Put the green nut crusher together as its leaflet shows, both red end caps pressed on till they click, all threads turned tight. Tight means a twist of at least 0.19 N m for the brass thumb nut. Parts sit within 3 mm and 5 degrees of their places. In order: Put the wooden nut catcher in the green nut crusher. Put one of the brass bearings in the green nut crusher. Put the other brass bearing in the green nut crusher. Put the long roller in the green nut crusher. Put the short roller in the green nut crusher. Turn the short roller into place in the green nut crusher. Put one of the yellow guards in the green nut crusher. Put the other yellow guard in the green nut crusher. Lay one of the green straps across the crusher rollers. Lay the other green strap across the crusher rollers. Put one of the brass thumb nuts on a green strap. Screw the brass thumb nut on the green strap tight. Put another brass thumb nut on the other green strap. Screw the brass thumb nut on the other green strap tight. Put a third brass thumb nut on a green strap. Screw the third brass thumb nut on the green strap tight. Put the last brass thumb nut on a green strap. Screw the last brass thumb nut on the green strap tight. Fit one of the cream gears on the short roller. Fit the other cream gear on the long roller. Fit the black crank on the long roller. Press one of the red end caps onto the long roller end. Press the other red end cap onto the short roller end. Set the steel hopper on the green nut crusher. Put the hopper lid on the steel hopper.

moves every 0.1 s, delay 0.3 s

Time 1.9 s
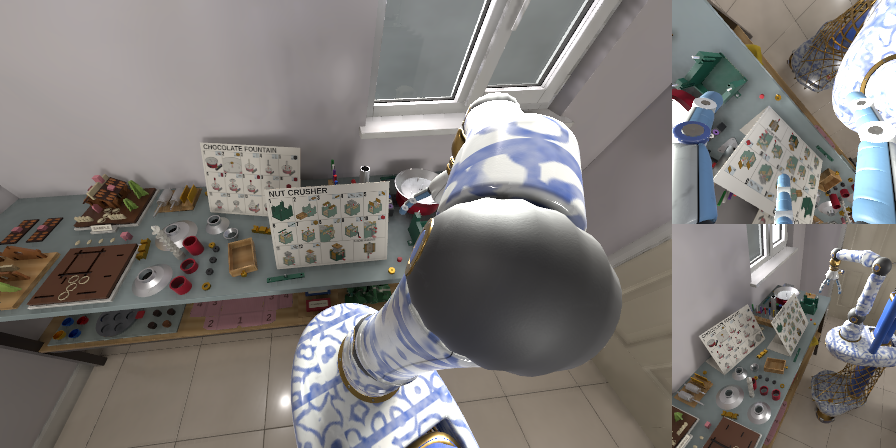C550 R562606337501600500410501456142t500418647i571541647m429541647e525533264 E474550

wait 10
E510498
E535493
E565488
E586484
E587484
E565488
hold
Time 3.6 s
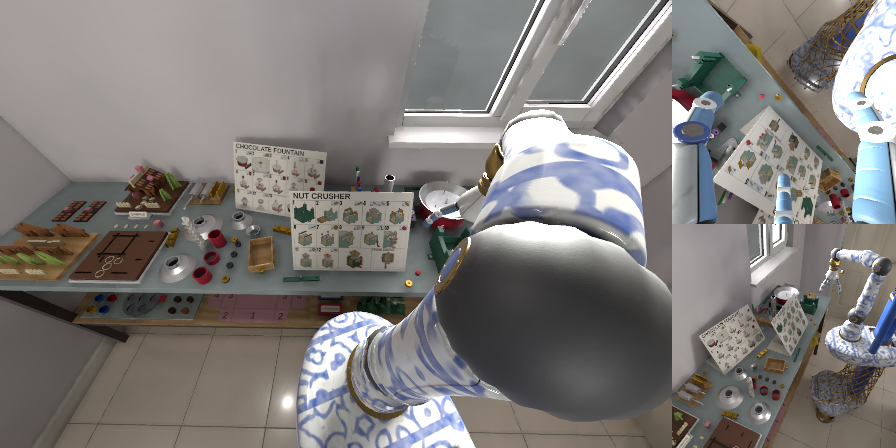C548 R579606325501600500404501472142t500418647i571541647m429541647e531534260 E484548

hold
hold
hold
hold
hold
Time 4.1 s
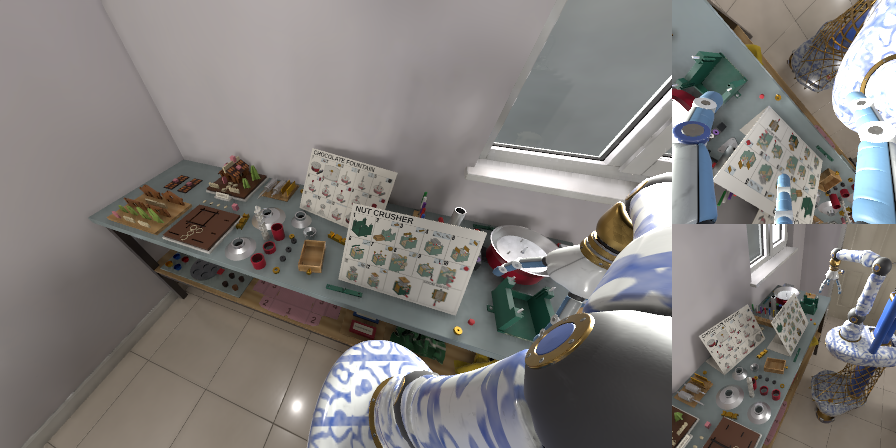C545 R603607300501600500400501499142t500418647i571541647m429541647e538535250 E500545

hold
B501503498
B505511492
B511522483
B516532475
B520541469
B524548463
B527553459
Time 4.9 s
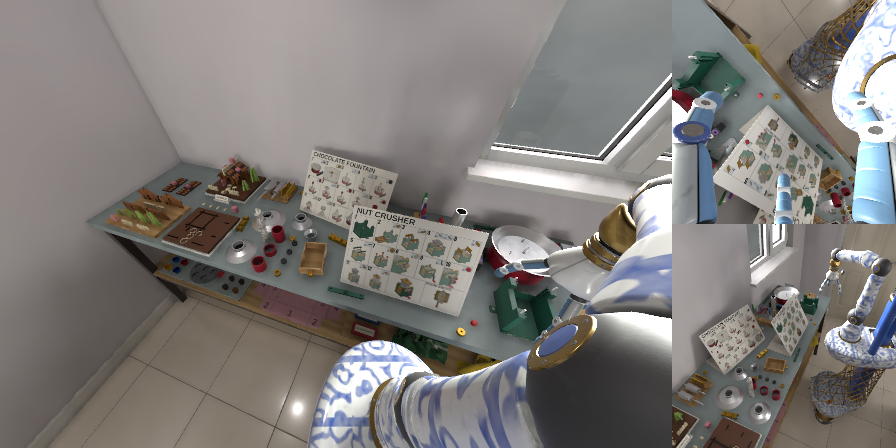C545 R603607300500600500400500499142t500418647i571541647m429541647e538535251 E500545

B529556457
B529557456
B529557456
B527554459
B525548463
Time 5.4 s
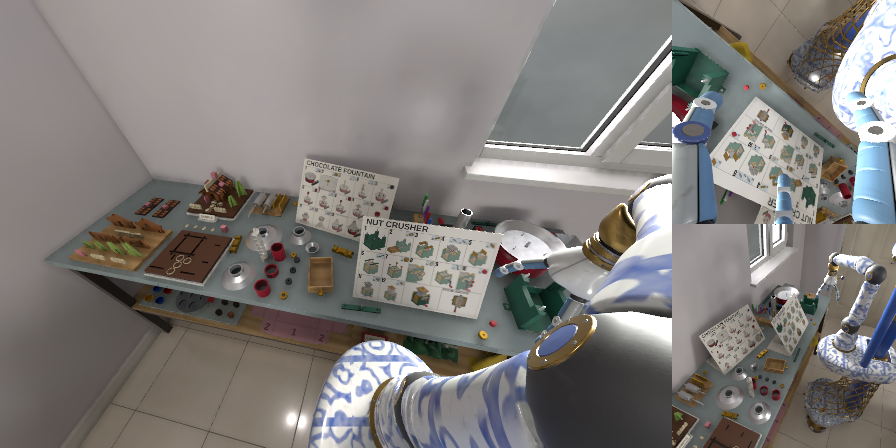C545 R603607300501600500400501499142t500418647i571541647m429541647e538535250 E500545

B521541468
B516533475
B511523483
B506513490
hold
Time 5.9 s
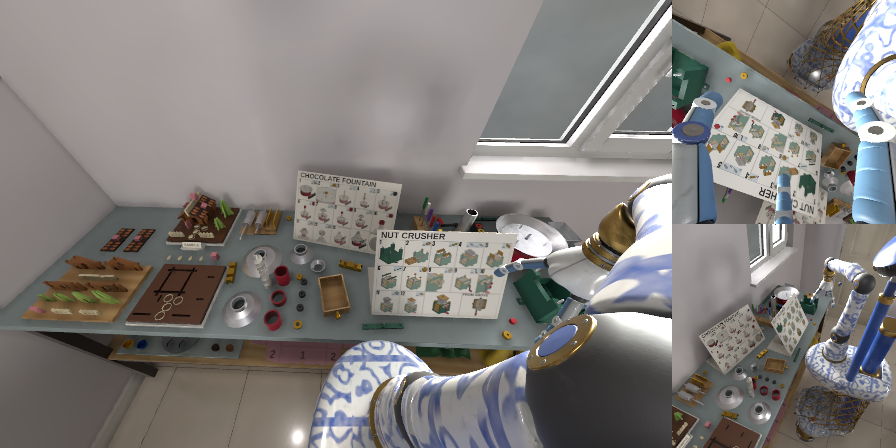C545 R603607300501600500400501499142t500418647i571541647m429541647e539535250 E500545

hold
hold
hold
hold
hold
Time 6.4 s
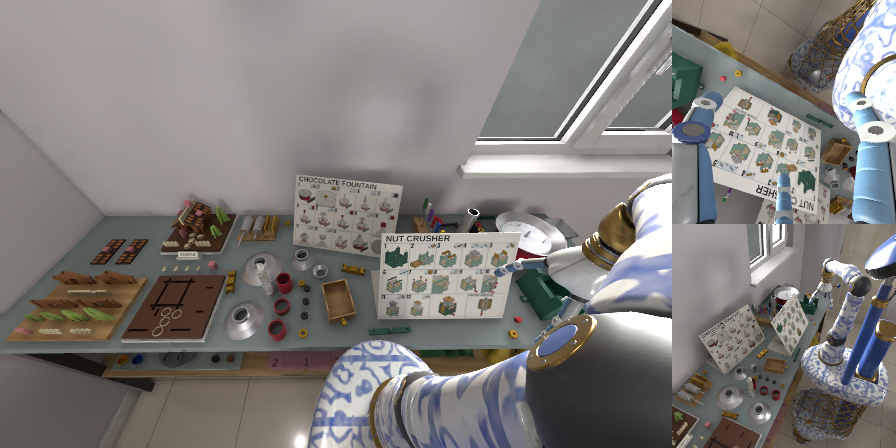C545 R603607300501600500400501499142t500418647i571541647m429541647e538535250 E500545

R490506503t500503500i498499500m502499500
R480513506t500508500i493496500m507496500
R473517508t500512500i490494500m510494500
R470518508t500510500i491495500m509495500
R469520509t500508500i491495500m509495500
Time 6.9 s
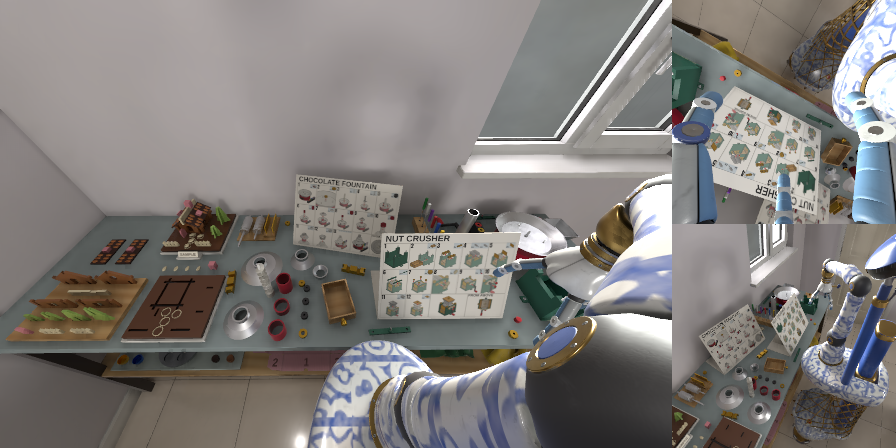C545 R601608301500600500400500499142t500419647i570541647m430541647e538535250 E500545

R469520509t500506500i491495500m509495500
R470520509t500505500i491495500m509495500
R470520509t500506500i491495500m509495500
R470520509t500507500i491495500m509495500
R469519510t500507500i491494500m509494500
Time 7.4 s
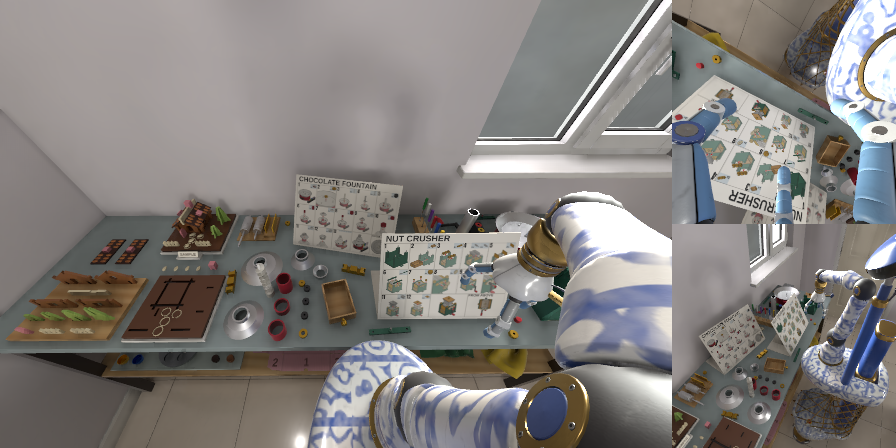C545 R585619305501600500400501499114t500434647i556532647m444532647e534536244 E500545

R470519510t500508500i491494500m509494500
R470519511500500500500t500508500i490494500m510494500
R470519511t500508500i490494500m510494500
R469519511t500508500i489494500m511494500
R469519510501501501500t500510500i489494500m511494500
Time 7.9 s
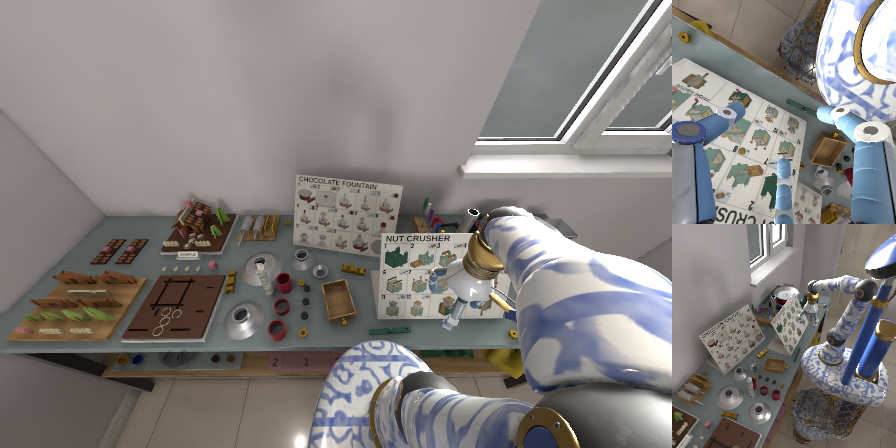C545 R568630310501600500400501499086t500444647i542524647m458524647e534536243 E500545

R469520510501502501500t500512499i489494499m511494499
R470520509501503500500t500512499i494497499m506497499
R470520508501505500500t500512500i496498500m504498500
R470521508502506500500i499500500m501500500
R470521508502505500500t500507498i488493496m512493496
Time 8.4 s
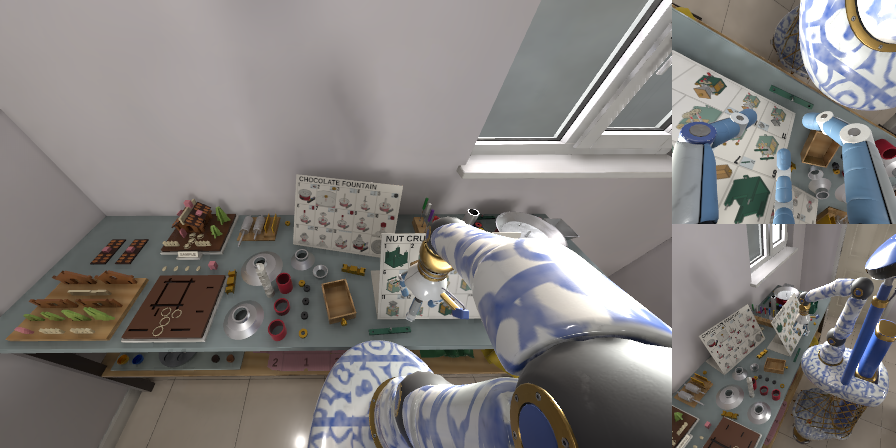C545 R551641316501600500400501500053t500459647i527515647m473515647e535535248 E500545

R470521507502505500500t500502500i499499500m501499500
R470522506502505500500t500504499i496498499m504498499
R471522506502506501500t500514496i487493494m513493494
R471523506501506501500t500500501i502501501m498501501
R471523505501505500500t500497501i506503502m494503502
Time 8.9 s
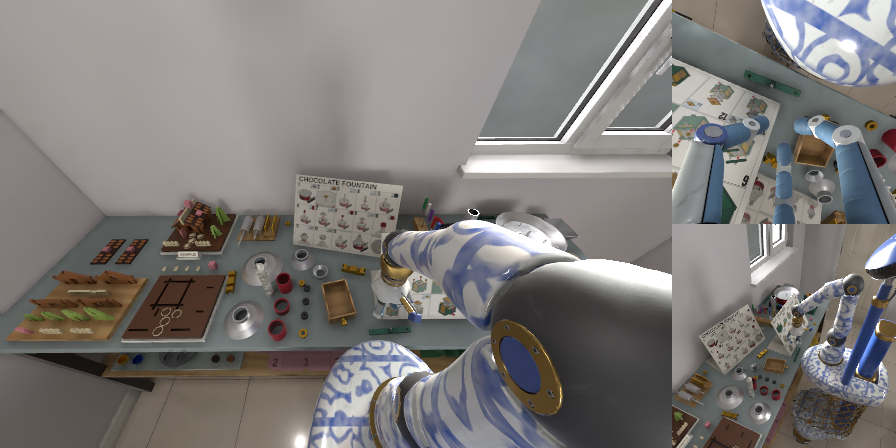C545 R534653320503600502401503510030t500472646i518510645m482510645e537534259 E500545

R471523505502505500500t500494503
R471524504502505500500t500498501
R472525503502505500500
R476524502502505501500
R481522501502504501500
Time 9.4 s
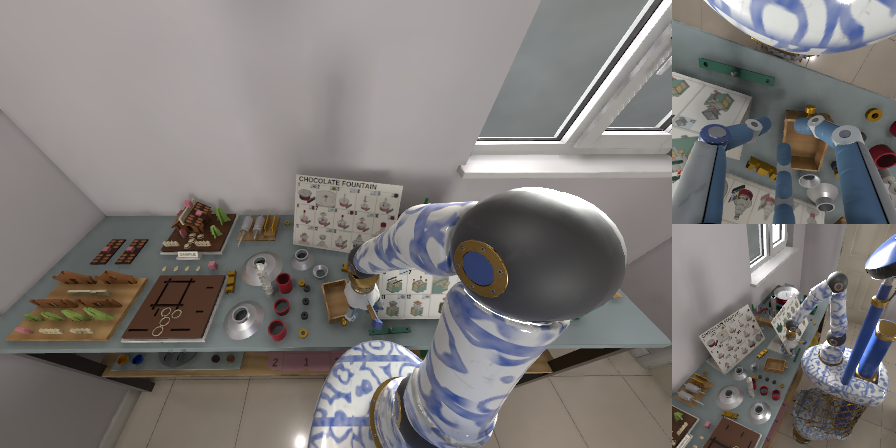C545 R518665323503600504402503520032t500474646i520512646m480512646e537536277 E500545

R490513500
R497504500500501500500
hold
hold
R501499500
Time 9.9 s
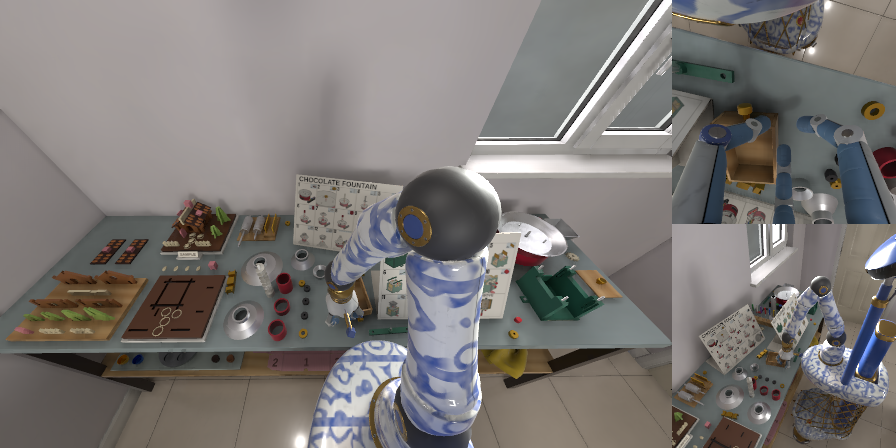C545 R507677323504600506404502527035t500474647i522513646m478512646e530542292 E500545

R508496502
R516493504
R523494507500501500500
R527498509
R524503508500501500500
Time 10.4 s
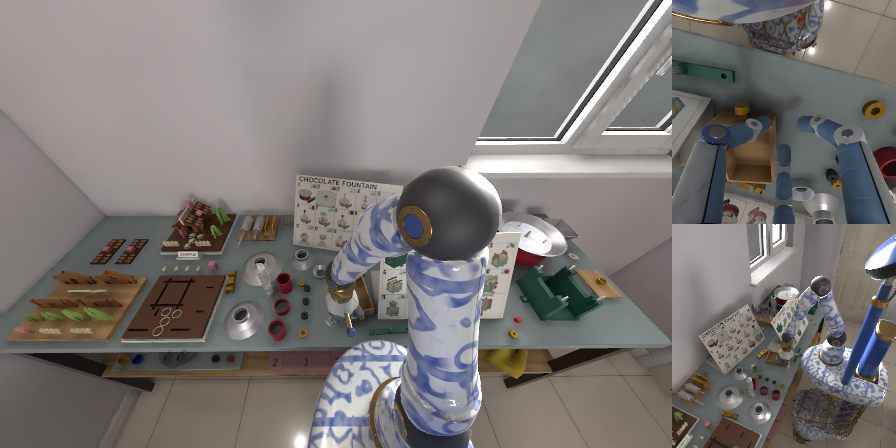C545 R508676324504600506404502527035t500474647i522513646m478512646e531541292 E500545

R518507505
R509505503501501500500
hold
hold
hold
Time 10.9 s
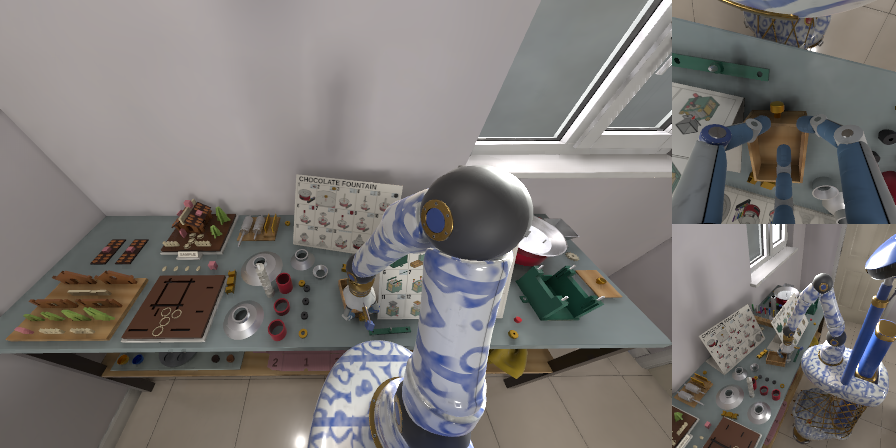C545 R520677328503600506404502529035t500474647i522513646m478512646e537541292 E500545

R502510501500499500500
R504519501
R503522502
R502519501
R501511500
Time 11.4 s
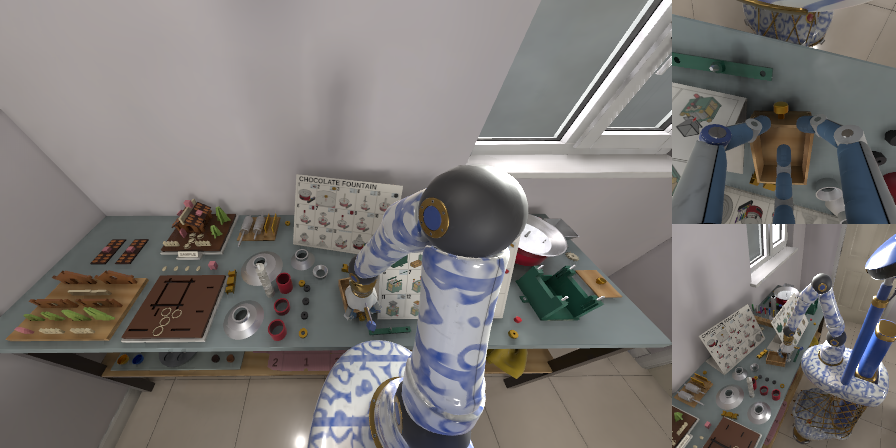C545 R521679328503600506404501529035t500474647i522513646m478512646e536542295 E500545

hold
hold
Rt500503499i498499500m502499500
Rt500506499i496498500m504498500
Rt500505500
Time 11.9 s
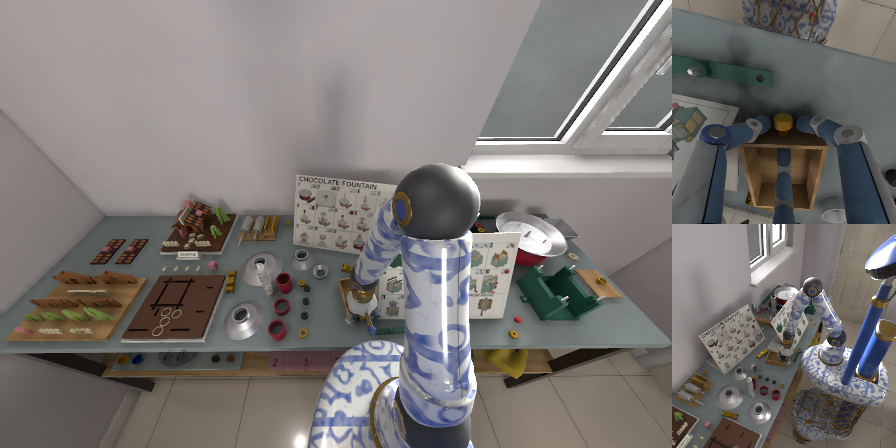C545 R522687329503600506404501529035t500474647i522513646m478512646e532546302 E500545

Rt500504500i496498500m504498500
Rt500504500i496498500m504498500
Rt500504500i496498500m504498500
Rt500504500i496498500m504498500
Rt500499500i501500500m504498500
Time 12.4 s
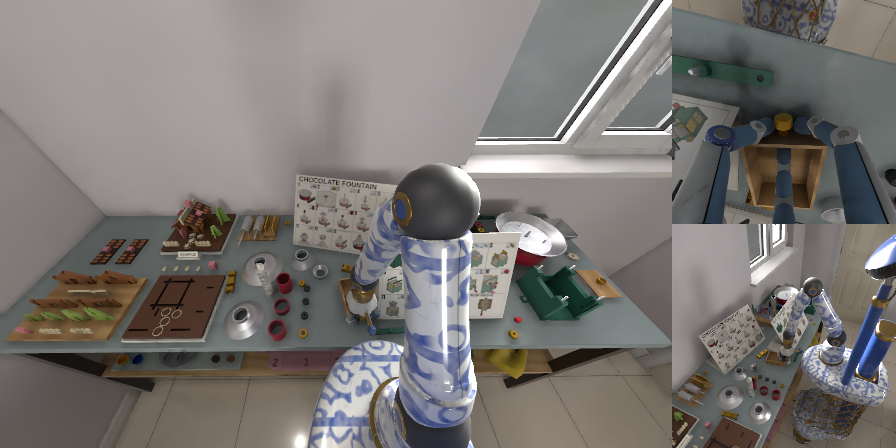C545 R522687329503600506404501529026t500479646i518511646m482511646e532546302 E500545

Ri501500500m504498500
Rm504498500
Rm504497500
Rm504497500
Rm504497500
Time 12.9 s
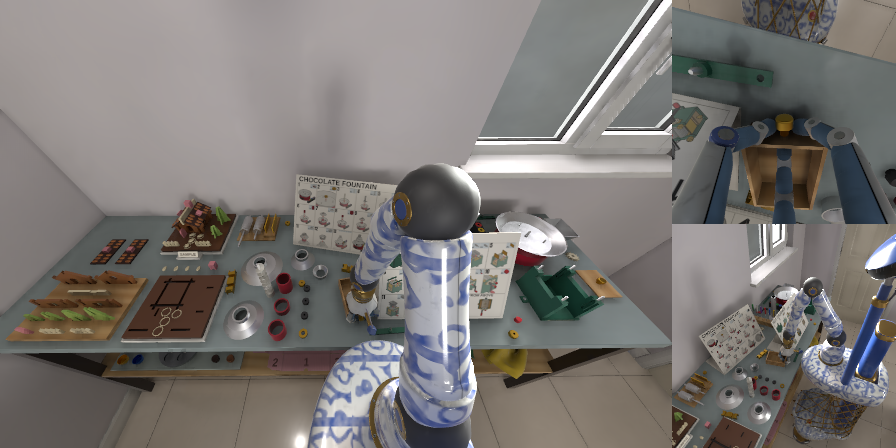C545 R522687329503600506404501529019t500481647i516510647m487508646e532546302 E500545

Rm505497500
Rt500503499i495497498m504498498
Rt500510496i487493494m512493492
Rt500516492i480489488m519489485
Rt500516492i480489487m520489484
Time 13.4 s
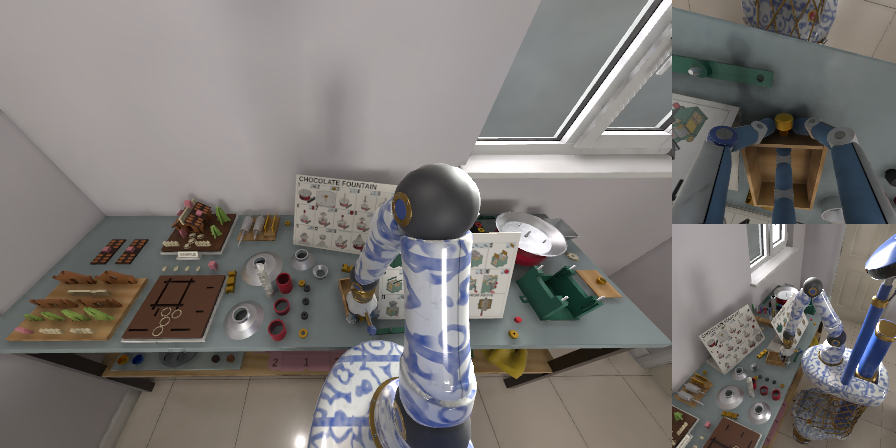C545 R522687329503600506404501529016t500480646i517510647m492504647e532546302 E500545

Ri481491489m521488484
Ri482493490
Ri481493490
hold
hold
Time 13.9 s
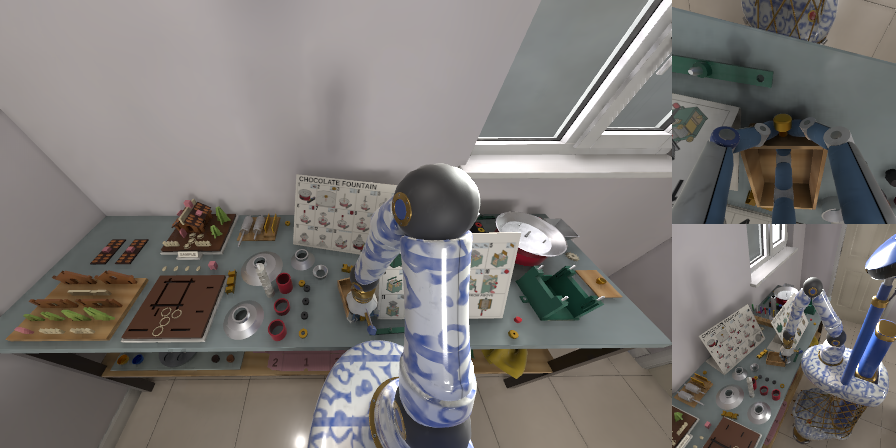C545 R522687329503600506404501529008t500485645i513505644m493503646e532546302 E500545

R500486500
R499471500i481494489
R499456499500501500500
R497446498500502500500
R493440496500502500500
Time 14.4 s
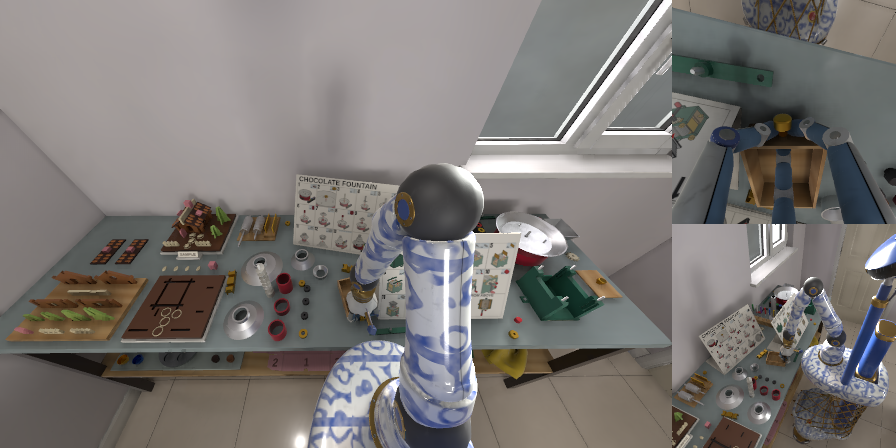C546 R522684328503600506404501529008t500485645i512505645m493503646e534545299 E500545

R491439494500502500500t500513494i480495489
R492440490499502501500
R495444486
R506455482499501501500
R520468479500502500500
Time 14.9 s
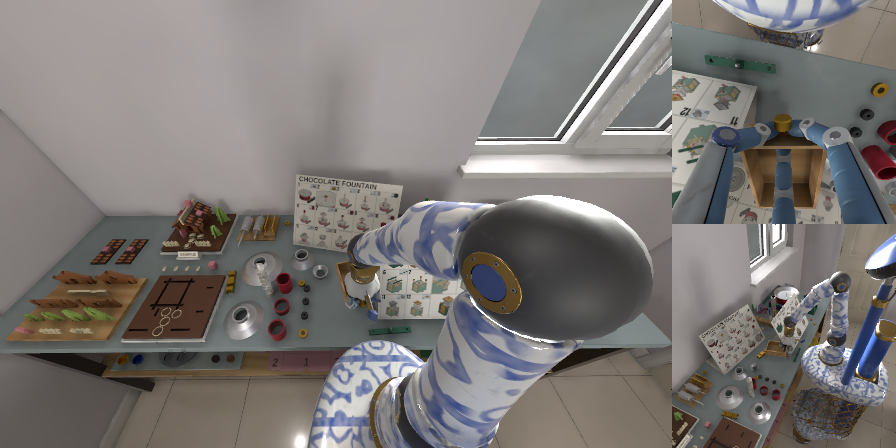C545 R519655327504600507405502532007t500486645i512505645m493503646e537535269 E500545

R538479477500502500500i480496489m520488485
R551489476499502500500
R558496478499502500500
R560500482
R561503483500502499500e495502497
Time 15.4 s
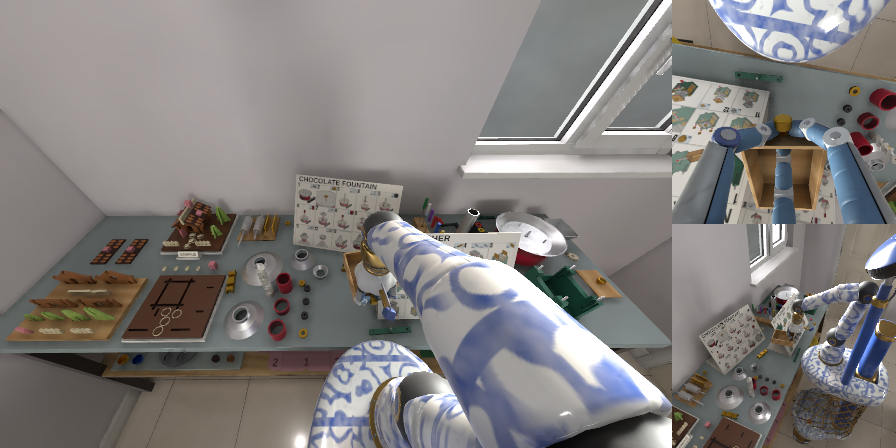C545 R527634317503600507406501534007t500486645i512505645m493504646e532537239 E500545

R562504484500503499500
R562505486
R563506487500502498500i479497489
R563507487500502498500
R563507488500503499500
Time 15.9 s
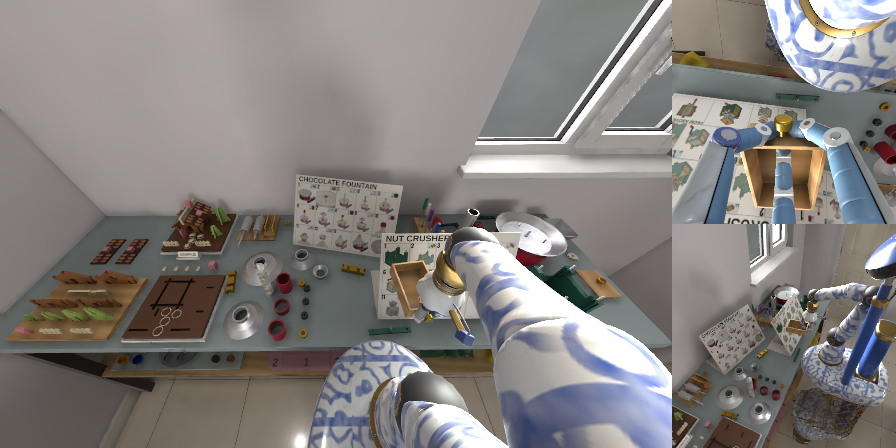C545 R559634307502600507407499538007t500486645i512506645m493504646e531539233 E500545

R564508489i482491488m521488485
R565509489499502498500
R564509490499503498500
R564509490
R564511491500502498500
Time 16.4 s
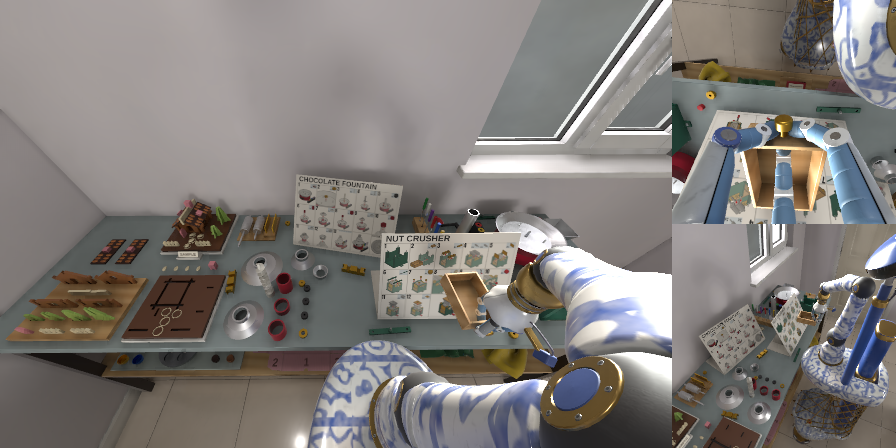C545 R593637300502600507409499541007t500486645i512506645m493504646e539535248 E500545

R565512491500502498500e542513544
R564512491500502498500e546518537
R564513491500503498500
R564514492
R563516492500502499500
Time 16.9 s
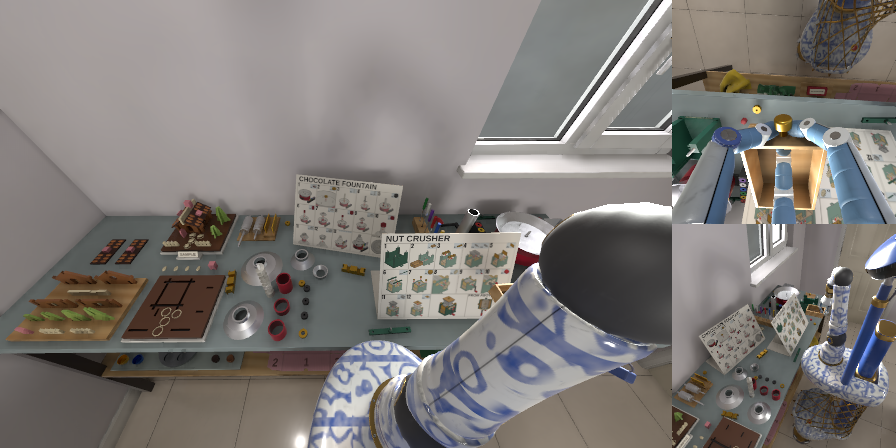C545 R627643296503600506410500544007t500486645i512505645m493504646e558538274 E500545

R563519493500502499500
R562522494500503498500
R559526495
R557530495500502498500
R551538497500502499500
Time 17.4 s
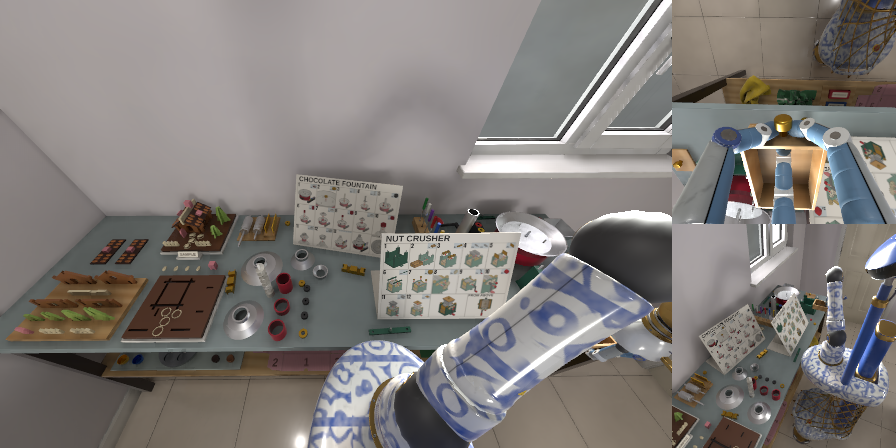C545 R661651292503600506412500547007t500486645i512505645m493504646e585553287 E500545

R541544498501502499500
R525543499501502498500e523539500
R511537499500502498500
R504522500
hold
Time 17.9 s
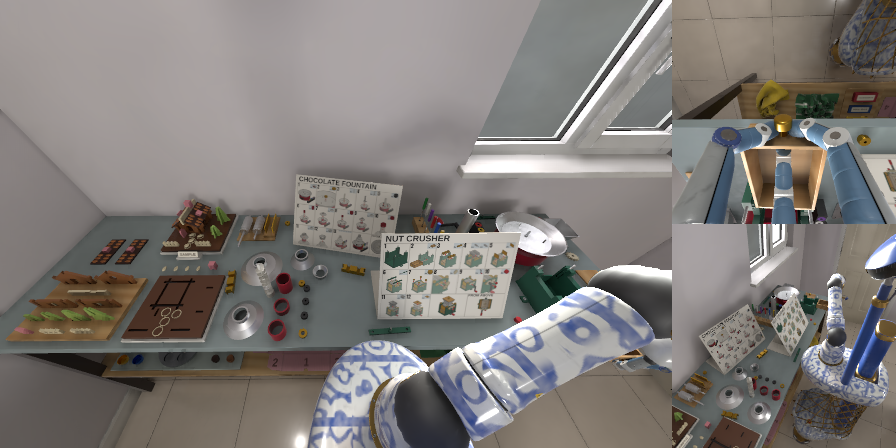C545 R688669290503600506413499550007t500486645i512505645m493504646e609579286 E500545

hold
R500500500
R500501500
R499502501
R498503502
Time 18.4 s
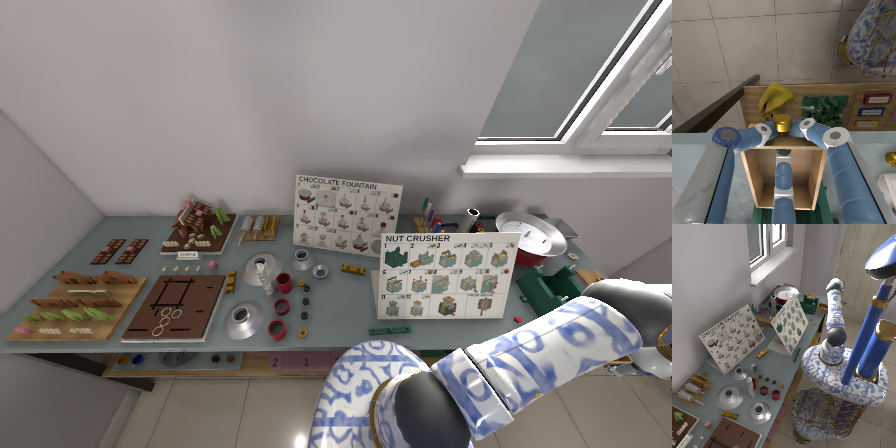C545 R692679290504600506414501552007t500486645i512505645m493504646e613586287 E500545

R498504502
R498504501500499500500
R498504501
R498504501
R498504502
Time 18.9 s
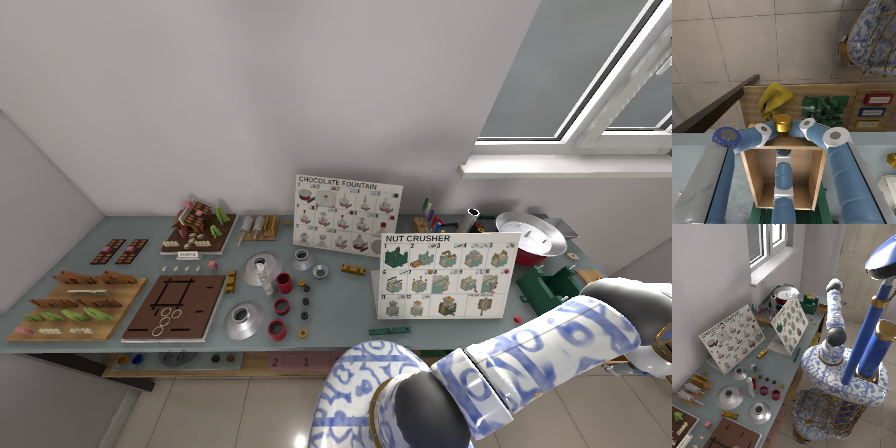C545 R691681291504600506414501551007t500486645i512505645m493504646e613587287 E500545

R498503502
R498502503500499500500t500513493i481493489m520488486
R499501504
R499501505
R500500505
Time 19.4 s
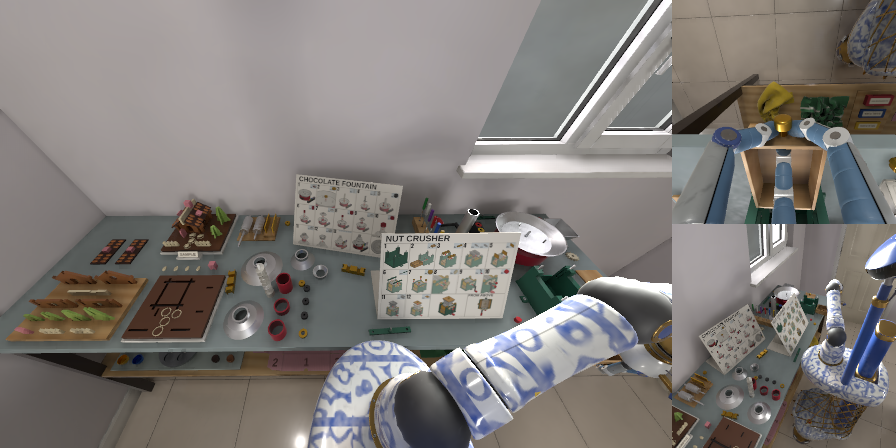C545 R690683292504600506414501551007t500486645i512505645m493504646e613587288 E500545

R500499505
R500499505
R500499505
R500500505
hold
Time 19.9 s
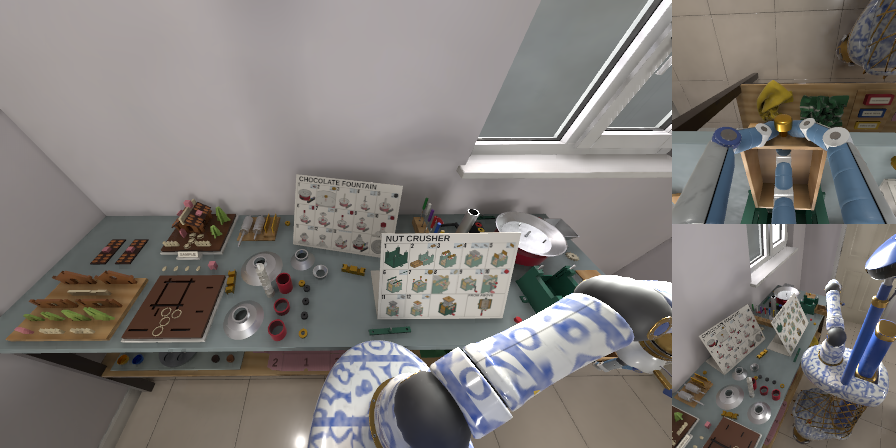C545 R690683294504600505413501550007t500486645i512505645m493504646e612587289 E500545

hold
hold
R499499513
R499500526
R499500534
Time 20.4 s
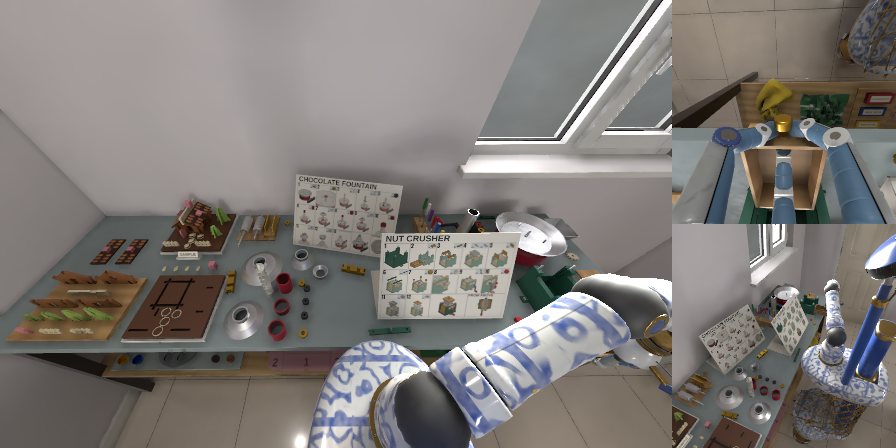C545 R690684296504600505413501550007t500486645i512505645m493504646e612588290 E500545

R499500537
R499501538
R499501538
R500501532
R500500526
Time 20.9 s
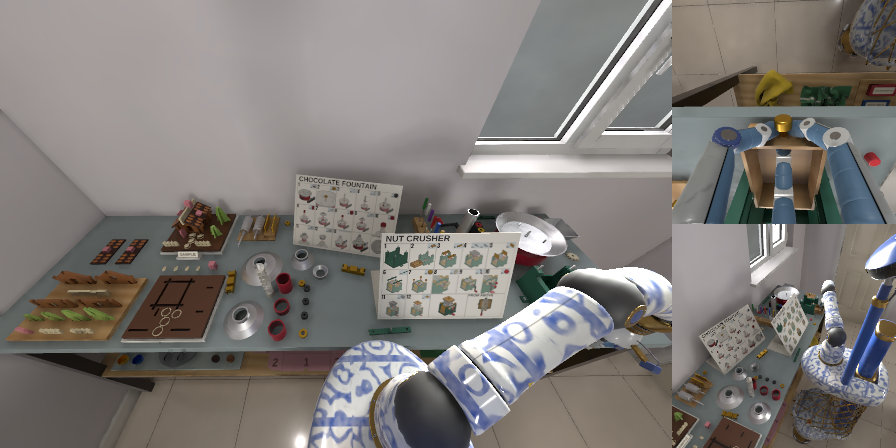C545 R689684309504600505413501550007t500486645i512505645m493504646e611591295 E500545

R500500520
R499501514
R500502509
R500502506
R500501503
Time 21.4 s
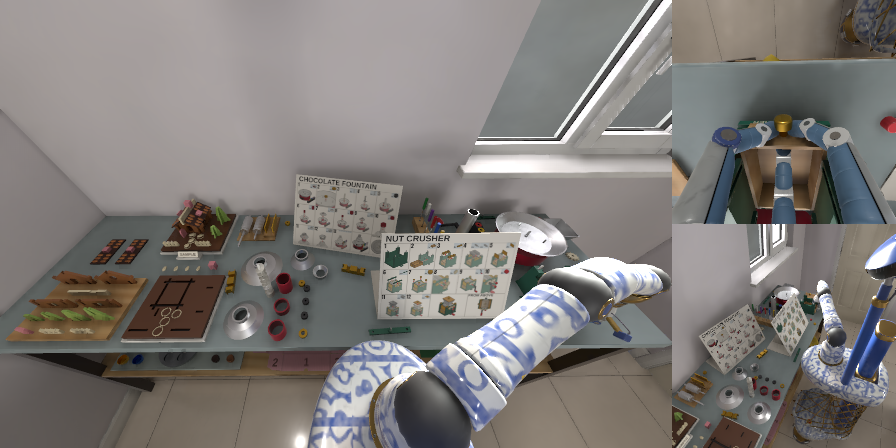C545 R689684326504600505413501550007t500486645i512505645m493504646e611599300 E500545

hold
hold
R500500500
hold
hold
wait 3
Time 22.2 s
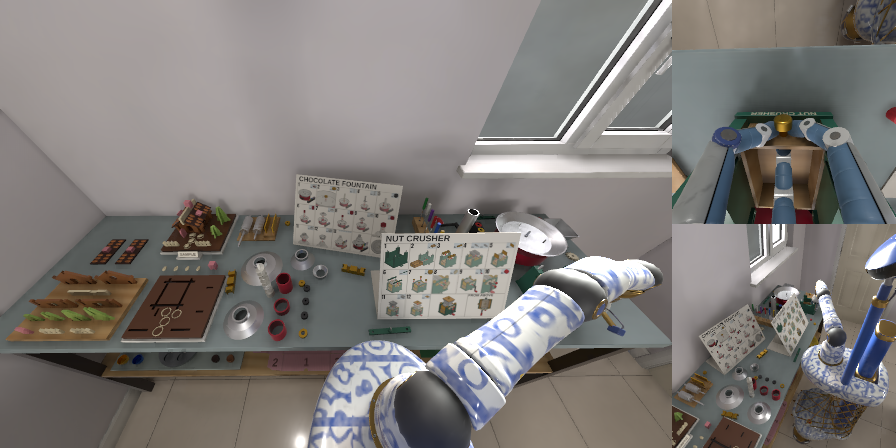C545 R689685329504600506413501550008t500486645i512505645m493504646e611601301 E500545

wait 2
Rt500512493i482493489m519488486
Rt500506497i491497495m510494494
Rt500499500i500500501m500500501
Ri501501500m499501500
R500500500t500499500i501501500m499501500
Rt500498500i502501500m498501499
Rt500496500i504502500m497501499
Rt500489501i509506501m489506500
Rt500487501i511508501m489507500
Rt500488502i509508502
Rt500497501i502503501
Rt500503501i499500501
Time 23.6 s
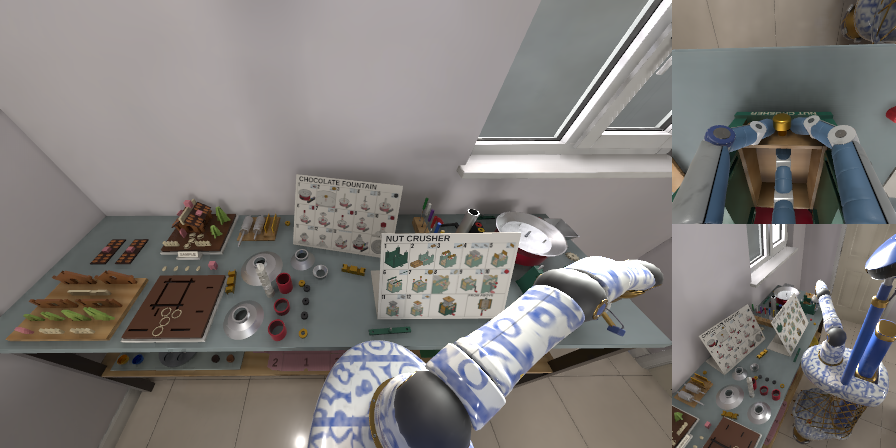C545 R689685329504600506413501550023t500478645i518509645m485508646e611601301 E500545

Rt500505500i497498500
hold
hold
R500498500
R499488499
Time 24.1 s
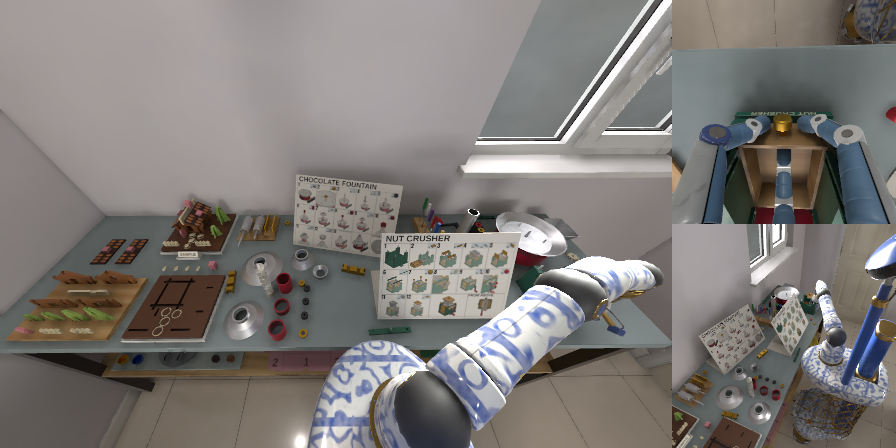C545 R689685329504600506413501550033t500475647i522512647m479512646e611601301 E500545

R499478498t500497500i503502500m497502500
R498473495t500492500i507504500m493504500
R498470490
R495463482
R490455476
R482449479
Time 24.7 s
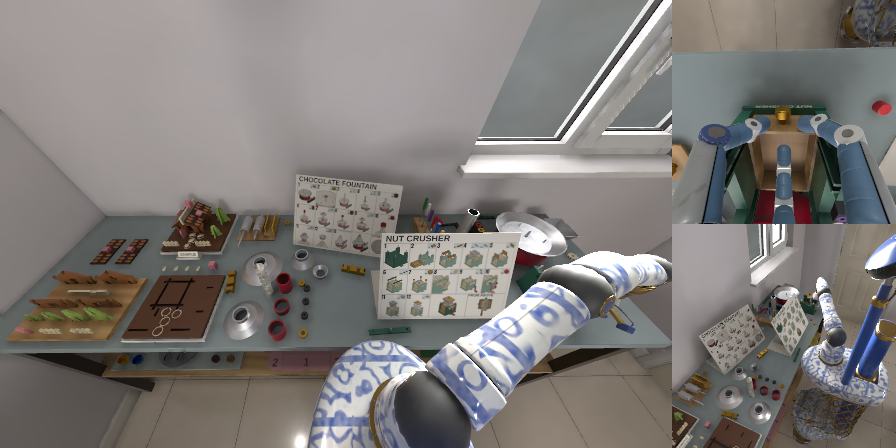C545 R689677328505600506413501550039t500472647i524514647m477513646e610595301 E500545

R474447487
R466450498e466457500
R460453509e462461503
R457459518e461466503
R455463524e461470502
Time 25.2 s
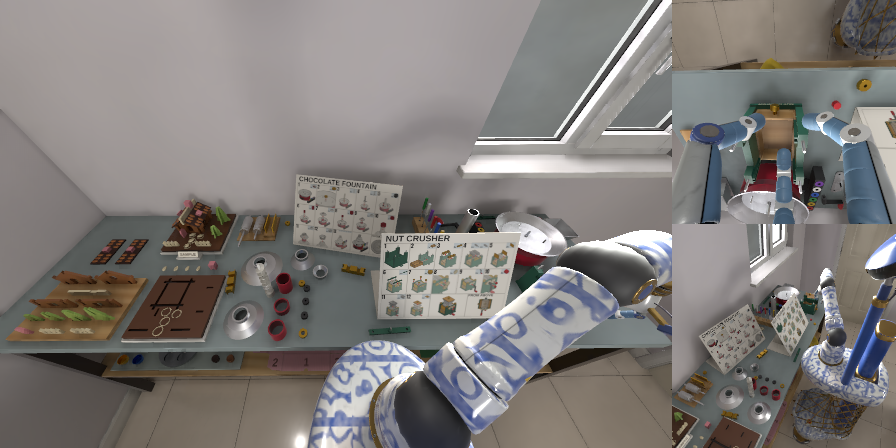C545 R681652318505600506414501550049t500467647i528516647m472516646e600573296 E500545

R453469529499499501500e462475502
R452473532e464480502
R451477534
R451481536
R451484537
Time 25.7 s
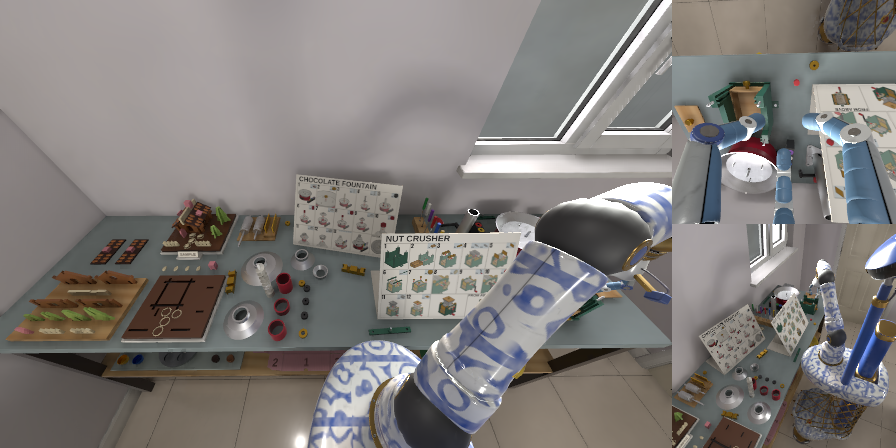C545 R658631328506600506413502550049t500467647i528516647m472516646e579554297 E500545

R451486537
R451489537
R451492537
R450495537
R449497536
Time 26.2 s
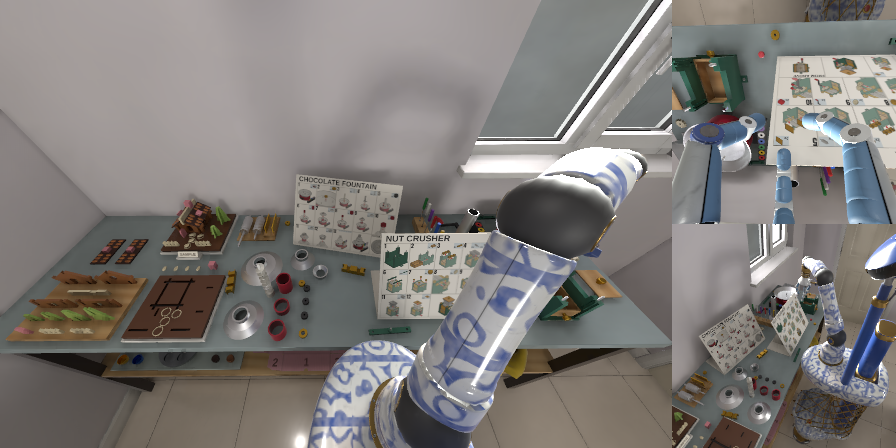C545 R631620347505600506413502550049t500467647i528516647m472516646e562546296 E500545

R449499535
R449501535e481503511
R448504534
R447507532500501501500
R447511529500508501500
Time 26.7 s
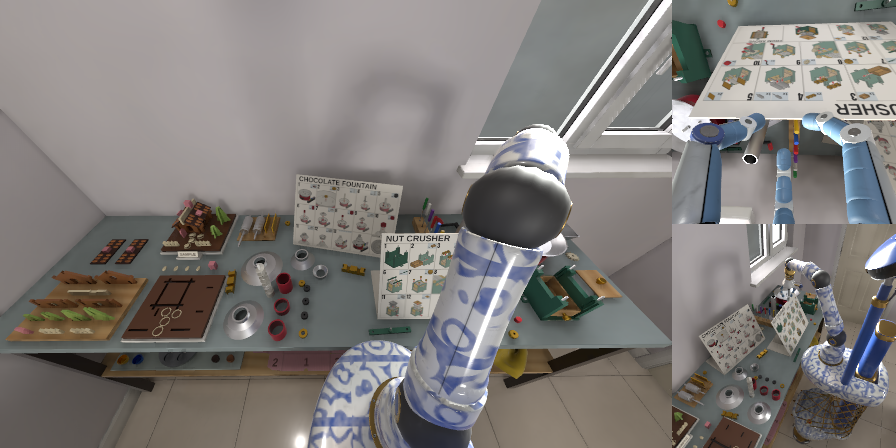C545 R604618367505600506413502550049t500467647i528516647m472516646e551545299 E500545

R446514528501517501500
R446517525502526502500
R446520521502533503500
R446525516502536503500
R446529512502537503500e469510509
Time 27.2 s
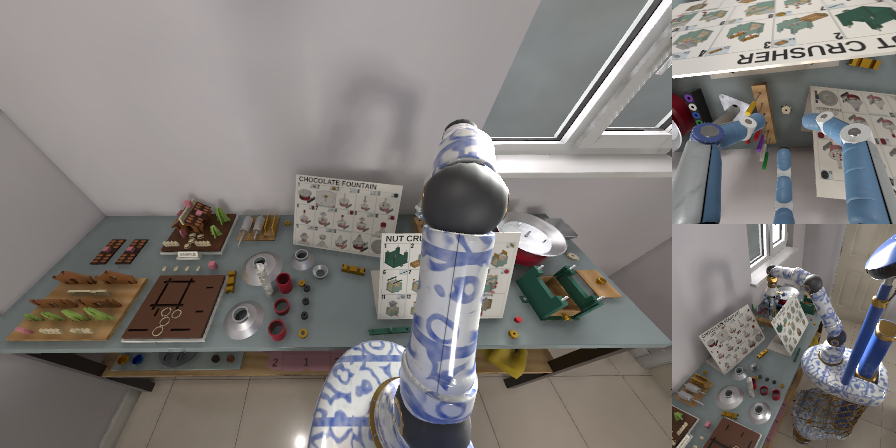C545 R574623384505600505420501560049t500467647i528516647m472516646e540548305 E500545

R449533506502537503500
R451537499501536503500
R455540492501536503500
R458542486502535503500
R463544479501523502500
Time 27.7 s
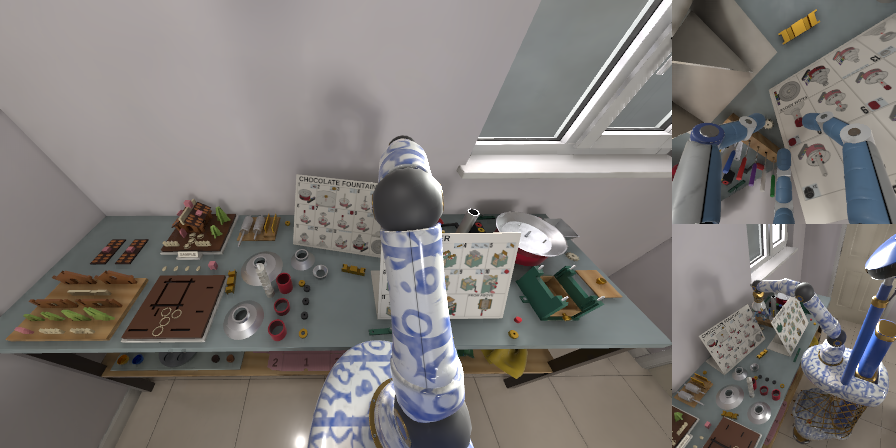C545 R545637392504600506474495597049t500467647i528516647m472516646e525553311 E500545

R468546474500511501500
R475547472
R480545471e484506497
R488539477
R494531486
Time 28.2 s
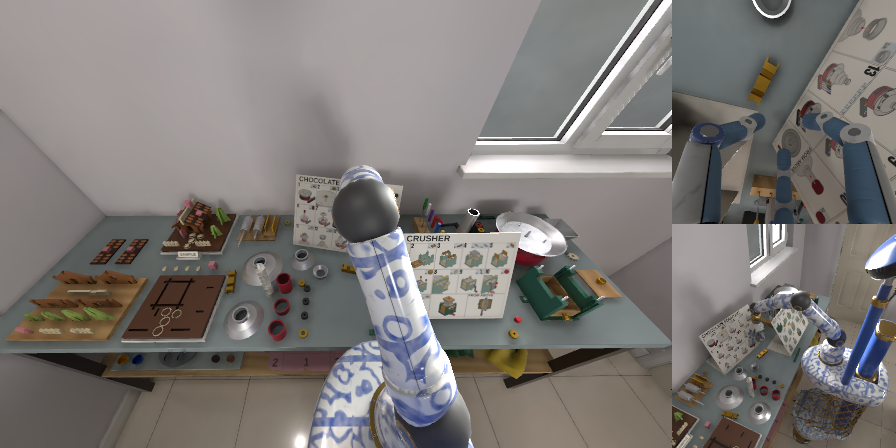C545 R523661383504600506524493597049t500467647i528516647m472516646e511557309 E500545

R498517494
R500505498
hold
hold
hold
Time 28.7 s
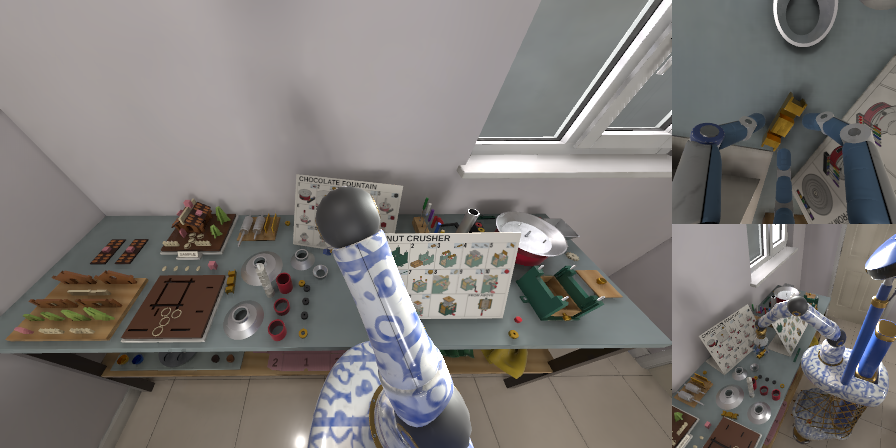C545 R517680373504600506524493597049t500467647i528516647m472516646e506561310 E500545

hold
R505508504
R509516508501499500500
R507520507
R503518503
R501511501
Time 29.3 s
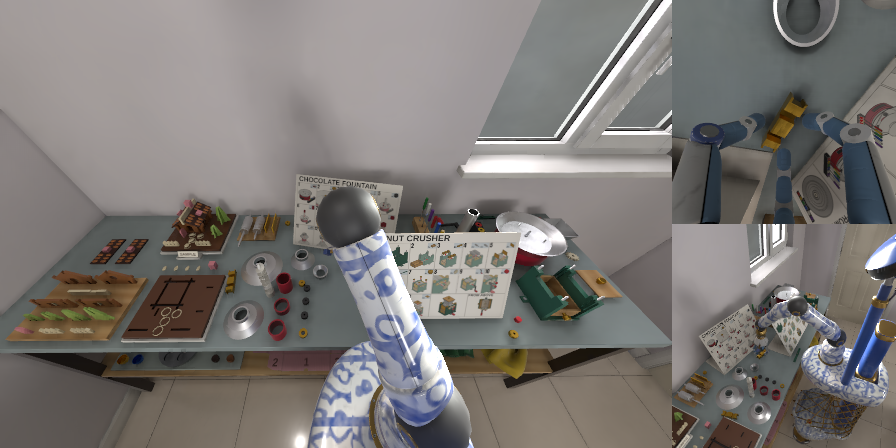C545 R518681374503600506524493597049t500467647i528516647m472516646e507562312 E500545

hold
hold
Rt500503500i497499500m502499500
Rt500505500i495497500m504498500
Rt500505500
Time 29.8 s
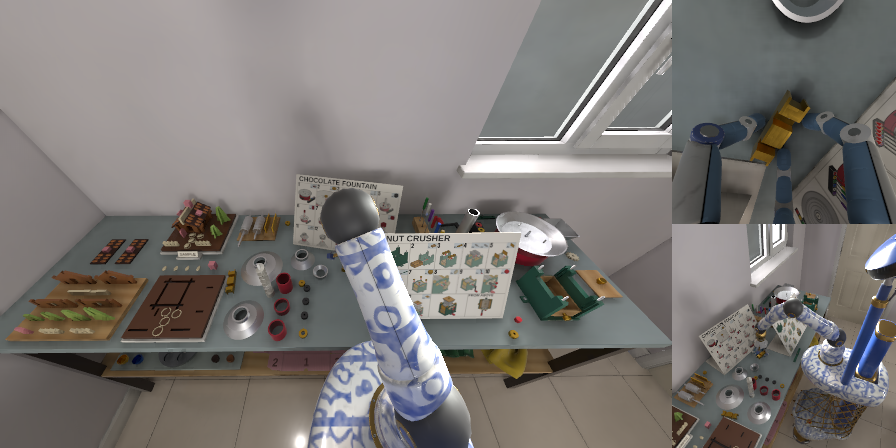C545 R520689375503600507523493597049t500467647i528516647m472516646e507566316 E500545

Rt500505500i496497500m504498500
Rt500505500i495497500m503498500
Rt500500499m503498500
Rt500499500i495497500m503498501
Ri495497500m504498501
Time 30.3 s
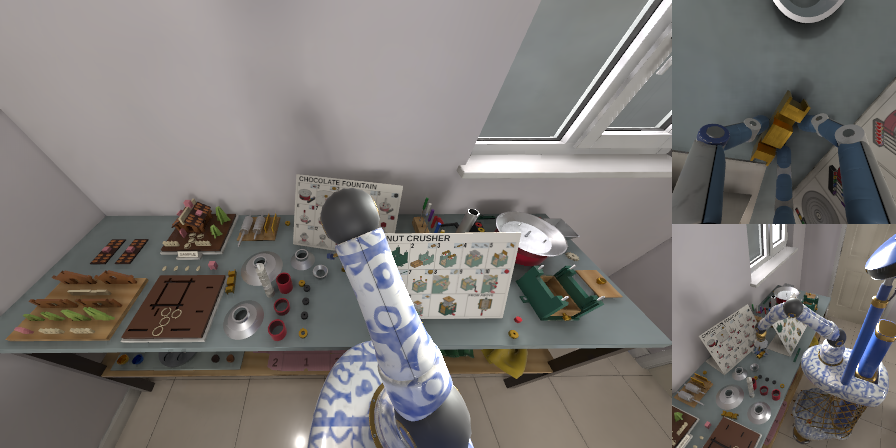C545 R519688375503600507523493597038t500473647i523513647m477514646e508566316 E500545

Ri495497500m504498500
Ri500500499m505497500
Rm505497500
Rm505497500
R500500500i501500500m506496499
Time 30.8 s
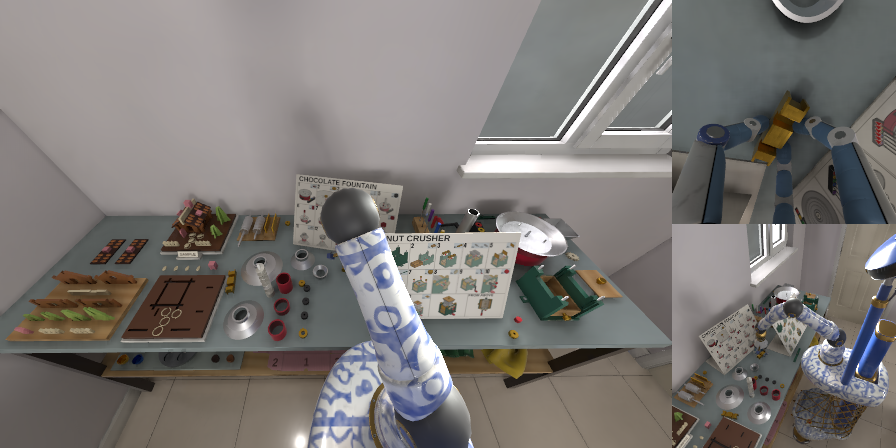C545 R520688375503600507523493597030t500472647i517510647m481511647e508566316 E500545

Rt500505498i496497498m505496497
Rt500511496i488493495m512492493
Rt500517493i481489490m518489488
Rt500517493m516488489
Rt500519493i490490494m511488492
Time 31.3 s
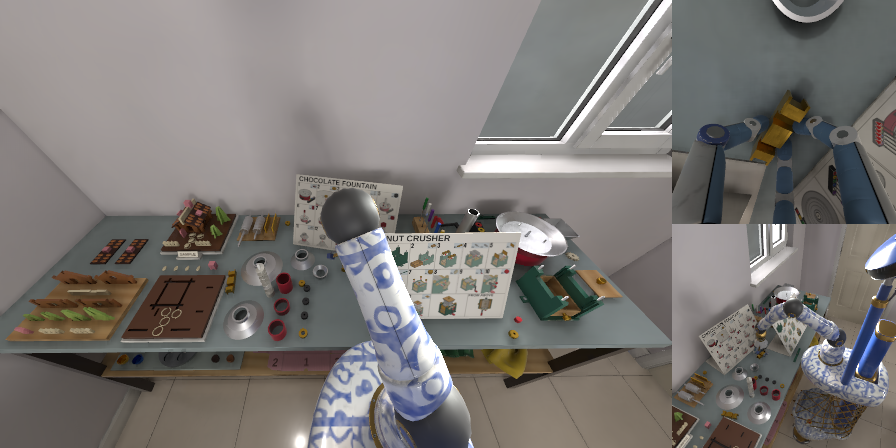C545 R520689375503600507523493597025t500473647i516510645m487509647e507566316 E500545

Rt500519492i494491495m507488494
Ri495490495m506488494
Rt500518493i495489495m506487494
R500498500500499500500
R501487501500498499500i495488495m505486494
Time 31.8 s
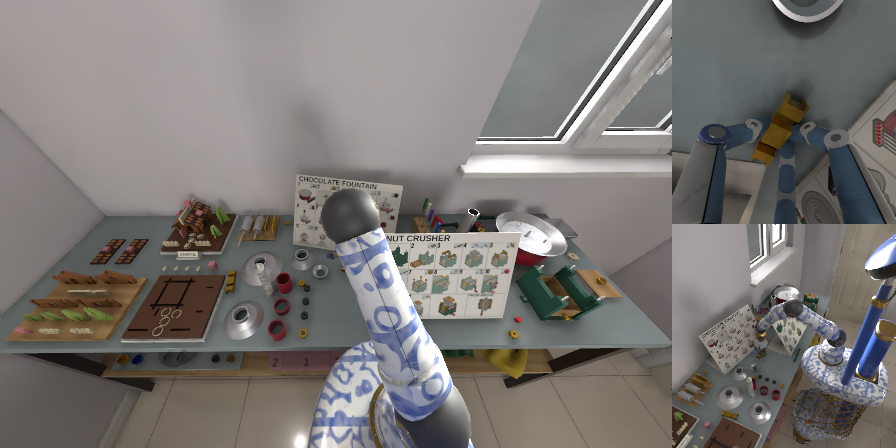C545 R520689375503600507523493597015t500474646i508508643m495508643e508566316 E500545

R502474503499495499500
R506462511499490500500t500519491i496489495m504486494
R512455521499485500500
R520453528499483499500i497489496m503486495
R527454529499482499500
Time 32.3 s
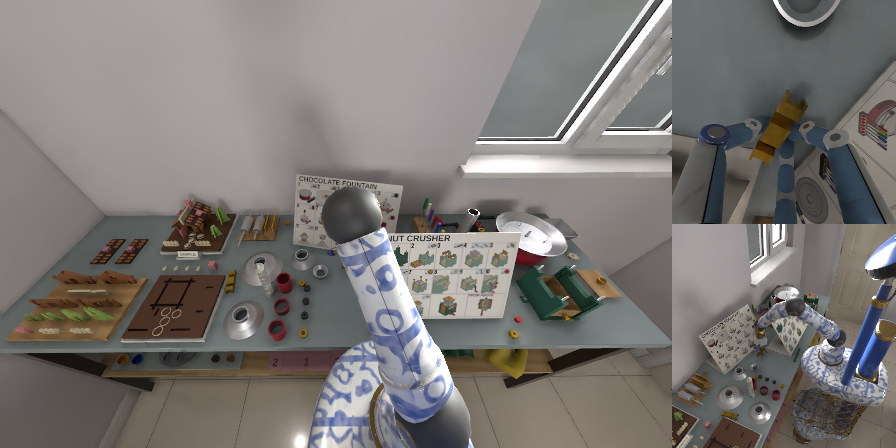C545 R520681377504600506517493598015t500473647i508507643m495507643e508563314 E500545

R533456526499481499500
R538458523499481499500t500520491i498489496m502486495
R542460517499482499500e522498505
R545462512499482499500i499489496m501485495
R548463507500482499500
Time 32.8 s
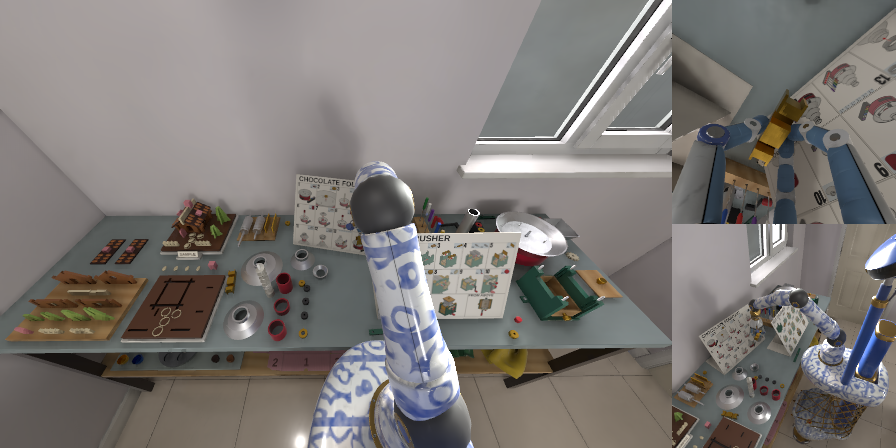C545 R534657391503600505483495598015t500472647i508506643m494506644e519558314 E500545

R549465503500482499500
R550467498499481499500t500521491i500488497m501486496
R551470494499481499500
R552472490499482499500
R553473487499482499500
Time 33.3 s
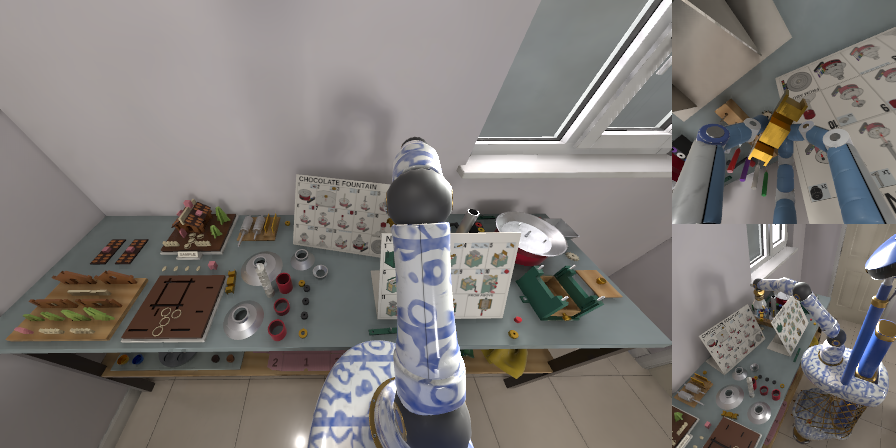C545 R559637395503600505451497587015t500472647i508506643m494506644e533557316 E500545

R553476484499482499500
R553480482499481499500
R554482479499481499500
R554485477499481499500
R554488476499481499500
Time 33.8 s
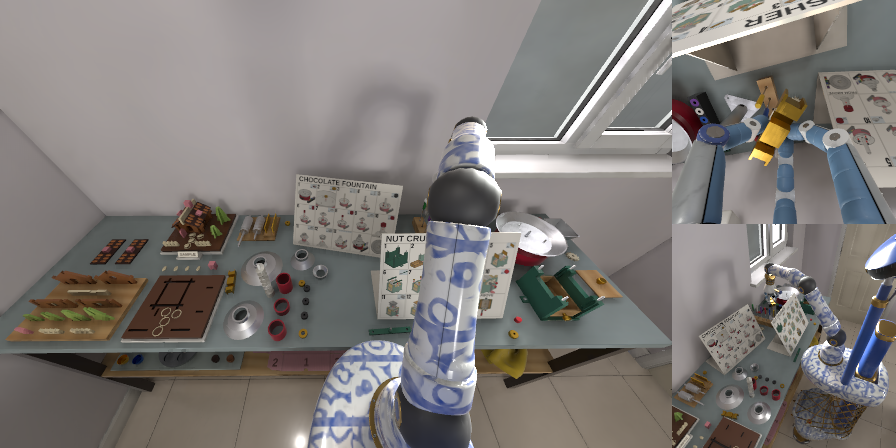C545 R588623389503600503424500565015t500472647i509506643m494506644e548555314 E500545

R553491475499482499500e524505496
R553495473499482499500
R552499472499481499500
R553503470499481499500
R551507470499482499500
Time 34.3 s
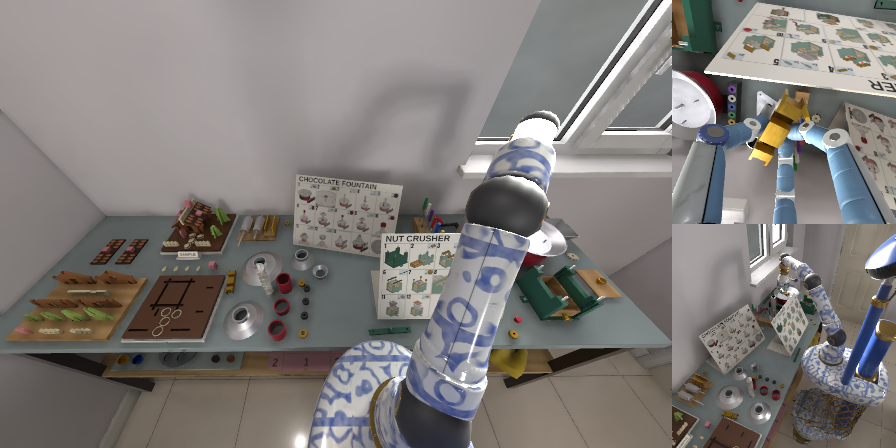C545 R618616376503600503406502534015t500472647i509506643m494506644e563556311 E500545

R550513470499485499500
R548518471500489499500
R546524472500494499500
R543530473
R539537477
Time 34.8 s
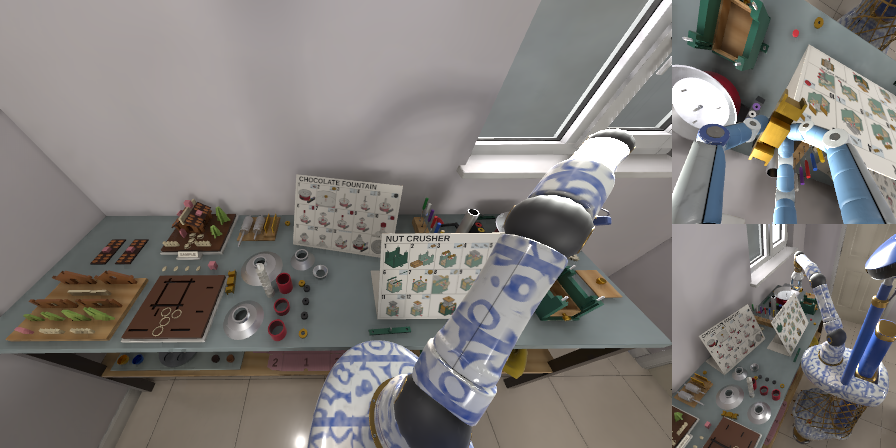C545 R646621360502600501400502503015t500472647i509506643m494506644e580562308 E500545

R534542480
R528547484
R521549488
R512544493
R505533498e502510505
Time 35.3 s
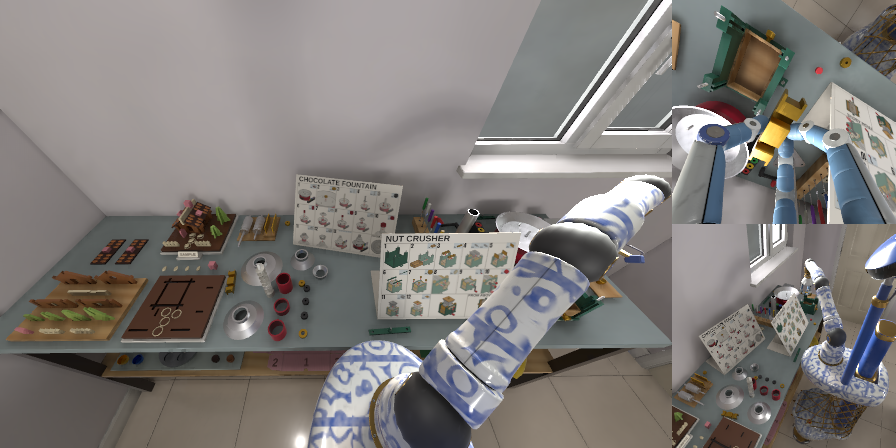C545 R668641347502600501400503499015t500472647i509506643m494506644e595573305 E500545

R501517499
R500504500
hold
hold
hold
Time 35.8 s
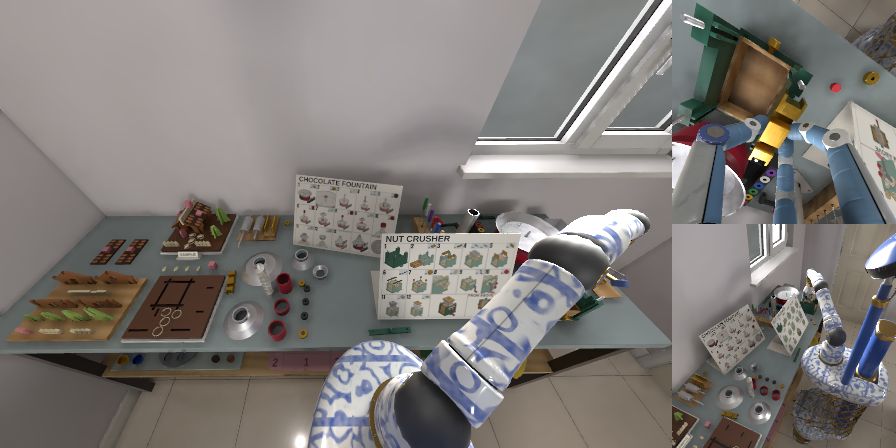C545 R673659344503600501400503499015t500472647i509506643m494506644e600582306 E500545

R499499500
R499500500498501499500
R499501501494501499500
R500503501493501499500
R500504501496501499500
R500504500
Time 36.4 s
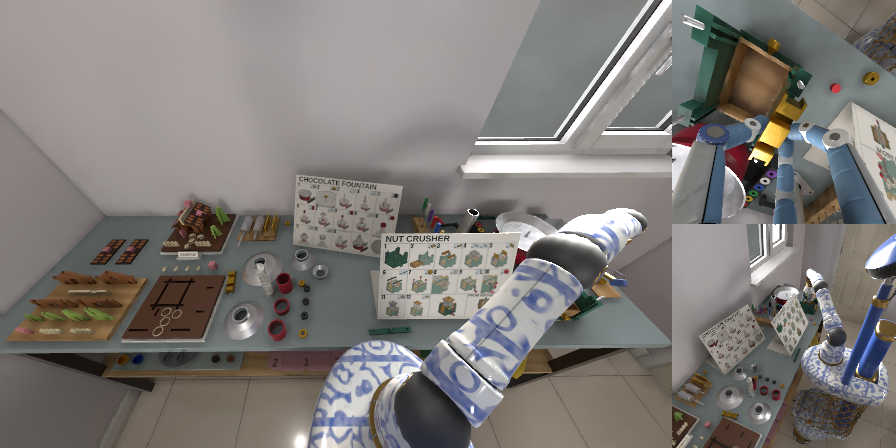C545 R673660344504600499400504500015t500472647i509506643m494506644e599582306 E500545

R500504501
R500504501501500500500
R500503500503500500500
R499503499505500500500
R499503499506500500500
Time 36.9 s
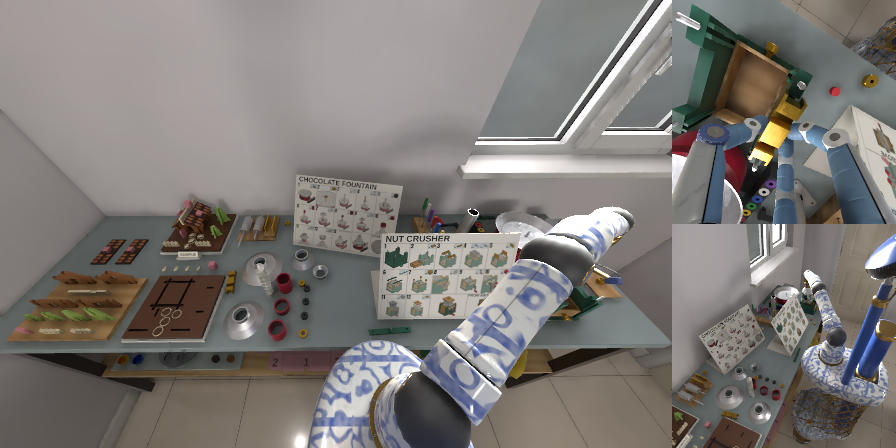C545 R673662344505600494400505501015t500472647i509506643m494506644e600586309 E500545

R500503499505500500500
R500503500
R500504500
R500505500
R500505500
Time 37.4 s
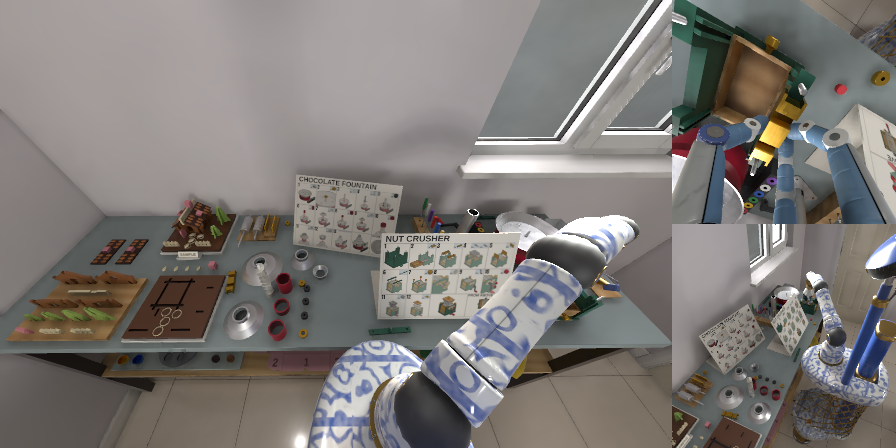C545 R673665344504600502400504501015t500472647i509506643m494506644e600582307 E500545

R500504500
R500503500
hold
hold
R500499500
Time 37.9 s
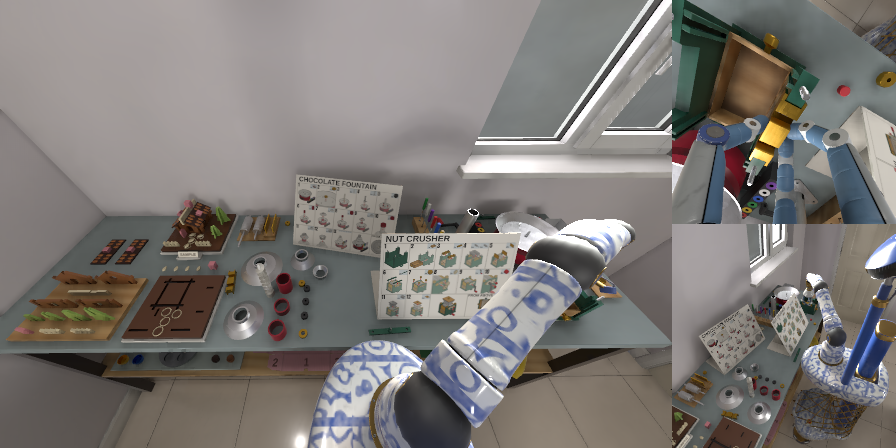C545 R673668344504600502400504501015t500472647i509506643m494506644e600583307 E500545

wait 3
R500500500t500514495i500493498m500492498
Rt500502500i500499500m500499500
Rt500499500i501500500m499500500
Rt500499500i502501500m498501500
Rt500499499m497501500
Rt500498499i503501500m497501500
Rt500493499i512506501m488505501
Rt500492500i517509503m481508502
Rt500496500i514507502
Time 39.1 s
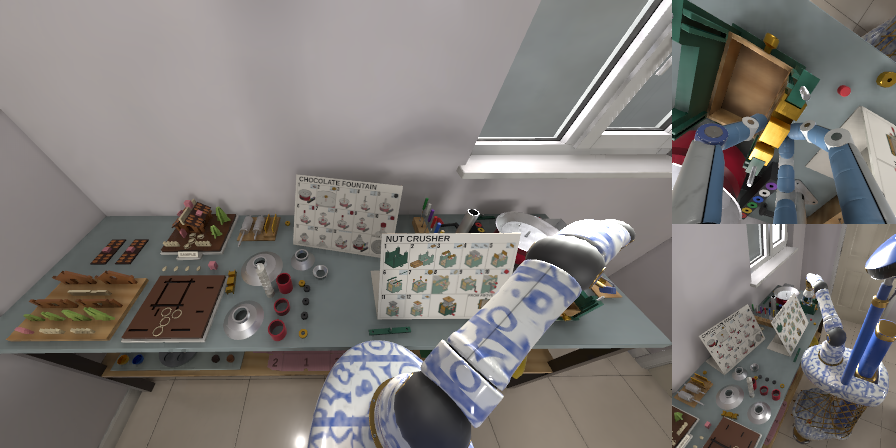C545 R673668344504600502400504501020t500469647i510507643m493508644e600583307 E500545

Rt500501500i508504502
Rt500504500m495502501
Rt500504500
Rt500504500
Ri501500500
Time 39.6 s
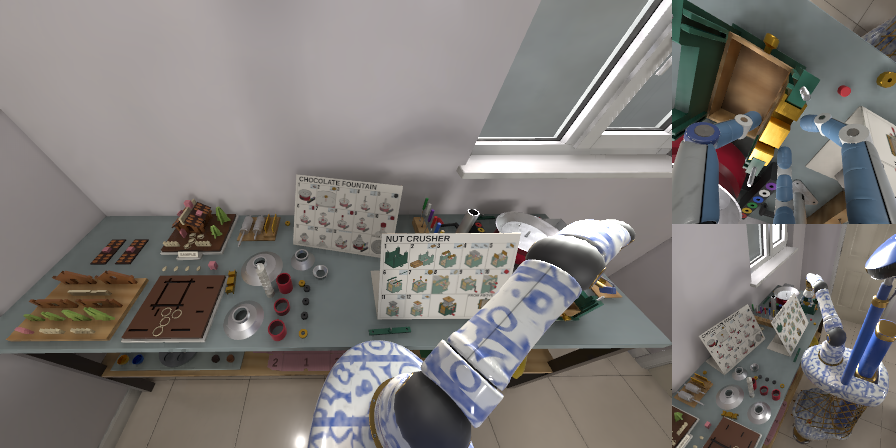C545 R673668344504600502400504501049t500463647i526515646m475515646e600583307 E500545

hold
R499495500t500499500i501501500m499500500
R499484500t500499500
R495474498
R487467495
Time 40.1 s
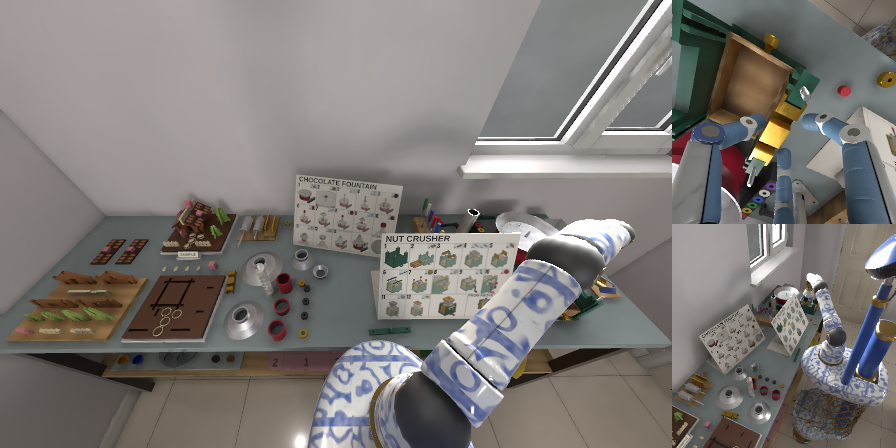C545 R673668344504600502400504501047t500468647i527516647m473516647e600583307 E500545

R475463493
R463460493
R455459494
R451462496
R448466499
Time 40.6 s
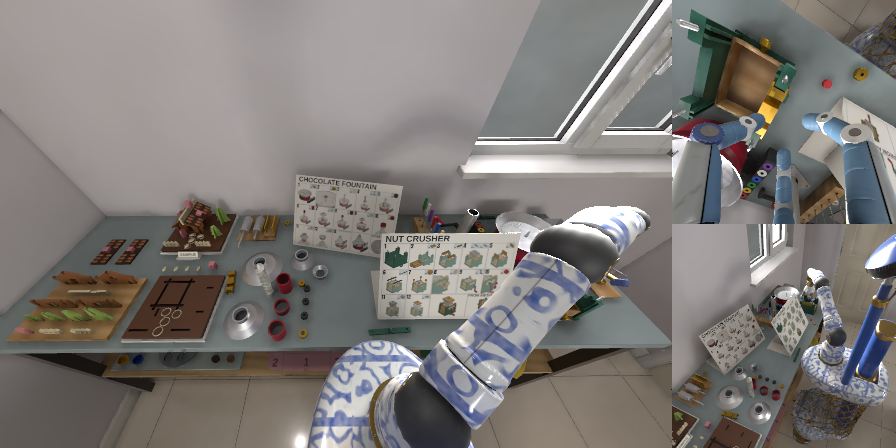C545 R667653342505600502400505501049t500467647i528516647m472516647e593571304 E500545

R446469501
R444471503499501501500
R443474506499504502500
R442477508499509503500
R442480509500515503500
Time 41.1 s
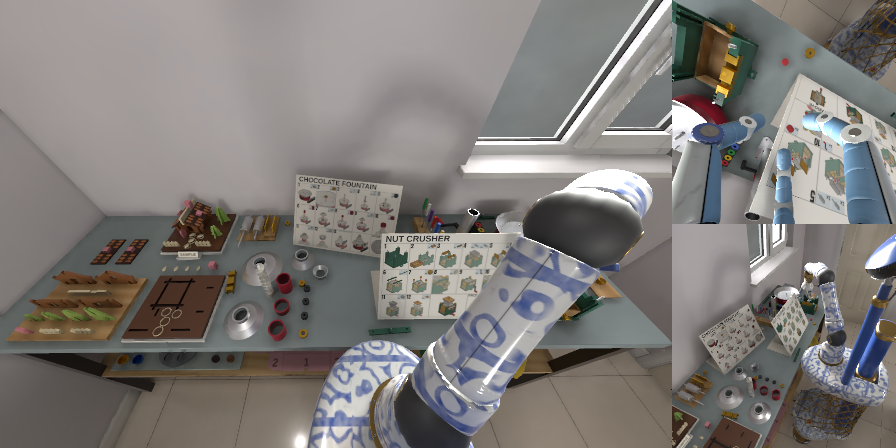C545 R641634341505600503400505501049t500467647i528517647m472516647e572549295 E500545

R441482511500520503500
R441485512499522504500
R441487514499522504500
R440490515500522504500
R439492514499522504500
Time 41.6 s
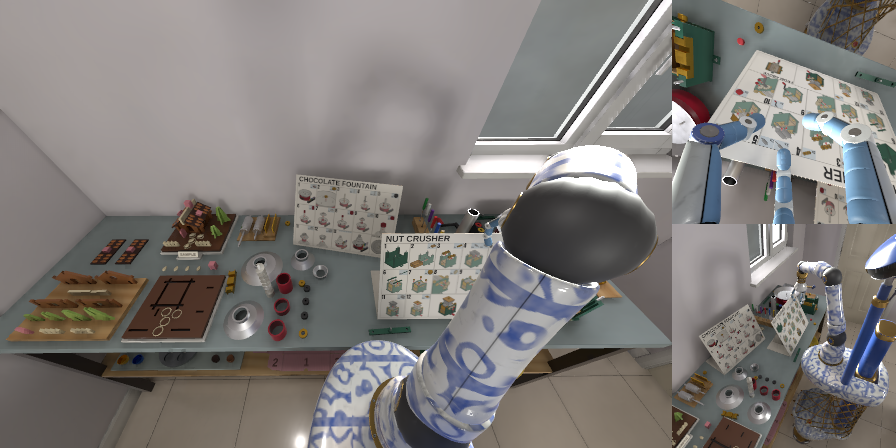C545 R609621345503600502403502523049t500467647i528517647m472516647e554539284 E500545

R439494515499521504500
R440496516499521503500
R439498516499522503500
R439500516499522504500
R440502515498522504500
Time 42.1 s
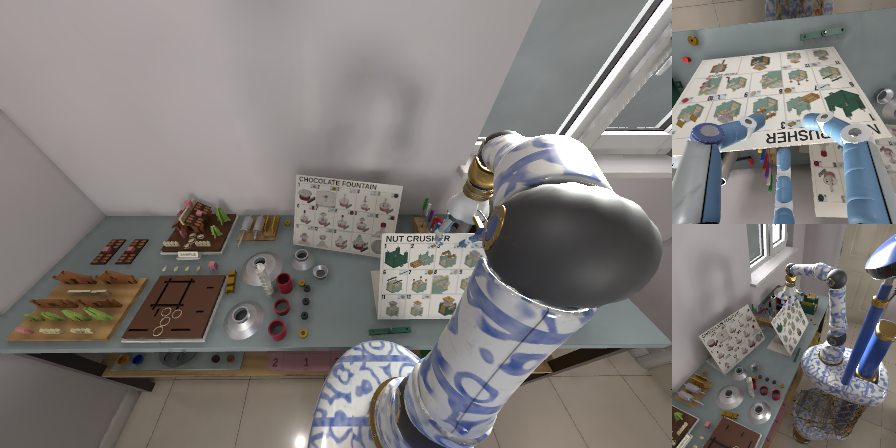C545 R577616352498600502420498560049t500467647i528517647m472516647e546537278 E500545

R440504515498521504500
R440506515499521503500
R440508514498522503500
R441510513498522503500e484505515
R441512513498521503500
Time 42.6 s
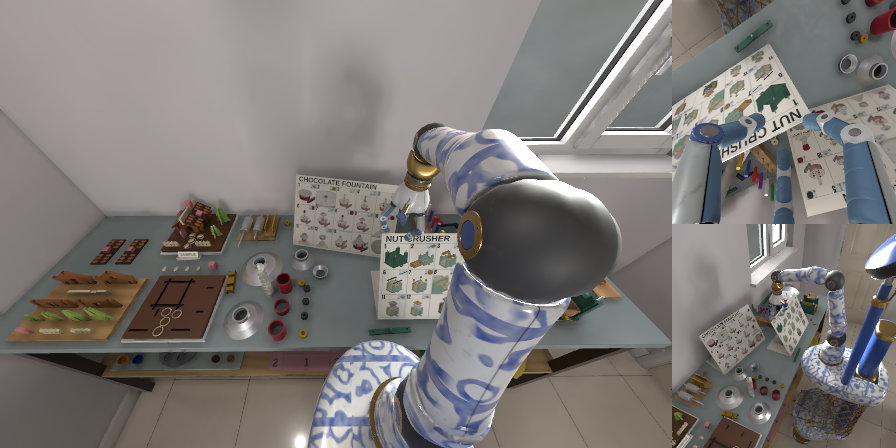C545 R544617360493600501450496587049t500467647i528517647m472516647e540537280 E500545

R441514512498521503500
R441515510498522503500
R442517509498521504500
R442518508498521504500
R443520507497521503500
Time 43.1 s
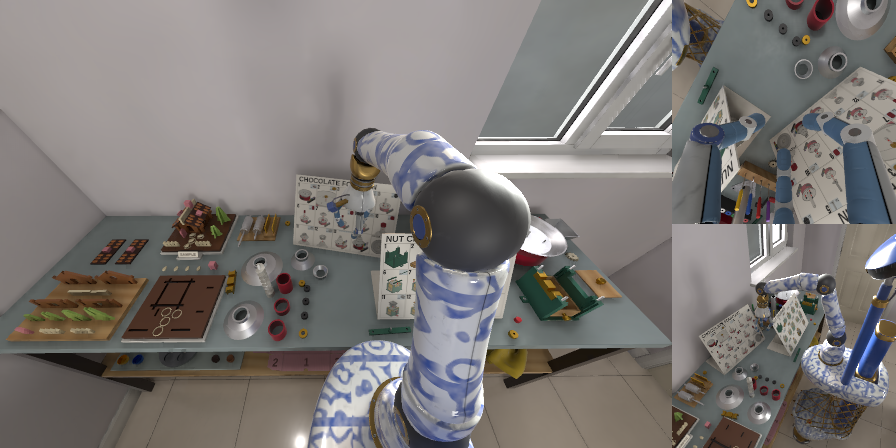C545 R511623367489599500489499599049t500467647i528517647m472516647e532540289 E500545

R442522506497522503500
R443523504497522503500
R444524502497521503500
R444526501497521503500
R445528499497521503500
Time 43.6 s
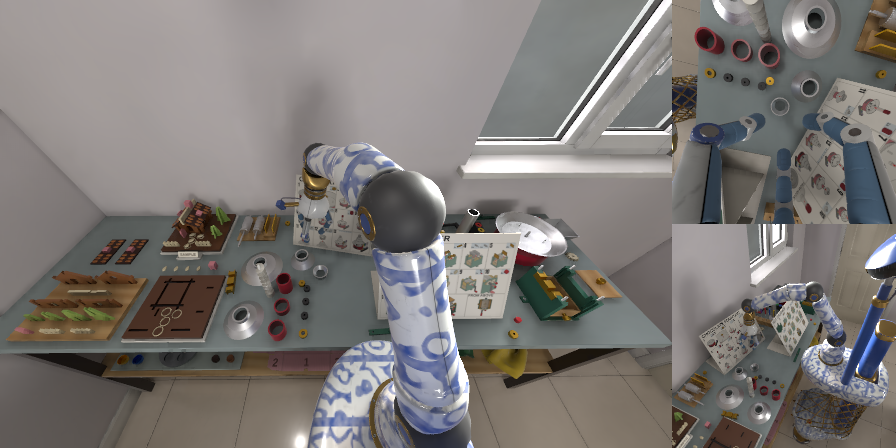C545 R479633370485599500529505595049t500467647i528517647m472516647e519547299 E500545

R446529497496521503500
R447530495496521503500
R447531493496521503500
R448532491496521503500
R450534489496522503500
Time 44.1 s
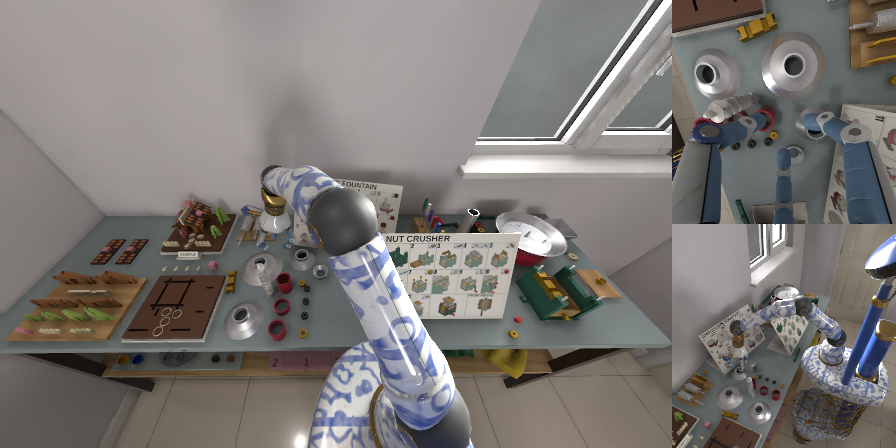C545 R448648370481598499564513576049t500467647i528517647m472516647e502559305 E500545

R452536487495521503500
R455536486495520503500
R461535487496519503500
R471532490497515503500
R483524494498509502500
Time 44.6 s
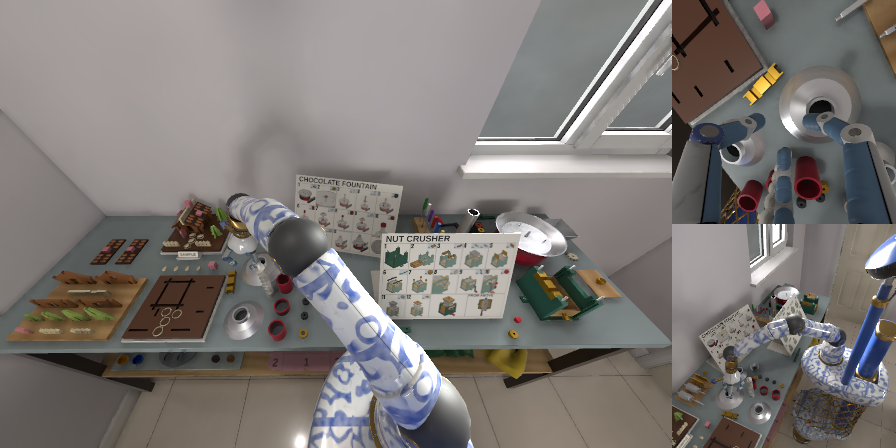C545 R420666363476597499587522544049t500467647i528517647m472516647e485575307 E500545

R493513498499505501500
hold
hold
hold
hold
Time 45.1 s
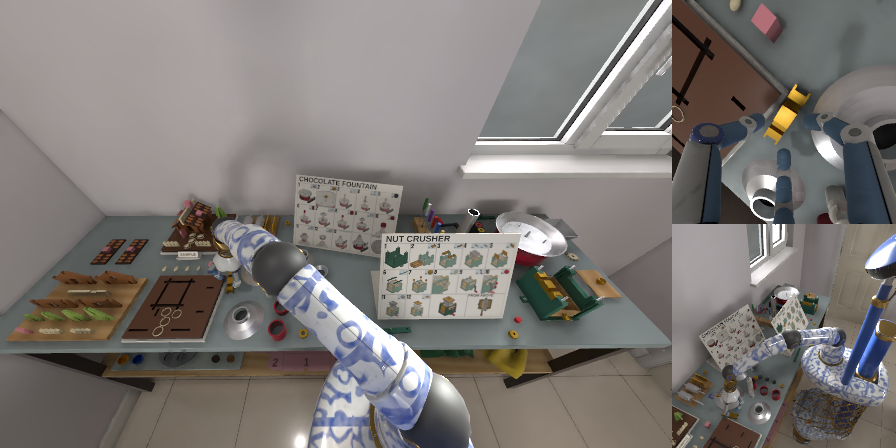C545 R406680358473596499594526521049t500467647i528517647m472516647e477588306 E500545

R501509503
R500518506
R498521505501500501500
R497519501
R498511500
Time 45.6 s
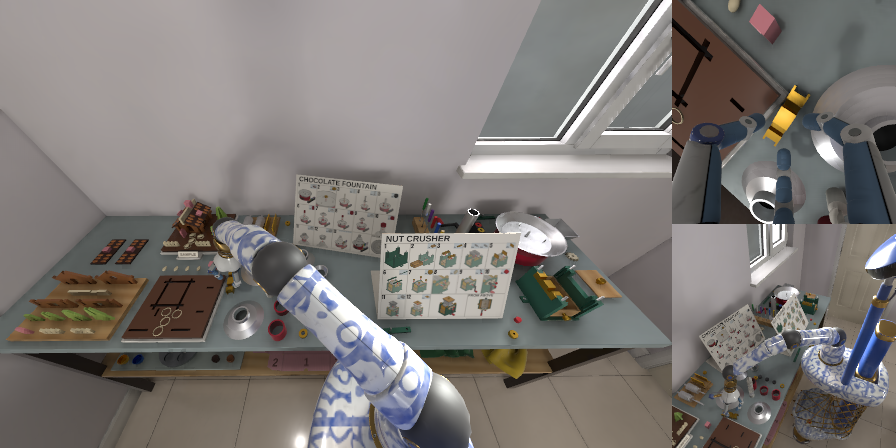C545 R406681359473596499594526521049t500467647i528517647m472516647e477589306 E500545

Rt500503501i496497500m504498500
Rt500502501
Rt500502501i496497500m504498500
Rt500502501i496498500m504498500
Ri496498500m504497500
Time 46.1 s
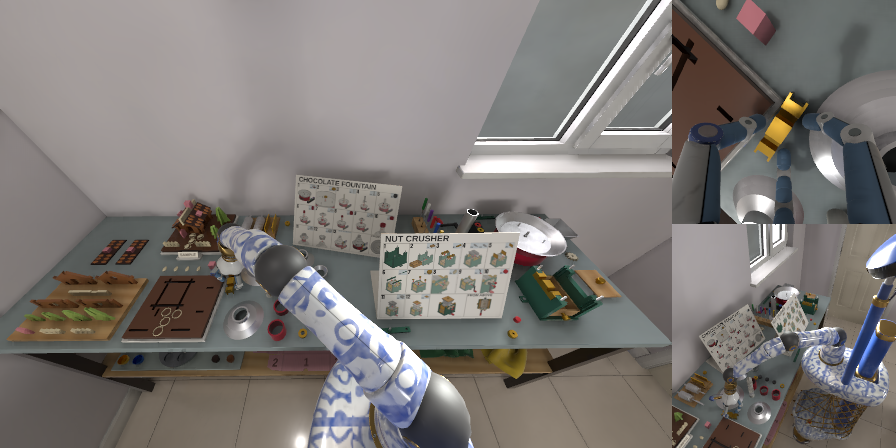C545 R405687361470595500593529521047t500469645i527516647m472516647e476593308 E500545

Ri496498500m504497500
Rt500502501i496497500m505497500
Ri496497500m505497500
Ri496497500m501500500
Rt500498501i495497500
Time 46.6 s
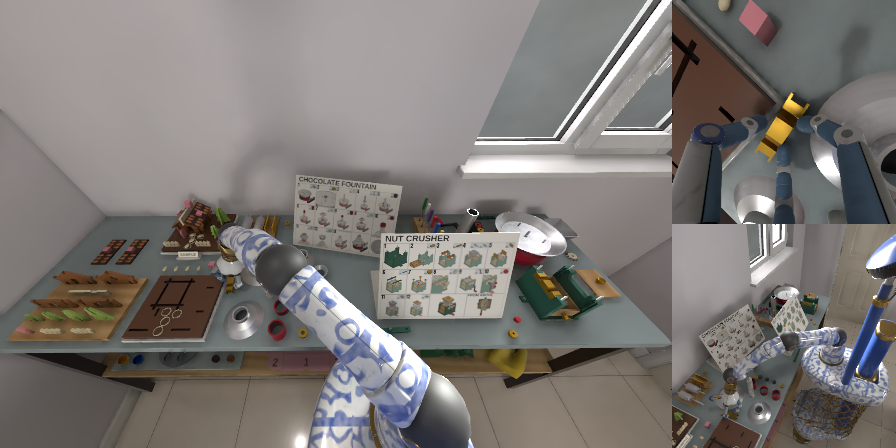C545 R405686361470595500593530521037t500470645i521513647m478512647e476592309 E500545

Rt500499501i498499499m503498499
Rt500503500i494497497m508495497
R500510500t500505499i494497496m509495496
hold
Rt500504500m504497498
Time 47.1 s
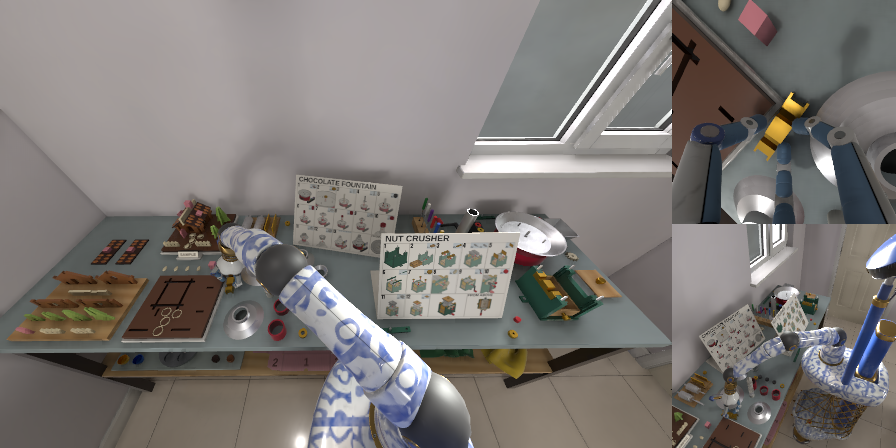C545 R405686361470595500593530521032t500469645i517509647m481511647e476592309 E500545

Ri498498499
hold
Ri499499500
hold
hold
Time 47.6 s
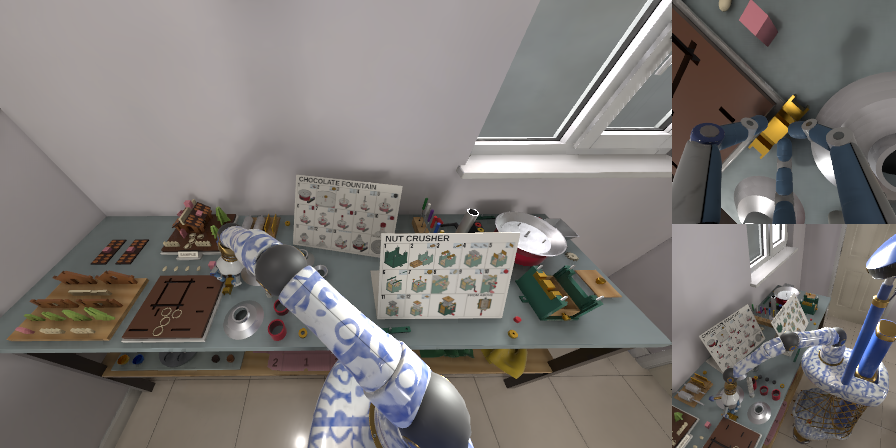C545 R404686361470595500593530521022t500471645i512507644m489507644e476593309 E500545

hold
hold
hold
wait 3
Rt500504500i499499500m501499500
Rt500505500i498498499m502499499
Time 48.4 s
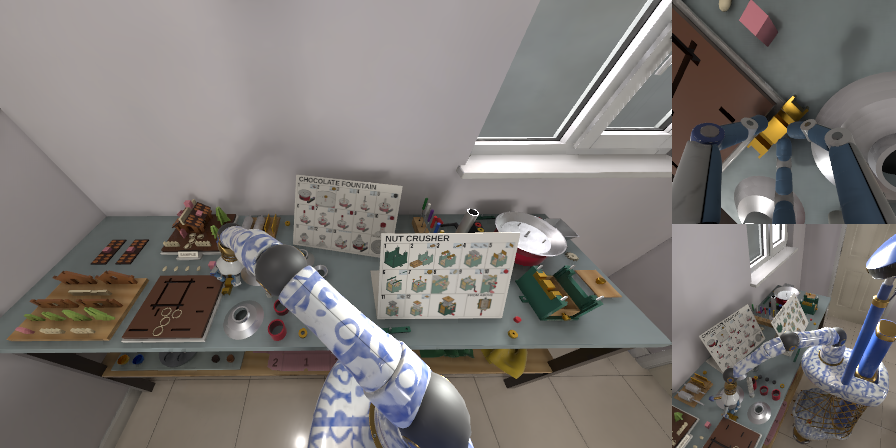C545 R404686361470595500593530521021t500471645i511507644m489506644e476593309 E500545

Rt500504500i499499500m501499500
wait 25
R502500501
R505488502
R513474507500500498500t500505499i498499499m502499499
R525465513t500504500i497498499m504498499
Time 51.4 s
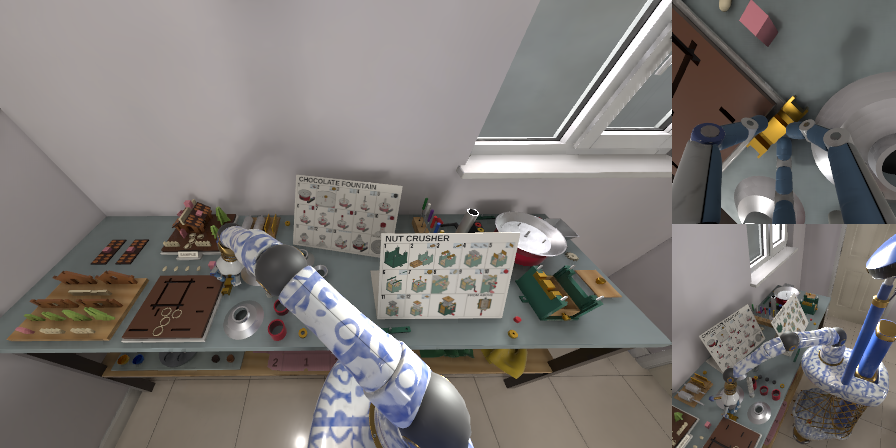C545 R405686360470595500593529521019t500470645i510506644m490506644e476593308 E500545

R539466517t500498502i503502503m497502503
R548469516t500501502i502501503m498501503
R554471512t500502501i501501503m499500503e527463498
R557472508t500504500i498499501m502499501
R558474502t500505500i496498500m504498500
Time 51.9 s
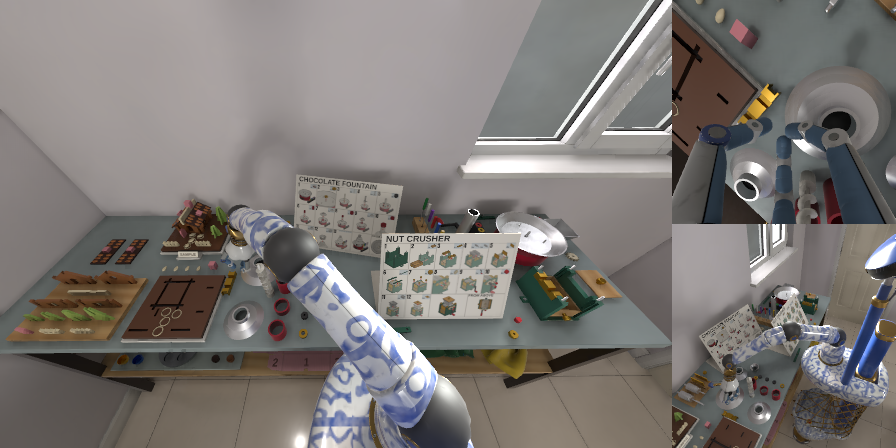C545 R418672366472596500594527521016t500475646i510506645m490506645e483581308 E500545

R559476498499500500500t500504500i496497500m505498500
R559477493t500504500i496497500m504498500
R558478488499499500500t500505500i496498500m504498500
R558478484
R558479482t500505500i496499499
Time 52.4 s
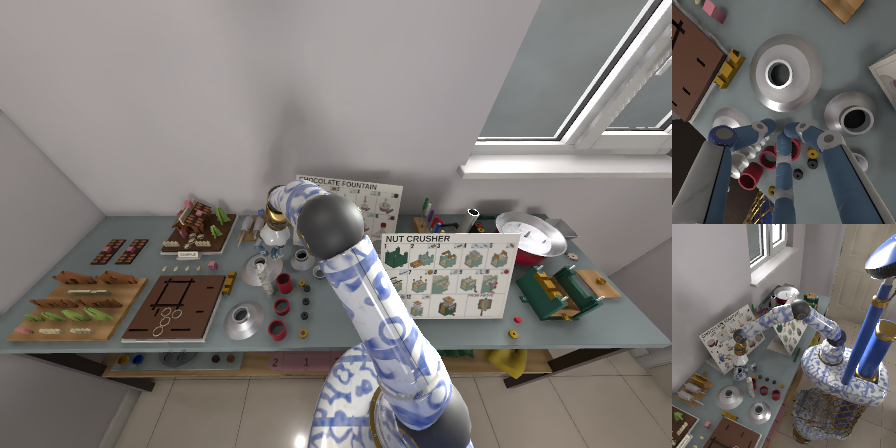C545 R449658369471596500594528521008t500481646i508504647m493504647e500561306 E500545

R557480480499500500500t500505500m503499499
R556481478t500505500
R557482475t500505500i497499499
R557484474t500505500
R557485474499499500500t500505500
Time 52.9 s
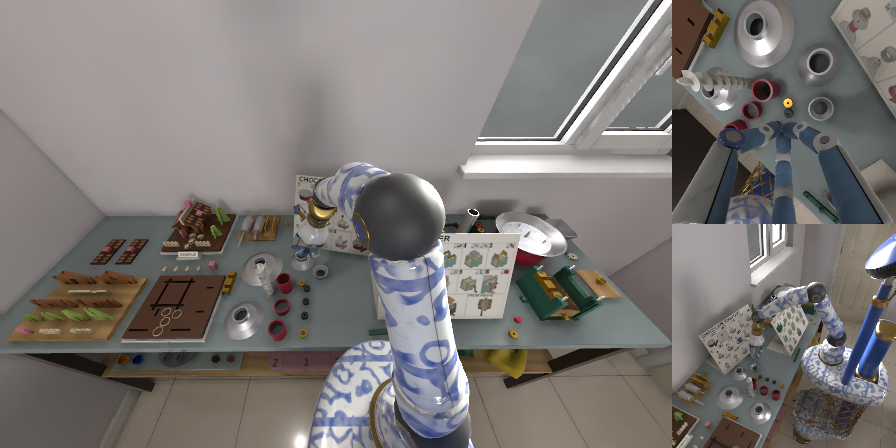C545 R481646360470595500593529521001t500489646i506503648m493503648e519545294 E500545

R556487475t500503499i493497497m506497497
R557489475499500500500t500504498i492496496m508496496
R558490475t500504497
R559493477i493496496
R560496480m507496496
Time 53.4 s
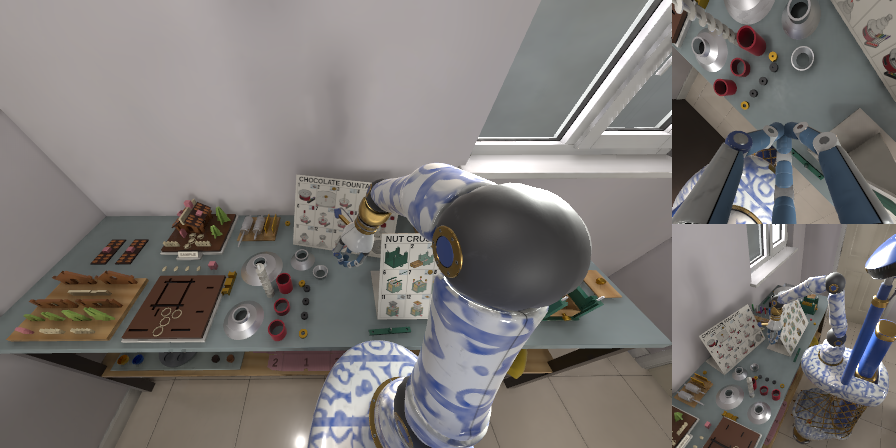C545 R512638346469595500593530521000t500492648i506504648m494504648e535537278 E500545

R561498482
R561499483499500500500
R562501485
R563503487i494496496m506496496
R562504487
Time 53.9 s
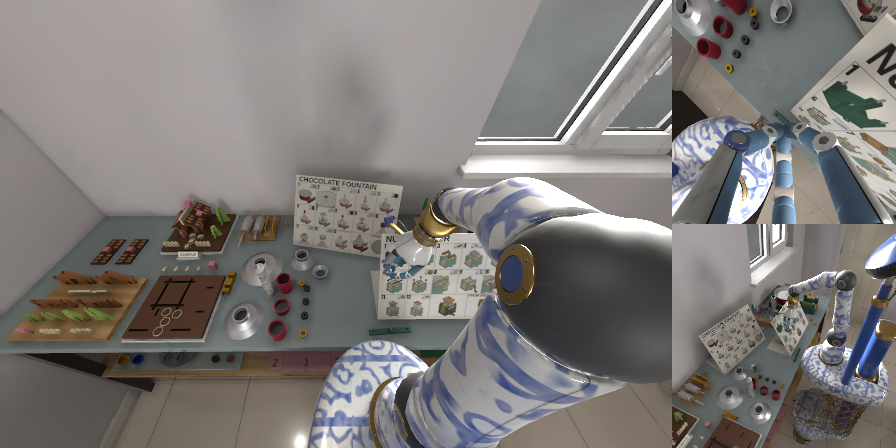C545 R544635334469595499593531521000t500492647i506503648m494503648e543535267 E500545

R559503486
R550502487
R538501489
R521501493
hold
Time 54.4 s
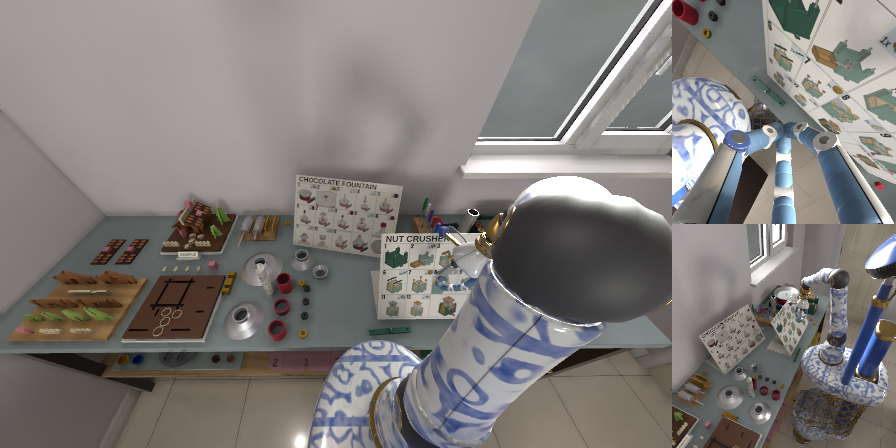C545 R577636327468595499593531521000t500492647i506503648m494503648e546536275 E500545

hold
Ri495497496
Rm505497496
hold
B500498500
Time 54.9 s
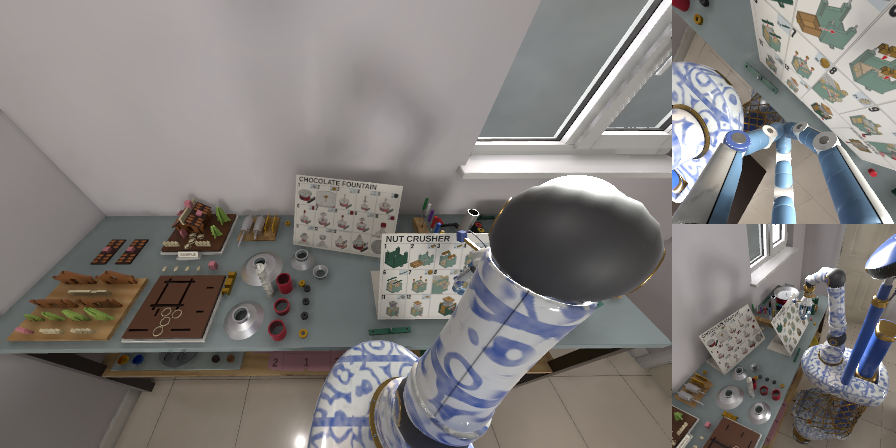C545 R584636324469595498593531521000t500492647i506503648m494503648e548537280 E500545

Rm505496497 B501491500
Ri495496497 B502481500
B503472500
B504464500
B505456500
B505451499
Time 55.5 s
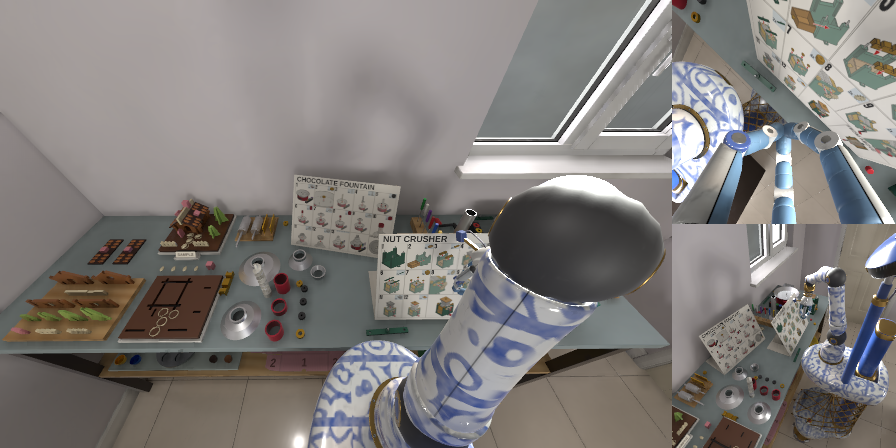C545 R584636324469595498593530521000t500492647i506503647m493503647e549537280 E500545

B505448499
B506446500
B506446500
B506448499
B505452499
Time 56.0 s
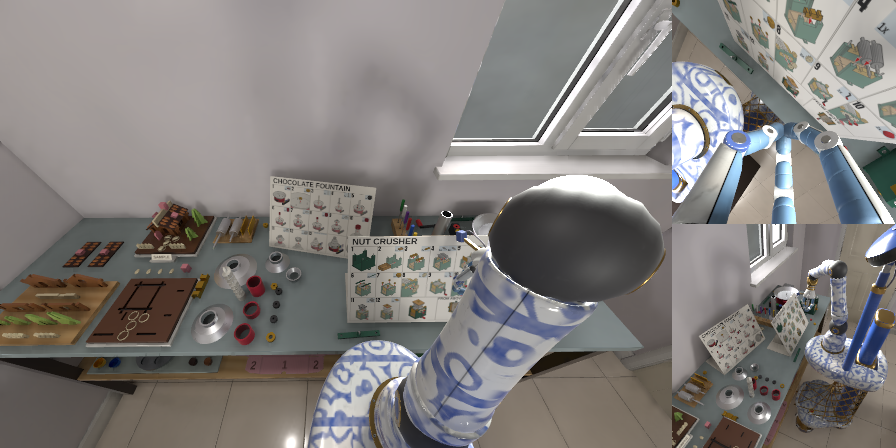C545 R584636324469595498593531521000t500492647i506503647m493503647e548537280 E500545

R499499500 B504457500
B504465500
B503474500
B502482500
B501491500
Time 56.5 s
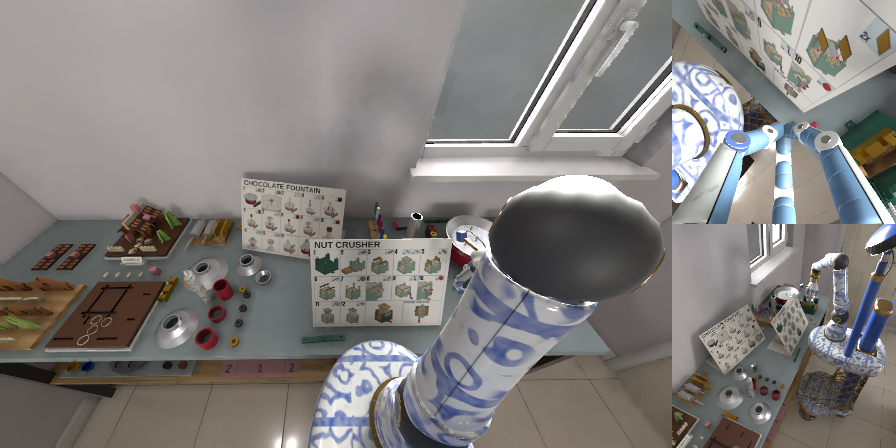C545 R584636324469595498593531521000t500492647i506503647m493503647e548537280 E500545

hold
hold
Rt500503498i495497497m505497497
hold
hold
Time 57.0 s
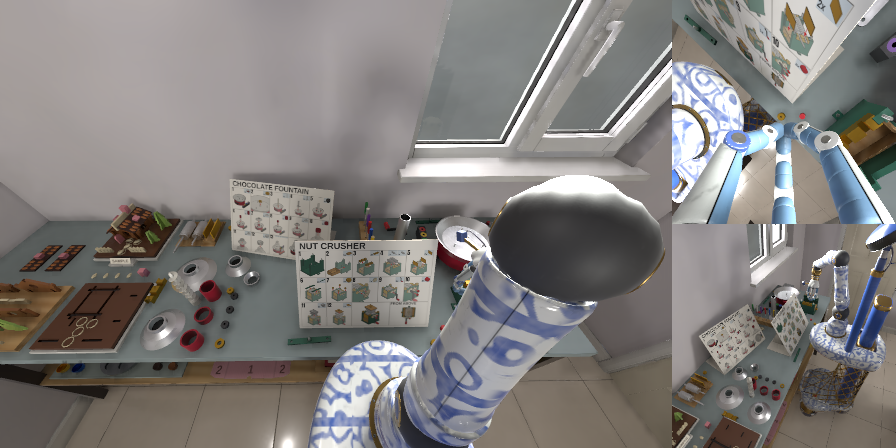C545 R584636324469595498593531521000t500492647i506503647m493503647e548537280 E500545

hold
R490505495502495500500t500501500i498498499m502498499
R478511490504489500500t500481504i516509504m484509504
R463514487505484501500t500456503i542524503m459524503
R453516489506480501500t500447500i549528500m451528500
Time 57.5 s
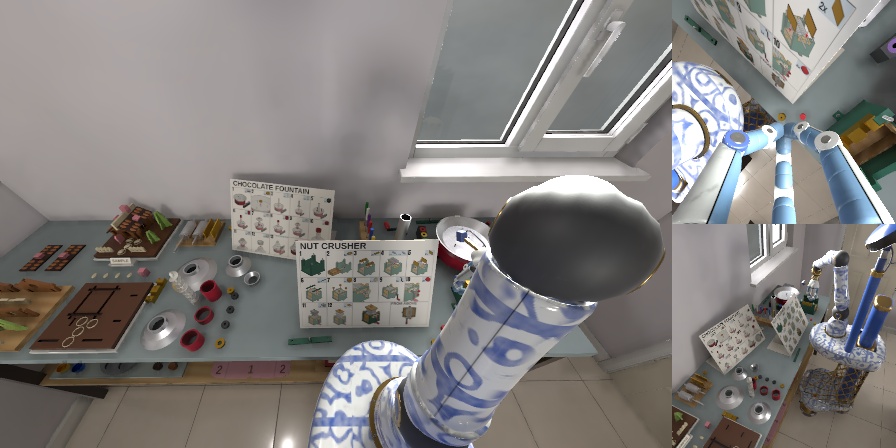C545 R584636324469595498593531521000t500492646i506503647m494503647e548537280 E500545

R445516493508478501500t500461497i539523496m461522496
R442514496508477501500t500480496i520512495m479512495
R441512498508476501500m492505497
R440511501508476501500
R439509502508476502500
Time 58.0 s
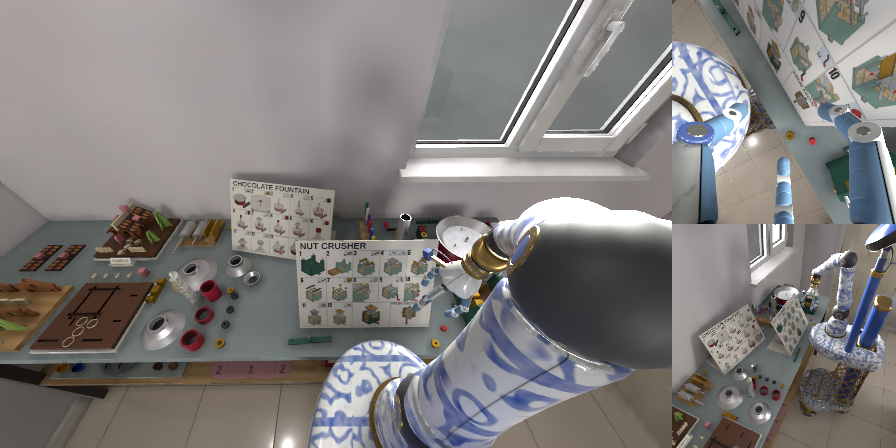C545 R563644319469595499581528551102t500440649i551529649m449528650e545535267 E500545

R439508501509476502500
R439506501509476502500i499500500m501500500
R439504500508476502500
R439503500508476502500
R438502500509476502500
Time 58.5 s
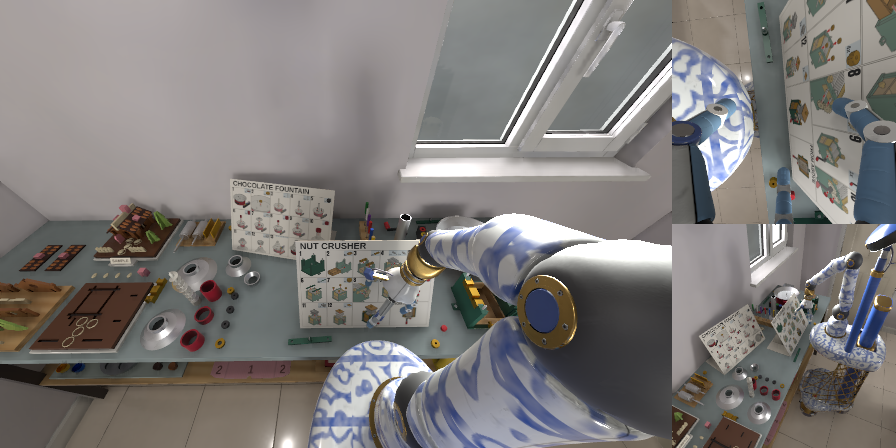C545 R530650319469595498549518585119t500433646i559533646m441533647e543534261 E500545

R438500499509477502500
R439498498509477503500
R438496498509476503500
R438496498508476502500
R439496498508477502500
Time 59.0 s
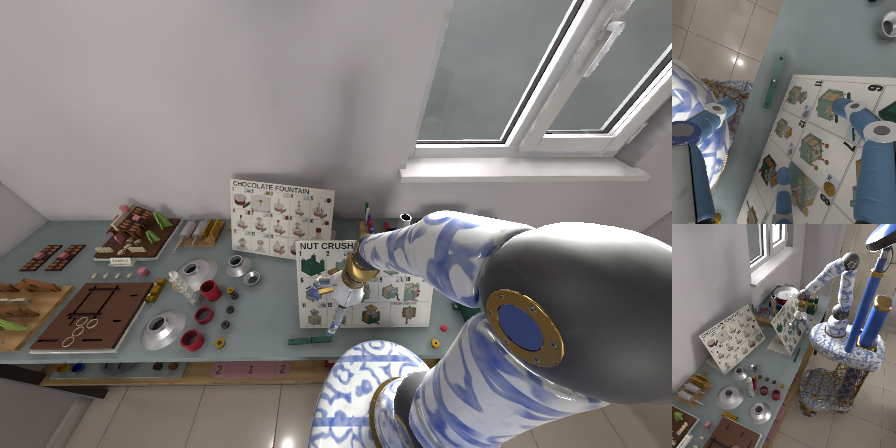C545 R497652318469595499506503600118t500433646i558533646m442533647e538535266 E500545

R441495499508478502500
R450496501507481502500
R462498503505486502500
R479499503503492502500
R493500501
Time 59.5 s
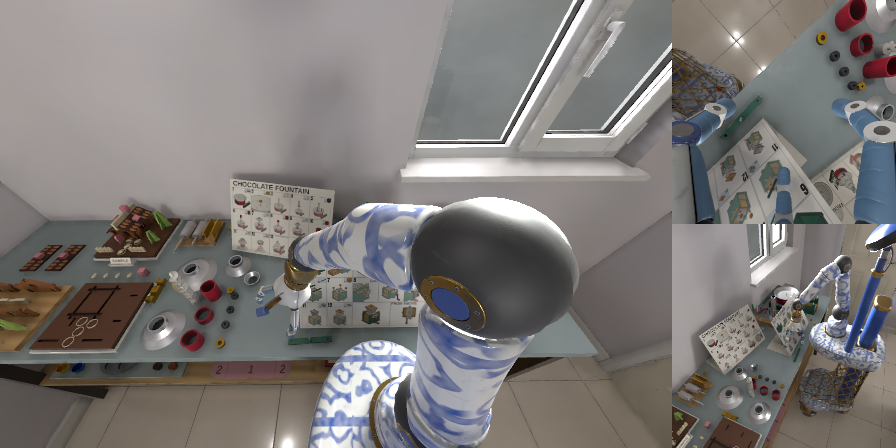C545 R464650317467594499463488592118t500433646i558533646m442533647e527537274 E500545

hold
hold
hold
hold
B500501500
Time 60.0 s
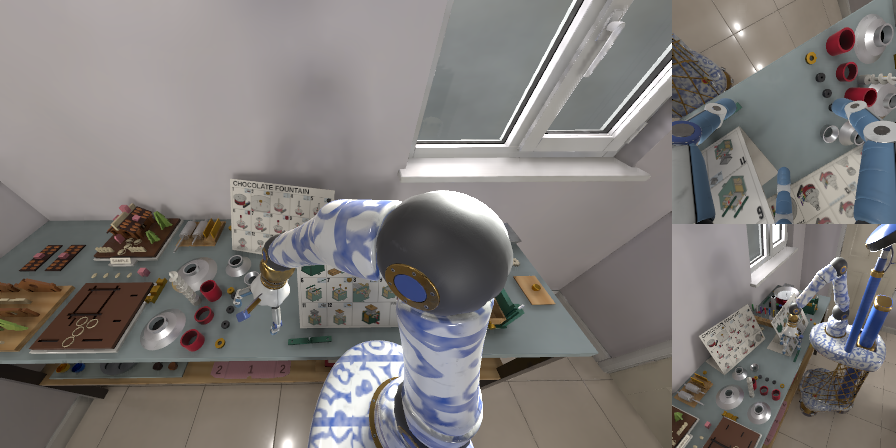C545 R453650317466594499451483585118t500433646i558533646m442533647e523538277 E500545

B499505500
B499511500
B498517500
B498522500
B497527500
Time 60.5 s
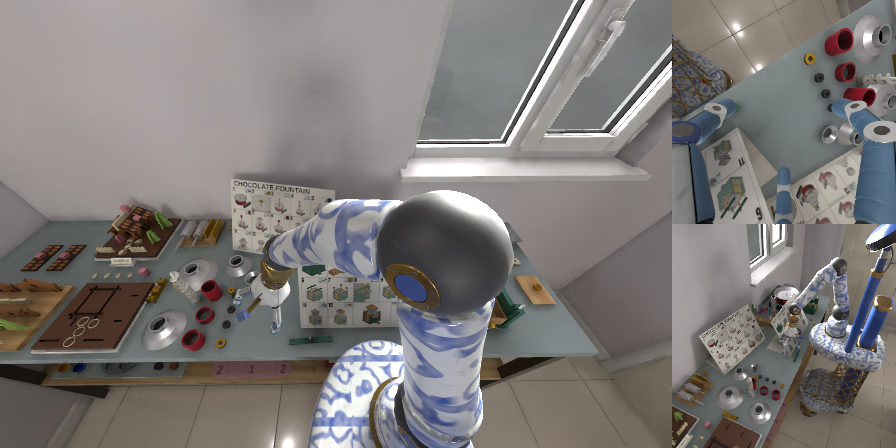C545 R453650317465594499451483585118t500433646i558533646m442533647e523538277 E500545

B497531500
B496535500
B496539500
B496542500
B496543500
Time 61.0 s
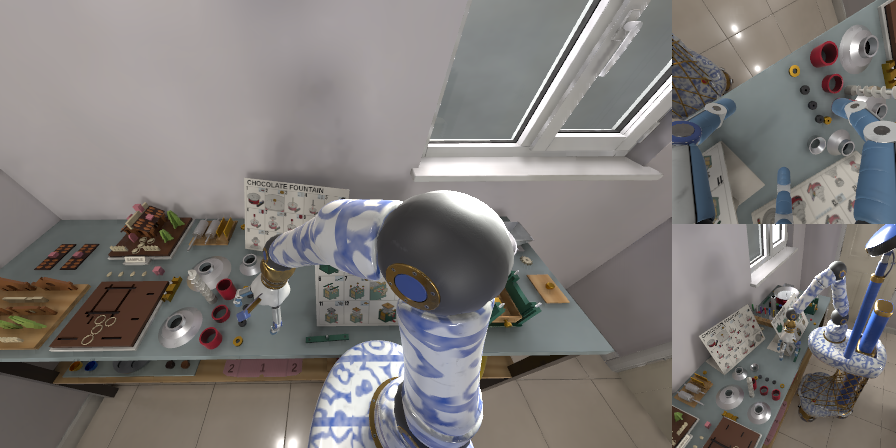C545 R454650317465594499451483585118t500433646i558533646m442533647e525538278 E500545

B496544499
B495545499
B495545500
B495544500
B496541500
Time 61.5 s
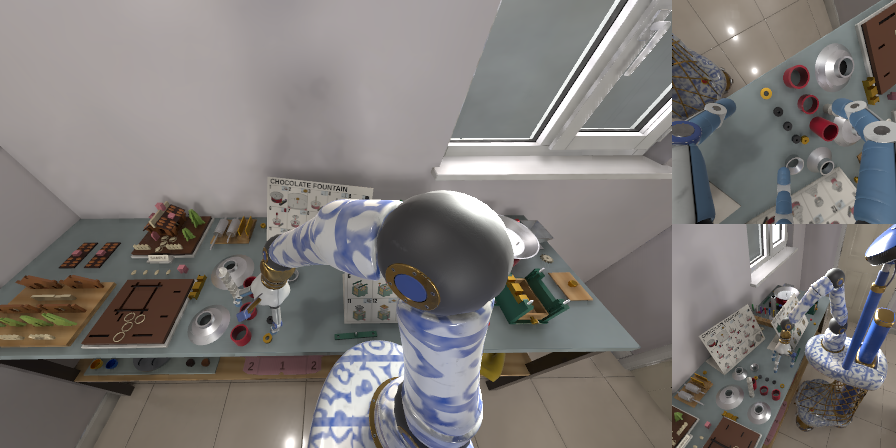C545 R453650317465594499451483585118t500433646i558533646m442533647e525538278 E500545

B496539500
B497536500
B497532500
B497527500
B497522500
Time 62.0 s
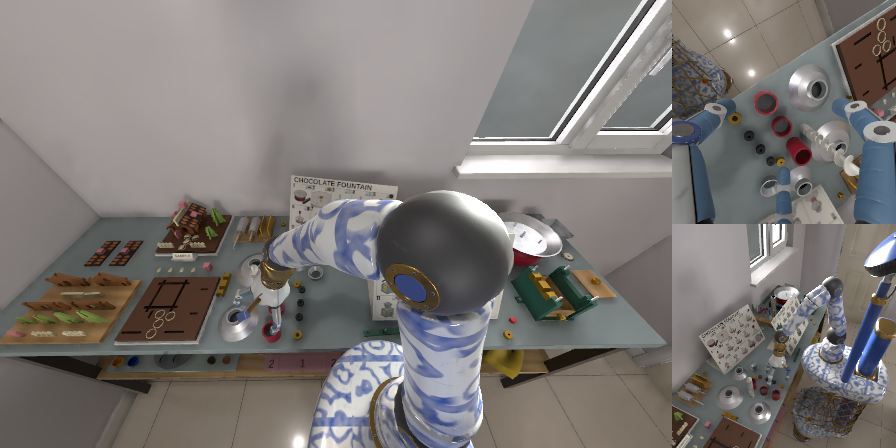C545 R454650317465594499451483585118t500433646i558533646m442533647e525538277 E500545

R501499500 B498518500
B499513500
B500507500
hold
hold
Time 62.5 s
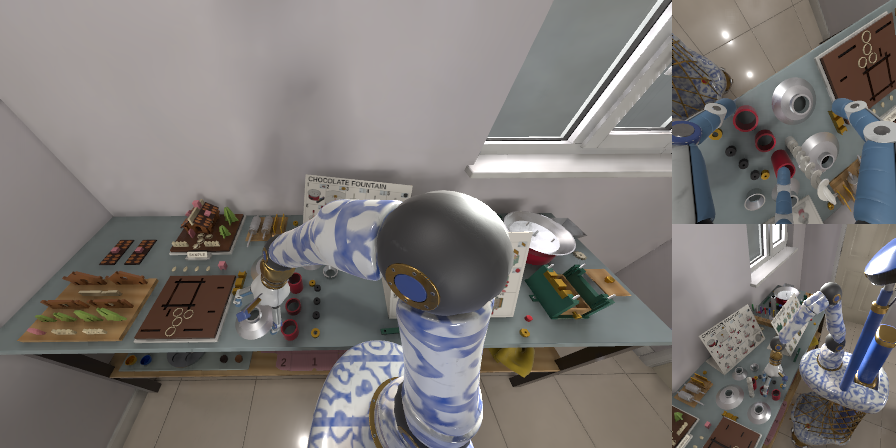C545 R454650317465594499451483585118t500433646i558533646m442533647e524538277 E500545

hold
hold
R490502503
R479506507
R468511511
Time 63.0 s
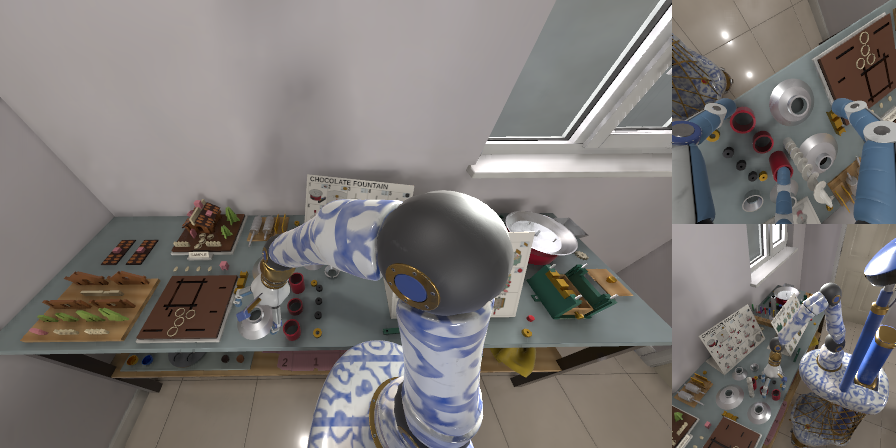C545 R454650317465594499451483585118t500433646i558533646m442533647e523538277 E500545

R461513515
R459515523
R461517531
R465518538
R469518541
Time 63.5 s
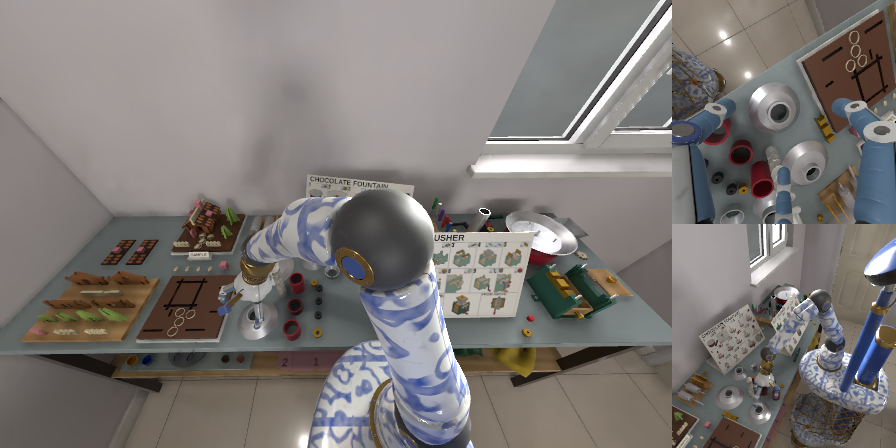C545 R438655323466594499451483585118t500433646i558533646m442533647e513543285 E500545

R471520542
R472522543
R472524541
R474524536
R478522527
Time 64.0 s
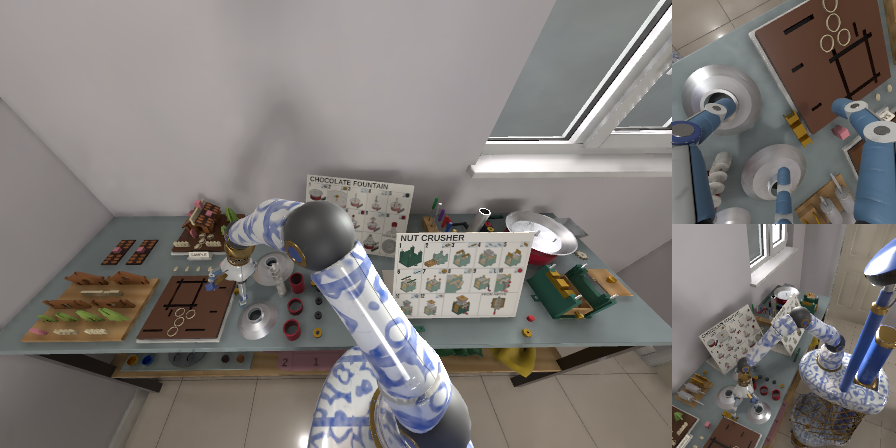C545 R420666344466594498450484585118t500433646i558533646m442533647e496559300 E500545

R484519518
R492511509
hold
R500499500
hold
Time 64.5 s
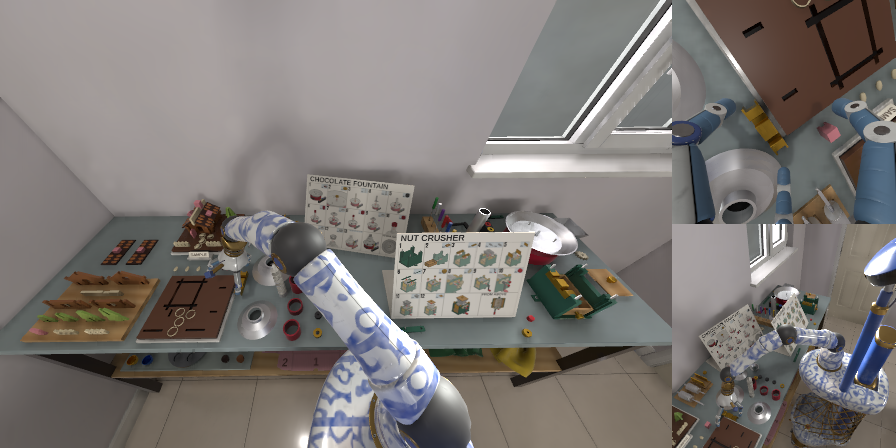C545 R409678358466594499450484585118t500433646i558533646m442533647e486580311 E500545

R500501500
R500506500
R499512500500501500500
R497514500
R497513500
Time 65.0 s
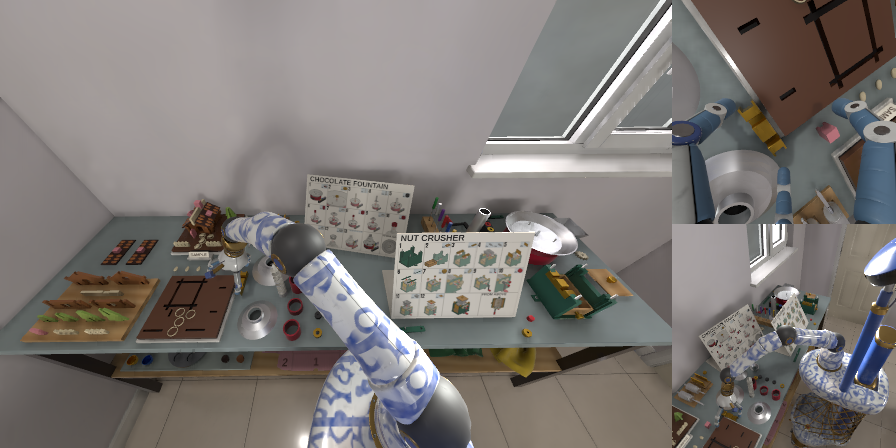C545 R409678359466594499451483585118t500433646i558533646m442533647e485581311 E500545

R498507500
hold
R500500500
hold
hold
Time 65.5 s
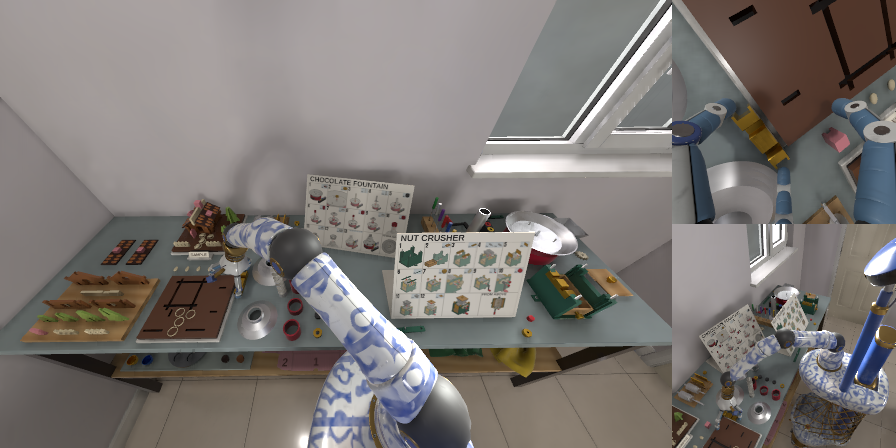C545 R407684359466594500451483586118t500433646i558533646m442533647e484585312 E500545

hold
R500500500
R500502500
R499504500
R499504500
R499503500
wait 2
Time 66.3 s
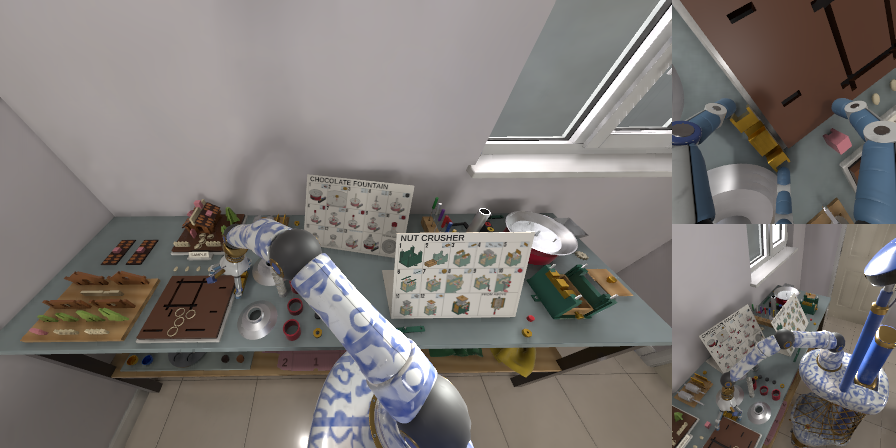C545 R407685359466594500451483586118t500433646i558533646m442533647e483586313 E500545

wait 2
Rt500503500i497498500m503499500
Rt500509500i492496500m507496500
Rt500512500i489494500m510494500
Ri489494500m510494500
Rt500506500i491494500m510494500
Rt500504500i495497500m504498500
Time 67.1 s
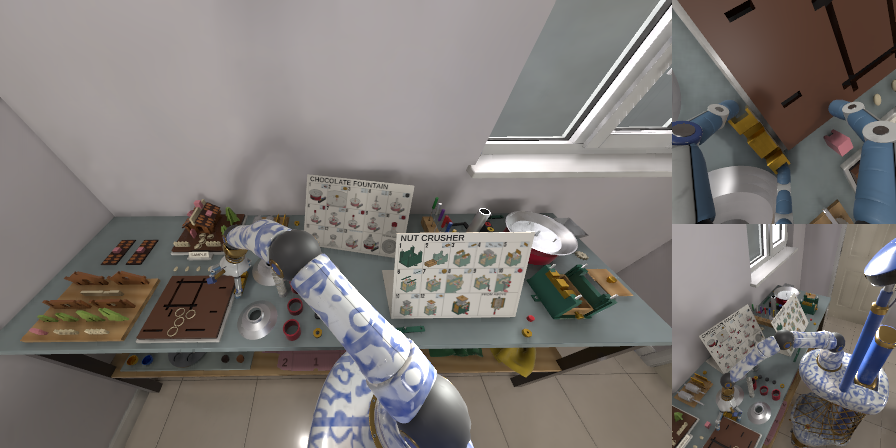C545 R407686359466594500451483586107t500439646i553531646m446531647e483587313 E500545

Rt500494500i499500500m501500500
Rt500500501i493496500m508496500
Rt500508500i485492498m516491498
Rt500515499i480488496m521488496
hold
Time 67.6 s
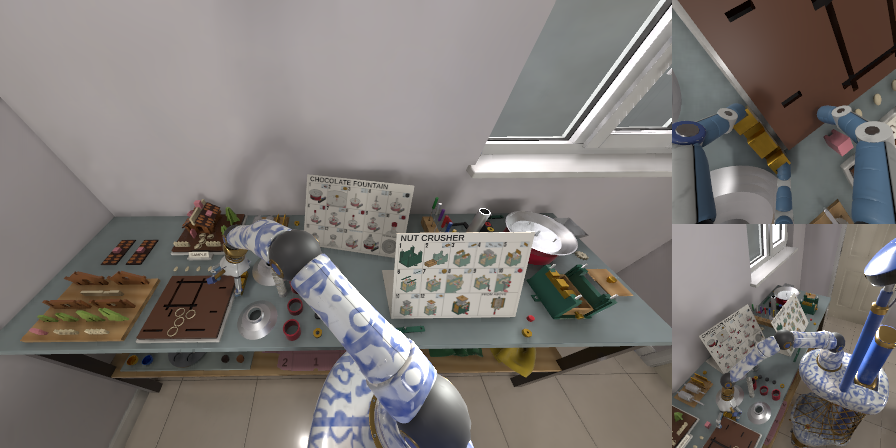C545 R407686359466594500452483586091t500443646i544525646m454526647e483587313 E500545

R499499500500500500500t500519498i487492497m522486495
Rt500515499i497498500m517488497
Rt500511499i504502502m512489498
Rt500508500i509505503m509491499
R498497500t500506500i510506503m506492500
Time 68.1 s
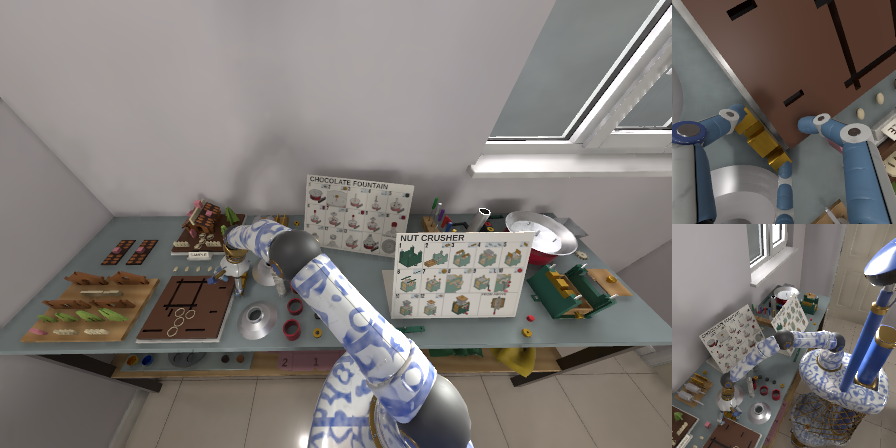C545 R407686359466594499452483586069t500445646i522512643m460525646e483587313 E500545

R499486500t500505500i508505502m505493500
R501473499t500504500i506503501m506494500
R508459497i504502500m507495499
R516449496t500506500i500500499m508493499
R524445494t500509500i496498499m511491498
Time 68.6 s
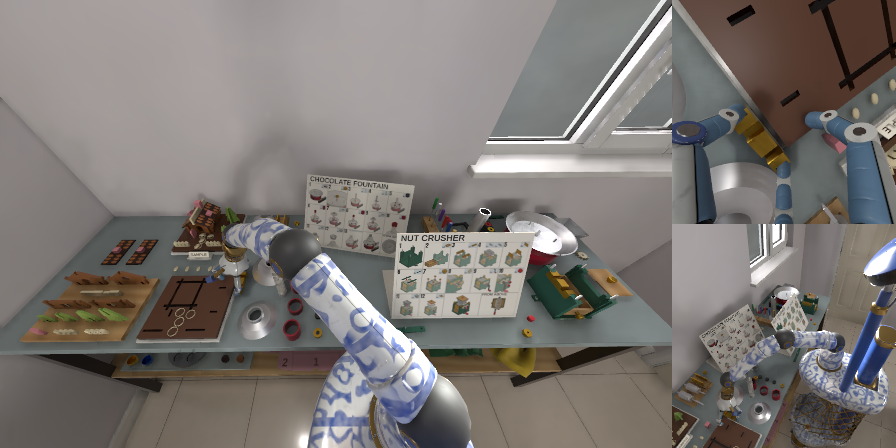C545 R407683358466594499452483586079t500445646i532518646m457524647e483586312 E500545

R530446492499501500500t500511499i493496498m513489497
R535448491i494497499
R540451492t500509500i498499500m509489498
R545456492t500507500i503502501m506490499e531465477
R549462492499501499500t500505500i505503501m504491499
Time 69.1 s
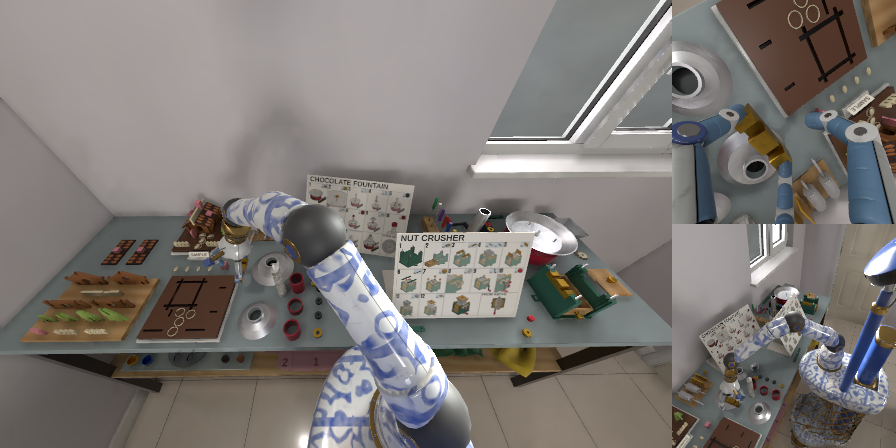C545 R418656356465594500453482586075t500445646i530517645m460526647e494566306 E500545

R554474492t500505500i505503501m503492499
R558486494t500504500i504502501m503494499
R559502495
R558517495499501499500t500507500i498499500m508492499
R554528496t500510500i494497499m512490498
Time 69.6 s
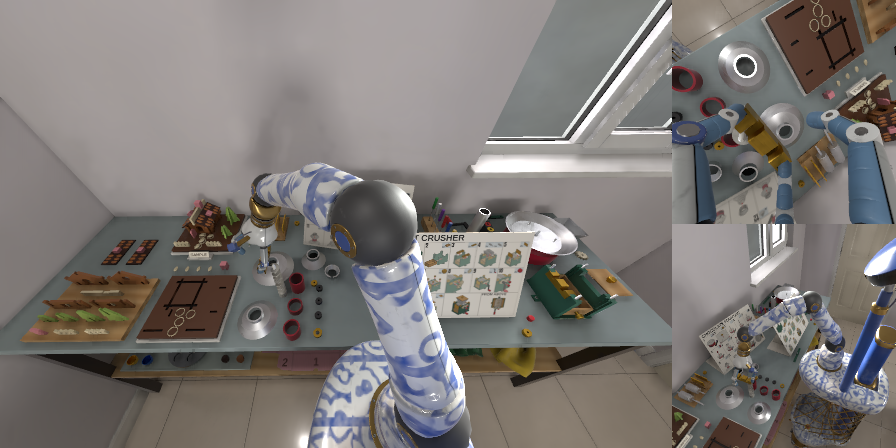C545 R444637352465594500454483587078t500445647i533519646m459525647e512547294 E500545

R552534496t500511500m513489498
R549537496500501499500t500510500m511490498
R547539496t500507500i501501500m507490499
R545541496t500506500i504502501m505491499
R544542495499501500500t500505500i505503501m504492499
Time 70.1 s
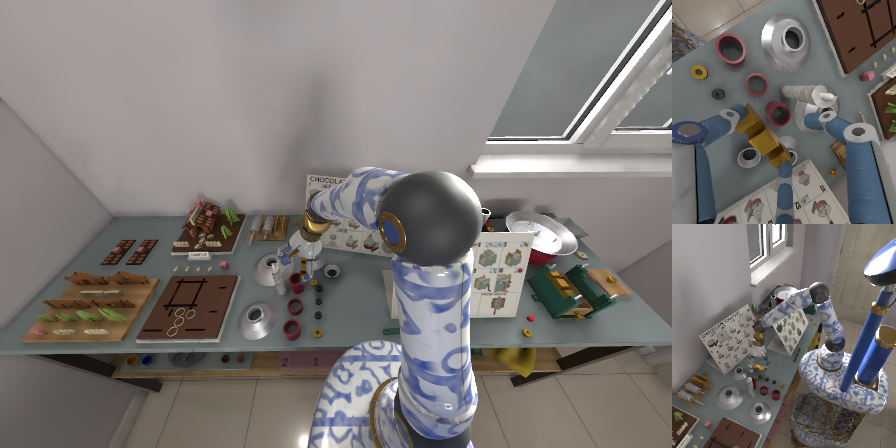C545 R474650350465594500455483588075t500445647i529517645m460526647e525542291 E500545

R541541495t500504500i504502501m504493500
R537539495i503502500m504494499
R527534496t500506500i499499500m507492499
R517526498t500510500i495497499m512490498
R508514499t500512499i492495498m515488497
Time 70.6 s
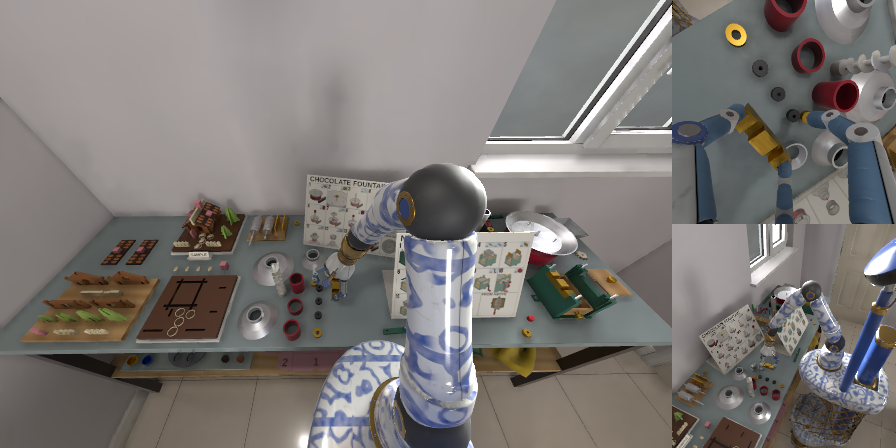C545 R498673347464593500456483588079t500445647i533519646m458525647e533546301 E500545

R502504499m513488497
Rt500509500i499499500m509488498
Rt500507500i504502501m506489499
Rt500505500i506504501m504491499
R501501500t500504500i506504501m503493499
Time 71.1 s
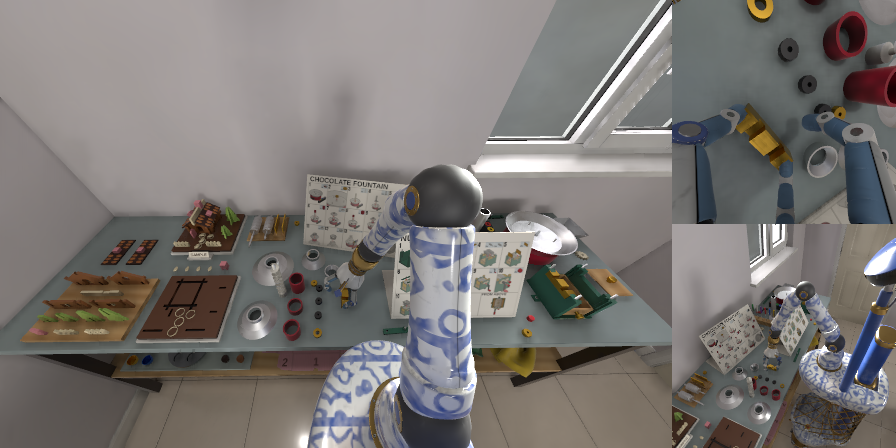C545 R504683346465593500456484588072t500446647i527515645m461526647e538551310 E500545

R502503500i505503501m504494499
R502504500t500505500i501501500m506493499
R501505500t500509499i496497499m510490498
R501505500t500513499i491495498m515488497
R501504500t500513499i491495498m515487497
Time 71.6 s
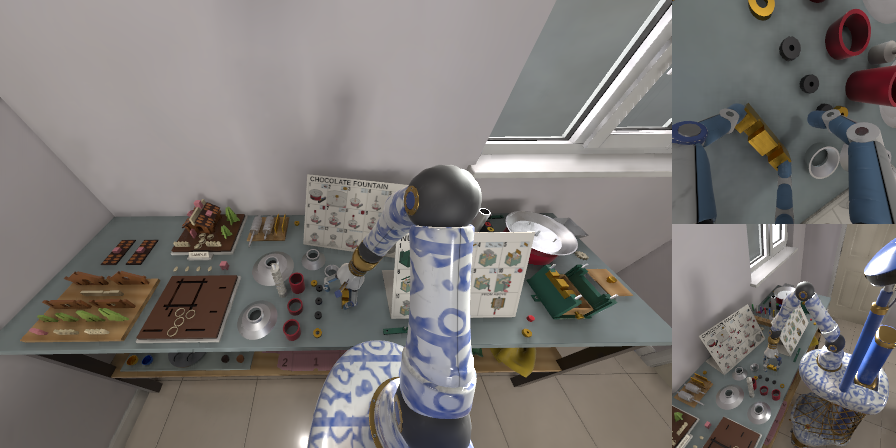C545 R505684346465594500456484588079t500445647i534520646m458525647e538552311 E500545

R501504500t500510499i497498499m511488497
R500498500t500508500i503502501m505488499
Rt500506500i505503501m503488499
hold
hold
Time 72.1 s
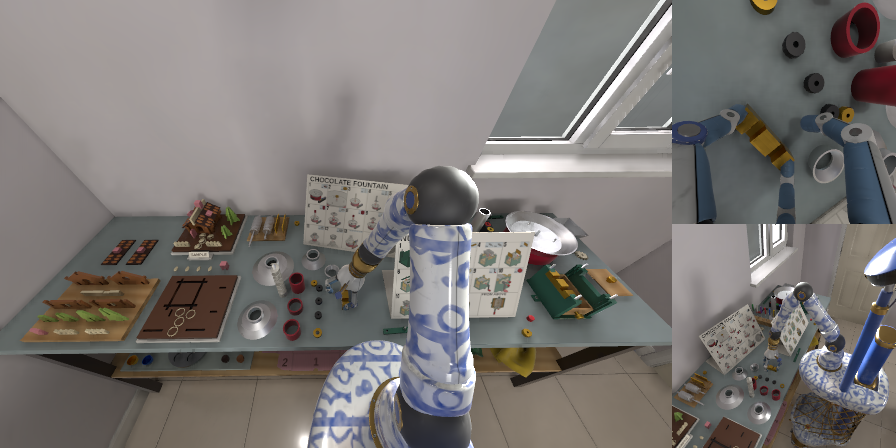C545 R505686346465594500456484588071t500446646i526515644m463527646e539554313 E500545

hold
hold
R501500500t500506500m504494499
Rt500502500m501498500
Rt500499500m499500500
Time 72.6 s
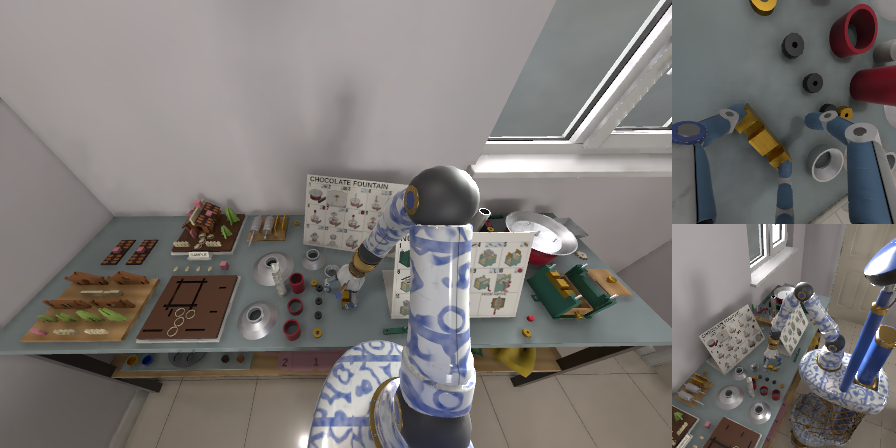C545 R505685346465594500456484588076t500445647i530518645m460525647e539553312 E500545

Rt500498500i501501500m499500500
Rt500498500i502501500m498501500
Rt500498500i503502500m498501500
Rt500494500i508505501m493503500
Rt500488500i518510501m487506500
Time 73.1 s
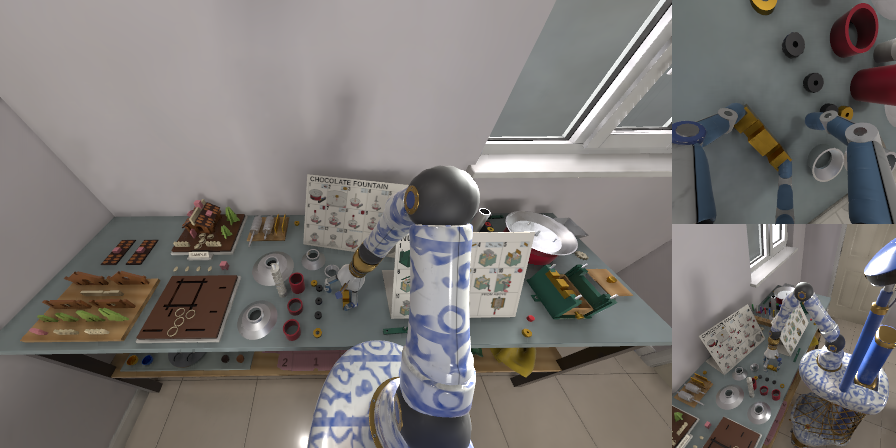C545 R505685346465594500456484588080t500443647i531518645m458527647e539553312 E500545

Rt500482499i524513501m483507499
Rt500489499m489505499
Rt500498500m495502500
Rt500504500
Rt500506501
Rt500505500i501501500m501499500
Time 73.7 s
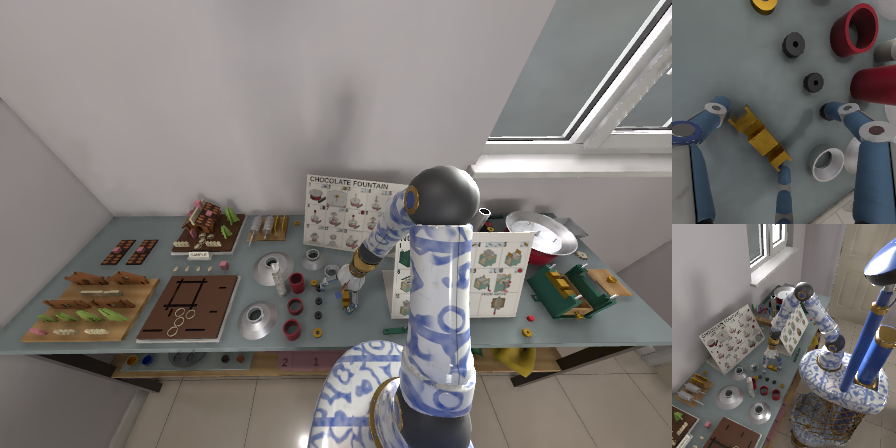C545 R505685346465594500456484588120t500426646i554531647m442534646e539553312 E500545

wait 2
R504488499
R508477499500499500500t500502500i498499500m502499500
R509472499503492498500t500507500i493496500m507496500
R509471500505484495500t500511500i490494500m510494500
R508470499506479493500t500510500i490494500m510494500
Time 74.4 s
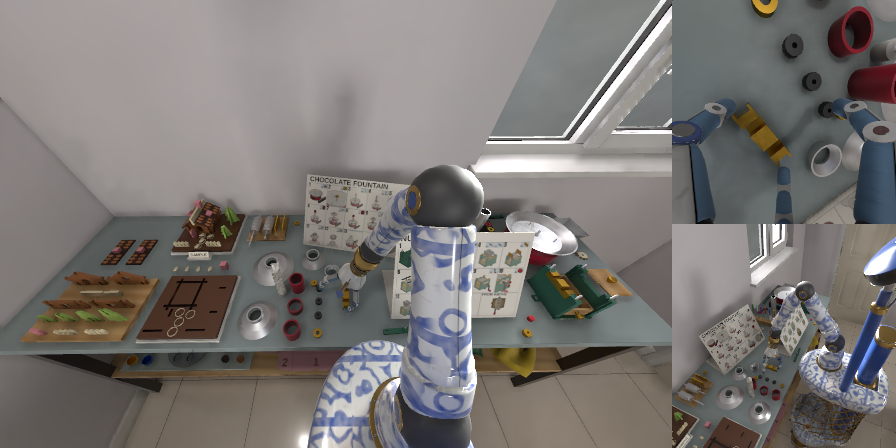C546 R506682346465594500456484588118t500433646i558533647m442533647e539552310 E500545

R506471497506477492500t500507500i490494500m510494500
R501477492506478493500t500505500i490494500m510494500
R497485488504481494500t500505500i490494500m510494500
R493494486503483494500t500506500i490494500m510494500
R491502487503483494500t500507500i489494500m511494500
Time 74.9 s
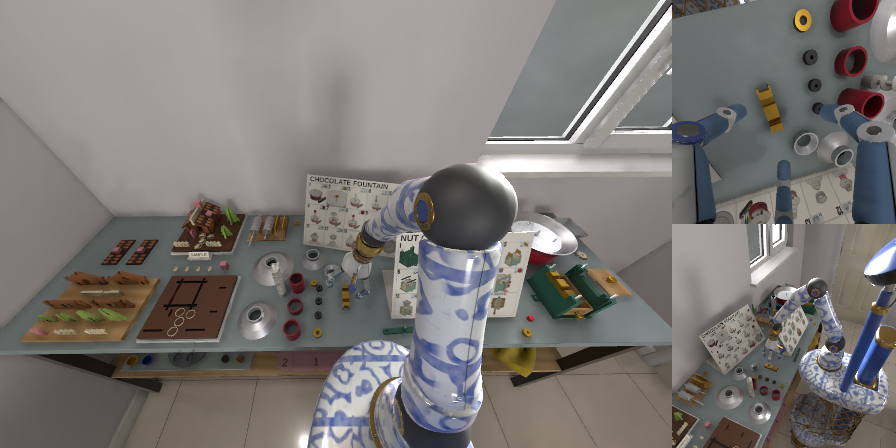C545 R511666345475597500428482567089t500445646i545526647m455526647e536543296 E500545

R492511491503483495500t500511500i491495500m509495500
R494517498502482495500t500512500i495498500m505497500
R498522507502478493500t500512500i497498500m503498500
R501525513502475492500t500502500i495497499m505497499
R503524514502476493500t500505499i489493497m511494497
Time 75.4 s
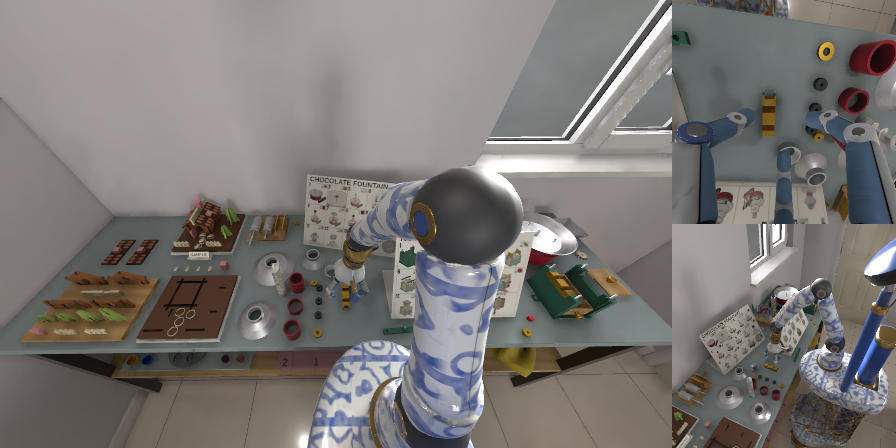C545 R507667339485599499408487538059t500457647i530517647m470517647e533541290 E500545

R504520513501481494500t500501500i499500500m501500500
R503512508501489497500t500507499i495498499m504498499
Rt500501500i505503501m494503501
hold
Rt500499501
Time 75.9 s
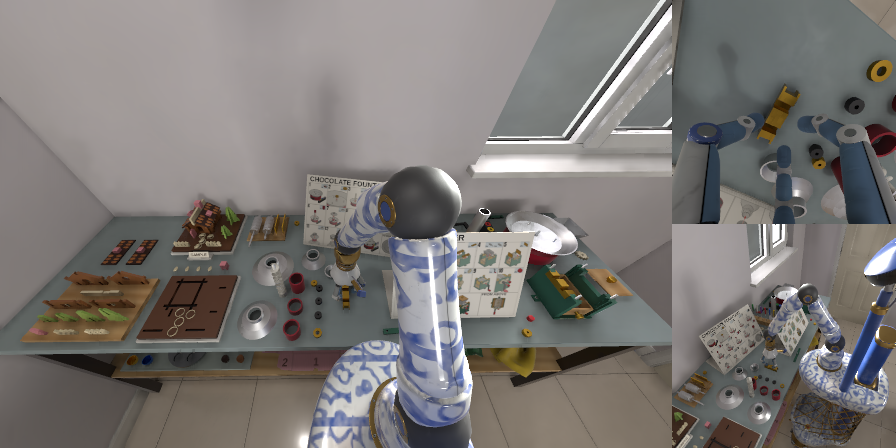C545 R508679346498600498400498498043t500466646i524514646m477514646e528548303 E500545

R500501500
R500509499500501499500
R499518499
R499521500
R500519500
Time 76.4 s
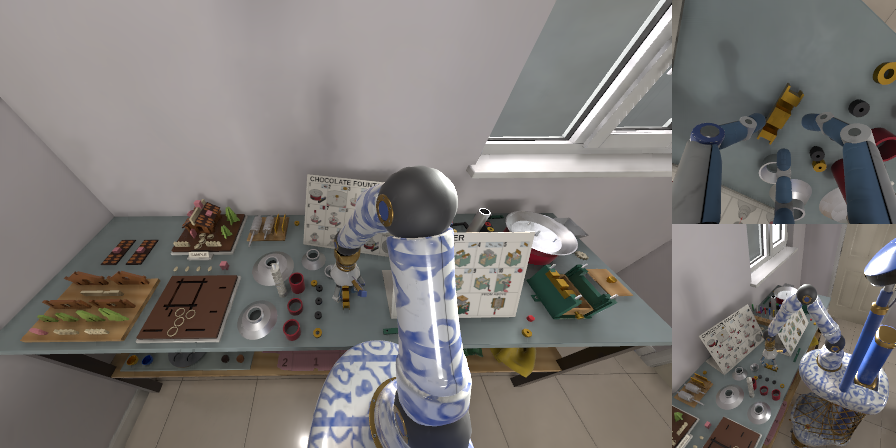C545 R509680346498600499400498497048t500467647i527516646m472516646e527549304 E500545

R500511499
hold
hold
Rt500503500i499499501m502499501
Rt500506500i497498501m504498501
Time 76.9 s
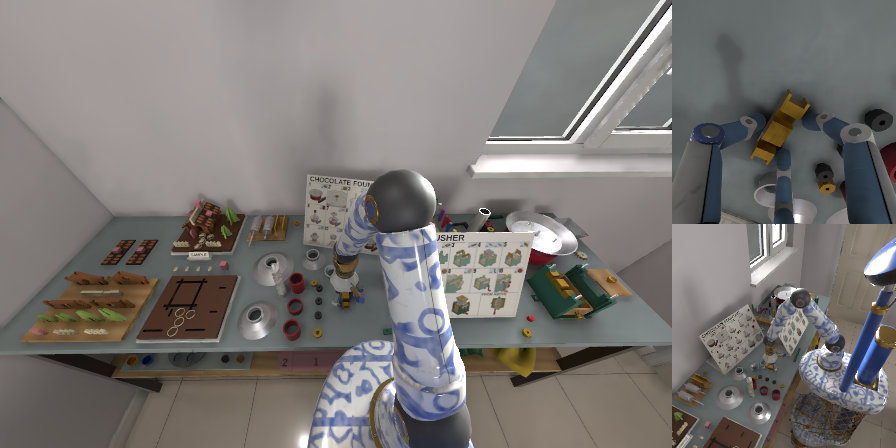C545 R508689345499600499400499498048t500468647i527516646m472516646e524554311 E500545

Ri496498500m504498500
Rt500506500i495497500m505497500
Rt500501500i495497500m505497500
R500500500i495497500m505497500
Ri495497500m505497500
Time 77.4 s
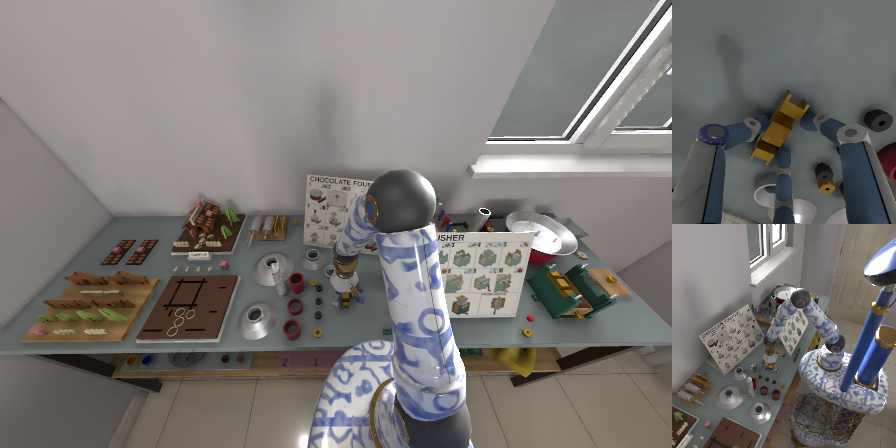C545 R508689345499600499400499498041t500472647i525514647m475514647e524554311 E500545

Ri495497500m505497500
Ri495497500m505497500
Ri495497500m505497500
Ri495497499m506497499
Ri497498499m502499499
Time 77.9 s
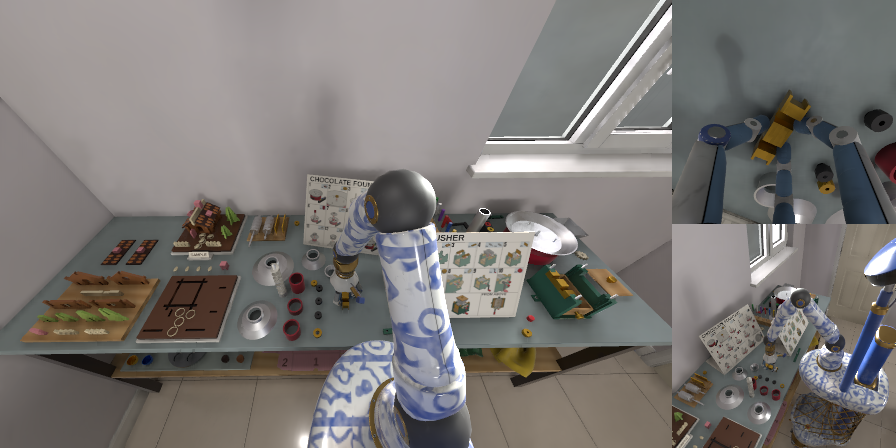C545 R508689345499600499400499498030t500473647i518510647m482510647e524554311 E500545

Rt500508497i492495496m507495496
Rt500515494i486491491m513491491
Rt500520492i481487488m518488488
Ri487488490m514488490
Rt500519492i493488494m508489494
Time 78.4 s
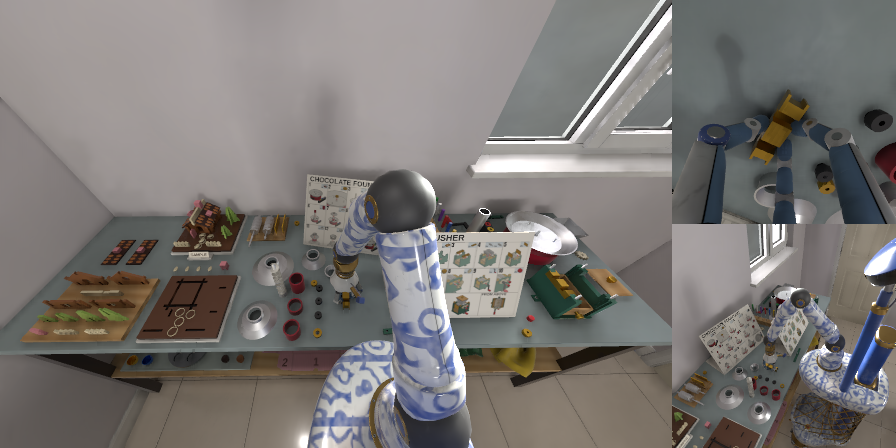C545 R508689345499600499400499498022t500473647i512509646m488509646e524554311 E500545

Rt500518492m507488494
Ri494487494m506488494
R500497500
R501487498i495486494m505487494
R503476494
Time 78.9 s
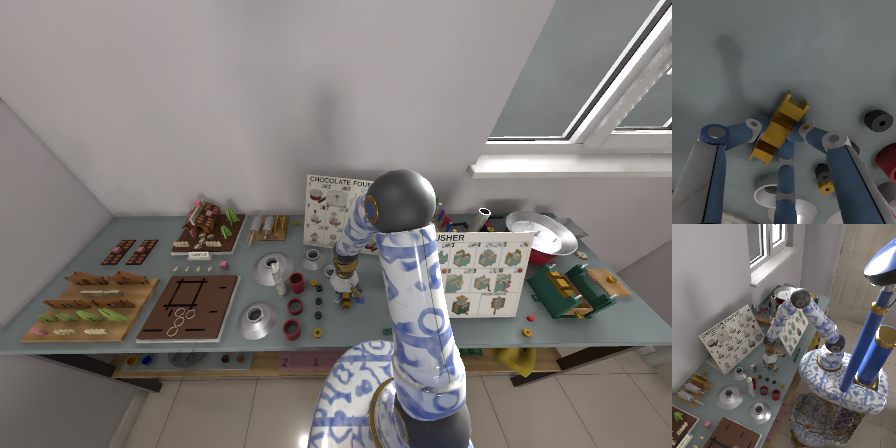C545 R508689345499600499400499498015t500474647i506508643m493507643e524554311 E500545

R510467482
R518464470t500519492i496486494m504487495
R530468464500500499500
R542474464
R551481470t500520491i497486495m503487495
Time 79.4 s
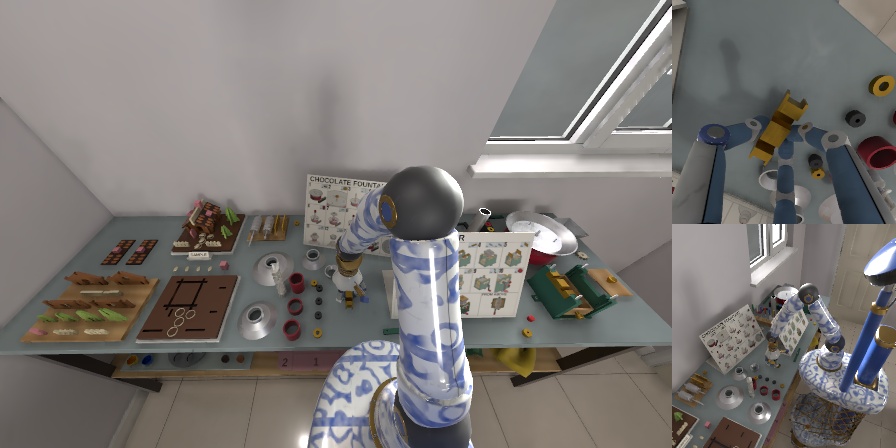C545 R511678340499600499400499498015t500473647i506507643m493507643e528547302 E500545

R556486477499500498500i498486495m502486495
R559490485
R562492491i499486495m501486496
R563493497500500498500
R563494501
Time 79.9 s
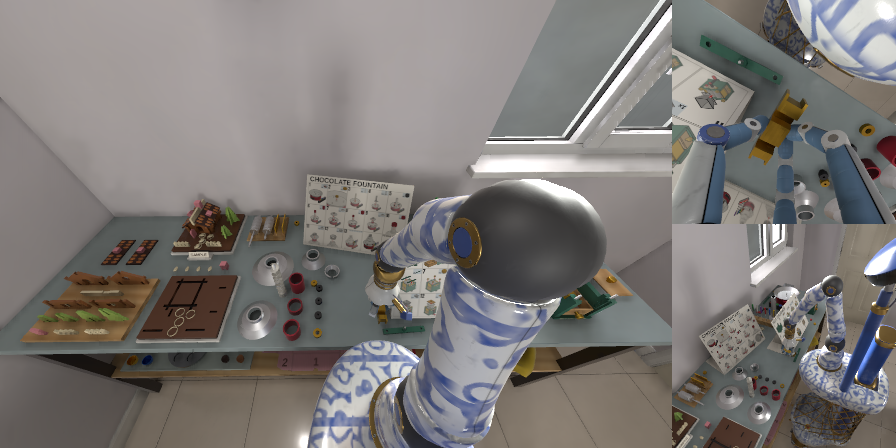C545 R537666325500600500400500498015t500472647i507506644m493506643e539537280 E500545

R564494504
R564494506500500498500
R564493506500500497500
R564491506t500519493i488491491m512491491
R564489505
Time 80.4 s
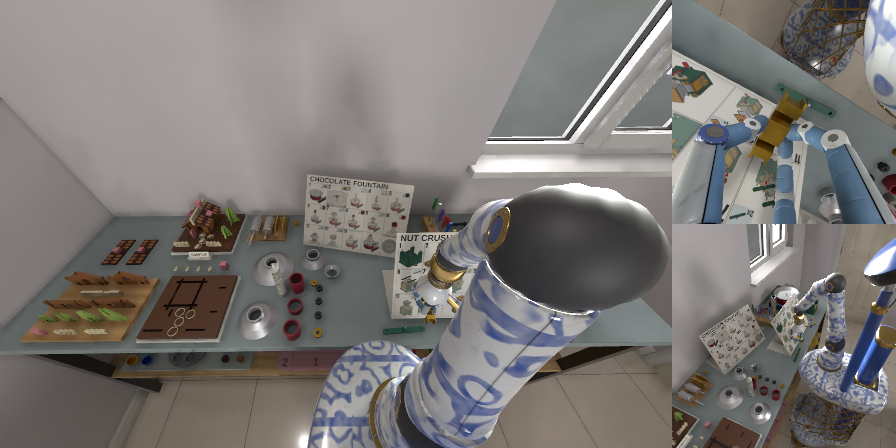C545 R571663324501600499400501498015t500472647i507506644m493506644e546537278 E500545

R564488504500499498500e518508515
R562486501500499497500
R558483499
R549483496
R536485495500500498500
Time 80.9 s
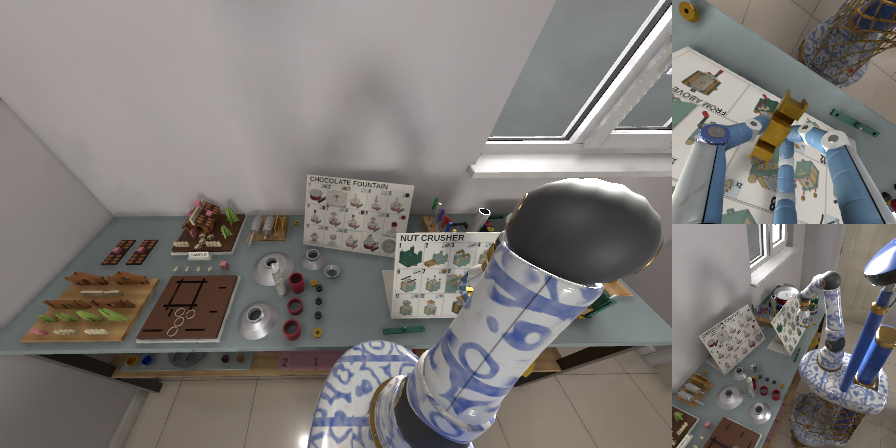C545 R605658327503600499400503497015t500473647i506507643m494507643e557540285 E500545

R519491497
hold
hold
R500499499
hold
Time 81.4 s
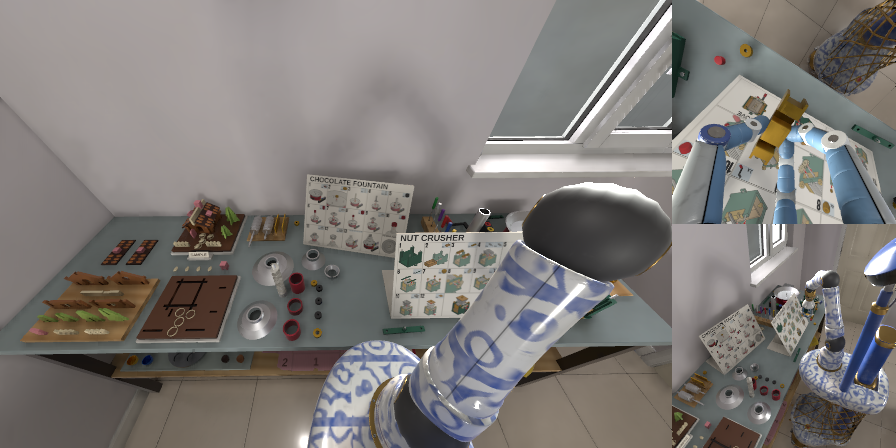C545 R624651325505600499400505497015t500473647i506507643m494507643e564543288 E500545

R500499500 B500495500
B500486500
B500476500
B500467500
B501460500
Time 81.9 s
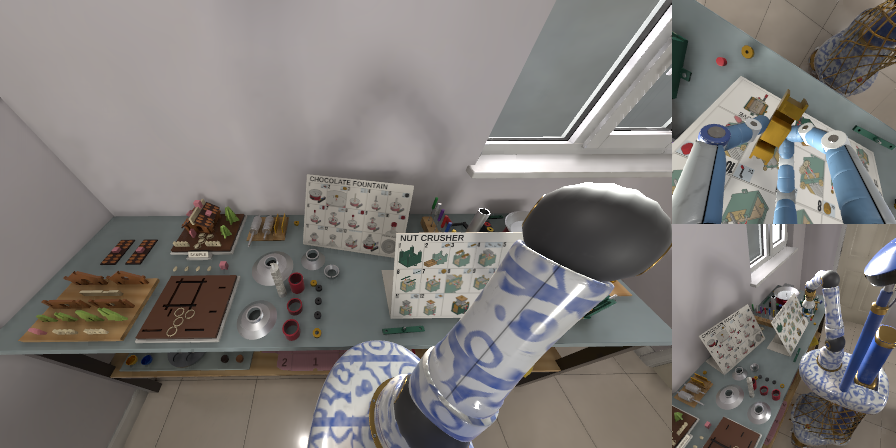C545 R624651325506600499400506497015t500473647i506507643m494507643e564543288 E500545

B501455500
B501453500
B500452500
B500454500
B500458500
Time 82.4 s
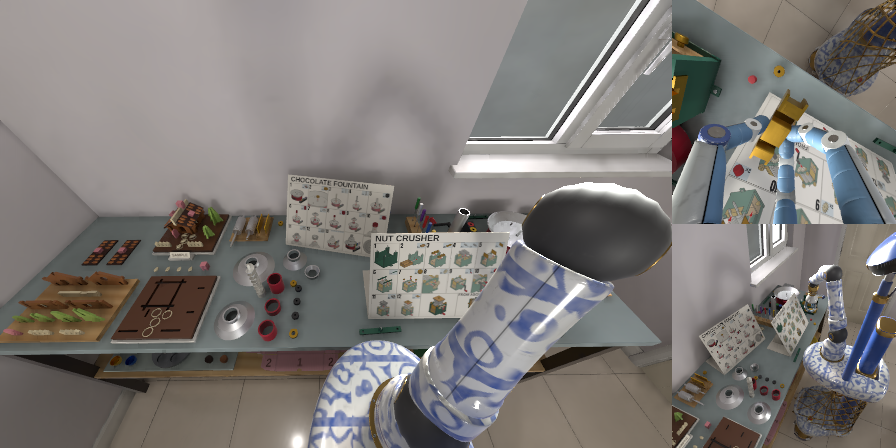C545 R624652325506600499400506497015t500473647i506507643m494507643e561543287 E500545

B501464500
B501470500
B500479500
B500490500
hold
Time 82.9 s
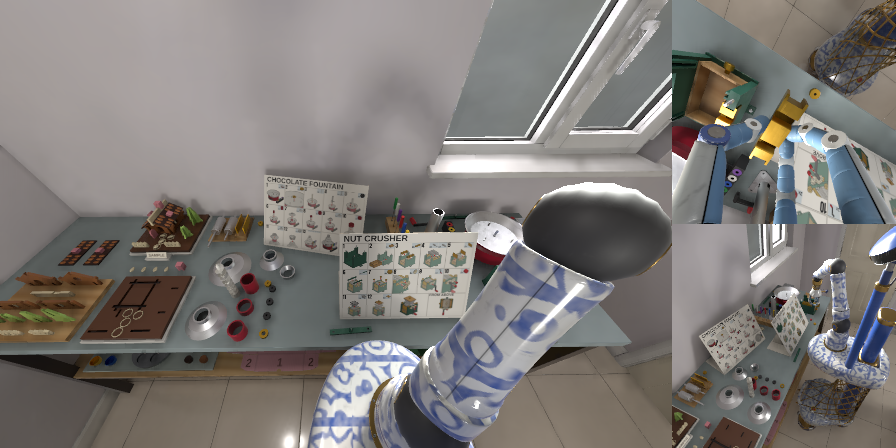C545 R624652325506600499400506497015t500473647i506507643m494507643e562543288 E500545

hold
hold
hold
hold
R501499501
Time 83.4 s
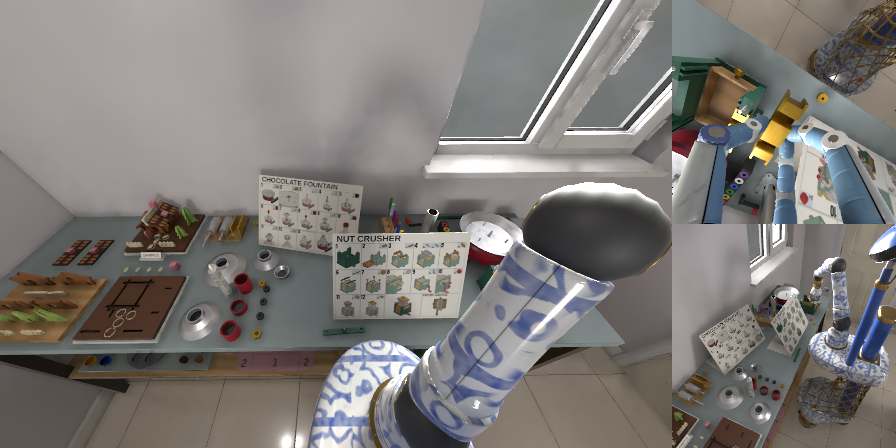C545 R624651325506600499400506497015t500473647i506507643m494507643e564543288 E500545

R511498506
R523497511
R536497517
R545497522501500499500
R551497526501501499500
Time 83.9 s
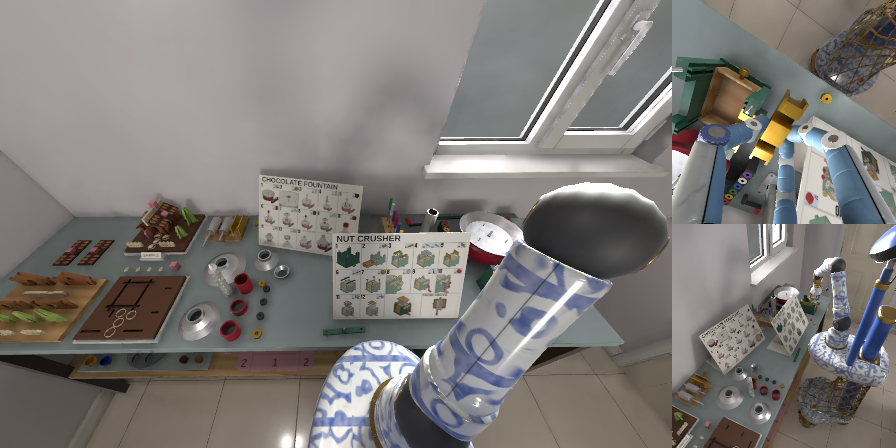C545 R627651327506600499400506497015t500473647i506507643m494507643e566544289 E500545

R552498527
R549503525501500499500
R542510520502500499500i489489491m510488491
R529517513
R516520507
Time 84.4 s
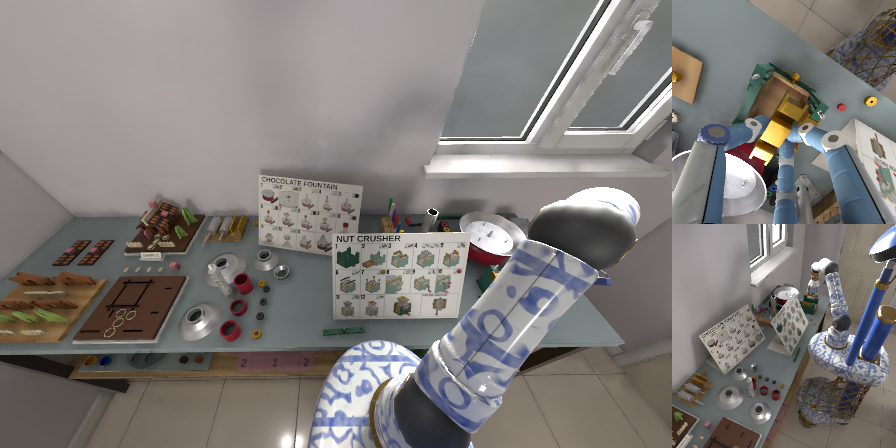C545 R653651340506600499400506497015t500473647i506507643m494507643e581557300 E500545

R506513503i489490491m511490491
hold
hold
hold
hold
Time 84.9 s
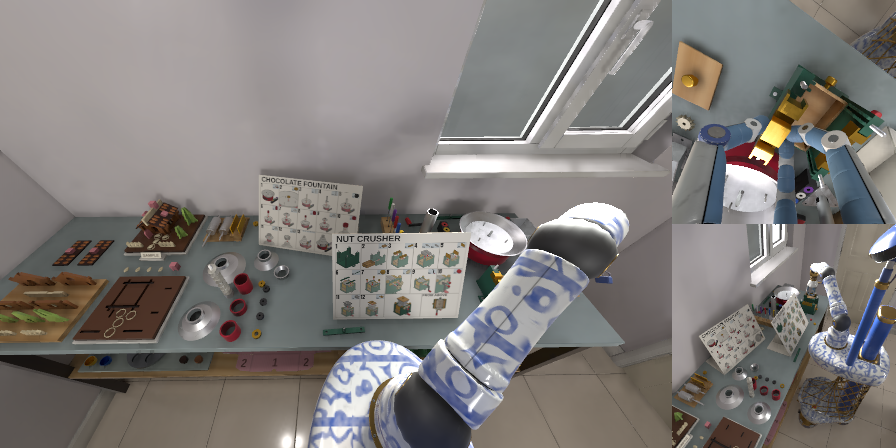C545 R664659345506600500400506498014t500473647i506507643m494507643e593571305 E500545

R499501499504500499500
R499503497507500499500
R499502497506500499500
R499503499
R500504499
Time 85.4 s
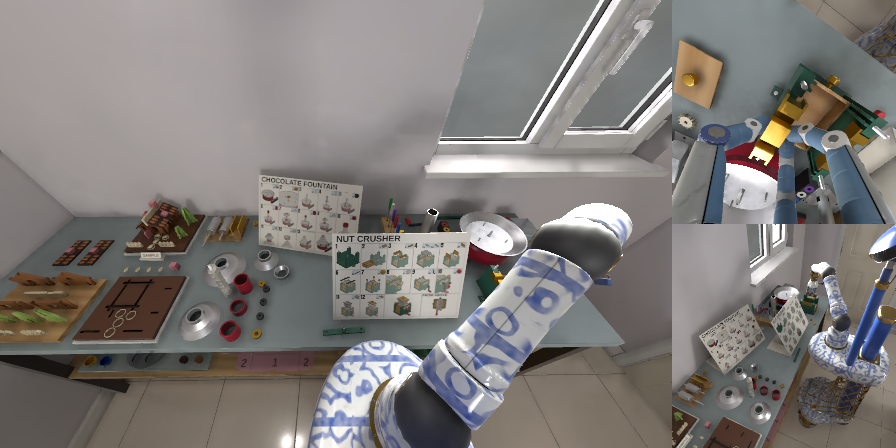C545 R663659345507600504400507498014t500473647i506507643m494507643e592570304 E500545

R500504499
R500503499498500500500
R500503501496500499500
R500504501494500499500
R499504501495500500500
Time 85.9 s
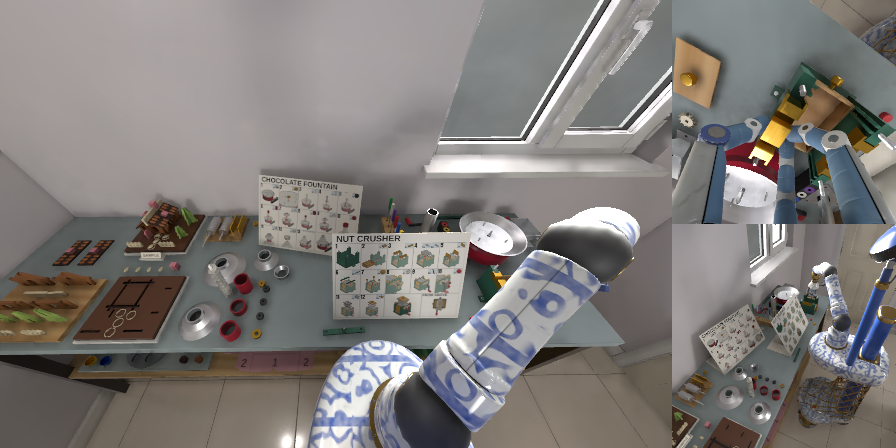C545 R663662344507599508400507498014t500473647i506507643m494507643e593568302 E500545

R499504501497500500500
R500504500
R500504500
R500504500
R500503500
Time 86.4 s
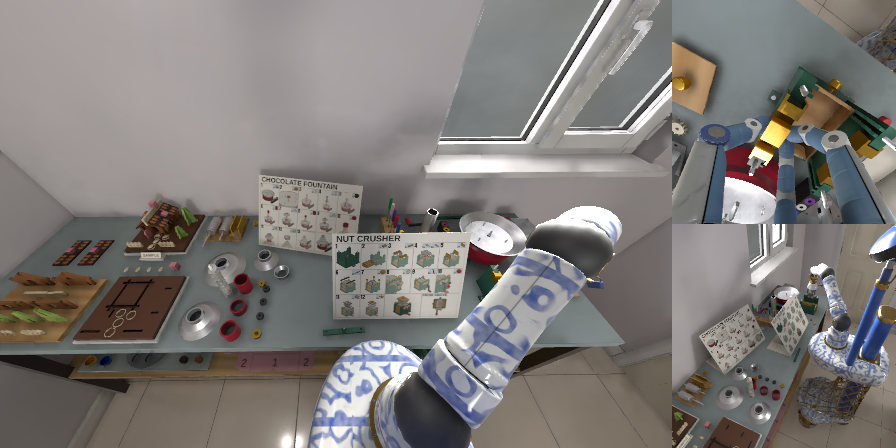C545 R663665345508600500400508497014t500473647i506507643m494507643e593572305 E500545

R500503500
hold
hold
hold
R500500500t500516493i492492493m508492493
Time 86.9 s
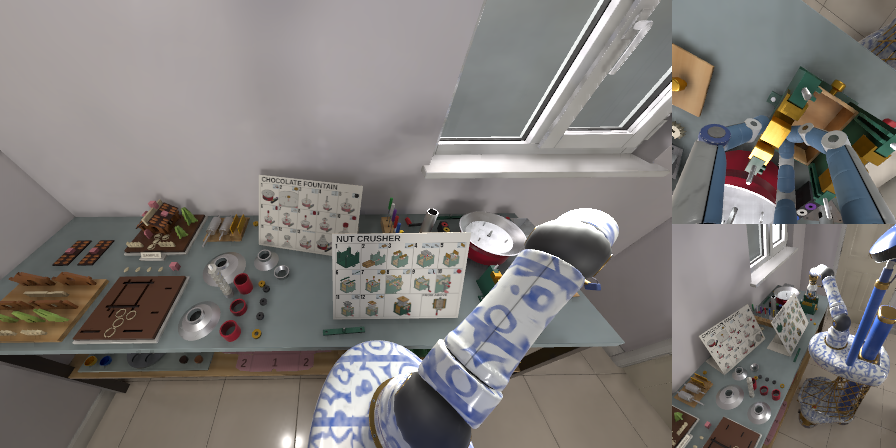C545 R663667345508600500400508497014t500473647i506507643m494507643e593573306 E500545

Rt500508496i503498499m497498499
Rt500499499i517506503m483506503
Rt500495500i521509504m479509504
Rt500495500i522509503m478509503
Rt500496500i512505501m488505501
Rt500499500i504501500m496501500
Ri499500500
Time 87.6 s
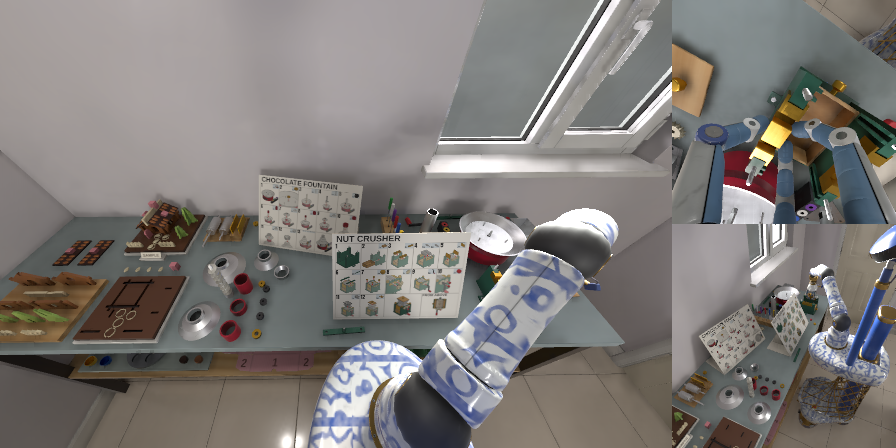C545 R664667345508600500400508497032t500471646i518512645m482512645e593573306 E500545

Rm501500500
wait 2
R498489500500501500500t500493500i506503500m495503500
R497477501500503500500m494503500
R493472506501512500500t500494500
R487472512502522500500e484490507
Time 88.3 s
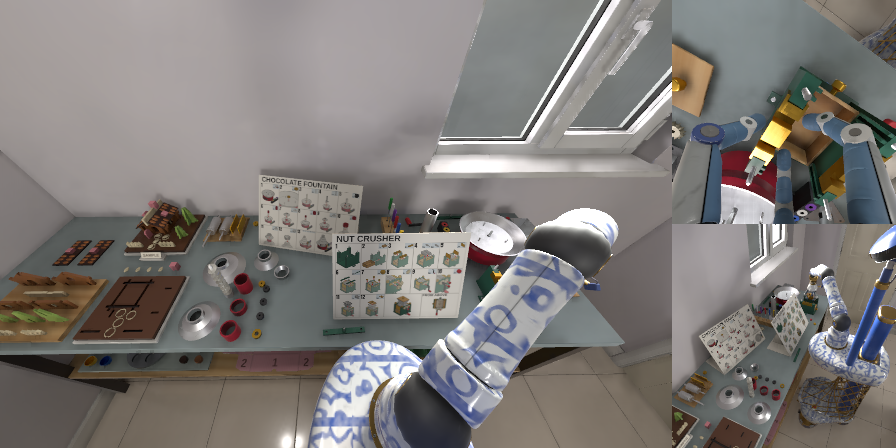C545 R663667345508600500400508497049t500468646i528516646m472516646e593573306 E500545

R481473521504530501500e479490511
R476474528504534501500e478492512
R473477531504536501500
R471482532504536501500
R470485534504536501500
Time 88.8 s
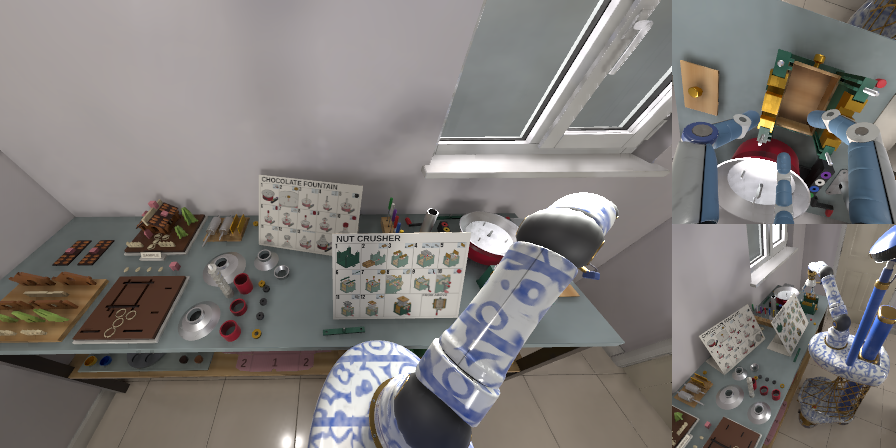C545 R658653350508600501404507528062t500461646i534519646m466519646e586567308 E500545

R470487534504536501500
R469488533505536502500
R468489533505536502500
R467491532504536502500
R465493531505536502500
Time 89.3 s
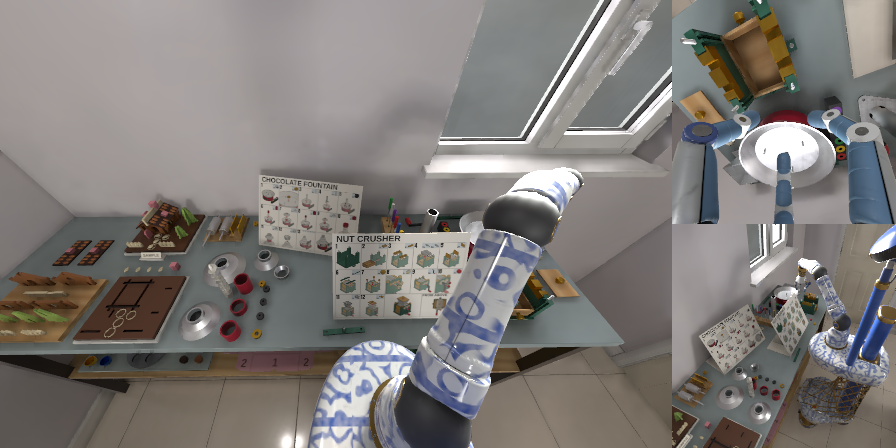C545 R642644368509600504443502582062t500461646i534519646m466519646e574565315 E500545

R464494529505536502500
R462493526505537503500
R460494522505536503500e472499508
R457494519505536503500e469497506
R455494514505536504500e468494501
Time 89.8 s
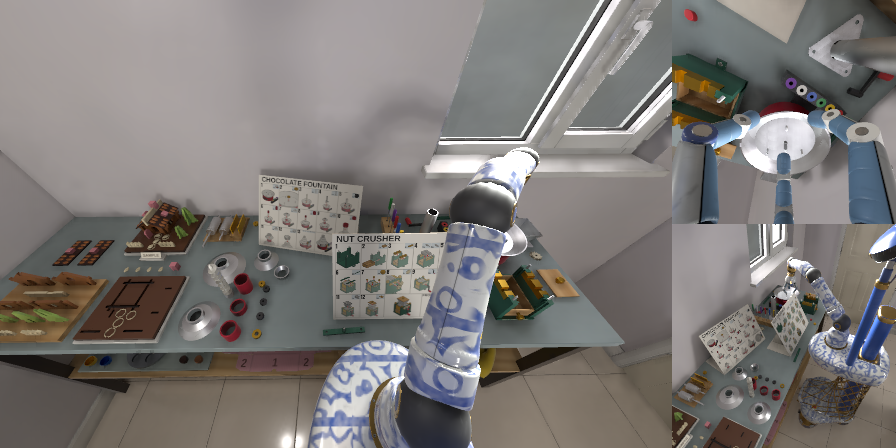C545 R623639385510599507508492599062t500461646i534519646m466519646e562566321 E500545

R454495509505536504500
R454496504505536504500
R453497501505536504500
R454499499504535504500
R455502498504534505500
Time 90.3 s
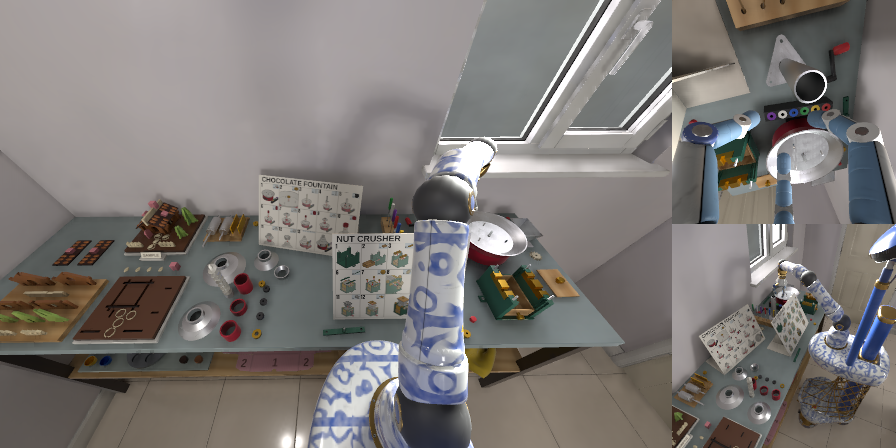C545 R600635395510599511570486570062t500461646i534519646m466519646e545563323 E500545

R461503498504530504500
R470504499503523503500
R483503500501513502500e486502498
Re494502501
R500500500
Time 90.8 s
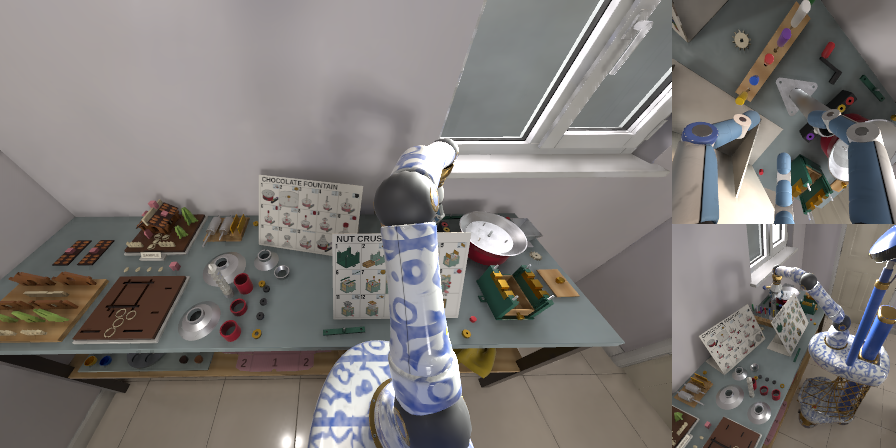C545 R575635394510598514598488513062t500461646i534519646m466519646e527558317 E500545

hold
hold
B500502500
B500506500
B500510500
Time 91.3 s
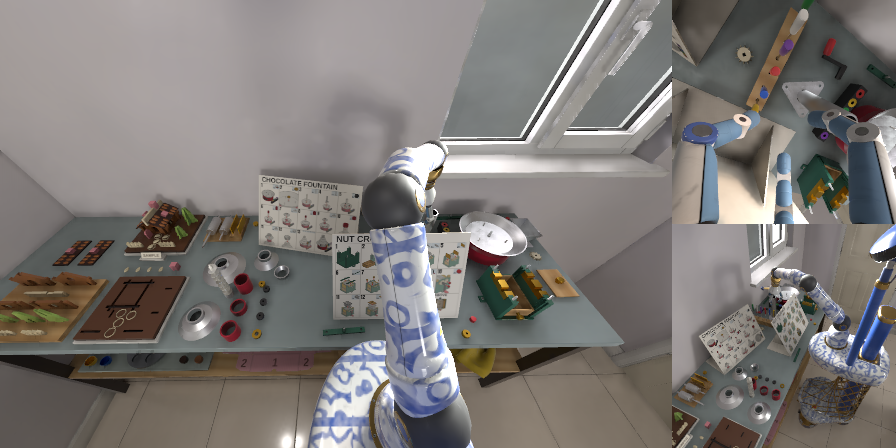C545 R571636394510599514599490502062t500461646i534519646m466519646e524559316 E500545

B501514500
B501518500
B500521501
B500525501
B501529500
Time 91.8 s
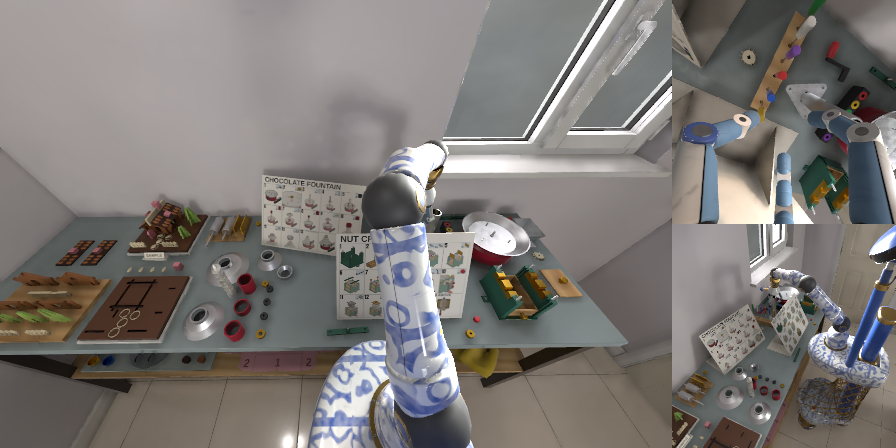C545 R571636394510599514599490502062t500461646i534519646m466519646e524559317 E500545

B501533500
B501536501
B501539501
B501541501
B501544501
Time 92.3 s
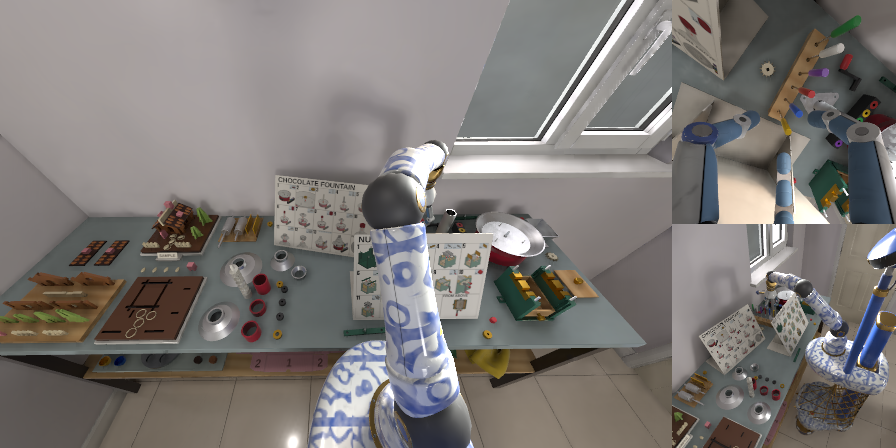C545 R571636394510599514599490502062t500461646i534519646m466519646e524559316 E500545

B501547501
B502550500
B502551500
B501553501
B501554501
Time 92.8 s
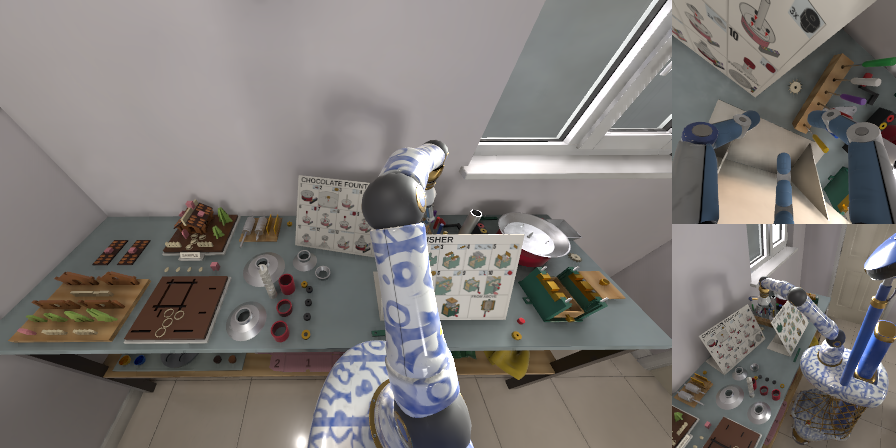C545 R571636394510599514599490502062t500461646i534519646m466519646e524559316 E500545

B501556501
B502557501
B502557501
B502557501
B501558501
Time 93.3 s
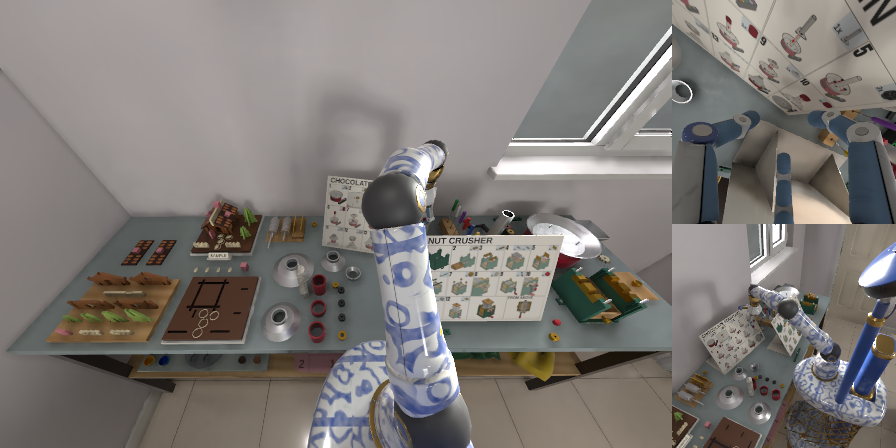C545 R571636394510599514599490502062t500461646i534519646m466519646e524559316 E500545

B501557501
B501557501
B502556501
B502555501
B501554501
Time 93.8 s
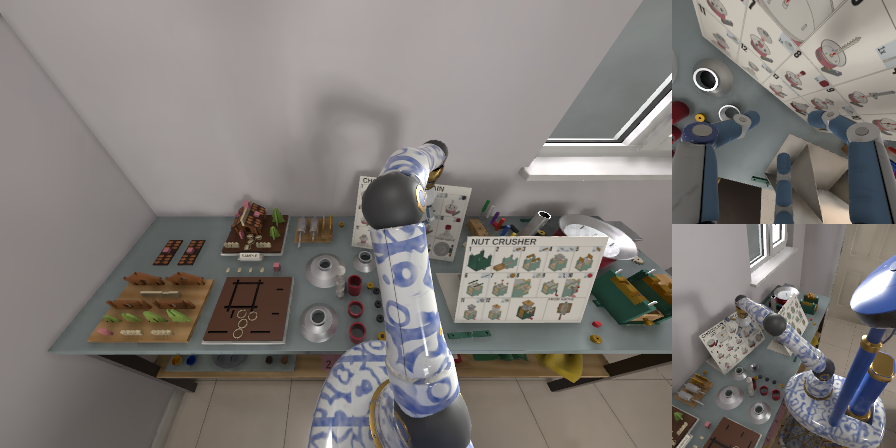C545 R571636394510599514599489502062t500461646i534519646m466519646e524559316 E500545

B501552501
B501549501
B501548501
B501546500
B502543500
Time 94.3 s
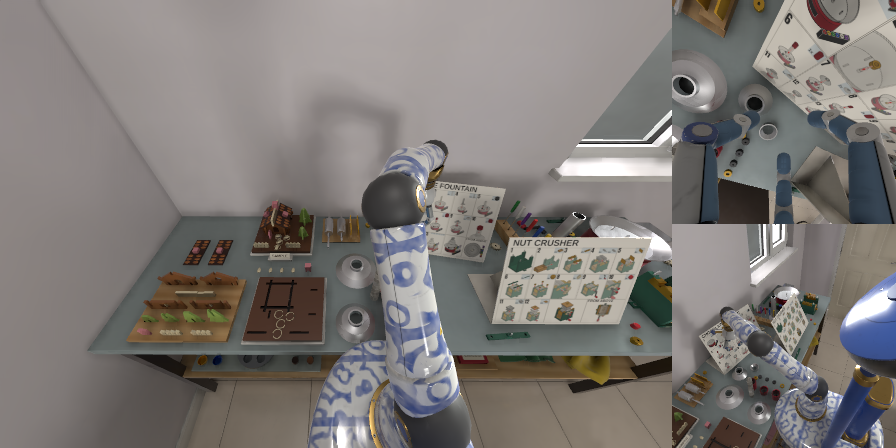C545 R571636394510599514599489502062t500461646i534519646m466519646e524559317 E500545

B502540501
B501536501
B500533501
B501530500
B501527500
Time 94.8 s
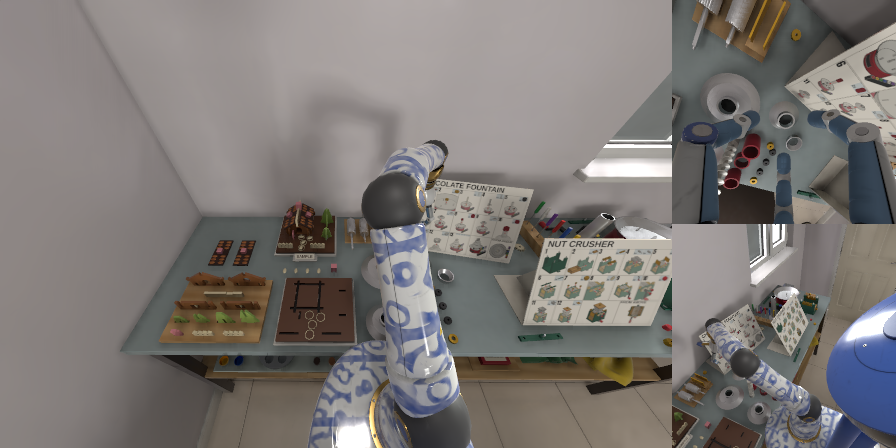C545 R571636394510599514599489502062t500461646i534519646m466519646e524559316 E500545

B501524500
B500519501
B500515501
B500511500
B500508500
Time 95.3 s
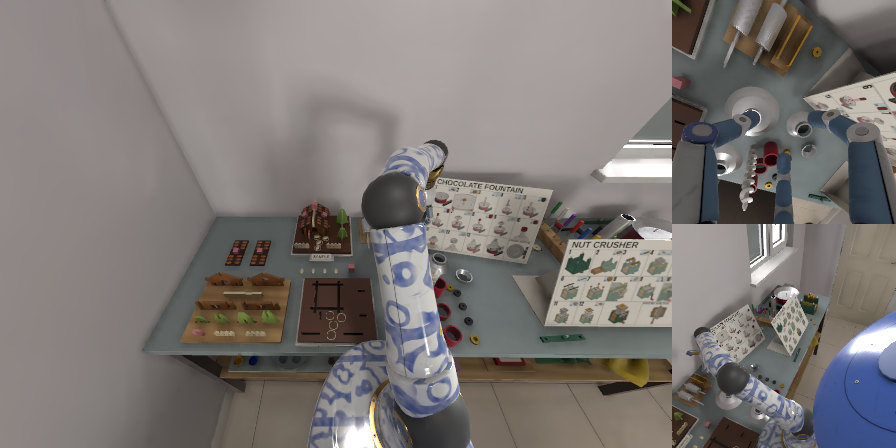C545 R571636394510599514599489502062t500461646i534519646m466519646e524559316 E500545

hold
hold
hold
hold
hold
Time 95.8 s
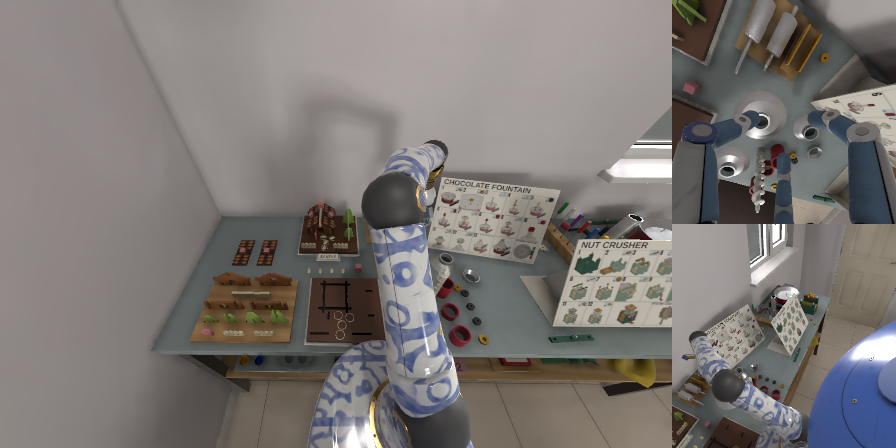C545 R571636394510599514599489502062t500461646i534519646m466519646e524559316 E500545

R494506506
R488514512
R481523519500501500500
R477529524
R475533528
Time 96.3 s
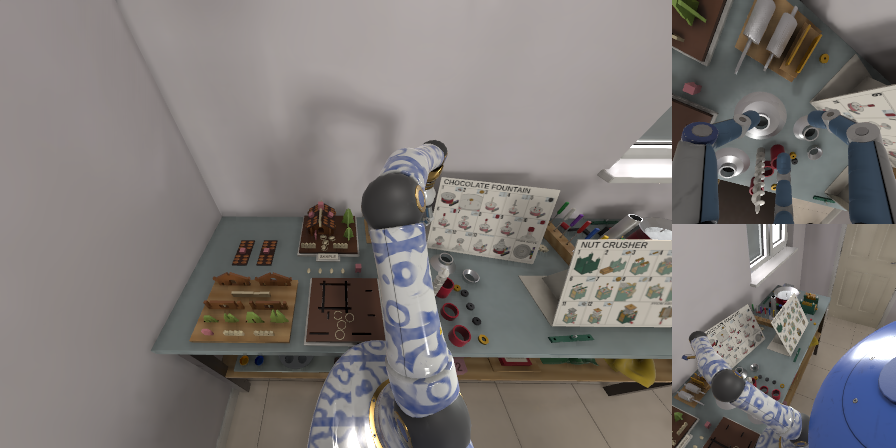C545 R570637395510599514599490502062t500461646i534519646m466519646e523560317 E500545

R474536530
R474537531501501500500
R474536531
R474536530
R477535528
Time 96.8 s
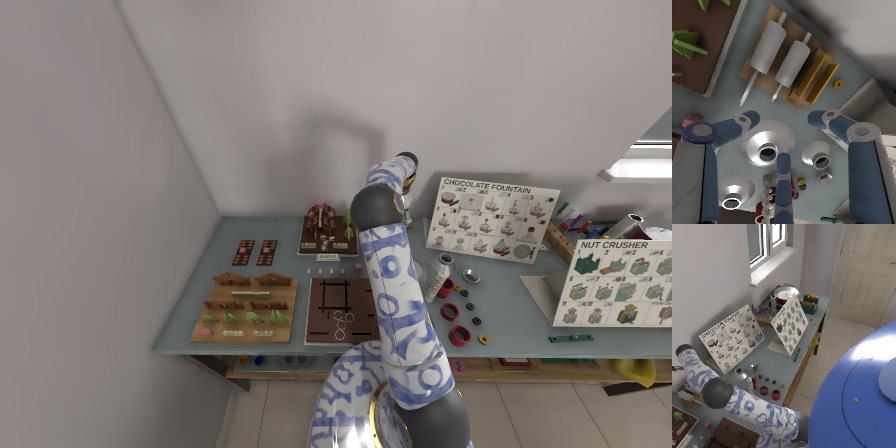C545 R558653408510599513599489501062t500461646i534519646m466519646e520573327 E500545

R483530522
R488523516
R494512508
hold
hold
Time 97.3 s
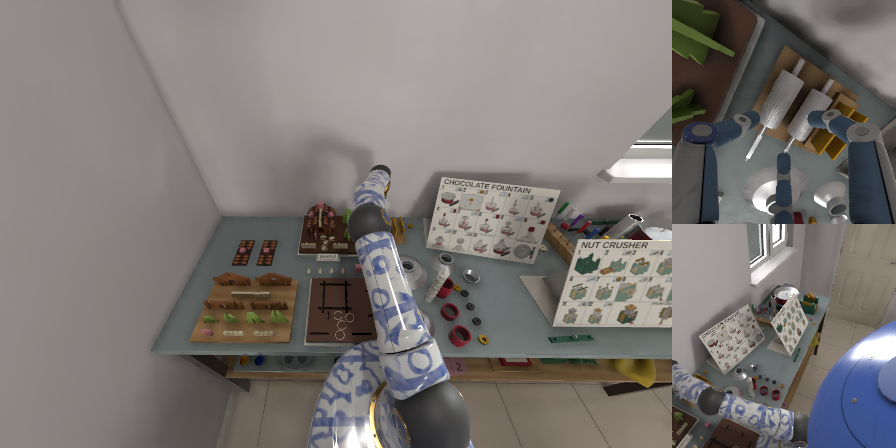C545 R545673423511599513599489500062t500461646i534519646m466519646e520593337 E500545

hold
R503509504
R505519508
R506523507
R503520504
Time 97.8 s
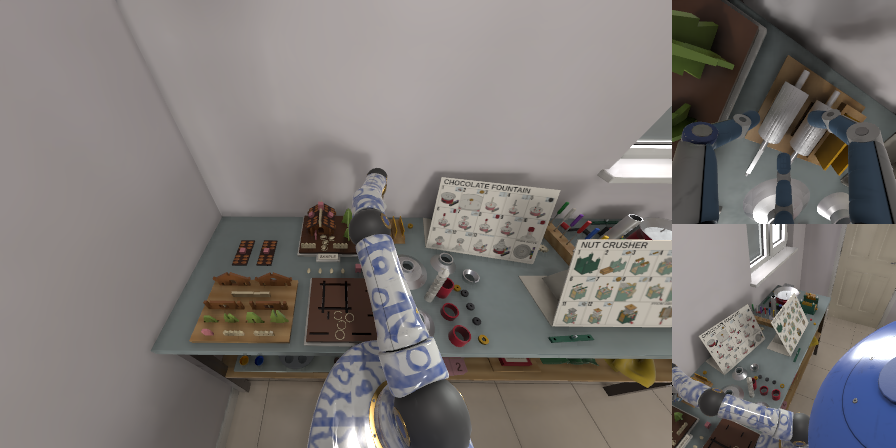C545 R543676425510599514599490500062t500461646i534519646m466519646e521596338 E500545

R502511502
hold
hold
Rt500502500i498499500m502500500
Rt500505500i496498500m504499500
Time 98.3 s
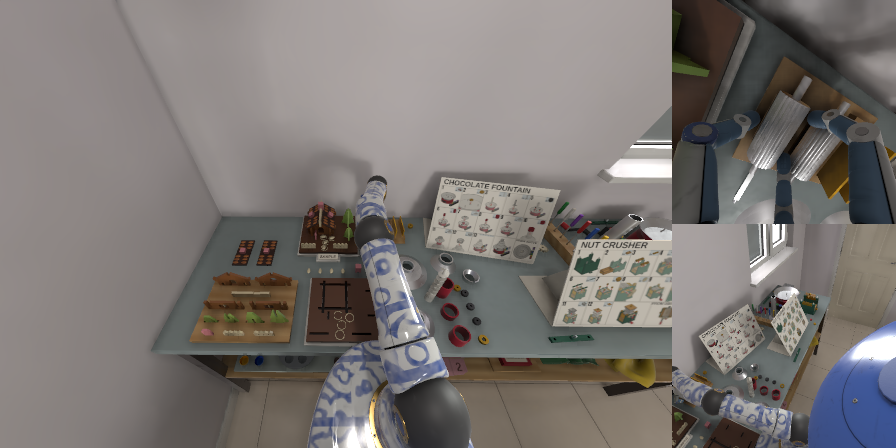C545 R545685428510599514599490500062t500461646i534519646m466519646e525605341 E500545

hold
Rt500505500i496498500m504499500
Rt500499500i496498500m504498500
Rt500499500i496498500m504498500
Ri496498500m504498500
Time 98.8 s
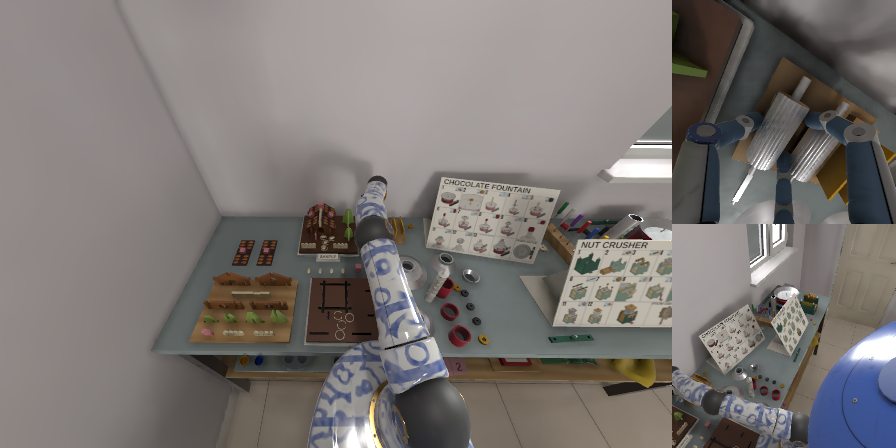C545 R545685428510599514599490500055t500464647i530518646m469518646e525605341 E500545

Ri496498500m504498500
Ri496498500m504498500
Ri499499500m499500500
Rt500508498i493495497m507495497
Rt500516496i484490493m516489493
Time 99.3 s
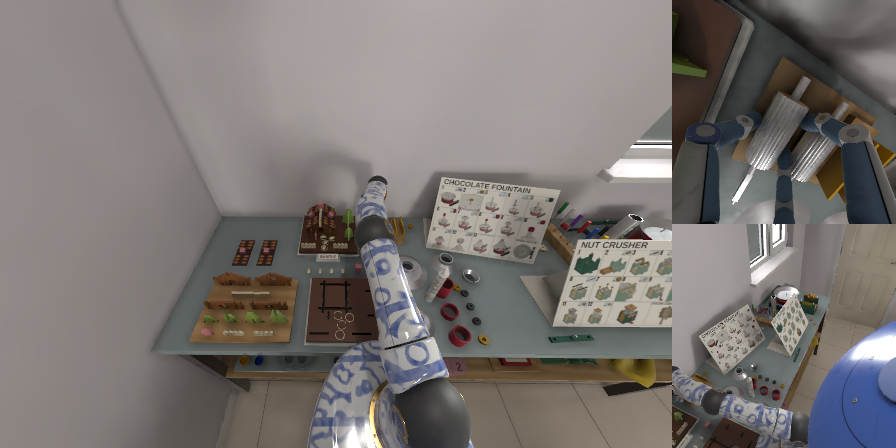C545 R545685428510598514599490500048t500463647i525515646m474516646e525605341 E500545

Rt500521492i478486488m523485488
Rt500521493i483486491m517486491
Rt500524491i490486493m511486493
Rt500523492i495485495m505486496
Rt500522492i496484495m505485495
Ri496483495m504484495
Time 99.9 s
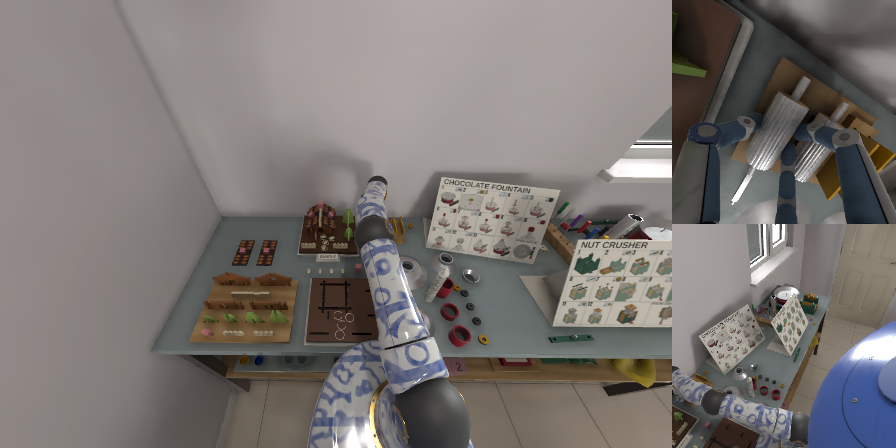C545 R545685428510598514599490500031t500466646i511513642m488513642e525605341 E500545

hold
R499493500i497483495m503483495
R499482500i498482495
R507473494
R521470485500499500500t500523492i489488492m512489492e494469491
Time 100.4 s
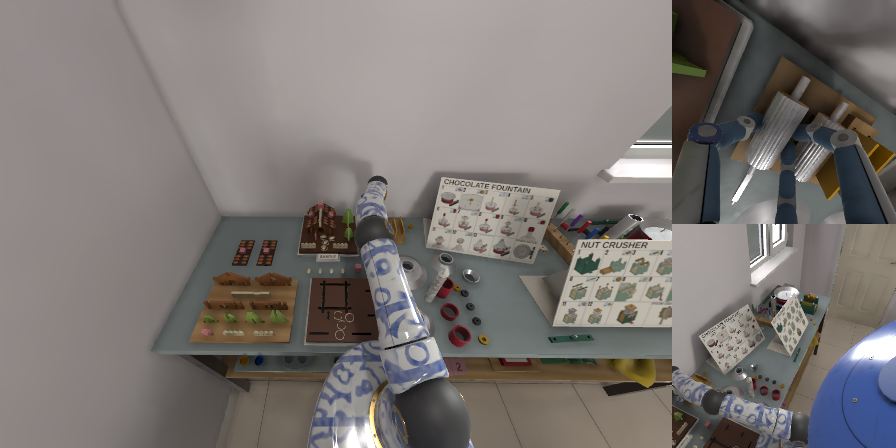C545 R545685428510598514599490500030t500466646i511513643m488513643e525605341 E500545

R532469478502494500500
R539468472505485500500
R542468468507479499500t500523492i492487493m507488495
R543468467508478498500
R543468468508478497500i495486494m504487495
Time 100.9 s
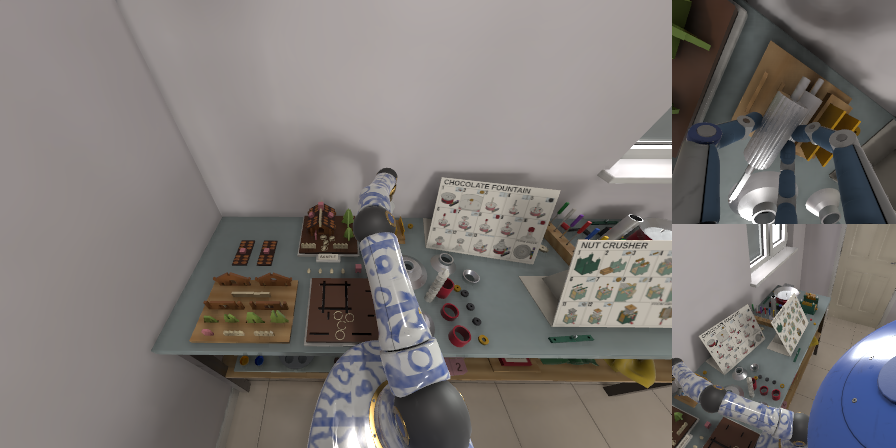C545 R553673423510598516599490504028t500465647i509513642m490512642e523591337 E500545

R543468468508478496500
R544469468508478496500
R544469468508478495500
R544470469509479494500i496485494m503486495
R544470468509479494500
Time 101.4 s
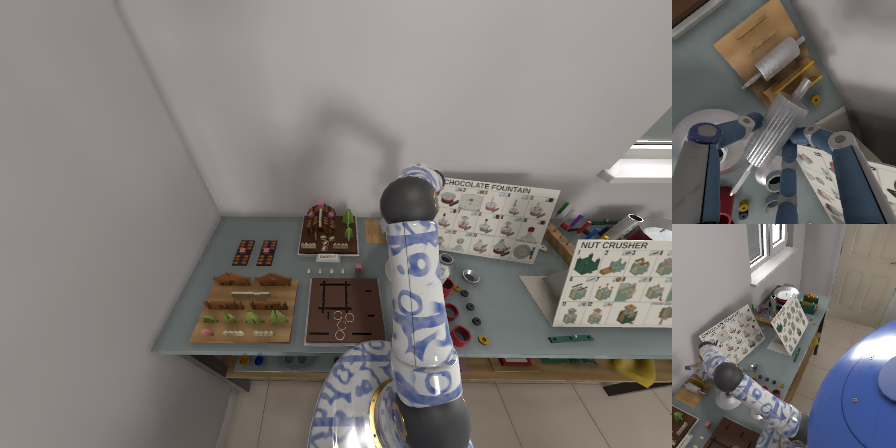C545 R577656406504594534590482541027t500465647i507513642m492512642e535563322 E500545

R544470468509479493500
R545471468510479492500
R545471468511480491500
R545471469511481491500i497484494m502485495
R545471469511481490500
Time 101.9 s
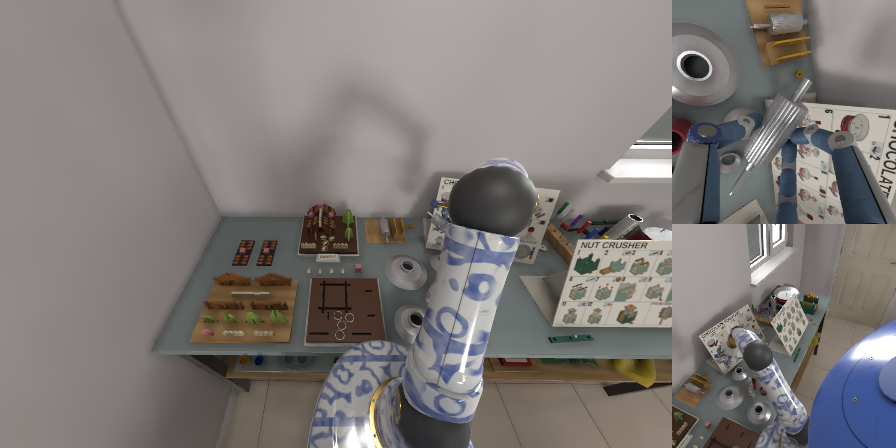C545 R601639390497587549565464567027t500465647i507512642m492512642e553549304 E500545

R545471470511481490500e521502488
R545471470511482489500
R544472471511483488500
R540475474511486489500i498484495m501485496
R532480479509489491500
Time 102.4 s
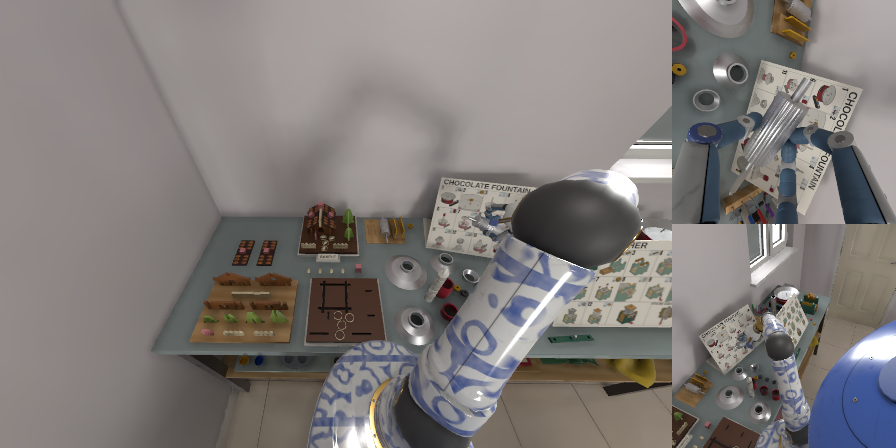C545 R625624373490576564530441575026t500465647i507512641m492512642e566546293 E500545

R521486487506493494500
R509494495
Ri500484495m500486496
R499500500500500500500
hold
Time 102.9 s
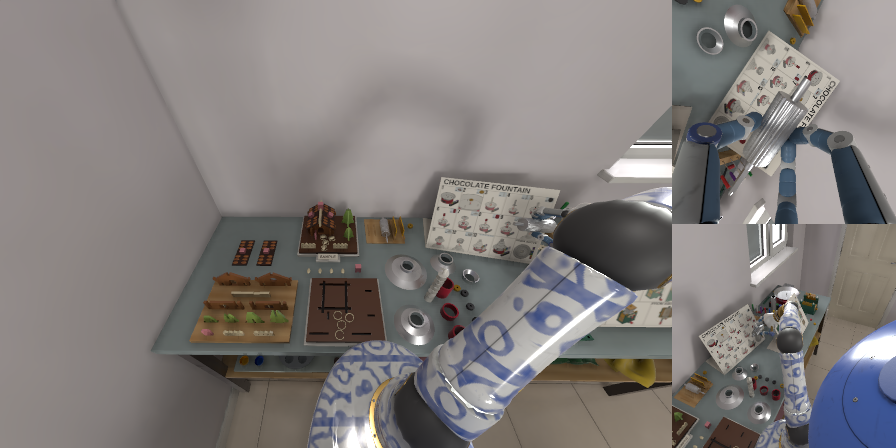C545 R644612361486566573501426567026t500464647i507512642m492511642e578549289 E500545

hold
Ri500484495m499485496
hold
R500500500
Rt500525491i501484495m498486497
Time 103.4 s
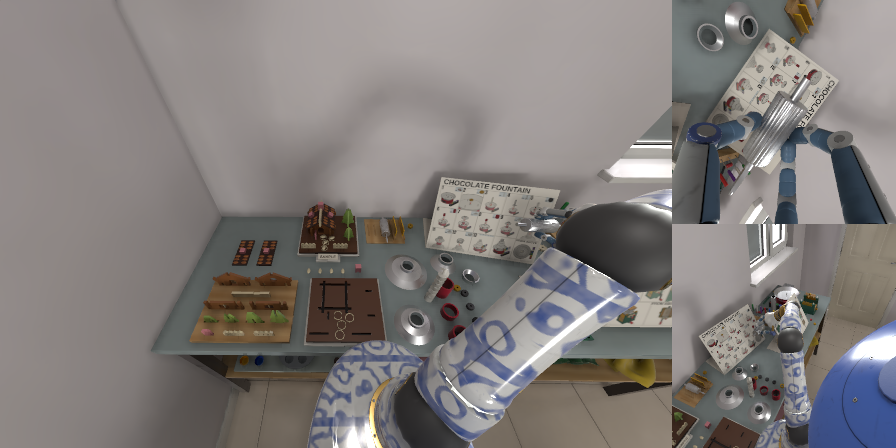C545 R645611361486566574500426567026t500464647i507511642m492511642e579550288 E500545

hold
hold
Ri502483496 B500499500
B500497500
B500493500
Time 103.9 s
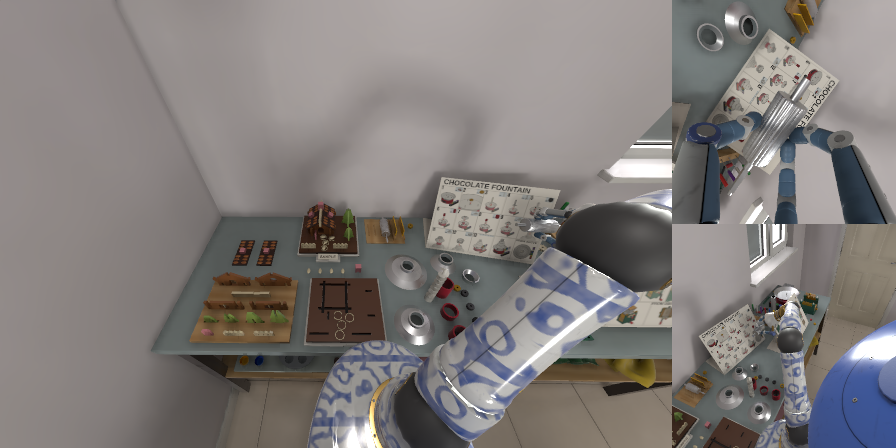C545 R645612361486566574500426567027t500464647i507511641m491511642e579550289 E500545

Rm498485497 B499488500
B499484500
B499481500
B499478500
B499474501
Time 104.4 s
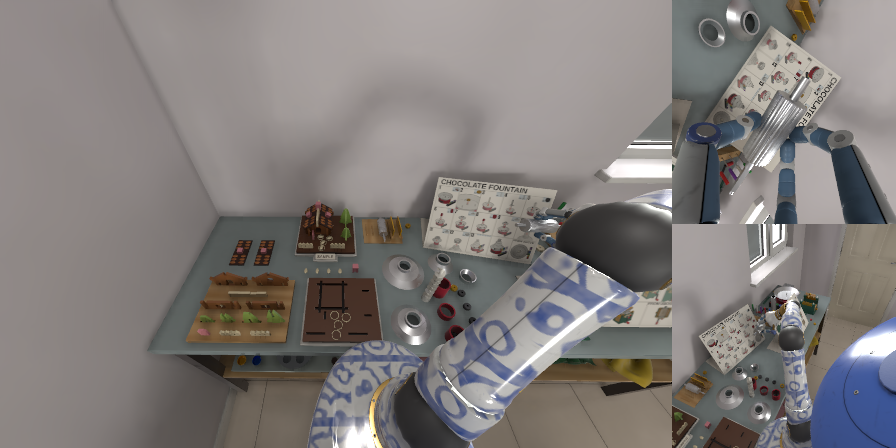C545 R645612361486566574500426567027t500463647i508511642m491510642e578550289 E500545

B499471501
B499467500
B498464500
B498461500
B498459500
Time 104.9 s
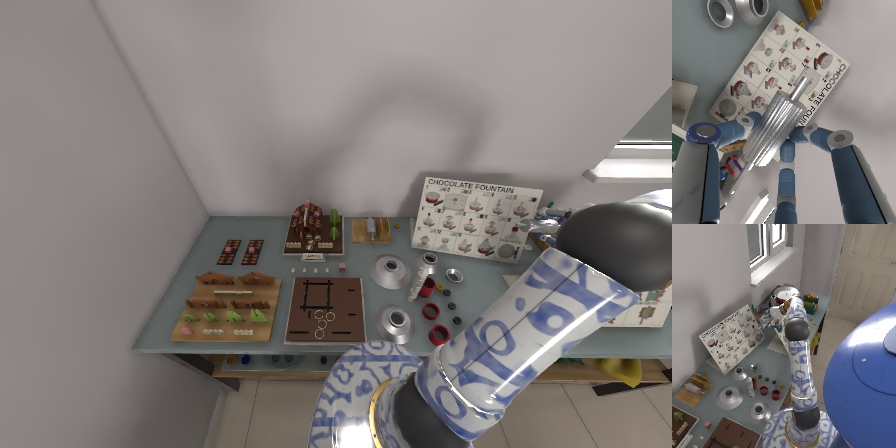C545 R645612361486566574500426567027t500463647i508511642m491510642e577550289 E500545

B498457501
B498455501
B498453500
B498450500
Rm497485497 B498449501
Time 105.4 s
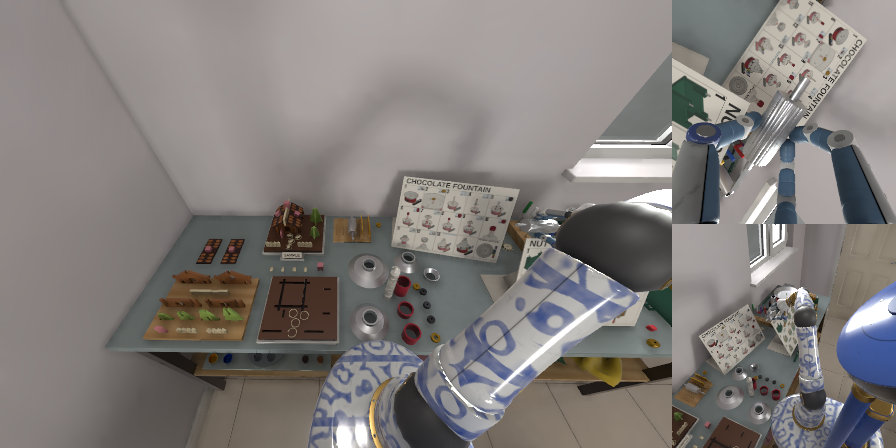C545 R645612361486566574500426567027t500463647i508511642m491510642e576550289 E500545

B498448501
B497449500
B497448500
B498447501
B498447501
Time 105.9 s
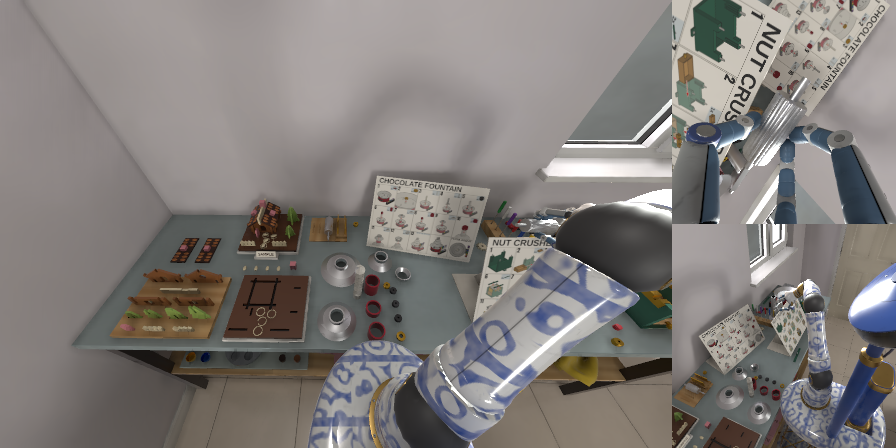C545 R645612361486566574500426567027t500463647i508511642m490510642e576550289 E500545

B498447500
B498448500
B498449501
B497451501
B497452500
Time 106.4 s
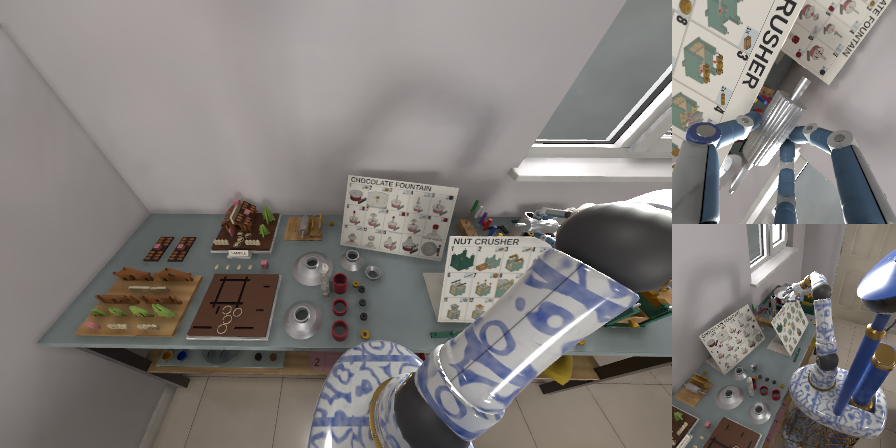C545 R645612361486566574500426567027t500463647i508511642m490510642e576550289 E500545

B498453500
B499456501
B498458501
B498460500
B498463500
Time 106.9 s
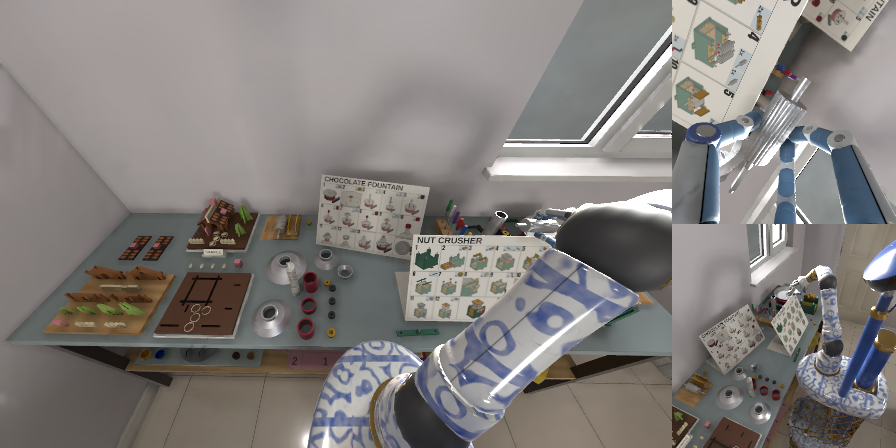C545 R645612361486566574500426567027t500463647i508511642m490510642e576550289 E500545

B499466500
B499470500
B499473500
B499476501
B499479501
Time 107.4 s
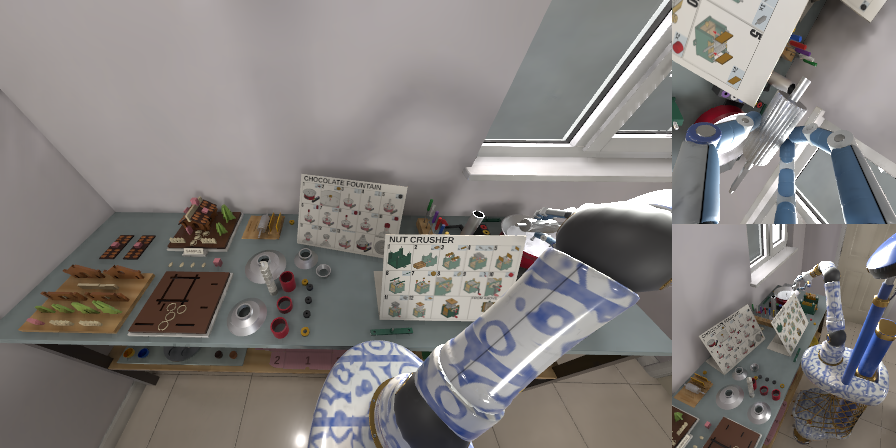C545 R645612361486566574500426567027t500463647i508511642m490510642e577550289 E500545

R499499500t500526490i502484496 B499483500
B499487500
B499491500
hold
B500499500
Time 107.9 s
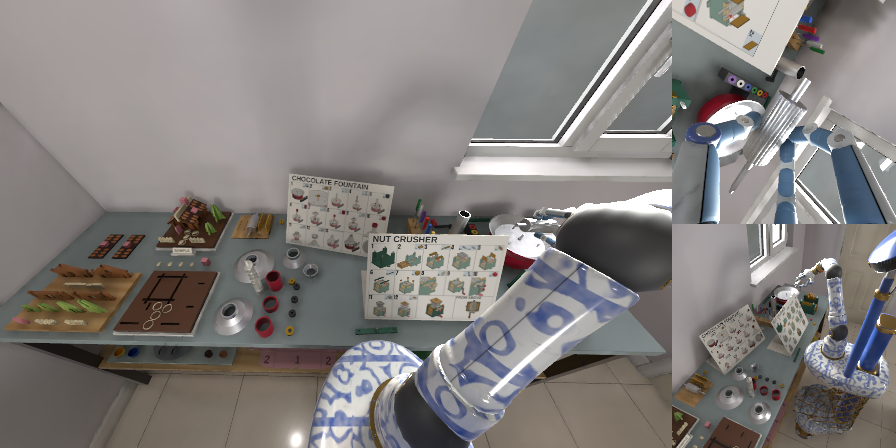C545 R645612361486566574500426567027t500463647i508511642m490510642e578550289 E500545

hold
hold
hold
hold
R506505495
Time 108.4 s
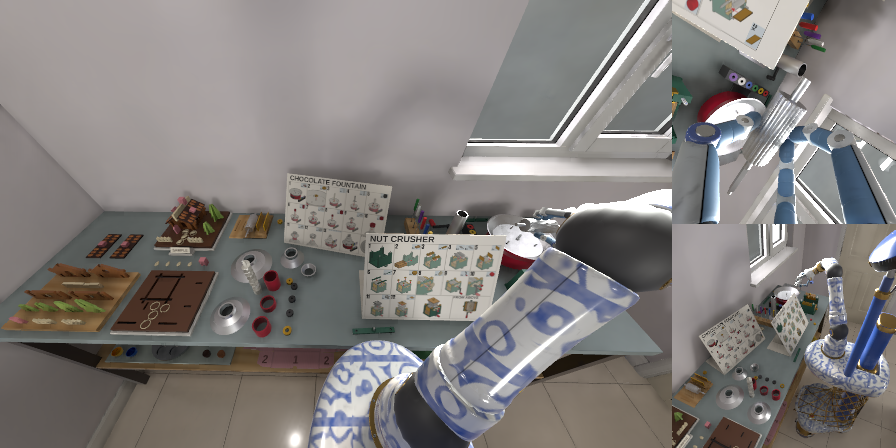C545 R645612361486566574500426567027t500463647i508511642m490510642e579550288 E500545

R515514489
R524524484
R528530481
R531534478498498500500
R532536475496497500500
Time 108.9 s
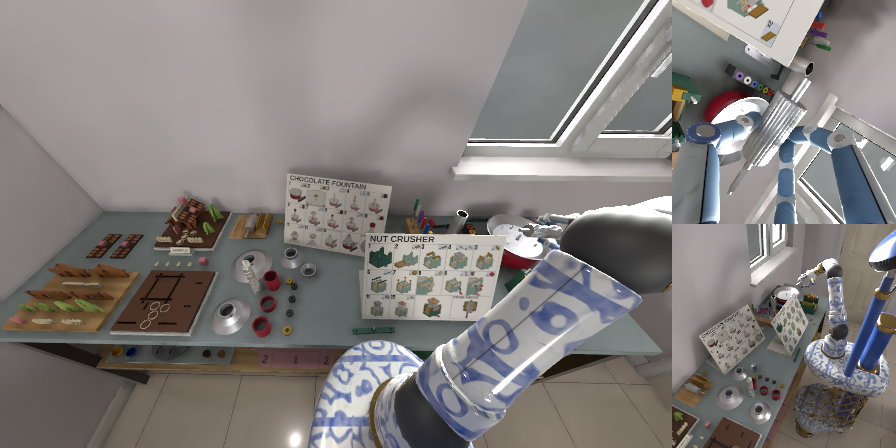C545 R649616358486566574500426567027t500463647i508511642m490510642e581551289 E500545

R532538475496497500500
R531539475496497500500
R530539476496497499500
R528537478497497499500
R521532483497498500500
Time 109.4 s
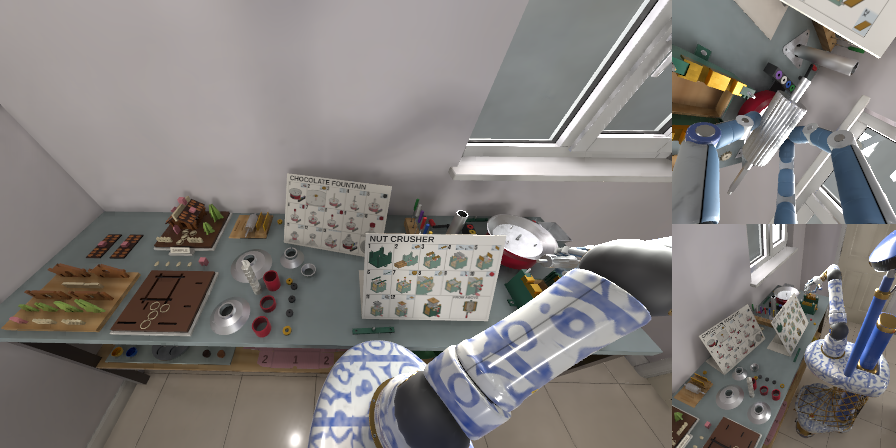C545 R666636345482570569497429571027t500463647i508511642m490510642e598566289 E500545

R515525489498499500500
R507513495
R502503498
hold
Ri503484497
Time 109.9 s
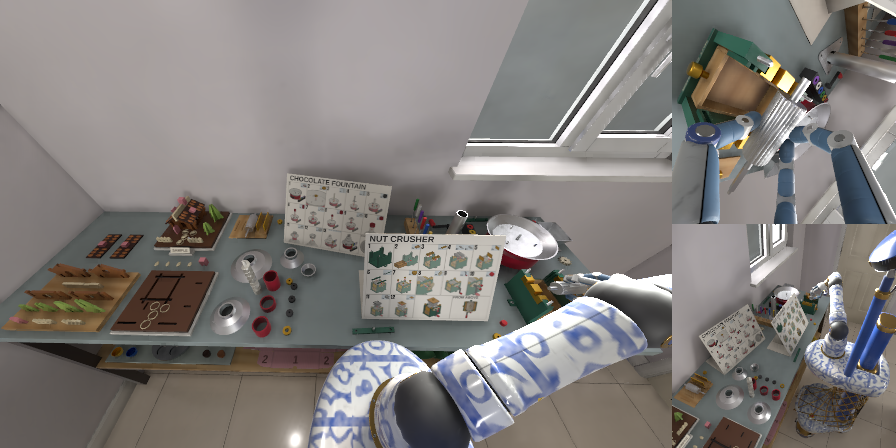C545 R677654336478573565494433574027t500463647i508511642m490510642e612585286 E500545

hold
R498500501500503497500
R497502501500505495500
R495503500499506494500
R495504500499506494500
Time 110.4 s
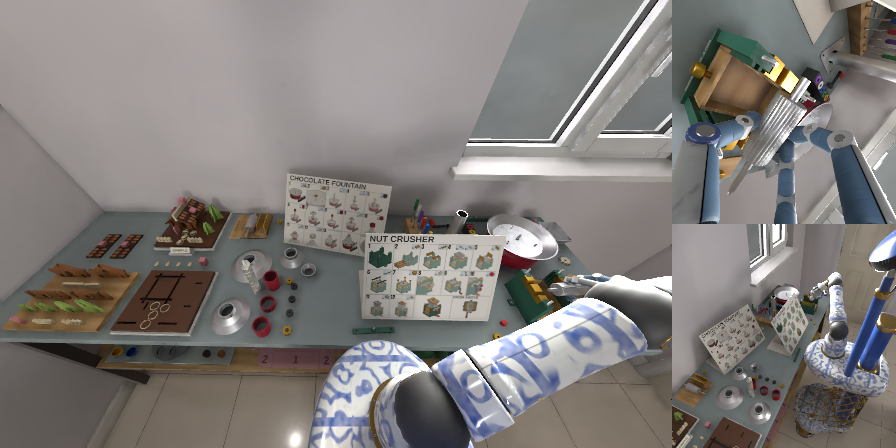C545 R678654336480573565494433574027t500463647i508511642m490510642e613585286 E500545

R496504500500505496500
R498504500500503497500
R499504500e497499505
R499504500
R500504500
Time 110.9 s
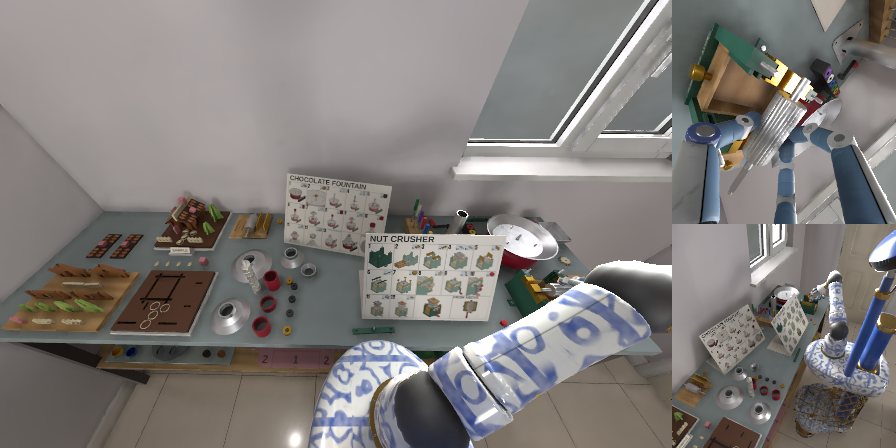C545 R676657336493575566495433574027t500463647i508511642m490510642e607576288 E500545

R500504499
R500504499
R500504500
R500504500
R500504500
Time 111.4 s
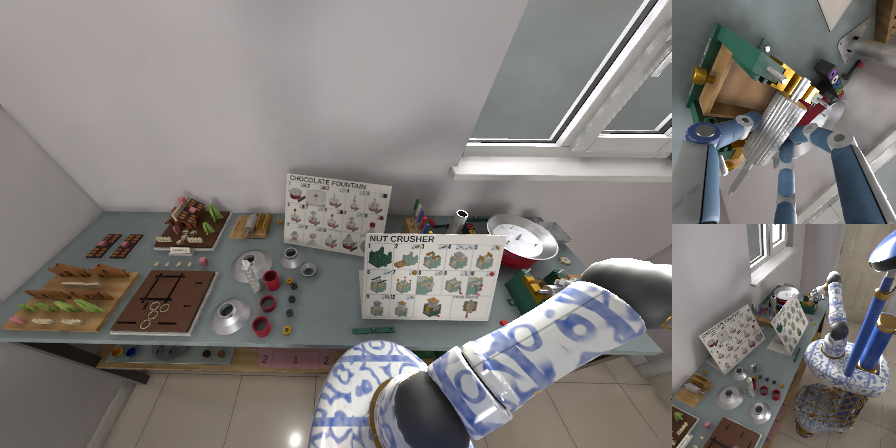C545 R676659336494575566495434575027t500463647i508511642m490510642e606576289 E500545

R500504499
R500505499
R500505500
R499504500
hold
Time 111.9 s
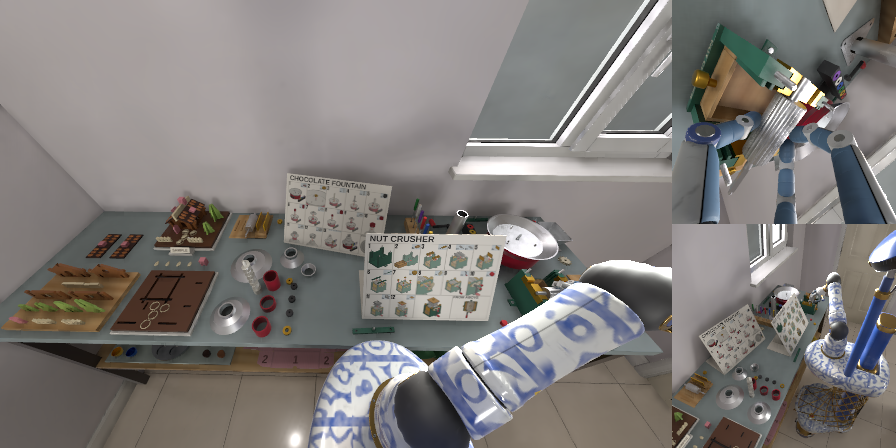C545 R676662336494575566495434575027t500463647i508511642m490510642e607577289 E500545

hold
R500499500
hold
R500500500t500520493i499491497m501493498
Rt500507498i500496499m500497499
Rt500499500i501500500m499500500
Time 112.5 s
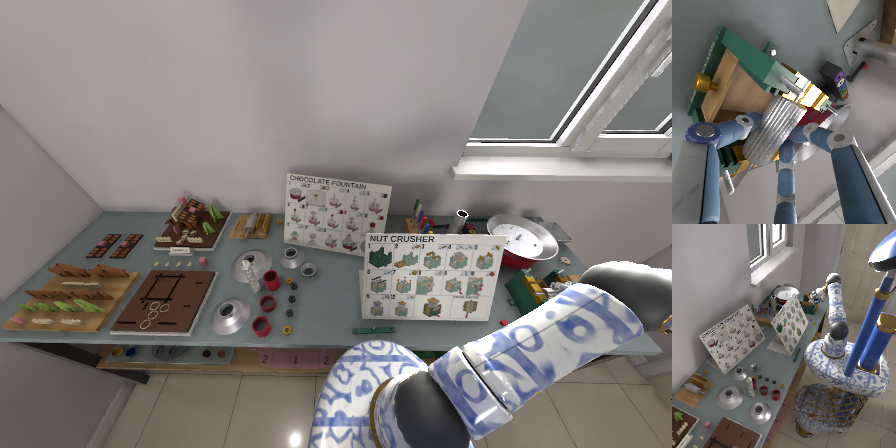C545 R676664336494575566495434575027t500463647i508511642m489510643e608578289 E500545

Rt500498500i502500500m499500500
Rt500498500i503501500m498501500
Rt500498500m497501500
Rt500495500i509503501m491504501
Rt500492500i519507503m482508503
Rt500495500i520507504m482507503
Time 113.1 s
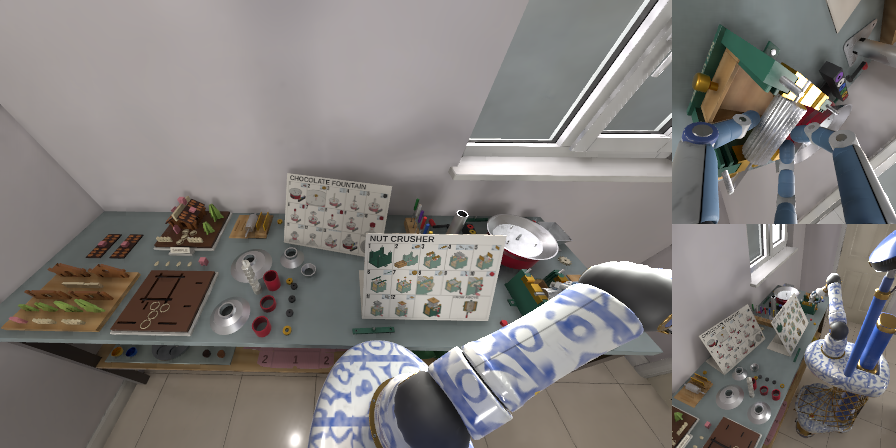C545 R676664336494575566495434575032t500460647i510512642m488511643e608578289 E500545

Rt500499500i515505503
Rt500503500i509503501m493502501
Rt500505500i504501501
Rt500505500m498501501
Rt500504500
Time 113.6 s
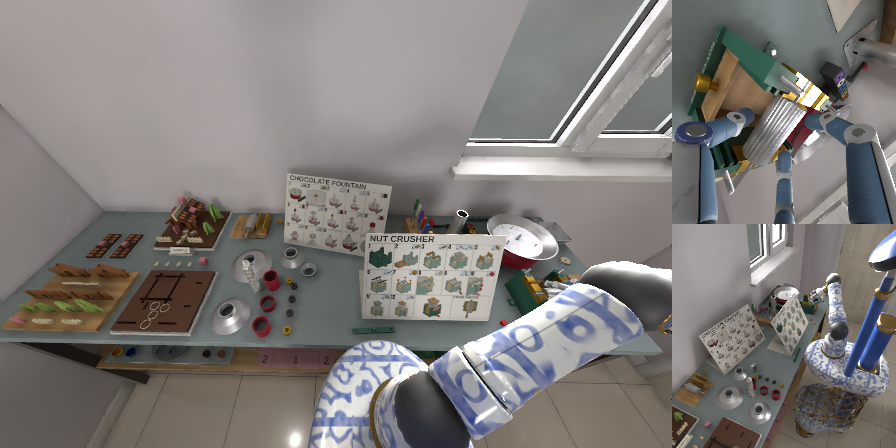C545 R676664336494575566495434575063t500454647i531519646m469519646e608578289 E500545

Ri501500500
R500498499
R501491492
R500482485
R491475487
R482470495
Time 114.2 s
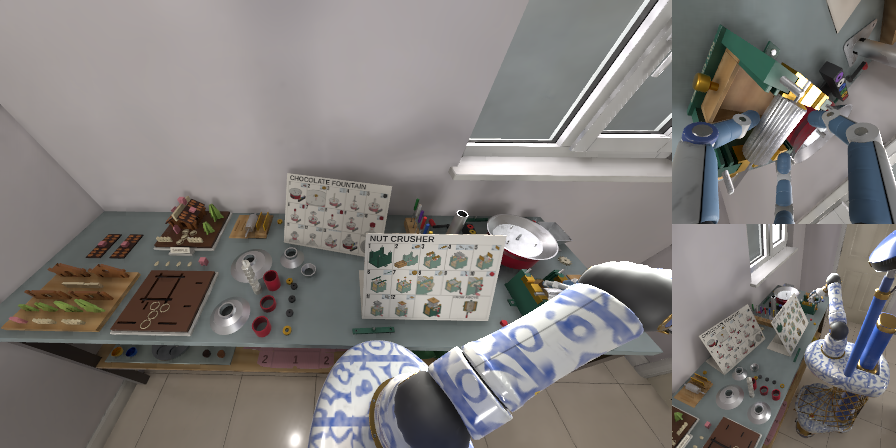C545 R676664336494575566495434575063t500460647i534520647m466520647e608578289 E500545

R470465506
R460461513
R454461519
R452462522
R453464525
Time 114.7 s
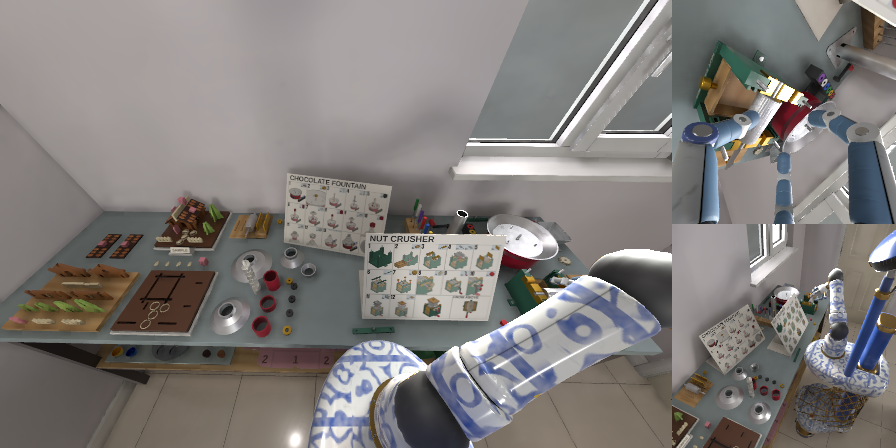C545 R669650333495575566495434575063t500460647i534520647m466520647e599565287 E500545

R452465528499498500500
R451469531496493492500
R451472532492487483500
R451475534490483478500
R451479536488481477500
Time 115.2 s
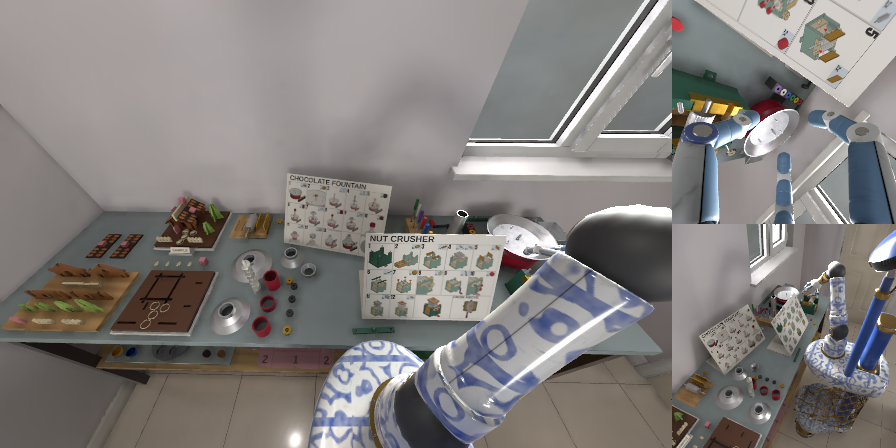C545 R644629345495575566494434575063t500460647i534520647m466520647e575546285 E500545

R450485538487481477500
R450491538486480478500
R450498538485479480500
R450504538484479481500
R449512535483479481500e482506528
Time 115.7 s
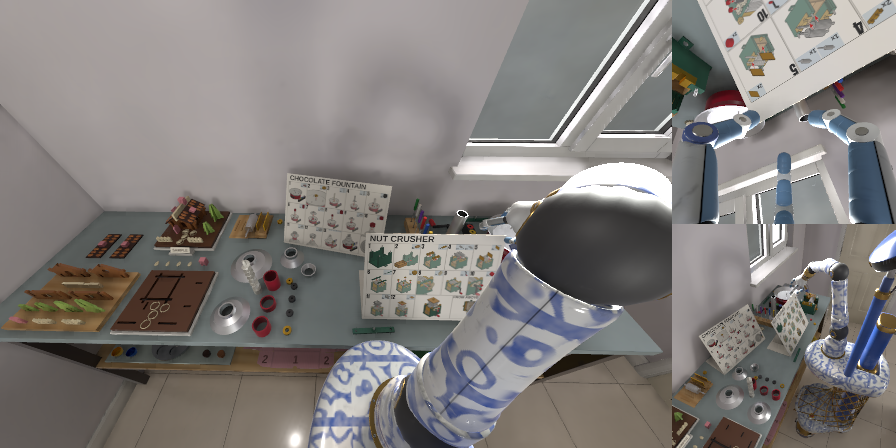C545 R617617364509585551449460576063t500460647i534520647m466520647e554538279 E500545

R449520532483479482500e480510533
R449526528482478484500e480513535
R449530523480478486500
R449533518480478487500
R452533514481479489500
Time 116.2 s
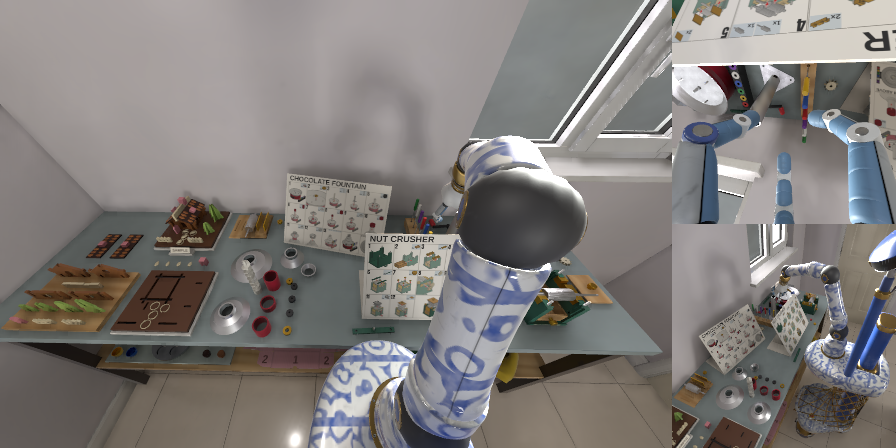C545 R589622383525592531415505553063t500460647i534520647m466520647e544540291 E500545

R459528509483483491500
R469521506487487494500
R482512503493493497500
hold
hold
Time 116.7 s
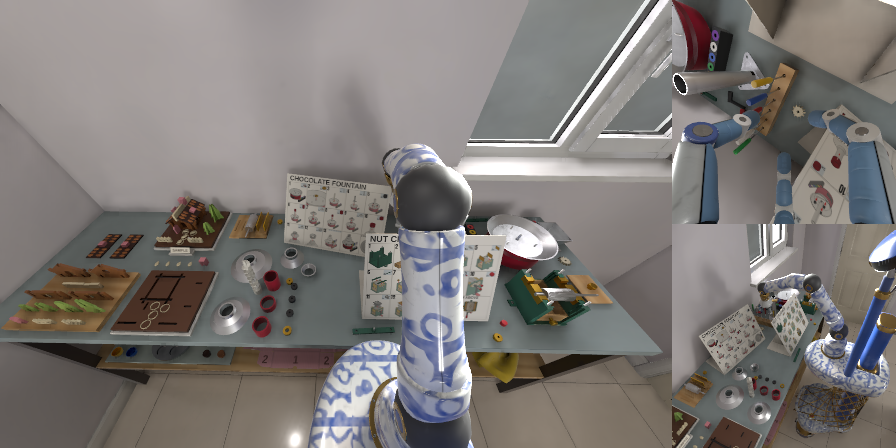C545 R563638391539592510408538509063t500460647i534520647m466520647e532551309 E500545

hold
hold
hold
B500501500
B500504500
B500508500
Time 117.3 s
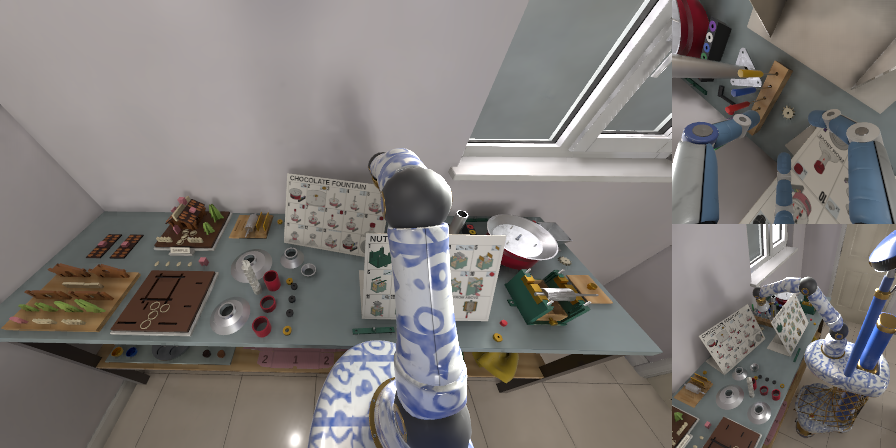C545 R559642392541591507409541501063t500460647i534520647m466520647e530554312 E500545

B501513500
B501517500
B501521499
B501525499
B502528500
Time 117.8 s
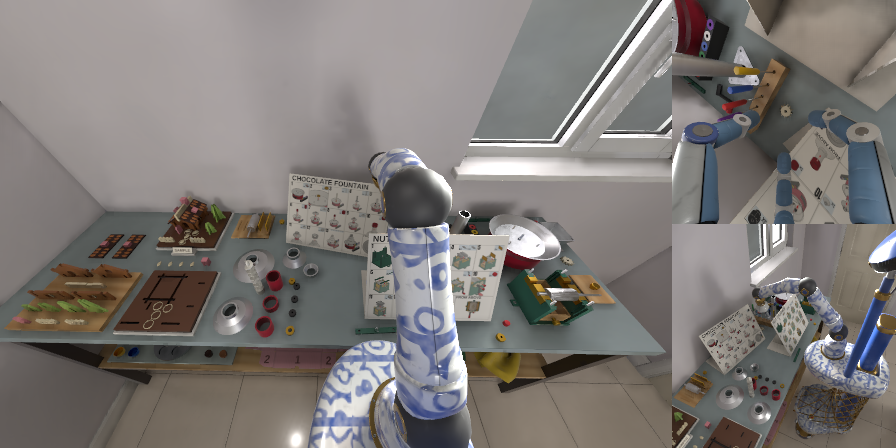C545 R559641392541591507409541501063t500460647i534520647m466520647e530554312 E500545

B502532500
B502536499
B502539499
B503543500
B503545500
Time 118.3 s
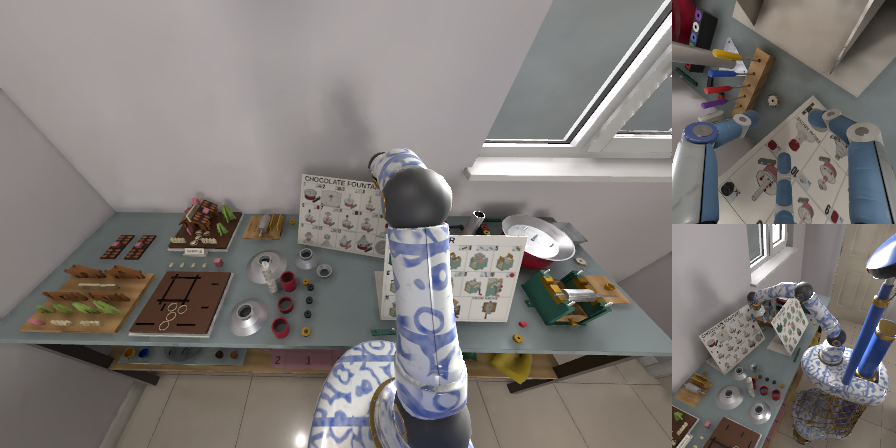C545 R559642392541591507409541501063t500460647i534520647m466520647e530554312 E500545

B503547499
B502550499
B503552499
B503553499
B503555499
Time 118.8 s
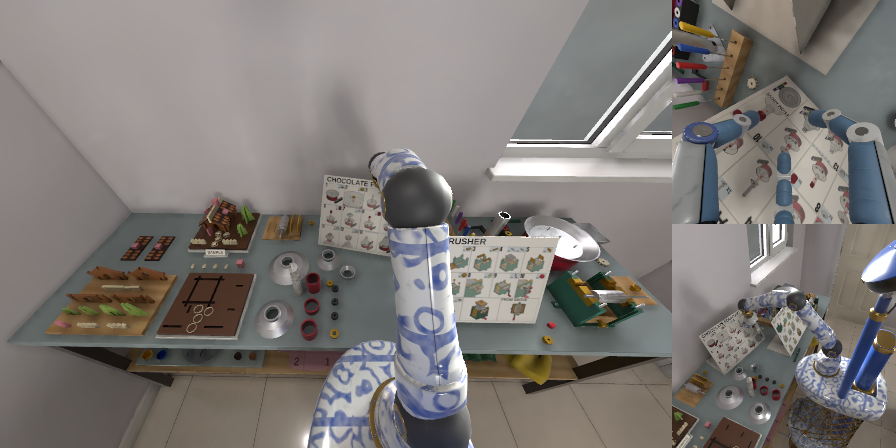C545 R559641392541591507409541501063t500460647i534520647m466520647e530554312 E500545

B503556499
B503557499
B503557499
B503557499
B503558499
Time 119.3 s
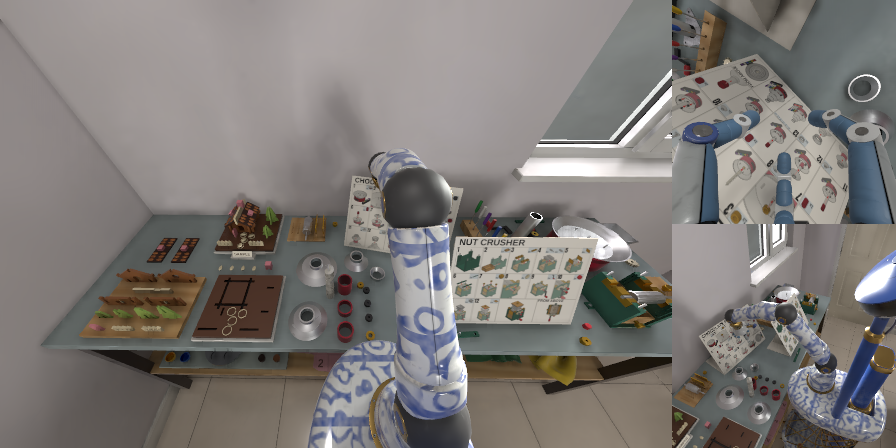C545 R559641392541591507409541501063t500460647i534520647m466520647e530554312 E500545

B503557499
B504556499
B504555500
B503554500
B502552499
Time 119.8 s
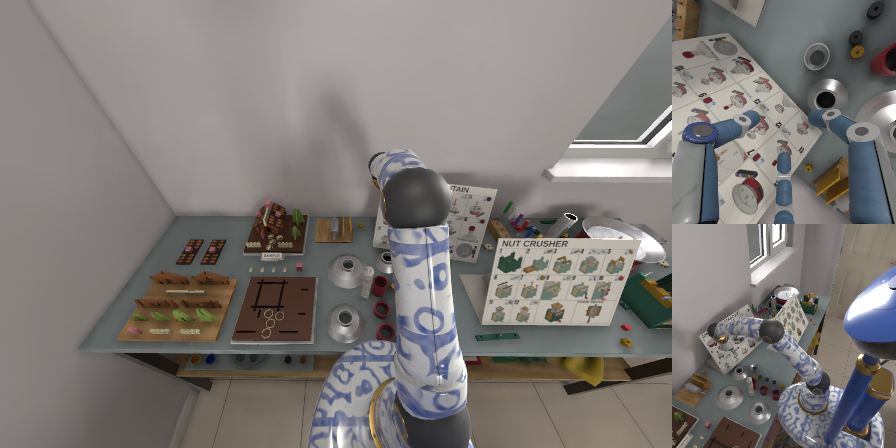C545 R559641392541591507409541501063t500460647i534520647m466520647e530554312 E500545

B503549499
B503547499
B503545499
B502542499
B502538500
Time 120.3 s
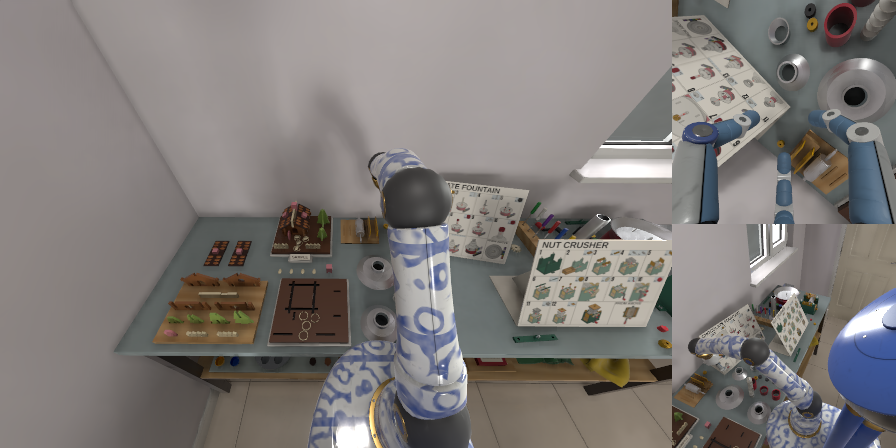C545 R559641392541591507409541501063t500460647i534520647m466520647e530554312 E500545

B502535500
B502532499
B501528499
B501524500
B501519500
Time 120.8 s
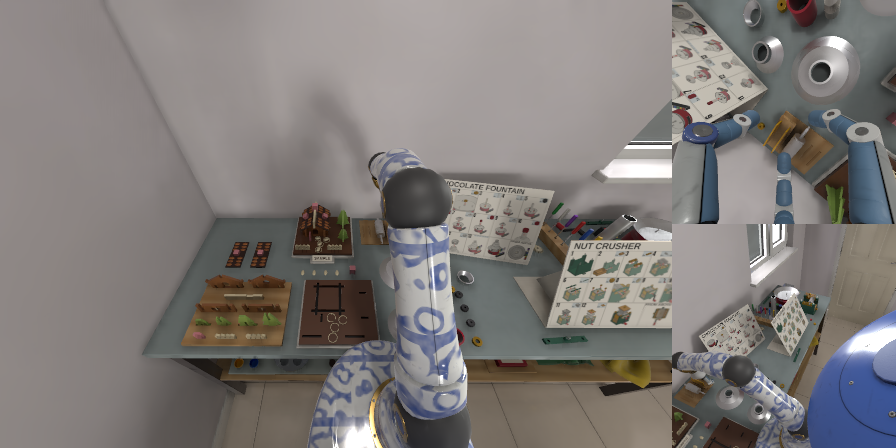C545 R559641392541591507409541501063t500460647i534520647m466520647e530554312 E500545

B501516500
B501512500
B501507500
hold
hold
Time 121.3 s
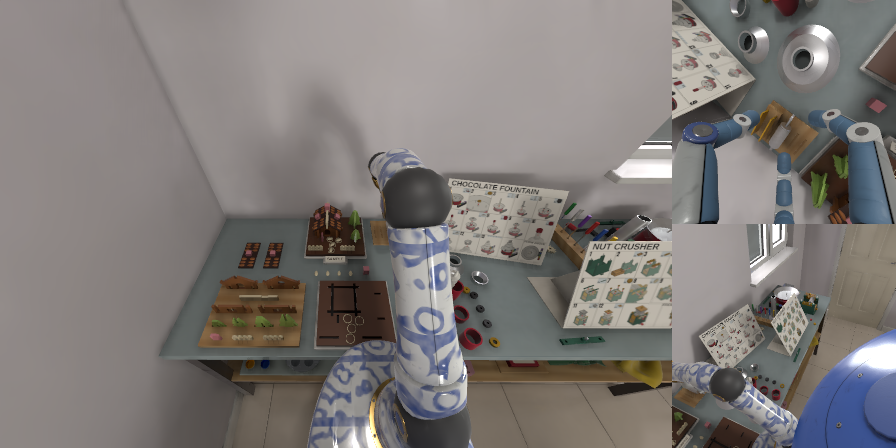C545 R559642392541591507409541501063t500460647i534520647m466520647e530554312 E500545

hold
hold
R499506508
R499516518
R500527528
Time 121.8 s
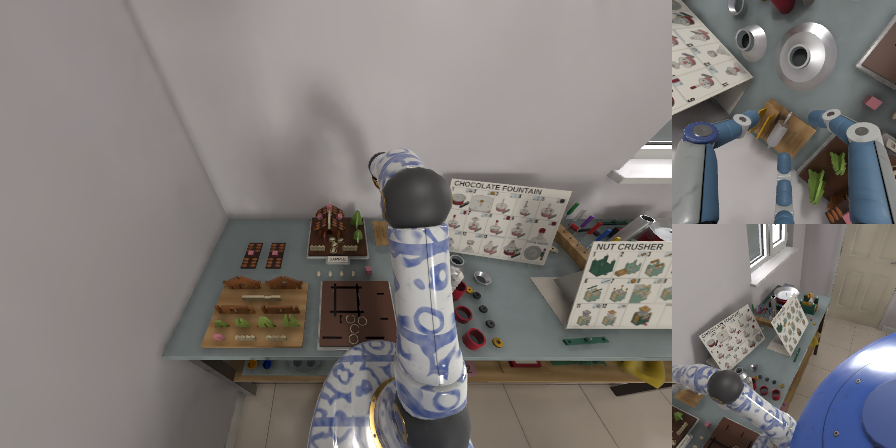C545 R559641392541591507409541501063t500460647i534520647m466520647e530554312 E500545

R500535535
R500540538500499500500
R501542539
R502541539501498500500
R502540538
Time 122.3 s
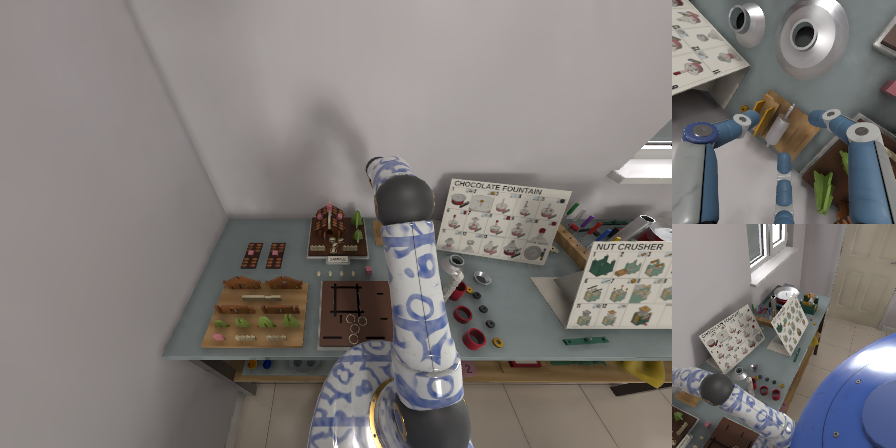C545 R559652403541591506409541501063t500460647i534520647m466520647e530565323 E500545

R504535530
R505527521
R503514511501499500500
hold
hold
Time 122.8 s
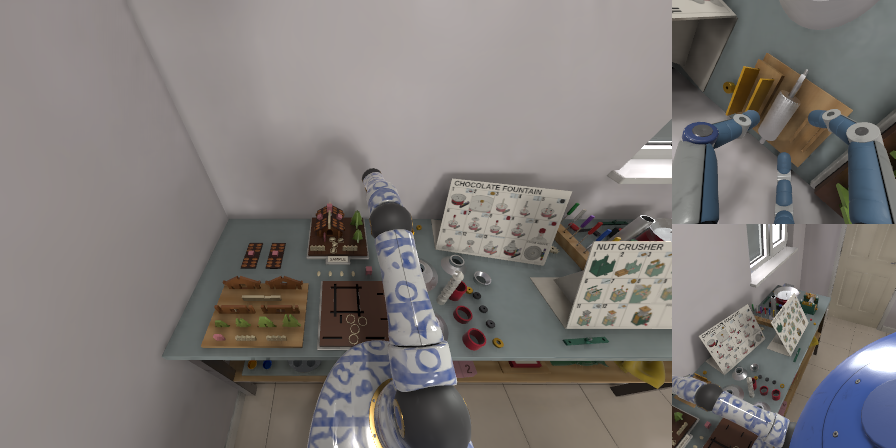C545 R559674422541591506409541499063t500460647i534520647m466520647e533595340 E500545

hold
R505509500501500500500
R508518500502499500500
R509520501
R508517501
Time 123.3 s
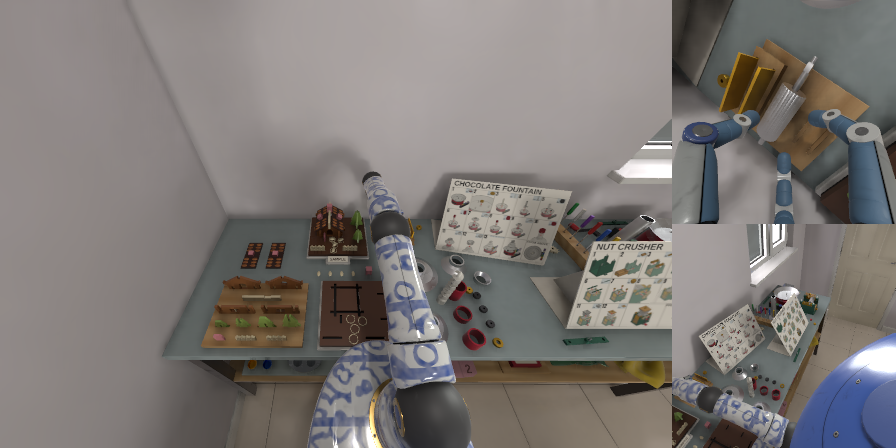C545 R560678425541591507409541499063t500460647i534520647m466520647e534601342 E500545

R505511501
hold
hold
Rt500503500i498499500m502498500
Rt500505500i496498500m504497500
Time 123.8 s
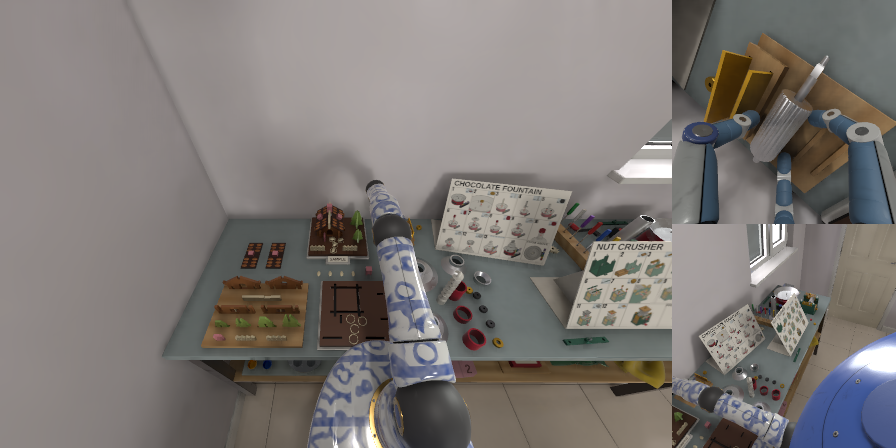C545 R564686426541591509409541499063t500460647i535520646m466520647e536604342 E500545

Rt500505500m504497500
Rt500505500i496498500m505498500
Rt500505500i496498500m505498500
Rt500501500m505498500
Ri496498500m504497500
Rt500499500i496497500m499500500
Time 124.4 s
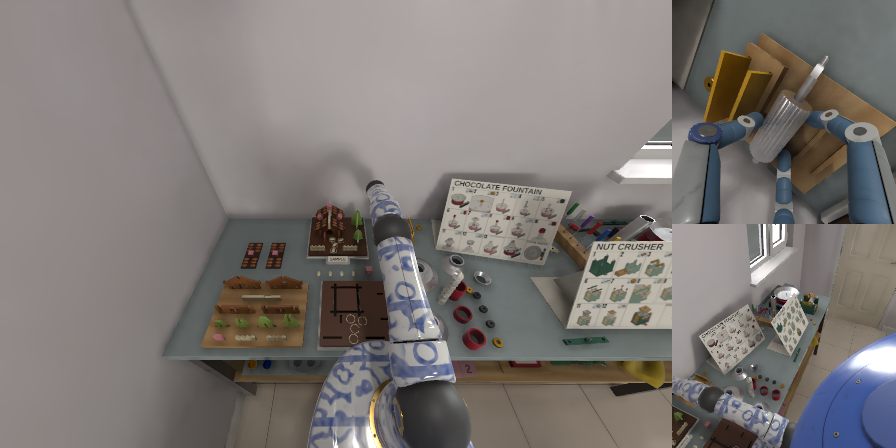C545 R564686426541591509409541499055t500465647i532518646m470517647e536604342 E500545

Ri496497500
Ri496497500
Ri495497500
hold
Ri495496499
R501501501500500500500i494496499
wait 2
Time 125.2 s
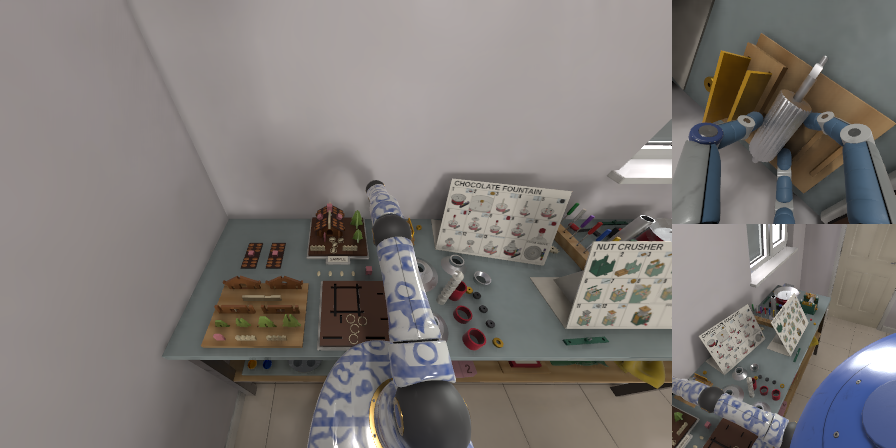C545 R564686426541591509409541499051t500465647i529517647m472517647e536604342 E500545

Ri495495499
Ri495495499
hold
Ri495495499
R501500500i495495499
hold
Ri495494499
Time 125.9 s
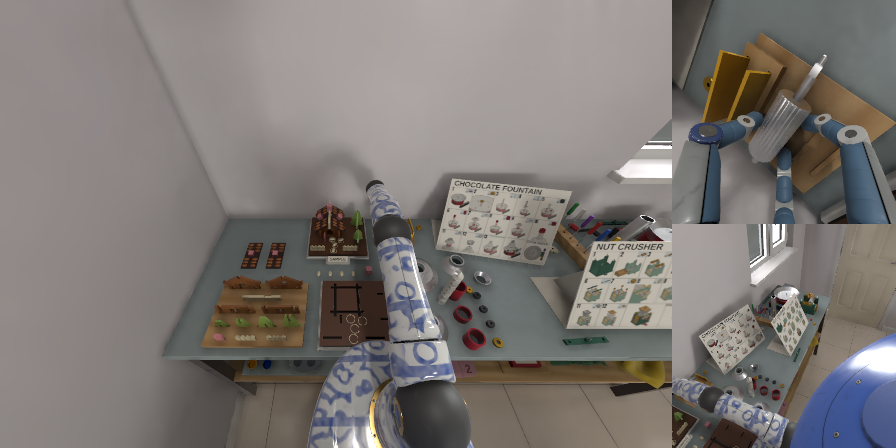C545 R564686426540591508409541499049t500464647i525517647m472517647e536605342 E500545

Ri495494499
Ri495494499
Ri494493499
hold
Rt500502499i494493498
Ri493493498
Rt500502499
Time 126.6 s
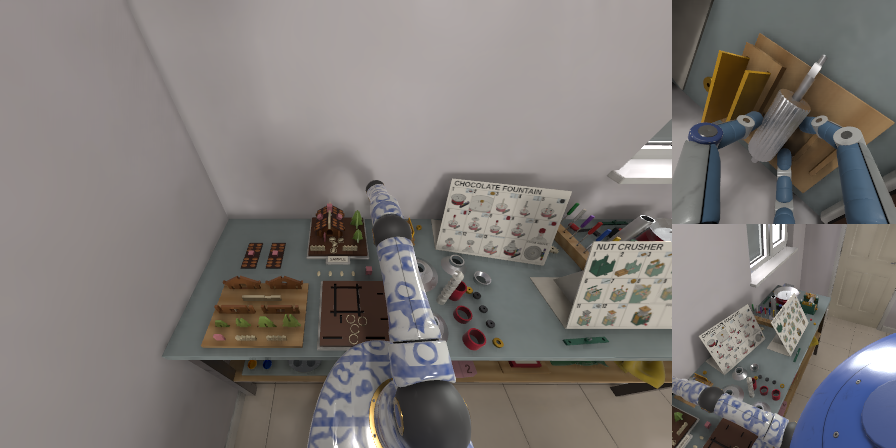C545 R564686426540591509409541499047t500464647i521516648m472517647e536605342 E500545

Ri494493499
Rt500501500i495493499
Ri495494499
Ri494494499
Ri494493498
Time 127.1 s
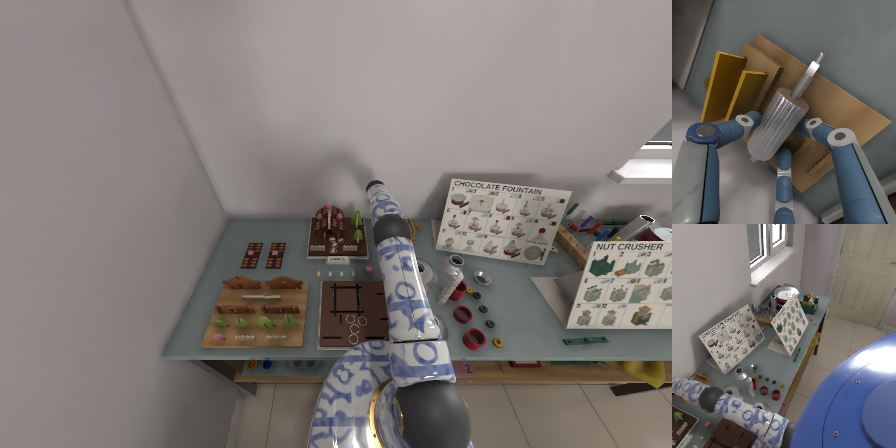C545 R564686426541591509409541499044t500463647i516512648m472517647e536605342 E500545

Rt500502499i493493498
Ri493493498
Ri493493498
Rt500501500i493492498
Ri496494497m501499499
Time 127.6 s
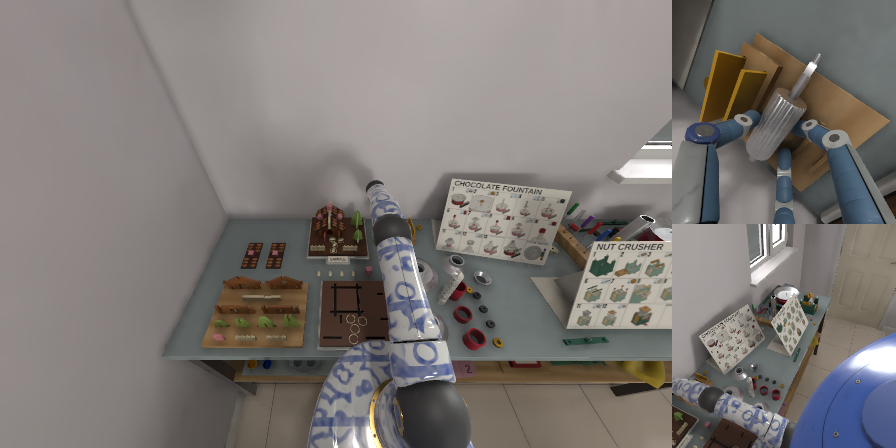C545 R564686426541591509409541499042t500461647i512510649m472517647e536605342 E500545

Rt500510498i488489492m511493497
Rt500518495i480485485m519488492
Rt500523492i475482480m523486488
Ri480482482m516491491
Rt500524492i485481486m510492495
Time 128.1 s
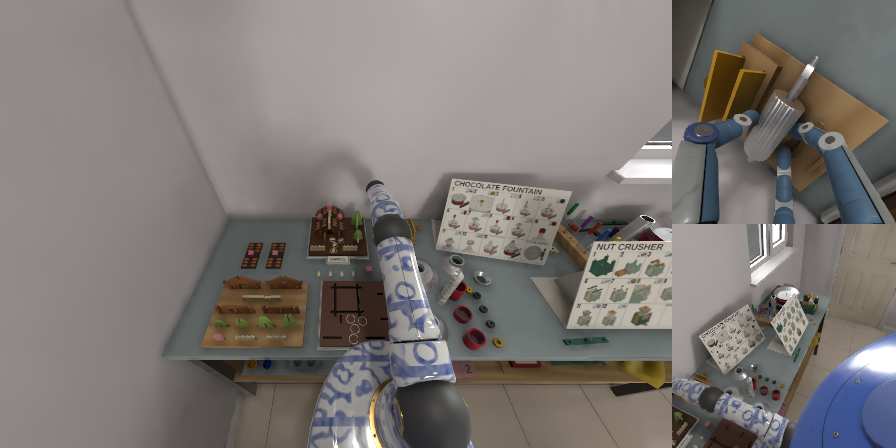C545 R564686426541591509409541499035t500461647i506509647m478513645e536605342 E500545

Rm511492494
Rt500522493
hold
hold
R499501500
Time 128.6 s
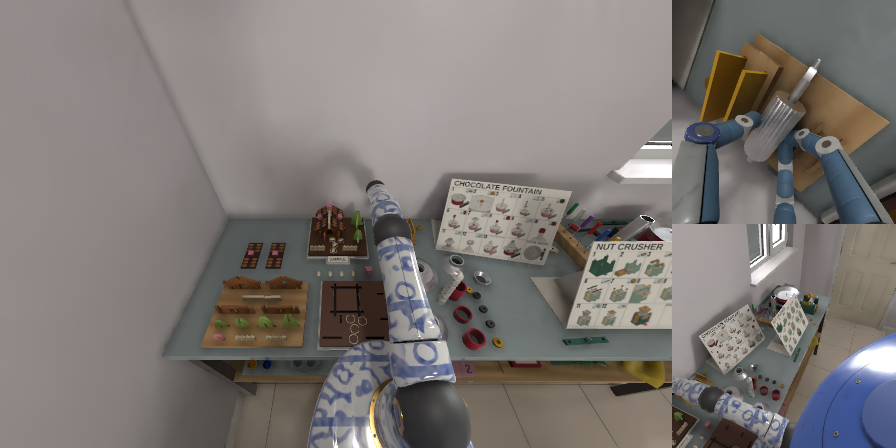C545 R564686426541591509409541498025t500463646i499509644m487509642e536605342 E500545

Ri486480485
R500501500
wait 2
R500495500
R500488500i487479485
R500484500
R500484500
R500489500
hold
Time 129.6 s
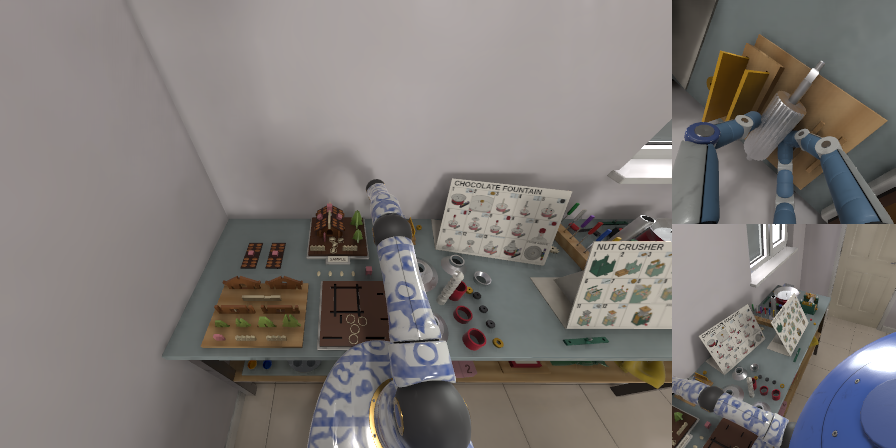C546 R564684425541591509409541498025t500463646i498509644m487509642e536603342 E500545

Rt500523492i488477485
hold
R500498500500501500500
R499490498502508501500
R499481496504516502500
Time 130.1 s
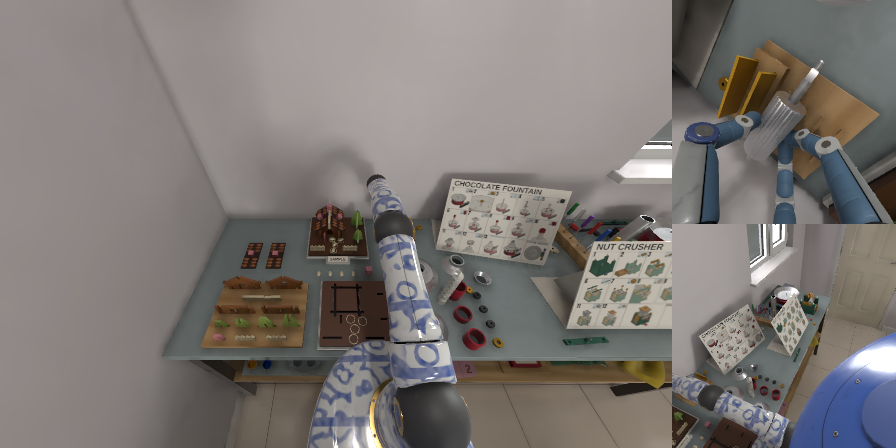C545 R564680426540591509409541499025t500463646i499509644m487509642e536601341 E500545

R500472491505525503500
R502469484507532504500
R503469478507535504500
R504471474507537503500t500522493i489476485
R506473472506538502500
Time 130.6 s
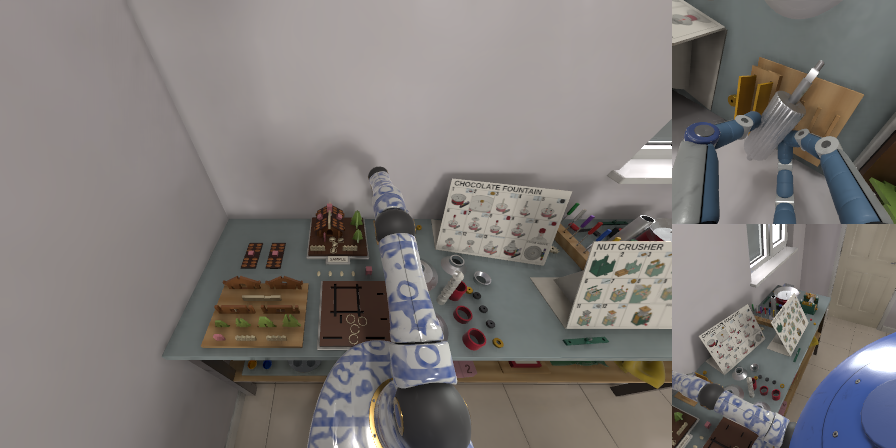C545 R564671423538592503411536528025t500463646i499509644m487509642e536599341 E500545

R507475470505538501500
R508477469505538500500
R509479468504538499500
R511480468504539498500
R513481468503539497500i489475485
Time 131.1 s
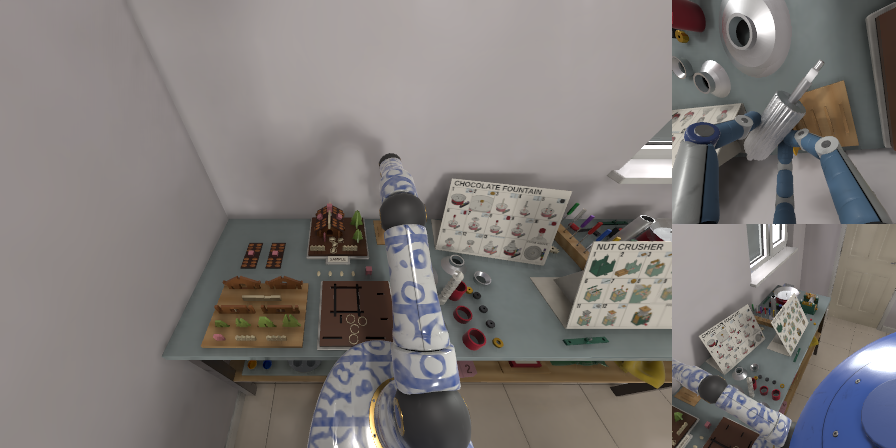C545 R567657408532594491450525583025t500463646i499509644m488509642e536582335 E500545

R513482467503538497500e498483489
R513483467502538496500
R513484467501538494500
R514485467500538493500
R515486467500538493500
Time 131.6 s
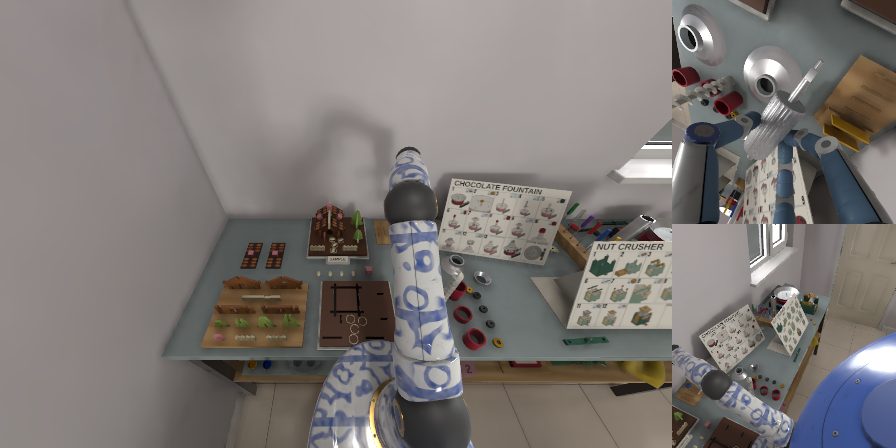C545 R573647391524595478518518597025t500463646i499509645m488509642e536570328 E500545

R515487467500537492500
R515488467499536491500
R514489467498536490500i490474485
R515489467498537489500
R515490466497536488500
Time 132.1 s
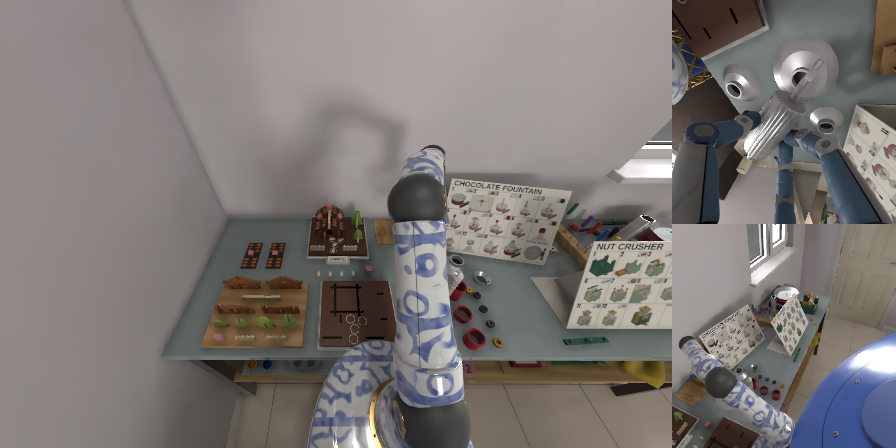C545 R580640372516592466579509561025t500463646i499508645m488509642e536563323 E500545

R515492466496535487500
R515493466496535487500e496500500
R514494466495535486500
R513496465494535485500
R513499465494534484500
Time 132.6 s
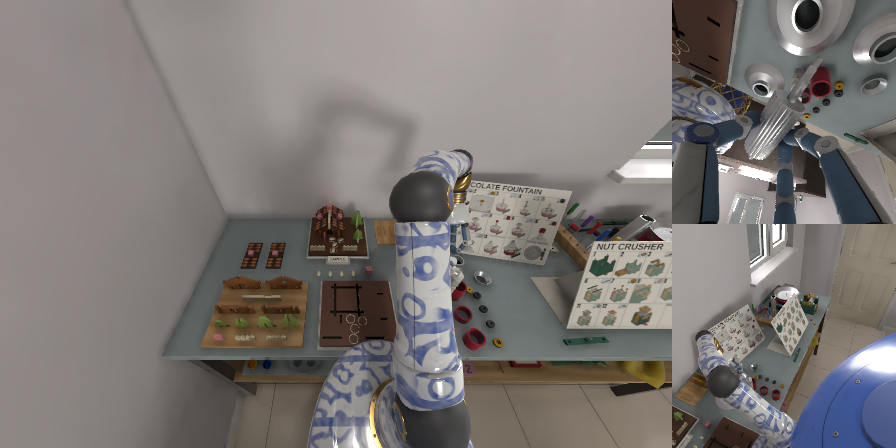C545 R589635354508588454599489497024t500462647i500508645m489508642e536560319 E500545

R513500465494533483500
R512501465493533483500
R512503465492532482500
R512505466491531481500
R512505467491530481500
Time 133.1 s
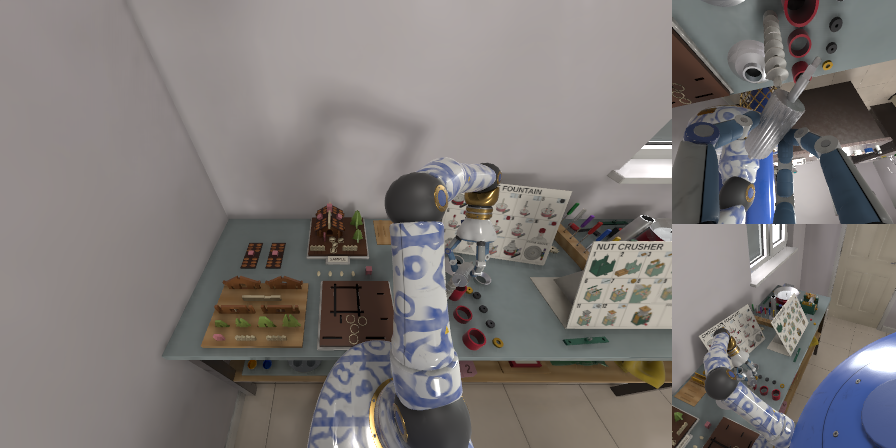C545 R596634334500582443570459441024t500462647i500508645m489508641e534561320 E500545

R512504472492526484500
R510503478494519487500
R506501488496510492500
hold
R500499500500500500500
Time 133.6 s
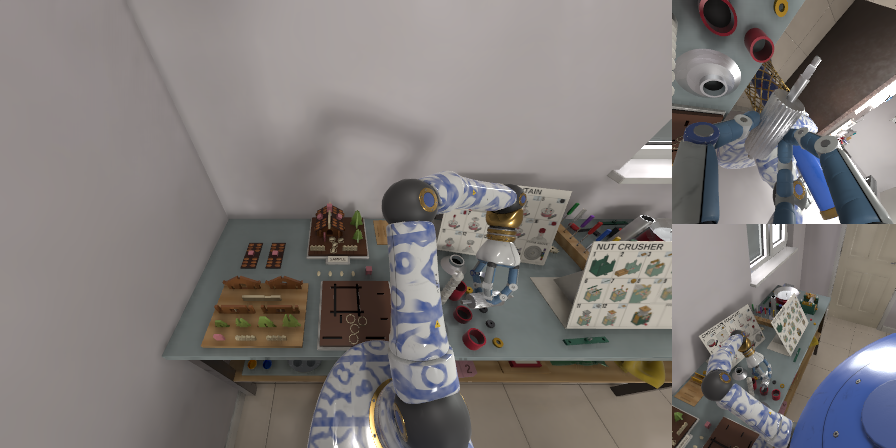C545 R602637316492575434514436425024t500462647i500507645m489508641e534568326 E500545

hold
hold
B500498500
B500495500
B500492500
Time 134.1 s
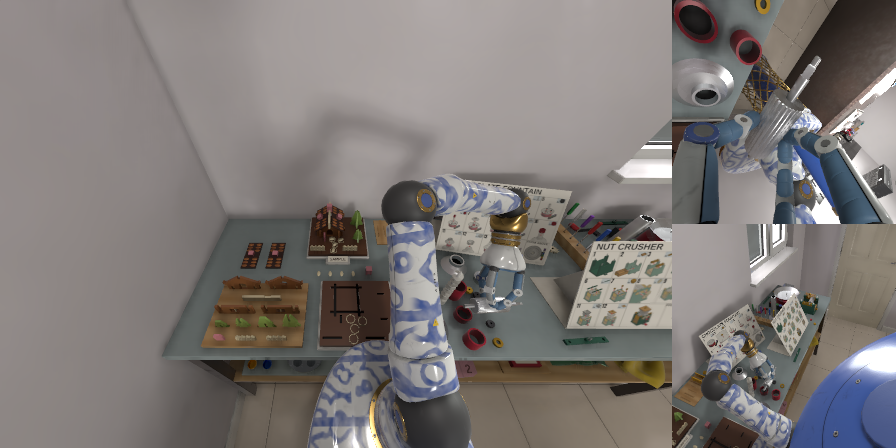C545 R603637314491574433506434425024t500462647i500507645m489508641e535570328 E500545

B500488500
Rt499524492i490474485 B500484500
B500481500
B500478500
B500474500
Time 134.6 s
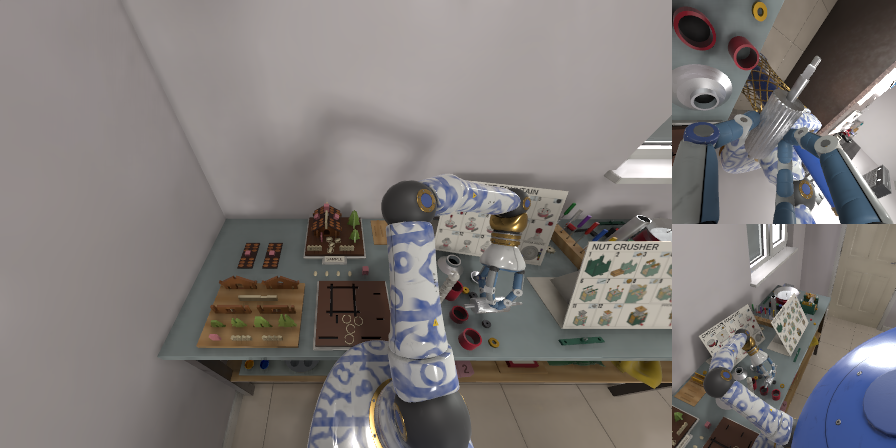C545 R603637314491574433506434425024t500462647i500507645m489508641e534570328 E500545

B500471500
B500468500
B500465500
B499463500
B499460500
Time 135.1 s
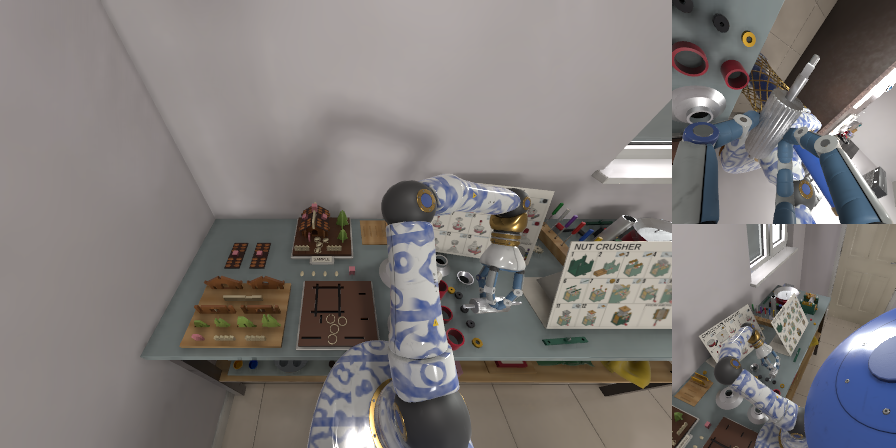C545 R603637314491574433506434425023t500461647i501507645m490508641e533570328 E500545

B500457500
B500455500
B500452500
B500450500
B500449499
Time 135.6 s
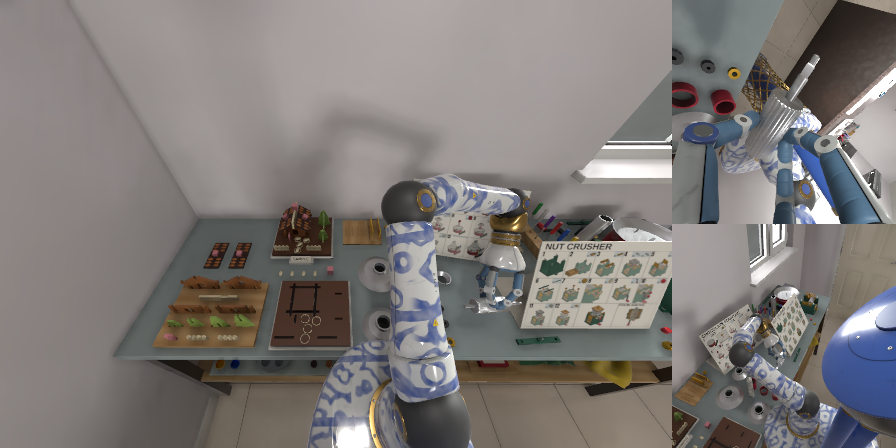C545 R603637314491574433506434425023t500461647i501507645m490508641e532570328 E500545

B499446499
B499445500
B500443500
B500442500
B500441500
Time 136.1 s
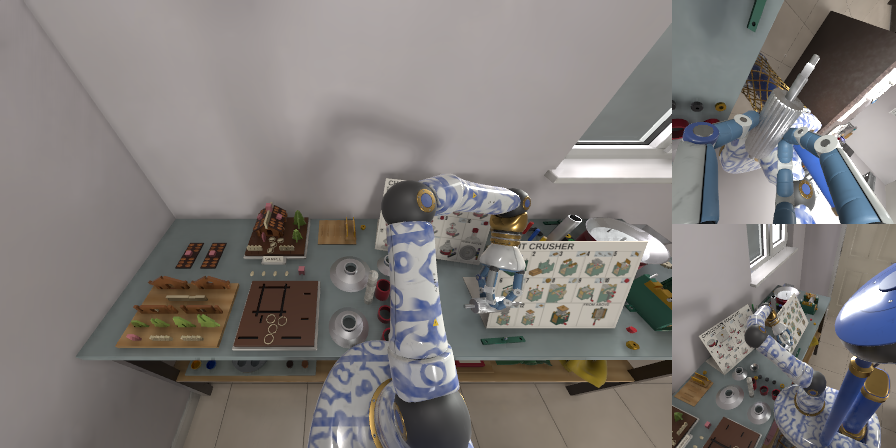C545 R603637314491574433506434425023t500461647i501507645m490508641e532570328 E500545

B500441500
B500440500
B500439500
B500439500
B499439500
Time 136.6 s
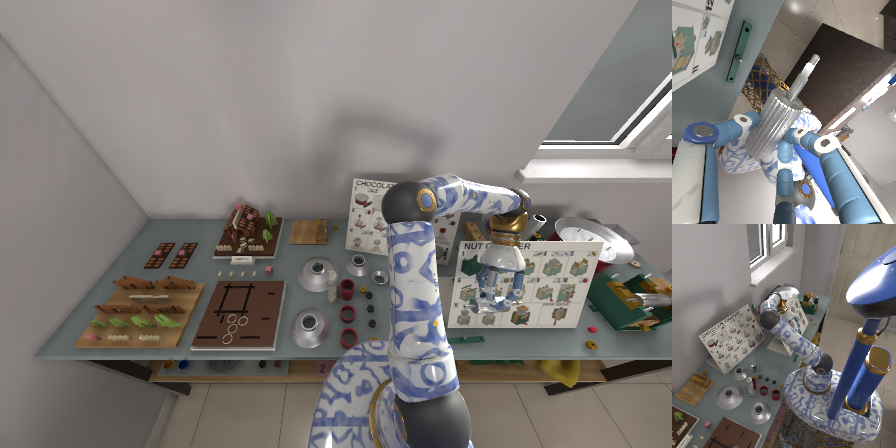C545 R603637314491574433506434425023t500461647i501507645m490508641e532570328 E500545

B499439500
B500440500
B500441500
B500441500
B500441499
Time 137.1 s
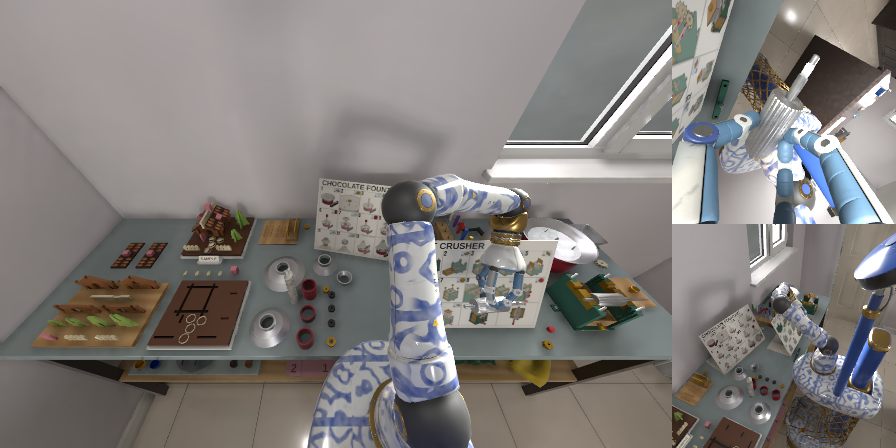C545 R603637314491574433506434425023t500461647i501507645m490508641e531570328 E500545

B499443499
B499445500
B500447500
B500448500
B500450500
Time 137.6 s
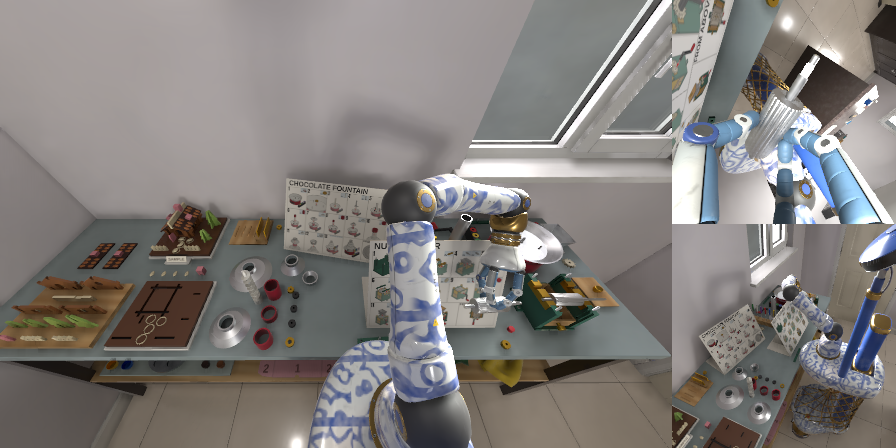C546 R603637314491574433506434425023t500461647i501507645m490508641e531570328 E500545

B500452500
B500454500
B500457500
B500460500
B499462500
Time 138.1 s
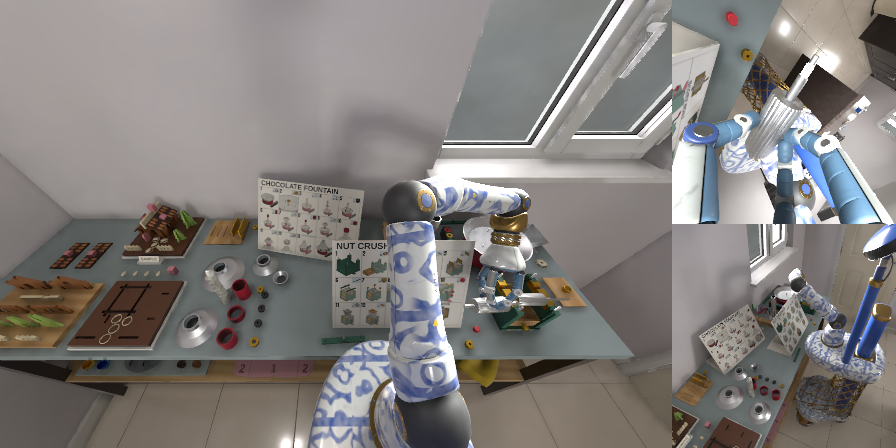C545 R603637314491574433506434425023t500461647i501507645m490508641e532570328 E500545

B499465500
B500468500
B500471500
B500474500
B500477500
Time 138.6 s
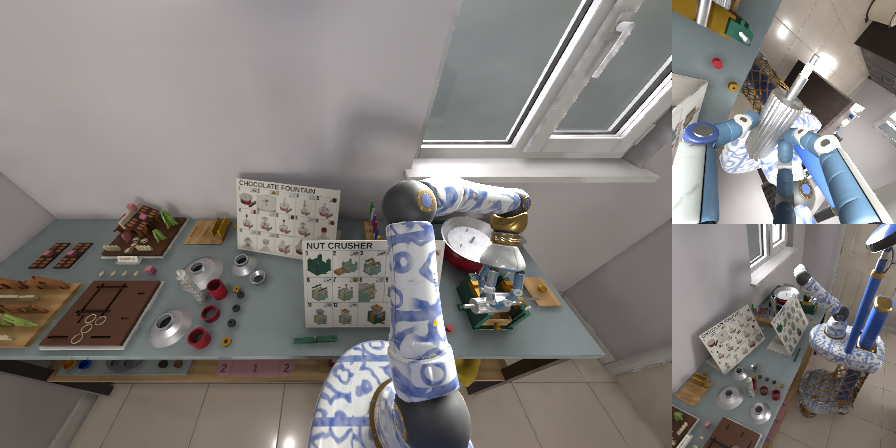C545 R603637314491574433506434425023t500461647i501507645m490508641e533570328 E500545

B500481500
B500485500
B500488500
B500491500
Rt499524493i490474485 B500495500
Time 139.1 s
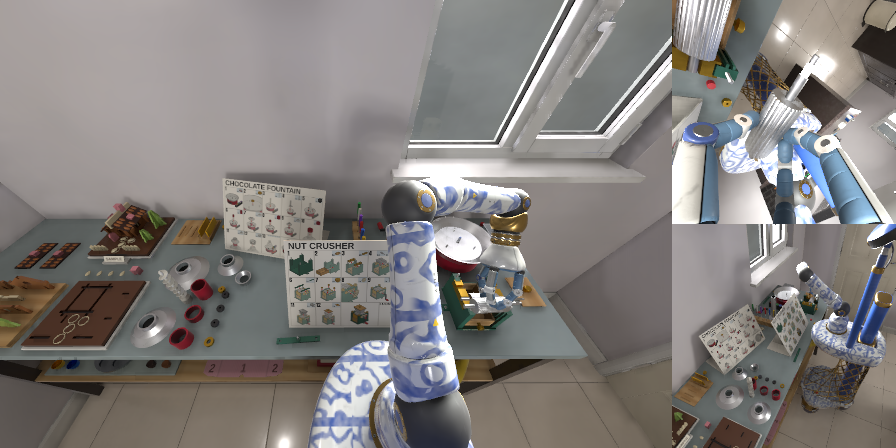C545 R603637314491574433506434425023t500461647i501507645m490508641e534570328 E500545

hold
hold
hold
hold
R504502509t499524492i487476483m506496496
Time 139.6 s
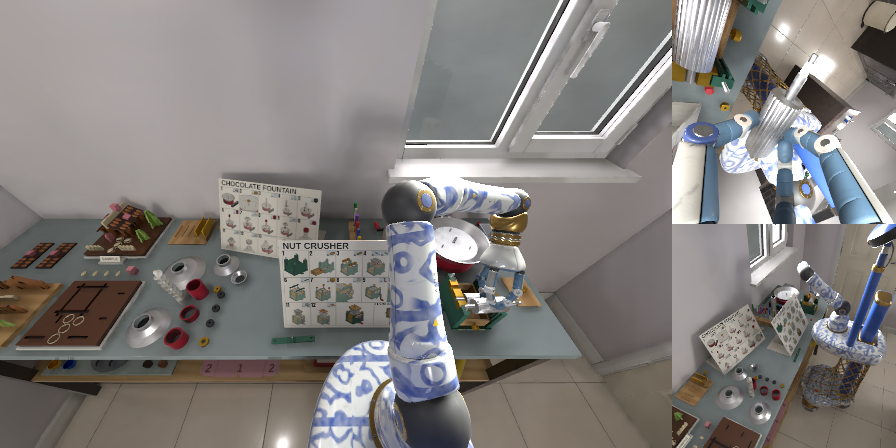C545 R603637314491574433506434425022t500461647i502506646m491507640e535570328 E500545

R508507520
R512514530500502500500
R515519537500504499500
R517521540500505499500
R517522539501505499500
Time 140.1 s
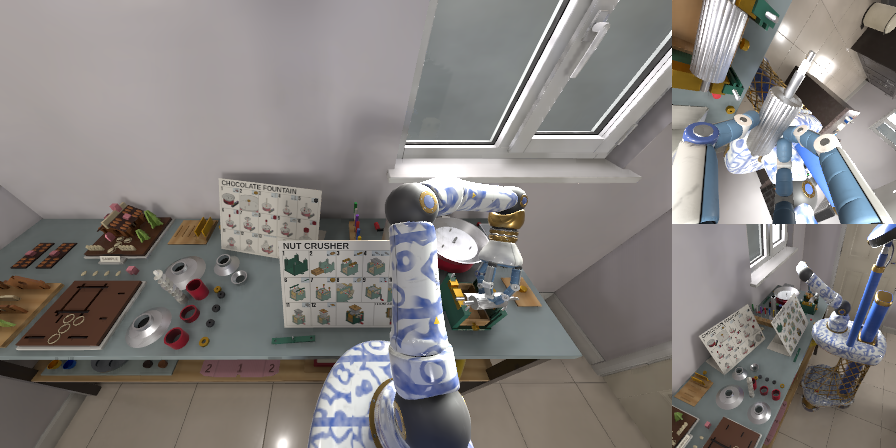C545 R605639320491574433506434426021t500461647i503506646m491505640e537572330 E500545

R513520531501504499500
R509517520
R504510510t499524493i486477482
hold
R500499500
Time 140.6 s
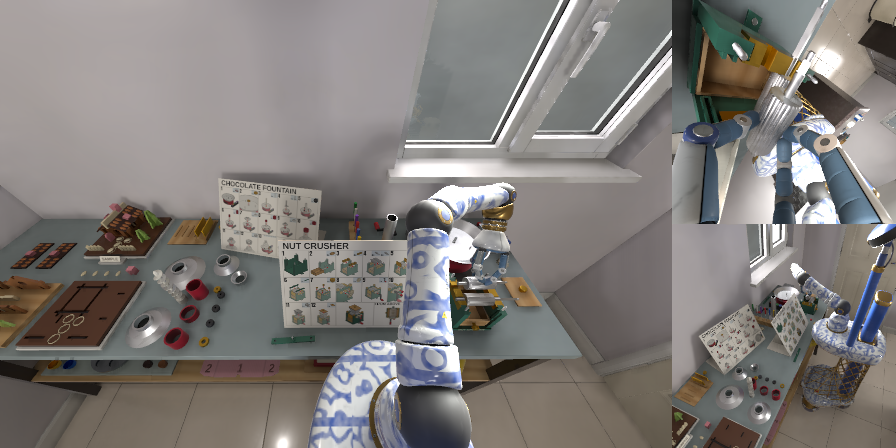C545 R613651339487574434500433426021t500461647i503506646m491505640e552588337 E500545

hold
Rt500523492i480486483m507497496
R500501500t500510496i487501494m507496497
Rt500490505i515515515m487507509
Rt500491507i519514517m490505509
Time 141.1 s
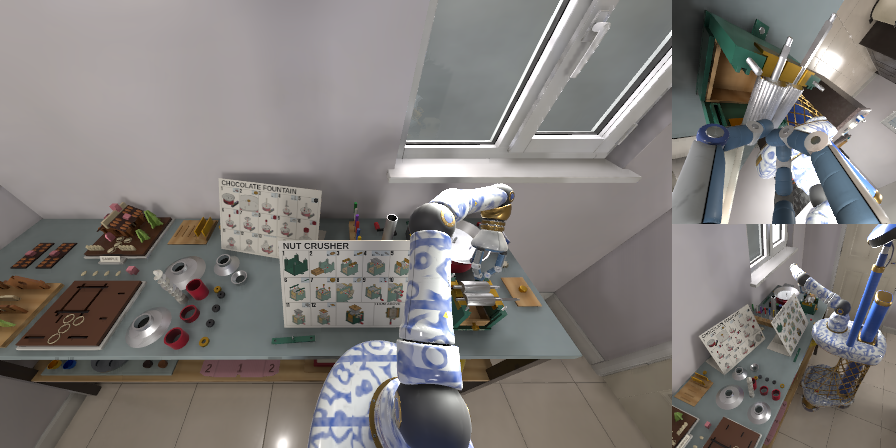C545 R614652341487574434499434425012t500479642i493488634m494503638e555591338 E500545

R500500500500501500500t500496506m493503507
R501501500t500506502
R502502501t500510500m503498500
Rt500512500m504497500
Rm504497500
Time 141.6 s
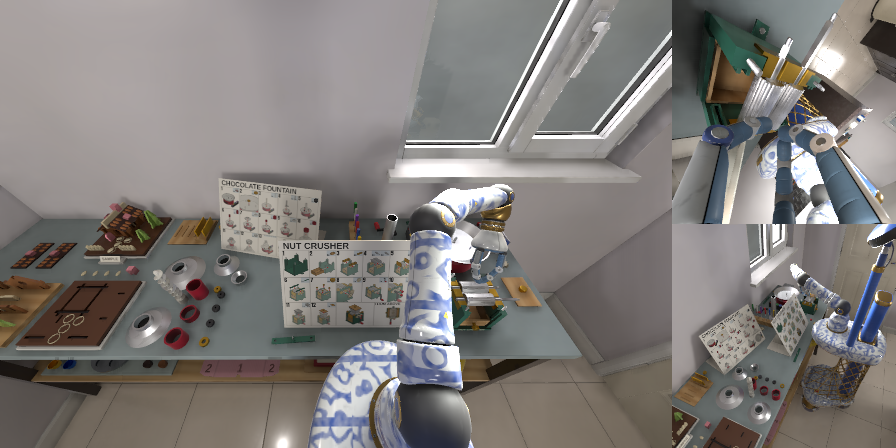C545 R614653341487574434499434425011t500478647i502501646m487508646e555591338 E500545

Rt500507499m504497500
Rt500507499m505497500
Rm505497500
Rt500503499i496497498m505498498
Rt500505497i494495496m507497496
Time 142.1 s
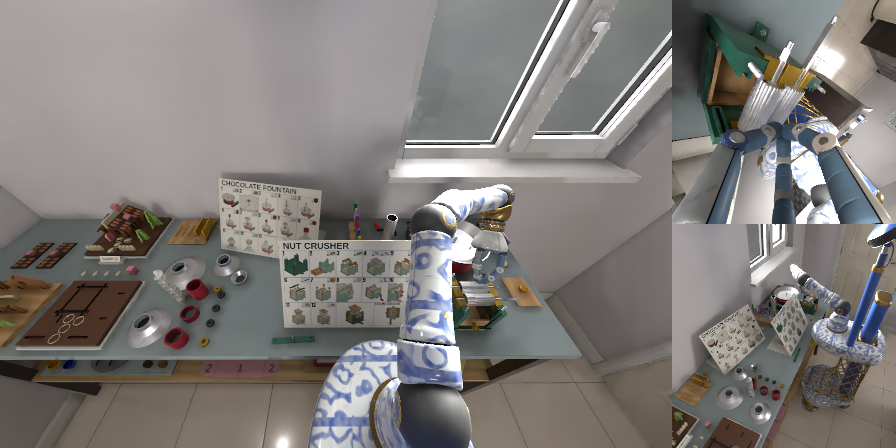C545 R614653341486574434499434425001t500490647i504503647m491505647e556592338 E500545

R500500500m507497496
Ri494496497
Rt500505498
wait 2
Ri495496497m506497497
hold
R500499500
Rt500504498
Rm506497497
Rm505497497
hold
Ri496496497
R501501501500499499500
R501503503500498497500
R501504504499498497500
R501504503499498497500
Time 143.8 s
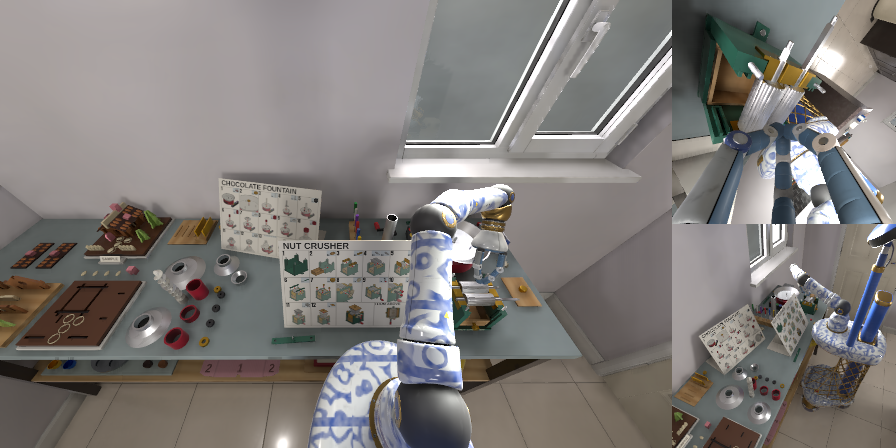C545 R614653341486574434499434425000t500492647i504504647m492503647e556592338 E500545

R502504503500499497500i496497497
R501504502500499498500t500504497
R500505501t500503497
R500506500
R500506500500500499500
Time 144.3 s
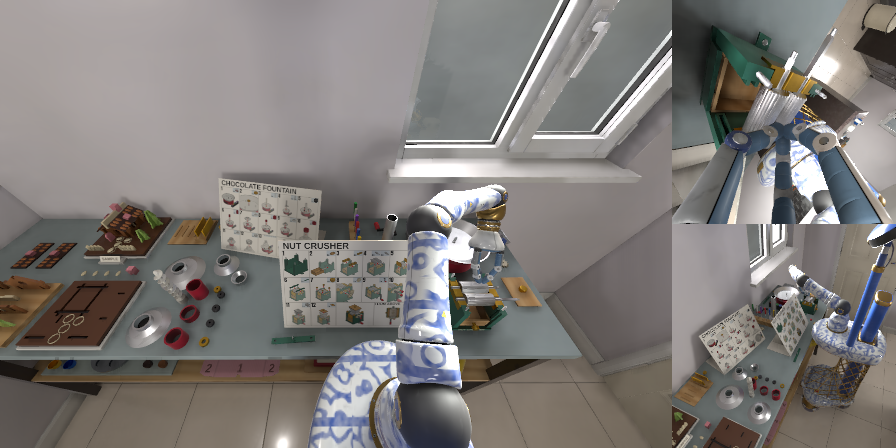C545 R615655343492574434497433426000t500492647i505504647m492503647e554593339 E500545

R500505500
R500505500m504498497
R500505500
R500506500t500503499
R500500500t500508496i488492492m513493492
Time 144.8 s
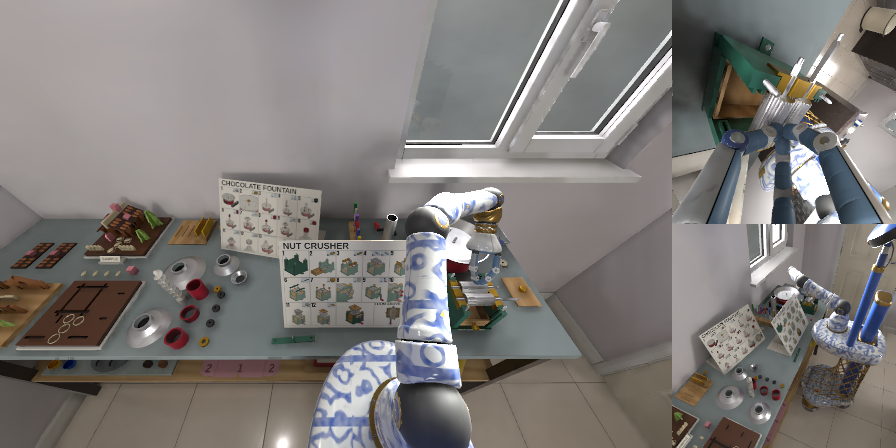C545 R615658343494574433497433426000t500491646i505503647m492503647e553595339 E500545

R500497500t500513492i480487484m521487485
Rt500517489i478485481m523486481
Rt500516489i478487481m522487482
Ri479487482
Rt500515489i479488482m521488482
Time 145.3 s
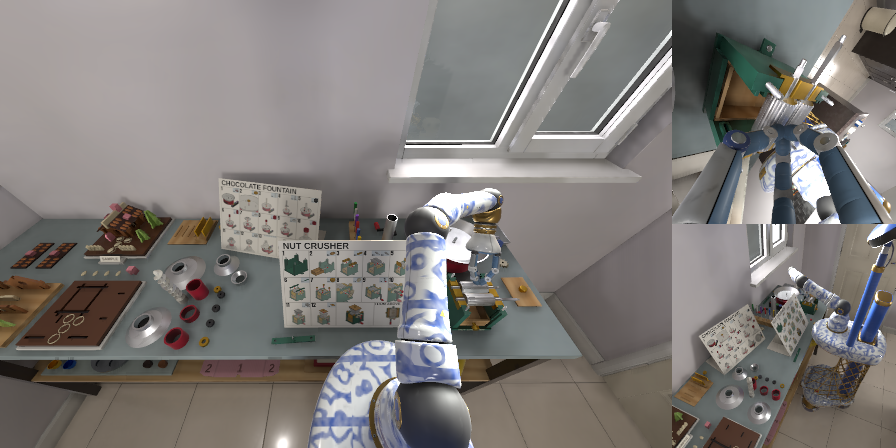C545 R615659343494574433497433426000t500493645i504504646m493503646e553595339 E500545

Rt500514490i481489484m519489484
R500500500t500507495i489493491m511493491
R500503500t500493502i506503502m494503502
R500505499t500495502i504503502m497501502
R500505499t500495502i503502502
R500507500t500494502
R500508500500500501500t500493503m503499500
R500499500500500500500t500493504i499498500
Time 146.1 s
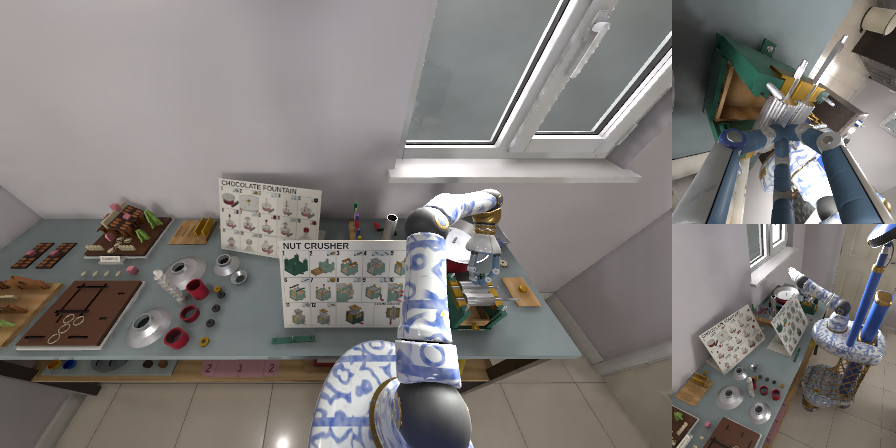C545 R615660343494574433497433426002t500492644i506506646m490503646e554596339 E500545

R500497500t500489505i502500500m503497500
R500499499i501499499m503498499
Rt500496501i496497497m504498497
Rm504499497
hold
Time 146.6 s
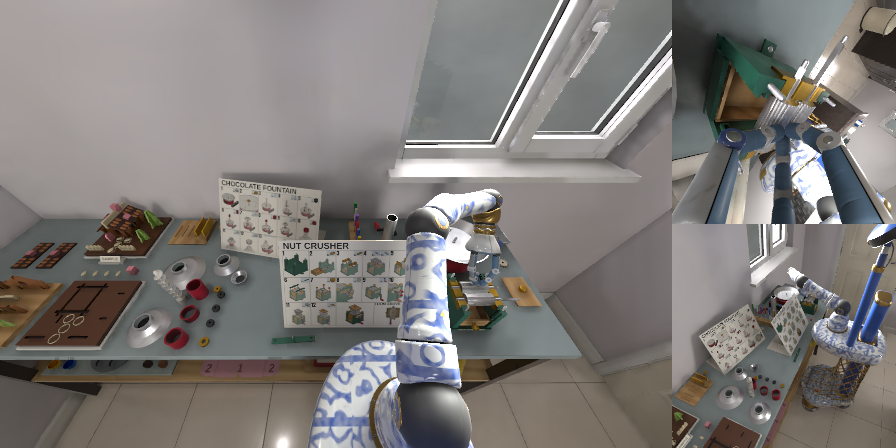C545 R615660343494574433497433426002t500492644i507506647m491503647e554596339 E500545

Rt500502500i491495495m509496495
Rt500509496i483490488m517491488
Rt500513493i478487483m522488483
Rt500511494i482489486m520490485
Rt500504498i490494493m512495492
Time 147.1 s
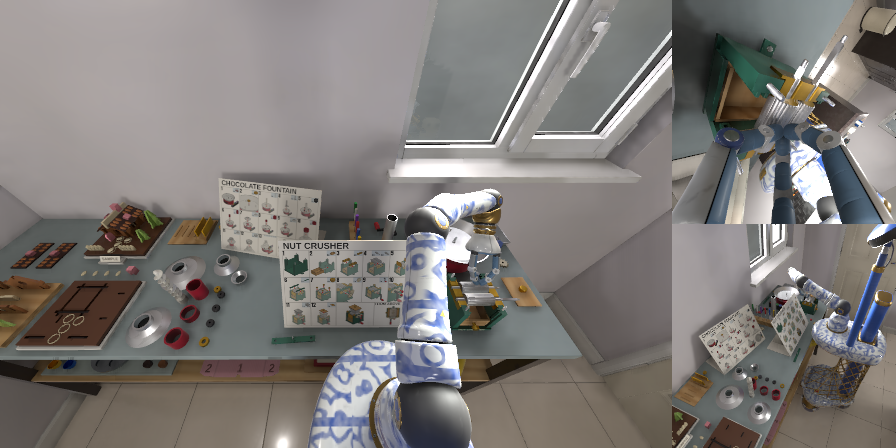C545 R615660343494574433497433426000t500491643i506504645m493502646e553596339 E500545

Rt500497501i498499498m503500498
Rt500496502i500499500m501500499
Rt500496502i500499499
Rt500502499i492495494m509495494
Rt500509495i483490487m518491487
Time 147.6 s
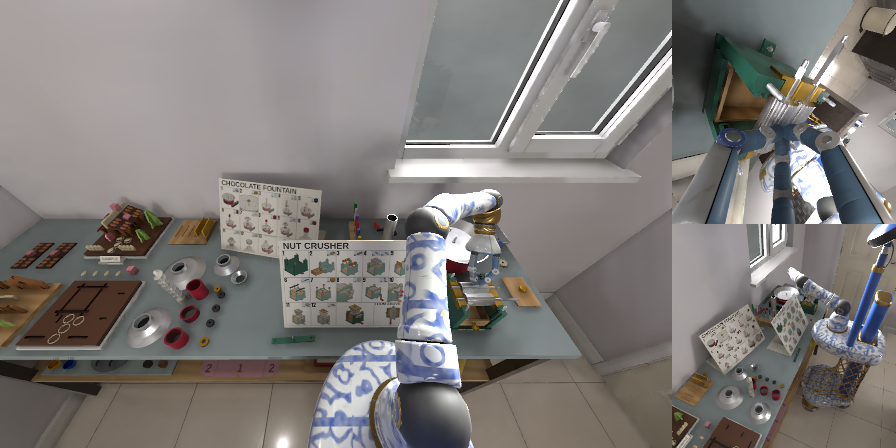C545 R615660343494574433497433426000t500492643i505503645m493502645e553596339 E500545

Rt500513493i480488484m521489484
Rt500507496i487492490m515493490
Rt500501500i495497497m506497496
Rt500495502i501500501m500501500
Ri501500500
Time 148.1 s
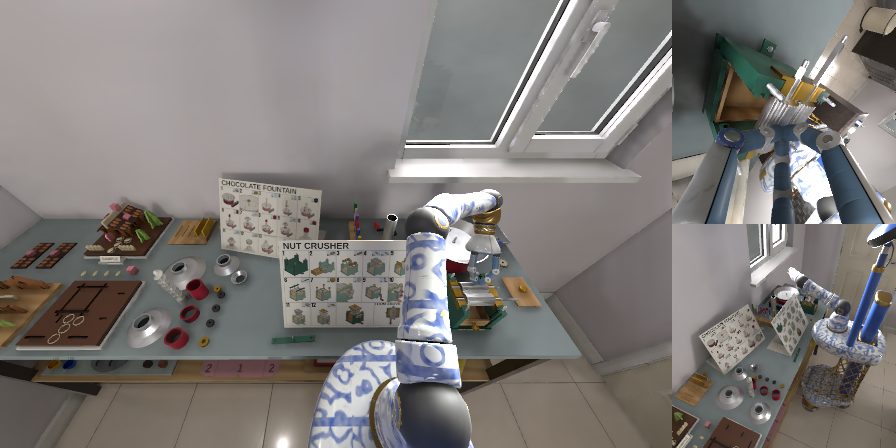C545 R615660343494574433497433426000t500492643i504502644m494501644e553596339 E500545

Rt500498501i498498498m504498498
Rt500506497i488492491m513493491
Rt500512493i481488484m521489484
Rt500510494i483490487m518491487
Rt500504498i492495494m509495494
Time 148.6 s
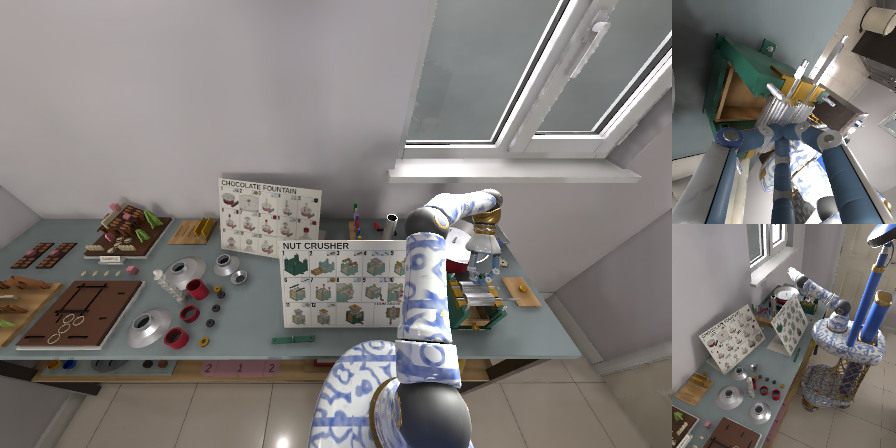C545 R615660343494574433497433426001t500490643i506503645m492502645e554596339 E500545

Rt500497502i500500501m501500500
R500500500500499501500t500495502i502501501m499501500
R499502499m500501500
R499504499500498501500t500503498i492494494m509495494
R499506499501498501500t500510495i483489487m517490487
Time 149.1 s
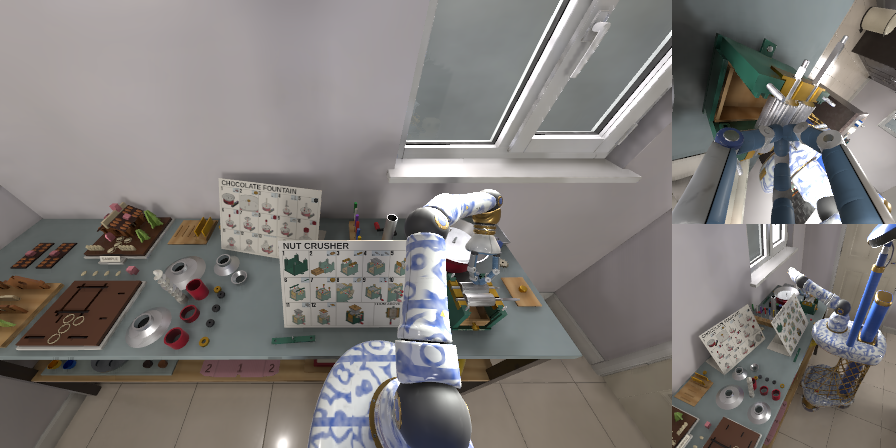C545 R615660343494574433497433426000t500491643i505502644m493501644e553596339 E500545

R499506499500498502500t500511494i482488485m519489485
R500499500500500500500t500510495i482489486m519489486
R501498500i482488486m519489486
R500499499500500500500t500511495i481489486
Rm520490486
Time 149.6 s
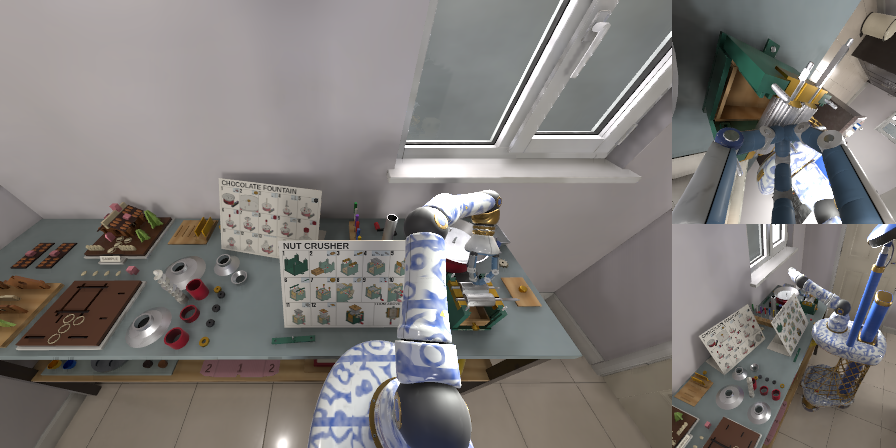C545 R615661343495574433501433426000t500493641i505503643m494502643e553596339 E500545

hold
Ri480488486m521489486
R501499499t500511494m521489485
R501494499t500508496i484491489m517492489
R500488499t500502500i492495495m509497495
R500485500t500496502i500499500m501501500
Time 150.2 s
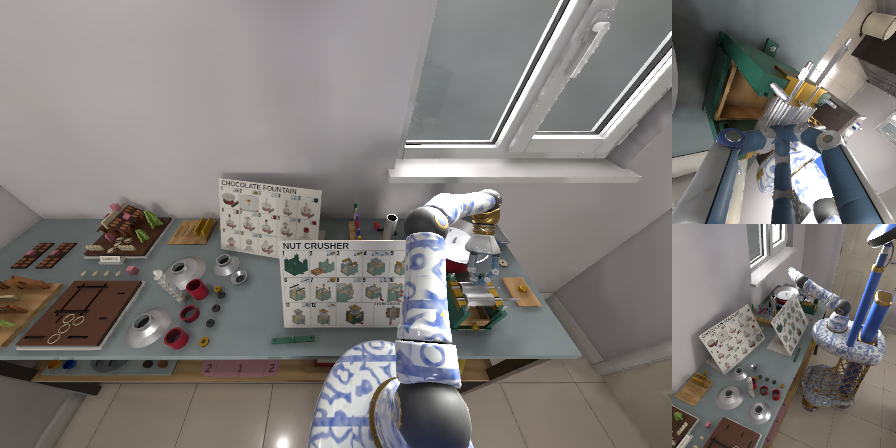C545 R615660343495574433500433426000t500493642i505503644m494501644e553595339 E500545

R500485500
R500490500
Ri498499498m503500498
Rt500508496i489494492m512495492
Rt500515492i481489485m520490485
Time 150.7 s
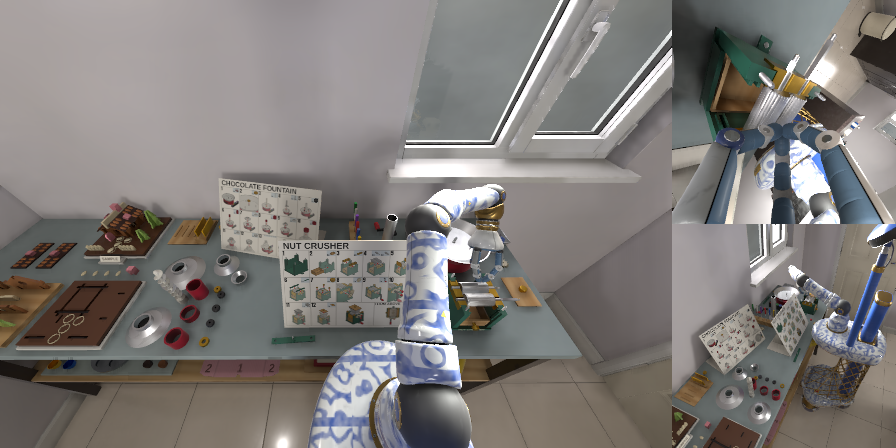C545 R615654343495574433500433425001t500489644i506502646m493502646e553592338 E500545

hold
Rt500506497i489494493m511495493
Rt500499500i498499499m502500499
Rt500497501i501500500m499501500
Rm500501500
hold
Rt500506497i492496495m508496495
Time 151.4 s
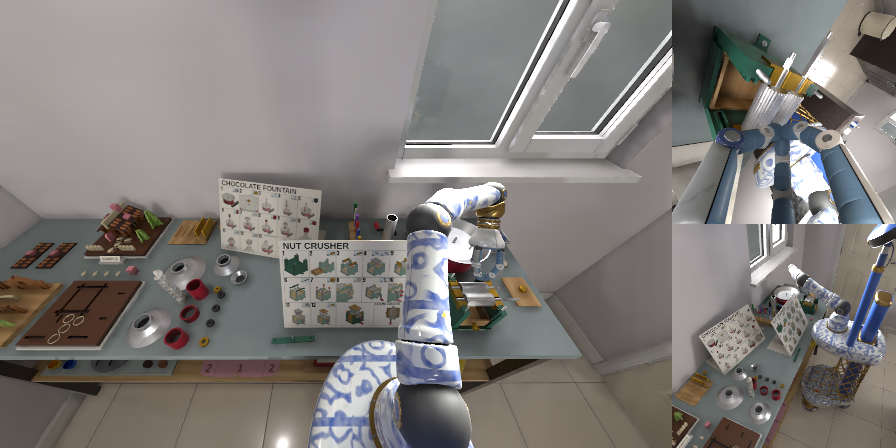C545 R615653343495574433500433426000t500490644i506502645m493501644e553592338 E500545

Rt500513493i483491488m516491488
Rt500516491i480489484m520489485
Rt500509496i487493491m513493492
Rt500502499i495498497m505498498
Rt500497501i501501501m499501501
hold
Rm499501500
Rt500503499i497498498m503499498
Rt500510496i488493492m512494492
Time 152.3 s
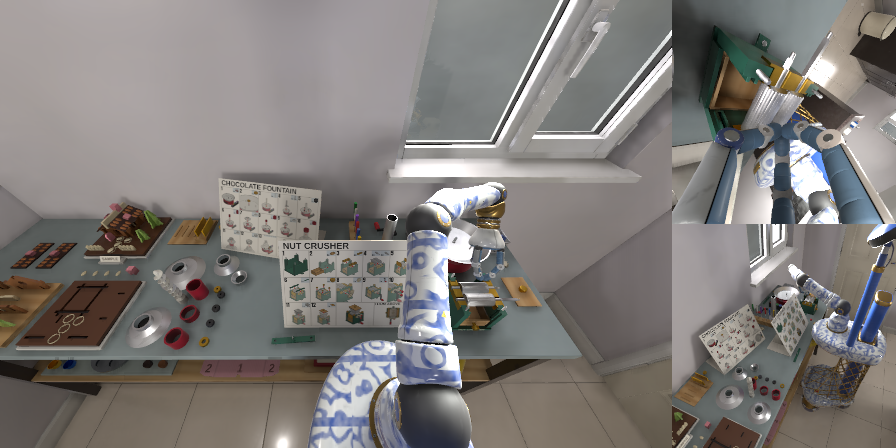C545 R615653343495574433500433426001t500489645i507502644m493501644e553592338 E500545

Rt500516491i481489484m519490485
Rt500510495i487493491m513493491
Rt500502499i495498497m504498498
Rt500497501i502501501m498501501
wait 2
Rt500502499i497498498m503499498
Rt500510495i488493492m512494492
R500500500t500516491i480489485m520490486
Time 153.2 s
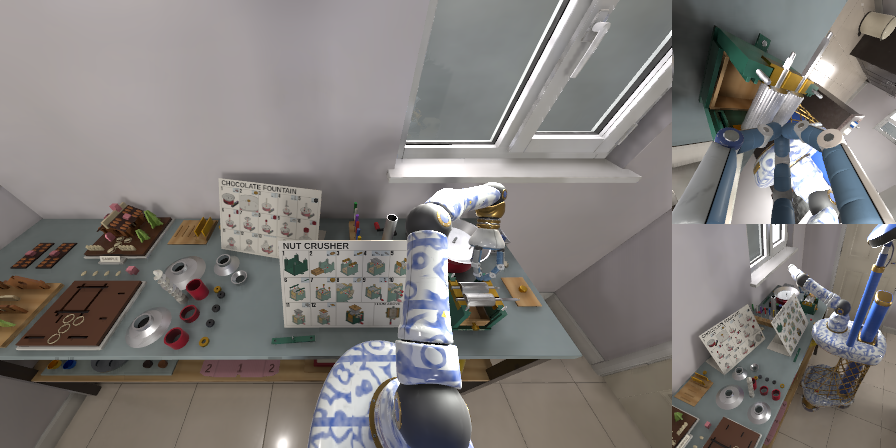C545 R615653343495574433500433426000t500490644i506501643m493501643e553592338 E500545

R500502500500499499500t500511494i486493490m514493491
R500504500500498498500t500503499i494497497m505498498
R500505500500498497500t500498501i501501501m498501502
R500505500500499497500t500498501i501501501
R500505500
R500505500t500502499i498499499m502499499
R500505500t500509496i489494493m511494493
R500505500t500516491i481490485m519490485
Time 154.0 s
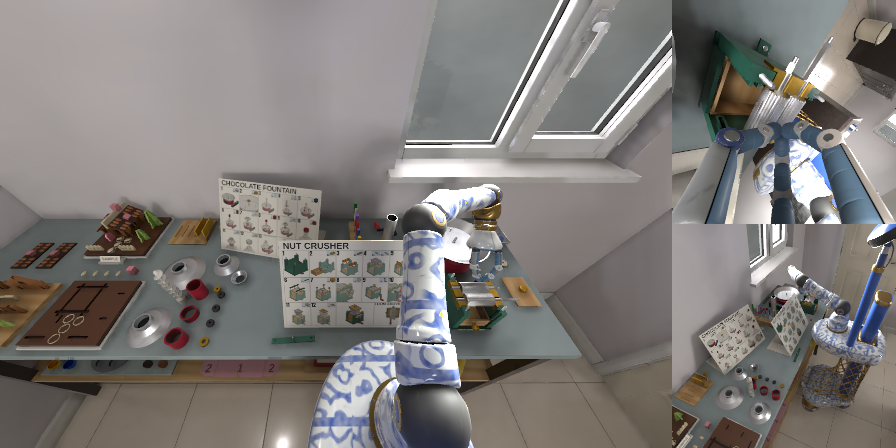C545 R615655343499574433500433426002t500488645i507502644m493502645e551592339 E500545

R500505500t500514492i483490486m517491486
R500505500t500507497i491495494m509495494
R500505500t500499500i499500500m501500500
R500505500t500498501i502501501m498501501
R500506500t500499500i500499500m500500499
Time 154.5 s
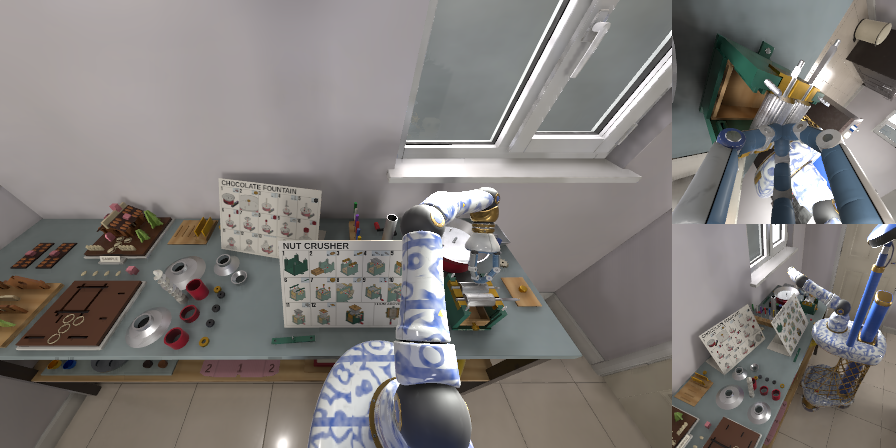C545 R615658343499574433499433426000t500491644i505501643m494500643e551594339 E500545

R500499500t500505497i490494493m509494493
R500497499500500500500t500511494i482489486m517489486
Rt500513492i482489485m518489486
Ri484490486m516491487
Ri484491487
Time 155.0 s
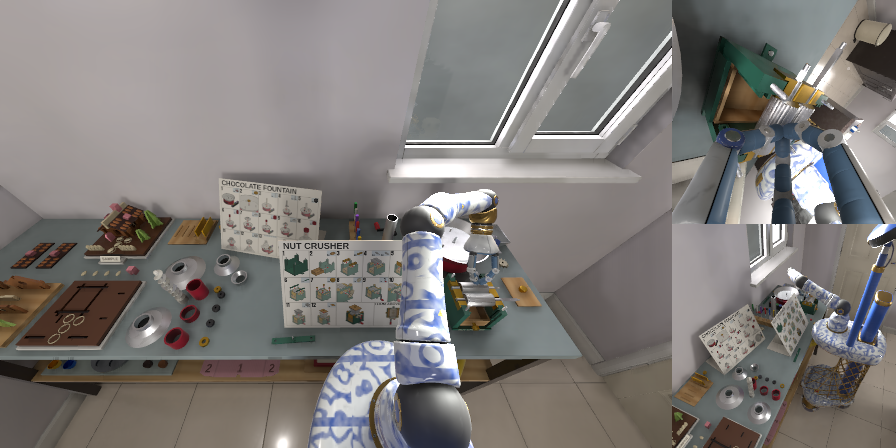C545 R615660344499574433499433426000t500491644i506502644m493502643e551594339 E500545

Rt500511493
R500499500t500507495i489494491m511494492
R500500499t500501499i496499498m503498498
R500503499t500495501i504503502m496502502
R500504500m496502502
R499506500t500497501i501501500m499500500
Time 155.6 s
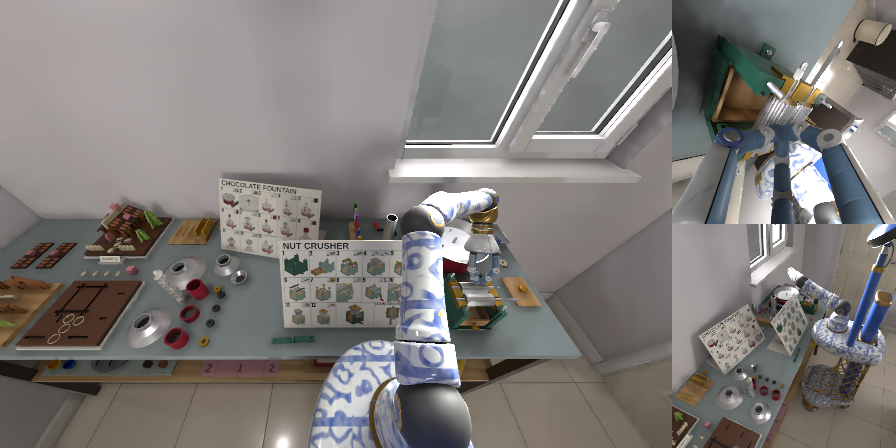C545 R615659343499574433499433426000t500490643i506501642m494500642e551594339 E500545

R499507499t500504499i490494494m509494494
R499507499t500509495i481489486m517489486
R500498500500500500500t500509496i481488486m518488486
Ri482488487m518489488
Rt500510496i482489487
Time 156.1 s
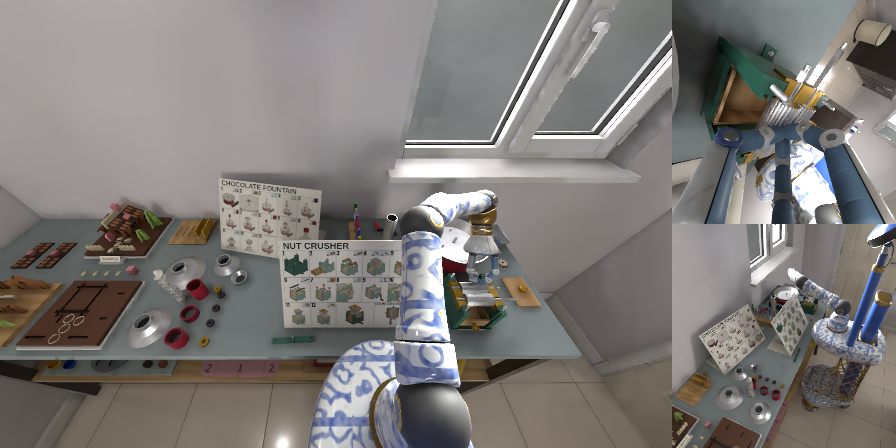C545 R615661343500574433499433426000t500493641i506504643m493503643e551595340 E500545

Ri481489487m519490488
Rt500511495m520490487
Ri480489485
Ri480489485
Rt500505498i487493492m513494492
R500498499t500498501i495498498m505499498
R500493499t500495502i499501500m500501500
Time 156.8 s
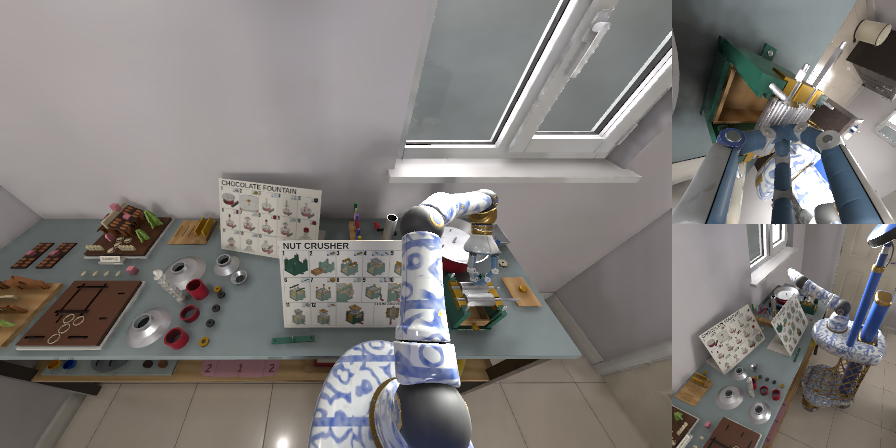C545 R615660343500574433499433426000t500493642i505502644m494502644e550594339 E500545

R500488500m501501500
R500485500t500497501i499500499
R500486500t500502499i495498497m505499497
R500492500t500510496i486493491m514494491
Rt500516491i479489484m521490484
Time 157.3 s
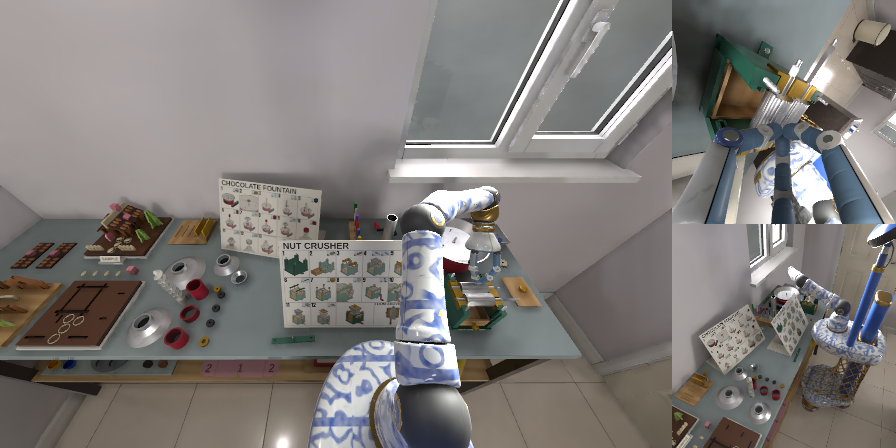C545 R615656343500575433499433425002t500488644i506503645m492503645e550593339 E500545

Rt500512494i483491487m517492488
Rt500504498i491496494m509496495
Rt500497501i500501500m500501500
Rt500496502i501501501m499502501
Ri501500500
Rt500501500i498499499m502500499
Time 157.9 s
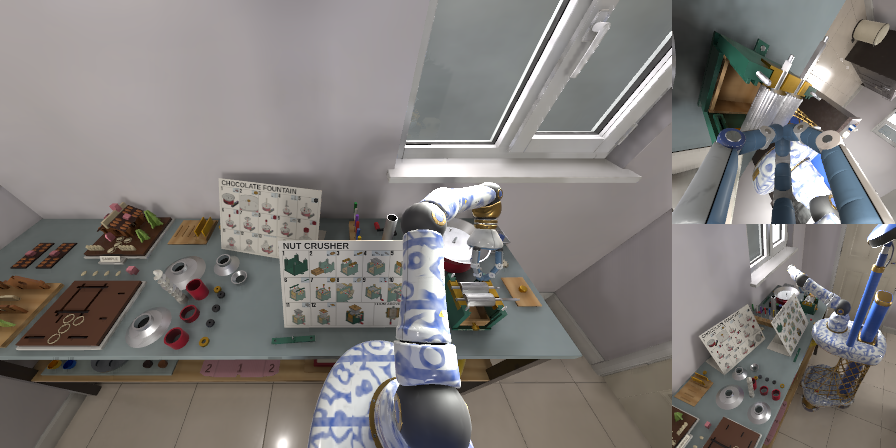C545 R615654343500574433499433426000t500491644i505503644m494502644e550591338 E500545

Rt500509495i489494492m511494492
Rt500516491i481490485m519490485
Rt500513493m517491487
Rt500506497i491495494m509496494
Rt500498501i499500500m501500500
Rt500496501i502501501m498502501
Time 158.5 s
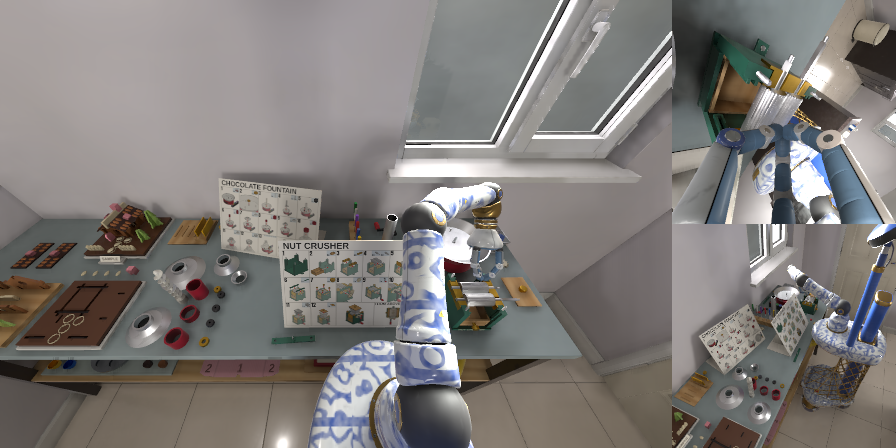C545 R615654343500574433499433426000t500492643i505502643m494502643e550591338 E500545

Rt500497501m498501501
Rt500501500i499499499m501500500
Rt500509496i489494493m511494493
Rt500515492i480489486m520489486
Ri482490487m518490487
Rt500506497i490495494m510495494
Rt500499500i499500500m501500500
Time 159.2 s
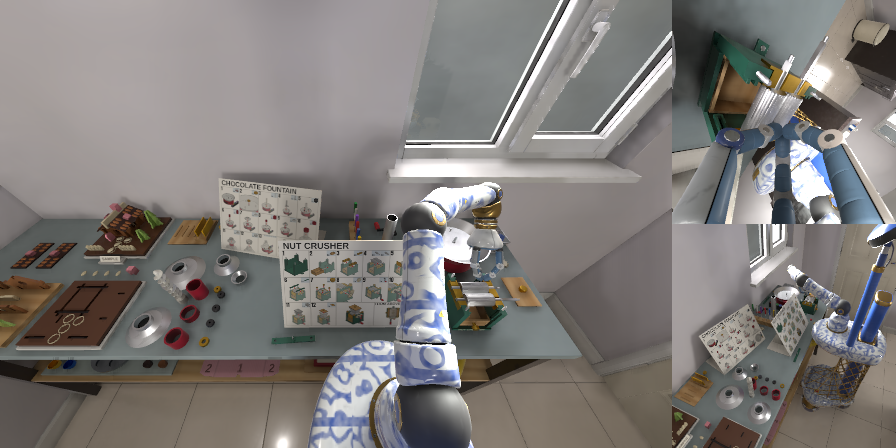C545 R615654343500574433499433426000t500490644i506502644m493502644e550591338 E500545

Rt500497501i501501501m499502501
Ri501501501
hold
Rt500505498i493496496m507497496
Rt500512494i485492489m515492490
R500500500500499500500t500516491i481489484m519489485
R499502501500496500500t500510494i486492489m514493490
R499503502500494500500t500503498i494497496m505497497
R499504503500494500500t500497501i502501501m498502501
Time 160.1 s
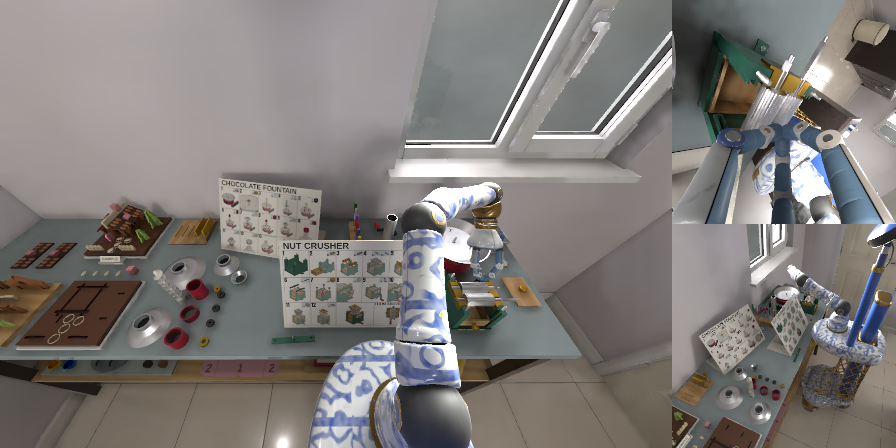C545 R615654343500574433499433426000t500491644i505502644m494502643e550591338 E500545

R499505502500496500500t500497501
R499505501m498501501
R500505500t500504498i495497497m505497497
R500506500t500512494i486492490m514492490
R500506500t500516491i480489485m520489485
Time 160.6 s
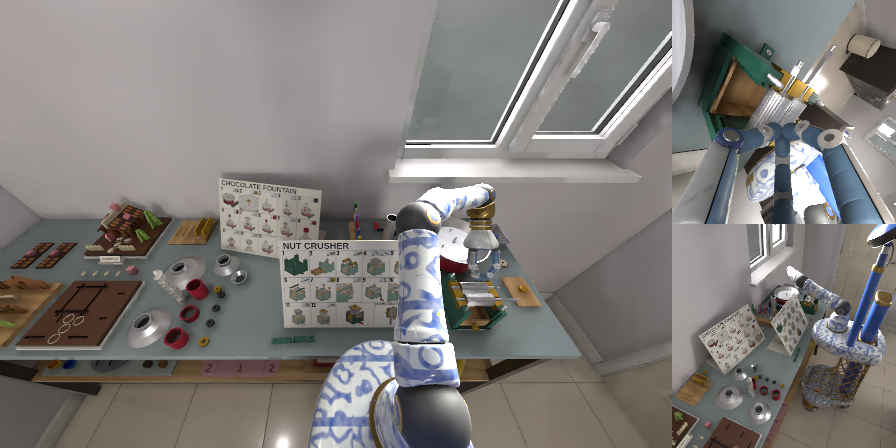C545 R615656344505574433506433426002t500488645i507502644m492503644e547591339 E500545

R500505500t500510495i486493490m514493491
R500505500t500503499i494497497m506497498
R500506500t500497501i502501501m498502502
R500506500i502501501
R500505500t500499500i500501500m500501500
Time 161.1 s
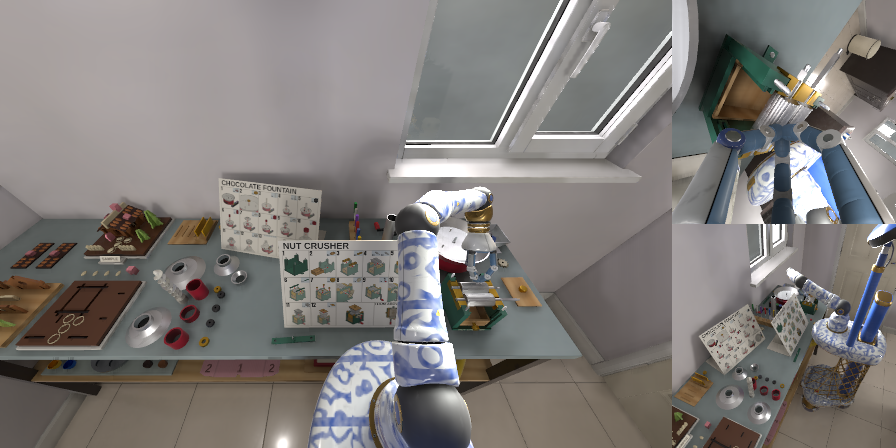C545 R615659344505574433506433426000t500491644i505501643m494501643e547593339 E500545

R500498499t500505498i490494494m509494494
Rt500512493i482489486m517489486
Rt500514492i482489485m518489485
Ri483490486m517490486
Rt500512493m516491487
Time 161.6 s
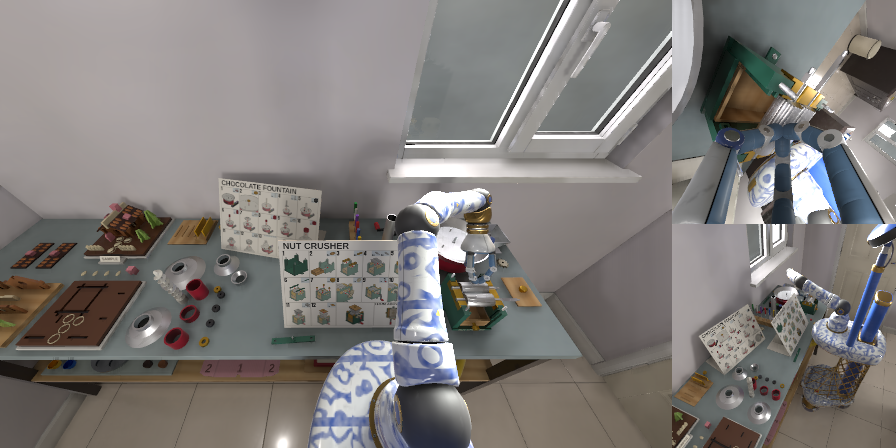C545 R615660344505575434506433426000t500491644i506502644m493502643e547593339 E500545

Ri484491487
Rt500507496i489494492m510494492
R500501500t500501499i497499498m503498498
R500503500499499500500t500496502i503503502m496502502
R500504500
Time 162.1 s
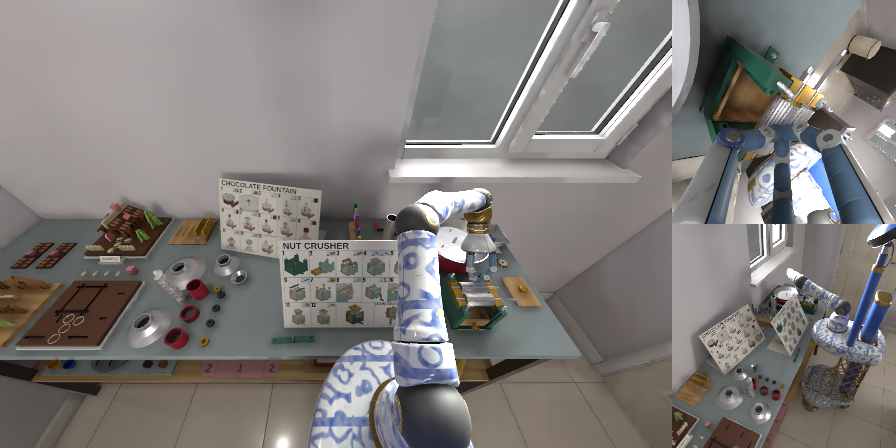C545 R615660344505574433506433426000t500491643i505501643m494501642e547593339 E500545

R500506500500500500500t500501499i496498497m503497497
R501507499t500509495i486492490m514491490
R501507498t500513493i480489485m520489486
R500497498i482489487
R500495497i482490488m519491488
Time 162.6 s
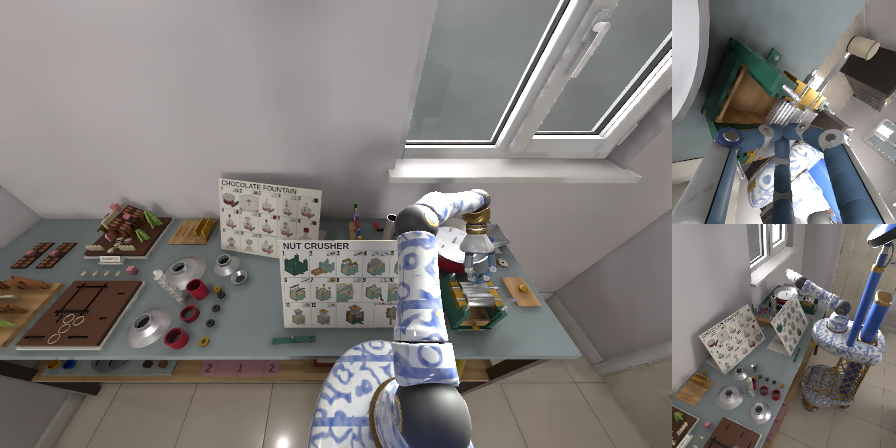C545 R615661345506574433506433426000t500491643i506503643m492502643e548594340 E500545

hold
Ri481489486m520491487
Rt500513493
Ri480489486
Rt500512494i481490487m519491487
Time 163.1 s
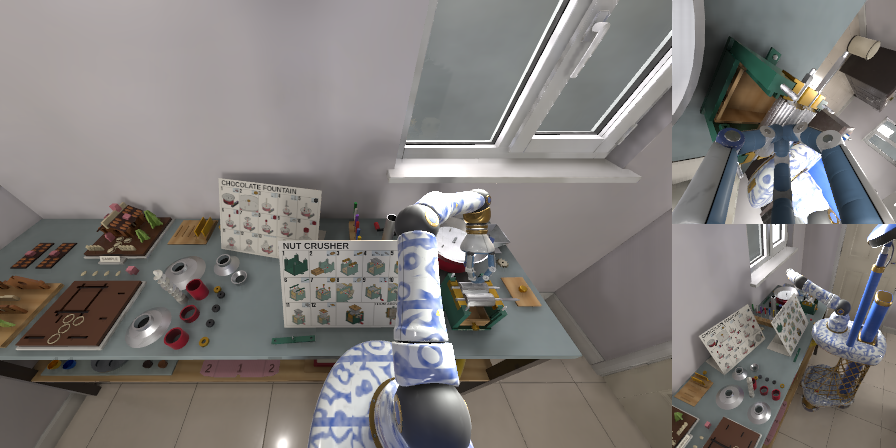C545 R615661345506574433506433426000t500492643i505502643m494501643e548594339 E500545

Rt500506497i489494493m512495493
Rt500499500i497498498m504499499
Rt500497501i501500500m500501500
Rt500498501i499499500m501501500
Rt500506497i489494493m511496494
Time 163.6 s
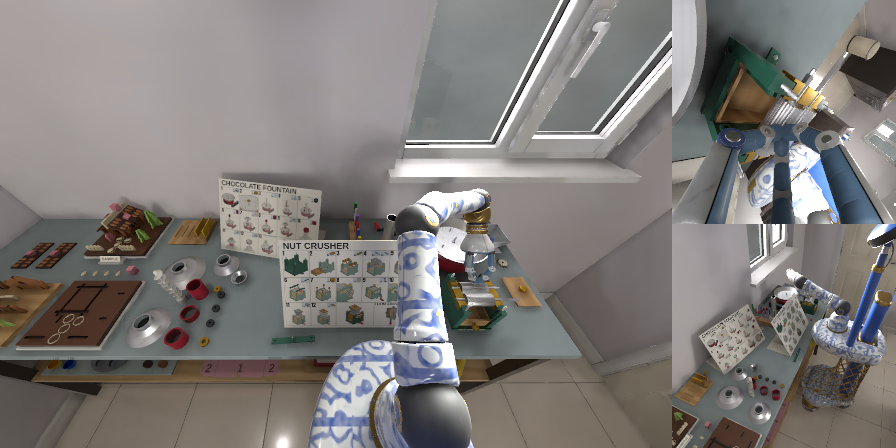C545 R615661345506574433506433426000t500491644i505502644m493501644e548594339 E500545

R499501498t500514493i481489486m520491487
R498503497500499500500t500515492i479489484m521490485
R498503497
hold
R502499499m521490486
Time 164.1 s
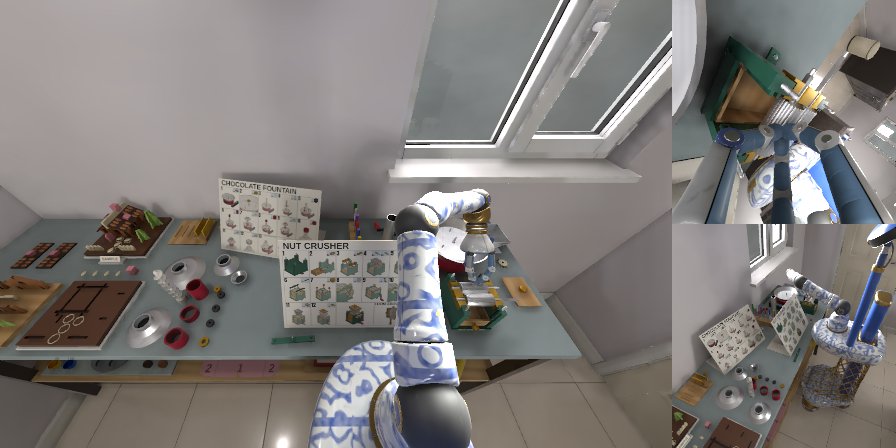C545 R615661345506574433506433426000t500491643i505501644m494500644e547594339 E500545

hold
hold
Rt500514493i479489485
Rm521491485
R500500499
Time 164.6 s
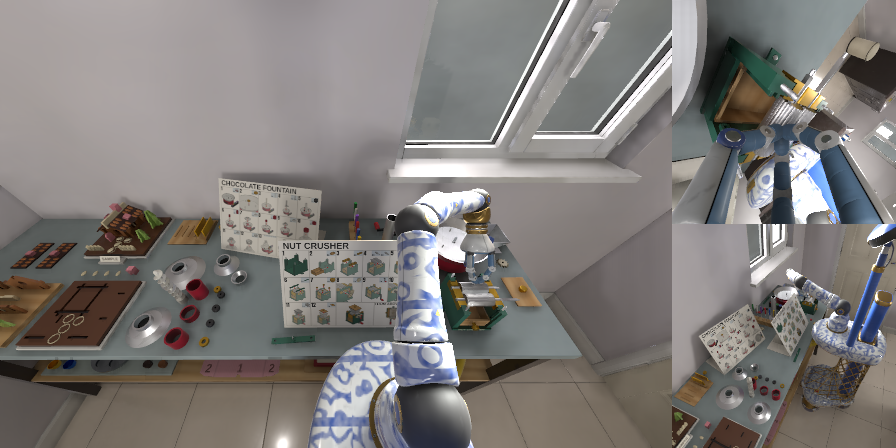C545 R615660345506574433507433426000t500491644i505501644m494500644e547594339 E500545

R500500498500501500500t500510494i483491487m518493488
Rt500494500i501501497m500503497
Rt500477503i522514502m479515502
R501500499t500474503i529518502m472519502
Rt500471502
R500500500t500486500
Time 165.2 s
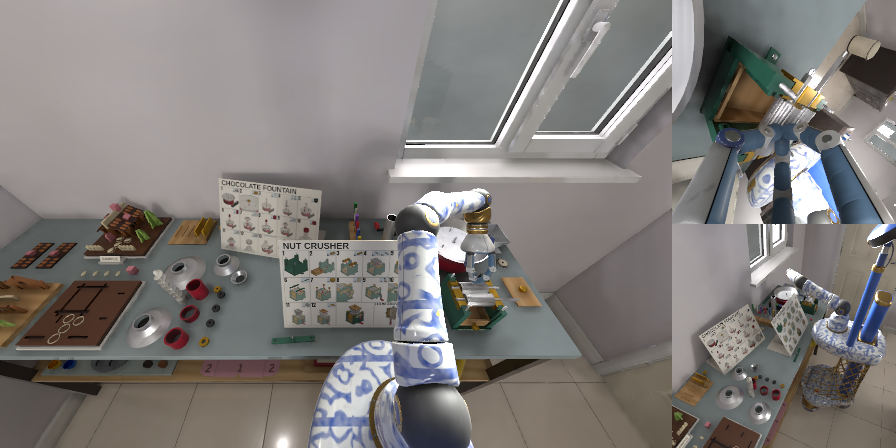C545 R615660345506574433506433426001t500489644i506503644m493502644e547594339 E500545

Rt500495500
Rm498501500
hold
hold
R499491507
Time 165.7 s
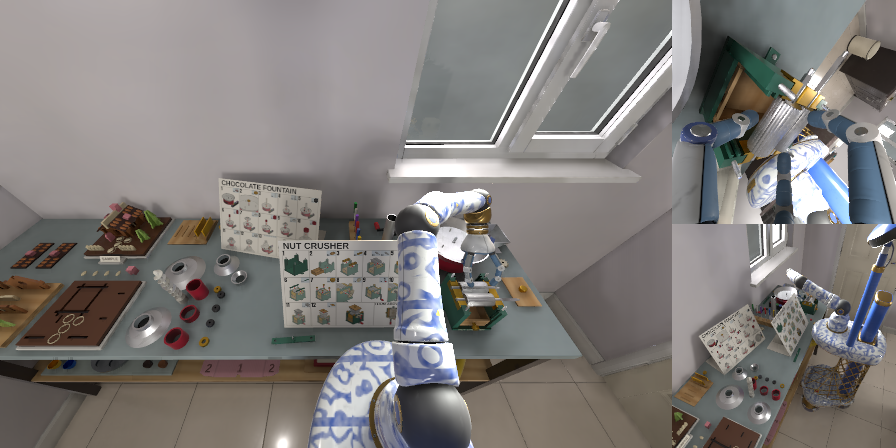C545 R615660344506574433506433426063t500460647i534520647m466520646e547594339 E500545

R499484514t500503500i498499500m502499500
R498483515501499501500t500509500i493496500m507496500
R495485514502496503500t500512500i490494500m510494500
R486486515505491507500t500513500i490494500m510494500
R477485517509485511500t500513500i489494500m510494500
R468482521513479514500t500506500i491495500m509495500
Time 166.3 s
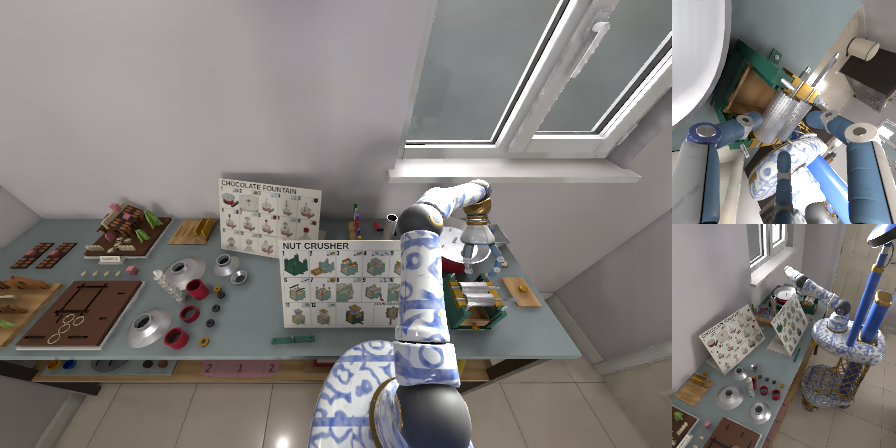C545 R614654350506575434508434425054t500466647i531518647m470518646e549593339 E500545

R462480524515475516500t500505500i495497500m504497500
R459480525515473515500t500502499i498499499m501499499
R459481525516472513500t500507497i494496497m506497497
R458482524516471511500t500501500i499499500m502499500
R457483523515470510500t500499501
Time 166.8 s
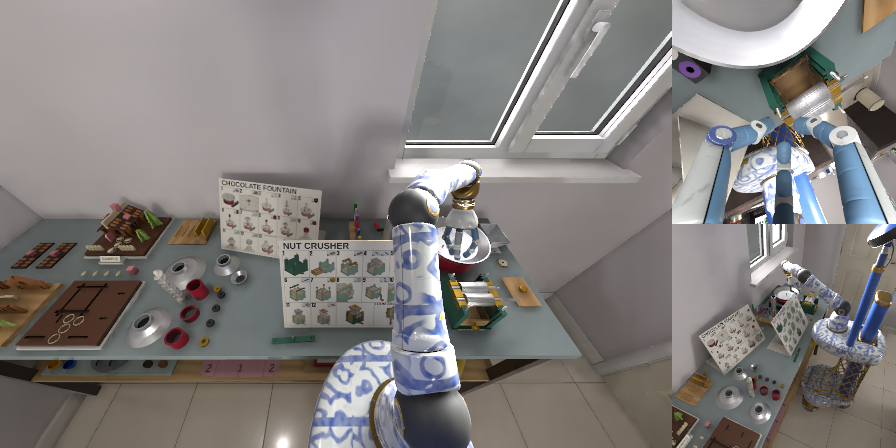C545 R598646362507588453549456425026t500480647i518510647m482511647e540578333 E500545

R456485522515469508500
R456486521516469506500
R456486521516470504500
R458487521515471502500
R464489519513474500500
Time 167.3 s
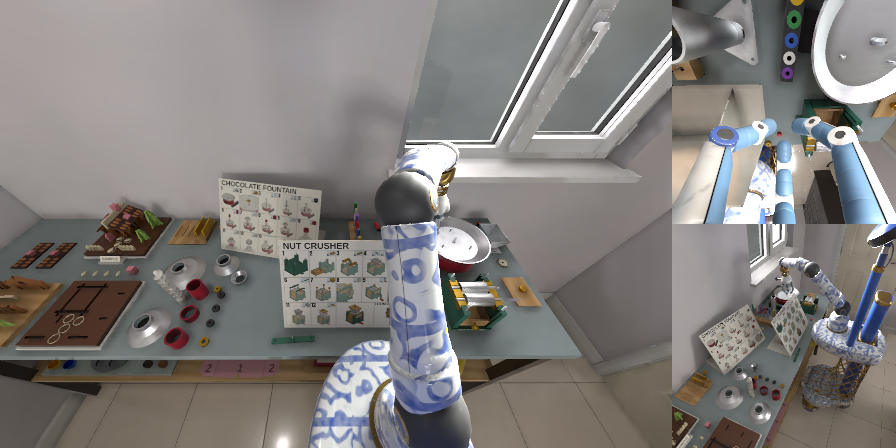C545 R575637376508599485590487458022t500481647i517509646m484510646e529559318 E500545

R472492514510480499500e492490484
R485495507505489500500
R495498503502497500500
hold
hold
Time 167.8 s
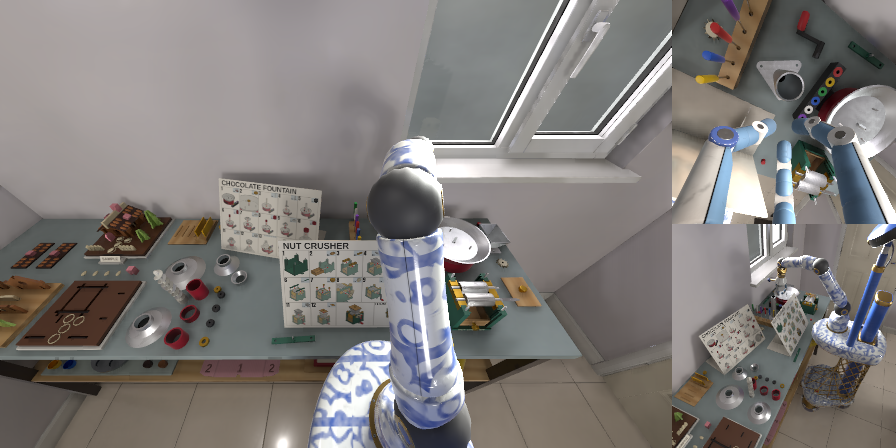C545 R555631386507599511600493501022t500481647i517509646m483510646e524549305 E500545

hold
B500502500
B500505500
B500509500
B500512500
B500516500
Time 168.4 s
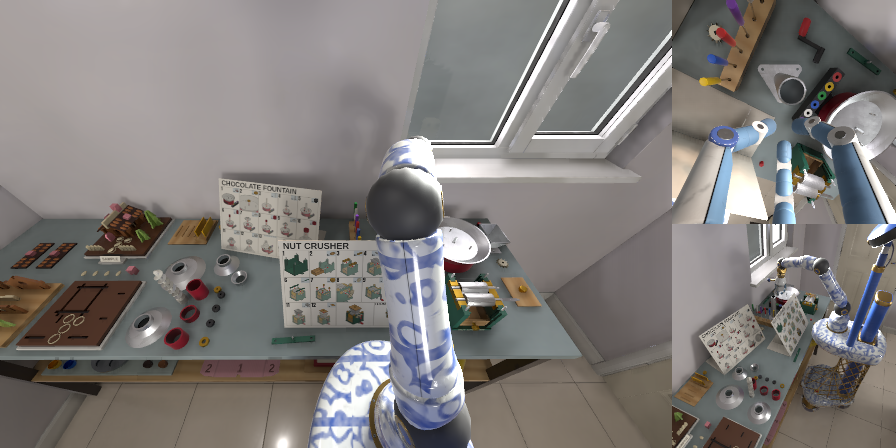C545 R555631386507599512600493502022t500481647i517509646m483510646e523549304 E500545

B500520500
B500523500
B500526500
B499529500
B499532500
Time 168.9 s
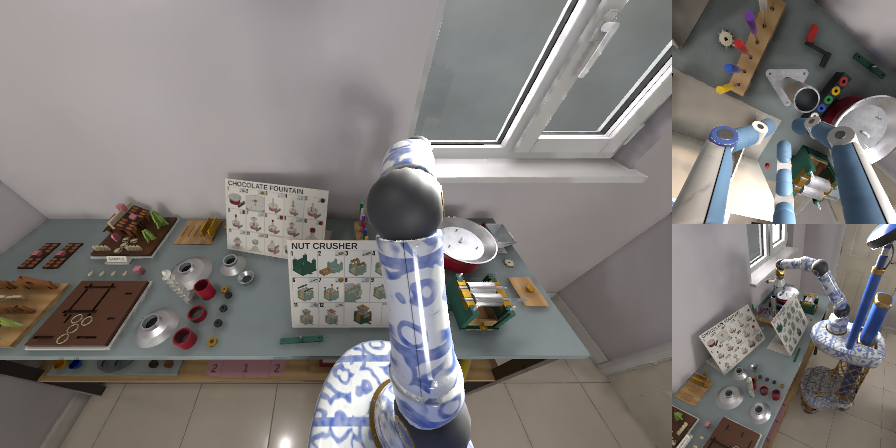C545 R555631386507599512600493502022t500481647i517509646m483510646e523549304 E500545

B500535500
B500538500
B500541500
B500543500
B500545499
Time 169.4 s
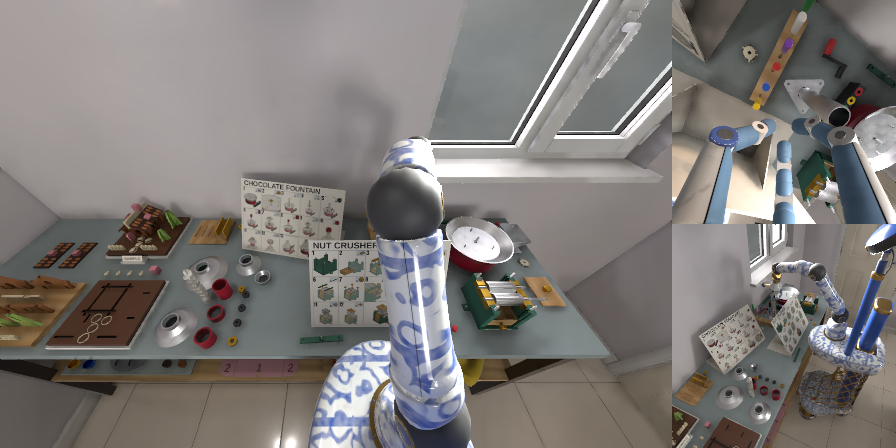C545 R555631386507599512600493502022t500481647i517509646m483510646e524549304 E500545

B499547499
B499549500
B499550500
R500500500 B500552500
B500553500
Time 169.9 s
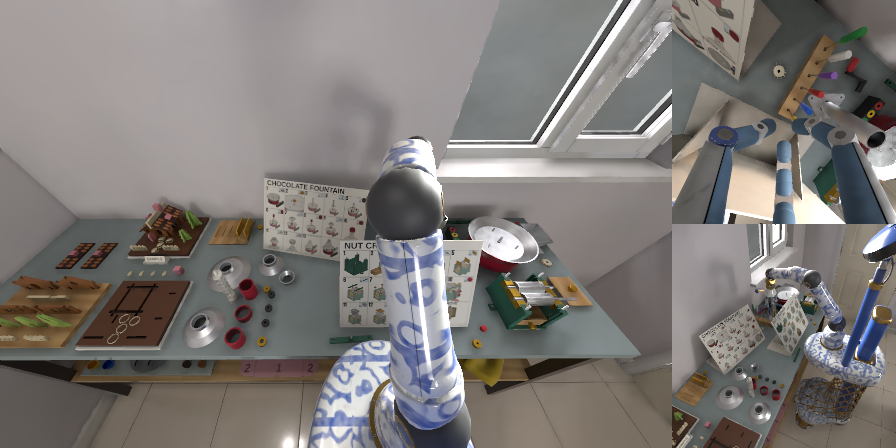C545 R555631386507599512600493502022t500481647i517509646m483510646e523549304 E500545

B500554500
B499555500
B499555500
B500556500
B500556500
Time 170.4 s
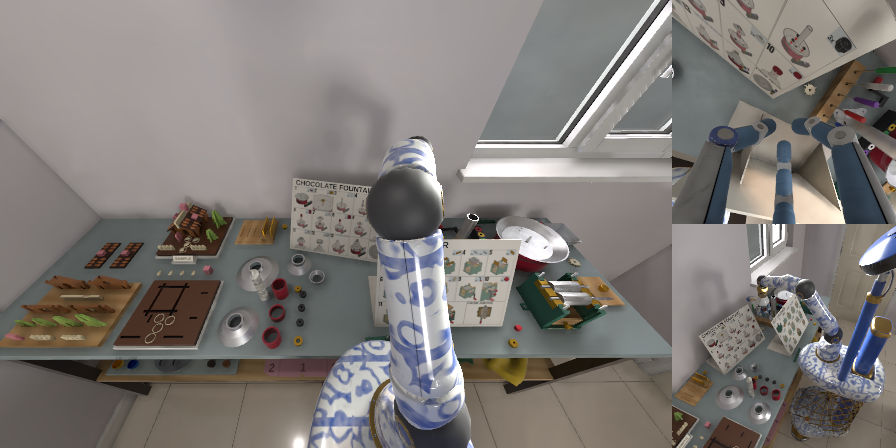C545 R555631386507599512600493502022t500481647i517509646m483510646e524549304 E500545

B499555500
B499555499
B500554499
B500553500
B500552500
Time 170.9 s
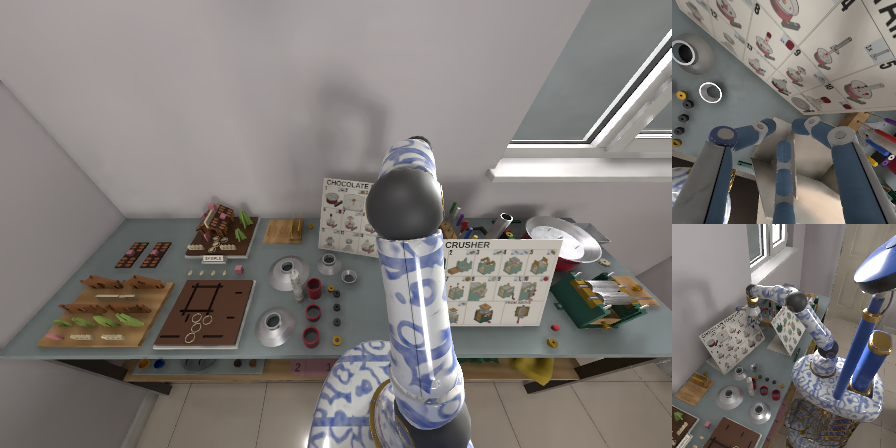C545 R555631386507599512600493502022t500481647i517509646m483510646e524549304 E500545

B499551500
B499549500
B499547500
B500545500
B500543500
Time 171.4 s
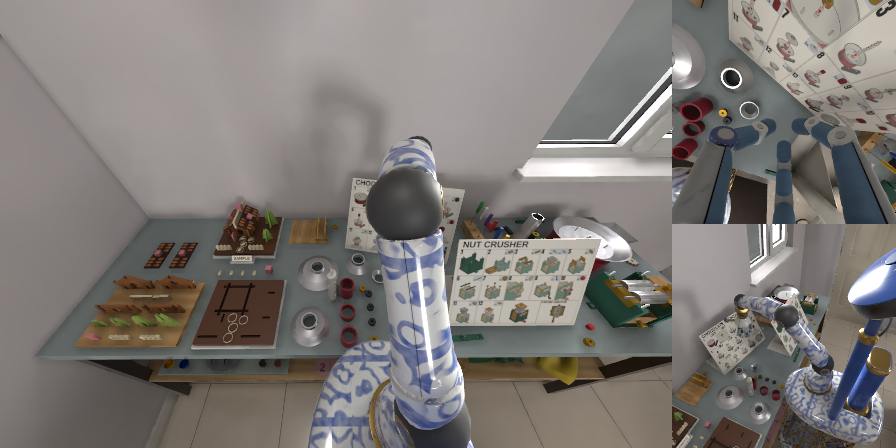C545 R555631386507599512600493502022t500481647i517509646m483510646e524549304 E500545

B500541500
B500538500
B500535500
B499532500
B499529500
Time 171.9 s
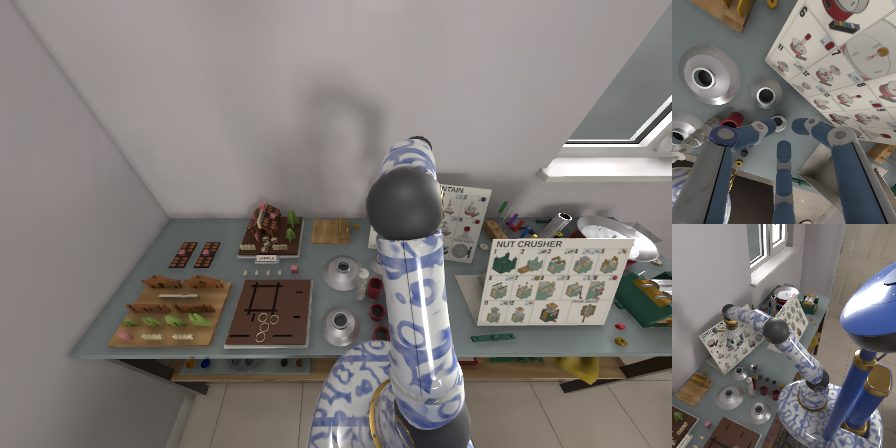C545 R555631386507599512600493502022t500481647i517509646m483510646e524549304 E500545

B500526499
B500523499
B500520500
B500516501
B500512500
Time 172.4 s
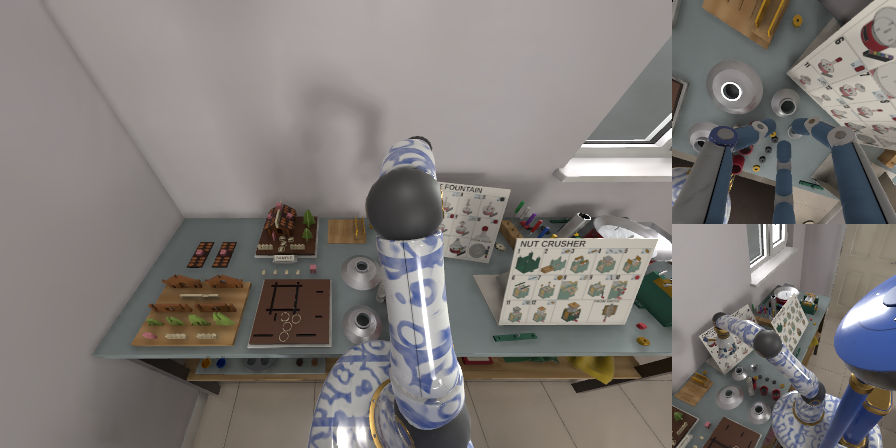C545 R555631386507599512600493502022t500481647i517509646m483510646e524549304 E500545

B500508500
B500505500
hold
hold
hold
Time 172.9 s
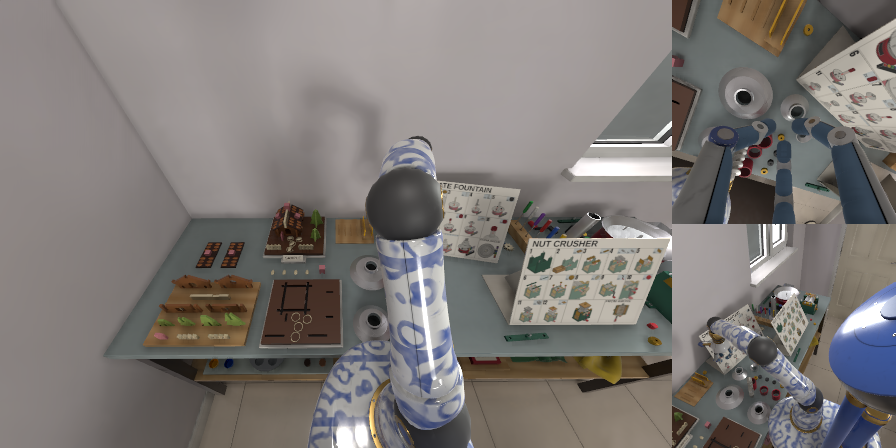C545 R555631386507599512600493502022t500481647i517509646m483510646e524549304 E500545

R496505507
R491512516
R487521526500500501500
R485528532
R485533536501500502500
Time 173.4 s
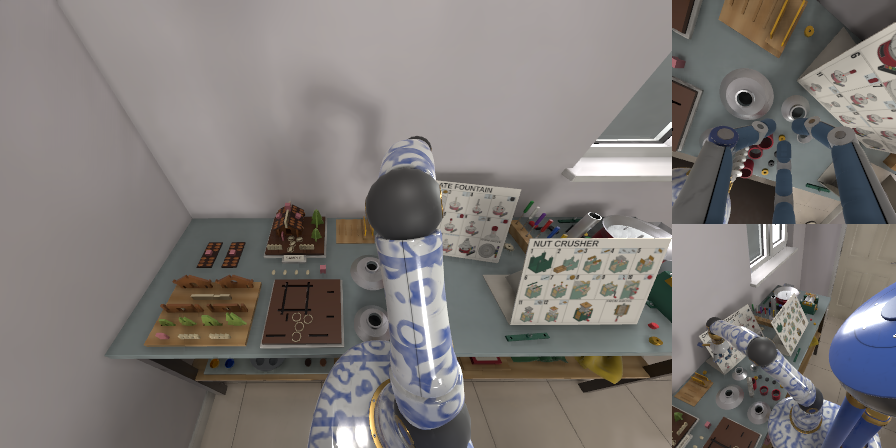C545 R554632387507599512600493502022t500481647i517509646m483510646e523550305 E500545

R483535538502500503500
R482535539502500503500
R481535539502500503500
R481535538
R483533535502500502500
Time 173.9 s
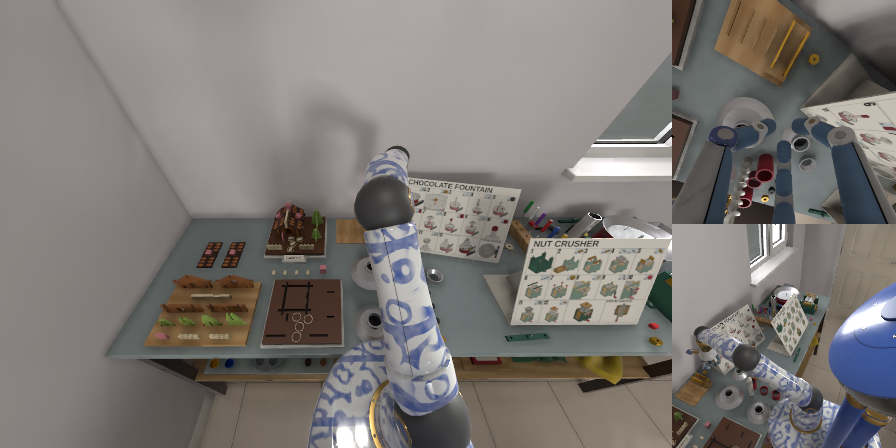C545 R546647404504599512600496502022t500481647i517509646m483510646e521564321 E500545

R486528528
R490522520
R495513510501500501500
hold
hold
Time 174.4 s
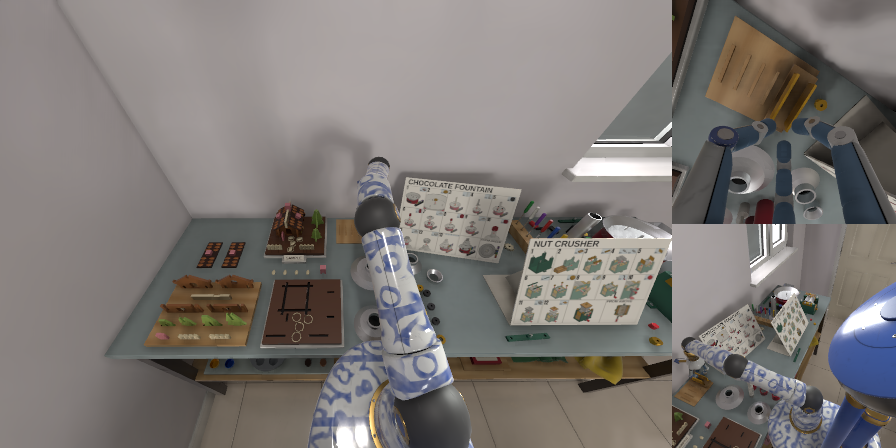C545 R536665423501599513600499502022t500481647i517509646m483510646e524587335 E500545

hold
R500509504
R500518507
R500522506
R500519504
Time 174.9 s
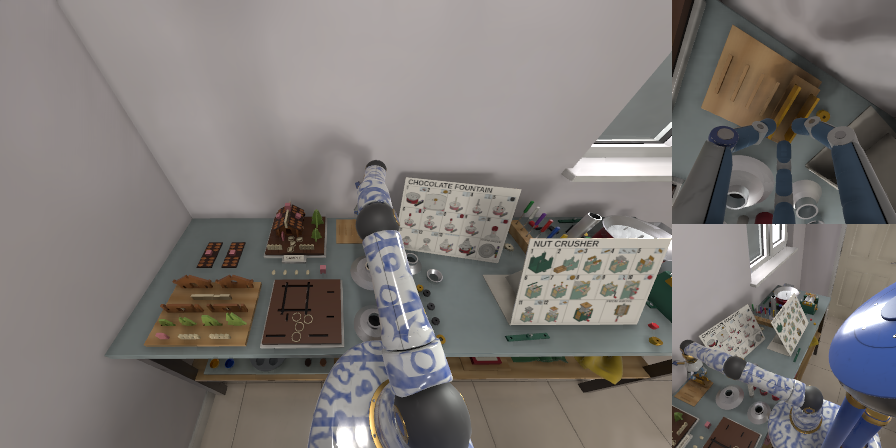C545 R535669426500599514600500502022t500481647i517509646m483510646e525591337 E500545

R500511501
hold
R500500500
Rt500503500i498499500m502499500
Rt500505500i496498500m504498500
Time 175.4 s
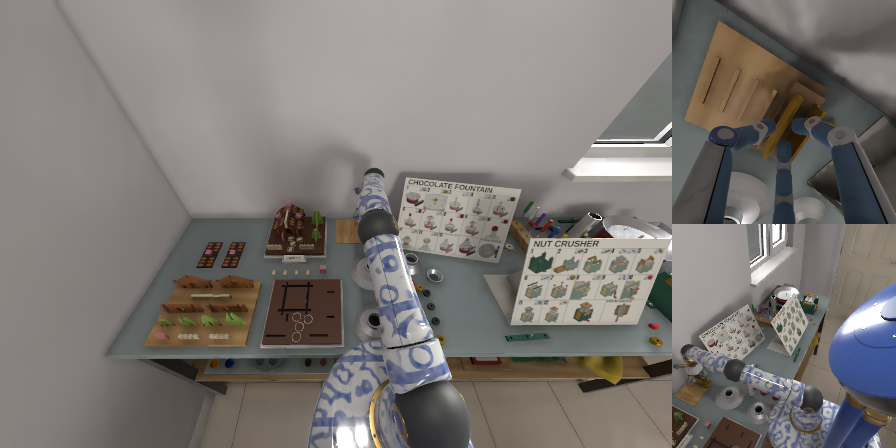C545 R535678428500599513600500502022t500481647i517509646m483510646e526599340 E500545

Rt500505500i496498500
Rt500505500i496498500m504498500
Rt500505500i496498500m504498500
Rt500505500i496498500m504498500
Rt500505500i495497500m504497500
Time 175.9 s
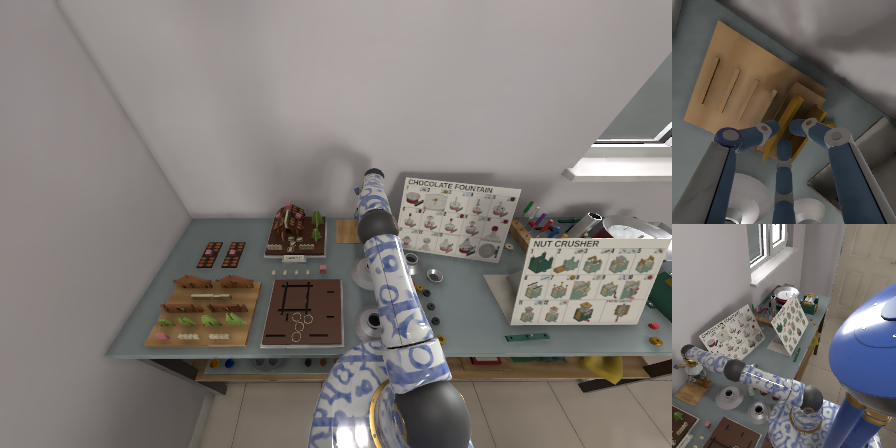C545 R535678428500599514600500502014t500486647i513508647m487508646e526599340 E500545

Rt500500499i495497500m500499500
Ri495497499
Rt500502499m501498499
Rt500509497i494496496m508495496
Rt500514494i489492492m514492492
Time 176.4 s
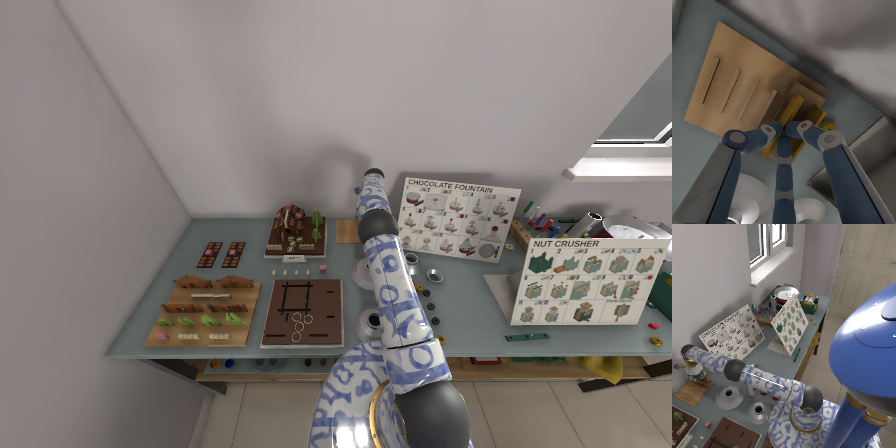C545 R535678428500599514600500502007t500489647i509506648m490507647e526599340 E500545

Rt500516492i485490488m517490489
hold
Ri486490490
hold
hold
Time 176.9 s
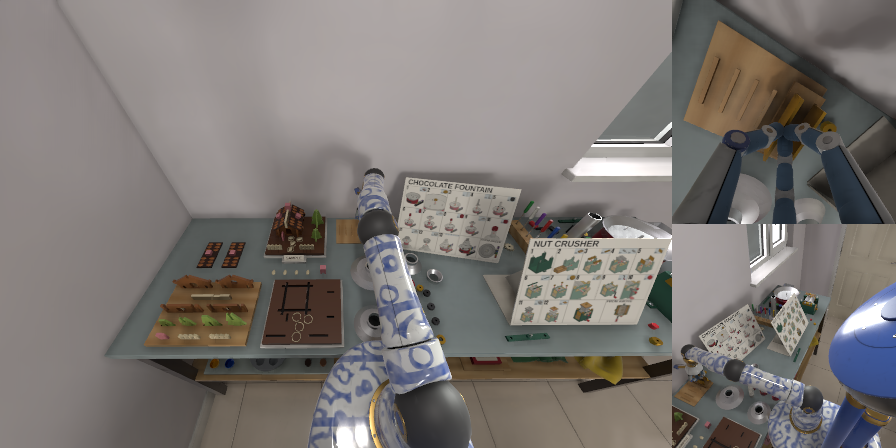C545 R535678428500599514600500502000t500491647i505505646m494505645e526599340 E500545

hold
hold
R500501500
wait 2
Rt500511493i489491491m511492492
Rt500503497i498496497m503497497
Rt500493499i508503500m493502500
Rt500490500i511505501m490505501
Rt500490500i510505502m490504502
Rt500494501
Rt500499501
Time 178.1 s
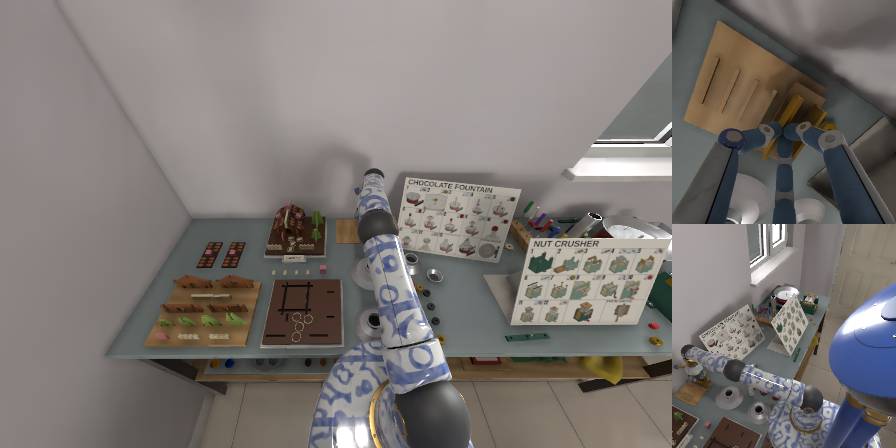C545 R535678428500599514600500502006t500487646i508505645m491506644e526599340 E500545

Rt500501500
Rt500501500
hold
hold
R500502500502500501500
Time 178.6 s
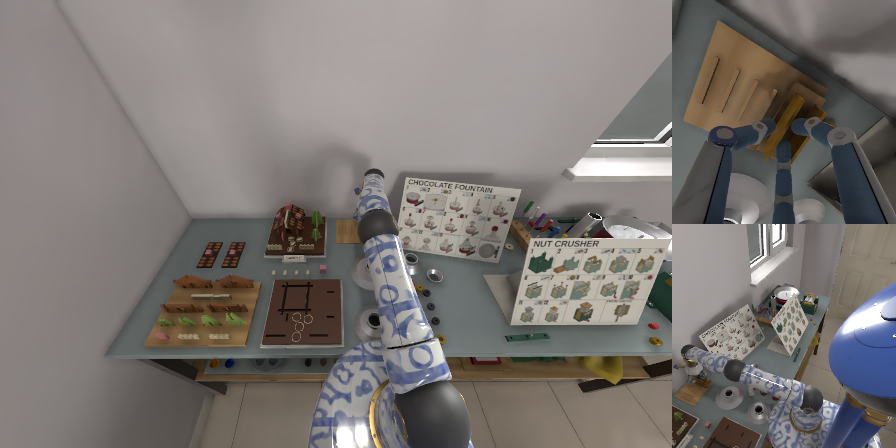C545 R535678428500599514600500502022t500481647i516510647m483509646e526599340 E500545

R501504500503500502500t500503500i498498500m502499500
R501503499502500502500t500505500i496497500m504498500
Rt500505500
Rt500505500i495498500m504498500
Rt500505500i495498500m504498500
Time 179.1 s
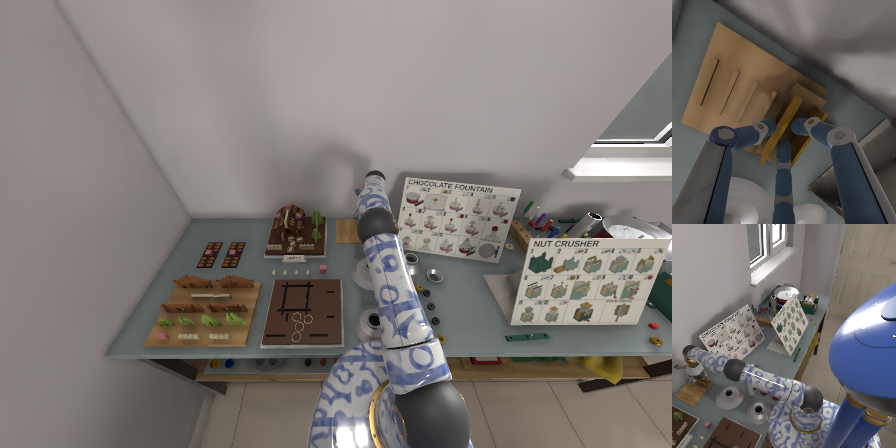C545 R535680428498599516600502502020t500482647i515509647m484509646e526597340 E500545

Rt500505500i495498500m504498500
Ri495497500m504498500
Rt500500499i495496500m500499500
Ri495496499m499500500
Rt500507496i494495495m506496496
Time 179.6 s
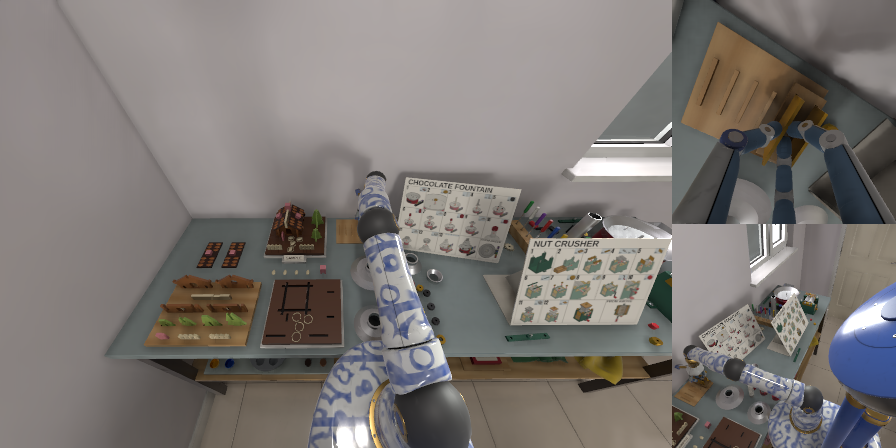C545 R535680428497599517600502502007t500489647i509506647m489507647e526596339 E500545

Rt500513494i489493491m513493492
Rt500517493i486490489m517490490
Rt500515493m513491492
hold
Ri487489490m512490492
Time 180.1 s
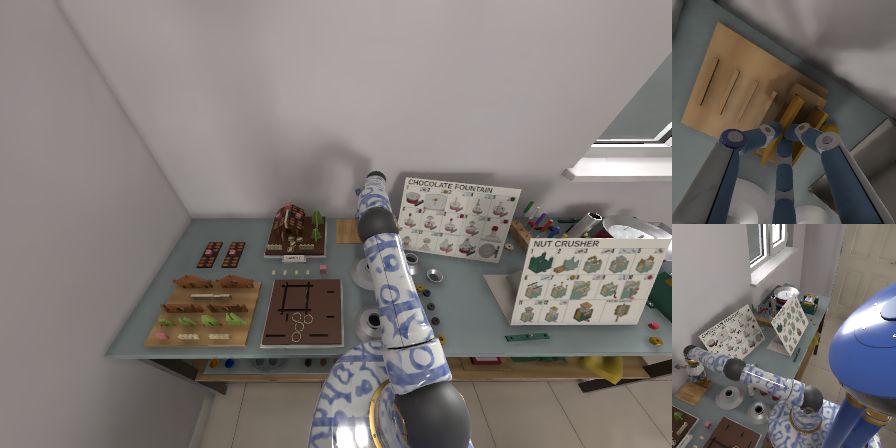C545 R535680428497599517600502502002t500490646i505505646m493506645e526597339 E500545

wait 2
R501490500
R501479499
R505473494
R510469487500501500500i486490490m513491491
R519463480499506500500
R526458475498513501500
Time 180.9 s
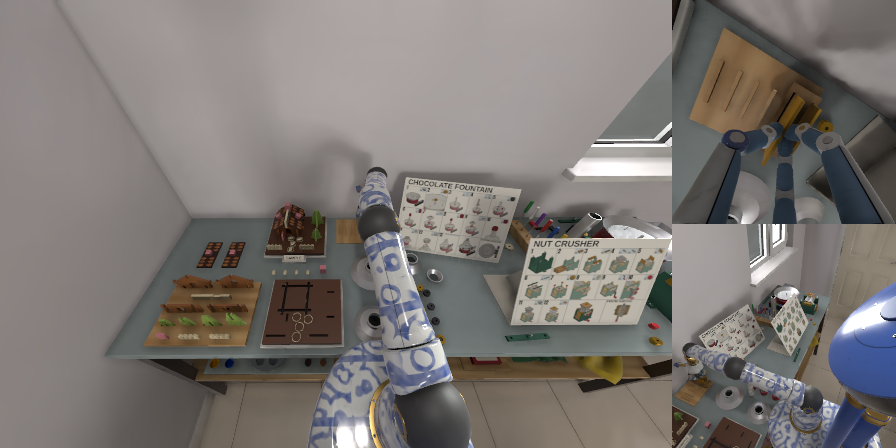C545 R535674428497599517600503502001t500491647i505505646m493505645e526594339 E500545

R532458472497523501500e499468483
R536460471496531501500e498475484
R539464471496535501500e502479487
R543467471496536500500
R545470471496536499500
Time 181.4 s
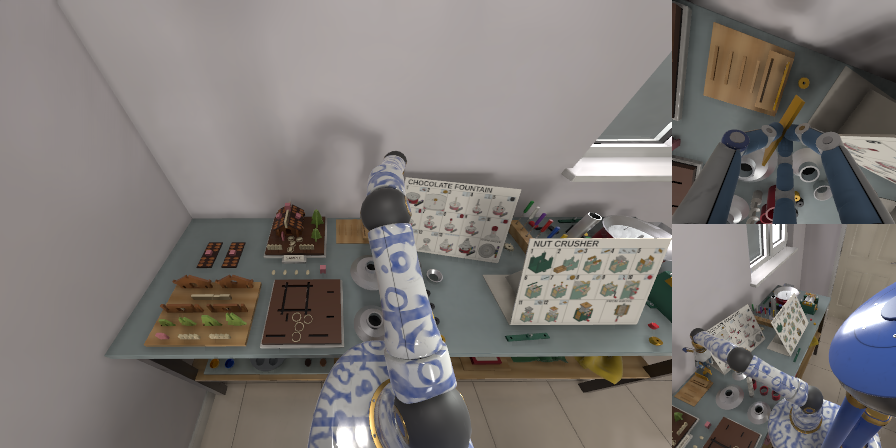C545 R548653416500599515597504476001t500491647i505506646m493506645e526576330 E500545

R547472471497537499500
R547474471498536499500
R547474471498535498500
R545473471499535497500
R540471472499534497500
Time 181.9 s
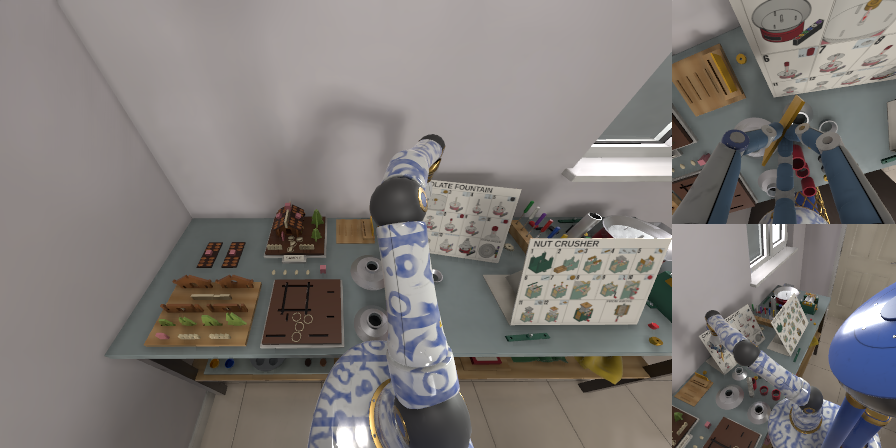C545 R573636400507599508561502421001t500491647i505506646m493506645e529566324 E500545

R532474475500527498500
R525480481500519498500
R514489490499510499500
hold
hold
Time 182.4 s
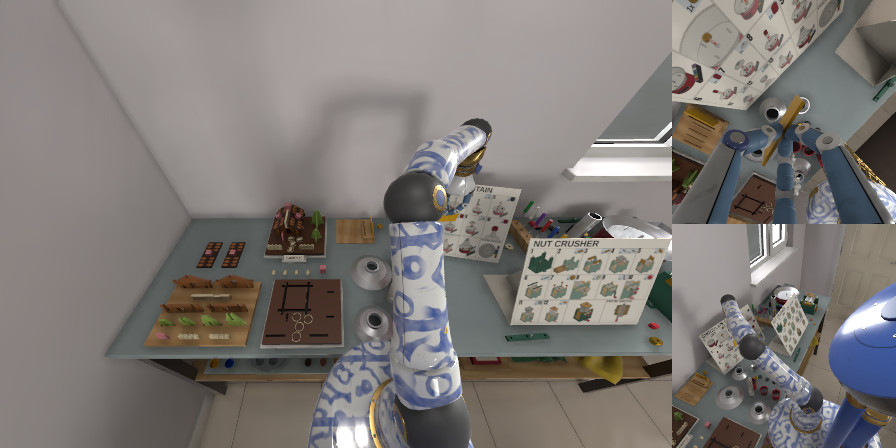C545 R594622385513599502507501400001t500491647i505506646m493506645e534561321 E500545

hold
hold
R500500500 B500498500
B500493500
B499487500
B499481500
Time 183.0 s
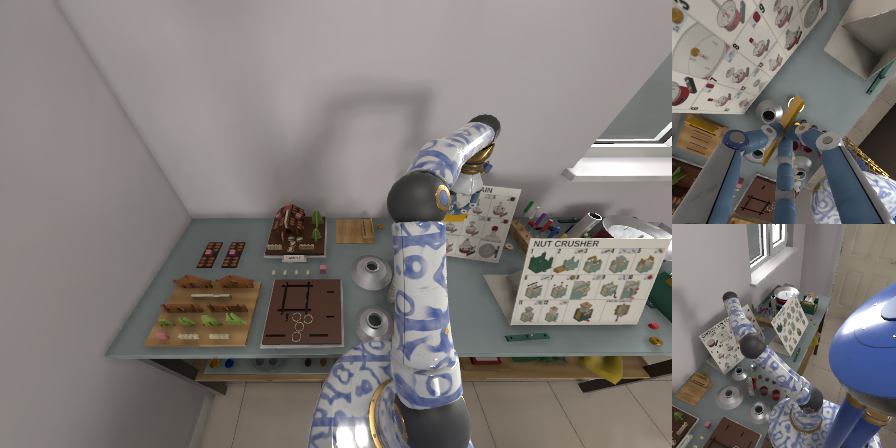C545 R596620383514599501502500400001t500491647i505506646m493506645e535561321 E500545

B499477499
B499472499
B499468499
B499463500
B498459500
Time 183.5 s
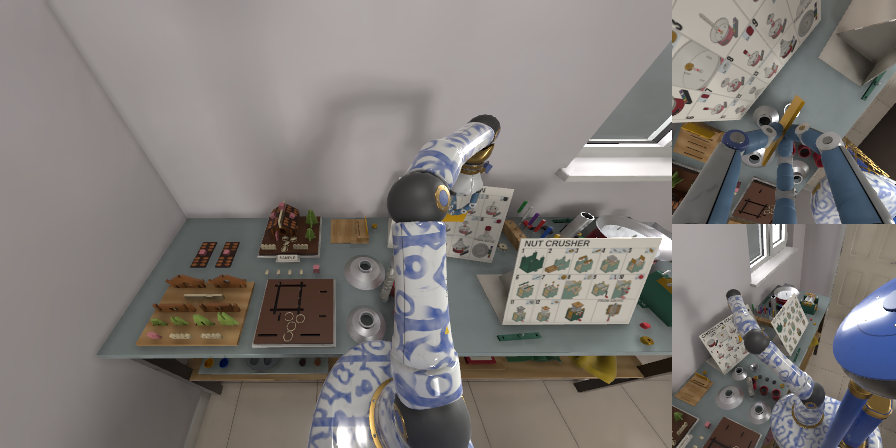C545 R596620383514599501502500400001t500491647i505506646m493506645e535561321 E500545

B498456499
B498452499
B498449499
B498447499
B498445499
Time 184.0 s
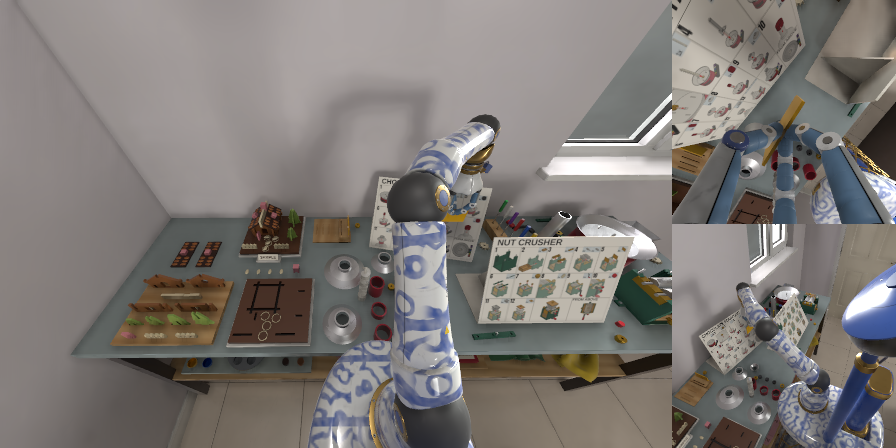C545 R596620383514599501502500400001t500491647i505506646m493506645e535561321 E500545

B497443499
B497442499
B498442499
B498441499
B497442499
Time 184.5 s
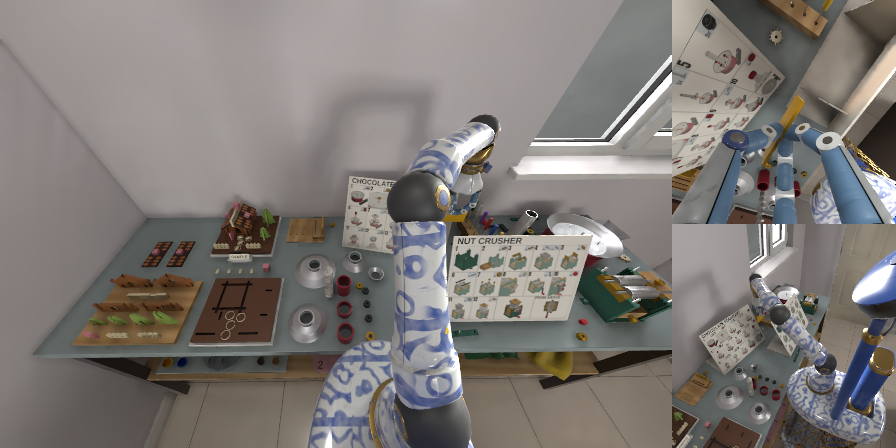C545 R596620383514599500502500400001t500491647i505506646m493506645e535561320 E500545

B497442499
B498444499
B498446499
B498449499
B498451499
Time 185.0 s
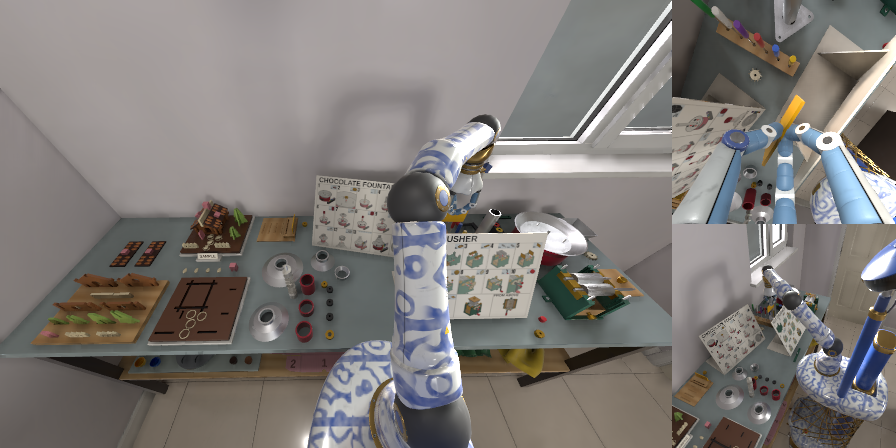C545 R596620383514599501502500400001t500491647i505506646m493506645e535561321 E500545

B498454499
B498458499
B498462499
B499466500
B499470500
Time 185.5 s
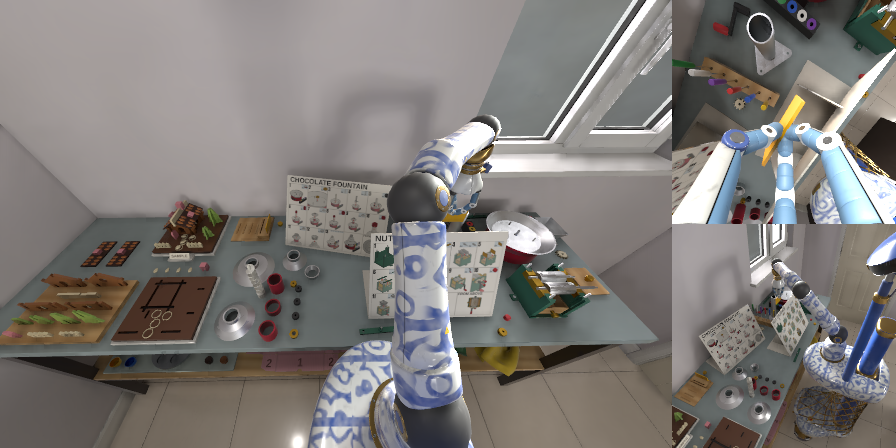C545 R596620383514599500502500400001t500491647i505506646m493506645e535561321 E500545

B499475499
B499480499
B499485500
B499490500
hold
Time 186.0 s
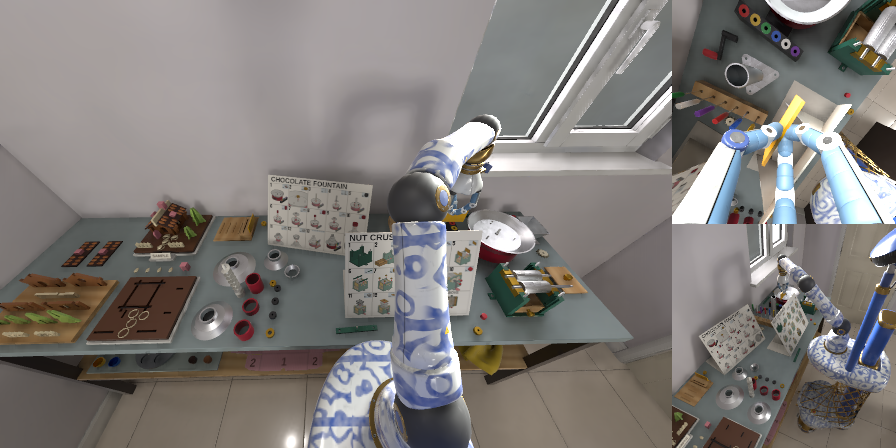C545 R596620383514599500502500400001t500491647i505506646m493506645e535561321 E500545

hold
hold
hold
hold
R512499498
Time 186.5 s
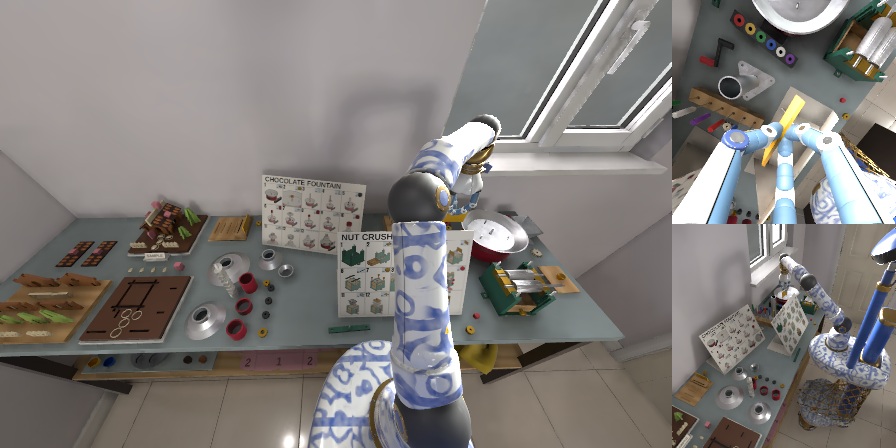C545 R596620383514599501502500400001t500491647i505506646m493506645e535561321 E500545

R526500496
R540504494
R550508492501500500500
R554513488502499500500
R555518484502499499500
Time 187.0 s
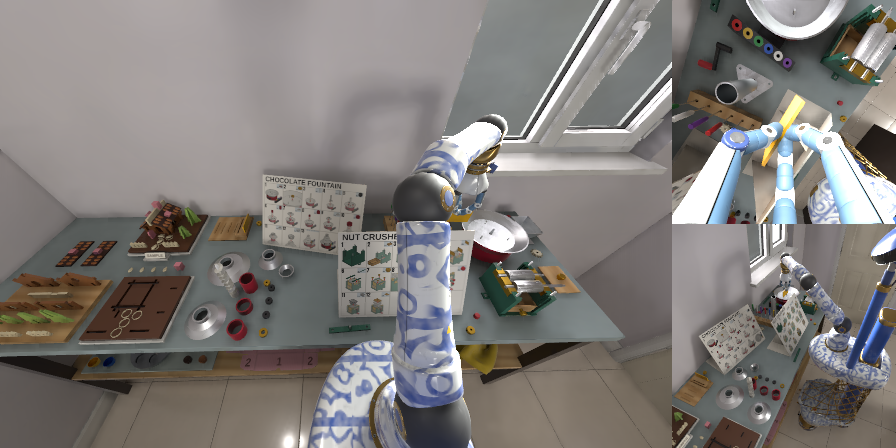C545 R602620383514599500502500400001t500491647i505506646m493506645e539562322 E500545

R553520481503499499500
R552520479503499499500
R551520477503499499500
R549522476502499499500
R543525478
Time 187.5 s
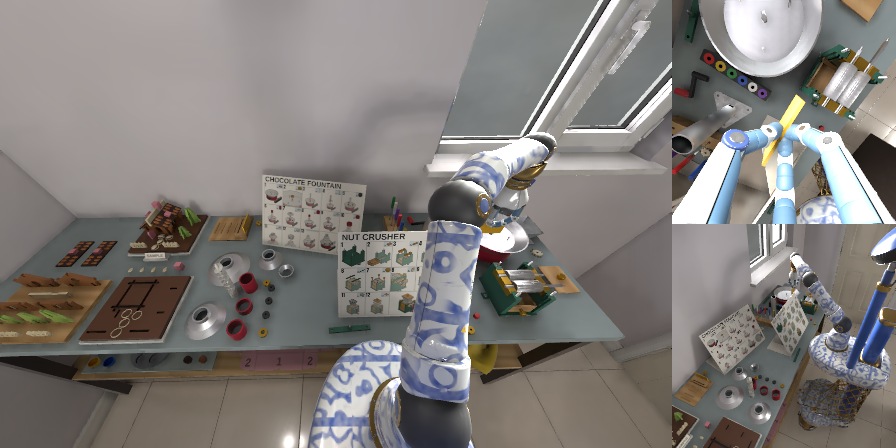C545 R630628376514599503503503400001t500491647i505506646m493506645e557567324 E500545

R535529481
R521531489501500499500
R509529495e504511505
R502518498e500508506
Re500502502
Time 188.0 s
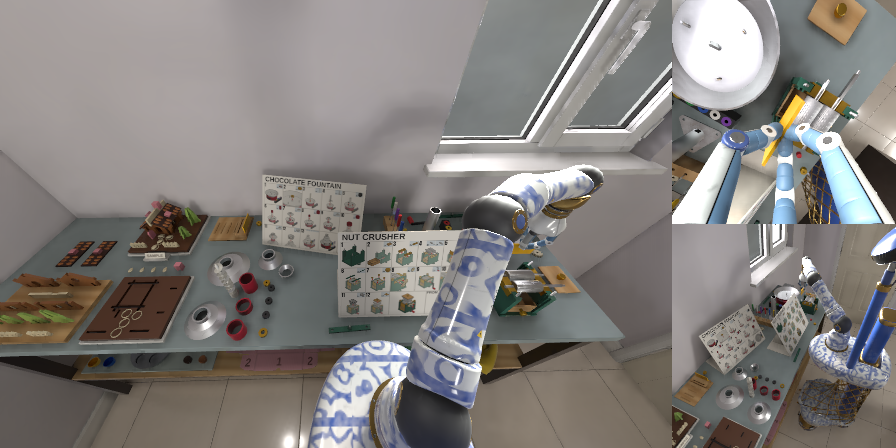C545 R655642364514599505504505400001t500491647i505506646m493506645e574575323 E500545

hold
R500499500
hold
hold
R499501500
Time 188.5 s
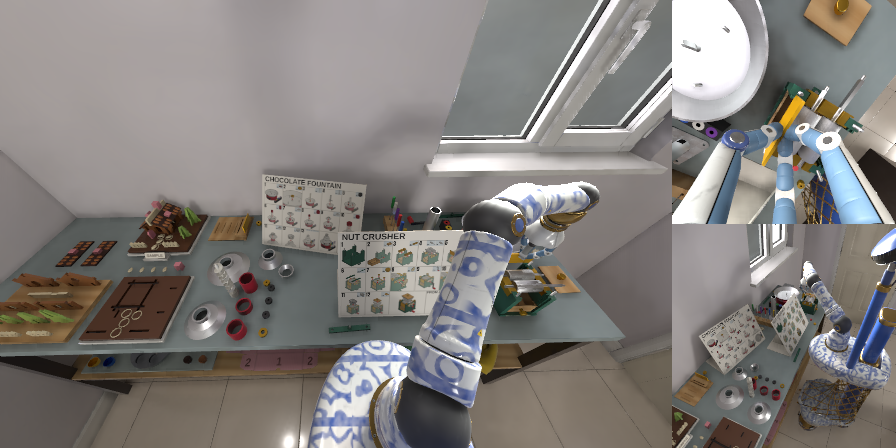C545 R658650362515599506505505400001t500491647i505506646m493506645e575577324 E500545

R498502500
R498503499
R498504499500499499500
R498504500
R498504500
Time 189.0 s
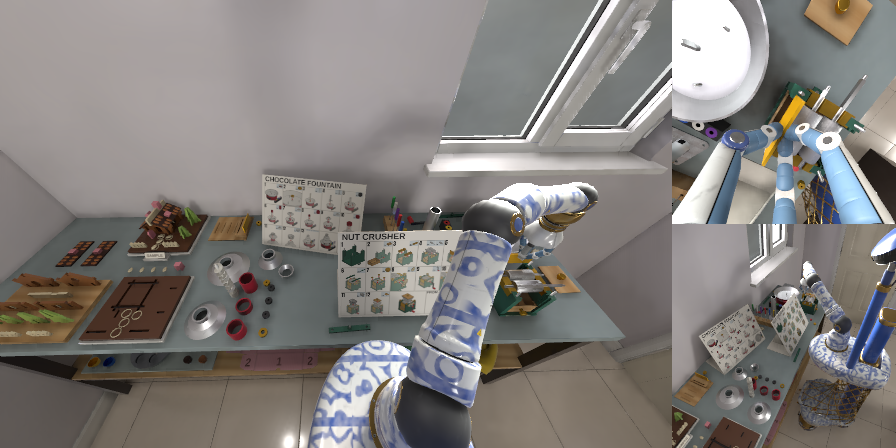C545 R657651362515599506505505400001t500491647i505506646m493506645e575577324 E500545

R499505499
R500505500
R500504500
R500504500
R500503500
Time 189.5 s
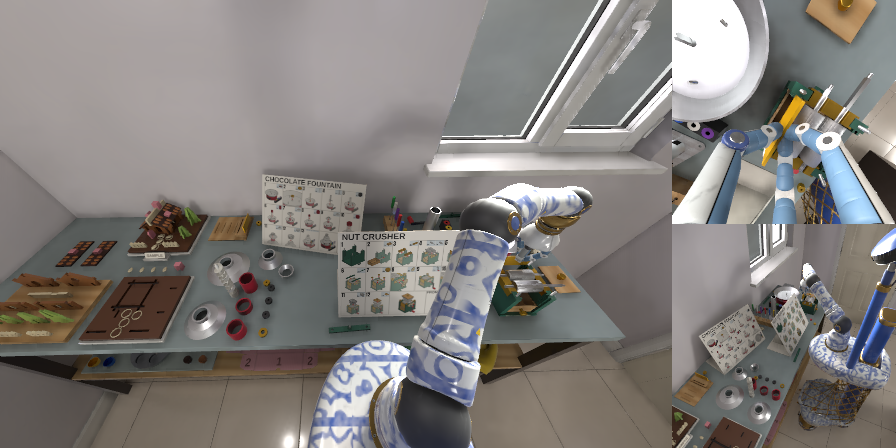C545 R657653362516599506505505400001t500491647i505506646m493506645e574577325 E500545

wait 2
R500500500
hold
R500504500499500500500
R500510500
R500513500495500499500
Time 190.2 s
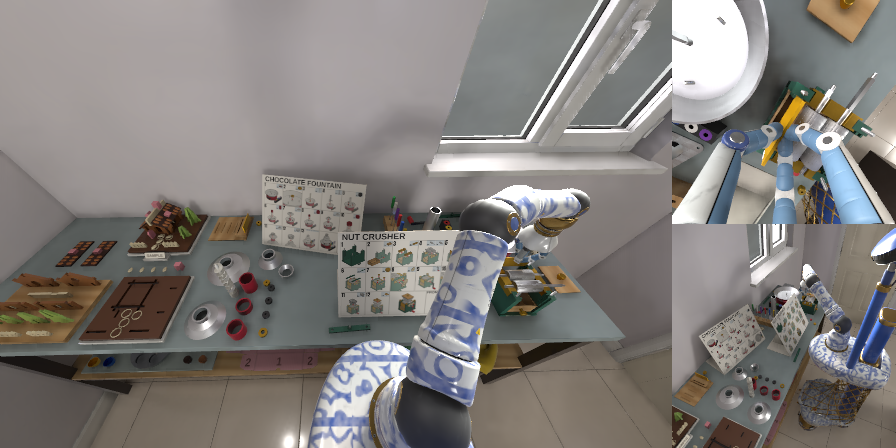C545 R657655362516599506505505400001t500491647i505506646m493506645e574578325 E500545

R500512501489500499500
R500510503484499500500
R501510502483500500500
R501509501487500499500
R500508500492500499500
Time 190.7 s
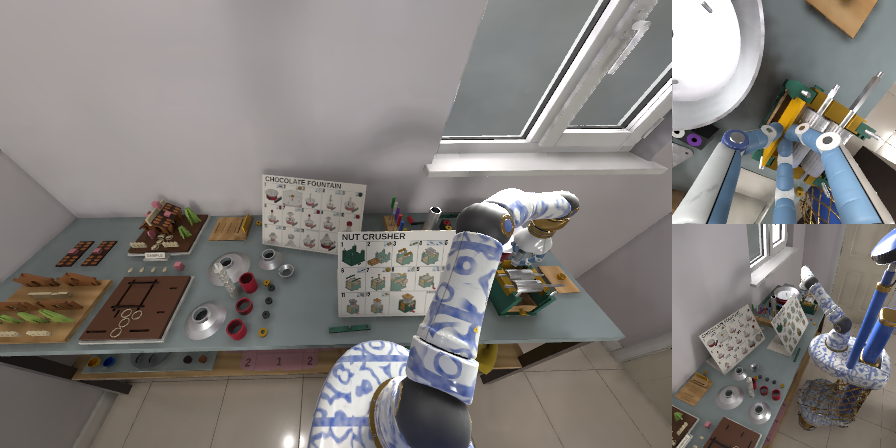C545 R657660362516599498505497400001t500491647i505506646m493506645e575583328 E500545

R500507499
R500507499499500500500
R500505499
hold
hold
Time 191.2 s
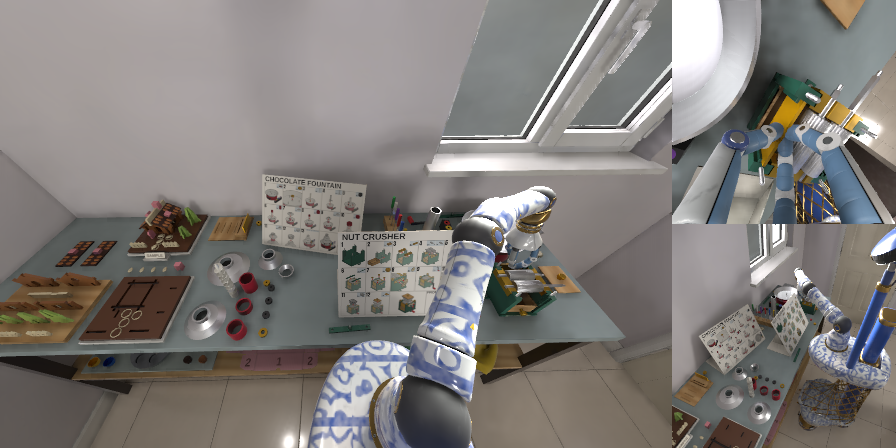C545 R657664362517596478506477403001t500491646i505506646m493506646e579595330 E500545

hold
Rt500507497i493494495m507495496
Rt500501500i499500500m501500500
Rt500499500i501500500m499500500
Rt500498500i501500500m499500500
Rt500498499i502500499m498500499
Rt500498499i502501499m498501499
Rt500495500i507502500m494502500
Rt500495500m493503501
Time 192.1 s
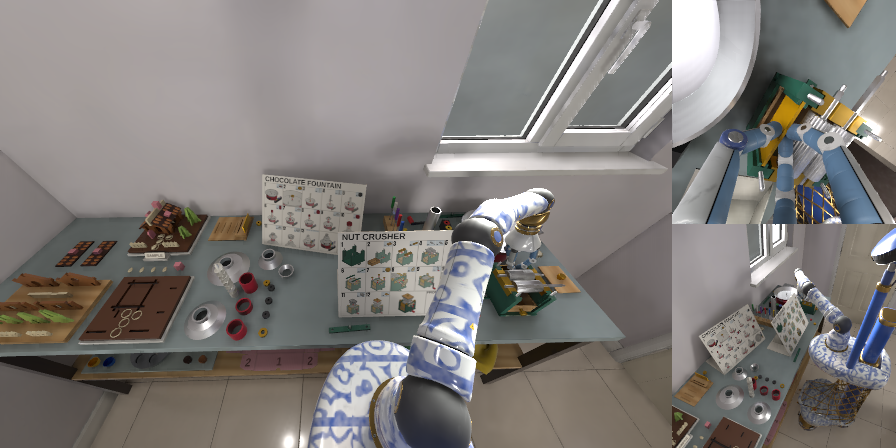C545 R657666362517596478506477403006t500488647i507507647m492507646e579596331 E500545

R500500500t500497500i505500500m492503501
Rm493503501
Rt500501500i501499500m494503502
hold
hold
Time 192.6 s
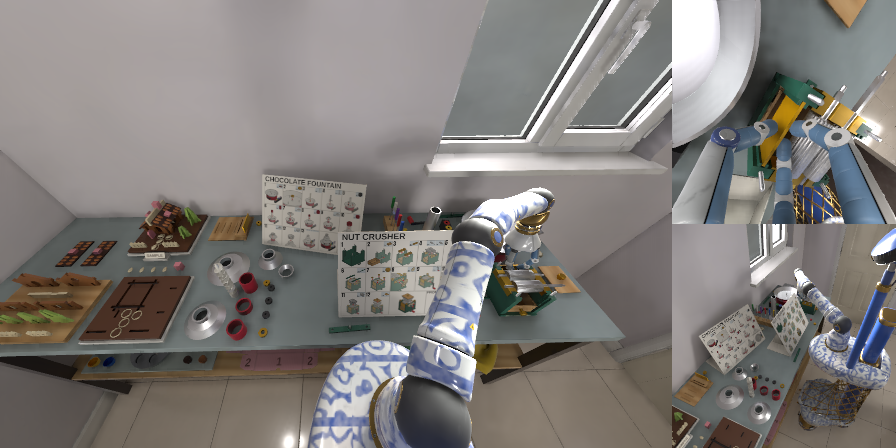C545 R657666362517596478506477403016t500483646i513509646m486508645e579596331 E500545

R498490502t500497500i503502500m494504501
R494479506m494505501
R485474512m499501500
R475476519m503499500
R464479526m504498499
R456482529500499501500
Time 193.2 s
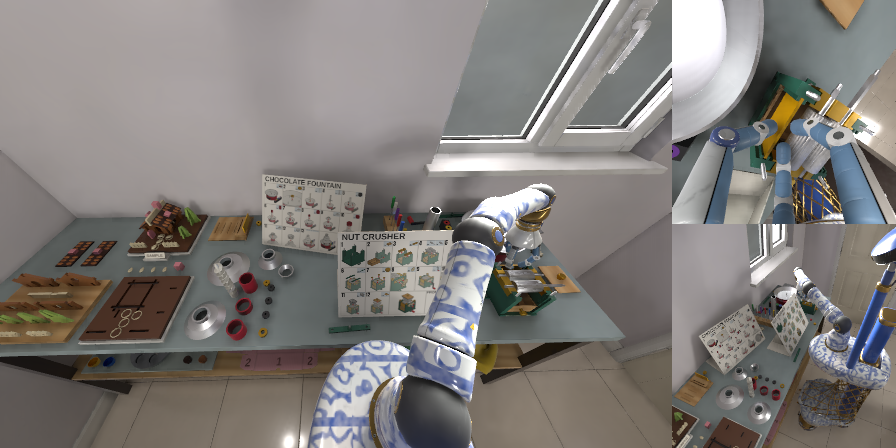C545 R655661364517596478506477403024t500482646i515509646m479511647e578594330 E500545

R452484529500492503500m502499500
R450485527501484506500
R448486524502476508500e466480502
R448487521503470509500
R447487518504468508500
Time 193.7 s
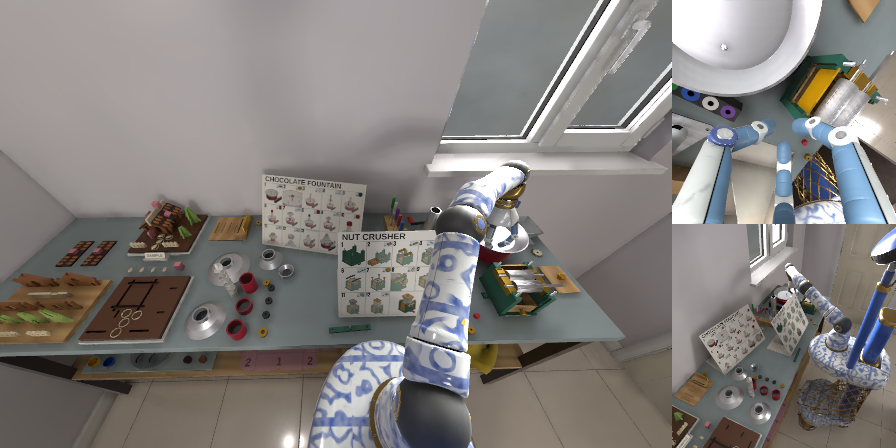C545 R636650377517596479511477403023t500481646i517510646m482510646e566588333 E500545

R445487514504467507500
R443487511505466507500
R443488509505467506500
R444489508505467505500
R443490509506467504500
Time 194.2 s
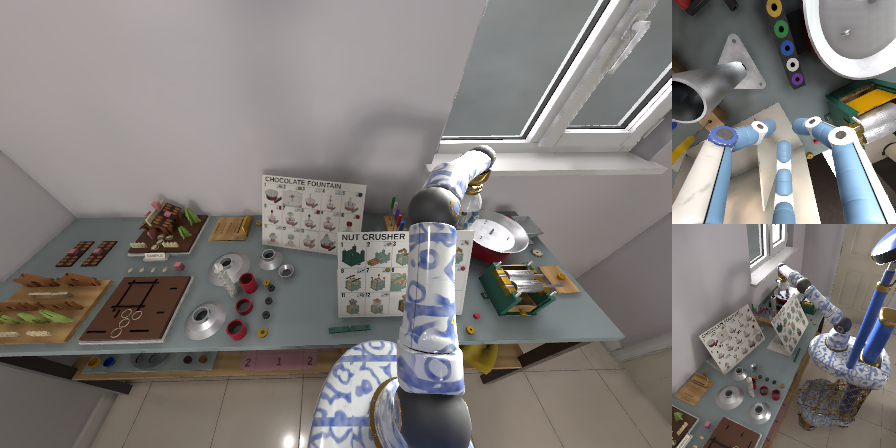C545 R606643388511599492562487423023t500481646i517510646m483510647e547574330 E500545

R445492511506468503500
R448493513506469502500
R458494514506474501500
R469495513505481501500
R484497507502490501500
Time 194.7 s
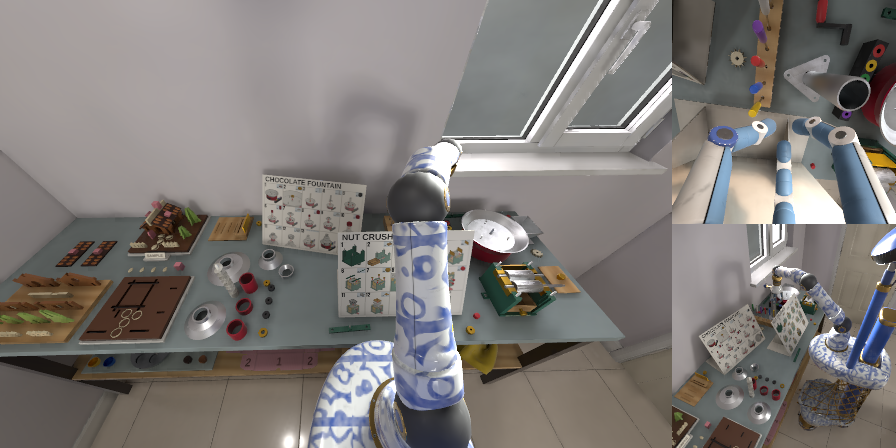C545 R575638394503600507597499474023t500481646i517510646m483510647e534560319 E500545

R495499502
R500500500500500500500
hold
hold
B500503500
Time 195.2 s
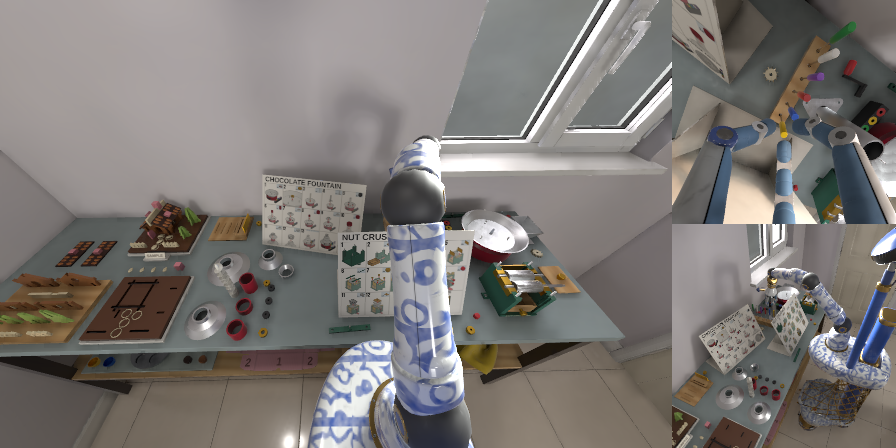C545 R560636399499599514600500504023t500481646i517510646m483510647e531557316 E500545

B500508500
B501513500
B501518501
B501523501
B502529501
B502534500
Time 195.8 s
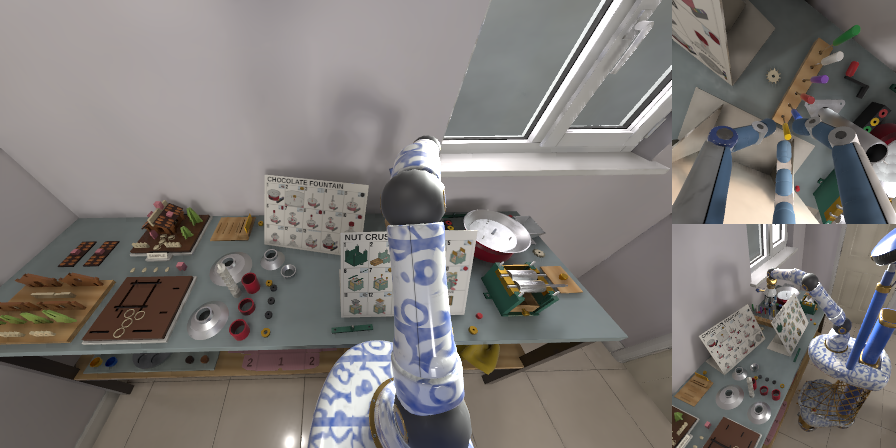C545 R561636399499599514600500504023t500481646i517510646m483510647e531557316 E500545

B502538501
B502541501
B503544501
B503548501
B503552501
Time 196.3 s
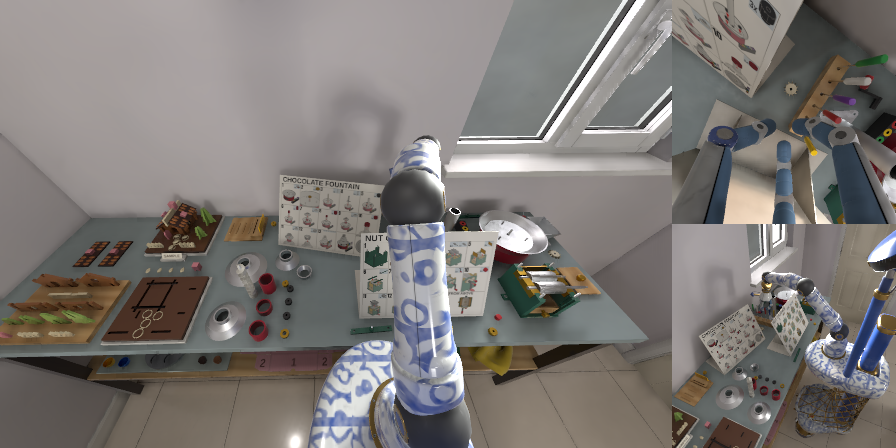C545 R561636399499599514600500504023t500481646i517510646m483510647e531557316 E500545

B503553501
B503555501
B503556501
B503557501
B503557502
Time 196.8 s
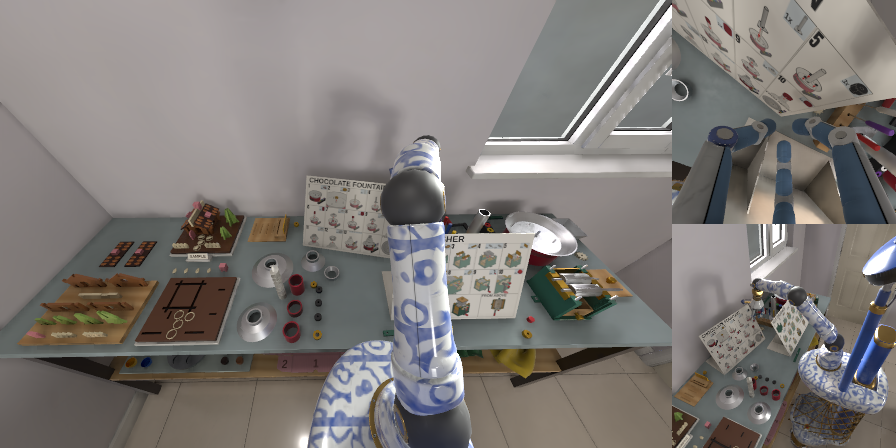C545 R561636399499599514600500504023t500481646i517510646m483510647e531557316 E500545

B503557502
B503557501
B503556501
B503552501
B503550501
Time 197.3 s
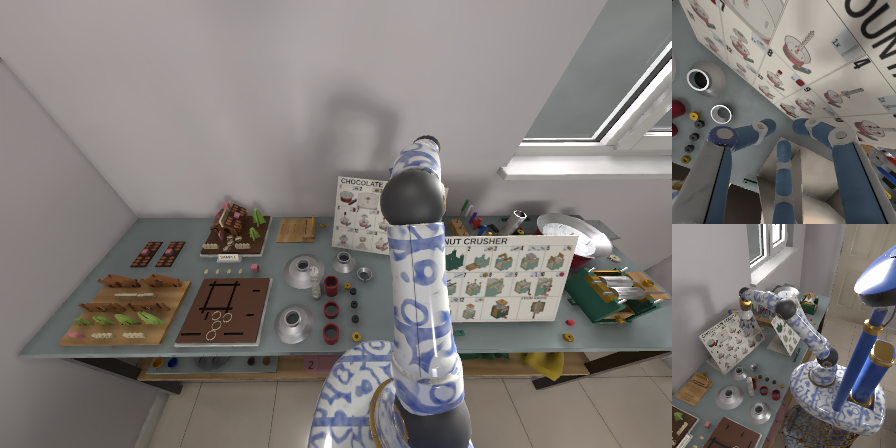C545 R561636399499599514600500504023t500481646i517510646m483510647e531557316 E500545

B503548501
B502545501
B502541501
B502537501
B502533501
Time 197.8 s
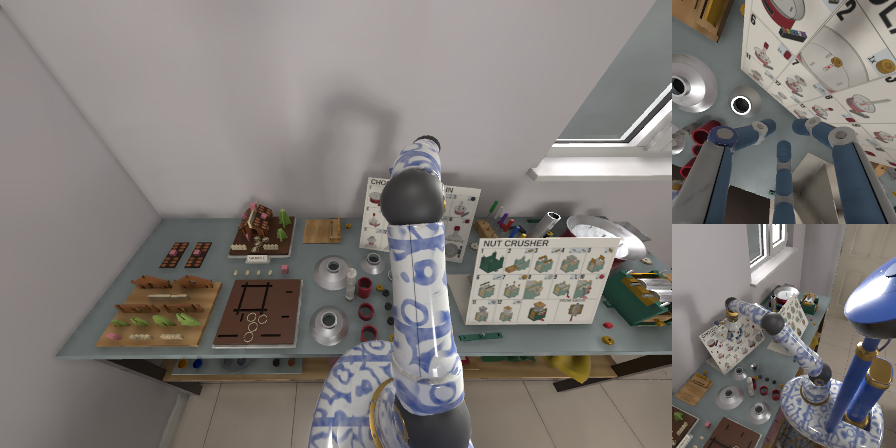C545 R561636399499599514600500504023t500481646i517510646m483510647e531557316 E500545

B501528501
B501523501
B501518500
B501512500
B501507500
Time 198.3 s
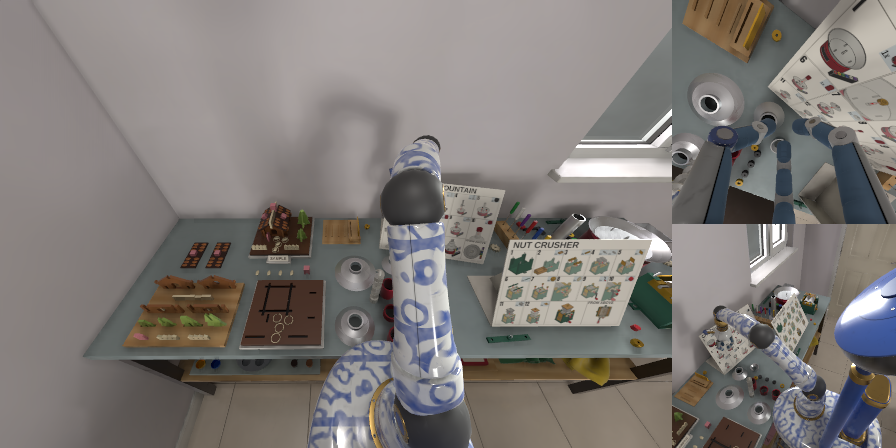C545 R561636399500599514600500504023t500481646i517510646m483510647e532557316 E500545

hold
hold
hold
hold
hold
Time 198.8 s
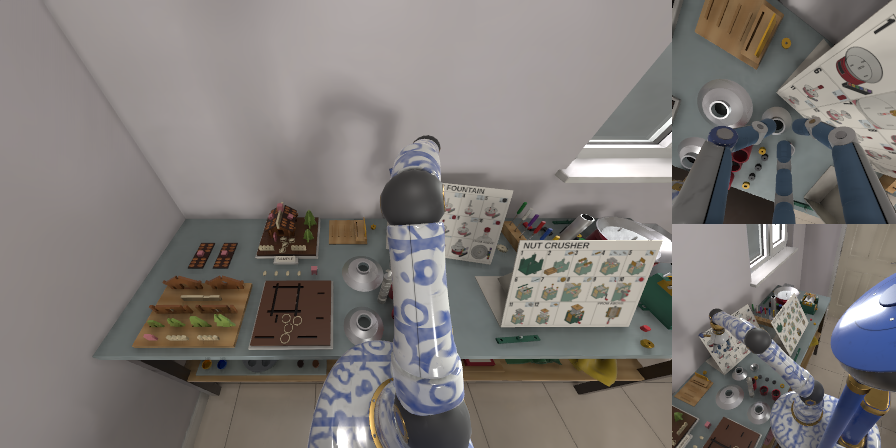C545 R561636399499599514600500504023t500481646i517510646m483510647e531557316 E500545

R493505506
R486514514
R478524521
R473531526
R470535529501501500500
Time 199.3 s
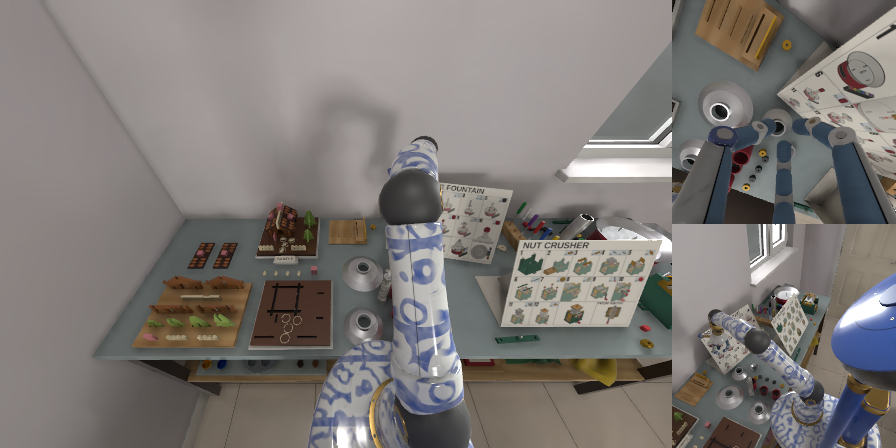C545 R559638401499599514600500504023t500481646i517510646m483510647e531558317 E500545

R469537531501502500500
R470538530
R472537527501501500500
R478533522
R485526516
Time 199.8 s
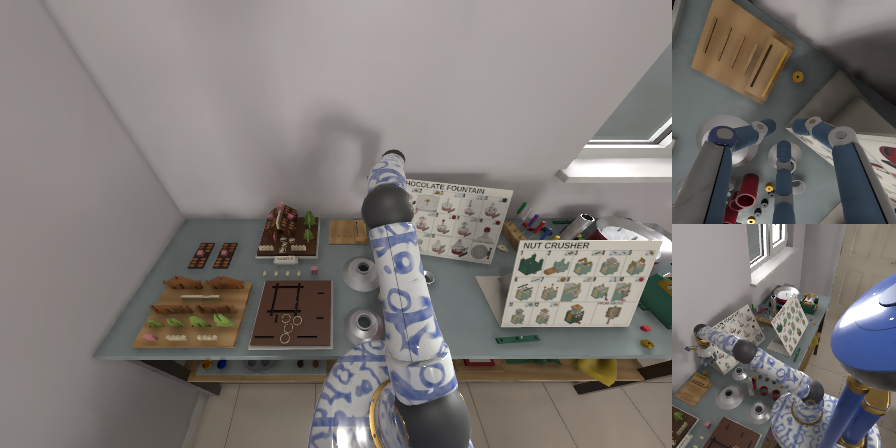C545 R543656416500599513600500502023t500481646i517510646m483510647e526573328 E500545

R493515508
hold
hold
hold
hold
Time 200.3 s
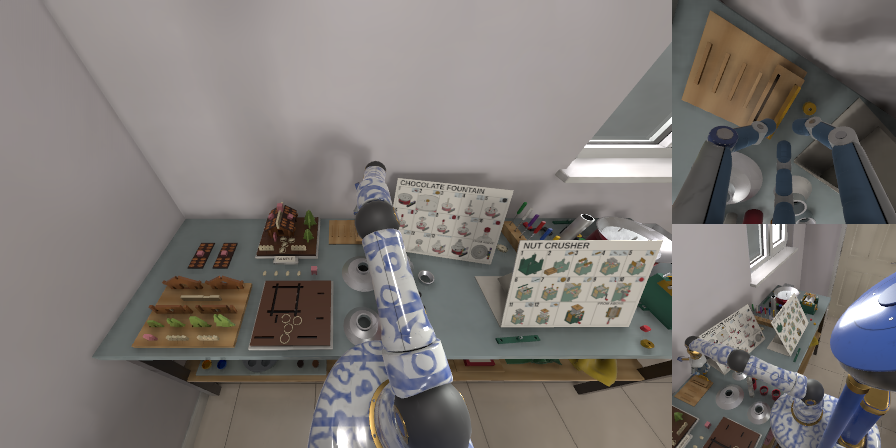C545 R534669424500599514600500502023t500481646i517510646m483510647e524589336 E500545

hold
R501499500
hold
hold
R500499500
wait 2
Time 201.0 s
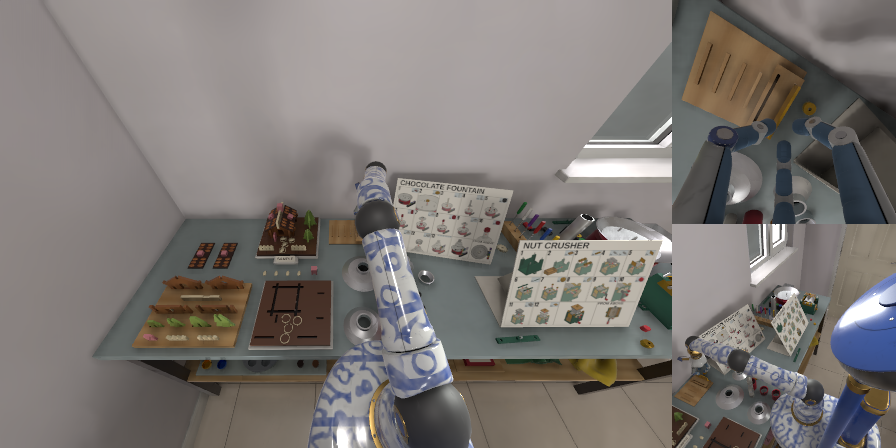C545 R535669424500599514600500502023t500481646i517510646m483510647e524588336 E500545

R500508502
R500516505
R500519506
R500518505
R501517503500500500500
R501515502
R500508501
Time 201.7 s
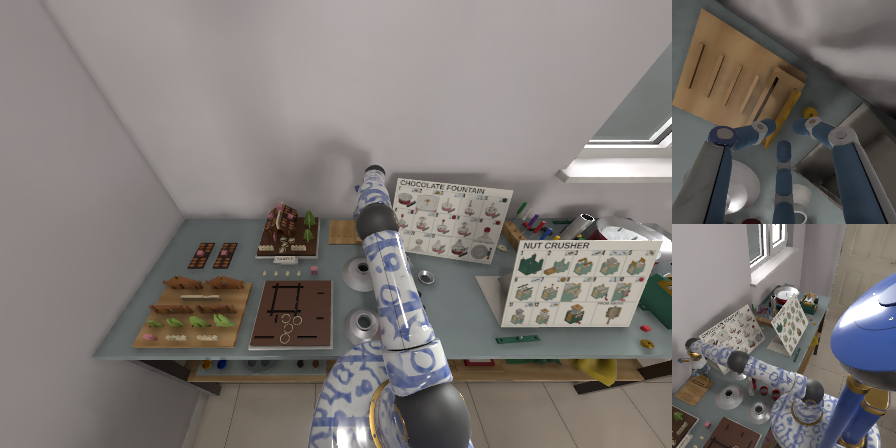C545 R535675426500599514600500502023t500481646i517510646m483510647e525593338 E500545

R500502500
hold
Rt500502500i498499500m503498500
Rt500505500i496497500m505497500
hold
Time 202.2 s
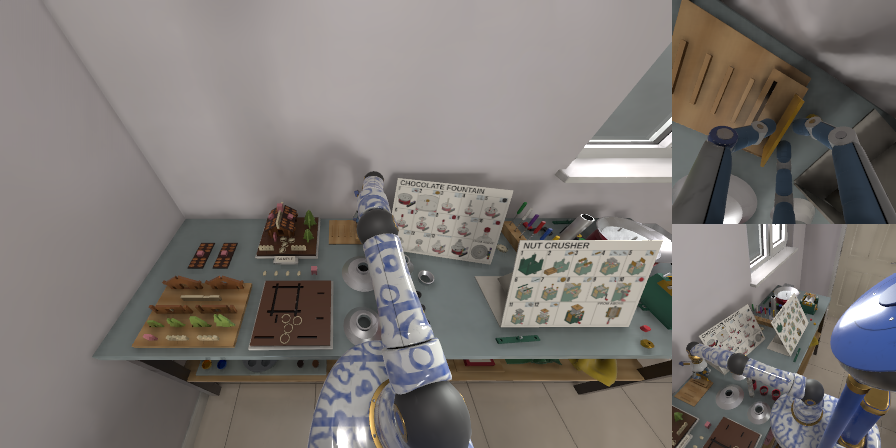C545 R535681427500599514600500502023t500481646i517510646m483510647e526598340 E500545

Rt500505500i496497500m505497500
Rt500505500i496498500m505497500
Rt500505500i496498500m505497500
Rt500503500i496498500m505497499
Rt500499500i495497500m501499499
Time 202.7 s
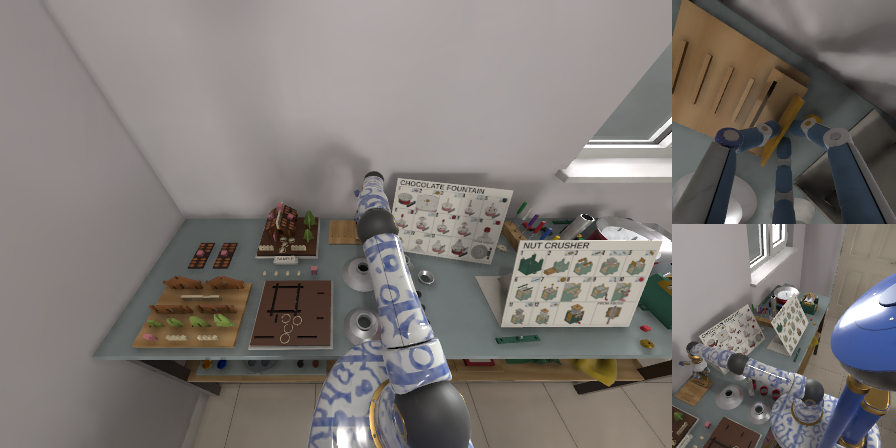C545 R535681427500599514600500502011t500487646i512507647m489507647e526598340 E500545

Ri495497500
Ri495496499
Rt500505498i496497497m505497498
Rt500510495i491494493m511493494
Rt500515493i486491489m516490490
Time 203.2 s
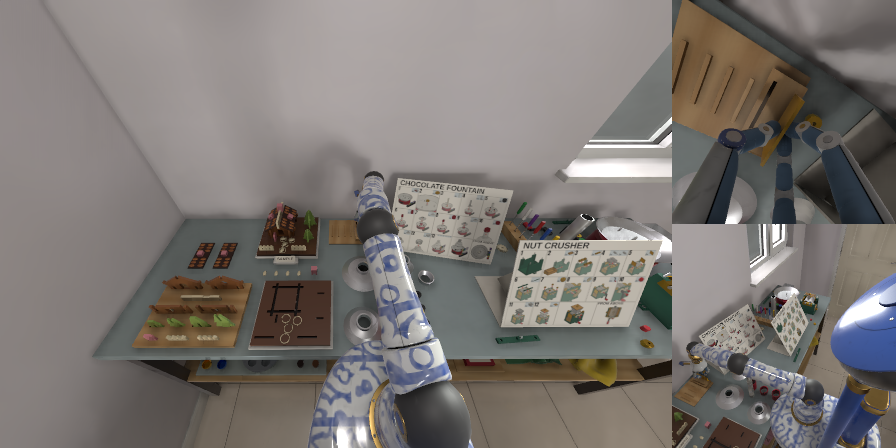C545 R535680427500599514600500502005t500487647i507505648m491505647e526597340 E500545

Rt500514493i485490489m516490490
Rm515491490
hold
Ri486491490
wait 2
R499496500
R499493500
R499494500
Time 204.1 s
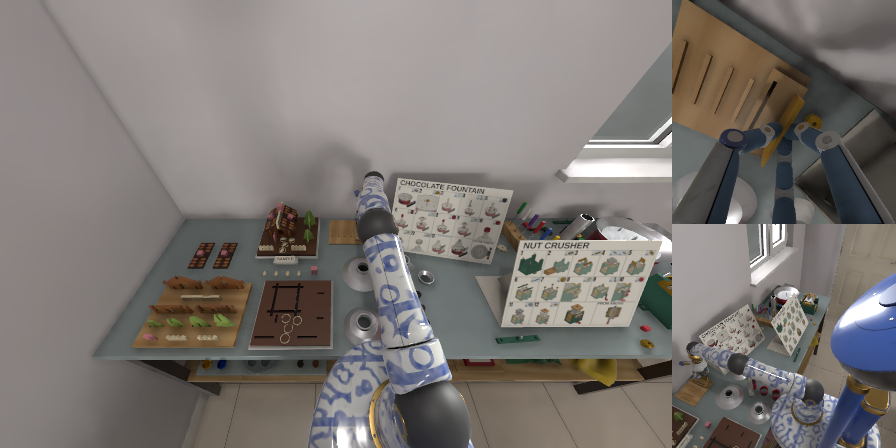C545 R535681427500599514600500502001t500489646i506504646m494504646e526598340 E500545

hold
hold
hold
Rt500519489i479487483m521487483
Rt500521488i477486481m523486481
Rt500521487m524486480
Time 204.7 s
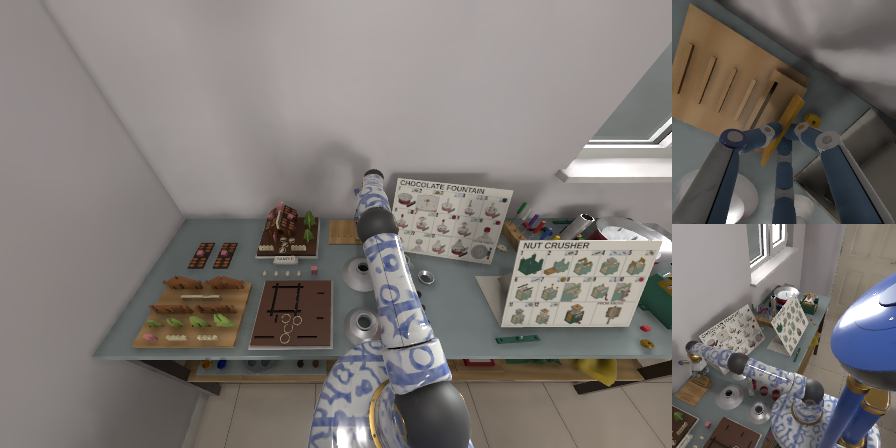C545 R534679427500599514600500502001t500489646i506504646m494504646e526597339 E500545

Ri477486481
hold
hold
R502490495
R504481489
R508477476
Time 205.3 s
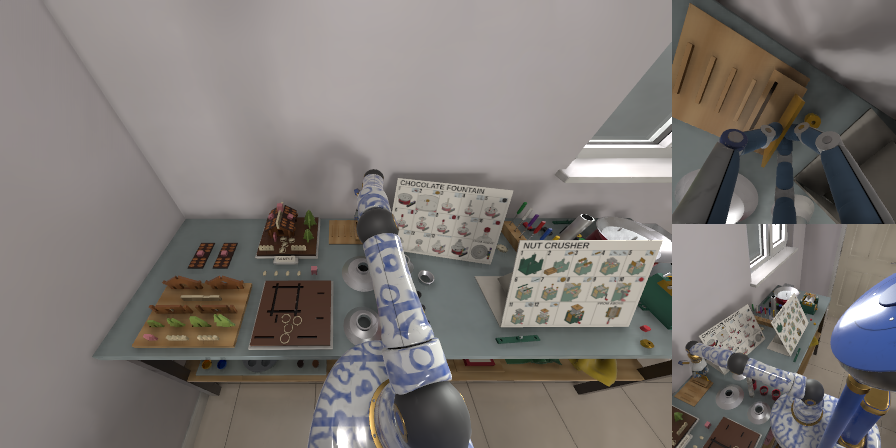C545 R534679427500599514600500502000t500490646i505504646m495504645e526597339 E500545

R513478462
R515478452499494499500
R517479449498487499500e499453469
R518480448497479499500
R518480447497473499500
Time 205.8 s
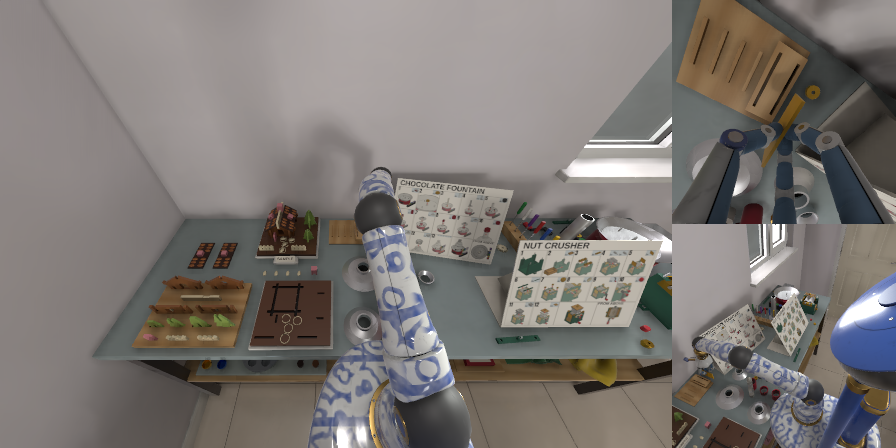C545 R539669414500599515600500503000t500490646i505504646m495504645e523580332 E500545

R518480447497471499500
R519481447497470499500
R520483447497470499500
R521484448498470499500
R522485448498470500500
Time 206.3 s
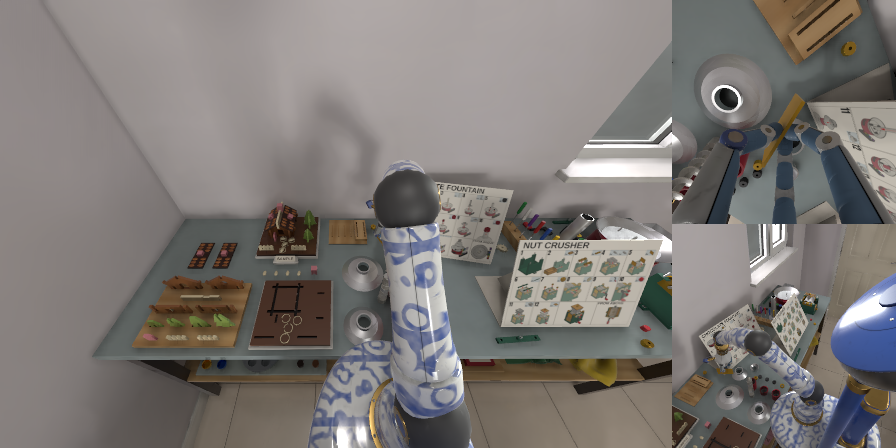C545 R549658386496599511589498545000t500490646i505504646m495504645e528556314 E500545

R522486447498470500500
R521485447498470501500
R518484447498470501500
R514484447499471501500
R510484449499472501500
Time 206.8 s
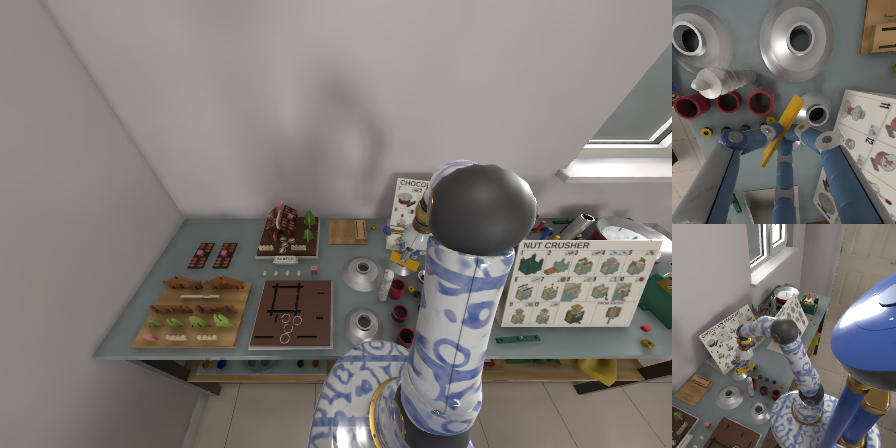C545 R560650357492600506551499586000t500490646i505504646m495504645e539542293 E500545

R506487457499476501500
R504490468499482501500
R502494483499490501500
R501498494
hold
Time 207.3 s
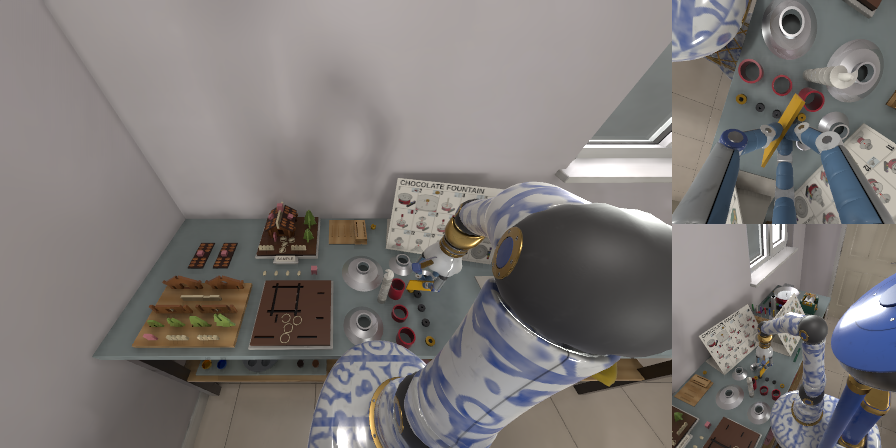C545 R566642331489599501505500600000t500490646i505504646m495504645e544535270 E500545

hold
R501499500499500499500
B500498500
R500500501 B500495500
B500492500
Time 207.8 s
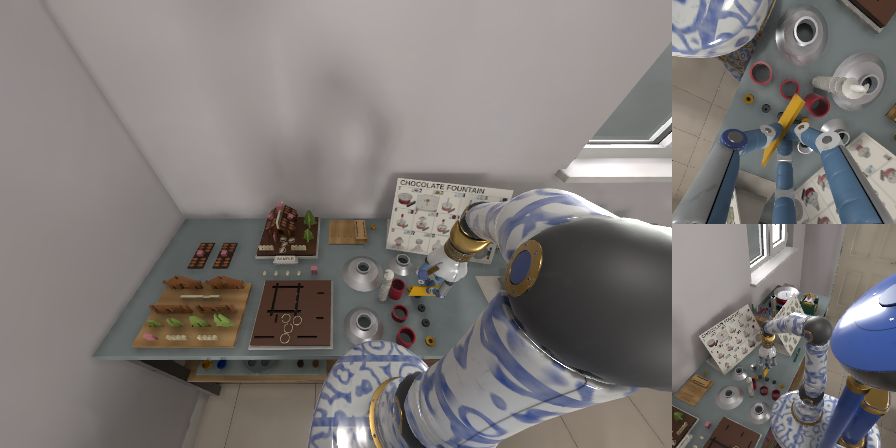C545 R566641328488599499499501600000t500490646i505504646m495504645e544535266 E500545

B500488500
B500484500
B500481500
B500478500
B500475500
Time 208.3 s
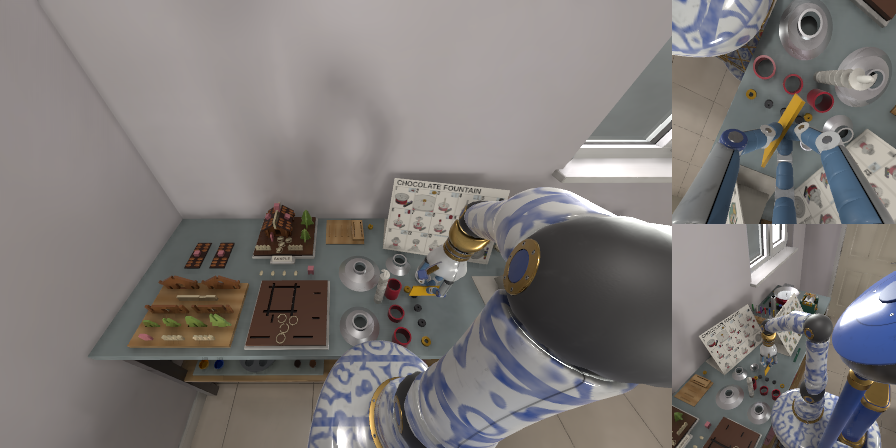C545 R566641328489599499499501600000t500490646i505504646m495504645e543535267 E500545

B500472500
B500469499
B500465499
B500463500
B500460500
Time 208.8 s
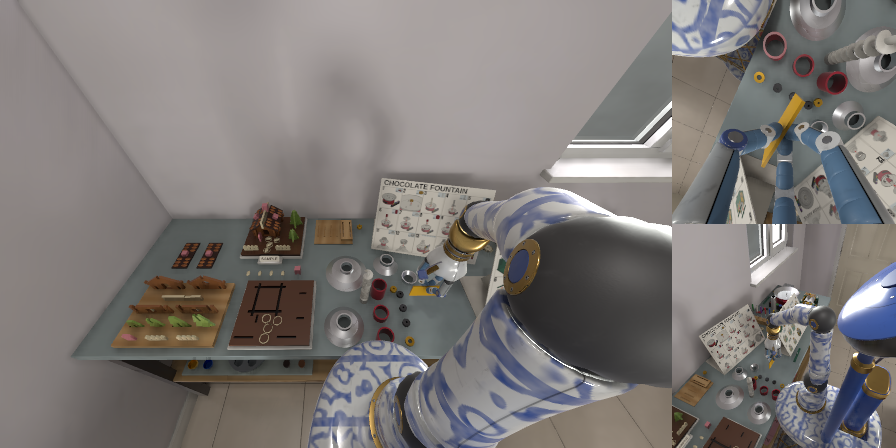C545 R566641328489599499499501600000t500490646i505504646m495504645e542535267 E500545

B500457500
B500455500
B500454500
B500451500
B500449499
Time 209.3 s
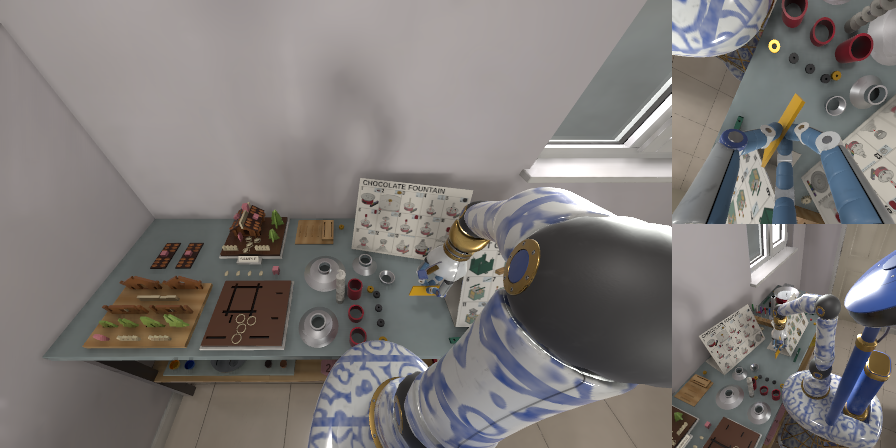C545 R566641328489599499499501600000t500490646i505504646m495504645e541535267 E500545

B500447499
B501446500
B501444500
B500443500
B500442500
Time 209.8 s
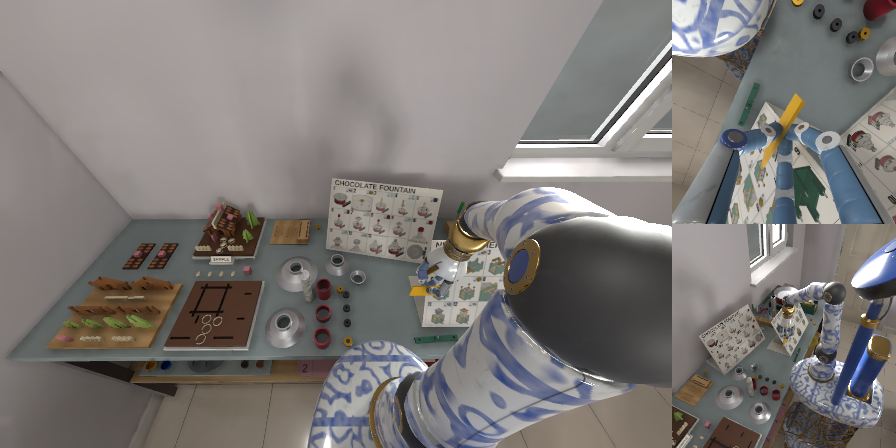C545 R566641328489599499499501600000t500490646i505504646m495504645e541535267 E500545

B500442499
B500441499
B500441500
B500441500
B500441500
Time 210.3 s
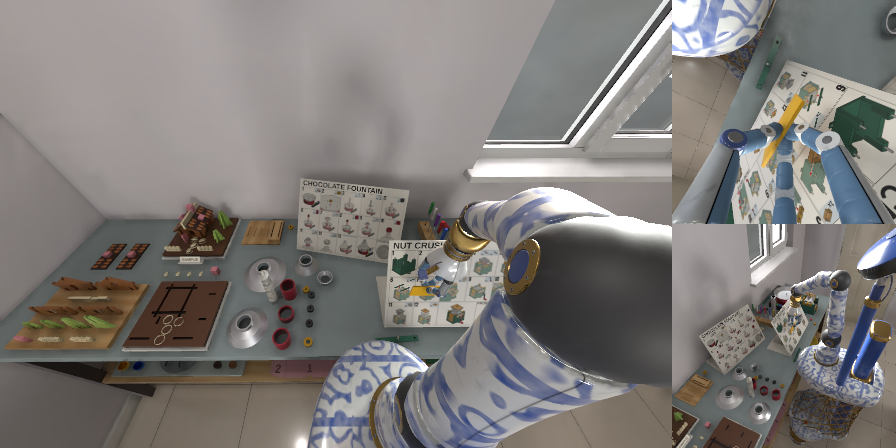C545 R566641328489599499499501600000t500490646i505504646m495504645e541535266 E500545

B500441500
B500442499
B500442499
B500443500
B500444500
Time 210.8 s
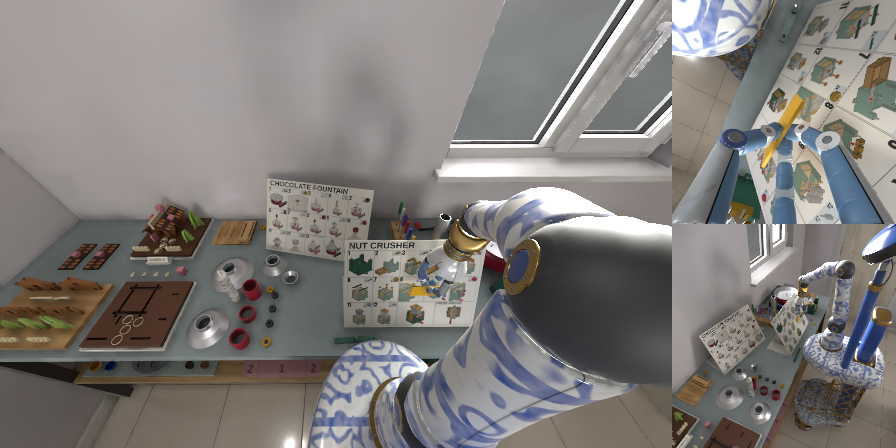C545 R566641328489599499499501600000t500490646i505504646m495504645e541535267 E500545

B500446500
B500447500
B500449499
B500451499
B500453500
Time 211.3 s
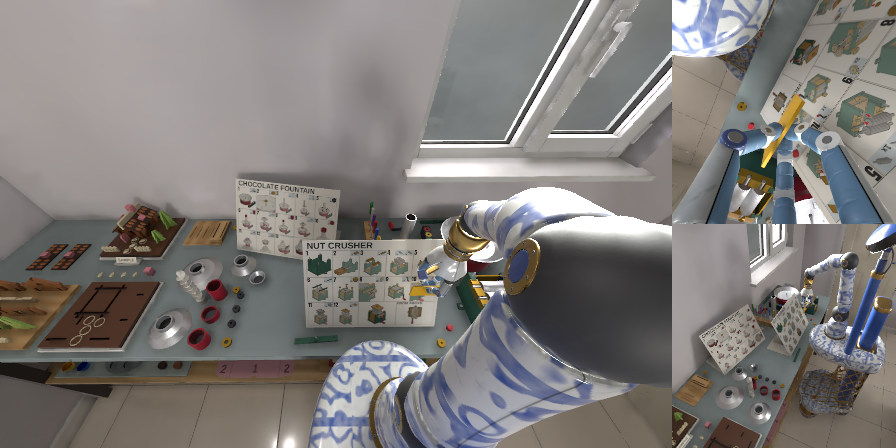C545 R566641328489599499499501600000t500490646i505504646m495504645e541535267 E500545

B500454500
B500457500
B500460500
B500463500
B500465499
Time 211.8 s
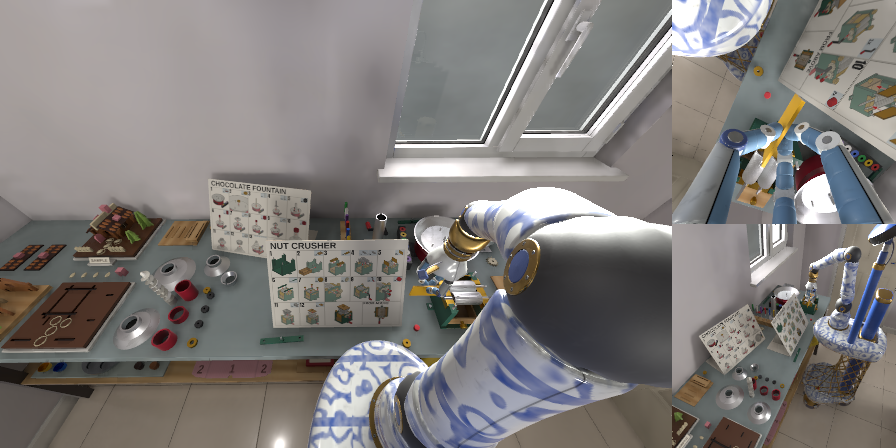C545 R566641328489599499499501600000t500490646i505504646m495504645e541535267 E500545

B500468499
B500472500
B501475500
B501478500
B500481500
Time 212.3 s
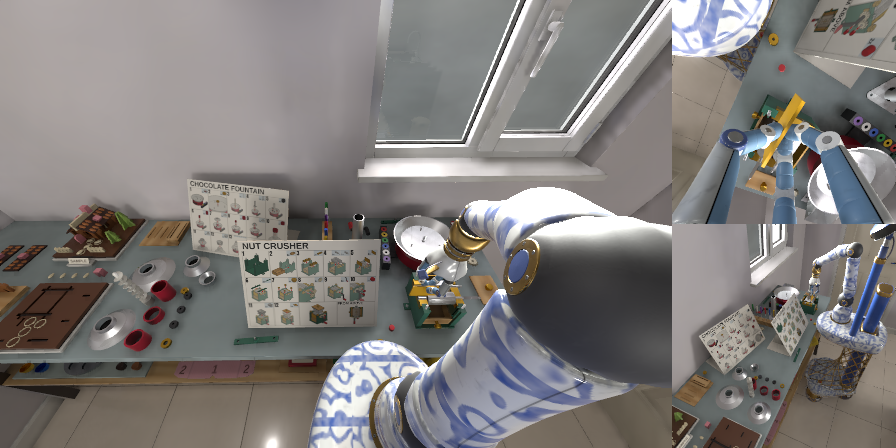C545 R566641328489599499499501600000t500490646i505504646m495504645e542535267 E500545

B499484500
B500487500
B500491500
B500495500
hold
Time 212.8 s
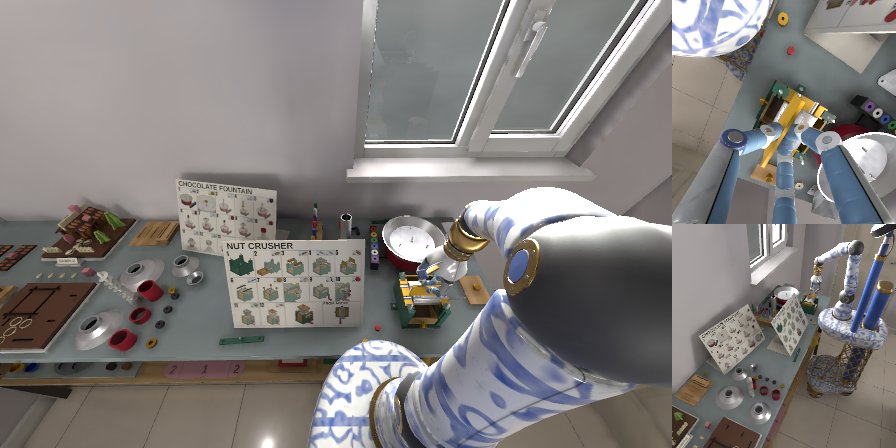C545 R566641328489599499499501600000t500490646i505504646m495504645e543535267 E500545

hold
hold
hold
R501501499
R506505493
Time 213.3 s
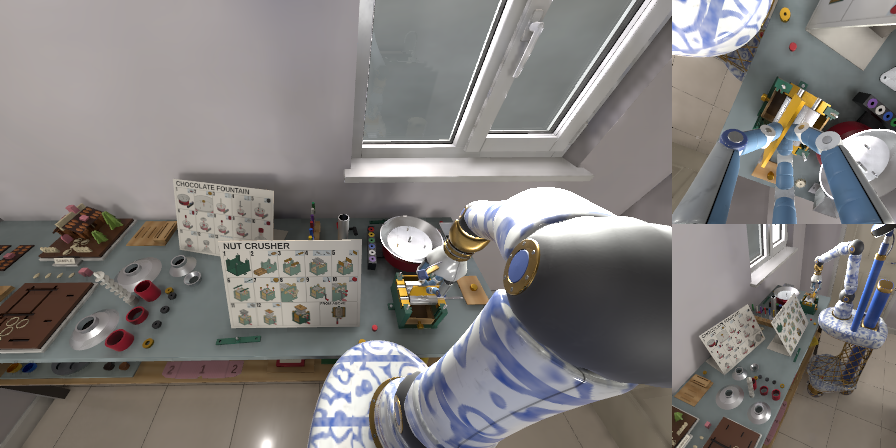C545 R566641328489599499499501600000t500490646i505504646m495504645e544535267 E500545

R511512487
R509522489499499501500
R503527495
R500519499
R500506499
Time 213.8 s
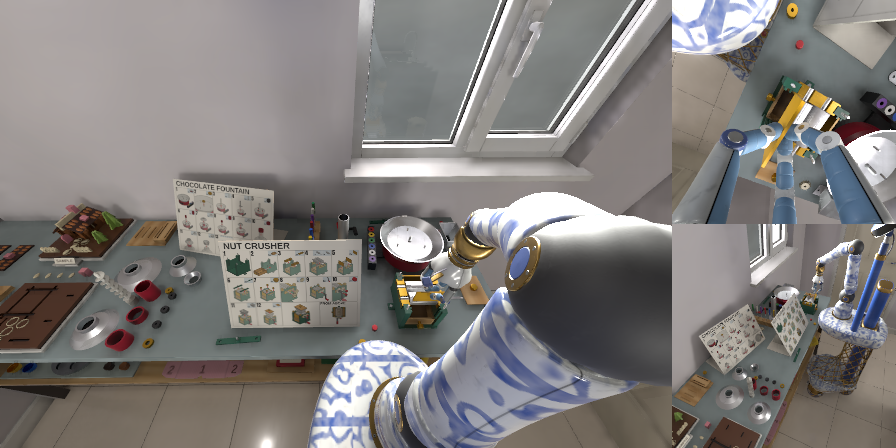C545 R569645325489599499499501600000t500490646i505504646m495504645e544535267 E500545

hold
hold
hold
hold
R500501500500500501500
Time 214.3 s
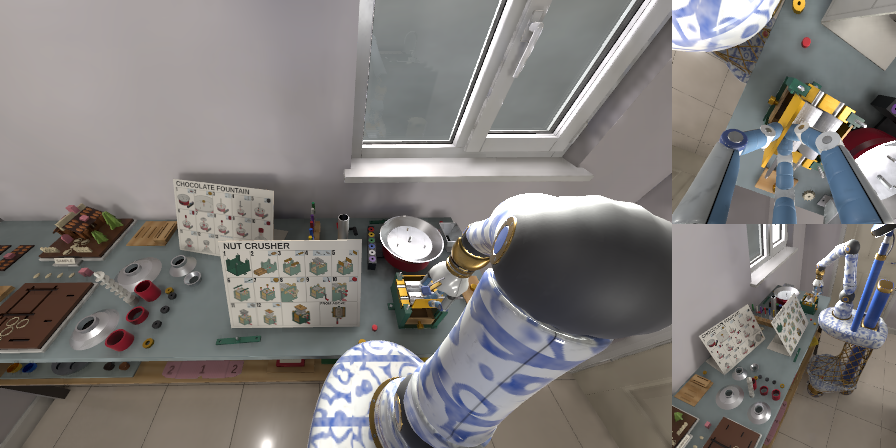C545 R570651324488599498498502600000t500490646i505504646m495504645e545536273 E500545

R501503500501499502500
R501504500501499503500
R501504500500499503500
R501505500
R500505500500500501500
R500505500
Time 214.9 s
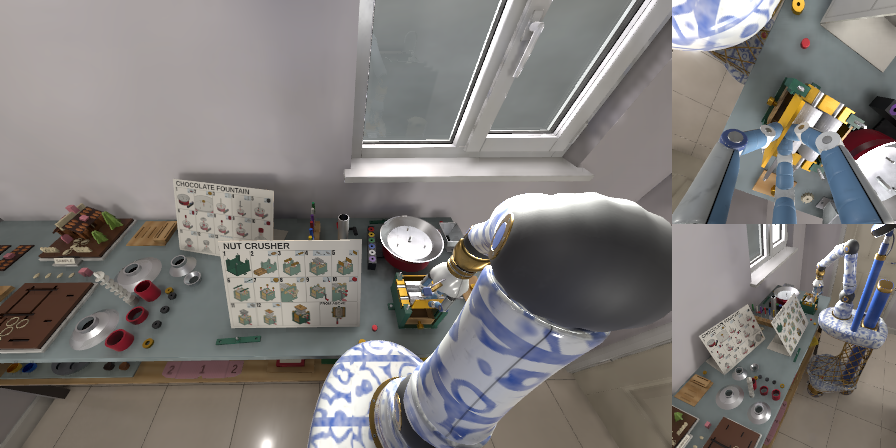C545 R570653324486599498497501600000t500490646i505504646m495504645e545536274 E500545

R500505500m523485481
R500504500
R500502500
hold
hold
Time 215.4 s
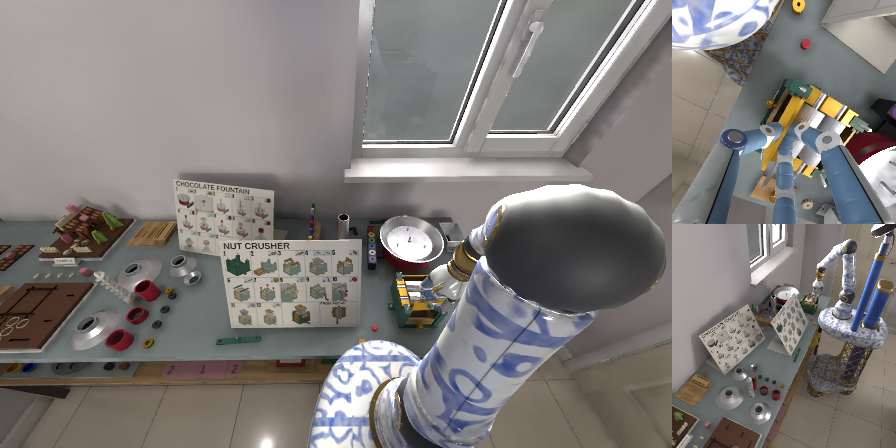C545 R570655324484599498497501600000t500490646i505504646m495504645e546537278 E500545

R500493500
R500486500
R500489499
hold
hold
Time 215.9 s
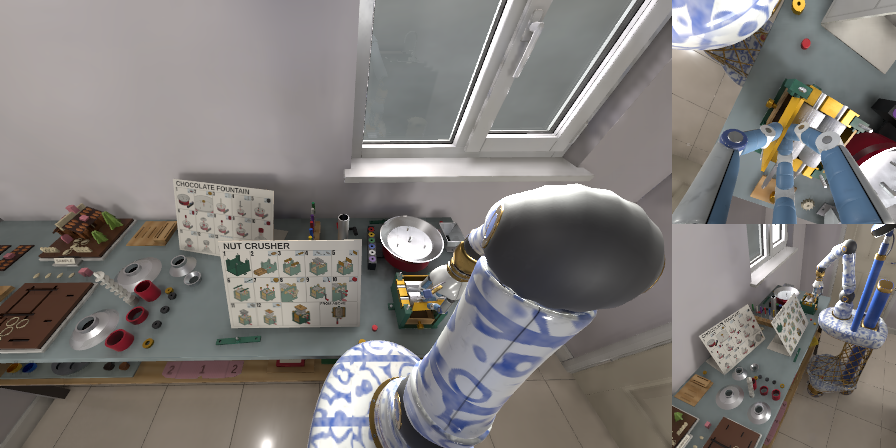C545 R570655324484599498497501600000t500490646i505504646m495504645e545536277 E500545

hold
hold
R500501500
R499504501
R499505500499501500500
R499505500
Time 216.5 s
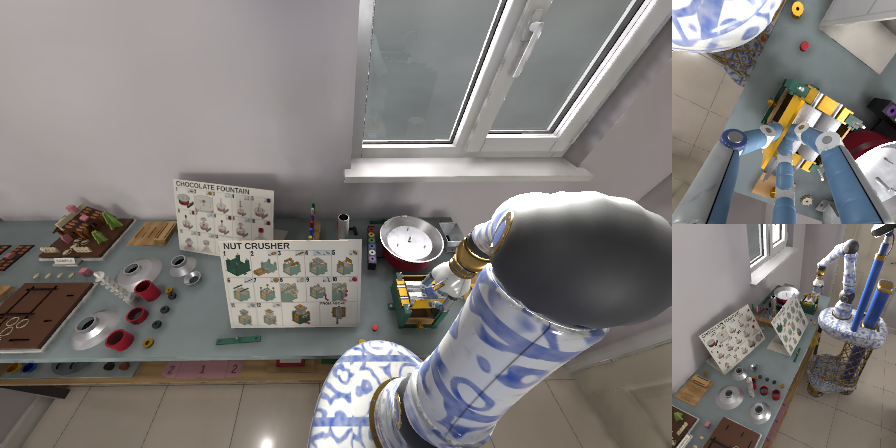C545 R570652324484599498497501600000t500490646i505504646m495504645e545536274 E500545

R500505500
R500505500
R500504500
R500504500
hold
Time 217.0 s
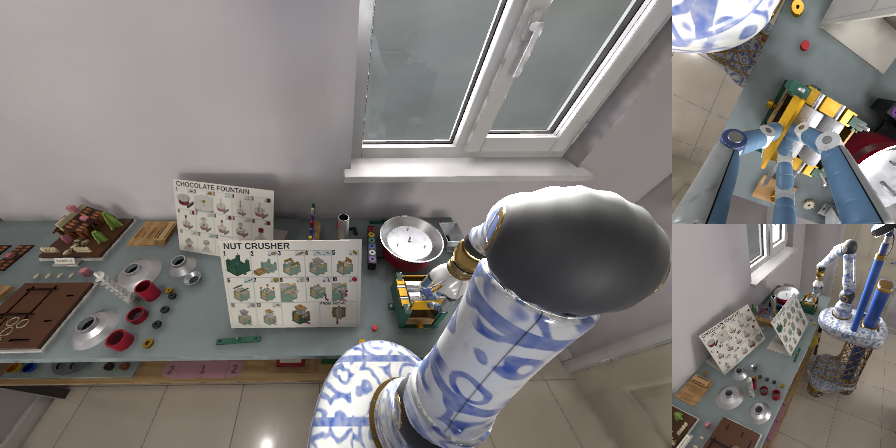C545 R570654324484599497498502600000t500490646i505504646m495504645e545536277 E500545

hold
R500500500
hold
R500501500
R500506500501500500500
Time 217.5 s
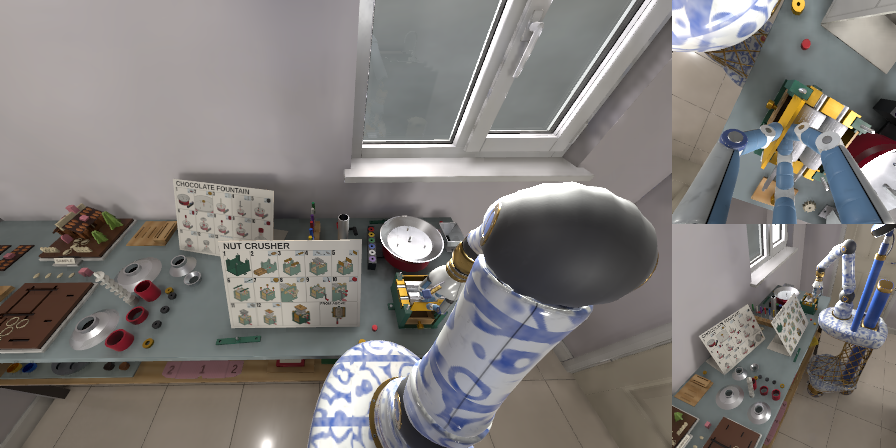C545 R570656324484599497498502600000t500490646i505504646m495504645e546537278 E500545

R500512500503500501500
R500514500508500501500
R500512499513500500500
R500510498515500500500
R500509499514500500500
R501508500510500500500
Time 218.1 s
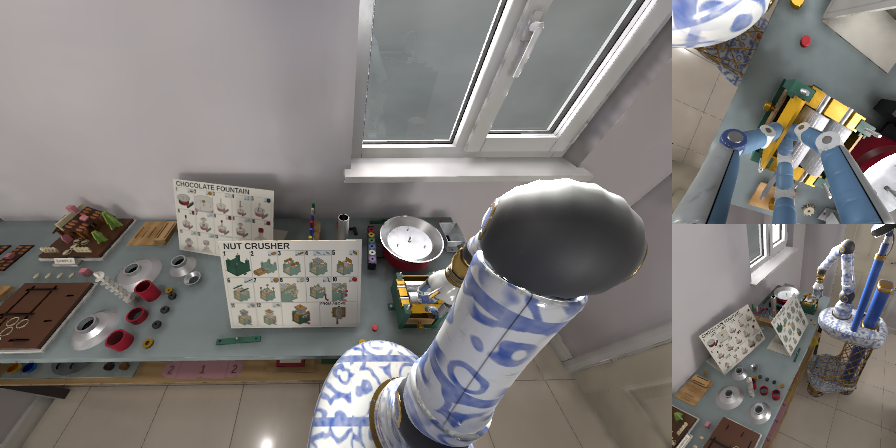C545 R569661324483598503497497600000t500490646i505504646m495504645e547537280 E500545

R501507501
R501507501
R500506501501500500500
hold
R500502502
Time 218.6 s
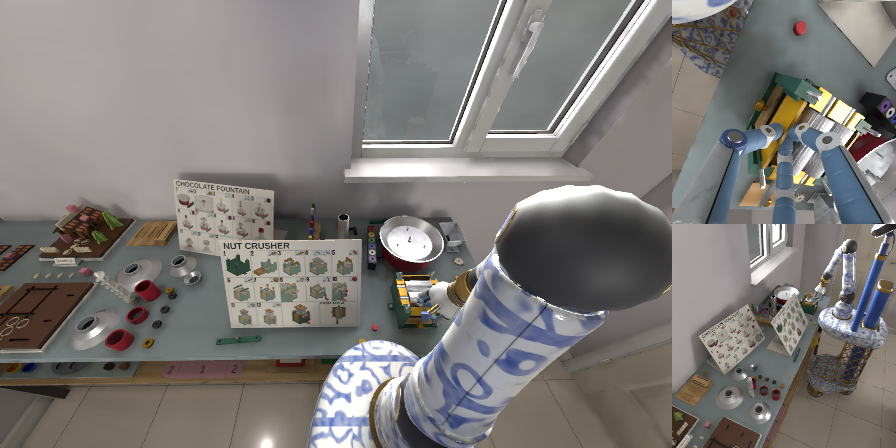C545 R570665324483596522497477597000t500490646i505505646m495504646e549537278 E500545

hold
hold
R500500501
hold
hold
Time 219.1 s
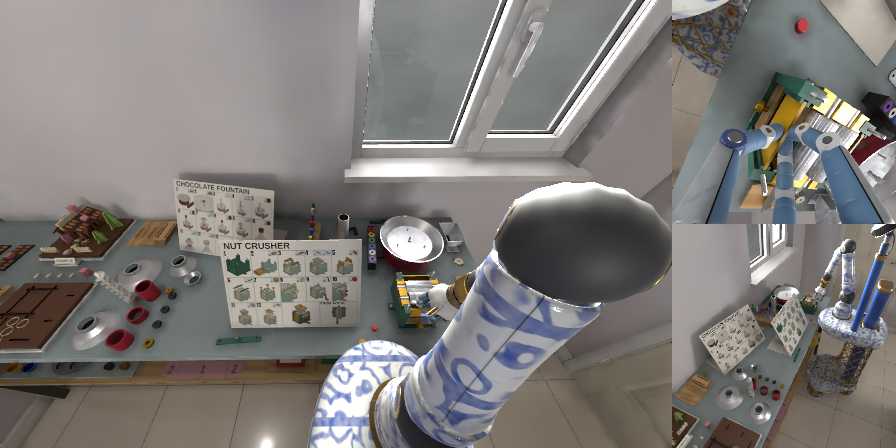C545 R570667323483596523498477597000t500491645i505505646m495505646e550537280 E500545

hold
R500500500
hold
Rt500519489
Ri478485480m522485480
R500500500
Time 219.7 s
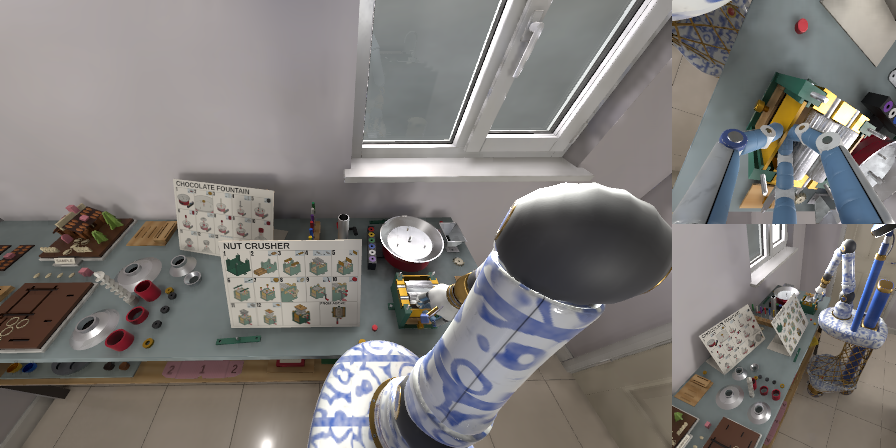C545 R570667323483596522498477597000t500491645i505505646m495505646e550537279 E500545

Ri479485480m521485480
hold
Ri480485481m520485481
Ri481484481m519485481
Rt500511494i491491491m509491491
Rt500501500i503499500m497499500
Rt500499500i506500500m494500500
Rt500498500i506500500m494500500
Rt500498499i506500500m494500500
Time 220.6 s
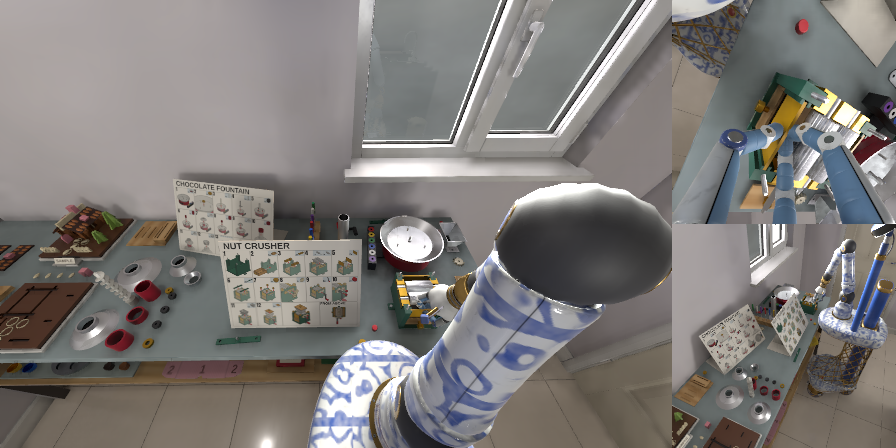C545 R570667323483596522497477597000t500491645i505505645m495505645e550537279 E500545

Rt500498500m495501501
Rt500497500i502500501
Ri499500500m496502502
Rt500499500i498500500m497502502
Rt500501500i497500500
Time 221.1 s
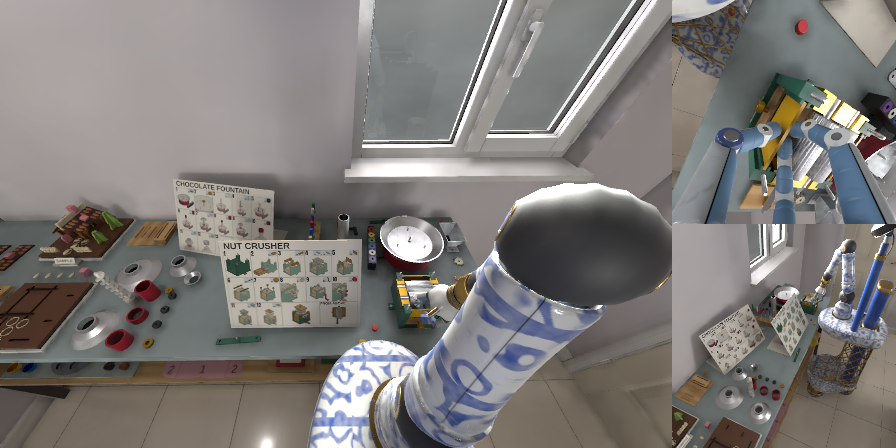C545 R570667323483596523498477597009t500487645i512508645m491506644e550537279 E500545

Rm498502502
R501496501500499500500i499500500m497503502
R503488500500498499500
R502484498500494498500
R500484498500488497500t500499500i502500500m498500500
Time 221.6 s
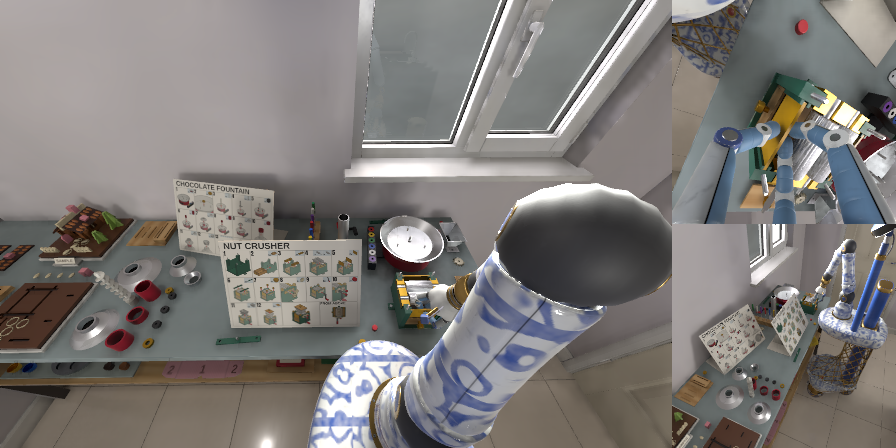C545 R570667323483596523497477597009t500486646i510508646m491507645e550537279 E500545

R497485500500483495500t500498501i503500501
R493486502501479494500t500498501i503500501m498499500
R488488505501476493500t500498501
R482490508501470492500i502500500
R477492509501466492500
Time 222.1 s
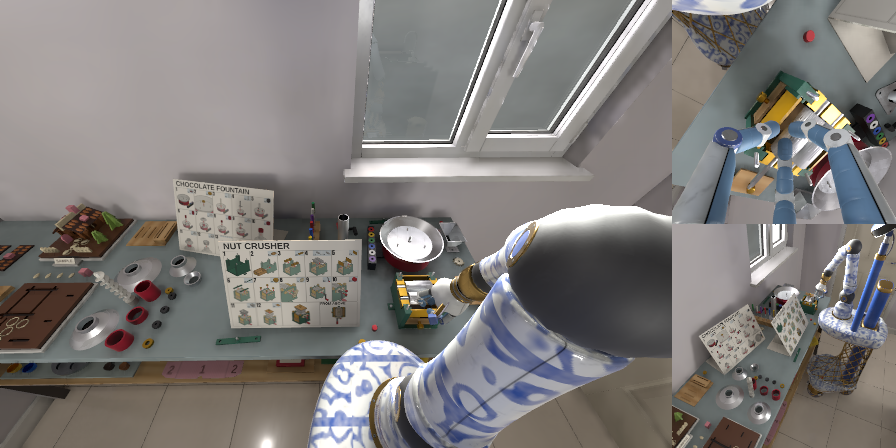C545 R569658323484597520476477594014t500485646i512508646m488508646e546535270 E500545

R474494509501464491500m499500500
R473496509500463491500
R472497509500463493500
R472499508500463494500
R471501505499462494500
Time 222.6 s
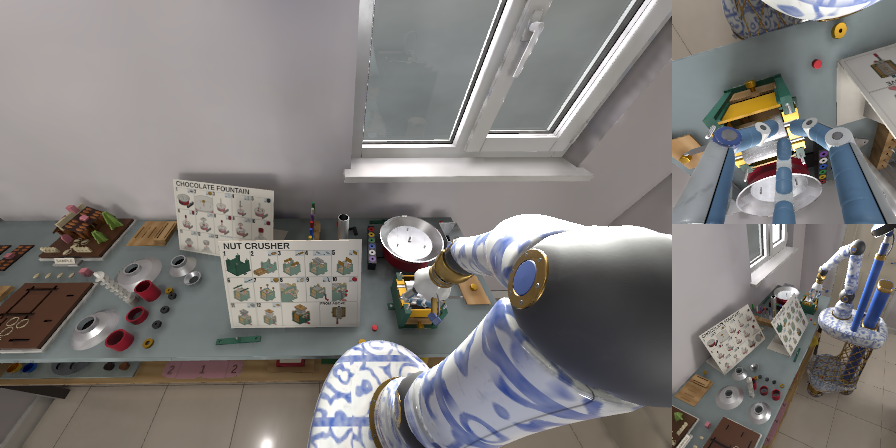C545 R558654327490599514423483562016t500484647i514508646m486508646e543535264 E500545

R471501504498462494500
R471502504498463495500
R472503502498463495500
R472503501498462496500
R466503499497468497500
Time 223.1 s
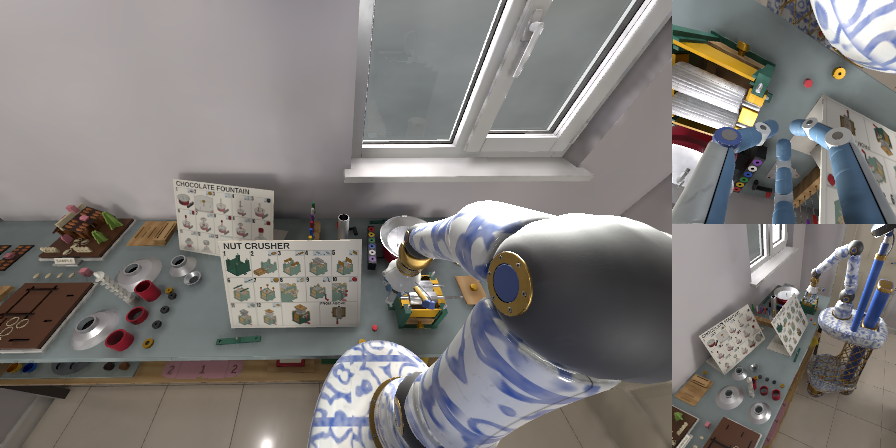C545 R542654330495600506400496496017t500484647i514508646m486508646e541535267 E500545

R455505497498480499500
R447507494499490500500
R442509491
R440509489
R440509487
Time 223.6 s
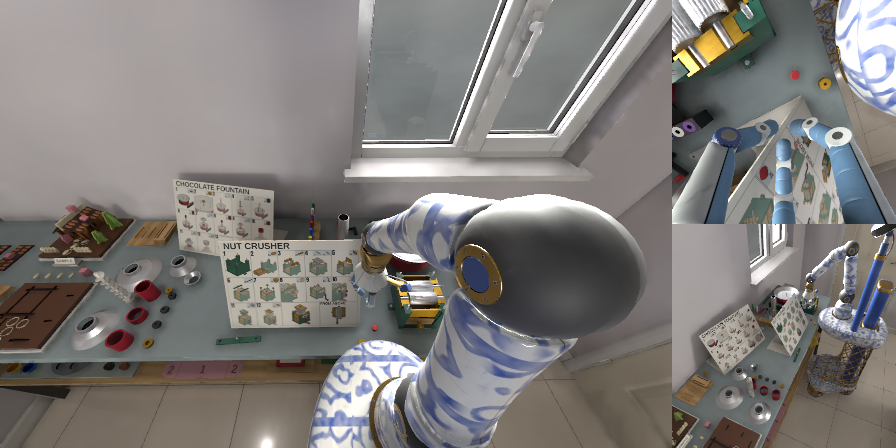C545 R522656329500600500417500445017t500484647i514508646m486508646e537535273 E500545

R439509486500501501500
R440509485
R440509484
R440509485
R439509486e465514510
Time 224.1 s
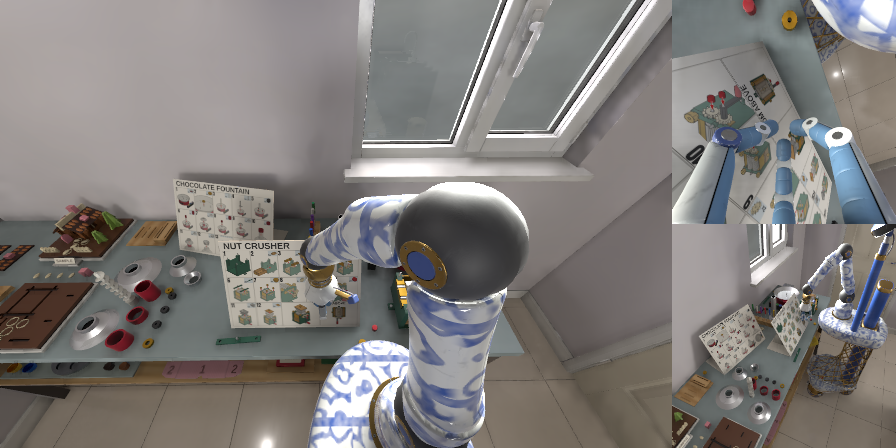C545 R489661322501600500418501443017t500484647i514508646m486508646e527538280 E500545

R439510486
R439511487
R439511489
R442512491
R446514493
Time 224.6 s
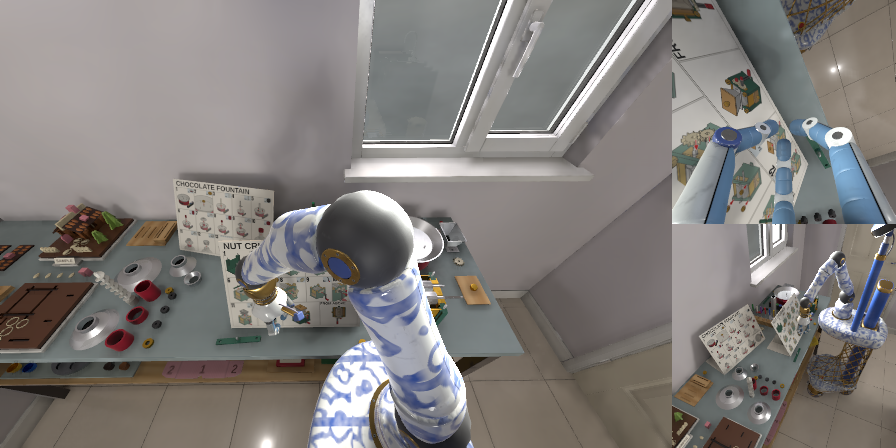C545 R456667314501600500418500443017t500484647i514508646m486508646e509545287 E500545

R456516495
R471517498
R485514500
hold
R499501501
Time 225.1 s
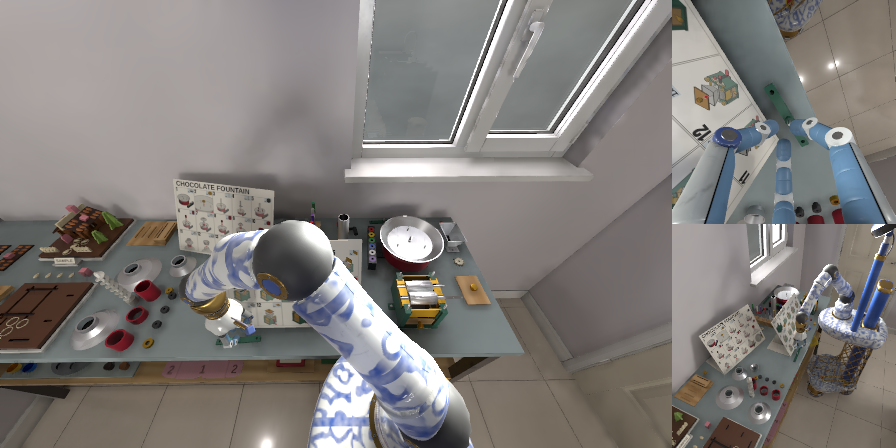C545 R428675309501600500418500443017t500484647i514508646m486508646e489559290 E500545

hold
hold
R499510500
R498519500500499500500
R497522500
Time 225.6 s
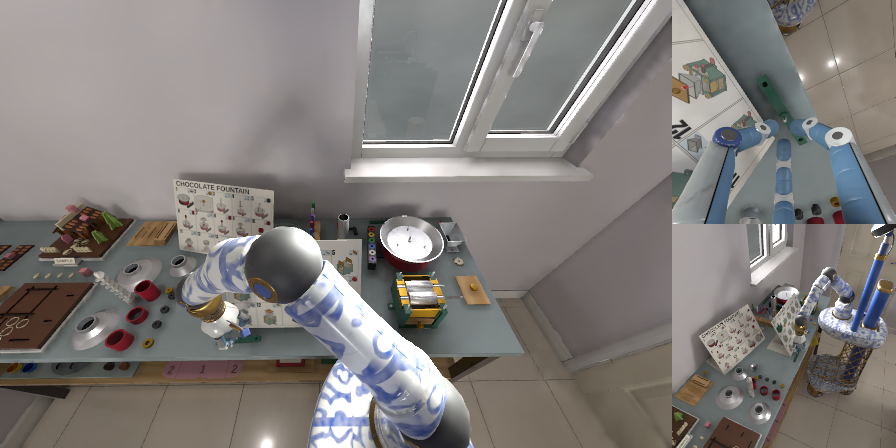C545 R425677309500600500418500443017t500484647i514508646m486508646e486562290 E500545

R499519500
R500512500
hold
hold
Rt500503500i498499500m502499500
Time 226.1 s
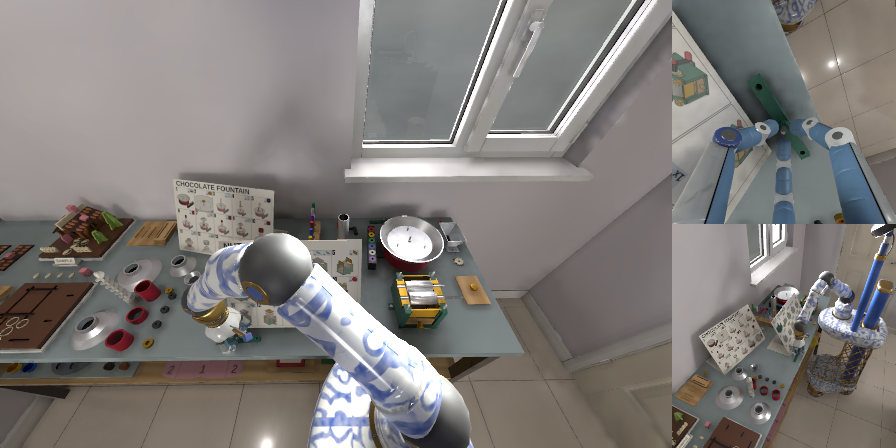C545 R425687309500600500418500443017t500484647i514508646m486508646e482567292 E500545

Rt500505500i496498500m504498500
Rt500505500
Rt500501500i496498500m504498500
Ri498499500m504498500
Ri501500500m504498500
Ri501500500m504497500
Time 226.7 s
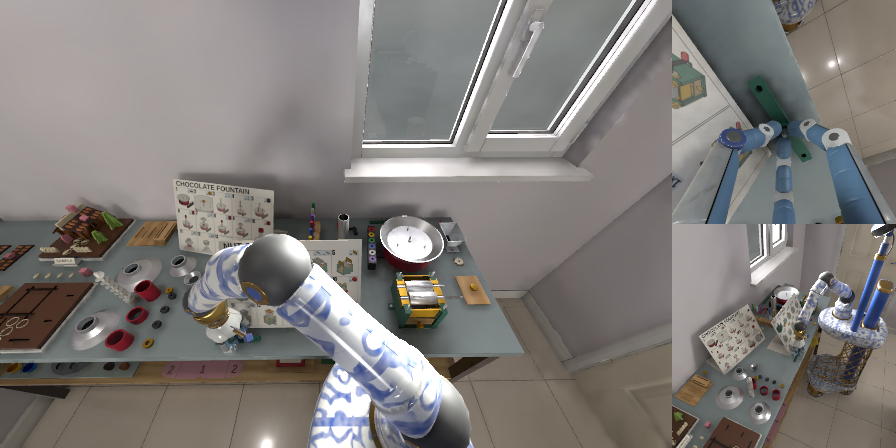C545 R425687309500600500418500443010t500488647i512507647m489506646e481568292 E500545

Rt500506497i492496496m506496496
Rt500507497i491495496m506496496
hold
Rt500506498m505498497
Rt500507497i493495496m507497496
Ri492495495m508497495
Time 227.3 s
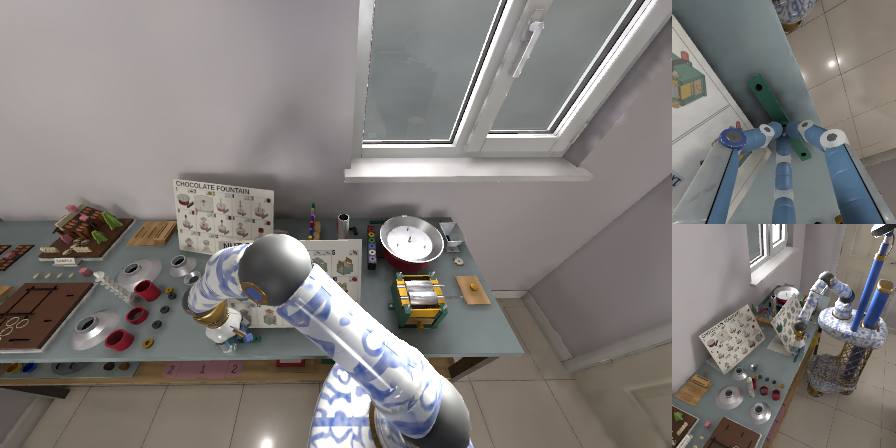C545 R425687309500600500418500443003t500489646i509505646m493503646e482568292 E500545

R501499500t500508496i491494495m509496495
R504490500t500509495i490493494m509495494
R509480502t500510495i489492493m510495494
R524476506i488491492m511494493
R539477509t500511494i487490491m512494492e528472496
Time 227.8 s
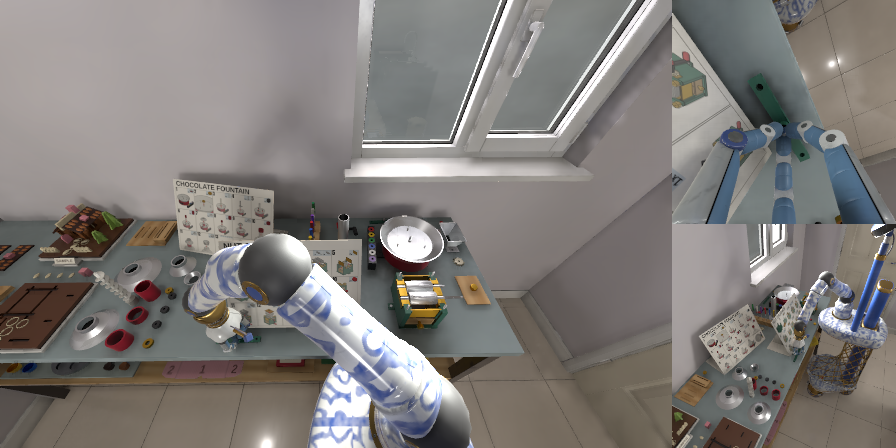C545 R425687309500600500418500443002t500490646i508506646m494503645e482567292 E500545

R550478512i486490490m513493491
R556480513t500512493i485489490m514493491
R560482514t500513493i484489489m515492490
R561483513500500499500
R560484512t500513492i483488488
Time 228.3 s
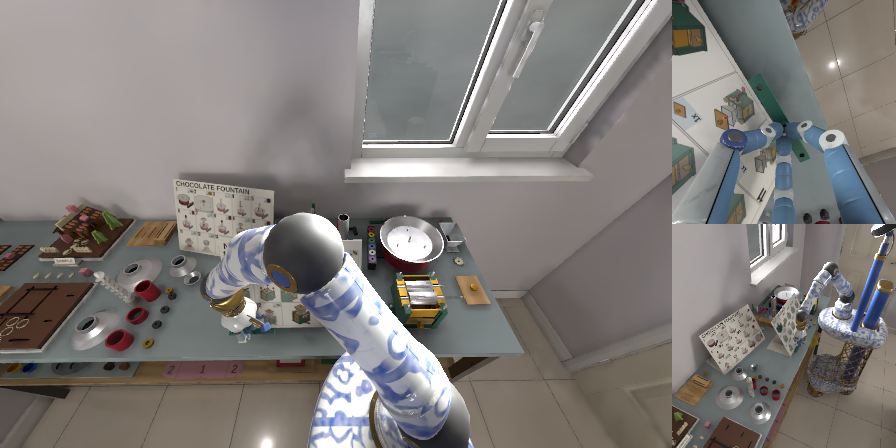C545 R440676313499600500418499443002t500490646i508505646m494503645e495555291 E500545

R560485512
R560486512
R561487512
R561487512
R561486511
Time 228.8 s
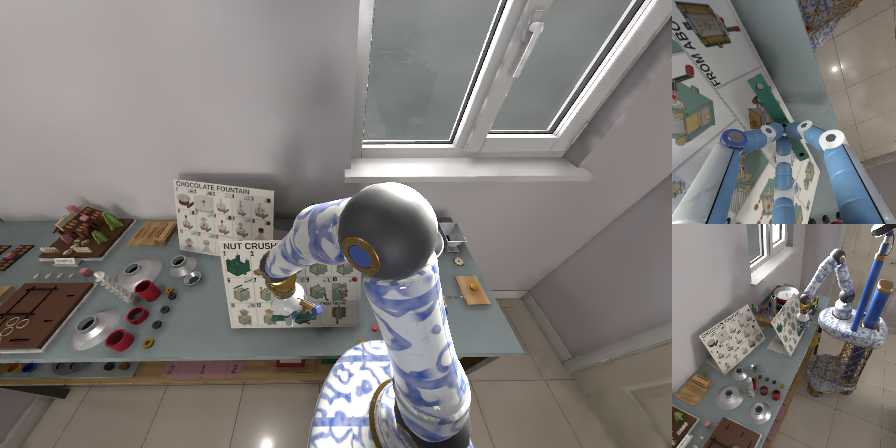C545 R473667320499600500418499443001t500491645i508505646m494503645e517543287 E500545

R561486511
R561487511
R561487511
R560487510500501499500
R558488509500508500500
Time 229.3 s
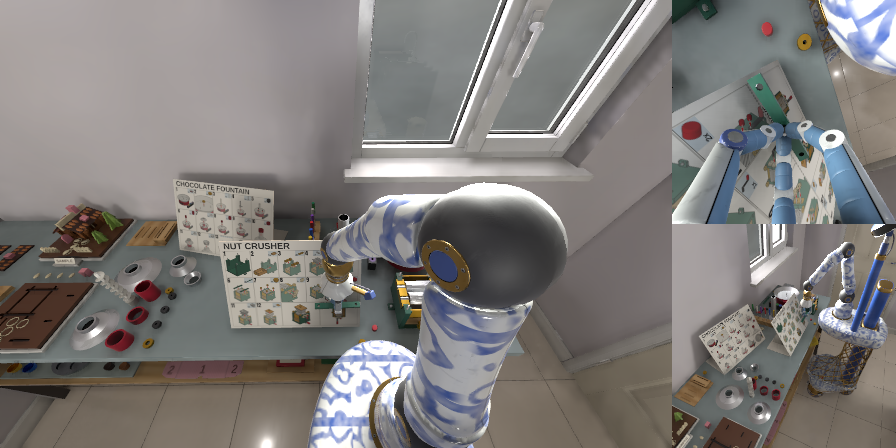C545 R506659326499600500418499443001t500491645i508505646m494503645e533537277 E500545

R554489509500516499500
R548490509500526499500
R543491507500534499500
R541491507500538499500t499513493i483487488m515493491
R541491507499539499500
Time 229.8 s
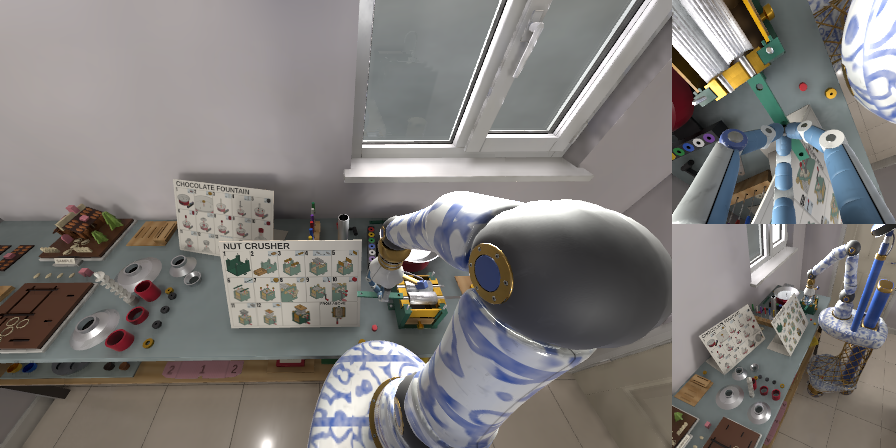C545 R537653332499600500412499453001t500491645i508505646m494503645e540535271 E500545

R541492507499539500500
R541493506500539500500
R541494506500538499500
R540496505499537499500
R536500505500533500500
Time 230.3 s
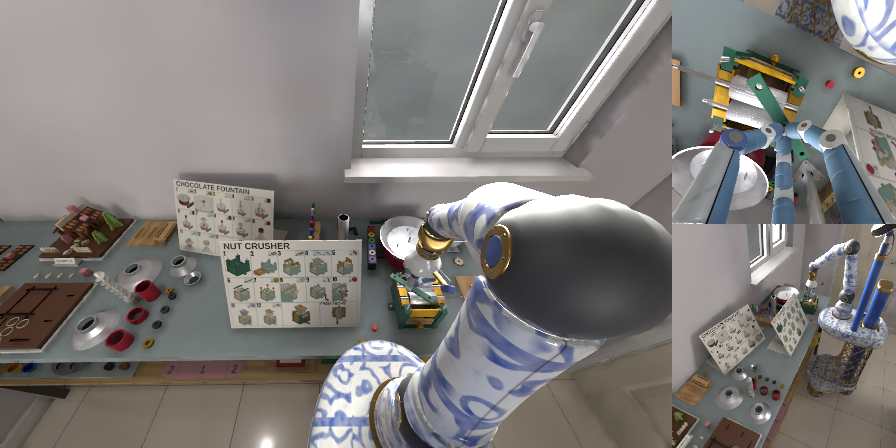C545 R560648335499600500402499520001t500491646i509505646m494503645e543536273 E500545

R530504504500529500500
R520509502500522499500
R510512502500515499500
R503509501500508500500
hold
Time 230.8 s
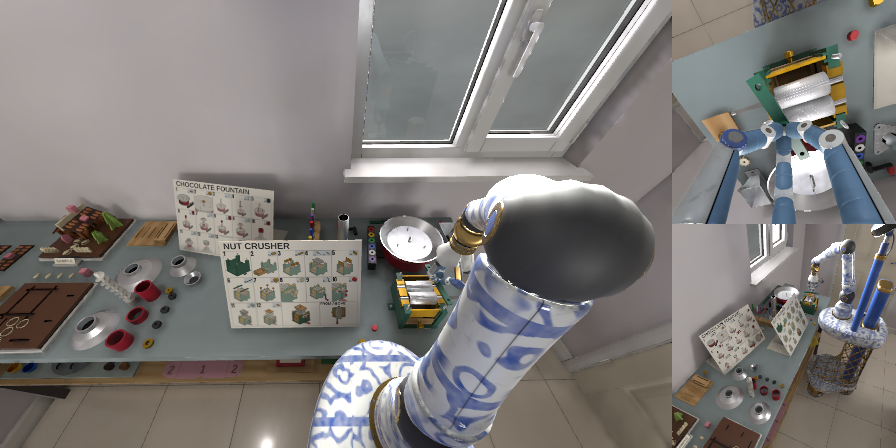C545 R580648338499600500435499576001t500491646i509505646m494503645e547537281 E500545

hold
hold
Ri482487487m514494491
R501501499501499501500
R501503499501499502500
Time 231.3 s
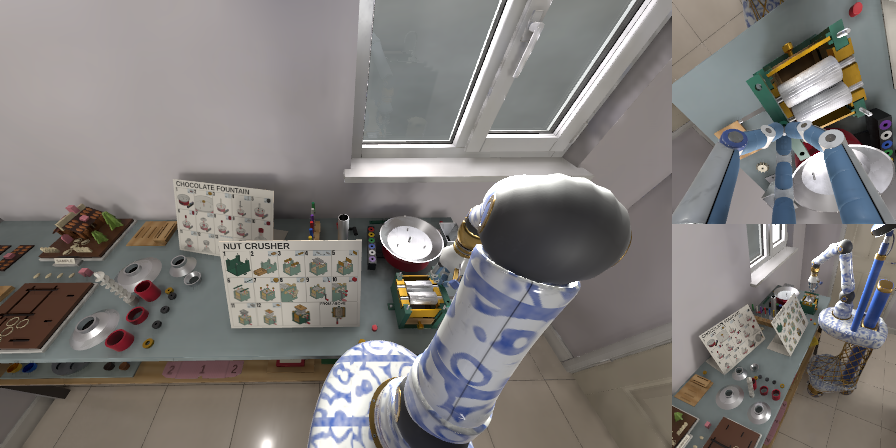C545 R583651339499600501447499585001t500491646i509505646m494503645e548539284 E500545

R501505499501500502500
R501505500
R500505500
R499505500500500501500
R500505500
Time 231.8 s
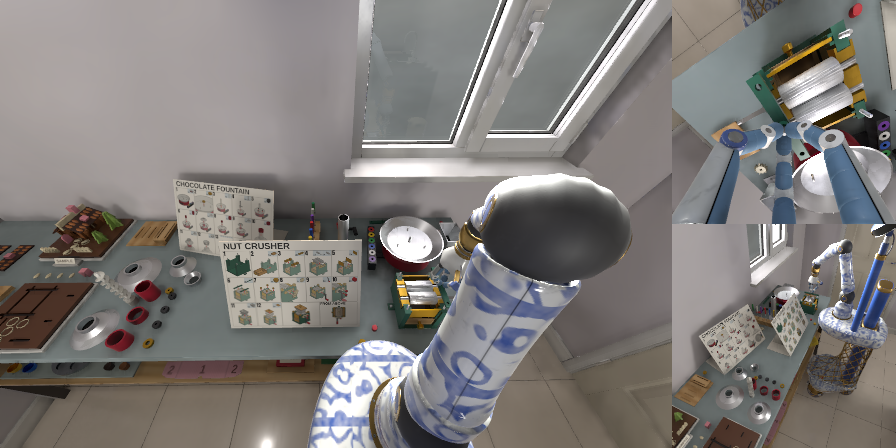C545 R583653338497600502446497584001t500491646i509505646m494503645e549539285 E500545

R500504500
R500504500
R500505500
R500505500
R500505500
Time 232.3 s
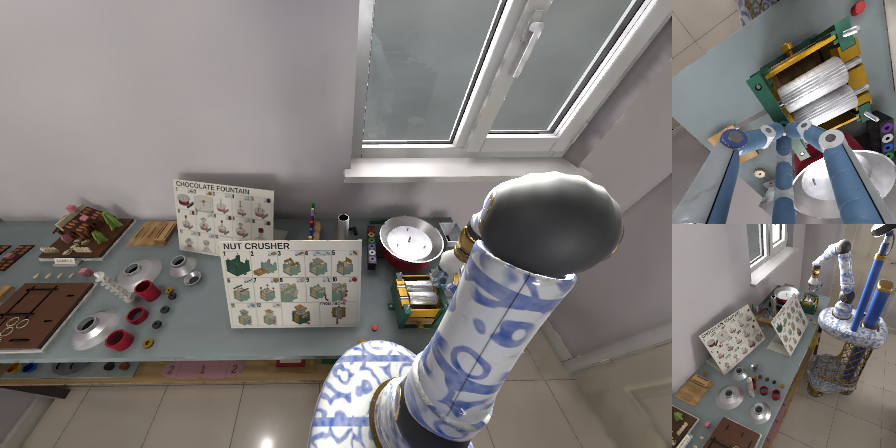C545 R583656338496600502447496584001t500491646i509505646m494503645e550540287 E500545

R500504499
R500504499e497502504
R500503500
Rt499514492i482487486m513495492
R500499500
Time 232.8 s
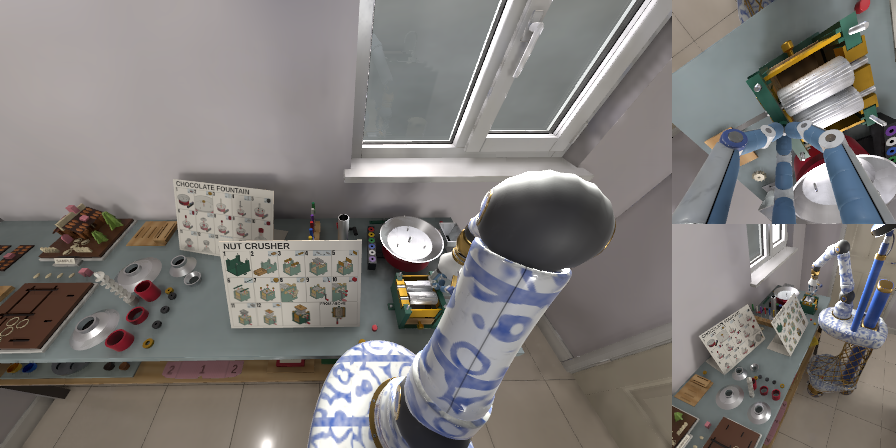C545 R583659338496600502446496584001t500491646i509505646m494503645e551540288 E500545

hold
hold
R500499500
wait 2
R500499500t499507497i490493494m507497497
Rt500499500i499500500m500499500
R500499500i501500500m499500500
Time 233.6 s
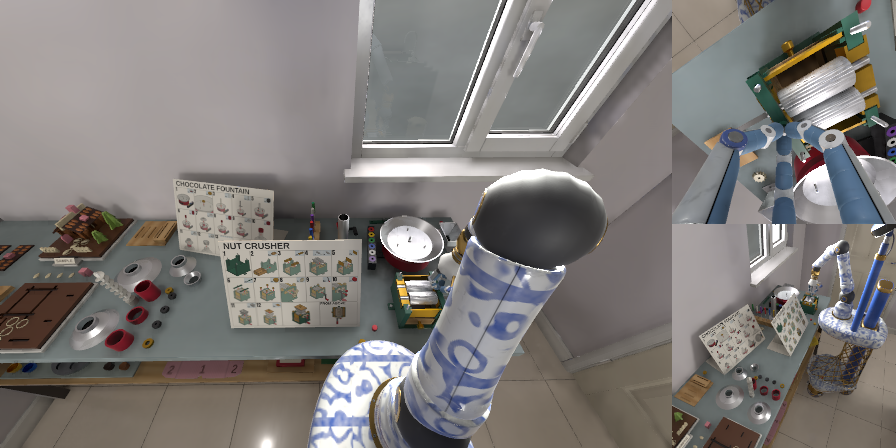C545 R583659338496600502446496584001t500491646i509505646m495503645e550540289 E500545

Rt500499500i502501500m499501500
Rt500499499i502501499m499501499
Rt500498499i502501499m498502499
Rt500497500i502501500m497502500
Rt500498500m496503500
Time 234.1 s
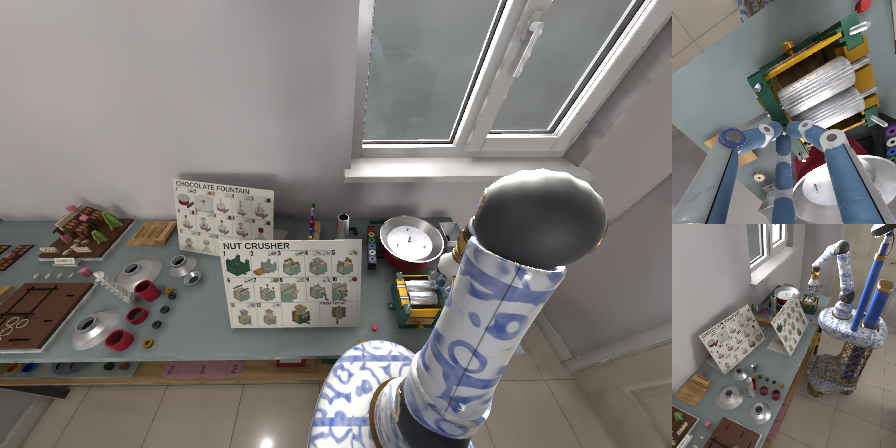C545 R583659338496600502446496584006t500488646i510506646m493504646e550540289 E500545

Rt500498501i502501501m496502501
Rm496502501
hold
hold
R499489502t500499500i501500500
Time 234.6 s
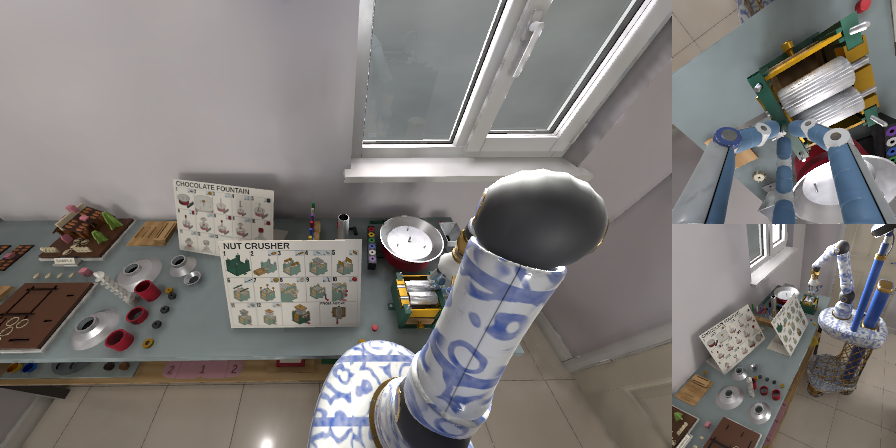C545 R583659338496600502446496584013t500485646i513508646m489507646e550540289 E500545

R497479507501502499500m499501500
R492477521503505498500
R486481537504507497500
R482488549504509497500
R481494556505510497500
R480499559506511497500
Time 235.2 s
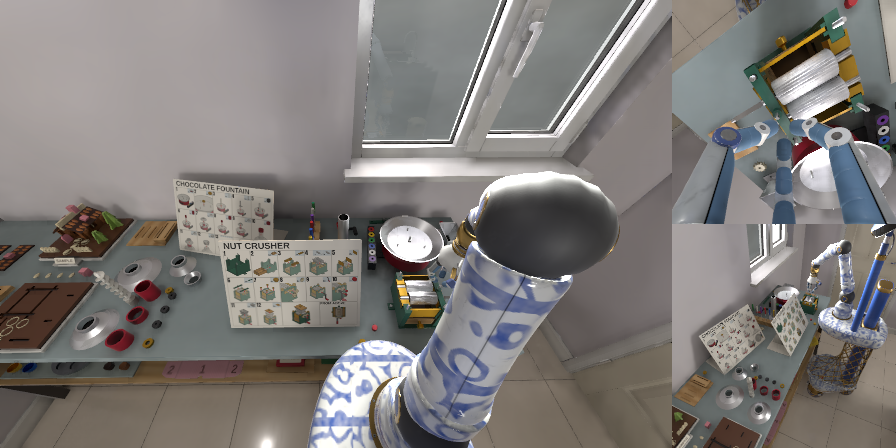C545 R582652343498600504449495586016t500484646i514508647m486508646e548539286 E500545

R480504559507511497500
R481507559507510498500
R481508559507510498500
R481509559508511498500
R480508559508511498500
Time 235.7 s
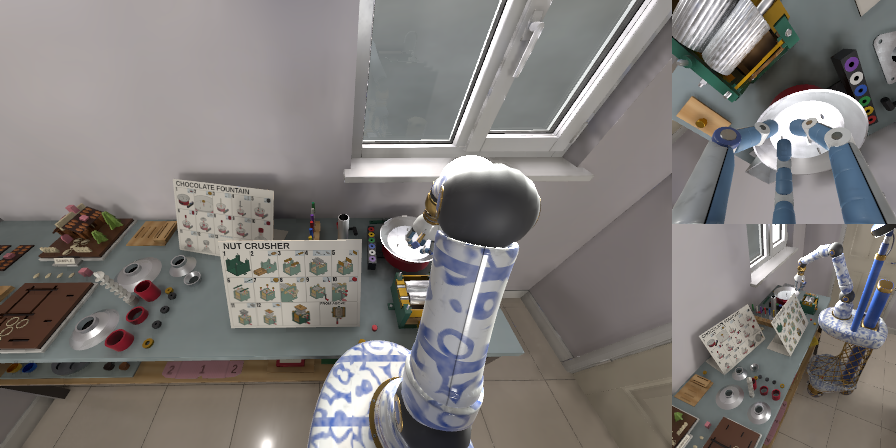C545 R571649373505599513466490593017t500484646i514508647m486508646e543544299 E500545

R480506559508510498500
R480505559508510498500
R481503556508509499500
R483503552507508499500
R490511543
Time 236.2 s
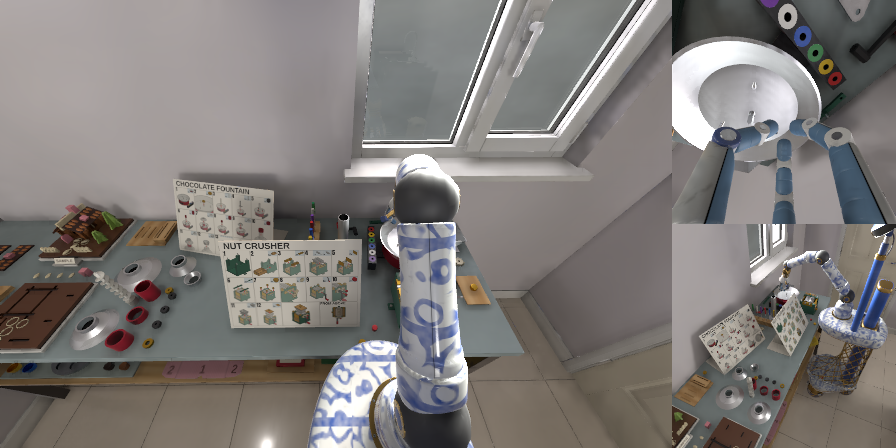C545 R561653405512597523484479596017t500484646i514508647m486508646e535558318 E500545

R497523534
R504537528502500500500
R508546523
R509544518
R508535513
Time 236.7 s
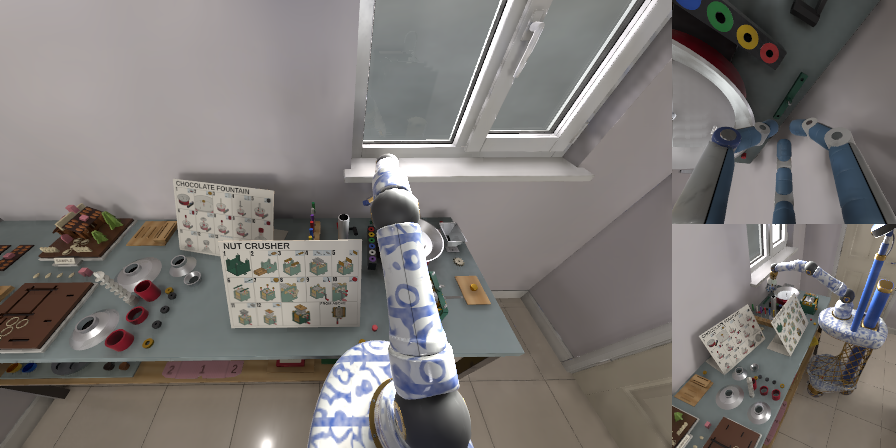C545 R553658430517594529495472596017t500484646i514508647m486508646e531580333 E500545

R505520506
hold
R501500500
hold
hold
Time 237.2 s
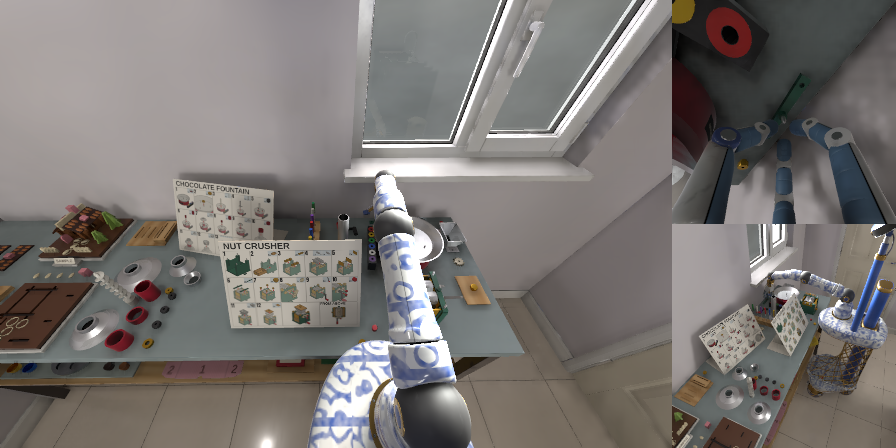C545 R556678439517594530495471595017t500484646i514508647m486508646e536599341 E500545

R504509504500497500500
R506518508500495500500
R507522509
R504519508
R502511505
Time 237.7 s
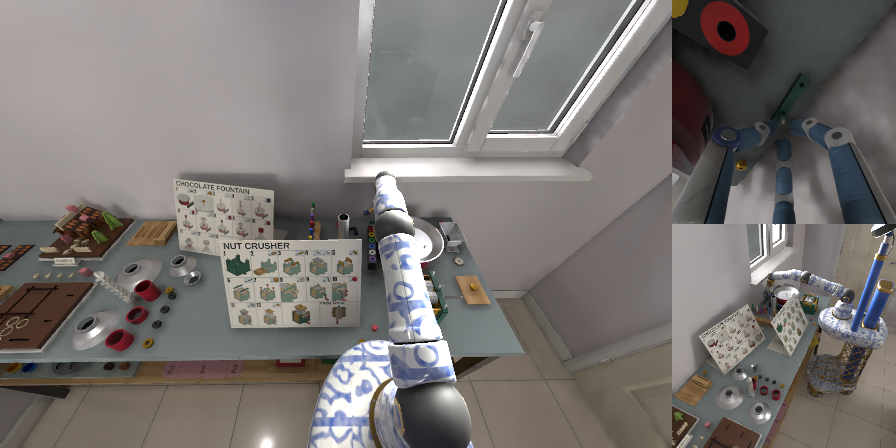C545 R556679440516594531493470595017t500484646i514508647m486508646e537601342 E500545

R501504502
hold
Rt500503500i498499500m502499500
Rt500505500i496498500m504498500
Rt500501500i496498500
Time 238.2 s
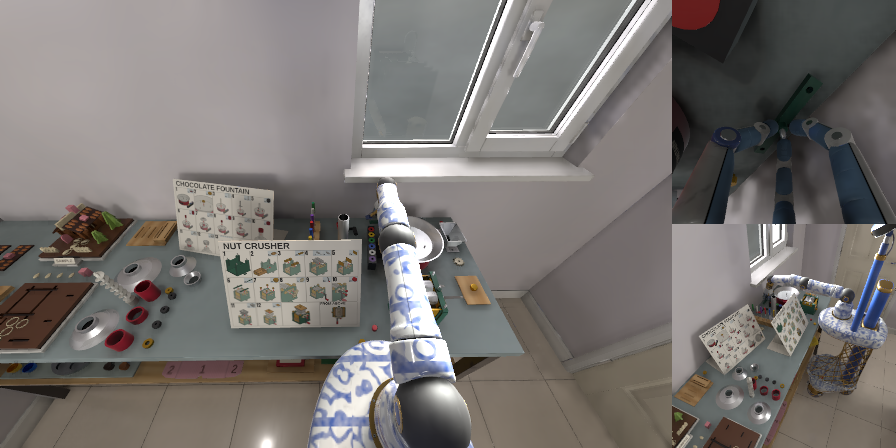C545 R558687443515594531490470595017t500484647i514508647m486508646e541614343 E500545

Rt500499500i495498500m504497500
Ri495497500m504497500
Ri499500500m504497500
Rt500506498i494496496m506497496
Rt500512495i487493491m513493491
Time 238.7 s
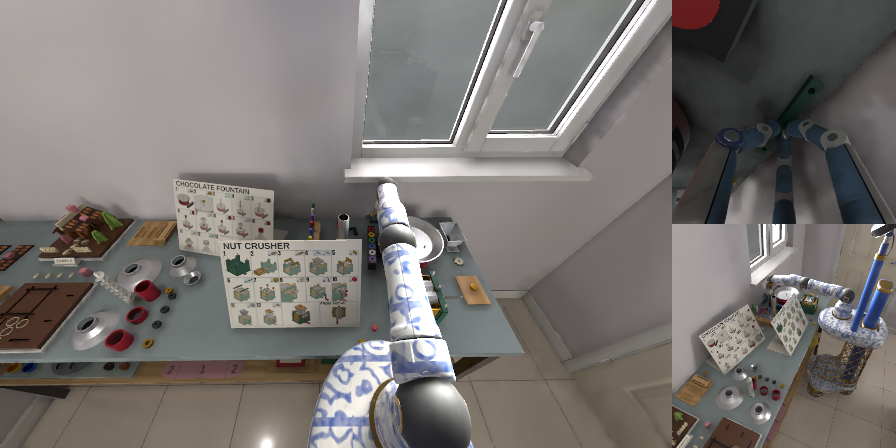C545 R558687443515594531490470595010t500486647i511506647m489506647e541614344 E500545

Rt500513493i484491489m515492489
Rt500511494
Rt500509495i484491489m516492489
Rt500507496i486492491m514493491
Rt500509495i485491489m516493489
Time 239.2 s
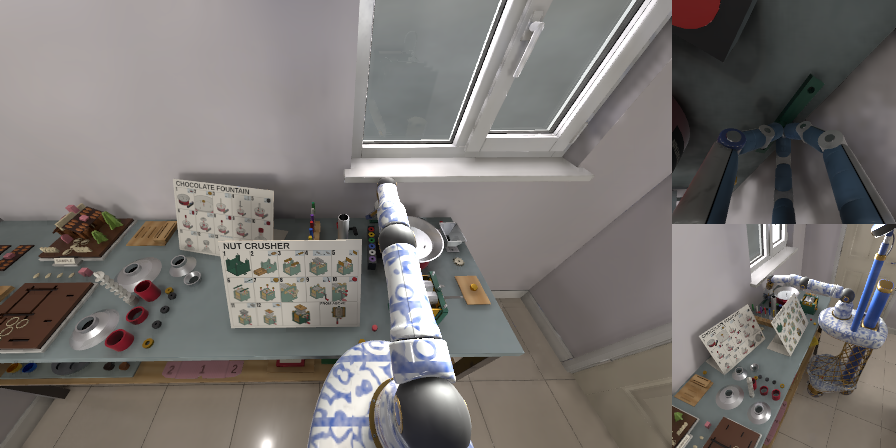C545 R558687443515594531490470595002t500491644i507505645m492504645e541613344 E500545

Ri484490489m517492489
hold
hold
Rt500505497i490493493m512495493
Rt500498500i499499498m502501498
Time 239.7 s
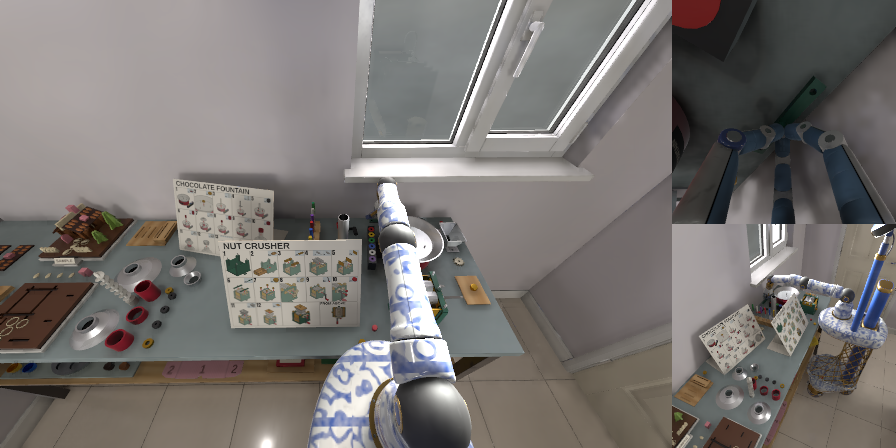C545 R558687443515594531490470595002t500491644i507505645m491503645e541613344 E500545

Rt500493502i507503501m495505501
Rt500492503i508503502m494505502
Rt500492503i508503502m494505502
Rt500497501i504502501m497502501
Ri501501500m499501500
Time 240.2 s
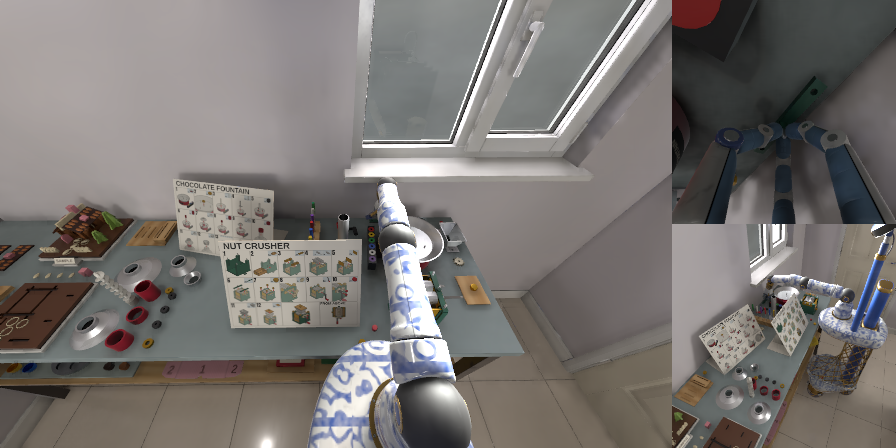C545 R558687443515594531490470595009t500487645i510507645m489506646e541614344 E500545

Rt500501500i499500500m501500500
hold
hold
R500500501
R499501501
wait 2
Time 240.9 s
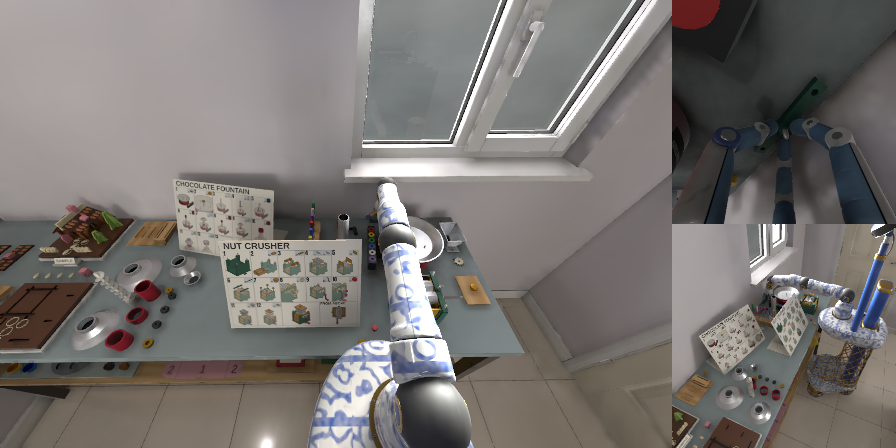C545 R558687443515594531490470595018t500483647i514509647m486509647e541614344 E500545

hold
Rt500505500i495497500m505497500
hold
Rt500506500i495497500m505497500
Rt500501499i495497499m505496499
Rt500504498i495497497m506496497
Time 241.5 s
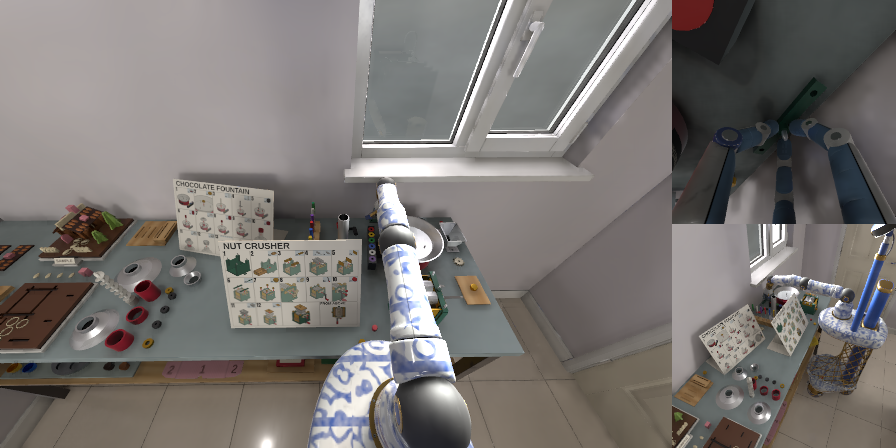C545 R558687443515594531490470595013t500486647i512507647m488508647e541615344 E500545

Rt500510495i488493492m513492492
Rt500516492i482490488m519490487
Rt500511494i489493493m514492490
Rt500510495i489491493m516491489
Rt500508495i486491490m517491488
Rt500510494i484490489m519490487
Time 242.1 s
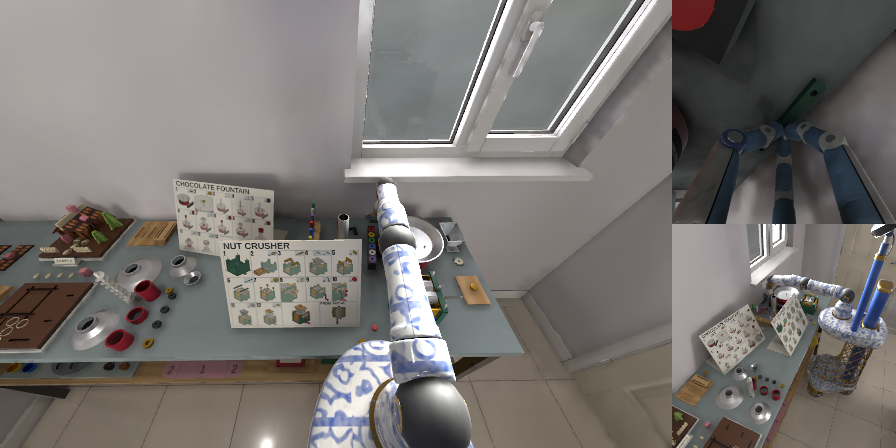C545 R558687443515594531490470595002t500493644i507505645m491505647e541615344 E500545

hold
hold
R500499500
R500496500
R500494500
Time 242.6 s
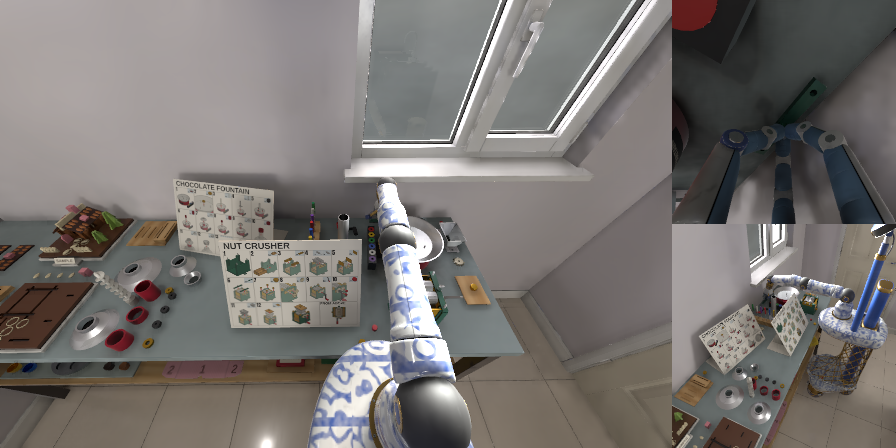C545 R558687443515594531490470595001t500493644i507505645m491504647e541615344 E500545

R499493499
hold
R500498499
hold
hold
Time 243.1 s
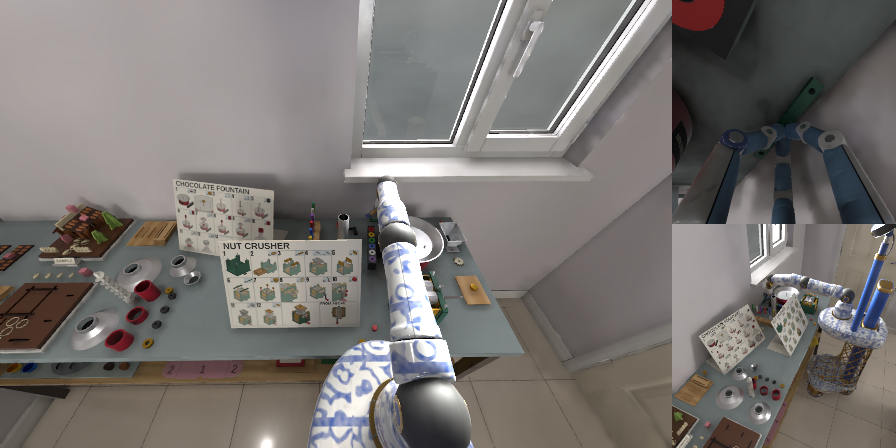C545 R558685443515594531490470595000t500493644i507505645m492503646e541612343 E500545

hold
hold
R495492496
R488485491
R477478483
R468473478500501500500e468450485
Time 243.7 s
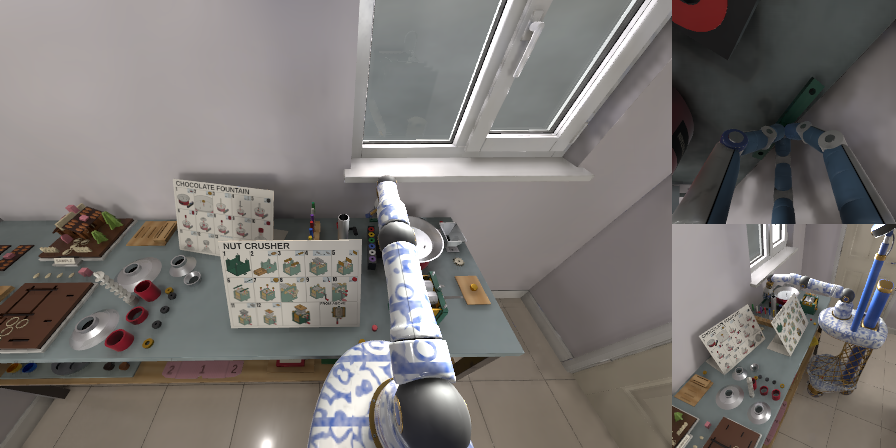C545 R558685443515594531490470595000t500493644i507505645m492503646e540611343 E500545

R461466474499507502500
R460462473498513504500m517492489
R468459474498517506500
R481459476498519506500
R500463474498519506500
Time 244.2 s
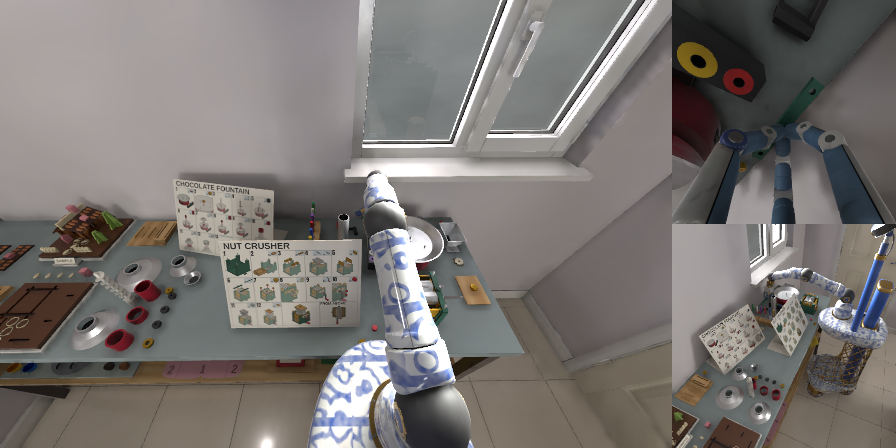C545 R544672434515594531494470595001t500492644i507505645m492503646e527588337 E500545

R517469469497519505500
R529477460497521505500
R533484452497523505500
R530488446497524505500i484488488
R525492443497524505500
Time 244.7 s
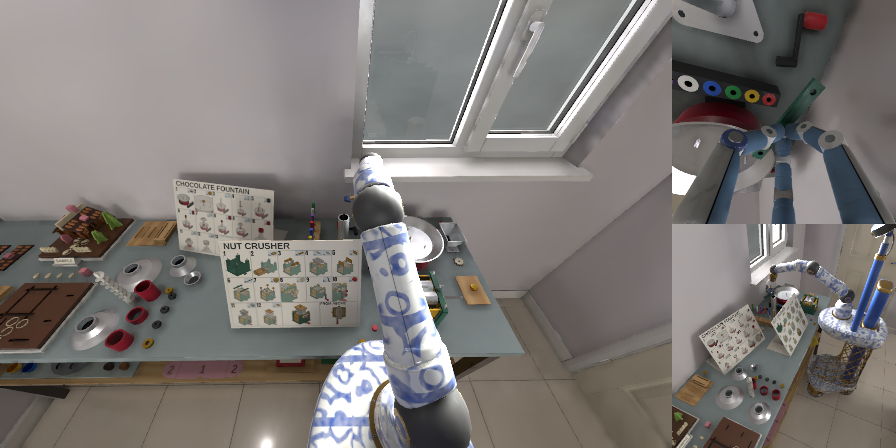C545 R539652419514596524529473592001t500492644i507505646m492503646e521570325 E500545

R519495440497524504500e499473467
R514496438497525504500e497475466
R510496437497525503500
R508497437496524502500
R504498437496525502500
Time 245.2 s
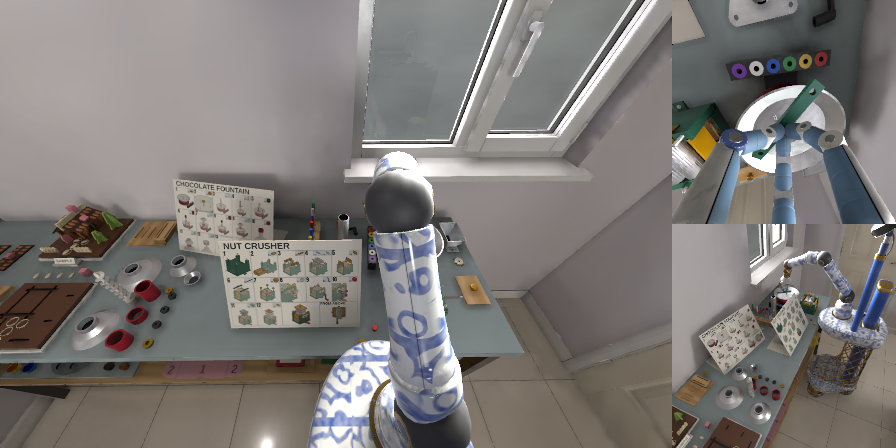C545 R553647389513598514567481571001t500492645i507505646m492503646e523552308 E500545

R501499438496525502500
R499500442496523501500
R498502449496520501500m516491489
R497505463497515500500
R498506478498509500500
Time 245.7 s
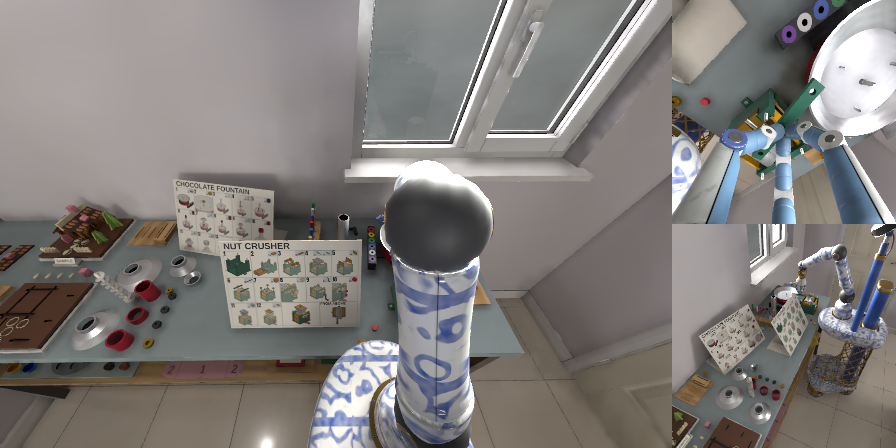C545 R556646355512599505593487534001t500492645i507505646m492504646e527540286 E500545

R499504491499505500500
hold
R501499500
R501499500499500500500
hold
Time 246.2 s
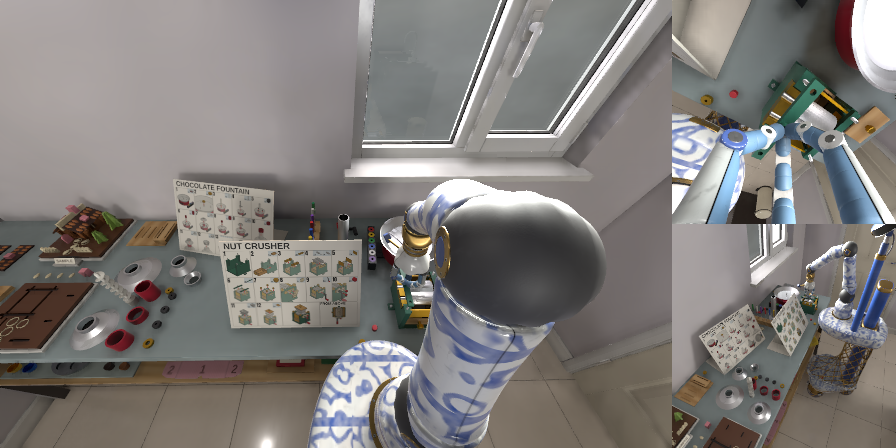C545 R555649337511599499599489512001t500492645i507505646m492503646e534536275 E500545

hold
hold
R500502500
R500504501500499499500
R501505501
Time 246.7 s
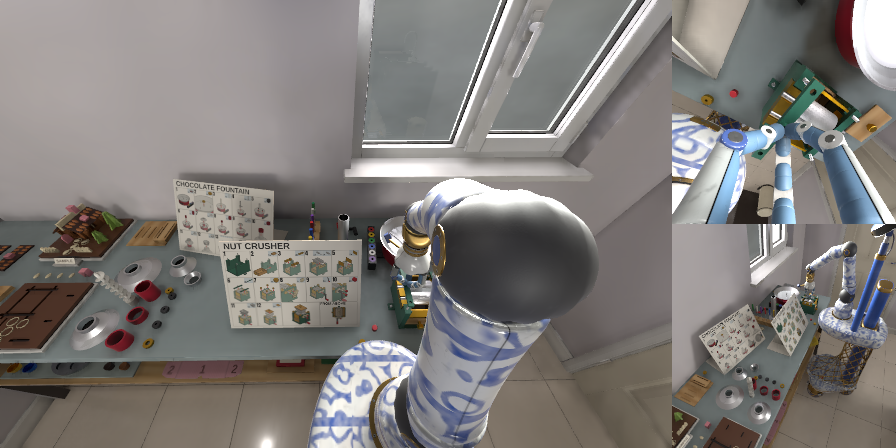C545 R555648337511599498599490511001t500492645i507505646m492503646e533536275 E500545

R501505501501499500500
R500505501501499500500
R500505501
R500505500500499500500
R501505500
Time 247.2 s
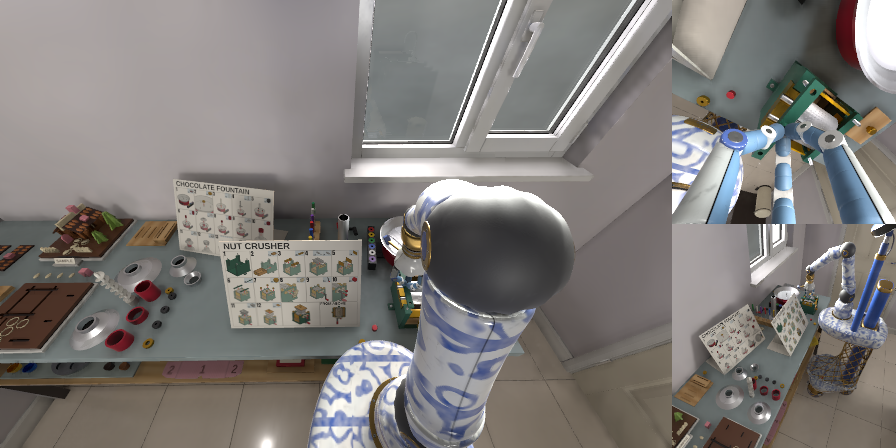C545 R555651337511599499599489513001t500492645i507505646m492503646e531537277 E500545

R501505500
R500505500
R500505500
R500505500
R500504500
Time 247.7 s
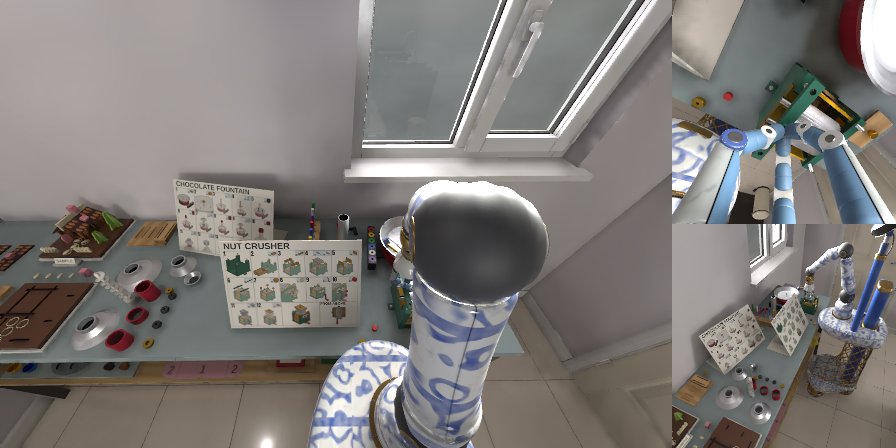C545 R556654338512599499598489514001t500492645i507505646m492503646e530537280 E500545

R500504500
R500505500
R500505500
R500505500
R500505500t501511494i484487487m515491489
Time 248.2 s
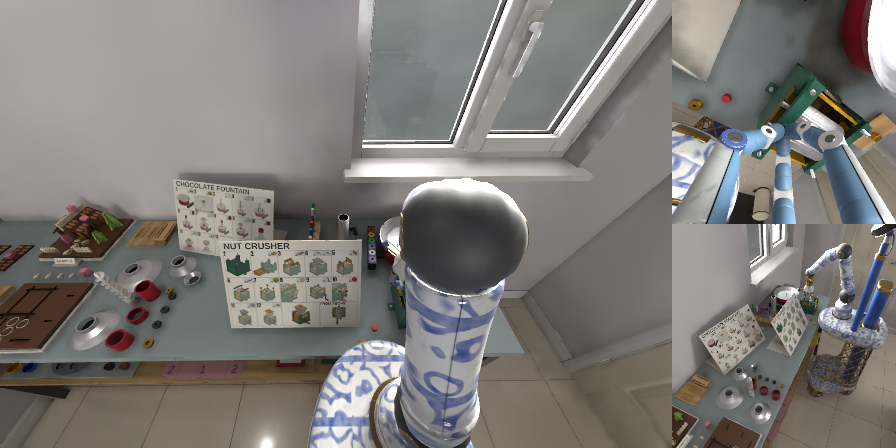C545 R555657338512599499598489514001t500492645i507505646m492503646e528538282 E500545

hold
R500499500
R500498500
hold
hold
hold
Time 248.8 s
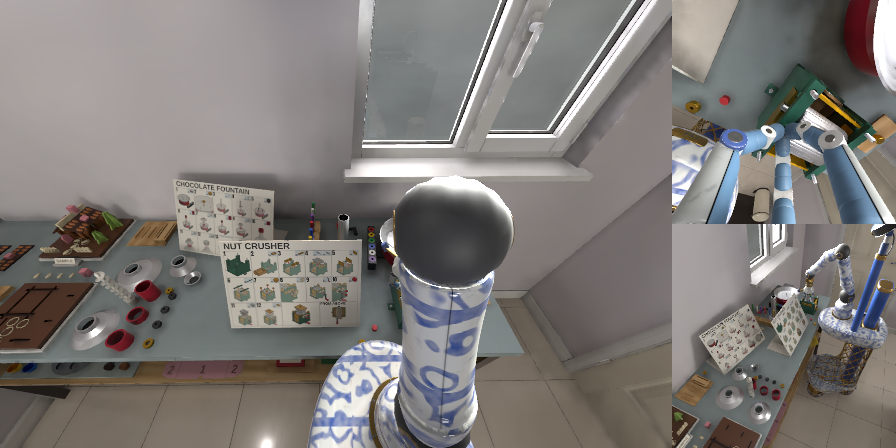C545 R555659338512599499598489514001t500492645i507505645m492503646e527539284 E500545

hold
Rt501509495i487490490m512493492
Rt500504498i495496497m505497497
R500499500t500499500i501500500m499500500
Rt500499500i501501500m499501500
Rt500498500i501501500m499501500
Rt500498500i502501500m499501500
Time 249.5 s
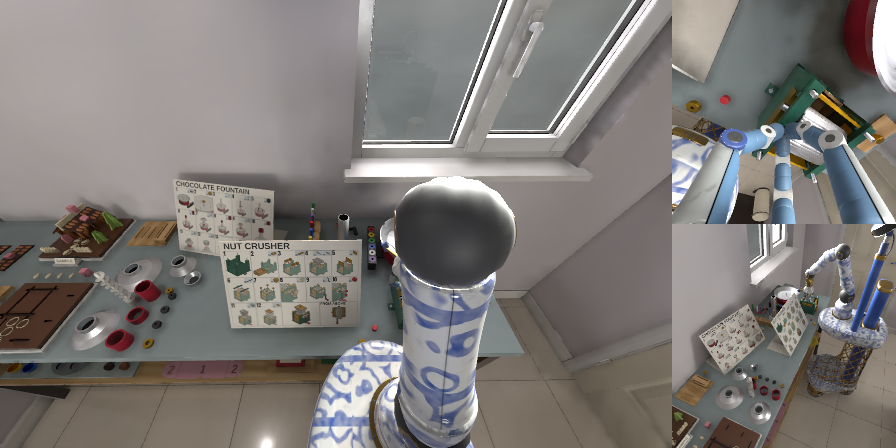C545 R555659338512599499598489514003t500491645i508505646m491503646e527539284 E500545

Rt500498500m498501500
hold
Rt500498500i502501500m498502500
Rt500498501i503501500m498503500
Rt500497501
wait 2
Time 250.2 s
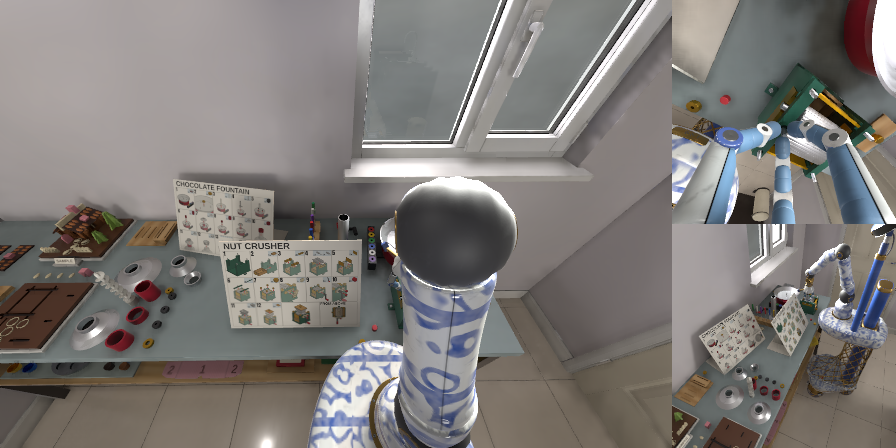C545 R555658338512599499598489514011t500487645i511507646m488505646e527539284 E500545

hold
R498489499500497500500t500494500i505503500m495503500
R495481496499494500500t500491500i508505500m492505500
R487486489498487500500
R478498483498479501500
R469508478497471501500
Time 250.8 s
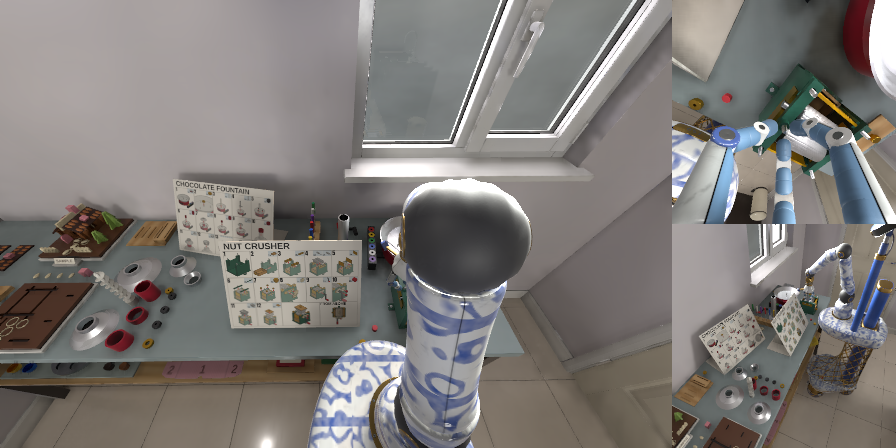C546 R555655337512599500598489517020t500481646i515509646m484509646e528538281 E500545

R463514475496465501500
R459517476496463502500
R457518478496463502500
R456518481496462502500
R456517483496462503500
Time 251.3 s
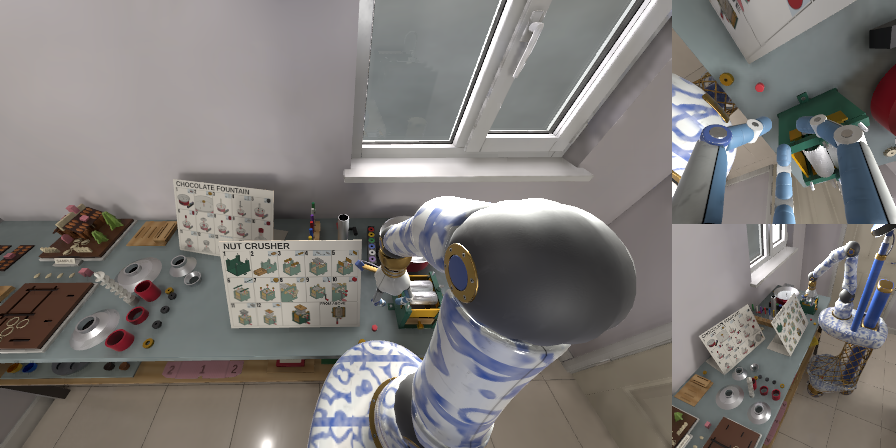C545 R539658327511599500578492562033t500475646i521513646m479512646e535535272 E500545

R454517485497462503500
R453516487497463503500
R452514489497462503500
R451512491497462503500
R450511492497463503500
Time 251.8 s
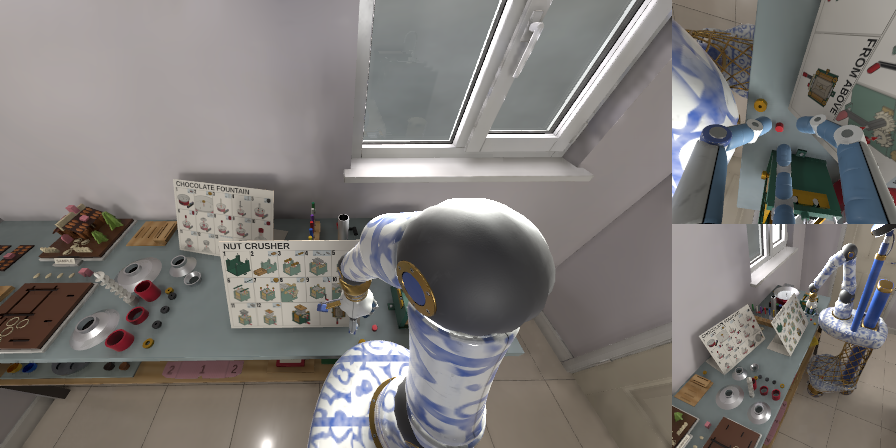C545 R515667317509600500517498598034t500475646i521513646m479512646e526537273 E500545

R449509494498463503500
R448508495498462503500
R448506496498462502500
R448504498498462502500e477512507
R448503499498462503500e479512507
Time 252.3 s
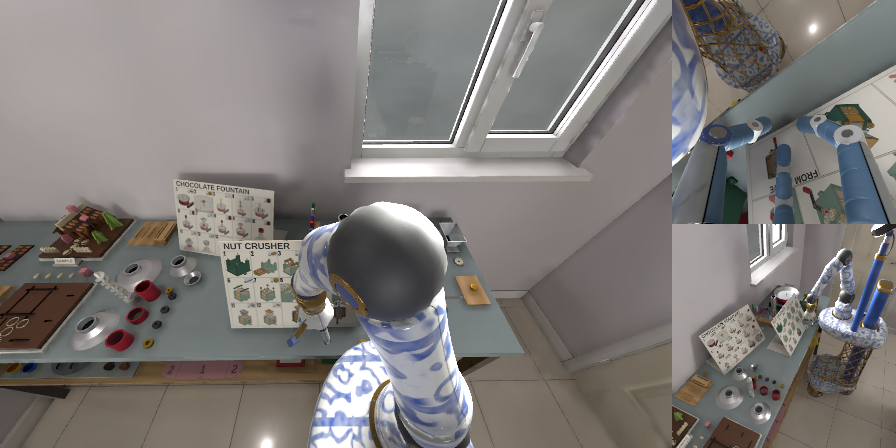C545 R488674312506600500449503586034t500475646i521513646m479512646e512541277 E500545

R448502499498462503500
R448500500499462502500
R448499501499462502500
R450499501499464503500
R457501502500469503500
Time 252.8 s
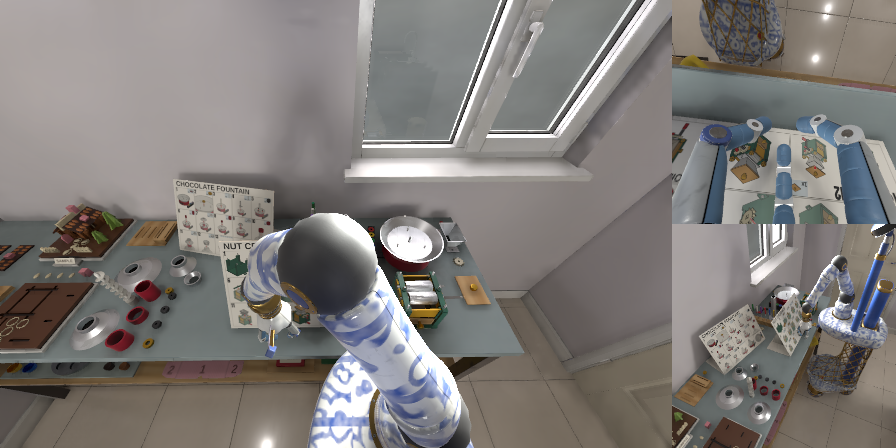C545 R459676310503600500405503530034t500475646i521513646m479512646e500548281 E500545

R467502502500475502500
R482501501500486501500
hold
hold
hold
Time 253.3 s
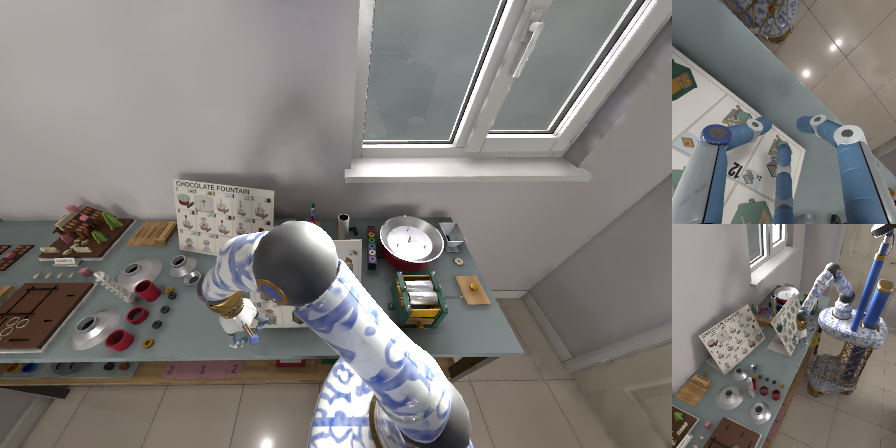C545 R437676311501600500404501473034t500475646i521513646m479512646e491556287 E500545

B500499500
B498493500
B494482500
B490472500
B489469500
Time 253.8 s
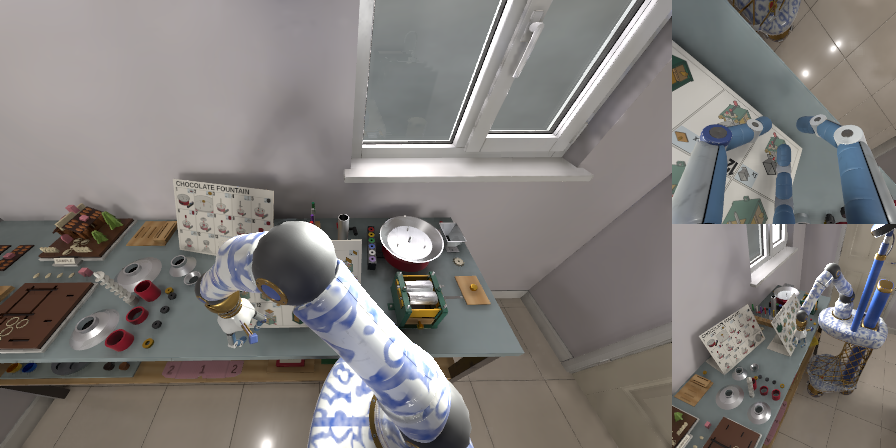C545 R436676311501600500404501472034t500475646i521513646m479512646e490557287 E500545

B491474500
B496486500
B499493500
B500490500
B500480500
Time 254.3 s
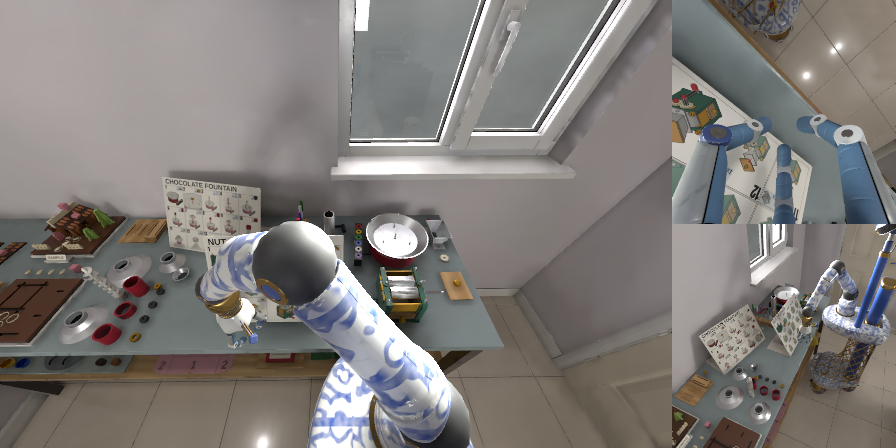C545 R436676311500600500404500472034t500475646i521513646m479512646e489557288 E500545

B500470500
B500460500
B500453500
B500448500
B500445500
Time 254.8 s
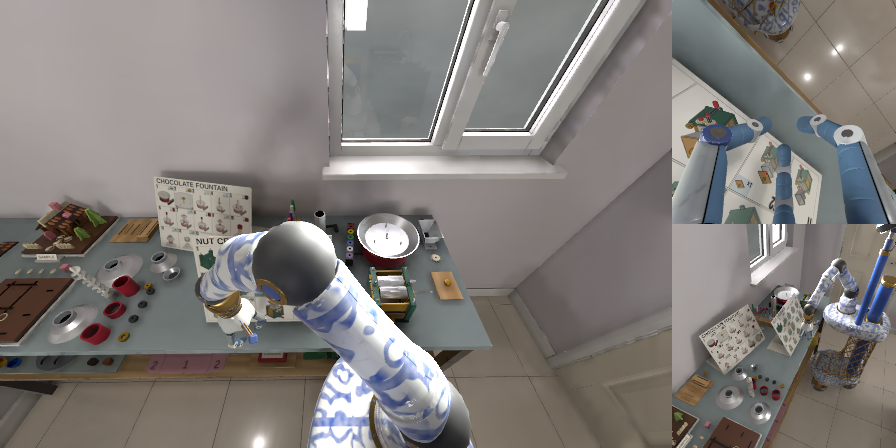C545 R436676311501600500404501472034t500475646i521513646m479512646e488557287 E500545

B500442501
B500441501
B499442500
R500500500 B499445500
B500450500
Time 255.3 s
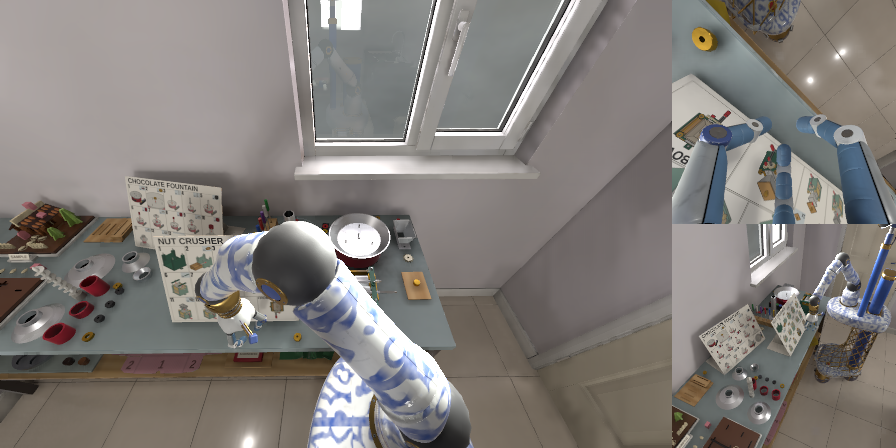C545 R436676311501600500404501472034t500475646i521513646m479512646e487557287 E500545

B500456500
B500464500
B500472500
B500481500
B500491500
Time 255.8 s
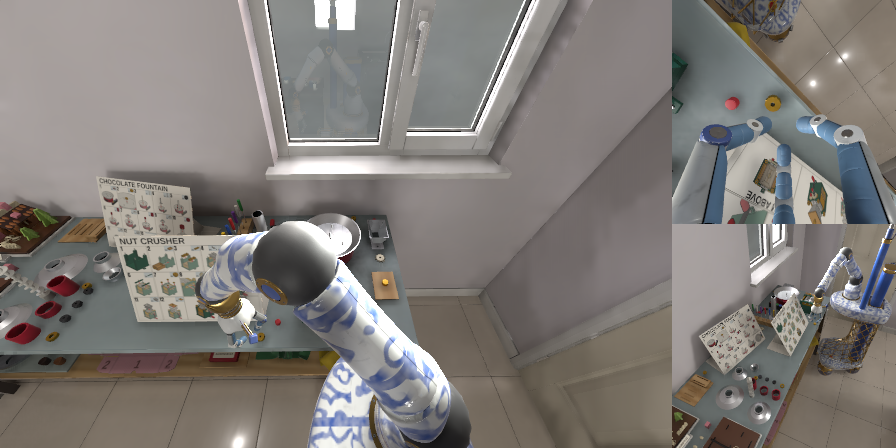C545 R436676311500600500404500472034t500475646i521513646m479512646e488557287 E500545

hold
hold
hold
hold
R502487500500493500500
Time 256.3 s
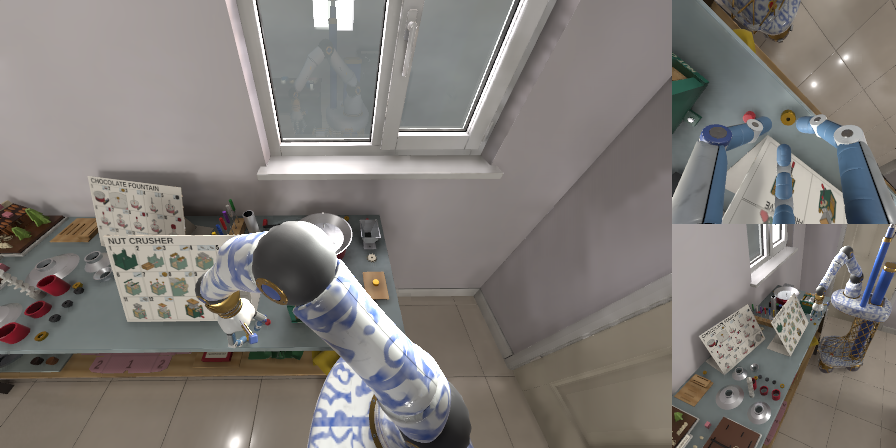C545 R436676311500600500404500472034t500475646i521513646m479512646e491557287 E500545

R502476500500486500500
R496477499500483500500
R487486500500483500500
R486504500500483500500
R492519500499482500500
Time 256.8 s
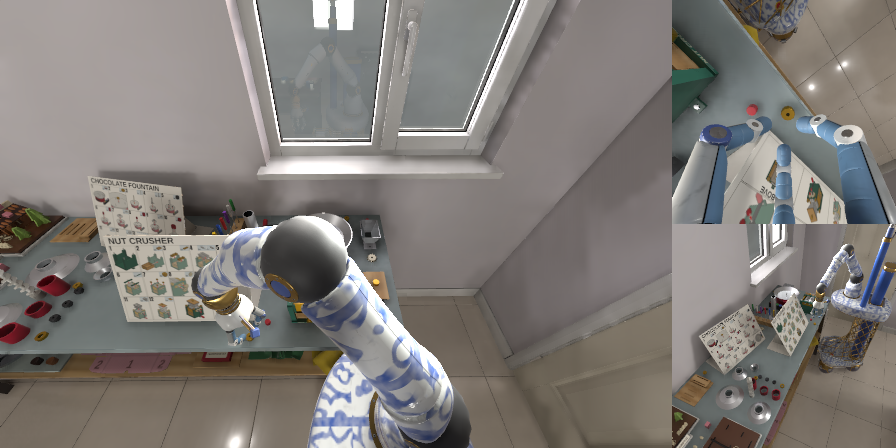C545 R436670311500600500409500460034t500475646i521513646m479512646e493554287 E500545

R501527501500482501500
R506527500500484501500
R506517500500491500500
R503506500500497500500
hold
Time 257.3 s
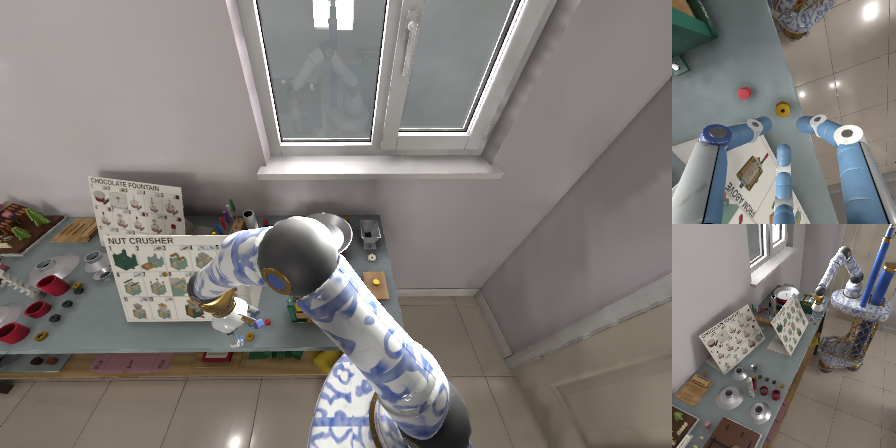C545 R433676311500600500427500432034t500475646i521513646m479512646e491558291 E500545

hold
R499510500
R499520500500501500500
R500523500
R501520500
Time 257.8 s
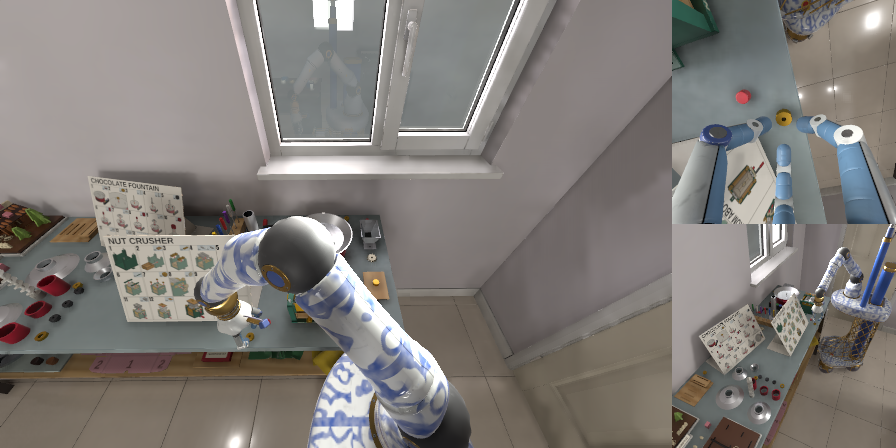C545 R434680311500600500431500428034t500475646i521513646m479512646e490560293 E500545

R501511500
R500503500
hold
Rt500502500i499499500m502499500
Rt500504500i497498500m504498500
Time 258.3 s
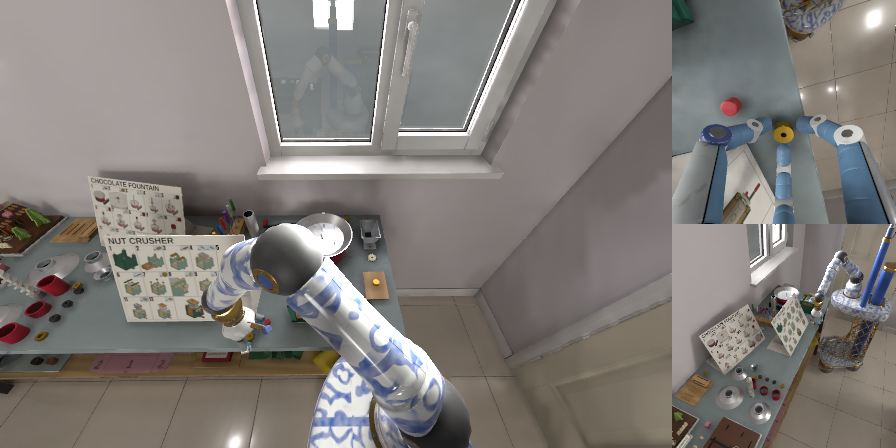C545 R434689311500600500430500428034t500475646i521513646m479512646e485565295 E500545

Rt500504500
Rt500504500i497498500m504498500
Rt500504500i497498500m504498500
Rt500504500i497498500m504498500
Rt500504500i497498500m504498500
Rt500501500i499500500m501499500
Rt500505498i494497497m506496497
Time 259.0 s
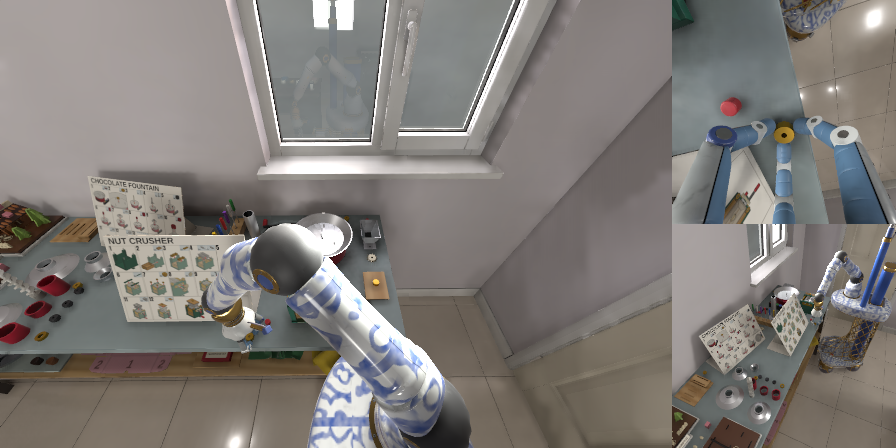C545 R434689311500600500430500428024t500481646i518510646m483510646e485565295 E500545

Rt500509495i489494494m511493493
Rt500511495i487492493m514492492
Rt500510495
Rm512493493
hold
hold
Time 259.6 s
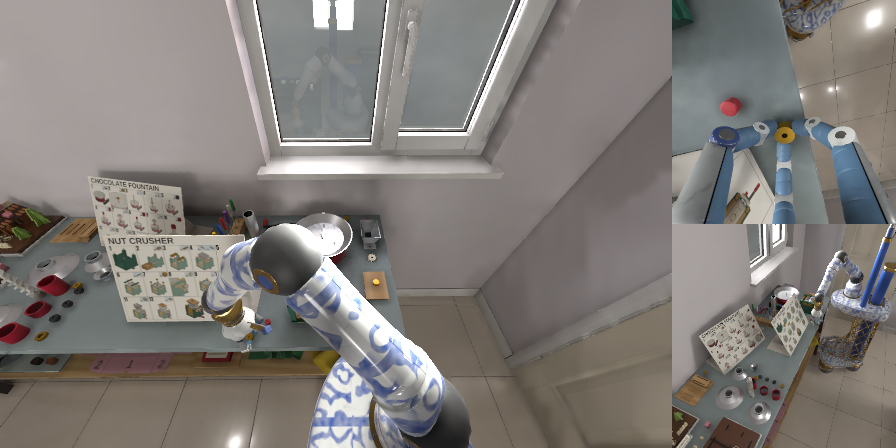C545 R434689311500600500430500428019t500483646i516509646m485509646e485565295 E500545

R501491501
R502482504
R507476511500496500500
R512472520500490500500
R515467530500480500500
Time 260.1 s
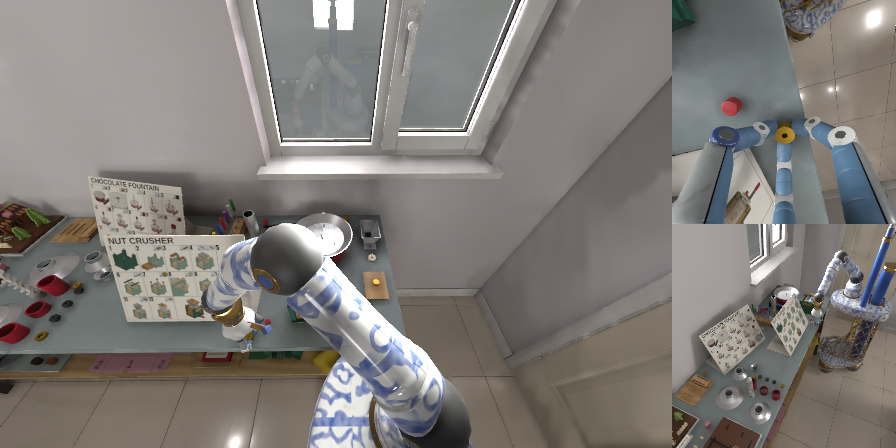C545 R434688311500600500430500428019t500483646i516509646m485509646e486564294 E500545

R518463537500471500500
R523464541500468500500
R527466542500467500500
R530468541500466500500e530491510
R532470540500466500500
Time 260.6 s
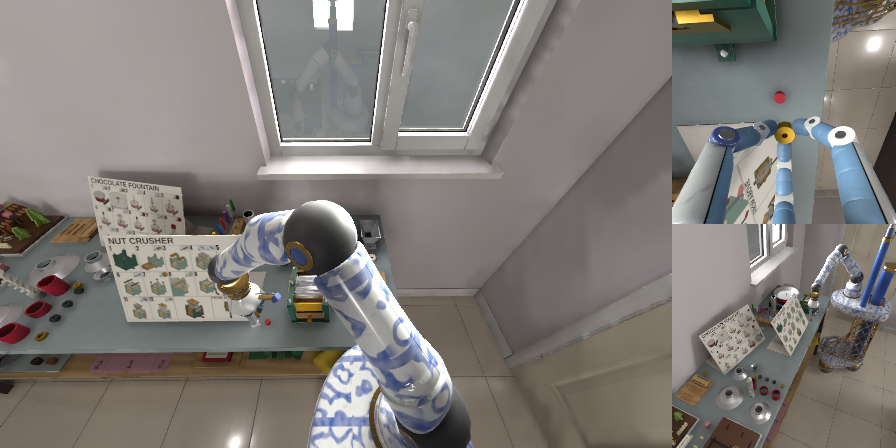C545 R440671324500600500453500412019t500483646i516509646m485509646e499557299 E500545

R534471538500467500500
R533474536500469500500
R527481529500474500500
R519490521500481499500
R510496511500490499500
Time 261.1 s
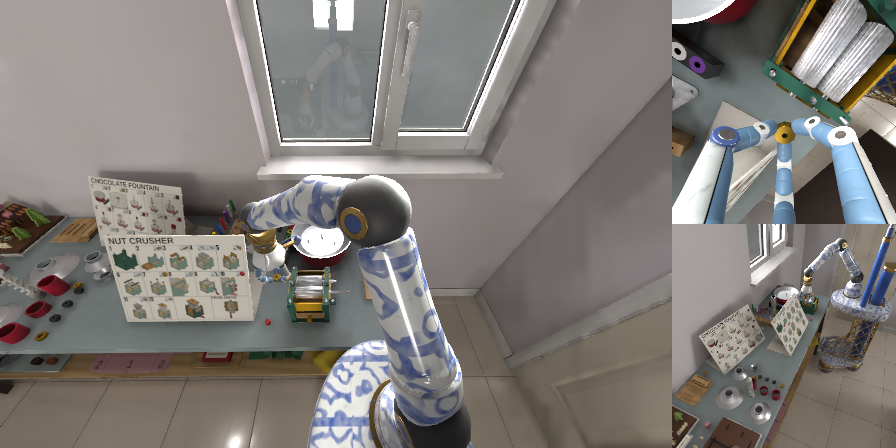C545 R457654346499600500514500401019t500483646i516509646m486509646e516552305 E500545

hold
R500500500501500500500
hold
hold
R501505500
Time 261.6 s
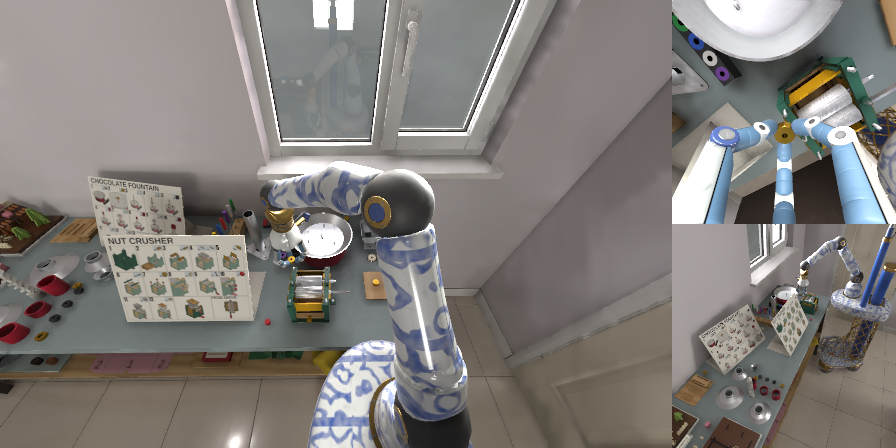C545 R466649356500600499542500409019t500483646i516509646m486509646e522552308 E500545

R502510500499500500500
R502512500
R500511500
R500507500
hold
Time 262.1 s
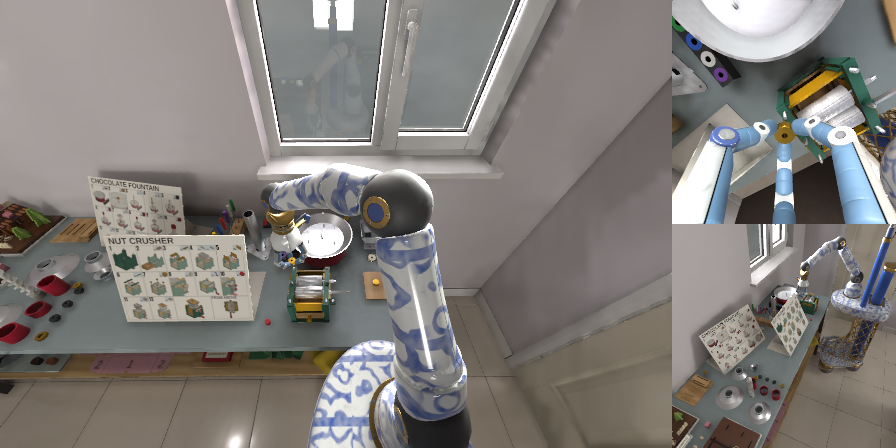C545 R466651356500600500542500409019t500483646i516509646m486509646e522552308 E500545

R500499500m511492494
hold
hold
hold
R500501499500500501500
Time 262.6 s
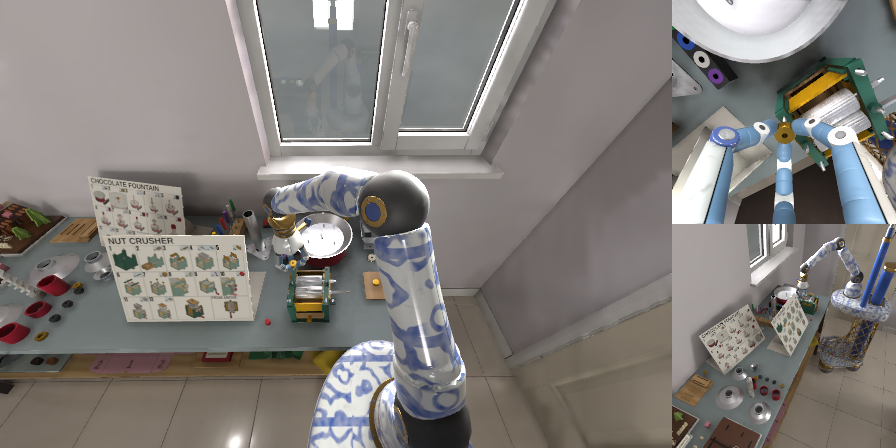C545 R466654356500600499542500409019t500483646i516509646m485509646e522554310 E500545

R500503499
R500504500
R500505500
R500505500
R501505499
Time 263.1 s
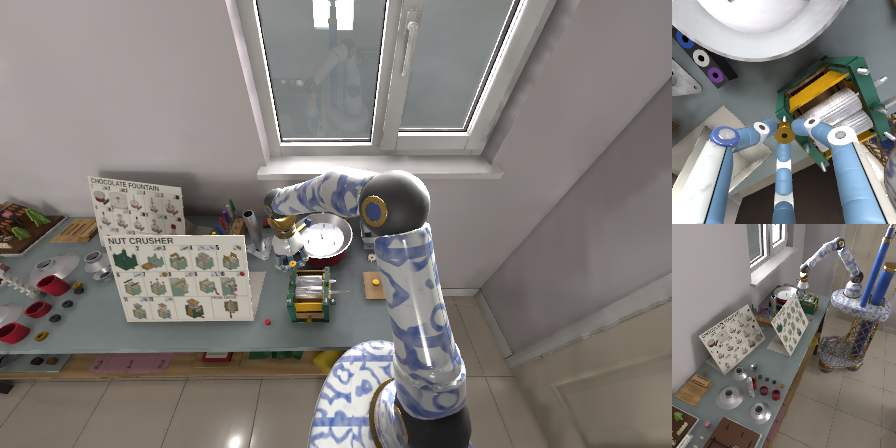C545 R466655356499600499542500409019t500483646i516509646m485508646e522553310 E500545

R501506499
R500506500
R500504500
R500501500
hold
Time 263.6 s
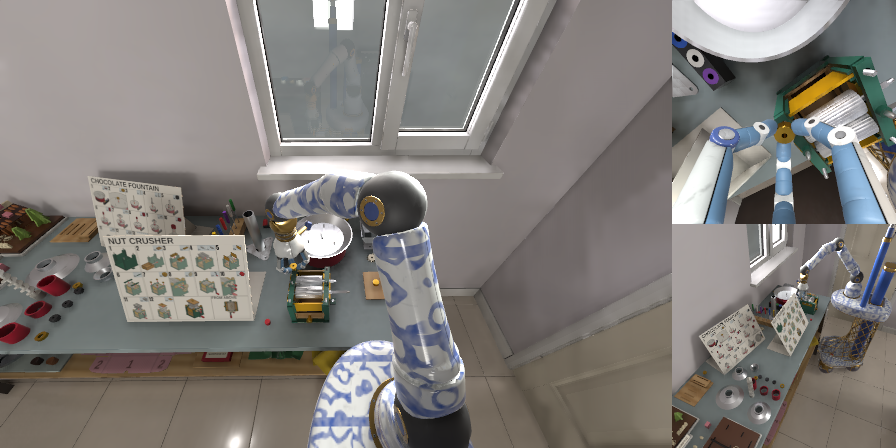C545 R466658355499600499542500409019t500483646i516509646m485508646e522554311 E500545

hold
R500500500500523500500t500507497i492495496m508496497
R500500500500546499500
R500500499500555499500i490495496m509494496
R500500499500555499500t500509496i489495495m510493495
R501500499500555499500t500510495i488494494m510493494
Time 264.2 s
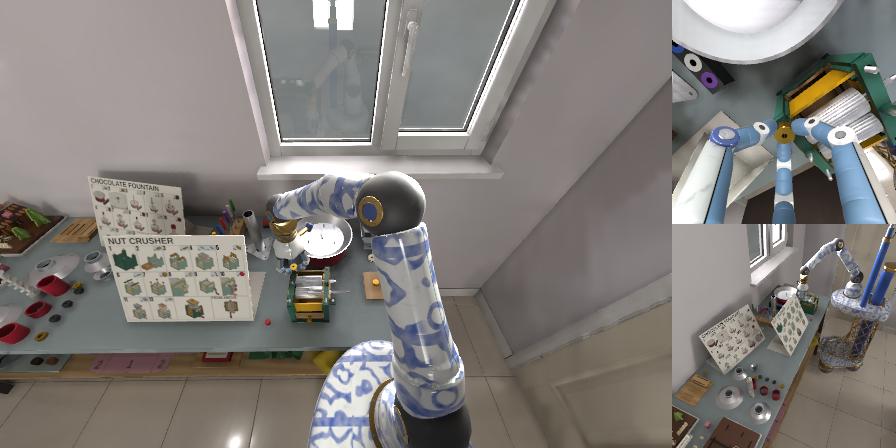C545 R466659356499600500529500404019t500483646i516509646m485509646e521555310 E500545

R500500499500555500500t500511495m511493494
R500500499500555500500t500510495e487498490
R500500499500555500500t500511495i488494494
R500500499500555500500m512493494
R500500499500555500500t500512494i487494493m513493493
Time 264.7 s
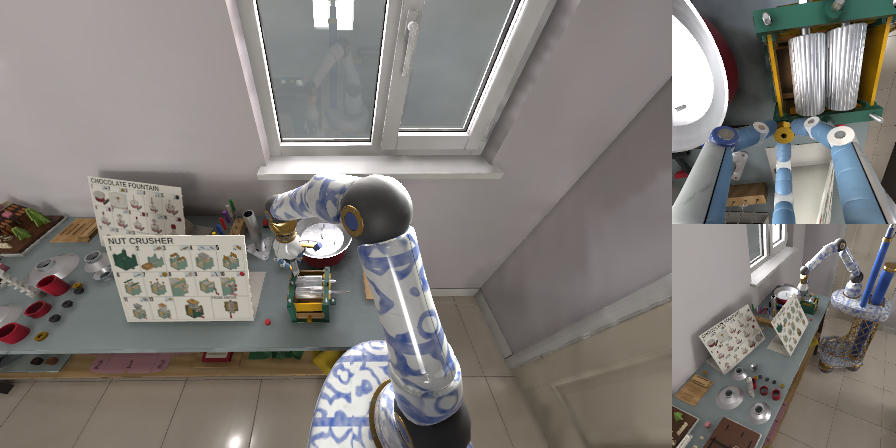C545 R466659356500600500433500426019t500482646i516508646m485508646e515553305 E500545

R500500499499555500500m513492493
R499500499499554500500
R499500499500555499500i487492493m514492492
R499500499500555499500t500513494i486492493m515492492
R499500499500555500500i486492492m516491491e487501491
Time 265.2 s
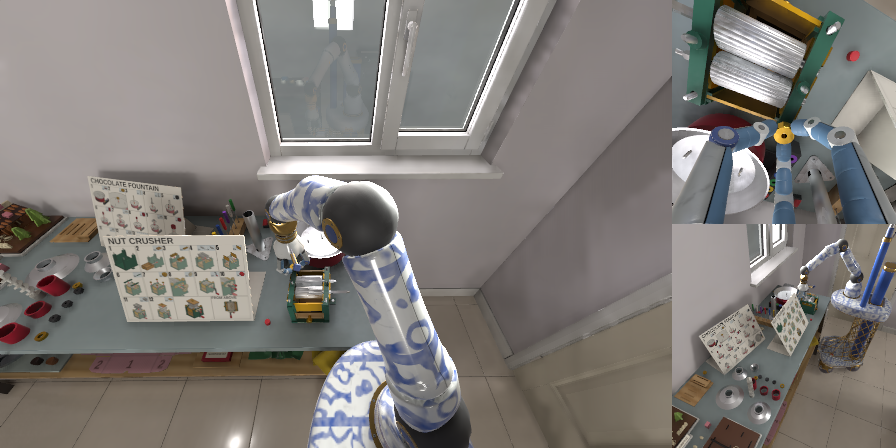C545 R466659356500600500402499521019t500483646i515509645m485508646e509552301 E500545

R499500499500555500500
R499500499500555500500
R499500499500555500500m515491491
R499500500499555500500
R499501500499554500500
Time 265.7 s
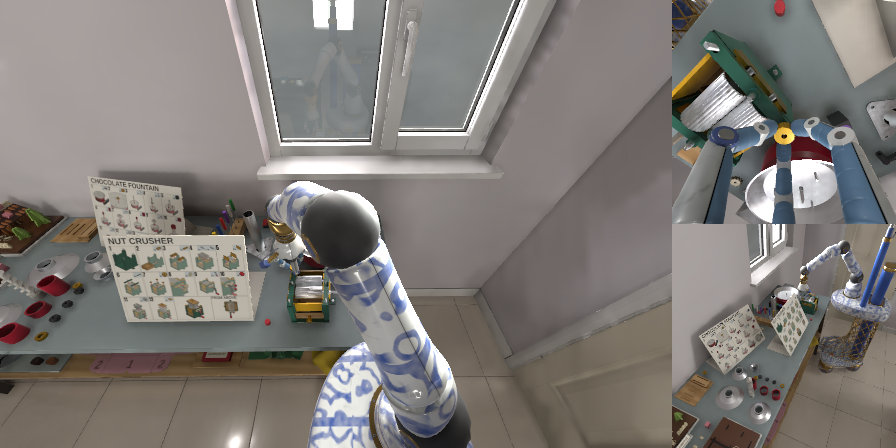C545 R466659356500600500468500595019t500483646i515509645m485509646e503553296 E500545

R499501500500554500500t500511495i487491493m515491492
R499500499500555500500e486504489
R499500499500556499500t500512494i486491492m516490491
R499501499500555499500
R500501500500555500500
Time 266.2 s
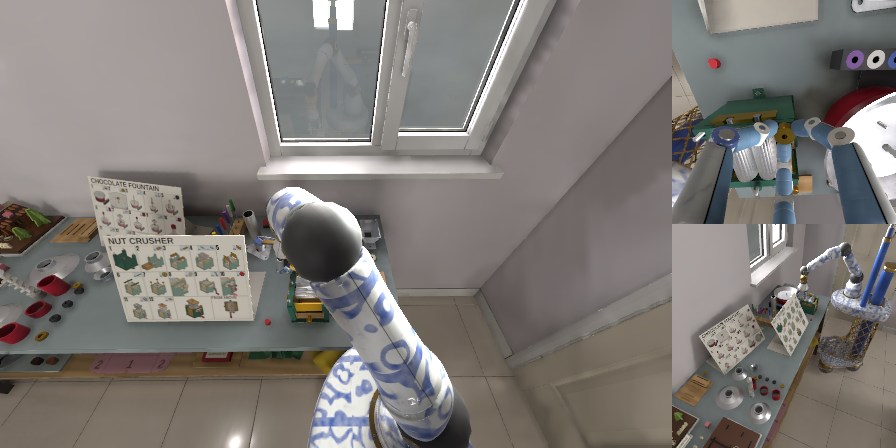C545 R466659356500600500565500576019t500483646i515509645m485509646e497554293 E500545

R500501500500555500500
R500501500499555499500
R499501499499555499500t500509496i489493494m511492494
R500501499500555499500t500503499i496498499m504497499
R500501499500548500500t500499500i500501500m499500500
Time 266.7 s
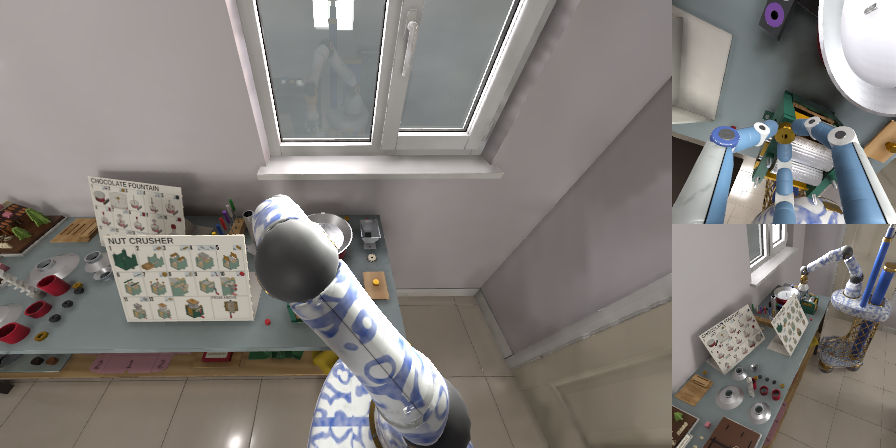C545 R466659356500600500598500482019t500484646i516509646m486509646e490557288 E500545

R500501499500509500500i500501500m498501500e495503498
R500501500500468500500t500499500i500502500m498501500
R500501500500449500500t500498500i501501500m497501500
R500500500500445501500t500495499i504502499m495503500
R501499500500445501500t500495500i505502500m495502500
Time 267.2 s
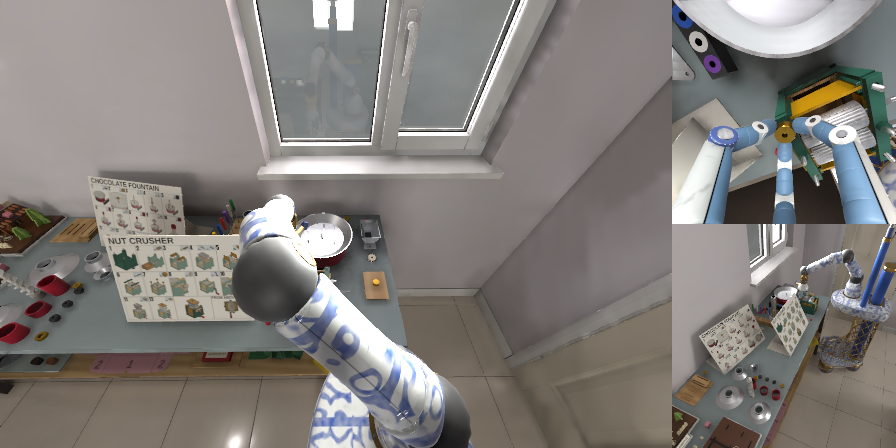C545 R466659356500600500560500420022t500481646i518510646m485510646e485560284 E500545

R501499500501445500500i504502500
R500499500501445500500t500498501i501501501
R500499500500445501500
R501500501500445501500m499500500
R501500500500445500500
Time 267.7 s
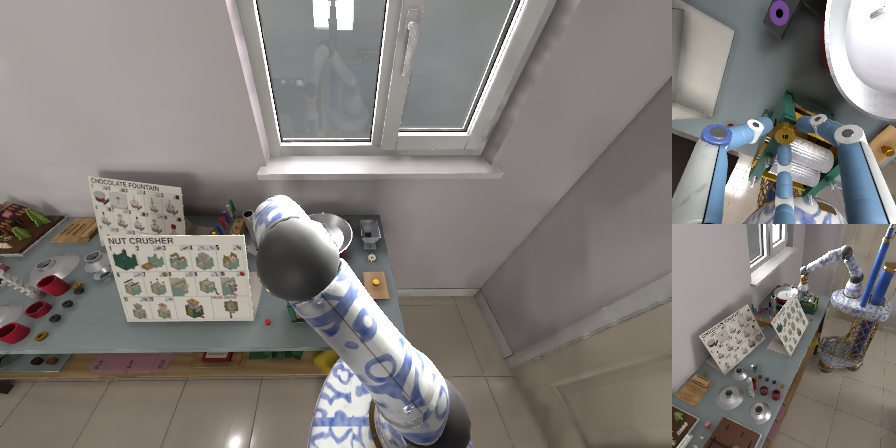C545 R466659355500600500600500508033t500476646i522513646m479512646e492556289 E500545

R500499500500446500500
R500499500500446501500
R500500500500445501500e509498506
R500500500500445500500
R500500500500445500500
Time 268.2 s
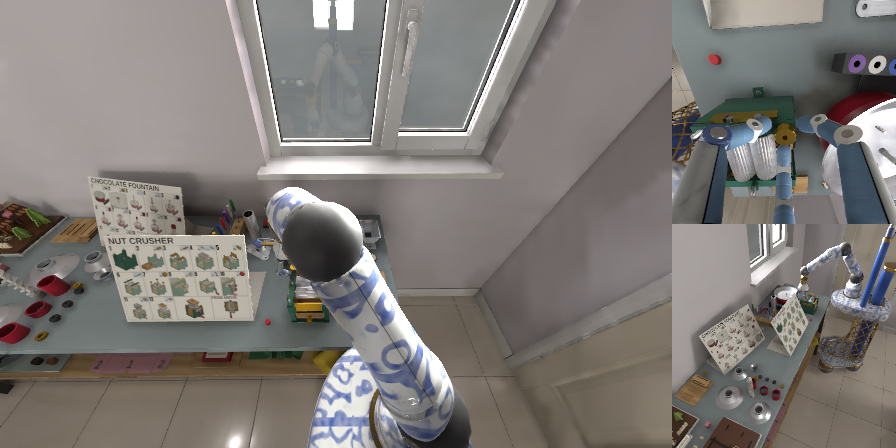C545 R466659356500600500544500590035t500475647i522513647m478512646e499554294 E500545

R501499500500445500500
R501499500500445500500
R500500500500446500500
R500500500500446500500
R500500500500445500500
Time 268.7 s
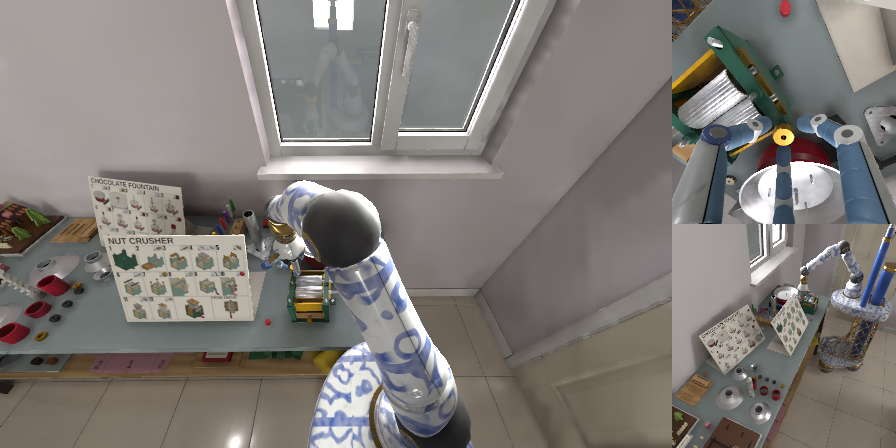C545 R466659355500600500444500583035t500475647i522513647m478512646e504553297 E500545

R500500500500445500500
R500500500500446500500
R500499500499446500500
R500499500499445500500
R501500500500445501500
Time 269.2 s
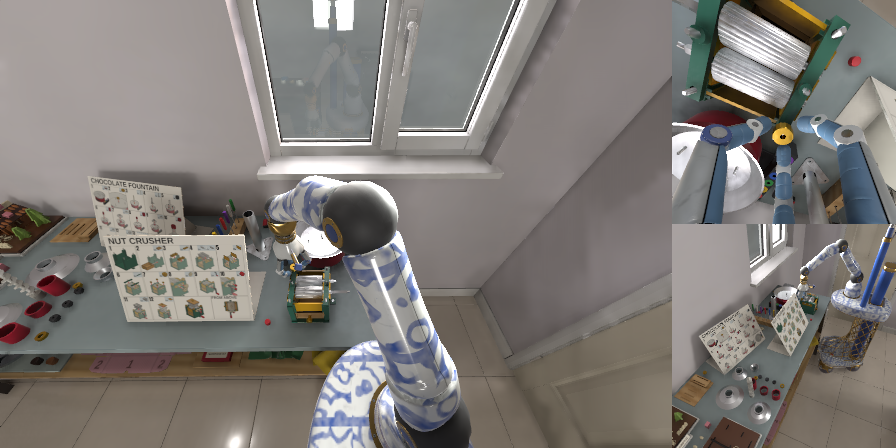C545 R466659356500600500400500494035t500475647i522513647m478512646e510552302 E500545

R501500500500445501500t500503500i497498500m502499500e509501506
R500500500500445500500t500505500i495497500m504498500
R499500500500446500500t500505500
R500500500500446500500t500505500i495497500m504498500
R501500500500449500500m504498500
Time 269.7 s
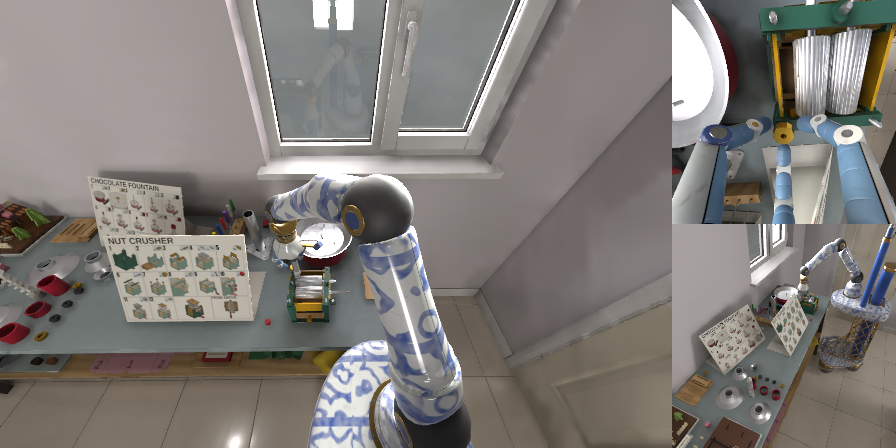C545 R466659356500600500454500411034t500476647i522513647m478512646e516553307 E500545

R501500500500468500500t500506497i492495496m507496497
Rt500513493i484490490m515491491
Rt500516491i480488487m519489488
Rt500514493i483489489m517491490
R500499499500504500500t500516492i480488488m519489489
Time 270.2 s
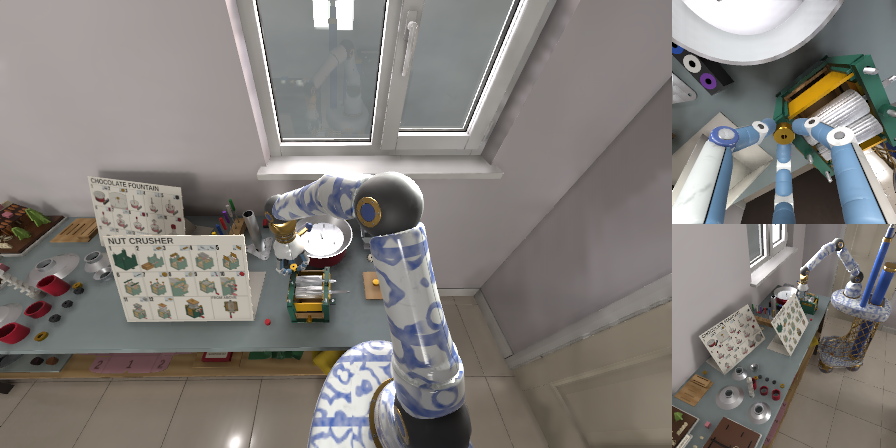C545 R466659356500600500541500409022t500481647i516510647m483509646e521555311 E500545

R500499499500523500500t500517492i479487487m520489488
R500499499500543500500t500517491
R500498499500553500500m519488488
R500498500500555500500i479489487
R500498500500555500500t500516492i479490488m517488489
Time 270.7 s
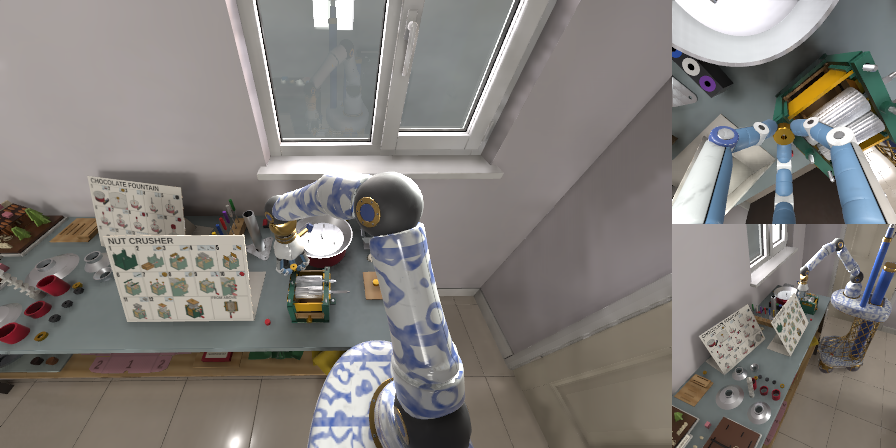C545 R466659355500600500528500404019t500483646i515508646m485509645e520555310 E500545

R500498499500555500500
R500499499500555500500e487497489
R499499499500555500500
R499498499500555500500i480490489m516489490
R500498500500555500500t500515493i481491489
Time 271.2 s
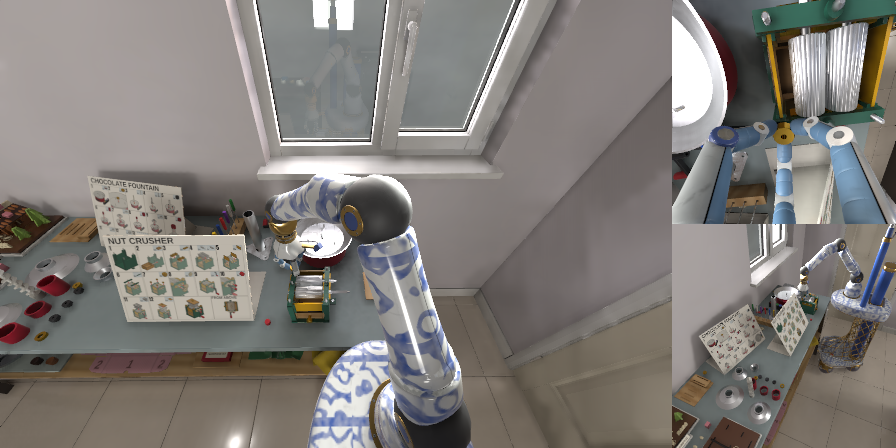C545 R466659355500600500433500426019t500483646i515508646m485509645e515553306 E500545

R500499500500555500500t500515492
R499499499500554500500t500515493
R499499499500555499500i482491490m515489491
R499499499500555499500
R500499499500555500500
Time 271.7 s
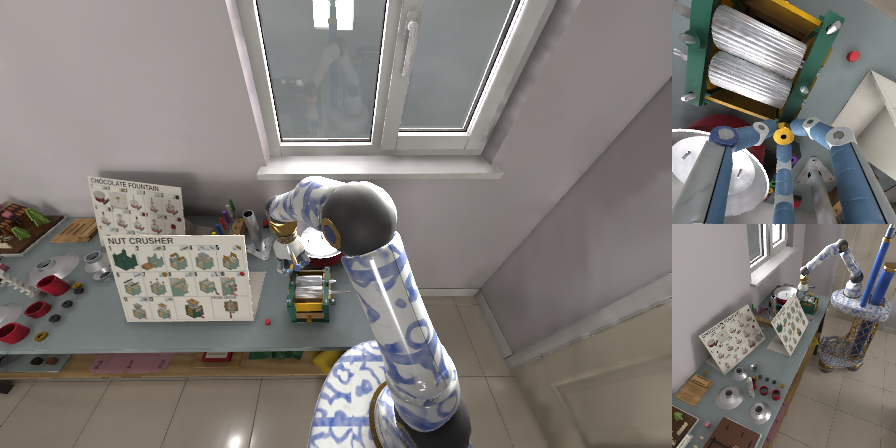C545 R466659356500600500402500521019t500482646i515508646m485509645e509552301 E500545

R500499499500555500500t500514493i484492490m515490491
R500499499500554500500t500513494i484492491e487502491
R500499499500555500500t500512494i485492492m514491492
R500499499500555500500
R500499499499555500500i486491492
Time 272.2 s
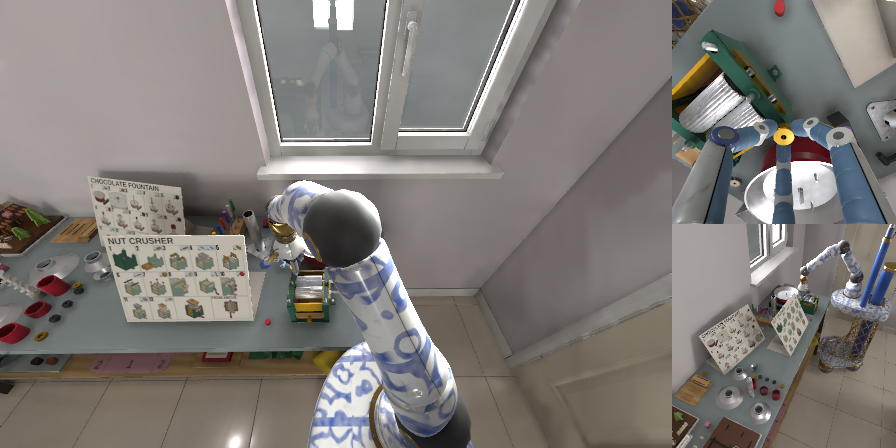C545 R466659356500600500468500595019t500483646i514509646m484509646e503553297 E500545

R499499499499555500500m513490492
R499499499500555499500
R500499499500555499500
R499499499500554500500e486505490
R499499499500555500500
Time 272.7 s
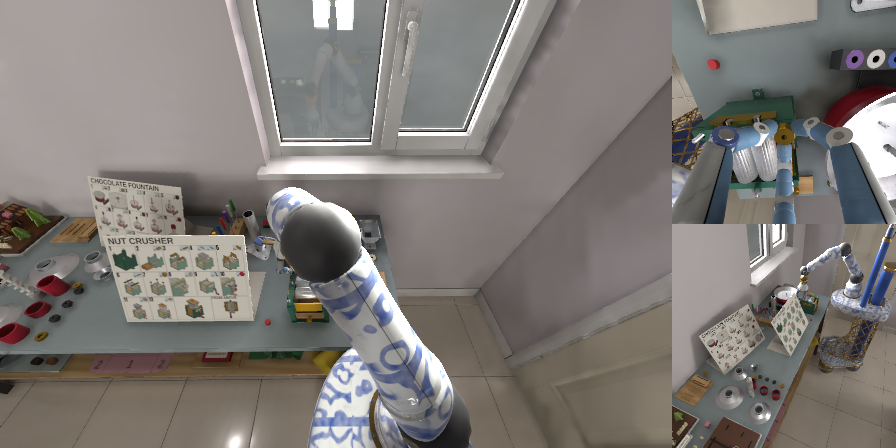C545 R466659356500600500566501576019t500483646i515509646m484509646e497554292 E500545

R499499499499554499500
R499499499499554499500t500511495i484492491
R499499499500555500500t500508496i487494493m510492494
R499499499500555500500t500503499i496498498m503497498
R499500499499547499500t500499500i501500500m499500500
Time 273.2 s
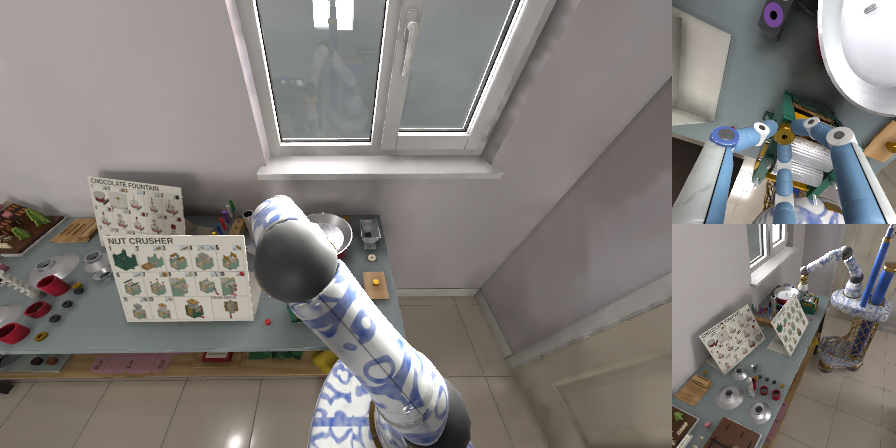C545 R466659356500600500598500482019t500483646i516509646m485509645e490557288 E500545

R500500499500509499500t500499500m498501500
R500500499500468500500t500498499i500501499m498501500
R501500499500449501500t500498499i500501499m497502500e511493507
R500500500500445501500t500495500i503502500m496502501
R500500500500444500500t500495501i504502500m496502501
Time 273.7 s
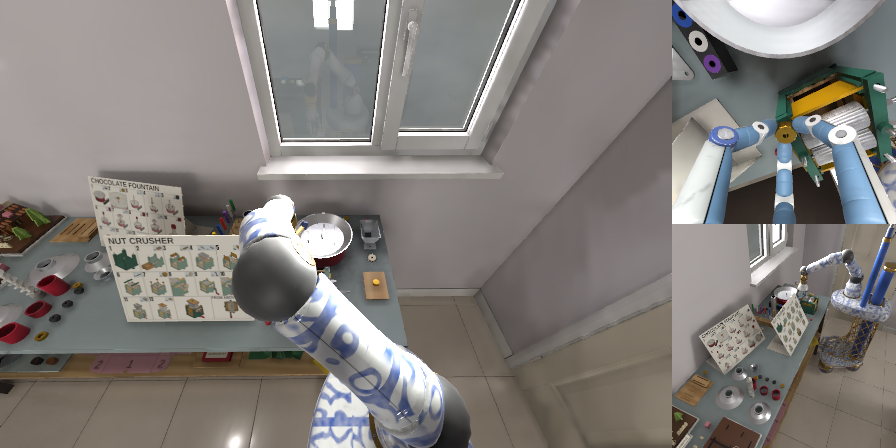C545 R466659356500600500560500420023t500482646i519509647m484510645e485560284 E500545

R501499500501445500500t500496501i503502500
R501499500501445501500m498501501
R500499500500446501500
R501500501500445500500t500499500m499500500
R501500500500445500500m499500500
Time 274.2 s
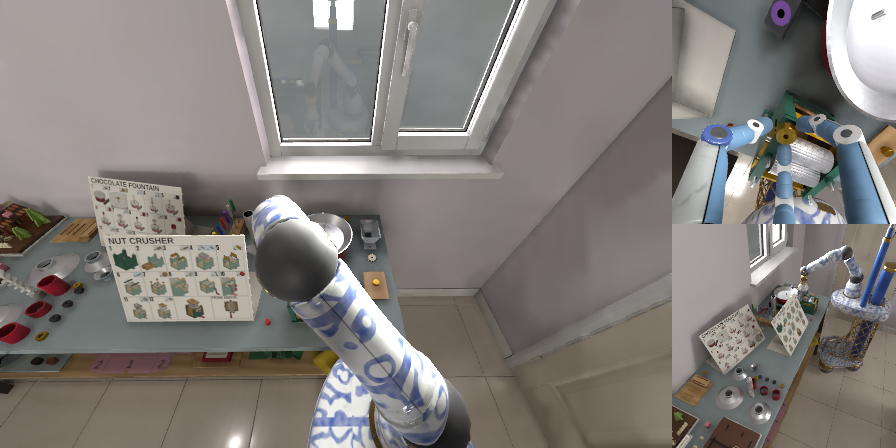C545 R466659355500600500600500509033t500476646i522512647m480512646e491556289 E500545

R500499499500445500500
R500499500500446501500
R500500501500446501500
R501500500500445500500
R500499500500445500500
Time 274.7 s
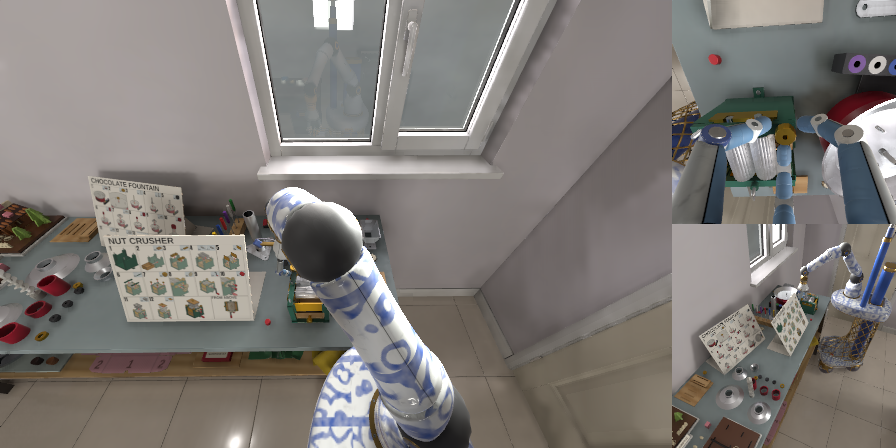C545 R466659355500600500543500590035t500475646i522513646m478513647e499554293 E500545

R500499500500445500500e508499506
R501500500500445500500
R501500500500445500500
R500499500500445501500
R500499500500446500500
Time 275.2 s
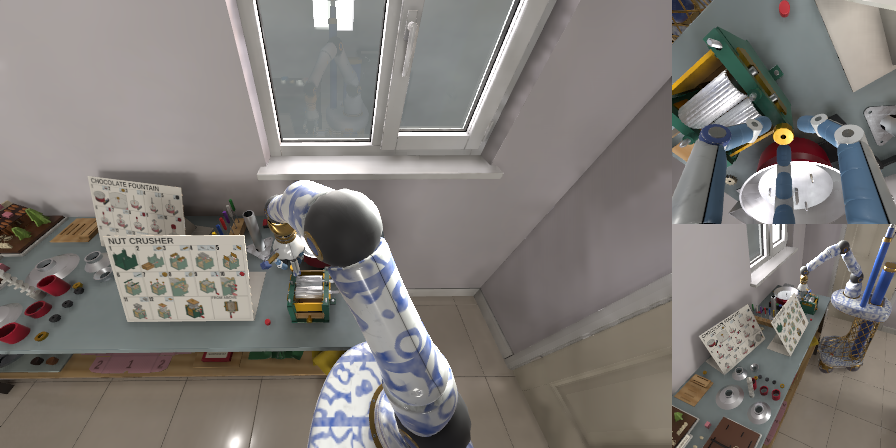C545 R466659355500600500445500583035t500475646i523513646m478513647e504553298 E500545

R500500500500446500500
R500500500500445500500
R501500500500445500500
R501500500500446500500
R500500500500445500500
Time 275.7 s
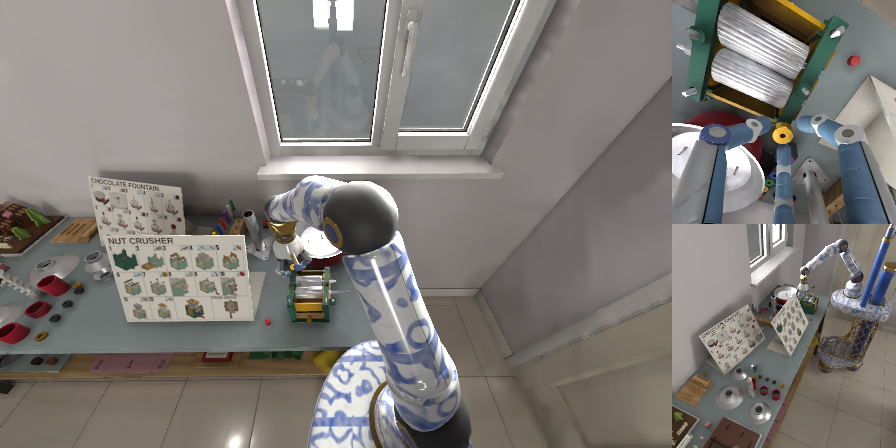C545 R466659355500600500400500495035t500475646i523513646m478513647e510552302 E500545

R500500500500445500500t500502500i498499500m503499500e508502507
R500500500500445500500t500504500i496498500m504497500
R500500500500445500500t500504500m504497500
R501500500499445500500t500504500i496498500m505497500
R501499500499450500500t500504500i496497500
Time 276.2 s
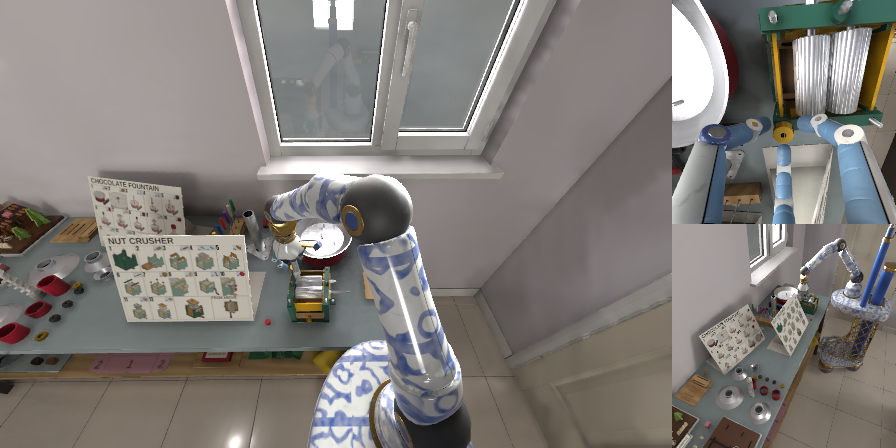C545 R466659355500600500454500411034t500475646i522513646m478512647e516553306 E500545

R500499500500469501500t500502499i496498498m504498498
R500500500500489501500t500509496i488493494m513493493
R500500500500498500500t500515492i481489488m521488487
Rt500513494i484490491m518490490
R500499500500504500500t500513494i483490490
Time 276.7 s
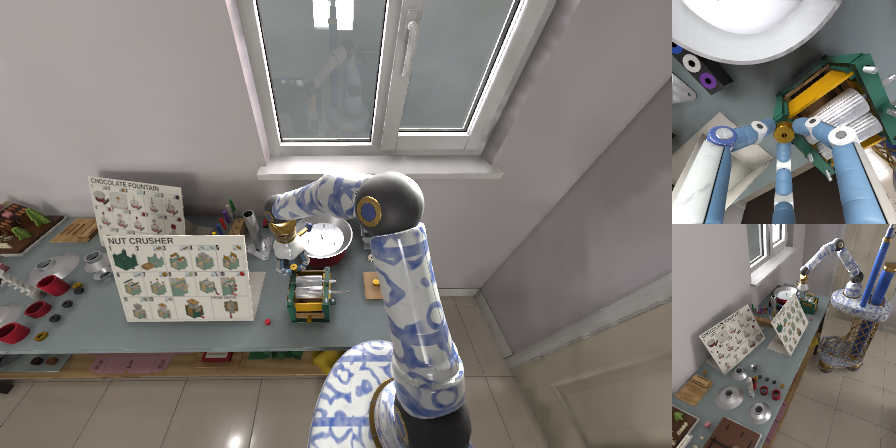C545 R466659355500600500540500409023t500480646i517510647m483509647e521555311 E500545

R500499500500524500500m518490489
R500499500500544500500i482490490
R500499500500553500500t500515493i481489489m519488488
R500499500500555500500t500517492i478487487m521487486
R500499500500555499500t500518490i477486485m523486484
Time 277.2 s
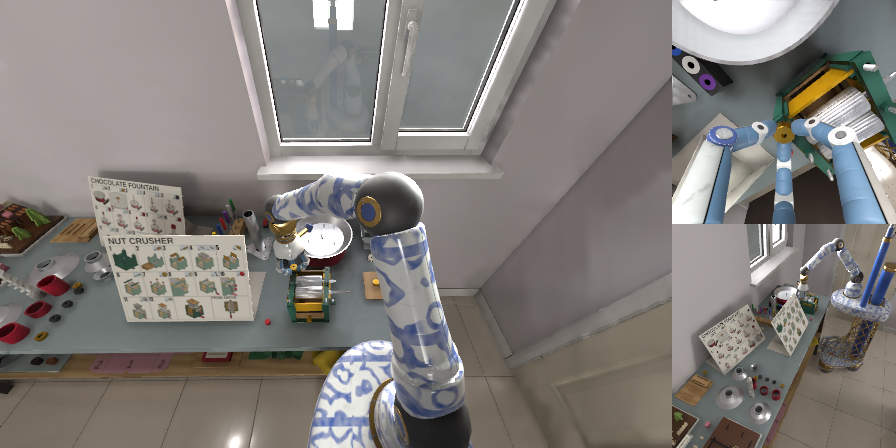C545 R466659355500600500528500404019t500482645i516509645m486508646e520555310 E500545

R500499500500555499500e486497489
R500499500500555500500i478487485
R500499499500555500500
R500499499500555499500
R500499499500555499500
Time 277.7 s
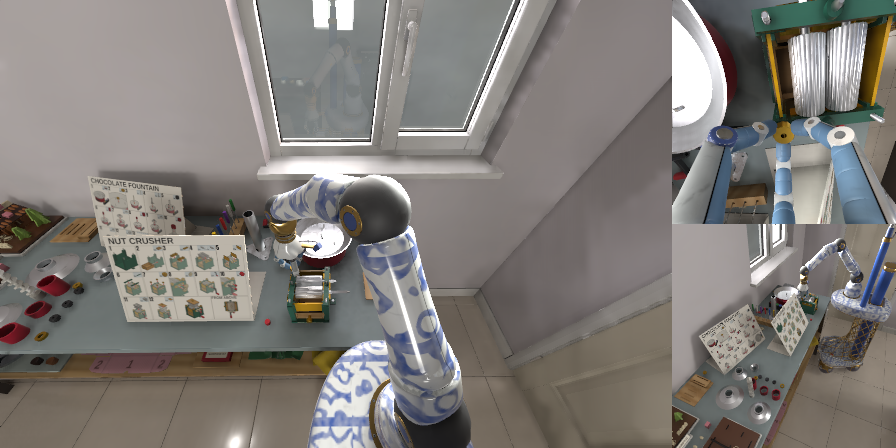C545 R466659356500600500432500426018t500482645i515509645m485508646e514553305 E500545

R500499499500554500500
R500499499500554500500
R500499499500555500500
R500499499500555500500
R499499499500555500500
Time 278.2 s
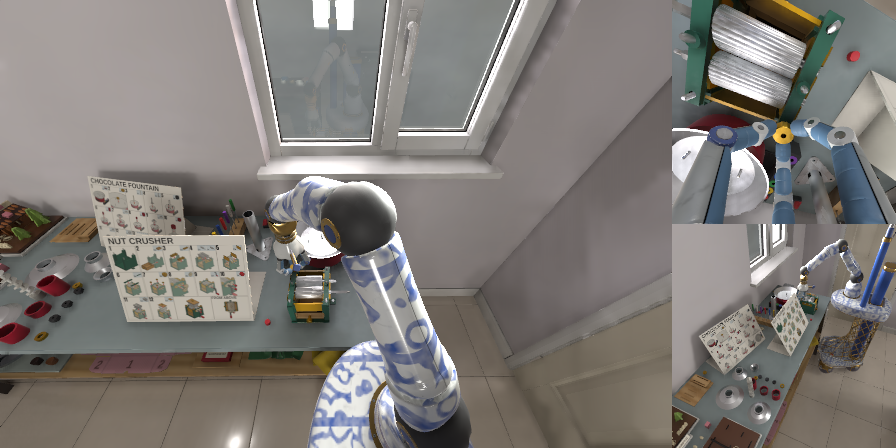C545 R466659356500600500402500521018t500482645i515509645m485507646e509553301 E500545

R499499499500555499500e486502490
R499499499500555500500
R499500499500554500500
R499500499499555500500m525488484
R499500499499555500500
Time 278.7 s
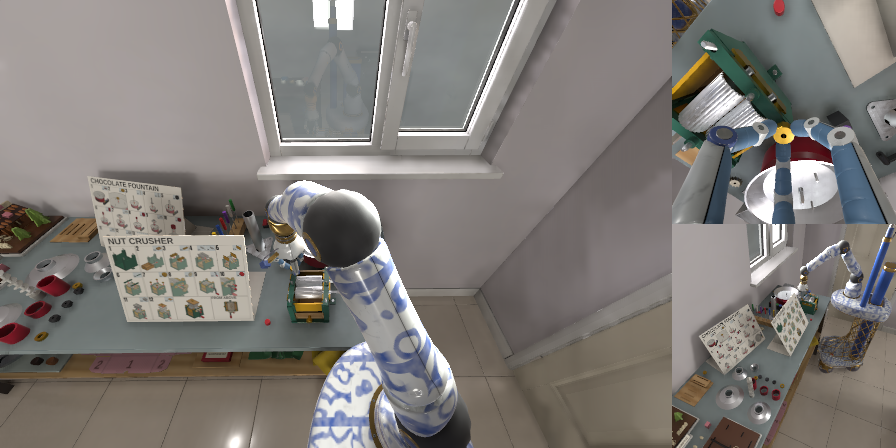C545 R466659356500600500468500595018t500482645i515509645m485508646e503553296 E500545

R499500499500555500500
R499500499500555499500e485504489
R498500499500555499500
R498500499500554500500
R499500499500554500500
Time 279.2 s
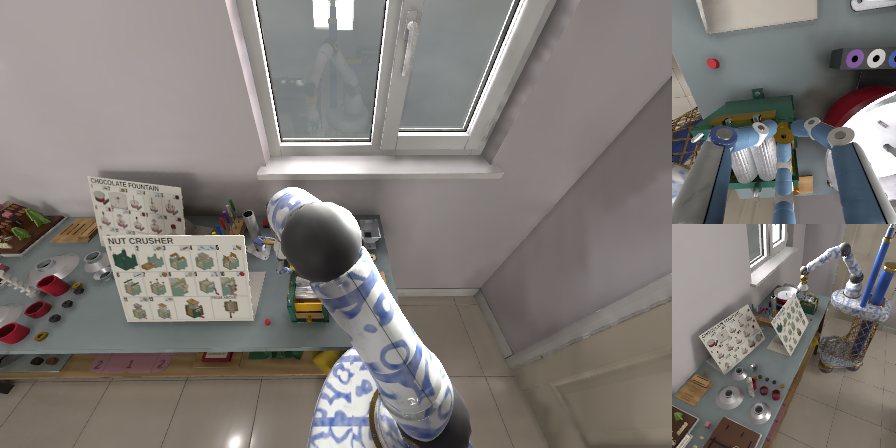C545 R466659356500600500565500576018t500483645i515509645m485508646e497554293 E500545

R499500500500555500500
R499500500500555499500
R499500499499555499500t500513494i482489490m518489489
R499500500499555500500t500505498i493496497m506496497
R499500499500548500500t500499500i500501500m499500500e486509491
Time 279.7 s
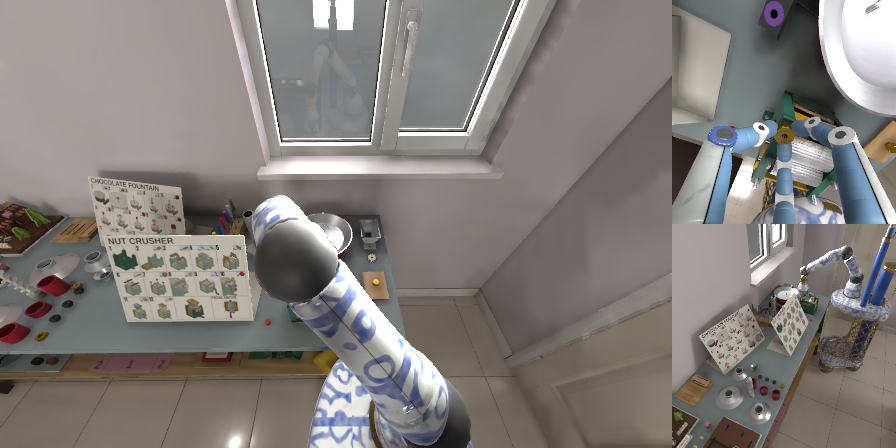C545 R466659356500600500598500482018t500483645i515509645m486509646e490557288 E500545

R499500499500509500500i500501500m499501500
R500501500500467500500t500499500i500501500m498501500
R501501500500448500500t500498500i500500499m498501500
R500500500500445500500t500497500i501500499m497501500
R500500500501445500500
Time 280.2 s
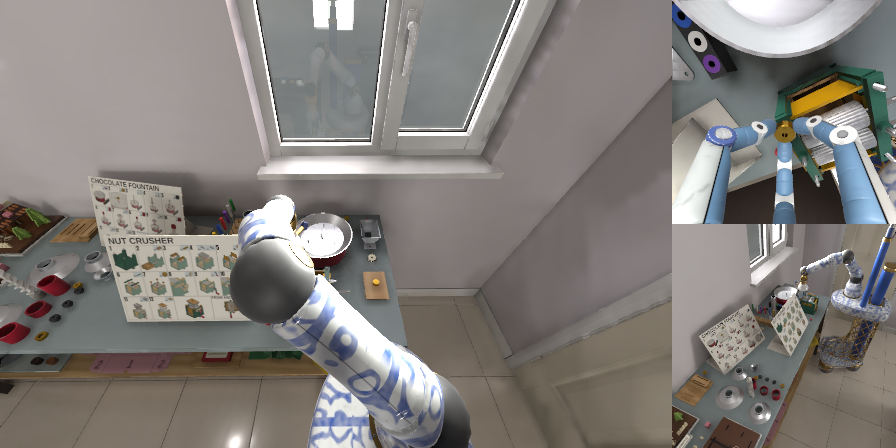C545 R466659356500600500560500420023t500481645i518510646m485510646e484560284 E500545

R501499500500445501500t500500499i501500499
R501499500500445501500t500501500
R500499500500445501500t500499500i501500500m498501500
R500500500500445500500t500497501i502501501m497502500
R501500500500445500500t500496501
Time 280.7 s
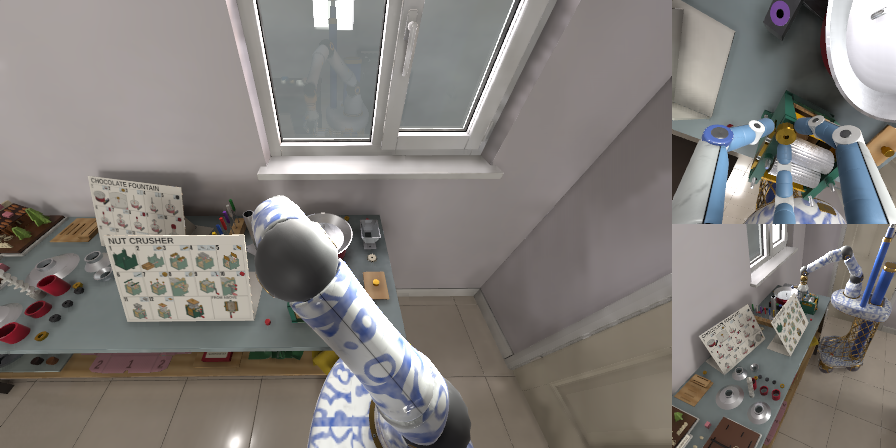C545 R466659356500600500600500508027t500479645i519511645m482511646e492556289 E500545

R501500500500445501500t500497501i502501501
R500499500500445501500t500498501m499500501e510497506
R500499500500446500500m499500501
R500500500500445500500
R501500501500445501500
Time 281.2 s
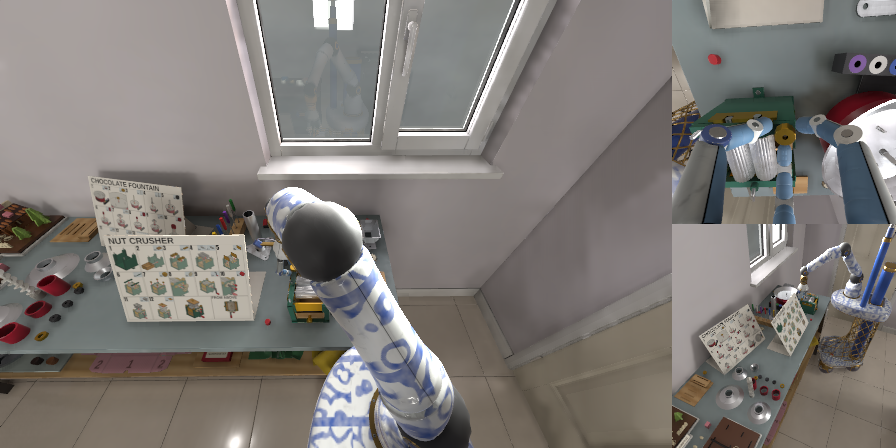C545 R466660355500600500543500590033t500476646i521512646m479513646e499554294 E500545

R500500500500445501500
R500499500500445500500
R500499500500445500500
R500500500500446500500
R501500500500445500500
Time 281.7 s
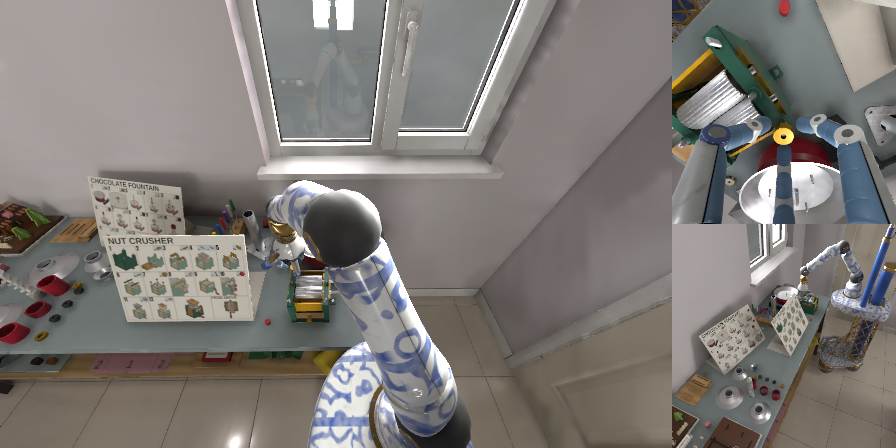C545 R466660356500600500445500583034t500475646i522512646m478513647e504553298 E500545

R500500500500445500500
R500500500500446500500
R500499500500446500500e508501506
R501499500500445500500
R500500500500445500500
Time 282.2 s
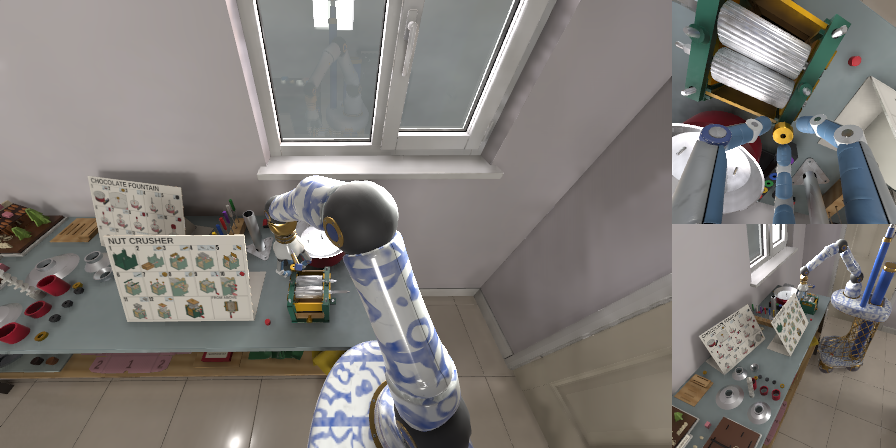C545 R466659356500600500400500494034t500475646i522512646m478513647e510553302 E500545

R500500500499446500500t500502500i499499501m503498500
R500500500499445500500t500504500i497498501m505497500
R501500500500445501500t500504500i496498500
R501500500500445501500t500504500i495497500m505497500
R500500500500449500500t500501500i498499499m501499499
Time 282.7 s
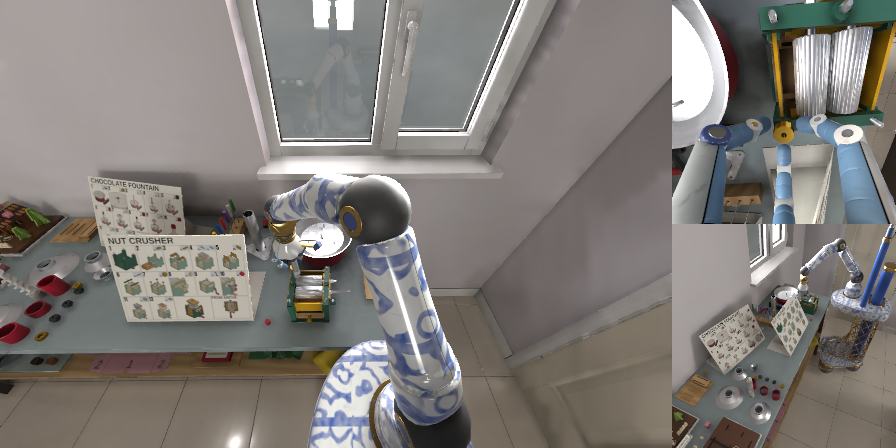C545 R466659356500600500454500411034t500475646i522512646m479513647e516553307 E500545

R500500500500468500500t500506498i492496496m508495496
R500500500500489500500t500512494i484491491m517491490
R500499500t500519490i476486485m525486484
Rt500519490i476485484m526486483
Rt500518491
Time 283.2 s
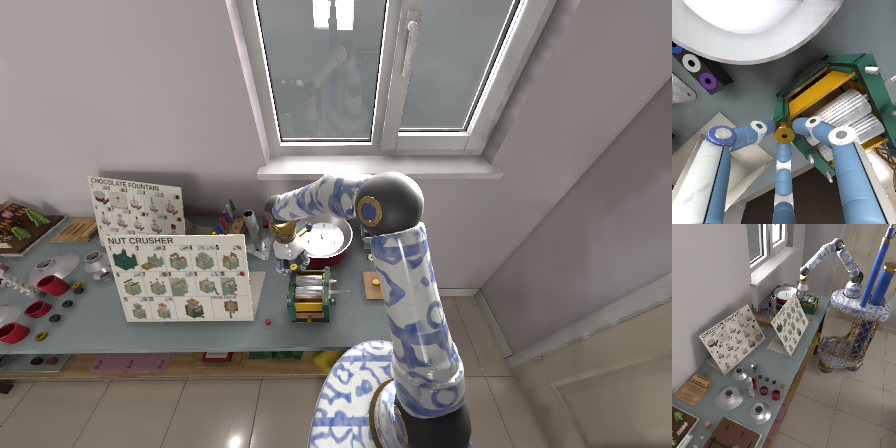C545 R466659356500600500540500409022t500480646i517510646m484509646e521555311 E500545

Rm525487484
R500498500
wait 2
R500498500500523500500
R500498500500546500500e489495490
R500498500500554500500
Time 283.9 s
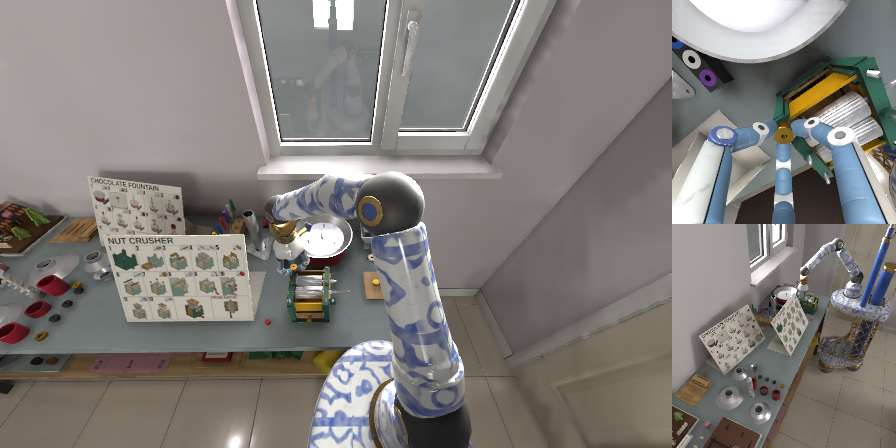C545 R466659355500600500541500409018t500483645i515509645m485508645e521555311 E500545

R500498500500555500500t500517491i475488485m522486485
R500498500500555500500i476489485
R500498500500555499500t500516492i476490486m521486486
R500498499500555499500
R500498499500554500500
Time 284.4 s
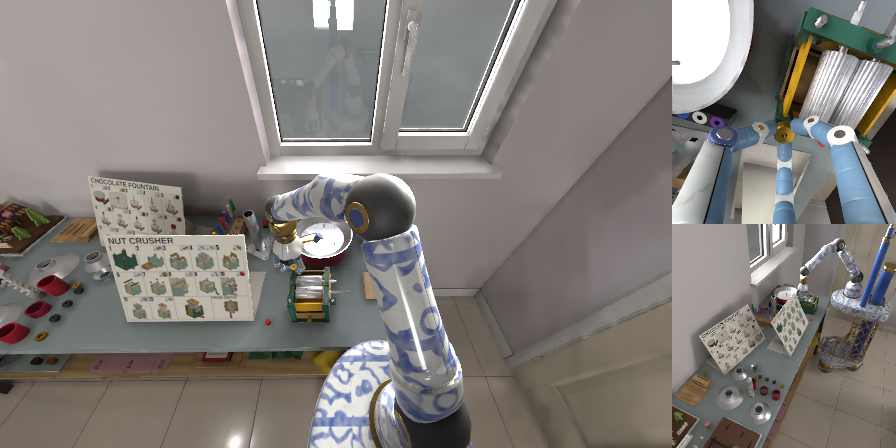C545 R466660356500600500468500405018t500483645i516507645m487509645e517554307 E500545

R500498499500554500500m520487487
R500498499500555500500t500516492i478491487m520488487
R500498499500555500500t500515492m520488487
R500498499500555500500i479491488m519489487e487499489
R499498499500555500500i480491489m519489488
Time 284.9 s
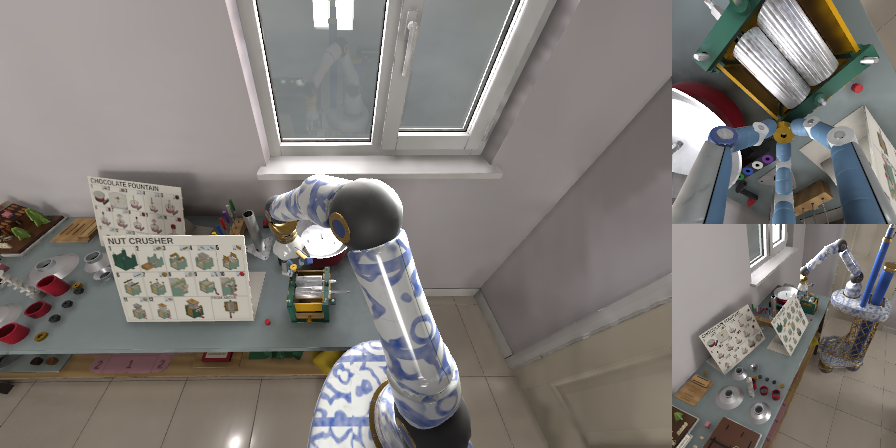C545 R466660356500600500402500479018t500482646i515508645m486508646e511553303 E500545

R499498499500555499500
R499499499500555500500
R499499499500555500500
R499498499500555500500t500514493i482491489
R499499499500555500500
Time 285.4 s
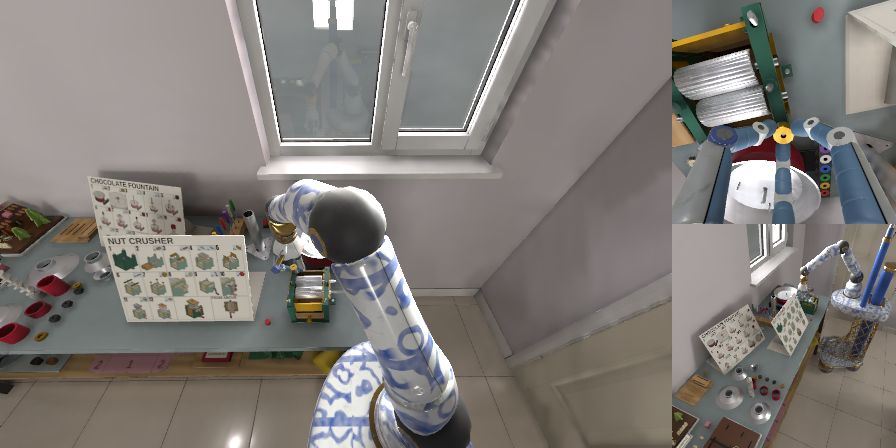C545 R466660356500600500433500574018t500482646i515509646m485507646e505553298 E500545

R499499499500555500500
R499499499499554500500i482490489m521489487
R499499499499555500500
R499499499500555500500e485505490
R498499499500555499500
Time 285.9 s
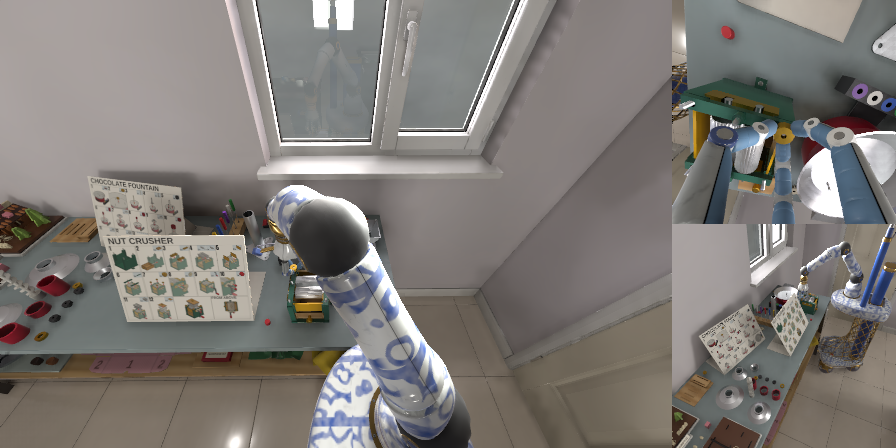C545 R466660356500600500529500596019t500482645i514509645m484508646e499554294 E500545

R498499499500555499500
R499499500500555500500
R499499500500555500500t500512494m519488488
R499499499499555500500
R499500499499555500500t500509496i485492492m515491491
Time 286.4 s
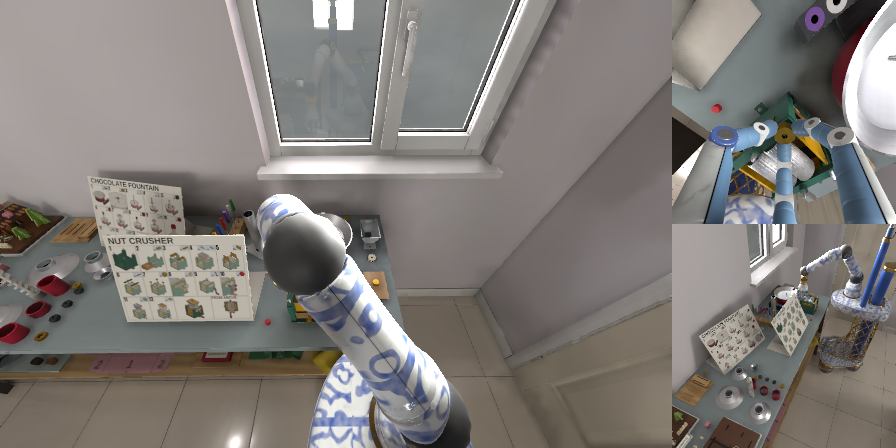C545 R466659356500600500597500523019t500483645i515510646m485509646e492556289 E500545

R499500500500555499500t500503499i494497498m505497498
R499499499500547499500t500499500i500501500m499500500
R499500499500508500500t500499500i500501500m498500500
R500500500500468500500t500498499i500501499m497500500e505497504
R501500500500449500500t500498500i500501499m497501500
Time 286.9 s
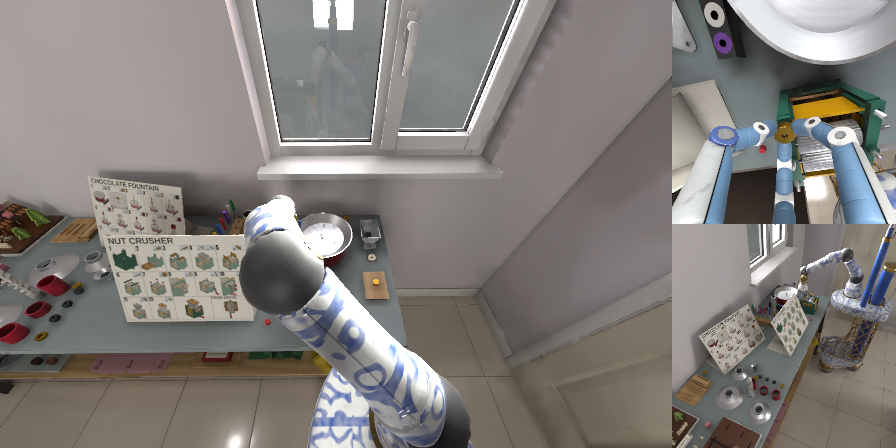C545 R466659356500600500569500428019t500483646i516509646m486509646e486560285 E500545

R500500500500445500500t500496500i502501499m495503500
R501500500500445500500t500496501i503501500
R501500500500445500500t500496501i504501500m496502500
R501500500500445501500t500497501i502500501
R500499500500445501500
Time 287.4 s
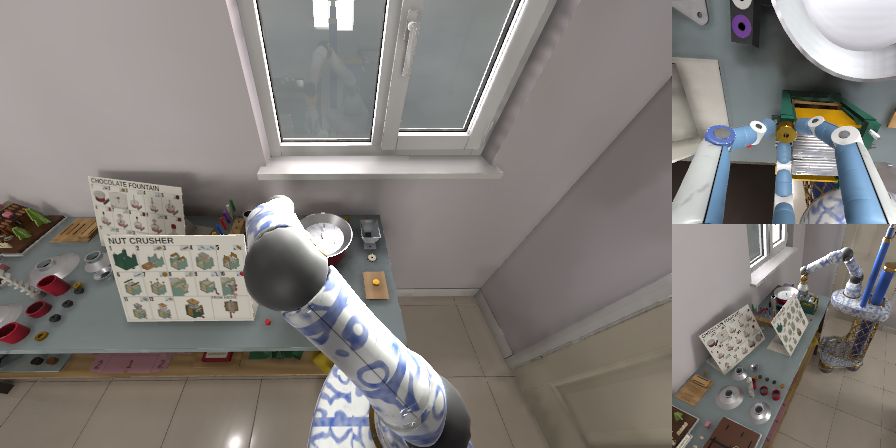C545 R466659356500600500594500467027t500479645i519512646m482510646e488558287 E500545

R501499500500445500500
R500500500500445500500
R500500500500446501500
R500499500500446501500
R501499500500446501500
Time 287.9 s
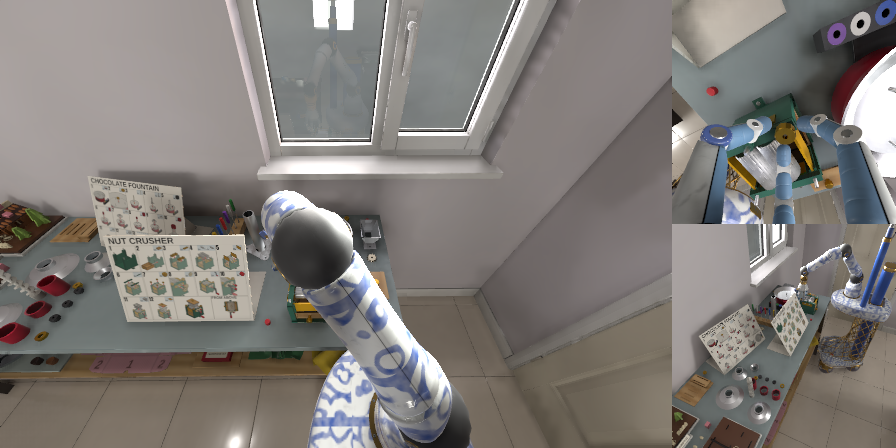C545 R466659356500600500576500565034t500475647i522513647m478512646e496555292 E500545

R501500500500445500500e508498506
R500500500500445500500
R500500500500445500500
R501499500500445500500
R500499500500445500500t500503500i497498500m502499501
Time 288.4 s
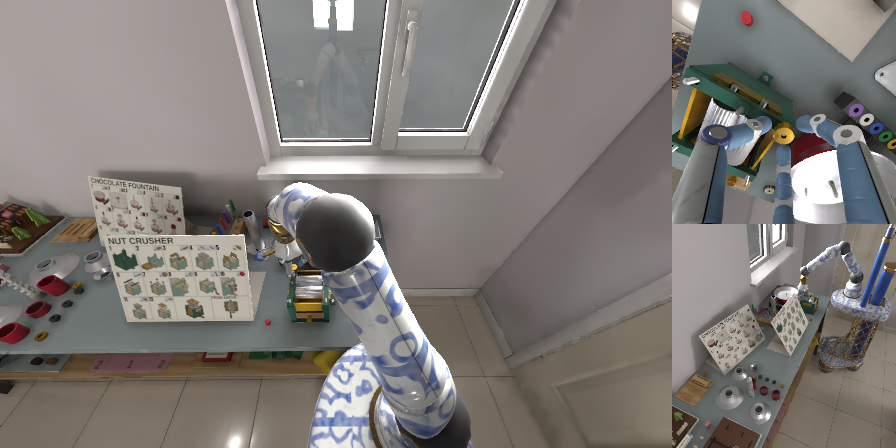C545 R466659356500600500483500599034t500475647i522513647m478512646e502553296 E500545

R500500500500445501500t500505500i495497500m504498501
R500500500500446501500t500505500i495497500m504498500
R500499500500445500500t500505500i495498500m505497500
R500500500500449500500t500505498i493496497m507496497
R500500500500469500500t500511494i485492491m515492492
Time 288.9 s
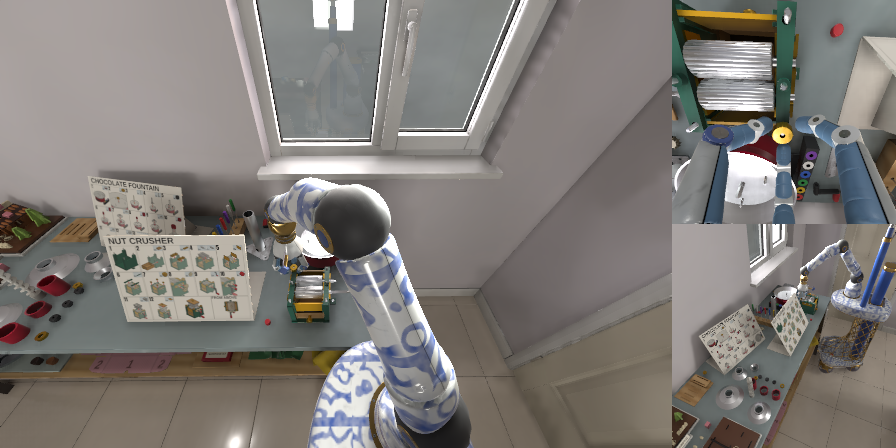C545 R466659356500600500406500535030t500478647i520511647m479512647e508552300 E500545

R500500500500489500500t500512494i486491491m515492491
Rt500510495i489493493m512494493
Rt500515493i483489489m518490489
R500499500500504500500t500519490i478487485m522487485
R500499500500523500500
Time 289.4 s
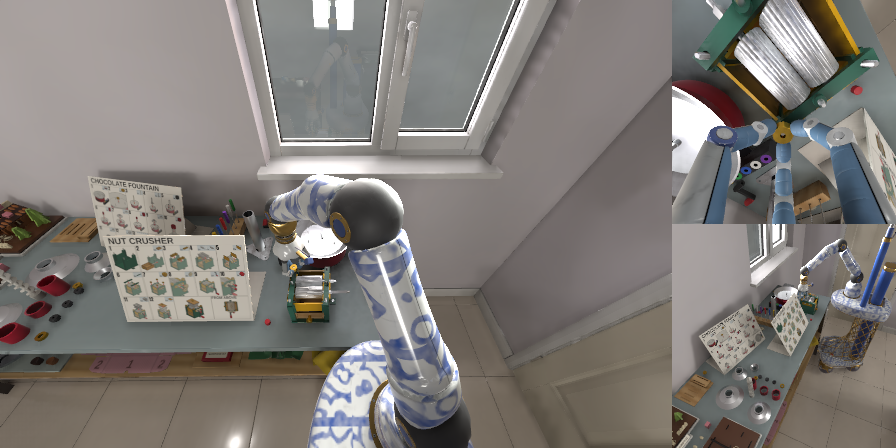C545 R466660355500600500406500466019t500481646i514509645m485509645e512553304 E500545

R500499500500544500500t500519490i477487485
R500499500500554500500
R500499500500555500500e487500490
R500499500500555500500
R500499499500554500500
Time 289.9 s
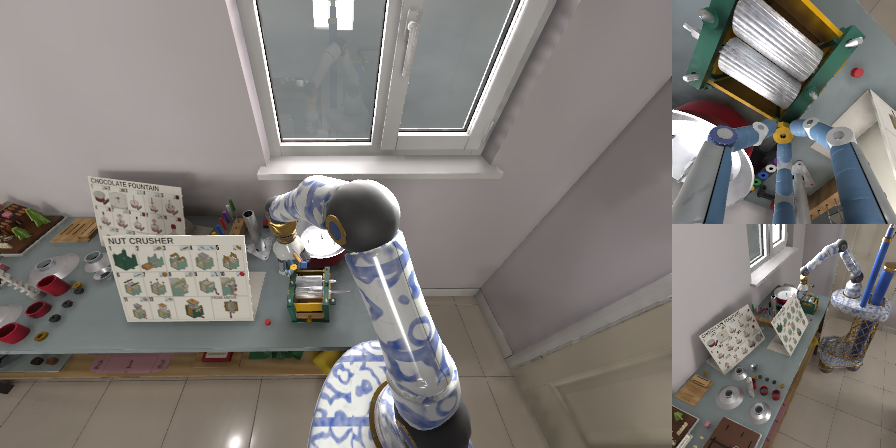C545 R466660356500600500400500500018t500482645i514508645m486509645e510553302 E500545

R500499499500555500500
R500499499500553500500
R500499499500546500500
R499499499500537500500
R499499499500533499500m521485485
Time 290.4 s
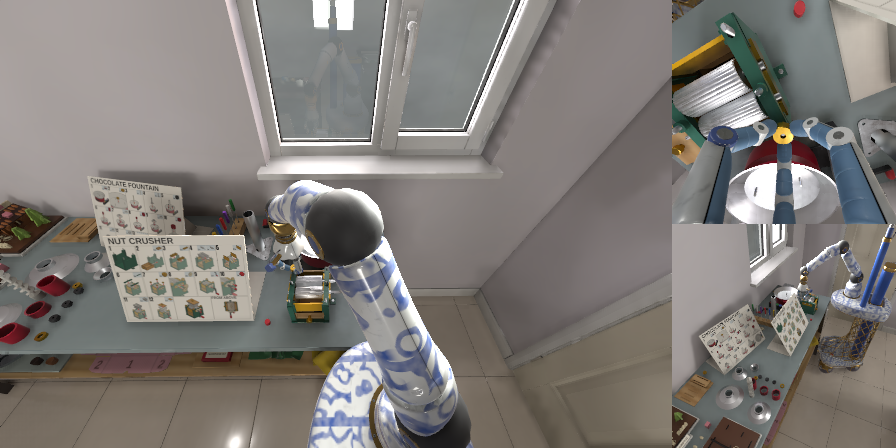C545 R466660356500600500449500586018t500482645i514508645m485509645e504553297 E500545

R499499499500532500500
R499499499500532500500
R499499499499532500500
R499500499499532500500e490503494
R499499499500532500500
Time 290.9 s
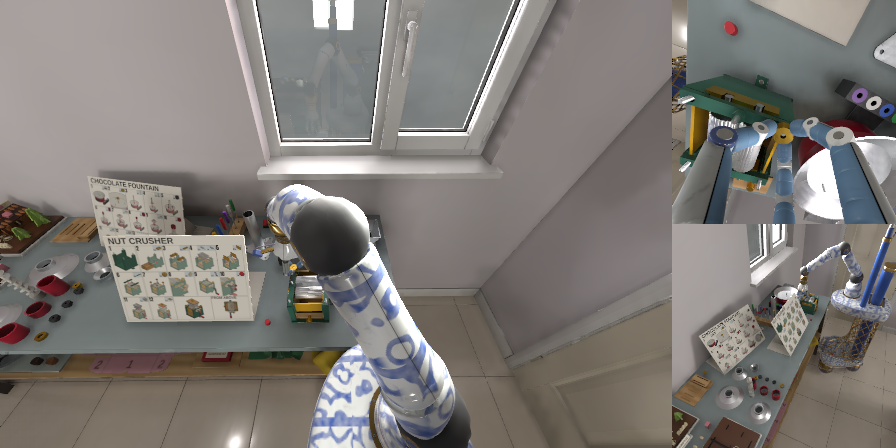C545 R466660356500600500520500598018t500482645i514508645m485509645e500553295 E500545

R499499499500532499500
R499500499500532500500i476489484m520482485
R499500499500532500500i474491484m518480485
R499499498500531499500
R499499498500523499500i474496486m516475485
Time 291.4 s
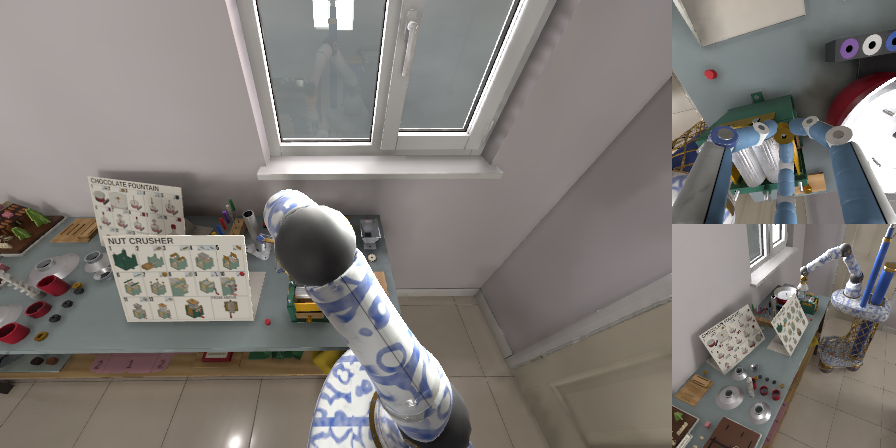C545 R466660356500600500572500569018t500483645i516506645m487512645e495555292 E500545

R500499498500515500500
R500499498500511500500i474499486m514472485
R500499499500497500500i473500486m514471485
Ri473501486m513470485
hold
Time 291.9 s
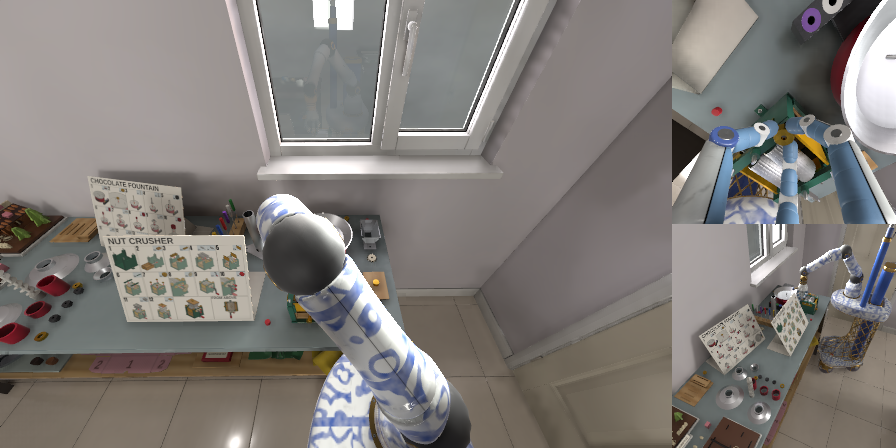C545 R466660356500600500596500528018t500484645i515503644m489515645e493556290 E500545

Rt501517490i474501486m514470483
hold
R500499498500499500500t501512494i482499491m514481489
R500498497500498500500t500503499i496500499m503495499
R500497496499498500500t500499500i501500500m500501500
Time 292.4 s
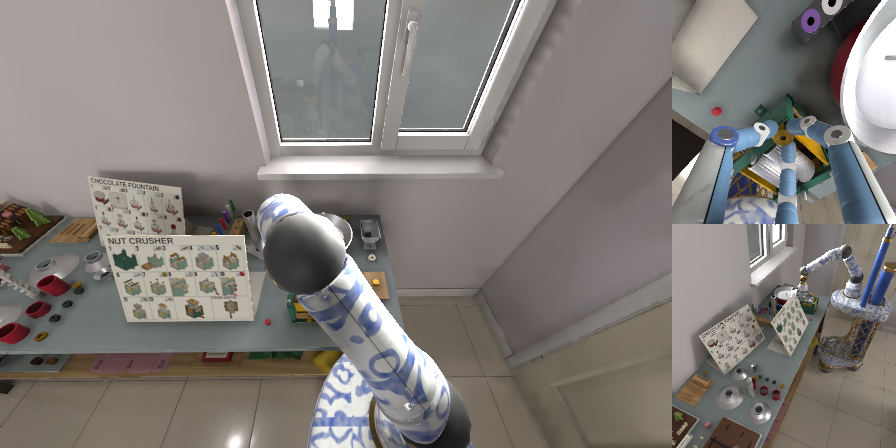C545 R466660356500600500595500531017t500484645i514504645m487514645e493556290 E500545

R500497496499498500500t500499500i501500500m499500500
R500498497500492500500t500498500i500501499m498500500
R500499498500472500500t500497500i499501499m497500500
R501500499500453500500t500497500i500501499m496501500
R501500500500446500500i500500498
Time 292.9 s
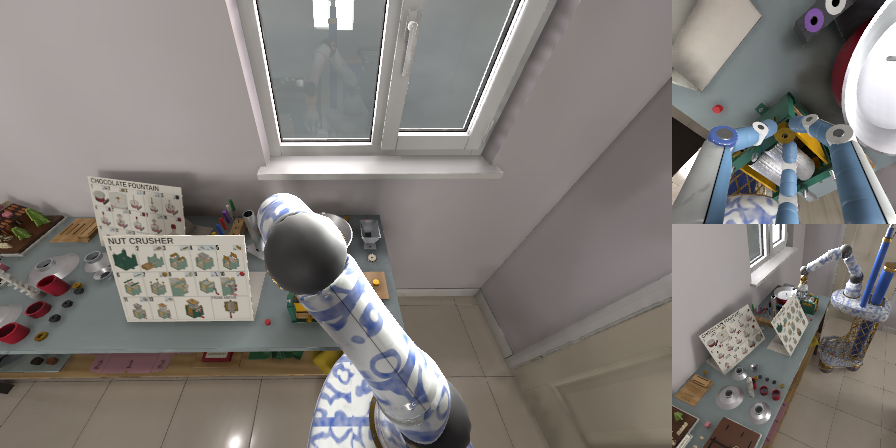C545 R466659355500600500594500533022t500482645i518505646m487516646e493555290 E500545

R500500499500452500500t500499500m499501500
R500499500500473500500
hold
R500500500499499500500
Rt500499500i501501501m499499500
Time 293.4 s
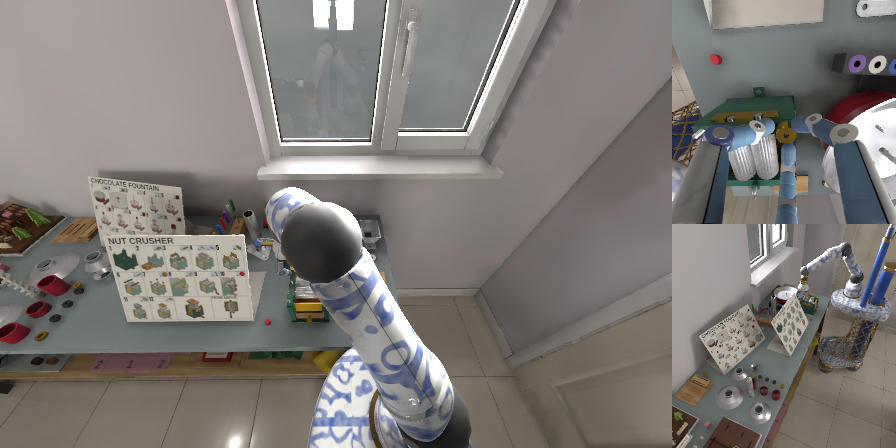C545 R466659355501600500546500589028t500479645i519507645m483517646e498554293 E500545

Rt500498500i502502501m498499500
Rt500498501i502504502m497498501
Rt500497501m497498500
R501500500i501503501m497498500
R501501500m498498500
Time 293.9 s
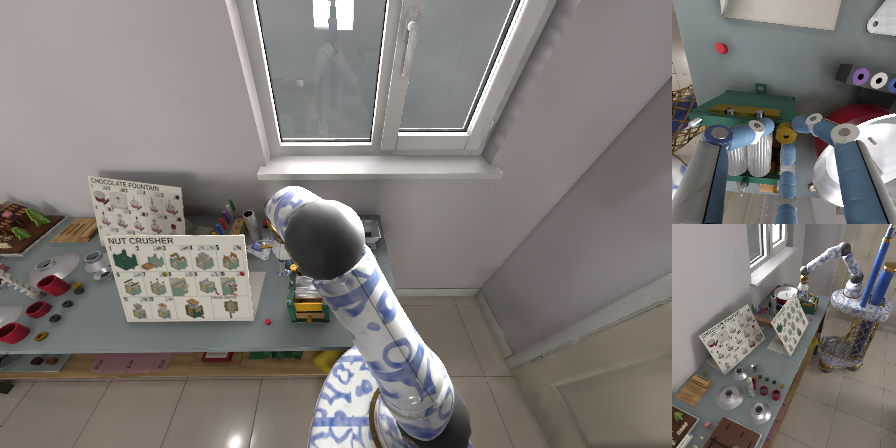C545 R466659355501600499539500592029t500478645i520508645m482516646e499554294 E500545

Ri501502500
hold
hold
Rt500503500i497499500m503498500
Rt500509500i492496500m507495500
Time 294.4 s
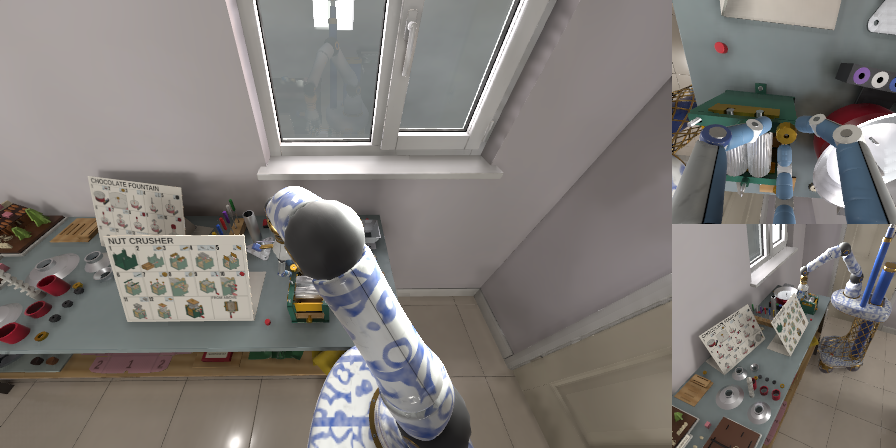C545 R466659355501600499539500592034t500475646i522512646m478513646e499554294 E500545

Rt500501500i498499500m502499500
Rt500507497i490494496m510494496
Rt500513494i482490490m518489490
Rt500520489i475485483m526485483
Rt500516492
Ri476487484m525488484
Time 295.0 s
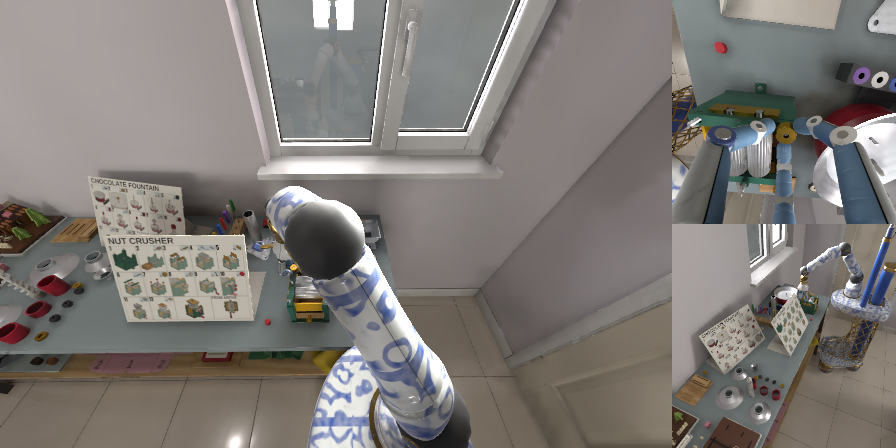C545 R466659355501600499539500592024t500480646i518510646m482510646e499554294 E500545

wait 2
R500499500501508501500m525489484
R500499501501515501500
R500500501500518500500
R499500501500519500500i474490485m523488485
R499500502501519500500
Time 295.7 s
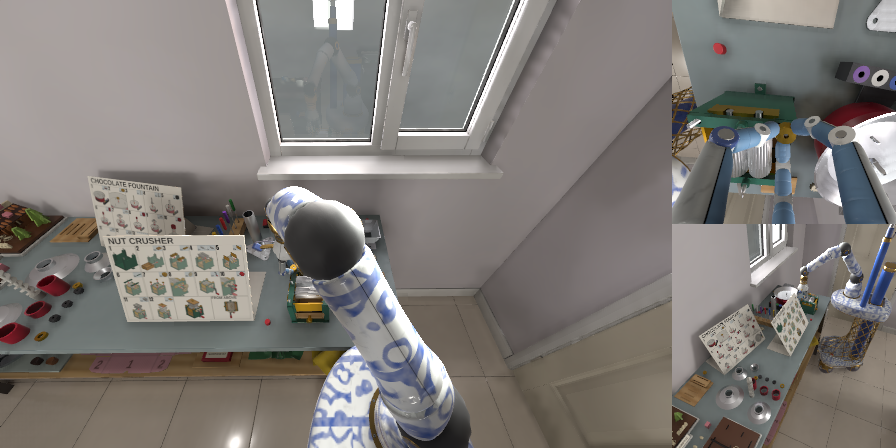C545 R466659355500600500543500590018t500485644i517508645m484508645e499554293 E500545

R500500502500519500500
R500500501500519500500i473494485m522484484
R500500501500518500500i473496485m521482484
R500500501500519500500i472498486
R500500501500519500500i472500485m519479484
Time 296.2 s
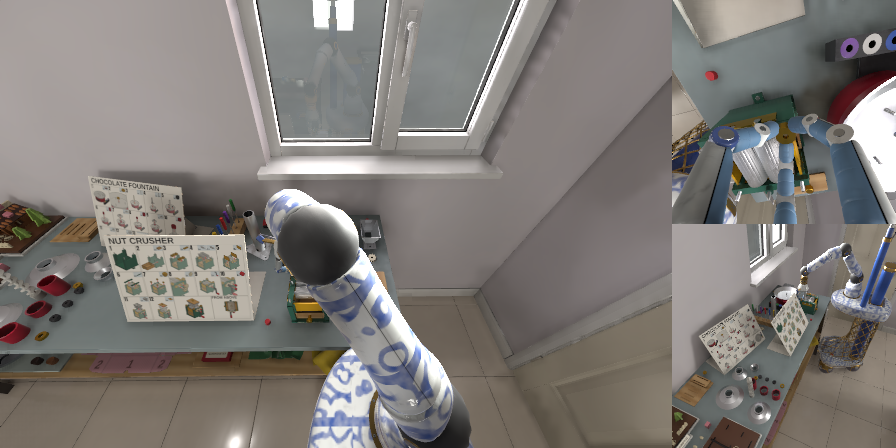C545 R466660356500600500571500570018t500485644i517504645m486512645e497554292 E500545

R501499501500519500500e493502495
R501499500500518500500i471503486m517476485
R501500499500514500500t500516491i472504486m517475484
R501500499500509500500i473503487m516474484
R501500498500507500500i473503487m516473484
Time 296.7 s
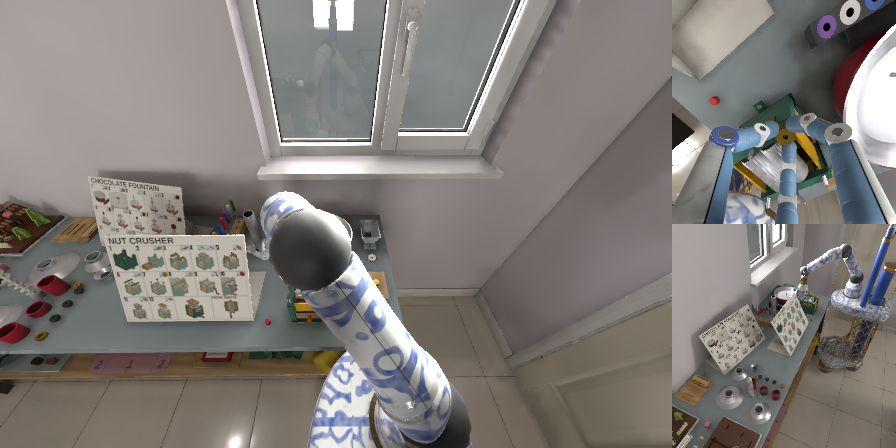C545 R466660356500600500591500542018t500485644i516501644m488514645e494555291 E500545

R501500498500506500500i474504488m515472484
R501500498500506500500
R500499499500500500500t501517490i473505487m514470483
hold
Rt501517491i474505488m514469483
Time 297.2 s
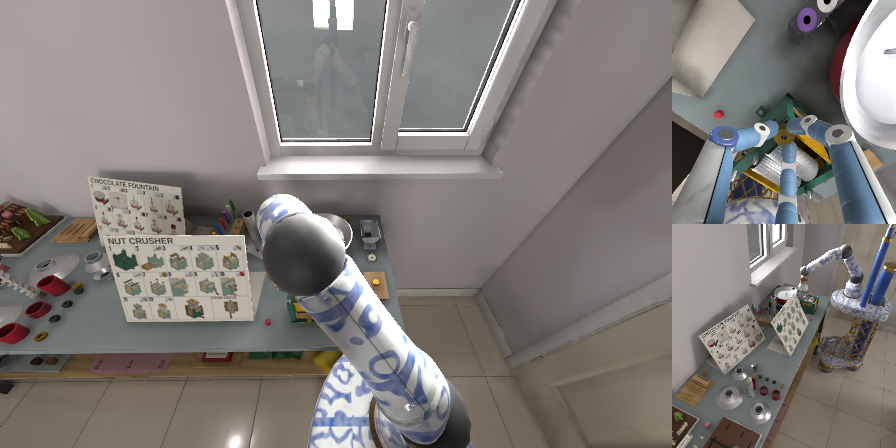C545 R466660356499600501597500525017t500484645i515504644m488514645e493556289 E500545

hold
R500500498
R499500499t501518489i487491492m516471482
R499499500500502500500t500520488i507490503
R502498500499505499500t500516492i502483498m520504493
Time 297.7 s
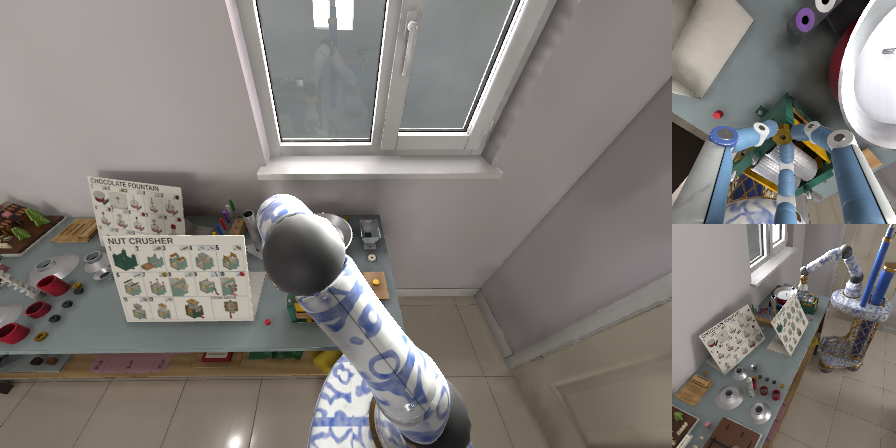C545 R466659356500600501597500526019t500483645i506515643m486511645e493556290 E500545

R503498499499506500500
R502500499500505500500i496491496
R503500499500503499500t500514493i496494497m517503494
Rt500498502i514504509m497515507
Ri515505510m495513508
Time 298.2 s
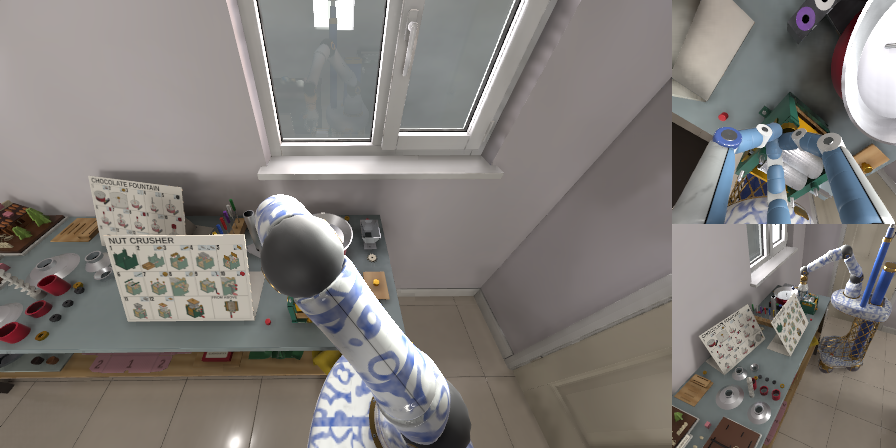C545 R466659356499600500598501520002t500489644i497502636m491492639e493556289 E500545

hold
Rt500499500i514505508
Rt500499500i515507508m499509503
R500500501500500500500i518508509m500510503
Ri519509509
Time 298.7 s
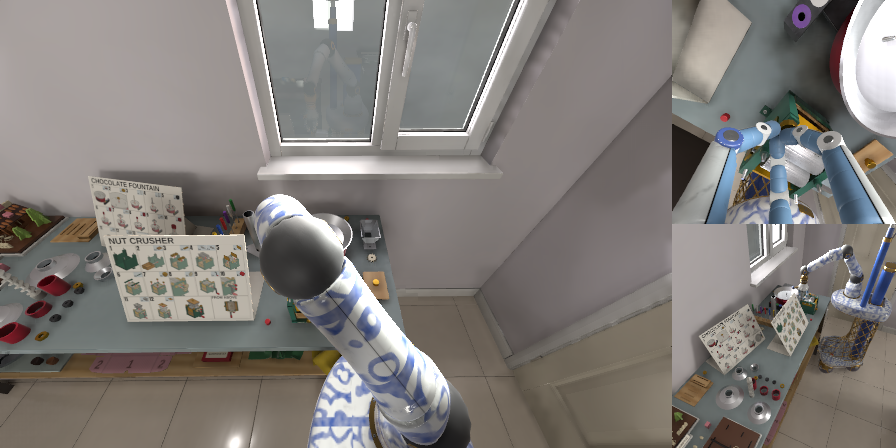C545 R465658355500600500599500517004t500486646i502502641m487499645e492556289 E500545

Rt500501500i519509509m503507500
Ri519509508
Ri519509508m503503499
Rt500497501i522511508m500502499
R501505502500498500500t500491500i528515506m494504498
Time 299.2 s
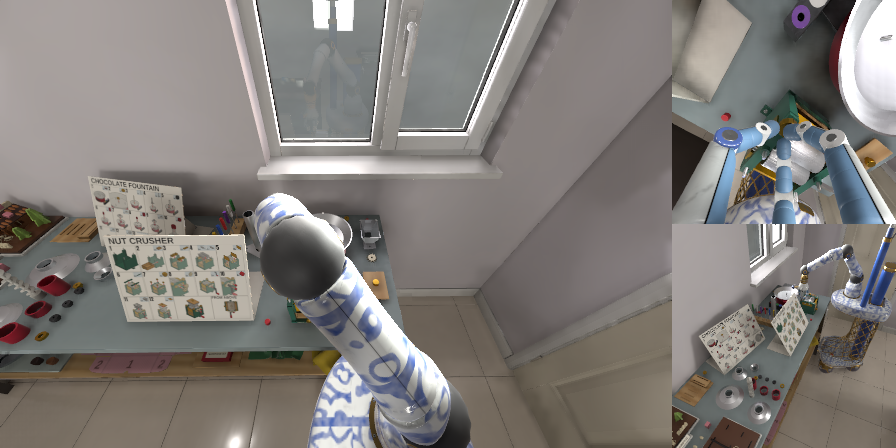C545 R465657355500600500599500516011t500485646i507504644m486509648e492555289 E500545

R502507503500497500500t500489500i533518505m490503499
R502509504499498499500i535519505m491500500
R502510504499495499500i534519505
R502509503500476500500i533519506m498498500
R501503500500456500500i497499500
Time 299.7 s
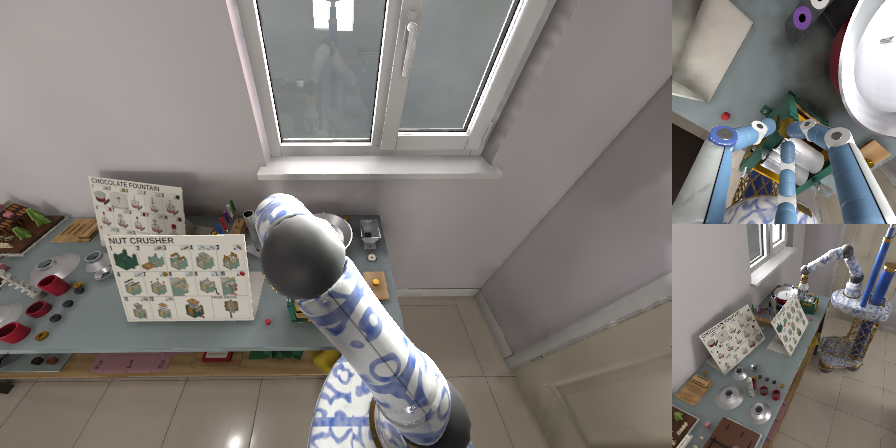C545 R466657356499600501598500518023t500478647i513507643m483515646e493555289 E500545

R501499499500447500500i482490498
R500499500500449501500i480489498
R500499500500468501500i487493498
Ri494497499
R500500500
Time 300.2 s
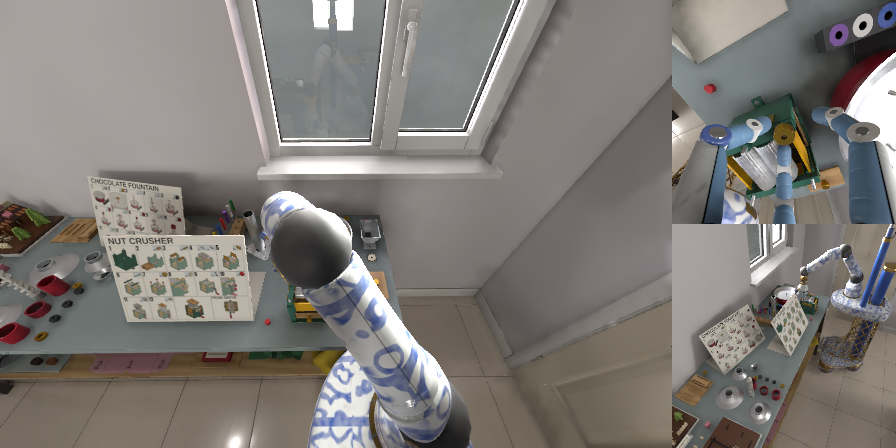C545 R466660356501600500574499568044t500475647i535520648m478513646e495555292 E500545

hold
hold
hold
Rt500505500i495497500m504497500
Rt500511500i490495500m509495500
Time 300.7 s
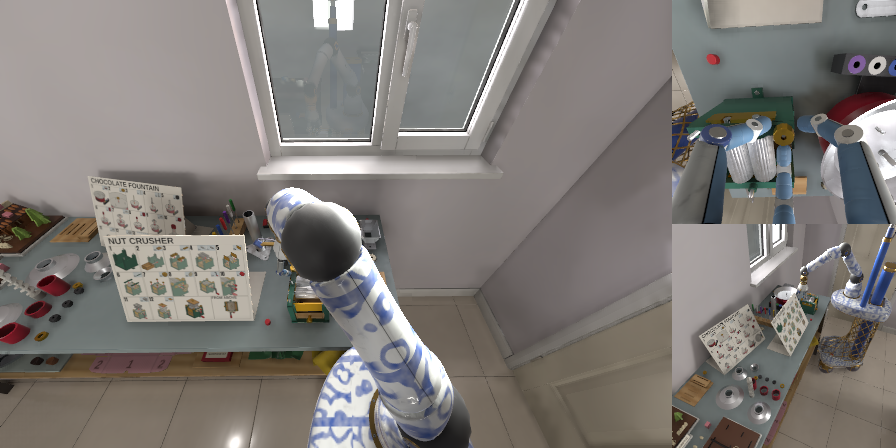C545 R466660356500600500552500585035t500475647i523513647m478513646e498554293 E500545

Rt500503499i496498499m504498499
Rt500510496i487493494m513493494
Rt500514492i482490489m519489488
Ri483490490
Rt500513494i485491491m517489490
hold
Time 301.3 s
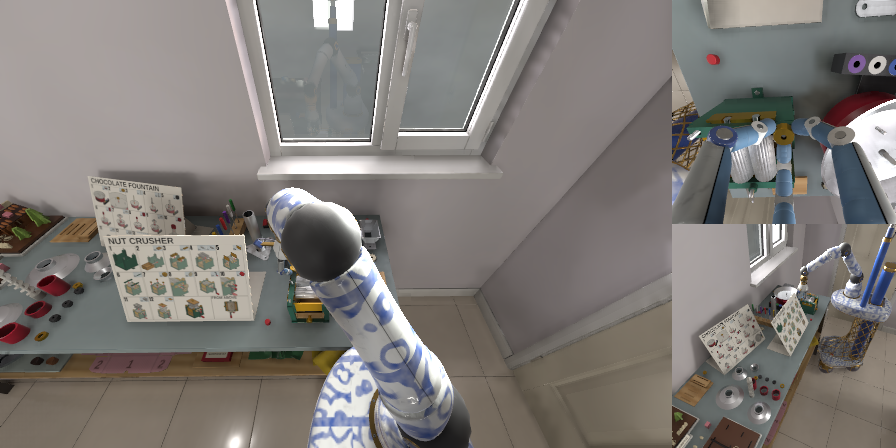C545 R466660356500600500552500585022t500481646i516509646m483510646e498554293 E500545

Ri485492491
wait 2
R500499500500507500500
R500499500500515500500
R500499500500518500500
R500499499500519500500i484494492m516487490
R500499500500519500500t500513494i482495491m517485489
R500499500500518499500t500515493i479494489m519483487
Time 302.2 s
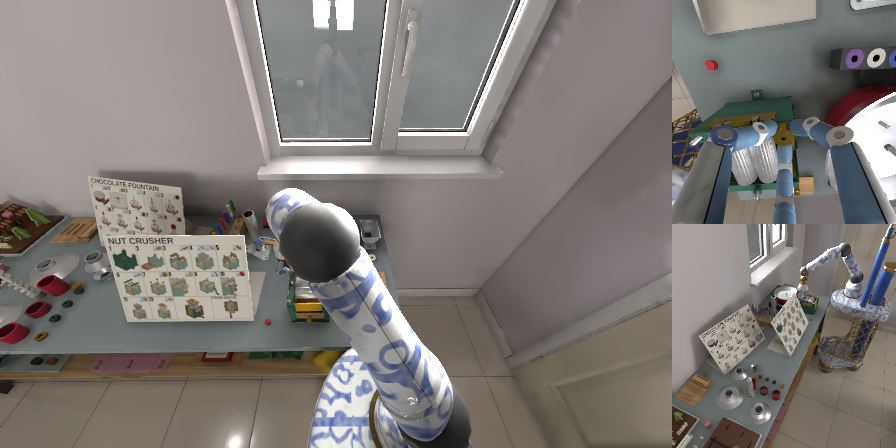C545 R466660356500600500561500579019t500483645i515507645m485511646e497554293 E500545

R500499500500518499500t500517491i476493486m521481485
R499499500500519500500t500518490i475493485m521480484
R500499500500519500500i474493485m520479484
R500499500500518500500i474495485m519478484
R500499500500513500500
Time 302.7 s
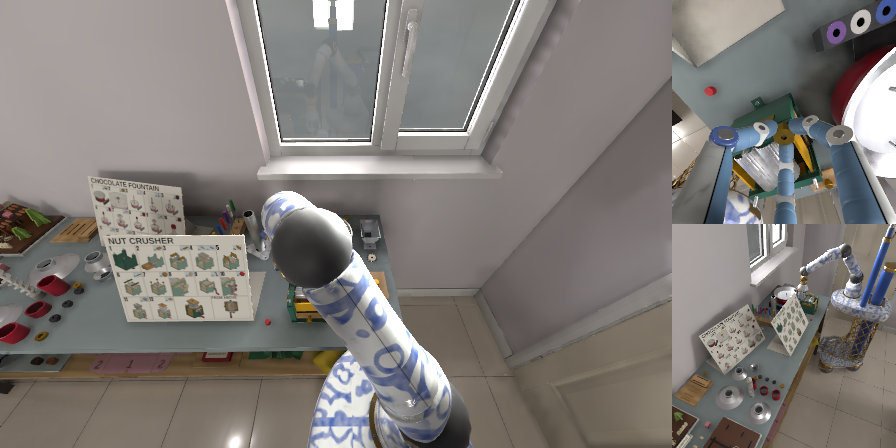C545 R466660356501600500584499554018t500483645i516506645m486512645e495555292 E500545

R500499499500509500500i474498487m518475484
R500499499500507500500i475499487m517474483
R500499498500506500500
R500499498500506500500i475501488m517472483
R500499498500507500500
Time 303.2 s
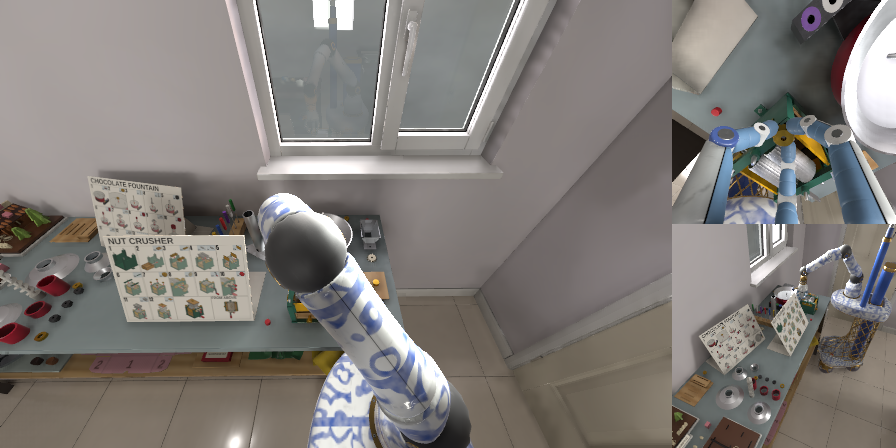C545 R466660356500600500596500529017t500484645i515503644m487514645e493556291 E500545

R500499498500507500500i475503487m516471482
R500499498500506500500i475503488m515470482
R500499499500499500500
Rt501518490i475505488m515468482
hold
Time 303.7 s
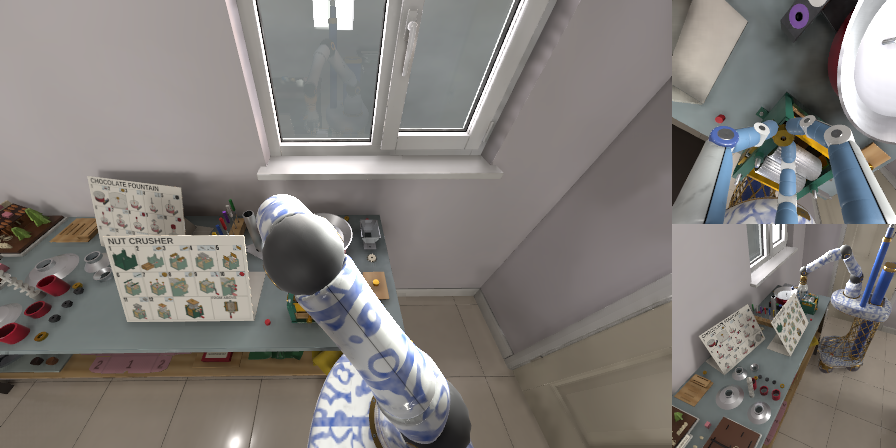C545 R466660356500600500598500517017t500484645i515503644m487514645e493556290 E500545

hold
hold
R500500499500500500500t501518490i475505488m516469481
hold
R500499499
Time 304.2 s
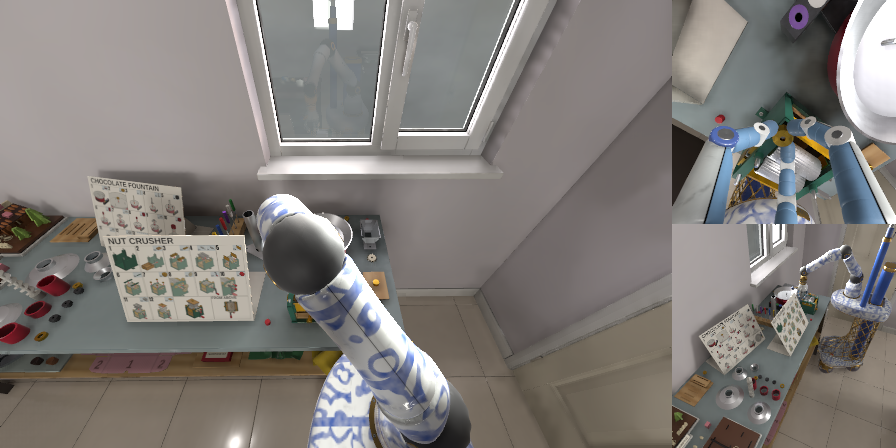C545 R466660356500600500598500519017t500484645i514505644m486513646e493556290 E500545

Rt501519490i489491493
Ri505489502
Rt500518491i505493504m518475483
Rt500508497i501497501m511495495
Rt500498500i499498498m495519508
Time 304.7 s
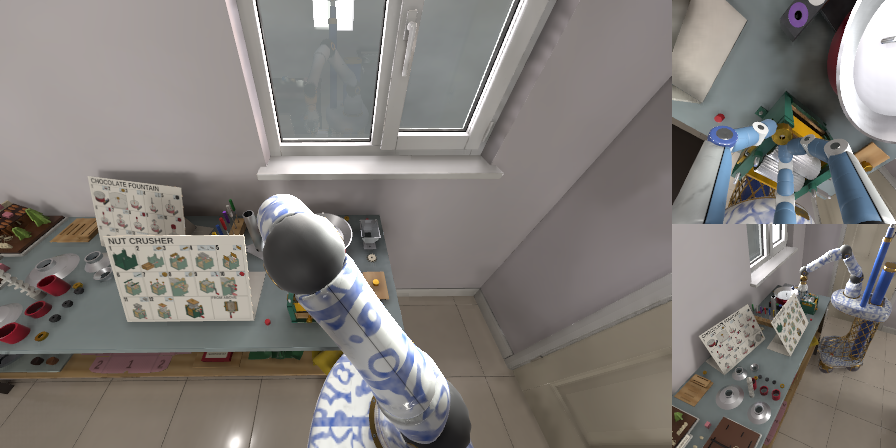C545 R467660356500600500598500519019t500482646i495515638m485509645e493556290 E500545

Rt500497500i500498498m493519508
Rt500496501i502498499m492519508
Rt500496501i503498500m492519508
Rt500495500i504499500m490520508
Rt500497500i505498501m487523509
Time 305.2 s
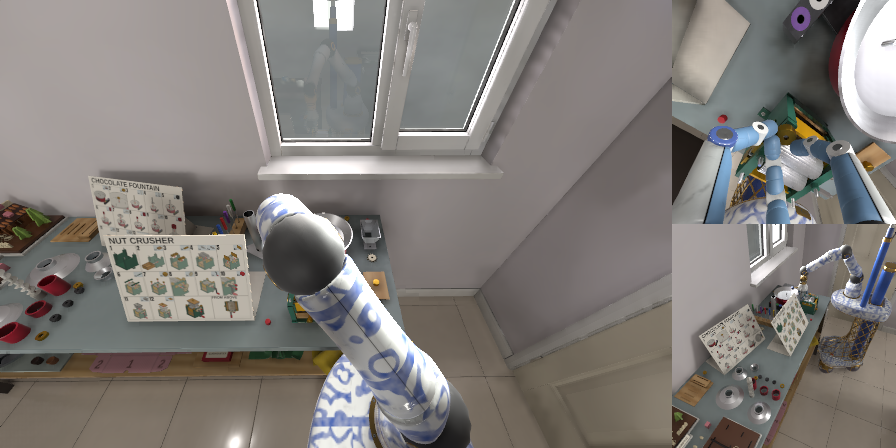C545 R466659356500600500598500518019t500482645i495520638m489491638e493556290 E500545

Ri505498501m485527510
Ri504497501m484529510
Ri504496500m485531509
Ri501499500m498512501
Ri499500500m506497499
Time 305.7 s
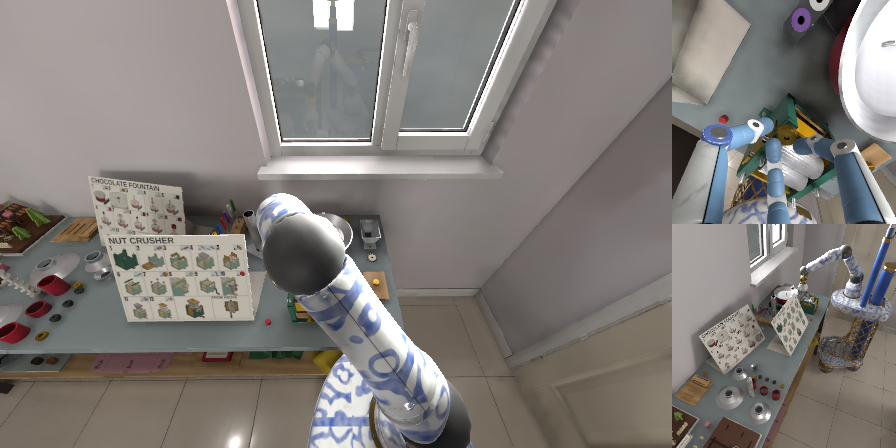C545 R466659356500600500598500518026t500477646i499520638m480502643e493556290 E500545

Rm508491498
Ri498500500m507492498
hold
Rm502498499
hold
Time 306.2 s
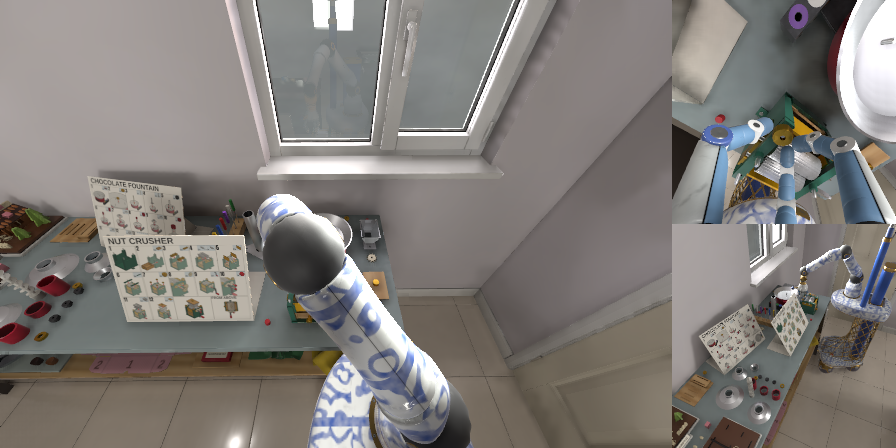C545 R466660356500600500598500518030t500477646i501519638m479516647e493556290 E500545

hold
R500499500i499499499
R500496500
R500496500
Rt500499500i507499503m499499500
Rt500498501i514499507m498499501
Ri517497507m498499501
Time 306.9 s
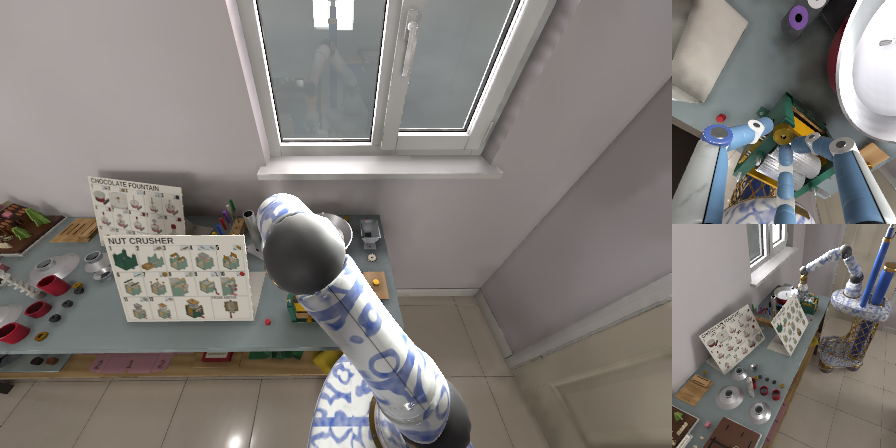C545 R466659356500600500598500519027t500477646i499519638m481514645e493556290 E500545

R500497500t500496501i516499505m496501501
R500489500t500496500i512498503m496501501
R502482502501499501500i508499502
R508483511503495502500i505499501m498501500
R516487522504491503500
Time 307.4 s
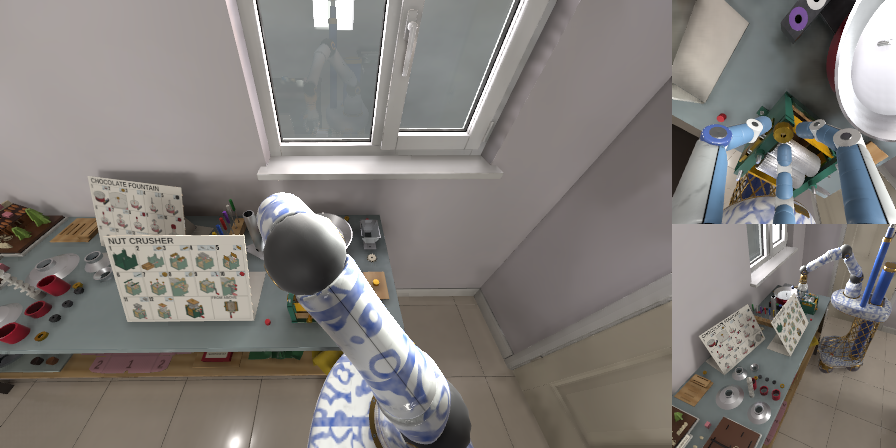C545 R466658356500600500598500519034t500474647i518515645m478513646e493556290 E500545

R523492534506488504500
R528494542509486505500
R532496546510484505500
R534499547511484504500
R534501548511484504500
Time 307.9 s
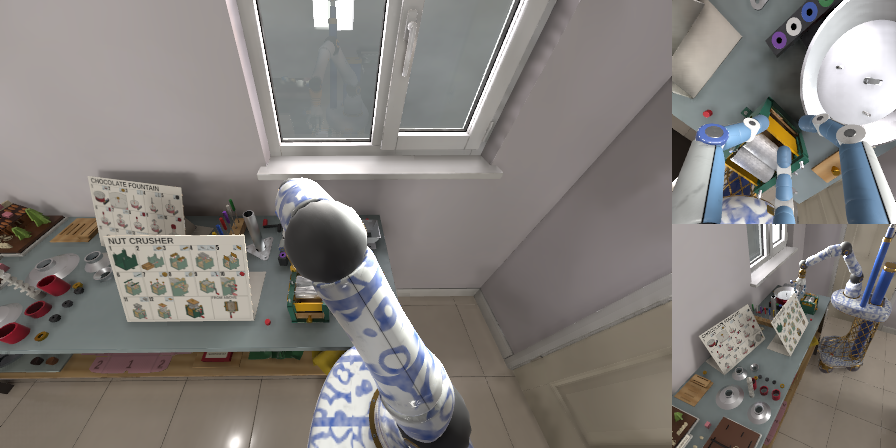C545 R474651368494600508594503533040t500472646i524514647m476514647e499553292 E500545

R534502547512484503500
R535504546512484503500
R535506546513484503500
R535508546513485502500
R535509546514485501500
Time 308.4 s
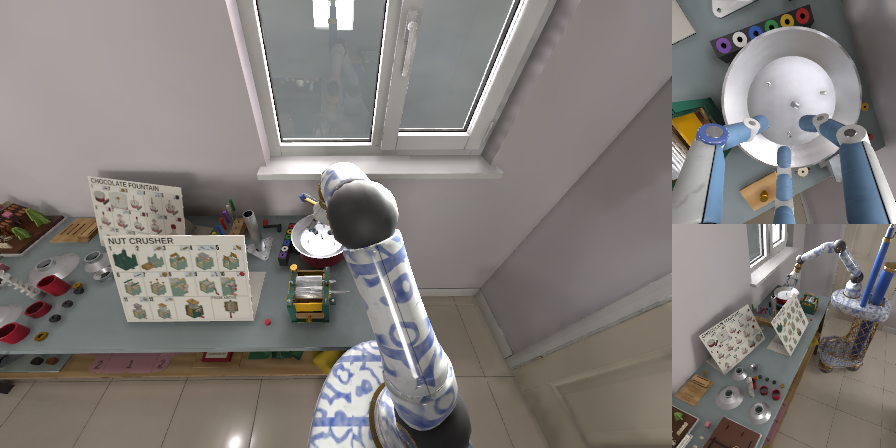C545 R492651394483596523580499560040t500472646i524514647m476514646e511554305 E500545

R534512545514485501500
R533515545514485501500
R531520545515486500500
R527525541514487500500
R519529533509492500500
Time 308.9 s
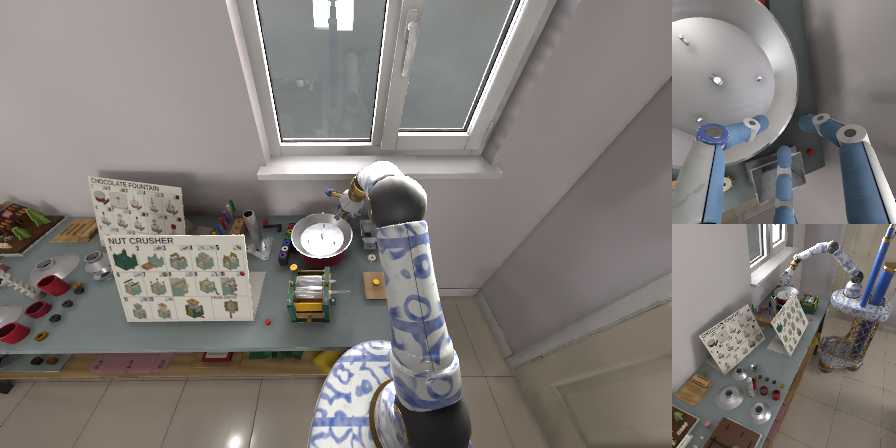C545 R510656420472588538559484579040t500472646i524514647m476514646e527563321 E500545

R509531525505497500500
R496530516
R490526509
R492516503
hold
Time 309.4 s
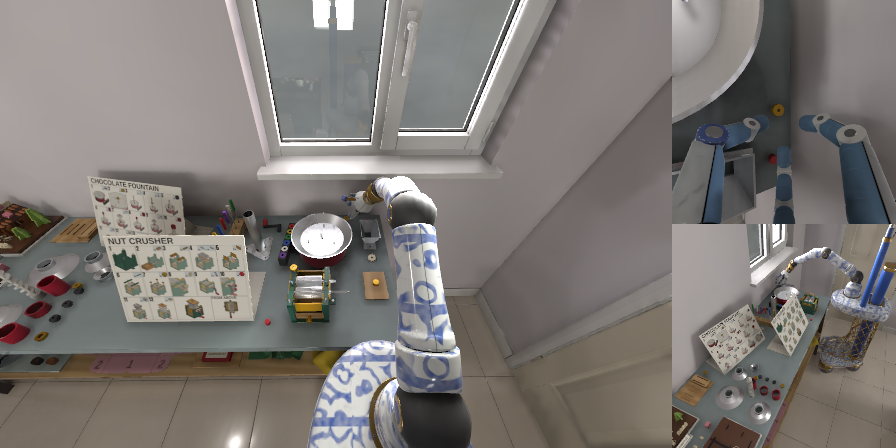C545 R521670438466581547546471584040t500472646i524514647m476514646e540581335 E500545

hold
hold
hold
hold
R500501500
R500502500
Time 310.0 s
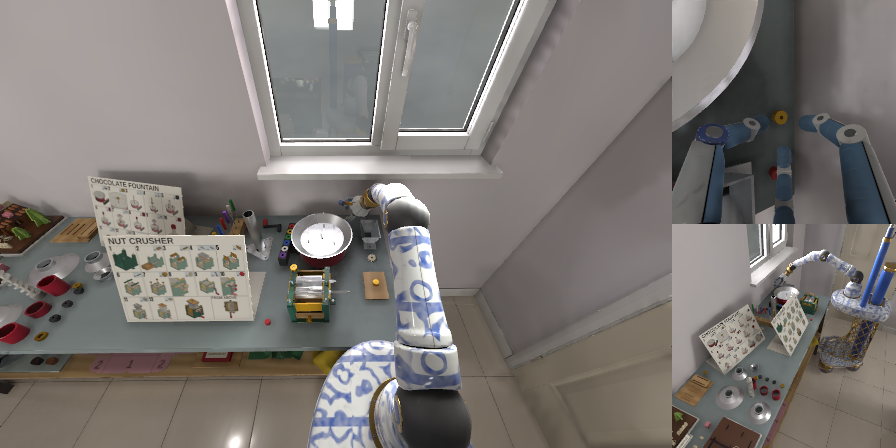C545 R518676440466581548546470584040t500472646i524514647m476514646e540587337 E500545

hold
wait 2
R498506505
R496512510500499500500
R495514512
R496511510
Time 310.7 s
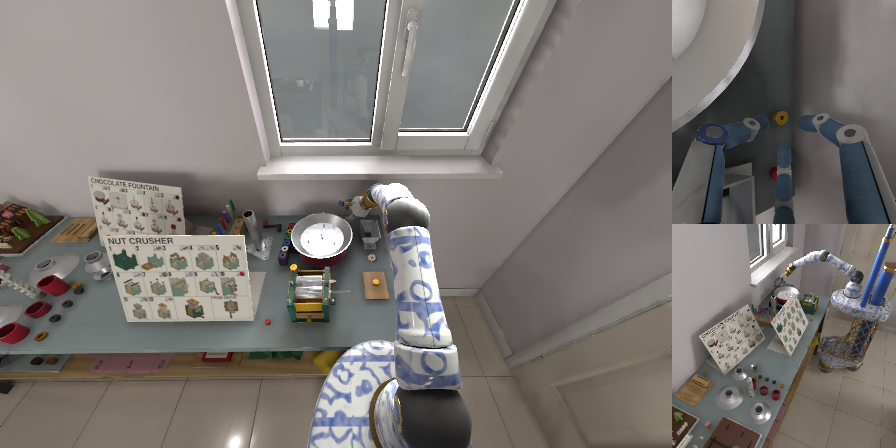C545 R518677440466581548546470584040t500472646i524514647m476514646e540587337 E500545

R498507506
hold
hold
hold
hold
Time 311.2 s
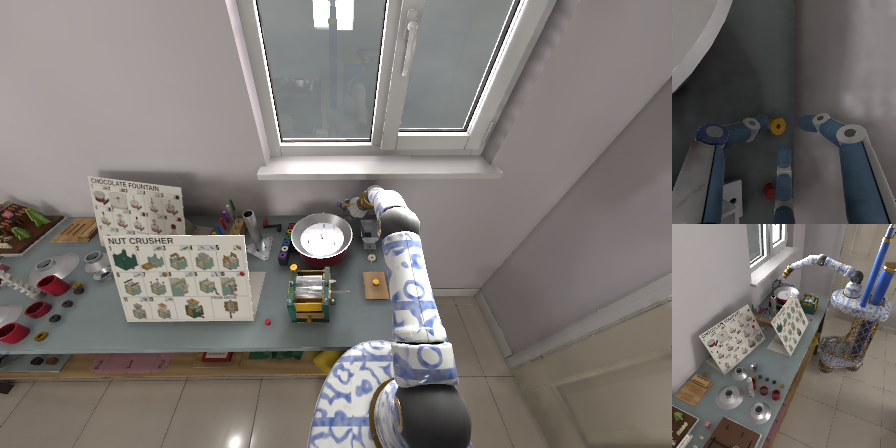C545 R516682444465581547545471584040t500472646i524514647m476514646e538597341 E500545

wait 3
R500500501
R499502502
R498504502
R498504502
R499503502
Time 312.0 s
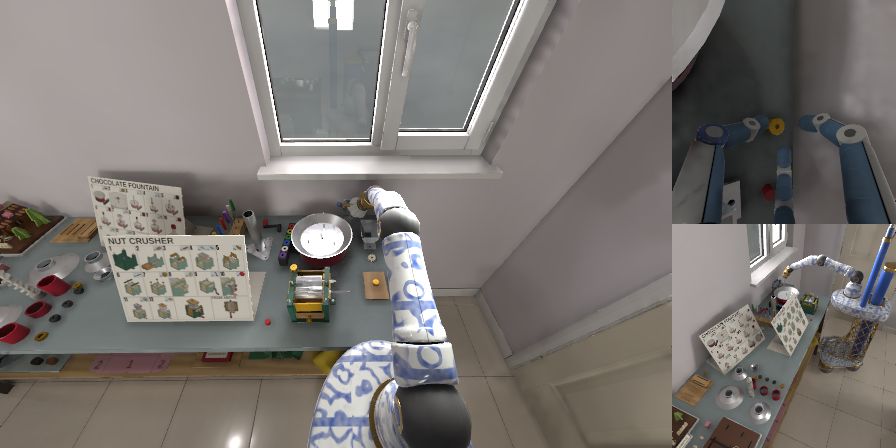C545 R516683445465581547545470584040t500472646i524514647m476514646e538597341 E500545

R499503502
R498504502
R498505502
R498504502
R498504502
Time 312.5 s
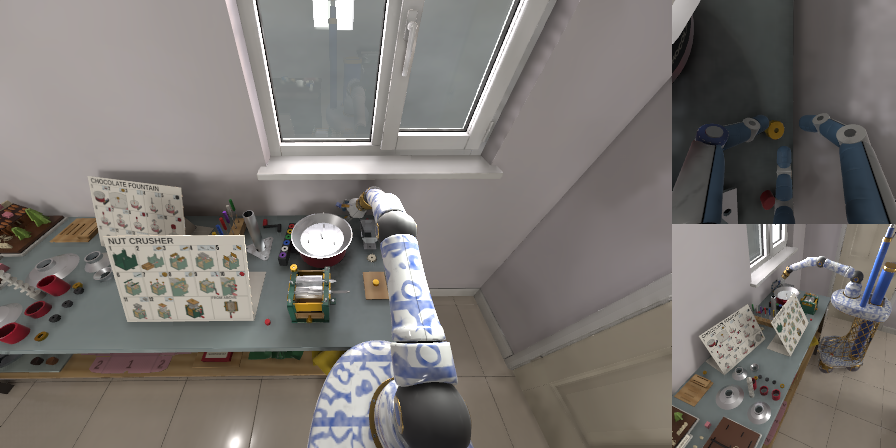C545 R515685446465581547545471584040t500472646i524514647m476514646e537600342 E500545

R499504501
R499504502
hold
hold
R500500500
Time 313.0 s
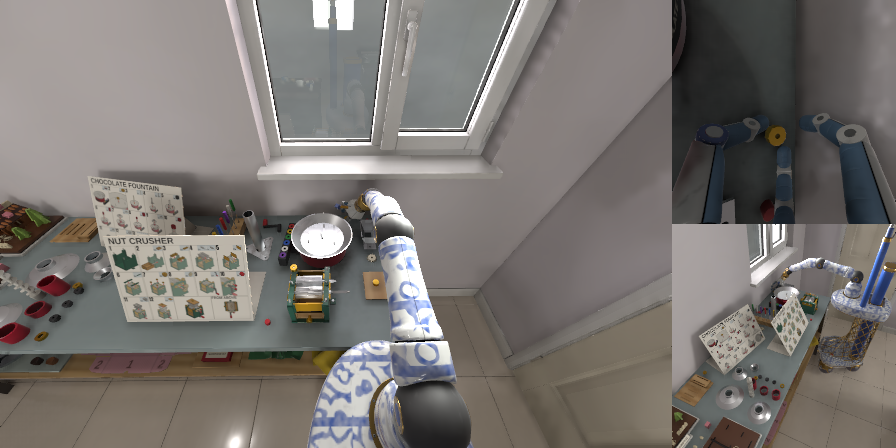C545 R514687447465581547545471584040t500472646i524514647m476514647e537604342 E500545

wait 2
Rt500505500i495497500m505497500
Rt500511500i491494500m509494500
Rt500503499i496497499m504498499
Rt500501500i499499500m501499500
Ri497498500
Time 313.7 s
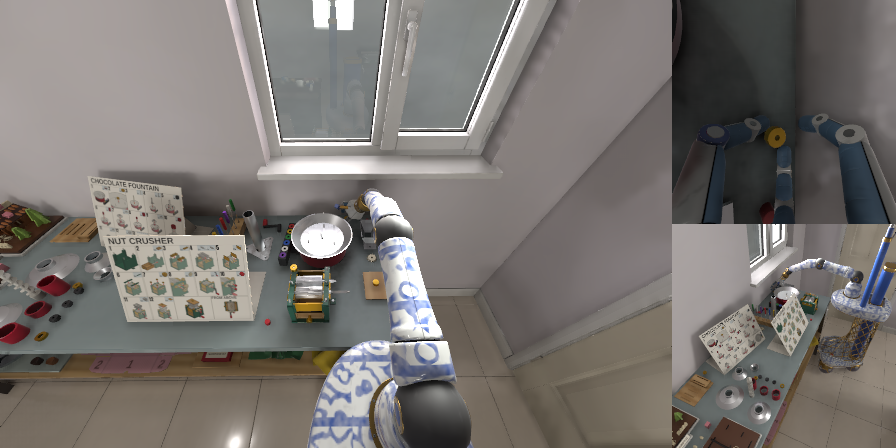C545 R514688447465581547545470584035t500474646i522513647m478513647e537605342 E500545

Rt500505499i495497498m506496498
Rt500509497i489494495m511493495
Rt500512495i488493493m515492493
Rm512491494
Ri495497498
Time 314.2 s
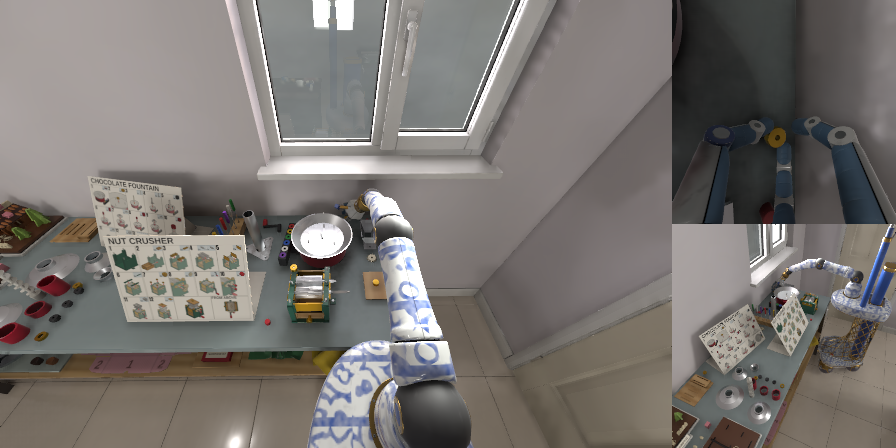C545 R514688447465581547545470584024t500479646i515509645m482511646e537605342 E500545

Rt500510496m507487495
hold
hold
R504490495m507486494
R508479489500499500500
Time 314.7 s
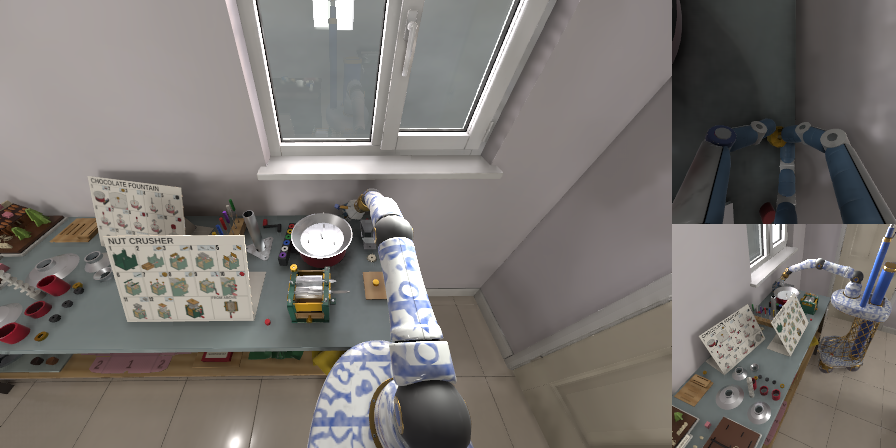C545 R514688447465581547545470584013t500480646i505503640m487513645e537605342 E500545

R511470484498494500500
R512466480497488499500
R514465470495481499500
R515465459494475499500m507486494e517472489
R516475450494472500500e518474487
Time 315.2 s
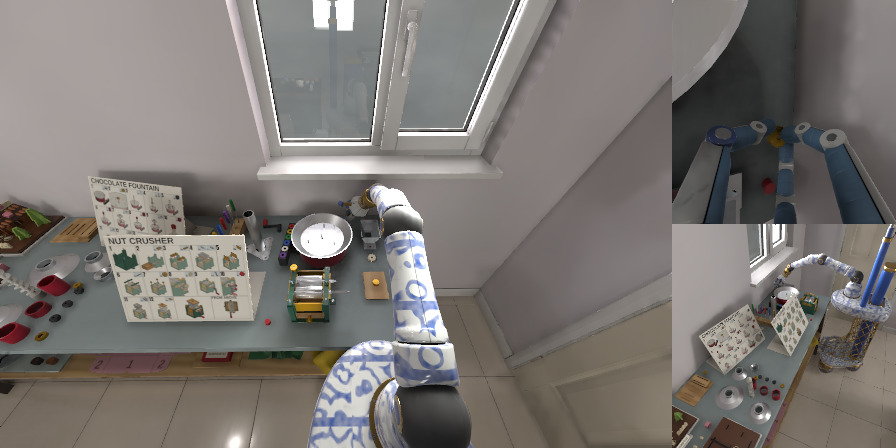C545 R517678442463582544540471587013t500480646i504502640m486512646e539595340 E500545

R514487444494472502500
R512497442495472503500
R510504441495471504500
R505509440496471506500m506486494
R500512441496473507500
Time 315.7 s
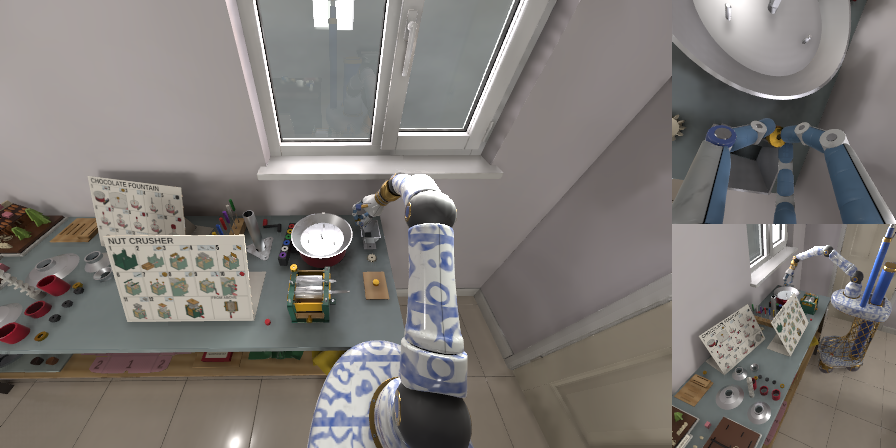C545 R525666417449584516497479598013t500480646i504502640m485511646e549579333 E500545

R493516442497478507500
R486519444497483506500
R478521448498490503500
R473522454
R475522465
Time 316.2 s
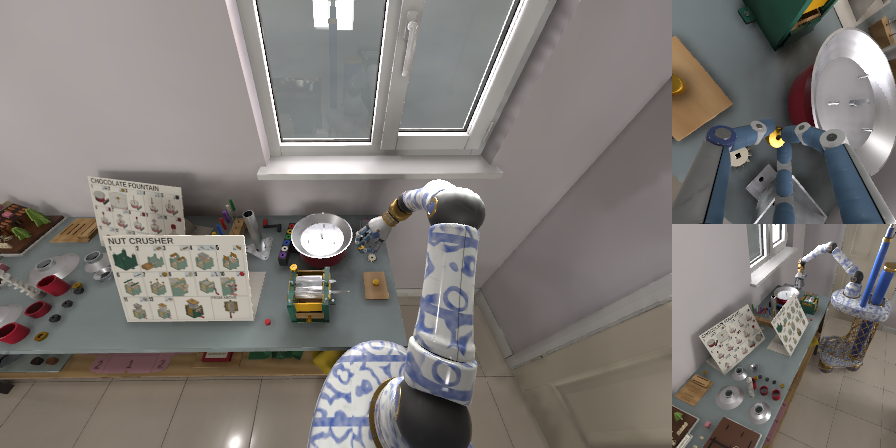C545 R524672384439578486456481588014t500480646i504502640m483510646e558574328 E500545

R481520478
R490512490
hold
hold
hold
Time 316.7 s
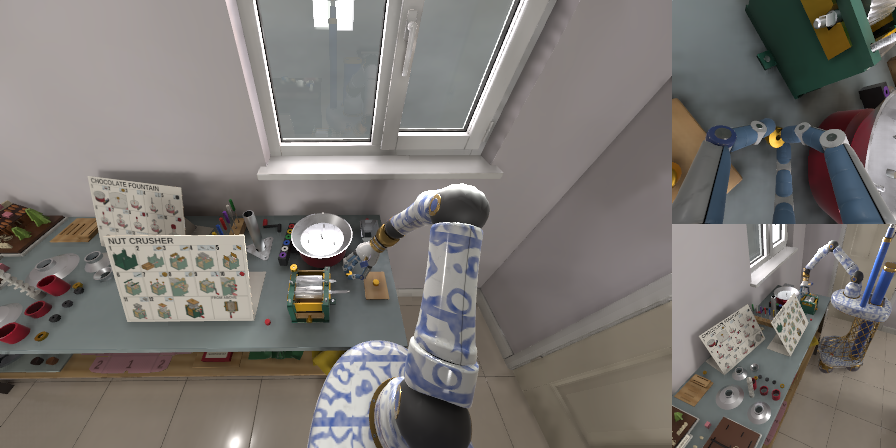C545 R513683365439577482451481585014t500480646i504502640m482510646e557570326 E500545

R500500500
R500502499503500501500
R499504498506500501500
R499504498507500500500
R499504499506500500500
R500504500
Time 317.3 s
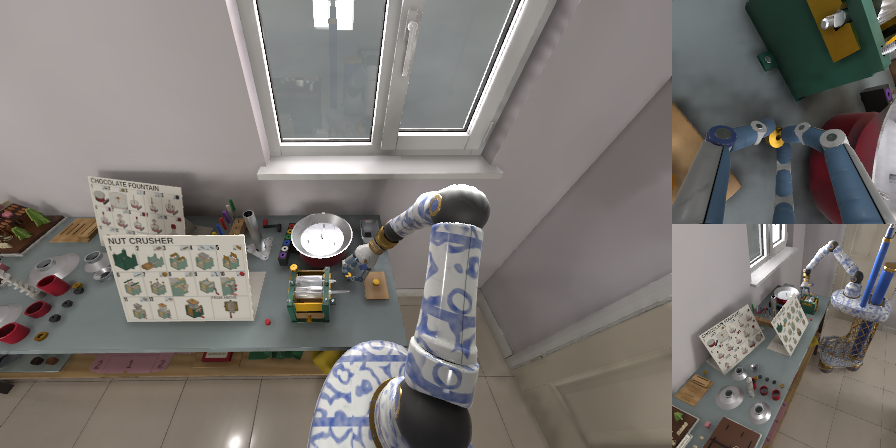C545 R512685365438577484451479584014t500480646i504502640m482510646e558571326 E500545

R501505500501500500500
R500505500e498502502
R500505500m510488494e498502503
R500505500e500503502
R500505500e501503502
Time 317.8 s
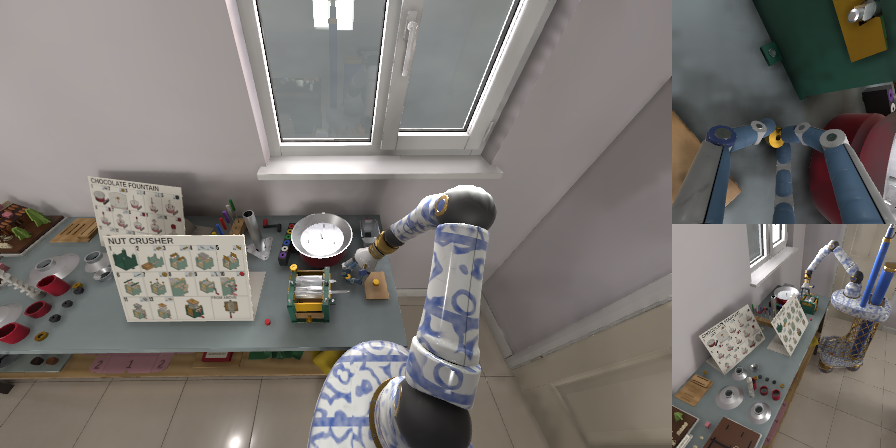C545 R512687364438578489451473583014t500480646i504502640m482510646e560571326 E500545

R500498500
Ri500501500m507486495
hold
R500499500
hold
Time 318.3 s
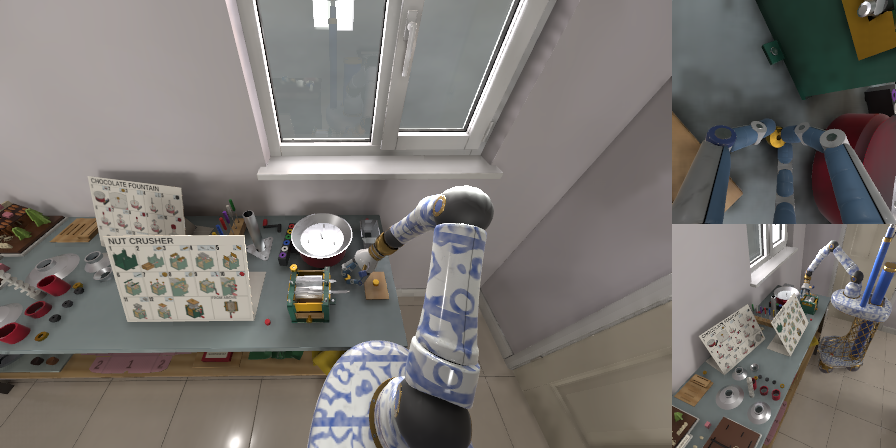C545 R512688364438578489451473583014t500480646i504502640m484511646e560571326 E500545

hold
R500499500t500506497m506493496
Rt500501500m501499500
Rt500499500i501500500m499500500
Rt500499500i502501500m499500500
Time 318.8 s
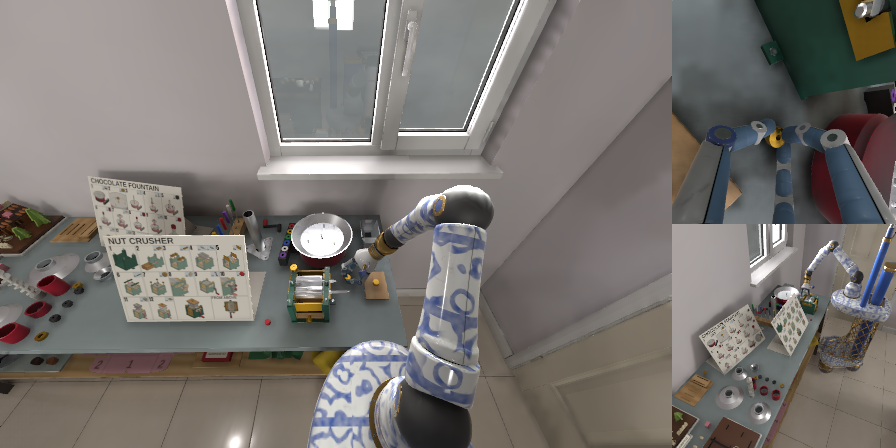C545 R512688364438578489451473583015t500480646i504503640m482510647e559571326 E500545

Rt500498499m498500499
Rt500498500i503502501m498501500
Rt500493500i511506503m494503500
Ri514508504m495503500
Ri513507504
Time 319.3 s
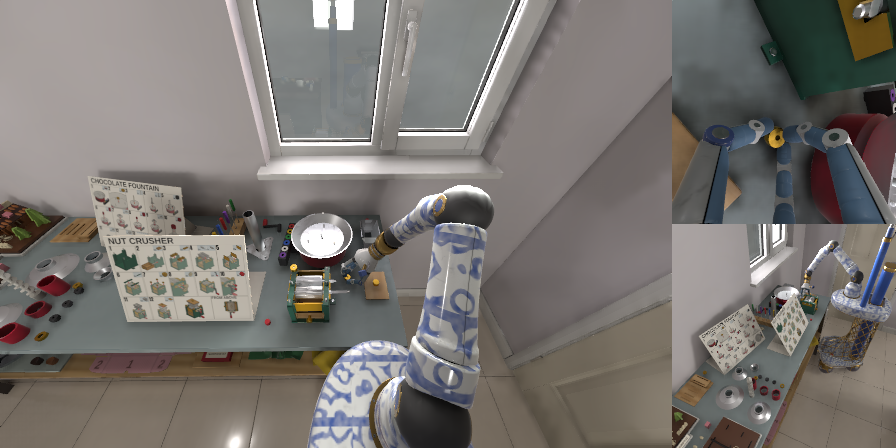C545 R512688364438578489451473583019t500477646i506504640m480511647e559571326 E500545

Rt500499500i509505503
Ri506503502
hold
Ri502501501m501500500
hold
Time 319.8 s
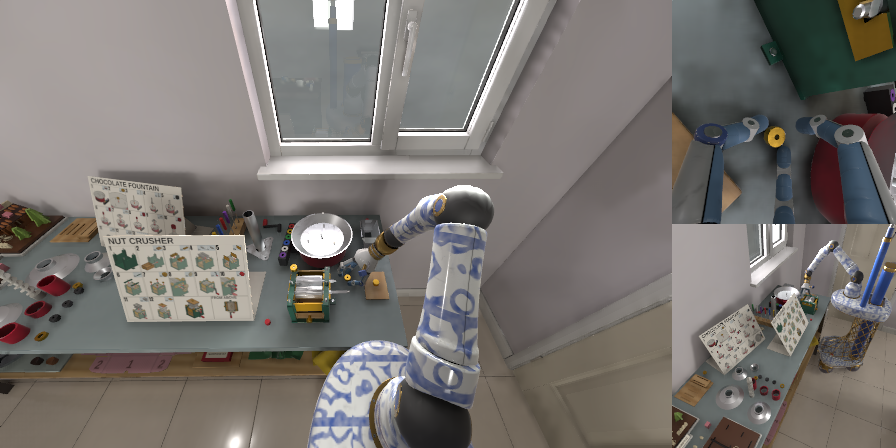C545 R512688364438578489451473583039t500471646i521513645m475514647e559571326 E500545

hold
R503488500501499500500t500504500i498499500m503498500
R506477500503497499500t500502500i496498499m504497499
R507475500511489496500i499499500m502499500
R506478501518481493500t500501499i498499499m502499499
R506478501521475491500t500506498i494496497m507496497
R506479500521473489500t500501500i499499500m501499500
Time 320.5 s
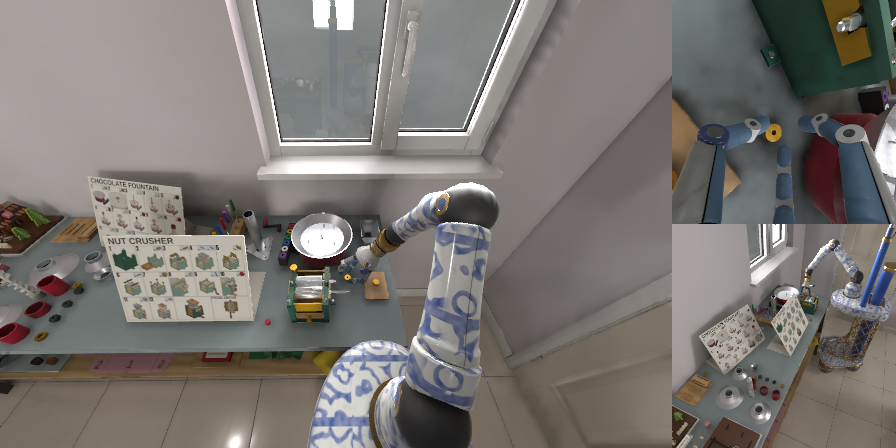C545 R513683364439579490449471581036t500474646i523513646m478513646e559567323 E500545

R506481498518475490500t500503500i495497499m505497499
R506484496515478491500t500498502i503502502m496502502
R505488494512481492500
R503491492509484493500t500498501
R501495490508485493500
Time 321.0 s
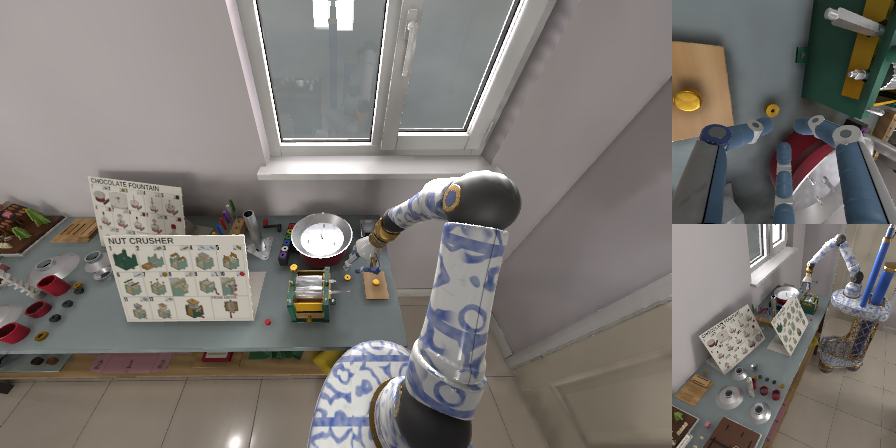C545 R517671365456590497417460538028t500476646i519511645m482511645e555555312 E500545

R500498489507485493500
R498500489507486494500
R497503490507486494500
R495506493506485493500
R494508496506485492500
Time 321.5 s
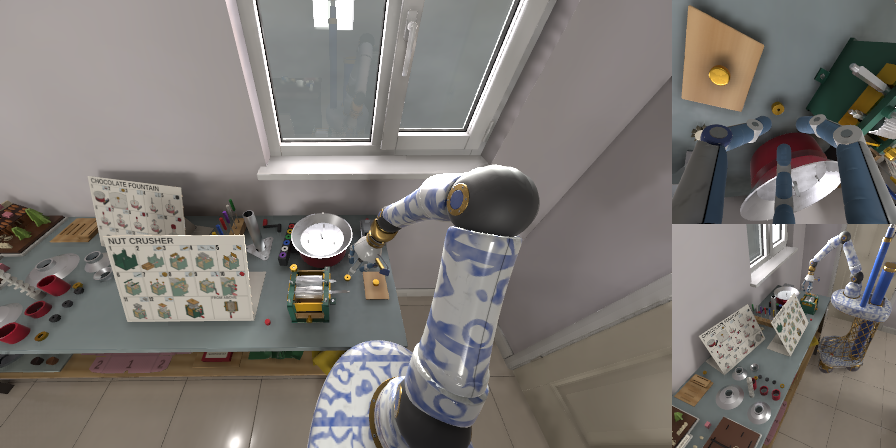C545 R519667361469595503405469502034t500475647i521512646m479512647e550548304 E500545

R493510500507483491500
R492513502507479490500
R491515507507474487500
R492516511508471485500
R493515511506475487500
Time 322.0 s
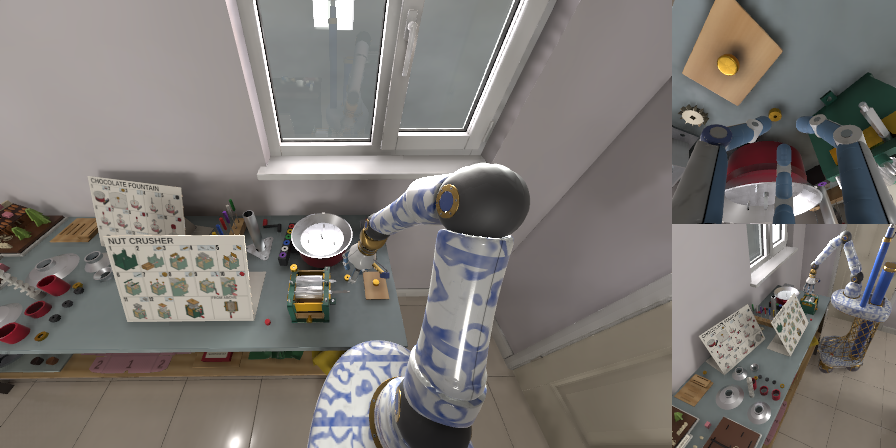C545 R517671358480598507406483470034t500475647i521512646m479512647e545547303 E500545

R495513509504481490500
R498508505502489494500
hold
R501500499501500499500
hold
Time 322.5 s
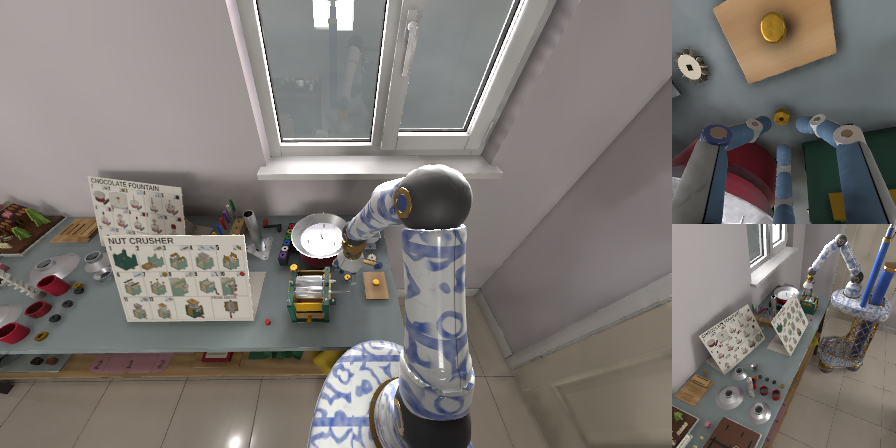C545 R513679362498599513428508431034t500475647i521512646m479512647e533551309 E500545

R500500500
R500501501
R499510502500499500500
R498519502500498500500
R499521503
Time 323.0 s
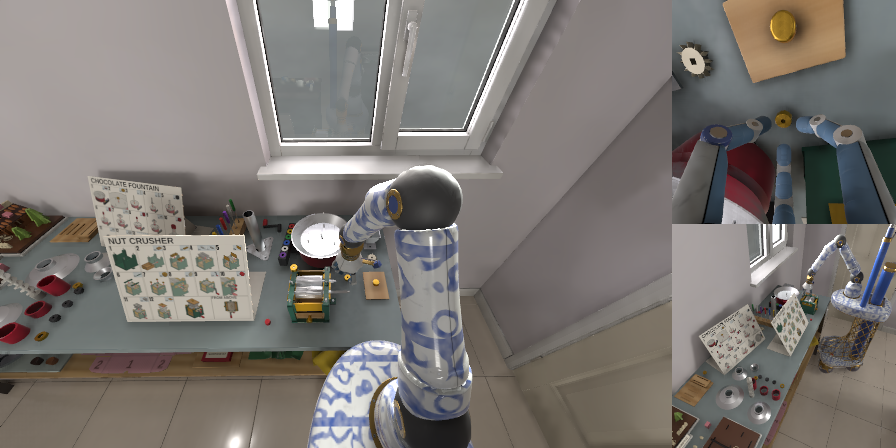C545 R513680363500599515431510428034t500475647i521512646m479512647e532551309 E500545

R500518503
R500511501
hold
hold
Rt500503500i499499501m503499500
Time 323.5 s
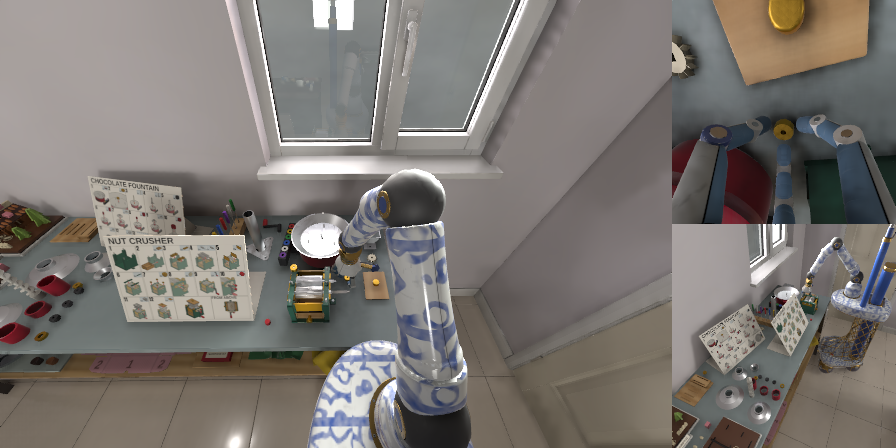C545 R512689364500599514432510427034t500475647i521512646m479512647e529557315 E500545

Rt500506500i497498501m504498500
Ri496498501m504497500
Rt500506500i495498500m504497500
Rt500506500i495497500m504497500
Rt500506500i495497500m505498500
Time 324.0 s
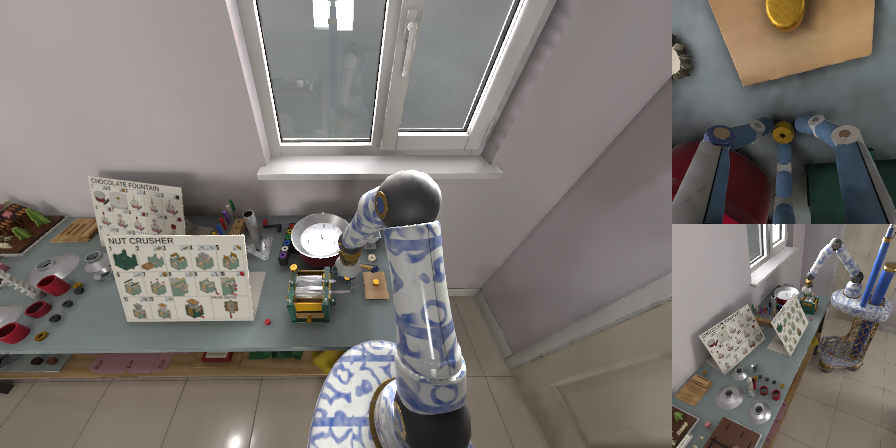C545 R512689364500599514432510427028t500479647i520511647m481511647e529557316 E500545

Rt500503498i496498498m504498498
Rt500507496i491495495m509495495
Rt500510494i486492492m513492492
Rt500511494i486492492m514492492
Rm513492493
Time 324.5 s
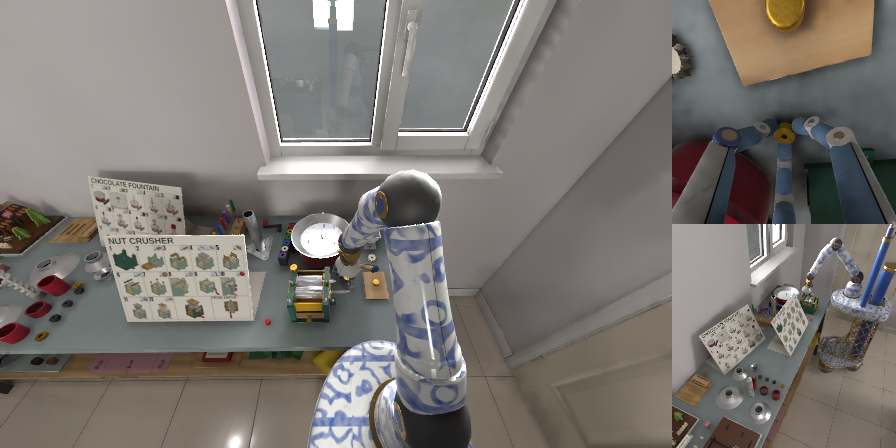C545 R512689364500599514432510427021t500482647i517510647m484510647e529557316 E500545

Rt500510495
hold
hold
R502491498500503501500e500494493
R503482496500509502500
R505481493499521503500
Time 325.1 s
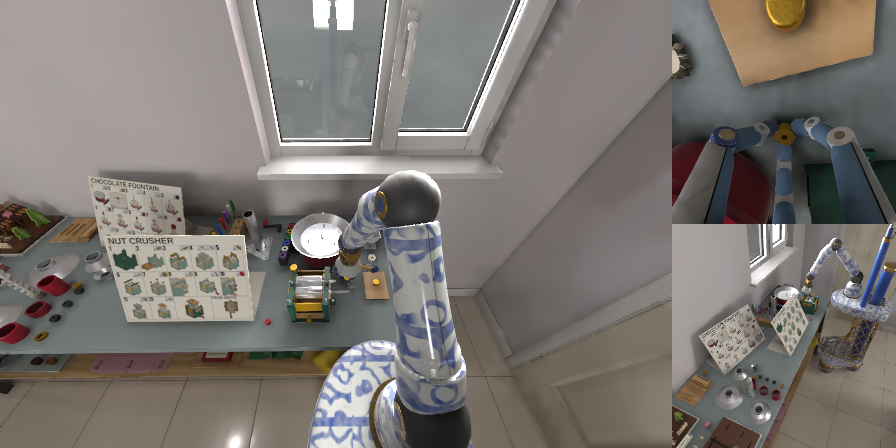C545 R512690364500599514432510427019t500483646i516509646m485509646e529557316 E500545

R506485493499532505500
R505488492499536506500
R505488492498538506500
R504487493498539506500
R504487493498538505500
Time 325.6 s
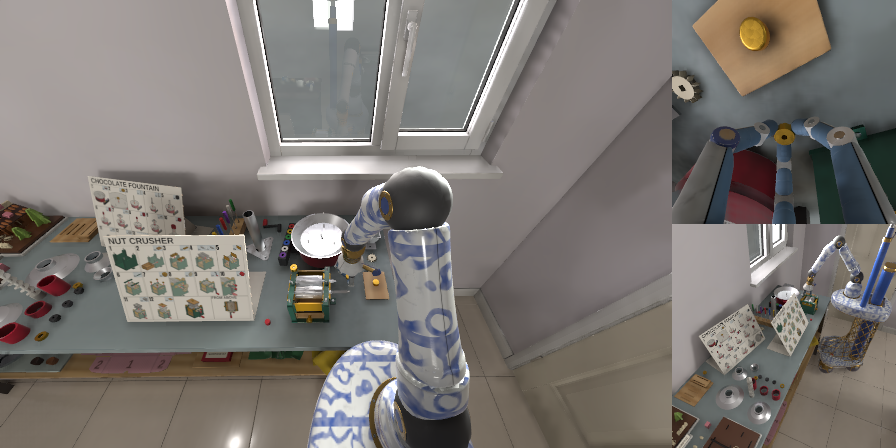C545 R514682362499599514413506450019t500483646i516509646m485509646e529552310 E500545

R504486493498538505500
R503485494498538506500
R503486495498538506500
R502486495498538505500
R501485496498538505500
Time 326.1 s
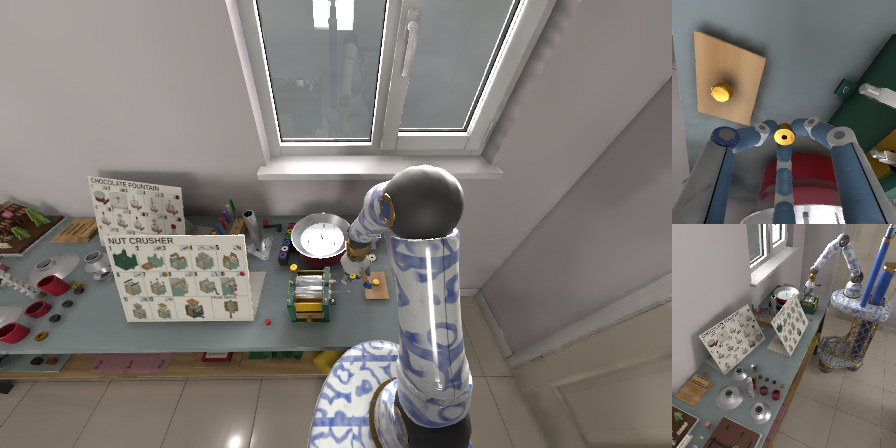C545 R517675358498599513402495521019t500483646i516509646m485509646e528547302 E500545

R501485496497538505500
R501485497497538505500
R500485498498538504500
R498484498498539504500
R497485498497539505500e493496488
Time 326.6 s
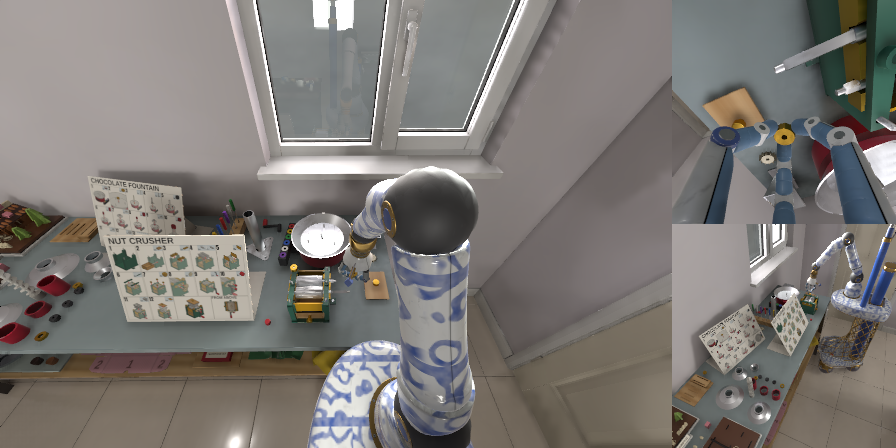C545 R518667355496599511442488581019t500483646i516509646m485509646e527543295 E500545

R497485499497538505500
R496485499497538504500
R495485499497539504500
R494486501497539504500
R493487501497538504500
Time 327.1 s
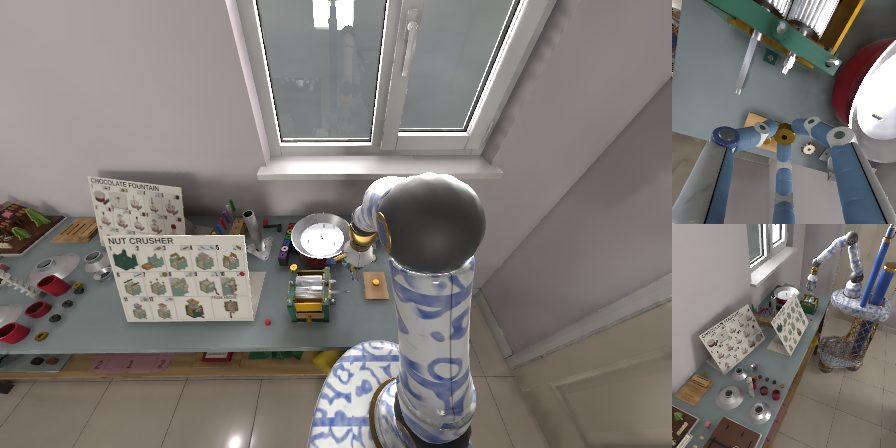C545 R517659354495599510512490599019t500483646i516509646m485509646e524541288 E500545

R492487501496538504500
R491487502496538504500
R490489502497538504500
R489490502497539504500t500510496i485493493m513491493
R489491503496538504500
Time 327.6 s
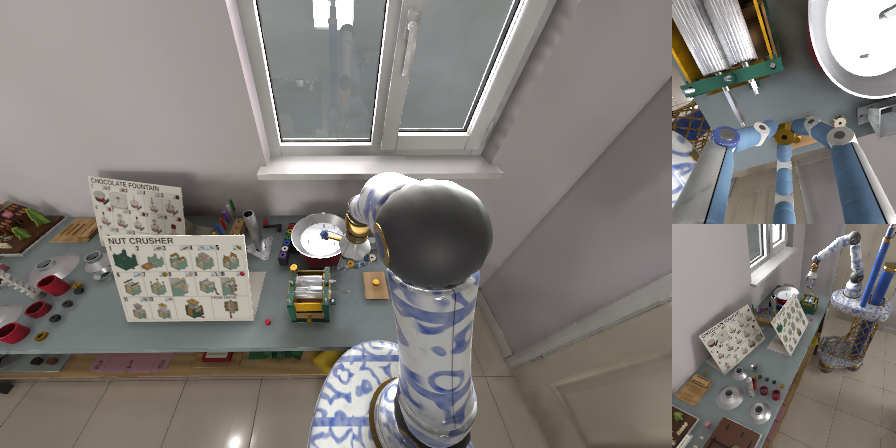C545 R513651354494599509575499566019t500483646i516509646m485509646e523540283 E500545

R488492503496537503500
R487493503496536503500e487503498
R487495502496535503500
R487497502496534503500
R488498502497533503500
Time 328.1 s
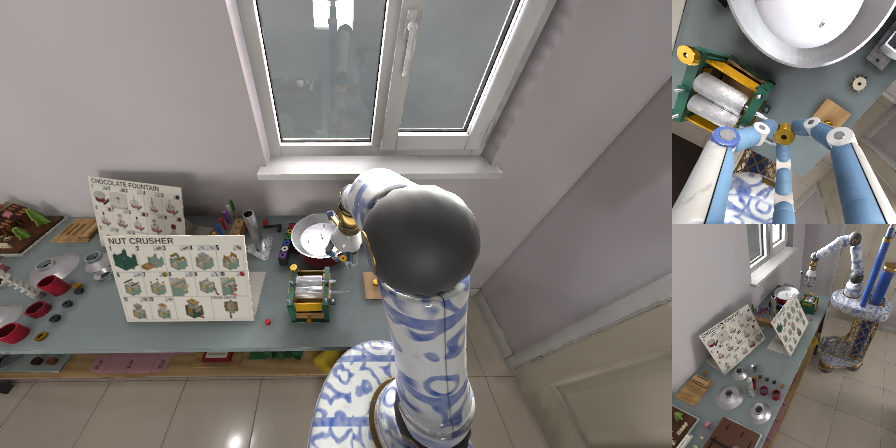C545 R507646355492599507600508499019t500483646i515509646m484508646e520540282 E500545

R488499501497531502500
R488501501497530502500
R489502501497528502500
R491503501497525502500
R492504500497522502500
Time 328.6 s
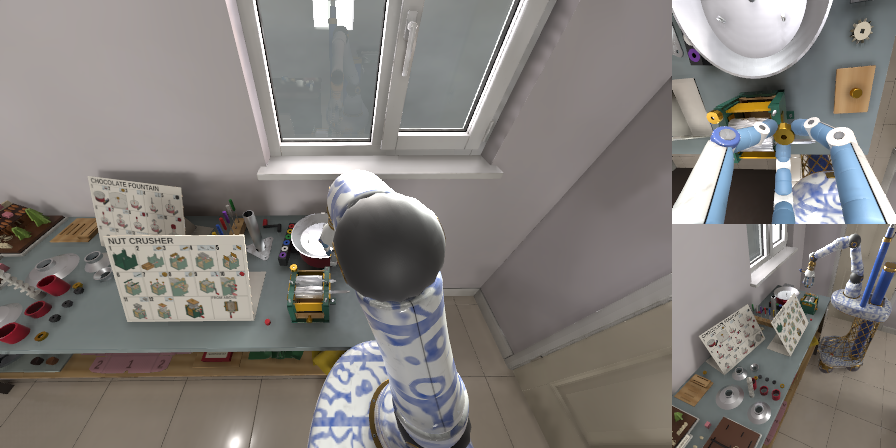C545 R500644356491599506579511440019t500483646i515509646m484508646e513542281 E500545

R494505500497520502500i487492493m514493493
R496506500498519501500
R498507500498516501500
R498508499499513501500
R499505500499508501500
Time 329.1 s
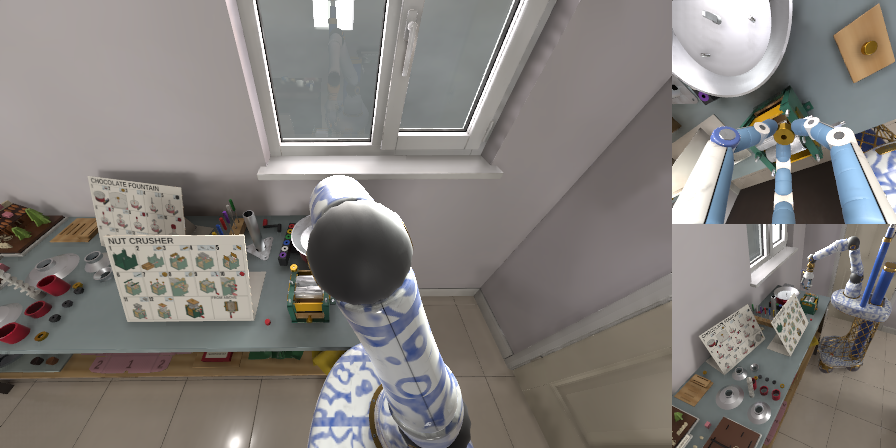C545 R495646357490599505543509410019t500483646i515509646m484508646e507544282 E500545

hold
R500500500500500500500
hold
hold
R501502500
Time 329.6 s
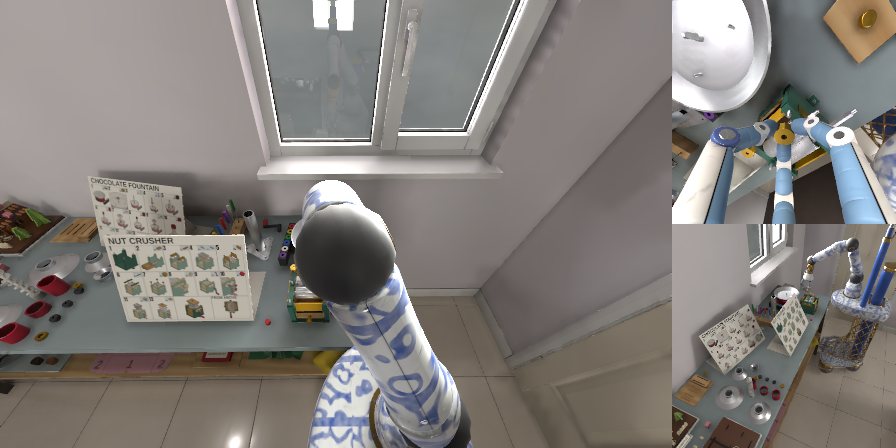C545 R494649357489599505524508403019t500483646i516509646m485509646e504546283 E500545

R501504500501500500500
R501505500502500499500
R501505499
R501505499501500500500
R500505500501500500500
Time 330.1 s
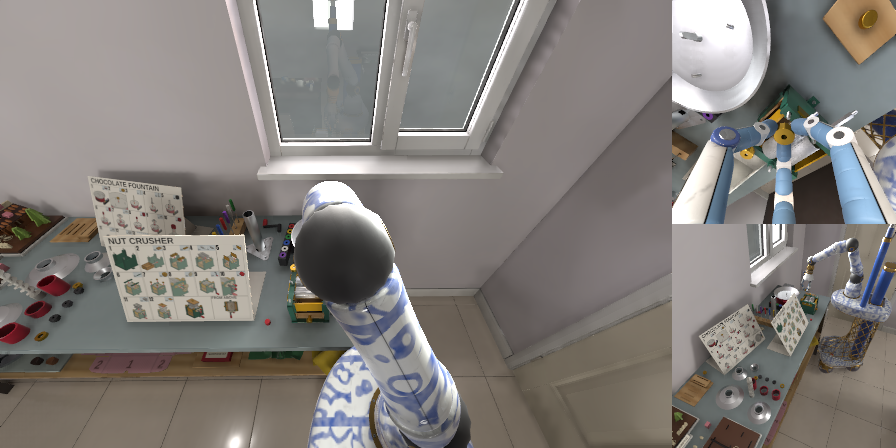C545 R494650357490599506524508403019t500483646i516509646m485509646e504546283 E500545

R500505500502500499500m513491493
R501505499
R501505499501500500500
R501505500501500500500
R500505500
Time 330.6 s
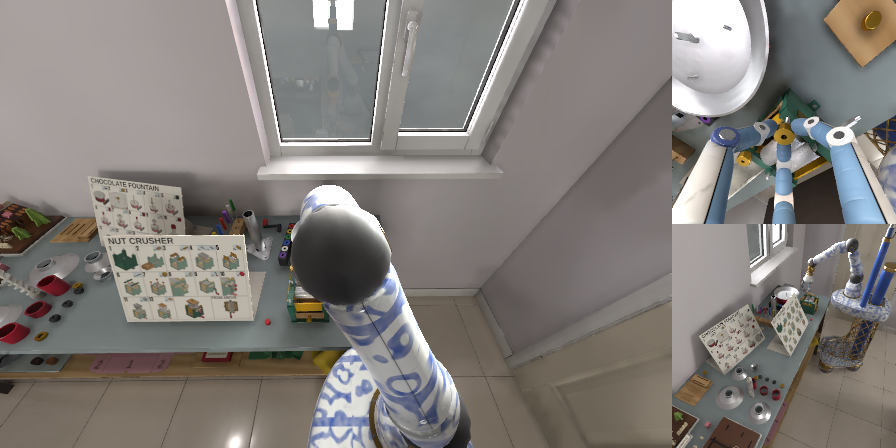C545 R494653357491599509525511404019t500483646i516509646m485509646e503546283 E500545

R500505500
R500505500
R500505500
R501506500
R501505500
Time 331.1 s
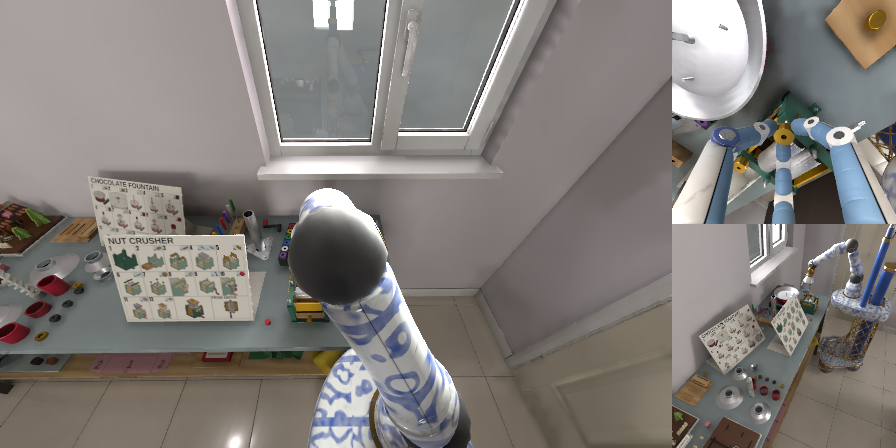C545 R495656356491599510525512404019t500483647i516509646m484508646e502547283 E500545

hold
hold
R500499500
hold
hold
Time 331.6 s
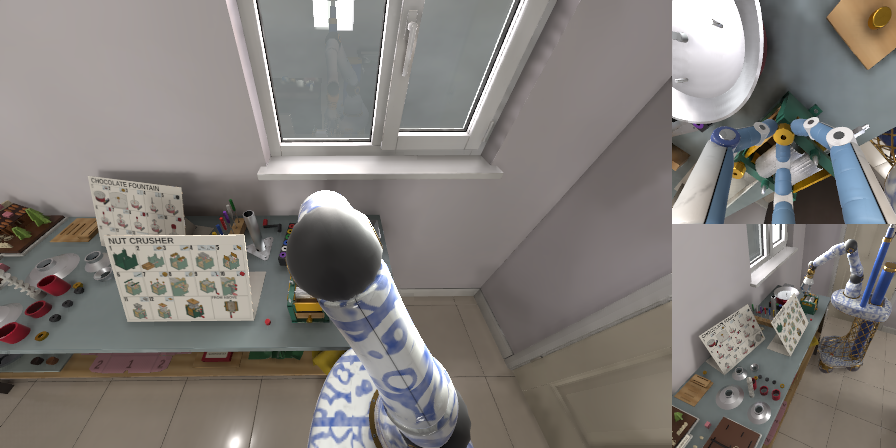C545 R495659356491599510525512404019t500483647i515509646m484508646e502548285 E500545

R501499500
Rm514493492
Rt500510496i488493494m513494494
R500498501499500499500t500504498i495497497m506497497
R500498501497499497500t500499500i501500500m500499500
R500498501496484494500m499500500
R500499501497462493500t500498500i501500500m499500500
R500499501498449494500t500498500i502501500m499501500
R500499500498446496500t500496500i503502500m498502500
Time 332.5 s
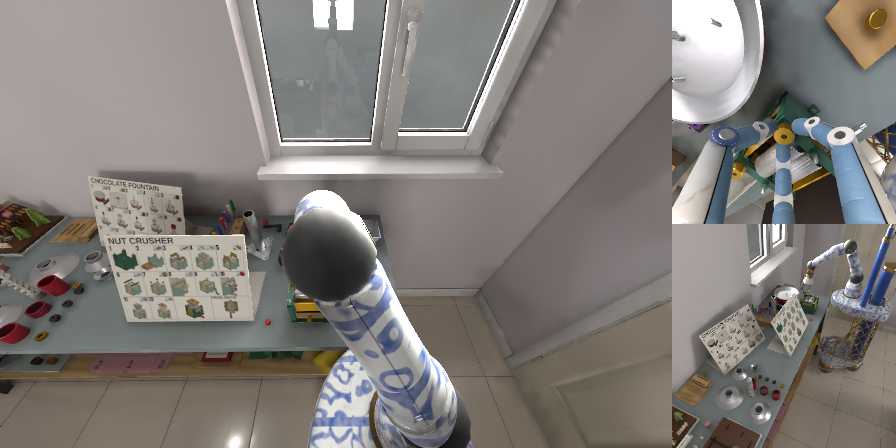C545 R495658356494600507529508405022t500481647i516510647m483509647e500549285 E500545

R500500500499446497500t500494500i505503500m496504499
R500500500499445499500
R500499500499445500500m498502500
R501499500500445500500
R501500500500445500500
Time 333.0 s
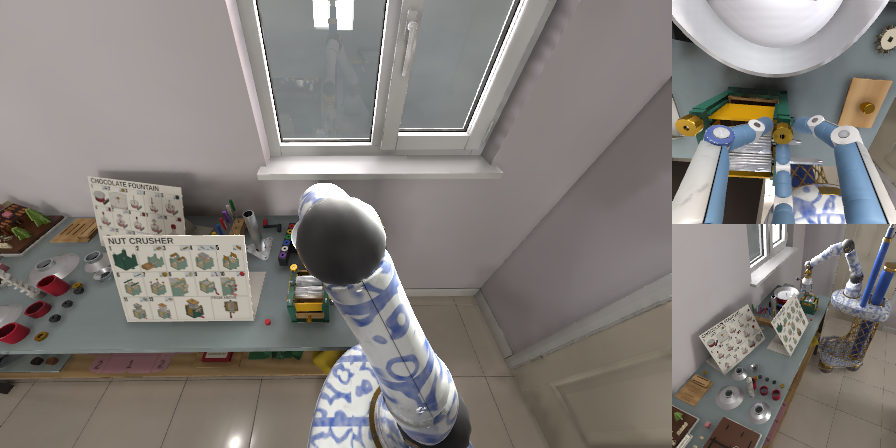C545 R495658356501600501595499469032t500476647i520512647m479511647e503549289 E500545

R500500500500445500500
R500499500499446500500
R500499500499446500500
R500500500500445501500
R500500500500445501500
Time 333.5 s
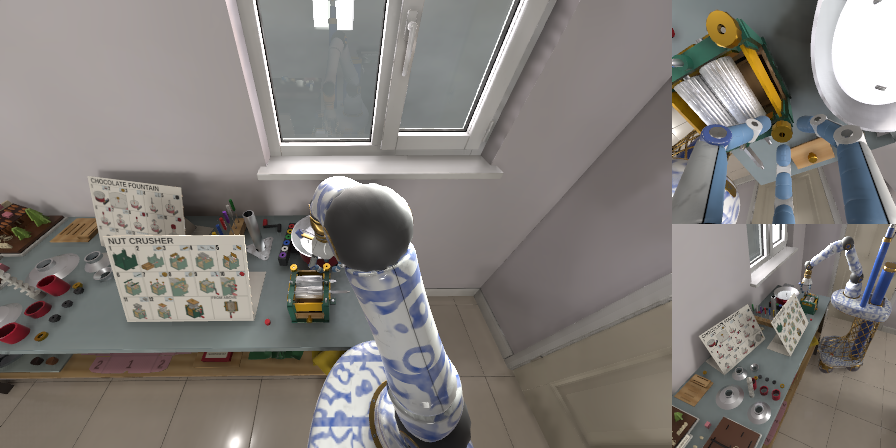C545 R495658357501600501575498566035t500474647i522513647m478512647e511547292 E500545

R500500500499445500500
R500500500499445499500
R501500500500445499500
R501499500500446500500
R500499500499446500500
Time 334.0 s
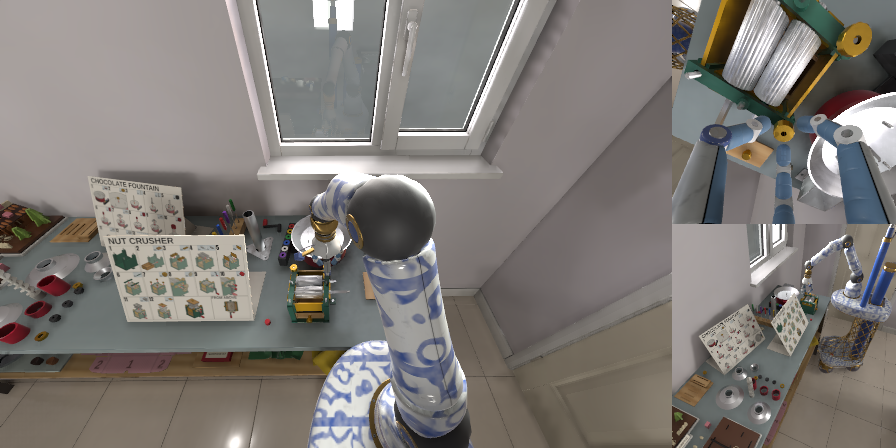C545 R494658357501600501481500598035t500474647i522513647m478512647e517546295 E500545

R500500500499445500500
R500500500499445500500
R501500500500446500500e506500503
R500500500500446500500
R500500499500445500500t500502500i499499500m502500500
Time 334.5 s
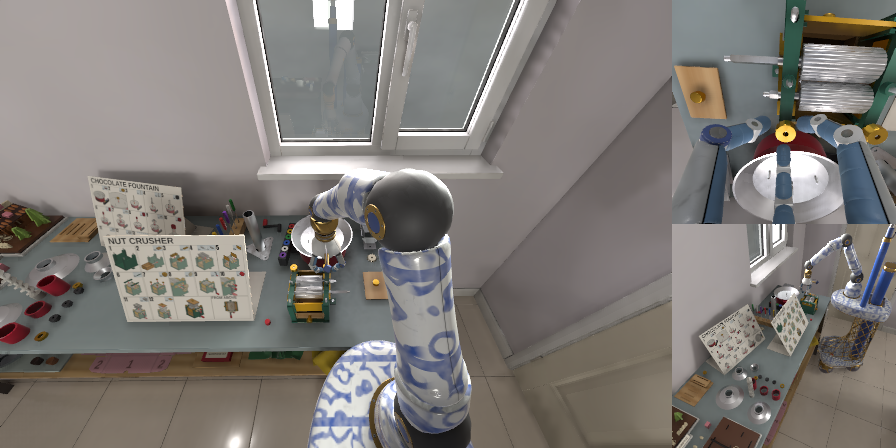C545 R495658356501600501406501533035t500474647i522513647m478512647e523546298 E500545

R501500500499445499500t500506500i496497500m505498500
R500500500499445499500
R500500500500445500500t500506500i495498500m505497500
R500499500500446500500t500502499i498499499m502498499
R501499500499462500500t500507497i491495496m510495496
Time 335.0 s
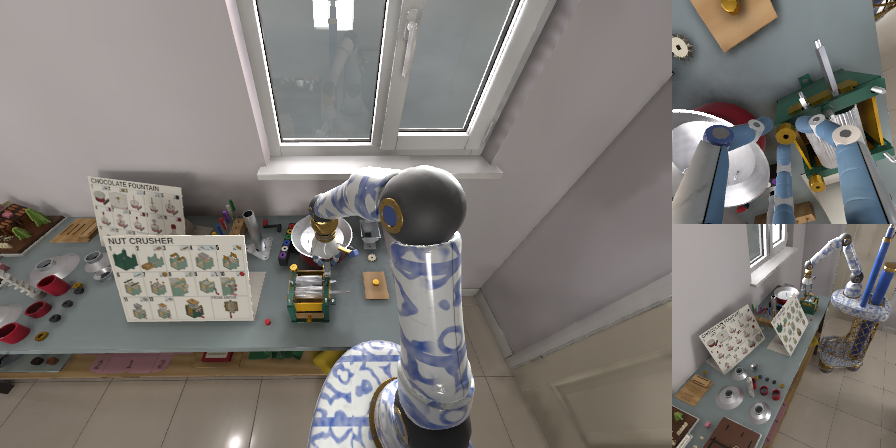C545 R495658357501600500424501436029t500478647i520511647m480512647e527546300 E500545

R501500500500484500500t500512494i484491491m518491490
Rt500515492i481489488m522488487
Rt500511494i484491491m519490489
Rt500508496i488494494m517493492
R500499500500517500500t500508496i487494493m518493491
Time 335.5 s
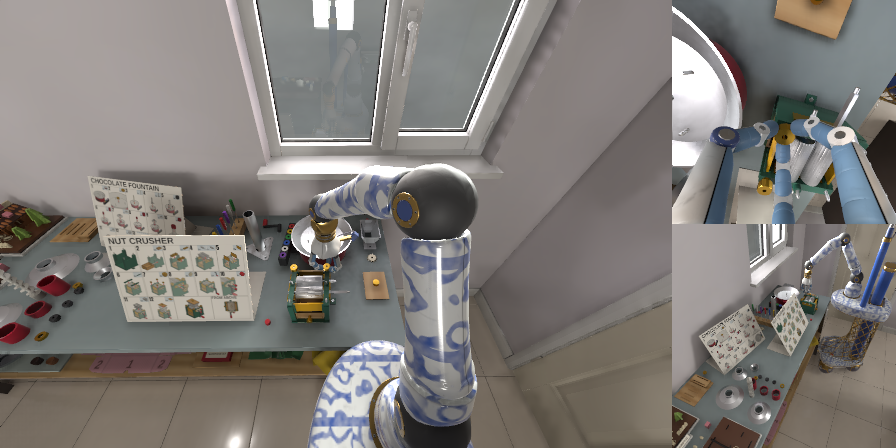C545 R495658356501600501479501402019t500484645i515508645m482509646e531547302 E500545

R500499500500539500500t500509496i486493493m519492491
R500500500500552500500t500511494i483492490m520489488
R500500500500555500500t500513493i480491488m522487486
R500499500501555500500t500514493i478491487m522487486
R500499500501555500500t500514493i477491487m523486486
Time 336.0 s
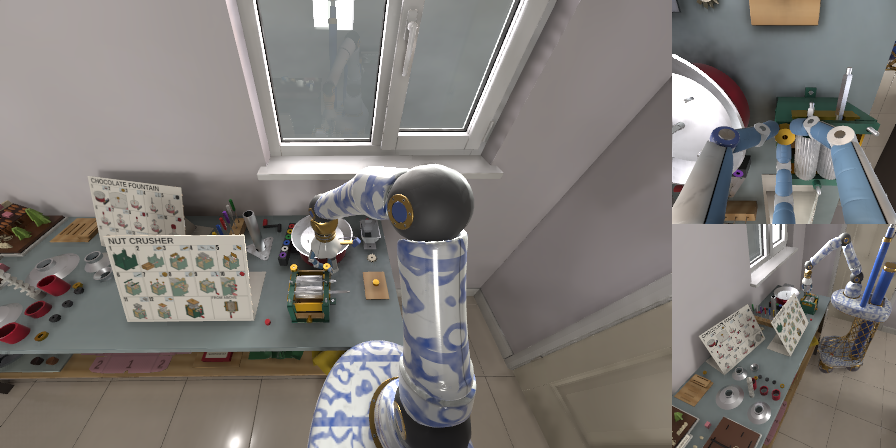C545 R494658356501600501444501417019t500485645i516507645m483510646e530546301 E500545

R500500501501555500500m523486485
R500500501500555500500i477492487m522486486
R500499502500555500500
R500500502501554500500t500513493i477493488m521487487e487500494
R500500502501555500500
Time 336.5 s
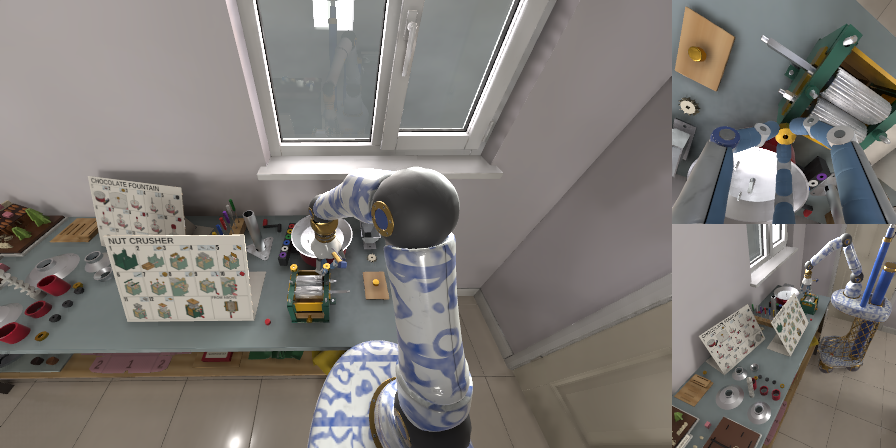C545 R495659356501600500400501507018t500485645i516507645m484509646e525546299 E500545

R501500502501555500500i477495488m519488488
R501500502501555500500
R501500502501555500500
R501500502500555500500
R502500502500555500500t500515492i477493487
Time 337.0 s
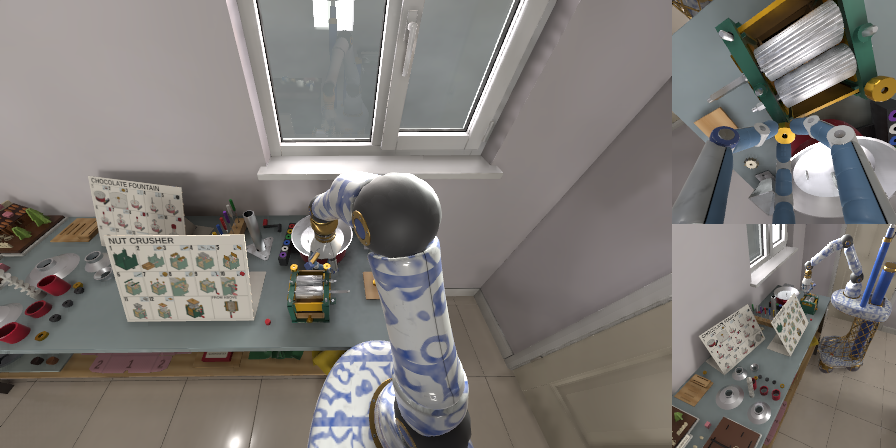C545 R494659356501600500454500589018t500484645i516507645m484509646e519546296 E500545

R502500502501555500500m520488487
R502500501501555500500
R502500501500555500500t500517492i478491487m521488487
R502500501500555499500e485504495
R502500501500555499500
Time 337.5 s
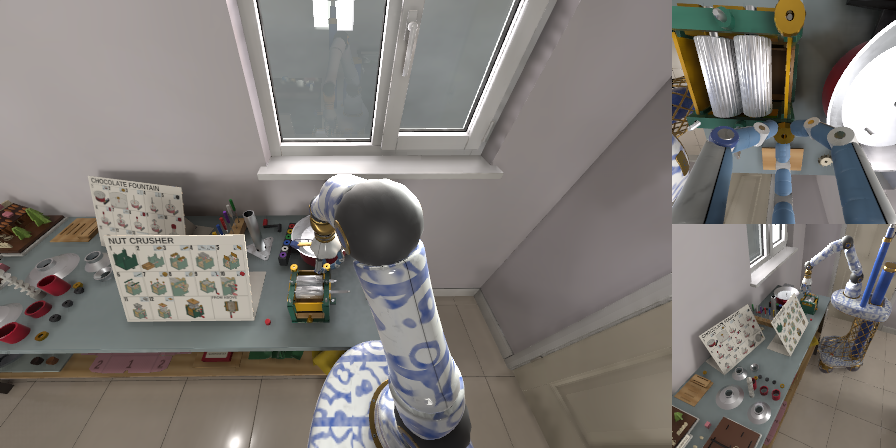C545 R494659356500600501554499584018t500483645i514509645m484508646e514546294 E500545

R502500500500555500500
R502501500500555500500t500515492i480491488m521490487
R502501500500555499500i481491489m520490488
R502501499500555499500t500514493i482492490m520490489
R501501499500555499500t500513494i484492491m518491490e482507493
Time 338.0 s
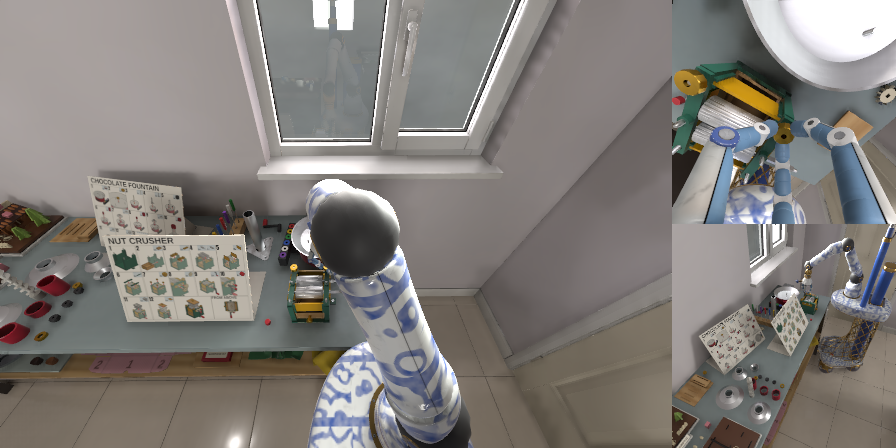C545 R494658357500600500600500496018t500484646i514509645m483507646e507548291 E500545

R501501499500555499500t500506497i492496496m508496496
R501501499500553500500t500499500i499500500m500499500
R501501500500522500500i500501500m499500500
R501501500500478499500t500498500i501501500m499500500
R500501500500452499500t500498500i502501500m499501500
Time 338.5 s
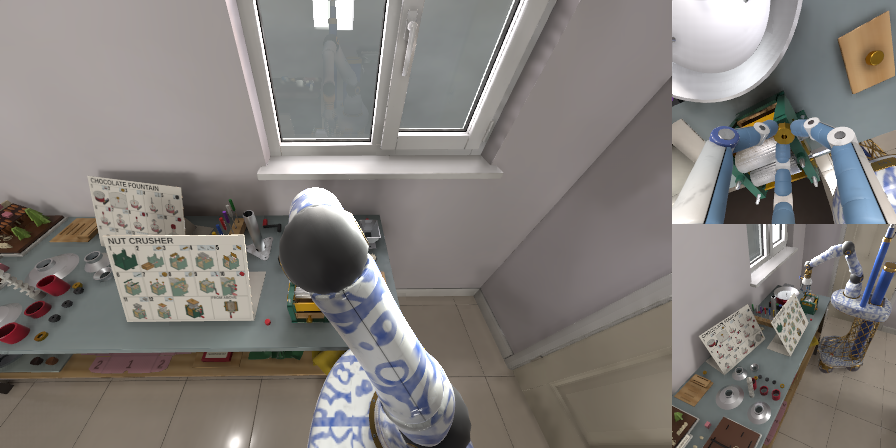C545 R495658357501600501548500412019t500483645i515509645m483508646e499551288 E500545

R500500500499446500500t500496500i503501500m498502500
R500499499499445500500m497502499
R500499500500445500500t500497500i502501500m498502500
R501499500500445501500t500498500i503501500m499502500
R500499500500445501500t500498501i503501501
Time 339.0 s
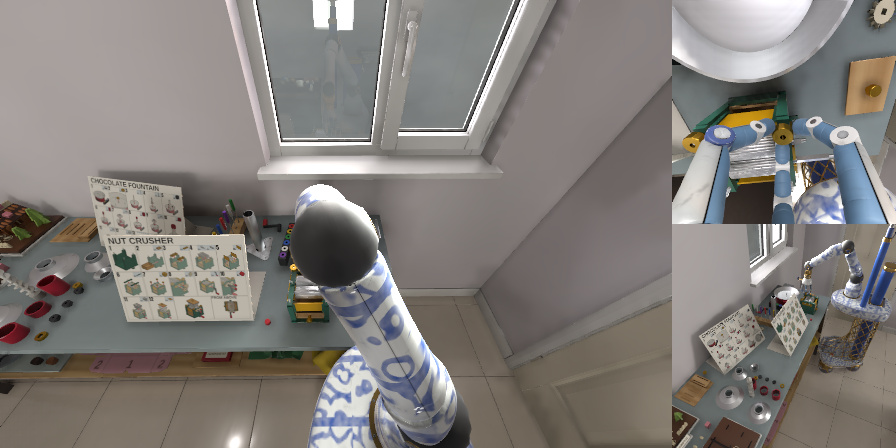C545 R495659357501600500586499450027t500479646i517511645m480509647e502550289 E500545

R500500500500445500500t500498501i503501501m500502500
R500500500500446500500i502501501
R500500500499445500500
R501500500499445500500
R501499500500445500500
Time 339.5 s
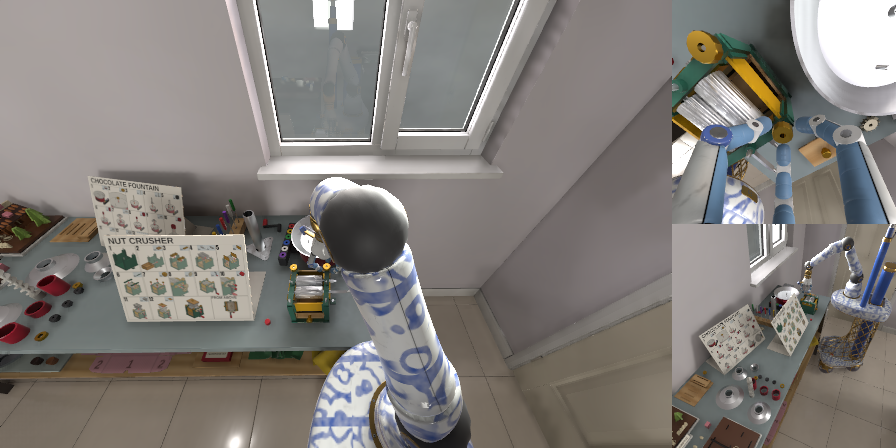C545 R494659356501600501587499549033t500475647i521512646m479512646e509547292 E500545

R500499500500446500500
R500500500499446500500
R500500500499446500500
R500500500500446500500
R501500500500445500500
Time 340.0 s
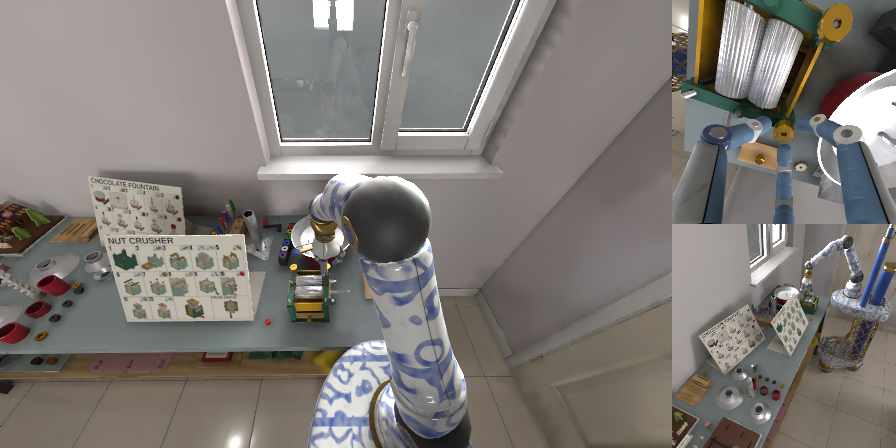C545 R494659357501600501501499600034t500475647i522512646m478513646e516546295 E500545

R500500500499445500500e507500504
R500499500499445500500
R500499500499445500500
R501500500500445500500
R500500500500445500500
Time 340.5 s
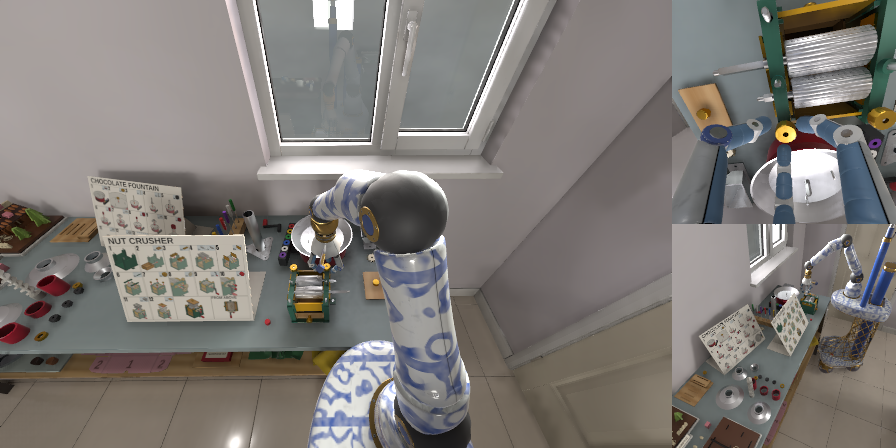C545 R494659356501600501415500552034t500475647i522512646m478513646e521546297 E500545

R500500500500446500500
R500500500499446500500
R501500500499445499500t500501500i499500500
R500500500500445500500t500505500i496498500m504498500
R500500500500445500500
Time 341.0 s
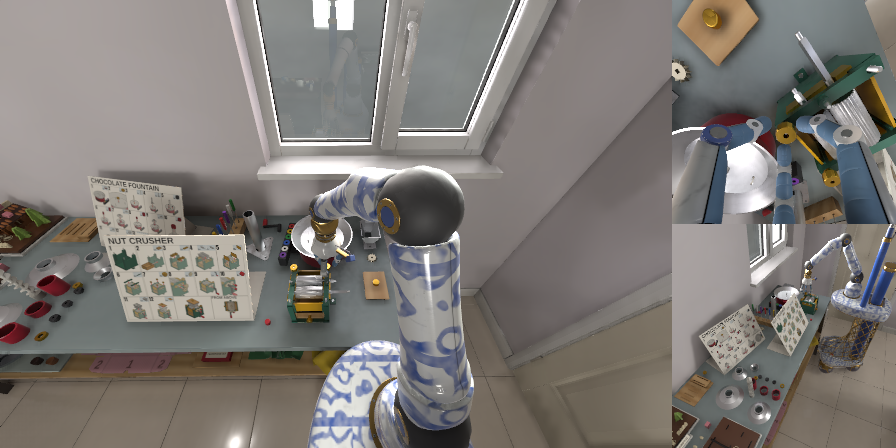C545 R494659357501600501412501453034t500475647i522512646m478513646e526546300 E500545

R501499500500446500500t500505500i496498500m504498500
R500499500499446500500t500504500i496498500m504497500
R500500500499462500500t500503498i496497498m505497498
R501500500500484500500t500509495i488493493m513493493
Rt500513493i483490490m519490489
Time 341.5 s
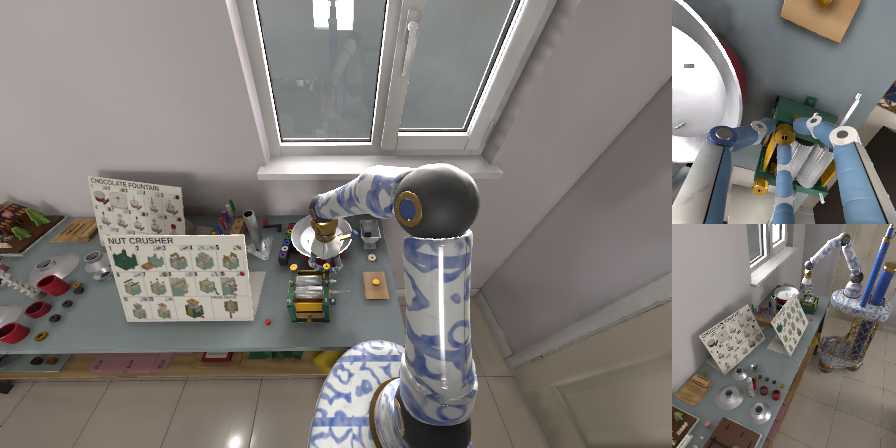C545 R494658357501600501496501400025t500481647i518510647m481511647e532547303 E500545

Rt500515493i482490489m522489487
Rt500517491i479488486m525487484
R501499500500517500500t500515493i482490489m522489487
R501499500500539500500t500516491i480489486m525487484
R500499500501551500500t500517491e486497493
R500499500501555500500i479490486m524485484
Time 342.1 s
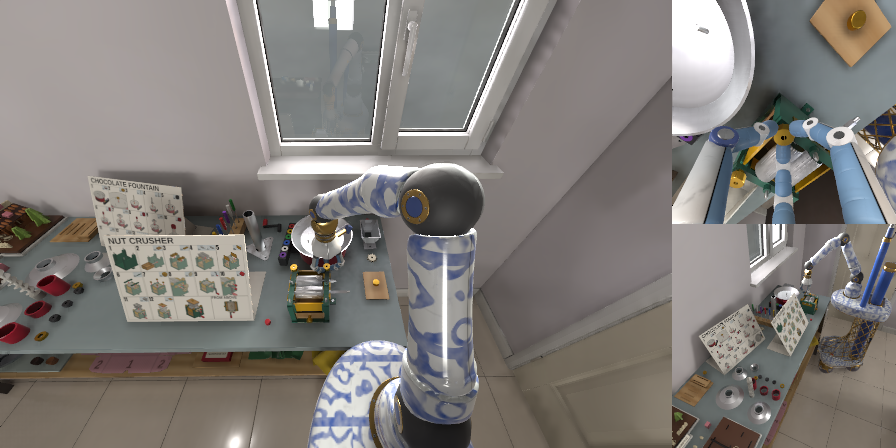C545 R494659356501600501520500402019t500484645i514508645m483509646e534547304 E500545

R500499500501556500500t500516491
R500499500500555500500i478491486m522482484
R500499501500555500500
R500499501501555500500i477492486
R500499501501555500500
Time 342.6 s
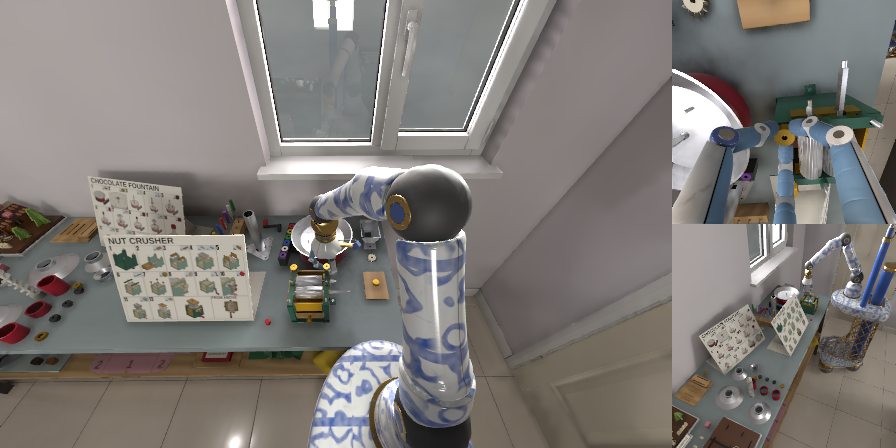C545 R495659356501600501436501424018t500485645i515506644m484512646e529546301 E500545

R500499502501555500500
R500499502501556500500
R501499502501555500500
R501499502500555500500i475492486m521483485
R501499502500555500500e488501495
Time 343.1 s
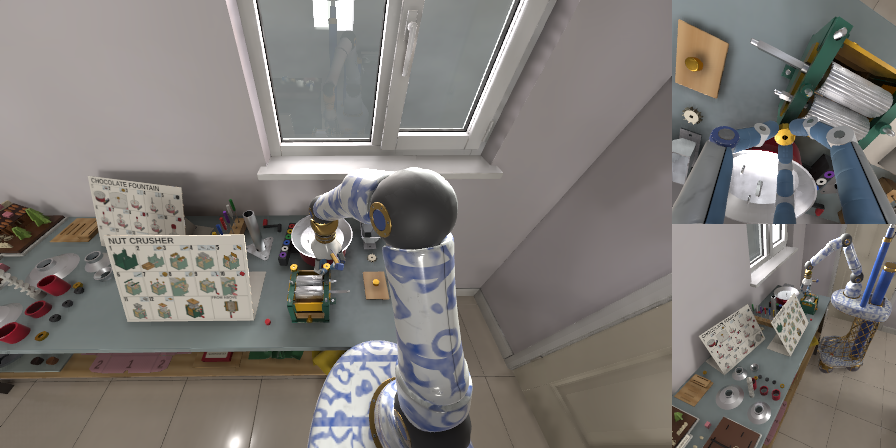C545 R494659356501600501401501516018t500484645i515507645m484511645e524546298 E500545

R502499502501555500500
R502499502501555500500
R502499502501555500500
R502499502501555500500
R503499501500555500500
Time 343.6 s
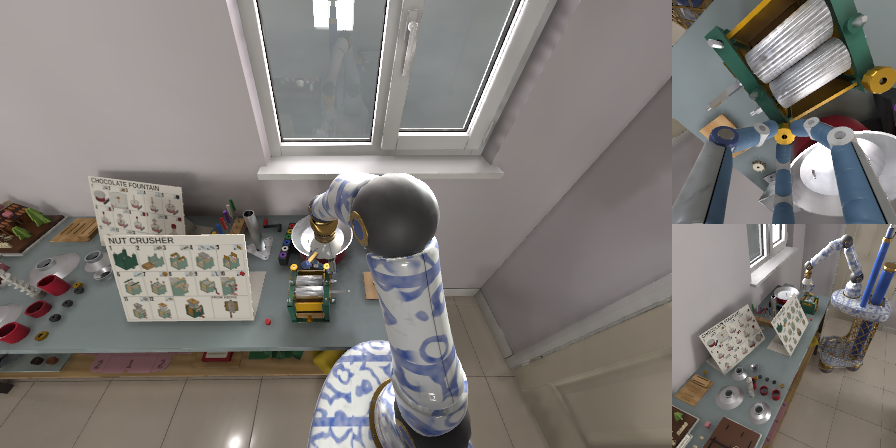C545 R494659356501600500464500593018t500484645i514509645m484508645e518546296 E500545

R503499501500555500500i478490486m523488485
R503499500500555499500
R503499500500555499500e485503494
R503499500500555500500
R502499499501555500500
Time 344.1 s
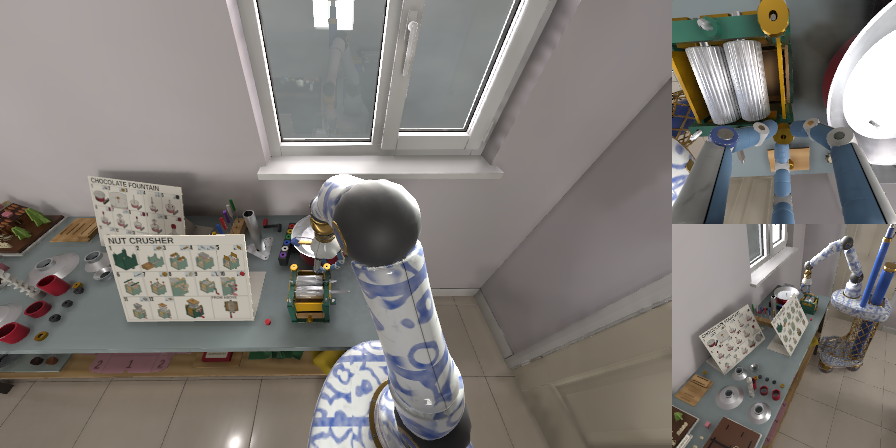C545 R494659356500600500562499578018t500483645i513509645m483507645e513547293 E500545

R502499499500554499500
R502499499500555499500
R501500499500555500500i479490486m524489485
R501499499500555500500t500516492i481490488m522490487
R501499499500555499500t500507497i491495495m510495495
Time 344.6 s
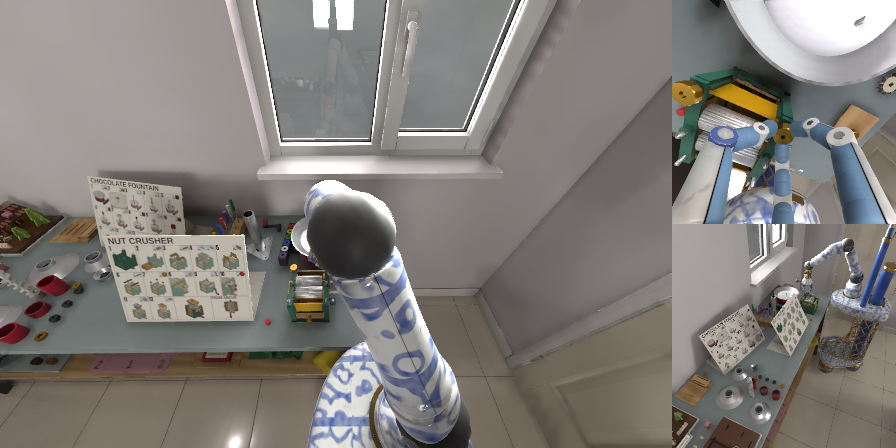C545 R494659357501600501599499486018t500483645i513508645m483507645e505548290 E500545

R501500499500554499500t500499500i500501500m500499500e481509493
R500500499500522500500t500499500i501501500m499500500
R500499500500477500500t500498500i501501500m499500500
R501500500500452500500t500498500i501501500m498501500
R500500500500445500500t500497500i502501500m498502500
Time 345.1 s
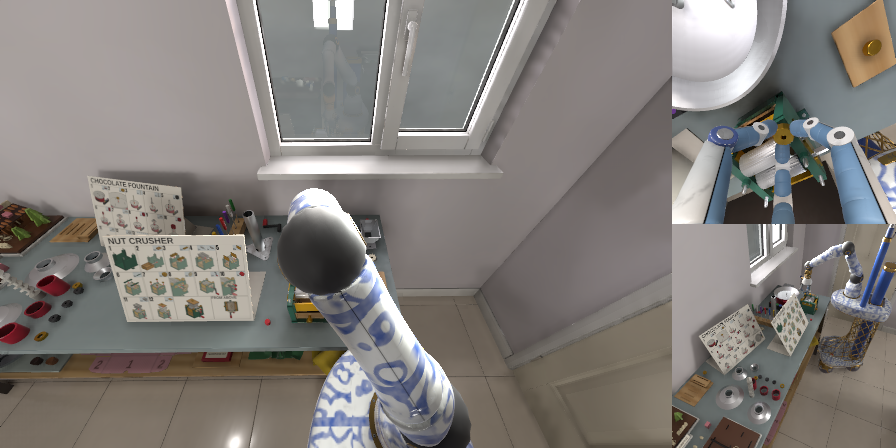C545 R495659356501600501539500408020t500482645i514508645m482508646e497552287 E500545

R500499500500444500500m498502500
R500499500500445500500i502501500m499501500
R501500500500446500500t500498500i503502501m499502500
R500499500499445500500t500498501i504502501
R500499500499445500500t500497501m499502500
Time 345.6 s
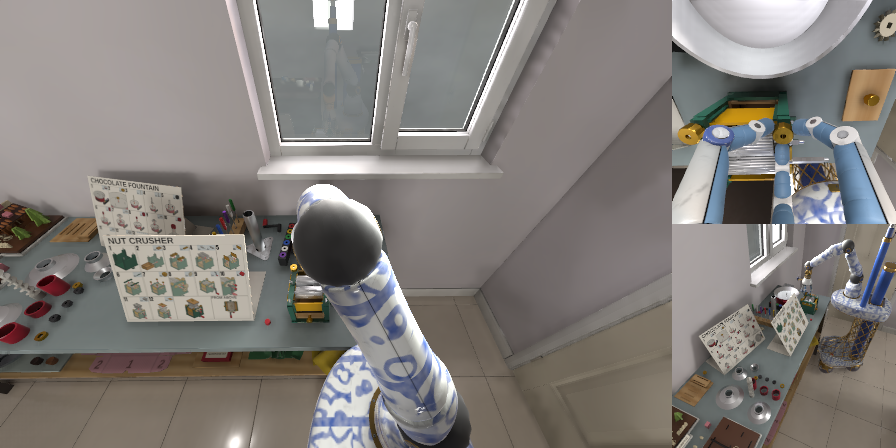C545 R495659356501600501591499460027t500478646i517510645m479510646e504549289 E500545

R500500500500446500500
R500500500500445500500
R500499500499445500500
R501499500499446500500
R501500500500446500500
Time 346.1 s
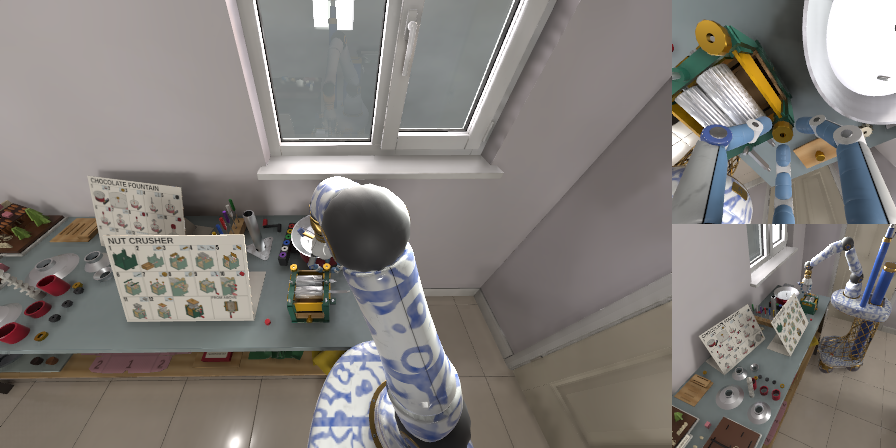C545 R495659356501600501581499558033t500475646i521512646m478512646e511547292 E500545

R500500500500445500500
R500500500499445500500
R500500500499446500500i501500500
R500499500499445500500
R500499500499445500500
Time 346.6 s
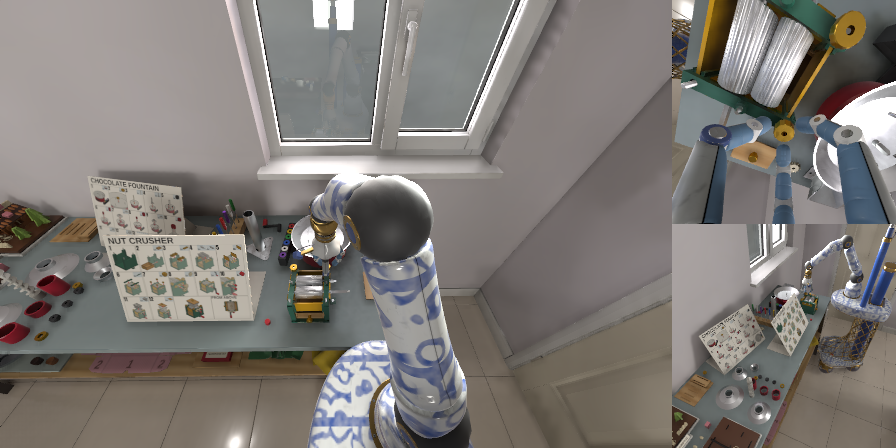C545 R495659356501600501491499600034t500475646i521512646m478512646e517546295 E500545

R501500500500446500500
R501500500500445500500e506499503
R500500500499445500500
R500500500499445500500
R500500500500446500500
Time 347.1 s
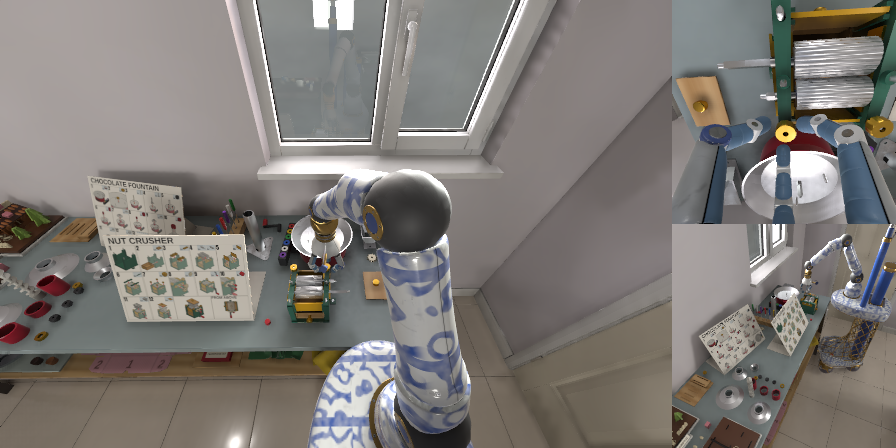C545 R495659356501600501410501543035t500475646i522512646m478512646e523546298 E500545

R501500500500445500500
R500500500499445499500t500501500
R500500500499446499500t500505500i497498500m504499500
R500499500500446500500
R501499500500445500500t500505500i497498500
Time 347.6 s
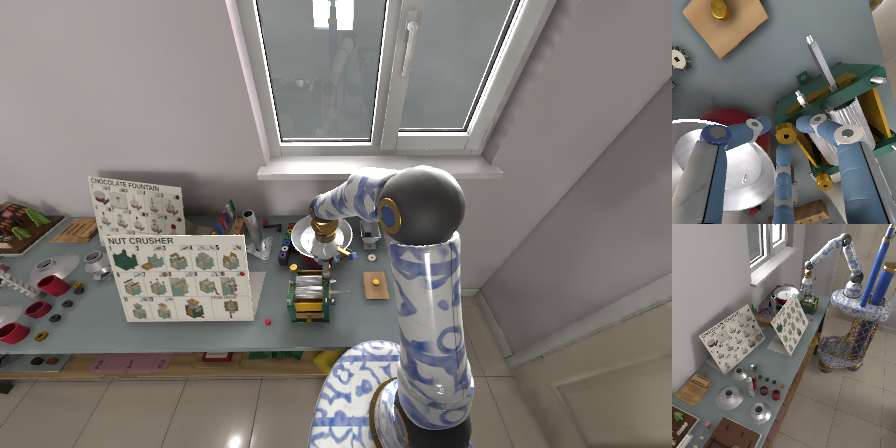C545 R495659357501600501417501444035t500475646i522512646m478512646e527546300 E500545

R501500500499445500500t500504500i496498500m503498500
R500500500499461500500m499500500
R500500500500484500500t500501500i499500500m501500500
Rt500507497i492496496m510495496
Rt500511494i487493493m516491492
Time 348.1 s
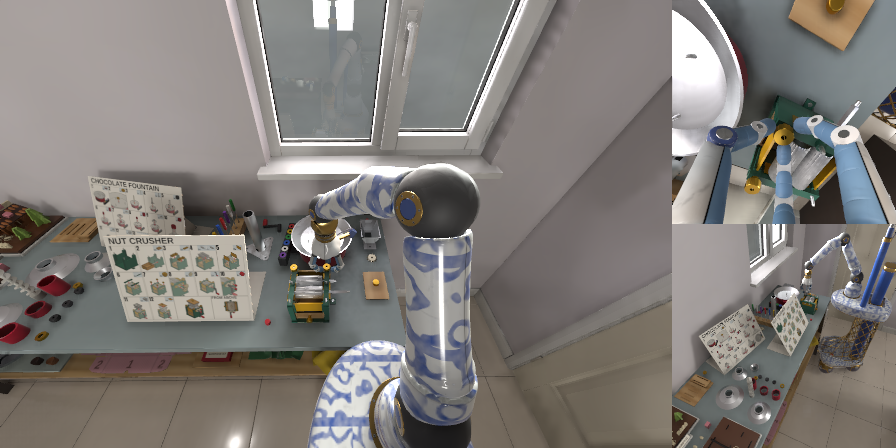C545 R495659356501600501506500400026t500481647i518510646m480511646e533547303 E500545

R500500500500501500500t500508496i492495496m511494495
R500499500500517500500t500508496i493496496m512493494
R500499500500539500500t500510495i490494494m515491492
R500499500501551501500t500513494i486493492m517488490
R500499500501555501500t500515492i483492490m519486488
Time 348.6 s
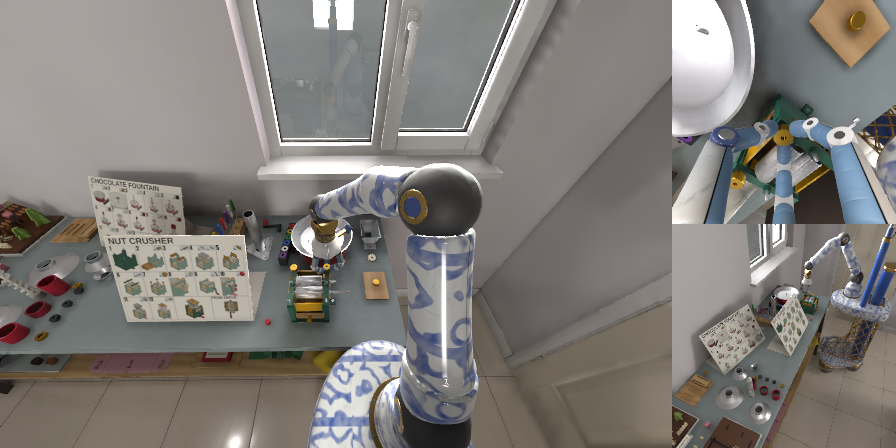C545 R495659356501600501520500402019t500484645i514508644m482511646e534547304 E500545

R500499500501556500500t500516491i480491488m521484486
R500499500500555500500t500517491i478491487m522483485
R500499501500555500500
R500499501501555500500m521483485
R500499501501554500500t500516491i477492486e487499493
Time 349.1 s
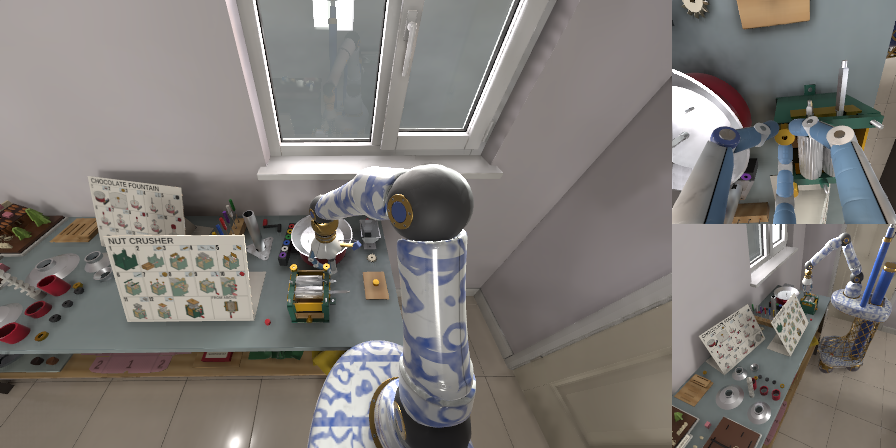C545 R495659356501600501435501424018t500485645i515506644m483512646e529546301 E500545

R500499501500554500500t500515492i477493487m520484486
R500499502500555500500
R500499502501555500500t500514492i477494487m519485487
R500499502501555500500i478495488
R501499503501555500500
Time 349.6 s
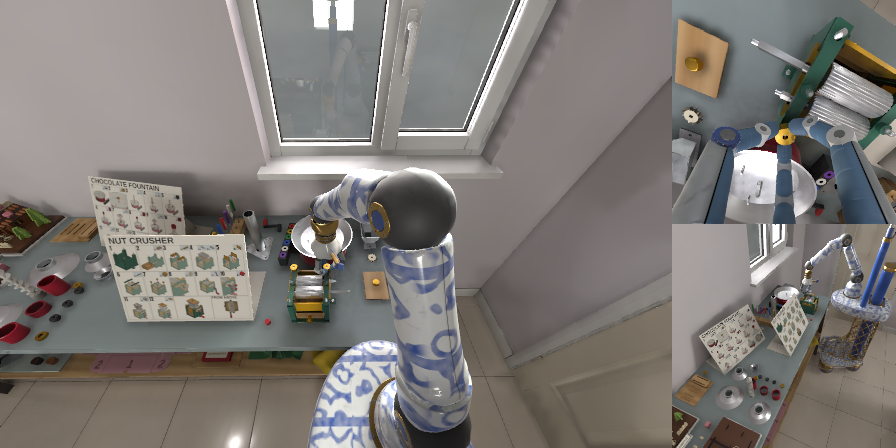C545 R495659356501600500401501516018t500485645i515506644m483510645e523546298 E500545

R502500503500555500500
R502500502500555500500t500516491i477494487
R502499502501556500500
R503500502501555499500
R503500502500555500500t500517491i476494486m521487487e486502495
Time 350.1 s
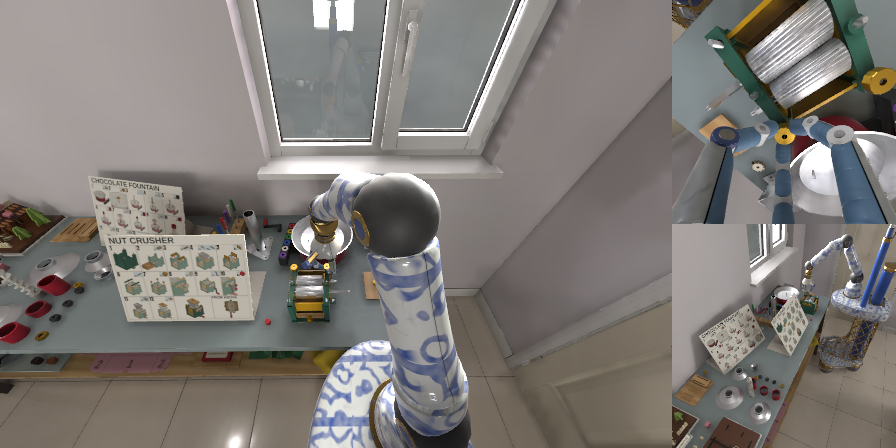C545 R494659356501600500464500593018t500484645i515506644m483508645e518546296 E500545

R503500501500555500500
R503500501500555500500
R503500500500555499500
R503500500500555499500
R503500500500555499500
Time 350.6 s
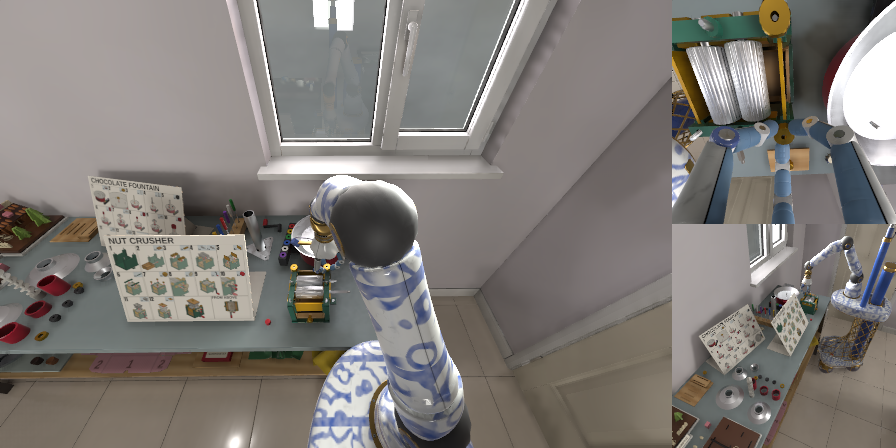C545 R494659356500600500562500578018t500484645i515506644m483508645e512547293 E500545

R503500499500555500500
R503500499500555500500i477494487m522489487
R502500498500555499500
R502500498500555499500t501516492i481493489m521490488
R501500498500555500500t500507497i490498496m510495496
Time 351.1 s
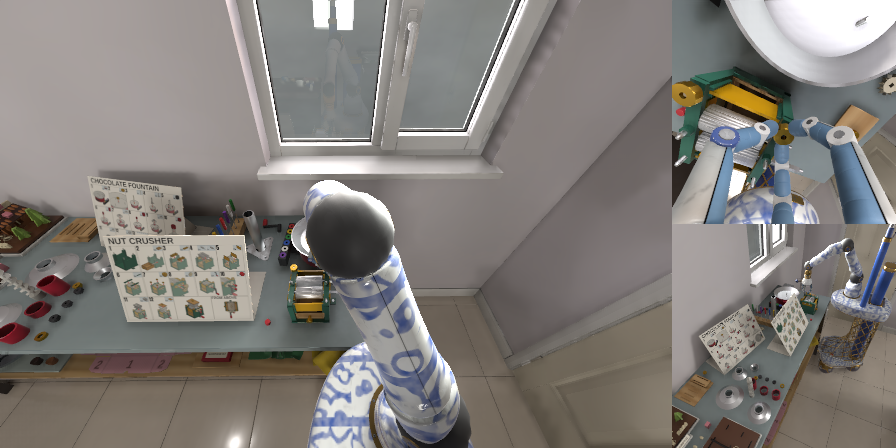C545 R494659357500600501599500486018t500484645i514507644m482507645e506549291 E500545

R501500498500553500500t500499500i499500500m500499500e481509493
R500501498499522499500t500499500i500501500m499500500
R500501499500478499500t500499500i501501500m499500500
R501500500500452500500t500498499i501502499m498501499
R501500499500445500500t500497499i502502499m497502499
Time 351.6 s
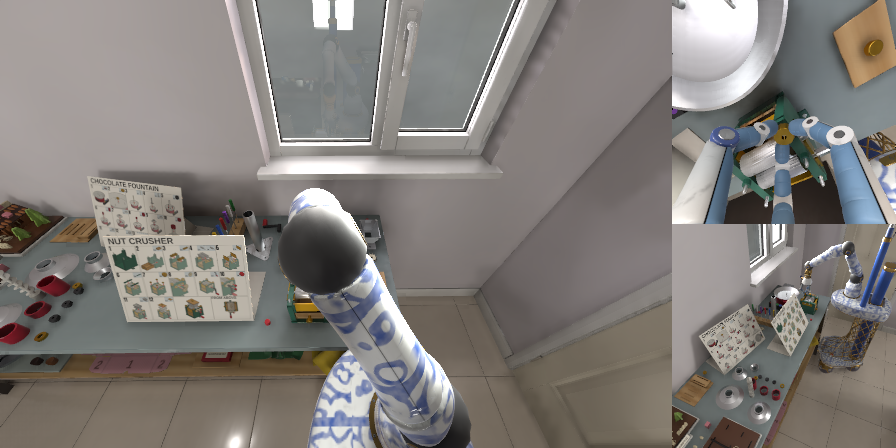C545 R494659357500600501539501408020t500483646i515507645m481508646e497552287 E500545

R500500499500444500500
R500499500500445500500t500498500i501501500m499500500
R500499501500445500500t500498501i501501501m500501501
R500499500499445500500t500497501i503502502m500502501
R500500500499445500500i503502502
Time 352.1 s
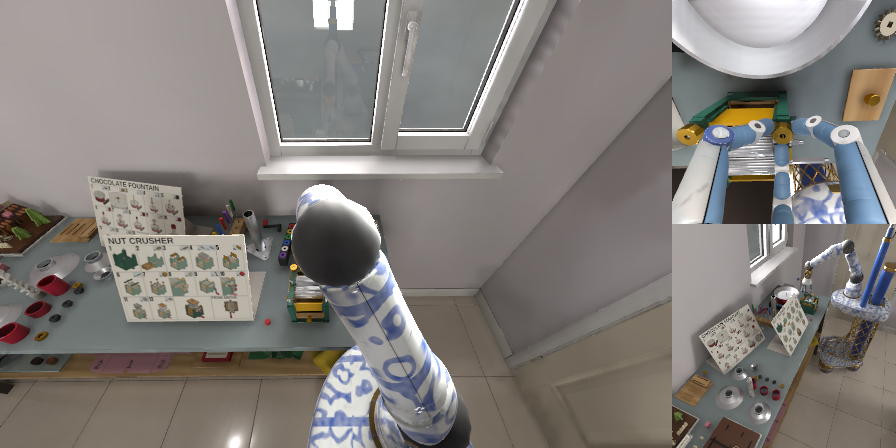C545 R495659356501600501591499459027t500479645i517509644m478509645e503549289 E500545

R501500500500446500500i503502502m500502501
R501499500500445500500i502502501
R500499500500445500500t500499500
R500500500499445500500m500501500
R500500500499446500500
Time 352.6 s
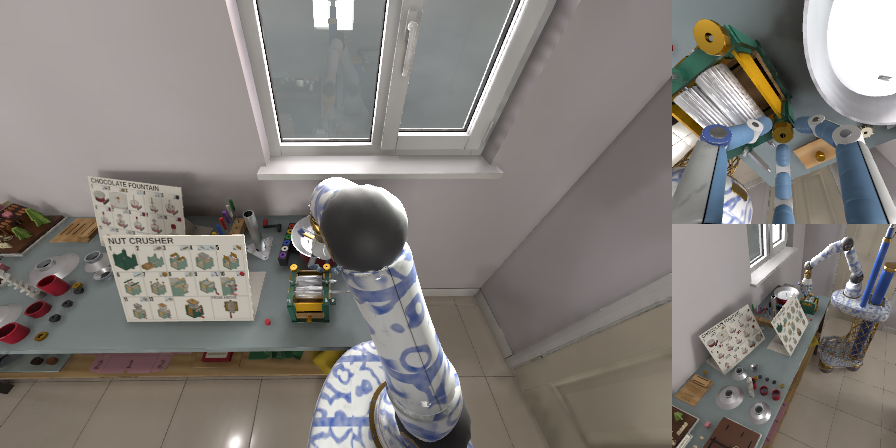C545 R495659356501600501582499558032t500476646i521511646m478511646e510547293 E500545

R501500500500446500500
R501500500500445500500
R500500500499445500500
R500499500499445500500
R500500500499445500500
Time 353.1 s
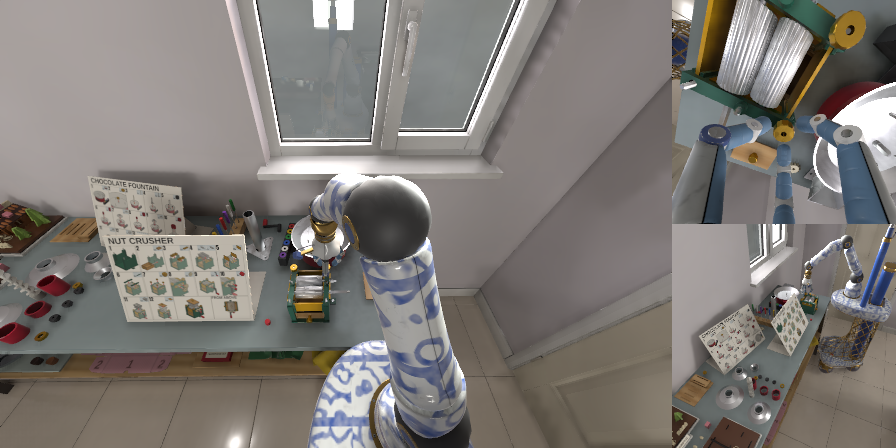C545 R495659356501600501491499600035t500475646i522512647m478513647e517546295 E500545

R500500500499445500500
R500500500500446500500
R501500500500446500500
R501499500499445500500
R500500500499445500500e507501504
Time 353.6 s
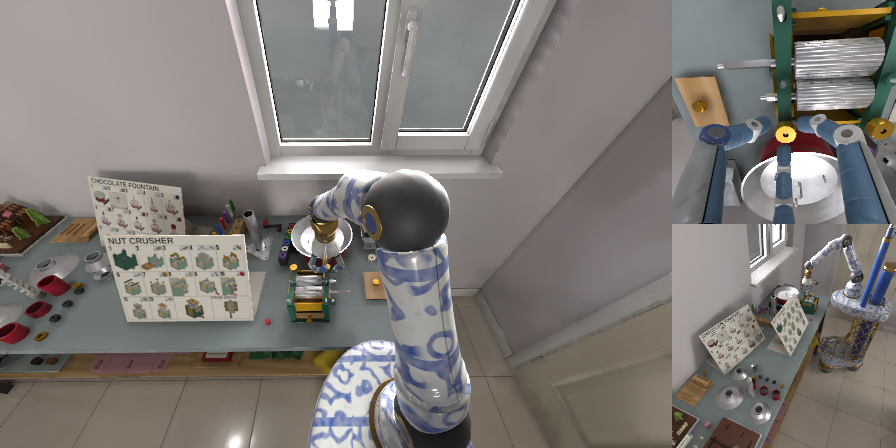C545 R494659356501600500410501543035t500475646i522512647m478513647e522546298 E500545

R500500500500446500500
R500500499500445500500i499500500m501499500
R501500500500445500500t500504500i496498500m504497500
R500500500499445499500
R500499500499445499500t500504501i496497500m505498500
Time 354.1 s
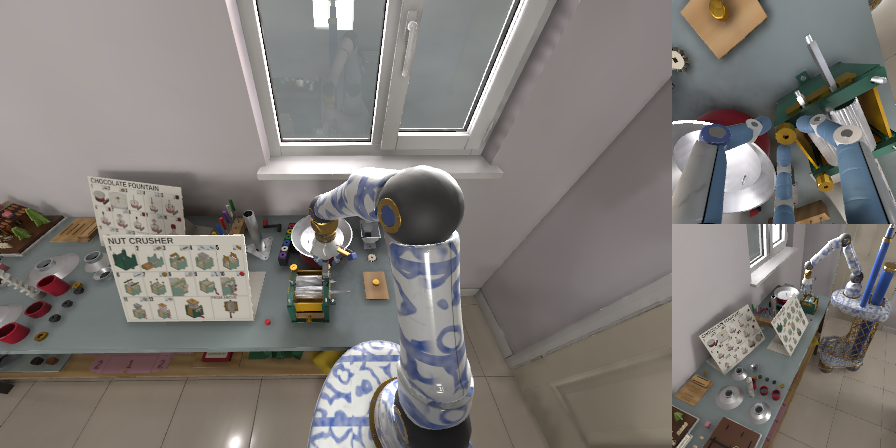C545 R495659356501600501417501444035t500475646i522512647m478513647e527546300 E500545

R500499500500446500500t500504501i496498500m504498500
R501500500500462500500t500501500i499499499m502499499
R501500500500484500500t500505497i492496496m509495495
Rt500509495i487492493m516492492
Rt500511494i485491492m518491490
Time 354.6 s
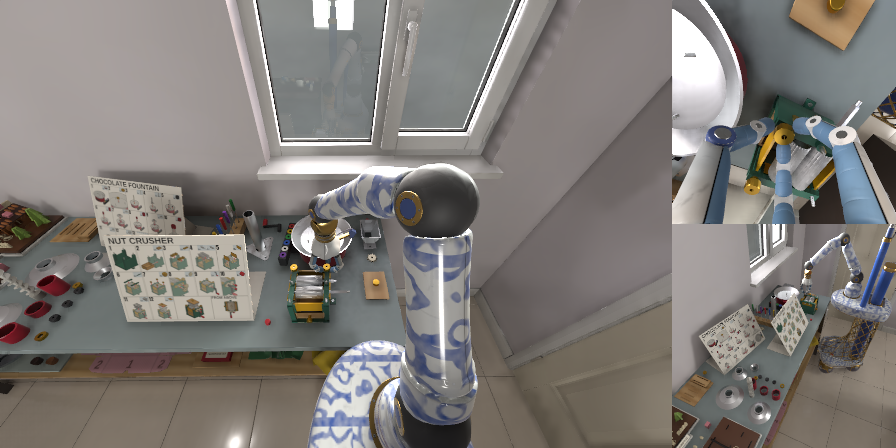C545 R494659356501600501506501400025t500480647i517510647m481510647e533547303 E500545

Rt500513493i483490489m522489487
R500499501500517500500t500516491i479488486m526487483
R500499500500539500500
R501500500501552501500m525485484
R501500501501556500500i478489486
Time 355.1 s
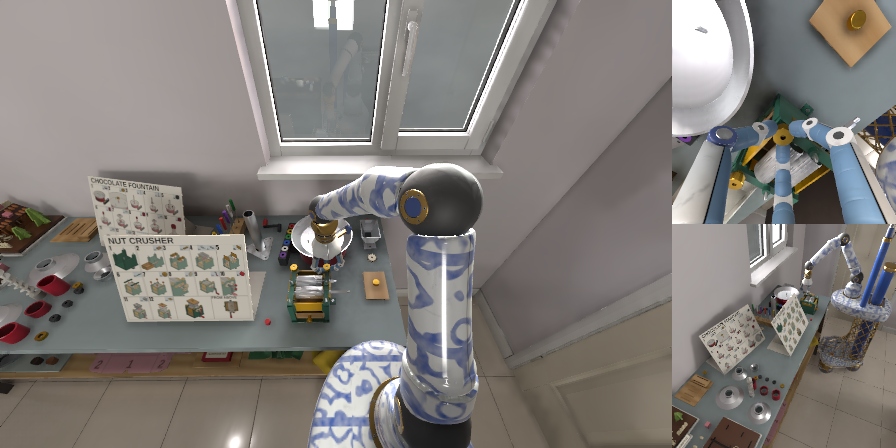C545 R495659356501600501517500401019t500483645i513507644m483509646e534547304 E500545

R501499501500556500500t500515492m524484484
R500500501500556500500
R501500501501555500500
R501499502501555500500
R501500502501556500500i477490485m523484484e486499494
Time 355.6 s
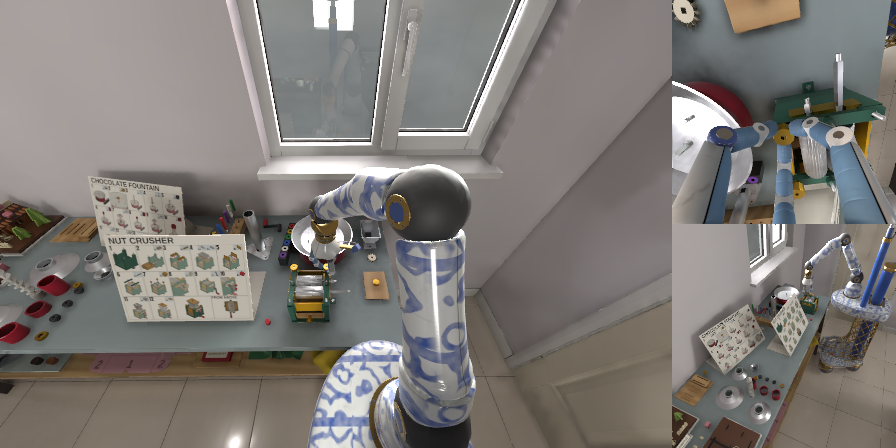C545 R495659356501600500428500430018t500484644i514507645m484510646e529547302 E500545

R501500502501556500500
R501500502500556500500
R502500502500555500500
R502500502501555500500
R502500501501556500500i475490484m521484485
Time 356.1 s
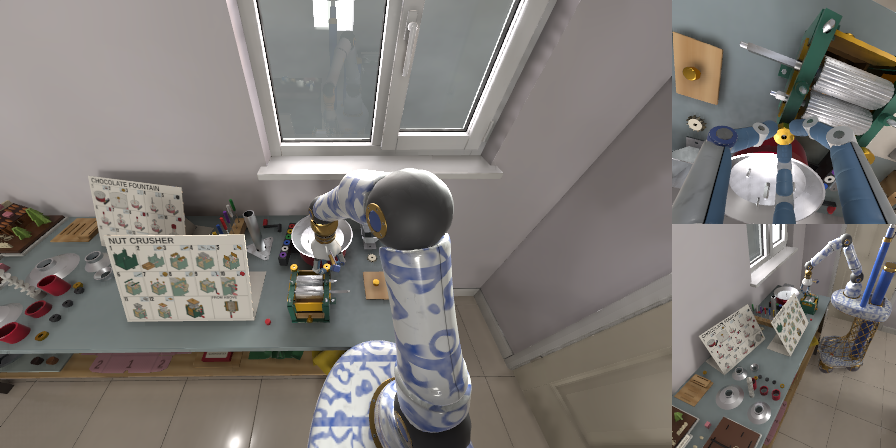C545 R494660356501600501403500526018t500483644i515507645m485510645e523546299 E500545

R502500501500556500500
R502500501500556500500
R503500501500556499500
R503500501500555499500i475491485m521484485
R503500501500555500500
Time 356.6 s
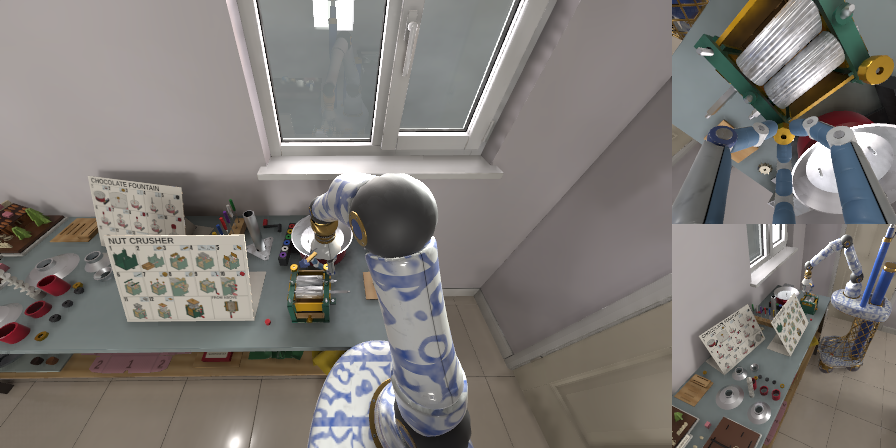C545 R494660356500600500474500596018t500483644i515507644m485509645e518546296 E500545

R503500500501556500500e486502493
R502500499500556500500
R502500499500555500500
R502500499500555499500
R502500499500555499500
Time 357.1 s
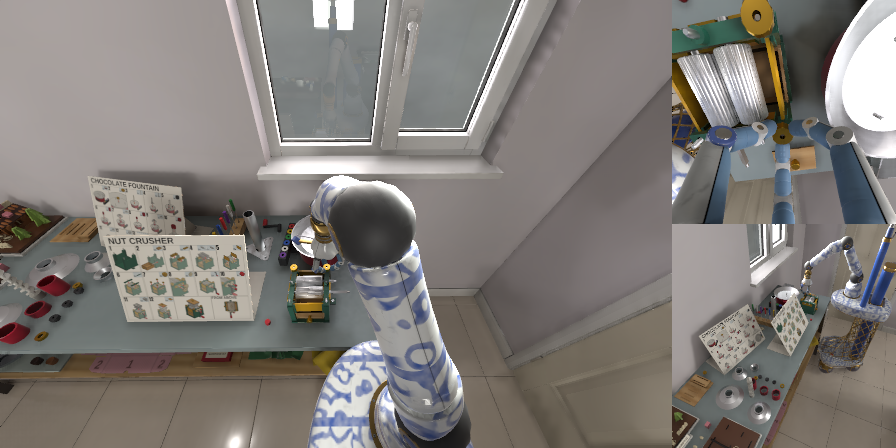C545 R494659357500600501570499571018t500482645i514507644m484507645e512547293 E500545

R501501499500555500500
R501501499500556500500
R500501499500556500500i478491486m524487485
R500501499500555500500t500515493i481491488m522488487
R500501499500555500500t500507497i491496495m511494495e480509493
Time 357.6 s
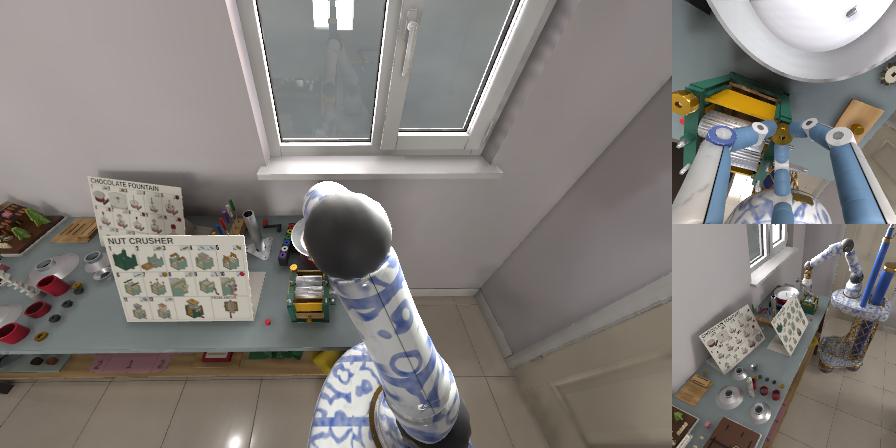C545 R495660357500600501597500476018t500482645i513507644m482506645e505549291 E500545

R499501499499553499500t500499500i500499500m500499500
R499501500500521499500t500499500i501500500m499500500
R499501500500477500500t500498500i500501500
R500500500500452500500t500498500i500501499m498500499
R500500500500446500500t500497500i501501500
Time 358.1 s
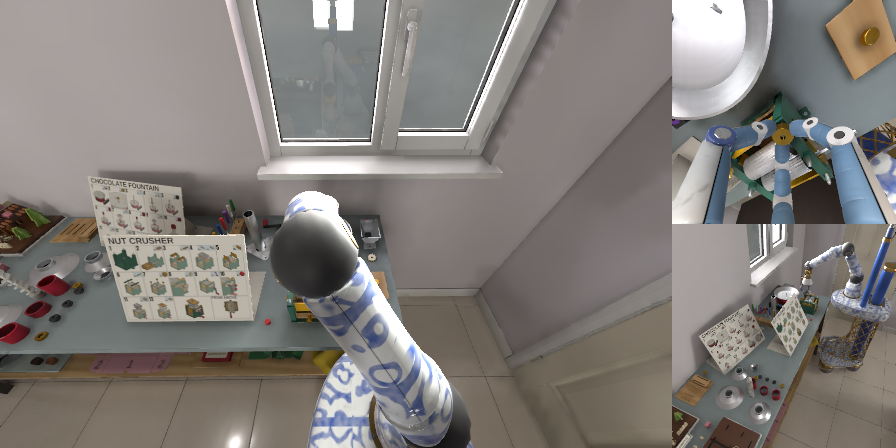C545 R495659356501600500535500406021t500481645i515508645m482508646e496552288 E500545

R500500500500445500500m498501500
R500499500500445500500t500500499i501500500m499501500
R500499500500445500500t500501500
R500499500500445500500i502501500m499501500
R500499500499445500500t500500501i503501500m499502500
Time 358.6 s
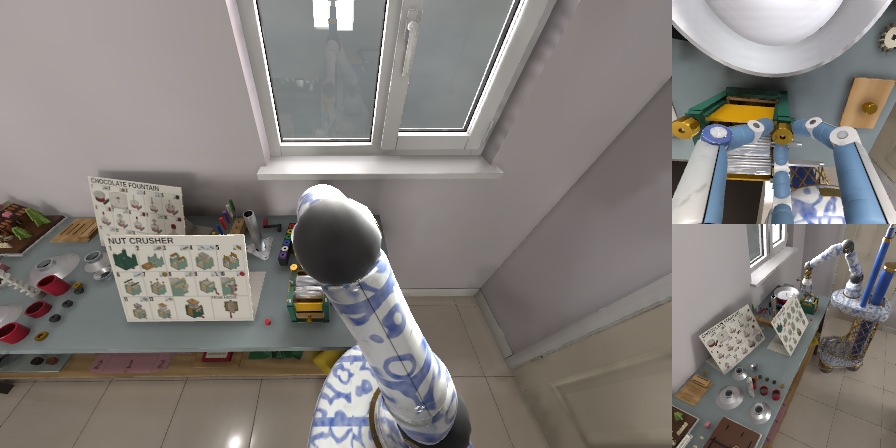C545 R495660356501600501595499469026t500478645i516510645m479508646e502550290 E500545

R501500500499445500500
R501500500500445501500t500498501i503501501m500502501
R500500500500445501500t500498501m500502501
R500500500500446500500t500497501i502501502
R500499501500446500500i502501501m500501500
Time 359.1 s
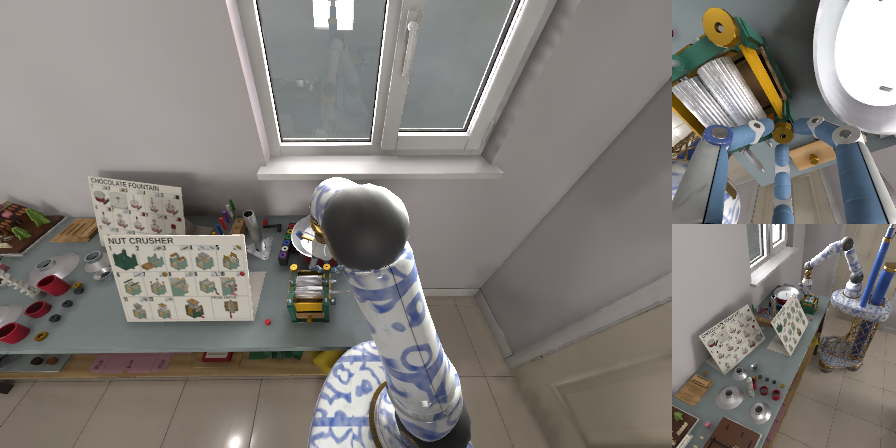C545 R495660356501600501574499567029t500478645i519511645m478510646e510547293 E500545

R501499500499445500500m500501500
R501500500499445500500i501501500
R500500500500446500500
R500500500500446500500
R500500500500445500500
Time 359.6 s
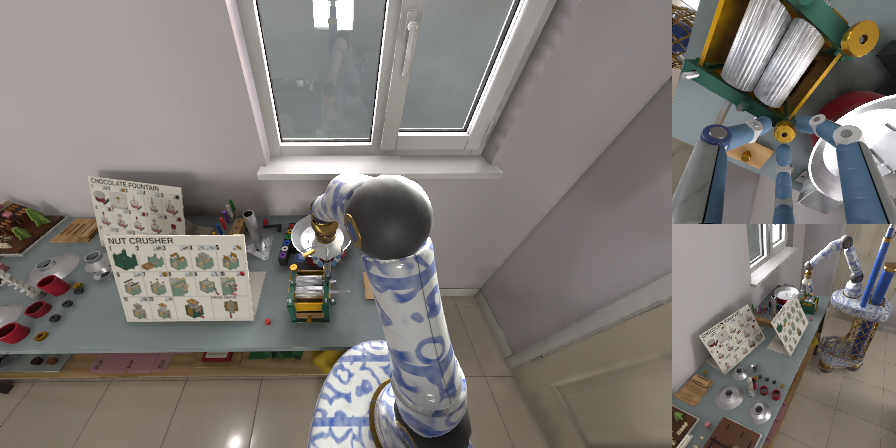C545 R495660356501600500481500598034t500475646i521512646m478512646e517546296 E500545

R500500500500445500500t500501500i499500500m501500500
R500499500499445499500t500505500i496498500m504498500
R501499500499445499500
R500500500499445500500t500505500i496497500m504498500
R500500500500446500500t500503500i496497500m504498500e507500503
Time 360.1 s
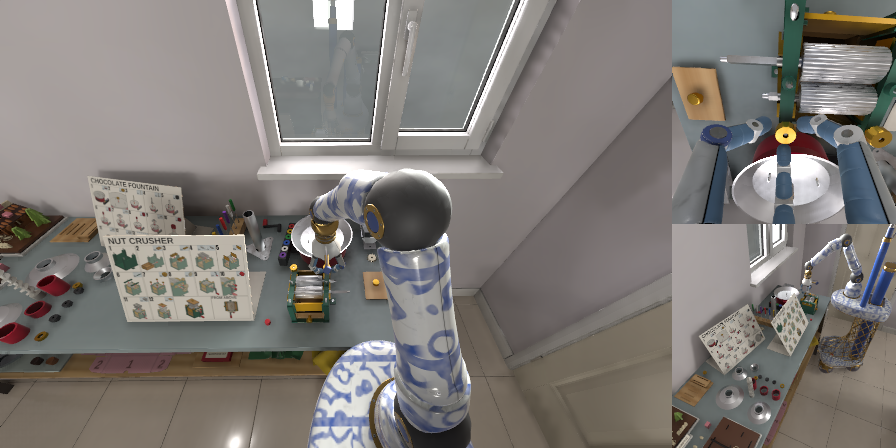C545 R495660356501600501406500534033t500476646i521513646m479512646e522546298 E500545

R500500500500462500500t500504499i494496498m506497498
R500500500500484500500t500510496i486492493m514492493
Rt500514492i481488488m519489488
Rt500507496i488492493m512494493
R501499500500501500500t500508496i486491492m514493492
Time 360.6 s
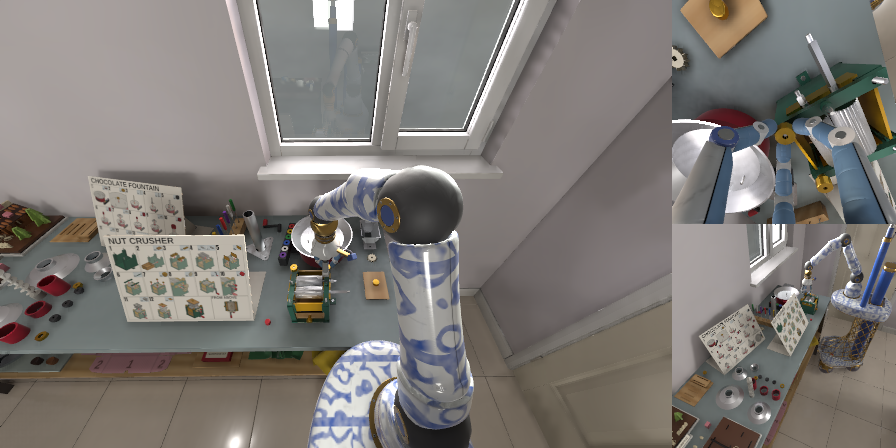C545 R494660356501600501413501450022t500482646i517510647m483509646e527546301 E500545

R501499500500517500500t500514493i479487487m522489487
R501499500500539500500t500517491i476485484m525487484
R501499500500552500500
R501499500501555500500i474487483m523485484
R500499500501555500500m522485485
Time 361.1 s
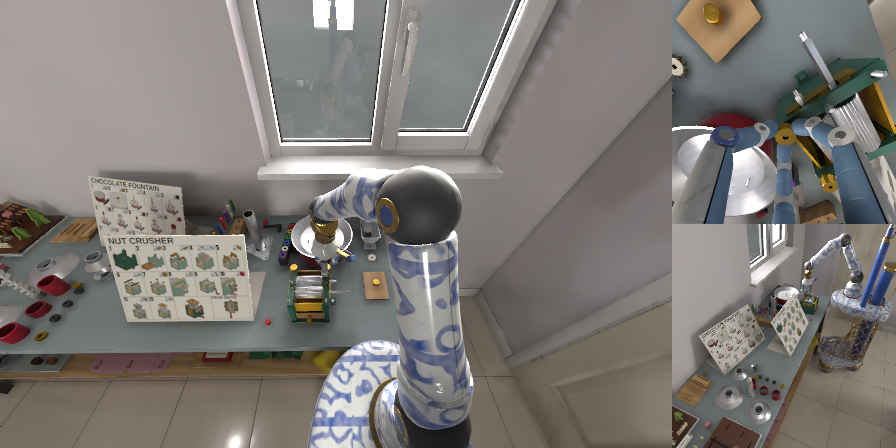C545 R495660356501600500406501466019t500485645i516509646m485510645e526546300 E500545

R500499500501555500500i473489483
R500499500500555500500m521485485
R500499500500555500500
R500499501501556500500
R500499501501555500500
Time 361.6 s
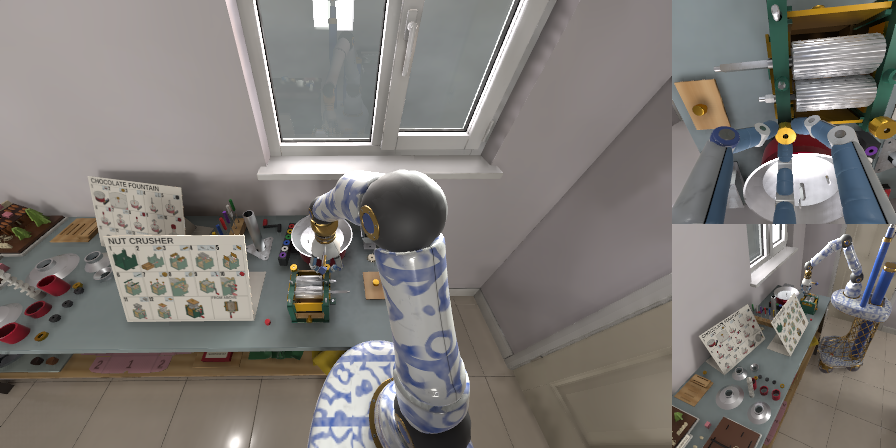C545 R494660356501600500422501563018t500484645i517508646m486509645e521546298 E500545

R500499501501548500500i471492483m519483485e488501494
R500499501501539500500i470495483m517481485
R500499501501528500500i469497483m515480486
R500499502500518500500
R500500501500492500500
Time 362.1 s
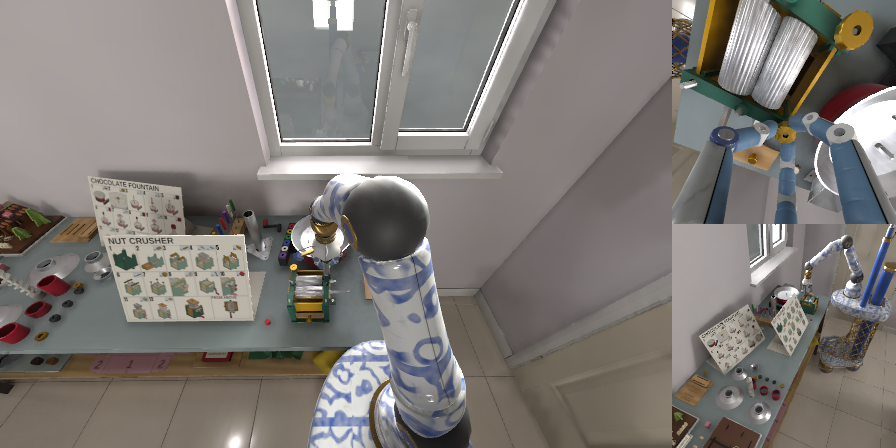C545 R495660356501600500507500600018t500484645i519504645m489512645e516546296 E500545

Rt501518490i468499483m514478486
R501500500
hold
hold
R501498501500499500500t500509496i485495494m510491494
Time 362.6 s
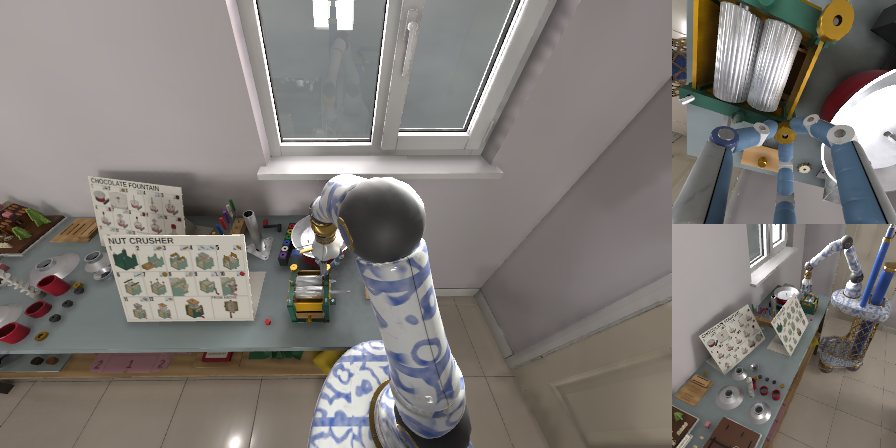C545 R495660356501600500515499599018t500484645i517507645m487510645e515547295 E500545

R501497501500497500500t500500501i500499500m501500500
Rt500499500i501500500m499500500
R501498501500496500500t500499499i501501499m498501499
R501499501500477500500t500499499i500502499m498501500
R501499501500456500500t500499499i501502499m497501500
R500499500500447500500t500498499i502502499m497502500
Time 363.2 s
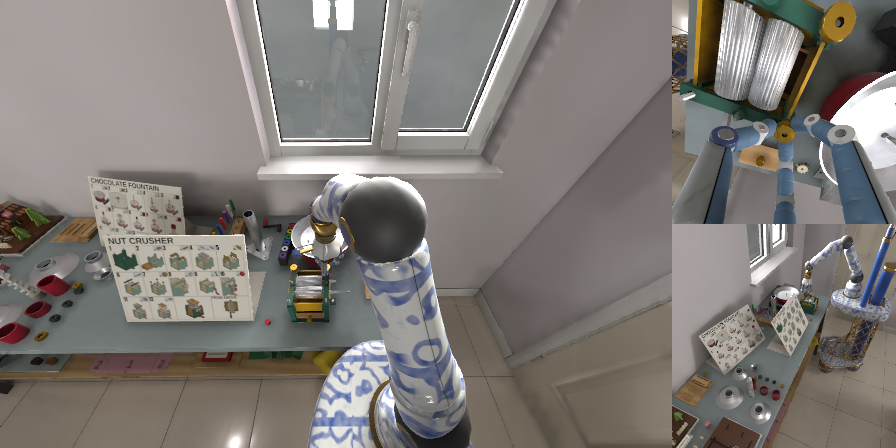C545 R495659356501600500512499599022t500481647i519507646m486511646e515546295 E500545

R500500500500449500500t500498499i502501500
R500500500499468499500
R500500500499489499500t500498501i501501501m497500501
Rt500498501m497500501
Rt500498501i500501501m497500501
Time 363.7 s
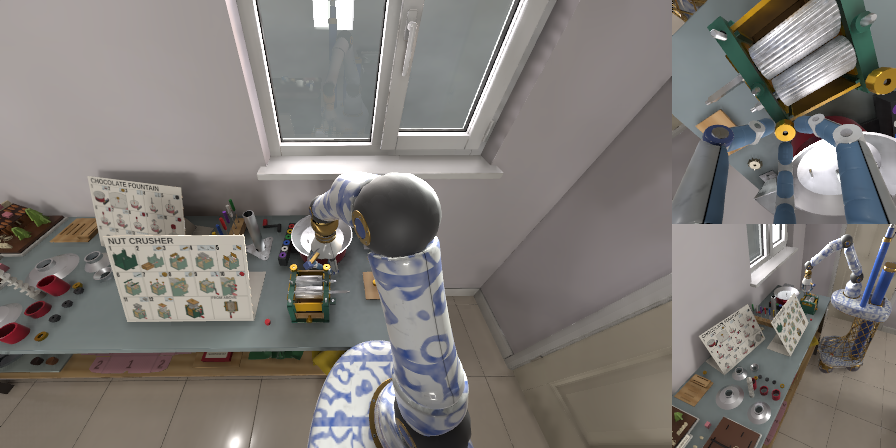C545 R495659357501600501443500582028t500479645i521510645m483512645e519546297 E500545

Rt500500501i498501501m500499501
Rt500506501i493498501m506496501
Ri495498500m504497500
Rt500506498i491495497m508495497
Rt500511494i483490490m515491491
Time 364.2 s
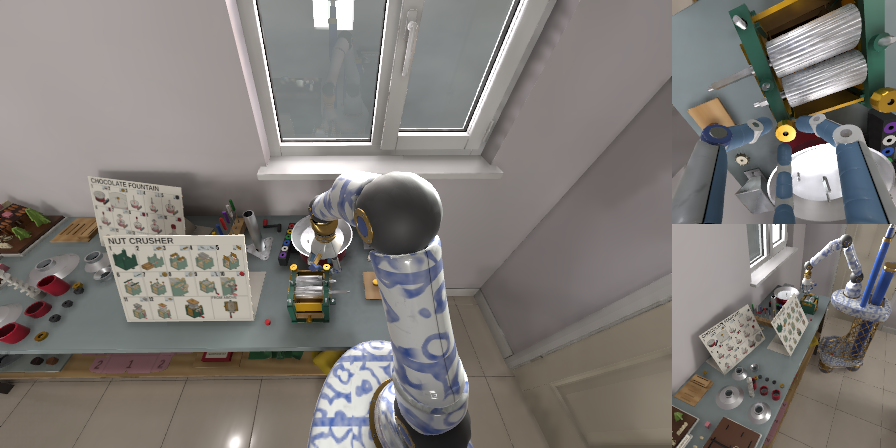C545 R495659356502600500435501576032t500476646i521512647m480512646e520546297 E500545

Rt500513493i480488488m517490490
Rm515492491
Ri482489490
hold
hold
hold
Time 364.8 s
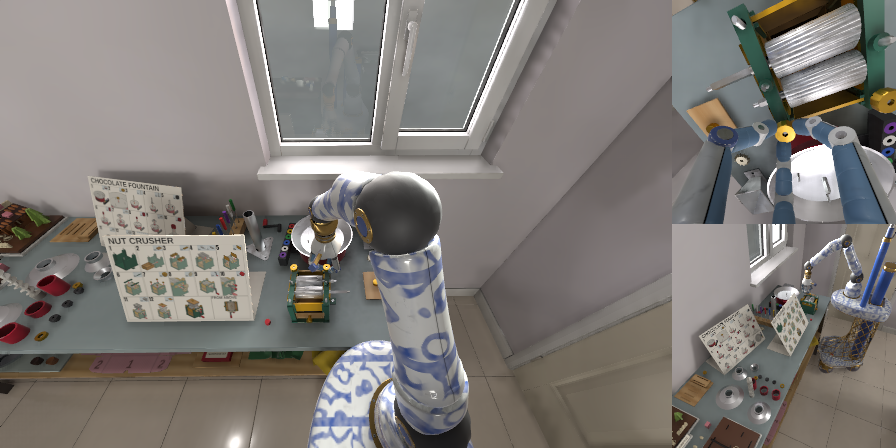C545 R495659356502600500435501576019t500483645i517510646m487508645e520546297 E500545

R501499500501508501500
R501499499501515501500
R500499499500518500500i480489488m514491491
R500499500500519500500t500514492i477488486m517489489
R500499500500519500500t500513494i479489488m515490491
R500499500500518500500t500511494i481491489m512491492
R500499500500518500500
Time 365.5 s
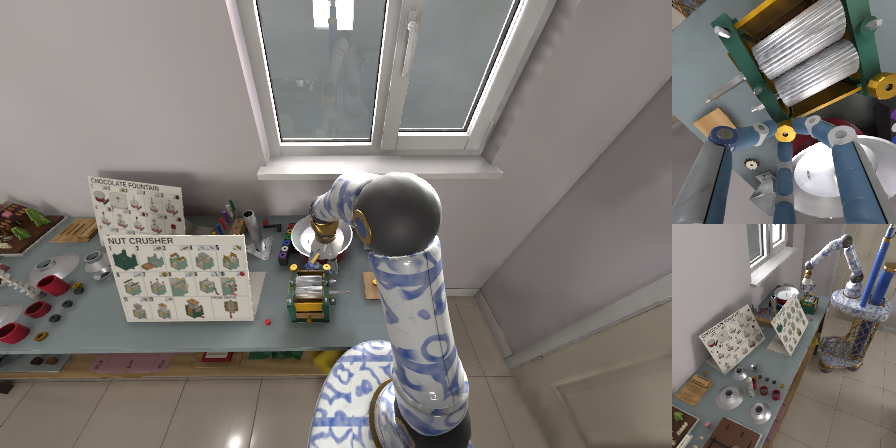C545 R495659356501600501450500587019t500483645i518509646m487509645e519546296 E500545

R500499500501518500500
R500499500501518500500
R500499500500518500500t500513494i479492489m513490492
R500499500500519500500t500515493i476492487m515487490
R500499500500519500500t500517491i473492485m517485487
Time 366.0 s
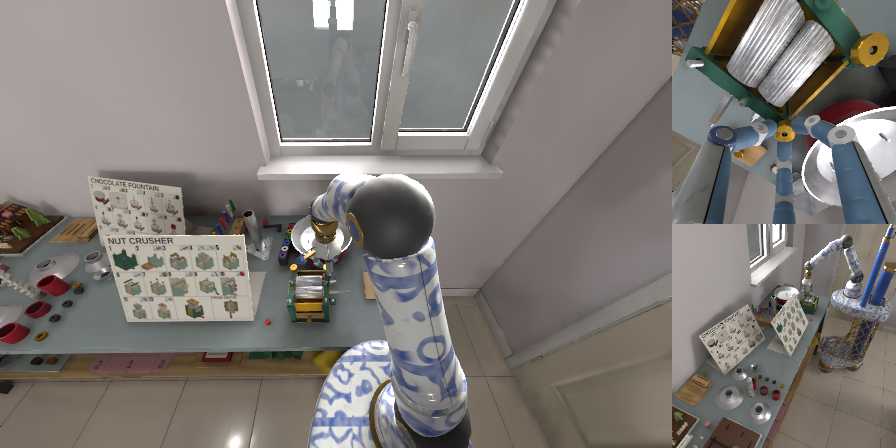C545 R495660356501600501483499598019t500482645i518508646m487508644e517546296 E500545

R500499500500518500500t500518491i472492484m518484487
R500499500500518500500
R500499500501514500500i472493484m517483486
R500499501501509500500
R500499501500507500500m516481486
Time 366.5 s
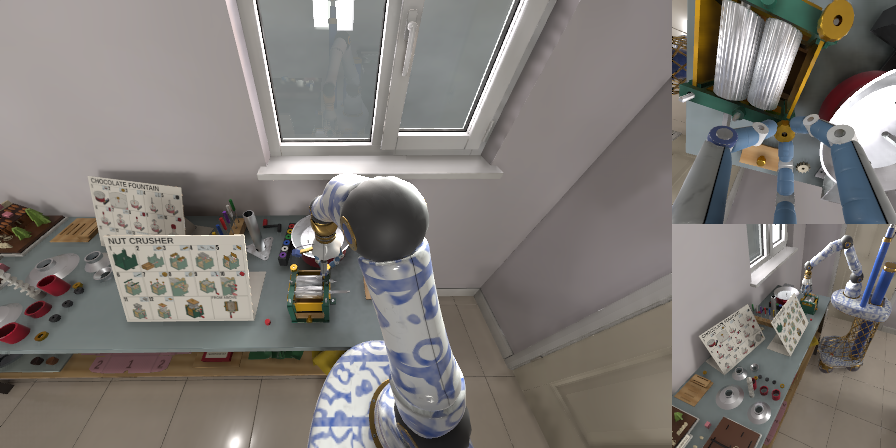C545 R495660356501600500517499599018t500483645i518506646m488510644e515546295 E500545

R500499501500507500500
R500499501500506500500i471495484
R500499501500506500500
R500500500500499500500t501518490i471496484m515480486
hold
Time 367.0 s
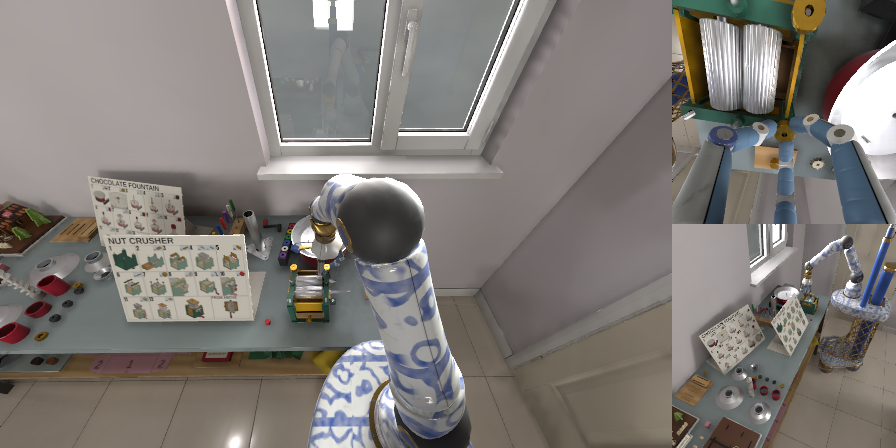C545 R495660356501600501535499594018t500482645i518505645m488510644e514547295 E500545

hold
hold
Rt501517491i471496484m516479486
R500499500500502500500
R500498501500504500500t501517491i470497484m515478486
R500498501500506500500
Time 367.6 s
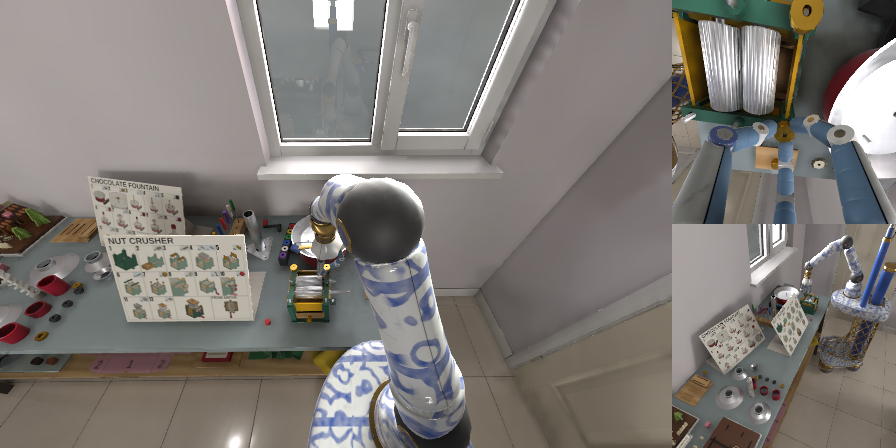C545 R495660356501600500535499594018t500483645i517506646m488510644e514547295 E500545

R500498501501507500500
R500499501501505500500
R500499500500503500500t501518490i472496484m516479485
Rt501519490i477491486
Rt501520489i494485494
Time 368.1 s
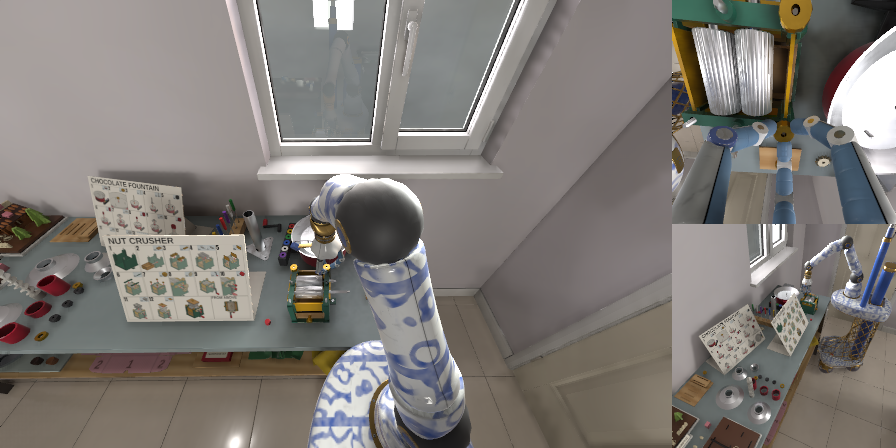C545 R494659356501600501542499591018t500482645i516508645m487508645e514547294 E500545

R498499502t501520489i500486497m517491489
R501500502500500500500t500517491i500491499m517504494
hold
Rt500518491i496493497m518504494
Rt500520490i493491496m520502492
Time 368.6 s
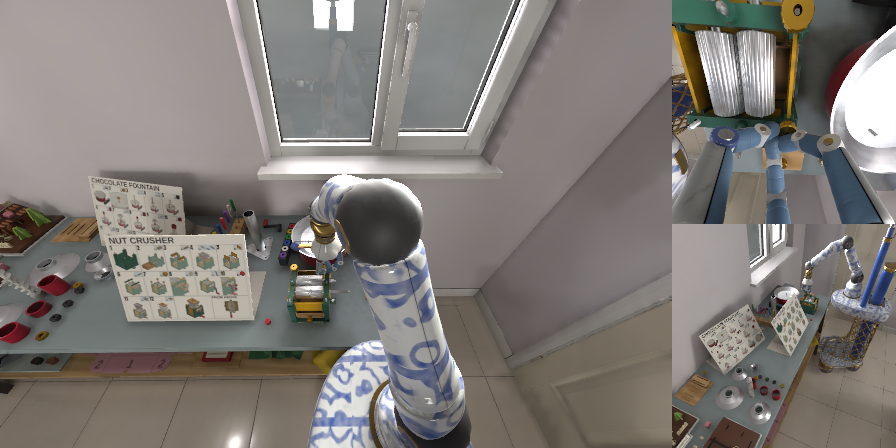C545 R495659356501600500543499590006t500486644i495502635m491491637e514546294 E500545

Ri493491495m520501492
R500501504500499500500t500518491i495494497m516499493
R500501505501498500500t500506495i507501503m505505499
R500501505501498501500t500492499i522509508m490512505
R500501505t500488500i527512509m483517506
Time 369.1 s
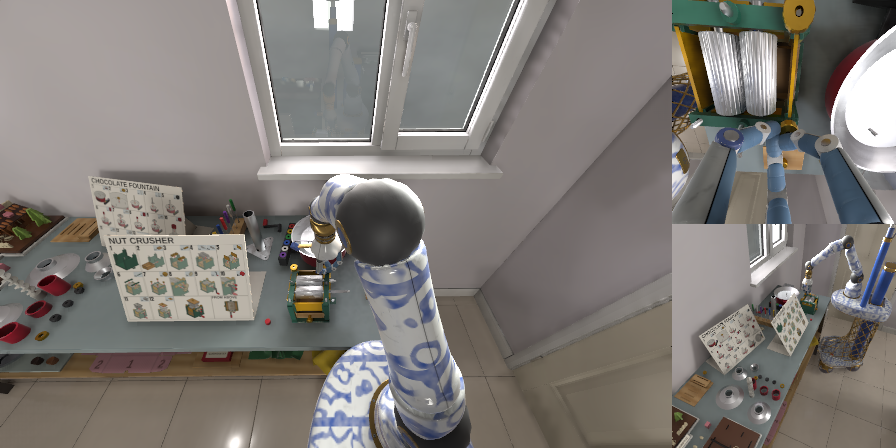C545 R494659356501600500543499590004t500487646i495503637m492491640e514546294 E500545

R500501504500487500500t500488501i527512509m482518507
R500502502500465499500t500493501i526511508m485516505
R499503501500450500500t500498501i526512509m497510502
R499503500500445500500t500501500i525511509m503505500
R499504500499456500500i526511509
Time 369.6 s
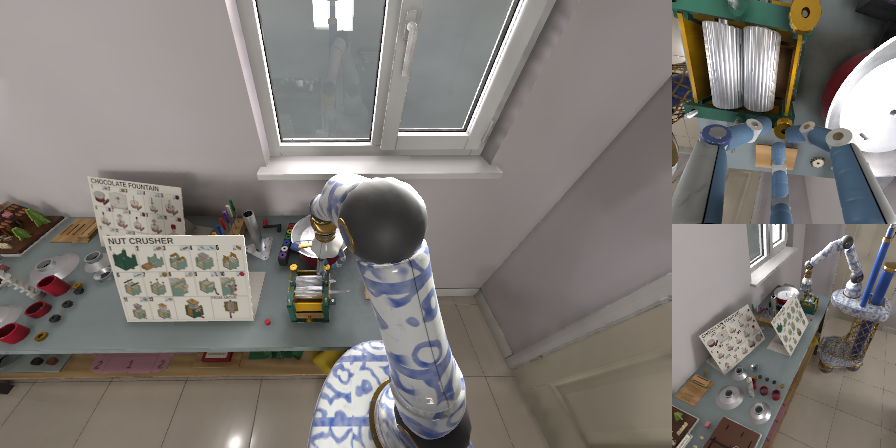C545 R494658356501600501528499596025t500474646i509507640m477506646e515546294 E500545

R498505499499478499500i527510509m503499500
R497505498i528509509
Ri530509509
Ri532509509
Rt500506500i510500506m505497500
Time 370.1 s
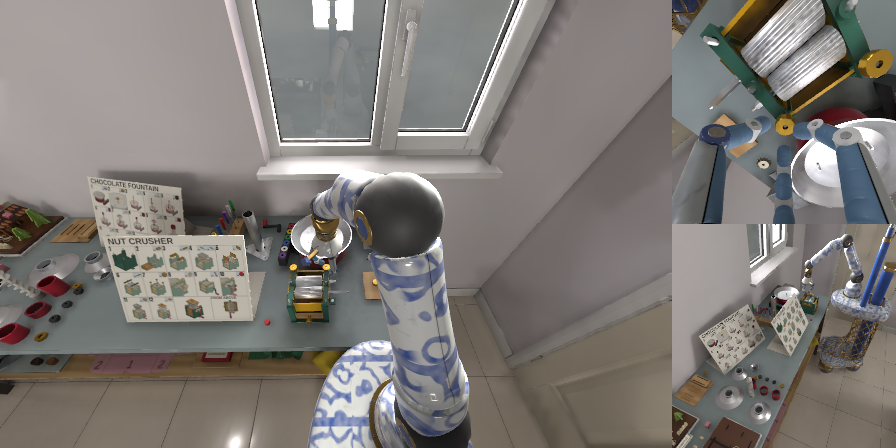C545 R495658357501600501461499592031t500474647i514512642m477513647e519546296 E500545

Rt500511500i501496504m510494500
Rt500503499i504498502m505497498
Rt500507496i497494499m511494494
Rt500504497i502496501m505497496
Ri501495502m504498499
Rt500503500m502499500
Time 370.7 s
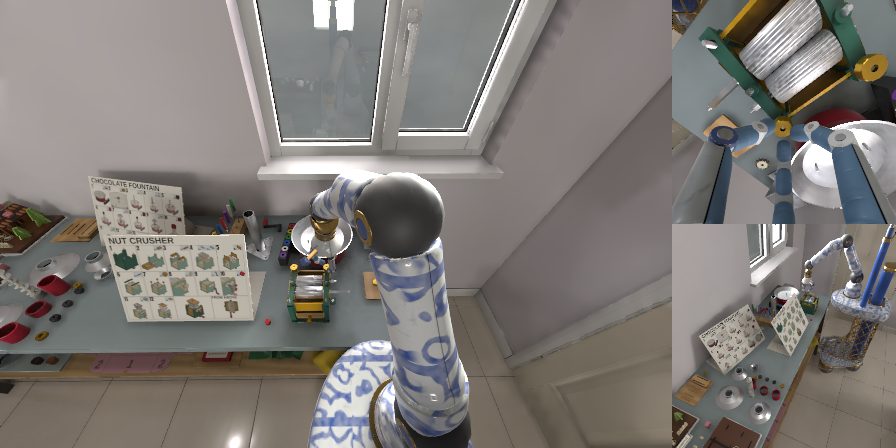C545 R494657357501600502461499592019t500480647i510511643m485509647e519545296 E500545

Rt500504499i500494501m503498499
Rt500504499i499494500m504498498
Rt500505498i499493499m505497497
Ri498494499m506496497
R500505499499503500500t500504499i498496499m506495497
R500505499500511500500t500504498i497497498m507494496
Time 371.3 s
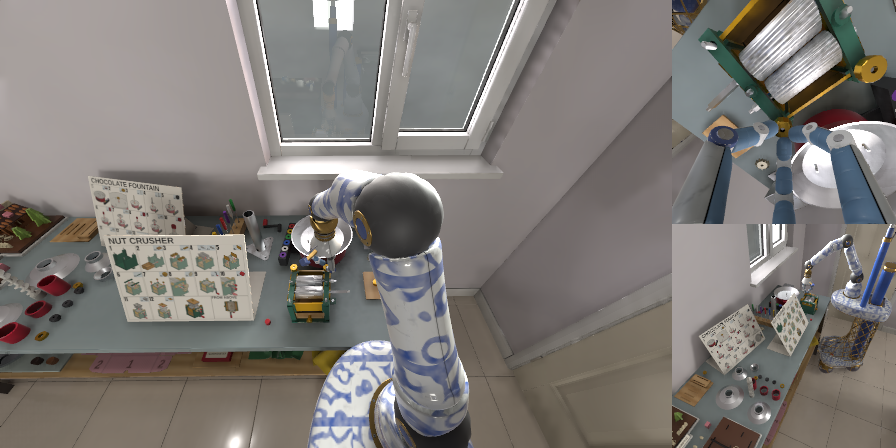C545 R494658357501600501461499592011t500484644i508509642m489507644e519546296 E500545

R500505499500516500500t500505498i496497498
R499505499500518500500t500505498i496498498m507492495
R498504499500519500500t500506498i496498498m508491495
R497504499500519500500
R497504500500516500500t500507497i496498497m509491493
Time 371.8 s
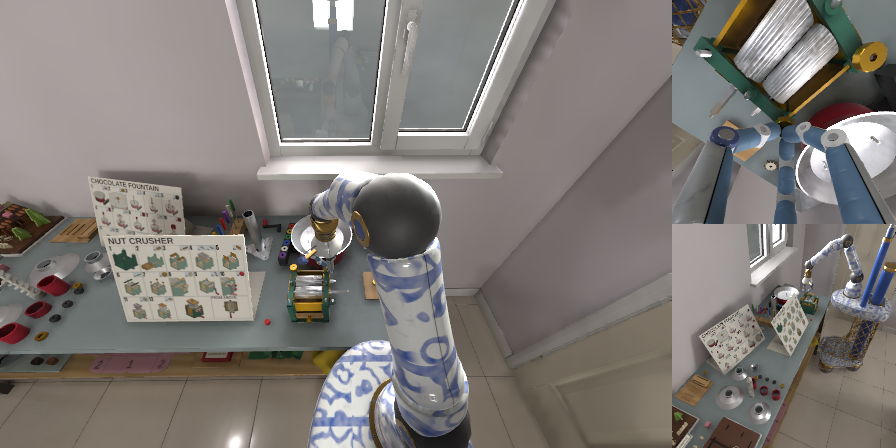C545 R495658357501600501474499596004t500487643i505503640m492509643e518546296 E500545

R496504500500511501500t500508496i495498496m510491492
R495504500500508501500i494498496m510491492
R495504501500507500500t500509496i493498496m511490492
R495504501500506500500i492497496m512490491
R494504501501506501500t500510495i492497495m512489490
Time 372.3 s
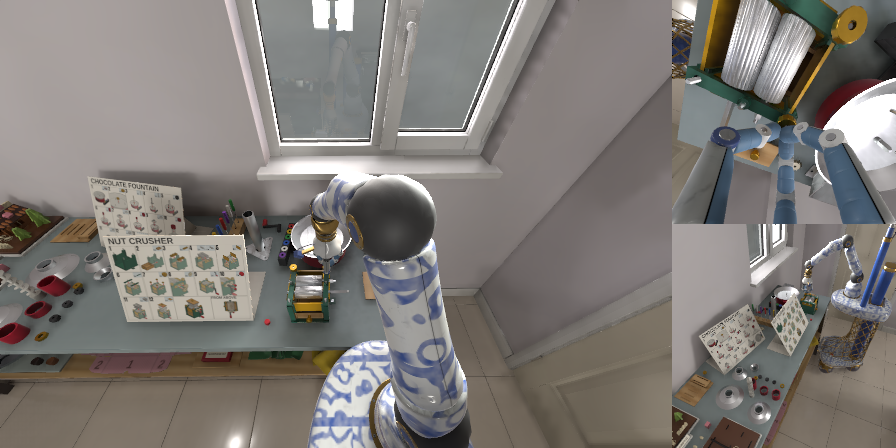C545 R495658357501600501503499600001t500488643i504501639m494507642e517546295 E500545

R494504502501506501500t500511494i491497494m513489489
R494504502501507500500i490496493m514489489
R494504502501507500500t500512494
R494503502501506501500m514489489
R493503503500506501500
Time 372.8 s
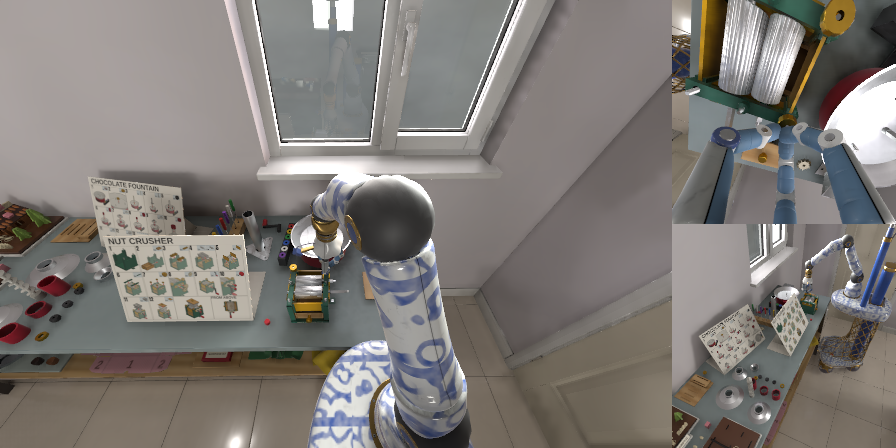C545 R495658356501600500515500599000t500488642i503500639m494506642e516546295 E500545

R493503503500507501500t500511494
R493504503501507501500
R493503503501507501500
R498501501500499500500
hold
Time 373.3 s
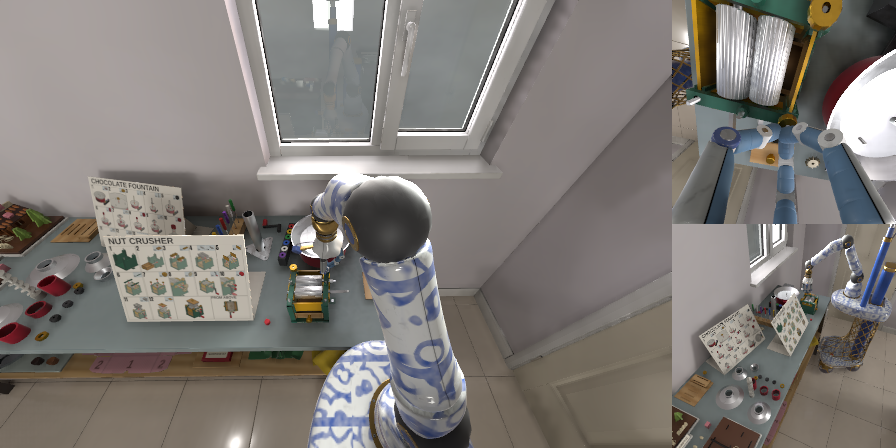C545 R495658356501600500526500597000t500489642i503500639m495506642e515546295 E500545

hold
hold
hold
R496502502500499500500
R495503503500497501500t500506497i497500498m507493494
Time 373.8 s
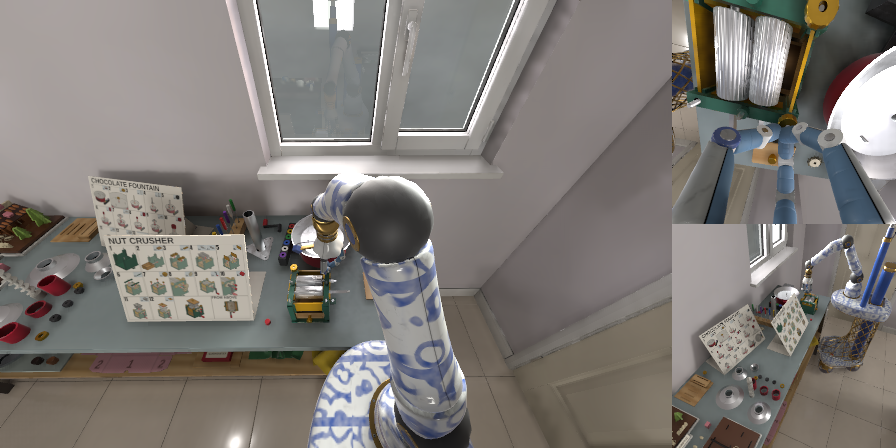C545 R496658356502600500527500596000t500489642i503500639m494506642e516546294 E500545

R493504503501498501500t500495501i509507504m494501501
R492506504501496501500t500487504i518513508m485506505
R494506503501477501500t500486505i518512508m485508505
R497507502500456500500t500484506i516510507m486509505
R498507500499446500500t500483506i517510507m494504502
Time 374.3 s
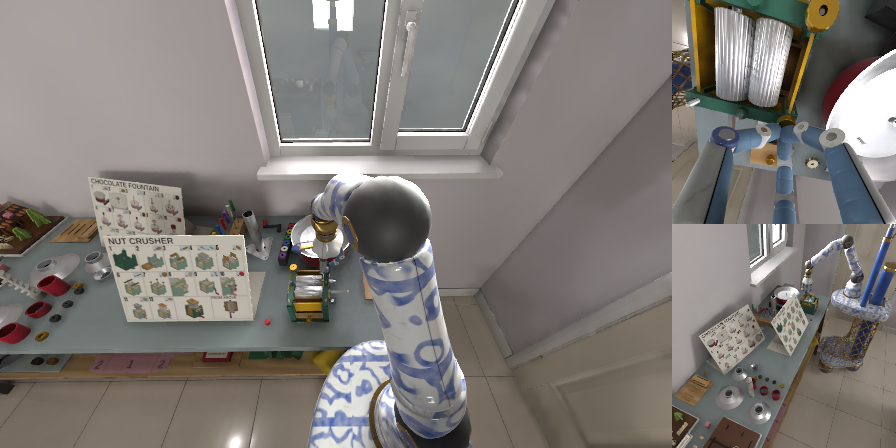C545 R495658356501600500525500597004t500487642i507503640m491505642e515546295 E500545

R499507499499448500500t500484505i519510507m499501500
R500506499500467500500t500498500i522510508
Rt500505499i524510509
Ri526510509
R499507498499499499500i527510509
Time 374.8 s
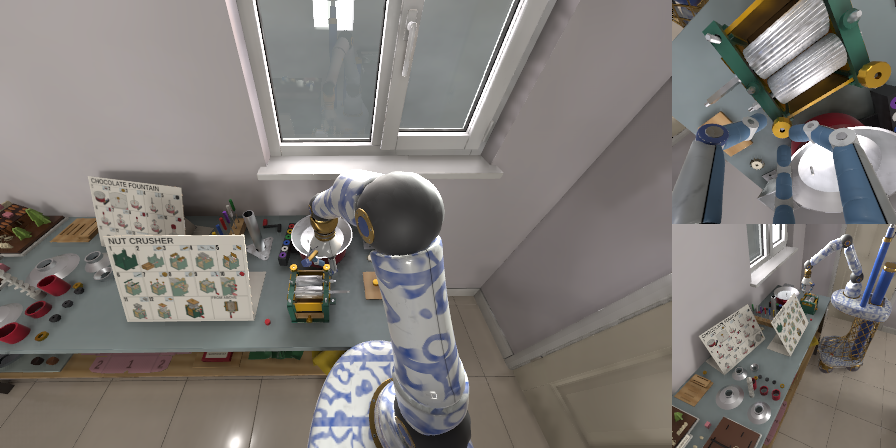C545 R494658357500600501449499586032t500468648i511510641m477513647e519546297 E500545

Rt500504500i514504507m503498500
Rt500509500i487493499m508495500
Rt500511500i481490497m510494500
Rt500506500i485493497m505497500
Rt500500499i490495498m504498500
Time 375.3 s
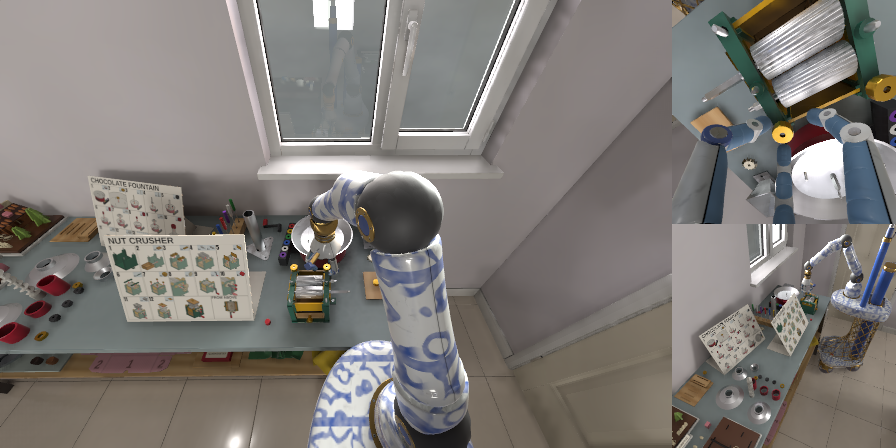C545 R494660357501600500445500584041t500476647i533517650m479512647e520546297 E500545

Rt500508496i492496496m507496496
Rt500516493i485491491m516491491
Rt500520491i481489488m520488487
hold
Rt500520490i479487487m521487486
Rt500522488i477485484m523486484
Rt500524487i475484482m525484482
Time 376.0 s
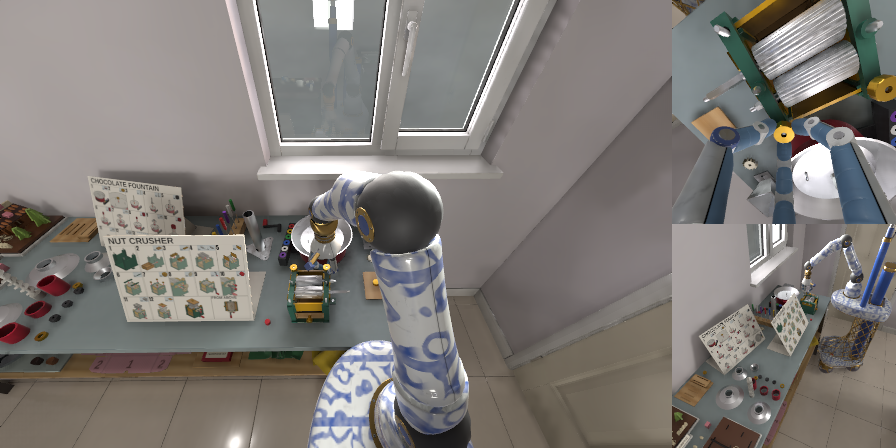C545 R494660357501600500445500584018t500482647i516509647m487508646e520546298 E500545

hold
R499499500500501500500t500523487
R499499500500508500500
R499499500500515500500
R499499500501518500500
R499499500501519500500
R499499500500519500500
R499499500500519500500m522482482
R499499500500519501500i473489483m521480482
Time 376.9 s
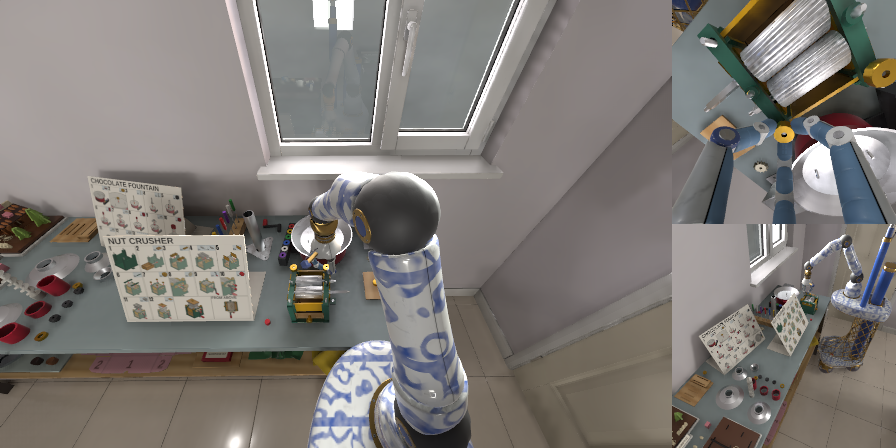C545 R494660357501600500461500592018t500482647i517507646m487509646e519546297 E500545

R499499501500519501500
R498499501501519500500i471492484m519478483
R498499501501518500500i470494483m518476483
R498499501500514500500
R500499501500510500500i472497485m517473482
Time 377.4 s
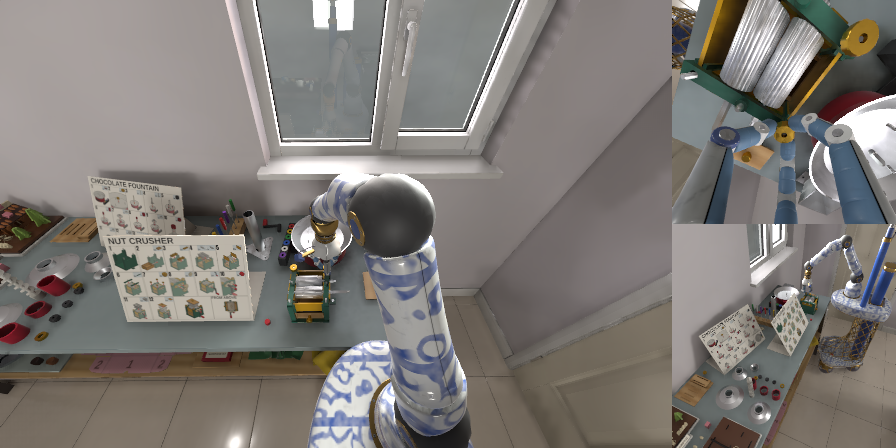C545 R494660356501600500495500600018t500482647i518503646m490511645e517547297 E500545

R500498501501508500500i473499486m518471481
R500498500501507500500
R501499500500507500500i473501486m517470480
R501499501500507500500i473502487m516469480
R501499501500507500500i473503487m516468480
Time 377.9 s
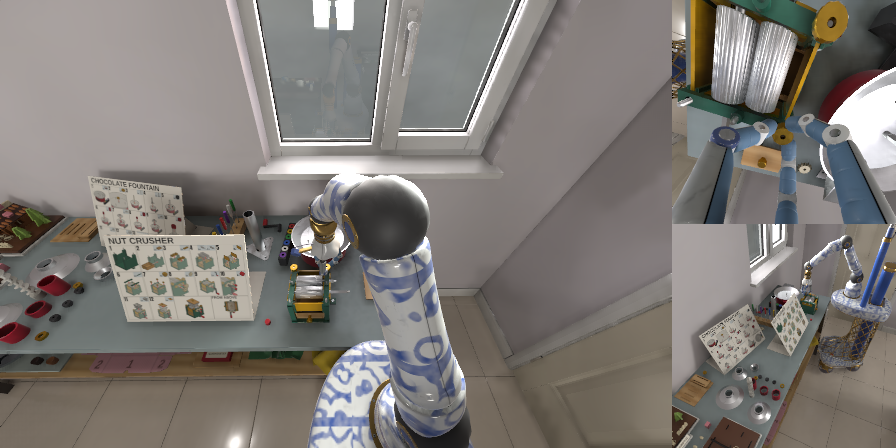C545 R494660357501600500518499598017t500482647i516501645m490513646e516547296 E500545

R500500500500500500500t501524487i473504487m516467480
Rt501524487i473505488
hold
Rt501524487i473506488
hold
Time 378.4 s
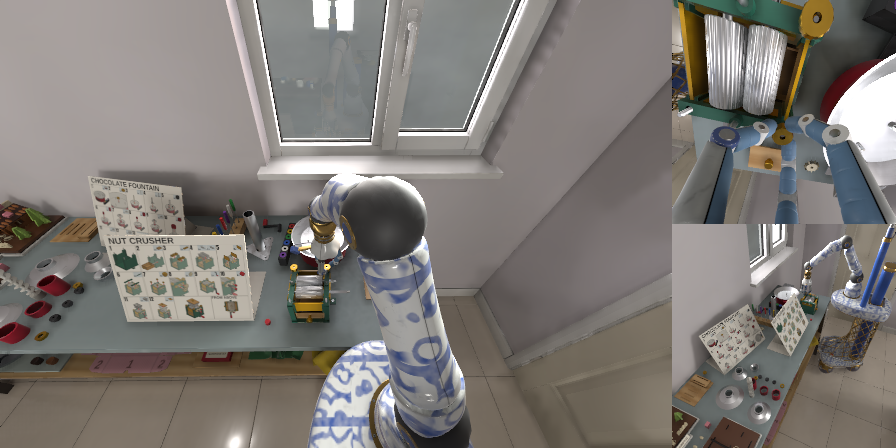C545 R494660357501600500525499597017t500482647i515502645m489513646e515547296 E500545

Rt501522489i475503489m518471481
Rt500510496i489500496m509486494
Rt500499500i500499500m500499500
Rt500499500i501501500m499500500
Rt500499500i501502500m498500500
Rt500499500i501503500m497500500
Rt500497500i502503500m496501500
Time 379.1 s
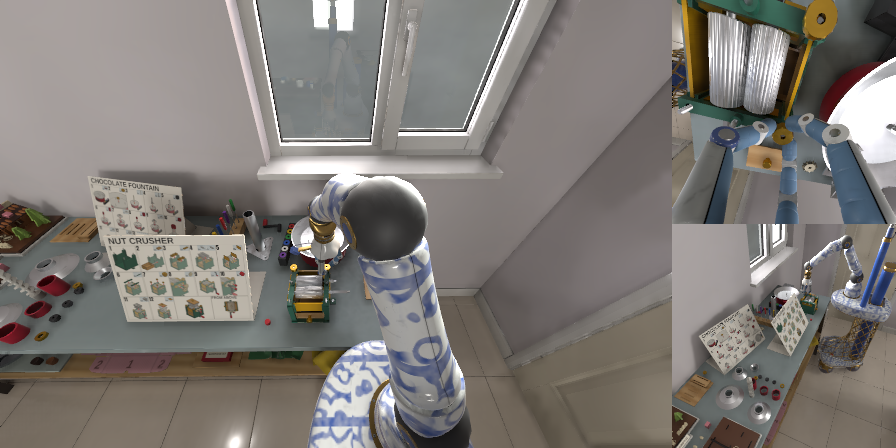C545 R494660357501600500524499597020t500481647i517501646m489515646e515547296 E500545

Rt500493499i505508500m491501500
Rt500495499i504508500m492499500
Rt500498499m494498500
Ri501504501
hold
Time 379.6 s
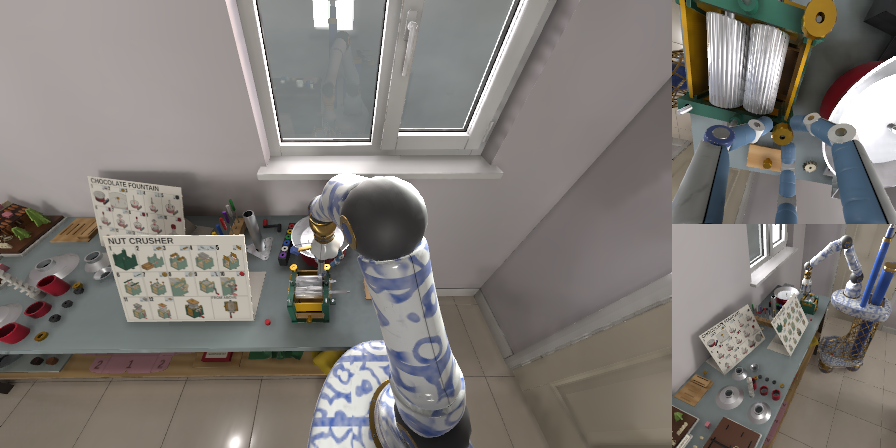C545 R494660357501600500524499597031t500475647i521507646m483515646e515547296 E500545

Rm499499500
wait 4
R500497500
R500495500
hold
hold
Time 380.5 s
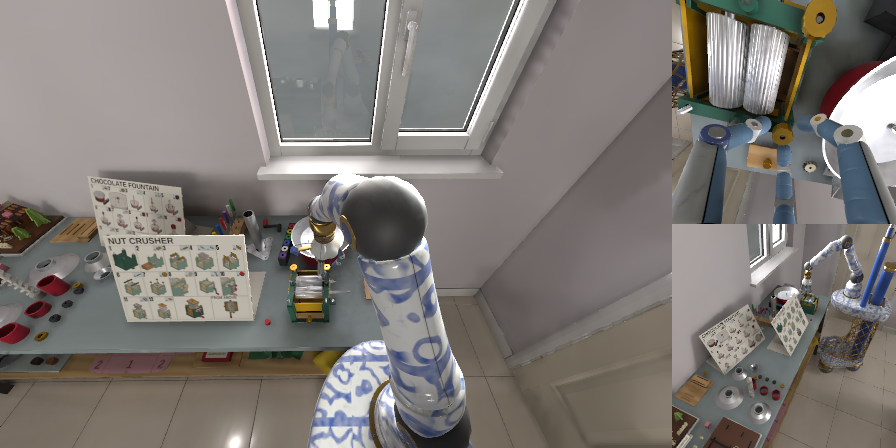C545 R494660357501600500524499597035t500474646i522513647m478513646e515547296 E500545

hold
R500490499500498500500i499500500
R498481497500494500500
R492481493500485500500
R485486489500475500500
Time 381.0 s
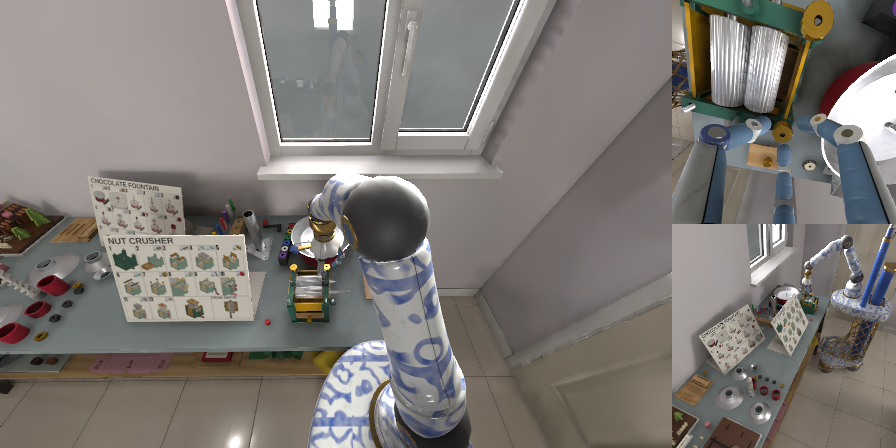C545 R494658356501600500524499597035t500474646i522513647m478513646e516546295 E500545

R481488485500468499500
R479489482501465499500
R478490481501464499500
R478492481500464499500
R478495480499463499500
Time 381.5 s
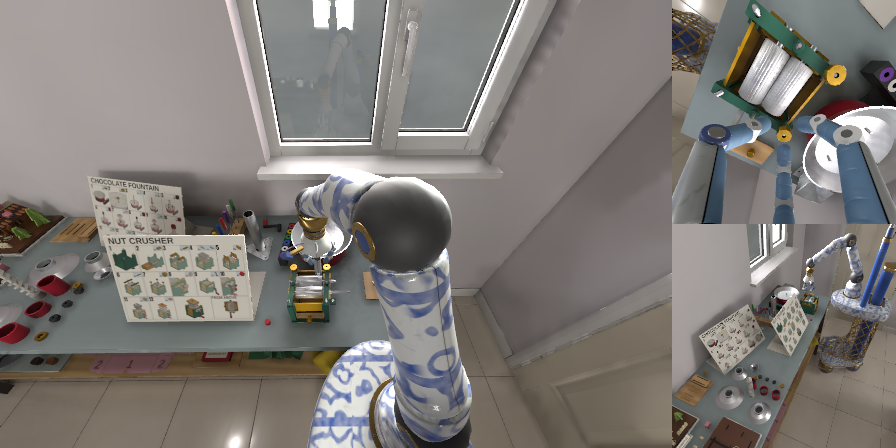C545 R487650351502600501483499598035t500474646i522513647m478513646e518543290 E500545

R478497479500463499500
R478500479500464499500
R478502479500464498500
R477504480500463498500
R477505481500463498500
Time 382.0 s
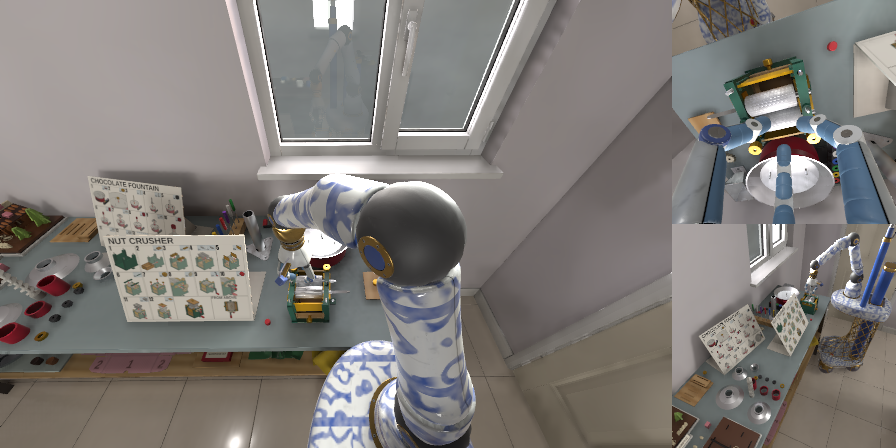C545 R475647340502600504423499564035t500474646i522513647m478513646e519541285 E500545

R477506481499464498500
R477506482499465498500
R480506486500470499500
R485506489500477499500
R493504494500487499500
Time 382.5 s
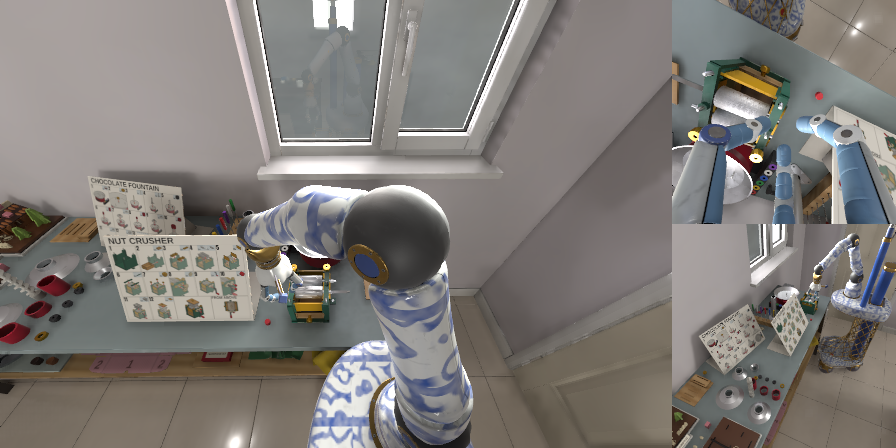C545 R462649329503600505400503500035t500474646i522513647m478513646e516542284 E500545

R498501498
hold
hold
hold
hold
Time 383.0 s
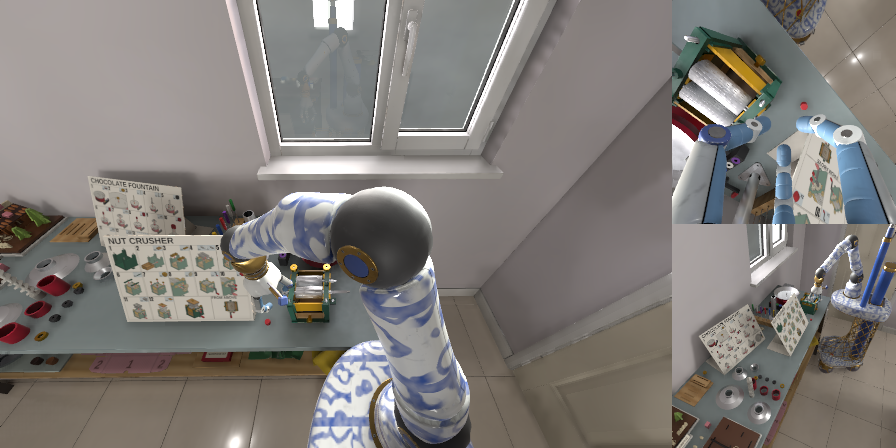C545 R457651325504600506404505472035t500474646i522513647m478513646e513543286 E500545

R501501500
R501502500
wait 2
R500500500
B500501500
B500503500
B500506500
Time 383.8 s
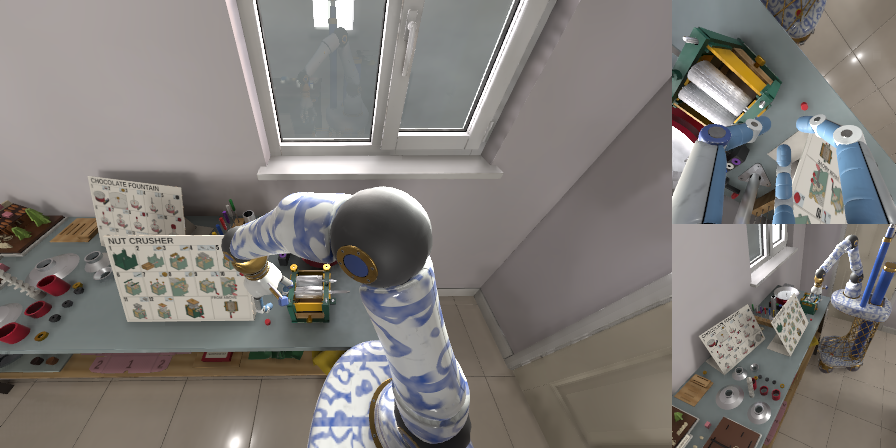C545 R457652325504600506404505472035t500474646i522513647m478513646e513543286 E500545

B500510500
B500513500
B500515500
B500517500
B500520500
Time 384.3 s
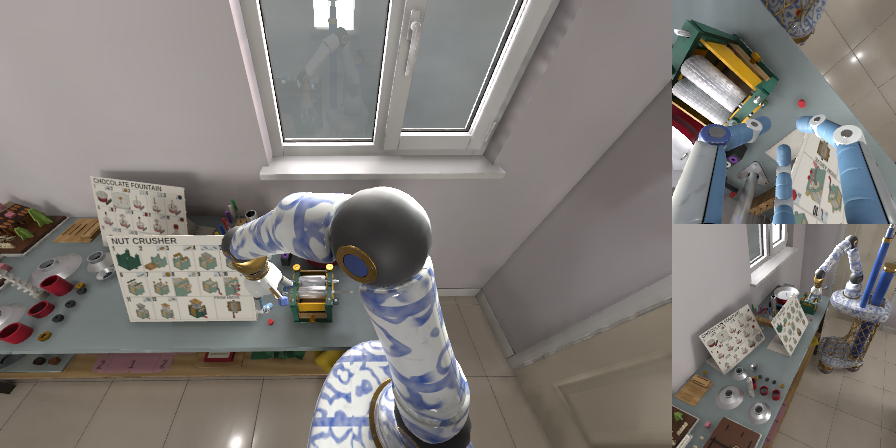C545 R457652325503600506404505472035t500474646i522513647m478513646e513543286 E500545

B500523500
B500525500
B499527500
B499530500
B500532499
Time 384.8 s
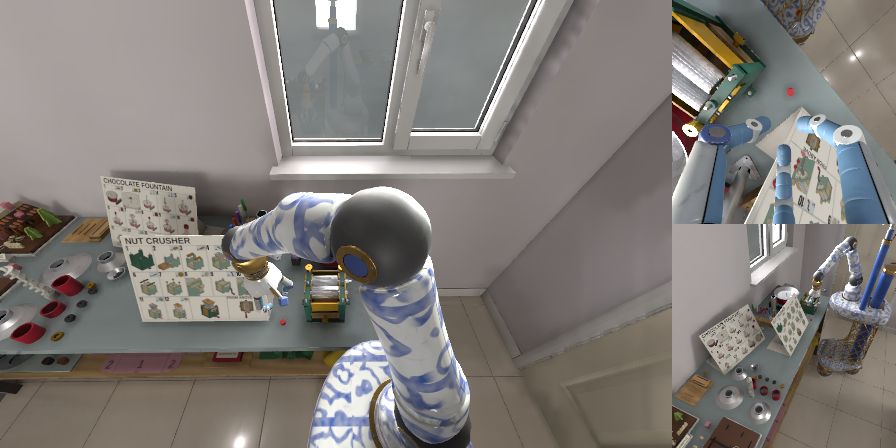C545 R457652325504600506404505472035t500474646i522513647m478513646e514543286 E500545

B500534499
B500537500
B500539500
B500540500
B500542500
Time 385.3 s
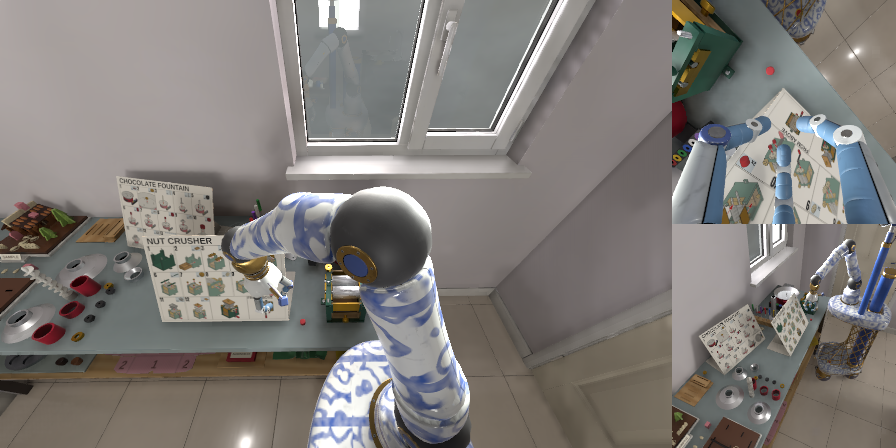C546 R457652325503600506404505472035t500474646i522513647m478513646e514543286 E500545

B500543500
B499545499
B499546499
B500547500
B500548500
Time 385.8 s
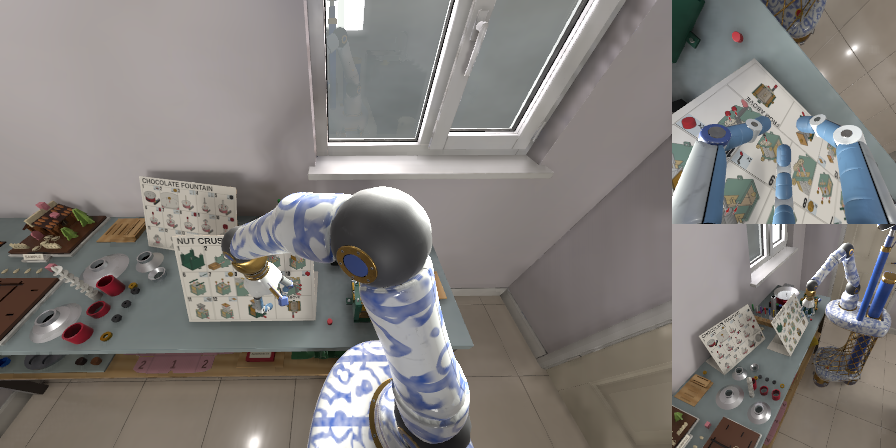C545 R457652325504600506404505472035t500474646i522513647m478513646e515543286 E500545

B500549500
B499549500
B499550500
B500550499
B500550499
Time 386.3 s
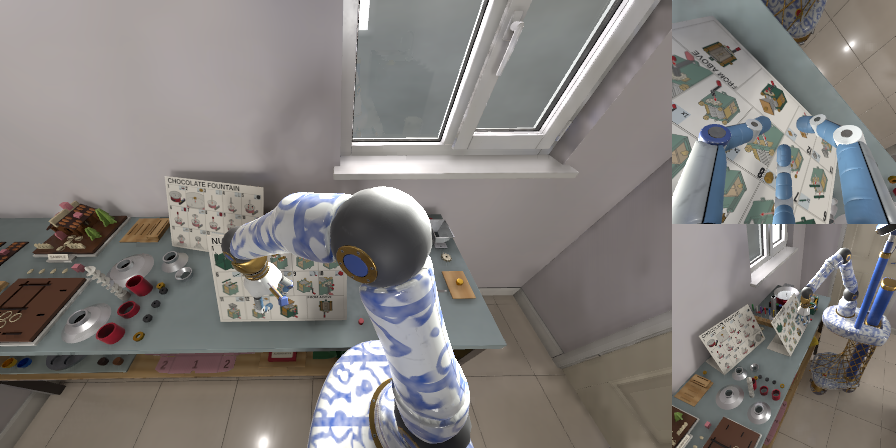C545 R457652325504600506404505472035t500474646i522513647m478513646e515543286 E500545

B500550500
B500551500
B500550500
B499549500
B499549500
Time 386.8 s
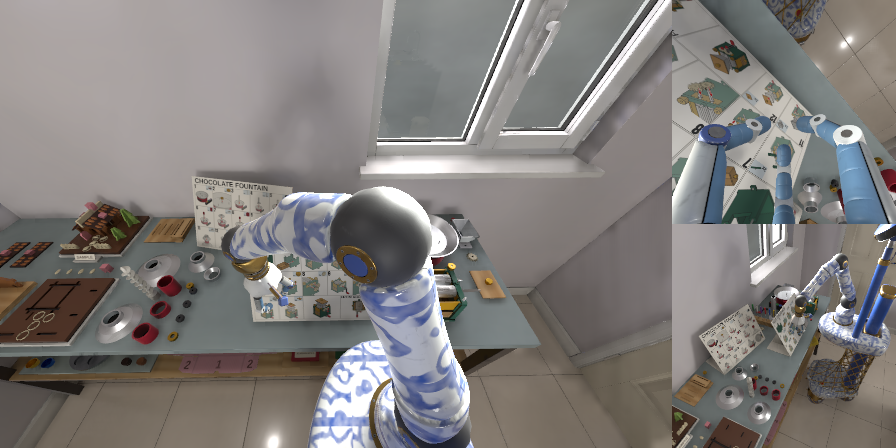C545 R457652325503600506404505472035t500474646i522513647m478513646e515543286 E500545

B500548499
B500547499
B500546500
B499545500
B499543500
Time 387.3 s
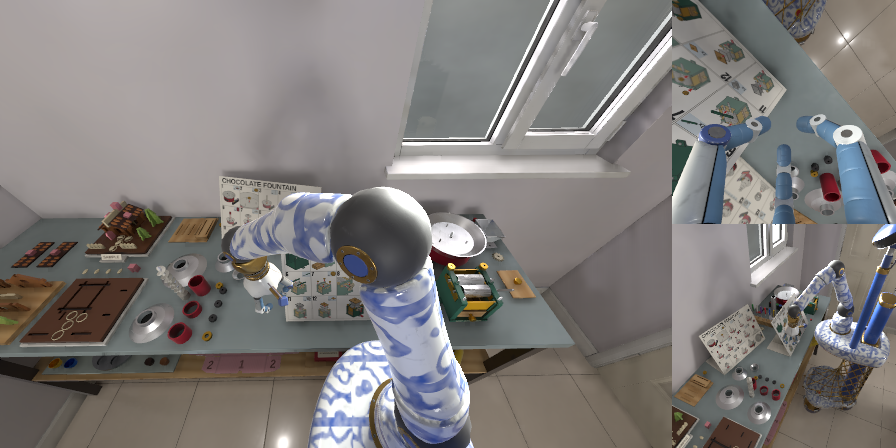C545 R457652325504600506404505472035t500474646i522513647m478513646e515543286 E500545

B500541500
B500540500
B500538499
B500537499
B500534500
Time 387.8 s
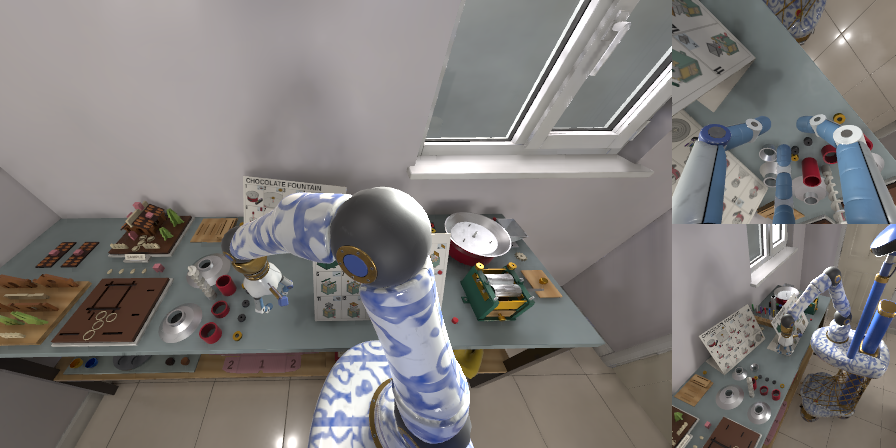C545 R457652325504600506404505472035t500474646i522513647m478513646e515543286 E500545

B500532500
B500530500
B499528500
B499525500
B500522500
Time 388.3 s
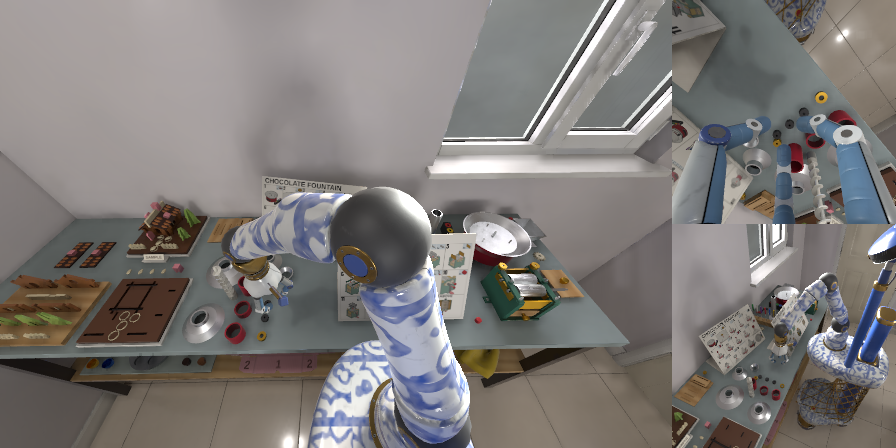C545 R457652325504600506404505472035t500474646i522513647m478513646e514543286 E500545

B500519500
B500517500
B500515500
B500512500
B500509500
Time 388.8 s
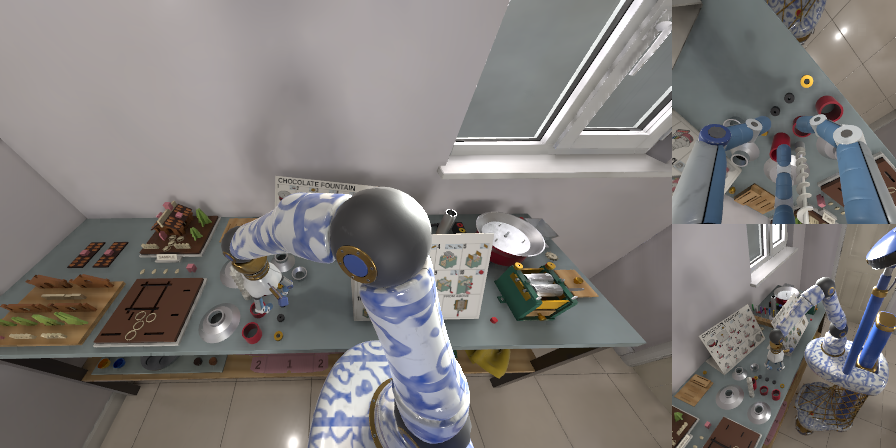C545 R457652325504600506404505472035t500474646i522513647m478513646e514543286 E500545

B500506500
hold
hold
hold
hold
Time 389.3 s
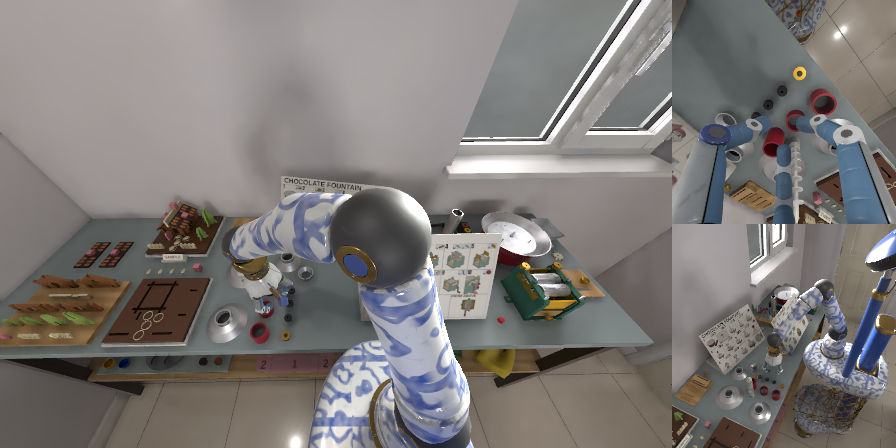C545 R457652325504600506404505472035t500474646i522513647m478513646e513543286 E500545

hold
R502504508
R503510518
R502517528499500500500
R501523535498500499500
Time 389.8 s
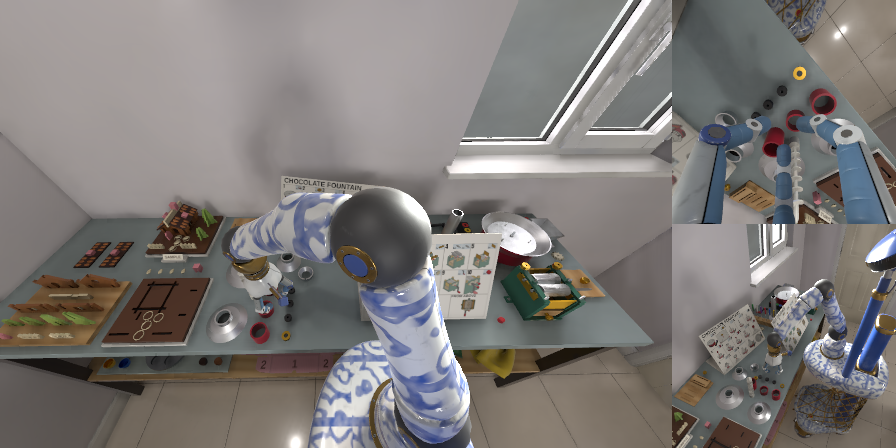C545 R457652326504600506404505472035t500474646i522513647m478513646e513543286 E500545

R501527539498500499500
R501530541498500499500
R498532537498499499500
R494533532
R492530521499500500500
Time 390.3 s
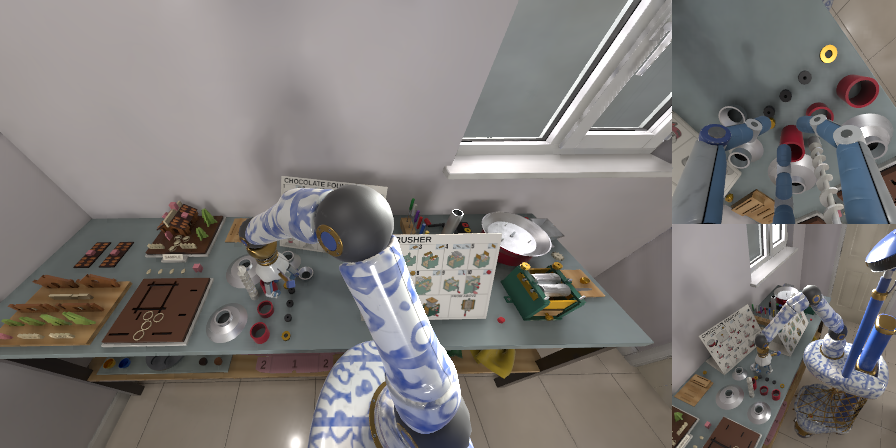C545 R458664343505600503404506472035t500474646i522513647m478513646e508551298 E500545

R492524511
R495513504500500500500
R498504501
hold
hold
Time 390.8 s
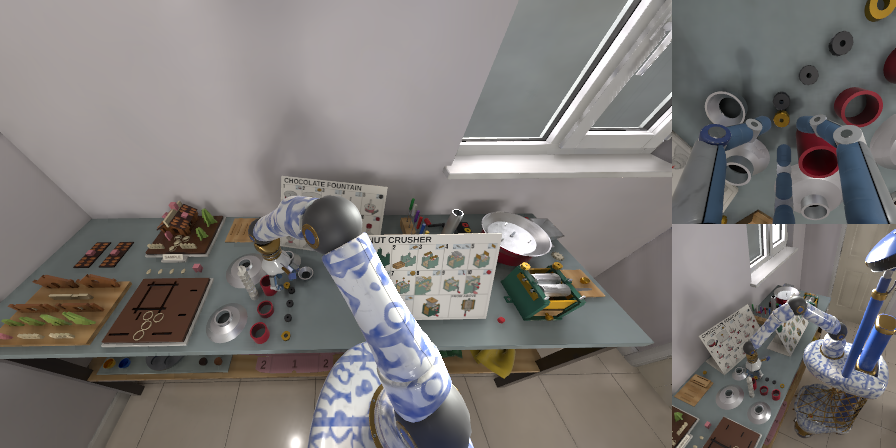C545 R455679355507600500404506471035t500474646i522513647m478513646e500566312 E500545

R501509501
R502518503501499500500
R502521503
R502519501
R501512500
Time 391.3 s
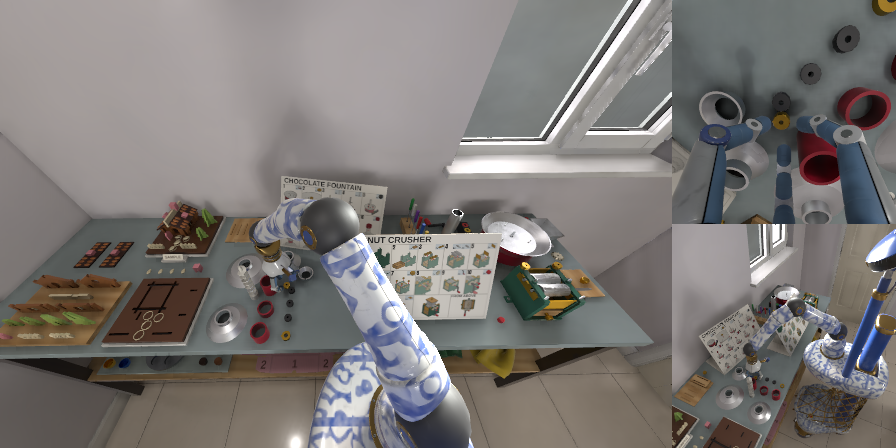C545 R455683356507600500405507471035t500474646i522513647m478513646e499568313 E500545

hold
hold
Rt500502500i498498500m502499500
Rt500504500i496497500m504498500
Rt500504500i496497500
Rt500504500i495498500m504498500
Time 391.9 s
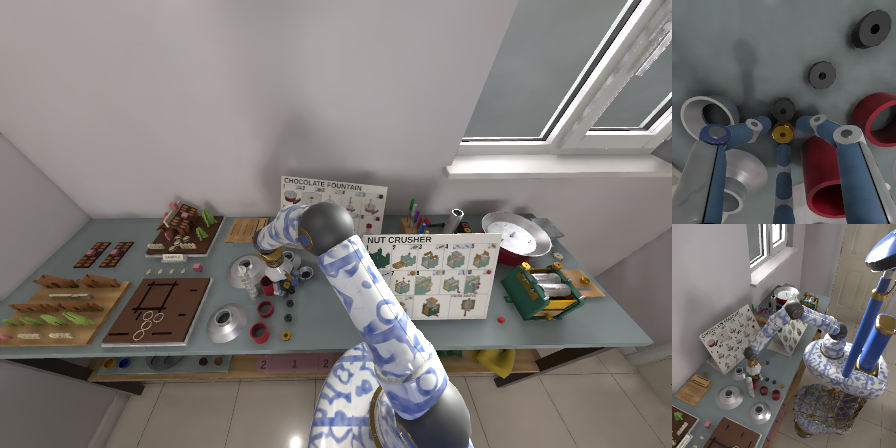C545 R455689356507600501405507470035t500474646i522513647m478513646e497572315 E500545

Rt500504500i495498500m504498500
Rt500504500i495498500m504498500
Rt500499500i500499500m504497500
Rt500502499i497498498m502498499
Rt500506497i491495495m507496496
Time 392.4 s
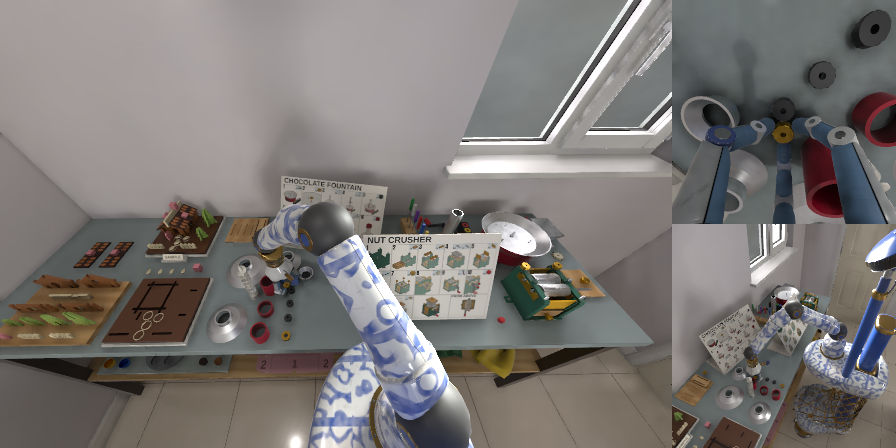C545 R455689356507600501405507470024t500480646i516510647m483510647e498572315 E500545

Rt500509496i489494494m509495495
Rt500508497
hold
hold
R501489499
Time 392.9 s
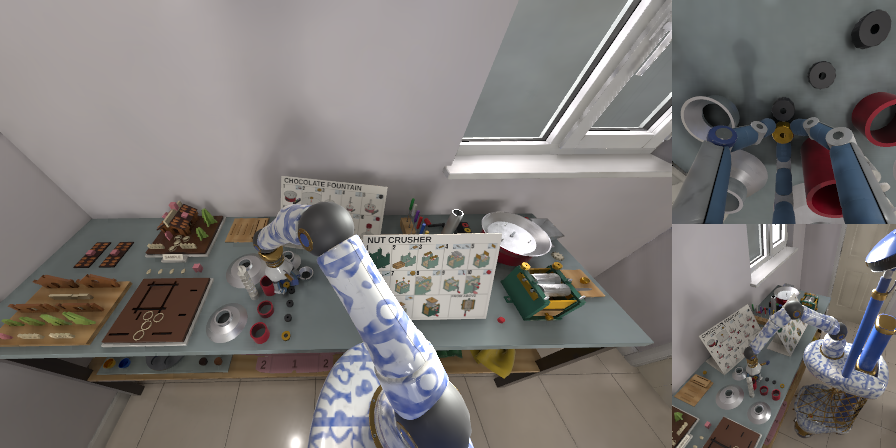C545 R455689356507600501405507470020t500481646i515508646m485509646e498572315 E500545

R505478496
R516473488500501500500
R527472480
R538474473500501500500
R546477470499502500500t500509496i489493494m511494494
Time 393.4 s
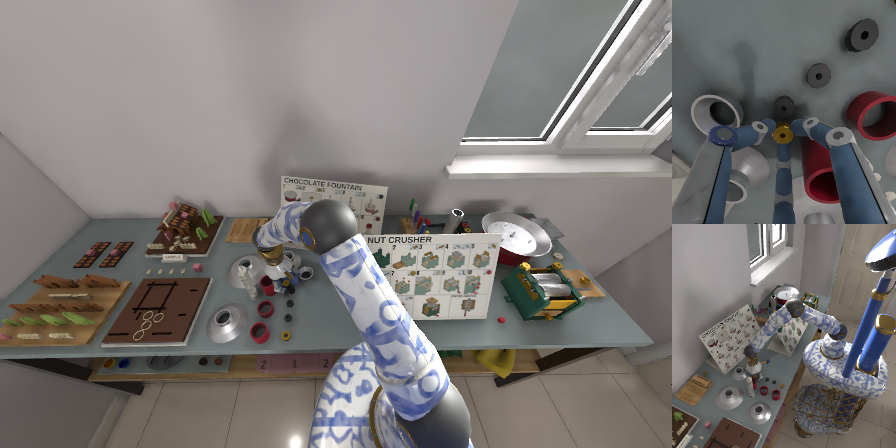C545 R456685355507600501405507470020t500481646i515508646m485509646e499569314 E500545

R551482471t500510496i487492494m512493494
R554487473500501499500i487492493m513493493
R556490475500502499500m512493493
R557492477
R558495480499501500500
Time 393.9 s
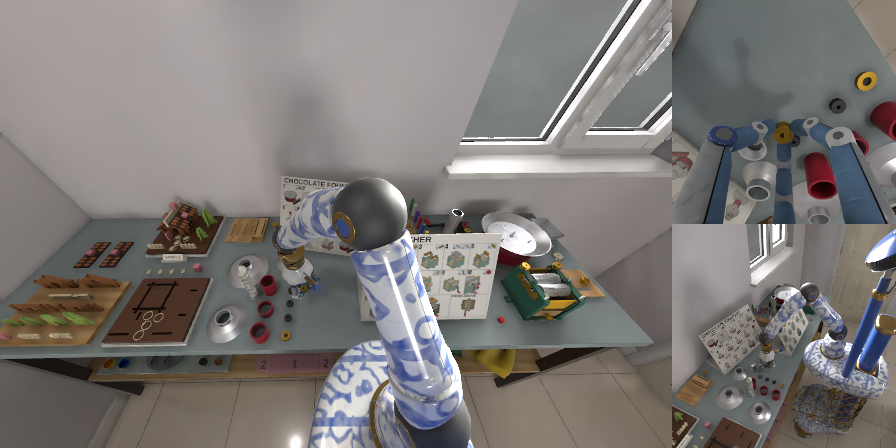C545 R477672342506600501404506473019t500481646i515508646m485509646e514550301 E500545

R559496483499502500500
R560497485
R561498486500501499500
R560499489500502499500
R560499491
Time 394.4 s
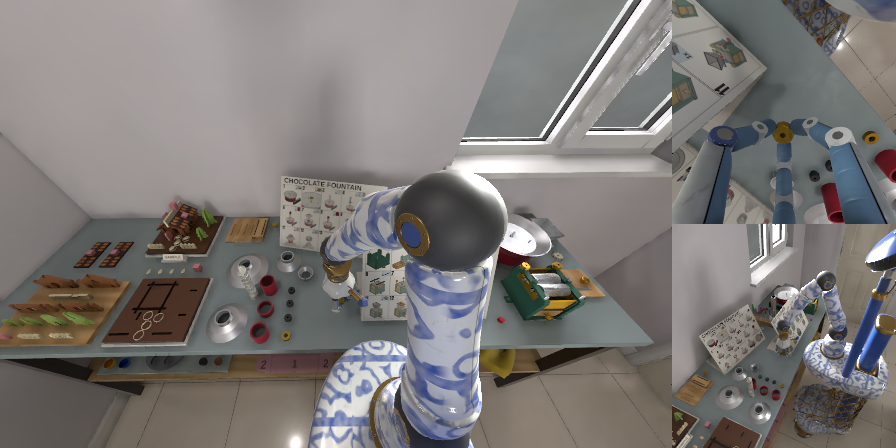C545 R508668330505600501403505476019t500481646i515508646m485509646e530540287 E500545

R561499493499501499500
R561498495500502500500
R562498497
R562498498500501499500
R562497500500502499500
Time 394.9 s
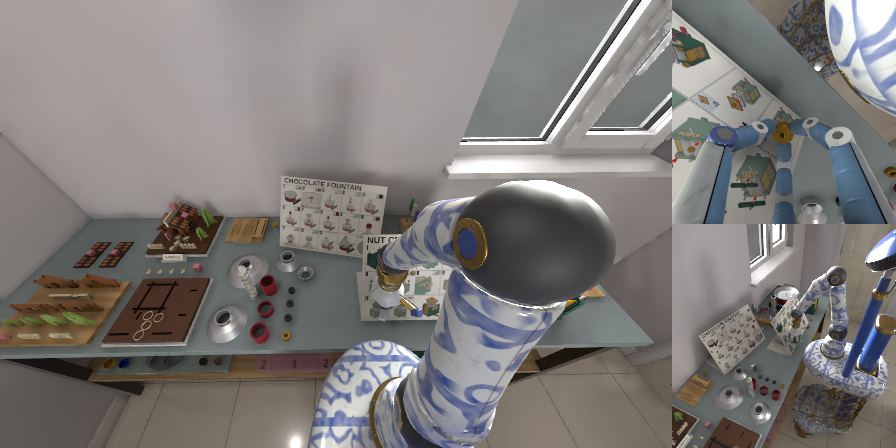C545 R541667325505600501403505478019t500481646i515508646m485509646e540537279 E500545

R562496501
R563495502500501499500t500511495i486493493m511493494
R563495503500501499500
R563494504500502499500
R562492505
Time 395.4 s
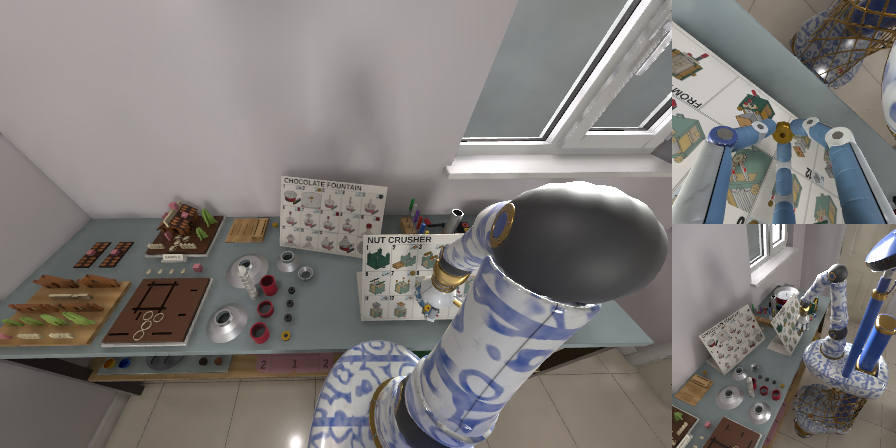C545 R575666324504600502402504481019t500481646i515508646m485509646e550537280 E500545

R561491505500501499500
R561490506501502499500
R561488506t500510496i488493494m510493495
R560487506500501499500t500511495i487492493m511492494e526515512
R559486507500502499500e526517513
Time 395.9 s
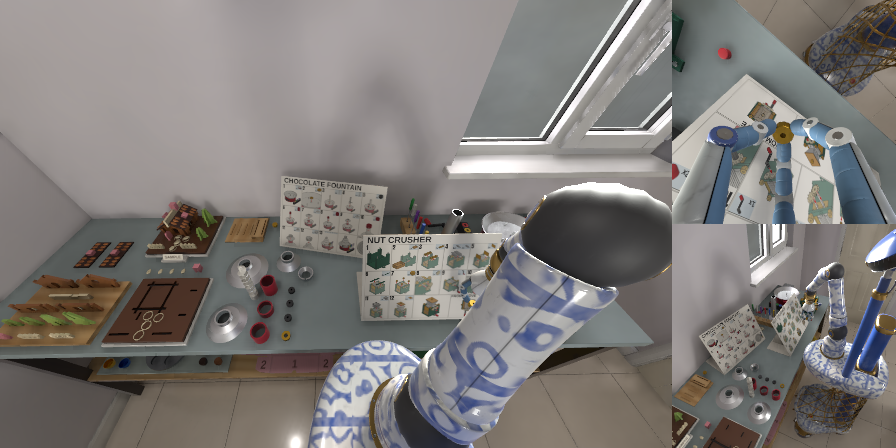C545 R608662326504600501401504484019t500481646i515508646m485509646e563542286 E500545

R559484507501502500500e528519511
R558482506e530521508
R554483506501501499500
R544487505
R532492503500501499500
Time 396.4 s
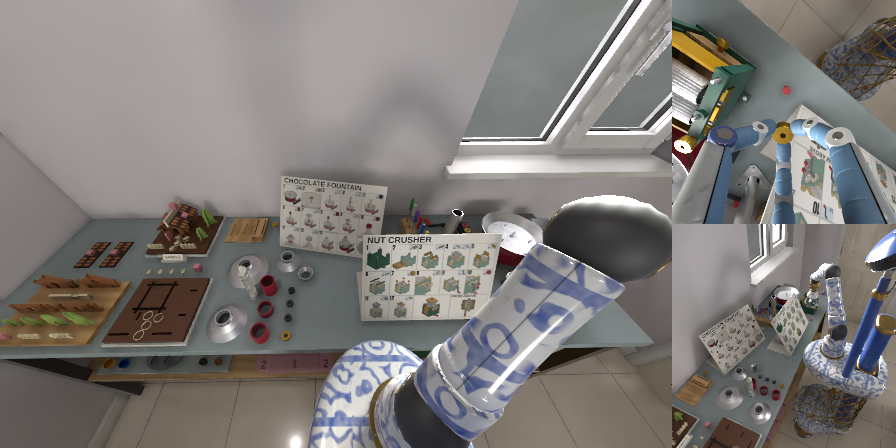C545 R641655330504600501401504487019t500482646i514508646m485508646e578551292 E500545

R516496502
hold
hold
hold
R501504497500501499500
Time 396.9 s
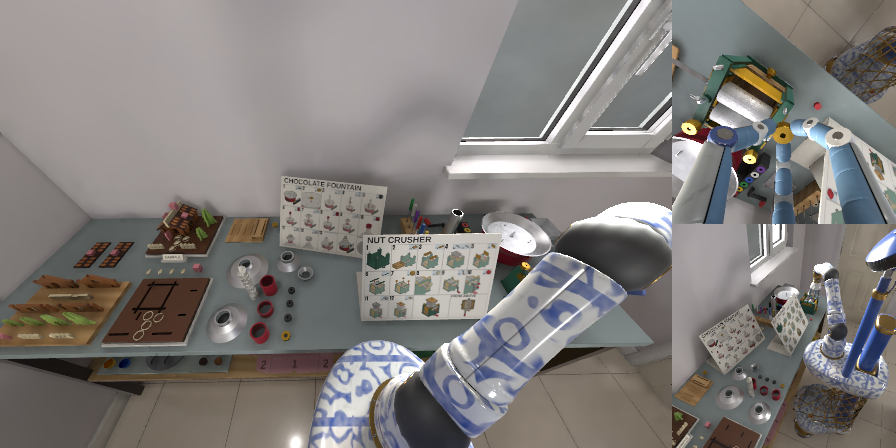C545 R661649332504600501401504489019t500481646i514508646m485508646e590561295 E500545

R501509494500501498500
R500511495
R500511498
R500507500t500509496i489493494m510495495
Rt500507497i491494496m508496497
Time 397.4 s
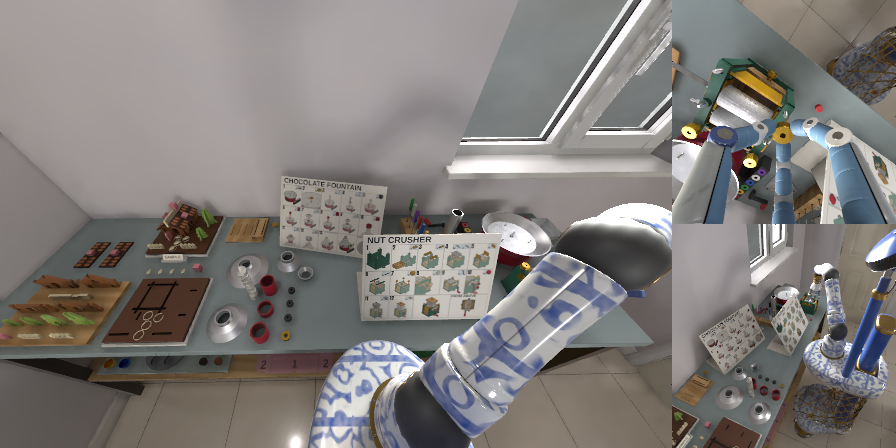C545 R662651331506600502401506489019t500481646i514508646m485508646e590560294 E500545

R499500500
hold
R500500500m508495496
R500501500499500500500
R500503500
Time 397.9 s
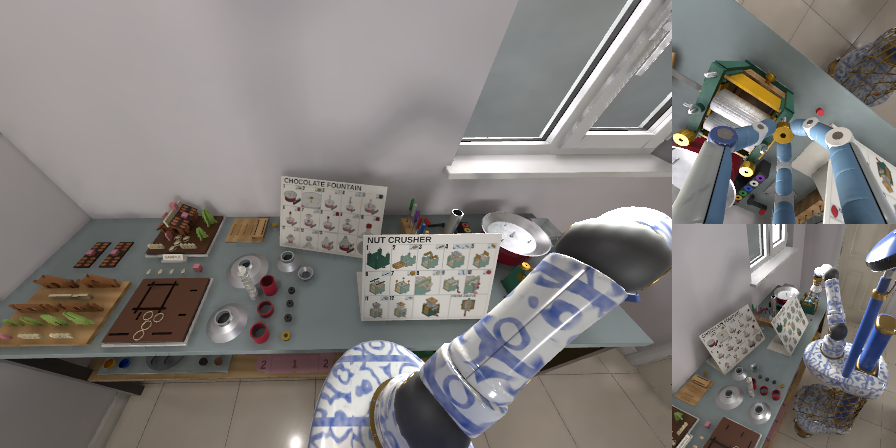C545 R662654330506600502401506489020t500481646i515508647m485509646e590561295 E500545

R500504500
R500504500
R500504500
R500504500
R500505500
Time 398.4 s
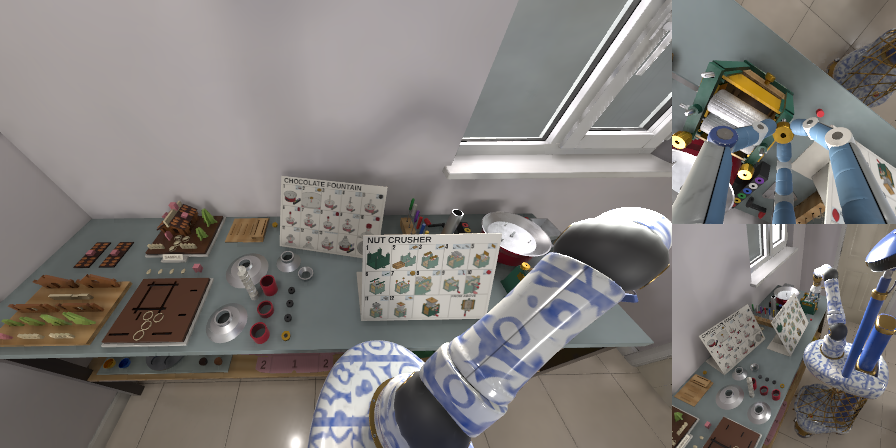C545 R662655330506600501401506489020t500481646i515508647m485509646e591562295 E500545

R500504500
R500504500
R500504500
hold
R500500500t500508497i489494495m508494496
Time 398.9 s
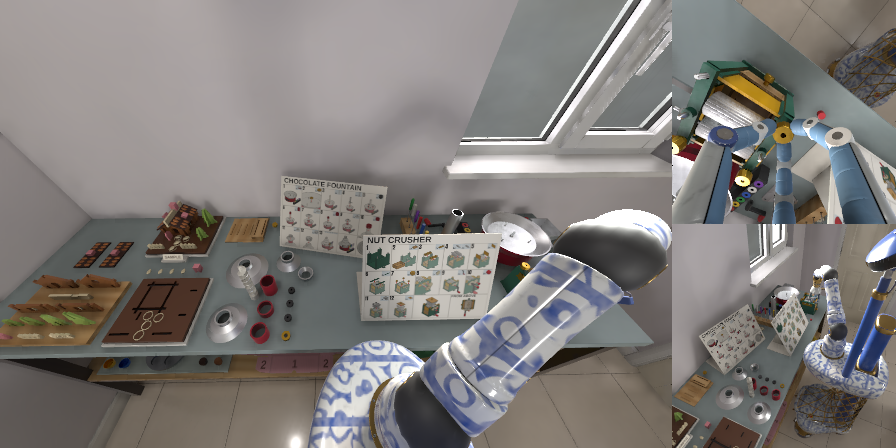C545 R662658330506600501401506489020t500481646i515508647m485509646e591562296 E500545

R500499500t500509496i488494494m510493495
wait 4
R500498500500504500500i489494494m509494495
R500498501500523502500t500507497i491495495m507495496
R500499501501543503500
R500499501501553503500t500508497i490494495m508494496
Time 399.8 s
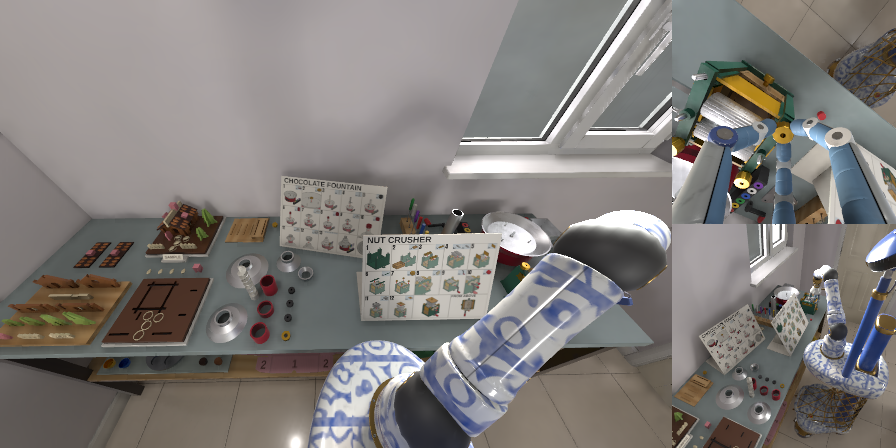C545 R662659330506600501401506489019t500481646i515509647m485509646e592563296 E500545

R500500501501555503500t500509496i488493494m510493495
R500500501500555502500t500510495i487493493m511493494
R500500500500555501500m510493494
R499500500500555500500
R499499500500555500500i486493493m511492494e493504514
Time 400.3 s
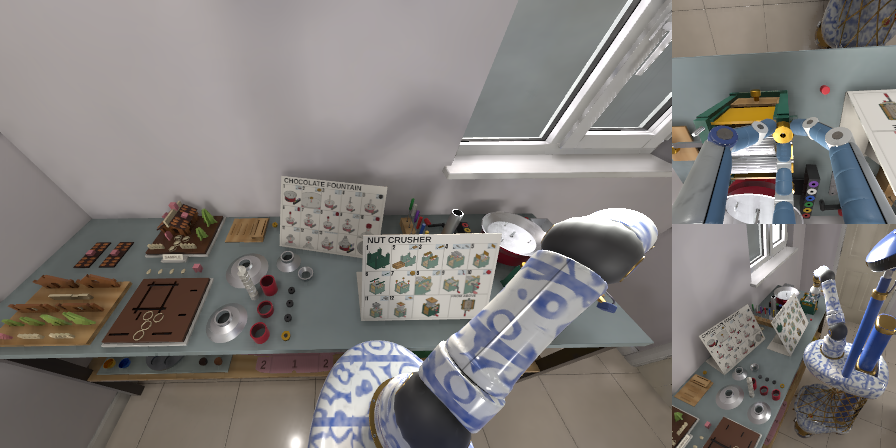C545 R662659330501600499420501560019t500481646i515508647m485509646e591566300 E500545

R499500500500555500500t501512495i485492492m514491492
R499500500500554500500t500513494i484491491m516490491
R499500500500554500500m516491491
R499500500500555500500
R499500500500555500500t500512495i486491492
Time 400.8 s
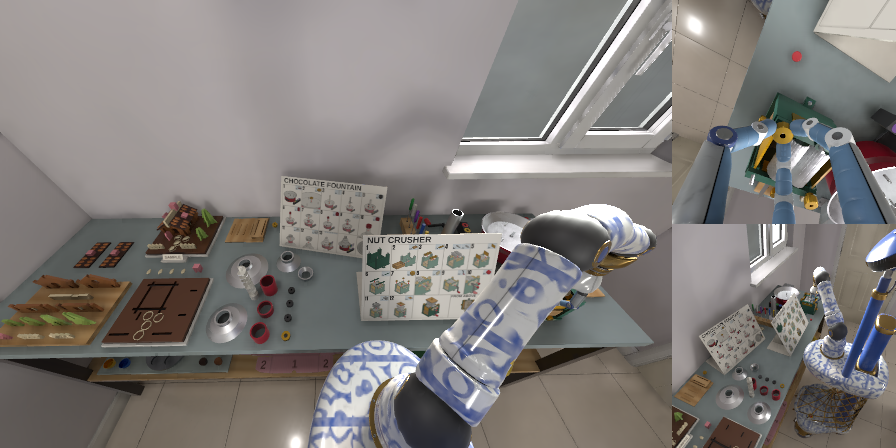C545 R662659330501600499512501599019t500482646i514508646m484508646e588568307 E500545

R499500500500556500500e494508513
R499500500500555500500t500511495m514491492
R499500500500554500500
R499500500500555500500t500509496i487491493m513491493
R499500500500556500500i487492493
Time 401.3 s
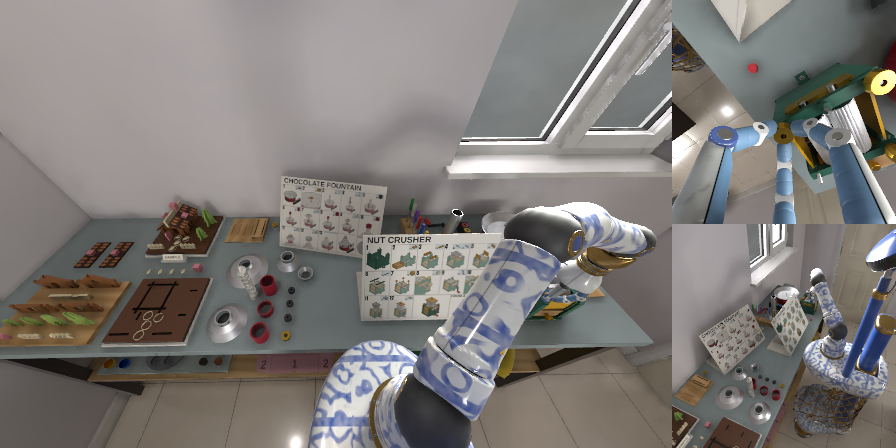C545 R662659330501600499592500540019t500482646i514509646m485509646e585572313 E500545

R498500500500555500500i488492493m512492493
R498500501500555500500t500508496e496511512
R499500501500555500500m511492494
R499500501500554500500t500507497
R499500500500555501500t500508497i486491492m512490493
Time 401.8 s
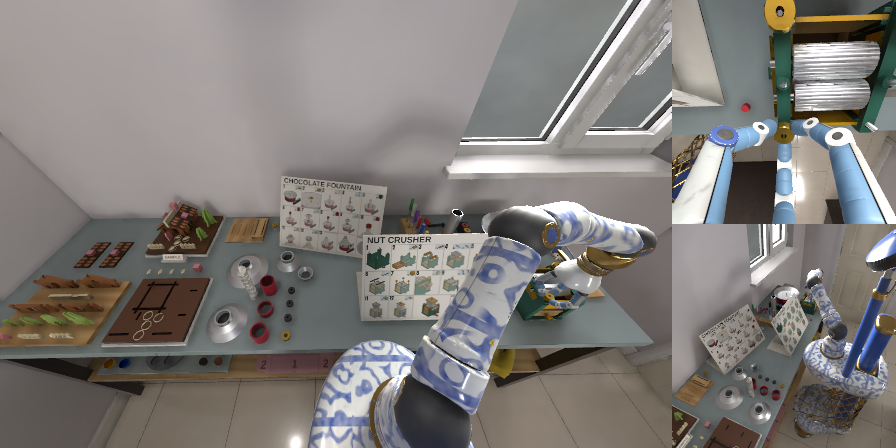C545 R662659330501600499581499442019t500483646i515509647m485510646e583576317 E500545

R499501500500555501500
R499500501500555500500e497511509
R499500501500555500500i486493492m511491493
R499501501500555500500t501508496i486493493m510491494
R499501501500555501500t500506497i490495495m507493496
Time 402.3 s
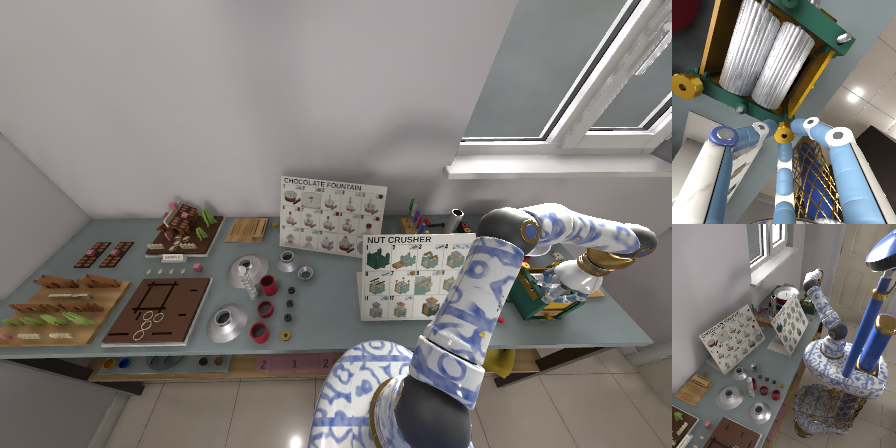C545 R662659330500600499491499400019t500483646i515509647m485510646e582581322 E500545

R499500501500555501500t500502499i496498499m502498499e499512507
R499500501500548500500t500499500i500500501m499500500
R499500501500509500500t500499500i501501500m499501500
R499501500500468501500t500498500i500501499m498501500
R500501499499448500500t500498500i500501499m497502500
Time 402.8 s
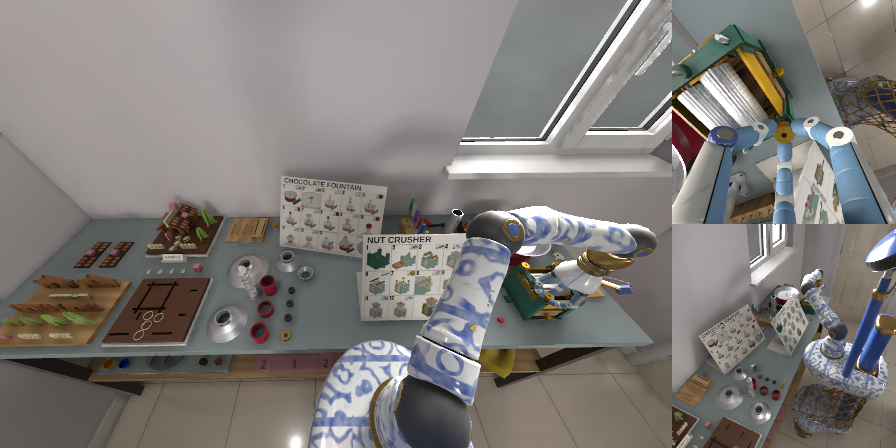C545 R662659330501600500410500457020t500482646i516509647m486510646e580587326 E500545

R500500499500444500500t500495500i505503499m495503500e501492495
R500500499500445500500m495502500
R500500500500446500500
R500499500500445500500i501501500m497500501
R500500500500445500500
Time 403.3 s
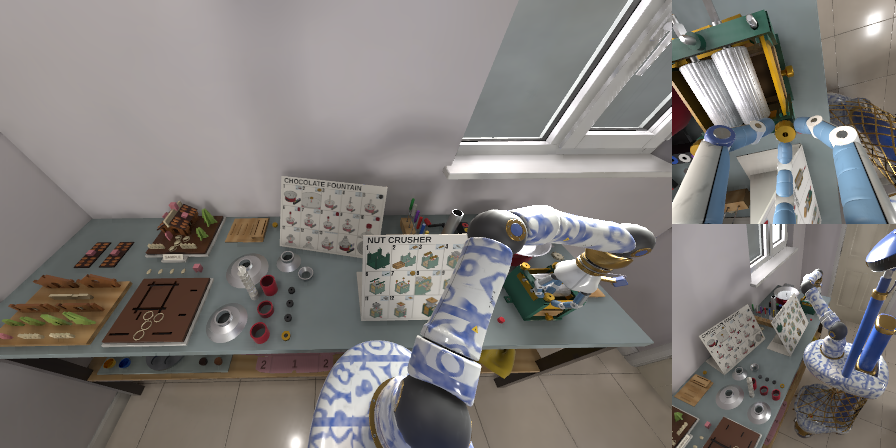C545 R662659330501600499439500420028t500478646i519511647m483512646e581584325 E500545

R500500499500445500500e502492493
R500499500500445500500
R500500500500445500500
R500499499500445500500
R500500499500445500500e503492492
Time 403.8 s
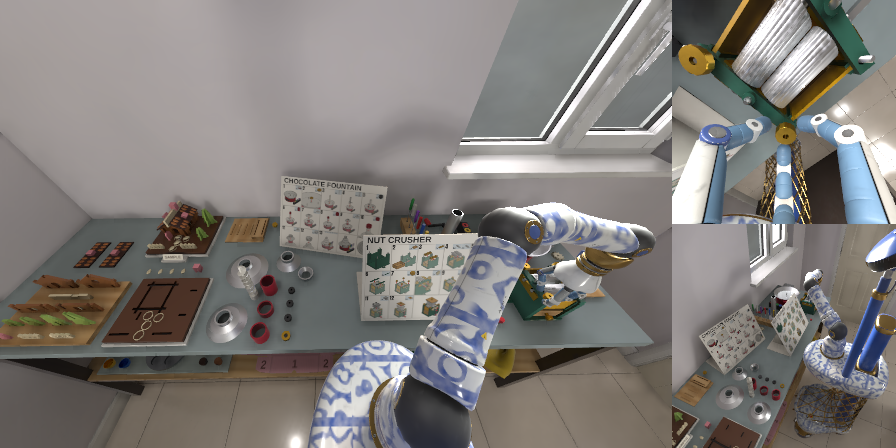C545 R662659330501600499537499407035t500475646i523513647m478513647e582579320 E500545

R500499500500445500500
R500500500500446501500
R500499500500446501500
R500500500500445500500
R500499500501445500500e503493491
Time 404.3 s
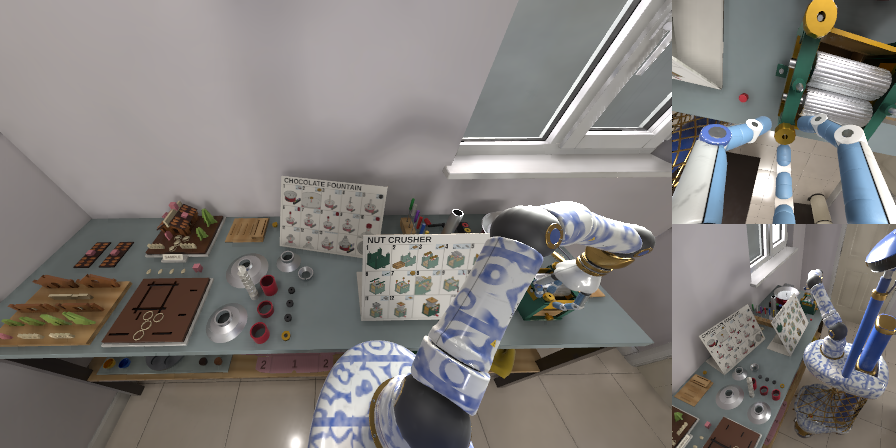C545 R662659330501600499599499485035t500475646i522513647m478513647e584574316 E500545

R500500500500445500500
R500500500500446500500
R499499500500446500500
R500499500500445500500
R500500500500445500500
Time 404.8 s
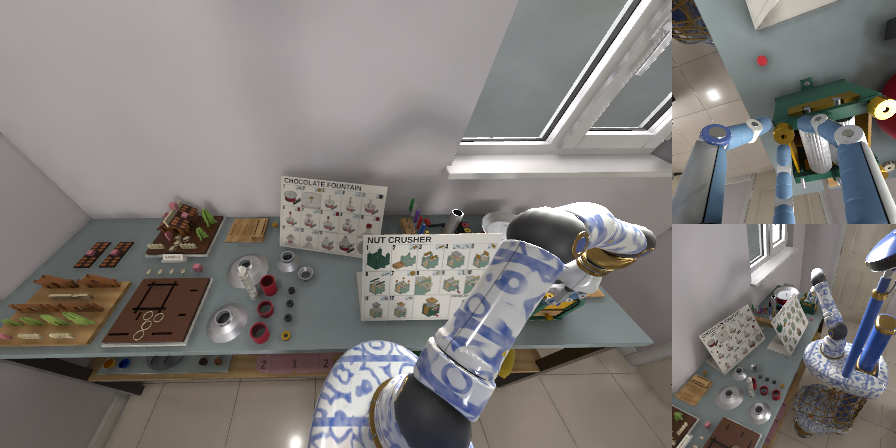C545 R662659330501600499563500578035t500475646i522513647m478513647e587570310 E500545

R500500500500445500500
R500499500500445500500
R500499500500445500500t500502501i498498500m503498500e505498492
R500500500500445500500t500504501i496497500m505497500
R499500500500445500500t500505500i496497500m505497500
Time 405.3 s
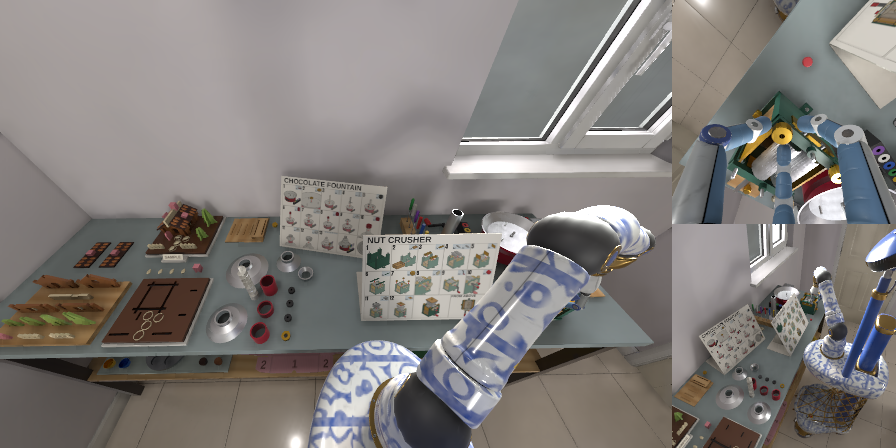C545 R662659330501600500465501594035t500475646i522513647m478513647e590567303 E500545

R499500499500446500500t500506500i495498500m505498500
R500499500500449500500t500503499i497499499m503498499
R500499501500468500500t500509496i490495495m510494494
Rt500514493i485491491m516491490
Ri485491491m516492491
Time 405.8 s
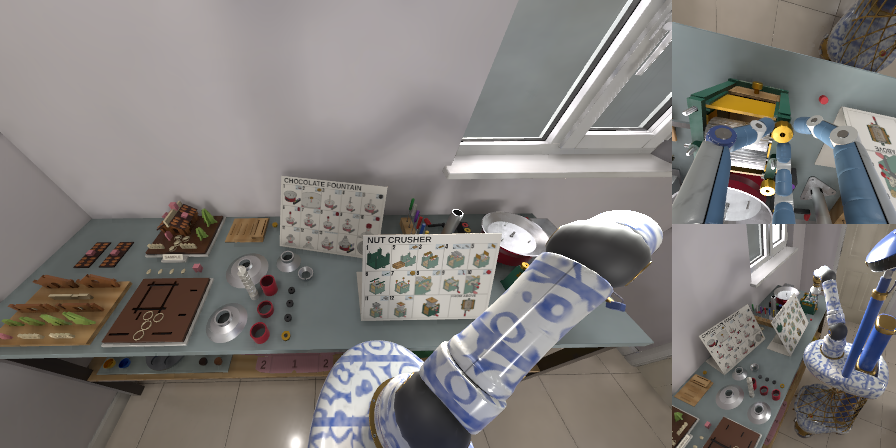C545 R662659330501600500402501518025t500479647i518510647m483510647e593565298 E500545

R500499500500500500500t500514493i485490491m516492491
Rt500513494i486490492m514493492
R500499499500504500500m514492492
R499499499500523500500i485489491
R499499500500544500500t500513493
R499499500500553500500t500516492i482489489m517490490
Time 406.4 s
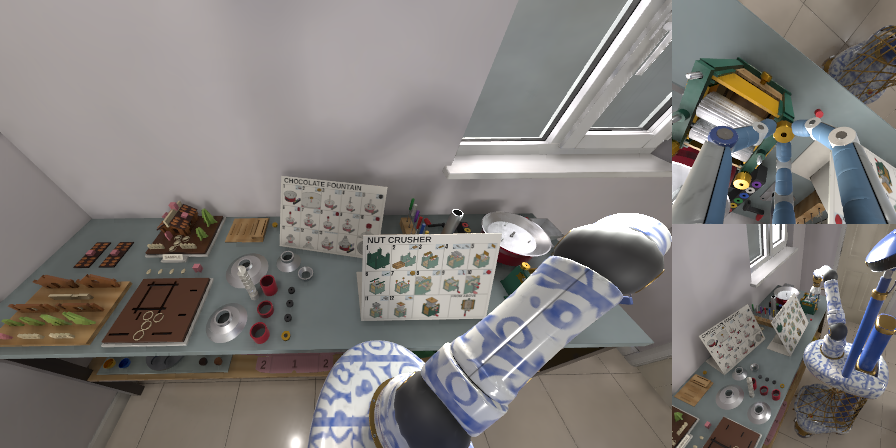C545 R662659330501600499401500489019t500482646i515510645m486508645e594565296 E500545

R499499499500555500500t500518491i479490488m519488488
R499499499500555500500t500520490i477489486m521486486e493504514
R499499499500556500500
R499499500500556500500t500519490
R498499500500555501500t500518490i479489486m520486486
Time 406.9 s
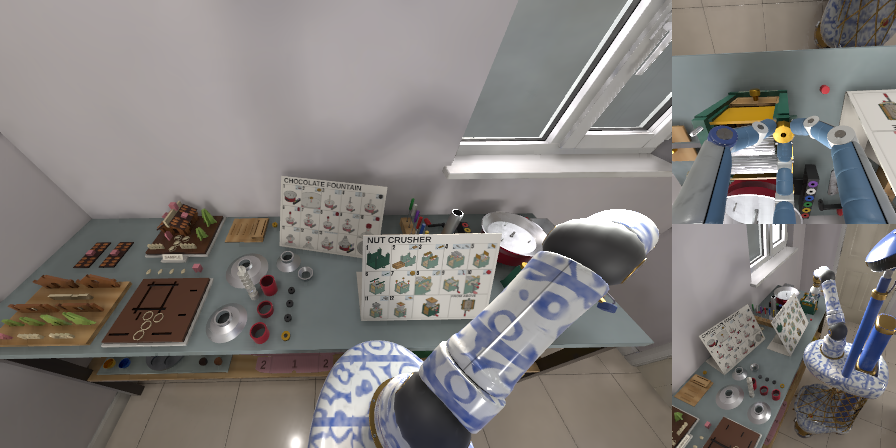C545 R662659330501600500420501560019t500482646i516507645m487509645e592566300 E500545

R498499500500555501500
R498499500500555500500t500517491i480490488
R498499500500556500500
R498499500500555500500e494507514
R498499500500555500500
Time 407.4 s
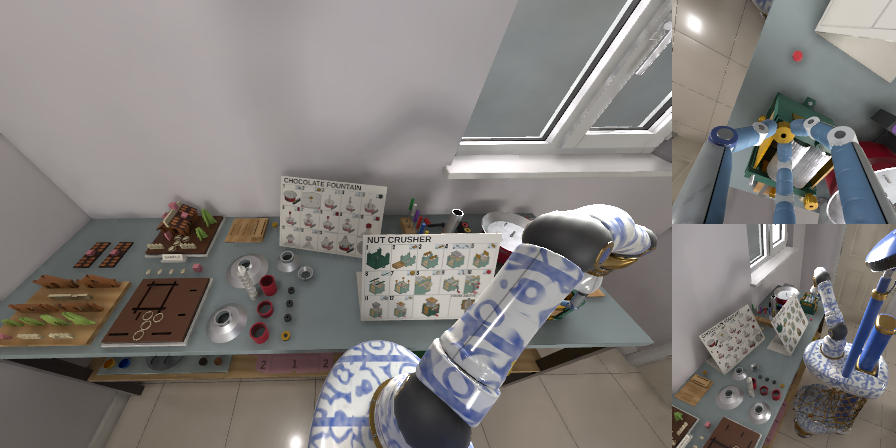C545 R662659330500600500511500599018t500482646i515508645m486509645e588568306 E500545

R498499501500555500500
R498499501500555501500
R498500501500555501500i479489487m520485486
R498499501500555500500
R498499501500555500500e494509512
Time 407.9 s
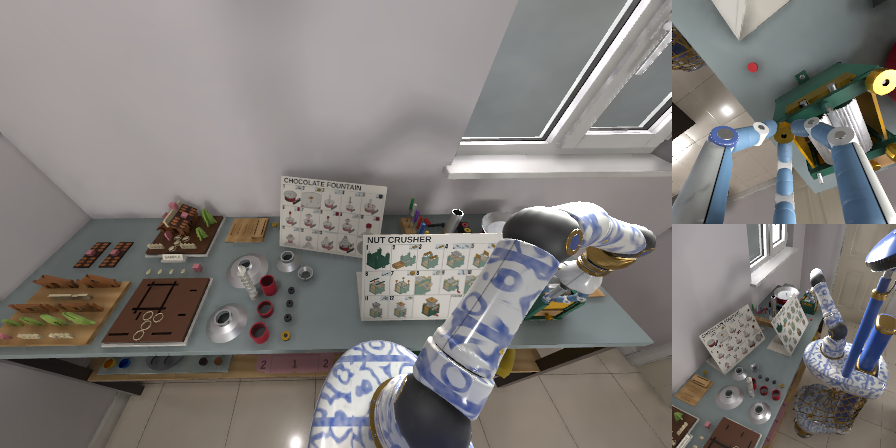C545 R662659330501600499591499541018t500483645i515509645m486509645e585572312 E500545

R499499501500555500500
R499499501500555500500
R499499501500556500500
R499500501500555500500
R499499501500555500500e495511510
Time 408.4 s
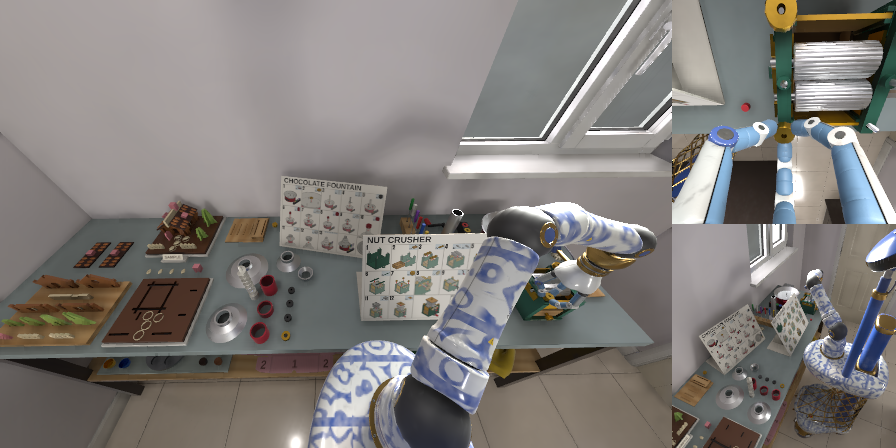C545 R662659330500600499582499442018t500483645i515509645m486509645e583576318 E500545

R499499501500555500500
R499499501500555500500m519484486
R499499501500555500500t500513494i483492491m515488491
R499499501500555500500t500504498i494497497m505496497
R499499501500547500500t500499500i501500500m500501500e498510507
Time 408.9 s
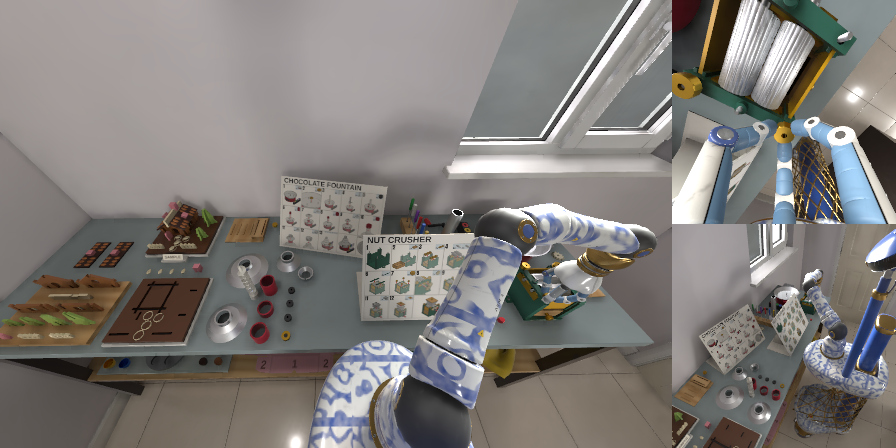C545 R662659330500600499492499400018t500483645i515509645m486509645e582582322 E500545

R500499501500509500500i501501500m499501500
R500500500500468500500t500499500i500501500m498501500
R500500500500448500500t500498500i500501500m498501500
R500500500500445500500t500496500i502500499m497501500e502492494
R500500500500445500500m497501500
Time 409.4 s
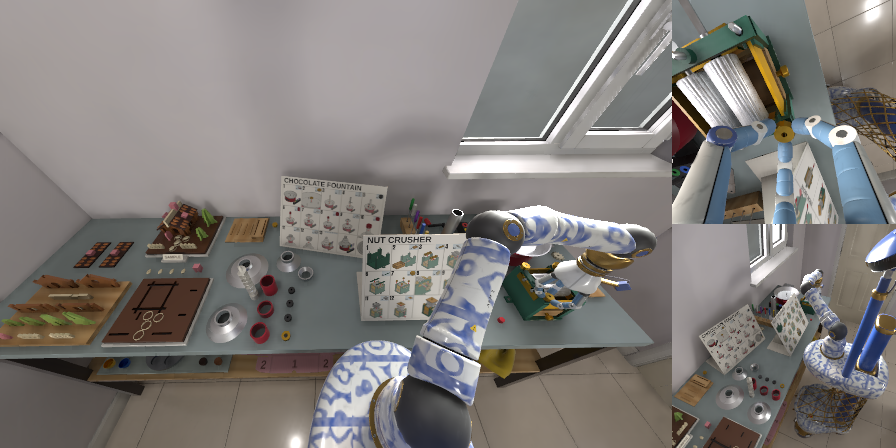C545 R662659330501600499426500433022t500481646i518509646m485510646e581585325 E500545

R499500500500445500500t500499500i502501499
R500499499500445500500i501500500
R500499499500445500500t500499500i501501501m498501500e502491493
R500499500500445500500t500498500i501501501m497501500
R500500500500445500500i501501501m497501501
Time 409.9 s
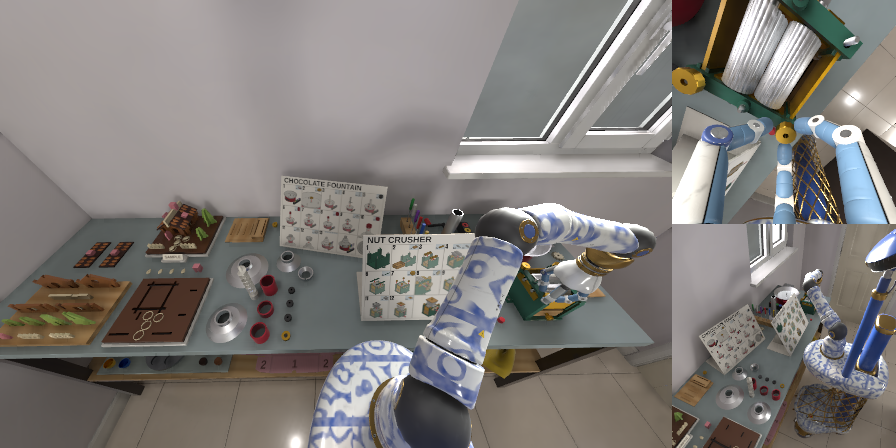C545 R662659330500600499517499401029t500477646i520511645m482512646e582580321 E500545

R500500500501445500500t500498501i501501501
R500499500500445500500
R500499500500445500500e503494492
R500499500500445500500
R500500499500445500500
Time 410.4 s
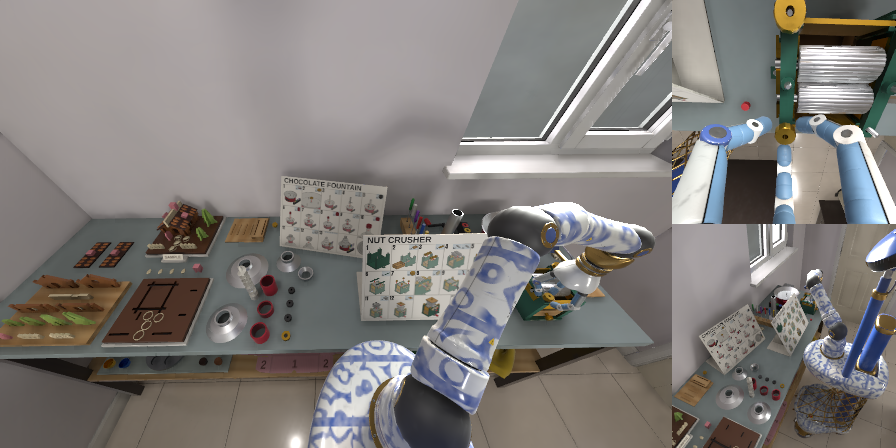C545 R662659330501600499594499465033t500475646i521512646m478513646e584575317 E500545

R500500500500445500500
R500500500500445500500
R500499500500445501500
R499499500500445501500
R500499500500446500500e504495492
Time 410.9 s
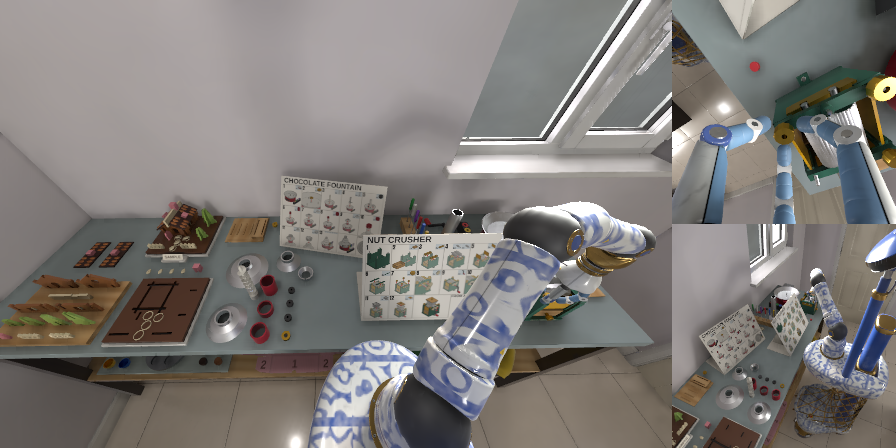C545 R662659330501600499578500563035t500474647i522513647m478513647e586571311 E500545

R500499500500445500500
R500500500500445500500
R500500500500445500500
R500500500500445500500t500504500i497498500m502498500
R500500500500445500500t500506500i496497500m504497500
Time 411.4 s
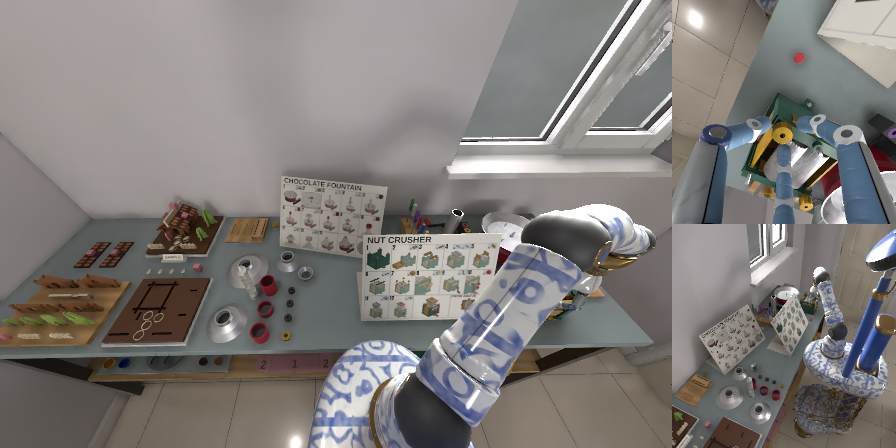C545 R662659330500600499485501599035t500474647i522513647m478513647e589568305 E500545

R500500499500446500500t500506500i495497500m504497500
R499499499500446500500t500505500i496497500m505498500e504497491
R500499500500449500500t500503499i497498499m503499499
R500500501500468500500t500509496i490494495m510495495
Rt500510495i489494494m510494494
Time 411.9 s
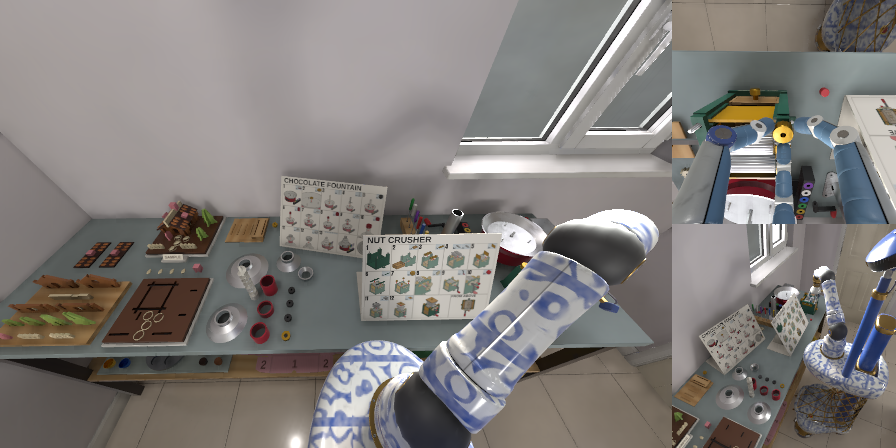C545 R662659330501600499407501537026t500479647i518511647m481511647e593566299 E500545

Rt500510495i489493493m510494494
R499499500500500500500t500512494i487492492m513493493
Rt500514493i484490490m515491491
R499499501500504500500t500516491i481489488m518490489
R499499501500523500500i481488488m519490489
R499499500501543500500t500517491
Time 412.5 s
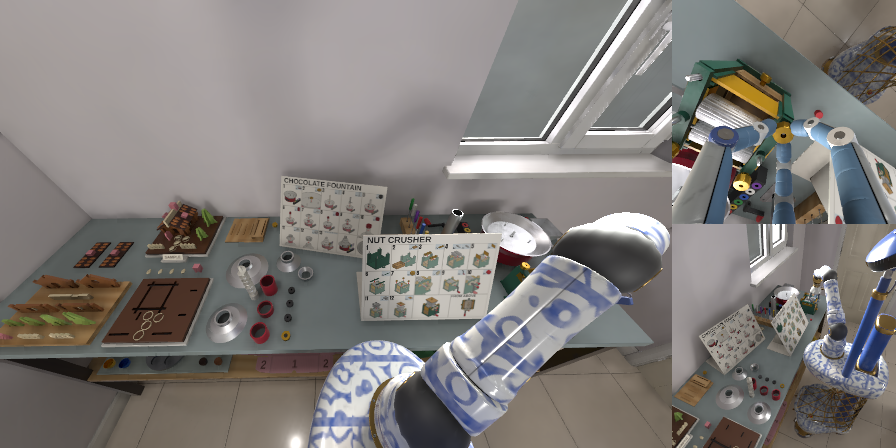C545 R662659330501600499401501489019t500482646i515509645m485509645e594565296 E500545

R499499500501553500500t500518491i479488486m519488487
R499499500500556500500t500519490i477488485m520487487
R499499500500556500500e493504514
R499499500500555500500
R499499500500555501500
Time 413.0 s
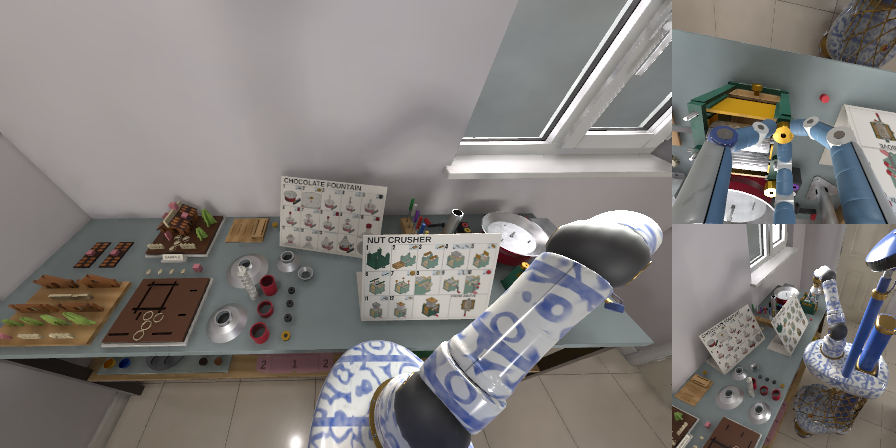C545 R662659330501600500409501542018t500482646i515508645m486509645e592566299 E500545

R499499500500555501500
R499499500500555500500i479488486
R499499500499555500500
R499499500499555500500e494507514
R499499500500555500500
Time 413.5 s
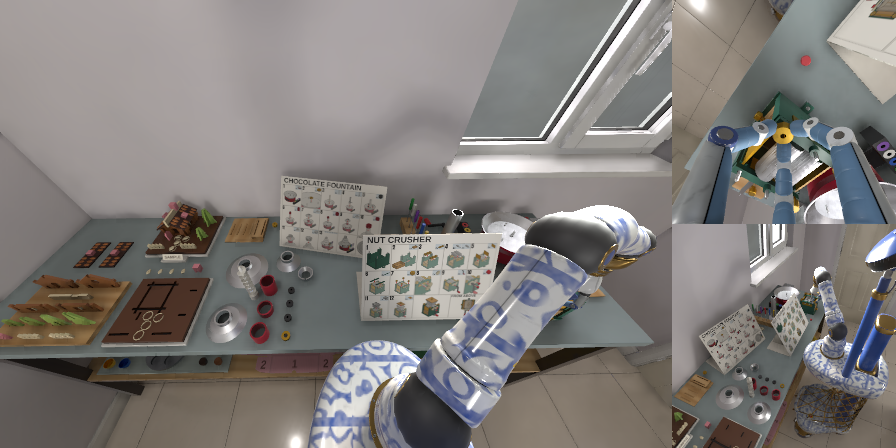C545 R662659330500600500490500600018t500482646i514508645m485508645e589568305 E500545

R498499500500555500500t500517491i480488487m520488487
R498499500500555500500
R499499500500555500500
R499499500500555500500e495509512
R498499500500555500500
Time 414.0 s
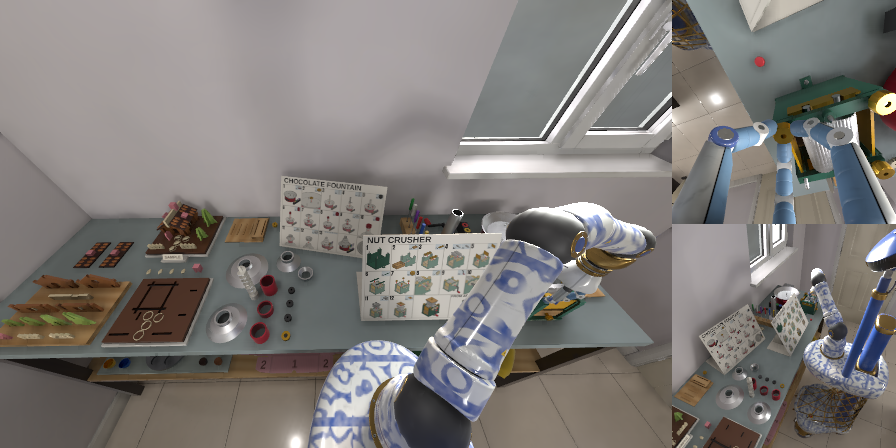C545 R662659330501600499581500559018t500483645i514509645m485509645e586571312 E500545

R498500500500555500500
R498500501500556500500
R499500501500555501500
R499500501500555501500e497511510
R499500501500554500500
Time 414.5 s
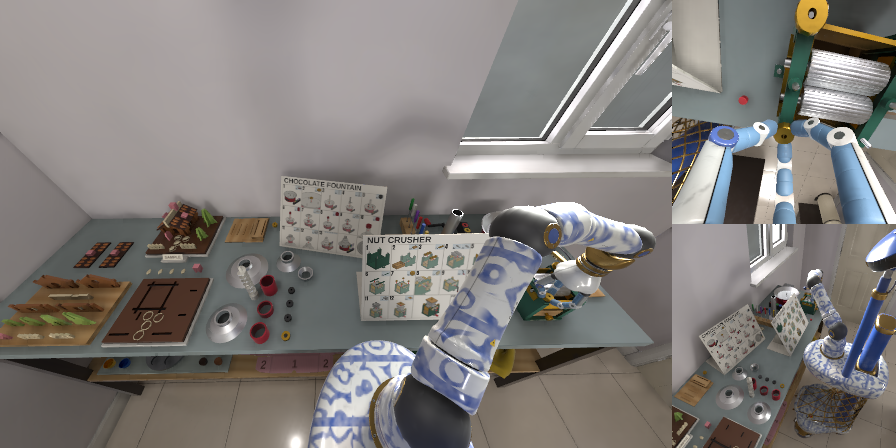C545 R662659330501600499592499460018t500483645i514509645m485509645e583575317 E500545

R498500501500555500500
R499500501500555500500
R499500501500555500500t500516492i479486486e497511509
R499500501500555500500t500512494i483490490m515489490
R499500501500555501500t500504498i494497497m505496497
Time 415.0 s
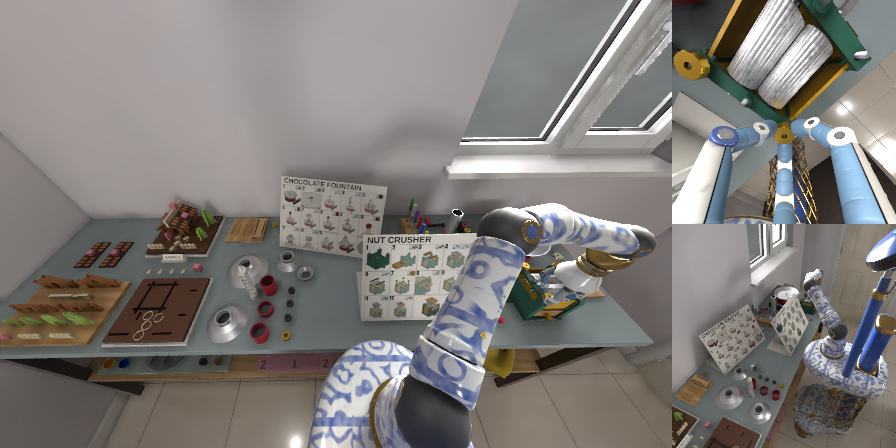C545 R662659330501600500512499401018t500483645i515509645m486510645e582580322 E500545

R499500501500547501500t500499500i500501500m499500500
R499500501500509500500t500499500i500501500m498501500e498504503
R499500500500468500500t500499500i500501500
R499500500500449500500t500498499i501501499m498501500
R500500499500444500500t500497499i502501499m497502500
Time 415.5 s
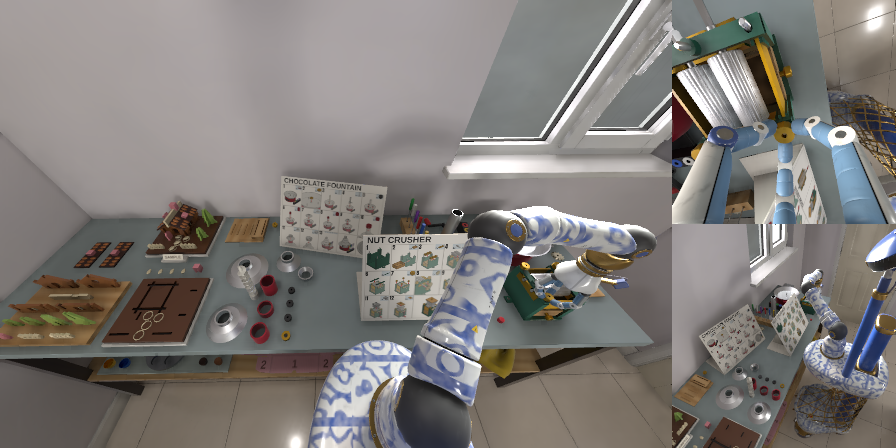C545 R662659330500600500423500436021t500482646i517509646m486510645e581585325 E500545

R500500500500445500500t500497500i502500499
R500500500500445500500e502492494
R500499500500445500500
R500499500500445500500i501500501m498500501
R500499500501445500500t500498501m497500501
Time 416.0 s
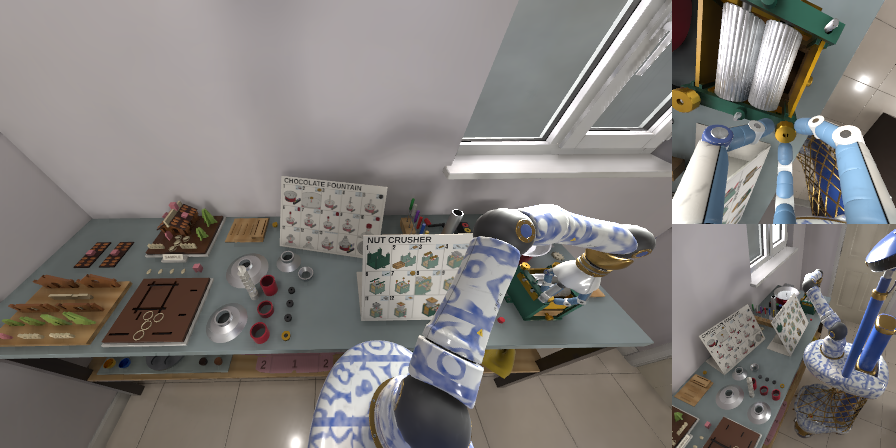C545 R662659330500600499497499400028t500478645i519512645m482512645e582581322 E500545

R500500499501445500500i501501501
R500500499500446500500t500498501i501501501e503493493
R500499500500445500500m498500501
R500500501500445500500t500499500
R500500500500446500500
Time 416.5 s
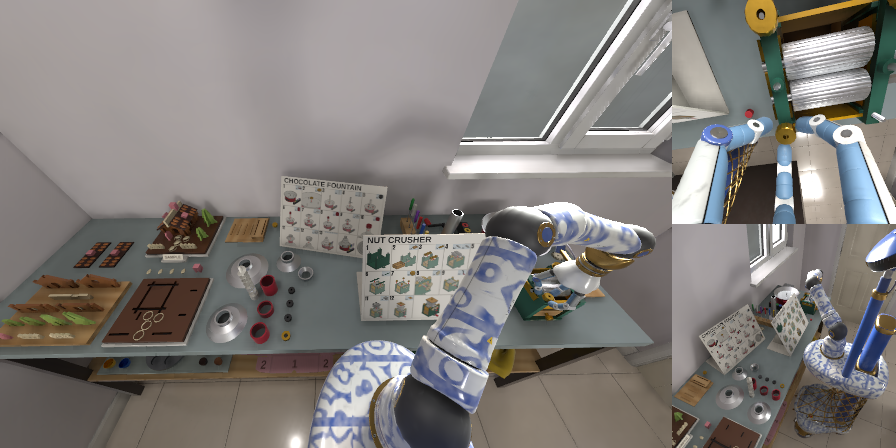C545 R662659330500600500585500447032t500476646i521512646m480512646e584576317 E500545

R500499499500445500500
R500499500500445500500e504494491
R500500500501446500500
R500500500500445500500
R500499500500445500500
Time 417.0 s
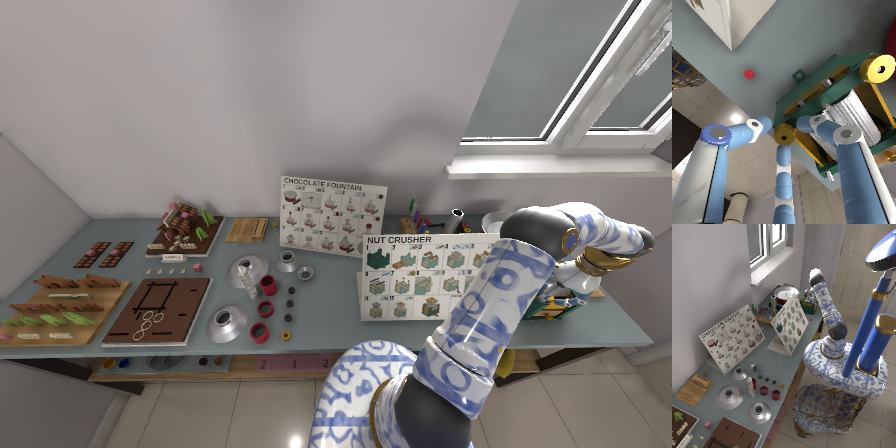C545 R662659330501600499589500546034t500475646i522513647m478512647e586572312 E500545

R500499500500445500500
R500499500500445500500
R499500500500445500500e505497492
R500500500500446500500
R500500500500445500500t500502500i497498500m503499500
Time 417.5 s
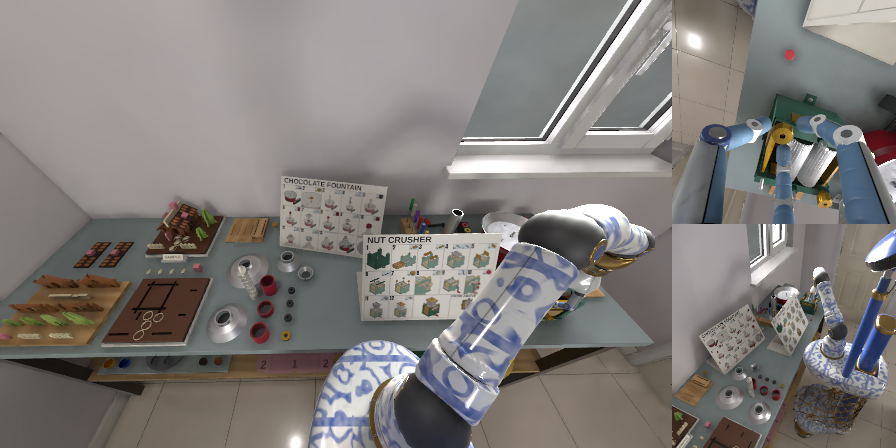C545 R662659330501600500506500600034t500475646i522513647m478512647e589568306 E500545

R500499499500445500500t500505500i495497500m505498500
R500499499500445500500
R500500500500445500500t500505500i496497500m505497500
R500500501500449500500t500502499i496497498m503498498
R500500500500469500500t500508496i489493494m511494494
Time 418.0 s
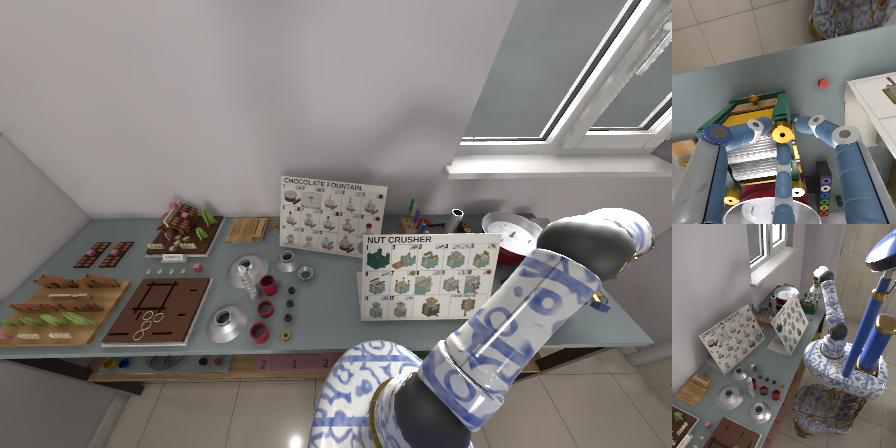C545 R662659330501600499417501556030t500477646i520512647m480511647e592566301 E500545

R499499500500489500500t500515493i482489489m517490490
Rt500518491i478486485m521488487
R500499500t500516492i481487487m518490489
R500499500500504500500t500513493i485488490m513493492
R500499500500523500500m513493493e496501507
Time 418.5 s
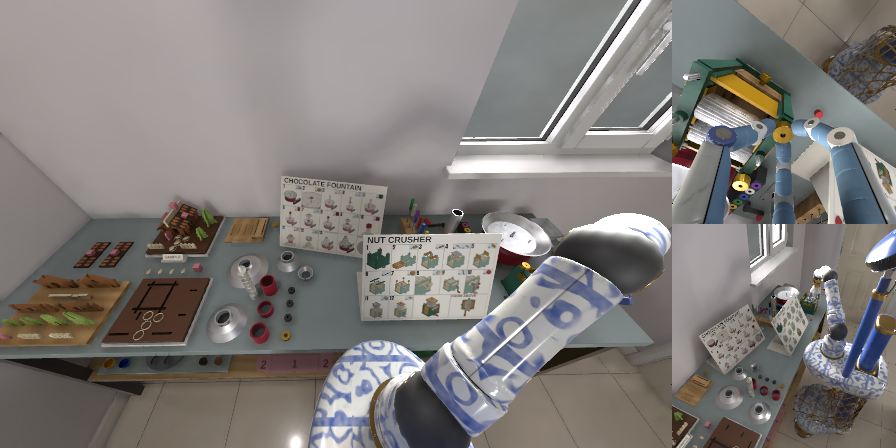C545 R662659330501600499401500489020t500481646i515509646m486508645e594565296 E500545

R500499500500544500500
R500499500500554500500t500515493i484488489m514491491
R500499500500555500500t500517492i481486488m517490490
R500499499500555500500t500519491i479485486m519488488
R499499499500555500500t500520490i478484484m520487487
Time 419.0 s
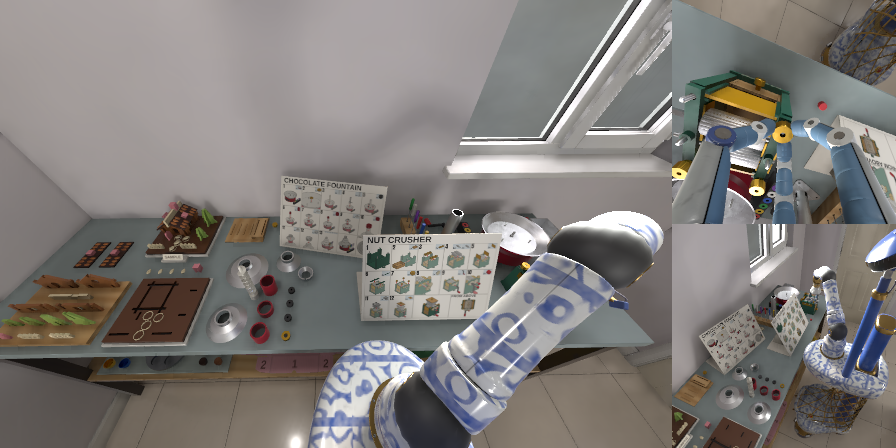C545 R662659330500600499403501523019t500481645i514509646m486508645e593566299 E500545

R499499499500554500500e493504514
R499499499500555500500
R499499499500555500500
R498499499500555501500
R498499499500554501500i479482484
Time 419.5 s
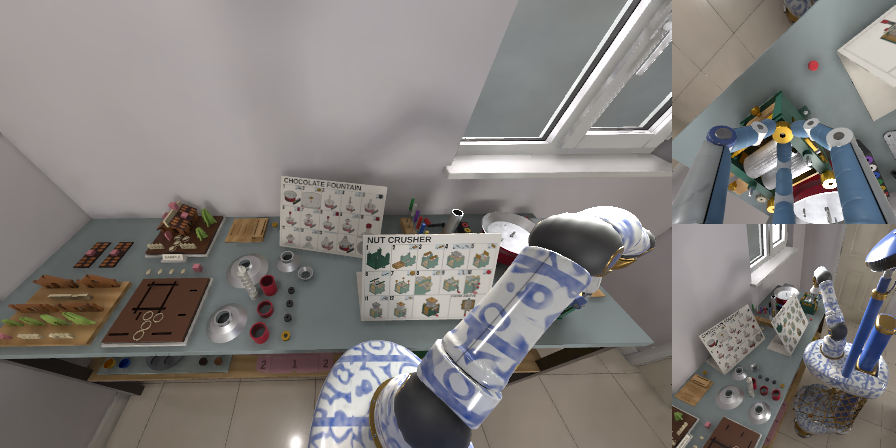C545 R662660330501600500470500595018t500481646i514509645m486508645e589568305 E500545

R498499500499555500500
R498499500499555500500
R498499500500555501500e494508512
R498500500501555500500
R497500501500555500500
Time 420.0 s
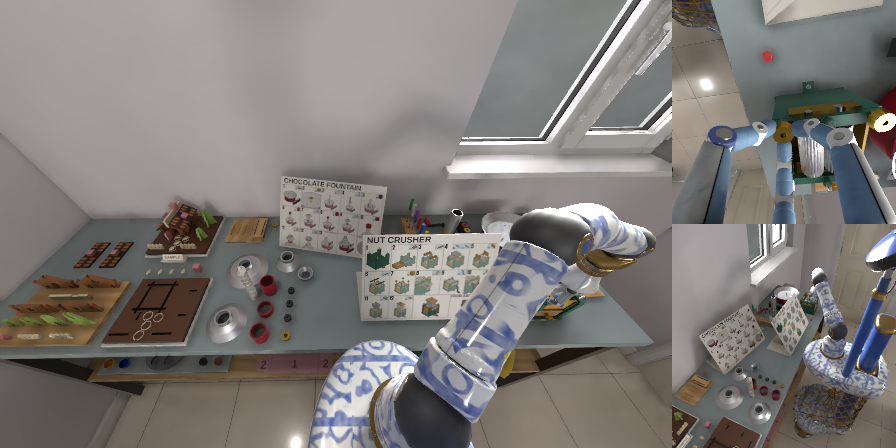C545 R662660330501600499567500574018t500482645i514510645m486508645e587571310 E500545

R497499501500554501500i480481484
R498500501500555501500
R498500501500555500500e495510511
R498500502500555500500
R498500502500554500500
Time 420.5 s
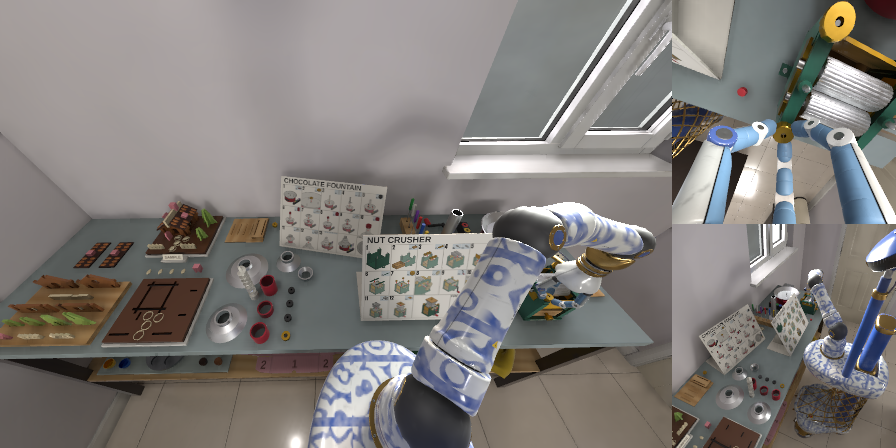C545 R662660330500600499598499480018t500482645i514510646m486509645e584575316 E500545

R498500502500555500500
R499500502500555501500e497511510
R499500502500555501500
R499500502500554500500
R500500502500555500500t500515493i483487489m514489491
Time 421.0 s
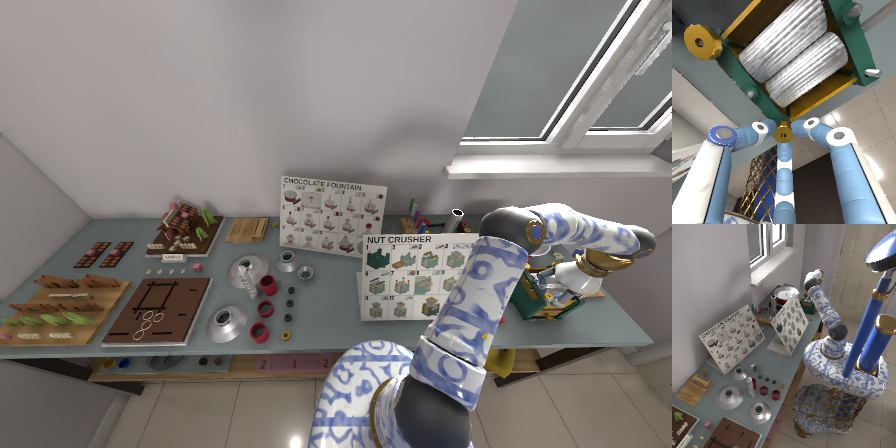C545 R662659330501600499533499405018t500482645i514509646m487509645e582579321 E500545

R500500502500555500500t500505498i494495497m505496498e498511507
R500500501500547500500t500499500i500501500m499500500
R500500501500509500500t500499500i501500500m499500500
R500500501500468500500t500498500i501500500m498500500
R500500500500449500500t500498500i501500500m498501500e502493495
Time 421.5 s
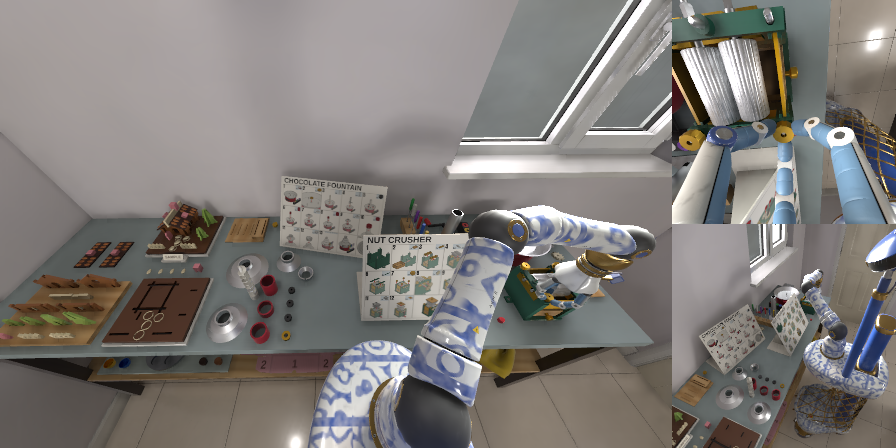C545 R662659330501600500435500424019t500481646i515510646m487509645e581585325 E500545

R500501500500445500500t500497500i502500499m497502500
R500500500500445500500
R500500500500445500500t500499500
R500499500500445500500e503492494
R500499500500445500500t500499500i502501500m498501500
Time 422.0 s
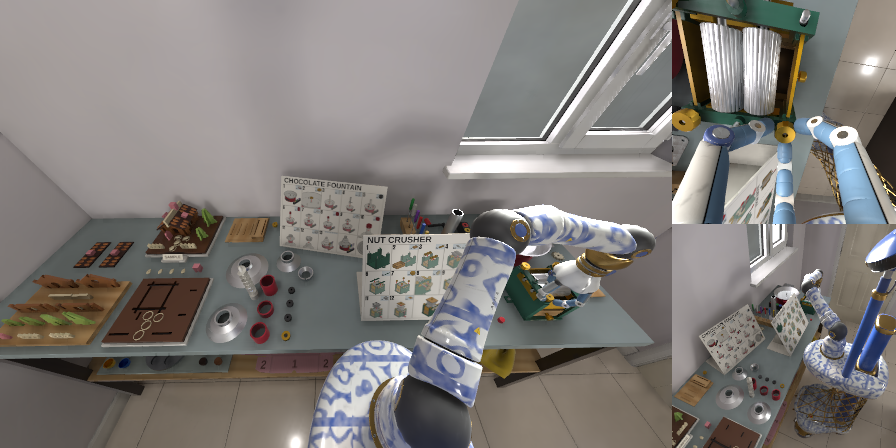C545 R662659330501600499476500403026t500478646i518512647m484511646e581583323 E500545

R500500500501445500500i502501501m497501501
R500500499501445500500t500498501i502501501m497501501
R500499499500445500500m497500501
R499500500500445500500e503493493
R500500500500446500500i501500500
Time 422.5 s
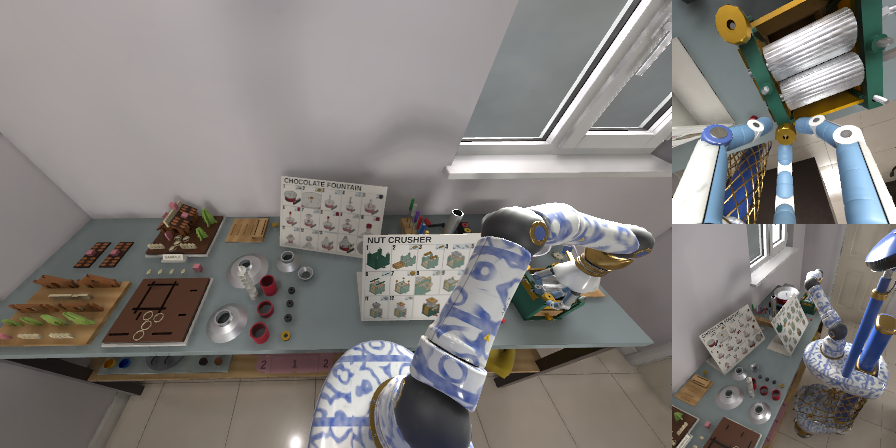C545 R662660330500600500572499430031t500477646i520512646m481512646e583578319 E500545

R500500500500445500500
R500499500500445500500
R500499500500446500500
R500499500500445500500
R500500500500445500500e504495491
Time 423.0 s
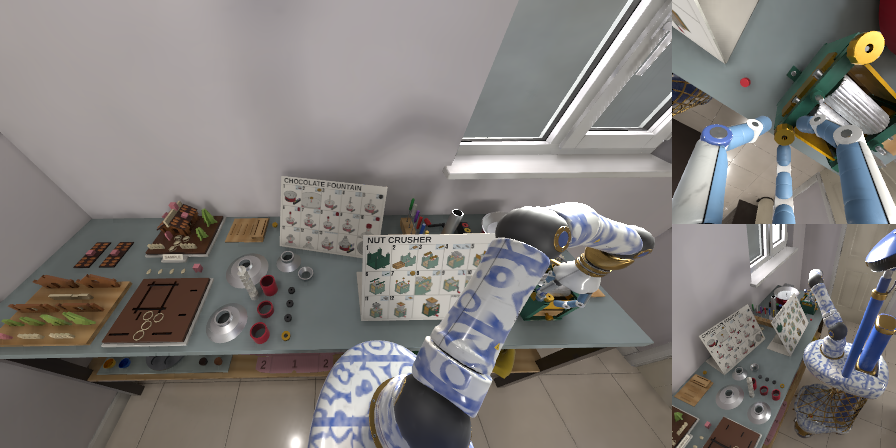C545 R662660330501600499596500527034t500475647i522513647m479512647e585573314 E500545

R500499500500445500500
R500500500500445500500
R500500500500445500500
R499499500500446501500
R499499500500446500500
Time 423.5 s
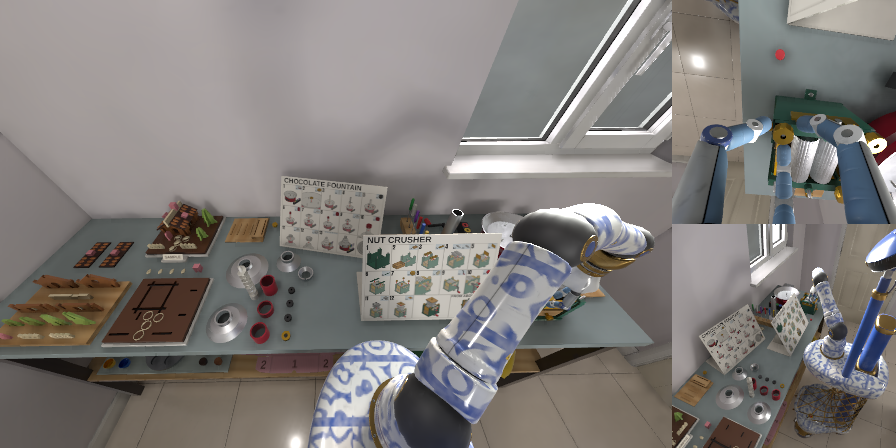C545 R662660330501600499526501596034t500475647i522513647m478512647e588569308 E500545

R500500500500445500500t500503500i498499500m503499500e504497491
R500500500500445500500t500505500i496498500m504498500
R500500500500446500500t500506500i496498500m504498500
R500499499500445500500t500505500i496498500m504497500
R500499500500449500500t500502499i498499499m502499499
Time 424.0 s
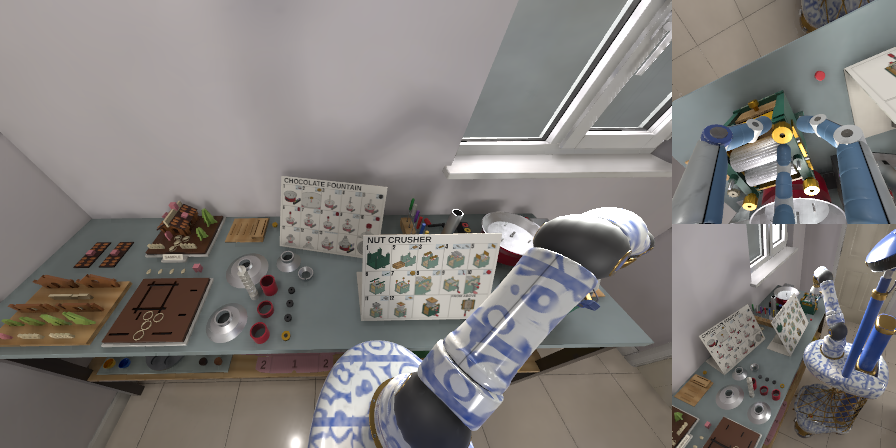C545 R662659330501600499430501571033t500476647i522512647m479512647e591567302 E500545

R500500501500468500500t500508496i490494495m510494495
Rt500513494i485492492m515492492
Rt500516492i482490489m518490489
R499499500t500519490i479487486m521488486
R499499500500504500500i478487486m521488486
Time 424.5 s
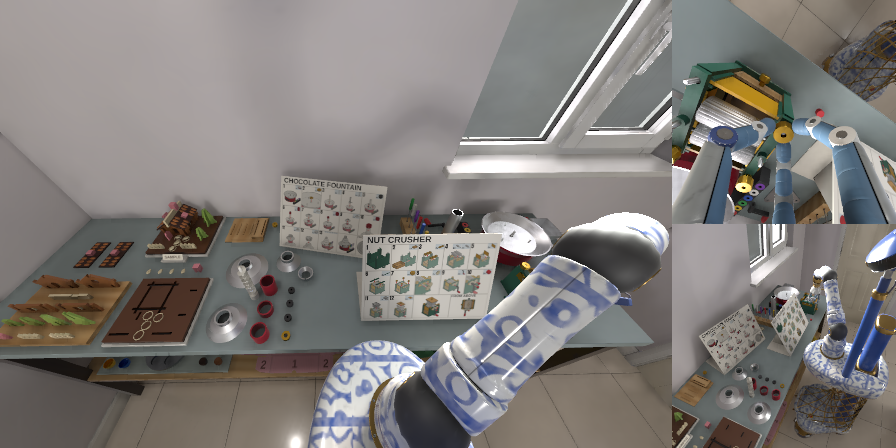C545 R662659330501600499400501491022t500481647i516510646m484509646e594566297 E500545

R499499500500523500500t500519490i478487486m522488486
R499499500500543500500e495502511
R499500500500553501500m521487486
R499500499500555500500t500519489i477489486m520486486
R499500499500556500500
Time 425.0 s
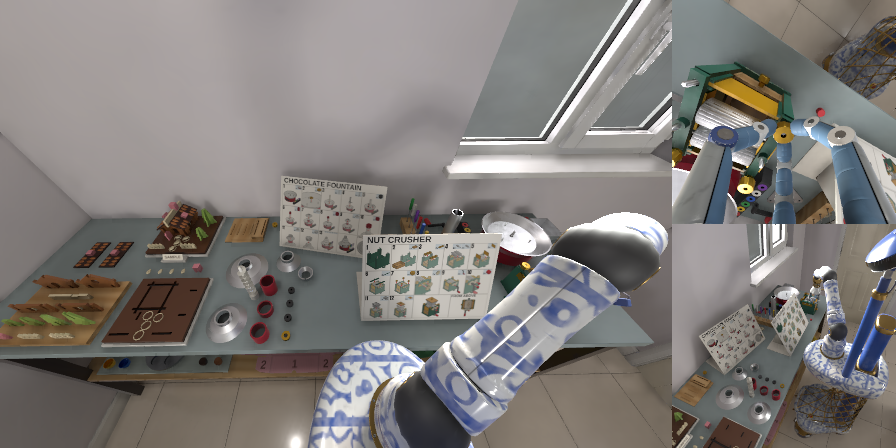C545 R662660330501600499400501504018t500482646i516508645m486509645e593566297 E500545

R499500499500556500500
R498500499500556501500e493505514
R498500500500555501500
R498500500500555500500
R498500500500555500500
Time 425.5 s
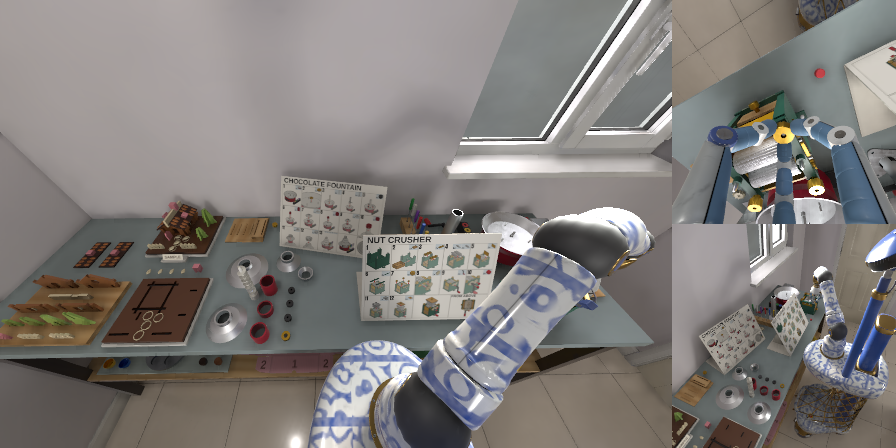C545 R662660330501600500451501587018t500482645i515508645m486508645e590567303 E500545

R498500500500555501500
R498500500500555501500
R498500500499556501500t500518491m522485485
R498500500499554500500e494508513
R499500501500545500500
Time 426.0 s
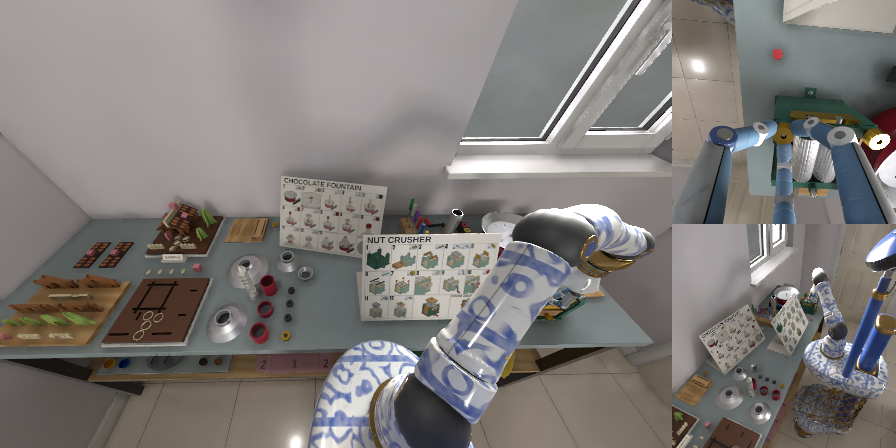C545 R662660330500600500550500587018t500483645i515508645m485509645e587570309 E500545

R498500501500537500500
R498500500500534501500
R498500501500533501500
R499500501500532500500
R499500501500532500500e496507509
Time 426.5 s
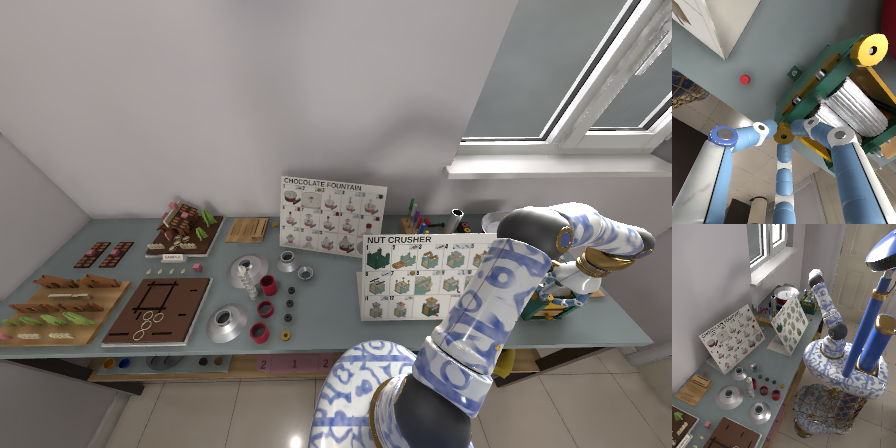C545 R662660330501600500599499515018t500483645i515508645m485509645e585573315 E500545

R498500501500533500500i477489486m521483485
R499500501500533500500
R499500501500533500500i476491485m519481485
R499500501500532501500
R499500501500532501500
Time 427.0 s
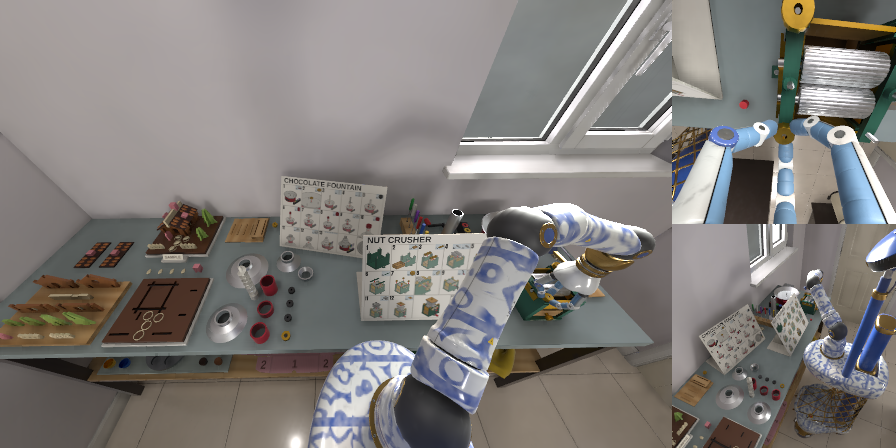C545 R662660330501600500589499455018t500483645i516507645m487511645e583576318 E500545

R499500500500531500500i474493485m518478485
R499500501500524500500
R499500500500490500500i473497485m516475484
Ri473499486m515473484
hold
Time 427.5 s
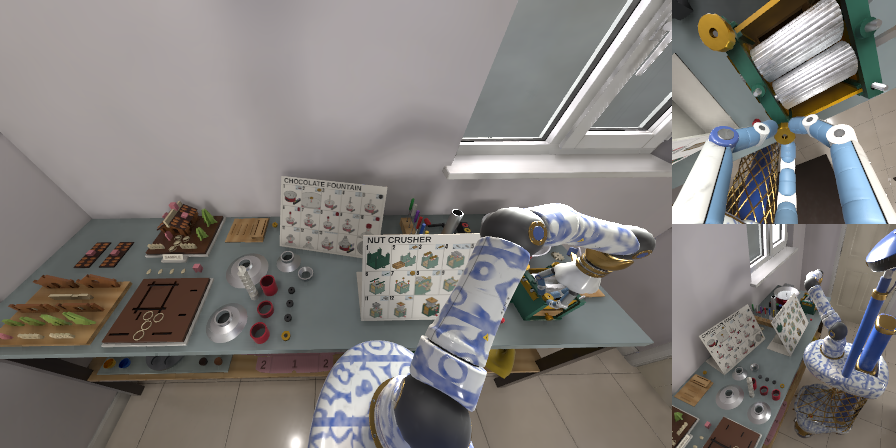C545 R662660330500600500549500413018t500484645i517505645m489513645e583579320 E500545

hold
hold
R497498499500498501500t500510495i486497493m510485492
R497497499500497501500t500501500i498500500m501498500
R497497499t500499500i500501500m499500500
R496497499500495500500t500499500i501501500m499500500
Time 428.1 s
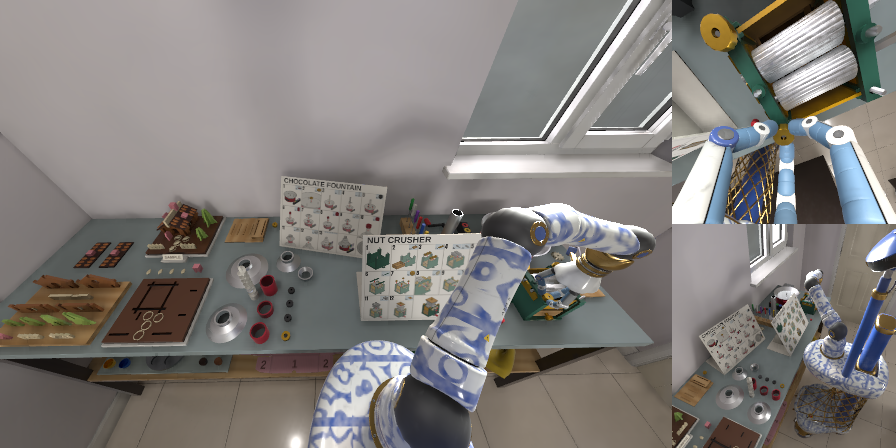C545 R662660330501600500556500417018t500484645i515506644m486512645e583578320 E500545

R497498499500476500500t500498500i500501499m498500500
R499499499500456500500t500497500i499500499m498501500
R500500499500447500500t500497500i499500498m497501500e503493493
R500499500500449500500i499499498
R500500500500468500500
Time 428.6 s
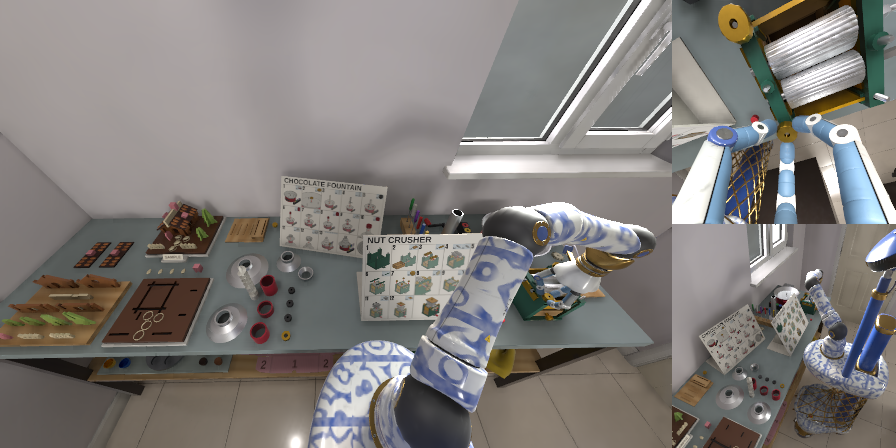C545 R661659330500600500569500428024t500482646i520509646m485513646e583577318 E500545

R500500500500488500500t500499500i499499499
hold
Ri500499500
R500499499t500501501i501503502m499496501
Rt500506501i496500502m504494501
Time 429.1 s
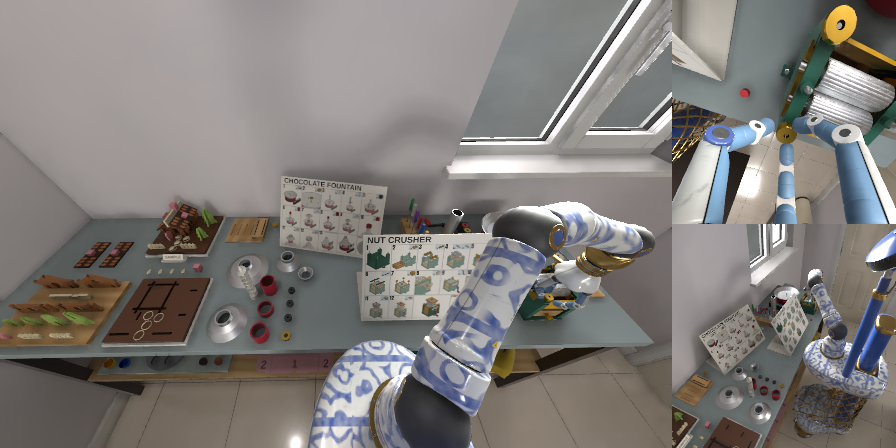C545 R661659330500600499599500489028t500479646i519509644m482514646e584574316 E500545

Rt500499500i499502501m500497500
Rt500505497i492496497m508495496
Rt500511494i484491491m516491490
Rt500519491i476487485m524486485
Rt500516492i475487484m524486484
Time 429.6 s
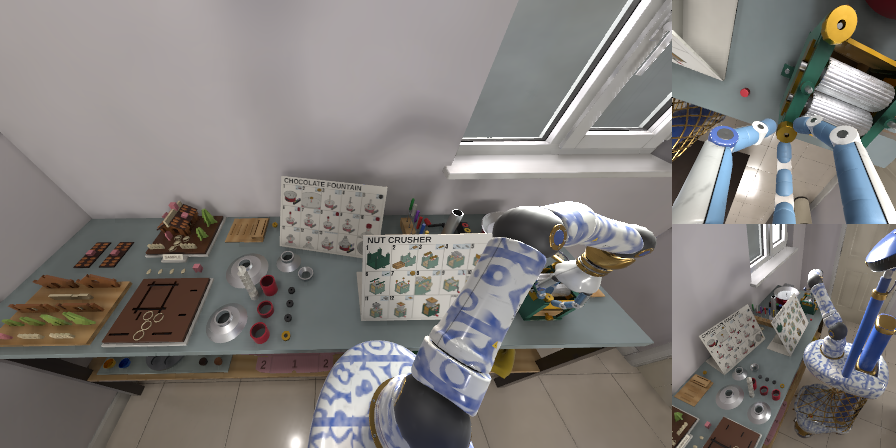C545 R662659330500600499599500489025t500480646i519510646m483510647e584574315 E500545

hold
Rm523487485
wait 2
R500500500501508500500
R500501500501516500500
R500501500500518499500
R501501501500518499500
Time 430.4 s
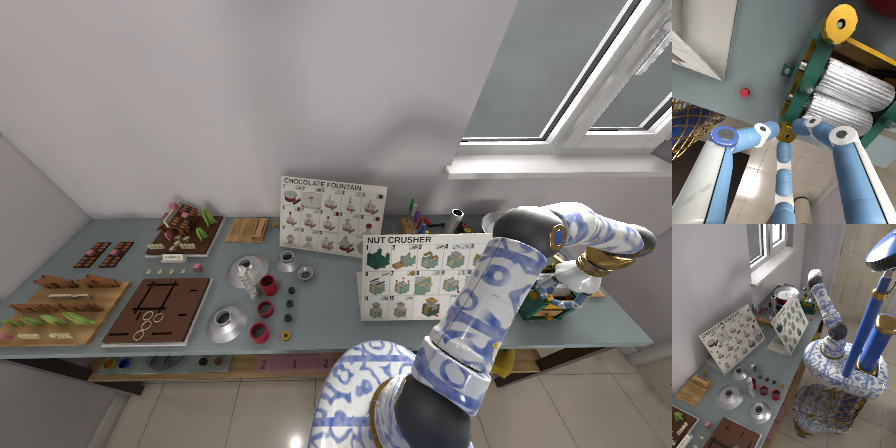C545 R662659330500600499599500487018t500485644i517509645m485509645e584574315 E500545

R501501501500519500500i474491485
R501501501500519500500m520483485
R501501501500519500500i472494485m518482486
R501501501500518500500
R502501501500513500500i471497485m518480486
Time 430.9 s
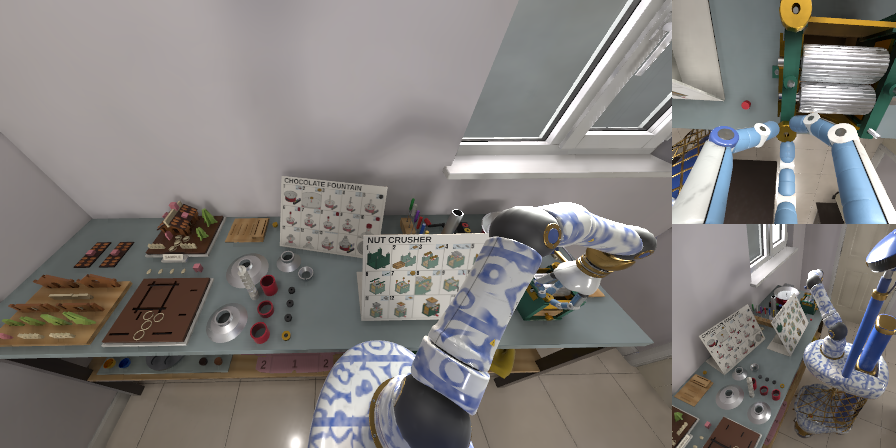C545 R662659330500600500589500454018t500485644i519505645m488512644e584575317 E500545

R501501500500509500500e499505504
R501500499500507500500i472500487m519480485
R501500499500506500500i472501487
R501501499500506500500i472502486m519479484
R500501499500507500500i472503486
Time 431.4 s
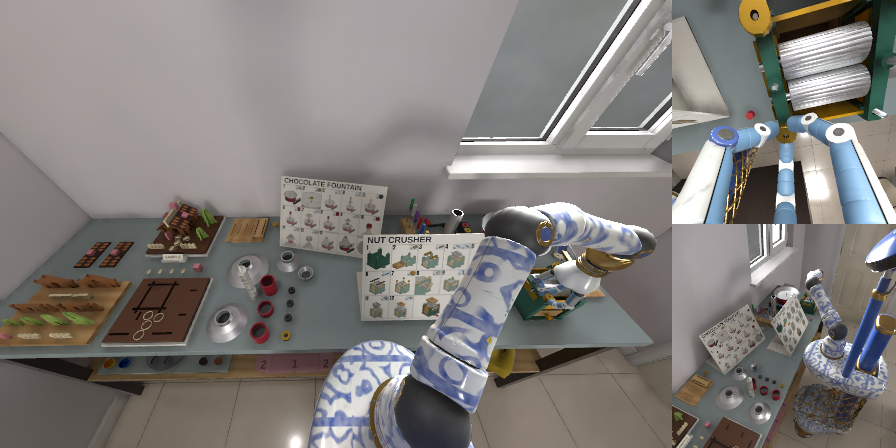C545 R662659330500600500575500434018t500485644i518502644m486511645e583577318 E500545

R501500499500507500500
R501500499500506500500i471505487m518478485
R501500499500506500500
R500500500500500500500t501515492i471506486m518477484
hold
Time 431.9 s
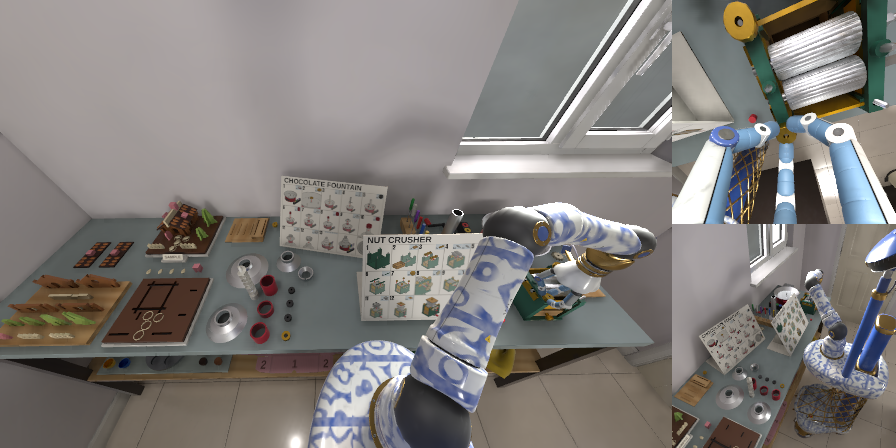C545 R662659330500600500567500426017t500485644i517502644m486511645e583577319 E500545

Rt501514492i471507486m518476483
hold
hold
Rt501512494i474503488m521482485
Rt500506498i488500496m509491495
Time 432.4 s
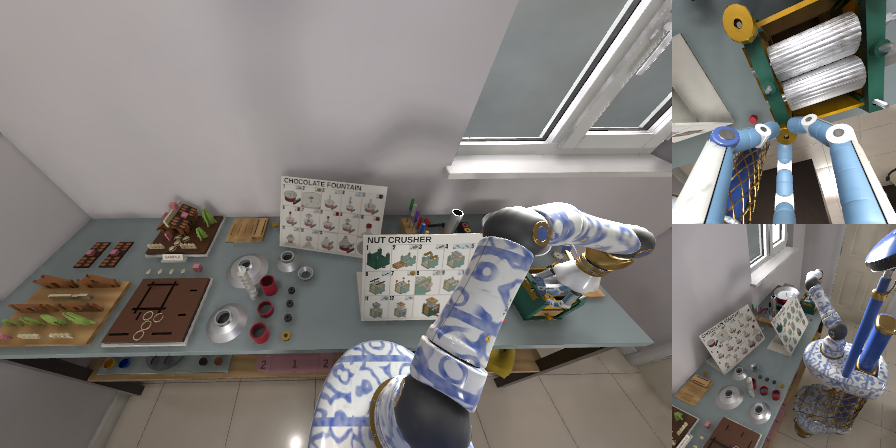C545 R662659331500600500567500426017t500486644i516504644m484510645e583577319 E500545

Rt500499500i500499500m501500500
Ri501501500m499500500
Rt500499500m498500500
Rt500499500i500503500m498500500
Rt500497500i501503500m497501500
Ri501503500
Rm499501500
hold
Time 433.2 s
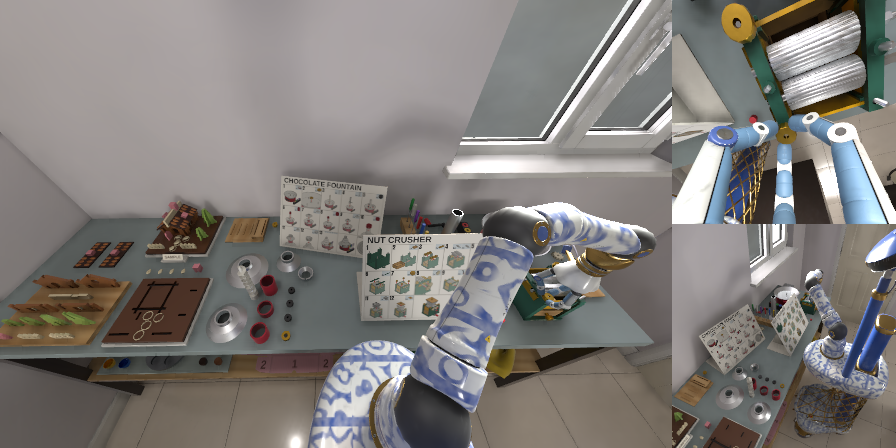C545 R662659330500600500566500425022t500483645i519504645m482511646e583577319 E500545

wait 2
Rt500498500i501502500m499500500
Rt500496501i501504501
R500497500t500495502m498500501
R500495500i501504502
hold
Rt500499501m500501500
Rt500499500
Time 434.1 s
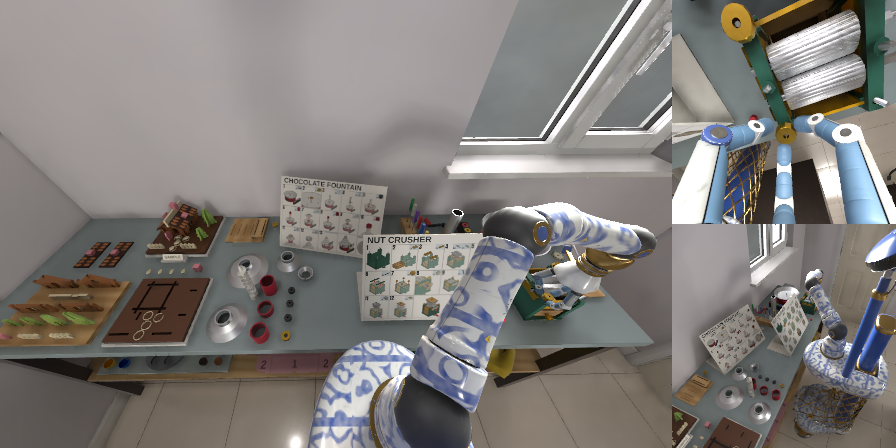C545 R662659330500600500566500425031t500477645i521510646m479512646e583577319 E500545

Rt500499500
R499494500
R498484500
R492473505
R482466512
R473463518500494500500
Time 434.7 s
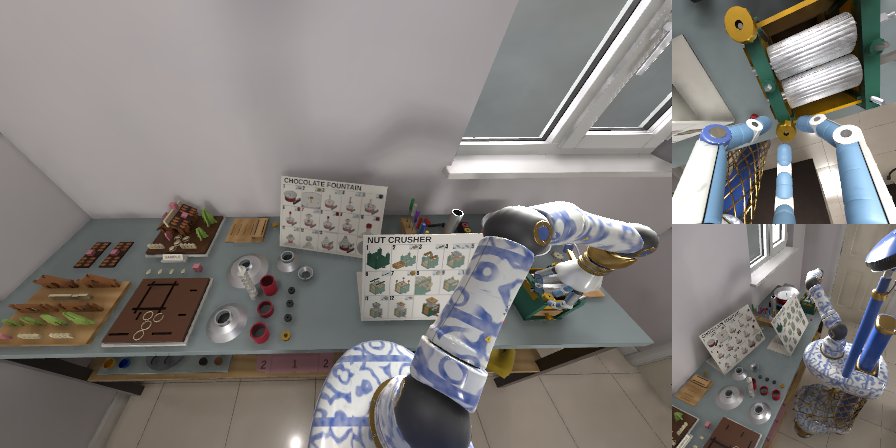C545 R662657330500600500566500425034t500475647i522512647m479513647e583576319 E500545

R468461523501485499500
R465461526502477499500
R463464528502471499500e470478494
R462468529502469498500
R460471532502469498500
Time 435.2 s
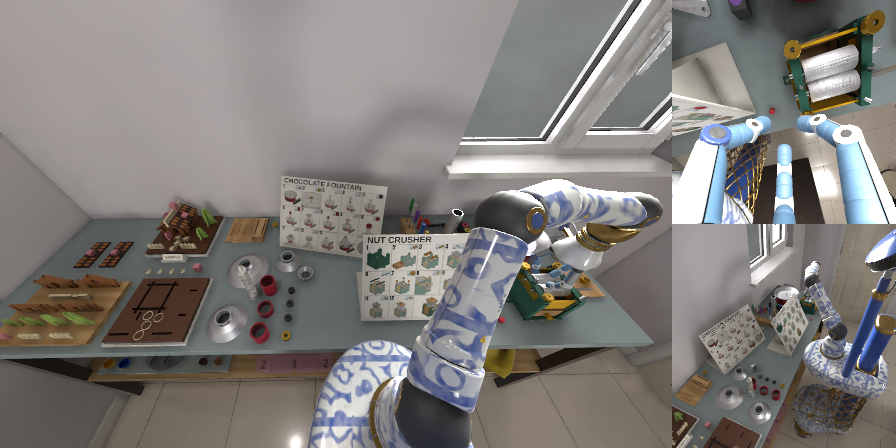C545 R651639338501600501574500433034t500475647i522512647m479513647e572566317 E500545

R459475533501470498500
R458480534501469497500
R457486535502469497500
R456491536502470497500
R455497536501470497500
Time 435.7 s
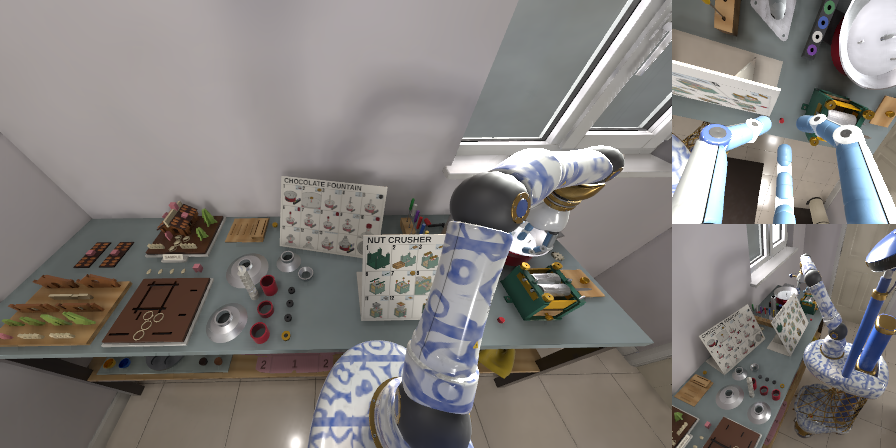C545 R630622355504600506599497483035t500475647i522512647m479513647e556555312 E500545

R454504536501469496500
R455511534501470496500e480500502
R455517531501470495500e480502503
R455523528501470495500
R455527524501470495500
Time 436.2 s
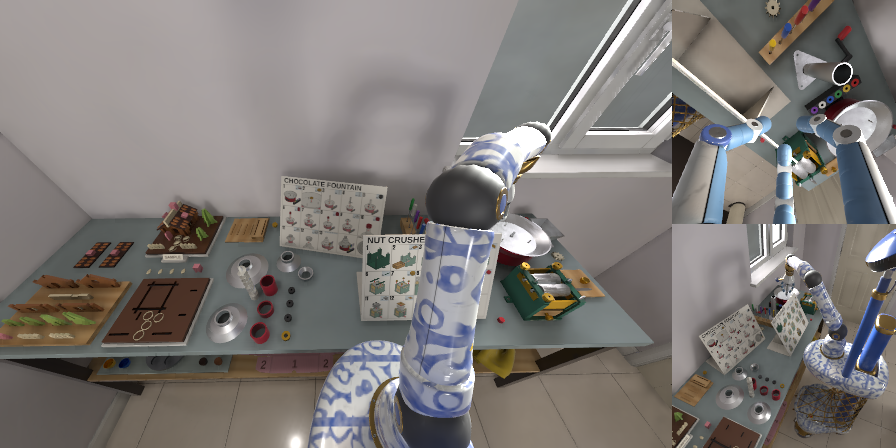C545 R605619374506599510591490541035t500475647i522512647m479513647e545551309 E500545

R455529521501470495500
R456529519501471494500
R461526516500474495500
R468520512500479496500
R479513507500486497500
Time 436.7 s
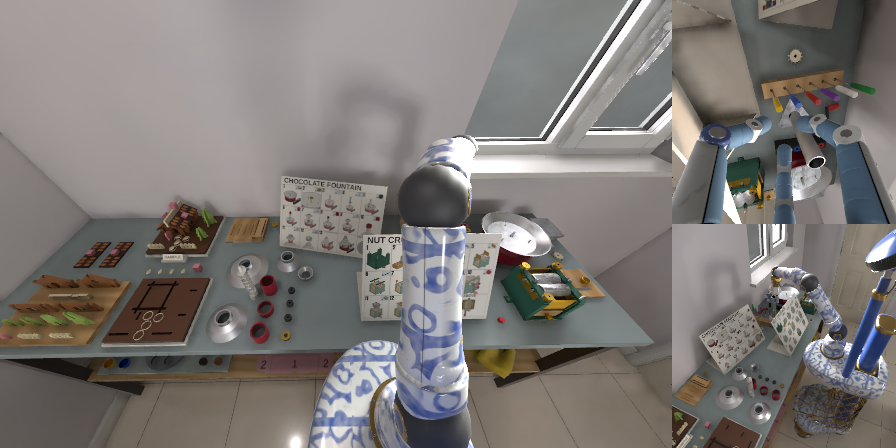C545 R580632389508598515553483583035t500475647i522512647m479513647e535552311 E500545

R490505502
hold
hold
hold
hold
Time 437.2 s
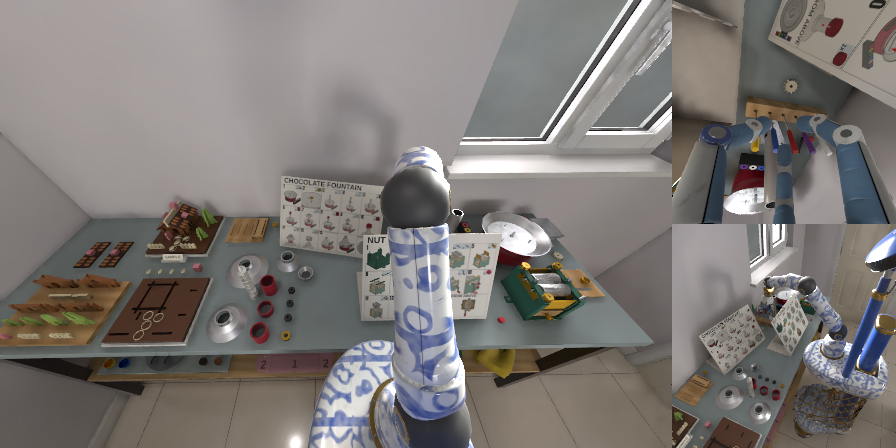C545 R566641395510598518522480596035t500475647i522512647m479513647e530553312 E500545

R501500500
R501501500
hold
hold
R500500500
hold
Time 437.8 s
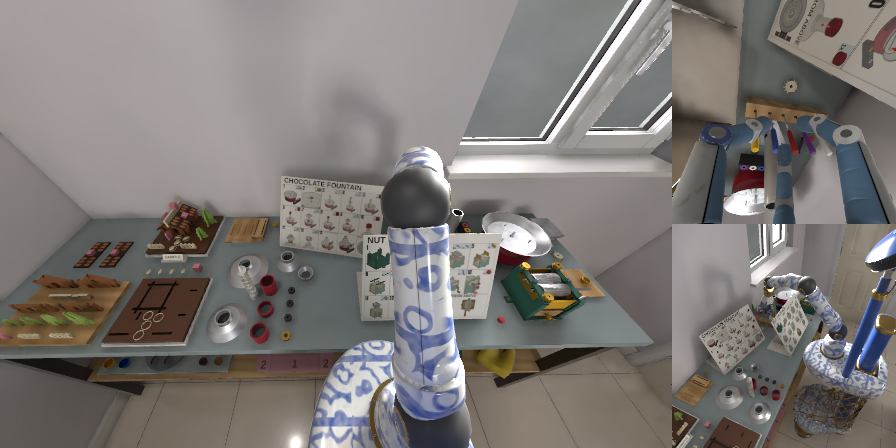C545 R566641395510598518522480595035t500475647i522512647m479513647e530553312 E500545

hold
B500503500
B500509500
B501515500
B501522501
B501527501
B501533501
B502537501
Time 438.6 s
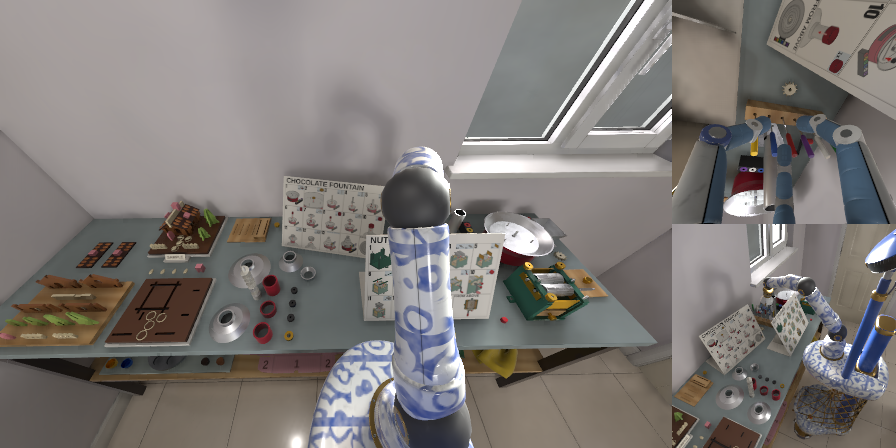C545 R566641395510598518522480595035t500475647i522512647m479513647e530553312 E500545

B502542501
B502546501
B502550501
B502552502
B502554502
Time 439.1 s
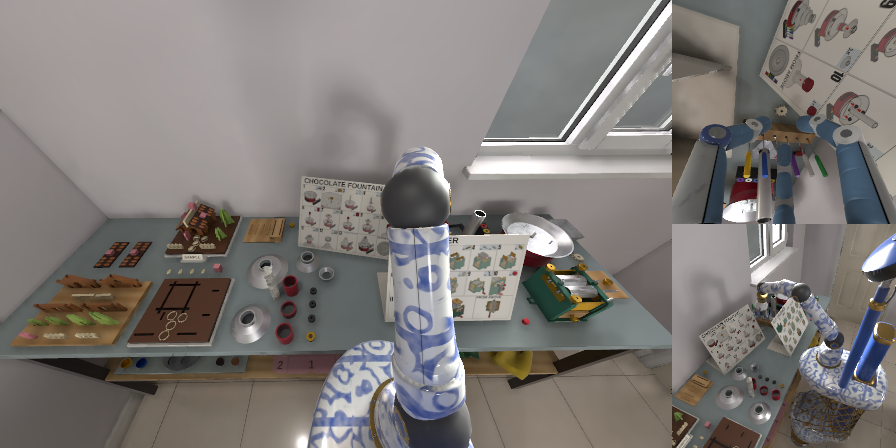C545 R566641395510598518522480595035t500475647i522512647m479513647e530553312 E500545

B502554501
B502555501
B502555501
B502555502
B502552502
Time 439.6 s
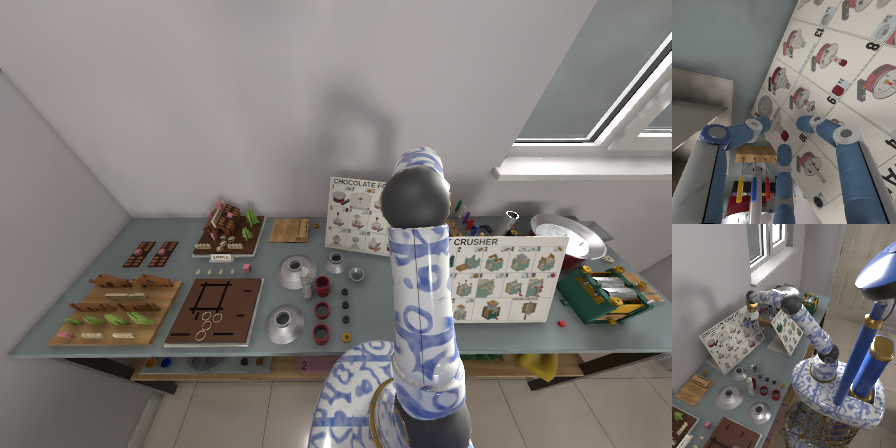C545 R566641395510598518522480595035t500475647i522512647m479513647e530553312 E500545

B502550501
B502546501
B502543501
B502539501
B502534501
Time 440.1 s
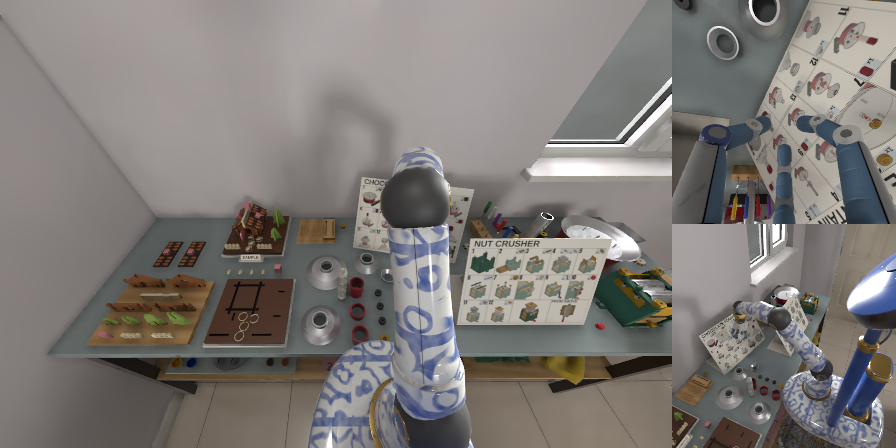C545 R566641395510598518522480595035t500475647i522512647m479513647e530553312 E500545

B501528501
B501523500
B501517500
B500511500
hold
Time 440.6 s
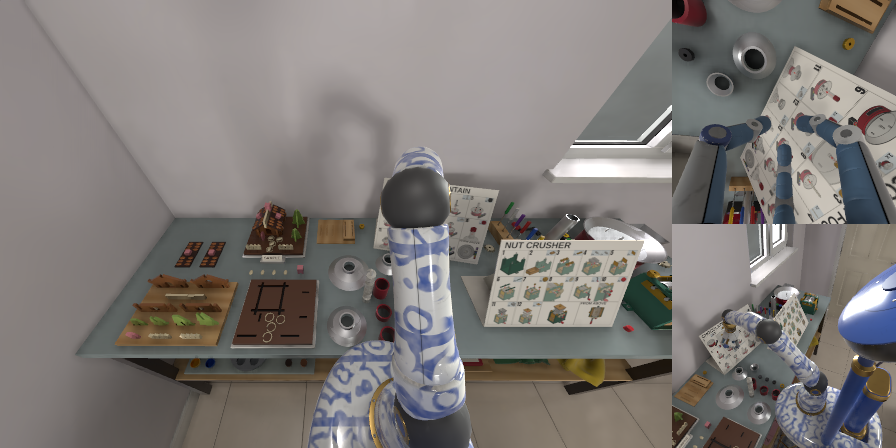C545 R566641395510598518522480595035t500475647i522512647m479513647e530553312 E500545

hold
hold
hold
hold
hold
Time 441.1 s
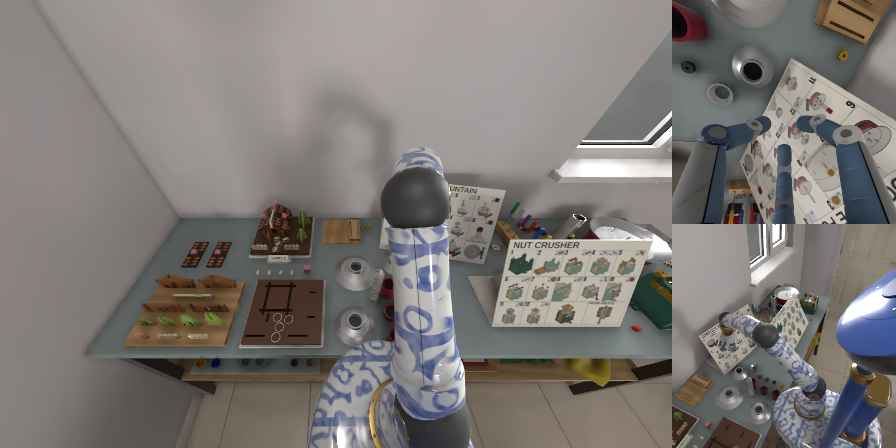C545 R566641395510598518522480595035t500475647i522512647m479513647e530553312 E500545

hold
R490504506
R478510512
R467518520
R460524525
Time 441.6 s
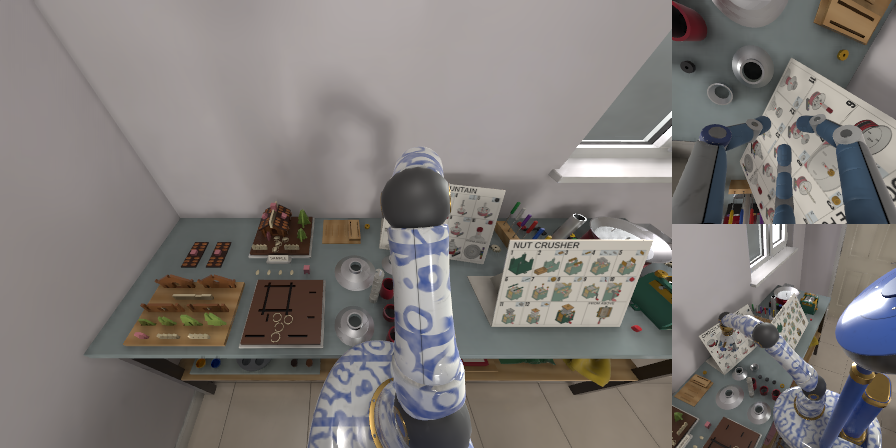C545 R565641395510598518522480595035t500475647i522512647m479513647e530553312 E500545

R455528528500501500500
R456529529
R461531532
R468533536501500500500
R483536539
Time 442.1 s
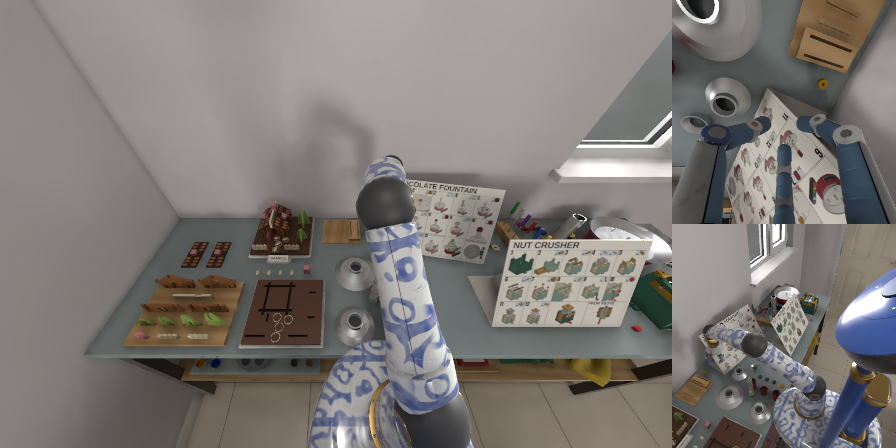C545 R545653407510598517523481595035t500475647i522512647m479513647e522563320 E500545

R499538539
R508535532
R511528523501501500500
R507515511
R503505504
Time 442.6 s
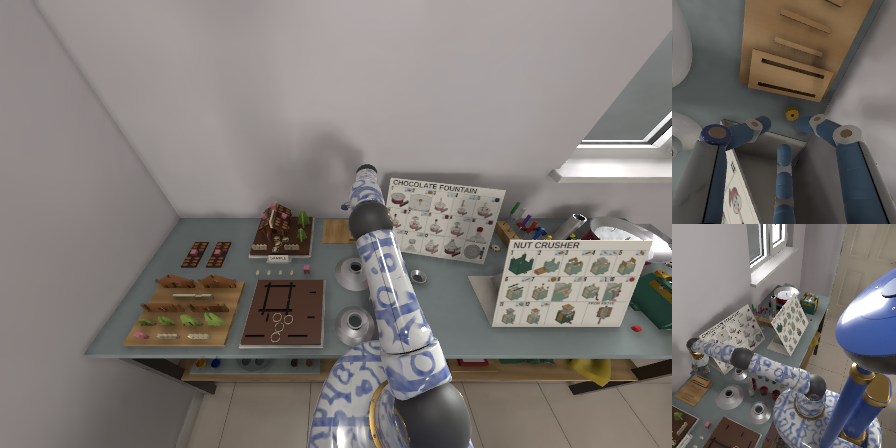C545 R534673427510598517523481595035t500475647i522512647m479513647e520588335 E500545

hold
hold
hold
hold
R502510502501499501500
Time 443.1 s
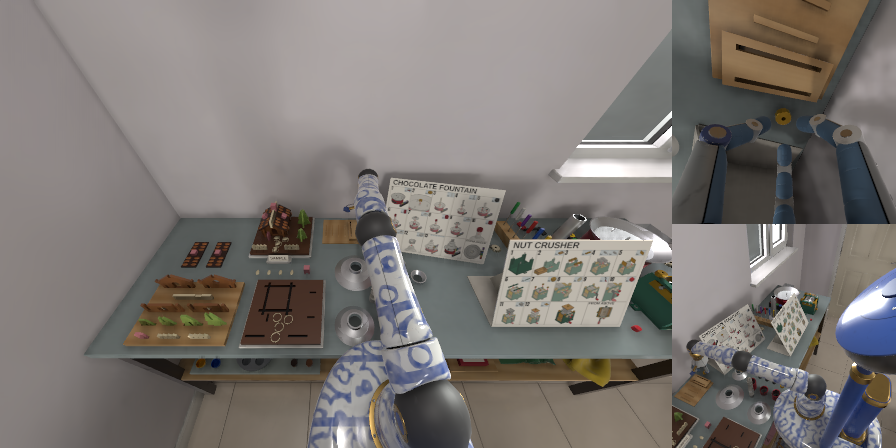C545 R537678431511598518524480595035t500475647i522512647m479513647e525600340 E500545

R503520504501498501500
R503523505
R502520504
R501512502
hold
R500500500
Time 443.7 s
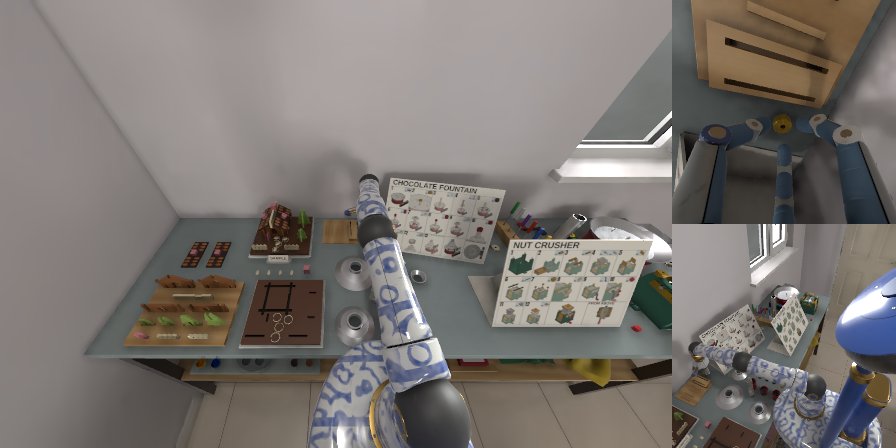C545 R537685432509598519523480595035t500475647i522512647m479513647e527605341 E500545

Rt500503500i497498500m502498500
Rt500505500i495497500m504497500
Rt500505500i495497500m504497500
Rt500505500i494497500m504497500
Rt500505500i494497500m505497500
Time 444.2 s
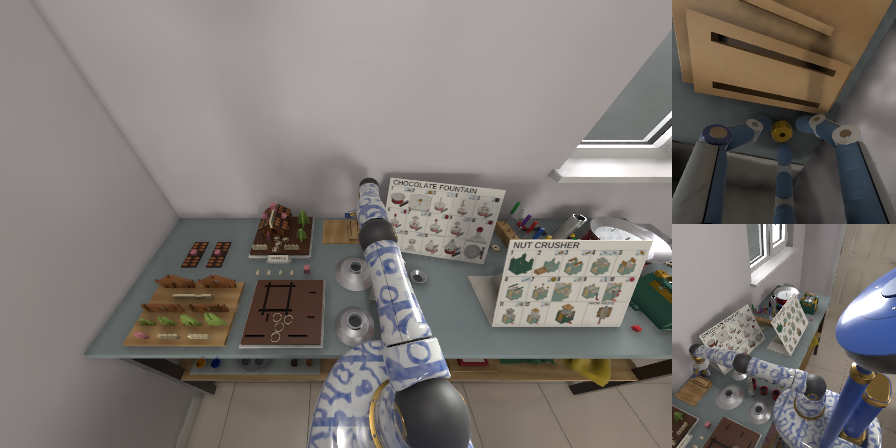C545 R538689433509598519523480595032t500476647i521512647m479512647e528608342 E500545

Rt500503500i494497500m505497500
Rt500502499i496498498m504498498
Rt500506497i491495495m509495495
Rt500511495i486492491m514492492
Rt500511494i486492491m514492492
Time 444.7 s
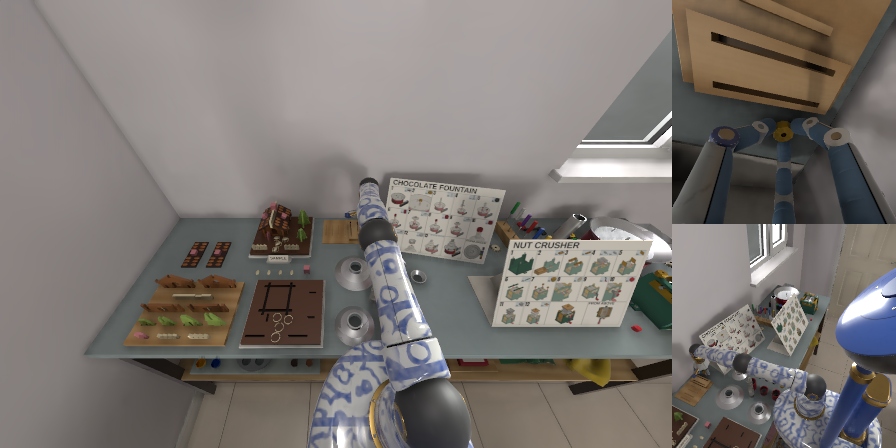C545 R538688433509598519522480595021t500481647i515509648m483510648e528608342 E500545

Rt500511495i487492492
hold
hold
R499489499
R497478496
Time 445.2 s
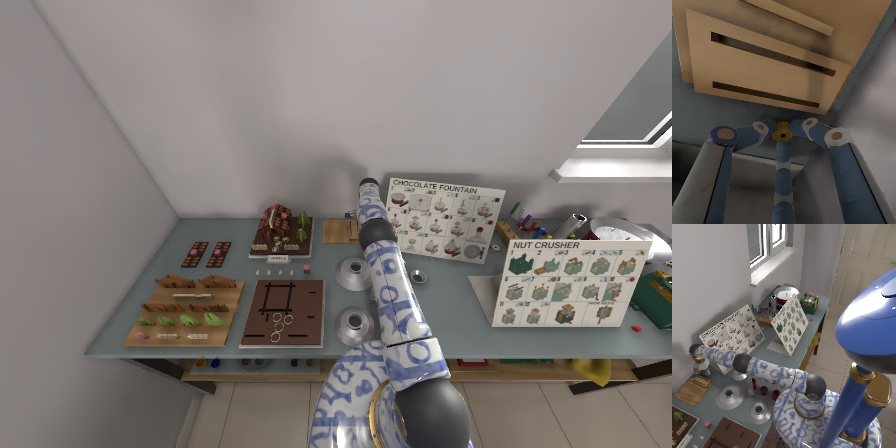C545 R538688433509598519522480595019t500482646i514508646m484509646e528608342 E500545

R491472485
R488471472e473449481
R492471459499497499500
R502473450499493499500
R513476447498490500500
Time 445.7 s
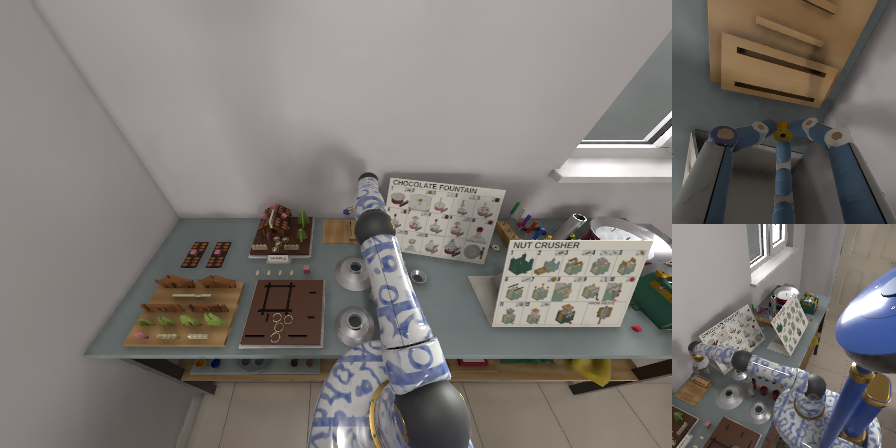C545 R535679429509598519522479595019t500482646i514508646m484509646e524599339 E500545

R522479448498489499500
R529481450498489499500
R533483452498489499500
R537484455498489499500
R540485457498489499500
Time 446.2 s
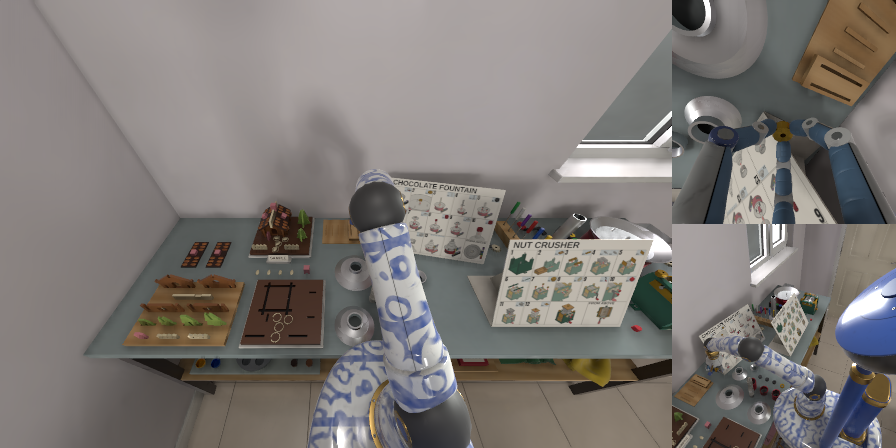C545 R541666402507598520507480598019t500482646i514508646m484509646e519567322 E500545

R542486458498489499500
R543487459499489499500
R545488460499489499500
R546488461499489500500i488492493
R546488462499489500500
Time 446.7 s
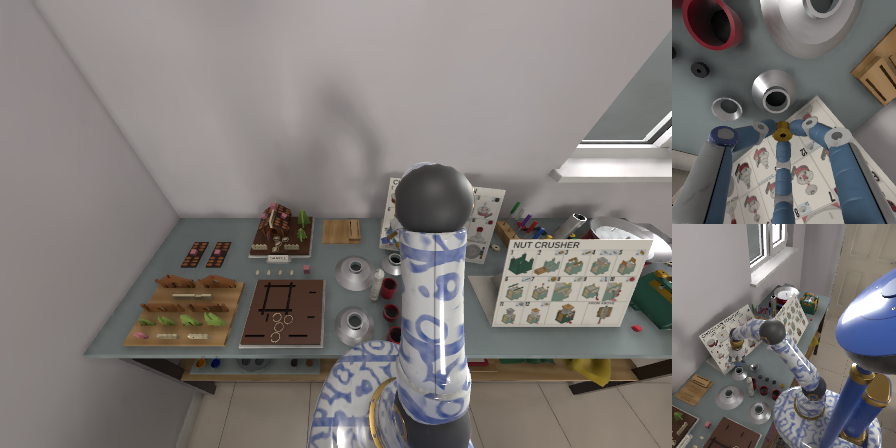C545 R562658379505598520487481597019t500482646i514508646m484509646e533549306 E500545

R546489463499489499500
R547490464499489499500
R547491465499489499500
R548491464499489499500
R548492465500489499500
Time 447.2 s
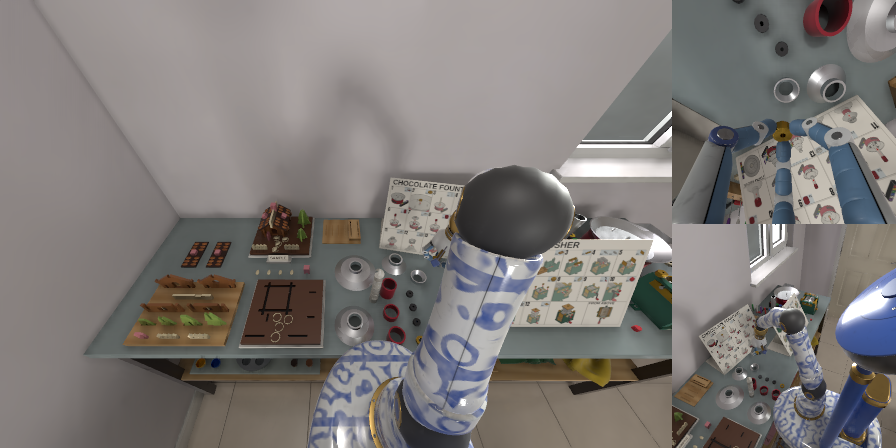C545 R587652358501598520466482592019t500482646i514508646m484509646e547542293 E500545

R548493466500489499500
R549494467500489499500
R550495468500489499500e521506503
R551496469500489498500
R552497473500489498500
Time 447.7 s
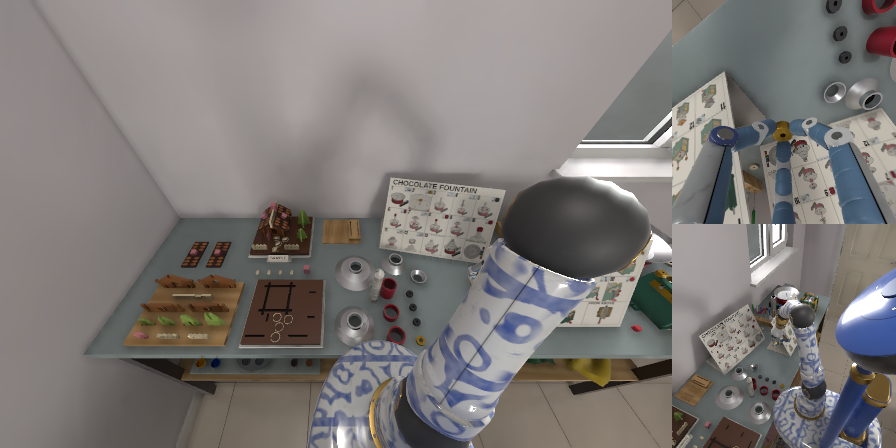C545 R613647338498598519448483583019t500482646i514508646m484509646e557541287 E500545

R551498477500489499500
R545499484500491499500
R534499491501494499500
R518499496501497499500
R506499498500499499500
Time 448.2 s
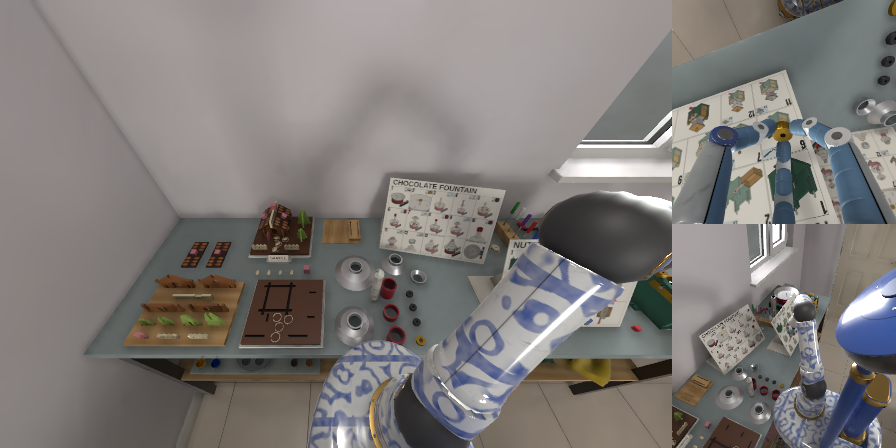C545 R641646324495598519431483571019t500482646i514508646m484509646e572547289 E500545

R500500500i489492494
hold
hold
hold
B500499500
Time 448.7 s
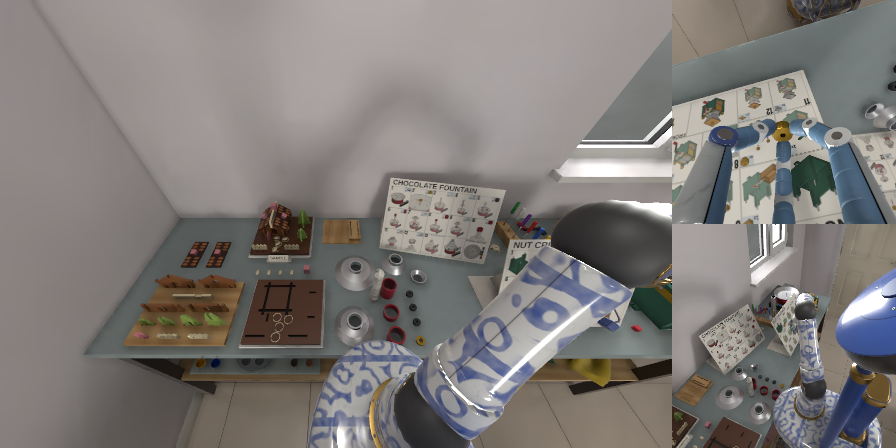C545 R648646322495598519428483568019t500482646i514507646m484509646e579550290 E500545

B500496500
B500492500
B500487500
B500483500
B500479500
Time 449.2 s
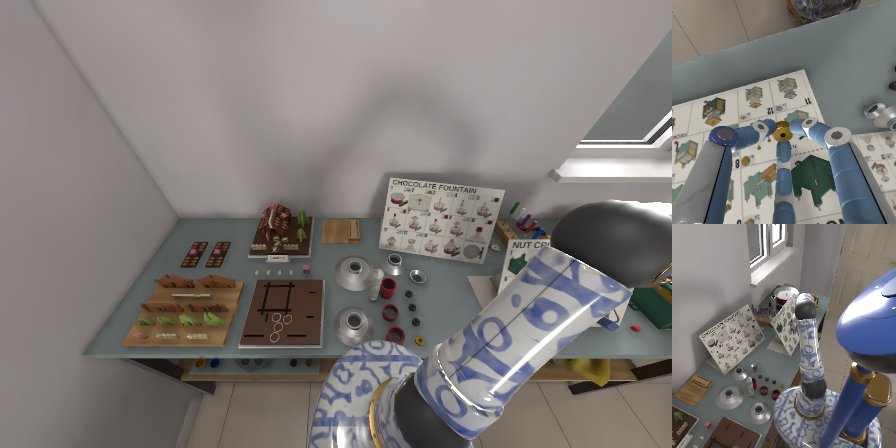C545 R648646322495598519428484568019t500482646i515507647m484509646e578550290 E500545

B500475500
B500472500
B500468500
B500464499
B500461499
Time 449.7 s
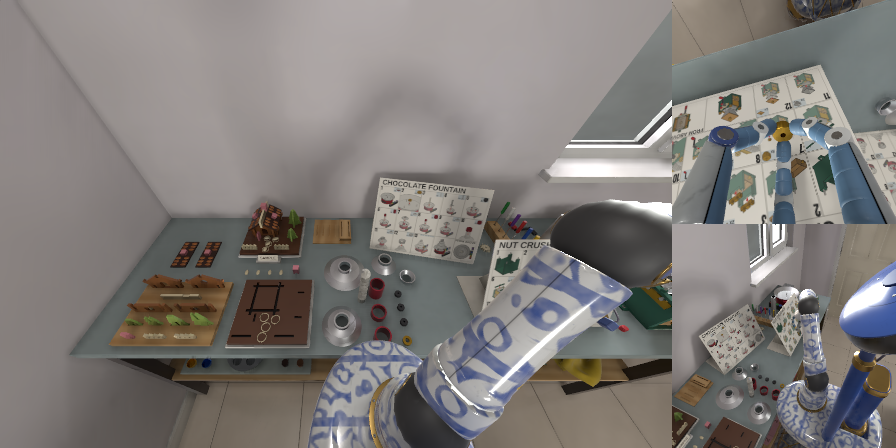C545 R648646322495598519428484568019t500482646i515507647m484509646e577550290 E500545

B500458500
B500456500
B501454500
B501452500
B500450500
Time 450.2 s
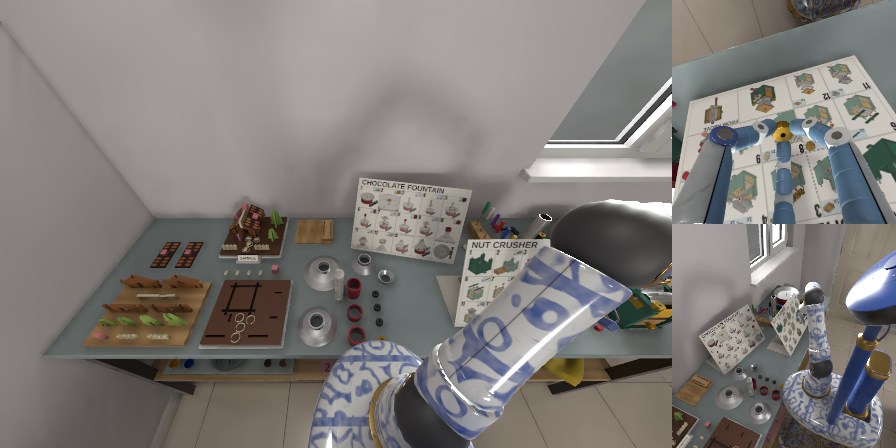C545 R648646322495598519428484568019t500482646i515507647m484509646e576550290 E500545

B500447499
B500447499
B500447500
R499499500 B500446500
B500445500
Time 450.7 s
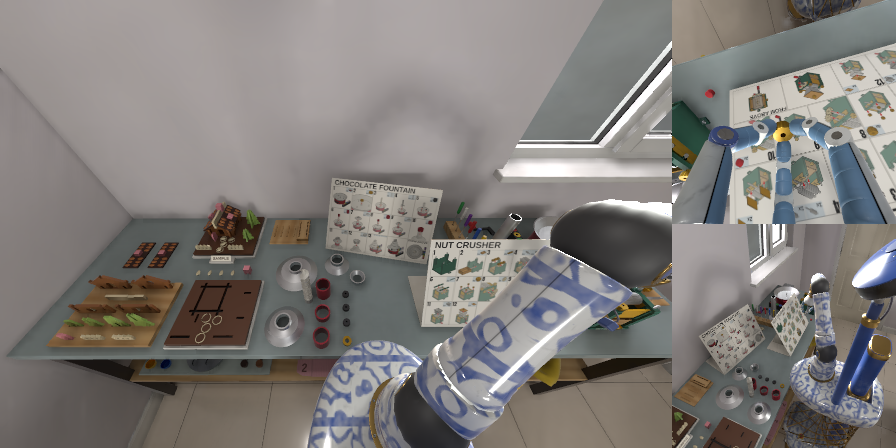C545 R647646322495598519428483568019t500482646i515507647m484509646e575550290 E500545

B500446499
B500447499
B500448500
B500449500
B500451500
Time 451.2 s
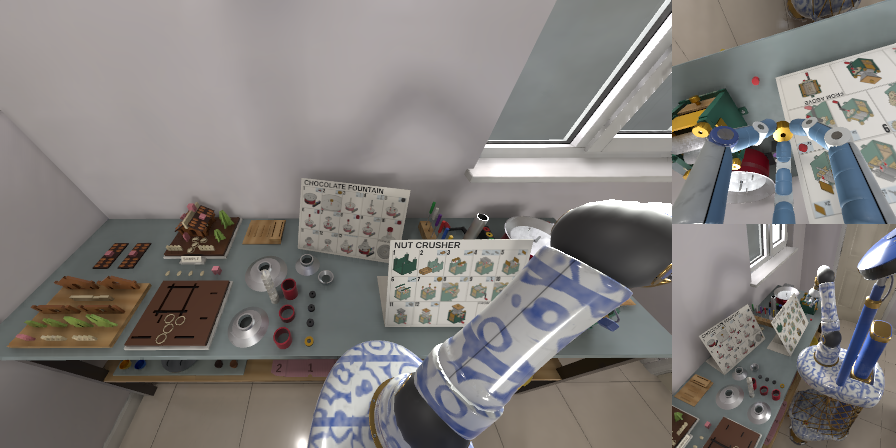C545 R647646322495598519428483568019t500482646i515507647m484509646e575550290 E500545

B500452500
B501455500
B501458499
B500460499
B500463500
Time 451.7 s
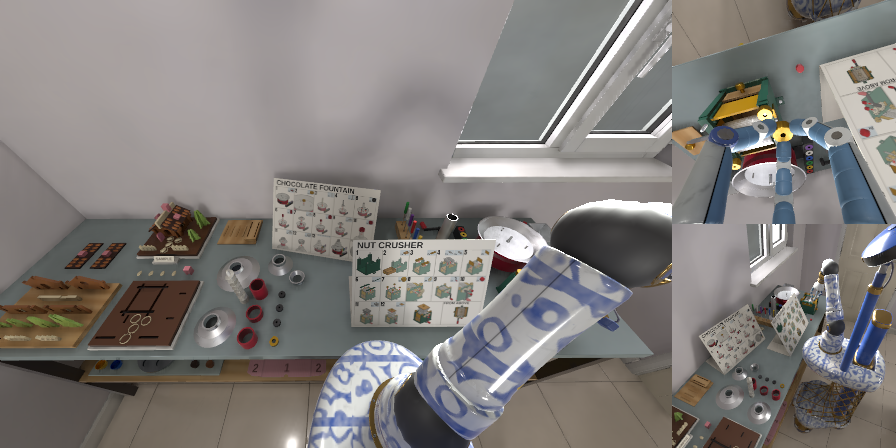C545 R647646322495598519428483568019t500482646i515507647m484509646e576550290 E500545

Rt500512495i488493494m512492493 B500467500
B500471500
B500474500
B500478500
B500482500
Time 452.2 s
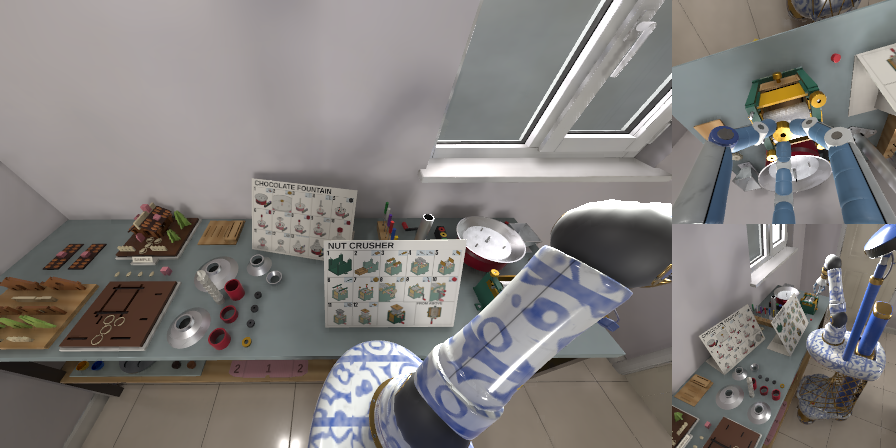C545 R647646322495598519428483568019t500482646i514508647m484509646e577550290 E500545

B500486500
B500490500
B500495500
hold
hold
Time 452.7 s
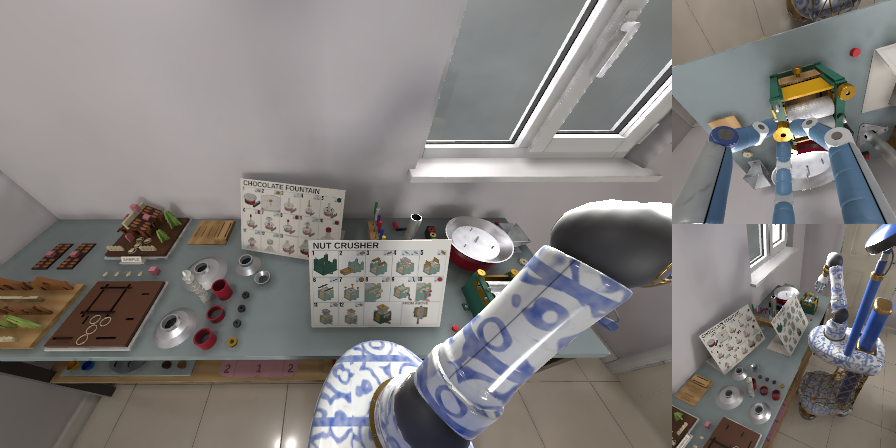C545 R647646322495598519428483568019t500482646i514508647m484509646e578550290 E500545

hold
hold
R504490499499494500500
R509482498499488499500
R515484500499485499500
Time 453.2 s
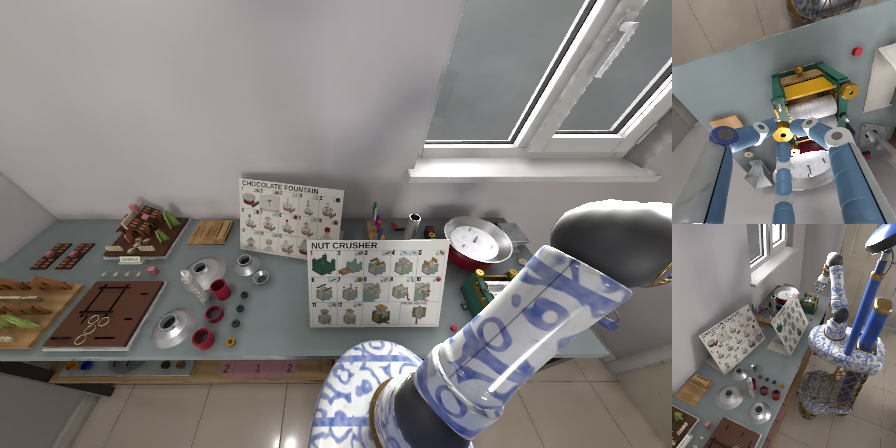C545 R647646322495598519428483568019t500482646i514508647m484509646e578550290 E500545

R517490503498485499500
R514501507499487499500
R507510507499487499500
R496518504499484500500
R487522500499482500500
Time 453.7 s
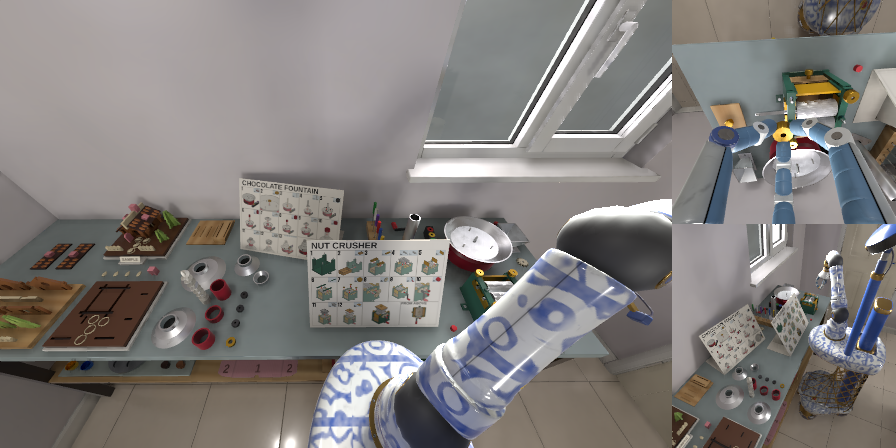C545 R654640323493599515414486550019t500482646i514508647m484509646e582553290 E500545

R483521498499483499500
R485517497499486499500
R491510498500492500500
R497503498500497501500
hold
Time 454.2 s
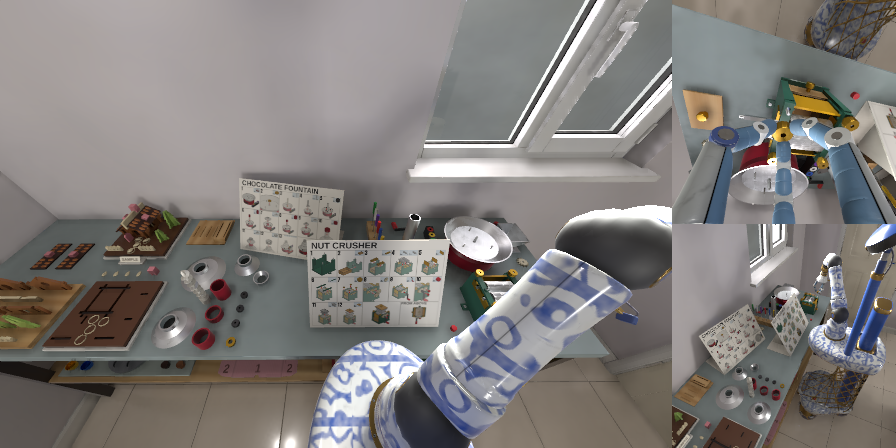C545 R649650323489599510403487523019t500482646i514508647m484509646e585556292 E500545

R500500500
hold
R500502500500500501500
R500503499499500502500
R500504499499500502500
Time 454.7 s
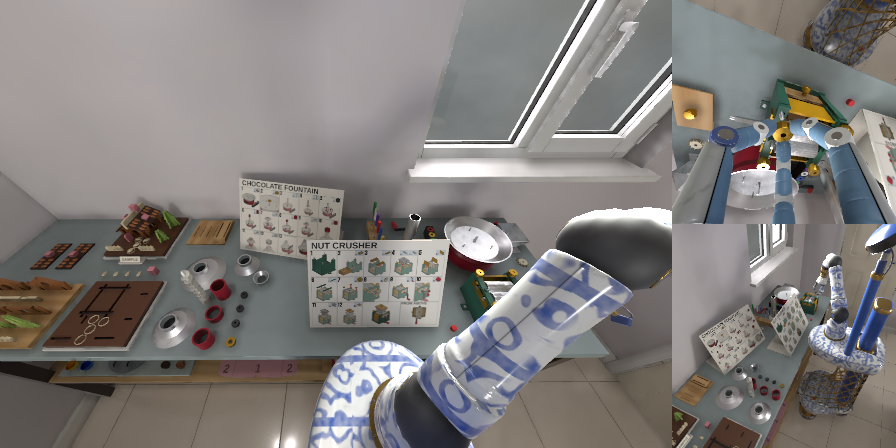C545 R648652323488599510402487518019t500482646i514508647m484509646e585555292 E500545

R500504500500500502500
R500504500500500502500
R500505500
R500505500
R500504500
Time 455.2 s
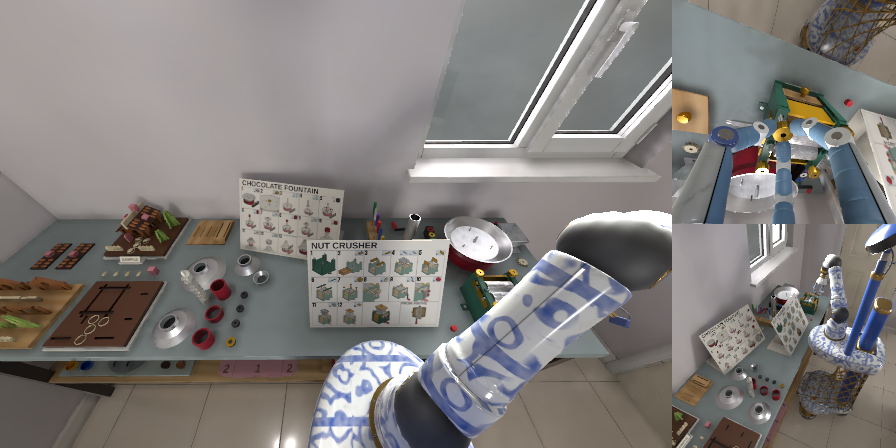C545 R648654323485598509403484518019t500482646i514508647m484509646e587557293 E500545

R500504500
R500505500
R500505500
R500504500t500512494i489492494m513493493
hold
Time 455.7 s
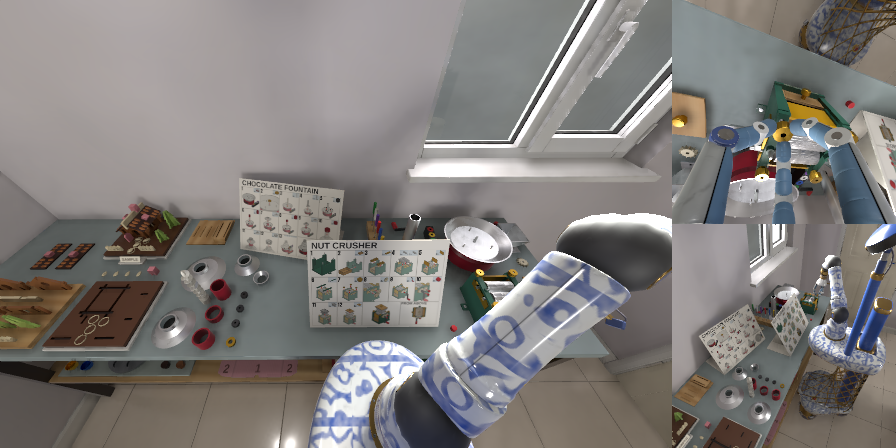C545 R648656322484598509403483518019t500482646i514508647m484509646e588558293 E500545

hold
R500500499
hold
R500500499499504500500t499510495m513493494
R500500500495523500500t499509496i491493495m511493495
R499501500491543499500m510493495e487499515
R498501500490552498500t499508496i492494495
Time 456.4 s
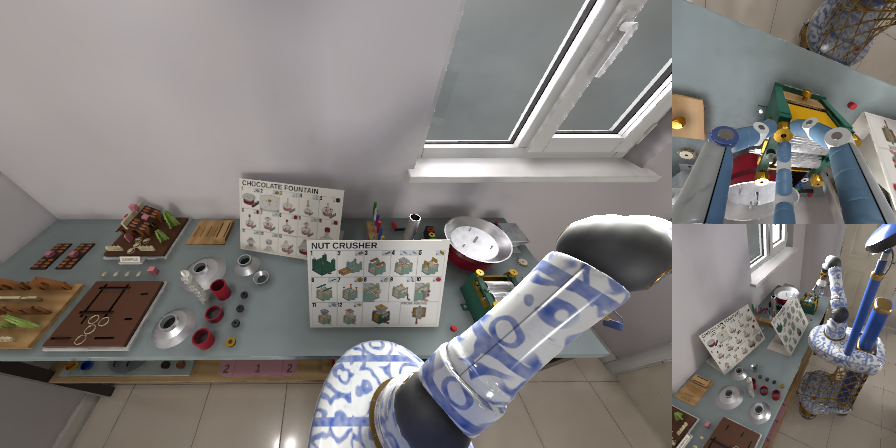C545 R648658322484598509403483518019t500482646i514508647m484509646e589559293 E500545

R498501501491554497500i492494496m509493496
R499502500492555497500t499508497
R499502500493555496500t499509496i490494495m510493495e483503520
R499502500495555496500i489494495m510492495
R499502500496555497500
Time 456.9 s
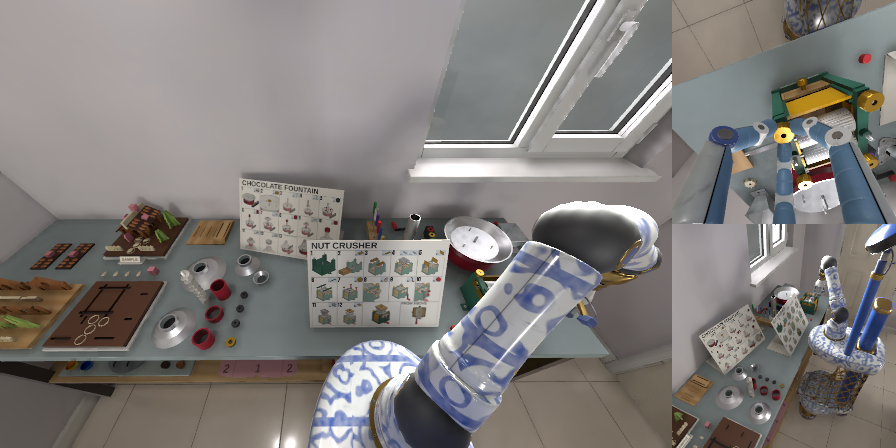C545 R648658323492600504441492580020t500482646i515508647m484510646e582558300 E500545

R499502500498555499500i490495496m509492496
R500502500499555500500e492511518
R500502500499555501500
R500502500499555501500
R500502499500555500500t500508496i491495496m508493496
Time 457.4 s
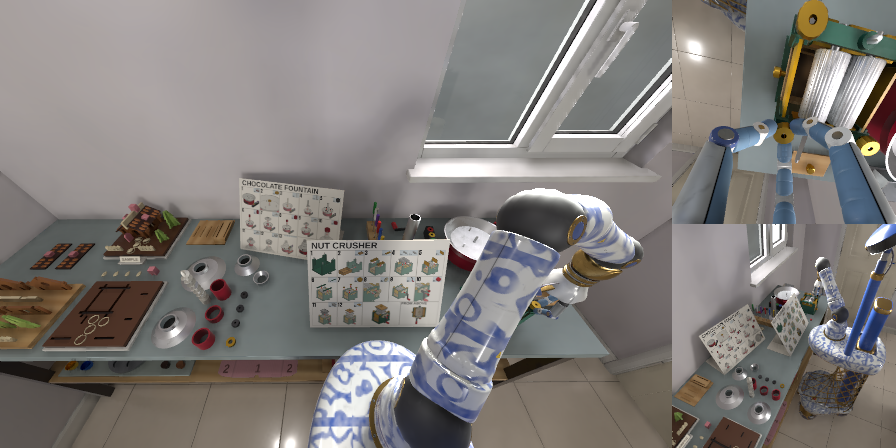C545 R648658323501600500539500592019t500482646i515508647m485510646e575560309 E500545

R499502499500555500500i491496496m507494496
R499502499499555501500t500507496e495515517
R499502500499555501500
R499502500500555500500t500509496i488495495m508492496
R499502499500555500500t500512495i485493493m511490494
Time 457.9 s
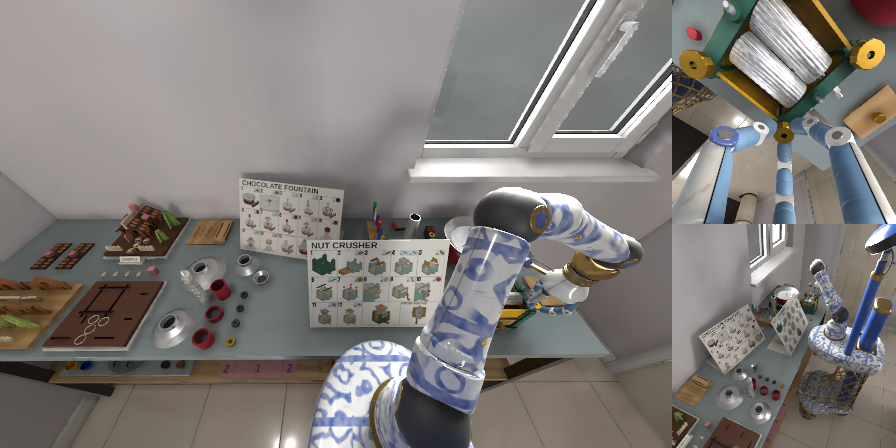C545 R648658323501600500599499513020t500482646i516508647m485510646e571565316 E500545

R499502499500555501500t500514494i482491491m514489492e497516513
R499502500500555501500
R499502500500555501500t500513494i483493492m512490493
R499502500500555501500t500512494i485494493m511491494e498516511
R499502500500555501500t500511495i486494494m510492495
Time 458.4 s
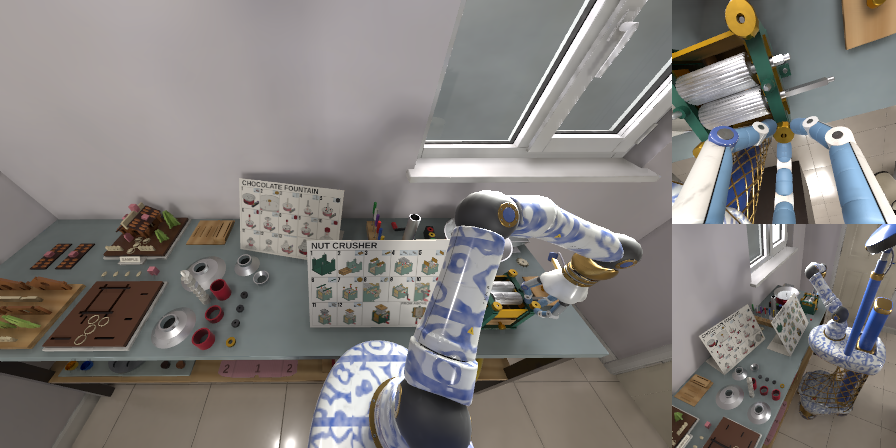C545 R648658323501600499562499421019t500482646i516508647m485509646e568573324 E500545

R499502500500555500500i487495494m509493495
R499502500500555500500t500510495e498516510
R499502500500555501500t500508497i491496496m507495497
R499503501500555501500t500503499i497499499m503498499
R500503501500547501500t500499500i501500500m500501500e500514506
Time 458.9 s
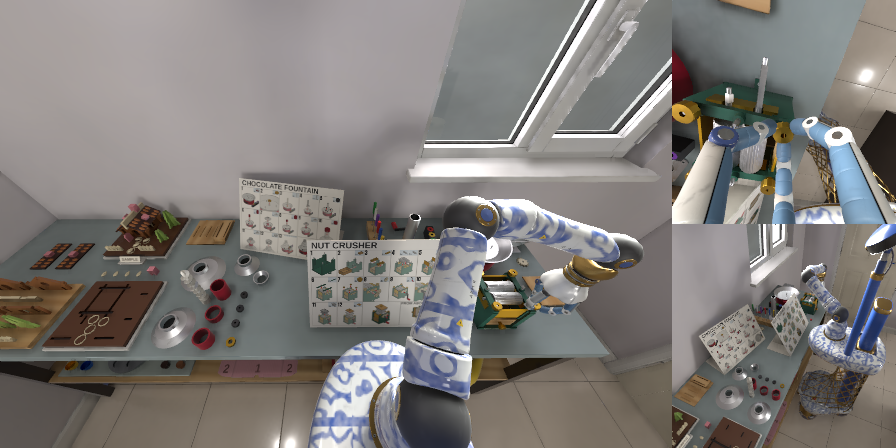C545 R648658323501600500463500407019t500482646i515508647m485509646e567580329 E500545

R500502501500509500500i501501500m499501500
R500502500500468500500t500498500i501501500m498500500
R500501499500449500500t500498500i501501500m498501500e502488494
R500500500500445500500t500494500i506503500m495502500
R499500501500444500500i505503500m496503500e501487493
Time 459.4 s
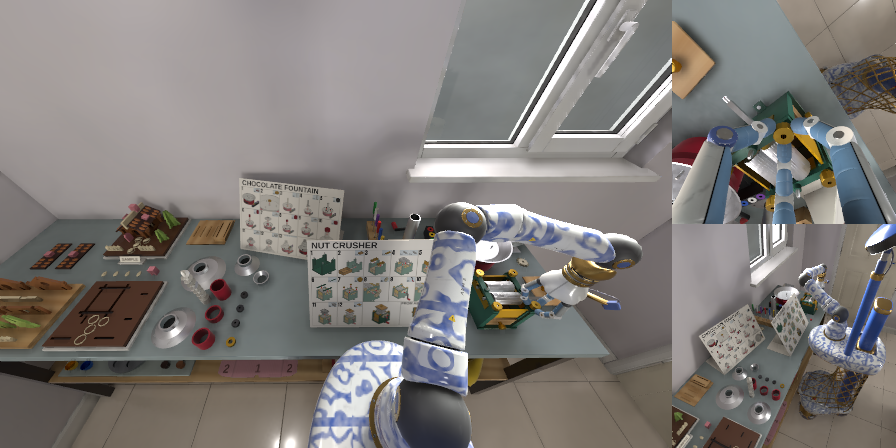C545 R648659323501600499410500457023t500480646i517509647m484510646e566586332 E500545

R499499500500445500500t500497500
R500500500500445500500
R500500500500445500500e503487491
R500499500501445500500
R500499500501445500500
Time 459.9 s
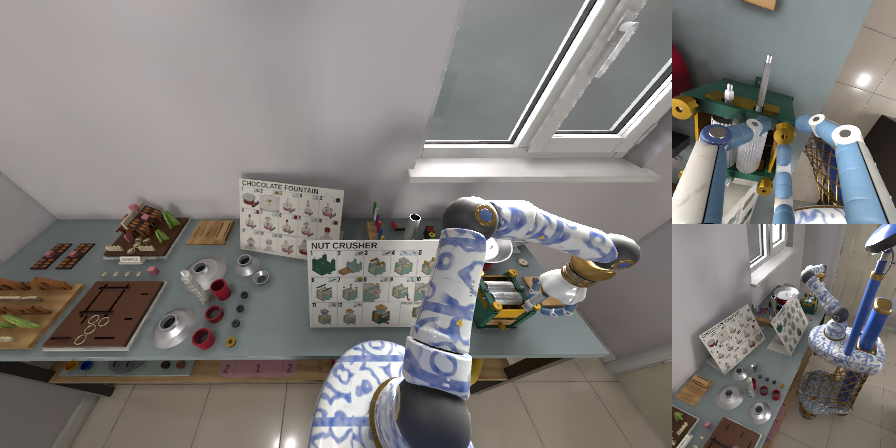C545 R647659323500600499488499401034t500475647i522512647m479512646e567579328 E500545

R500500499500445500500e504488489
R500500500500445500500
R500499500500446500500
R500499499500445500500e504488488
R500500500500445500500
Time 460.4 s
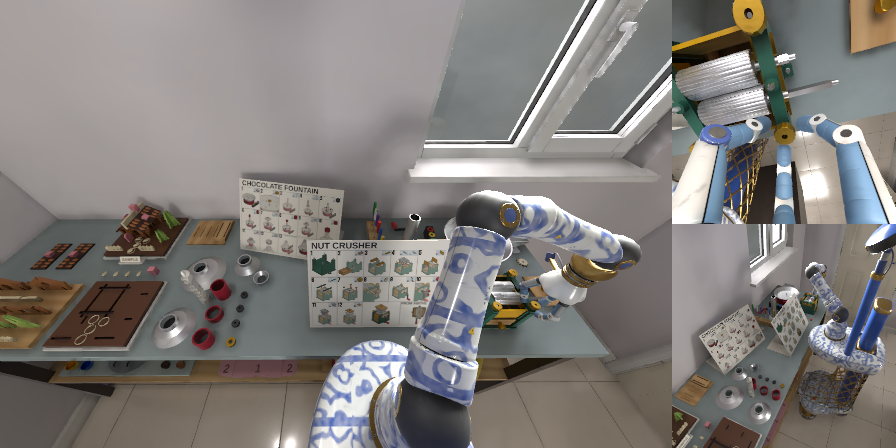C545 R647659323500600499580499440035t500475647i522512647m478513646e569571323 E500545

R500500501501445500500
R500499500501445500500e505489487
R500499499500445500500
R500500500500445500500
R500500500500446500500
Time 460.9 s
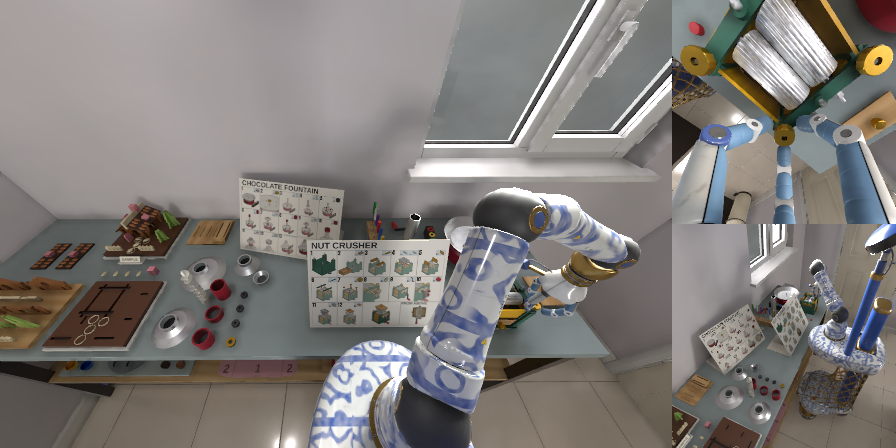C545 R647659323500600499592500538035t500475647i522512647m478513646e572564315 E500545

R500499500500445500500
R499499500500445500500e505494488
R500499500500446500500
R500500500500445500500t500503500i496499499m502499500
R500500500500445500500t500505500i495497499m504498500
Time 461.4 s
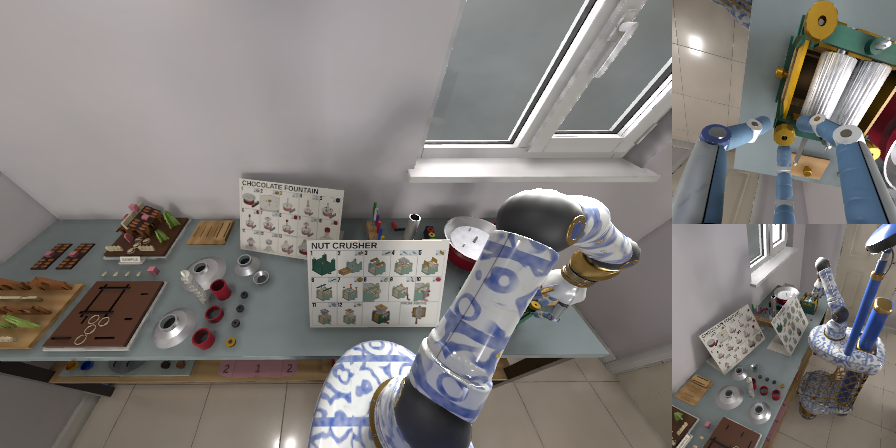C545 R647659323500600499514501599035t500475647i522512647m478513646e576560308 E500545

R500500500500445500500t500505500i495497500
R500499500500445500500t500505500i496498500m504498500
R500499500500449500500m504498500e505497490
R500500500500468500500t500505498i494497497m506496497
R499500500500489500500t500512494i485491492m515491492
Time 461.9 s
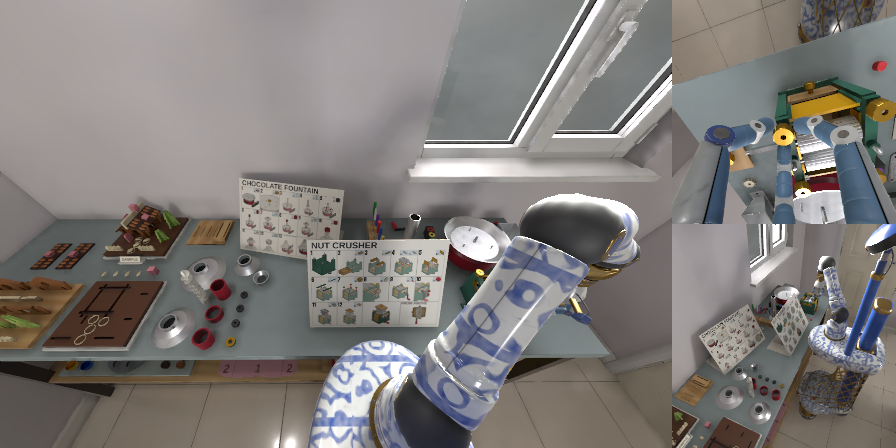C545 R647659323501600499422501562027t500479647i518510646m481511646e579556300 E500545

Rt500517491i479488487m521488487
R500499500i482489489m519489489
R500499500500504500500t500512494i487492492m515492492
R500499500500523500500t500510495i489494494m512493493
R500499501500544500500
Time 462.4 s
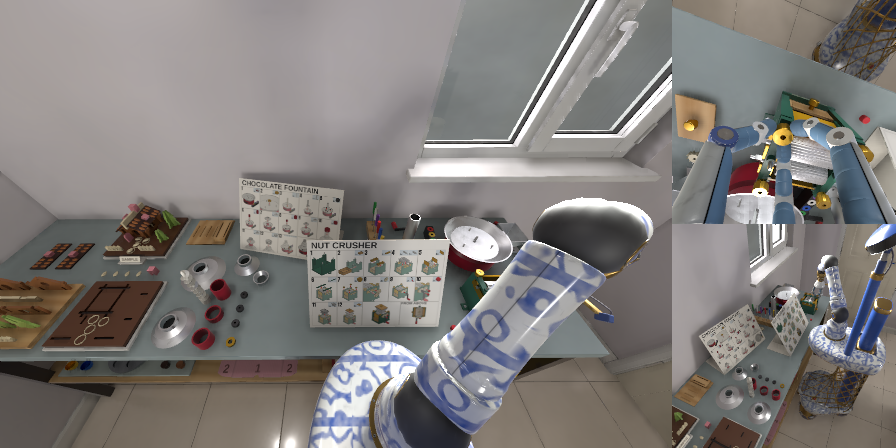C545 R647659323501600499402501518019t500482646i514508645m484509646e581555297 E500545

R500499501500553500500t500511495i487494493m513490493
R499499500500555500500t500514493i483492490m515488490e493504514
R500499500500555500500t500516492i480490488m518487488
R500499500500555500500t500517491i480490487m520486487
R500499500500554500500e493507514
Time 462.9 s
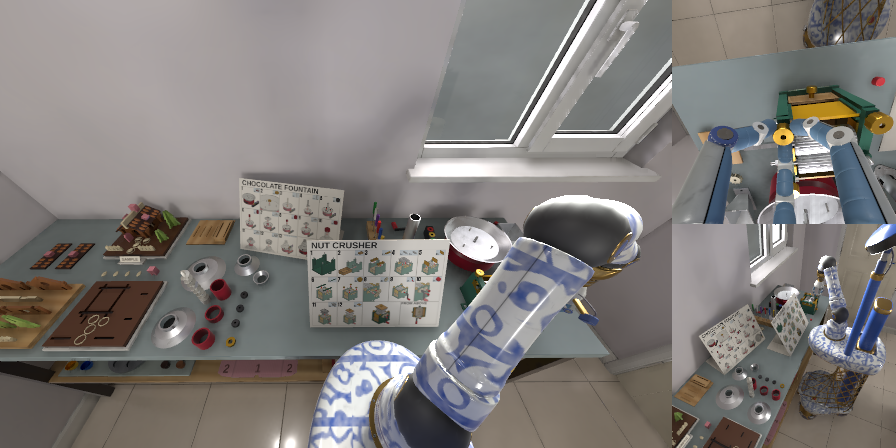C545 R647659323500600499425501566020t500482646i515508646m485510645e579557301 E500545

R500499500500554500500
R500499500500555500500
R500499499500555500500t500518491i479490487m520484486
R500499499500555500500e493510516
R500499499499555500500
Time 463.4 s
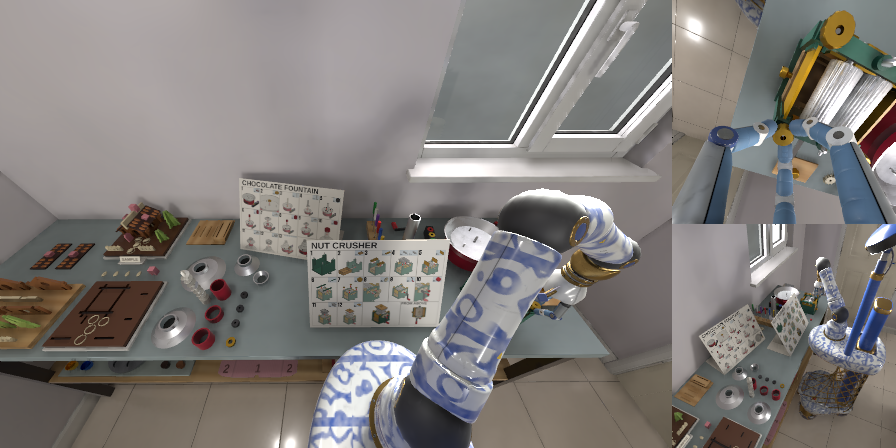C545 R647659323500600499519500598019t500482646i514507645m485510645e575560308 E500545

R500499499499555500500t500517491
R500499499500555500500
R499499499500555500500e495512513
R499499498500555500500i479491487m519484486
R499499498500555500500
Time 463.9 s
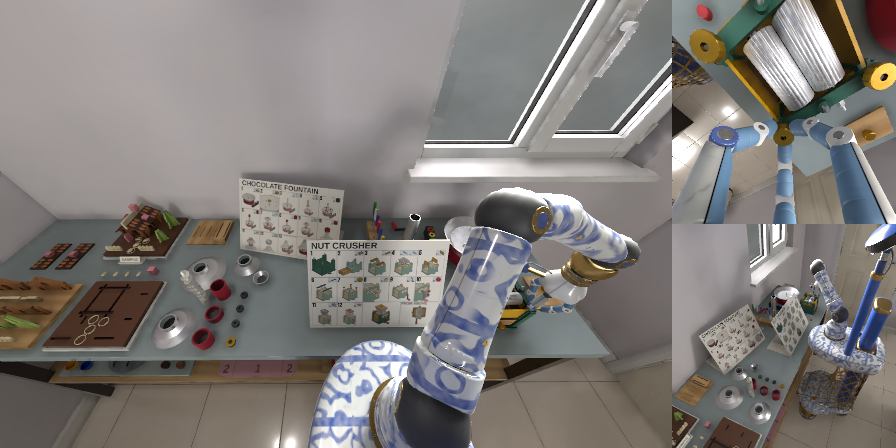C545 R647659323501600499594500533019t500483646i514507645m485510645e572565316 E500545

R499499499500554501500e496514513
R499499499500555501500
R498499499499555500500
R498499499499555500500e496514511
R498499499500555500500
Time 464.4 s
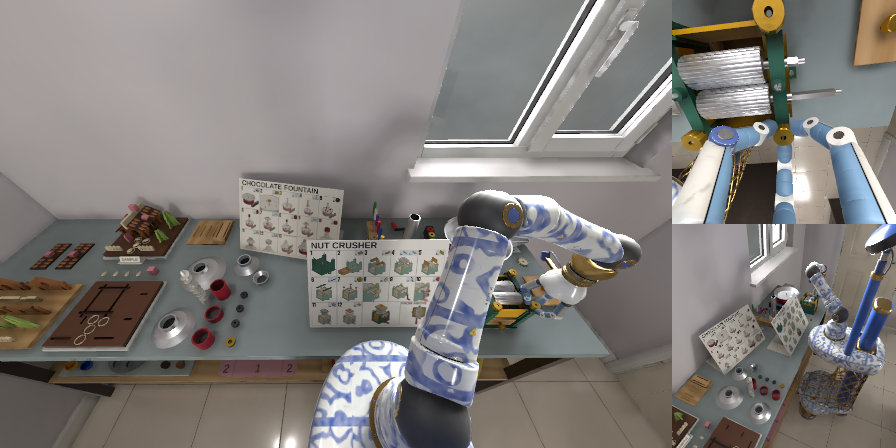C545 R648659323500600500576500435019t500483646i514508645m485510645e569572323 E500545

R498499499500554500500
R498499499500555501500e498515510
R498499500500555501500
R498499500500555501500t500513493i485490491m517490490
R499499500500555501500t500504498i495496497m506496497e499514507
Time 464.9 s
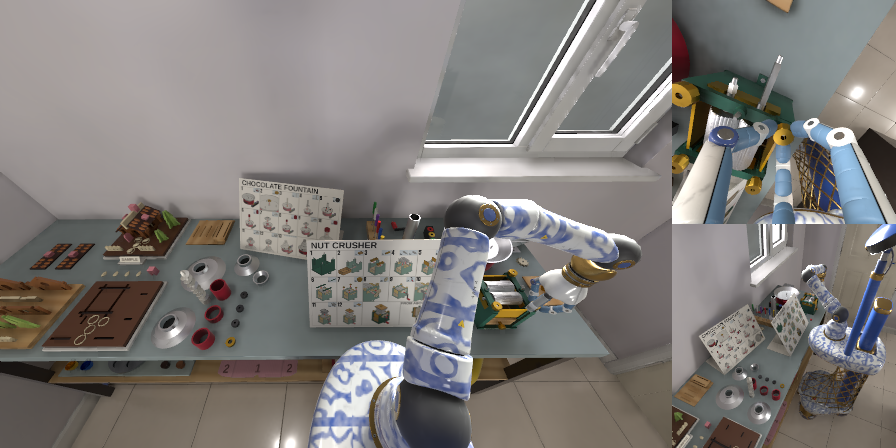C545 R648659323501600500484500401019t500483646i513509645m484508645e567579328 E500545

R499499501499547501500t500499500i501500500m500501500
R499499501499509500500t500499500i501501500m499501500
R499500500500468500500t500499500i500501500m498500500
R499500500501448500500t500498500i500501500m497500500e501489494
R500500500501445500500t500497500i502501499m497501500
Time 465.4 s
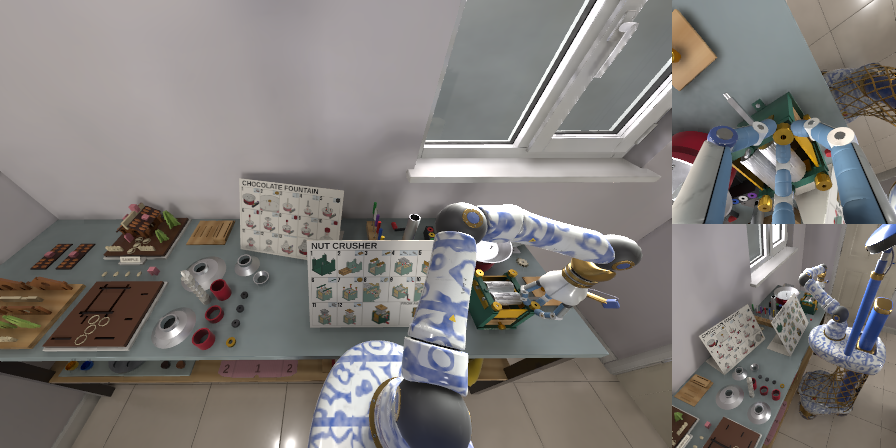C545 R648659323500600499408500460021t500481646i515510646m484509646e567587333 E500545

R500500500500445500500i502501499
R500499500500445499500i502501499e502486492
R500499499500445499500i501500500
R500500499500445500500t500499500i502500501m499501500
R500500500500446500500t500498500i503500501m499502501e504488490
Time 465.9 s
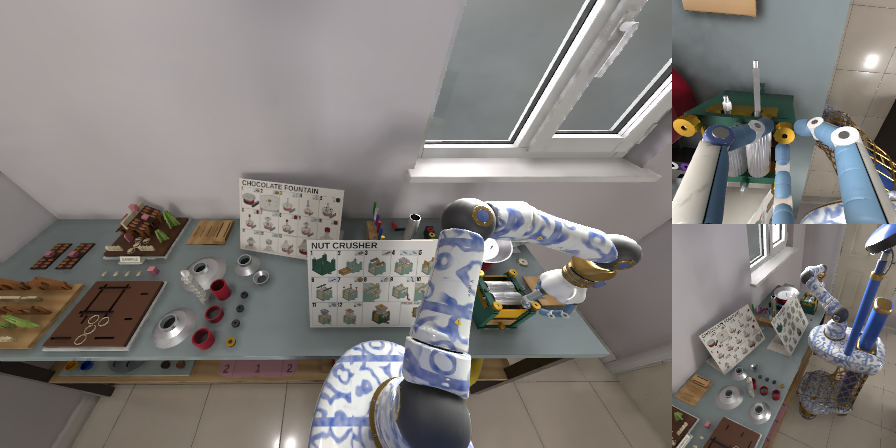C545 R647659323500600499469500405028t500478646i517512645m480510645e567581329 E500545

R500499500500445500500m499502501
R499499500500445500500m499502501
R500499500501445500500i502500501e504487489
R500500500501445500500m499501500
R500500500500446500500
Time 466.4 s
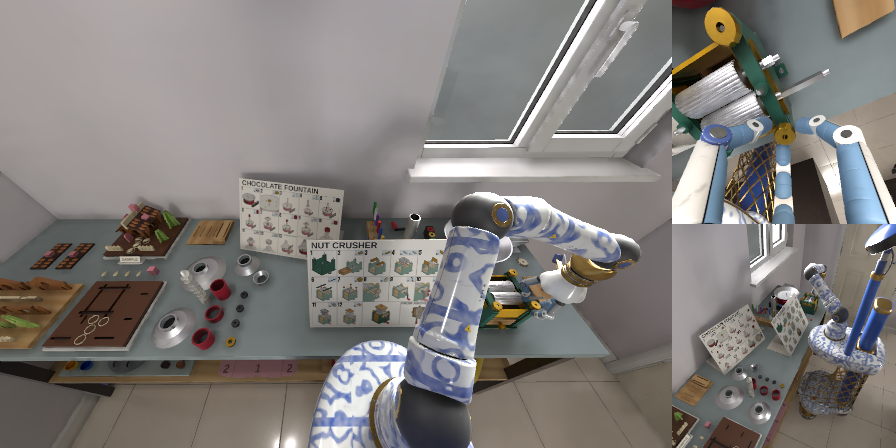C545 R647659323500600499566499425032t500476646i520512646m479511646e569573324 E500545

R500499500500446500500t500499500
R500499499500445500500e505490488
R500500500500445500500
R500500500500446500500
R500499500500446500500
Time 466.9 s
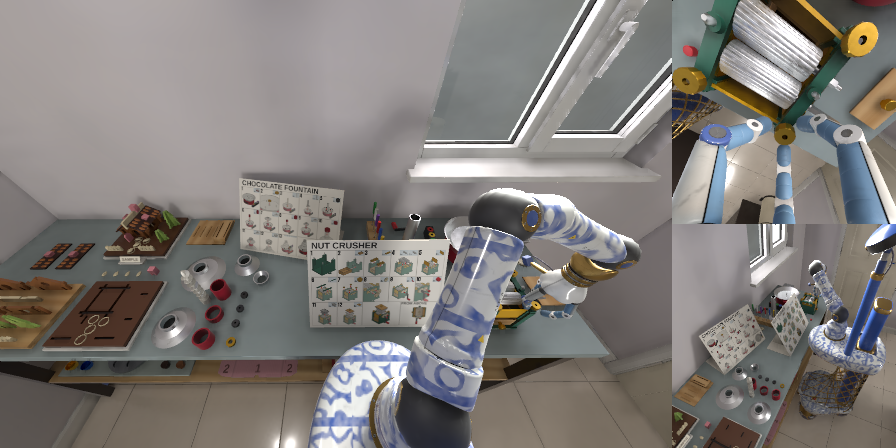C545 R647659323500600499598500518034t500475646i522512647m478513646e572566317 E500545

R500499500501445500500
R500499500501444500500e506493488
R500500500500445500500
R500500500500446500500
R500500499500446500500t500502500i497499500m502499500
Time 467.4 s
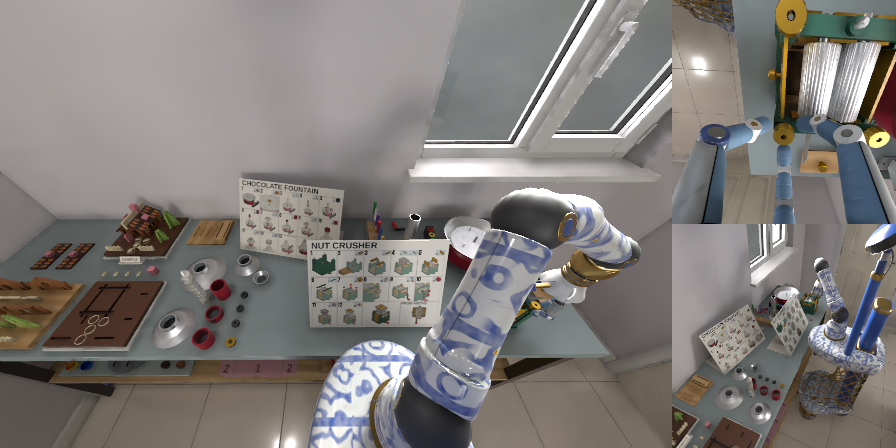C545 R648659323500600500534500594035t500474646i522512647m478513646e575560309 E500545

R500499500500445500500t500504500i495498500m504498500
R500499500500445500500
R500499500500445500500t500504501i495497500m504498500
R499500500501449500500t500504501m504498500e504497490
R500500500501469500500t500499500i499499499m501500500
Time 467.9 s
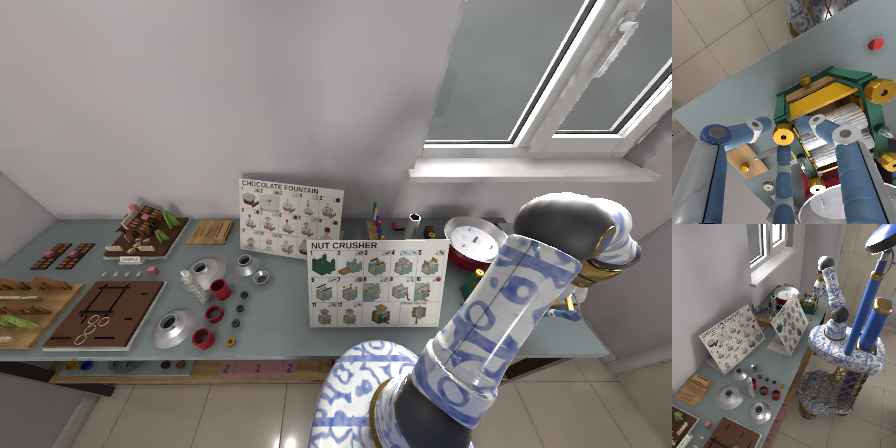C545 R647659323500600499436501577031t500476646i520512647m479512646e579557302 E500545

R500500500500489500500t500506497i491495496m508495496
Rt500513494i484490491m516491491
Rt500516492i480488488m520488488
R500499500500504500500t500517491i478488486m521488487
R500499500500523500500
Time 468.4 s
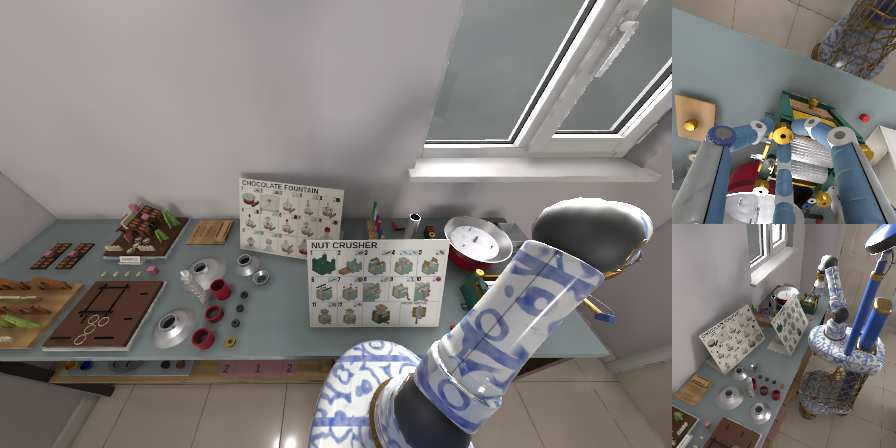C545 R647659323500600499402500518022t500480646i516509646m483510646e581556298 E500545

R500499500500544500500t500516492
R500499500500553500500t500517491i477488485m521486486
R500499500500555500500m522486485
R500499500499555500500e492505516
R500499500499555500500
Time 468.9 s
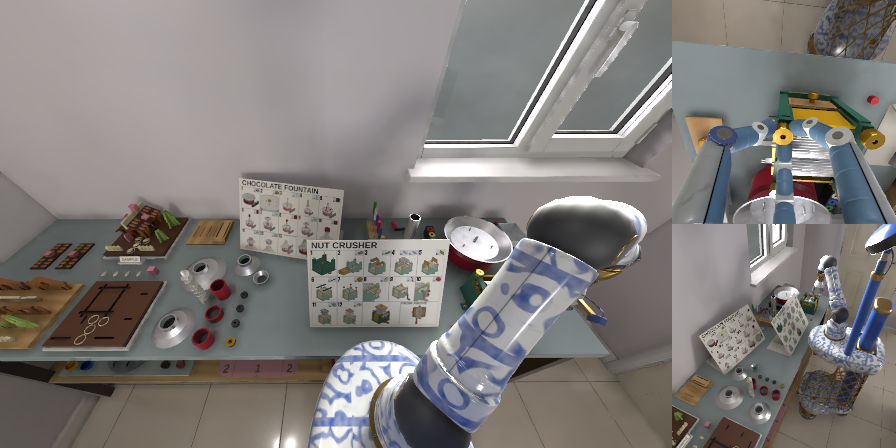C545 R647659323500600500413500550019t500482645i514508646m485510645e580556300 E500545

R500499500500555500500
R500499499500555500500
R500499499499555500500t500518491i476488484m522485485e492509515
R500499499499555500500
R500500499500555500500
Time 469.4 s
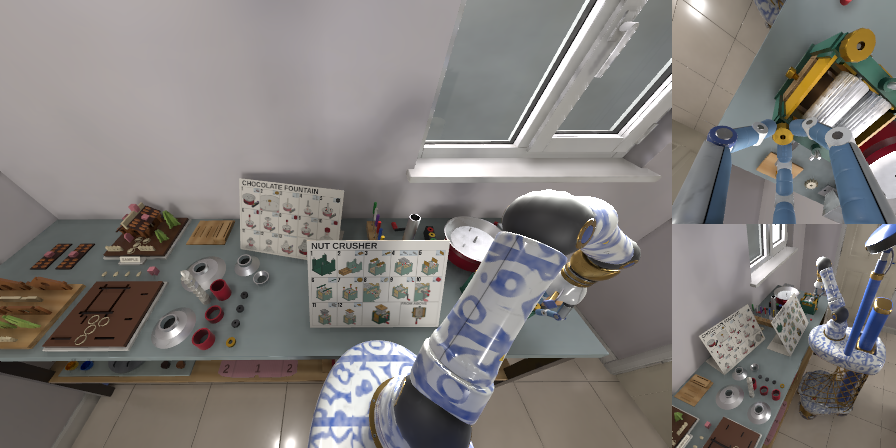C545 R647659323500600500499500600019t500482645i514507646m485510645e576559307 E500545

R499499499500555500500e493510515
R499499499500555500500
R499500499500555500500t500516492i477487485m522486486
R499500499500554501500
R499500499499555501500e495514515
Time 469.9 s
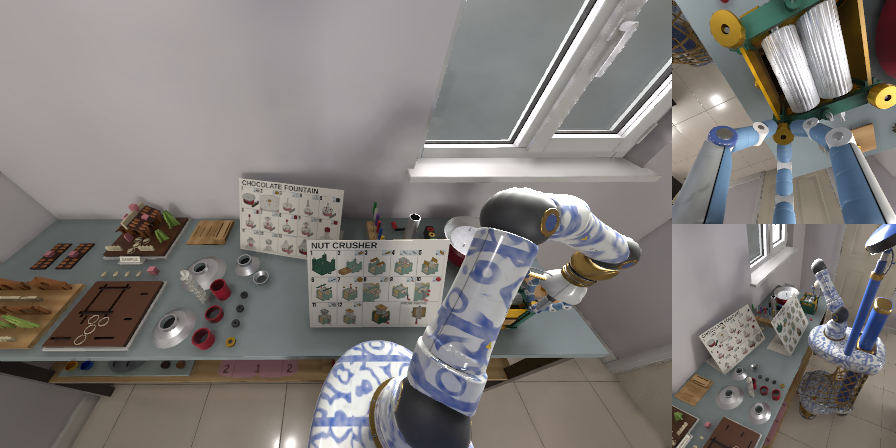C545 R647659323500600500585500552018t500483645i514509646m485509645e572564315 E500545

R499500499499555500500i478487486m521487487
R498500499500555500500
R498500499500555501500t500515492i479488486m521488487e496514512
R498500499500555501500
R498500500500555500500
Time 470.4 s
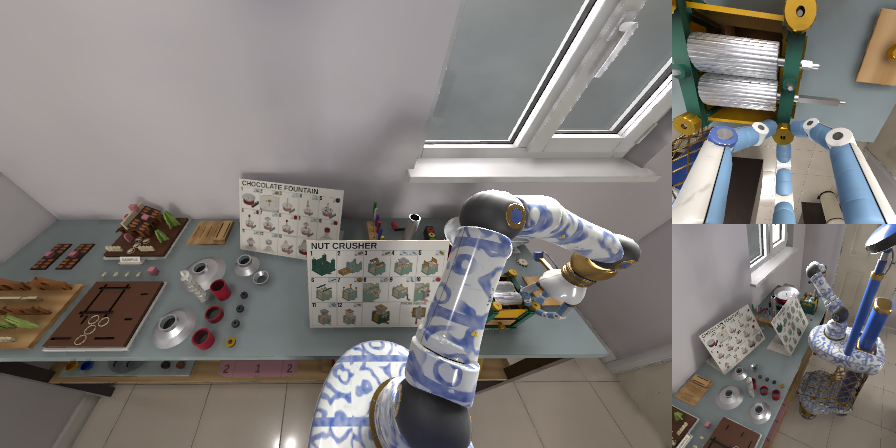C545 R648659323501600499588499453018t500482645i513509646m484509646e569571322 E500545

R498500500500555500500e497516511
R499500500500555501500
R499500500500555501500
R499500500500555501500e498515508
R499500500500555501500t500511495i484490490m516491491
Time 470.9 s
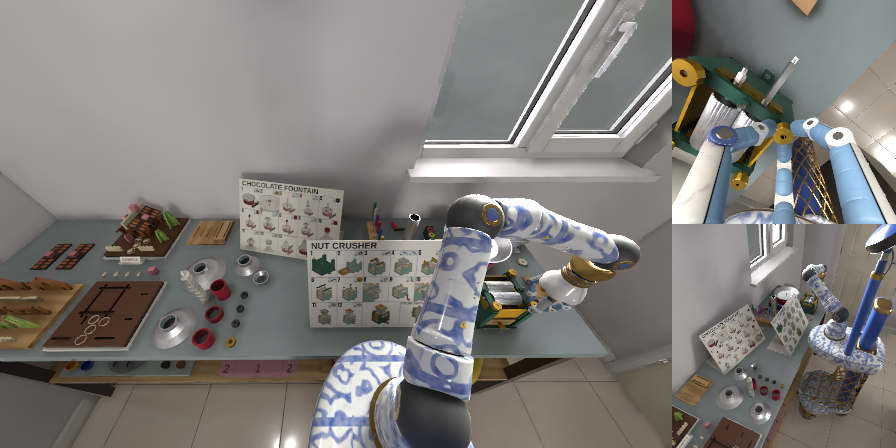C545 R648659323501600500504500400019t500482645i514509646m485509645e567578328 E500545

R499500501499555501500t500504498i494497497m506497497
R499500501499547500500t500499500i500501500m499500500e499511506
R499500501500508500500t500499500i500501500m499500500
R499500500501468500500t500499500i501501500m498500500e501494497
R500500499500449500500t500498500m498501500
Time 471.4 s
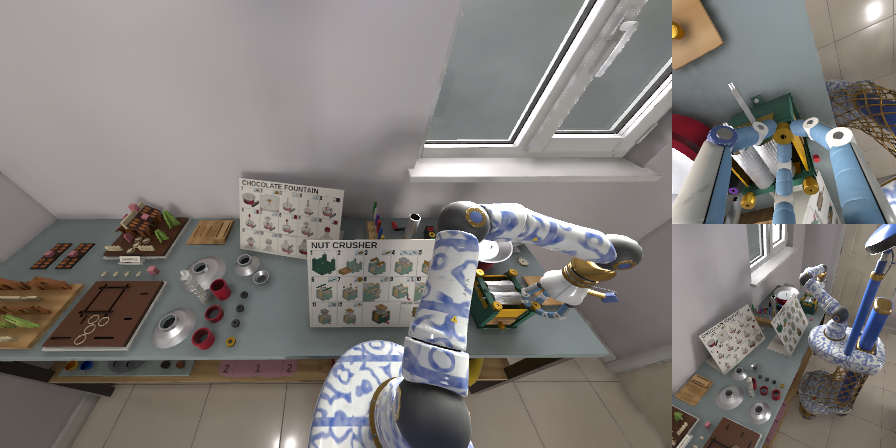C545 R648659323500600499416500446020t500482646i515509646m485509646e567585332 E500545

R500501500500445500500t500496500i502501500m496502500
R500500500500445500500i503501499m497502500e502486492
R500499500500445500500t500499500i502501499
R500499500500445500500i503502500m498501500e502487492
R500500500501445500500t500499501i503501501
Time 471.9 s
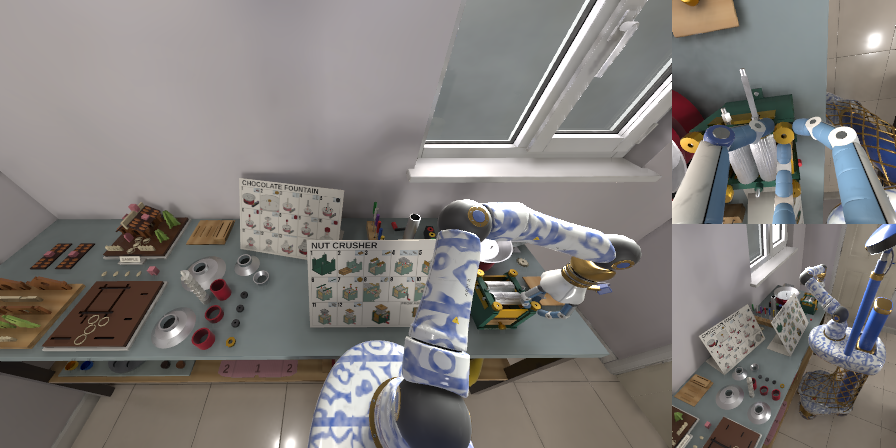C545 R647659323500600499449499414026t500478646i517511647m482510646e567582330 E500545

R500500500501445500500m498501501
R500499500501445500500e502487490
R500499500500445499500t500499500
R500500500500445499500
R500500500500446500500
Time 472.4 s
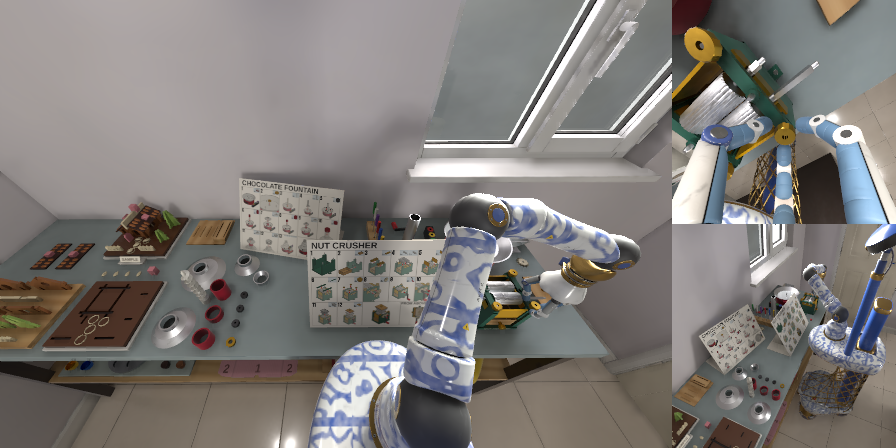C545 R647659323500600499549499413033t500476647i521512646m479512646e569575325 E500545

R500499499500446500500e505489489
R500499500500445500500
R499500500500445500500
R500499500500446500500
R500499500500445500500e506491487
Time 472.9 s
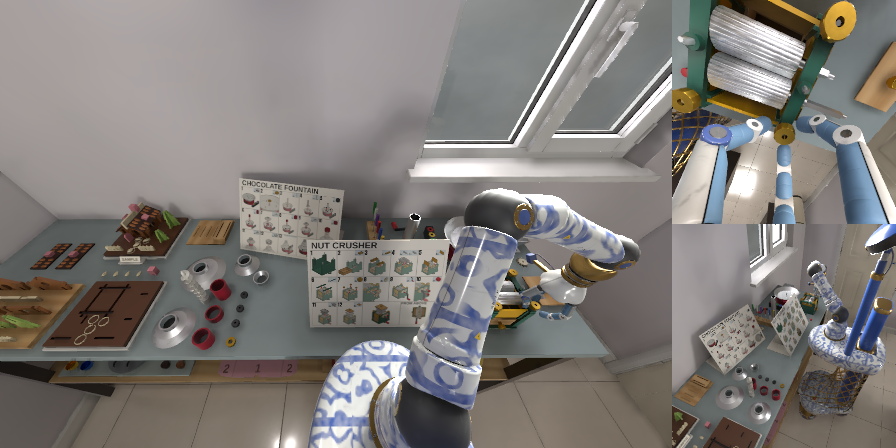C545 R647659323501600499600499498034t500475647i521512647m478513647e570568319 E500545

R500500500500445500500
R500500500500446500500
R500499500500445500500
R500499500500445500500e506493488
R500499500500445500500
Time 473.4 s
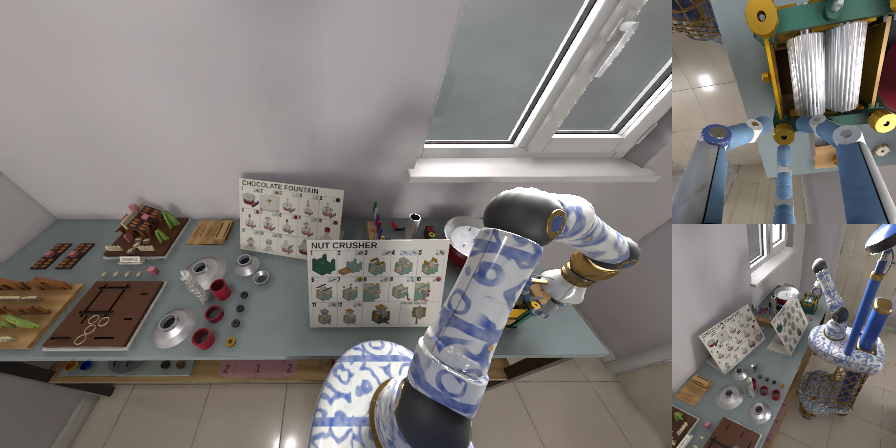C545 R647659323501600499553500585034t500475647i521512647m478513647e574562312 E500545

R500500499500445500500t500503500i498499500m503498500
R500500499500445500500t500505500i496498500m505497500
R500500500500445500500t500505500
R500499500500445500500t500505500i496497500m505497500e506496489
R500499500500449500500t500505498i493496497m507496497
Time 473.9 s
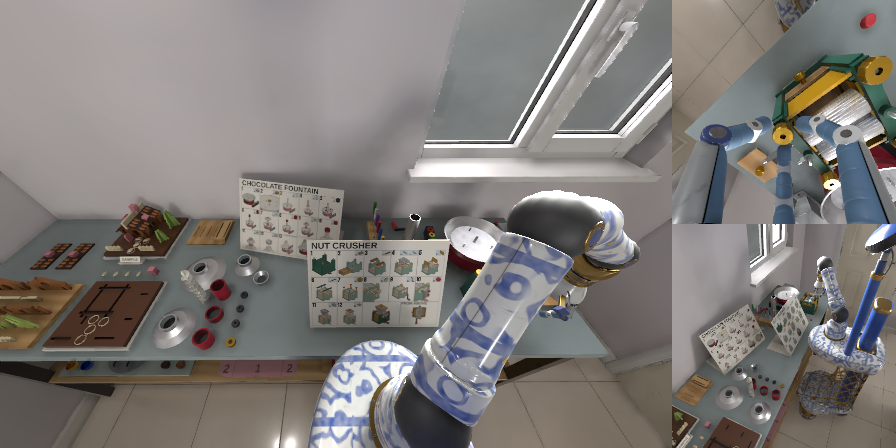C545 R647659323501600499454501589033t500475647i521512647m478512647e577558304 E500545

R499500500500469500500t500512494i484491491m516491491
R499500500500489500500t500519490i478487486m524487485
Rt500514493i484490490m519490489
Rt500512495i487493493m516492492
Rm515493492
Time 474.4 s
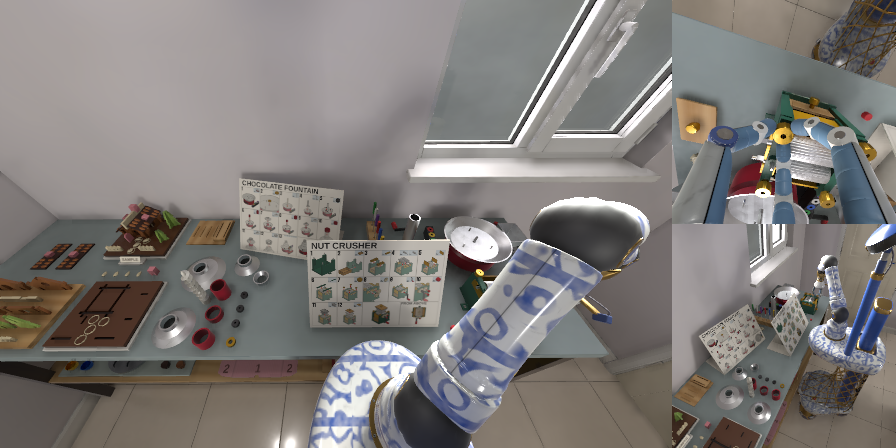C545 R647659323501600499402501519020t500482646i515509645m484508646e580556298 E500545

hold
Ri488493493
R499498500
Rt500511495i488493494m514493493
Rt500512494i487493493m516492492
Rt500514493i485492492m517491490
Rt500515492i483491490m519490489
R499499500500512500500t500515493i484491491m518491490
R499499500500535500500t500514493
R499498500500550500500m517490490
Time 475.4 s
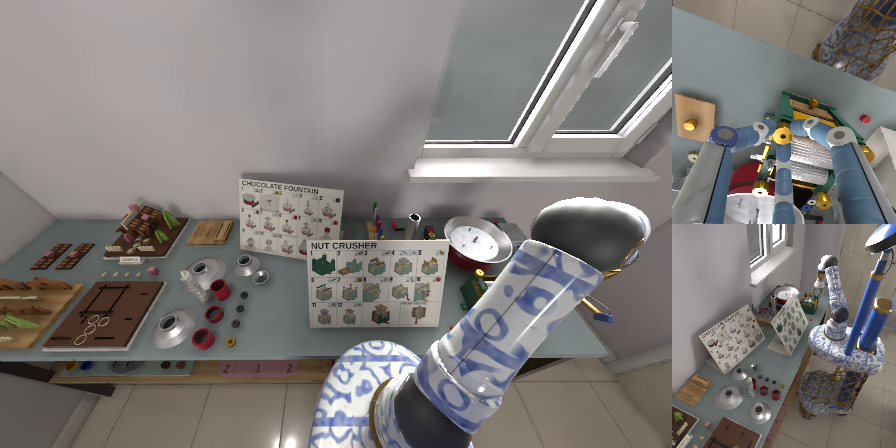C545 R647659323501600499402501518019t500482646i515508645m484508646e580556298 E500545

R499499500500555500500e492505514
R499499499500556501500
R498499499500556501500
R499499499500555500500
R498499499499556500500i484493492m516489490e492507516
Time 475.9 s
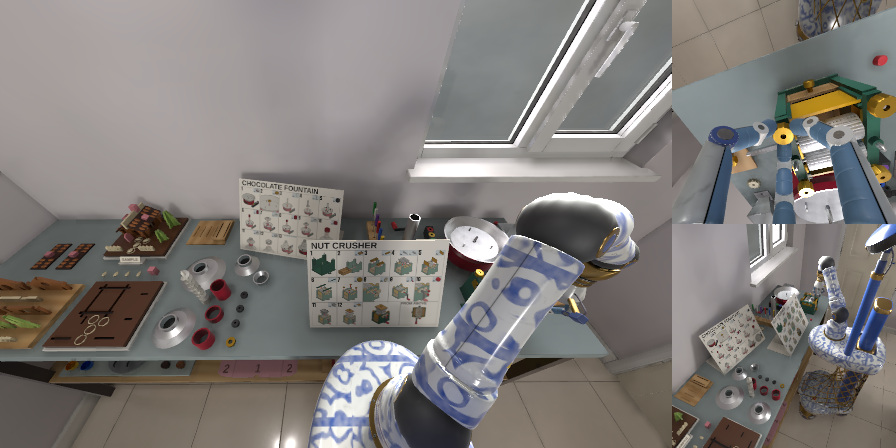C545 R647659323501600499440501580019t500482646i515507645m485509646e578557302 E500545

R498499499499556500500
R499499500500555500500
R499499499500555500500e493510515
R499499499500556501500
R499499500500556501500
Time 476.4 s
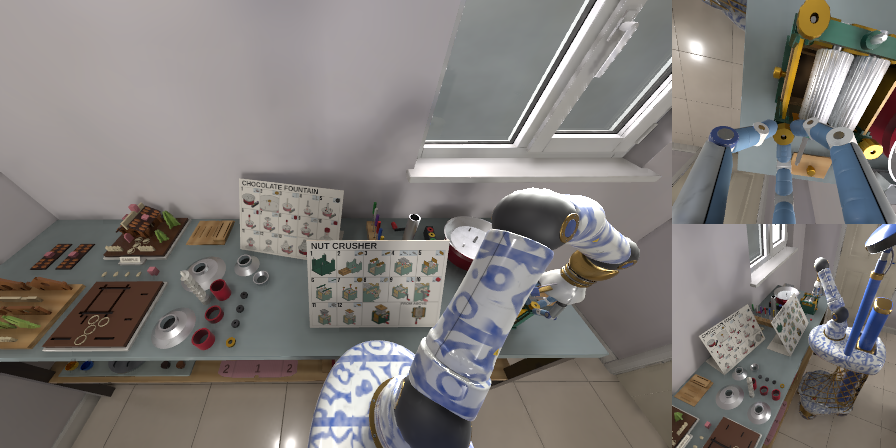C545 R647659323501600499538500592019t500483646i514508646m484509646e574561310 E500545

R499499500500556500500t500511494i485491491
R499500500499556500500t500511495e493513516
R499500499499556500500
R499499499500556500500
R498499499500556501500e495515513
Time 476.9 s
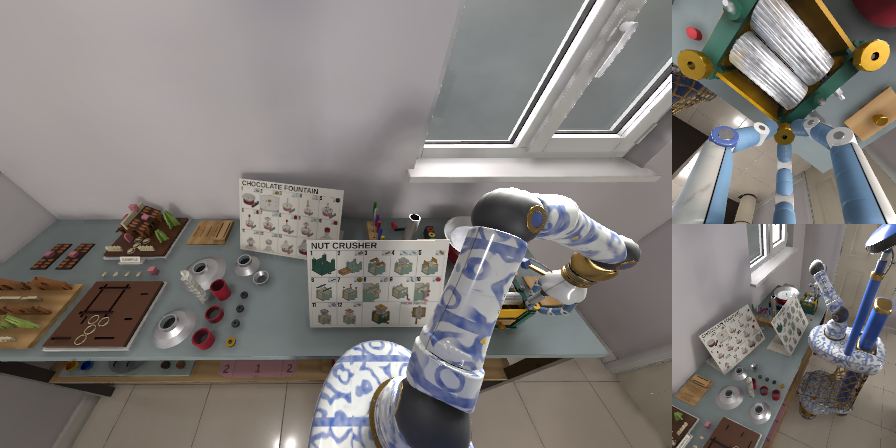C545 R647659323500600500599500514019t500483645i515509646m485510646e571566317 E500545

R498500500500556501500
R499500500499556500500i483493491m514488491
R499499500499556500500e496515512
R499499500500556500500
R499500500500555500500
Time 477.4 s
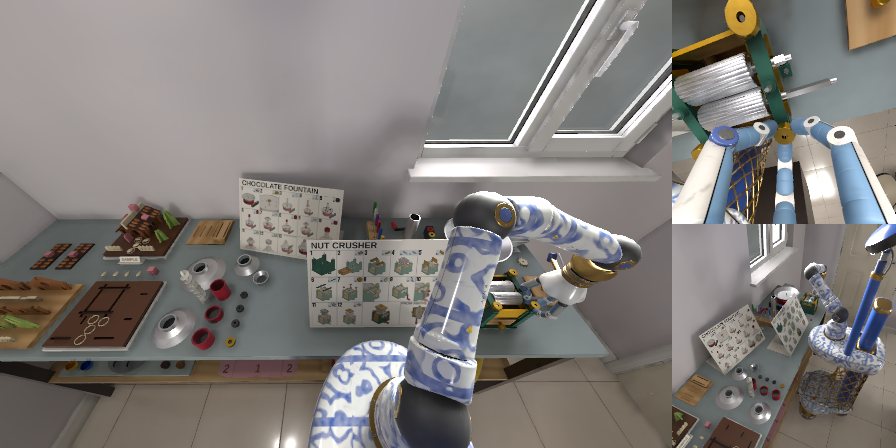C545 R647659323500600500562500422019t500483646i516508646m486510646e569573324 E500545

R499500499500555501500e498516510
R499500500500555501500m513489492
R499500500499555501500
R499500500499556500500t500506497i492497496m507494496e498514508
R499500500499556500500t500501500i500500501m501500500
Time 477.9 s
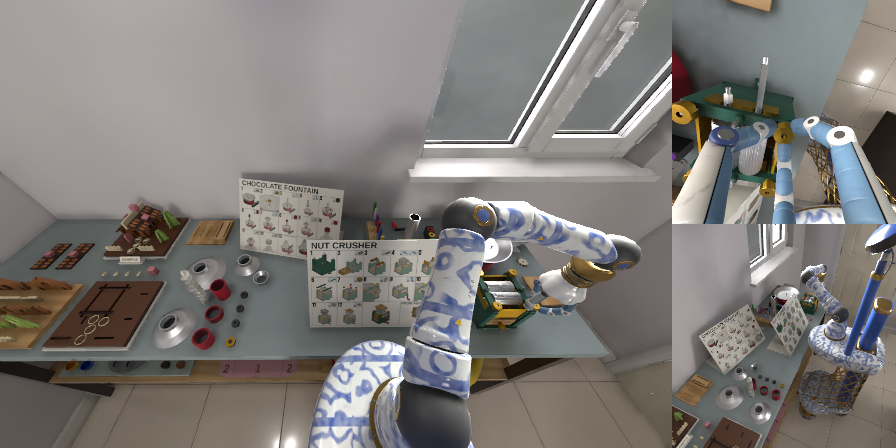C545 R647659323500600500464500407019t500482646i516508646m485509646e567581329 E500545

R499499500500530500500t500499500i501501500m500501500
R499500500500486500500t500499500i501501500m499501500e500499499
R499500500500456500500t500499499i501502499m498501499
R500500500500446500500t500498500i502501500m497501500e502488494
R500499499501444500500t500496499i504502500m495502500
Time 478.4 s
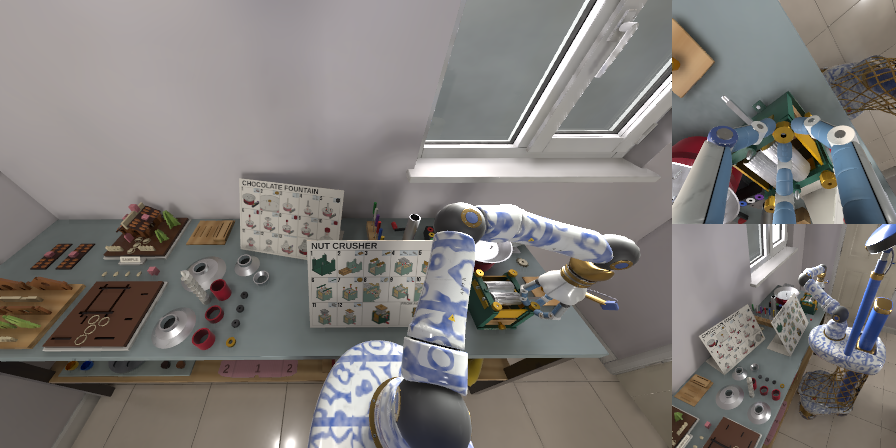C545 R647659323501600499410500456022t500480647i517508646m485510646e566587333 E500545

R500500500501445500500t500496500i504503500e502488493
R500500500500446500500m496502500
R500499500500445499500i501501501m498501501
R500499500501445500500
R500499499500445500500e503487490
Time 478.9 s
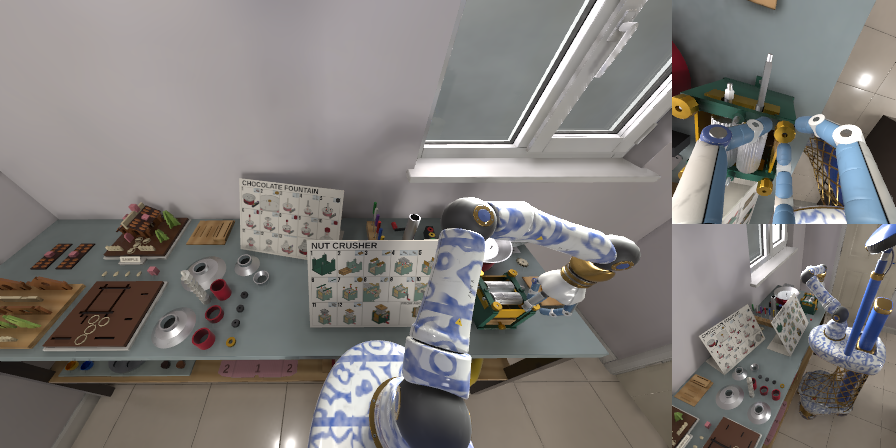C545 R647659323500600500488500401032t500476646i521512646m480512646e567581330 E500545

R500499500500445499500
R500500500500445500500
R500500499500445500500e505488489
R500499500501446500500
R500499500501445500500
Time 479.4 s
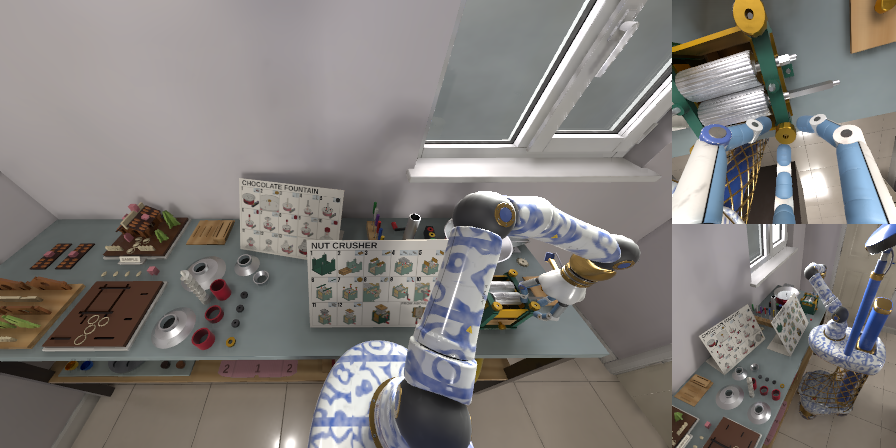C545 R647659323500600499580499440034t500475646i522512647m478513647e569573324 E500545

R500499500500445500500e505489488
R500500500500445500500
R499500500500445500500
R500499499500445500500
R500499500500446500500e505492488
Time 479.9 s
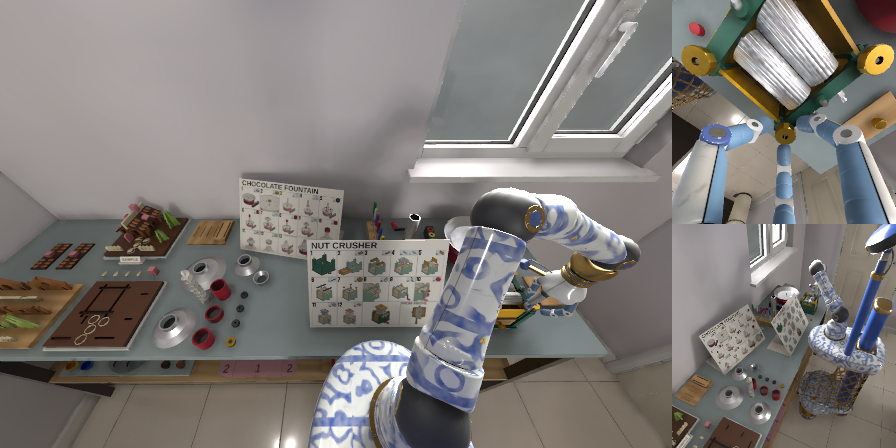C545 R647659323500600499592500538034t500475646i522512647m478513647e571566317 E500545

R500500500500445500500
R500500500501445500500
R500499500501446500500
R500499500500446500500e505494489
R500500500500445500500t500504501i495497500m505497500
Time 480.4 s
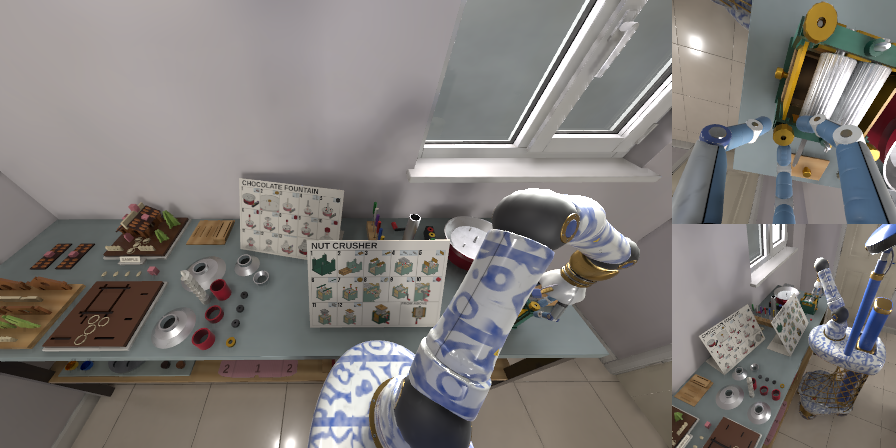C545 R647659323500600499513501599034t500475646i522512647m478513647e575561309 E500545

R500500500500445500500
R500499499500445500500t500505500i495497500m505497500
R500499500500445500500t500503499i496498499m503498499
R500500500501458500500t500509496i488494494m512493494e504498492
R500500500501480500500t500516493i481490489m520489489
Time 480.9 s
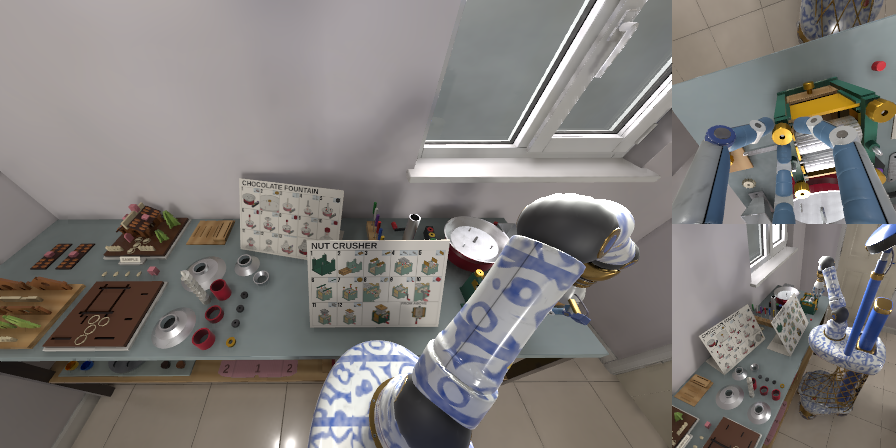C545 R647660323500600499422501562026t500479647i518510647m482510647e579557302 E500545

R499499500500495500500t500518491i481488487m521488487
Ri482489489
Rt500516492i483489489m519490488
R500499500500513500500t500519490i479487486m524488485
R500499500500535500500t500520489i478486485m525487484
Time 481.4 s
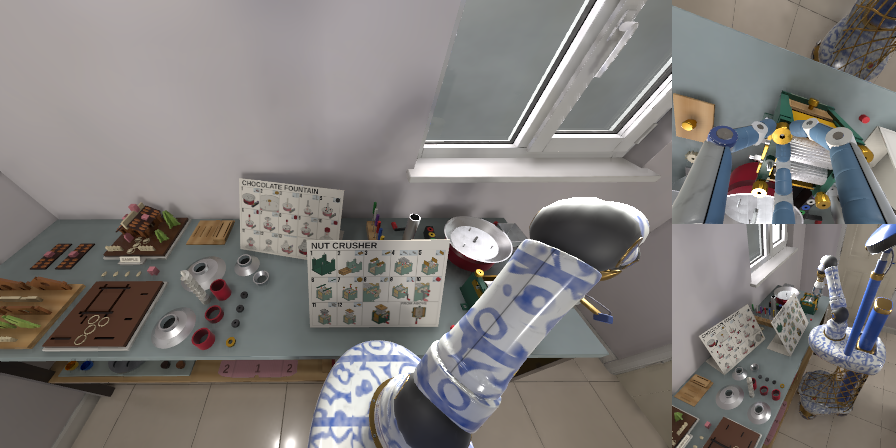C545 R647659323500600499402500518019t500481646i513508645m484508646e580556298 E500545

R499499500500550500500
R499499500500554500500t500520489
R499499500499554500500
R499499500499555500500e492507516
R499500499500555500500
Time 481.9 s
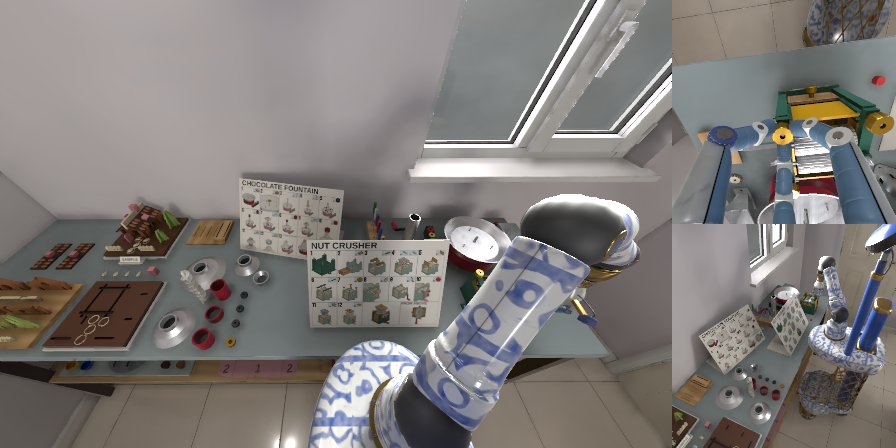C545 R647660323500600500425500566018t500482646i514507645m485509646e579557301 E500545

R499500499500555500500
R499500499500556501500m524485484e493509516
R499500499500555501500
R499500499499555500500
R499500499499555500500
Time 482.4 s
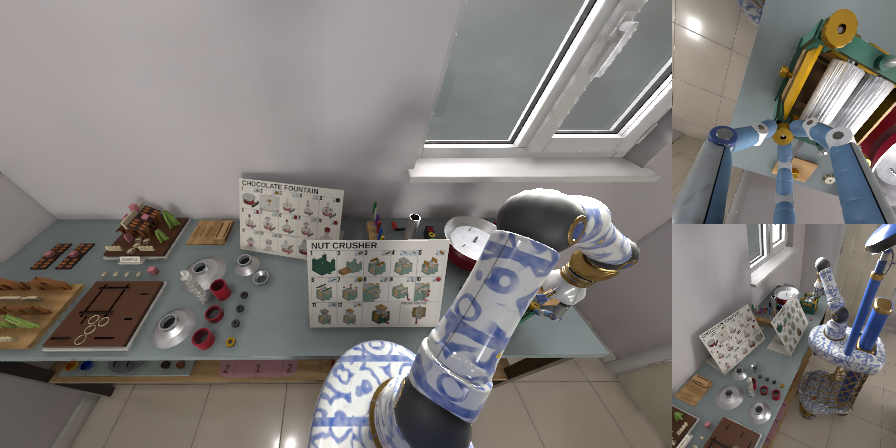C545 R647660323501600500519500598018t500482645i514508645m485510646e575560308 E500545

R499500499500555501500t500519490i477486484m523484483e494512515
R498500499500555501500
R498500499499555500500
R498500499500555500500
R498500499500550501500e495512512
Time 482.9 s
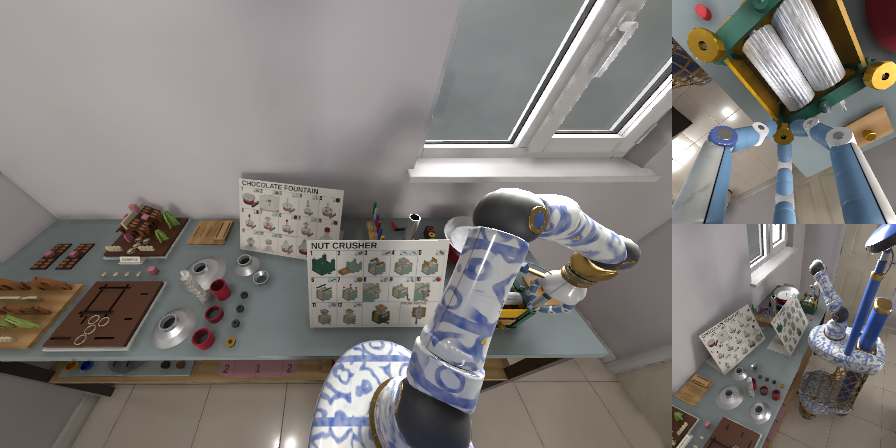C545 R647659323500600500594500533018t500483645i514508645m485509646e572565316 E500545

R498500499500541501500
R498500500500534500500
R498500500500533500500
R498500500500533501500
R498500500500532501500i474488483m521481484e498510508
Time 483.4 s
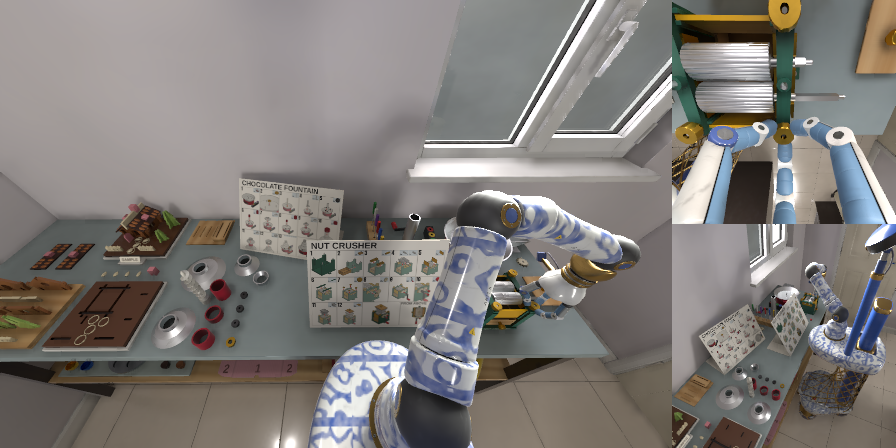C545 R647660323501600500585499447018t500483645i515508645m486510646e569571323 E500545

R498500500500532501500i473491483m519478484
R498500500499532501500
R498500500499532501500i472493483m517476484
R498500500500533500500
R498500500500528500500i471494483m516475484e497508506
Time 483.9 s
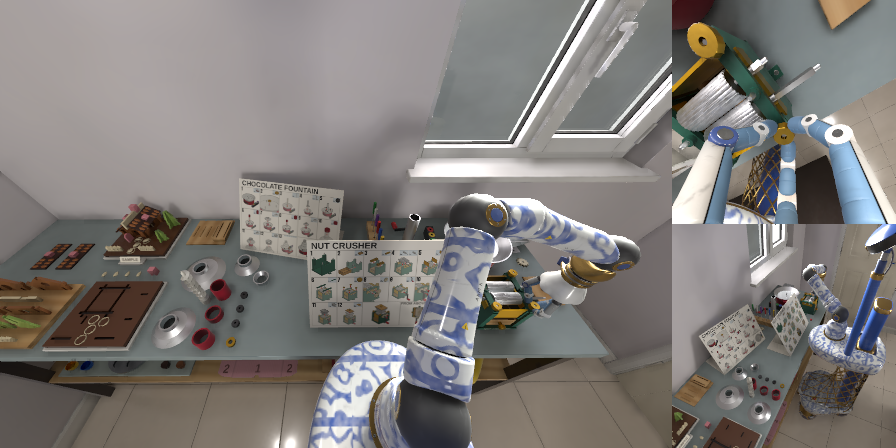C545 R647660323501600500539500408018t500483645i517504645m489513645e568576326 E500545

R499500500500519500500
R499500500500513500500t501518490i470497483
R500500500500497500500t501518490i469497483m516476484
hold
hold
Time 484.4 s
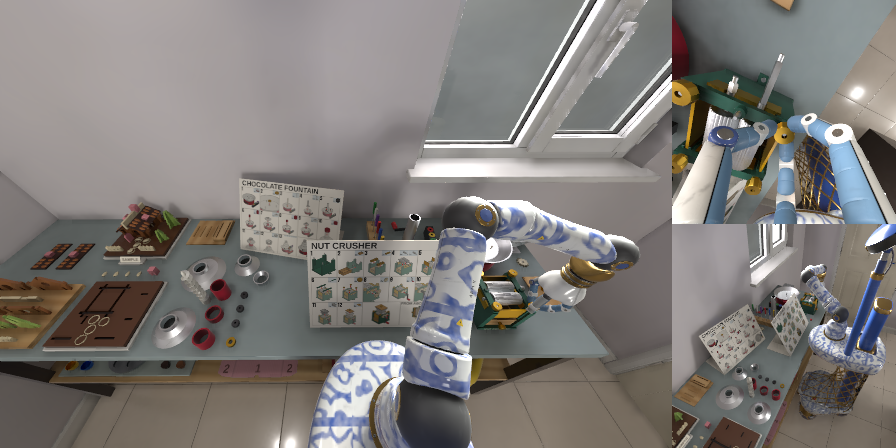C545 R647660323501600500492500400018t500483645i517503645m488511645e567580329 E500545

hold
R499500500500500500500t501518490i470496483
R499499500t501512494i480495489m514487490
R499498500500499500500t500503499i495499498m503496498
R499498500500498500500t500499500i501500500m500501500
Rt500499500m499500500
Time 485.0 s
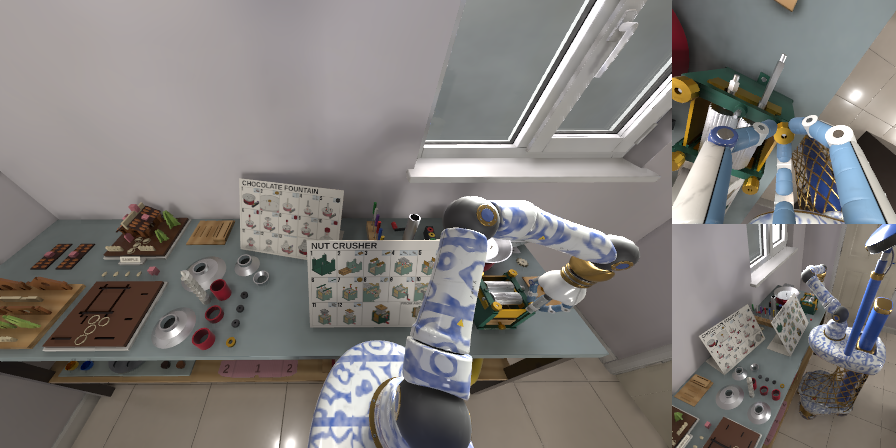C545 R647660323501600500498500400018t500483645i516506645m486509645e567579329 E500545

R499499500500493501500t500498500i500501500m498500500
R499499500500472501500t500498500i500501500m498501500
R500499500500454500500t500496500i501502499m497502500e502490493
R500499500500447500500t500498500i502501499
R500500501500452500500m498501500
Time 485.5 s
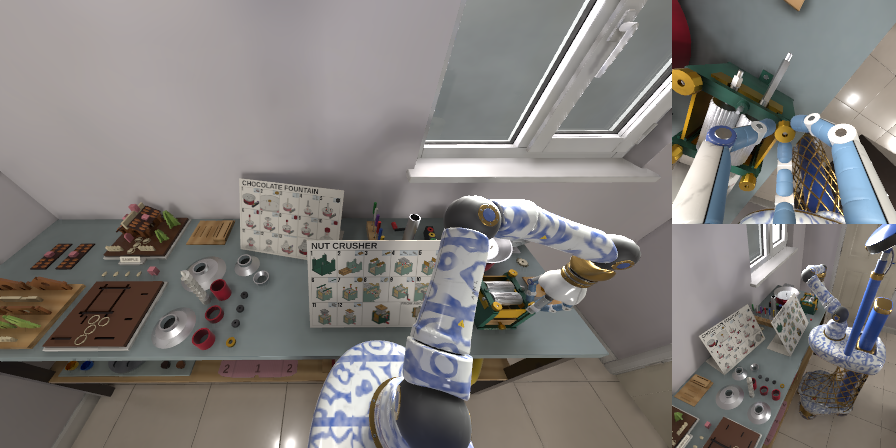C545 R647659323500600499510499400024t500480646i520507646m484510646e567579328 E500545

R500500500501472500500
Rt500499500i501502500m498501500
Rt500498501i501503501m497501501
Rt500497501i500503501
Ri500503501
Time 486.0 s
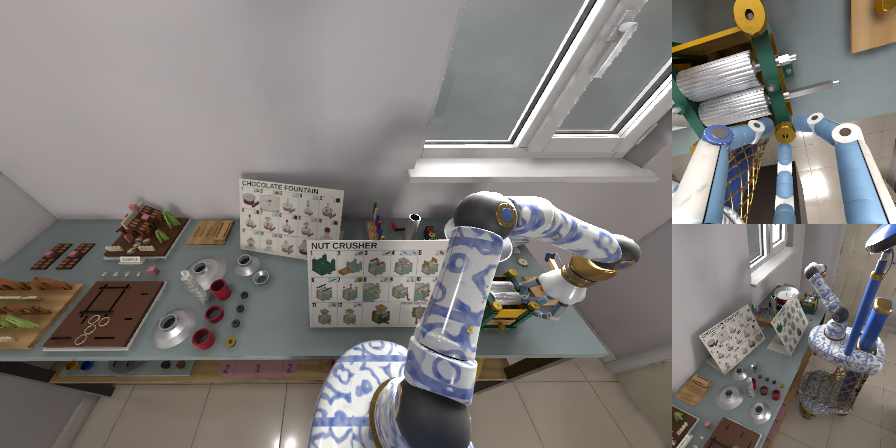C545 R647659323500600500574500433029t500478646i521508645m481512646e569573324 E500545

Rm499500500
R500500500
R500501500
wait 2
Rt500501500i499499500m501499500
Rt500507500i494497500m505496500
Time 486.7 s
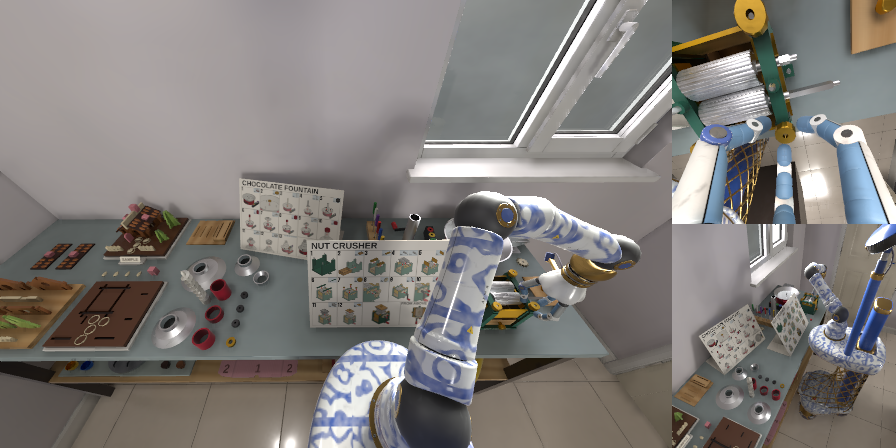C545 R647659323500600500573500432034t500475647i522513647m479513646e569573324 E500545

Rt500509500i493496500m507495500
Rt500507498i492495497m508495497
Rt500502500i500500499m502499500
Rt500505498i493496497m506497497
R500499500t500512495i484491492m515492493
Rt500516492i479488489m519489489
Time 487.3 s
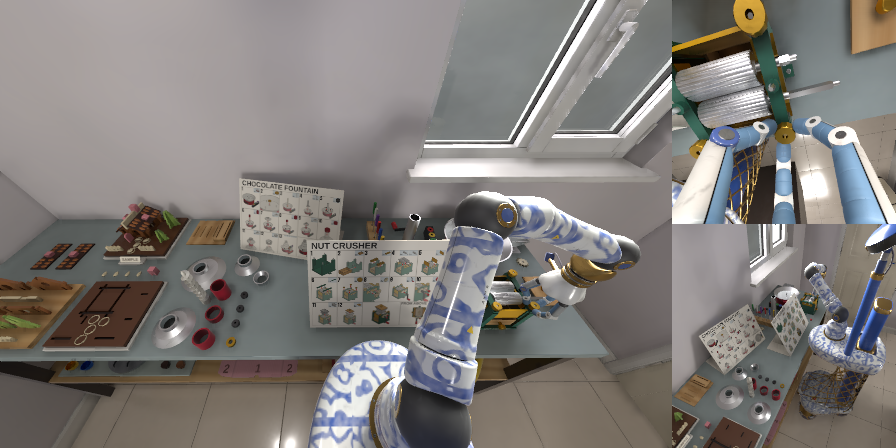C545 R647660323500600500573500432022t500482646i517510646m484509646e569573324 E500545

hold
Ri482488490m518491490
Rt500514493
hold
Rt500515493i481488489m519491489
Rt500518491i478486486m523489486
R500499500500505500500t500520489i475484483m525487483
R500499500500513500500m526487483
R500499500500517500500m525487483e498507506
R500499500500518500500t500514493i481490489m517490490
R501499500499518500500m516489490
R501499500499518500500i479492489m516487490
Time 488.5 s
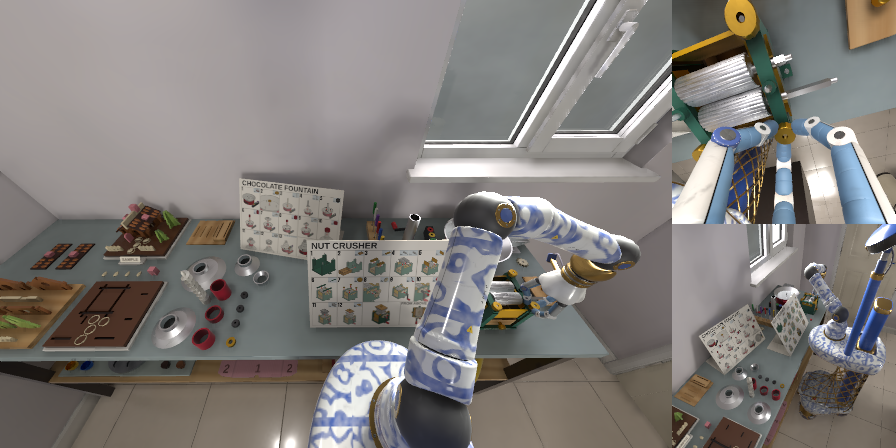C545 R647660323500600500567500426018t500484646i516509646m485509646e569573324 E500545

R500499500500519500500t500517491i475492486m518485487
R501499500500519500500t500519490i472492484m520482485
R501499499500518500500t500520489i470492483m520479484
R500499499500518500500i470494483m519477483
R499499499500515500500i471496484m519476483
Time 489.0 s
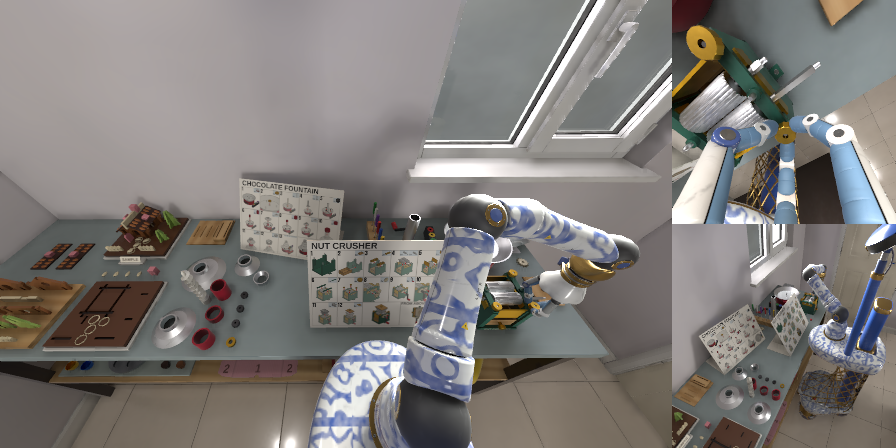C545 R647660323500600499538499407019t500484646i518505646m488512646e568577327 E500545

R499499499500510500500i471498485m518475483
R499499499499507500500i471500485m517473483
R499499499499507500500
R499499499500507500500i470502484m516471482e498504503
R499499499500507500500
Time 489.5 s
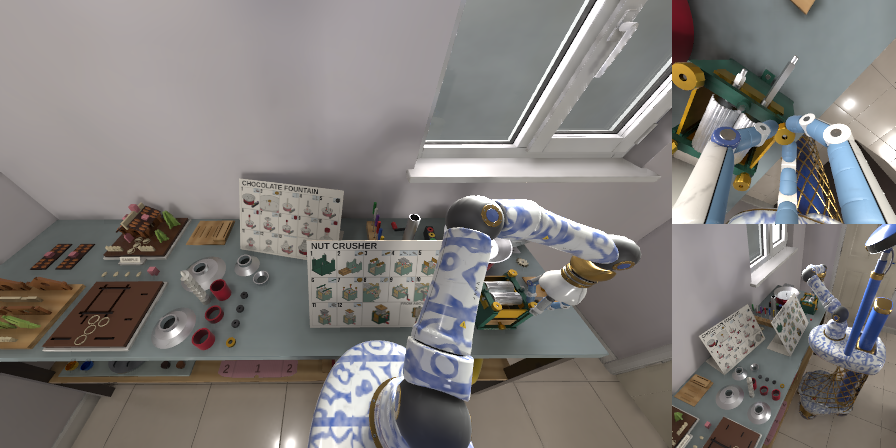C545 R648660323500600500510500401018t500484646i516502645m489514646e568578328 E500545

R499500500500498500500t501520489i470504485m516469482
hold
R500499498t501518489i468504484m523477480
Rt500514491i476488483m519505492
Ri478487484
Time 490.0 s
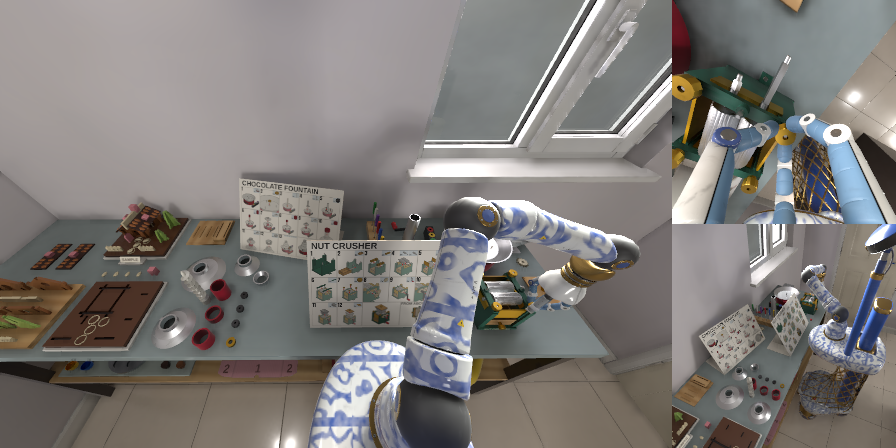C545 R648660323500600499504499400017t500486645i516503645m483507646e568579328 E500545

R494498494499501501500
R494498492499504501500t500515492m520505493
R492497490499506500500
R491497489499505500500i477492485
R491498489499503501500i476493486
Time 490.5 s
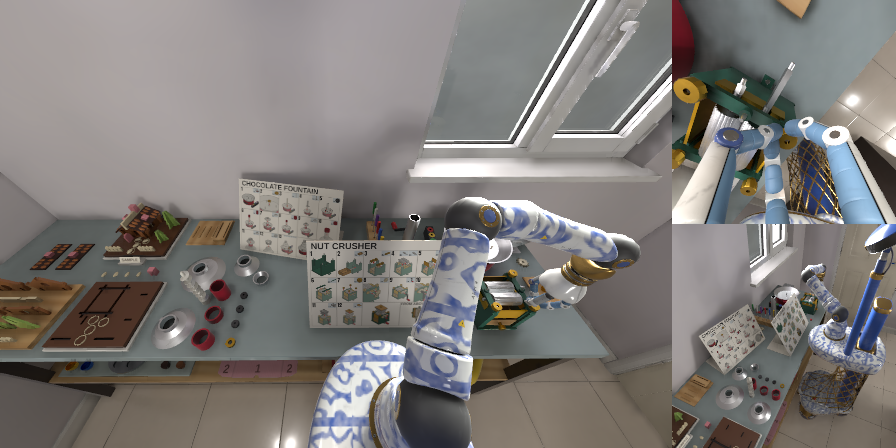C546 R648660324500600500504500400009t500490643i512503644m490489638e568580328 E500545

Rt500516491i477495487m518507493
Rt500515491i478496488m516508494
R492499490499500501500t500514492i479497489m515508495
Rt500514493i480498490m514509496
R498498498500500500500t500514493m513509497
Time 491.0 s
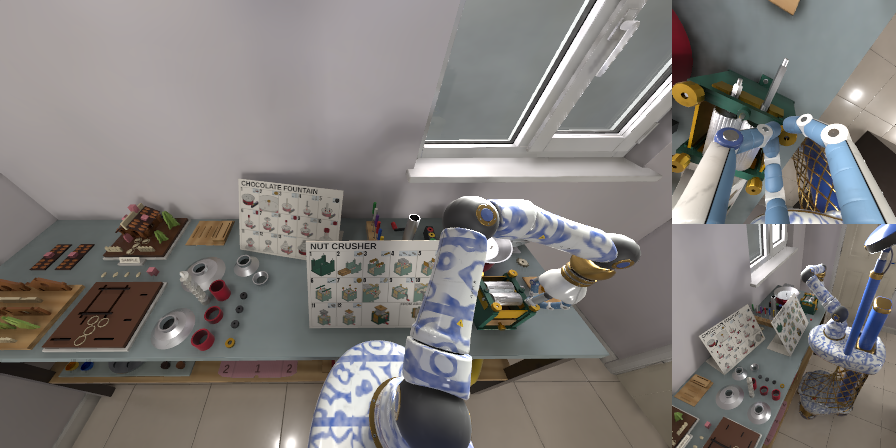C546 R647659323501600500497500400012t500487645i515499644m490489639e566579328 E500545

hold
hold
Ri481496490
R499499499500500500500
Rm514506496
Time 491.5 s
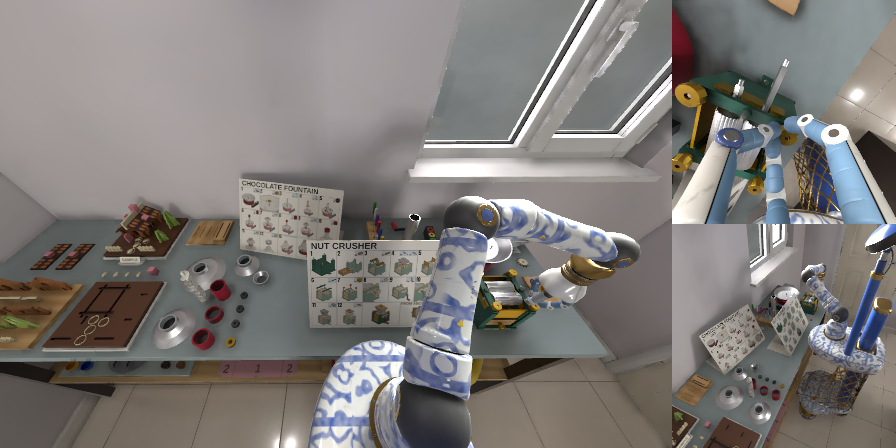C545 R648659324501600500496500400011t500488645i515500645m490491640e567579328 E500545

Rt500512494i480494490m515505496
Ri484499492m514505495
Rt500509495i486500494m512505496
Rt500506497i490501497m508505499
R495502492499498501500t500501498i494503498m504507500
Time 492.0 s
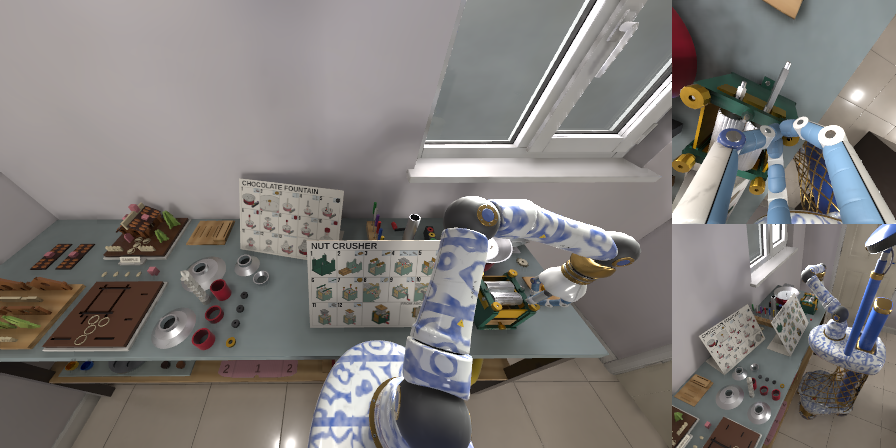C545 R648658325501600501496501400004t500491644i510498642m490494640e567579328 E500545

R492502488498497502500t500491501i504509502m495512504
R492502488498497502500t500485502i511515504m486518506
R495502490499497501500t500485502i510519505m484519507
R498502493499481500500i508523505m486516505
R499503496499460501500t500497500i506524505m496507501
R499501499500448501500i502509501m501502500e504488491
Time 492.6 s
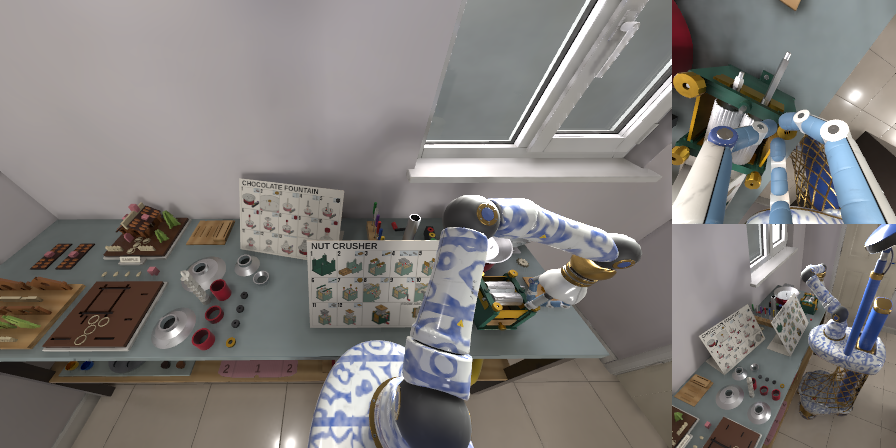C546 R647658323500600500499500400023t500479646i519493642m483505644e567578328 E500545

R500499500501446500500i499500500
R499499500500464500500t500501500i498496500m502499500
R500500500500486500500
Rt500501500i498498500m501499500
Rm501499500
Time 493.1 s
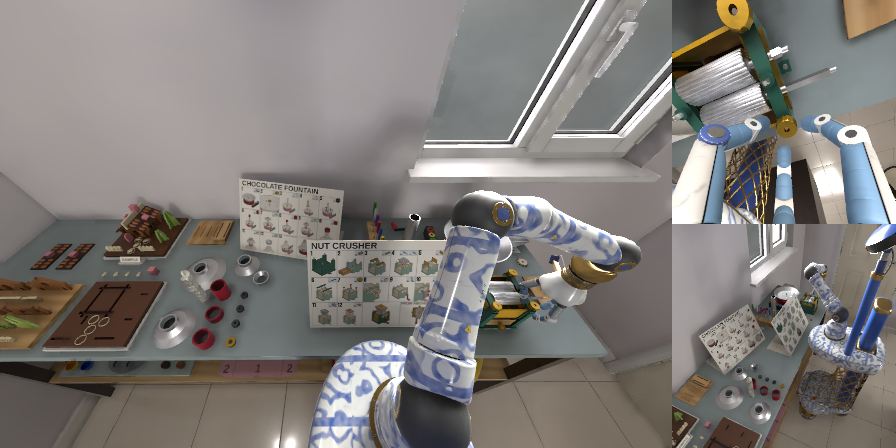C545 R646659322500600499569499428039t500473647i524516647m476514647e568573324 E500545

Rt500502500i498498500m502499500
Rt500507500i493496500m506496500
Rt500511500i495497500m510494500
Rt500503498i493496496m505497497
Rt500506495i485491491m511494492
Rt500513491i476486485m517490487
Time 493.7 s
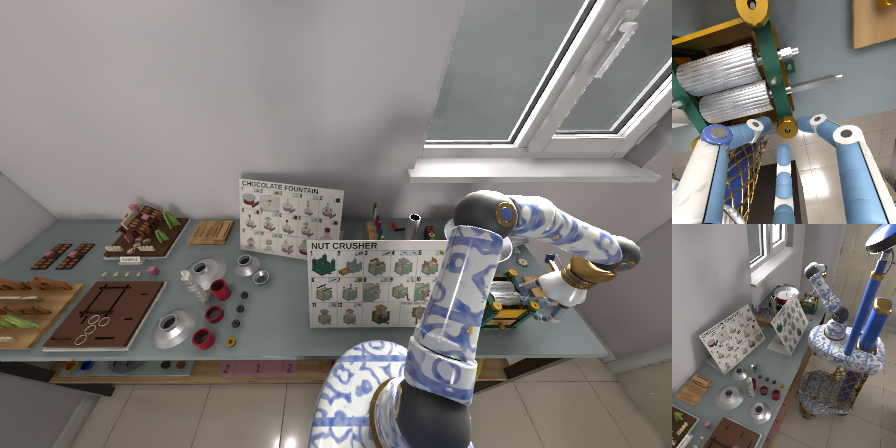C545 R646659322500600499573499432032t500477647i522513647m479512647e568572323 E500545

Rt500515492i474485484m518490488
Rm514493492
Ri475485484m512494493
Ri475484484
hold
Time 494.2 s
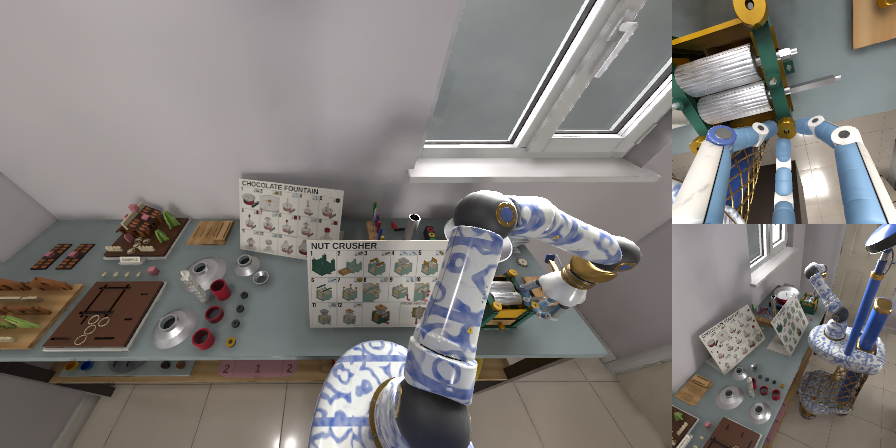C545 R646659322500600499573499432017t500484644i519512646m491505641e568572323 E500545

hold
R499499501500506500500
R500500502500514500500
R502500503500518500500
R503501504500519500500e500509506
R503501504500519500500e500509506
R503501503501518499500e499507505
R502502502501515500500i475489485m513488491
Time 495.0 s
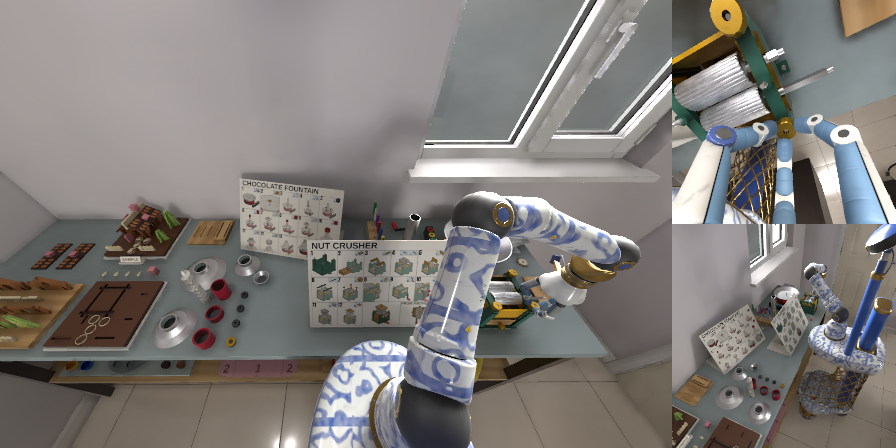C545 R647659322500600499558499419017t500483644i520509646m491507641e569573325 E500545

R501501501500510500500
R501501501500507500500i476491486m514486490
R501501501500507500500
R502501501500507500500i475493486m513484490
R502501501500507499500
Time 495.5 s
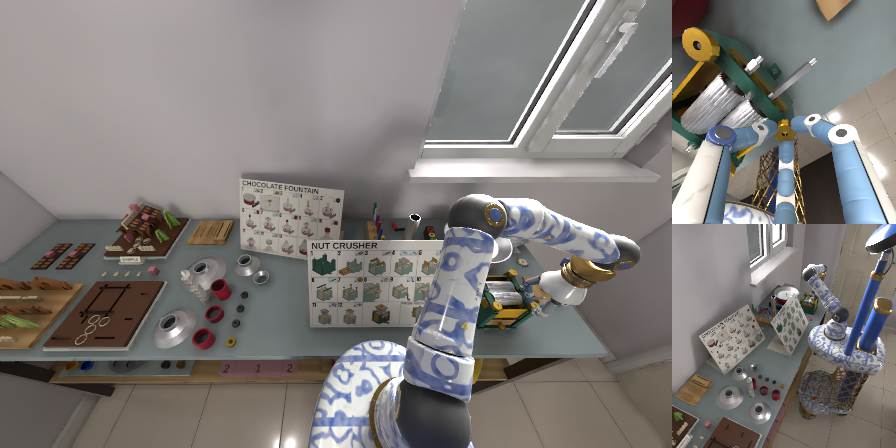C545 R647659323500600499536499407018t500483644i519507645m489510642e568576327 E500545

R501501501500507499500i474495486m512483490
R501501501500507500500
R502501501500507500500i474496486m511481490
R502501501500507500500
R501502502500507500500t500516491i479491487m510481490
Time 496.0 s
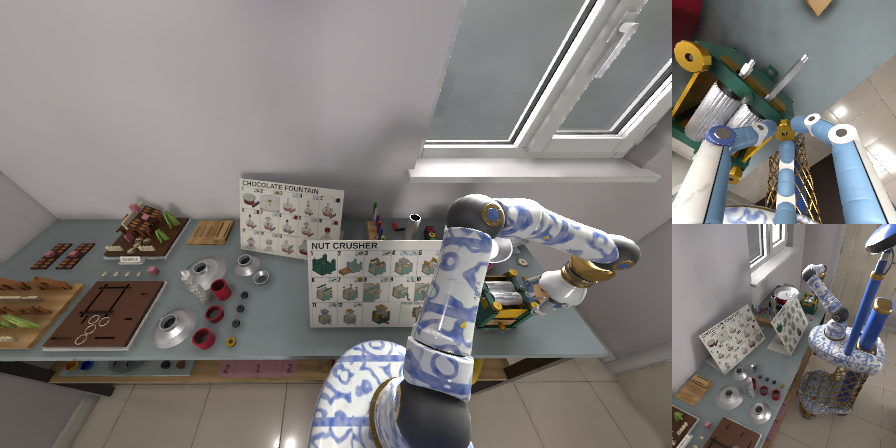C545 R647659323500600499525499403019t500482644i519507645m490510642e568577327 E500545

R501502502500507500500
R501502502500507499500
R502502501500507499500t500515492i479490488m514488490
R501502501500507500500
R501502501500507500500
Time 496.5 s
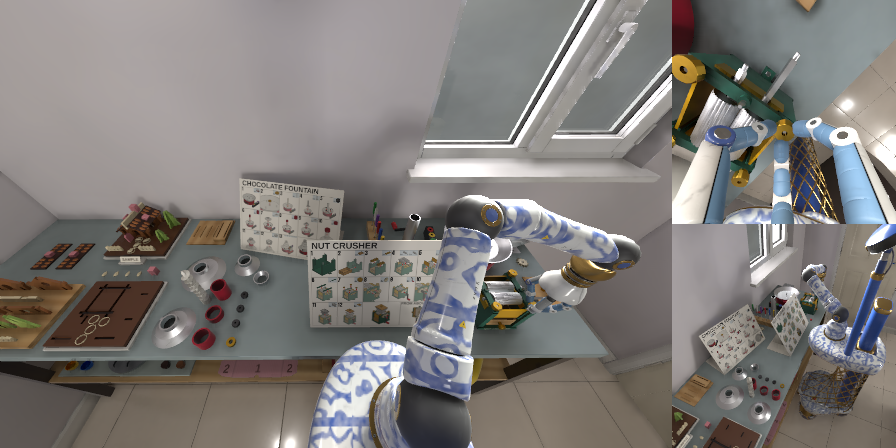C545 R647659323500600499513499401018t500482644i515511645m486504642e568578328 E500545

R501502501500507500500
R501502501500508500500
R501502501500511500500
R501502501500516499500
R501502501500519499500
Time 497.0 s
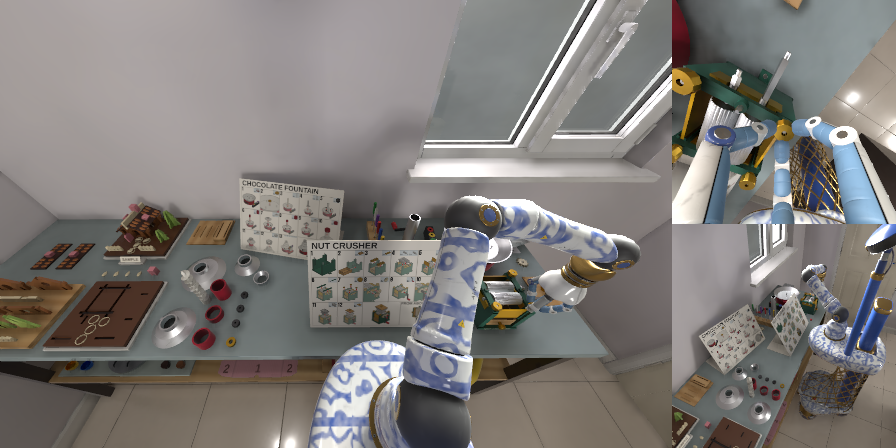C545 R647659323500600499502499400018t500482644i516509645m486505642e568579328 E500545

R501502500500520500500m516493491e500508505
R501502500500519500500
R502502500500519500500i480488487m515493492
R502502499500516500500
R502502499500511500500
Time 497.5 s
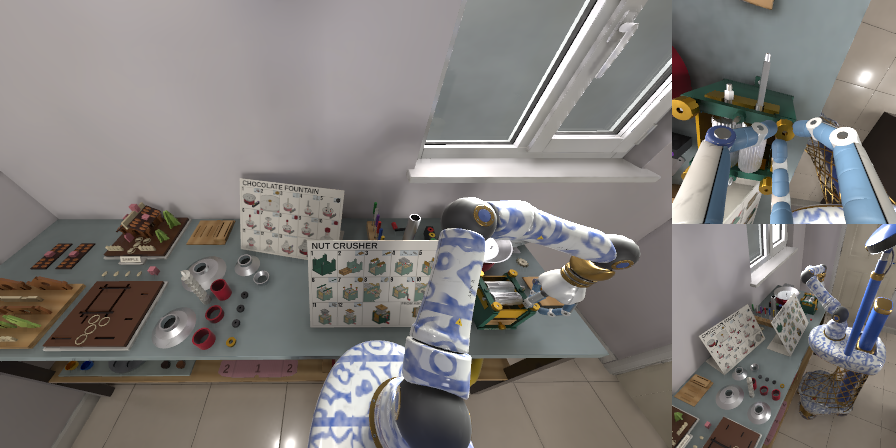C545 R647659323500600499472499404017t500483644i516511645m487502641e568581329 E500545

R502502499500508500500
R502503499500507500500
R502503499499507499500
R502503499499507499500
R502503499500511500500
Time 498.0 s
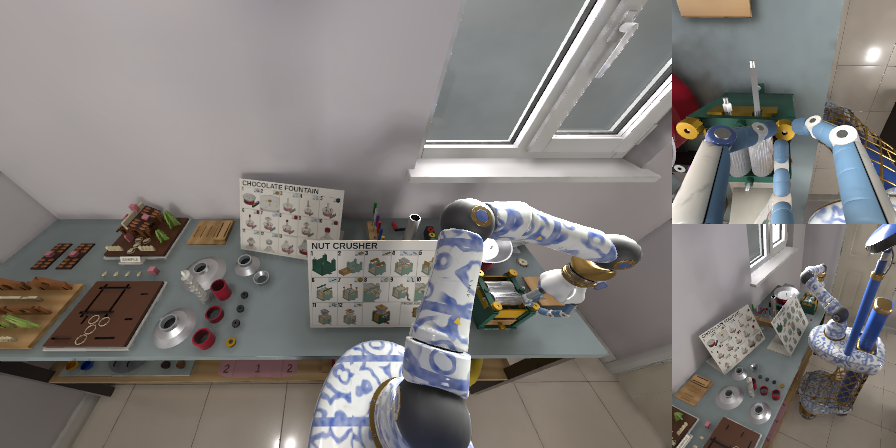C545 R647659323500600500452500412017t500483644i517509645m487504641e568582330 E500545

R502503499500516500500i477492487m515491491e500508504
R502503499499519499500
R501503499499519500500
R501503498500513500500i475495487m514488490
hold
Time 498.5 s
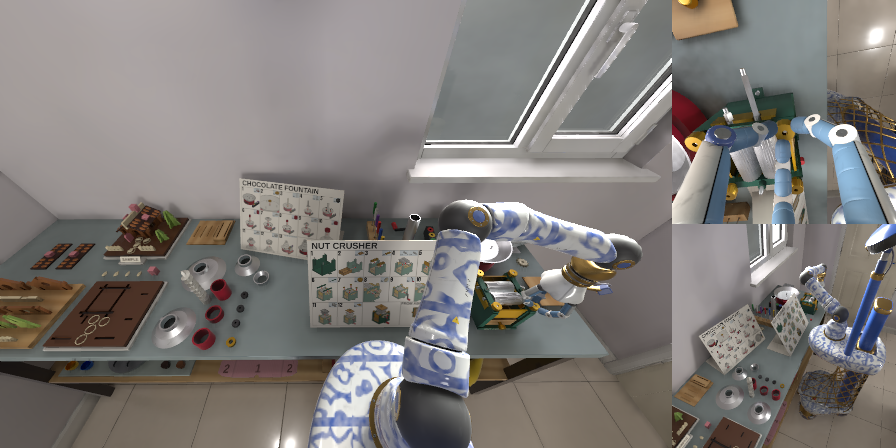C545 R647659323500600500435500424017t500483643i518507645m488506642e567583331 E500545

Rt500511495i476498489m512487491
Rt500506498i481502493m508489494
R501500500500500500500t500501501i487496494m507496497
Ri493494496m507498497
Rt500502499i492493495m508497496
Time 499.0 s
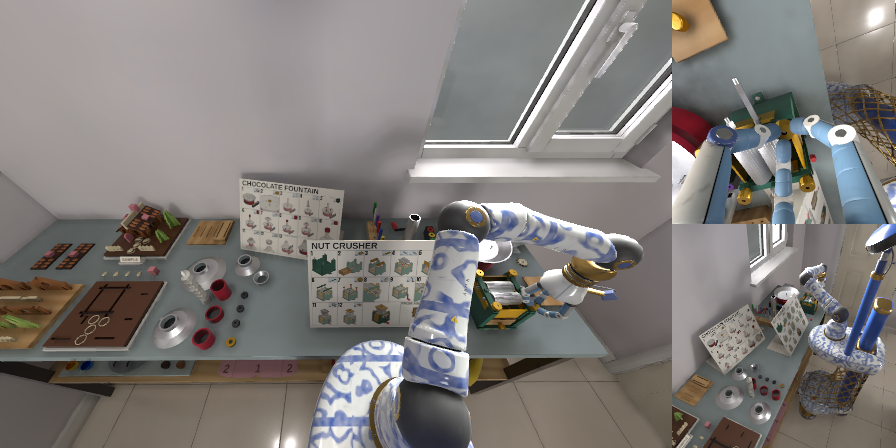C545 R648658323500600500425500434013t500487641i514508644m488506642e567584332 E500545

Rt500503499i491493495m509496495
R500500500t500504498i490492494m510496494
Ri489492494m511495494
Rt500506497i488491492m512495493
Ri487491491m513494492
Rt500507496i486490491m514494492
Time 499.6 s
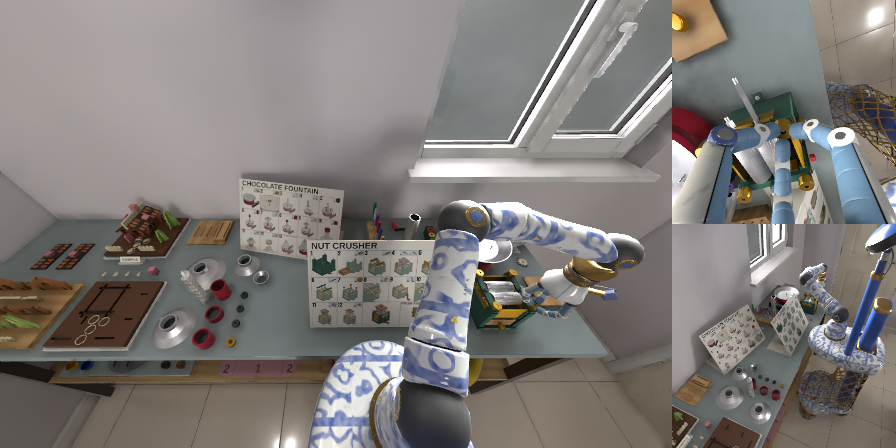C545 R647658323500600500425500434012t500486643i512509643m487505643e567584331 E500545

Rt500506497i487491492m512495493
Rt500500499i495496497m505499498
Rt500492503i505502502m495505502
Rt500488504i510504503m491507504
Rt500487505i511505504m489508504
Ri510504503m493504503
R500500500499490500500t500498501i503502501m497502501
R500503500499469500500t500501500
R500506500500452500500i499499499e502492495
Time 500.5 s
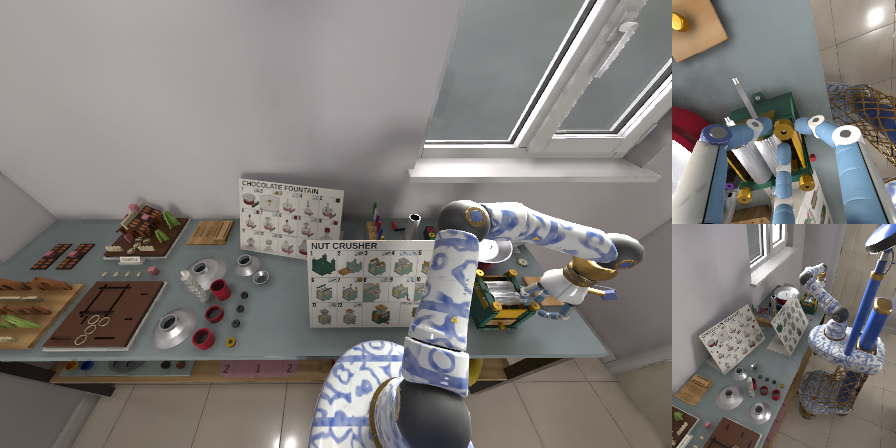C545 R647658323500600500425500434034t500474647i521512646m479512646e567584331 E500545

R500504500500446500500i499499500e502490494
R500501500500446500500e502487492
R500499500501445500500
R500499499501445500500e502486490
R499500500501445500500
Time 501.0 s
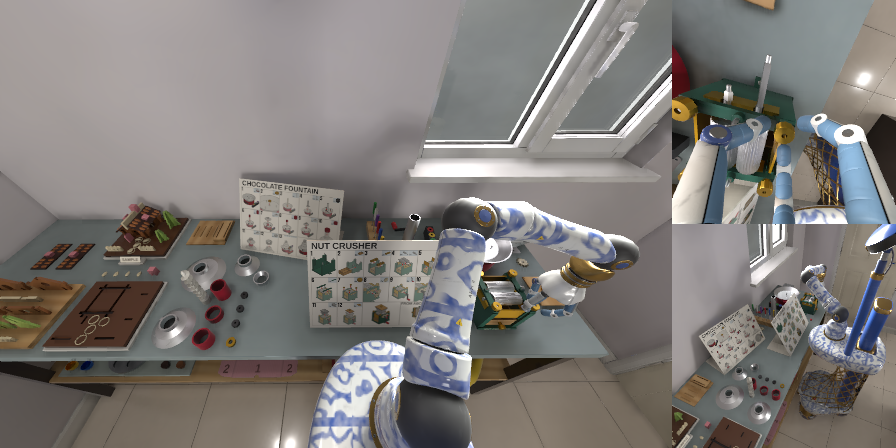C545 R647660323500600499488499401036t500474647i523513647m477513647e567581329 E500545

R499500500500445500500
R500499499500446499500e503487490
R500499500501446500500
R500500500500445500500
R501500500500445500500t500506500i495497500m505497500
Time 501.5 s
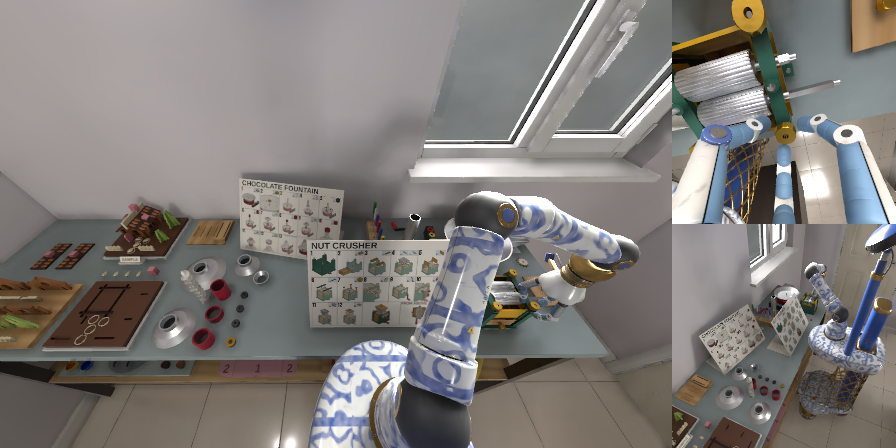C545 R647660323500600499579499439036t500474647i522513647m477513647e569573324 E500545

R500499500500445500500e505490488
R500499500500445500500t500506500i495497500m505497500
R500500500500445500500t500504498i496498498m504498498
R500499500501456500500t500510496i489494495m511493495
R500499500501478500500t500514493i482490490m518490490
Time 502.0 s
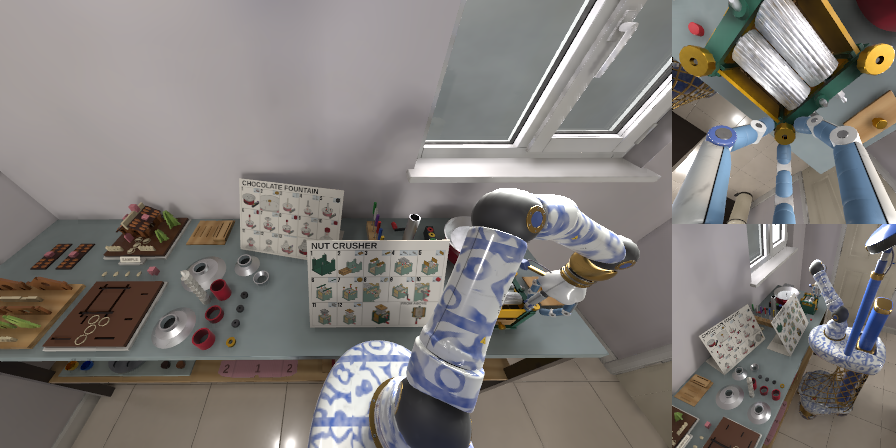C545 R647659323500600499593500538026t500479647i518510647m481511647e572566317 E500545

R500499500500494500500
Rt500513494i484489491m519492491
R500499500500500500500i484489490m520492489
Rm520493490
R500499500500506500500t500518491i479486486m525490485
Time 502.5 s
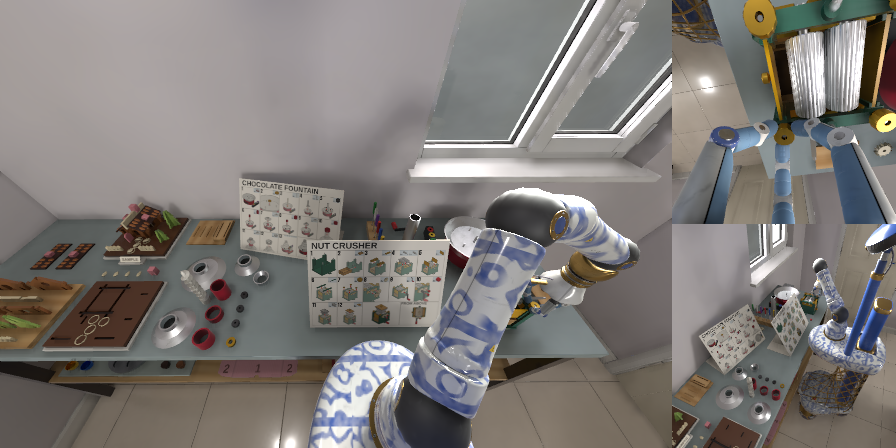C545 R647660323500600499562500578019t500483646i514510646m483508646e574562312 E500545

R500500500500519500500t500519490i477485484m527489483e497505508
R500500500500529500500t500519489i476485483
R500500500500532500500i475486483m526487483
R499500500500532500500
R499500500500532500500i473489483m522483484
R500499501500532500500i471492483m520480484
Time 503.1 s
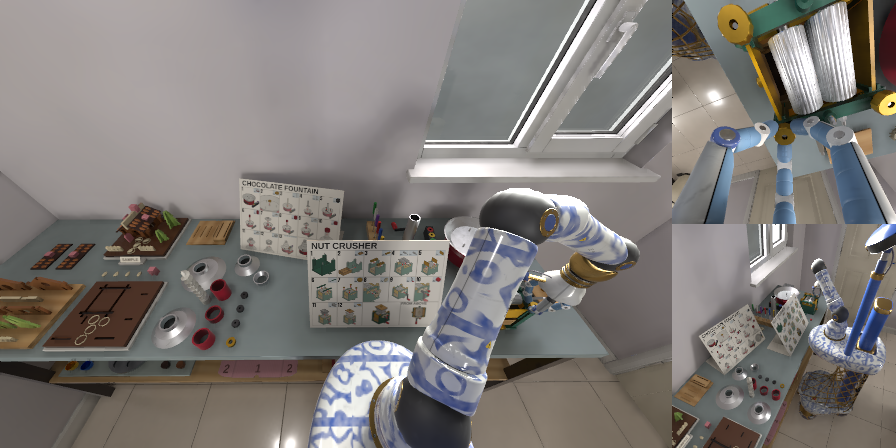C545 R647660323500600499580500560018t500484646i516507646m486510646e573564314 E500545

R500499501500532500500i471494483m518477484e496509510
R500499499499532500500i472497485m518475484
R500499499500533500500i472500486m516473484
R501499499500529500500i472502486m514470484
R500499497500520500500t500518490i474505487m513467483
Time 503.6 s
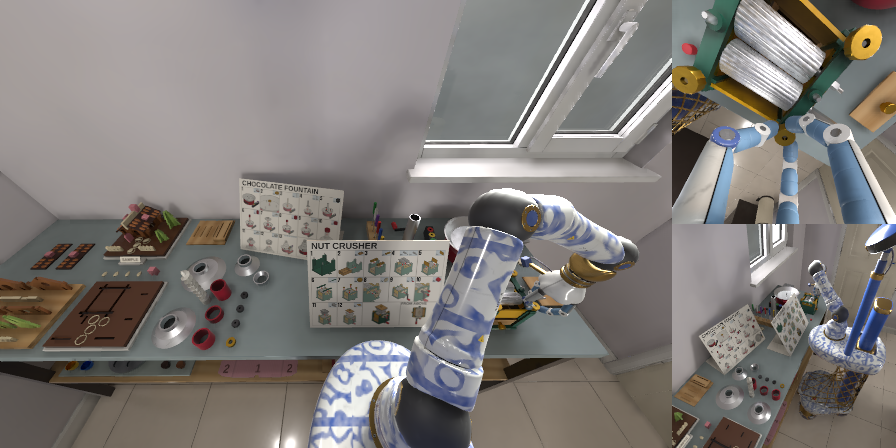C545 R647660323500600500600500504017t500485645i516501644m490516645e571567319 E500545

R499499496500513500500i475508488m512465483
R500499499500498500500t501518490i476510489m511463482
R500499499500494500500t501519490i475512490
Rt501519490i476513490
hold
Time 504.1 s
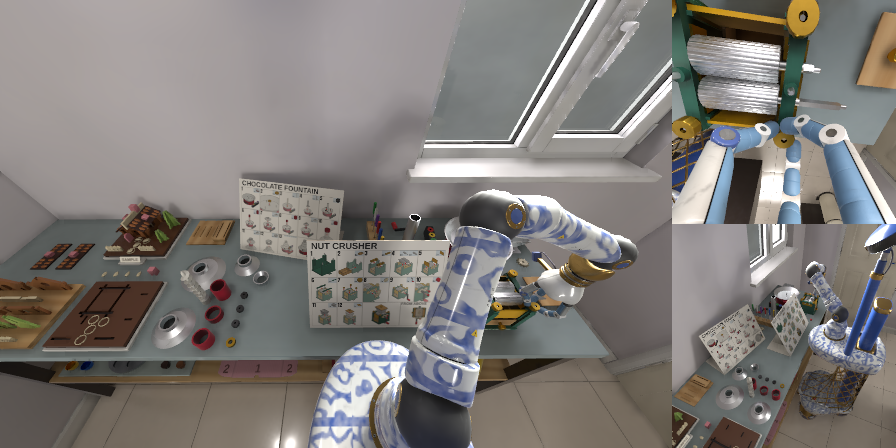C546 R647660324501600500592499461016t500485645i513497643m492519644e570570321 E500545

Rt501518489
Rt501515492i480510492m515471484
R500498496500499500500t500506497i493501497m504487496
R499497495500498500500t500499500i501500500m499500500
R500497495500498500500t500499500i500501500m499500500
R500497495500496500500t500499500i500502500m498500500
R500498496500479500500t500499499i499503499m497500500
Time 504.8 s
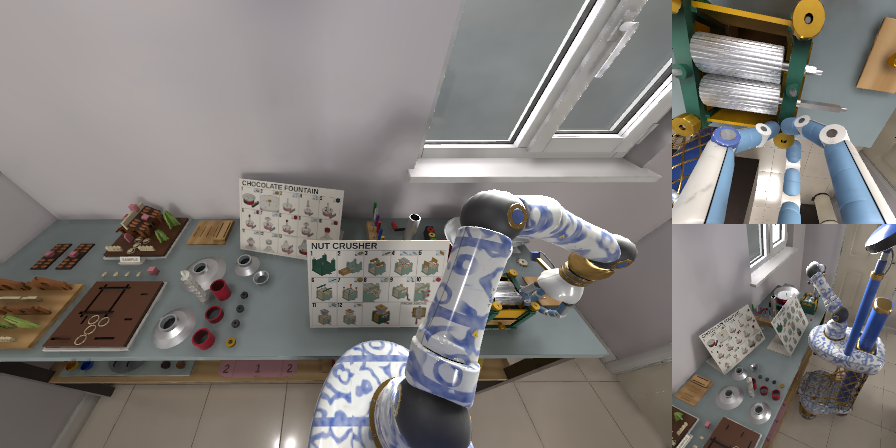C545 R647660324501600500594499467016t500485645i513498643m492519645e570570321 E500545

R500498497500457500500t500496499i502505499m494501500
R500498498500446500500t500493500i505508500m492498501e505489488
R500499499500448500500t500493501i506510501m492495501
R500500500500466500500i505510502m493495502
R500500500500487500500t500498501i500509502m496496501
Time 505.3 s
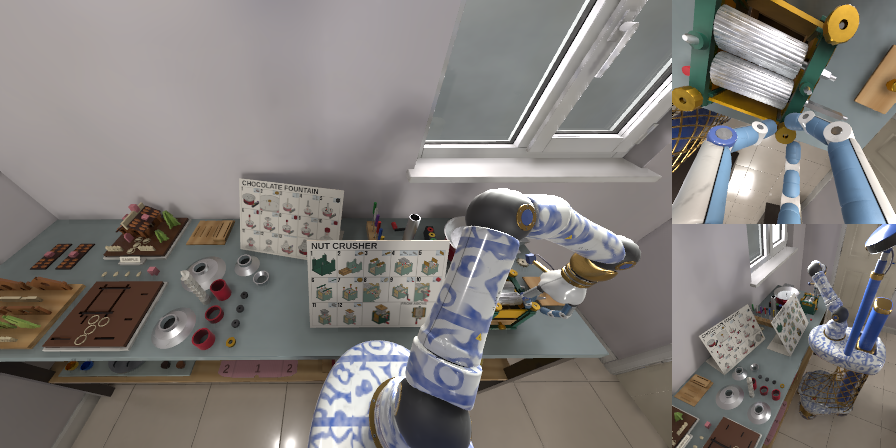C545 R647659323501600499600499500025t500481645i519500644m488520645e571567318 E500545

Ri498504501m497498501
hold
Rt500501500m501498500
Rt500507500i494497500m506495500
Rt500511500i490495500m509494500
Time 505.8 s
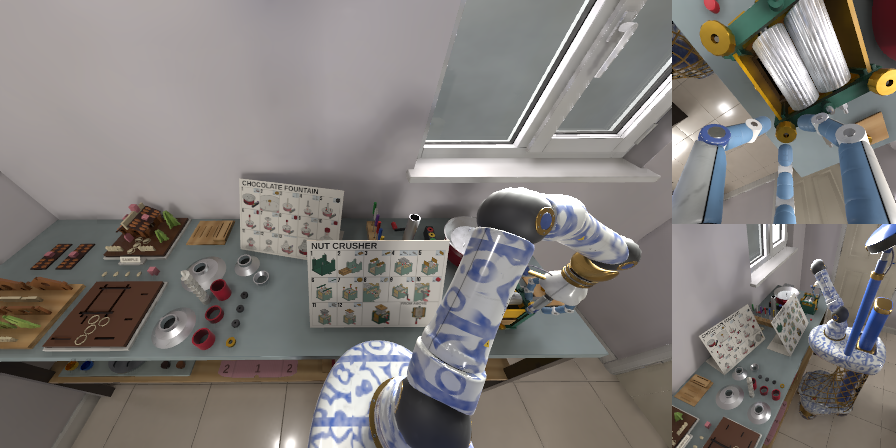C545 R647659323501600499587500549036t500474646i523513646m479514646e572564315 E500545

Rt500504500i496498500m502499499
Rt500506497i490494495m510494495
Rt500512493i482489489m519489488
Rt500518489i474485482m526485482
Rt500517491i475486484m525486483
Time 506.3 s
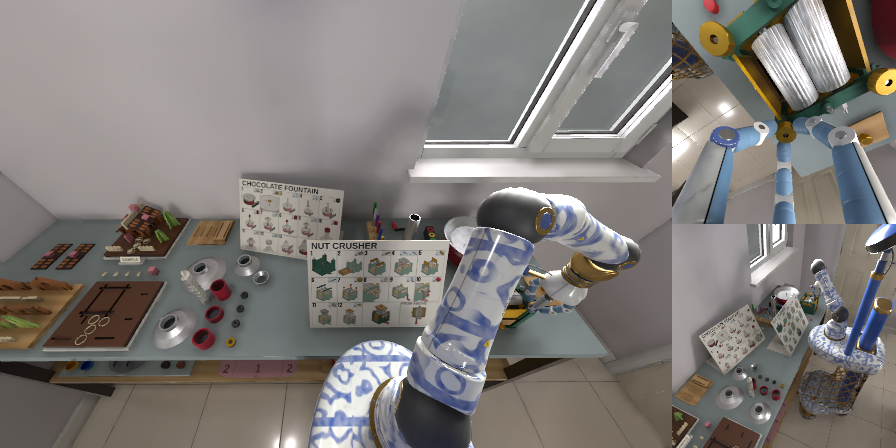C545 R647659323501600499587500549023t500482646i518510647m483510647e572564315 E500545

Rt500514493i477488486m523488486
Rt500510495i482491490m517491490
hold
Rt500510495
R499499500500507500500
R499500500500514500500
R499500501500518500500i482492490
R499500501500519501500i481493490m517490490
R500501502500518501500t500512494i478493488m519488488
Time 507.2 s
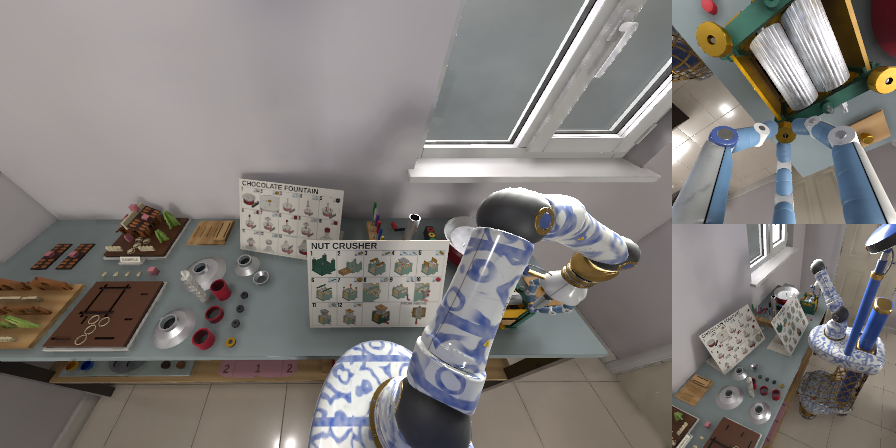C545 R647659323501600499589500545019t500484645i517508646m485509645e572564315 E500545

R500501502500518500500t500514493i474492486m520485486
R500500501500519499500t500516491i472493484m523483483e496506507
R500500500500519500500i473495485m522482483
R500500500500519500500i472497485m521480483
R500500500500518500500t500515492i472498485m521478483
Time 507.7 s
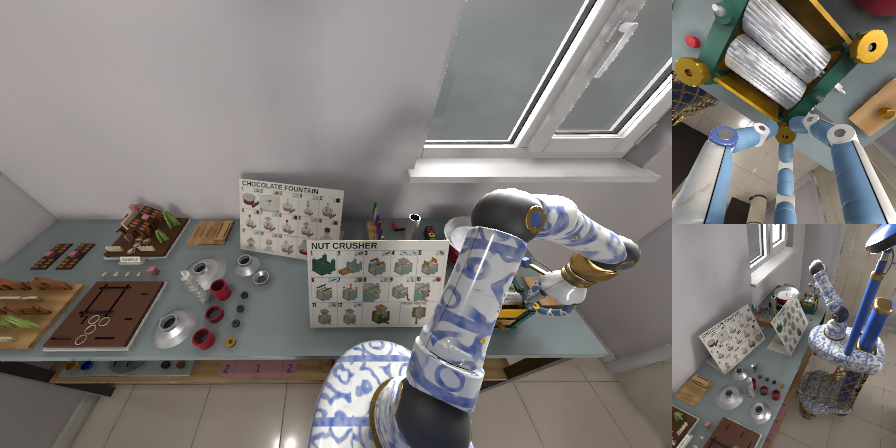C545 R647660323500600499599500513018t500484644i517505645m486511645e572566317 E500545

R500500500500518500500i471500486m519477484
R500500500500518500500
R500500500500514500500i471501485m517474483
R500500499500510500500
R499500499500507500500t501516491i472502486m516472483
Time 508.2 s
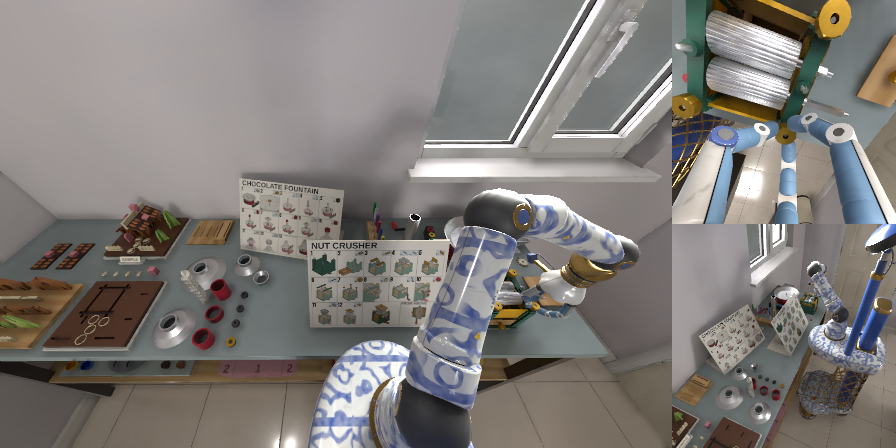C545 R647659323500600499598500478018t500484644i518503645m489514645e570569320 E500545

R499500499500506500500t501517491i473503487m516471483
R499500499500507500500
R499500498500507501500t501517491i473504487m515469482
R500500500500499500500
Rt501517491i473506488m514468482
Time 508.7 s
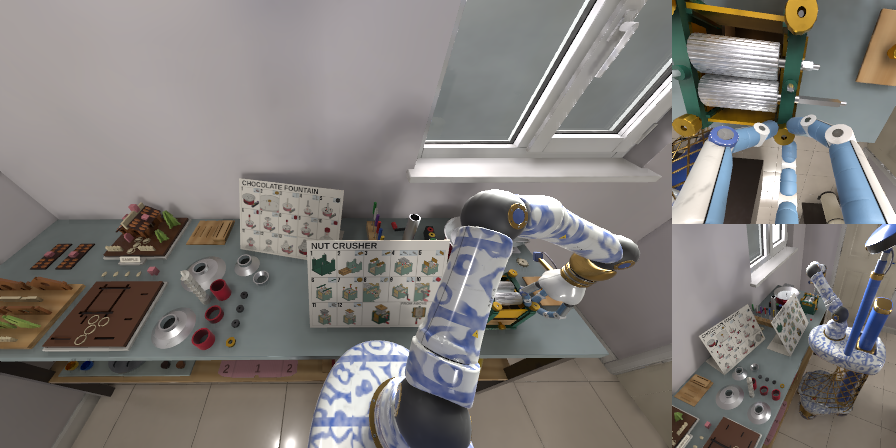C545 R647660323501600500592499461018t500484645i516503644m489514645e570570321 E500545

hold
R499500499
Rt501518490i474506488
Rt501515492i478500490m518474483
Rt500508497i496494498m508492496
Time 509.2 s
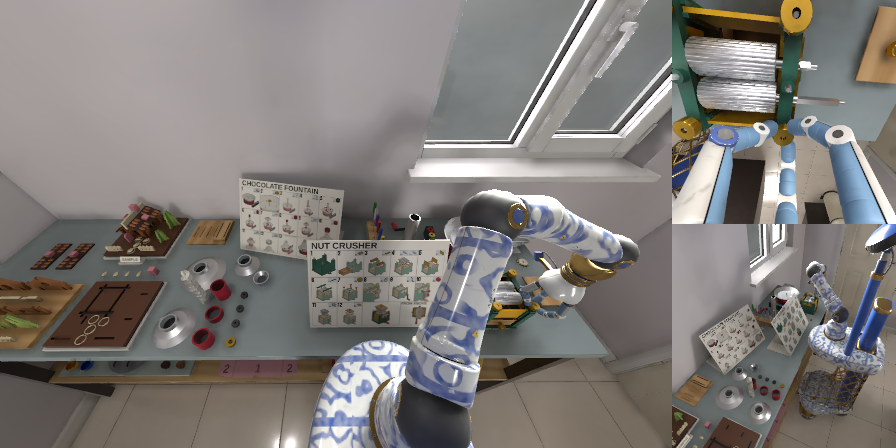C545 R648659324501600500592499460017t500484645i514505644m487514645e570570321 E500545

Rt500501499i516491505m499502500
Rt500501499i517492505m498503500
Rt500500499i516492504m497502500
Rt500500499i513493503m497502500
Rt500498500i510494502m496502501
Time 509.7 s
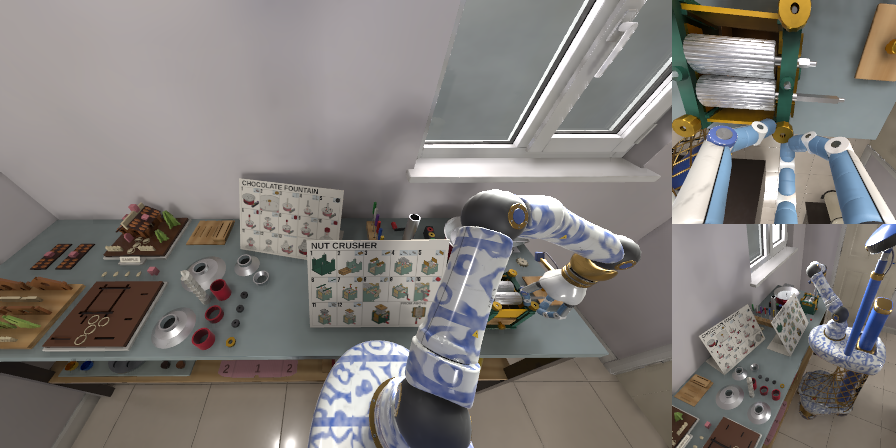C545 R648659323501600500591499459019t500481646i499515640m488513645e570570321 E500545

Rt500498500i505497501
Rt500499500i505497500m498501500
Ri502499500
Rt500498500i502502500m497499500
Rt500497501i501504501m496498501
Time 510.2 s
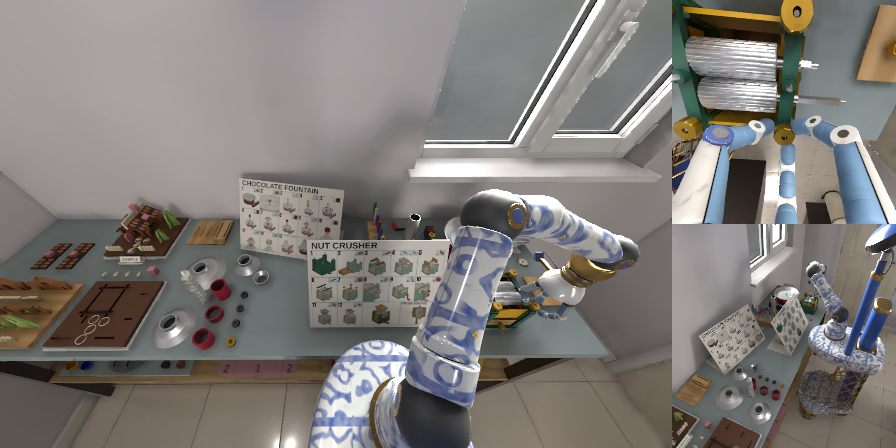C545 R648659323501600500591499459027t500478645i518509645m484516646e570570321 E500545

Ri501504502m496497501
Rt500498501i501503502
Ri501502501
hold
hold
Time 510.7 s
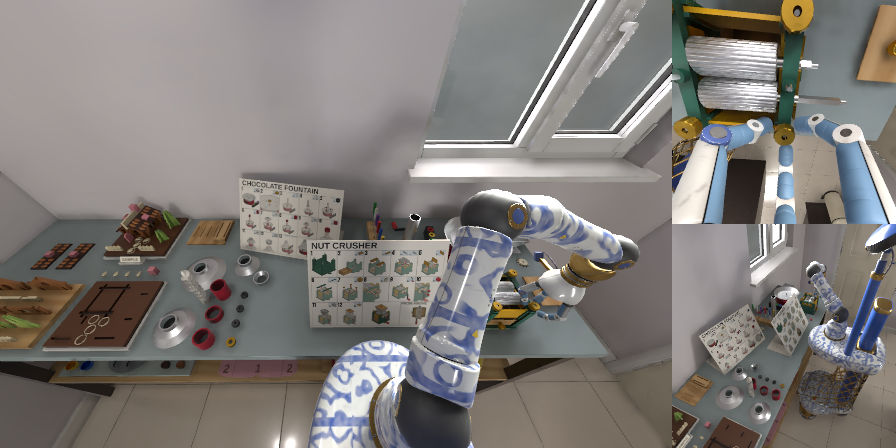C545 R648660323501600500591499459032t500476646i521510646m480514646e570570321 E500545

R500498500
R500496500
hold
hold
hold
R500491500
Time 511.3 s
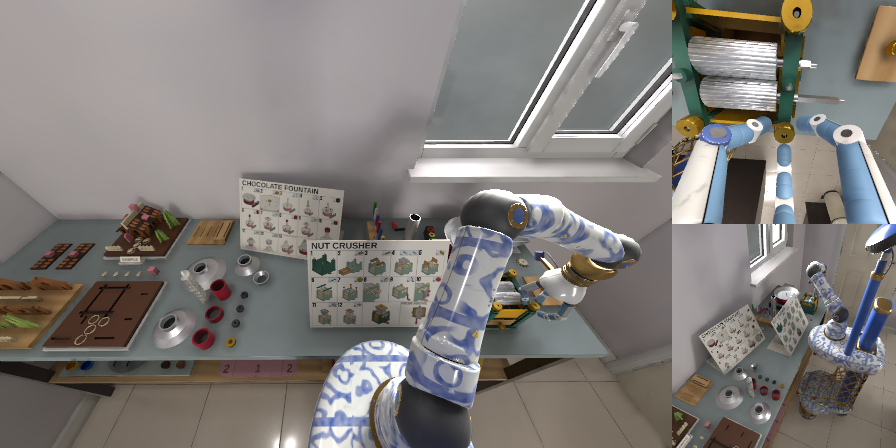C545 R648659323501600500591499459034t500475646i522512647m479513646e570569321 E500545

R500484500
R500487500
hold
hold
hold
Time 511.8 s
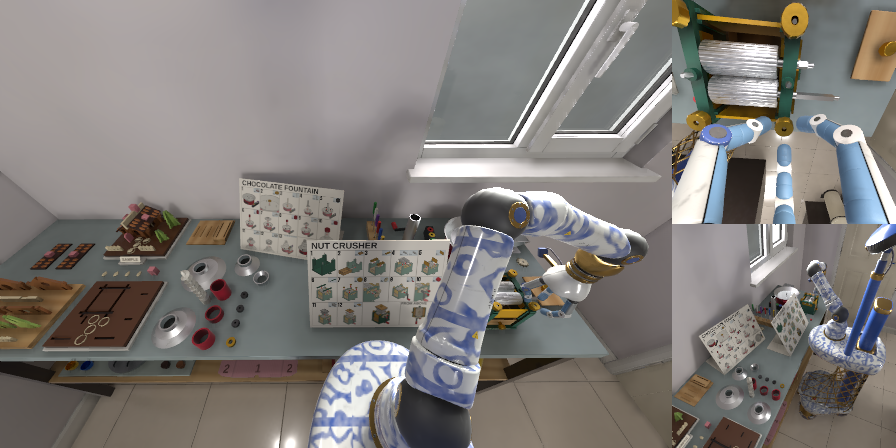C545 R648654324501600500591499459034t500475646i522512647m479513646e569568320 E500545

hold
hold
R500502500
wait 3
Rt500497501i503502501m497501501
Rt500483504i514509504m485508504
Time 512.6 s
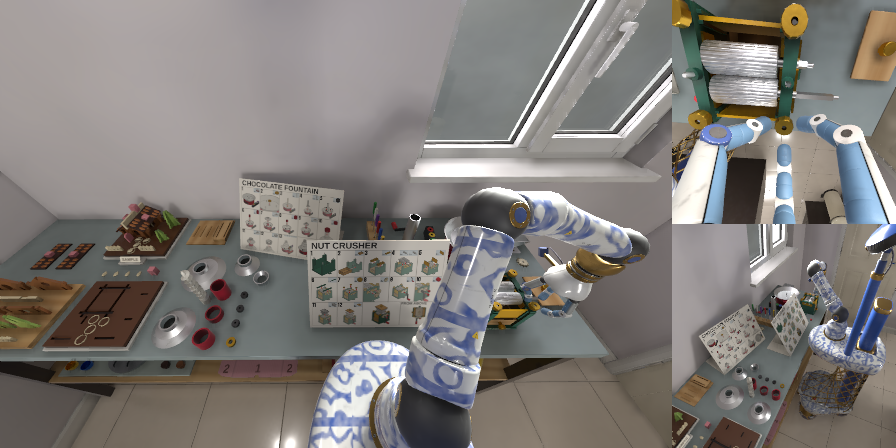C545 R648654323501600500591499459034t500475646i522512647m479513646e569568320 E500545

Rt500466505i532519504m468518504
Rt500455501i542524500m458524500
Rt500462497i536520496m464521496
Rt500476495i521512495
Rt500488496
hold
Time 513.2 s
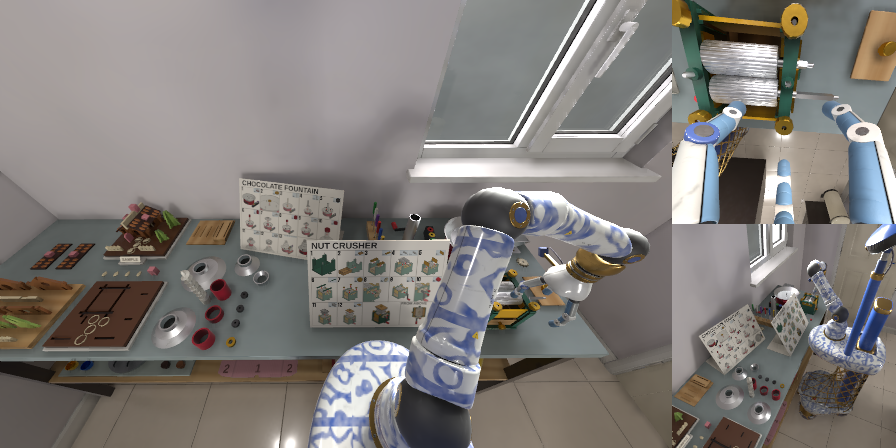C545 R648654323501600500591499459115t500435651i557533651m443533651e569568320 E500545

hold
R491497509t500505501i499499500m502499500
R482494519500499500500t500514501i494496500m507496500
R474492529500493500500t500513500i490494500m510494500
R471491536500486500500t500509499i491495499m509495499e475495505
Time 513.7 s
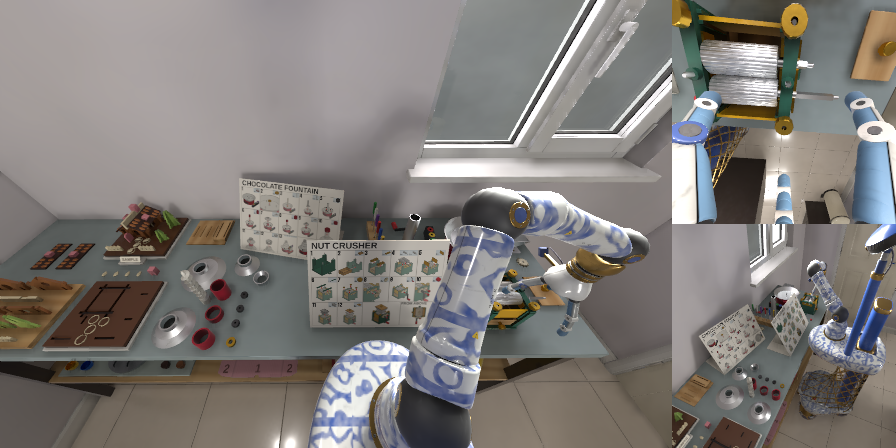C545 R647654324501600500591499459142t500417646i571541647m429541647e569568320 E500545

R470489540500480500500t500505499i491495499m509495499
R470489541500475500500t500505500i491495500m510494500
R470489541500473501500t500505500i490494500m511494500
R470489540500473501500t500506500i490494500m511494500
R470489540500474501500t500507500i490495500m510494500
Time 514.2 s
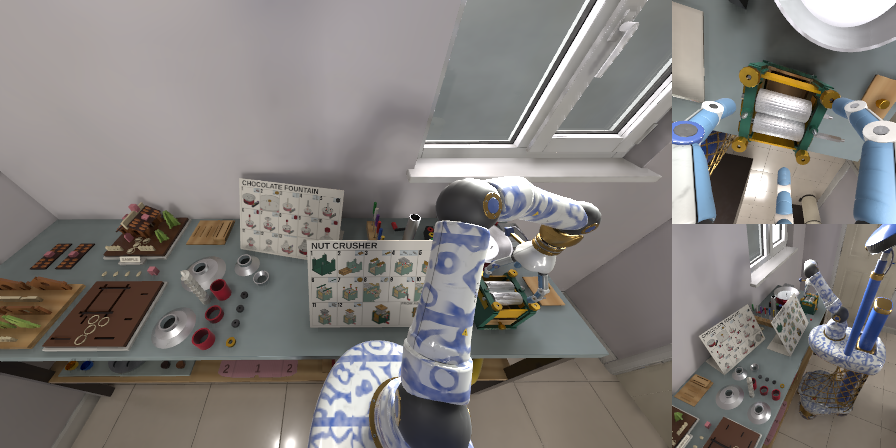C545 R633649342501600500598499482116t500433647i557533647m443533646e557565321 E500545

R470488541500474500500t500508500i490494500m510494500e487501503
R470489540501474500500t500508500i490494498m510494496e488502504
R468489539501473501500t500508500i490494494m510494493
R467489537500474501500t500508500i490494490m511494489
R466490535500474500500t500509500i489494488m511494490
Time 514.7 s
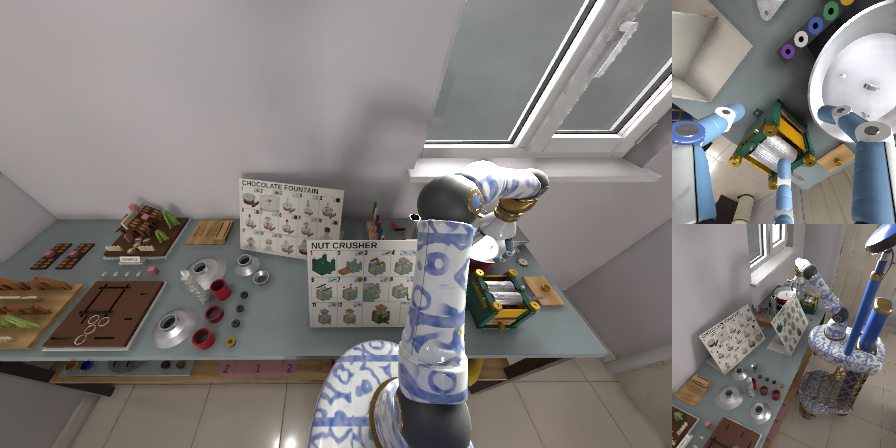C545 R616643364501600499595499532086t500444647i543524647m459524646e549563322 E500545

R463491534501474500500t500511494i490494492m510494493
R460491532501474501500t500512490i495497496m503498497
R458492528500474501500t500512487i497499499m502499499
R456494524500474501500t500511491i497499499m502499499
R453496521501474500500t500509495e482500500
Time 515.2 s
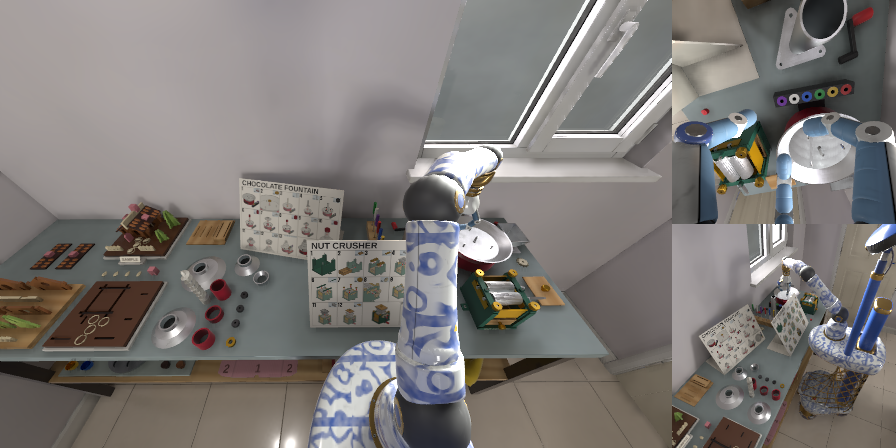C545 R596638384501600500567500574050t500459644i526515634m475514633e543564323 E500545

R452497517501474500500t500501503i494497497m506497497e480500499
R451498514500473501500t500494504i499499500m501499500e481499498
R451499511500473501500t500499499
R449500509500474500500t500503496
R449501506500474500500t500504497
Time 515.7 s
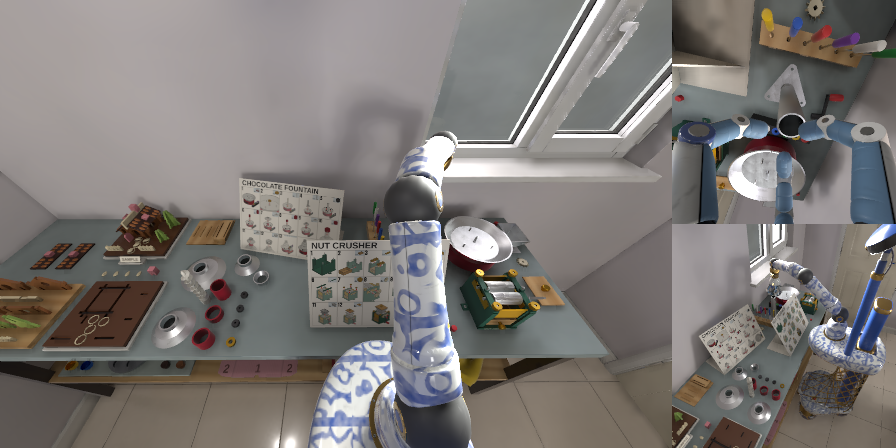C545 R571635396501600500523500597036t500471635i521513632m479512631e535564323 E500545

R449503504500474501500t500503499i499500500m501500500
R450504503500474501500t500502500i501500500m499501500
R452506502500475501500
R457508500500478500500i501500500
R473517500501486500500e487504499
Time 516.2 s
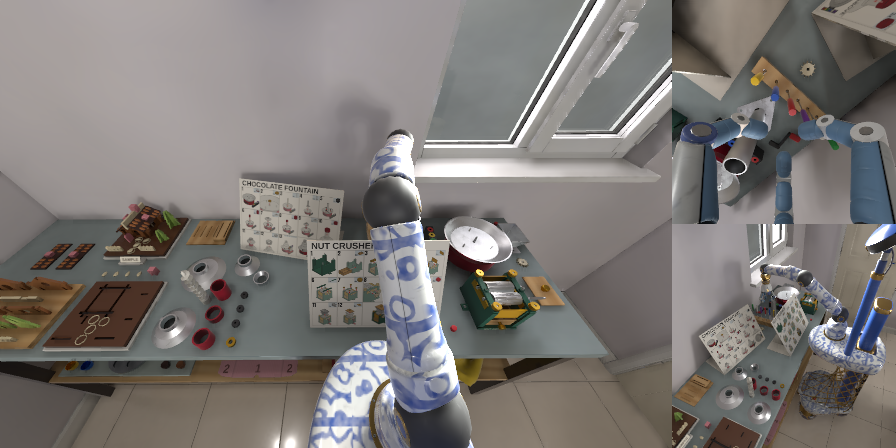C545 R543637399500600500473500596036t500473632i522513633m478513632e525563321 E500545

R489524500501494501500e491506502
R498517500e497504502
hold
R500500499500500500500
hold
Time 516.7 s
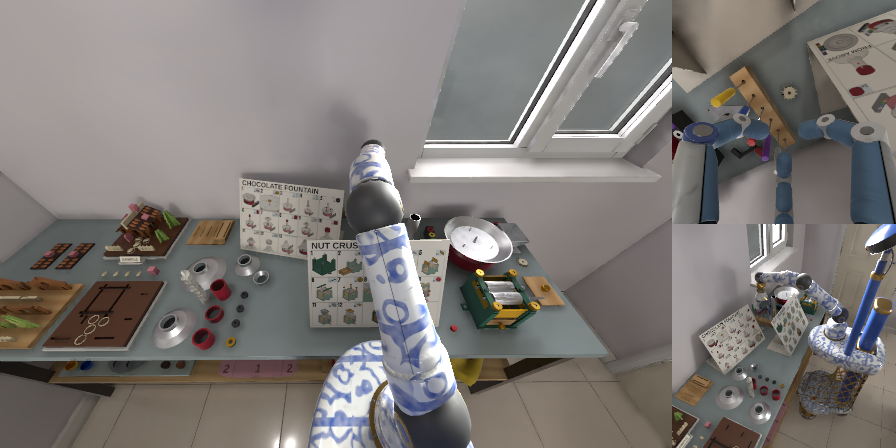C545 R528645400500600500448500585037t500474633i523513633m477513632e518565320 E500545

R500501500
R501509501
R500519501500499500500
R500525501
R499527501
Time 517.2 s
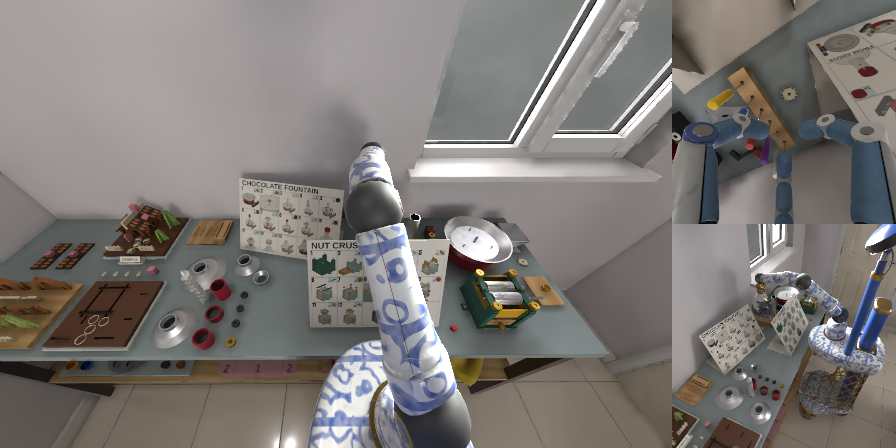C545 R528646400500600500448500585037t500474633i523513633m477513632e518565320 E500545

R499526501500499500500
R499527500
R500526501
R500526501
R499526502
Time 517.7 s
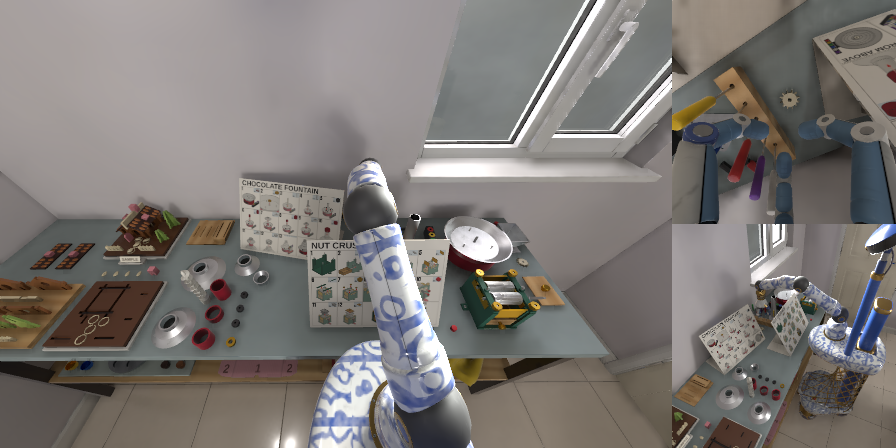C545 R527660400500600500446500584037t500474633i523513633m477513632e517569324 E500545

R499527503t500497500i502502500m498501500
R498526504t500495500i504503500m496502500
R497525504t500496500
R496524504
R496522503e495514506
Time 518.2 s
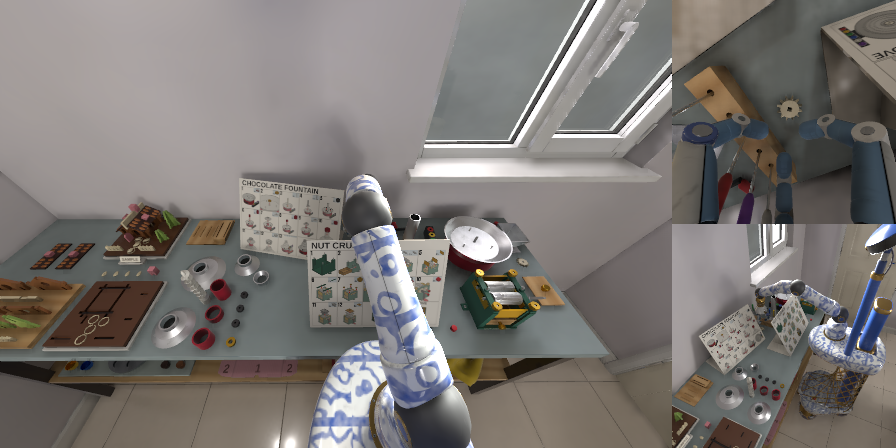C545 R527675401500600499446500584039t500472633i524514633m476514632e516576328 E500545

R497513501
hold
hold
hold
R498509499500499500500
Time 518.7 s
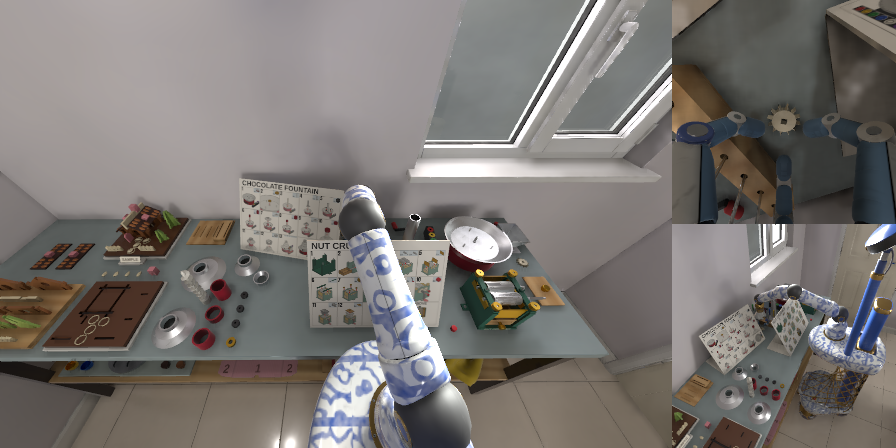C545 R525685403500600500446500584046t500469633i527516633m473515633e515583332 E500545

R497518497501498500500
R498521498
R499518499500499500500
R500511500
hold
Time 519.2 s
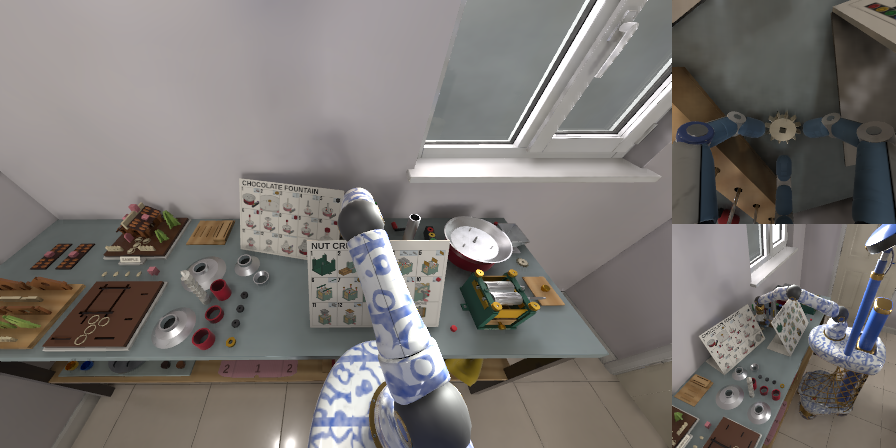C545 R524690402500600500445500583046t500469633i527516633m473515633e515585332 E500545

hold
Rt500501500i498499500m502499500
Rt500503500i496497500m504498500
hold
Rt500504500i496498500m504498500
Rt500505500i496498500m504498500
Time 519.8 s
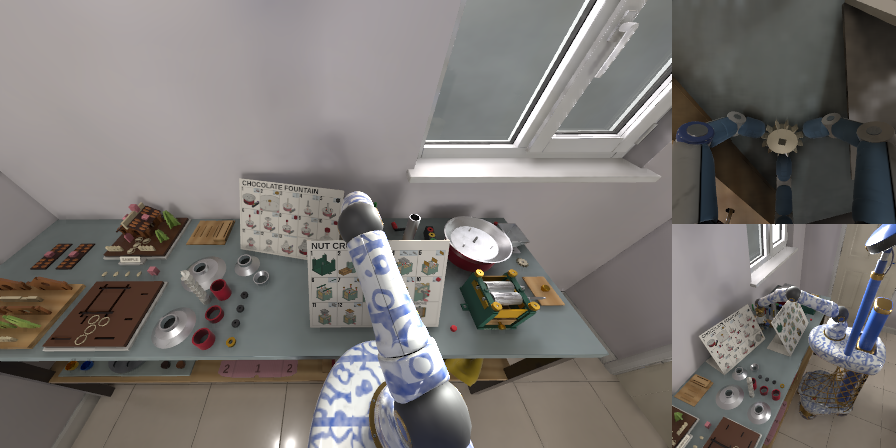C545 R524694402500600500444500583045t500469632i526515632m474515632e515587333 E500545

Rt500502500i500501500m499500500
Ri497499499m502499499
Rt500502498i494497497m505497497
Rt500504498i492495496m508496496
hold
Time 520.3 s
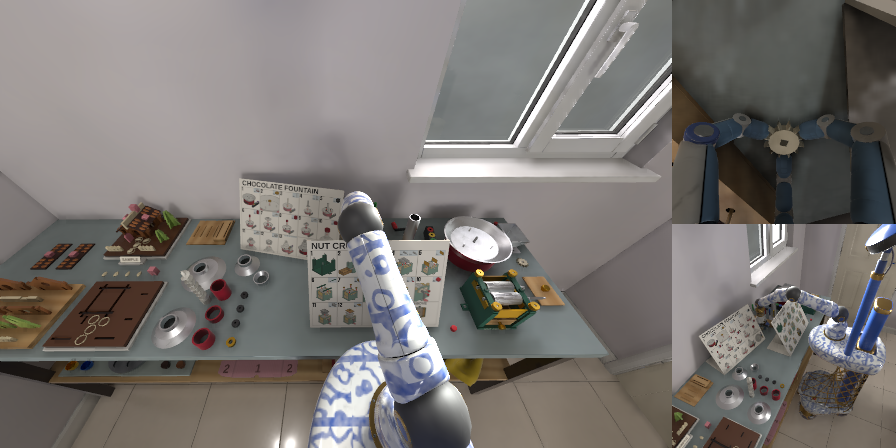C545 R524694402500600500444500583036t500474633i523513633m477513632e515587333 E500545

Ri494496497
Ri494497497
hold
R500499500m506498497
R500493500
R500486501
R502480501500501500500
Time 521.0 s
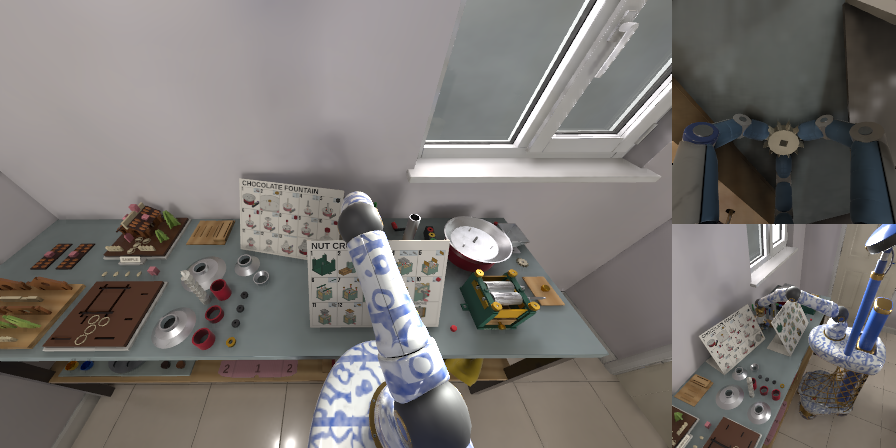C545 R524694402500600500444500583034t500474632i522512632m478512631e515587333 E500545

R503476501500502500500
R504473500500502500500
R505472498
R505472496
R504471495e499485491
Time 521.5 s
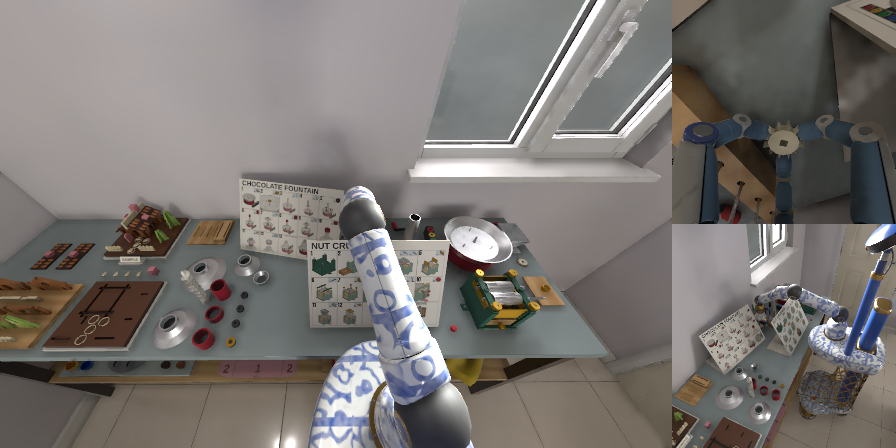C545 R525686402500600500445500584034t500474632i522512632m478512631e515583331 E500545

R502471496
R501471497
R501469497
R500466496
R500462494
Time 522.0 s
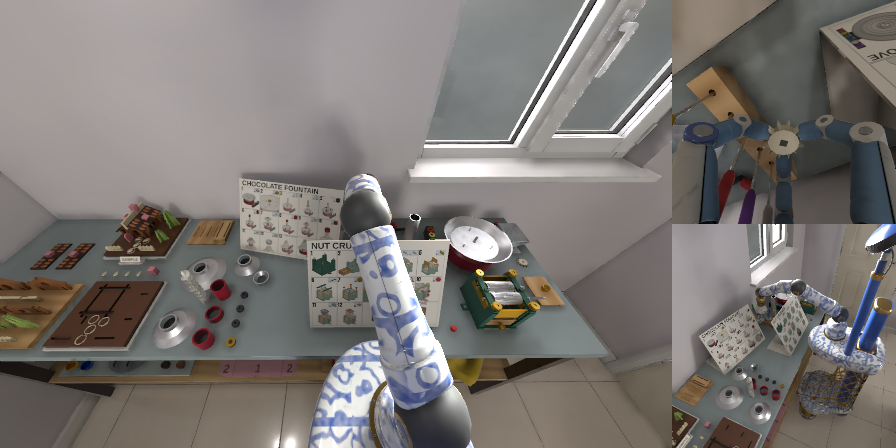C545 R527670401500600501446499584034t500474632i522512632m478512631e516574327 E500545

R500459493
R501459492
R500462493
R500477496
R500492499
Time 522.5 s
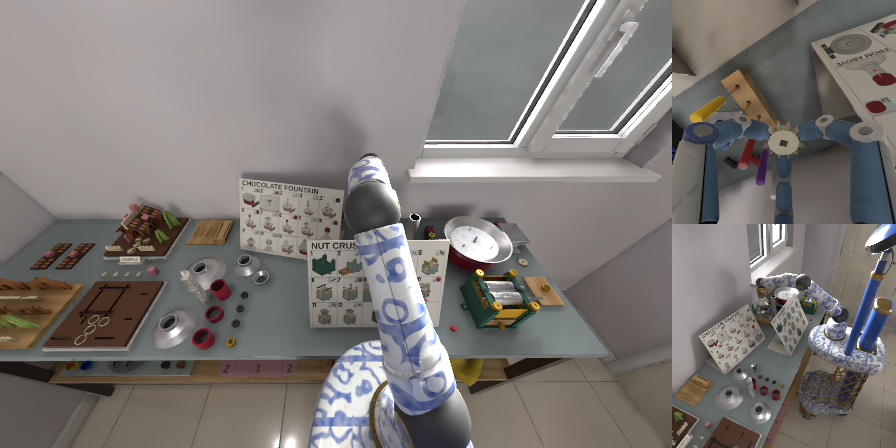C545 R527651398500600501446499584034t500474632i522512632m478512631e517565320 E500545

hold
hold
R499492499e497500499
R499483499
R500479499
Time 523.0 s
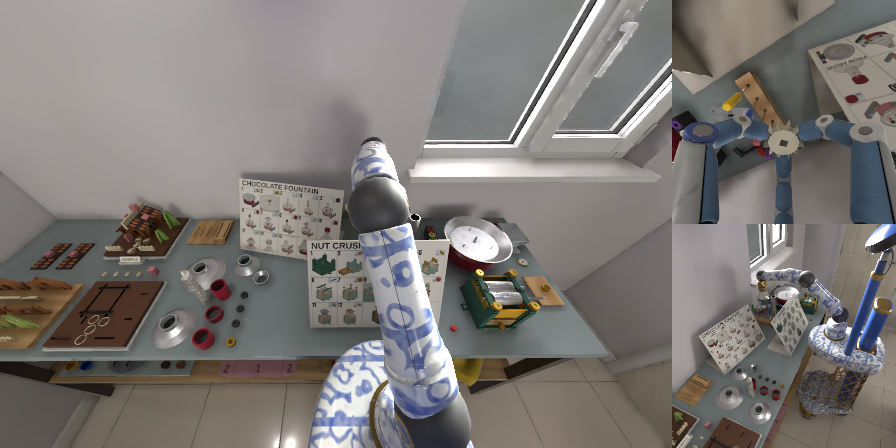C545 R527640396500600500446500584034t500474632i522512632m478512631e518560316 E500545

R502480500
R501488501
hold
hold
hold
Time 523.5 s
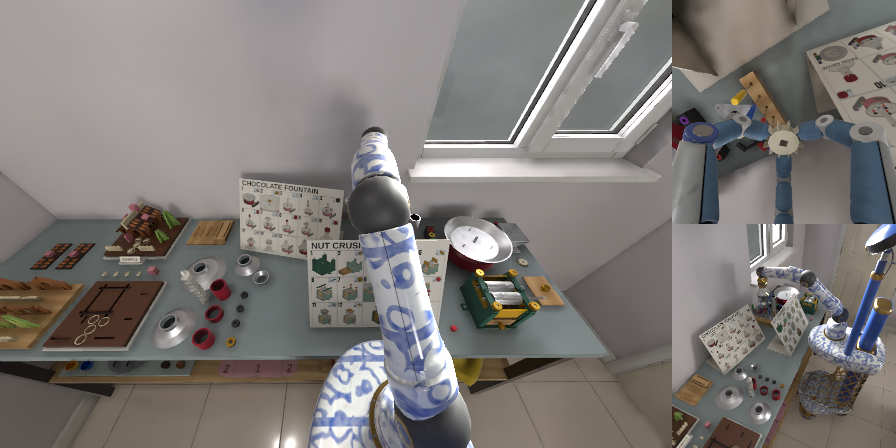C545 R527632396500600501446500584034t500474632i522512632m478512631e519559315 E500545

hold
B500496500
B499488500
R502499500 B498479500
B497471500
B497464500
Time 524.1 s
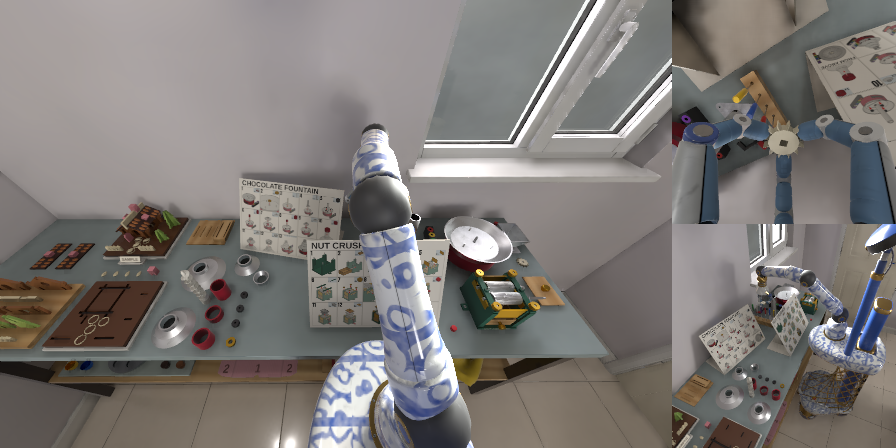C545 R527631396500600500446500584034t500474632i522512632m478512631e519559315 E500545

B496457500
B496452499
B495448499
B495446500
B495444500
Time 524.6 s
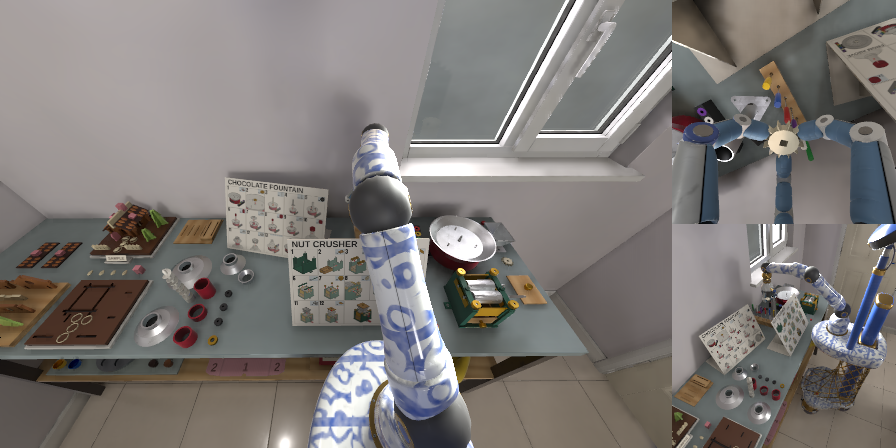C545 R527631396500600500446500584034t500474632i522512632m478512631e519559315 E500545

B495445499
Rt500504498m506499498 B495446499
B496449500
B496453500
B496458500
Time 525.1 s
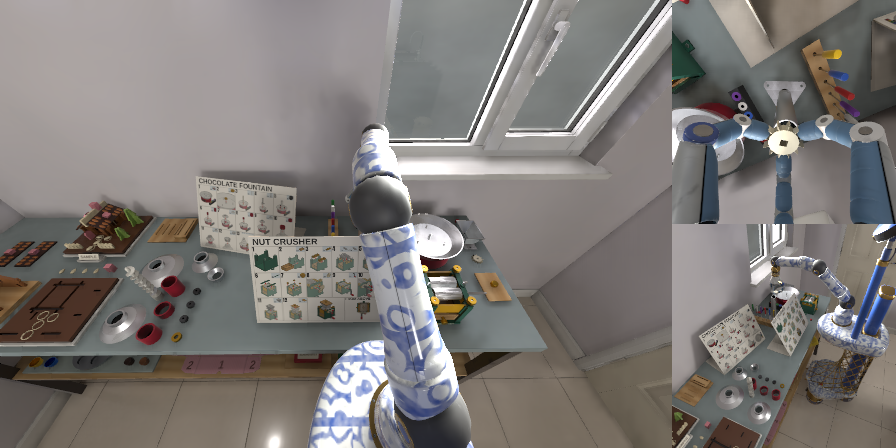C545 R527631396500600500446500584034t500474632i522512632m478512631e519559315 E500545

B497465500
B498472500
B498480500
B499489500
B500495500
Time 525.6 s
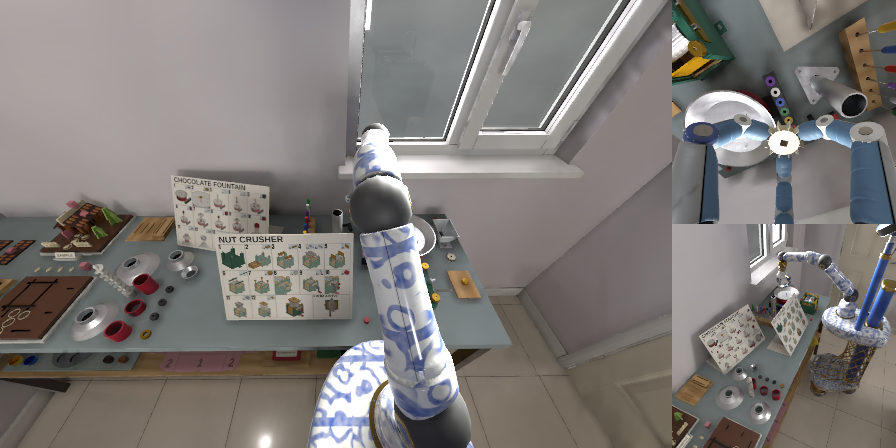C545 R527631396500600500446500584034t500475632i522512632m479513632e519559315 E500545

B500492499
B500483499
B500472500
B499463500
B499456500
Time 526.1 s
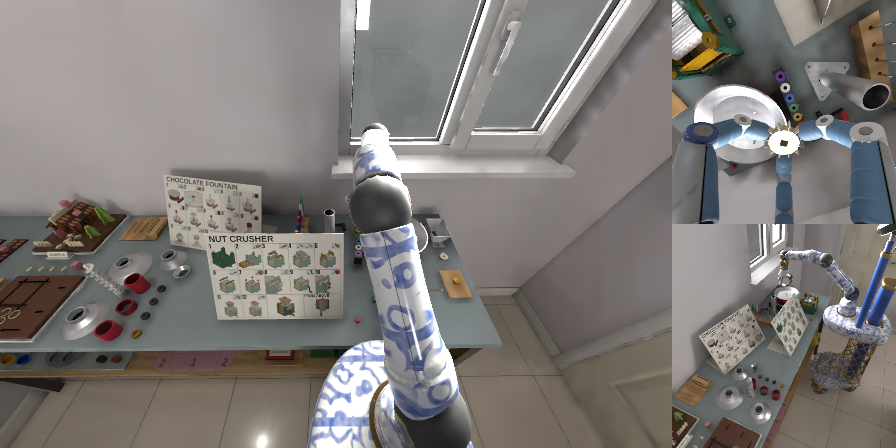C545 R527631396500600500446500584034t500475632i522512632m479513632e520559315 E500545

B499450499
B500446499
B500445499
B499445500
B499448500
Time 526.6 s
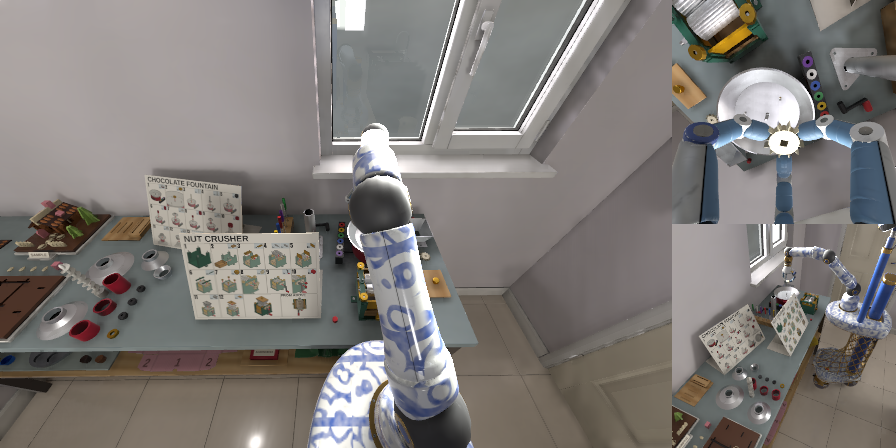C545 R527631396500600500446500584034t500475632i522512632m479513632e519559315 E500545

B499452499
Ri493498497 B500458499
B500466500
B500475500
B500485500
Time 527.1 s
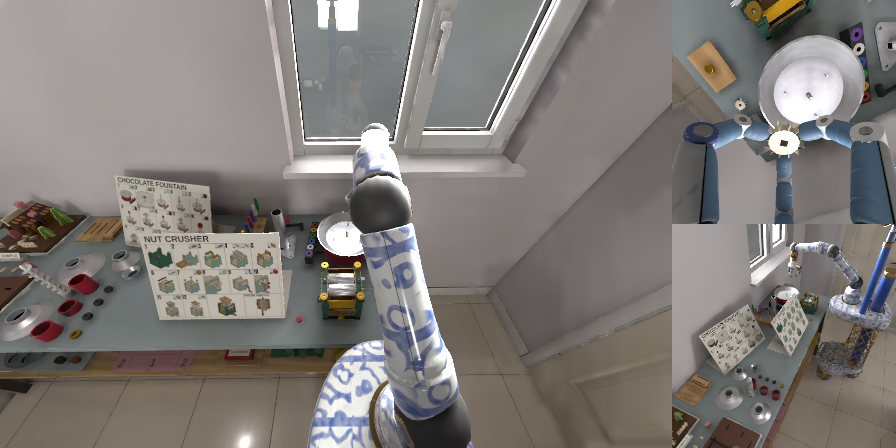C545 R527631396500600500446500584034t500475632i522512632m479513632e519559315 E500545

hold
hold
hold
hold
R502504494500505506500
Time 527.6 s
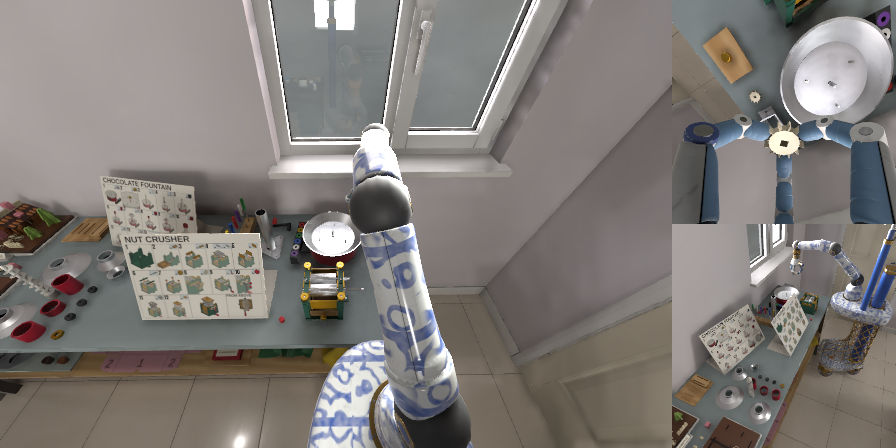C545 R527631396500600500446500584034t500475632i521513632m478513632e518559315 E500545

R502510487499511513500
R504515480497516519500
R505519476495520524500
R506521473493521526500
R506521472491521527500
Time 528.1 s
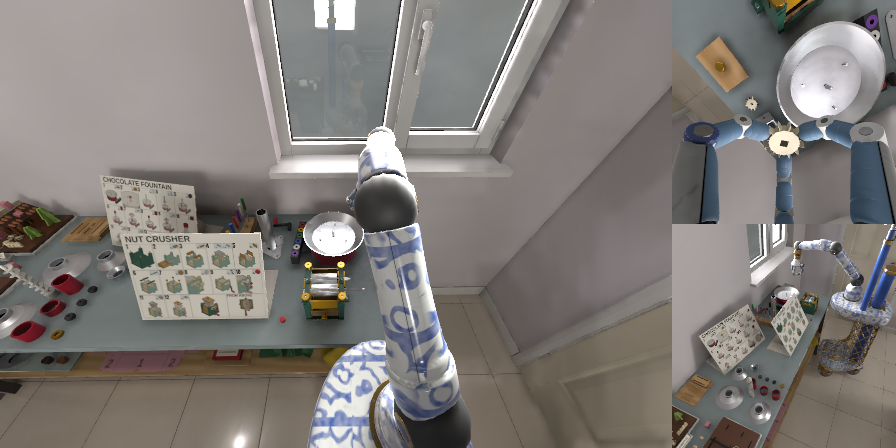C545 R527633394491600500453496588034t500475632i521513632m478513632e521557314 E500545

R505522472488520528500
R504523472486519528500
R503523472484518528500
R502522471483516527500e524520521
R502522470481514528500
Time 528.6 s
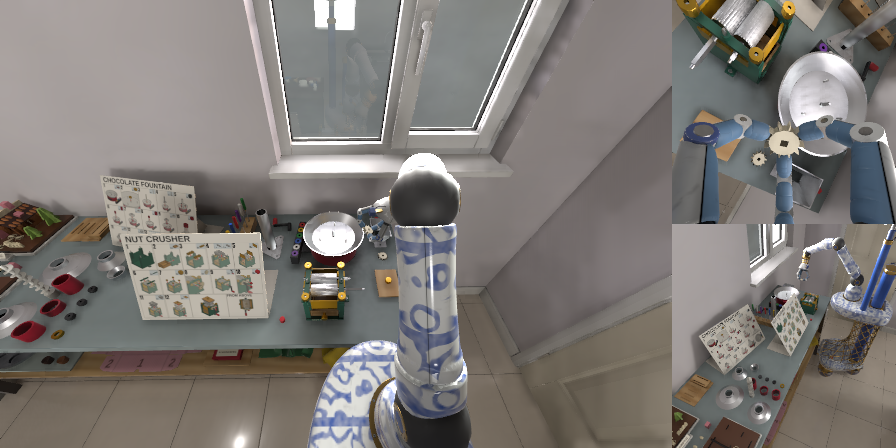C545 R529645379446584499493497600034t500475632i521513632m478513632e535554313 E500545

R502523471480512527500
R501523471479509527500
R500522471478507527500
R500521472478505525500e538543517
R499519475481503522500e545540508
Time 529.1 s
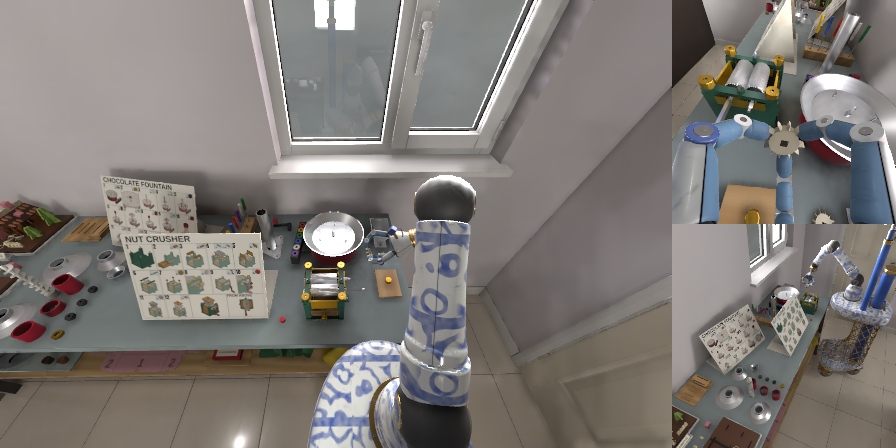C545 R529656363411546498516534593034t500475632i521513632m478513632e549565324 E500545

R497513482486501516500e537530502
R495508489491500510500e524519499
R496504495496500504500e512509499
R499501499499500501500t500503498m507498497
hold
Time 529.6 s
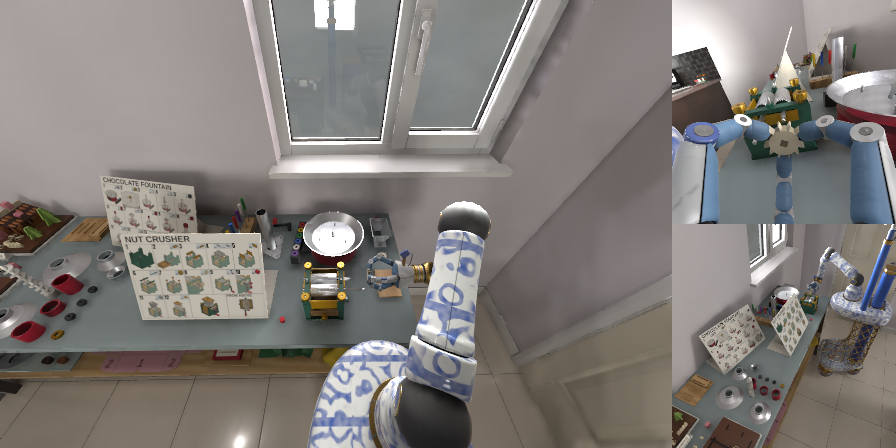C545 R527665349400504498501569573034t500475632i521513632m478513632e569586332 E500545

hold
R496502501501499499500
R491505503502499498500
R485504503
R480502501
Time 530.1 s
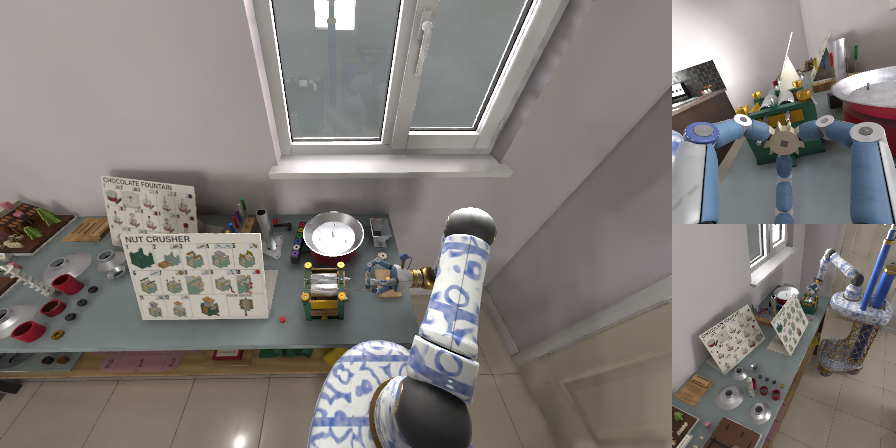C545 R527666348400499498498571570034t500475632i521513632m478513632e572589331 E500545

R481500499
R485500499
R492500500
hold
R500499500
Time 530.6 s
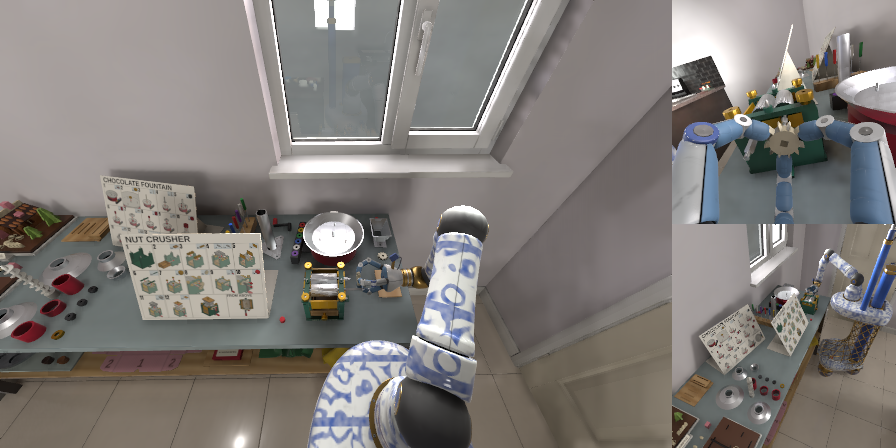C545 R518668349400501497498570571034t500475632i521513632m478513632e568589333 E500545

hold
hold
hold
R499500500500501500500
R497500499
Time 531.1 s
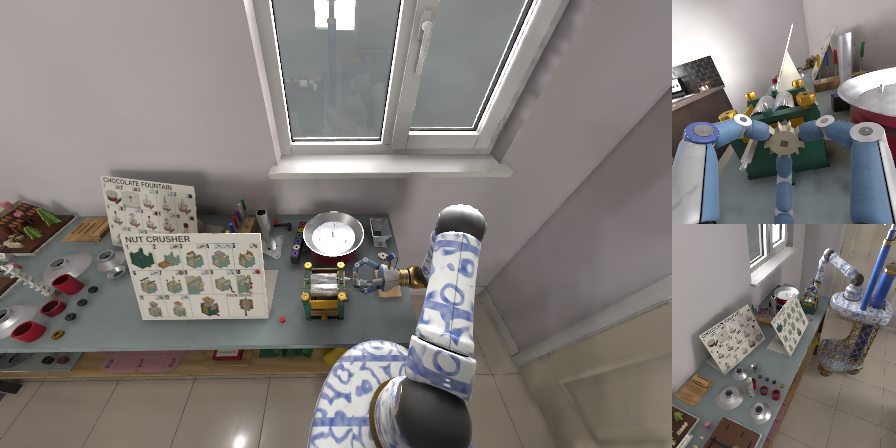C545 R516668349400501497499570571034t500475632i521513632m478513632e567588333 E500545

R495499499500501500500
R495499500
R495500500
R495500500
R495500500
R495500500
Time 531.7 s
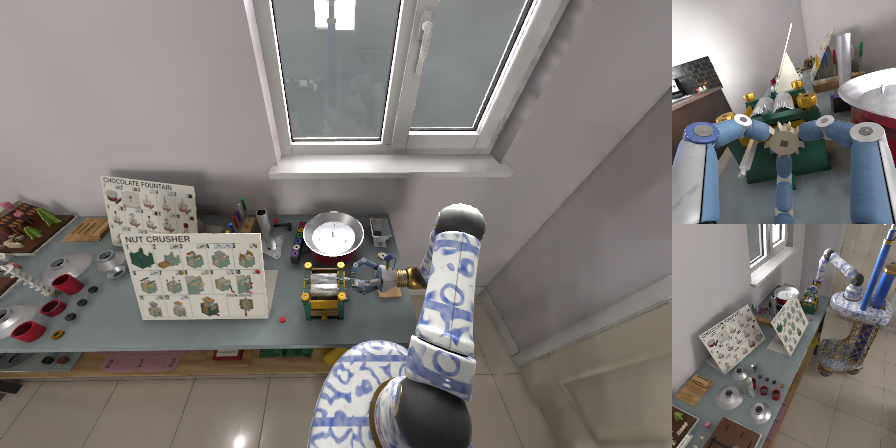C545 R515668349400501498500570571034t500475632i521513632m478513632e567588333 E500545

R495500500
R495499500
R495499499
R495500499
R496500500
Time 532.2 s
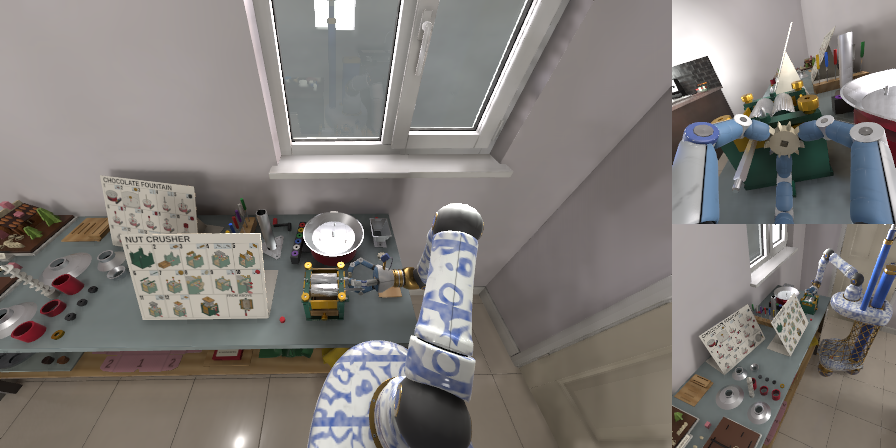C545 R512668349400501498500570571034t500475632i521513632m478513632e566587333 E500545

hold
Rt500502499i494497497m508499496
hold
hold
Ri495498498m506499498
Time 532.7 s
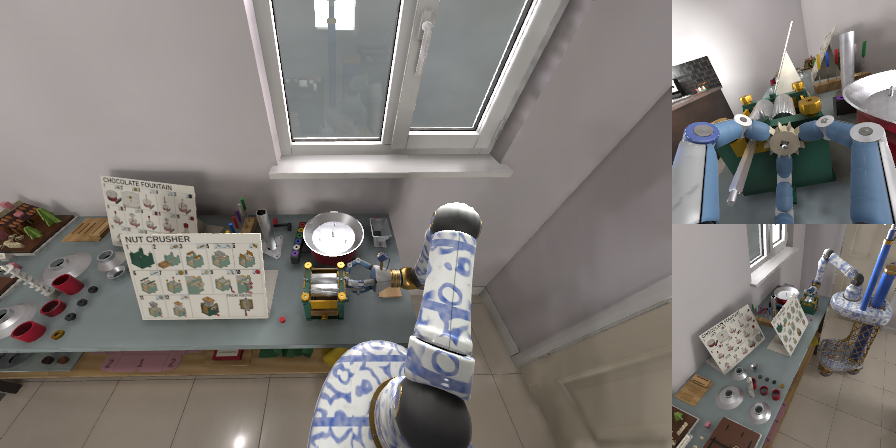C545 R510668349400501498500570571034t500475631i521513632m478513632e565587334 E500545

Rt500501500i498499500m502499500
Rt500499500i500501500m499500500
Rt500498500i501501500
Rt500498500i502501500m498501500
Rt500497500i502501500
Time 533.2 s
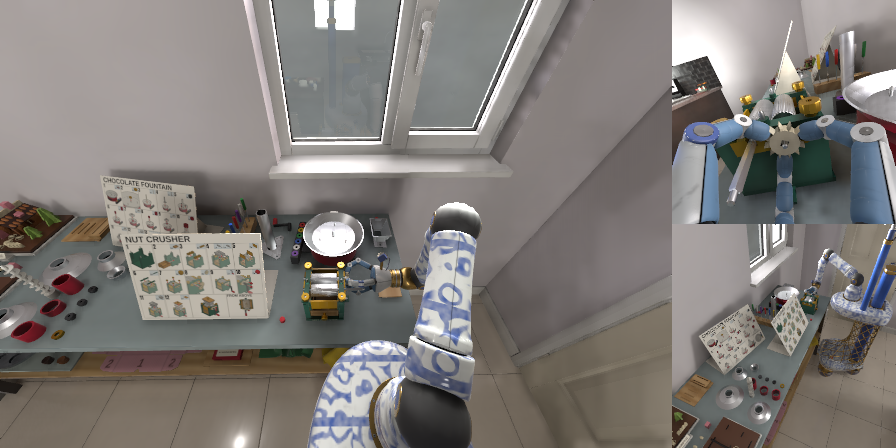C545 R510668349400501498500570571035t500475632i522513632m479513632e565587333 E500545

Rt500495500i504502500m496502500
Rm495502500
Rt500497501i503501500m496502500
Rm498501500
hold
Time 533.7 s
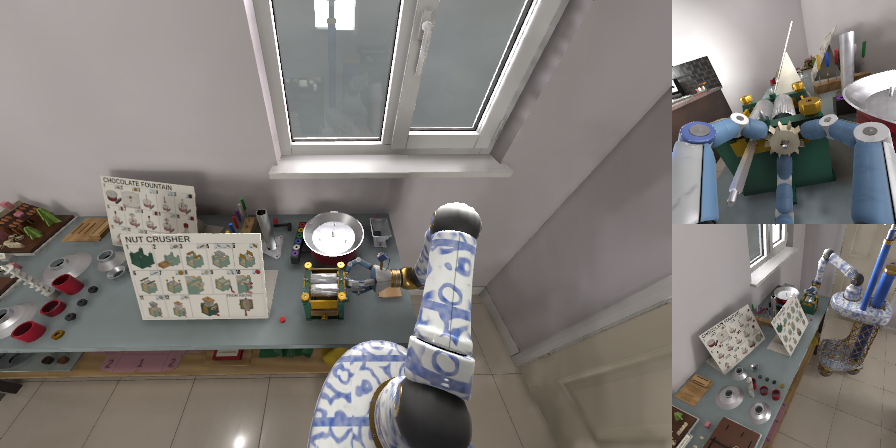C545 R510668349400501498500570571042t500471632i525515633m476515632e565587333 E500545

hold
R512499500
R523499501502500499500
R524499505512499494500
R518499510522499488500
R516498513529497485500e493476490
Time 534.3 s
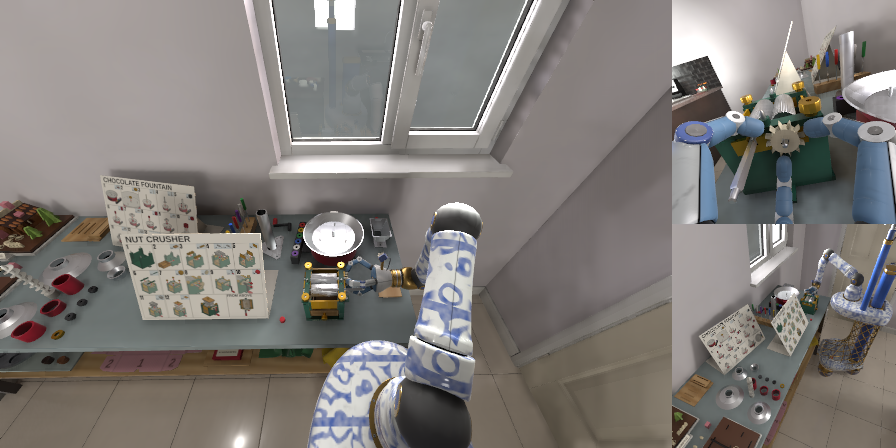C545 R512668349400501498500570571048t500468633i527516633m472516632e566587333 E500545

R517497515532494483500
R518497517533491482500
R517498517533490482500
R516498517532488482500
R516498518531485482500
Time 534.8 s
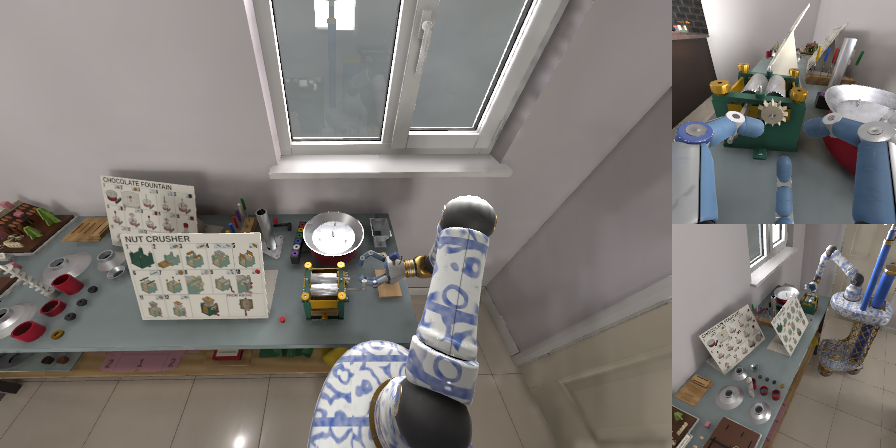C545 R523668354403523498506534594048t500468633i527516633m472516632e566578328 E500545

R515499519529483482500
R515500519528482482500
R514500520527479482500
R512501520526477482500
R512504520524476482500
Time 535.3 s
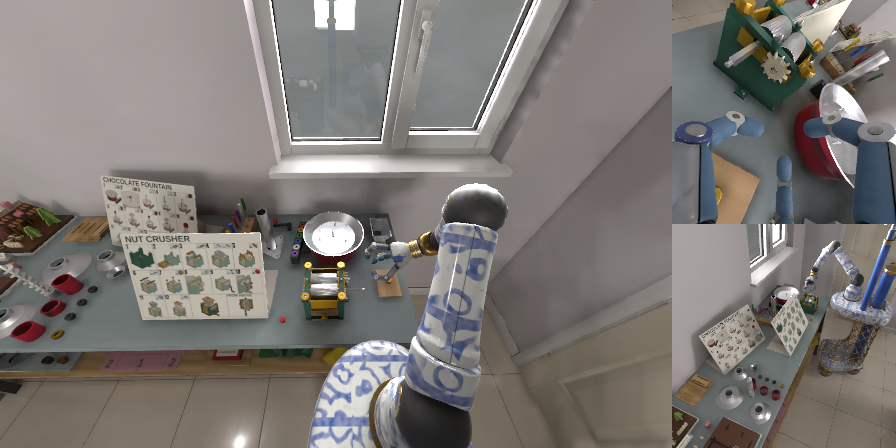C545 R532668364416555498482476595048t500468633i527516633m472516632e561567323 E500545

R511505520522475482500e484496501
R510507520521473482500
R508509520519472482500
R508512519516471481500
R508514518514469481500
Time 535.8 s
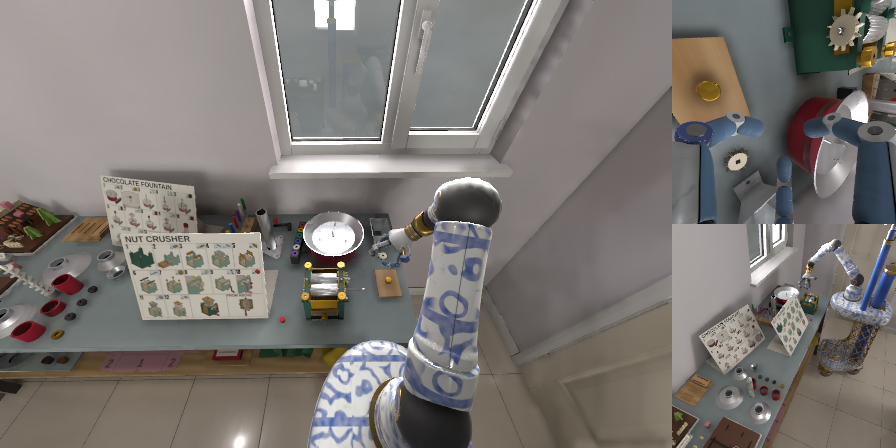C545 R540670375440580498434451557048t500468633i527516633m472516632e555564321 E500545

R508516516512468482500
R508517514510468482500
R507518512508468482500
R506520509506470483500e478510509
R504519506503475486500
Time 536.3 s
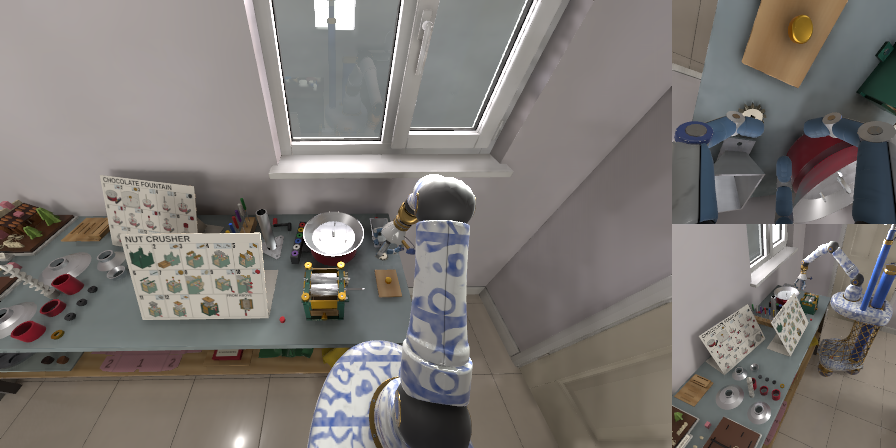C545 R546677386471596499405471495048t500468633i527516633m472516632e548566325 E500545

R502517502501482489500
R501510500501491494500
hold
hold
R502507501
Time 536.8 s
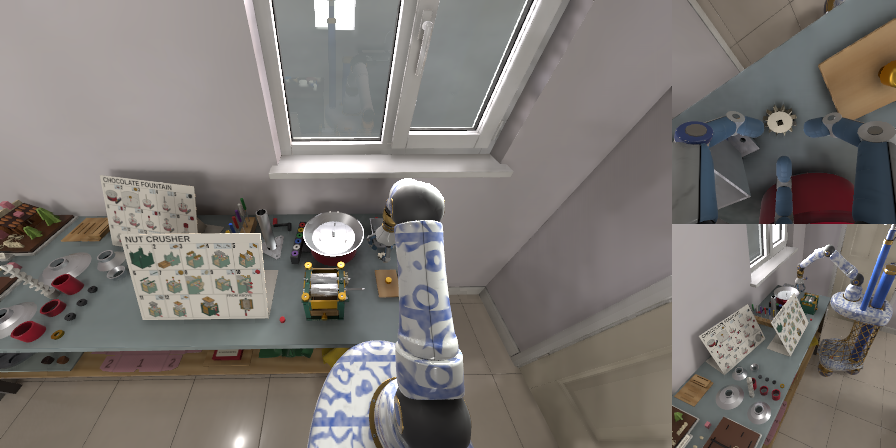C545 R550687391498600500416498446048t500468633i527516633m472516632e539571329 E500545

R504514502
R503516501
R501515500
R500509500
hold
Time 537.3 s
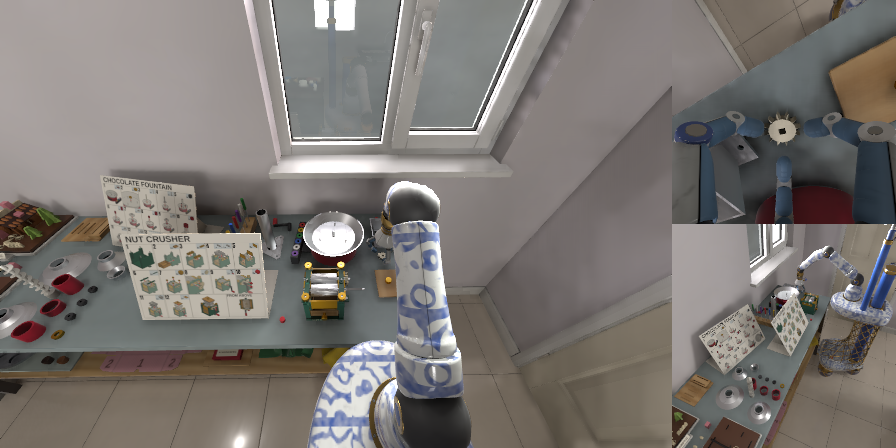C545 R550691391500600500417500444048t500468633i527516633m472516632e538574331 E500545

Rt500504501i496498501m505497501
hold
R500503499499500500500
Rt500505500i496498500m504497500
Rt500505500i496497500m504497500
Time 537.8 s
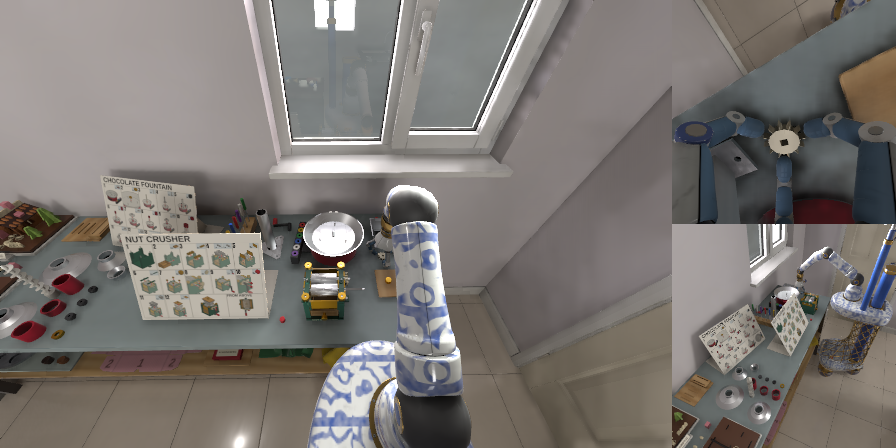C545 R551694391500600500417500444047t500469632i527516632m473516632e539576332 E500545

Rt500502500i499499500m500500501
Ri498499499m502499499
Rt500502498i495497497m505497497
Rt500504498i493496496m507496496
Ri494496497m507496497
Rm506497498
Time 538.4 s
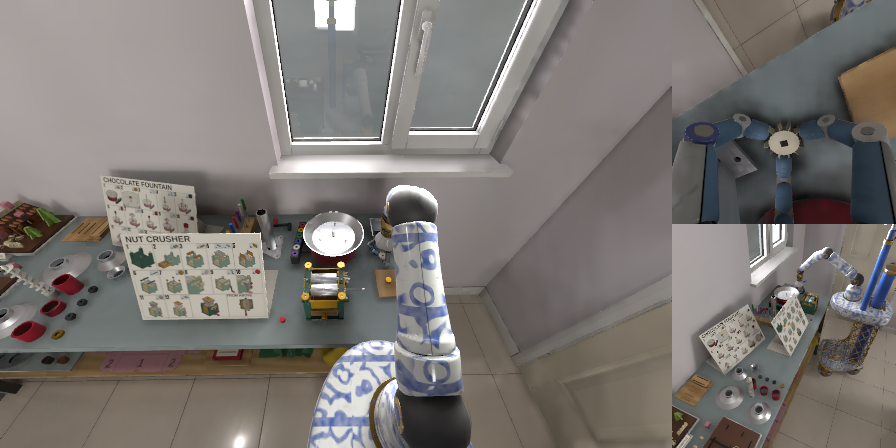C545 R551694391500600500417500444036t500474632i523513632m477513632e539576332 E500545

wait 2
R499492499500503502500
R499483498499507505500
R499478495498516510500
R499478491497524514500
R498479485495528517500
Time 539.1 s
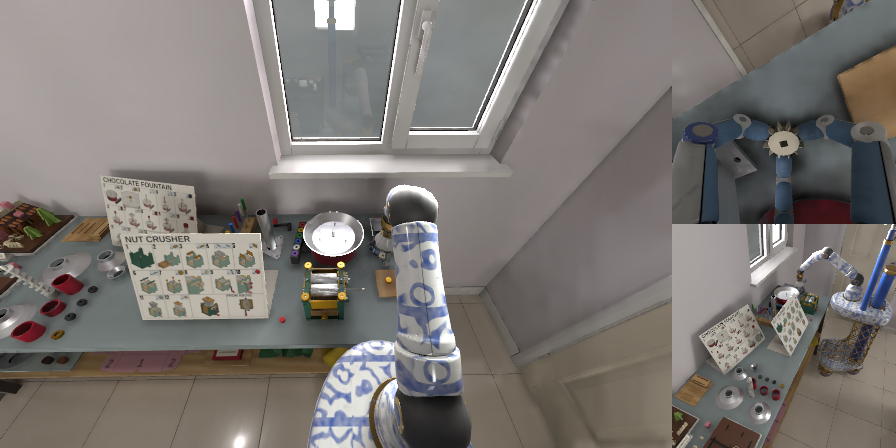C545 R551693391499600500416499446034t500474631i522512631m479512631e539575331 E500545

R498479482493530519500e522487488
R499480479490531520500
R500483478487531520500
R501485476485529520500i494498498
R500487475483528520500
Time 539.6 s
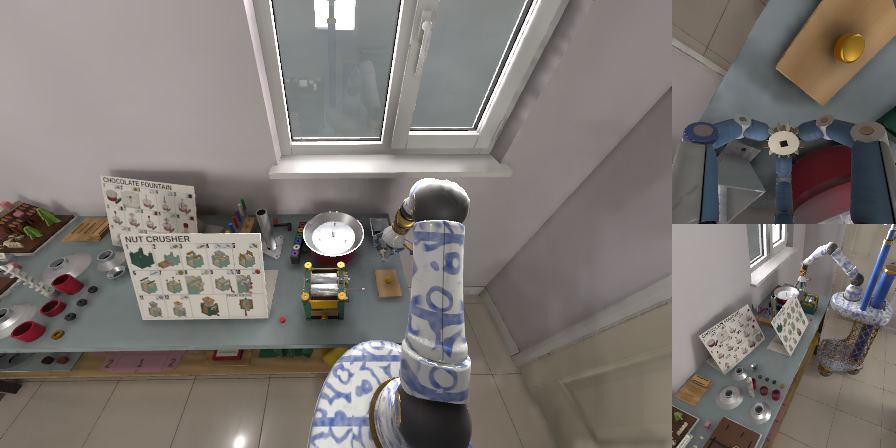C545 R549682385473596499405473487034t500475632i522512631m479512631e549568326 E500545

R499490474481527520500
R497492473479526520500
R495494473477524520500
R493495474476522520500
R491496475474520520500e513512504
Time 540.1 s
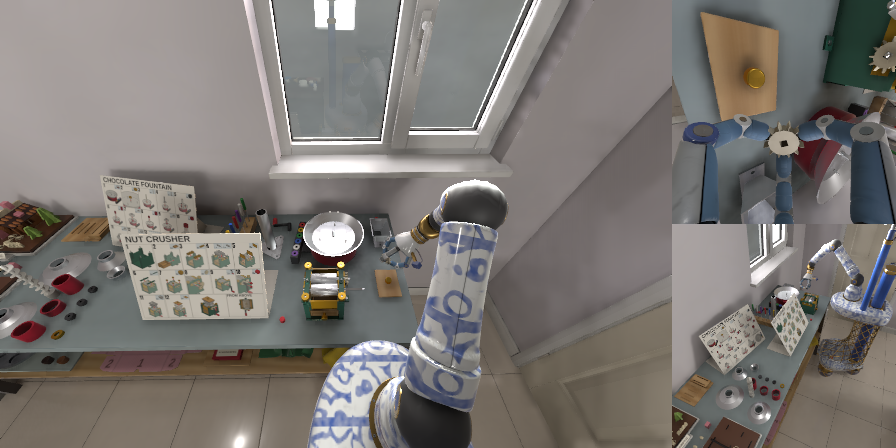C545 R548674372440580498429448547034t500475632i522512632m478512632e561565321 E500545

R489497475473518520500
R488498475471516519500
R487498475470514519500
R486498476470511519500
R485499477469509519500
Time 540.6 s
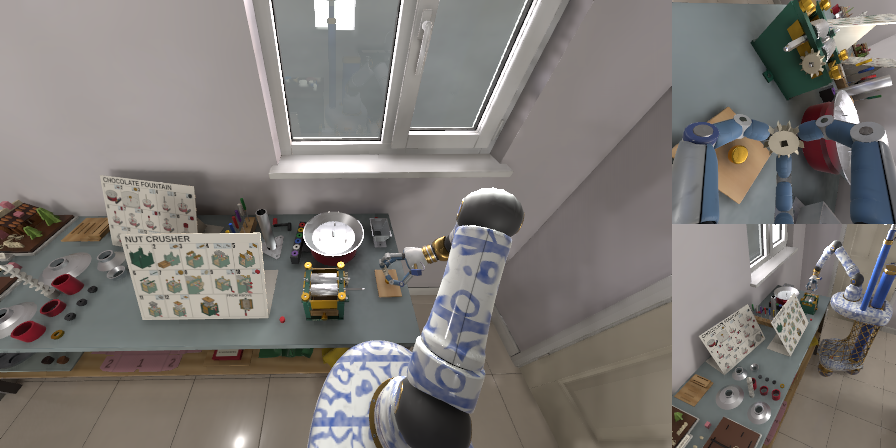C545 R543670358415552498476464590034t500475632i522512632m478512632e569570322 E500545

R484499478469507519500
R483499480470505519500
R484500484475503516500
R486500488481501511500e499517509
R491500494490500506500
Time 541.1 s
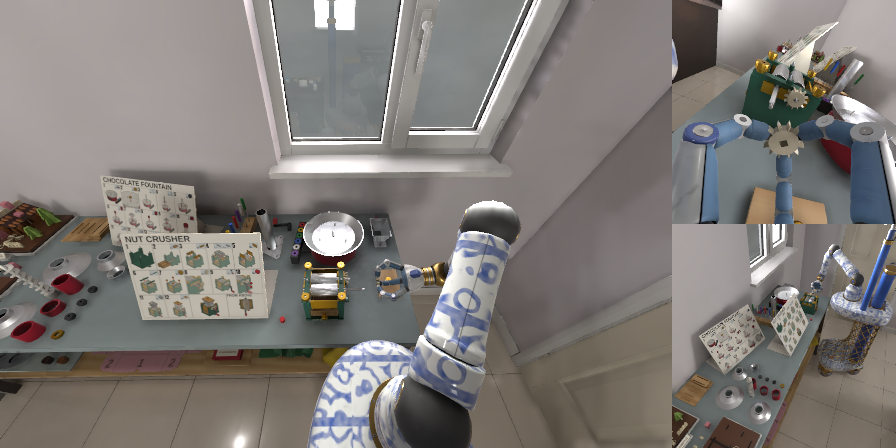C545 R534668344402518497500518598034t500475632i522512632m478512632e575580326 E500545

R497500498
hold
hold
hold
R497500500
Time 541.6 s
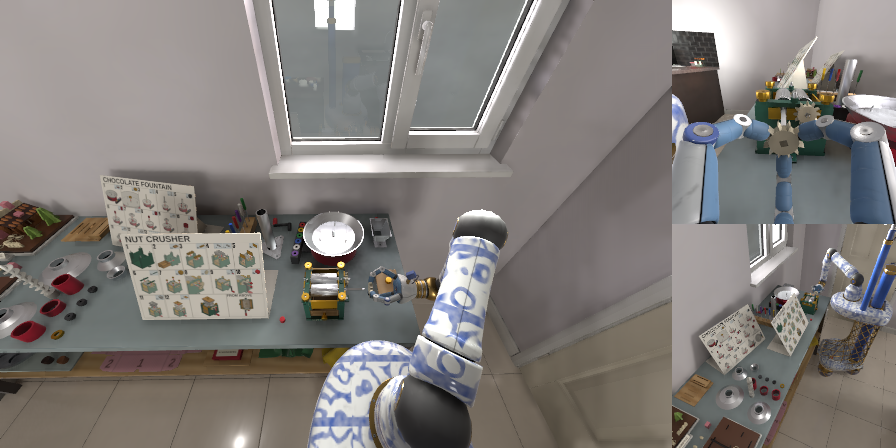C545 R528668339400499498498546589034t500475632i522512632m478512632e576588329 E500545

R495500500500500499500
R494500499
R495500499
R495500500
R494500500
R494500500
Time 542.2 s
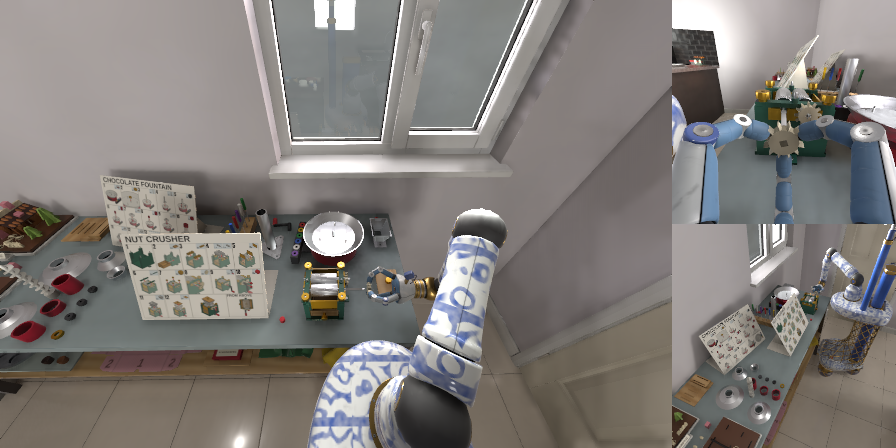C545 R527668339400500498498545589034t500475632i522512632m478512632e576588329 E500545

R494500500
R495500500
R495499500
R494499500
R494500499
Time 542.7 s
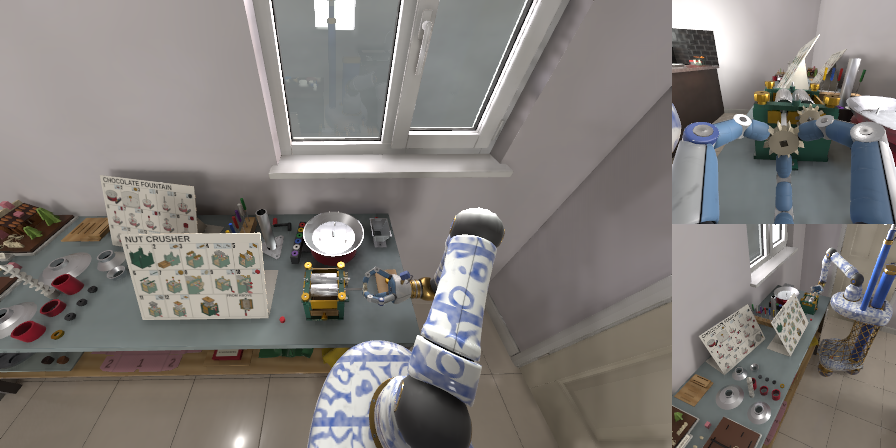C545 R523668339400500498498545589034t500475632i522512632m478512632e574588330 E500545

R494500499501500500500
R495500500502500500500
R495500500505500500500
R494500500509500500500
R494499500511500500500
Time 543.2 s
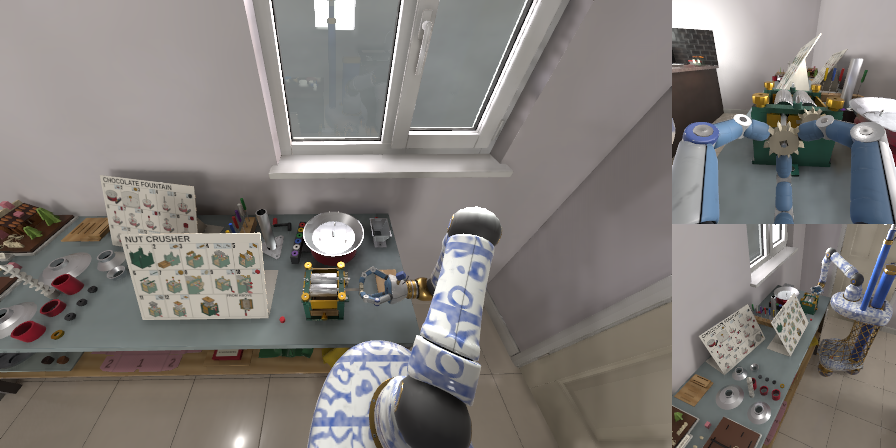C545 R520668339400500498498545589034t500475632i521513632m478512632e573587330 E500545

R495499500512500500500
R495500500513500500500
R494500499512500500500
R494500499512500500500
R495500500512500500500
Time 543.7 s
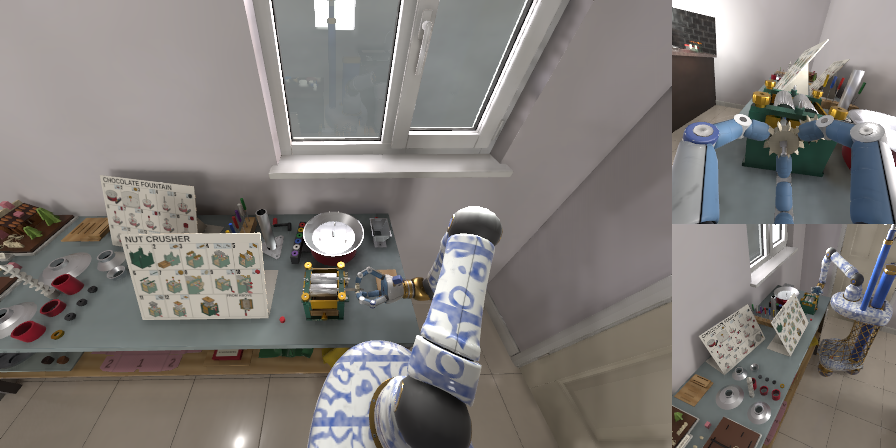C545 R517668339400500498498530595034t500475632i521513632m478512632e573587330 E500545

R495500500512500500500e498499501
R494500499511500500500
R493500499507500500500
R494500499
R494500500
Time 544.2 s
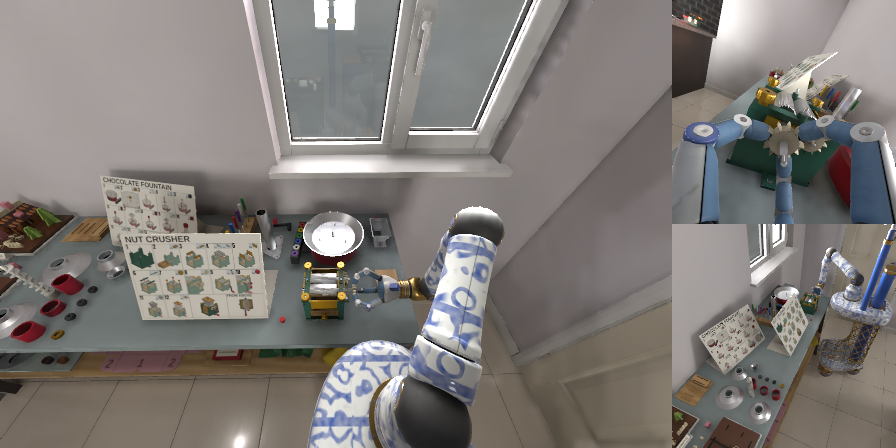C545 R514668339400500498498507600034t500475632i521513631m478512631e573587330 E500545

R493500500
R493500500
R495500500
R497500499
hold
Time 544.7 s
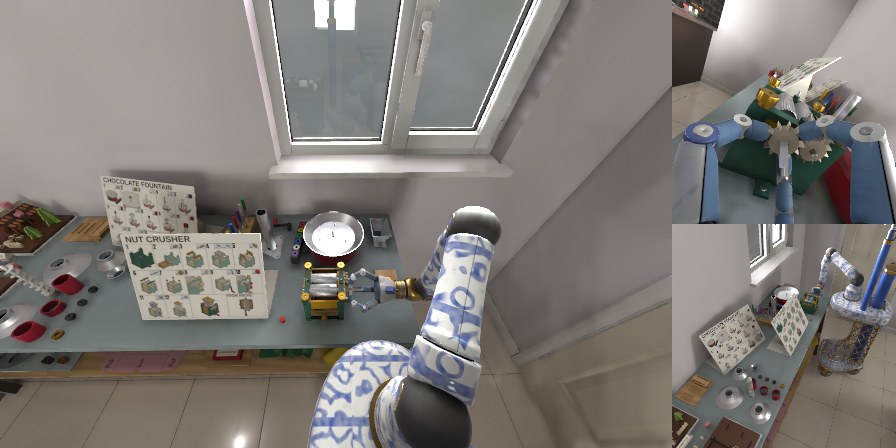C545 R511668339400501498498500600034t500475632i521513632m479512632e573587330 E500545

hold
Rt500502499i495499498m504497498
Rt500501500i498500500m502499500
Rt500499500i501500500m499500500
Rt500498500i501500500m499501500
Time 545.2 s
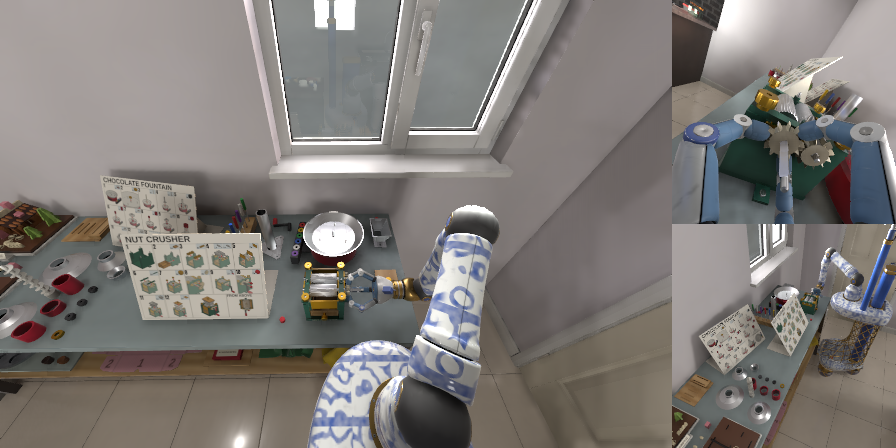C545 R510668338400501498498500600034t500475632i522513632m479513632e572587330 E500545

Rt500498500i502501500m498501500
R500499500t500497500i502501500
Rt500496500i504502500m496502500
Rt500496500
hold
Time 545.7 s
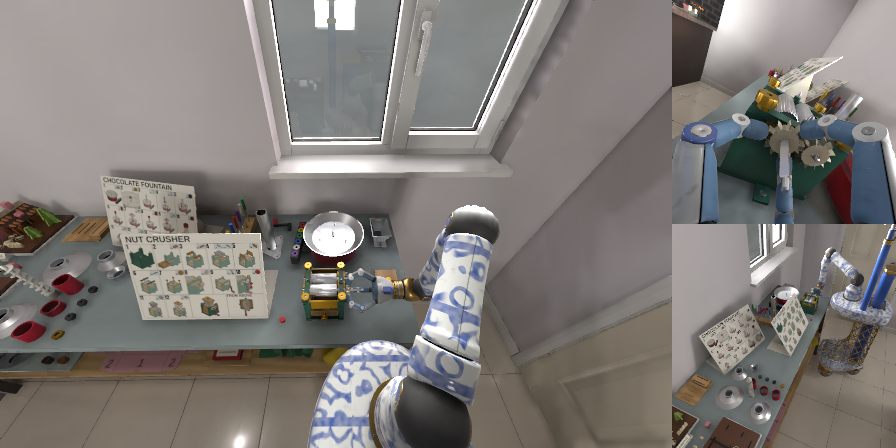C545 R510668338400501498498500600038t500473632i523514632m477514632e572587330 E500545

Rm498501500
hold
hold
R509500500
R519500501
R528500501
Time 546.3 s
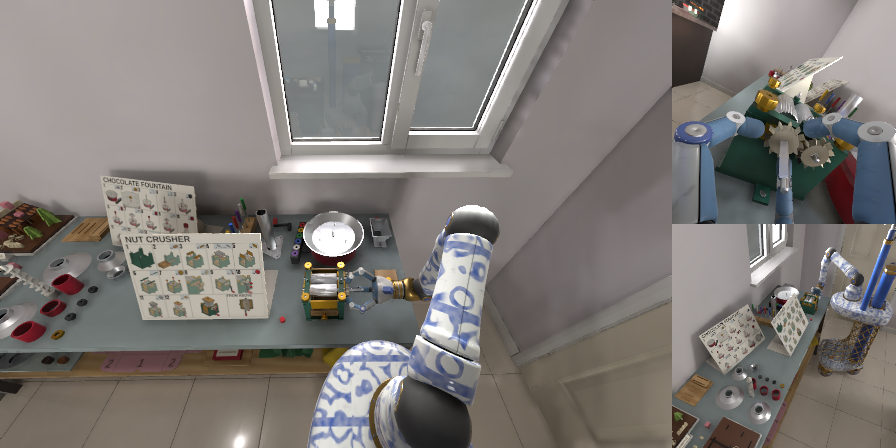C545 R510668338400501498498500600047t500468632i527516632m472516632e572586330 E500545

R532500500
R531500500
R525500501
R514500501
hold
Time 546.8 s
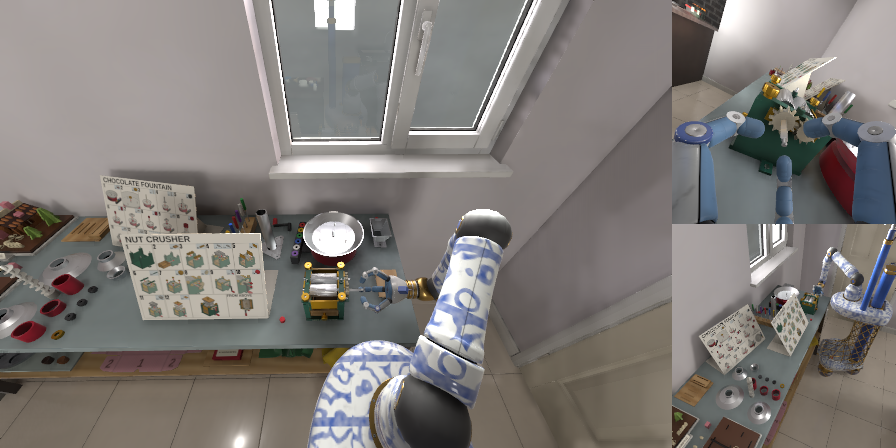C545 R523668339400501498498500600047t500468632i527516632m472516632e577587328 E500545

hold
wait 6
Rt500498502i502501502m498501502
Rt500488510i511507510m489506510
Rt500469515i527516515m473515515
Rt500458512i535520512m465520512
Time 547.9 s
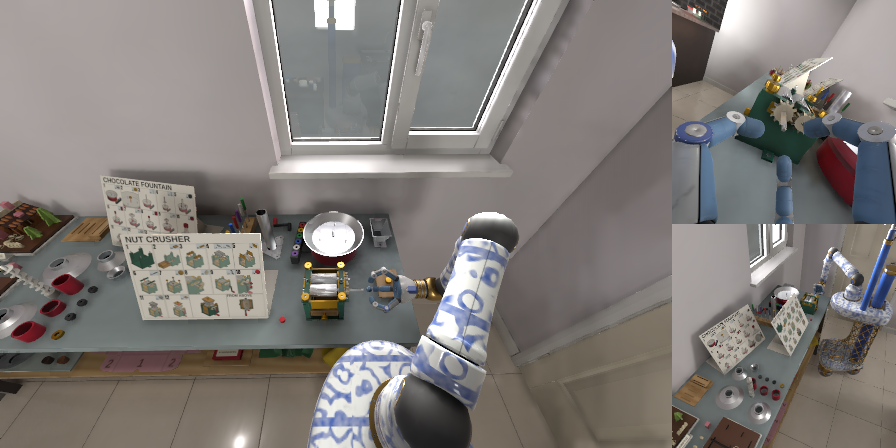C545 R528668339400501498498500600047t500468632i527516632m472516632e580588327 E500545

Rt500467505i531518504m470518504
Rt500479499i519511499m481511499
hold
hold
hold
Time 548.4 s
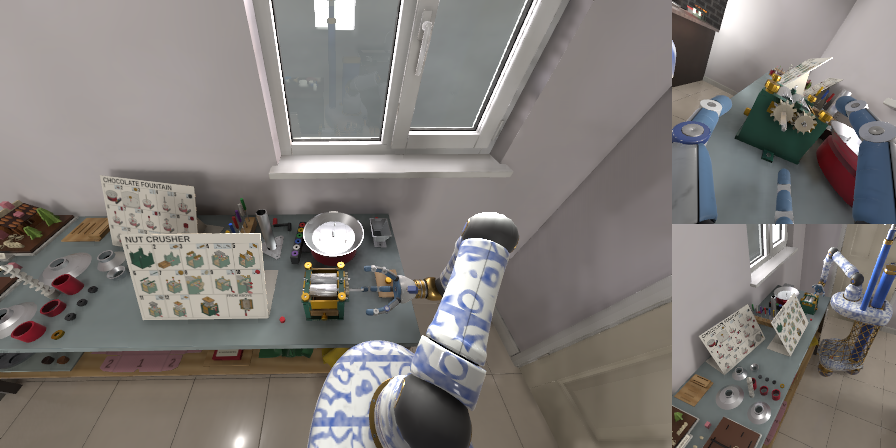C545 R528668339400501498498500600135t500425648i565538648m434538648e580588327 E500545

R507494495t500505500i498498500m503498500
R513486490t500514500i493495500m508495500e502488493
R514476485i490494500m510494500e500478488
R510466481t500509500i490495500m510494500e498469483
R502459478t500505500i490495500m510494500e493462479
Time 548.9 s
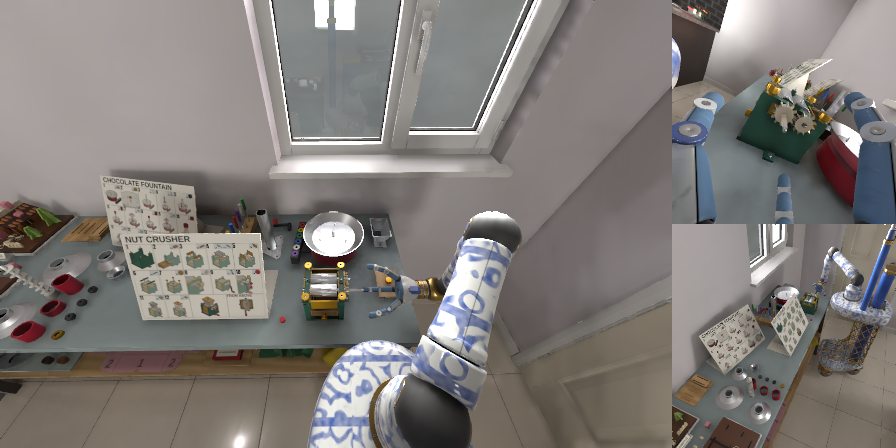C545 R530667338400501498498501600142t500422647i569540647m431540647e580587326 E500545

R495455476t500504500i490494500m510494500e488459475
R491456476t500504500i490494500m510494500e485460473
R490459477t500506500i490494500m510494500e484463473
R491465481t500507500i490494500m510494500e485470476
R493475485t500508500i490494500m510494500
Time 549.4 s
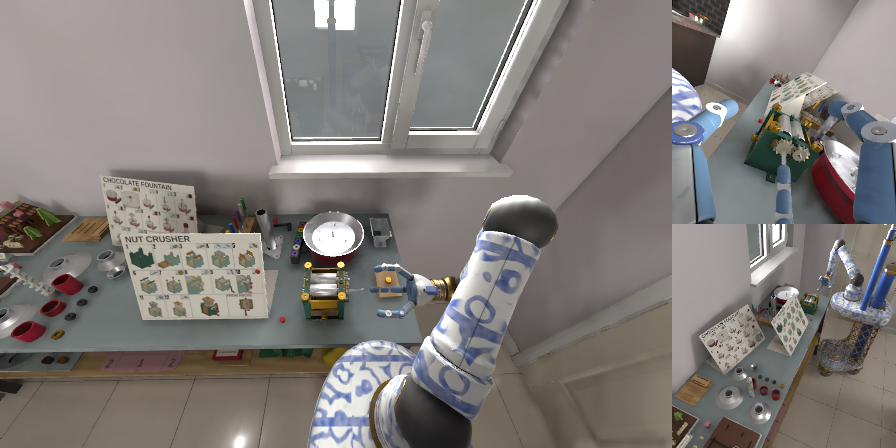C545 R532646327400501499499500600108t500436647i553531647m447530647e578568316 E500545

R496487492t500508500i490494500m510494500
Rt500509500i490494500m510494500
R500499500t500509500i489494500m511494500
Rt500509500i489494500m511494500
Rt500512500i489494500m511494500
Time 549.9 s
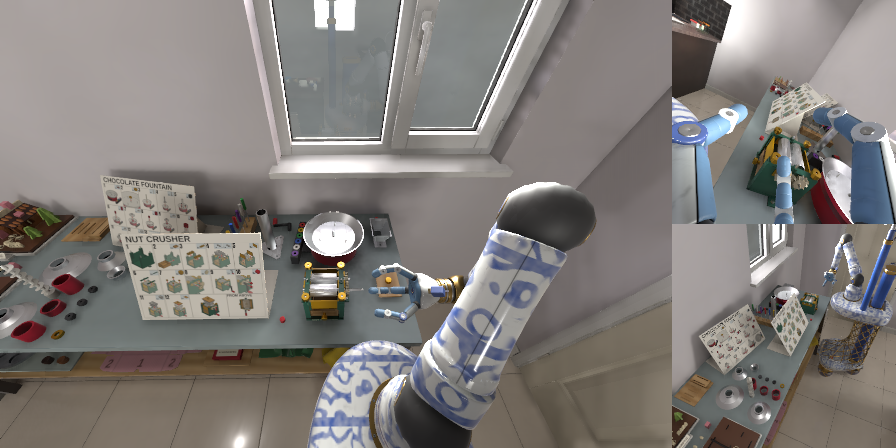C545 R528632319400501498498500600078t500447647i538522647m462522647e571554304 E500545

Rt500512500i489494500m511494500
Rt500512500i490494500m511494500
Rt500513500i495497500m505497500
Rt500513500i496497500m504498500
Rt500507499i498499499m502499499 B500504500
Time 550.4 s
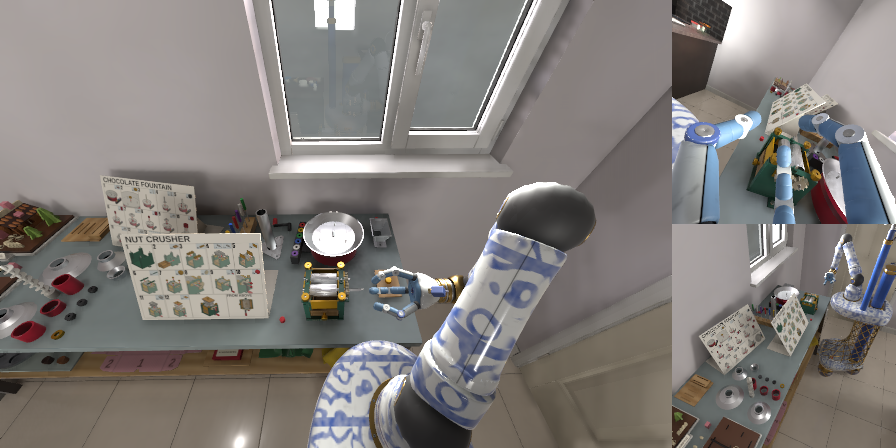C545 R528632319400501498498500600043t500464647i522513647m478513647e571554304 E500545

Rt500503498i493496497m507496497 B500512500
Rt500502500i499499500m501499500 B501521500
Rt500501500i499499500m501499500 B501530500
Rt500504499i496498498m503498498 B501537500
Rt500508497i491495495m509495495 B501542500
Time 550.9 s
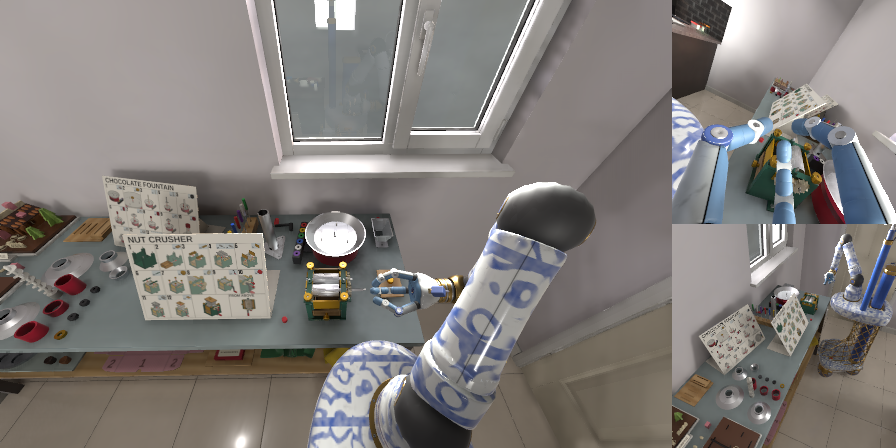C545 R528632319400500498498500600022t500477646i515509646m485509646e571554304 E500545

Rt500502501i502501501m498501501 B501547500
Rt500499501i501501501m499501501 B501550500
Rt500498502i506504503m494504503 B501552500
B501552500
B501550500
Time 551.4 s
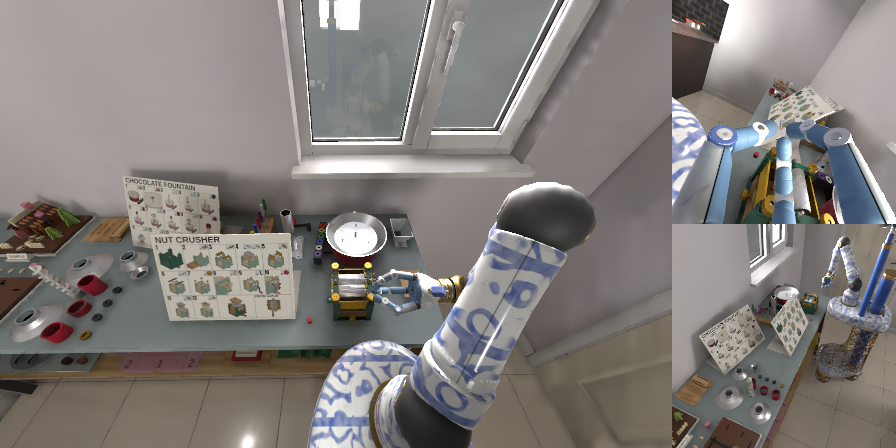C545 R528632319400500498498500600014t500482645i512507644m488507644e573554304 E500545

B501547500
B501542500
B501535500
B501527500
B501519499
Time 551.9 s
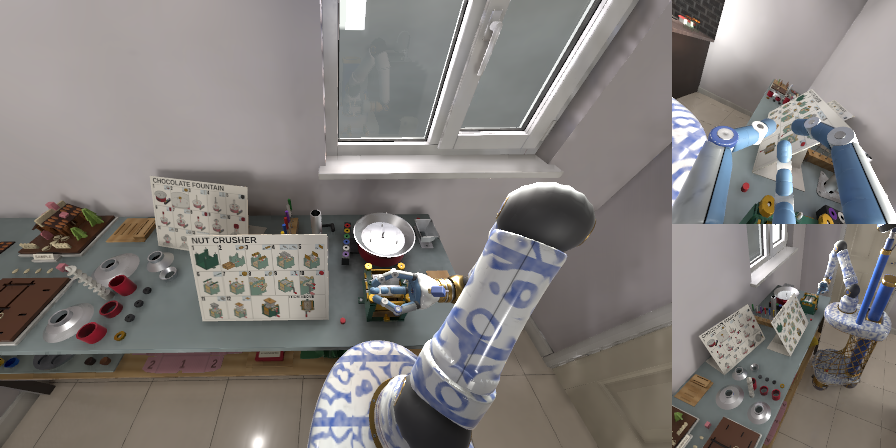C545 R528632319400501498498500600021t500481647i516509646m484509646e573554304 E500545

B500510500
B501507500
B504514500
B507528500
B510540501
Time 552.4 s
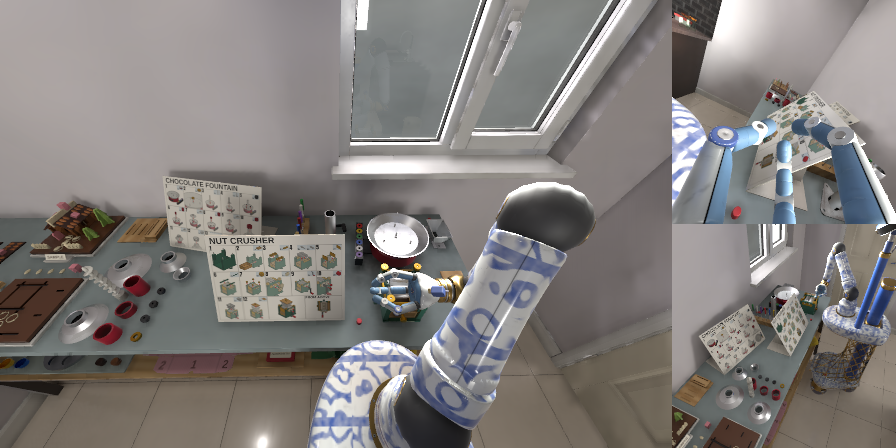C545 R528632319400501498498500600022t500481647i516510646m484509646e571554304 E500545

B511546501
B511544501
B509535500
B506521500
hold
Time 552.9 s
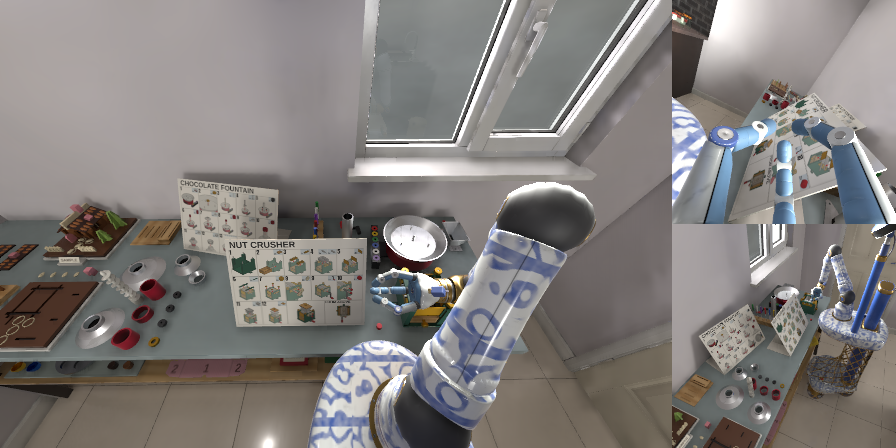C545 R528632319400501498498500600022t500481647i516510646m484509646e573554304 E500545

hold
hold
hold
hold
hold
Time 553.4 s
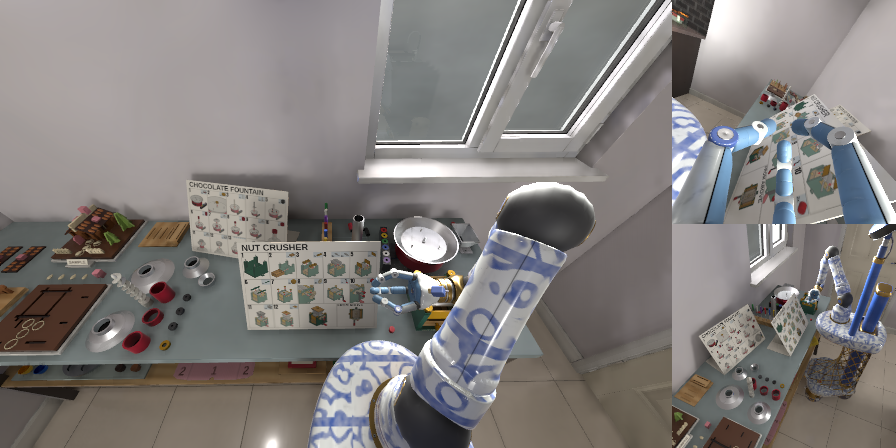C545 R528632319400500498498500600022t500481647i516510646m484509646e570554304 E500545

R508499508492501496500
R516500519483502492500
R523503528475503489500
R526507536470505486500
R525511541467508485500
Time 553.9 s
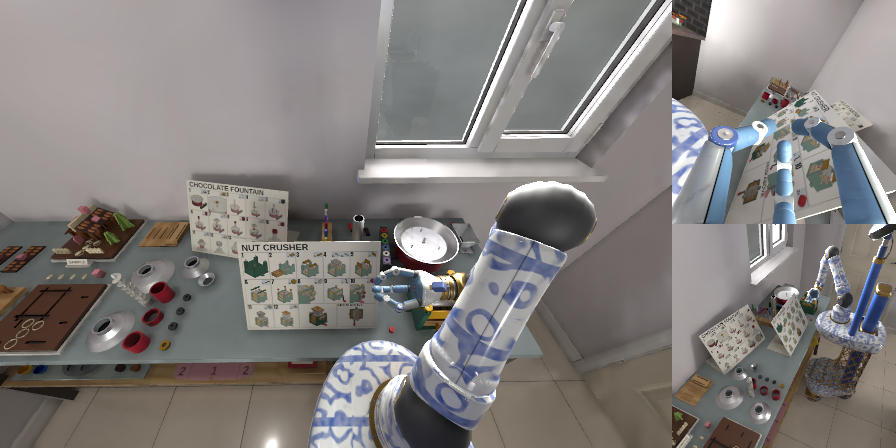C545 R530632321400505499499509600022t500481647i516510646m484510646e570554304 E500545

R520514543467510485500
R515517546467512484500
R509517548467514484500
R504516549468517485500
R500515549470519485500
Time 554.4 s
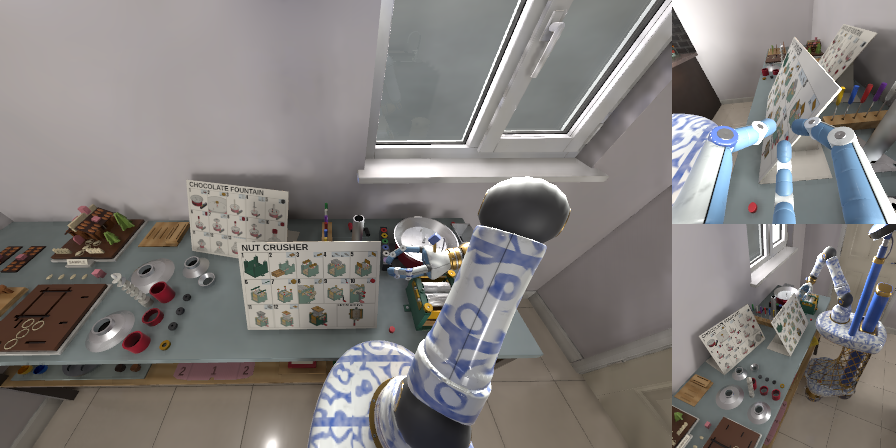C545 R543639342405531500520560578022t500481647i516510646m484510646e565554307 E500545

R497514549471521484500
R495513550472522484500e475509517
R492513550473524485500e473512518
R491514549475526486500
R490516549476528486500
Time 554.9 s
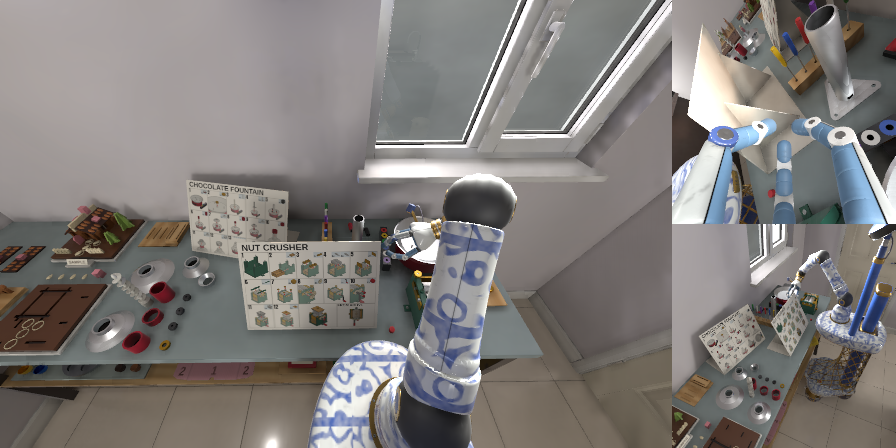C545 R544648369419558503558579522022t500481647i516510646m484510646e557559316 E500545

R489517549477529485500
R487519548479530485500
R486521546481531486500
R486524544484532486500
R485526543485533486500
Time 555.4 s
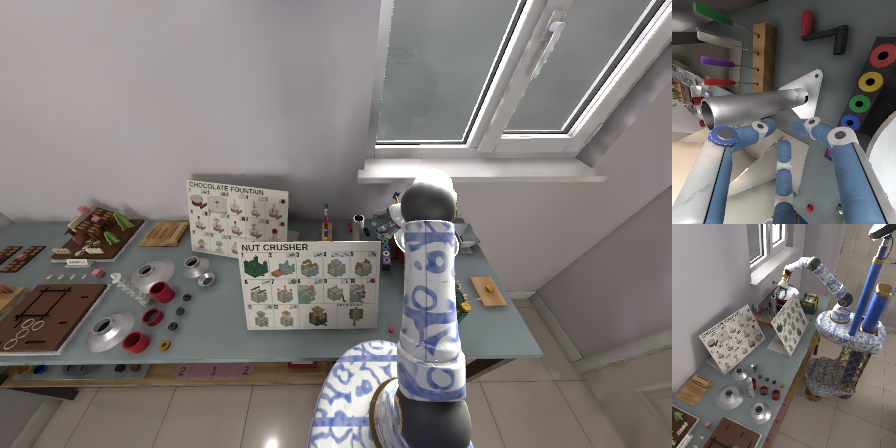C545 R540656396440580506570556456022t500481647i516510646m484510646e543568327 E500545

R484530540487534486500
R484532536489534487500
R486531527493529489500
R489528517496521492500
R494517508498512496500
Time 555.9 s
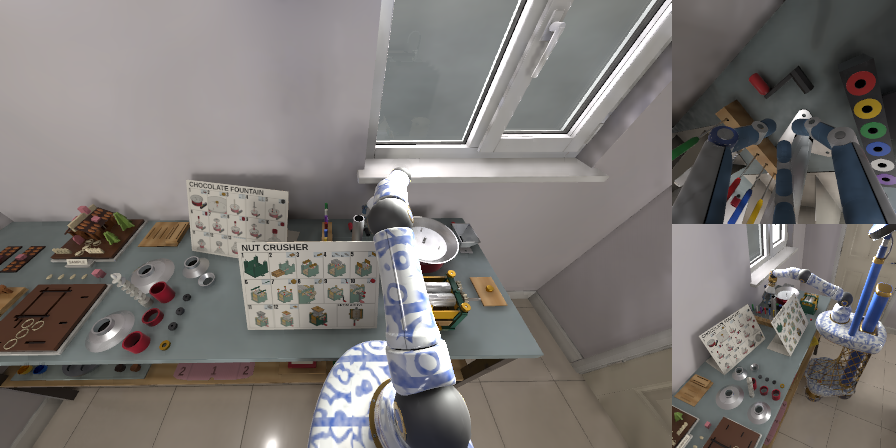C545 R532670418467594508537521409022t500481647i516510646m484510646e531587337 E500545

R498507503
hold
hold
hold
hold
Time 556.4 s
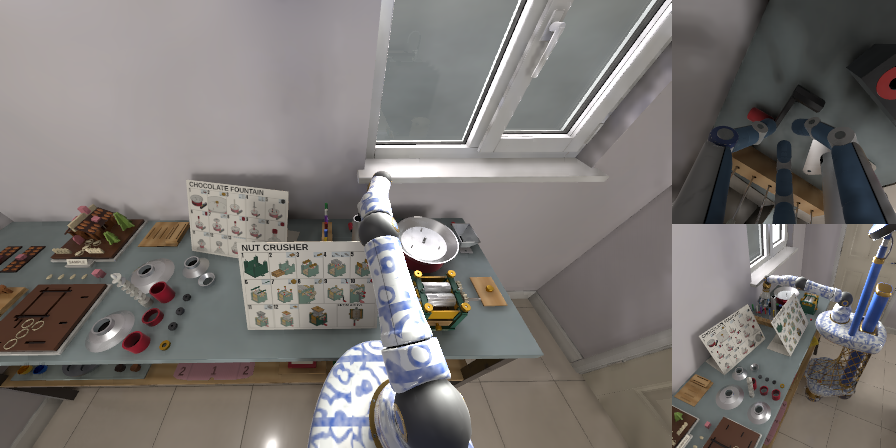C545 R529680425479597509513512402022t500481647i516510646m484510646e527601341 E500545

hold
R501500499
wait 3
R500509503500499499500
R499519505500498499500
R498522505
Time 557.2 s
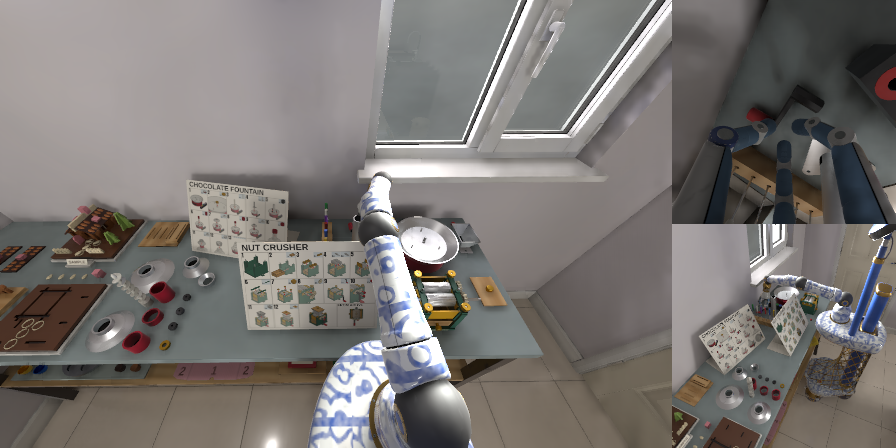C545 R529680425479597509513513402022t500481647i516510646m484510646e527601341 E500545

R498518503
R498510501
R499506500t500503500i500499501m502499500
Rt500505500i499498501m504498500
Rt500505500i498498501
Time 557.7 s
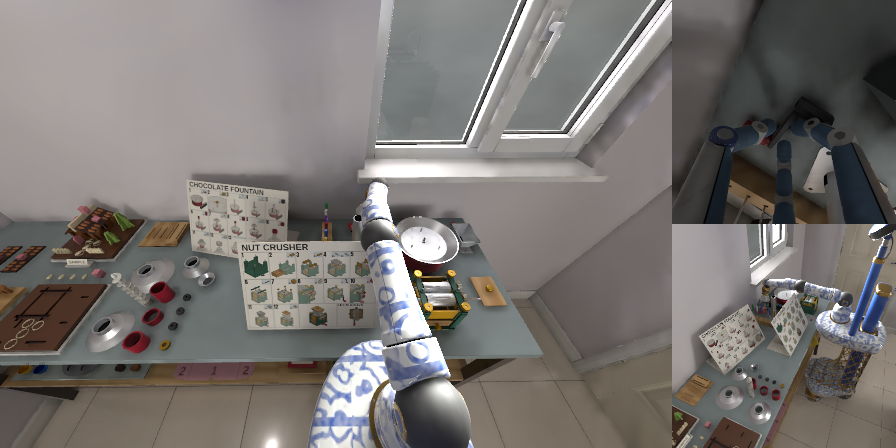C545 R528688427480597509515512402020t500481647i514509645m484510646e529608343 E500545

Rt500505500i496498500m504497500
Rt500501500i496497500m504497500
Ri500499500m504497500
Rm505497500
Rt500500499m505496499
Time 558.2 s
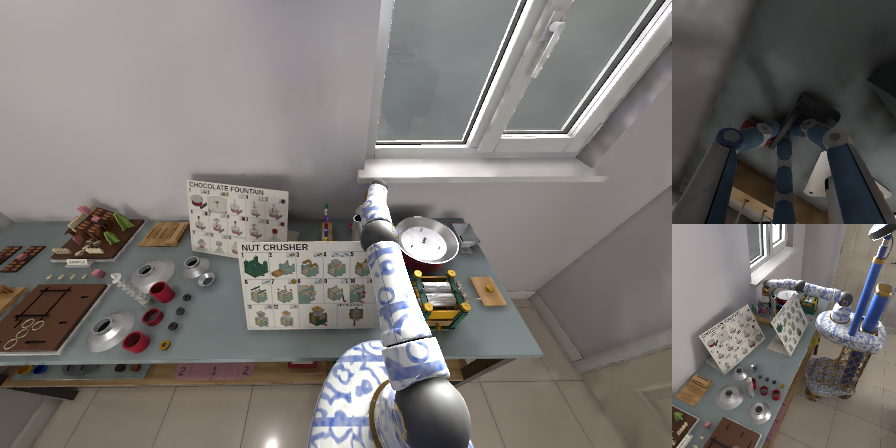C545 R528689427479597509515512402013t500486647i512508647m487508647e529609342 E500545

Rm505496499
Rm506496499
Rt500509496i491495495m508495495
Rt500516493i483491490m514491489
Rt500520490i480488486m518487485
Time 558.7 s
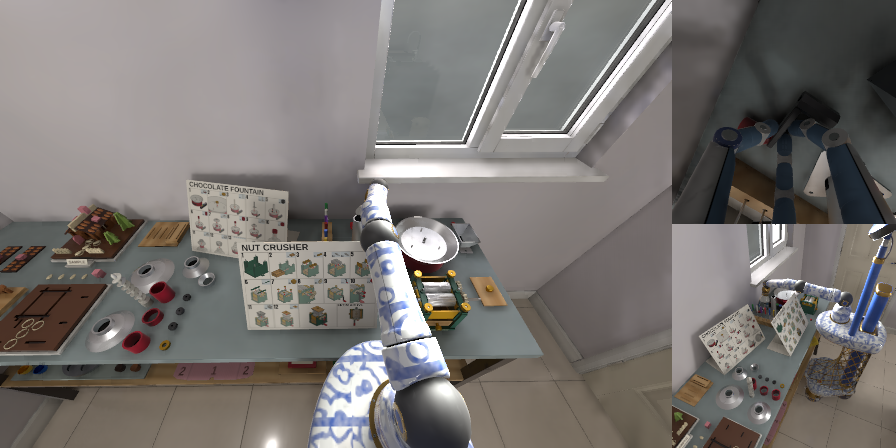C545 R528689427479597509515512402011t500484647i512507647m492505647e529609342 E500545

Rt500518491m518487485
Ri483489488
hold
Rt500516491
R500499500
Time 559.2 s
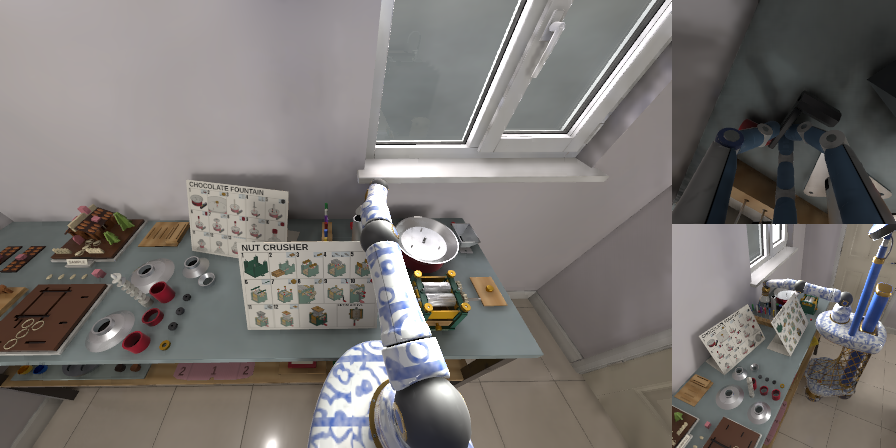C545 R528689427479597509515512402003t500487646i507505644m496505646e529609342 E500545

R500494498t500517491
R501489497
R501487496
R502488496
R501492498
hold
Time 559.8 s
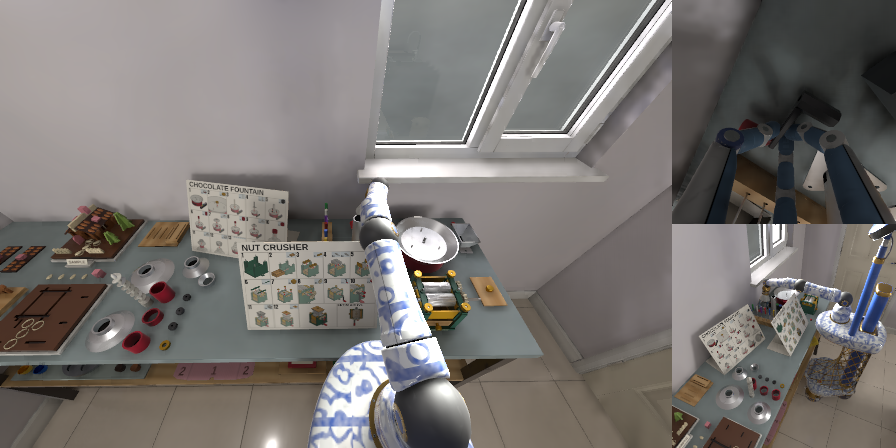C545 R528686426479597509515513402003t500487646i507506644m496506646e528607342 E500545

hold
hold
R504491495500492499500e497495499
R508482489501482498500
R512475482501473497500
R518471478501467496500
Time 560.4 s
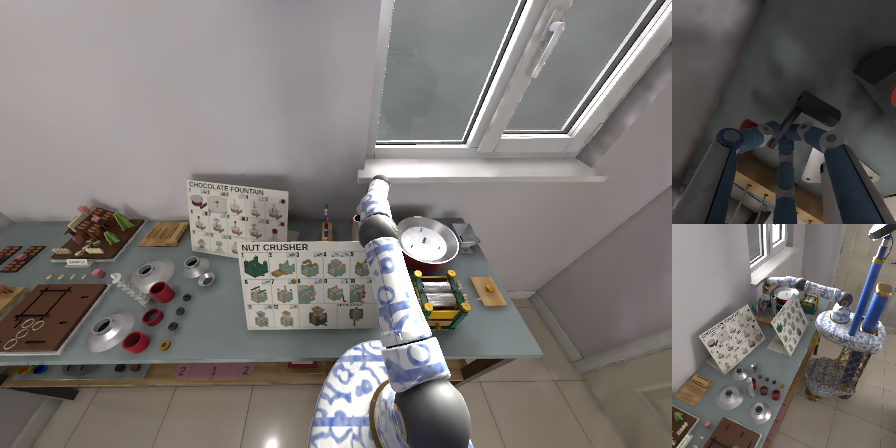C545 R528684425479597509515512402003t500487646i507506644m496506646e527603341 E500545

R522470475501464496500
R525472473500463497500
R527475471500462498500
R528478471500462499500
R528481469499463500500
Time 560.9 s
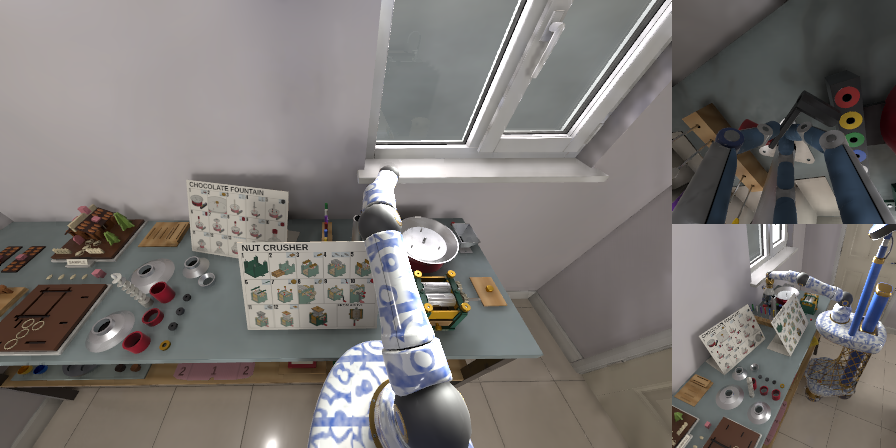C545 R536671415483598501562512422003t500487646i507506644m496506646e526591338 E500545

R528482468498462500500
R528482467498462501500e507480489
R527483466498462502500
R524484465498463503500
R522483464497463504500
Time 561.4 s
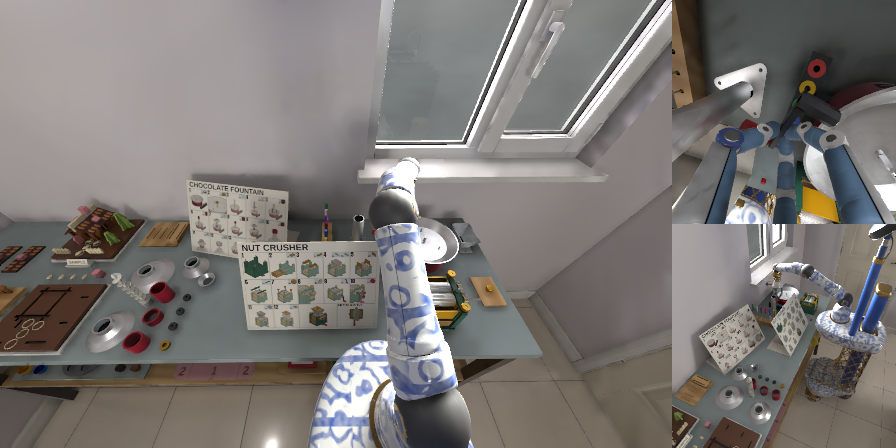C545 R551659399487599490598511482003t500487646i507506644m496506646e531576332 E500545

R519483462497463505500
R517483461497463505500
R513482460496462506500
R509481459495463507500
R503481458495463508500
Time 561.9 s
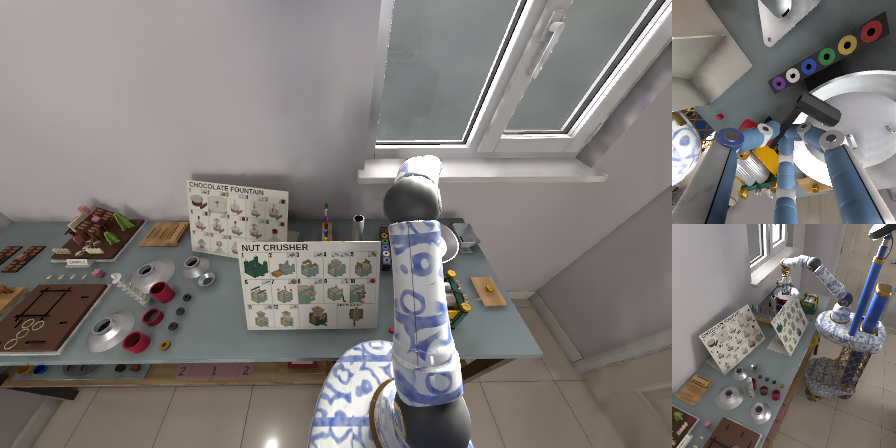C545 R564650379492597479586518549003t500487646i507506644m496506646e535563323 E500545

R499481458495463508500
R494481459494464509500
R489482460494464510500
R484484461494465511500
R479485462493465512500
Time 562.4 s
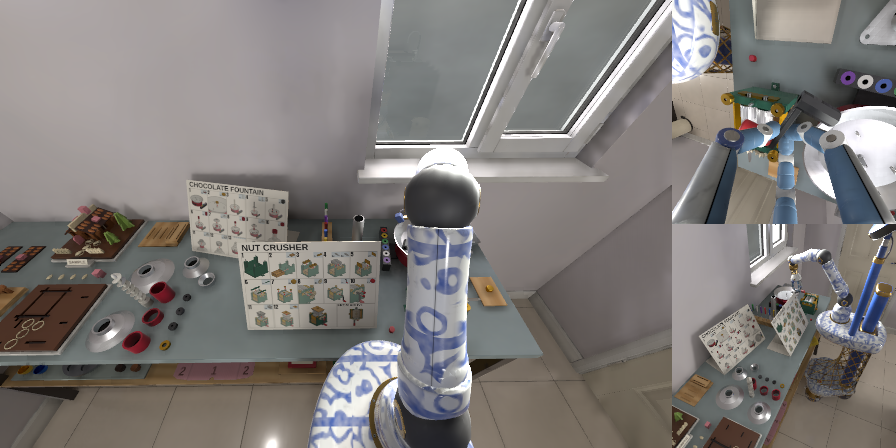C545 R568641357497595469532530590003t500487646i507506644m496506646e538550308 E500545

R475487464492465512500
R471489466492465513500
R468492468492466514500
R466496471492467515500
R463501474491467516500
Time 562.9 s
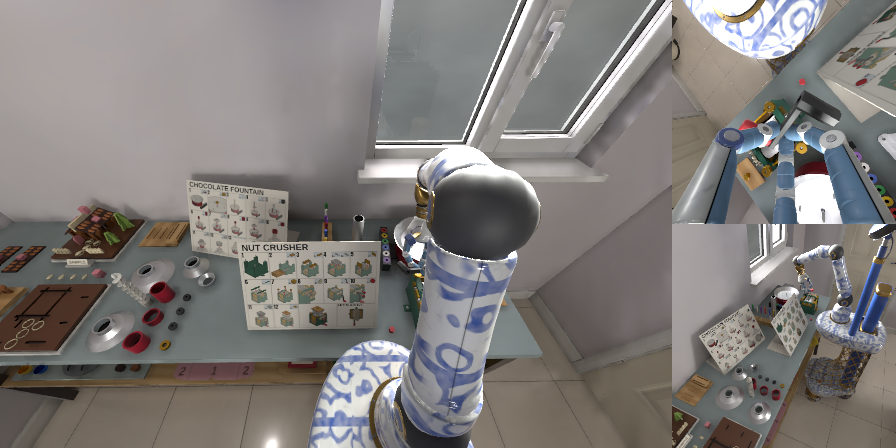C545 R559632336503591458463540584003t500487646i507506644m496506646e538540290 E500545

R462506477491467517500
R462514482491468517500
R464520486491470517500
R472523491492474515500
R481521495493480513500
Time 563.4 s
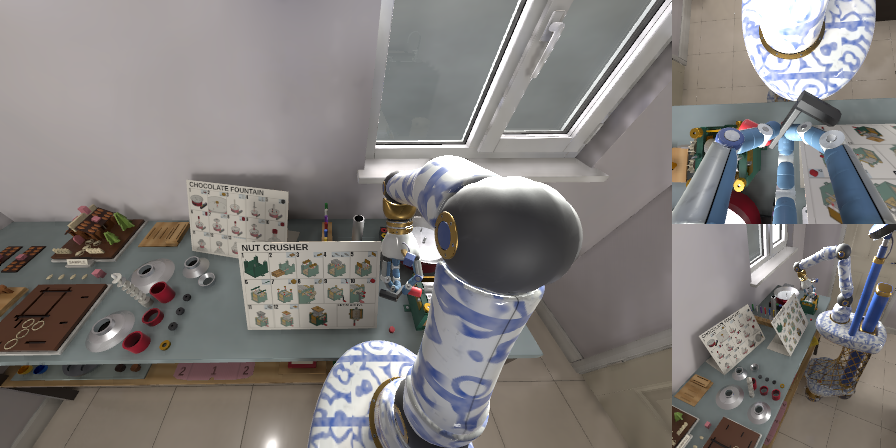C545 R540631320508585448412531537003t500487646i507506644m496506646e536537281 E500545

R491513498496489508500
hold
hold
hold
B500499500
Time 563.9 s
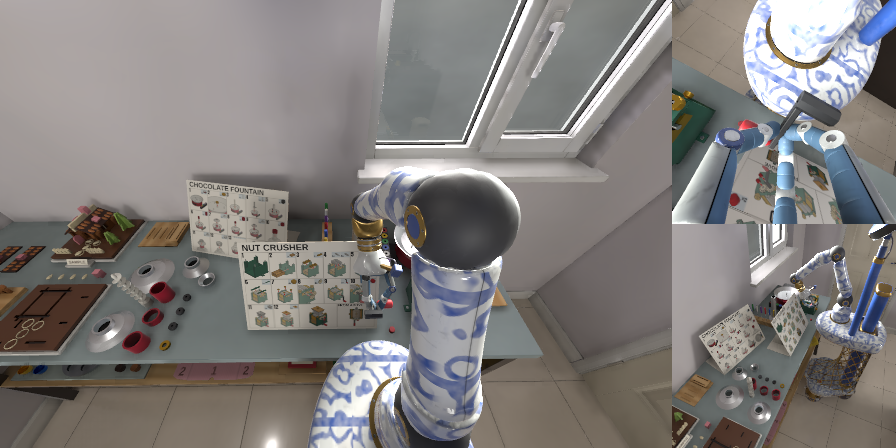C545 R527642315512580441401510493003t500487646i507506644m496506646e532540289 E500545

B499494500
B496483500
B493472500
B491464500
B491460500
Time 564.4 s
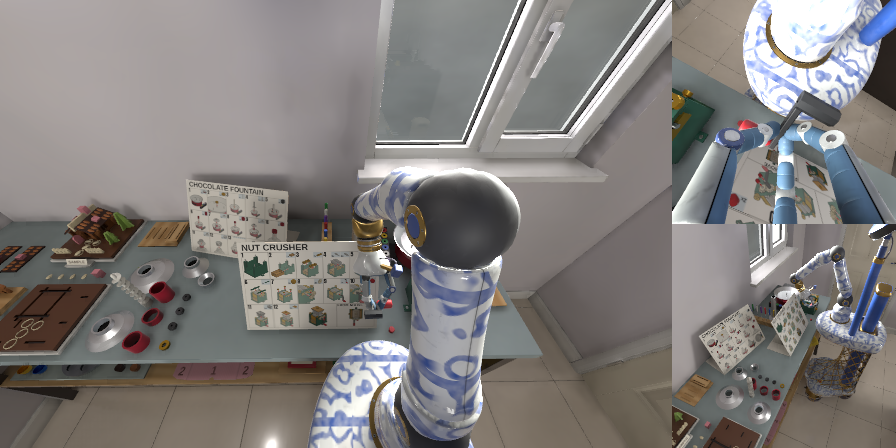C545 R527642315512580441401509493003t500487646i507506644m496506646e532540289 E500545

Rt500516491m519486484 B491460500
B492464500
B493473500
Rm518487485 B496483500
B498493500
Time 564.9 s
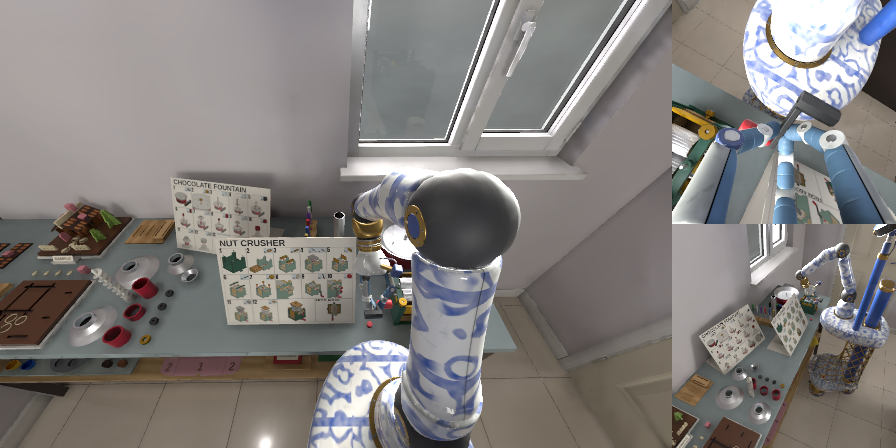C545 R527642315511580441401509493003t500487646i507505644m496506646e532540289 E500545

B500494500
B500487500
B500477500
B500468500
B500461500
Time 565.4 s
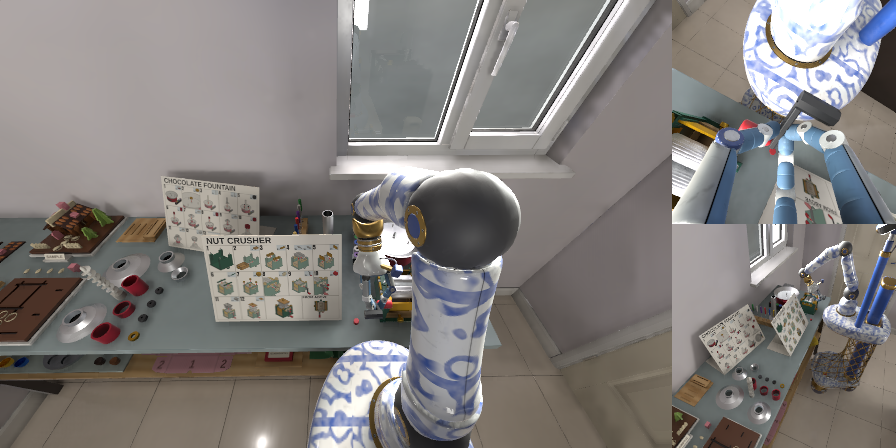C545 R527642315511580441401509493003t500487646i507505644m496506646e532540289 E500545

B500456500
B500452500
B499448500
B499445500
B500444500
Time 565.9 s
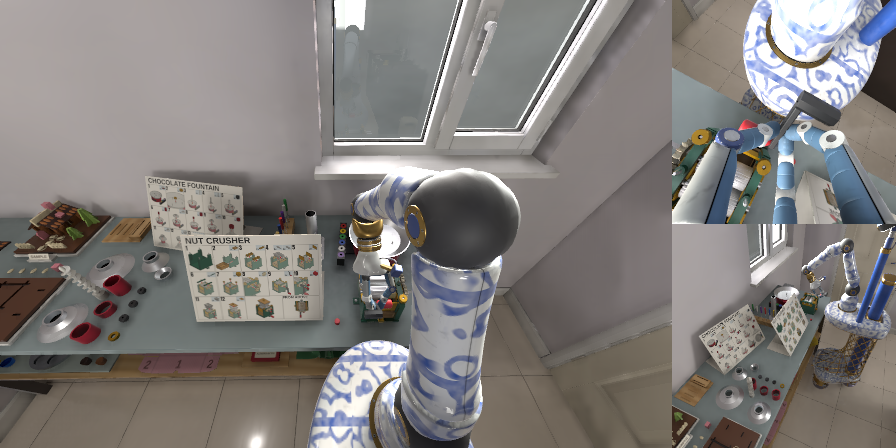C545 R527642315512580441401509493003t500487646i507505644m496506646e532540289 E500545

B500444500
B500447500
B500450500
B500456500
B499462500
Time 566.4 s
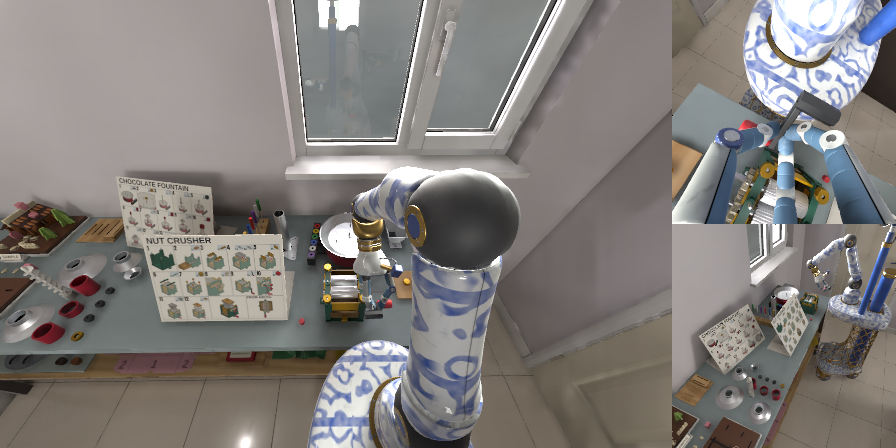C545 R527642315511580441401509493003t500487646i507505644m496506646e532540289 E500545

R499500500 B499469500
B500476500
B500484500
hold
hold
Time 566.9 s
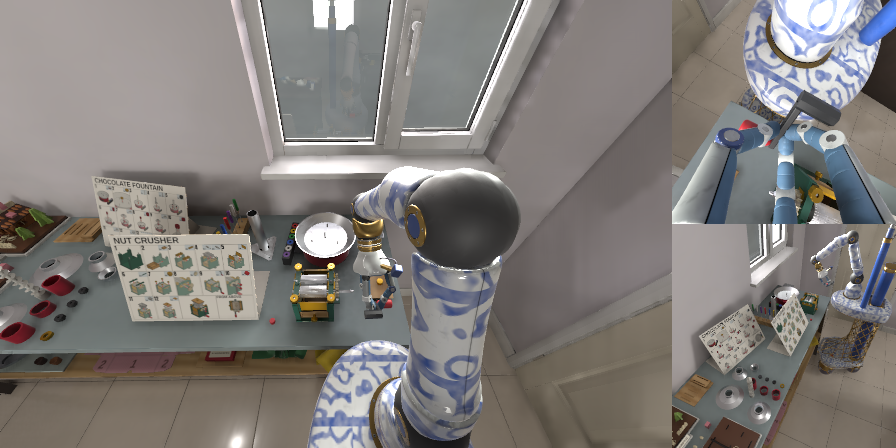C545 R527642315511580441401509493003t500487646i507505644m496506646e531540289 E500545

hold
hold
hold
hold
hold
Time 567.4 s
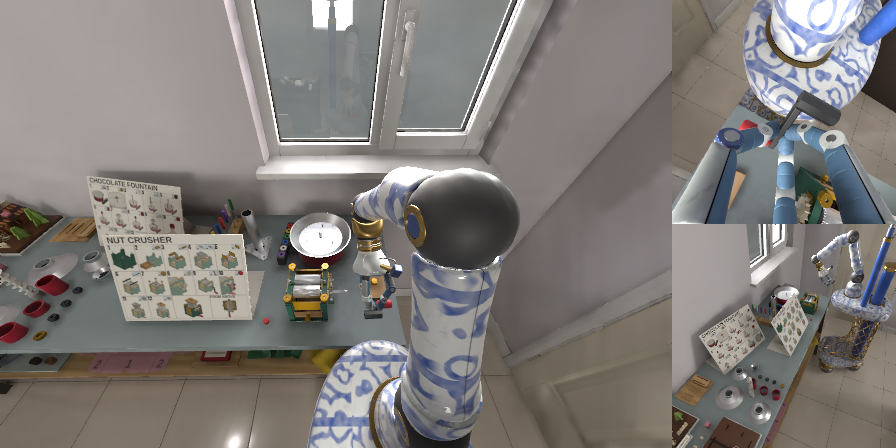C545 R527642315511580441401509493003t500487646i507505644m496506646e532540289 E500545

hold
R500507508
R499516517
R498526527
R498533534500501500500
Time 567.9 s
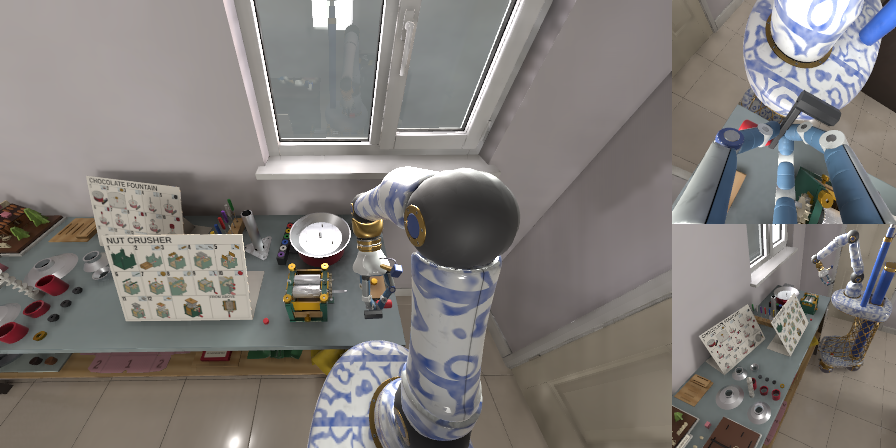C545 R527642316511580441401509493003t500487646i507505644m496506646e532540289 E500545

R499538538
R499540540
R498539540501501501500
R497536537
R495528529
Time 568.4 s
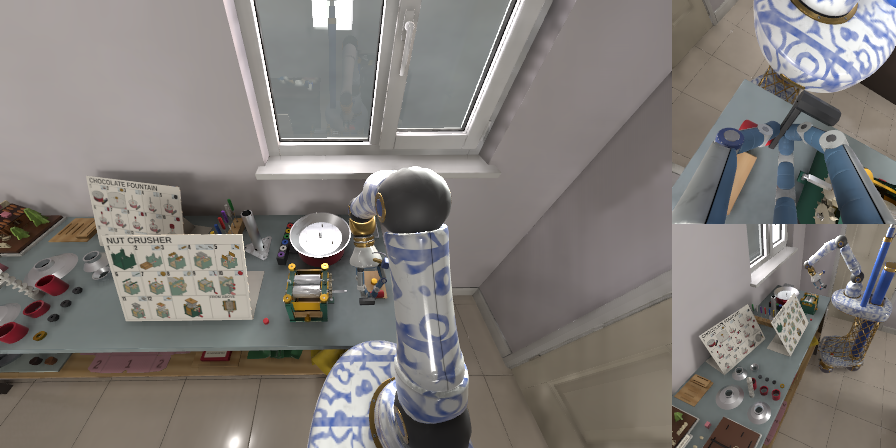C545 R526659332511579440401509494003t500487646i507505644m496506646e528551308 E500545

R492518520
R494509510
hold
hold
hold
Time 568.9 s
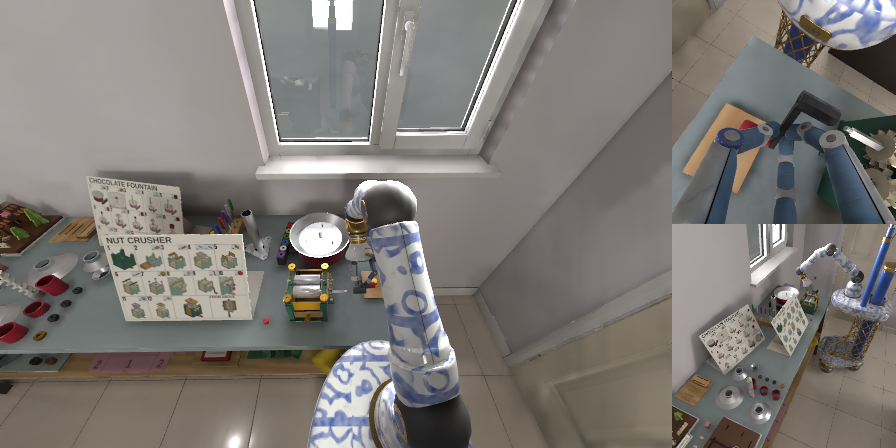C545 R523674348510580440401509495003t500487646i507505644m496506646e525568325 E500545

hold
R498500500
R495500499
R494500499500500499500
R495500499
R495500499
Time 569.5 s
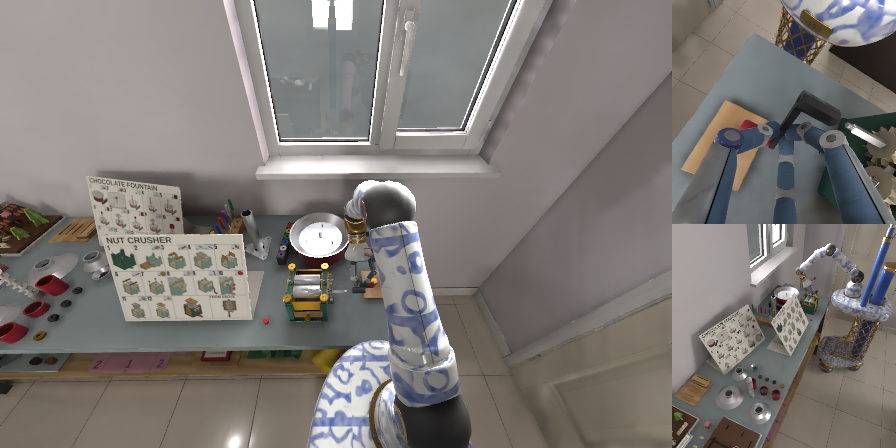C545 R523674348510580441400509495003t500487646i507505644m496506646e525568325 E500545

R494500499
R494500499
R495499500
R495499500
R494500500
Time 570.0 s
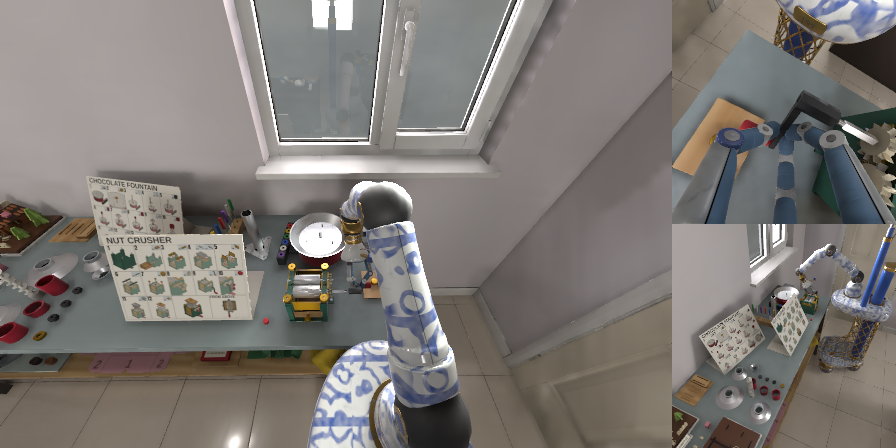C545 R520675347511580441401510495003t500487646i507505644m496506646e523569325 E500545

R493500499499500500500
R501499499500500500500m517487486
R504498499500500500500
hold
R500500500
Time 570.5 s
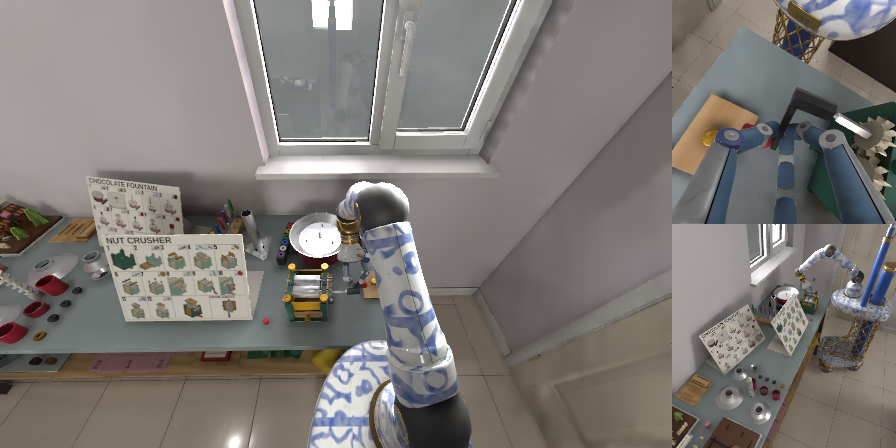C545 R517675347511580441401510495003t500486646i507504644m496505645e522569325 E500545

hold
hold
hold
R499499499
hold
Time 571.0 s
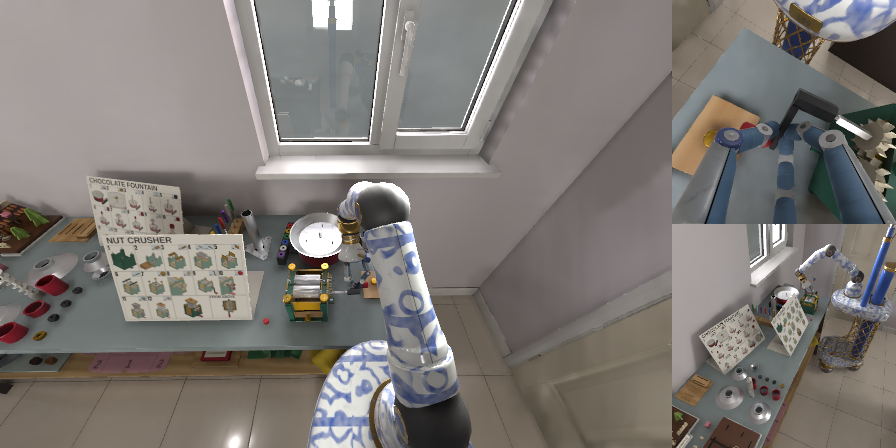C545 R518675347511580441401510495003t500486646i507504644m496505645e522569325 E500545

R499499500
hold
hold
R499500499
hold
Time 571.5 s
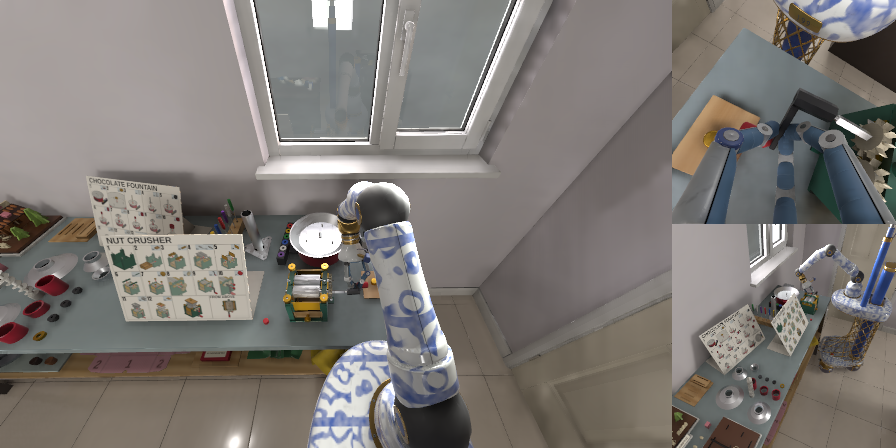C545 R518674347511580441401510495003t500486646i507504644m496505645e522569325 E500545

hold
hold
R499499500
R498499500
hold
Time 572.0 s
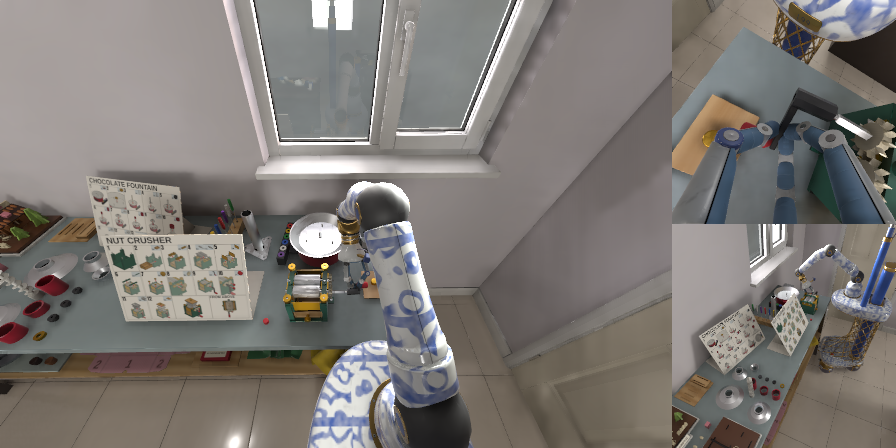C545 R518675347511580441401510495003t500486646i507504644m496505645e522569325 E500545

R498500499
R497500499
hold
R498499500
hold
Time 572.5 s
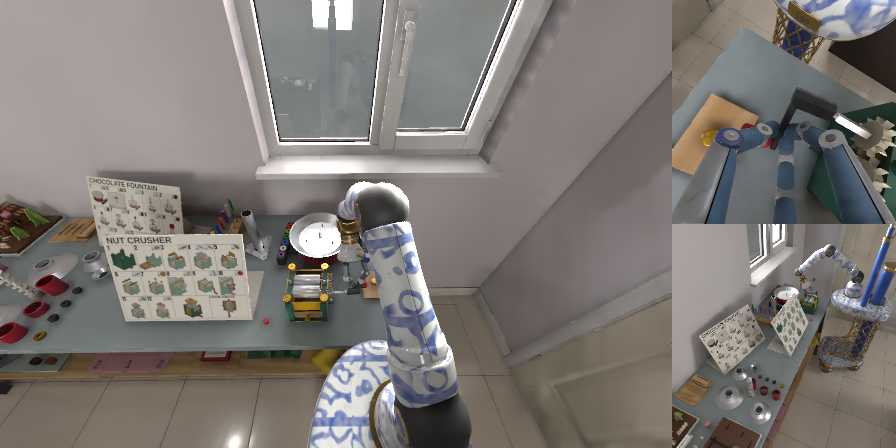C545 R517675347511580441401510495003t500486646i507504644m496505645e522569325 E500545

R499499499500499501500
hold
R499499500
R499500499
hold
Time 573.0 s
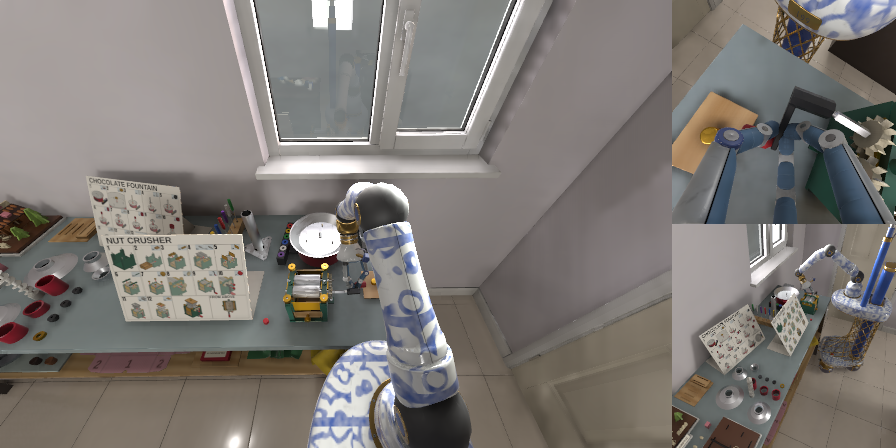C545 R517675348511580441401509494003t500486646i507504644m496506645e522569325 E500545

R499499499
R498499500500500500500
hold
R498500499
hold
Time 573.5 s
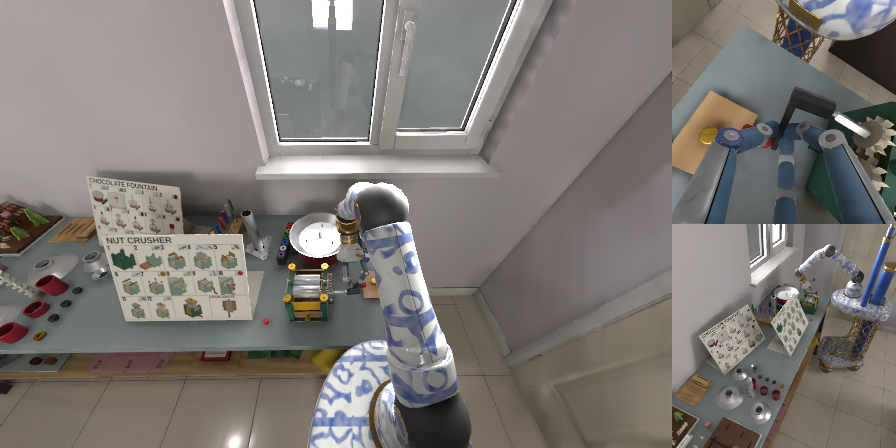C545 R517675348511580441401508494003t500486646i507504644m496506645e522570325 E500545

R499499499
R499499500500500500500
R500499500
hold
hold
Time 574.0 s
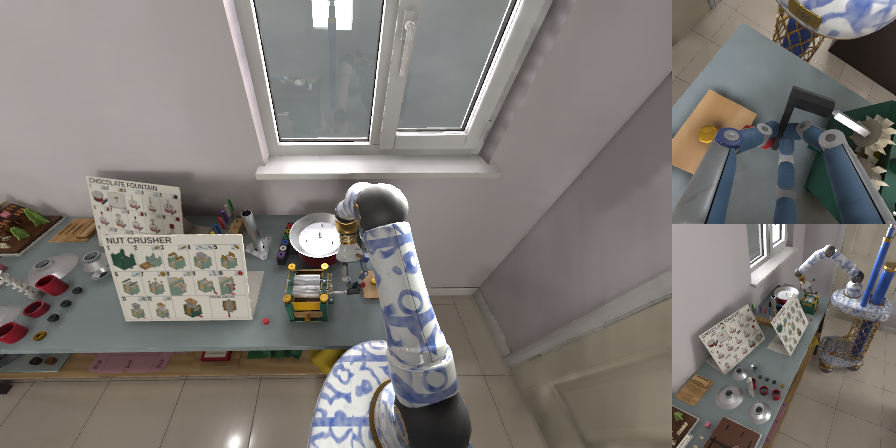C545 R516675348511580441401508493003t500486646i507504644m497506645e522570325 E500545

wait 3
R498499499499502499500
R496497498498503498500
R500500500500500500500
hold
hold
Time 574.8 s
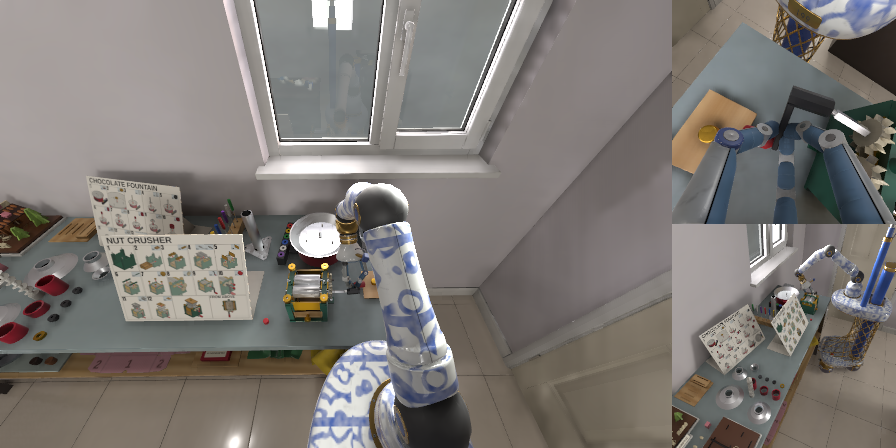C545 R516675348510580440401509494003t500486646i507504644m497506645e522570326 E500545

hold
hold
hold
R501498499
R506497499500501499500
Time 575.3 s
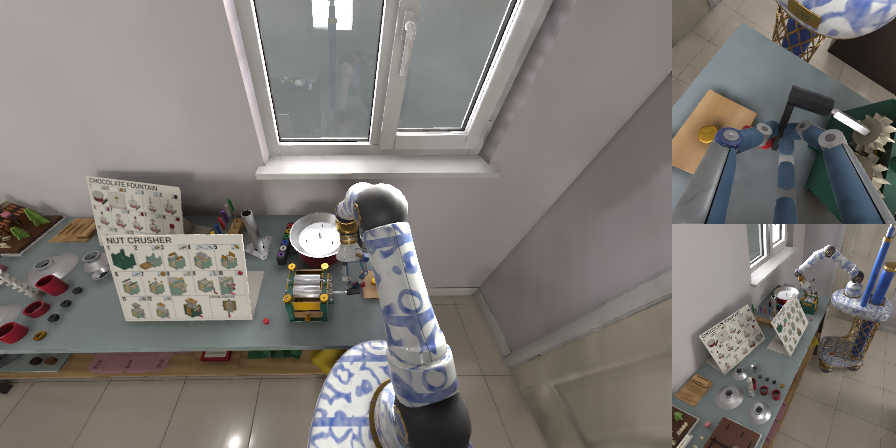C545 R516675348510580440401509494003t500486646i507503644m497505645e522570326 E500545

R510497499499502498500
R511498500498505495500
R509500500497508492500
R506500499497509491500
R505500499498507492500
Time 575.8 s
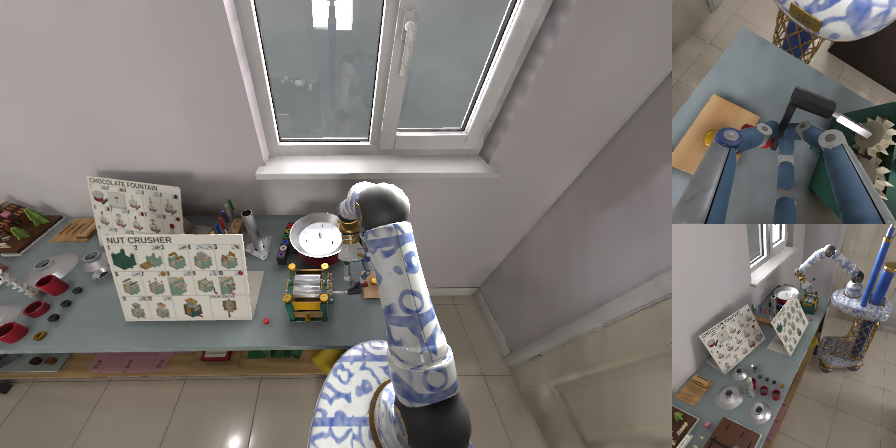C545 R519675348511579440401510495003t500486646i507504644m497505645e523570326 E500545

R503500499498504496500
hold
hold
hold
R498500500500499501500
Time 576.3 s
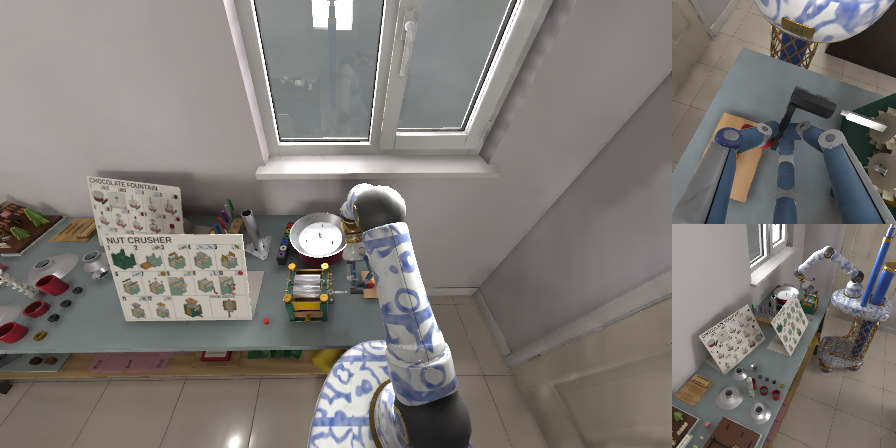C545 R522674347512575435403522507003t500486646i507504644m497505645e522573328 E500545

R497501500500498502500
R496501500500498503500
R495501500
R494500500500500501500
R494500500
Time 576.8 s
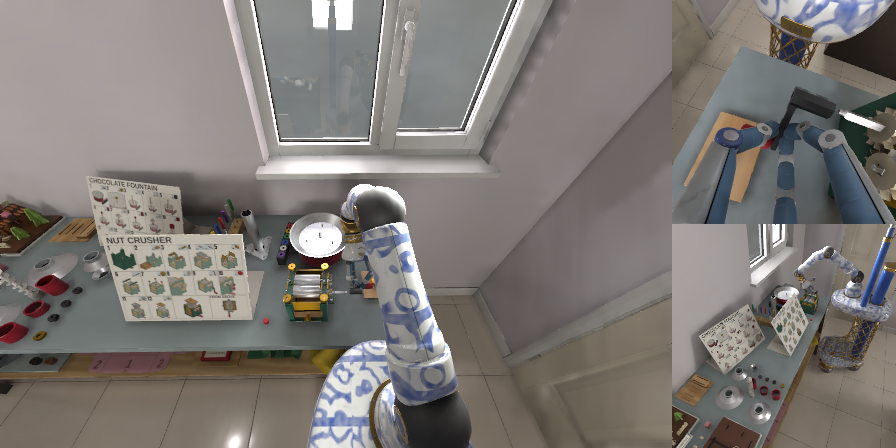C545 R521675347512575435402521506003t500486646i507504644m497505645e522573328 E500545

R495500500
R495500500
R495500500
R495499500
R495499500
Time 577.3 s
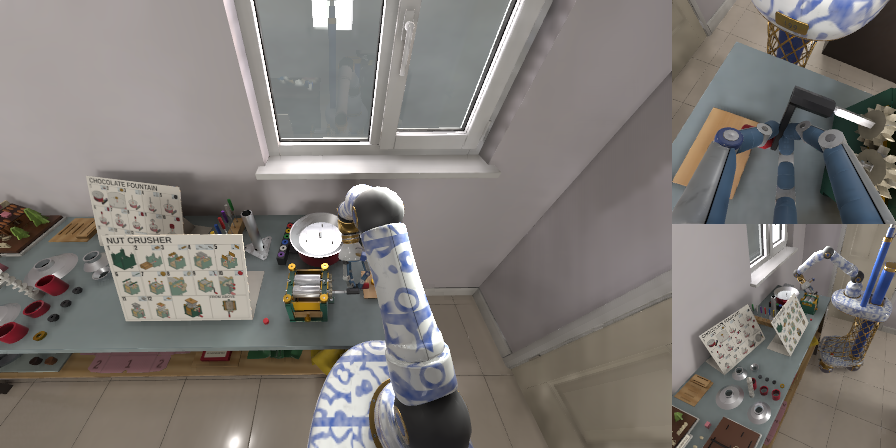C545 R518675347511575435402519505003t500486646i507504644m497505645e521573328 E500545

R494500500
R494499500501500500500
R495498500503500500500
R496497500506500500500
R496496500507500500500
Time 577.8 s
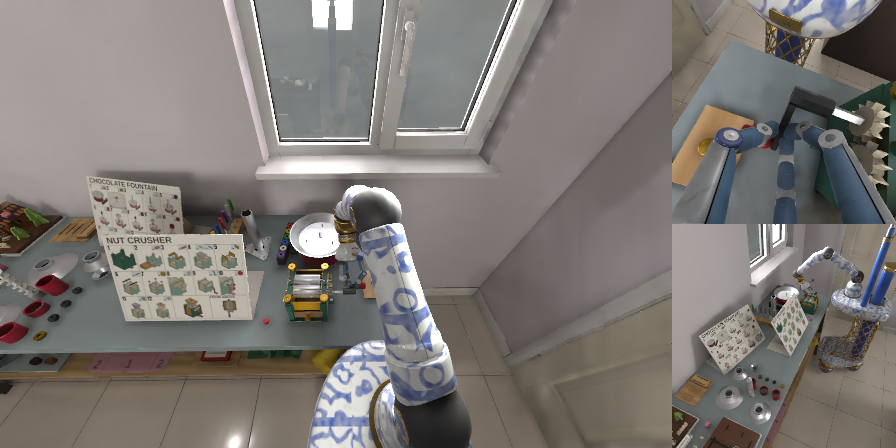C545 R515675347511575435402519505003t500486646i507504644m497505645e520574328 E500545

R496496501508500500500
R496496501508500500500
R496496500508500500500
R496496501509500500500
R496496501509500500500
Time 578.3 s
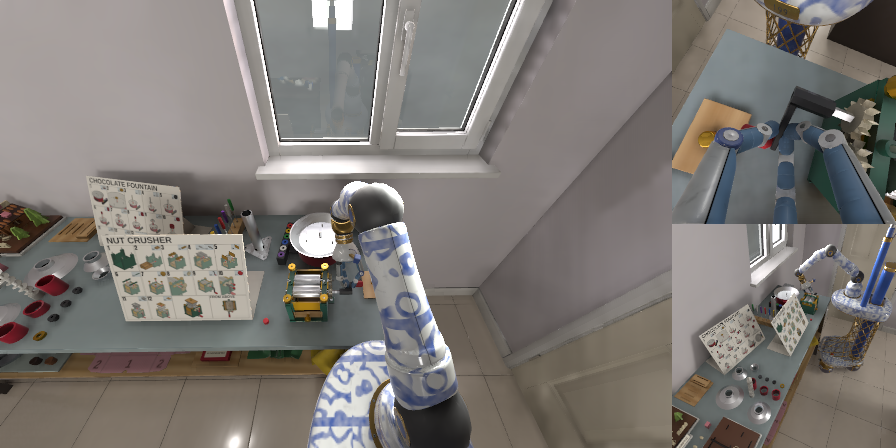C545 R513674348511582444402518507003t500486646i507504644m497505645e519568324 E500545

R496496500508500500500
R496496500508500500500
R496496501508500500500
R496496500508500500500
R495497500507500500500
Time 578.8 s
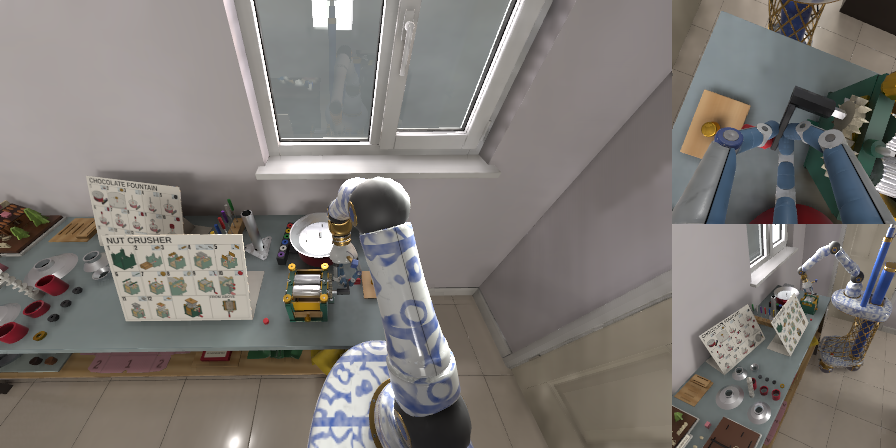C545 R510672349511590458402517510003t500486646i507504644m497505645e519561317 E500545

R495497500506500500500
R496498500
R496499500501500500500
R495500500
hold
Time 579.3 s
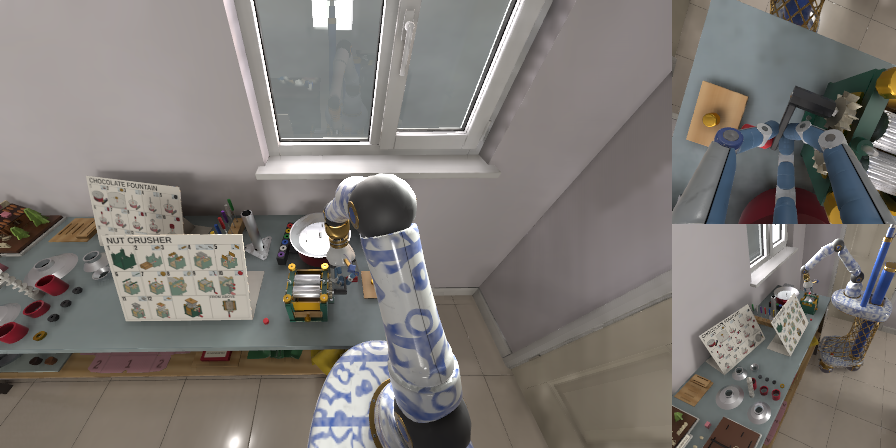C545 R508671349511595470402515512003t500486646i507504644m497505645e518556311 E500545

hold
hold
Rt500514493i486492491m514489489
Rt500505498i495497497m505496497
Rt500499500i501500500m499500500
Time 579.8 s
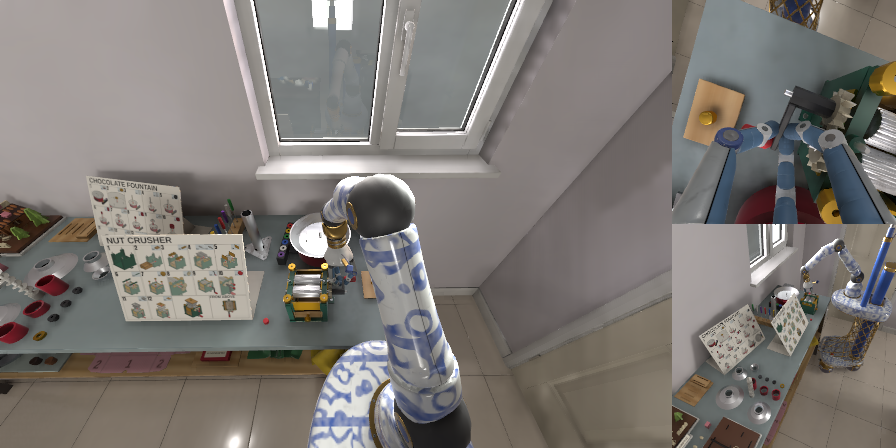C545 R506671349511595471402515512003t500486646i507504644m497505645e518555310 E500545

Rt500499500i501501500m499501500
Rt500499500i501501500m498501500
Rt500498499i501501499
Rt500497499i502501499m497501499
Ri502501500
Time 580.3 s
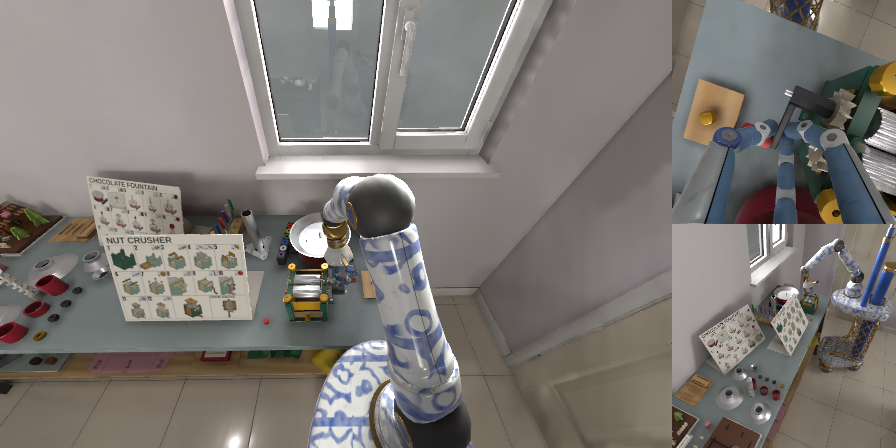C545 R507671349511595471402515512008t500484647i509505645m495507646e518555310 E500545

Rt500499500
Rt500502500i502501500
Ri501501500
hold
Ri501501501m498501501
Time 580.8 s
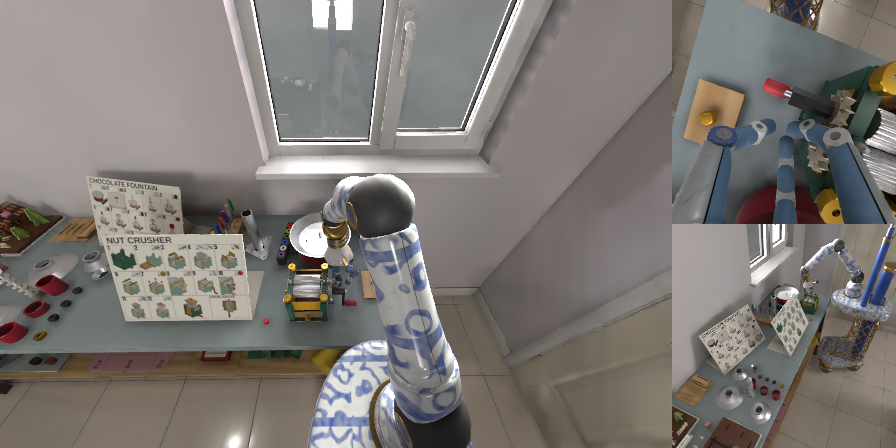C545 R507671349511595471402515512013t500481646i511506644m492508645e518555310 E500545

hold
hold
Rm499500500
hold
hold
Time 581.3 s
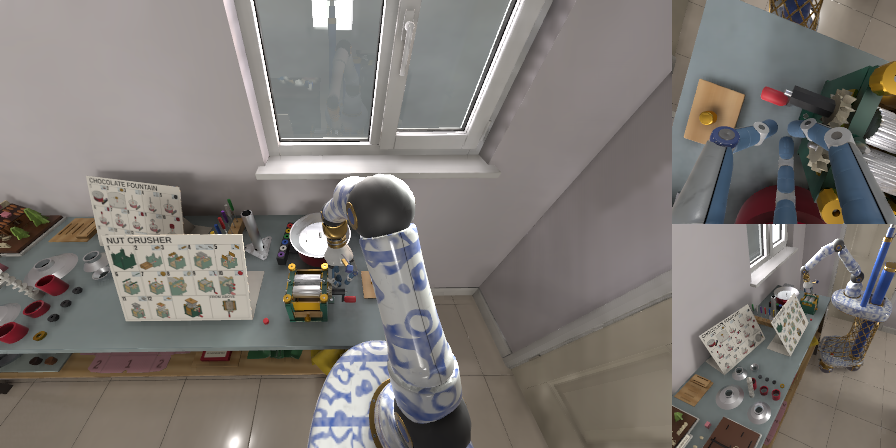C545 R507671349511595471402515512013t500483646i513506645m491509646e518555310 E500545

hold
R499489503i500501500
R497478506501500500500t500498500i502502500m496502500
R495472505502500500500t500497501i504503501m494502501
R493471501503501501500m494501501
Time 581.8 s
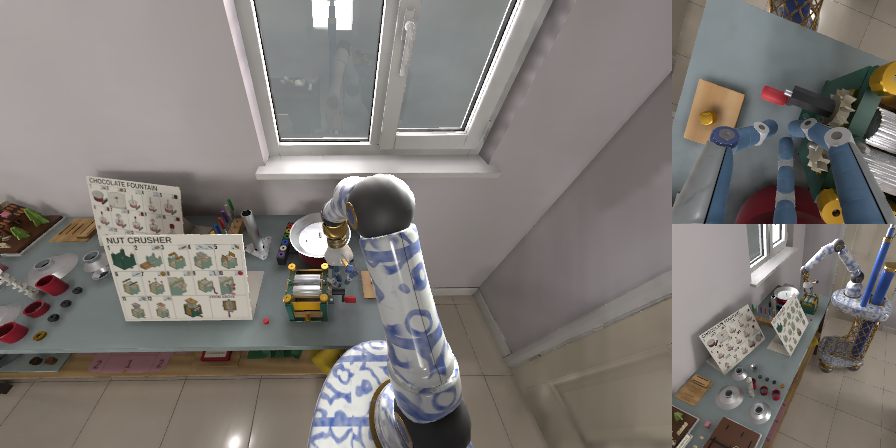C545 R507670349511595470402515512014t500483646i513507645m490509645e518555310 E500545

R486471490504501501500t500498500i503502501m495500501
R478474477505501502500i502501501
R469479467506502502500
R463485462506502502500
R458491463506502502500
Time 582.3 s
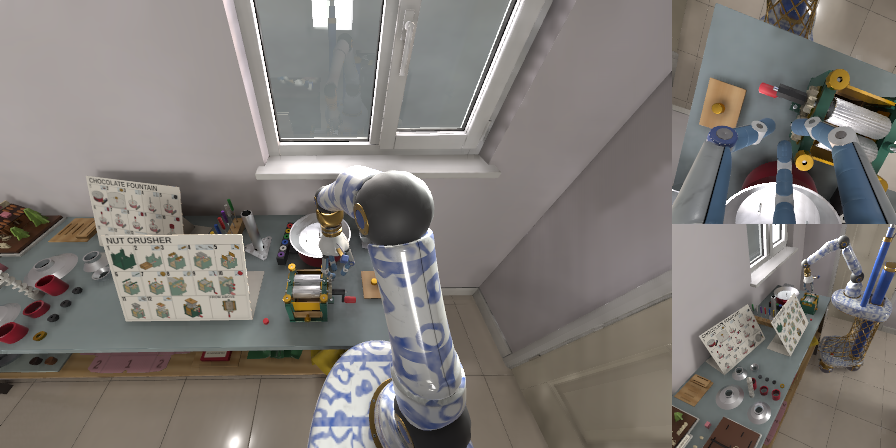C545 R501655348509597476402513514023t500480647i516510646m483510646e520549302 E500545

R455496466506502502500
R452501471506502503500
R449506475506502503500e483501489
R448513481507502503500
R449520487507502503500
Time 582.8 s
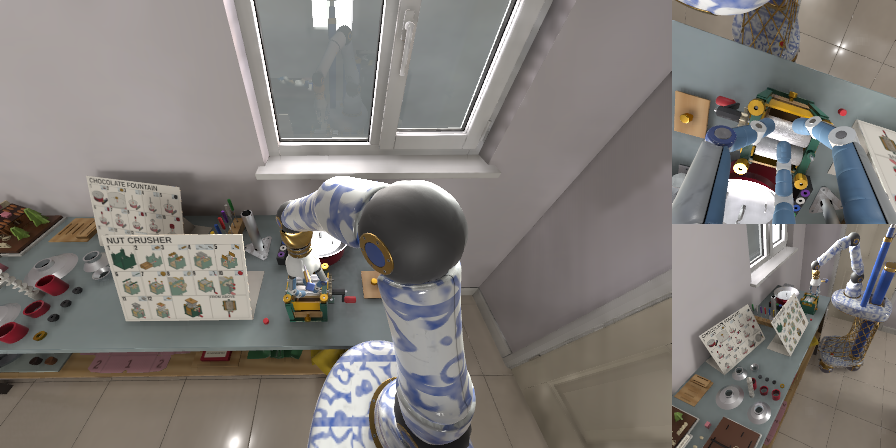C545 R479649330504599488402507519024t500479646i517510646m483510646e519541286 E500545

R454529493507502503500
R460539498507502503500
R471546501506502504500
R481548503504501503500
R490543504503501502500
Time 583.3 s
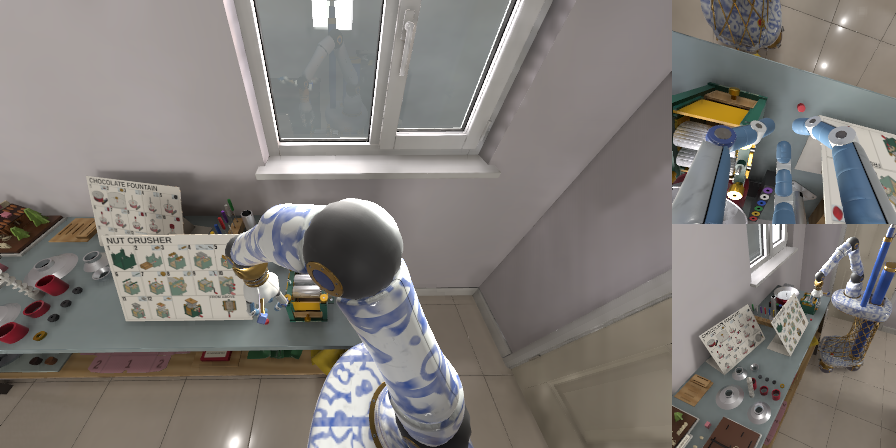C545 R452661322500600501403500523024t500479646i517510646m483510646e506545284 E500545

R496534504
R500519503
hold
hold
hold
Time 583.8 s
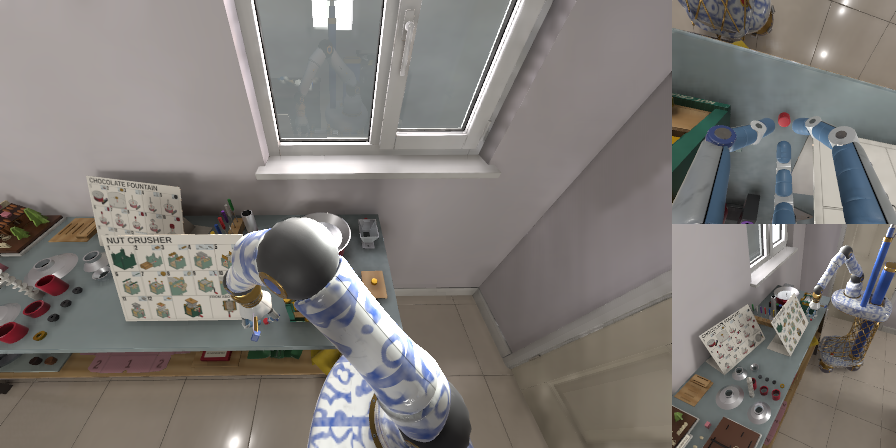C545 R444682323497600507403496525024t500479646i517510646m483510646e491557289 E500545

R499506501500499500500
R498513502500498500500
R498516502
R499514501
R500508501
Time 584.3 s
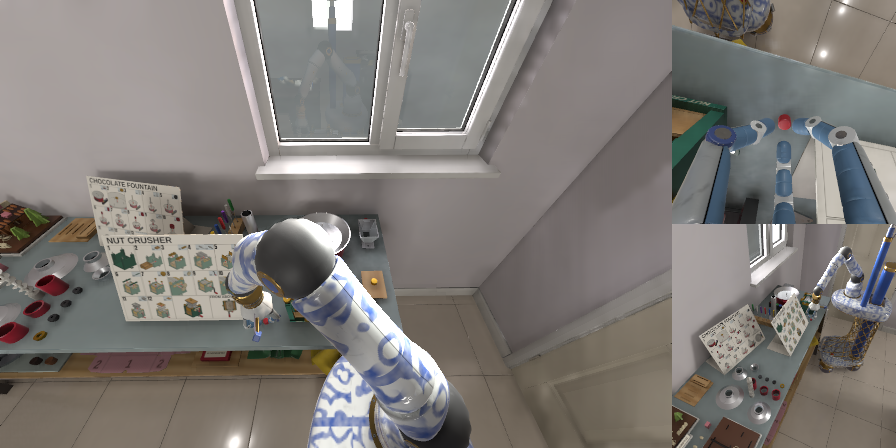C545 R444685323497600507403495524024t500479646i517510646m483510646e490558290 E500545

hold
hold
Rt500502500i498499500m502499500
Rt500504500i496498500m504498500
Rt500504500m504498500
Rt500504500i496498500m504498500
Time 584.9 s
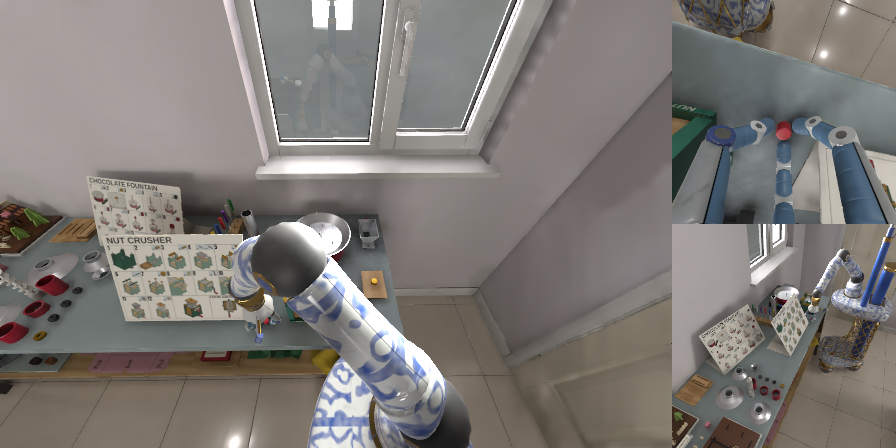C545 R443690324497600507403495523024t500479646i517510646m483510646e487562292 E500545

Rt500504500i496497500m504498500
Rt500499500i500499500m504497500
Rt500502499i496498498m503498498
Rt500508496i490494494m509495494
Rt500511495i487493493m511494493
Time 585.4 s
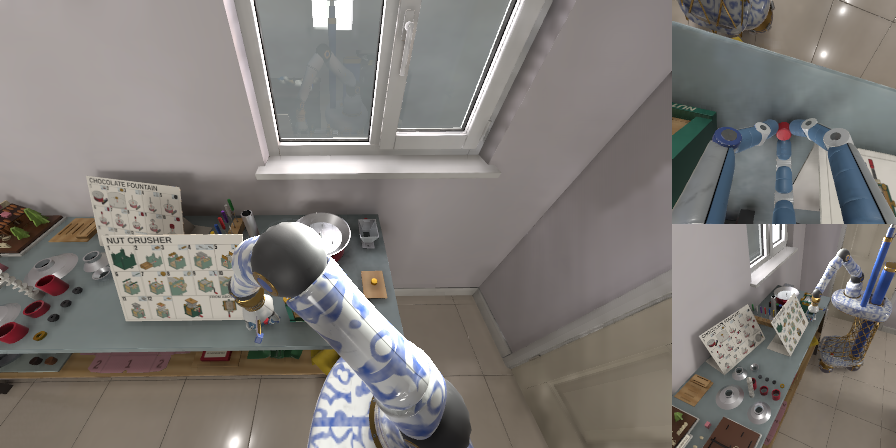C545 R443690324497600507403495523015t500484647i513508647m487508647e487562292 E500545

hold
Ri489493494
hold
Rm509494495
hold
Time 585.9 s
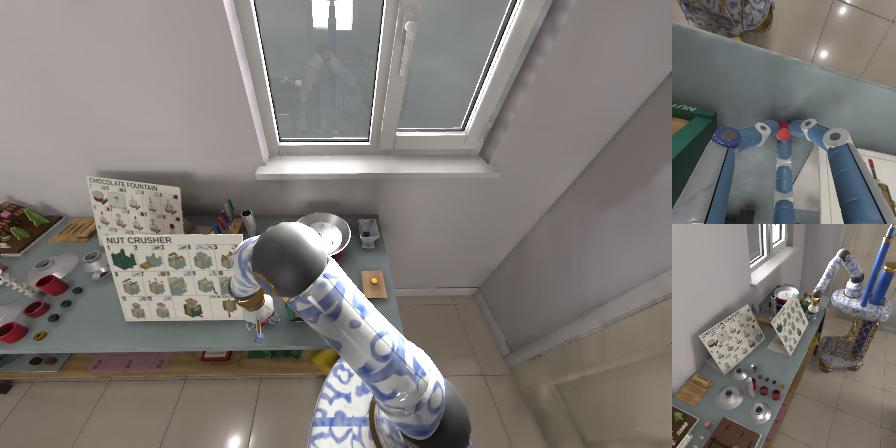C545 R443690324497600507403495523013t500485646i512507646m489507646e487562292 E500545

hold
R501486500500502504500
R502471500499506508500
R505456500498512515500
R509447500497517521500i488492493m510494494
R519444502495519525500t500511495i487491492m512493493e569464493
R528447504493519526500t500512494i485490491m513492492e572470490
R534462505492516522500t500513494m514492492e563481491
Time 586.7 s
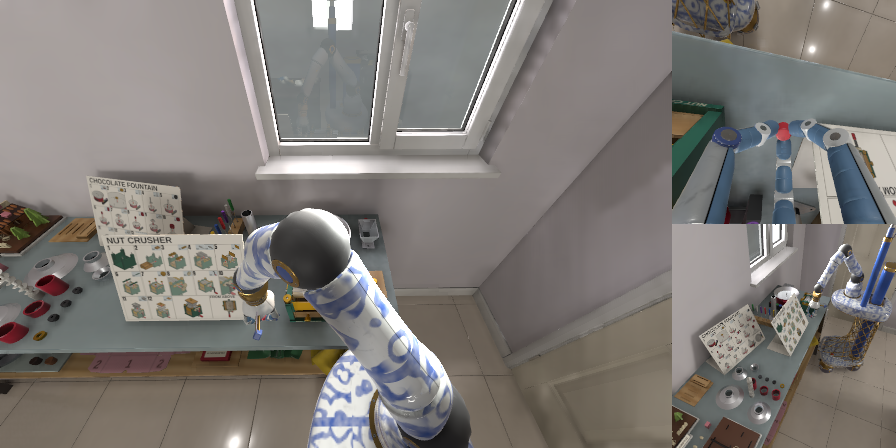C545 R444678324484599506407483532013t500485646i512507646m488507646e498553291 E500545

R536475506492513519500e548488491
R539482506491512519500e536492488
R548486507489513522500e530495492
R558490509487514526500
R563494511485514528500
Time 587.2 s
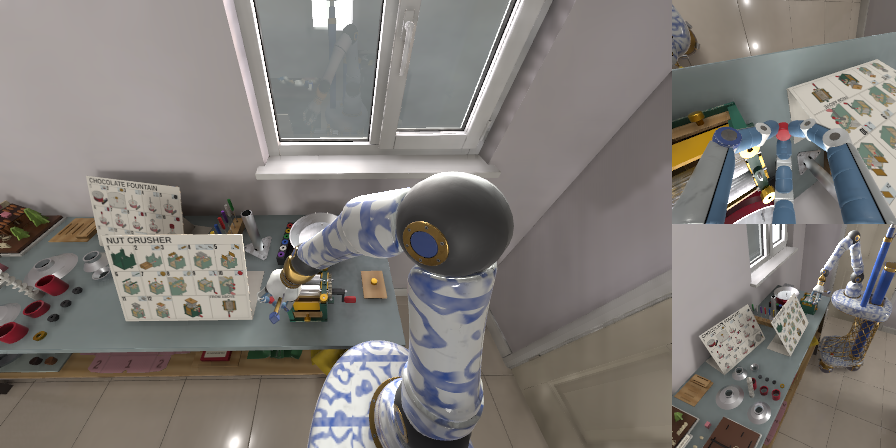C545 R458654326448585507436455563012t500485646i512507646m489507646e531539286 E500545

R564499511482513528500
R564505511481510528500
R564510511480508528500
R563517511479506527500
R560524510479504526500m513491492
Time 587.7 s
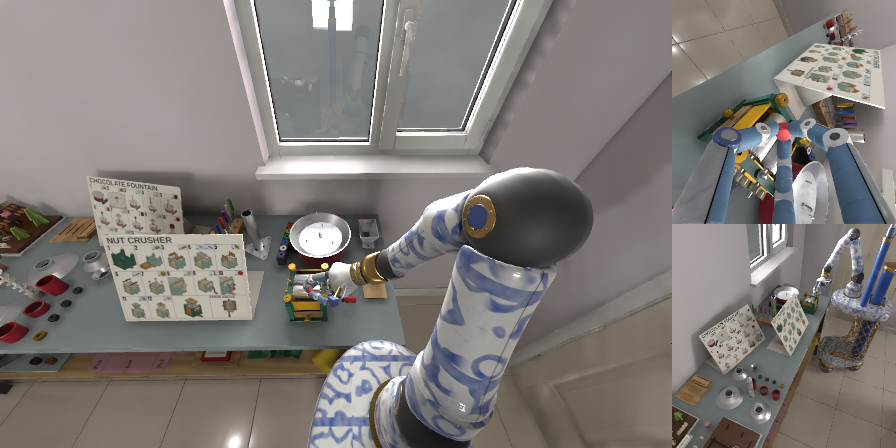C545 R488649331417555506477455586012t500485646i512507646m489507646e550541292 E500545

R550532509482502521500
R537536508487501515500
R515531506493500508500
R497522504
R493513501499500500500
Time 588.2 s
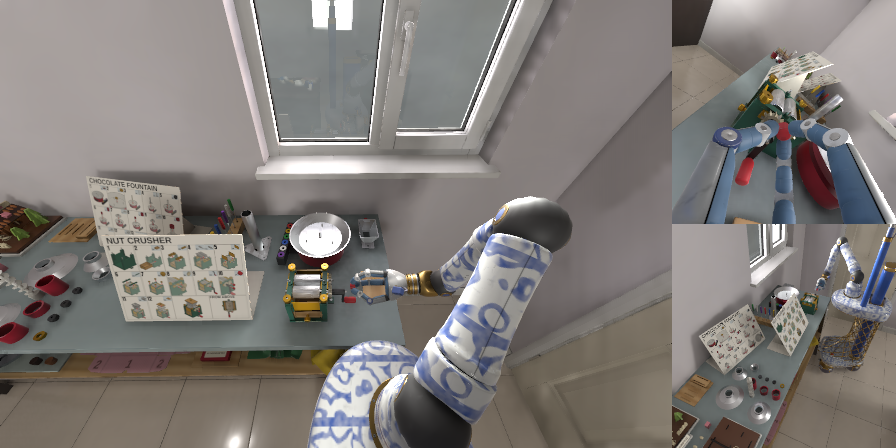C545 R519658336401513504502484599012t500485646i512507646m489506646e582571314 E500545

Rt500509496i490493494m508494496
hold
hold
Rm509494495
R498500500
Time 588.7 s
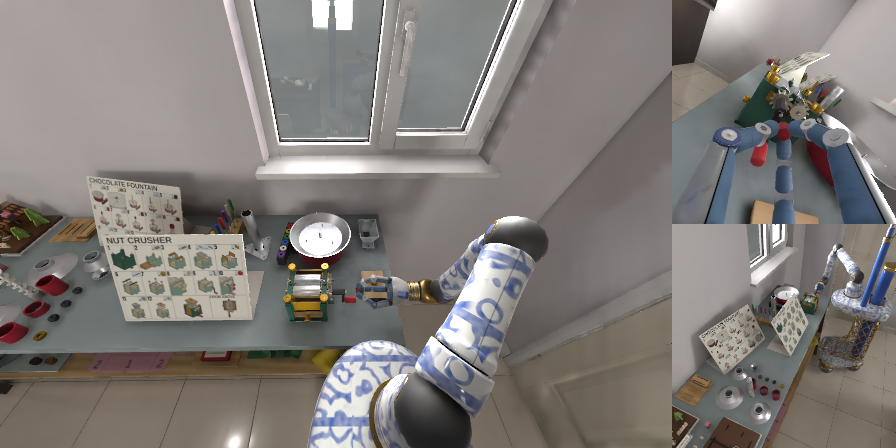C545 R522668338400506504503491600012t500485646i512507646m488506646e587584320 E500545

R495500500500499501500
R494500500
R495501499500500501500
R495501499500500502500
R494501500
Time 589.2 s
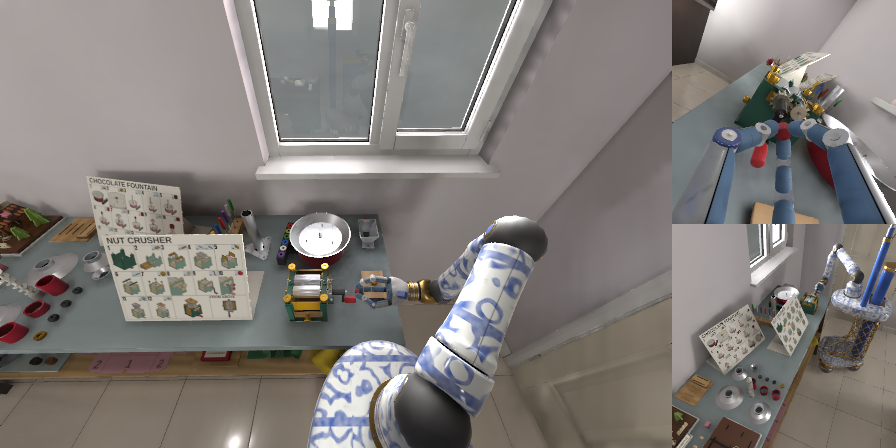C545 R521668338400505503503491600013t500485646i512507646m488506646e587585320 E500545

R494501500500500501500
R495500499500500501500
R495500499
R494500500500500501500
R494500500
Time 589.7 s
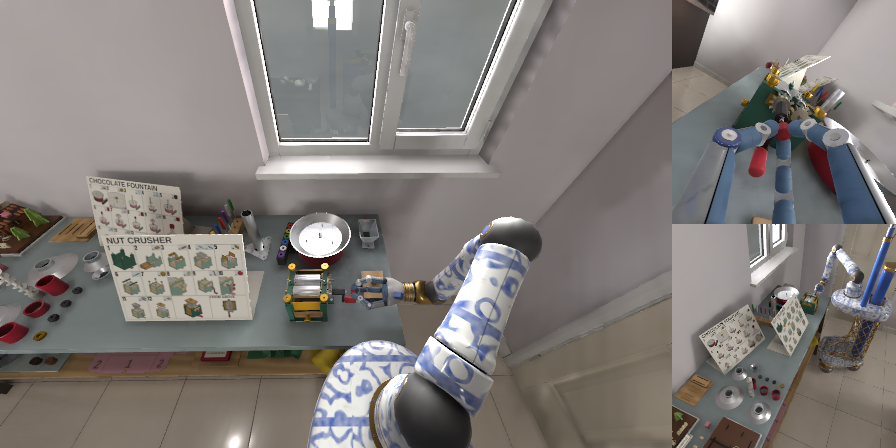C545 R518669338400503503503491600013t500485646i512507646m488506646e587587322 E500545

R495500500
R495500500
R494500500
R492500499t500511495i489491494m511493494
R493500499t500512494i488490493m513492493
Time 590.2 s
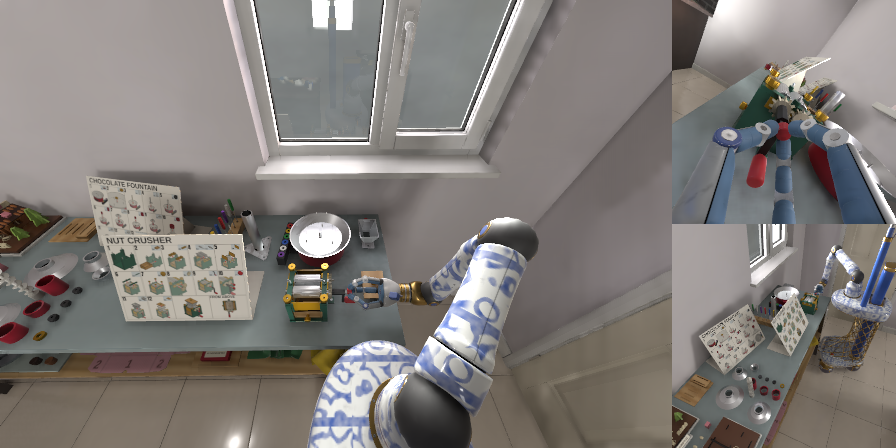C545 R515669338400501503503491600013t500485646i512507646m488506646e586588322 E500545

R496500500t500514493i486489491m514491492
R500500500i485489490
Rt500513493
hold
hold
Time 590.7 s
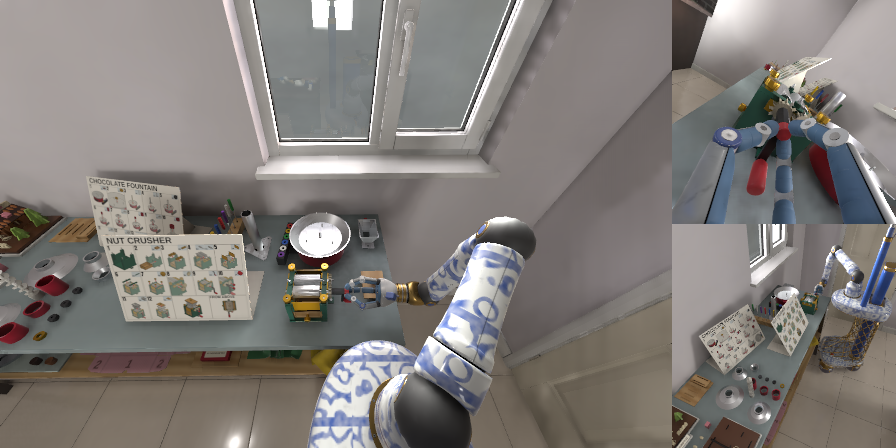C545 R512669338400501503503491600012t500485646i513507646m489506646e585588323 E500545

hold
hold
R500500500
R502500500
R503500500i486491492m512492493
R504500500t500513494
R504500500t500513493i485490491m513491492
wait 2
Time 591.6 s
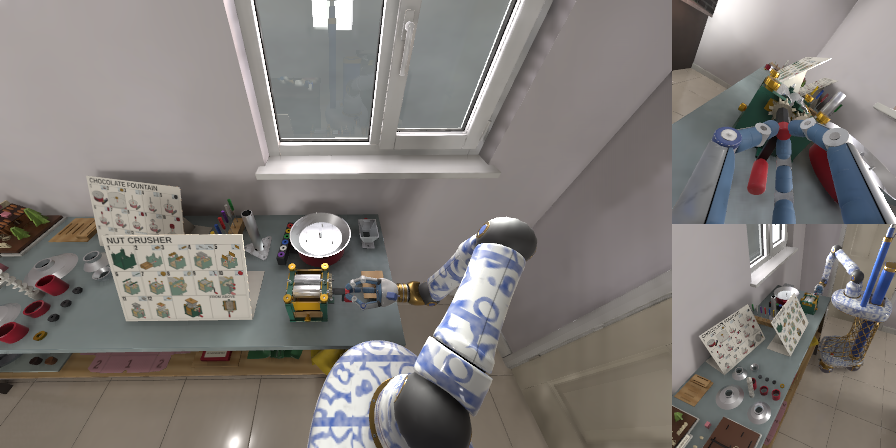C545 R513669338400501503503491600012t500485646i513507646m489506646e586587323 E500545

R500500499496500500500
R499500499493500500500
R499500498492500500500
R498500498493499500500t500511494i487491492m510492493
R498500499496499500500t500509496i489493494m508493495
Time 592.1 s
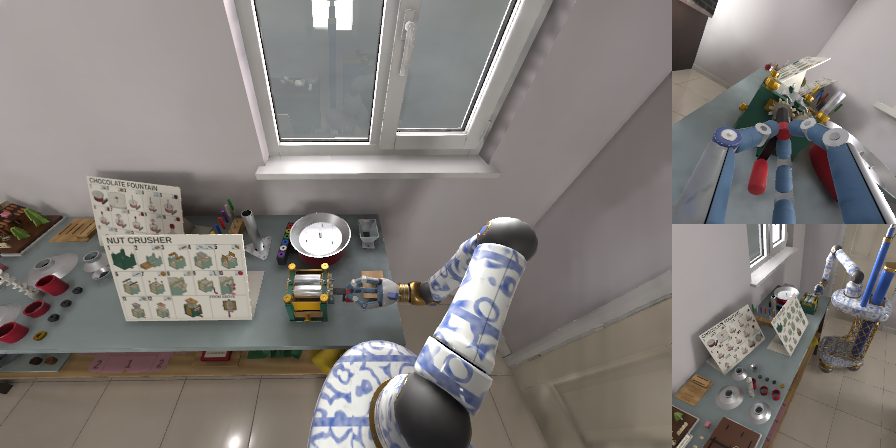C545 R514669338400501503503493600012t500485646i513507646m489506646e586587323 E500545

Rt500510496m509493495
Rt500511495i487492493m510492494
Rt501513493i485491491m512491492
Rt500510495i488492493m510493494
Rt500503498i496497498m503498498
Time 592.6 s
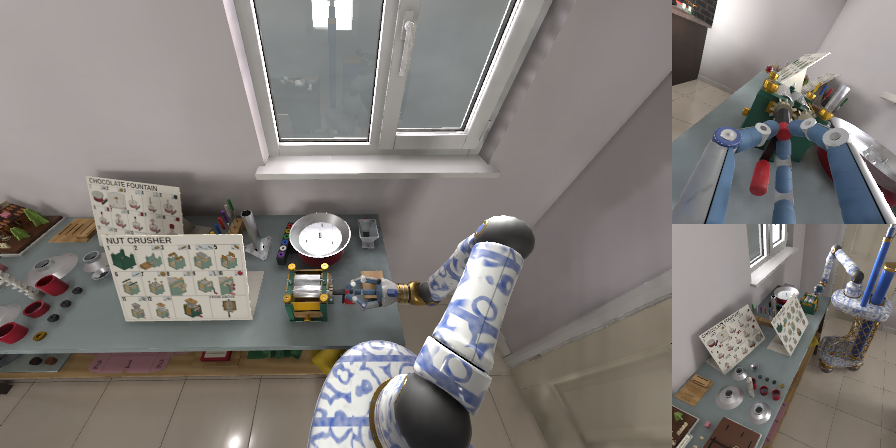C545 R513669337400502502502503600013t500485646i513507646m488506646e585587323 E500545

Rt500499500i501500500m499500500
Rt500499500m499501500
Rt500498500i502501500m498501500
Rt500497500i502501500m498501500
Rt500496500i503501500m497501500
Rt500498500
Ri502501500m497502500
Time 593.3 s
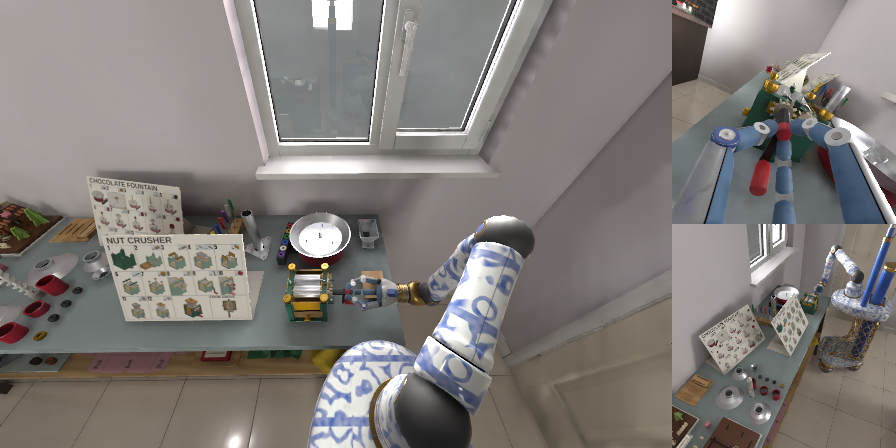C545 R513669337400502502502503600017t500483646i514508647m487508646e585587323 E500545

hold
hold
hold
R512500501500500499500t500494501i505503500m495503501
R522499503500500497500t500488501i510506500m490506501
R523495514500500491500t500484500i514508500m486508500
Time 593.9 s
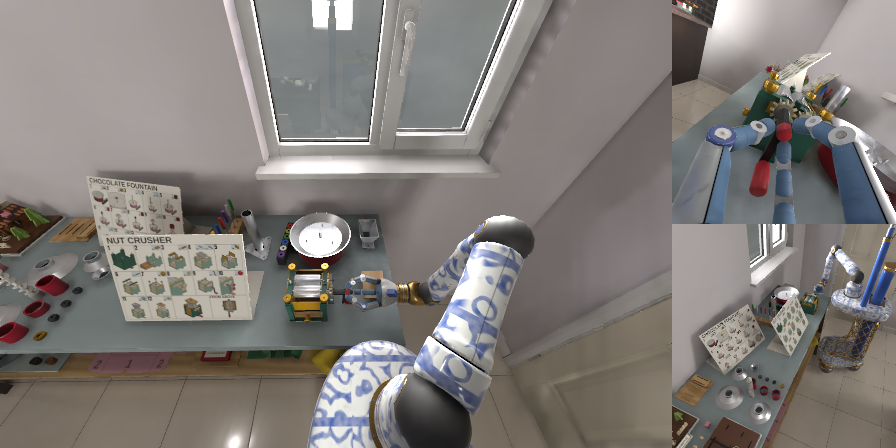C545 R513669337400502502502503600024t500480646i518510647m483510646e585587323 E500545

R518492524500500485500t500483500i516509500m484509500
R514491529500500482500t500483500i516510500m484510500
R514491531500500481500t500482500i516510500m484510500
R514492531500500481500t500482500i516510500m484510500
R512492531500500481500t500482500i516509500m483509500
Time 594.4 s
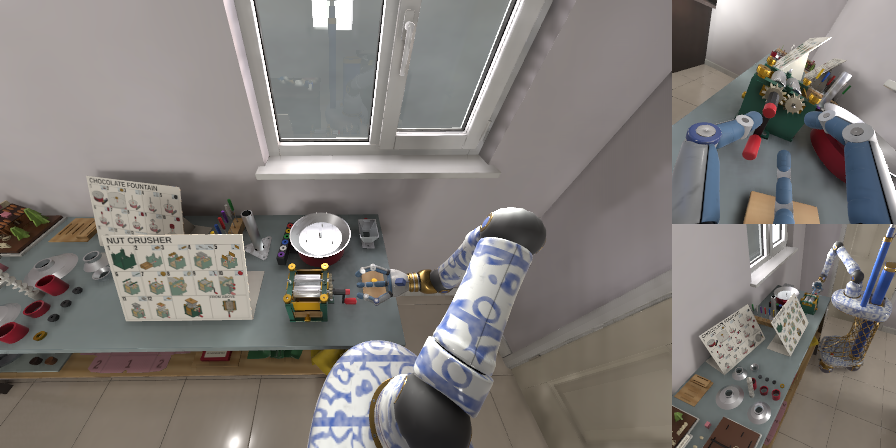C545 R523667345402518502503502600061t500461647i533519647m467519647e583579320 E500545

R512492532500500481500i512507499m488507499
R511493532500500481500m493504499
R509495532500500481500
R508497533500500481500
R506500534500500481500
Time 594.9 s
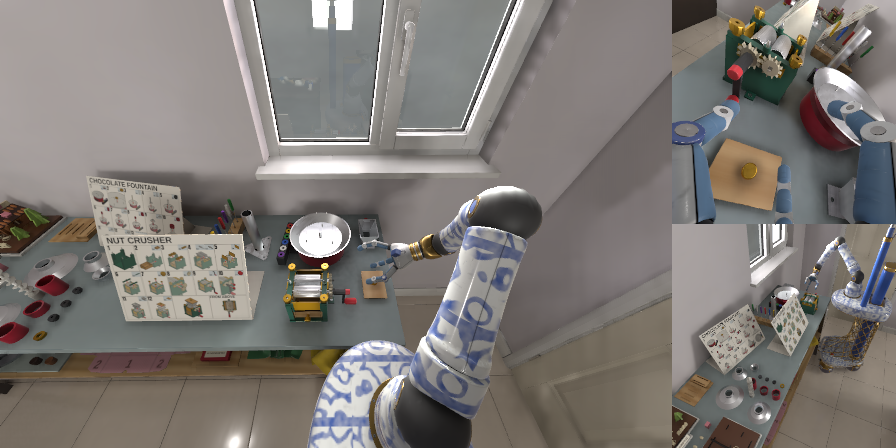C545 R531663362414552501502501600112t500436647i555532647m445532647e570565317 E500545

R504502535501500481500
R503503534501499481500
R502504534500499481500
R500506534500500481500
R499507534500500481500e469513515
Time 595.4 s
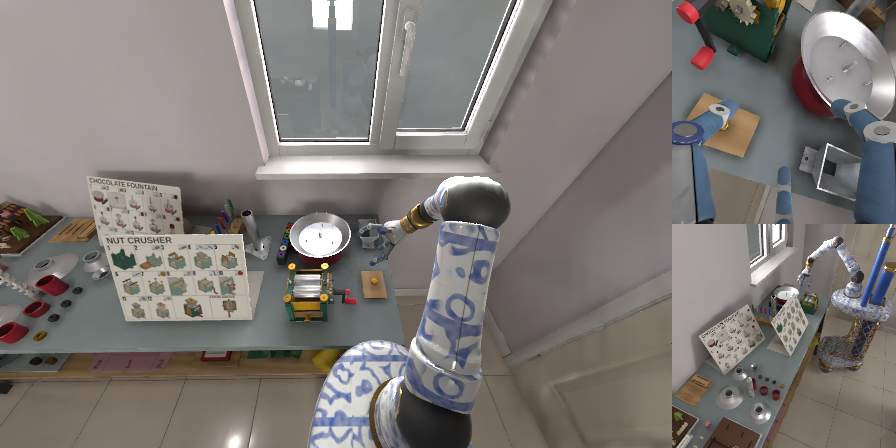C545 R535664381438578501502500600115t500435647i557533646m443533646e558562319 E500545

R500507534500500480500
R499508534500499480500
R499509533500499481500
R499510533500500481500
R500512529500500482500
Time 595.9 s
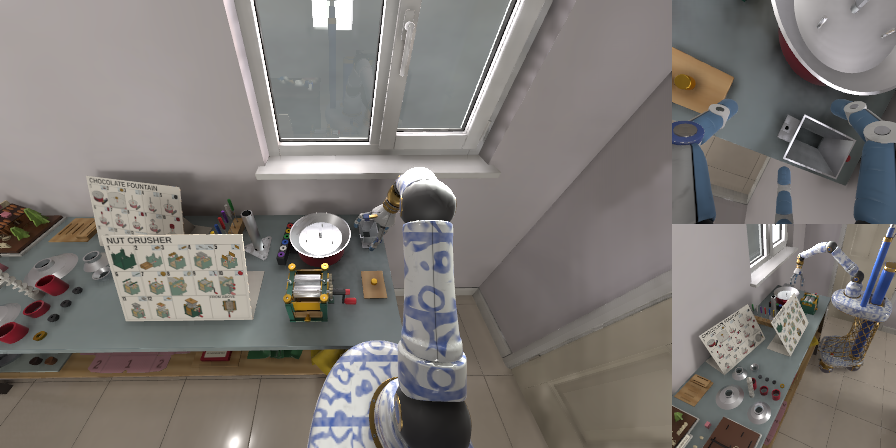C545 R536667400469595500501500600115t500435647i557533646m443533646e543569327 E500545

R499514524500499485500
R500510513500499491500
R501504504
hold
hold
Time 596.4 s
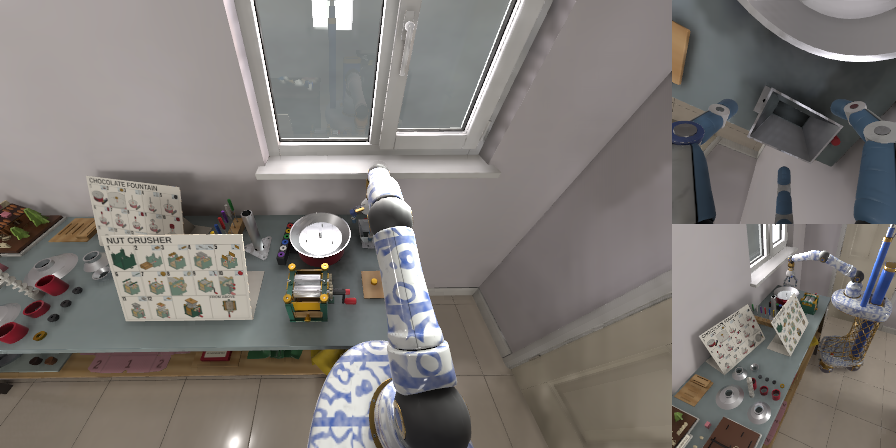C545 R536673415499600499499501600115t500435647i557533646m443533646e531586336 E500545

hold
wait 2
R500501499
hold
R499500500
hold
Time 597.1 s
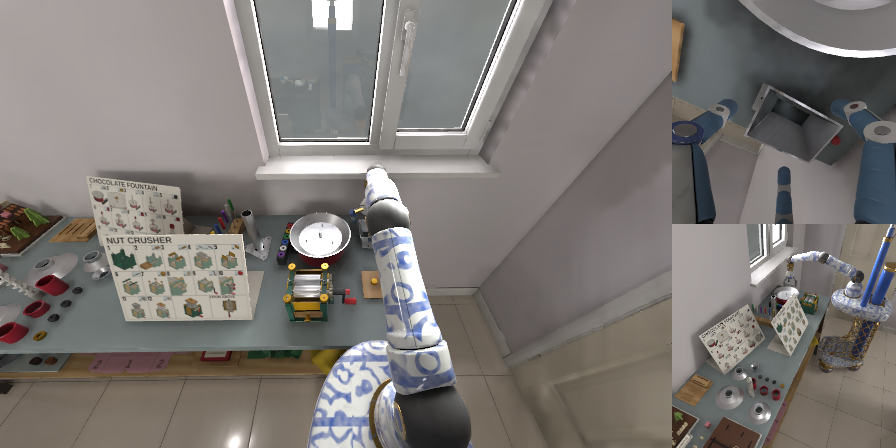C545 R536673416501600500499500600115t500435647i557533646m443533646e530588337 E500545

hold
R501509499501499500500
R501518499
R501520500
R501517500500499500500
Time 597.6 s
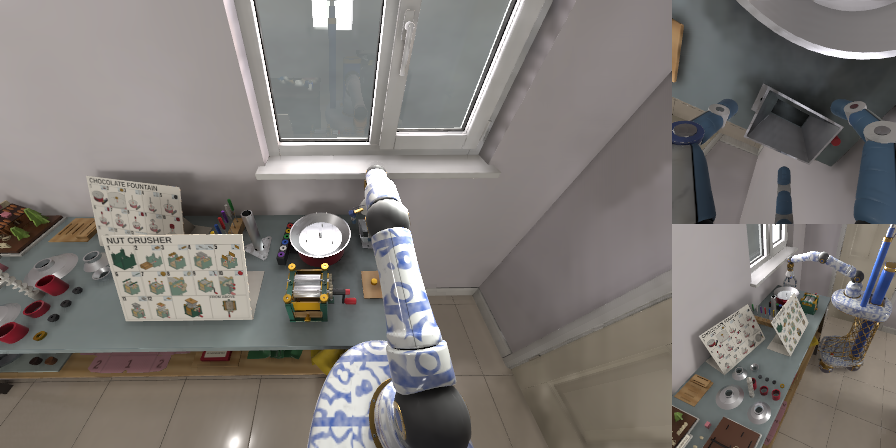C545 R536674416501600500499500600115t500435647i557533646m443533646e530588337 E500545

R500510500
R500503500
hold
Rt500503499i497498500m503498500
Rt500505499i495497500m505497500
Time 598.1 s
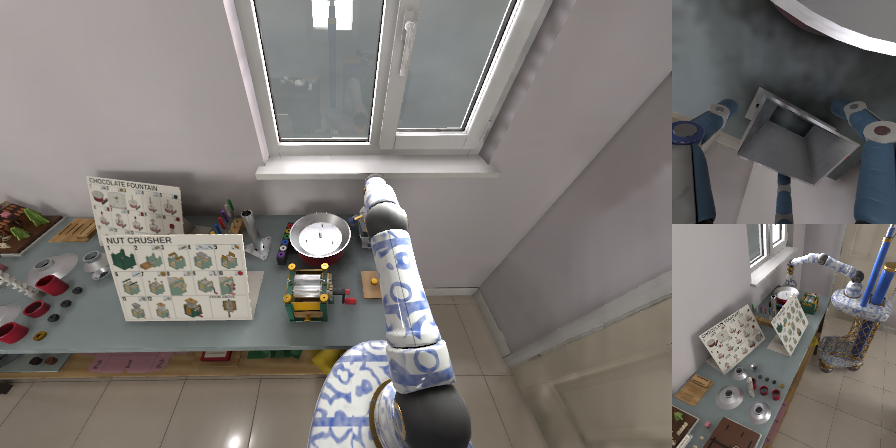C545 R536682415501600500497500600115t500435647i557533646m443533646e530592338 E500545

Ri495497500
Rt500503500i495497500m505497500
Ri495497500m505497500
Rt500502500i495497500m505497500
Rt500503500i495497500m505497500
Rt500503500i495497500m505497500
Rt500504500i495497500m505497500
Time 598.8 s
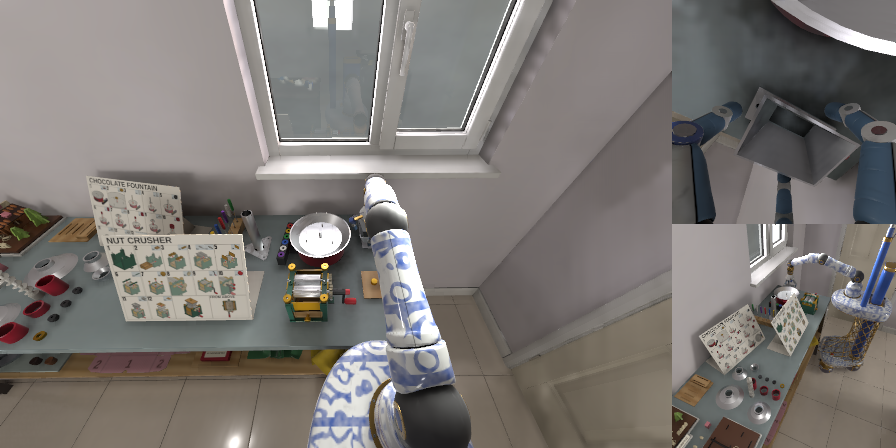C545 R536682415501600500497500600101t500440646i550529646m450529646e530591338 E500545

Rt500504500i495497500m505497500
Rt500504500i495497500m504497500
Rt500504500i496497500m504497500
Rt500504500i496497500m499500500
Rt500505500i500500501m499501500
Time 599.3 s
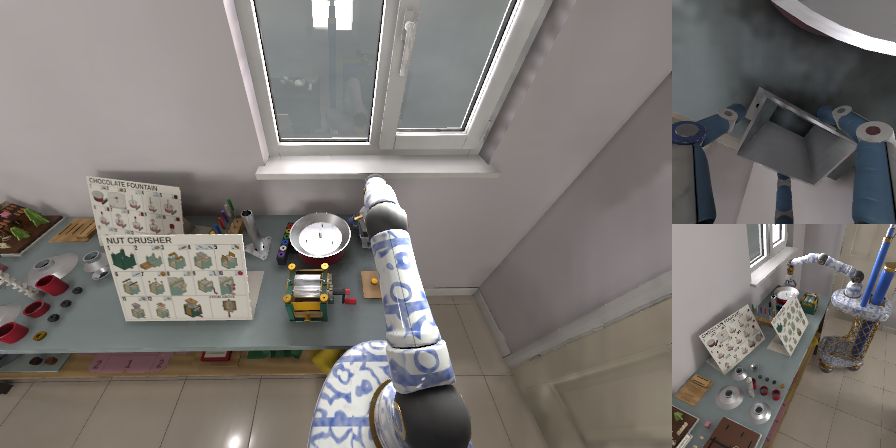C545 R536682415501600500497500600087t500445646i543525646m457525646e530591338 E500545

Rt500505500
Rt500505500i500501500
R500500500t500505500
Rt500505500
Rt500505500
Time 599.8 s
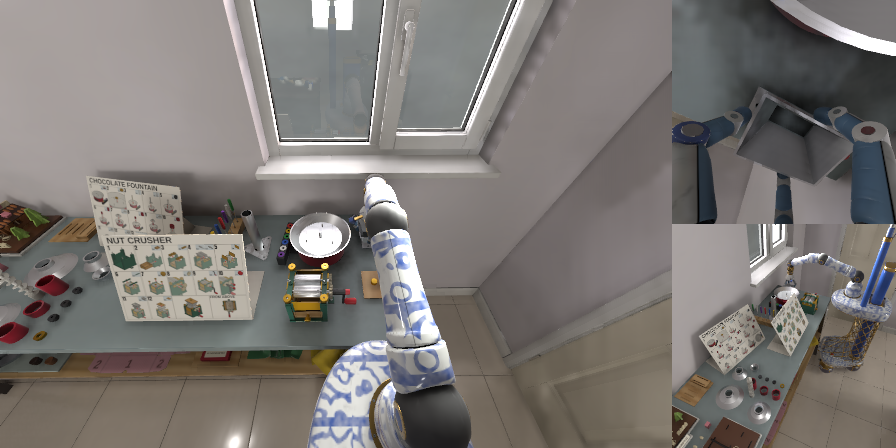C545 R536682415501600500497500600080t500452646i541523647m457524646e530592338 E500545

Rt500505500
Rt500501500i498499500m503499500
Rt500504499i492495499m508495499
Rt500508498i486492498m514492498
Rt500510498i485492497m515492498
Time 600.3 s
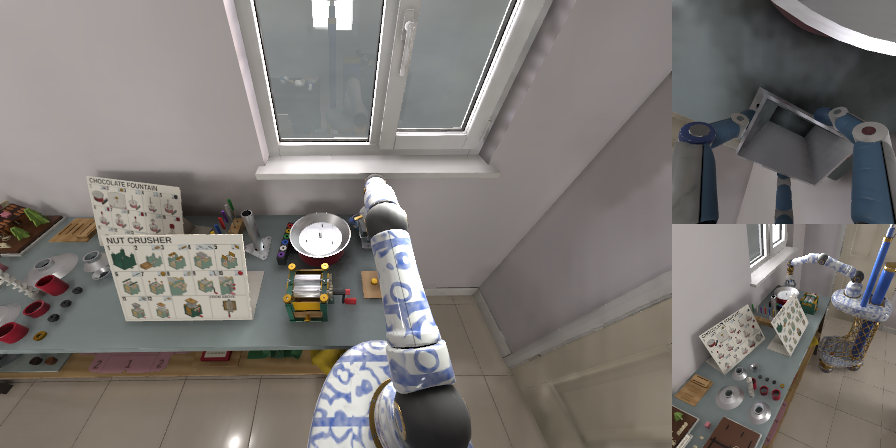C545 R536682415501600500497500600076t500459646i540523647m457525646e530592338 E500545

hold
Rt500506499
hold
Ri487495497m513495498
hold
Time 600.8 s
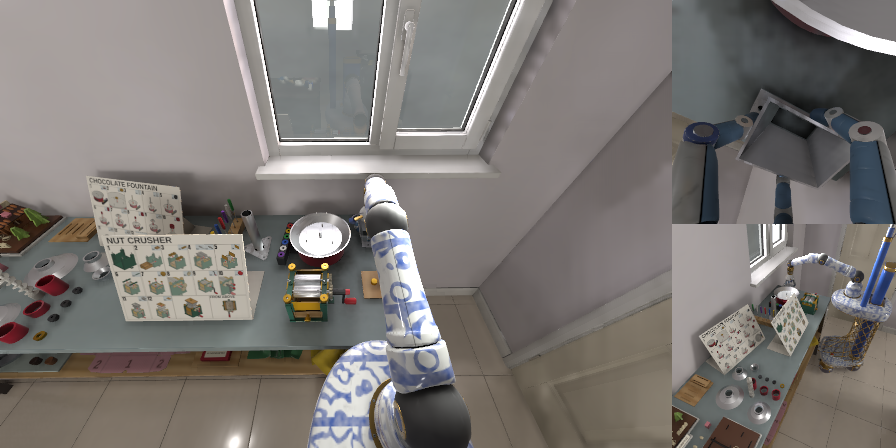C545 R536682415501600500497500600066t500464646i537520646m461521646e530592338 E500545

Rm513496498
Ri486496497
Rm514496498
R500498500
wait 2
Ri486496497
Rm514496497
R501497496
R502494488t500504499
R502493480m515497497
R502495474
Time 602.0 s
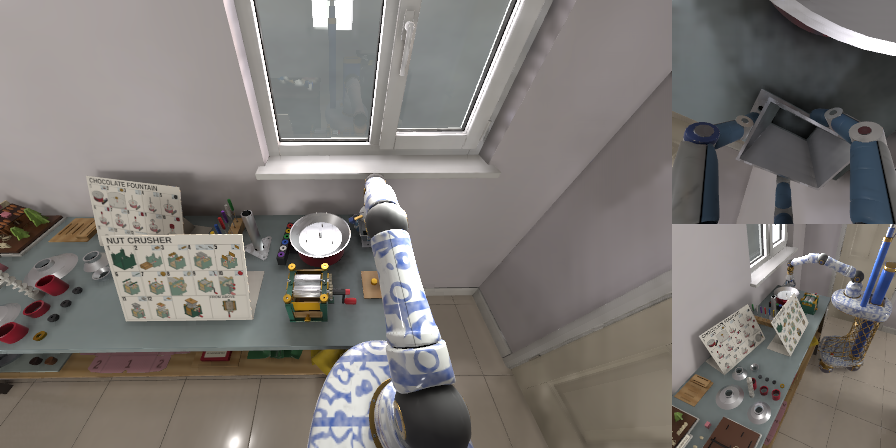C545 R536682415501600500497500600066t500464646i537520646m461521646e530592338 E500545

R503497472i486497497
R503499471i485497497
R503502474
R502505480
R501506487
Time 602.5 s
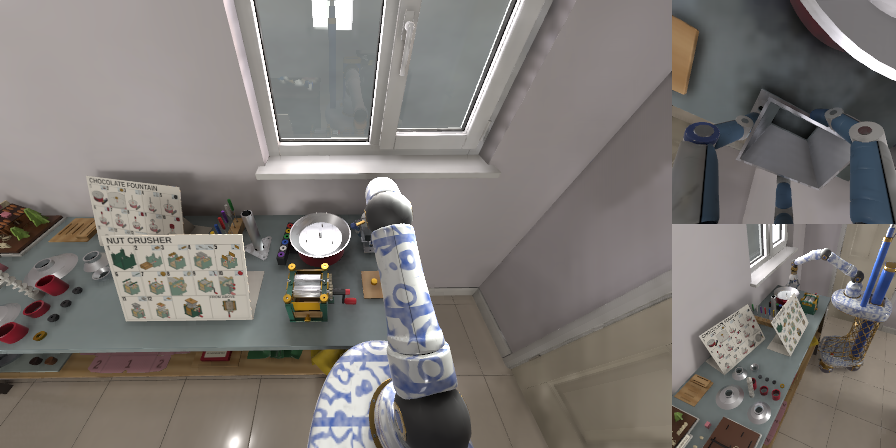C545 R538680405500600501497499600066t500464645i537520646m461522646e528579332 E500545

Rt500503499
hold
hold
hold
R500500500
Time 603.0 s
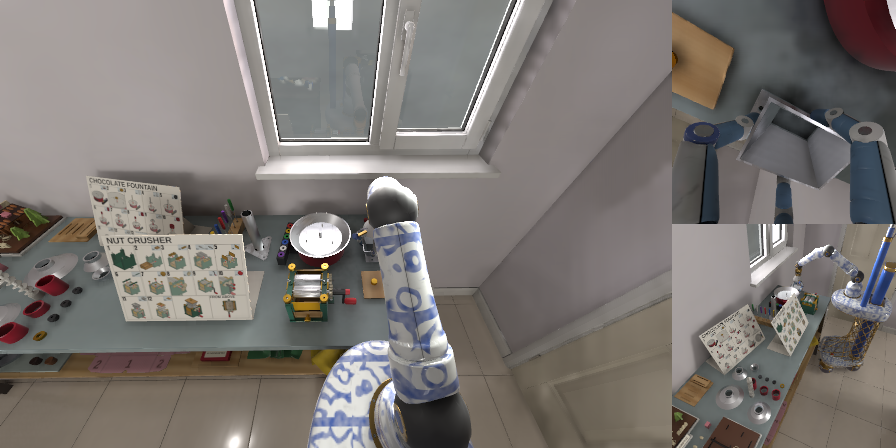C545 R539682395500600500497500600066t500464645i537521646m461522646e528572329 E500545

R500502500t500503500m515496497
R500504500i484497497
R501505500
R501504500
hold
R500499500m514498498
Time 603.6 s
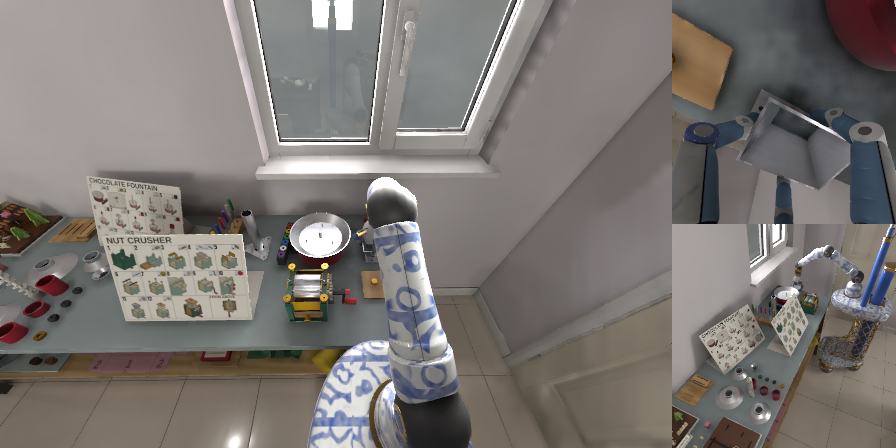C545 R539683396501600500497500600065t500465646i536521646m462522646e528573329 E500545

R500498500t500501500
R500498500
hold
hold
hold
Ri488497497m512497498
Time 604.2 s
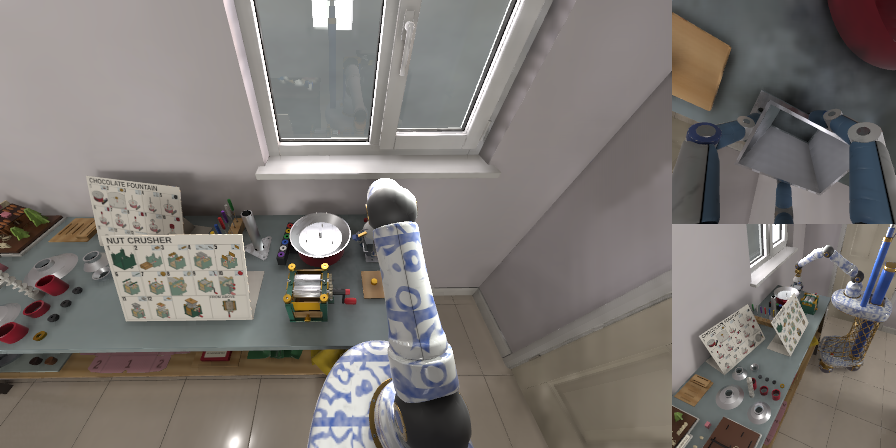C545 R539684396501600500497500600062t500466646i535520646m463521646e528574329 E500545

R500498500t500500499i494499499m506499499
Rt500499500i500501500m500501500
Ri501501500m499501500
Rt500498500i501501500m499501500
Rt500497500i501501500m499501500
Rt500496500i503502500m497502500
Rt500487501i508505500m492505500
Rt500482501i513508500m487508500
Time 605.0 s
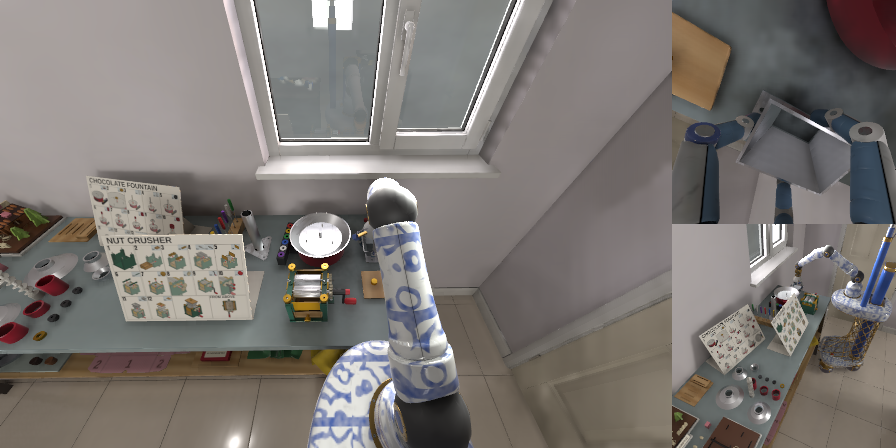C545 R539684396501600500497500600066t500465646i537521646m461522646e528573329 E500545

Rt500480501i515509500m485509500
Rt500484500i512507500m488507500
Ri506503500m494504500
Rm499501500
Rm502499500
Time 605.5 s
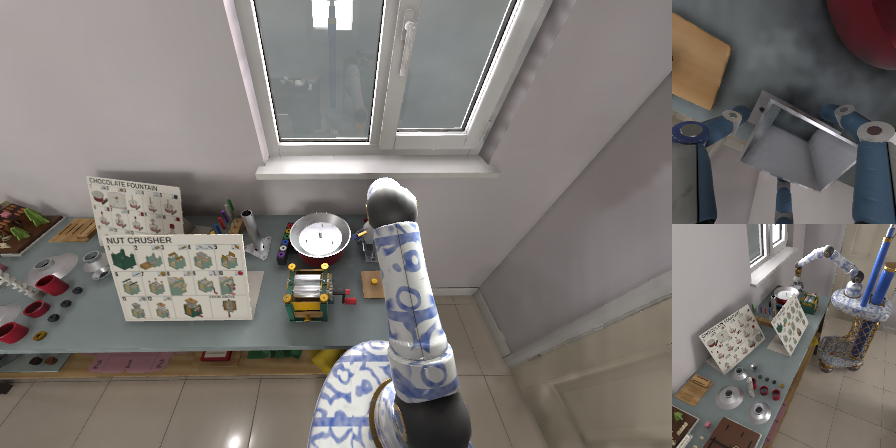C545 R539683396501600500497500600098t500446647i549529647m449529647e528573329 E500545

hold
hold
hold
hold
R500489499
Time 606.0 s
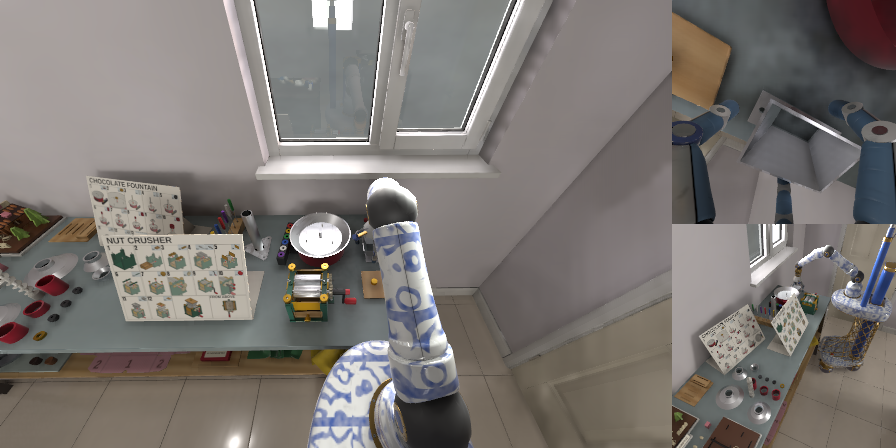C545 R539683396501600500497500600111t500436647i555532647m445532646e528573329 E500545

R500477500501501500500t500503500i498499500m503498500
R500473505503503501500t500508500i493496500m508496500
R501476511506506503500t500512500i490494500m511494500
R502480519509509505500i490494500m511494500
R502484524510511507500t500506500i490494500m511494500
R501486527511512508500t500504500i490494500m510494500
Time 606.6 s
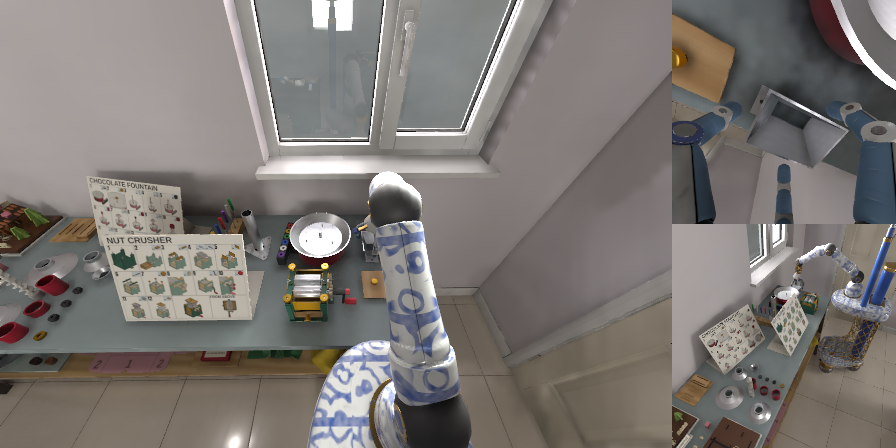C545 R539674397499600504500496600101t500442647i551529647m449529646e528569327 E500545

R502489527511511508500t500504500i490494500m510494500
R502491527511511509500t500506500i489494500m510494500
R503493529511511509500t500511500i489494500m510494500
R503495530511511510500t500512500i489494500m510494500
R503499529511511510500t500512500i490495500m509495500
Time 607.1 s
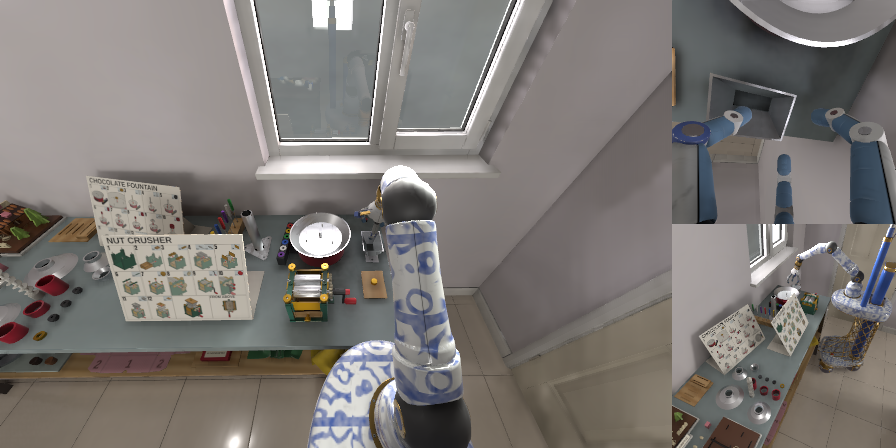C545 R539667411489596524522479595071t500452647i536521647m465520647e533567325 E500545

R504503529511510511500t500512500i495497500m504497500
R504508528510510511500t500509500i499499500m501499500
R504515525510510512500t500503499i494496498m506497498
R503521521510509512500t500502500i498499500m502499500
R502523516507506508500i498499500m501499500
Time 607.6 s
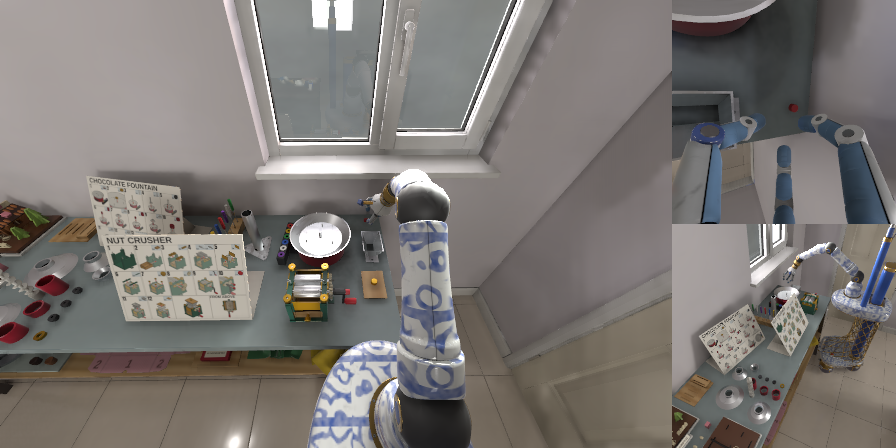C545 R541666428478587545546469583040t500469647i523513647m477513647e541571329 E500545

R500523512504504505500t500506499i495497498m504497498
R499515507t500503500i501501500m499500500
Rt500503499i496498499m504498499
Rt500500501i503502502m498502502
Ri503501501
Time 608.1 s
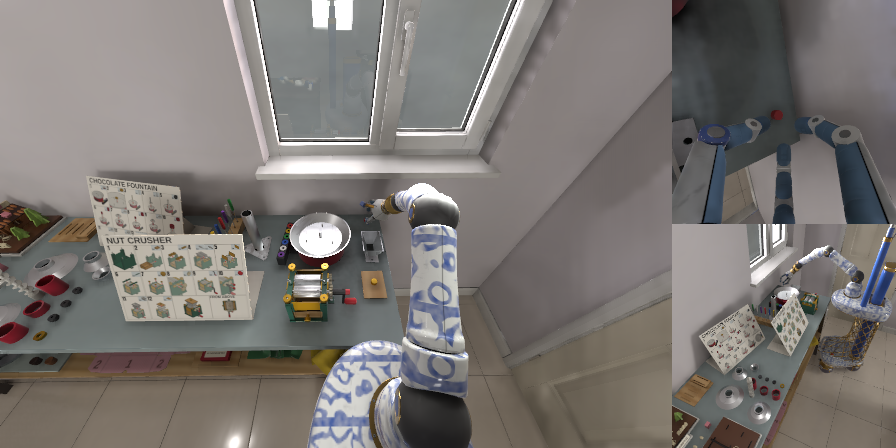C545 R541677437472577557561468573030t500475646i518511645m481511645e552581334 E500545

hold
hold
R499500500m499500500
R499501500
hold
hold
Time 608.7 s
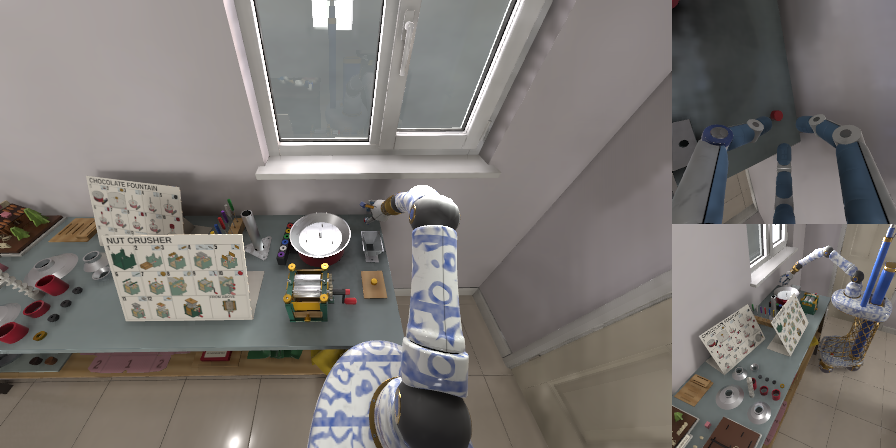C545 R541677438472577558561468572033t500476647i521512647m479512647e553583334 E500545

hold
R498506504
R496512509
R496514511
R496513509501500500500
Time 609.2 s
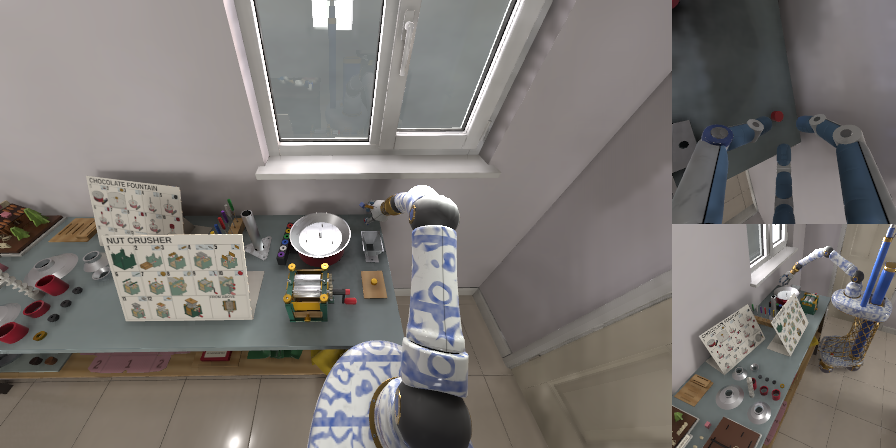C545 R541678438472577558561468572033t500476647i522512647m479512647e552583335 E500545

R498507505
hold
R500500500
hold
hold
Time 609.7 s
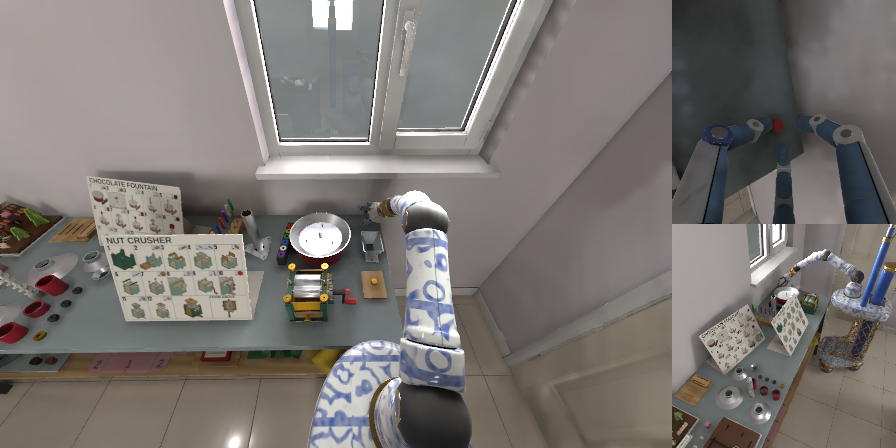C545 R539684442472577558561467572033t500476647i522512647m479512647e551590338 E500545

R499501501
R499502502
R498503503
R499504503
R499504503
R499503502
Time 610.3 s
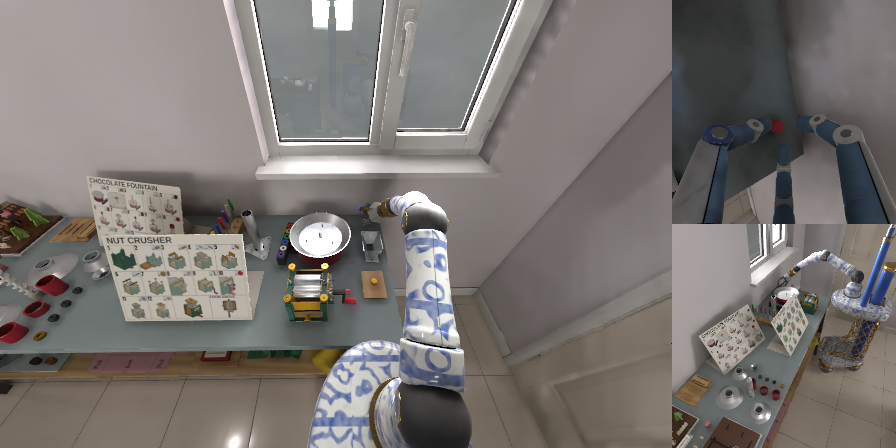C545 R539684443472576558561467572033t500476647i522512647m479512647e551591338 E500545

R499503502
R499503503
R499504503
R499504502
R498504502
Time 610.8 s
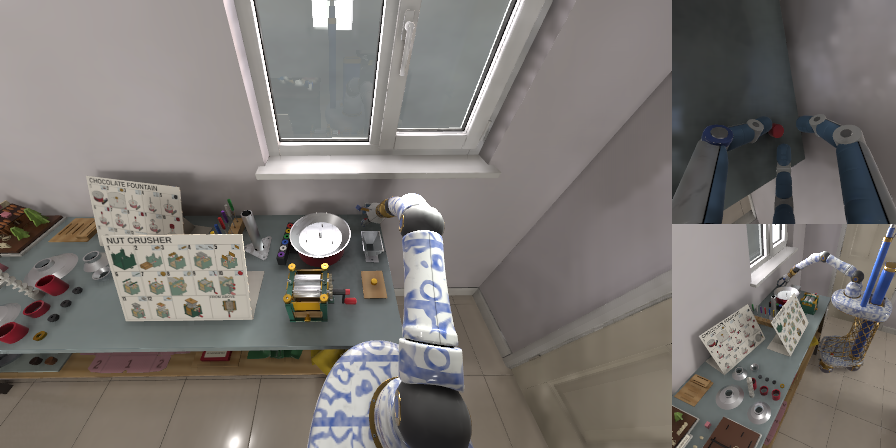C545 R538686444472576558561467572033t500476647i522512647m479512647e550594339 E500545

R498503502
R499502501
hold
hold
Rt500505500i495497500m506497500
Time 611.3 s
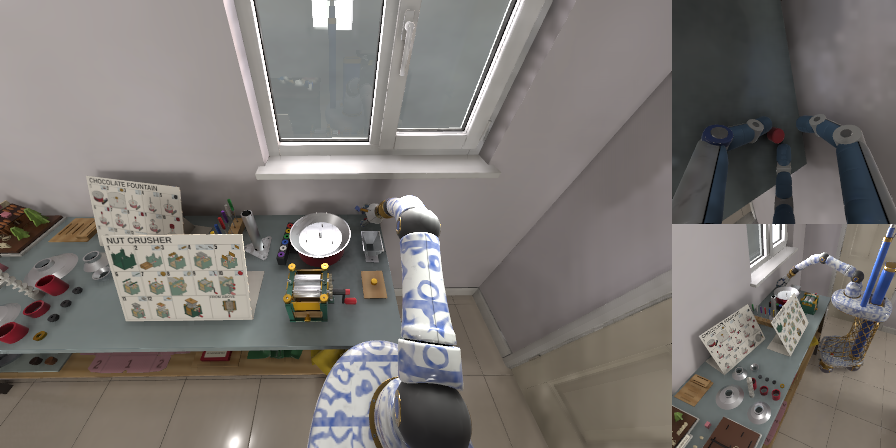C545 R537688445472576558561467572033t500476647i522512647m479512647e549597340 E500545

Ri490495500m510495500
Rt500505500i493497500m505497500
Rt500505500i495497500m505497500
Rt500501499i499499499m502498499
Rt500505497i493496496m509495495
Rt500509495i488493493m514491492
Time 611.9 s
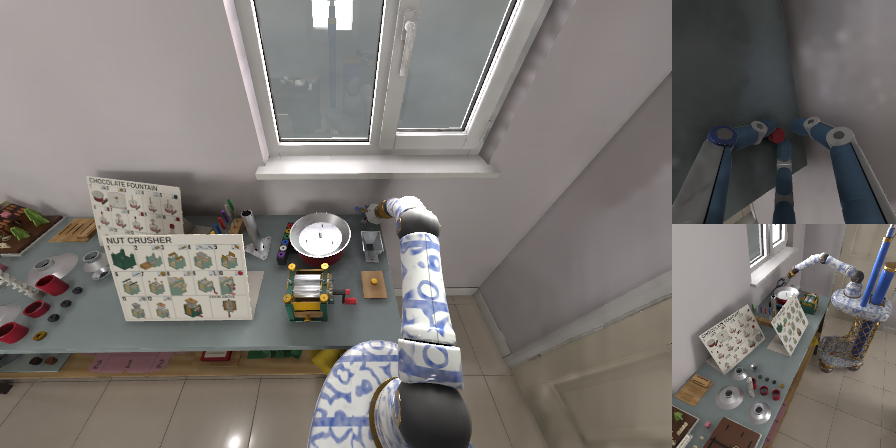C545 R537689446472576558561467572020t500480647i515509647m485509647e549597340 E500545

Rt500513494i485492491m516489490
Ri490494494m512488492
Ri494497496
Rt500509497i499499500m505490496
Rm504489496
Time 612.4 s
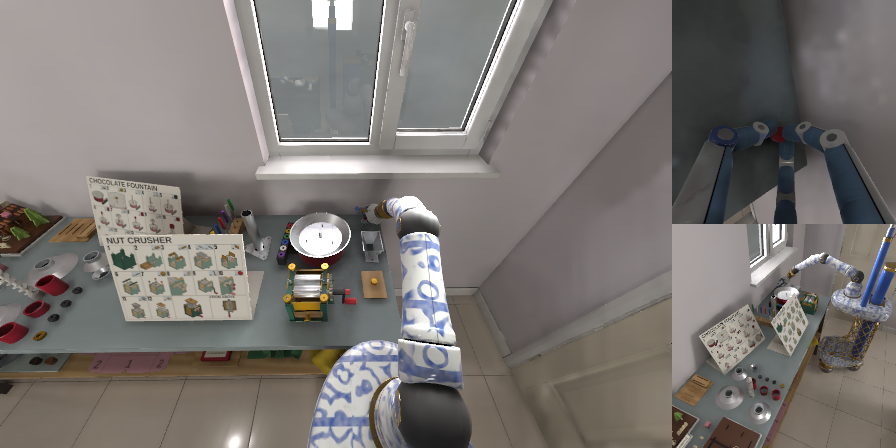C545 R537689446472576558561467572009t500483646i505503642m491509645e549597340 E500545

Rt500509496i498499499
R501497499
R502493496m505488495
R502492495
R501495498t500510495i498498498m506487494
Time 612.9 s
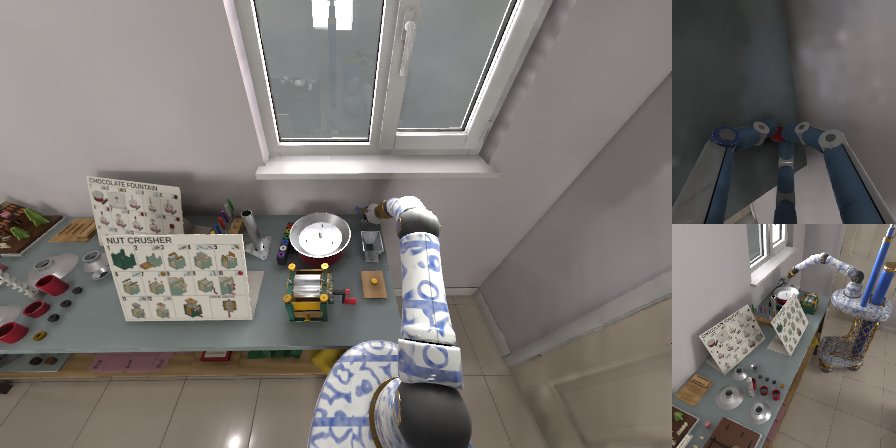C545 R537689446472576558561467572009t500483646i505503642m490509646e549597340 E500545

hold
Rm507487494
Rt500511495
Ri499499500m508486493
R501498498
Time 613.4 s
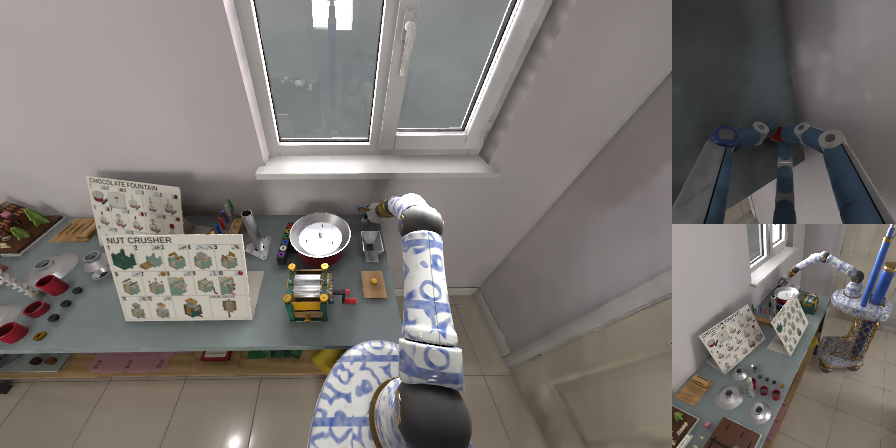C545 R538686444472576558561467572008t500482646i504502641m489508646e550594339 E500545

R503491493499499500500t500512494m509485492
R504482486499497500500i498499499
R499477476498492498500t500513494m509485492
R492474468496485497500m510484491
R487474459494480496500e496466483
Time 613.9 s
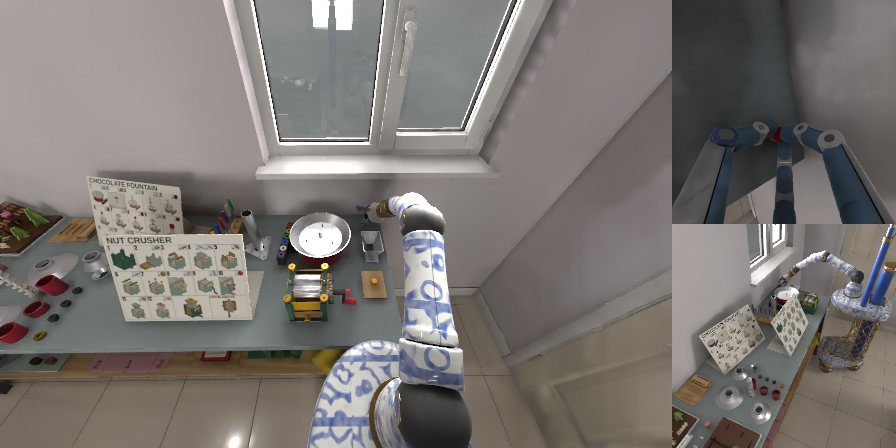C545 R538685443472577558560468573008t500482646i504502641m488508646e550592338 E500545

R486476451493478496500e496466481
R485480447494476498500m510484491e500469480
R485485445494475499500e503473481
R484491444494475499500
R483496443495475500500
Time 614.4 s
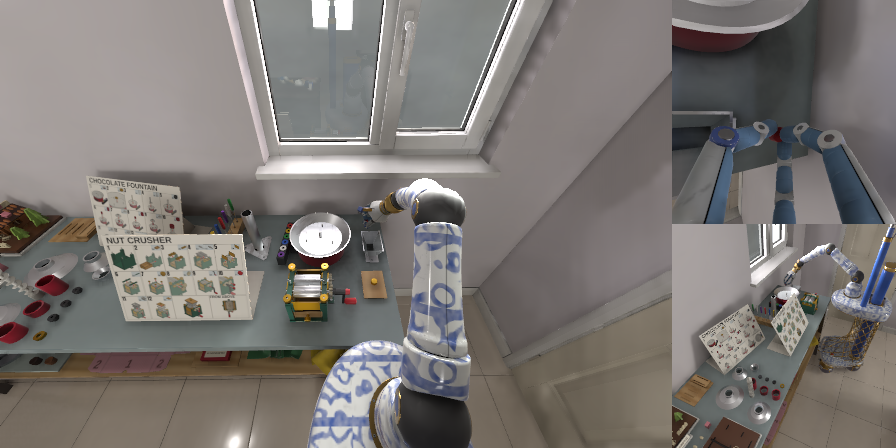C545 R534672424462582543536470588008t500482646i504502641m488507646e551574330 E500545

R482502443495475502500
R482508445495475503500
R481514447496475503500
R480518449497475504500
R479523452497476506500
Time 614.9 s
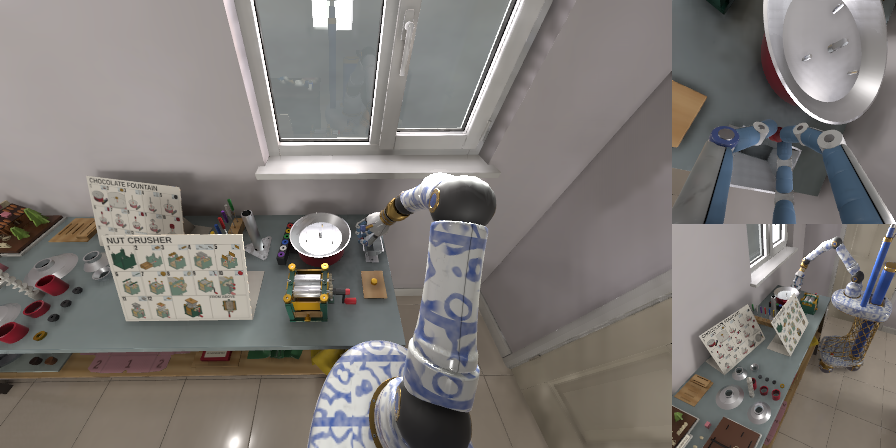C545 R525668393450585516493477597008t500482646i503502641m488507646e554562320 E500545

R480527457497478506500
R483527468498482505500i500499500
R488522480499487504500
R494513490499493503500
R498504497499498501500
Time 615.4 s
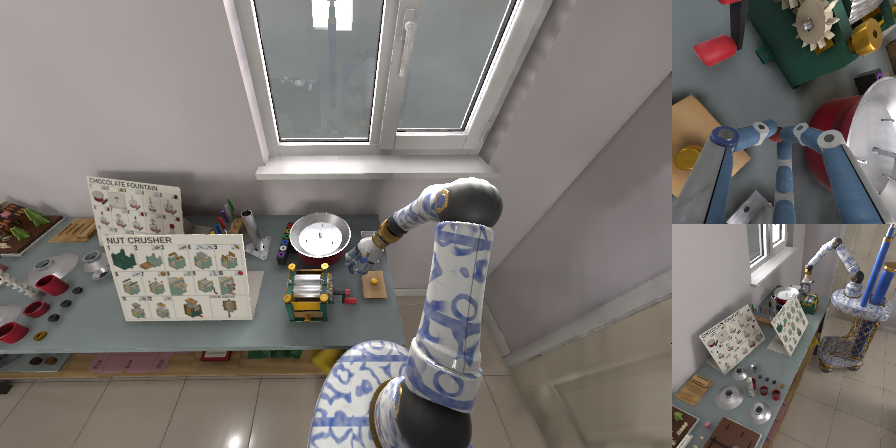C545 R514679365442580488454480586008t500482646i503502641m488507646e557565322 E500545

hold
R500500500
hold
R500502500500500503500
R500504500500500505500
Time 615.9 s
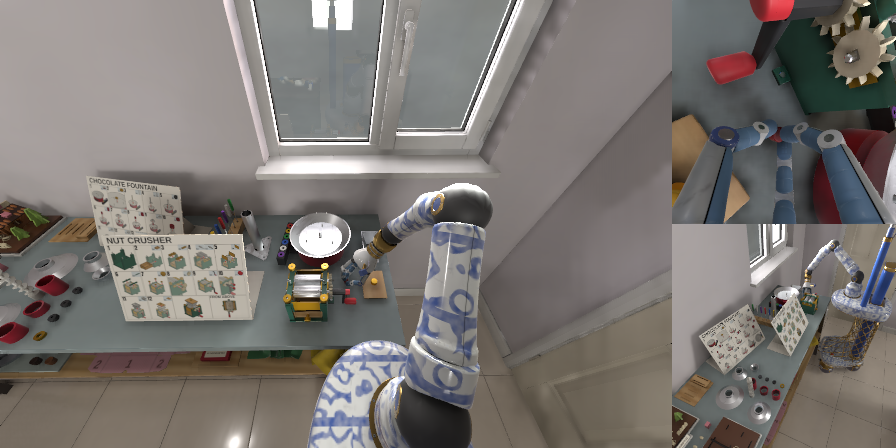C545 R511685360441578480444479580008t500482646i504501642m488507646e558569325 E500545

R501505500500500506500
R501505500501500506500
R500505500501500506500
R501505500500500505500
R501505500
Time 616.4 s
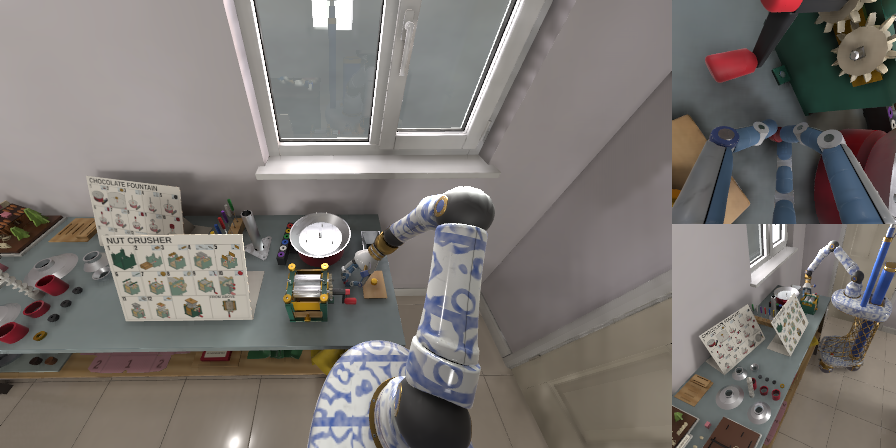C545 R511686360436574479446476580008t500482646i504501642m488507646e561573327 E500545

R500505499t499514493
R500505499
R500505500t499514493i501500500
R500499500
R500498500
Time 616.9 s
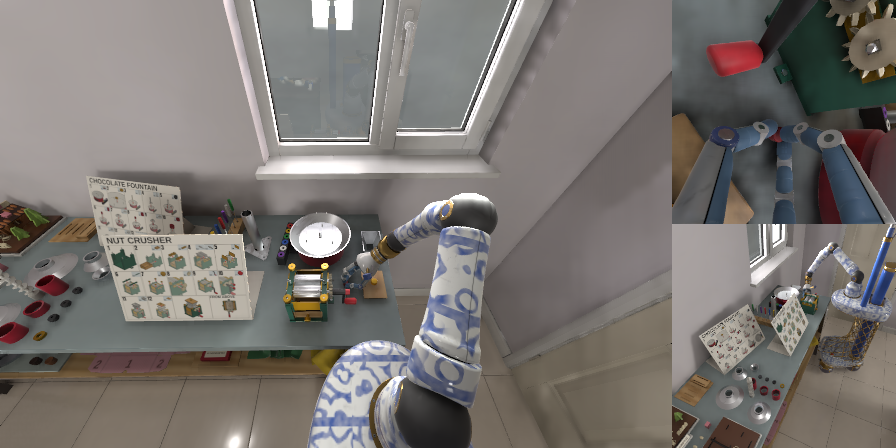C545 R511689359431570480447472580008t500482646i504501642m488507646e565577328 E500545

Rt499513494i493497496m510486492
R500499500
Ri497500499m510484492
Rt499513493i500501500m511484491
Rt499511495m511490493
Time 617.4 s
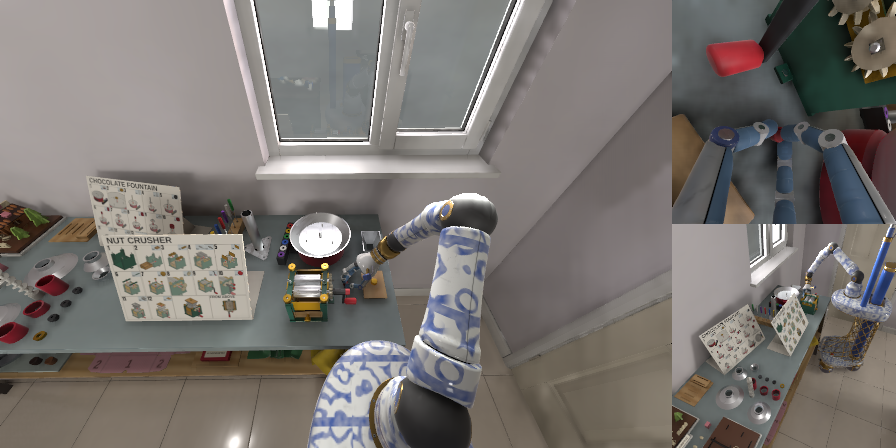C545 R511689359431570480447472580008t500483646i504502642m489508646e565577328 E500545

R500499500t500504498i501500500m504495497
Rt500499500m500500499
Rt500498500m499500500
Rt500498500i501501500m498500500
Rt500498500i502502500m498500500
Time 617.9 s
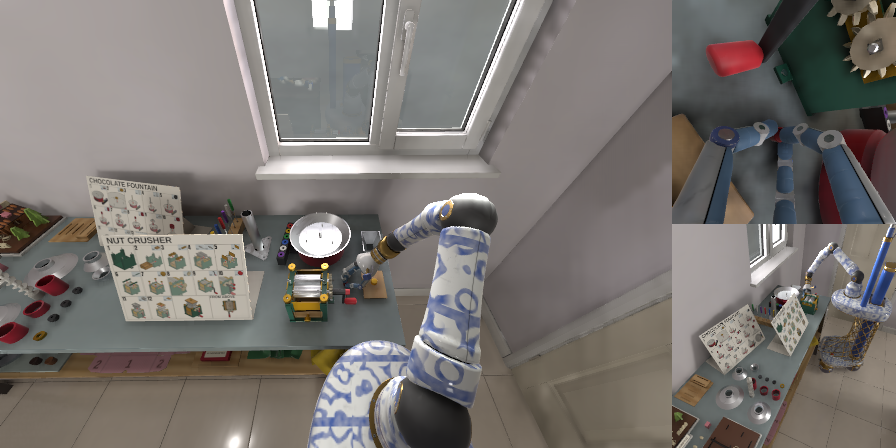C545 R511689360431570480447472580007t500483646i503502641m488509647e565577328 E500545

Rt500495500i507504502m494502500
Rt500494500i513507504m493503500
Ri514508504
Rt500499500i511506504
Ri507504502m497501500
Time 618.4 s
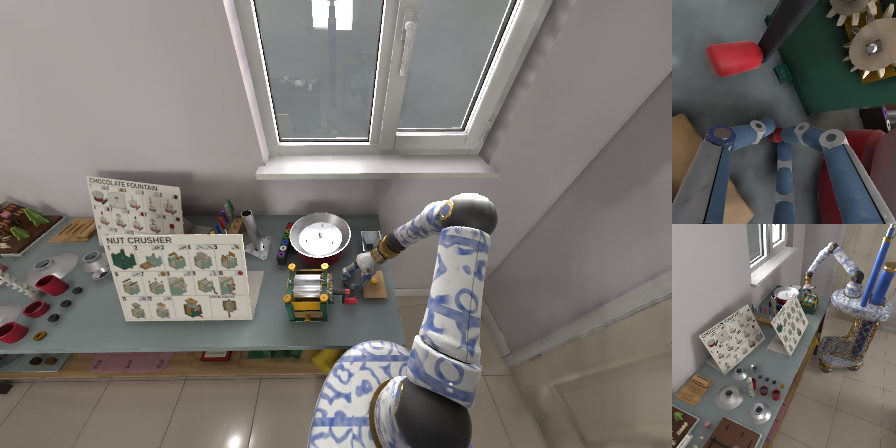C545 R511689359431570480447472580014t500479646i505503641m485510647e565577328 E500545

Rm497501500
Ri502501501m496501501
Ri501501501
hold
R501499500t500501500i498499500m499499501
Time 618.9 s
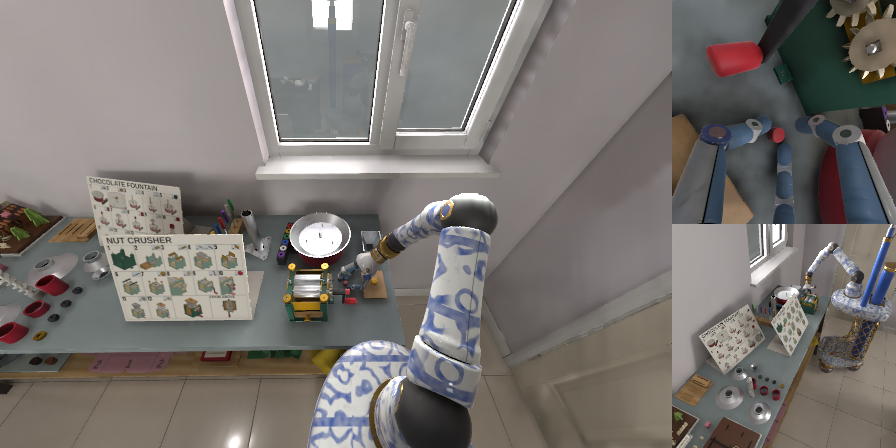C545 R511689360431570480447472580033t500475646i521512646m480512646e565577328 E500545

R503491501t500504501i496498500m502498501
R506482501501499499500t500504500i497498500
R506482501507494496500t500502500i497498499m504498499
R504487502514487492500t500506497i491495496m509495496
R503491501516484490500t500501500i499500500m501500500
R502492500515484490500i502501501
R501491499515482489500
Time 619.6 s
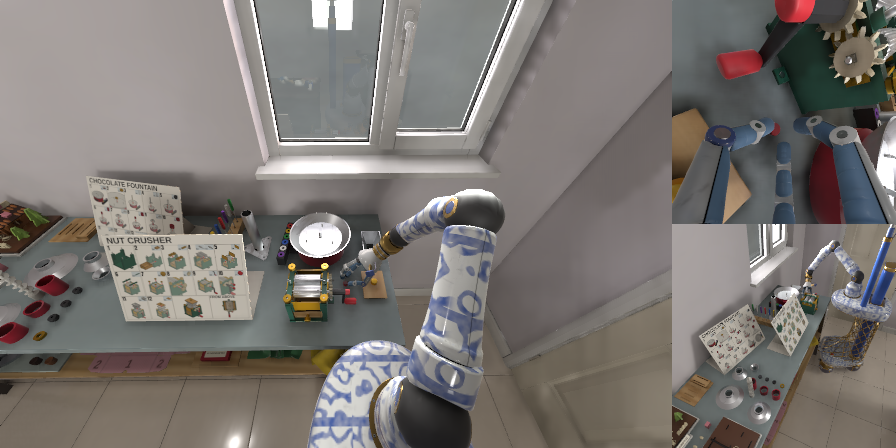C545 R513683360434573481444469577026t500479647i518510647m482510647e564571325 E500545

R500490498517479487500
R495492495517476486500
R491495494515475485500
R491500496513475484500
R492505498511476484500
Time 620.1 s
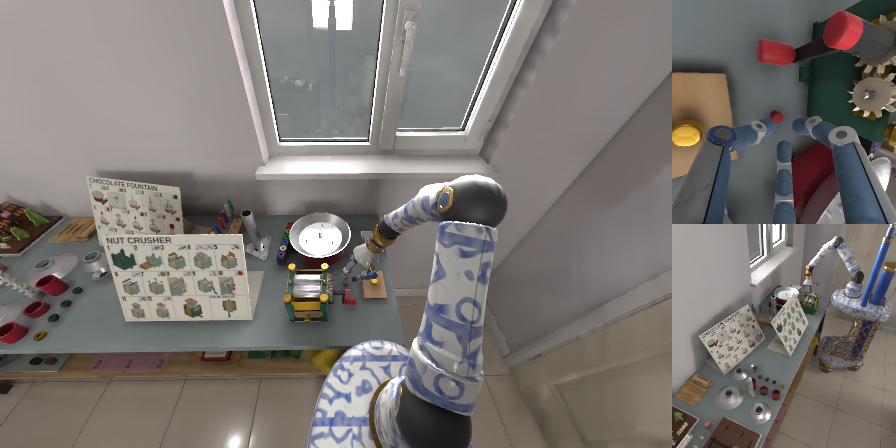C545 R515679360456589487416465542024t500480646i517510646m483510647e555560317 E500545

R494507500508478486500
R496507501506481488500
R497508501505484489500
R498509500504486491500
R499506500502492494500
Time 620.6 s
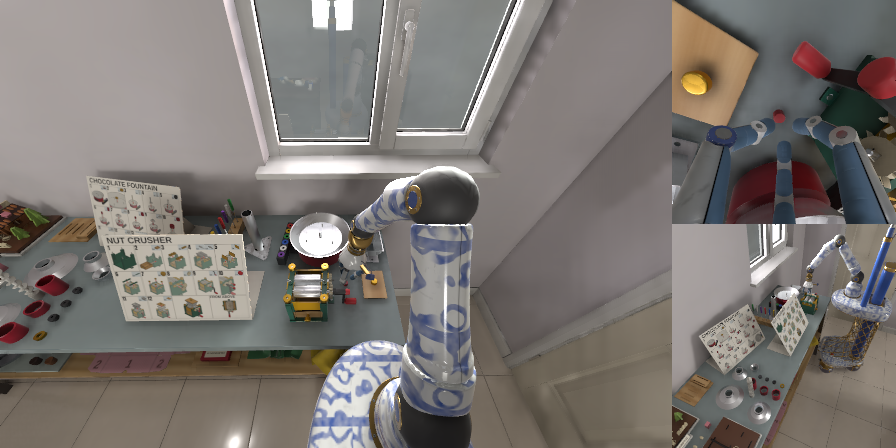C545 R512679359486599496401486493024t500480646i518510646m483510647e539554313 E500545

hold
hold
R500500500500500500500
hold
R500503500500499500500
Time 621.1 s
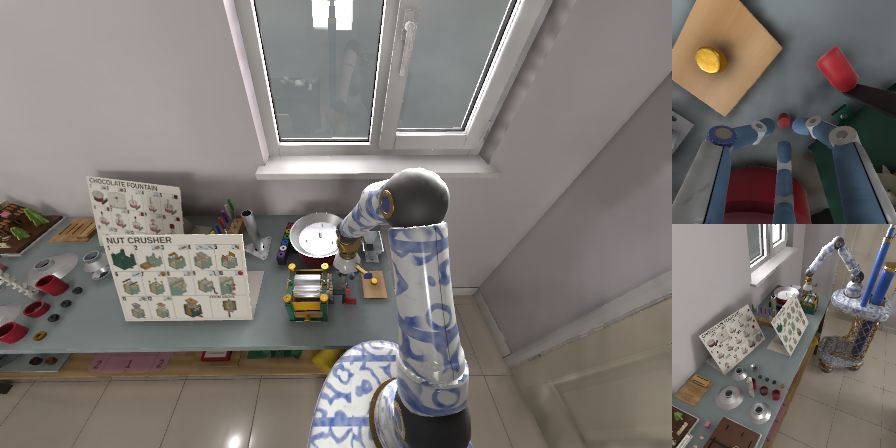C545 R511683359500600500404500473024t500480646i518510646m483510647e530555314 E500545

R500510500500497500500
R499515500
R499515500500499500500
R500511500
hold
R500501499
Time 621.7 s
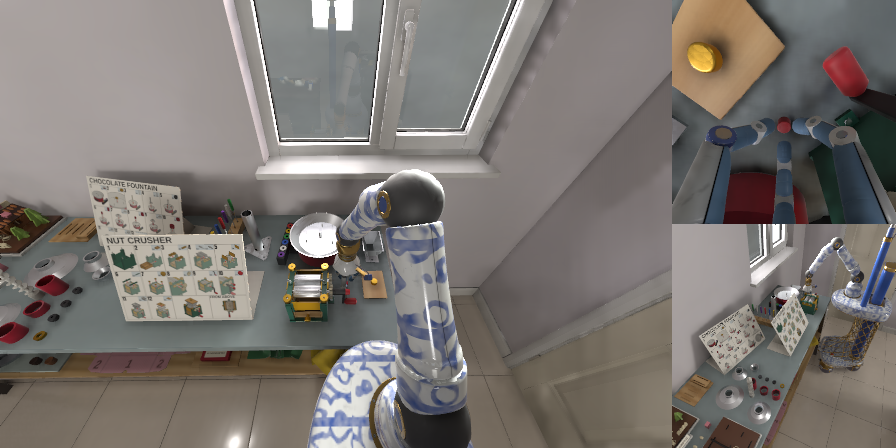C545 R511687359500600500405500470024t500480646i518510646m483510647e530557316 E500545

Rt500502500i498499500m502499500
R500500500t500505500i496498500m504497500
Rm505497500
Rt500505500i496498500m505497500
Rt500505500i496498500m505497500
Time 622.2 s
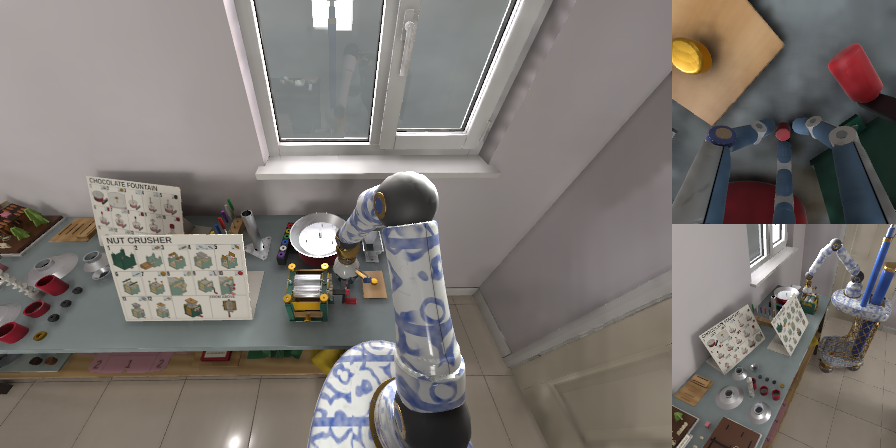C545 R511690359500600500405500470024t500480646i517510646m483510647e529559318 E500545

Rt500502499i497498499m503498498
Rt500506496i491495495m509495494
Rt500511494i485491491m515491490
Rt500512494i484491490m516491490
hold
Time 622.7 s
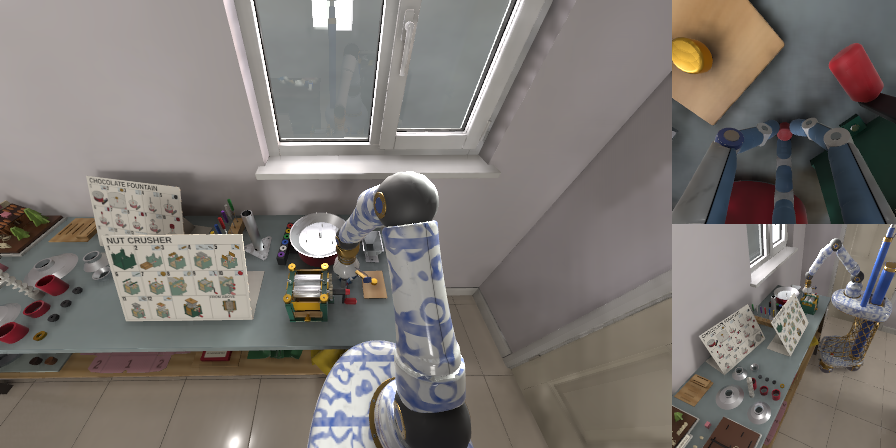C545 R511690359500600500405500470015t500485647i514508647m487507648e529559318 E500545

hold
R501492500499504502500
R502486500499509505500
R503486499499516510500
R505490498498522513500
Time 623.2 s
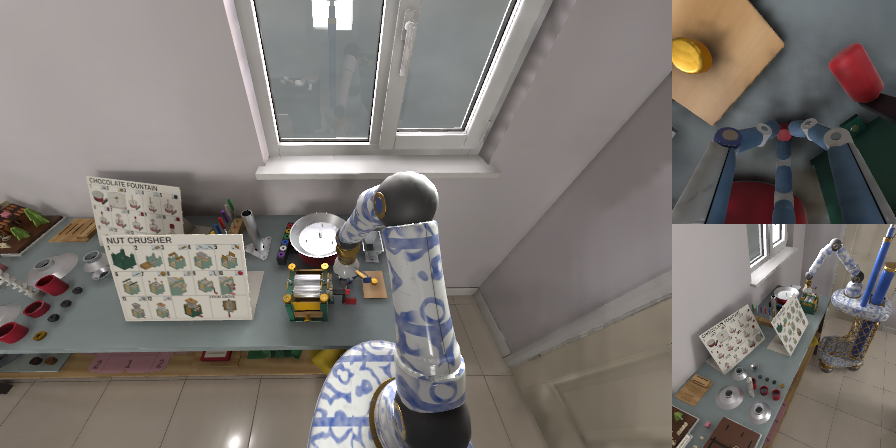C545 R511690359500600500405500470012t500486646i513507646m488506646e529559318 E500545

R507491498495527516500
R508491498493530518500
R509491498490531519500
R509491498488530520500e542506497
R510492497486530520500e541509497
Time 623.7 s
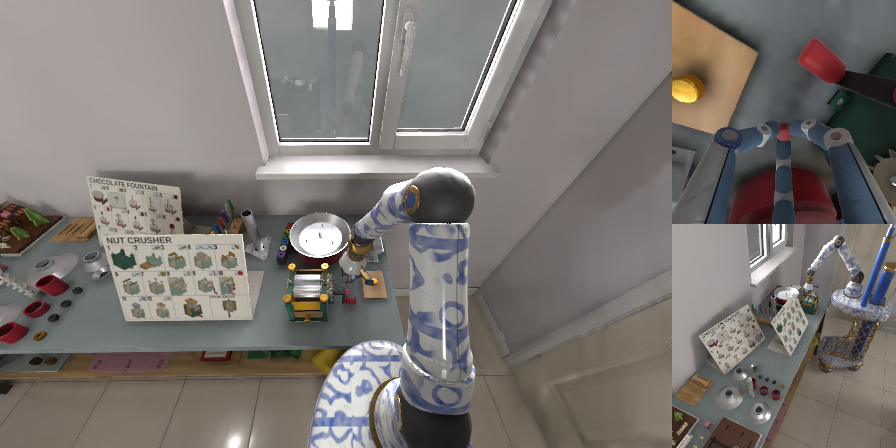C545 R512683359481598499402481503012t500486646i513507646m488506646e542555315 E500545

R510493497484529520500
R511493497481528520500
R511493496480526519500
R510494496478524519500
R510494496477523519500i486490491m516493491
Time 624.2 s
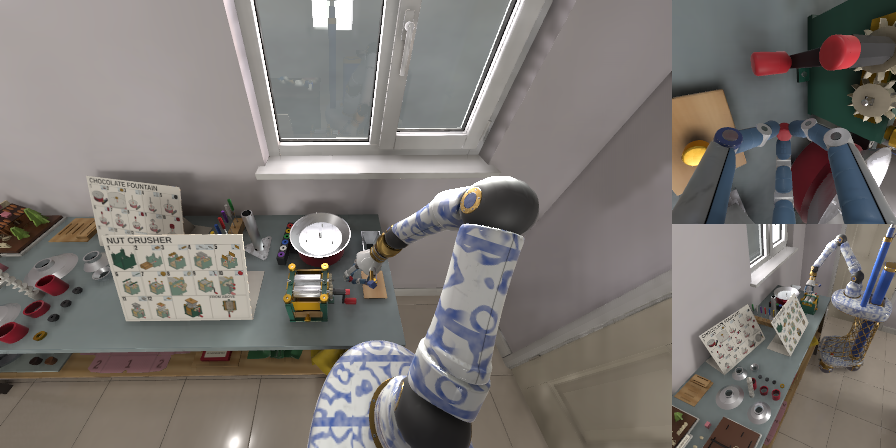C545 R516679357447585498432459561012t500486646i513507646m488506646e564559313 E500545

R509495495476520519500
R508495494476517517500
R507495495478514515500
R505496495480512514500
R504497495481509512500
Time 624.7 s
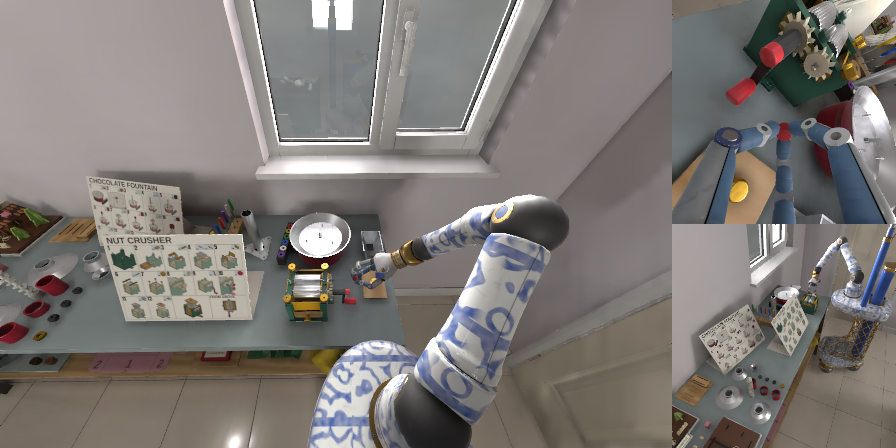C545 R521675355420560498481478596012t500486646i513507646m488507646e580568313 E500545

R503497495482507511500t500510495i487493493m513494493
R501496495484506510500t500508496i490494494m510495494
R500497495484506510500
R499497495483505510500m510495495
R498497495483504511500
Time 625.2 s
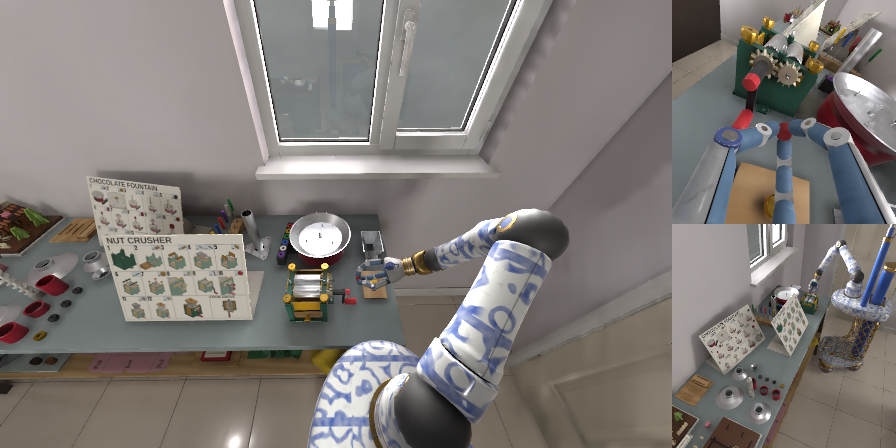C545 R523672352408538497503515599012t500486646i513507646m488507646e587576315 E500545

R497497495482504511500
R497497496481504511500
R495497496480503511500
R492498496480501511500i489493494m512494494
R484499498486501509500i489494494m511495494
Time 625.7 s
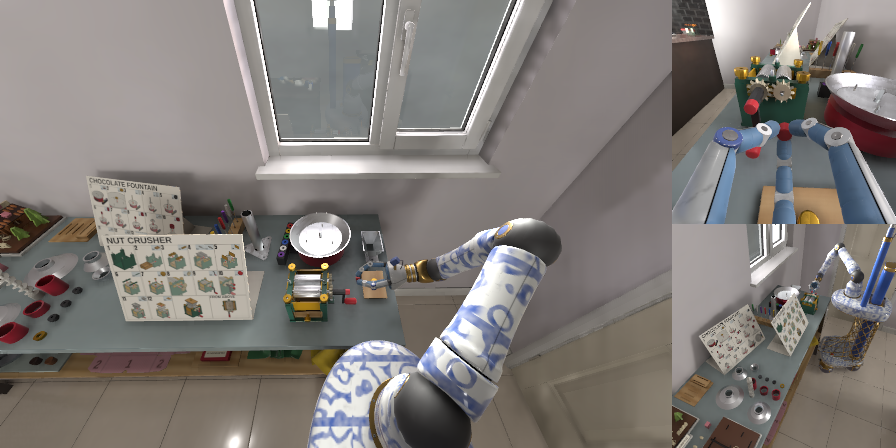C545 R522670349402518497506547588013t500486646i513507646m488507646e590584317 E500545

R477500499493501505500
R483500499
hold
R500499500500500500500
hold
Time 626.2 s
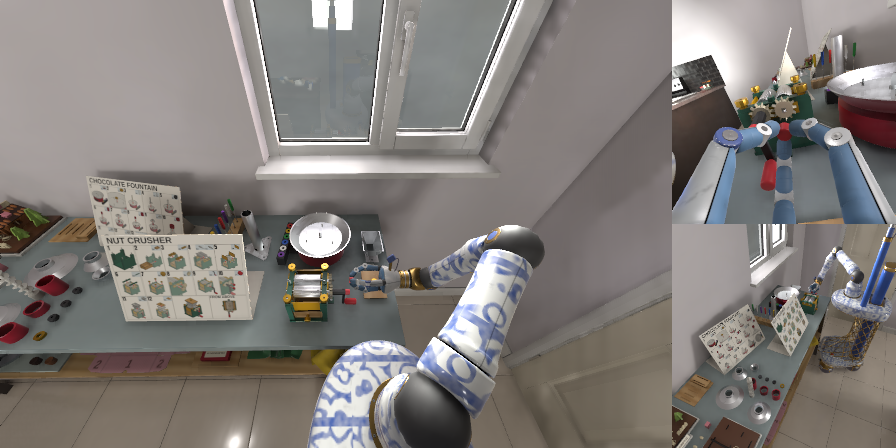C545 R515668348400501498499570571013t500486646i513508646m488507646e590592321 E500545

R499500500
R493500500500500498500
R487500499500500496500
R485500499
R488500500
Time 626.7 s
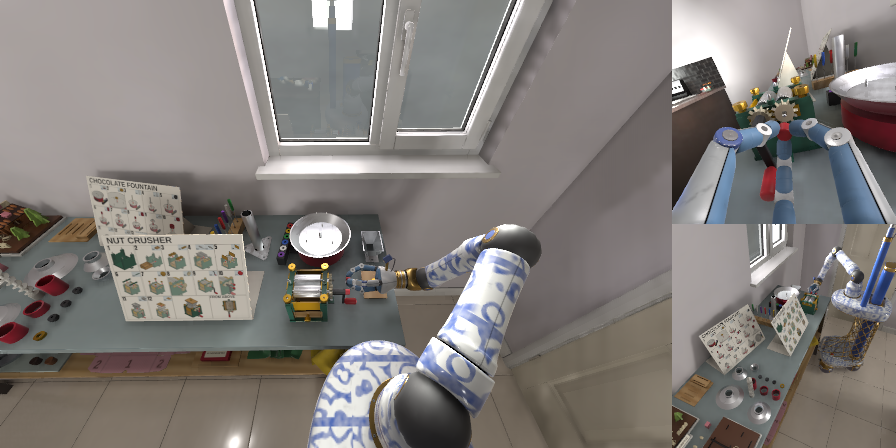C545 R514668348400501498499571571013t500486646i513508646m488507646e590592322 E500545

R493499500
hold
hold
hold
R499500500
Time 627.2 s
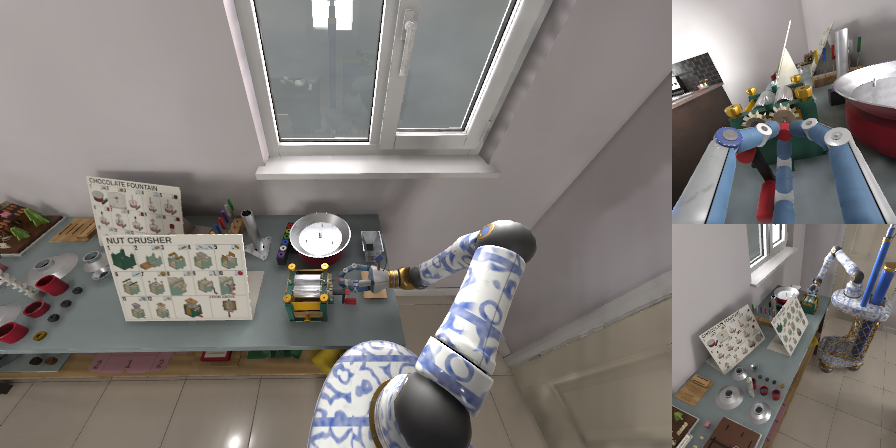C545 R508668347400504498501571571013t500486646i513508646m488507646e587590323 E500545

R497500500500500499500
R496500500
R495500500501500499500
R495500500
R495499500500500499500
R495499500
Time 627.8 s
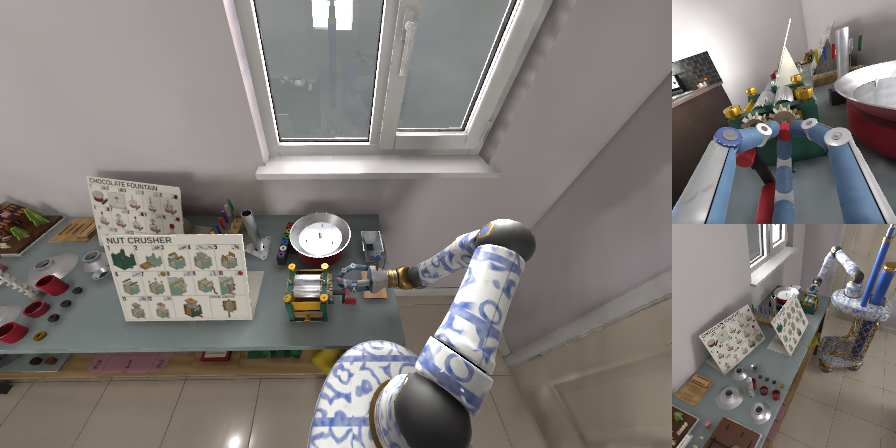C545 R507668347400505498502571571013t500486646i513508646m488507646e587589323 E500545

R495500500
R495500500
R494500499
R494500499
hold
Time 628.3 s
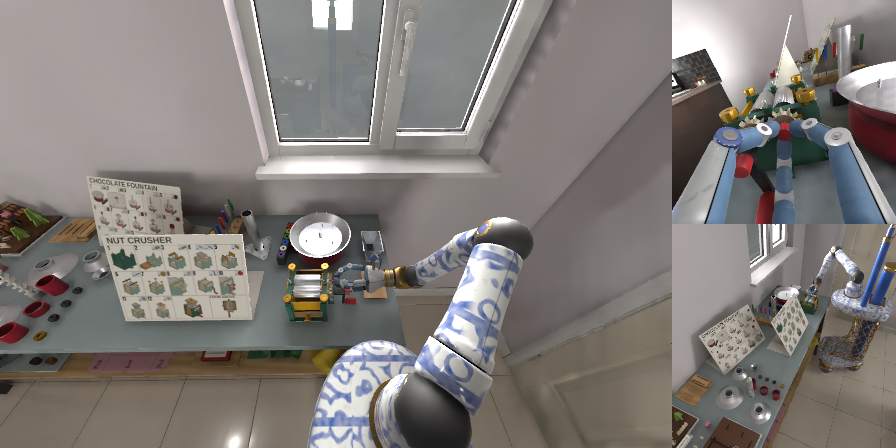C545 R504668347400507498503570571013t500486646i513508646m488507646e586589324 E500545

Ri489493494m511494494
Rt500509495i487492492m513493493
Rt500511495i485491492m514492492
Rt500511494i485491491m515491491
R500500500
R502500500
R503500500t500509496i487492493m513493493
R504500500t500507497i490493495m510495495
hold
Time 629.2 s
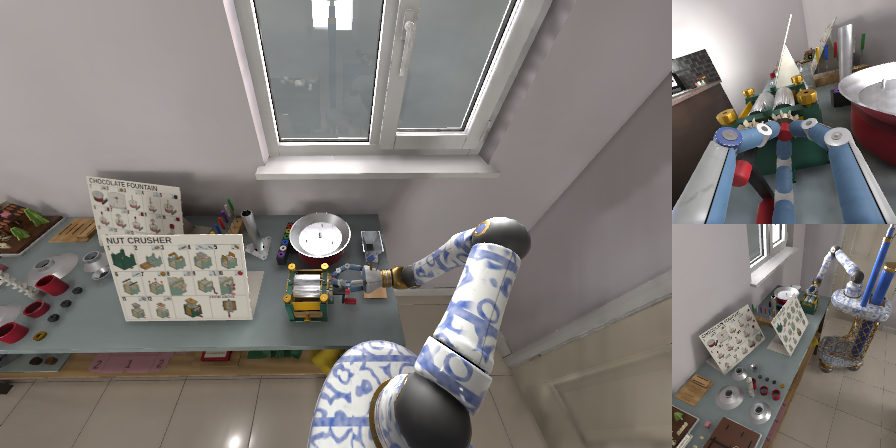C545 R502668347400506498503570571012t500486645i513508646m488507646e585589324 E500545

hold
Ri489494494
hold
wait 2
R501499500
hold
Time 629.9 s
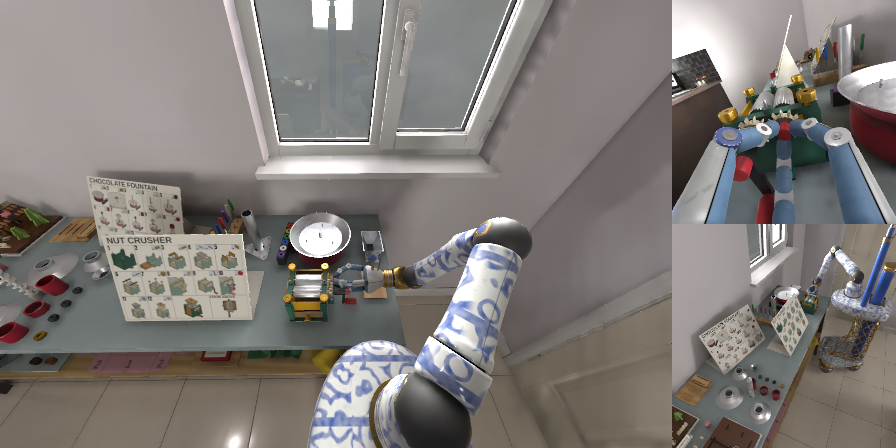C545 R503668347400506498503570571013t500486646i513507646m488507646e585589324 E500545

R501500500
Rt500508496i489493494m512494494
Rt500509496i488492493
Rt500510495i486492492m514493492
R500500500i487492492m513493493
R498500500t500508496i488493494m511494494
R498499500i489494494m510495494
R498499500
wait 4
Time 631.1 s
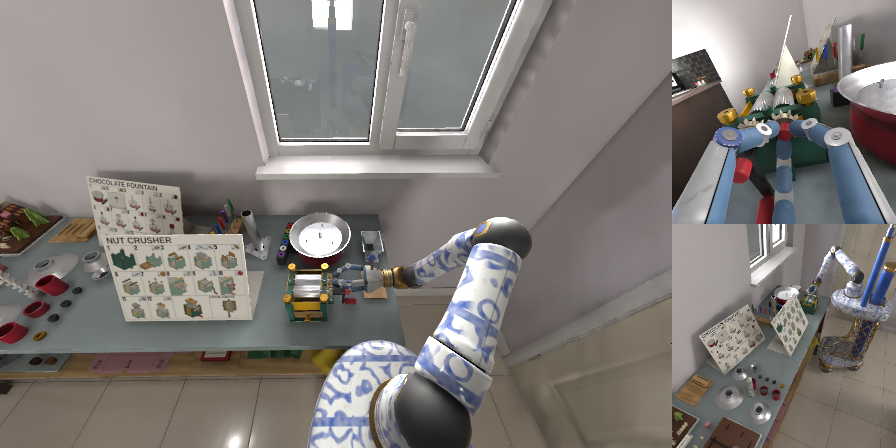C545 R503668347400507498503570571013t500486646i513508646m488507646e585589324 E500545

hold
R499500500
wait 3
Rt500504498i495496497m506497497
Rt500501500i499500500m501500500
Rt500499500i501501500m499500500
Rt500498500i501501500m499501500
Rt500498500i502501500m498501500
Rt500497500i502501500m498501500
hold
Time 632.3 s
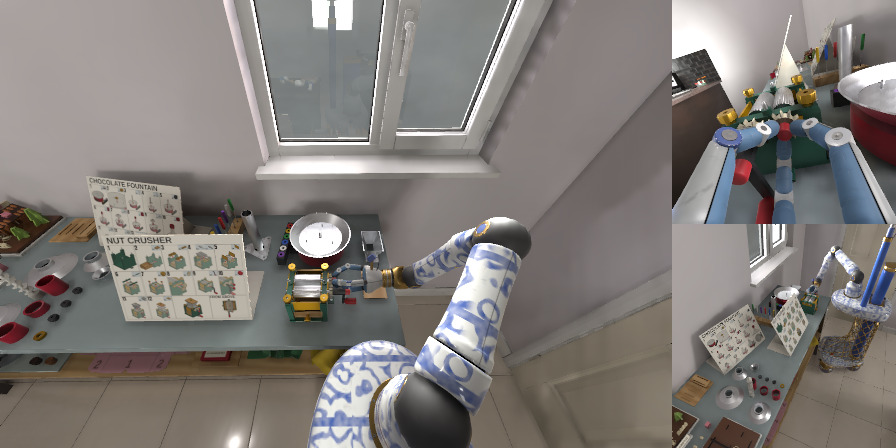C545 R502668347400506498503570571016t500485646i514509646m486508647e585589324 E500545

Rt500498500m497502500
Rt500498500i501500500
hold
hold
Ri501501500
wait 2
R512500500
R524500500
R530499500
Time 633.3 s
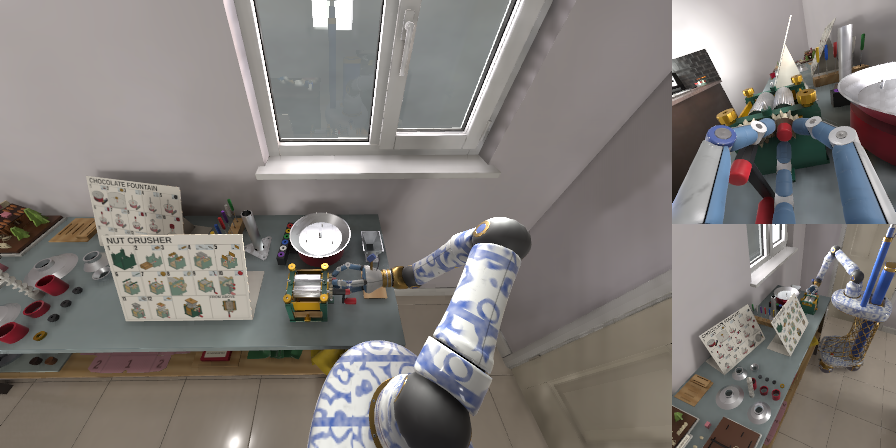C545 R502668347400506498503570571024t500480646i517510646m482510647e585589324 E500545

R531499501t500496500i503501500m497502500
R528498504502499496500t500491500i508504500m492504500
R524497507505499490500t500486500i512507500m488507500
R520494511508498485500t500483500i515509500m485509500
R519492516510498481500t500482500i516509500m484509500
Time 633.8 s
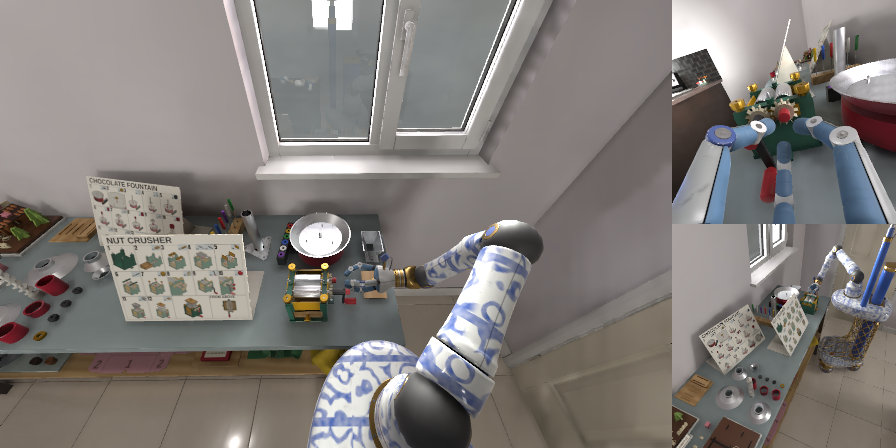C545 R514668348400507498503570571026t500479646i518511646m482511647e589588321 E500545

R517490519511497479500t500482500i516509500m484509500
R515489521511496479500t500483500i516509500m484509500
R512490522510495479500t500483500i517510500m484510500
R510491524510494479500t500485500i514508500m486508500
R507494526510493478500
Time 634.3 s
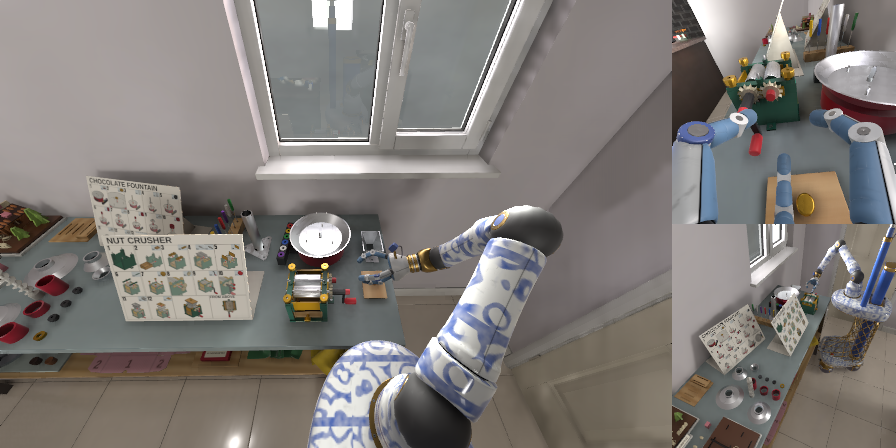C545 R526666355406535497519555581073t500454646i538522646m462522647e583572315 E500545

R506497527509493478500
R505500527508493479500i502501500
R504503527508492479500
R504505527508491478500
R504506527507491478500
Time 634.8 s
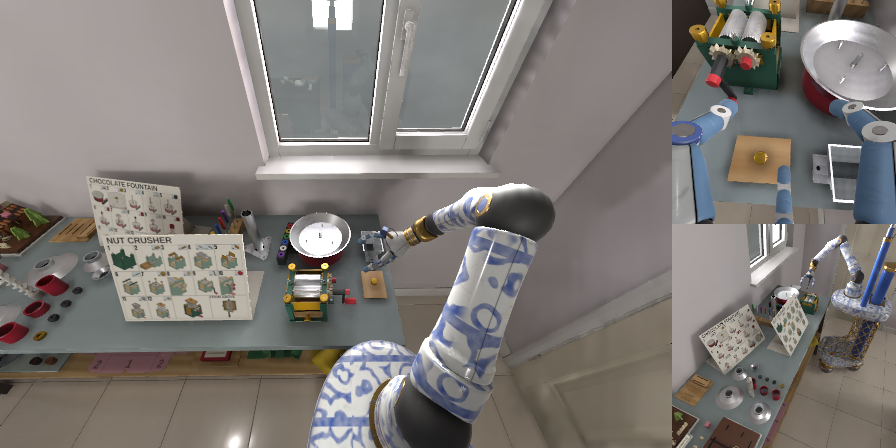C545 R532663368428570497525530592114t500434646i556532647m444532647e568561313 E500545

R504507526505490478500
R504509525504490478500
R504511525504490478500
R505512524503490479500
R504514521502490481500
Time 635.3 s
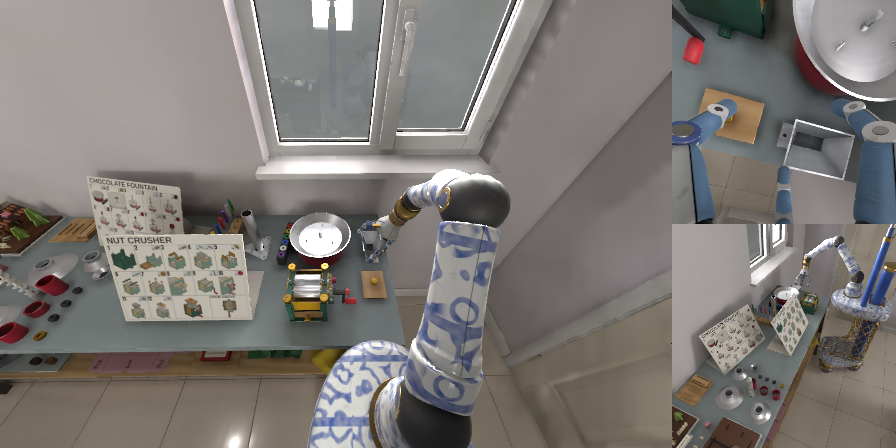C545 R535666383461592498515509598115t500434646i557533647m443533647e554560318 E500545

R504515517502492483500
R502510509501495490500
R501504502500498496500
hold
hold
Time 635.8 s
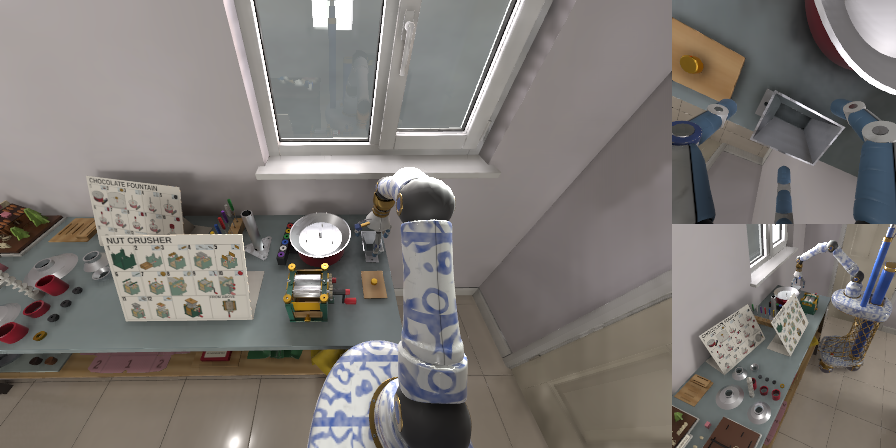C545 R539672396496600500499500600115t500434646i557533647m443533647e540567326 E500545

hold
hold
R500509500
R499518501501500499500
R499520502
R500517501
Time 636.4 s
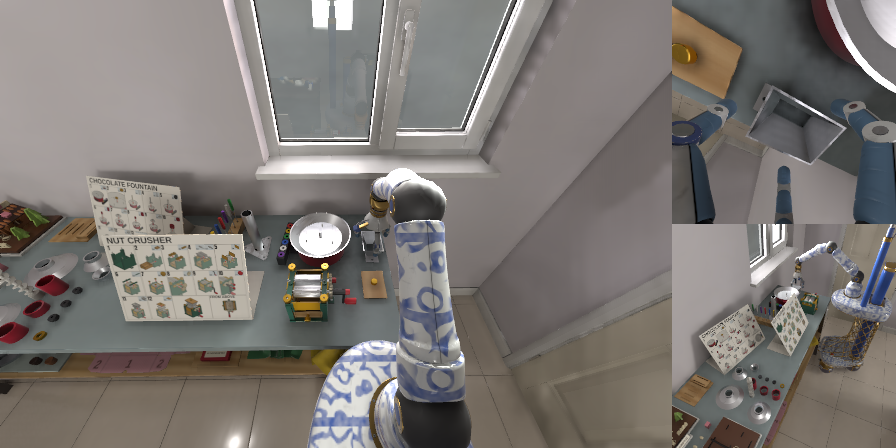C545 R539673397500600500497500600115t500434646i557533647m443533647e538568327 E500545

R500510499
R500504499
R500500500
Rt500505500i498499500m501499500
Rt500507500i496498500m503498500
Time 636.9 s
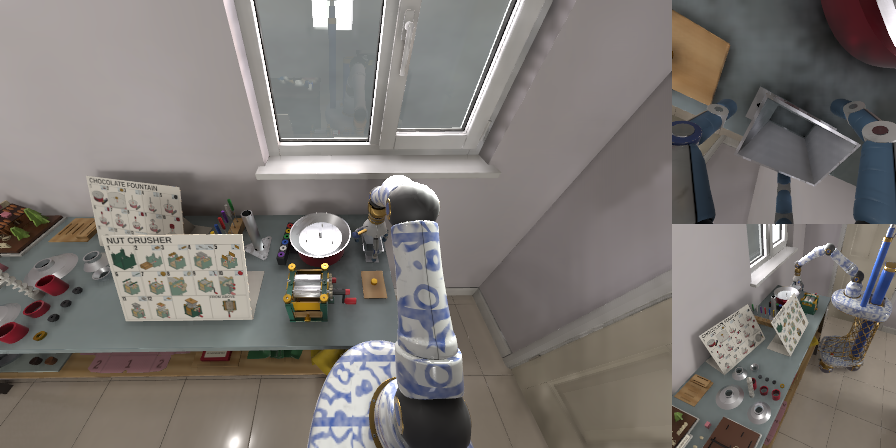C545 R539682397501600500497500600115t500434646i557533647m443533647e537572329 E500545

hold
Ri496498500m503498500
Ri496498500m503498500
Ri496498500m504498500
Rt500502500i496498500
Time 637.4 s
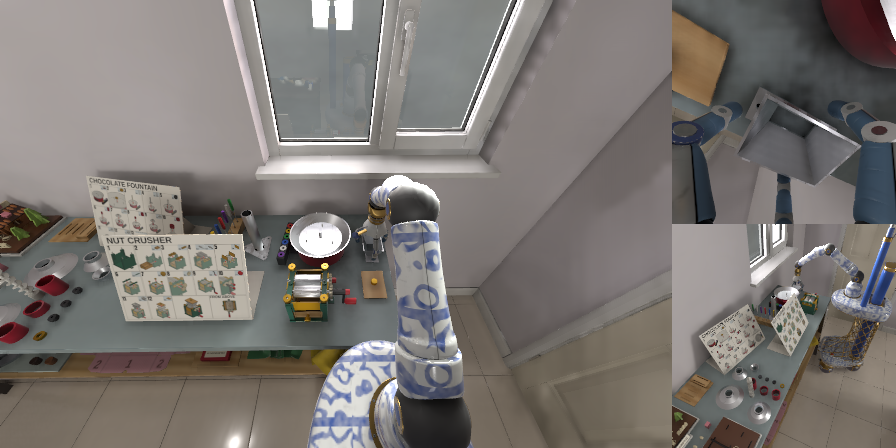C545 R539682397501600501497499600106t500441646i553531647m446531647e537572330 E500545

Rt500503500i496497500m504498500
Rt500503500i496497500m504498500
Rt500503500i496497500
Rt500503500i496498500m504498500
Rt500503500i496498500m504498500
Rt500503500i496498500m504498500
Rt500503500i496498500m504498500
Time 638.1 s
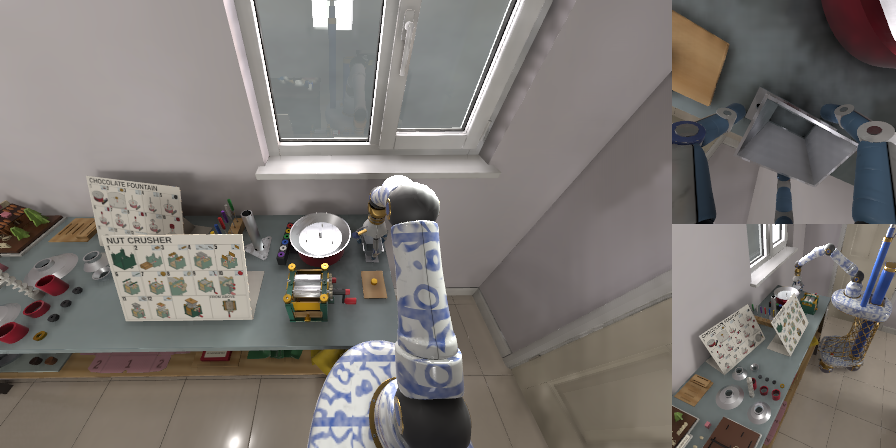C545 R539682397501600501497499600094t500444646i546526647m452528647e537572330 E500545

Rt500504500i496498500m504498500
Rt500505500i496498500m504497500
Rt500505500i496497500m504497500
Rt500505500i496497500m500500499
Rt500505500i500501500m500501500
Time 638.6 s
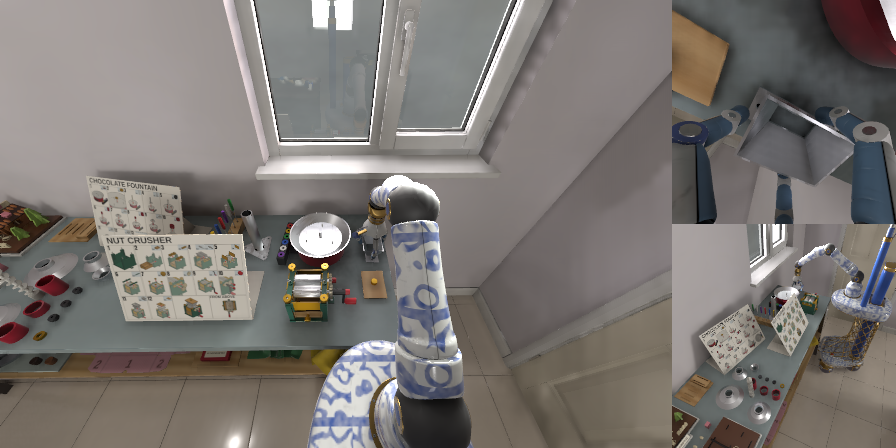C545 R539682397501600501497499600082t500449646i541524647m458525647e537572330 E500545

Rt500505500i500501500
Rt500505500
Rt500505500
Rt500500501i499500500
Rt500503500i493496499m506496499
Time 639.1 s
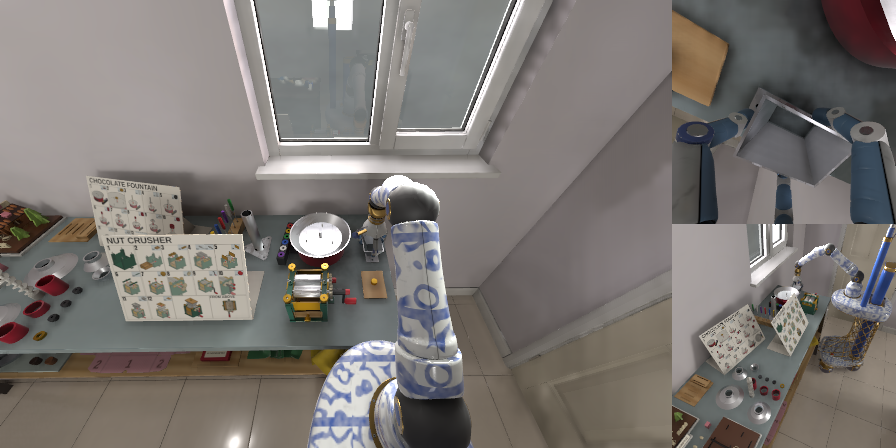C545 R539682397501600501497500600076t500457646i539522647m458524647e537572330 E500545

Rt500507498i488493498m512493498
Rt500511497i485491496m515491497
hold
Ri486494497m514494498
Rt500504499i487496497
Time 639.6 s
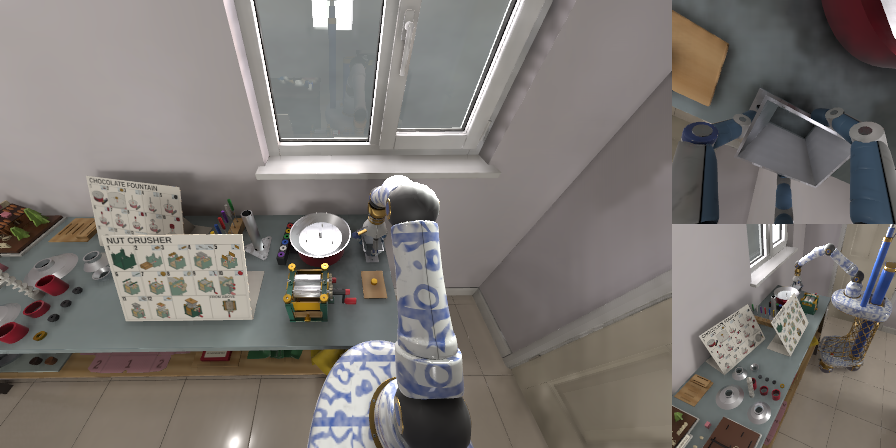C545 R539682397501600500497500600069t500462646i537520647m460522646e537572330 E500545

hold
Rm514496497
R500497500i487497497
R500489499m514497497
R500479497i486498497
R498470489
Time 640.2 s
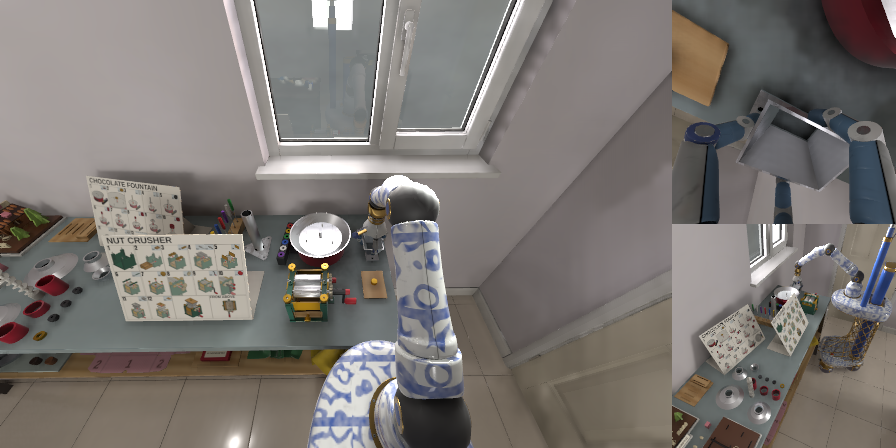C545 R539682397501600500497500600063t500465645i536518646m462520646e537572330 E500545

R496463481
R491457475500496500500
R485455470499491500500m515497497
R477458467499480500500
R469464467499469500500i486498497
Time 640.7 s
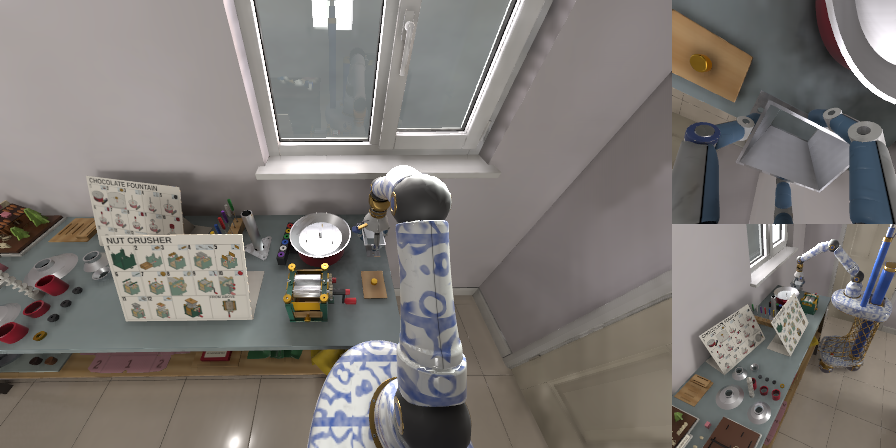C545 R537668391501600501496499600063t500466645i535519646m461521646e537563323 E500545

R462473466499465500500
R458481465499464500500t500502500i485498497
R456486465500463501500
R455491464500463501500
R455494463499464500500m516497497
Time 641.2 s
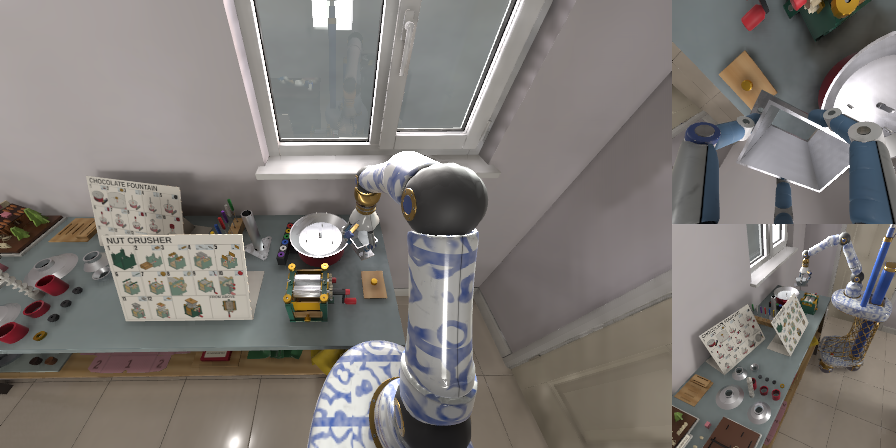C545 R522649374500600501450499587063t500466645i535519646m462521646e535547304 E500545

R455496464499465500500
R456499464500465501500
R459501465500467501500
R467503472500473500500
R477505480500481500500t500501500
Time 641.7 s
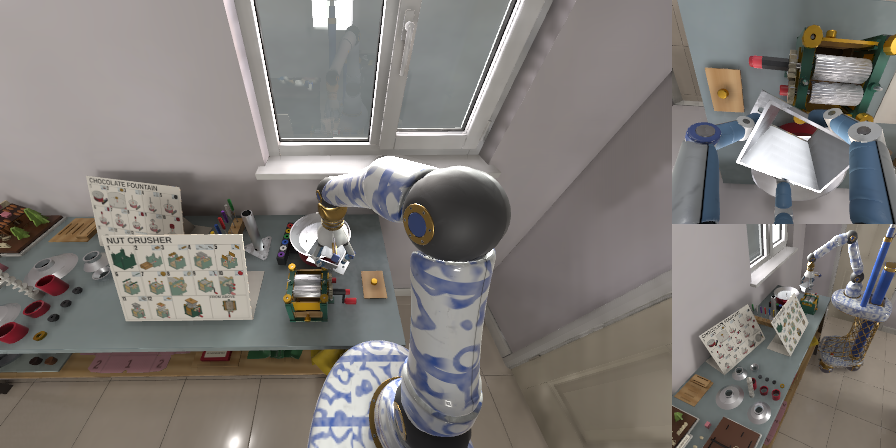C545 R497645354500600501407499536063t500466645i535519646m462521646e532541292 E500545

R489504490499490501500i484498497m516497497
R497501497
hold
hold
R500500500
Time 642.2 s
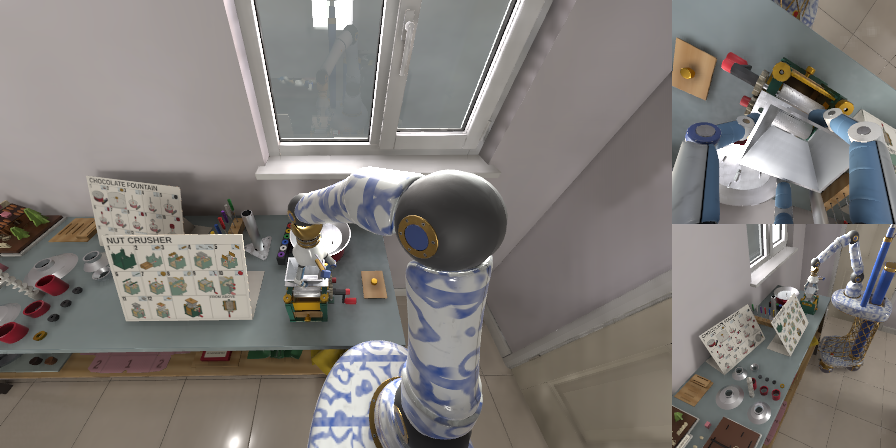C545 R484647342499600501400499499063t500465646i535519646m462521646e529540288 E500545

R500502500
R499503501m516498497
R499503501t500501500
R500504500
R500504499i484499497
R500504500
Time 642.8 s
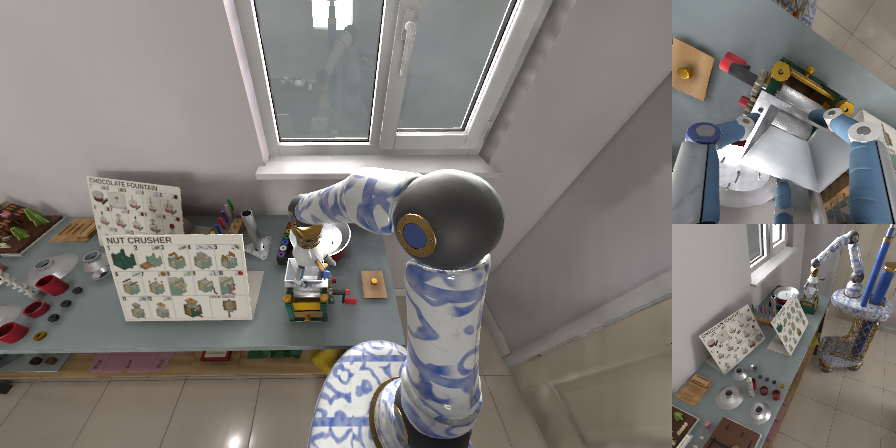C545 R484648343499600501400499499063t500465646i535519646m462521646e529541289 E500545

R500504500i483499497
R500505500i483498496m517497496
R499505500500500499500
R499504500m516498497
hold
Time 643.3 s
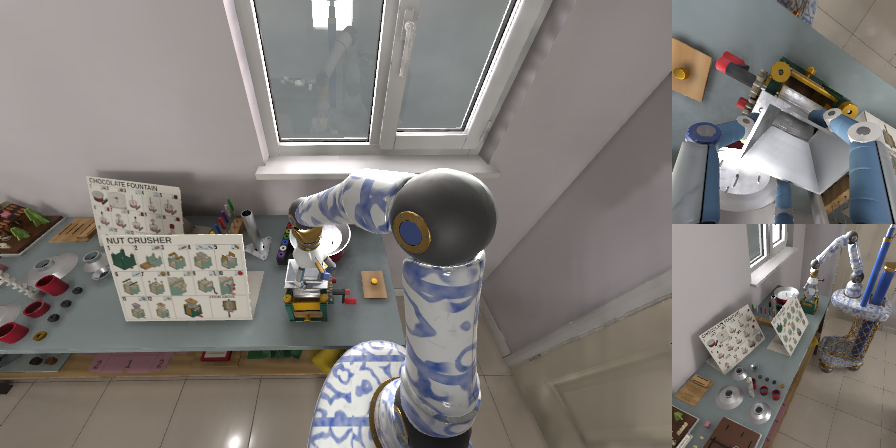C545 R484650343499600501400499499063t500465646i535519646m462521646e528541291 E500545

Ri486499497
R500500500
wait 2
Rm513498498
R499500500500499500500
R499500500500498500500
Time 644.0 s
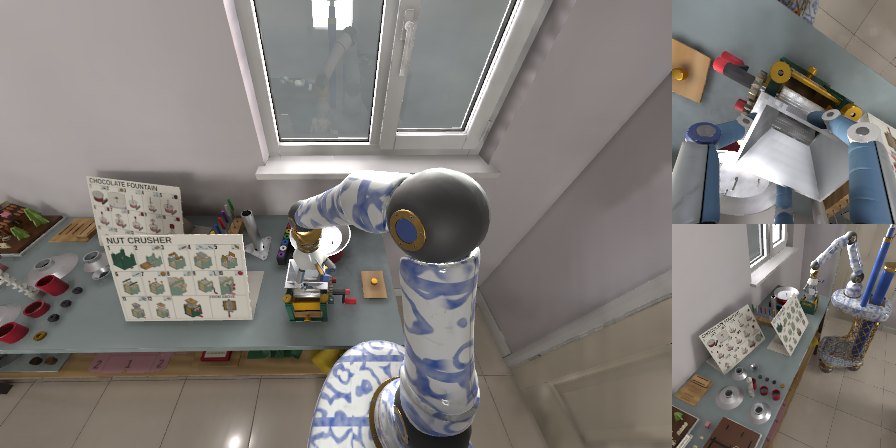C545 R484652343499600501400499499060t500465646i533519645m465521645e527542292 E500545

R499500500500500499500
R499500501500503499500i487498497
R500500501500503499500
hold
R500500499501499499500
R500500499501497499500
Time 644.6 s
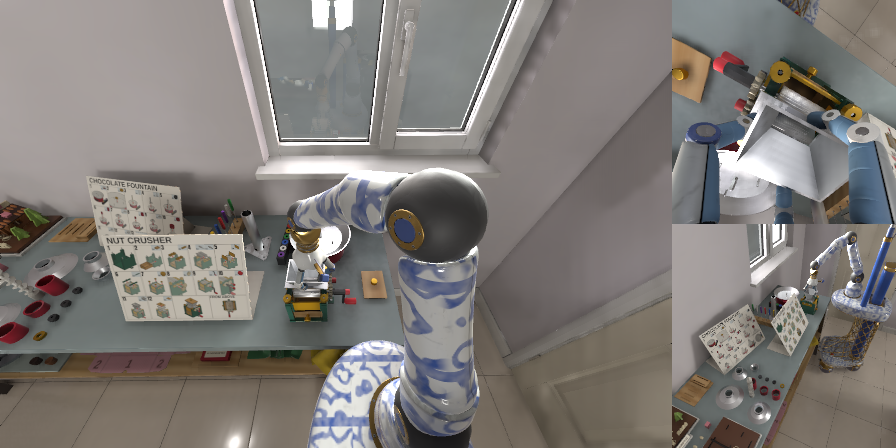C545 R483652343500600501400500500059t500465646i533519645m465520645e527542292 E500545

R500500499500498499500t500505498i491495498m508495498
R499500500500500499500
R499501500500501498500t500504499
R499502500500501497500t500503499m510496498
Ri490496498
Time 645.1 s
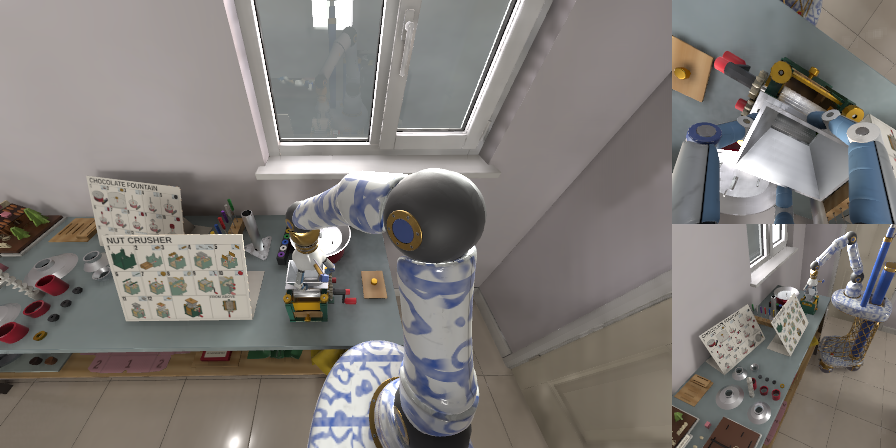C545 R484653343502600501400502499059t500466646i533519645m465520646e527542292 E500545

R500500500
Ri490497498m509497498
hold
hold
R500500500t500502500i494498499m506498499
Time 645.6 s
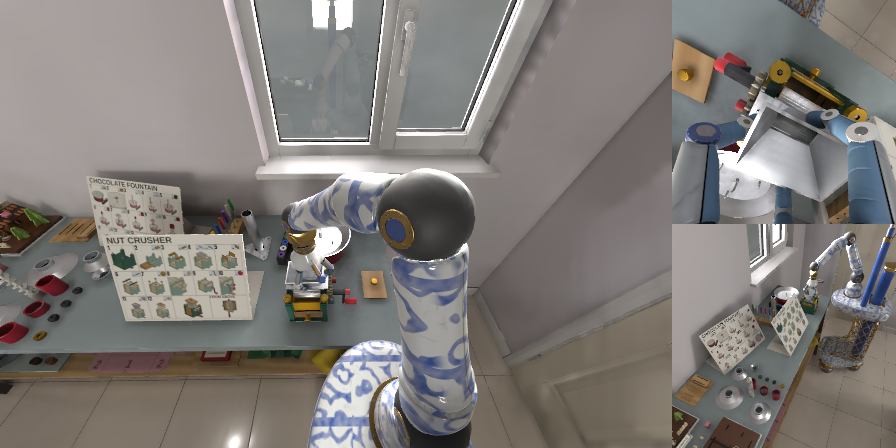C545 R483653343505600501400505500058t500467645i533517645m465519645e525543293 E500545

Rt500501500i498500500m501500500
Rt500499500i501500500m499500500
Rt500498500i501501500m499501500
Rt500498500i502501500m499501500
Rt500497500m498502500
Rt500491500i506504500m494504500
Rt500485501i510507501m489507501
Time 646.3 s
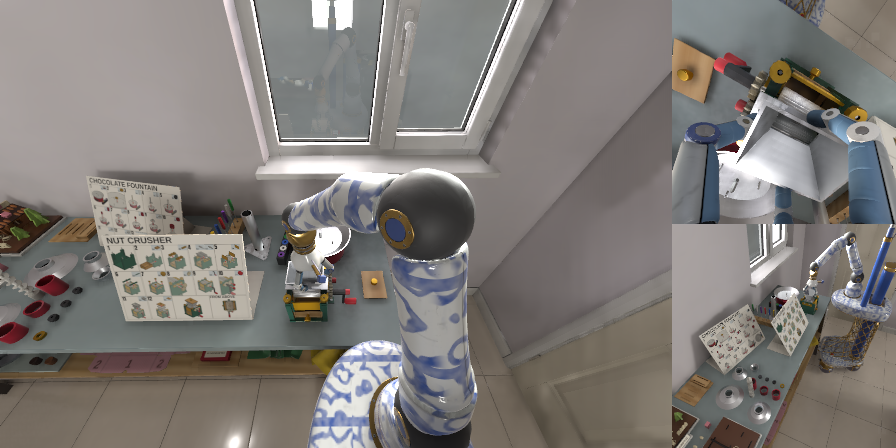C545 R483654343505600501400505500061t500465645i534518646m463520646e525543293 E500545

Rt500481501i514510501m486509501
Rt500481501i516510501m484510501
Rt500486500m490506500
Rm496503500
hold
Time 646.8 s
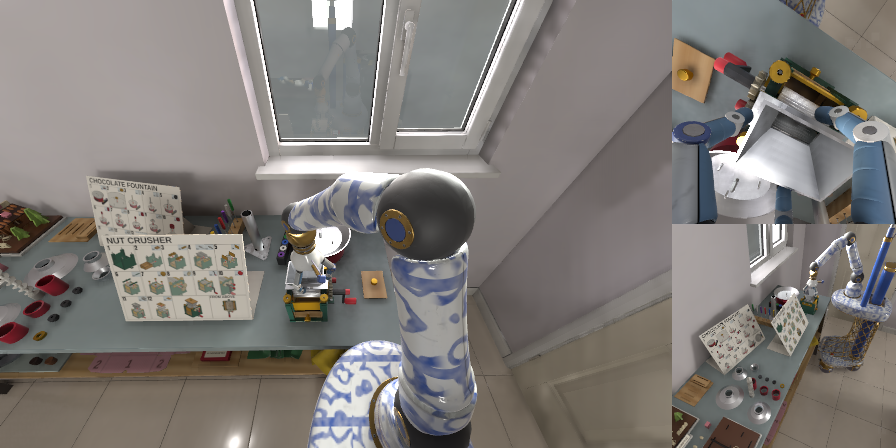C545 R483654343505600501400505500087t500450646i544525647m453527647e525543293 E500545

Ri501501499
hold
hold
hold
hold
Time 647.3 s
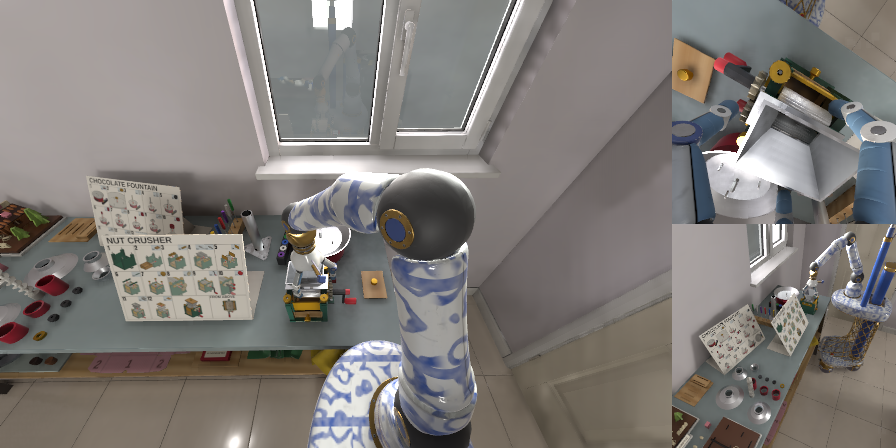C545 R483654343505600501400505500112t500436646i555532647m444533647e525543293 E500545

R500488499
R500477499t500503500i497498500m501499499
R506472501t500509500i492495500m506496499
R515473504t500512500i489494500m510494500
R526478506i489494500m511494500
R535485507t500505500i489494500m511494500
R538494508t500503500i489494500m511494500
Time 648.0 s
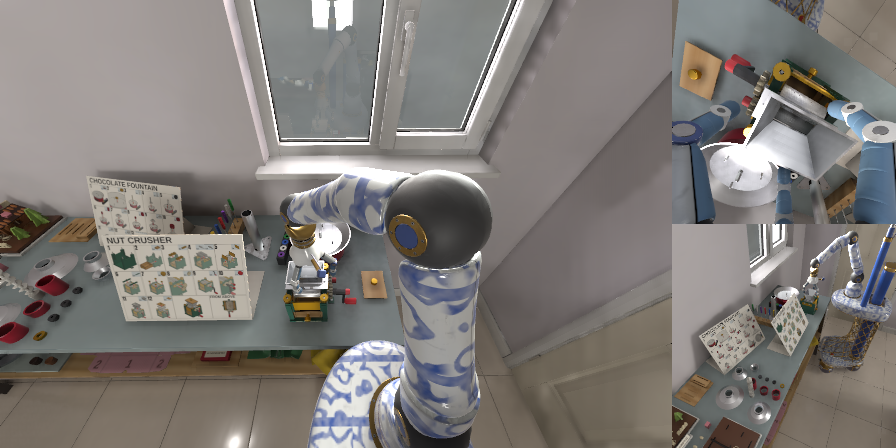C545 R484645343505600502400505500106t500439646i553530646m446531646e527541289 E500545

R539502508t500504500i490494500m510494500
R538510509500503500500t500506500i490494500m510494500
R536516509500507500500t500511500i490494500m510494500
R533521508500513500500t500512500i490494500m510494500
R531525509501518501500t500512500i490494500m510494500
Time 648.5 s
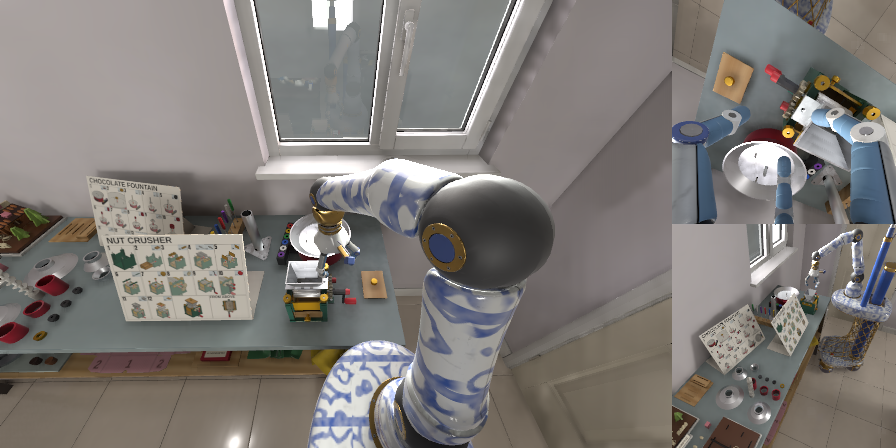C545 R502639347505600501400505500075t500450646i536521646m462522646e534538282 E500545

R530528509501520501500t500512500i496498500m505497500
R528529509501520501500t500512500i496498500m504498500
R525530509501521501500t500501500
R524531509500521501500t500503499i492495498m508495498
R523532509500520501500t500504500i499499500m502499500
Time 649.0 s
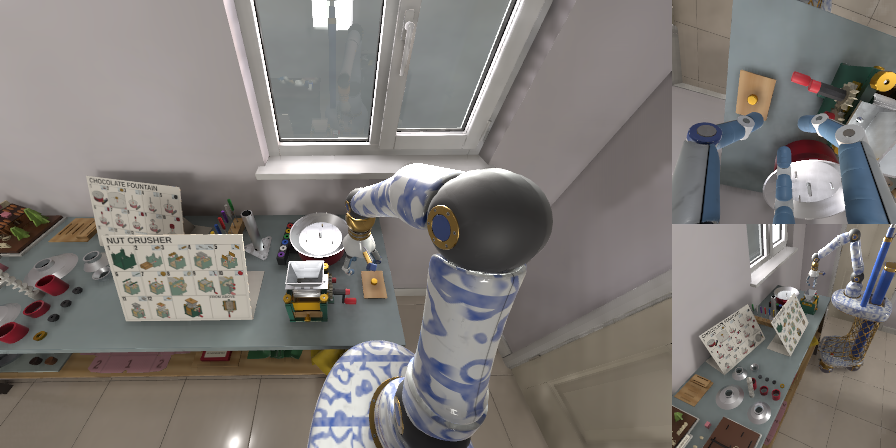C545 R520651352503600501403503525042t500467646i523513646m476514647e537540288 E500545

R521532510500519501500t500505499i497498499m503498499
R516530508501517501500t500500501i503502501m498501501
R511527506501514501500t500501501
R506516503
R502505501500502500500
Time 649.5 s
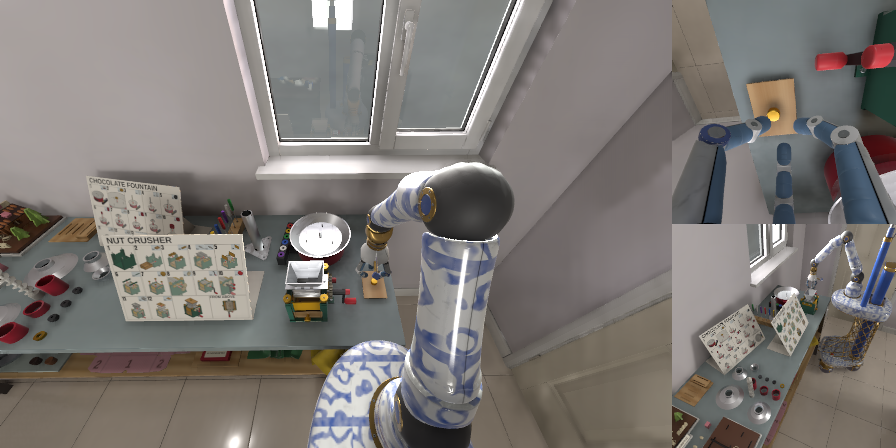C545 R533669357501600499420501560030t500475646i518511646m481511646e540546302 E500545

hold
hold
R501509500500499500500
R501518499501498500500
R501521499
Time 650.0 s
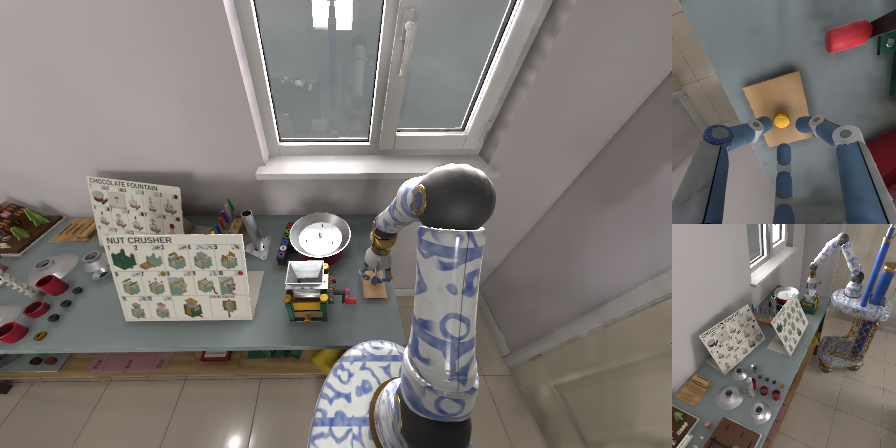C545 R536677359500600500428500570032t500476647i521512647m479512647e541550308 E500545

R501519500
R500511500
hold
hold
Rt500504499i498499500m502499500
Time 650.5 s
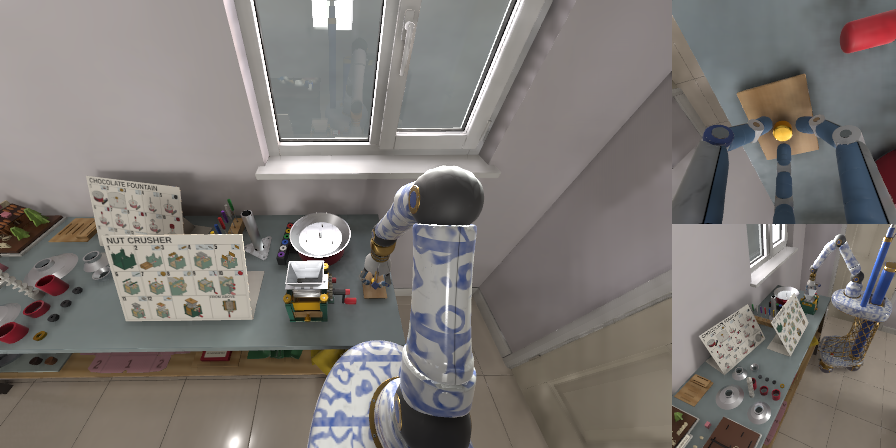C545 R537685358500600501427499569032t500476647i521512647m479512647e541554313 E500545

Rt500506500i496497500m504497500
R500500500t500506500
Rt500505500i496497500m504497500
Rt500499500i495498500m505498500
Ri495498500m501500500
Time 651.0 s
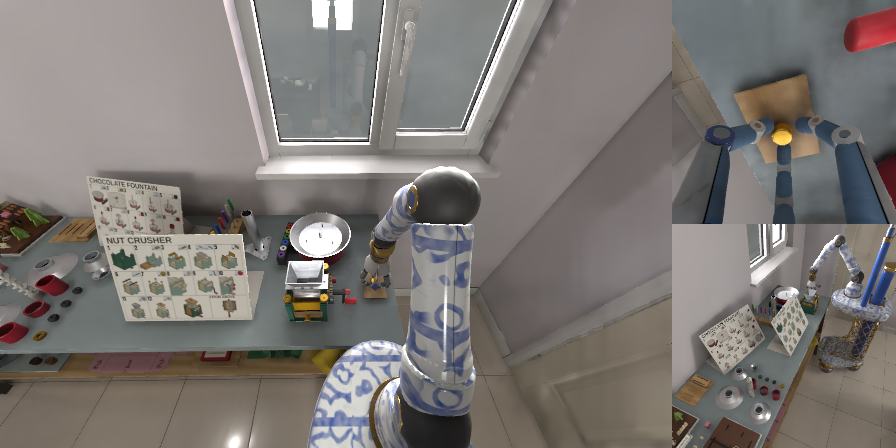C545 R537686358500600501427499569028t500479647i519511647m481511647e541554314 E500545

Rt500501499i499500499m501499499
Rt500507498i494497497m506496497
Rt500511496i491495494m511494494
Ri490494495
Rt500508497
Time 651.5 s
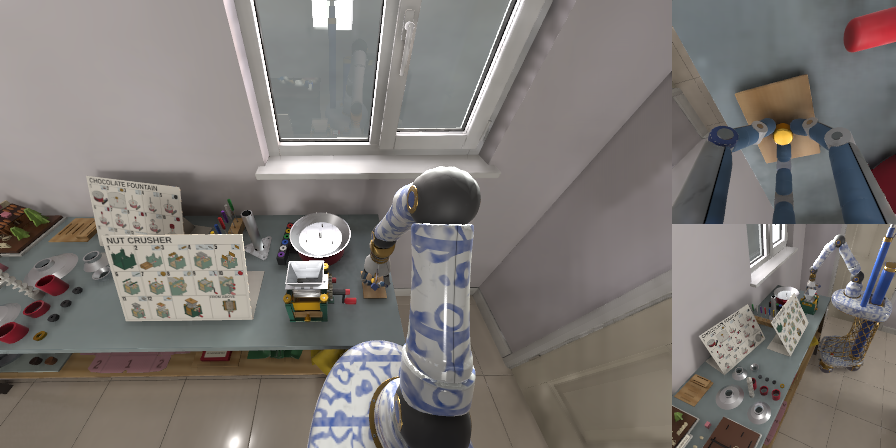C545 R537686358500600501427499569021t500480647i515508647m483510647e541554314 E500545

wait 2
R499487500500496500500
R496473499500491500500
R488460497500481500500
R481452495499473500500e495478468
R477447494499468499500t500510495i489494494m512493494e494479464
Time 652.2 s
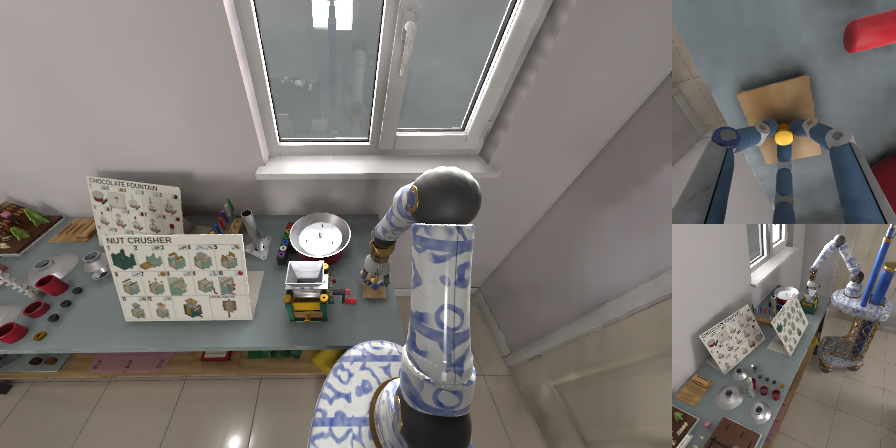C546 R536684358500600501426499567018t500483647i514508646m485509646e541553312 E500545

R474445492500466500500t500511494i488493493m513492493
R474445491499466500500i487493493m514492493
R472447490499466500500t500511495
R465452489499466500500
R458459486499466500500
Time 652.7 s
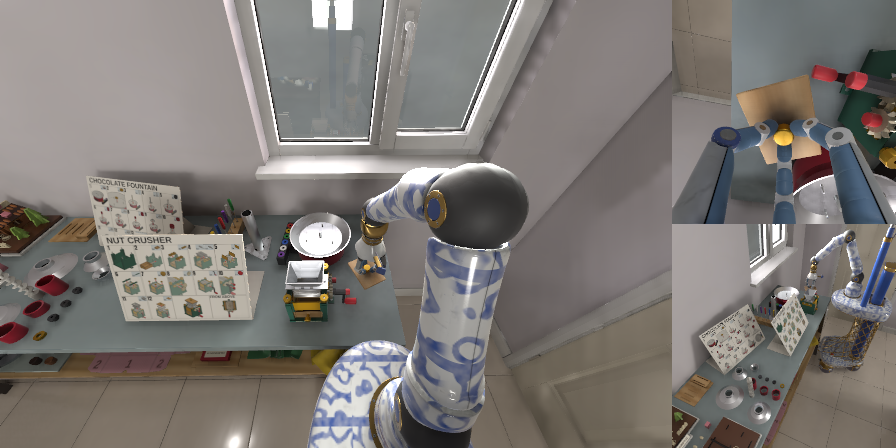C545 R526658356500600501403500523018t500484646i514508646m485509646e540542294 E500545

R450471485499466500500
R445483486499466501500
R443494488499467501500
R445501489499471501500
R455507492499483500500
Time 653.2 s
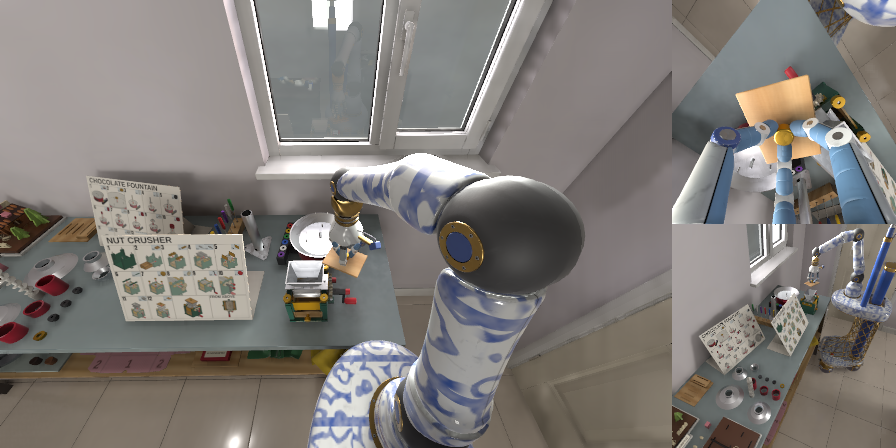C545 R505634349501600501408501460018t500484646i514509646m485510646e536537281 E500545

R468510494500494501500
R484507497500499501500
hold
hold
hold
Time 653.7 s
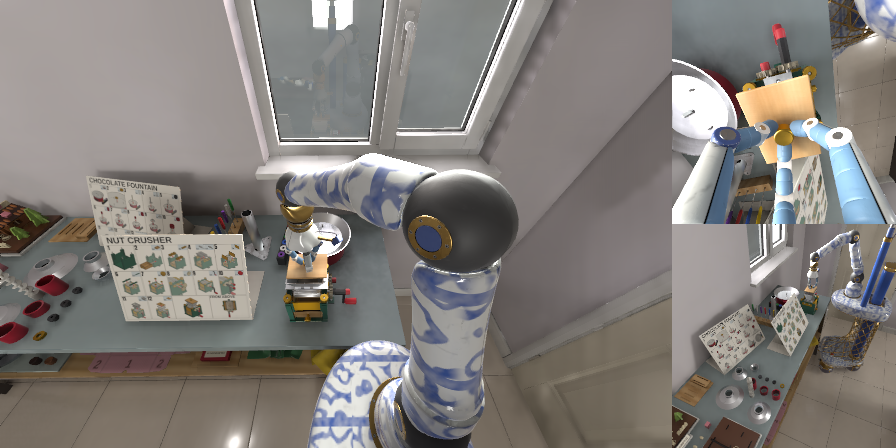C545 R480635343501600499432500427018t500484646i514509646m485510646e530540288 E500545

hold
hold
hold
R501500500
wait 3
R500500500
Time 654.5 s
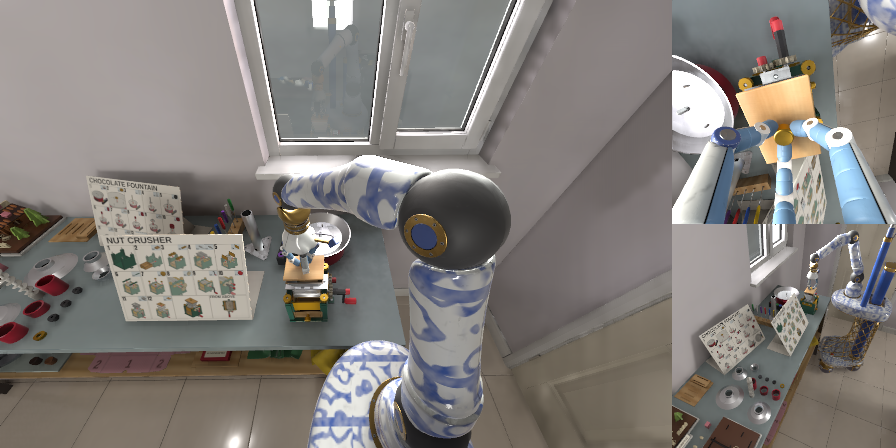C545 R479636343500600499432500427018t500484646i514509646m485510646e530540289 E500545

R501502500
R501504499
R501504499501501500500
R500504500
R500504500
R500504500
R500504500
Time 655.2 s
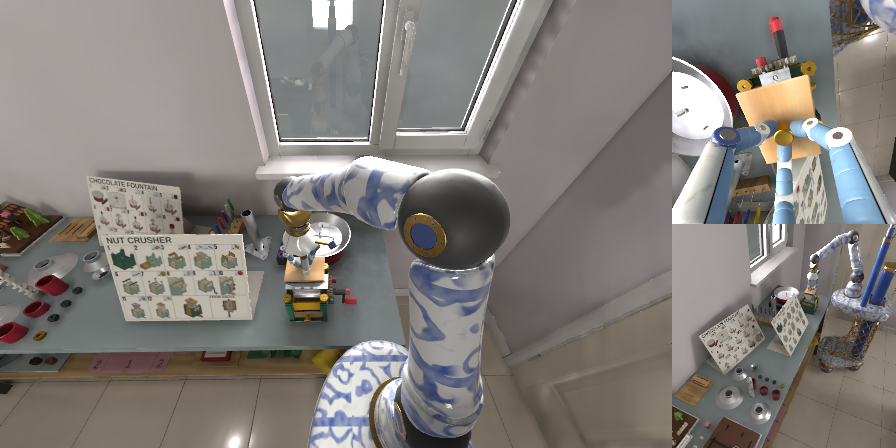C545 R479638343500600500431500428018t500484646i514509646m485510646e530540289 E500545

R500505500
R500505500
R501503499
hold
R500501500
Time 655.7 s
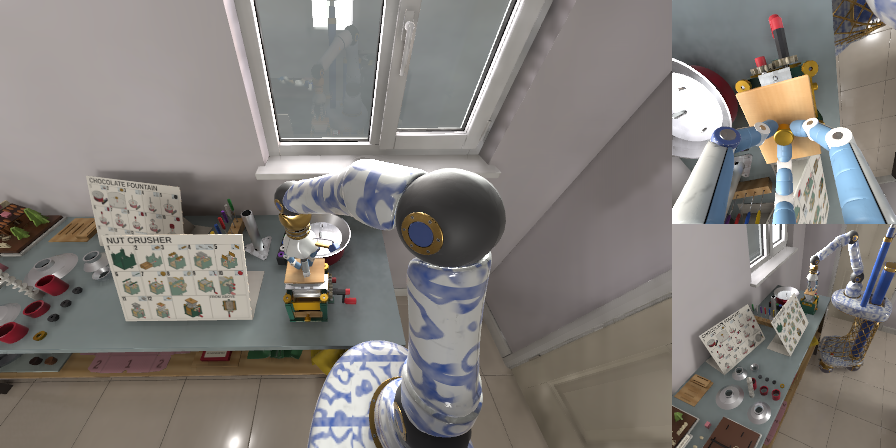C545 R479640343500600500431500428018t500484646i514509646m485510646e529541290 E500545

hold
hold
R500500500
hold
hold
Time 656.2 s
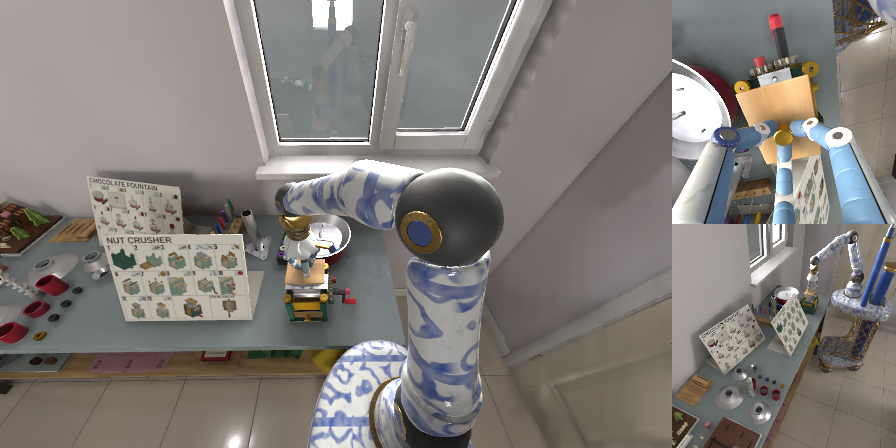C545 R479641343500600500431500428018t500484646i514509646m485510646e529541290 E500545

hold
Ri487494494m514493493
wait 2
R500500500
Rt500508497i491495496m510494495
Rt500502499i497499499m503498499
Rt500499500i501500500m499500500
Rt500499500i501501500m499501500
Rt500498500i502501500m499501500
Rt500498500i502501500m498501500
Rt500495500i504502500m496502500
Ri504502500m496501500
hold
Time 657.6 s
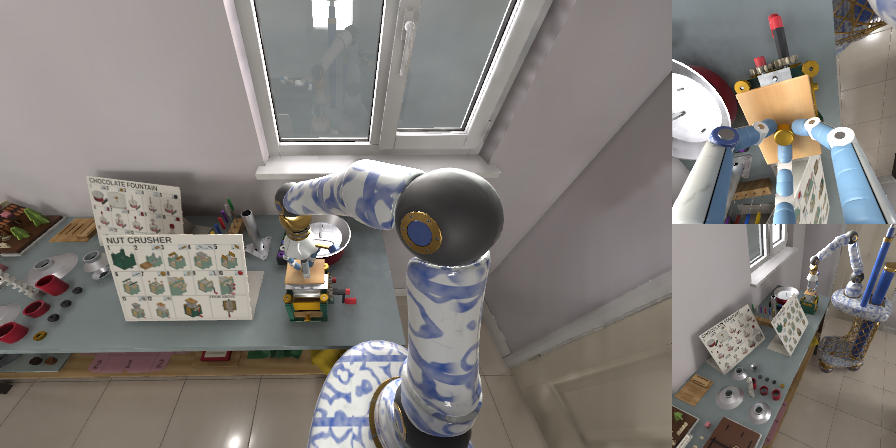C545 R479641343500600500431500428023t500481647i516510647m483511647e529541290 E500545

Rt500498500
Rt500499500i501500500
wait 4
R500497500
R500496500
R500497500
hold
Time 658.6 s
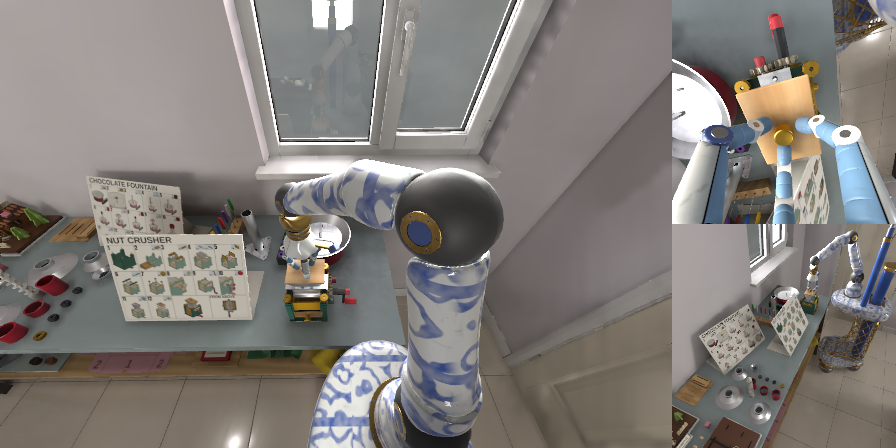C545 R479641343500600500431500428032t500476647i520512647m479512647e529541290 E500545

hold
R501492499t500498500i502501500m498501500
R503483497t500492500i507504500m493503500
R508476494t500487500i511506500m489506500
R513472490t500484500i515508500m486508500
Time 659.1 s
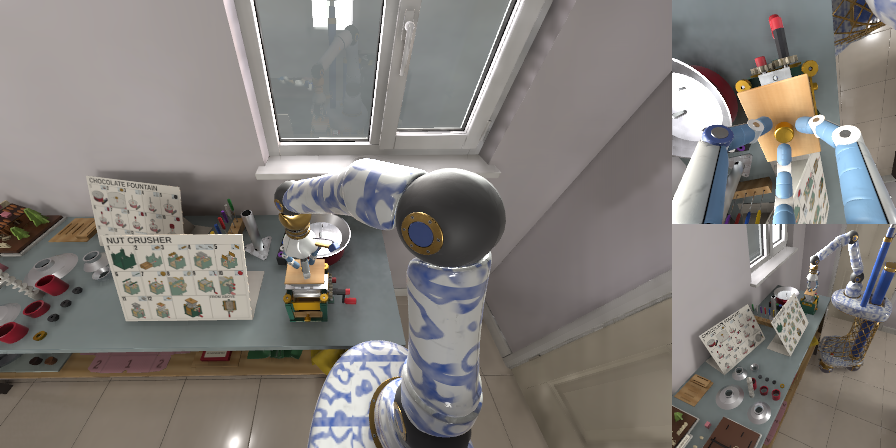C545 R479640343500600500431500428032t500476647i520512647m479512647e529541290 E500545

R517469487t500486500i513507500m487507500
R518469486
R515475489
R511481493
R505490496
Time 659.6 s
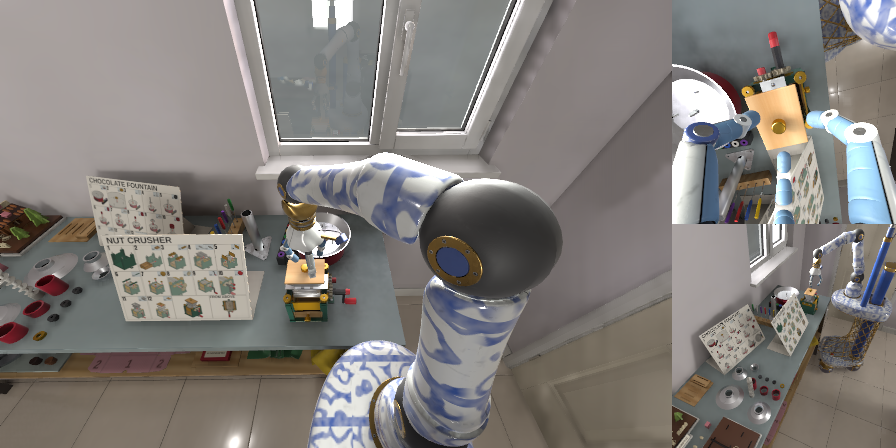C545 R484627339500600501431500428065t500459647i535520647m465520647e533537278 E500545

hold
hold
hold
hold
hold
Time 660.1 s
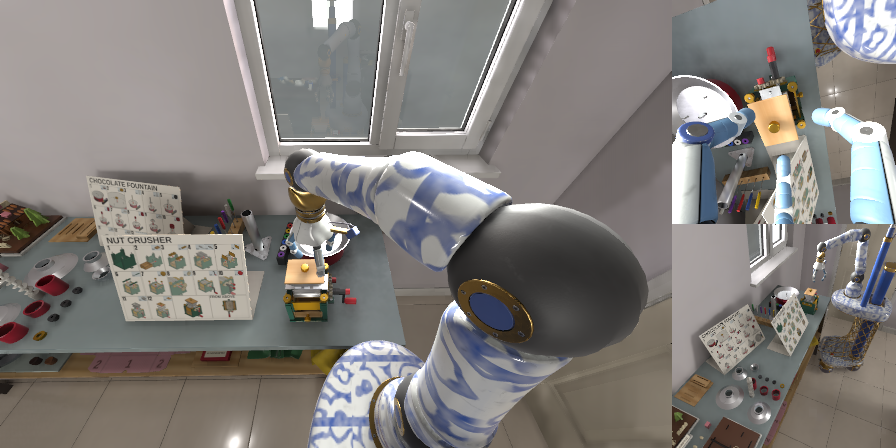C545 R489618335500600500431500428073t500455647i539522647m461522647e534535270 E500545

R501501501
R501502501
hold
hold
hold
hold
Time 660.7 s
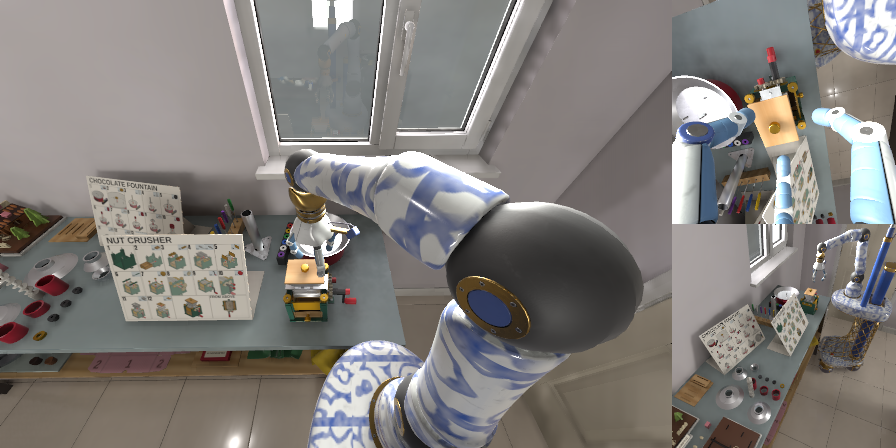C545 R489619336500600500431500428073t500455647i539522647m461522647e534535271 E500545

hold
hold
hold
hold
hold
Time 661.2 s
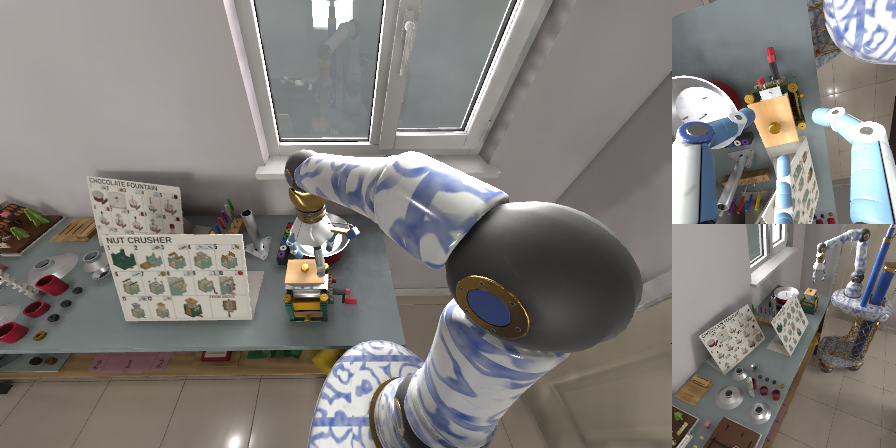C545 R489619336500600500431500428073t500455647i539522647m461522647e534535271 E500545

hold
hold
hold
hold
hold
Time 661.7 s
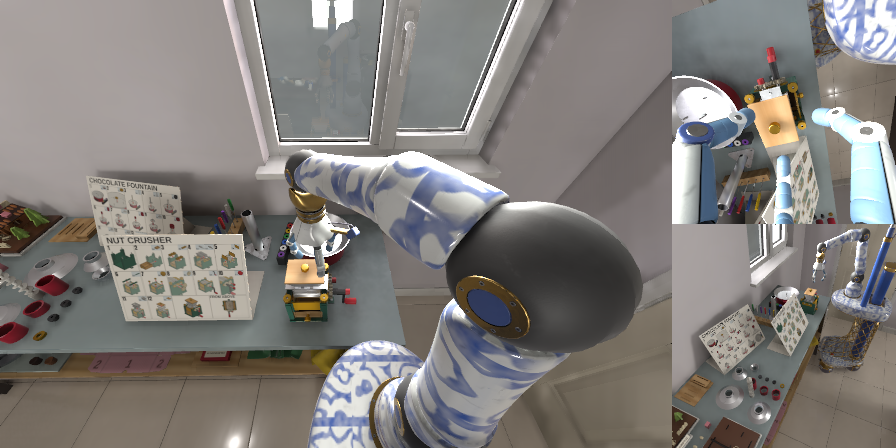C545 R489619336500600500431500428073t500455647i539522647m461522647e534535271 E500545

done
